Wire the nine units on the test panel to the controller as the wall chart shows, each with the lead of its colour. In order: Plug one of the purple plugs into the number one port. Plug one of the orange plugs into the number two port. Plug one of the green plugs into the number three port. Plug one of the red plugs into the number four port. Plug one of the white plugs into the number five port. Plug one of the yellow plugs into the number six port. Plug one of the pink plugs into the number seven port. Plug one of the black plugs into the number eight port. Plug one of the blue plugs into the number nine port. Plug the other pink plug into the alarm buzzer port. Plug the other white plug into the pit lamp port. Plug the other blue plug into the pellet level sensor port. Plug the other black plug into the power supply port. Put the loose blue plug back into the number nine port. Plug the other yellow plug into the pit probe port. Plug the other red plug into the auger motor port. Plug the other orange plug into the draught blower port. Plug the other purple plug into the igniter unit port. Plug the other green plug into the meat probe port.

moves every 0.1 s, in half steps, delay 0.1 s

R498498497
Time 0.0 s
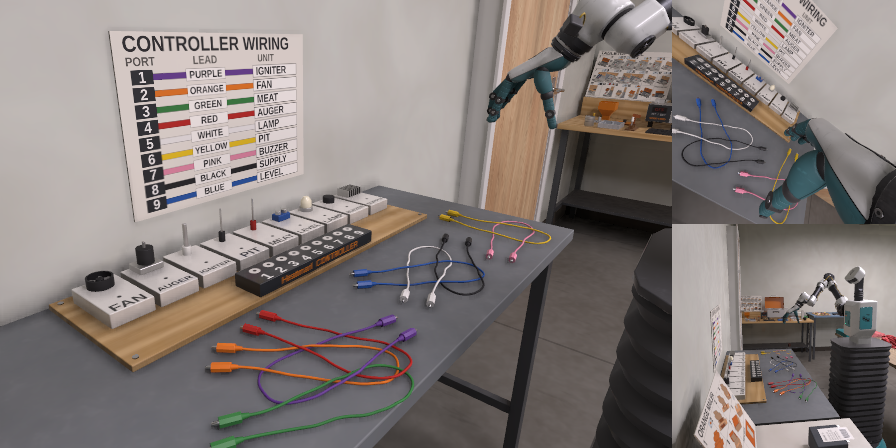C521 R591535496500600500421500561096t515488623i521606624m504606625r487607622l472604602e684452472

Rm500498500
R499496498i498500500m500481499r500489501l500498501
Ri496500500m500456485r500458494l502476507
Ri495500500m502446462r502437467l506446496
Rm502461457r503451448l507440468
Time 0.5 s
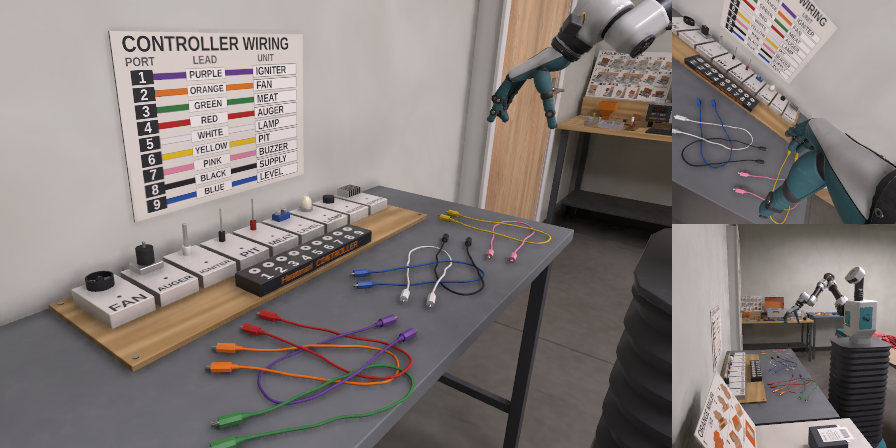C521 R591535496500600500421500561080t515488623i517606624m504559608r488560612l474574609e684452472

Ri498500500m502484471r502479458l505464455
Rl501490466
Rm500499494l500501485
Rm500500495r500500498
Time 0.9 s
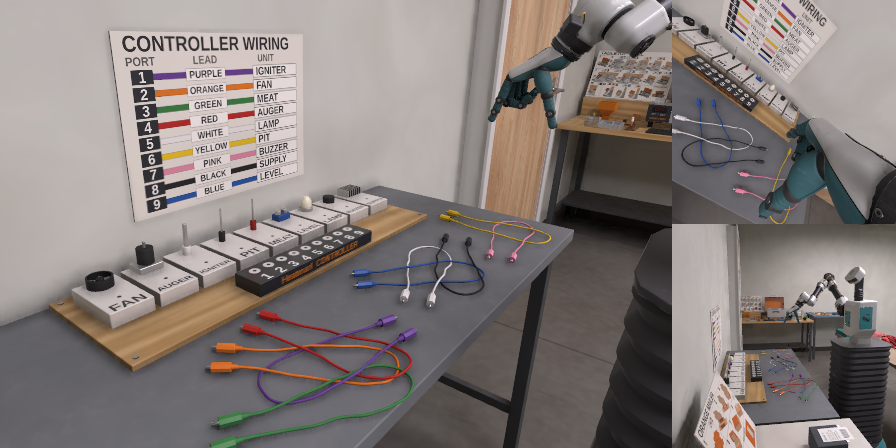C521 R591535496500600500421500561072t515488623i515605624m506543578r490539570l478538562e684452472

R499492496r500500498l500501497
R499476496r500500498e506486501
R499456496r500500498e506464498
R499440498e502446496
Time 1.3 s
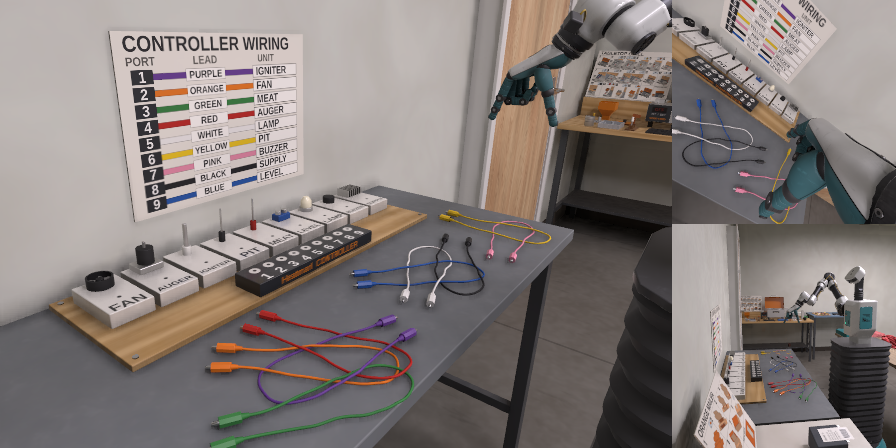C521 R591532496500600500421500561072t515488623i515606624m506544574r490539568l478539560e684448471

R499440496r500501499l501500500e499444496
R498446497r500501499e499448498
R498458497e502460509
R497476500e501478514
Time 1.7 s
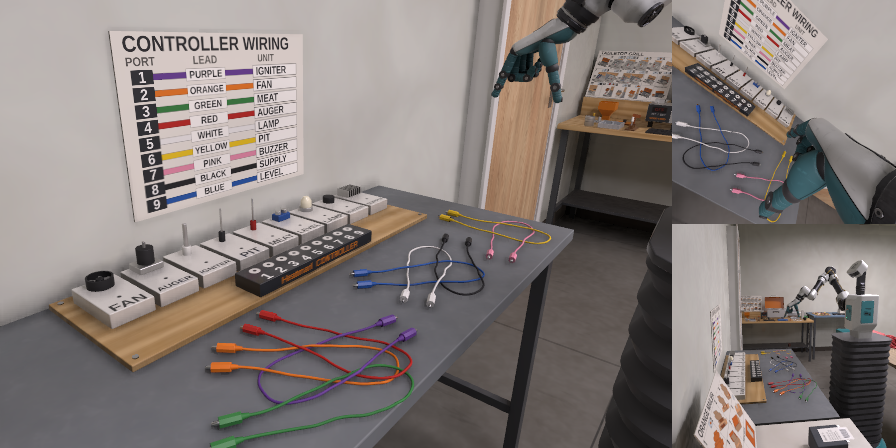C521 R591521495500600500421500561072t515488623i515606624m506544574r490540567l479539559e683436469

hold
hold
hold
hold
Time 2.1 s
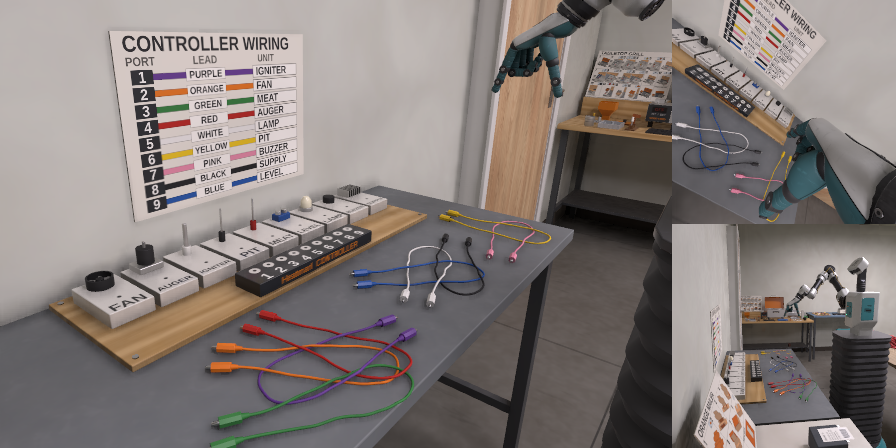C521 R591521496500600500421500561072t515488623i515606624m506544574r490540567l479539559e683435471

hold
hold
hold
R497496500503498500500
R497494502504496502500
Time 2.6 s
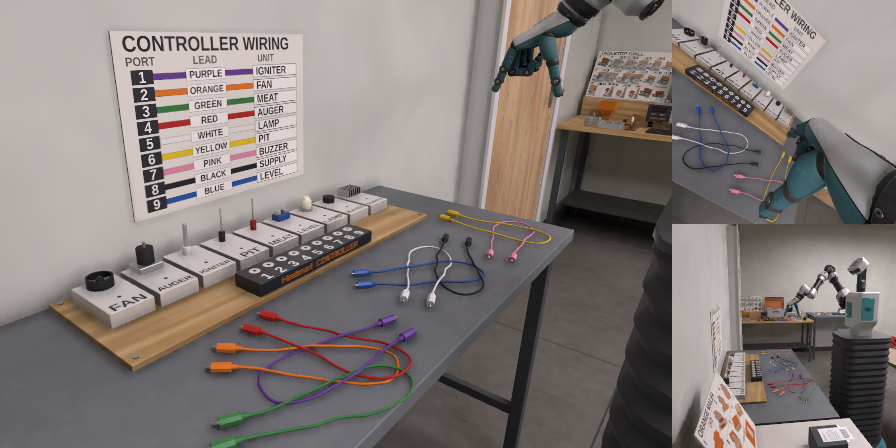C521 R591521496500600500421500561072t515488623i515606624m506544574r490540567l479539559e683435471

R497492505505496503500
R498490507507494505500
R496488508509492505500
R496486511509490505500
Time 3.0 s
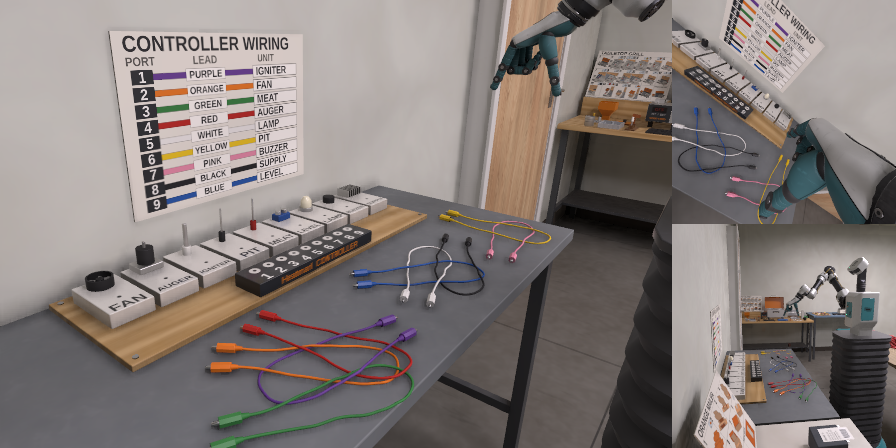C521 R591520497498600503419496558072t515488623i515606624m506544574r490540567l479539559e686439473

R496484514511490507500
R494484515512490509500
R494482518516490510500
R493480521519490511500
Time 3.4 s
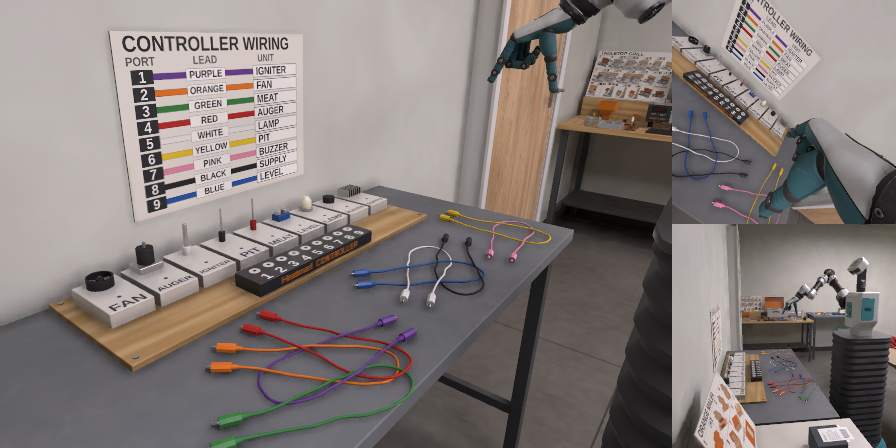C521 R590517501492599510415488552072t515488623i515606624m506544574r490540567l479539559e691446476

R495478522520490512500
R496478524523490513500
R495476527524490514500
R498474530527492515500
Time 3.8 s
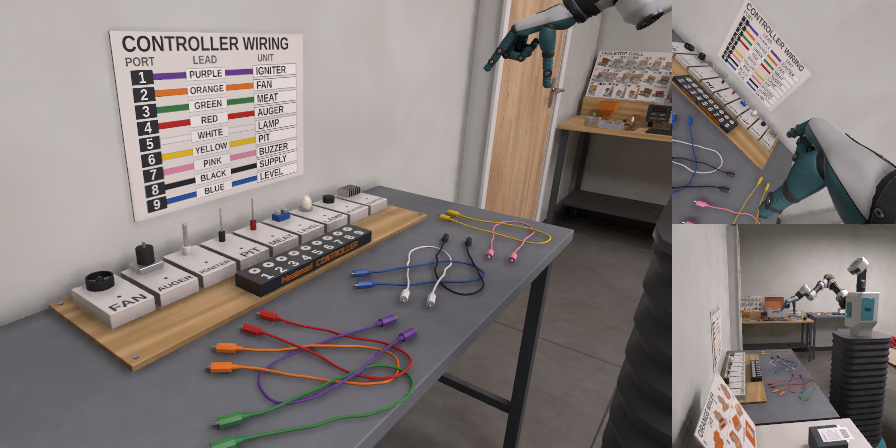C521 R589514506483596523414475544072t515488623i515606624m506544574r490540567l479539559e698458481

R499472531527494515500
R499472531528496516500
R500470533530498515500
R504470535531500516500
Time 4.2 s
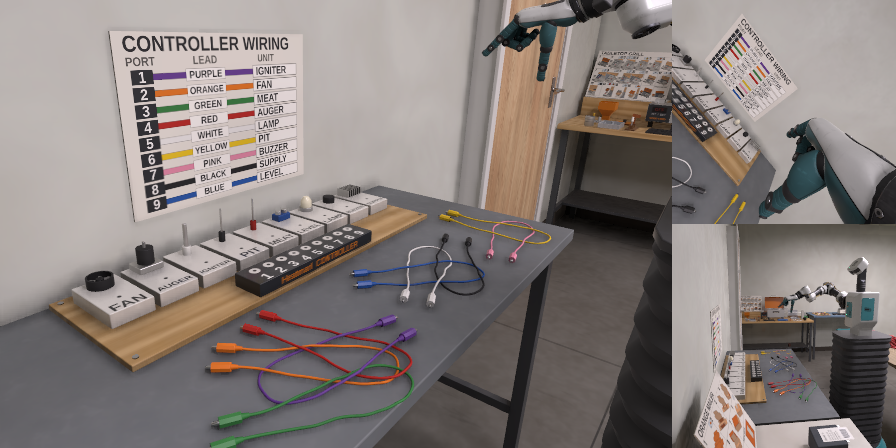C521 R589509513473588538415459534072t515488623i515606624m506544574r490540567l479539559e704475484

R507470535531504516500
R509472534532508518500
R512472534532510515500
R516474533532512515500
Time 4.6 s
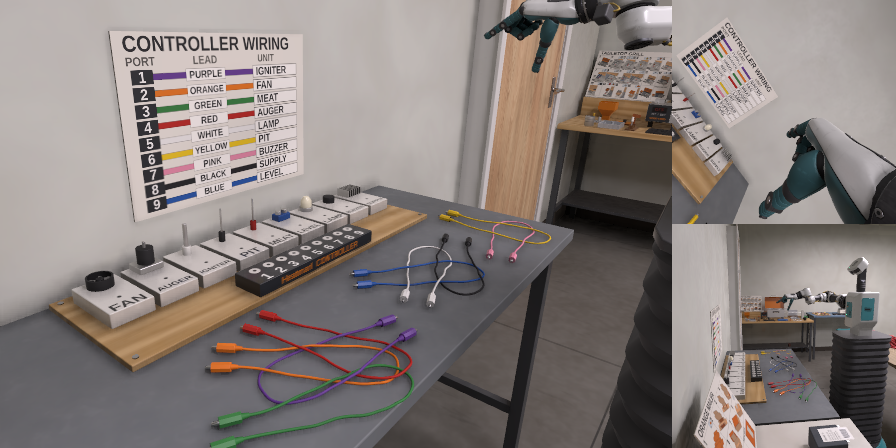C521 R591503520466575556422444527072t515488623i515606624m506544574r490540567l479539559e706495485

R519476531530516515500
R524480530528520516500
R525482529527524515500
R527488525526526513500e466608476
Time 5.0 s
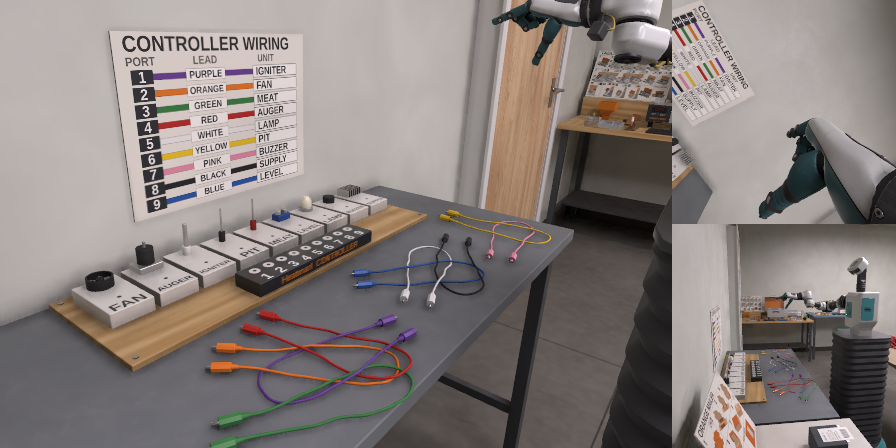C521 R595498527466560573430432523072t515488623i515606624m506544574r490540567l479539559e702520483

R530490522523528510500e463596473
R532494515520530509500e452602469
R533498512517532509500
R535504508513532507500
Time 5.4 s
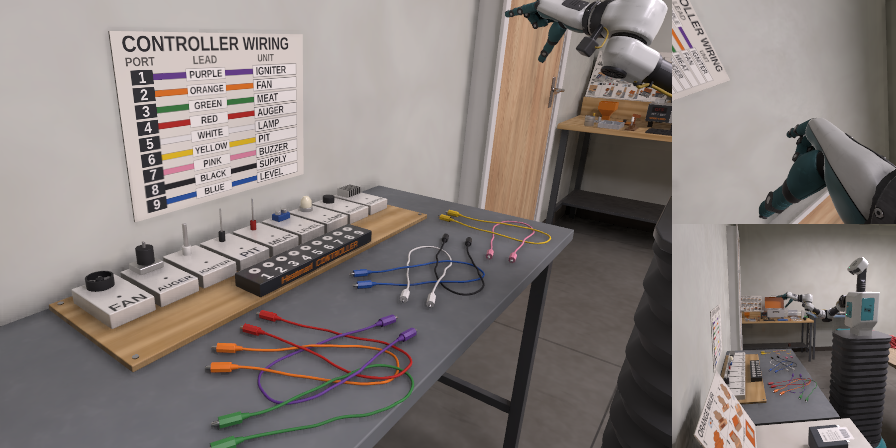C521 R602496532477546585440424525072t515488623i515606624m506544574r490540567l479539559e693538477

R534506504511534507500
R534510501508534504500
R533518497502534503500
R536534500497536500500
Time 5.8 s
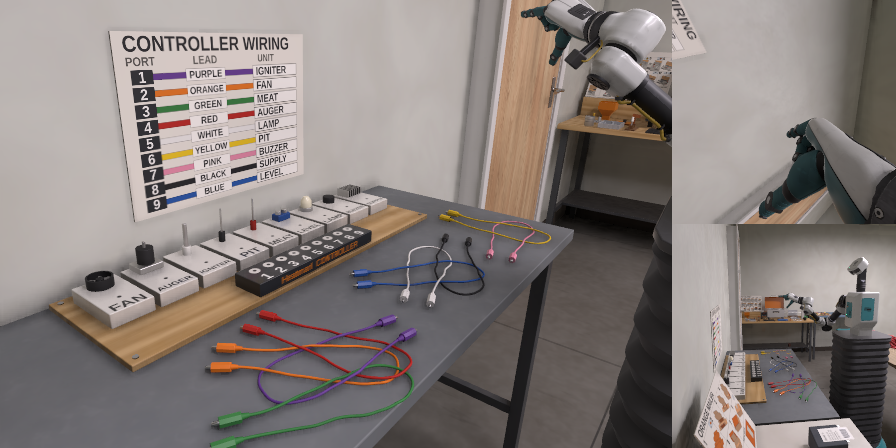C521 R610498534494540591449420532072t515488623i515606624m506544574r490540567l479539559e681553469

R541564503486542496500
R550610512472550487500
R560656511458554479500
R568684502451556473500
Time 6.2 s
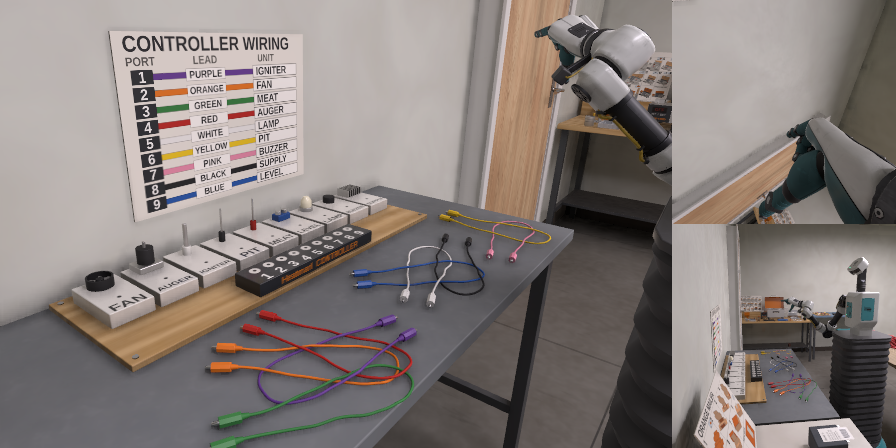C521 R620514535521550584458427554072t515488623i515606624m506544574r490540567l479539559e671564458

R573688489448552470500
R570676475448548470500
R565658466452542472500
R558636464457536475500
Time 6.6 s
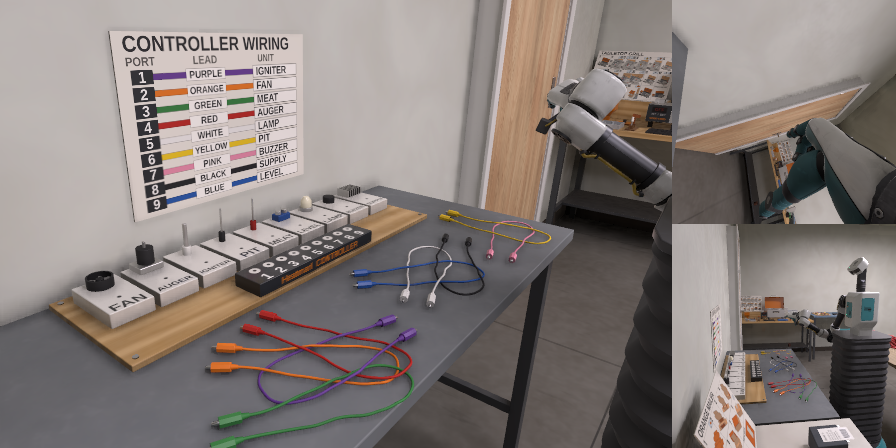C521 R634549532555566552470458586072t515488623i515606624m506544574r490540567l479539559e671569447

R551616465463530479500
R545596470468524482500
R537576473473520485500
R533560477479516489500
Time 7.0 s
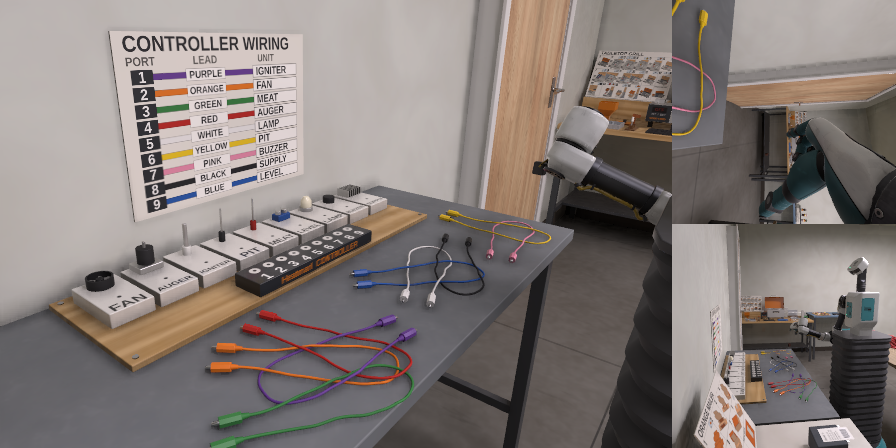C521 R645571525571566524483483597072t515488623i515606624m506544574r490540567l479539559e672571443

R525546480484512490500
R519534485488510491500
R511522489491506495500
R507510492496504498500
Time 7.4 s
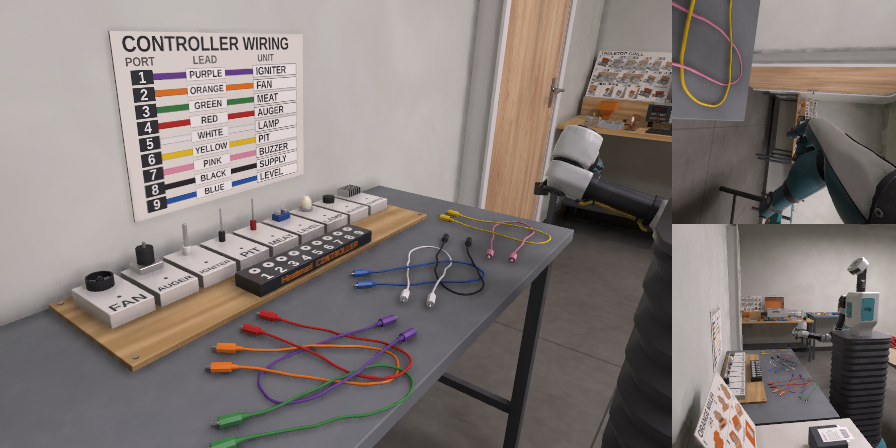C521 R650580521577563511490494599072t515488623i515606624m506544574r490540567l479539559e673571442

hold
hold
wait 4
R498494497
hold
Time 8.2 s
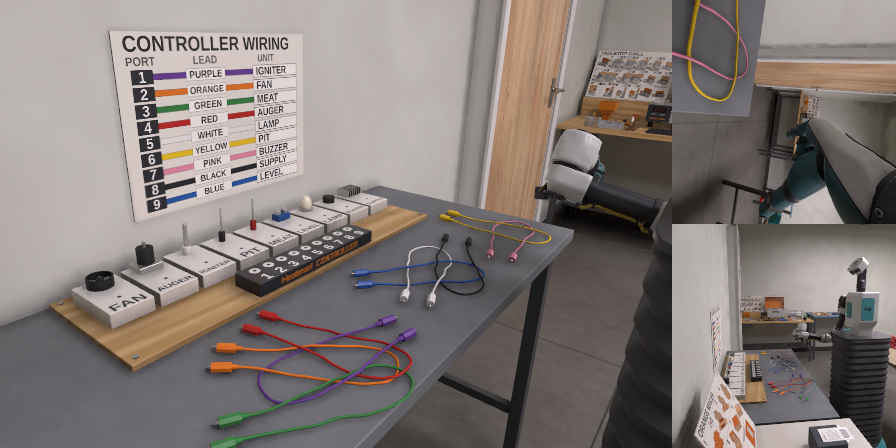C521 R651581520577563510491495599072t515488623i515606624m506544574r490540567l479539559e673571442

hold
R499496498
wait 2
B501504504
B503513510
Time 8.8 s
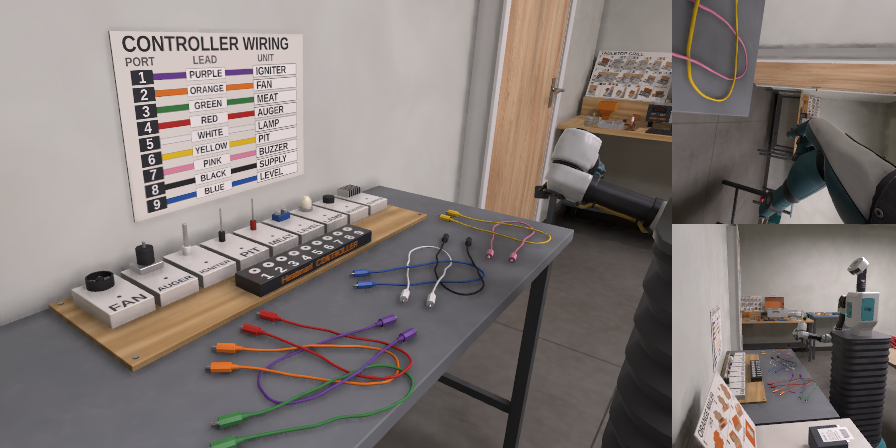C521 R650581520577563510491495599072t515488623i515606624m506544574r490540567l479539559e672571441

B506524519
B508534527
B509543534
B511552540
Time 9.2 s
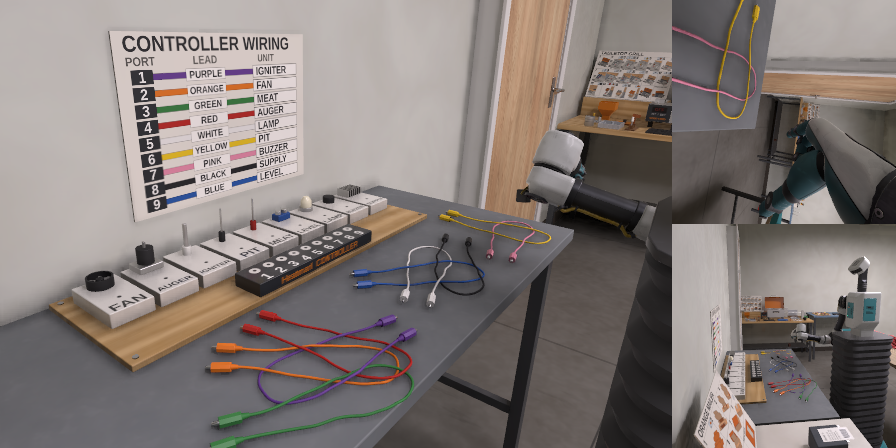C521 R630581512576563516484495599072t515488623i515606624m506544574r490540567l479539559e657571435

B512559546
B513563551
B513567554
B514570556
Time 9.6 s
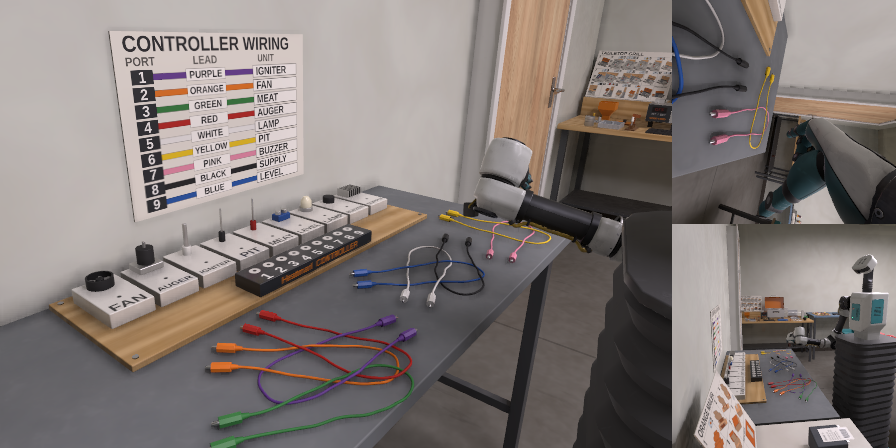C521 R591581492573563526470495595072t515488623i515606624m506544574r490540567l479539559e630571420

B514570556
B514570556
B513567553
B513563549
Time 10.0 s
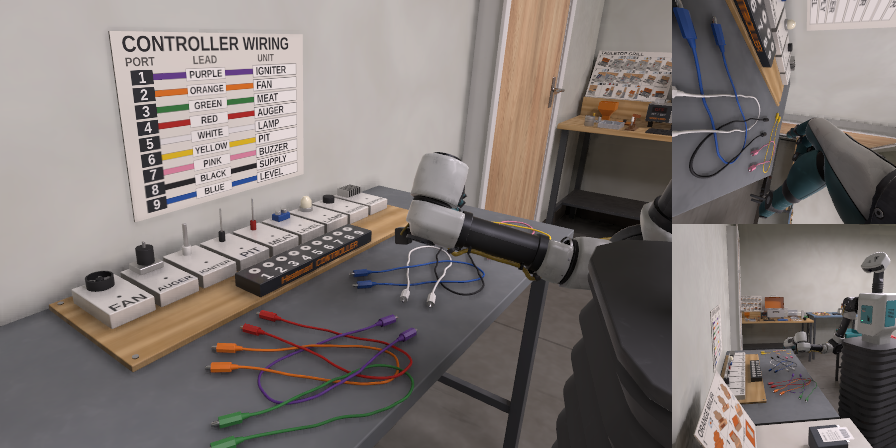C521 R552581464568563537456495589072t515488623i515606624m506544574r490540567l479539559e602571399

B512556544
B510548539
B508540533
B507530524
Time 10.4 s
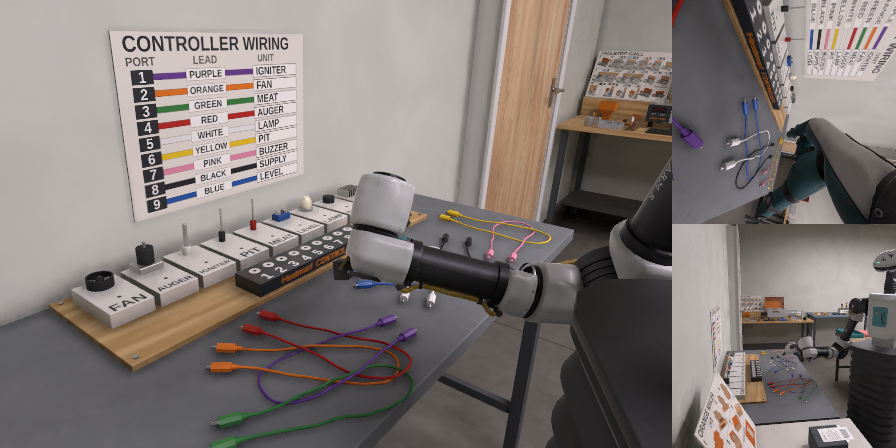C521 R527580439564563545446495584072t515488623i515606624m506544574r490540567l479539559e584571381

B505520516
B502509508
hold
hold
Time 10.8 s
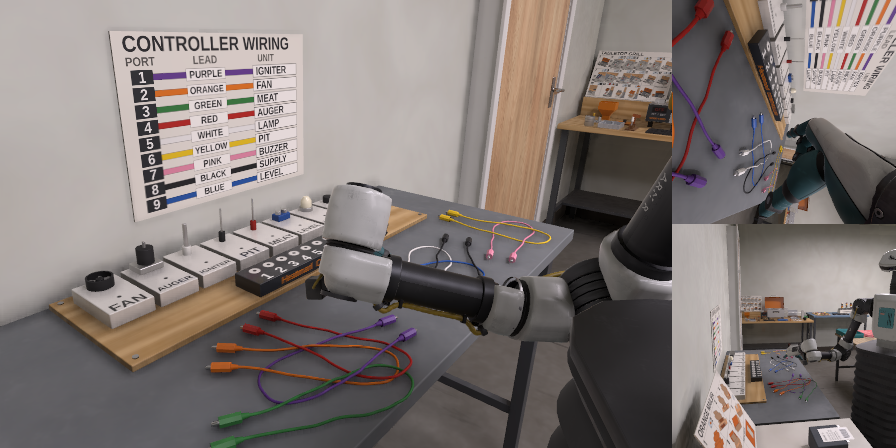C521 R521581432562563547443495582072t515488623i515606624m506544574r490540567l479539559e580571376

hold
hold
hold
hold
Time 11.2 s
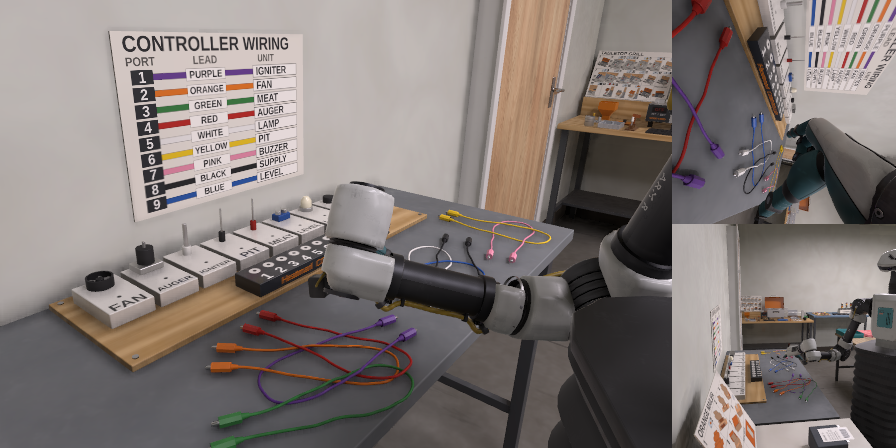C521 R521581433562563547443495582072t515488623i515606624m506544574r490540567l479539559e580571376

hold
hold
E499500
E486500
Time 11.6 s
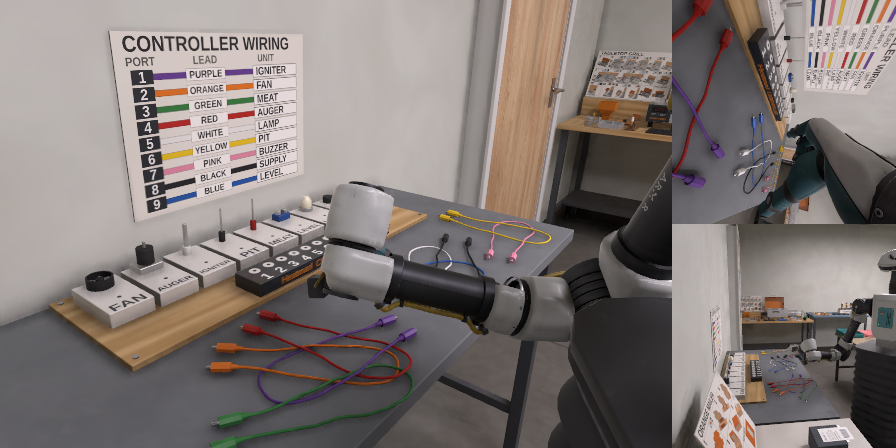C521 R521581433562563547443495582072t515488623i515606624m506544574r490540567l479539559e580571376

E459499
E426499
E402499
E397499
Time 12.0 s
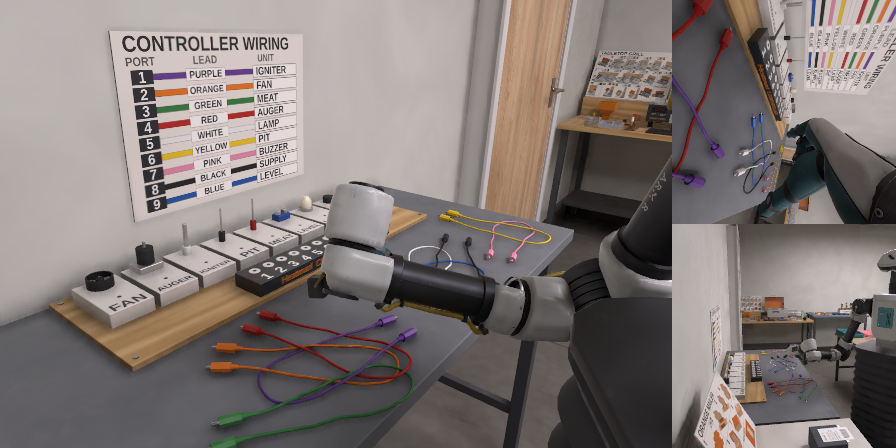C521 R521581433562563547443495582072t515488623i515606624m506544574r490540567l479539559e580571376

E414499
hold
hold
hold
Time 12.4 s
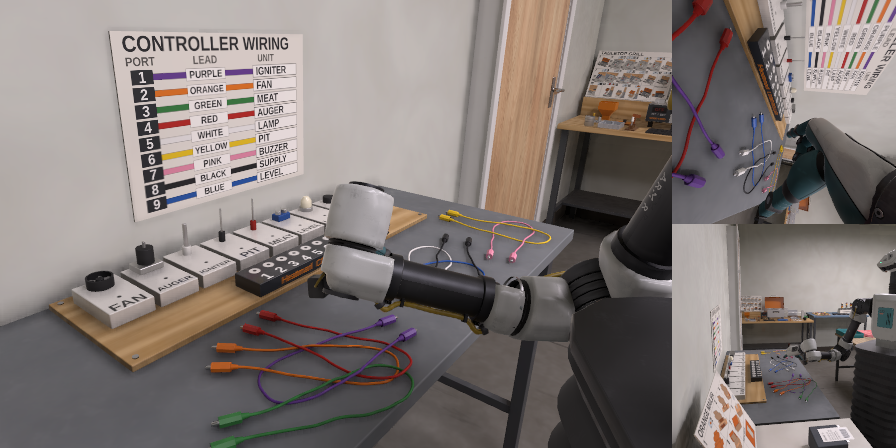C521 R521581433562563547443495582072t515488623i515606624m506544574r490540567l479539559e580571376

hold
hold
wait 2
R500520497t500508502i500493502
R497542497t500512502i500489502
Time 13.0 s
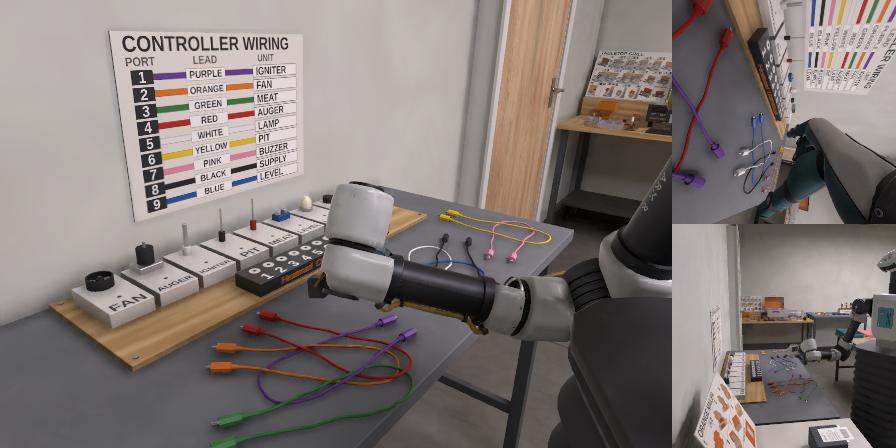C521 R521581433562563547443495582069t515490624i515604624m506544574r490540567l479539559e580571376

R499568496t500512501i500487501
R500574497t500510500i500489500
R502572496t500509499i500490499
R500554497500502500500t500510500i500489500
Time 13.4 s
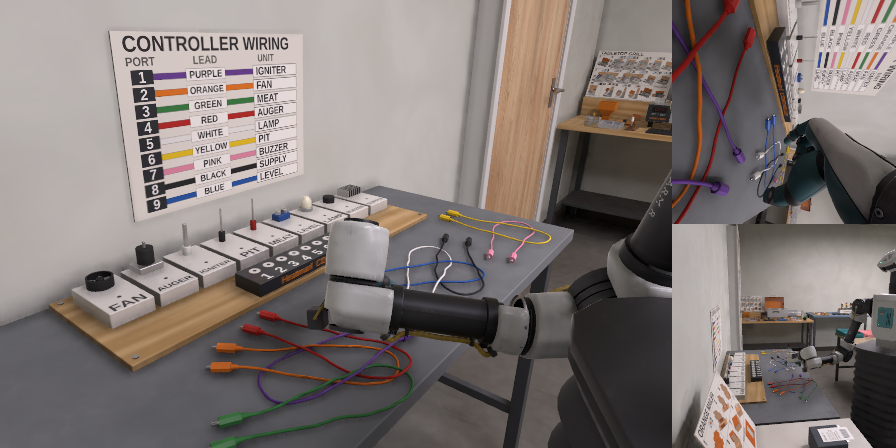C521 R521595433562563547443495582046t515505625i515587625m506544574r490540567l479539559e582573371

R500530497t500511500i500488500
Rt500511500i500488500
Rt500509500i500489500
Rt500509500i500495500
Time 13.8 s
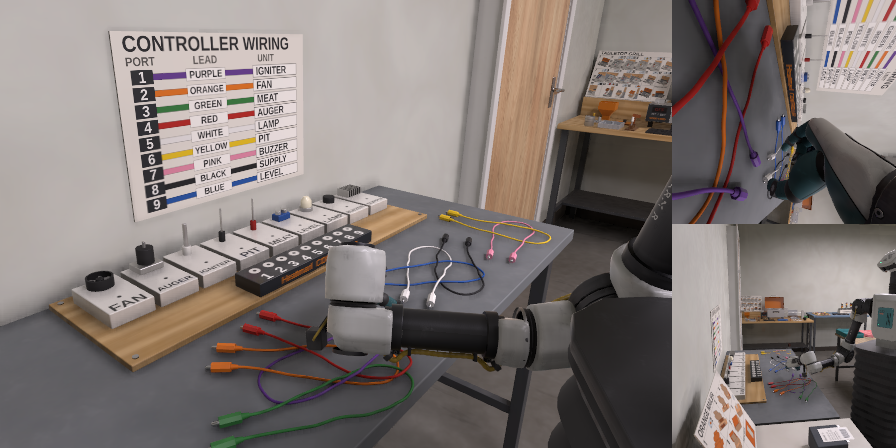C521 R521599432563563546444495583025t515518625i515572625m506543574r490540567l479539559e581573370

Rt500501499i500496499
Rt501516496i502481495m500500498r500500498l500500498
Rt500506499i500494499m500500499r500500499l500499500
Rt501520495i502484495m500500498r500501498l500500499
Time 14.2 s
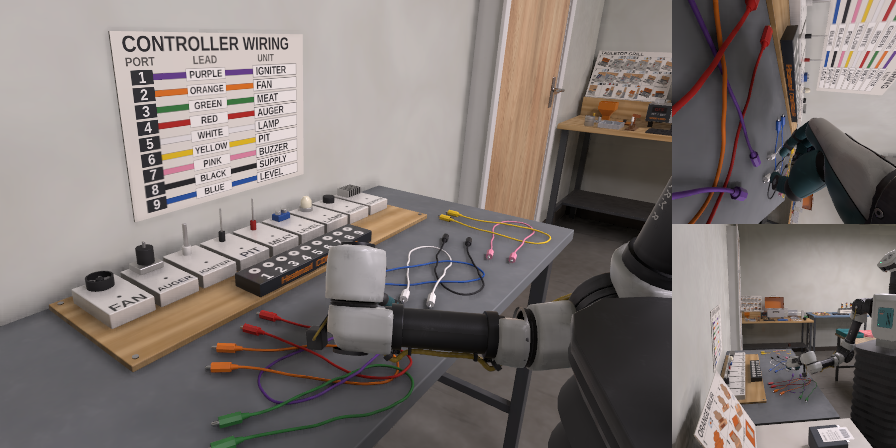C521 R521599432563563546444495583006t516530622i517559623m506543573r490540565l479539558e581573370

R501512502t499495502i498510503m500500502r500500501l500500501
R505536503500502500500m500500502
R507556505i498512503
R505558503500502500500
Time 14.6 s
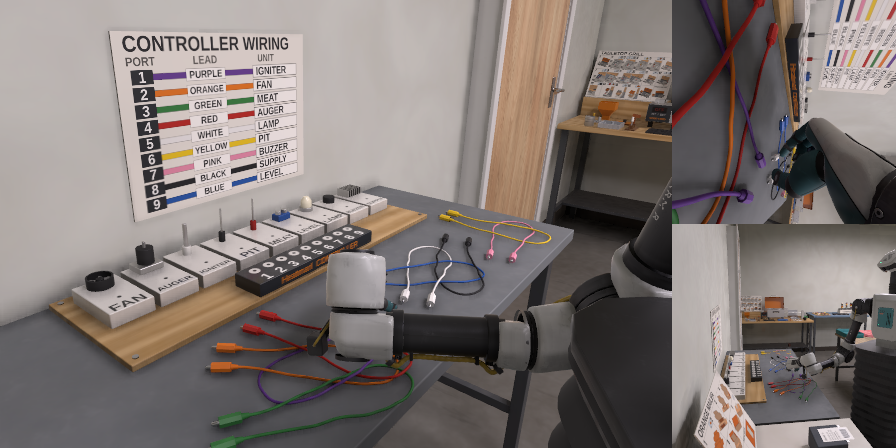C521 R522605433563563546445495583014t515526624i515567626m506544575r490540566l479539559e582573370

R503542503
R502520499
hold
Rt503500500
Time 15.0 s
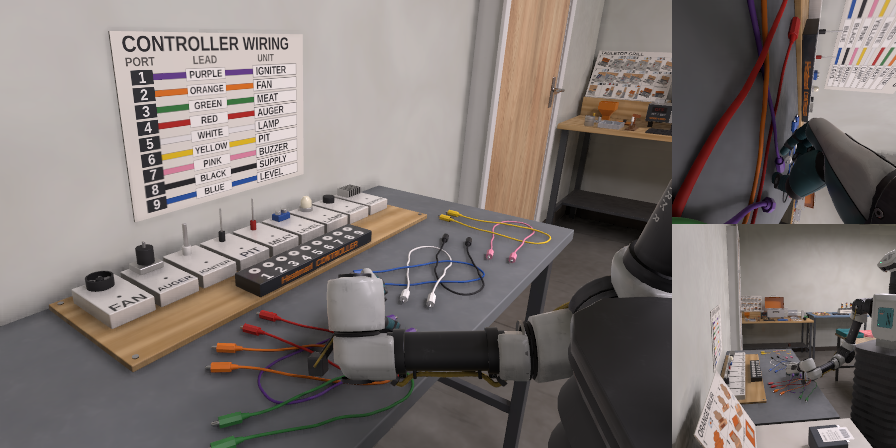C521 R522611434563563545445495583015t512526624i515568626m506544575r490540566l479539559e581573369

R502500499t504499500
hold
R500504497500502500500t505499501
R500508497
R500510497t506499501
R502508496498502501500t507499501
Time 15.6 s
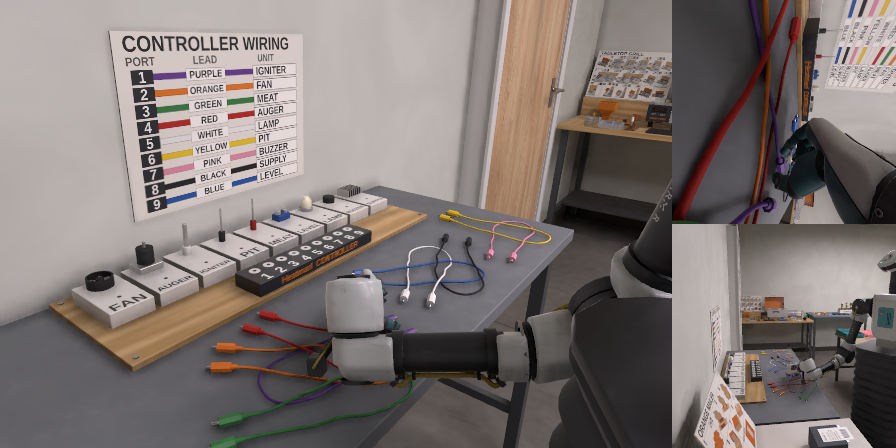C521 R522611434564562545446495584016t511525624i515568625m506544575r490540566l479539559e581573369

R503508497t509498501i501501500
Rt509498500
Rt510498500
R501506494t505505500i500495500
R498502488497498500500t504504500
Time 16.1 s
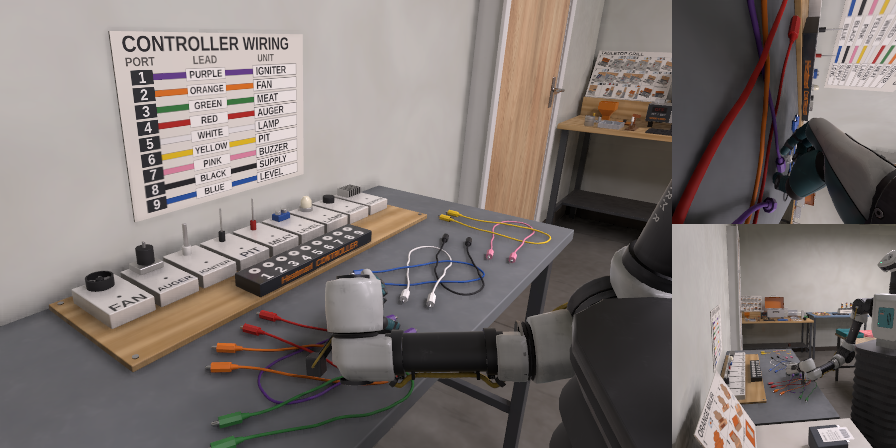C521 R522611434564563545446495584015t511526624i515569625m506544575r490540566l479539559e580573369

R497500487t504505500
Rt503505500i501492499
R499502493
R499504496i501493500
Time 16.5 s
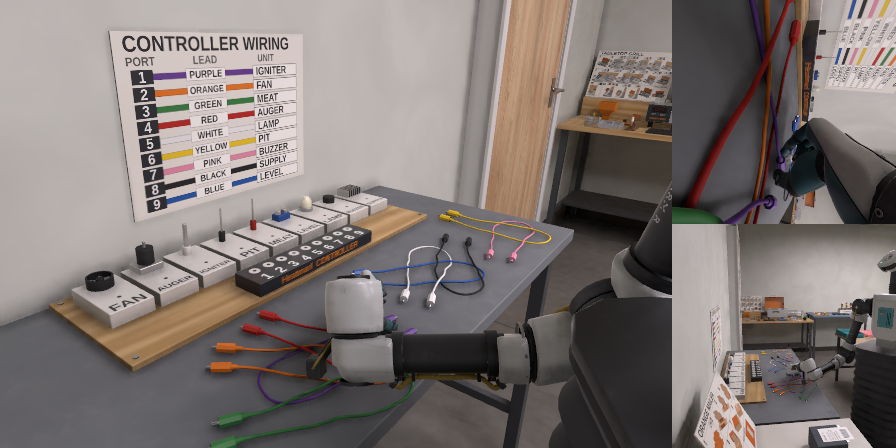C521 R522611432564563545446495584009t512531624i515565626m506543574r490540566l479539559e580574368

Rt503504501i501493500
Ri501492499
R502504496t502505500i501490499
R502502496t502507500i501490499
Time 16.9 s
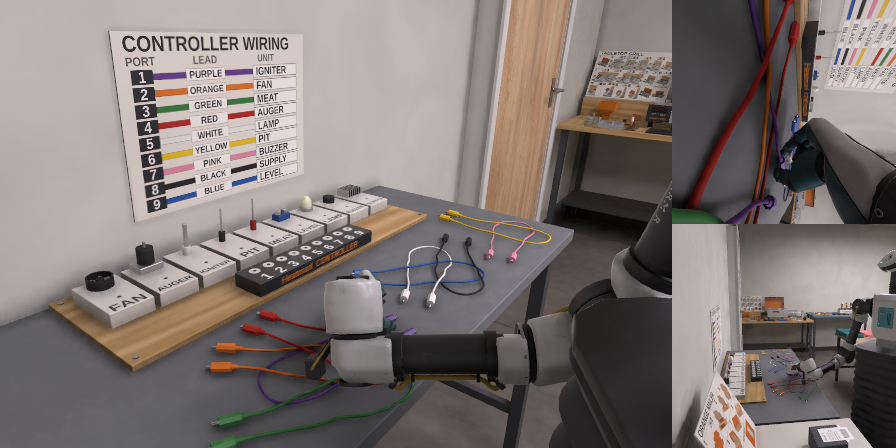C521 R522611432563563545446495584005t513534625i515563627m506543574r490540566l479539559e580574368

R502500496t502507500i501489499
R502496496t503507498i502488497
R502484496t504516494i504479492m500500497r500500497l500500498
R500470497t505525489i506471487l501500497
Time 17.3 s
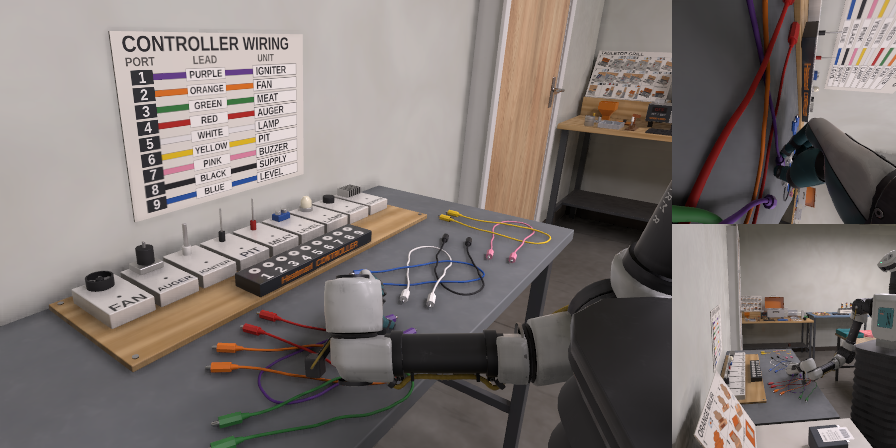C521 R522610432564563545446496584002t514534625i516559627m506543574r490540566l478539559e581574368

R499454498t503526489i504475489m500500497r500500497
R500446497t502518493i502484494m500500497r500500497l501501497
R500452497t502514495i502487495m500500497r500500497
R502470499t503514495i502486495m500500497r500500497l500500498
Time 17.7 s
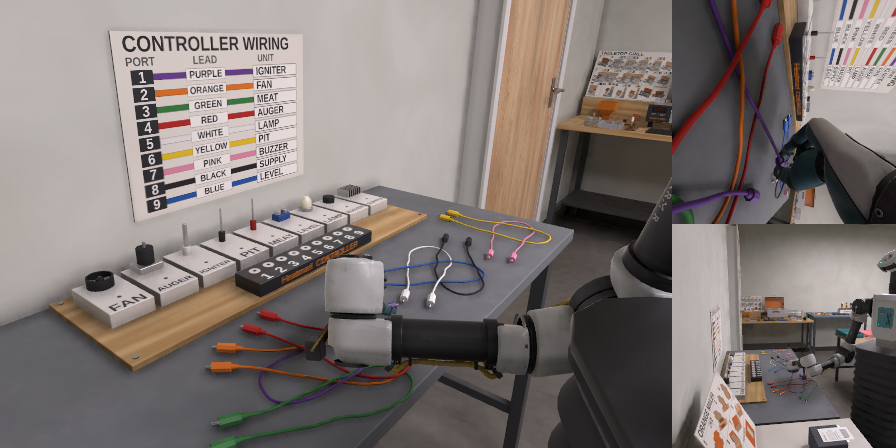C521 R522602432563563545446496584002t513535625i516559627m506544569r490540561l479540555e581573369

Rm500500497r500500497l500500498
Rm500500497l500500498
hold
Rm500500497r500501498l500501498
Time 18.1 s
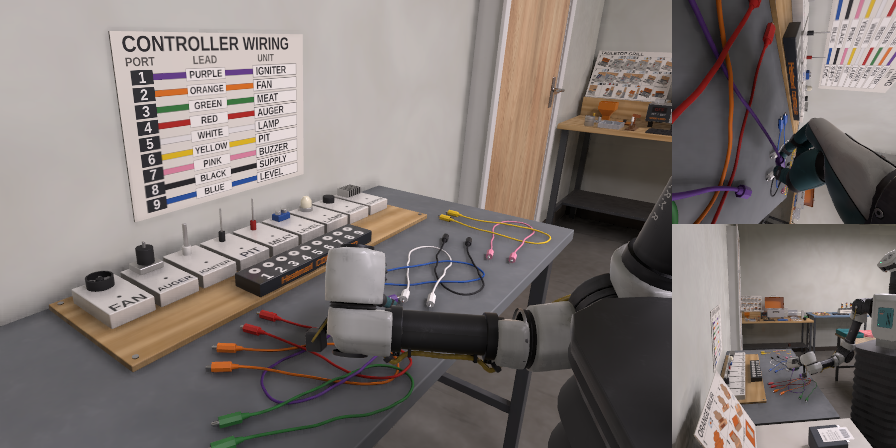C521 R522600432564563544446496584002t514534624i516559626m506544566r490540559l479540553e581573370

hold
hold
Rm500501498r499501499l500501499
hold
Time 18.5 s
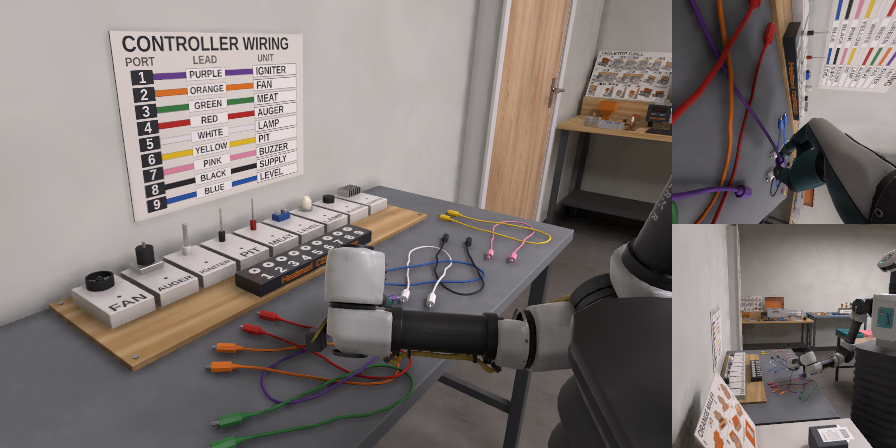C521 R522600432564563544446496584002t514534624i516559626m506544564r490541557l478541551e581573370

hold
R476476512498498517500t502517495i503484494r500502499
R455458524495496535500t502519494i503481493
R437444528489494553500t503521493i503479492
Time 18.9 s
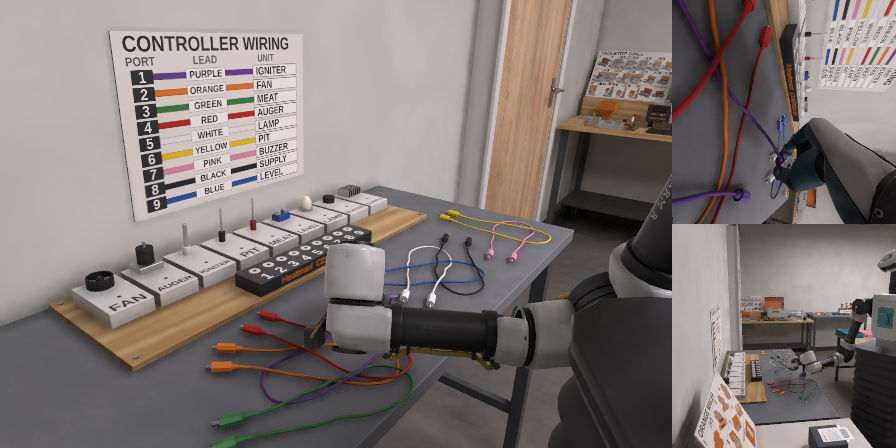C521 R518597434557569544445491583002t513535625i516558626m506545563r490543556l478542551e581572373

R437450515480492558500t503520493i503481493
R442460493474488560500
R447470476467484558500
R437478479463482556500t504521492i502479491
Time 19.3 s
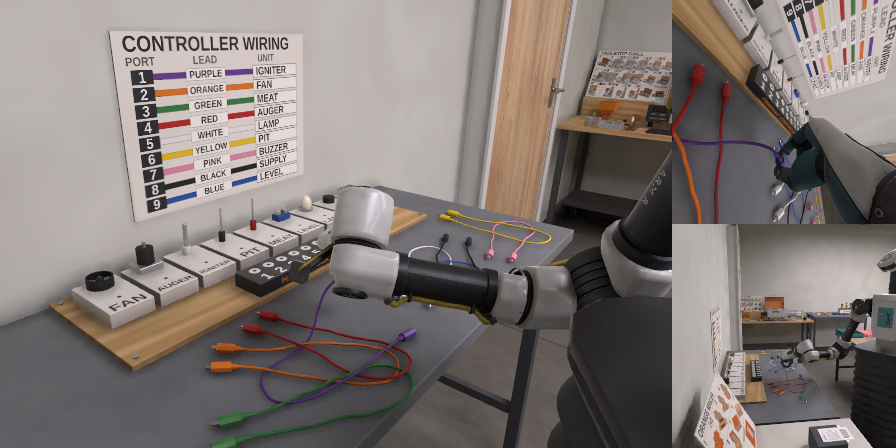C521 R506591434524591534444484582002t512535624i518559627m506545562r490543556l478542550e585568383

R418480495462480554500t505524490i502475489
R404484519461486553500t506527489i503472487
R398486539459492554500t507531486i504469484
R406486561456502554500t508534484i505466482
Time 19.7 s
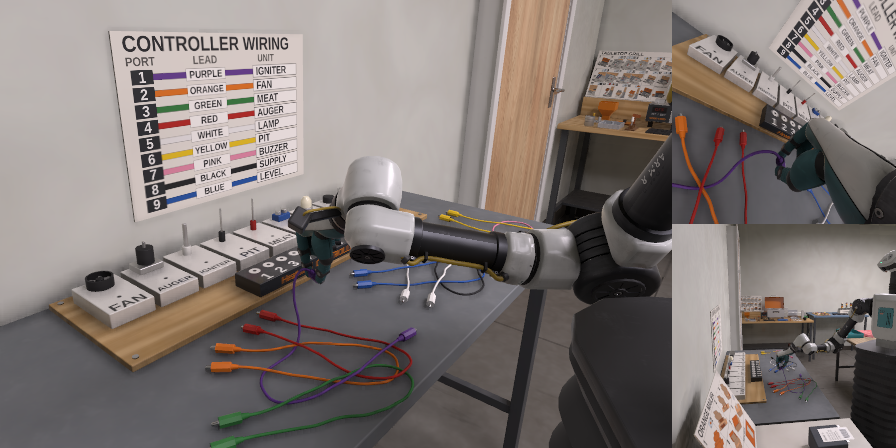C521 R488589435488599510442484580001t511536624i517558626m506545562r490543556l478542550e586560396

R415484577455510552500t510537481i507463479
R432474591454520551500
R443466598457524548500i507464480
R452482599464524542500
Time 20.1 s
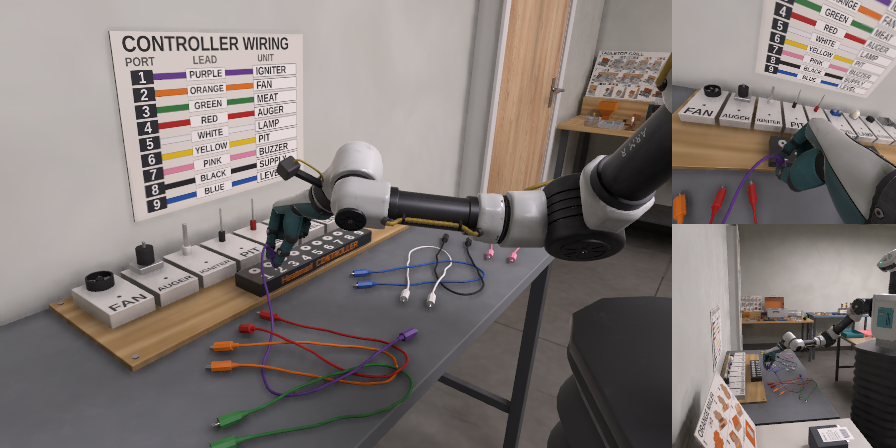C521 R472585450457589485454493589000t511536624i516558626m506545562r490543556l478542550e581551407

R456510588475520533500
R462538562485514520500
R472550536
R485536513
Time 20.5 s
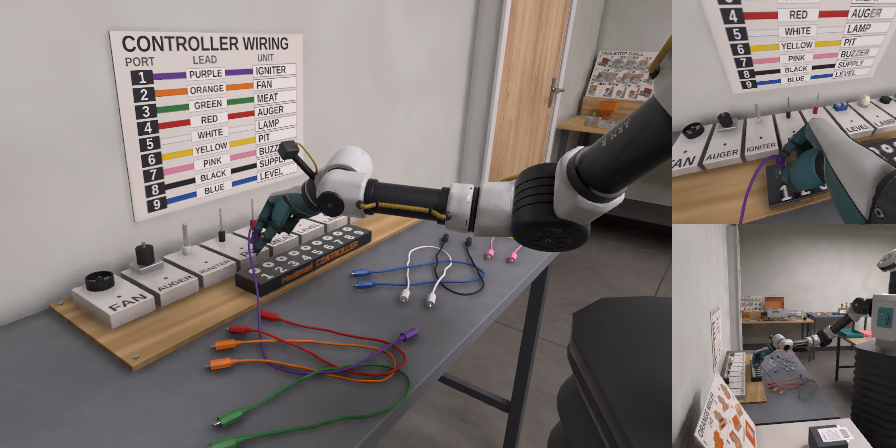C521 R464589463442579479463498593000t511536624i516558626m506545562r490543556l478542550e570551405

R495516504
hold
Rt511530487i506470486
Rt511522492i504478491m500501499r500501499
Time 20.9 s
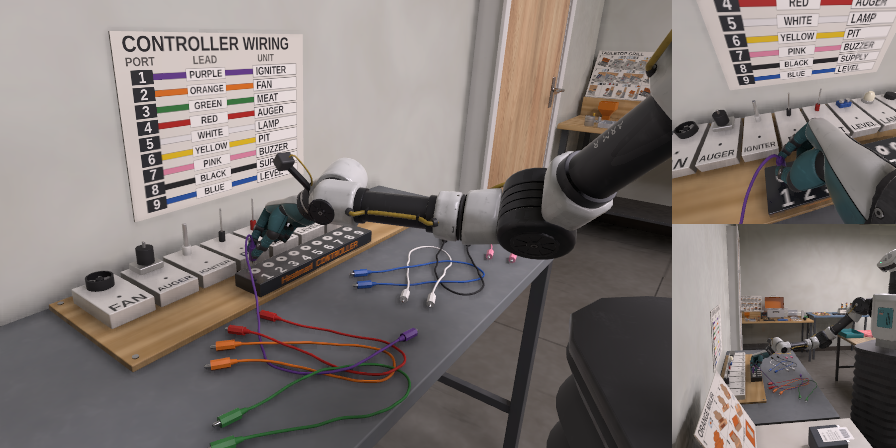C521 R463592464442579479464498593001t511536624i516558626m506545562r490543556l478542550e568552404

Rt510519493i503482493
Rt507519493
Rt503520493m500500501
hold
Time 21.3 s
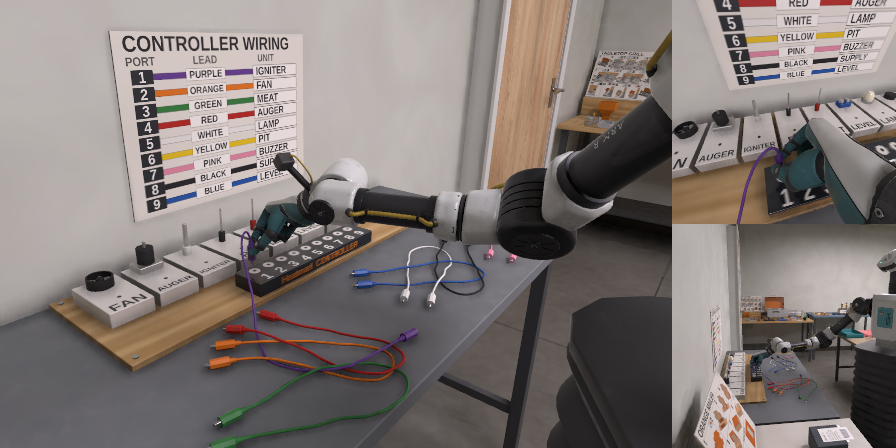C521 R463592464442579480464498593002t518535625i516559626m506546562r490544555l478542550e568552404

Rt500519493m500499501r500500501
hold
hold
hold
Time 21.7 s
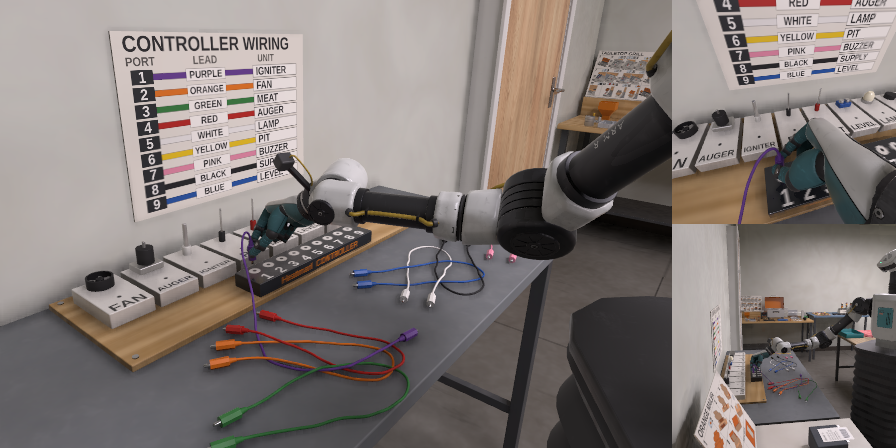C521 R463592464442579480464498593002t516535625i516559626m506545563r490544556l478542550e568552404

hold
R505502496500500503500
R507508496
R507514496498500504500
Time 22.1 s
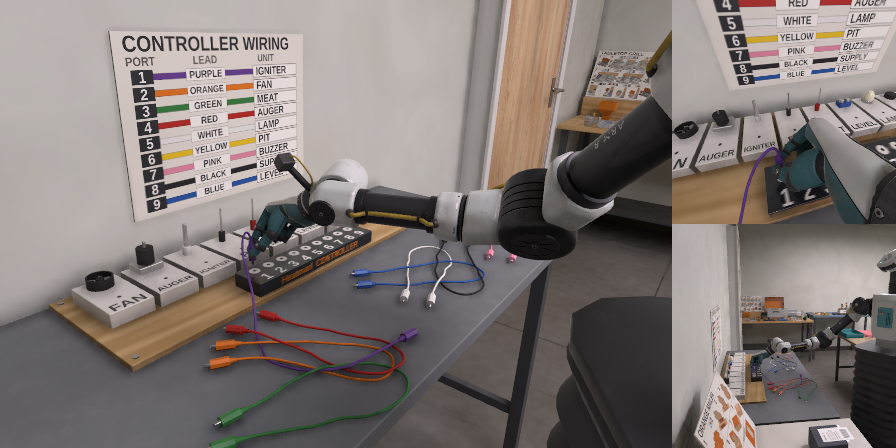C521 R464592464441578479464497593002t516535625i516559626m506545563r490544556l478542550e568552404

R505514496t500519493i503480493
R503514497
R503512497
R500508497
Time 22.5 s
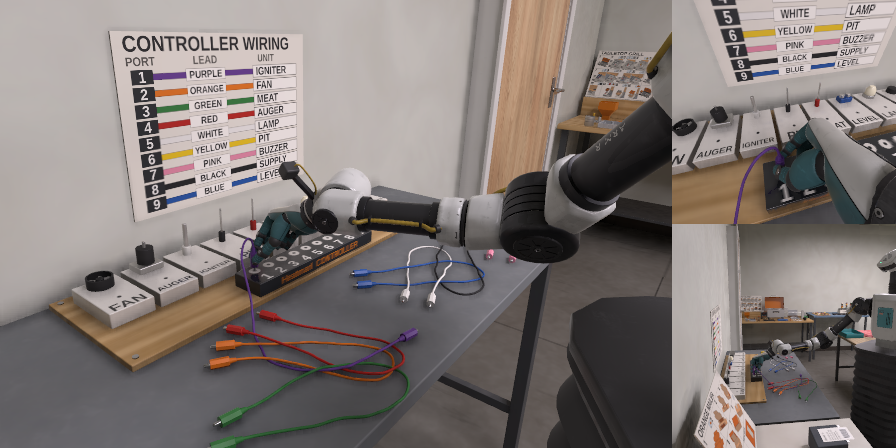C521 R464596463440577479464498593002t515536624i515559627m506545563r490544556l478542550e568553403

Rt502520492i504478491
Rt502524491i505474489
Rt502527489i505471487
Rt503531486i506468484
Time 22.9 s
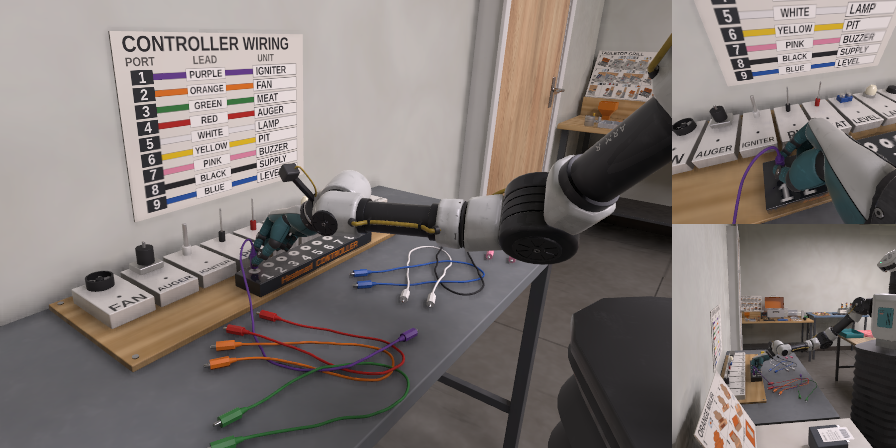C521 R464596463440577479464497593001t515536624i516559627m506545563r490544556l478542550e568553403

R502504496503500500500t504535482i507464480
R503508495507500502500t504537481i507463479
R503512495508500504500i507463479
R503516495510500502500t504536482
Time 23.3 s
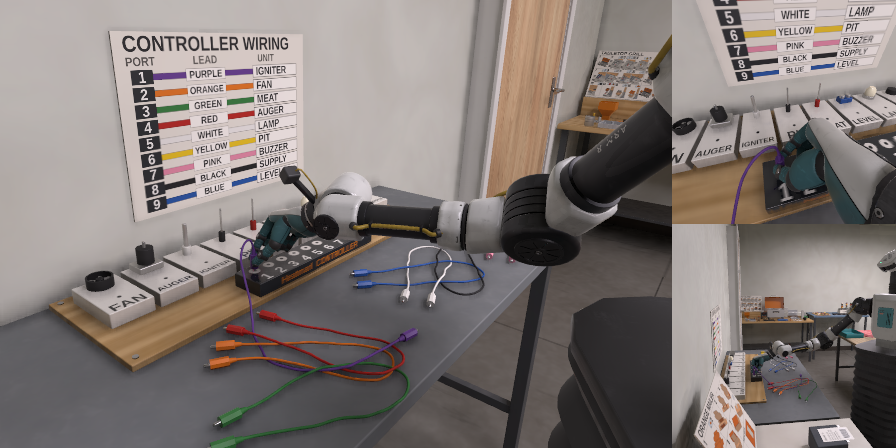C521 R464596463439577481464495593001t515536624i516559626m506545563r490544556l478542550e568554402

R503518495508500501500
R503522495
R502520496
hold
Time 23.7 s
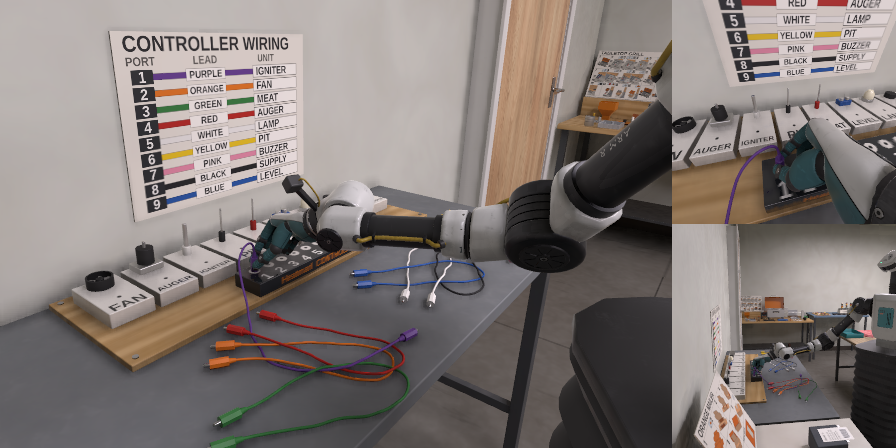C521 R464598463438577484464489593001t515536624i516559626m506545563r490544556l478542550e569555401

R502514496499502498500
hold
hold
R502504499
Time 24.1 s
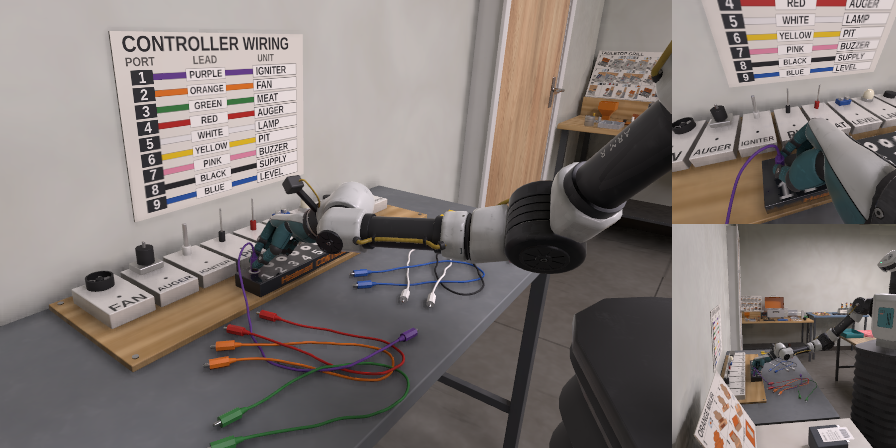C521 R464598463437576485464489593001t516536624i516559626m506545563r490544556l478542550e569555401

R502496499t501528488i505470486
R502494499t500510497i501489497
Rt500499500i499501500
Rt500497500i499503500
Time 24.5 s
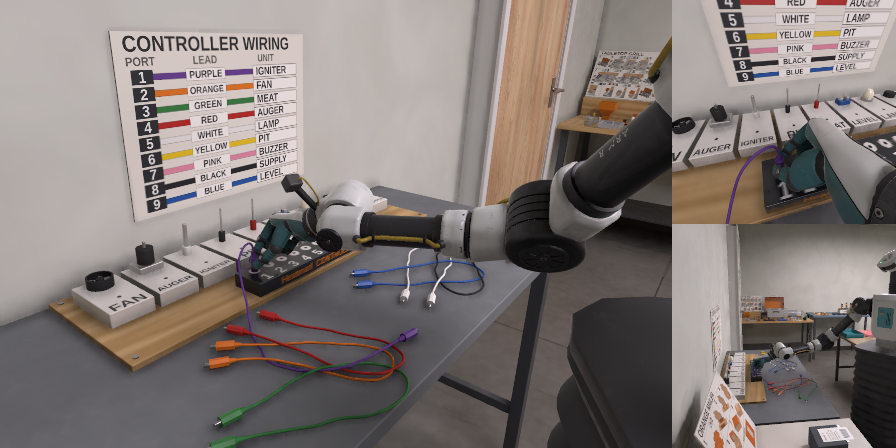C521 R465598463438577484464490593003t515535625i515560627m506545563r490544556l478542550e569555401

Rt501496499i500505499
Rt500489499i500511498m500499505r500498503l500498504
R500494497i500509499m500499504r500499503l500499503
Rt500495501i500504500m500499507r500499505l501498505
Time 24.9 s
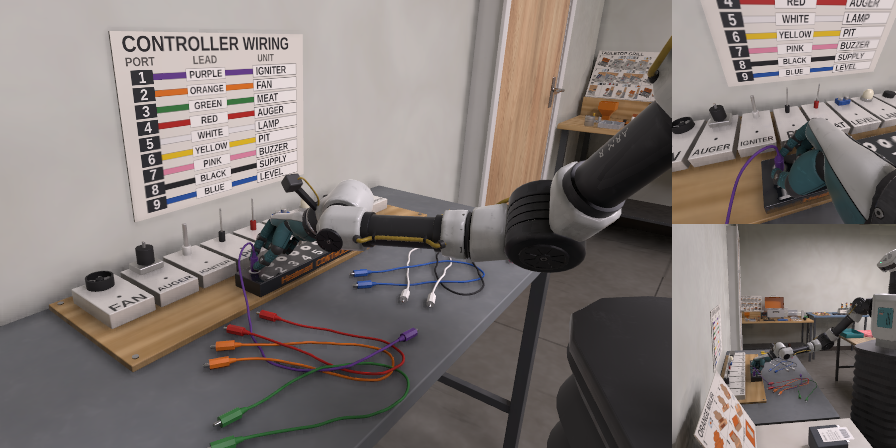C521 R465598463438577484464490593017t515525624i515570625m506544566r490542558l478540553e569555401

R503492497m500500506r500499503l501499503
R510478500t500501500m500500506
R516458500502498499500m500500502r500498504l500500502
R514428491507488499500m500500502
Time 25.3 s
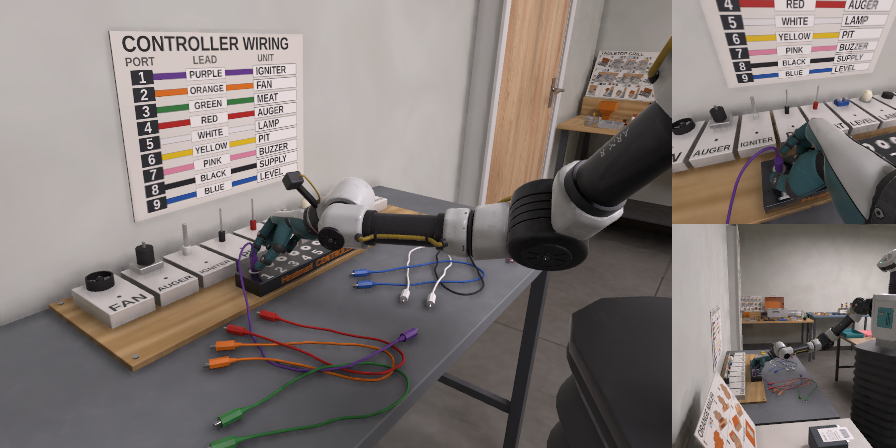C521 R466595464438577485464490593017t515525624i515570626m507543573r490541562l479539557e572554403

R503412475515478496500l500500502
R482418450524464491500r500500502l500500502
R464436431530452489500
R457458419534444488500l501500501
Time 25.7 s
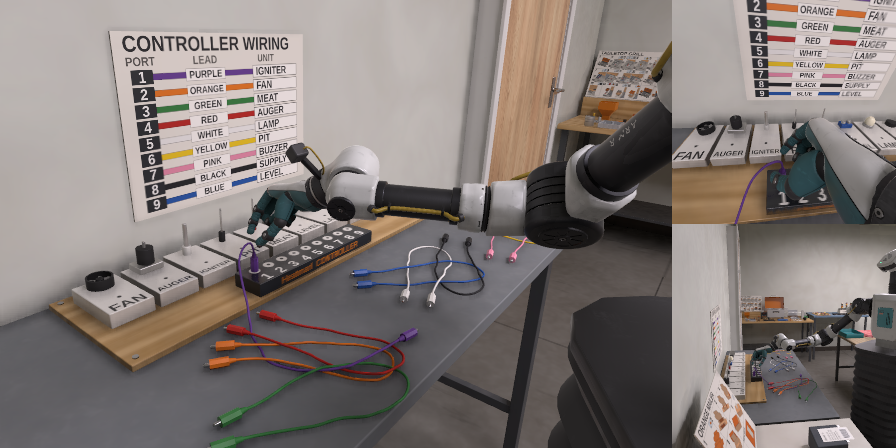C521 R464581456445582483445480581017t515525624i515570626m507543574r490540566l478539559e576550408

R461470418534444488500
R471480420535444489500
R481486423535444489500
R488492425536444491500
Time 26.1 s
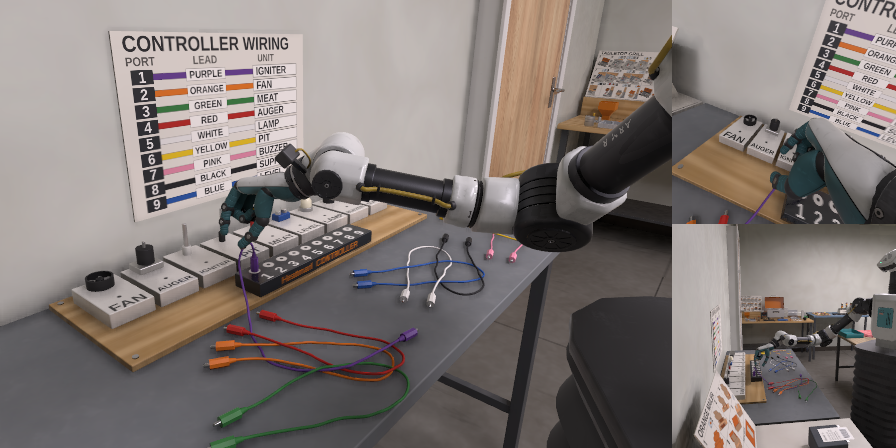C521 R458577442458589485419470551017t515525624i515570626m507543574r490540566l479539559e573551406

R493496425538444492500
R497500427536444494500
R500504430536444497500
R502506433536444497500
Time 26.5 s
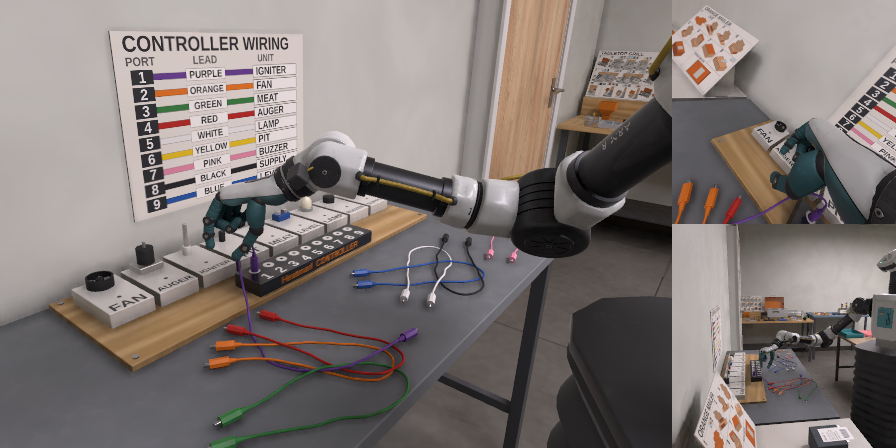C521 R457578428466594494406467511017t515525624i515570626m507543574r490540566l479539559e572552405

R505508434537442501500
R508508434535442502500
R512510433534442503500
R514512435533442506500
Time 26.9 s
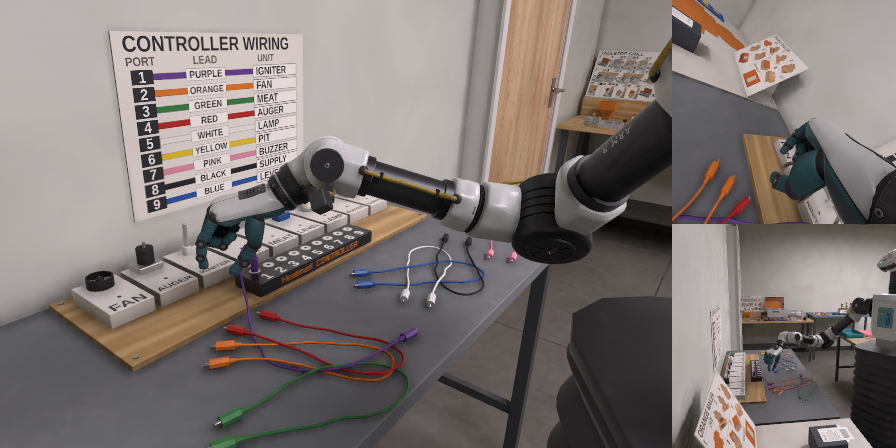C521 R459580417465594503411468469017t515525624i515570626m507543574r490540566l479539559e572554403

R515514433533442509500
R517512435531442513500
R518512436530442514500
R519514435528442516500
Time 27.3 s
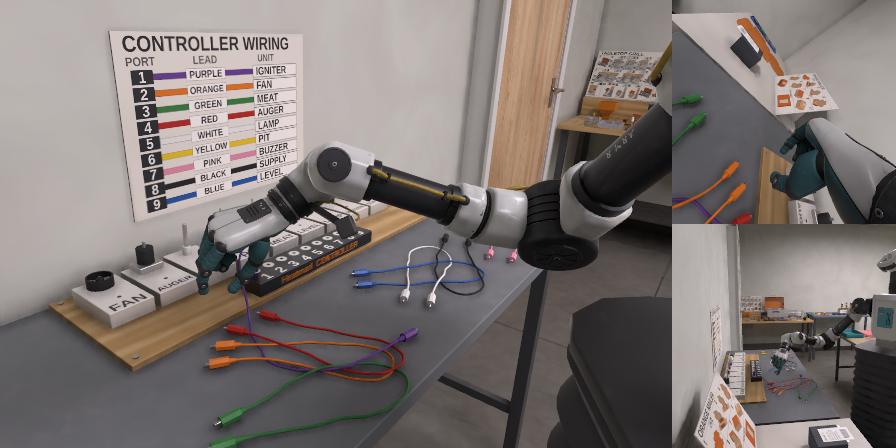C521 R461583405456590508432473432017t515525624i515570626m507543574r490540566l479539559e574555402

R521516437527442517500
R522514435526442520500
R525514436525442524500
R529514435521442526500
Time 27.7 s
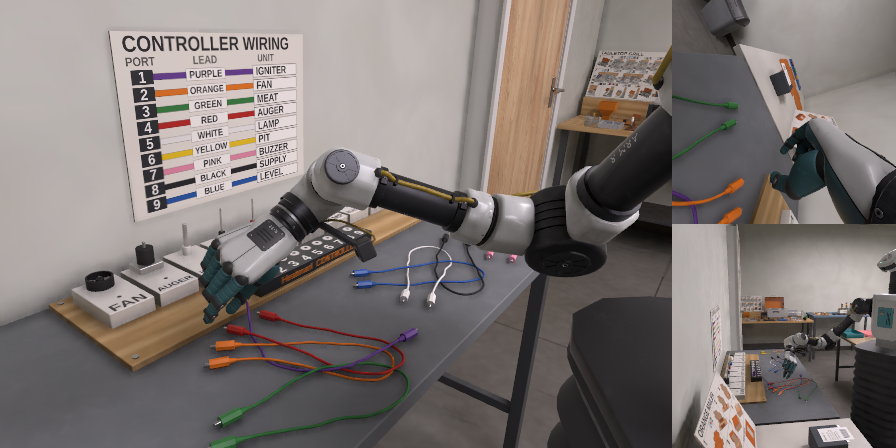C521 R465586393443582504465481408017t515525624i515570626m507543574r490540566l479539559e576557400

R532514435520442528500
R532514435518444532500
R532514438515446531500
R528510446513454528500
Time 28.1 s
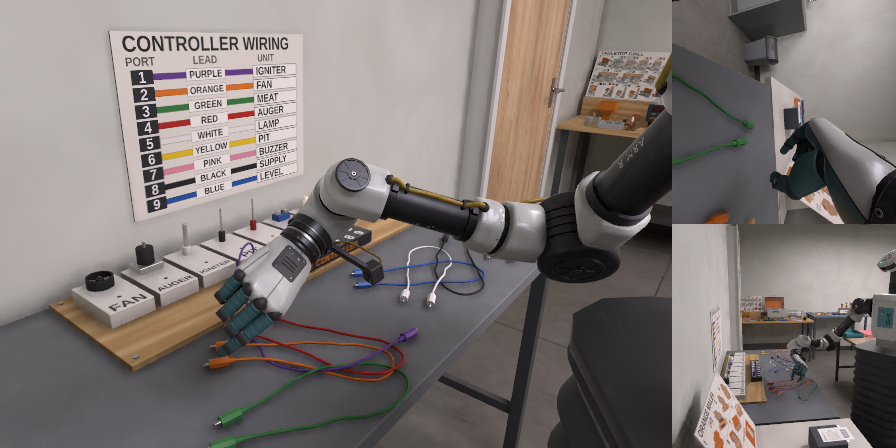C521 R470589381429569490503490401017t515525624i515570626m507543574r490540566l479539559e579558399

R524506457509464524500
R514504476506480513500
hold
R500498497500498500500
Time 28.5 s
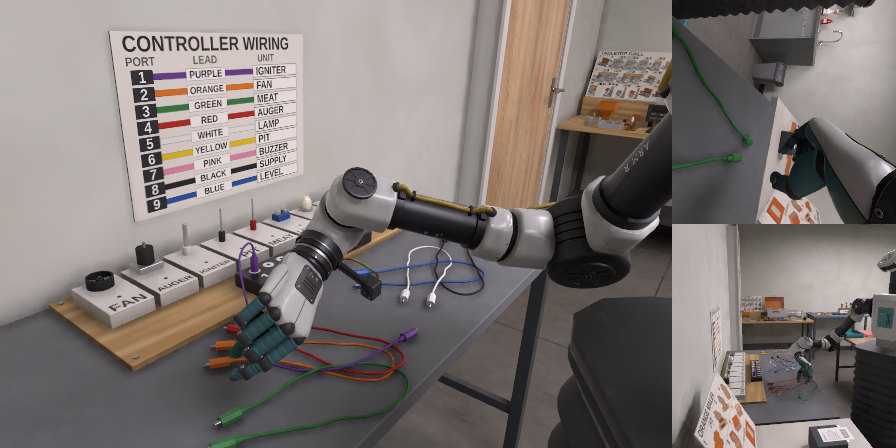C521 R473590375424562481521495402017t515525624i515570626m507543574r490540566l479539559e581559398

hold
hold
hold
B502497500
B507487499
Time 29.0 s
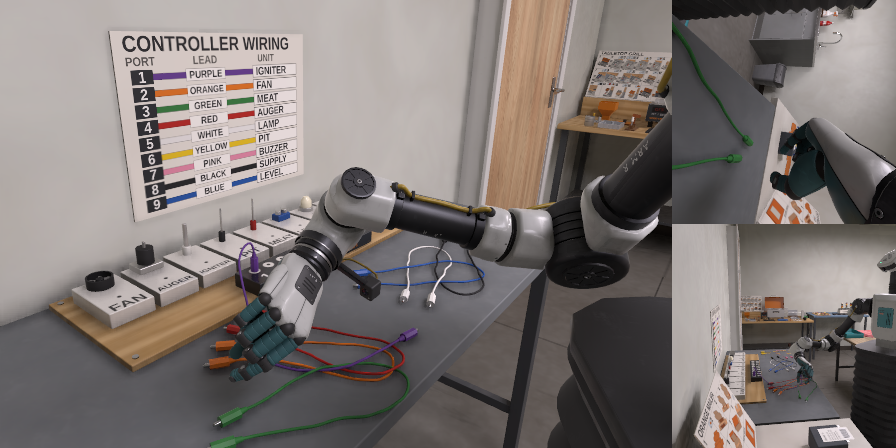C521 R473589375424562481521495402017t515525624i515570626m507543574r490540566l479539559e580559398

B514473498
B521460497
B525452496
B528448496
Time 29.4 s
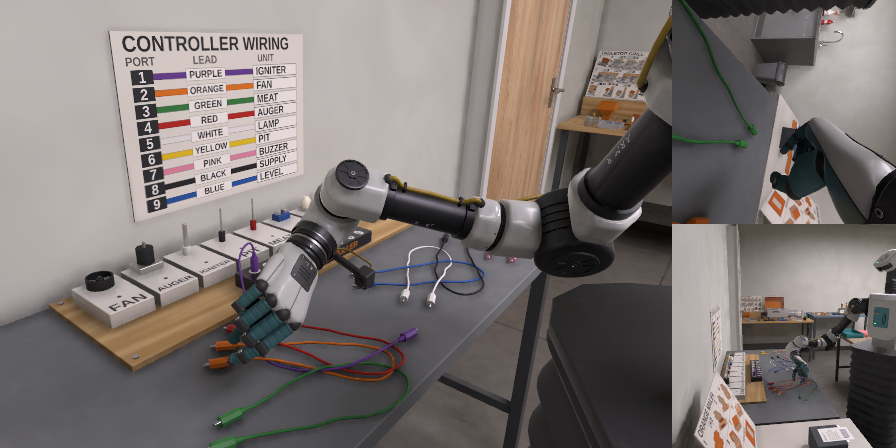C521 R469589388424562482520496402017t515525624i515570626m507543574r490540566l479539559e576559414

B527450496
B524455497
B518466498
B510480499
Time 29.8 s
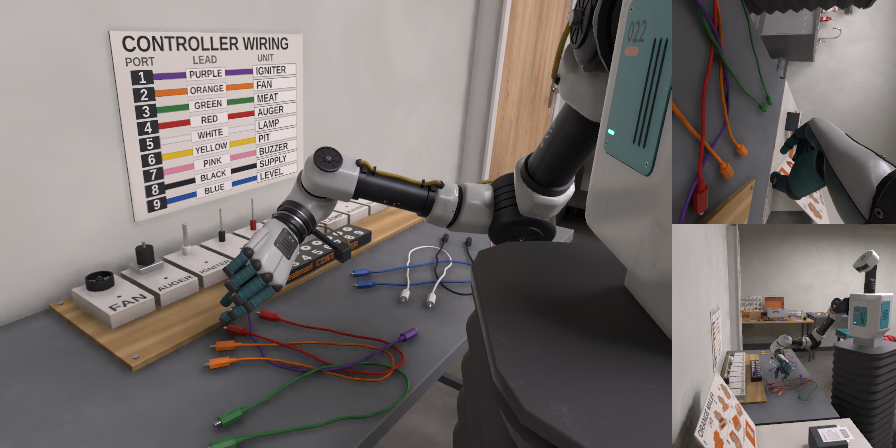C521 R462590411424562482519495402017t515525624i515570626m507543574r490540566l479539559e570559433

hold
hold
hold
hold
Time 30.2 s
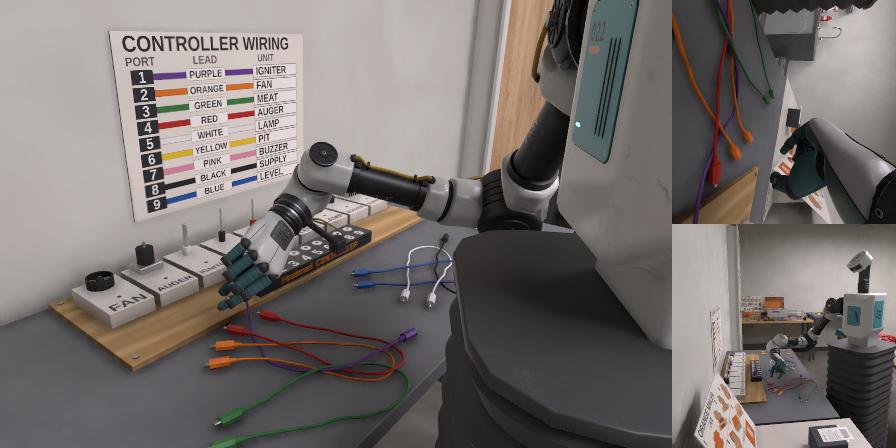C521 R461589413424562482519495402017t515525624i515570626m507543574r490540566l479539559e569559434

hold
hold
hold
hold
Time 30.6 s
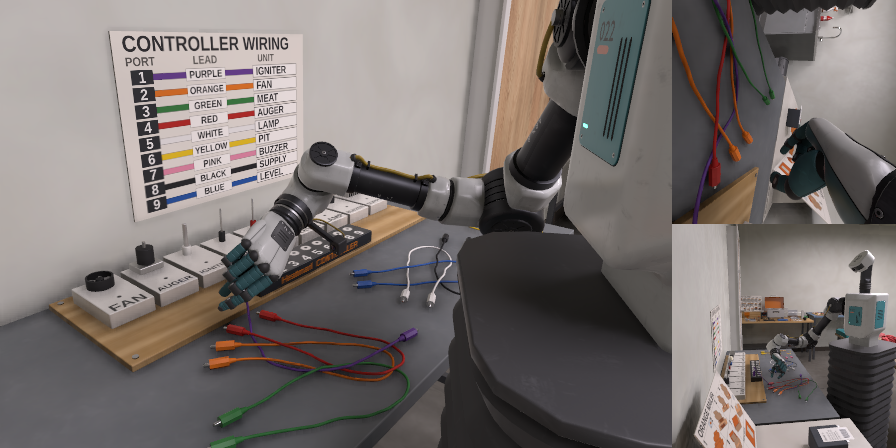C521 R461590414424562482519495402017t515525624i515570626m507543574r490540566l479539559e569559435

hold
hold
hold
R499518498
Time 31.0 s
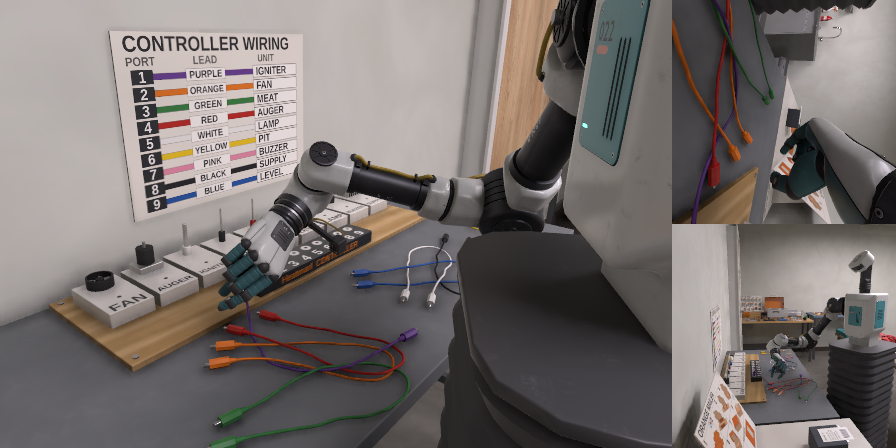C521 R461589414424562482519495402017t515525624i515570626m507543574r490540566l479539559e569559435

R499538498
R499548498500498497500
R499542498
R499524498
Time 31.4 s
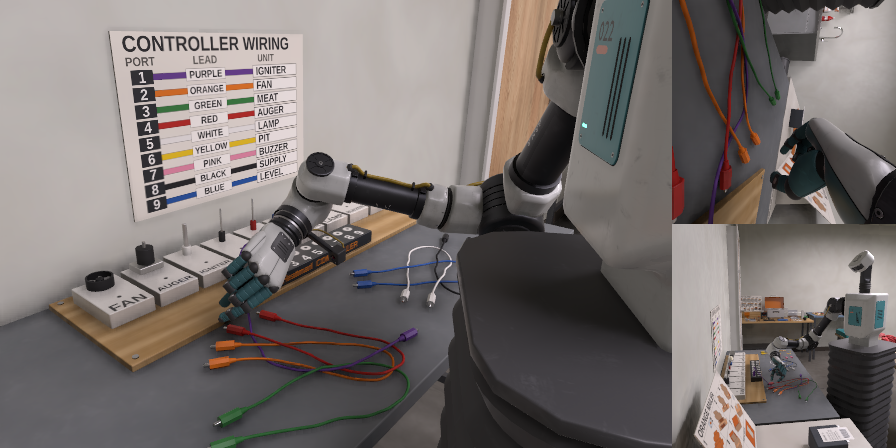C521 R461596414424563481520495402017t515525624i515570626m507543574r490540566l479539559e567562431

R500510497
hold
hold
R504522499502506499500
R507544499502512499500t500504500i500494500
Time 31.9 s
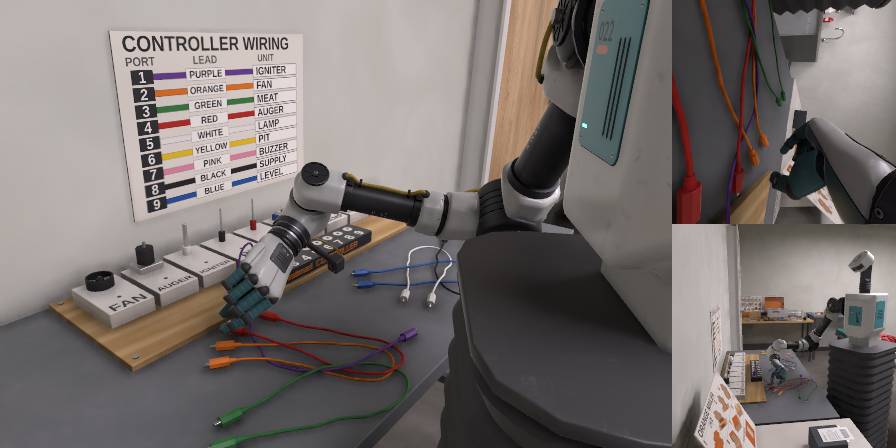C521 R461599414424563481520495402017t515525624i515570626m507543574r490540566l479539559e567563429

R507558499502512499500
R504550499501508502500t500504500i500494499
R502532499t500503500i500494499
R500514497500502500500t499503500i500495500
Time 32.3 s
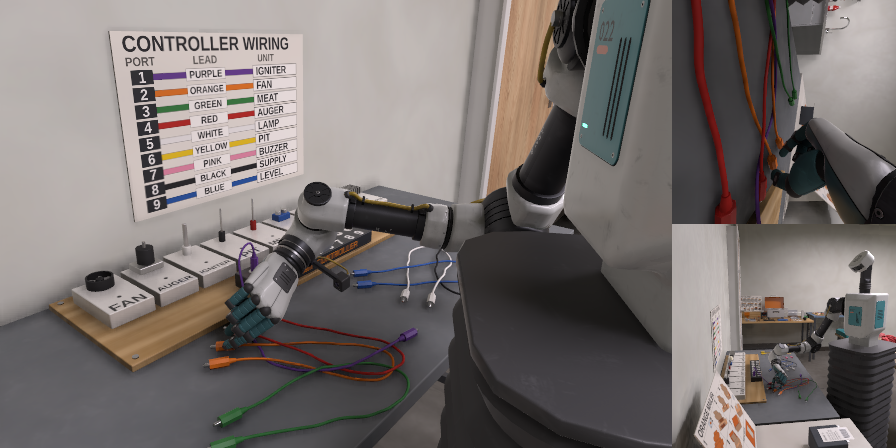C521 R462609414423563487513496401010t515529624i516563625m507543574r490540566l479539559e569565425

R499502498t500503500
Rt500503500i500496500
Rt501504500i501495500
Rt502504499i501495498
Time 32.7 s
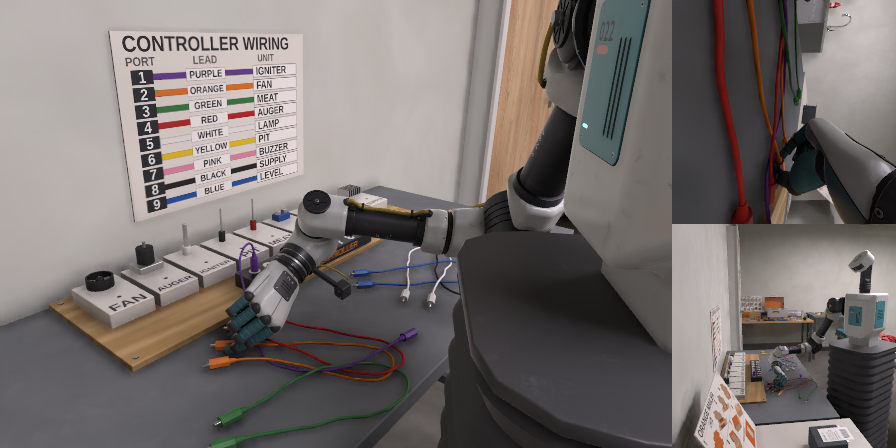C521 R462610414424563487513495401005t514531624i516559626m507543574r490540566l479539559e569566425

R500496497t502513496i502487495m500500497r500500497l500500498
R500494497t503519493i503482492
R500490497t502511497i502490497m500500497r500500497l501500497
R502484499t502509497m500500497r500500497
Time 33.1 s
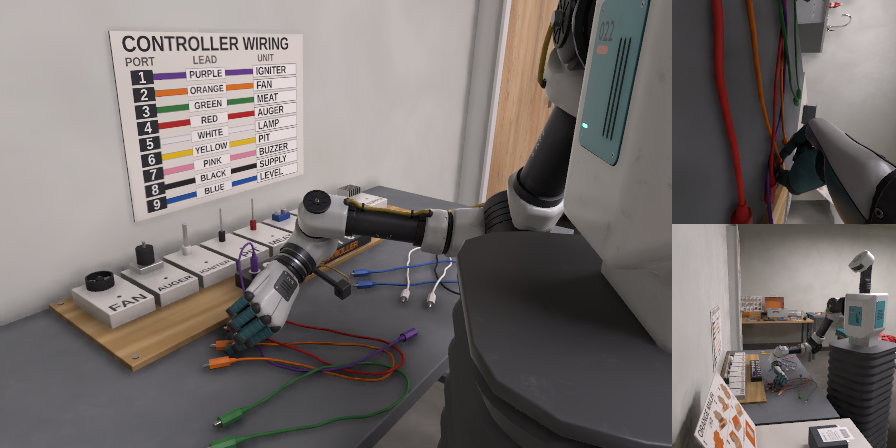C521 R462610414424563487513495401002t514533624i516557625m507544571r490540564l479539558e569566425

R502474499m500500497r500500497l501501498
R500462500i501490496m500500497r500500497l500500498
R499450498
R500446497m500500497r500500497l500500498
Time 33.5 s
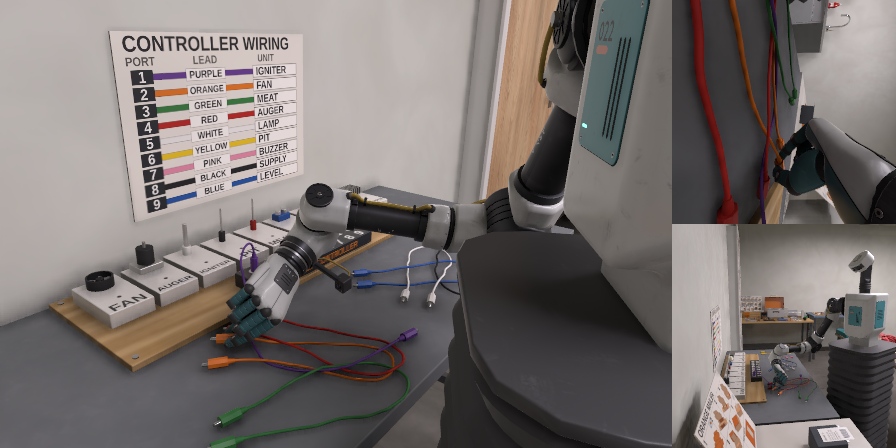C521 R462605414424563487513495401003t515532624i516557625m507544568r490540560l479540555e570564428

R500462497
R500482497t501511497m500500497r500501498l500501498
hold
Rm500501498r499501499l500501499
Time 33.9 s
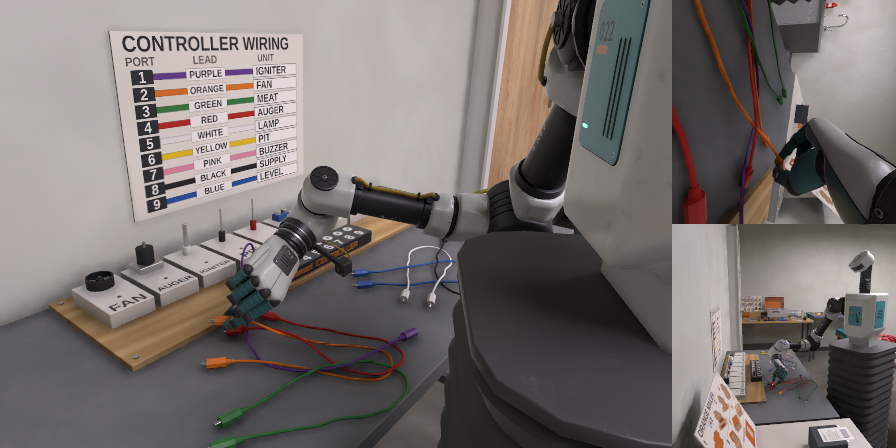C521 R462599414424563487513495401003t515532624i516557625m507544565r491540558l479540552e571563430

hold
hold
Rt502510497m500500499r500501499l500501499
R500494497t502512497i502489496
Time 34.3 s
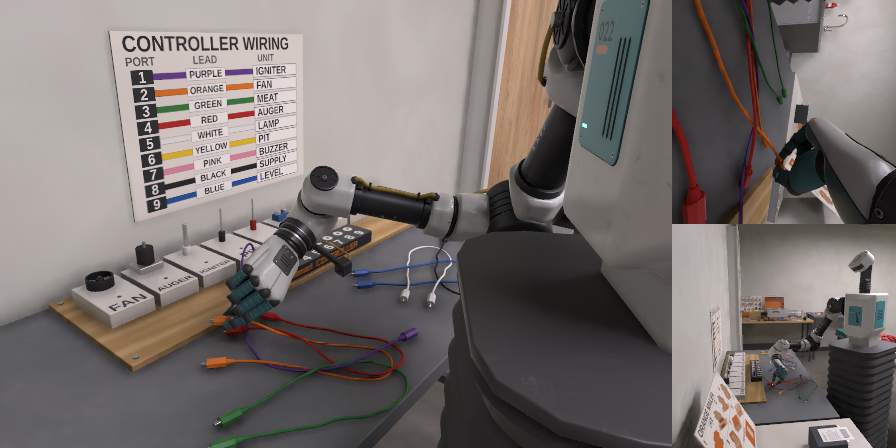C521 R462599414424563487513495401004t514532624i516557625m507545563r490541557l478541552e571563430

R502482499492506491500t502515496i502486495r500502499
R502468499480512480500t502515495
R501458502469520466500t502516495i503485494
R501456504461524460500
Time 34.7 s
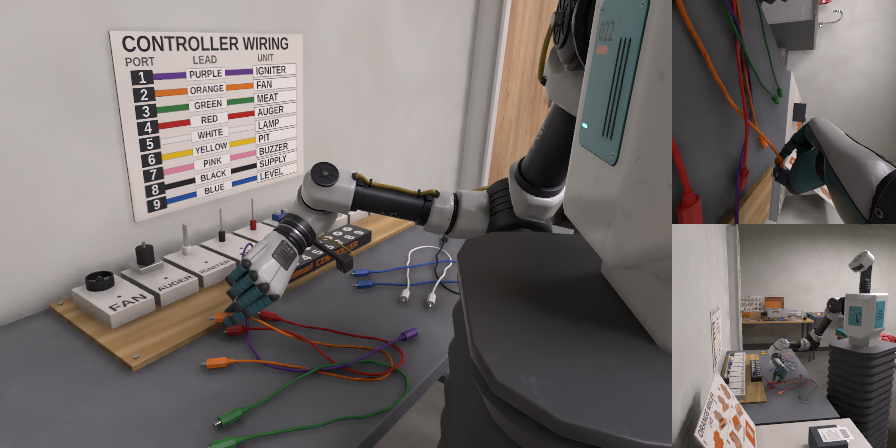C521 R462597414427567487509490401003t515533624i516557625m507545563r490542556l478542551e571562431

R503458510460528455500
R507464515461528454500
R510468518463530453500
R512472521464530452500
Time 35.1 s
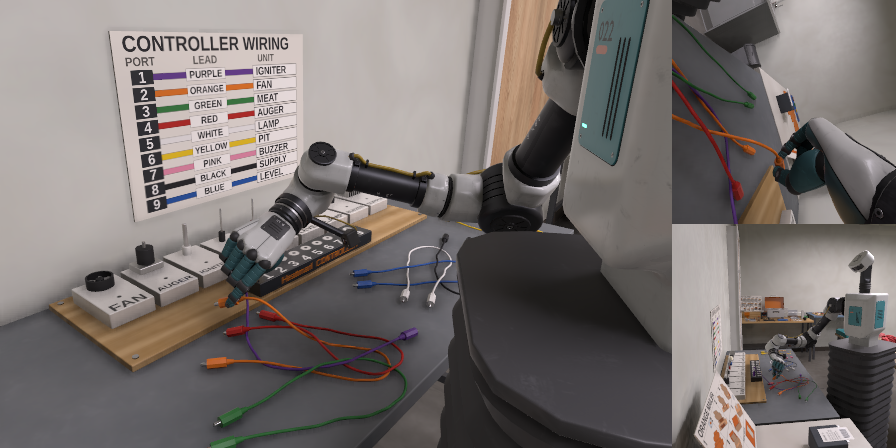C521 R464590416447582478483464408003t514533624i517557625m507545563r490543556l478542551e569556439

R512472527464530452500
R511472532464532452500
R508470543467534452500
R504468554470538452500
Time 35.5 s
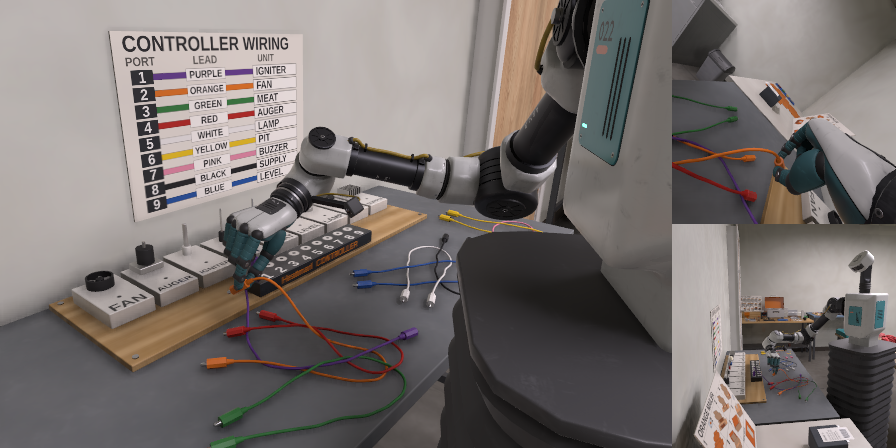C521 R467585421469589466452454425003t514533624i517557625m507545563r490543556l478542551e569550445

R499466567473540455500
R496464576472544458500
R499464585474546459500
R502468590474548459500
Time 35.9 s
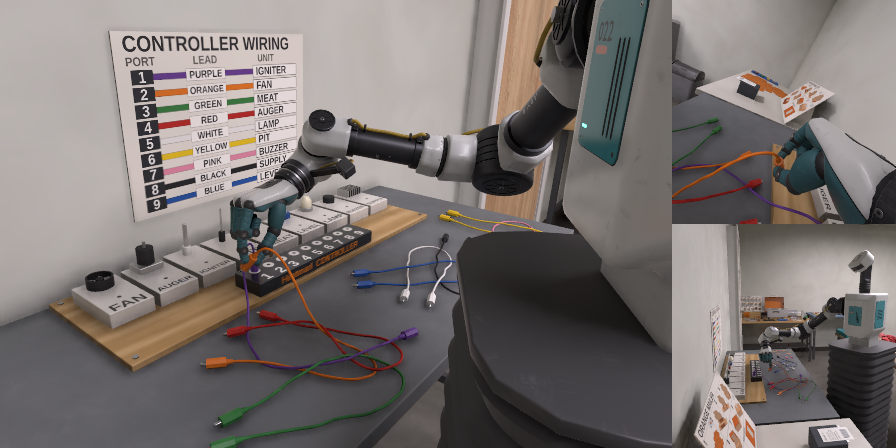C521 R467579434484588455423461450003t514533624i517557625m507545563r490543556l478542551e570541452

R506476594475548461500t504515495
R512488595473550462500
R519502597476552465500
R523518596477552467500
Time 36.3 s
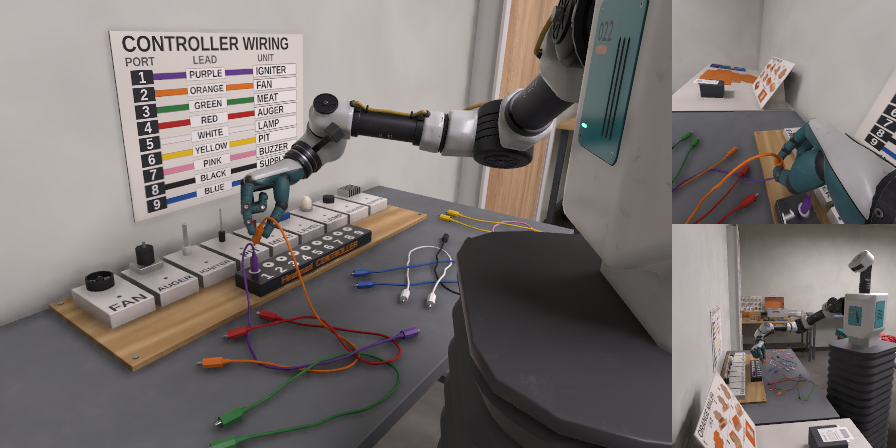C521 R469576452490582444404477484003t515533624i517557625m507545563r490543556l478542551e572532457

R514546591482546473500
R499570579486536480500
R486576551491520489500t504518494i502484494
R481564527t504521492i502480492
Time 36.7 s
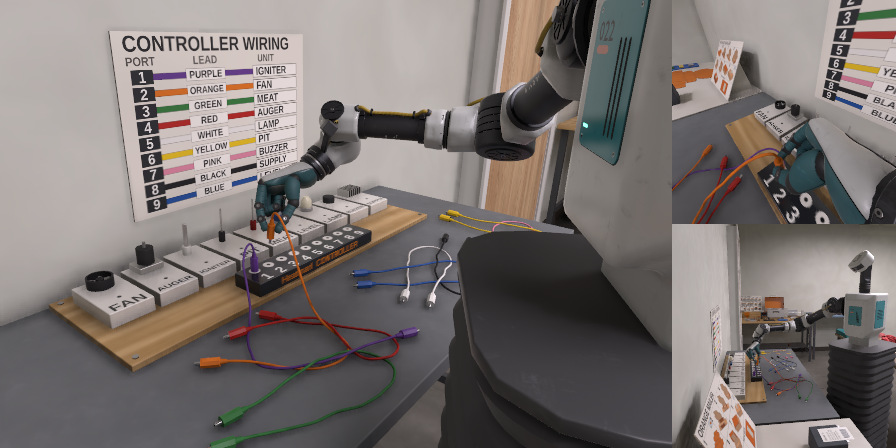C521 R471585469486577438401493514003t515533624i517557625m507545563r490543556l478542551e567537455

R484538506t504524490i503477489
R492516499t505528488i506474487
Rt505526489
R503496497t503519494i503482493m500501499r500501499l500500499
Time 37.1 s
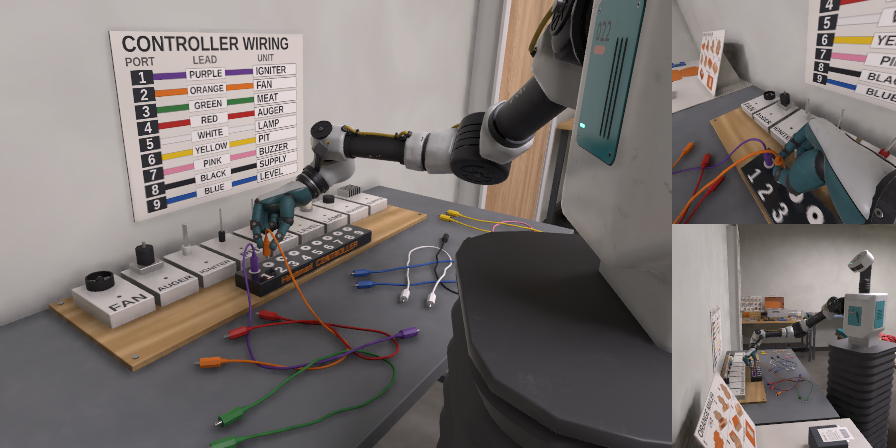C521 R468592471486577437401494515002t515534624i516557625m507545563r490543556l478542551e561541452

R503494497502500499500t503515495i502485495
hold
R500496497i503485494m500500501
hold
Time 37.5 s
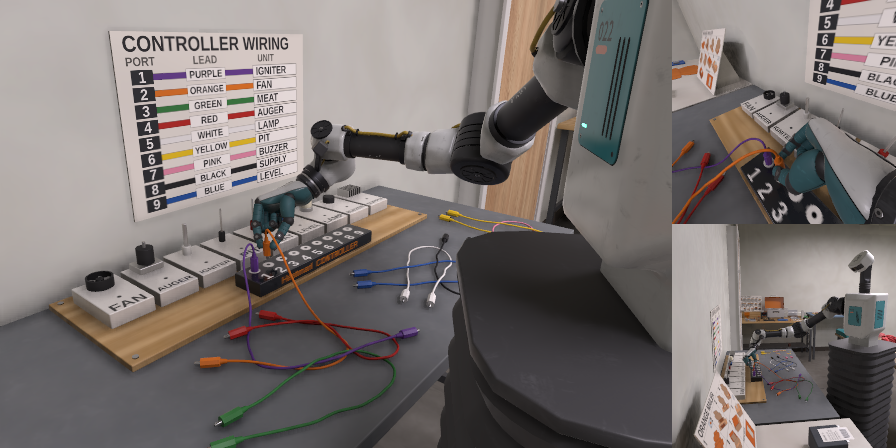C521 R468592471487577438401495515003t516534624i516558626m507546562r490543555l478542550e562541452

hold
hold
hold
hold
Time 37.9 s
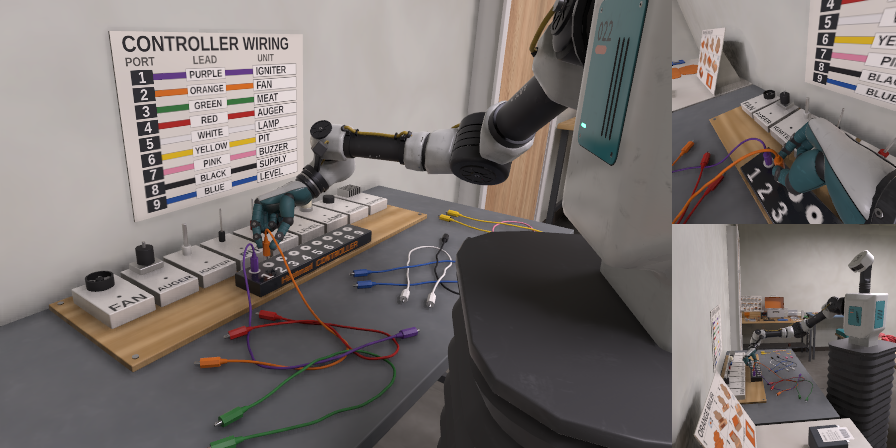C521 R468592471487577438401495515003t516534624i517558625m507546563r490543555l478542550e561541452

hold
R502500499493500498500
R503504500487500498500
R503506500482500497500
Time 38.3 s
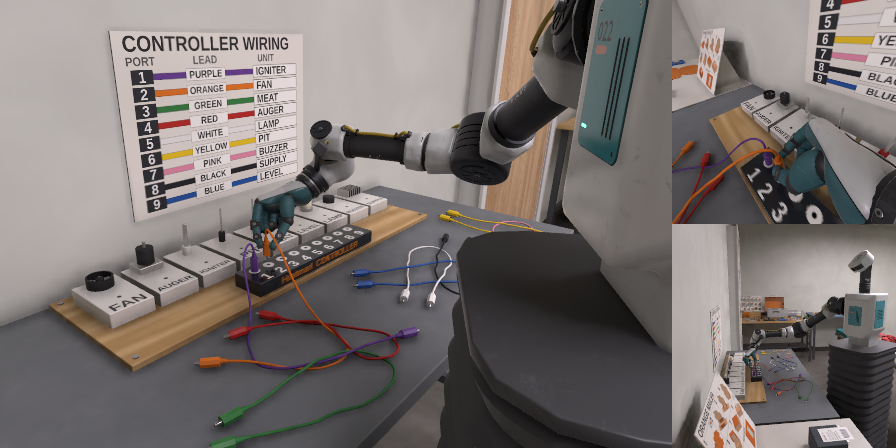C521 R468593471487576436401496515003t516534624i517558625m507546563r490543555l478542550e559541451

R504506499483500496500
R503508497487500498500
R502510496
R502510496
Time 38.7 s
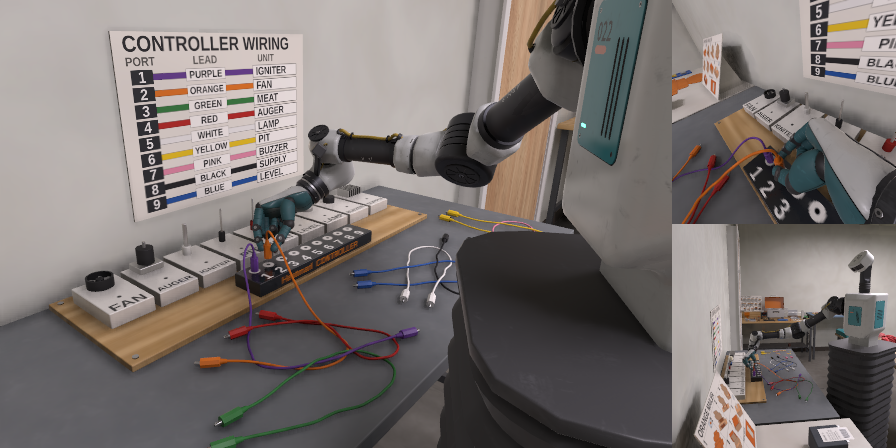C521 R469595471489569429401499515003t516534624i517558625m507546563r490543555l478542550e554541450

R503508497
R503504497
R502502496t501518494i502480492l501500501
Rt501522492i503477490
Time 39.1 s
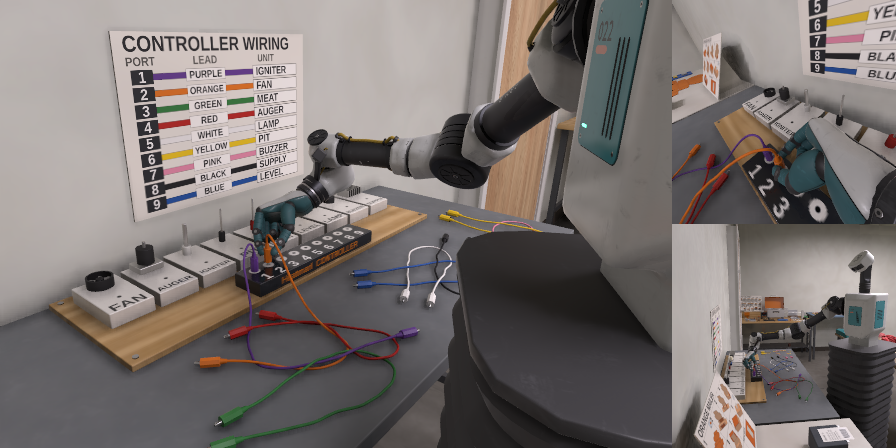C521 R469596471488569429401499515003t516534624i516558625m507546563r490543555l478542550e553541449

Rt502525490i505474488
Rt503528487i506471485
R503502497t504533484i506467481
R505506496501500504500
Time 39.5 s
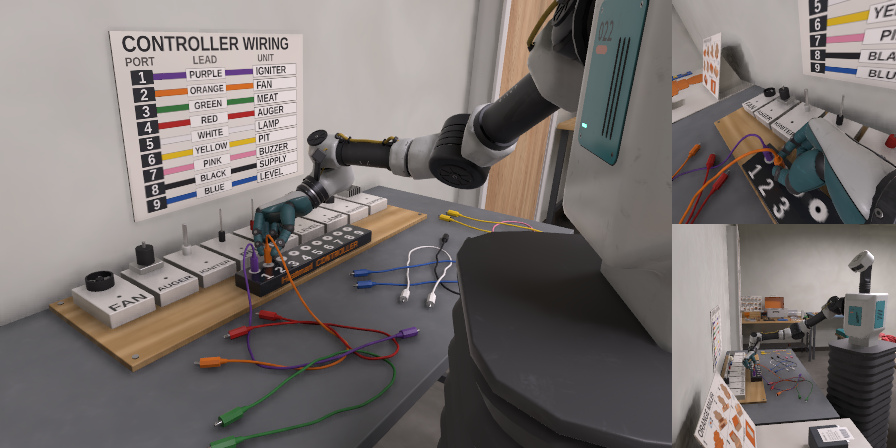C521 R469596471488569429401499515002t516534624i516557625m507546563r490544555l478542551e553541449

R506510495502500509500
R507514496502500512500t503532484
R507516496502500509500
R505520496
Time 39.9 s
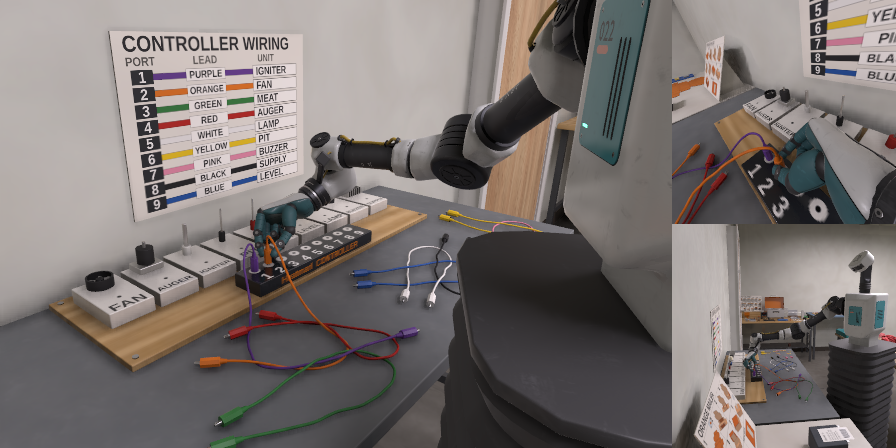C521 R469597471484569429401493515002t517535623i516557625m507546563r490544555l478542551e553542449

R503518495
hold
hold
R502502496t501531485
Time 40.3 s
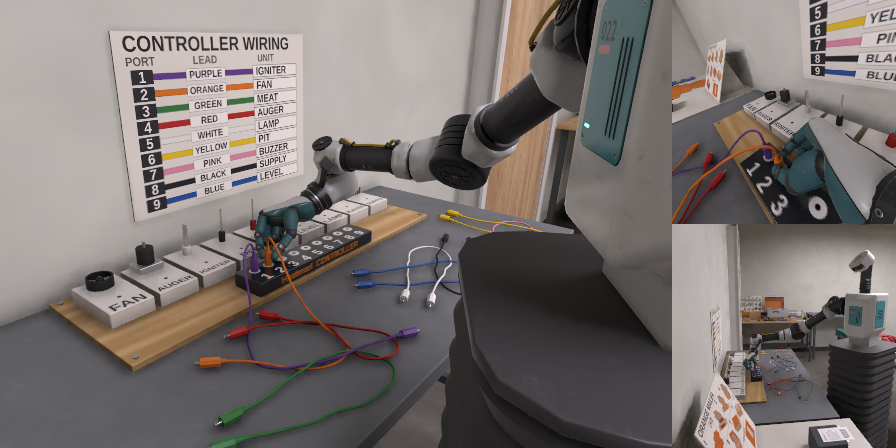C521 R469598471483569429401491515002t517535623i516557625m507546563r490544555l478542551e553542449

R500494497t500524490i504474487
R500494497t500509498i501491497
R502494496t501499500i500501500
R502494496t501498500i499503500
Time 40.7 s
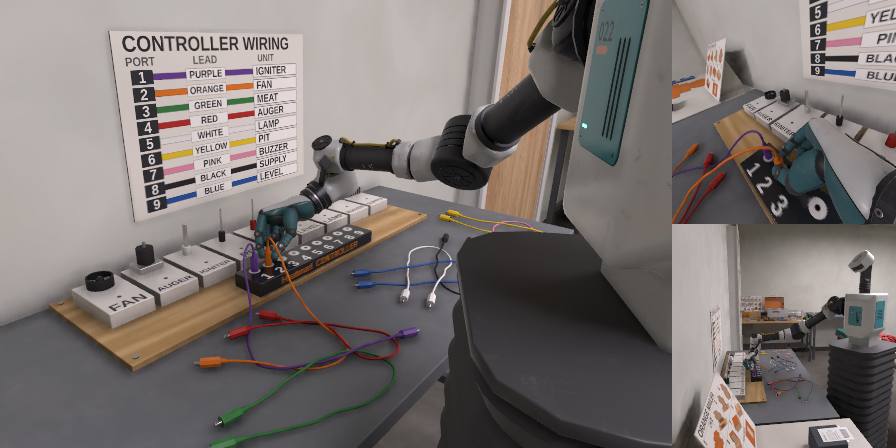C521 R469598472484569429401492515004t517533624i517558625m507546563r490544555l478542551e554542449

Rt500496500i499505500
Rt499491500i499510499m500498504r500498504l500498504
Ri499509500m500497505r500499503l500499503
Rt499496500i500505500m500499505r500498506l500498506
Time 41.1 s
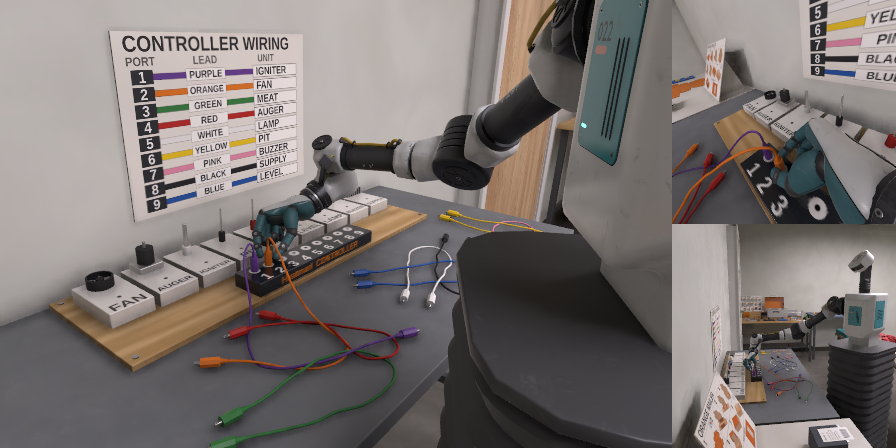C521 R469598471484569429401492515014t516527624i516566625m507544565r490542558l478541553e554542449

R502492499i500501500m499500506r500499503l500499503
R505478506m499500506l500500503
R506458513501498502500r500500502l501500502
R502432512505490506500t499501500
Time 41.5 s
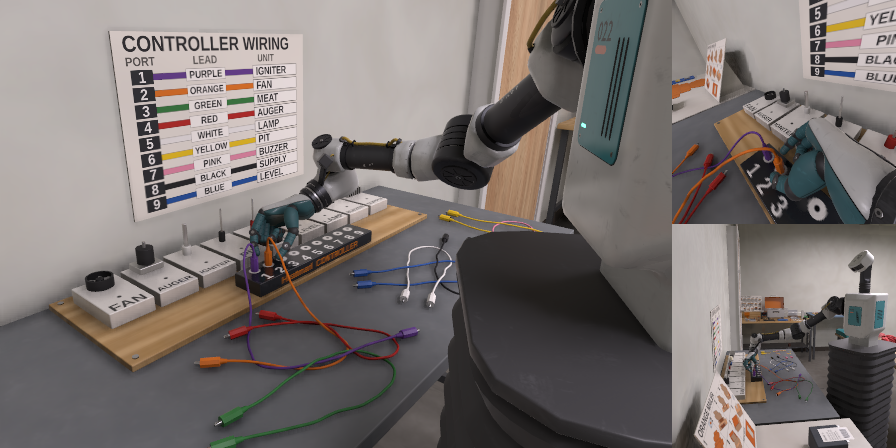C521 R469596472484569429401492515017t516524624i515569625m506543572r490541562l478540557e555541451

R496412498510478512500m500501501r500500502
R484412469517464520500r500500502l500500501
R477426441523454525500l500500501
R468442422527448529500m500500501r500500502
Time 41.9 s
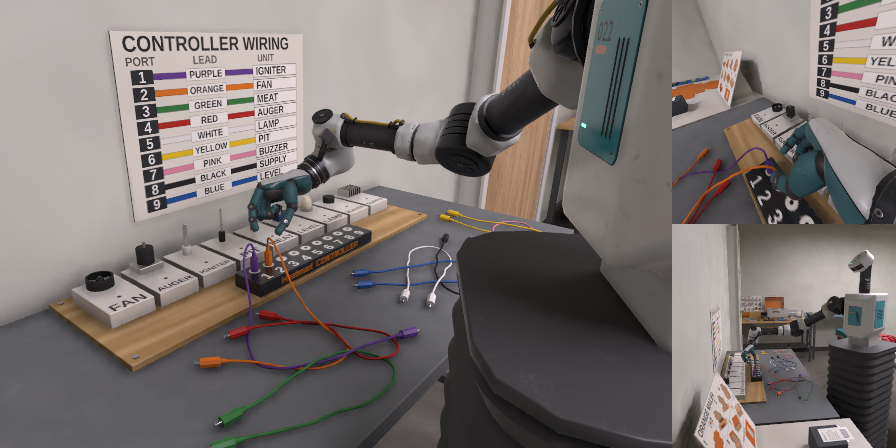C521 R468582471489573433402483498016t515525624i515569625m506544574r490541564l479539559e555537453

R469450416527446532500r500499501
R471462417527448535500r500499501
R473472418528452536500
R476488418527454538500
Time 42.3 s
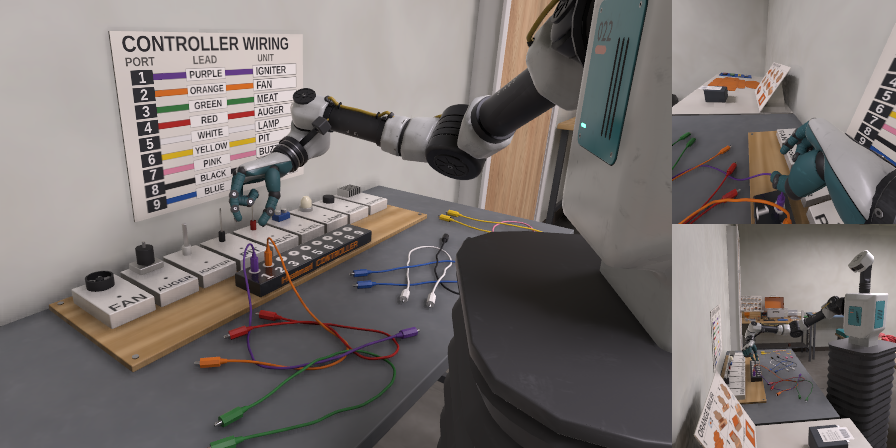C521 R462574456493583444414467461016t515525624i515569625m506543574r490540566l479539559e550539450

R478500419527454538500
R483514415528454539500
R487522414528454539500
R493530411526454541500
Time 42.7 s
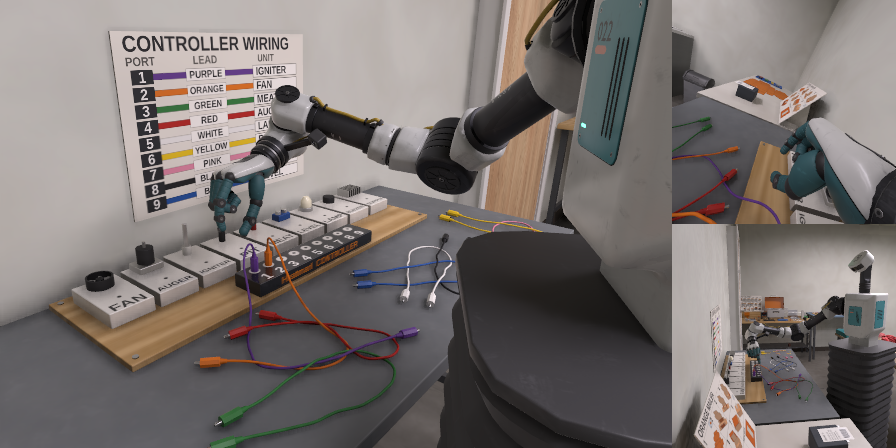C521 R457575442486589457440458432016t515525624i515569625m506543574r490540566l479539559e547545444

R496534409525454542500
R503536408522454542500
R509536406519454541500
R515536403519452541500
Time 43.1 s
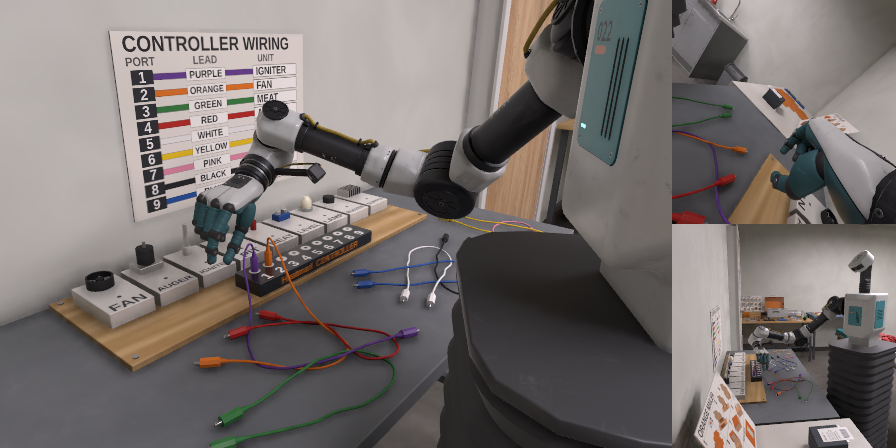C521 R456582425474590466476459412016t515525624i515569625m506543574r490540566l479539559e546554436

R518536404518452543500
R524536401516452544500
R528534400512452545500
R533532399510452546500
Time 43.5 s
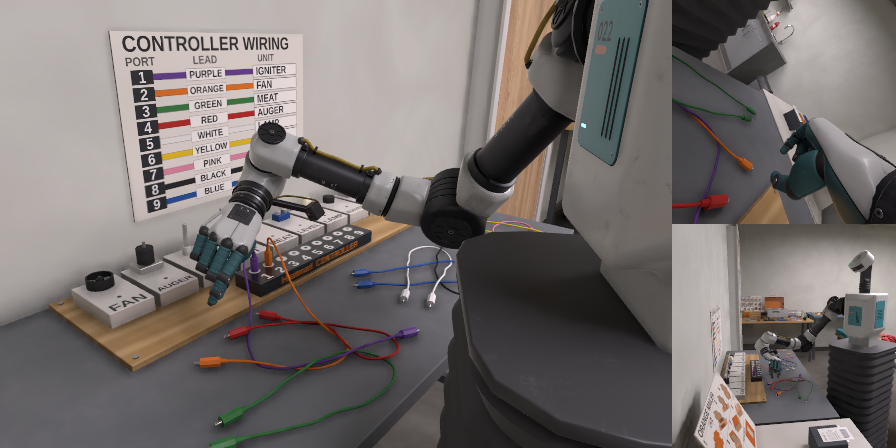C521 R459590407459584465515469406016t515525624i515569625m506543574r490540566l479539559e548562425

R537530401509452545500
R539530401508454546500
R541528403505456546500
R537522417502462540500
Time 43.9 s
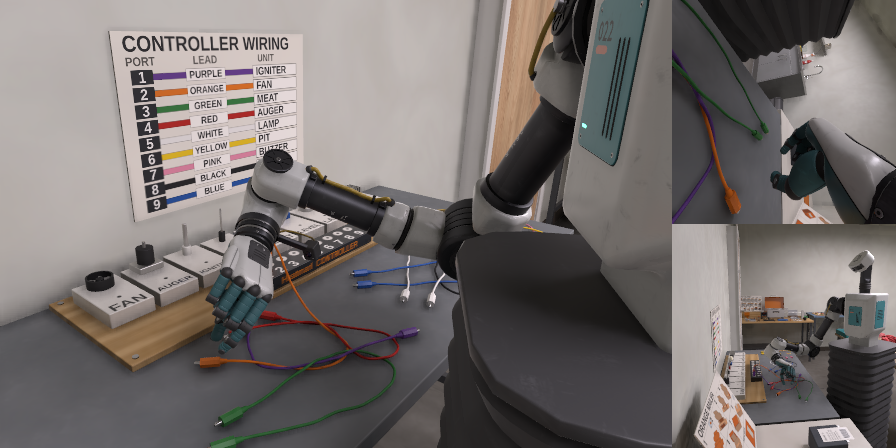C521 R465595388447572455550484415016t515525624i515569625m506543574r490540566l479539559e553570412

R528514434500472531500
R517508462500484518500
hold
hold
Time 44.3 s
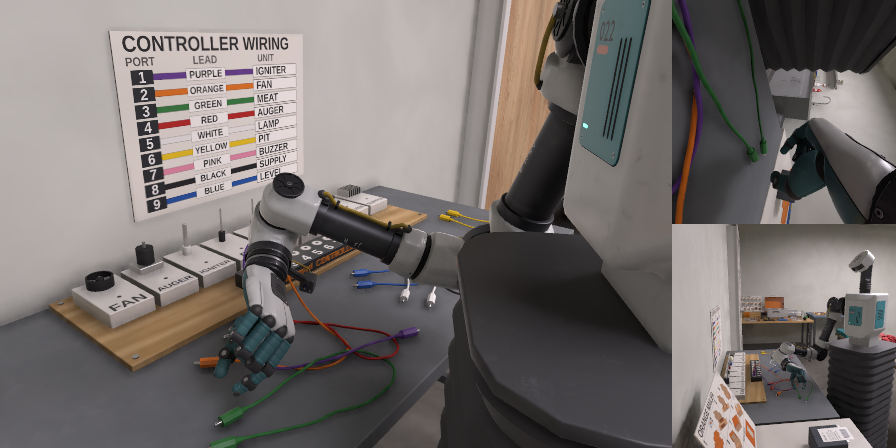C521 R470598377443562447565495424016t515525624i515569625m506543574r490540566l479539559e556572405

hold
R502522499502496499500
R502548499502492499500t500503500i500496500
R503562497502492499500
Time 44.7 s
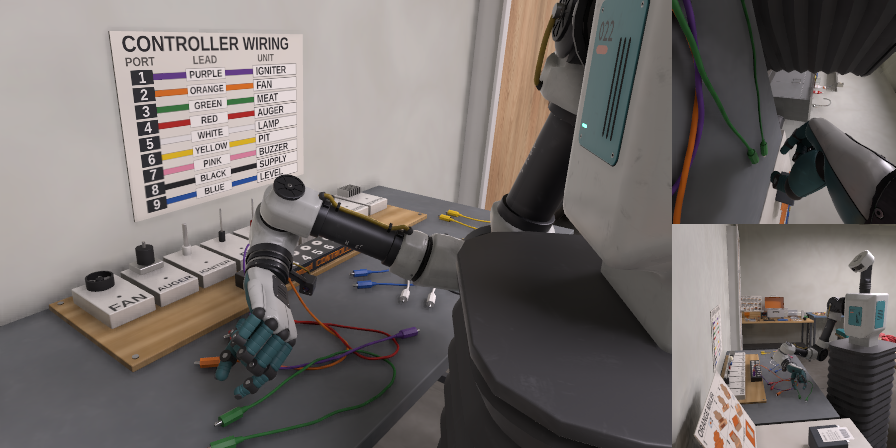C521 R470599377443563446566495425016t515525624i515569625m506543574r490540566l479539559e556572405

R502554499502494499500t500503500i500496500
R502534499t500503500i500496500
R502516499i500496500
Rt500503500i500496500
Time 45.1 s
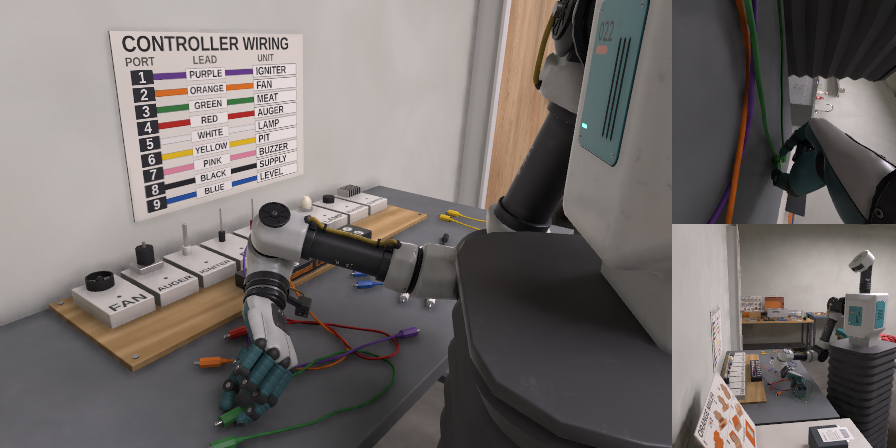C521 R471610377446563444569495428009t515529624i516564625m506543574r490540566l479539559e553573402

R502500499i500496500
R500500497500500500500t501503500i500496500
R500498497t501503500i500495500
R500496497t501503500i500495500
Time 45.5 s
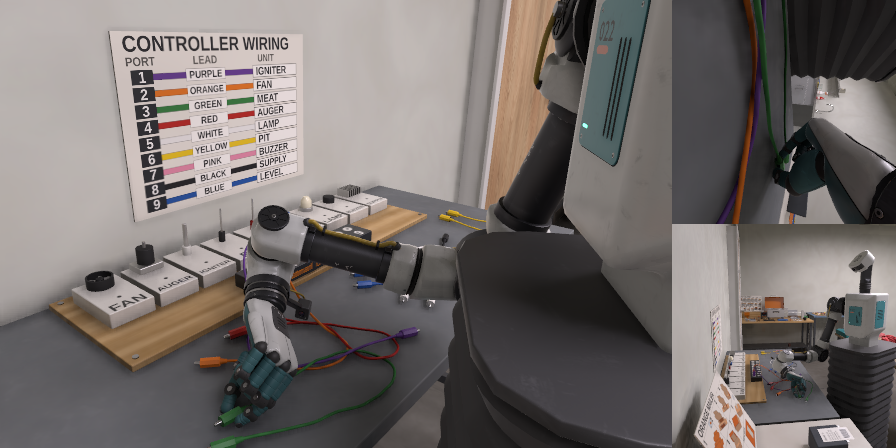C521 R471610377446563444569495428005t514531624i516560626m506543574r490540566l479539559e553573402

R500494497t502504499i501495498
R500490497t502512496i502488495m500500497r500500497l500500498
R502486499i502490496l501500497
R502474499t501512497m500500497r500500497
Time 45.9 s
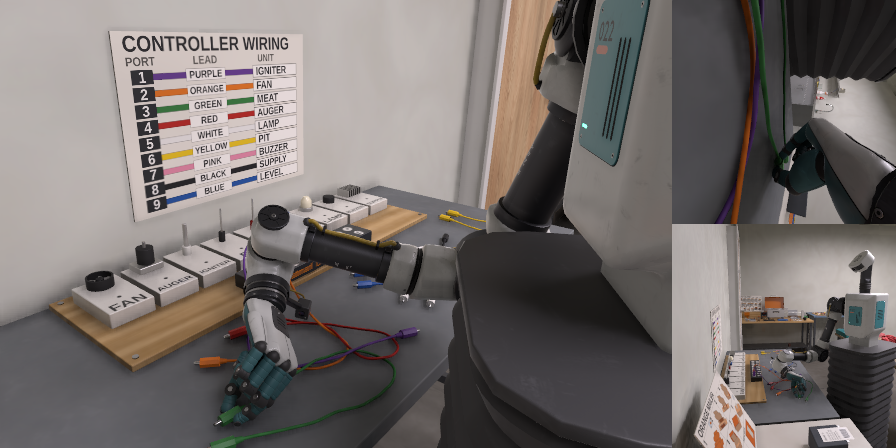C521 R471609377446563444569495428003t515532624i516557625m506544573r490540564l479539558e554573402

R502462499i502490497m500500497r500500497l501501498
R500450497m500500497r500500497l500500498
R499448498m500500497r500500497l500500498
R499462498
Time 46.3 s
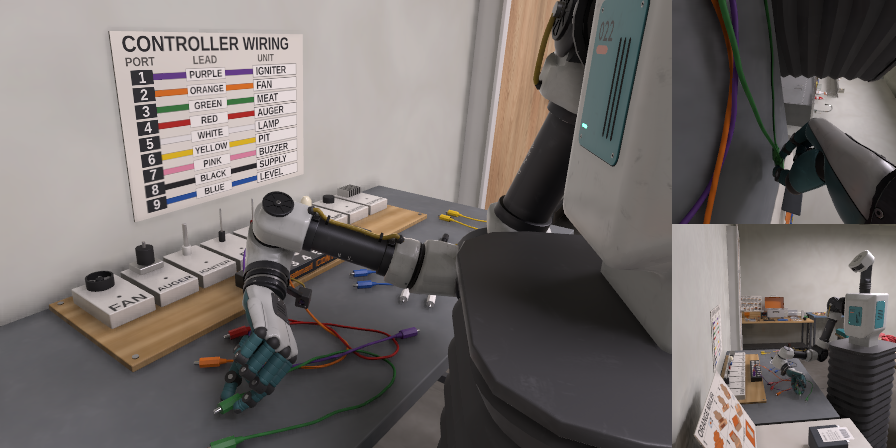C521 R471603377446563444569495428003t515533624i517558626m506544569r490540561l479540555e554572403

R500480500t501510497i501489496m500500497r500501497l500501498
R502494499
Rm500500497l500501498
Rm500500497r499501498l500501498
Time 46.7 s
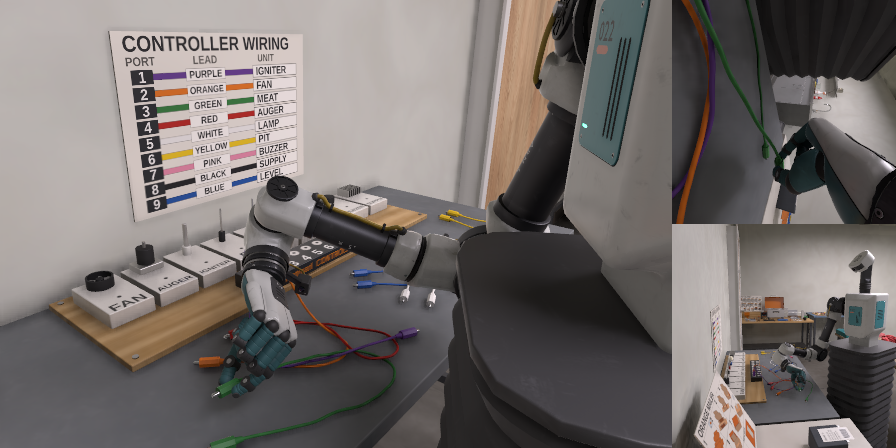C521 R471599377446563444569495428003t515533624i516558625m506544566r490541558l479541553e554572404

R493488511499506496500t501515495i502486494
R482472534500518487500i503485494m500501498r500501499
R468456561501534476500t501516495i503485494r500502499
R462448579500546466500
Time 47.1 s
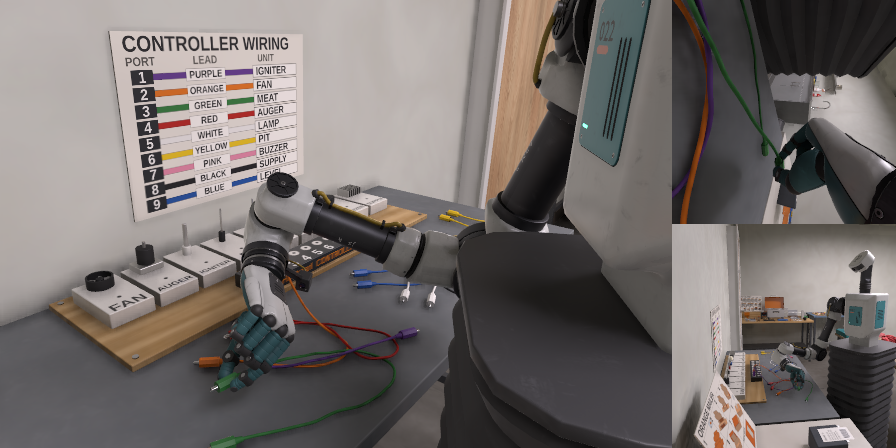C521 R469597381446566448563491423003t514533624i516557625m506545563r490542556l478542551e553570410

R466450587498552460500
R473456586492552457500t503517494i502483493
R483464582489550457500t503516495i502484494
R492470575484550456500t503515495i502485494
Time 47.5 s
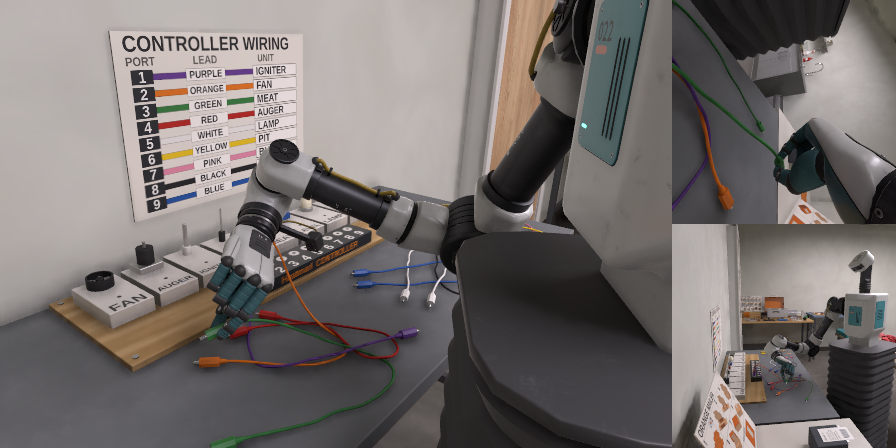C521 R463589396449577462536479409003t514533624i517557625m506545563r490543556l478542551e552565421

R499474567484548456500
R506478560480546454500t503517494i502483493
R511480553480544454500t503515495i502485494
R519484550476544453500
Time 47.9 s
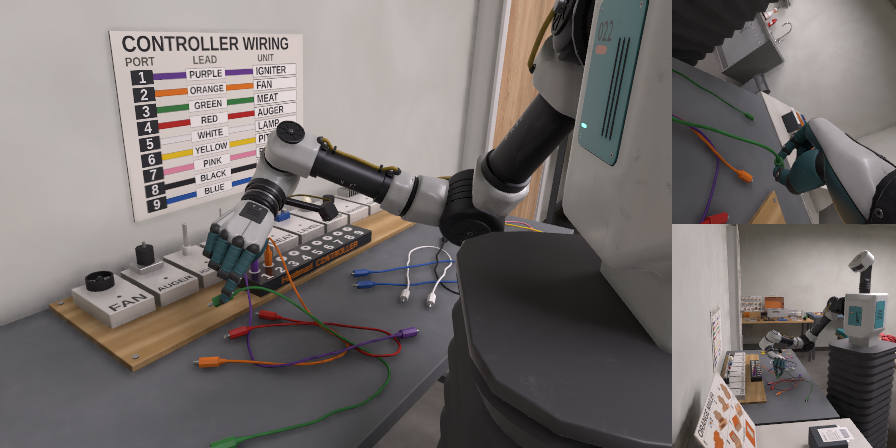C521 R463585411465587466493462408003t514533624i516557625m506545563r490543556l478542551e556557435

R520482546476542453500
R523482546474540451500
R523480549476540453500
R522480557476542453500
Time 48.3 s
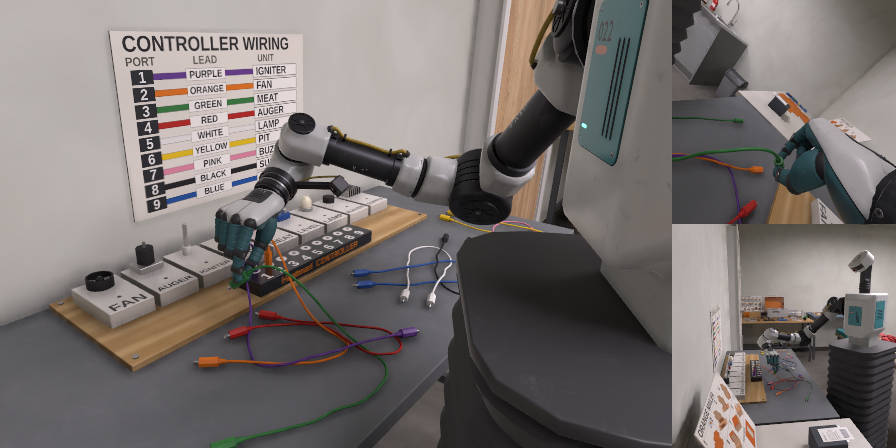C521 R467582420483590459456456422003t514533624i516557625m506545563r490543556l478542551e561551443

R518476568477544454500
R516474581478548456500
R513472593482550457500
R514474601485552460500
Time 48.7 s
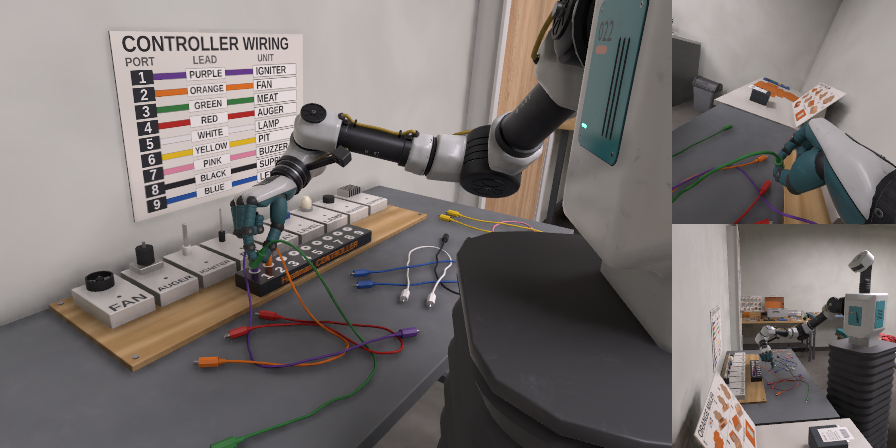C521 R471578434496586449424464446003t514533624i516557625m506545563r490543556l478542551e567541452

R517482606486554462500
R520492614486556465500
R526506617487558466500
R527518619488560471500
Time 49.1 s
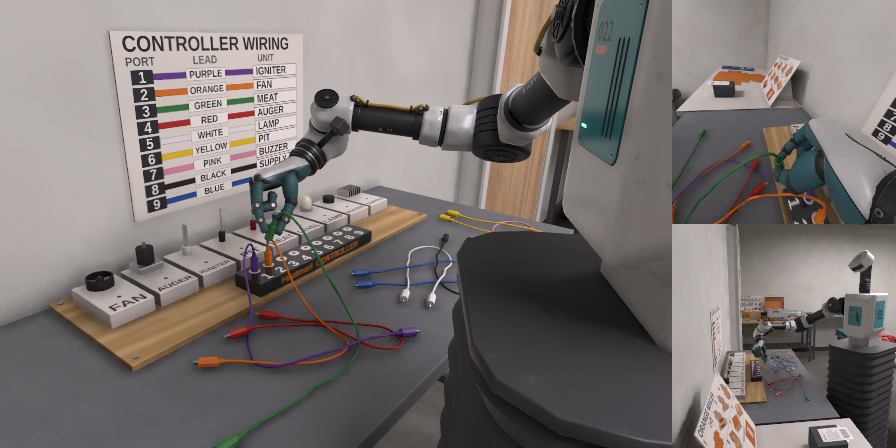C521 R474575455497581442404482480003t514533624i516557625m506545563r490543556l478542551e572529459

R521538608492554475500t503518494i502483494
R505564593494542484500
R489576564497524490500t504521492i504480491
R480570535498510494500t505524490i505476489
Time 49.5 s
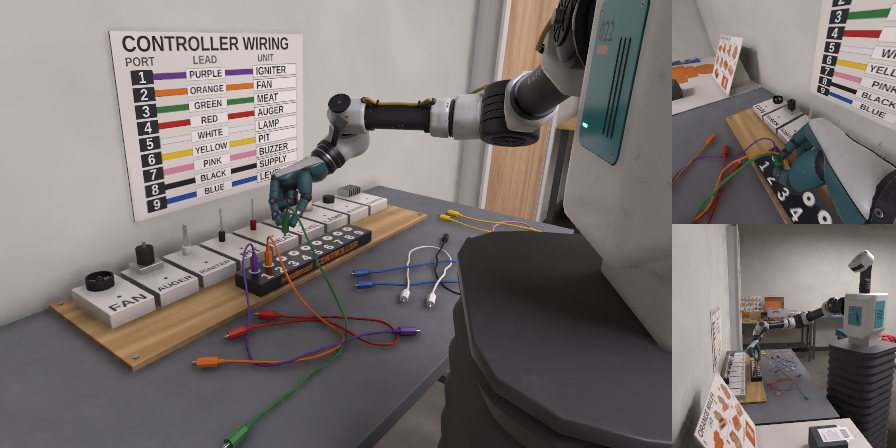C521 R477584475489578439401496513003t514533624i516557626m506545563r490543556l478542551e569532457

R481546511t505528488i505474487
R489522499t505531486i504471484
Rt506534483i507468482
Rt505527488i505475487
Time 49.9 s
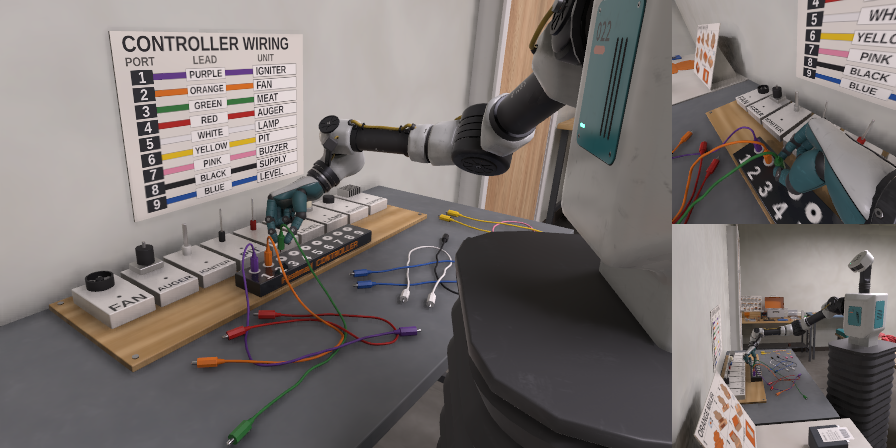C521 R474593478489578439401498515002t514534624i516557625m506545563r490543556l478542551e562538454

Rt504519493i503482492m500501499r500501499l500501499
Rt504515495i502486494
hold
Ri503485494m500499500
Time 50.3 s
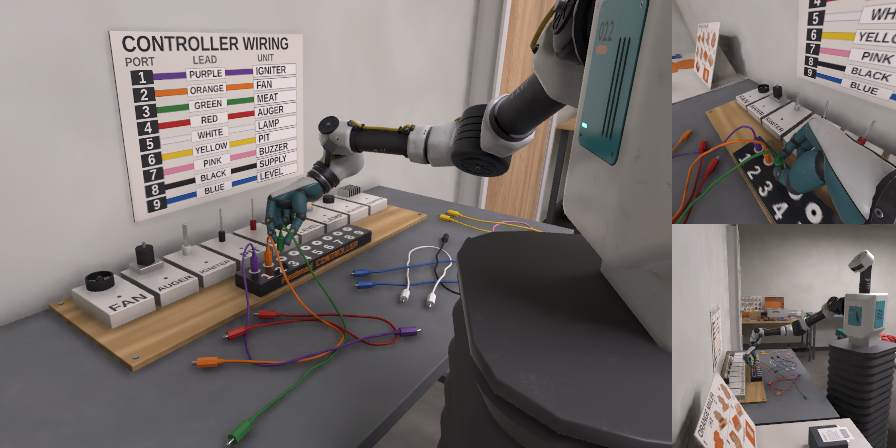C521 R474593478489578439401498515003t514534624i516558625m506546562r490544555l478543550e562538454

hold
R502498499497500500500
R503504500490500498500
R502508499487500498500
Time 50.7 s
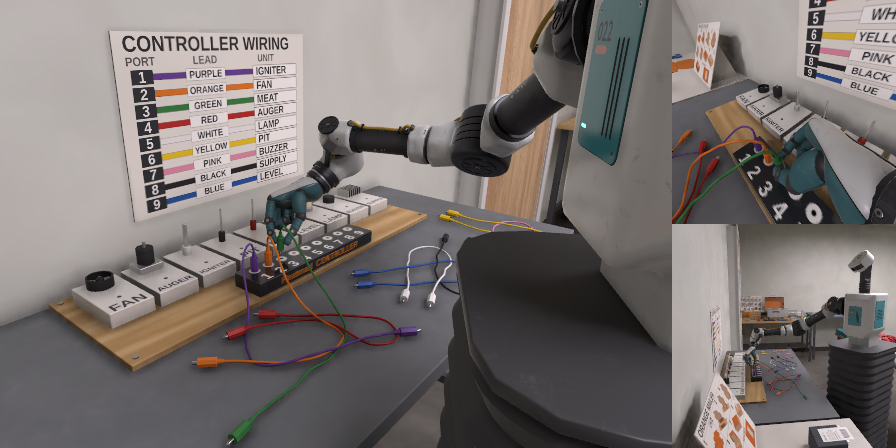C521 R474593478489578438401498515003t515534624i517558625m506545562r490544555l478543550e560538453

R500512497489500496500m500500501r500499501l500499501
R500512497
R502512496
R502508496
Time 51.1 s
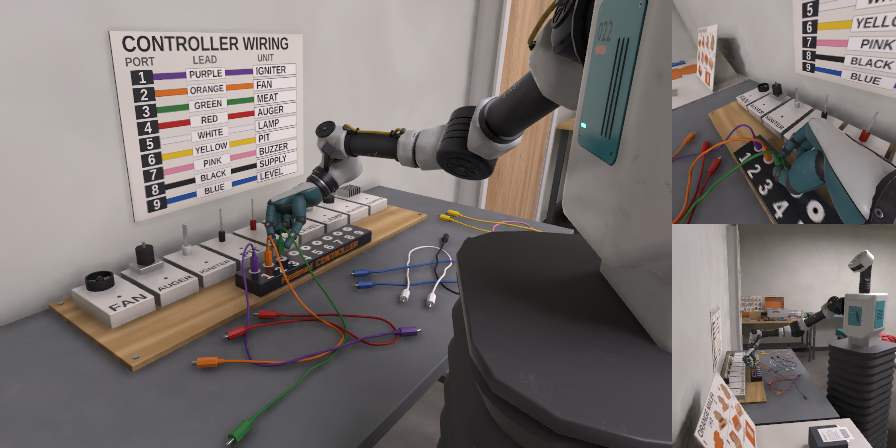C521 R474596478491574433401501515003t515534624i517558625m506545563r490543556l478542551e555539452

hold
Rt501519493i502481492l501500500
Rt501522491i503478490
Rt502526489i505475488
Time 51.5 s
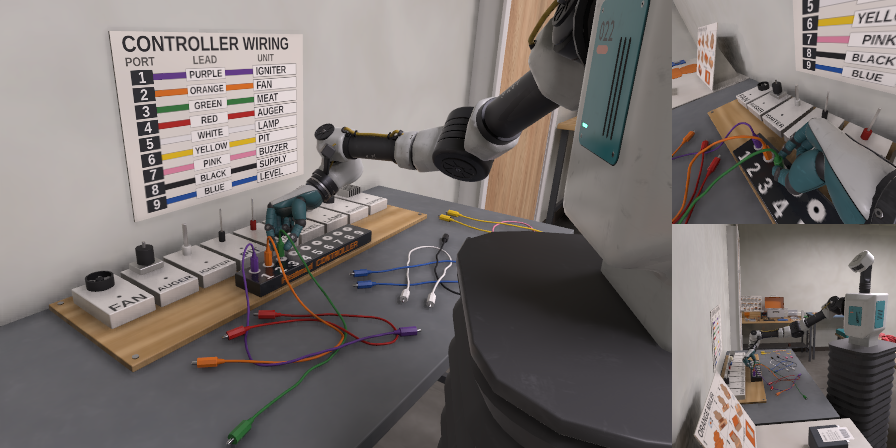C521 R474596478491574433401501515003t516534624i516557625m506545563r490543556l478542551e554539452

Rt503530487i506470485
R505504496501500504500t503533484i506467482
R505508496502500509500
R507512496503502510500
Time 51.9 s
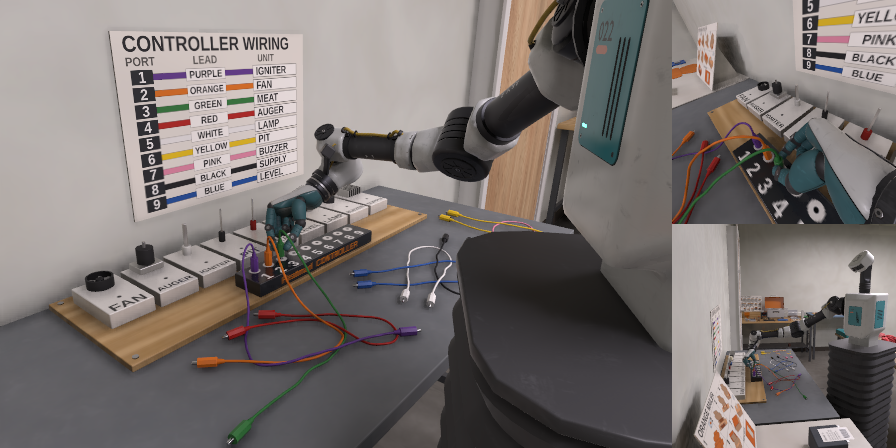C521 R474597478490574433401499514002t516534624i517557625m506545563r490543556l478542551e555539452

R507514496503502510500
R506516495
R503518495500500503500
R502514496
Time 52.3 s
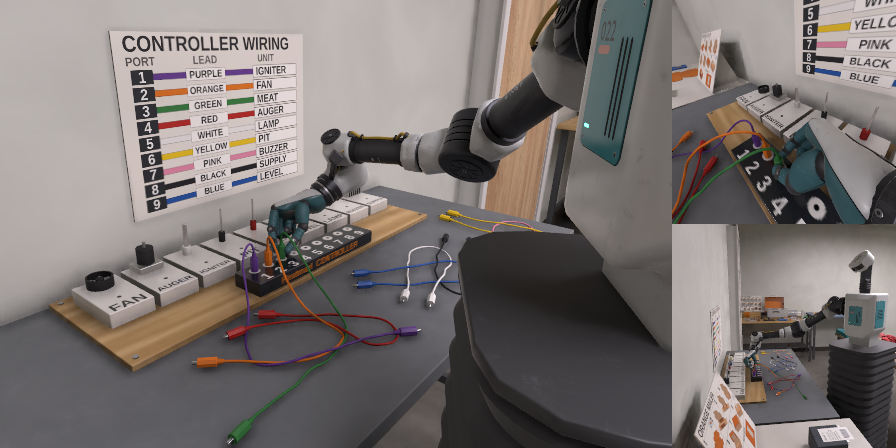C521 R475598478485574435401493515002t517535623i517557625m506545563r490543556l478542551e556540452

hold
hold
hold
R502502496t501532485
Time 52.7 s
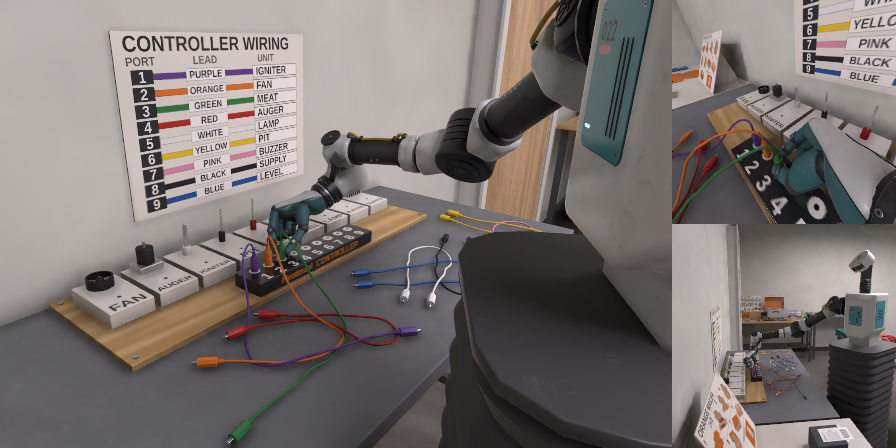C521 R475598478485574434401493515002t517535623i517557625m506545563r490543556l478542551e555539451

R502494496t500525490i504474488
R502492496t500509497i501491497
Rt501499500i500501500
Rt501497500i500503500
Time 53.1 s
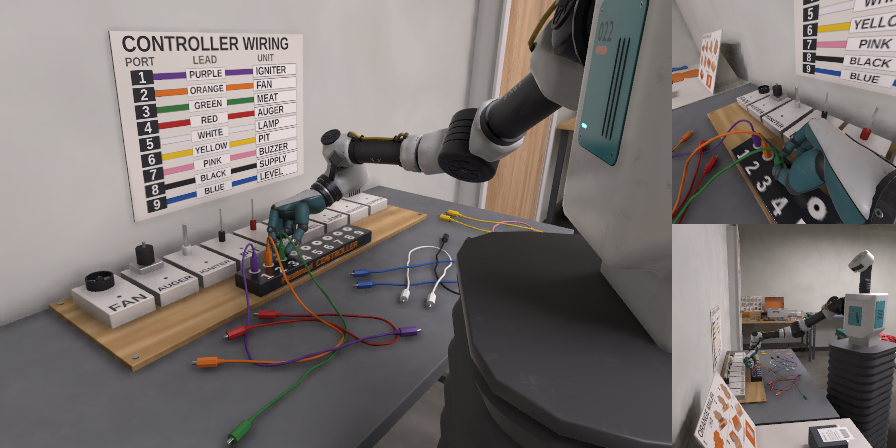C521 R475598478485574434401493515004t516533624i516559626m506545563r490543556l478542551e557539452

Rt501496500i500504500
Rt499491500i499510499m500498503r500500503l500498504
Rt499493501i499508500m500497505r500499504l500499503
Rt499496501m500501507r500498507l501498506
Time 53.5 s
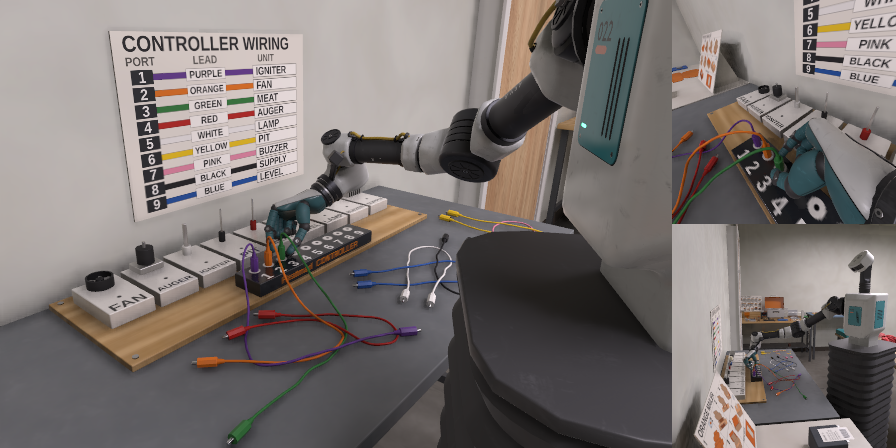C521 R475598478485574434401493515015t516525624i516568625m507543566r490542559l478540554e557539452

R502492499m500500506r500499504l501499504
R504474507t499500500m500501506r499501503l501499504
R507450518m500499503r500500502l500500502
R508412525m500500502r500500502
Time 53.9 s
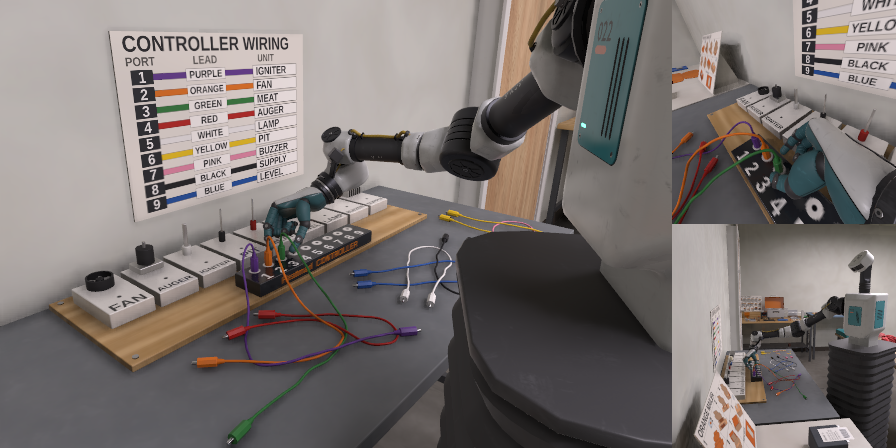C521 R475594480485574434401493515017t515525624i516569626m507543573r490542564l479539559e558538453

R508386525l500500501
R506382516r500499501
R504400505r500499501
R503438497
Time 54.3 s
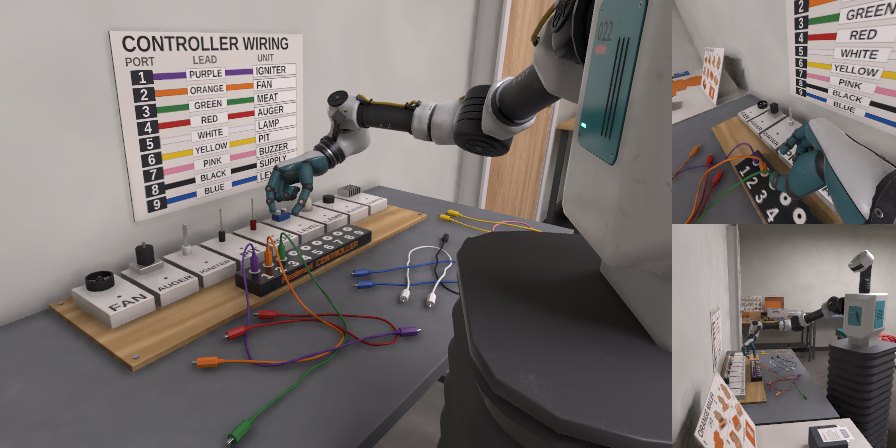C521 R476575484485574435401493515017t515525624i516569626m507543574r490541565l479539559e565528459

hold
hold
hold
hold
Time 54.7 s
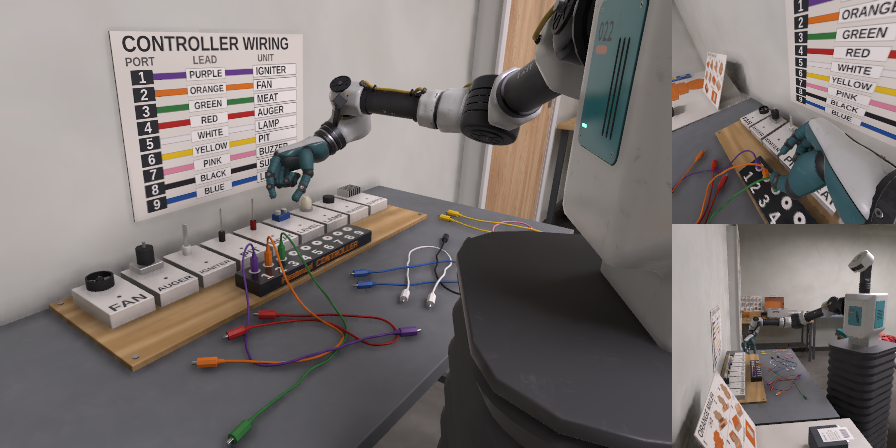C521 R476571484485574434401493515017t515525624i516569626m507543574r490540566l479539560e566526460

hold
R503496495
hold
hold
R502496496
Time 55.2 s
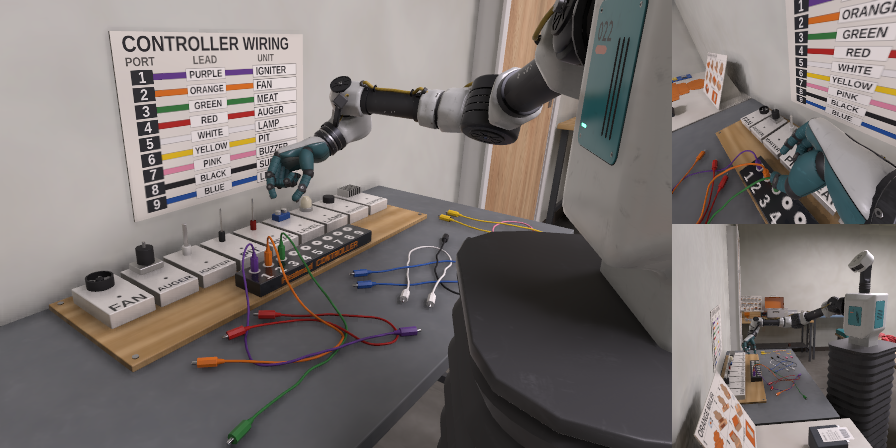C521 R476571484485574434401493515017t515525624i516569626m507543574r490540566l479539560e567526460

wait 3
B499499501
B496496503
B493493506
B491490509
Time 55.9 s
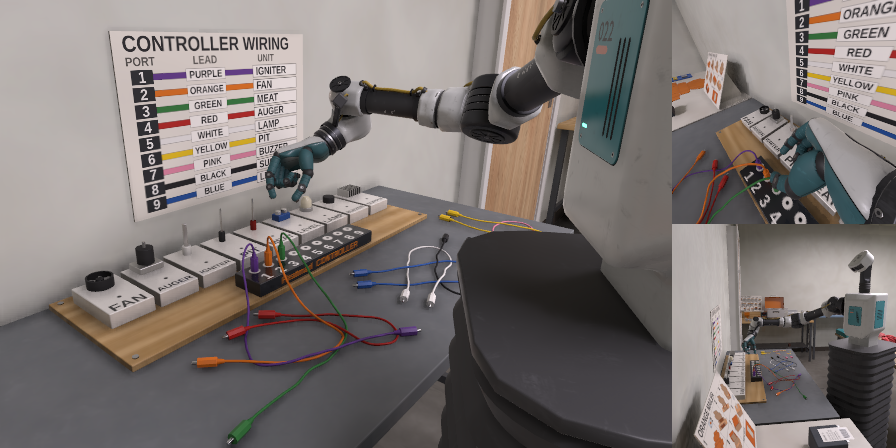C521 R476571484486574434401493514017t515525624i516569626m507543574r490540566l479539560e567526462

B489488511
B486485514
B483482516
B481480518
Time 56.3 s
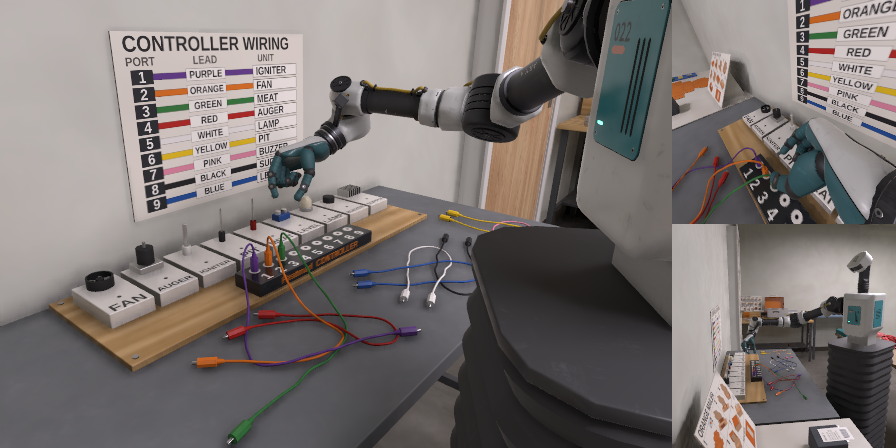C521 R477571486488574434401493510017t515525624i516569626m507543574r490540566l479539560e569526466

B479478520
B476475523
B475473524
B473471526
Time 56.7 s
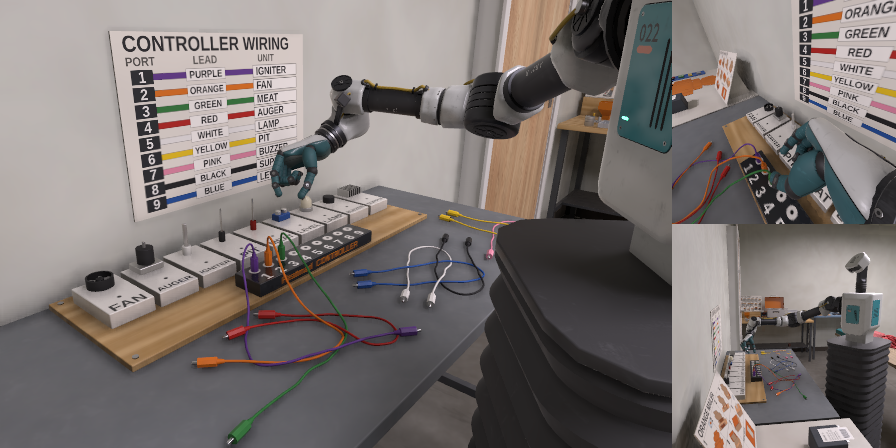C521 R479571488492574433400493504017t515525624i516569626m507543574r490540566l479539560e572526475

B472469527
B470468529
B470468529
B469466531
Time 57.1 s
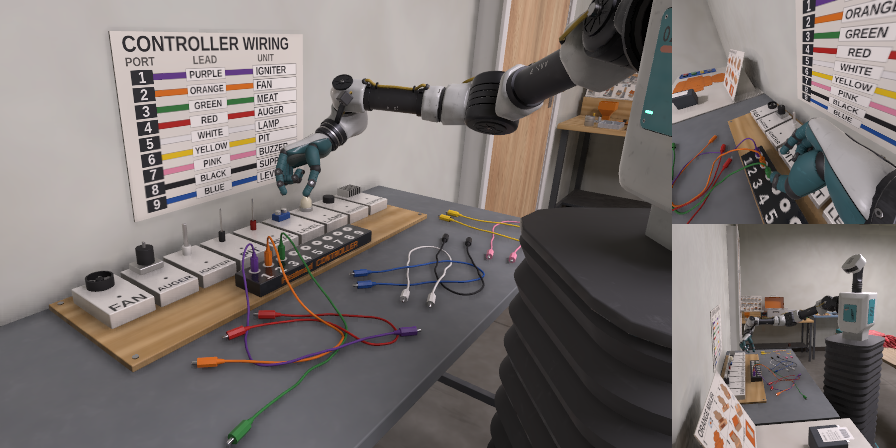C521 R481571492498574433400493496017t515525624i516569626m507543574r490540566l479539560e574526486

B469466530
B468465531
B468466531
B468465532
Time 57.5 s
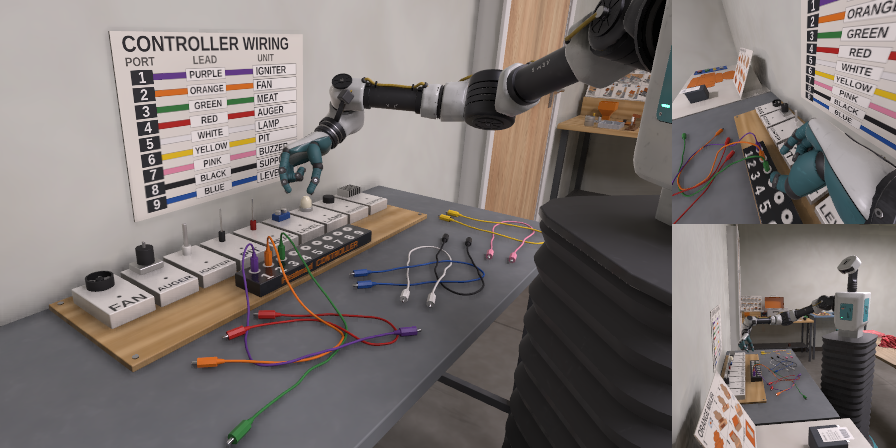C521 R483571496504574433401493487017t515525624i516569626m507543574r490540566l479539560e576526498

B468465531
B469466530
B469467530
B471468528
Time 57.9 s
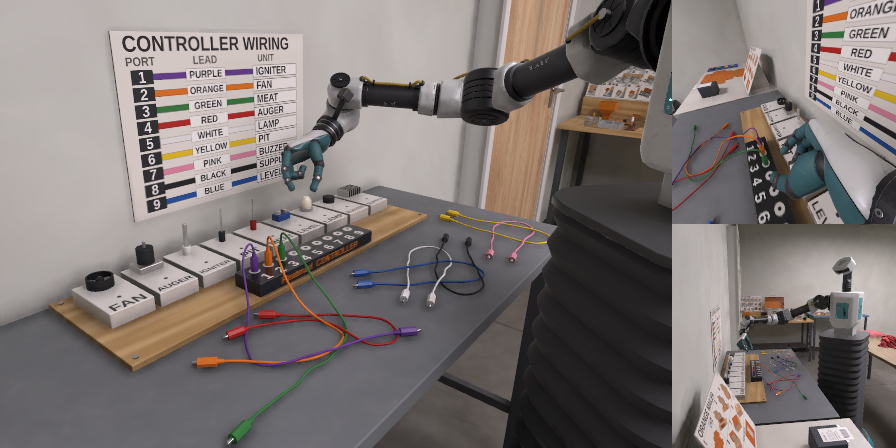C521 R484571500509574433403493479017t515525624i516569626m507543574r490540566l479539560e577526510

B472469527
B473471526
B474473525
B476475523
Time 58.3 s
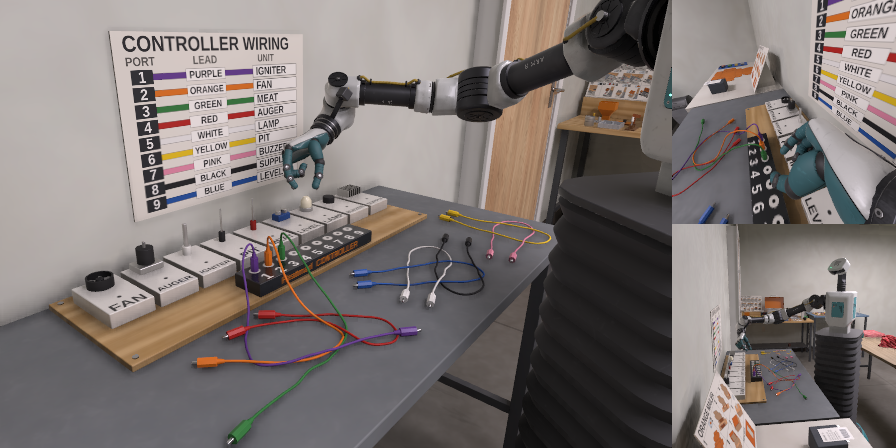C521 R485571504514574434404493471017t515525624i516569626m507543574r490540566l479539560e577526521

B478477521
B481479518
B483482516
B485484514
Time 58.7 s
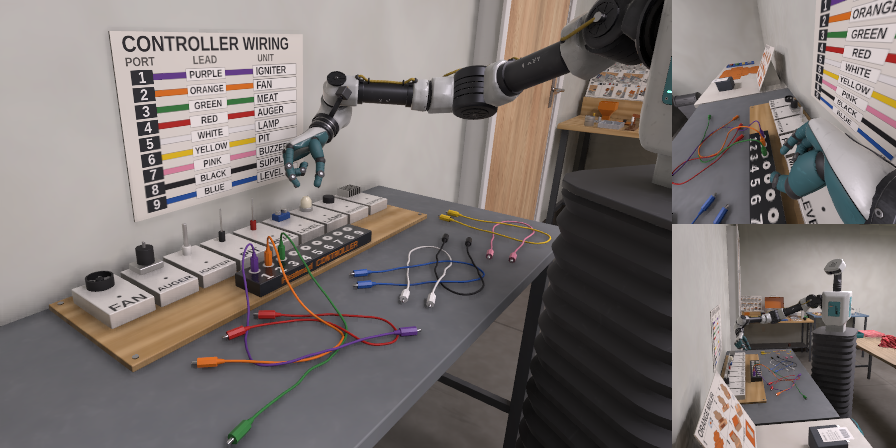C521 R486571506518574435406493466017t515525624i516569626m507543574r490540566l479539560e576526529

B487487512
B490490510
B493493507
B496495504
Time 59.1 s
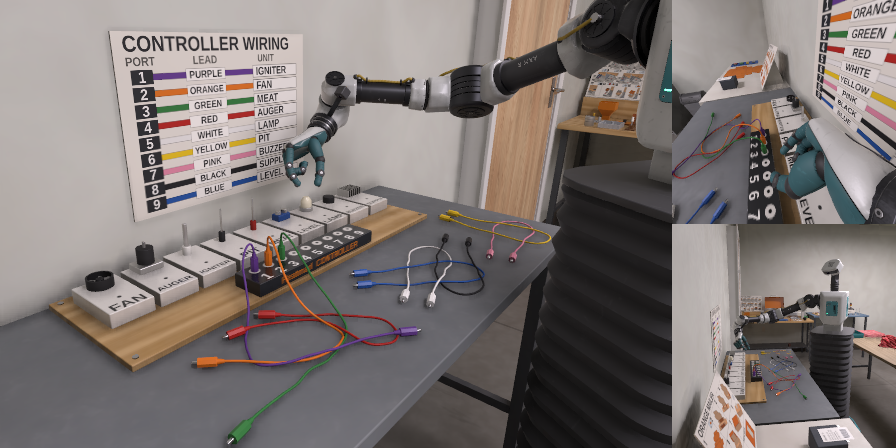C521 R486571508520574436407493463017t515525624i516569626m507543574r490540566l479539560e576526533

hold
hold
hold
hold
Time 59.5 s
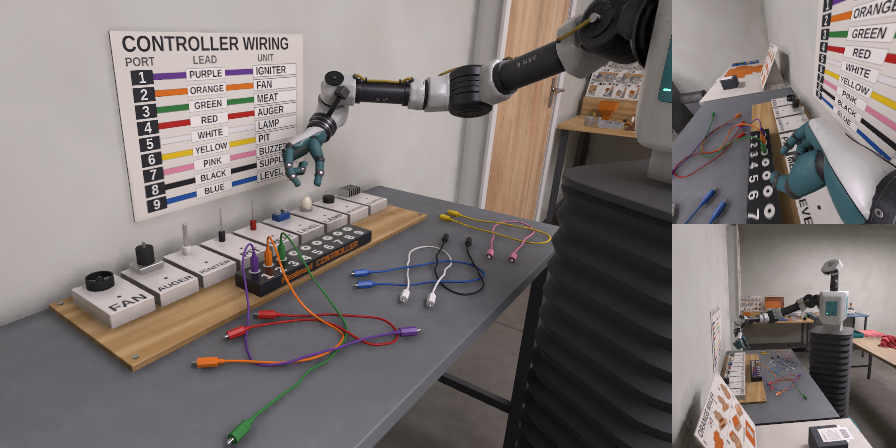C521 R485571508520574436407493463017t515525624i516569626m507543574r490540566l479539560e576526533

hold
R501496496500498502500
R489496473504492513500
R477494447511484527500
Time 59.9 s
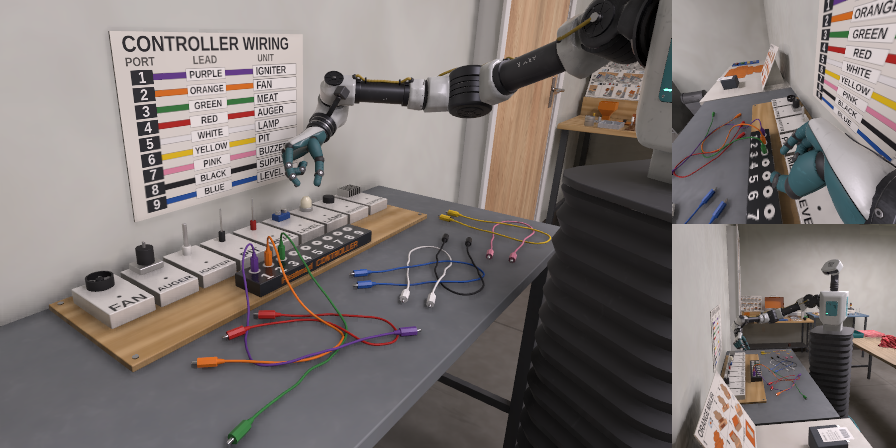C521 R485571507519575437408491462017t515524624i516569626m507543574r490540566l479539560e575527533

R463492417517478540500
R456490402522474547500
R453492395523472553500
R455492394524472555500
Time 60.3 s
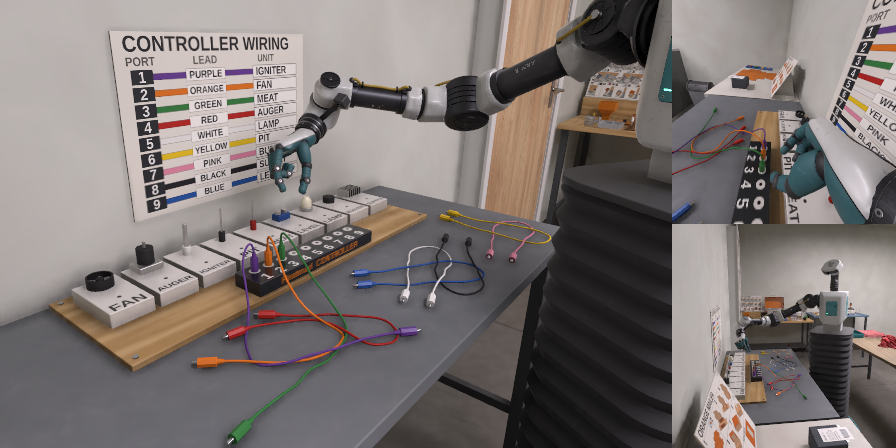C521 R476571491506586449421473445017t515525624i516569626m507543574r490540566l479539560e571534525

R459492395524474557500
R464490397526476556500
R468492398526478556500
R472494401528478556500
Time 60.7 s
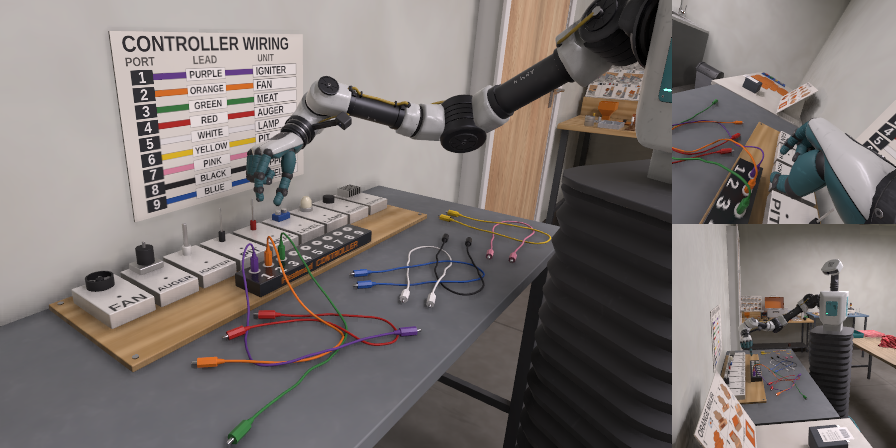C521 R468570472481591463444459428017t515525624i516569626m507543574r490540566l479539560e568543514

R479498402528480556500
R485502401530482556500
R494512406532484553500
R502526408534486555500
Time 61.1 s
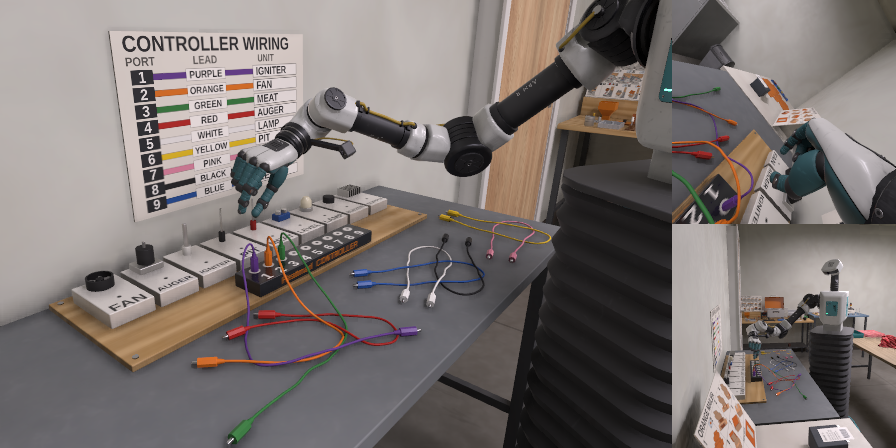C521 R463571454453585476469459414017t515525624i516569626m507543574r490540566l479539560e568553500

R516552418538486552500
R530578428543488545500
R545598441545490537500
R553604454544492531500
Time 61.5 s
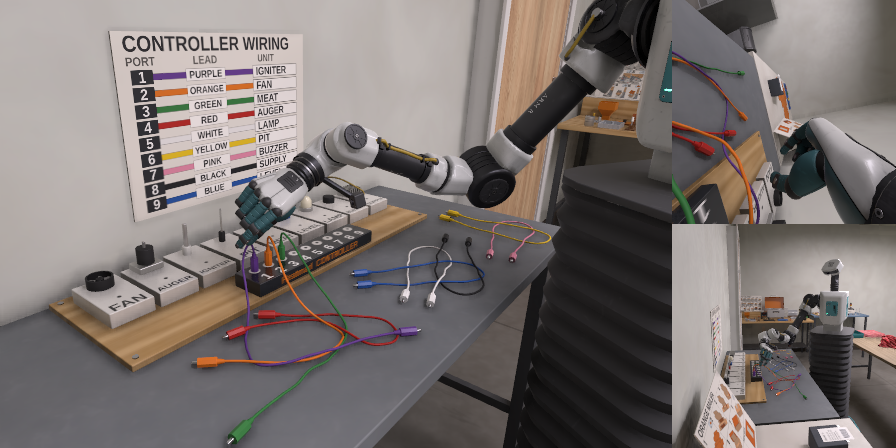C521 R466584441430571492487477404017t515524624i516569626m507543574r490540566l479539560e578565484

R551592469536494522500
R543568478527496516500
R526538487516498509500
hold
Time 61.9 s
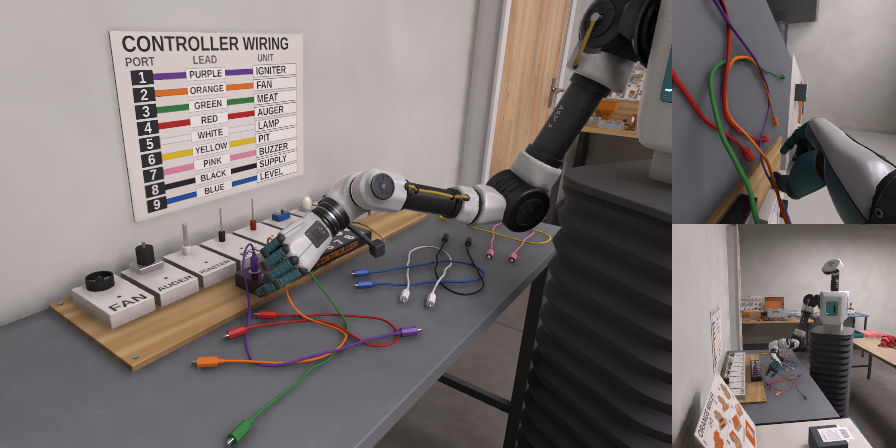C521 R474598437422563503492494400017t515524624i516569626m507543574r490540566l479539560e589571475

R502500500
hold
hold
hold
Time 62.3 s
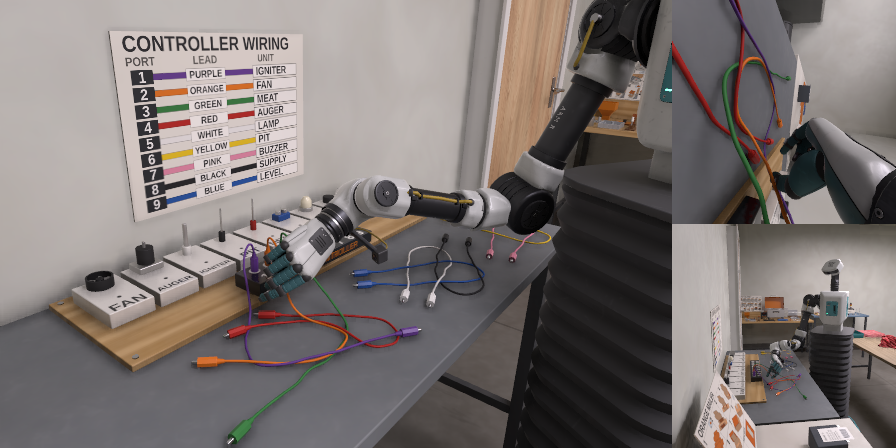C521 R474599437422563503492495400017t515524624i516569626m507543574r490540566l479539560e589571475

R506520499500492500500
R510542500502486500500t500505500i500495500
R511558502502486498500
R507548503500490500500t500505500i500495500
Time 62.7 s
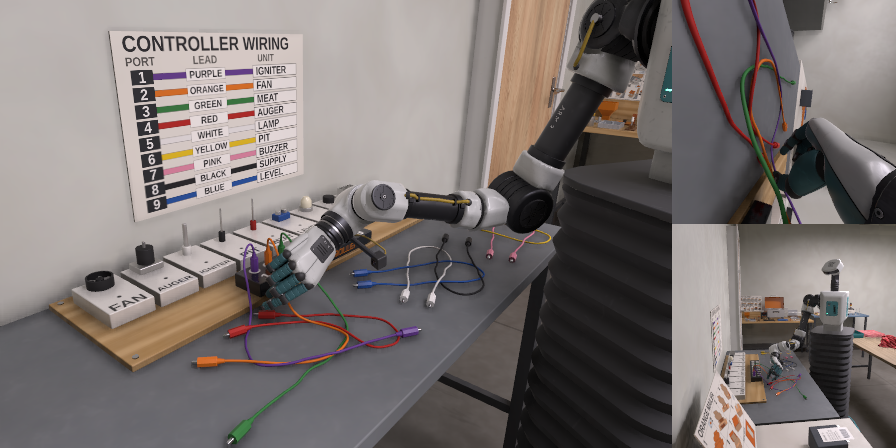C521 R475606437422563499498496400012t515528624i516566626m507543574r490540566l479539560e588571477

R504532499t500505500i500494500
R504512497500498500500t500504500i500494500
R504502497t500505500i500494500
Rt501505500i501494500
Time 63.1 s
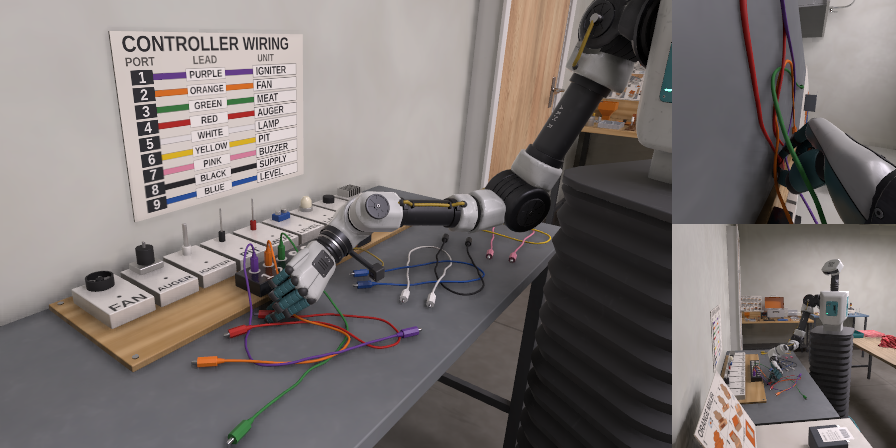C521 R475610437422563497501496400005t514532625i515560626m507543574r490540566l479539560e588571477

Rt501506498i501493498
R502496500t502517494i503482493m500500498r500500498l500501498
Rt504526490i505473488m500500497r500500497l501500497
R502494500t504528489i505472487m500500497r500500497l501500497
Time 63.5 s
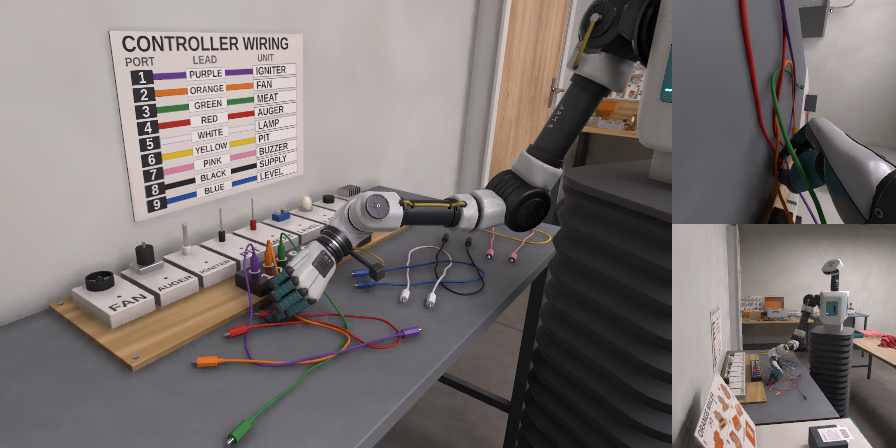C521 R475610437423563497501496400002t514534624i516557626m507543572r490540564l479539558e588571477

R502490498i505473488m500500497r500500497l501501498
R502484498m500500497r500500497l501500498
R502472498m500500497r500500497l500500498
R502460500
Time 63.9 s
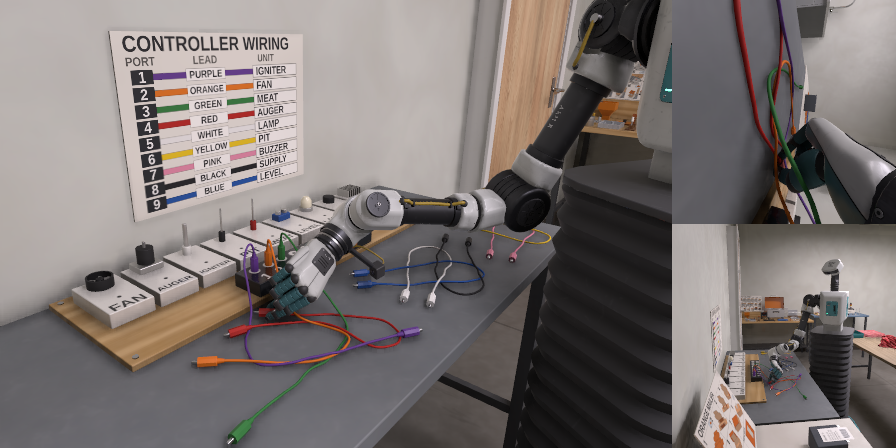C521 R475608437423563497501496400002t514534624i516557626m507543568r490540560l479540555e588571477

R502448500m500500497r500501497l500500498
R502446500
R502460498m500500497l500501498
Rr499501498
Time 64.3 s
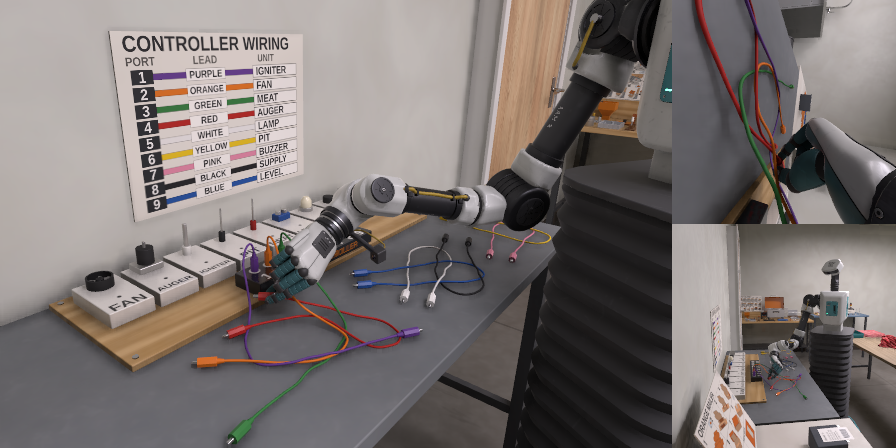C521 R475600437423563497501495400002t514534624i516557626m507544565r490541558l479540553e588570479

hold
R500496500m500501498r500501499l500501499
hold
R502496500
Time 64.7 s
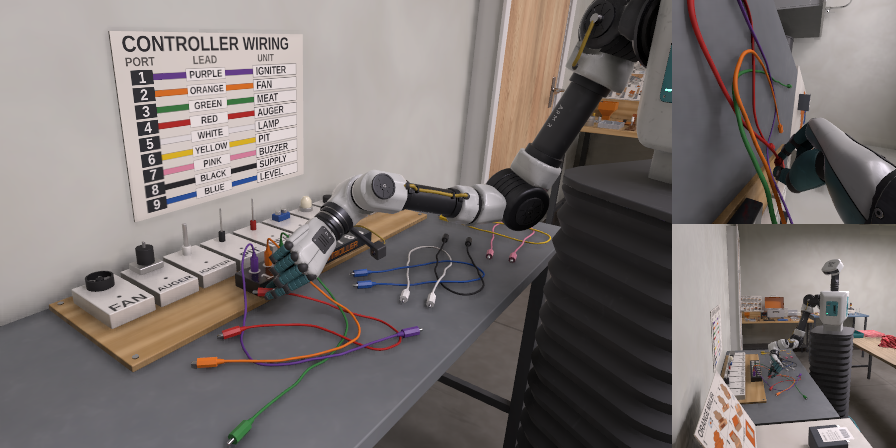C521 R475599437423563497501496400002t514534624i516557626m507544563r490542556l478541551e588570479

hold
R504496497498500500500
R507486493488504492500
R512474488475508482500
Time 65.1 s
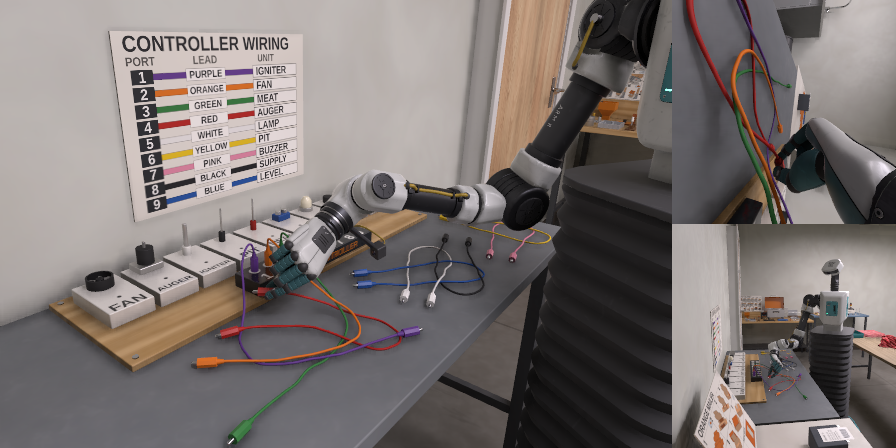C521 R475599437423564496500493400002t514534624i516557626m507545563r490542556l478541551e588570479

R516458487463514472500
R518450489453516466500
R516444497450518460500
R511442506450518456500
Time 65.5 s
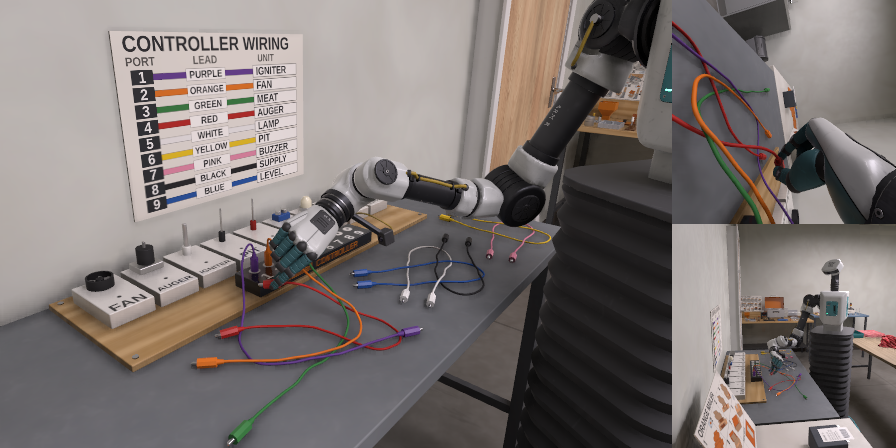C521 R479591434437576483486468406002t514534624i516557626m507545563r490542556l478541551e587569484

R509442517453520453500
R510442523455520453500
R510446533457522453500
R506448544461524450500
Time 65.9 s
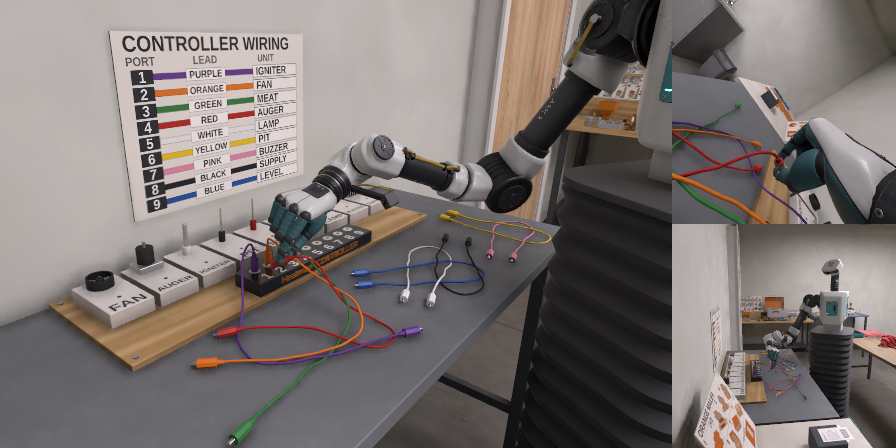C521 R481581438458584466462450422002t514534624i516557626m507545562r490542556l478541551e584565495

R501454561464526447500
R496460572468528447500
R494470582470532446500
R495478586474534446500
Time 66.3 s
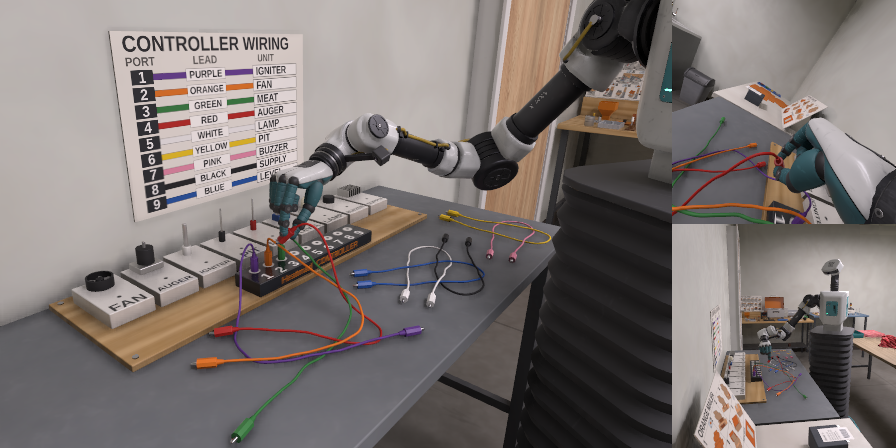C521 R481574450481586453432453443002t514534624i516557626m507545562r490542556l478541551e582556511

R500492591478536445500
R504502593480538447500
R508516594482540446500
R510526594483540448500
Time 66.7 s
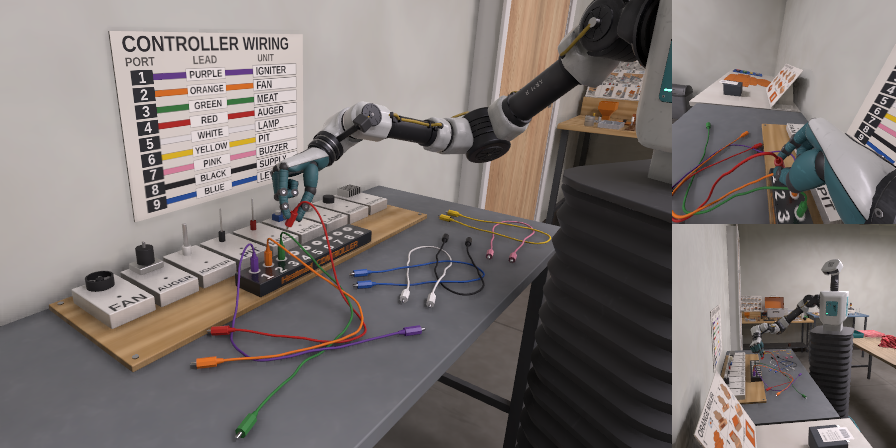C521 R482575468498582443408476468002t514534624i516557626m507545562r490542556l478541551e583545524

R505548588486536454500
R496568580489528463500
R484576558494518477500
R478568536
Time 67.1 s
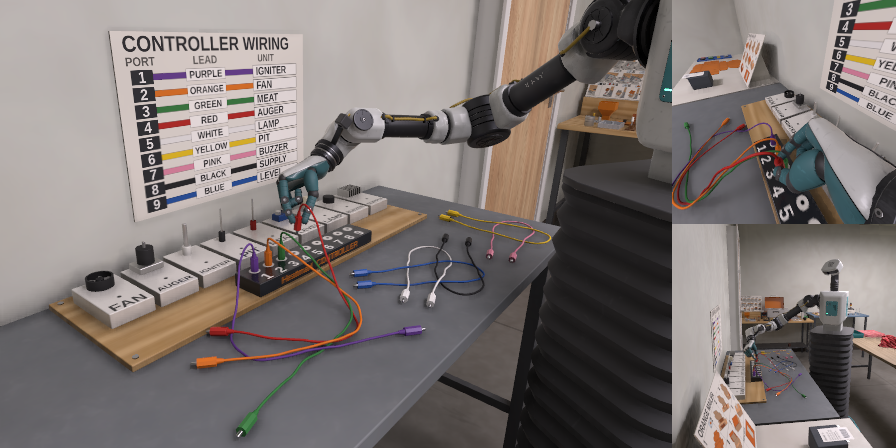C521 R482586483507577436401499488002t513534624i516557626m507545562r490542556l478541551e583543526

R484542513
R494516503
hold
hold
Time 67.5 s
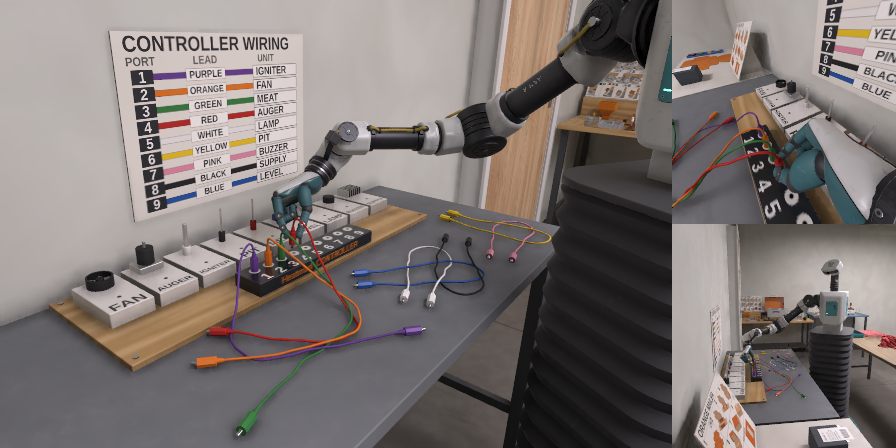C521 R479592485507577436401500489002t513534624i516557626m507545562r490542556l478541551e581546522

hold
hold
hold
hold
hold
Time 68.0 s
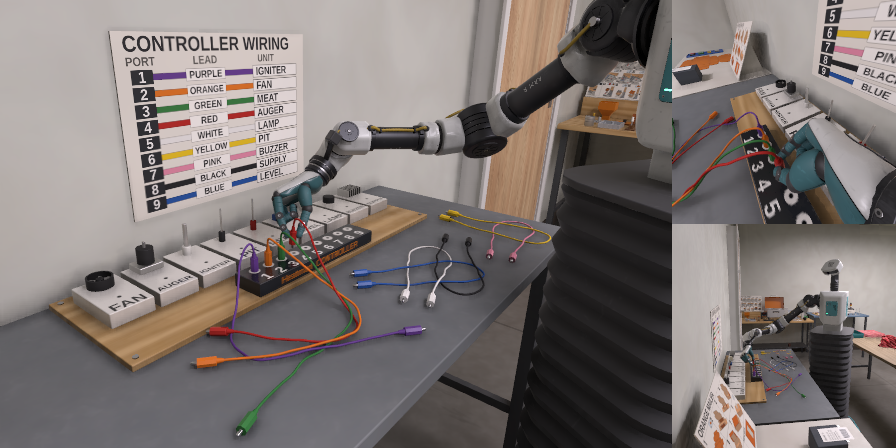C521 R479592485507577436401499489002t513534624i516557626m507545562r490542556l478541551e581546522

R502502498501500496500
R502508498501500492500
R502512498501500492500
R502514498
R502512498500500498500
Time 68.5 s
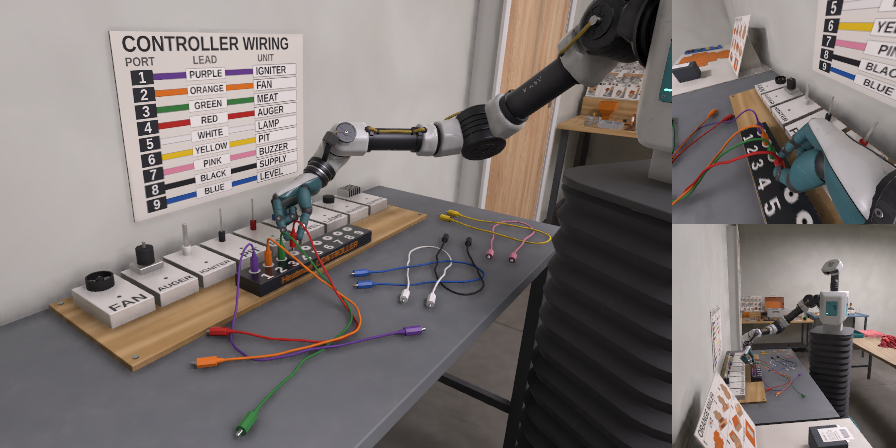C521 R479594485510577437401504489002t513534624i516557626m507545562r490542556l478541551e579547520

R502512498
hold
R502504498
hold
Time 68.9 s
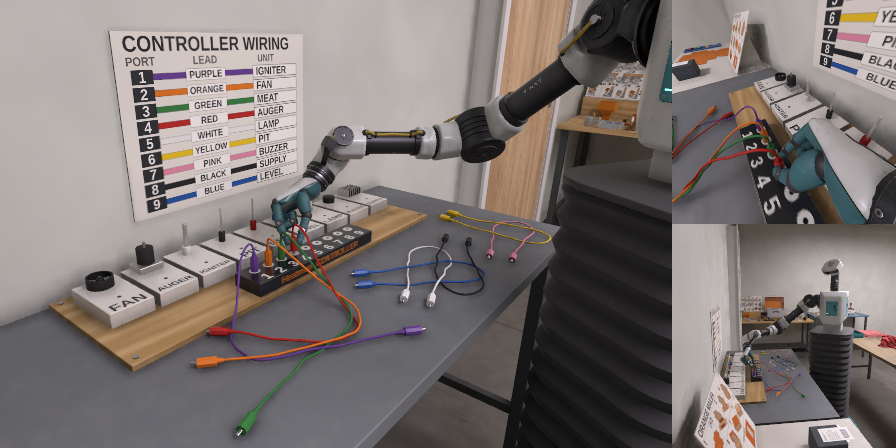C521 R479596485510577436401504489002t514534624i516557626m507545562r490542556l478541551e579547519

hold
R504506499501500504500
R506510499501500508500
R508514499500500510500
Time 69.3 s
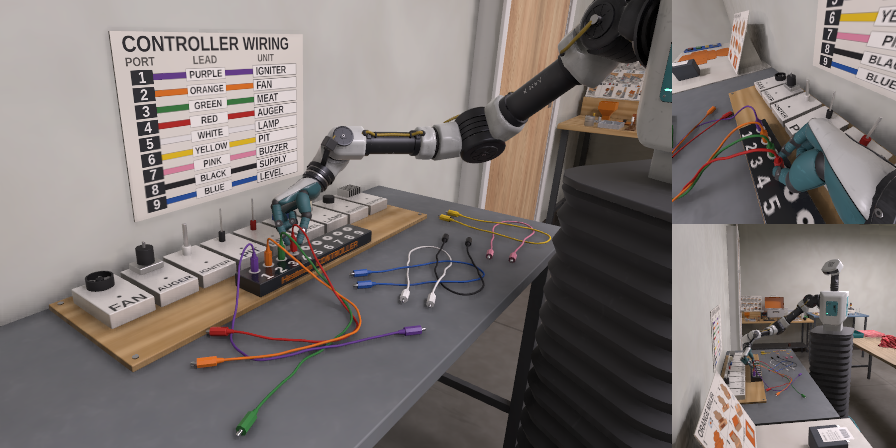C521 R479596485509577436401503489002t515534625i516557626m507545562r490542556l478541551e579548520

R508516499500500510500
R506518499
R504518499
R504514497500500500500
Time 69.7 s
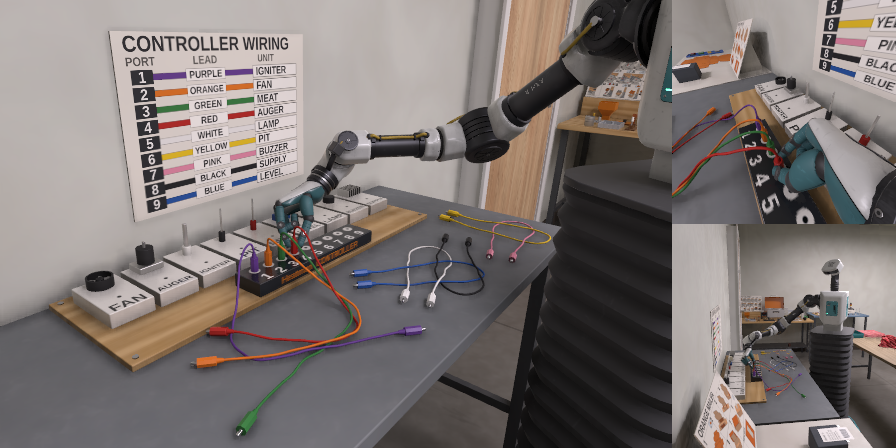C521 R480598485505577436401497489002t516534624i517557626m507545562r490542556l478541551e581548520

hold
hold
R504504497
R502496498t500521492i503479491r500501500
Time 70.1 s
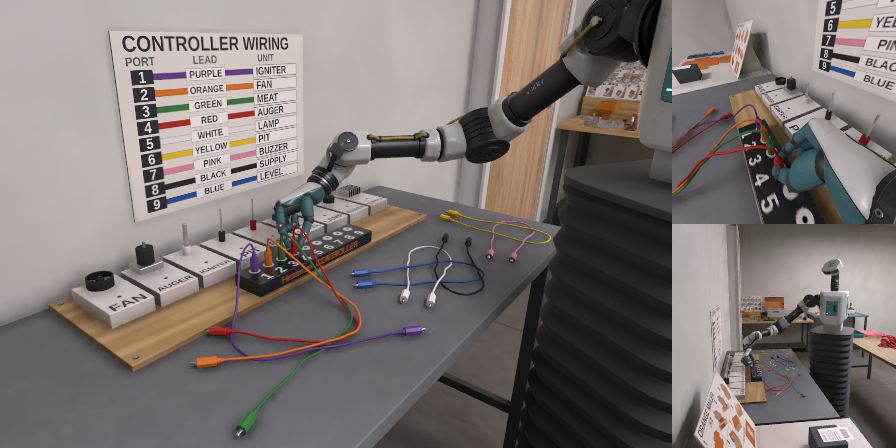C521 R480598485504577436401496489002t516534624i517557626m507545562r490542556l478541551e581548520

R502494498t500507498i501493498
R502494498t500499500i499501500r500499500
Rt500497500i499503500r500499500
Rt500495500i499504500
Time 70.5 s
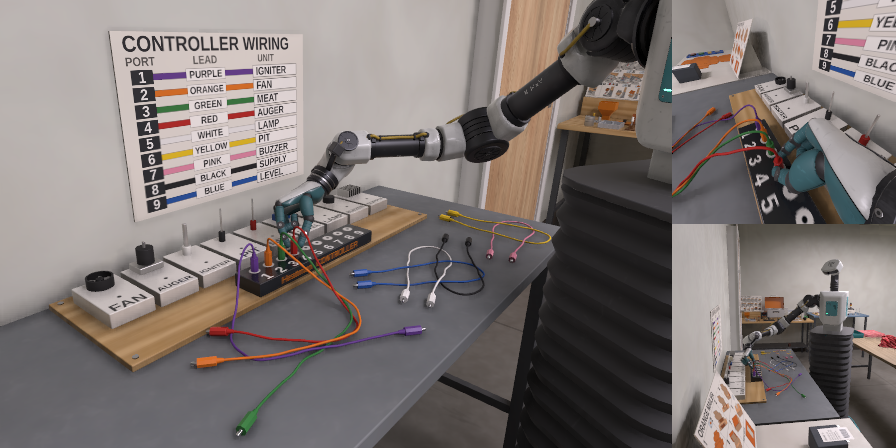C521 R480597485505577436401497489006t516532625i517560627m507545562r490542556l478541551e581548521

Rt500489500i499512499m500499505r500499504l500500503
Rt500493500i499510499m500499504l500499503
Rt500497500i499505499m500499507r500499507l501498506
Rm500500506
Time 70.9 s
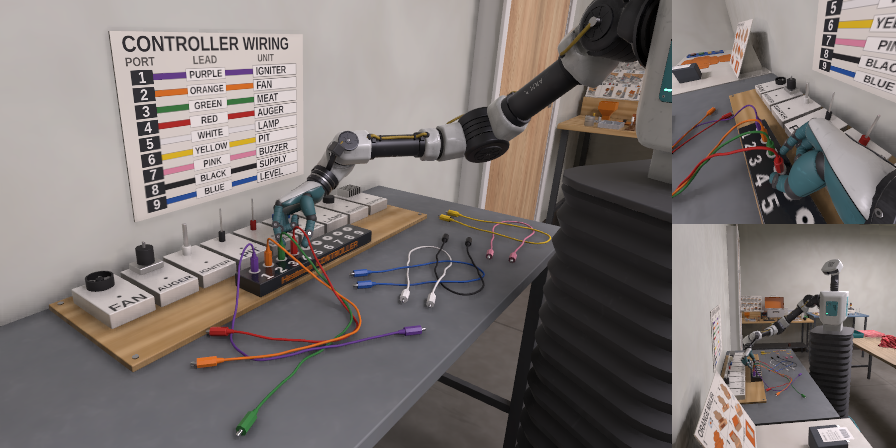C521 R480597485505577436401497489018t515523625i516570625m507543568r491541561l478540555e581548521

Rt500501500m499500506r499500504l500500503
R502492500m499501503l500500502
R501478506m500500502r500500502
R502458514500498502500
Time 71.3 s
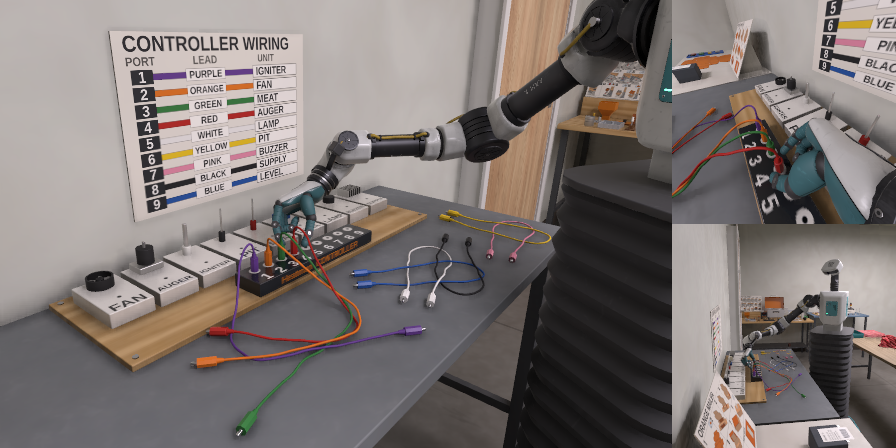C521 R480596486505577436401497489017t516524625i515569625m506543573r490540565l479539559e581547522

R508432511505488505500m500500501
R516416501508476511500
R526418477513460518500
R535438455516448524500
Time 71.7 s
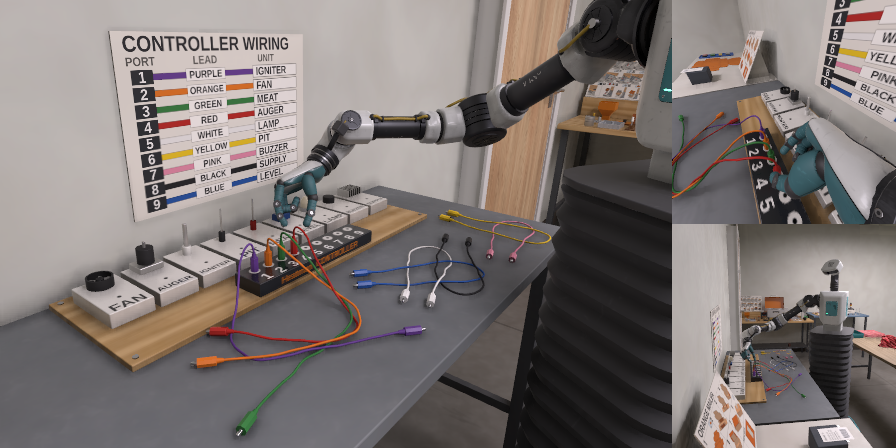C521 R482583487508580441403491475017t516524625i515569625m506543574r490540566l479539559e581538529

R540456440517442529500
R542466440516442532500
R541478444514444534500
R542490450514446534500
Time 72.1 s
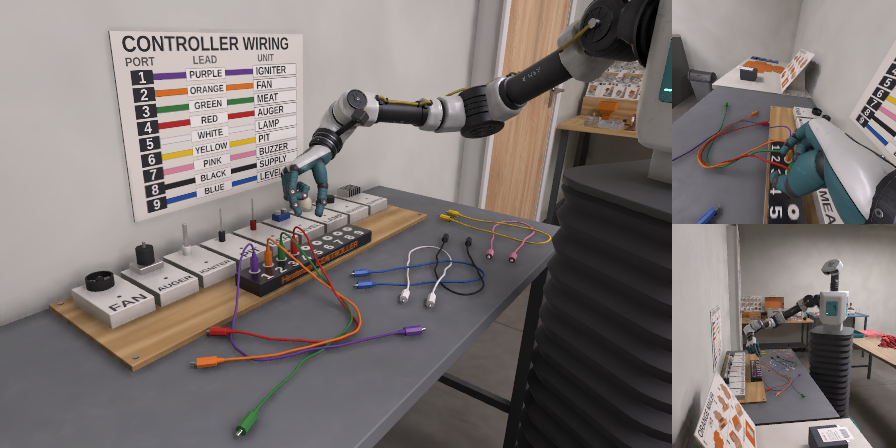C521 R490577477511588454422478441017t516524625i515569625m506543574r490540566l479539559e581537530

R541500454512446536500
R541508458513446538500
R544516462511446541500
R546520463509446541500
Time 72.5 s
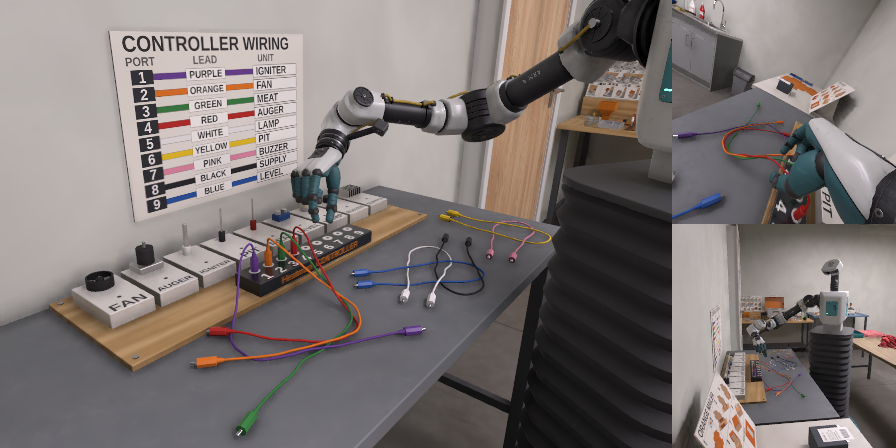C521 R497579469502593464455469416017t516524625i515569625m506543574r490540566l479539559e581539529

R551524467509446539500
R552524471507446539500
R556526474505446540500
R557526476503446538500
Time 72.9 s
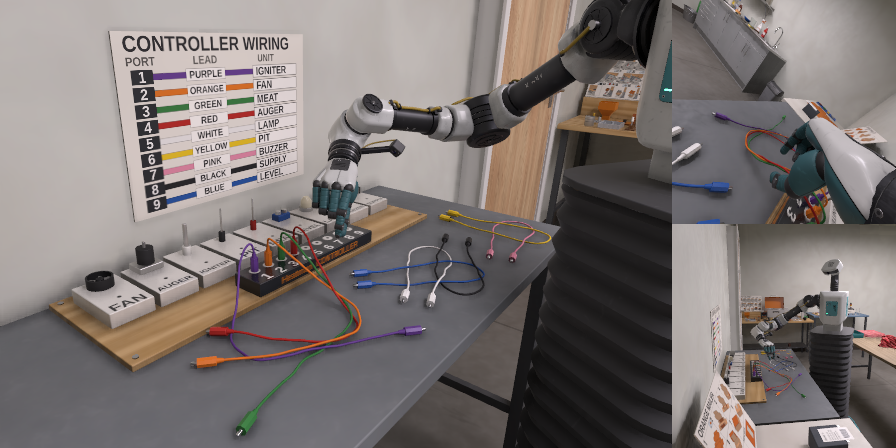C521 R506584464489594467495467406017t516524625i515569625m506543574r490540566l479539559e584542528

R561526475500446536500
R561526477499444539500
R565526478497444539500
R566526482494444538500
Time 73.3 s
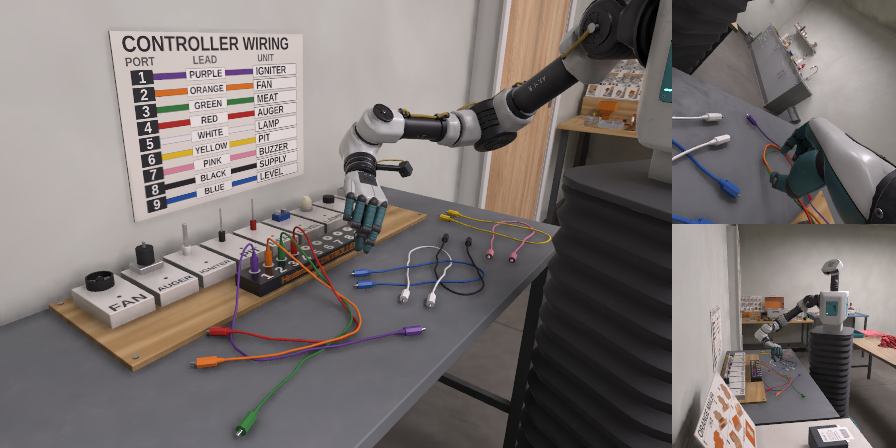C521 R517589459478590461537471412017t516524625i515569625m506543574r490540566l479539559e588544528

R568524482490444536500
R568524484488444537500
R571522486486446537500
R571522488484446537500
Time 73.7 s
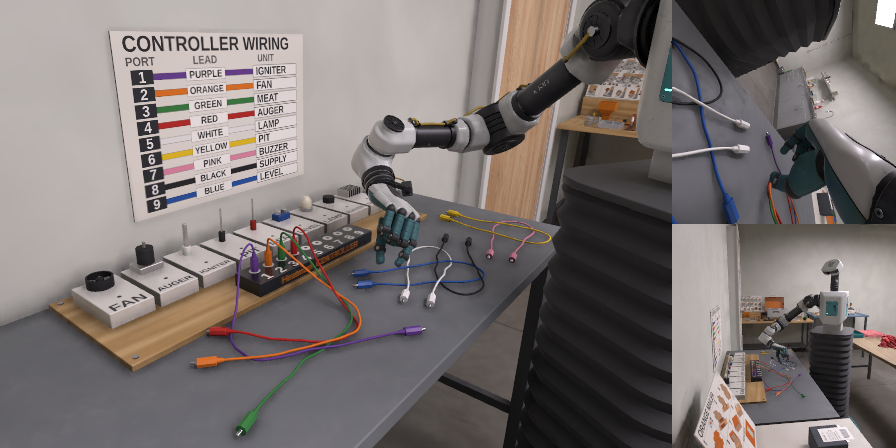C521 R530594456474580446571478433017t516524625i515569625m506543574r490540566l479539559e593545529

R571520489482448536500
R569520490480450536500
R559516492481456530500
R546512494484466523500
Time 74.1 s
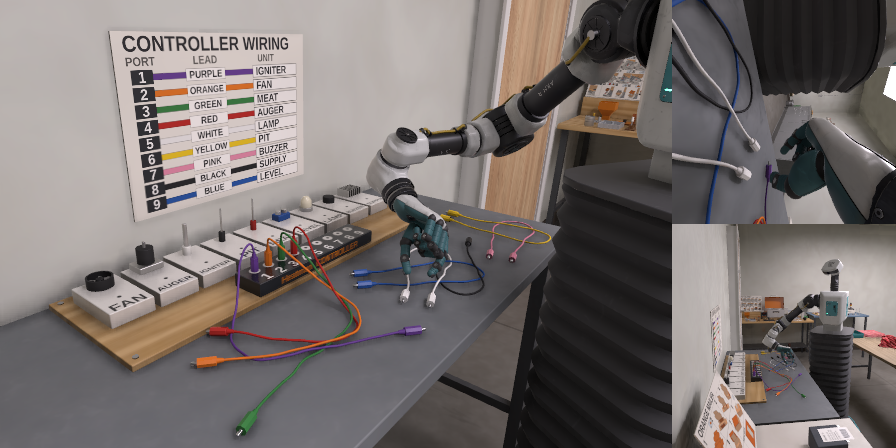C521 R543597454477567429592491462017t516524625i515569625m506543574r490540566l479539559e598547530

R526504495490480514500
hold
R502498498
hold
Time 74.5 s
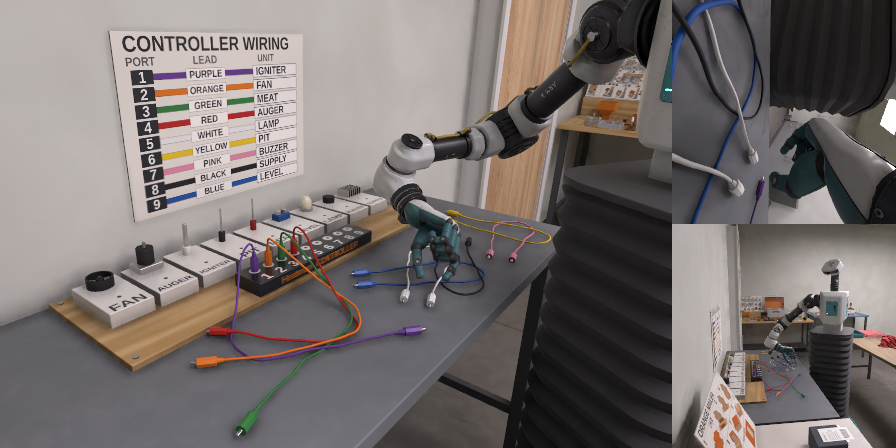C521 R546598453479562424595495470017t516524625i515569625m506543574r490540566l479539559e599547530

hold
hold
R500498498
R498500498
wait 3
R502522500502502500500
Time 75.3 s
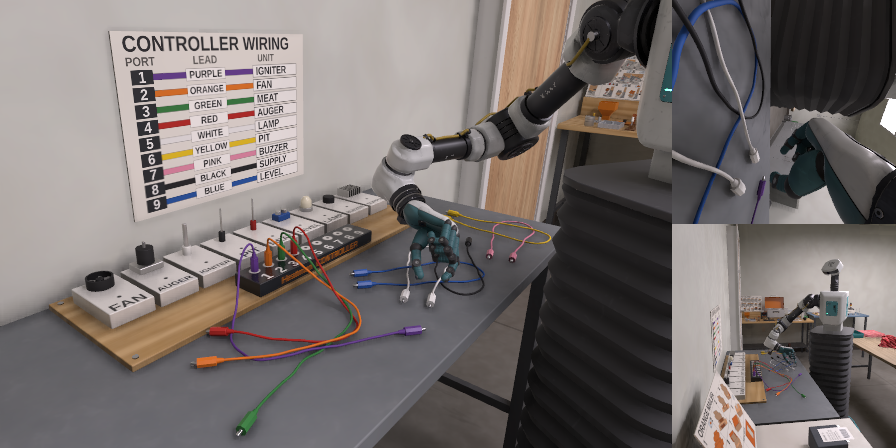C521 R546598453479562424595495470017t516524625i515569625m506543574r490540566l479539559e599548529

R504546499502502498500t500506500i500495500
R506558499502502498500
R504552499t500506500i500495500
R502532500t499505500i500495500
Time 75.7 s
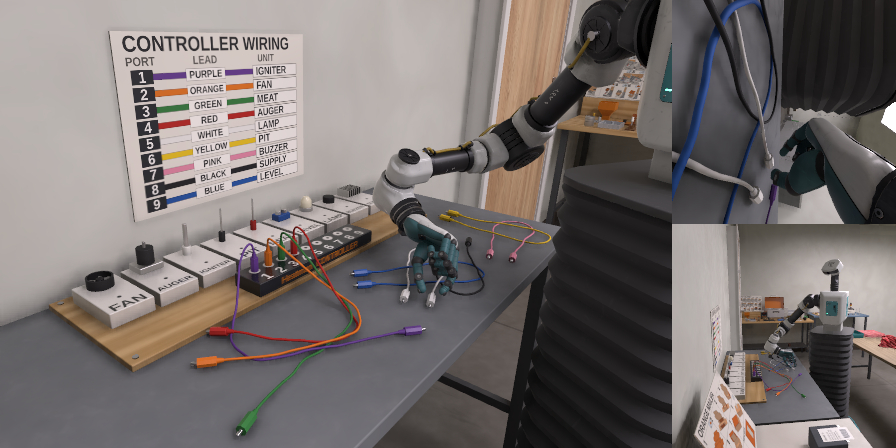C521 R546608454479563425595495469009t516530625i515565625m506543574r490540566l479539559e602554523

R500516498t499505500i500495500
Rt499505500i500495500
R500500498t500506500i500495500
Rt501506498i501494498
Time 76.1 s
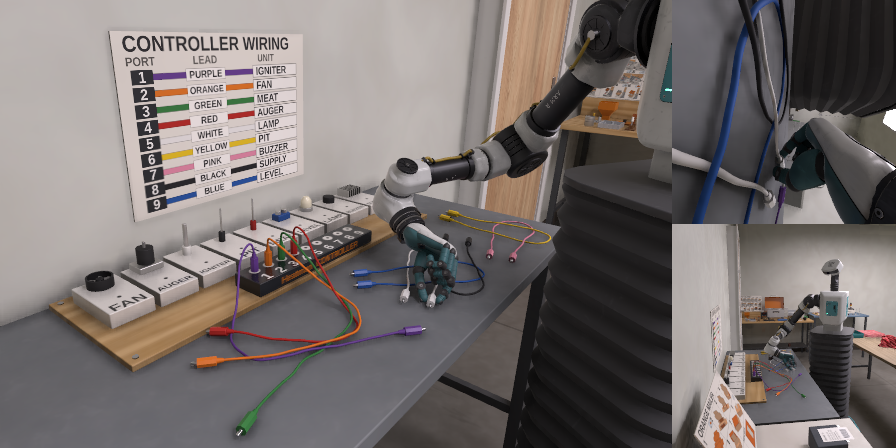C521 R546610454479563425595495469003t514534625i515561626m506543574r490540566l479539559e602556522

Rt503515494i503485494m500500497r500500497l500500498
R502496498t503522490i504478490
R502494498t502514495i502486495m500500497r500500497l501500497
R502490498t502511497i502490497m500500497r500500497
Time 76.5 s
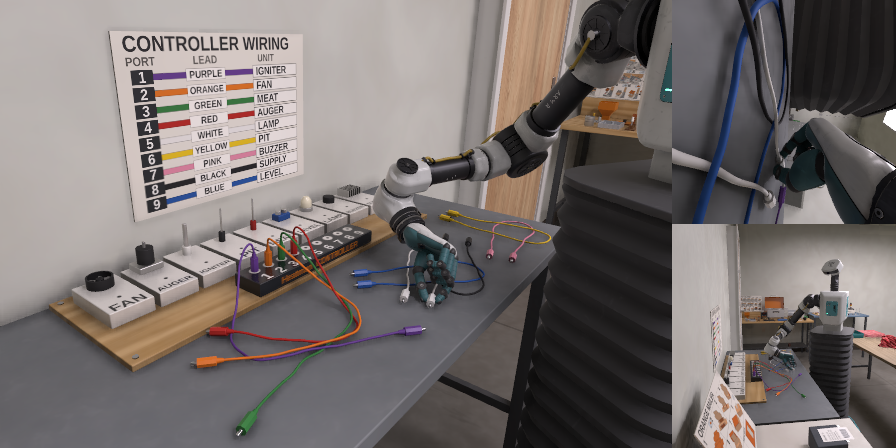C521 R546610454479563425595495469001t515535624i516559625m506544571r490540563l479539557e602556522

R500484498m500500497l501501498
R500474498m500500497r500500497l500501498
R500462500m500500497r500500497l500500498
R500450500m500500497l500500498
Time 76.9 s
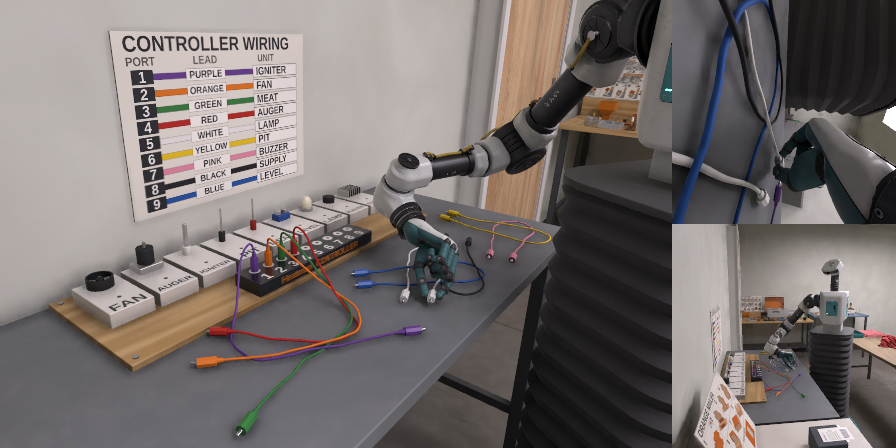C521 R546606454479563425595495469002t515535624i516560625m506544567r490540560l479540554e601553525

R500448498m500500497r500501497l500501498
R500462498
R502482498m500501498l500501498
Rm500501498r499501499
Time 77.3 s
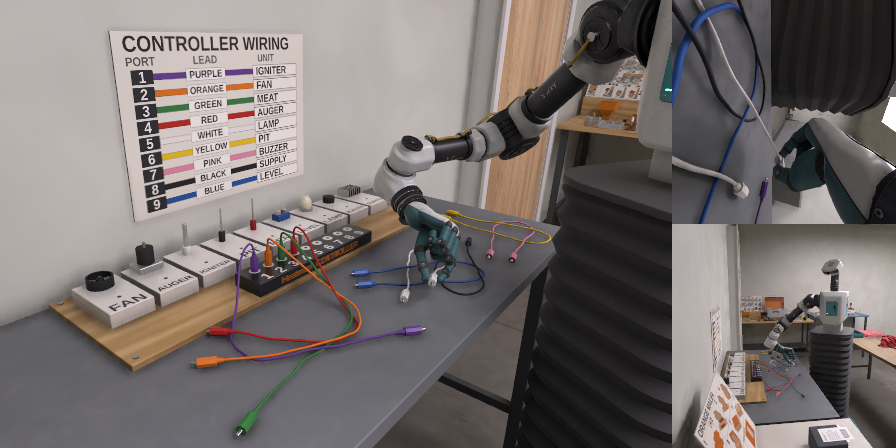C521 R546599454479563425595495469002t515535624i516560625m506544564r491541557l479541552e599547530

hold
hold
Rr500501499
hold
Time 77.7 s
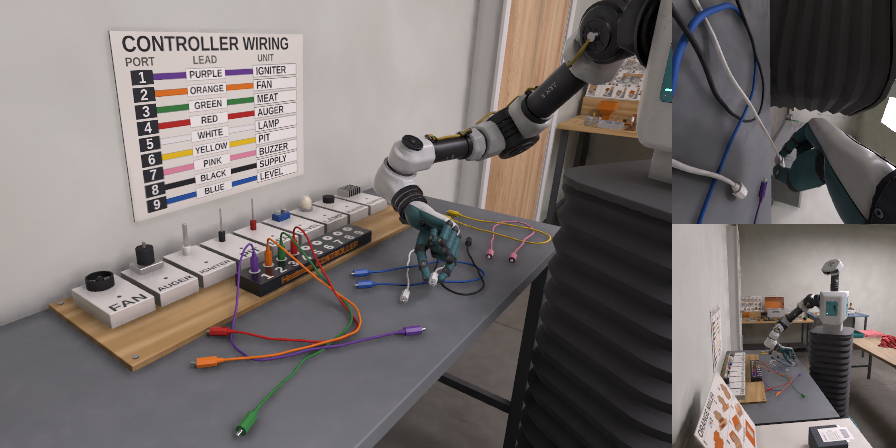C521 R546599454479563425595495469003t515535624i516560625m506545563r490542556l478541551e599547530

hold
R489484494506512489500t502513495i501487495
R478470492512524478500t503516494i502485494
R468460489516534467500
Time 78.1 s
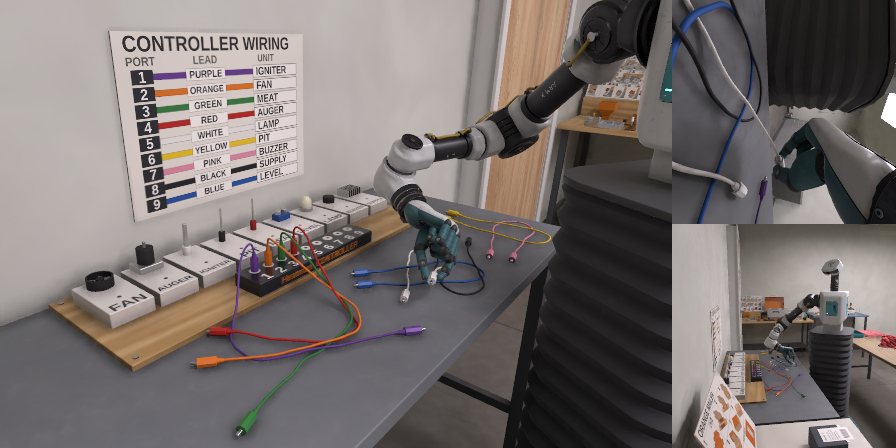C521 R544597453478567429592490463002t515535624i516559625m506545563r490543556l478541551e598546530

R463460488517542460500
R461462489517546458500
R462468490517548456500
R464472494515548457500
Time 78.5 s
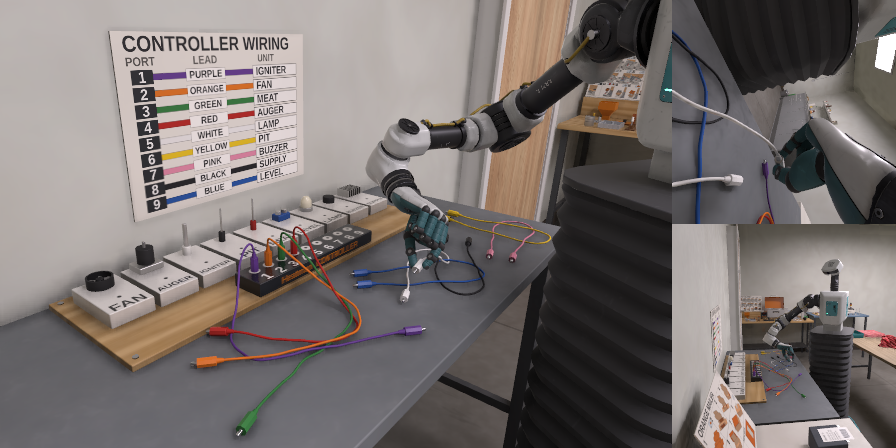C521 R538591452480580443573473437002t516535624i516559625m506545563r490543556l478541551e594544531

R465476496513550457500
R465480498511550457500
R465482498508550456500
R466482502506550456500
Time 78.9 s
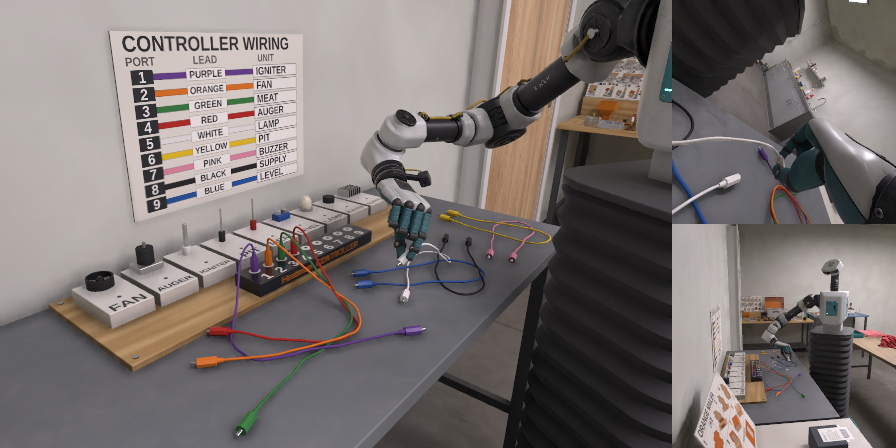C521 R531588453488588455540463416002t516535624i516559625m506545563r490543556l478541551e592542532

R464482504505550457500
R463484507505550457500
R461484509503550457500
R458484514501552457500
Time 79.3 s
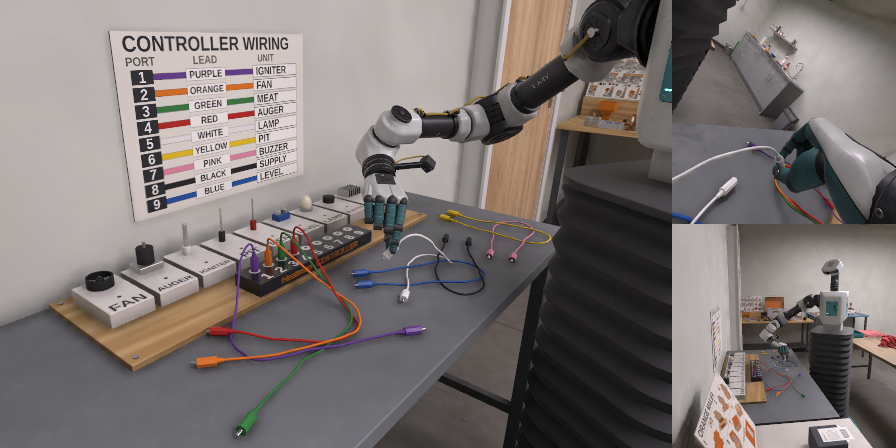C521 R524585454500591459500459409002t516535624i516559625m506545563r490543556l478541551e591540533

R454486518499552458500
R450486525499552458500
R446486528499552458500
R445486534497552460500
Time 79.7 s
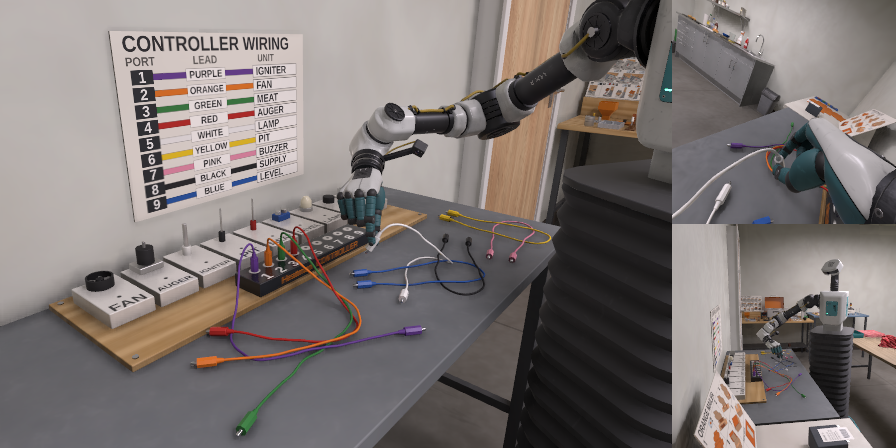C521 R515583459512589457458465416002t516535624i516559625m506545563r490543556l478541551e589537534

R445488536495552460500t501518494i503483494
R443490545495554460500t501516494i503485494
R444490549493554463500
R445490556494556465500
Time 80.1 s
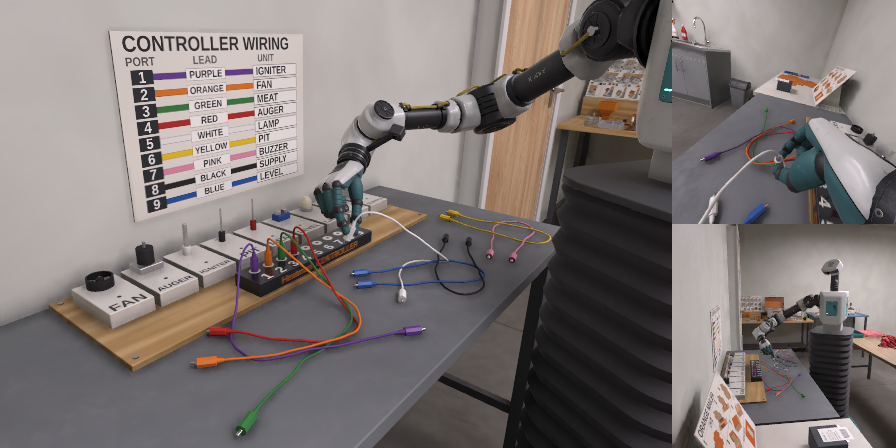C521 R505581467518584448425477438002t515535624i517559625m506545563r490543556l478541551e587534535

R448490562492556465500
R450494572492558467500
R451502580491558471500t503516495
R449526582494550479500
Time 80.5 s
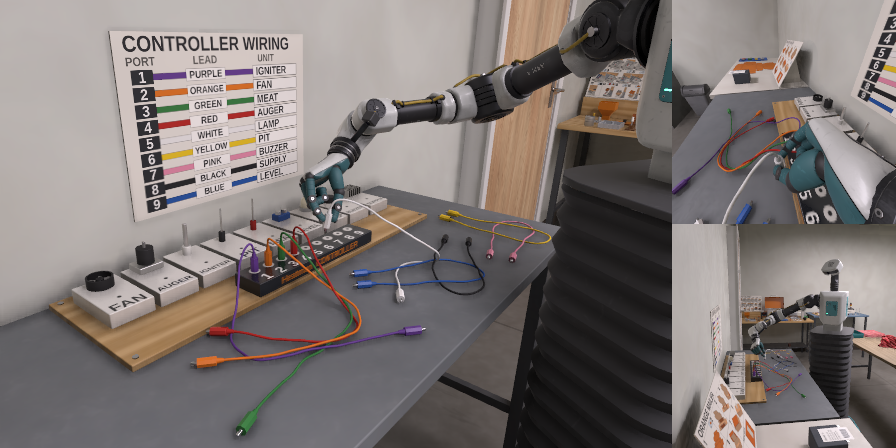C521 R495580480514577438405494470002t514535624i517559625m506545563r490543556l478541551e587528538

R451550578495540485500
R459564554497524492500t504518493i502484494
R471560532t504522491i502480492
R485538509t504525489i503477490
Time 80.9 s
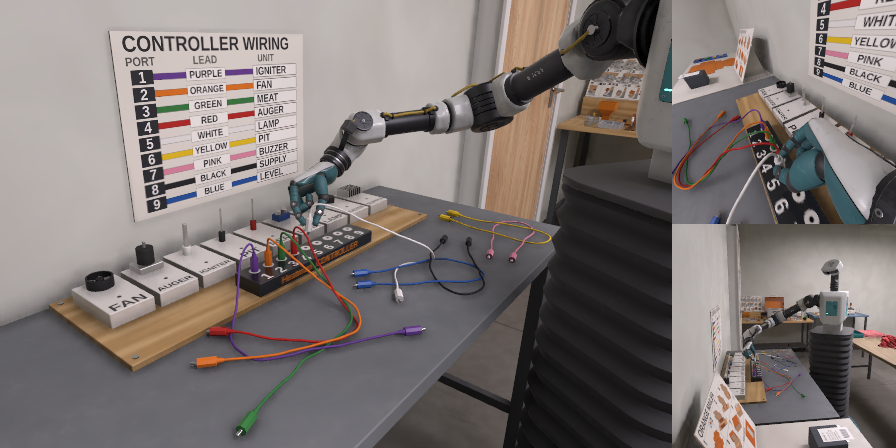C521 R486590492507574433401500489002t515535624i516559625m506545563r490543556l478541551e586537532

R494516501t505528488i506474488
Rt505531486i506470485
Rt504524490i504477490r500501500l500501500
Rt503516495i502485495m500501499r500501499
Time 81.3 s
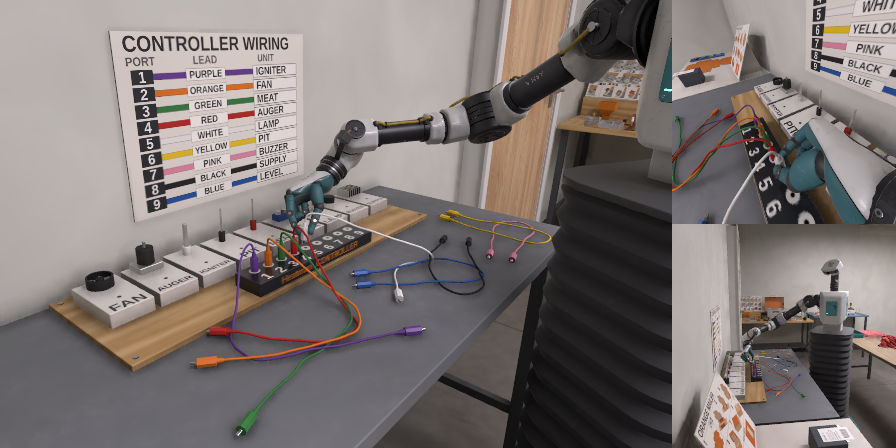C521 R485593492507574433401500489001t515536624i516559625m506545563r490543556l478542551e585539530

Rt503515495
hold
R504496497
hold
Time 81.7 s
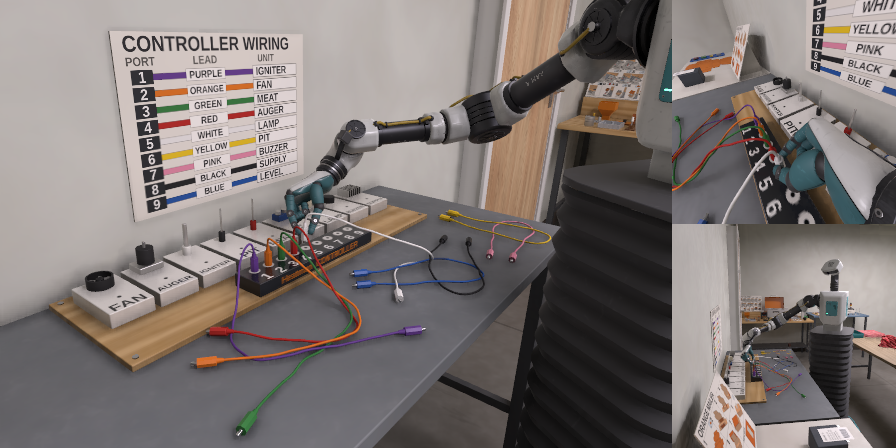C521 R485593492507574433401499489003t515535624i516559625m506546562r490543555l478542550e585539530

R504494497
hold
hold
hold
R500502500497500492500
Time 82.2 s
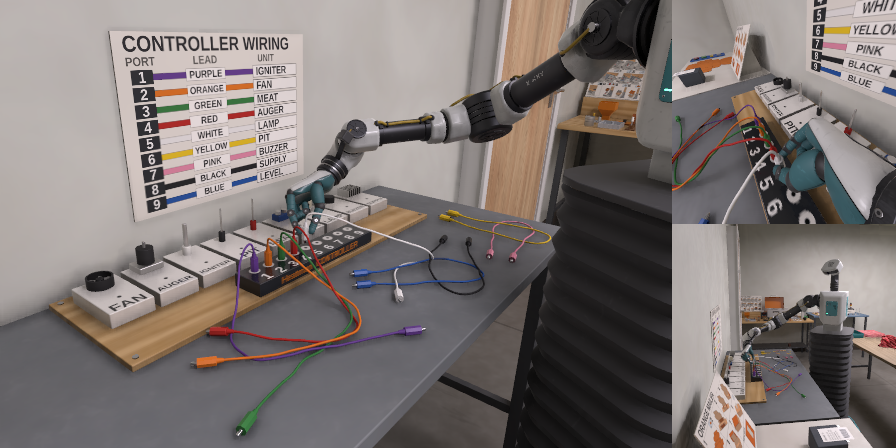C521 R486593492507574433401499489003t515535624i516559625m506546562r490543555l478542550e585539531

R500506502491500485500
R500512502489500484500
R500514500492500489500
R500514498
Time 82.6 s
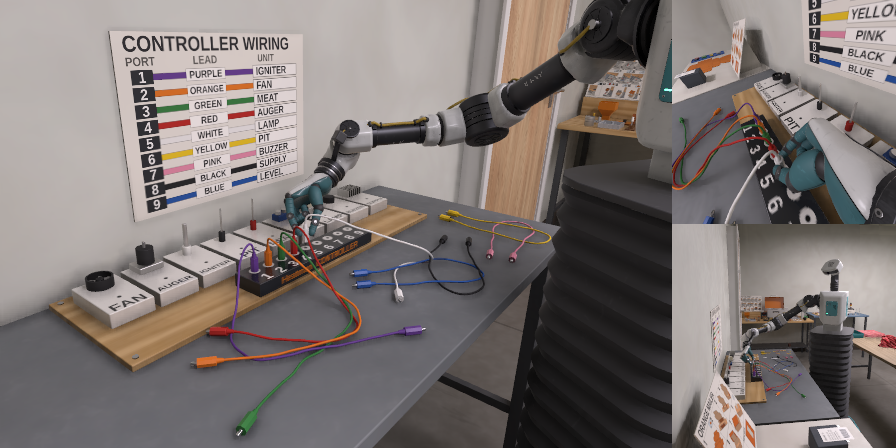C521 R486595492513569429401507489003t515535624i516559625m506546562r490543555l478542550e582541527

R502512498500500498500
hold
R504504497t503518493i503483493m500499501r500500501
Rt503521492i504479491
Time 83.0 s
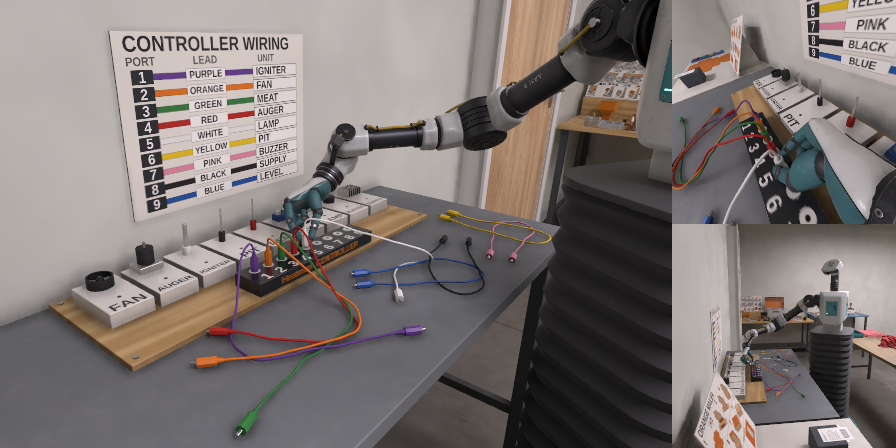C521 R485596492514569429401508489002t516535624i516559625m507545562r490543555l478542551e581542526

Rt503524490i504476489
Rt503528487i505473487
R504502499500500502500t504533484i504469483
R504504499499500506500t504534483i504467482
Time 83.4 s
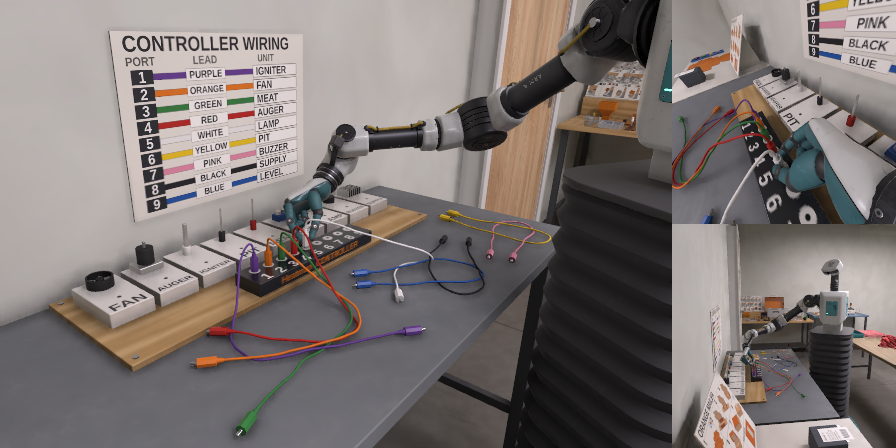C521 R486597492514569429401508489001t516536624i517559625m507545563r490543556l478542551e581542526

R506510499499500508500
R506514499500500510500i506468482
R506516499499500508500
R506518499
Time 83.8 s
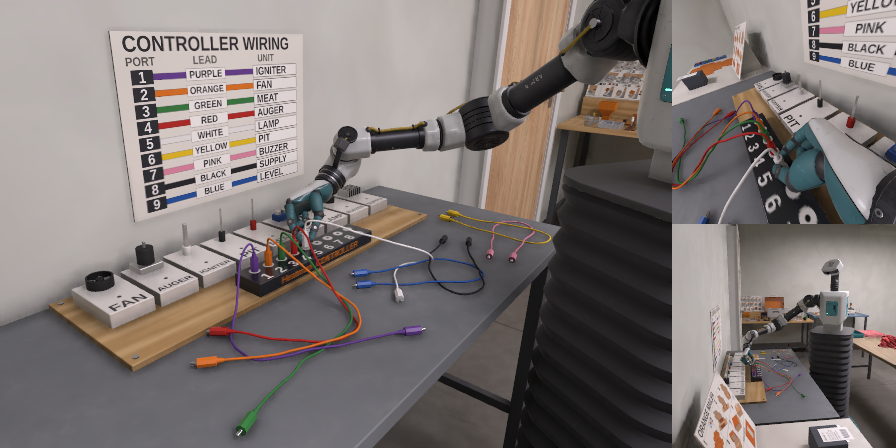C521 R486598492509569428401501488001t517536624i516559625m507545563r490543556l478542551e582543526

R506518497
hold
R506512497502500500500
hold
hold
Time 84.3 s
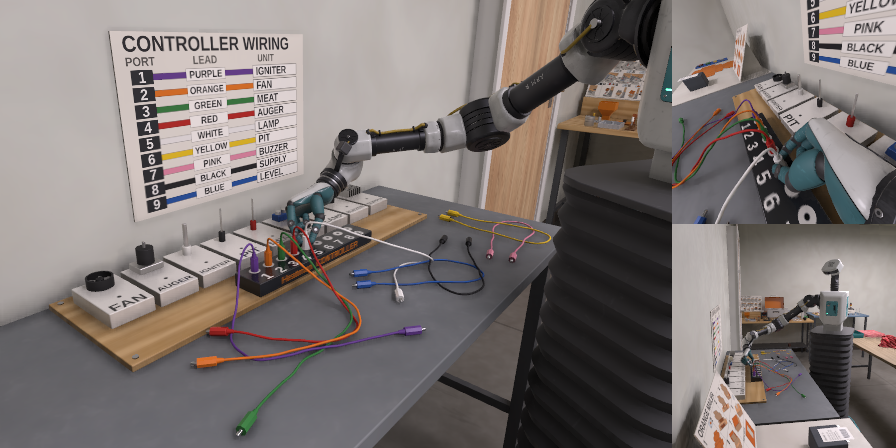C521 R486599492508569428401500489001t517536624i516559625m507545563r490543556l478542551e583543526

R504502497
R502496498t501526489i504475489
R502494498t500509497i501491497
Rt501499500i500501500
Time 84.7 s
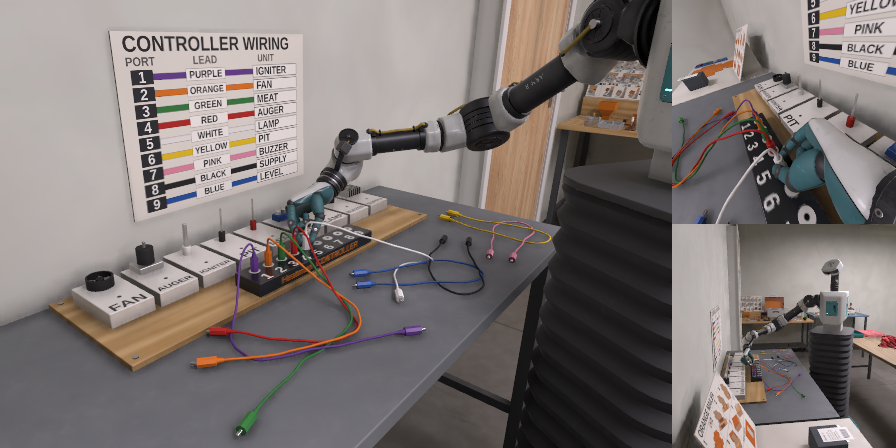C521 R486598492509569428401501488002t517535624i516559625m507545563r490543556l478542551e583543527

Rt501497500i500503500
Rt501496500i500504500
Rt499490500i499509500m500499505r500498503l500498503
Rt498492500m500499504r500499503l501497505
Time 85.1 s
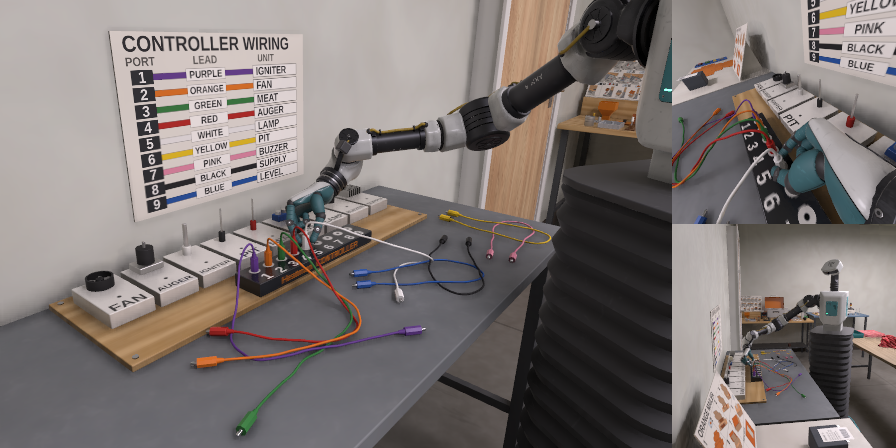C521 R486598492509569428401501489010t517530624i516565625m507544564r490543557l478542551e583543527

Ri499504500m500500506r500498506l500499503
R500492500t499499500m500500506r500500504l501499505
R501482506m500500506r500500504
R498464514m500499503r500500502l501499504
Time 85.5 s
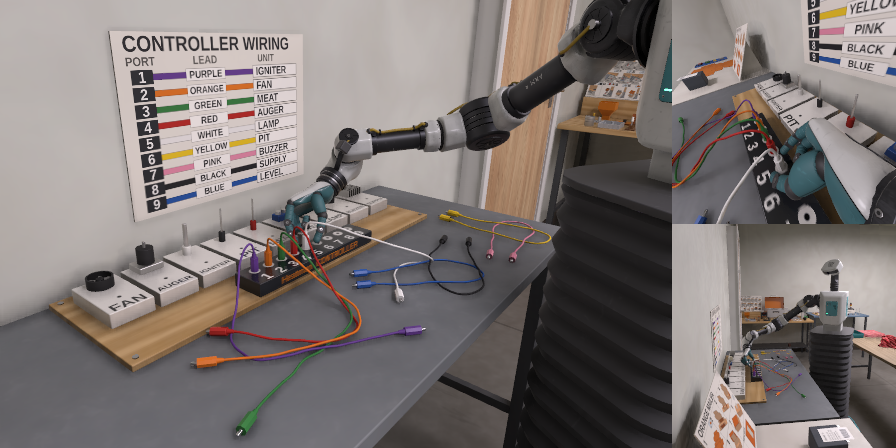C521 R486597493509569428401501489017t515525624i515569625m507544572r490541563l479539558e583542527

R496440523498500500500m500500502r500500502l500500502
R492418526496500501500
R493404516496500501500r500499501
R495400505r500499501
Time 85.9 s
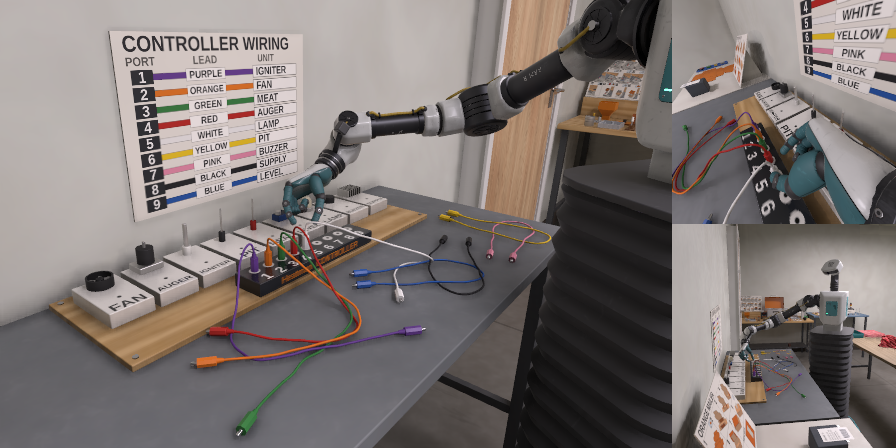C521 R484584497509568427401500489017t515525624i515569625m507543574r490541565l479539560e583533534

R502416502500500500500
R510440508504500499500
R509468506
R507484503
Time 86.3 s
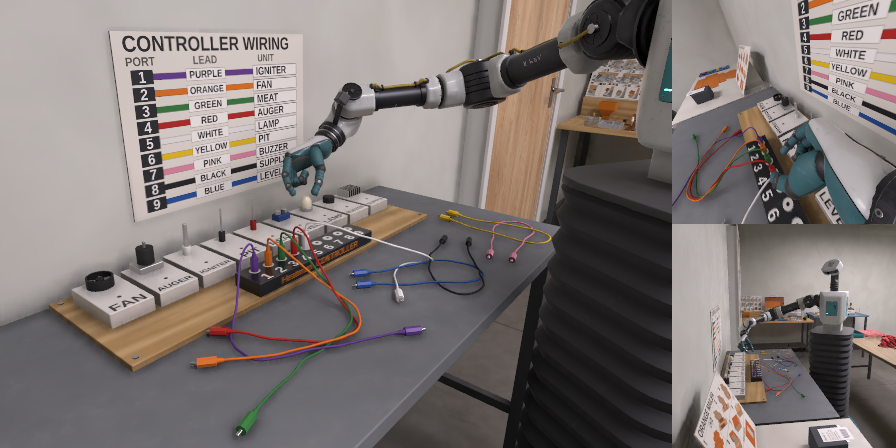C521 R485572499509569428401501489017t515525624i515569625m507543574r490540565l479539560e583520540

hold
hold
hold
B498499497
B492497487
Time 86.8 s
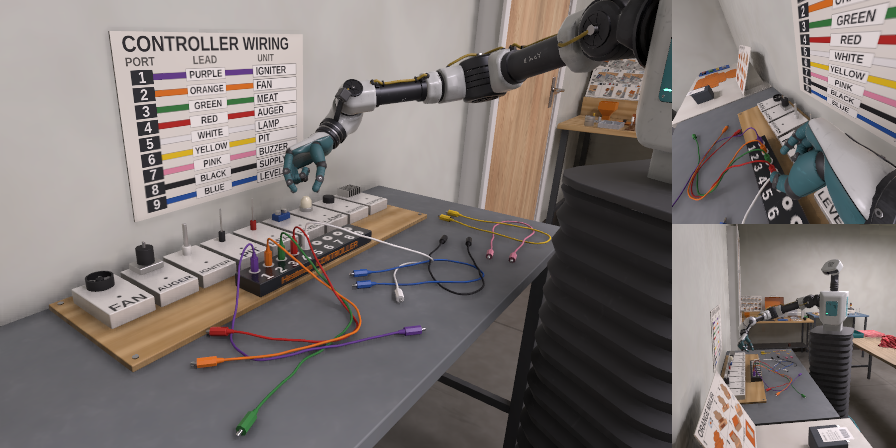C521 R485572499509569428401501489017t515525624i515569625m507543574r490540565l479539560e584519541

B483494472
B474491457
B466489444
B460487434
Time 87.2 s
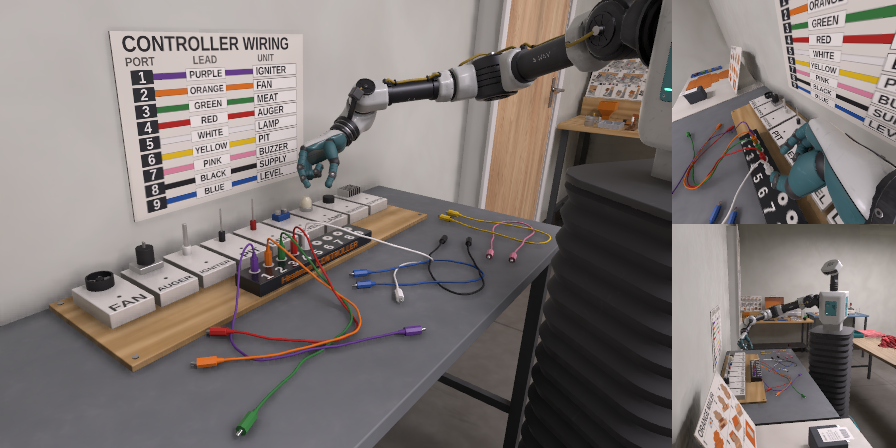C521 R497572517502569428400501497017t515525624i515569625m507543574r490540565l479539560e604519552

B455486426
B453486424
B453486424
B456486427
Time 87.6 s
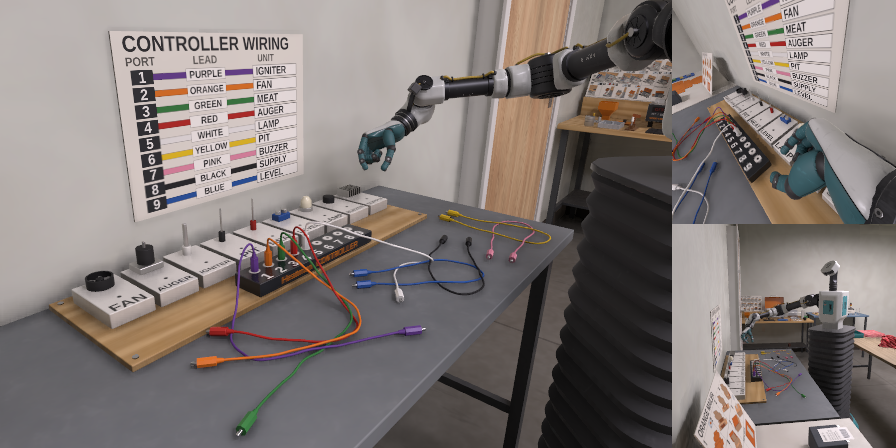C521 R535572556487569429402501518017t515525624i515569625m507543574r490540565l479539560e647519568

B460487433
R498498497 B465489442
B472491454
B481494468
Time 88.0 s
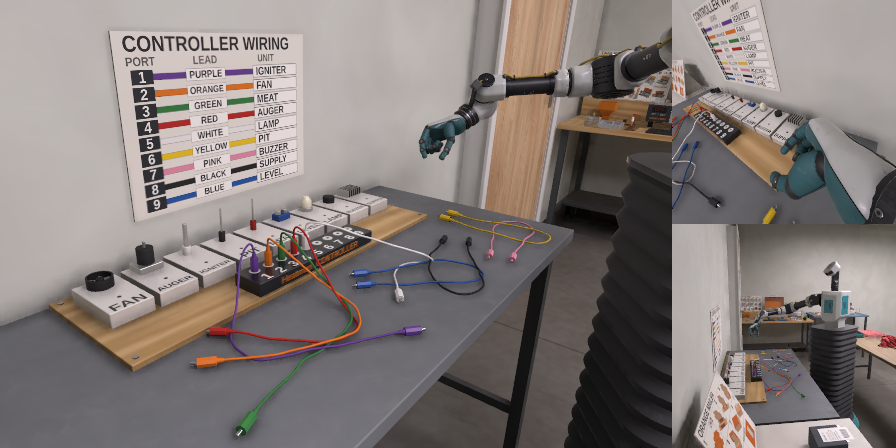C521 R574572582474569432407500536017t515525624i515569625m507543574r490540565l479539560e683519574

B491497484
hold
hold
hold
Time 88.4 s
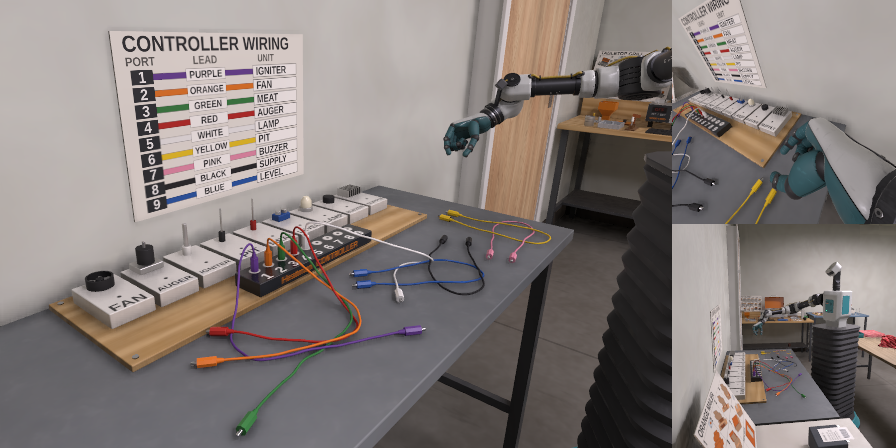C521 R583572587471569434408501540017t515525624i515569625m507543574r490540565l479539560e689520574

hold
hold
hold
hold
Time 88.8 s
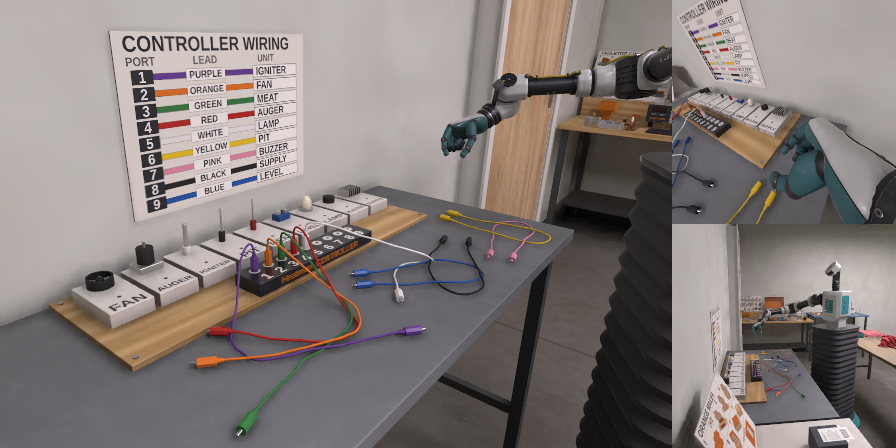C521 R583572587471569434408501540017t515525624i515569625m507543574r490540565l479539560e689520574

hold
hold
hold
hold
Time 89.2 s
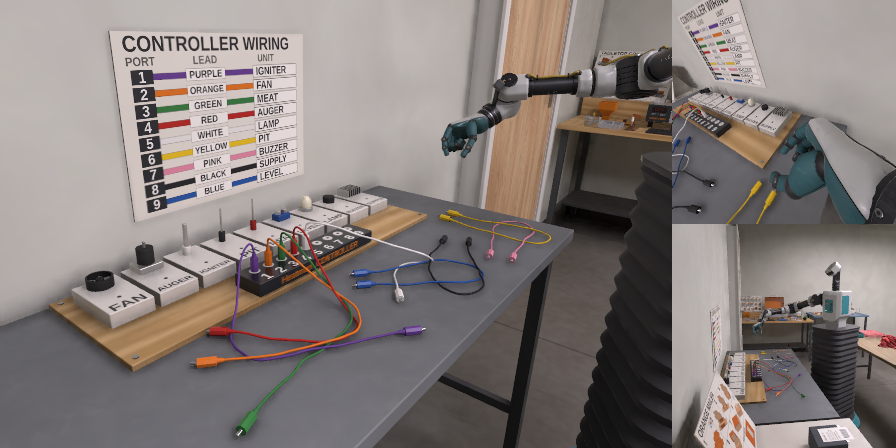C521 R583572587472569434408501540017t515525624i515569625m507543574r490540565l479539560e689520574

R493510488512492505500
R482524476527484511500
R473538465543474516500
R471540462551470517500
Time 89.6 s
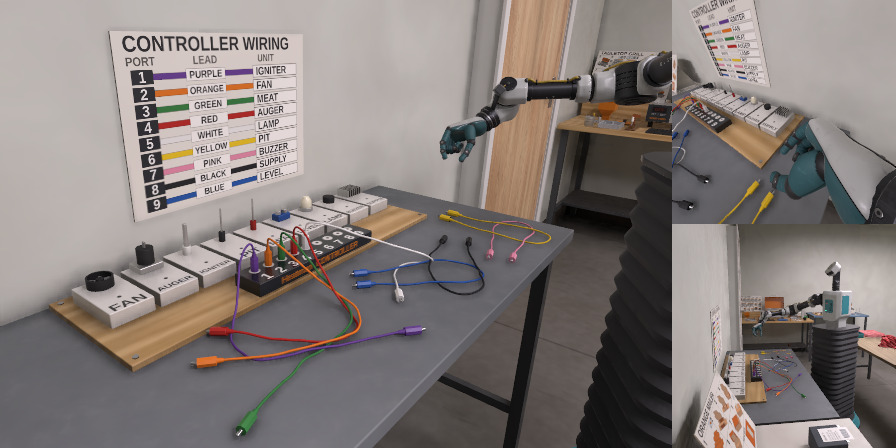C521 R580577584473577442405490531017t515525624i515569625m507543574r490540565l479539560e687526572

R475540461555468519500
R481534461555468519500
R488532463557468518500
R490528464557470518500
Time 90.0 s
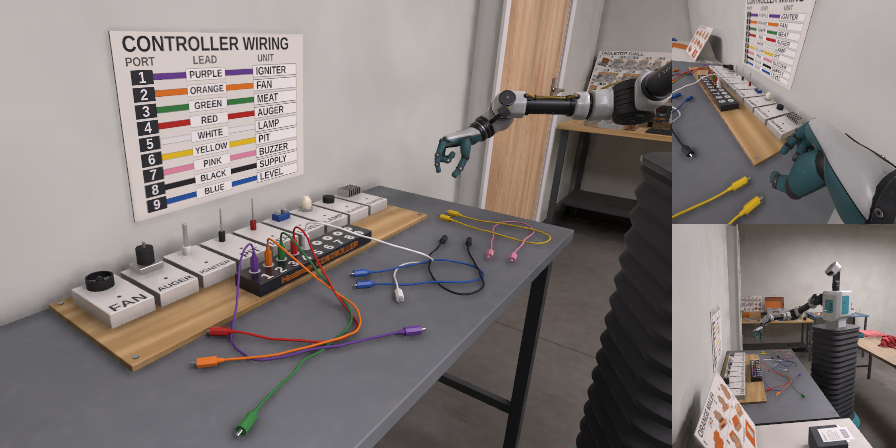C521 R576585579473590466404472503017t515525624i515569625m507543574r490540565l479539560e686536567

R493526464557470518500
R496524464557468518500
R499524464557468518500
R499524464557468518500
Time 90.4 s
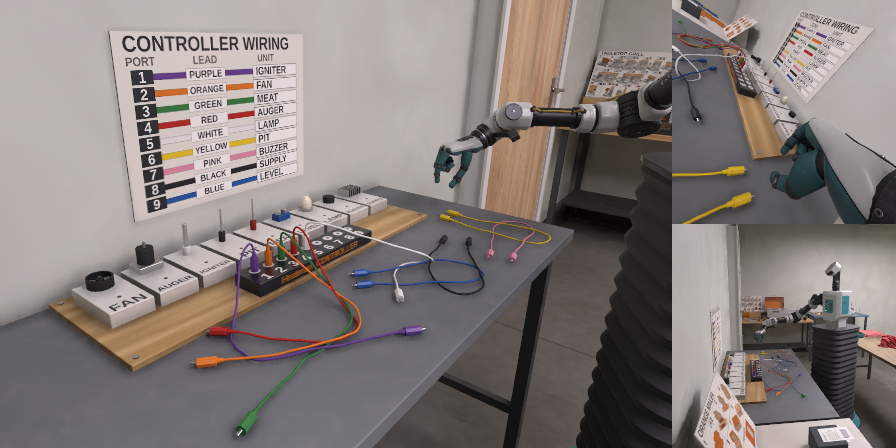C521 R575590573466594495410466472017t515525624i515569625m507543574r490540565l479539560e688542562

R502522465557470518500
R503522466558470519500
R504522465559472518500
R504522465559472518500
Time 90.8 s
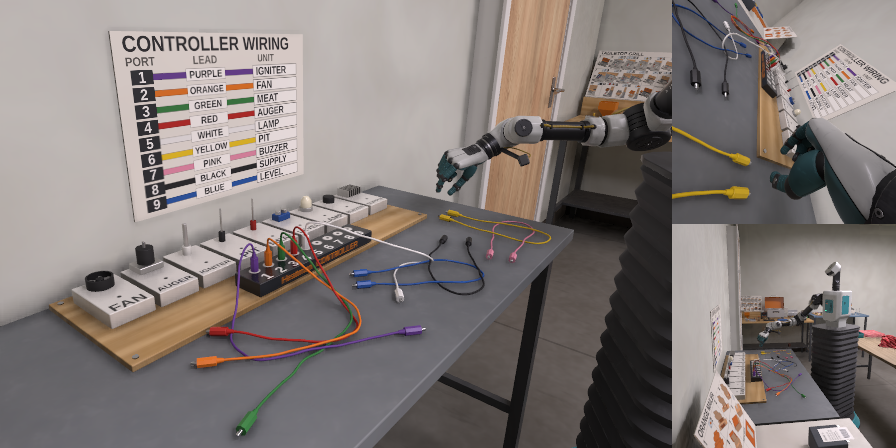C521 R575595569454586521422472444017t515525624i515569625m507543574r490540565l479539560e692549556

R506522464558474516500
R509520467555474516500
R510516471548478514500
R508510478540484511500
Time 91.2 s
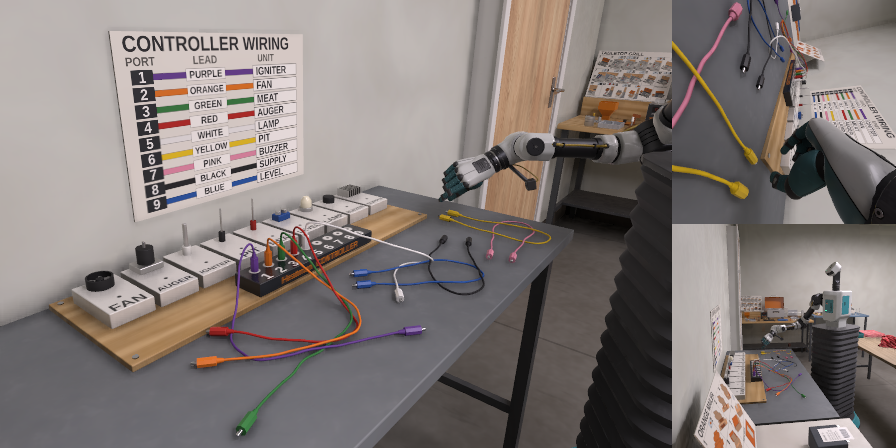C521 R576598563440569541435489424017t515525624i515569625m507543574r490540565l479539560e696557547

R504504486524492506500
hold
hold
hold
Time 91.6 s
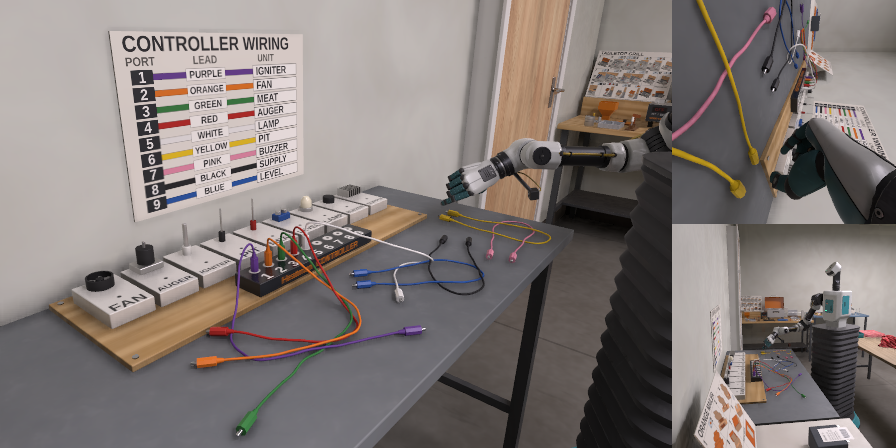C521 R576599562437563546438495421017t515525624i515569625m507543574r490540565l479539560e697559544

hold
R499498498
hold
R499500498
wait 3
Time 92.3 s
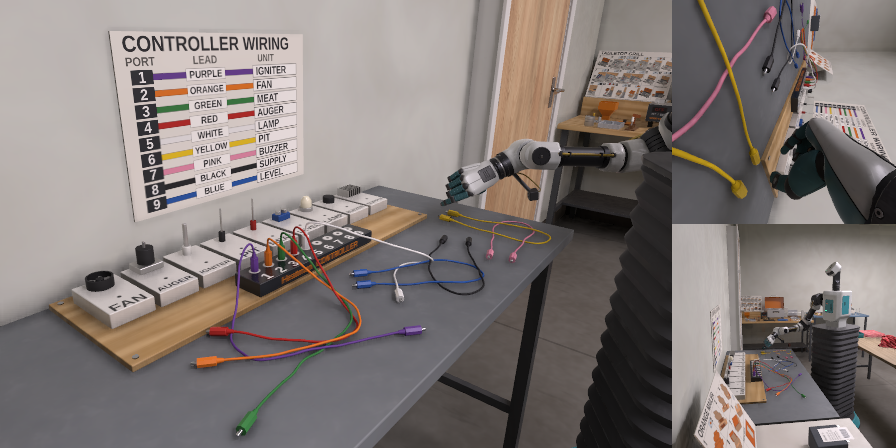C521 R576599562437563546438495421017t515525624i515569625m507543574r490540565l479539560e697559544

R503520495500508500500
R505542491500516500500t500505500i500496500
R505554488500516500500
R502546490502512499500t500505500i500496500
R502530496t500504500i500496500
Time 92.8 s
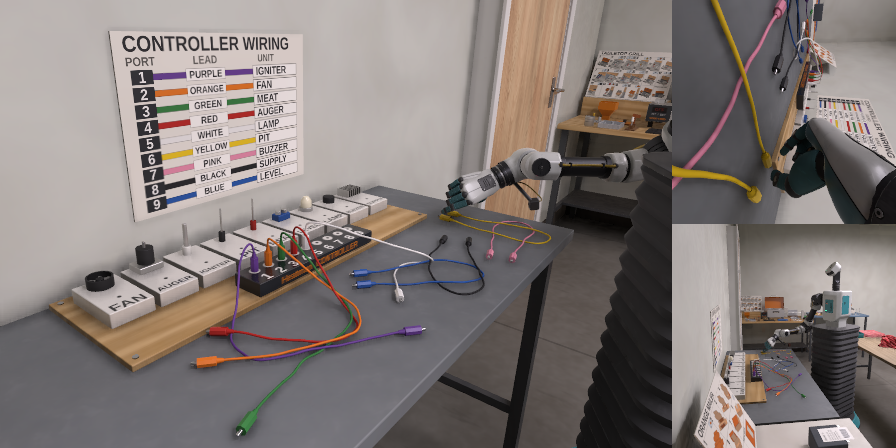C521 R577607561441563550432495427011t515529624i515566625m507543574r490540565l479539560e696565534

Rt499504500i500496500
R499504498t499504500i500496500
Rt500504500i501495500
Rt500504500i500495500
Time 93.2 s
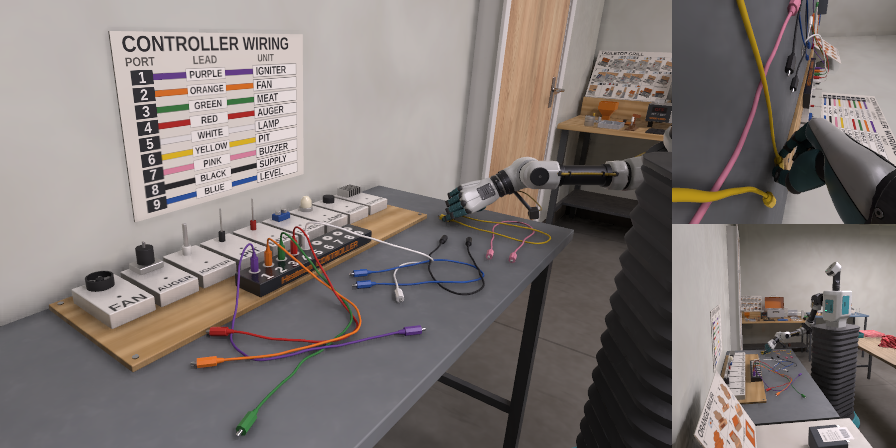C521 R577610561442563552431496428004t515533624i515562625m507544574r490540565l479539560e696566533

R502496499t501503499i500497499
Rt502512496i502489496m500500498r500500498l500500498
R500494500t502514495i502487495m500500497r500500497l501500497
R499490498t501511496i501490496m500500497
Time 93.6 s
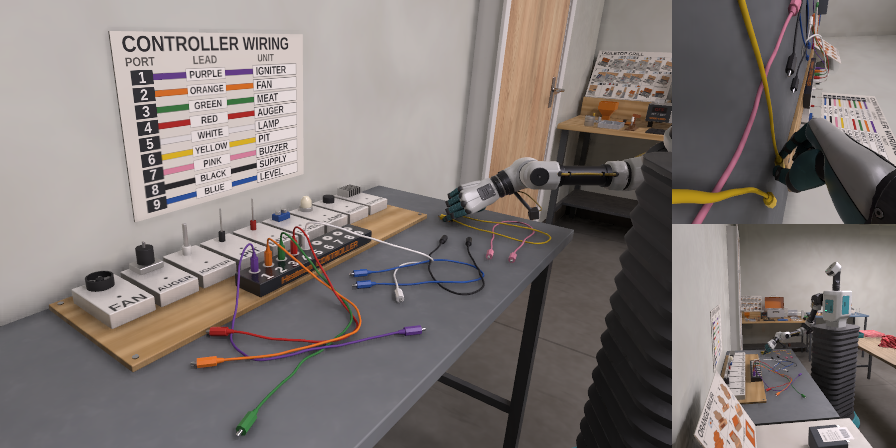C521 R577610561442563552431496428002t515535624i516560625m507544573r490540564l479539558e696566533

R499484498i502490497m500500497r500500497l501501497
R500472497t501510497m500500497r500500497
R500462497m500500497l500500498
R500450497m500500497r500500497l500500498
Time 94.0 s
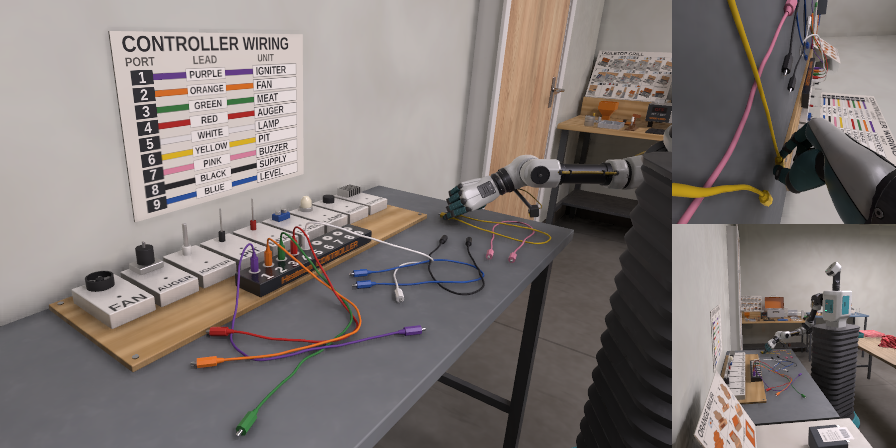C521 R577607561442563552431496428002t515535624i516560625m507544569r491540561l479540555e697565535

R499448498
R499460498m500500497r499501497l500501498
hold
Rm500500497l500501498
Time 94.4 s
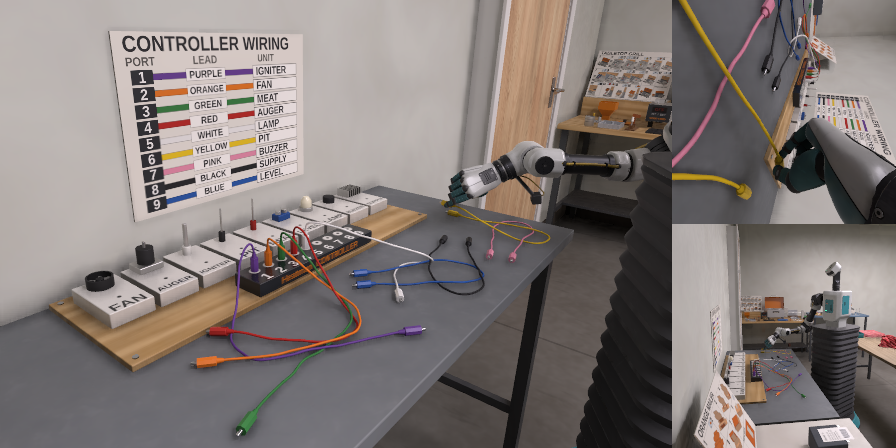C521 R577599561442563552431496428002t515535624i516560625m507544565r490541557l479541553e698563538

hold
Rm500501498r500502499l500501499
R502486493t502514496i502486495
R510464487500498500500t502515495i502485494
R508448488t502516495i502484494
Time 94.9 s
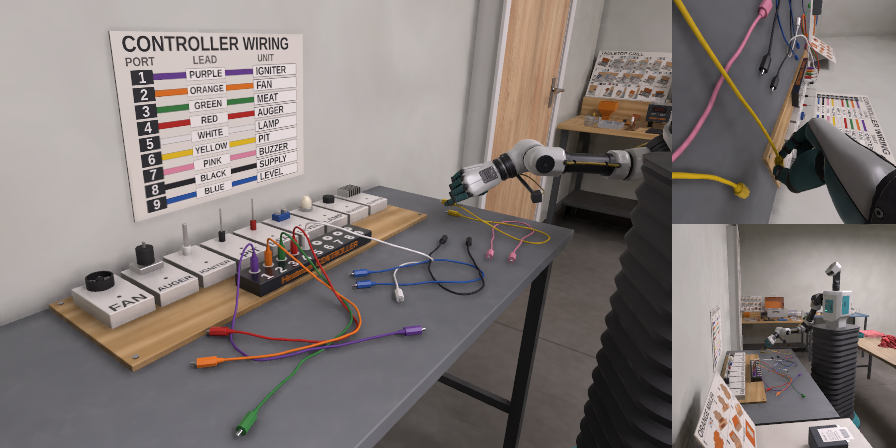C521 R577599561442563552431496428002t515535624i517560625m507545562r490542556l478542551e698563538

R498444501500500500500
R489458509
hold
R496492501i502484494
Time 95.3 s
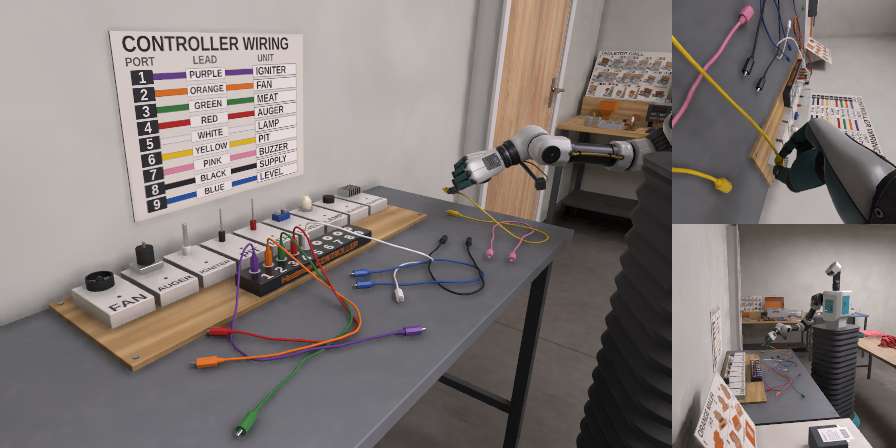C521 R577589561442563551431496428002t515535624i516559625m507545562r490543556l478542551e699559544

R499498498501500502500t502517494i502483494
Rt503518493
Ri503482493
Rt503519493i504481492 B500500501
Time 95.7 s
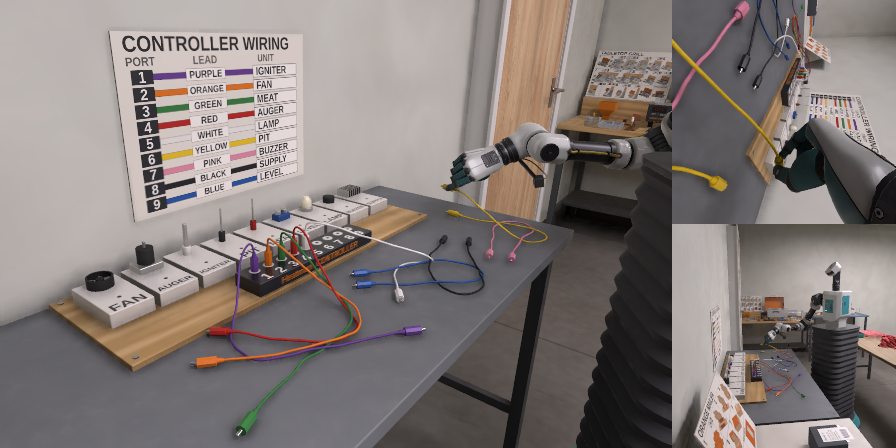C521 R577589561441562552431495428002t515536624i516560625m507545562r490543556l478542551e699559544

Rt503519493i504480492 B503497510
Rt502520492i503479491 B509493527
R497498500t503521492i502478491 B515488546
Rt503522491 B519485558
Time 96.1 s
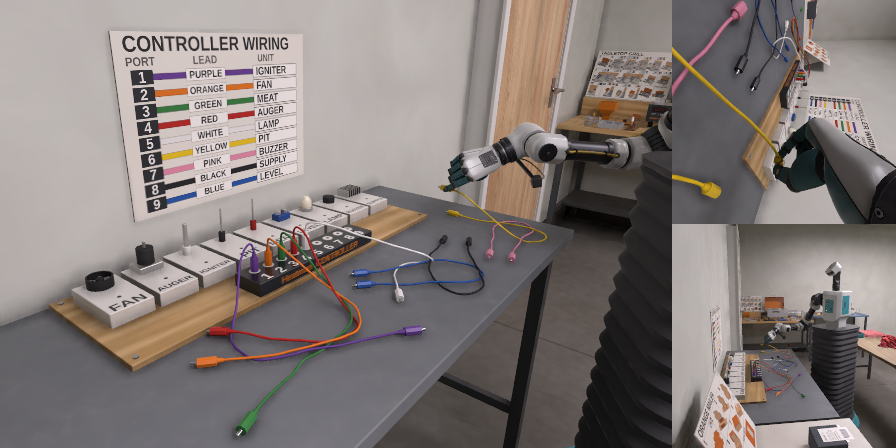C521 R571588558439562549435495424001t515536624i516559625m507545562r490543556l478542551e690559548

Ri501477490 B521483564
Rt507521491i492478489 B520484561
Rt513515495i493480490 B517487551
Rt516511497i497484493 B511492534
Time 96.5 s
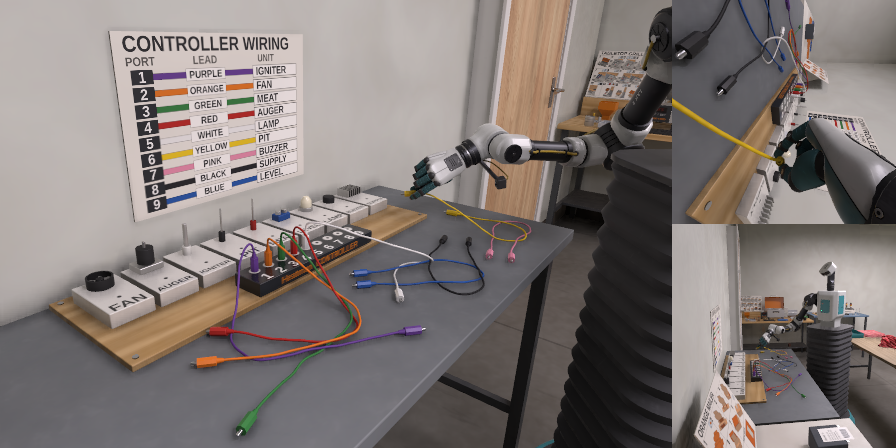C521 R548589547432563539447495415000t507540622i521558625m507545562r490543556l478542551e671559554

R505494493500500500500t516514496i500485494
Rt510518493i502487495
Rt501519493i502486495
Rt497519493i503485494
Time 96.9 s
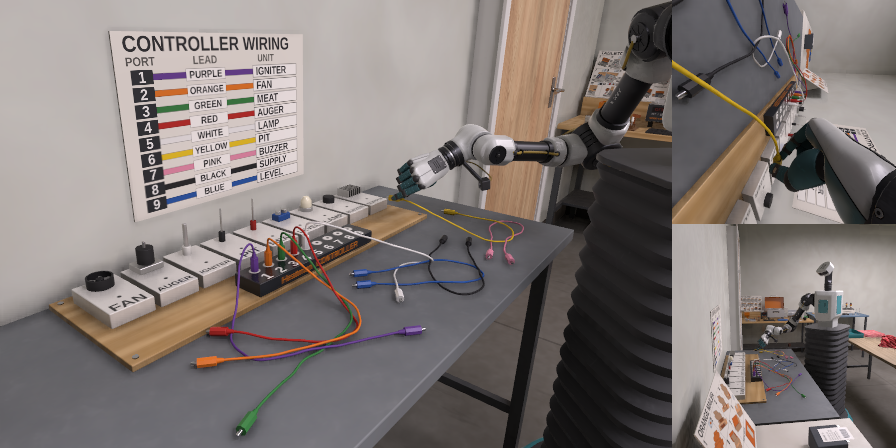C521 R540589540430563535452495412001t523535624i516558625m507545562r490543556l478542551e663559556

Rt496518493i503484493
Rt496519493i503482493
hold
Rt497520492i503480492
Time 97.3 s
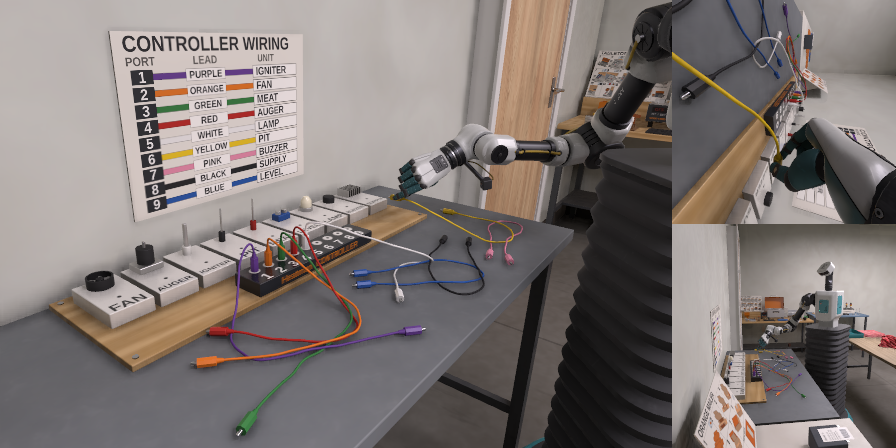C521 R540589541430563535452495412001t520536624i516559625m507545562r490543556l478542551e663559556

Ri504479491
R501496497t499521492i504478491
Ri504478490
Rt499522491i504477490
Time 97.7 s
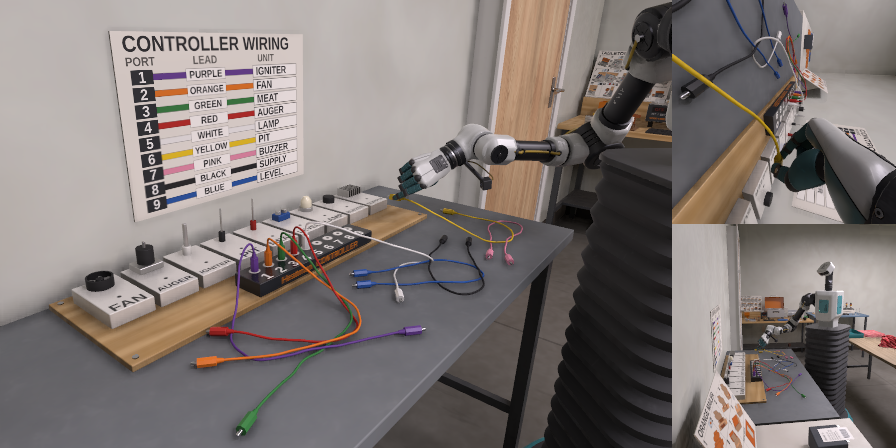C521 R540589541430563535452495412001t519536624i516559625m507545562r490543556l478542551e663559556

R501496484492504497500t499523490i503476489
R502494462478508490500t501524490i500475489
R505492436462514485500t506523490i500475488
R506490418450518479500t508524490
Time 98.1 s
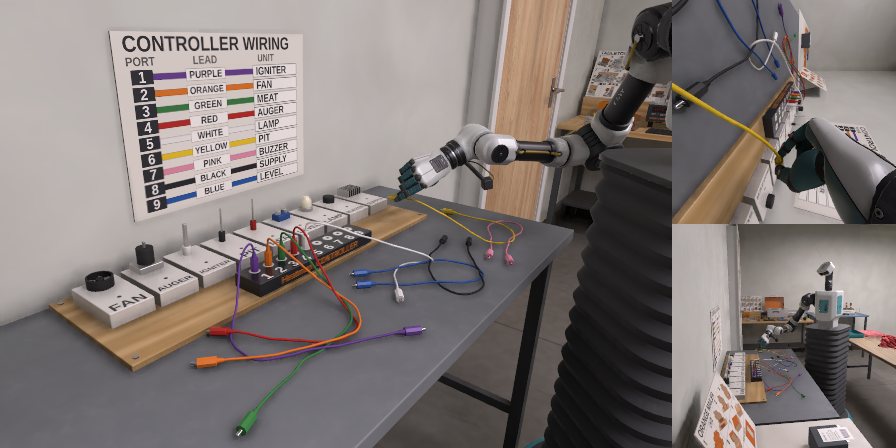C521 R541589537434568531449490415001t512536624i516559625m507545562r490543556l478542551e662561552

R509490410444520475500
R508488408441520472500t507526489
R508490408440522471500i504473487
R506488409442522470500t506527488
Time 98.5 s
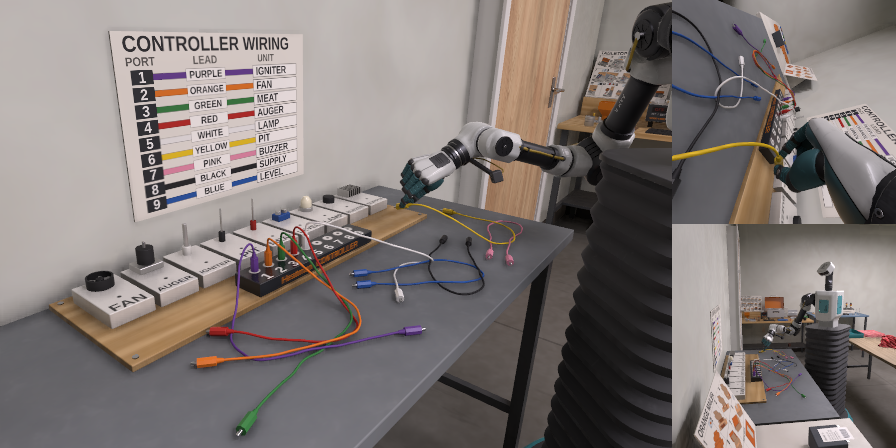C521 R543588520449585511435470430001t514536624i517559625m507545562r490543556l478542551e659568540

R501488413444522471500t506528487i504472486
R496488416444522469500i504472486
R484486424445526468500t507529486i505471485
R469486433448528469500i505470485
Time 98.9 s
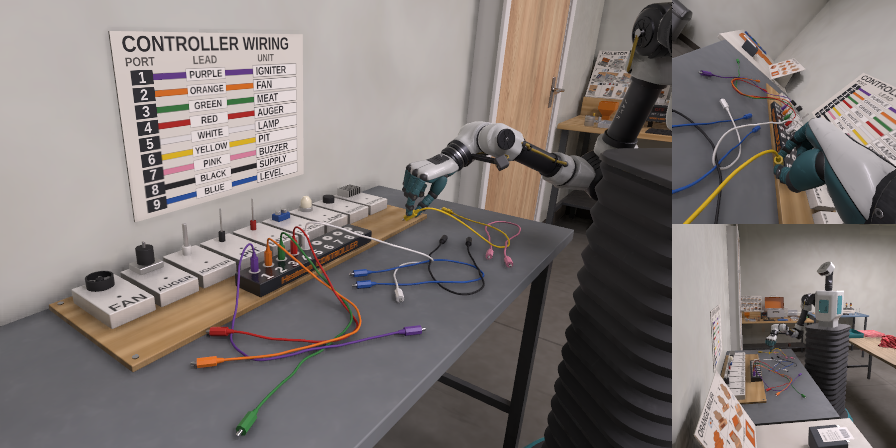C521 R543587503466593483420463453001t514536624i517559625m507545562r490543556l478542551e653573527

R445484448452536472500t507530486
R420484465454542473500i506470484
R395482483462548476500t505531485i507469484
R377482498468552478500t504533483i507468482
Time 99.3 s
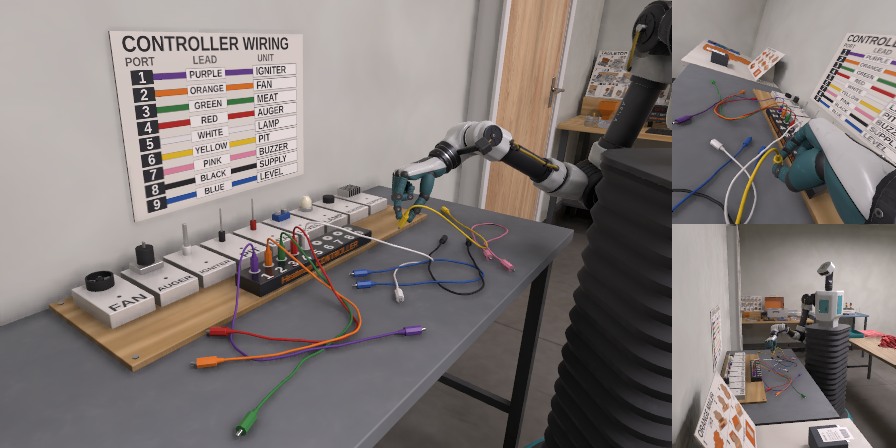C521 R533584493477589461406469486001t518536624i516559625m507545562r490543556l478542551e639574514

R370480505473556480500
R366480512475558481500
R377496515479552483500
R393522521486542489500
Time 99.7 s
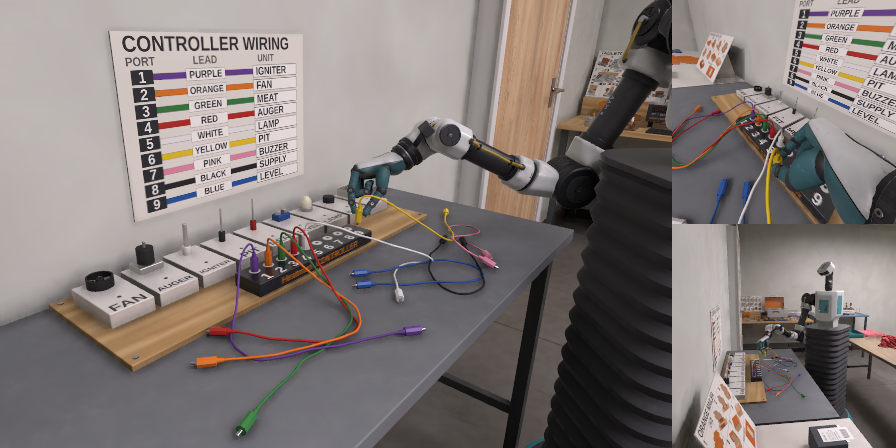C521 R508581494474584453404484524000t518536624i516558625m507545562r490543556l478542551e619566505

R419548525492528493500
R447558525
R476548520t502533484
R493526510
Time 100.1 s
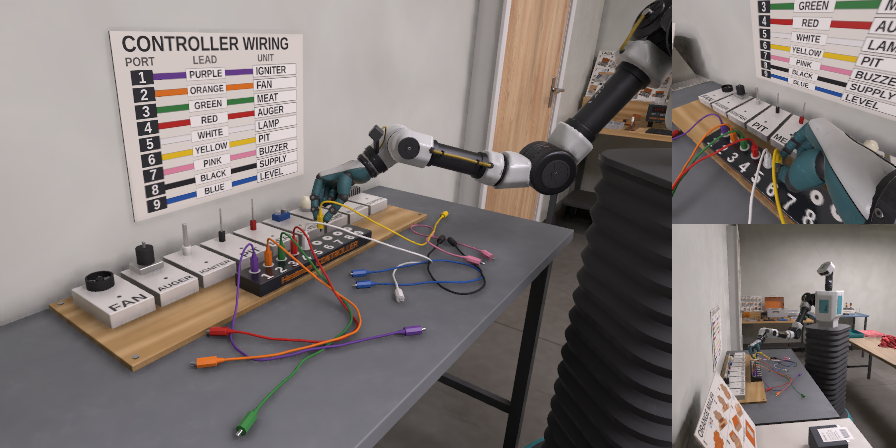C521 R493590498471583452409491539000t518537624i516558625m507545562r490543556l478542551e609560505

hold
Rt501525489i505475488r500501499
Rt499517494i503482493m500501499l500500499
Rt499514495i503485494
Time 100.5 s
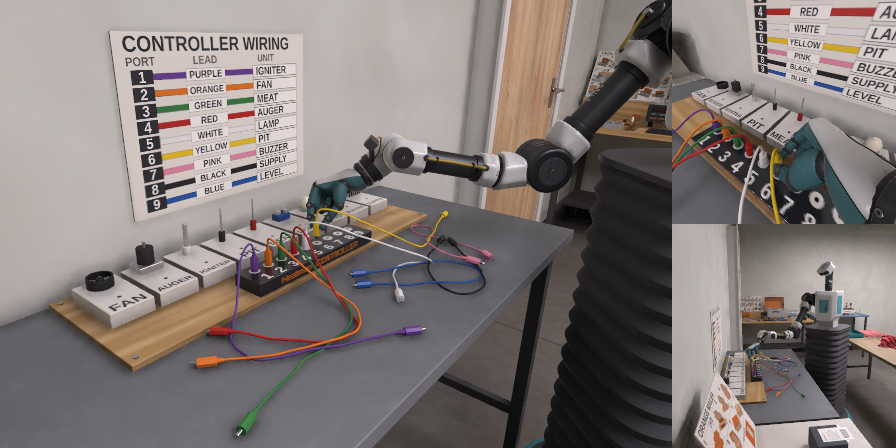C521 R492592499470583453409490540001t517536624i516559625m507545562r490543556l478542551e609560505

Rm499500500
Rt501516494
hold
hold
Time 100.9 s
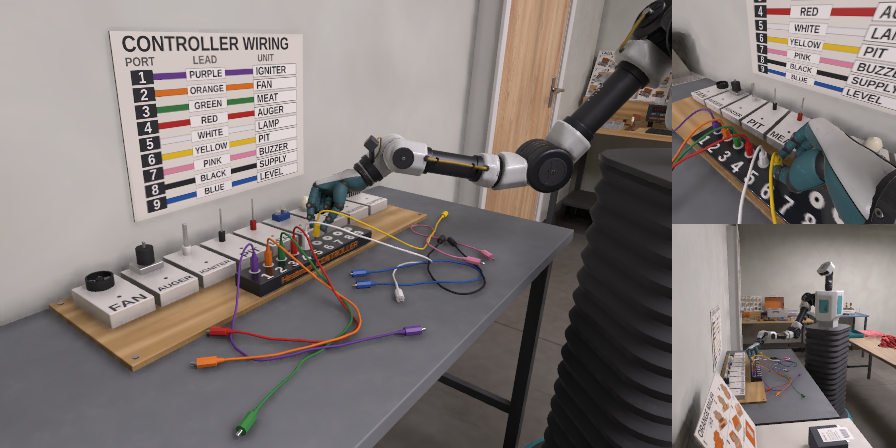C521 R492592499470583453409490540002t515535624i517559625m506545562r490544555l478542550e609560505

hold
hold
R502496499
hold
R500498500496500497500
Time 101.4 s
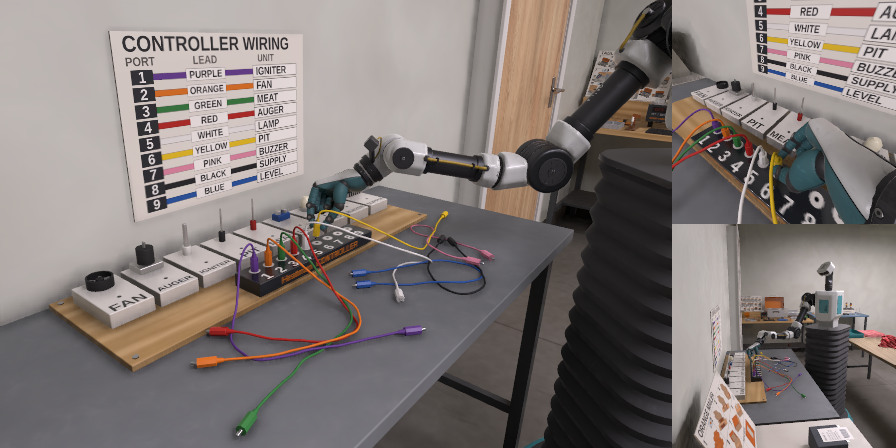C521 R492593499470583453409490540002t515535624i517559625m506545562r490544555l478542550e609560505

R501500502490500493500
R499502503485500492500
R500502504482500491500
R500504504485500492500
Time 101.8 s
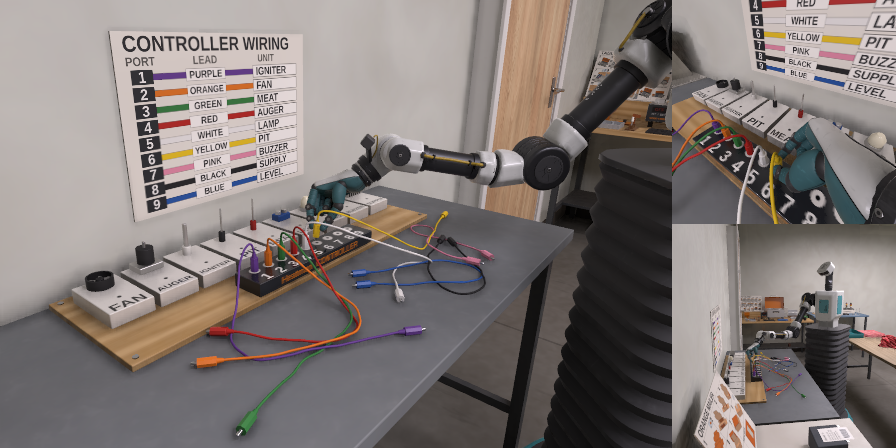C521 R492593499474580446408498540002t515535624i517559625m506545562r490544555l478542550e607558507

R499506503489500492500
R502512499494500496500
R502510499
R504510498
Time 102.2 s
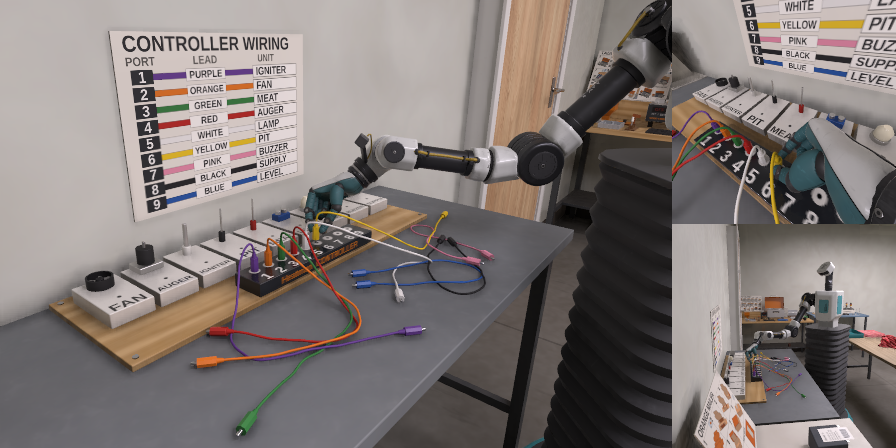C521 R492595500477578442408503540002t515535624i517558625m506545562r490544555l478542550e606557508

Rt502520493i502482493m501500501r500500501l501500501
Rt503523491i503479491
R504506498501500497500t503527489i504476489
Rt503530487i505473487
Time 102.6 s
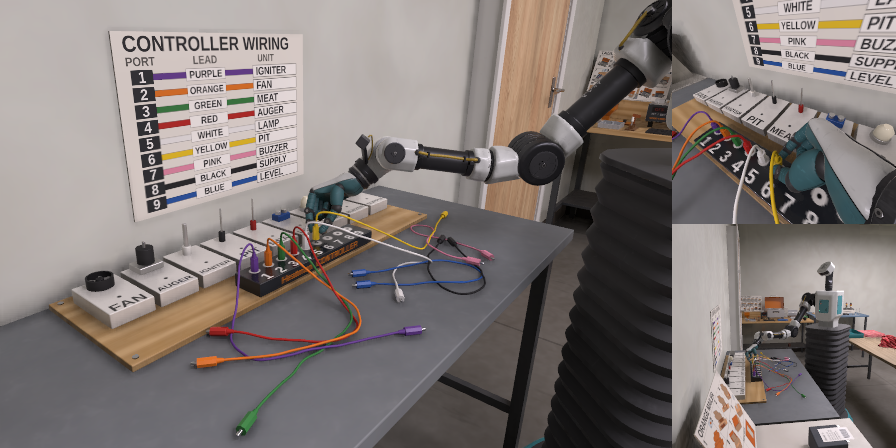C521 R492595500476578442408502540001t516536624i516558625m507545563r490544556l478542551e606557509

R503506496t503533484i506470484
Rt504534483i506468483
hold
hold
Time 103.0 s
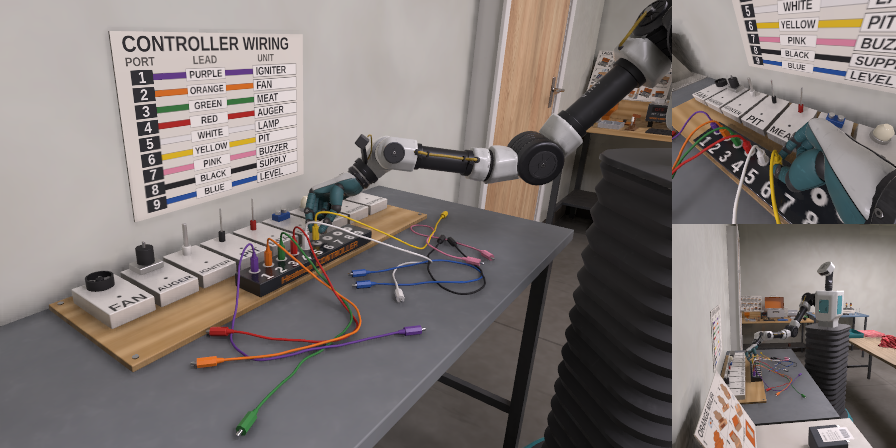C521 R492595500477578442409503540000t516536624i516558625m507545563r490544556l478542551e606557509

R504500498
R502494499
R502490499499500498500
R501486497498500496500
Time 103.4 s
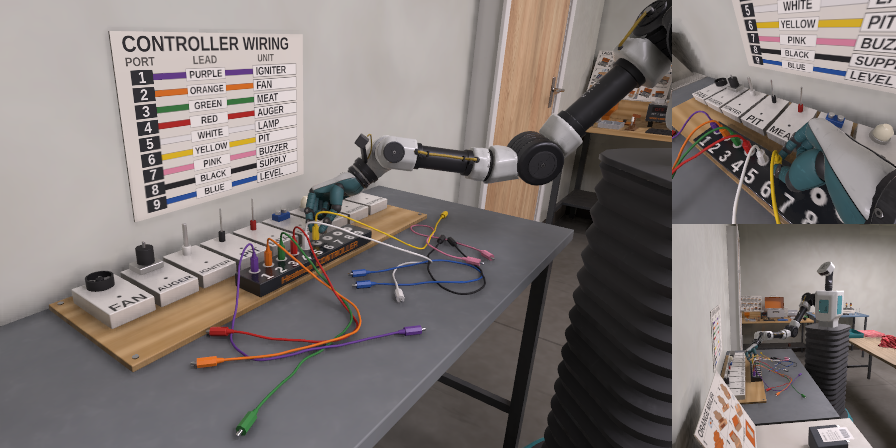C521 R492595500477578442408504540000t516536624i516558625m507545563r490544556l478542551e606557509

R504490498t503526488i505474488r500500499
R505498497t502519493i503482493m500500499l500500499
R505506497t501515495i503485495
R504508498i503485494
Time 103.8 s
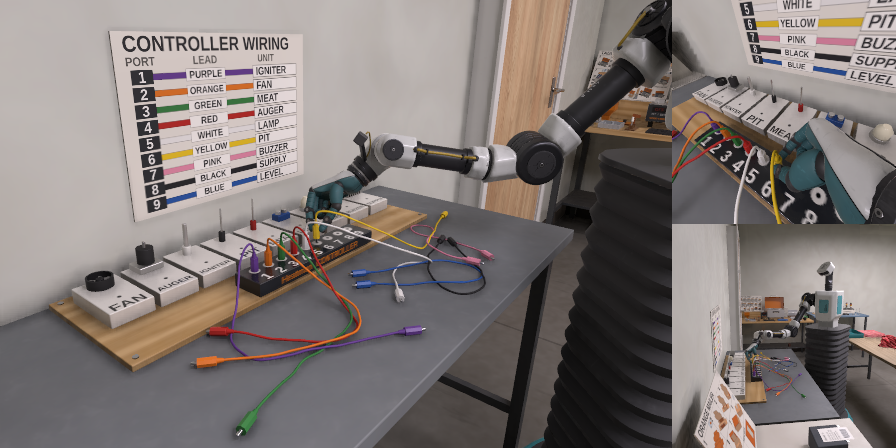C521 R492595500478578441409505540001t516536624i517559625m507545562r490543555l478542550e606557509

hold
R504502498t502517493i502483493m499500501l500500501
Rt502522492i502480492
Rt503525490i504477490
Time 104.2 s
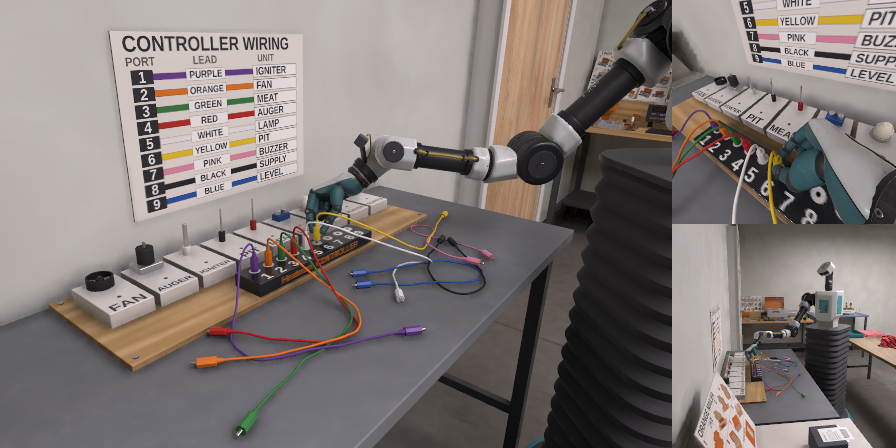C521 R492595500478578441409505540001t515536624i516558625m506545562r490543555l478542551e606557509

Rt503528488i505474488
R503500496t503530485i506471485
R503502496t504533483i507468482
hold
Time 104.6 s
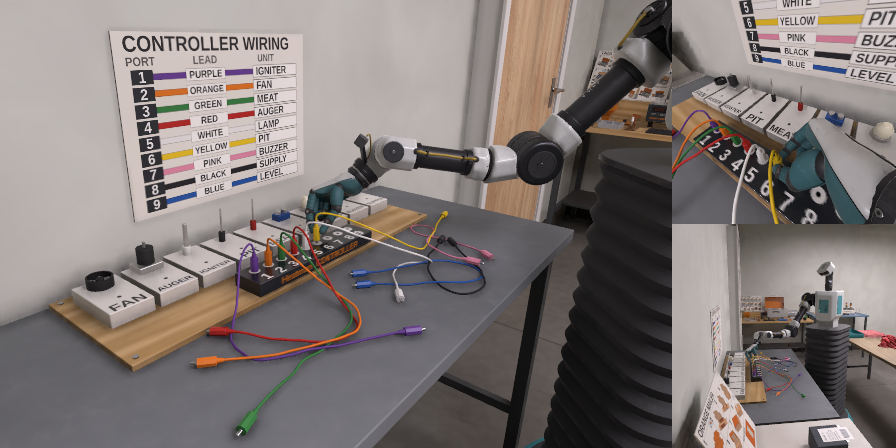C521 R492596500478578441409505540000t516537624i516558625m506545563r490543555l478542551e606557509

R503504496
R503506496
hold
hold
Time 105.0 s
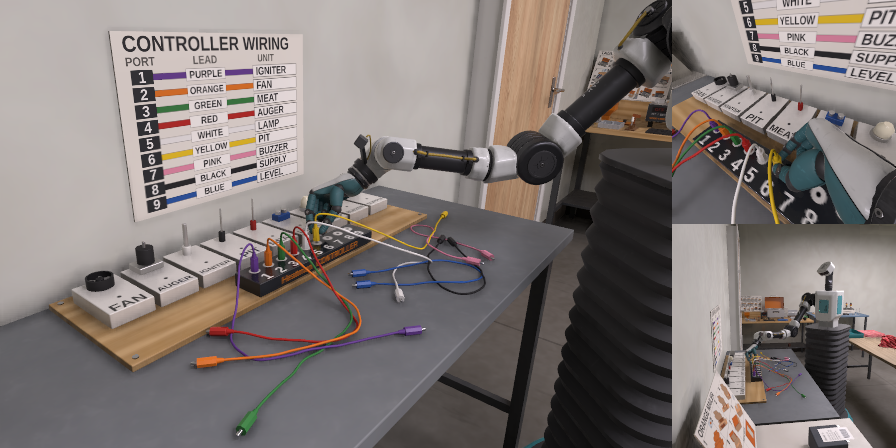C521 R492596500478578441409505540000t516537624i516558625m506545563r490543555l478542551e605557509

hold
R505508496502500504500
R507512492503500507500
R509516491504500509500
R509520491504500509500
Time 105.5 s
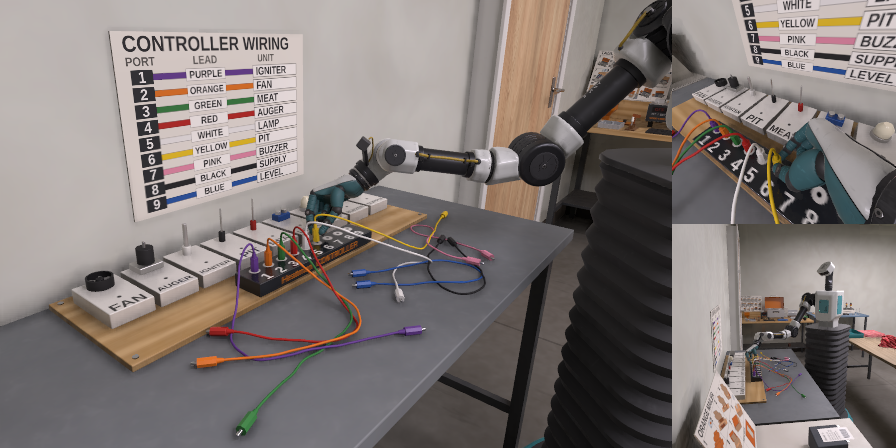C521 R492596500474578442409500540000t517537624i516558625m506545563r490543555l478542551e607558508

R507522492
R507524492
hold
hold
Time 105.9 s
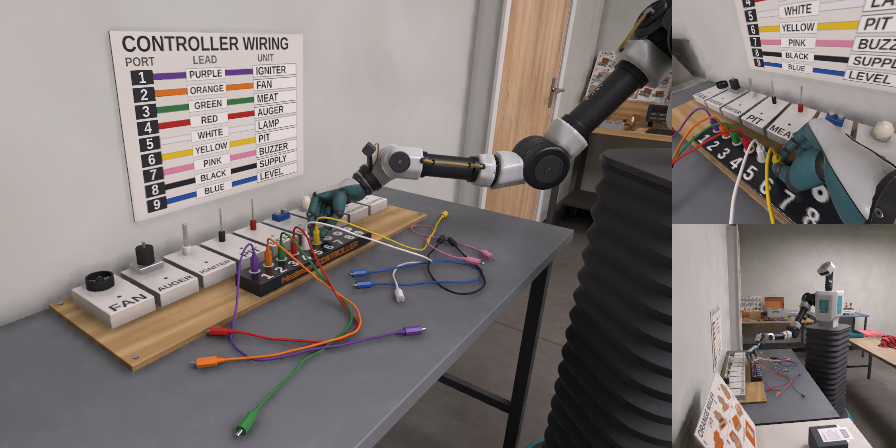C521 R493598500472577443409496541000t517538624i516558625m506545563r490543555l478542551e609559508

Rt502531484i507468482
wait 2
R503504496
R502494499t501524489i505475488
R502492499t500509497i501491497
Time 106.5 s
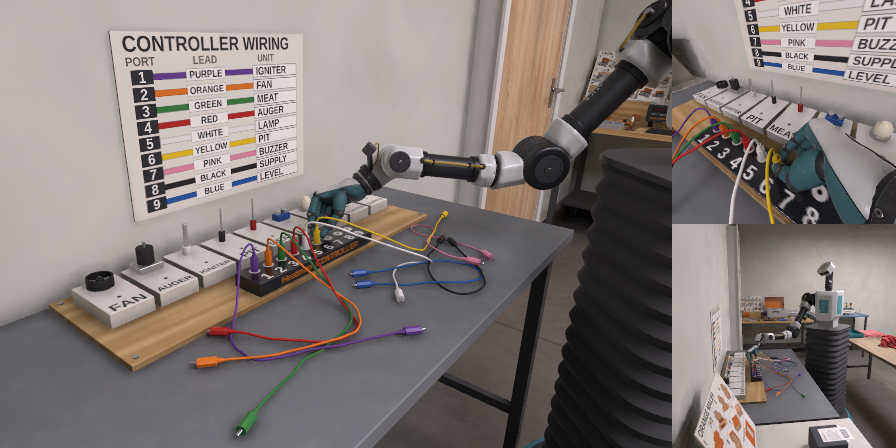C521 R493597500472578443409497540000t516537624i516558625m506545563r490543555l478542551e609559508

R502492499t501499500i500501500
Rt501498500i500503500
Rt501496500i500504500
Rt500489500i499510500m500498503r500498504l501498503
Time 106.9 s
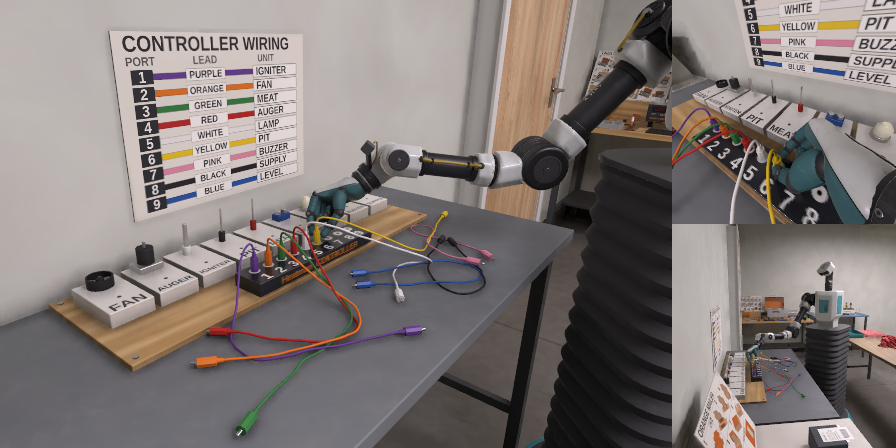C521 R493597500473578443409498540005t516534624i516562625m506545563r490543555l478542551e609559508

Rm500499504l500499503
Rt499494500i500504500m500499507r500498506l501498505
R502492499r500499503
R505478506i500499500m500500503l500500502
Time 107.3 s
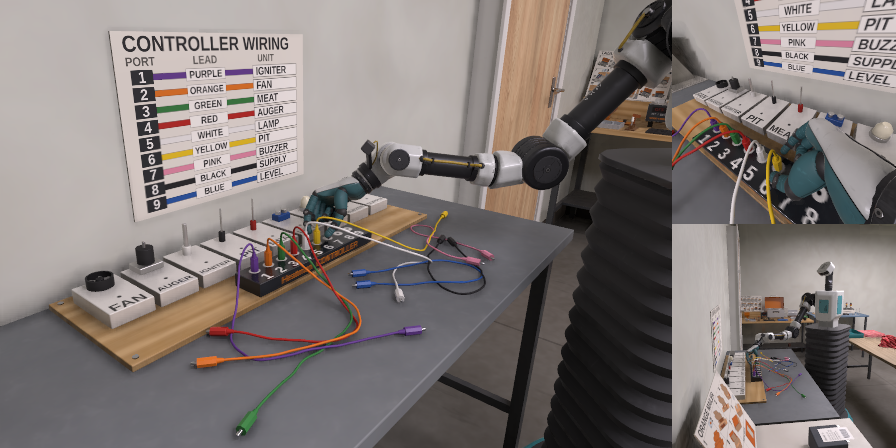C521 R493597500473578443409498540017t516525624i515570625m506543569r490541561l478539556e609559508

R511458515m500500502r500500502l500500502
R525434530502502499500m500500502
R542418542503508496500m500500502r500500502
R568428556503518492500m500500502r500500502l501500502
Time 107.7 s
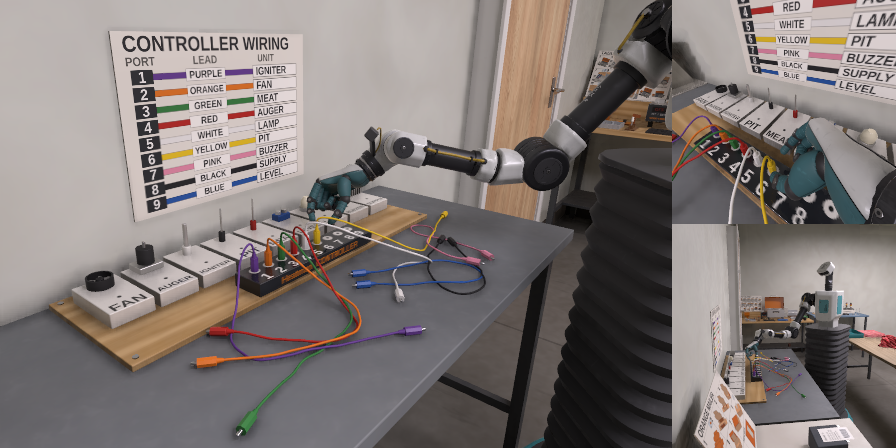C521 R496587505472578444409498542017t516525624i515569625m506543572r490541563l478539558e612561513

R591452563504528485500m500500502r500500502
R611486563503534479500m500500502
R615508557502538477500
R620522554504538476500
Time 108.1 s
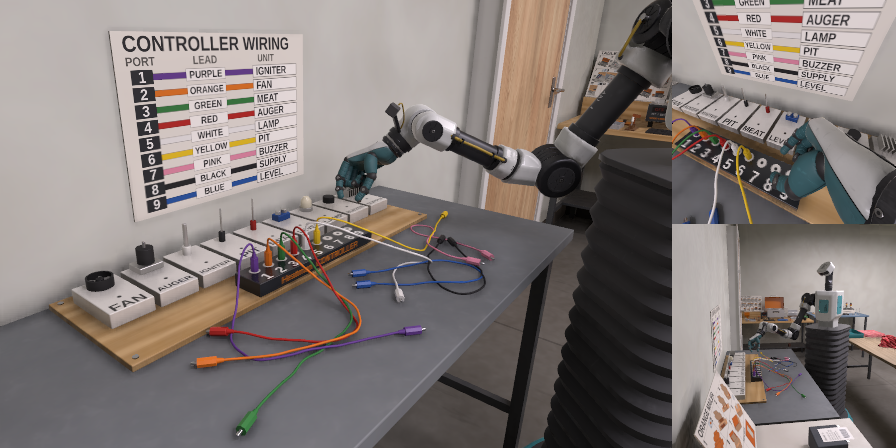C521 R515582517471583452420506560017t516525624i515569625m506543574r490541565l479539560e625568520

R621526552504540476500r500499501
R621524552505540478500
R623522551506540480500
R624520548507540481500
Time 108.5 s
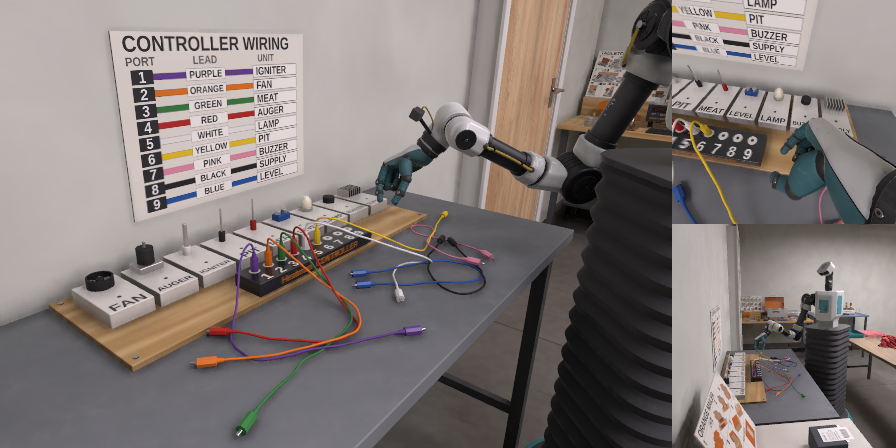C521 R537587528471588462440514578017t516525624i515569625m506543574r490540566l479539560e642572525

R626518547507540481500
R625516545507542481500
R620514544508540483500
R603512536507534486500
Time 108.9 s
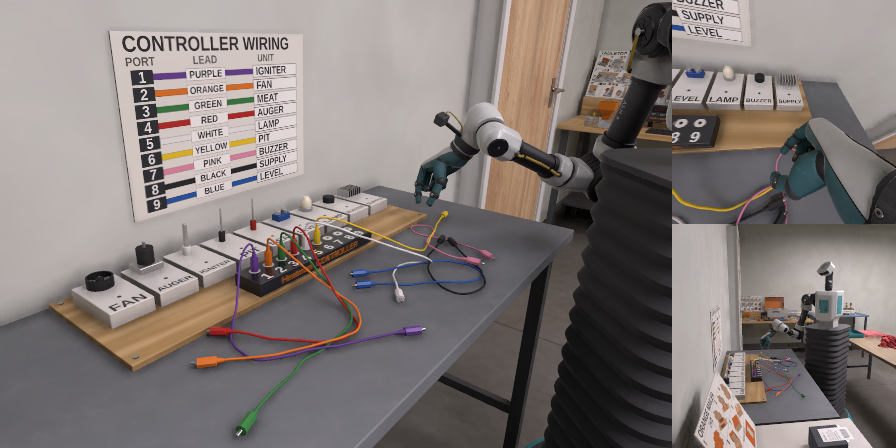C521 R560590537472592473464516592017t516525624i515569625m506543574r490540566l479539560e658572531

R581510526507526490500
R546504514506516493500
R520502506
hold
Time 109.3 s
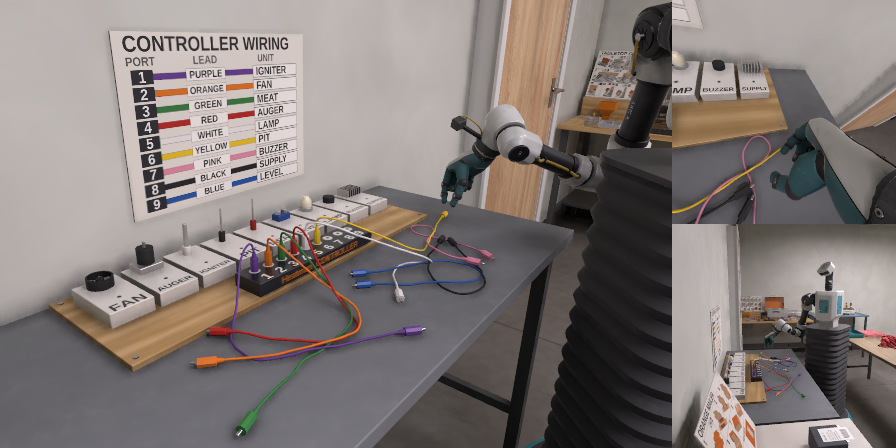C521 R571592541473594480476514596017t516525624i515569625m506543574r490540566l479539560e666571533

hold
hold
hold
hold
B503504497
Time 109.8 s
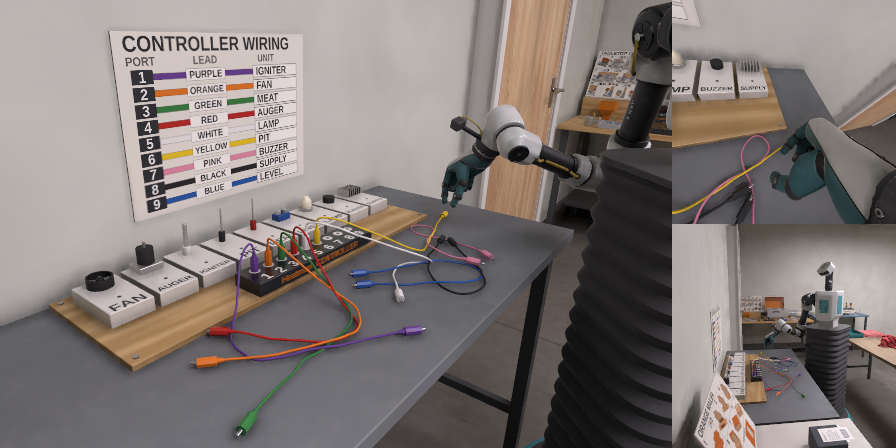C521 R571592541474594480476514596017t516525624i515569625m506543574r490540566l479539560e665571533

B507510492
B513519486
B518526480
B523534474
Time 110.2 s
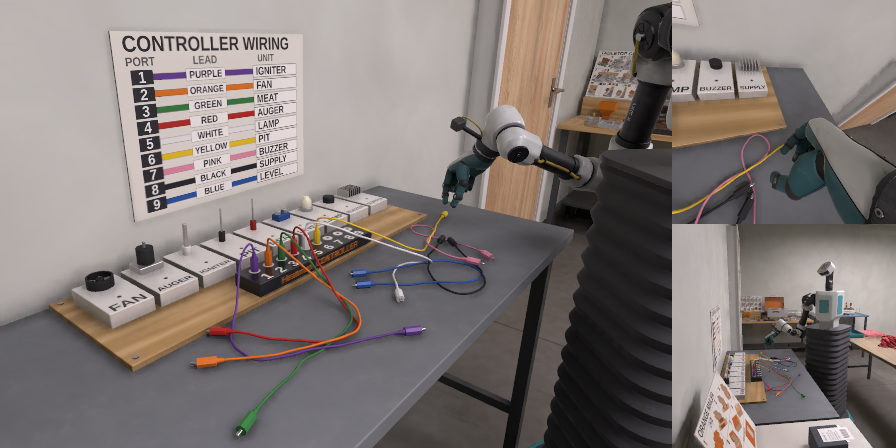C521 R571592539473594480479514597017t516525624i515569625m506543574r490540566l479539560e664572524

B528540469
B533546464
B536549461
B539554457
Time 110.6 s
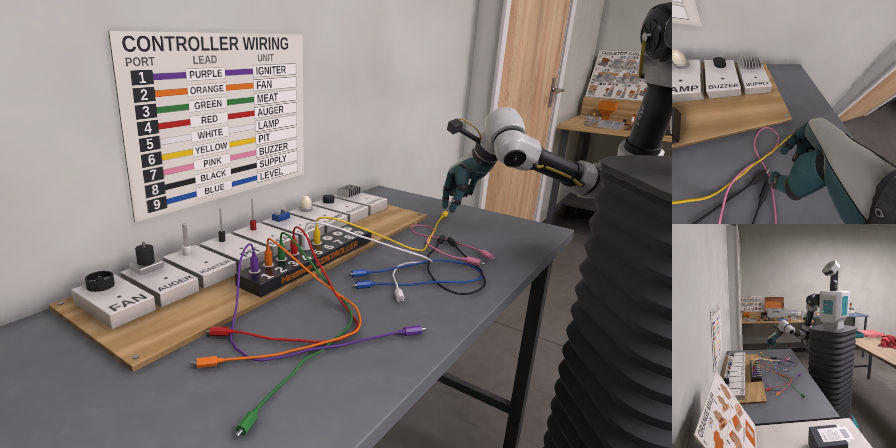C521 R568592529471594483488514598017t516525624i515569625m506543574r490540566l479539560e659572506

R496498498 B541557455
B543559453
B544559453
B544559453
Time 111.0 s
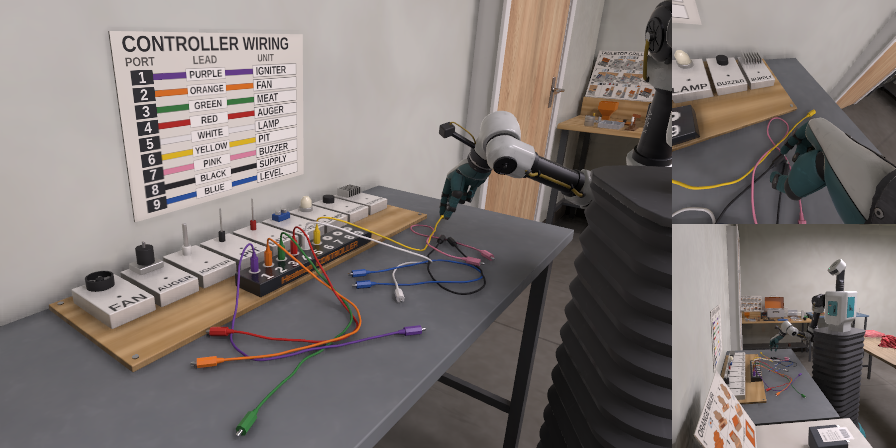C521 R563592516469594487501514599017t516525624i515569625m506543574r490540566l479539560e650571482

B543558454
B541556456
B538553458
B534548462
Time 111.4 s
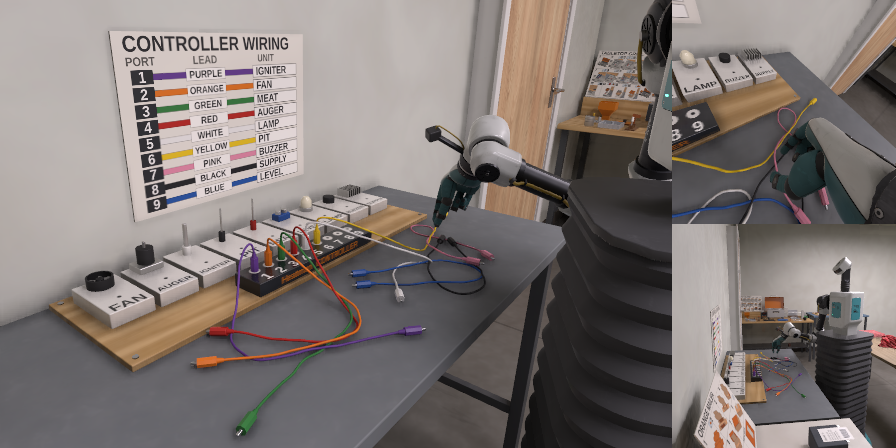C521 R555592505468594491513514598017t516525624i515569625m506543574r490540566l479539560e638571460

B531543466
B527538471
B522531476
B516524481
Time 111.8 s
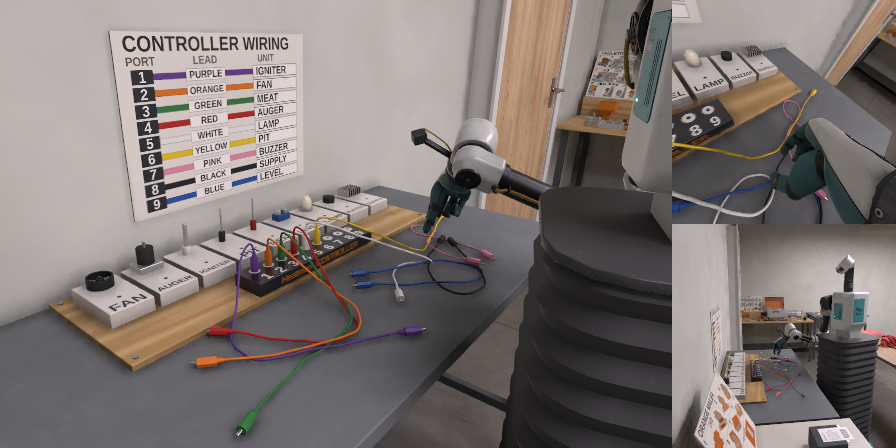C521 R549592497468594494523514596017t516525624i515569625m506543574r490540566l479539560e629571446

B511516487
B506508494
hold
hold
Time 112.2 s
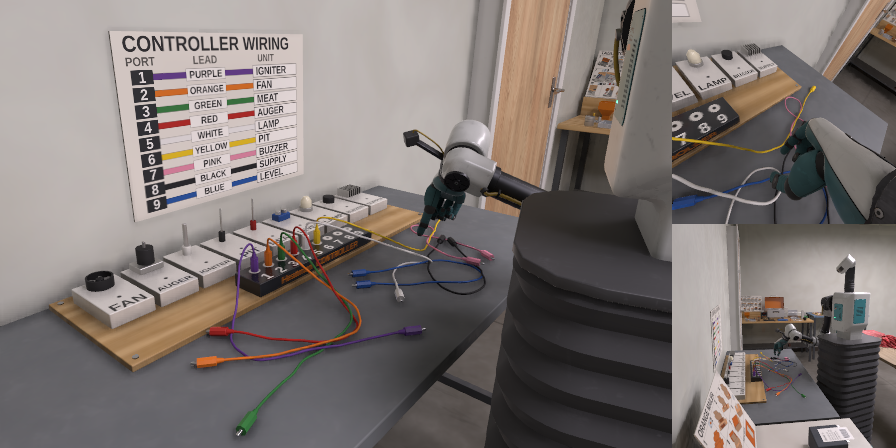C521 R547592494467594495526514596017t516525624i515569625m506543574r490540566l479539560e626571442

hold
hold
hold
hold
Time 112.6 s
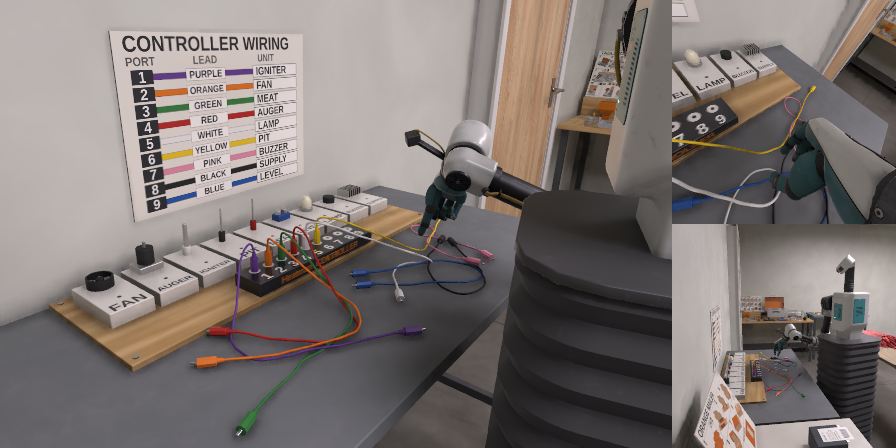C521 R548592495467594495525514596017t516525624i515569625m506543574r490540566l479539560e626571441

hold
hold
hold
hold
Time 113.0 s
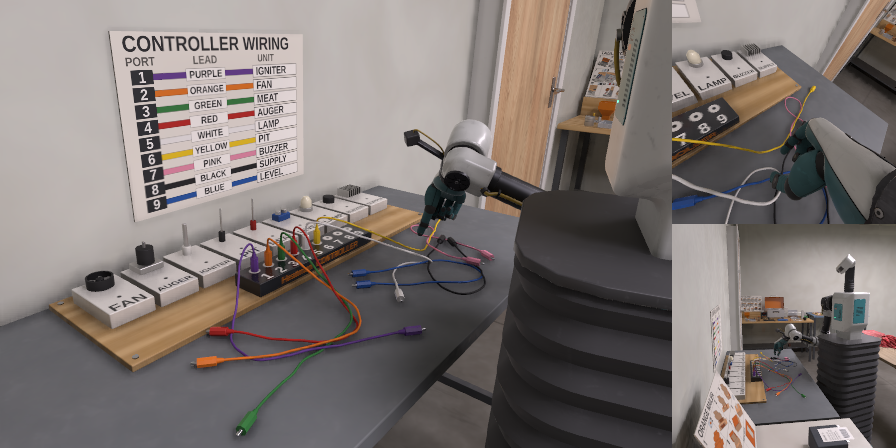C521 R547592495467594495526514596017t516525624i515569625m506543574r490540566l479539560e626571441

hold
B501501498
B505507487
B511517470
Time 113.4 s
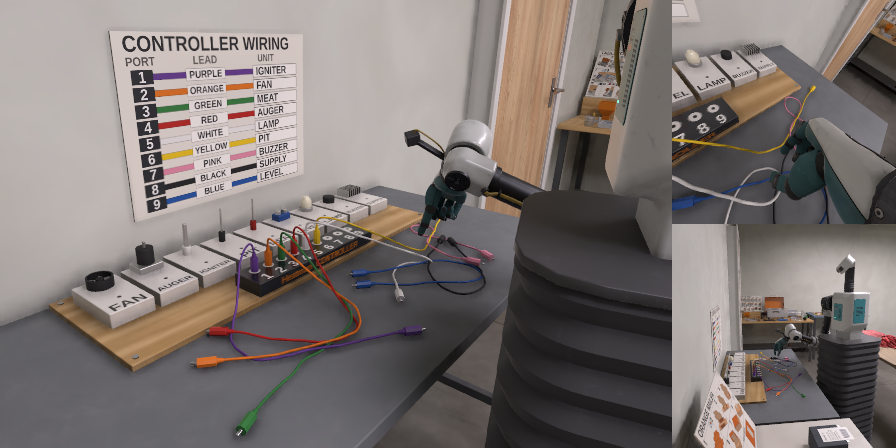C521 R548592495467594495527514595017t516525624i515569625m506543574r490540566l479539560e625571440

B518527452
B522533440
B525537434
B523535437
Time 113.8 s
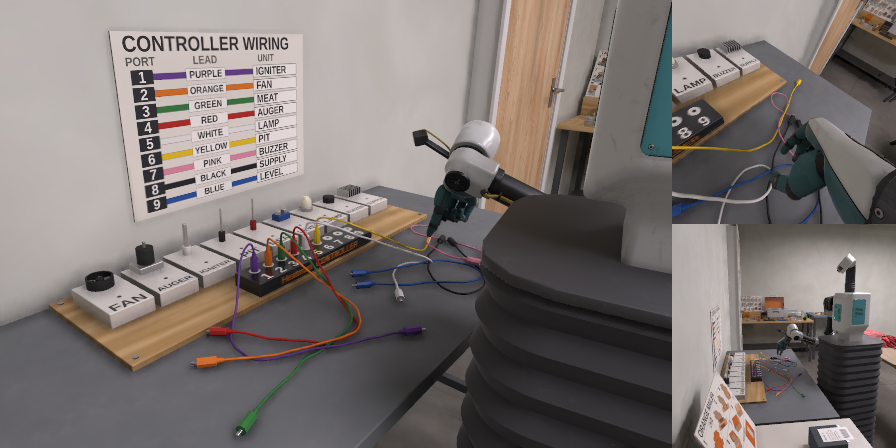C521 R554591491467594501541514590017t516525624i515569625m506543574r490540566l479539560e621572426

B520530446
B514521461
B507511480
hold
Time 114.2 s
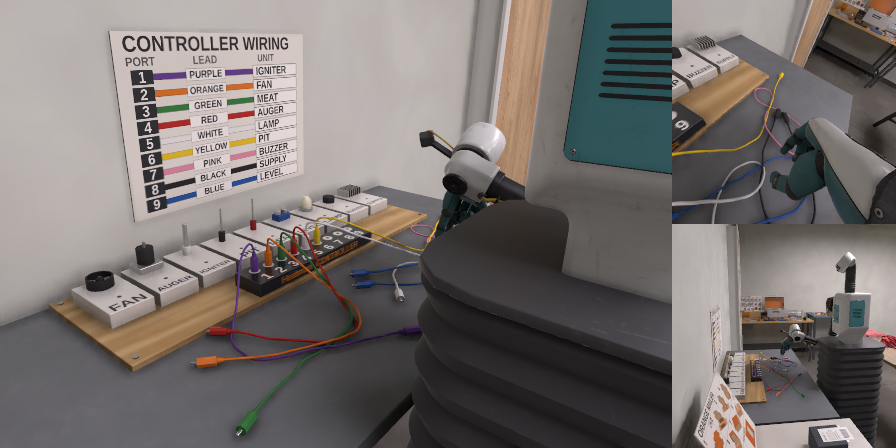C521 R558592489468594505552514585017t516525624i515569625m506543574r490540566l479539560e619571417

hold
hold
hold
hold
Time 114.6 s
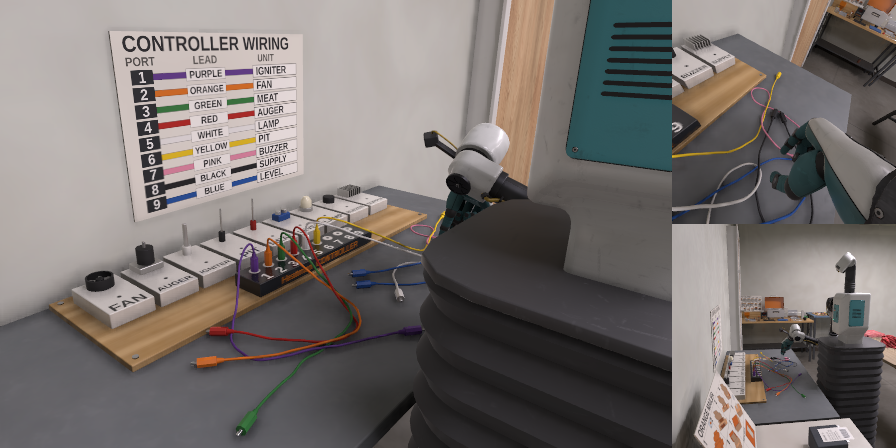C521 R559592490467594504552514585017t516525624i515569625m506543574r490540566l479539560e619571417

hold
hold
hold
hold
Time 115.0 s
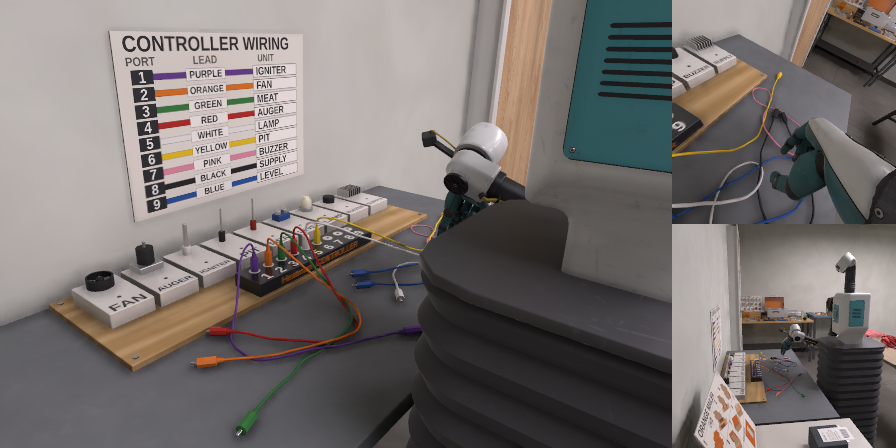C521 R558592490467594505552514585017t516525624i515569625m506543574r490540566l479539560e618571417

hold
hold
R521504506503516499500
R549514511508534496500
R578522519513550494500
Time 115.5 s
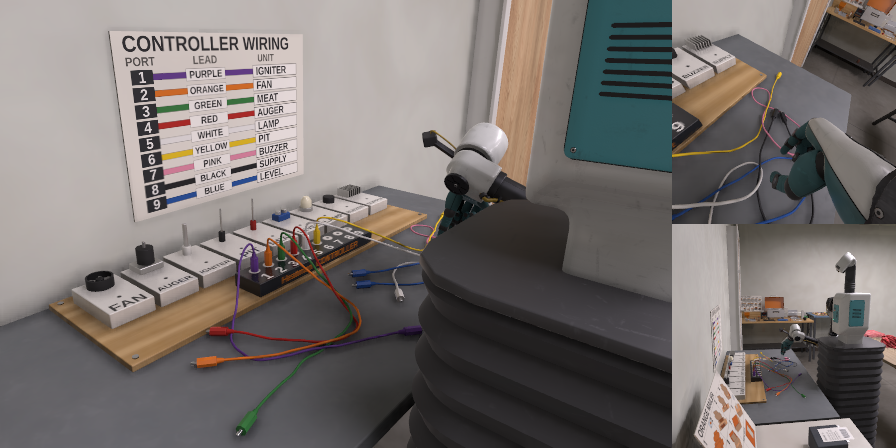C521 R561592490468594507556513582017t516525624i515569625m506543574r490540566l479539560e621571417

R591526520515558493500
R597524520515564493500
R592520516513564492500
R574510512508556490500
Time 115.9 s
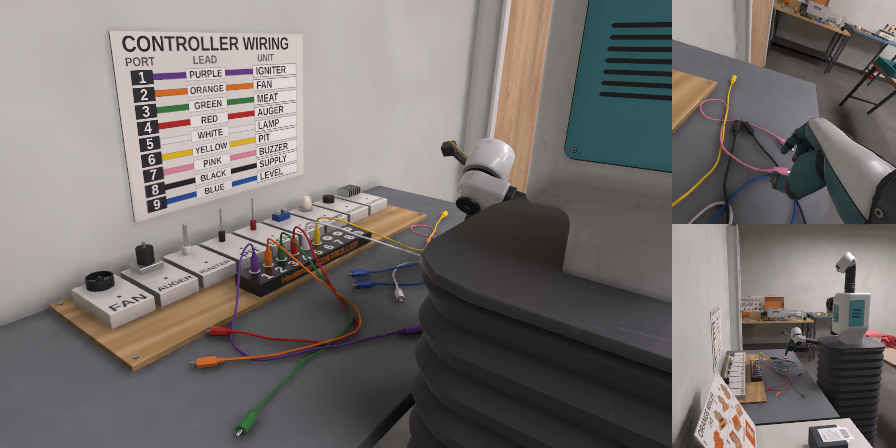C521 R578598495478594526583504556017t516525624i515569625m506543574r490540566l479539560e629567418

R552504508503544491500
R527500503500526494500
hold
hold
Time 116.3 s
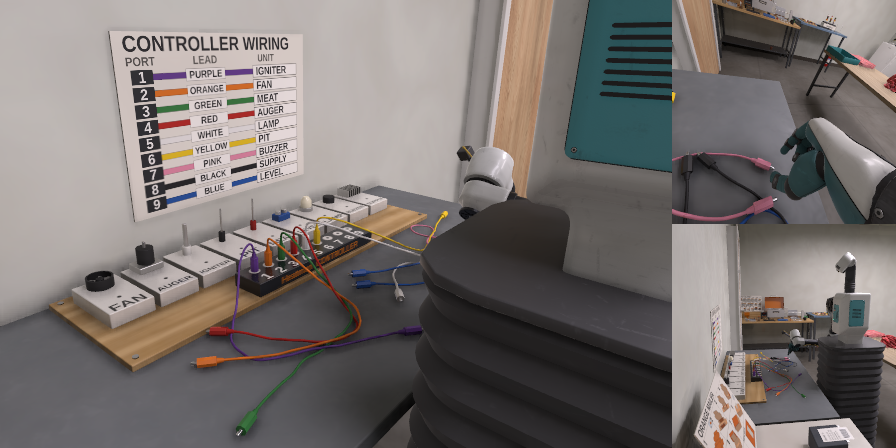C521 R588599497490594533594499533017t516525624i515569625m506543574r490540566l479539560e628567421

hold
R491512518501496498500
R485526537501492498500t500504500i500496500
R485540537500492500500
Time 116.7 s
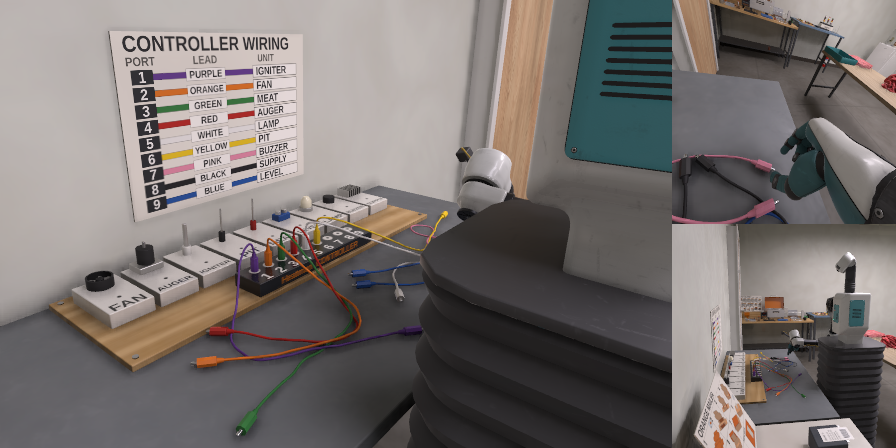C521 R588600498490594533594498534017t516525624i515569625m506543574r490540566l479539560e628567421

R489544524500494500500i500496500
R495532507t499503500i500496500
R496514501t499503500i500496500
Rt499503500i500496500
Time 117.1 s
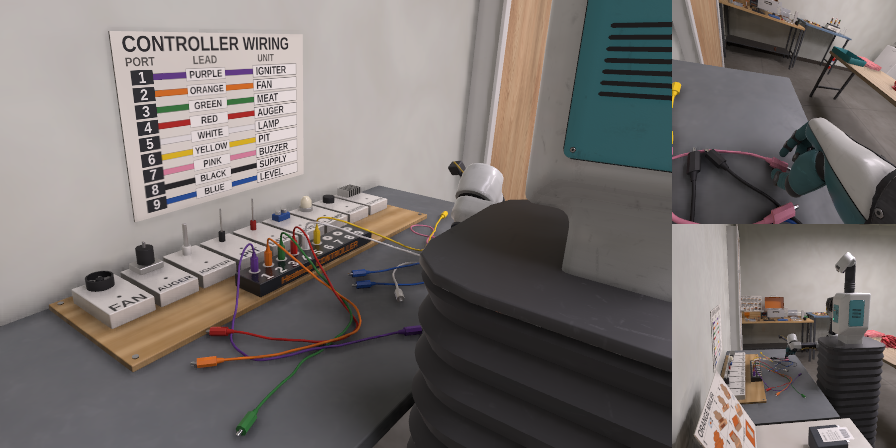C521 R586608503489594532593498537008t515530624i515563625m506543574r490540566l479539560e624568421

R498500499t500503500i500495500
Rt500503500i500495500
R500496500498498499500t500503500i500495500
R503494503491488495500t500503500i500501500
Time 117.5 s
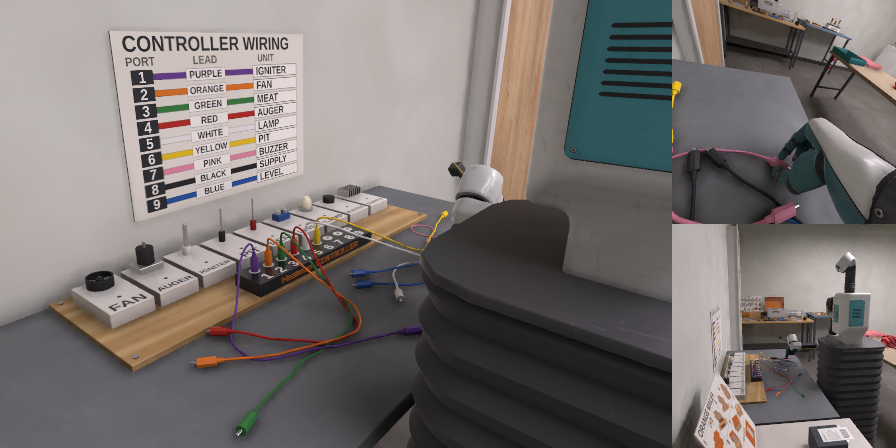C521 R586608503489594532593498538002t515534624i516558626m506543574r490540566l479539560e624568421

R507492509481476489500t500503500i500502500
R512494515470466483500t500504500i500502500
R515494518465460479500t501503499i501494499r500500499
R514496520464456475500t501512496i502484495m500500497r500500498l500500498
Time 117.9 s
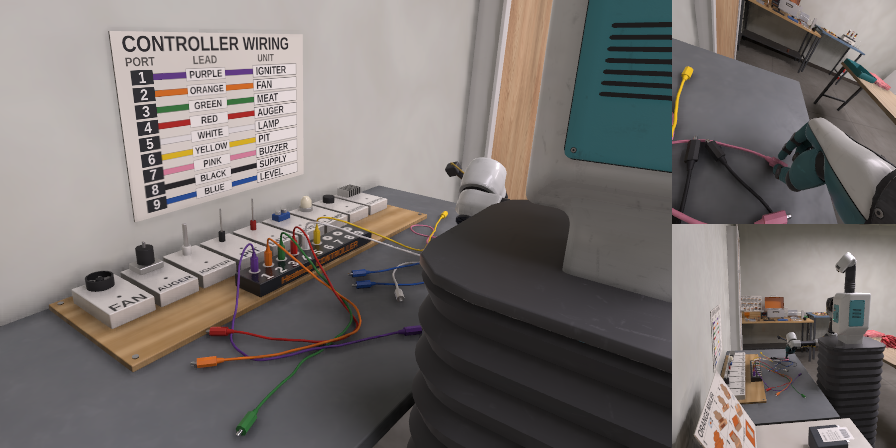C521 R588608505494599514583497555000t515537624i516558625m506543574r490540566l479539560e628564428

R512496519465456473500i502485495r500500497
R508496520467456469500t500505498i501495498m500500497r500500497l500500497
R508500520470456466500t500502499i500498499m500500497
R505500521473456463500r500501498
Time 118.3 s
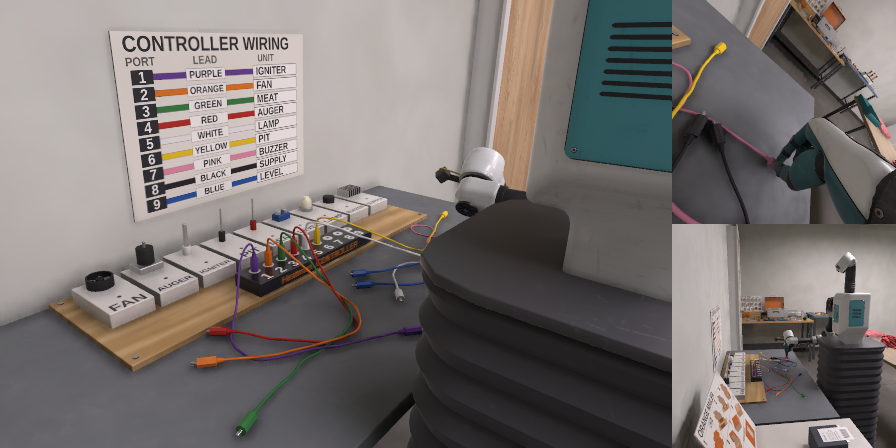C521 R591607508512599493563498577000t515540623i517551624m506543570r490540563l479540556e627563434

R503502520476454462500t500495502i500501502m500500504r500500503l500499503
R501502520478454460500
R501504520483456460500i500499501
R500506519486456457500t501507498i501494497m500501500l500501500
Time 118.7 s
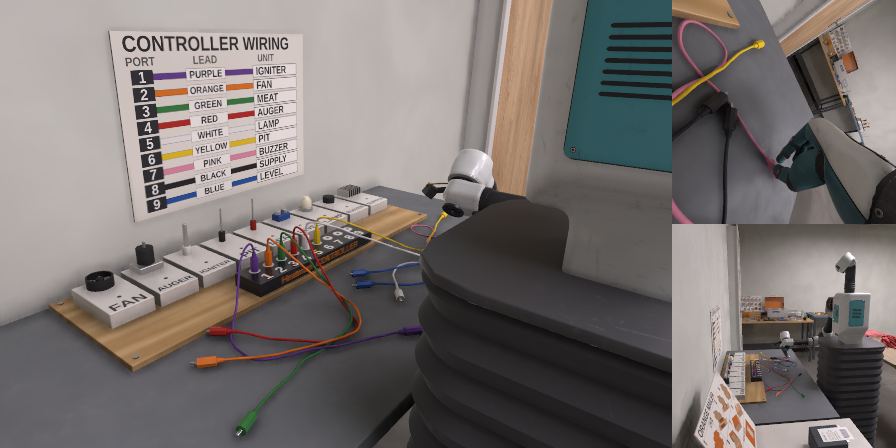C521 R593607512539591486538498593000t515535625i517553626m506543574r491540565l479539559e618565435

R498496493503510510500m500500498r499501498l500501498
Rt502509498i501495498m500500497
Rr500501498
Rt501507498i501494498m500500498r500500498l501500499
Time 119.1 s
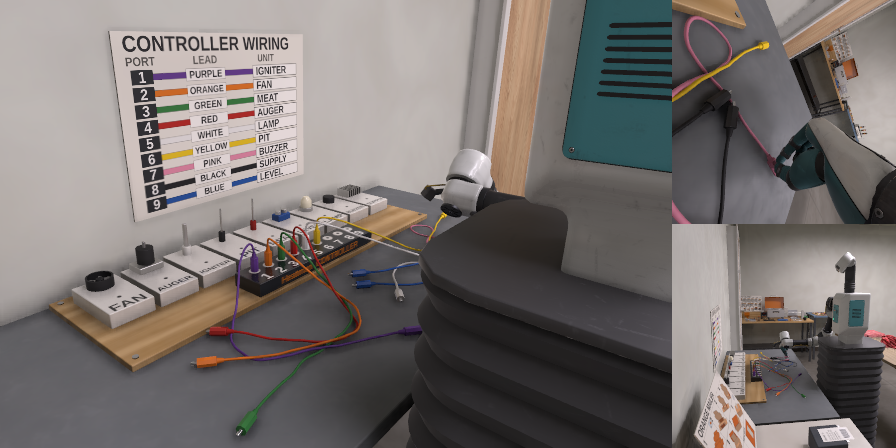C521 R593607511535593486541498591000t515539624i517550625m506543571r490541564l478540557e620565436

Rt501506498i500495498l501500499
R496494499t501505499i500496499r500500499
R498482499t501499500i500503500m500500501r500500501l500500501
R500468500t501490501i499513501m500500503r500500502l500500502
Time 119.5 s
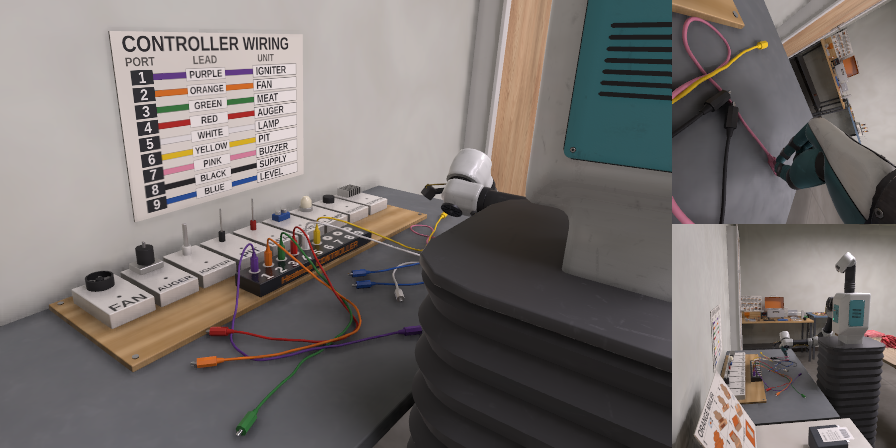C521 R593606511535593486542498591000t514539624i517551625m506543570r490540563l479540557e620565436

R501458498t501486500i498518500m500500504r500500502
R499460497m500500502r500500502l500500502
R498474499m500500501r500500502
R498488499
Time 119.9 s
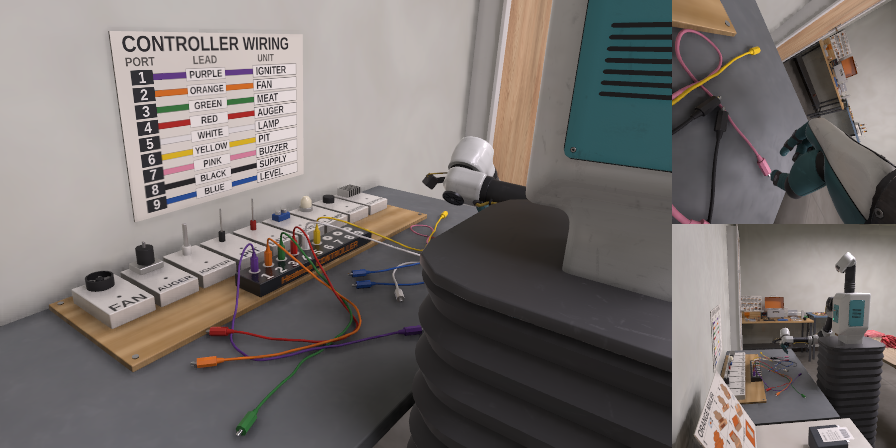C521 R593600511535593486542498591015t515526624i515568625m506543574r490540565l478539559e622563438

hold
hold
R501492503511500510500
R502488505522504523500
R508486496525520532500
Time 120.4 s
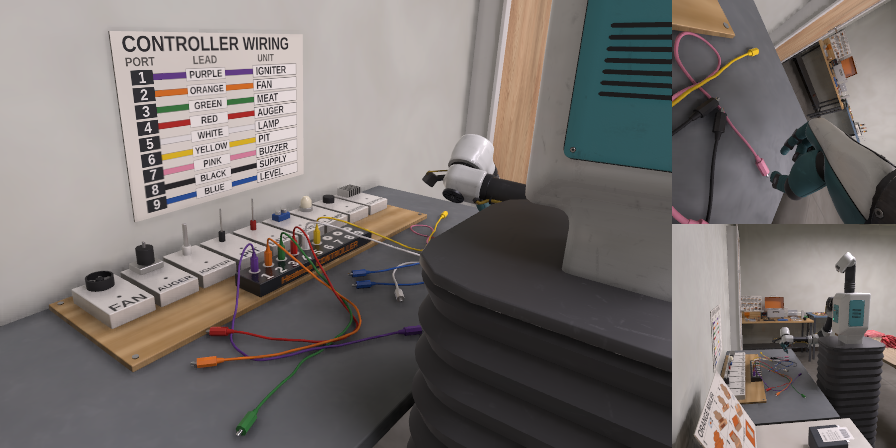C521 R593599512532594489542496591016t515525624i515569625m506543574r490540566l478540560e627560438

R512488483519536536500
R515486476511542529500
R513482475506538519500
R506486483502524507500
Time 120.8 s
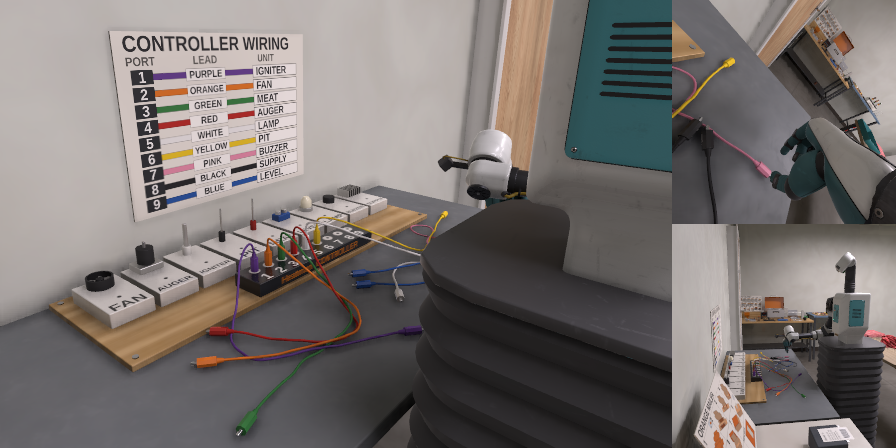C521 R595597509510599496561497579016t515525624i515569625m506543574r490540566l478540560e639552441

hold
hold
hold
R495516502
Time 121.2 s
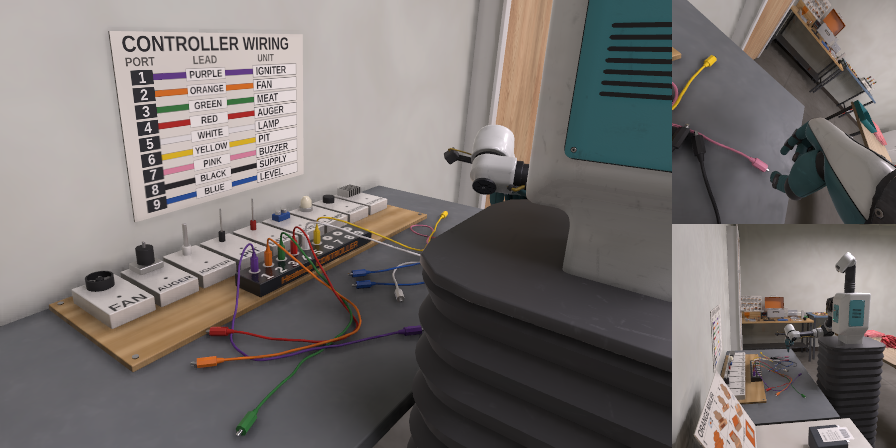C521 R595596508508600496567497574016t515525624i515569625m506543574r490540566l478540560e639551442

R491534507497498501500
R488548509
R488548509500496500500t500504500i500496500
R492546506
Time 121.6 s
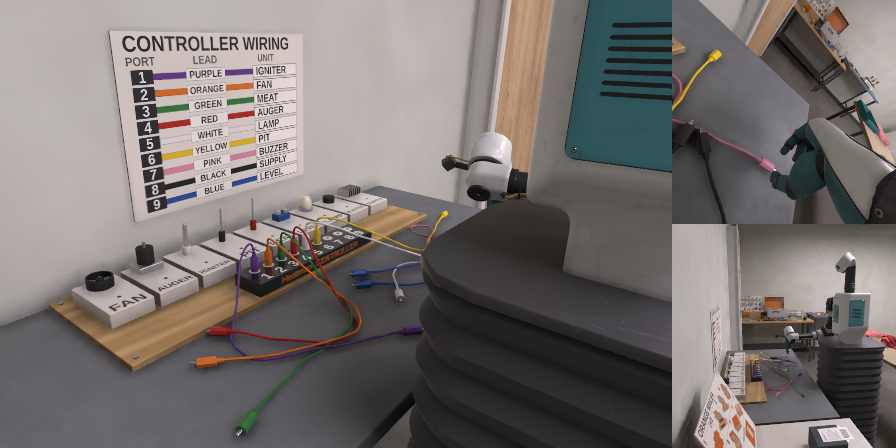C521 R594603509508600495566499575016t515525624i515568625m506543574r490540566l478540560e633558438

R495536502500498500500t500504500i500496500
R497522501t499503500i500496500
Rt499503500i500496500
R499502497t500503500i501496500
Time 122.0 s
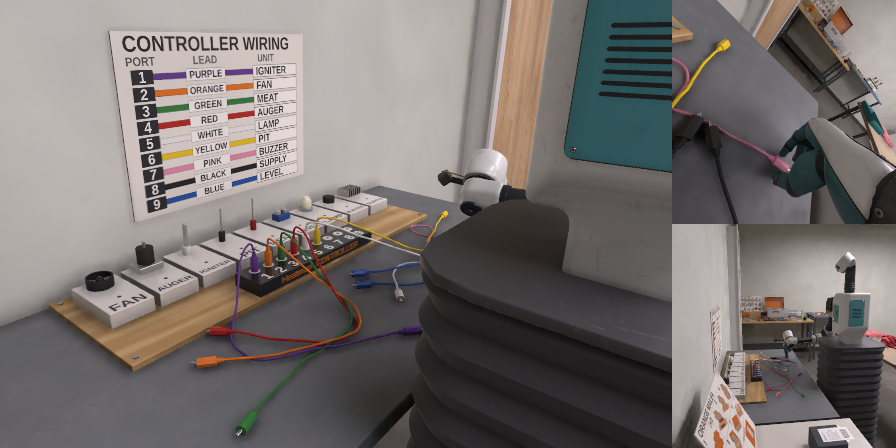C521 R593609510508600495565499576008t515530624i515563625m506543574r490540566l478540560e630560435

R499500497t500503500i500496500
Rt500503500i500496500
R500498500499498497500t500503500i500495500
R501498504493486491500t501504499i501495498
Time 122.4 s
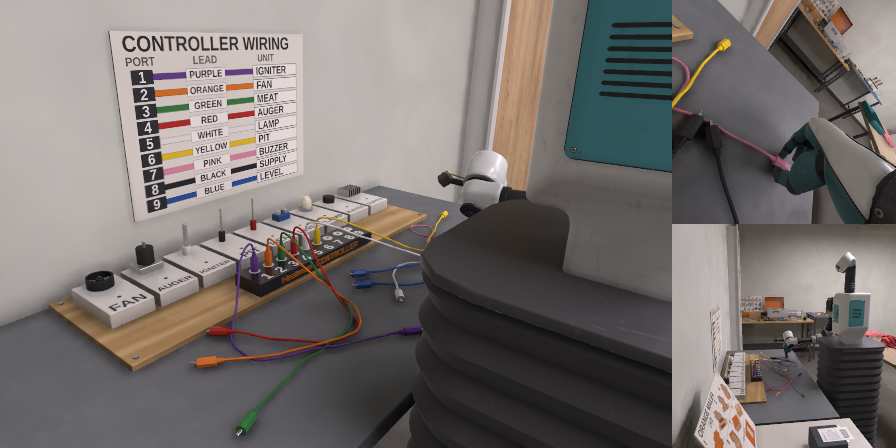C521 R593609510508600495565499576004t515533624i515560626m506543574r490540566l478540560e630560435

R502498511486472480500t502513496i503486495m500500498r500500498l501500498
R504498518481460470500t503523491i504479490m500500497r500500497
R503498522479454463500t503524490i504478490m500500497r500500497l501500497
R500500523483450460500t503525490i504477490m500500497r500500497
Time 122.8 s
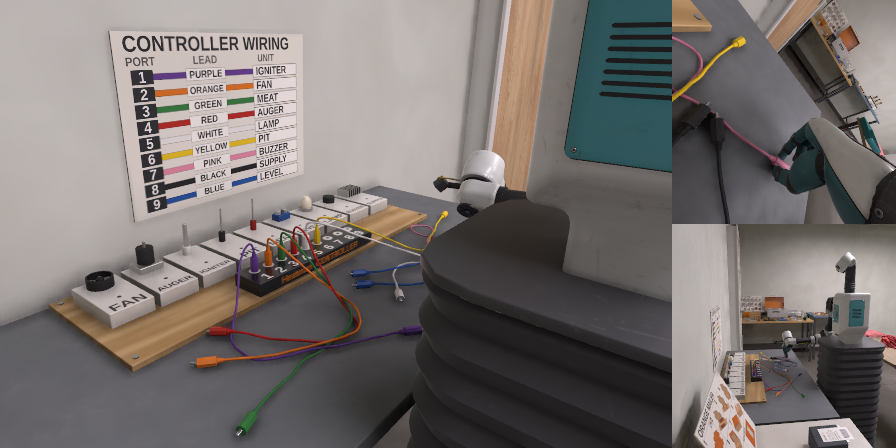C521 R595609512523597489550498587002t515534624i516557625m506544572r490540564l479540558e625562437

R498500523485448459500m500500497r500500497l500500498
R499502521490448456500m500500497r500500497l500500498
R497504520495448456500m500500497r500500497l500500498
R495506520500448453500
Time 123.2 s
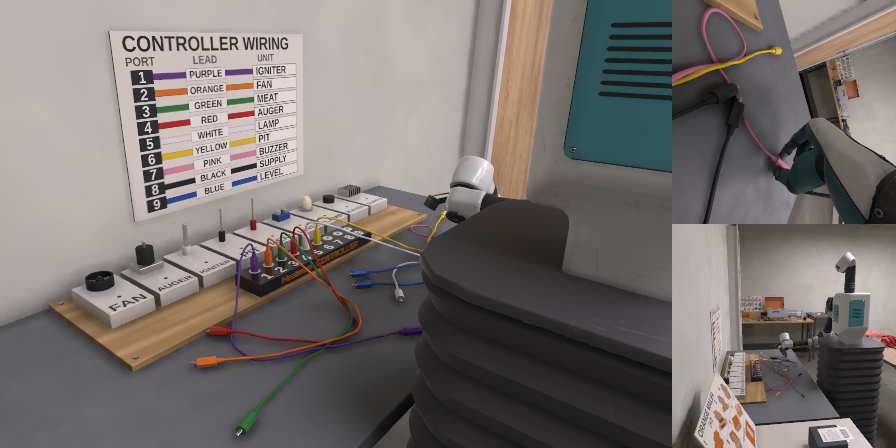C521 R596609517551585492518498598002t514534624i516557625m507544568r490540560l479540555e618566435

R495506520504450455500t504524491m500500497r500501497l500501498
R495506515506454460500
R495506513506460466500t504518494i503483493
R497502508506474479500t502506498i501494498m500500501r500499501l500499501
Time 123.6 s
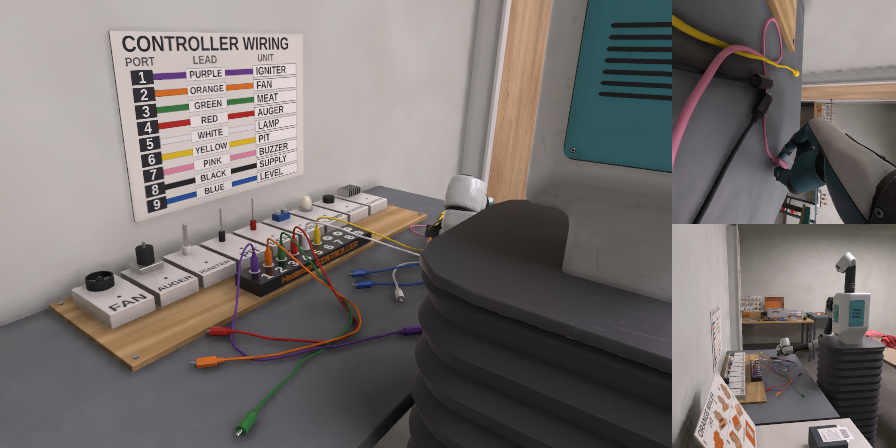C521 R595609521572568513486496599002t512534624i516557625m507544565r490541557l478541553e615568430

Rt501499500i500501500
Rt501497500i499504500
Rt501496500i499505500
Rt501491500i499511500m500500502r500500503l500500502
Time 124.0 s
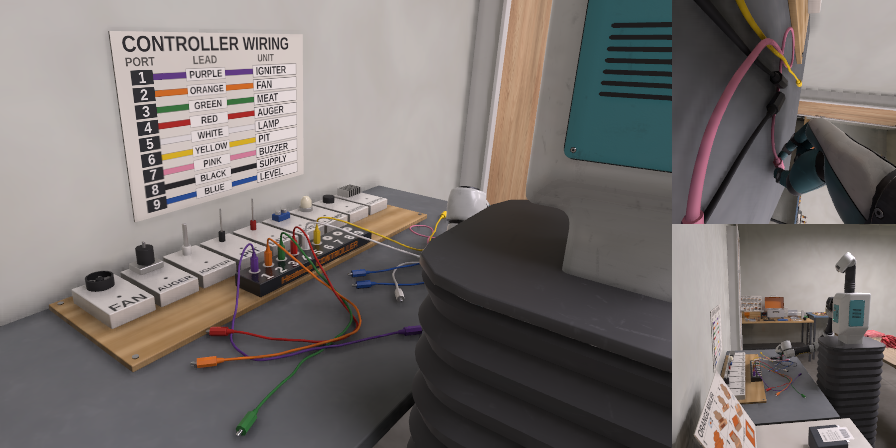C521 R595610522575563520478496597006t513531624i516560625m507544566r490540559l478540554e616569429

Rt502494500i500508500r500500504
Ri500505500m500500502r500499503
Rm500500502r500500502l501500502
R498496499500502500500m500500502r500500502
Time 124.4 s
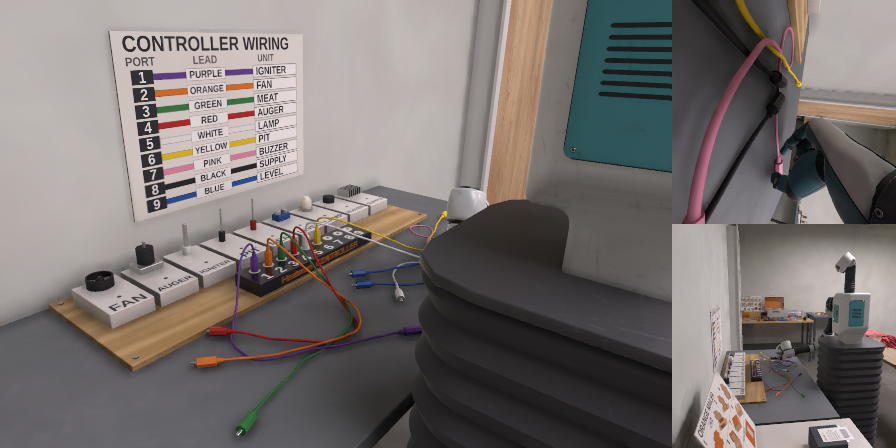C521 R595610522575563520478495597017t514525624i515568625m507544568r490539562l478540556e616569429

R500496500500514500500m500500502l500500502
R501498498500528500500t501504500i500496500m499500505r500501503l500500503
R501498498500534500500
R501498498501530498500i500496500
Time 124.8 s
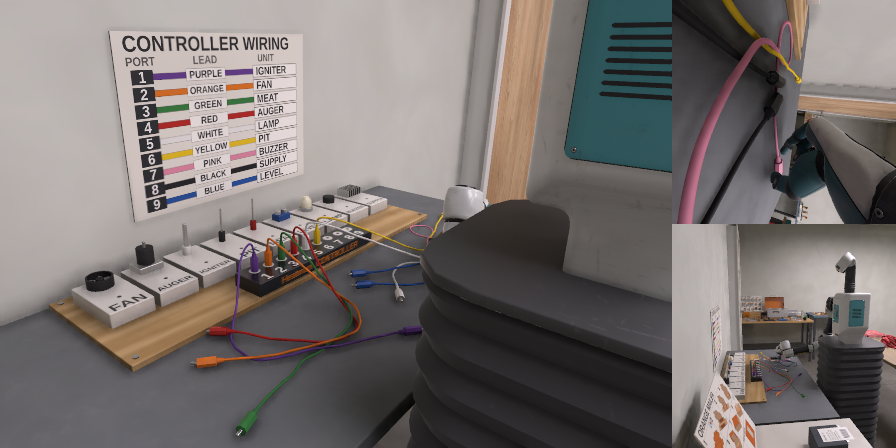C521 R596610522577563512489495599014t515526624i515567625m506544573r491540565l479539559e610569431

R501498498501520498500t500503500i500496500m500500501
Ri500496500
R501498498t500503500i500496500
Rt500503500i500495500
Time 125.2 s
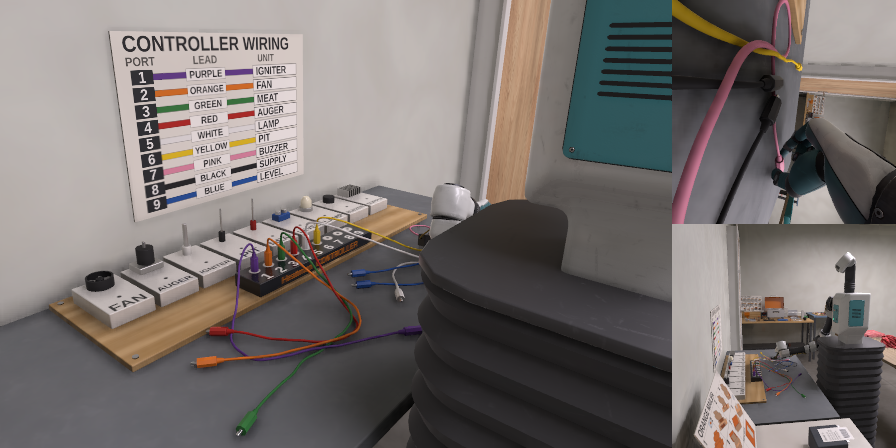C521 R596610522578562503500495600008t515530624i516562625m506544574r491540566l479539560e606569433

R498498499i500495500
Rt500503500i501495500
R499496497i501496499
R501494498t501510497i502490496m500500497r500500498l500500498
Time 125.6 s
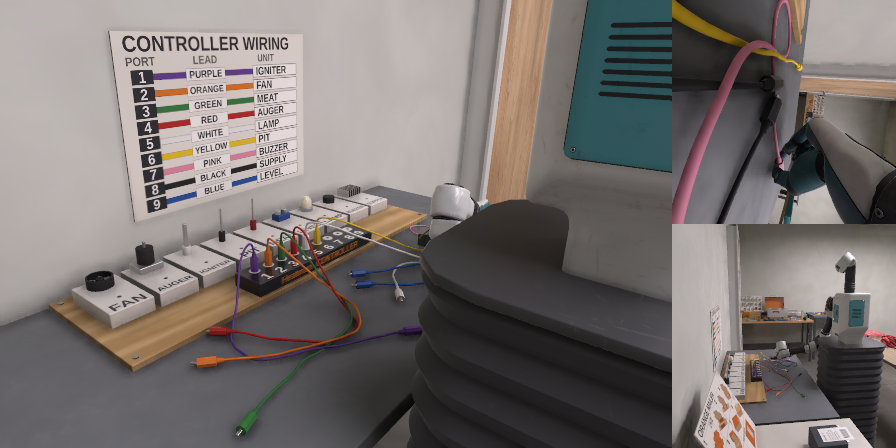C521 R596610522578562503500495600005t515532624i516559626m506544574r491540566l479539560e606569433

R501490498t502516494i503484493r500500497
R500484500t502518494i502484493m500500497l501500497
R499472497t502519494i502483493m500500497r499500497
R499460497m500500497r499500497l501501498
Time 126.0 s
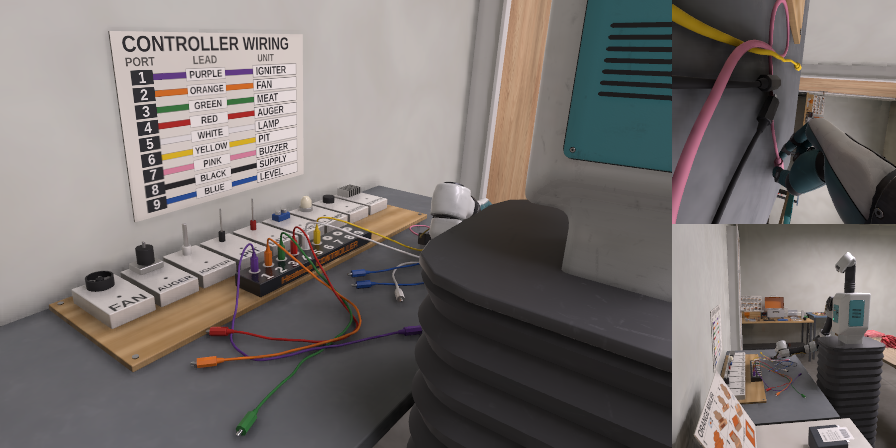C521 R596609522578562503500495600003t515533624i516557625m506544571r491540563l479539557e607569434

R499450497t503520493i503482493m500500497r500500497l500500498
R498446499m500500497r500500497l500500498
R498462499i504481492m500500497l500500498
R499480497t503521492m500500497r500501497l500501498
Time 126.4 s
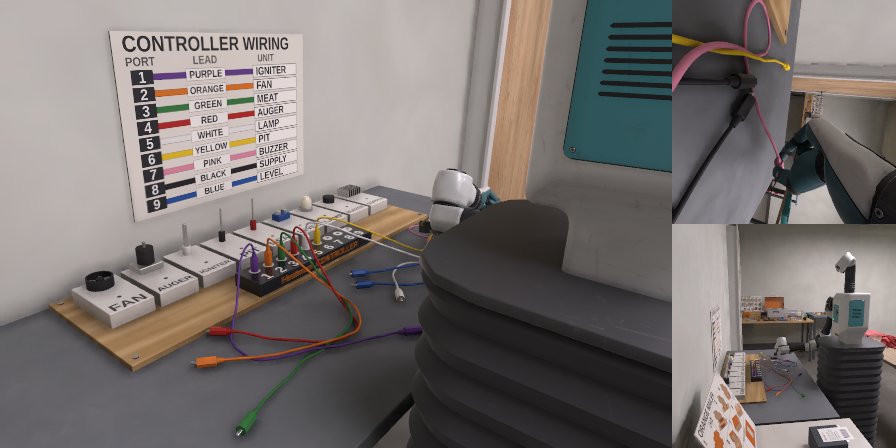C521 R596600522578562503500495600003t515533624i516557625m506544567r490540560l479540554e610568435

R499494497i502480491m500500497l500501498
R501496498500500500500t505521492i498479490m500500497r500501498l500501498
Rt508515495i494482492m500501498r500501498
Rt511506498i494489495m500501498l500501499
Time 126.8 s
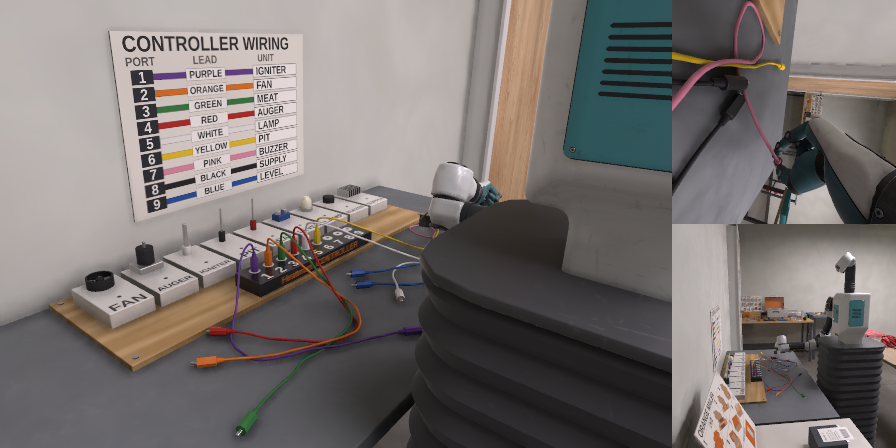C521 R596599522578562503500495600000t510536622i520557625m506544563r490541557l478541552e610568435

Rt511508498i497489495m500501499r499501499
Ri493489495r499502499
Ri498490496
Rt501512496i500492497r500501500
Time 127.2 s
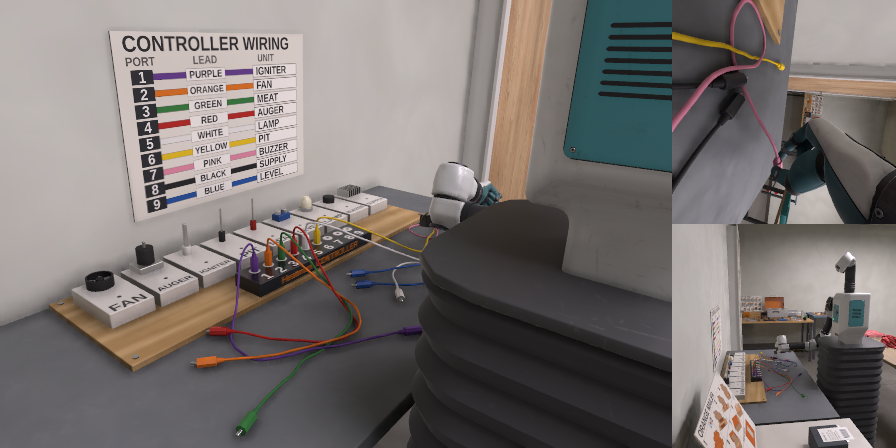C521 R596599522578562503500495600004t520532624i516556625m506545562r490543555l478542551e610568435

hold
hold
R479472516496498511500t499510497i501491497
R463450533489494524500
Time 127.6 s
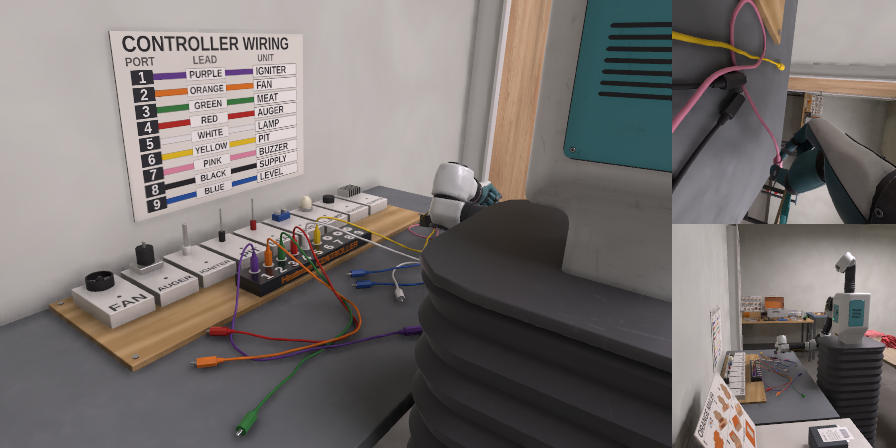C521 R596599522578563503500495600004t520533624i516558625m506545562r490543556l478542551e610567436

R449444548478488539500t498510497
R449460541465484545500i502490497
R455476520453480543500t500511497i502489496
R459484496448476539500t500513496i502486495
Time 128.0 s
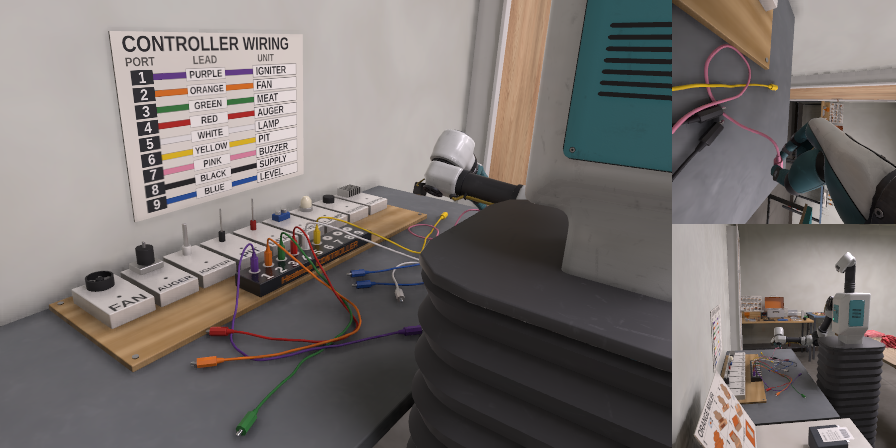C521 R587592530561579496492511599004t517533624i516558625m506545562r490543556l478542551e611560448

R446486474450472539500t501515495i502485494
R424484462453470543500t501517495i503483494
R398482459462470548500t501519494i503482493
R381482464470472553500
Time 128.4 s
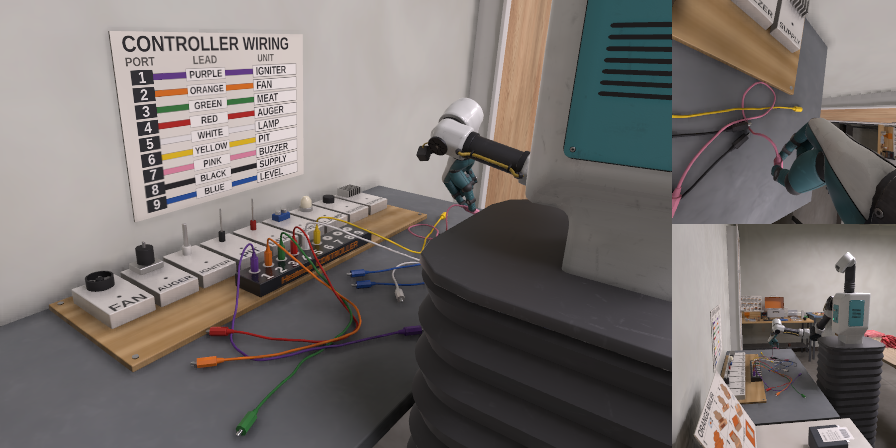C521 R575590524542588478468536587003t517534624i516558625m506545562r490543556l478542551e614554455

R369482468476476555500t501518493
R367484469478482556500i504481492
R367484467480484555500
R367482463480488555500
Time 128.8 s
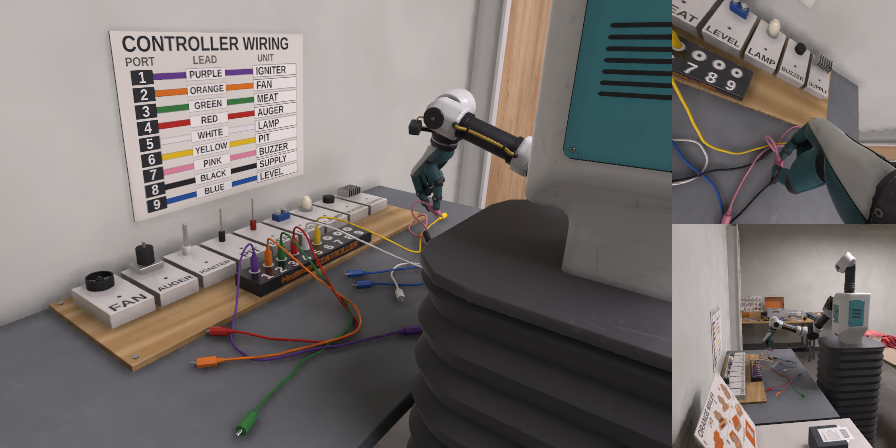C521 R550587518514594468443534575003t517534624i519558626m506545562r490543556l478542551e608553457

R370480460481490553500
R371476458480492555500
R373474457479492552500
R378476456480494550500t505517494i498480491
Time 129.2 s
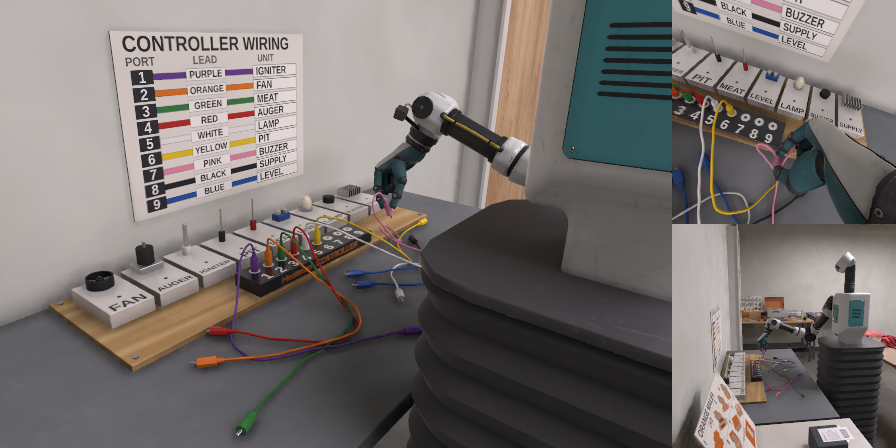C521 R524584511485589457428520566002t514535623i521557626m506545562r490543556l478542551e599556456

R381498466482496545500
R395524479485498535500
R422548498490500522500i503482493
R452556508
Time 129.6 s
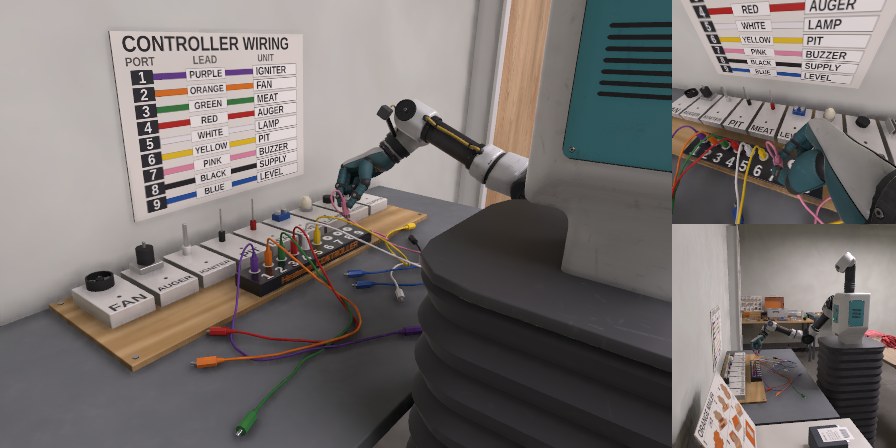C521 R502584505465577446422508562003t517534624i516557625m506545562r490543556l478542551e586558454

R480542510
Rt500519494i504480492
hold
hold
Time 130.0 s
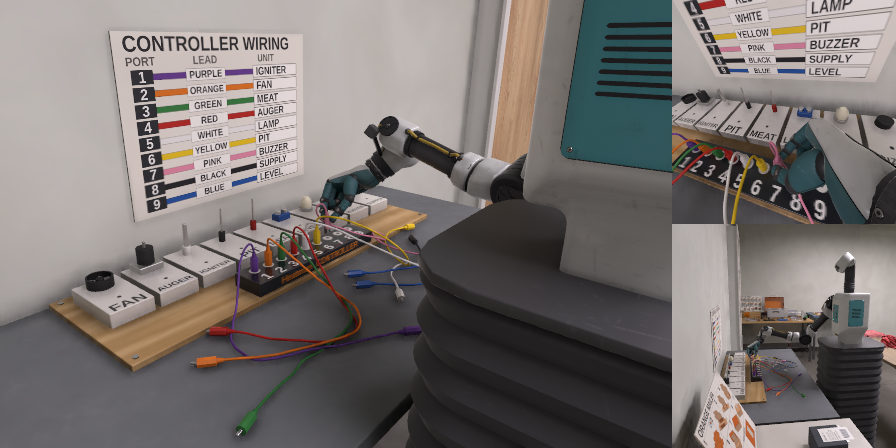C521 R498591507463575445422507562003t517534624i521557626m506545562r490543556l478542551e583557453

hold
hold
Rt506515495i494485494
Rt506509498i493490497
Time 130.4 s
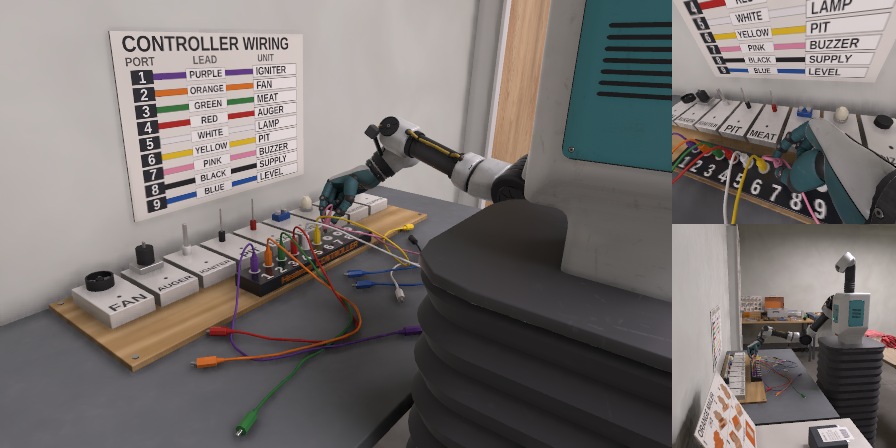C521 R498591507463575446422507563000t510536623i525555625m506545562r490543556l478542551e583557453

Rt506507499i495491497
Rt506508498i499488496
Rt504511497i501487495
hold
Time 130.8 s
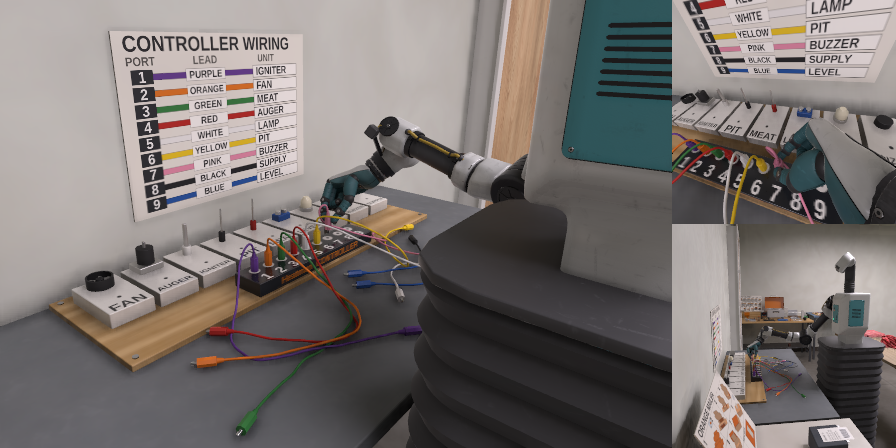C521 R498591507463575446422507563003t513533625i517557626m506545562r490543556l478542551e583557453

R499498496503500499500t502513496i501486495
R499502496506500494500
R498508495510500489500i502486495
R499510496510500489500t503514496
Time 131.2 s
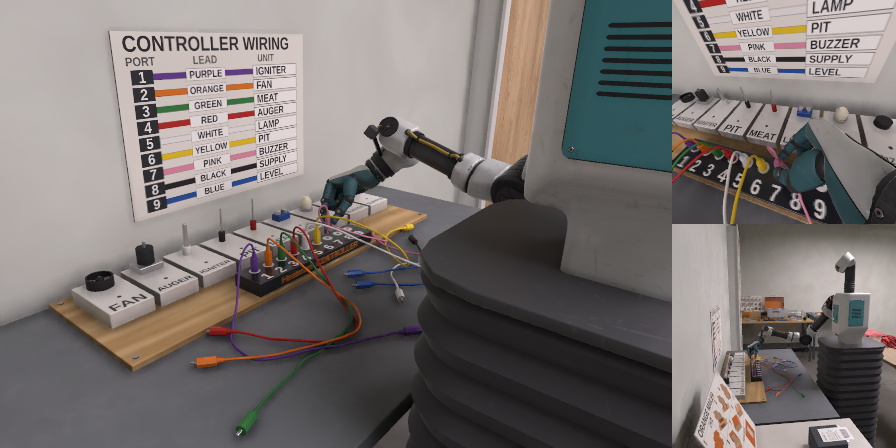C521 R498592507464577447422507563003t513533625i516557626m506545562r490543556l478542551e582558453

R499512497507500492500i503485495
R499514497504500495500t503515496
R499514497i502484494
R501512496t502517495i502483494
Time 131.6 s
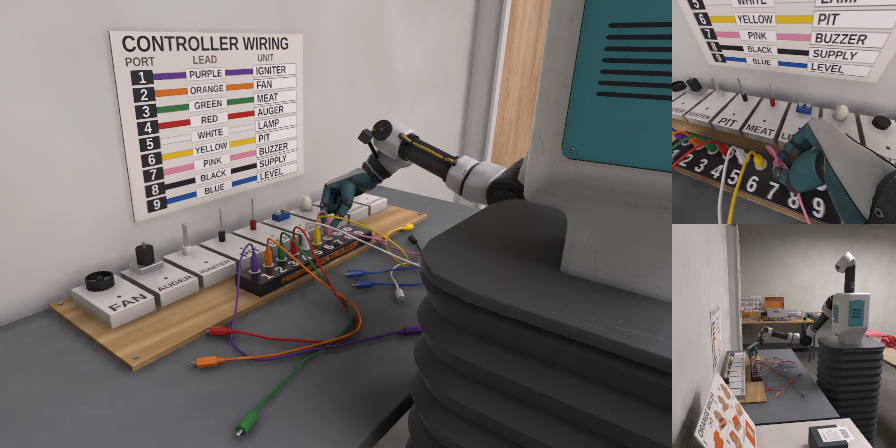C521 R497594507468581451423508563003t515533625i517557626m506545562r490543556l478542551e579558451

Rt501518494i502481493
Rt501520493i503479492
Rt502522492i504477490
Rt501522492
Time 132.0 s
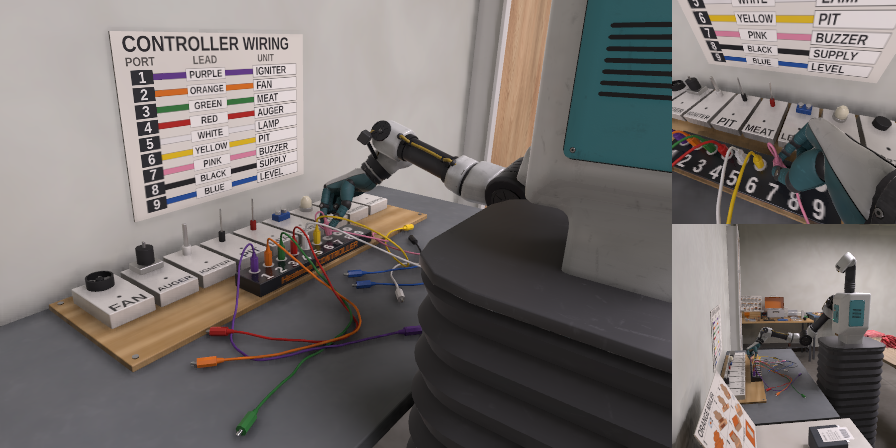C521 R497595507468581451423508563003t516534625i516557626m506545562r490543556l478542551e579558451

hold
R504504495t502531487i506468484m500500501
R501498496t503536482i507463479
R501494498501500503500t503537482
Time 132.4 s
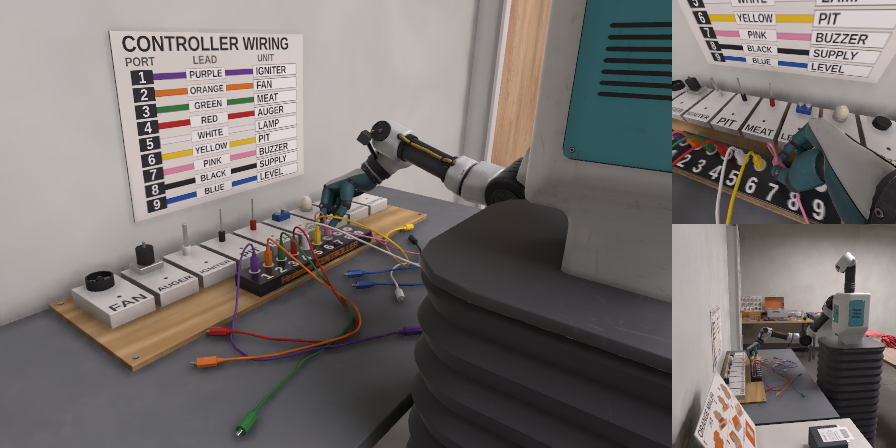C521 R497595507468581451423508563002t517534625i516556626m506545563r490543556l478542551e579558451

R501490496503500510500i508463478
R501488496505500517500
R503486497507500522500
R506492496506500519500
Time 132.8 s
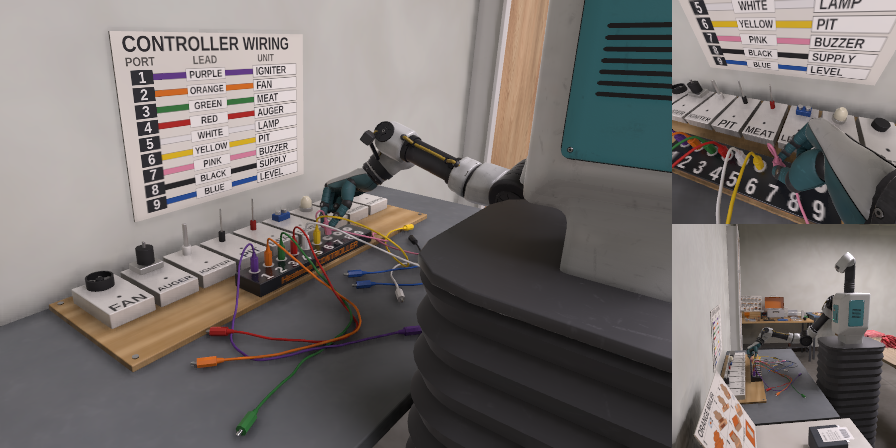C521 R497594507463580452423502563002t515534625i516556626m506545563r490543556l478542551e584560451

R508498496503500514500
R506504496502500507500
R503508497
R501508496
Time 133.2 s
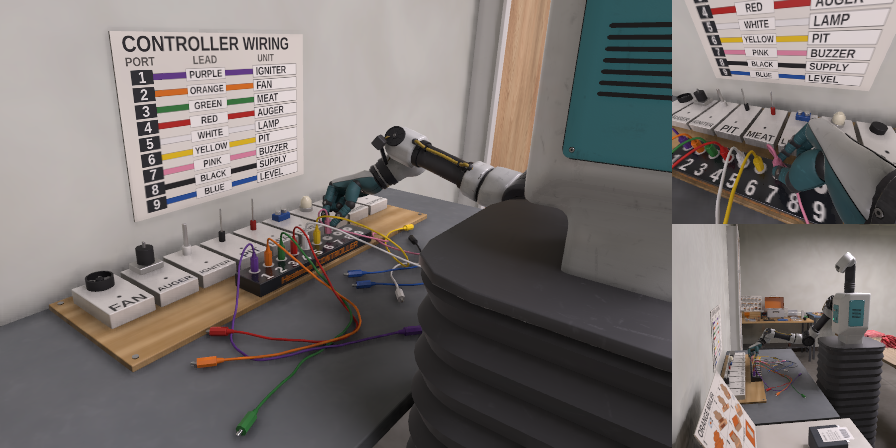C521 R498594507457578454423494563002t515534625i516556626m506545563r490543556l478542551e587560450

hold
hold
R501506496501500503500
R504512495504500506500
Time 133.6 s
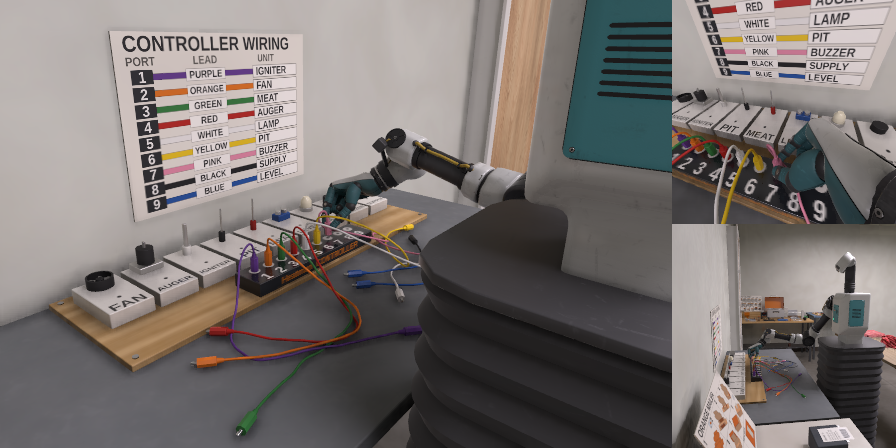C521 R498594507456578455423493563002t515534625i516556626m506545563r490543556l478542551e587560450

R505514493507500509500
R506514494508500507500
R504516495505500504500
R502518494
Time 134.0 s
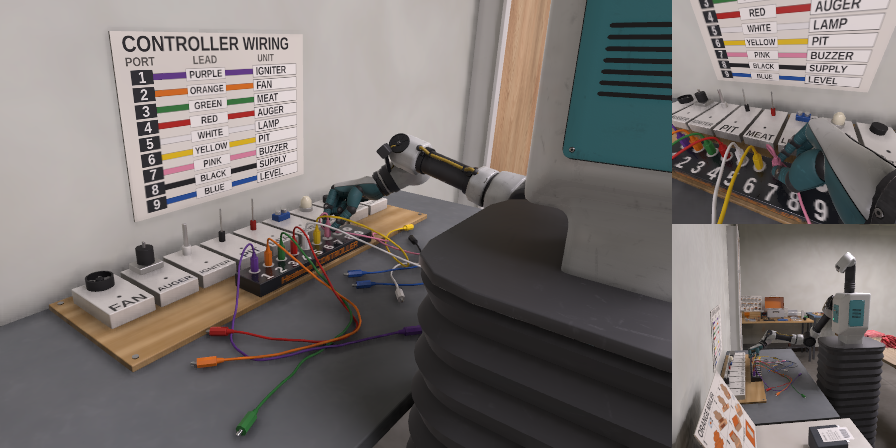C521 R498596507452577458423486563002t516534625i516555626m506545563r490543556l478542551e590561449

hold
hold
hold
R502510494
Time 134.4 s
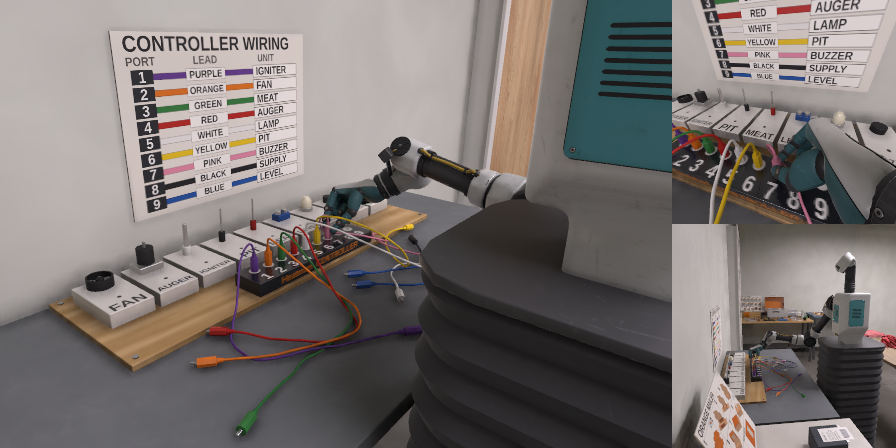C521 R498597507451577458423486563001t516534625i516556626m506545563r490543556l478542551e590562449

hold
R501506496
R501498498
R499492497t503534484i507467482r500499501
R499492497t501518493i503484492m500500503r500498503l501498503
Rt499498499i500505499m500497507r500499505l501498506
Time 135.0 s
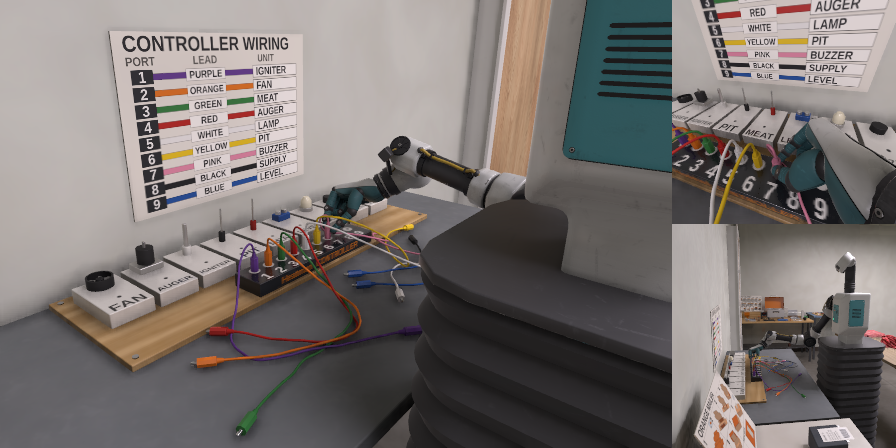C521 R498597507452577458423487563002t516534625i516555626m506545563r490543556l478542551e590562449

Rt499491500i499513500m500499510r500499506l501498507
Rt499490500i499514500m500499507
Ri499510500m500500504l500499503
Rt500498500i500503500r500500502
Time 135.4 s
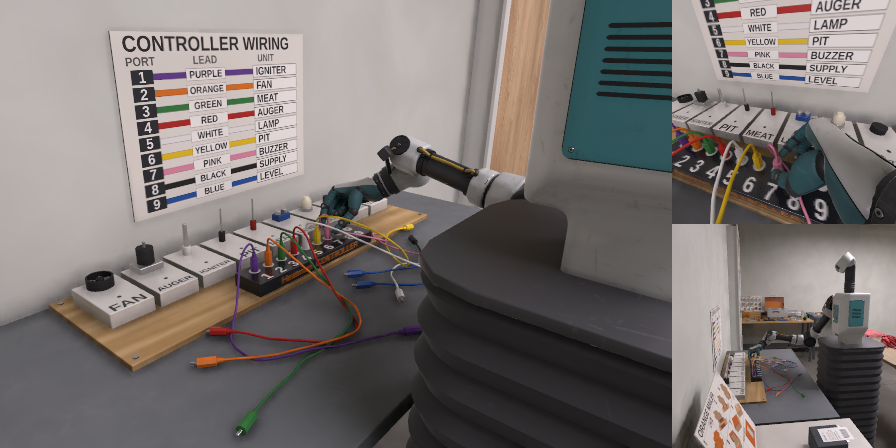C521 R498596507452577458423487563016t515525624i515569625m506543573r490541563l479539558e589562449

Ri500499500m500500501r500500502l500500501
R504486501r500500502
R509470505
R522448516506498500500r500499501
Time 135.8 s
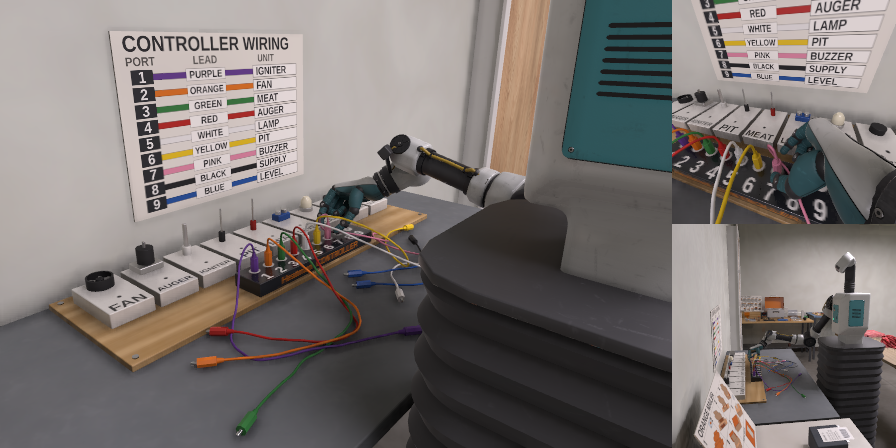C521 R499595507452577458423487563017t515525624i515569625m506543574r490541565l478539560e590561449

R537428528516498497500
R547426536531494496500
R552444540547492493500
R552472538558490491500
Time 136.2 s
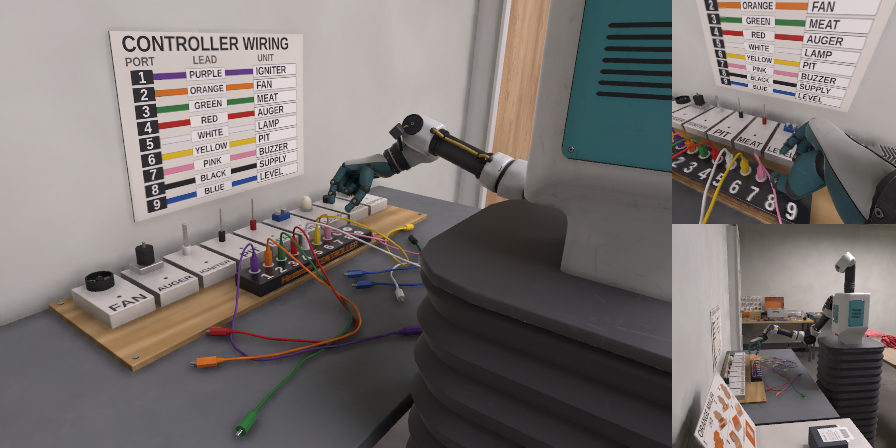C521 R507583515455584471421478557017t515525624i515569625m506543574r490540566l478539560e599558454

R552488533564490489500
R549500528564488487500
R549510522563488484500
R550522516561486484500
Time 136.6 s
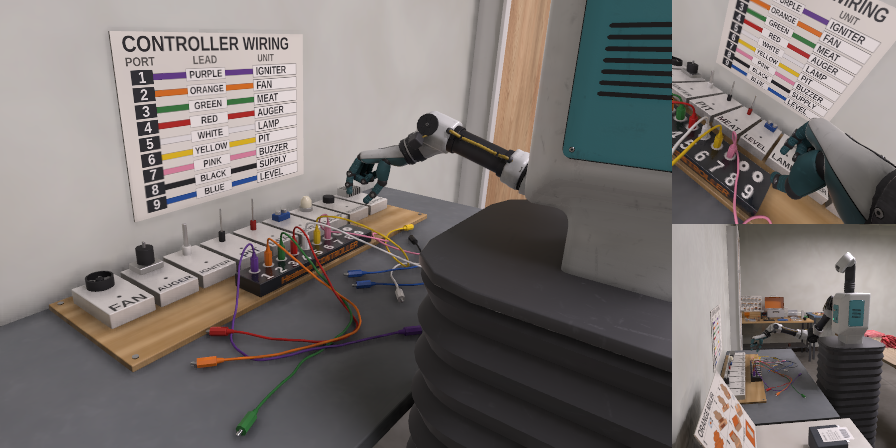C521 R517583522464593505415465539017t515525624i515569625m506543574r490540566l478539560e608558452

R552530508562484482500
R554532504561484479500
R558532499559484479500
R560530498557482476500
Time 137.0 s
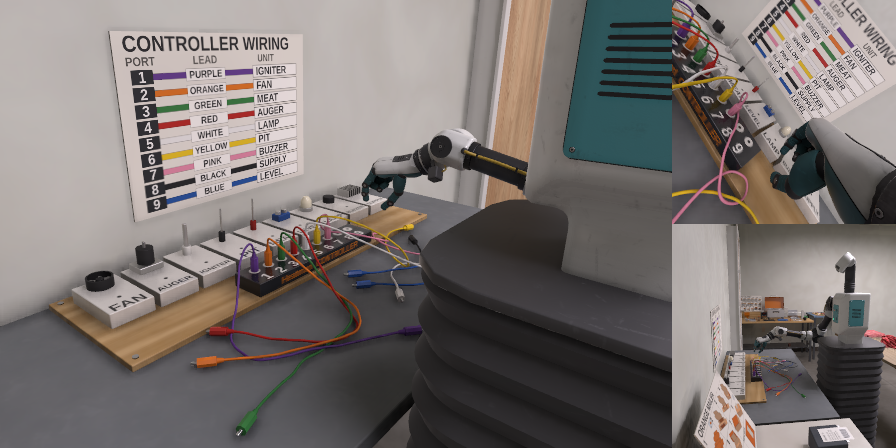C521 R527589525473589538408465516017t515525624i515569625m506543574r490540566l478539560e618559447

R565530496556480473500
R564528493555478471500
R565530489553478470500
R559530489548480473500
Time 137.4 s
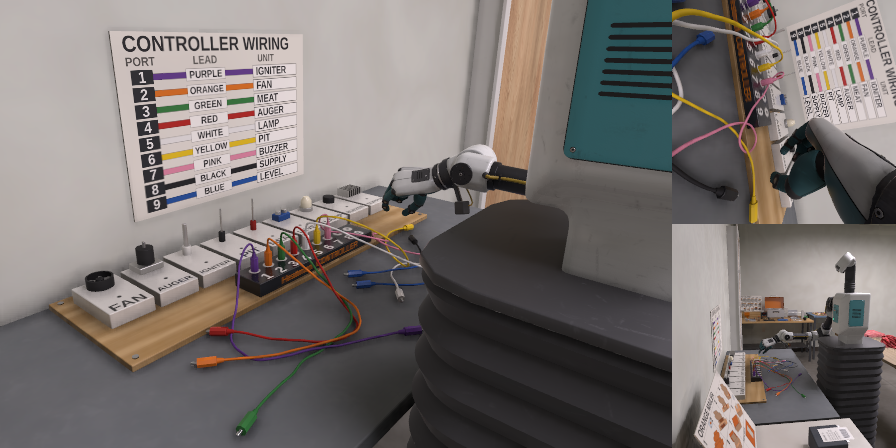C521 R540594525481574565402481492017t515525624i515569625m506543574r490540566l478539560e630557442

R549526488538482477500
R533518491525488483500
hold
R503502499503498497500
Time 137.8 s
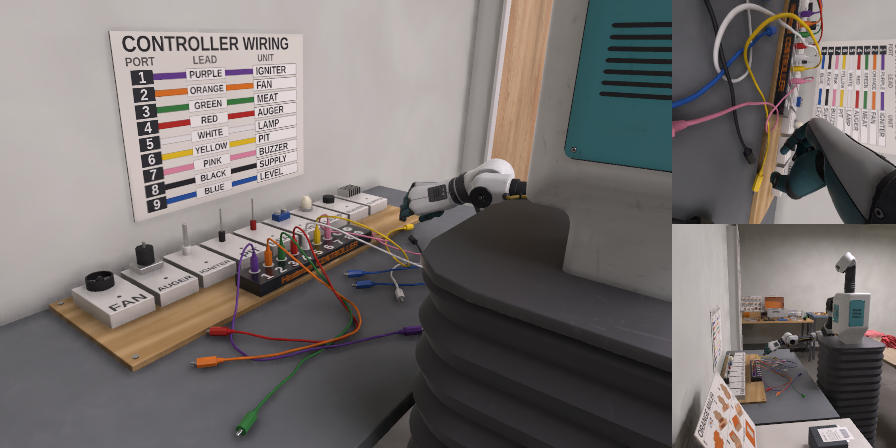C521 R548598524482562576402495481017t515525624i515569625m506543574r490540566l478539560e636555439

hold
hold
R501520490
R504544482t500505500i500495500
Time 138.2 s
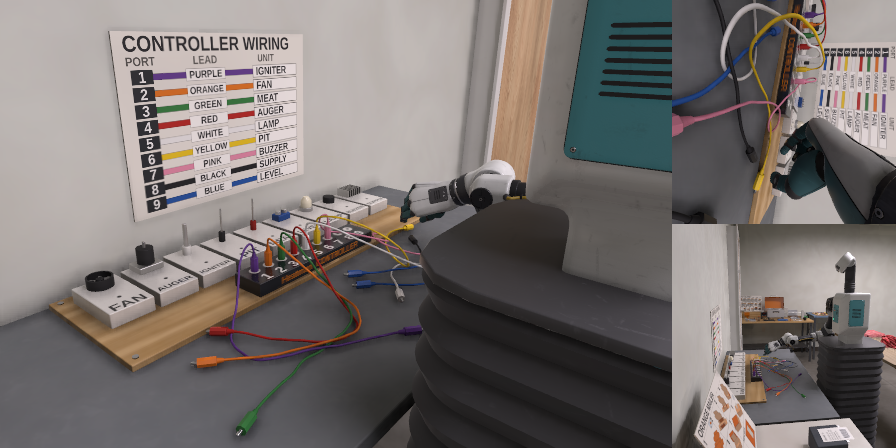C521 R547599524482563576402495481017t515525624i515569625m506543574r490540566l478539560e635556438

R505560480500498500500
R503556486t500505500i500495500
R500534494t500504500i500495500
R499516496t500504500i500495500
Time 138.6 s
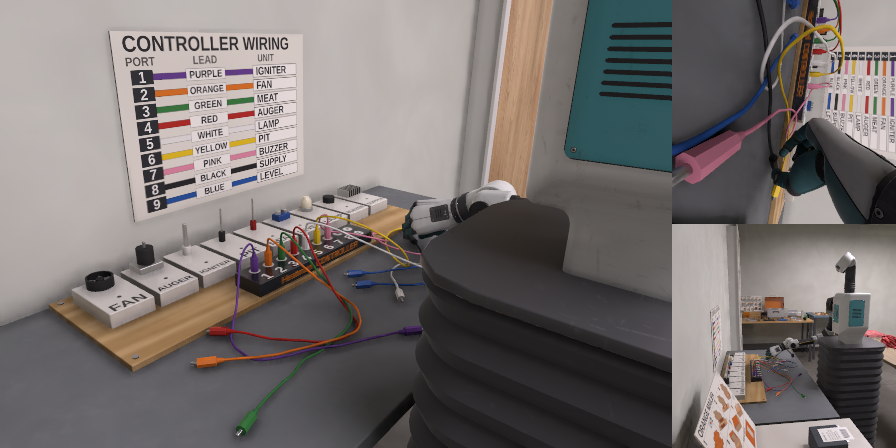C521 R548610521481563576402495480008t515531624i515563626m506543574r490540566l478539560e632560433

R498502499t500504500i501494500
Rt500504500i501494500
Rt500501499i500498499
Rt502510497i502489496m500500498r500500499l501500499
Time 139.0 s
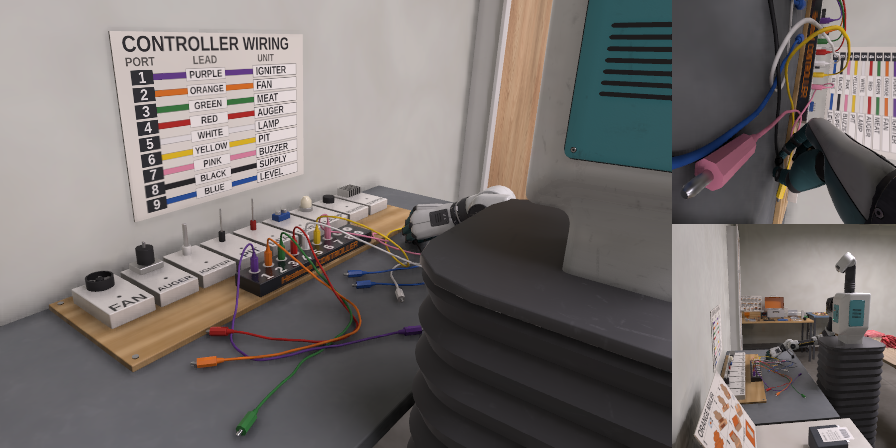C521 R548610521481562576402495480004t514533625i516559626m506543574r490540566l478539560e632560433

R498496499t503518494i503482493m500500497r500500497l501500497
R498494499t502512496i501489496m500500497
R499490497i501490496m500500497r500500497l501500497
R499484497m500500497r500500497l501500497
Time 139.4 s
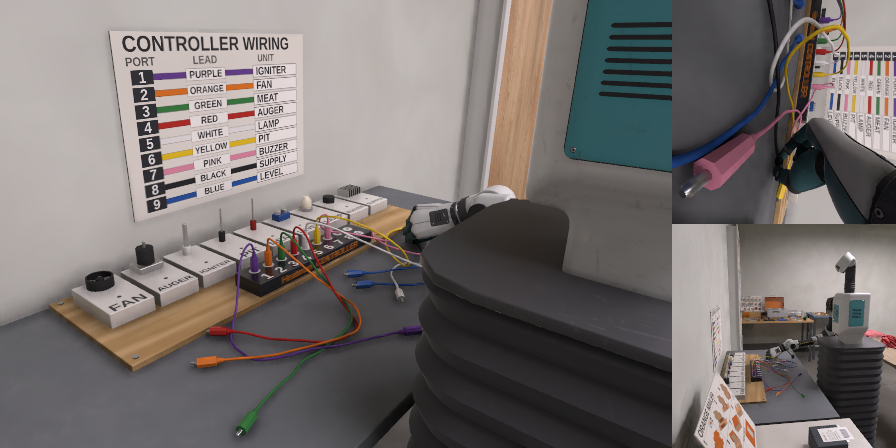C521 R548610522482563576402495480002t515534624i516558625m507543572r490540563l479539557e632560433

R499472497t502511497m500500497
R498462499m500500497r500500497l500500498
R499450497
R499446497m500500497r500501497l500501498
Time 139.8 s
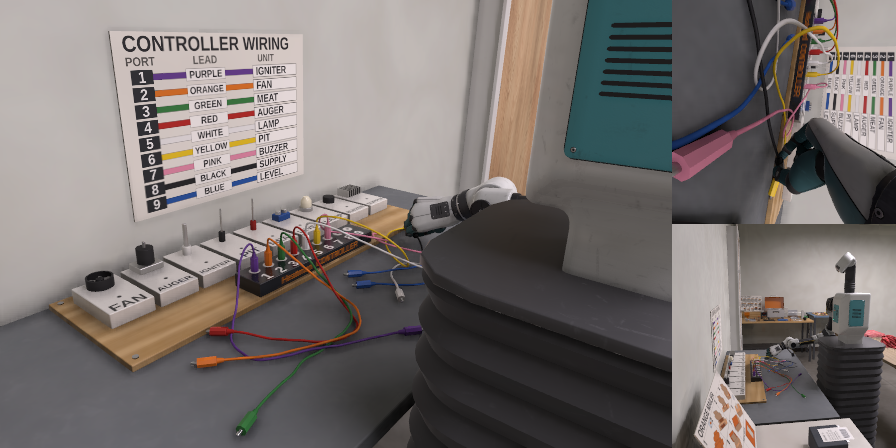C521 R548604521481563576402495480003t515534624i516558625m507544567r490540559l479539554e635557435

R499460497
R498480499m500500497
Rr500501499l500501499
hold
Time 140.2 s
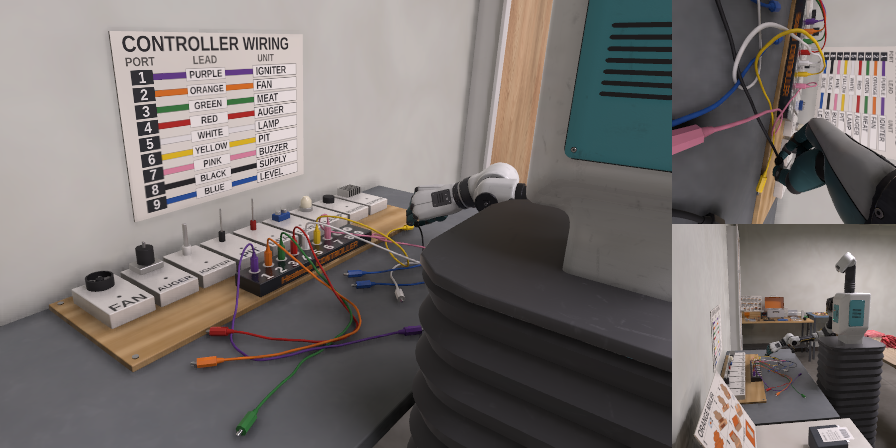C521 R548599521481563576402495480003t515534624i516558625m507544564r490541557l479540552e637555437

Rm500501498r499501499l500501499
hold
hold
Rr500502499
R505490493496500494500t502515495i502486495
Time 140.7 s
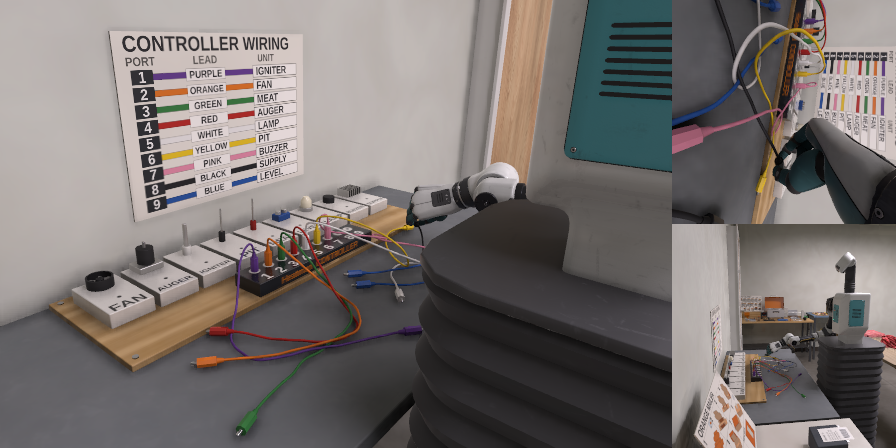C521 R548599521481563576402495480003t515534624i516558625m507545562r490542556l478541551e637555437

R517476487489500483500t502516495i502485495
R531462477478502471500
R542460466467508461500t502518494i503483493
R541464462458518462500t503521492i504479491
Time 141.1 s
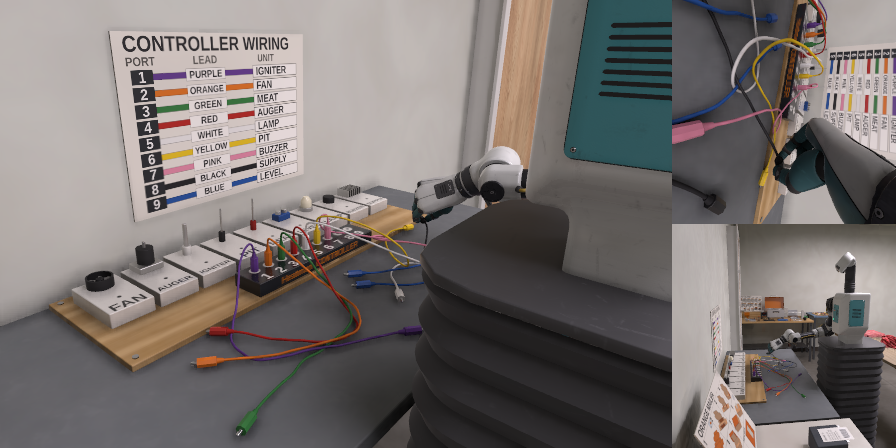C521 R554594518493573568402508481002t515534624i516559625m507545562r490543556l478541551e644545444

R531472462453530471500t503524490i505476489
R510478472450538486500t504528488i505473487
R484482486450542503500t504530486i506470485
R462482499452542517500i506471485l500501500
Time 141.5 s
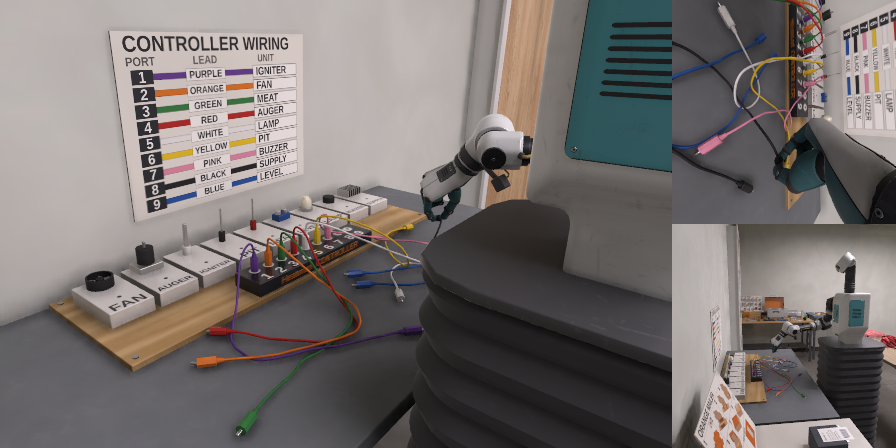C521 R558591511514590541401516499002t515535624i516558625m507545562r490543556l478541551e642538452

R444484508455542524500t503526488i505474487
R434484512458540529500t502518493i503481492r500500499l500501499
R427484514457538531500t502514495i503484494
R424482511454536533500
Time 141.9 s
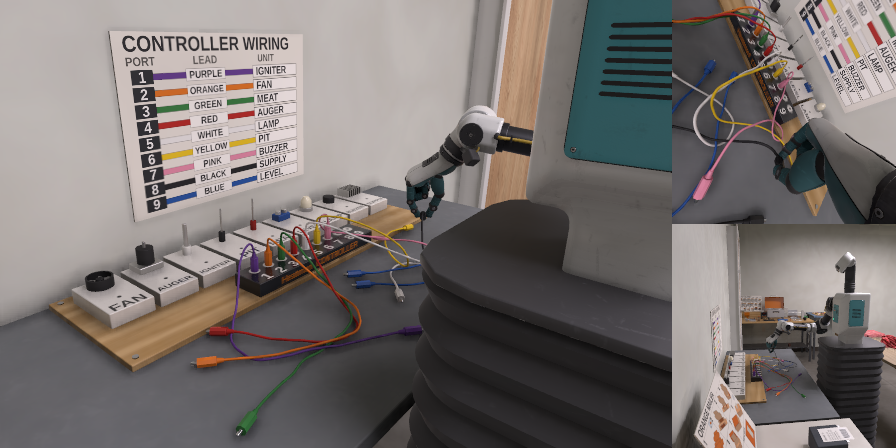C521 R546589512504599510403501522002t515534624i516558625m507545562r490543555l478543550e631547454

R419478507452536532500l500499500
R414476503453534530500
R409474499451532529500
R407474494449528529500
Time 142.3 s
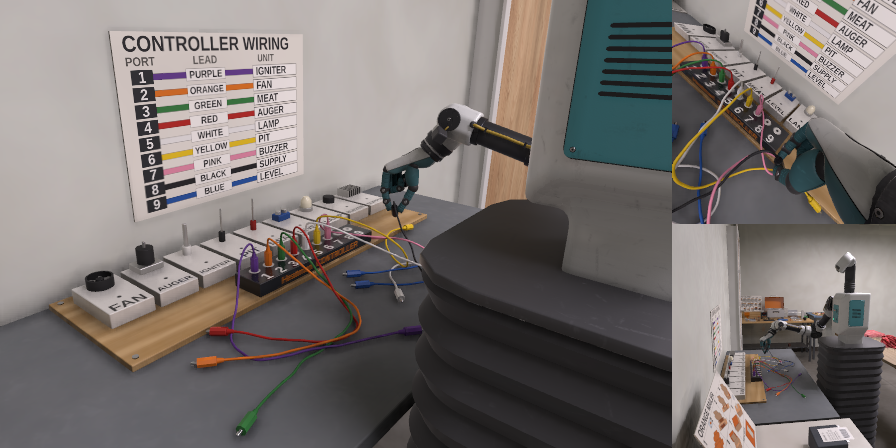C521 R530585512483597480411493544002t515534624i517558625m507545562r490543555l477542550e616553456

R405472492446528527500
R407486494449524524500
R408512501457520521500
R421540508469514515500
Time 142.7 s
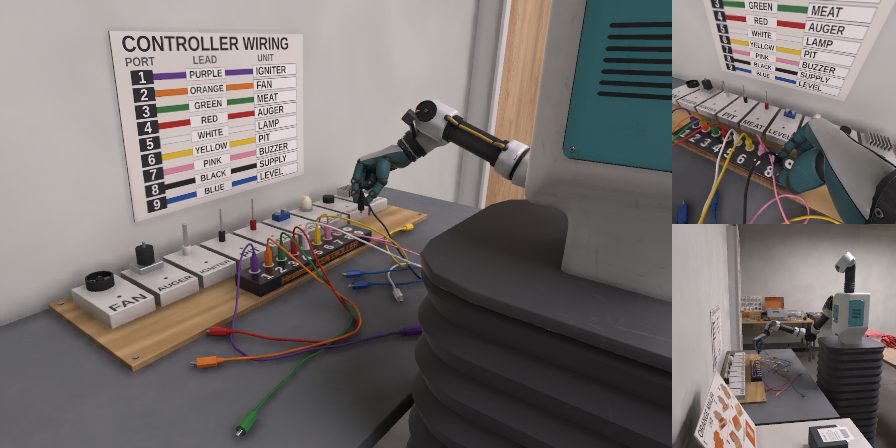C521 R511583511463581454420497560002t515534624i517558625m507545562r490543555l477542550e599556457

R444554514t504519493i502481492r500500501l501500501
R470546513t504523491i503478490
R489526507t505526489i505475488
Rt505529487i506472486
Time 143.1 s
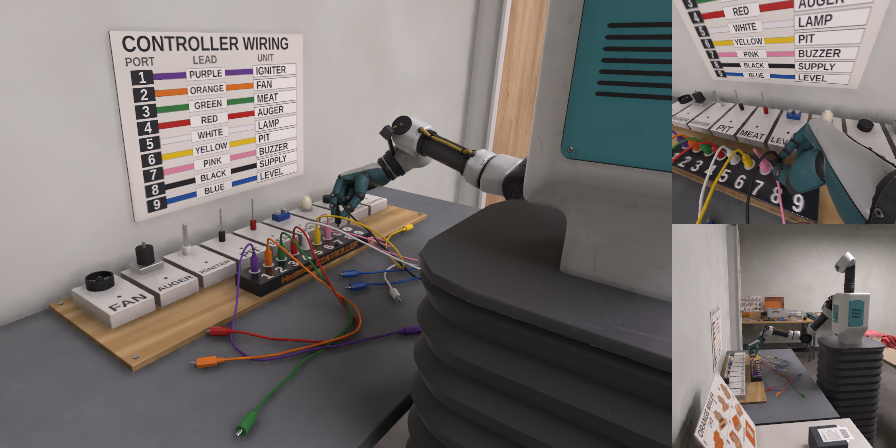C521 R503592513459576450422499562002t515534624i516558625m507545562r490543556l478542551e588556456

hold
R501496496t504520493i504480492r500500499l500501499
Rt503515495i503485494
hold
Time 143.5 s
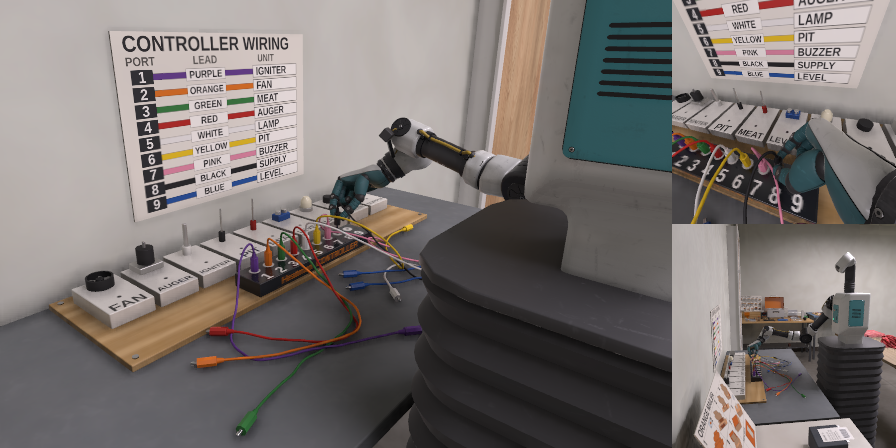C521 R503592513459577450422499562002t515535624i520558626m507545562r490543556l478542550e588556456

Ri498484493
R501494496
Rt504516495i501485495l501499501
hold
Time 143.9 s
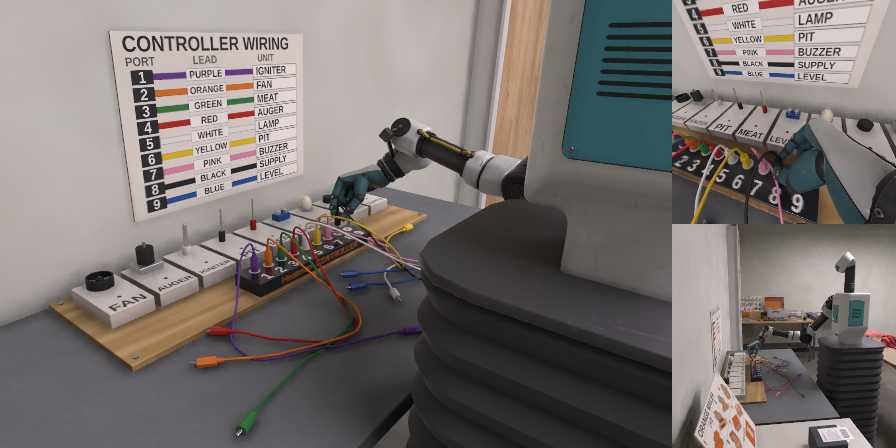C521 R503592513459577450422499562003t515534624i516558625m507545562r490543555l478542550e588556456

hold
hold
R502504501492500499500
R501510503487500500500
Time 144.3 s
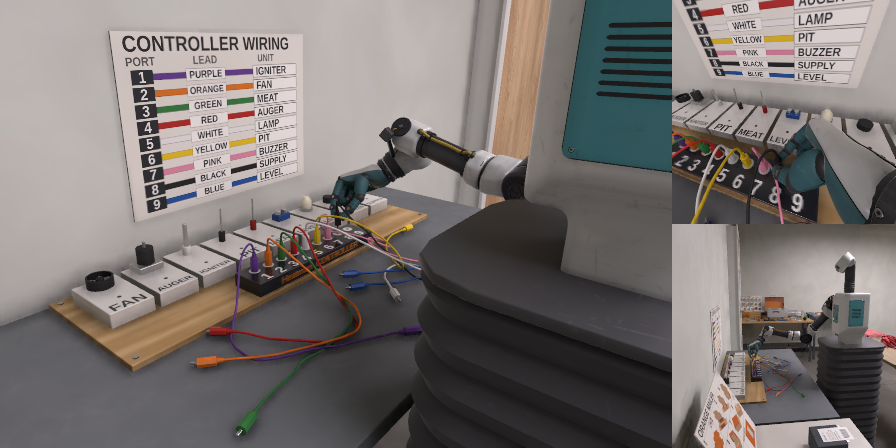C521 R503592513459576449422500562002t516534624i516558626m507545562r490543555l478542551e588556456

R501512503487500500500
R500512500491500501500
R501512498
R501512496
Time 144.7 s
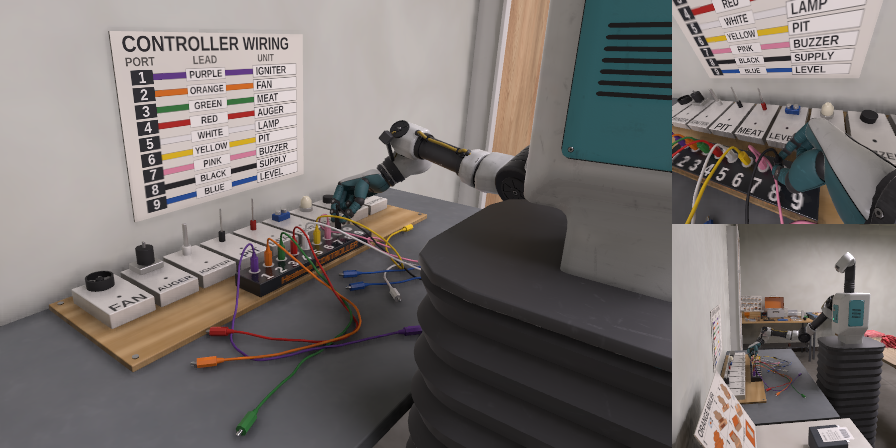C521 R504595514459572444422504562002t517534624i516558626m507545562r490543555l478542551e585554458

hold
Rt500517494i503482493
Rt500520492i504479490
R501504496t501524490i505476488
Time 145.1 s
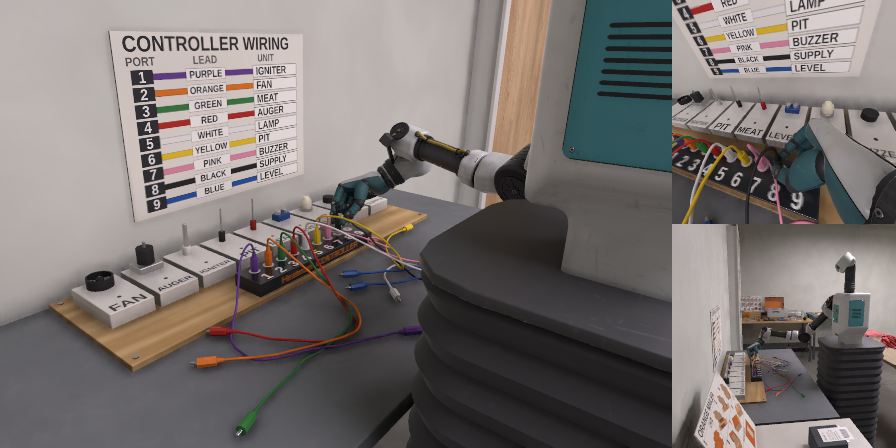C521 R503595514459572444422503562002t517535624i516558625m507545562r490543555l478542551e585554458

Rt501527488i505473486
Rt502530486i506470485
R502502494t503533484i507467482
R503504492503500503500
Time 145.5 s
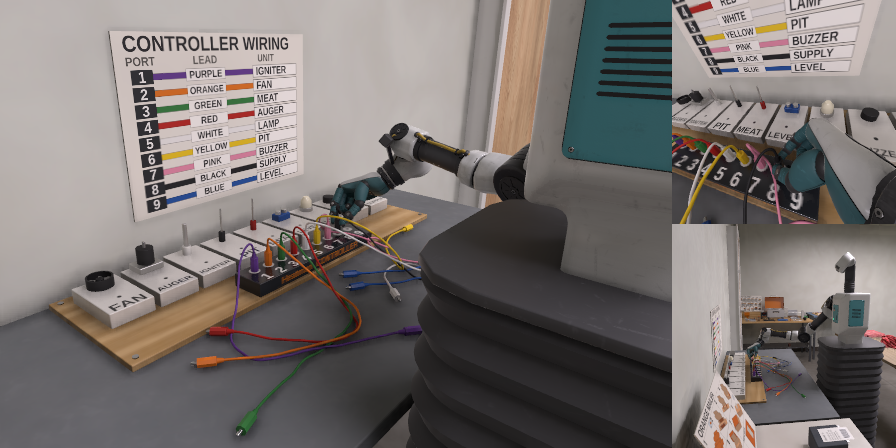C521 R503596514459572444422503562001t517535624i516558625m507545562r490543555l478542551e585554458

R505508491506500506500
R507514492508500507500
R507516492506500506500
R505518493
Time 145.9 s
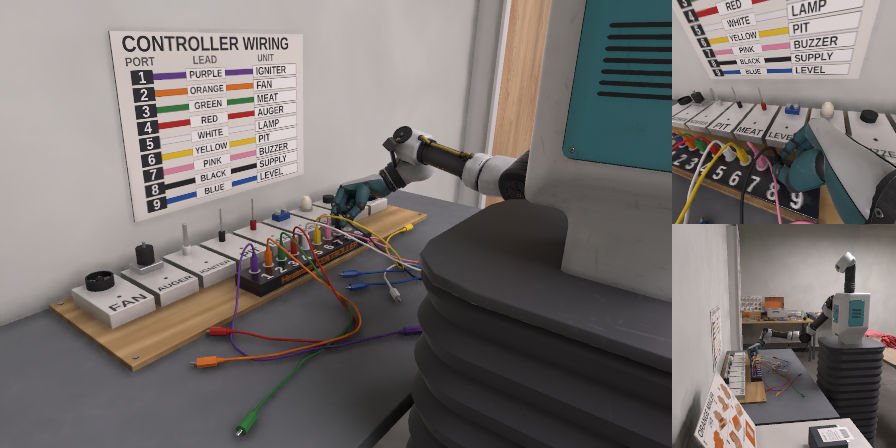C521 R504597514455572448422497562001t517535624i516558625m507545562r490543555l478542551e587555457

R503518492
hold
hold
hold
R501502496
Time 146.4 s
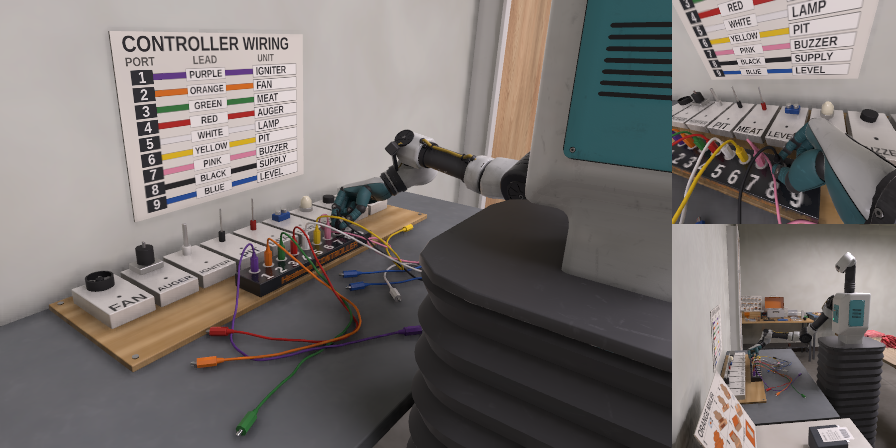C521 R504598513454572448422496562001t517535624i516558625m507545562r490543555l478542551e587555457

R501496498t501525489i505474488
R501494498t500509497i502491497
Rt500499500i500501500
Rt500497500i499503500
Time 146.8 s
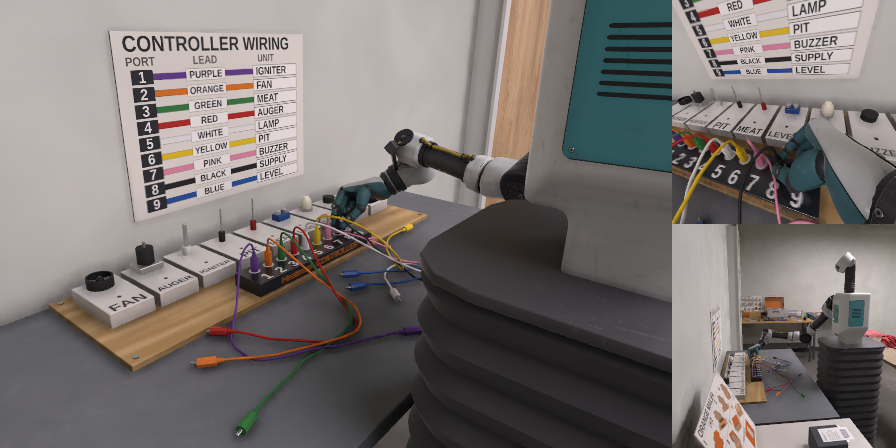C521 R504597514455572448422497562003t517534624i516559625m507545562r490543555l478542551e587555457

Rt500496500i499505500
Rt499491500i499510500m500499505r500498504l500499504
Ri500508500m500499504r500499503l500499503
Rt499496500i500504500m500499507r500498506l501498506
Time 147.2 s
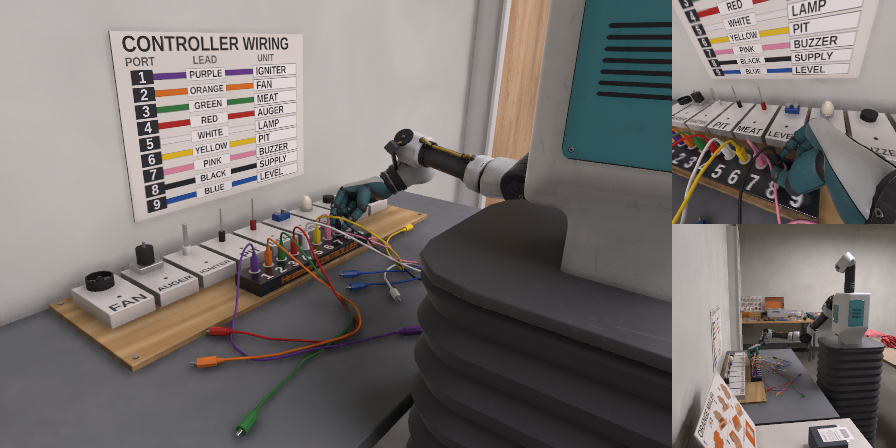C521 R504597514455572448422497562013t516527624i515567625m507544565r490542558l478541553e587555457

Rm499500506l500499503
Rm499500506l500500503
R501492498m500499503r500500502l500500502
R507478505m500500502r500500502
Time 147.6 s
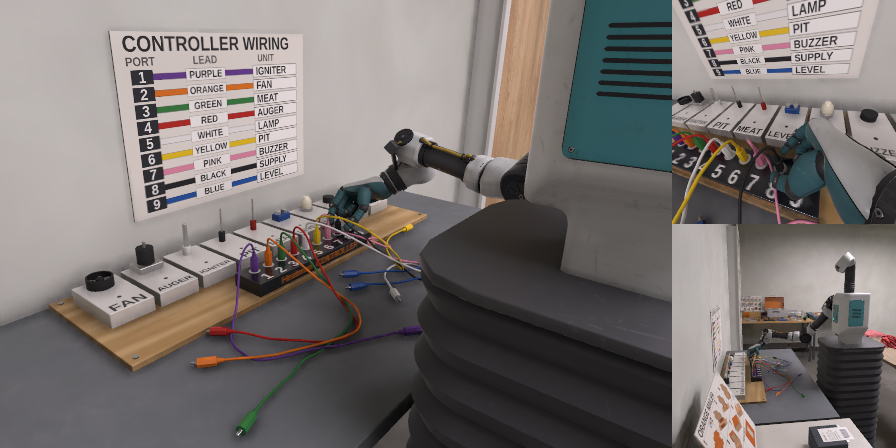C521 R504597514455572448422497562016t516525624i515569625m506543572r490540562l478540557e587555457

R514458509502498501500m500501502r500500502
R522432510508492501500r500500502l501500501
R525414502516482502500r500500502
R522414485528468504500
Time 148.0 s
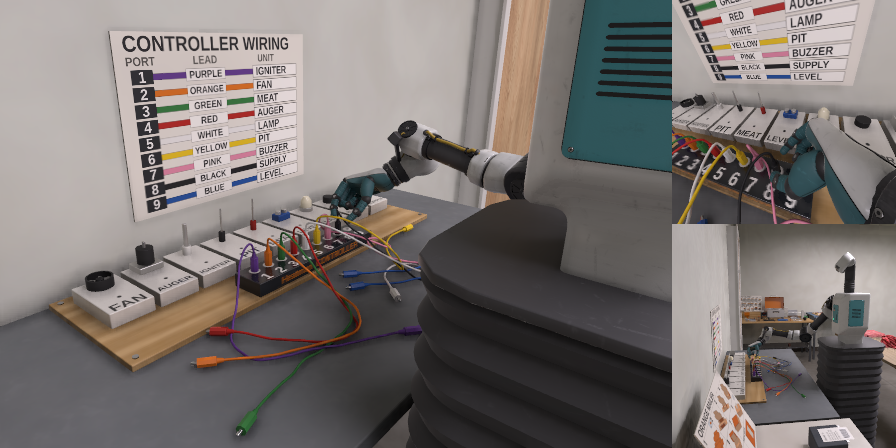C521 R507589516456574449420494560017t516525624i515569625m506544574r490540565l479539559e592553459

R518426466537456505500
R515440452541450504500
R514448450539452503500
R512458455533458503500
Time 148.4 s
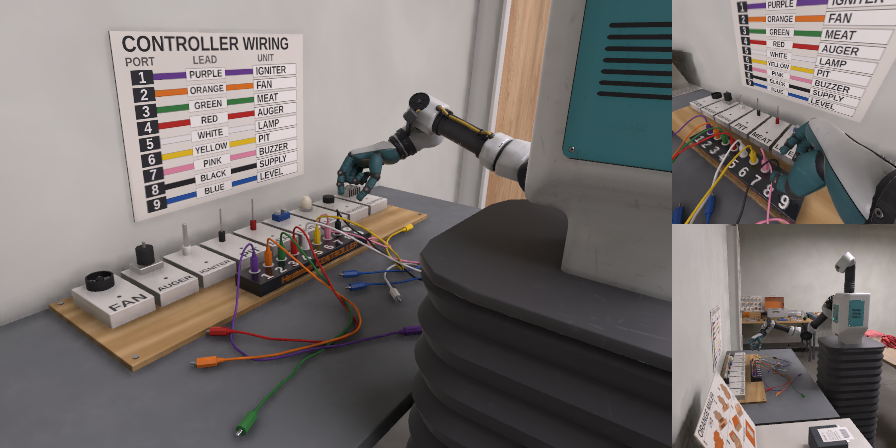C521 R511577510468584457407481533017t516525624i515569625m506544574r490540566l479539559e597551461

R511468464524466504500
R506480477514480503500
hold
hold
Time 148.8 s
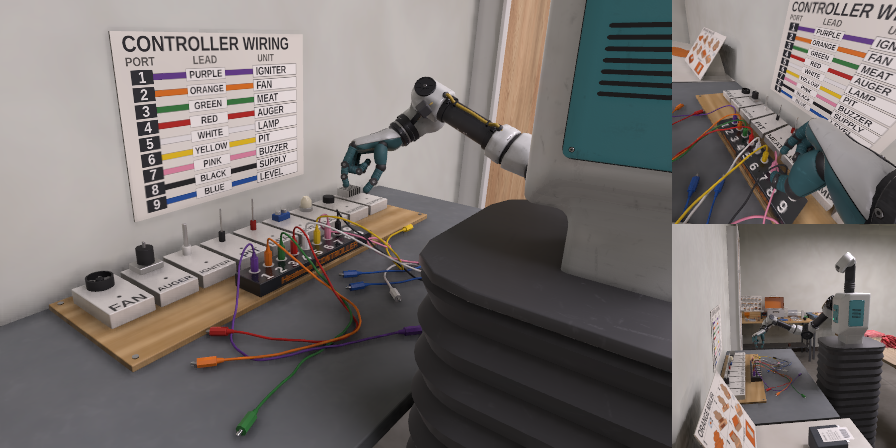C521 R513572505473590464404476512017t516525624i515569625m506544574r490540566l479539559e599551461

R501496498500500500500
hold
B499498504
B496491515
B491482530
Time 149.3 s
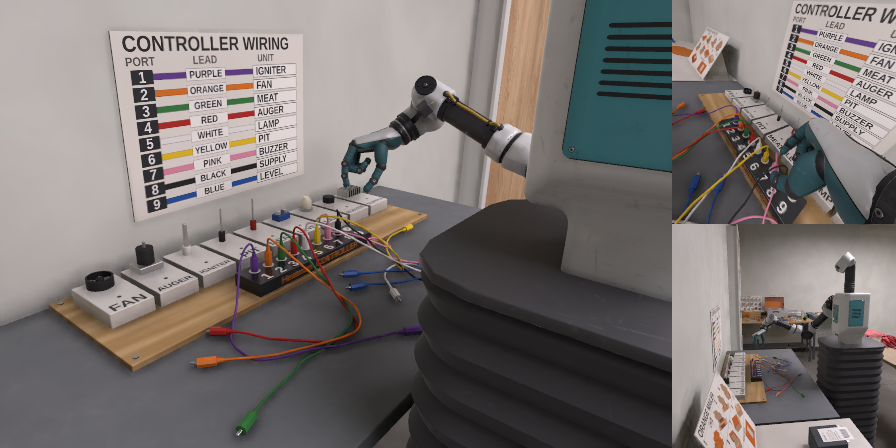C521 R512572504474590464403476511017t516525624i515569625m506544574r490540566l479539559e599551463

B487474544
R506498500 B485468554
B484465558
B485466555
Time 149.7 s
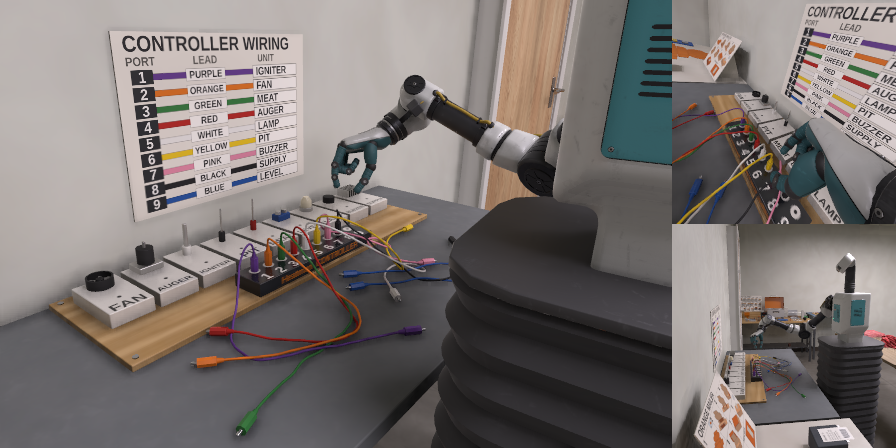C521 R506572502479590461403476498017t516525624i515569625m506544574r490540566l479539559e597551472

B487471548
B491480535
B494489520
hold
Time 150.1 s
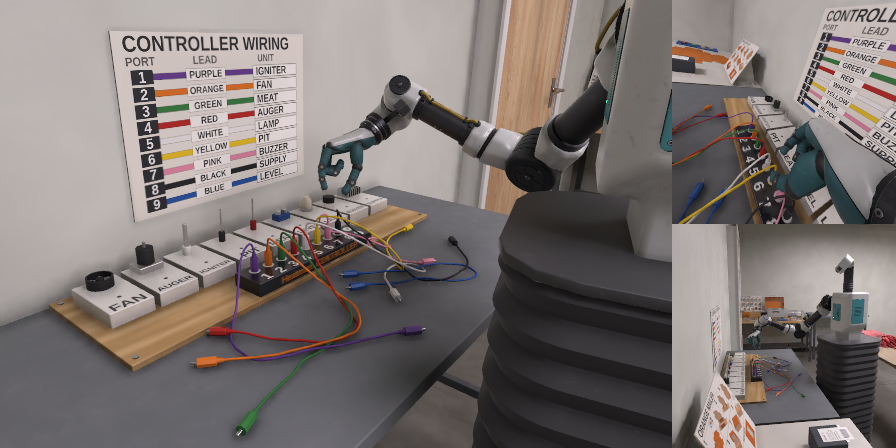C521 R500572499483589459404476487017t516525624i515569625m506544574r490540566l479539559e594551479

hold
hold
hold
hold
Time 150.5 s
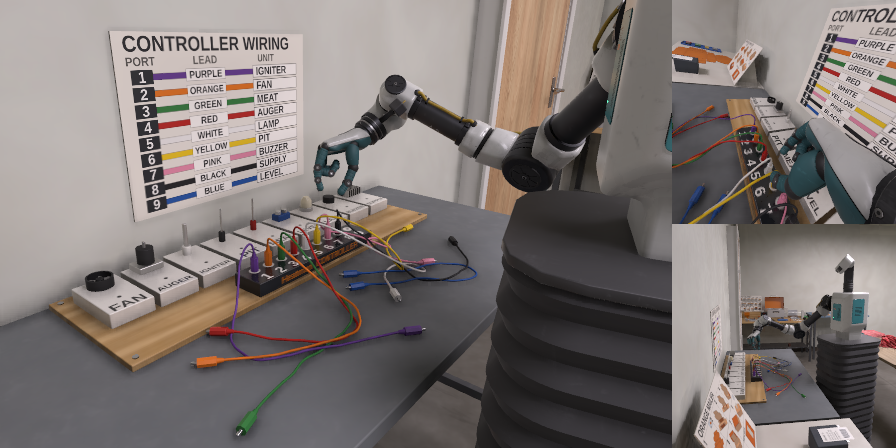C521 R499572497484590459404476486017t516525624i515569625m506544574r490540566l479539559e594551479

hold
hold
hold
R502496494502498501500
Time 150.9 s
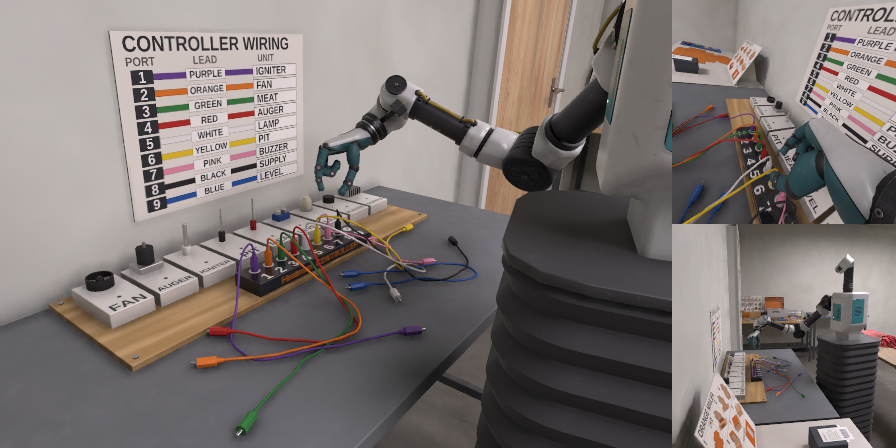C521 R499572498484590459404476486017t516525624i515569625m506544574r490540566l479539559e594551479

R505500486507488507500
R510504475515476513500
R515508464522462520500
R518510457526454525500
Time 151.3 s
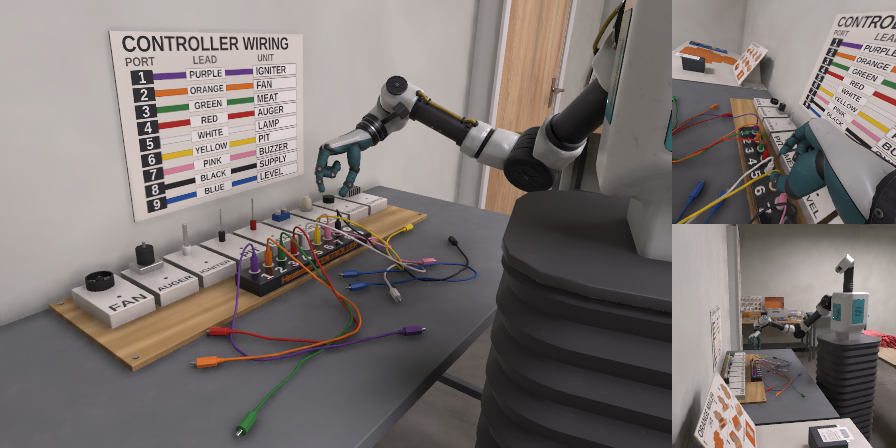C521 R500573496483591463407472475017t516525624i515569625m506544574r490540566l479539559e596552478

R520512453527448528500
R520512453527448531500
R523512453526448533500
R524514456526450533500
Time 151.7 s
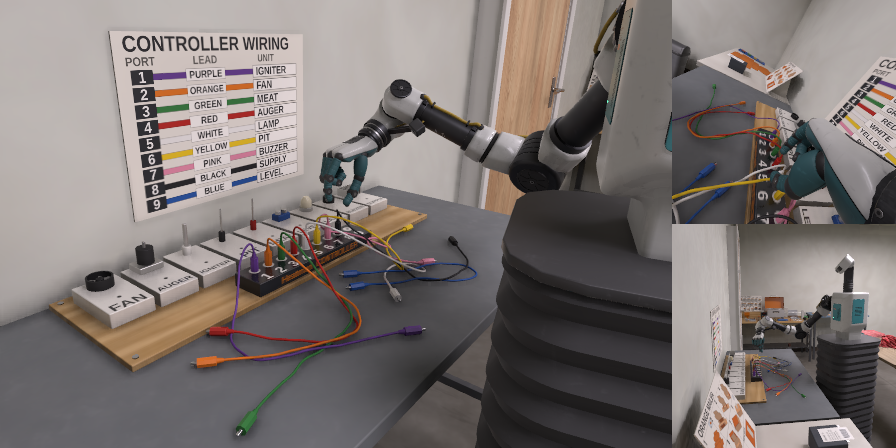C521 R503576488476593472427464442017t516525624i515569625m506544574r490540566l479539559e598553477

R524514456525450534500
R524516456525450534500
R524518456524450536500
R524520458524452536500
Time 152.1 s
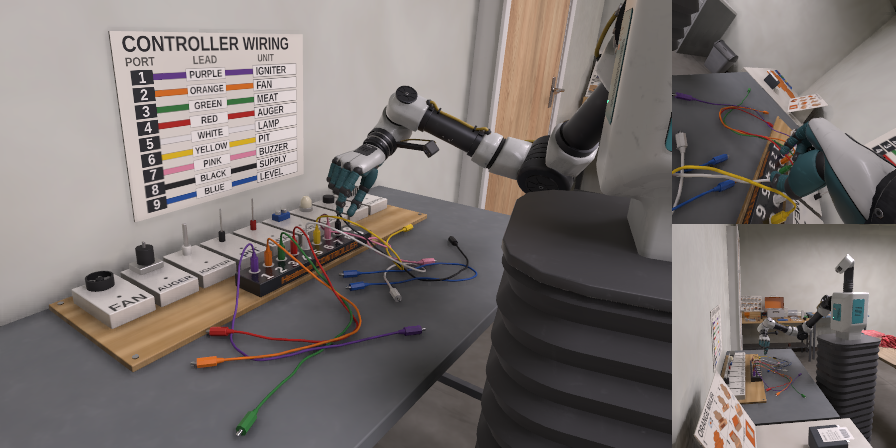C521 R507579480463590478459463417017t516525624i515569625m506544574r490540566l479539559e601555475

R523524460523452538500
R522532462521454539500
R518540464520454541500
R517550465521456544500
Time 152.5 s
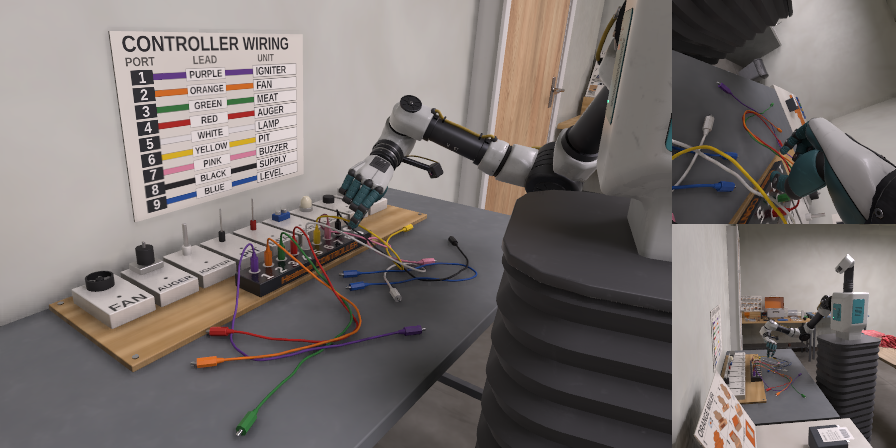C521 R511584473448582477495470405017t516525624i515569625m506544574r490540566l479539559e604558472

R514556469522458545500
R514560469521460544500
R511552474517468539500
R509542480513474531500
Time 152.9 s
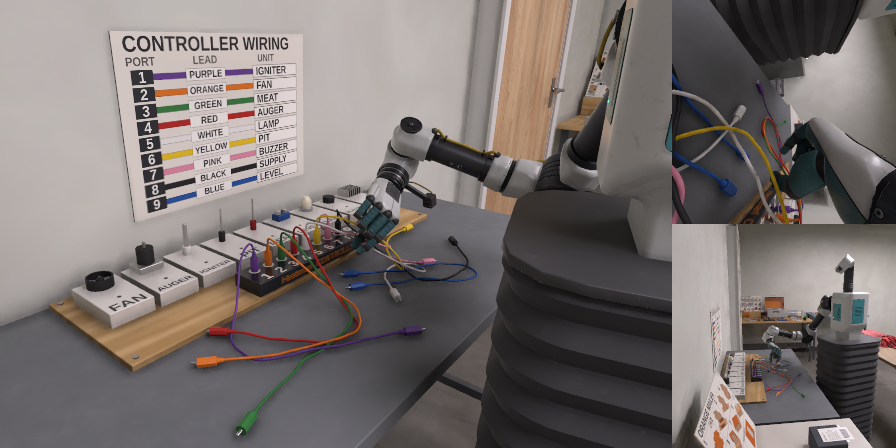C521 R513594467433569471527487405017t516525624i515569625m506544574r490540566l479539559e605562466

R505524489509486518500
hold
hold
hold
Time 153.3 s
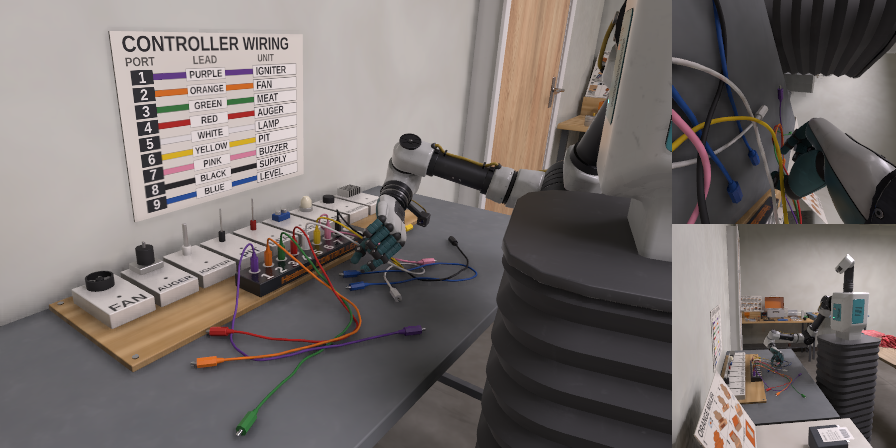C521 R514599465428562469537495407017t516525624i515569625m506544574r490540566l479539559e606563465

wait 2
R501520498
R500544500t500504500i500495500
R501558498501498498500
R501550498i500495500
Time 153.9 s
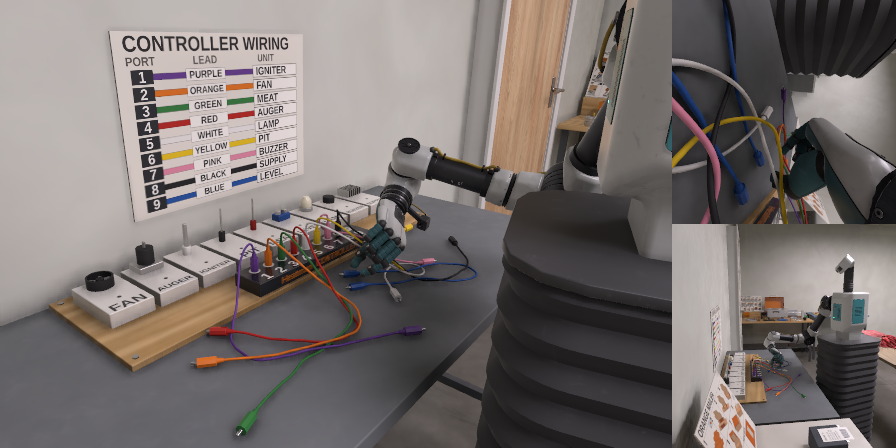C521 R514604465429563469537495407013t515527624i515567625m506544574r490540566l479539559e604565462

R501530498t499503500i500495500
R501514498t499503500i500495500
Rt500503500i500495500
R501500498t500504500i500495500
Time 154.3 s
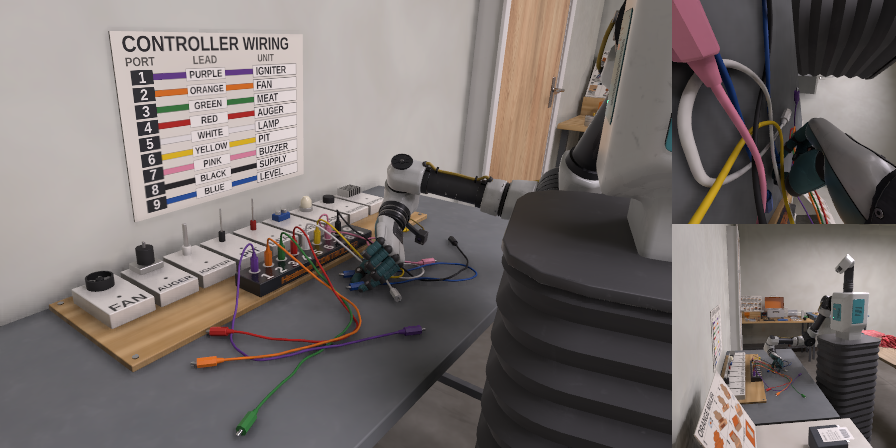C521 R514610465429563468537495407007t514531624i516561626m506544574r490540566l479539559e602565461

Rt501504500i501494500
R499496497t501501500i501497499
Rt502511497i502487496m500500498r500500499l500500499
R498494499t503521493i504478491m500500497r500500497l500500497
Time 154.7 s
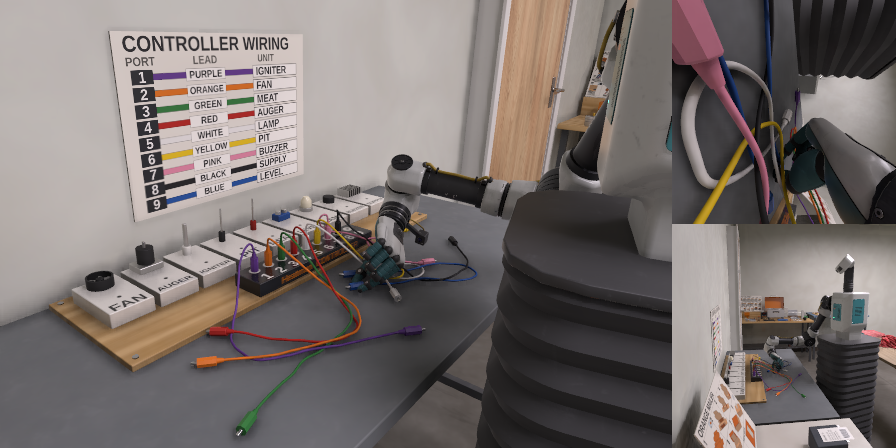C521 R514610465429563468537495407005t514531625i516558626m506544574r490540566l479539559e602566461

R498490499t502517495i503483494m500500497
R500484500t501513496i502487495m500500497r500500497l501500497
R501474498m500500497r500500497
R501462498t502513496m500500497r500500497l500501498
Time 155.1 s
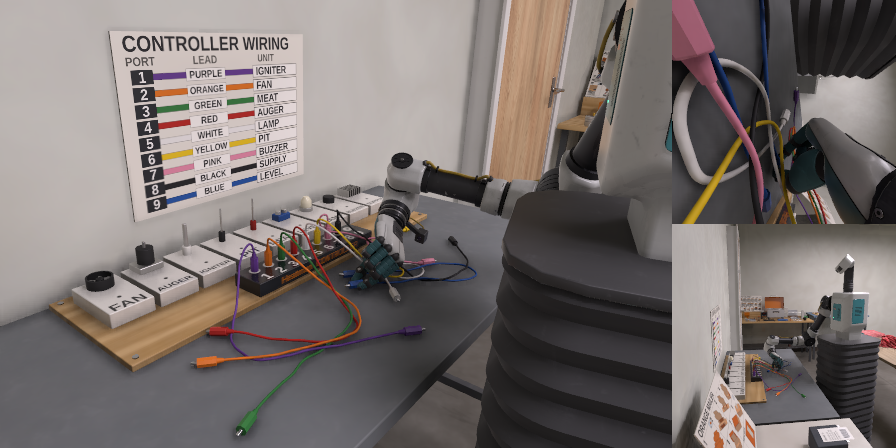C521 R514609465429563468537495407003t514532624i516556626m506544570r490540562l479540556e603565462

R499450497m500500497r500500497l500500498
R499446497
R499462497m500500497r500501497l500501498
hold
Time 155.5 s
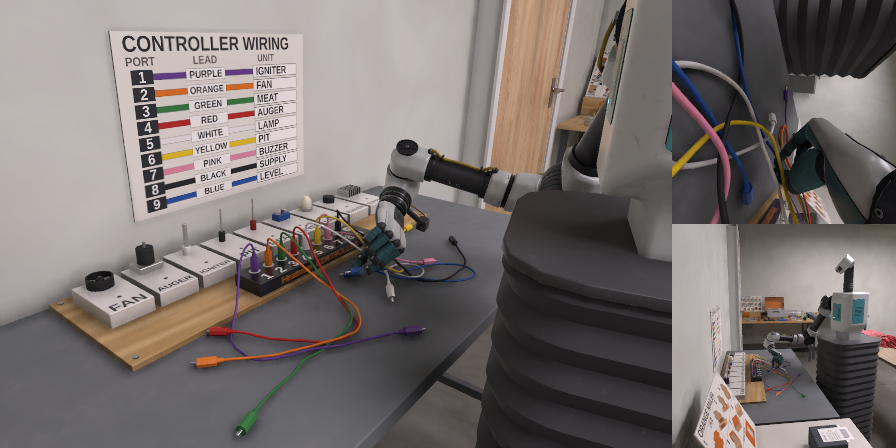C521 R514600465429563469537496407004t515532624i516556626m506544567r491540559l479540553e605563464

Rm500500497l500501498
R501496498m500500497r499501499l500501499
hold
hold
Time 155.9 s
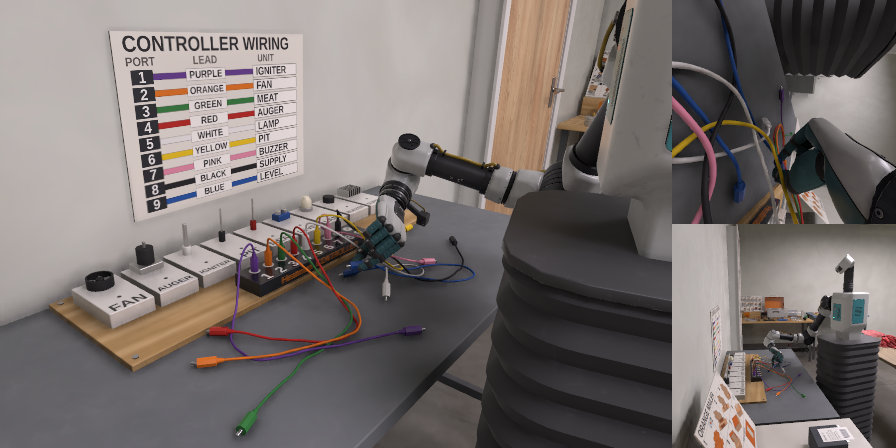C521 R514599465429563468537495407004t515532624i516556626m506544564r490542557l478542551e605563465

Rm500501499r500501499
R499498497
hold
hold
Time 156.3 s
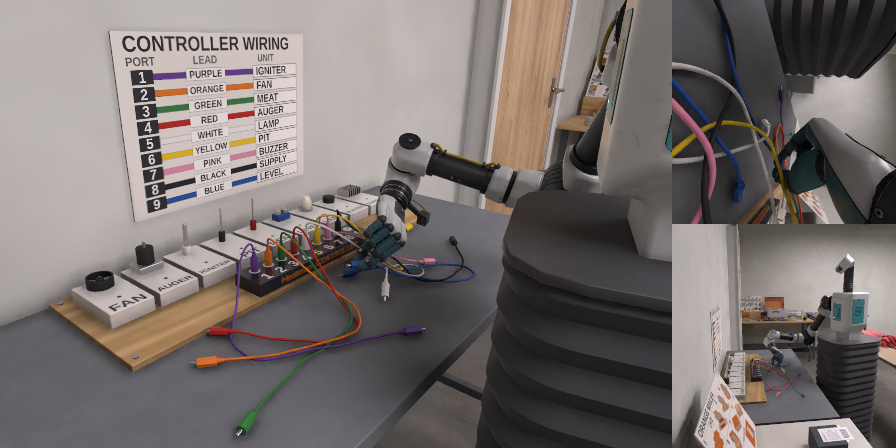C521 R514599465429563468537495407004t515532624i516556626m506545562r490542556l478542551e605563465

R516472487t502517495i503484494r500501500
R529446476498504496500t502518494i503483493
R523436484493520483500
R501444503486536468500t503522492i504479491
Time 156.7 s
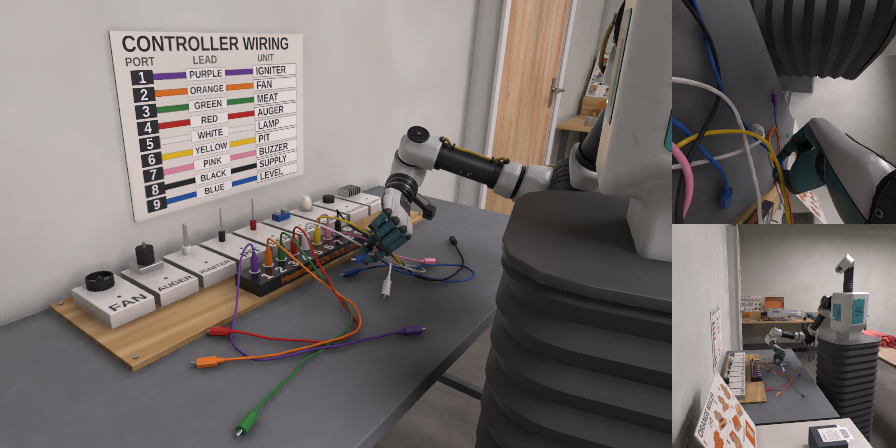C521 R518592463430565471533493406004t514532624i516556626m506545562r490543556l478542551e612561468

R482456522480544459500t503525491i505476489
R472464529476548457500t502518494i503482493r500500499l500500499
R474470531475548456500
R476472532473548455500
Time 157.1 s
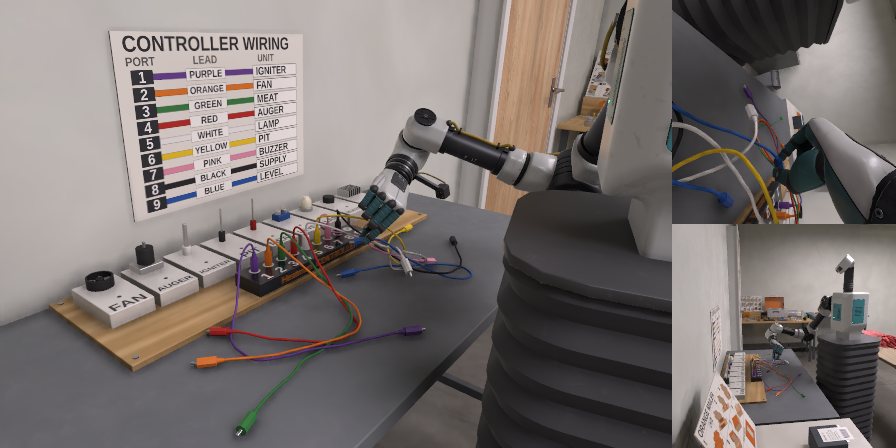C521 R514586468443580479499474403004t514532624i516556626m506545562r490543556l478542551e611558471

R484470530470546455500
R489470529470546455500
R497470529470546455500
R500470532470544455500
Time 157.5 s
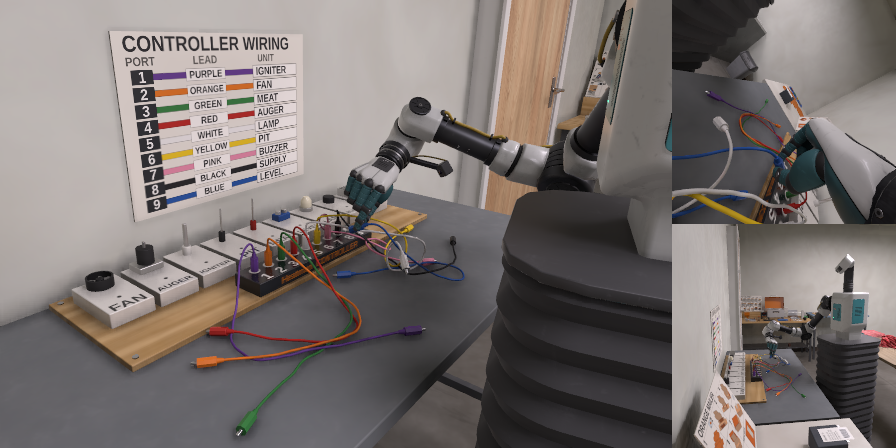C521 R513581474462590477462462416004t514532624i516556626m506545562r490543555l478542550e609555475

R502472536469544457500
R500472539469546457500
R500474546470548459500
R498476552471550461500
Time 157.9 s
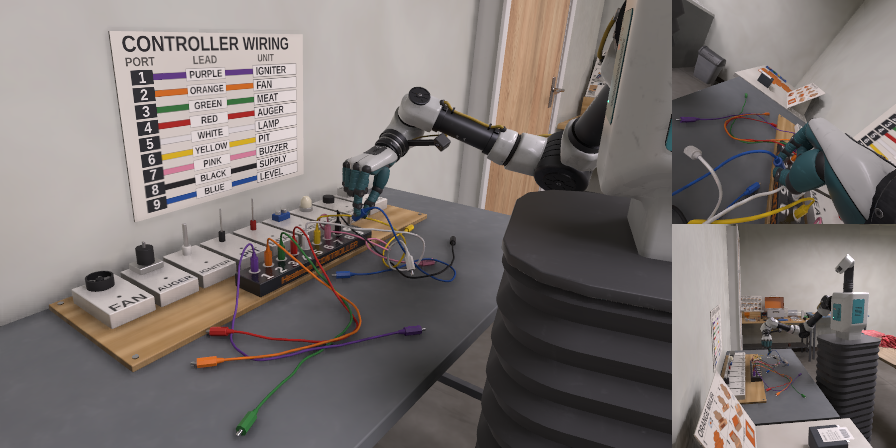C521 R513577482480592467430463439004t514532624i516556626m506545562r490543555l478542550e609551479

R495480560470552462500
R495486563471554465500
R496492568471556468500
R497496571470556469500
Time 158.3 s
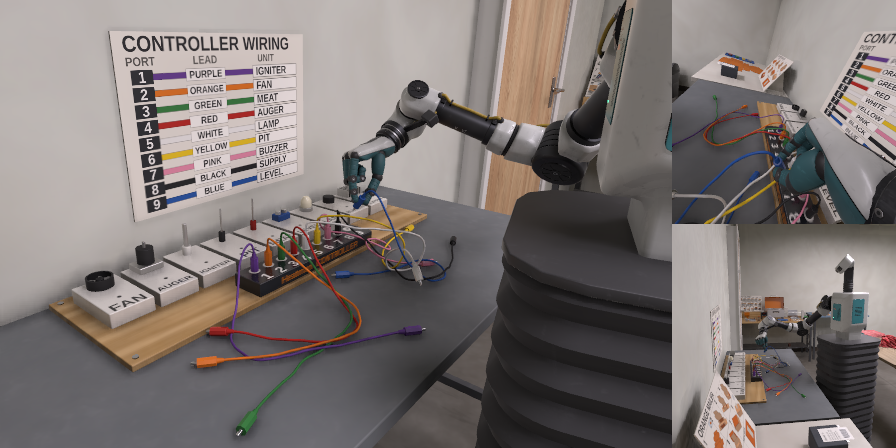C521 R513574493488588455407474475004t514532624i516556626m506545562r490543555l478542550e609547483

R499502572471556472500
R500510573471558472500
R503518573469558474500t504518494
R503528573470558477500t504522493i504479491
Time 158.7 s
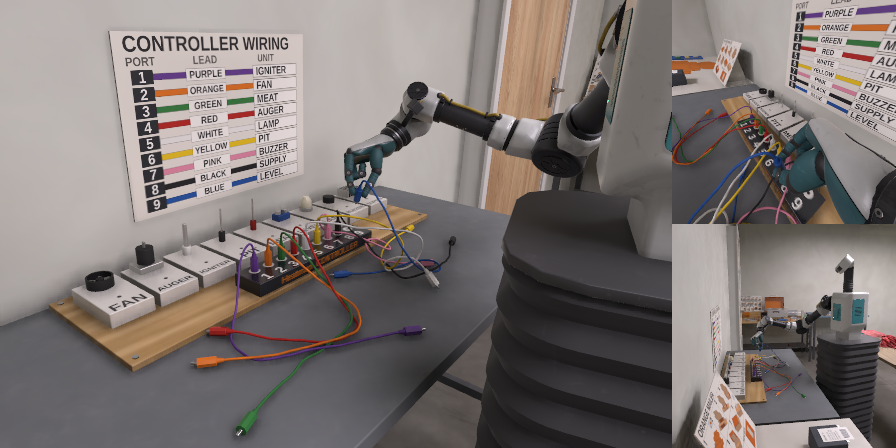C521 R513576507484580442402491515004t514532624i516556626m506545562r490543555l478542550e609545485

R494550569475548483500t505525491i505475489
R484572562482536487500t505529488i505472486
R476576542490520493500t505532486i506469484
R477562523t506535484i507467481
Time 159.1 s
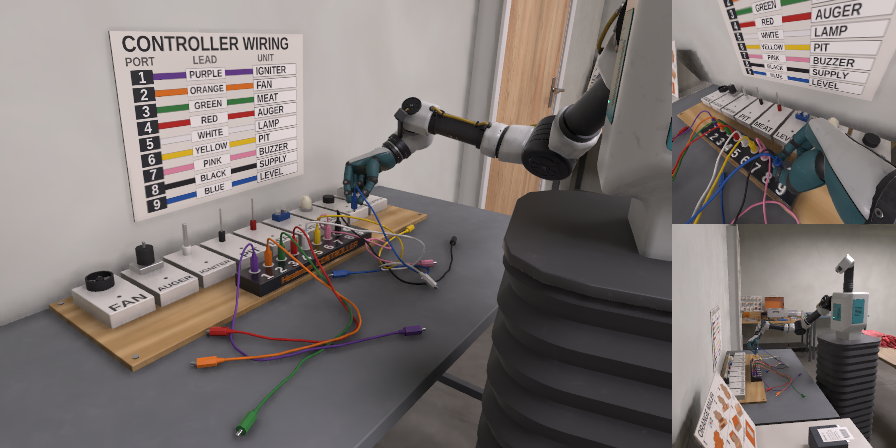C521 R510588519476573437408504540003t513533624i517556626m506545562r490543555l478542550e600547483

R484534509t507536482i507465479
R493512500t508536483
hold
Rt507529488i505472486
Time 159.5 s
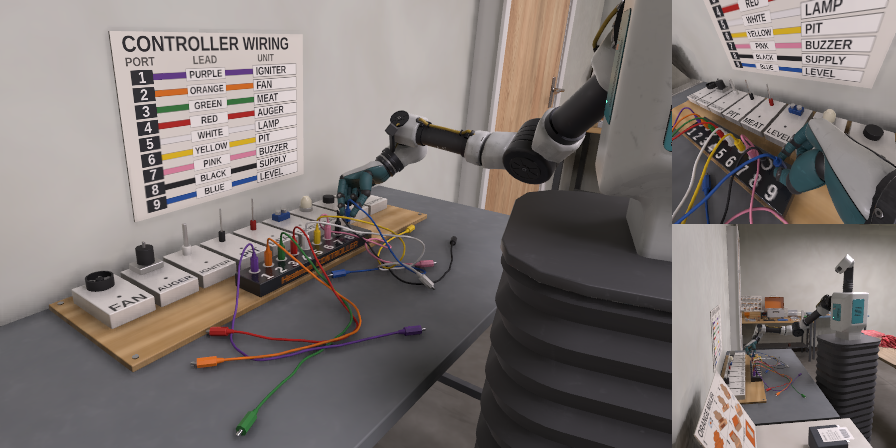C521 R508593521475574437408504540003t513533624i516556626m506545562r490543555l478542550e595548482

Rt507522492i504479491m500500499r499501499
Rt506518494i503483493
hold
Rt504518494m500500501r500500501
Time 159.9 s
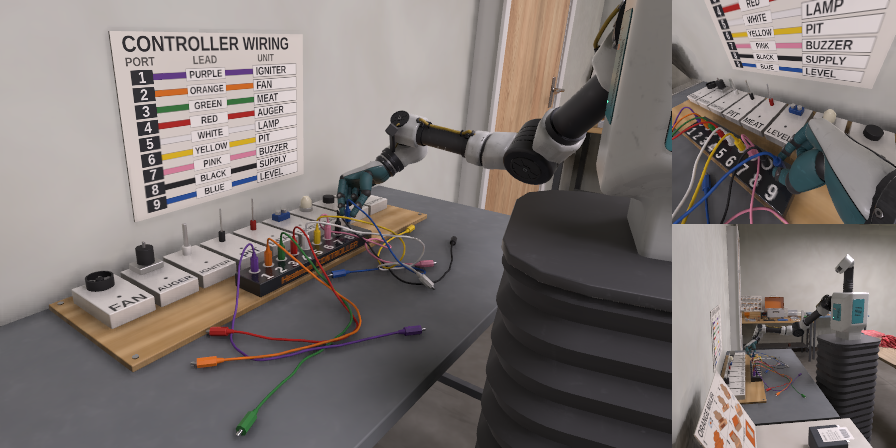C521 R508593521475574437408504540003t515533624i518556626m506545561r489544555l478542550e595548482

R502496497
hold
hold
hold
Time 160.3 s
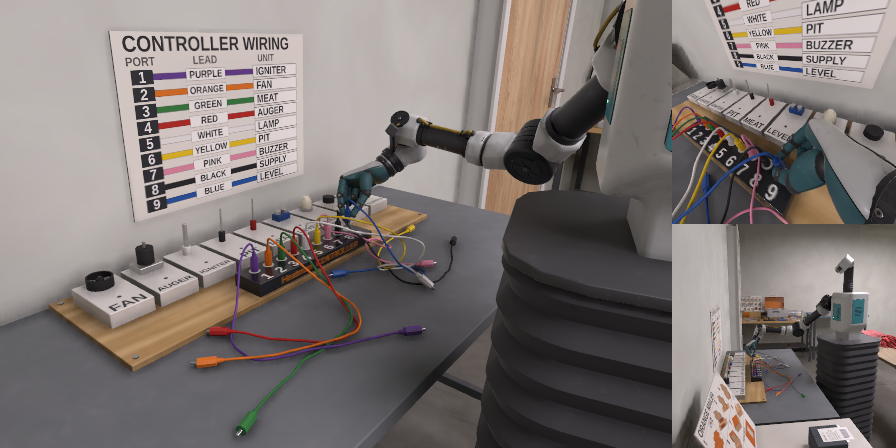C521 R508593520475574437408504540003t515533624i518556626m506545563r490544556l478542550e595548482

hold
hold
hold
hold
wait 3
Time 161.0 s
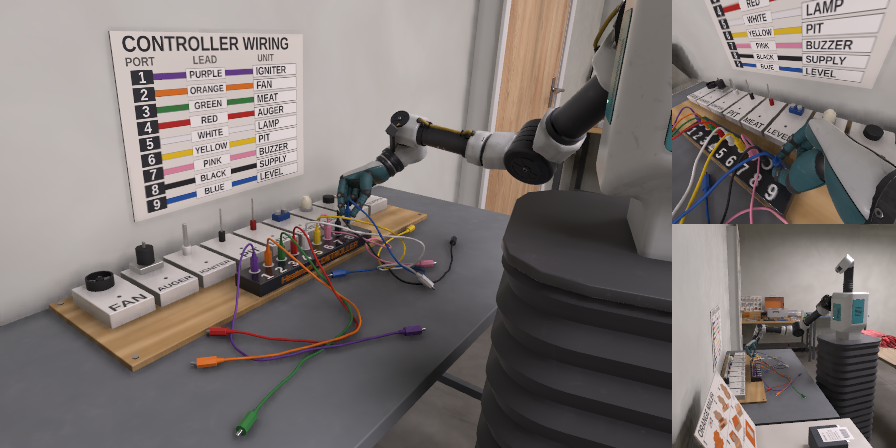C521 R508593521475574437408504540003t515533624i518556626m506545563r490544556l478542550e595548482

hold
hold
hold
Rt505518494
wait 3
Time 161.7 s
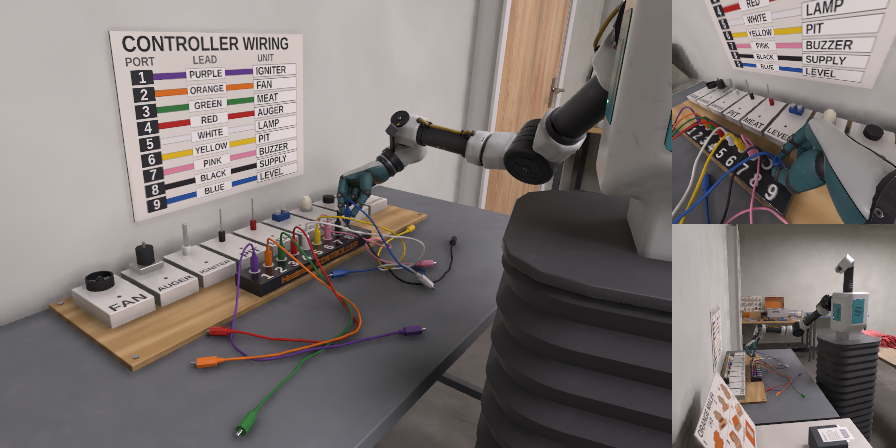C521 R508593521475574437408504540004t516533625i518556626m506545563r490544556l478542550e595548482

hold
hold
hold
hold
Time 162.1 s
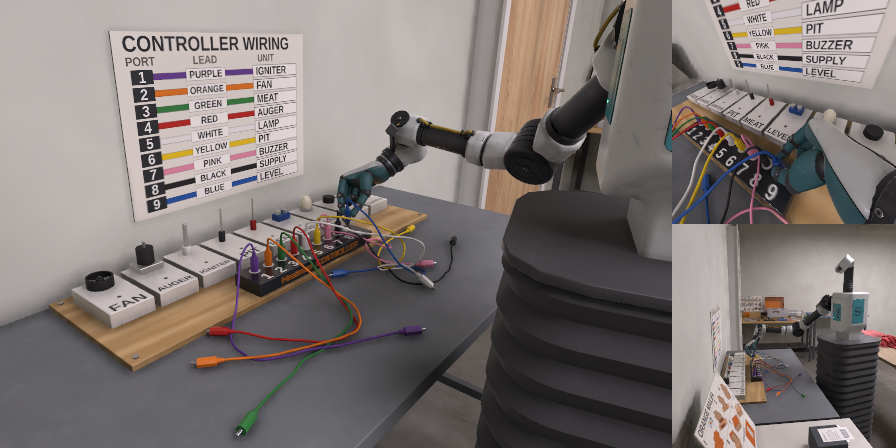C521 R508593521475574437408504540004t516533625i518556626m506545563r490544556l478542550e595548482

hold
hold
hold
hold
hold
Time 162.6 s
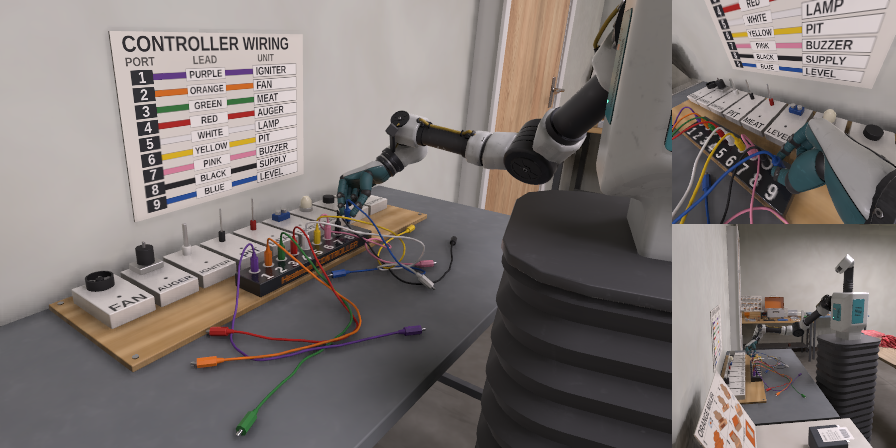C521 R508593521475574437408504540004t517532625i518556626m506545563r490544556l478542550e595548482

hold
hold
hold
hold
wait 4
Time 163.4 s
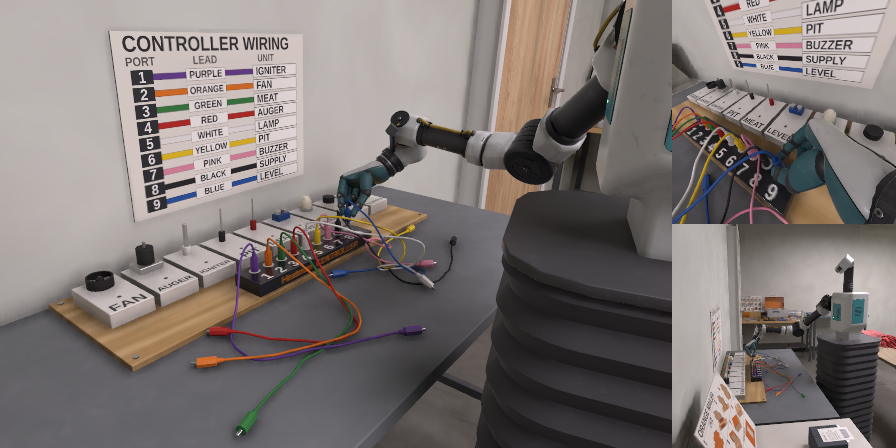C521 R508593521475574437408504540004t517532625i518556626m506545563r490544556l478542550e595548482

hold
hold
hold
hold
hold
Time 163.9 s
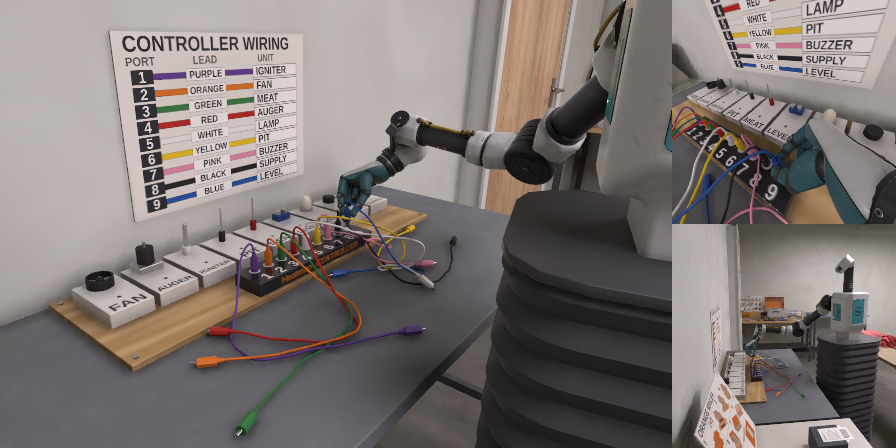C521 R508593521475574437408504540004t517532625i518556626m506545563r490544556l478542550e595548482

hold
hold
hold
hold
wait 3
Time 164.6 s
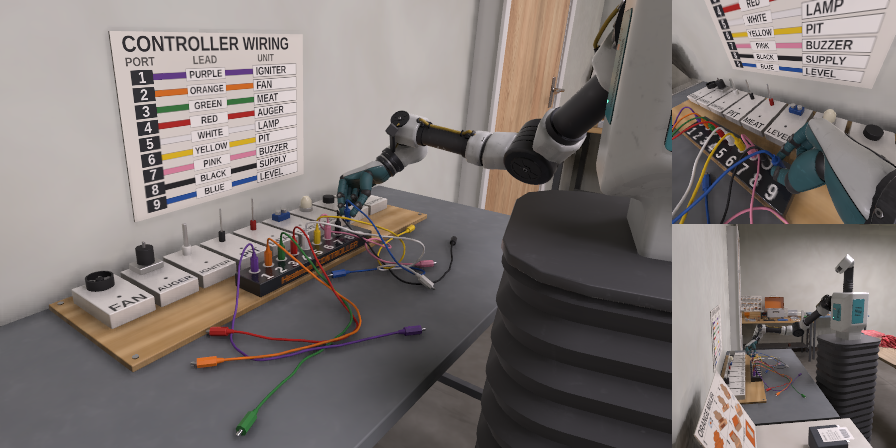C521 R508593521475574437408504540004t517532625i518556626m506545563r490544556l478542550e595548482

hold
Rt501518494i501482492
hold
hold
hold
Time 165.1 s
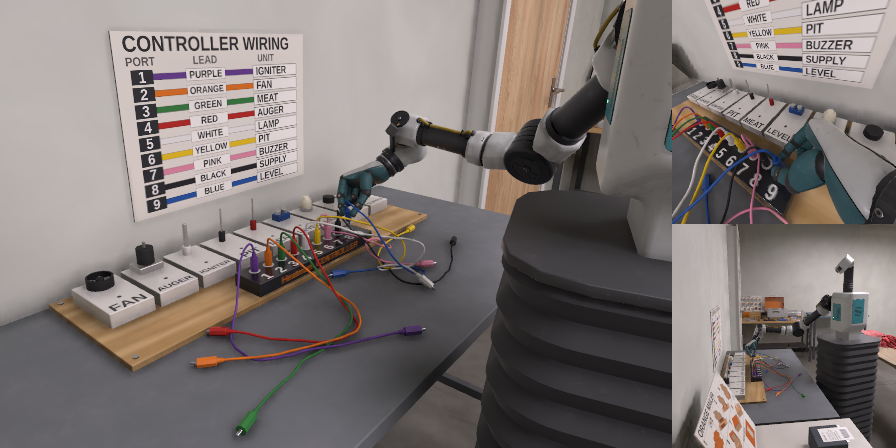C521 R508593521475574437408504540004t517532625i516556626m506545563r490544556l478542550e595548482

R501496498498500499500
R501498498493500503500
R501502498487500508500
R503504499483500510500
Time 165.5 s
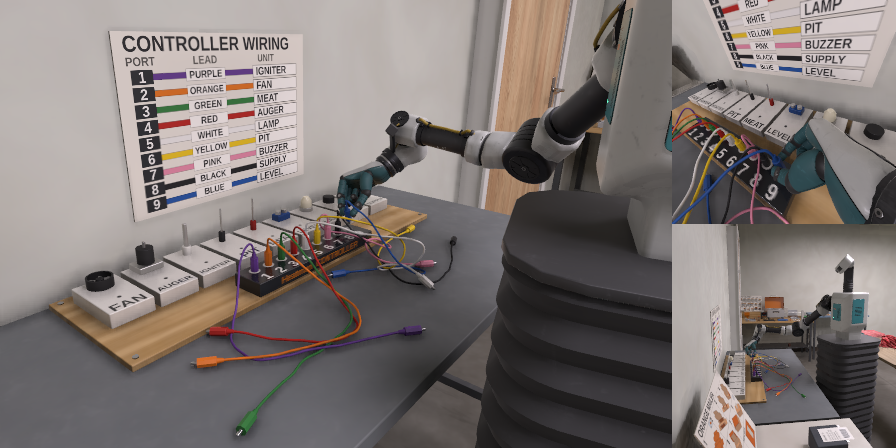C521 R508593521474571434408504540004t517532625i516556626m506545563r490544556l478542550e594547482

R503504499482500512500
R503504499482500512500
R503504499483500510500
R503506499487500508500
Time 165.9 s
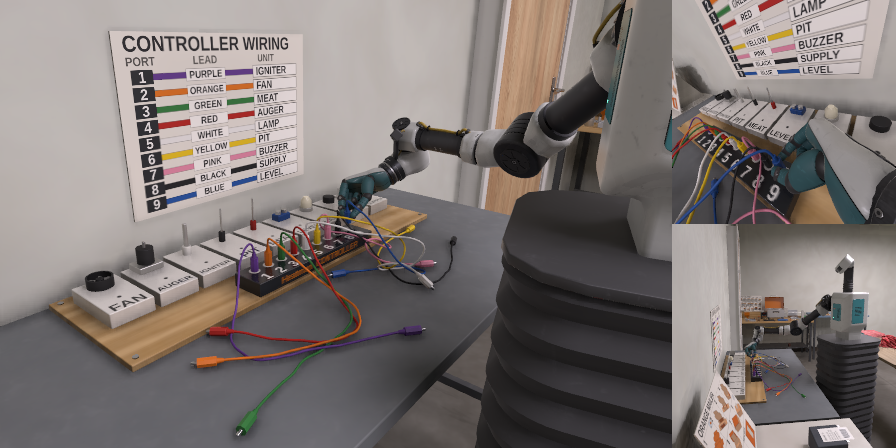C521 R508594521469561426408502539004t517532625i516556626m506545563r490544556l478542550e589544484

R501508498491500506500t500518494
R502512497
R502510494
hold
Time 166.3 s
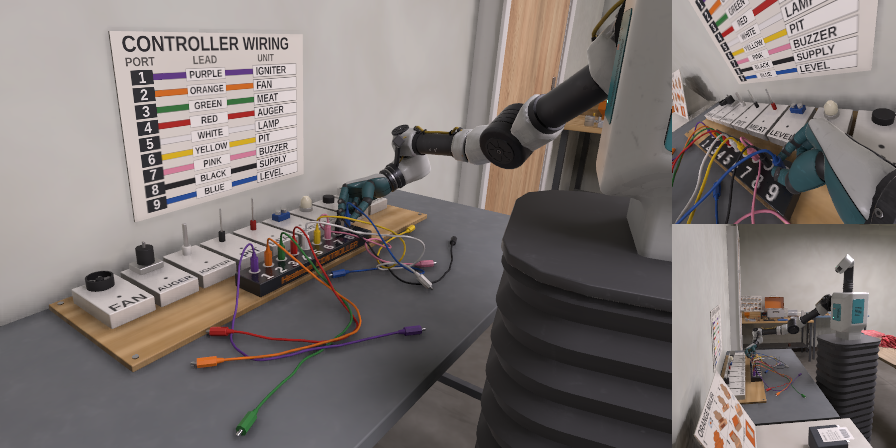C521 R508596521468556424408500539004t516532625i516556626m506545563r490544556l478542550e583541485

R503502495t501521493i504479491
Rt501525491i505475489
Rt501528488i505472486
Rt502531486i507469483
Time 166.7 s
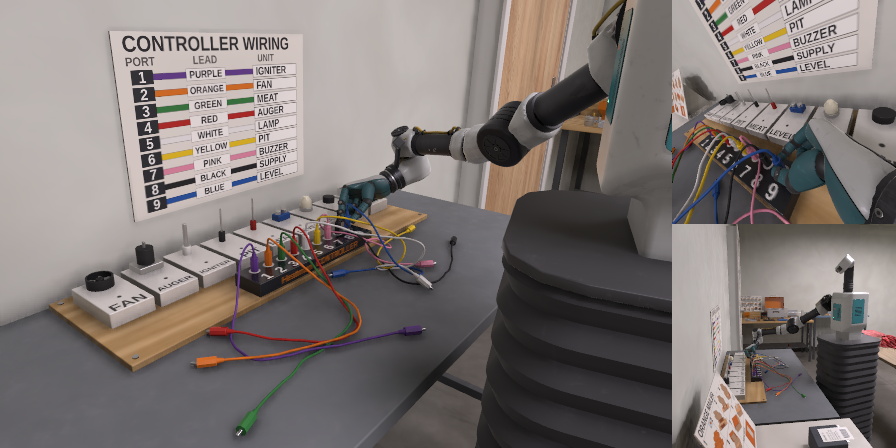C521 R508597521468556424408500539003t517533625i516556626m506545563r490544556l478542550e583540485

R503502495500500500500t502536482i507465479
R505506493502502504500t502535483
R506510495504502508500
R507512493506500509500
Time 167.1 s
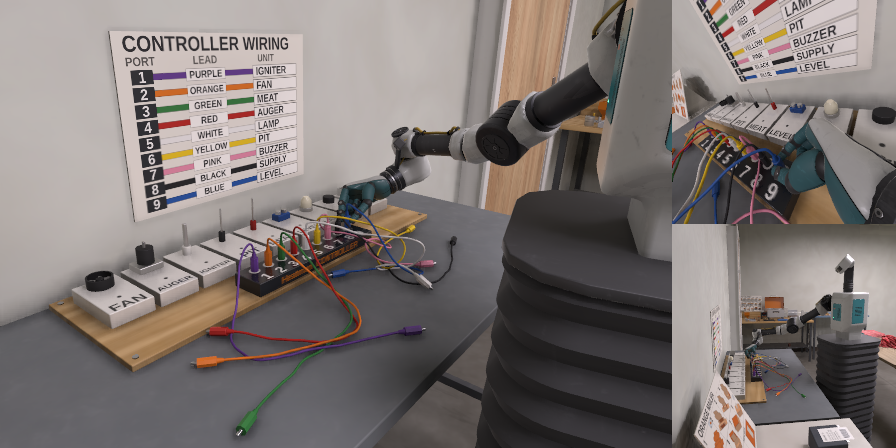C521 R508597521466556425408498540003t517533624i517556626m506546563r490544556l478542550e583541485

R506514495504500508500
R506518492e457462509
R504514491e454456510
R504510488e470470508
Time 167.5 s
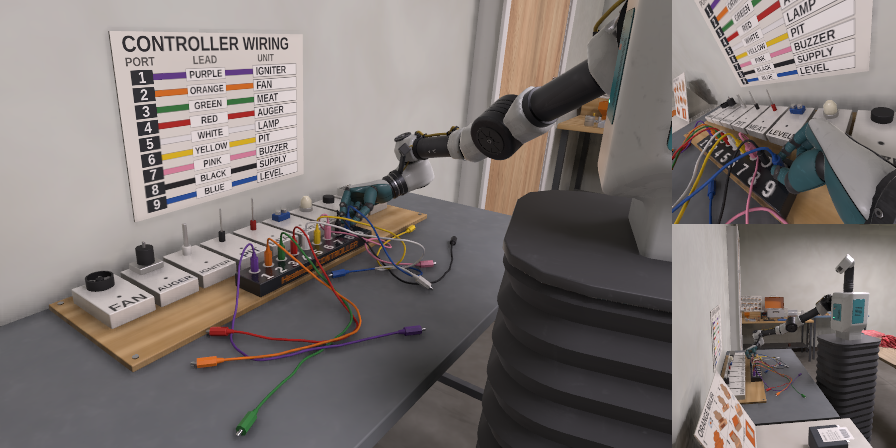C521 R509599521463555425409493540002t518534624i517556626m506546563r490544556l478542550e577534486

Re492494502
Re501506498
Rt499534484e501508498
Re504510498
Re503508499
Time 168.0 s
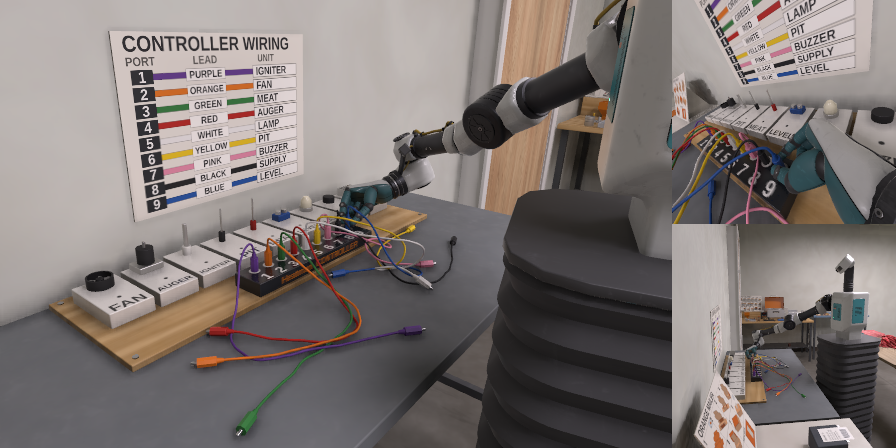C521 R509599521463556426409493540002t518534624i517556626m506546563r490544556l478542550e575532487

R503508492
R502502497e526530494
R501494498t499527489i505472486e544548489
R502492497t499510497i501490496e543542491
Rt500499500i500501500e525522495
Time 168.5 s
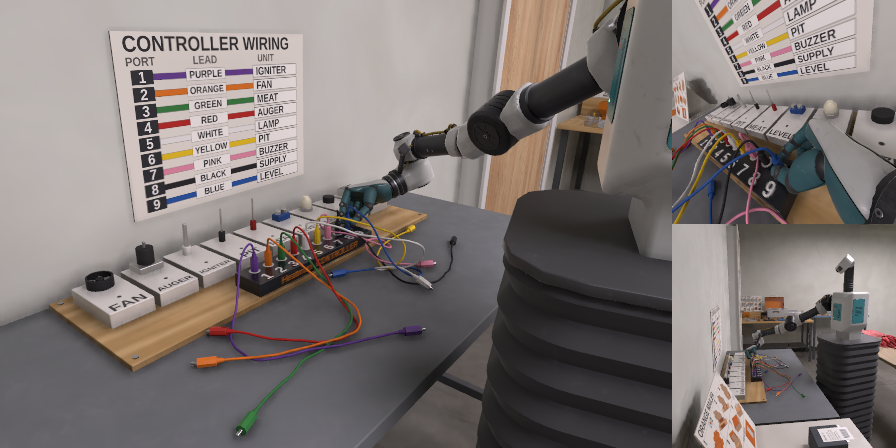C521 R509598521464556425408494539003t517533624i516556626m506546563r490544556l478542550e581539485

R502494497t501498500i500503500
Rt501496500i500505500
Rt499491499i499513499m500498504r500498503l501498502
Rt498492500i499510500m500497505r500499503l501498505
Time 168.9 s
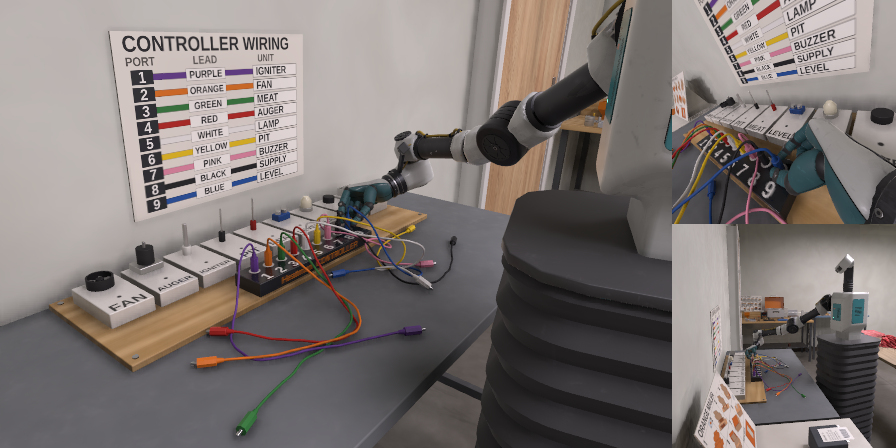C521 R509598521464556426408494540010t518529625i516561626m506545563r490543556l478542550e583540485

Rt498497500m500499505r500498506l500499504
Rm500500506r500499503l500499506
R504488498t499502500m500500503r500500502
R507476505i500499500m500500502r500500502l501499504
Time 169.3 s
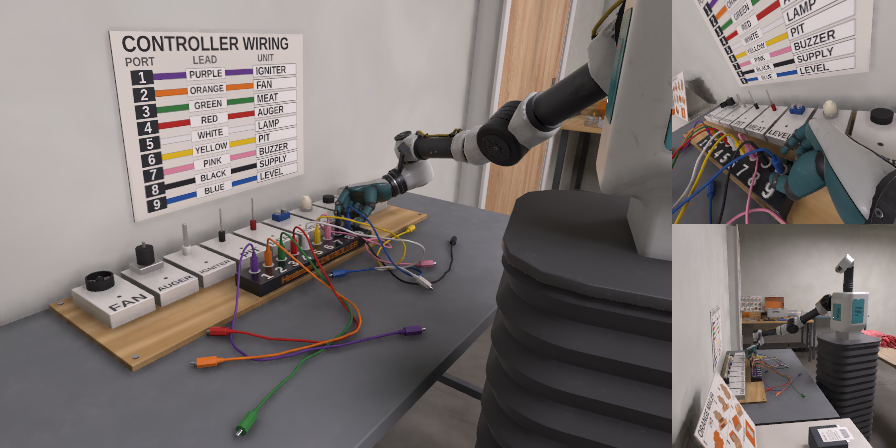C521 R509598521464556426408494540018t516524624i515570626m507543570r490541561l478539557e583540485

R513450524503498499500m500500502l501500502
R514428536506494495500r500500502
R503416538516488480500m500500502r500500502
R483424527524482466500m500500502
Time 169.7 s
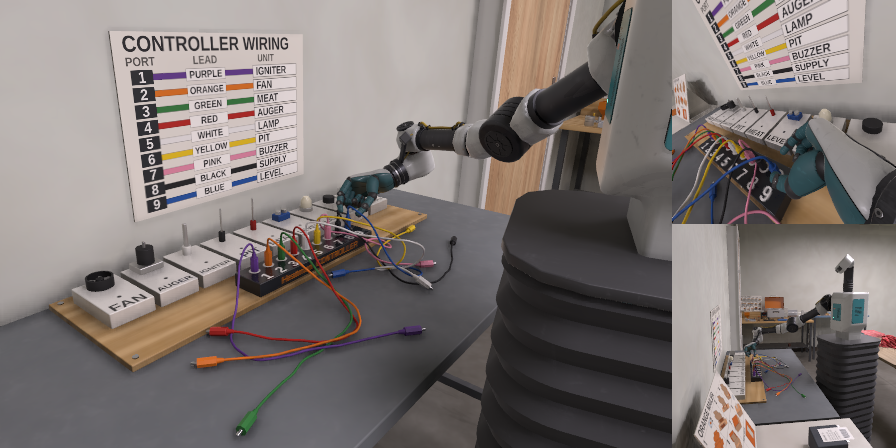C521 R510589527467559426407495538017t515525624i515569626m507543572r490541564l479539560e583535488

R471432517534480455500m500501502
R469440510536484452500r500499501
R474452502540490450500
R481462499540496450500
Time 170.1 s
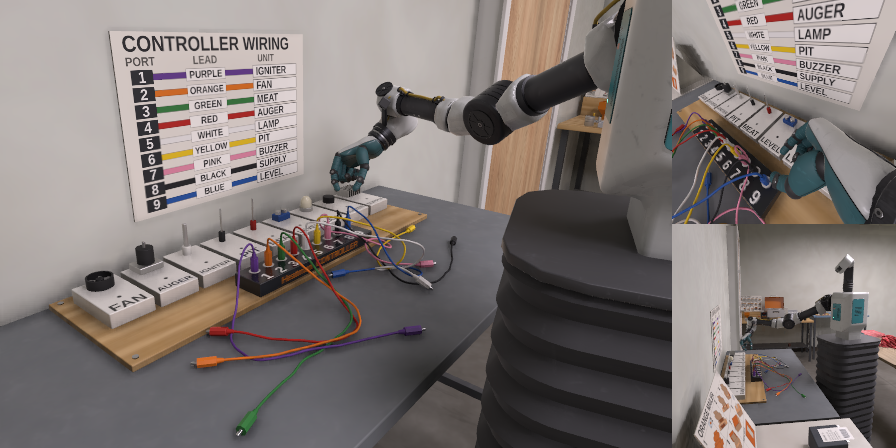C521 R507580531490576436405512529017t515525624i515569626m507544574r490541565l479539560e575530488

R489472492543502449500
R492480487544508448500
R498488479547516450500
R503488475548520453500
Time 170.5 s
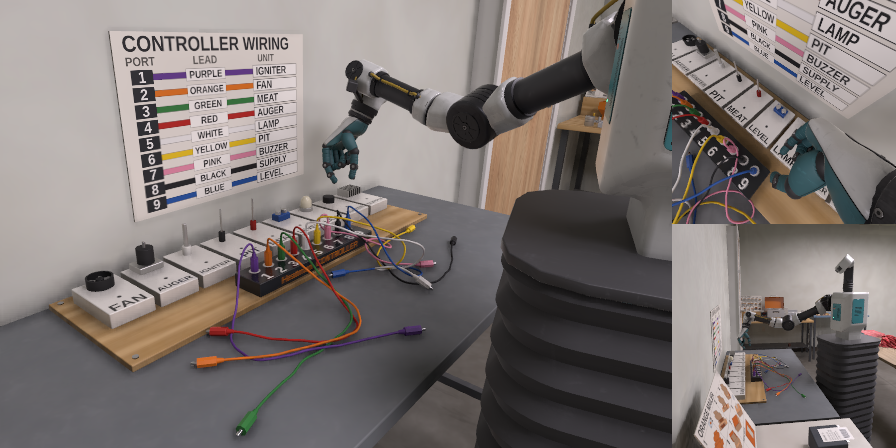C521 R505575532521590461415536538017t515525624i515569626m507544574r490540566l479539560e564534479

R514490473550524459500
R522490469551528462500
R531494466552530468500
R537496460554532472500
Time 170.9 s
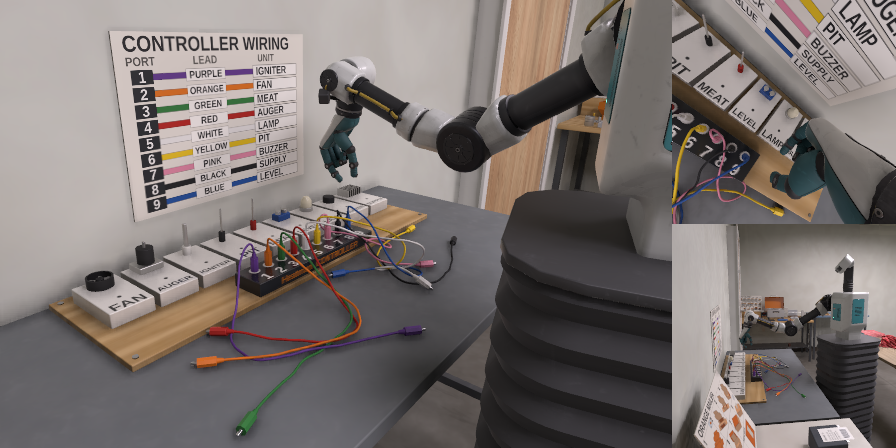C521 R508573529539591485433539564017t515525624i515569626m507544574r490540566l479539560e561545468

R548502453554534474500
R556510444554534474500
R567524435550534474500
R572536428543532474500
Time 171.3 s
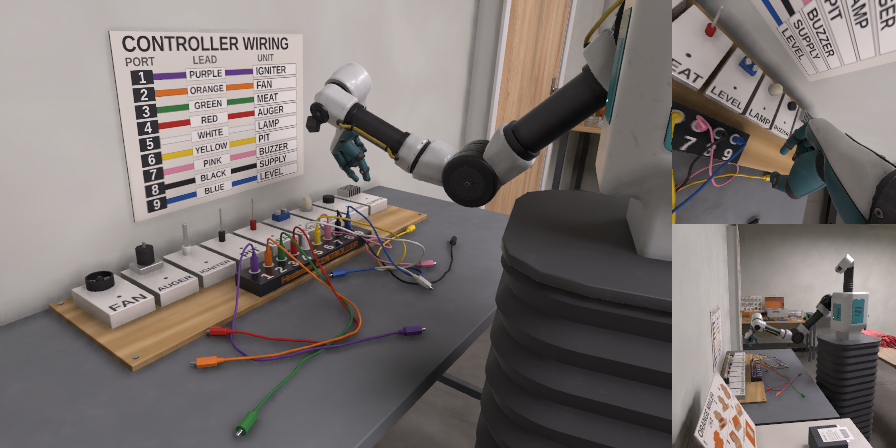C521 R518573521552585506456521587017t515525624i515569626m507544574r490540566l479539560e563557452

R566538434530528477500
R551534448520522482500
R529522469510512490500
R514512483505506493500
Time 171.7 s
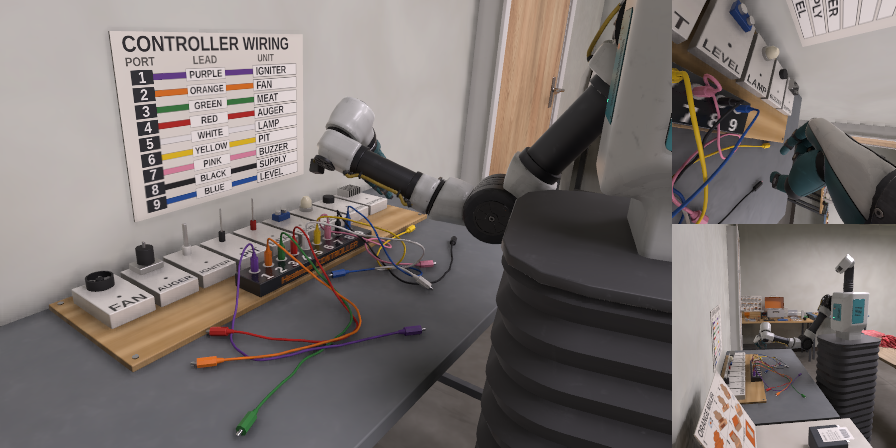C521 R529580511564576512473508596017t515525624i515569626m507544574r490540566l479539560e569565441

R506502492
R505502493
R505500493
R505500493501502498500
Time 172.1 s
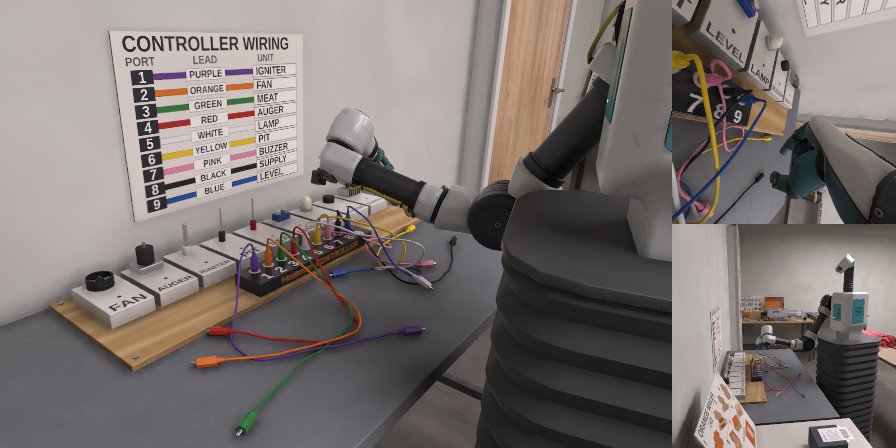C521 R530581509566575511475508596017t515525624i515569626m507544574r490540566l479539560e569565440

hold
R503498495
R503498495
R508502491501502498500
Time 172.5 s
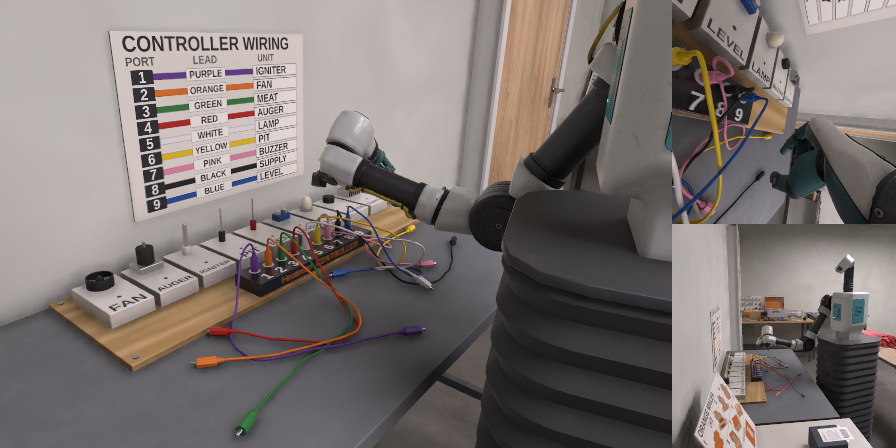C521 R531581509566574511476507597017t515525624i515569626m507544574r490540566l479539560e569565440

R520514478506508495500
R539528459510516490500
R559544436513522485500
R570552424517524483500
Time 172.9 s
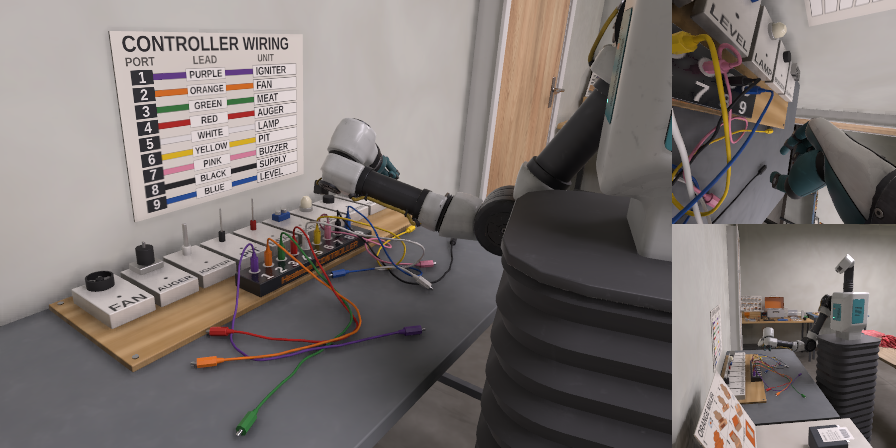C521 R536585504570571509482504598017t515525624i515569626m507544574r490540566l479539560e573568434

R569550426516522484500
R554540440514518487500
R531522466506510492500
R513508485503504495500
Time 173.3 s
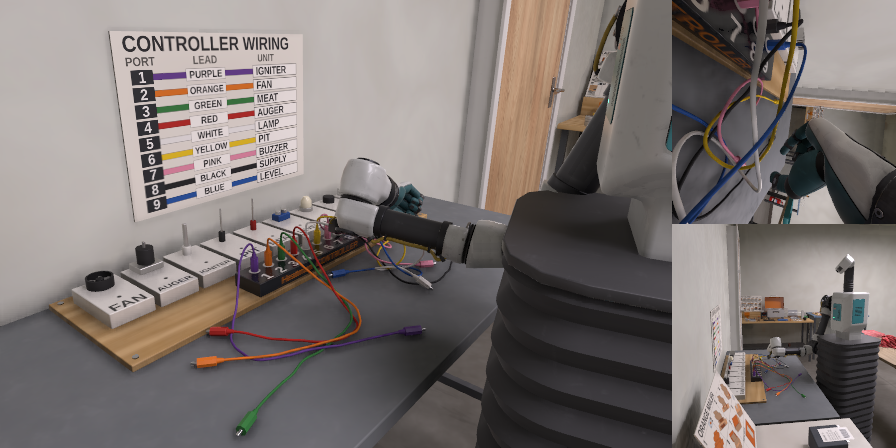C521 R548594491577563506495496600017t515525624i515569626m507544574r490540566l479539560e580572425

hold
hold
hold
R504512512500494500500
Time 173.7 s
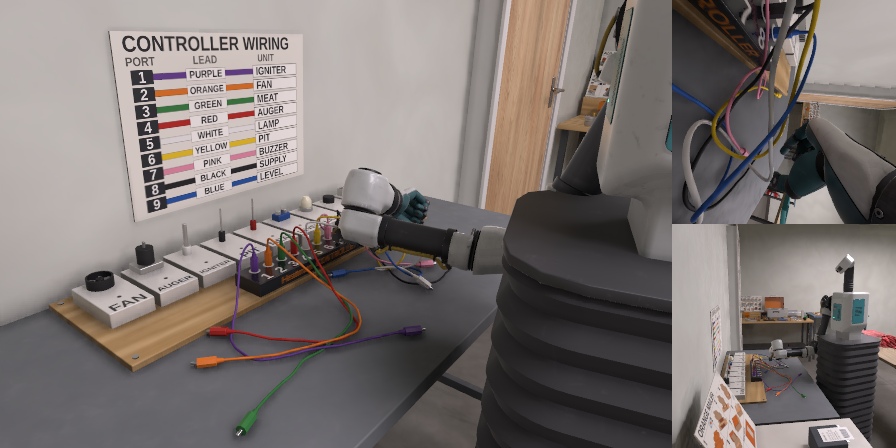C521 R549594491578562506496495600017t515525624i515569626m507544574r490540566l479539560e580572425

R507526525499490502500
R506540523499490502500
R499540512500494500500
R497528501500496500500
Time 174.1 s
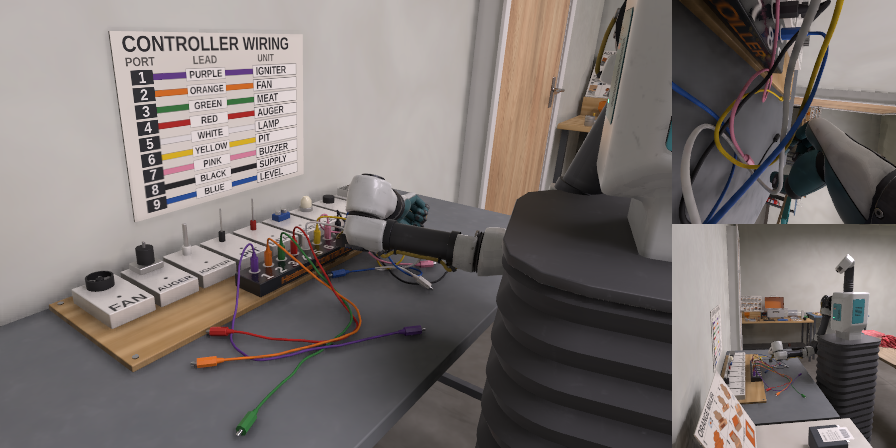C521 R549600495577563510491496600017t515525624i515569626m507544574r490540566l479539560e583573427

hold
hold
hold
hold
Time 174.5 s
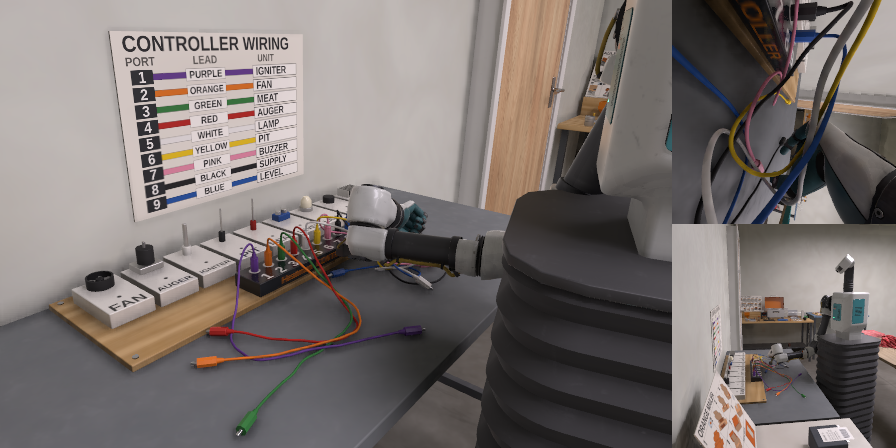C521 R549603495577563511490496599017t515525624i515569626m507544574r490540566l479539560e583573426

R496510485
R493524475502502501500t500505500i500494500
R494536474
R496534485t500505500i500494500
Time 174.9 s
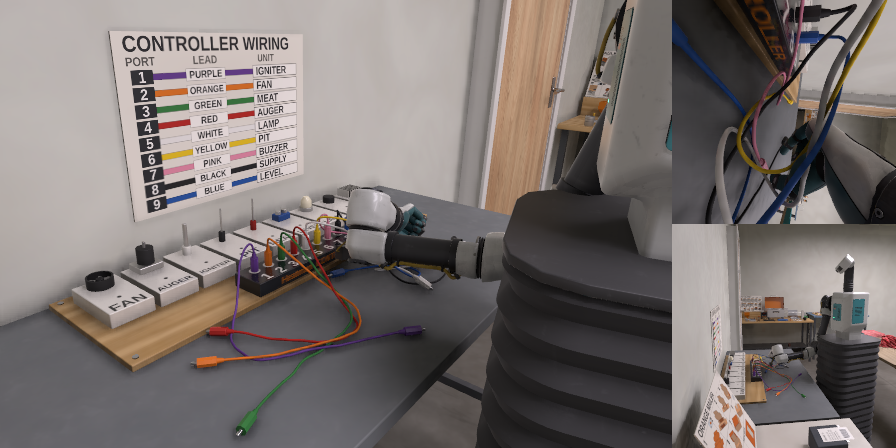C521 R548606492577563510491495599013t515527625i515566626m507544574r490540566l479539560e582573424

R500524493t500505500i501494500
R501510496i501494500
R501502496t500505500i501494500
Rt500502499i500497499
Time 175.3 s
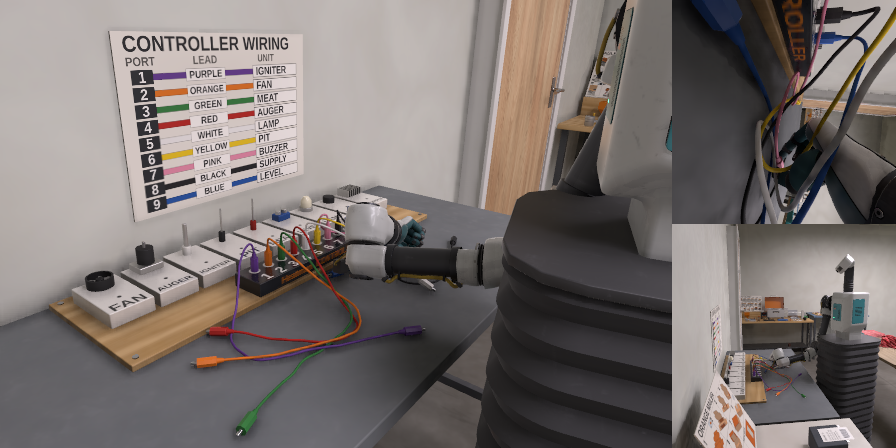C521 R548610491577563510491495599005t515532625i516559626m507544575r490540566l479539560e582573423

R502500494t501512497i502487496m500500498r500500499l500500499
R501498496t503521493i504477491m500500497r500500497l500500497
R501496496t504527489i505472487m500500497l501500497
R501494498m500500497r500500497
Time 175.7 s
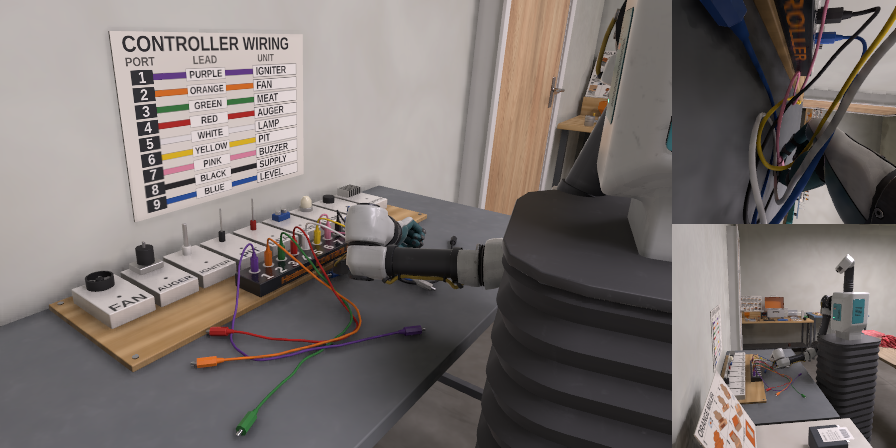C521 R548610490577563510491495599002t514534624i516558626m507544572r490540564l479539558e582573423

R501490498t503519493i504480492m500500497r500500497l501501497
R501484498t502512496i502486495m500500497
R499472497m500500497r500500497l500500498
R499462497m500500497r500501497l500500498
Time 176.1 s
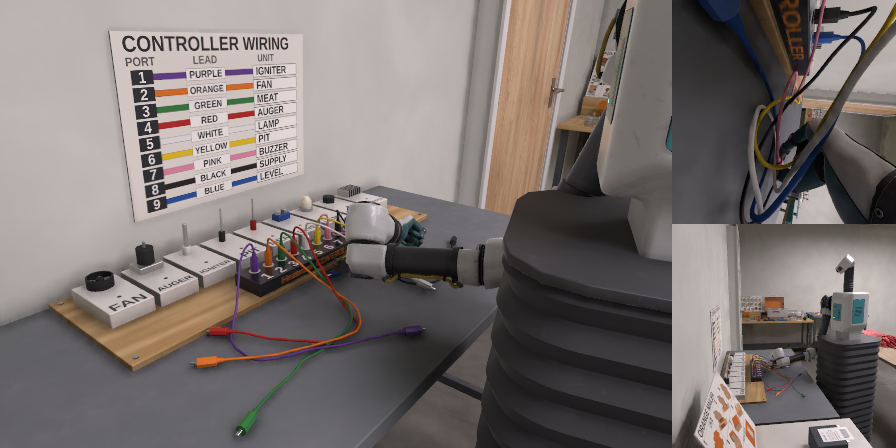C521 R548609490577563510491495599002t514534624i518558626m507544568r490540560l479540555e583573423

R498450499m500500497l500500498
R501446498m500500497r500501498l500501498
R501460498m500500497
R501480498
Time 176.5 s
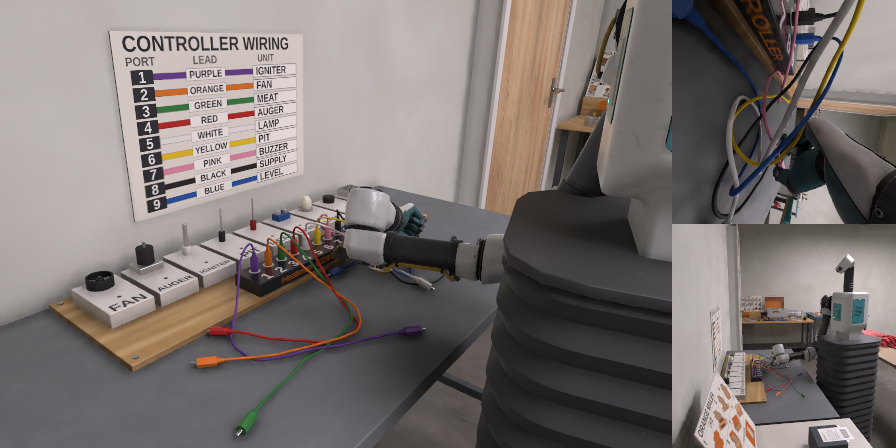C521 R548600490577563510491495599003t514533624i516558626m507544565r490541557l479540552e582573423

Rm500501498r500501499l500501499
hold
hold
Rr499501499
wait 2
R508464513
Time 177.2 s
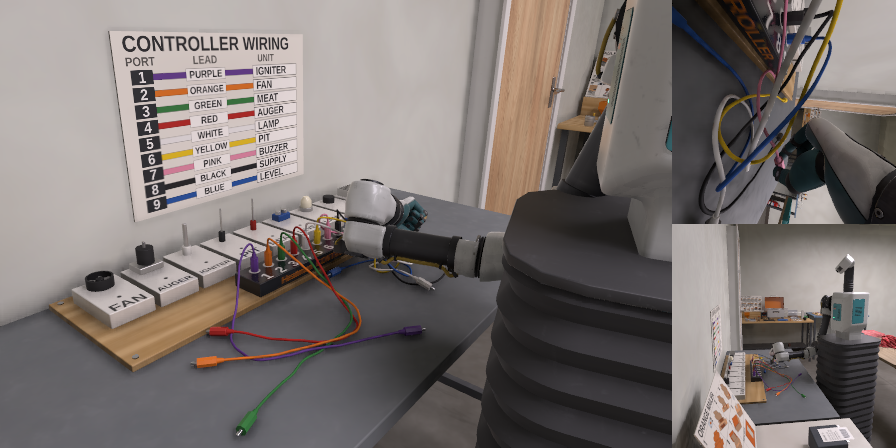C521 R548599490577563510491495599003t514533624i516558626m507545562r490543556l478542551e582573423

R514434529502500501500t502517495i503482493
R504414557505498513500t502518495i503481493
R487424579508496527500
R462444600511494547500t503518494
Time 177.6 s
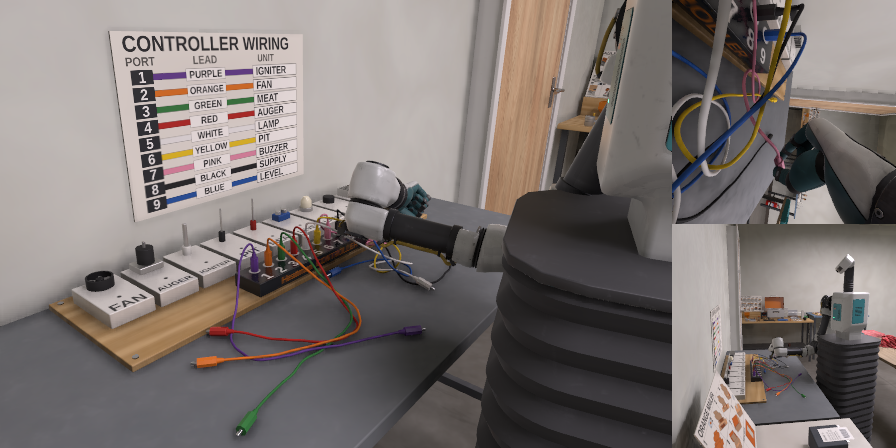C521 R549588498574567512490493599003t514533625i516557626m507545562r490543556l478542551e583572431

R444470609515492559500
R434480612516492567500
R434482610513494570500t503522492i504478490
R439478606509496572500t504525490i505474488
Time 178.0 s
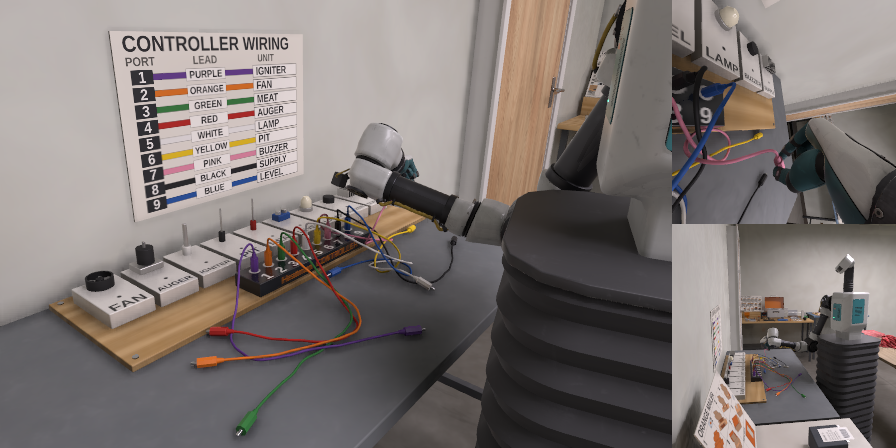C521 R537583519544587521491481598003t514534625i516557626m507545562r490543556l478542551e584569446

R442480601504496571500t504529488i505471486
R446484592500498573500t506532485i505469483
R449490584494500571500t507535483i506466481
R455492576489502572500t509536482i507465479
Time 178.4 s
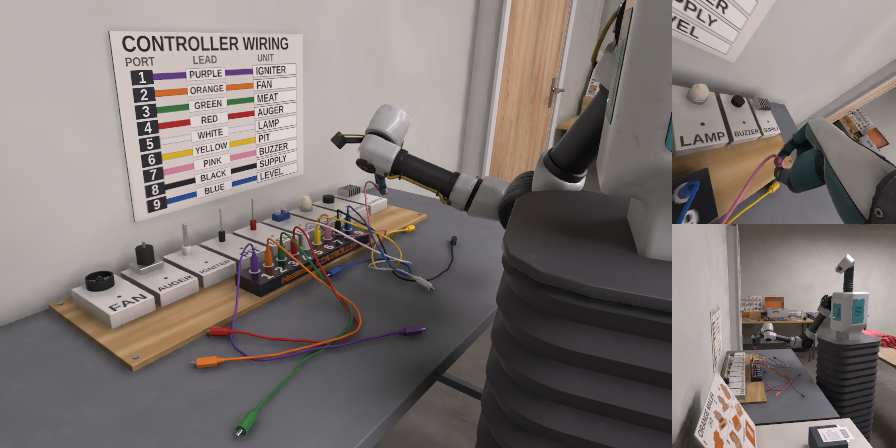C521 R525581538500597523499477597002t512534624i516557626m507545562r490543556l478542551e589564460

R459490569487504571500
R465488564483506571500i507465480
R472492558479508568500
R476514552479508561500
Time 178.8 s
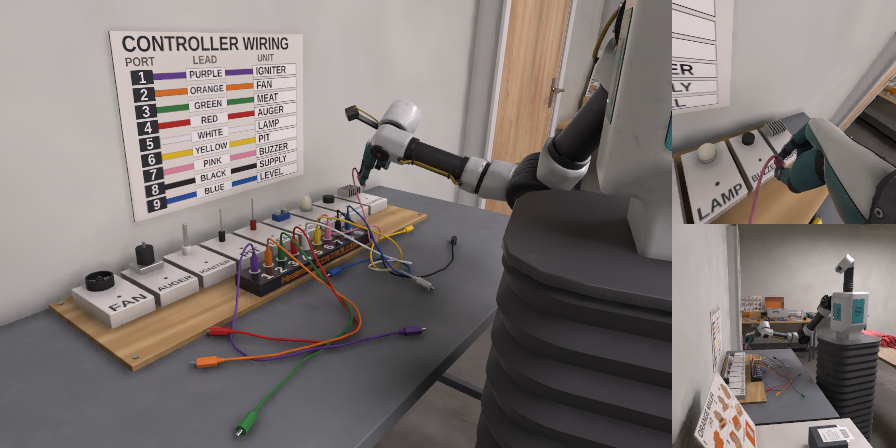C521 R516580551458590515510489599002t512534624i516557626m507545562r490543556l478542551e595558470

R479544544482508551500
R482568529489506529500
R484572516495502514500
R491550503
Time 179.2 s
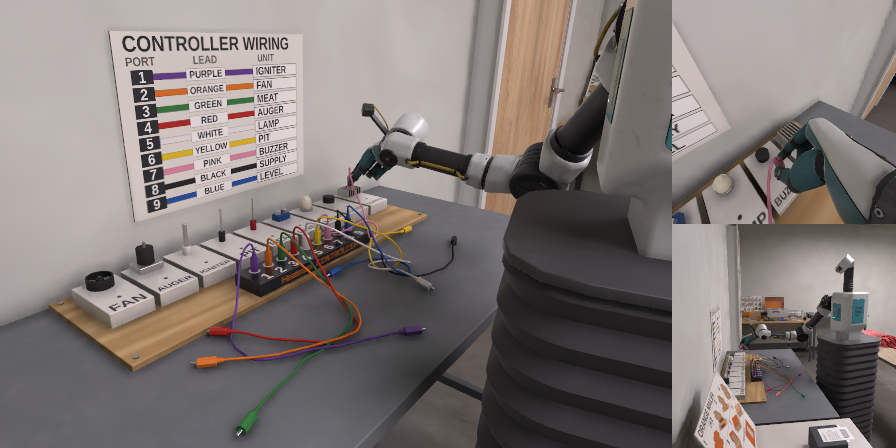C521 R511587559435576508515502599002t512534624i516557626m507545562r490543556l478542551e593557471

R497520498
R502502497
Rt509530487i505472486
Rt509522492i504479491m500500499r500501499l500501499
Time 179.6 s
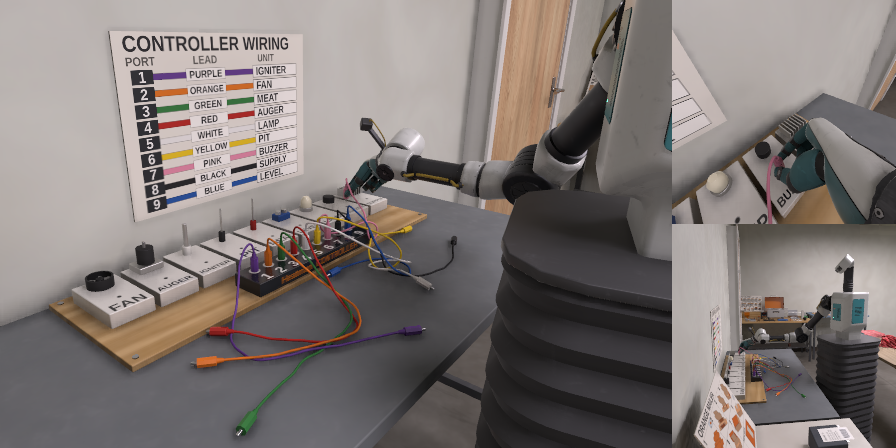C521 R510592559435575508515503599002t512534624i516557626m507545562r490543556l478542551e592558471

Rt508518494i502483494
hold
Ri503482493m500500501
Rt502518494r500500501l501499501
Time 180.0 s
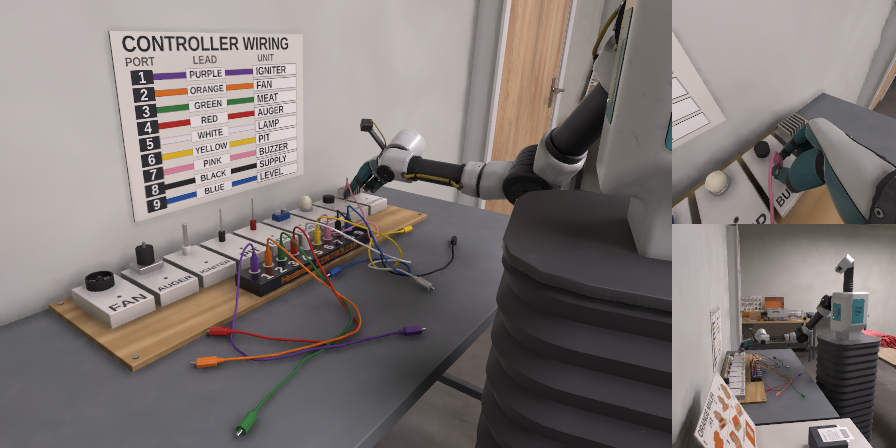C521 R510593559435575508515503599003t518534625i516558626m507545561r490543555l478543550e592558471

hold
hold
hold
Rt500519493
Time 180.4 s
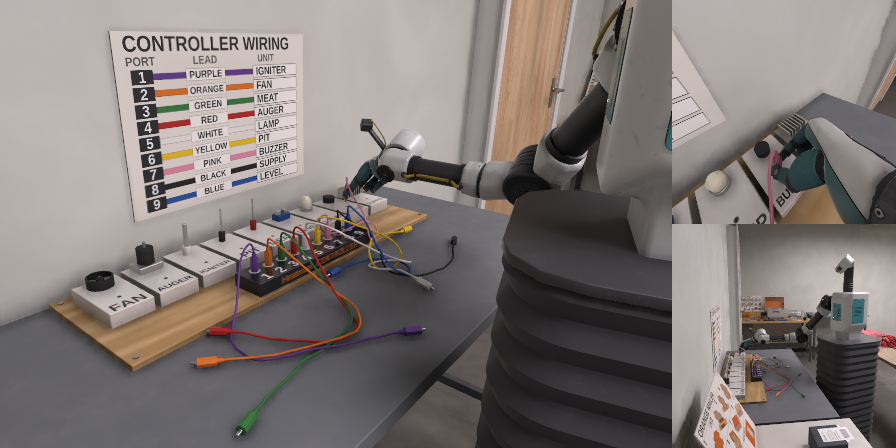C521 R510593559435575508515503599003t518533625i516557626m507545562r490543556l478542551e592558471

hold
R502496497499500497500
R502502497498500492500
R504506498499500487500
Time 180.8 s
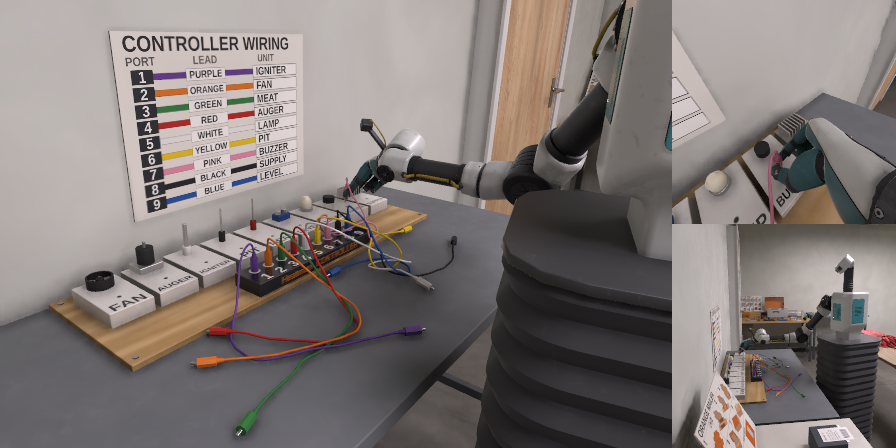C521 R510593559436576508515503599003t517533625i516557626m507545562r490543556l478542551e592558471

R504512498498500489500t499519494
R502512497498500492500
R501514498
R501510498
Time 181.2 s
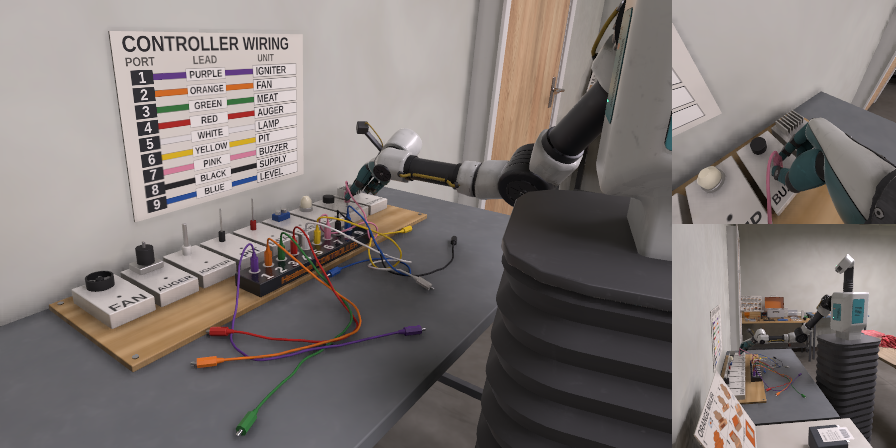C521 R511596559441580507515503599003t515533625i516557626m507545562r490543556l478542551e589557470

R502506497
Rt502522491i504479491
Rt502526490i505475489
Rt502529487i505472486
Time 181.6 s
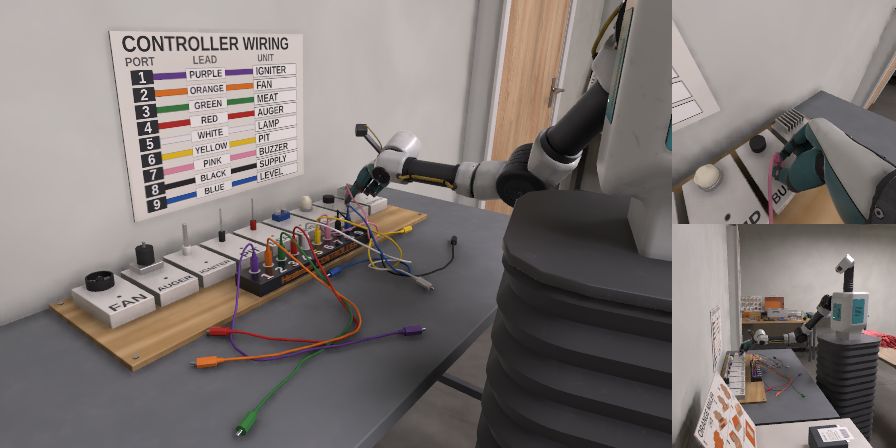C521 R511596559441580507515503599003t515534625i516557626m507545562r490543556l478542551e589557470

Rt503534484i507468482
R501506496503502499500t504537482i507465480
R502508494508502498500
R502514494511500498500
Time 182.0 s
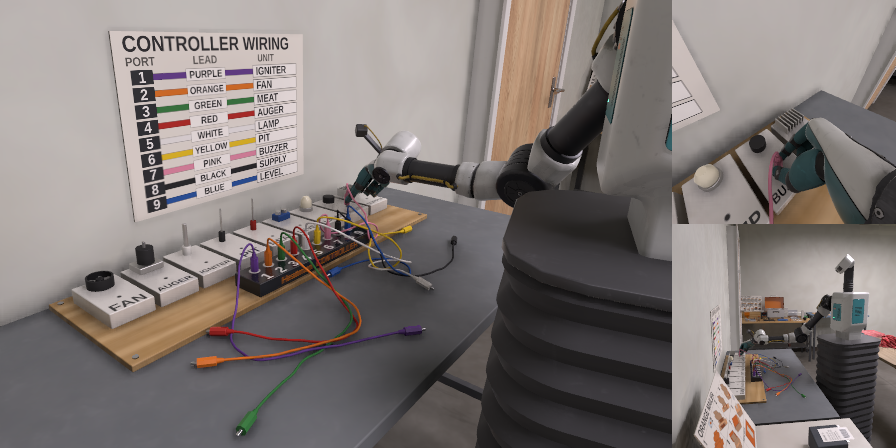C521 R510597560441580508516501599002t515534625i516556626m507545562r490543556l478542551e589558470

R503516492511500498500
R502520494507500497500
R502522494
R501522496
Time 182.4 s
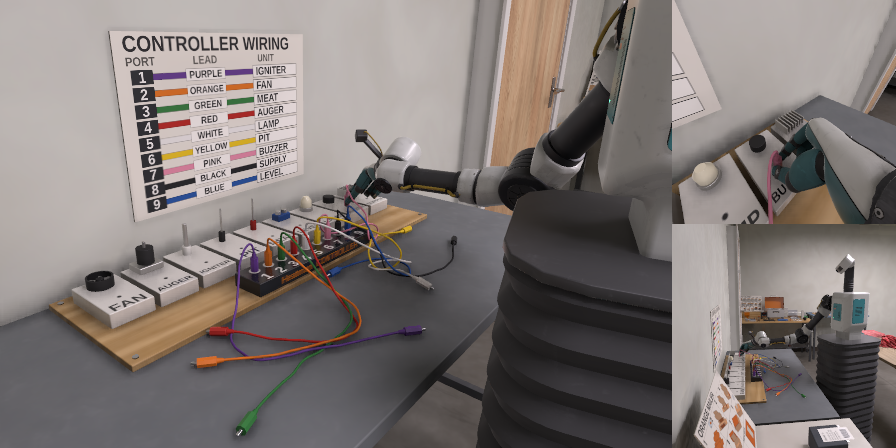C521 R511598559441580514516495599002t516534625i516556626m507545562r490543556l478542551e589559468

hold
R501514496
hold
hold
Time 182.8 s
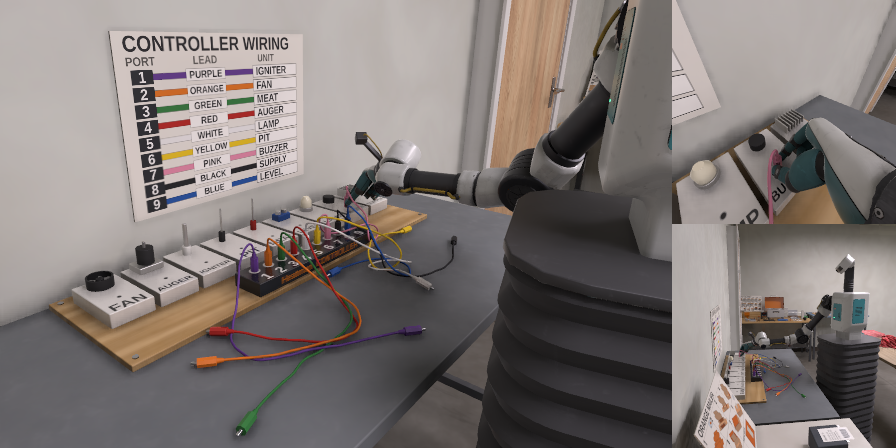C521 R511598559441580514516495599002t517534624i516557626m507545562r490543556l478542551e589559468

Rt502536482
R501510496
R501500498
R501494498t500523491i504477490
R501492498t500504499i501496499
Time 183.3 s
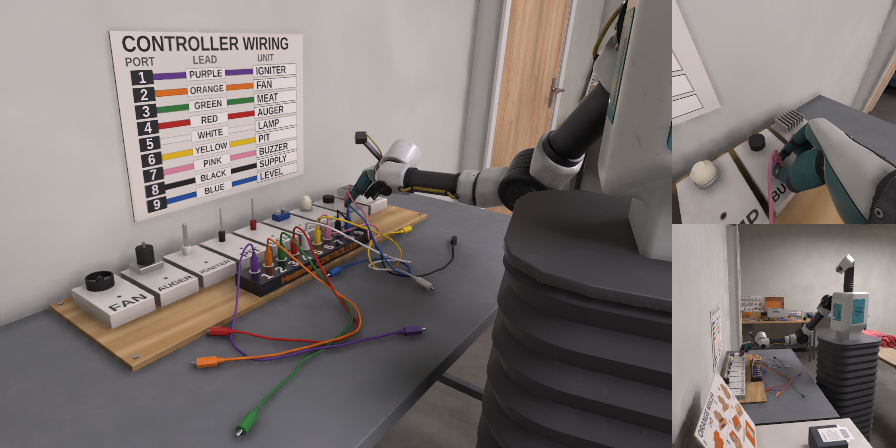C521 R511598559442580513516495599002t516534624i516557626m507545562r490543556l478542551e589559468

Rt500498500i500502500
Rt501497500i500503500
Rt500494499i499508499m500500502r500499501l500499501
Rt500490499i499512499m500501504r500500503l501498503
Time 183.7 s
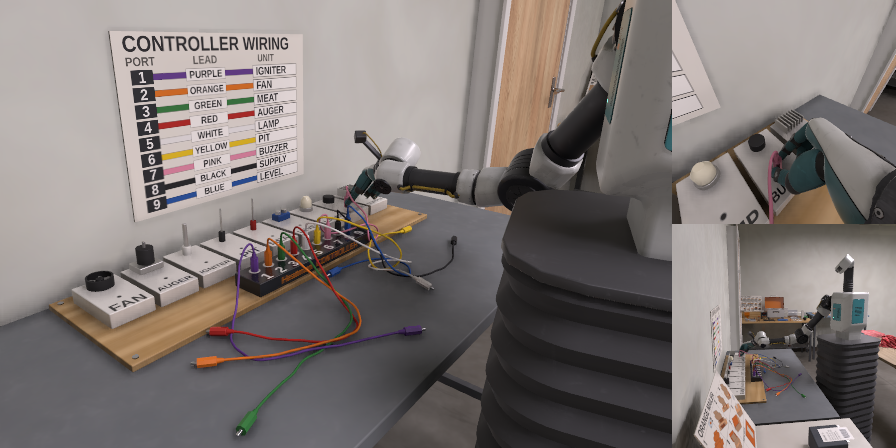C521 R511598559442580513516495599008t516530624i516561626m507545563r490543556l478541551e589559468

Rt499494500i499509500m500499504r500499504l501498505
Rt499498500i499504500m499498507r500499503
R502490497m499500505r500497504
R508480496i500499500m500500503r500498504l500500502
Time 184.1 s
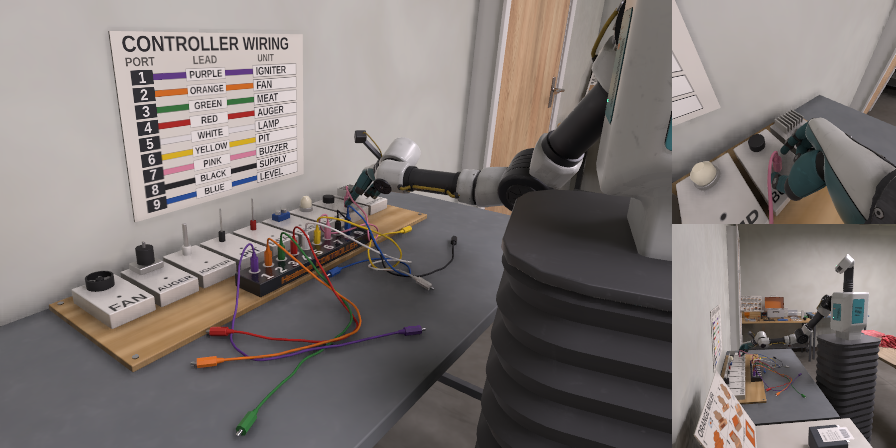C521 R511598559442580513516495599018t515524624i515570625m506544570r490541561l479539556e590559468

R513462495m500500502r500498503
R523440494m500500502r500500502l500500502
R525418493m500500502r500500502
R520404492m500500502l500500502
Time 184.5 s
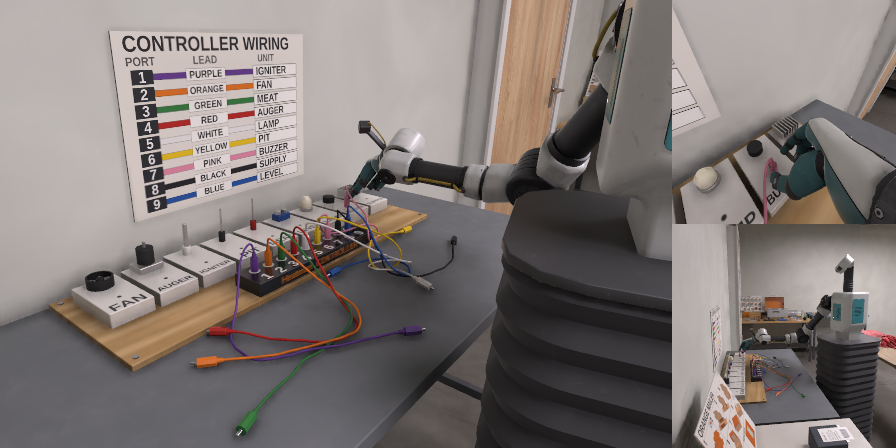C521 R514588559442580513516495599017t515524624i515569626m506544572r490540565l478539558e596558471

R509400494r500501501
R505414496
R501436498m500500501
R499466497
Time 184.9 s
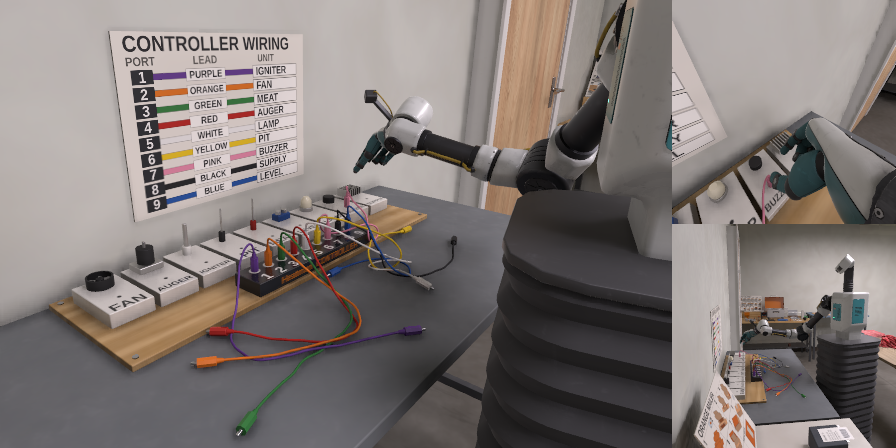C521 R516573558442580513516495599017t515524624i515569626m506544574r490540566l478539560e600555475

hold
hold
hold
B500502503
B501509515
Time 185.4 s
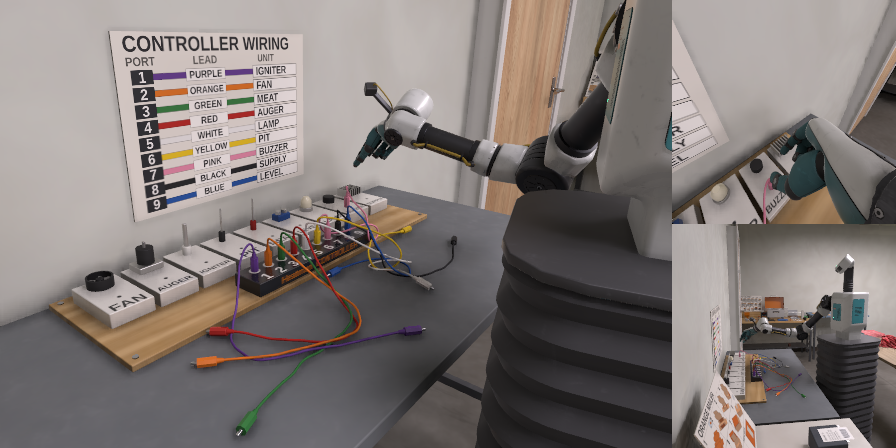C521 R515571558442580513516495599017t515524624i515569626m506544574r490540566l478539560e599554475

R501496496 B501519533
B502529550
B502536560
B502539563
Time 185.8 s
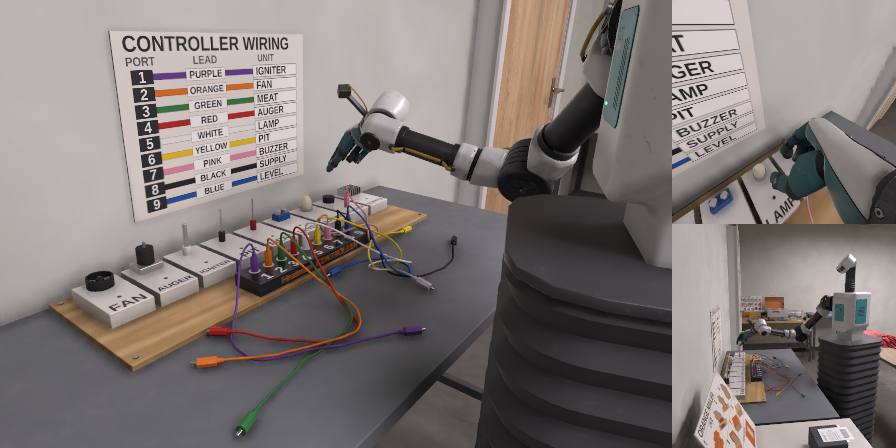C521 R489571537441580506503495600017t515524624i515569626m506544574r490540566l478539560e582555466

B502535557
B502526545
B501515527
hold
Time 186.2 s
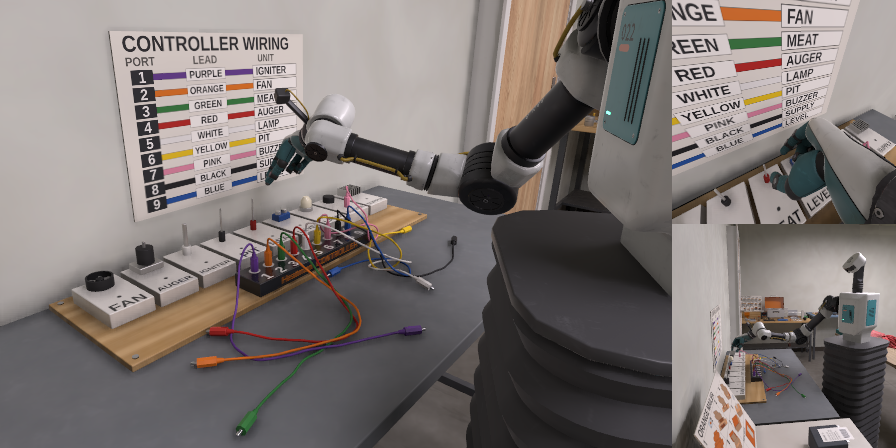C521 R463571512441581498490495599017t515524624i515569626m506544574r490540566l478539560e566554455

hold
hold
hold
hold
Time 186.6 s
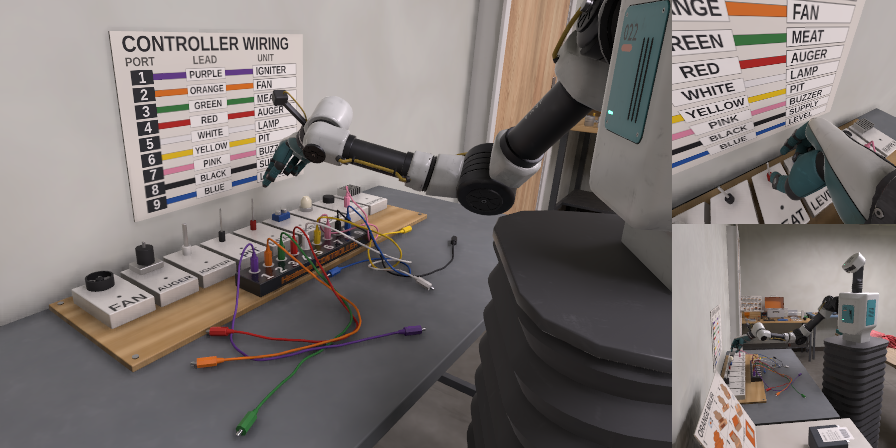C521 R464572513441580498490496599017t515524624i515569626m506544574r490540566l478539560e566554455

hold
hold
hold
hold
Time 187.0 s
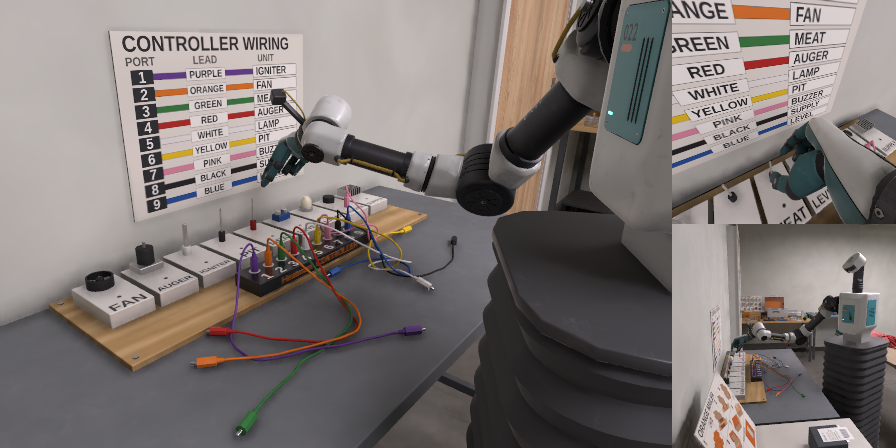C521 R463571513441580498490495599017t515524624i515569626m506544574r490540566l478539560e566554454

hold
hold
R524496472503506497500
R550496444506514495500
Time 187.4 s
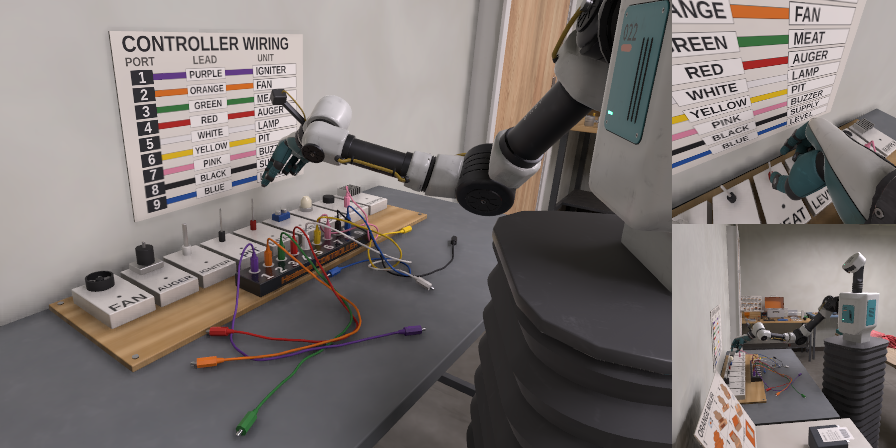C521 R464571512441581499491495599017t515524624i515569626m506544574r490540566l478539560e567555454

R579500417509520495500
R593500408507524496500
R604508406506526498500
R608514408503526497500
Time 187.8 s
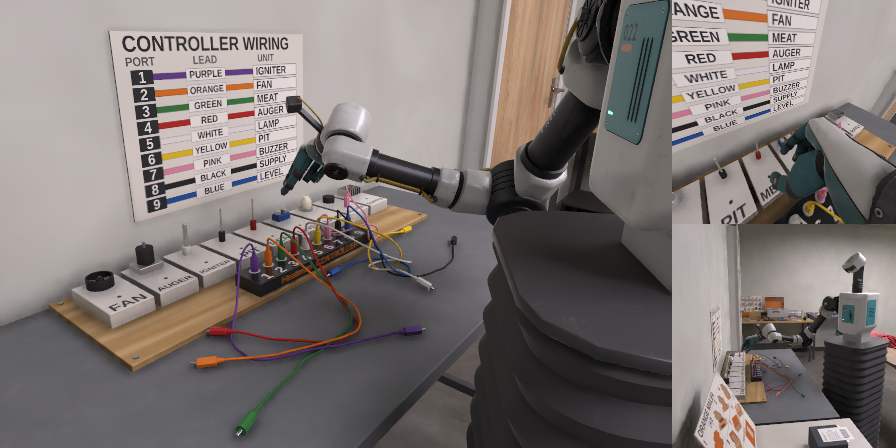C521 R480572496444582511505490599017t515524624i515569626m506544574r490540566l478539560e581562448

R613526417500526497500
R614532424497528497500
R616542433495528497500
R616548438492528496500
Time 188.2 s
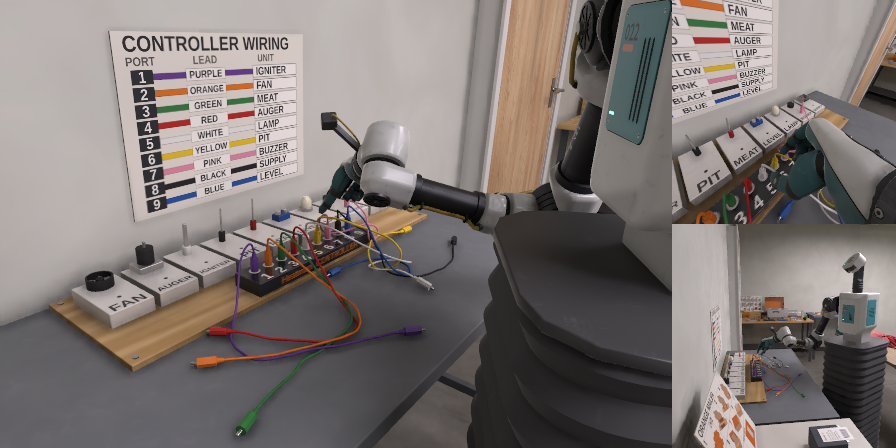C521 R502578482448583520523491597017t515524624i515569626m506544574r490540566l478539560e597567438

R615554444490530495500
R615554447489530493500
R616554448491530492500
R618552450489530491500
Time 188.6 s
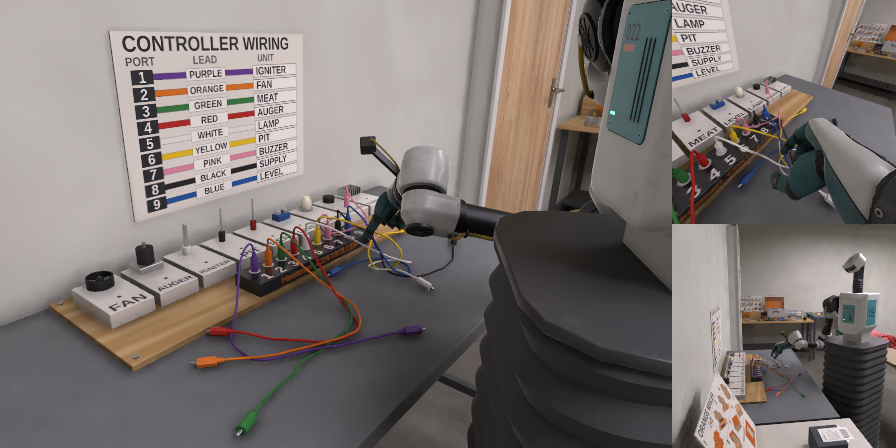C521 R524588473455586524540496591017t515524624i515569626m506544574r490540566l478539560e613568426

R619548451489532491500
R613542454489530491500
R598536458492526491500
R575526468494520492500
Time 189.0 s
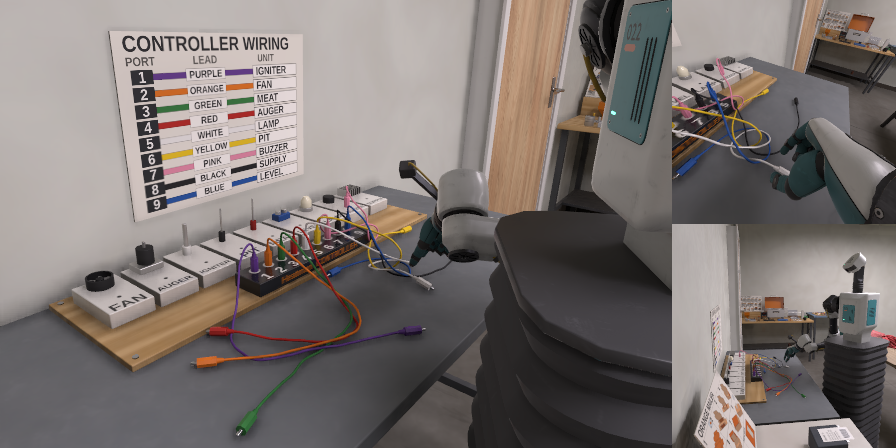C521 R546597464464590526557498582017t515524624i515569626m506544574r490540566l478539560e626564414

R541514481
R515506493
R500500497
hold
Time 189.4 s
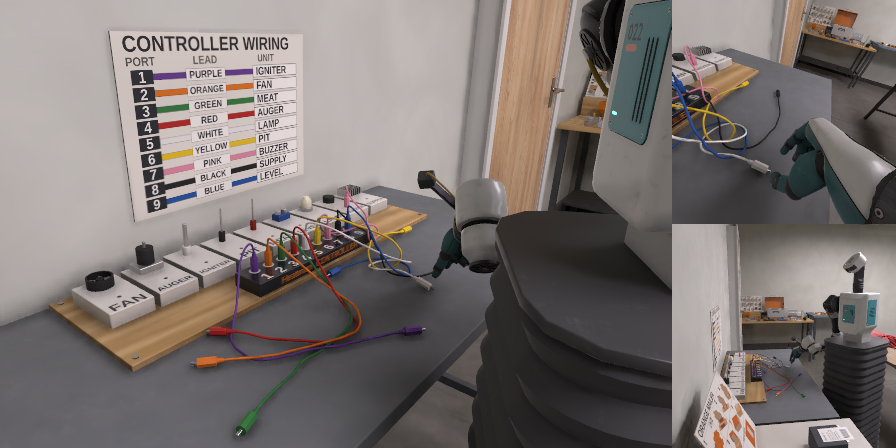C521 R552599462467591527561499579017t515524624i515569626m506544574r490540566l478539560e630563411

hold
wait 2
R496500498
R493500498
hold
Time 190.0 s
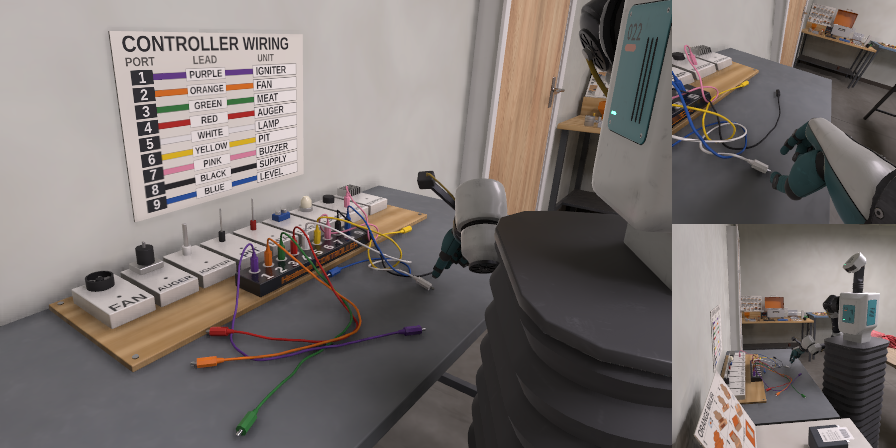C521 R552600462467591527561499580017t515524624i515569626m506544574r490540566l478539560e629563410

hold
hold
R487506506510498512500
R476516515518494524500
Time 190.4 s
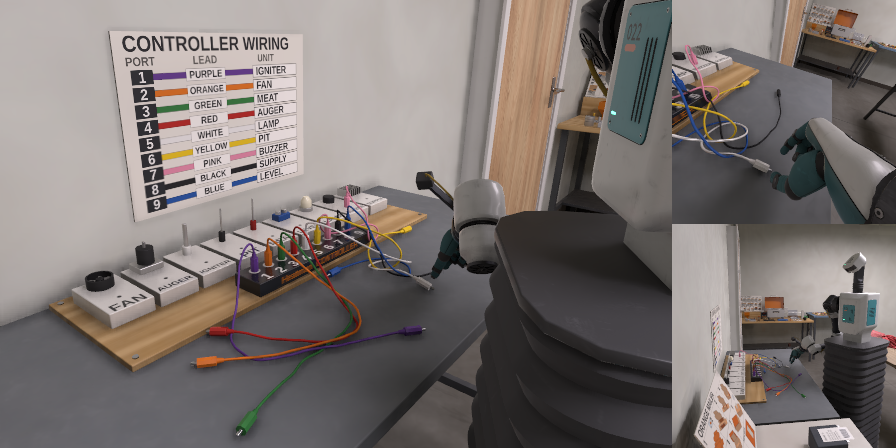C521 R551600462465590528560499580017t515524624i515569626m506544574r490540566l478539560e629563410

R470528520524492532500
R472532519523492530500t500504500i500494500
R481536511515494521500
R490534503i500494500
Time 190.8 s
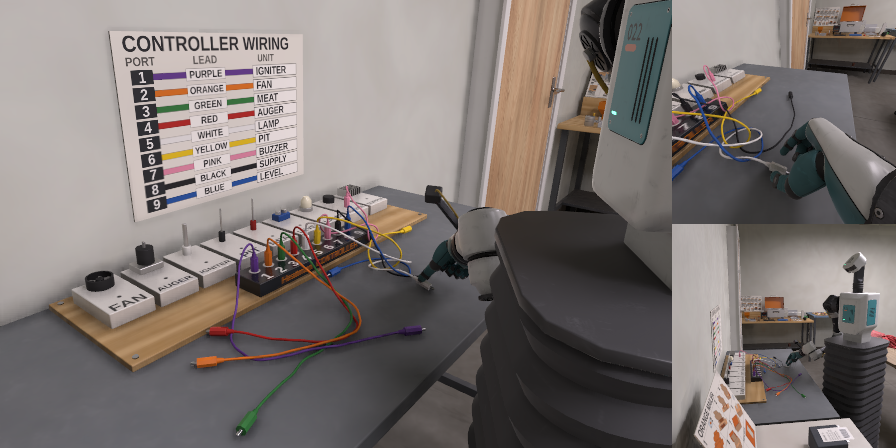C521 R546606466449577537557498582012t515527624i515565626m506544574r490540566l478539560e632561409

R497522500t500503501i501494500
Rt500503500i501494500
R499502498t500504500i501494500
Rt500505500i501494500
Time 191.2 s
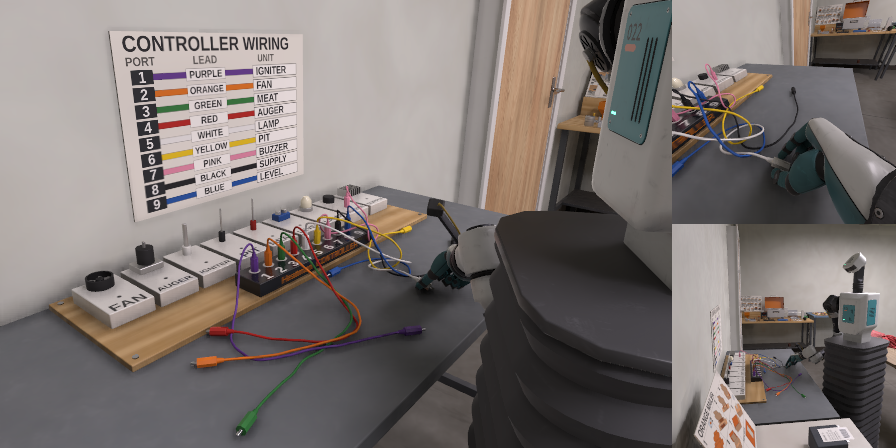C521 R545609467448576538557498582006t515530624i516559626m506544574r490540566l478539560e632562409

Rt500501500i500497499
R499496498499498496500t501510497i502489496m500500498r500500499l501500499
R501494502493492485500t501520493i503480491m500500497r500500497l501500497
R506492508485486470500t502526489i504476488m500500497
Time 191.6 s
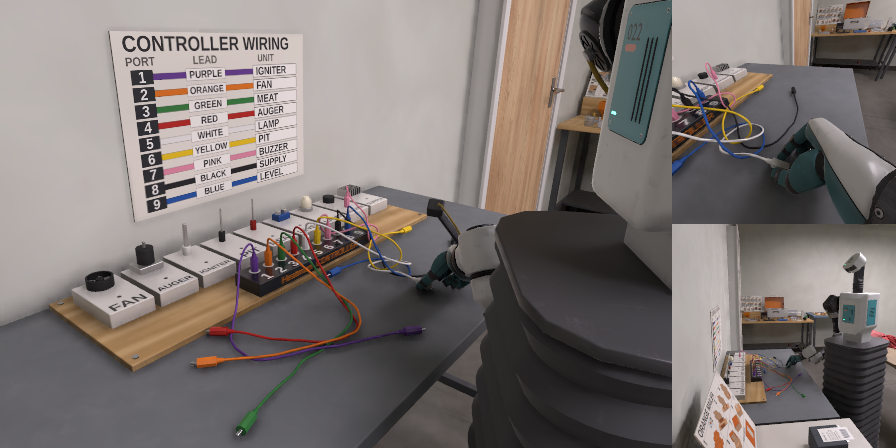C521 R546609467449579535555498583003t515532624i516556625m506544573r490540565l479539558e632561410

R512492511479478457500t503525490m500500497r500500497l501500497
R513492512474474448500t503526490i505475489m500500497r500500497
R513492512475470445500m500500497l501500498
R514492514477466446500t504526490m500500497r500500497l500500498
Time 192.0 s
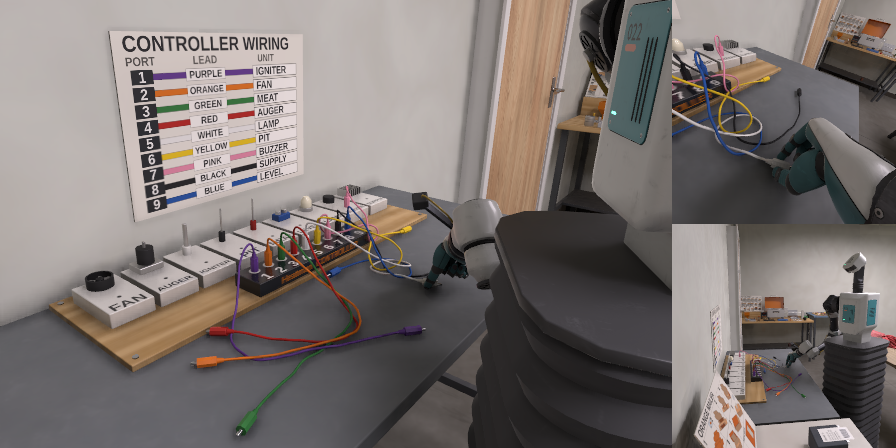C521 R549609468472595516540497592003t514532624i516555626m506544569r490540561l479539555e631559424

R517494514482462447500
R520496517486458449500m500500497r500501497l500500498
R519496516491454452500
R517498517497452453500i505476488m500500497l500501498
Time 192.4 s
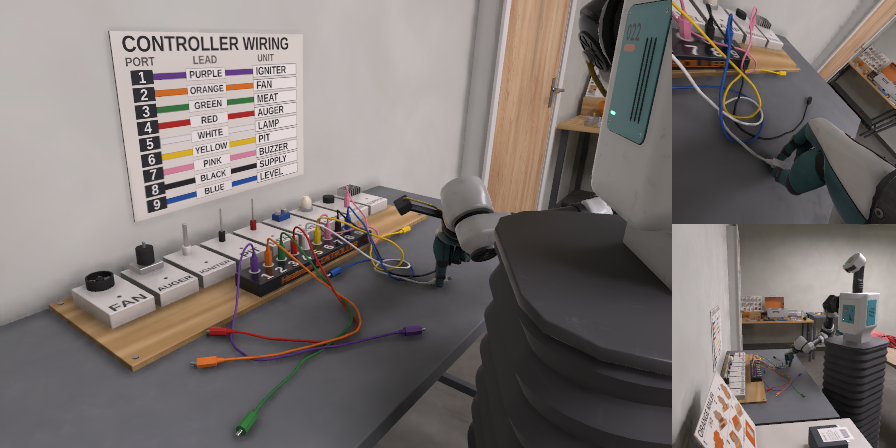C521 R554608471502600503513497599003t515532624i516555626m507544565r490541558l479539553e630552439

R514498514500452453500r499501498
R513498515504452452500
R512500511507454452500m500501499r500501499l500501499
R513502510511454451500
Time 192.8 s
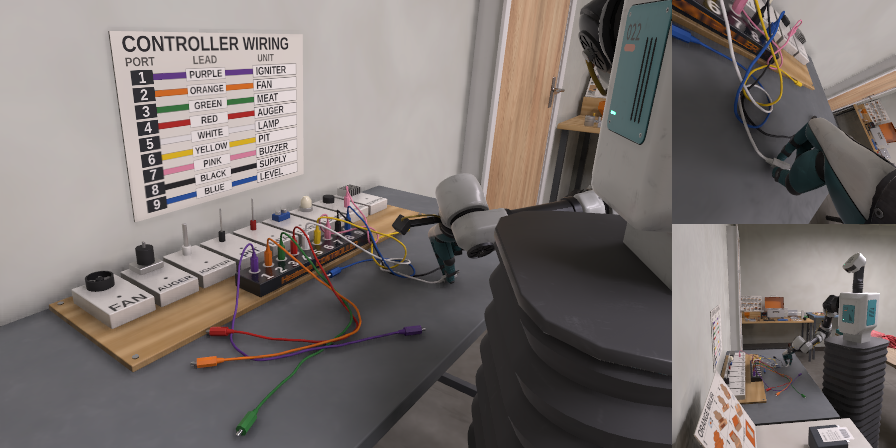C521 R558608475530595509481497598003t515532624i516555625m507544563r490542556l478541551e628553440

R512504508516454455500
R511506507521452456500
R510506505525452458500
R508506504527452461500
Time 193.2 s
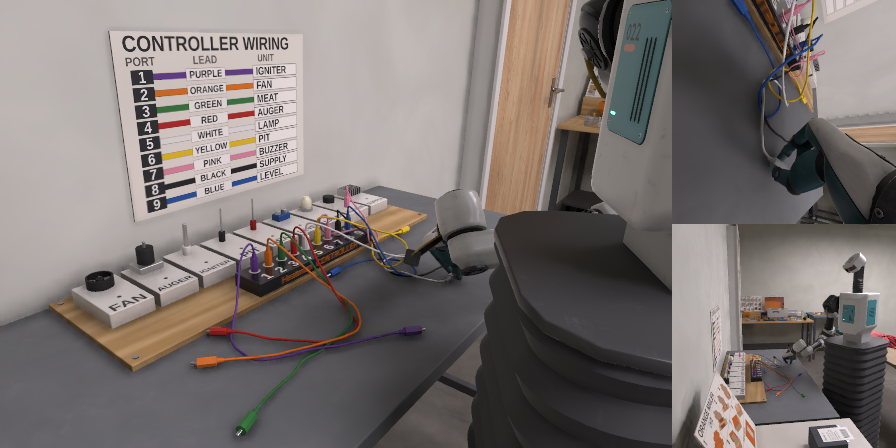C521 R561608477550580532451495587000t514539622i517549623m507545563r490542556l478541551e628559430

R510508502527456464500t503516494i503484493r499501500l500501500
R510510502525464471500t503513495i503487494
R507508502516478481500t502507497i501495497m500500502r500500502l500499501
Rt502495501i499509501m500498507r500498506l500499503
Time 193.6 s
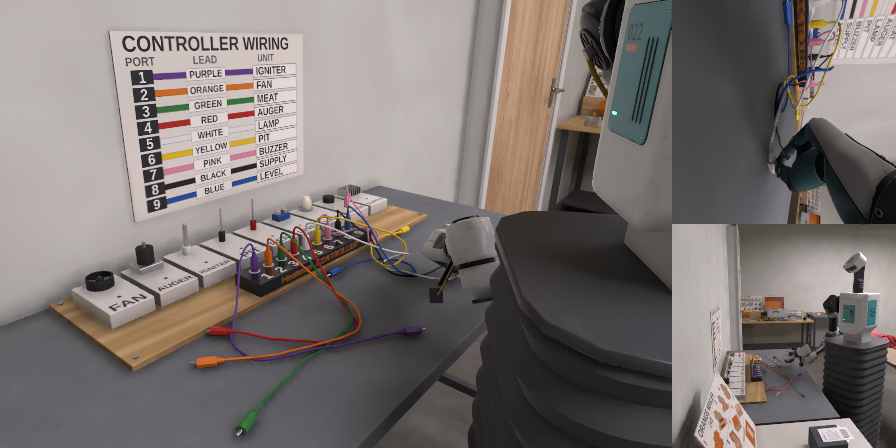C521 R562608478554563556431494572000t514539622i517549623m507545564r490543557l478542551e630560422

Rt501487502i498519502m500499507l501498507
Rt502485502i498520502m500500504r500499507l501499504
Rt502487502m500500502
Rt500495500i499504500m500500502r500500502l500500502
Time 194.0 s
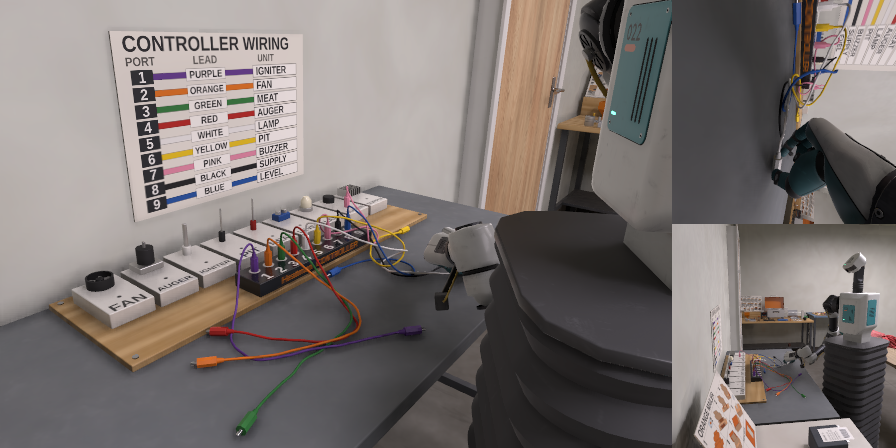C521 R563609479554563557430495572017t515525624i515569625m507544570r490540565l478540557e630560422

Rt500499500r500500501
Rt500501500i500499500m499500502
R497498500500504500500t500501500m499500502l501500501
R496500501500522500500m500500502
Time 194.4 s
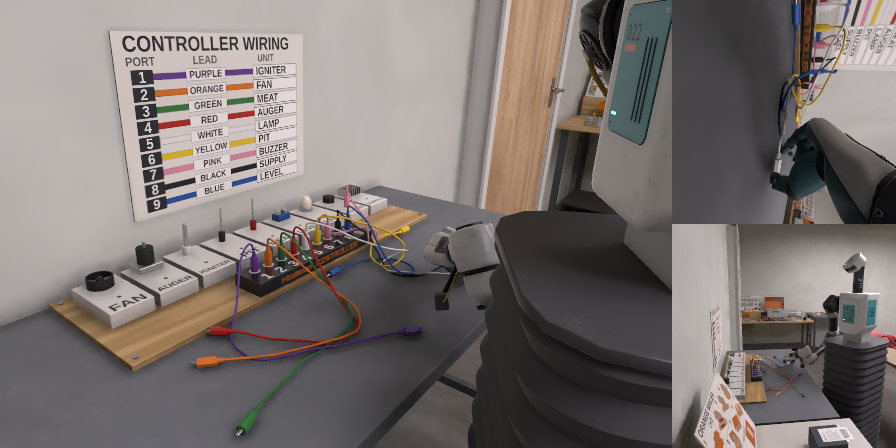C521 R563609479554563556431495572018t515524624i515569625m506544573r490540566l478540559e630560422

R494500502500544500500t500505500i500496500
R493500504500556500500m500500501
R494502502500554500500t500504500i500496500
R496502501500536500500t500504500i500496500
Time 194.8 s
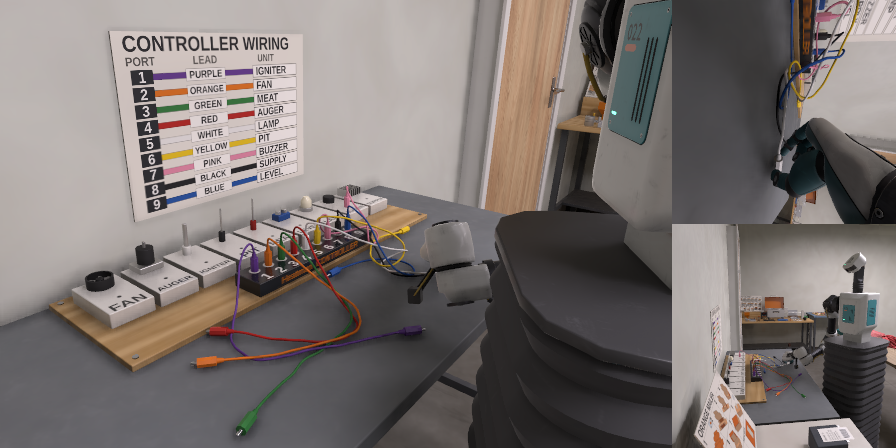C521 R563609479568563538456495589011t515529624i515566625m506543574r490540566l479540559e618567422

Rt500504500i500496500
R499500498t500504500i500496500
Rt500504500i501495500
R499498498t500504500i501495500
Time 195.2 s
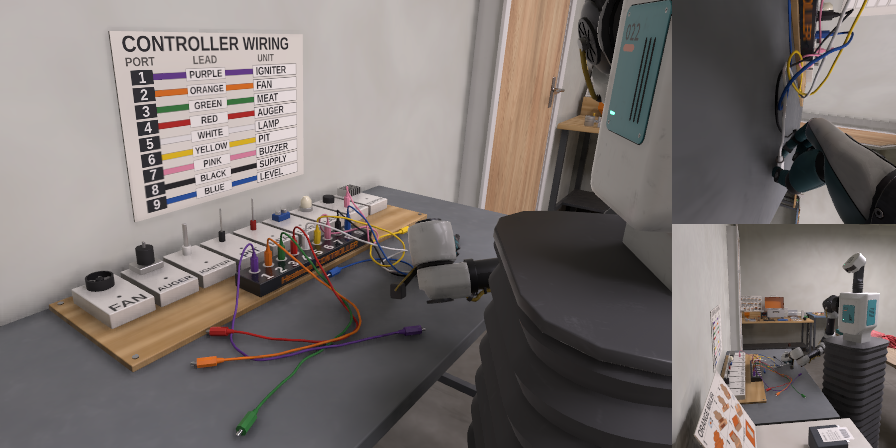C521 R563610479570563533462495592004t515533624i516561626m506543574r490540566l479540559e615568422

R499496498t499500500i500499500
Rt501509497i501491497m500500499r500500499
R499494498t502519493i503482493m500500497r500500497l500500498
R499490498t503525489i504476489
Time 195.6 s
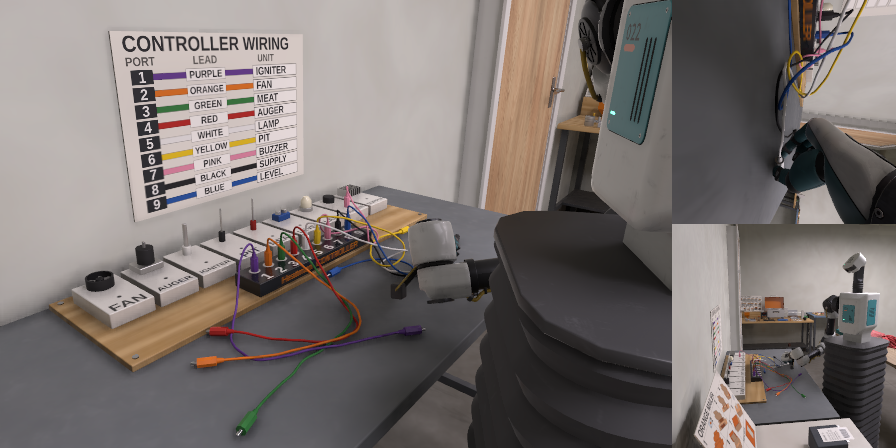C521 R563610479570563533462495592002t515535624i516559625m506544573r490540565l479540558e615568422

R499484498t503524490m500500497r500500497l501500497
R499474498i503476489m500500497r500500497
R499462498m500500497l501501498
R499450498m500500497r500500497l500500498
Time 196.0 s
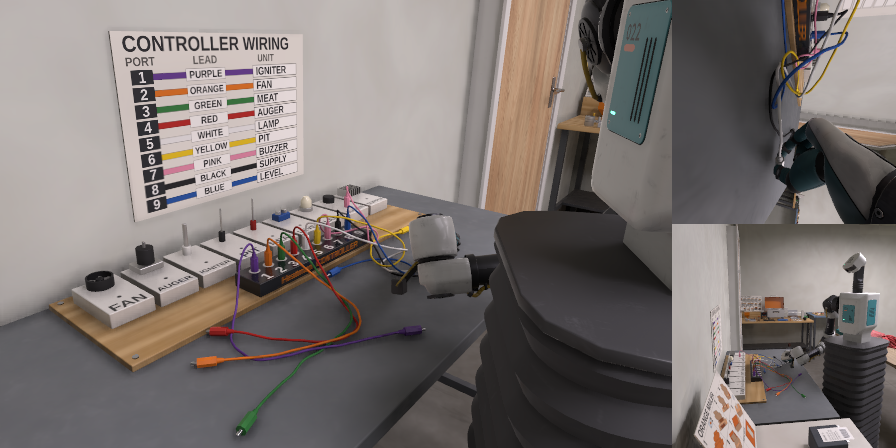C521 R563606479570563533462495592001t514536624i516559625m506544569r490540561l479540555e616567424

R499448498
R499462498t504524490m500500497r500501497l500500498
hold
Rm500500497r500501498l500501498
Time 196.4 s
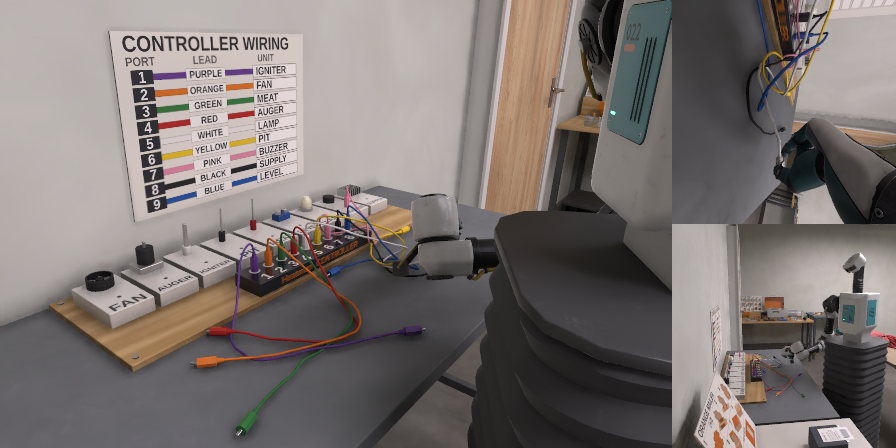C521 R563599479570563533462495592001t514536624i516559625m506544566r490541558l479540553e617566427

hold
hold
Rt505524490m500501498r499501499l500501499
R492480506
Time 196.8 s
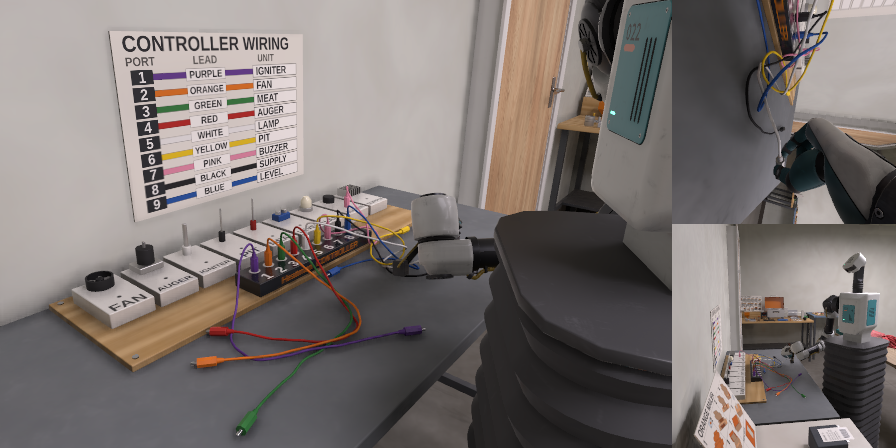C521 R563599479570563533462495592001t515536624i516559625m506544563r490542557l478541551e617566427

R484452521
R467422538500500503500
R453404553501498507500
R429410555503494521500
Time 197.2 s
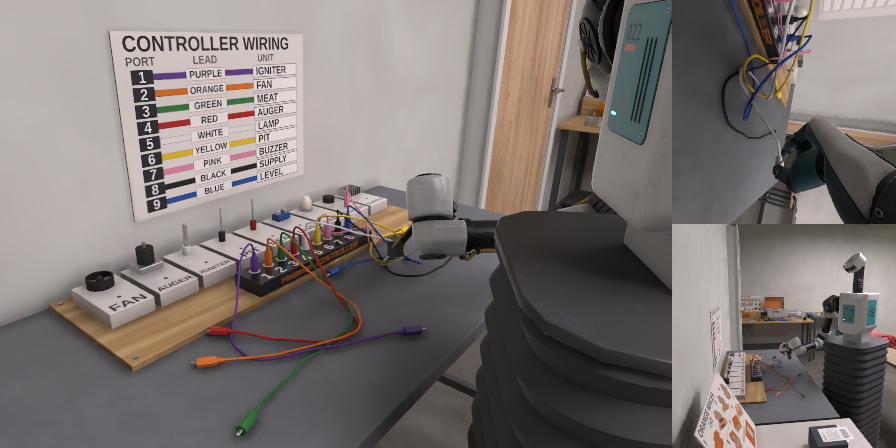C521 R558587485569565533462494592002t516535624i516559625m506545562r490542556l478542551e613562440

R404436550504490539500
R382458543504490554500
R375468541501490560500
R376468542499492561500
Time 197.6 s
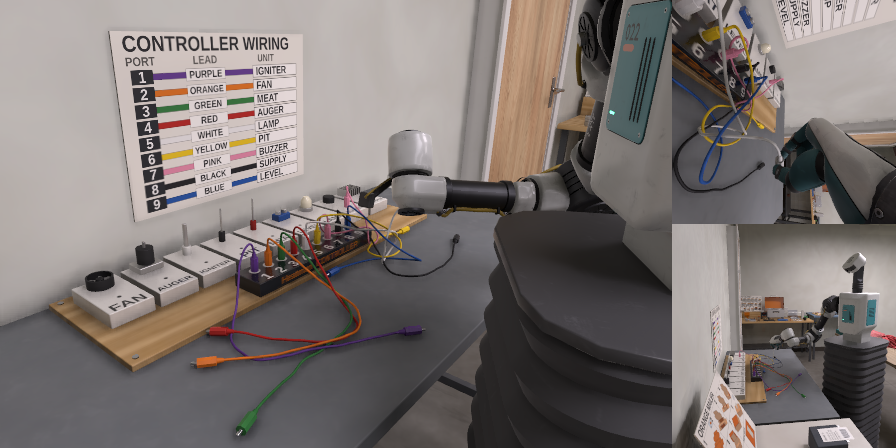C521 R538578495545581538460481590002t516535624i516559625m506545562r490542556l478542551e605556452

R377466547498494562500
R381464551496498564500
R384462554495500565500
R390464562490504566500
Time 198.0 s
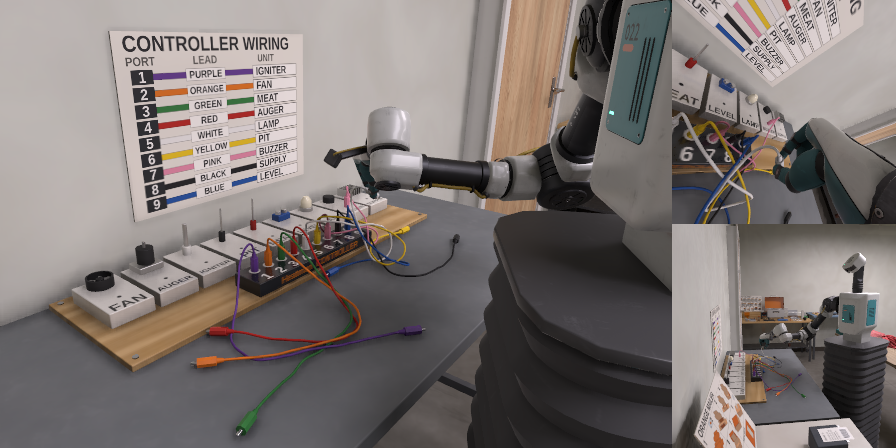C521 R514573505509593536469468590002t516535624i516559625m506545562r490542556l478542551e596552460

R400470567483506567500
R419484577478512566500
R439500583472516563500
R466516592470522560500
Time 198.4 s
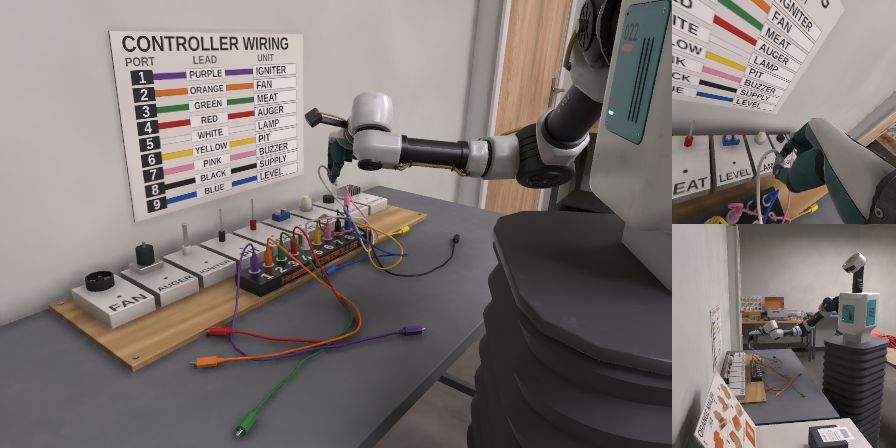C521 R496570518472593524488472595002t516535624i516559625m506545562r490542556l478542551e592544467

R493530603467528557500t502524490r500501499
R513552602471528549500
R520578588474524538500
R513592562484518524500
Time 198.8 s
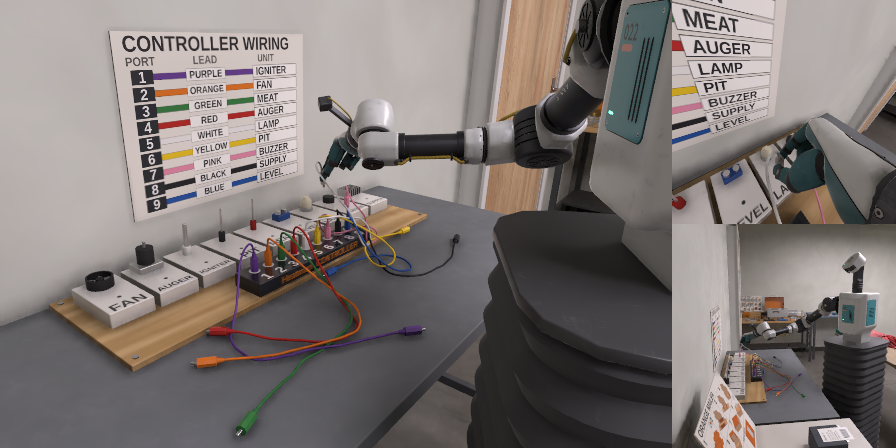C521 R495578537447584513511491599002t515535624i516559625m506545562r490543556l478542551e592540470

R503590534492510512500
R496568511
R497538500
hold
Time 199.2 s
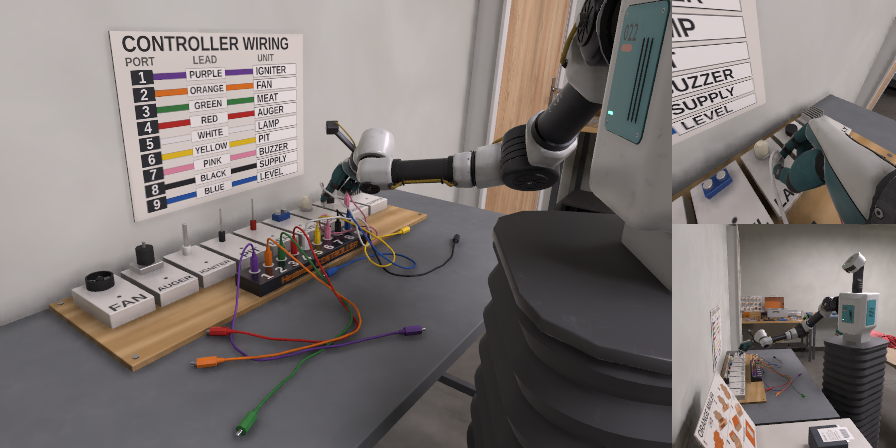C521 R495592541443581512515496599002t515535624i516559625m506545562r490543556l478542551e586548464

hold
hold
hold
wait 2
R503496497
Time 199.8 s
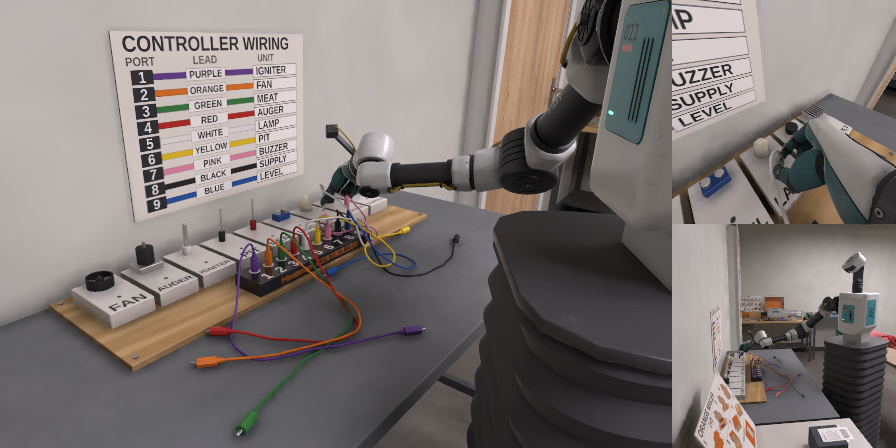C521 R495592541443581513515495599002t515535624i516559625m506545562r490543556l478542551e585548464

hold
hold
hold
R500502497497500500500
R502508496496500498500
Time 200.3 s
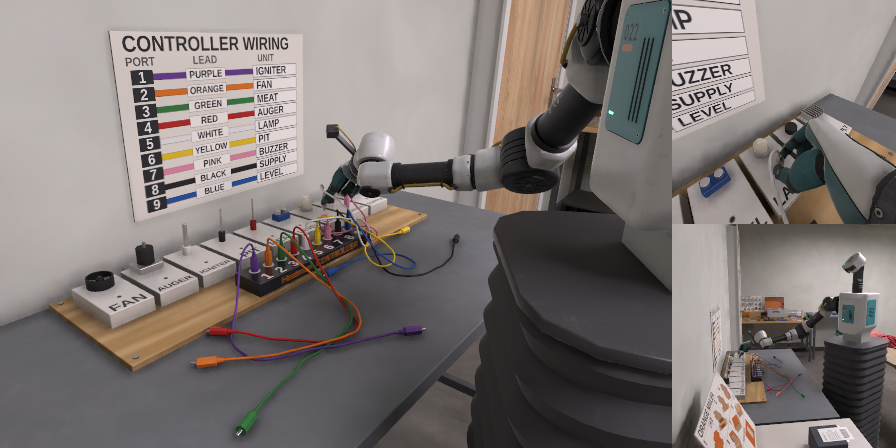C521 R495592541443581513515495599002t515535624i516559625m506545562r490543556l478542551e586548464

R503512497496500498500
R503512497
R502512499499500498500
R500510497
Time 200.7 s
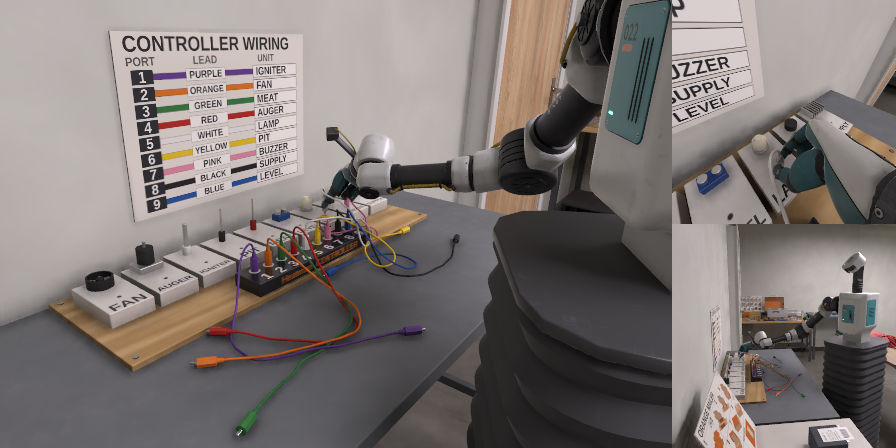C521 R496595541444582511515497599002t515535624i516559625m506545562r490543556l478542551e585549463

R500506497
R502504496
hold
hold
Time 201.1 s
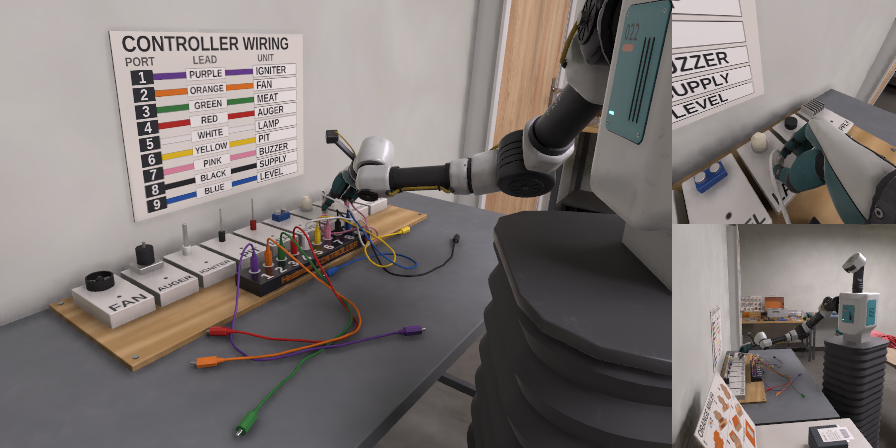C521 R496596541444582511515497599002t515536624i516559625m506545562r490543556l478542551e584549463

R502506496504500499500
R500510494507500499500
R501516492510500497500
R501518492510502497500
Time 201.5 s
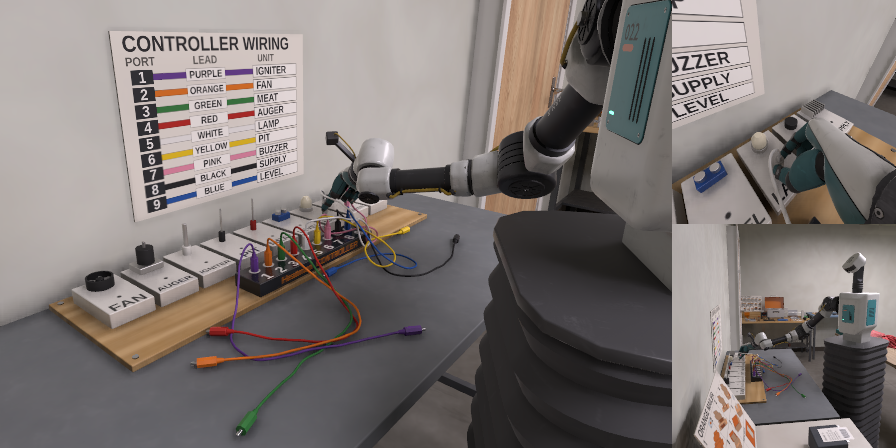C521 R496596541444582513515494599002t515536624i516559625m506545562r490543556l478542551e584551462

R500520494
R500522494
hold
hold
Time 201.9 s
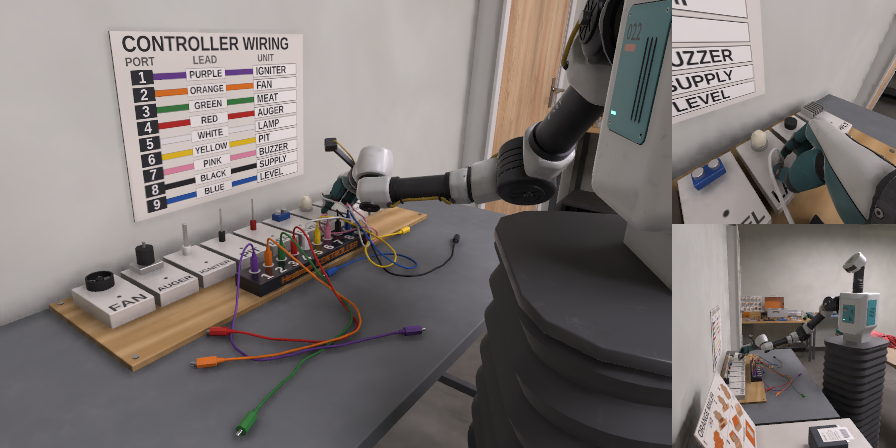C521 R496598541445582517515490598001t516536624i516559625m506545562r490543556l478542551e583552460

R500504497
R500496497499500498500
R500494497t501515494i503483493m500500502r500499502l500499501
R500494497t500501499i501498498m500499504r500499504l501498505
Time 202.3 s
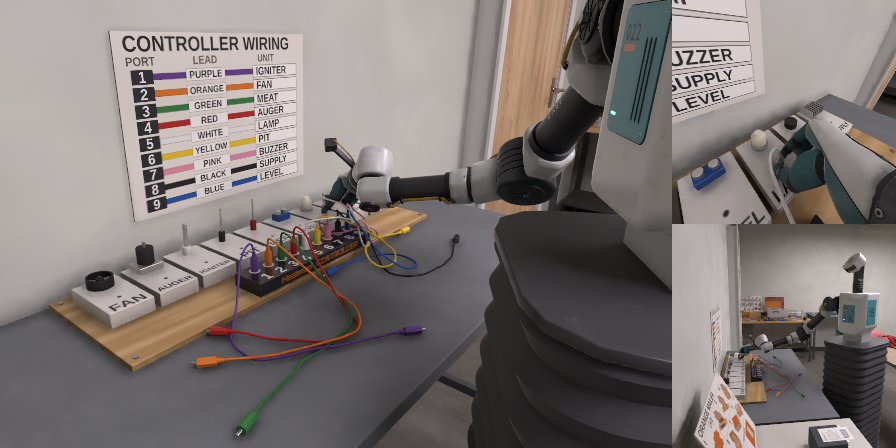C521 R496597541445582517515490598001t516536624i516559625m506545562r490543556l478542551e584552461

R500494497t499490501i499508500m500499510r500498508l500499505
Rt500489501i499509501m500499506r500499505l501499507
Rt500489501i499509501
Rt500496500i500503500m500500502r500500502l501499504
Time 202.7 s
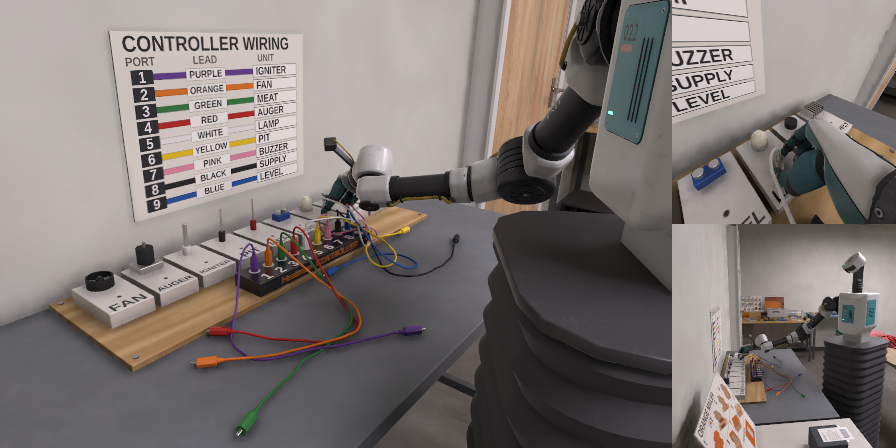C521 R496597541445582517515490598014t515527624i515567625m506543571r490541563l479540558e584552461

Rr500500502
R502494499t500501500m500500502r500500502l500500502
R507480496m500500502r500500502l500500501
R512460492500498500500
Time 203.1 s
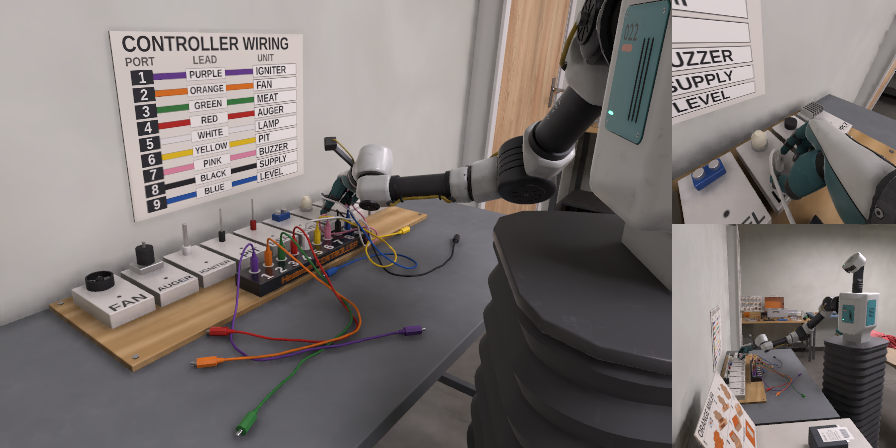C521 R496596541445582517515490598017t515525624i516569625m507543573r490541565l479539561e585551461

R507432481502490496500l500500499
R492414462502480490500
R459418440504462483500
R432434424505448478500
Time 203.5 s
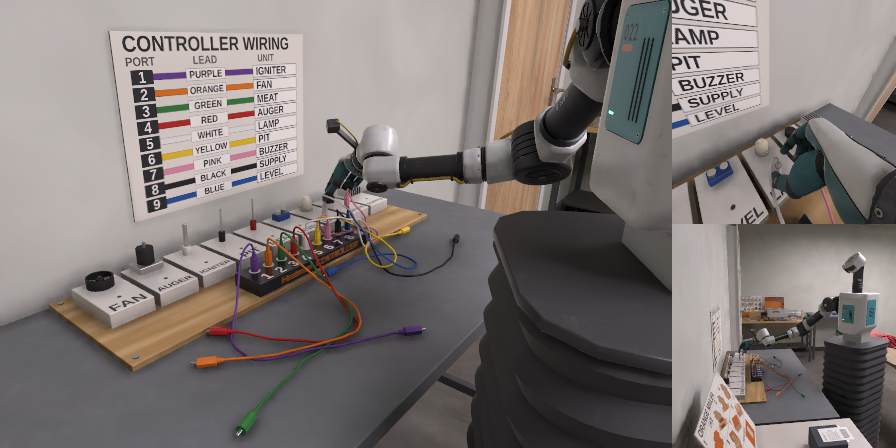C521 R495583535448585512503488599016t515526624i516569625m507543574r490541566l478539560e592543468

R419450417505440475500
R422458414506438474500t501498500
R436468418508436475500
R445474420509436477500
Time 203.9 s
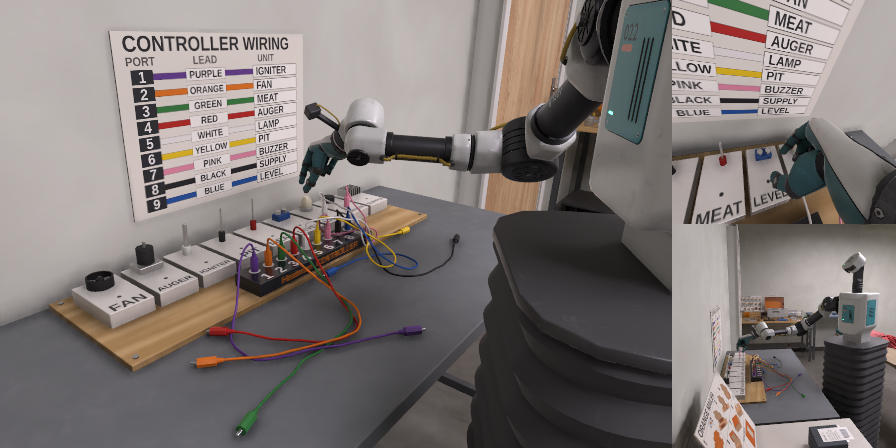C521 R481576519461592497463487592017t515525624i516569625m507543574r490540566l478539560e584545467

R454476424512436480500
R461480423514436483500
R465482425515434484500
R471484425517434486500
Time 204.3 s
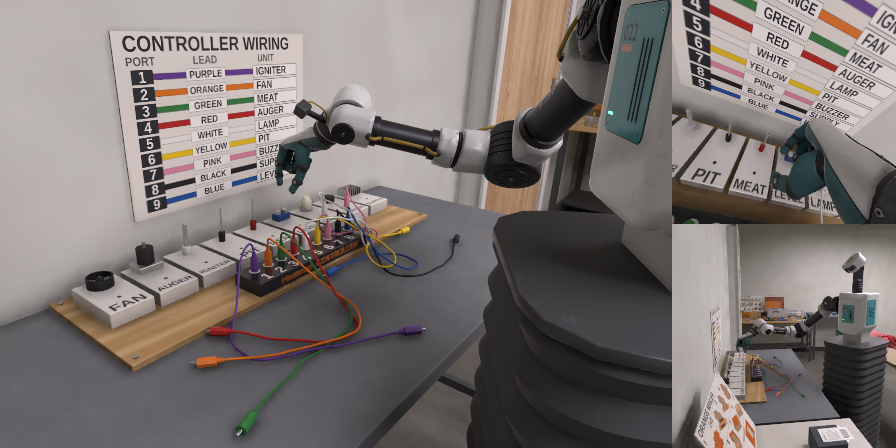C521 R473573504476597492427487567017t515524624i516569625m507543574r490540566l478539560e578546465

R473486428518436490500
R479488429519436492500
R482490429519436494500
R483490431520434496500
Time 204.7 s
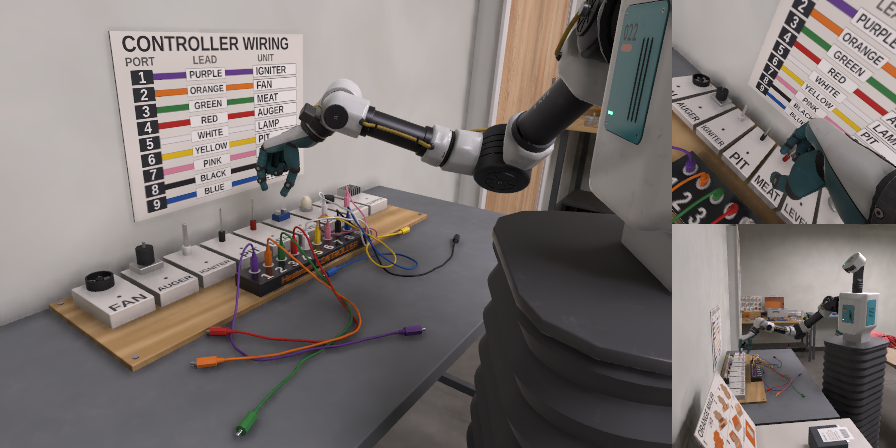C521 R469571491484599496406486530017t515524624i516569625m507543574r490540566l478539560e574548464

R486492431520434499500
R488494434521436500500
R491496434521436503500
R491496434521436506500
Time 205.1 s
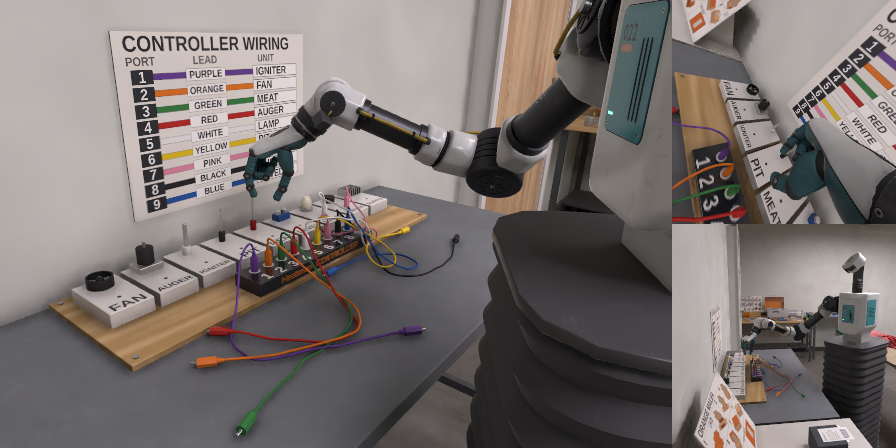C521 R466570479485599503402485486017t515524624i516569625m507543574r490541566l478539560e571549461

R494498434521436509500
R495498436520436512500
R497500437520436514500
R497502437519436516500
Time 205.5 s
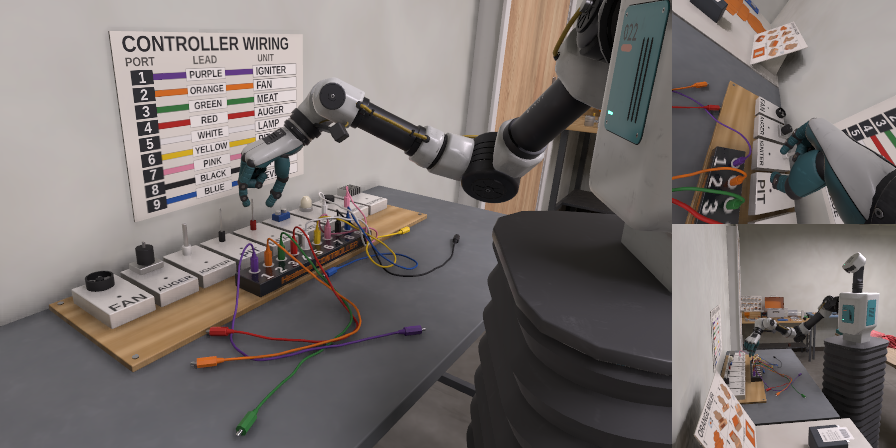C521 R465571468476597509417484446017t515524624i516569625m507543574r490540566l478539560e569551459

R499502438518438519500
R502502438517438520500
R505502438517438523500
R505504438516440525500
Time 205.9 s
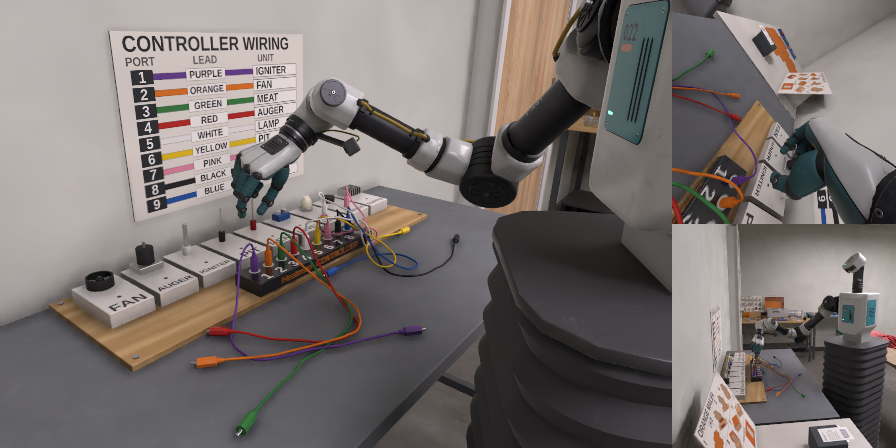C521 R464571456460592507448484416017t515524624i516569625m507543574r490541566l478539560e568552457

R508504438516440528500
R509504440513440528500
R511504438512442532500
R511504438509444535500
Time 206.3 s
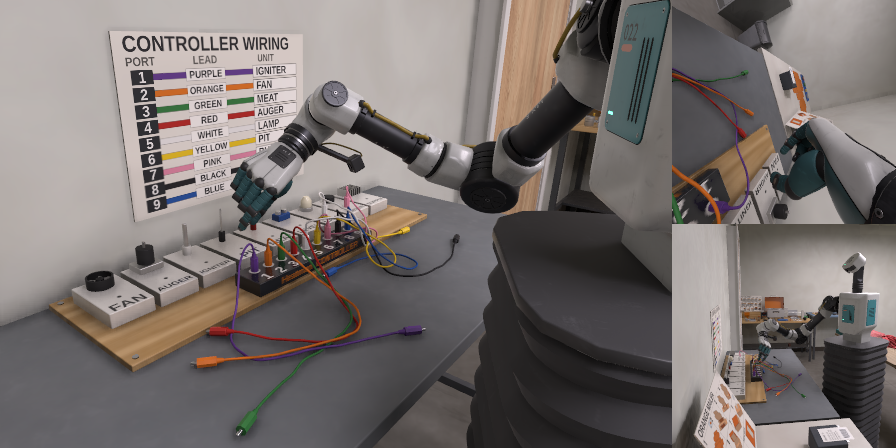C521 R465572444443582496487486402017t515524624i516569625m507543574r490540566l478539560e568554455

R513504441508444538500
R513504444507446536500
R514504451506454532500
R510502460504466526500
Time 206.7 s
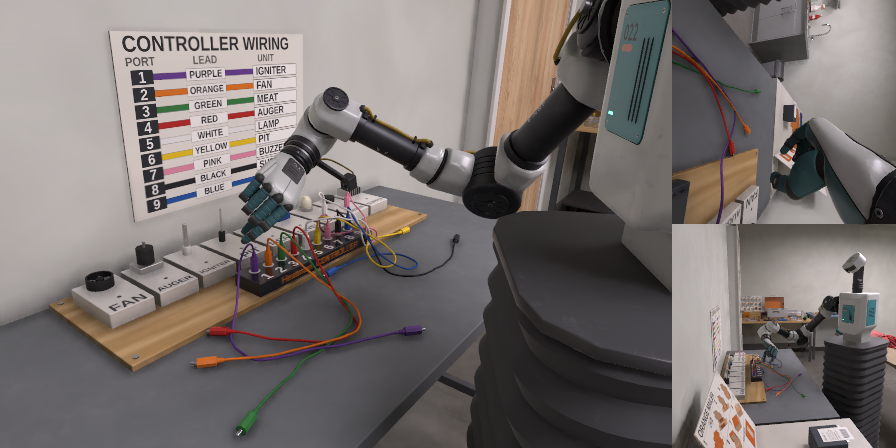C521 R467573433430568478523492403017t515524624i516569625m507543574r490540566l478539560e568556453

R506498476501480517500
hold
hold
hold
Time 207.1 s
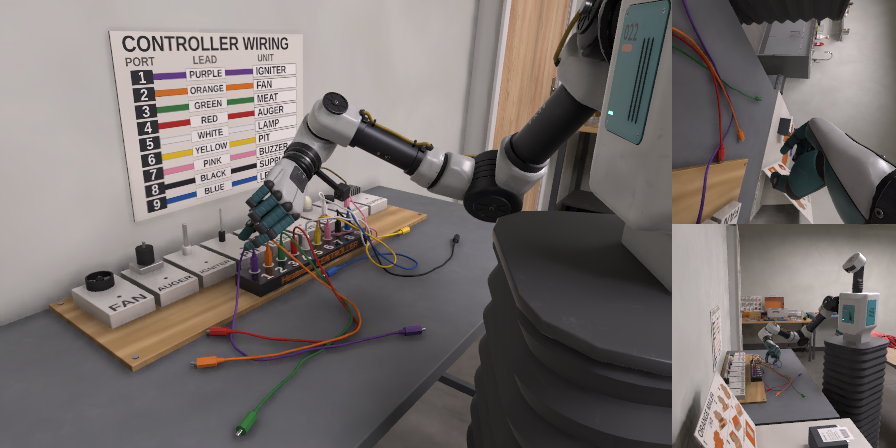C521 R467573431427562472532495405017t515524624i516569625m507543574r490540566l478539560e568557453

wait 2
B498496498
B495490495
B492482492
B489475488
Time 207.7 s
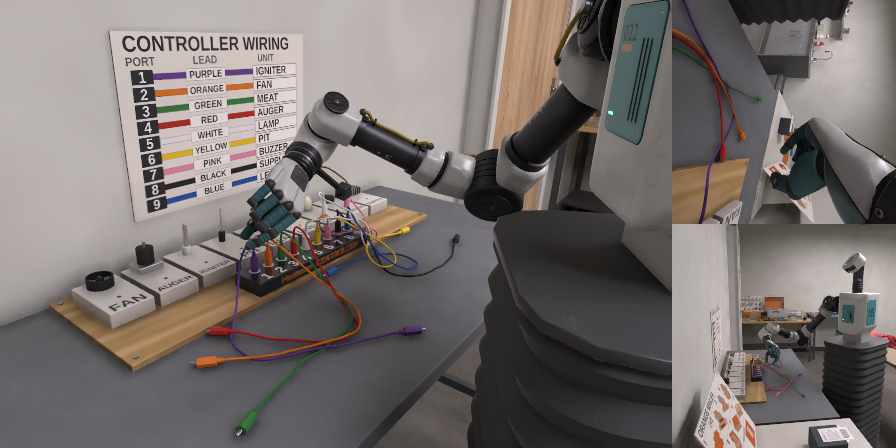C521 R469573433427562473531495405017t515524624i516569625m507543574r490540566l478539560e572556457

R505498503 B486469485
B483464483
B482461482
B481460481
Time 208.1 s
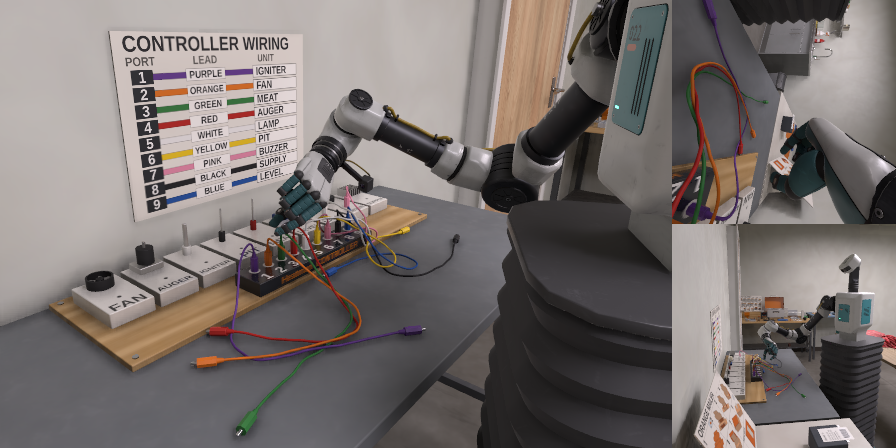C521 R481573451426562476527495404017t515524624i516569625m507543574r490540566l478539560e586556470

B482461481
B482463482
B484466484
B487471486
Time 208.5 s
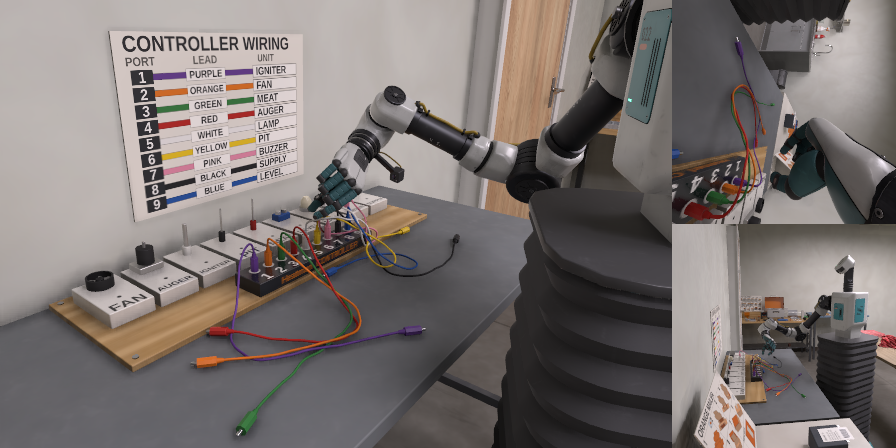C521 R496573470424562480522495403017t515524624i516569625m507543574r490540566l478539560e601557483

B490477489
B493484492
B496492496
hold
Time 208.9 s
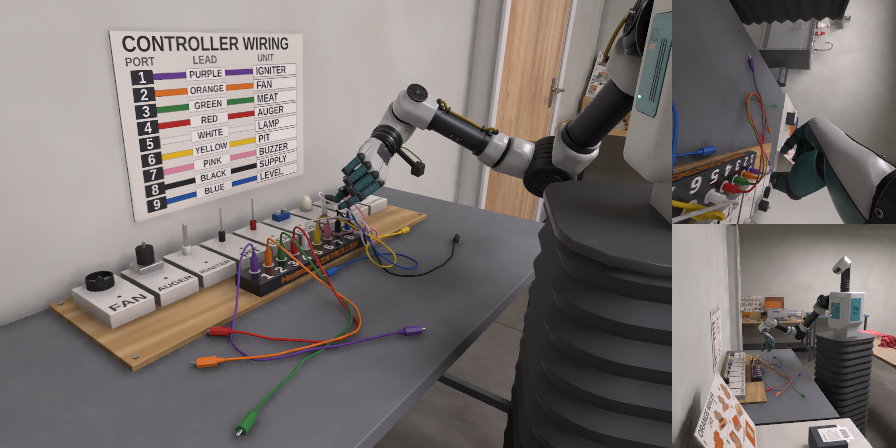C521 R505573481424562482519495402017t515524624i516569625m507543574r490540566l478539560e608557489

hold
hold
hold
hold
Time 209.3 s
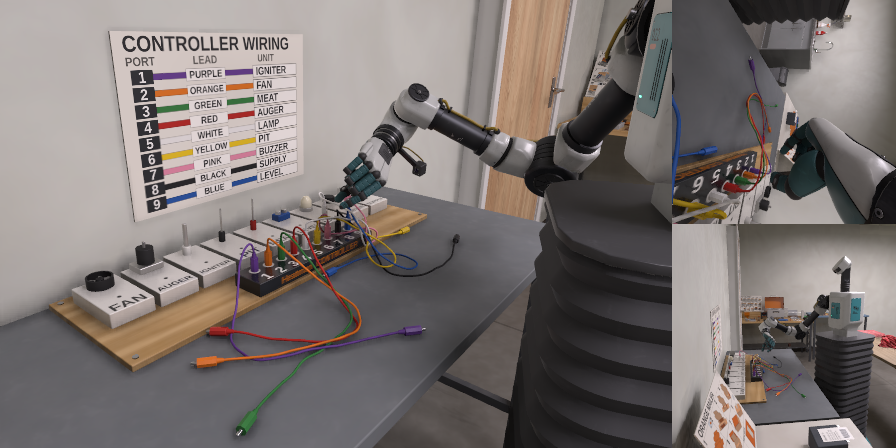C521 R505573480424562482519495402017t515524624i516569625m507543574r490540566l478539560e608557489

hold
hold
hold
R500526497
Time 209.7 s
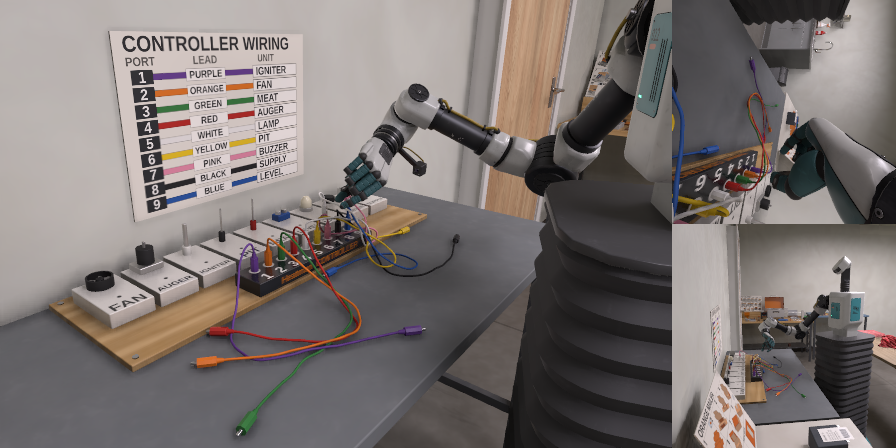C521 R505573481424562482519495402017t515524624i516569625m507543574r490540566l478539560e608557489

R500560500
R501594501
R500604500
R501598499501500499500
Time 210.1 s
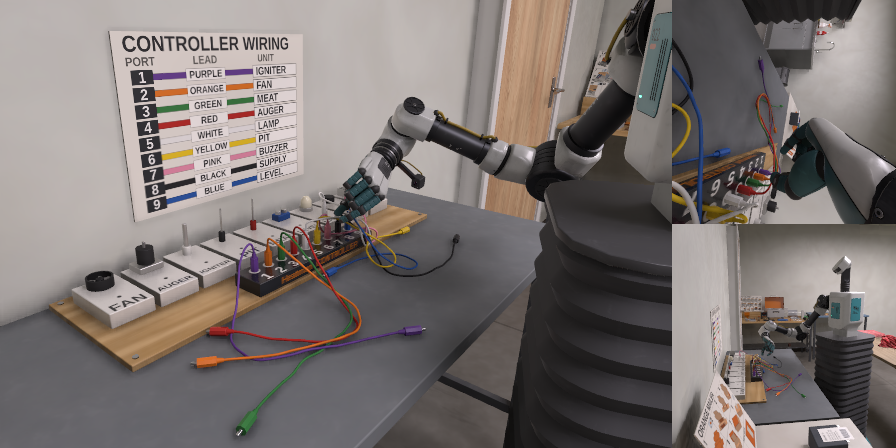C521 R505586481424562482519495402017t515524624i516569625m507543574r490540566l478539560e607561484

R503576497
R503542497
R503516497
hold
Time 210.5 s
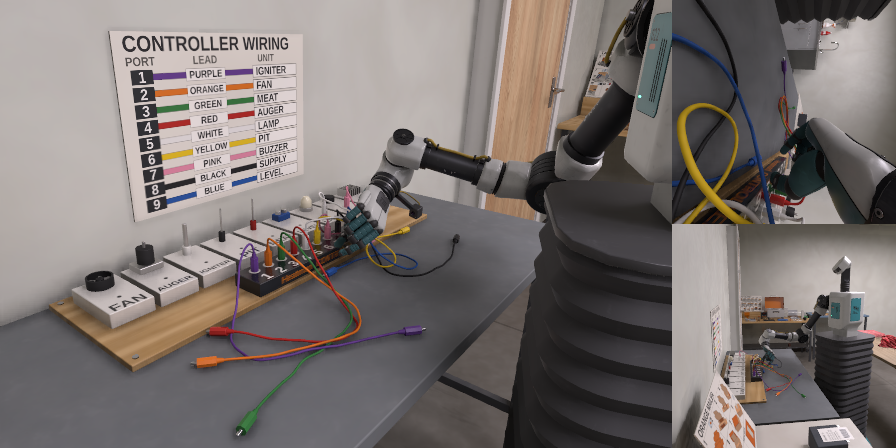C521 R505599481424563482520495402017t515524624i516569625m507543574r490540566l478539560e606563480

hold
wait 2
R496506496
R490514493
R487520491
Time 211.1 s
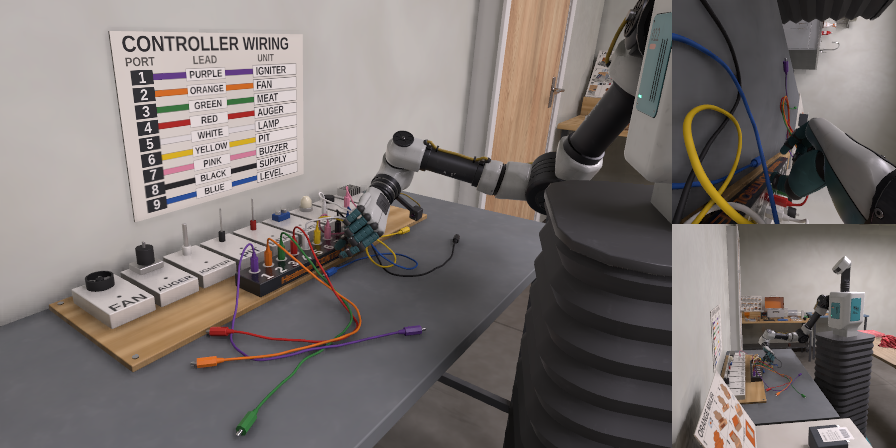C521 R505600481424563482519495402017t515524624i516569625m507543574r490540566l478539560e605563479

R488522489
R492522490
R494524492
R500524494
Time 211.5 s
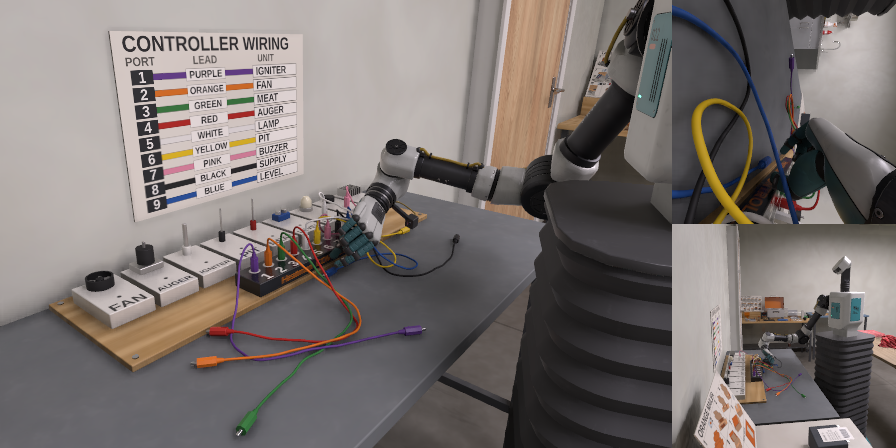C521 R502605479424563482519495402017t515524624i516569625m507543574r490540566l478539560e602564476

R504522493
R511518488
R516510482
R519504476
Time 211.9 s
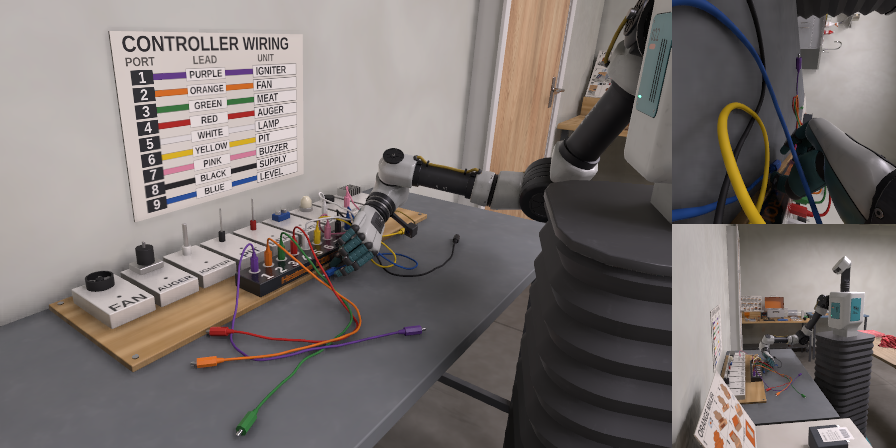C521 R503609478424563482519495402017t514524624i516569625m507543574r490540566l478539560e603565475

R517500475
R512496481
R508496488
R504496496
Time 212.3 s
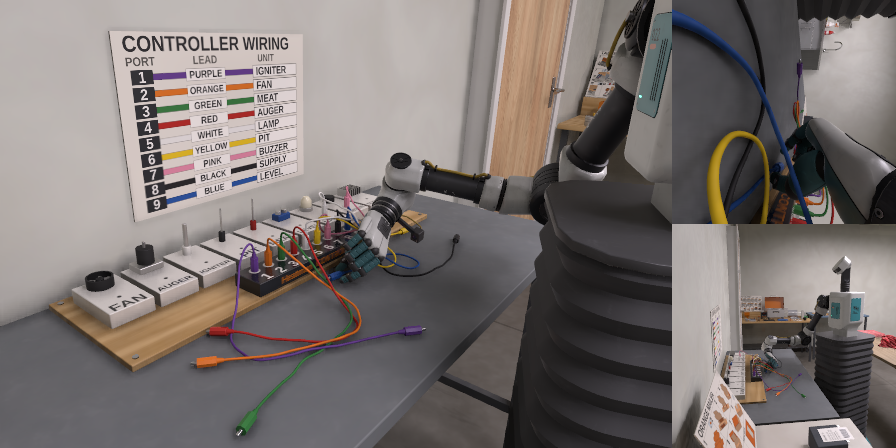C521 R506610474424563482519495402017t515524624i516569625m507543574r490540566l478539560e606567473

hold
hold
hold
R511496494500492500500
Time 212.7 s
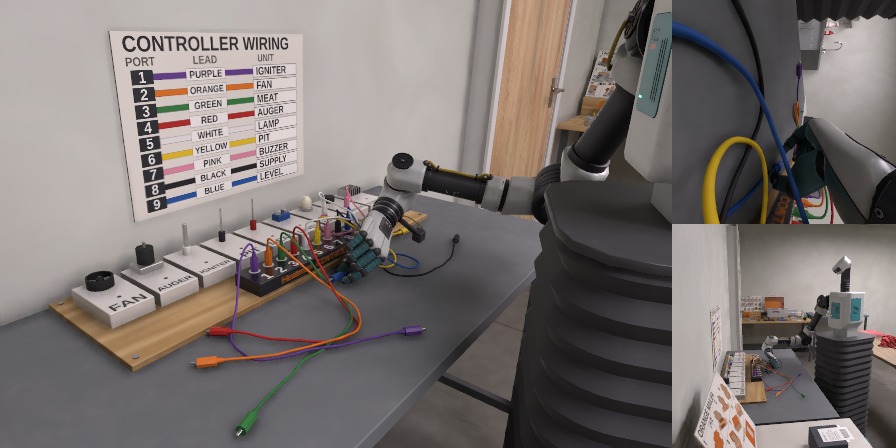C521 R506610474424563482519495402017t515524624i516569625m507543574r490540566l478539560e606567473

R521498489500484500500
R522498487500476500500
R514498494499474499500
R499496501501470499500
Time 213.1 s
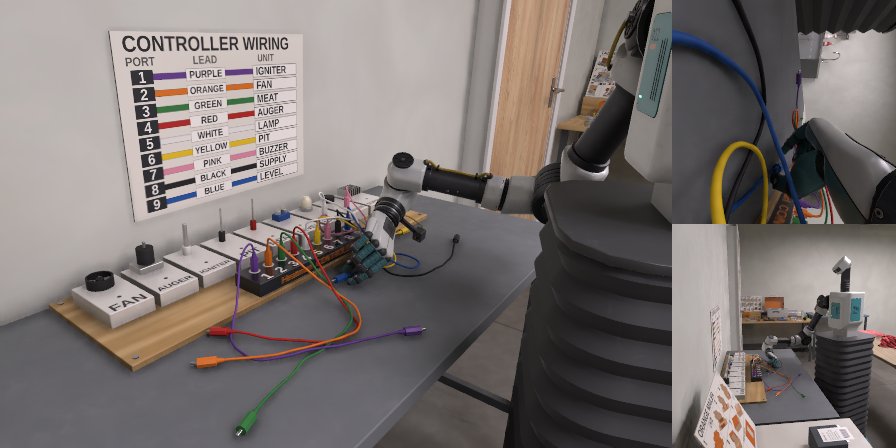C521 R510610473427563474530495405017t515524624i516569625m507543574r490540566l478539560e605566474

R489496506501468499500
R482496505500468500500
R485496502500470500500
R490496499500480500500
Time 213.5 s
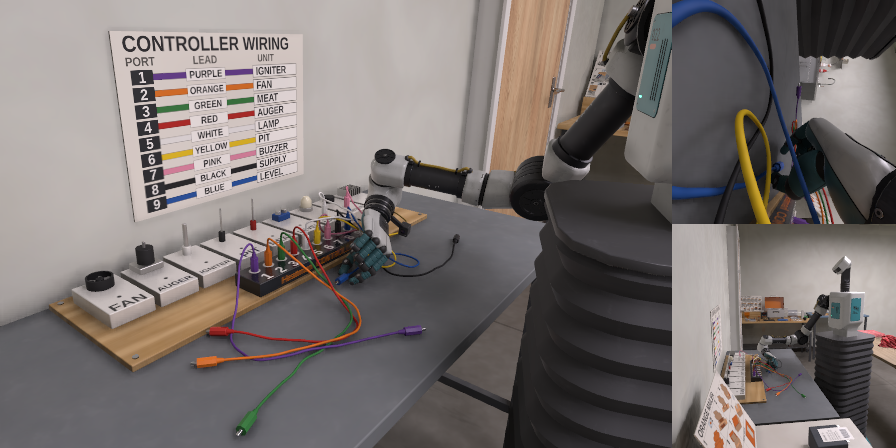C521 R508610473433563460548495412017t515524624i516569625m507543574r490540566l478539560e591562475

hold
R501496499501498499500
hold
hold
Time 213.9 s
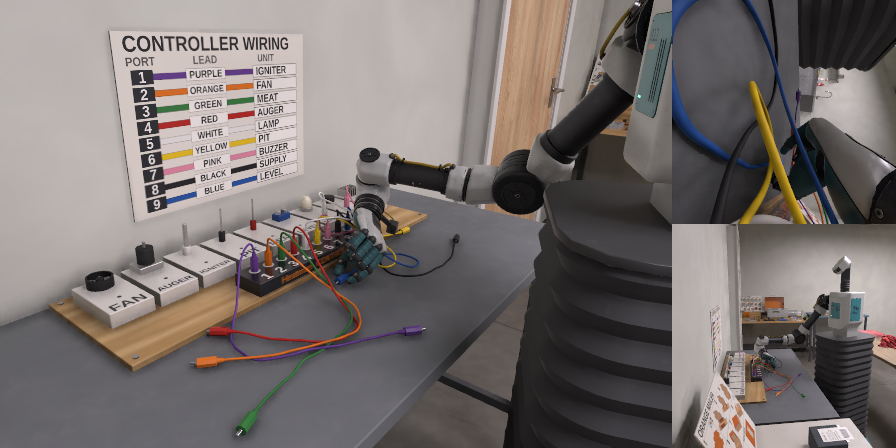C521 R507609473436563456554495416017t515524624i516569625m507543574r490540566l478539560e588561475

R498500496500496500500t500505500i499496500
R497502495500490500500
Rt500504500i500496500
R500500497t500504500i500495500
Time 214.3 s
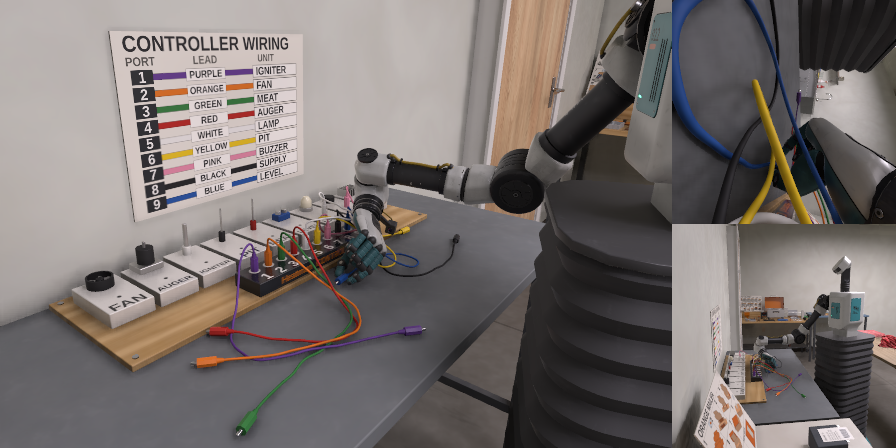C521 R507610473438563453557495418012t515528624i515566625m507543574r490540566l478539560e585559474

Rt500504500
R501500499t501504500i501495500
R501498499t501504500i500495500
Rt501502500i500497500
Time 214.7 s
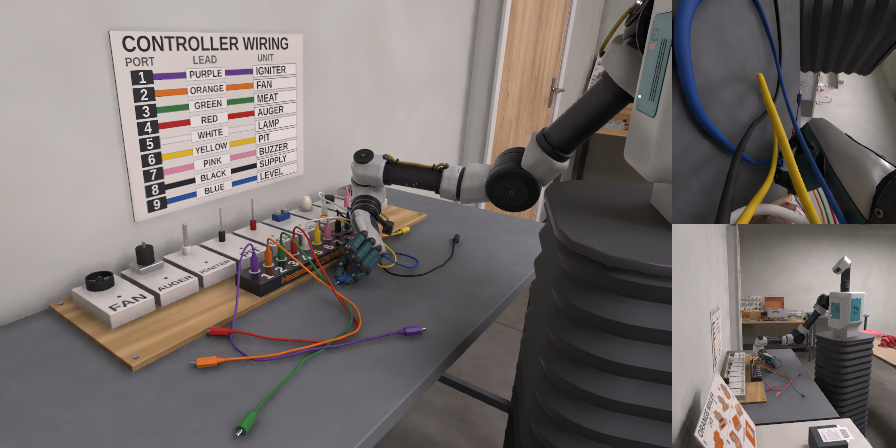C521 R507610473438563453558495418006t513531624i515562626m507543574r490540566l478539560e585559474

R500496497t502509497i501491497m500500499r500500499l501500499
R500494497t503518494i503483493m500500497r500500497l501500497
R501490496t503519493i503482492
R503484497t502510497i502490496m500500497r500500497l501500497
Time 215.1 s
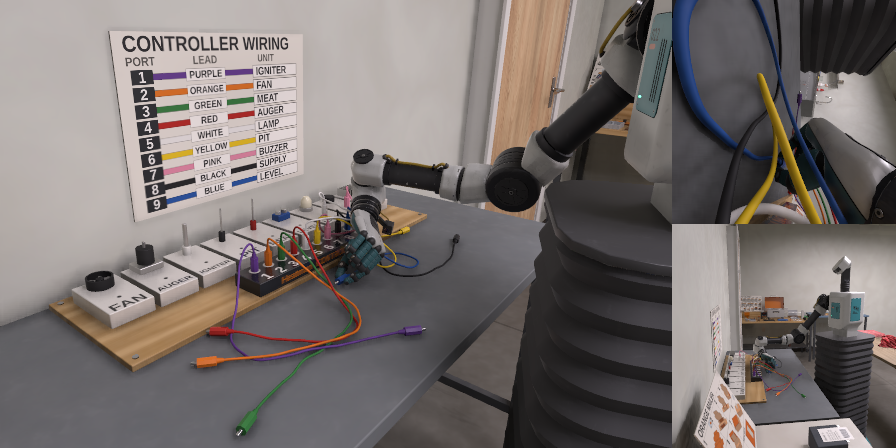C521 R507610473439563453557495418003t514534624i516559625m507543572r490540564l479539558e585559474

R503472497i502491497m500500497r500500497l501500497
R501460499m500500497r500500497
R501450499m500500497r500500497l500500498
R501446499t501509498m500500497r500501497l500500498
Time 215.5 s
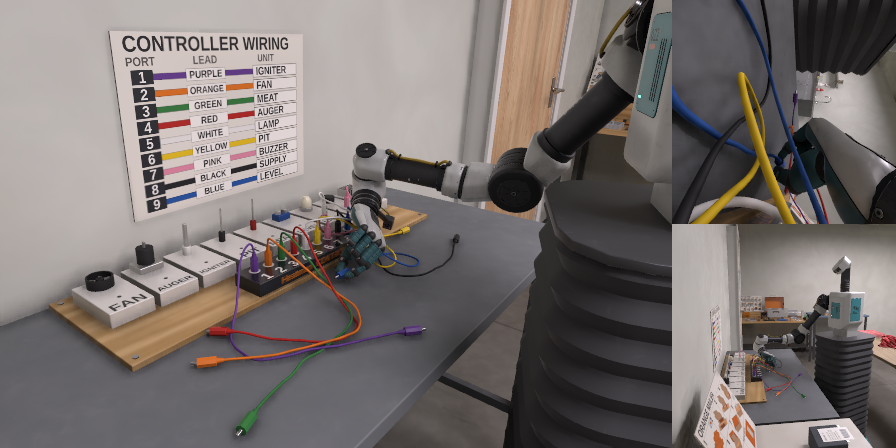C521 R507605473438563453557495418003t515534624i516560625m507544568r490540561l479539555e587560475

R503460497
Rm500500497r500501498l500501498
hold
hold
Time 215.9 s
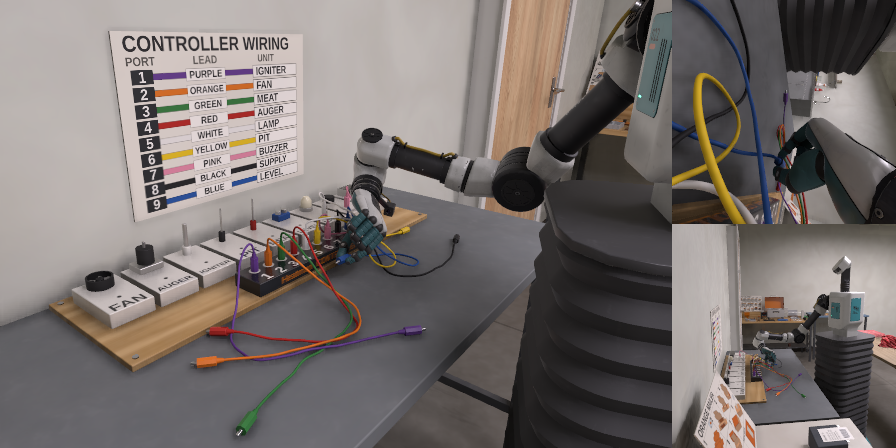C521 R507599473439563453557495418003t515534624i516560625m507544565r490541558l479540553e589560476

R504464498t501511496i501488496m500501499r499501499l500501499
R506428500500502497500t501514495i501485494m500501499
R496402507502514489500i502485494l500501499
R484400515503530476500t501516494i503482493r500501499
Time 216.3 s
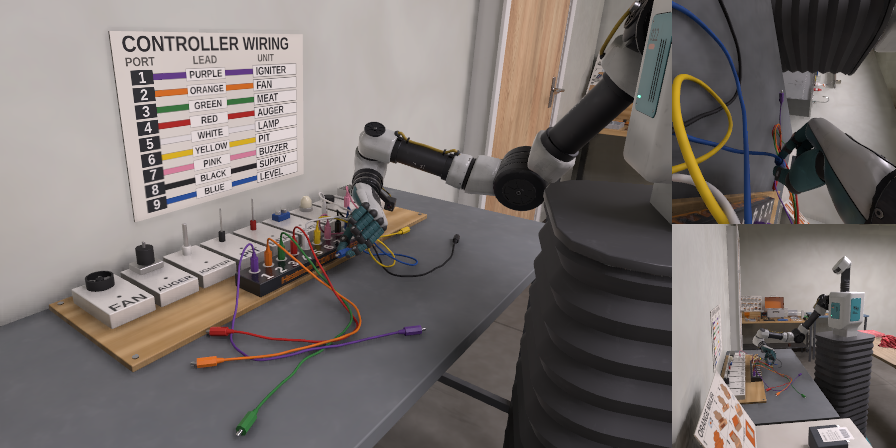C521 R507592473439564454557495418003t515534624i516559625m507545563r490542557l478541551e591559479

R467412522505542467500t502520493i504479492
R462430525504550463500t502515495i503484494r500501499
R459446525502556462500
R462456525501558463500t502516495i501482493
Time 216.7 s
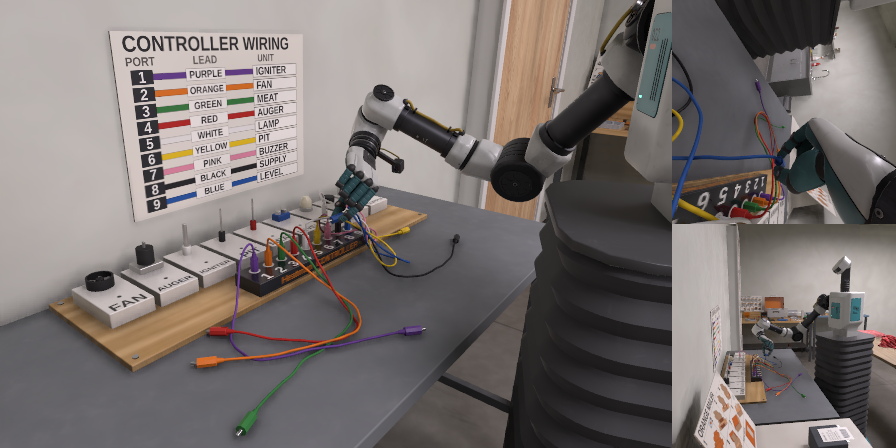C521 R502577478444578472530488405002t514535624i517559625m507545563r490543556l478541551e588556482

R464462525500560465500t502514495i502484494
R469470526497558468500t502516494i503483493
R472476526494560468500
R474480525493562469500t502515495i502484494
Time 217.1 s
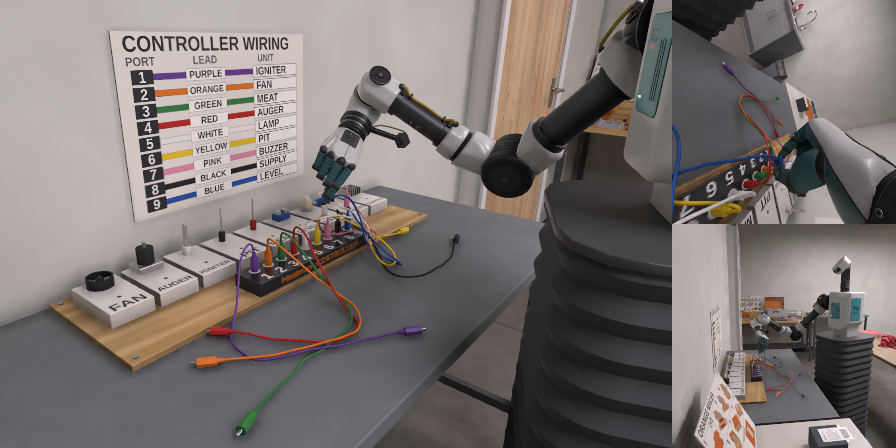C521 R496572484455588489494485401002t514535624i517559625m507545563r490543556l478541551e584554481

R477484525491562471500t502516494i502483493
R480486525491562474500t502520493i502479491
R481488524489562477500t502514495i501484494m500501499
R483490525487562478500t502516495i503483494
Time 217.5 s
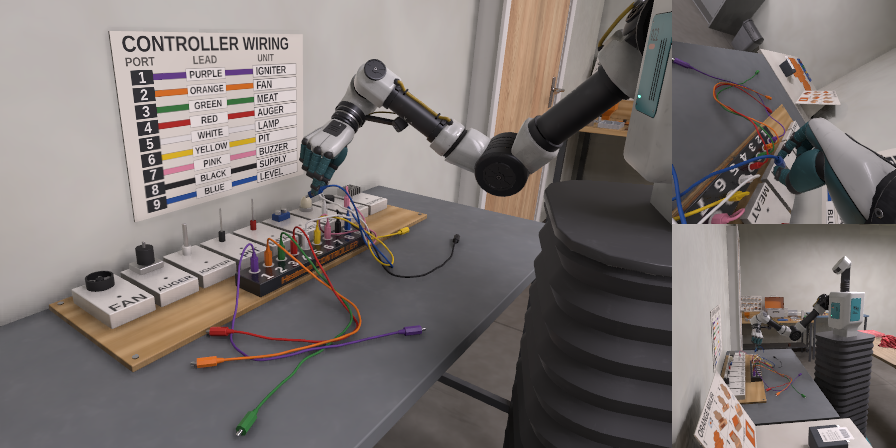C521 R491569490472596499449485416002t514535624i516559625m507545563r490543556l478541551e580554479

R486492525485564478500t502515495i503484494
R487494526483564480500t502516494i503482493
R487496526483564482500t503520493i504479491
R487498526484564485500t502515495i503484494
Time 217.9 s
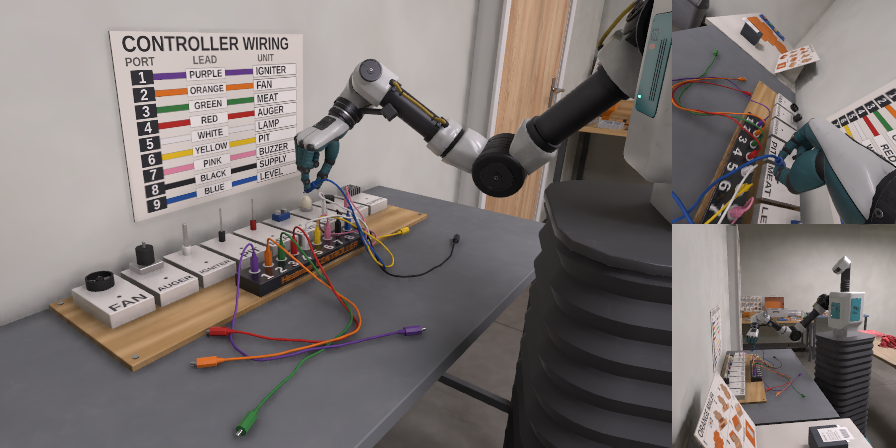C521 R489569495486599497417487446003t514535624i516559625m507546562r490543556l478541551e579554478

R490498526482564487500t502518494i503481492
R493498526481564488500t502514496i501484494
R494500527480564490500t503518494i503481492
R494500527480564493500t503517494i503482493
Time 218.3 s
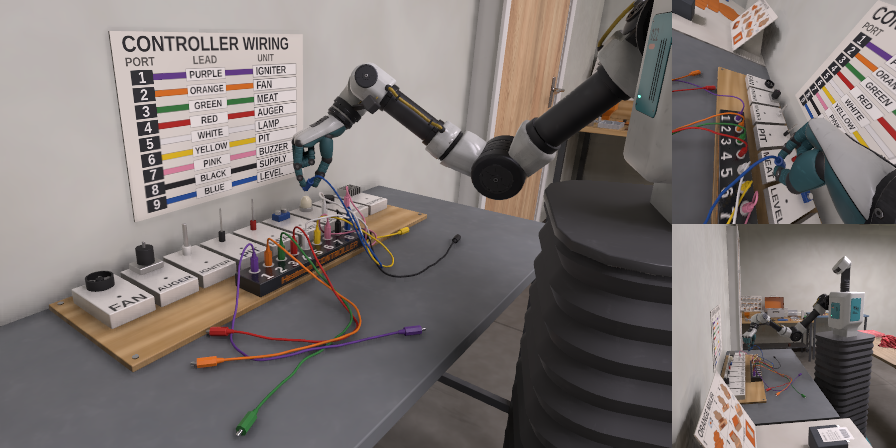C521 R487569501492599490402490485003t514534624i516559625m507546562r490543556l478541551e578555476

R495502530478566494500i502483493
R496502529479566497500t502515495i501484494
R496504529479564500500t502516494i502483493
R497504527479564500500i503483493
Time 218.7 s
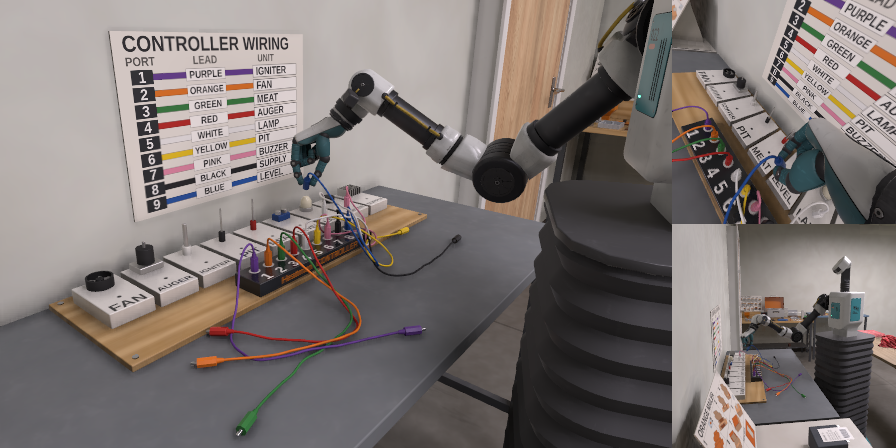C521 R486570506489597479404495529003t514534624i516559625m507546562r490543556l478541551e579556474

R497504530479564503500t502515495i503484494
R500506530478566504500i503485494
R502506531479564508500
R500508530478564510500
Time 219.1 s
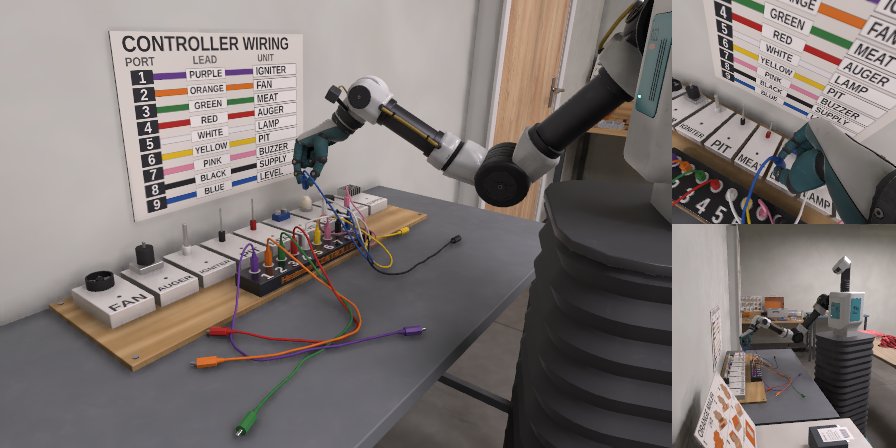C521 R485571511479594473421500561003t514534624i516559625m507546562r490543556l478541551e579557473

R500508530479564511500
R503510527479564514500t503515495
R506512527479564514500
R506520527480562517500
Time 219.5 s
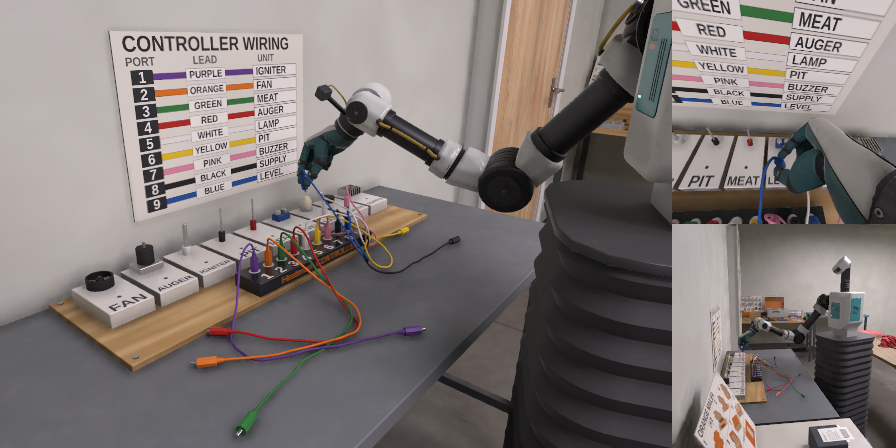C521 R484574518458587473457507590003t514534624i517558625m507546562r490543556l478541551e581560470

R501544525482554514500
R497572521486542512500
R491584516492526506500
R491574510t504517494i502484494
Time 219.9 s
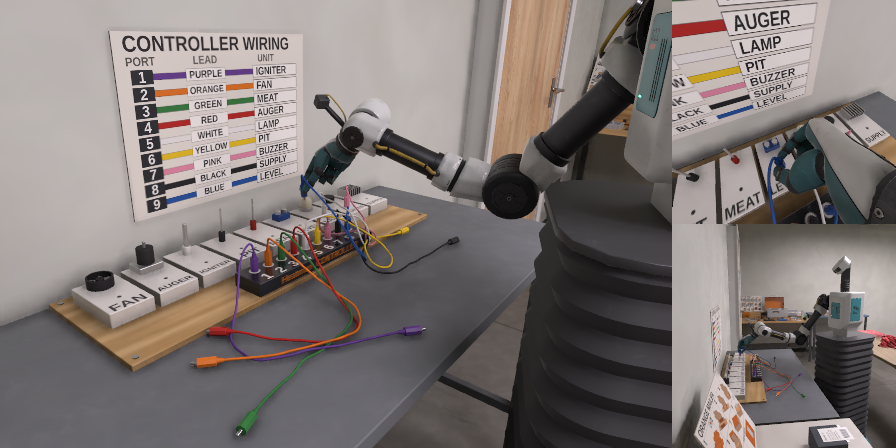C521 R483584523443580480487515598003t514534624i517558625m507546562r490543556l478541551e581561467

R493544505t504521493i503480492
R499518499501500501500t503520493i502481492
Rt502515495i500485494
Rt503515495i500484494
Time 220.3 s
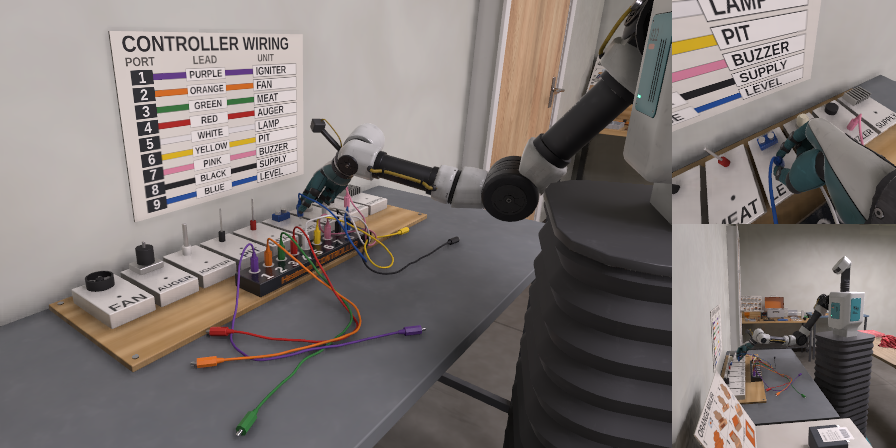C521 R482592524442579481489516598002t513535624i516559625m507546562r490543556l478541551e581562466

hold
hold
R501500499502500507500
R501506499501500514500
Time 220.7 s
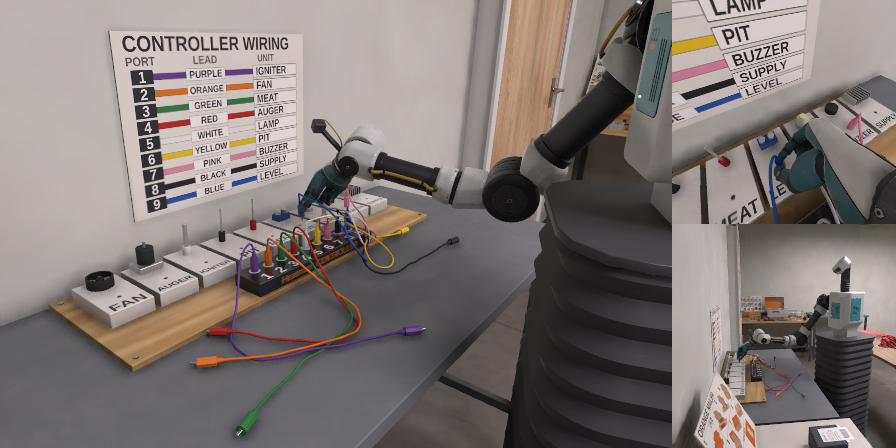C521 R482592524442579481489515598003t513535624i516559625m507546562r490543556l478541551e581562466

R503512497501500514500
R503512497501500511500
R501512496
R500512497
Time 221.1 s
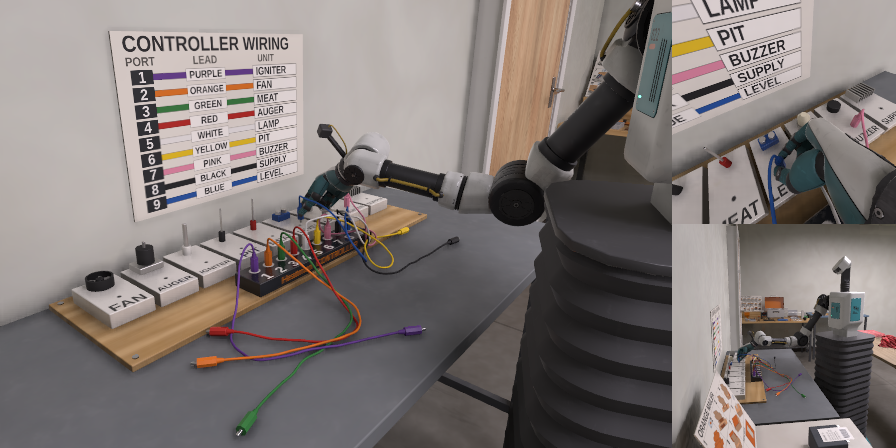C521 R482594524436574482488514598003t514535624i516559625m507546562r490543556l478541551e584564465

R500508497
hold
Rt503518494i503482493
Rt503521492i504479491
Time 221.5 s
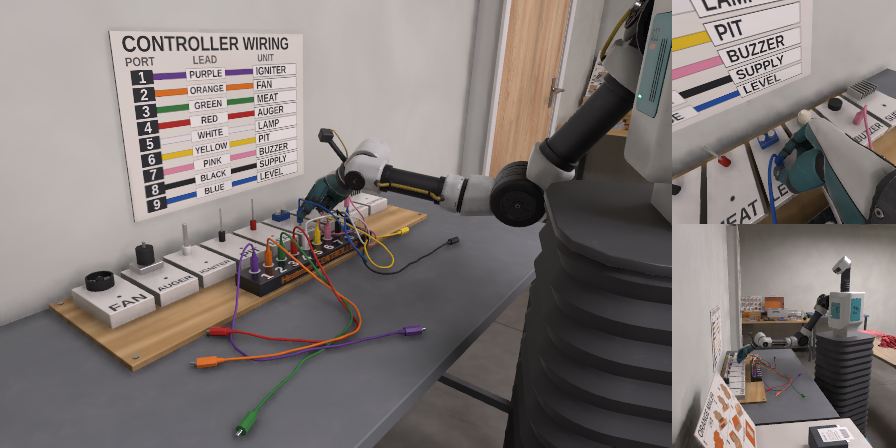C521 R482596524435574482488513598003t514534624i516559625m507546562r490543556l478541551e584564465

Rt504525490i505475489
R503502497503500500500t504530487i505471486
R501506496507500501500t505533485i505468483
R503510494510500501500t506534483i507467482
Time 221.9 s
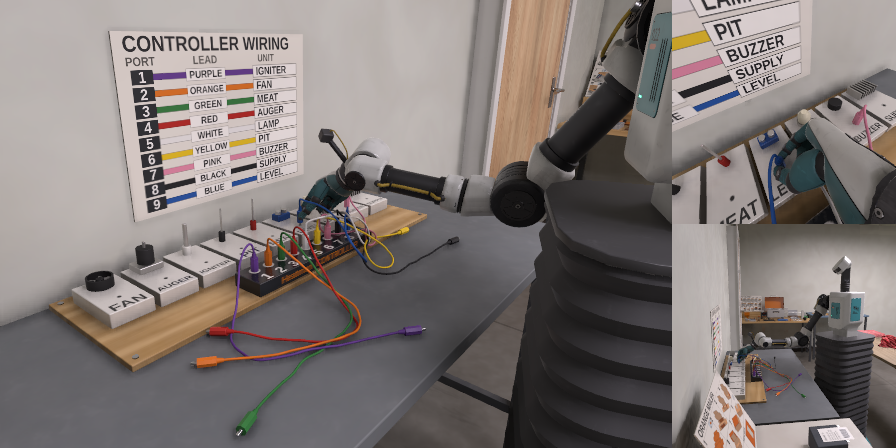C521 R482596524435574483488512598002t514535624i516558625m507546562r490543556l478541551e585564464

R501514493510500501500
R503516494508500500500t505535483
R503520494
R503520494
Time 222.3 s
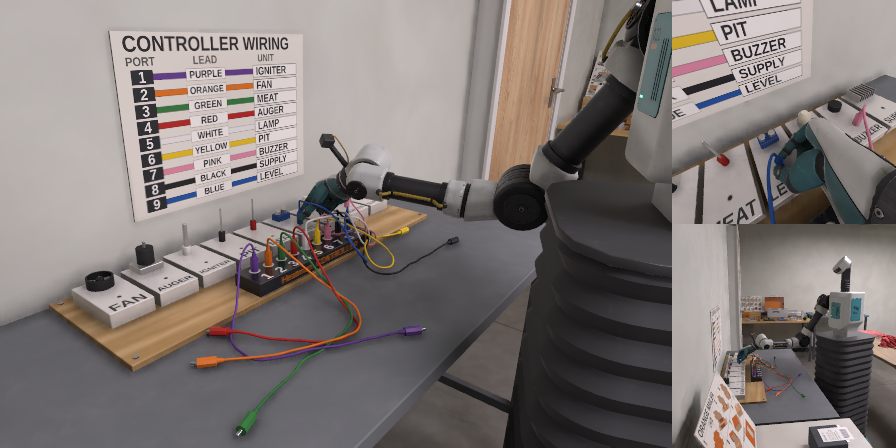C521 R482597524434574487488506599002t514535624i516558625m507546562r490543556l478541551e585565463

R501520496
hold
hold
hold
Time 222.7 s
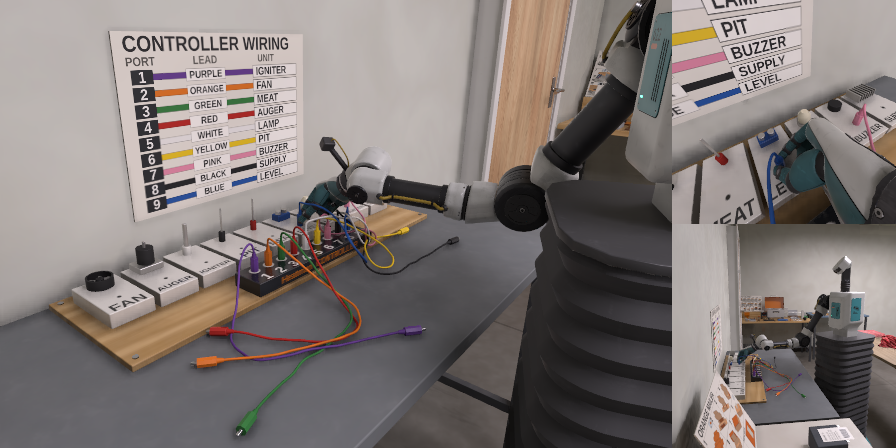C521 R482598524434574488488505599002t514535624i516558625m507546562r490543556l478541551e585565463

R503502497
R501494499i507467482m500500501
R500492500t504525489i505476488m500499503r500499502l500499501
Rt502506497i501495497m500497505r500498506l501498506
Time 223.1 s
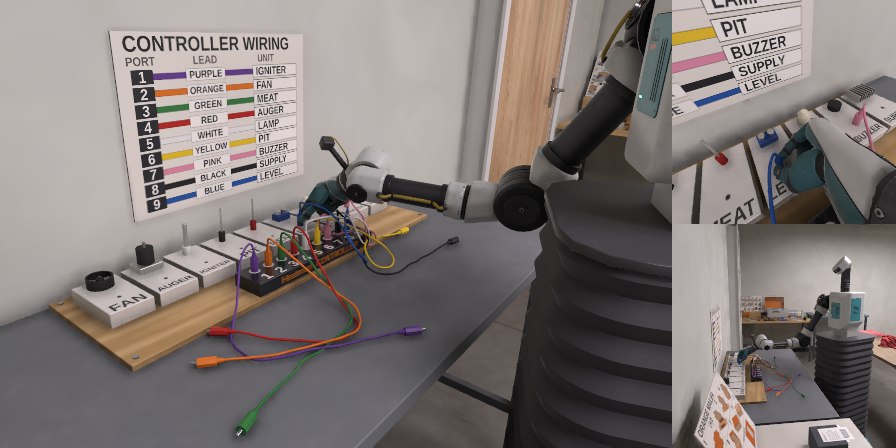C521 R482598524435575487488506599002t514535624i516558625m507545563r490543556l478541551e585565463

Rt501492500i499509500m499499507r500499506l501498505
Rt501490501i499511501m499500505r500499505
Rt501489501i499511501m500500503r500500503l500500502
Rt500495500i499505500m500500502r500500504
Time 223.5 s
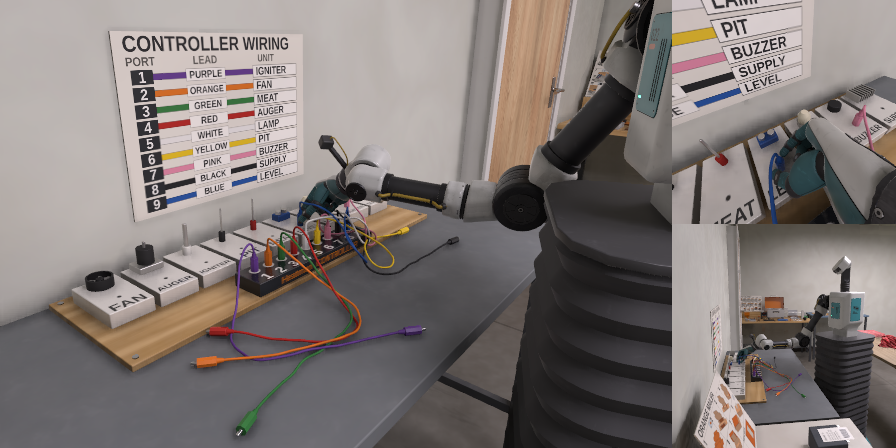C521 R482597524435575487488506599014t515527624i515567625m506544570r490541562l479539556e585565463

Rt500499500i500501500m500500502r500500505l500500502
R503492497i500499500m500500502r500500505
R510478498m500500502r500499504l500500502
R520458502503500500500m500500502l501500501
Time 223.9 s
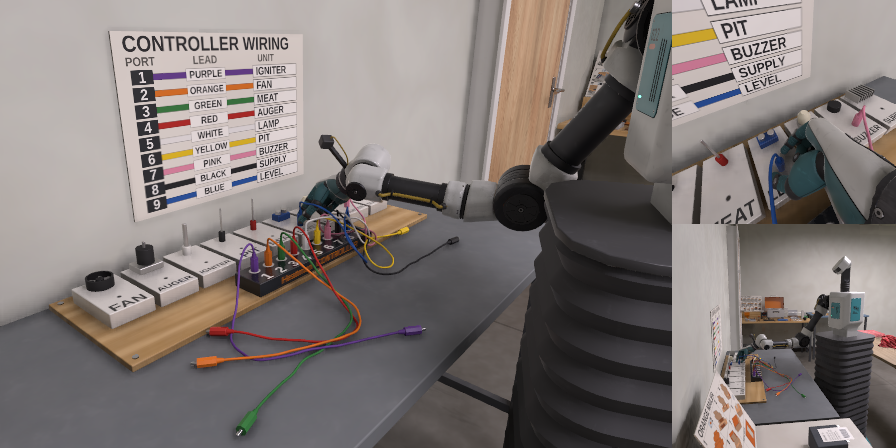C521 R482596524435575487488506599018t515524624i515570625m506543572r490540569l478539559e585565463

R535432512511498494500i500499500m500500502
R546412520520496486500r500500499
R550408528534494474500r500501497
R551422533543492464500
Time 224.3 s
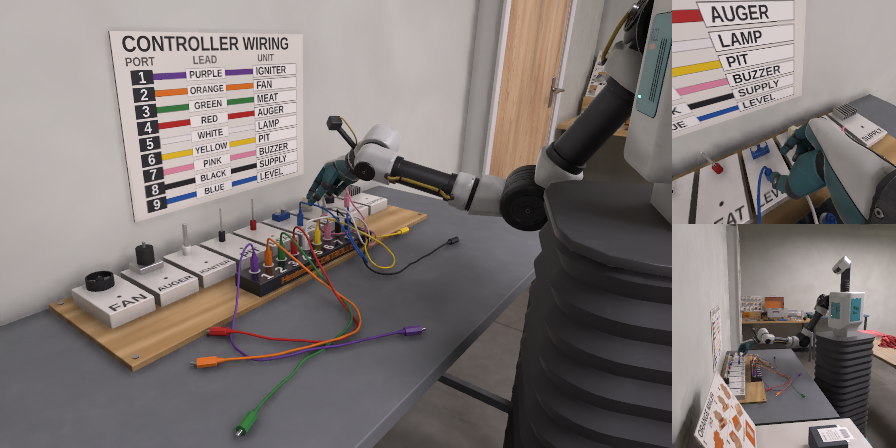C521 R490583528441581495486496599017t515524624i515569625m506543574r490540568l479539559e590565467

R551440533549492455500r500500498
R555456531547492451500
R561476528542494447500
R568492526539494444500
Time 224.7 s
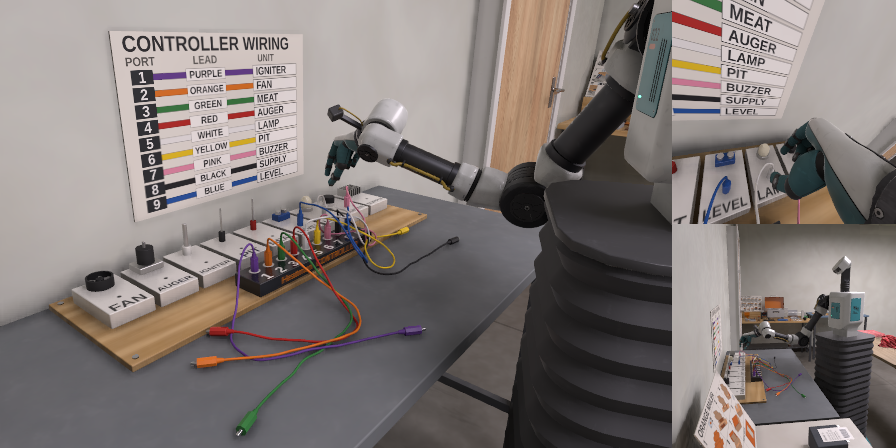C521 R501574536468593519476472593017t515524624i515569625m506543574r490540567l479539559e590565468

R572508519537494441500
R574518513532494440500
R577526504528496436500
R576532499522496436500
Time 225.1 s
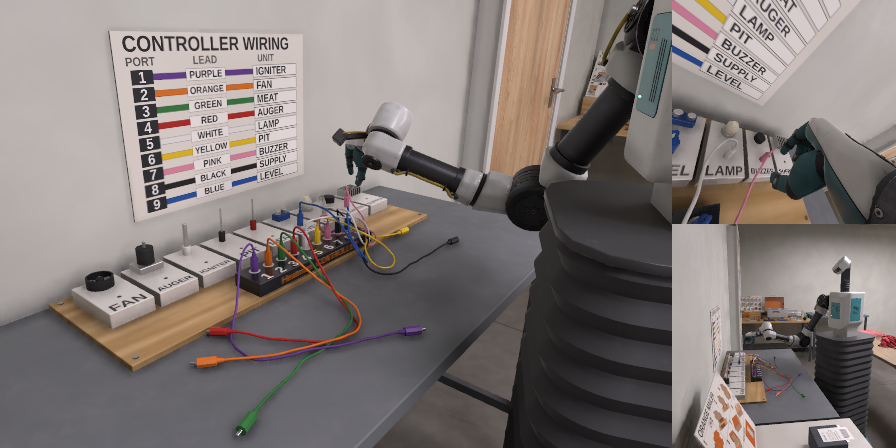C521 R516578540503592539460466585017t515524624i515569625m506543574r490540566l479539559e593567466

R576542493519496434500
R576552490516494434500
R574566489511492434500
R572574489506490436500
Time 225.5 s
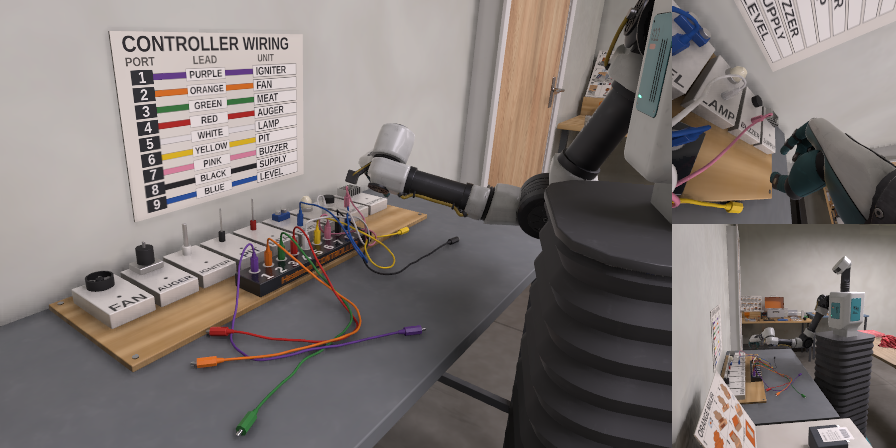C521 R532587539539578549444478580017t515524624i515569625m506543574r490540566l479539559e598569462

R560570490504490445500
R546558490502490456500
R525532493500494476500
R510512495501498490500
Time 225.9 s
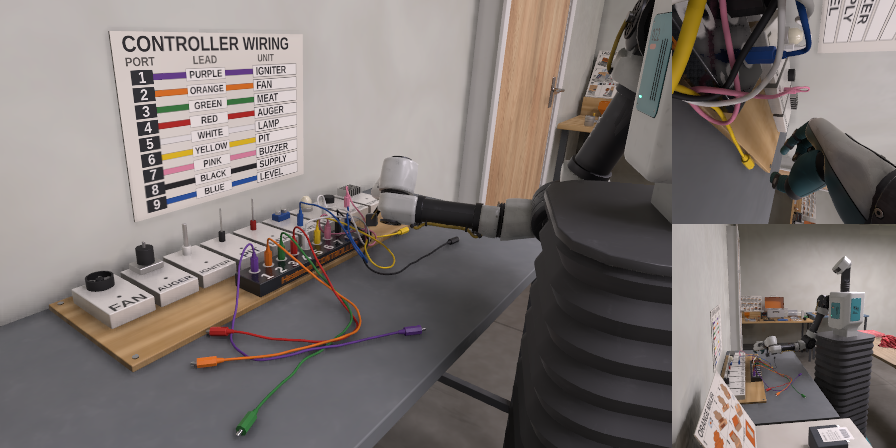C521 R542598538557563553435495576017t515524624i515569625m506543574r490540566l479539559e602571460

hold
hold
hold
R503500494499488501500
R507506490499476501500
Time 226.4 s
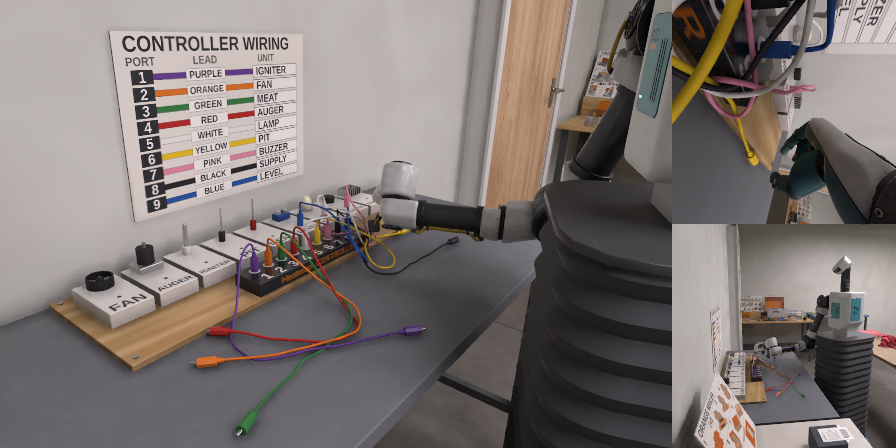C521 R542598538557562553435495576017t515524624i515569625m506543574r490540566l479539559e602571459

R509512487499466501500
R509514484500464500500
R508514485500464500500
R508516485500464500500
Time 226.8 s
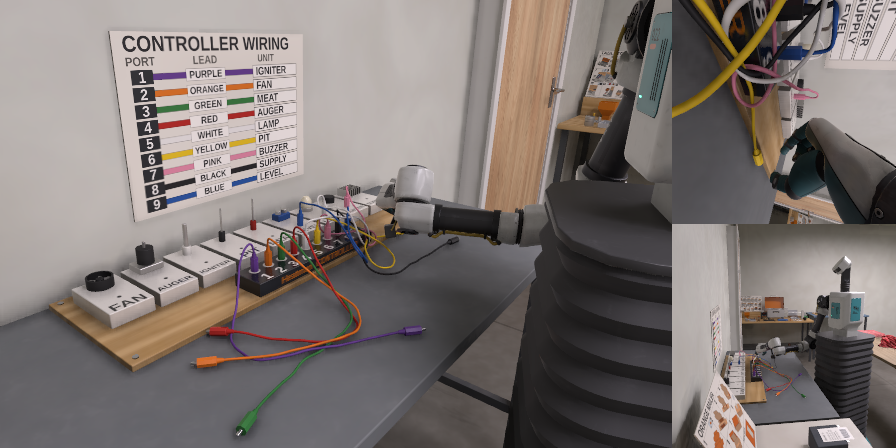C521 R543601536545563564420495560017t515524624i515569625m506543574r490540566l479539559e614573458

R507522490499472501500
R507528490499482501500
R509524490
R514514488
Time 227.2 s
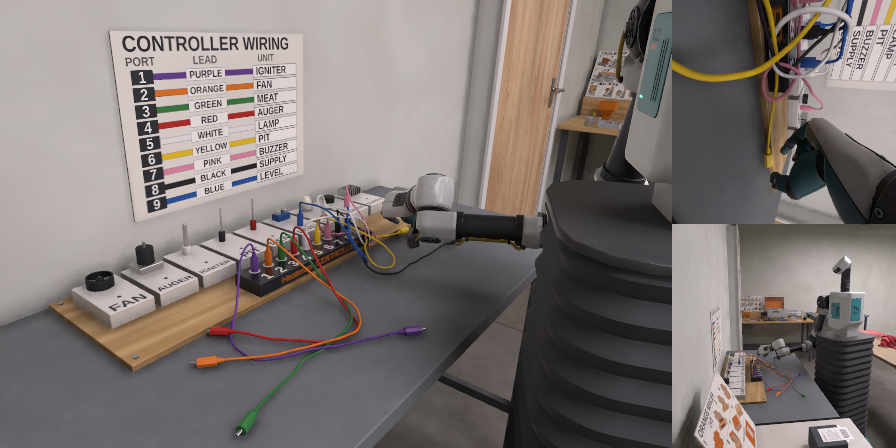C521 R544606534534563570412495547017t515524624i515569625m506543574r490540566l479539559e622573458

R514508488
R515508486
R516508488
R518506486
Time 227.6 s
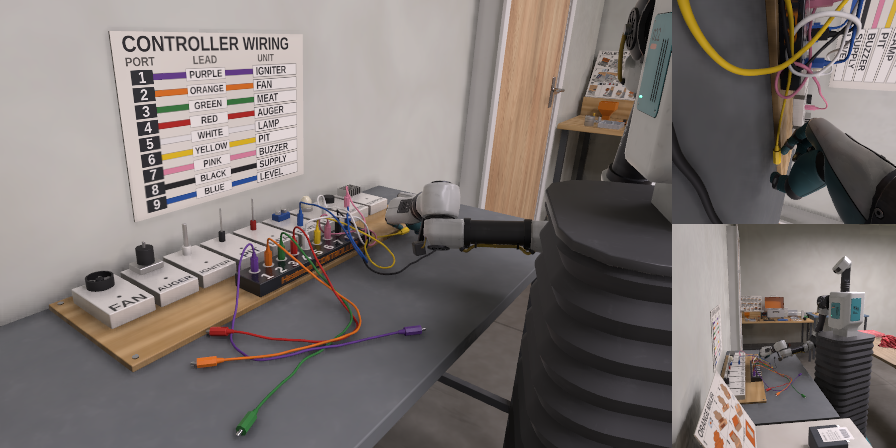C521 R546608532533563570412494546018t515524624i514570626m506543574r490540566l479539559e625574456

R521508486i501497500
R519508488499502499500i502494499
R510510495499510499500i502493499
R497510503497518497500i502491499
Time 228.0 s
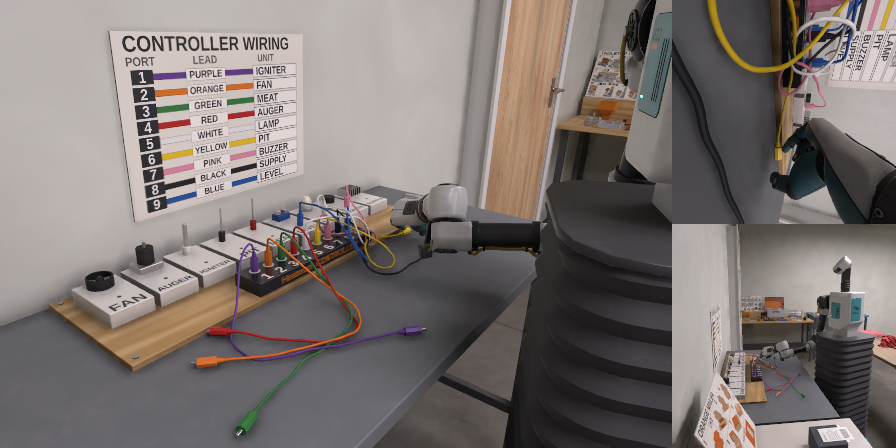C521 R549607530532563571412493546019t515524624i514573626m506543574r490540566l479539559e627574455

R493510507497518497500i502492499
Ri502491499
R503510500
Ri502492499
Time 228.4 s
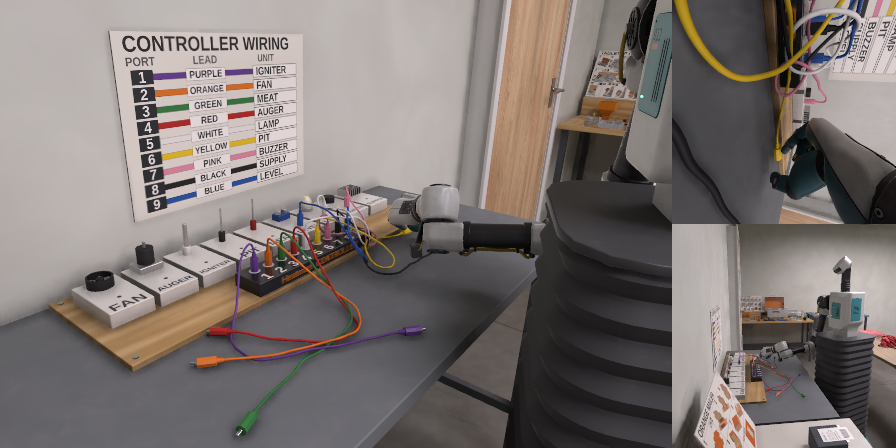C521 R548608531538563568416493553018t515524624i514571625m507543574r490540566l479539559e623574455

hold
Ri502492499
R503504500
R500492503i503491499
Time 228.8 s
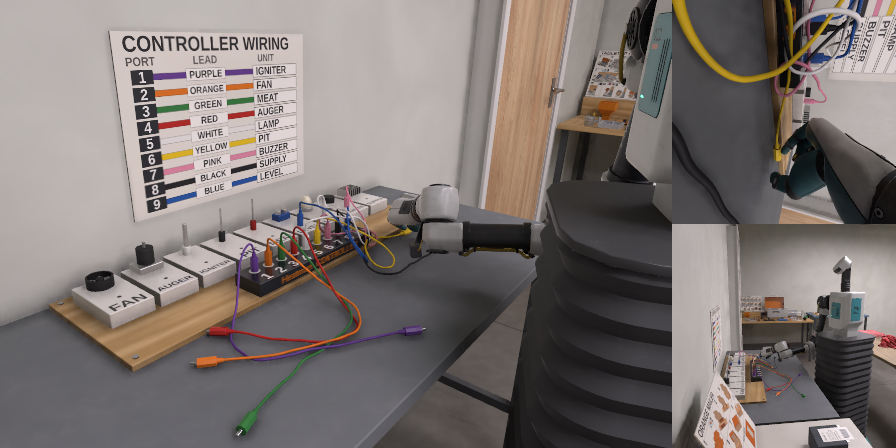C521 R548608531538563568416493553018t515524624i514570626m507543574r490540566l479539559e622574455

R495486506
R486490509
R484496509i500499499
R488502505i498505500
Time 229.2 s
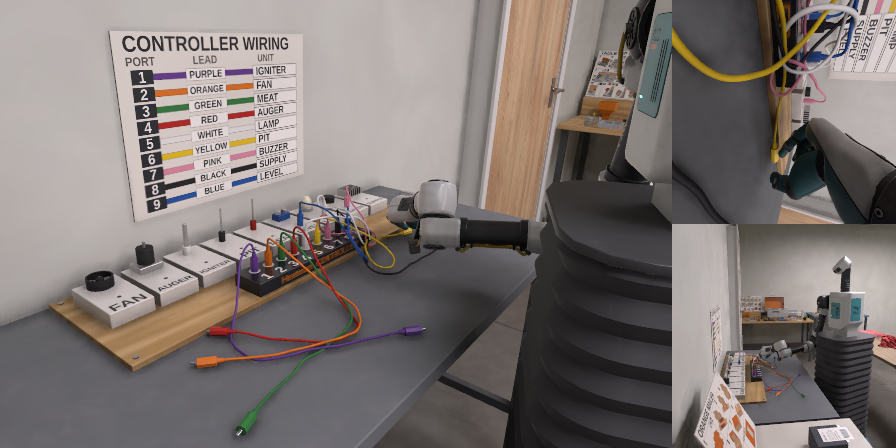C521 R546606532539563567416494554013t515524624i517562625m506543574r490540566l479539559e620574456

R494504500i498507501
R500504497
R504500496
R508498494
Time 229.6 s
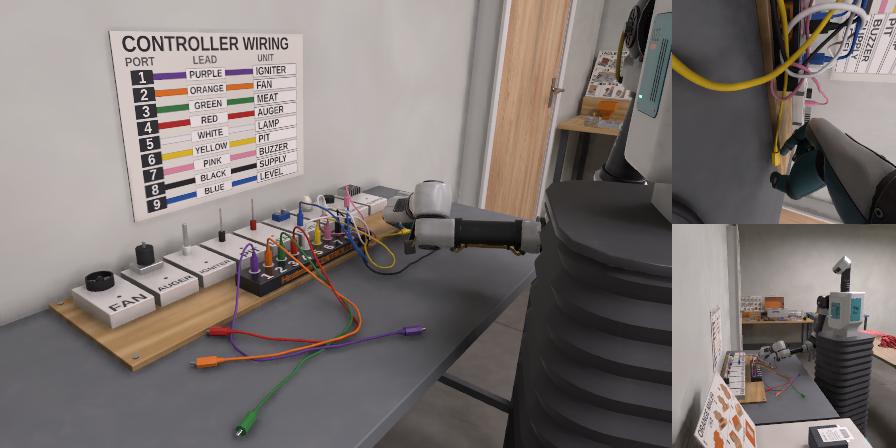C521 R545607533539563567416495554016t515525624i515568625m506543574r490540566l479539559e619574456

R510498492
R511498491i500501500
R508498491
R505498494
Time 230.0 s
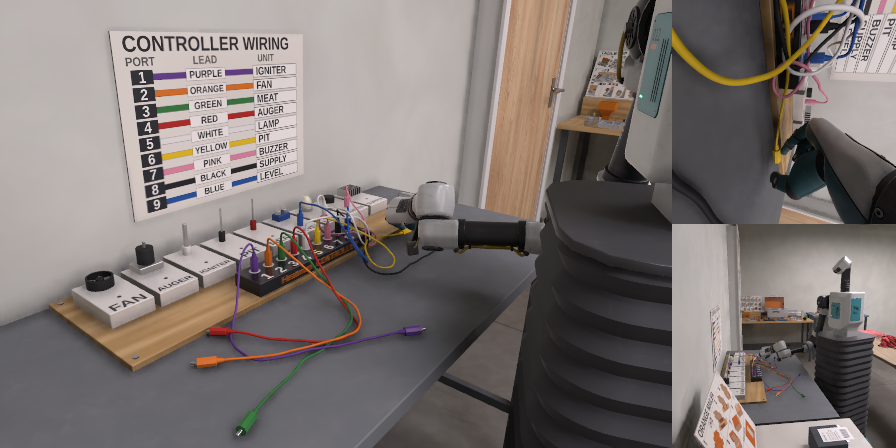C521 R547607532539563567416494554017t515524624i515570625m506543574r490540566l479539559e621574455

Ri500499500
hold
Ri500498500
hold
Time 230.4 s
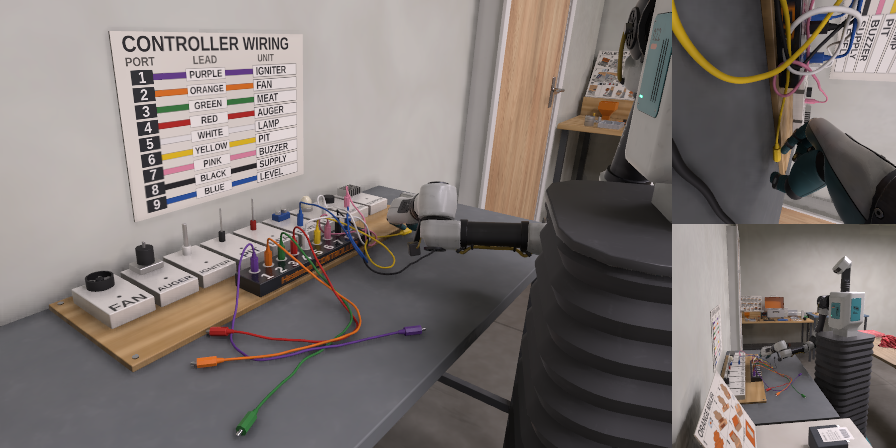C521 R547607531539563567416494554018t515524624i515570626m506543574r490540566l479539559e622574455

R501494499
R501488499i500498500
R497486503502500510500t500507499i501492499m500500499r500500499
R492490506504502522500t501516496i502485496m500500497r500500497l500500498
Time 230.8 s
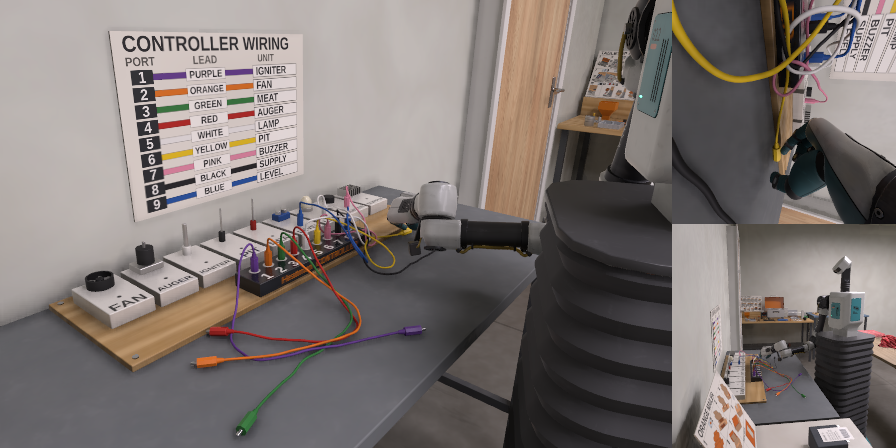C521 R548607531539563567416495554017t515524624i515569626m506543574r490540566l479539559e622574455

R491496510504502531500t502525492i504476491m500500497
R491500510505504534500t500499500i499500500m500500501r500500501l500500501
R491502510506502532500t499488504i498512504
R492504509506502529500t499488504
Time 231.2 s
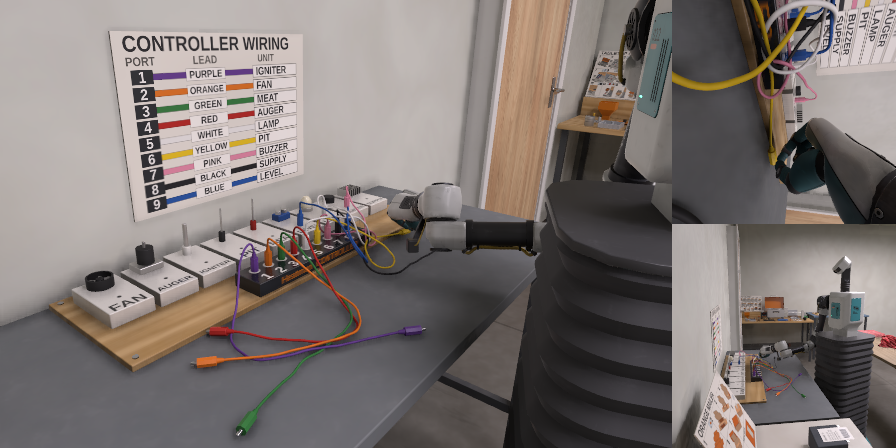C521 R546606533527568568420477555000t516537622i516556623m507543573r490540565l479539559e626573457

R495502506504500520500
R497500500
hold
hold
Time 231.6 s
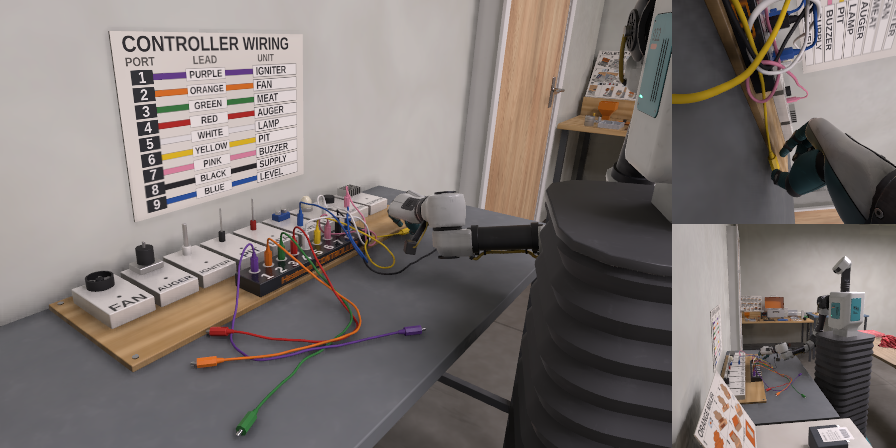C521 R544607535520569570423467555011t515528625i515564625m507543574r490540566l479539559e627573458

hold
R500500500
R500504500
R499504499
R499504499500502500500
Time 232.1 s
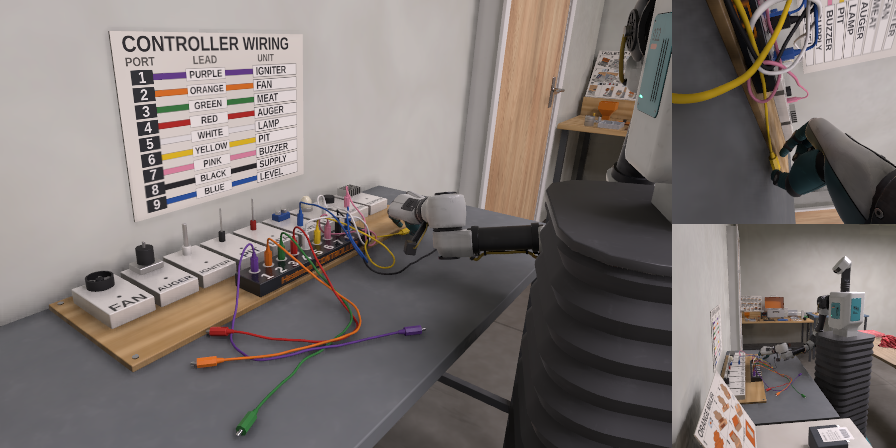C521 R544608535520569570423467555011t515528625i515565625m507543574r490540566l479539559e627573458

hold
hold
Rt501500500
Rt501506500i500496500
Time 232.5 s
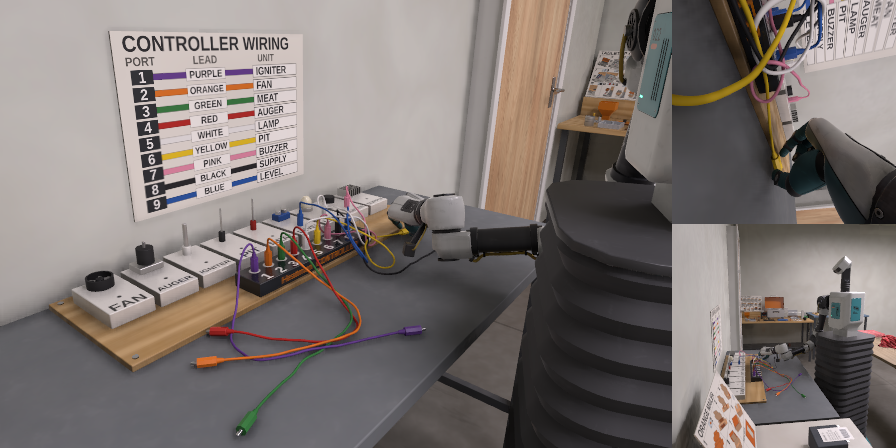C521 R544609535520569569424467555010t514529624i515565625m507543574r490540566l479539559e626573458

hold
Rt501505500i500496500
Rt500505500i500495500
Rt500504500i501495500
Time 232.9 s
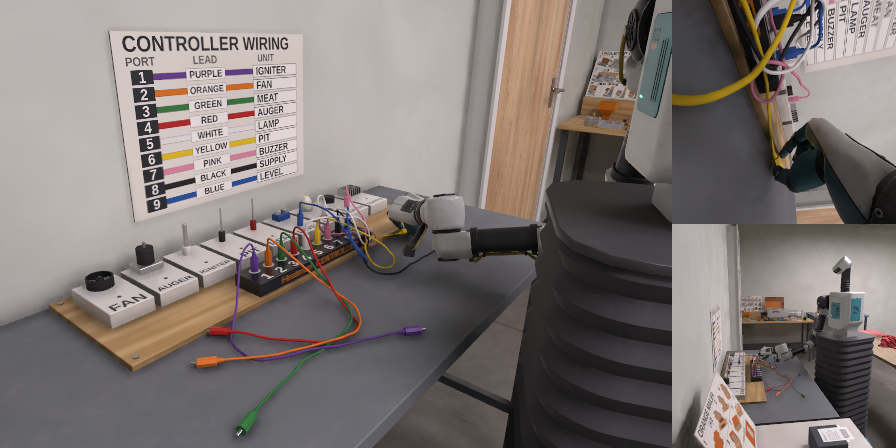C521 R544609535520569569424467555002t515535624i515562626m507543574r490540566l479539559e626573458

Rt500505500i501494500
Rt500505500i500498500
Rt500502499i500495498
Rt501505498i502490497m500500499r500500498l500500499
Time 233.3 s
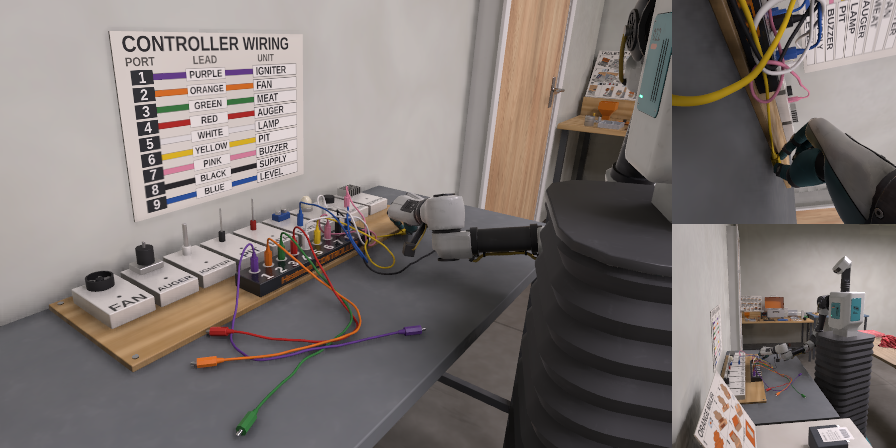C521 R544608535520569569424467555000t515539625i515560626m507543574r490540566l479539559e626573458

Rt501506498i502490497m500500497r500500497l500500497
Rt501506498r500500497
Rm500500497r500500497l501500497
Rm500500497r500500497l501501498
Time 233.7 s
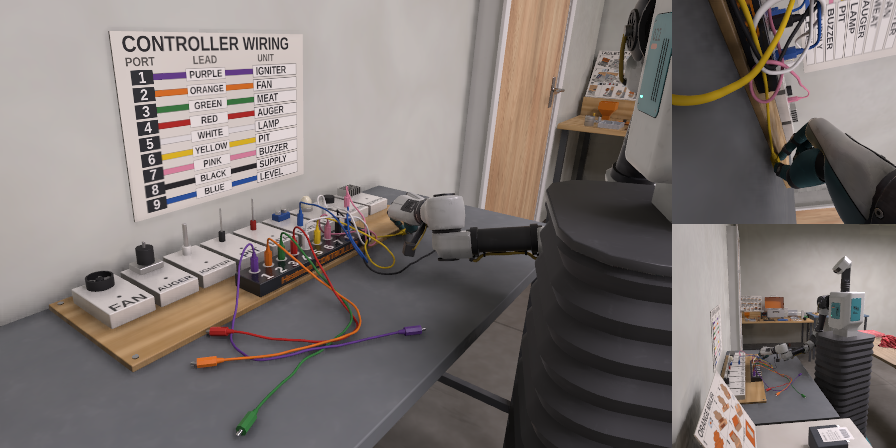C521 R544608535520569569424467555000t515539624i516558626m507544570r490540562l479540555e626573458

Rm500500497r500501498
R501500496500498500500r500501498l500501499
R507498490500494500500
R513498485500492500500
R520500481499490499500
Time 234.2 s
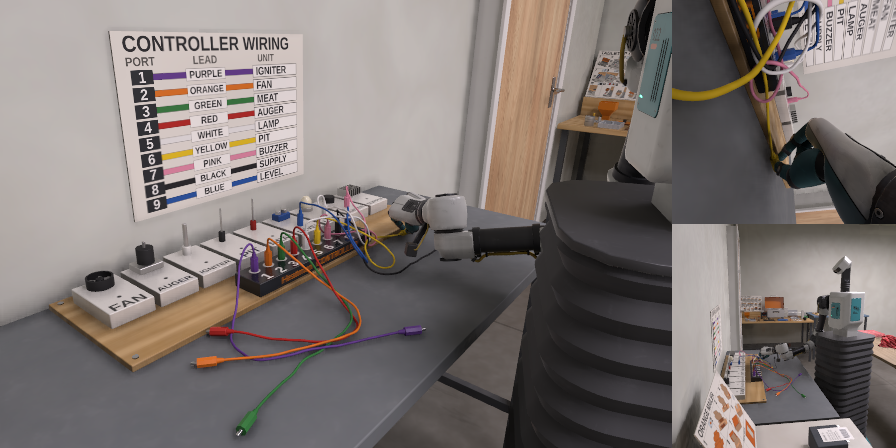C521 R545608534518569570422466553000t515542623i516556625m507544568r490541560l479541554e629573458

R522502479499488499500i501494498
R522502479499488499500t500504499i501493498m500501499r500501499l500500499
R518504483t500502499i501493498m500501498
R495498503500502500500t500502499m500500499
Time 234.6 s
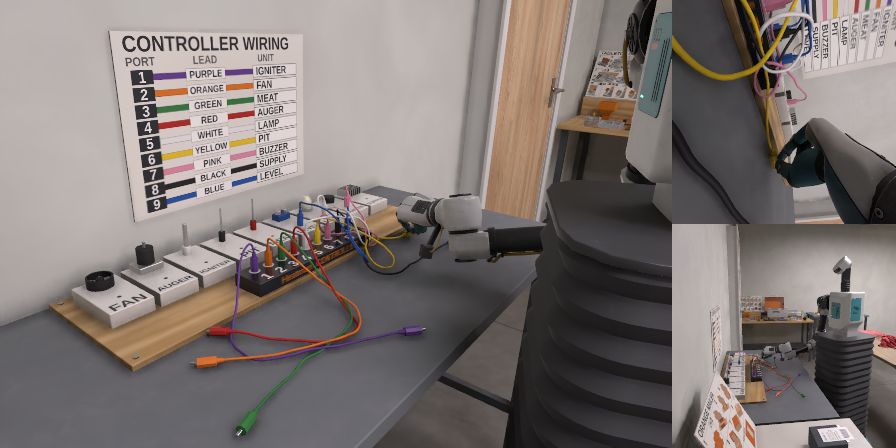C521 R548607530514569571419467548000t515544623i516556625m507544567r490541560l479541554e635572457

Rt500504499i501492498
Rt501505498i502492497m500500499r499500499l500500499
Rt501507498i502491497m500501498r499501498l500501499
Rt501508497i501491496m500501498l500501498
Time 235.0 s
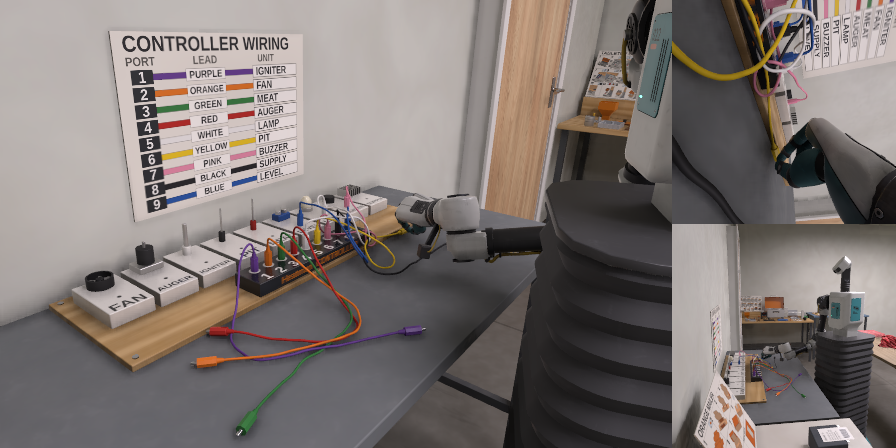C521 R547608532515569571420467549000t515542623i517553625m507544565r490542558l478541553e634572457

Rm500500498r500501498
R496492496
R481480491492498500500t501504499i501495498m500500502r500499501l501499501
R464470484485496502500t500494501i499505500m500501504r500498506l500499503
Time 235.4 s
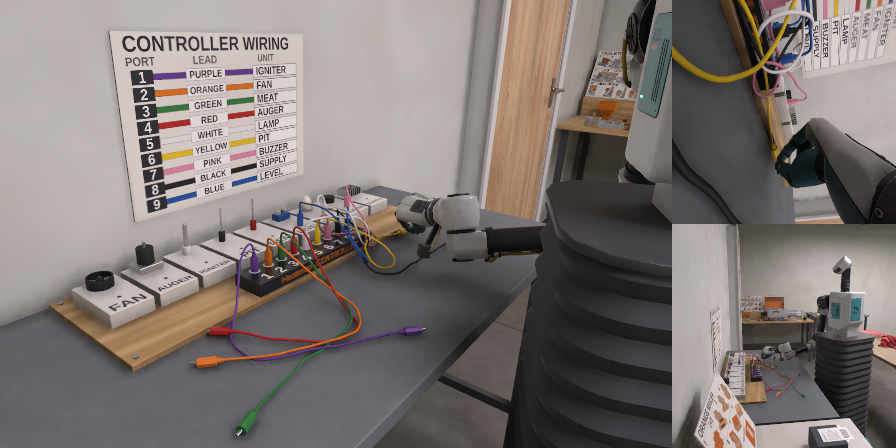C521 R547607531515570570420467550000t515543623i517553625m507545564r490542557l478541552e633572457

R441472473475494501500t500487501i499511501m499499509r500498508l500499504
R427488464469492502500l500499503
R423498463472492502500r500500504l501498504
R436504469479494503500m500500502r500500502
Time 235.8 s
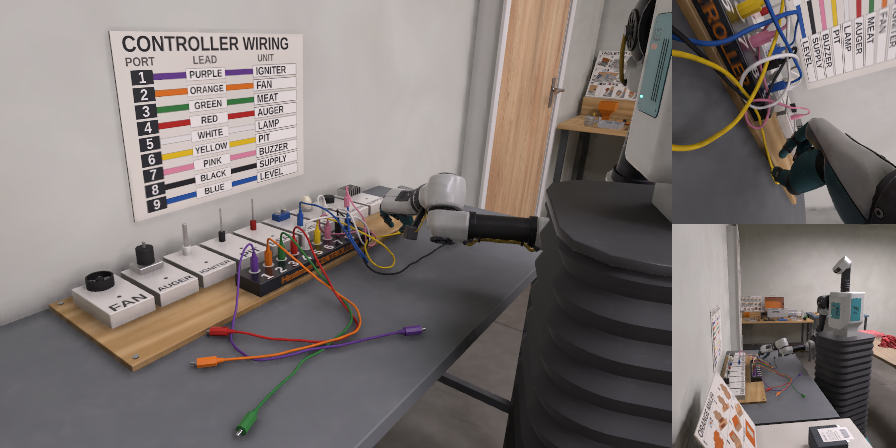C521 R534604525511581557418475551008t515530624i516563625m506544573r490540565l478539557e622574454

R462502482
Rl500500502
R500498497
hold
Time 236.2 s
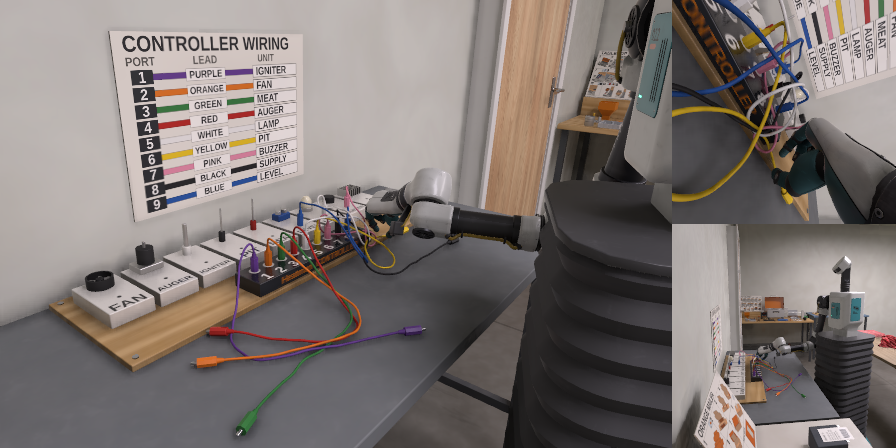C521 R529605523510584553417477551009t515530624i516564626m506544574r490540566l478538559e618575453

hold
R498500496
R495506490500500503500
R495510490
R497510495
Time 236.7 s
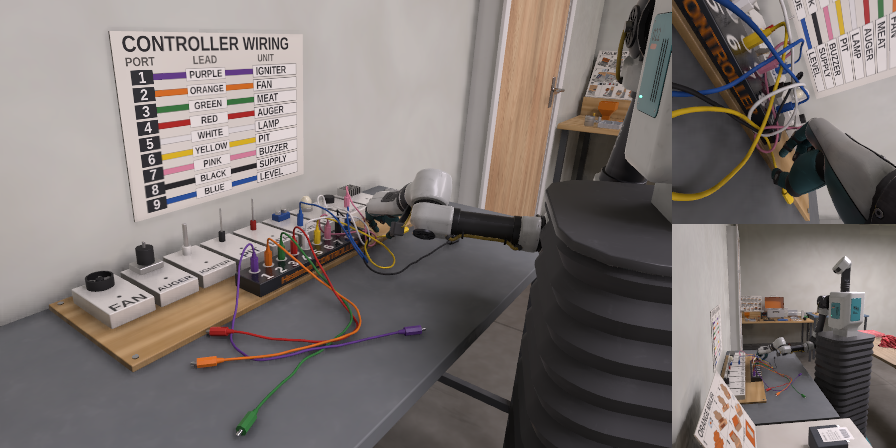C521 R529606522509584553418476551009t515530624i516564626m506544574r490540566l478539560e617575452

hold
hold
R501498499
Rt500504500i500495500
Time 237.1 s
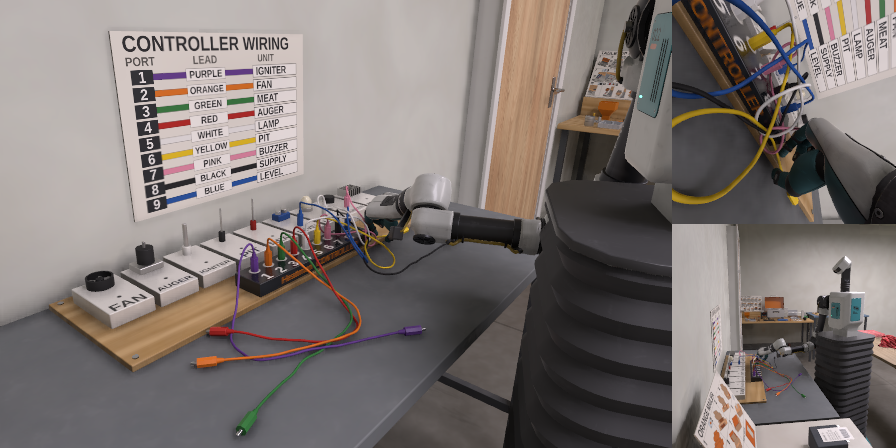C521 R529607522508584553418476551009t515530624i516564626m506544574r490540566l478539560e617575452

hold
Rt500504500i500494500
Rt500504500i501494500
Ri501494500
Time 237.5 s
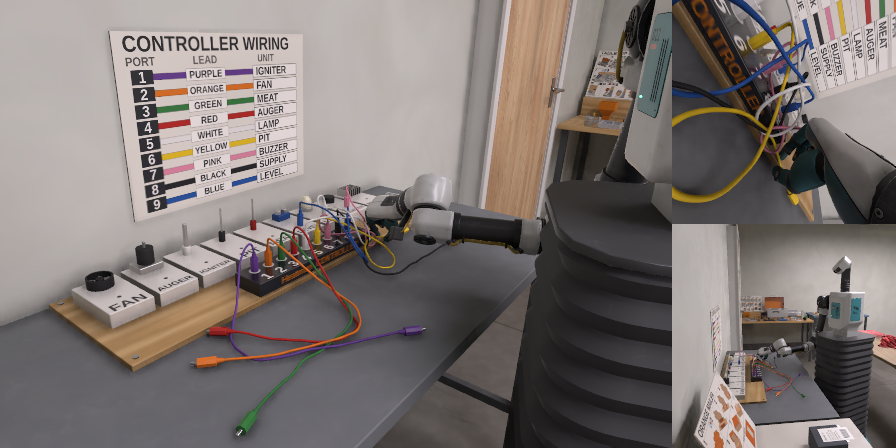C521 R529607522508584554418476551002t515534624i516558626m506544574r490540566l478539560e618575452

Rt500504500i501493499
Rt500504500i501492498
Rt500504500
Rt500504500i501494499
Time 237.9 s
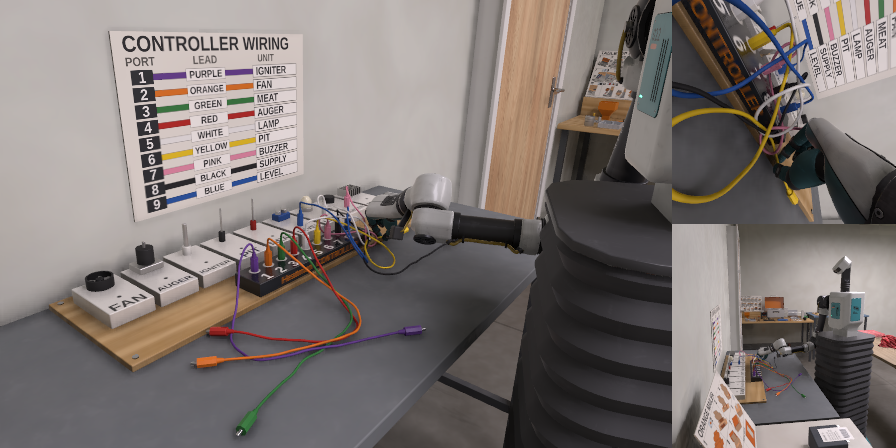C521 R529607522508584554418475551000t515538625i516554626m506544574r490540566l478539560e618575452

Rt500505500
Rt500506500
R499498499t500508499i501497499
Rt500506498i501492498
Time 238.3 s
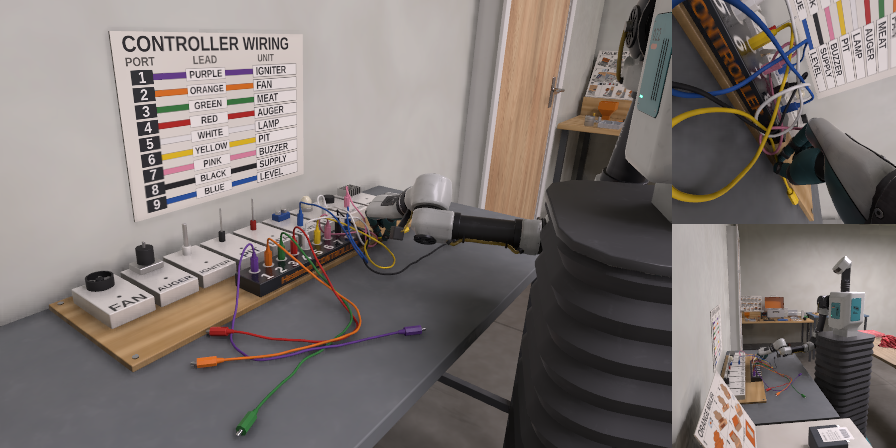C521 R529607522508584554418476551000t515540626i516555627m506544574r490540566l478539560e618575452

Rt501510496i502487496m500500497r500500497l501501498
R500496497500498500500t501514495i503483494
R511488488498494496500t501511496i502487496m500500497r500500497l501501497
R522482479497488492500t500508497i501491497m500500497r500500497
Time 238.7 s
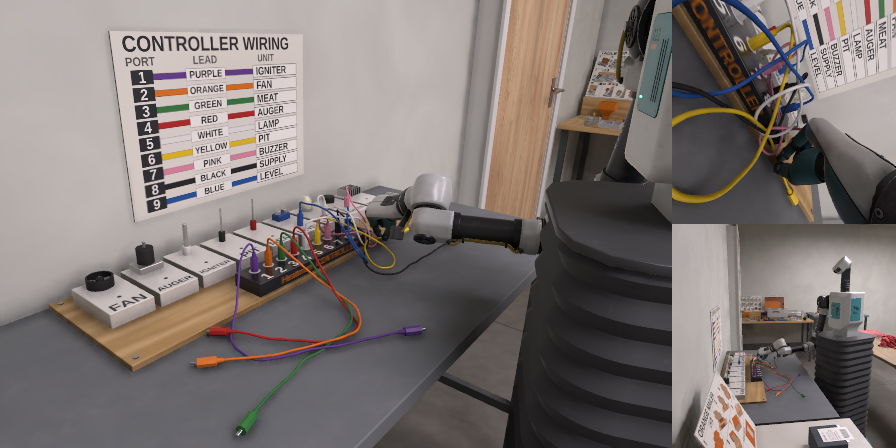C521 R529607521508584553417476550000t516539625i517554626m506544571r490540563l479540557e618575452

R532480470501482487500m500500497r500500497l500500498
R539486465502478486500m500500497r500500497l500500498
R543492461503478484500r500501498
R543496461502476483500t500509497m500500498l500501498
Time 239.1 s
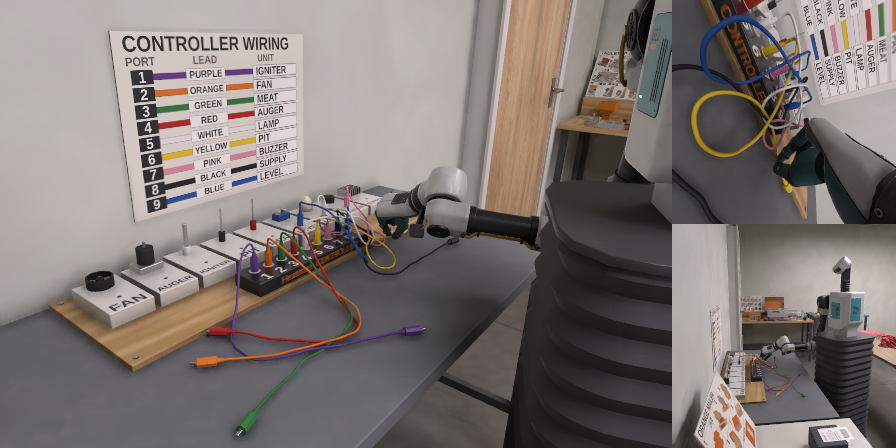C521 R536604515509583555409484539000t515539625i516554626m506544568r490541560l479540555e627575450

R540504461505476483500r500501499
R538510464505476483500t500510497
R536516465506478484500i502490497r500501499
R530514473506480487500m500500499
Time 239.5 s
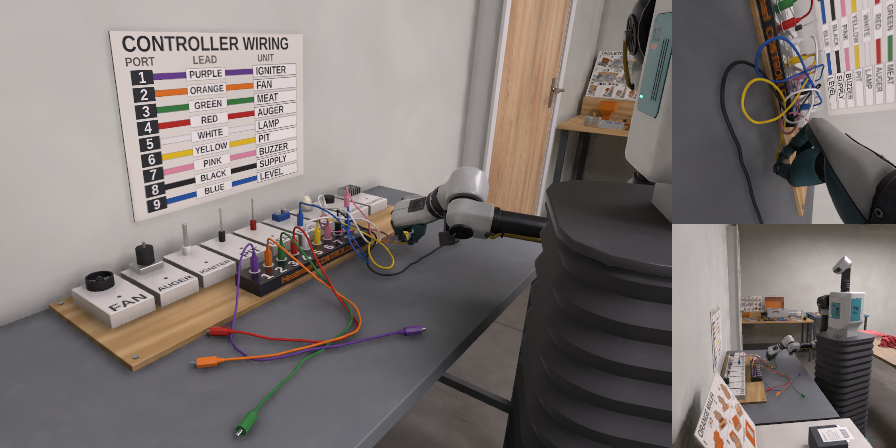C521 R543606509509580559403493524000t515539625i516554626m506544566r490542559l478541553e635574445

R519510482504488490500
Rt500511497i501490497r500500499l500500499
R500500497
R499498499500500500500i502489497m500501499
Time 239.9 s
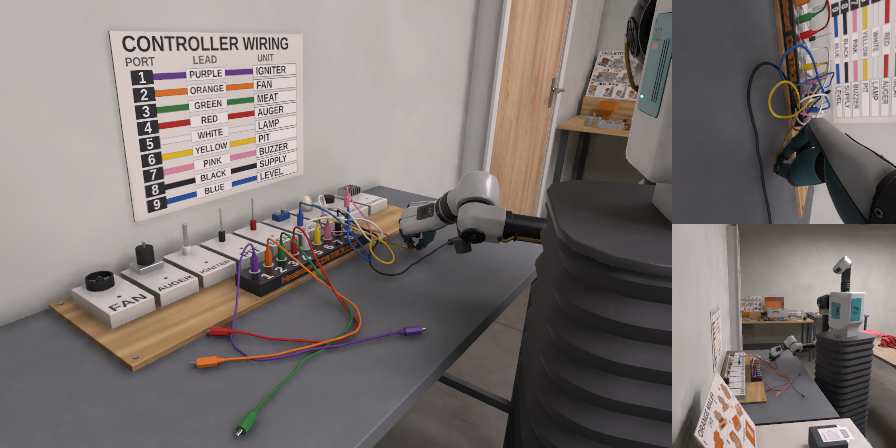C521 R546608507509579561402497519000t515539625i516553626m506544565r490542558l478541553e638573444

Rr500501499l500501499
R501502499t502516494i503483494
R504510496t501521491i503479491m500500499
R504512496t501518493i502482493m500499500r500500501l501499501
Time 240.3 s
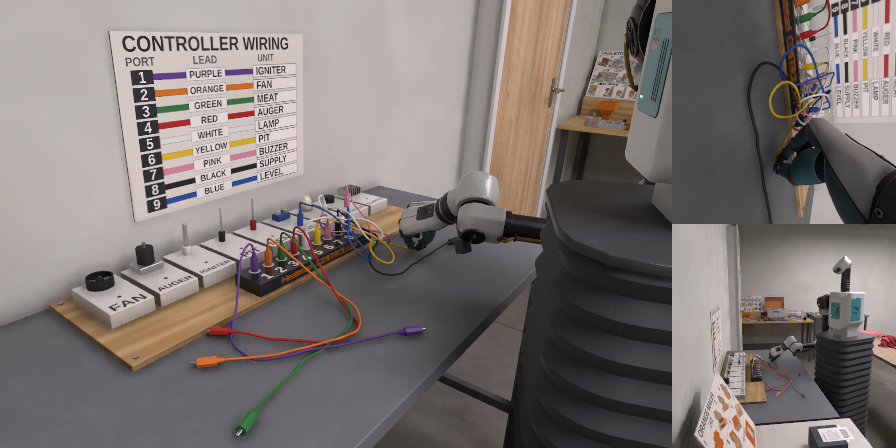C521 R546608507509579561402497519000t516541625i518551626m506545564r490543557l478542552e638573444

Rt500504497i500496497m500499504r499500503l501498503
R500500497t501490500i498512501m500498508r500498506l501498504
Rt501487501i498513500m500500509r500499503l500499506
Rt501487501i498513500m500500503r500500502
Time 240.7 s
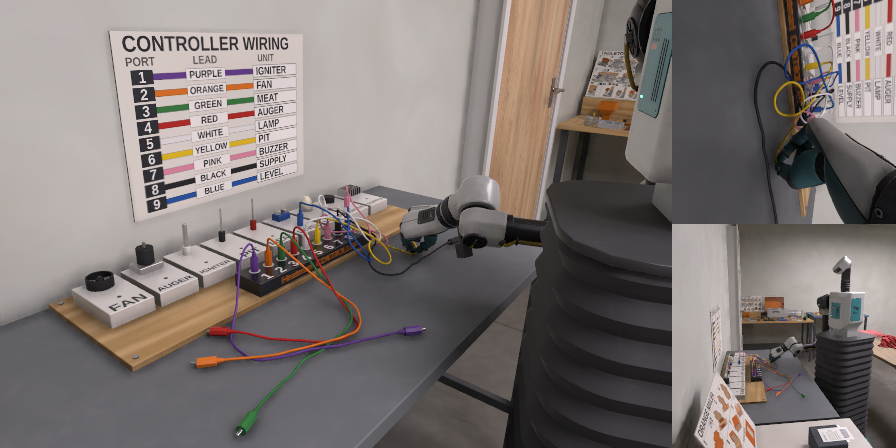C521 R547610506509579561402497519001t515535624i516560626m506543572r490541562l479539556e639573443

Rt500494500i499505499m500500502r500500502l500500503
Rt500498500i500501500m500500501
Rr500500502
Rr500500502
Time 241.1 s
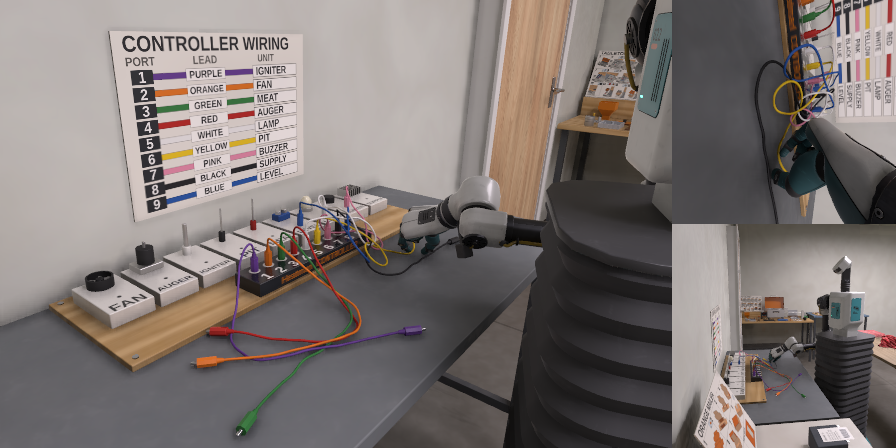C521 R547610506509579561402497519010t515529624i515565625m506543574r490541564l478539559e639573443

Rt500499500i500501500
R499482499t500496500i500505500r500499501
R499458501503498500500
R498448520507490501500i500503500
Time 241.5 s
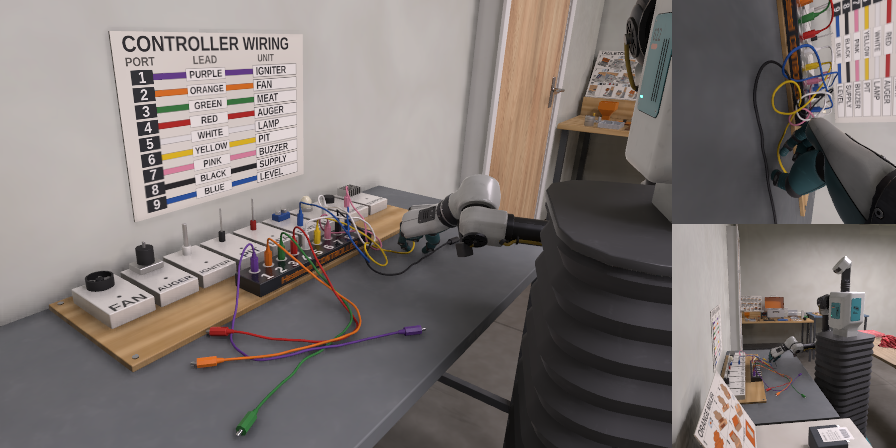C521 R547607506509579561402497518015t515526624i515568625m506544574r490541566l479539559e639573444

R497460548516478501500
R498476574521468500500
R497484584526462501500
R499486579526464501500
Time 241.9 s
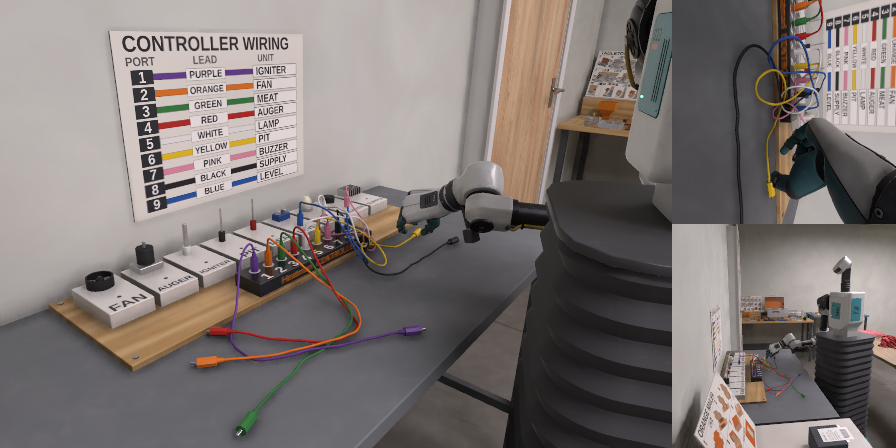C521 R546601516499572569400495503016t515525624i515569625m506544574r490540566l479539559e644570455

R498488568523468502500
R498490547516478501500
hold
R499498504503496500500
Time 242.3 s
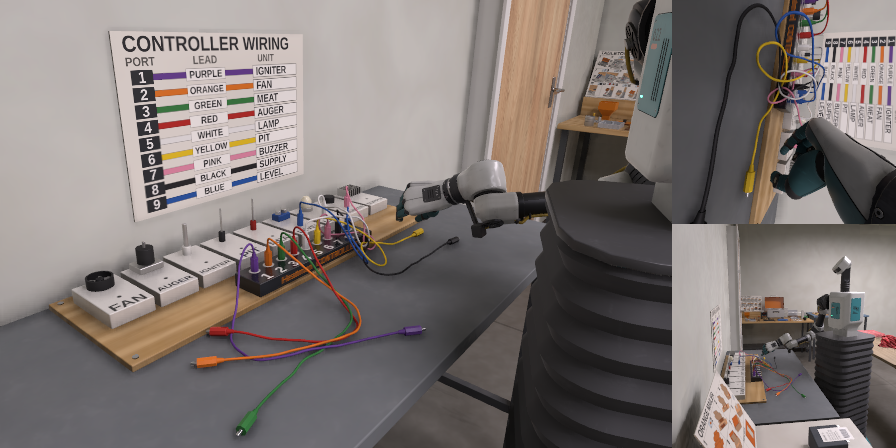C521 R546599529484563576401495484016t515525624i515569625m506544574r490540566l479539559e652559475

hold
hold
R501502501500520500500
R503508505500542500500
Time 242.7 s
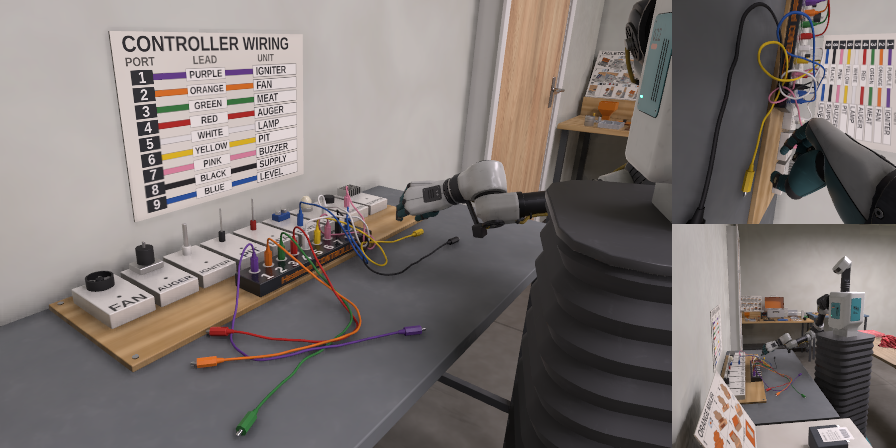C521 R546599529486562577401495486016t515525624i515569625m506544574r490540566l479539559e651559474

R503512508500556500500
R505512510500560500500
R506512511500562500500
R508514512500562500500
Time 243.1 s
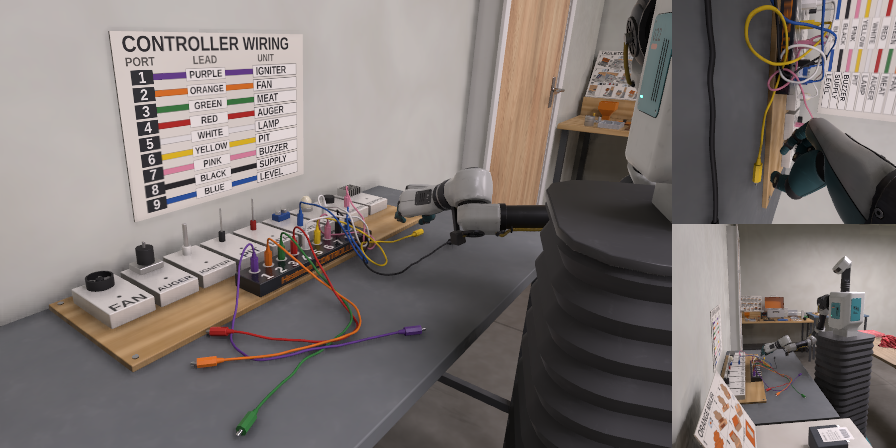C521 R548602531515563576403495524016t515525624i515569625m506544574r490540566l479539559e638569462

R508516512501562499500
R509518511501560499500t500505500i500495500
R505528507501542499500
R501534501501520499500t500505500i500495500
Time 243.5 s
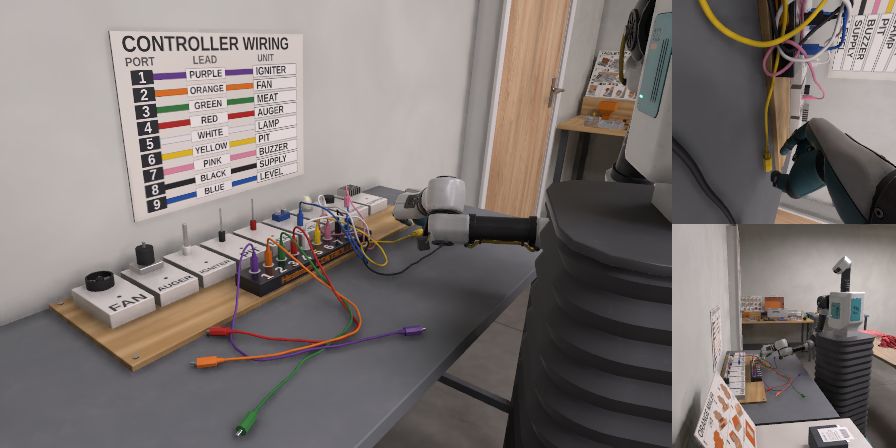C521 R551606533542563566418495557011t515529624i516565626m506544574r490540566l479539559e623573457

R501528499500506500500t500504500i500495500
R501512499t500504500i500495500
R500502500t500504500i500494500
Rt500504500
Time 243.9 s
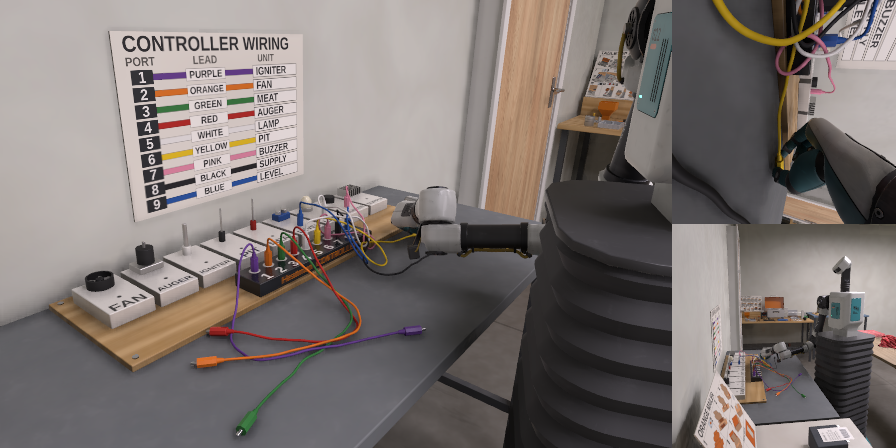C521 R551610533544563564420495559005t514532625i515560626m506544574r490540566l479539559e622574456

Rt501505499i501494498
Rt503515495i503485494m500500497r500500498l500500498
R501496499t503518493i503482492r500500497l501500497
Rt502511496i501490496m500500497r500500497
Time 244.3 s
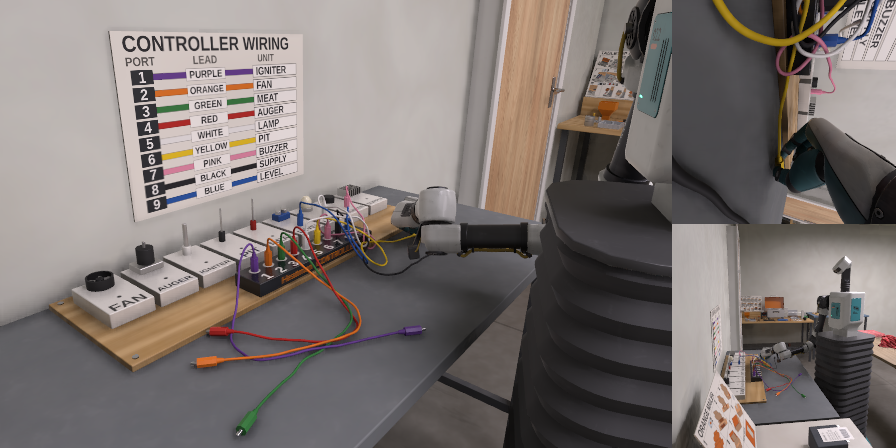C521 R551610533544563564420495559002t514534624i516558625m506544572r490540564l479539558e622574456

R500490497m500500497r500500497l501501497
R499484499m500500497r500500497
R499472499m500500497r500500497l500500498
R499462499t502511497m500500497r500500497l500500498
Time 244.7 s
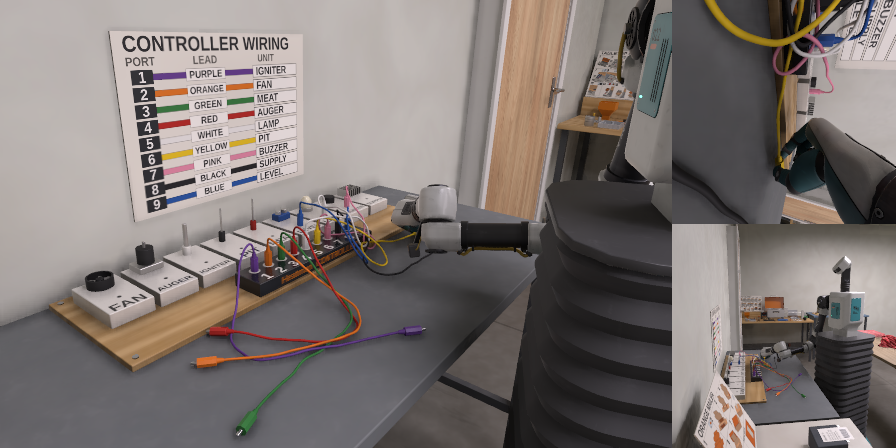C521 R551608533544563564419495559003t514533624i516558625m506544569r490540560l479540555e622574456

R500450497
R500446497m500500497r500501497l500501498
R501460499
Rm500500497l500501498
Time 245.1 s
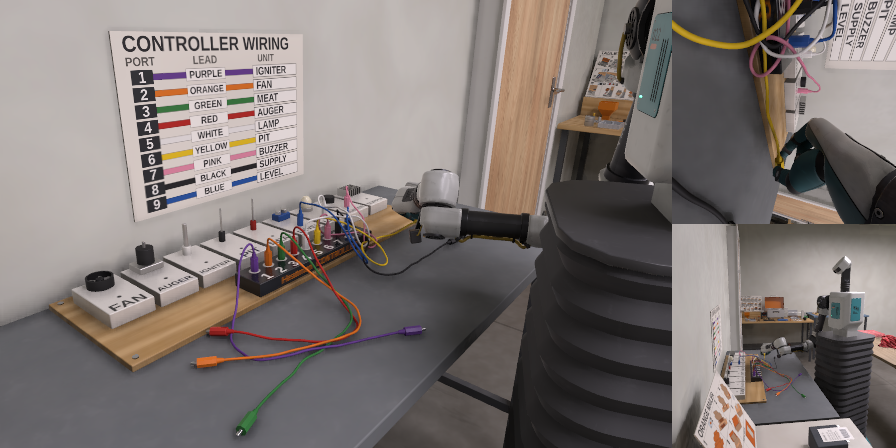C521 R551600533543563564419495559003t514533624i516558625m507544566r490541557l479541552e623573458

R499494499501500499500m500501498r499501499l500501499
hold
hold
R495464493t503515495i502487495r500501499
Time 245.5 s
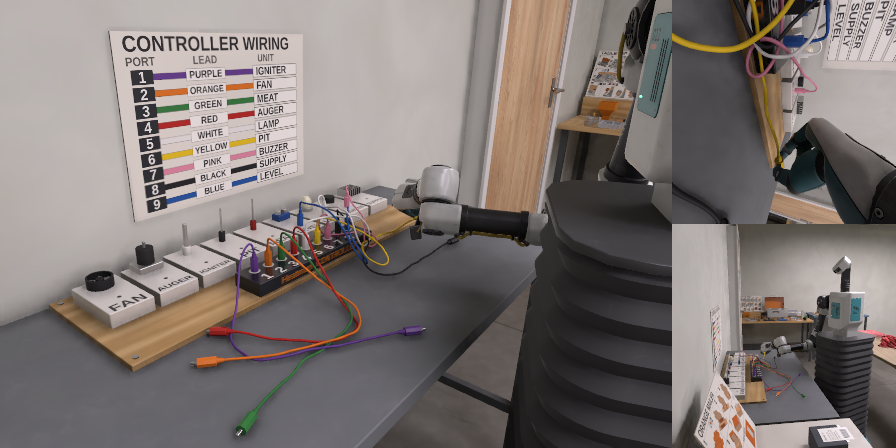C521 R551599533544562565419495559004t514533624i516558625m507545563r490542556l478542551e622573458

R489430485t503516495i503486495
R475396474t503518493i503484494
R460388464t502516494i502486495r500501500
R434394451
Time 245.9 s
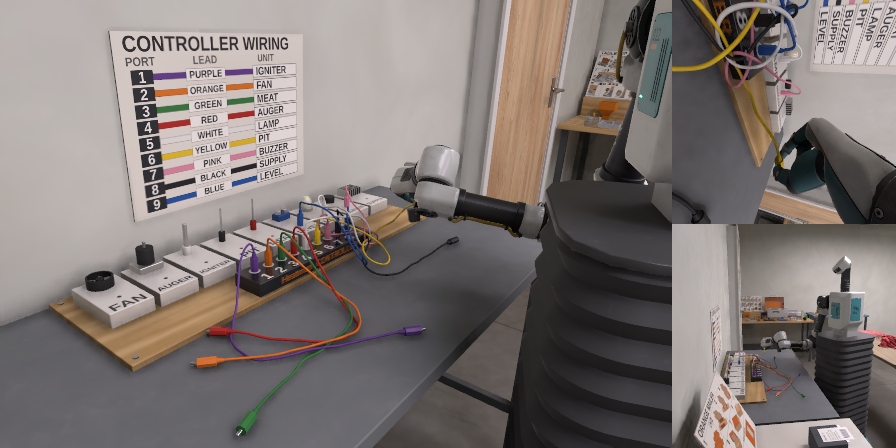C521 R547584530543562565419495559003t515534624i516558625m507545563r490543556l478542551e616574457

R413410444499500504500
R392436449493502520500t503517494i503483493
R382460461485502540500t503515495i503485494
R377478473477504555500
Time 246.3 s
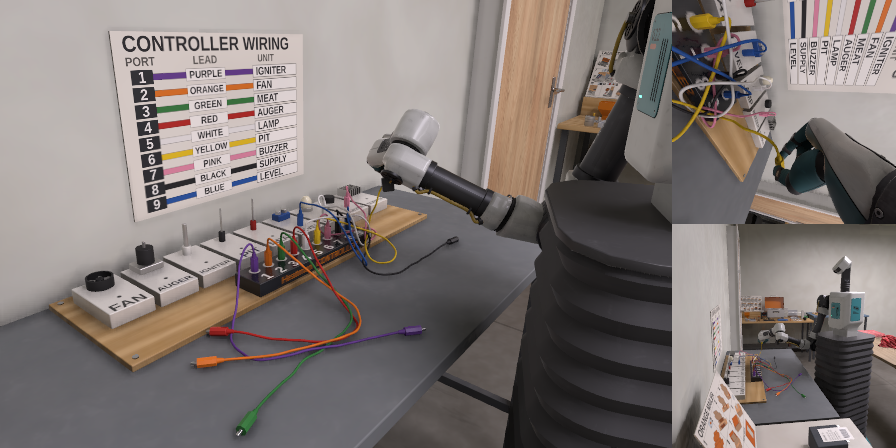C521 R528571520536570562421488560003t515534624i516558625m507545563r490543556l478542551e595572448

R378486477473504559500t503517494i503484494
R378490474471504562500t503521492i503480492
R378492468469504561500t504524490i503477490
R380494463465506560500t504527488i503474487
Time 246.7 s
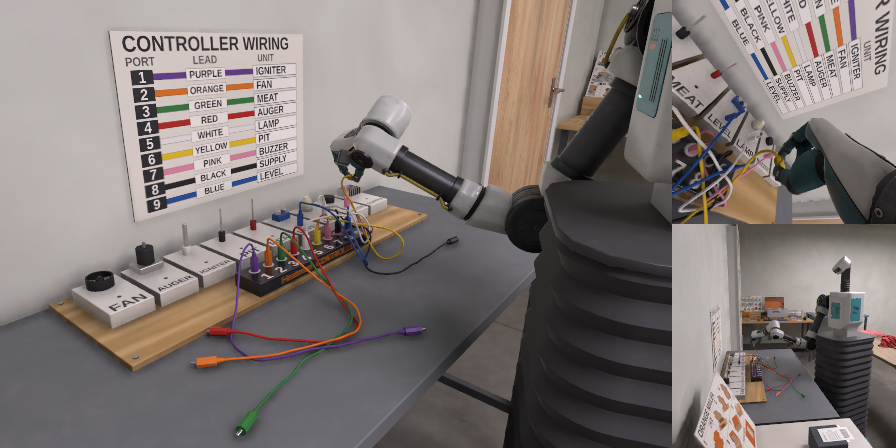C521 R504570515507588546431471566002t514534623i519558625m507545563r490543556l478542551e583568447

R383496460459506557500t506531486i503471485
R390500455456508555500t509533484i505469483
R392504449453508552500
R398508443452510548500
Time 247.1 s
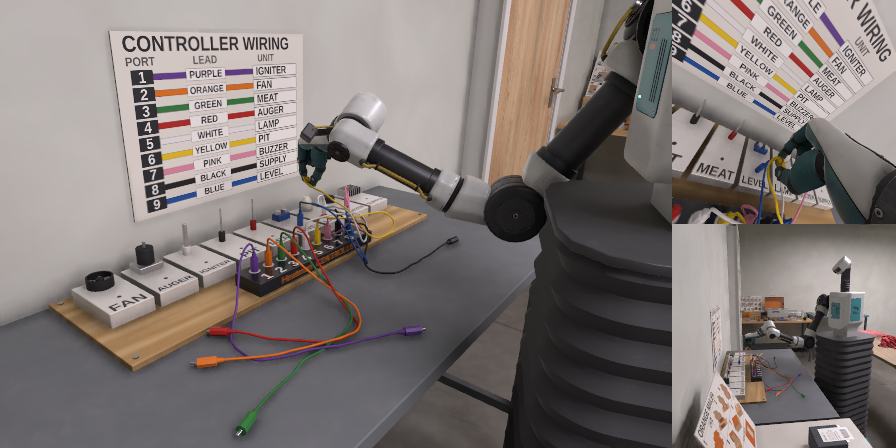C521 R481571506476595521446469578002t512535623i516557625m507545563r490543556l478542551e573563445

R403512440449510545500
R409518434447512541500t507534484i507467482
R416526435445514537500
R429550447453512528500
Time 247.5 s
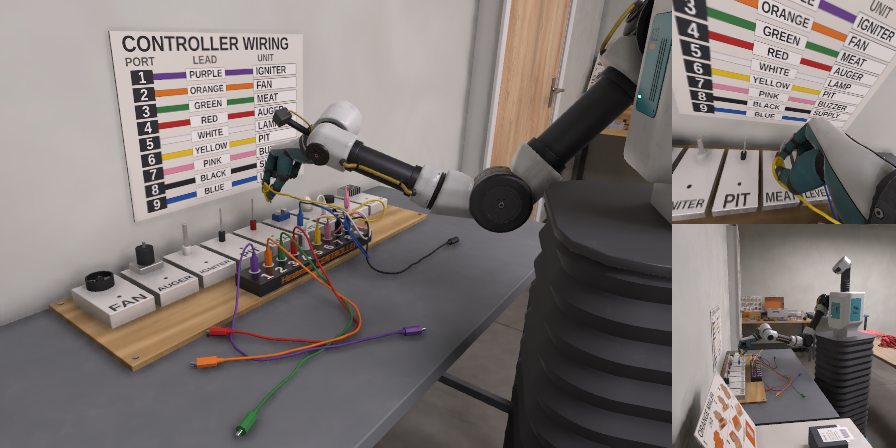C521 R462575494451587492459485590001t509535623i516556625m507545563r490543556l478542551e566558443

R444578463463510520500t509528489i505473487m500500499
R465590482478506513500t511528489
R481576497t513532487i505472485
R495544503499500501500t515535484i506469482
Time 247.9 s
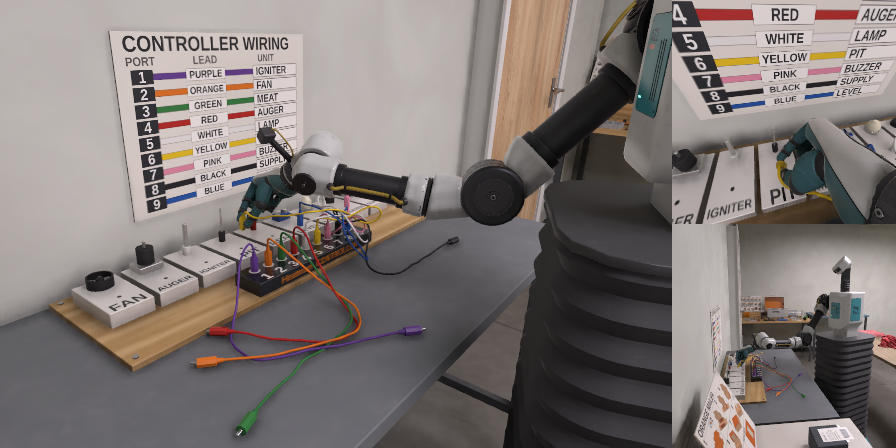C521 R453590489443579480464498593000t503536622i517553624m507545562r490543556l478542551e564556444

R500516500
R501498499t517527490i504477488
Rt519516497i502487494m500500499r500501499l500501499
Rt508498503i498507505
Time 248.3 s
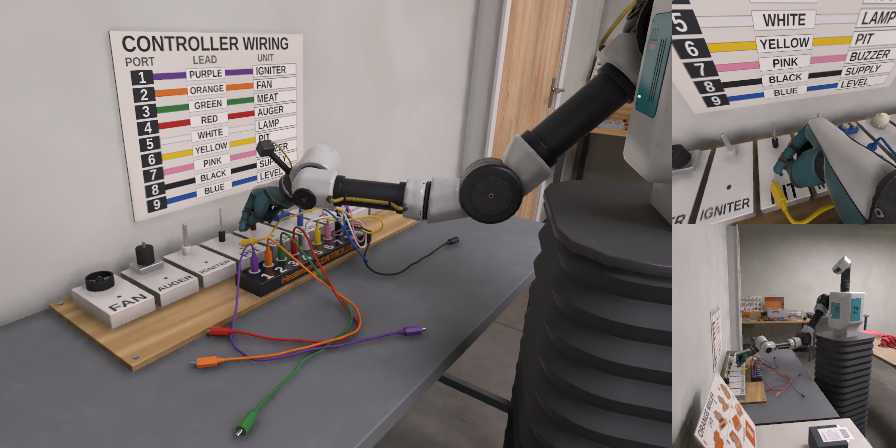C521 R453592490443580480464497593000t509555616i520533615m507546562r490543556l478542551e564556444

Rt508502501i499503503m500499500
Rt506488507i497516509m500498513r500496511l501496509
Rt505485507
Rt505488506
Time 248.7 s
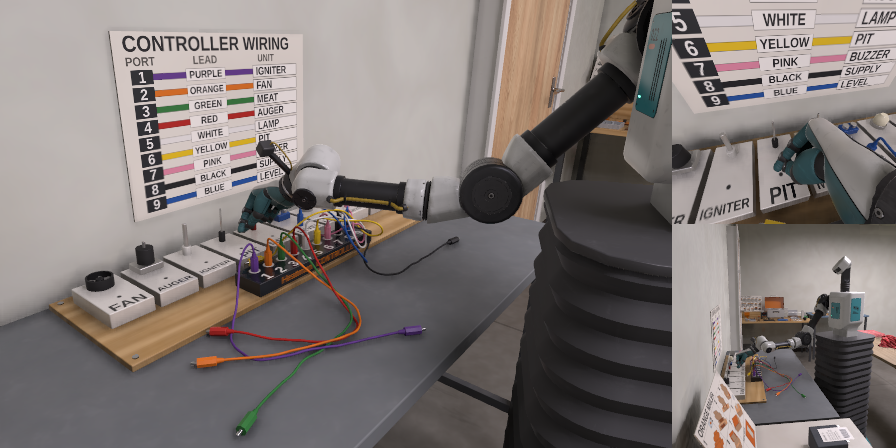C521 R453592490443580480464497593000t509551620i519540621m507543572r490540564l479539557e564556444

Rt507491504i498510504
Rt508501500i500501500m500500499r500501499l500501499
Rt509511496i502491496m500500497r500500497l501501498
Rt510519490i504483489m500500497r500500497l501501497
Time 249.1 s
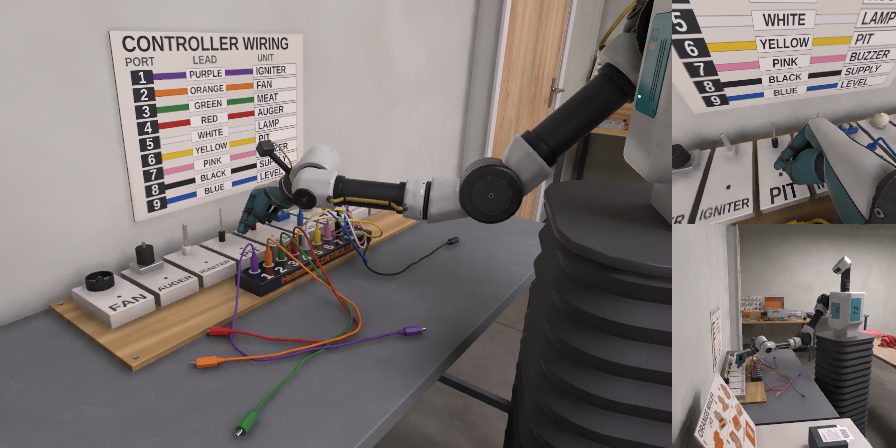C521 R453592490443580480464497593000t508551620i519539621m507544573r490540565l479539558e564556444

Rt510523487i504480486m500500497r500500497
Rt507497503i499508503m500500497l500500498
Rt510523488i504484489m500500497r500501498l500500498
Rm500500497r500500497l500500498
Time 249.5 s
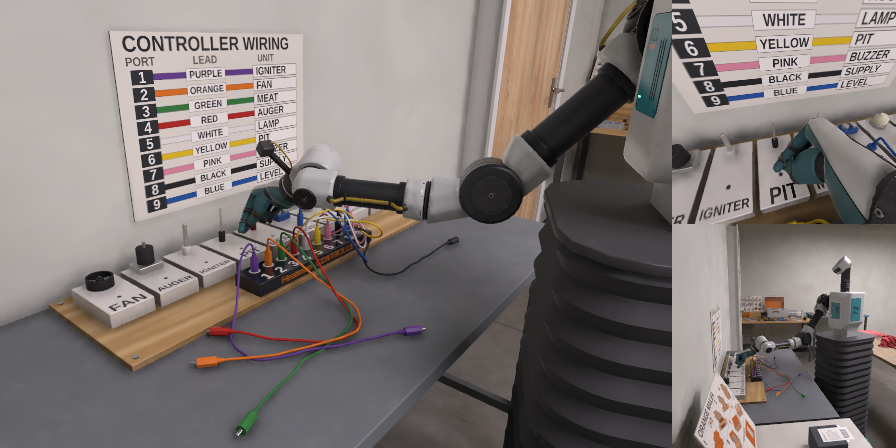C521 R453592490443580480464497593000t508553620i519537620m506545570r490540561l479540555e564556444

Rt510525486i504481487m500500497r500500497l500501498
Rt507489505i497515506r500501498l500501499
Rm500498500r500501502l500500502
Rt511524486i505480486m500497501r500500504l500499504
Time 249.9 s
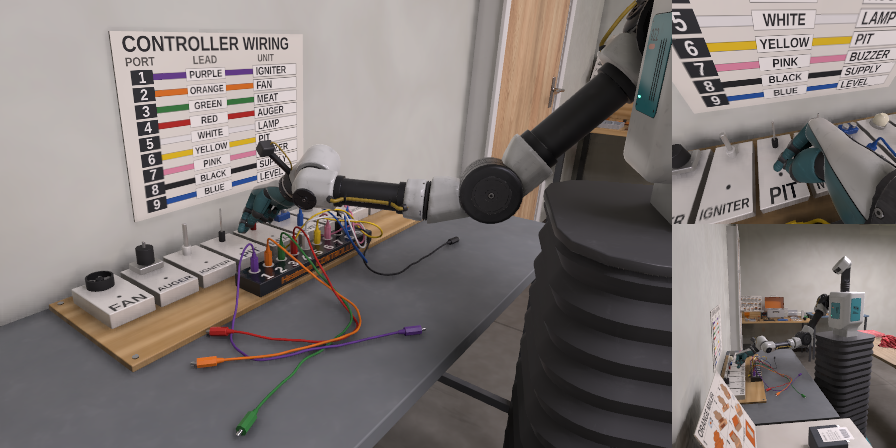C521 R453592490443580480464497593000t508551621i519540621m506545569r490541559l479541554e564556444

Rm500499498r499500500l501500500
Rm500500497r500500497
Rt510523487i503484489m500500497
Rt507488506i497517508m500498500r500500501l500500501
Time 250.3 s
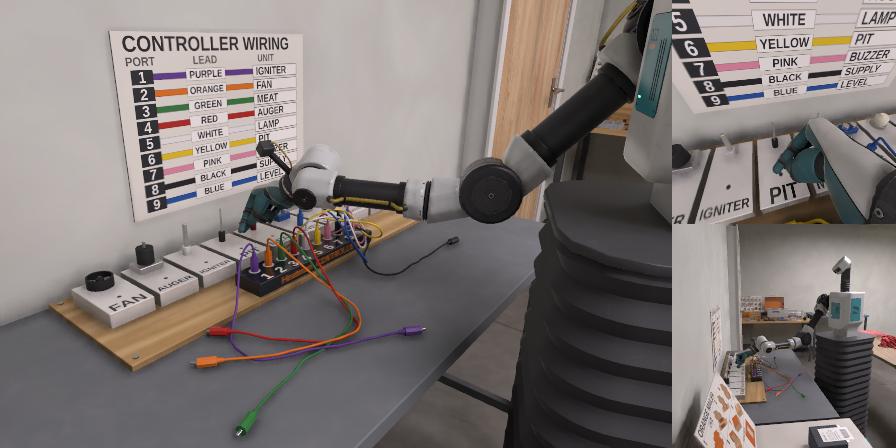C521 R453592490443580480464497593000t508555618i520534618m506546568r490541559l479540554e564556444

Rm500498502r500500504l500499503
Rm500498503r500500505l500499504
Rt511528484i505477484m500499500r500500501l501500500
R503492497t511528484i505477485m500500498r500500498l500500498
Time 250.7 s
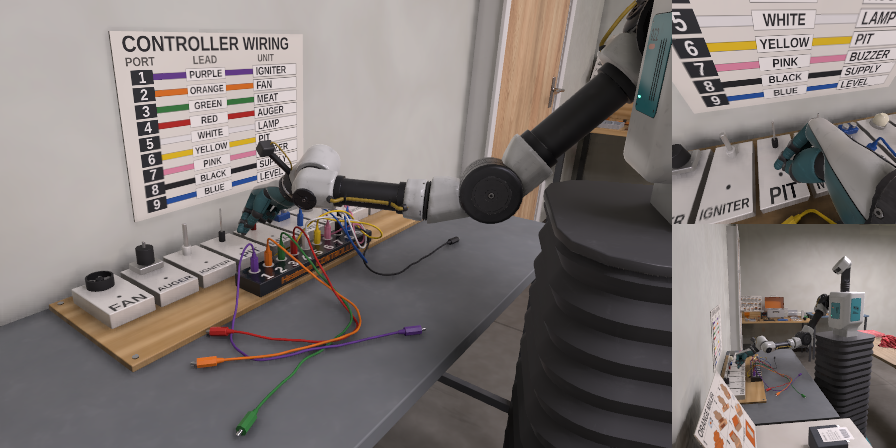C521 R453592490443580480464497593000t508551621i519538620m506544570r490541563l479540557e564556444

R514472496t509516491i502489493m500500499r500500498l500500499
R527452494501498499500t507493502i498512504m500499503r500500502l500500502
R541446496506488487500t506478505i496525506m500499504r500499505
R548456497511474472500t506477505i496527506m500499504l500500502
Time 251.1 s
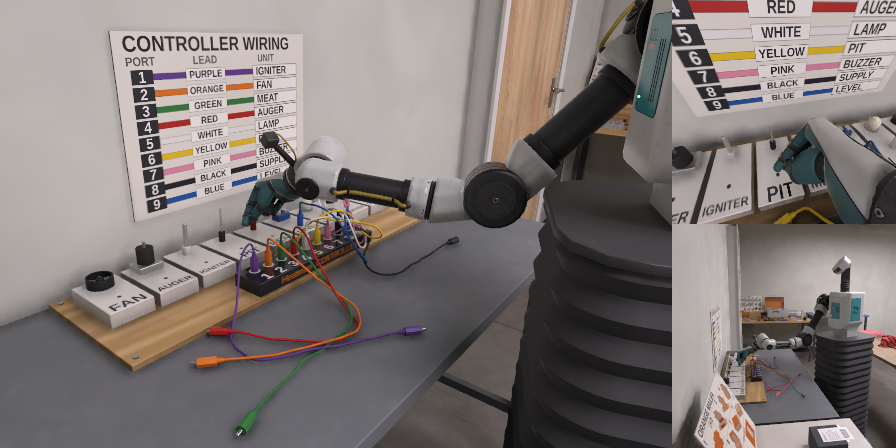C521 R457586489445581480462497592000t508550619i519539619m506544572r490540564l479540557e566558443

R551470500516464461500l500500502
R548482500517460457500i497516505
R545488500519458455500t502496501m500500501
R547490499520456454500
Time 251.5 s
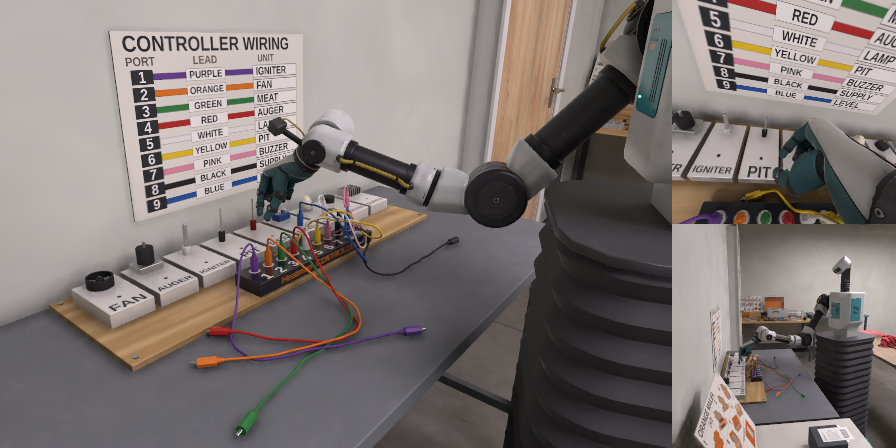C521 R467583490474594480440501580008t515531624i515563626m506544574r490540566l479540559e566557446

R547490499520456454500l500499500
R548494497519460455500
R545508495515468465500
R539518492511478475500
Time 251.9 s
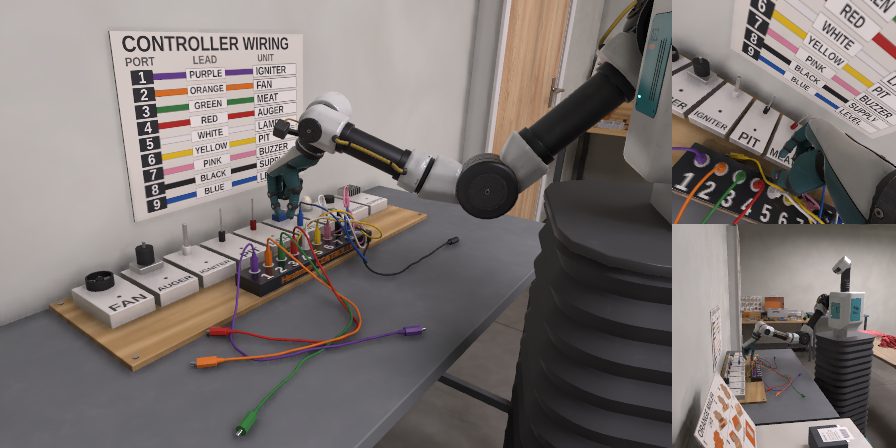C521 R477583490505599489423511563009t515530624i515563626m506544574r490540566l478539559e563555448

R526518491506488487500
R512506495
hold
hold
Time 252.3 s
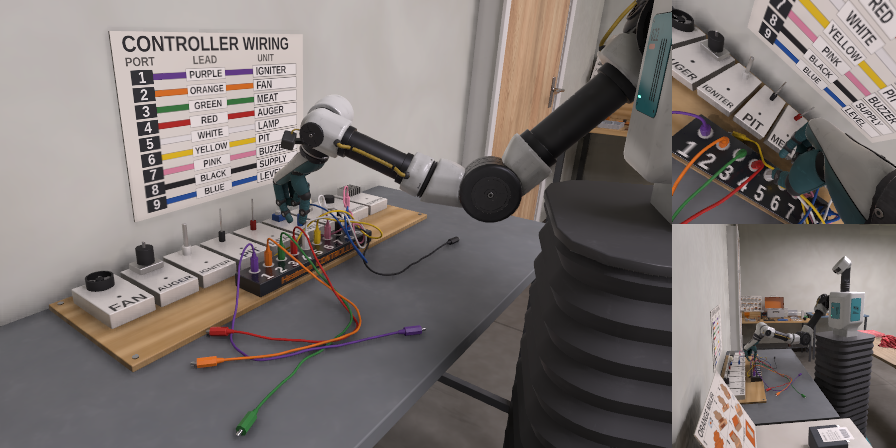C521 R481586489511599492420514559009t515530624i515563626m506544574r490540566l478539559e564556447

R503510497
R505524497
R507536495
R505536494
R504532496
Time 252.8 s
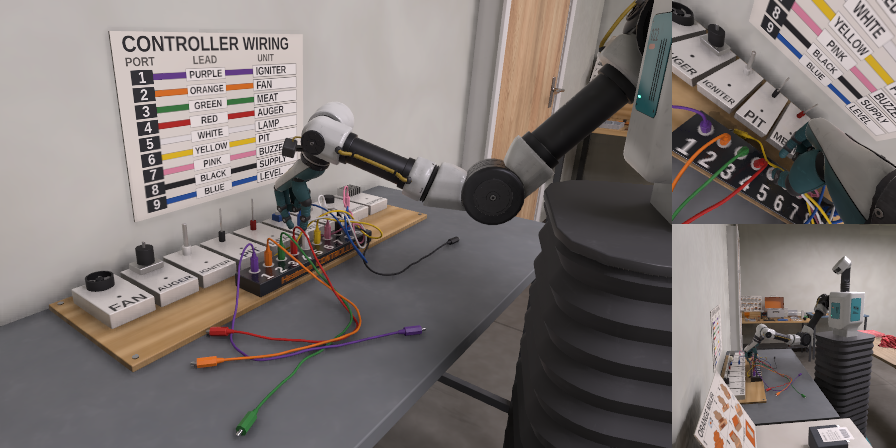C521 R481591489511599492421514559009t515530624i515563626m506544574r490540566l478539559e566558446

R503530497
R501518499
hold
hold
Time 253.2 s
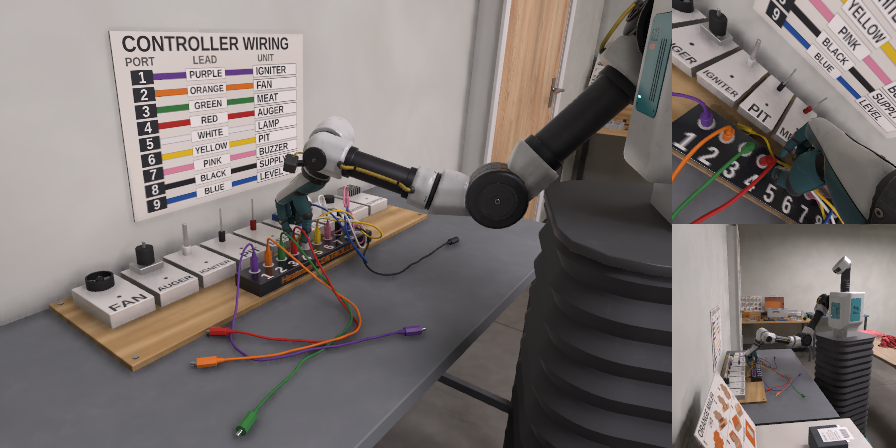C521 R482596489511599492421514559009t515530624i515563626m506544574r490540566l478539559e567558446

Rt500505500i501494500
hold
Rt500505500i501493500
Rt500505500i501494500
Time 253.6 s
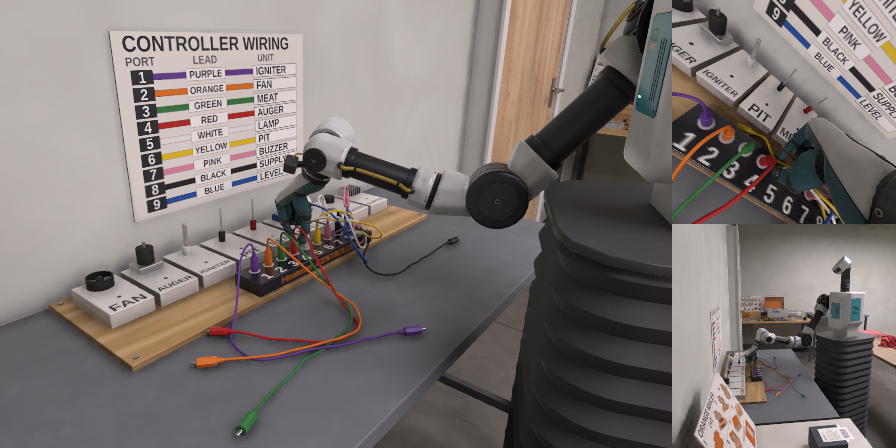C521 R482596489511599492421514559001t515535624i516557626m506544575r490540566l478539559e567558446

Rt500504500i501494500
Rt500505500i501493499
Rt500505500i501493498
Rt500507499
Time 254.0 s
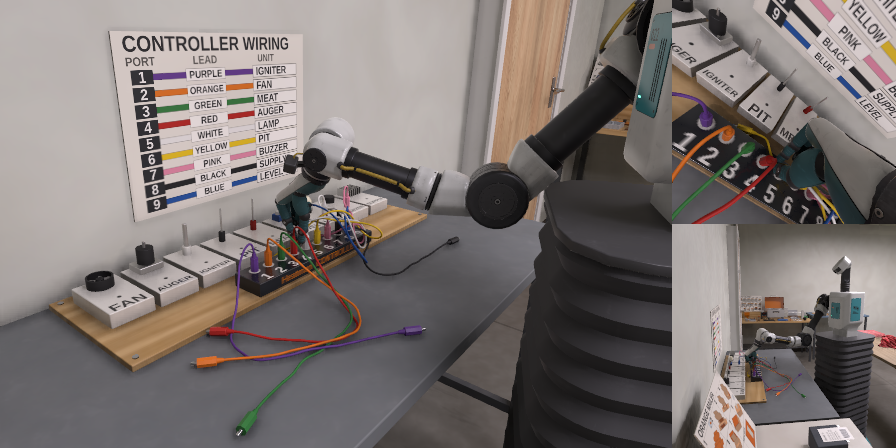C521 R482596489511599492421514559000t515537625i517553626m506544575r490540566l478539559e567558446

Rt500507499i500498499
Rt501508498i501493498m500500499r500501499
Rt502511496i502488496m500500497r500500498l501501498
Rt502514494i503484494r500500497
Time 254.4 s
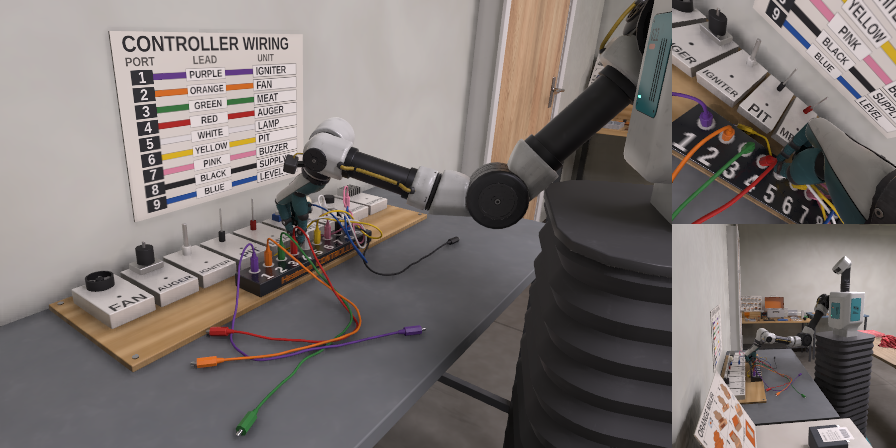C521 R482596489511599492421514559000t515539625i517554626m506544573r490540565l479539559e567558446

R500494497m500500497r500500497l501501497
R499474499t501515495m500500497r500500497
R494450500i500487495m500500497r500500497l500500498
R487428502m500500497r500500497l500500498
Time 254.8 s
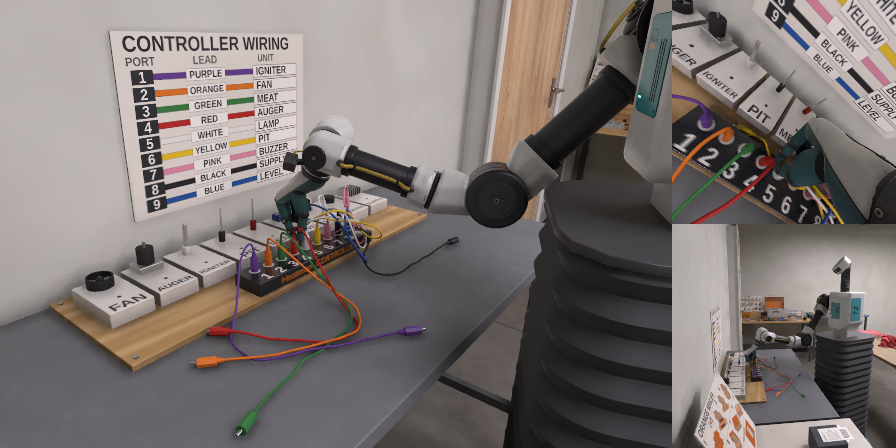C521 R481592489511599492421514559000t515540625i519551626m506544569r491540562l479540556e566557446

R483420504m500500497r500500497l500500498
R480414504m500500497r499500497l500501498
R483412507m500500497l500501498
R493412507m500500497r500501498l500501498
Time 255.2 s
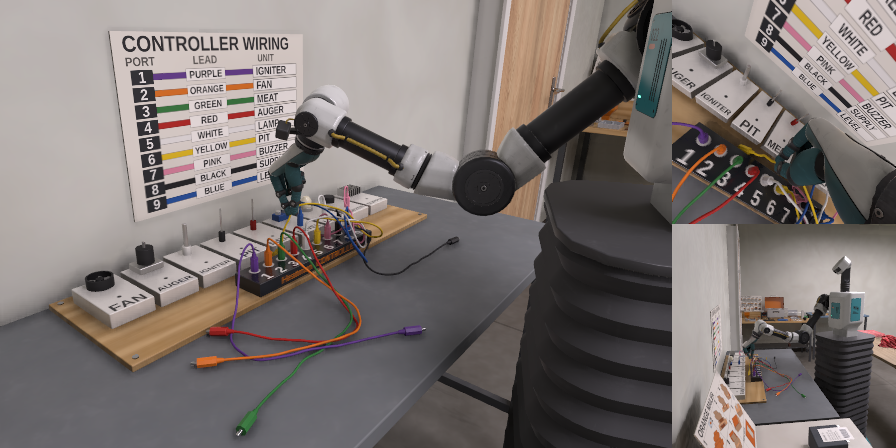C521 R478577490511599492420514559000t514541625i518551626m506544565r490540558l479541553e560552448

R505414510m500501498l500501498
R512418508m500501498r500501499
R512426508r499501499
R509452502r499501499
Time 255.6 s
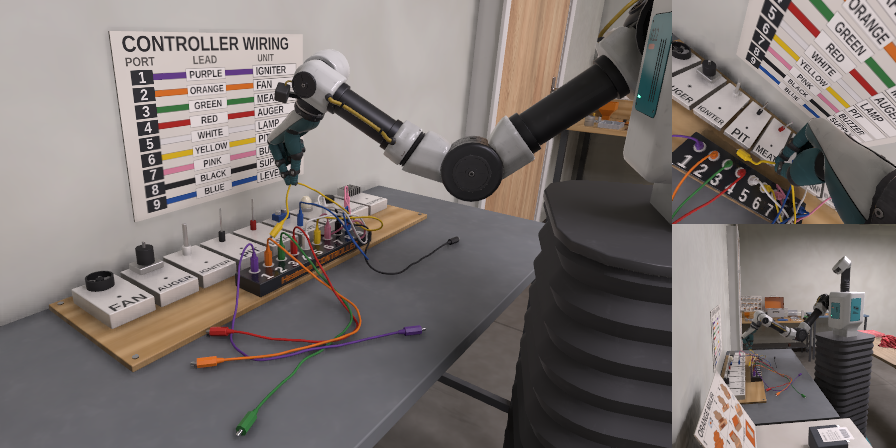C521 R479563492511599492420514559000t514541625i518549625m506545563r490541557l478542551e556547451

R504476501i501489495r500502499
hold
R501496499
hold
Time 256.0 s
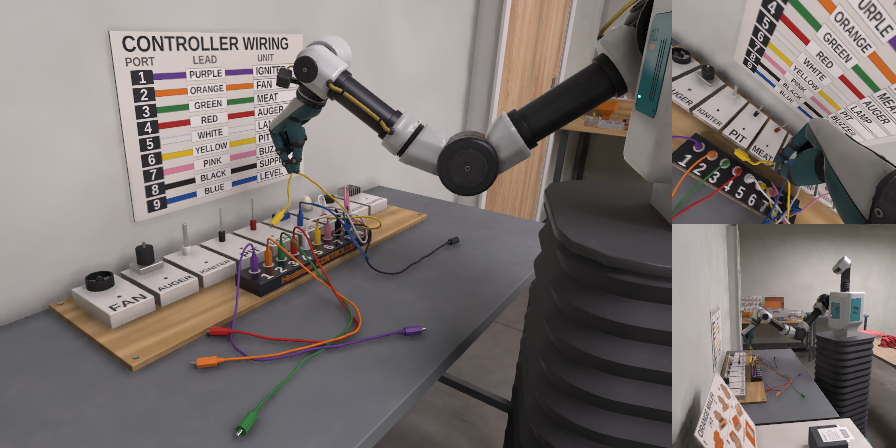C521 R479560493511599492421514559000t513541624i518550625m506545562r490543556l478542551e556546451

hold
hold
R503496497
hold
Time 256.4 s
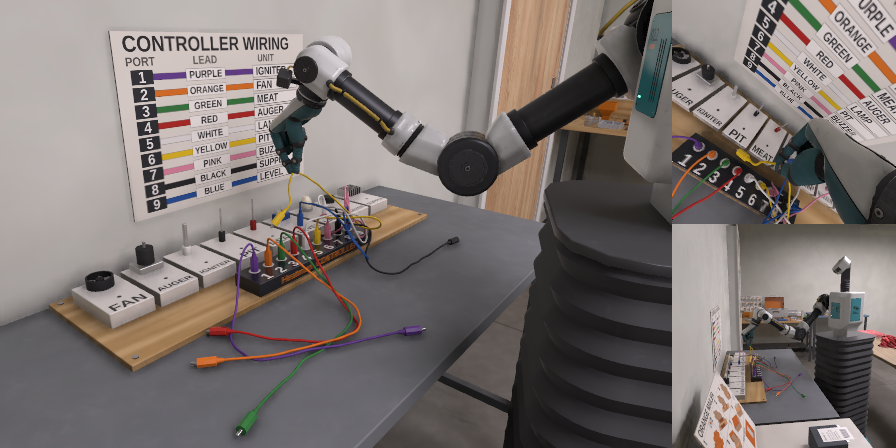C521 R479560493511599492421514559000t513541624i518550625m506545562r490543556l478542551e556546451

R503496497
hold
hold
hold
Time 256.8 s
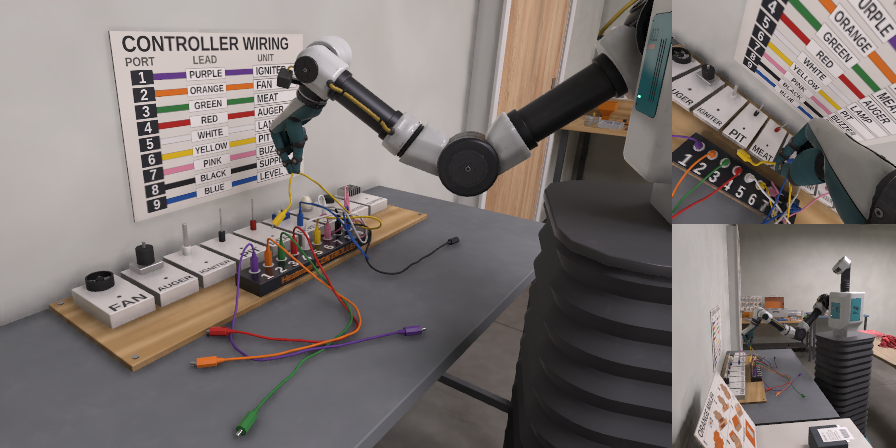C521 R479560493511599492421514559000t513541624i518550625m506545562r490543556l478542551e556546451

R526490501496500504500
R551484503490500508500
R576486499486500512500
R583494488482500514500
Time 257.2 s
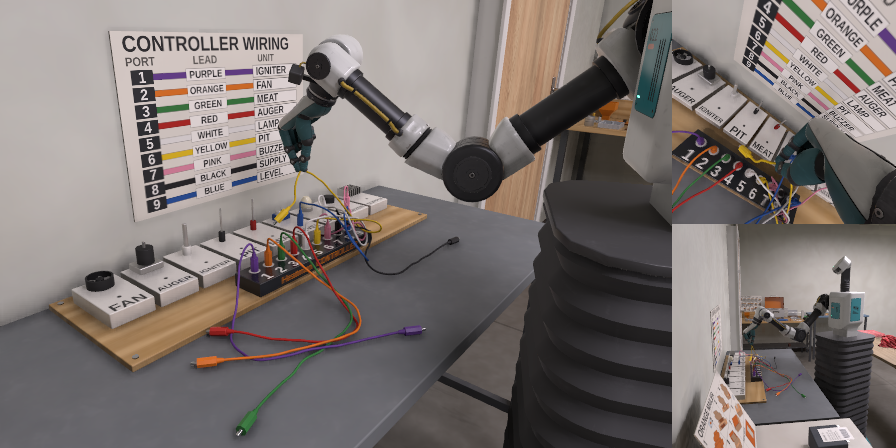C521 R487559493507599487420513559000t513541624i518550625m506545562r490543556l478542551e561551454

R582506477480500517500
R581512470480500517500
R580518465478500518500
R577524465478500518500
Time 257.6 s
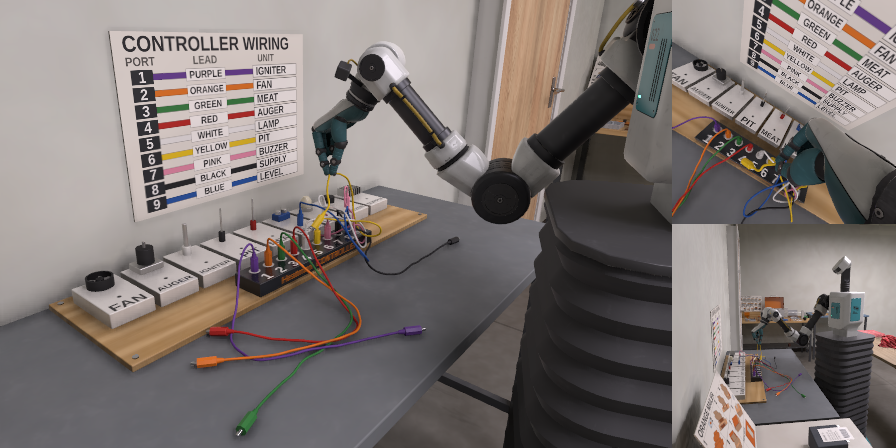C521 R501561488496597475419511557000t513541624i518550625m506545562r490543556l478542551e578563459

R565542470478500518500
R551560476480500517500
R536574481481500515500
R529580486482500514500
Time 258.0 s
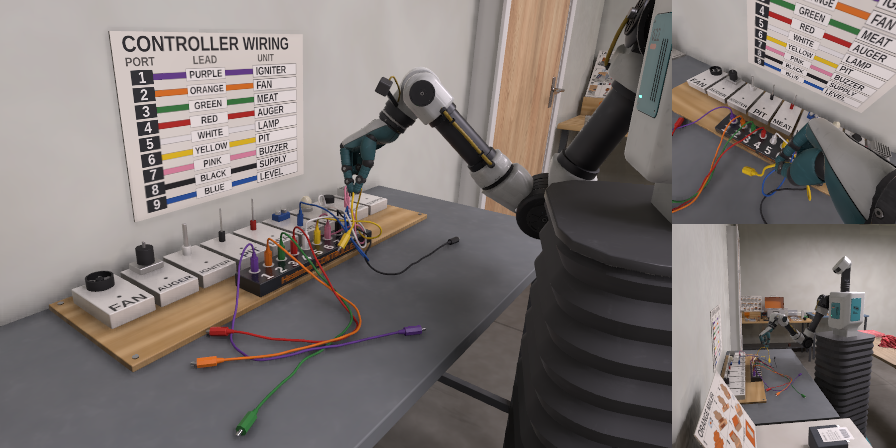C521 R511571483485592463418509556000t513541624i518550625m506545562r490543556l478542551e601570464

R523580489485500514500
R523580489485500514500
R526578483485500514500
R533576478486502512500
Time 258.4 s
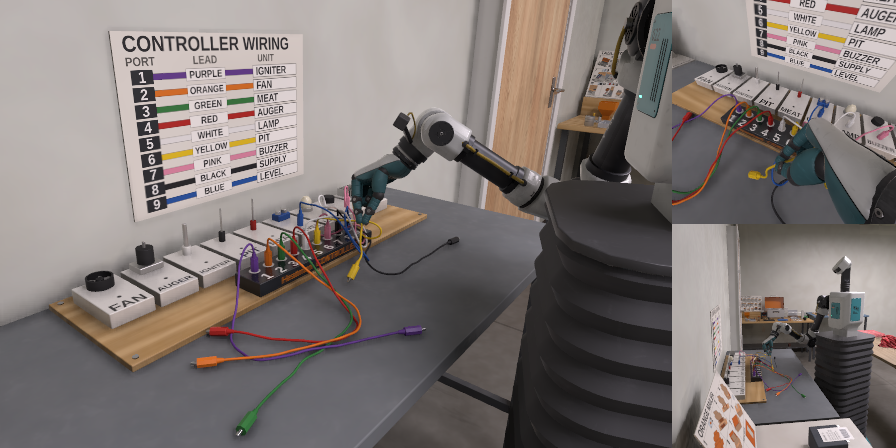C521 R516586481478586454417508555000t513541624i518550625m506545562r490543556l478542551e619571465

R540568471488502511500
R546562464490500508500
R549556458493500507500
R551552452493500507500
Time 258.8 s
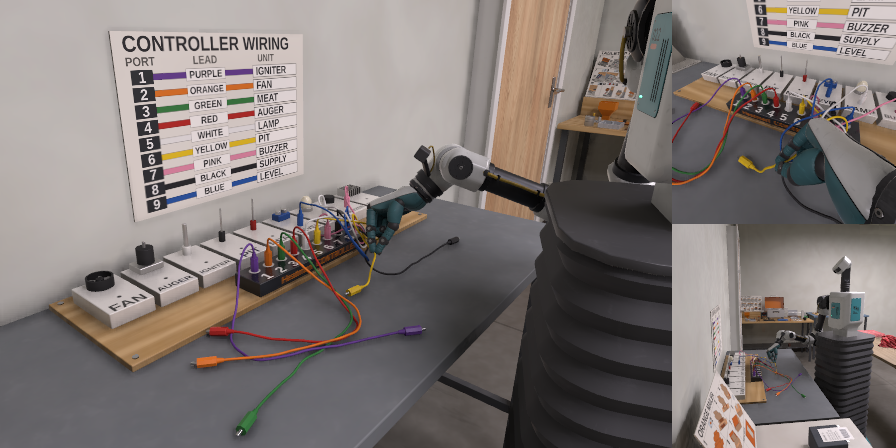C521 R524599475473581449417507555000t513541624i518550625m506545562r490543556l478542551e633571461

R551544446495500506500
R549536442
R545530441499500501500
R537522447499500501500
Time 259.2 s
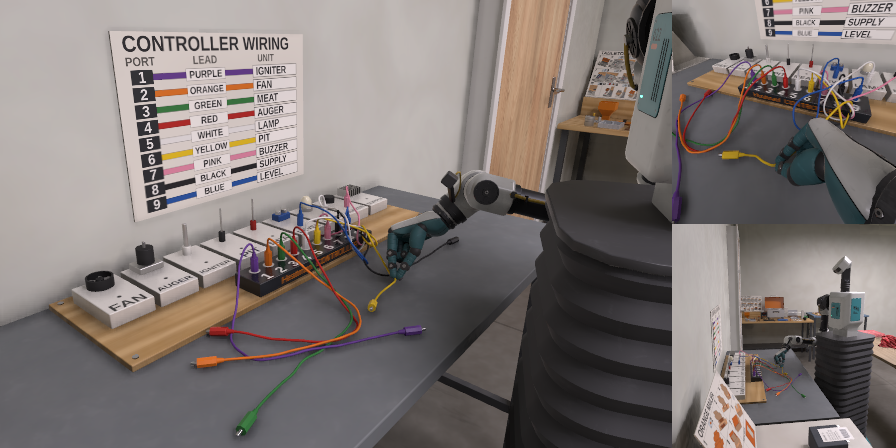C521 R533606465470579447416505555000t513541624i518549625m506545562r490543556l478542551e644571449

R522514466
hold
hold
Ri501489496
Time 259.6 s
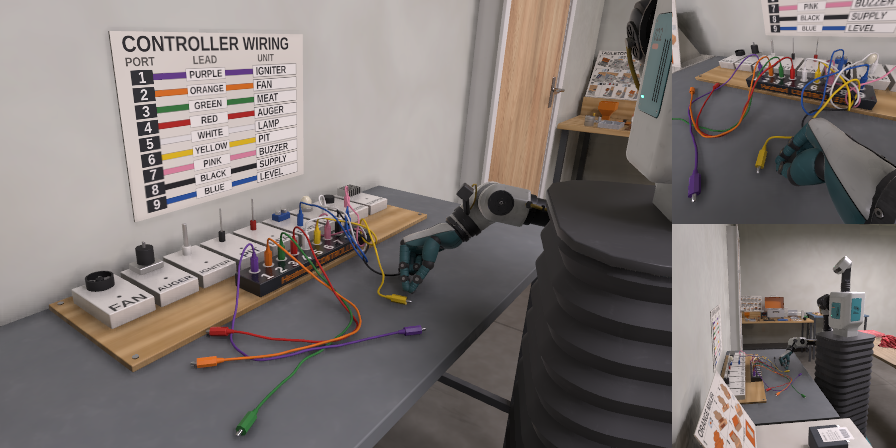C521 R536608460470579446416505555000t512542624i518549625m506545562r490543556l478542551e646571444

hold
R497498497t504512496
Rt504504499i500498499m500500502r500500501l501499501
Rt504503500i500501500m500499505r500498505l501498504
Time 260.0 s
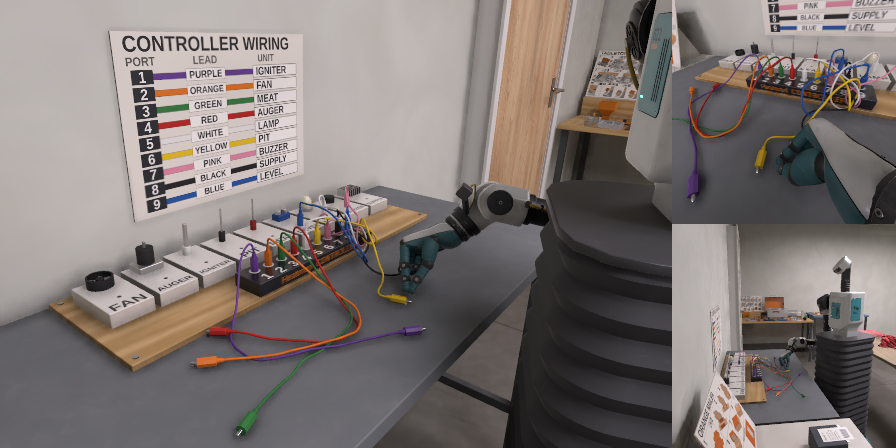C521 R536608460470579446416505555000t511541624i517549625m506545563r490543556l478542551e646571444

Rt504503500m500499507r500498506l501498506
Rm500499507r500498506l500499505
Rt503504499m500500505r500499505l500500504
Rm500500504
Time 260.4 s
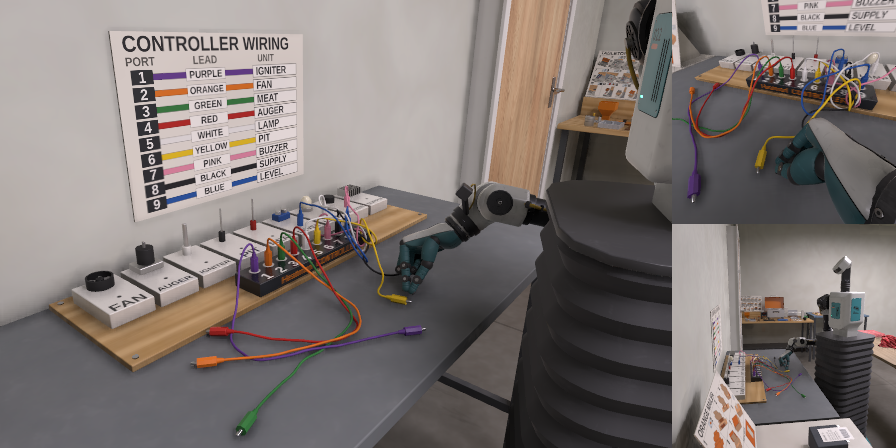C521 R536608460470579446416505555000t512539625i517549625m506544571r490540564l479540557e646571444

Rl500500502
Rr500500501
Rm500500501
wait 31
R501492499
R510466504t503502499i499504501
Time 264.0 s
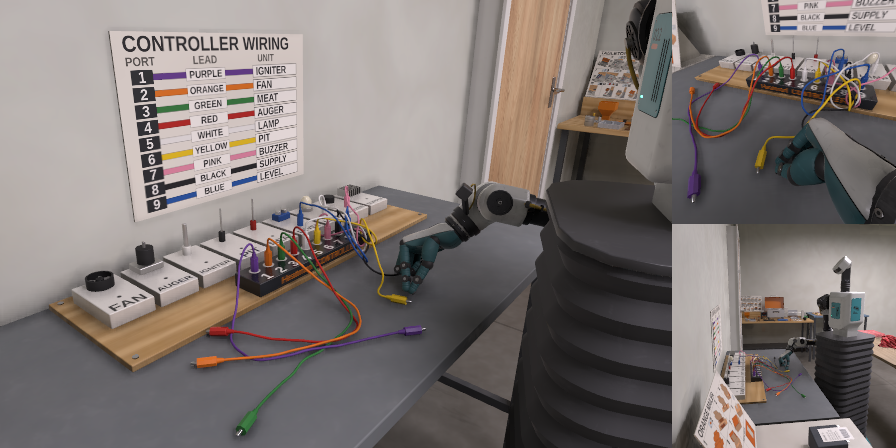C521 R536608460470579446416505555000t512539625i517549625m506544574r490540566l478539559e646571444

R521440516503500500500t503495500i498511502
R518434546520504496500t503488500i498517501
R508446575536506492500t502487500i498521501
R501460592552510487500i499512498
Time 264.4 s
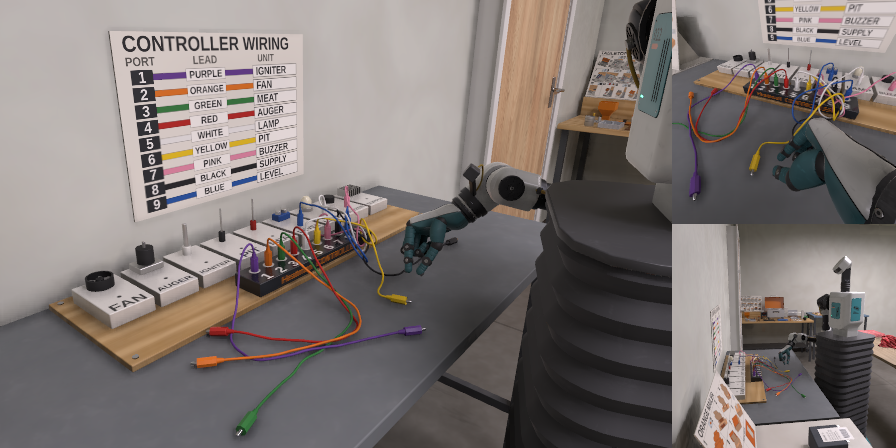C521 R539598468471585456418501557010t515529625i515564627m506544574r490540566l478539559e650568453

R502468593561510483500
R516476590564514477500
R529482588562516470500
R540490584558520466500
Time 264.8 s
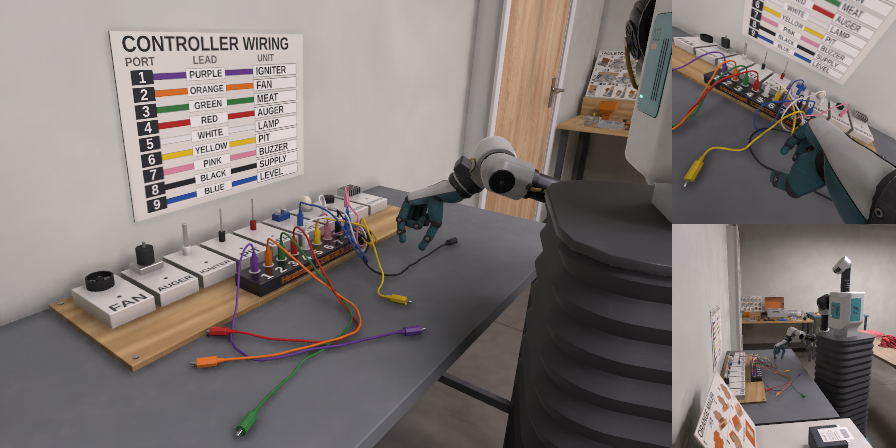C521 R543594487481598493422489561016t515525625i515569625m506544574r490540566l479539559e645570453

R546496584556520462500
R550506579552522458500
R548514578550522453500
R546520571545522449500
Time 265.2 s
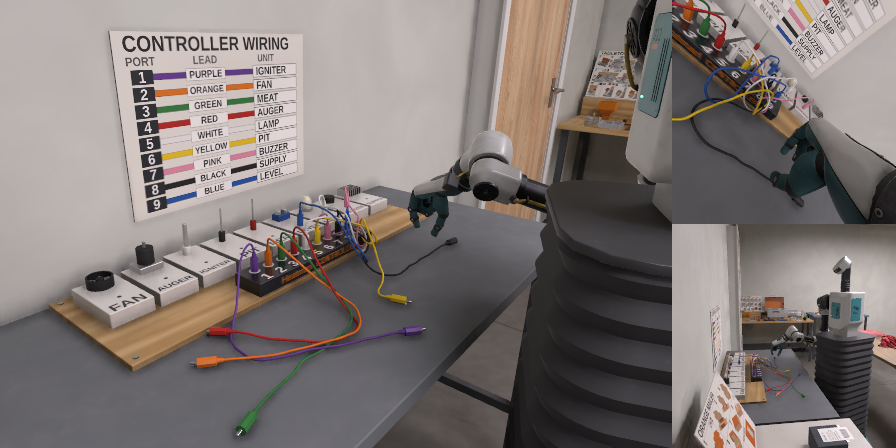C521 R553594504508596527427487567016t515525625i515569625m506544574r490540566l479539559e639572450

R547524567545520447500
R550522558541518445500
R549520550538518446500
R545514540531516453500
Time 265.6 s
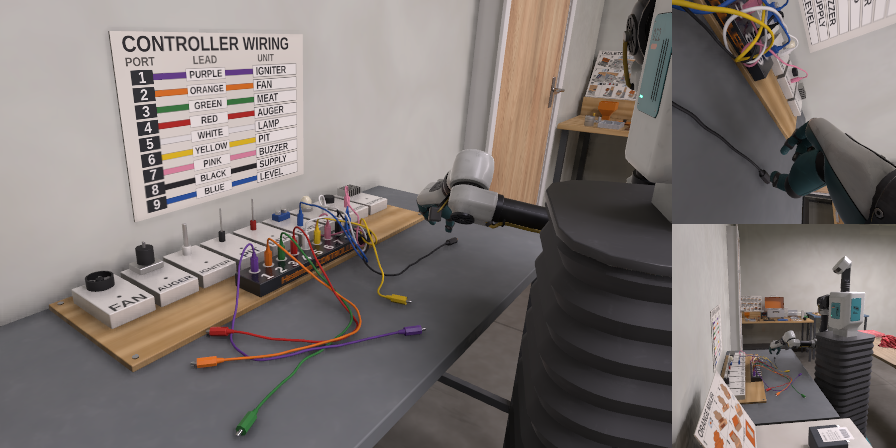C521 R563598517542578547432492573016t515525625i515569625m506544574r490540566l479539559e633574449

R536510529525512463500
R521504516514506478500
R509500505507502490500
hold
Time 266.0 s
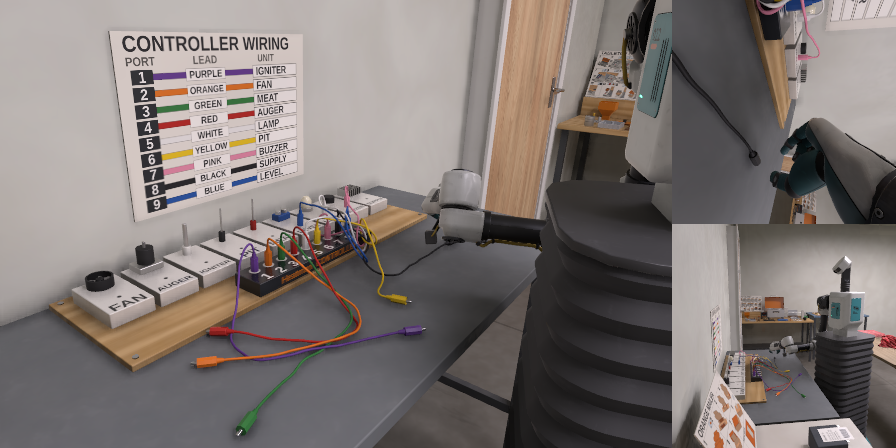C521 R569599521557563552435495576016t515525625i515569625m506544574r490540566l479539559e631574449

hold
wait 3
R496500499
hold
hold
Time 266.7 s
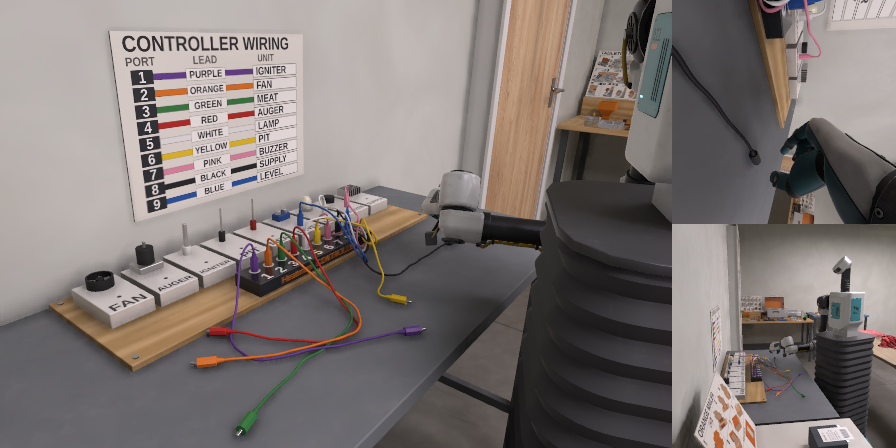C521 R569599521557563552435495576016t515525625i515569625m506544574r490540566l479539559e630574449

hold
R500520497501498499500
R498542496501496499500t500508499i500496500
R500556494
R498548496500496500500t500506500
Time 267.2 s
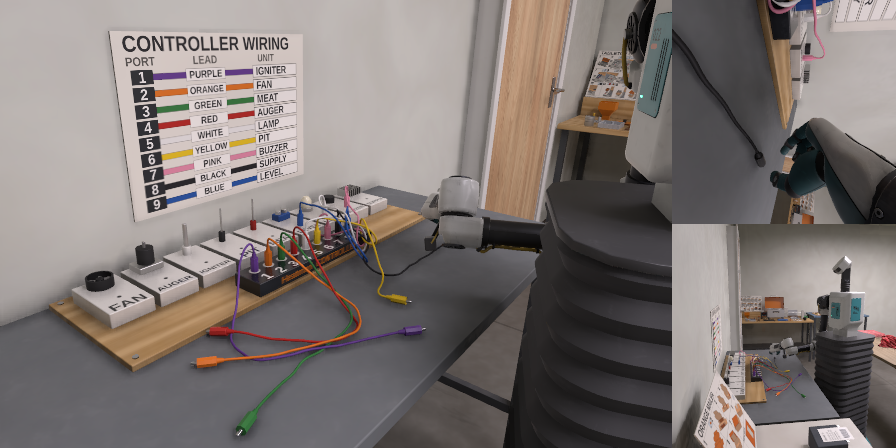C521 R568604521557562554434495575011t515529624i515567625m506544574r490540566l479539559e631574448

R500532497t500503500i500496500
Rt500503500
R499502499t500504500i500496500
R499500499t500504500i500496500
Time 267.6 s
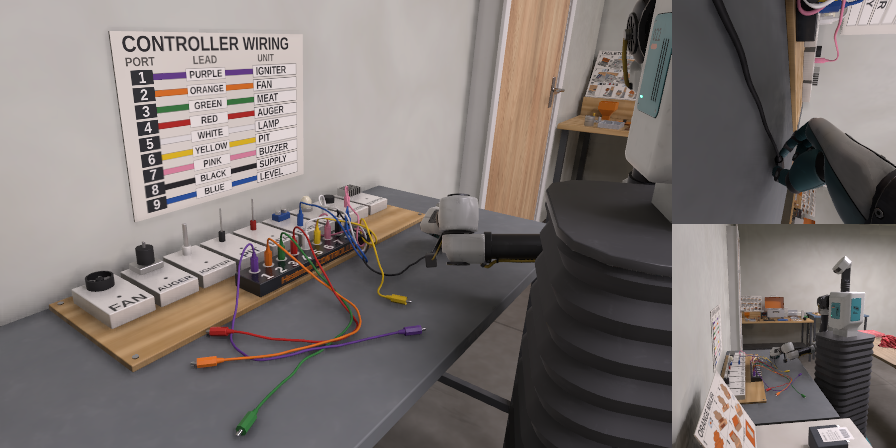C521 R568610521556563554433495574004t515534624i515563625m506544574r490540566l479539559e631574447

Rt500499500i500498500
R500498500t501508497i501492497m500500499r500500499l500500499
R500496500t503517494i503483494m500500497r500500497l500500497
R500494500t503515495i502488496l501500497
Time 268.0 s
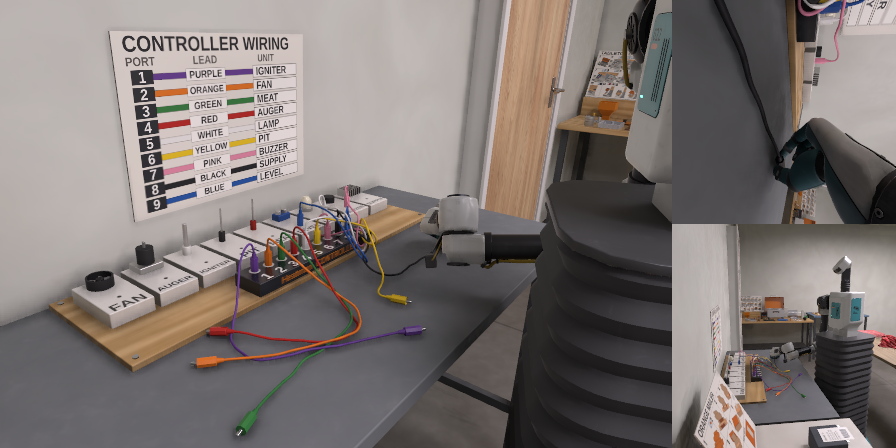C521 R568610521556563554433495574002t514535624i516561625m506544574r490540565l478540559e631574447

R499490499t502511496i501491497m500500497r500500497
R499484499m500500497r500500497l501501498
R499472499t501510497m500500497l500500498
R499462499m500500497r500500497l500500498
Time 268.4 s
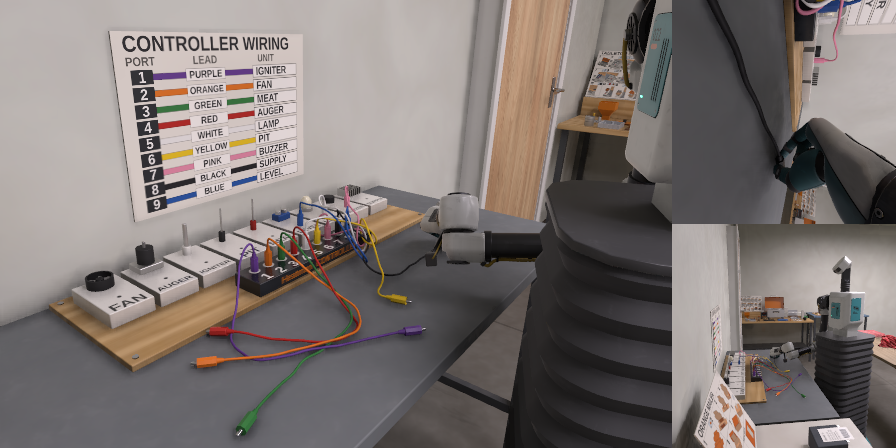C521 R568609521556563554433495574001t515536624i515561625m506544570r490540561l479540555e631574447

R499450499m500500497l500500498
R500448497m500500497r500501497l500501498
R499460499
Rm500500497l500501498
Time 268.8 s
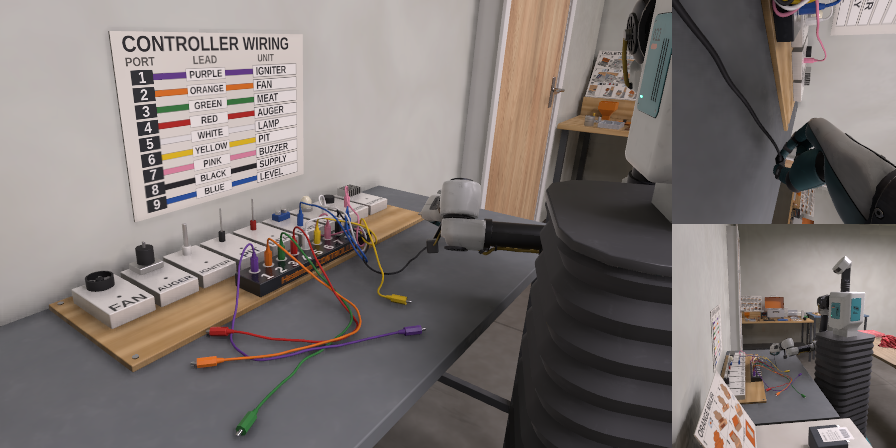C521 R568600521556563554433495574002t515536624i515561625m507544566r491540558l479541553e631574449

R499494499r499501499
hold
Rm500501499r499501499l500501499
R490482505t502514495i502487495r500502499
R475454515500500503500t502515495i502486495
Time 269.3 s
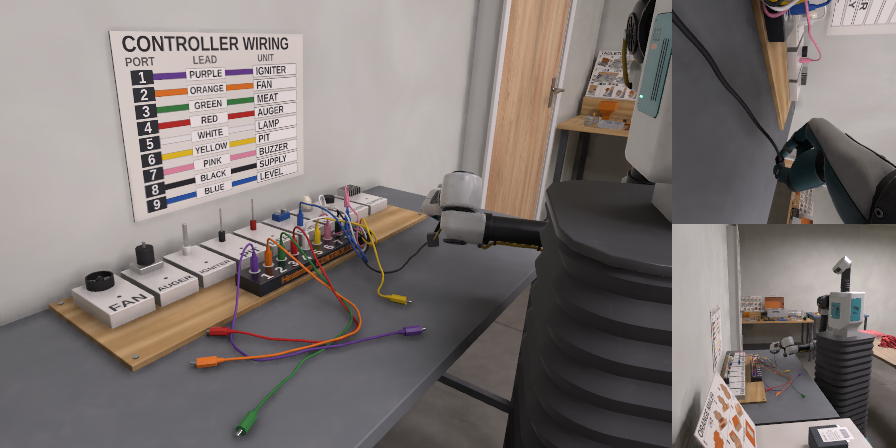C521 R568599521556563554433495574002t515536624i516561625m507545563r490542556l478542551e631574449

R449436535498498517500
R422440554493496537500
R404454567490494556500
R396462574488494564500t503517494i503484495
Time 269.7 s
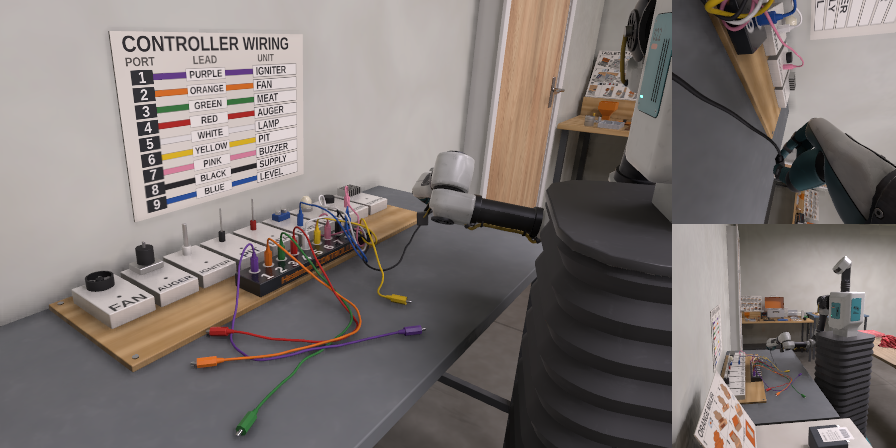C521 R557590528545572553433487574002t515536624i516561625m507545563r490543556l478542551e624572460

R398462575485496567500t503521492i504481493
R402456573480496568500t503524490i504477490
R409450571477498568500t504527488i504474488
R419444570474500568500t505529486i502470485
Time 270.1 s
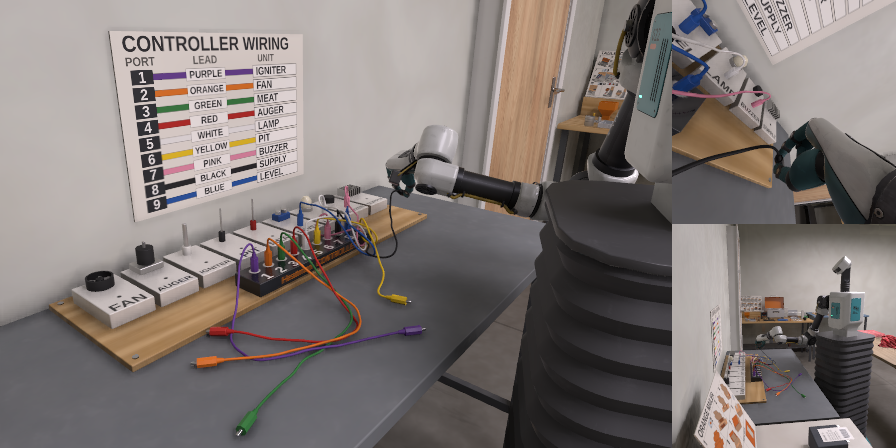C521 R537584542509589545441468574000t514538624i520560625m507545563r490543556l478542551e620566477

R431442567471502565500t508532484i503468483
R444442568467504564500
R461452567462510560500t509532483i506469484
R480468568458514556500
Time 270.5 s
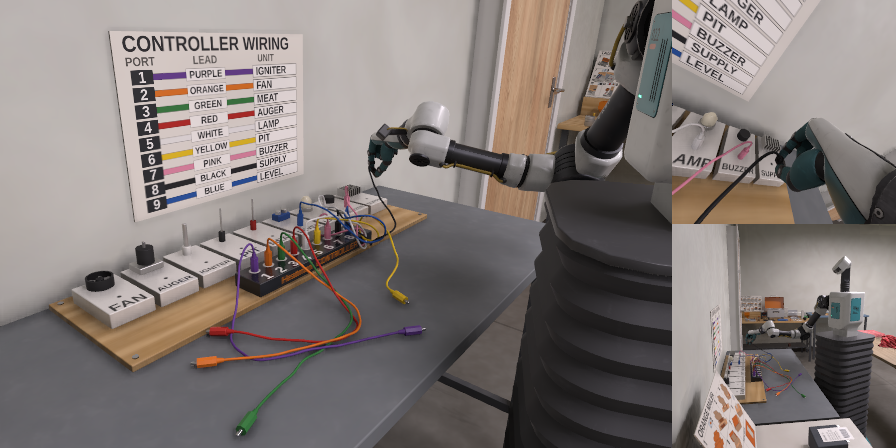C521 R523574555472592527457463582000t513538624i516560625m507545563r490543556l478542551e620556491

R501492565453518552500
R520518564451522545500
R530552562452524538500
R529580561458522532500
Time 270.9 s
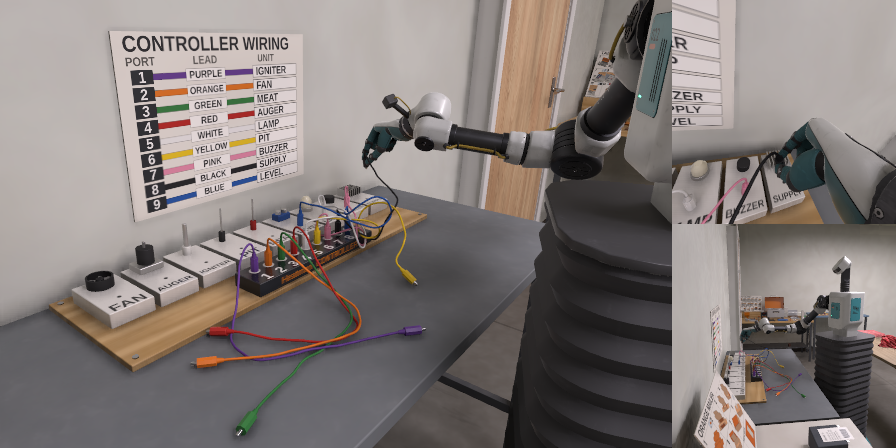C521 R523574567445584505478480596000t513538623i516560625m507545563r490543556l478542551e624548499

R517592550470516521500t508529486i505471486
R500584535484510512500t509530485i506470485
R490556518t509532484i506468484
R492526506
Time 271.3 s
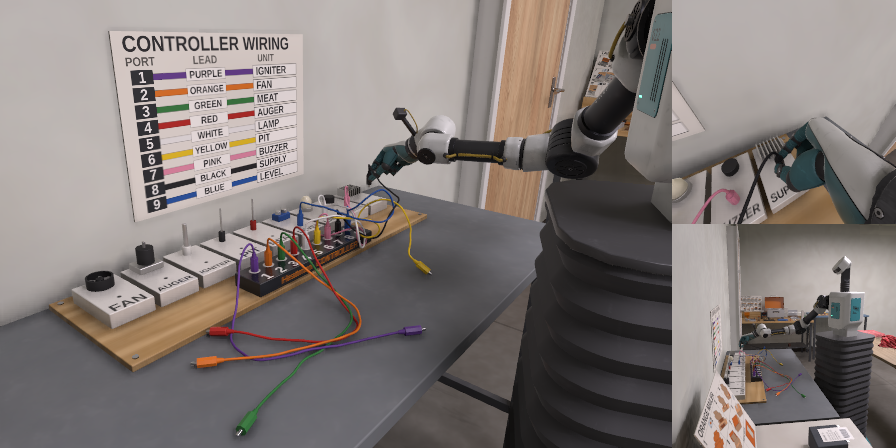C521 R525590576435576496489496599000t515538624i516560625m507545563r490543556l478542551e617551496

R497504500t505532483i506469484
R501496499501500499500t502525488i505476489m500500499
Rt499517493i503483493r500501499
Rt498513495i502487495
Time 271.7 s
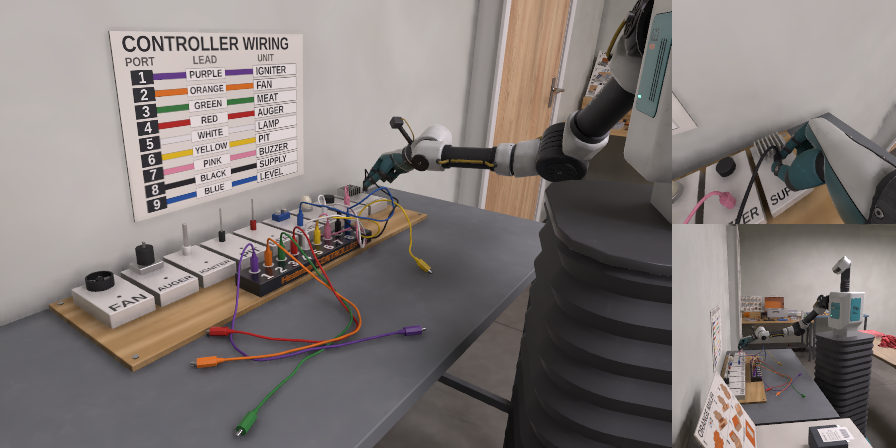C521 R524592576435576497489495599000t519538624i516560625m507545562r490543556l478542551e615551496

hold
Rt499514495
R501494496
hold
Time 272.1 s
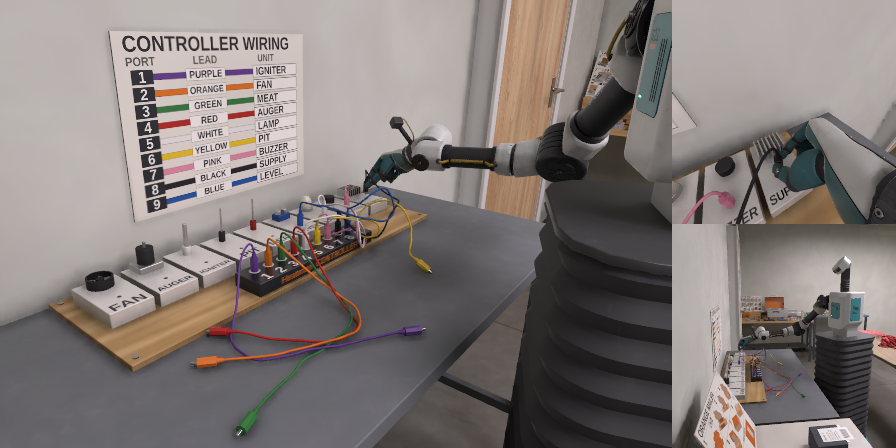C521 R524592577435576497489495599001t517537624i516560625m507545562r490544555l478542550e615551496

R501494496
hold
hold
hold
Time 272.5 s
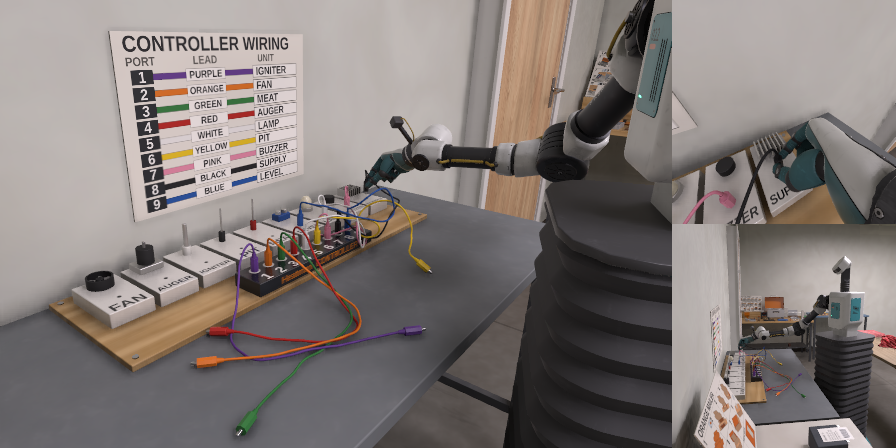C521 R524592576435576497489495599001t516537624i516560625m507545562r490544555l478542550e615551496

hold
hold
hold
hold
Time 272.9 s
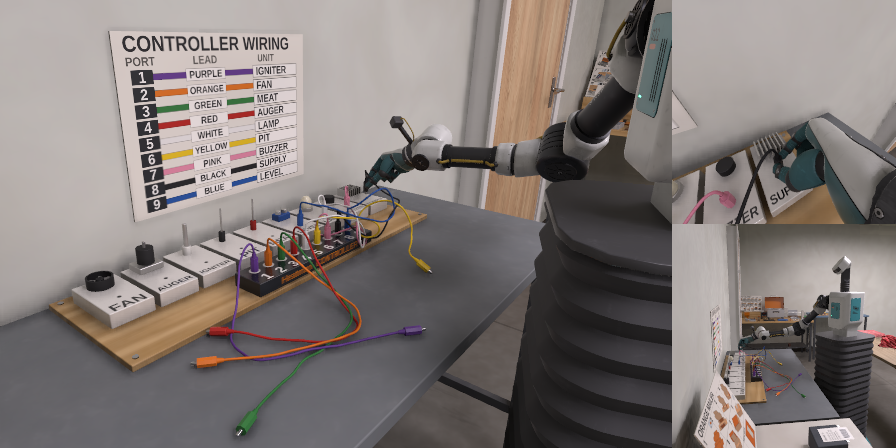C521 R524592576435576497489495599001t516537624i516560625m507545562r490544555l478542550e615551496

hold
hold
hold
hold
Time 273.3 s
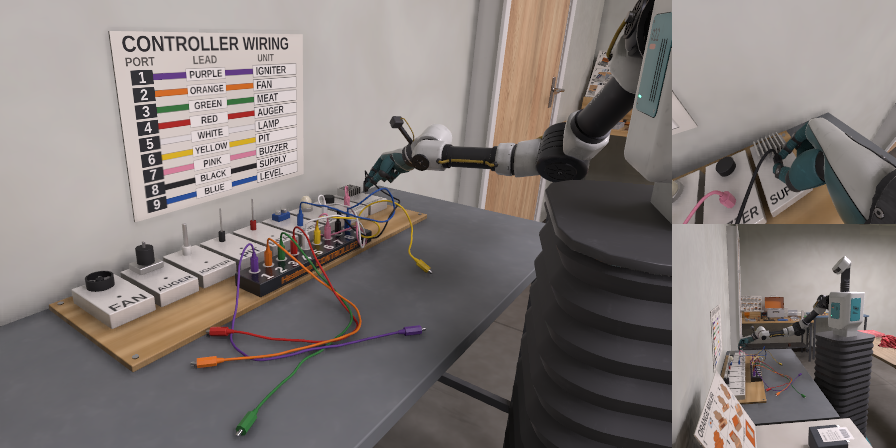C521 R524592576435576497489495599001t516537624i516560624m507545562r490544555l478542550e615551496

hold
hold
hold
hold
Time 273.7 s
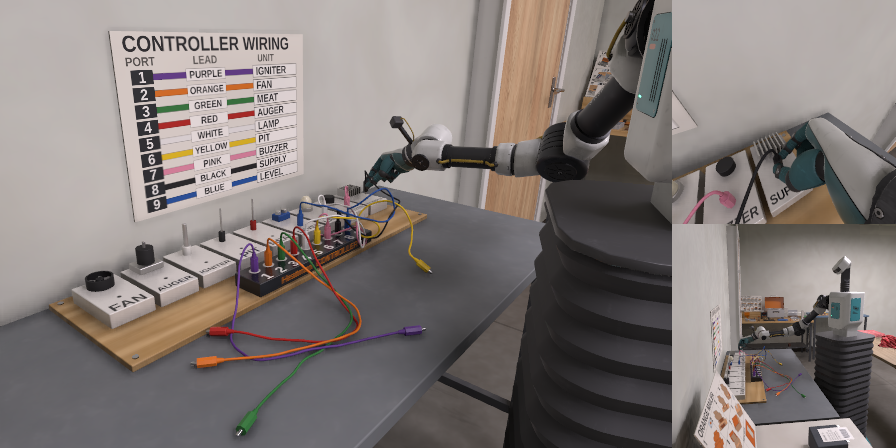C521 R524592576435576497489495599001t516537624i516560624m507545562r490544555l478542550e615551496

hold
hold
hold
hold
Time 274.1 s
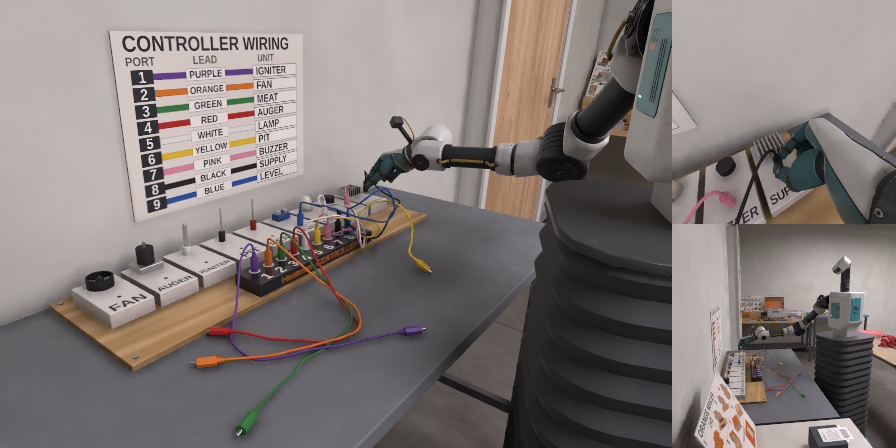C521 R524592576435576497489495599000t516537624i516560624m507545562r490544555l478542550e615551496

hold
hold
hold
Rt501510496i502491497m500500501r500499500
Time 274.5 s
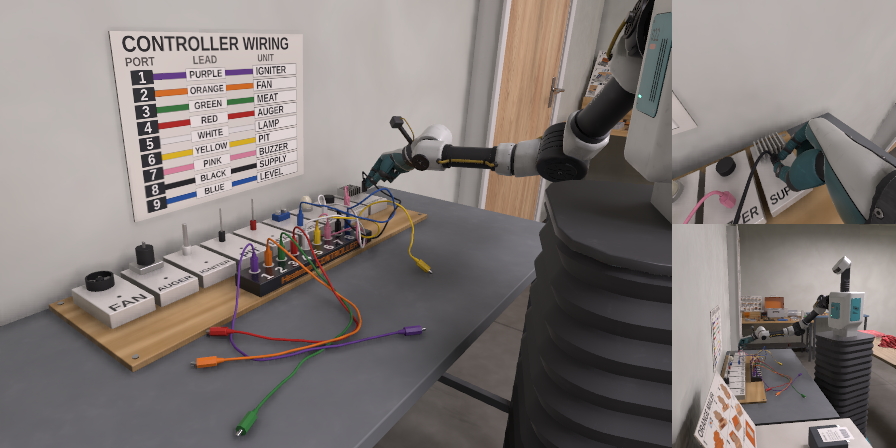C521 R524592576435576497489495599000t516543622i517554623m507545562r490544555l478542550e615551496

Rt501513494i502487495
Rt499497503i499504503m499499512r500497511l501497509
Ri499503503
Rt499499502i500501502
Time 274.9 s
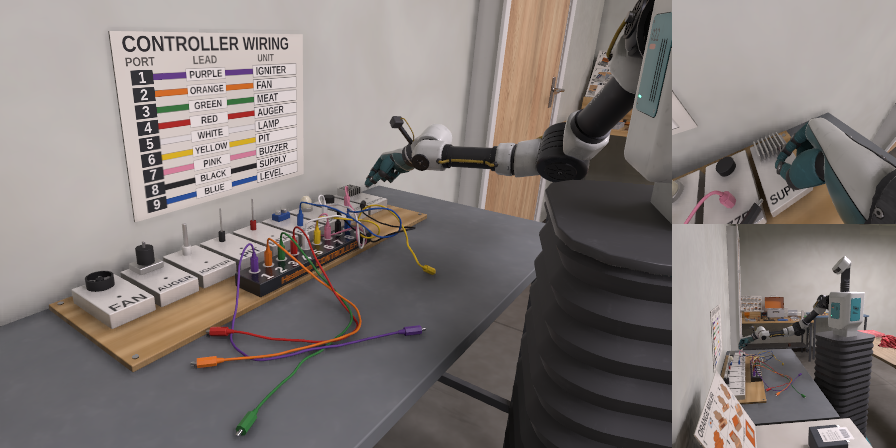C521 R524592576435576497489495599000t516542623i516556625m506543569r490541561l479540555e615551496

Rt499502500i500496500m500500503
Ri501494500
Rt501509497i502491497m501500500r500500499
Rt503523491i504478490m500500497r500500497l500500498
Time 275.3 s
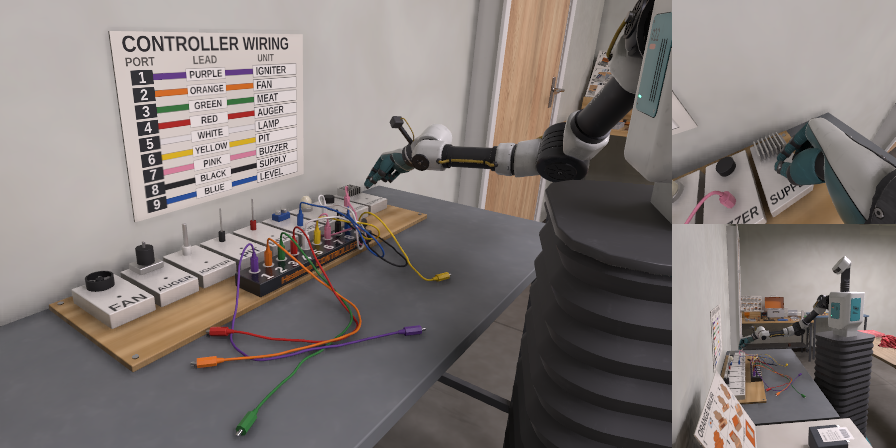C521 R524592576435576497489495599000t515542625i516554626m506543574r490541566l479539559e615551496

Rt505535482i507468481
Rt505535480i506467479m500500497r500500497l501500497
Rt506534481m500500497r500500497
Ri507467480m500500497
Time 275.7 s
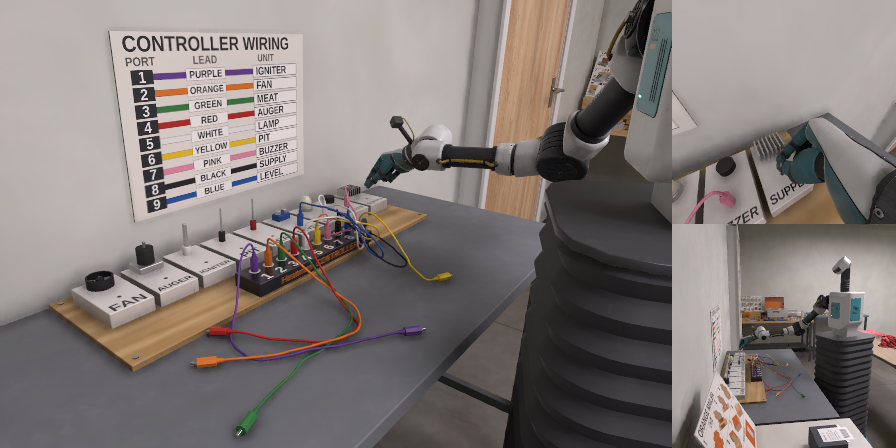C521 R524592576435576497489495599000t511546623i517552625m506544571r490541563l479539557e615551496

R508478497503498500500t508527485i505473484m500500499l500500499
R517448496504496498500t506507496i501491495m500500502r500500502l500500501
R508424488515488492500t505485501i498511500m500500505r500501503l500500503
R485420475529474486500t504480501i498516500m500500505r500501503l500500504
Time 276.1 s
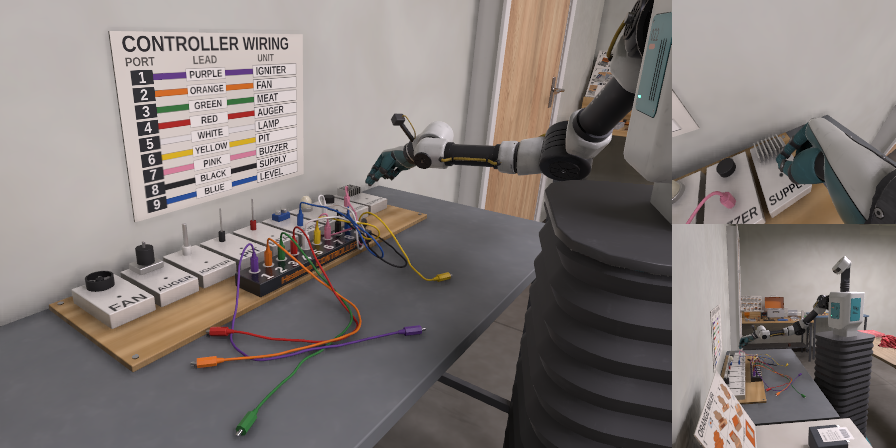C521 R526587576436577497488493599000t512544623i517553625m506543570r490540562l479539556e621548499

R465432464541464481500m500500502r500500502l500500502
R457446458547460478500t500490501i499509501m500500501l500500501
R459462455548462476500r500499501
R465472455548464476500
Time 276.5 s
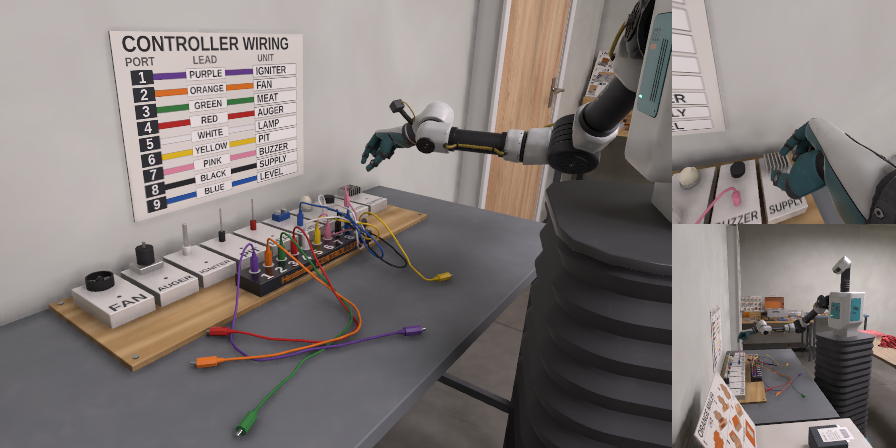C521 R520575570446584505464471589016t515525624i515568625m506544574r490541565l479539559e620548498

R473480455550464475500
R479486454548464473500
R485496454548466471500
R490502454549468469500
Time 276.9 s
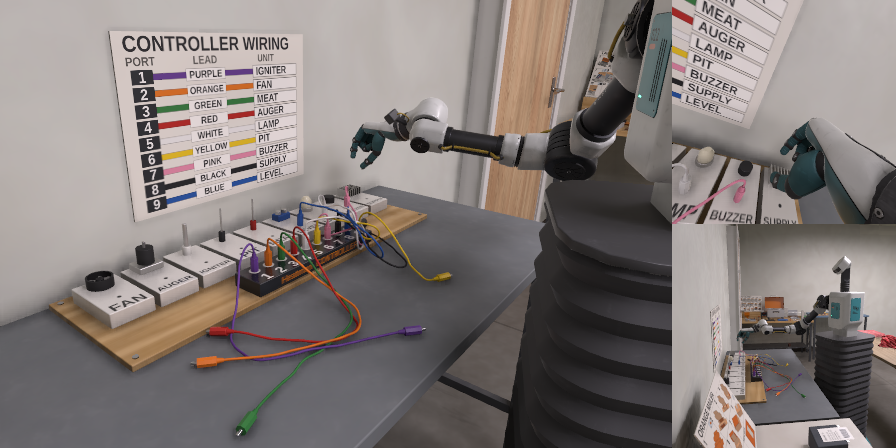C521 R515572563458588522440455566017t515525625i515569625m506544574r490540566l479539559e619552495

R496514453548468468500
R500526455546468466500
R506540454545468465500
R510548456546470464500
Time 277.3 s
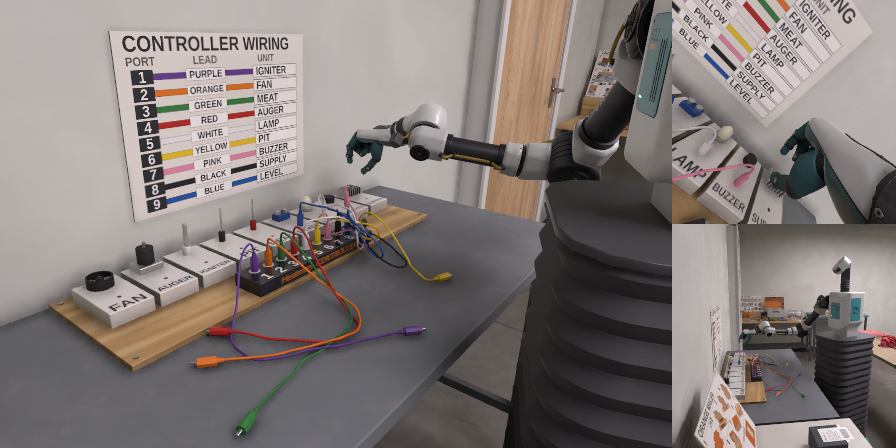C521 R515576555470586542419454536017t515525625i515569625m506544574r490540566l479539559e620557490

R515552457545470462500
R519556458543470461500
R523556459543472461500
R528556463543474461500
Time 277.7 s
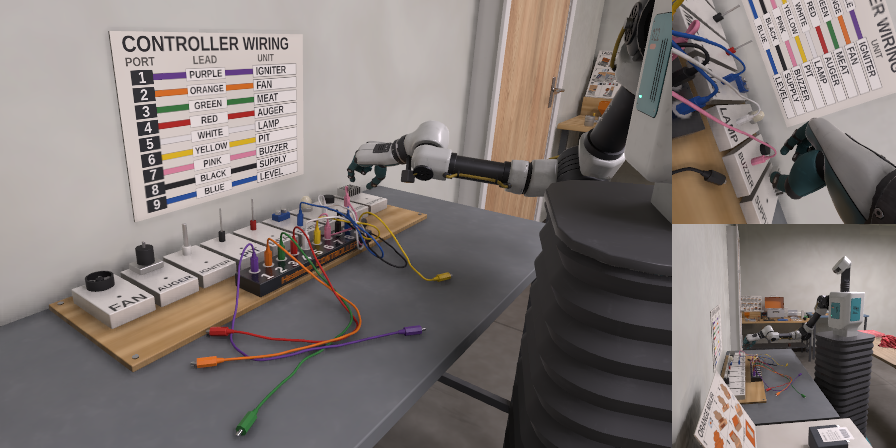C521 R518586549481577561405470508017t515525625i515569625m506544574r490540566l479539559e622562482

R528550466539476462500
R524540473531480469500
R516524482520486481500
R508510491
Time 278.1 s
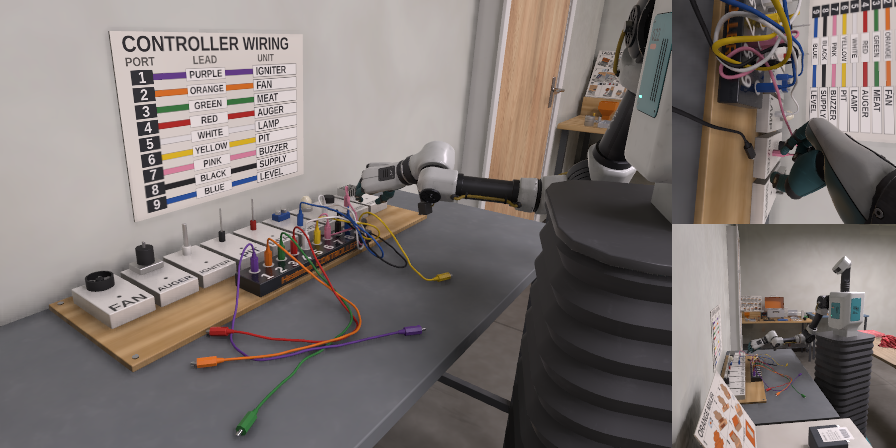C521 R523595543487564575401493489017t515525625i515569625m506544574r490540566l479539559e625566476

R503500497503498497500
hold
hold
R484520497500504500500
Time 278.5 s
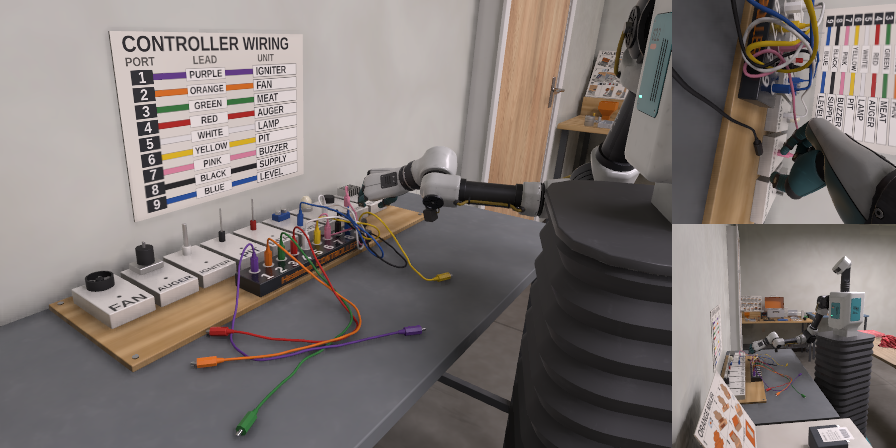C521 R524596543487563577401495487017t515525625i515569625m506544574r490540566l479539559e625566475

R473542494500506500500t500507500i500495500
R471560493500508500500
R481554494t500506500i500494500
R491536495t500505500i501494500
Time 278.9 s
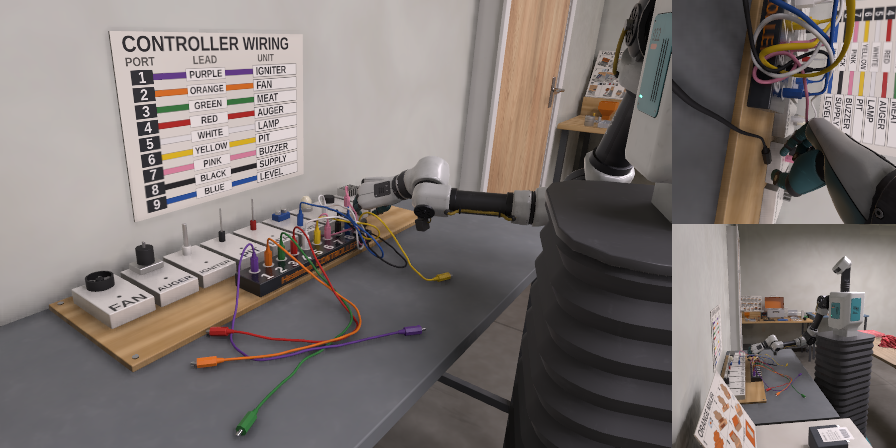C521 R520604543490563577401496491009t515530625i515565626m506544574r490540566l479539559e617569469

R497514497t500505500i501494500
R500502497t501505500i501494500
Rt502505498i501494498
Rt503516495i503483494m500500497r500500498l500500498
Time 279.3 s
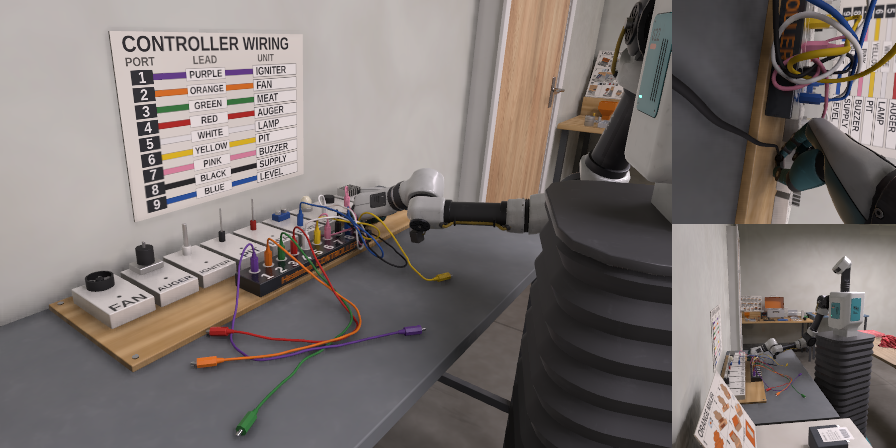C521 R519607542490562577401495491004t514533625i516560626m506544574r490540566l479539559e616570469

R501500499t504526490i505475489r500500497
R501498499t504528489i505473488m500500497l501500497
R501496499m500500497r500500497
R501492499m500500497r500500497l501501498
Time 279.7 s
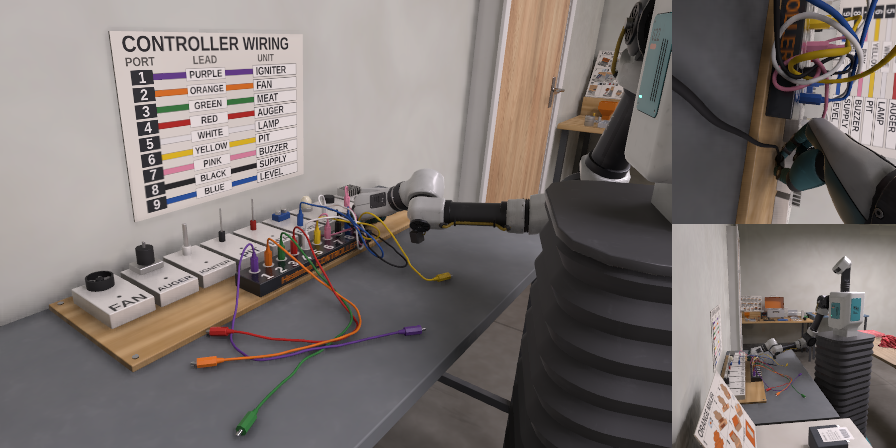C521 R519607542490563577401495491001t514535624i516559626m506544571r491540563l479539557e616570469

R501486499t504520493i504480492m500500497l500500498
R500472497t502513496i502487496m500500497r500500497l500500498
R500460497m500500497l500500498
R499448499m500500497r499501497l500501498
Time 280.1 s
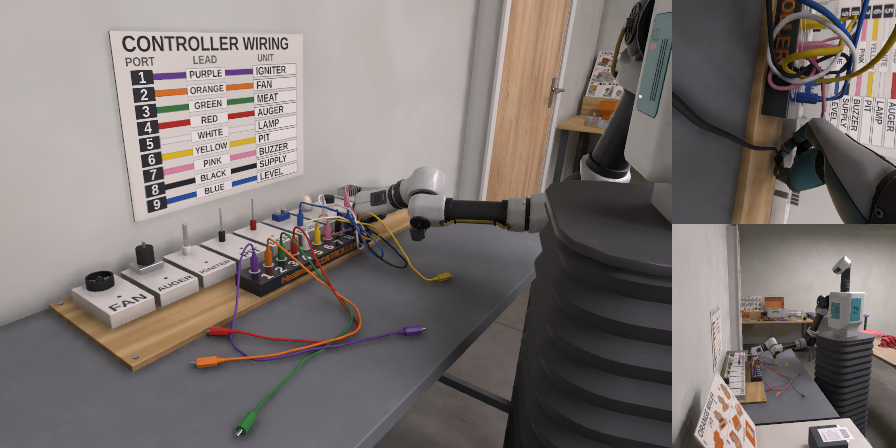C521 R519605542490563577401495491002t513535625i517559626m506544567r491540559l479539554e617569470

R500446500i502486495m500500497l500501498
R500460500
R501480499t503514496m500501498r500501499l500501499
hold
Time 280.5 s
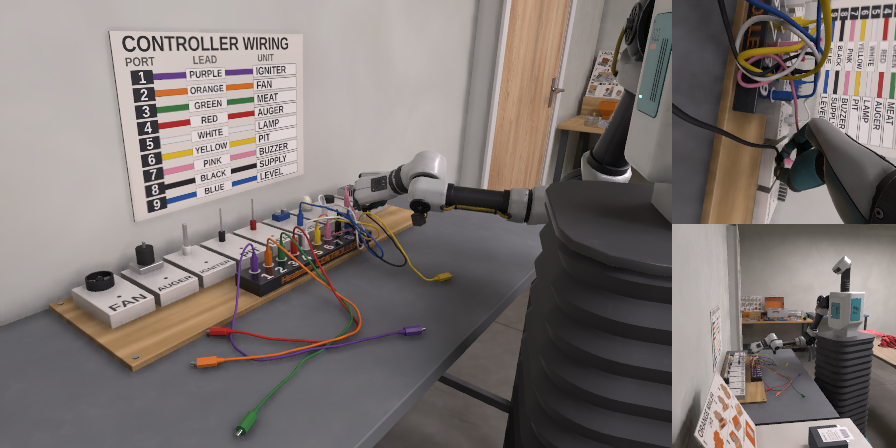C521 R519597542490563577401495491002t513535625i516559626m506544564r490541557l479541552e618568472

R500496497
Rr500502499l500501499
R509486505499500501500t503518494i503483494
R527464524496502504500t503519493i503482493
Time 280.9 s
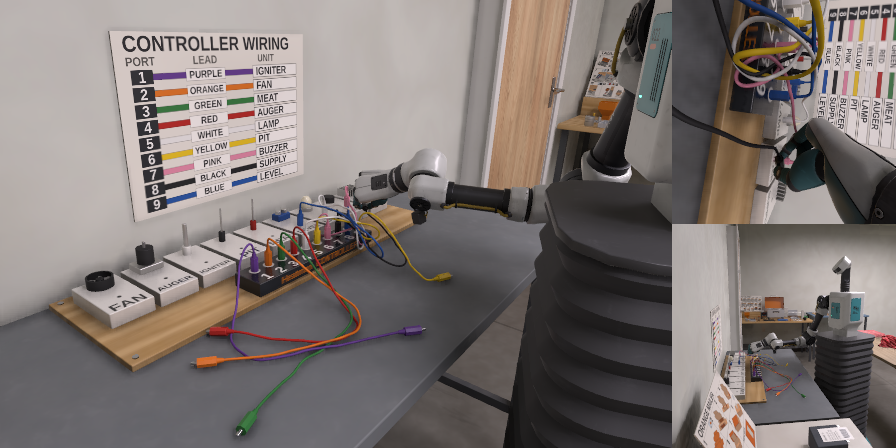C521 R520596542490563577401495491003t513534625i516559626m506545563r490543556l478542551e618568472

R530442538488508513500
R511428539475518528500i502481493
R485426532464524540500
R470430527457528545500
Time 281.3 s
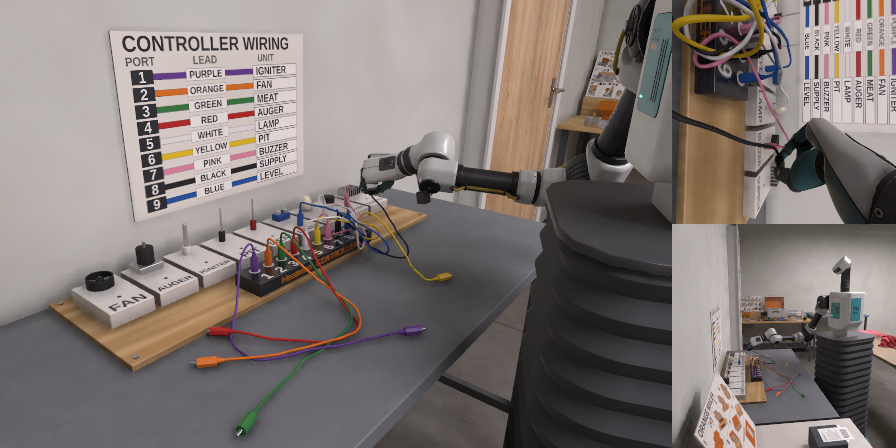C521 R522585549486571569402479502002t513535624i516559626m507545563r490543556l478542551e624562483

R469436526454528545500
R474444525453528544500
R480450525454528542500
R483458525453530541500
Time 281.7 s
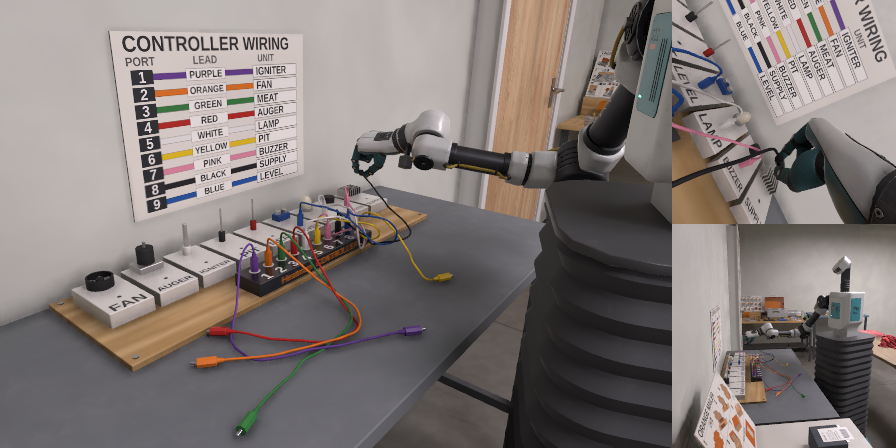C521 R517575554474584548414457529002t513535624i516559626m507545563r490543556l478542551e621557490

R486464525451530539500
R492474527450530538500
R497482530449530535500
R506490532448532534500
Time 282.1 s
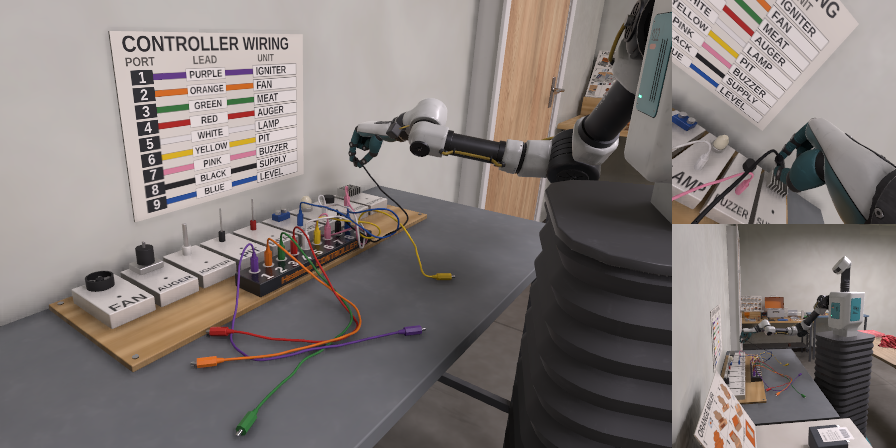C521 R514571558460588526435453559002t513535624i516558626m507545563r490543556l478542551e619553494

R516500536448536531500
R526512537448538528500
R535528539449540524500
R542540537450542522500
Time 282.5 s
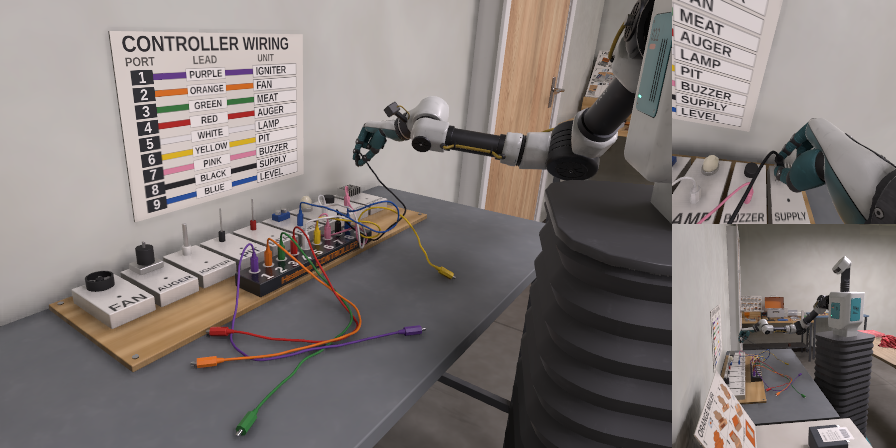C521 R518573565447585507460468586002t512535624i516558626m507545563r490543556l478542551e621550497

R545554540452542521500
R542568543454538518500
R529574545463530515500
R509568538479518508500
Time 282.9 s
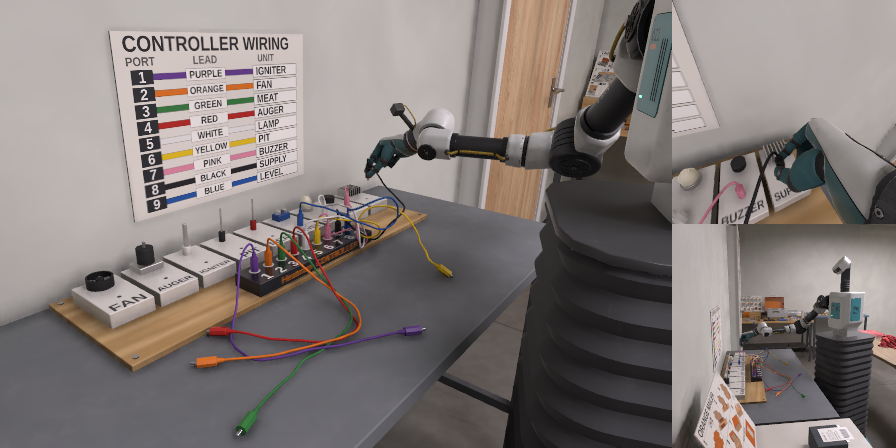C521 R525585573438578497486493599002t512535624i516558626m507545563r490543556l478542551e621549498

R496550526t505522492i504478491
R491524510500502500500t506526490i505475488
R496504502t506529488i505471486
Ri504473487
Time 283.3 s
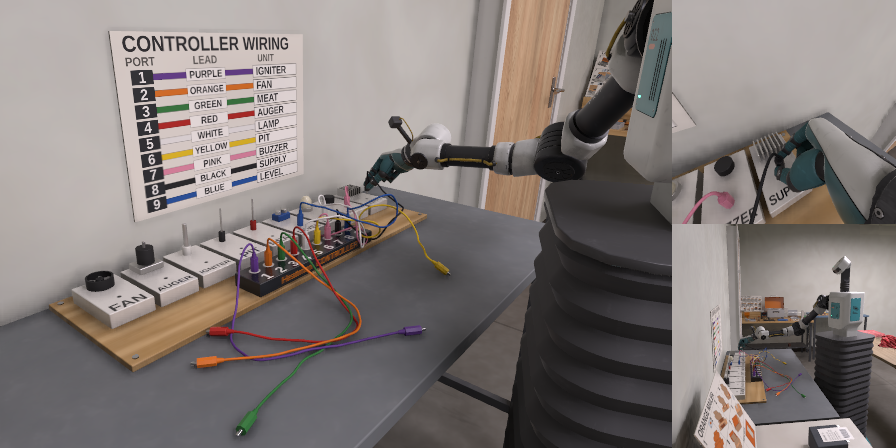C521 R524592577436577496489496599002t512535624i517558626m507545563r490543556l478542551e614551496

Rt506521493i503481492m500500499
Rt507519494i502483493
hold
hold
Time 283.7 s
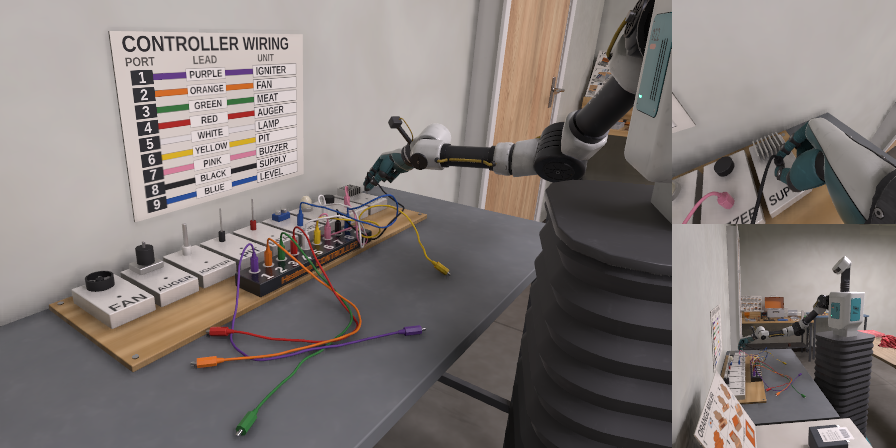C521 R524592577437577497489495599002t512534625i517558626m507545562r490543556l478542551e614551496

hold
hold
hold
hold
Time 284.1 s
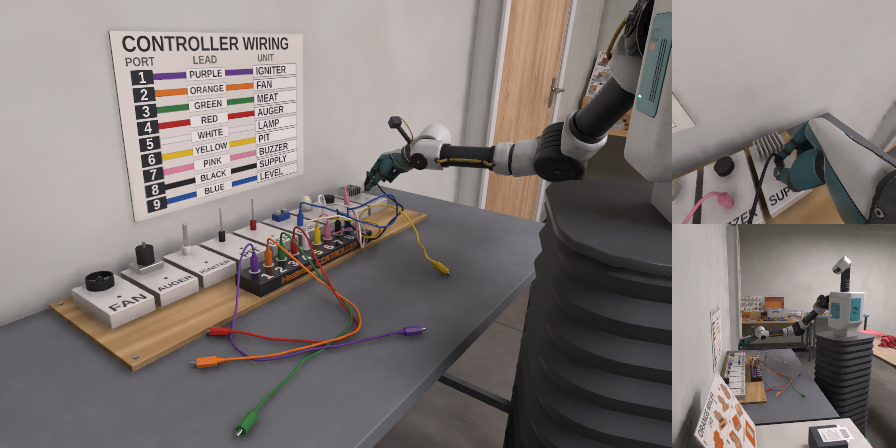C521 R524592577437577497489495599003t513534625i516558626m507545562r490543556l478542551e614551496

hold
hold
hold
hold
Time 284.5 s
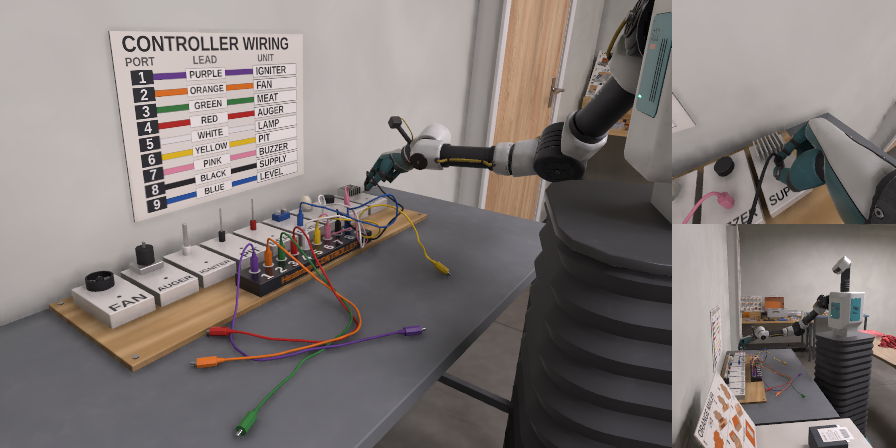C521 R524592577437577497489495599003t514534625i516558626m507545562r490543556l478542551e614551496

hold
hold
hold
hold
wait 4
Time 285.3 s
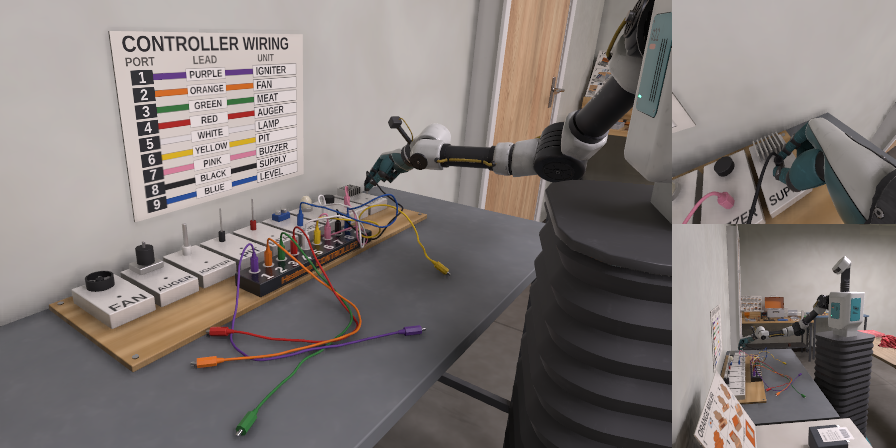C521 R524592577437577497489495599003t514534625i516558626m507545562r490543556l478542551e614551496

hold
hold
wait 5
Rt503521493i503483494m500500501
hold
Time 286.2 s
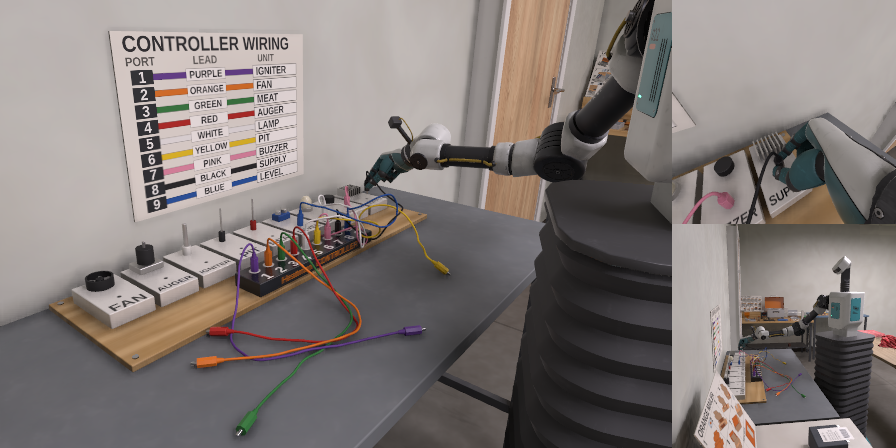C521 R524592577437577497489495599003t514534625i516558626m507545562r490543556l478542551e614551496

hold
hold
Rt503518493i502481492
hold
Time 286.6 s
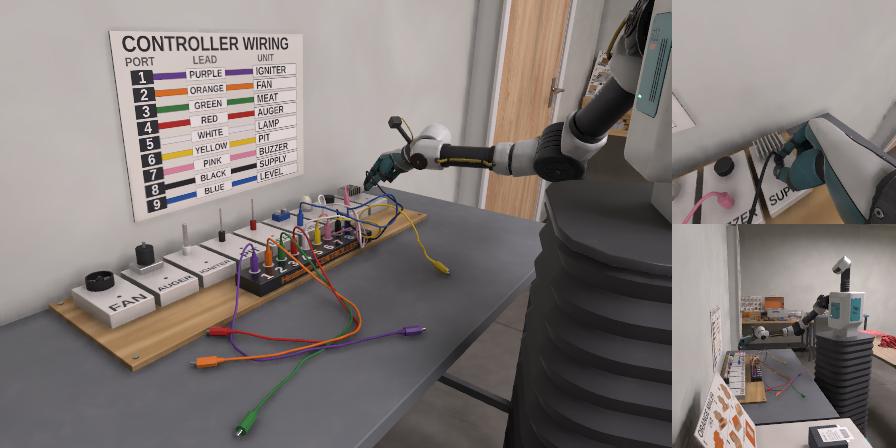C521 R524592577437577497489495599002t514535625i516559626m507545563r490543556l478542551e614551496

R501498499493500499500
R501500499487500496500
R501500501481500494500
R501502501481500494500
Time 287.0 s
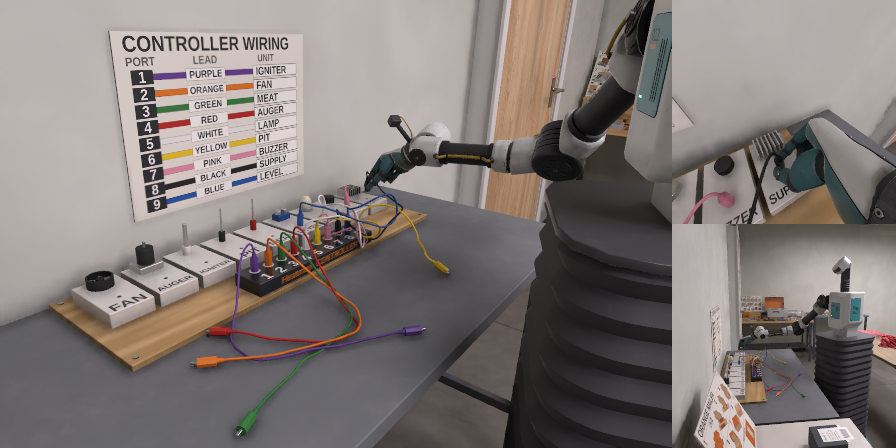C521 R524593577438578491489503599003t514534625i516558626m507545563r490543556l478542551e613550497

R501502501481500494500t503520493i503483494
R501502499483500492500
R501502499487498494500
R500506497490500496500i503482493
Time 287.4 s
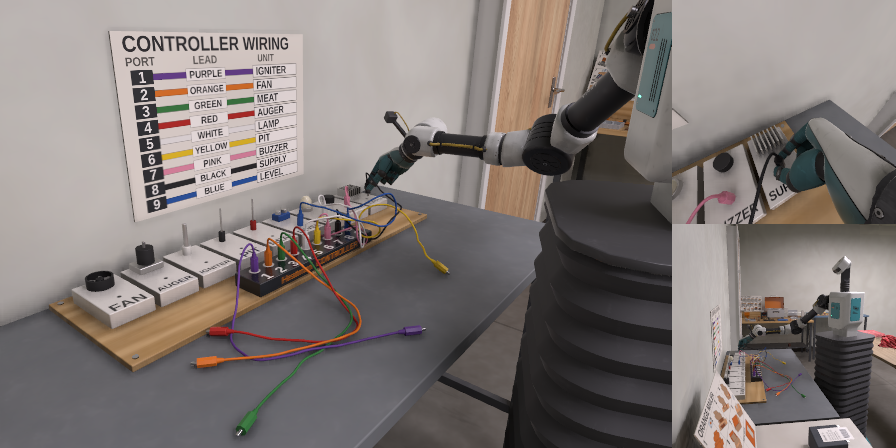C521 R524594577441579482489514598002t513534624i516558626m507545563r490543556l478542551e608547499

R501510499
R500510497
R503506497
hold
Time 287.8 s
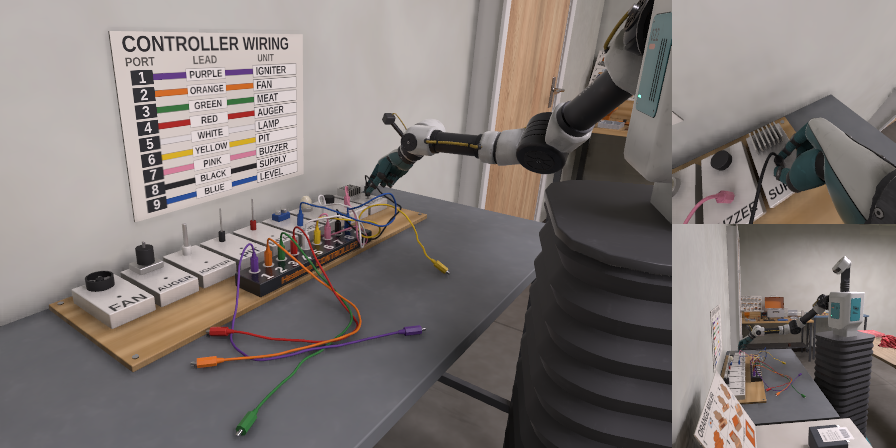C521 R524596577441579481490516598002t513534625i516558626m507545563r490543556l478542551e606547499

Rt504523491i504479491
Rt505527489i505476489
Rt505530487i504473487
R501504496501500499500t506535484i505468483
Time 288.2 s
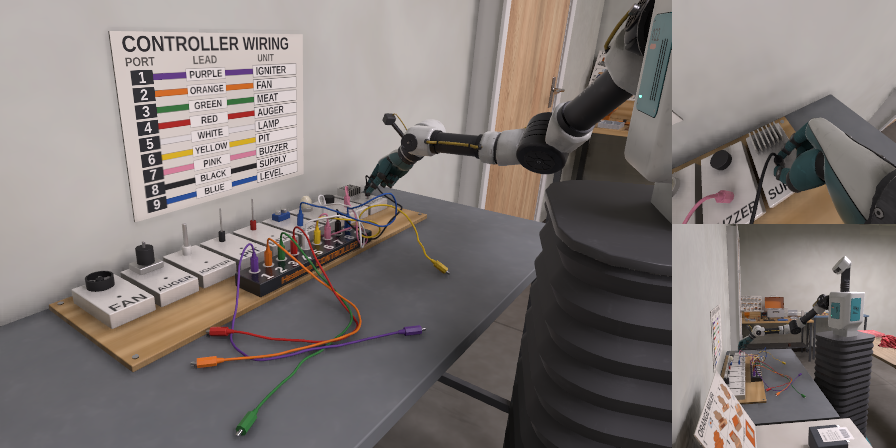C521 R524596577441579481490516598002t513535624i516558626m507545563r490543556l478542551e606547499

R501508493506500500500t507538481i507465480
R502512491510500501500
R502518491511500499500
R502522491508500500500t506537481
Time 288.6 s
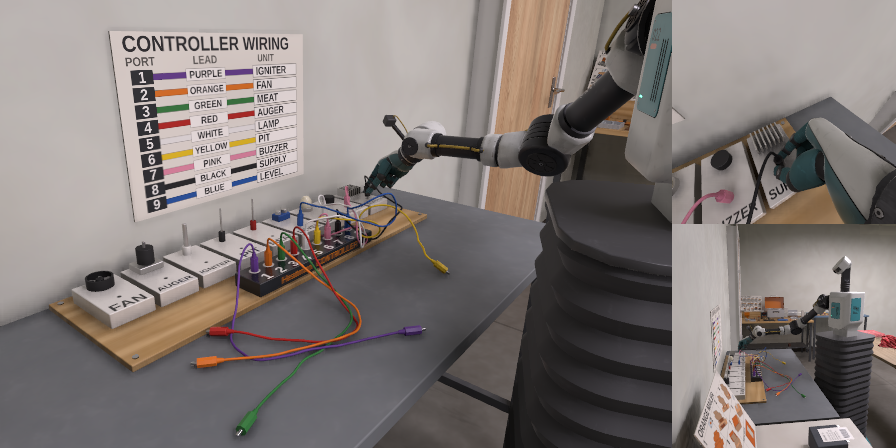C521 R524596577441579485489511599001t514535624i517558626m507545563r490543556l478542551e608549497

R501526493504500498500
R501524493
hold
hold
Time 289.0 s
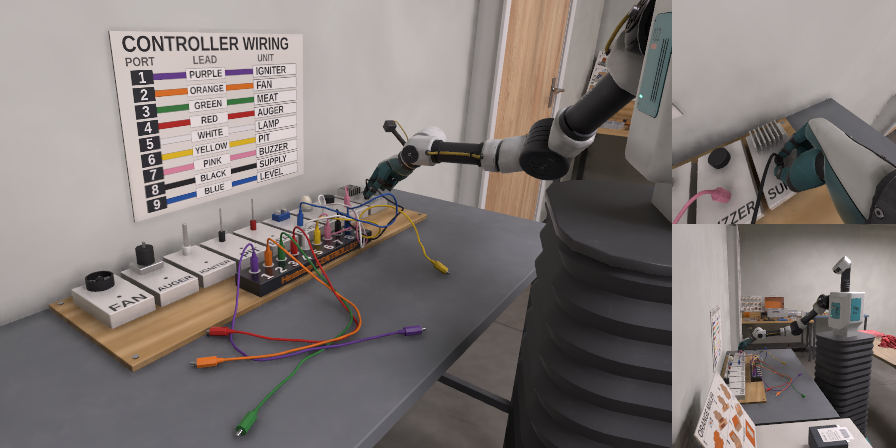C521 R524599577440579487489508599001t513535624i517558626m507545563r490543556l478542551e607550496

R501504496
R500496497t506528488i504473487
R500494497t502510497i501490497
R500492497t500499500i500501500
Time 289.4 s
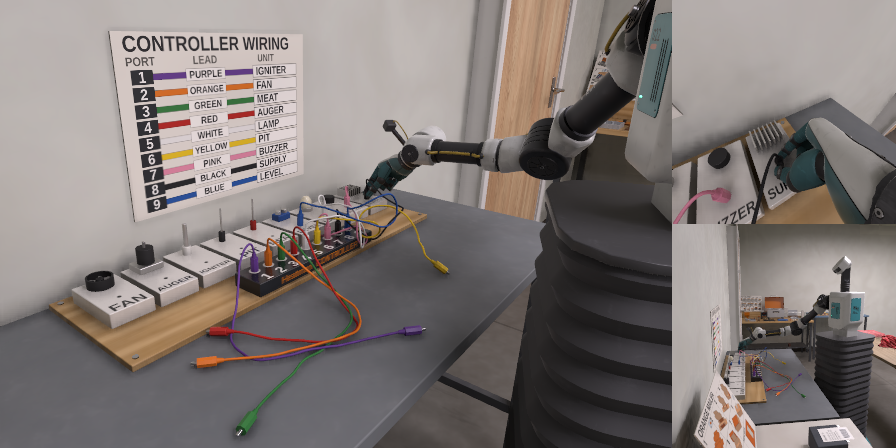C521 R524598577441580486489509599002t512535624i517558626m507545563r490543556l478542551e607550497

Rt500497500i500503500
Rt501496500i500505500
Rt502490499i499511499m500498503r500498504l500498503
Rt502492500i498508500m500498505l501497505
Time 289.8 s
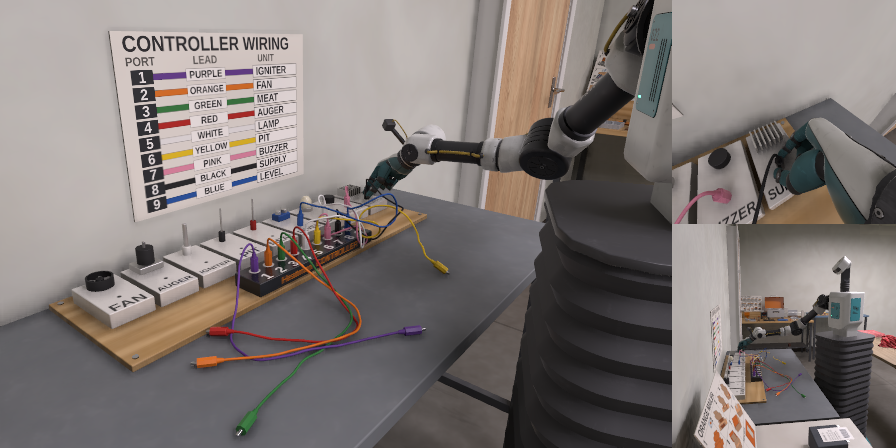C521 R523598577441580486489509599011t513529624i517565626m507544564r490543557l478542551e607549497

Rt502495500m500499509r500498507l501498506
R504492498t501499500i499500500m500500506r500500504
R511474499m500501505r500500504l500500504
R520450502m500500502l500500502
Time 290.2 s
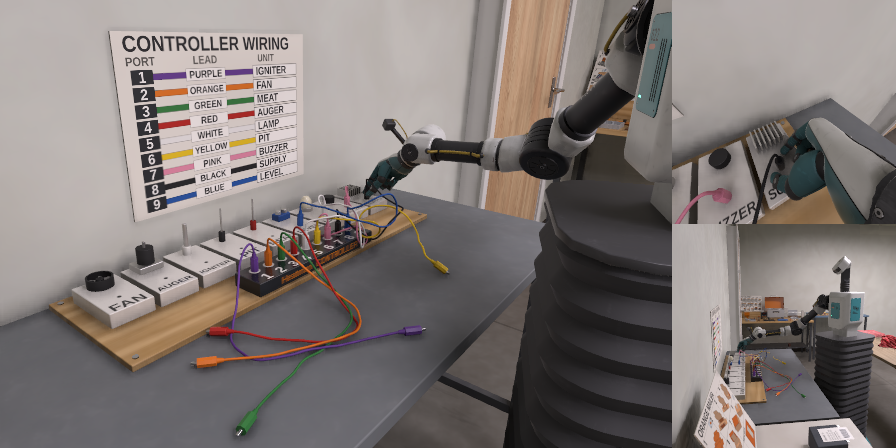C521 R524597577441580486489509599017t515524624i515569626m507543572r490541563l479539558e609549497

R526412504m500500502r500500502
R527386503l501500501
R518380500r500499501
R508400497r500499501
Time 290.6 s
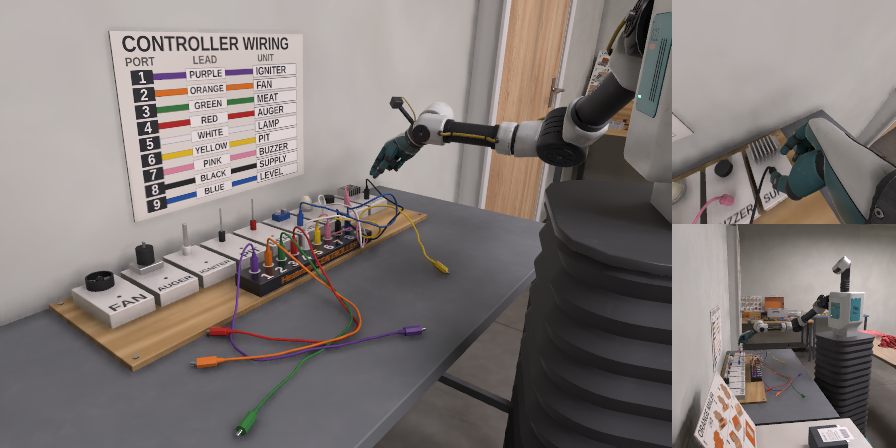C521 R529579578441580487490509599017t515524624i515569626m507543574r490541565l479539559e620542504

R501438496
hold
R500492497
hold
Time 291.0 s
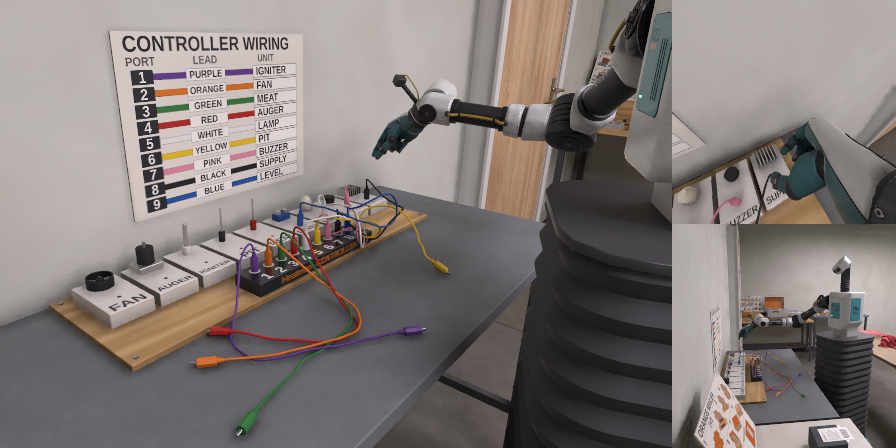C521 R529572578441580486490509599017t515524624i515569626m507543574r490540566l479539560e622538506

hold
B502504504
B506516515
B511531529
B514541540
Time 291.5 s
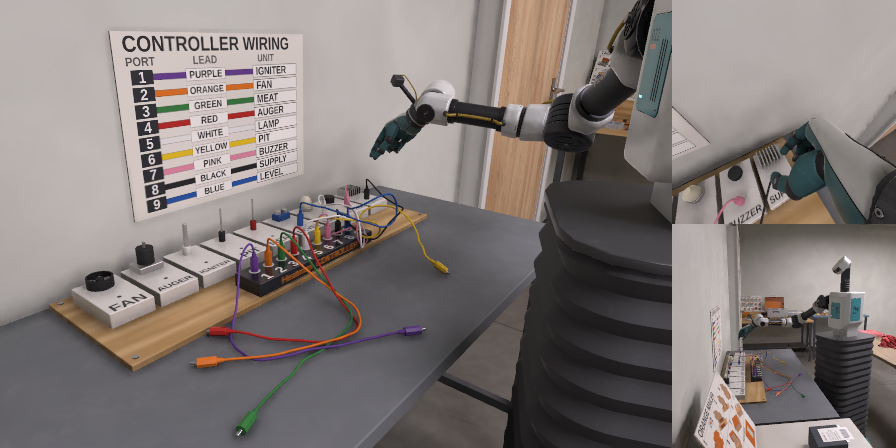C521 R522572574441579484487510599017t515524624i515569626m507543574r490540566l479539560e614538502

B516544542
B514538536
B509523522
hold
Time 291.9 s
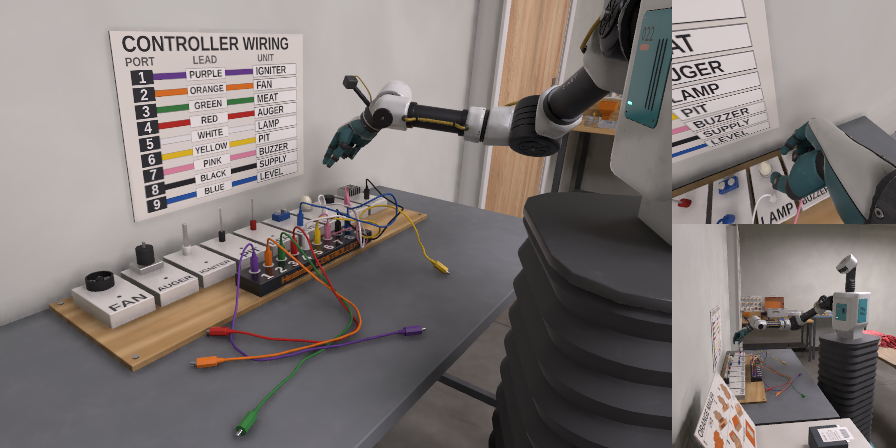C521 R491571546444580479476509597017t515524624i515569626m507543574r490540566l479539560e593538489

hold
hold
hold
hold
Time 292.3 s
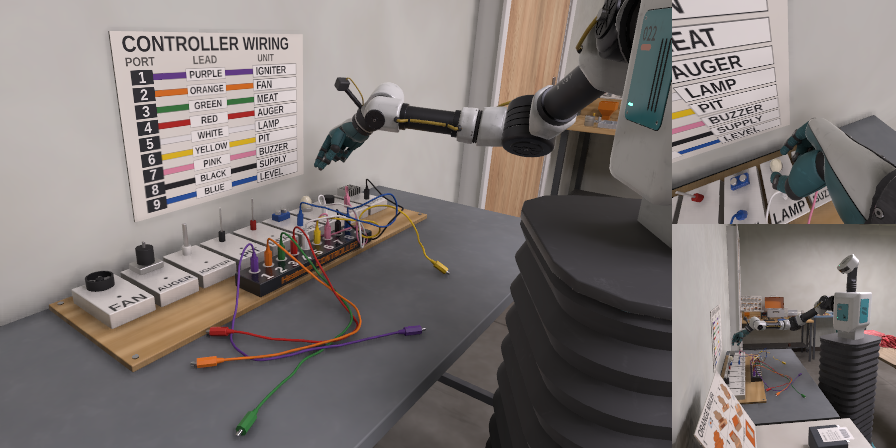C521 R492572548443579478476510597017t515524624i515569626m507543574r490540566l479539560e594538489

hold
hold
hold
hold
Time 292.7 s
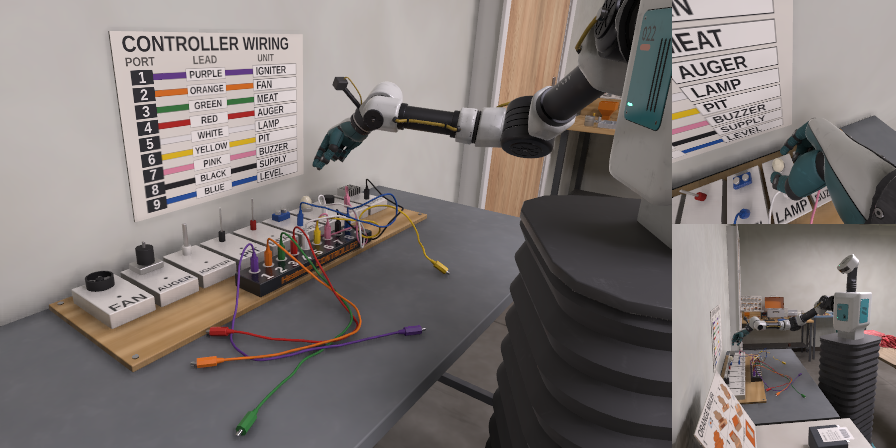C521 R491571546444580478476509597017t515524624i515569626m507543574r490540566l479539560e593538489

hold
hold
R503500461506500492500
R507504424510502484500
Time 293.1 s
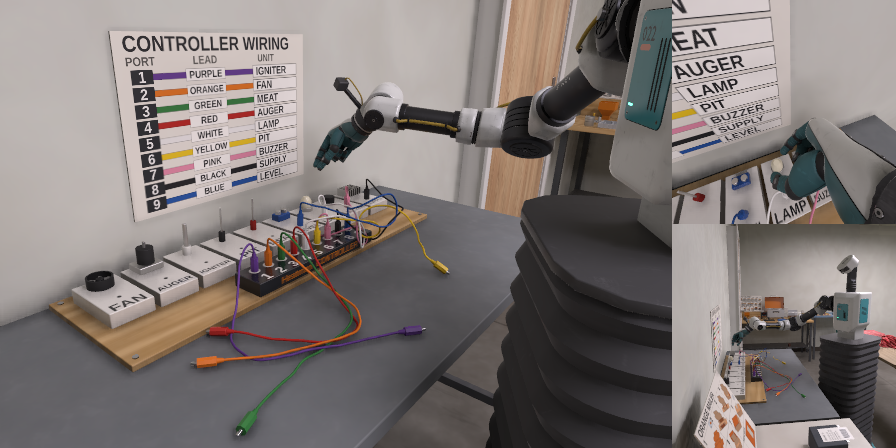C521 R491572547444580478476509597017t515524624i515569626m507543574r490540566l479539560e594538489

R516506385516506479500
R528504369520510480500
R548502361523514484500
R563502366522518489500
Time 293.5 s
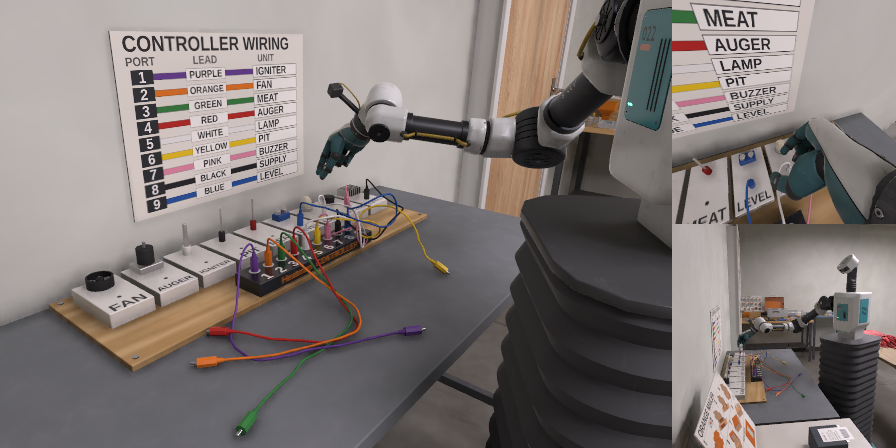C521 R495573526453588490481501598017t515524624i515569626m507543574r490540566l479539560e601546483

R581506379518524493500
R594516395512528498500
R606530408506530498500
R611542420499532498500
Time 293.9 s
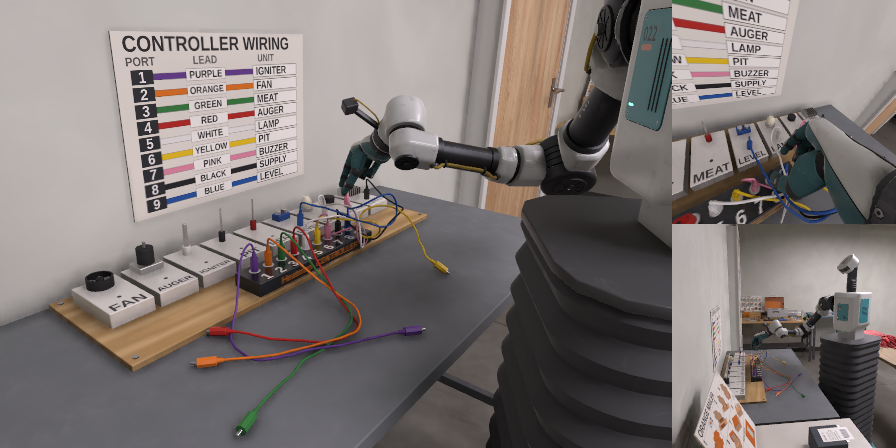C521 R511575505456590507496491599017t515524624i515569626m507543574r490540566l479539560e613556471

R615554429495534497500
R616558436492534496500
R617560441492536494500
R618556445491536492500
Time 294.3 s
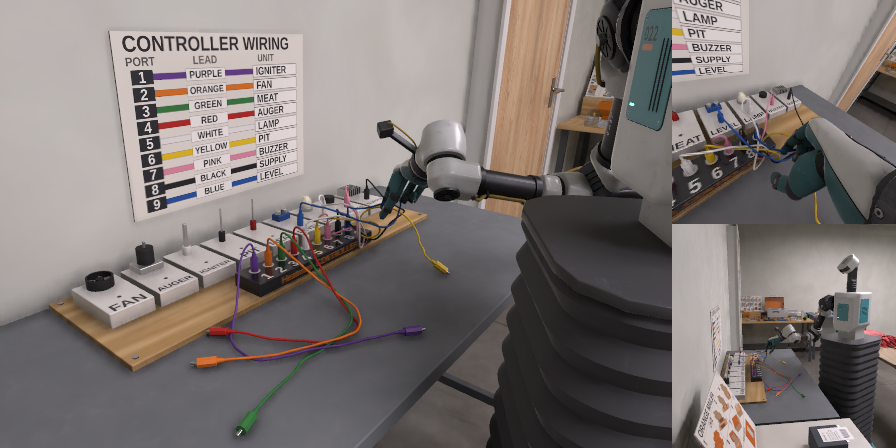C521 R532585493459590513517493598017t515524624i515569626m507543574r490540566l479539560e627562456

R618554448491538492500
R617548449491538492500
R606540452494534492500i499496499
R583530462495526494500
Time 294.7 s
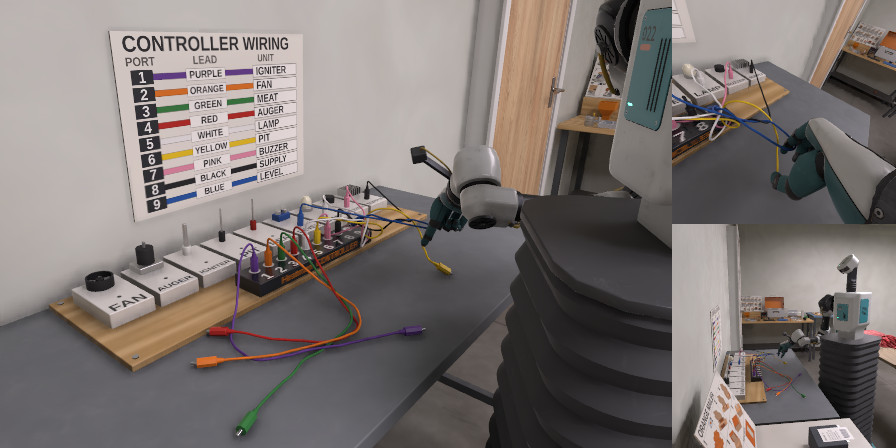C521 R554595484467593517540498592017t515524624i516569626m507543574r490540566l479539560e640562440

R549518477496516495500
hold
Ri498502500
hold
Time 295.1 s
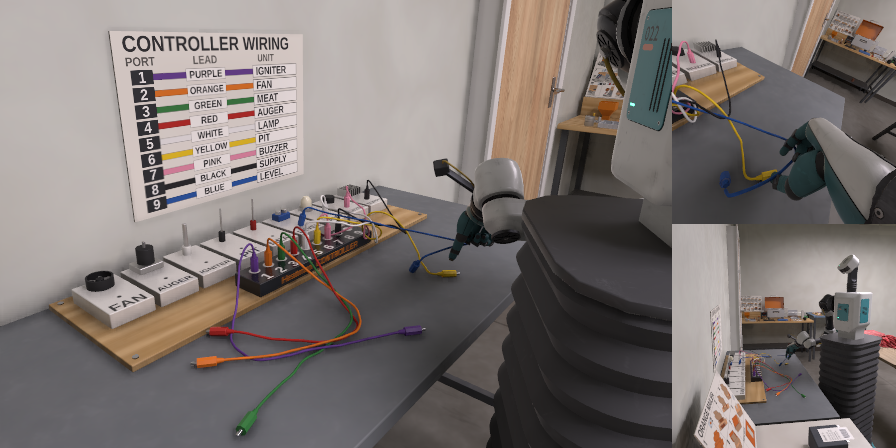C521 R563598480470594518548499588016t515524624i516567625m507543574r490540566l479539560e643561436

hold
Ri498502500
R499498498
Ri499502500
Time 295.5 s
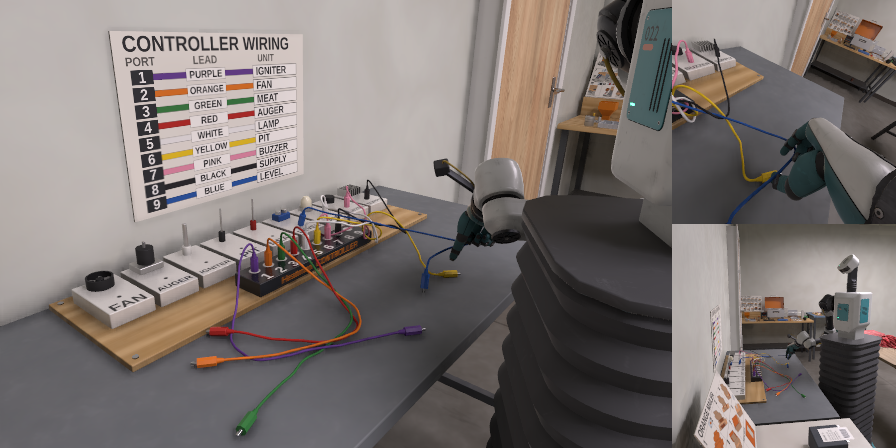C521 R563598480471594518548498588016t515524624i515568625m507543574r490540566l479539560e643561436

Ri499502500
hold
hold
Rt500504500i500496500
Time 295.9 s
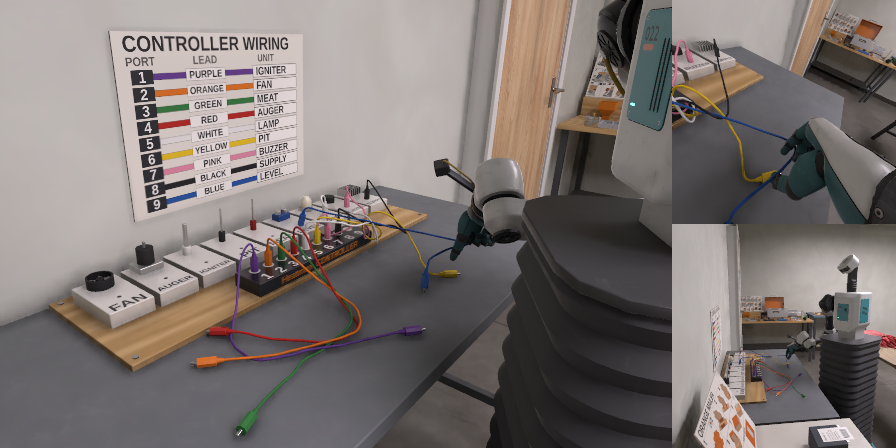C521 R563598480471594518548499588017t515524624i515569625m507543574r490540566l479539560e643561436

hold
Rt500504500i500496500
Rt500503500i500496500
R491492495500492500500t500503500i500496500
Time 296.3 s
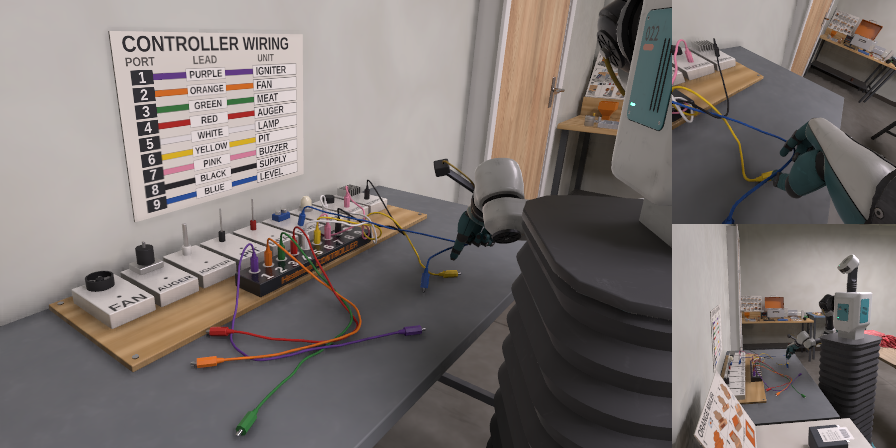C521 R563599480471594518548499588011t515528624i515565625m507543574r490540566l479539560e643561436

R479480491500480500500t500503500i500495500
R469472485501466502500t500504500i500495500
R462474480501458504500i500495500
R461482475502454506500t500504500
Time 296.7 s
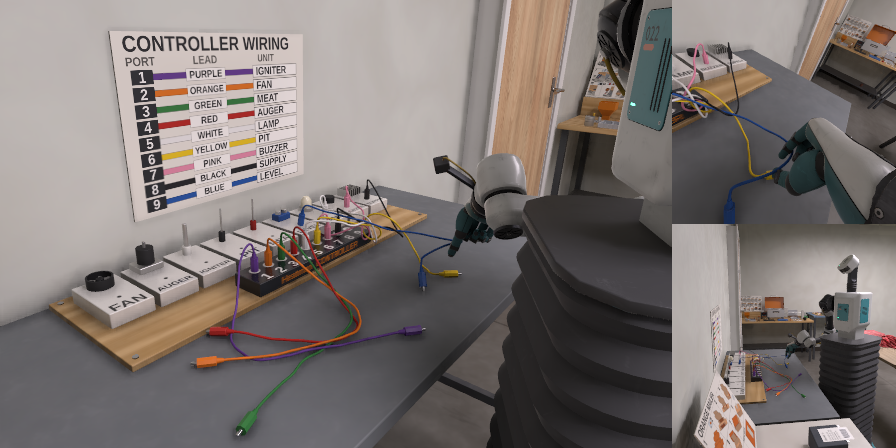C521 R559595479468594513535498594004t515532624i516559626m507543574r490540566l479539560e645560437

R461488475501454507500t500504500i500497500
R463490474501454507500t500504500
R460490474501454507500t500506499i501492498
R463494474501454507500t502518493i504480491m500500498r500500498l500500498
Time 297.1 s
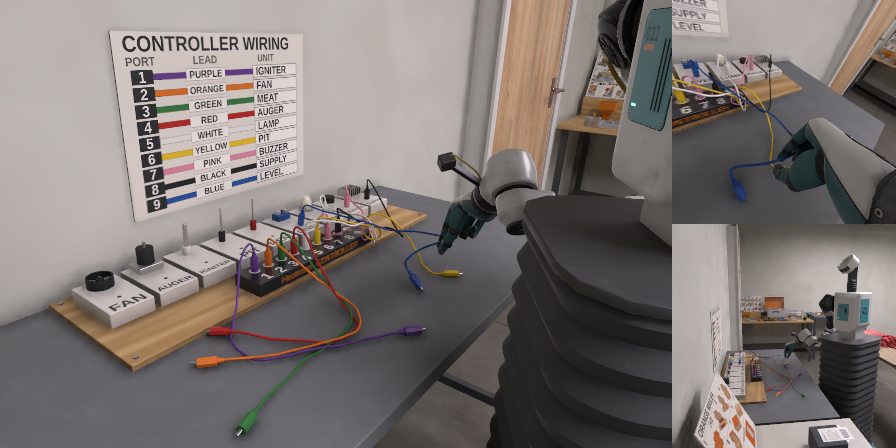C521 R553594475462593505510499600000t515536624i516556626m507543574r490540566l479539560e648557438

R464500476499456508500t500500501i500502500m499500500r499500500l500499500
R468510475498454510500r500500501l500500501
R472520473498454510500t500498501l500500501
R481534474498458507500t500499500
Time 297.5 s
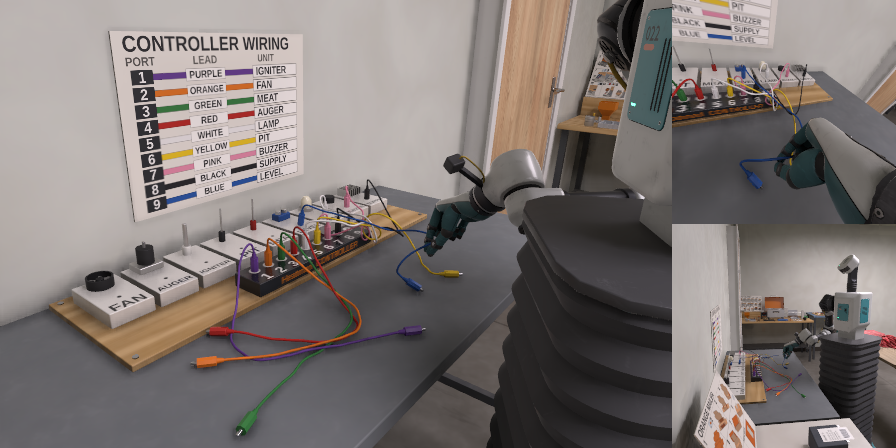C521 R546594469458590491476499597000t515538625i516555625m506543574r490540566l479539560e653550448

R492544478498464507500
R503552482498470504500
R514552486500478503500
R514540491500488500500
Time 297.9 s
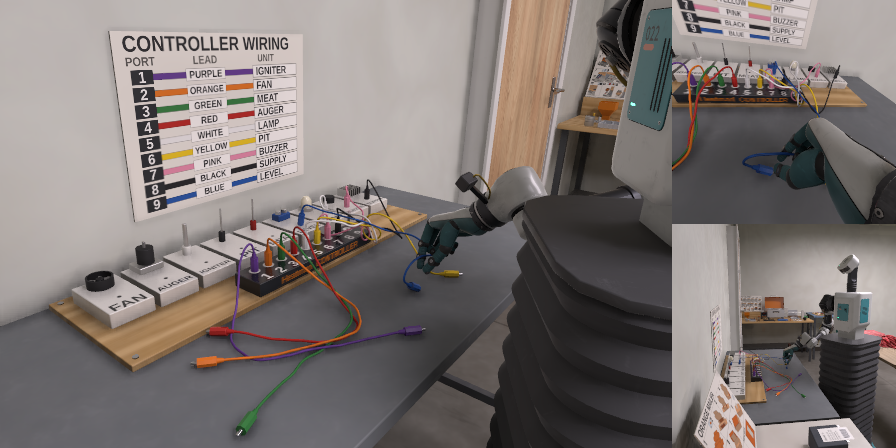C521 R545603465458588480455498589000t515538624i516556625m506543574r490540566l479539560e656546450

R508520494
hold
R497498497500500500500
hold
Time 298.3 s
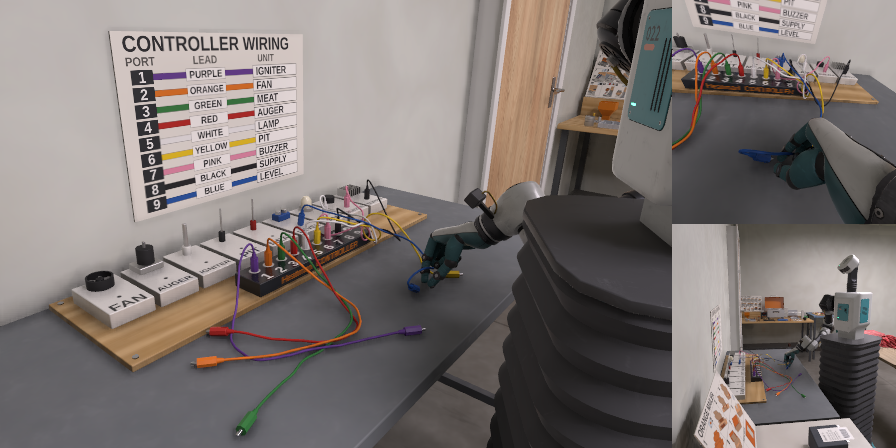C521 R547607464458588479452498588000t515538624i516556625m506543574r490540566l479539560e656546449

hold
hold
hold
R496500498
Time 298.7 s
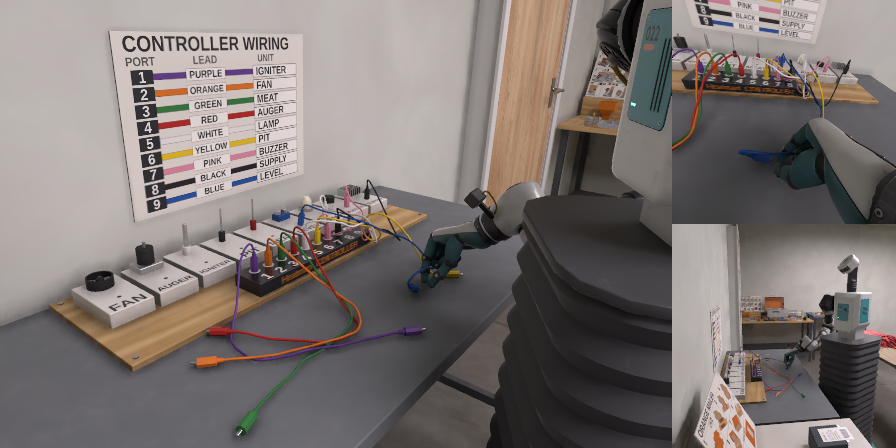C521 R547607464458588479452498588000t515538624i516556625m506543574r490540566l479539560e656545449

R494500500
R494500500
hold
hold
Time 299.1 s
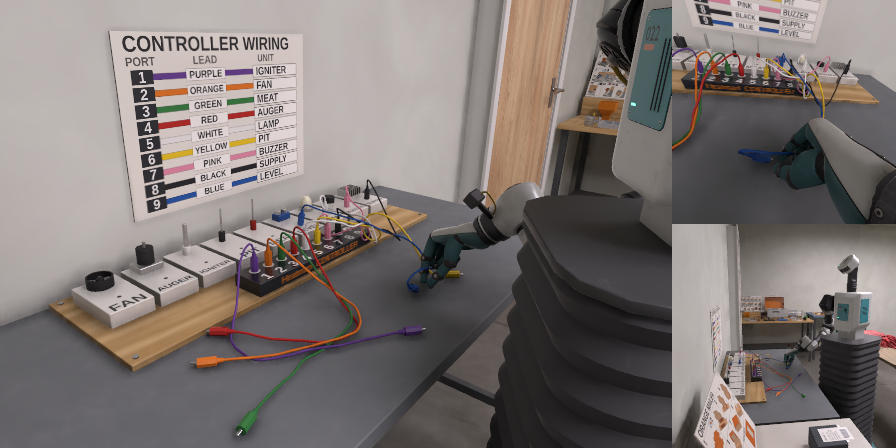C521 R546607465458588479452498588000t515538624i516556625m506543574r490540566l479539560e656546449

hold
R516500491500514500500
R535504486500526500500
R547506481500534500500
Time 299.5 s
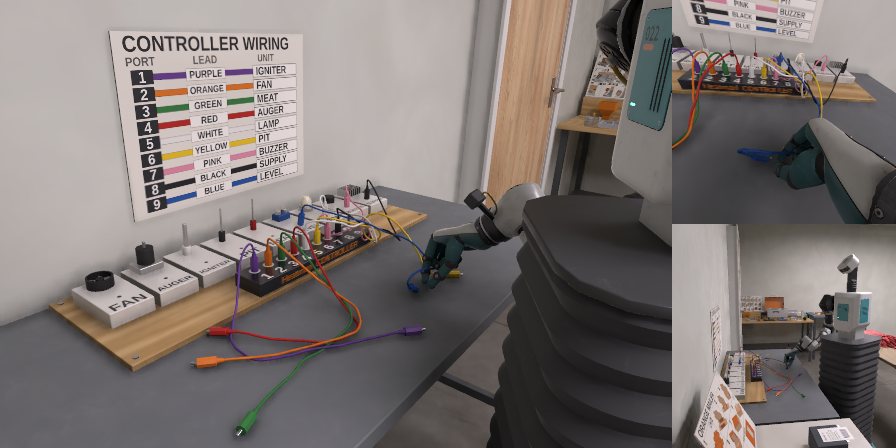C521 R549607464457588482459498591000t515538624i516556625m506543574r490540566l479539560e658547443

R541504484500530500500t500493500i499507500
R522502489500520500500t500481500i498518500
R507500496t500475500i499524500
hold
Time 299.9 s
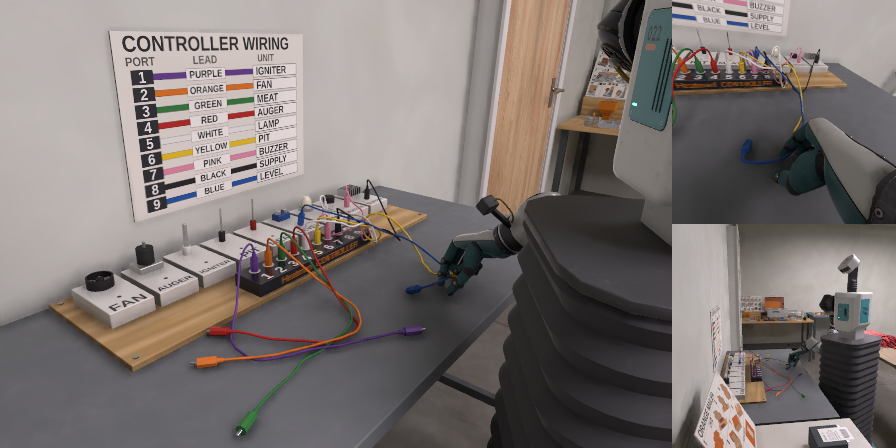C521 R555608462454588488472498596022t515521625i515572625m506543574r490540566l479539560e660548431

hold
Ri500503500
hold
hold
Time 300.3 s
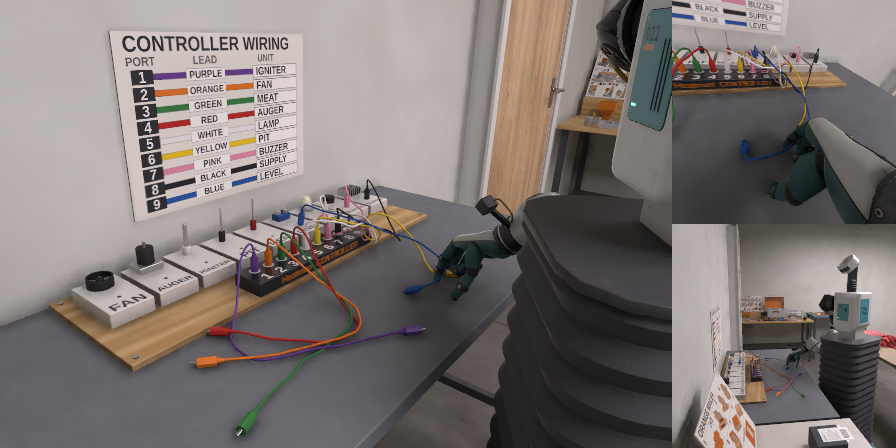C521 R555608462454588488472498596036t515511624i515582625m506543574r490540566l479539560e660548432

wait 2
R497496497
R497484497
R497468497
R499456498
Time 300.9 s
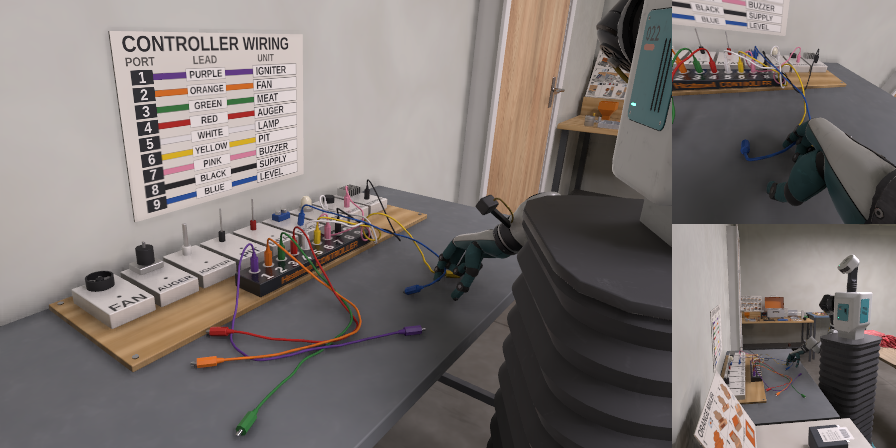C521 R555607462455588488472498596036t515511624i515582625m506543574r490540566l479539560e661547432

R499454498
R496460498
R496470498
R497482497
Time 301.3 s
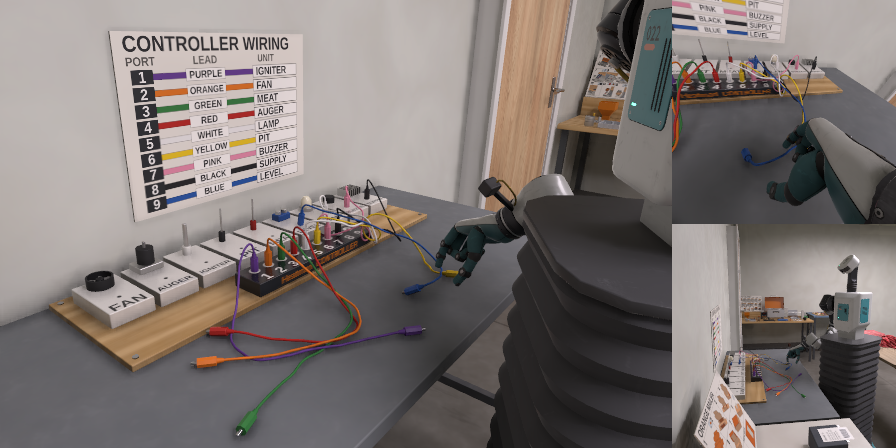C521 R555600462454588488472498596036t515511624i515582625m506543574r490540566l479539560e662544436

hold
hold
hold
R474488501510488502500t500513500i500488500
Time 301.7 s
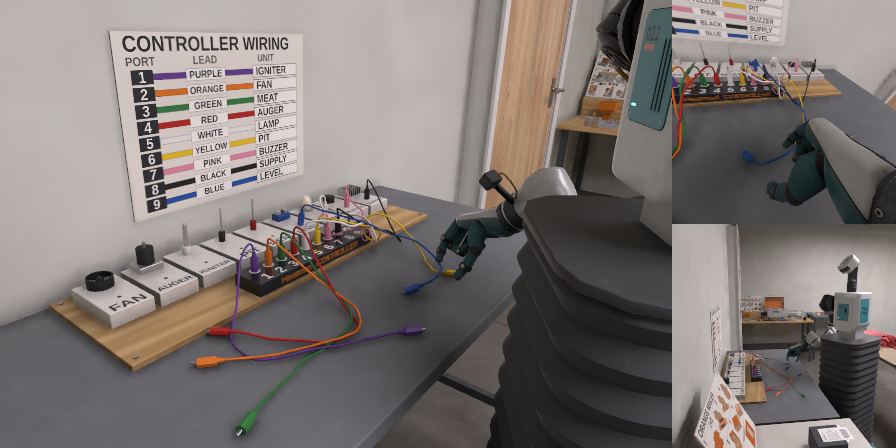C521 R555598462455588488472498596036t515511624i515582625m506543574r490540566l479539560e663544437

R449478504521476506500
R424472506534462506500t500504500i500496500
R416474505539452503500t501509498i501491498m500500499r500500499l500500499
R415478501541446499500t500503500i500496500m500501501r499500500l500500499
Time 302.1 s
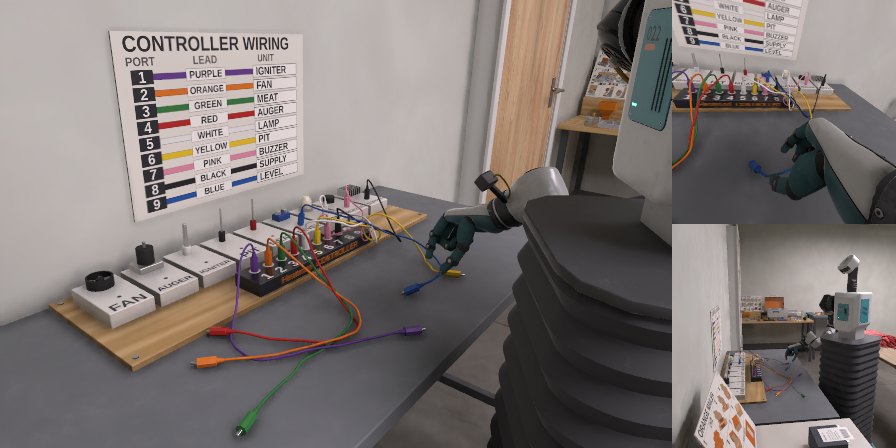C521 R546594464454588493456484589022t515521624i515573625m506543574r490540566l479539560e657549440

R422484498537444495500t501510498i501489498m500501499r500500499
R432490494534444490500t500499501i499501501m500500501r500500501l500500501
R441494492532442486500t501510498i501490498m500500499r500500499l500500499
R448496488531440484500t499496501i499504501m500500501r500500501l501500500
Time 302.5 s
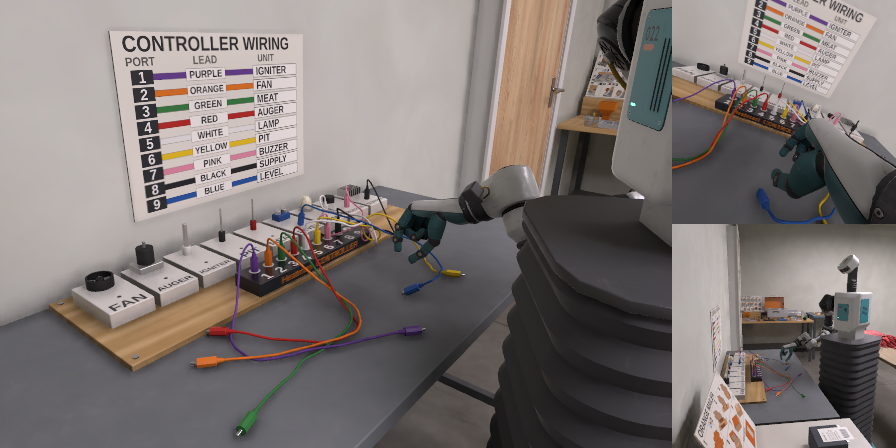C521 R532592464459591499427468561012t515528624i516566625m506543574r490540566l478539560e648553448

R454498486531440487500
R459498485529440488500l500500501
R462500485531440490500
R463498484530440493500t500499500
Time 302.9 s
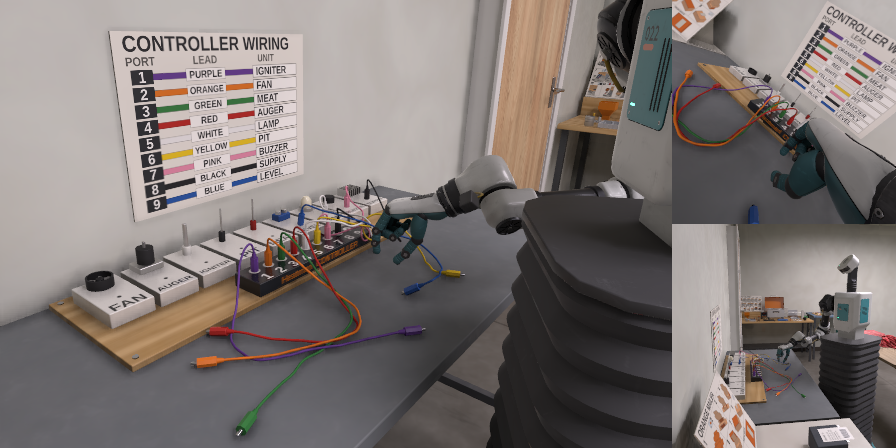C521 R524592462467594503408467522016t515525624i515568625m506544574r490540567l479539560e641554457

R467498483532438494500
R470498483530438496500
R475498482531438497500
R477496482530440498500
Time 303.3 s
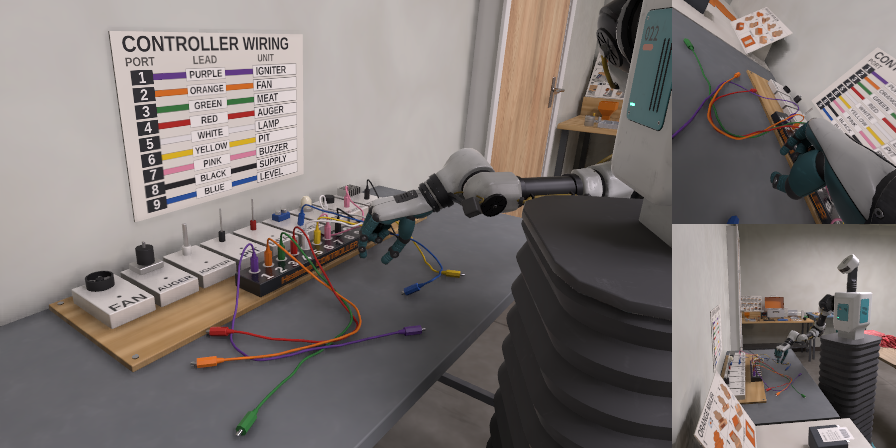C521 R518592459468594509407470477016t515525624i515568625m506544574r490540567l478539560e635552466

R480494483530440501500
R482492481528438502500
R485492482529438504500
R487490482529438507500
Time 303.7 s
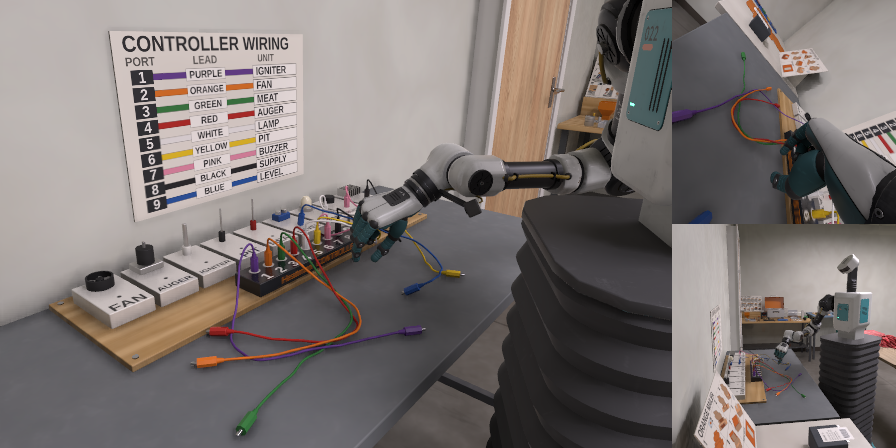C521 R515592457463592513424478438016t515525624i515568625m506544574r490540567l478539560e628548474

R489488483528438508500
R491488486526436509500
R494488487523440509500
R495488488519448510500
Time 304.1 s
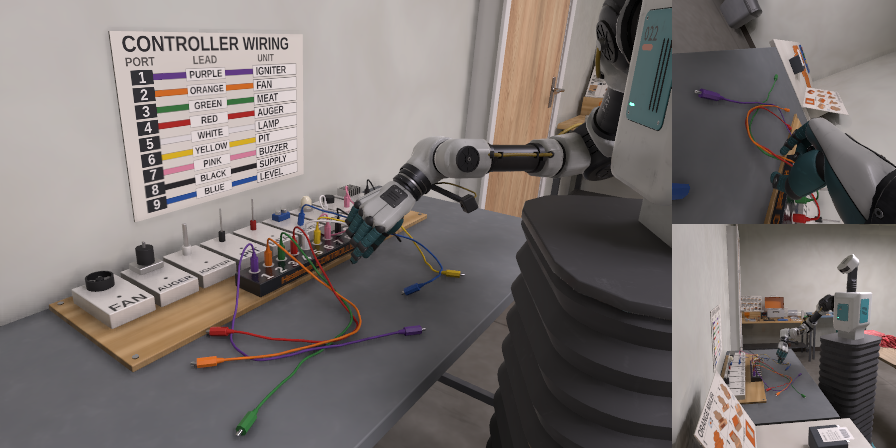C521 R513590454452587513456489411016t515525624i515568625m506544574r490540567l478539560e622543482

R497488490513460510500
R499492493508474506500
R499496496
hold
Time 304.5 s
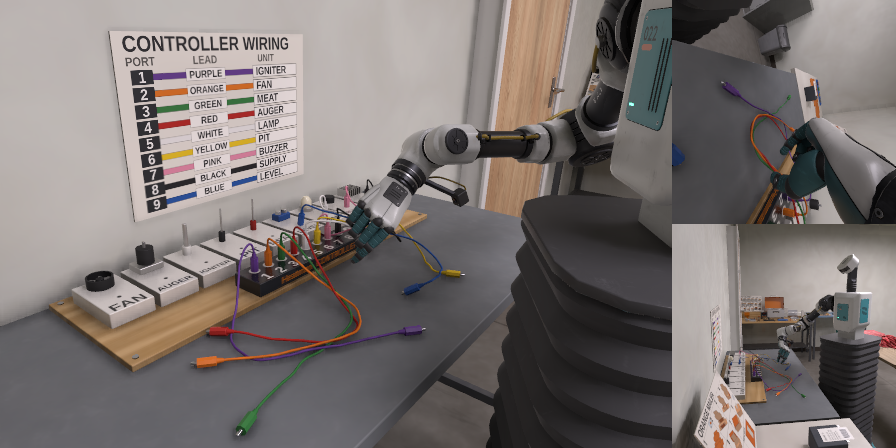C521 R512588452445583507479495402016t515525624i515568625m506544574r490540567l478539560e619540485

hold
hold
B497499500
B489495500
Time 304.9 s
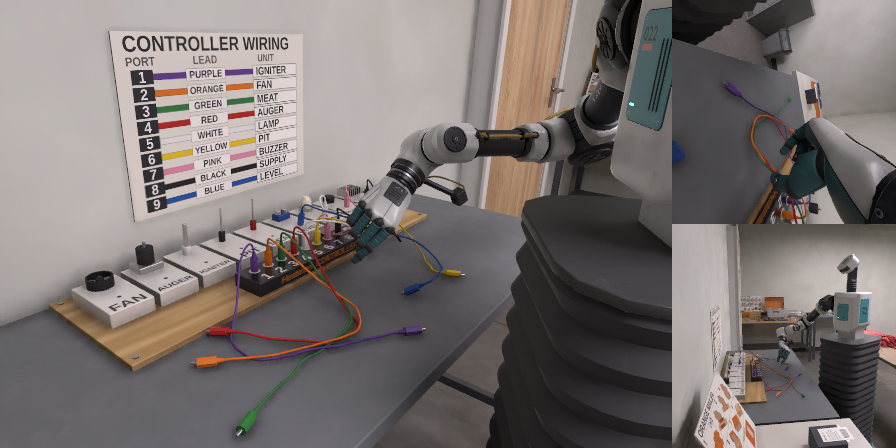C521 R512588452445583507480495402016t515525624i515568625m506544574r490540567l478539560e619540485

B478491500
B467486500
B461483499
B459482499
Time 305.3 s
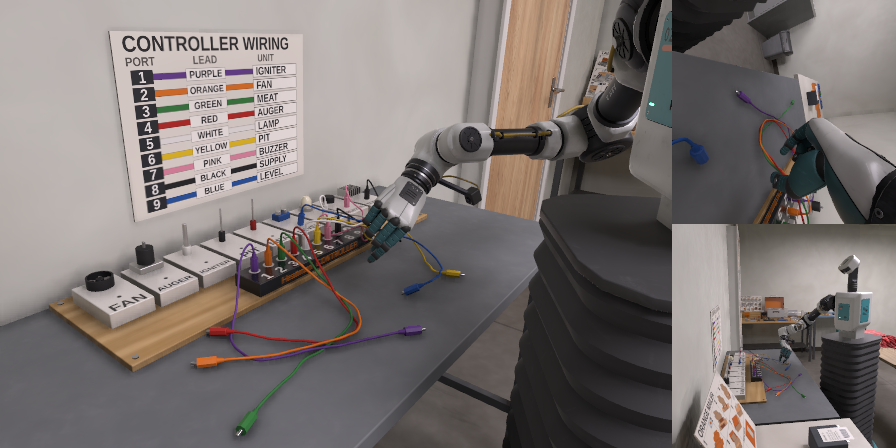C521 R525588456445583507480495402016t515525624i515568625m506544574r490540567l478539560e632539489

B463484500
B470488500
B481492500
hold
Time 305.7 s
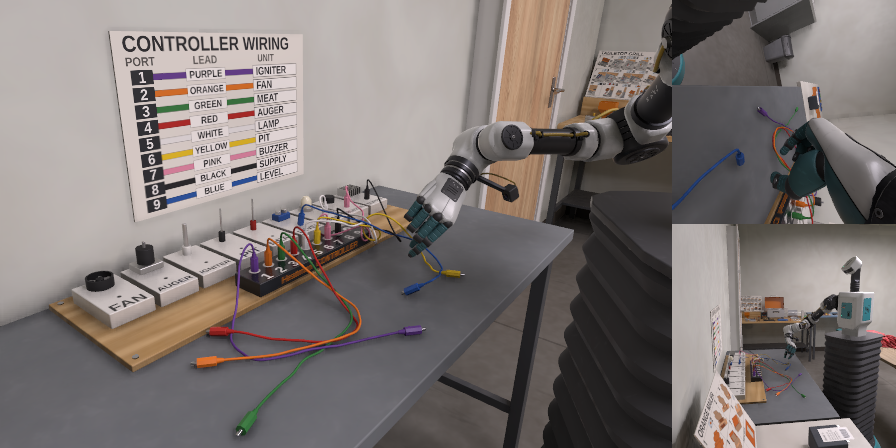C521 R539588459445583507479495402016t515525624i515568625m506544574r490540567l478539560e645541491

hold
hold
hold
hold
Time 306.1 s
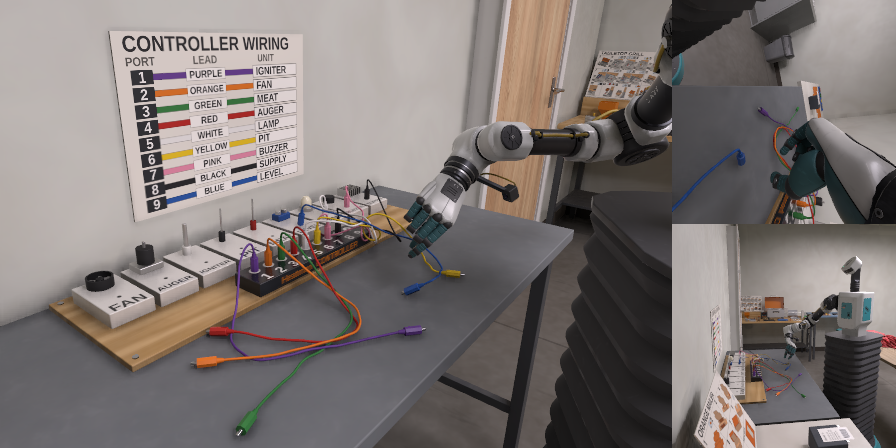C521 R538588459445583507479495402016t515525624i515568625m506544574r490540567l478539560e645540491

hold
hold
hold
hold
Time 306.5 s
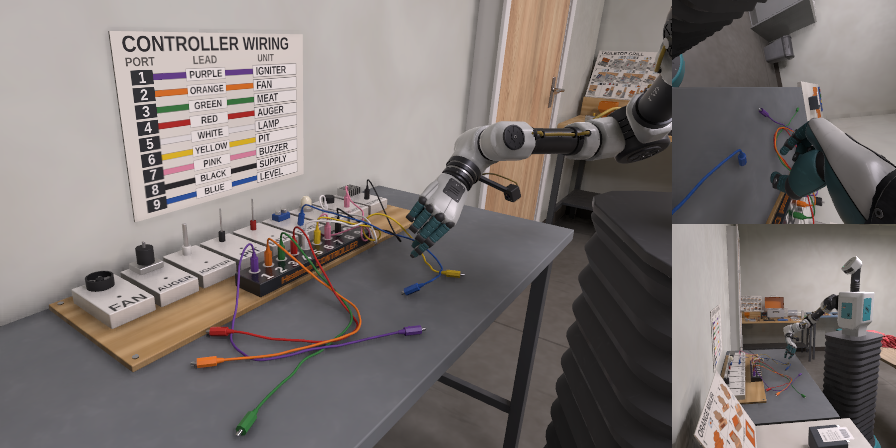C521 R539588459445583507479495402016t515525624i515568625m506544574r490540567l478539560e645540491

R496524498501500489500
R497548497500500479500
R496568495500500472500
R496570495501498470500t500505500i500495500
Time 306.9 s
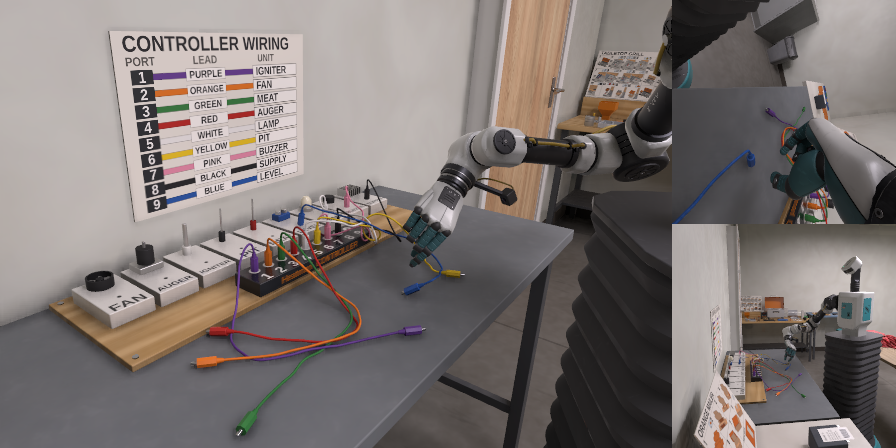C521 R539596459454589507479497402016t515525624i515568625m506544574r490540567l478539560e642552482

R496568495501498476500
R498556494501498483500t500505500i500495500
R499534496t500504500i500495500
R500514497t500504500i500495500
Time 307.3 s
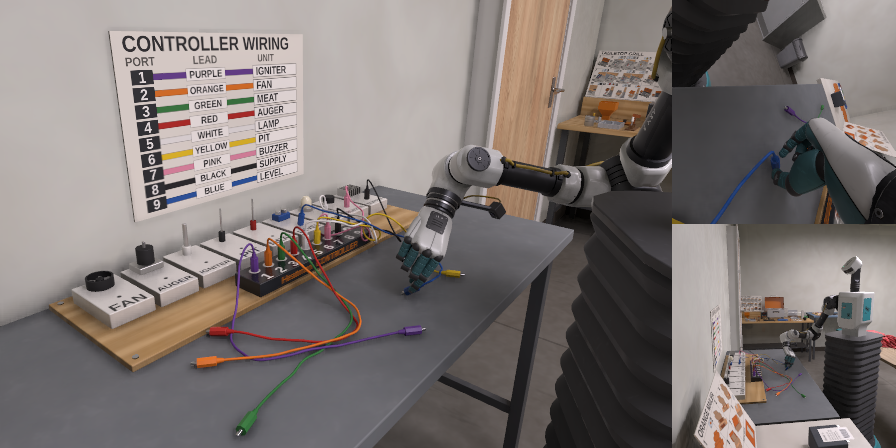C521 R539608459465594507480500402008t515531624i515562626m506544574r490540567l478539560e635563470

R500502500t500504500i500494500
R500500500t500504500i501494500
Rt501504499i501494498r500500499
Rt502514495i503486494m500500498r500500497l501500498
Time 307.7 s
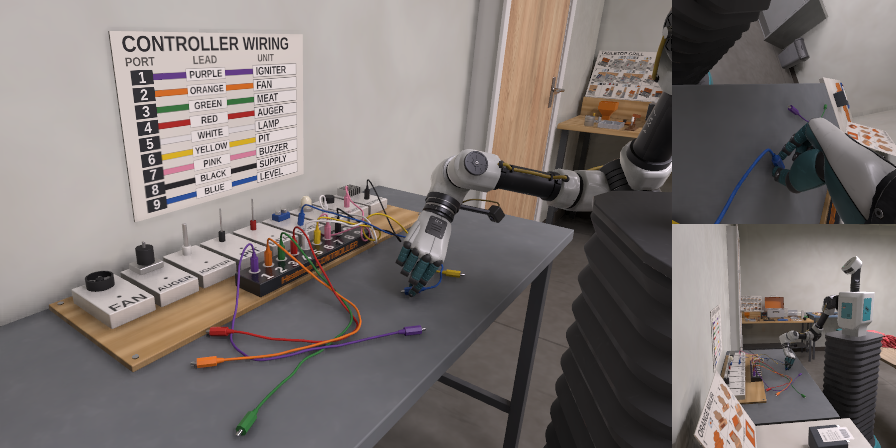C521 R539608459465593507480500402004t515532625i516558626m506544574r490540566l478539560e635563470

R500496497t503523491i504478490m500500497l501500497
R500494497t503526489i504477489m500500497r500500497
R499490498i504476489m500500497r500500497l501500497
R499484498t503525490m500500497r500500497
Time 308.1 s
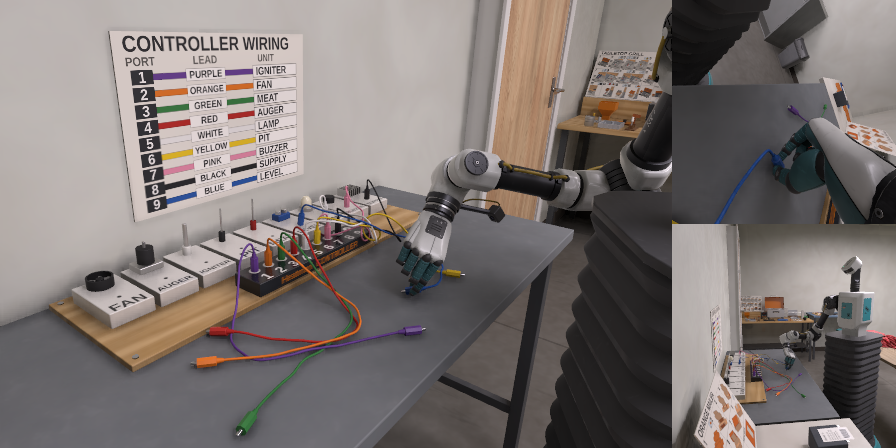C521 R539608459465593507480500402001t515534624i516557625m506544571r490540563l479539556e636563470

R499472498m500500497r500500497l500500498
R500462497m500500497r500500497l500500498
R500452497
R500448497m500500497r500501498l500501498
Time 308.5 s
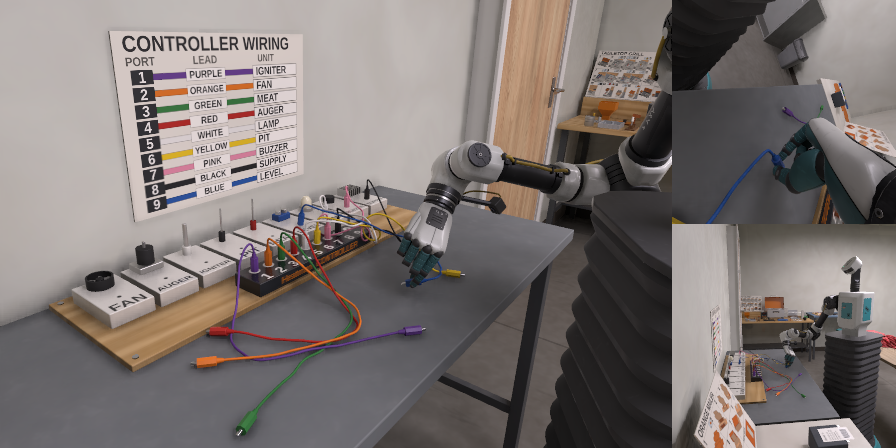C521 R539602459465593507480500402002t515534624i516557625m506544567r491540559l479539554e636560474

R500462497
R497480497m500500497r500501498l500501498
hold
Rm500501498r499501499l500501499
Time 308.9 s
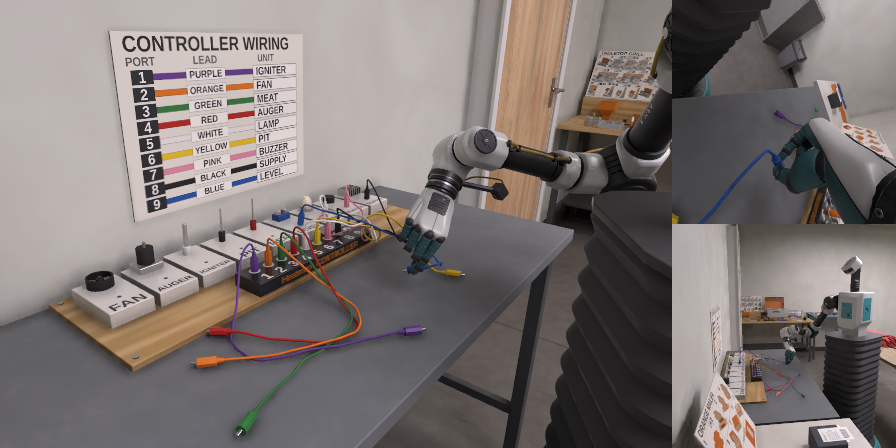C521 R539597459465593507480500402002t515534624i516557625m506544564r491541557l479540552e636557477

hold
hold
R502498499r500502499
hold
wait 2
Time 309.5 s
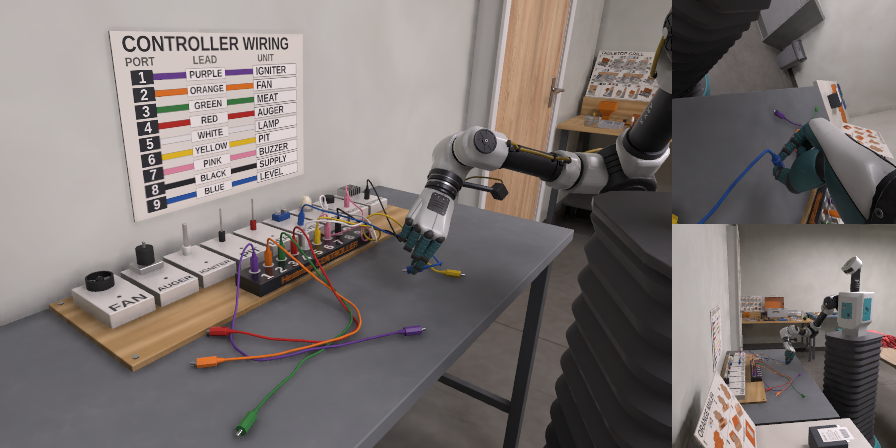C521 R539597459465593507480500402002t515534624i516557625m506545563r490543556l478541551e636557478

R486468509499502498500
R473442520497508497500
R462434535489526493500
R461452538480544488500
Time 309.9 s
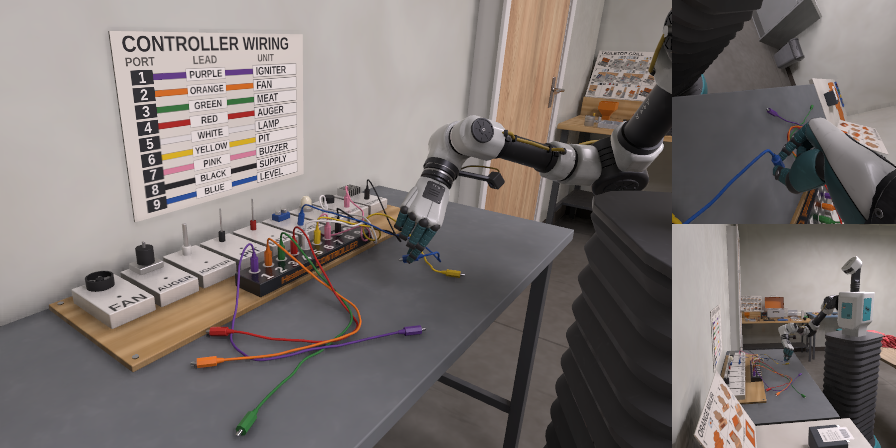C521 R535589462467594507474498403002t515534624i516557625m506545563r490543556l478541551e632553483

R464466538474558485500
R467472536473560486500
R470476536471560485500
R470478539470560486500
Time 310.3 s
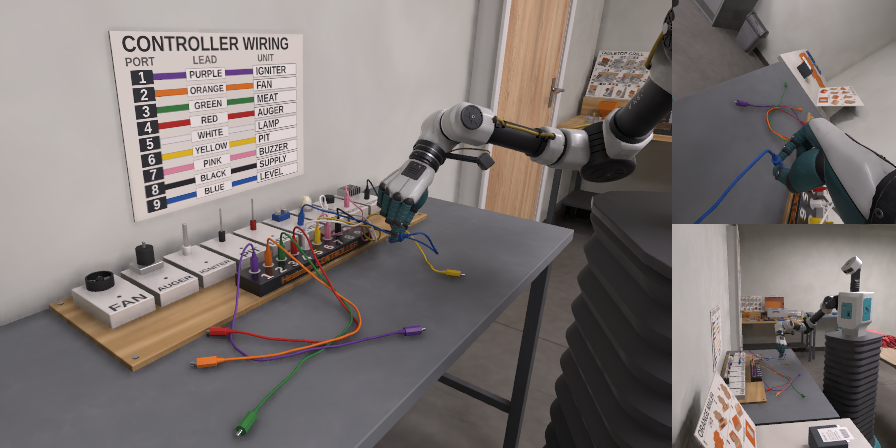C521 R529584470478598500440487421002t515534624i516557625m506545563r490543556l478541551e631547488

R471478540468560487500
R472476542467558489500
R475476542465556490500
R475476542465556490500
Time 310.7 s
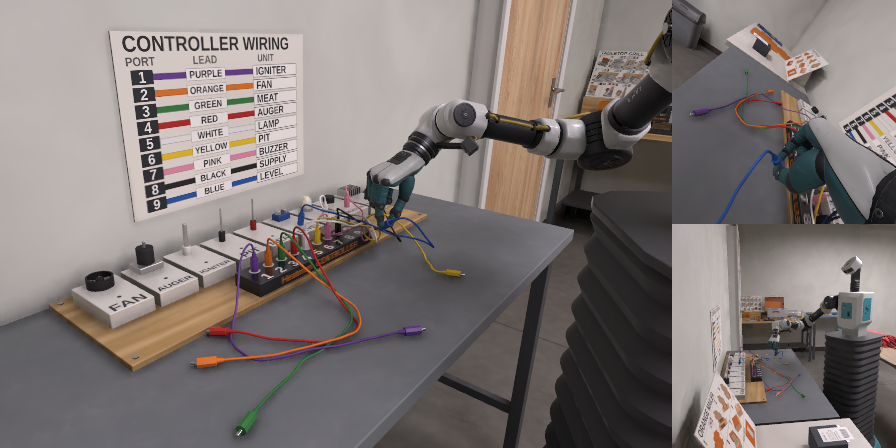C521 R524580477484598486414479453002t515534624i516557625m506545563r490543556l478541551e631543492

R478476545463558490500
R479476546463556490500
R479476549461556491500
R480476551461554494500
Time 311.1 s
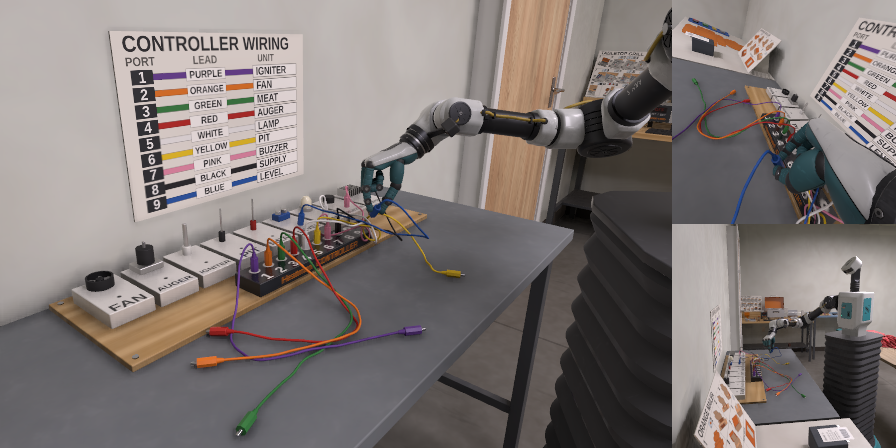C521 R520576486482593468403479493002t515534624i516557625m506545563r490543556l478541551e632538496

R481478555459554495500
R482480560459554495500
R485486563458554496500
R490490569459554498500
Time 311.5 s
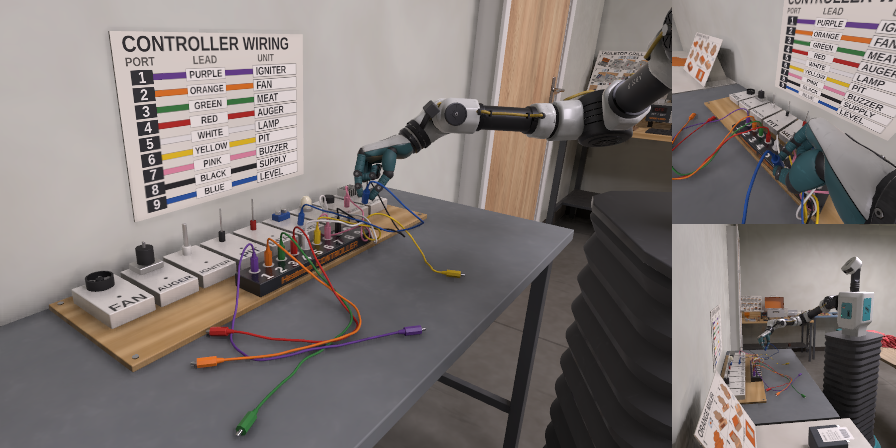C521 R516572496471583452406485532002t515534624i516557625m506545563r490543556l478541551e633533498

R499502577457554499500
R506514584460554499500
R506536591464548501500
R500552594470542505500
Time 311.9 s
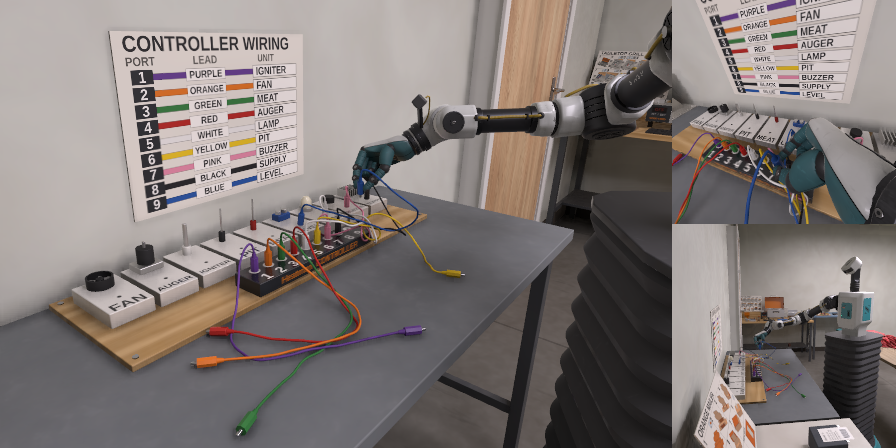C521 R515575512453569445423499564002t515534624i516557625m506545563r490543556l478541551e634532499

R489554577481528503500
R481542552
R484520524500502500500
R492506506
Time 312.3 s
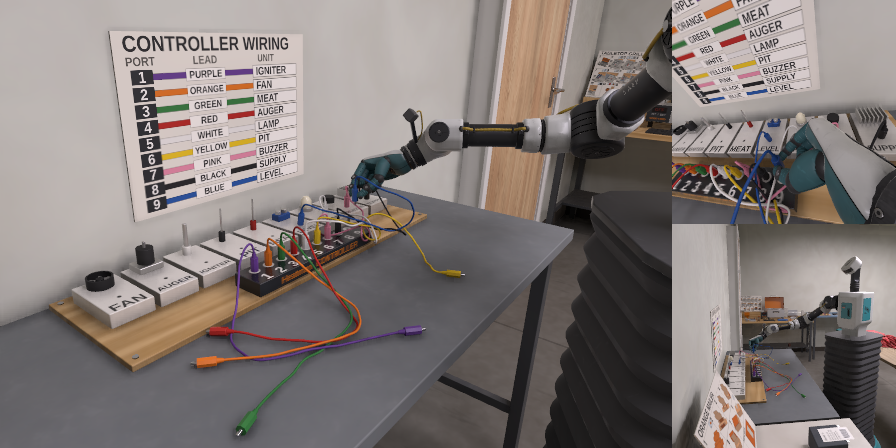C521 R513583524445563445431504573002t515534624i516557625m506545563r490543556l478541551e627540494

hold
hold
hold
hold
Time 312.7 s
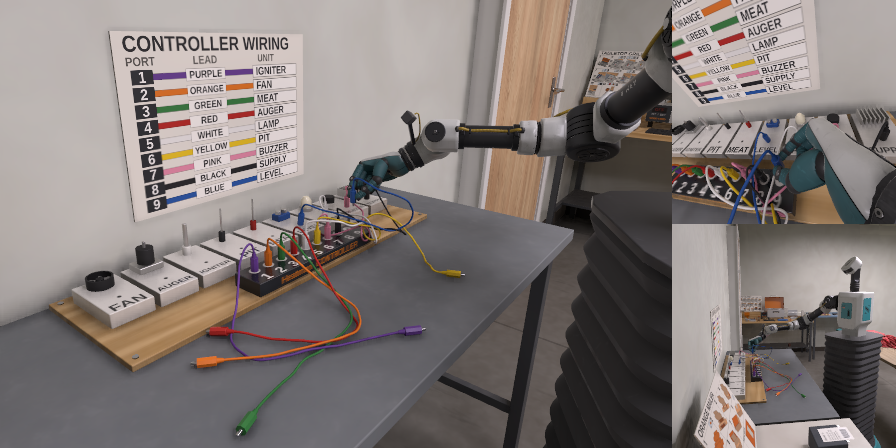C521 R513583524446564445431503572002t515534624i516557625m506545563r490543556l478541551e627541494

hold
R502494496
hold
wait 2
R500512497
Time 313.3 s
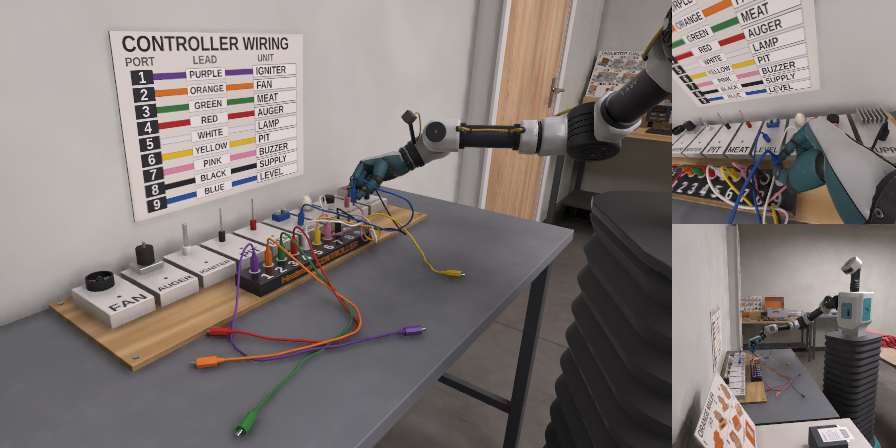C521 R513583524445564445431503572002t515534624i516557625m506545563r490543556l478541551e627540494

R500526497t505525490l500501500
R502536496
R500536497
R498536494
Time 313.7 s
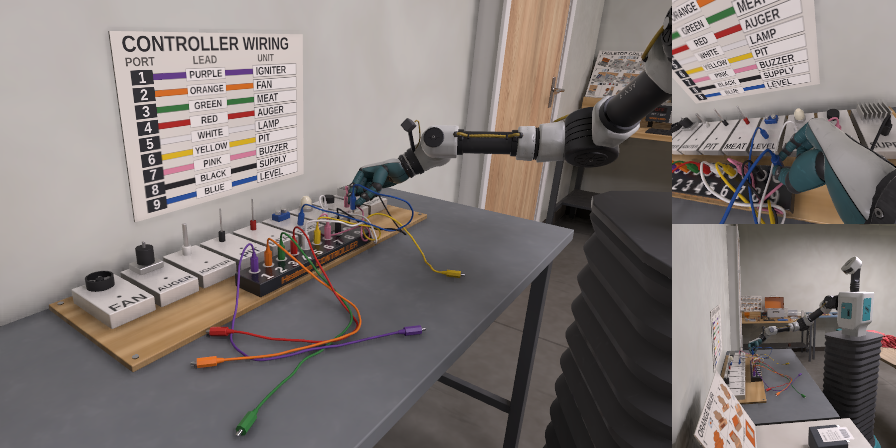C521 R513588524446564445431503572002t516534624i516557625m506545563r490543556l478542551e626543492

R495532491
R490518482
R485506476t502525490i505475489
R488498479
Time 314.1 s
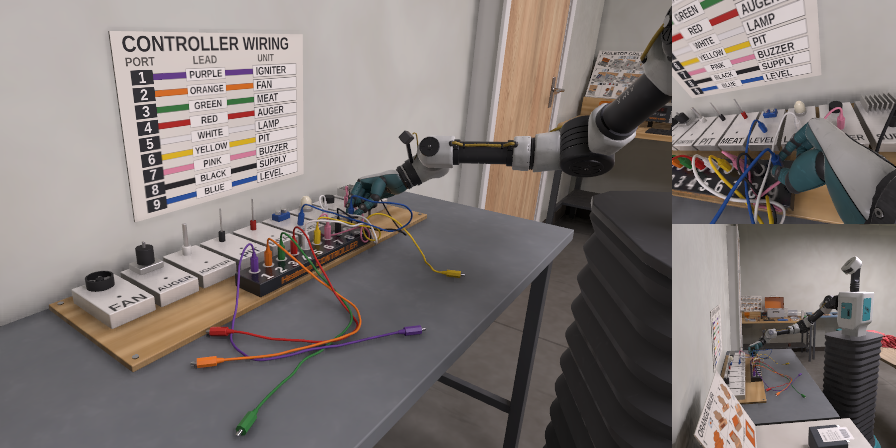C521 R511594522446564445431503572002t516534624i516557625m506545563r490543556l478542551e622547489

R493496488
hold
Rt502519493i504481492
Rt501512497i502488496m500500499
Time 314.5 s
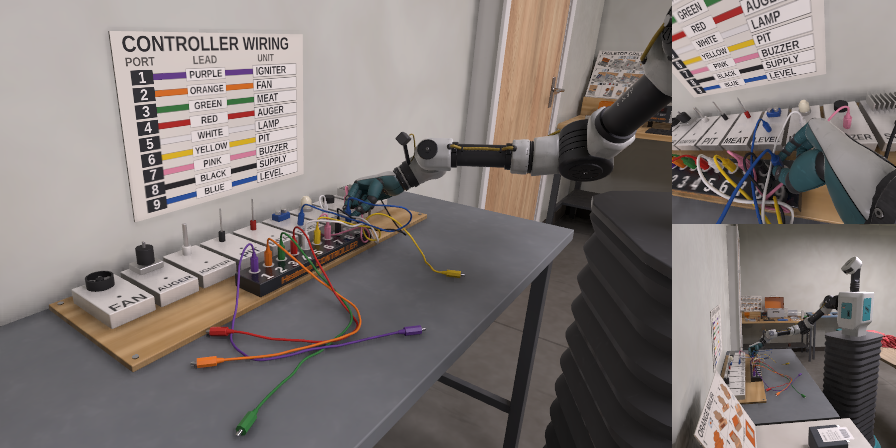C521 R510594521446564445431503572002t515534624i518557626m506545563r490543556l478542551e622548488

R500498497500500503500
R502502499502500506500
R502506499504500507500t503513496i501486495
R502508499
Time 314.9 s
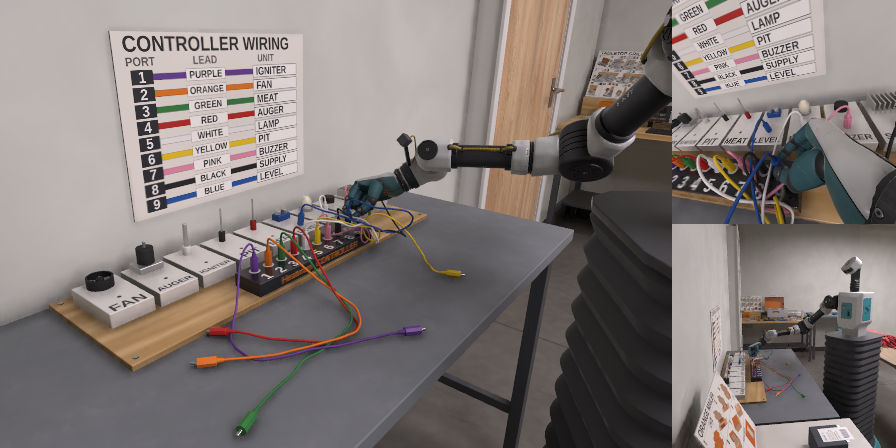C521 R510595521444563446431500572002t513534624i516557626m506545562r490543556l478542551e622549488

R500508497500500503500
R500508497
R499506496
hold
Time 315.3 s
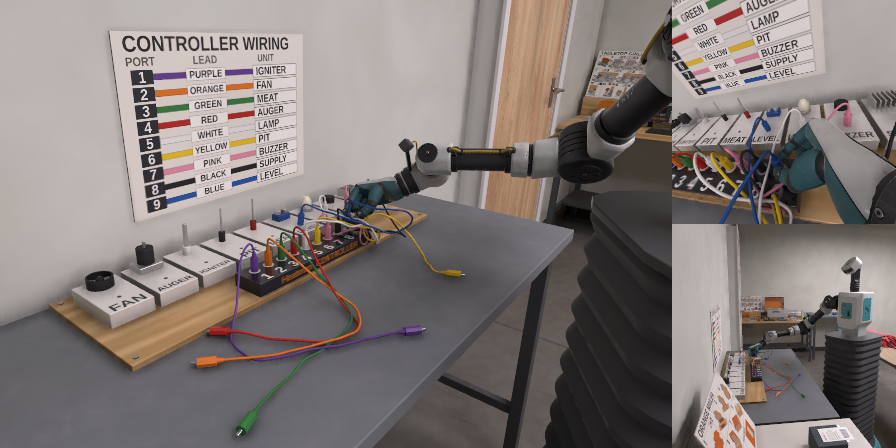C521 R510597521443562446431500572002t515534624i516557626m506545562r490543556l478542551e621549487

Rt502516495i502484494m500500501
Rt502518494i503482493
Rt503521492i504479491
Rt503524490i504476489
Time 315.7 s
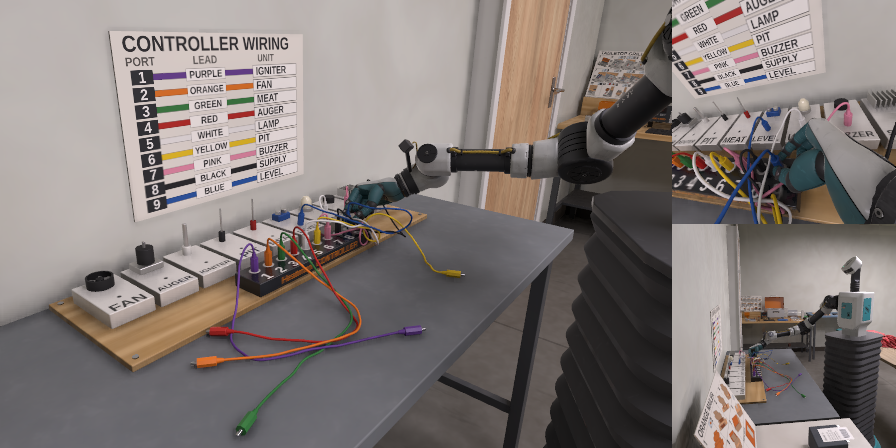C521 R510597521443562446431500572002t515534624i516557626m506545563r490543556l478542551e621549487

R502502496t503527489i505474488
hold
R502504496
R500506497
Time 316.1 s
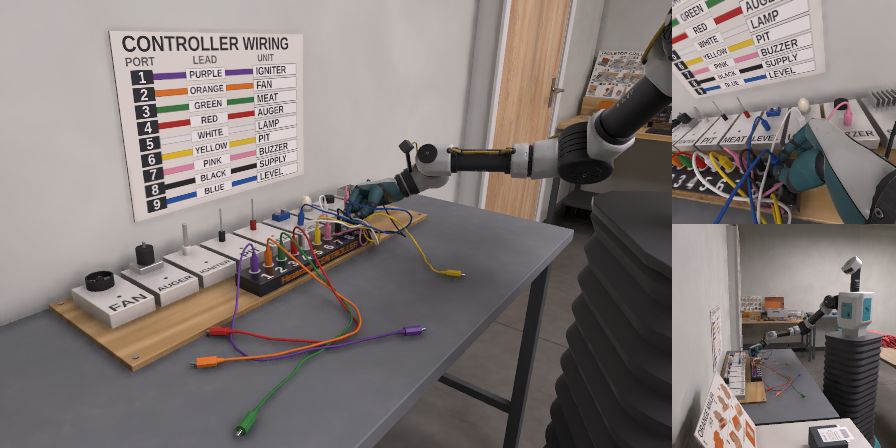C521 R510597521443562446431499572001t515535624i516557626m506545563r490543556l478542551e621549487

hold
hold
hold
R502508496504500502500
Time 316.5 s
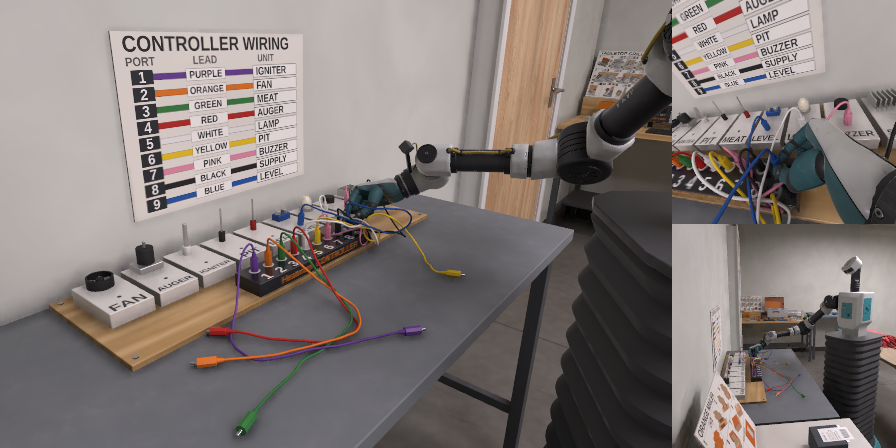C521 R510597521443561446431499572001t515535624i516556626m506545563r490543556l478542551e621549487

R503510495507502505500
R504514492508502506500
R502516490507500505500
R502518490505500503500
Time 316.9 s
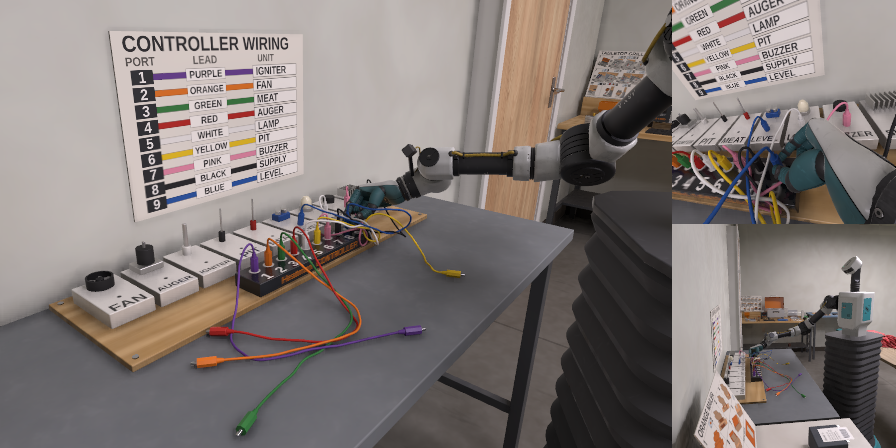C521 R510598521440561449432493573001t516535624i516556626m506545563r490543556l478542551e622550486

R501518492
R501514492
hold
hold
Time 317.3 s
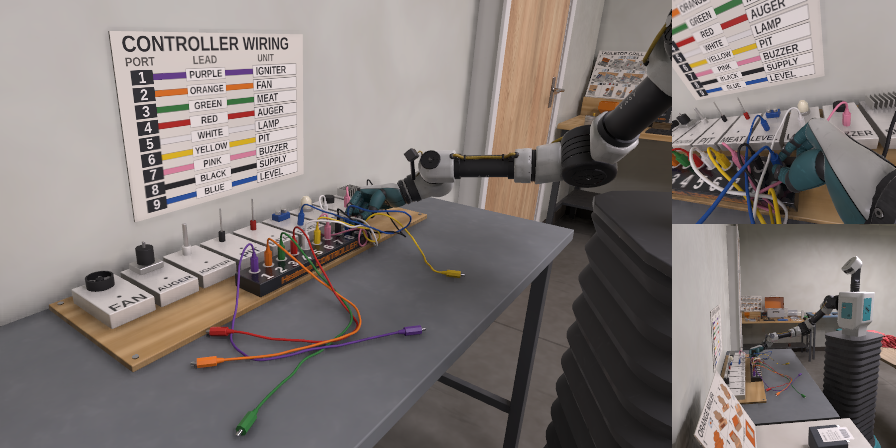C521 R510599521439561450432491573001t517535624i516557626m506545563r490543556l478542551e622551486

R500504494
R500496497t501525490
R502494499t500517493i503482492m500500502r500499502l501499501
R500494497t499502498i500499498m500499503r500499504l501498505
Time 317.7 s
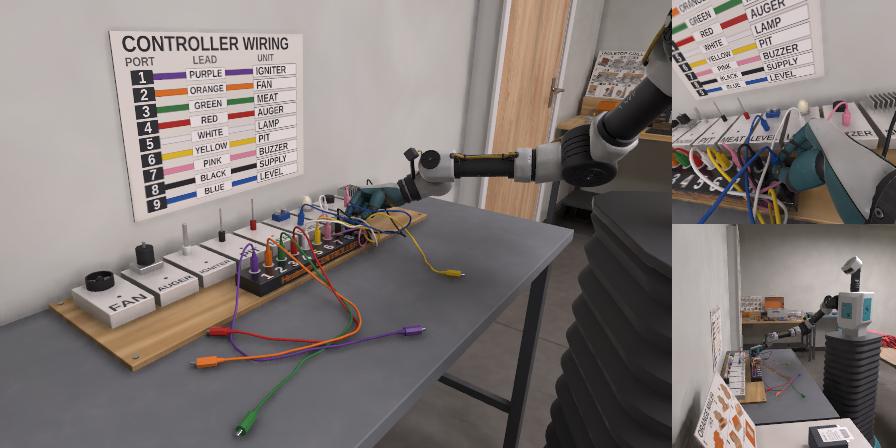C521 R510599521439561450432492573001t516535624i516557626m506545563r490543556l478542551e622550486

R500494497t499491500i499511500m500499509r500497507
Rt499490500i499512500m500499506r500498507
Rt499489501i499511500m500500503r500499505l500500502
Rt500491501i500504500m500500502
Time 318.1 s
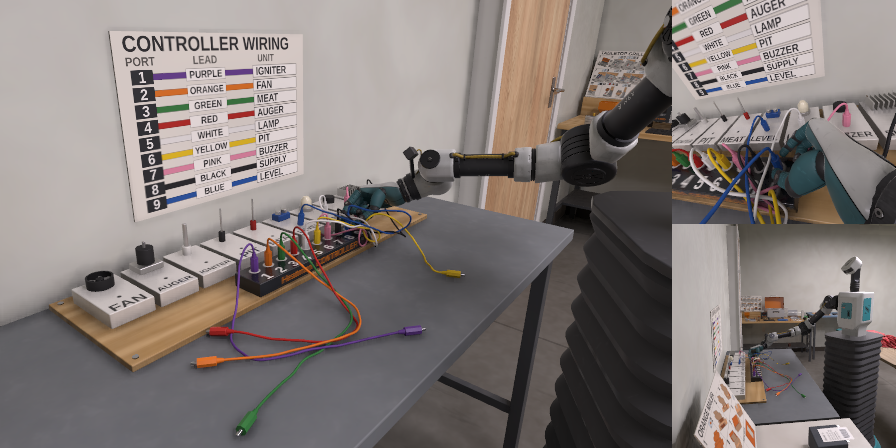C521 R510599521439562450432492573014t515527624i515568625m506544571r490540564l479540556e623550486

Rt500493501m500500503r500500502l500500502
R503494497m500500503r500500502
R508482501t500495500m500500504
R518464509r500501501l500499501
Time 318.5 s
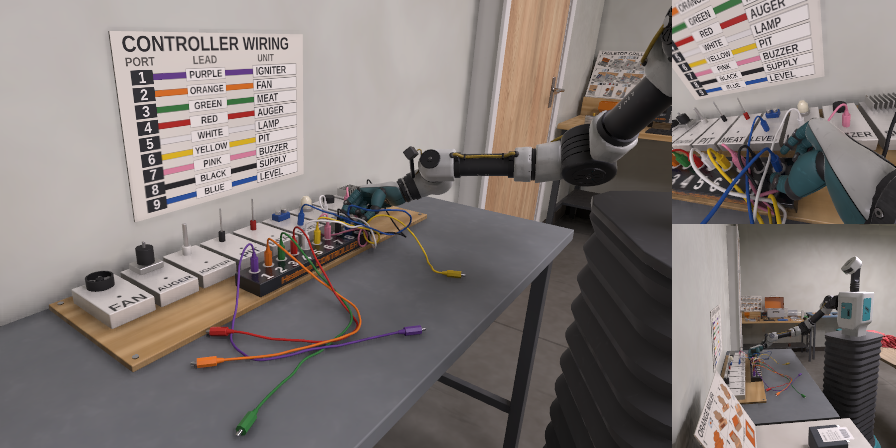C521 R511598521439562450432492573019t515523624i515569625m506543574r490540566l478540558e623550487

R527436519t500498500
R531412524
R520392517499498498500t500502500l501500501
R505388506t500504500m500500499
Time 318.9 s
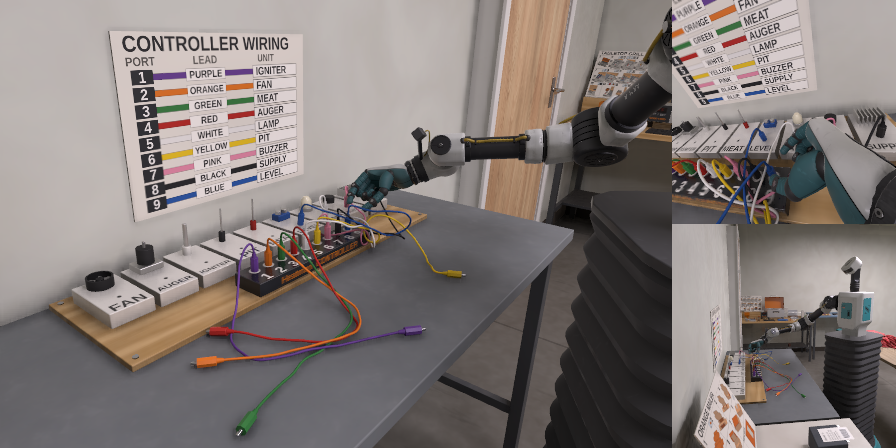C521 R515584526439562450432492573020t515521624i515569625m506543576r490541567l478539559e631538495

R503408500r500500499
R507436499501500502500m500500499
R509468498
hold
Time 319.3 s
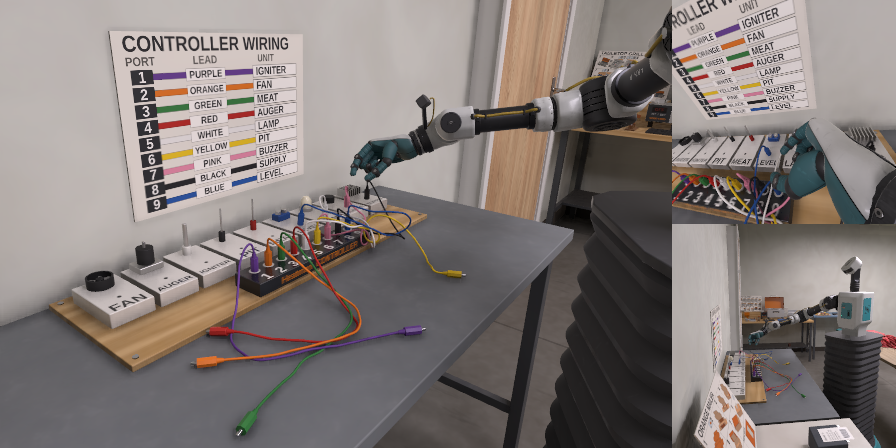C521 R516571527440562450431492572017t515524624i515569625m506543575r490541566l479539560e635525502

hold
R499496496
hold
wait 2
B506505494
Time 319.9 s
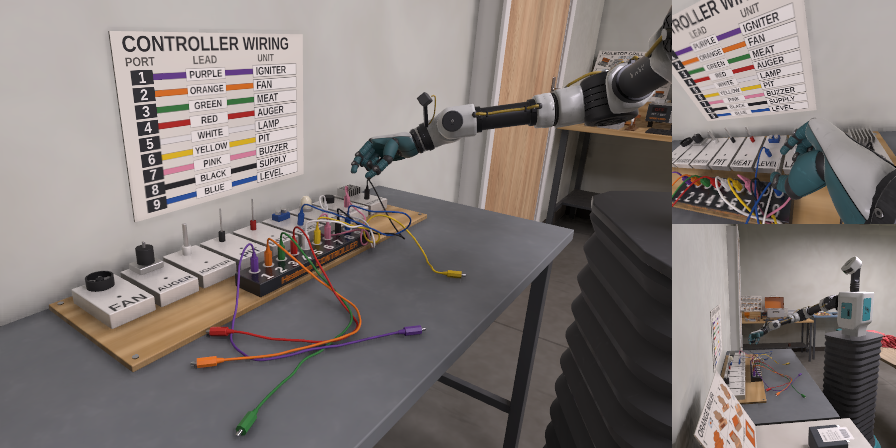C521 R516571527440562449431492572017t515524624i515569625m506543575r490540566l479539560e635525502

B516513484
B527523472
B536530463
B544536456
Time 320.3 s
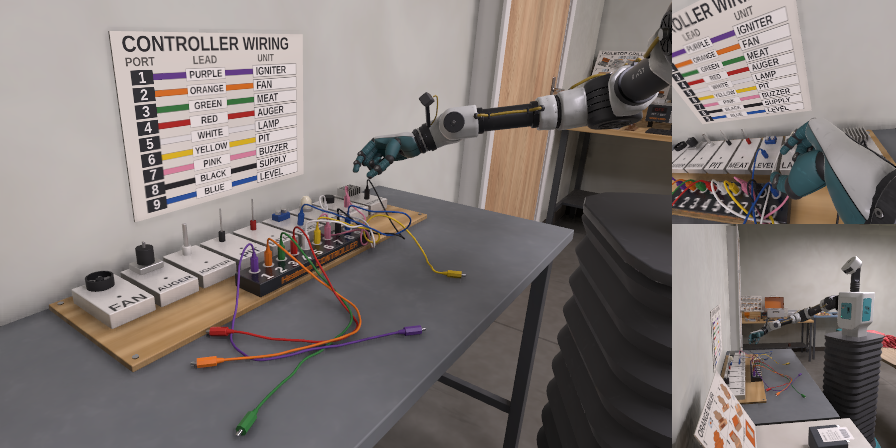C521 R517571528436561454437492577017t515524624i515569625m506543575r490540566l479539560e633526494

B548538452
B548538452
B545536455
B539531461
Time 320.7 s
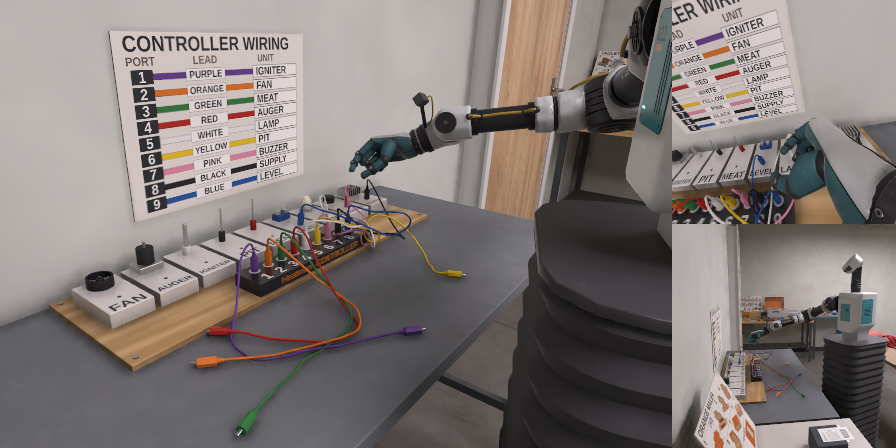C521 R514571528431562463447492585017t515524624i515569625m506543575r490540566l479539560e626525480

B530525469
B520516480
B508507491
hold
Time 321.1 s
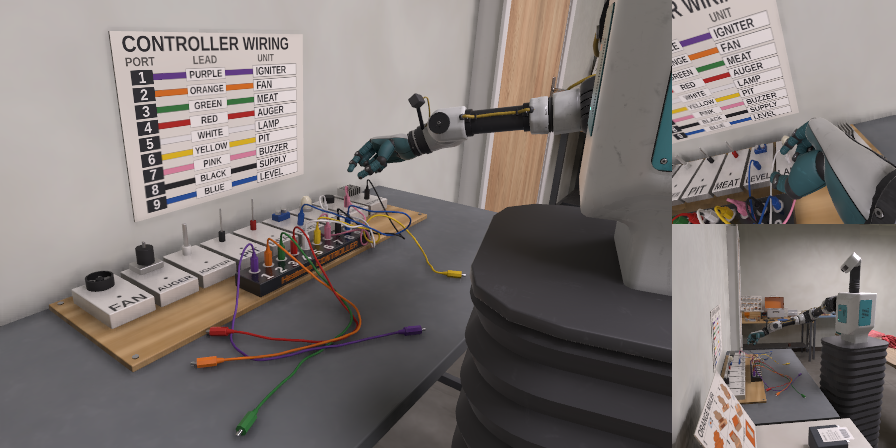C521 R513571529429562467453492588017t515524624i515569625m506543575r490541566l479539560e623524474

hold
hold
hold
hold
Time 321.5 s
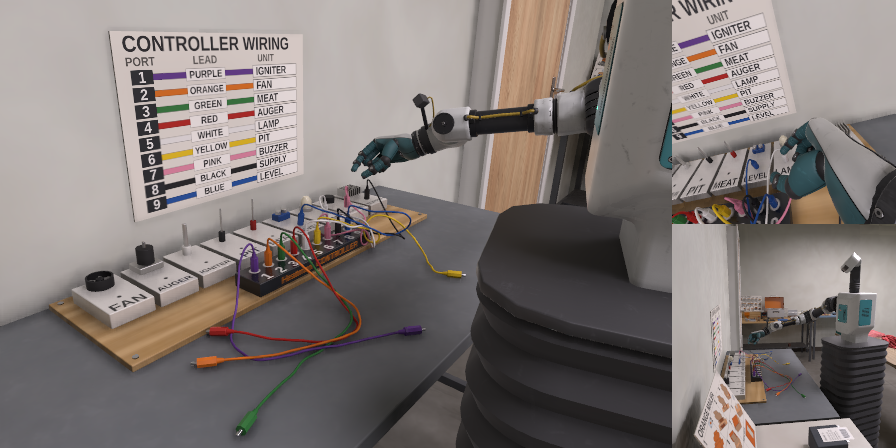C521 R515571529428561467453492588017t515524624i515569625m506543575r490540566l479539560e623525474

hold
hold
hold
hold
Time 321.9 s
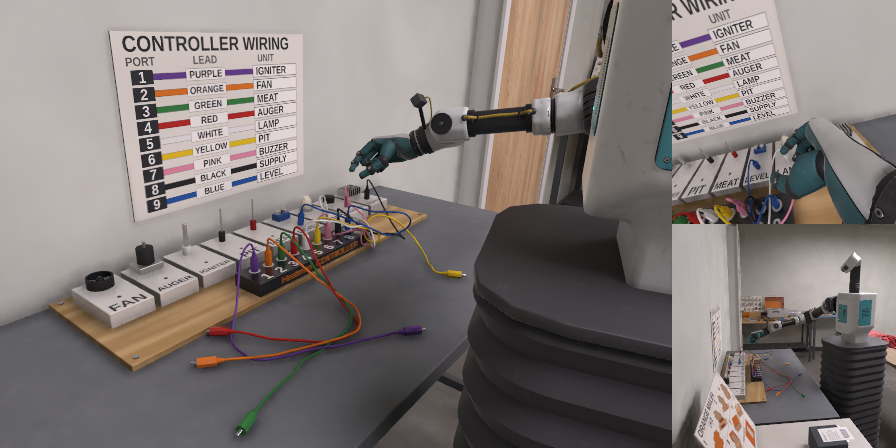C521 R515571529428562467453492588017t515524624i515569625m506543575r490541566l479539560e623525474

hold
R494496491
R478496468500494493500
R461496437500486483500
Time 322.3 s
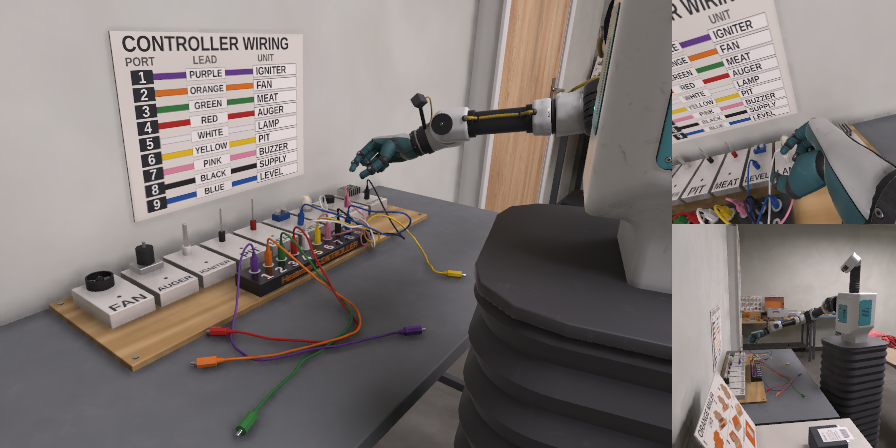C521 R514571527429562466452493587017t515524624i515569625m506543575r490541566l479539560e622526473

R454490401503482468500
R463488377506482456500
R488486373512492447500
R511486379515504447500
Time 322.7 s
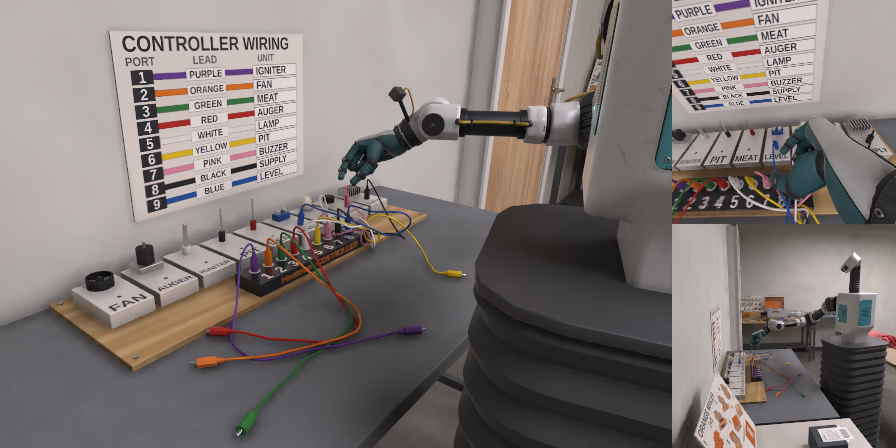C521 R508570507451579463443504582017t515525624i515569625m506543575r490540566l479539560e620533471

R535486393517520451500
R550488410517532458500
R564488435516544463500
R576490457514550466500
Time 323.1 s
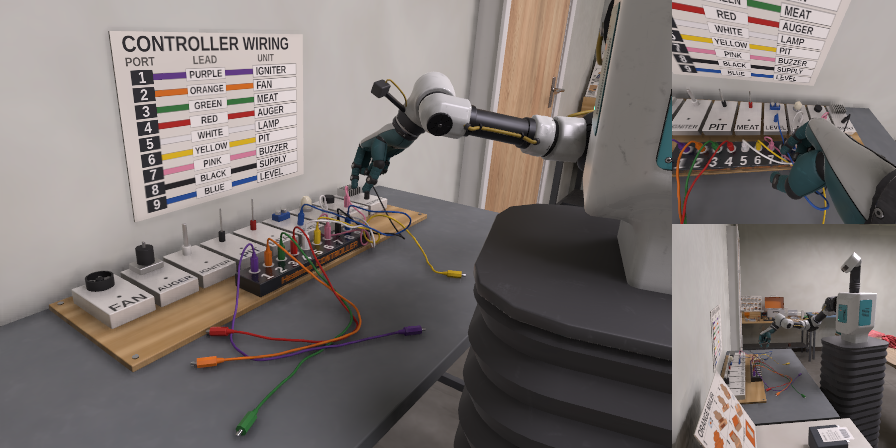C521 R517568491470593479461508592017t515525624i515569625m506543575r490540566l479539560e618544464

R595494471517554468500
R611502477520552468500
R625518474519546469500
R628532469517540473500
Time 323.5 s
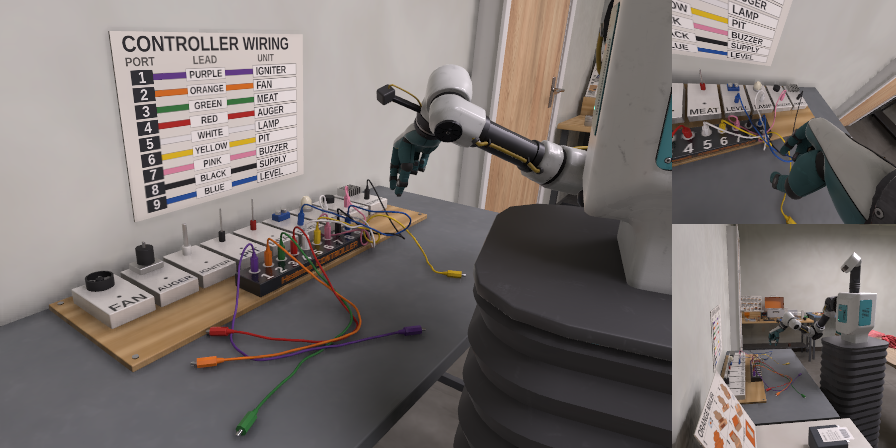C521 R537569487484599499495501600017t515525624i515569625m506543575r490540566l479539560e619555452

R623548466509534477500
R612564461502530480500
R597582462495524482500
R574596466494516488500
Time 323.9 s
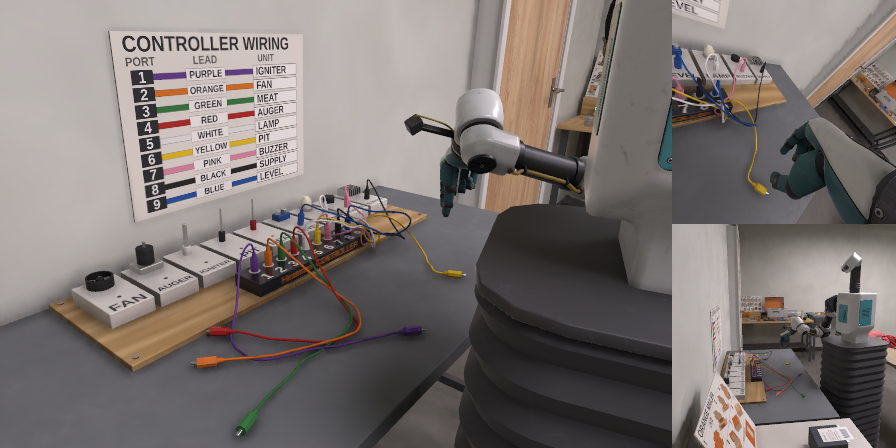C521 R560580481497600504516497599017t515525624i515569625m506543575r490540566l479539560e634554443

R545594477496508492500
R518584488498504496500
R502556494
R497526498
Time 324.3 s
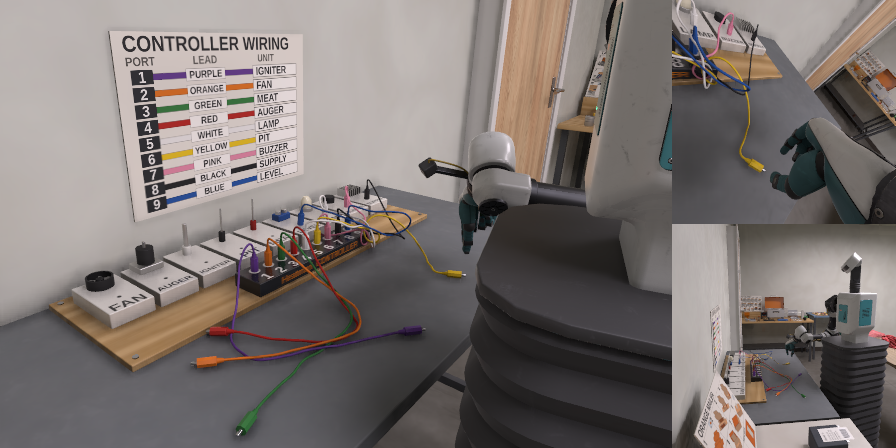C521 R566596478501600502520498598017t515525624i515569625m506543575r490540566l479539560e637559429

hold
hold
hold
hold
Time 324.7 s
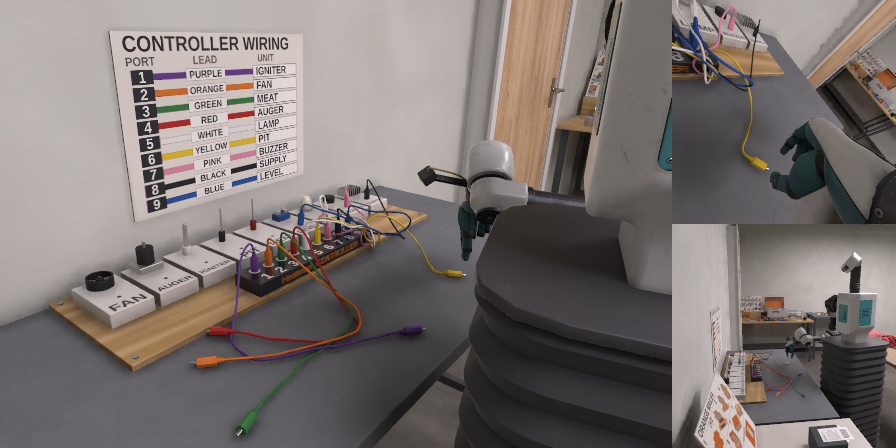C521 R566597478501600502520498598017t515525624i515569625m506543575r490540566l479539560e637559428

hold
R494498498
R493500500
hold
hold
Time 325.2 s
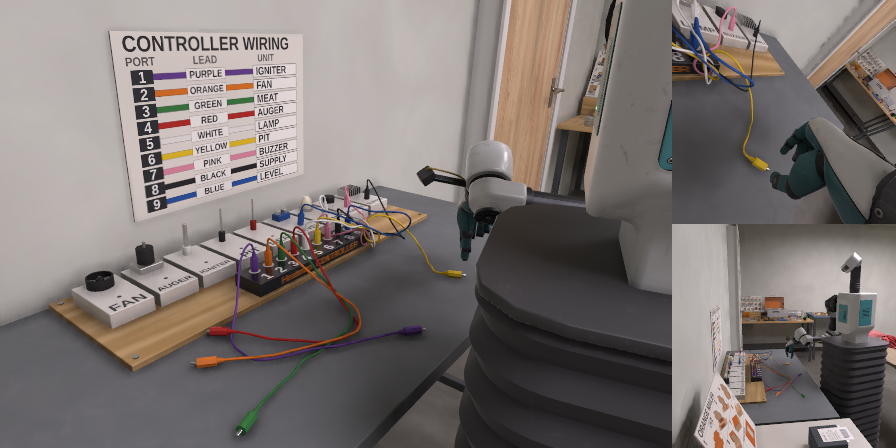C521 R565597478501600502520498598017t515525624i515569625m506543575r490540566l479539560e636560428

hold
R490514500
R484530501500498500500
R479544502
R479548505500496500500t500505500i500495500
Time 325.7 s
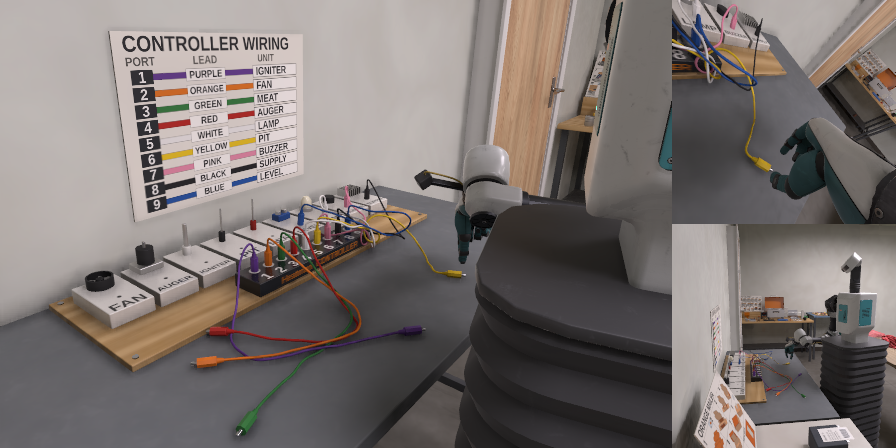C521 R564601478501600501519498598017t515525624i515569625m506543575r490540566l479539560e633563423

R485546504
R492538502t500505500i500495500
R496522499t500504500i500495500
Rt500504500i500495500
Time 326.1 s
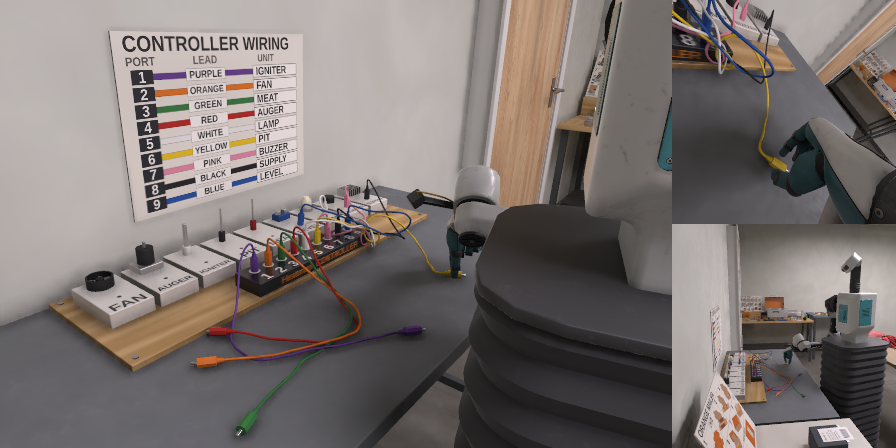C521 R562609479501600501518499598009t515530624i515564626m506543575r490540566l479539560e630566419

R498502499t500504500i500495500
Rt500505500i501495500
Rt500501500i500499500
R500500500499498497500t501510497i502490497m500500498r500500499l500500499
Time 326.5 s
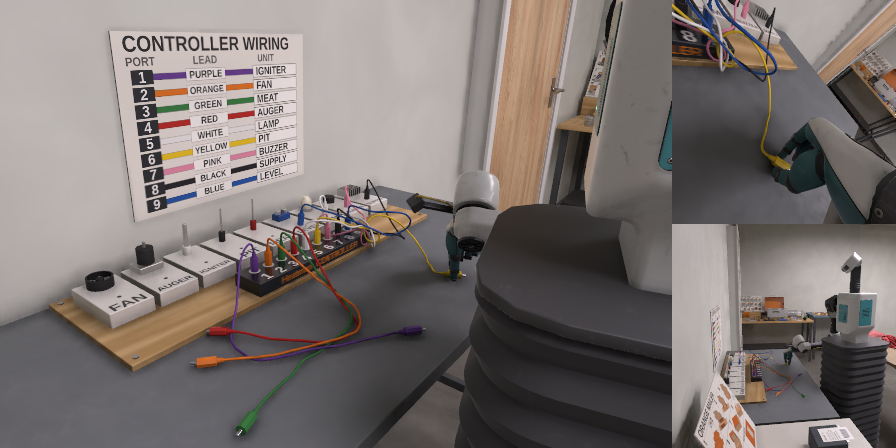C521 R562609479500600502518498598004t515533625i516560626m506543575r490540566l479539560e630566419

R504500505498488489500t502519493i503481492m500500497r500500497l500500497
R508498510499476477500t503525489i505475488m500500497
R509498516499464466500m500500497r500500497l501500497
R510498517500456461500t503525490i505476489m500500497r500500497
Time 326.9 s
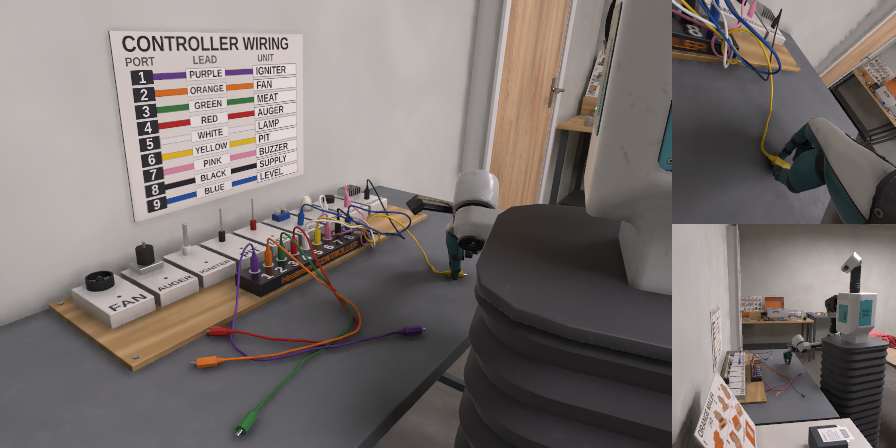C521 R563610480506600501511498599002t515534624i516558625m507544572r490540564l479539557e630565421

R509498518502454458500m500500497l500500498
R509500516507452458500m500500497r500500497l500500498
R507502515511454459500
R506504512514452459500t503526490m500500497r500500497l500501498
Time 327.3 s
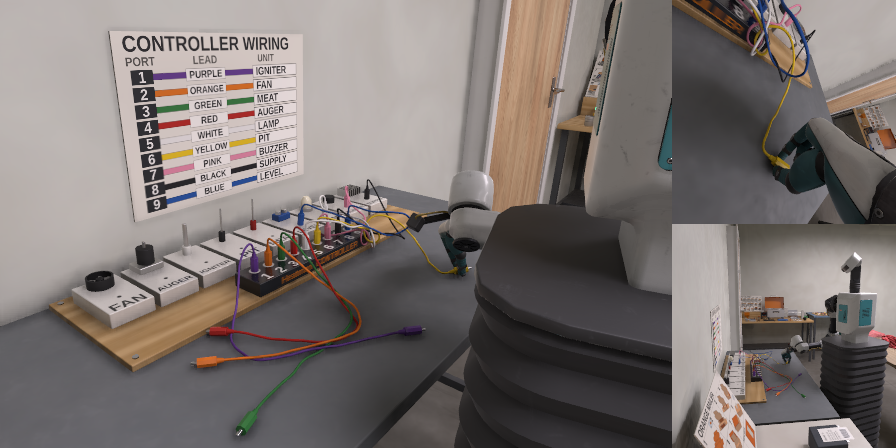C521 R566609484533594510477498597002t515534624i516557625m507544568r491540560l479540554e628566421

R506504512517454461500
R508506510521454463500m500500497r499501498l500501498
R509506508525454464500
R507508507528454466500m500501498l500501499
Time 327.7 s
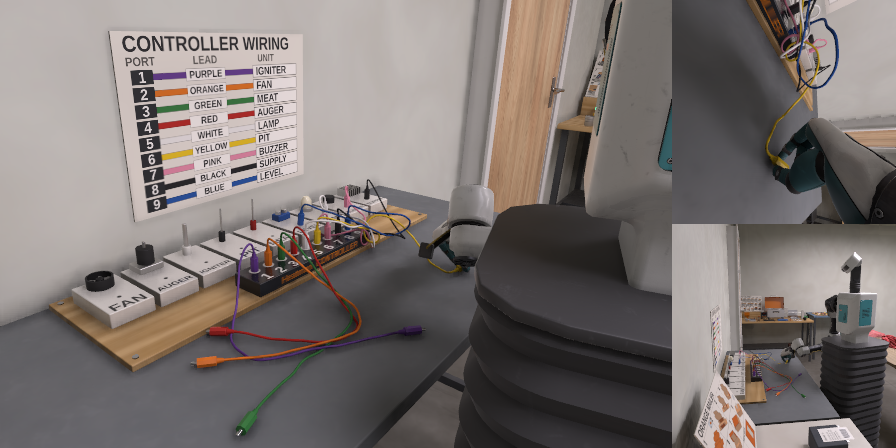C521 R568609487549581533449497586002t515534624i516557625m507544565r490541557l479541552e629567416

R505508506527456472500m500501498r500501499l500501499
R503506502523464477500t502519493i503482493
R503504502515478486500t501506498i501494498m500499500
Rt501499500i500501500m500499501r500499501l500499501
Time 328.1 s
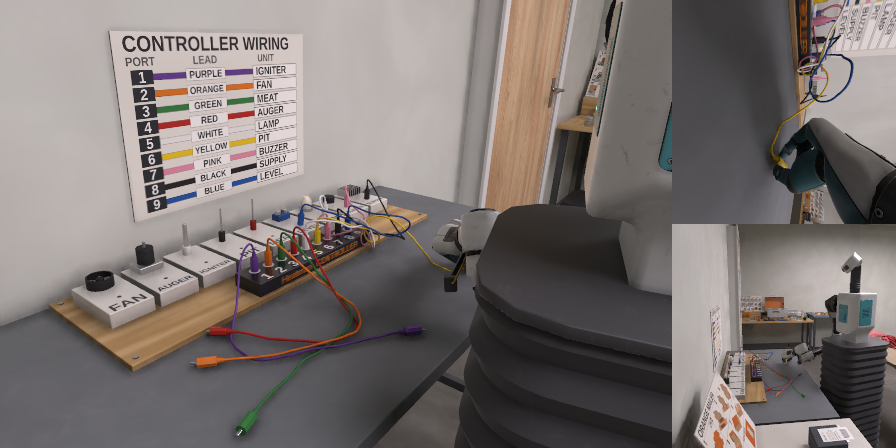C521 R569609489551564558428495569002t514534624i516558625m507545563r490542556l478542551e633566412

Rt501497500i500503500
Rt501495500i500505500m500500501
R497496498t500491500i499510500m500501504r500500503l501499503
Rt500493500i499508500m500499504r500499504
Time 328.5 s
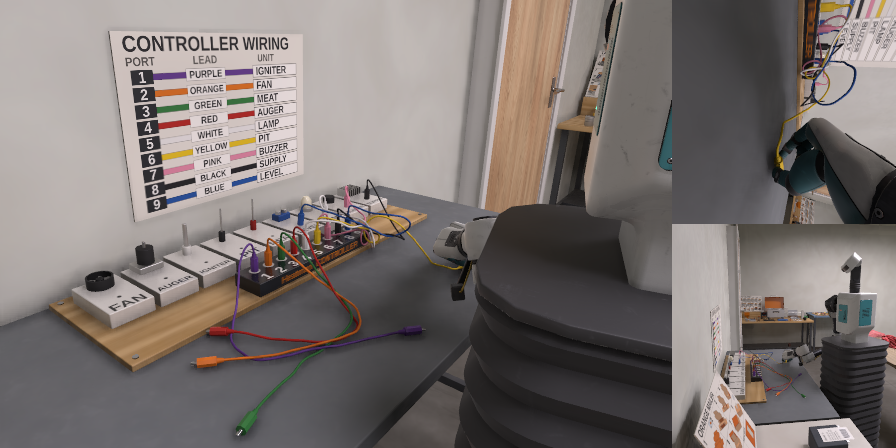C521 R569610490550563560426495567009t515530624i516562625m507544564r490541558l478541552e633565412

Rt500496500m500497505
R497498498500502500500t500506500i500495500m499499507r500500506l500499505
R498498496500512500500t500506500i500495500l500499505
R496498495500520500500i500495500
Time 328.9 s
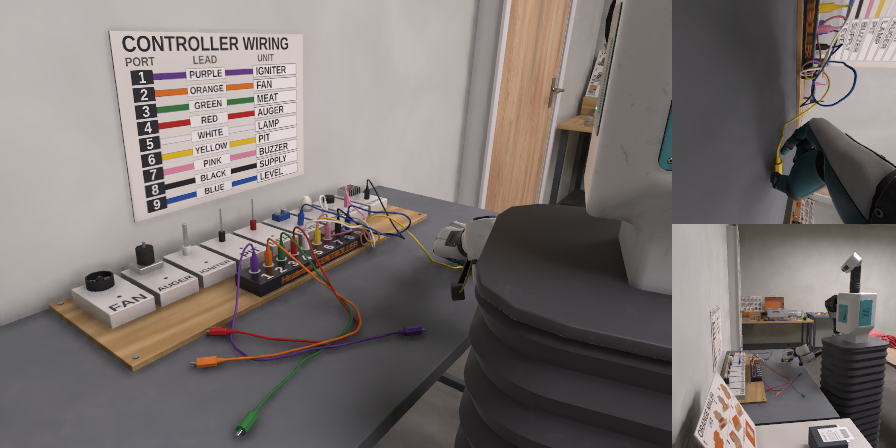C521 R569610490551563559427495568012t515528624i515566626m506542572r490540564l478539557e632566411

R495498497500518500500t500504500i500495500
R497500498i500495500
Rt500503500i501494500
R500500500t500504500i501494500
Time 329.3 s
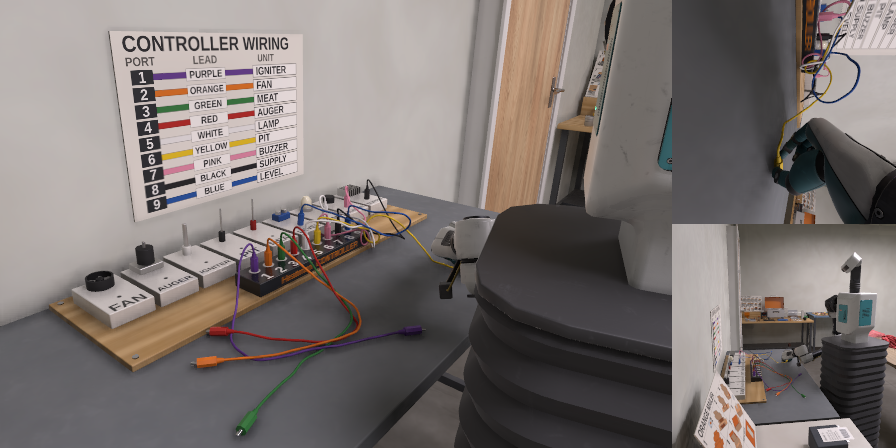C521 R569610489556563554434495575005t515532624i515560626m506543574r490540566l478539560e629568410

Rt501505499i501493498
R498498499t502514495i502486494m500500497r500500497l501501498
R498496499t503522491i504479490
R498494499t503524490i504477489m500500497r500500497l501500497
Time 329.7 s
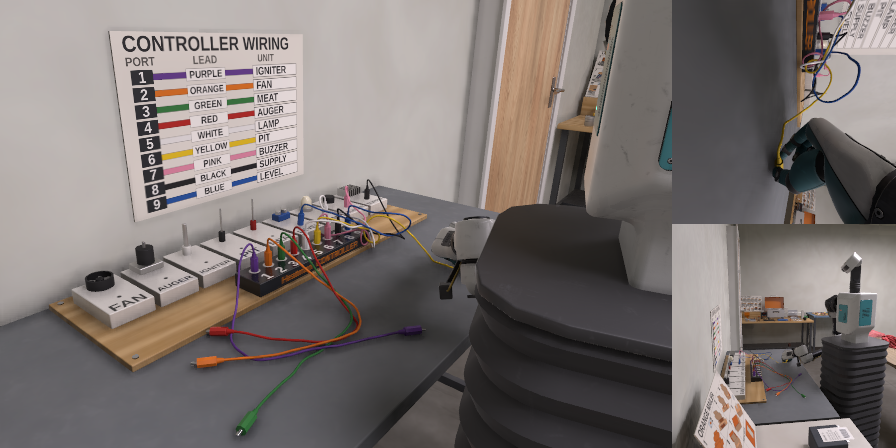C521 R569610489556563554434495575003t515533624i516558625m506543572r490540564l479539558e629568410

R498490499t503525490i503477489m500500497r500500497l500500498
R498486499t505524491i501477489m500500497r500500497l500500498
R498472499m500500497r500500497l500500498
R498460499t508524490m500500497r500500497l501501498
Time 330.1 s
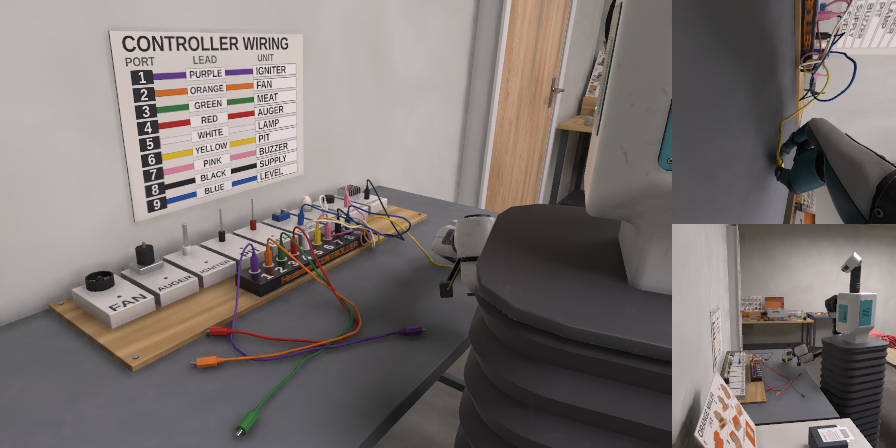C521 R569608489556563554434495575001t512534624i518557625m506543568r490540561l479540555e629567411

R496448499
R497448498i503478490m500500497r500501498l500501498
R497464498
R498484499
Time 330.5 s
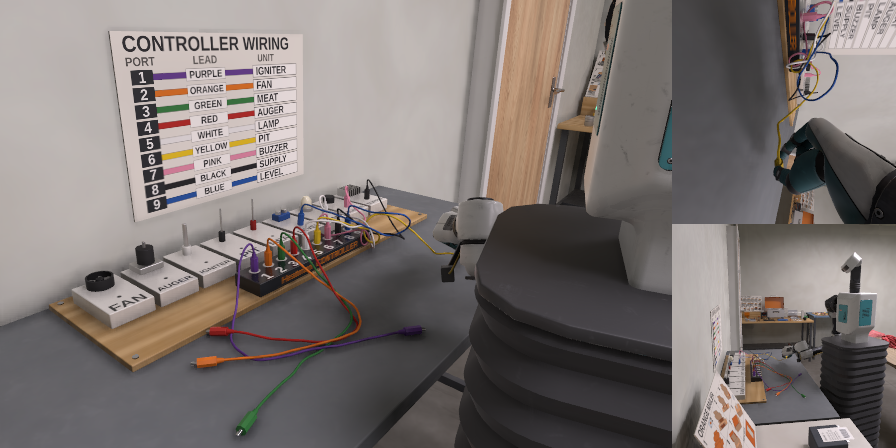C521 R569600489556563554433495574001t514534624i517557625m506544565r490541558l479541553e631567413

Rt506524490m500501498r499501499l500501498
hold
hold
R497476508t507524490r500501499
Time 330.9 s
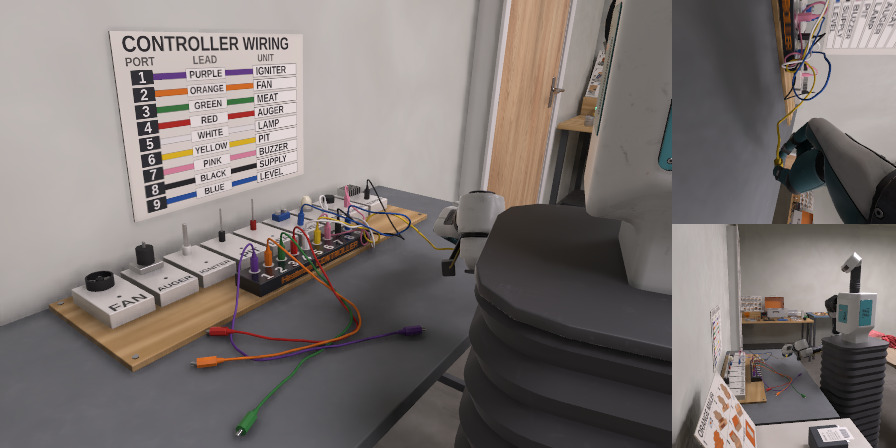C521 R569599489556563554433495575002t515534624i517557625m506544563r490542557l478542551e631567413

R499446519
R489412536
R480394550
R455394561
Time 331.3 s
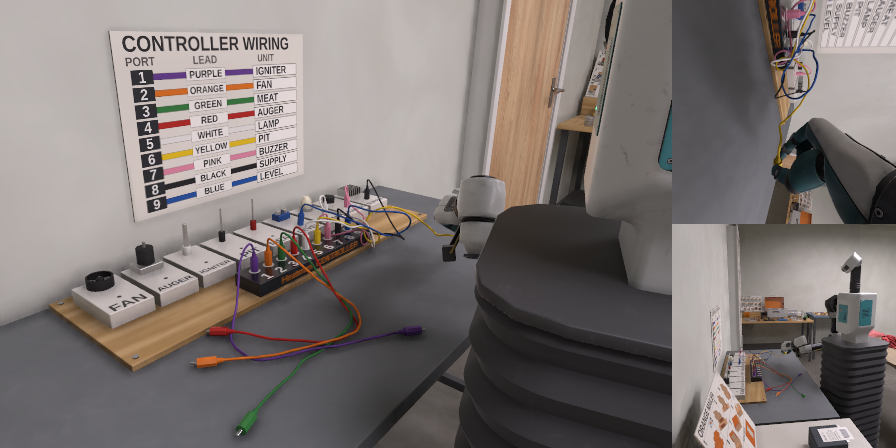C521 R569589494556563554433495574002t518534624i517557625m506545563r490542556l478542551e632563426

R435404567
R411420565498500506500
R401432558497500515500
R388450542495498533500
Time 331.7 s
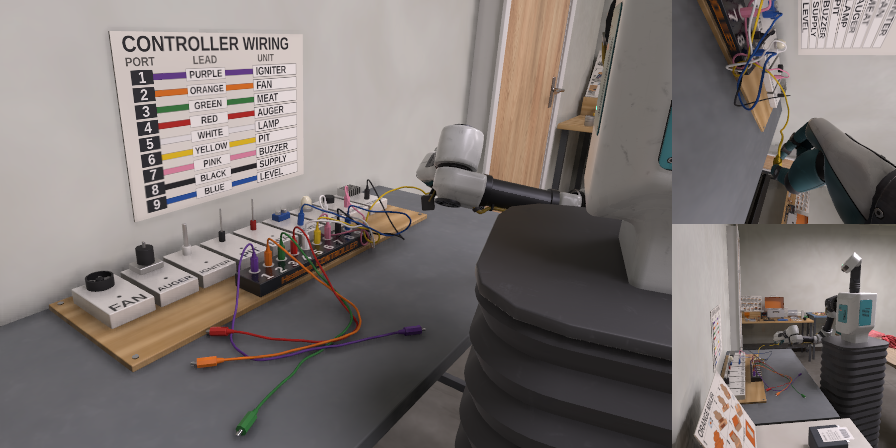C521 R556572506554565554434494574002t518534624i517557625m506545563r490542556l478542551e616563441

R378468525490496549500t502524490r500501500
R371480511485496560500
R371486504483496564500
R372486499481498562500
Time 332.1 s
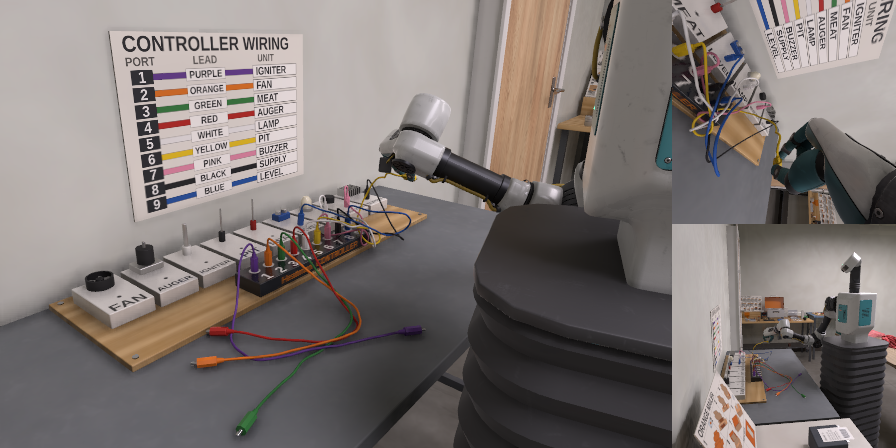C521 R533567511531582549437480575002t518534624i517557625m506545563r490543556l478542551e597566442

R370488495478496560500
R370490491474496560500
R371492486472496558500
R373496480469498556500
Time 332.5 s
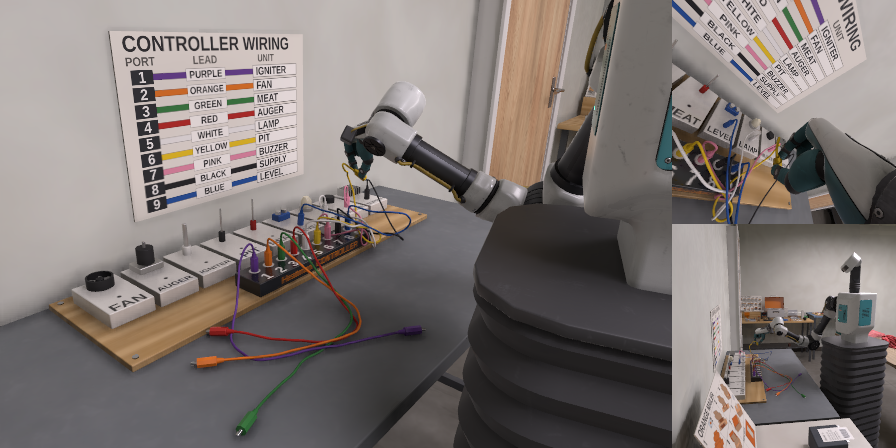C521 R507565510497593535445469577002t518534624i517557625m506545563r490543556l478542551e582566441

R373500473465500554500
R378512465462500552500
R382526460457502548500
R392544452453502543500t500524490i503476489
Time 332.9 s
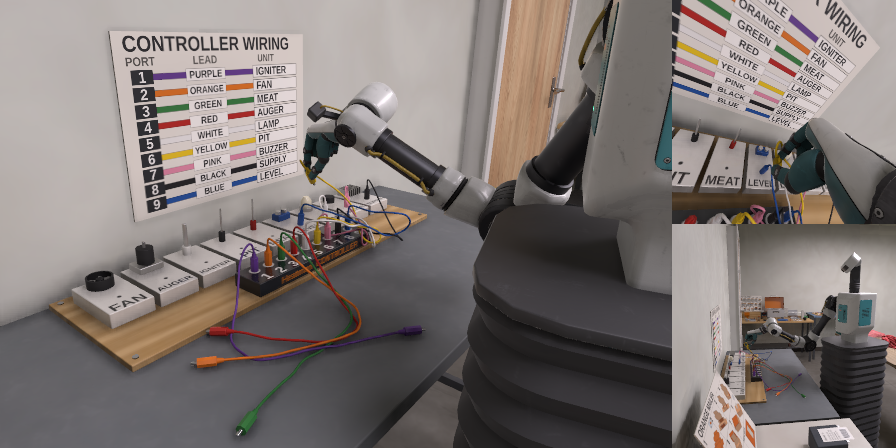C521 R482566505465593514456470585002t518534624i517557625m506545563r490543556l478542551e569565437

R398560447449504538500
R412578444455504530500
R421590448461504522500
R436586459475502515500
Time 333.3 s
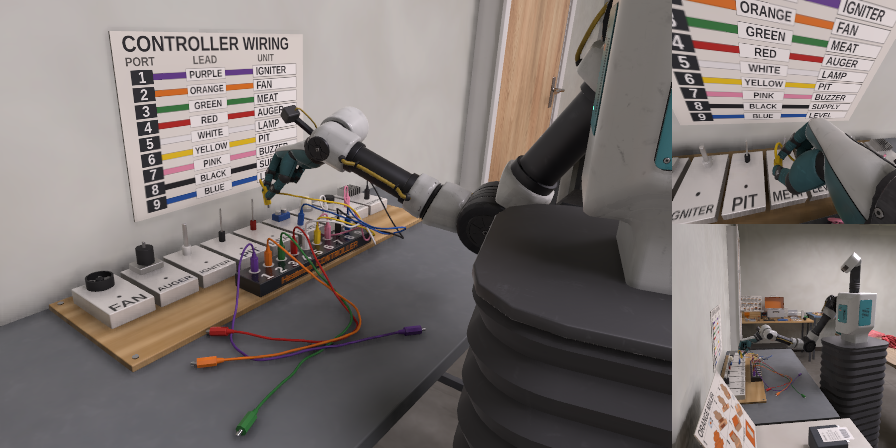C521 R462578495445582488462489592002t515534624i517557625m506545563r490543556l478542551e560564431

R450572473488502506500
R469546486
R486520493
hold
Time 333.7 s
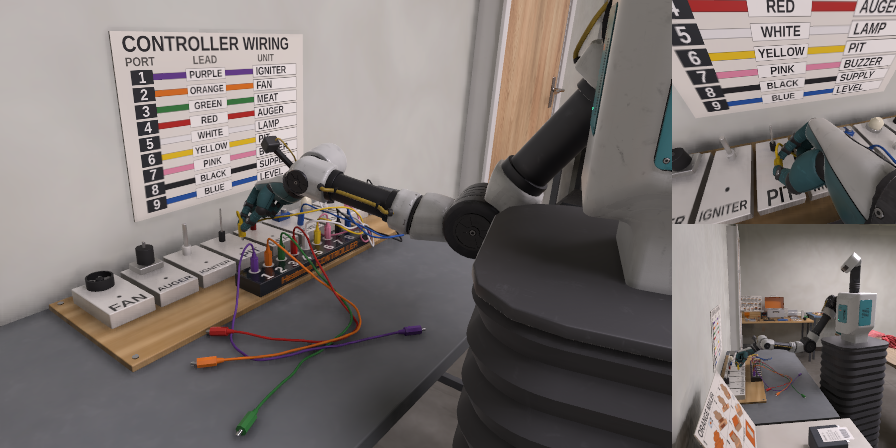C521 R453591490441579482464495593002t515534624i517558625m506545563r490543556l478542551e555563428

hold
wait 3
R502496497
R504496498
hold
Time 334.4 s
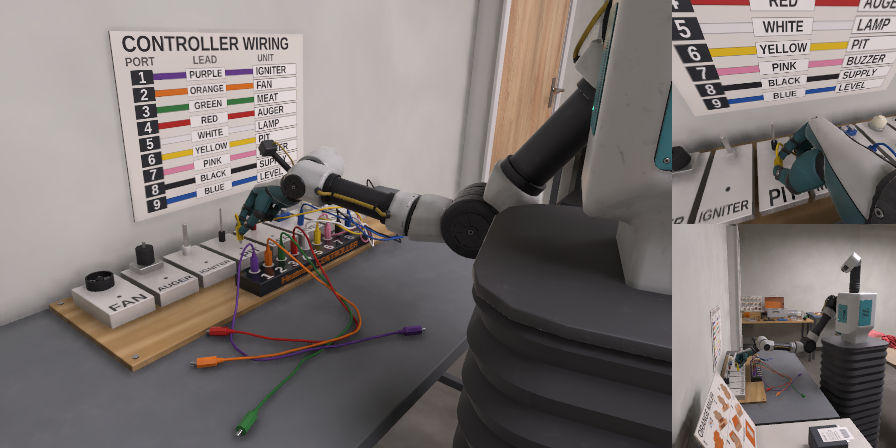C521 R453591490441579482464495593002t515534624i517558625m506545563r490543556l478542551e556563428

hold
hold
R502502497
R502508497498500499500
R503514495
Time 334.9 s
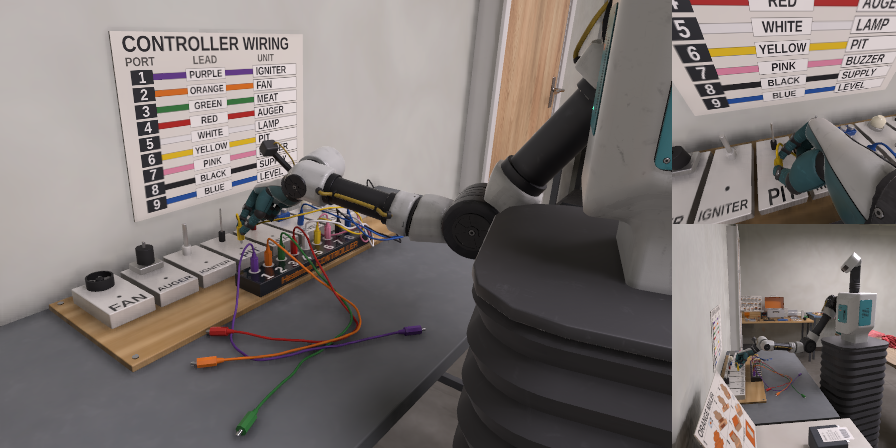C521 R454592490441579482464495593002t515534624i517558625m506545563r490543556l478542551e556563428

R502512497
R502514497
R501512498
hold
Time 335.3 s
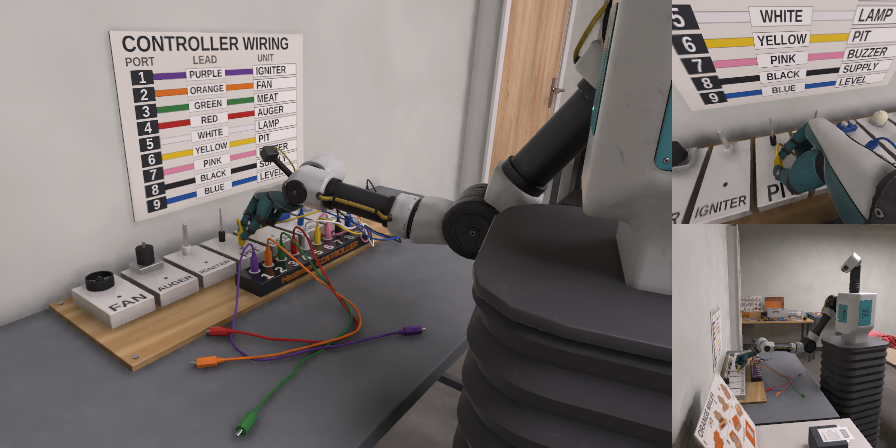C521 R454595490441579481464495593002t515535624i517558625m506545563r490543556l478542551e556563428

R501506496
hold
R501504496
hold
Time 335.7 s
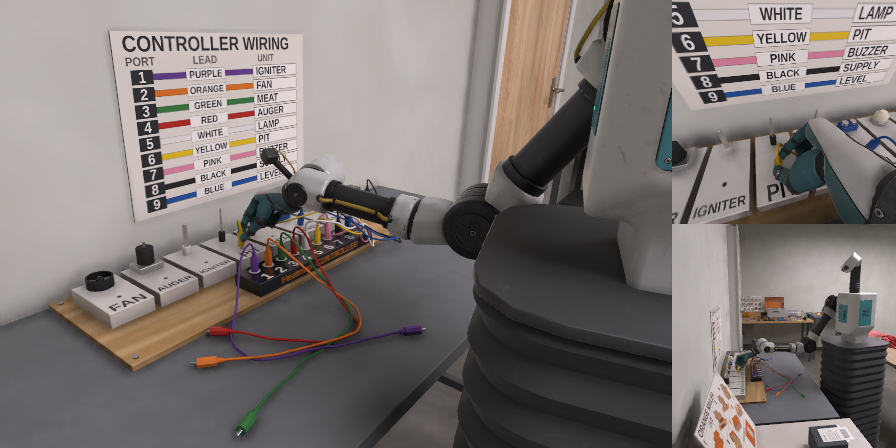C521 R454595490441579481464495593002t515535624i517558625m506545563r490543556l478542551e556563428

R502506497501500498500
R502510494504500501500
R503514492509500501500
R504516491511500502500
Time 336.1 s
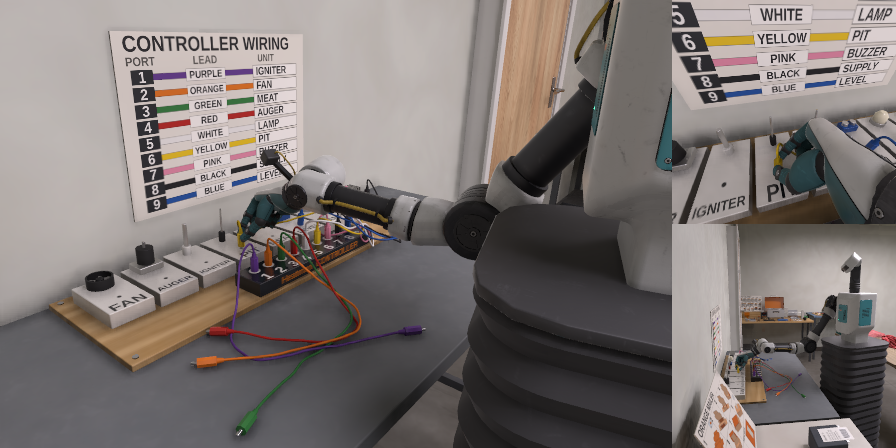C521 R454595490440579484464492593002t515535624i517558625m506545563r490543556l478542551e556564427

R504520491509500501500
R505522493
R502522497
R502518497
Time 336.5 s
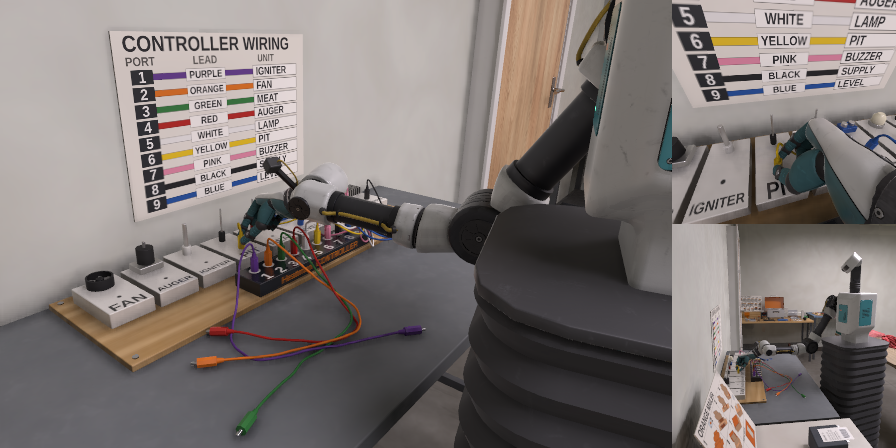C521 R454597489439578487464487593001t516535623i517558625m506545563r490543556l478542551e557565426

hold
hold
R501504496
R499496497t502523491
R499494497t501516495i502483493m500500502r500499502l500499501
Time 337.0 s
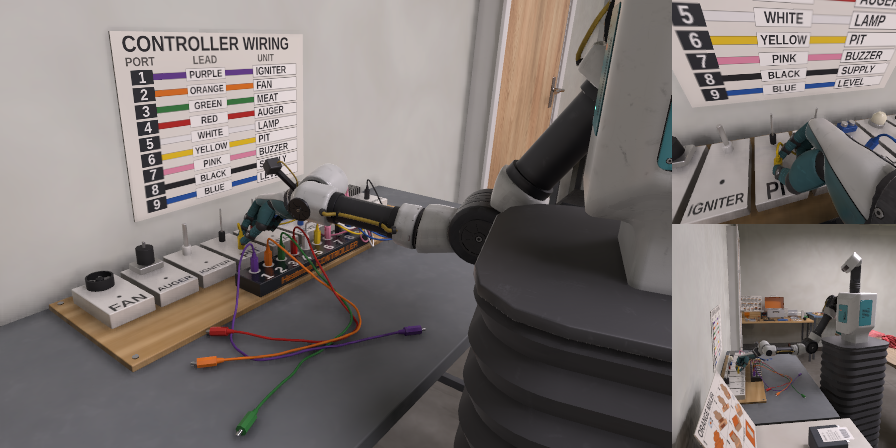C521 R454597489439578487464488593001t516535623i517558625m506545563r490543556l478542551e557565426

R501494498t500501499i499499498m500499507r500496504l501498505
Rt500492501i498510500r500498508l500499505
Rt500490500i498511500m500500508r500499507l501499507
Rt500490501i499511501m500500505
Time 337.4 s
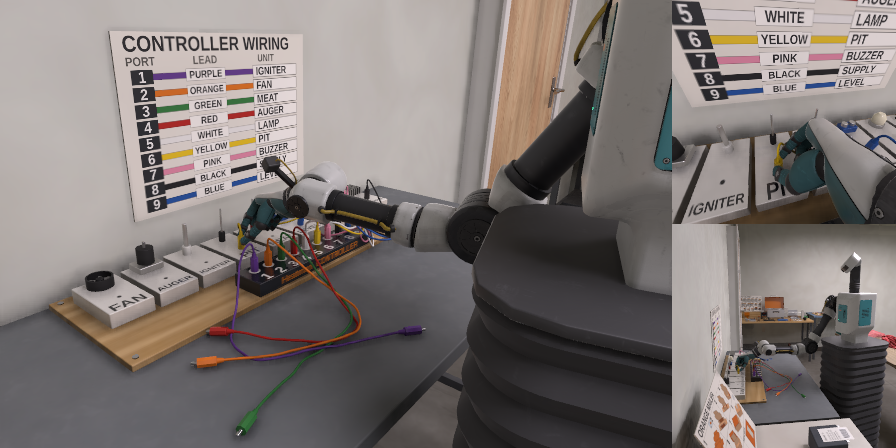C521 R454596489440579487464489593008t515531624i516563625m506543569r490540563l478540556e557565426

Rt500496500i499508500r500500502
Rm500500502r500500501
R501492498m500500501
R508476498
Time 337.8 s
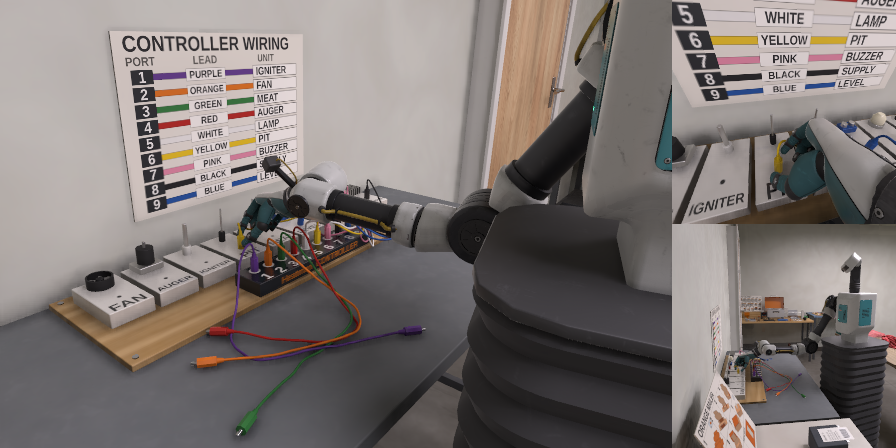C521 R454596489440579487464488593018t515524624i515571625m506543574r490540566l479540559e557565426

R517454500
R528422502i499501501
R530398502i499500501
R524392500i499498500
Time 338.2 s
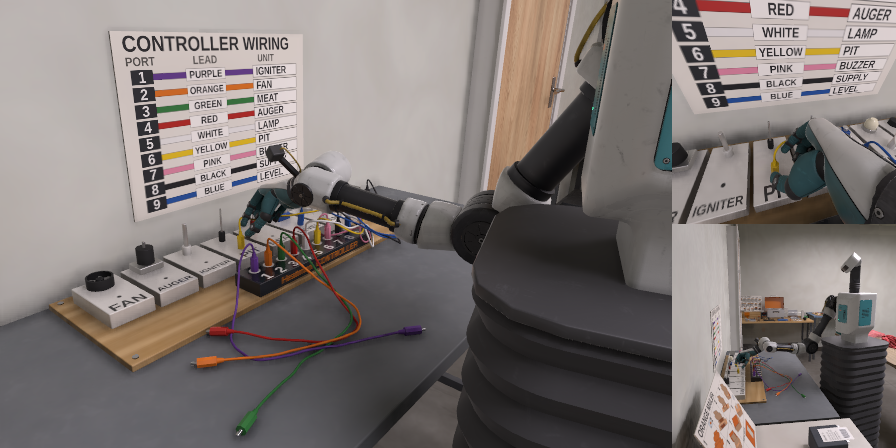C521 R458587490440579487464488593019t515524624i515572626m506543574r490540566l479540559e561566427

R513406495i500498500
R506444495i501497500
R501474496
hold
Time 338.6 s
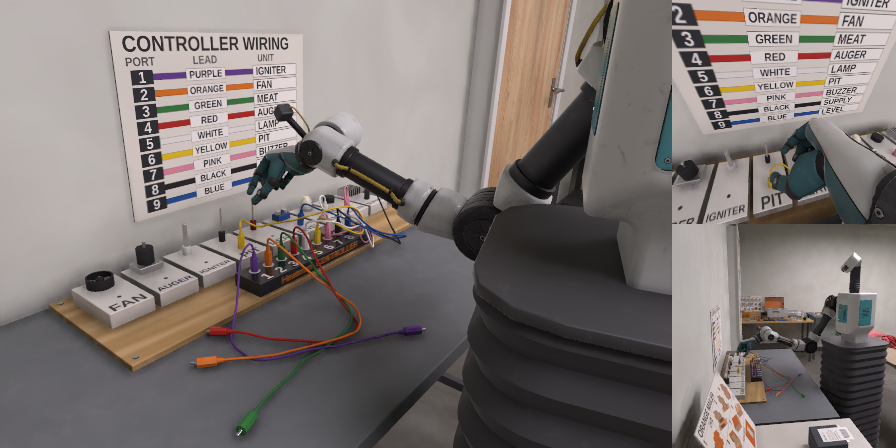C521 R460572490440579487464488593018t515524624i515570626m506543574r490540566l479540559e560565429

hold
hold
B501503505
B502511518
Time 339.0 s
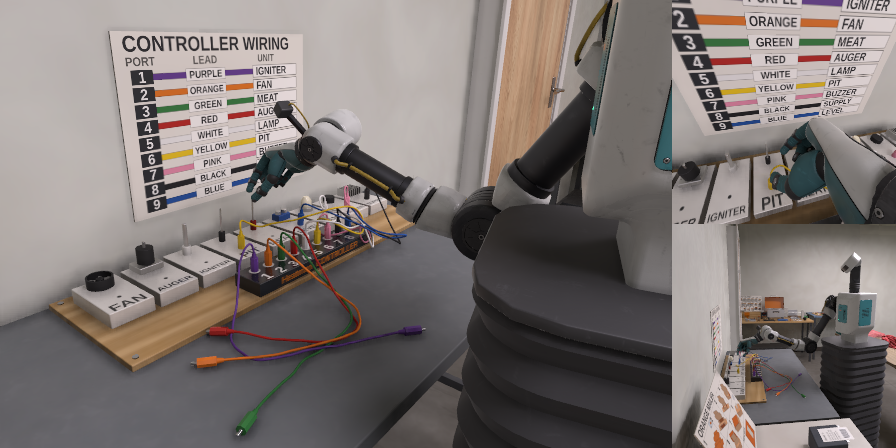C521 R460572489440579486464488593017t515524624i515569626m506543574r490540566l479540559e559565429

B503523536
B504533553
B504539563
B504540564
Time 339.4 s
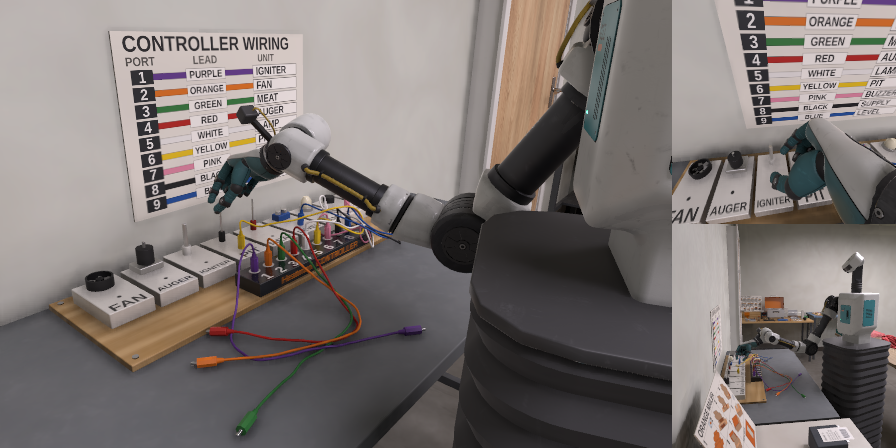C521 R437572462442579478452488587017t515524624i515569626m506543574r490540566l479540559e544565414

B504537558
B504528544
B502516526
hold
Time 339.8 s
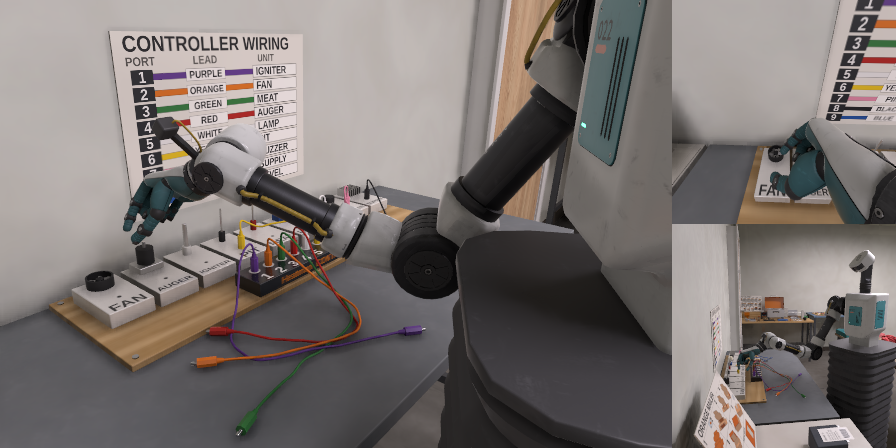C521 R419572431446579472441488580017t515524624i515569626m506543574r490540566l479540559e532565400

hold
hold
hold
hold
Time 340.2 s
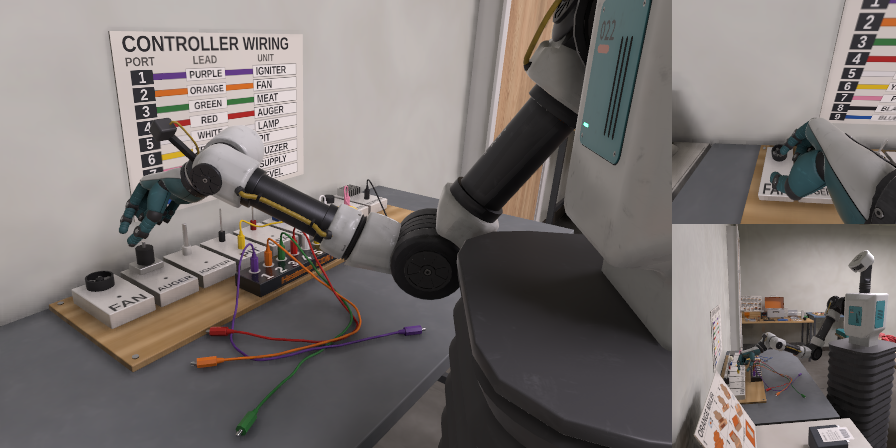C521 R420572433446579471441489580017t515524624i515569626m506543574r490540566l479540559e532565400

hold
hold
hold
hold
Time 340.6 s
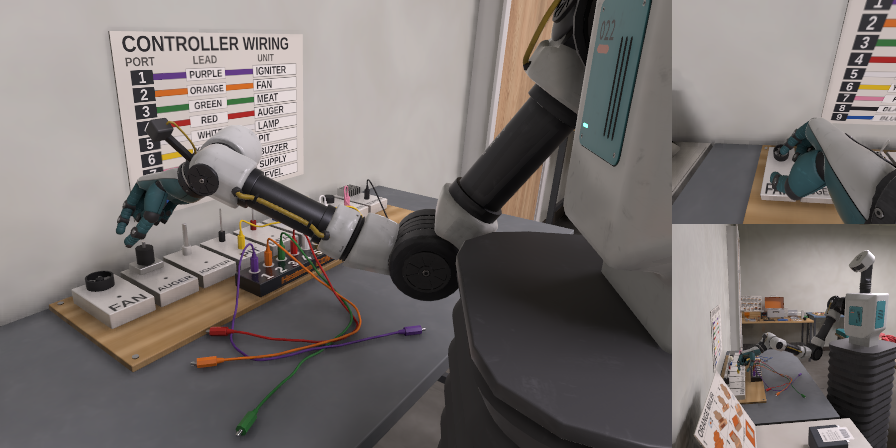C521 R419572432446579471441488580017t515524624i515569626m506543574r490540566l479540559e532565400

hold
hold
R506498495512486498500
R512502495521472498500
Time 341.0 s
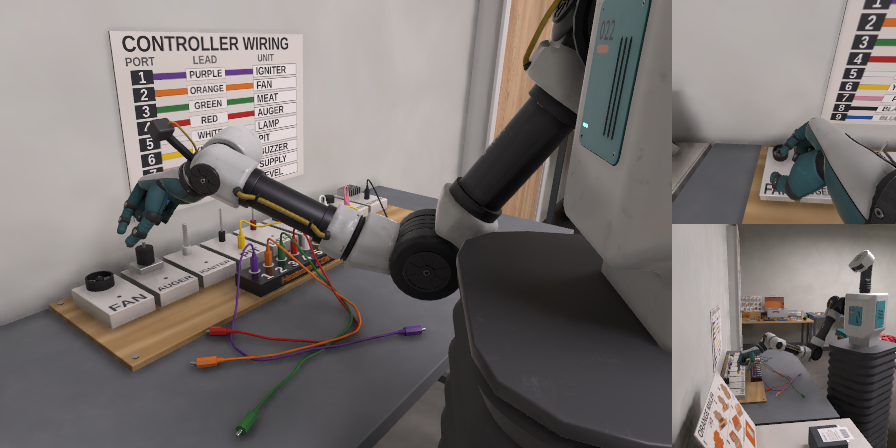C521 R420572432447579471439487578017t515524624i515569626m506543574r490540566l479540559e532565400

R520504496533458496500
R522506495537452495500
R523506493543448495500
R525510492543446498500
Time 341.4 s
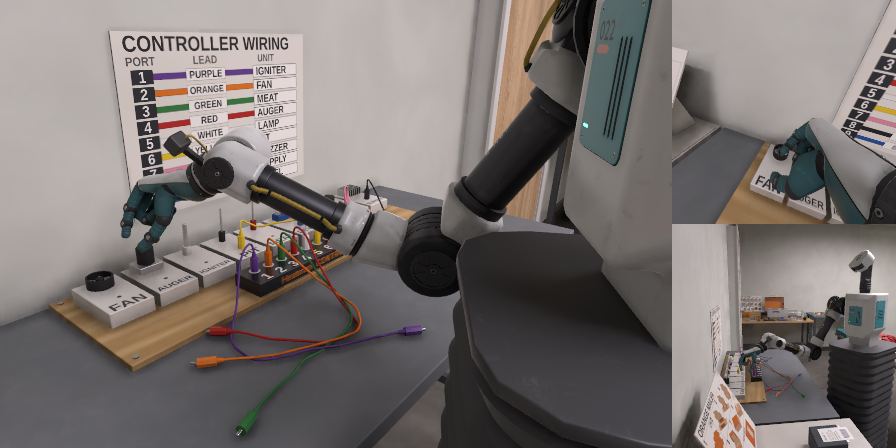C521 R424574432457587477419474553017t515524624i515569626m506543574r490540566l479540559e536566405

R526510491544446500500
R526510491544446502500
R526510491545446504500
R526512491545446507500
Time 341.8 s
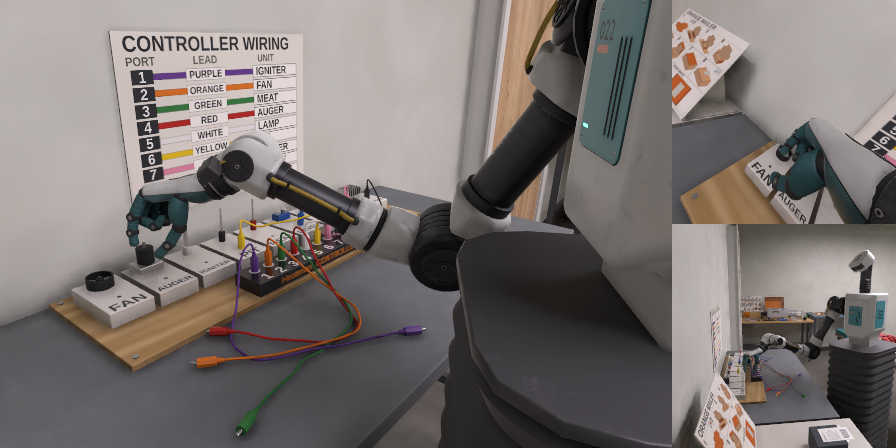C521 R428577431462592487408465518017t515524624i515569626m506543574r490540566l479540559e540566409

R528514490545446507500
R529516488543446508500
R529516488543448511500
R532518489544448512500
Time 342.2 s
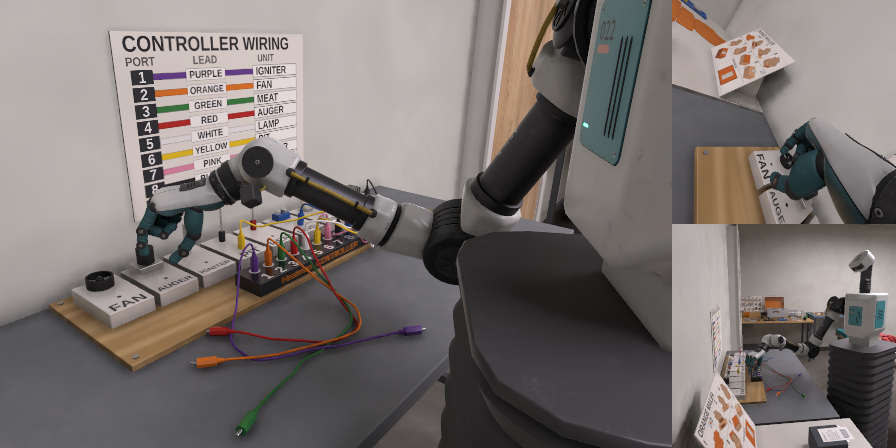C521 R433581430459591502413462470017t515524624i515569626m506543574r490540566l479540559e547566415

R534520487543448514500
R535524486541446515500
R540528485541446518500
R542530485542446519500
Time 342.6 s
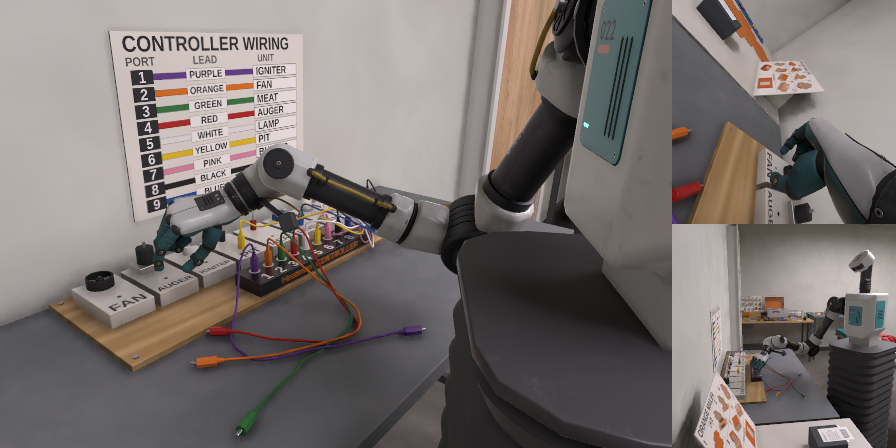C521 R440585428448585511433468433017t515524624i515569626m506543574r490540566l479540559e555566420

R547534484541448521500
R550538484539448522500
R554542483538448523500
R557544484536448524500
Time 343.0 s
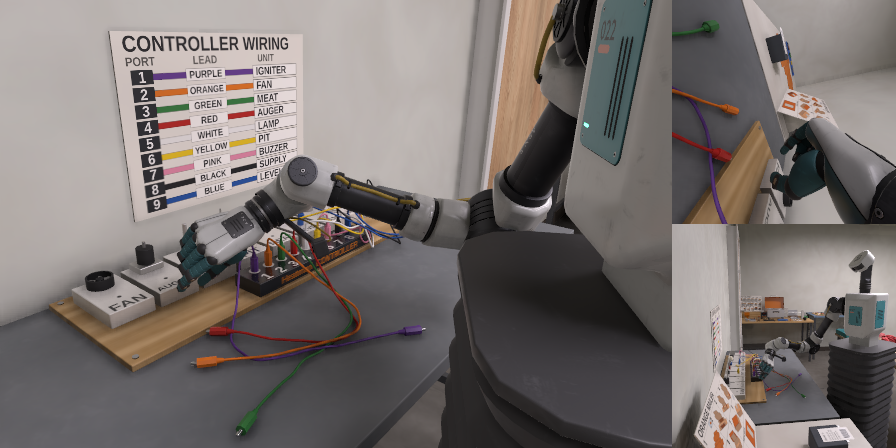C521 R448592425433573512464482408017t515524624i515569626m506543574r490540566l479540559e564565426

R551538486531456521500
R543532490523466518500
R526518494513480510500
hold
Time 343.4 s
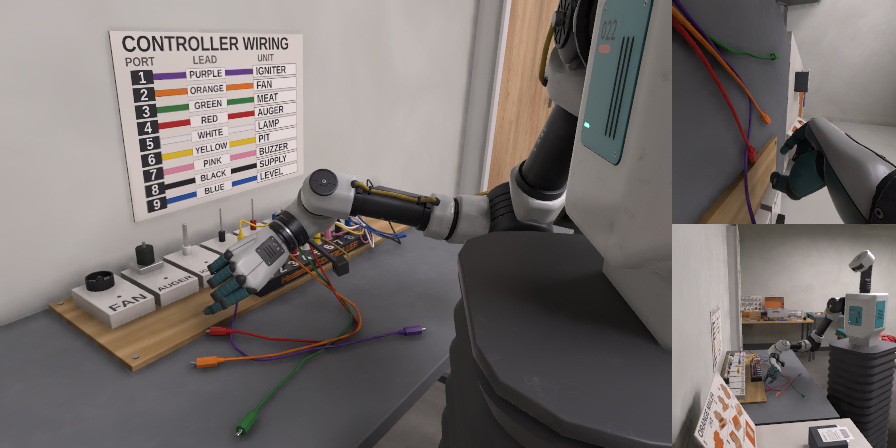C521 R456599423422563506488494401017t515524624i515569626m506543574r490540566l479540559e572563429

hold
hold
R500498497500500500500
R500498497
R500510497500504494500
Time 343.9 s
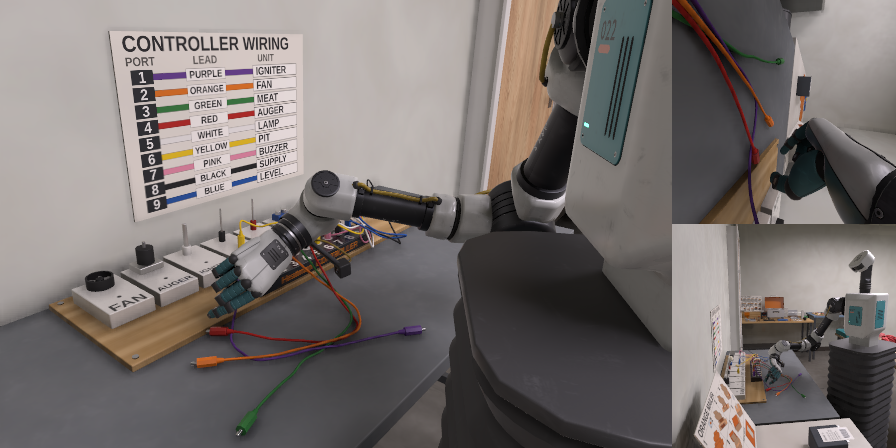C521 R456599423422563506489495401017t515524624i515569626m506543574r490540566l479540559e572563429

R498530494497510484500
R499546493498514479500t500504500i500494499
R499550493497512481500
R500540497498508488500t500504500i500494500
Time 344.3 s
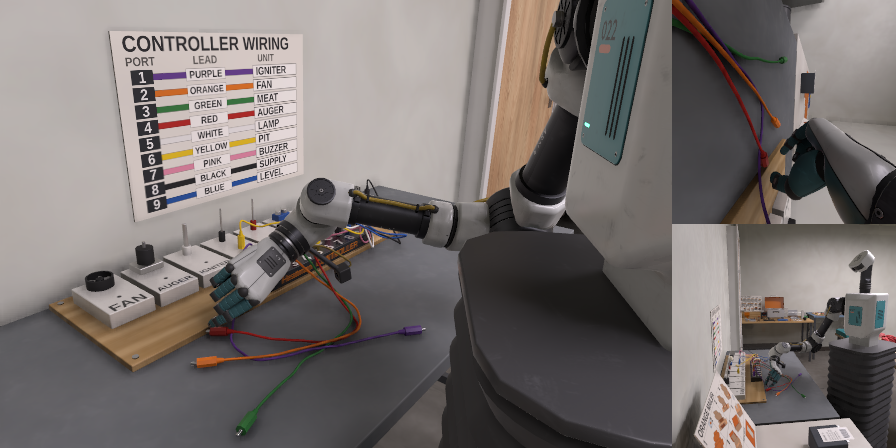C521 R456605423429570509482495402014t515526624i515566625m506543574r490540566l479540559e569566423

R499522498t500503500i500496500
R499506498502502499500t500503500i500496500
R500500497t500503500i500495500
Rt500504500
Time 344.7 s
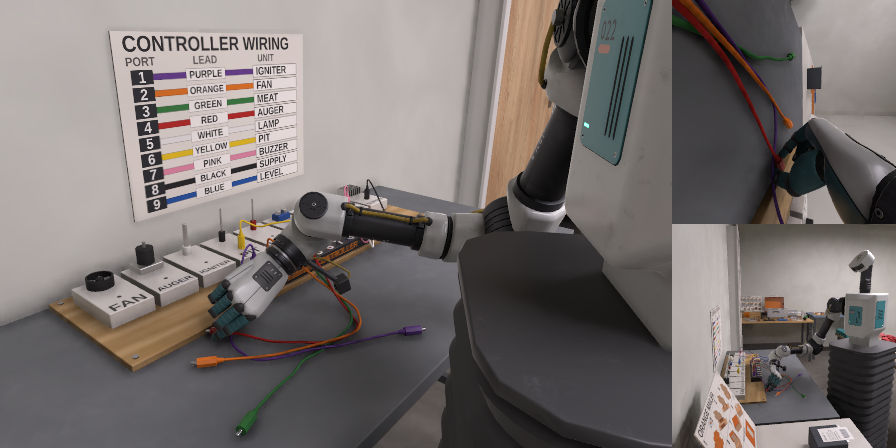C521 R456610423432572511480495402007t515530624i516561625m506543574r490540566l479540559e568567421

R502498499t501504500i501495500
R502496499t501501500i500498500
Rt502510497i502489496m500500499r500500499l500500499
R499492498t502519494i503481492m500500497r500500497l500500497
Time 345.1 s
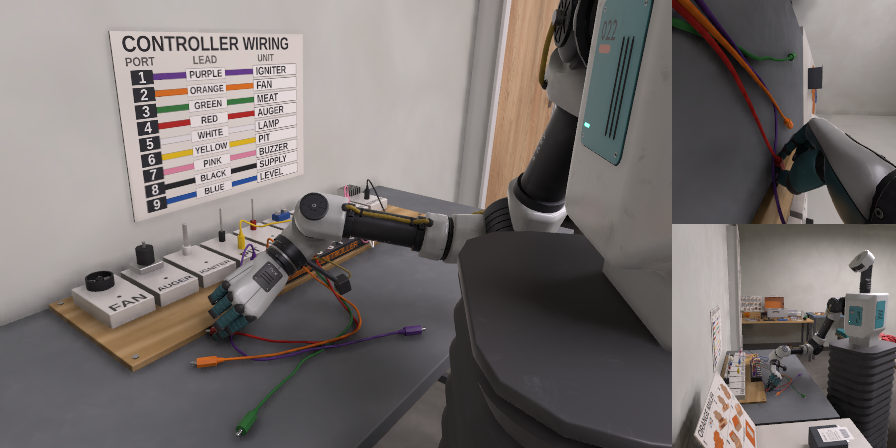C521 R456610423432572511480496402005t514531624i516558626m506543574r490540566l479540559e568567421

R499488498t502515495i503485494
R499478498t502512497i502489496m500500497r500500497l501500497
R500468497m500500497r500500497
R500456497m500500497r500500497l501500498
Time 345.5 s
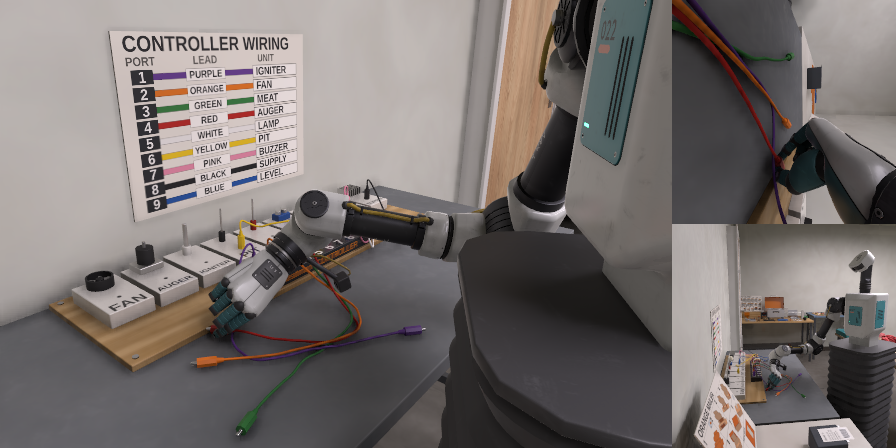C521 R456608423432572511479496402003t515532624i516557625m506544571r490540562l479540556e568567422

R500446497m500500497r500500497l500500498
R502452499
R500470497i502488496m500500497r500501497l500500498
hold
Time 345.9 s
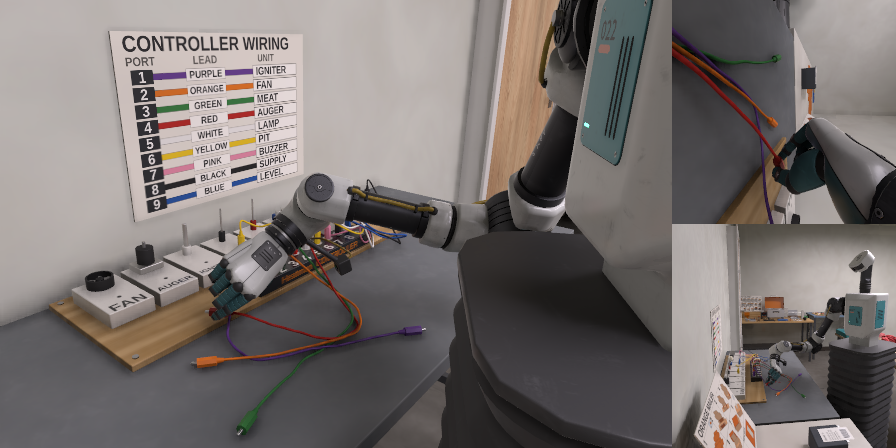C521 R456599423432572511480496402003t515532624i516557625m506544567r490540559l479540554e569565425

Rm500500497l500501498
hold
Rm500501498r499501499l500501499
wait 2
R497464497t501516495i502484494r500502499l500501500
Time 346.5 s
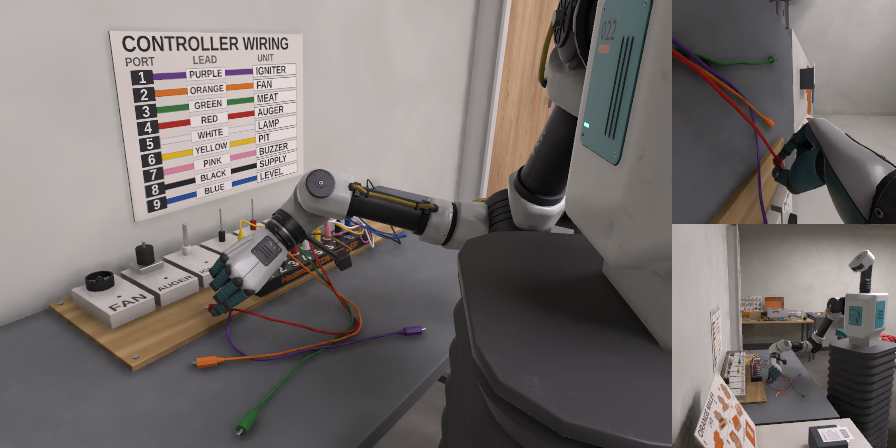C521 R456599423432572511480496402004t515532624i516557626m506545563r490541556l478541551e569565425

R495432497499504498500t502517494i503483493
R481416505492518494500i503483493m500500499
R472430516483536486500
R465452527475550482500
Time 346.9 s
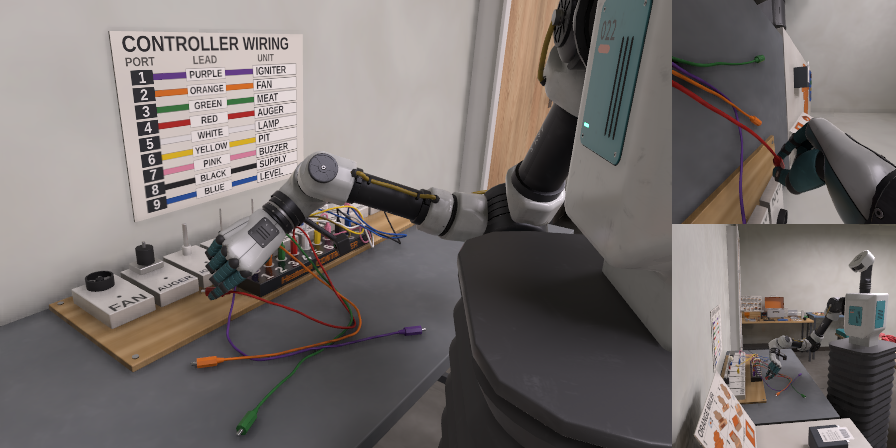C521 R454588423434574513473493404003t515533624i517557626m506545563r490543556l478542551e566563428

R463466531472556482500
R465478532470558483500t503518494i502481492
R466478531470558483500t503522492i503478490
R470478530470558486500t504526490i505475488
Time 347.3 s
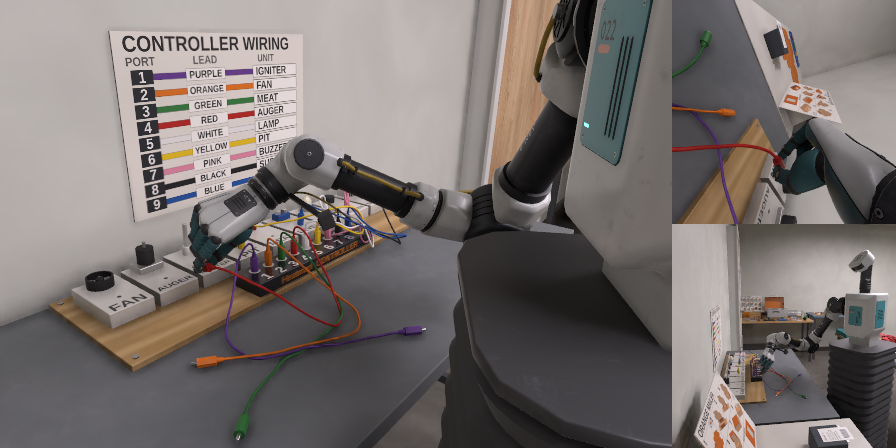C521 R448583430450584519440482422003t515533624i516557625m506545562r490543556l478542551e559564425

R472478529470560489500t504529488i506472486
R473480528468560490500t505532486i506469483
R475482526468558493500t505535483i507466480
R477482525468558496500
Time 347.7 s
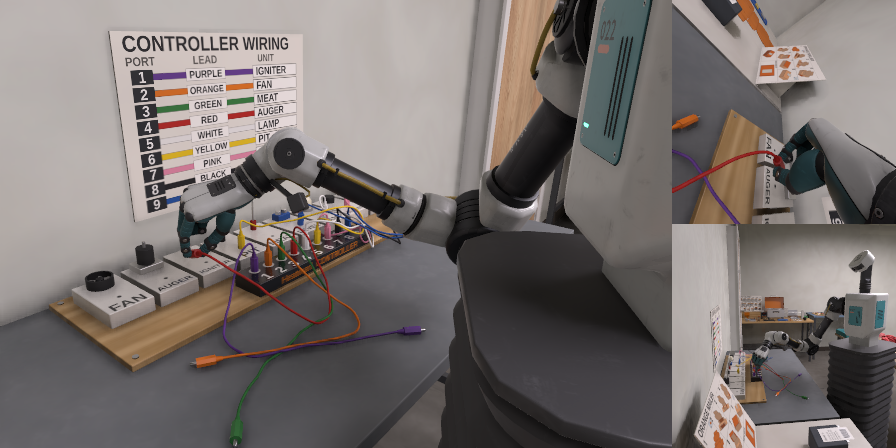C521 R443580436464592517414475456002t514533624i516556625m506545562r490543556l478542551e552565421

R478484524466558497500
R478484521466558500500
R480488520466558500500
R480490520467558501500
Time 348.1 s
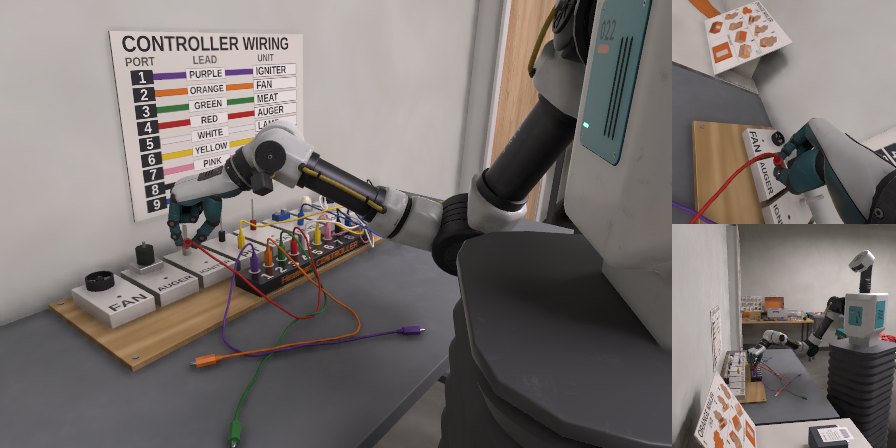C521 R439578440471595508404471496002t513534624i516556625m506545562r490543556l478542551e547566417

R483492520467558501500
R484492519468558506500
R486494517467558507500t508534484
R486496517468558509500
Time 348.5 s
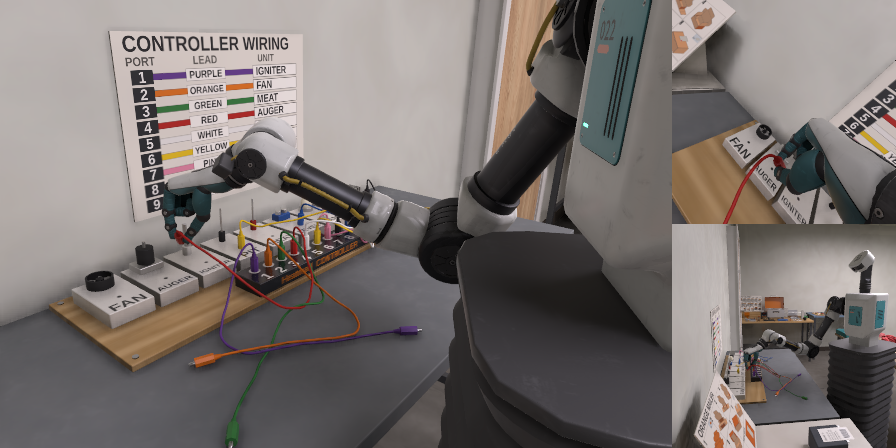C521 R436577444470595498412473538002t513534624i516556625m506545562r490543556l478542551e542566412

R487498516469558510500t508531486i506468483
R489502515471558512500t507526490i505473487l500500499
R489502512470560514500t508529487i506470484
R489502512473560518500t508533485i507467482
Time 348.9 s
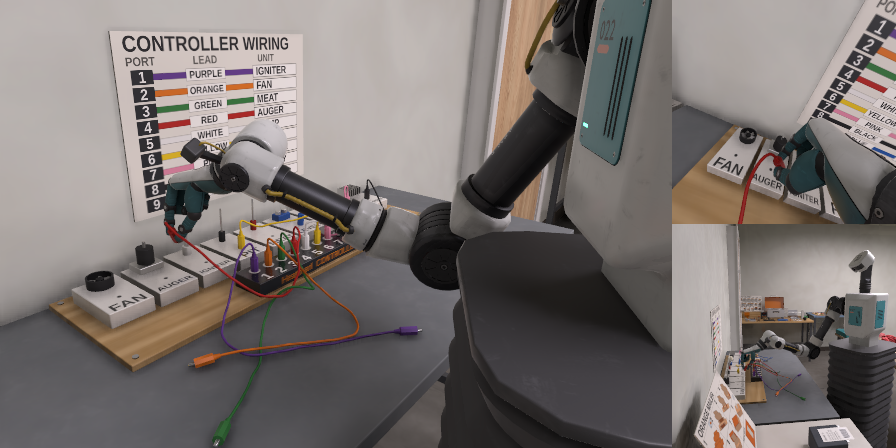C521 R433577447461592491434479573002t514533624i516556625m506545562r490543556l478542551e538566407

R492504509474560519500t507535483i508466480
R495508509476558521500
R495508507477558522500t504528488i506472486
R497510505478558524500t503520493i504480491m500501499r500501499
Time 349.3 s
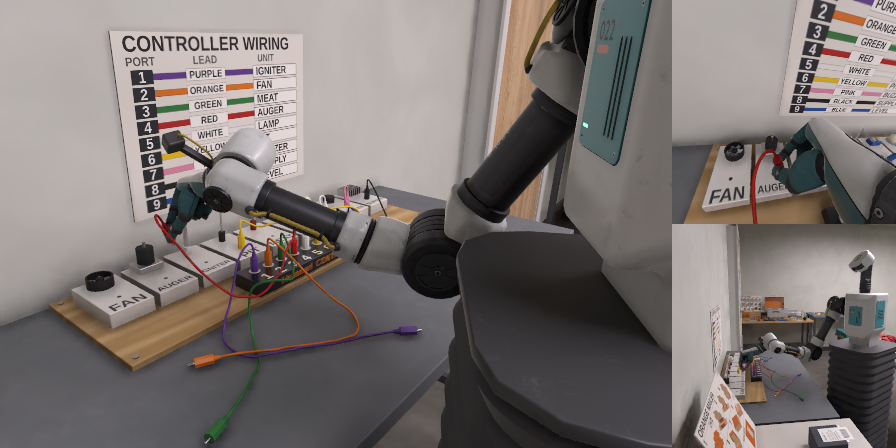C521 R430578450447585493469488594002t516533624i516556625m506545562r490543556l478542550e535566402

R498514504481560527500t502516495i503483493
R495532507485554526500
R491552511488546523500m500500501r500499500
R485562513492528515500
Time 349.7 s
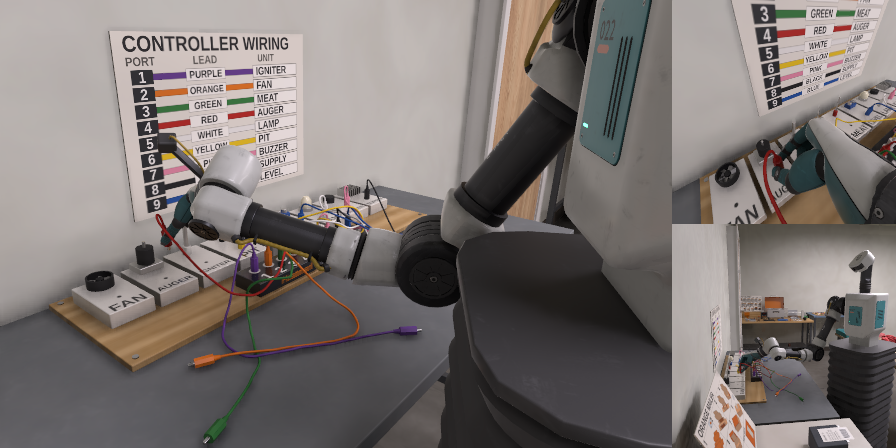C521 R429583452434575506506498600004t516532624i516556625m507546561r490544555l478542550e533566397

R483560514
R488538510
Rt503521492i504480491l501500501
Rt502519493i503481492
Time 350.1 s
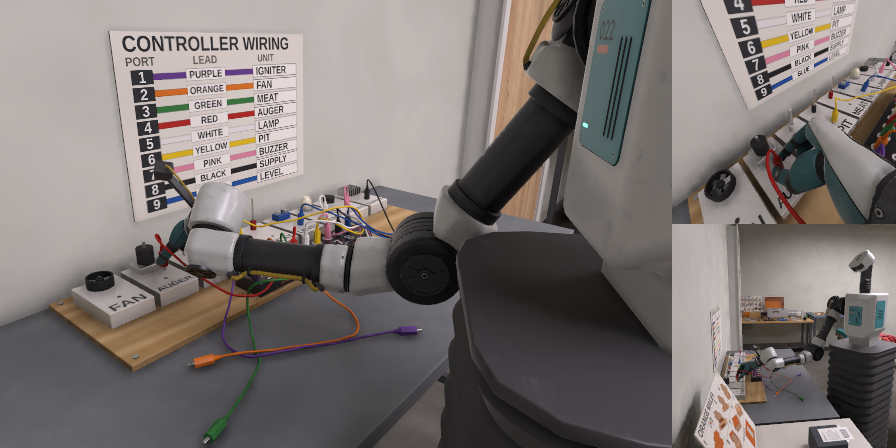C521 R426593454431572510515501599004t516532624i516556625m507546562r490543555l478542550e530565397

Rt502517494i503484493
hold
R503500497504502499500
R505504496510502499500
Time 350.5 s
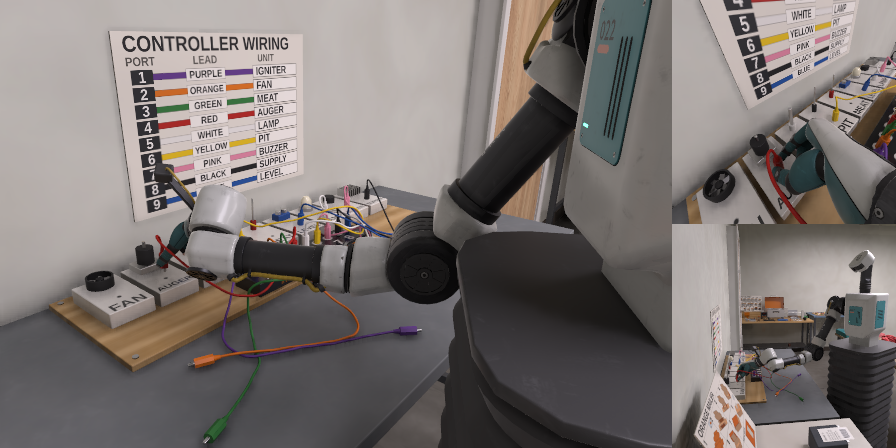C521 R426593454431572510515501599004t516532624i516556625m507546562r490543555l478542551e531565397

R503508495514500501500
R503510495
R503512497
R503510497501500502500
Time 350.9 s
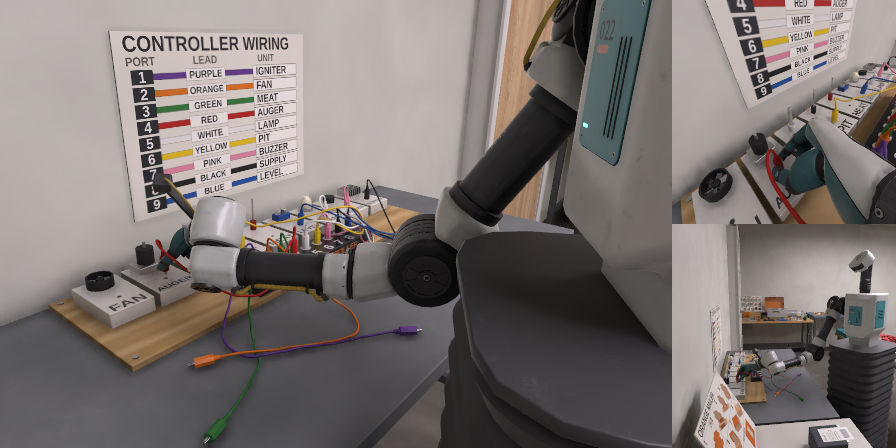C521 R426595454431571515515494599004t516532624i516556625m507546563r490543555l478542551e531565396

R502508499
R502504499
Rt500519494i503482493m500499500
Rt501522492i504478491
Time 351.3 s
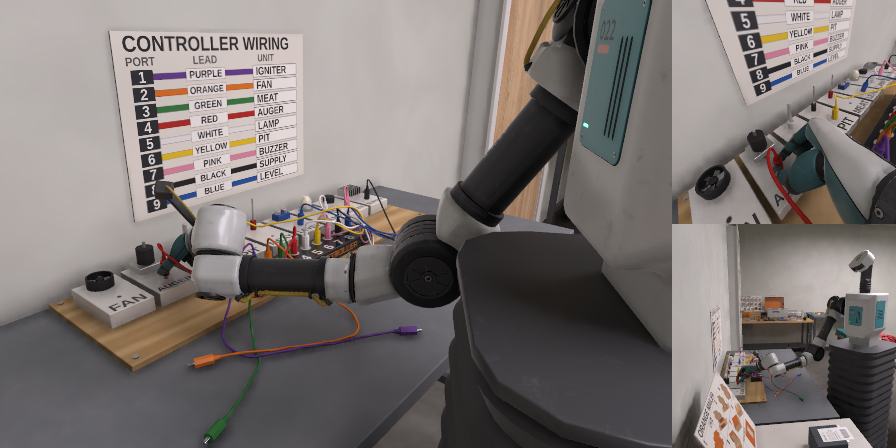C521 R426597454430570515515494599004t516532624i516556625m507546563r490543555l478542551e531565396

Rt501526490i505475488
R502500499502500499500t502531487i506470484
R502504496504500499500t503534485i507468482
R502508496509500498500t503536483i507467480
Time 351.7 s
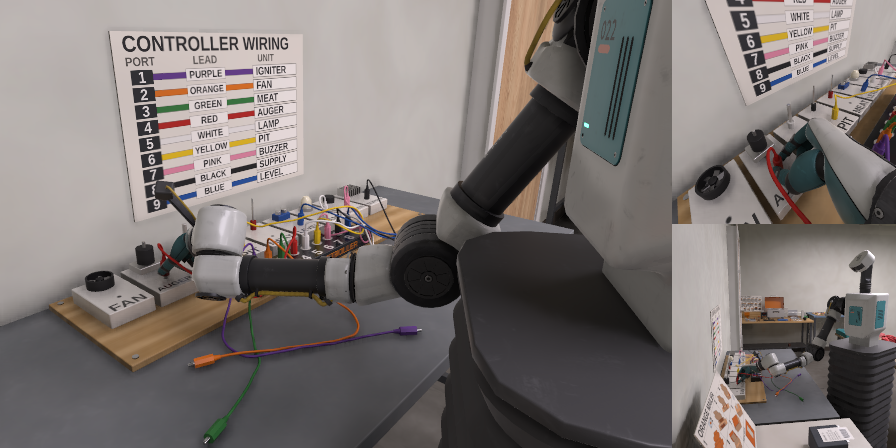C521 R426597454431570515515493599003t516533624i516556625m507545563r490543555l478542551e531565396

R502512496512500498500
R500516494510500497500t502535483
R500518494
R502520496503500497500
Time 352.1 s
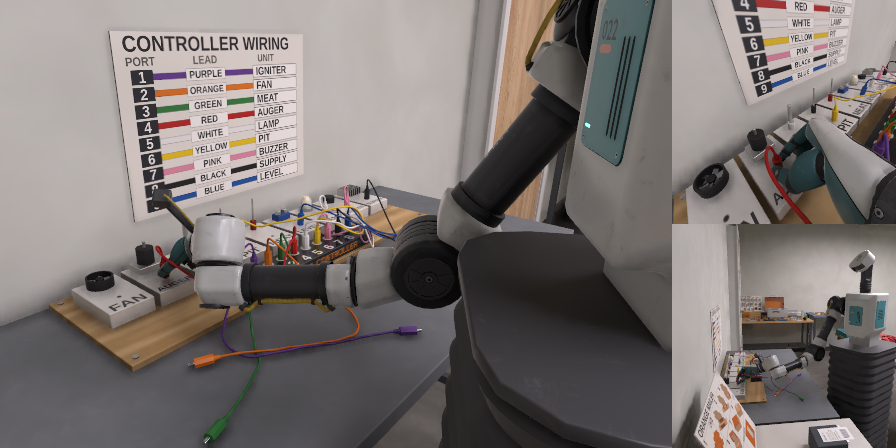C521 R426598454431570520515487598002t517533624i516556625m507545563r490543555l478542551e531565396

hold
hold
hold
hold
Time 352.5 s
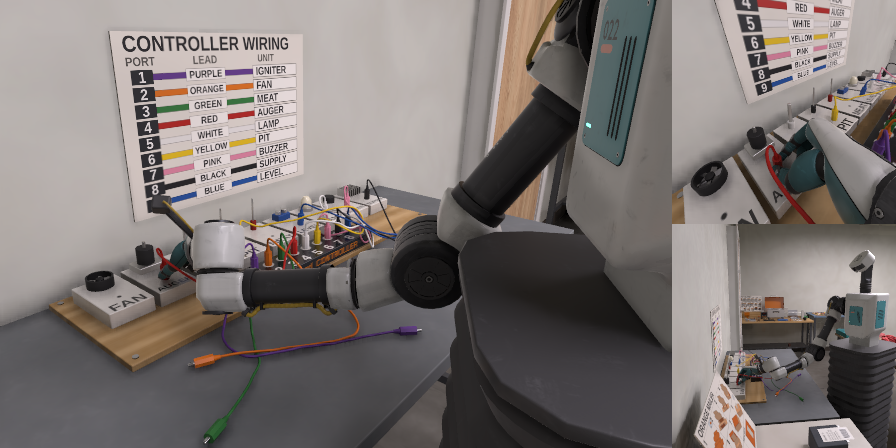C521 R426599454431569521515486598002t517534624i516556625m507545563r490543555l478542551e531565396

R502504499
R503496497t499526489i505473486
R503494497t500509498i502490497
R502494499t500499500i500501500
Rt500497500i499503500
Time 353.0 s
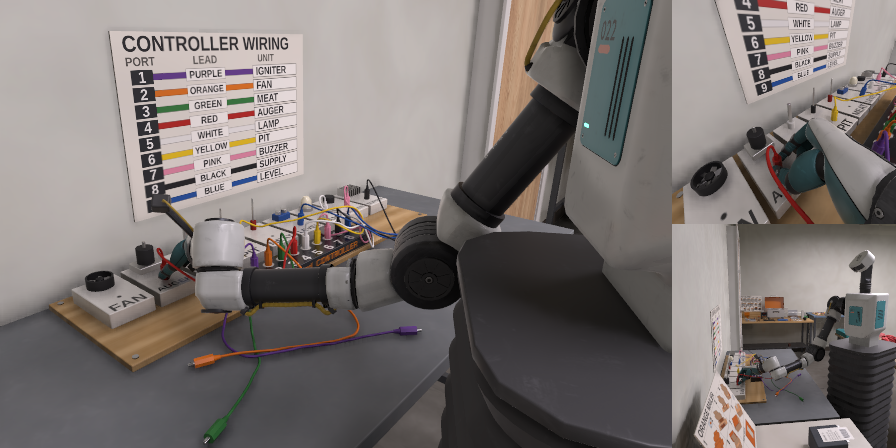C521 R426599454432570520515486598004t517532625i517557626m507545563r490543555l478542551e532566395

R500494497t500496499i499505499
Rt499491499i499512499m500499505r500498504l500498504
Rt498494500i499510500m500499504r500499504l500499503
Rt498497501m500499508r500498506l501498505
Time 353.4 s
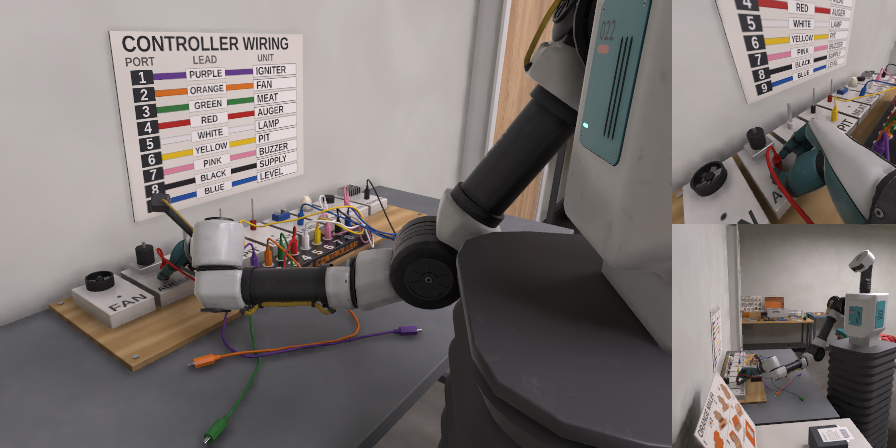C521 R426598454432570520515486598015t517525624i516566625m507544565r490542558l478541553e531565395

R503494497i500501501m500500506l500500503
R514486498m500500506r500500502l500500503
R526474499t500501500i500499500m500500502r500500502l500500502
R536446499m500500502r500500502
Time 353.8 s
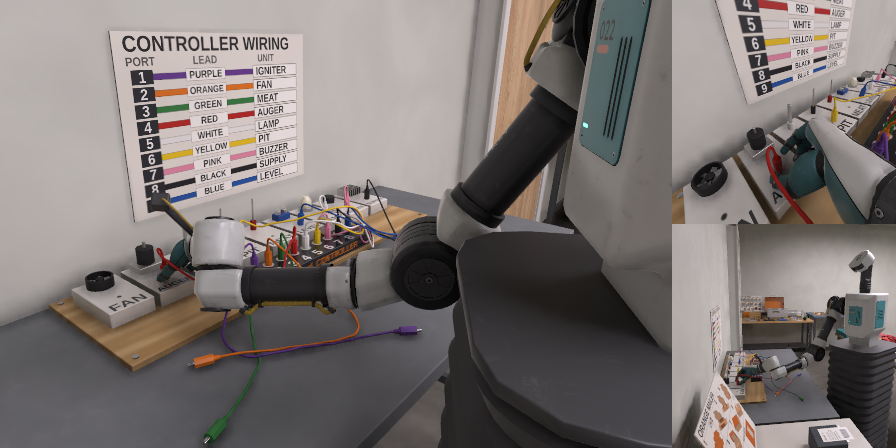C521 R428597454432570520515486598017t515524625i515569626m507543573r490541562l478540557e534567395

R540416498r500499503l500500501
R533390496502496496500r500500502l501500501
R522386495501488489500r500500502
R502414490503474476500
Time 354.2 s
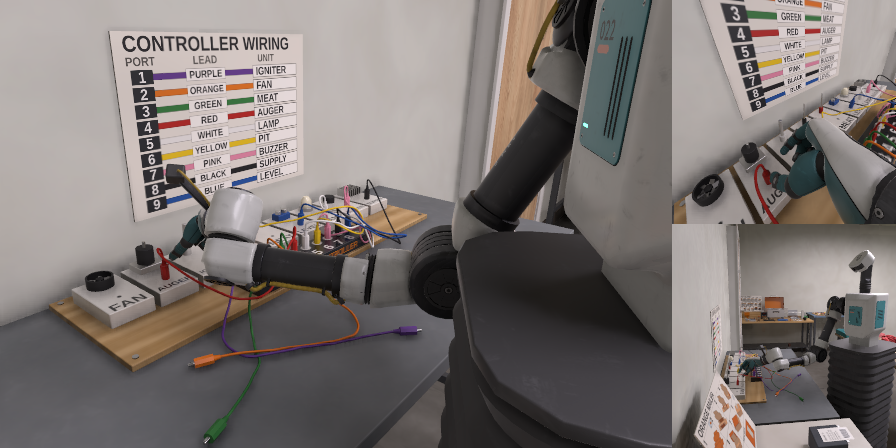C521 R434585454432570520514486598017t515524625i515569625m507543574r490540565l478540558e538569395

R490452488506460466500l500499501
R484482484509450461500
R485490482511446460500
R488490479513444463500
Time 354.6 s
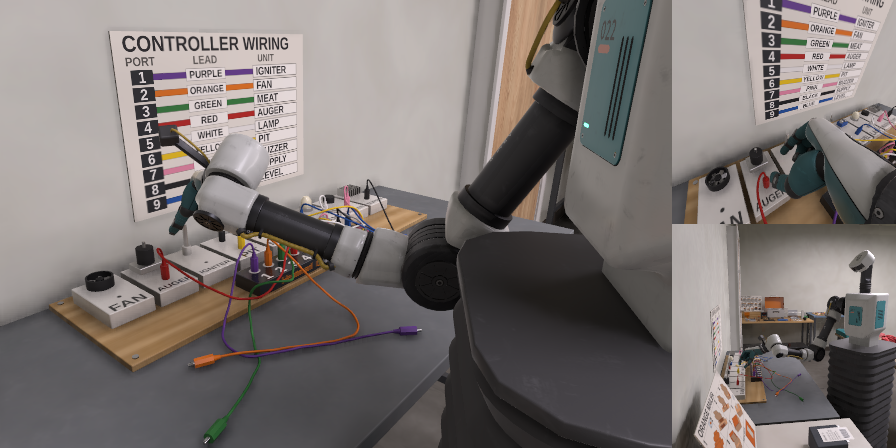C521 R433574451446584506484482597017t515525625i515569625m507543574r490540566l479539560e534566399

R491490476513442466500
R493492477514440470500
R495492475517438473500
R497494474519438476500
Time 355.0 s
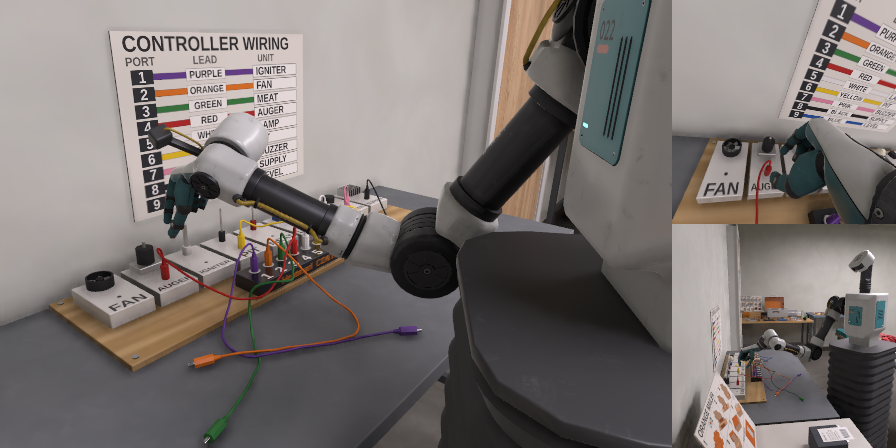C521 R431574447465593497446482582017t515525625i515569625m507543574r490540566l479539560e532564403

R497492471519438479500
R497490471520438480500
R498492473521438485500
R500492472521436488500
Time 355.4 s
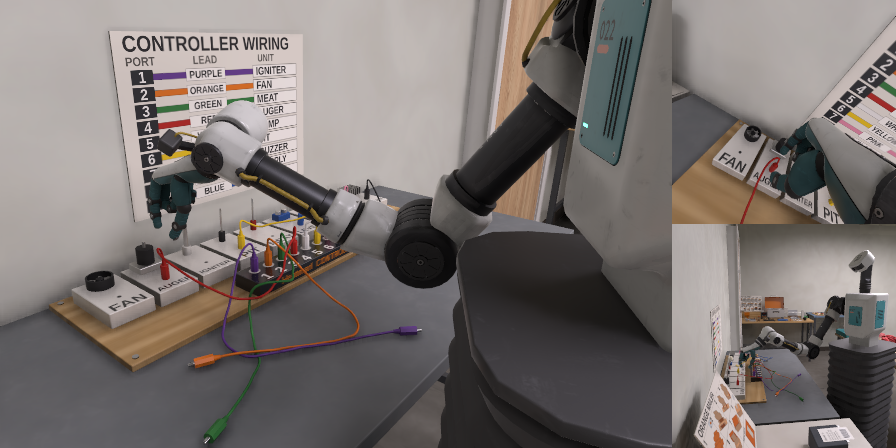C521 R431573442479598498416483551017t515525625i515569625m507543574r490540566l479539560e530562406

R501494470521436490500
R502492472523436493500
R501494470523436496500
R503494469523436499500
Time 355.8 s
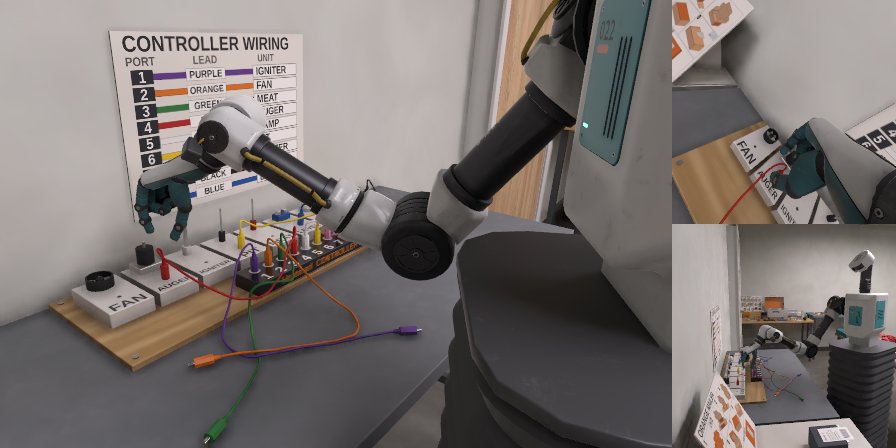C521 R431573437485599505402484510017t515525625i515569625m507543574r490540566l479539560e530561409

R504496471521436500500
R505496472523436502500
R507498471522436505500
R505500469523438509500
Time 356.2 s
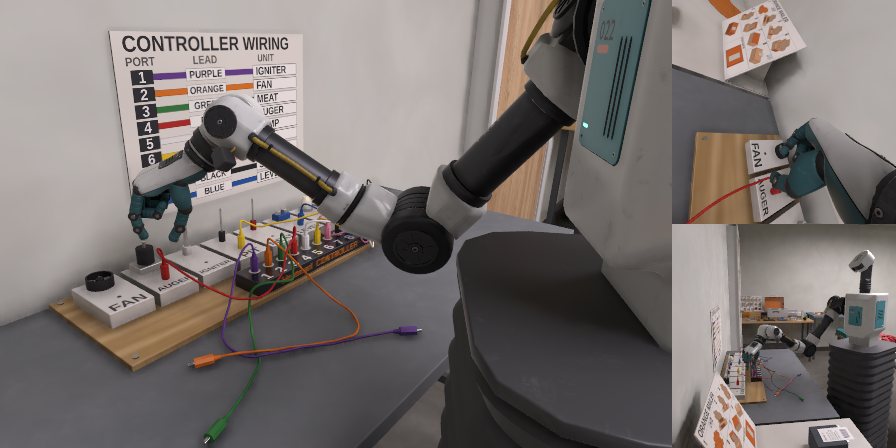C521 R431572432481597513407486467017t515525625i515569625m507543574r490540566l479539560e531560412

R508502469522438510500
R510504468522436513500
R511504467520436515500
R513510468519436516500
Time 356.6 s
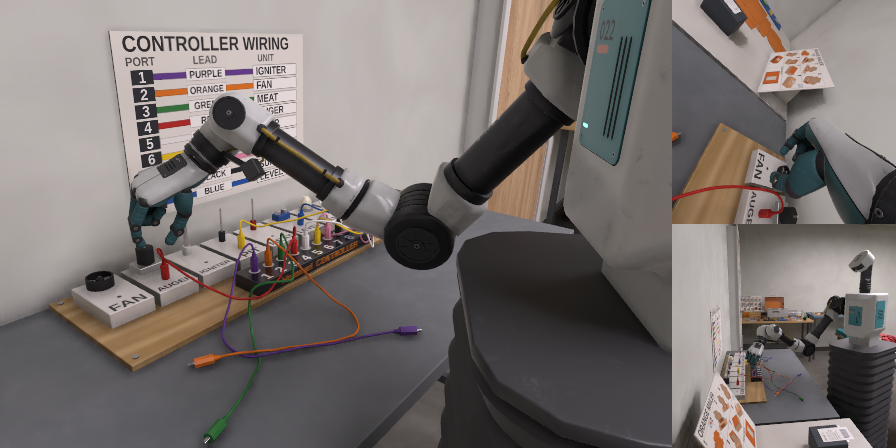C521 R432573427468593516429487431017t515525625i515569625m507543574r490540566l479539560e533560415

R515512469517438517500
R519518466517438520500
R523520465515438521500
R527524464512438524500
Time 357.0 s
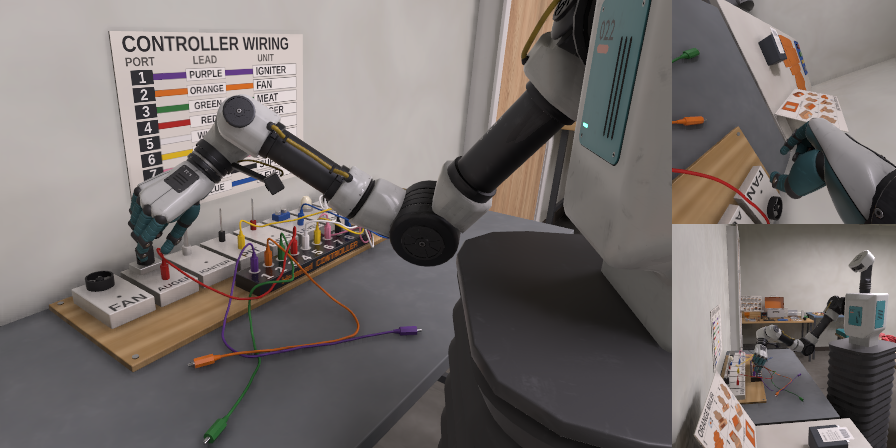C521 R434576420451587510464491407017t515525625i515569625m507543574r490540566l479539560e536561417

R533530465509438524500
R542540462506438526500
R552548462505438527500
R563562460499440530500
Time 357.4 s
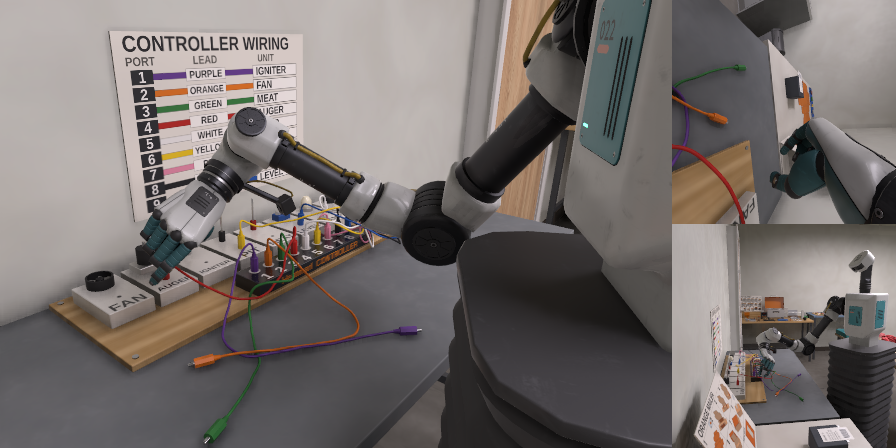C521 R440583413437577493505494400017t515525625i515569625m507543574r490540566l479539560e541562420

R570570462495444528500
R567570467492454525500
R555556475493466519500
R532534486495482512500
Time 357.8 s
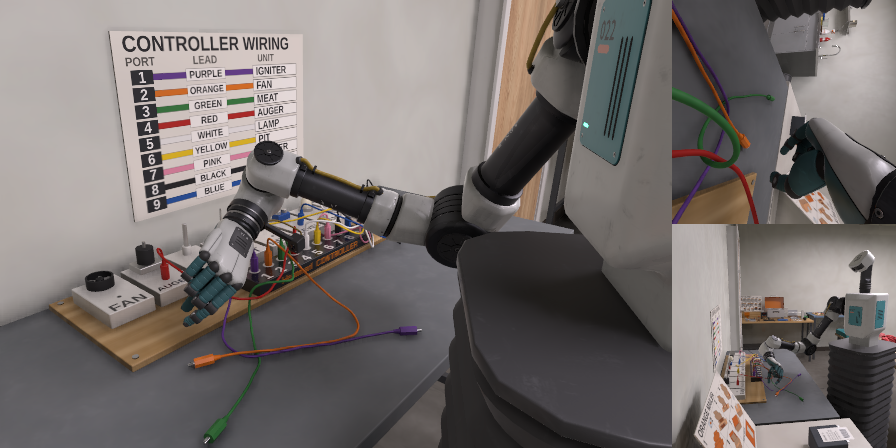C521 R451594406431566470536495407017t515525625i515569625m507543574r490540566l479539560e548564422

hold
hold
hold
R500518497
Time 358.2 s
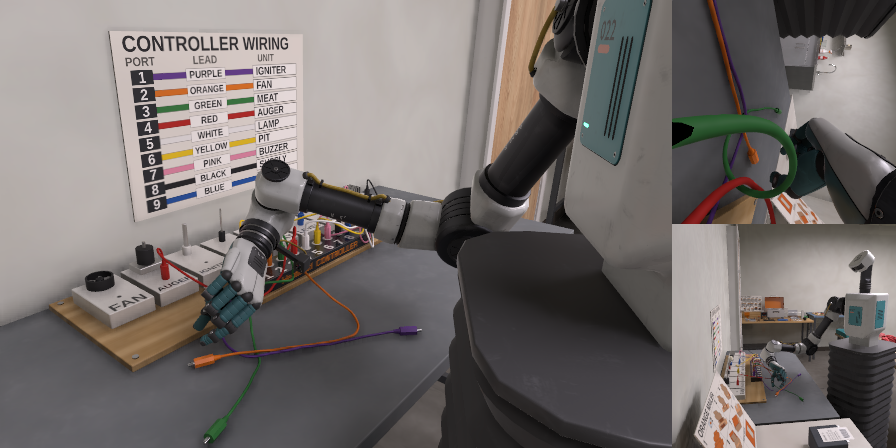C521 R455598405430562463543495410017t515525625i515569625m507543574r490540566l479539560e551564422

R502540496t500506500i500495500
R503550497
R502542499t500506500i500495500
R500526500t499505500i500495500
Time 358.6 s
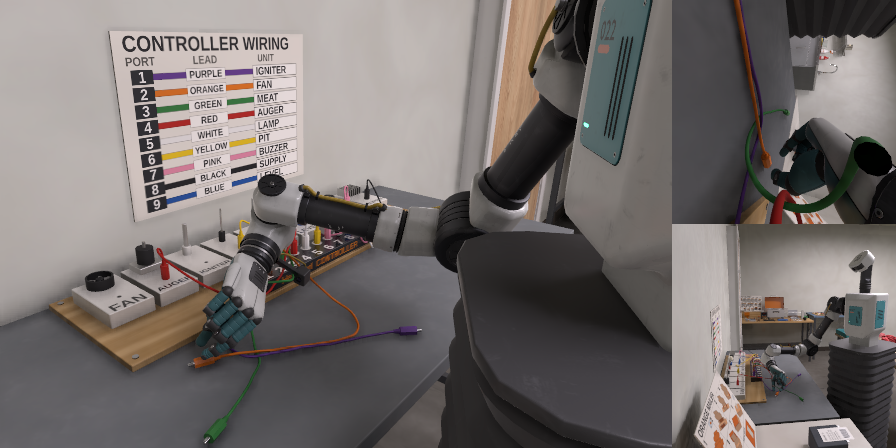C521 R455606405431562463543495410009t516530625i515564626m507543574r490540566l479539560e550565419

R500512497t499505500i500495500
R500502497t500505500i501494500
Rt500506500i501494500
R502498499t500506500i501494500
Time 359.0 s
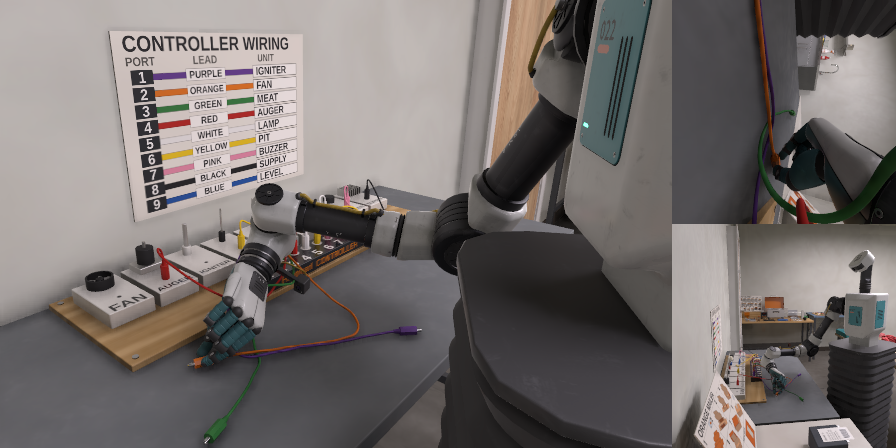C521 R455609404431562463543495410000t515535625i516558626m507543574r490540566l479539560e549565419

R502496499t501507497i501493497m500500499r500500499l500500499
R500496500t502514494i502486494m500500497r500500497l501500497
R500494500t503519492i503481491
R502492499m500500497r500500497l501501497
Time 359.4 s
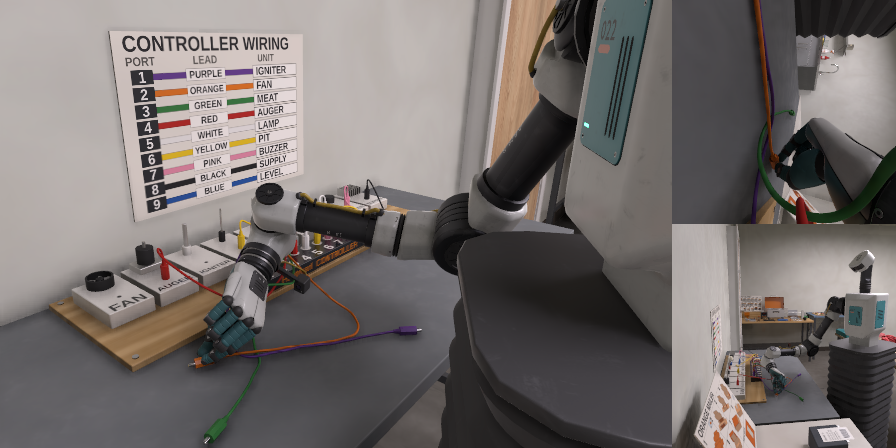C521 R455608405430562463543495410000t514542622i517552624m507543572r490540564l479539557e549565419

R502488499t503508497i502492496m500500497r500500497l500500497
R502476499500498500500t502502499i501497499m500500497r500500497l500500498
R500462497t501499502i499506502m499500504r500500504l500500504
R500448497
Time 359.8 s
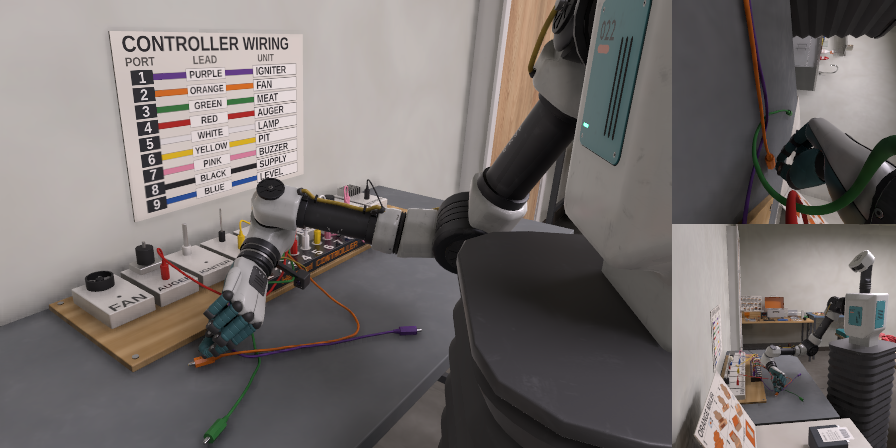C521 R455604405431562463544495410000t514541623i517554624m506543570r491540562l479539556e550565420

R500446497t501501501
R502508499t501503499i500496499m500500501
Rt501511495i502486495m500500498r500501498l500500498
Rt503518492i504480492m500500497r500500497
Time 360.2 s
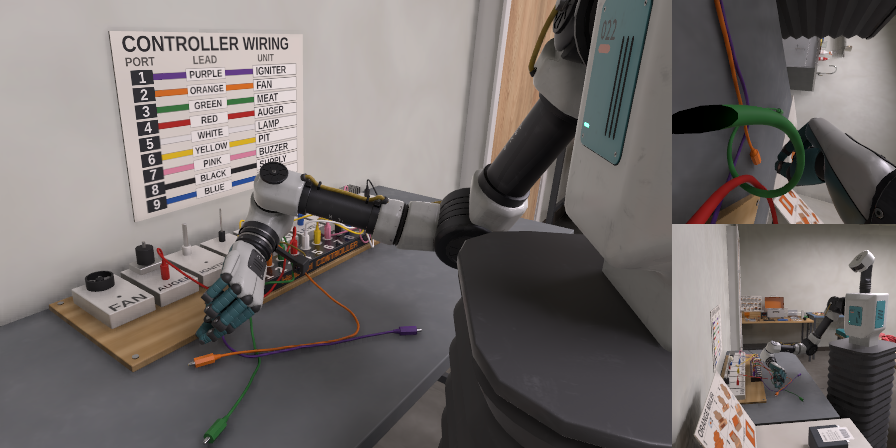C521 R455602405431562463544495410000t515543624i516555625m506543574r490540566l479539559e550564422

Rt502518492i503481492m500500497l501500497
Rm500500497r500500497l501500497
R502498496500504500500t502517493i502484492l500500498
R503498495500512500500t501506497i497493496m501500500r499500500l500500501
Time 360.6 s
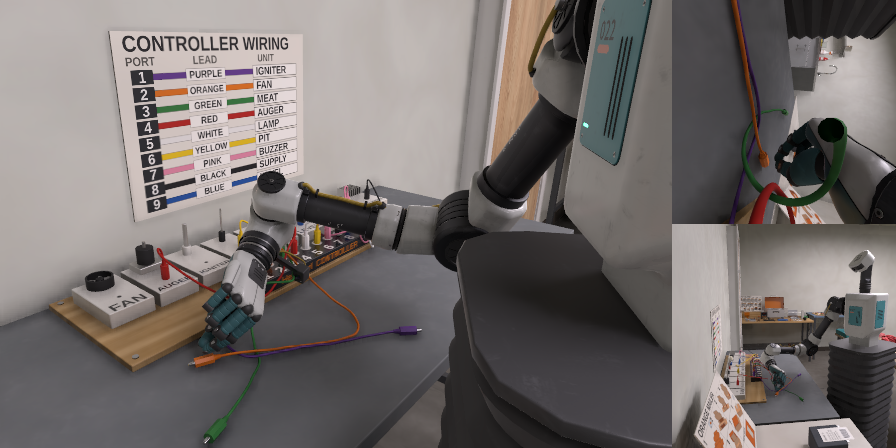C521 R455603405431562463544495410000t516545623i522552625m506544569r491540561l479539555e550565420

R506496495502522499500t500490501i494508500m500500504r500500502
R506496495502526499500t500481501i496515501m500500505r500500504l500500502
R506496495502528499500i498515501l500500502
R503498495500526500500i498509501
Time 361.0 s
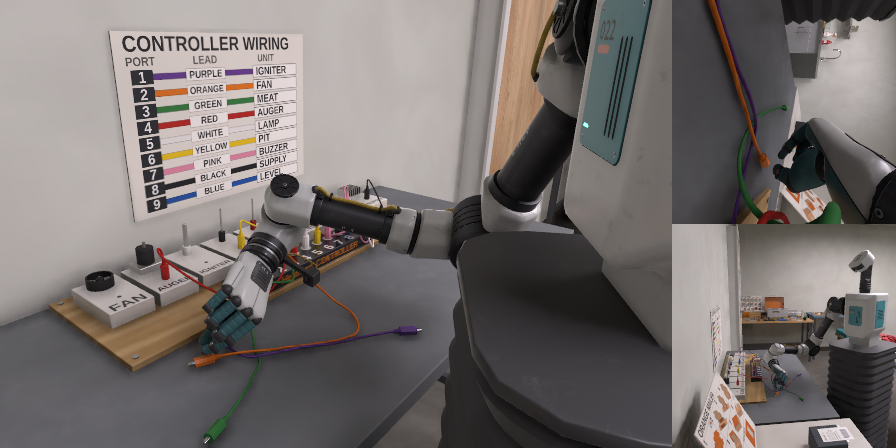C521 R455603404426563474529495405011t516529624i517565625m506543574r490540565l479539558e557567420

R503496495500522500500r500500501l500500502
Ri499501500
hold
hold
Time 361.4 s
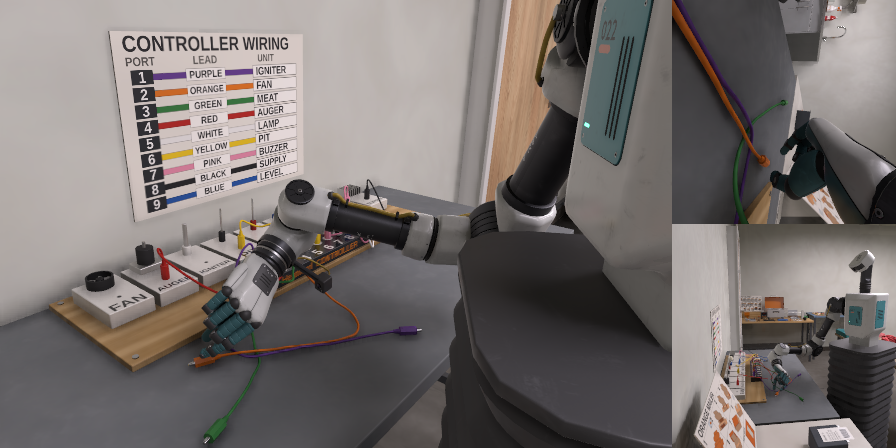C521 R456603404424563481520495402016t516525624i515569625m506544574r490540566l479539560e562568419

hold
R502498499
hold
R502498499
R502500499
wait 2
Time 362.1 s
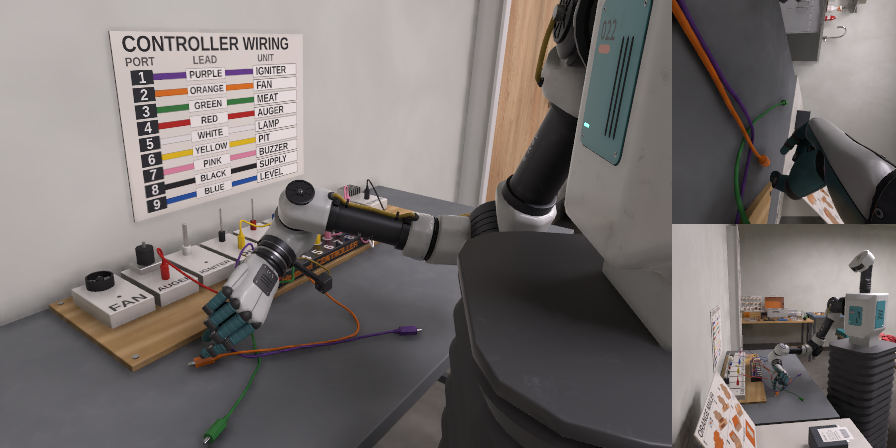C521 R456604404424563481520495402016t516525624i515569625m506544574r490540566l479539560e562568419

hold
R499510498502502499500
R499524498t500504500i500495500
R497532497
R499528498t499504500i500495500
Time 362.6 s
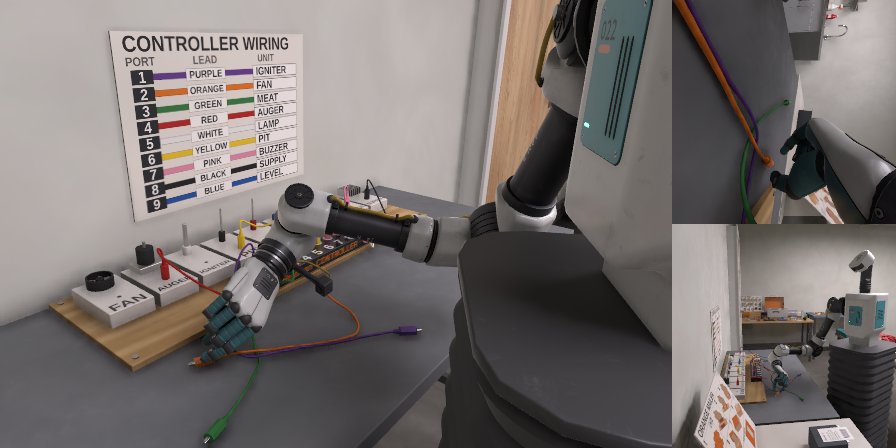C521 R456607405425563482519495402013t516527624i515566625m506544574r490540566l479539560e561569417

R499516498t499503500i500495500
Rt499503500i500495500
R500500497t500503500i500495500
Rt500503500i500495500
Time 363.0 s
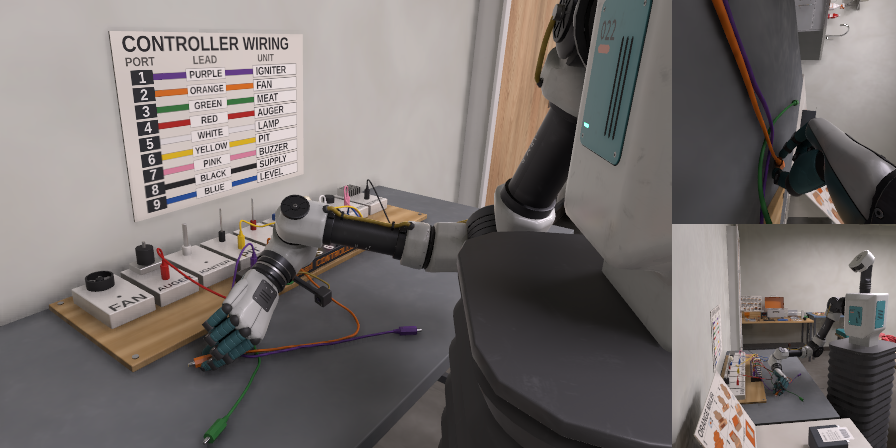C521 R455610405425563482519496402006t515531624i515561626m506544574r490540566l479539560e561569416

Rt501503499i501495498
Rt502513496i502487495m500500498r500501498l500500498
R502496499t503521492i504480491m500500497r500500497l501500497
R502494499t502514496i502488496m500500497
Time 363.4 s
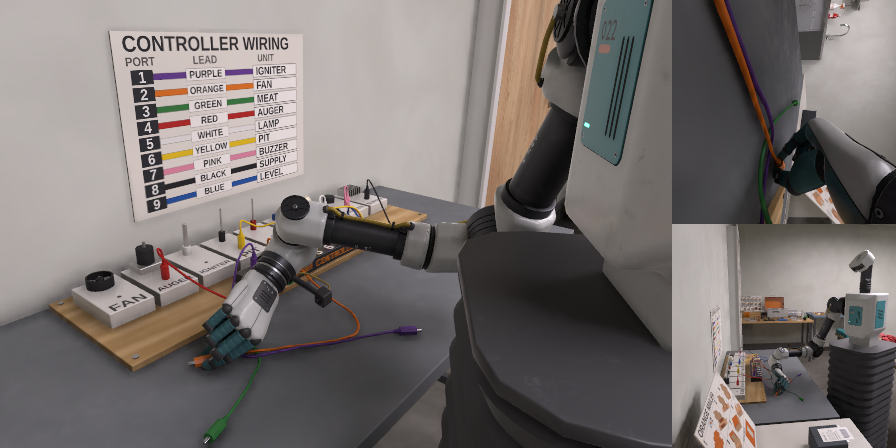C521 R455610405424563482519496402004t514532624i516558625m506544573r490541565l479539558e561569416

R502490499t502509498i501491497m500500497r500500497l501501497
R500486497m500500497r500500497
R499474498m500500497l500500498
R499462498t501509497m500500497r499500497l500500498
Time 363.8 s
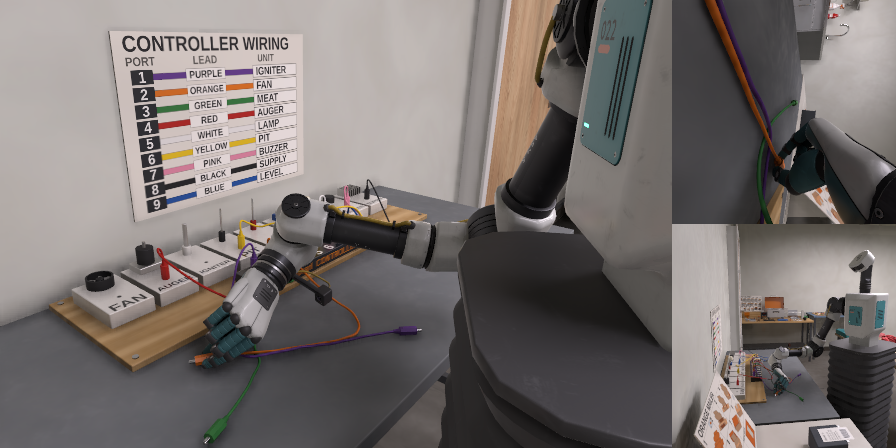C521 R456609404425563482519496402003t515533624i516558625m506544569r491540561l479540555e561569417

R500450500
R502446499m500500497r500501497l500501498
R500460497
Rm500500497r500501498l500501498
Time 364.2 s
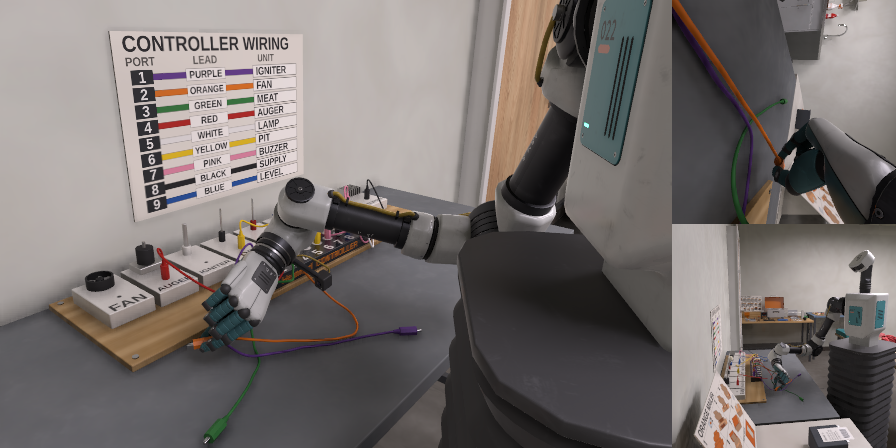C521 R456600405425563482519496402003t516533624i516558625m506544566r490541558l479541553e562568420

R500494497
hold
Rm500501499r500502499
R502482499t501513496i502486495
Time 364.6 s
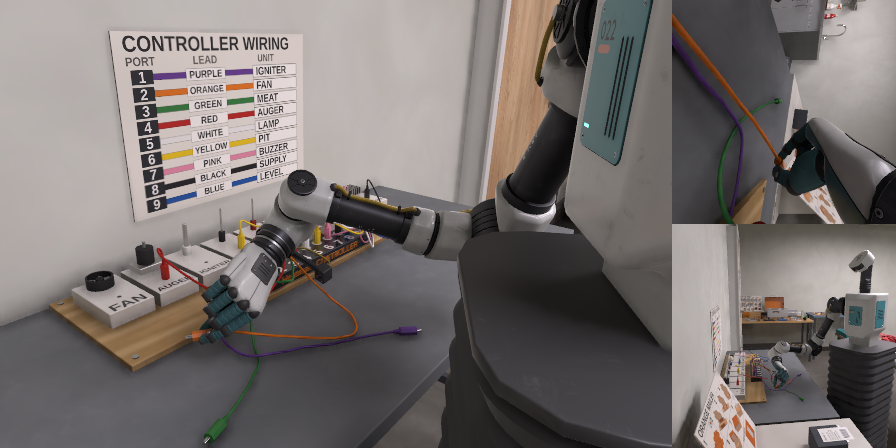C521 R456599404425563482519496402004t516533624i516558625m507544563r490542556l478541551e562568420

R502452499i502485494
R496420501499504498500t501515495i503484494
R485404507495514491500r499500500
R473412518491528484500
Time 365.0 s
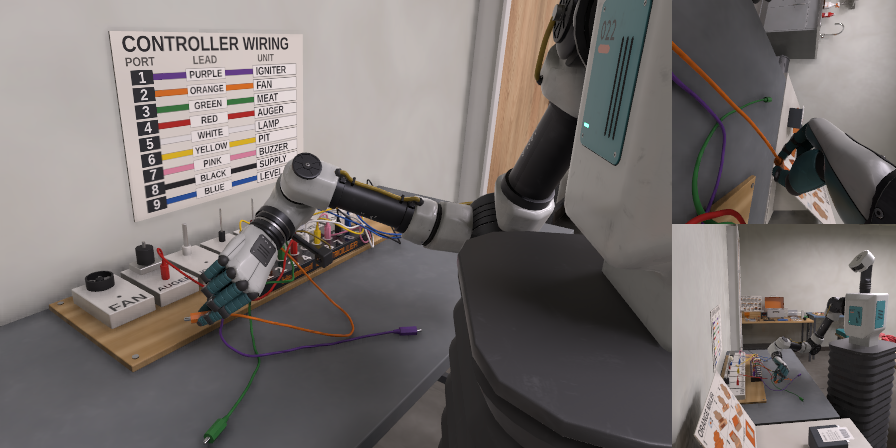C521 R455587405425565484516494401003t516533623i517558625m507545563r490543556l478541551e562565424

R461440528487542475500
R453466534483550470500
R451478536480554470500t502517495i502483493
R453480534477556472500t502516495
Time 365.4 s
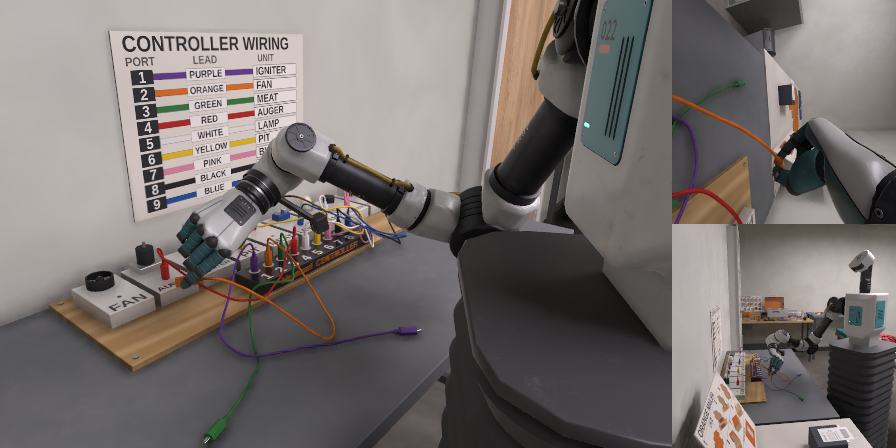C521 R447580412435576497485484402003t515533623i517558625m507545563r490543556l478541551e555564424

R456480532475558474500t502518494i502481492
R460482531474558475500t502522492i503478490
R464482528471556478500t503525490i504474488
R465482527470556480500t504528488i506472486
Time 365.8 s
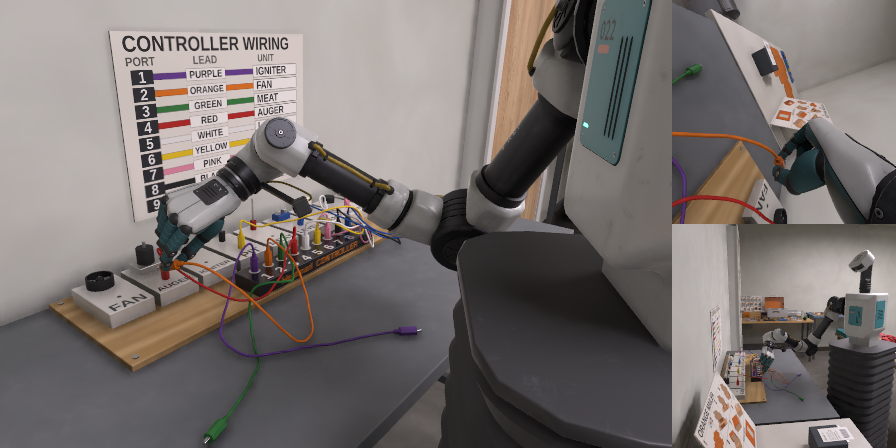C521 R440577419450586504448474419003t515534624i516558625m507545563r490543556l478541551e548564420

R465484524469556482500t504531485i507469483
R467482523469556482500t504533484i507468482
R468484521467554483500
R470484520467554486500t504532485i507467482
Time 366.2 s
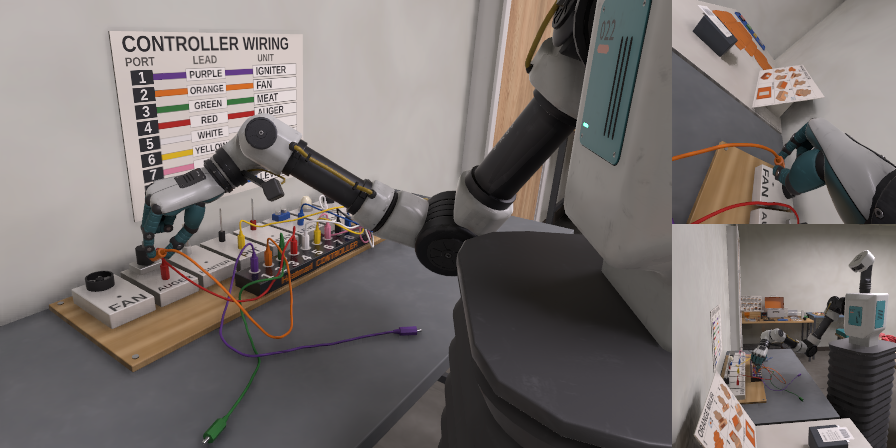C521 R433575424462593501420468450002t515534623i516557625m507545563r490543556l478541551e541564416

R470486517465556490500
R471488519465556490500
R473488518464556491500
R473490518465554493500t504530486i507469483
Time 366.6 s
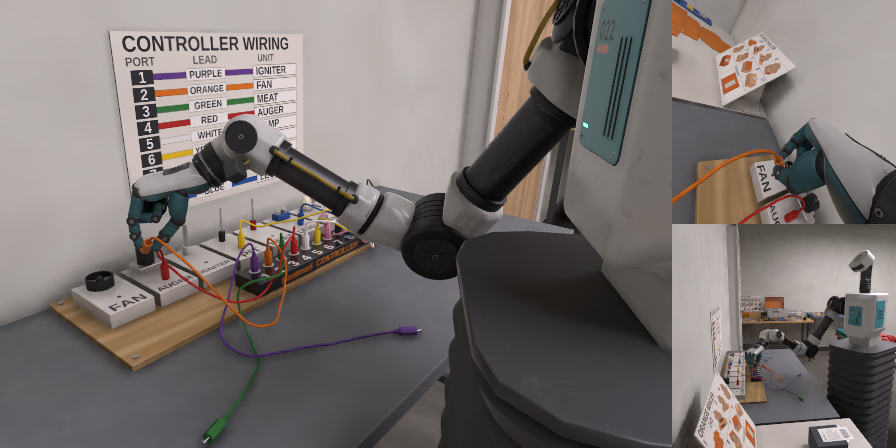C521 R428573427468594493407467484002t515534623i516557625m507545563r490543556l478541551e538564413

R475494513464554494500
R475496513463556497500t504532485i507467482
R478498514463556497500
R478500514465556498500t504529487i506470484
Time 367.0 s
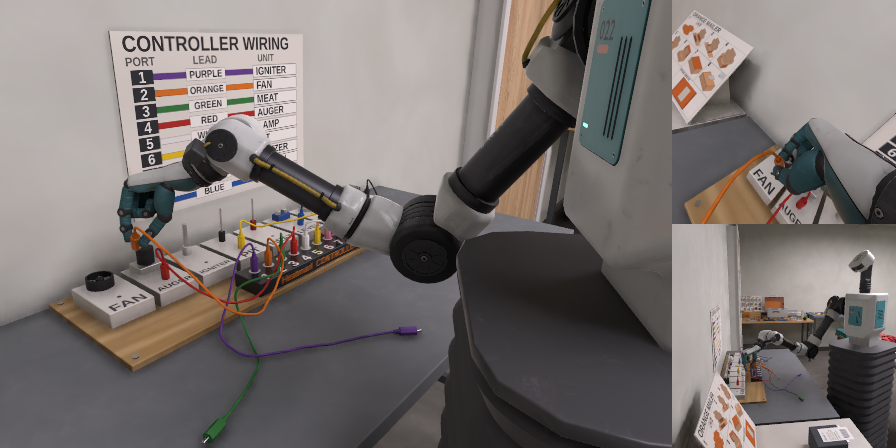C521 R423573430466592481409473531002t515534623i516557625m507545563r490543556l478541551e532563407

R479502512463556500500t504532485i507467482
R481508511464558501500
R481510508464558504500
R484514506464558504500t504529487i506470484
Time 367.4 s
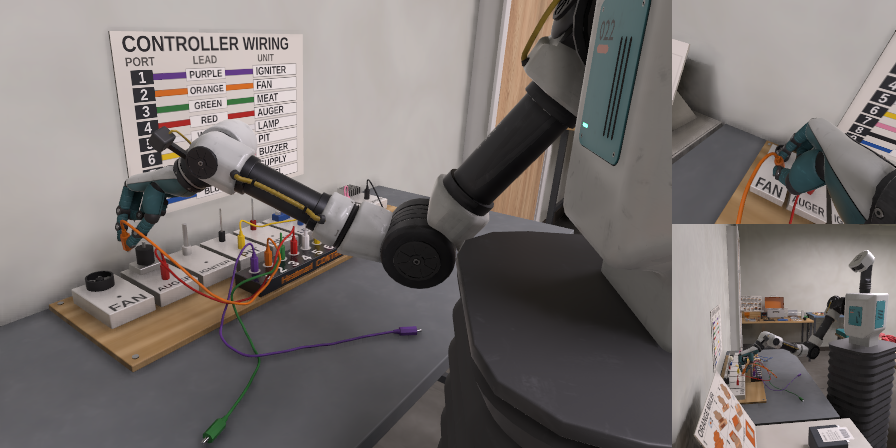C521 R418574433457586473427484566002t515534623i516557625m507545563r490543556l478541551e529562402

R487522506465558506500t505532485i507467482
R488536507468554506500t504530486i506469483
R485558510474548506500
R482572513480538504500t503524490i505474488m500500499r500501499
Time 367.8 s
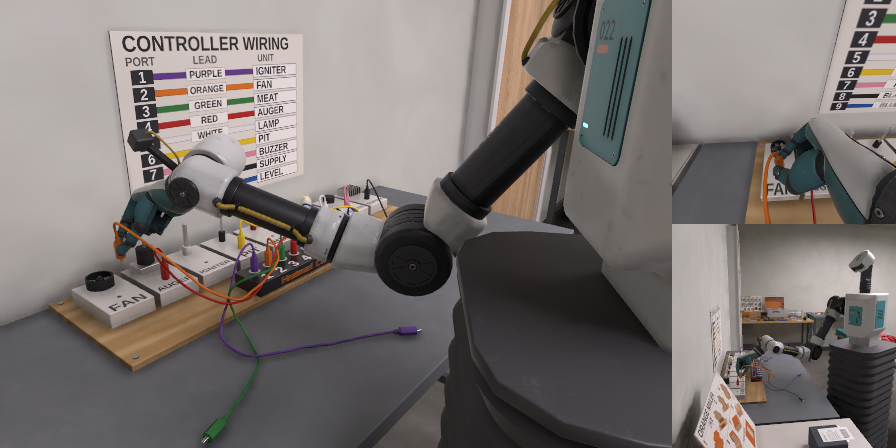C521 R415581434444579473455499589002t515534623i516557625m507545563r490543556l478541551e527562397

R479572515488522502500t502517494i503481492l500501499
R483552514t503521492i504478490
R491526508t503526489i505472487
Rt503526490i505473488
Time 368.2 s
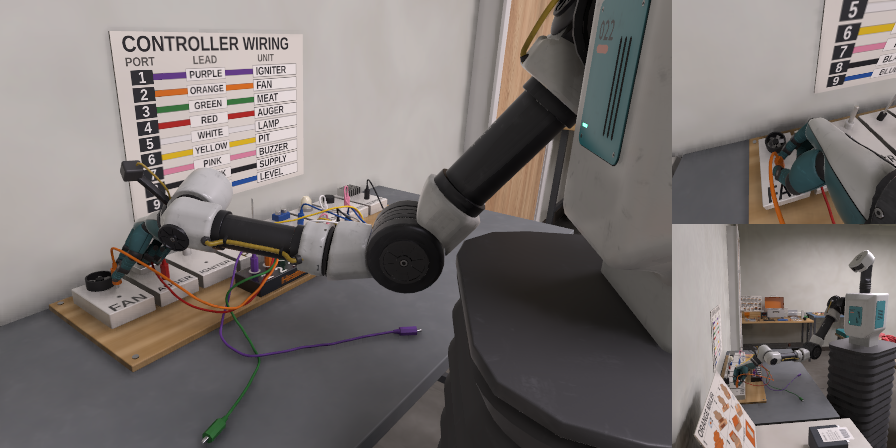C521 R411592437441577474464504593002t515534623i516558625m507545562r490543555l478542550e524560397

Rt502517495i504481493
Rt502516495i503482493
hold
hold
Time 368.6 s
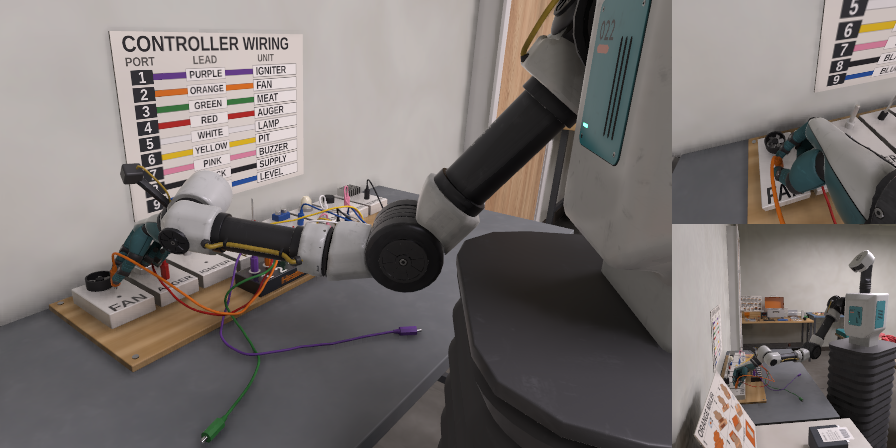C521 R411592437441577474464503593003t514534624i519557626m507545562r490543555l478542550e524560397

hold
R500494497
hold
hold
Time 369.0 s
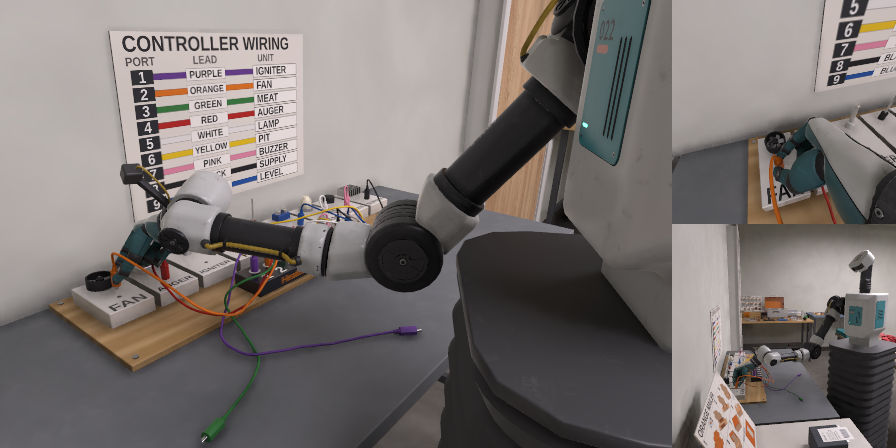C521 R411592437441577474464503593003t514534624i518557626m507545562r490543555l478542550e524560397

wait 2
R503502497499500498500
R504506499496500495500
R504512499495500494500
R503512500
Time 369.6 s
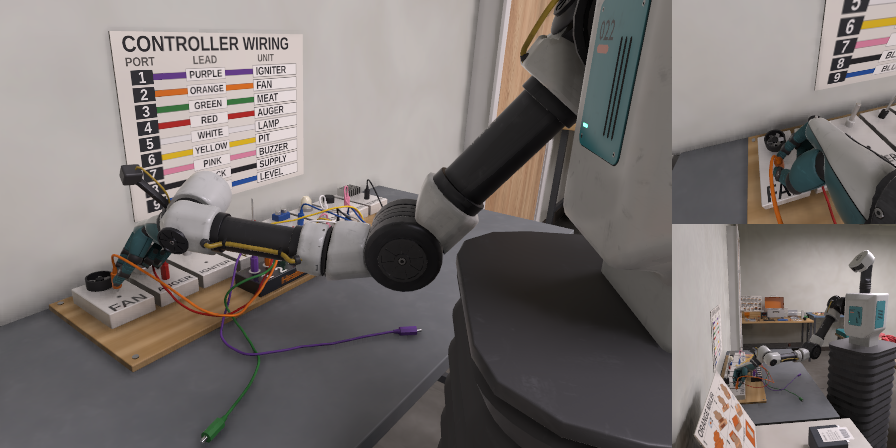C521 R411594437443578473464506593003t514534624i518557626m507545562r490543555l478542550e523560397

R502512499
R502510499
R502506499
Rt503519494i502480492m500500501r500500501l501499501
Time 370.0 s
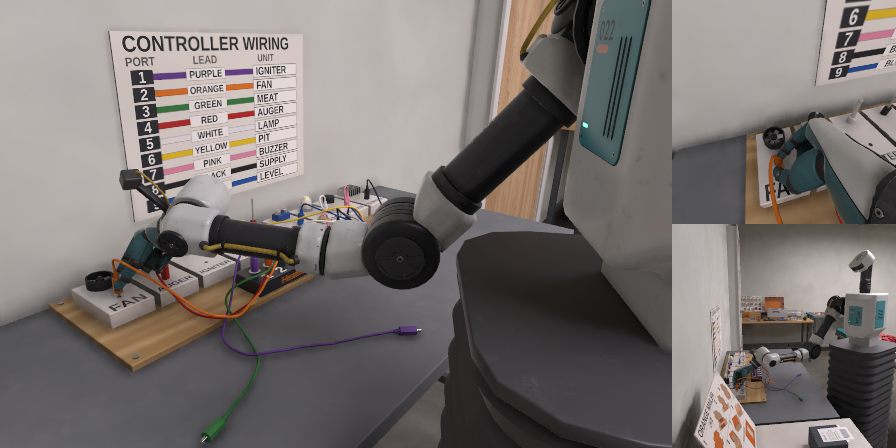C521 R411596437443578472464507593003t514533624i518557626m507545562r490543555l478542550e523560397

Rt503522492i502477490
Rt503526490i500474488
Rt504529487i499472485
R502504499502500499500t506534484i504466481
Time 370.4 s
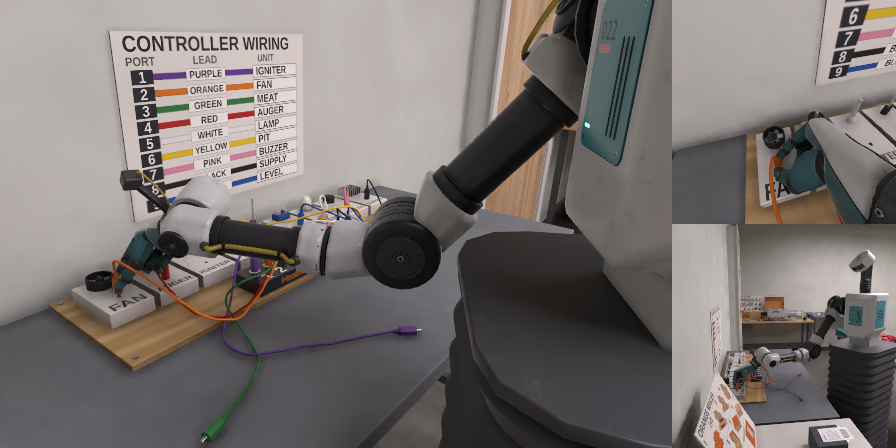C521 R411596437444578472464507593002t514534624i518557626m507545563r490543556l478541551e523560397

R503506497506500500500t506536483i506465480
R505510496510500502500
R506516495511500504500
R506518495510500502500
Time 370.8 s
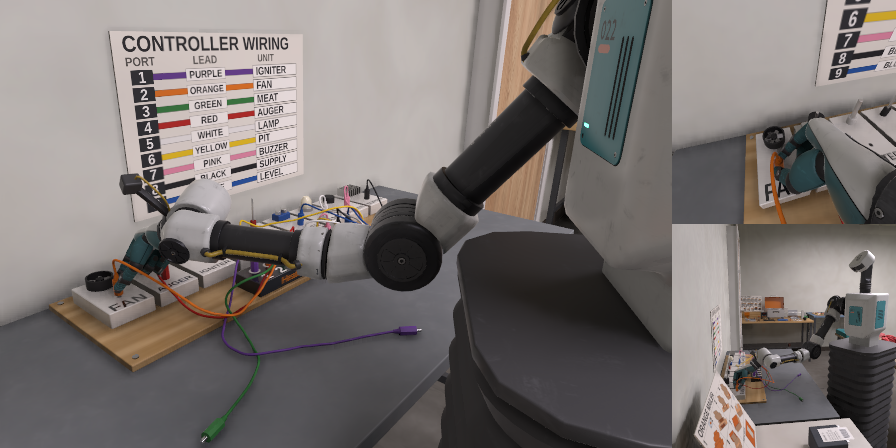C521 R411597437442578476464502593002t515533624i516556626m507545563r490543556l478541551e524560396

R507520496506500500500
R506520498
hold
R503516497
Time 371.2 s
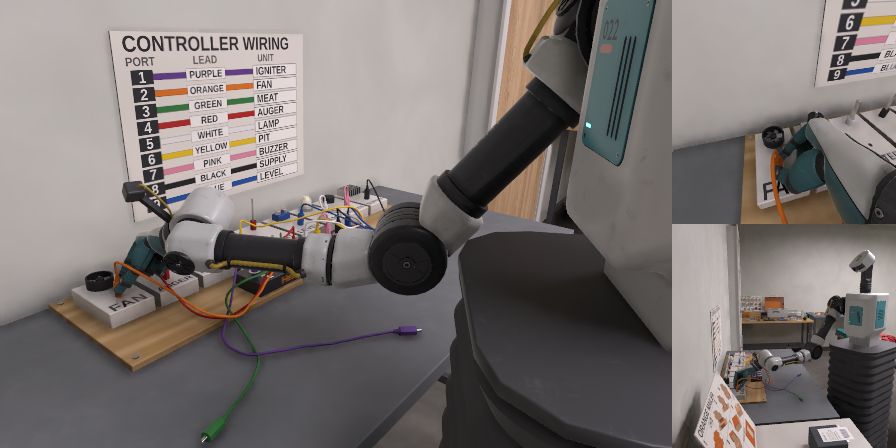C521 R412598437441578478464499593002t516534624i516556626m507545563r490543556l478541551e524561396

hold
R505512496
hold
R503504497
R503496497
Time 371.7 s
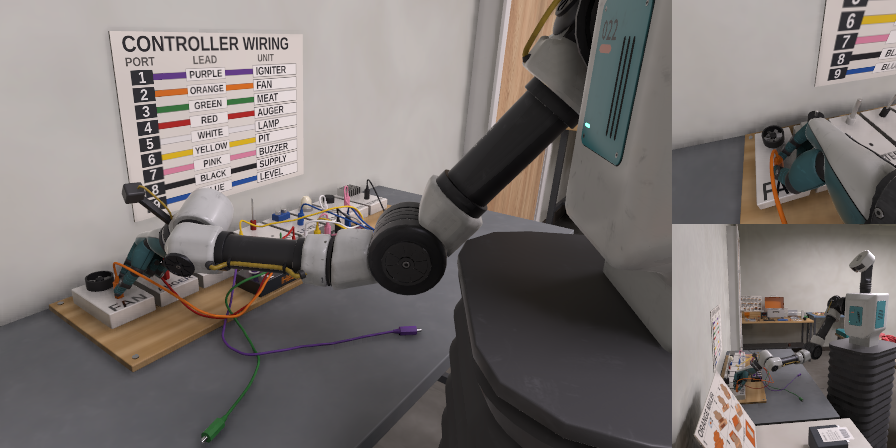C521 R412598437441578478464499593002t516534624i516556626m507545563r490543556l478541551e524561396

R502494499t502528488i505473486m500500502r500499501l500500501
R503494497t500509496i501493496m500497504r500498506l501497503
R503494497t499494500i499510500m500499509r500499506l501498505
Rt499491500i499512500m500500506r500499504l500499504
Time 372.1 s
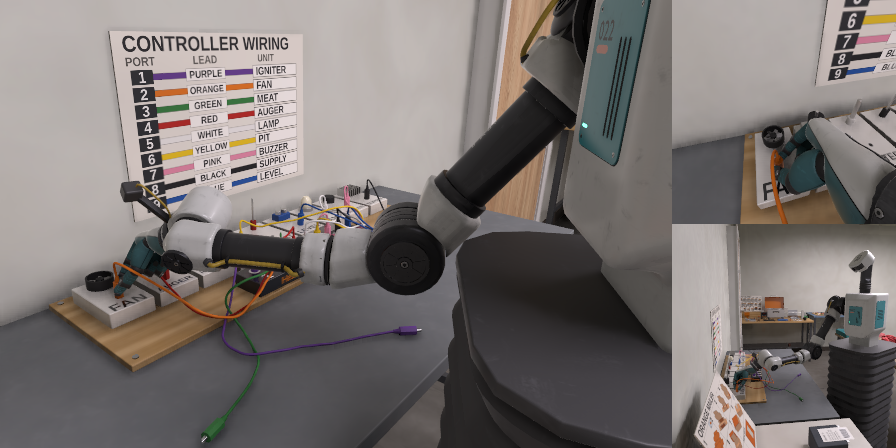C521 R412598437442578478464500593003t516533624i516558625m507543566r490541560l479540553e524561396

Rt499490501i499512500m500500503r500500503l500500503
Rt499495500i499506500m500500502r500500504
Rt500499500i500501500r500499504l500500502
Rm499500502r500499505
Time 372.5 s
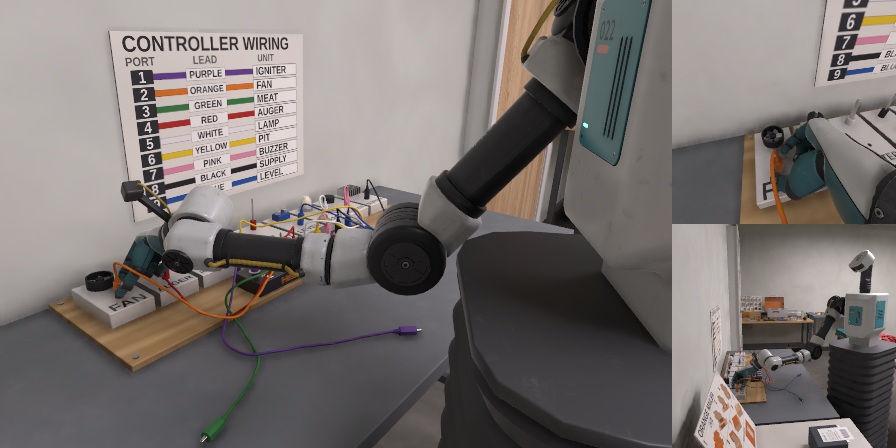C521 R412598437442578478464499593018t515524624i515570625m507543572r490541565l478539558e524561396

R504486499m499500502r500499504l501500502
R511472501i500499500
R521448506
R528428508r500499500
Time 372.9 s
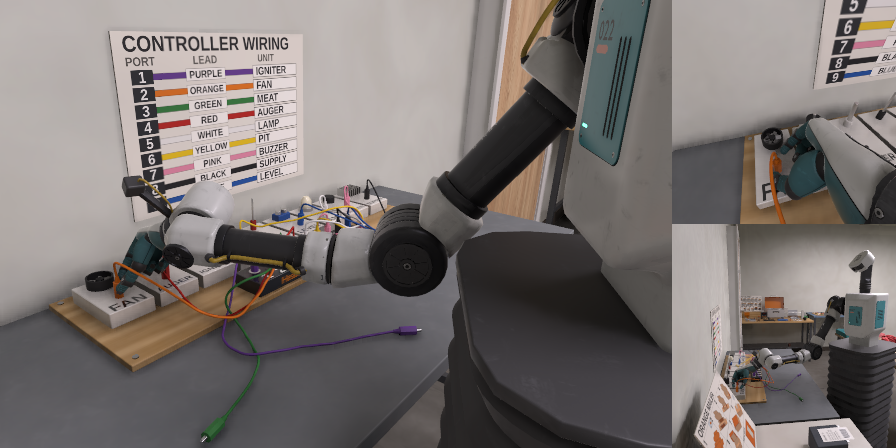C521 R413594438442578478464499593017t515524624i515569625m506543574r490540569l479539559e526562396

R522406508
R515400503r500500499
R506406500r500500498
R503426497
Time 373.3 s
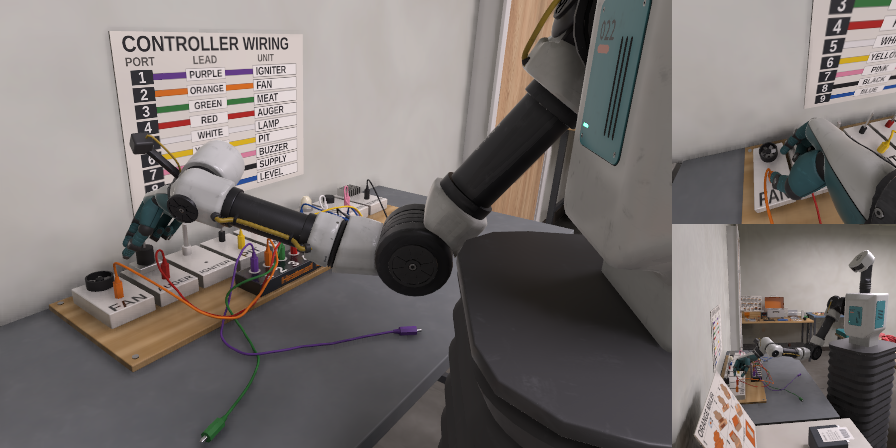C521 R417576439442578478464499593017t515524624i515569625m506543574r490539568l479539559e526562398

R502456496
R500478497r500501499
hold
R502496499r500501499
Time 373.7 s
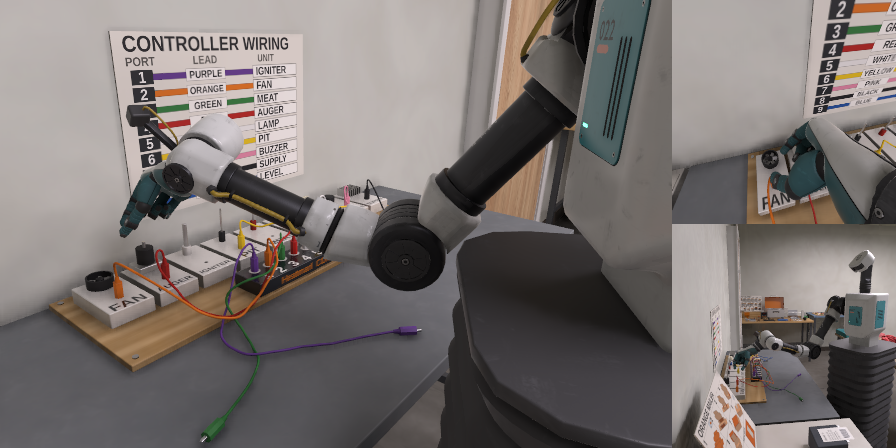C521 R416571439442578478464499593017t515524624i515569625m506543574r490540567l479539559e525561399

hold
B499502498
B494509490
B487519479
B480530468
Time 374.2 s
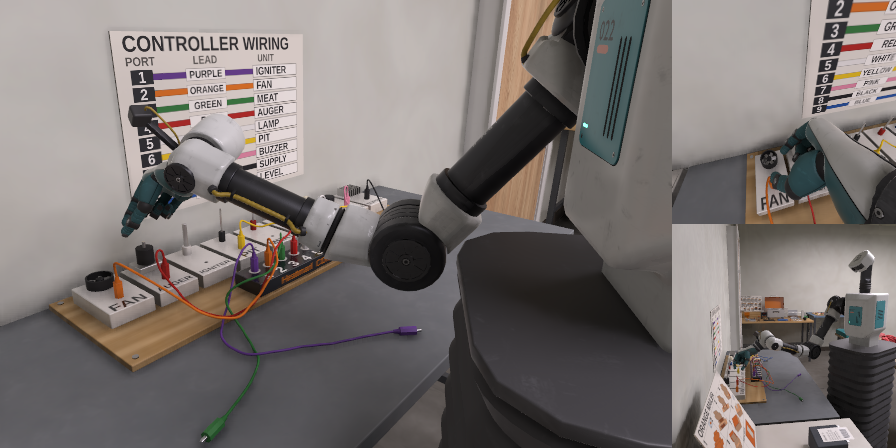C521 R419572440442579479465500594017t515524624i515569625m506543574r490540566l479539559e528561396

B475538459
B472543454
B471545452
B472543454
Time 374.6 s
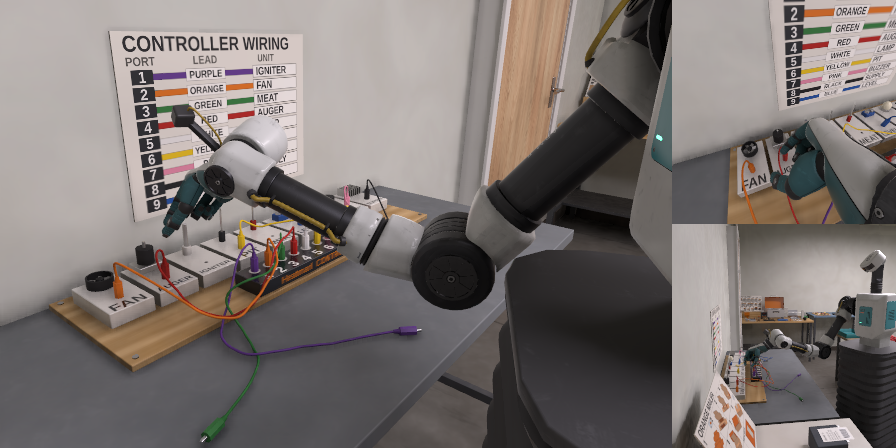C521 R440571438439578486477499597017t515524624i515569625m506543574r490540566l479539559e544561382

B476538459
B480531466
B486521477
B494510490
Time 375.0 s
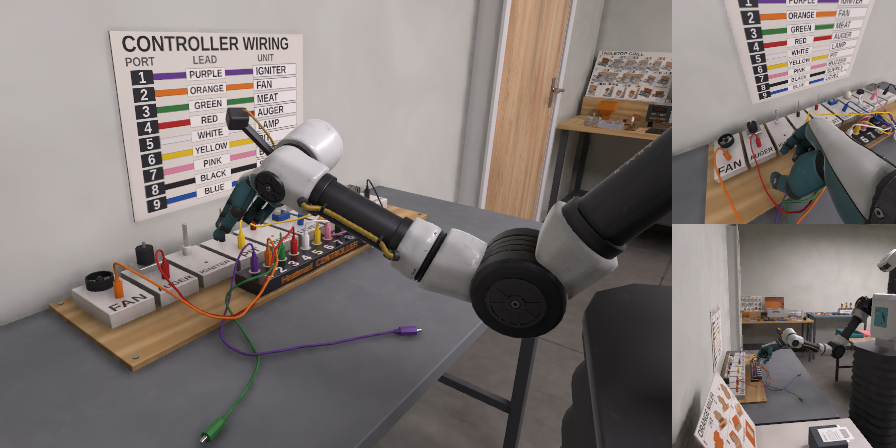C521 R459571435438578493487499599017t515524624i515569625m506543574r490540566l479539559e554561370

hold
hold
hold
hold
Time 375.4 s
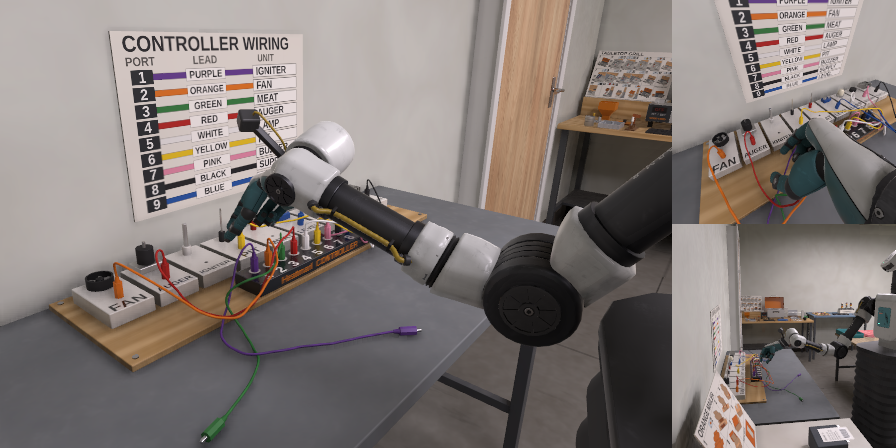C521 R460572436438578493488500599017t515524624i515569625m506543574r490540566l479539559e555561370

hold
hold
hold
hold
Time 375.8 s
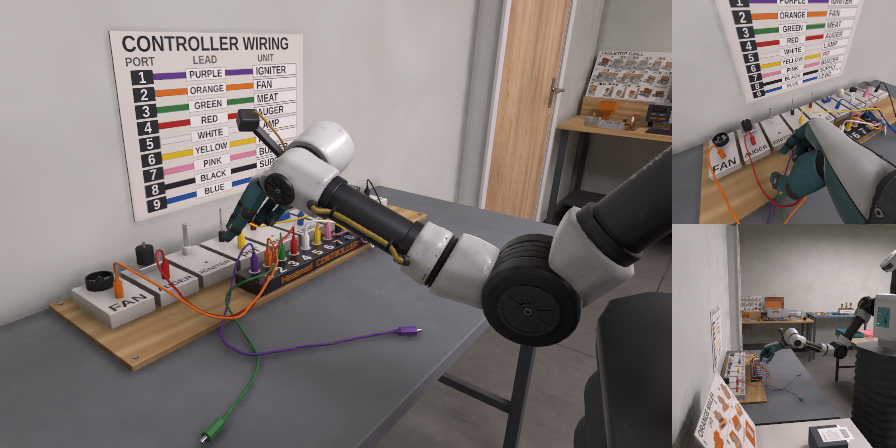C521 R460571435438578493488499599017t515524624i515569625m506543574r490540566l479539559e555561369

hold
hold
hold
R519498501508502486500
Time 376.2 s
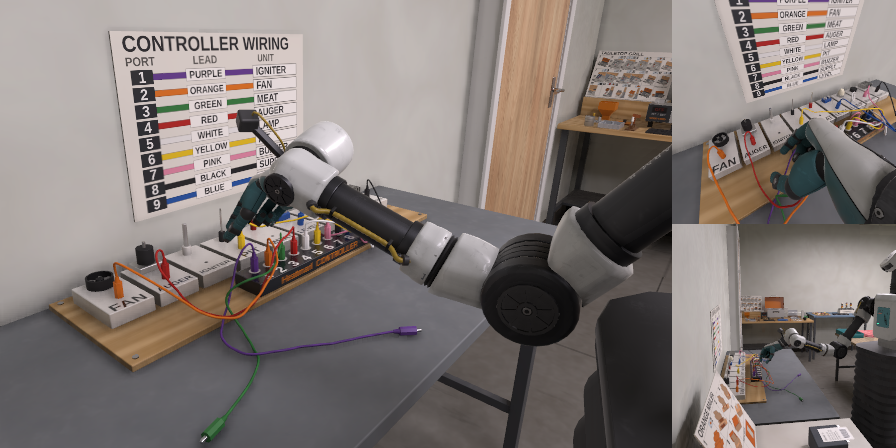C521 R460571436438578493488499599017t515524624i515569625m506543574r490540566l479539559e555561369

R539504508515504469500
R558506514522506452500
R570508515524508441500
R578508514524508436500
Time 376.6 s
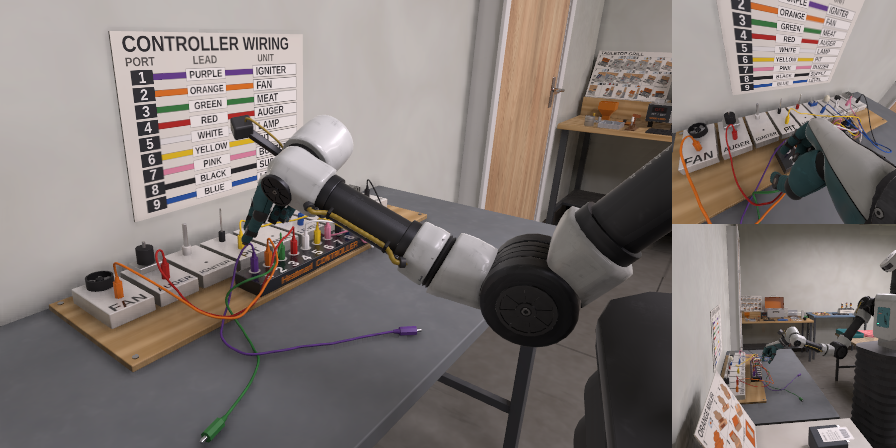C521 R470573439461592505490490599017t515524624i515569625m506543574r490540566l479539559e553560368

R585508509520510433500
R592510502519512432500
R597514491517514431500
R601528479510512431500
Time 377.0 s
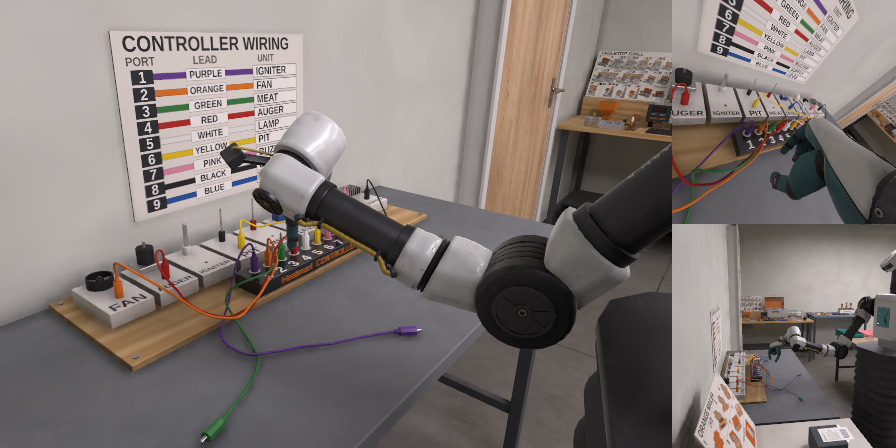C521 R488576440503598518491482598017t515524624i515569625m506543574r490540566l479539559e552561366

R604540471504510429500
R608560466497508429500
R605572462493506431500
R604578456492504435500
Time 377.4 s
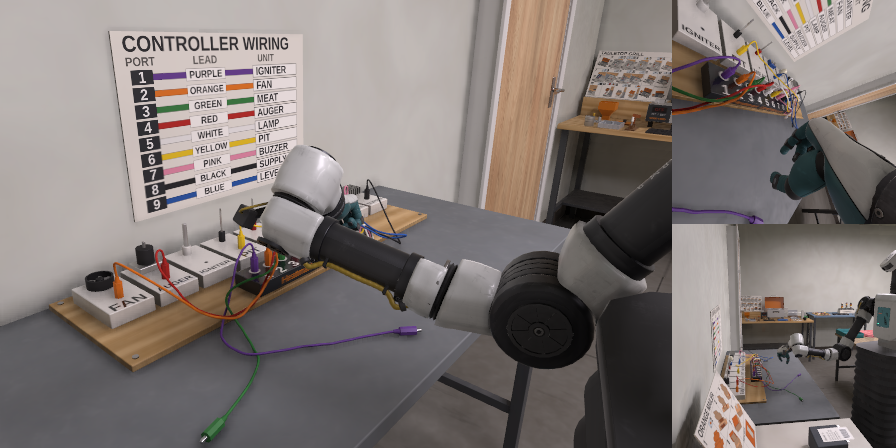C521 R509586435547587517490487599017t515524624i515569625m506543574r490540566l479539559e556564362

R601572454492504438500
R589558458495504448500
R572542465497504459500
R542522478497502476500
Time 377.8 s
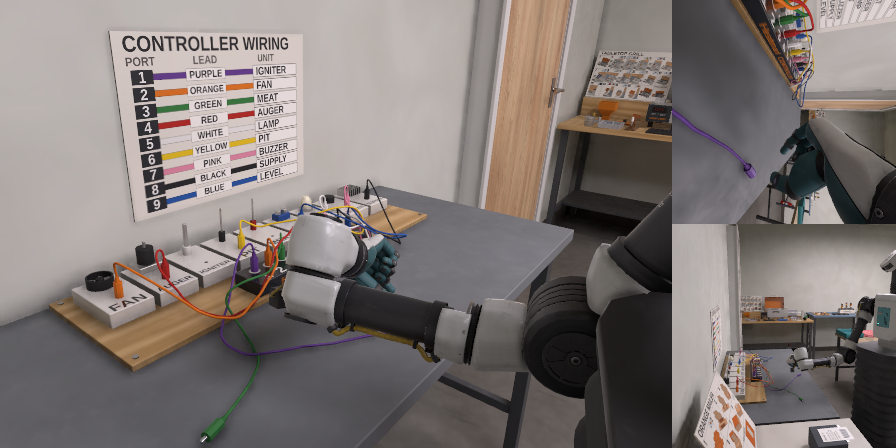C521 R527598427574566513489494599017t515524624i515569625m506543574r490540566l479539559e564569357

hold
hold
hold
R498522499502502501500
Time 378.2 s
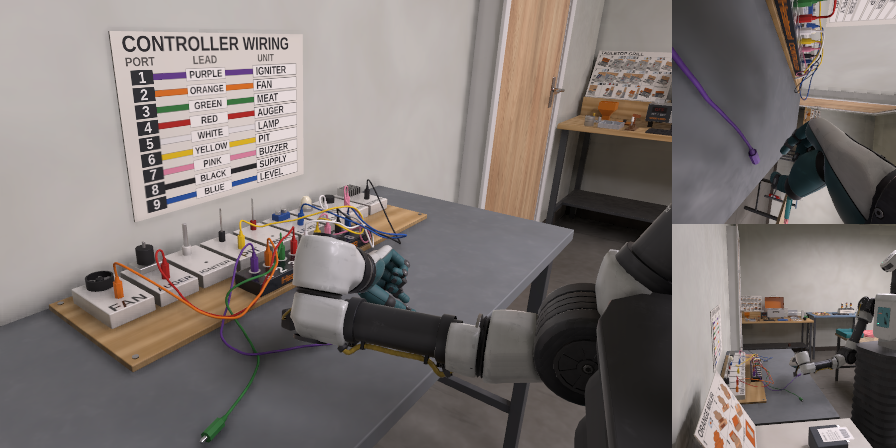C521 R530599426577563512488496599017t515524624i515569625m506543574r490540566l479539559e564569357

R498544496t500504500i500495500
R498558496
R498550496t500504500i500495500
R500532497t500504500i500495500
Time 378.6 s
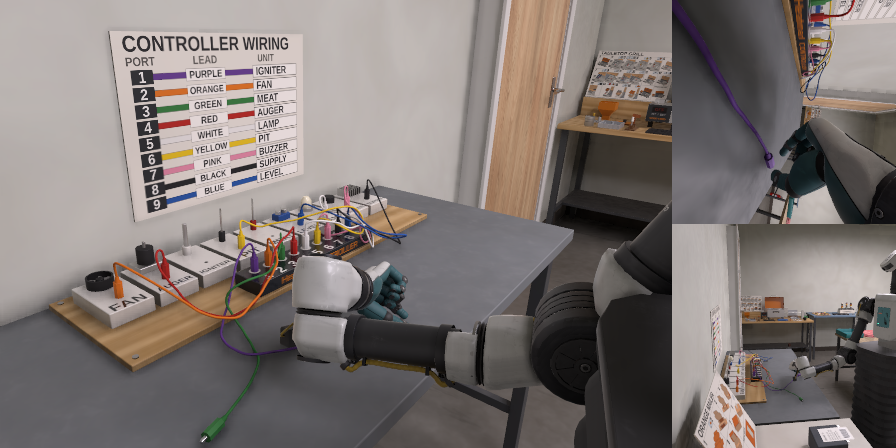C521 R529608426577563511489495599011t515528624i516565626m506543574r490540566l479539559e563569357

R500514497t500504500i500495500
Rt500504500i500494500
Rt501504500i501494500
Rt501504500i501494500
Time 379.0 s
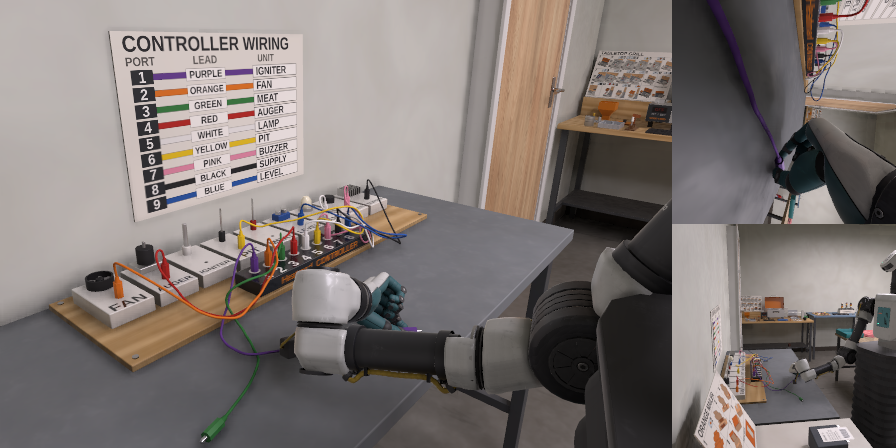C521 R529610426577563511489495599005t514532624i516559626m506543574r490540566l479539559e563569357

Rt501505499i501494498
R501496498t502514495i502485494m500500498r500500497l500500498
R501494498501500498500t503523491i504477489m501500497
R501490498t503519494i503483493r500500497l501500497
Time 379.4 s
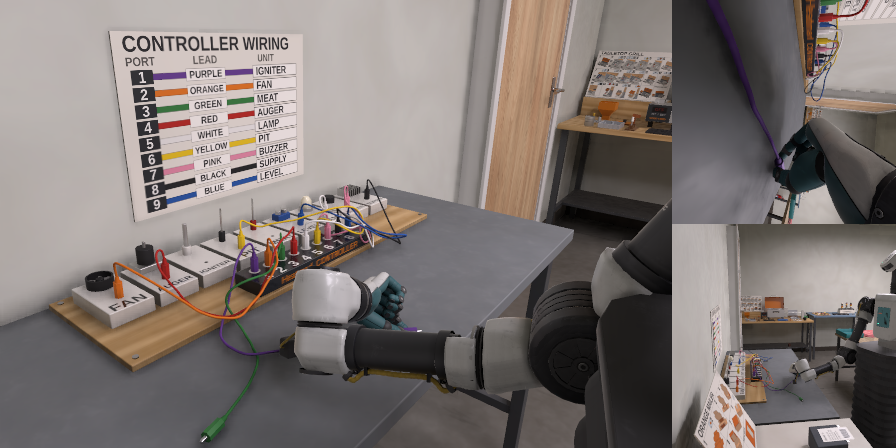C521 R529610426577563511489495599002t514533624i516557625m506543572r490540564l479539558e563569357

R501484498t502511496i502490496m500500497r500500497
R500472497m500500497r500500497l501500497
R501460498m500500497r500500497
R501450498t502511497m500500497r500500497l500500498
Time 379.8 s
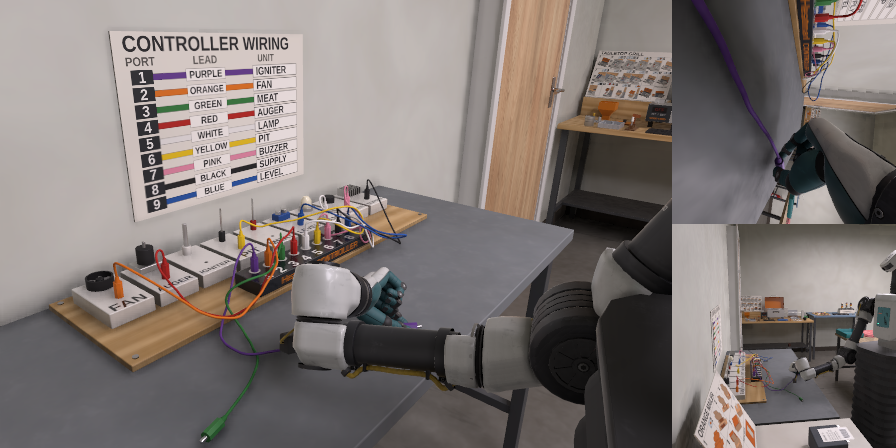C521 R529606426577563512489495599003t514533624i516557625m507543569r490540561l479539555e563569357

R501446498m500500497r500500497l500500498
R501460498
Rm500500497r500501498l500501498
hold
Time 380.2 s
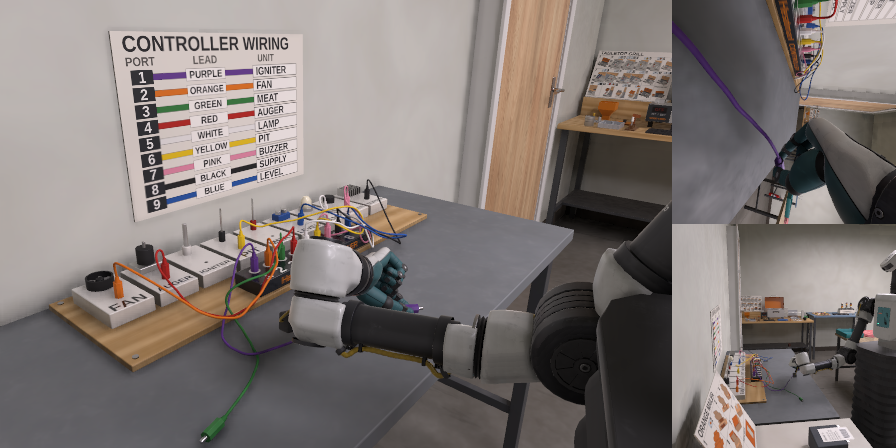C521 R529599426577563512489495599003t514533624i516557625m507544565r491540558l479540552e564569357

hold
R491480520506504516500t502513496i501488496m500501499r499501499l500501499
R480464545510506534500t502516495i502486494m500501499
R472442571516510553500t503518494i503483493m500501499r499502499l500501500
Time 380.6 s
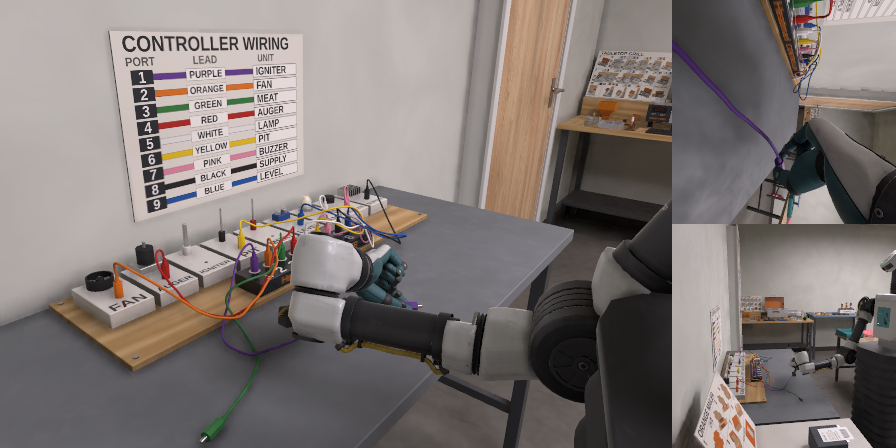C521 R527597430571569512492491599003t514533624i516557625m507544563r490541556l479541551e563568359

R472436581518512562500t503516495i503485494l500501500
R472428588517514569500
R474428585517514569500
R478426580516512568500
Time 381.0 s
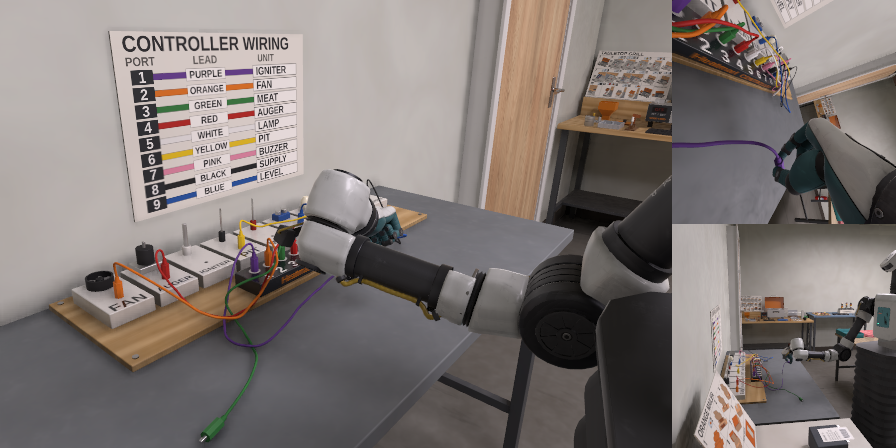C521 R521586446538591516507480598003t515533624i517557625m507545563r490543556l478542551e566566371

R481426575515510569500
R485424570512508570500
R486424564510508569500
R489430551506506561500
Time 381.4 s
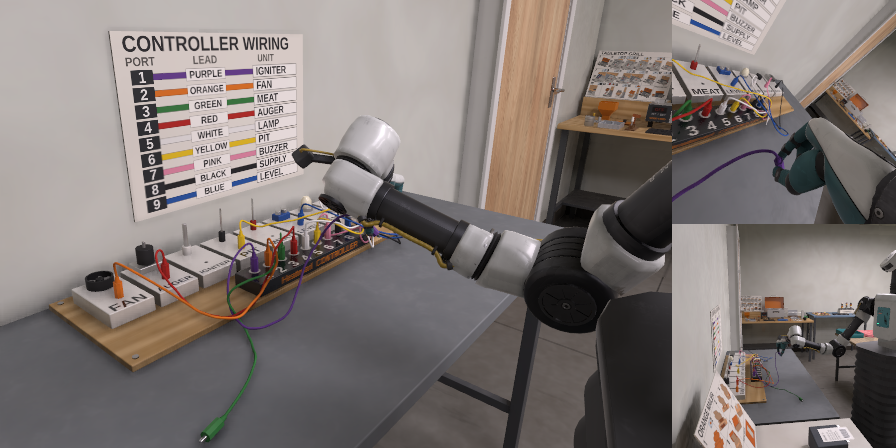C521 R516573460497597523522479595003t515533624i517557625m507545563r490543556l478542551e573563383

R491442537504504547500
R494464518500502527500
hold
R500494497500500503500
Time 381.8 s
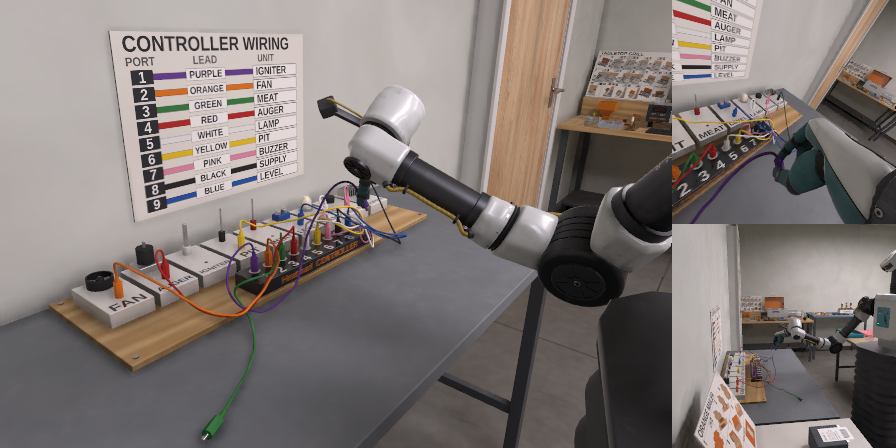C521 R513565465476594524529484594003t515533624i517557625m507545563r490543556l478542551e578560390

hold
hold
B503499503
B510496512
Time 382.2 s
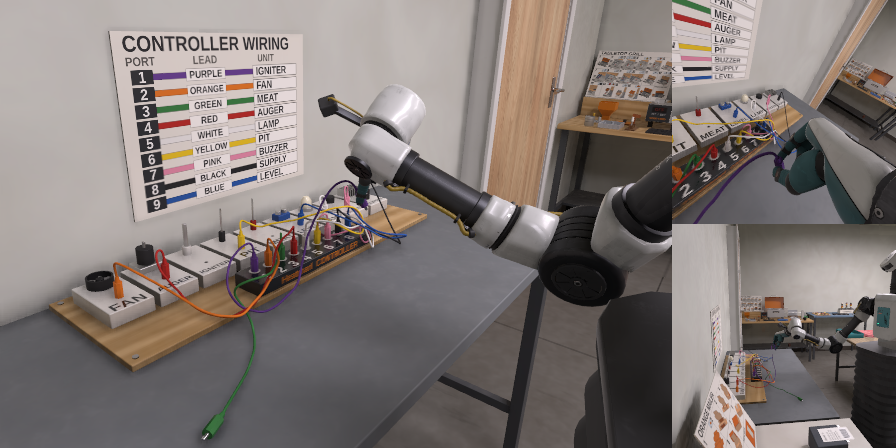C521 R513565465475594524528483594003t515533624i517557625m507545563r490543556l478542551e578560390

B521492524
B531488536
B539486544
B544485550
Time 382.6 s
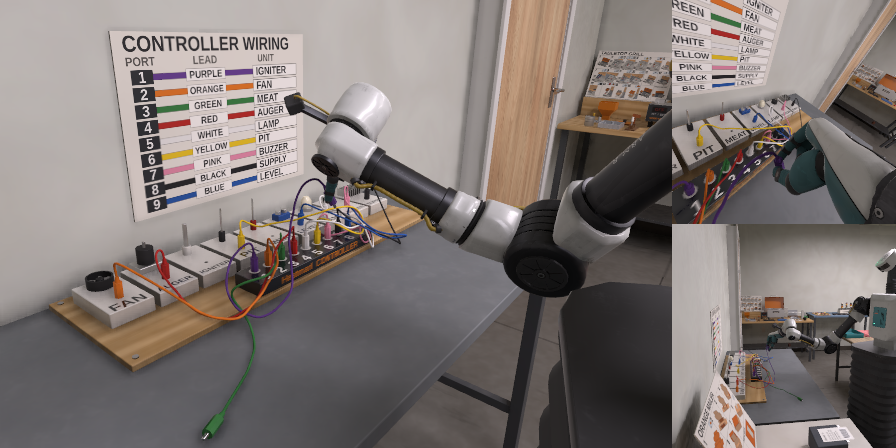C521 R490565467473594522520483597003t515533624i517557625m507545563r490543556l478542551e561560398

B545485551
B541485548
B533488539
B525491529
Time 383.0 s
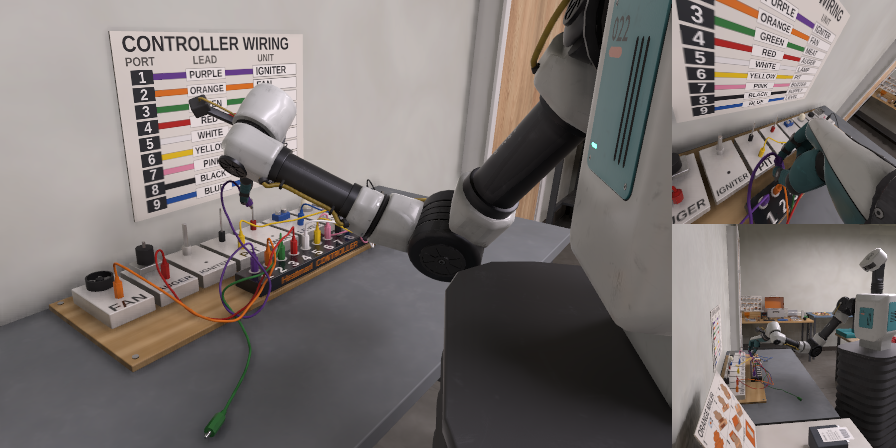C521 R453566465471594518506483598003t515533624i517557625m507545563r490543556l478542551e535560406

B513495515
hold
hold
hold
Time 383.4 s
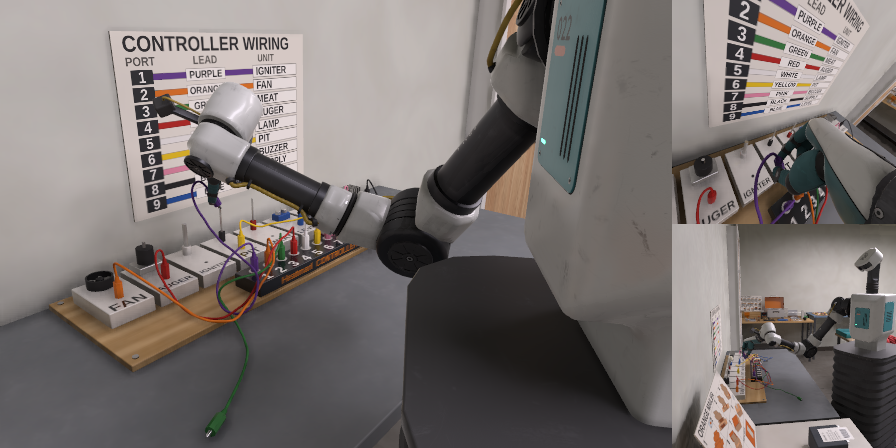C521 R448565464470594517504483598003t515533624i517557625m507545563r490543556l478542551e530560407

hold
hold
Rt504517495
hold
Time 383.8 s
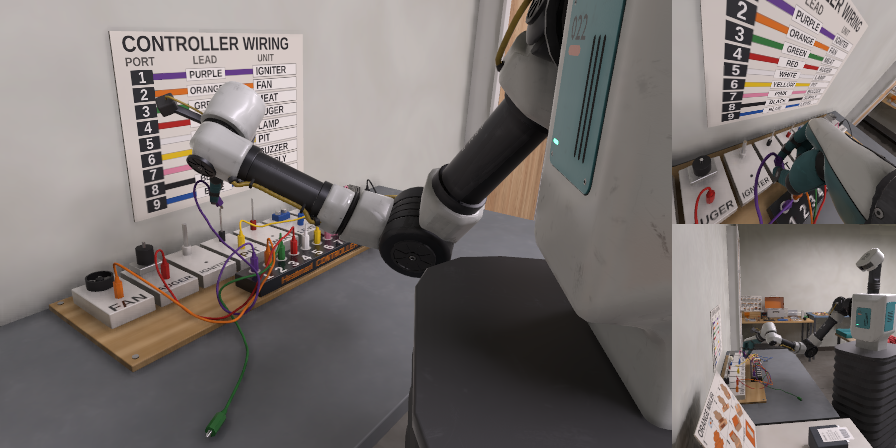C521 R447566464471594517504483599003t515533624i517557625m507545563r490543556l478542551e529560407

hold
R502498499500500503500
R497512505496504514500
R490528513492506531500
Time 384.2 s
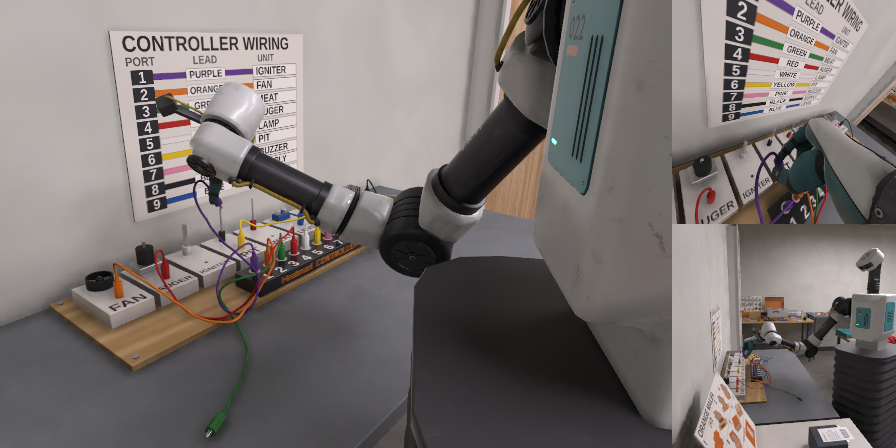C521 R447566464468593517505484599003t515533624i517557625m507545563r490543556l478542551e530560407

R485544520486510546500
R484554524481510552500t504518494i502484494
R484576524482508547500t504522492i503480492
R484592521486506536500t504525490i503477490
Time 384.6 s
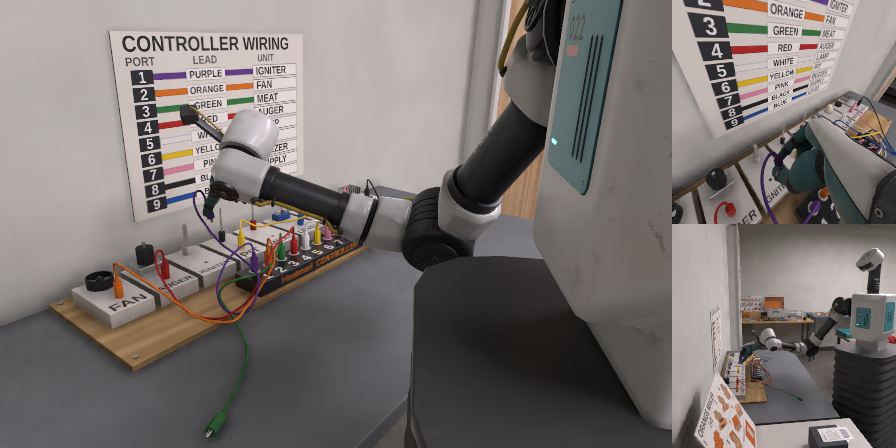C521 R443577469443581510514497599002t516534624i522557626m507545563r490543556l478542551e540561411

R483592514493504519500t504527488i499473486
R486574509498502510500t508529486i497470482
R491544502t511532484i504467481
Rt511530486i505470484
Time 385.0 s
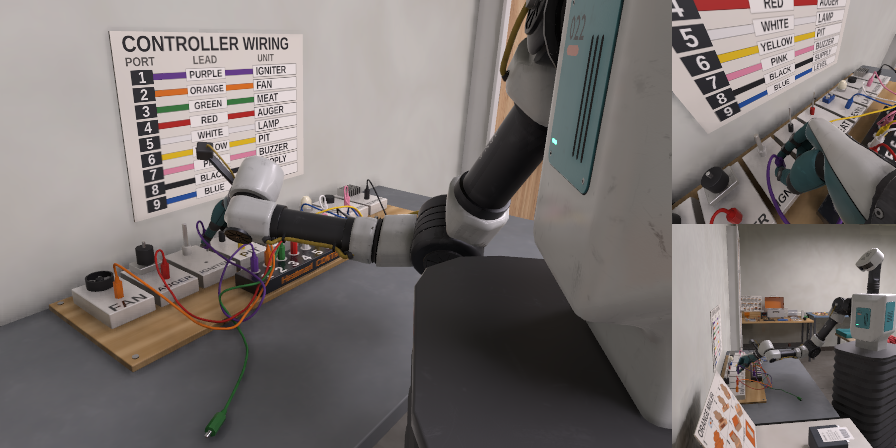C521 R440591471436576508515502599001t512535623i517557625m507545563r490543556l478542551e540563408

Rt510523490i504478490m500500499r500501499l500500499
Rt507516495i502486495m500501499
hold
R500498497t501516495
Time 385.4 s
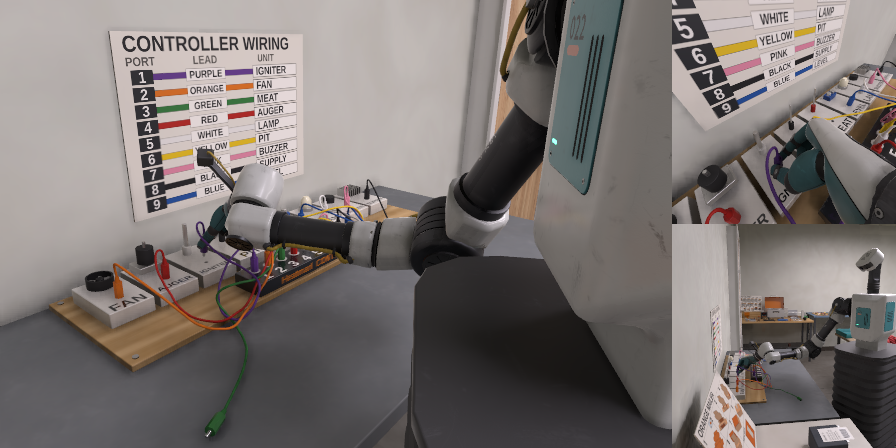C521 R440592471435576509515502599003t519534624i516558626m507546562r490543555l478542550e540563407

R500504497t500516494l500500501
R500508500497500500500
R500512500t499515495i503485494m500499501
R500512500
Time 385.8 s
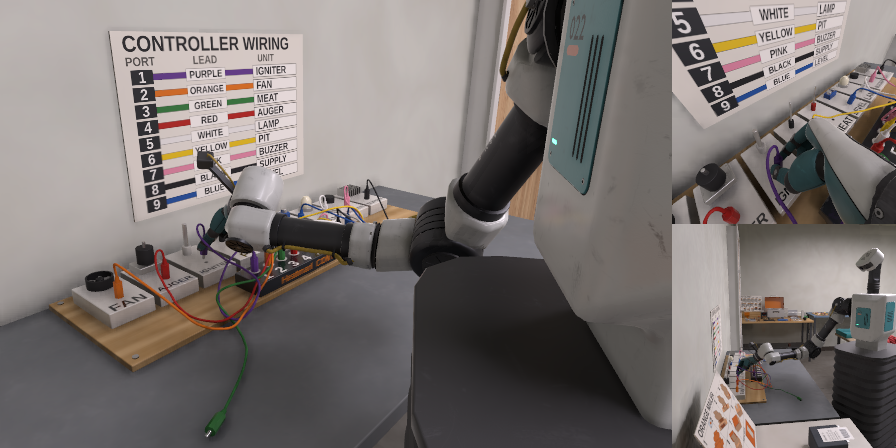C521 R440594472436576508515503599003t519534624i516558626m507546562r490543555l477542551e539563407

R500512497
R500510497
hold
R503504497t499518494i502482493l501500500
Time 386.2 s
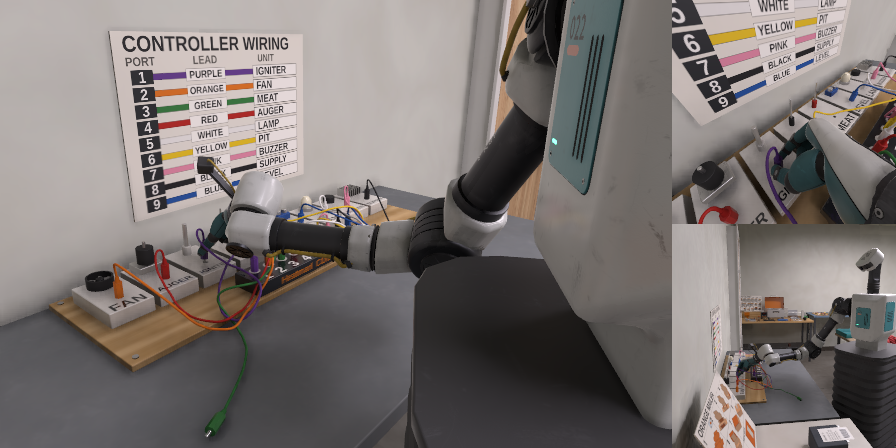C521 R439596471435576508515503599003t518534624i517558626m507545563r490543555l477542551e539564406

Rt500521492i503478491
Rt500525489i504475488
Rt501529487i506471485
R500506497502500499500t501533484i505467481
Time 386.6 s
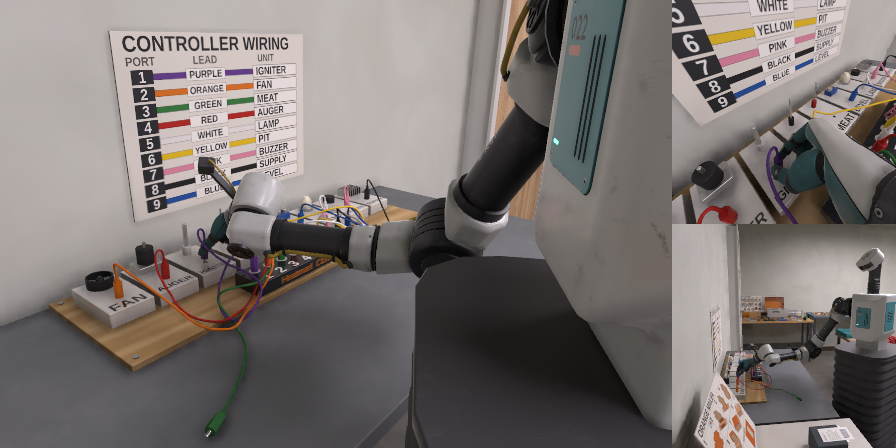C521 R440596471435576508515503599002t518534624i517558626m507545563r490543555l478542551e539564407

R502508496506500498500
R500514494509500498500i506467481
R502518493510500497500
R502520493507500496500
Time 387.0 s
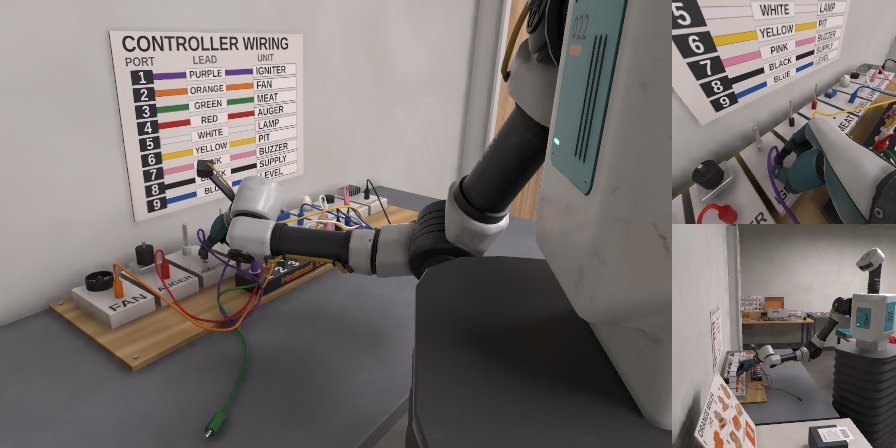C521 R439596471435575511515498599001t518535624i517558625m507545563r490543555l478542551e539564405

R503524495
R502526496
hold
hold
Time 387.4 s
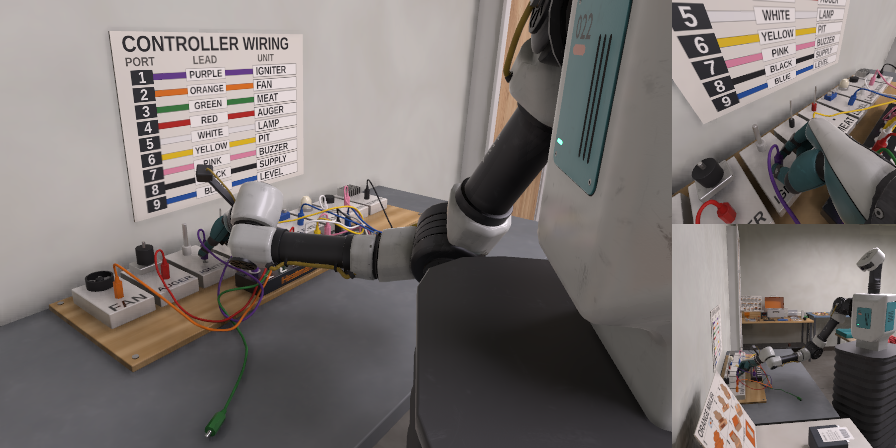C521 R440596471435575513515495599001t519536623i517558625m507545563r490543555l478542551e539565404

R502508499
R503496500t500524490i504473487
R503492500t500509497i501490497
Rt500499500i500501500
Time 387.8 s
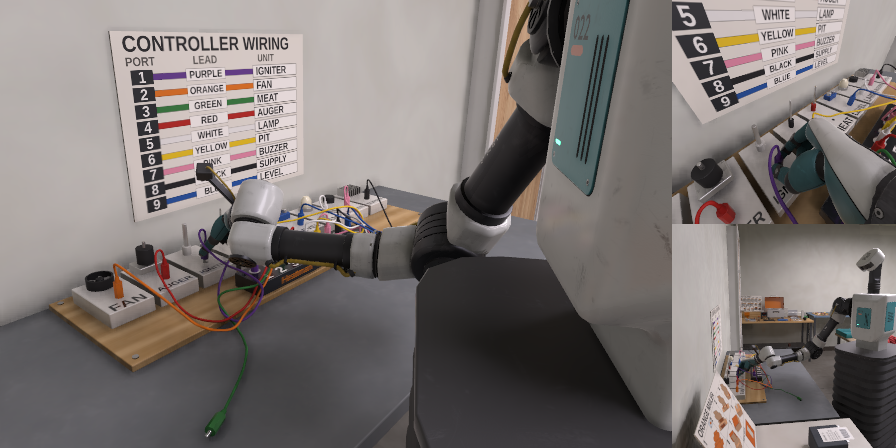C521 R440596471436576512515496599002t518535624i517558626m507545563r490543555l478542551e539565405

Rt501498500i500503500
Rt501496500i500505500
Rt499491500i499510499m500499505r500498504l500498503
R500496497t497491500i498508499m500499504l500499503
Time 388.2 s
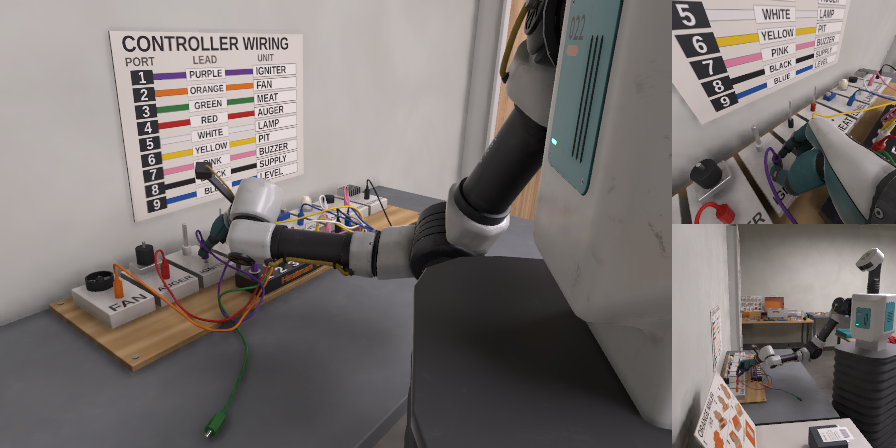C521 R440596471437576512515496599010t519529624i516565626m507544564r490543556l478541551e540565405

Rt497495501i499504500m500500506r500498506l501498506
Rm500500506r500499503l501500504
Rt499501500m500500503r500500502l500500503
Rm499500502r500500502l500500502
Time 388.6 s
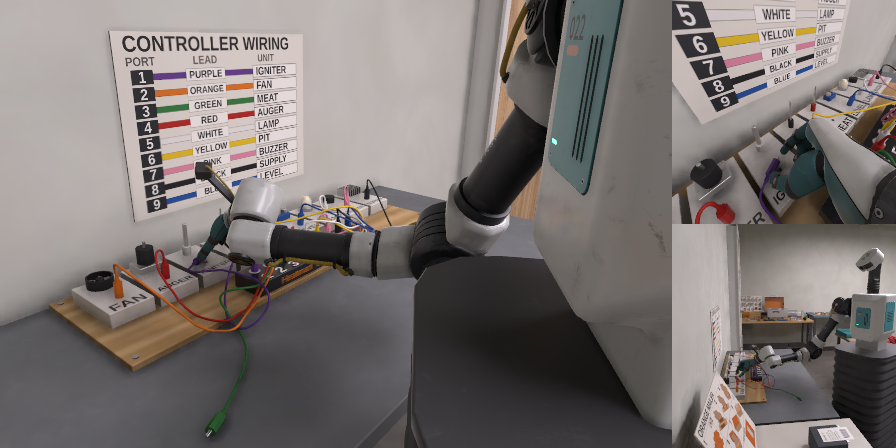C521 R440596471437576512515496599017t516525624i515569626m507544571r490541562l478540557e539564405

Rm499500502
Rr500500502
Rm500500502r500500502l501500501
Rm500500502r500500502
R507482496502500499500l500499501
R519456495503498497500l500499501
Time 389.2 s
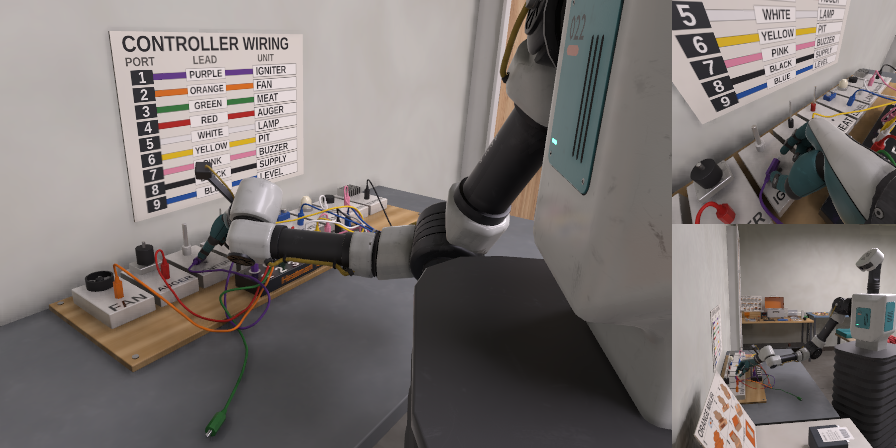C521 R440596471437576512515496599016t515525624i515569626m506543574r490541565l479540559e540565405

R520442493508490491500
R510452494516480476500
R495472491523470465500
R485482492528466458500
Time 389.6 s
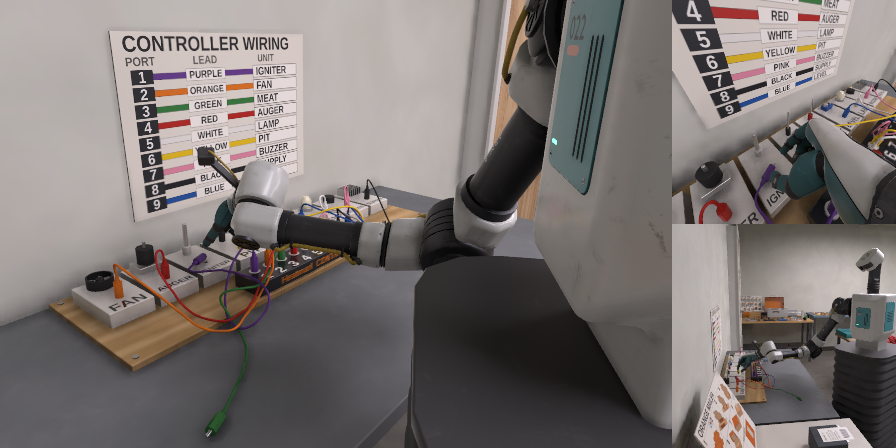C521 R443588470443581513506488599016t515525624i515569626m506543574r490541566l478539560e542563408

R482488491528464458500
R484490493528466458500
R485490492529466460500
R485490492529466460500
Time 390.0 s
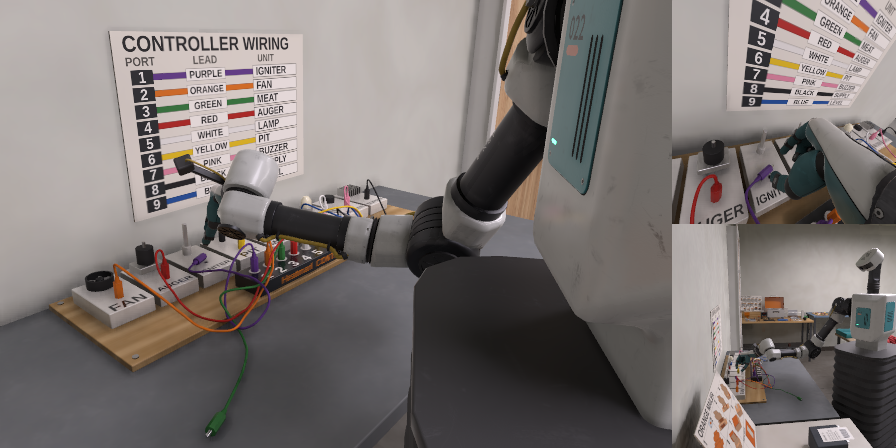C521 R440586469463591518478473594016t515525624i515569626m506543574r490541566l478539560e536563406

R485490492528464458500
R484490490528464458500
R487494490528464458500
R488500492528466458500
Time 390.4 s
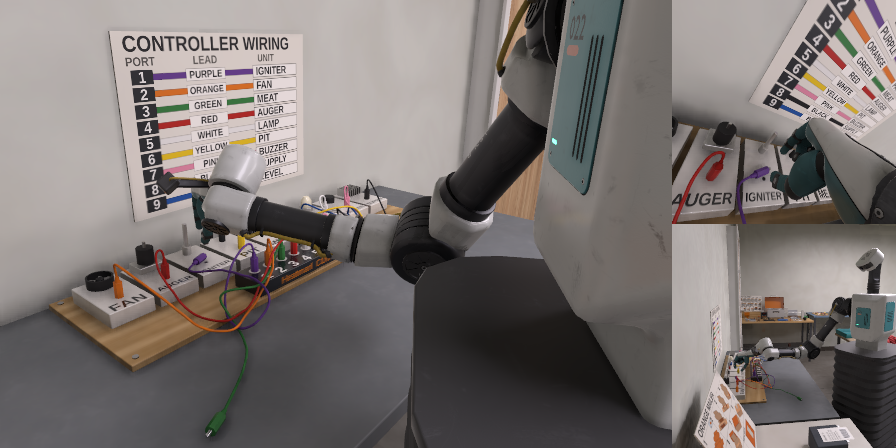C521 R438585468483594529450467580016t515525624i515569626m506543574r490541566l478539560e531562404

R491504495528466458500
R492510496528464458500
R493510498529464460500
R496514498529464460500
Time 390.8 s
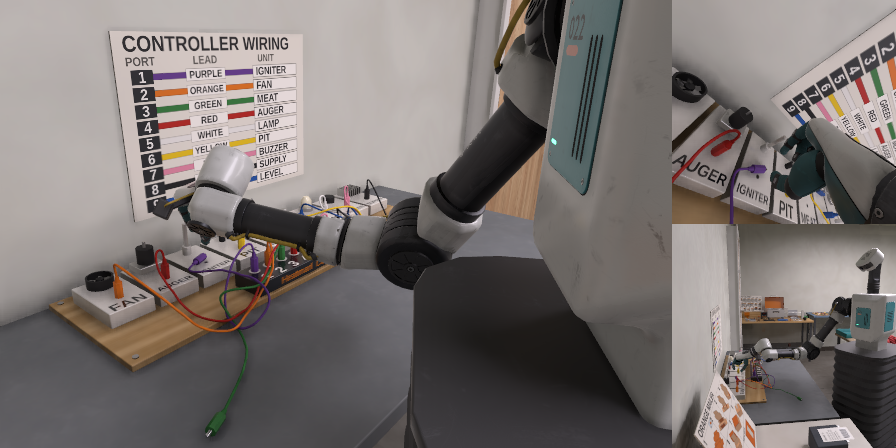C521 R437587469501590544425471560016t515525624i515569626m506543574r490541566l478539560e527562402

R495514497527466461500
R494514500526466460500
R495514497525468461500
R496512498523470465500
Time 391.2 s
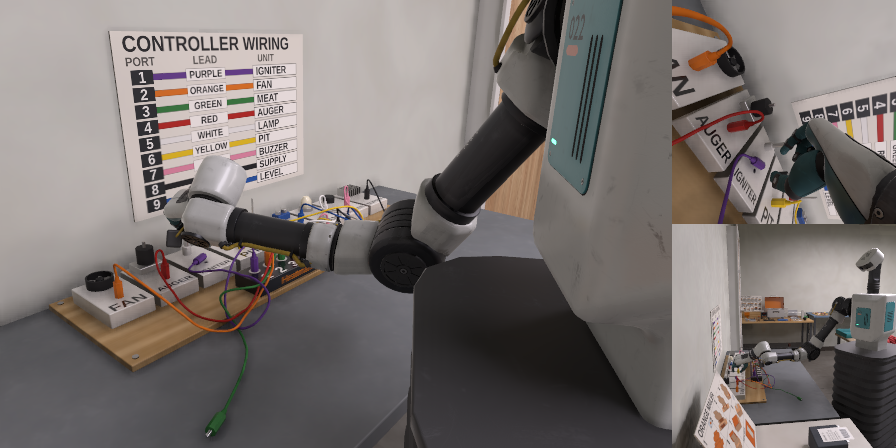C521 R436590469511579560408485537016t515525624i515569626m506543574r490541566l478539560e524562399

R497508497518478475500
hold
hold
hold
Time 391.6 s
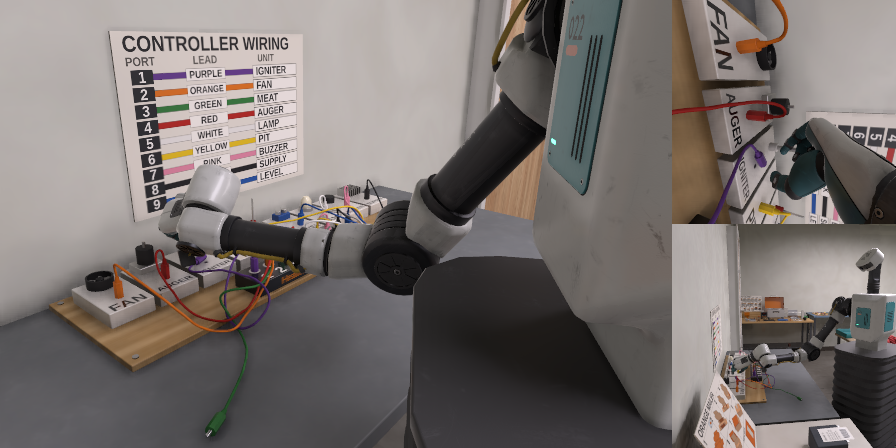C521 R435591470514571569403496524016t515525624i515569626m506543574r490541566l478539560e524562398

R502514496
R502532493501498502500t500504501i500494500
R502544493
R502536496t500505500i500494500
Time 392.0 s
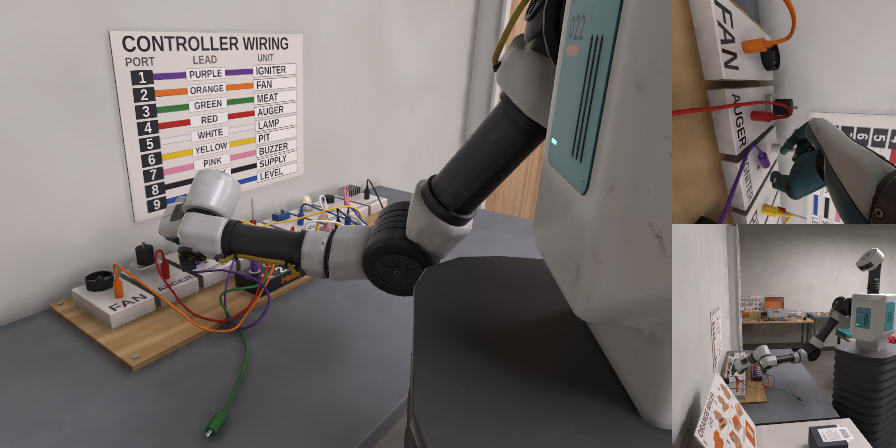C521 R435595469514571569403495524013t515527625i515566626m506543574r490541566l478539560e524563397

R503522497500500500500t499506500i500494500
R503510497t499506500i500494500
Rt500505500i501493500
Rt500502499i500497499
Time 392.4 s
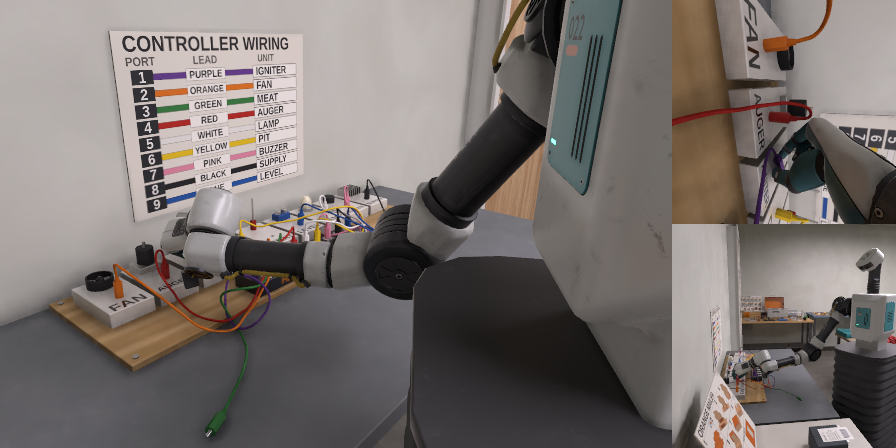C521 R435600469514571570403495524004t514533625i515560626m506543574r490541566l478539560e524563397

Rt502511497i502488496m500500498r500500499l500500499
Rt503520493i504480492m500500497r500500497l501500497
R502496499t502517495i503484494m500500497
R502494499t502514496i502486495m500500497r500500497l501501497
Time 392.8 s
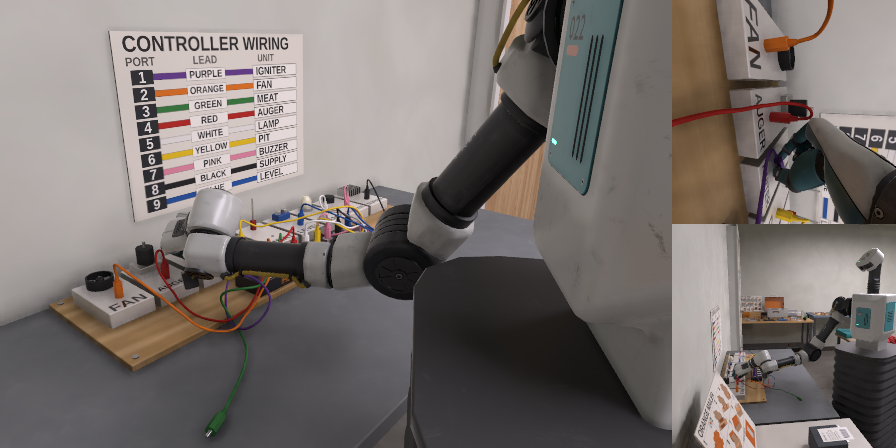C521 R435600469514570570403495524002t514534625i518558626m506544572r490541564l479539558e524563397

R502492496t502516494i501483493m500500497r500500497l501501497
R500484497t502513496i501487495m500500497
R502472499m500500497r500500497l500500498
R502458499m500500497l500500498
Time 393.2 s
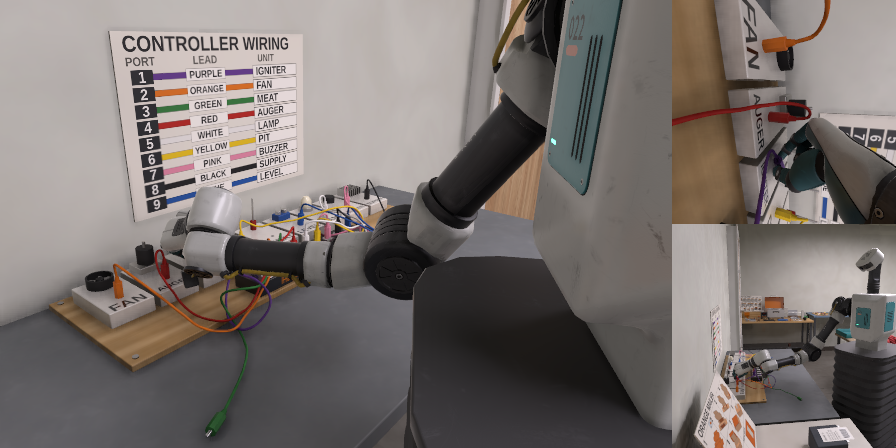C521 R435599469514571569403496524002t514534625i516558626m506544569r490541560l479540555e524563397

R503448497m500500497r500501497l500500498
R502444496
R500458497m500500497l500501498
hold
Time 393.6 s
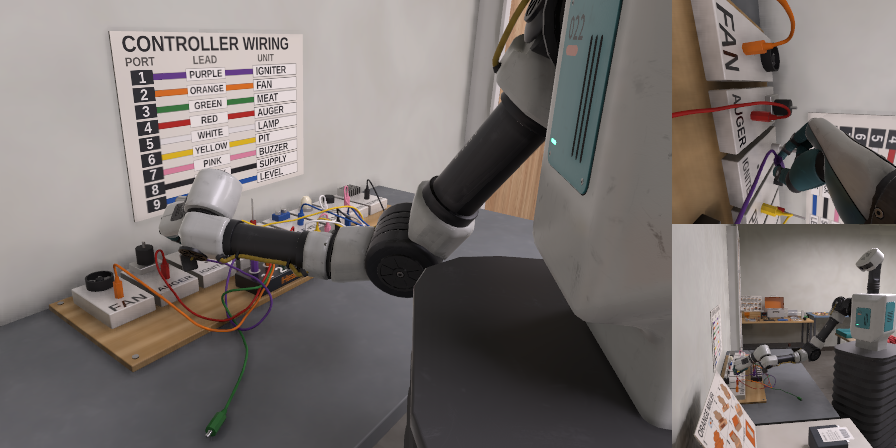C521 R435590469514571570403495523002t514534625i516558626m506544565r490541557l479540552e524562398

R502494499m500501498r500501499
hold
hold
R504492499492508509500t502517494i502483494r499501499l500501500
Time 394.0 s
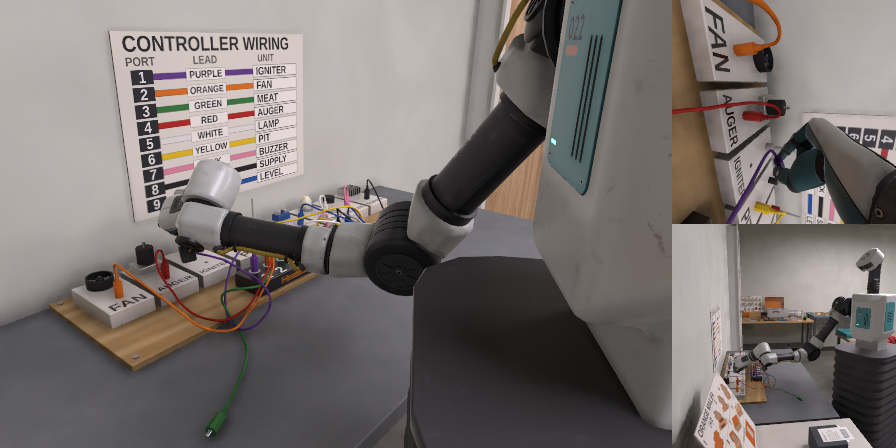C521 R435589469514571569403496524003t514534625i516558626m506545563r490542556l478541551e524562398

R507488502485518520500t502518494
R508486504478526529500i503482493
R511488504473528533500
R511486504471528534500
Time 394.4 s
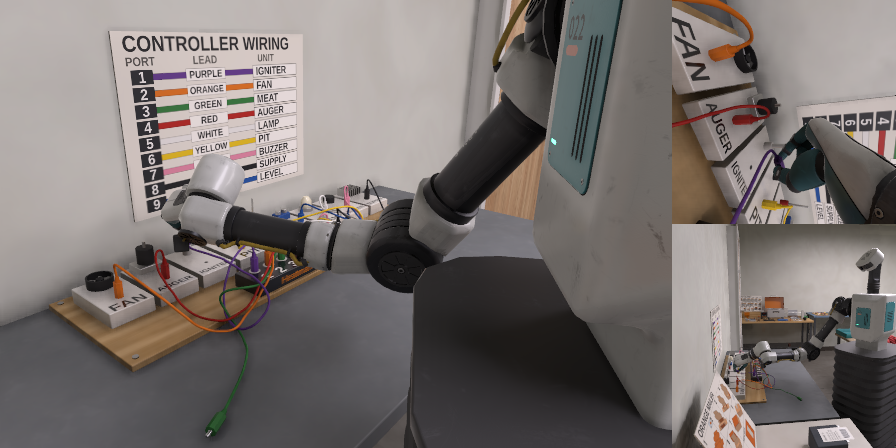C521 R436588469510581558409484538003t514534624i516558626m506545563r490543556l478542551e526562401

R512486505471530534500
R511486504471530534500
R513488503473530536500
R513486503473530536500
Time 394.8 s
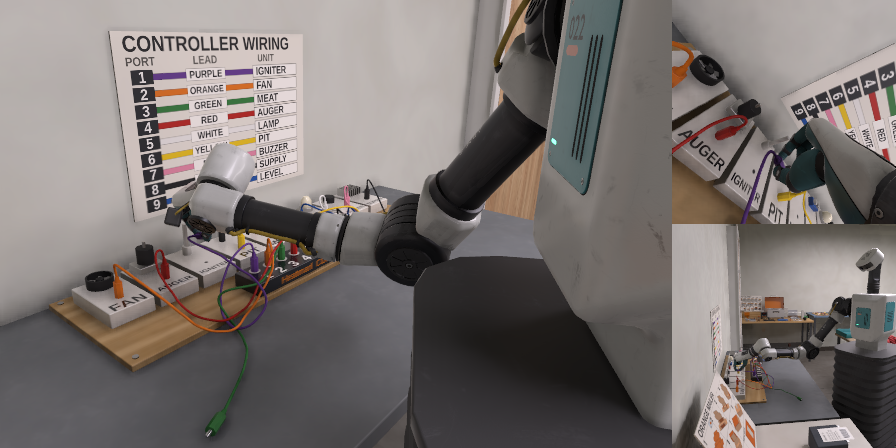C521 R438587470500591541423474558003t514534624i516558626m506545563r490543556l478542551e529561404

R514488504471530534500
R512486505471528534500
R514490504471528534500
R514490504473530536500
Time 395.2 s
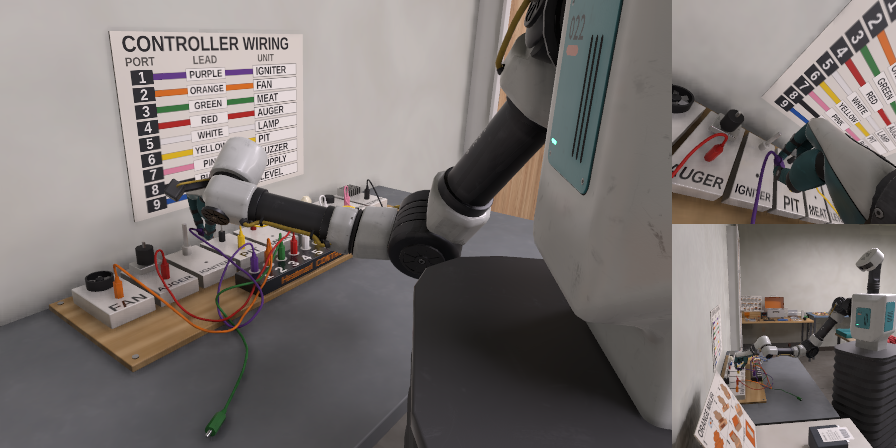C521 R439585470485596525442471576003t514534624i516558626m506545563r490543556l478542551e534561408

R513492503471530537500
R510496502471530534500
R507502502471530534500
R504506502471530534500
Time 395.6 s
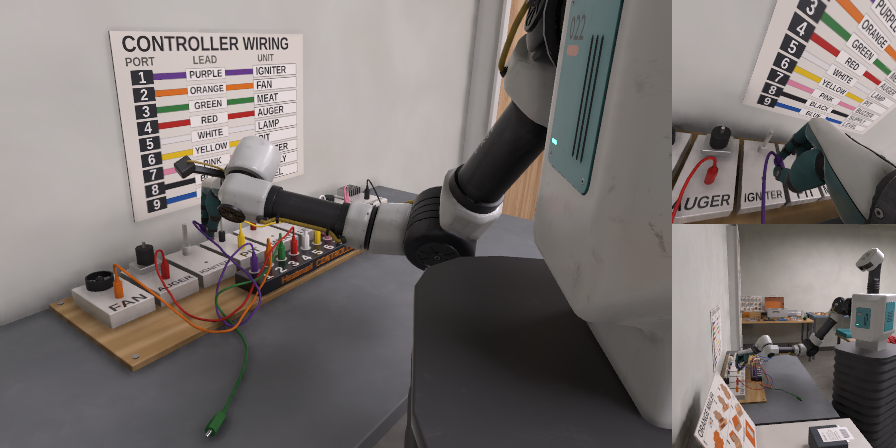C521 R440585471466593512465476591003t514534624i516558626m506545563r490543556l478542551e539561411

R504508502473530536500
R504510502473528536500
R504510502473530536500
R504510502471530534500
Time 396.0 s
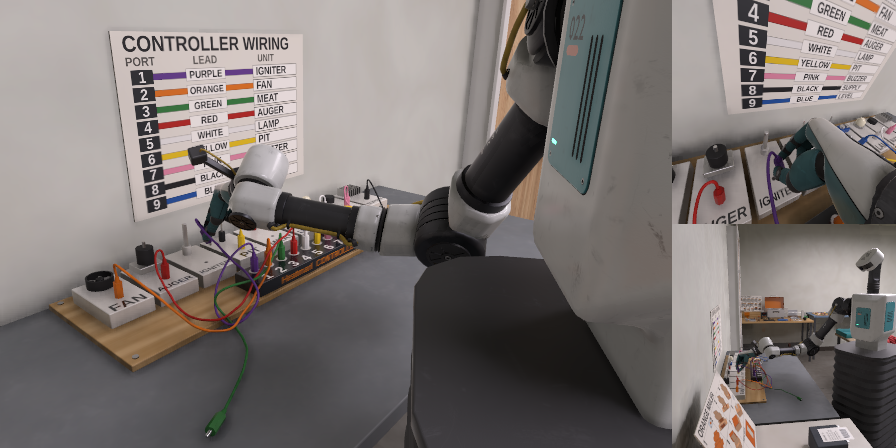C521 R440587471447584504488488599003t514534624i516558626m506545563r490543556l478542551e543561412

R504510499471528534500t501518494
R503518497476522528500
R502526499484516521500
R502520499492510512500
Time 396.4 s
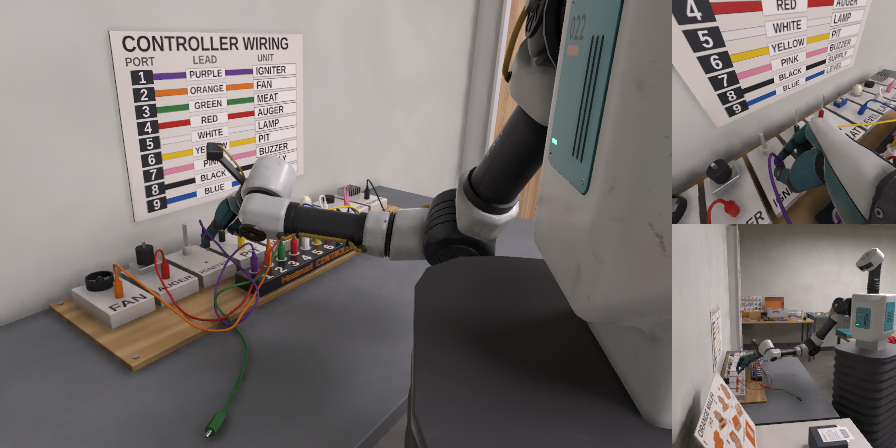C521 R440591471432573501504503600002t512534624i516558626m506545563r490543556l478542551e545562411

hold
hold
Rt505517494
hold
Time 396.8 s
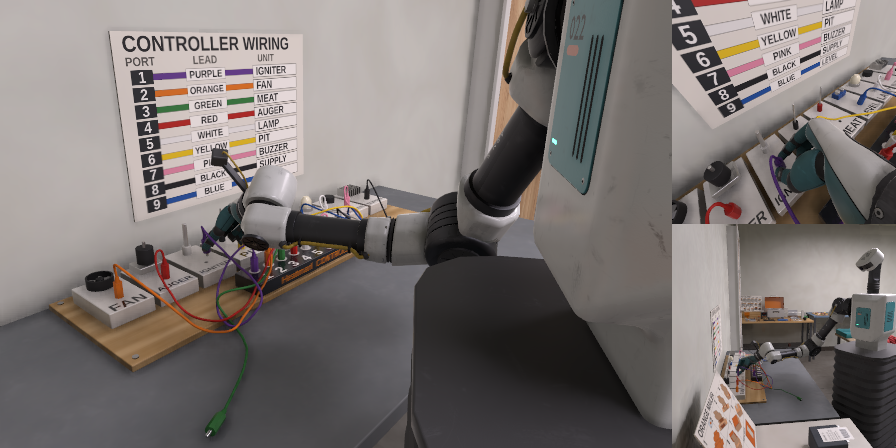C521 R440592471430572501506505600002t510535624i516558626m506545563r490543556l478542551e545562411

R499500498496500501500
R500504500490500503500
R498508501487500506500
R500512500491500505500t506518494
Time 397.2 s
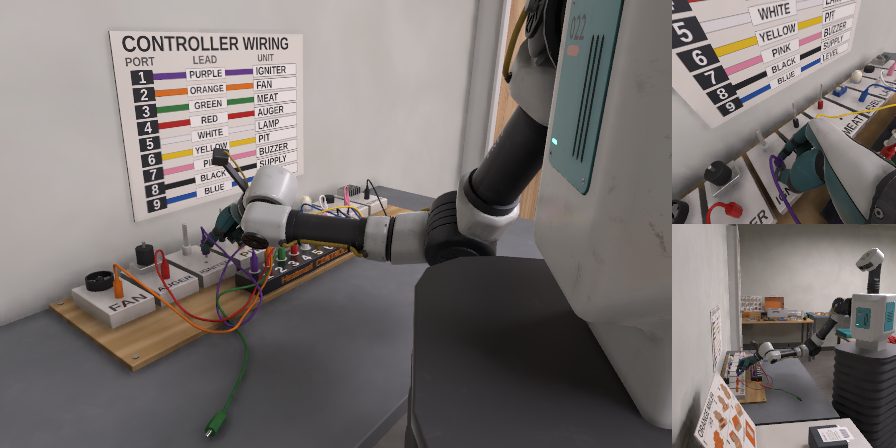C521 R440593471429570497506510599002t511534624i516558626m506545563r490543556l478542551e545562411

R500512500494500502500
R500512497
R500508497
hold
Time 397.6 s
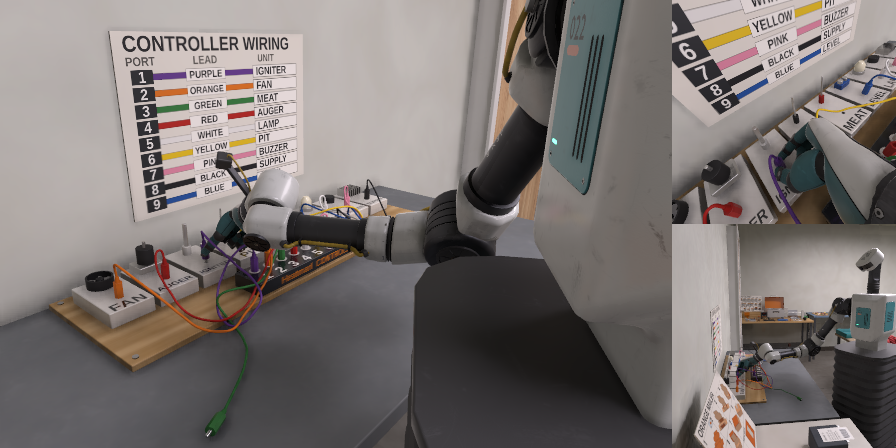C521 R440596472428569496506512599002t512534624i516558626m506545563r490543556l478542551e545562411

Rt506520493i504481492
Rt506523491i504478490
Rt506525490i503476489
Rt506528488i501473487
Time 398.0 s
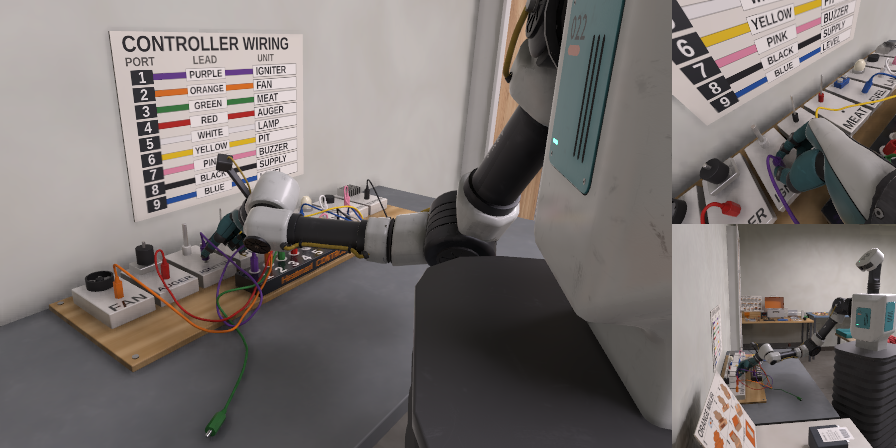C521 R440596471428569496506512599001t512535624i518557626m506545563r490543556l478542551e545562411

R500504497506500500500t508531486i504470484
R502508496508500501500t509534484i505467482
R502514493510500499500t509535483i506466481
R502516493510500499500
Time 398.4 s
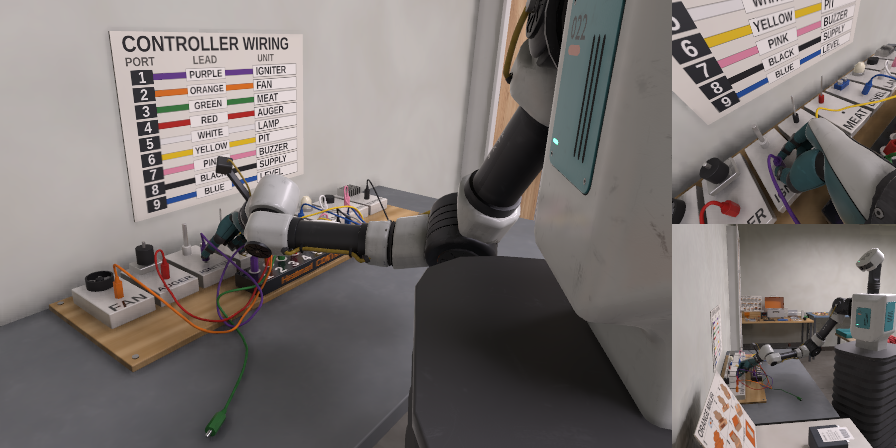C521 R440597471428569499506508600001t512535624i517557625m506545563r490543556l478542551e545563410

R502520493
R503524495503500497500
R502522496
hold
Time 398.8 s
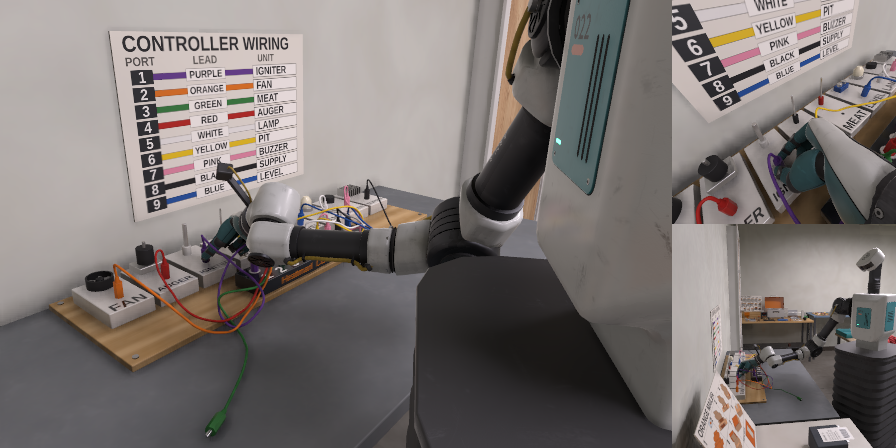C521 R440598471428569501505504600001t513535624i517557626m506545563r490543556l478542551e545564408

hold
hold
R500504497
R500496497t506527488i504473487
R500494497t502510497i501490497
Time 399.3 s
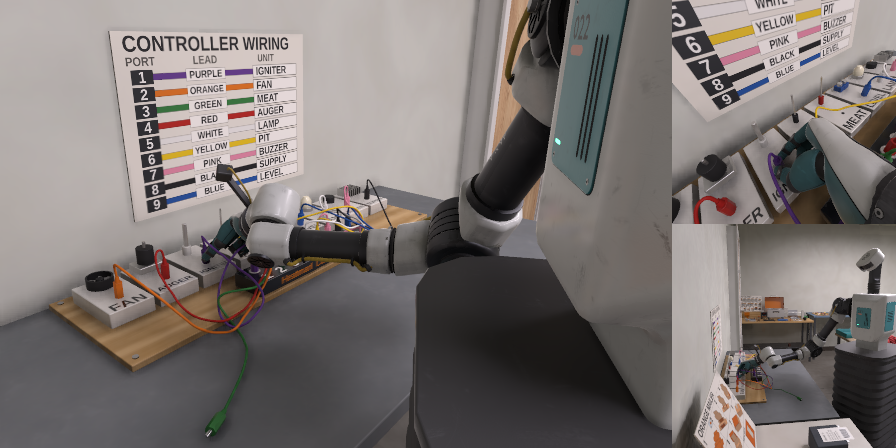C521 R440598471428569501506505600001t513535624i517557626m506545563r490543556l478542551e545564409

R500494497t501499500i500501500
Rt500497500i499503500
Rt501495500i500504500
Rt502490500i499510499m500498503r500498504l501498502
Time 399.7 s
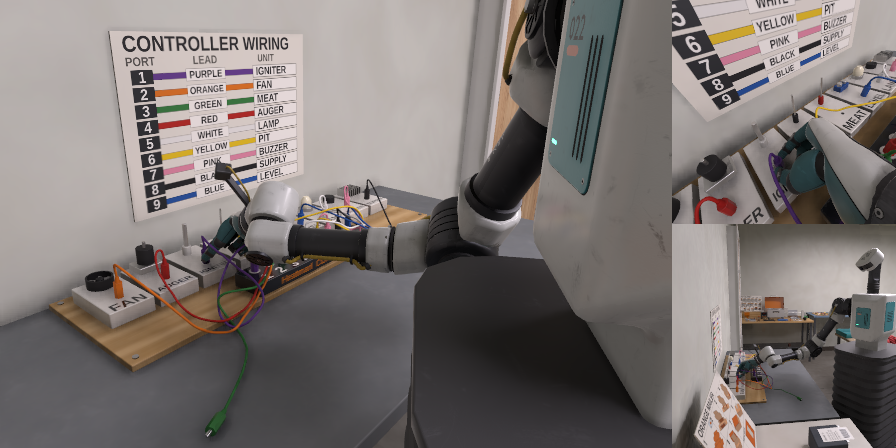C521 R440598471428570501506505600006t513532624i516561626m506545563r490543556l478542551e545564409

Rt502492500m500497505r500499504l501497503
Ri499505499m500500506r500498507l500499504
Rt501499500i499501500m500500506l500499503
Rm500501506r500500503
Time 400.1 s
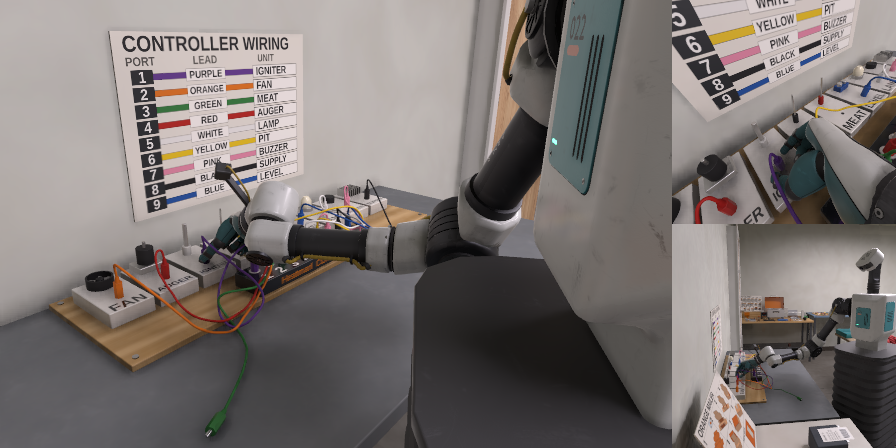C521 R440598471428570501506505600017t515524624i515569625m506543569r490540563l478539555e545564409

R502492499t501493500i500507500m500500502r500500502l501500502
R513480500t500490500i500510500m500500502r500500502l501500502
R524460498i500508500m500500502r500500502
R530424496503500500500l500500502
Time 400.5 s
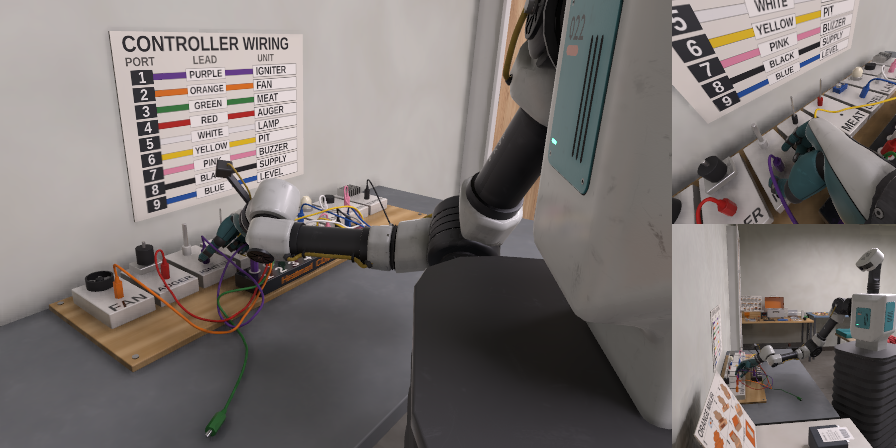C521 R442595471428570501506505600030t515516624i515578625m506543573r490540565l479539558e548563410

R526396491505494496500
R511396475514476488500
R495420457523458478500
R485446445529446473500
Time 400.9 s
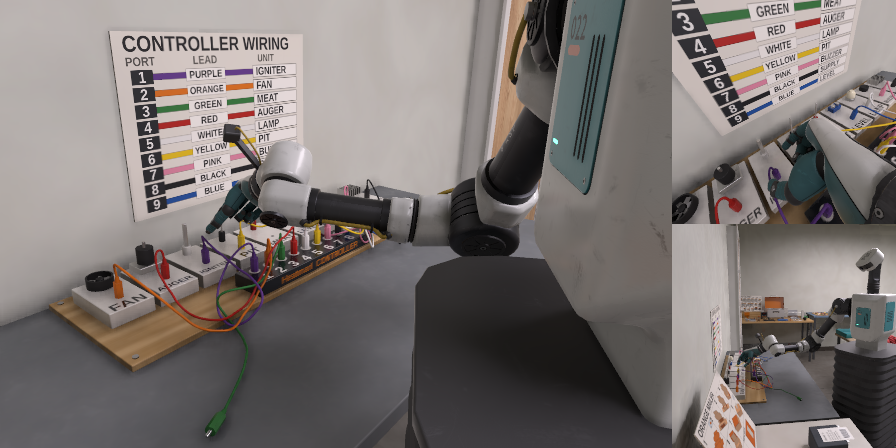C521 R445578467433574498493497600032t515514624i515579625m506543574r490541566l478539559e555558418

R480460441529444473500
R480470439528442474500
R480476436529440476500
R483480433529438478500
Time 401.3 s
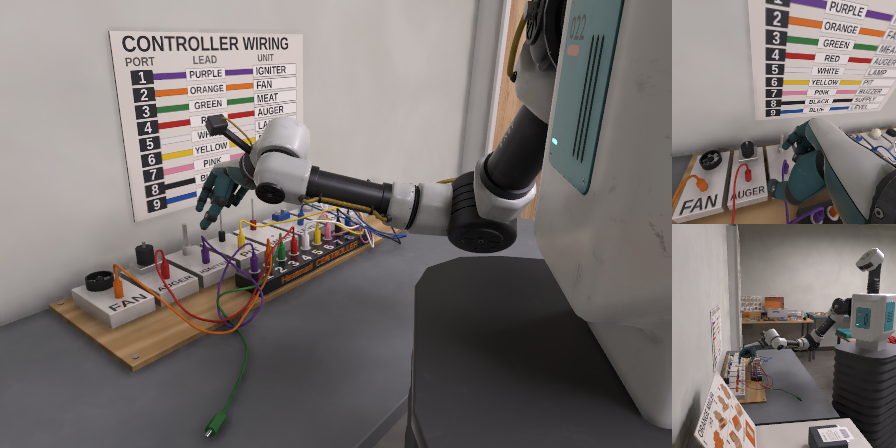C521 R442573456450586491455483588032t515514624i515579625m506543574r490541566l478539559e553557420

R486482433529438481500
R489484431530438483500
R492488431530438486500
R493490430529438488500
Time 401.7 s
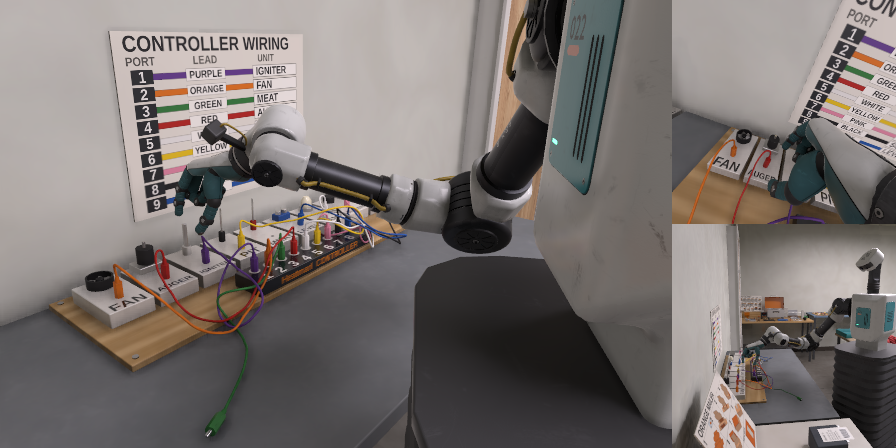C521 R440570443464593491423476559032t515514624i515579625m506543574r490541566l478539559e552557419

R496492430529438491500
R498490429530436493500
R500492429532436494500
R505492431533436499500
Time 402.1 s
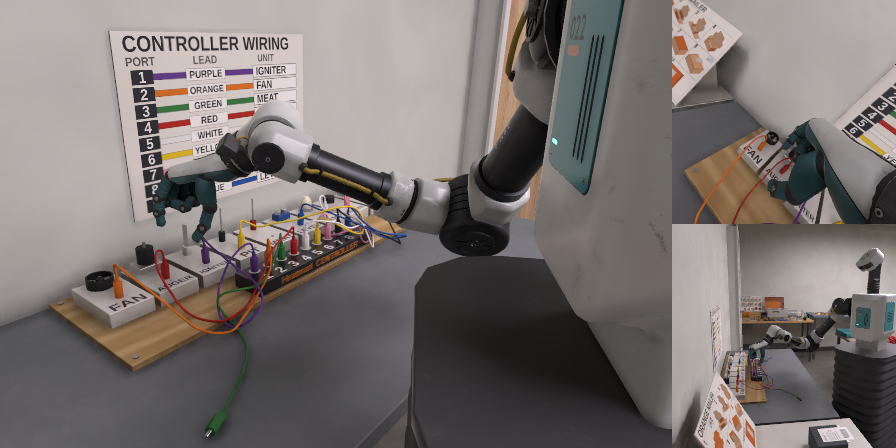C521 R440570431472596497405473518032t515514624i515579625m506543574r490541566l478539559e551558418

R507496431530438501500
R510496431529436504500
R513496432529436504500
R516496432529438507500
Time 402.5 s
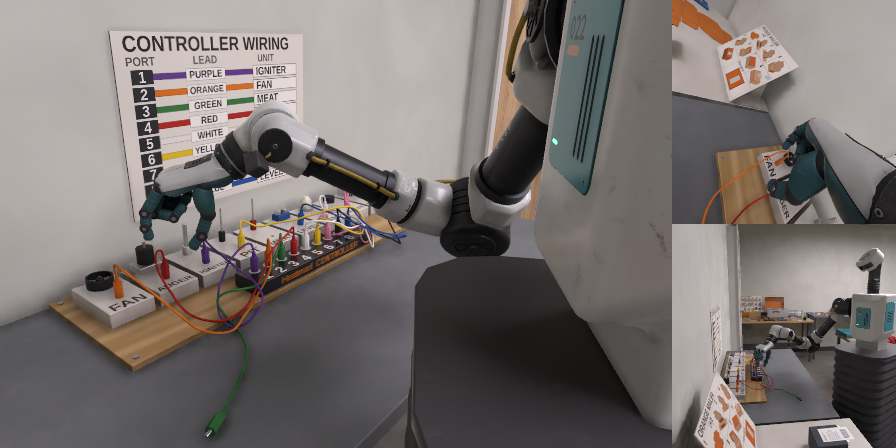C521 R441569418470595504408472473032t515514624i515579625m506543574r490541566l478539559e551559417

R519498432529438510500
R521502432529436512500
R524504435527436514500
R527504436526438515500
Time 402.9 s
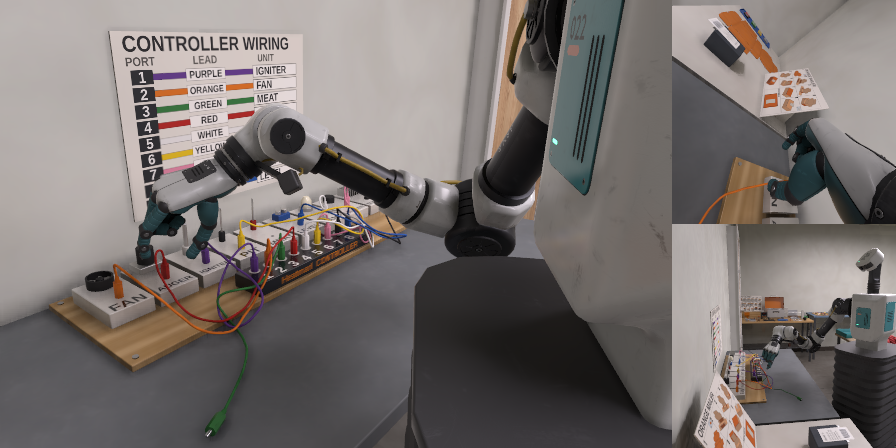C521 R445570406460591508429475434032t515514624i515579625m506543574r490541566l478539559e553559417

R532508436526438515500
R535512436525436518500
R538518437522436520500
R542528438518436521500
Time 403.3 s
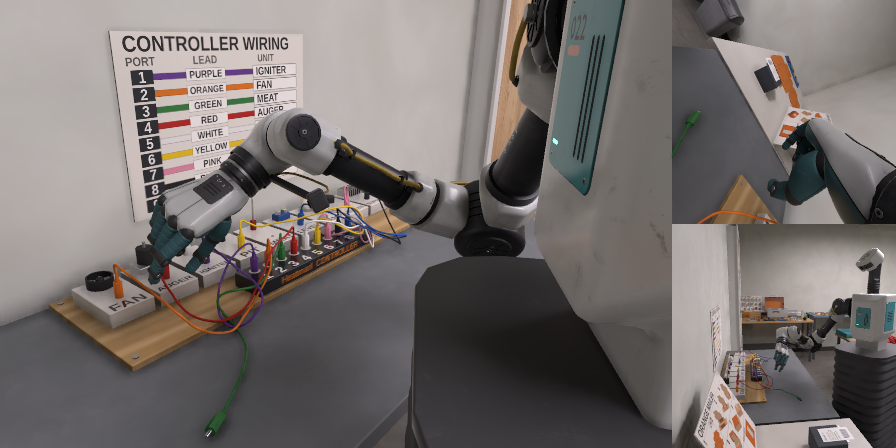C521 R450572394447585504465482408032t515514624i515579625m506543574r490541566l478539559e557559417

R548540442516436523500
R549558446513438525500
R550578450510438528500
R549598459506444529500
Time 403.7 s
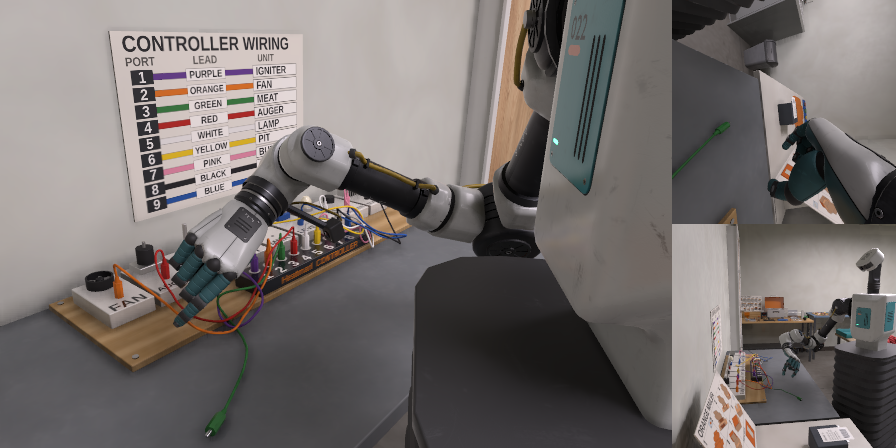C521 R459582383436575488506489401032t515514624i515579625m506543574r490541566l478539559e563560415

R547606469503450529500
R540598477501462526500
R531580481500472521500
R517546489499484514500
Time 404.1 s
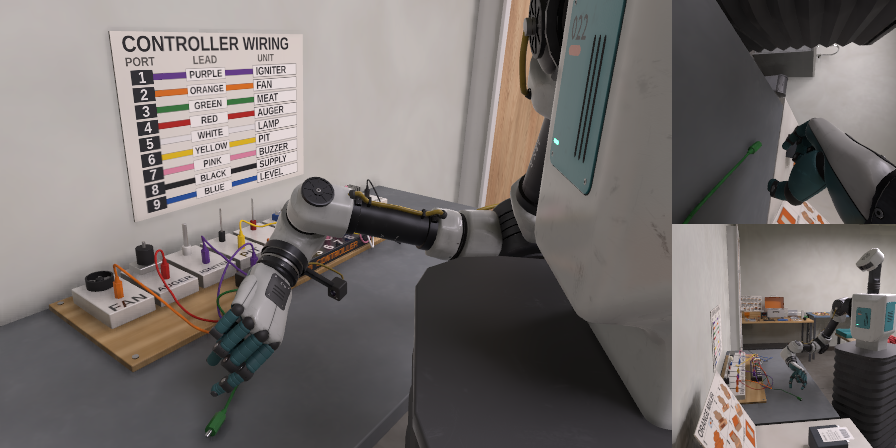C521 R467600378429564470534494406032t515514624i515579625m506543574r490541566l478539559e569564409

hold
hold
hold
hold
R500498497
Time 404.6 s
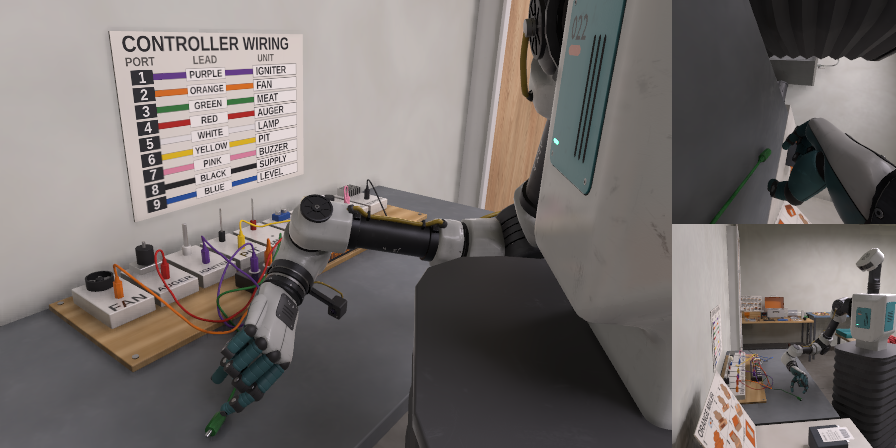C521 R468602377428562468537494407032t515514624i515579625m506543574r490541566l478539559e569564408

R500502497
R499520498502500499500
R494540500503500497500
R480542501
R461530504
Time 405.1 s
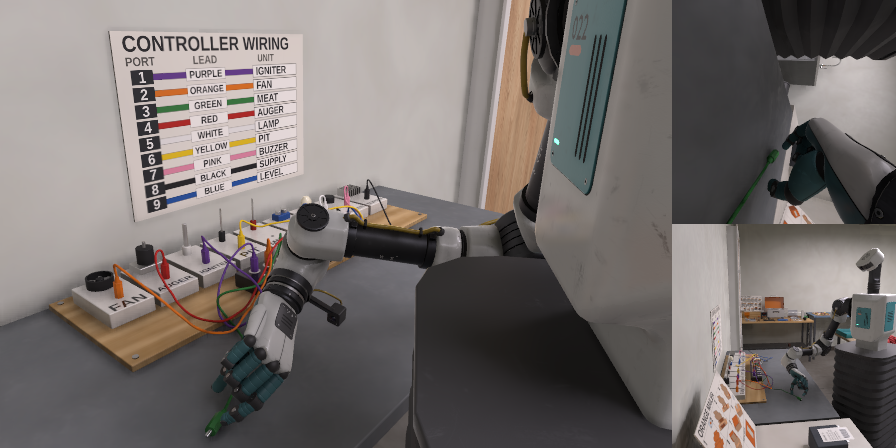C521 R467608377429563468537495407032t515514624i515579625m506543574r490541566l478539559e567567404

R447512511
R442502518
R442498528502500499500
R447496534
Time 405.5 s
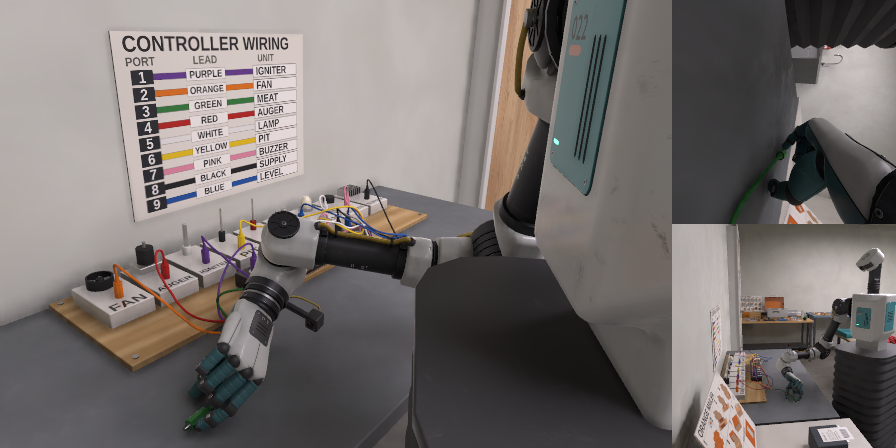C521 R456610381429563468537495407032t514514624i515579625m506543574r490541566l478539559e555568401

R460482531
R477468522t501506500i500494500
R503464500500494500500i500490500
R526468481500490500500i500495500
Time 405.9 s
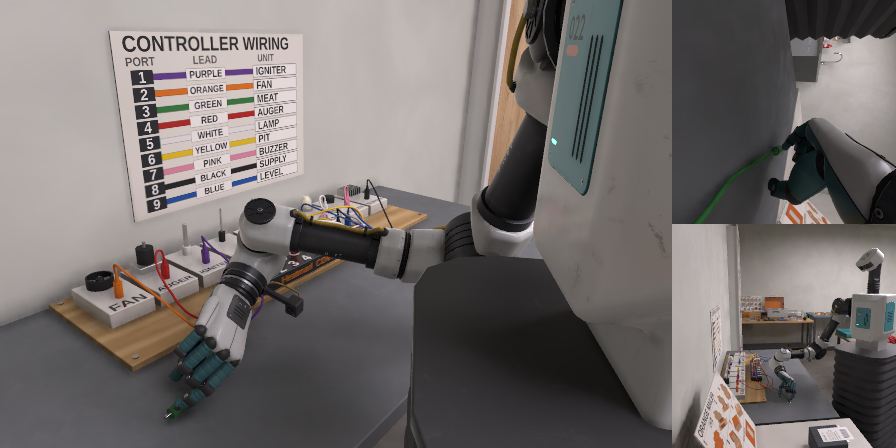C521 R451606385430563468538495408025t515519624i515574625m506543574r490541566l478539559e550567404

R538476468500486500500t500504500i500495500
R538482468500486500500
R526490478500490500500t500503500
Rt500499500i500499500
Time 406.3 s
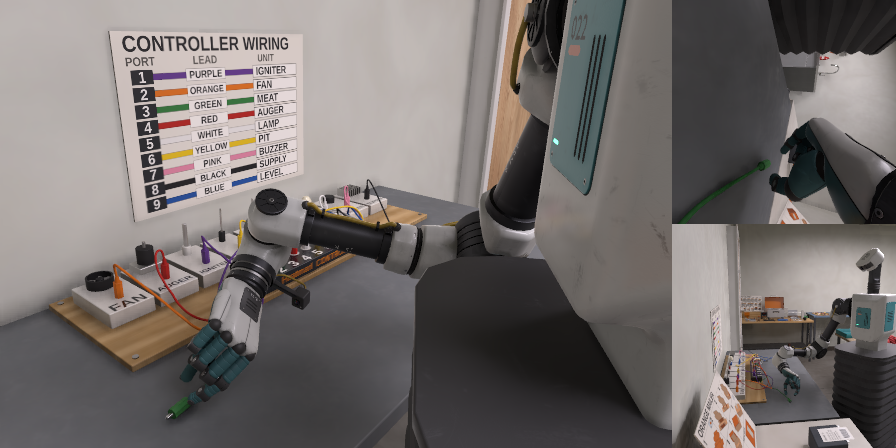C521 R458603380432563462545495411019t515522624i515569625m506543574r490541566l478539559e554567405

Rt500508499i501491498m500500499r500500499
R500498497t500502500i500499500m500501500r500500501
Rt501511498i501490498m500500499r500500499l501500499
R492504499502490499500t500498501i499504501m500500501r500500501l501500501
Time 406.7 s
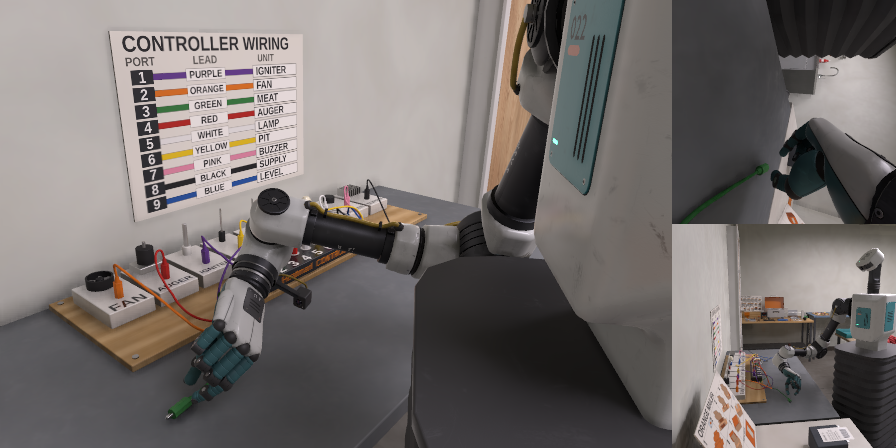C521 R458603380433563462546495411011t515528624i516564625m506544574r490540566l479539559e554567405

R475514505503474497500
R467524507503468495500t499501501i499499501l500500501
R473534505502476496500i500496500
R487532500502488496500t500506500i501495500
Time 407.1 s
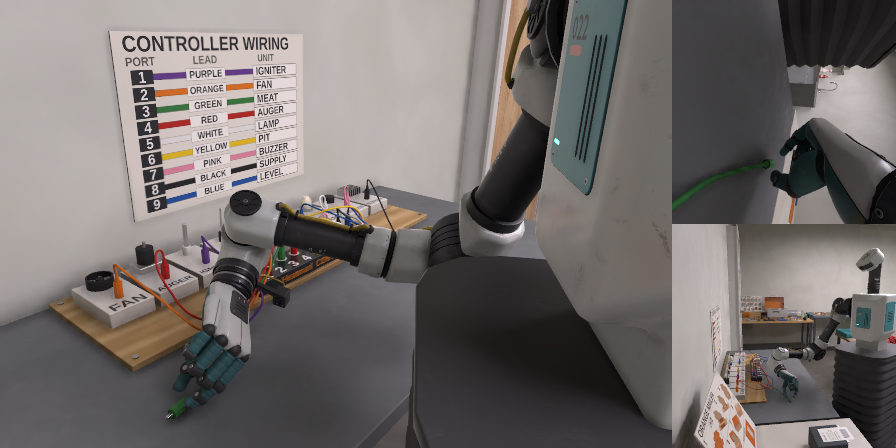C521 R454607381441565452559495420010t515529624i515563625m506543574r490540567l479539560e541567400

R499522498t500505500i501495500
Rt500504500i500495500
R503502497501500502500t501501500i500499500
Rt503510497i501491497m500500498r500500498l500500499
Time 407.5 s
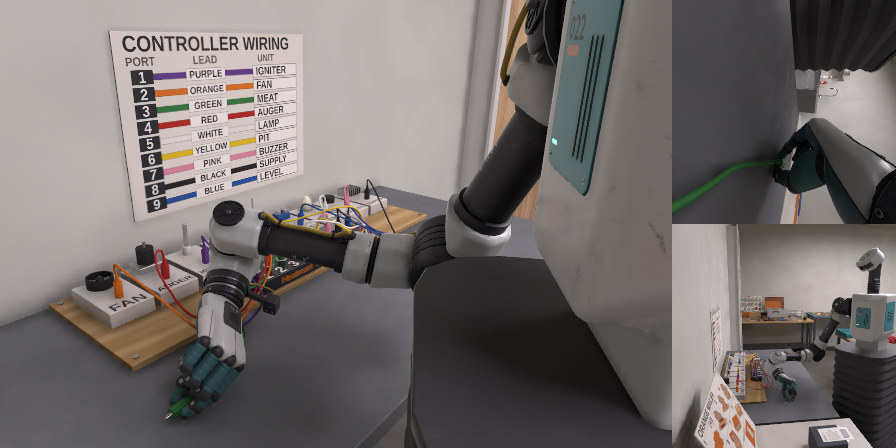C521 R453610381442566452561495421006t514532625i516561626m506543575r490540567l479539560e538567399

Rt504519493i503483493m500500497r500500497l501500497
R500498500t505525490i505477490m500500497r500500497
R502496499i504477490m500500497r500500497l501501497
R502492499t504523491i504476490m500500497r500500497
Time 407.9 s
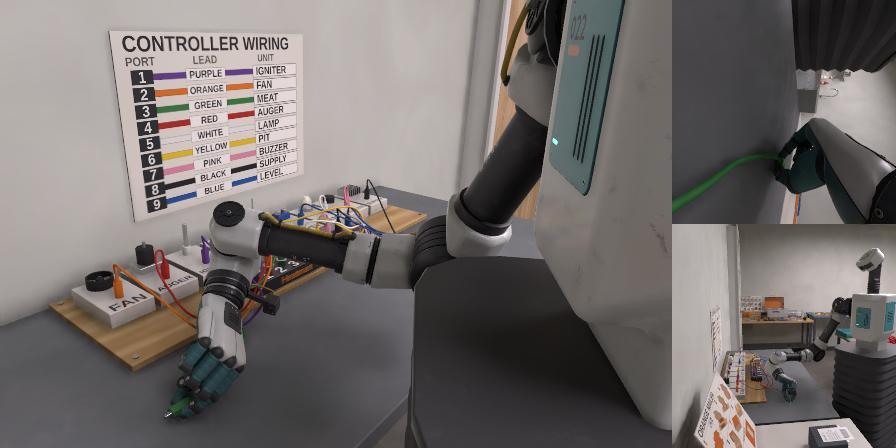C521 R453610381442565452561496421002t514535623i516559625m506544571r490540563l479539557e538567399

R500488497t503516495i503483494m500500497r500500497l500500498
R503484500t502517494i500480492m500500497r500500497l500500498
R502470499t503515495i500482493m500500497l500500498
R502454499t502509497i501489496m500500497r500501497l500501498
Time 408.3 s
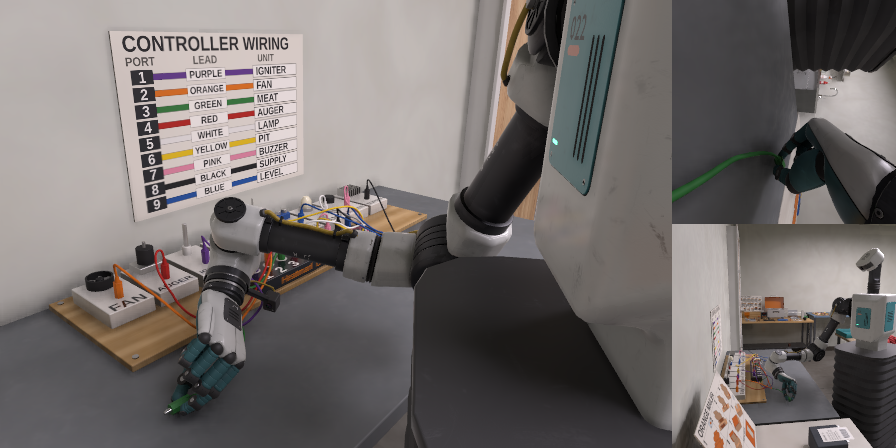C521 R453608381442565452561496421002t515535624i516559625m507544567r490540560l479540554e539567400

R500444497i502489496m500500497l500501498
R500452497m500500497r500501498l500501498
R500470497m500501498r500501498
hold
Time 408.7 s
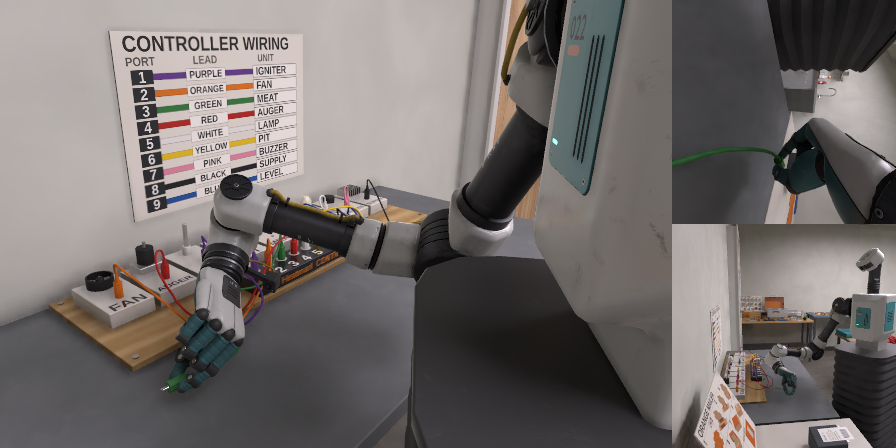C521 R453599381442566452561496421003t516534624i516559625m507544564r490542557l478541551e540566403

hold
hold
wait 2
R506464495t500512497i502487495r500501499l500501500
R508432494500504497500t500514496i502484494
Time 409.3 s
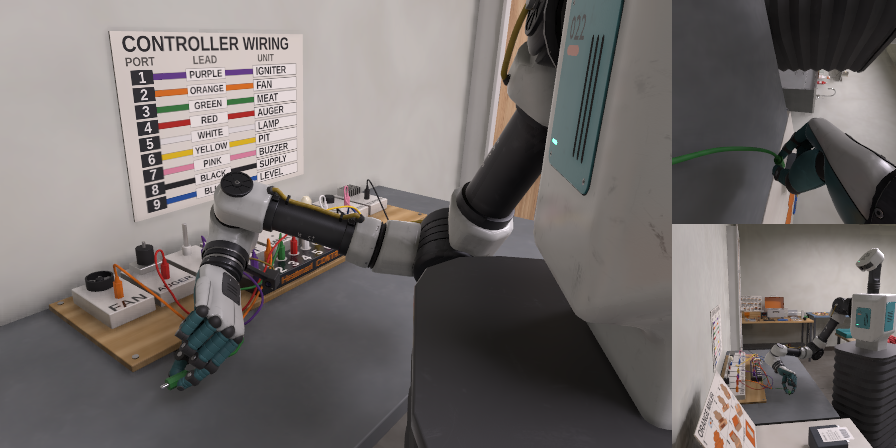C521 R453599381442565452561495421003t516534624i516559625m507545563r490542556l478541551e541566403

R499410508504518486500t501515495
R486416527507536474500t501517494i503483493
R475430545509550467500t501516495i503484494m500500499
R471446553507556465500t501515495
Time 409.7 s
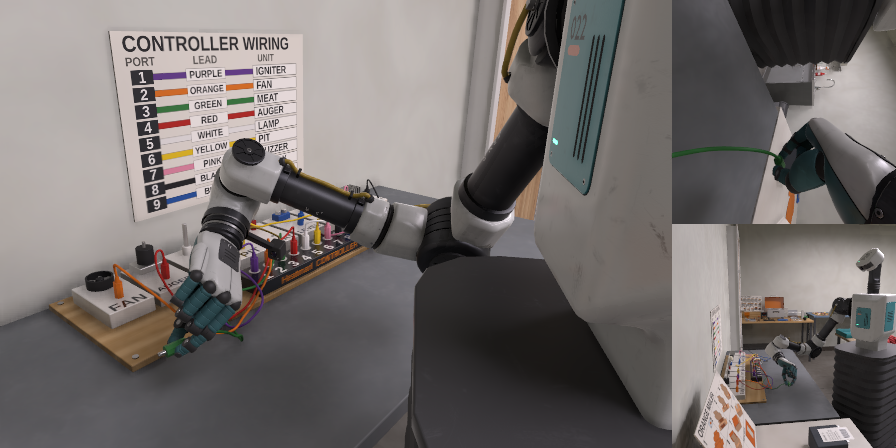C521 R452585384443573462548492413003t515534624i516559625m507545563r490543556l478542551e542562411

R471458556506558466500
R473462554503560469500
R475468555500562469500
R480470556497562471500
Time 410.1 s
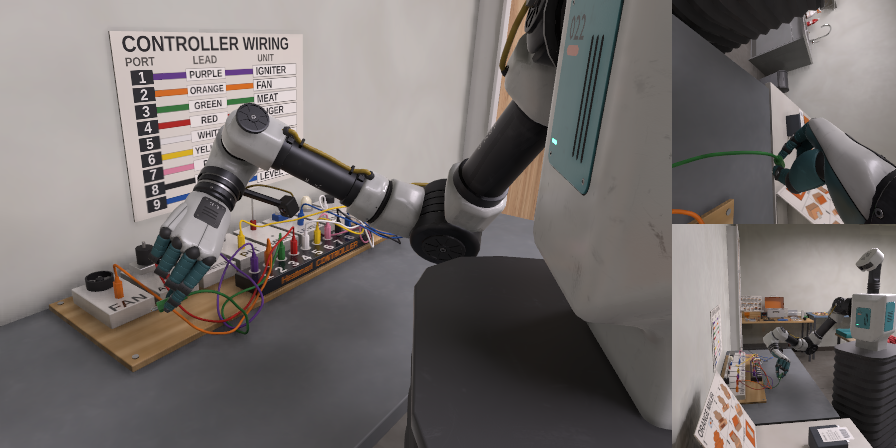C521 R447578396451586485510488401003t516534624i516559625m507545562r490543556l478542551e540558416

R482472557495562473500
R484472558495564475500
R485474557491566476500
R488476557489564481500t501517494i503482493
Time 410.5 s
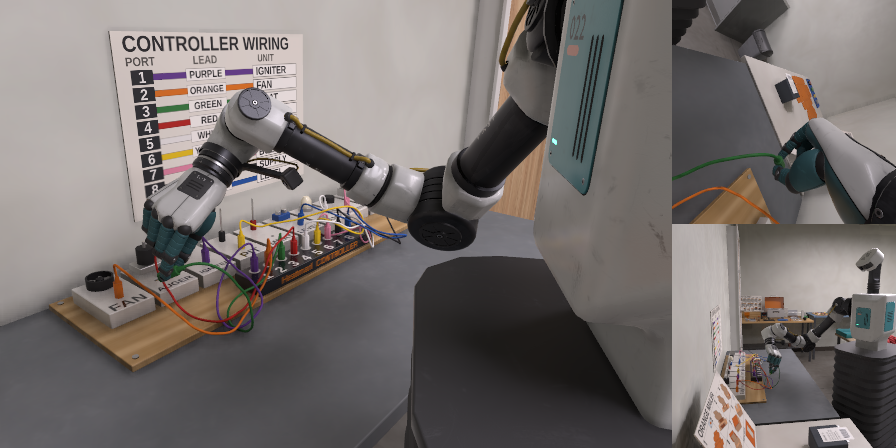C521 R444573408464593500467487406003t516534624i516559625m507545562r490543556l478542551e541554420

R489478559487564482500t501515495i503484494
R491480560486564483500i502484494
R493480560484566484500
R495480562483566486500
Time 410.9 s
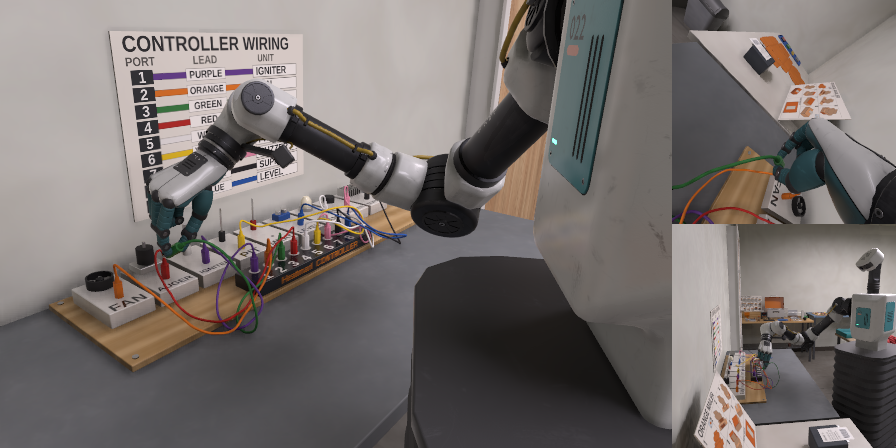C521 R442570419477597503431486429003t515534624i517559625m507545562r490543556l478542551e543551424

R496480564481566490500t502518493i503480492
R497480565481566493500t501515495i502484494
R501484567479566494500t501517494i502482493
R503486568479566494500t501514495i502484494
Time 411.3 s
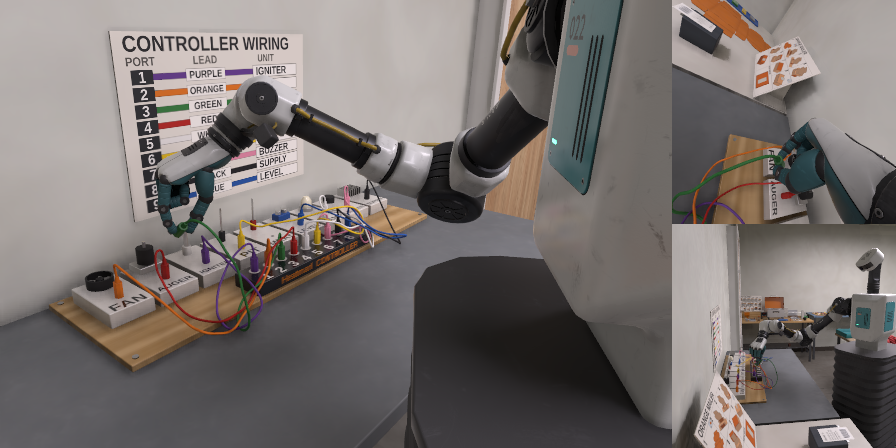C521 R442567432484599499407485467002t515535624i516559625m507545562r490543556l478542551e546547429

R504486570479566497500
R504486570479564500500t502516495i503482493
R508490572477564504500
R511492575477564504500t502515495i503484494
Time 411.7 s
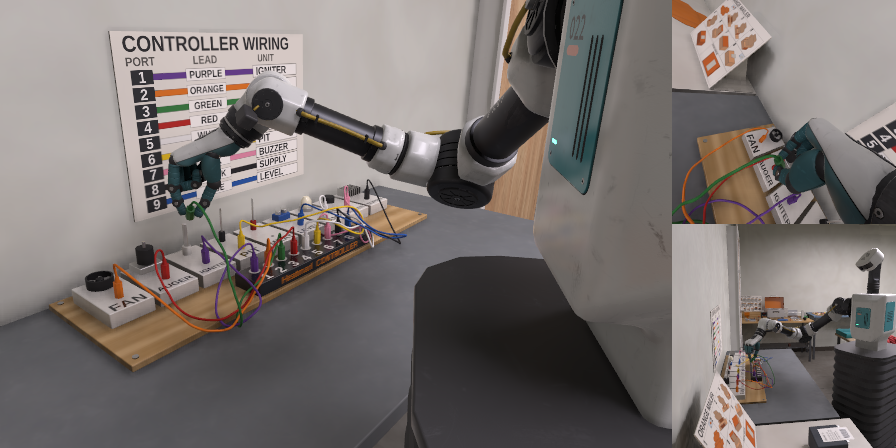C521 R443565445484598491402485510003t515534624i516559625m507545562r490543556l478542551e551542433

R513492578477566507500t501515495
R514494579476566509500
R519498581478564511500
R523500583479564512500
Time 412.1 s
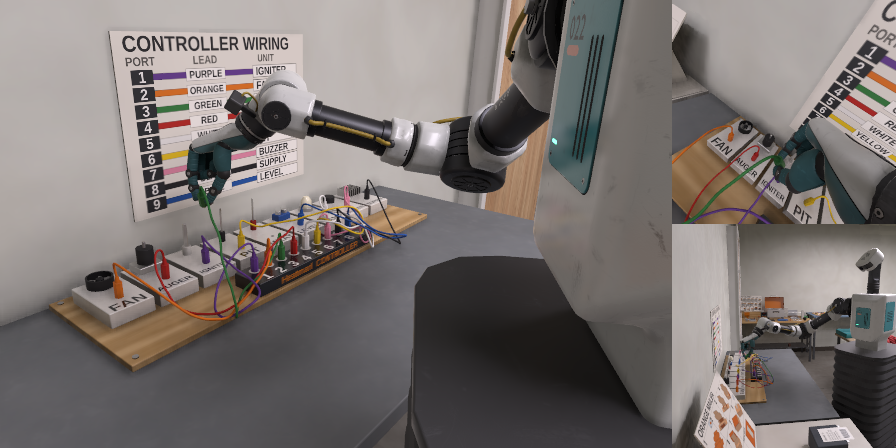C521 R445564460474595484416486552003t515534624i516559625m507545562r490543556l478542551e556538436

R530502585479564515500
R534506587480564517500t502515495
R541510589481564518500
R548514591483566520500
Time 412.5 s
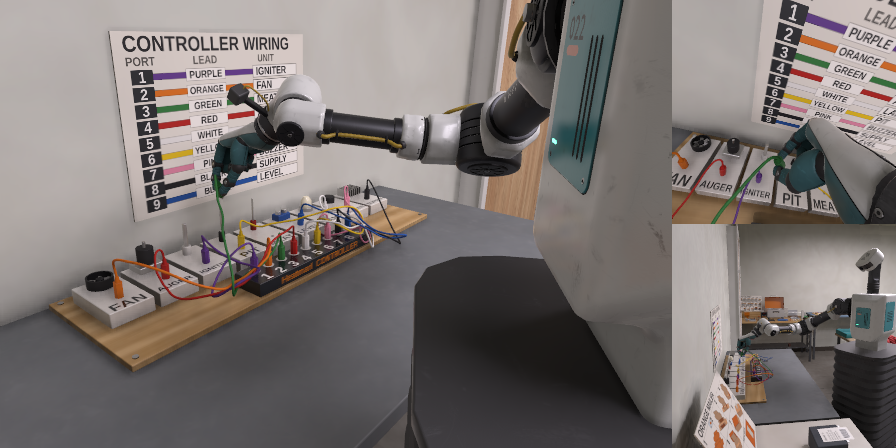C521 R449565477459590485445488583003t515534624i516559625m507545562r490543556l478542551e561533439

R559520589484564521500
R569530585484562521500
R577546573480556522500
R578562562477550522500
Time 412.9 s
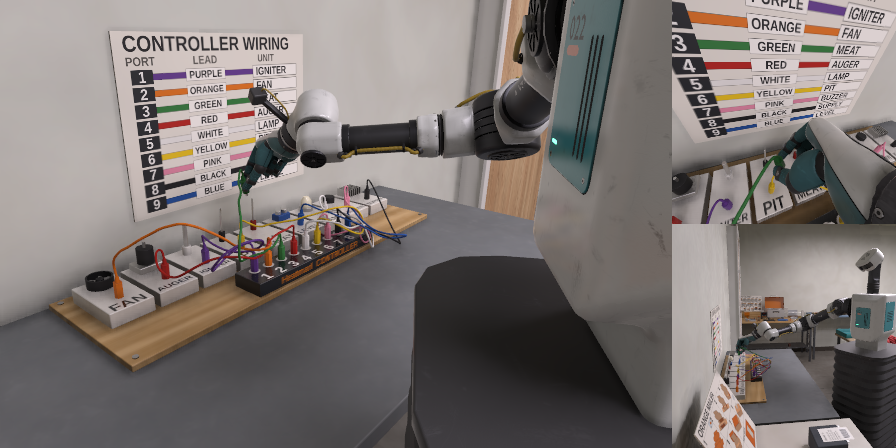C521 R460570494443582496484494599003t515534624i516559625m507545562r490543556l478542551e568526442

R558578550481536518500
R532588541486524512500
R503584529
R490568519t503518493i503480492
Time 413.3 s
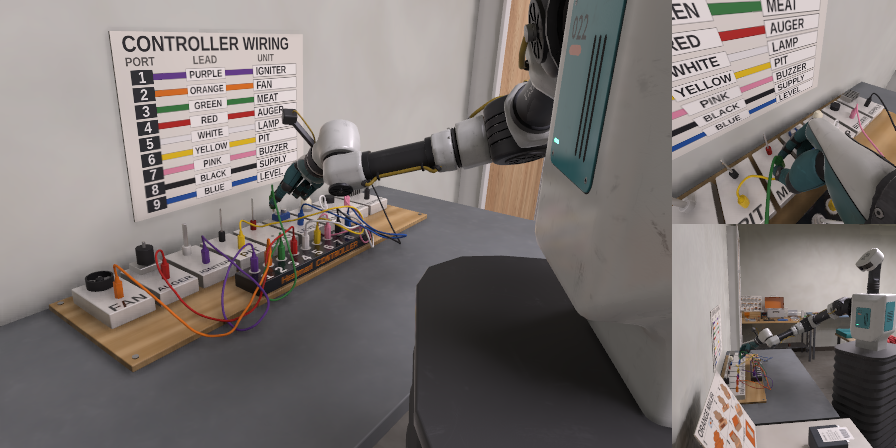C521 R470585504435576500506505600002t515534624i516559625m507545562r490543556l478542551e567537436

R489540509t504522492i504477490
Rt504525490i504474488
Rt503525490i505476489
R500494497t502517494i503483494m500501500l500500499
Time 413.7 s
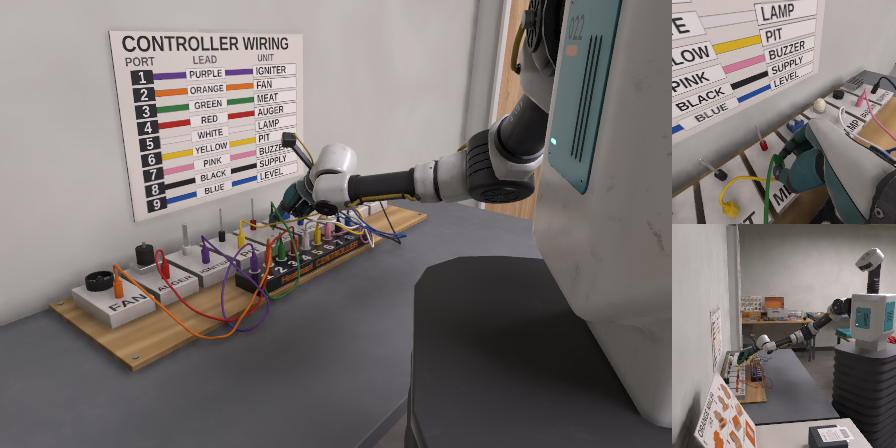C521 R468592506435576500506505600002t515535624i516558625m507545562r490543556l478542551e563543433

Rt502516494i503484494
R499498498498500501500
R499504498494500500500t502516495l501500500
R499508498492500499500
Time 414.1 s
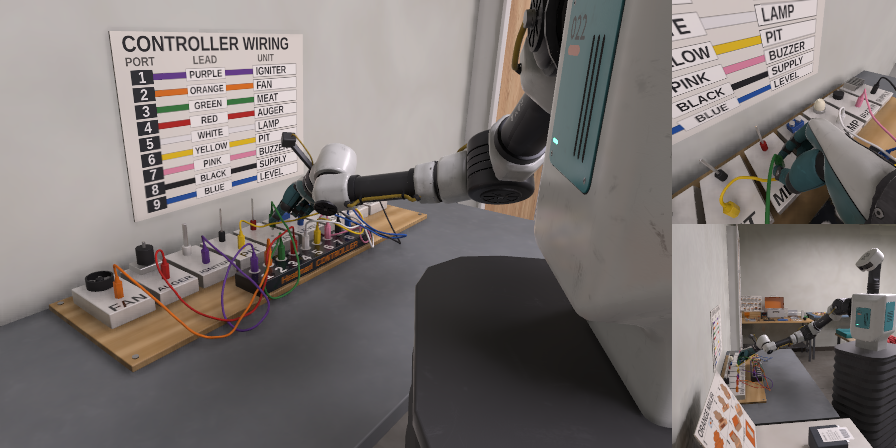C521 R468592506434575500506506600003t515535624i517559625m507545562r490543555l478542550e562543432

R499510498
R500510497
R500510497
R502508496
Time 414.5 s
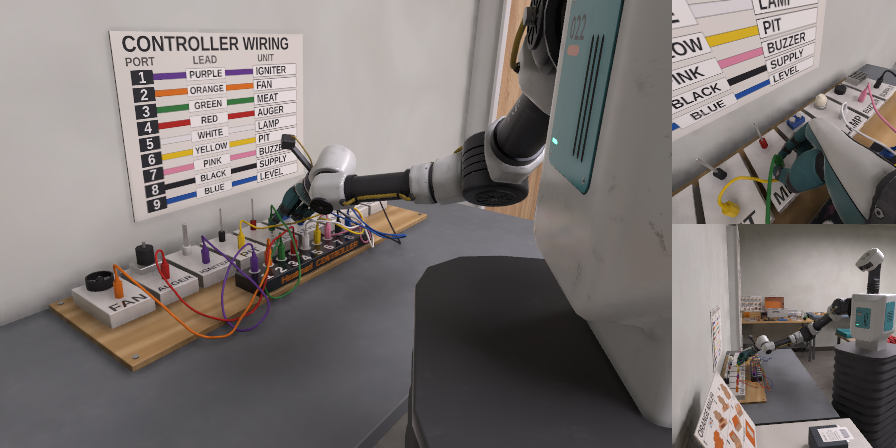C521 R468595506435576497506509599003t515535624i517559625m507545562r490543555l478542550e560545432

R500504497
hold
hold
R500504497503500500500
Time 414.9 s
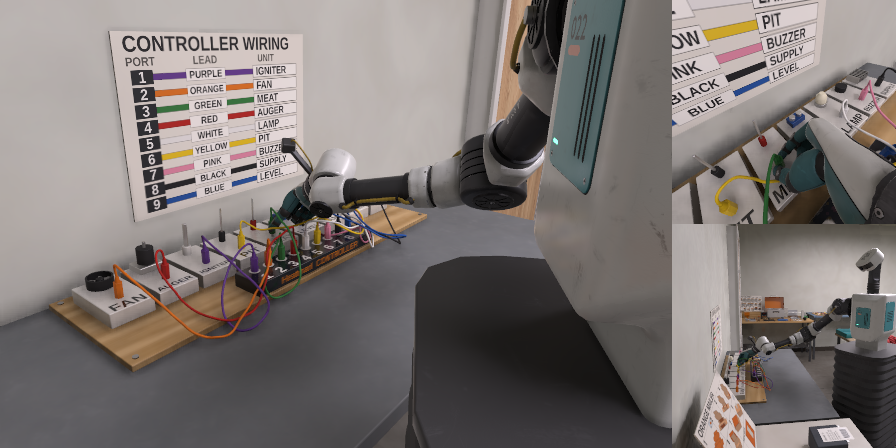C521 R468596506435576497506509599003t515535624i517559625m507545562r490543555l478542550e560545431

R500508494507500499500t502518494i502482493
R502512493510500499500t503522492i503478491
R501516492512500498500t503525490i504475489
R502518493t503528488i505472487
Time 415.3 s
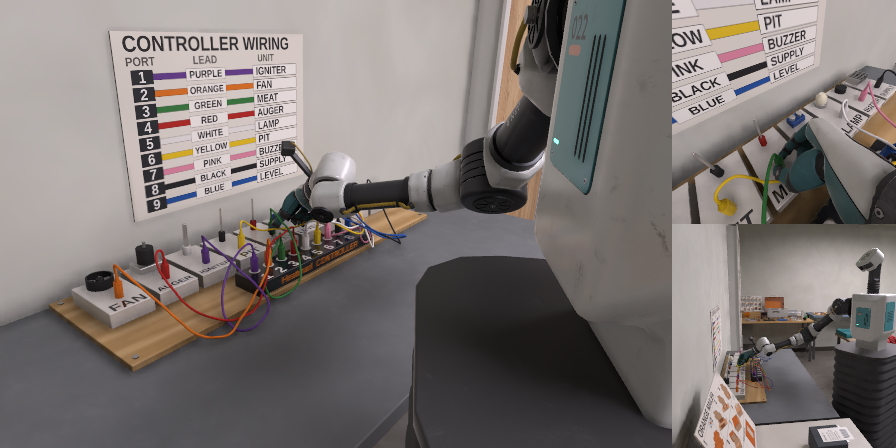C521 R468597506435576501506504600002t515535624i516558625m507545562r490543555l478542550e560547429

R500520494t504532485i506469484
R502520496500502500500t504534483i506466481
hold
Rt504534483
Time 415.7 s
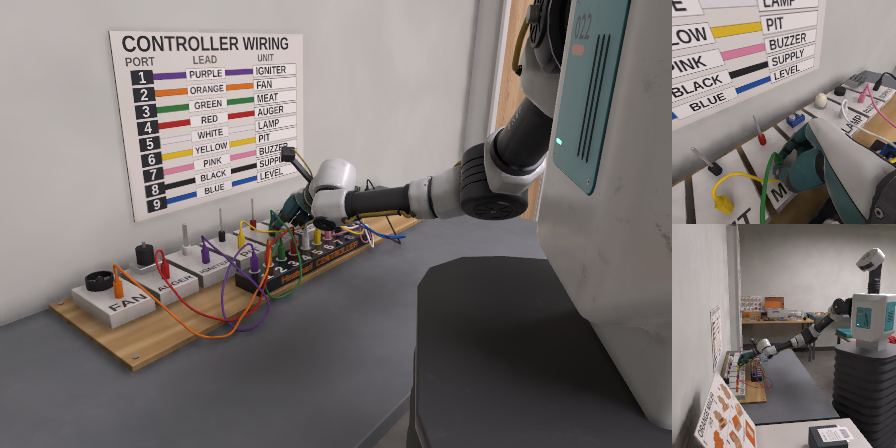C521 R468599506434575503506501600002t516536624i516559625m507545562r490543555l478542550e559548428

hold
hold
R499502496
R500494497l500500501
R500494497499500498500t502524489i504475488m500499503r500499502
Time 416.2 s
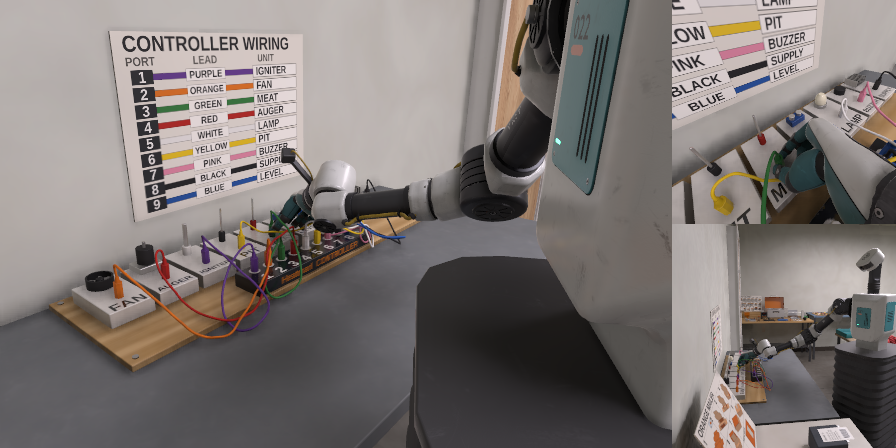C521 R468598506435576503507502600001t516536624i516559625m507545562r490543555l478542550e559548429

R500492497t501505498i501494497m500497505r500499504l501498505
Rt500491500i499508500m500499507r500498508l501498507
Rt500489501i498510500m499500509r500499505l501498506
Rt499489501i498510500l500499504
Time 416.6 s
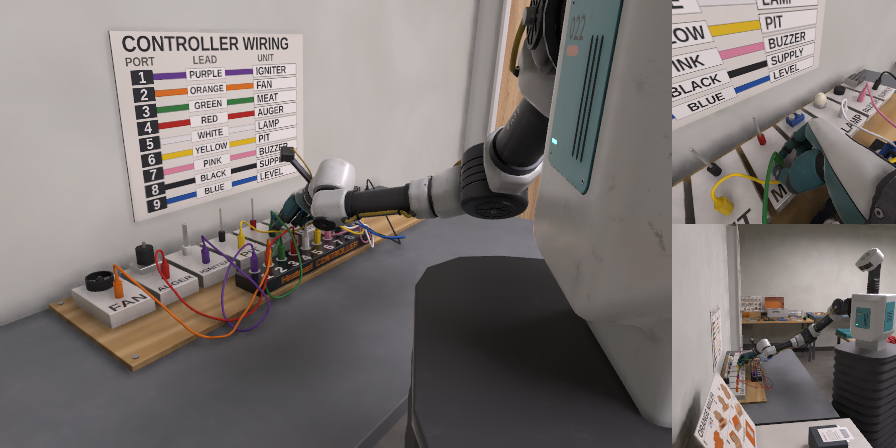C521 R468598506435576503507502600007t515531624i516563625m507543569r490541562l479540556e560548429

Rt499495500i499505500m500499503r500500502
R500498497t500499500i500501500m500500501r500499503l500500502
R502496499r500500502
R509482498i500499500r500500502
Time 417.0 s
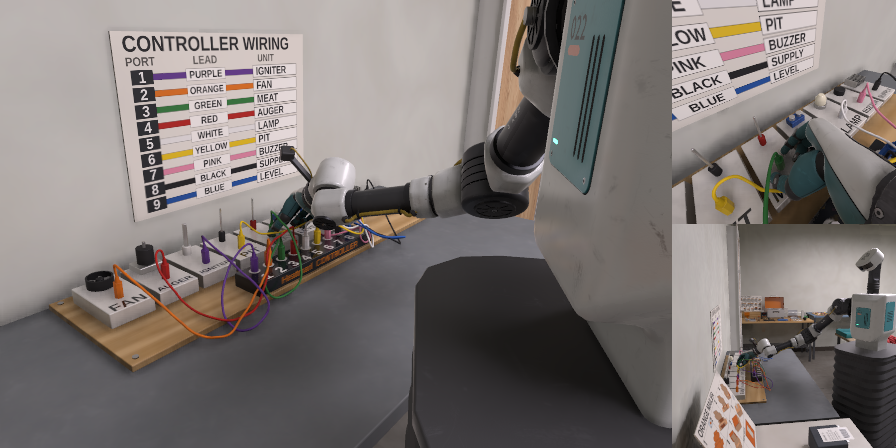C521 R468598506435576503507502600017t515524624i515570625m506543574r490540565l479539559e560548429

R517460496
R526426497
R522404495504498499500
R501400489516486494500
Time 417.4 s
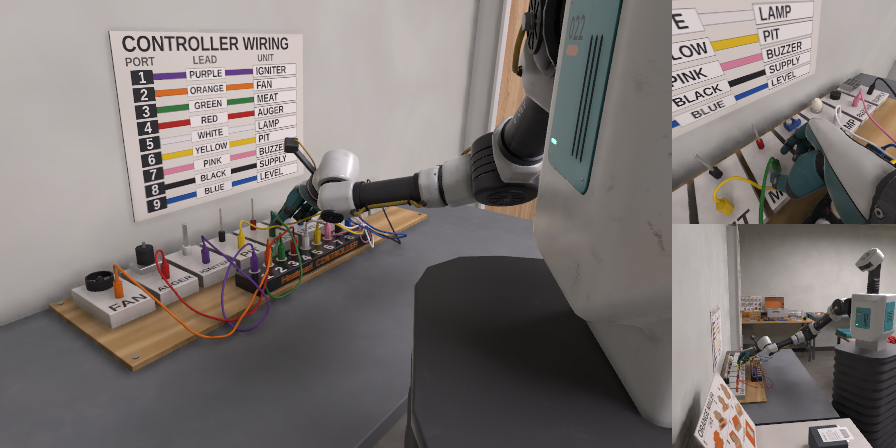C521 R471589506435576503507502600017t515524624i515569625m506543574r490540566l479539560e569537436

R478414480531474490500
R464436476543464482500
R461454475547462479500
R468468477548462473500
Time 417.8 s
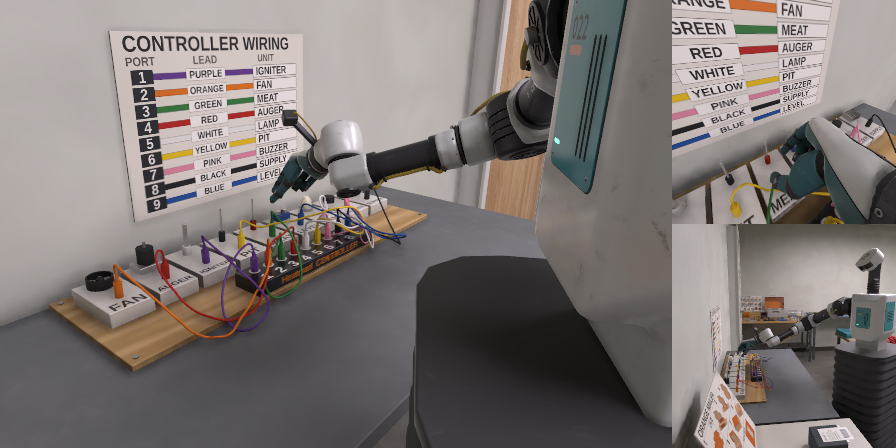C521 R467575503440580509489481598017t515524624i515569625m506543574r490540566l479539560e571529440

R477474475547464469500
R488480476546468461500
R495484475546470459500
R500488479545474457500
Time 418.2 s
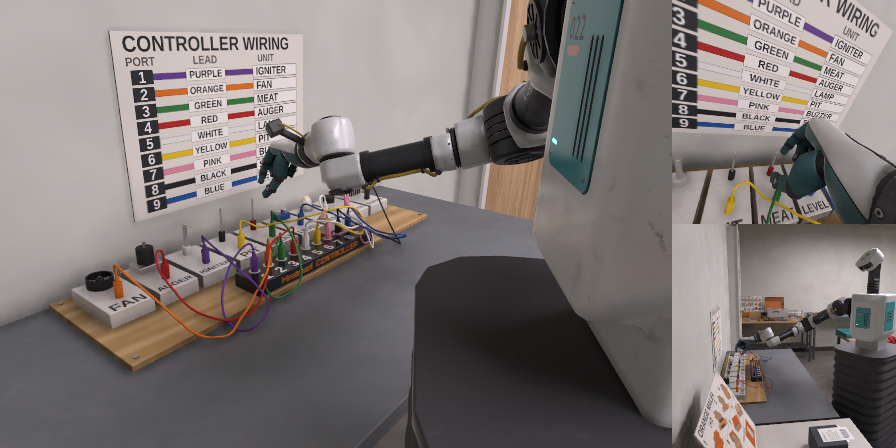C521 R464571500456587522462459583017t515524624i515569625m506543574r490540566l479539560e570530440

R505490478544474455500
R508490478544476455500
R510492478544476453500
R512494480544476453500
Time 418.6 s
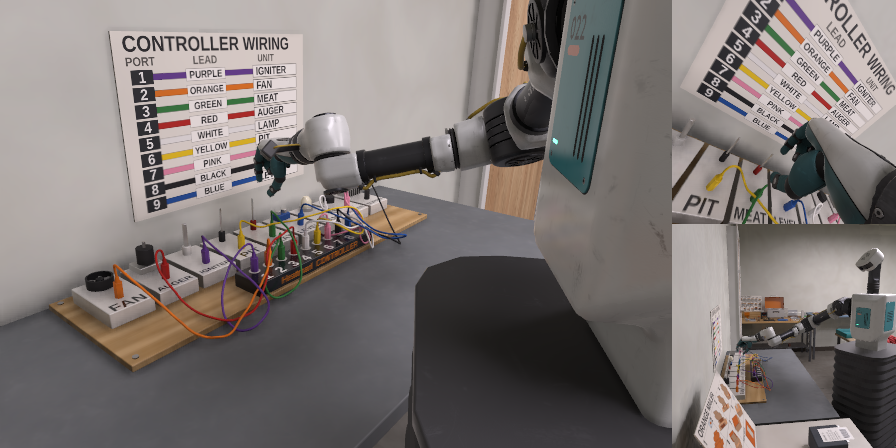C521 R466570497476587542437453561017t515524624i515569625m506543574r490540566l479539560e571531439

R512496480544476453500
R513496478542476454500
R516496479544476453500
R517496480544478453500
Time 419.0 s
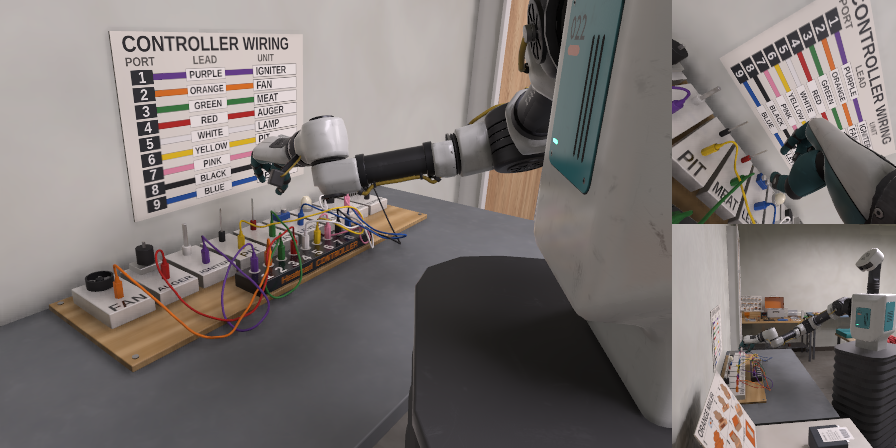C521 R469569494493577563415462537017t515524624i515569625m506543574r490540566l479539560e572533438

R517498480544478453500
R516496481542478454500
R516496481542478454500
R514496483536482462500
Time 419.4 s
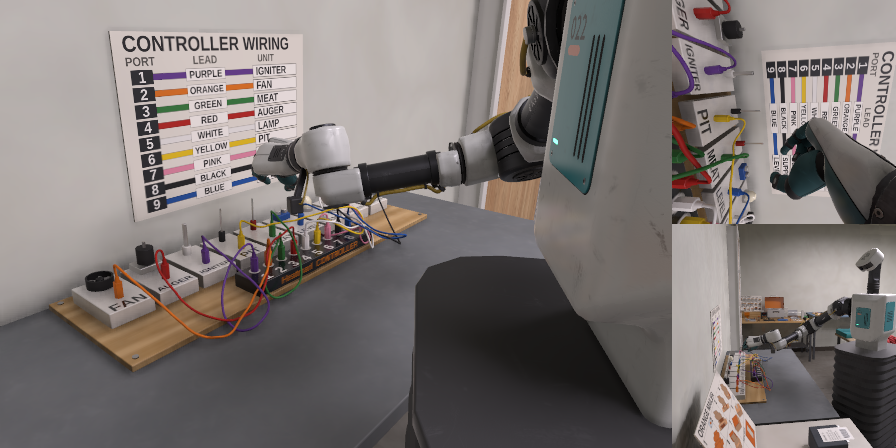C521 R472568491503557582403482516017t515524624i515569625m506543574r490540566l479539560e573536436

R512498487528486468500
R506496492517492483500
R502498496506496492500
hold
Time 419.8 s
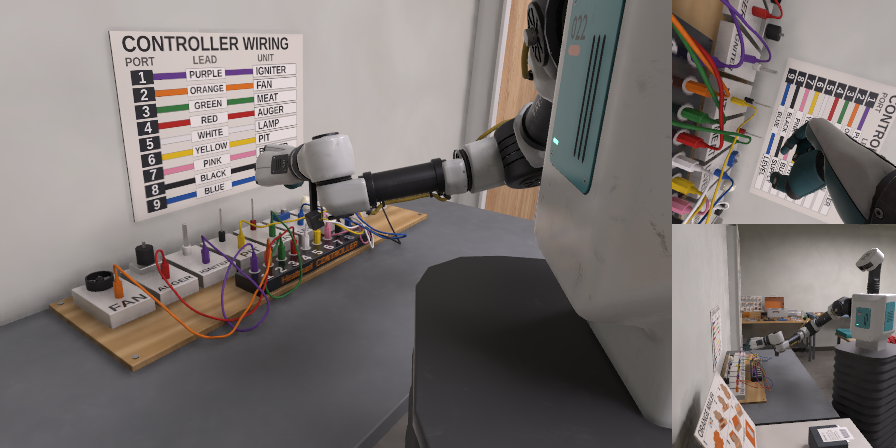C521 R474568490505542591400498506017t515524624i515569625m506543574r490540566l479539560e574538434

R499498498500500500500
hold
hold
hold
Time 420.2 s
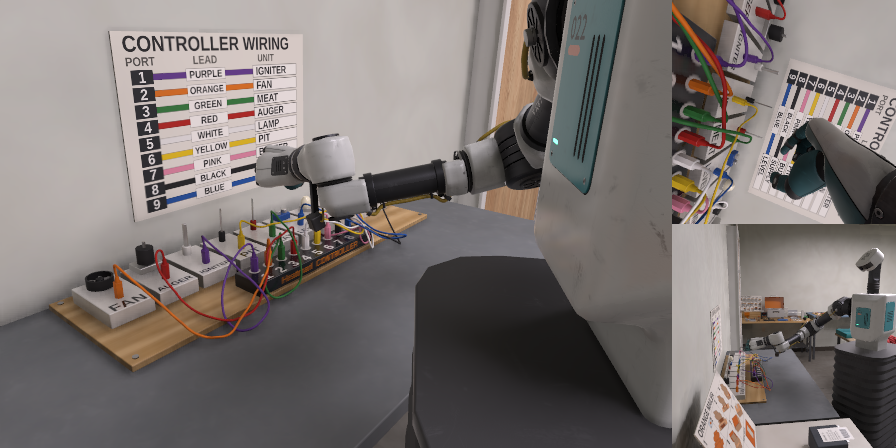C521 R474568490505542591400498506017t515524624i515569625m506543574r490540566l479539560e574538434

hold
hold
R497496497
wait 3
R501496526
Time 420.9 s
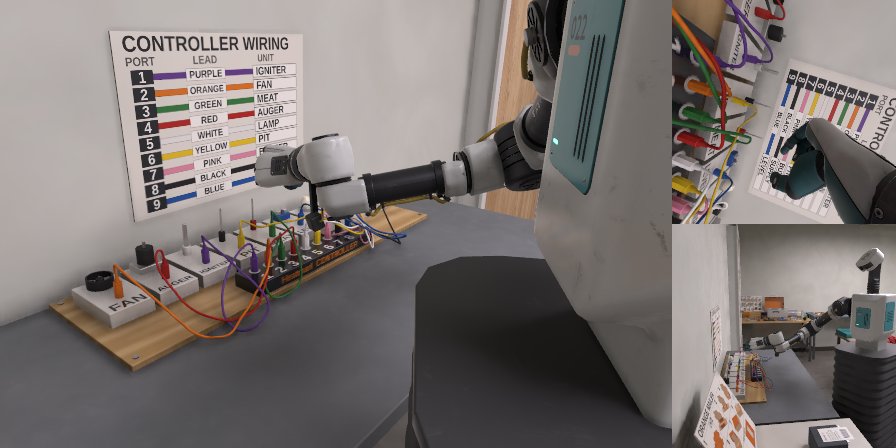C521 R474568490505542591400498506017t515524624i515569625m506543574r490540566l479539560e574538434

R500498552
R499498577
R499498582
R500496584
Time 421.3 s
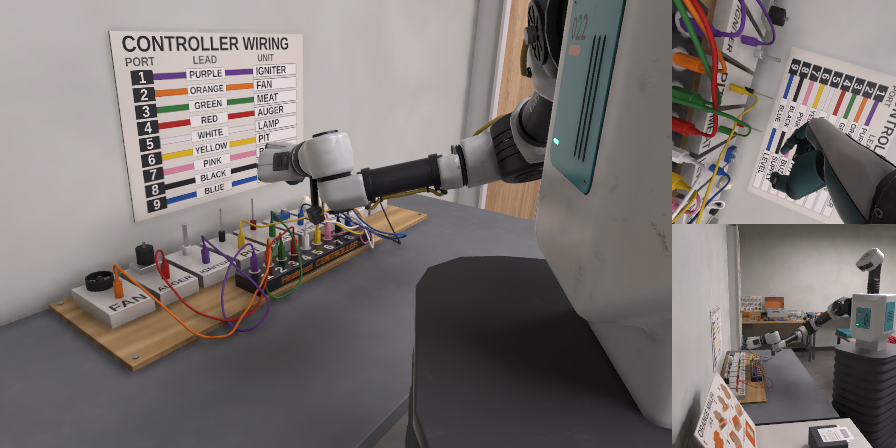C521 R474568502505542591400498506017t515524624i515569625m506543574r490540566l479539560e572535436

R501496582
R501494582
R502496580
R501496570
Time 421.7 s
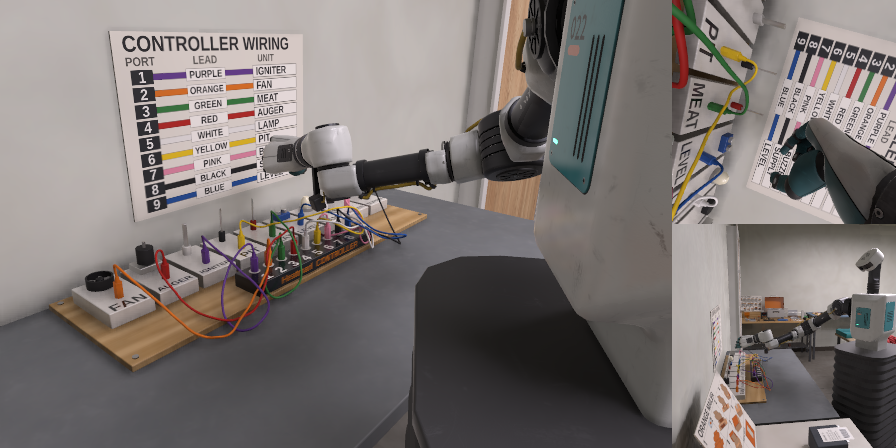C521 R474568518505542591400498506017t515524624i515569625m506543574r490540566l479539560e566536437

R501498557
R501496533
R500496513
hold
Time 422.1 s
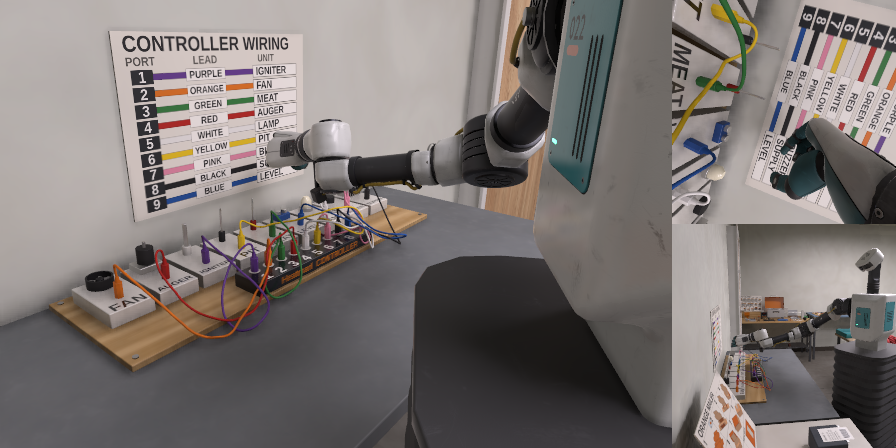C521 R474568527505542591400498506017t515524624i515569625m506543574r490540566l479539560e561538436

hold
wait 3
R503496497
hold
hold
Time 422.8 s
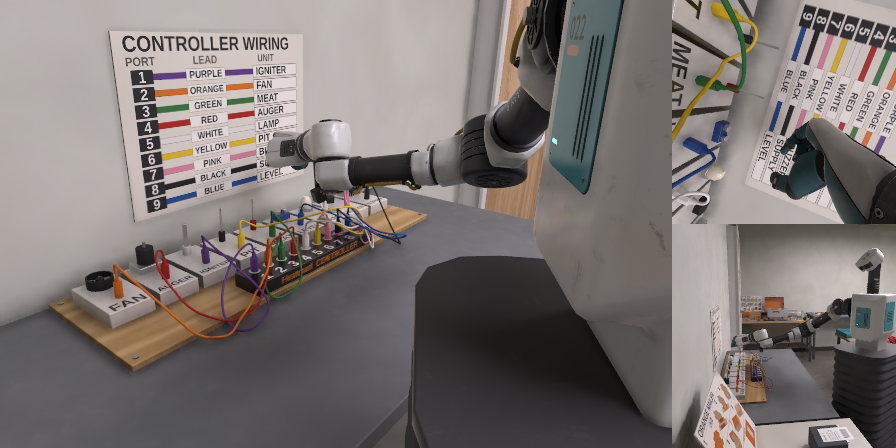C521 R475568527505542591400498506017t515524624i515569625m506543574r490540566l479539560e561538436

hold
R502496496493510511500
R505498496484520521500
R506500495479528531500
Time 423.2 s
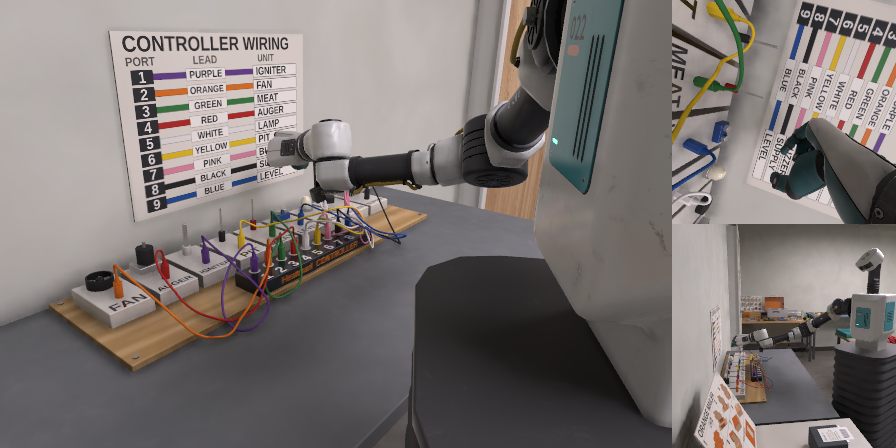C521 R475568526507546589401493512017t515524624i515569625m506543574r490540566l479539560e561538436

R509502495476532533500
R509502495474532535500
R507502496474532535500
R507502496476532536500
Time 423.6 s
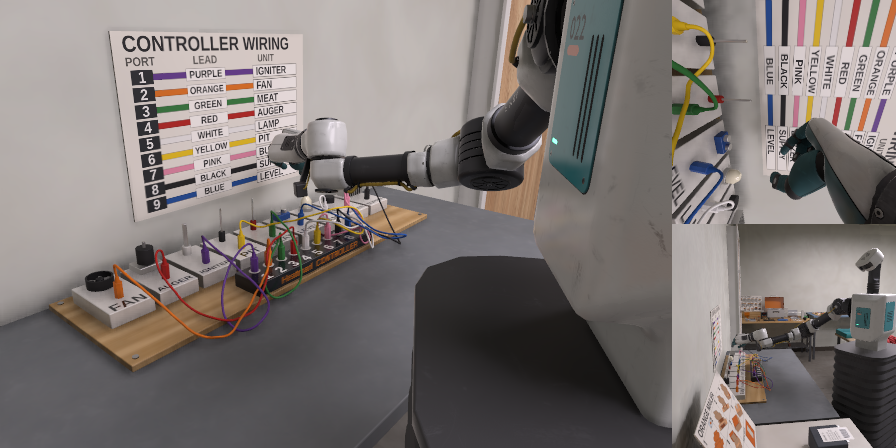C521 R477570526512562578409475534017t515524624i515569625m506543574r490540566l479539560e559539435

R510504497476534536500
R510502497476534536500
R510502497474534535500
R510502497474532535500
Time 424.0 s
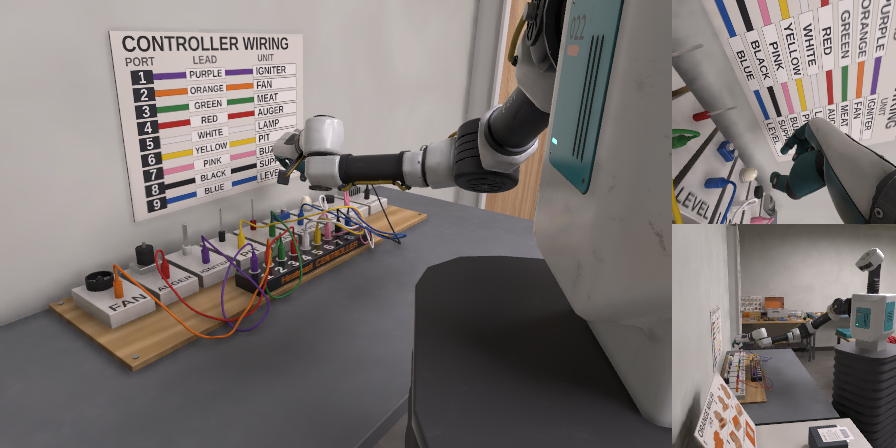C521 R478572525511576564427463557017t515524624i515569625m506543574r490540566l479539560e558540435

R513502497474532535500
R513502497476532536500
R513504497474532535500
R513504497476532533500
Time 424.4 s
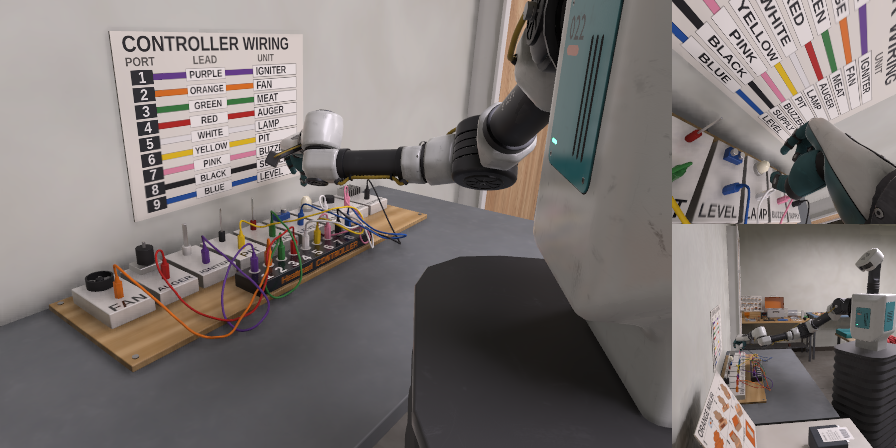C521 R480574524504588548450460577017t515524624i515569625m506543574r490540566l479539560e558539436

R513504497474534535500
R513504497474534535500
R513504497474532535500
R513504497476532536500
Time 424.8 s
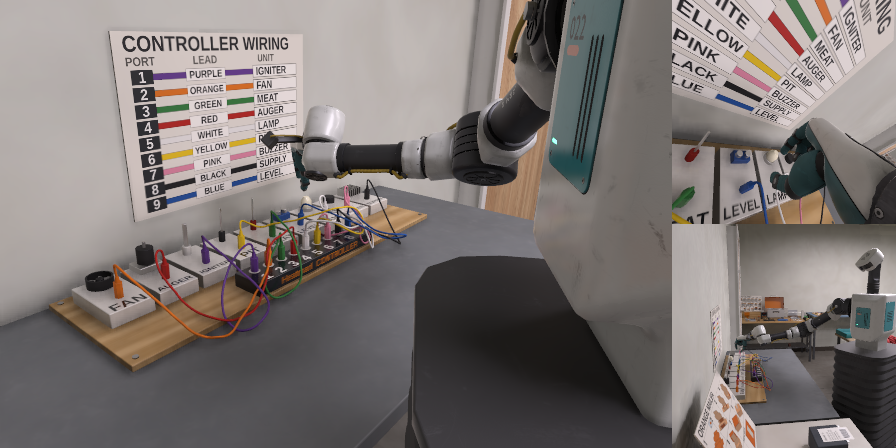C521 R482575524491594533477466591017t515524624i515569625m506543574r490540566l479539560e558537437

R515506496477532535500
R515506496474534535500
R515504496474534535500
R515506496474532535500
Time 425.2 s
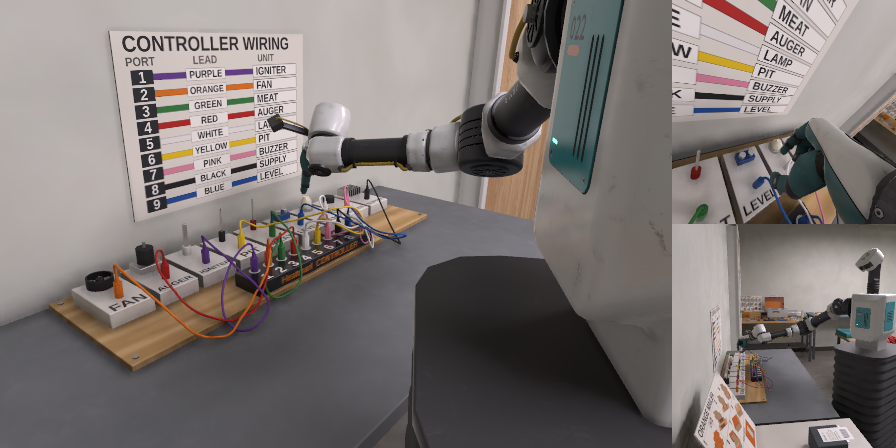C521 R484577523475594521505479598017t515524624i515569625m506543574r490540566l479539560e560534439

R515510496476532533500
R510524497477528532500
R504538499481524527500
R496554501487514516500
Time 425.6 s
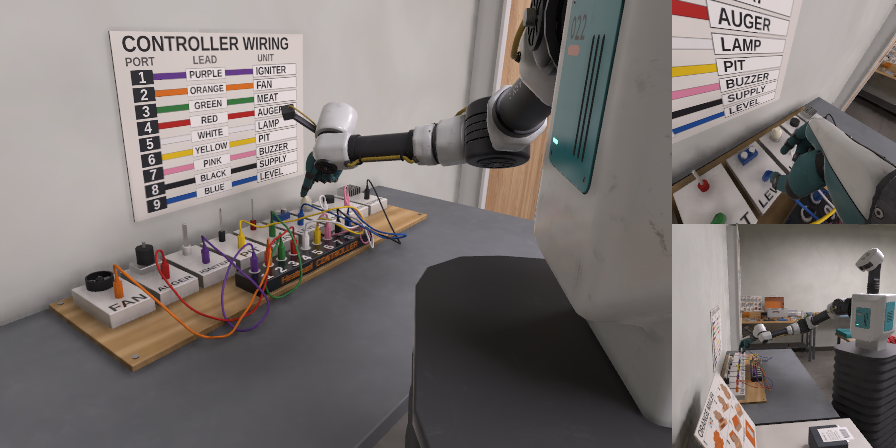C521 R485582523459590514525497597017t515524624i515569625m506543574r490540566l479539560e562533439

R490556501
R490538498
R495514497
hold
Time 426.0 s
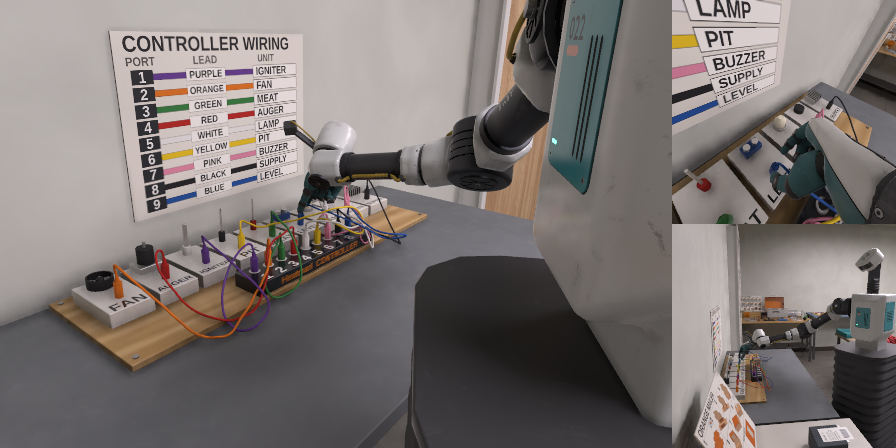C521 R483590523457589512528501596017t515524624i515569625m506543574r490540566l479539560e556540435

R502496496
hold
R500502497
R499510498
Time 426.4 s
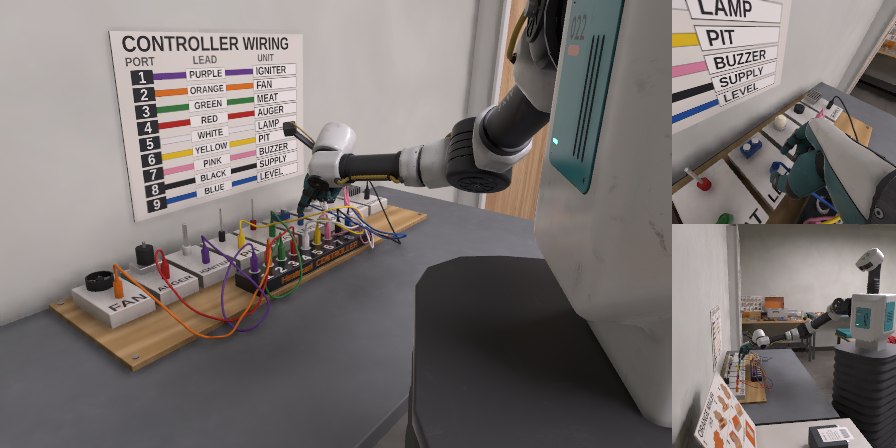C521 R483590523457589512528500596017t515524624i515569625m506543574r490540566l479539560e555540435

R497518500501502502500
R496522498
R495522497
R496520498502500499500
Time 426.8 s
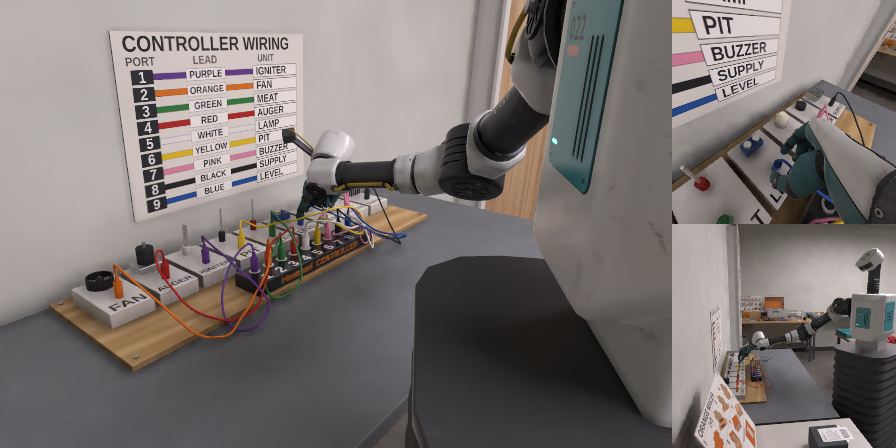C521 R482595523456589513529500596017t515524624i515569625m506543574r490540566l479539560e552543433

R497516497
R499506498
hold
hold
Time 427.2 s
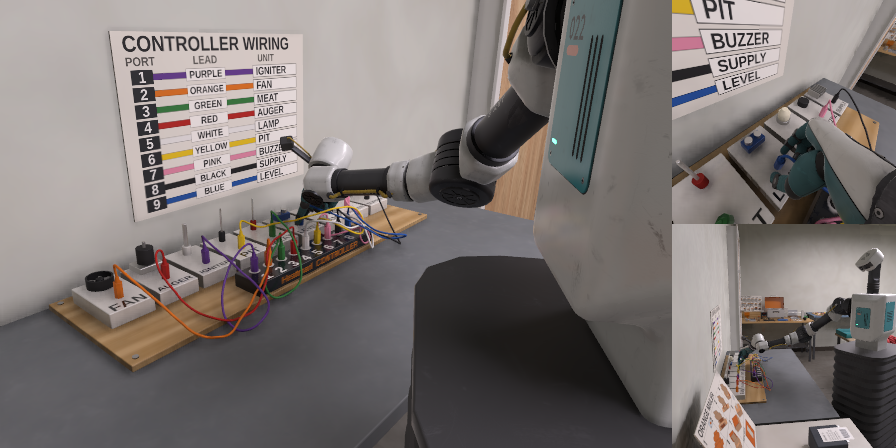C521 R482597524457589513529500596017t515524624i515569625m506543574r490540566l479539560e549544432

Rt500505500i500496500
hold
Rt500505500i500496500
Rt500504500i500496500
Rt500504500i500496500
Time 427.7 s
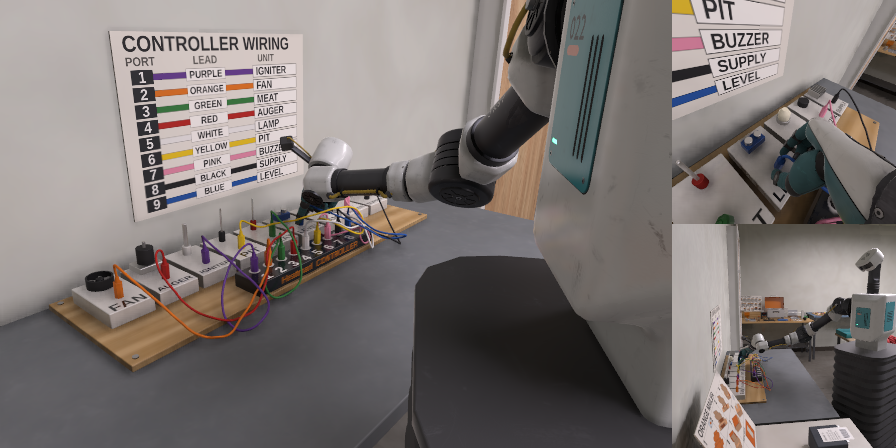C521 R482597524457589513529500596010t515530624i515565625m506543574r490540566l479539560e549544432

Rt500504500i500496500
Rt500504500i500495500
Rt499500500i501495500
Rt500501500i500498500
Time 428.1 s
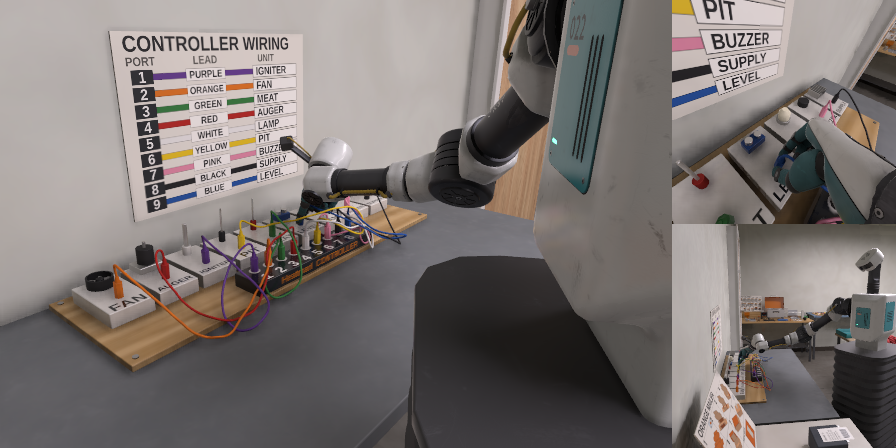C521 R482597524457589513529499596004t515533625i515561626m506544574r490540566l479539560e549544432

Rt501515495i502487495m500500499r500500498l500500498
Rt503528489i504476489m500500497r500500497
Rt505537482i507468482l501500497
Rt504535482m500500497r500500497
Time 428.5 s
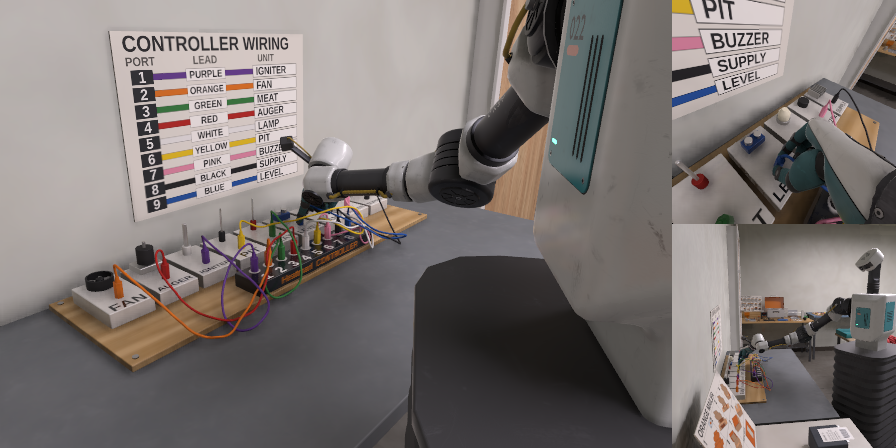C521 R482598524457589513529500596001t515535624i517558625m506544572r491540564l479539558e549544432

Ri506468482m500500497r500500497l501501497
Rm500500497
Rt505534483m500500497r499500497l500500498
R502496496m500500497l500500498
R502498496m500500497r500501497l500500498
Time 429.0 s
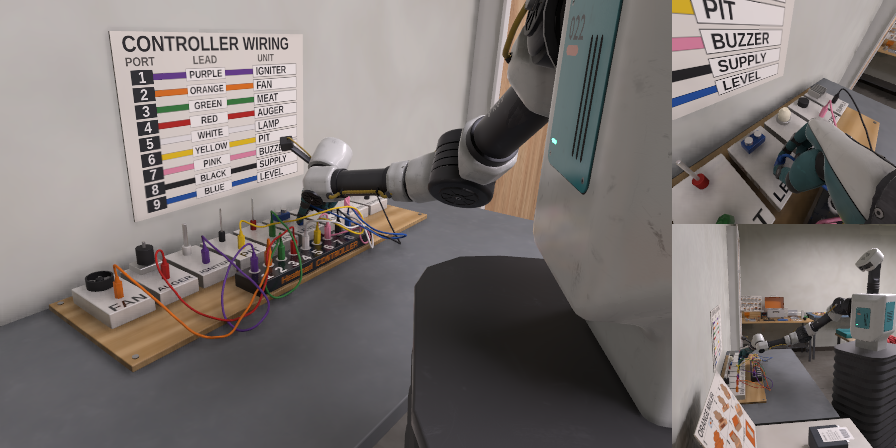C521 R482597524457589513529499596001t515535624i516558625m506544568r490540560l479540554e549544432

R500500497
R500502497m500500497r500501498l500501498
R500504497
R500506497
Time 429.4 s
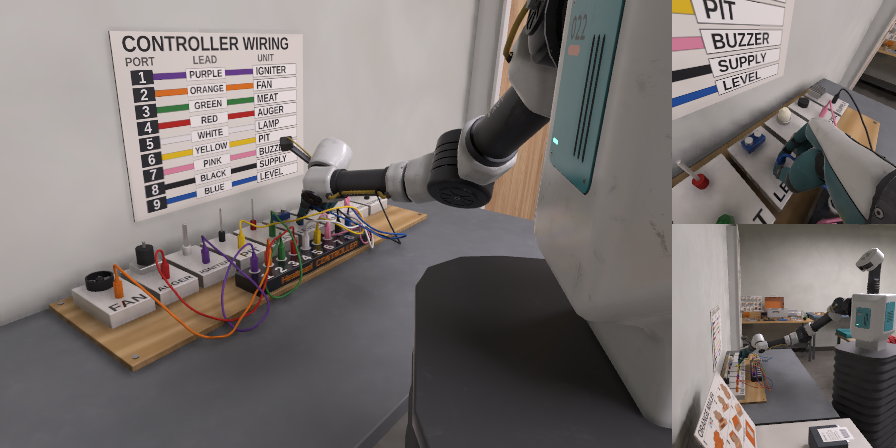C521 R482598524457589514529499596001t515535624i516558625m506544564r490541557l478541552e548544431

Rt505535483i507467482m500501499r500501499l500501499
hold
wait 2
R500508497
R499510498
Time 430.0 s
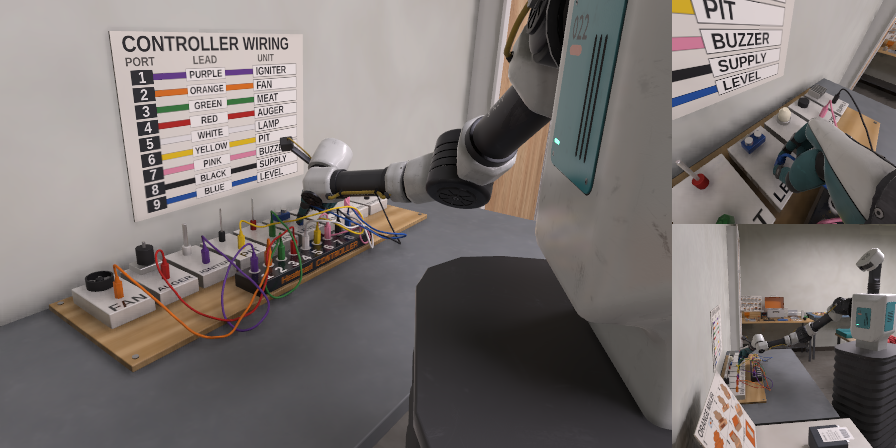C521 R482598524457589514529499596001t515535624i516558625m506545563r490542556l478542551e548544431

R497512497
R497514497
hold
hold
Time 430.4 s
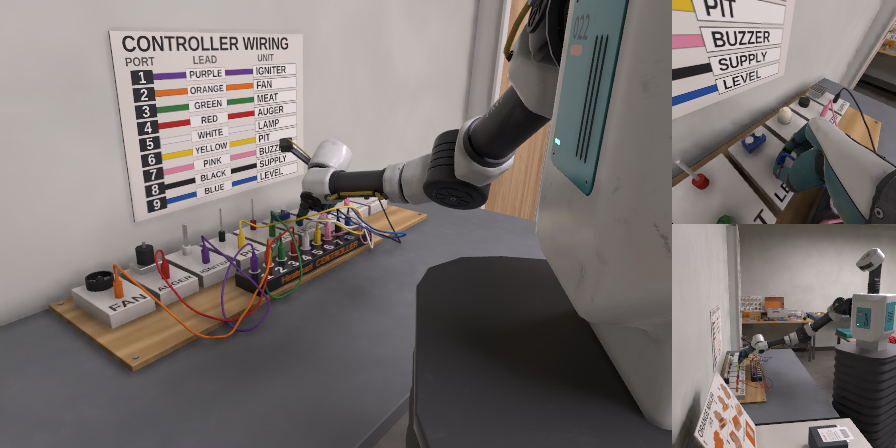C521 R481598524456589514529499596001t515535624i516558625m506545563r490542556l478542551e547544431

hold
R503502497
R503494497r499501500
R504494499t503525489i505476489m500500502r500500501l500499501
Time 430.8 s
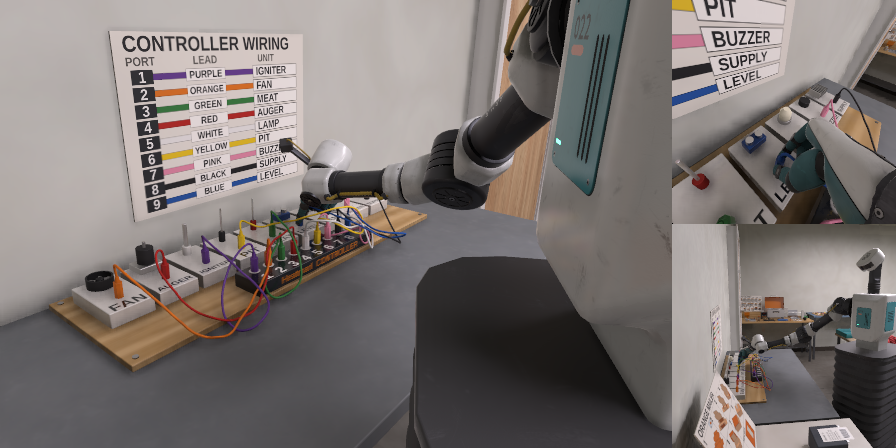C521 R481598524456589514528499596002t515535624i516558625m506545563r490542556l478542551e547544431

R503492497t501506497i501495497m500499503r500499506l501499503
Rt500492500i499509500m500499509l501497506
Rt500490500i499511500m500499506r500499504l501498507
Rt500489501i499511501m500500503r500498504
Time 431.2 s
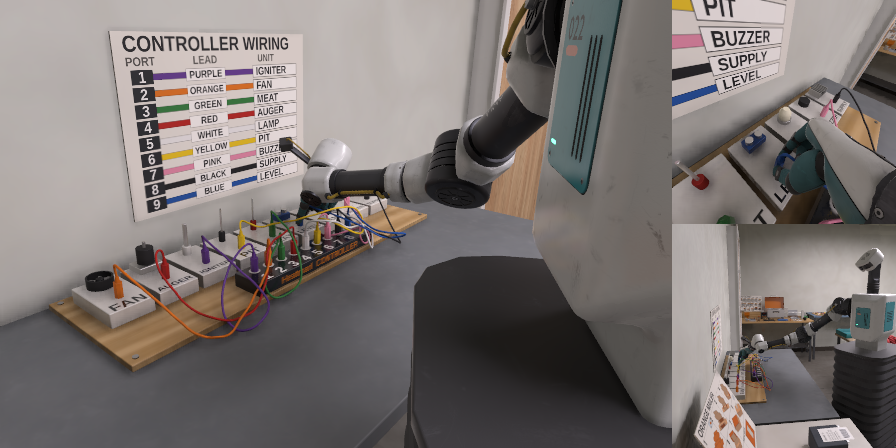C521 R482598524457589513529500596007t515531624i515562624m506544569r490541561l479539556e548544431

Rt500495501i500505501m500500502
Ri500501500r500500502l500500501
R502494496t500501500i500499500m500500502r500501501
R505482496m500500502r500501501
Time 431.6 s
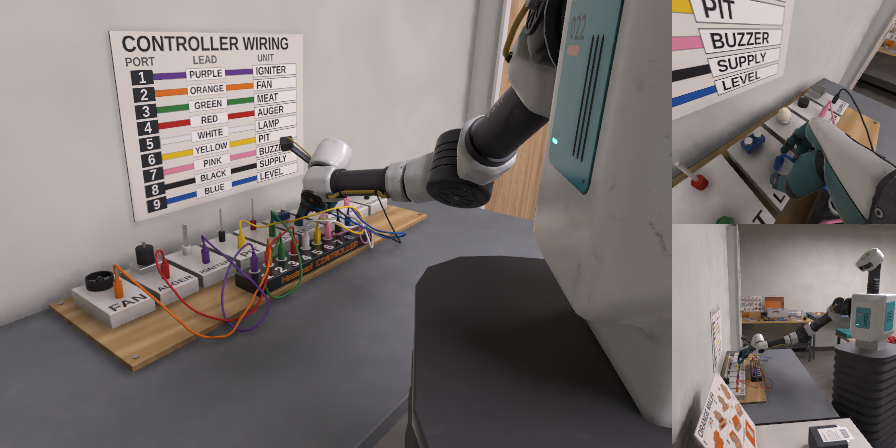C521 R482598524457589513529499596018t515524625i515570625m507544572r490540565l479539559e548544431

R512464495i500499500
R520434493
R524412488502498499500
R505402478509484492500
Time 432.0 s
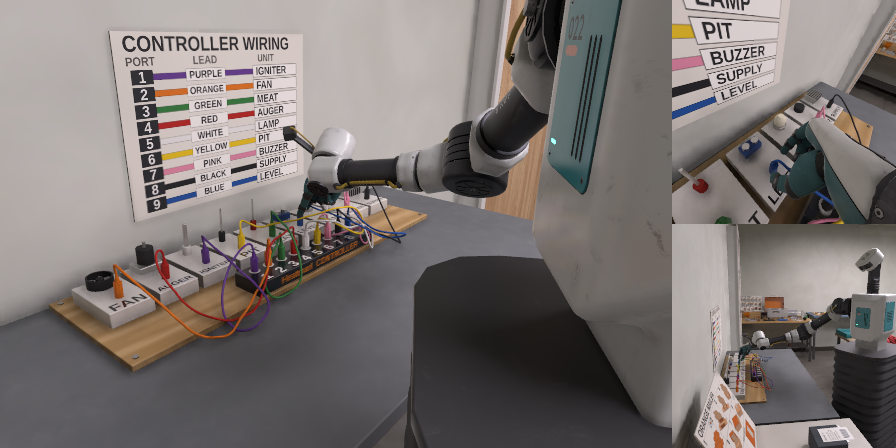C521 R485588523457589514529499596017t515524624i515569625m507544574r490540566l479539559e558538436

R480406467517470483500
R459428461523458475500
R452448459527452470500
R457468458530450467500
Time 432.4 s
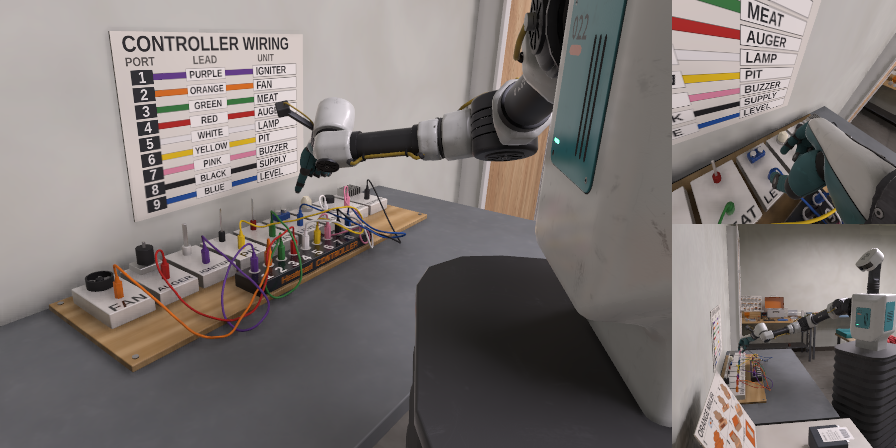C521 R480574517466592517504483598017t515524624i515569625m507544574r490540566l479539559e564529441

R464476457531450466500
R474484459530454464500
R479486460532456463500
R485490460533456462500
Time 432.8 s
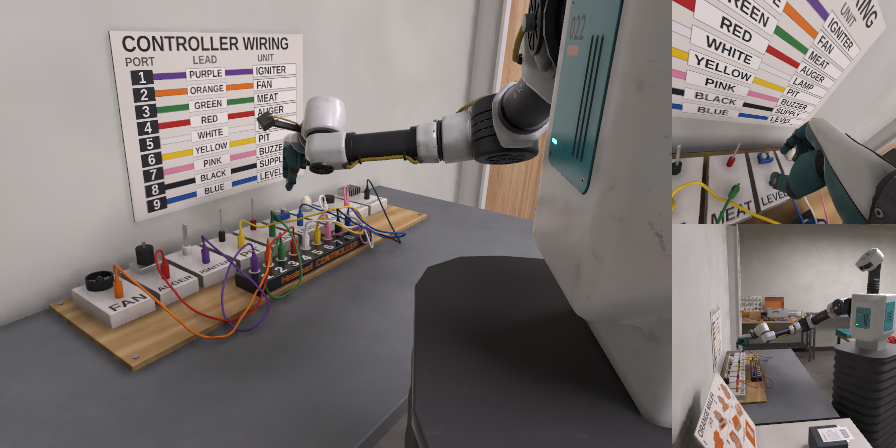C521 R474571510481594528469467589017t515524624i515569625m507544574r490540566l479539559e565531440

R488492461535458460500
R492494462535460460500
R493494464535462460500
R496494464536462459500
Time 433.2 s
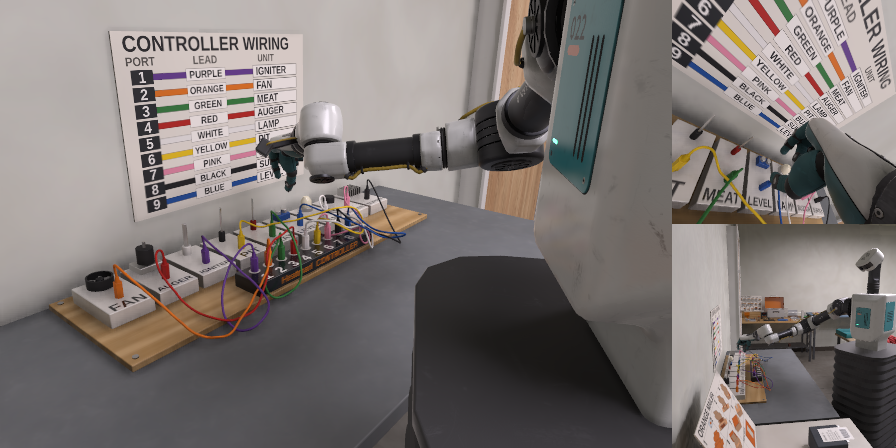C521 R473570505494590544442461571017t515524624i515569625m507544574r490540566l479539559e566533439

R498494463538462458500
R499496462538462458500
R500496463538464458500
R503496463538466458500
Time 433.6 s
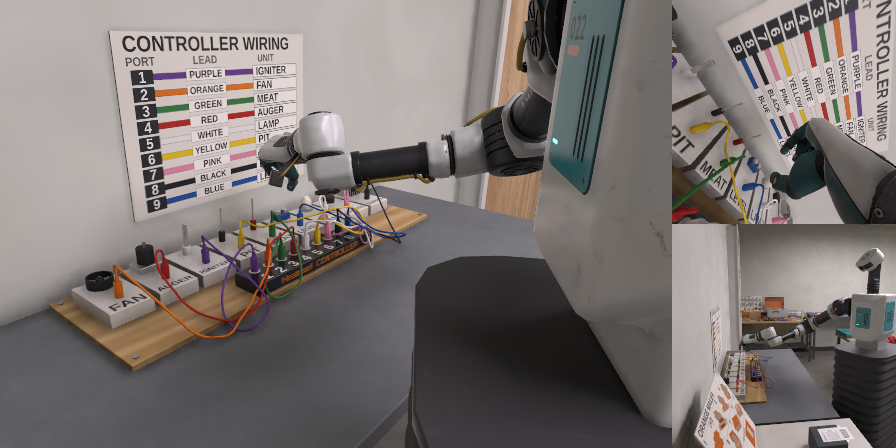C521 R473569498505574567415468541017t515524624i515569625m507544574r490540566l479539559e570534437

R503496463538468458500
R506496464538468458500
R506496464537468461500
R507498468533474465500
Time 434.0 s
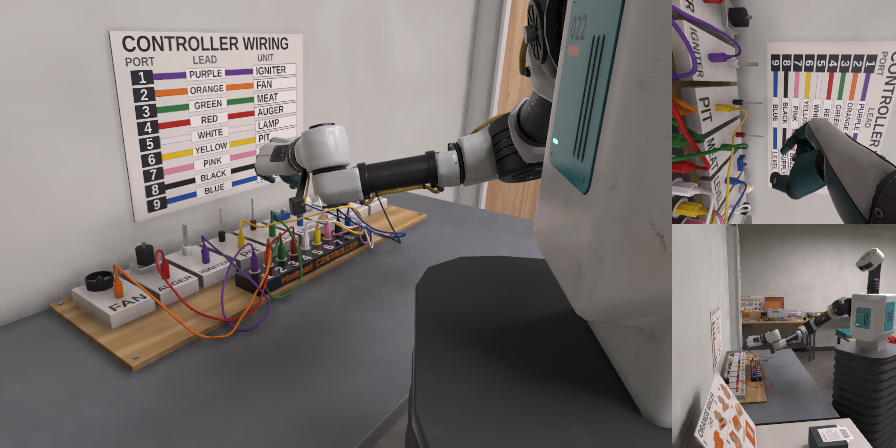C521 R474568493506554584402486516017t515524624i515569625m507544574r490540566l479539559e573535436

R505498475527480472500
R503498485516490484500
hold
hold
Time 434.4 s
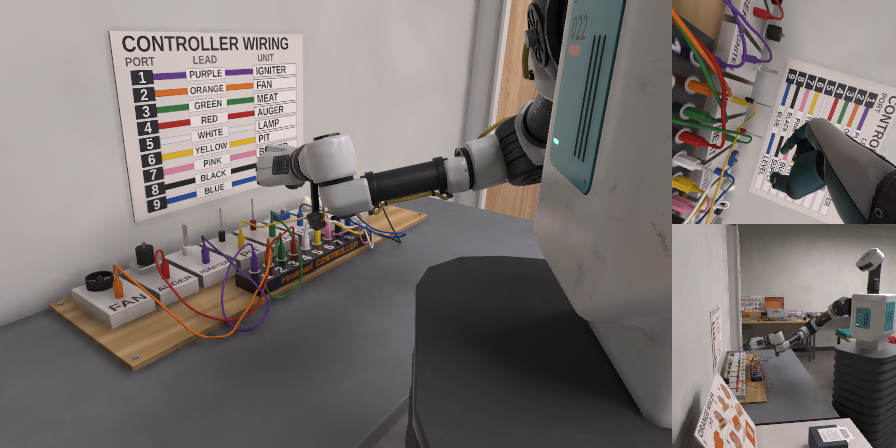C521 R475568490504542591400498506017t515524624i515569625m507544574r490540566l479539559e575537435

hold
R499496498
hold
R497496500
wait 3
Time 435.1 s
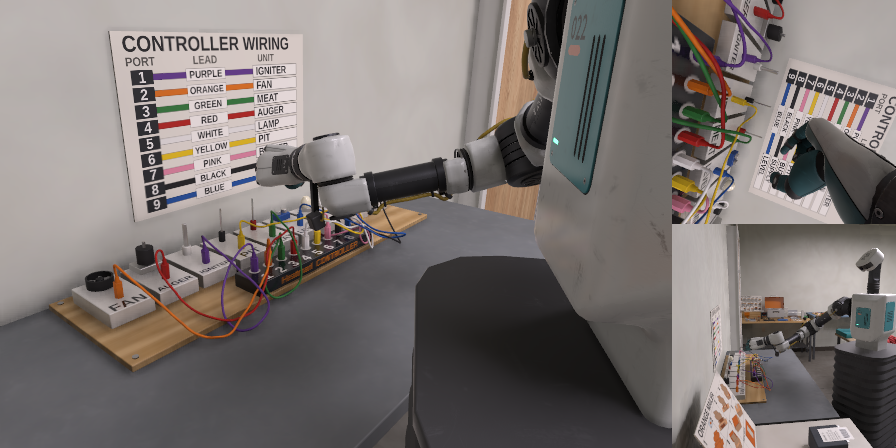C521 R475568490505542591400498506017t515524624i515569625m507544574r490540566l479539559e575537435

hold
hold
hold
hold
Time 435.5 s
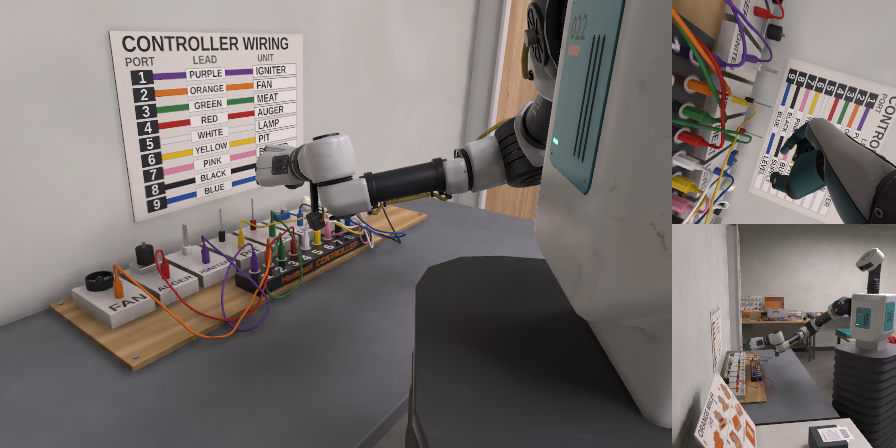C521 R475568490505542591400498506017t515524624i515569625m507544574r490540566l479539559e575537435

hold
hold
hold
hold
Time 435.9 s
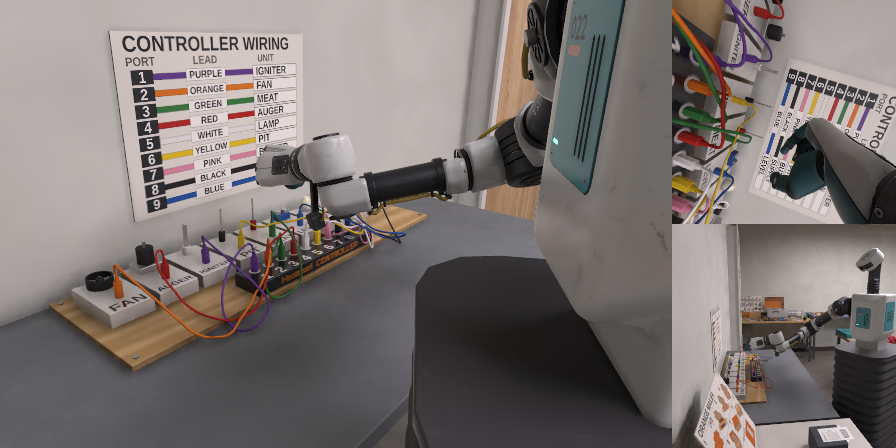C521 R475568490504542591400498506017t515524624i515569625m507544574r490540566l479539559e575537435

done
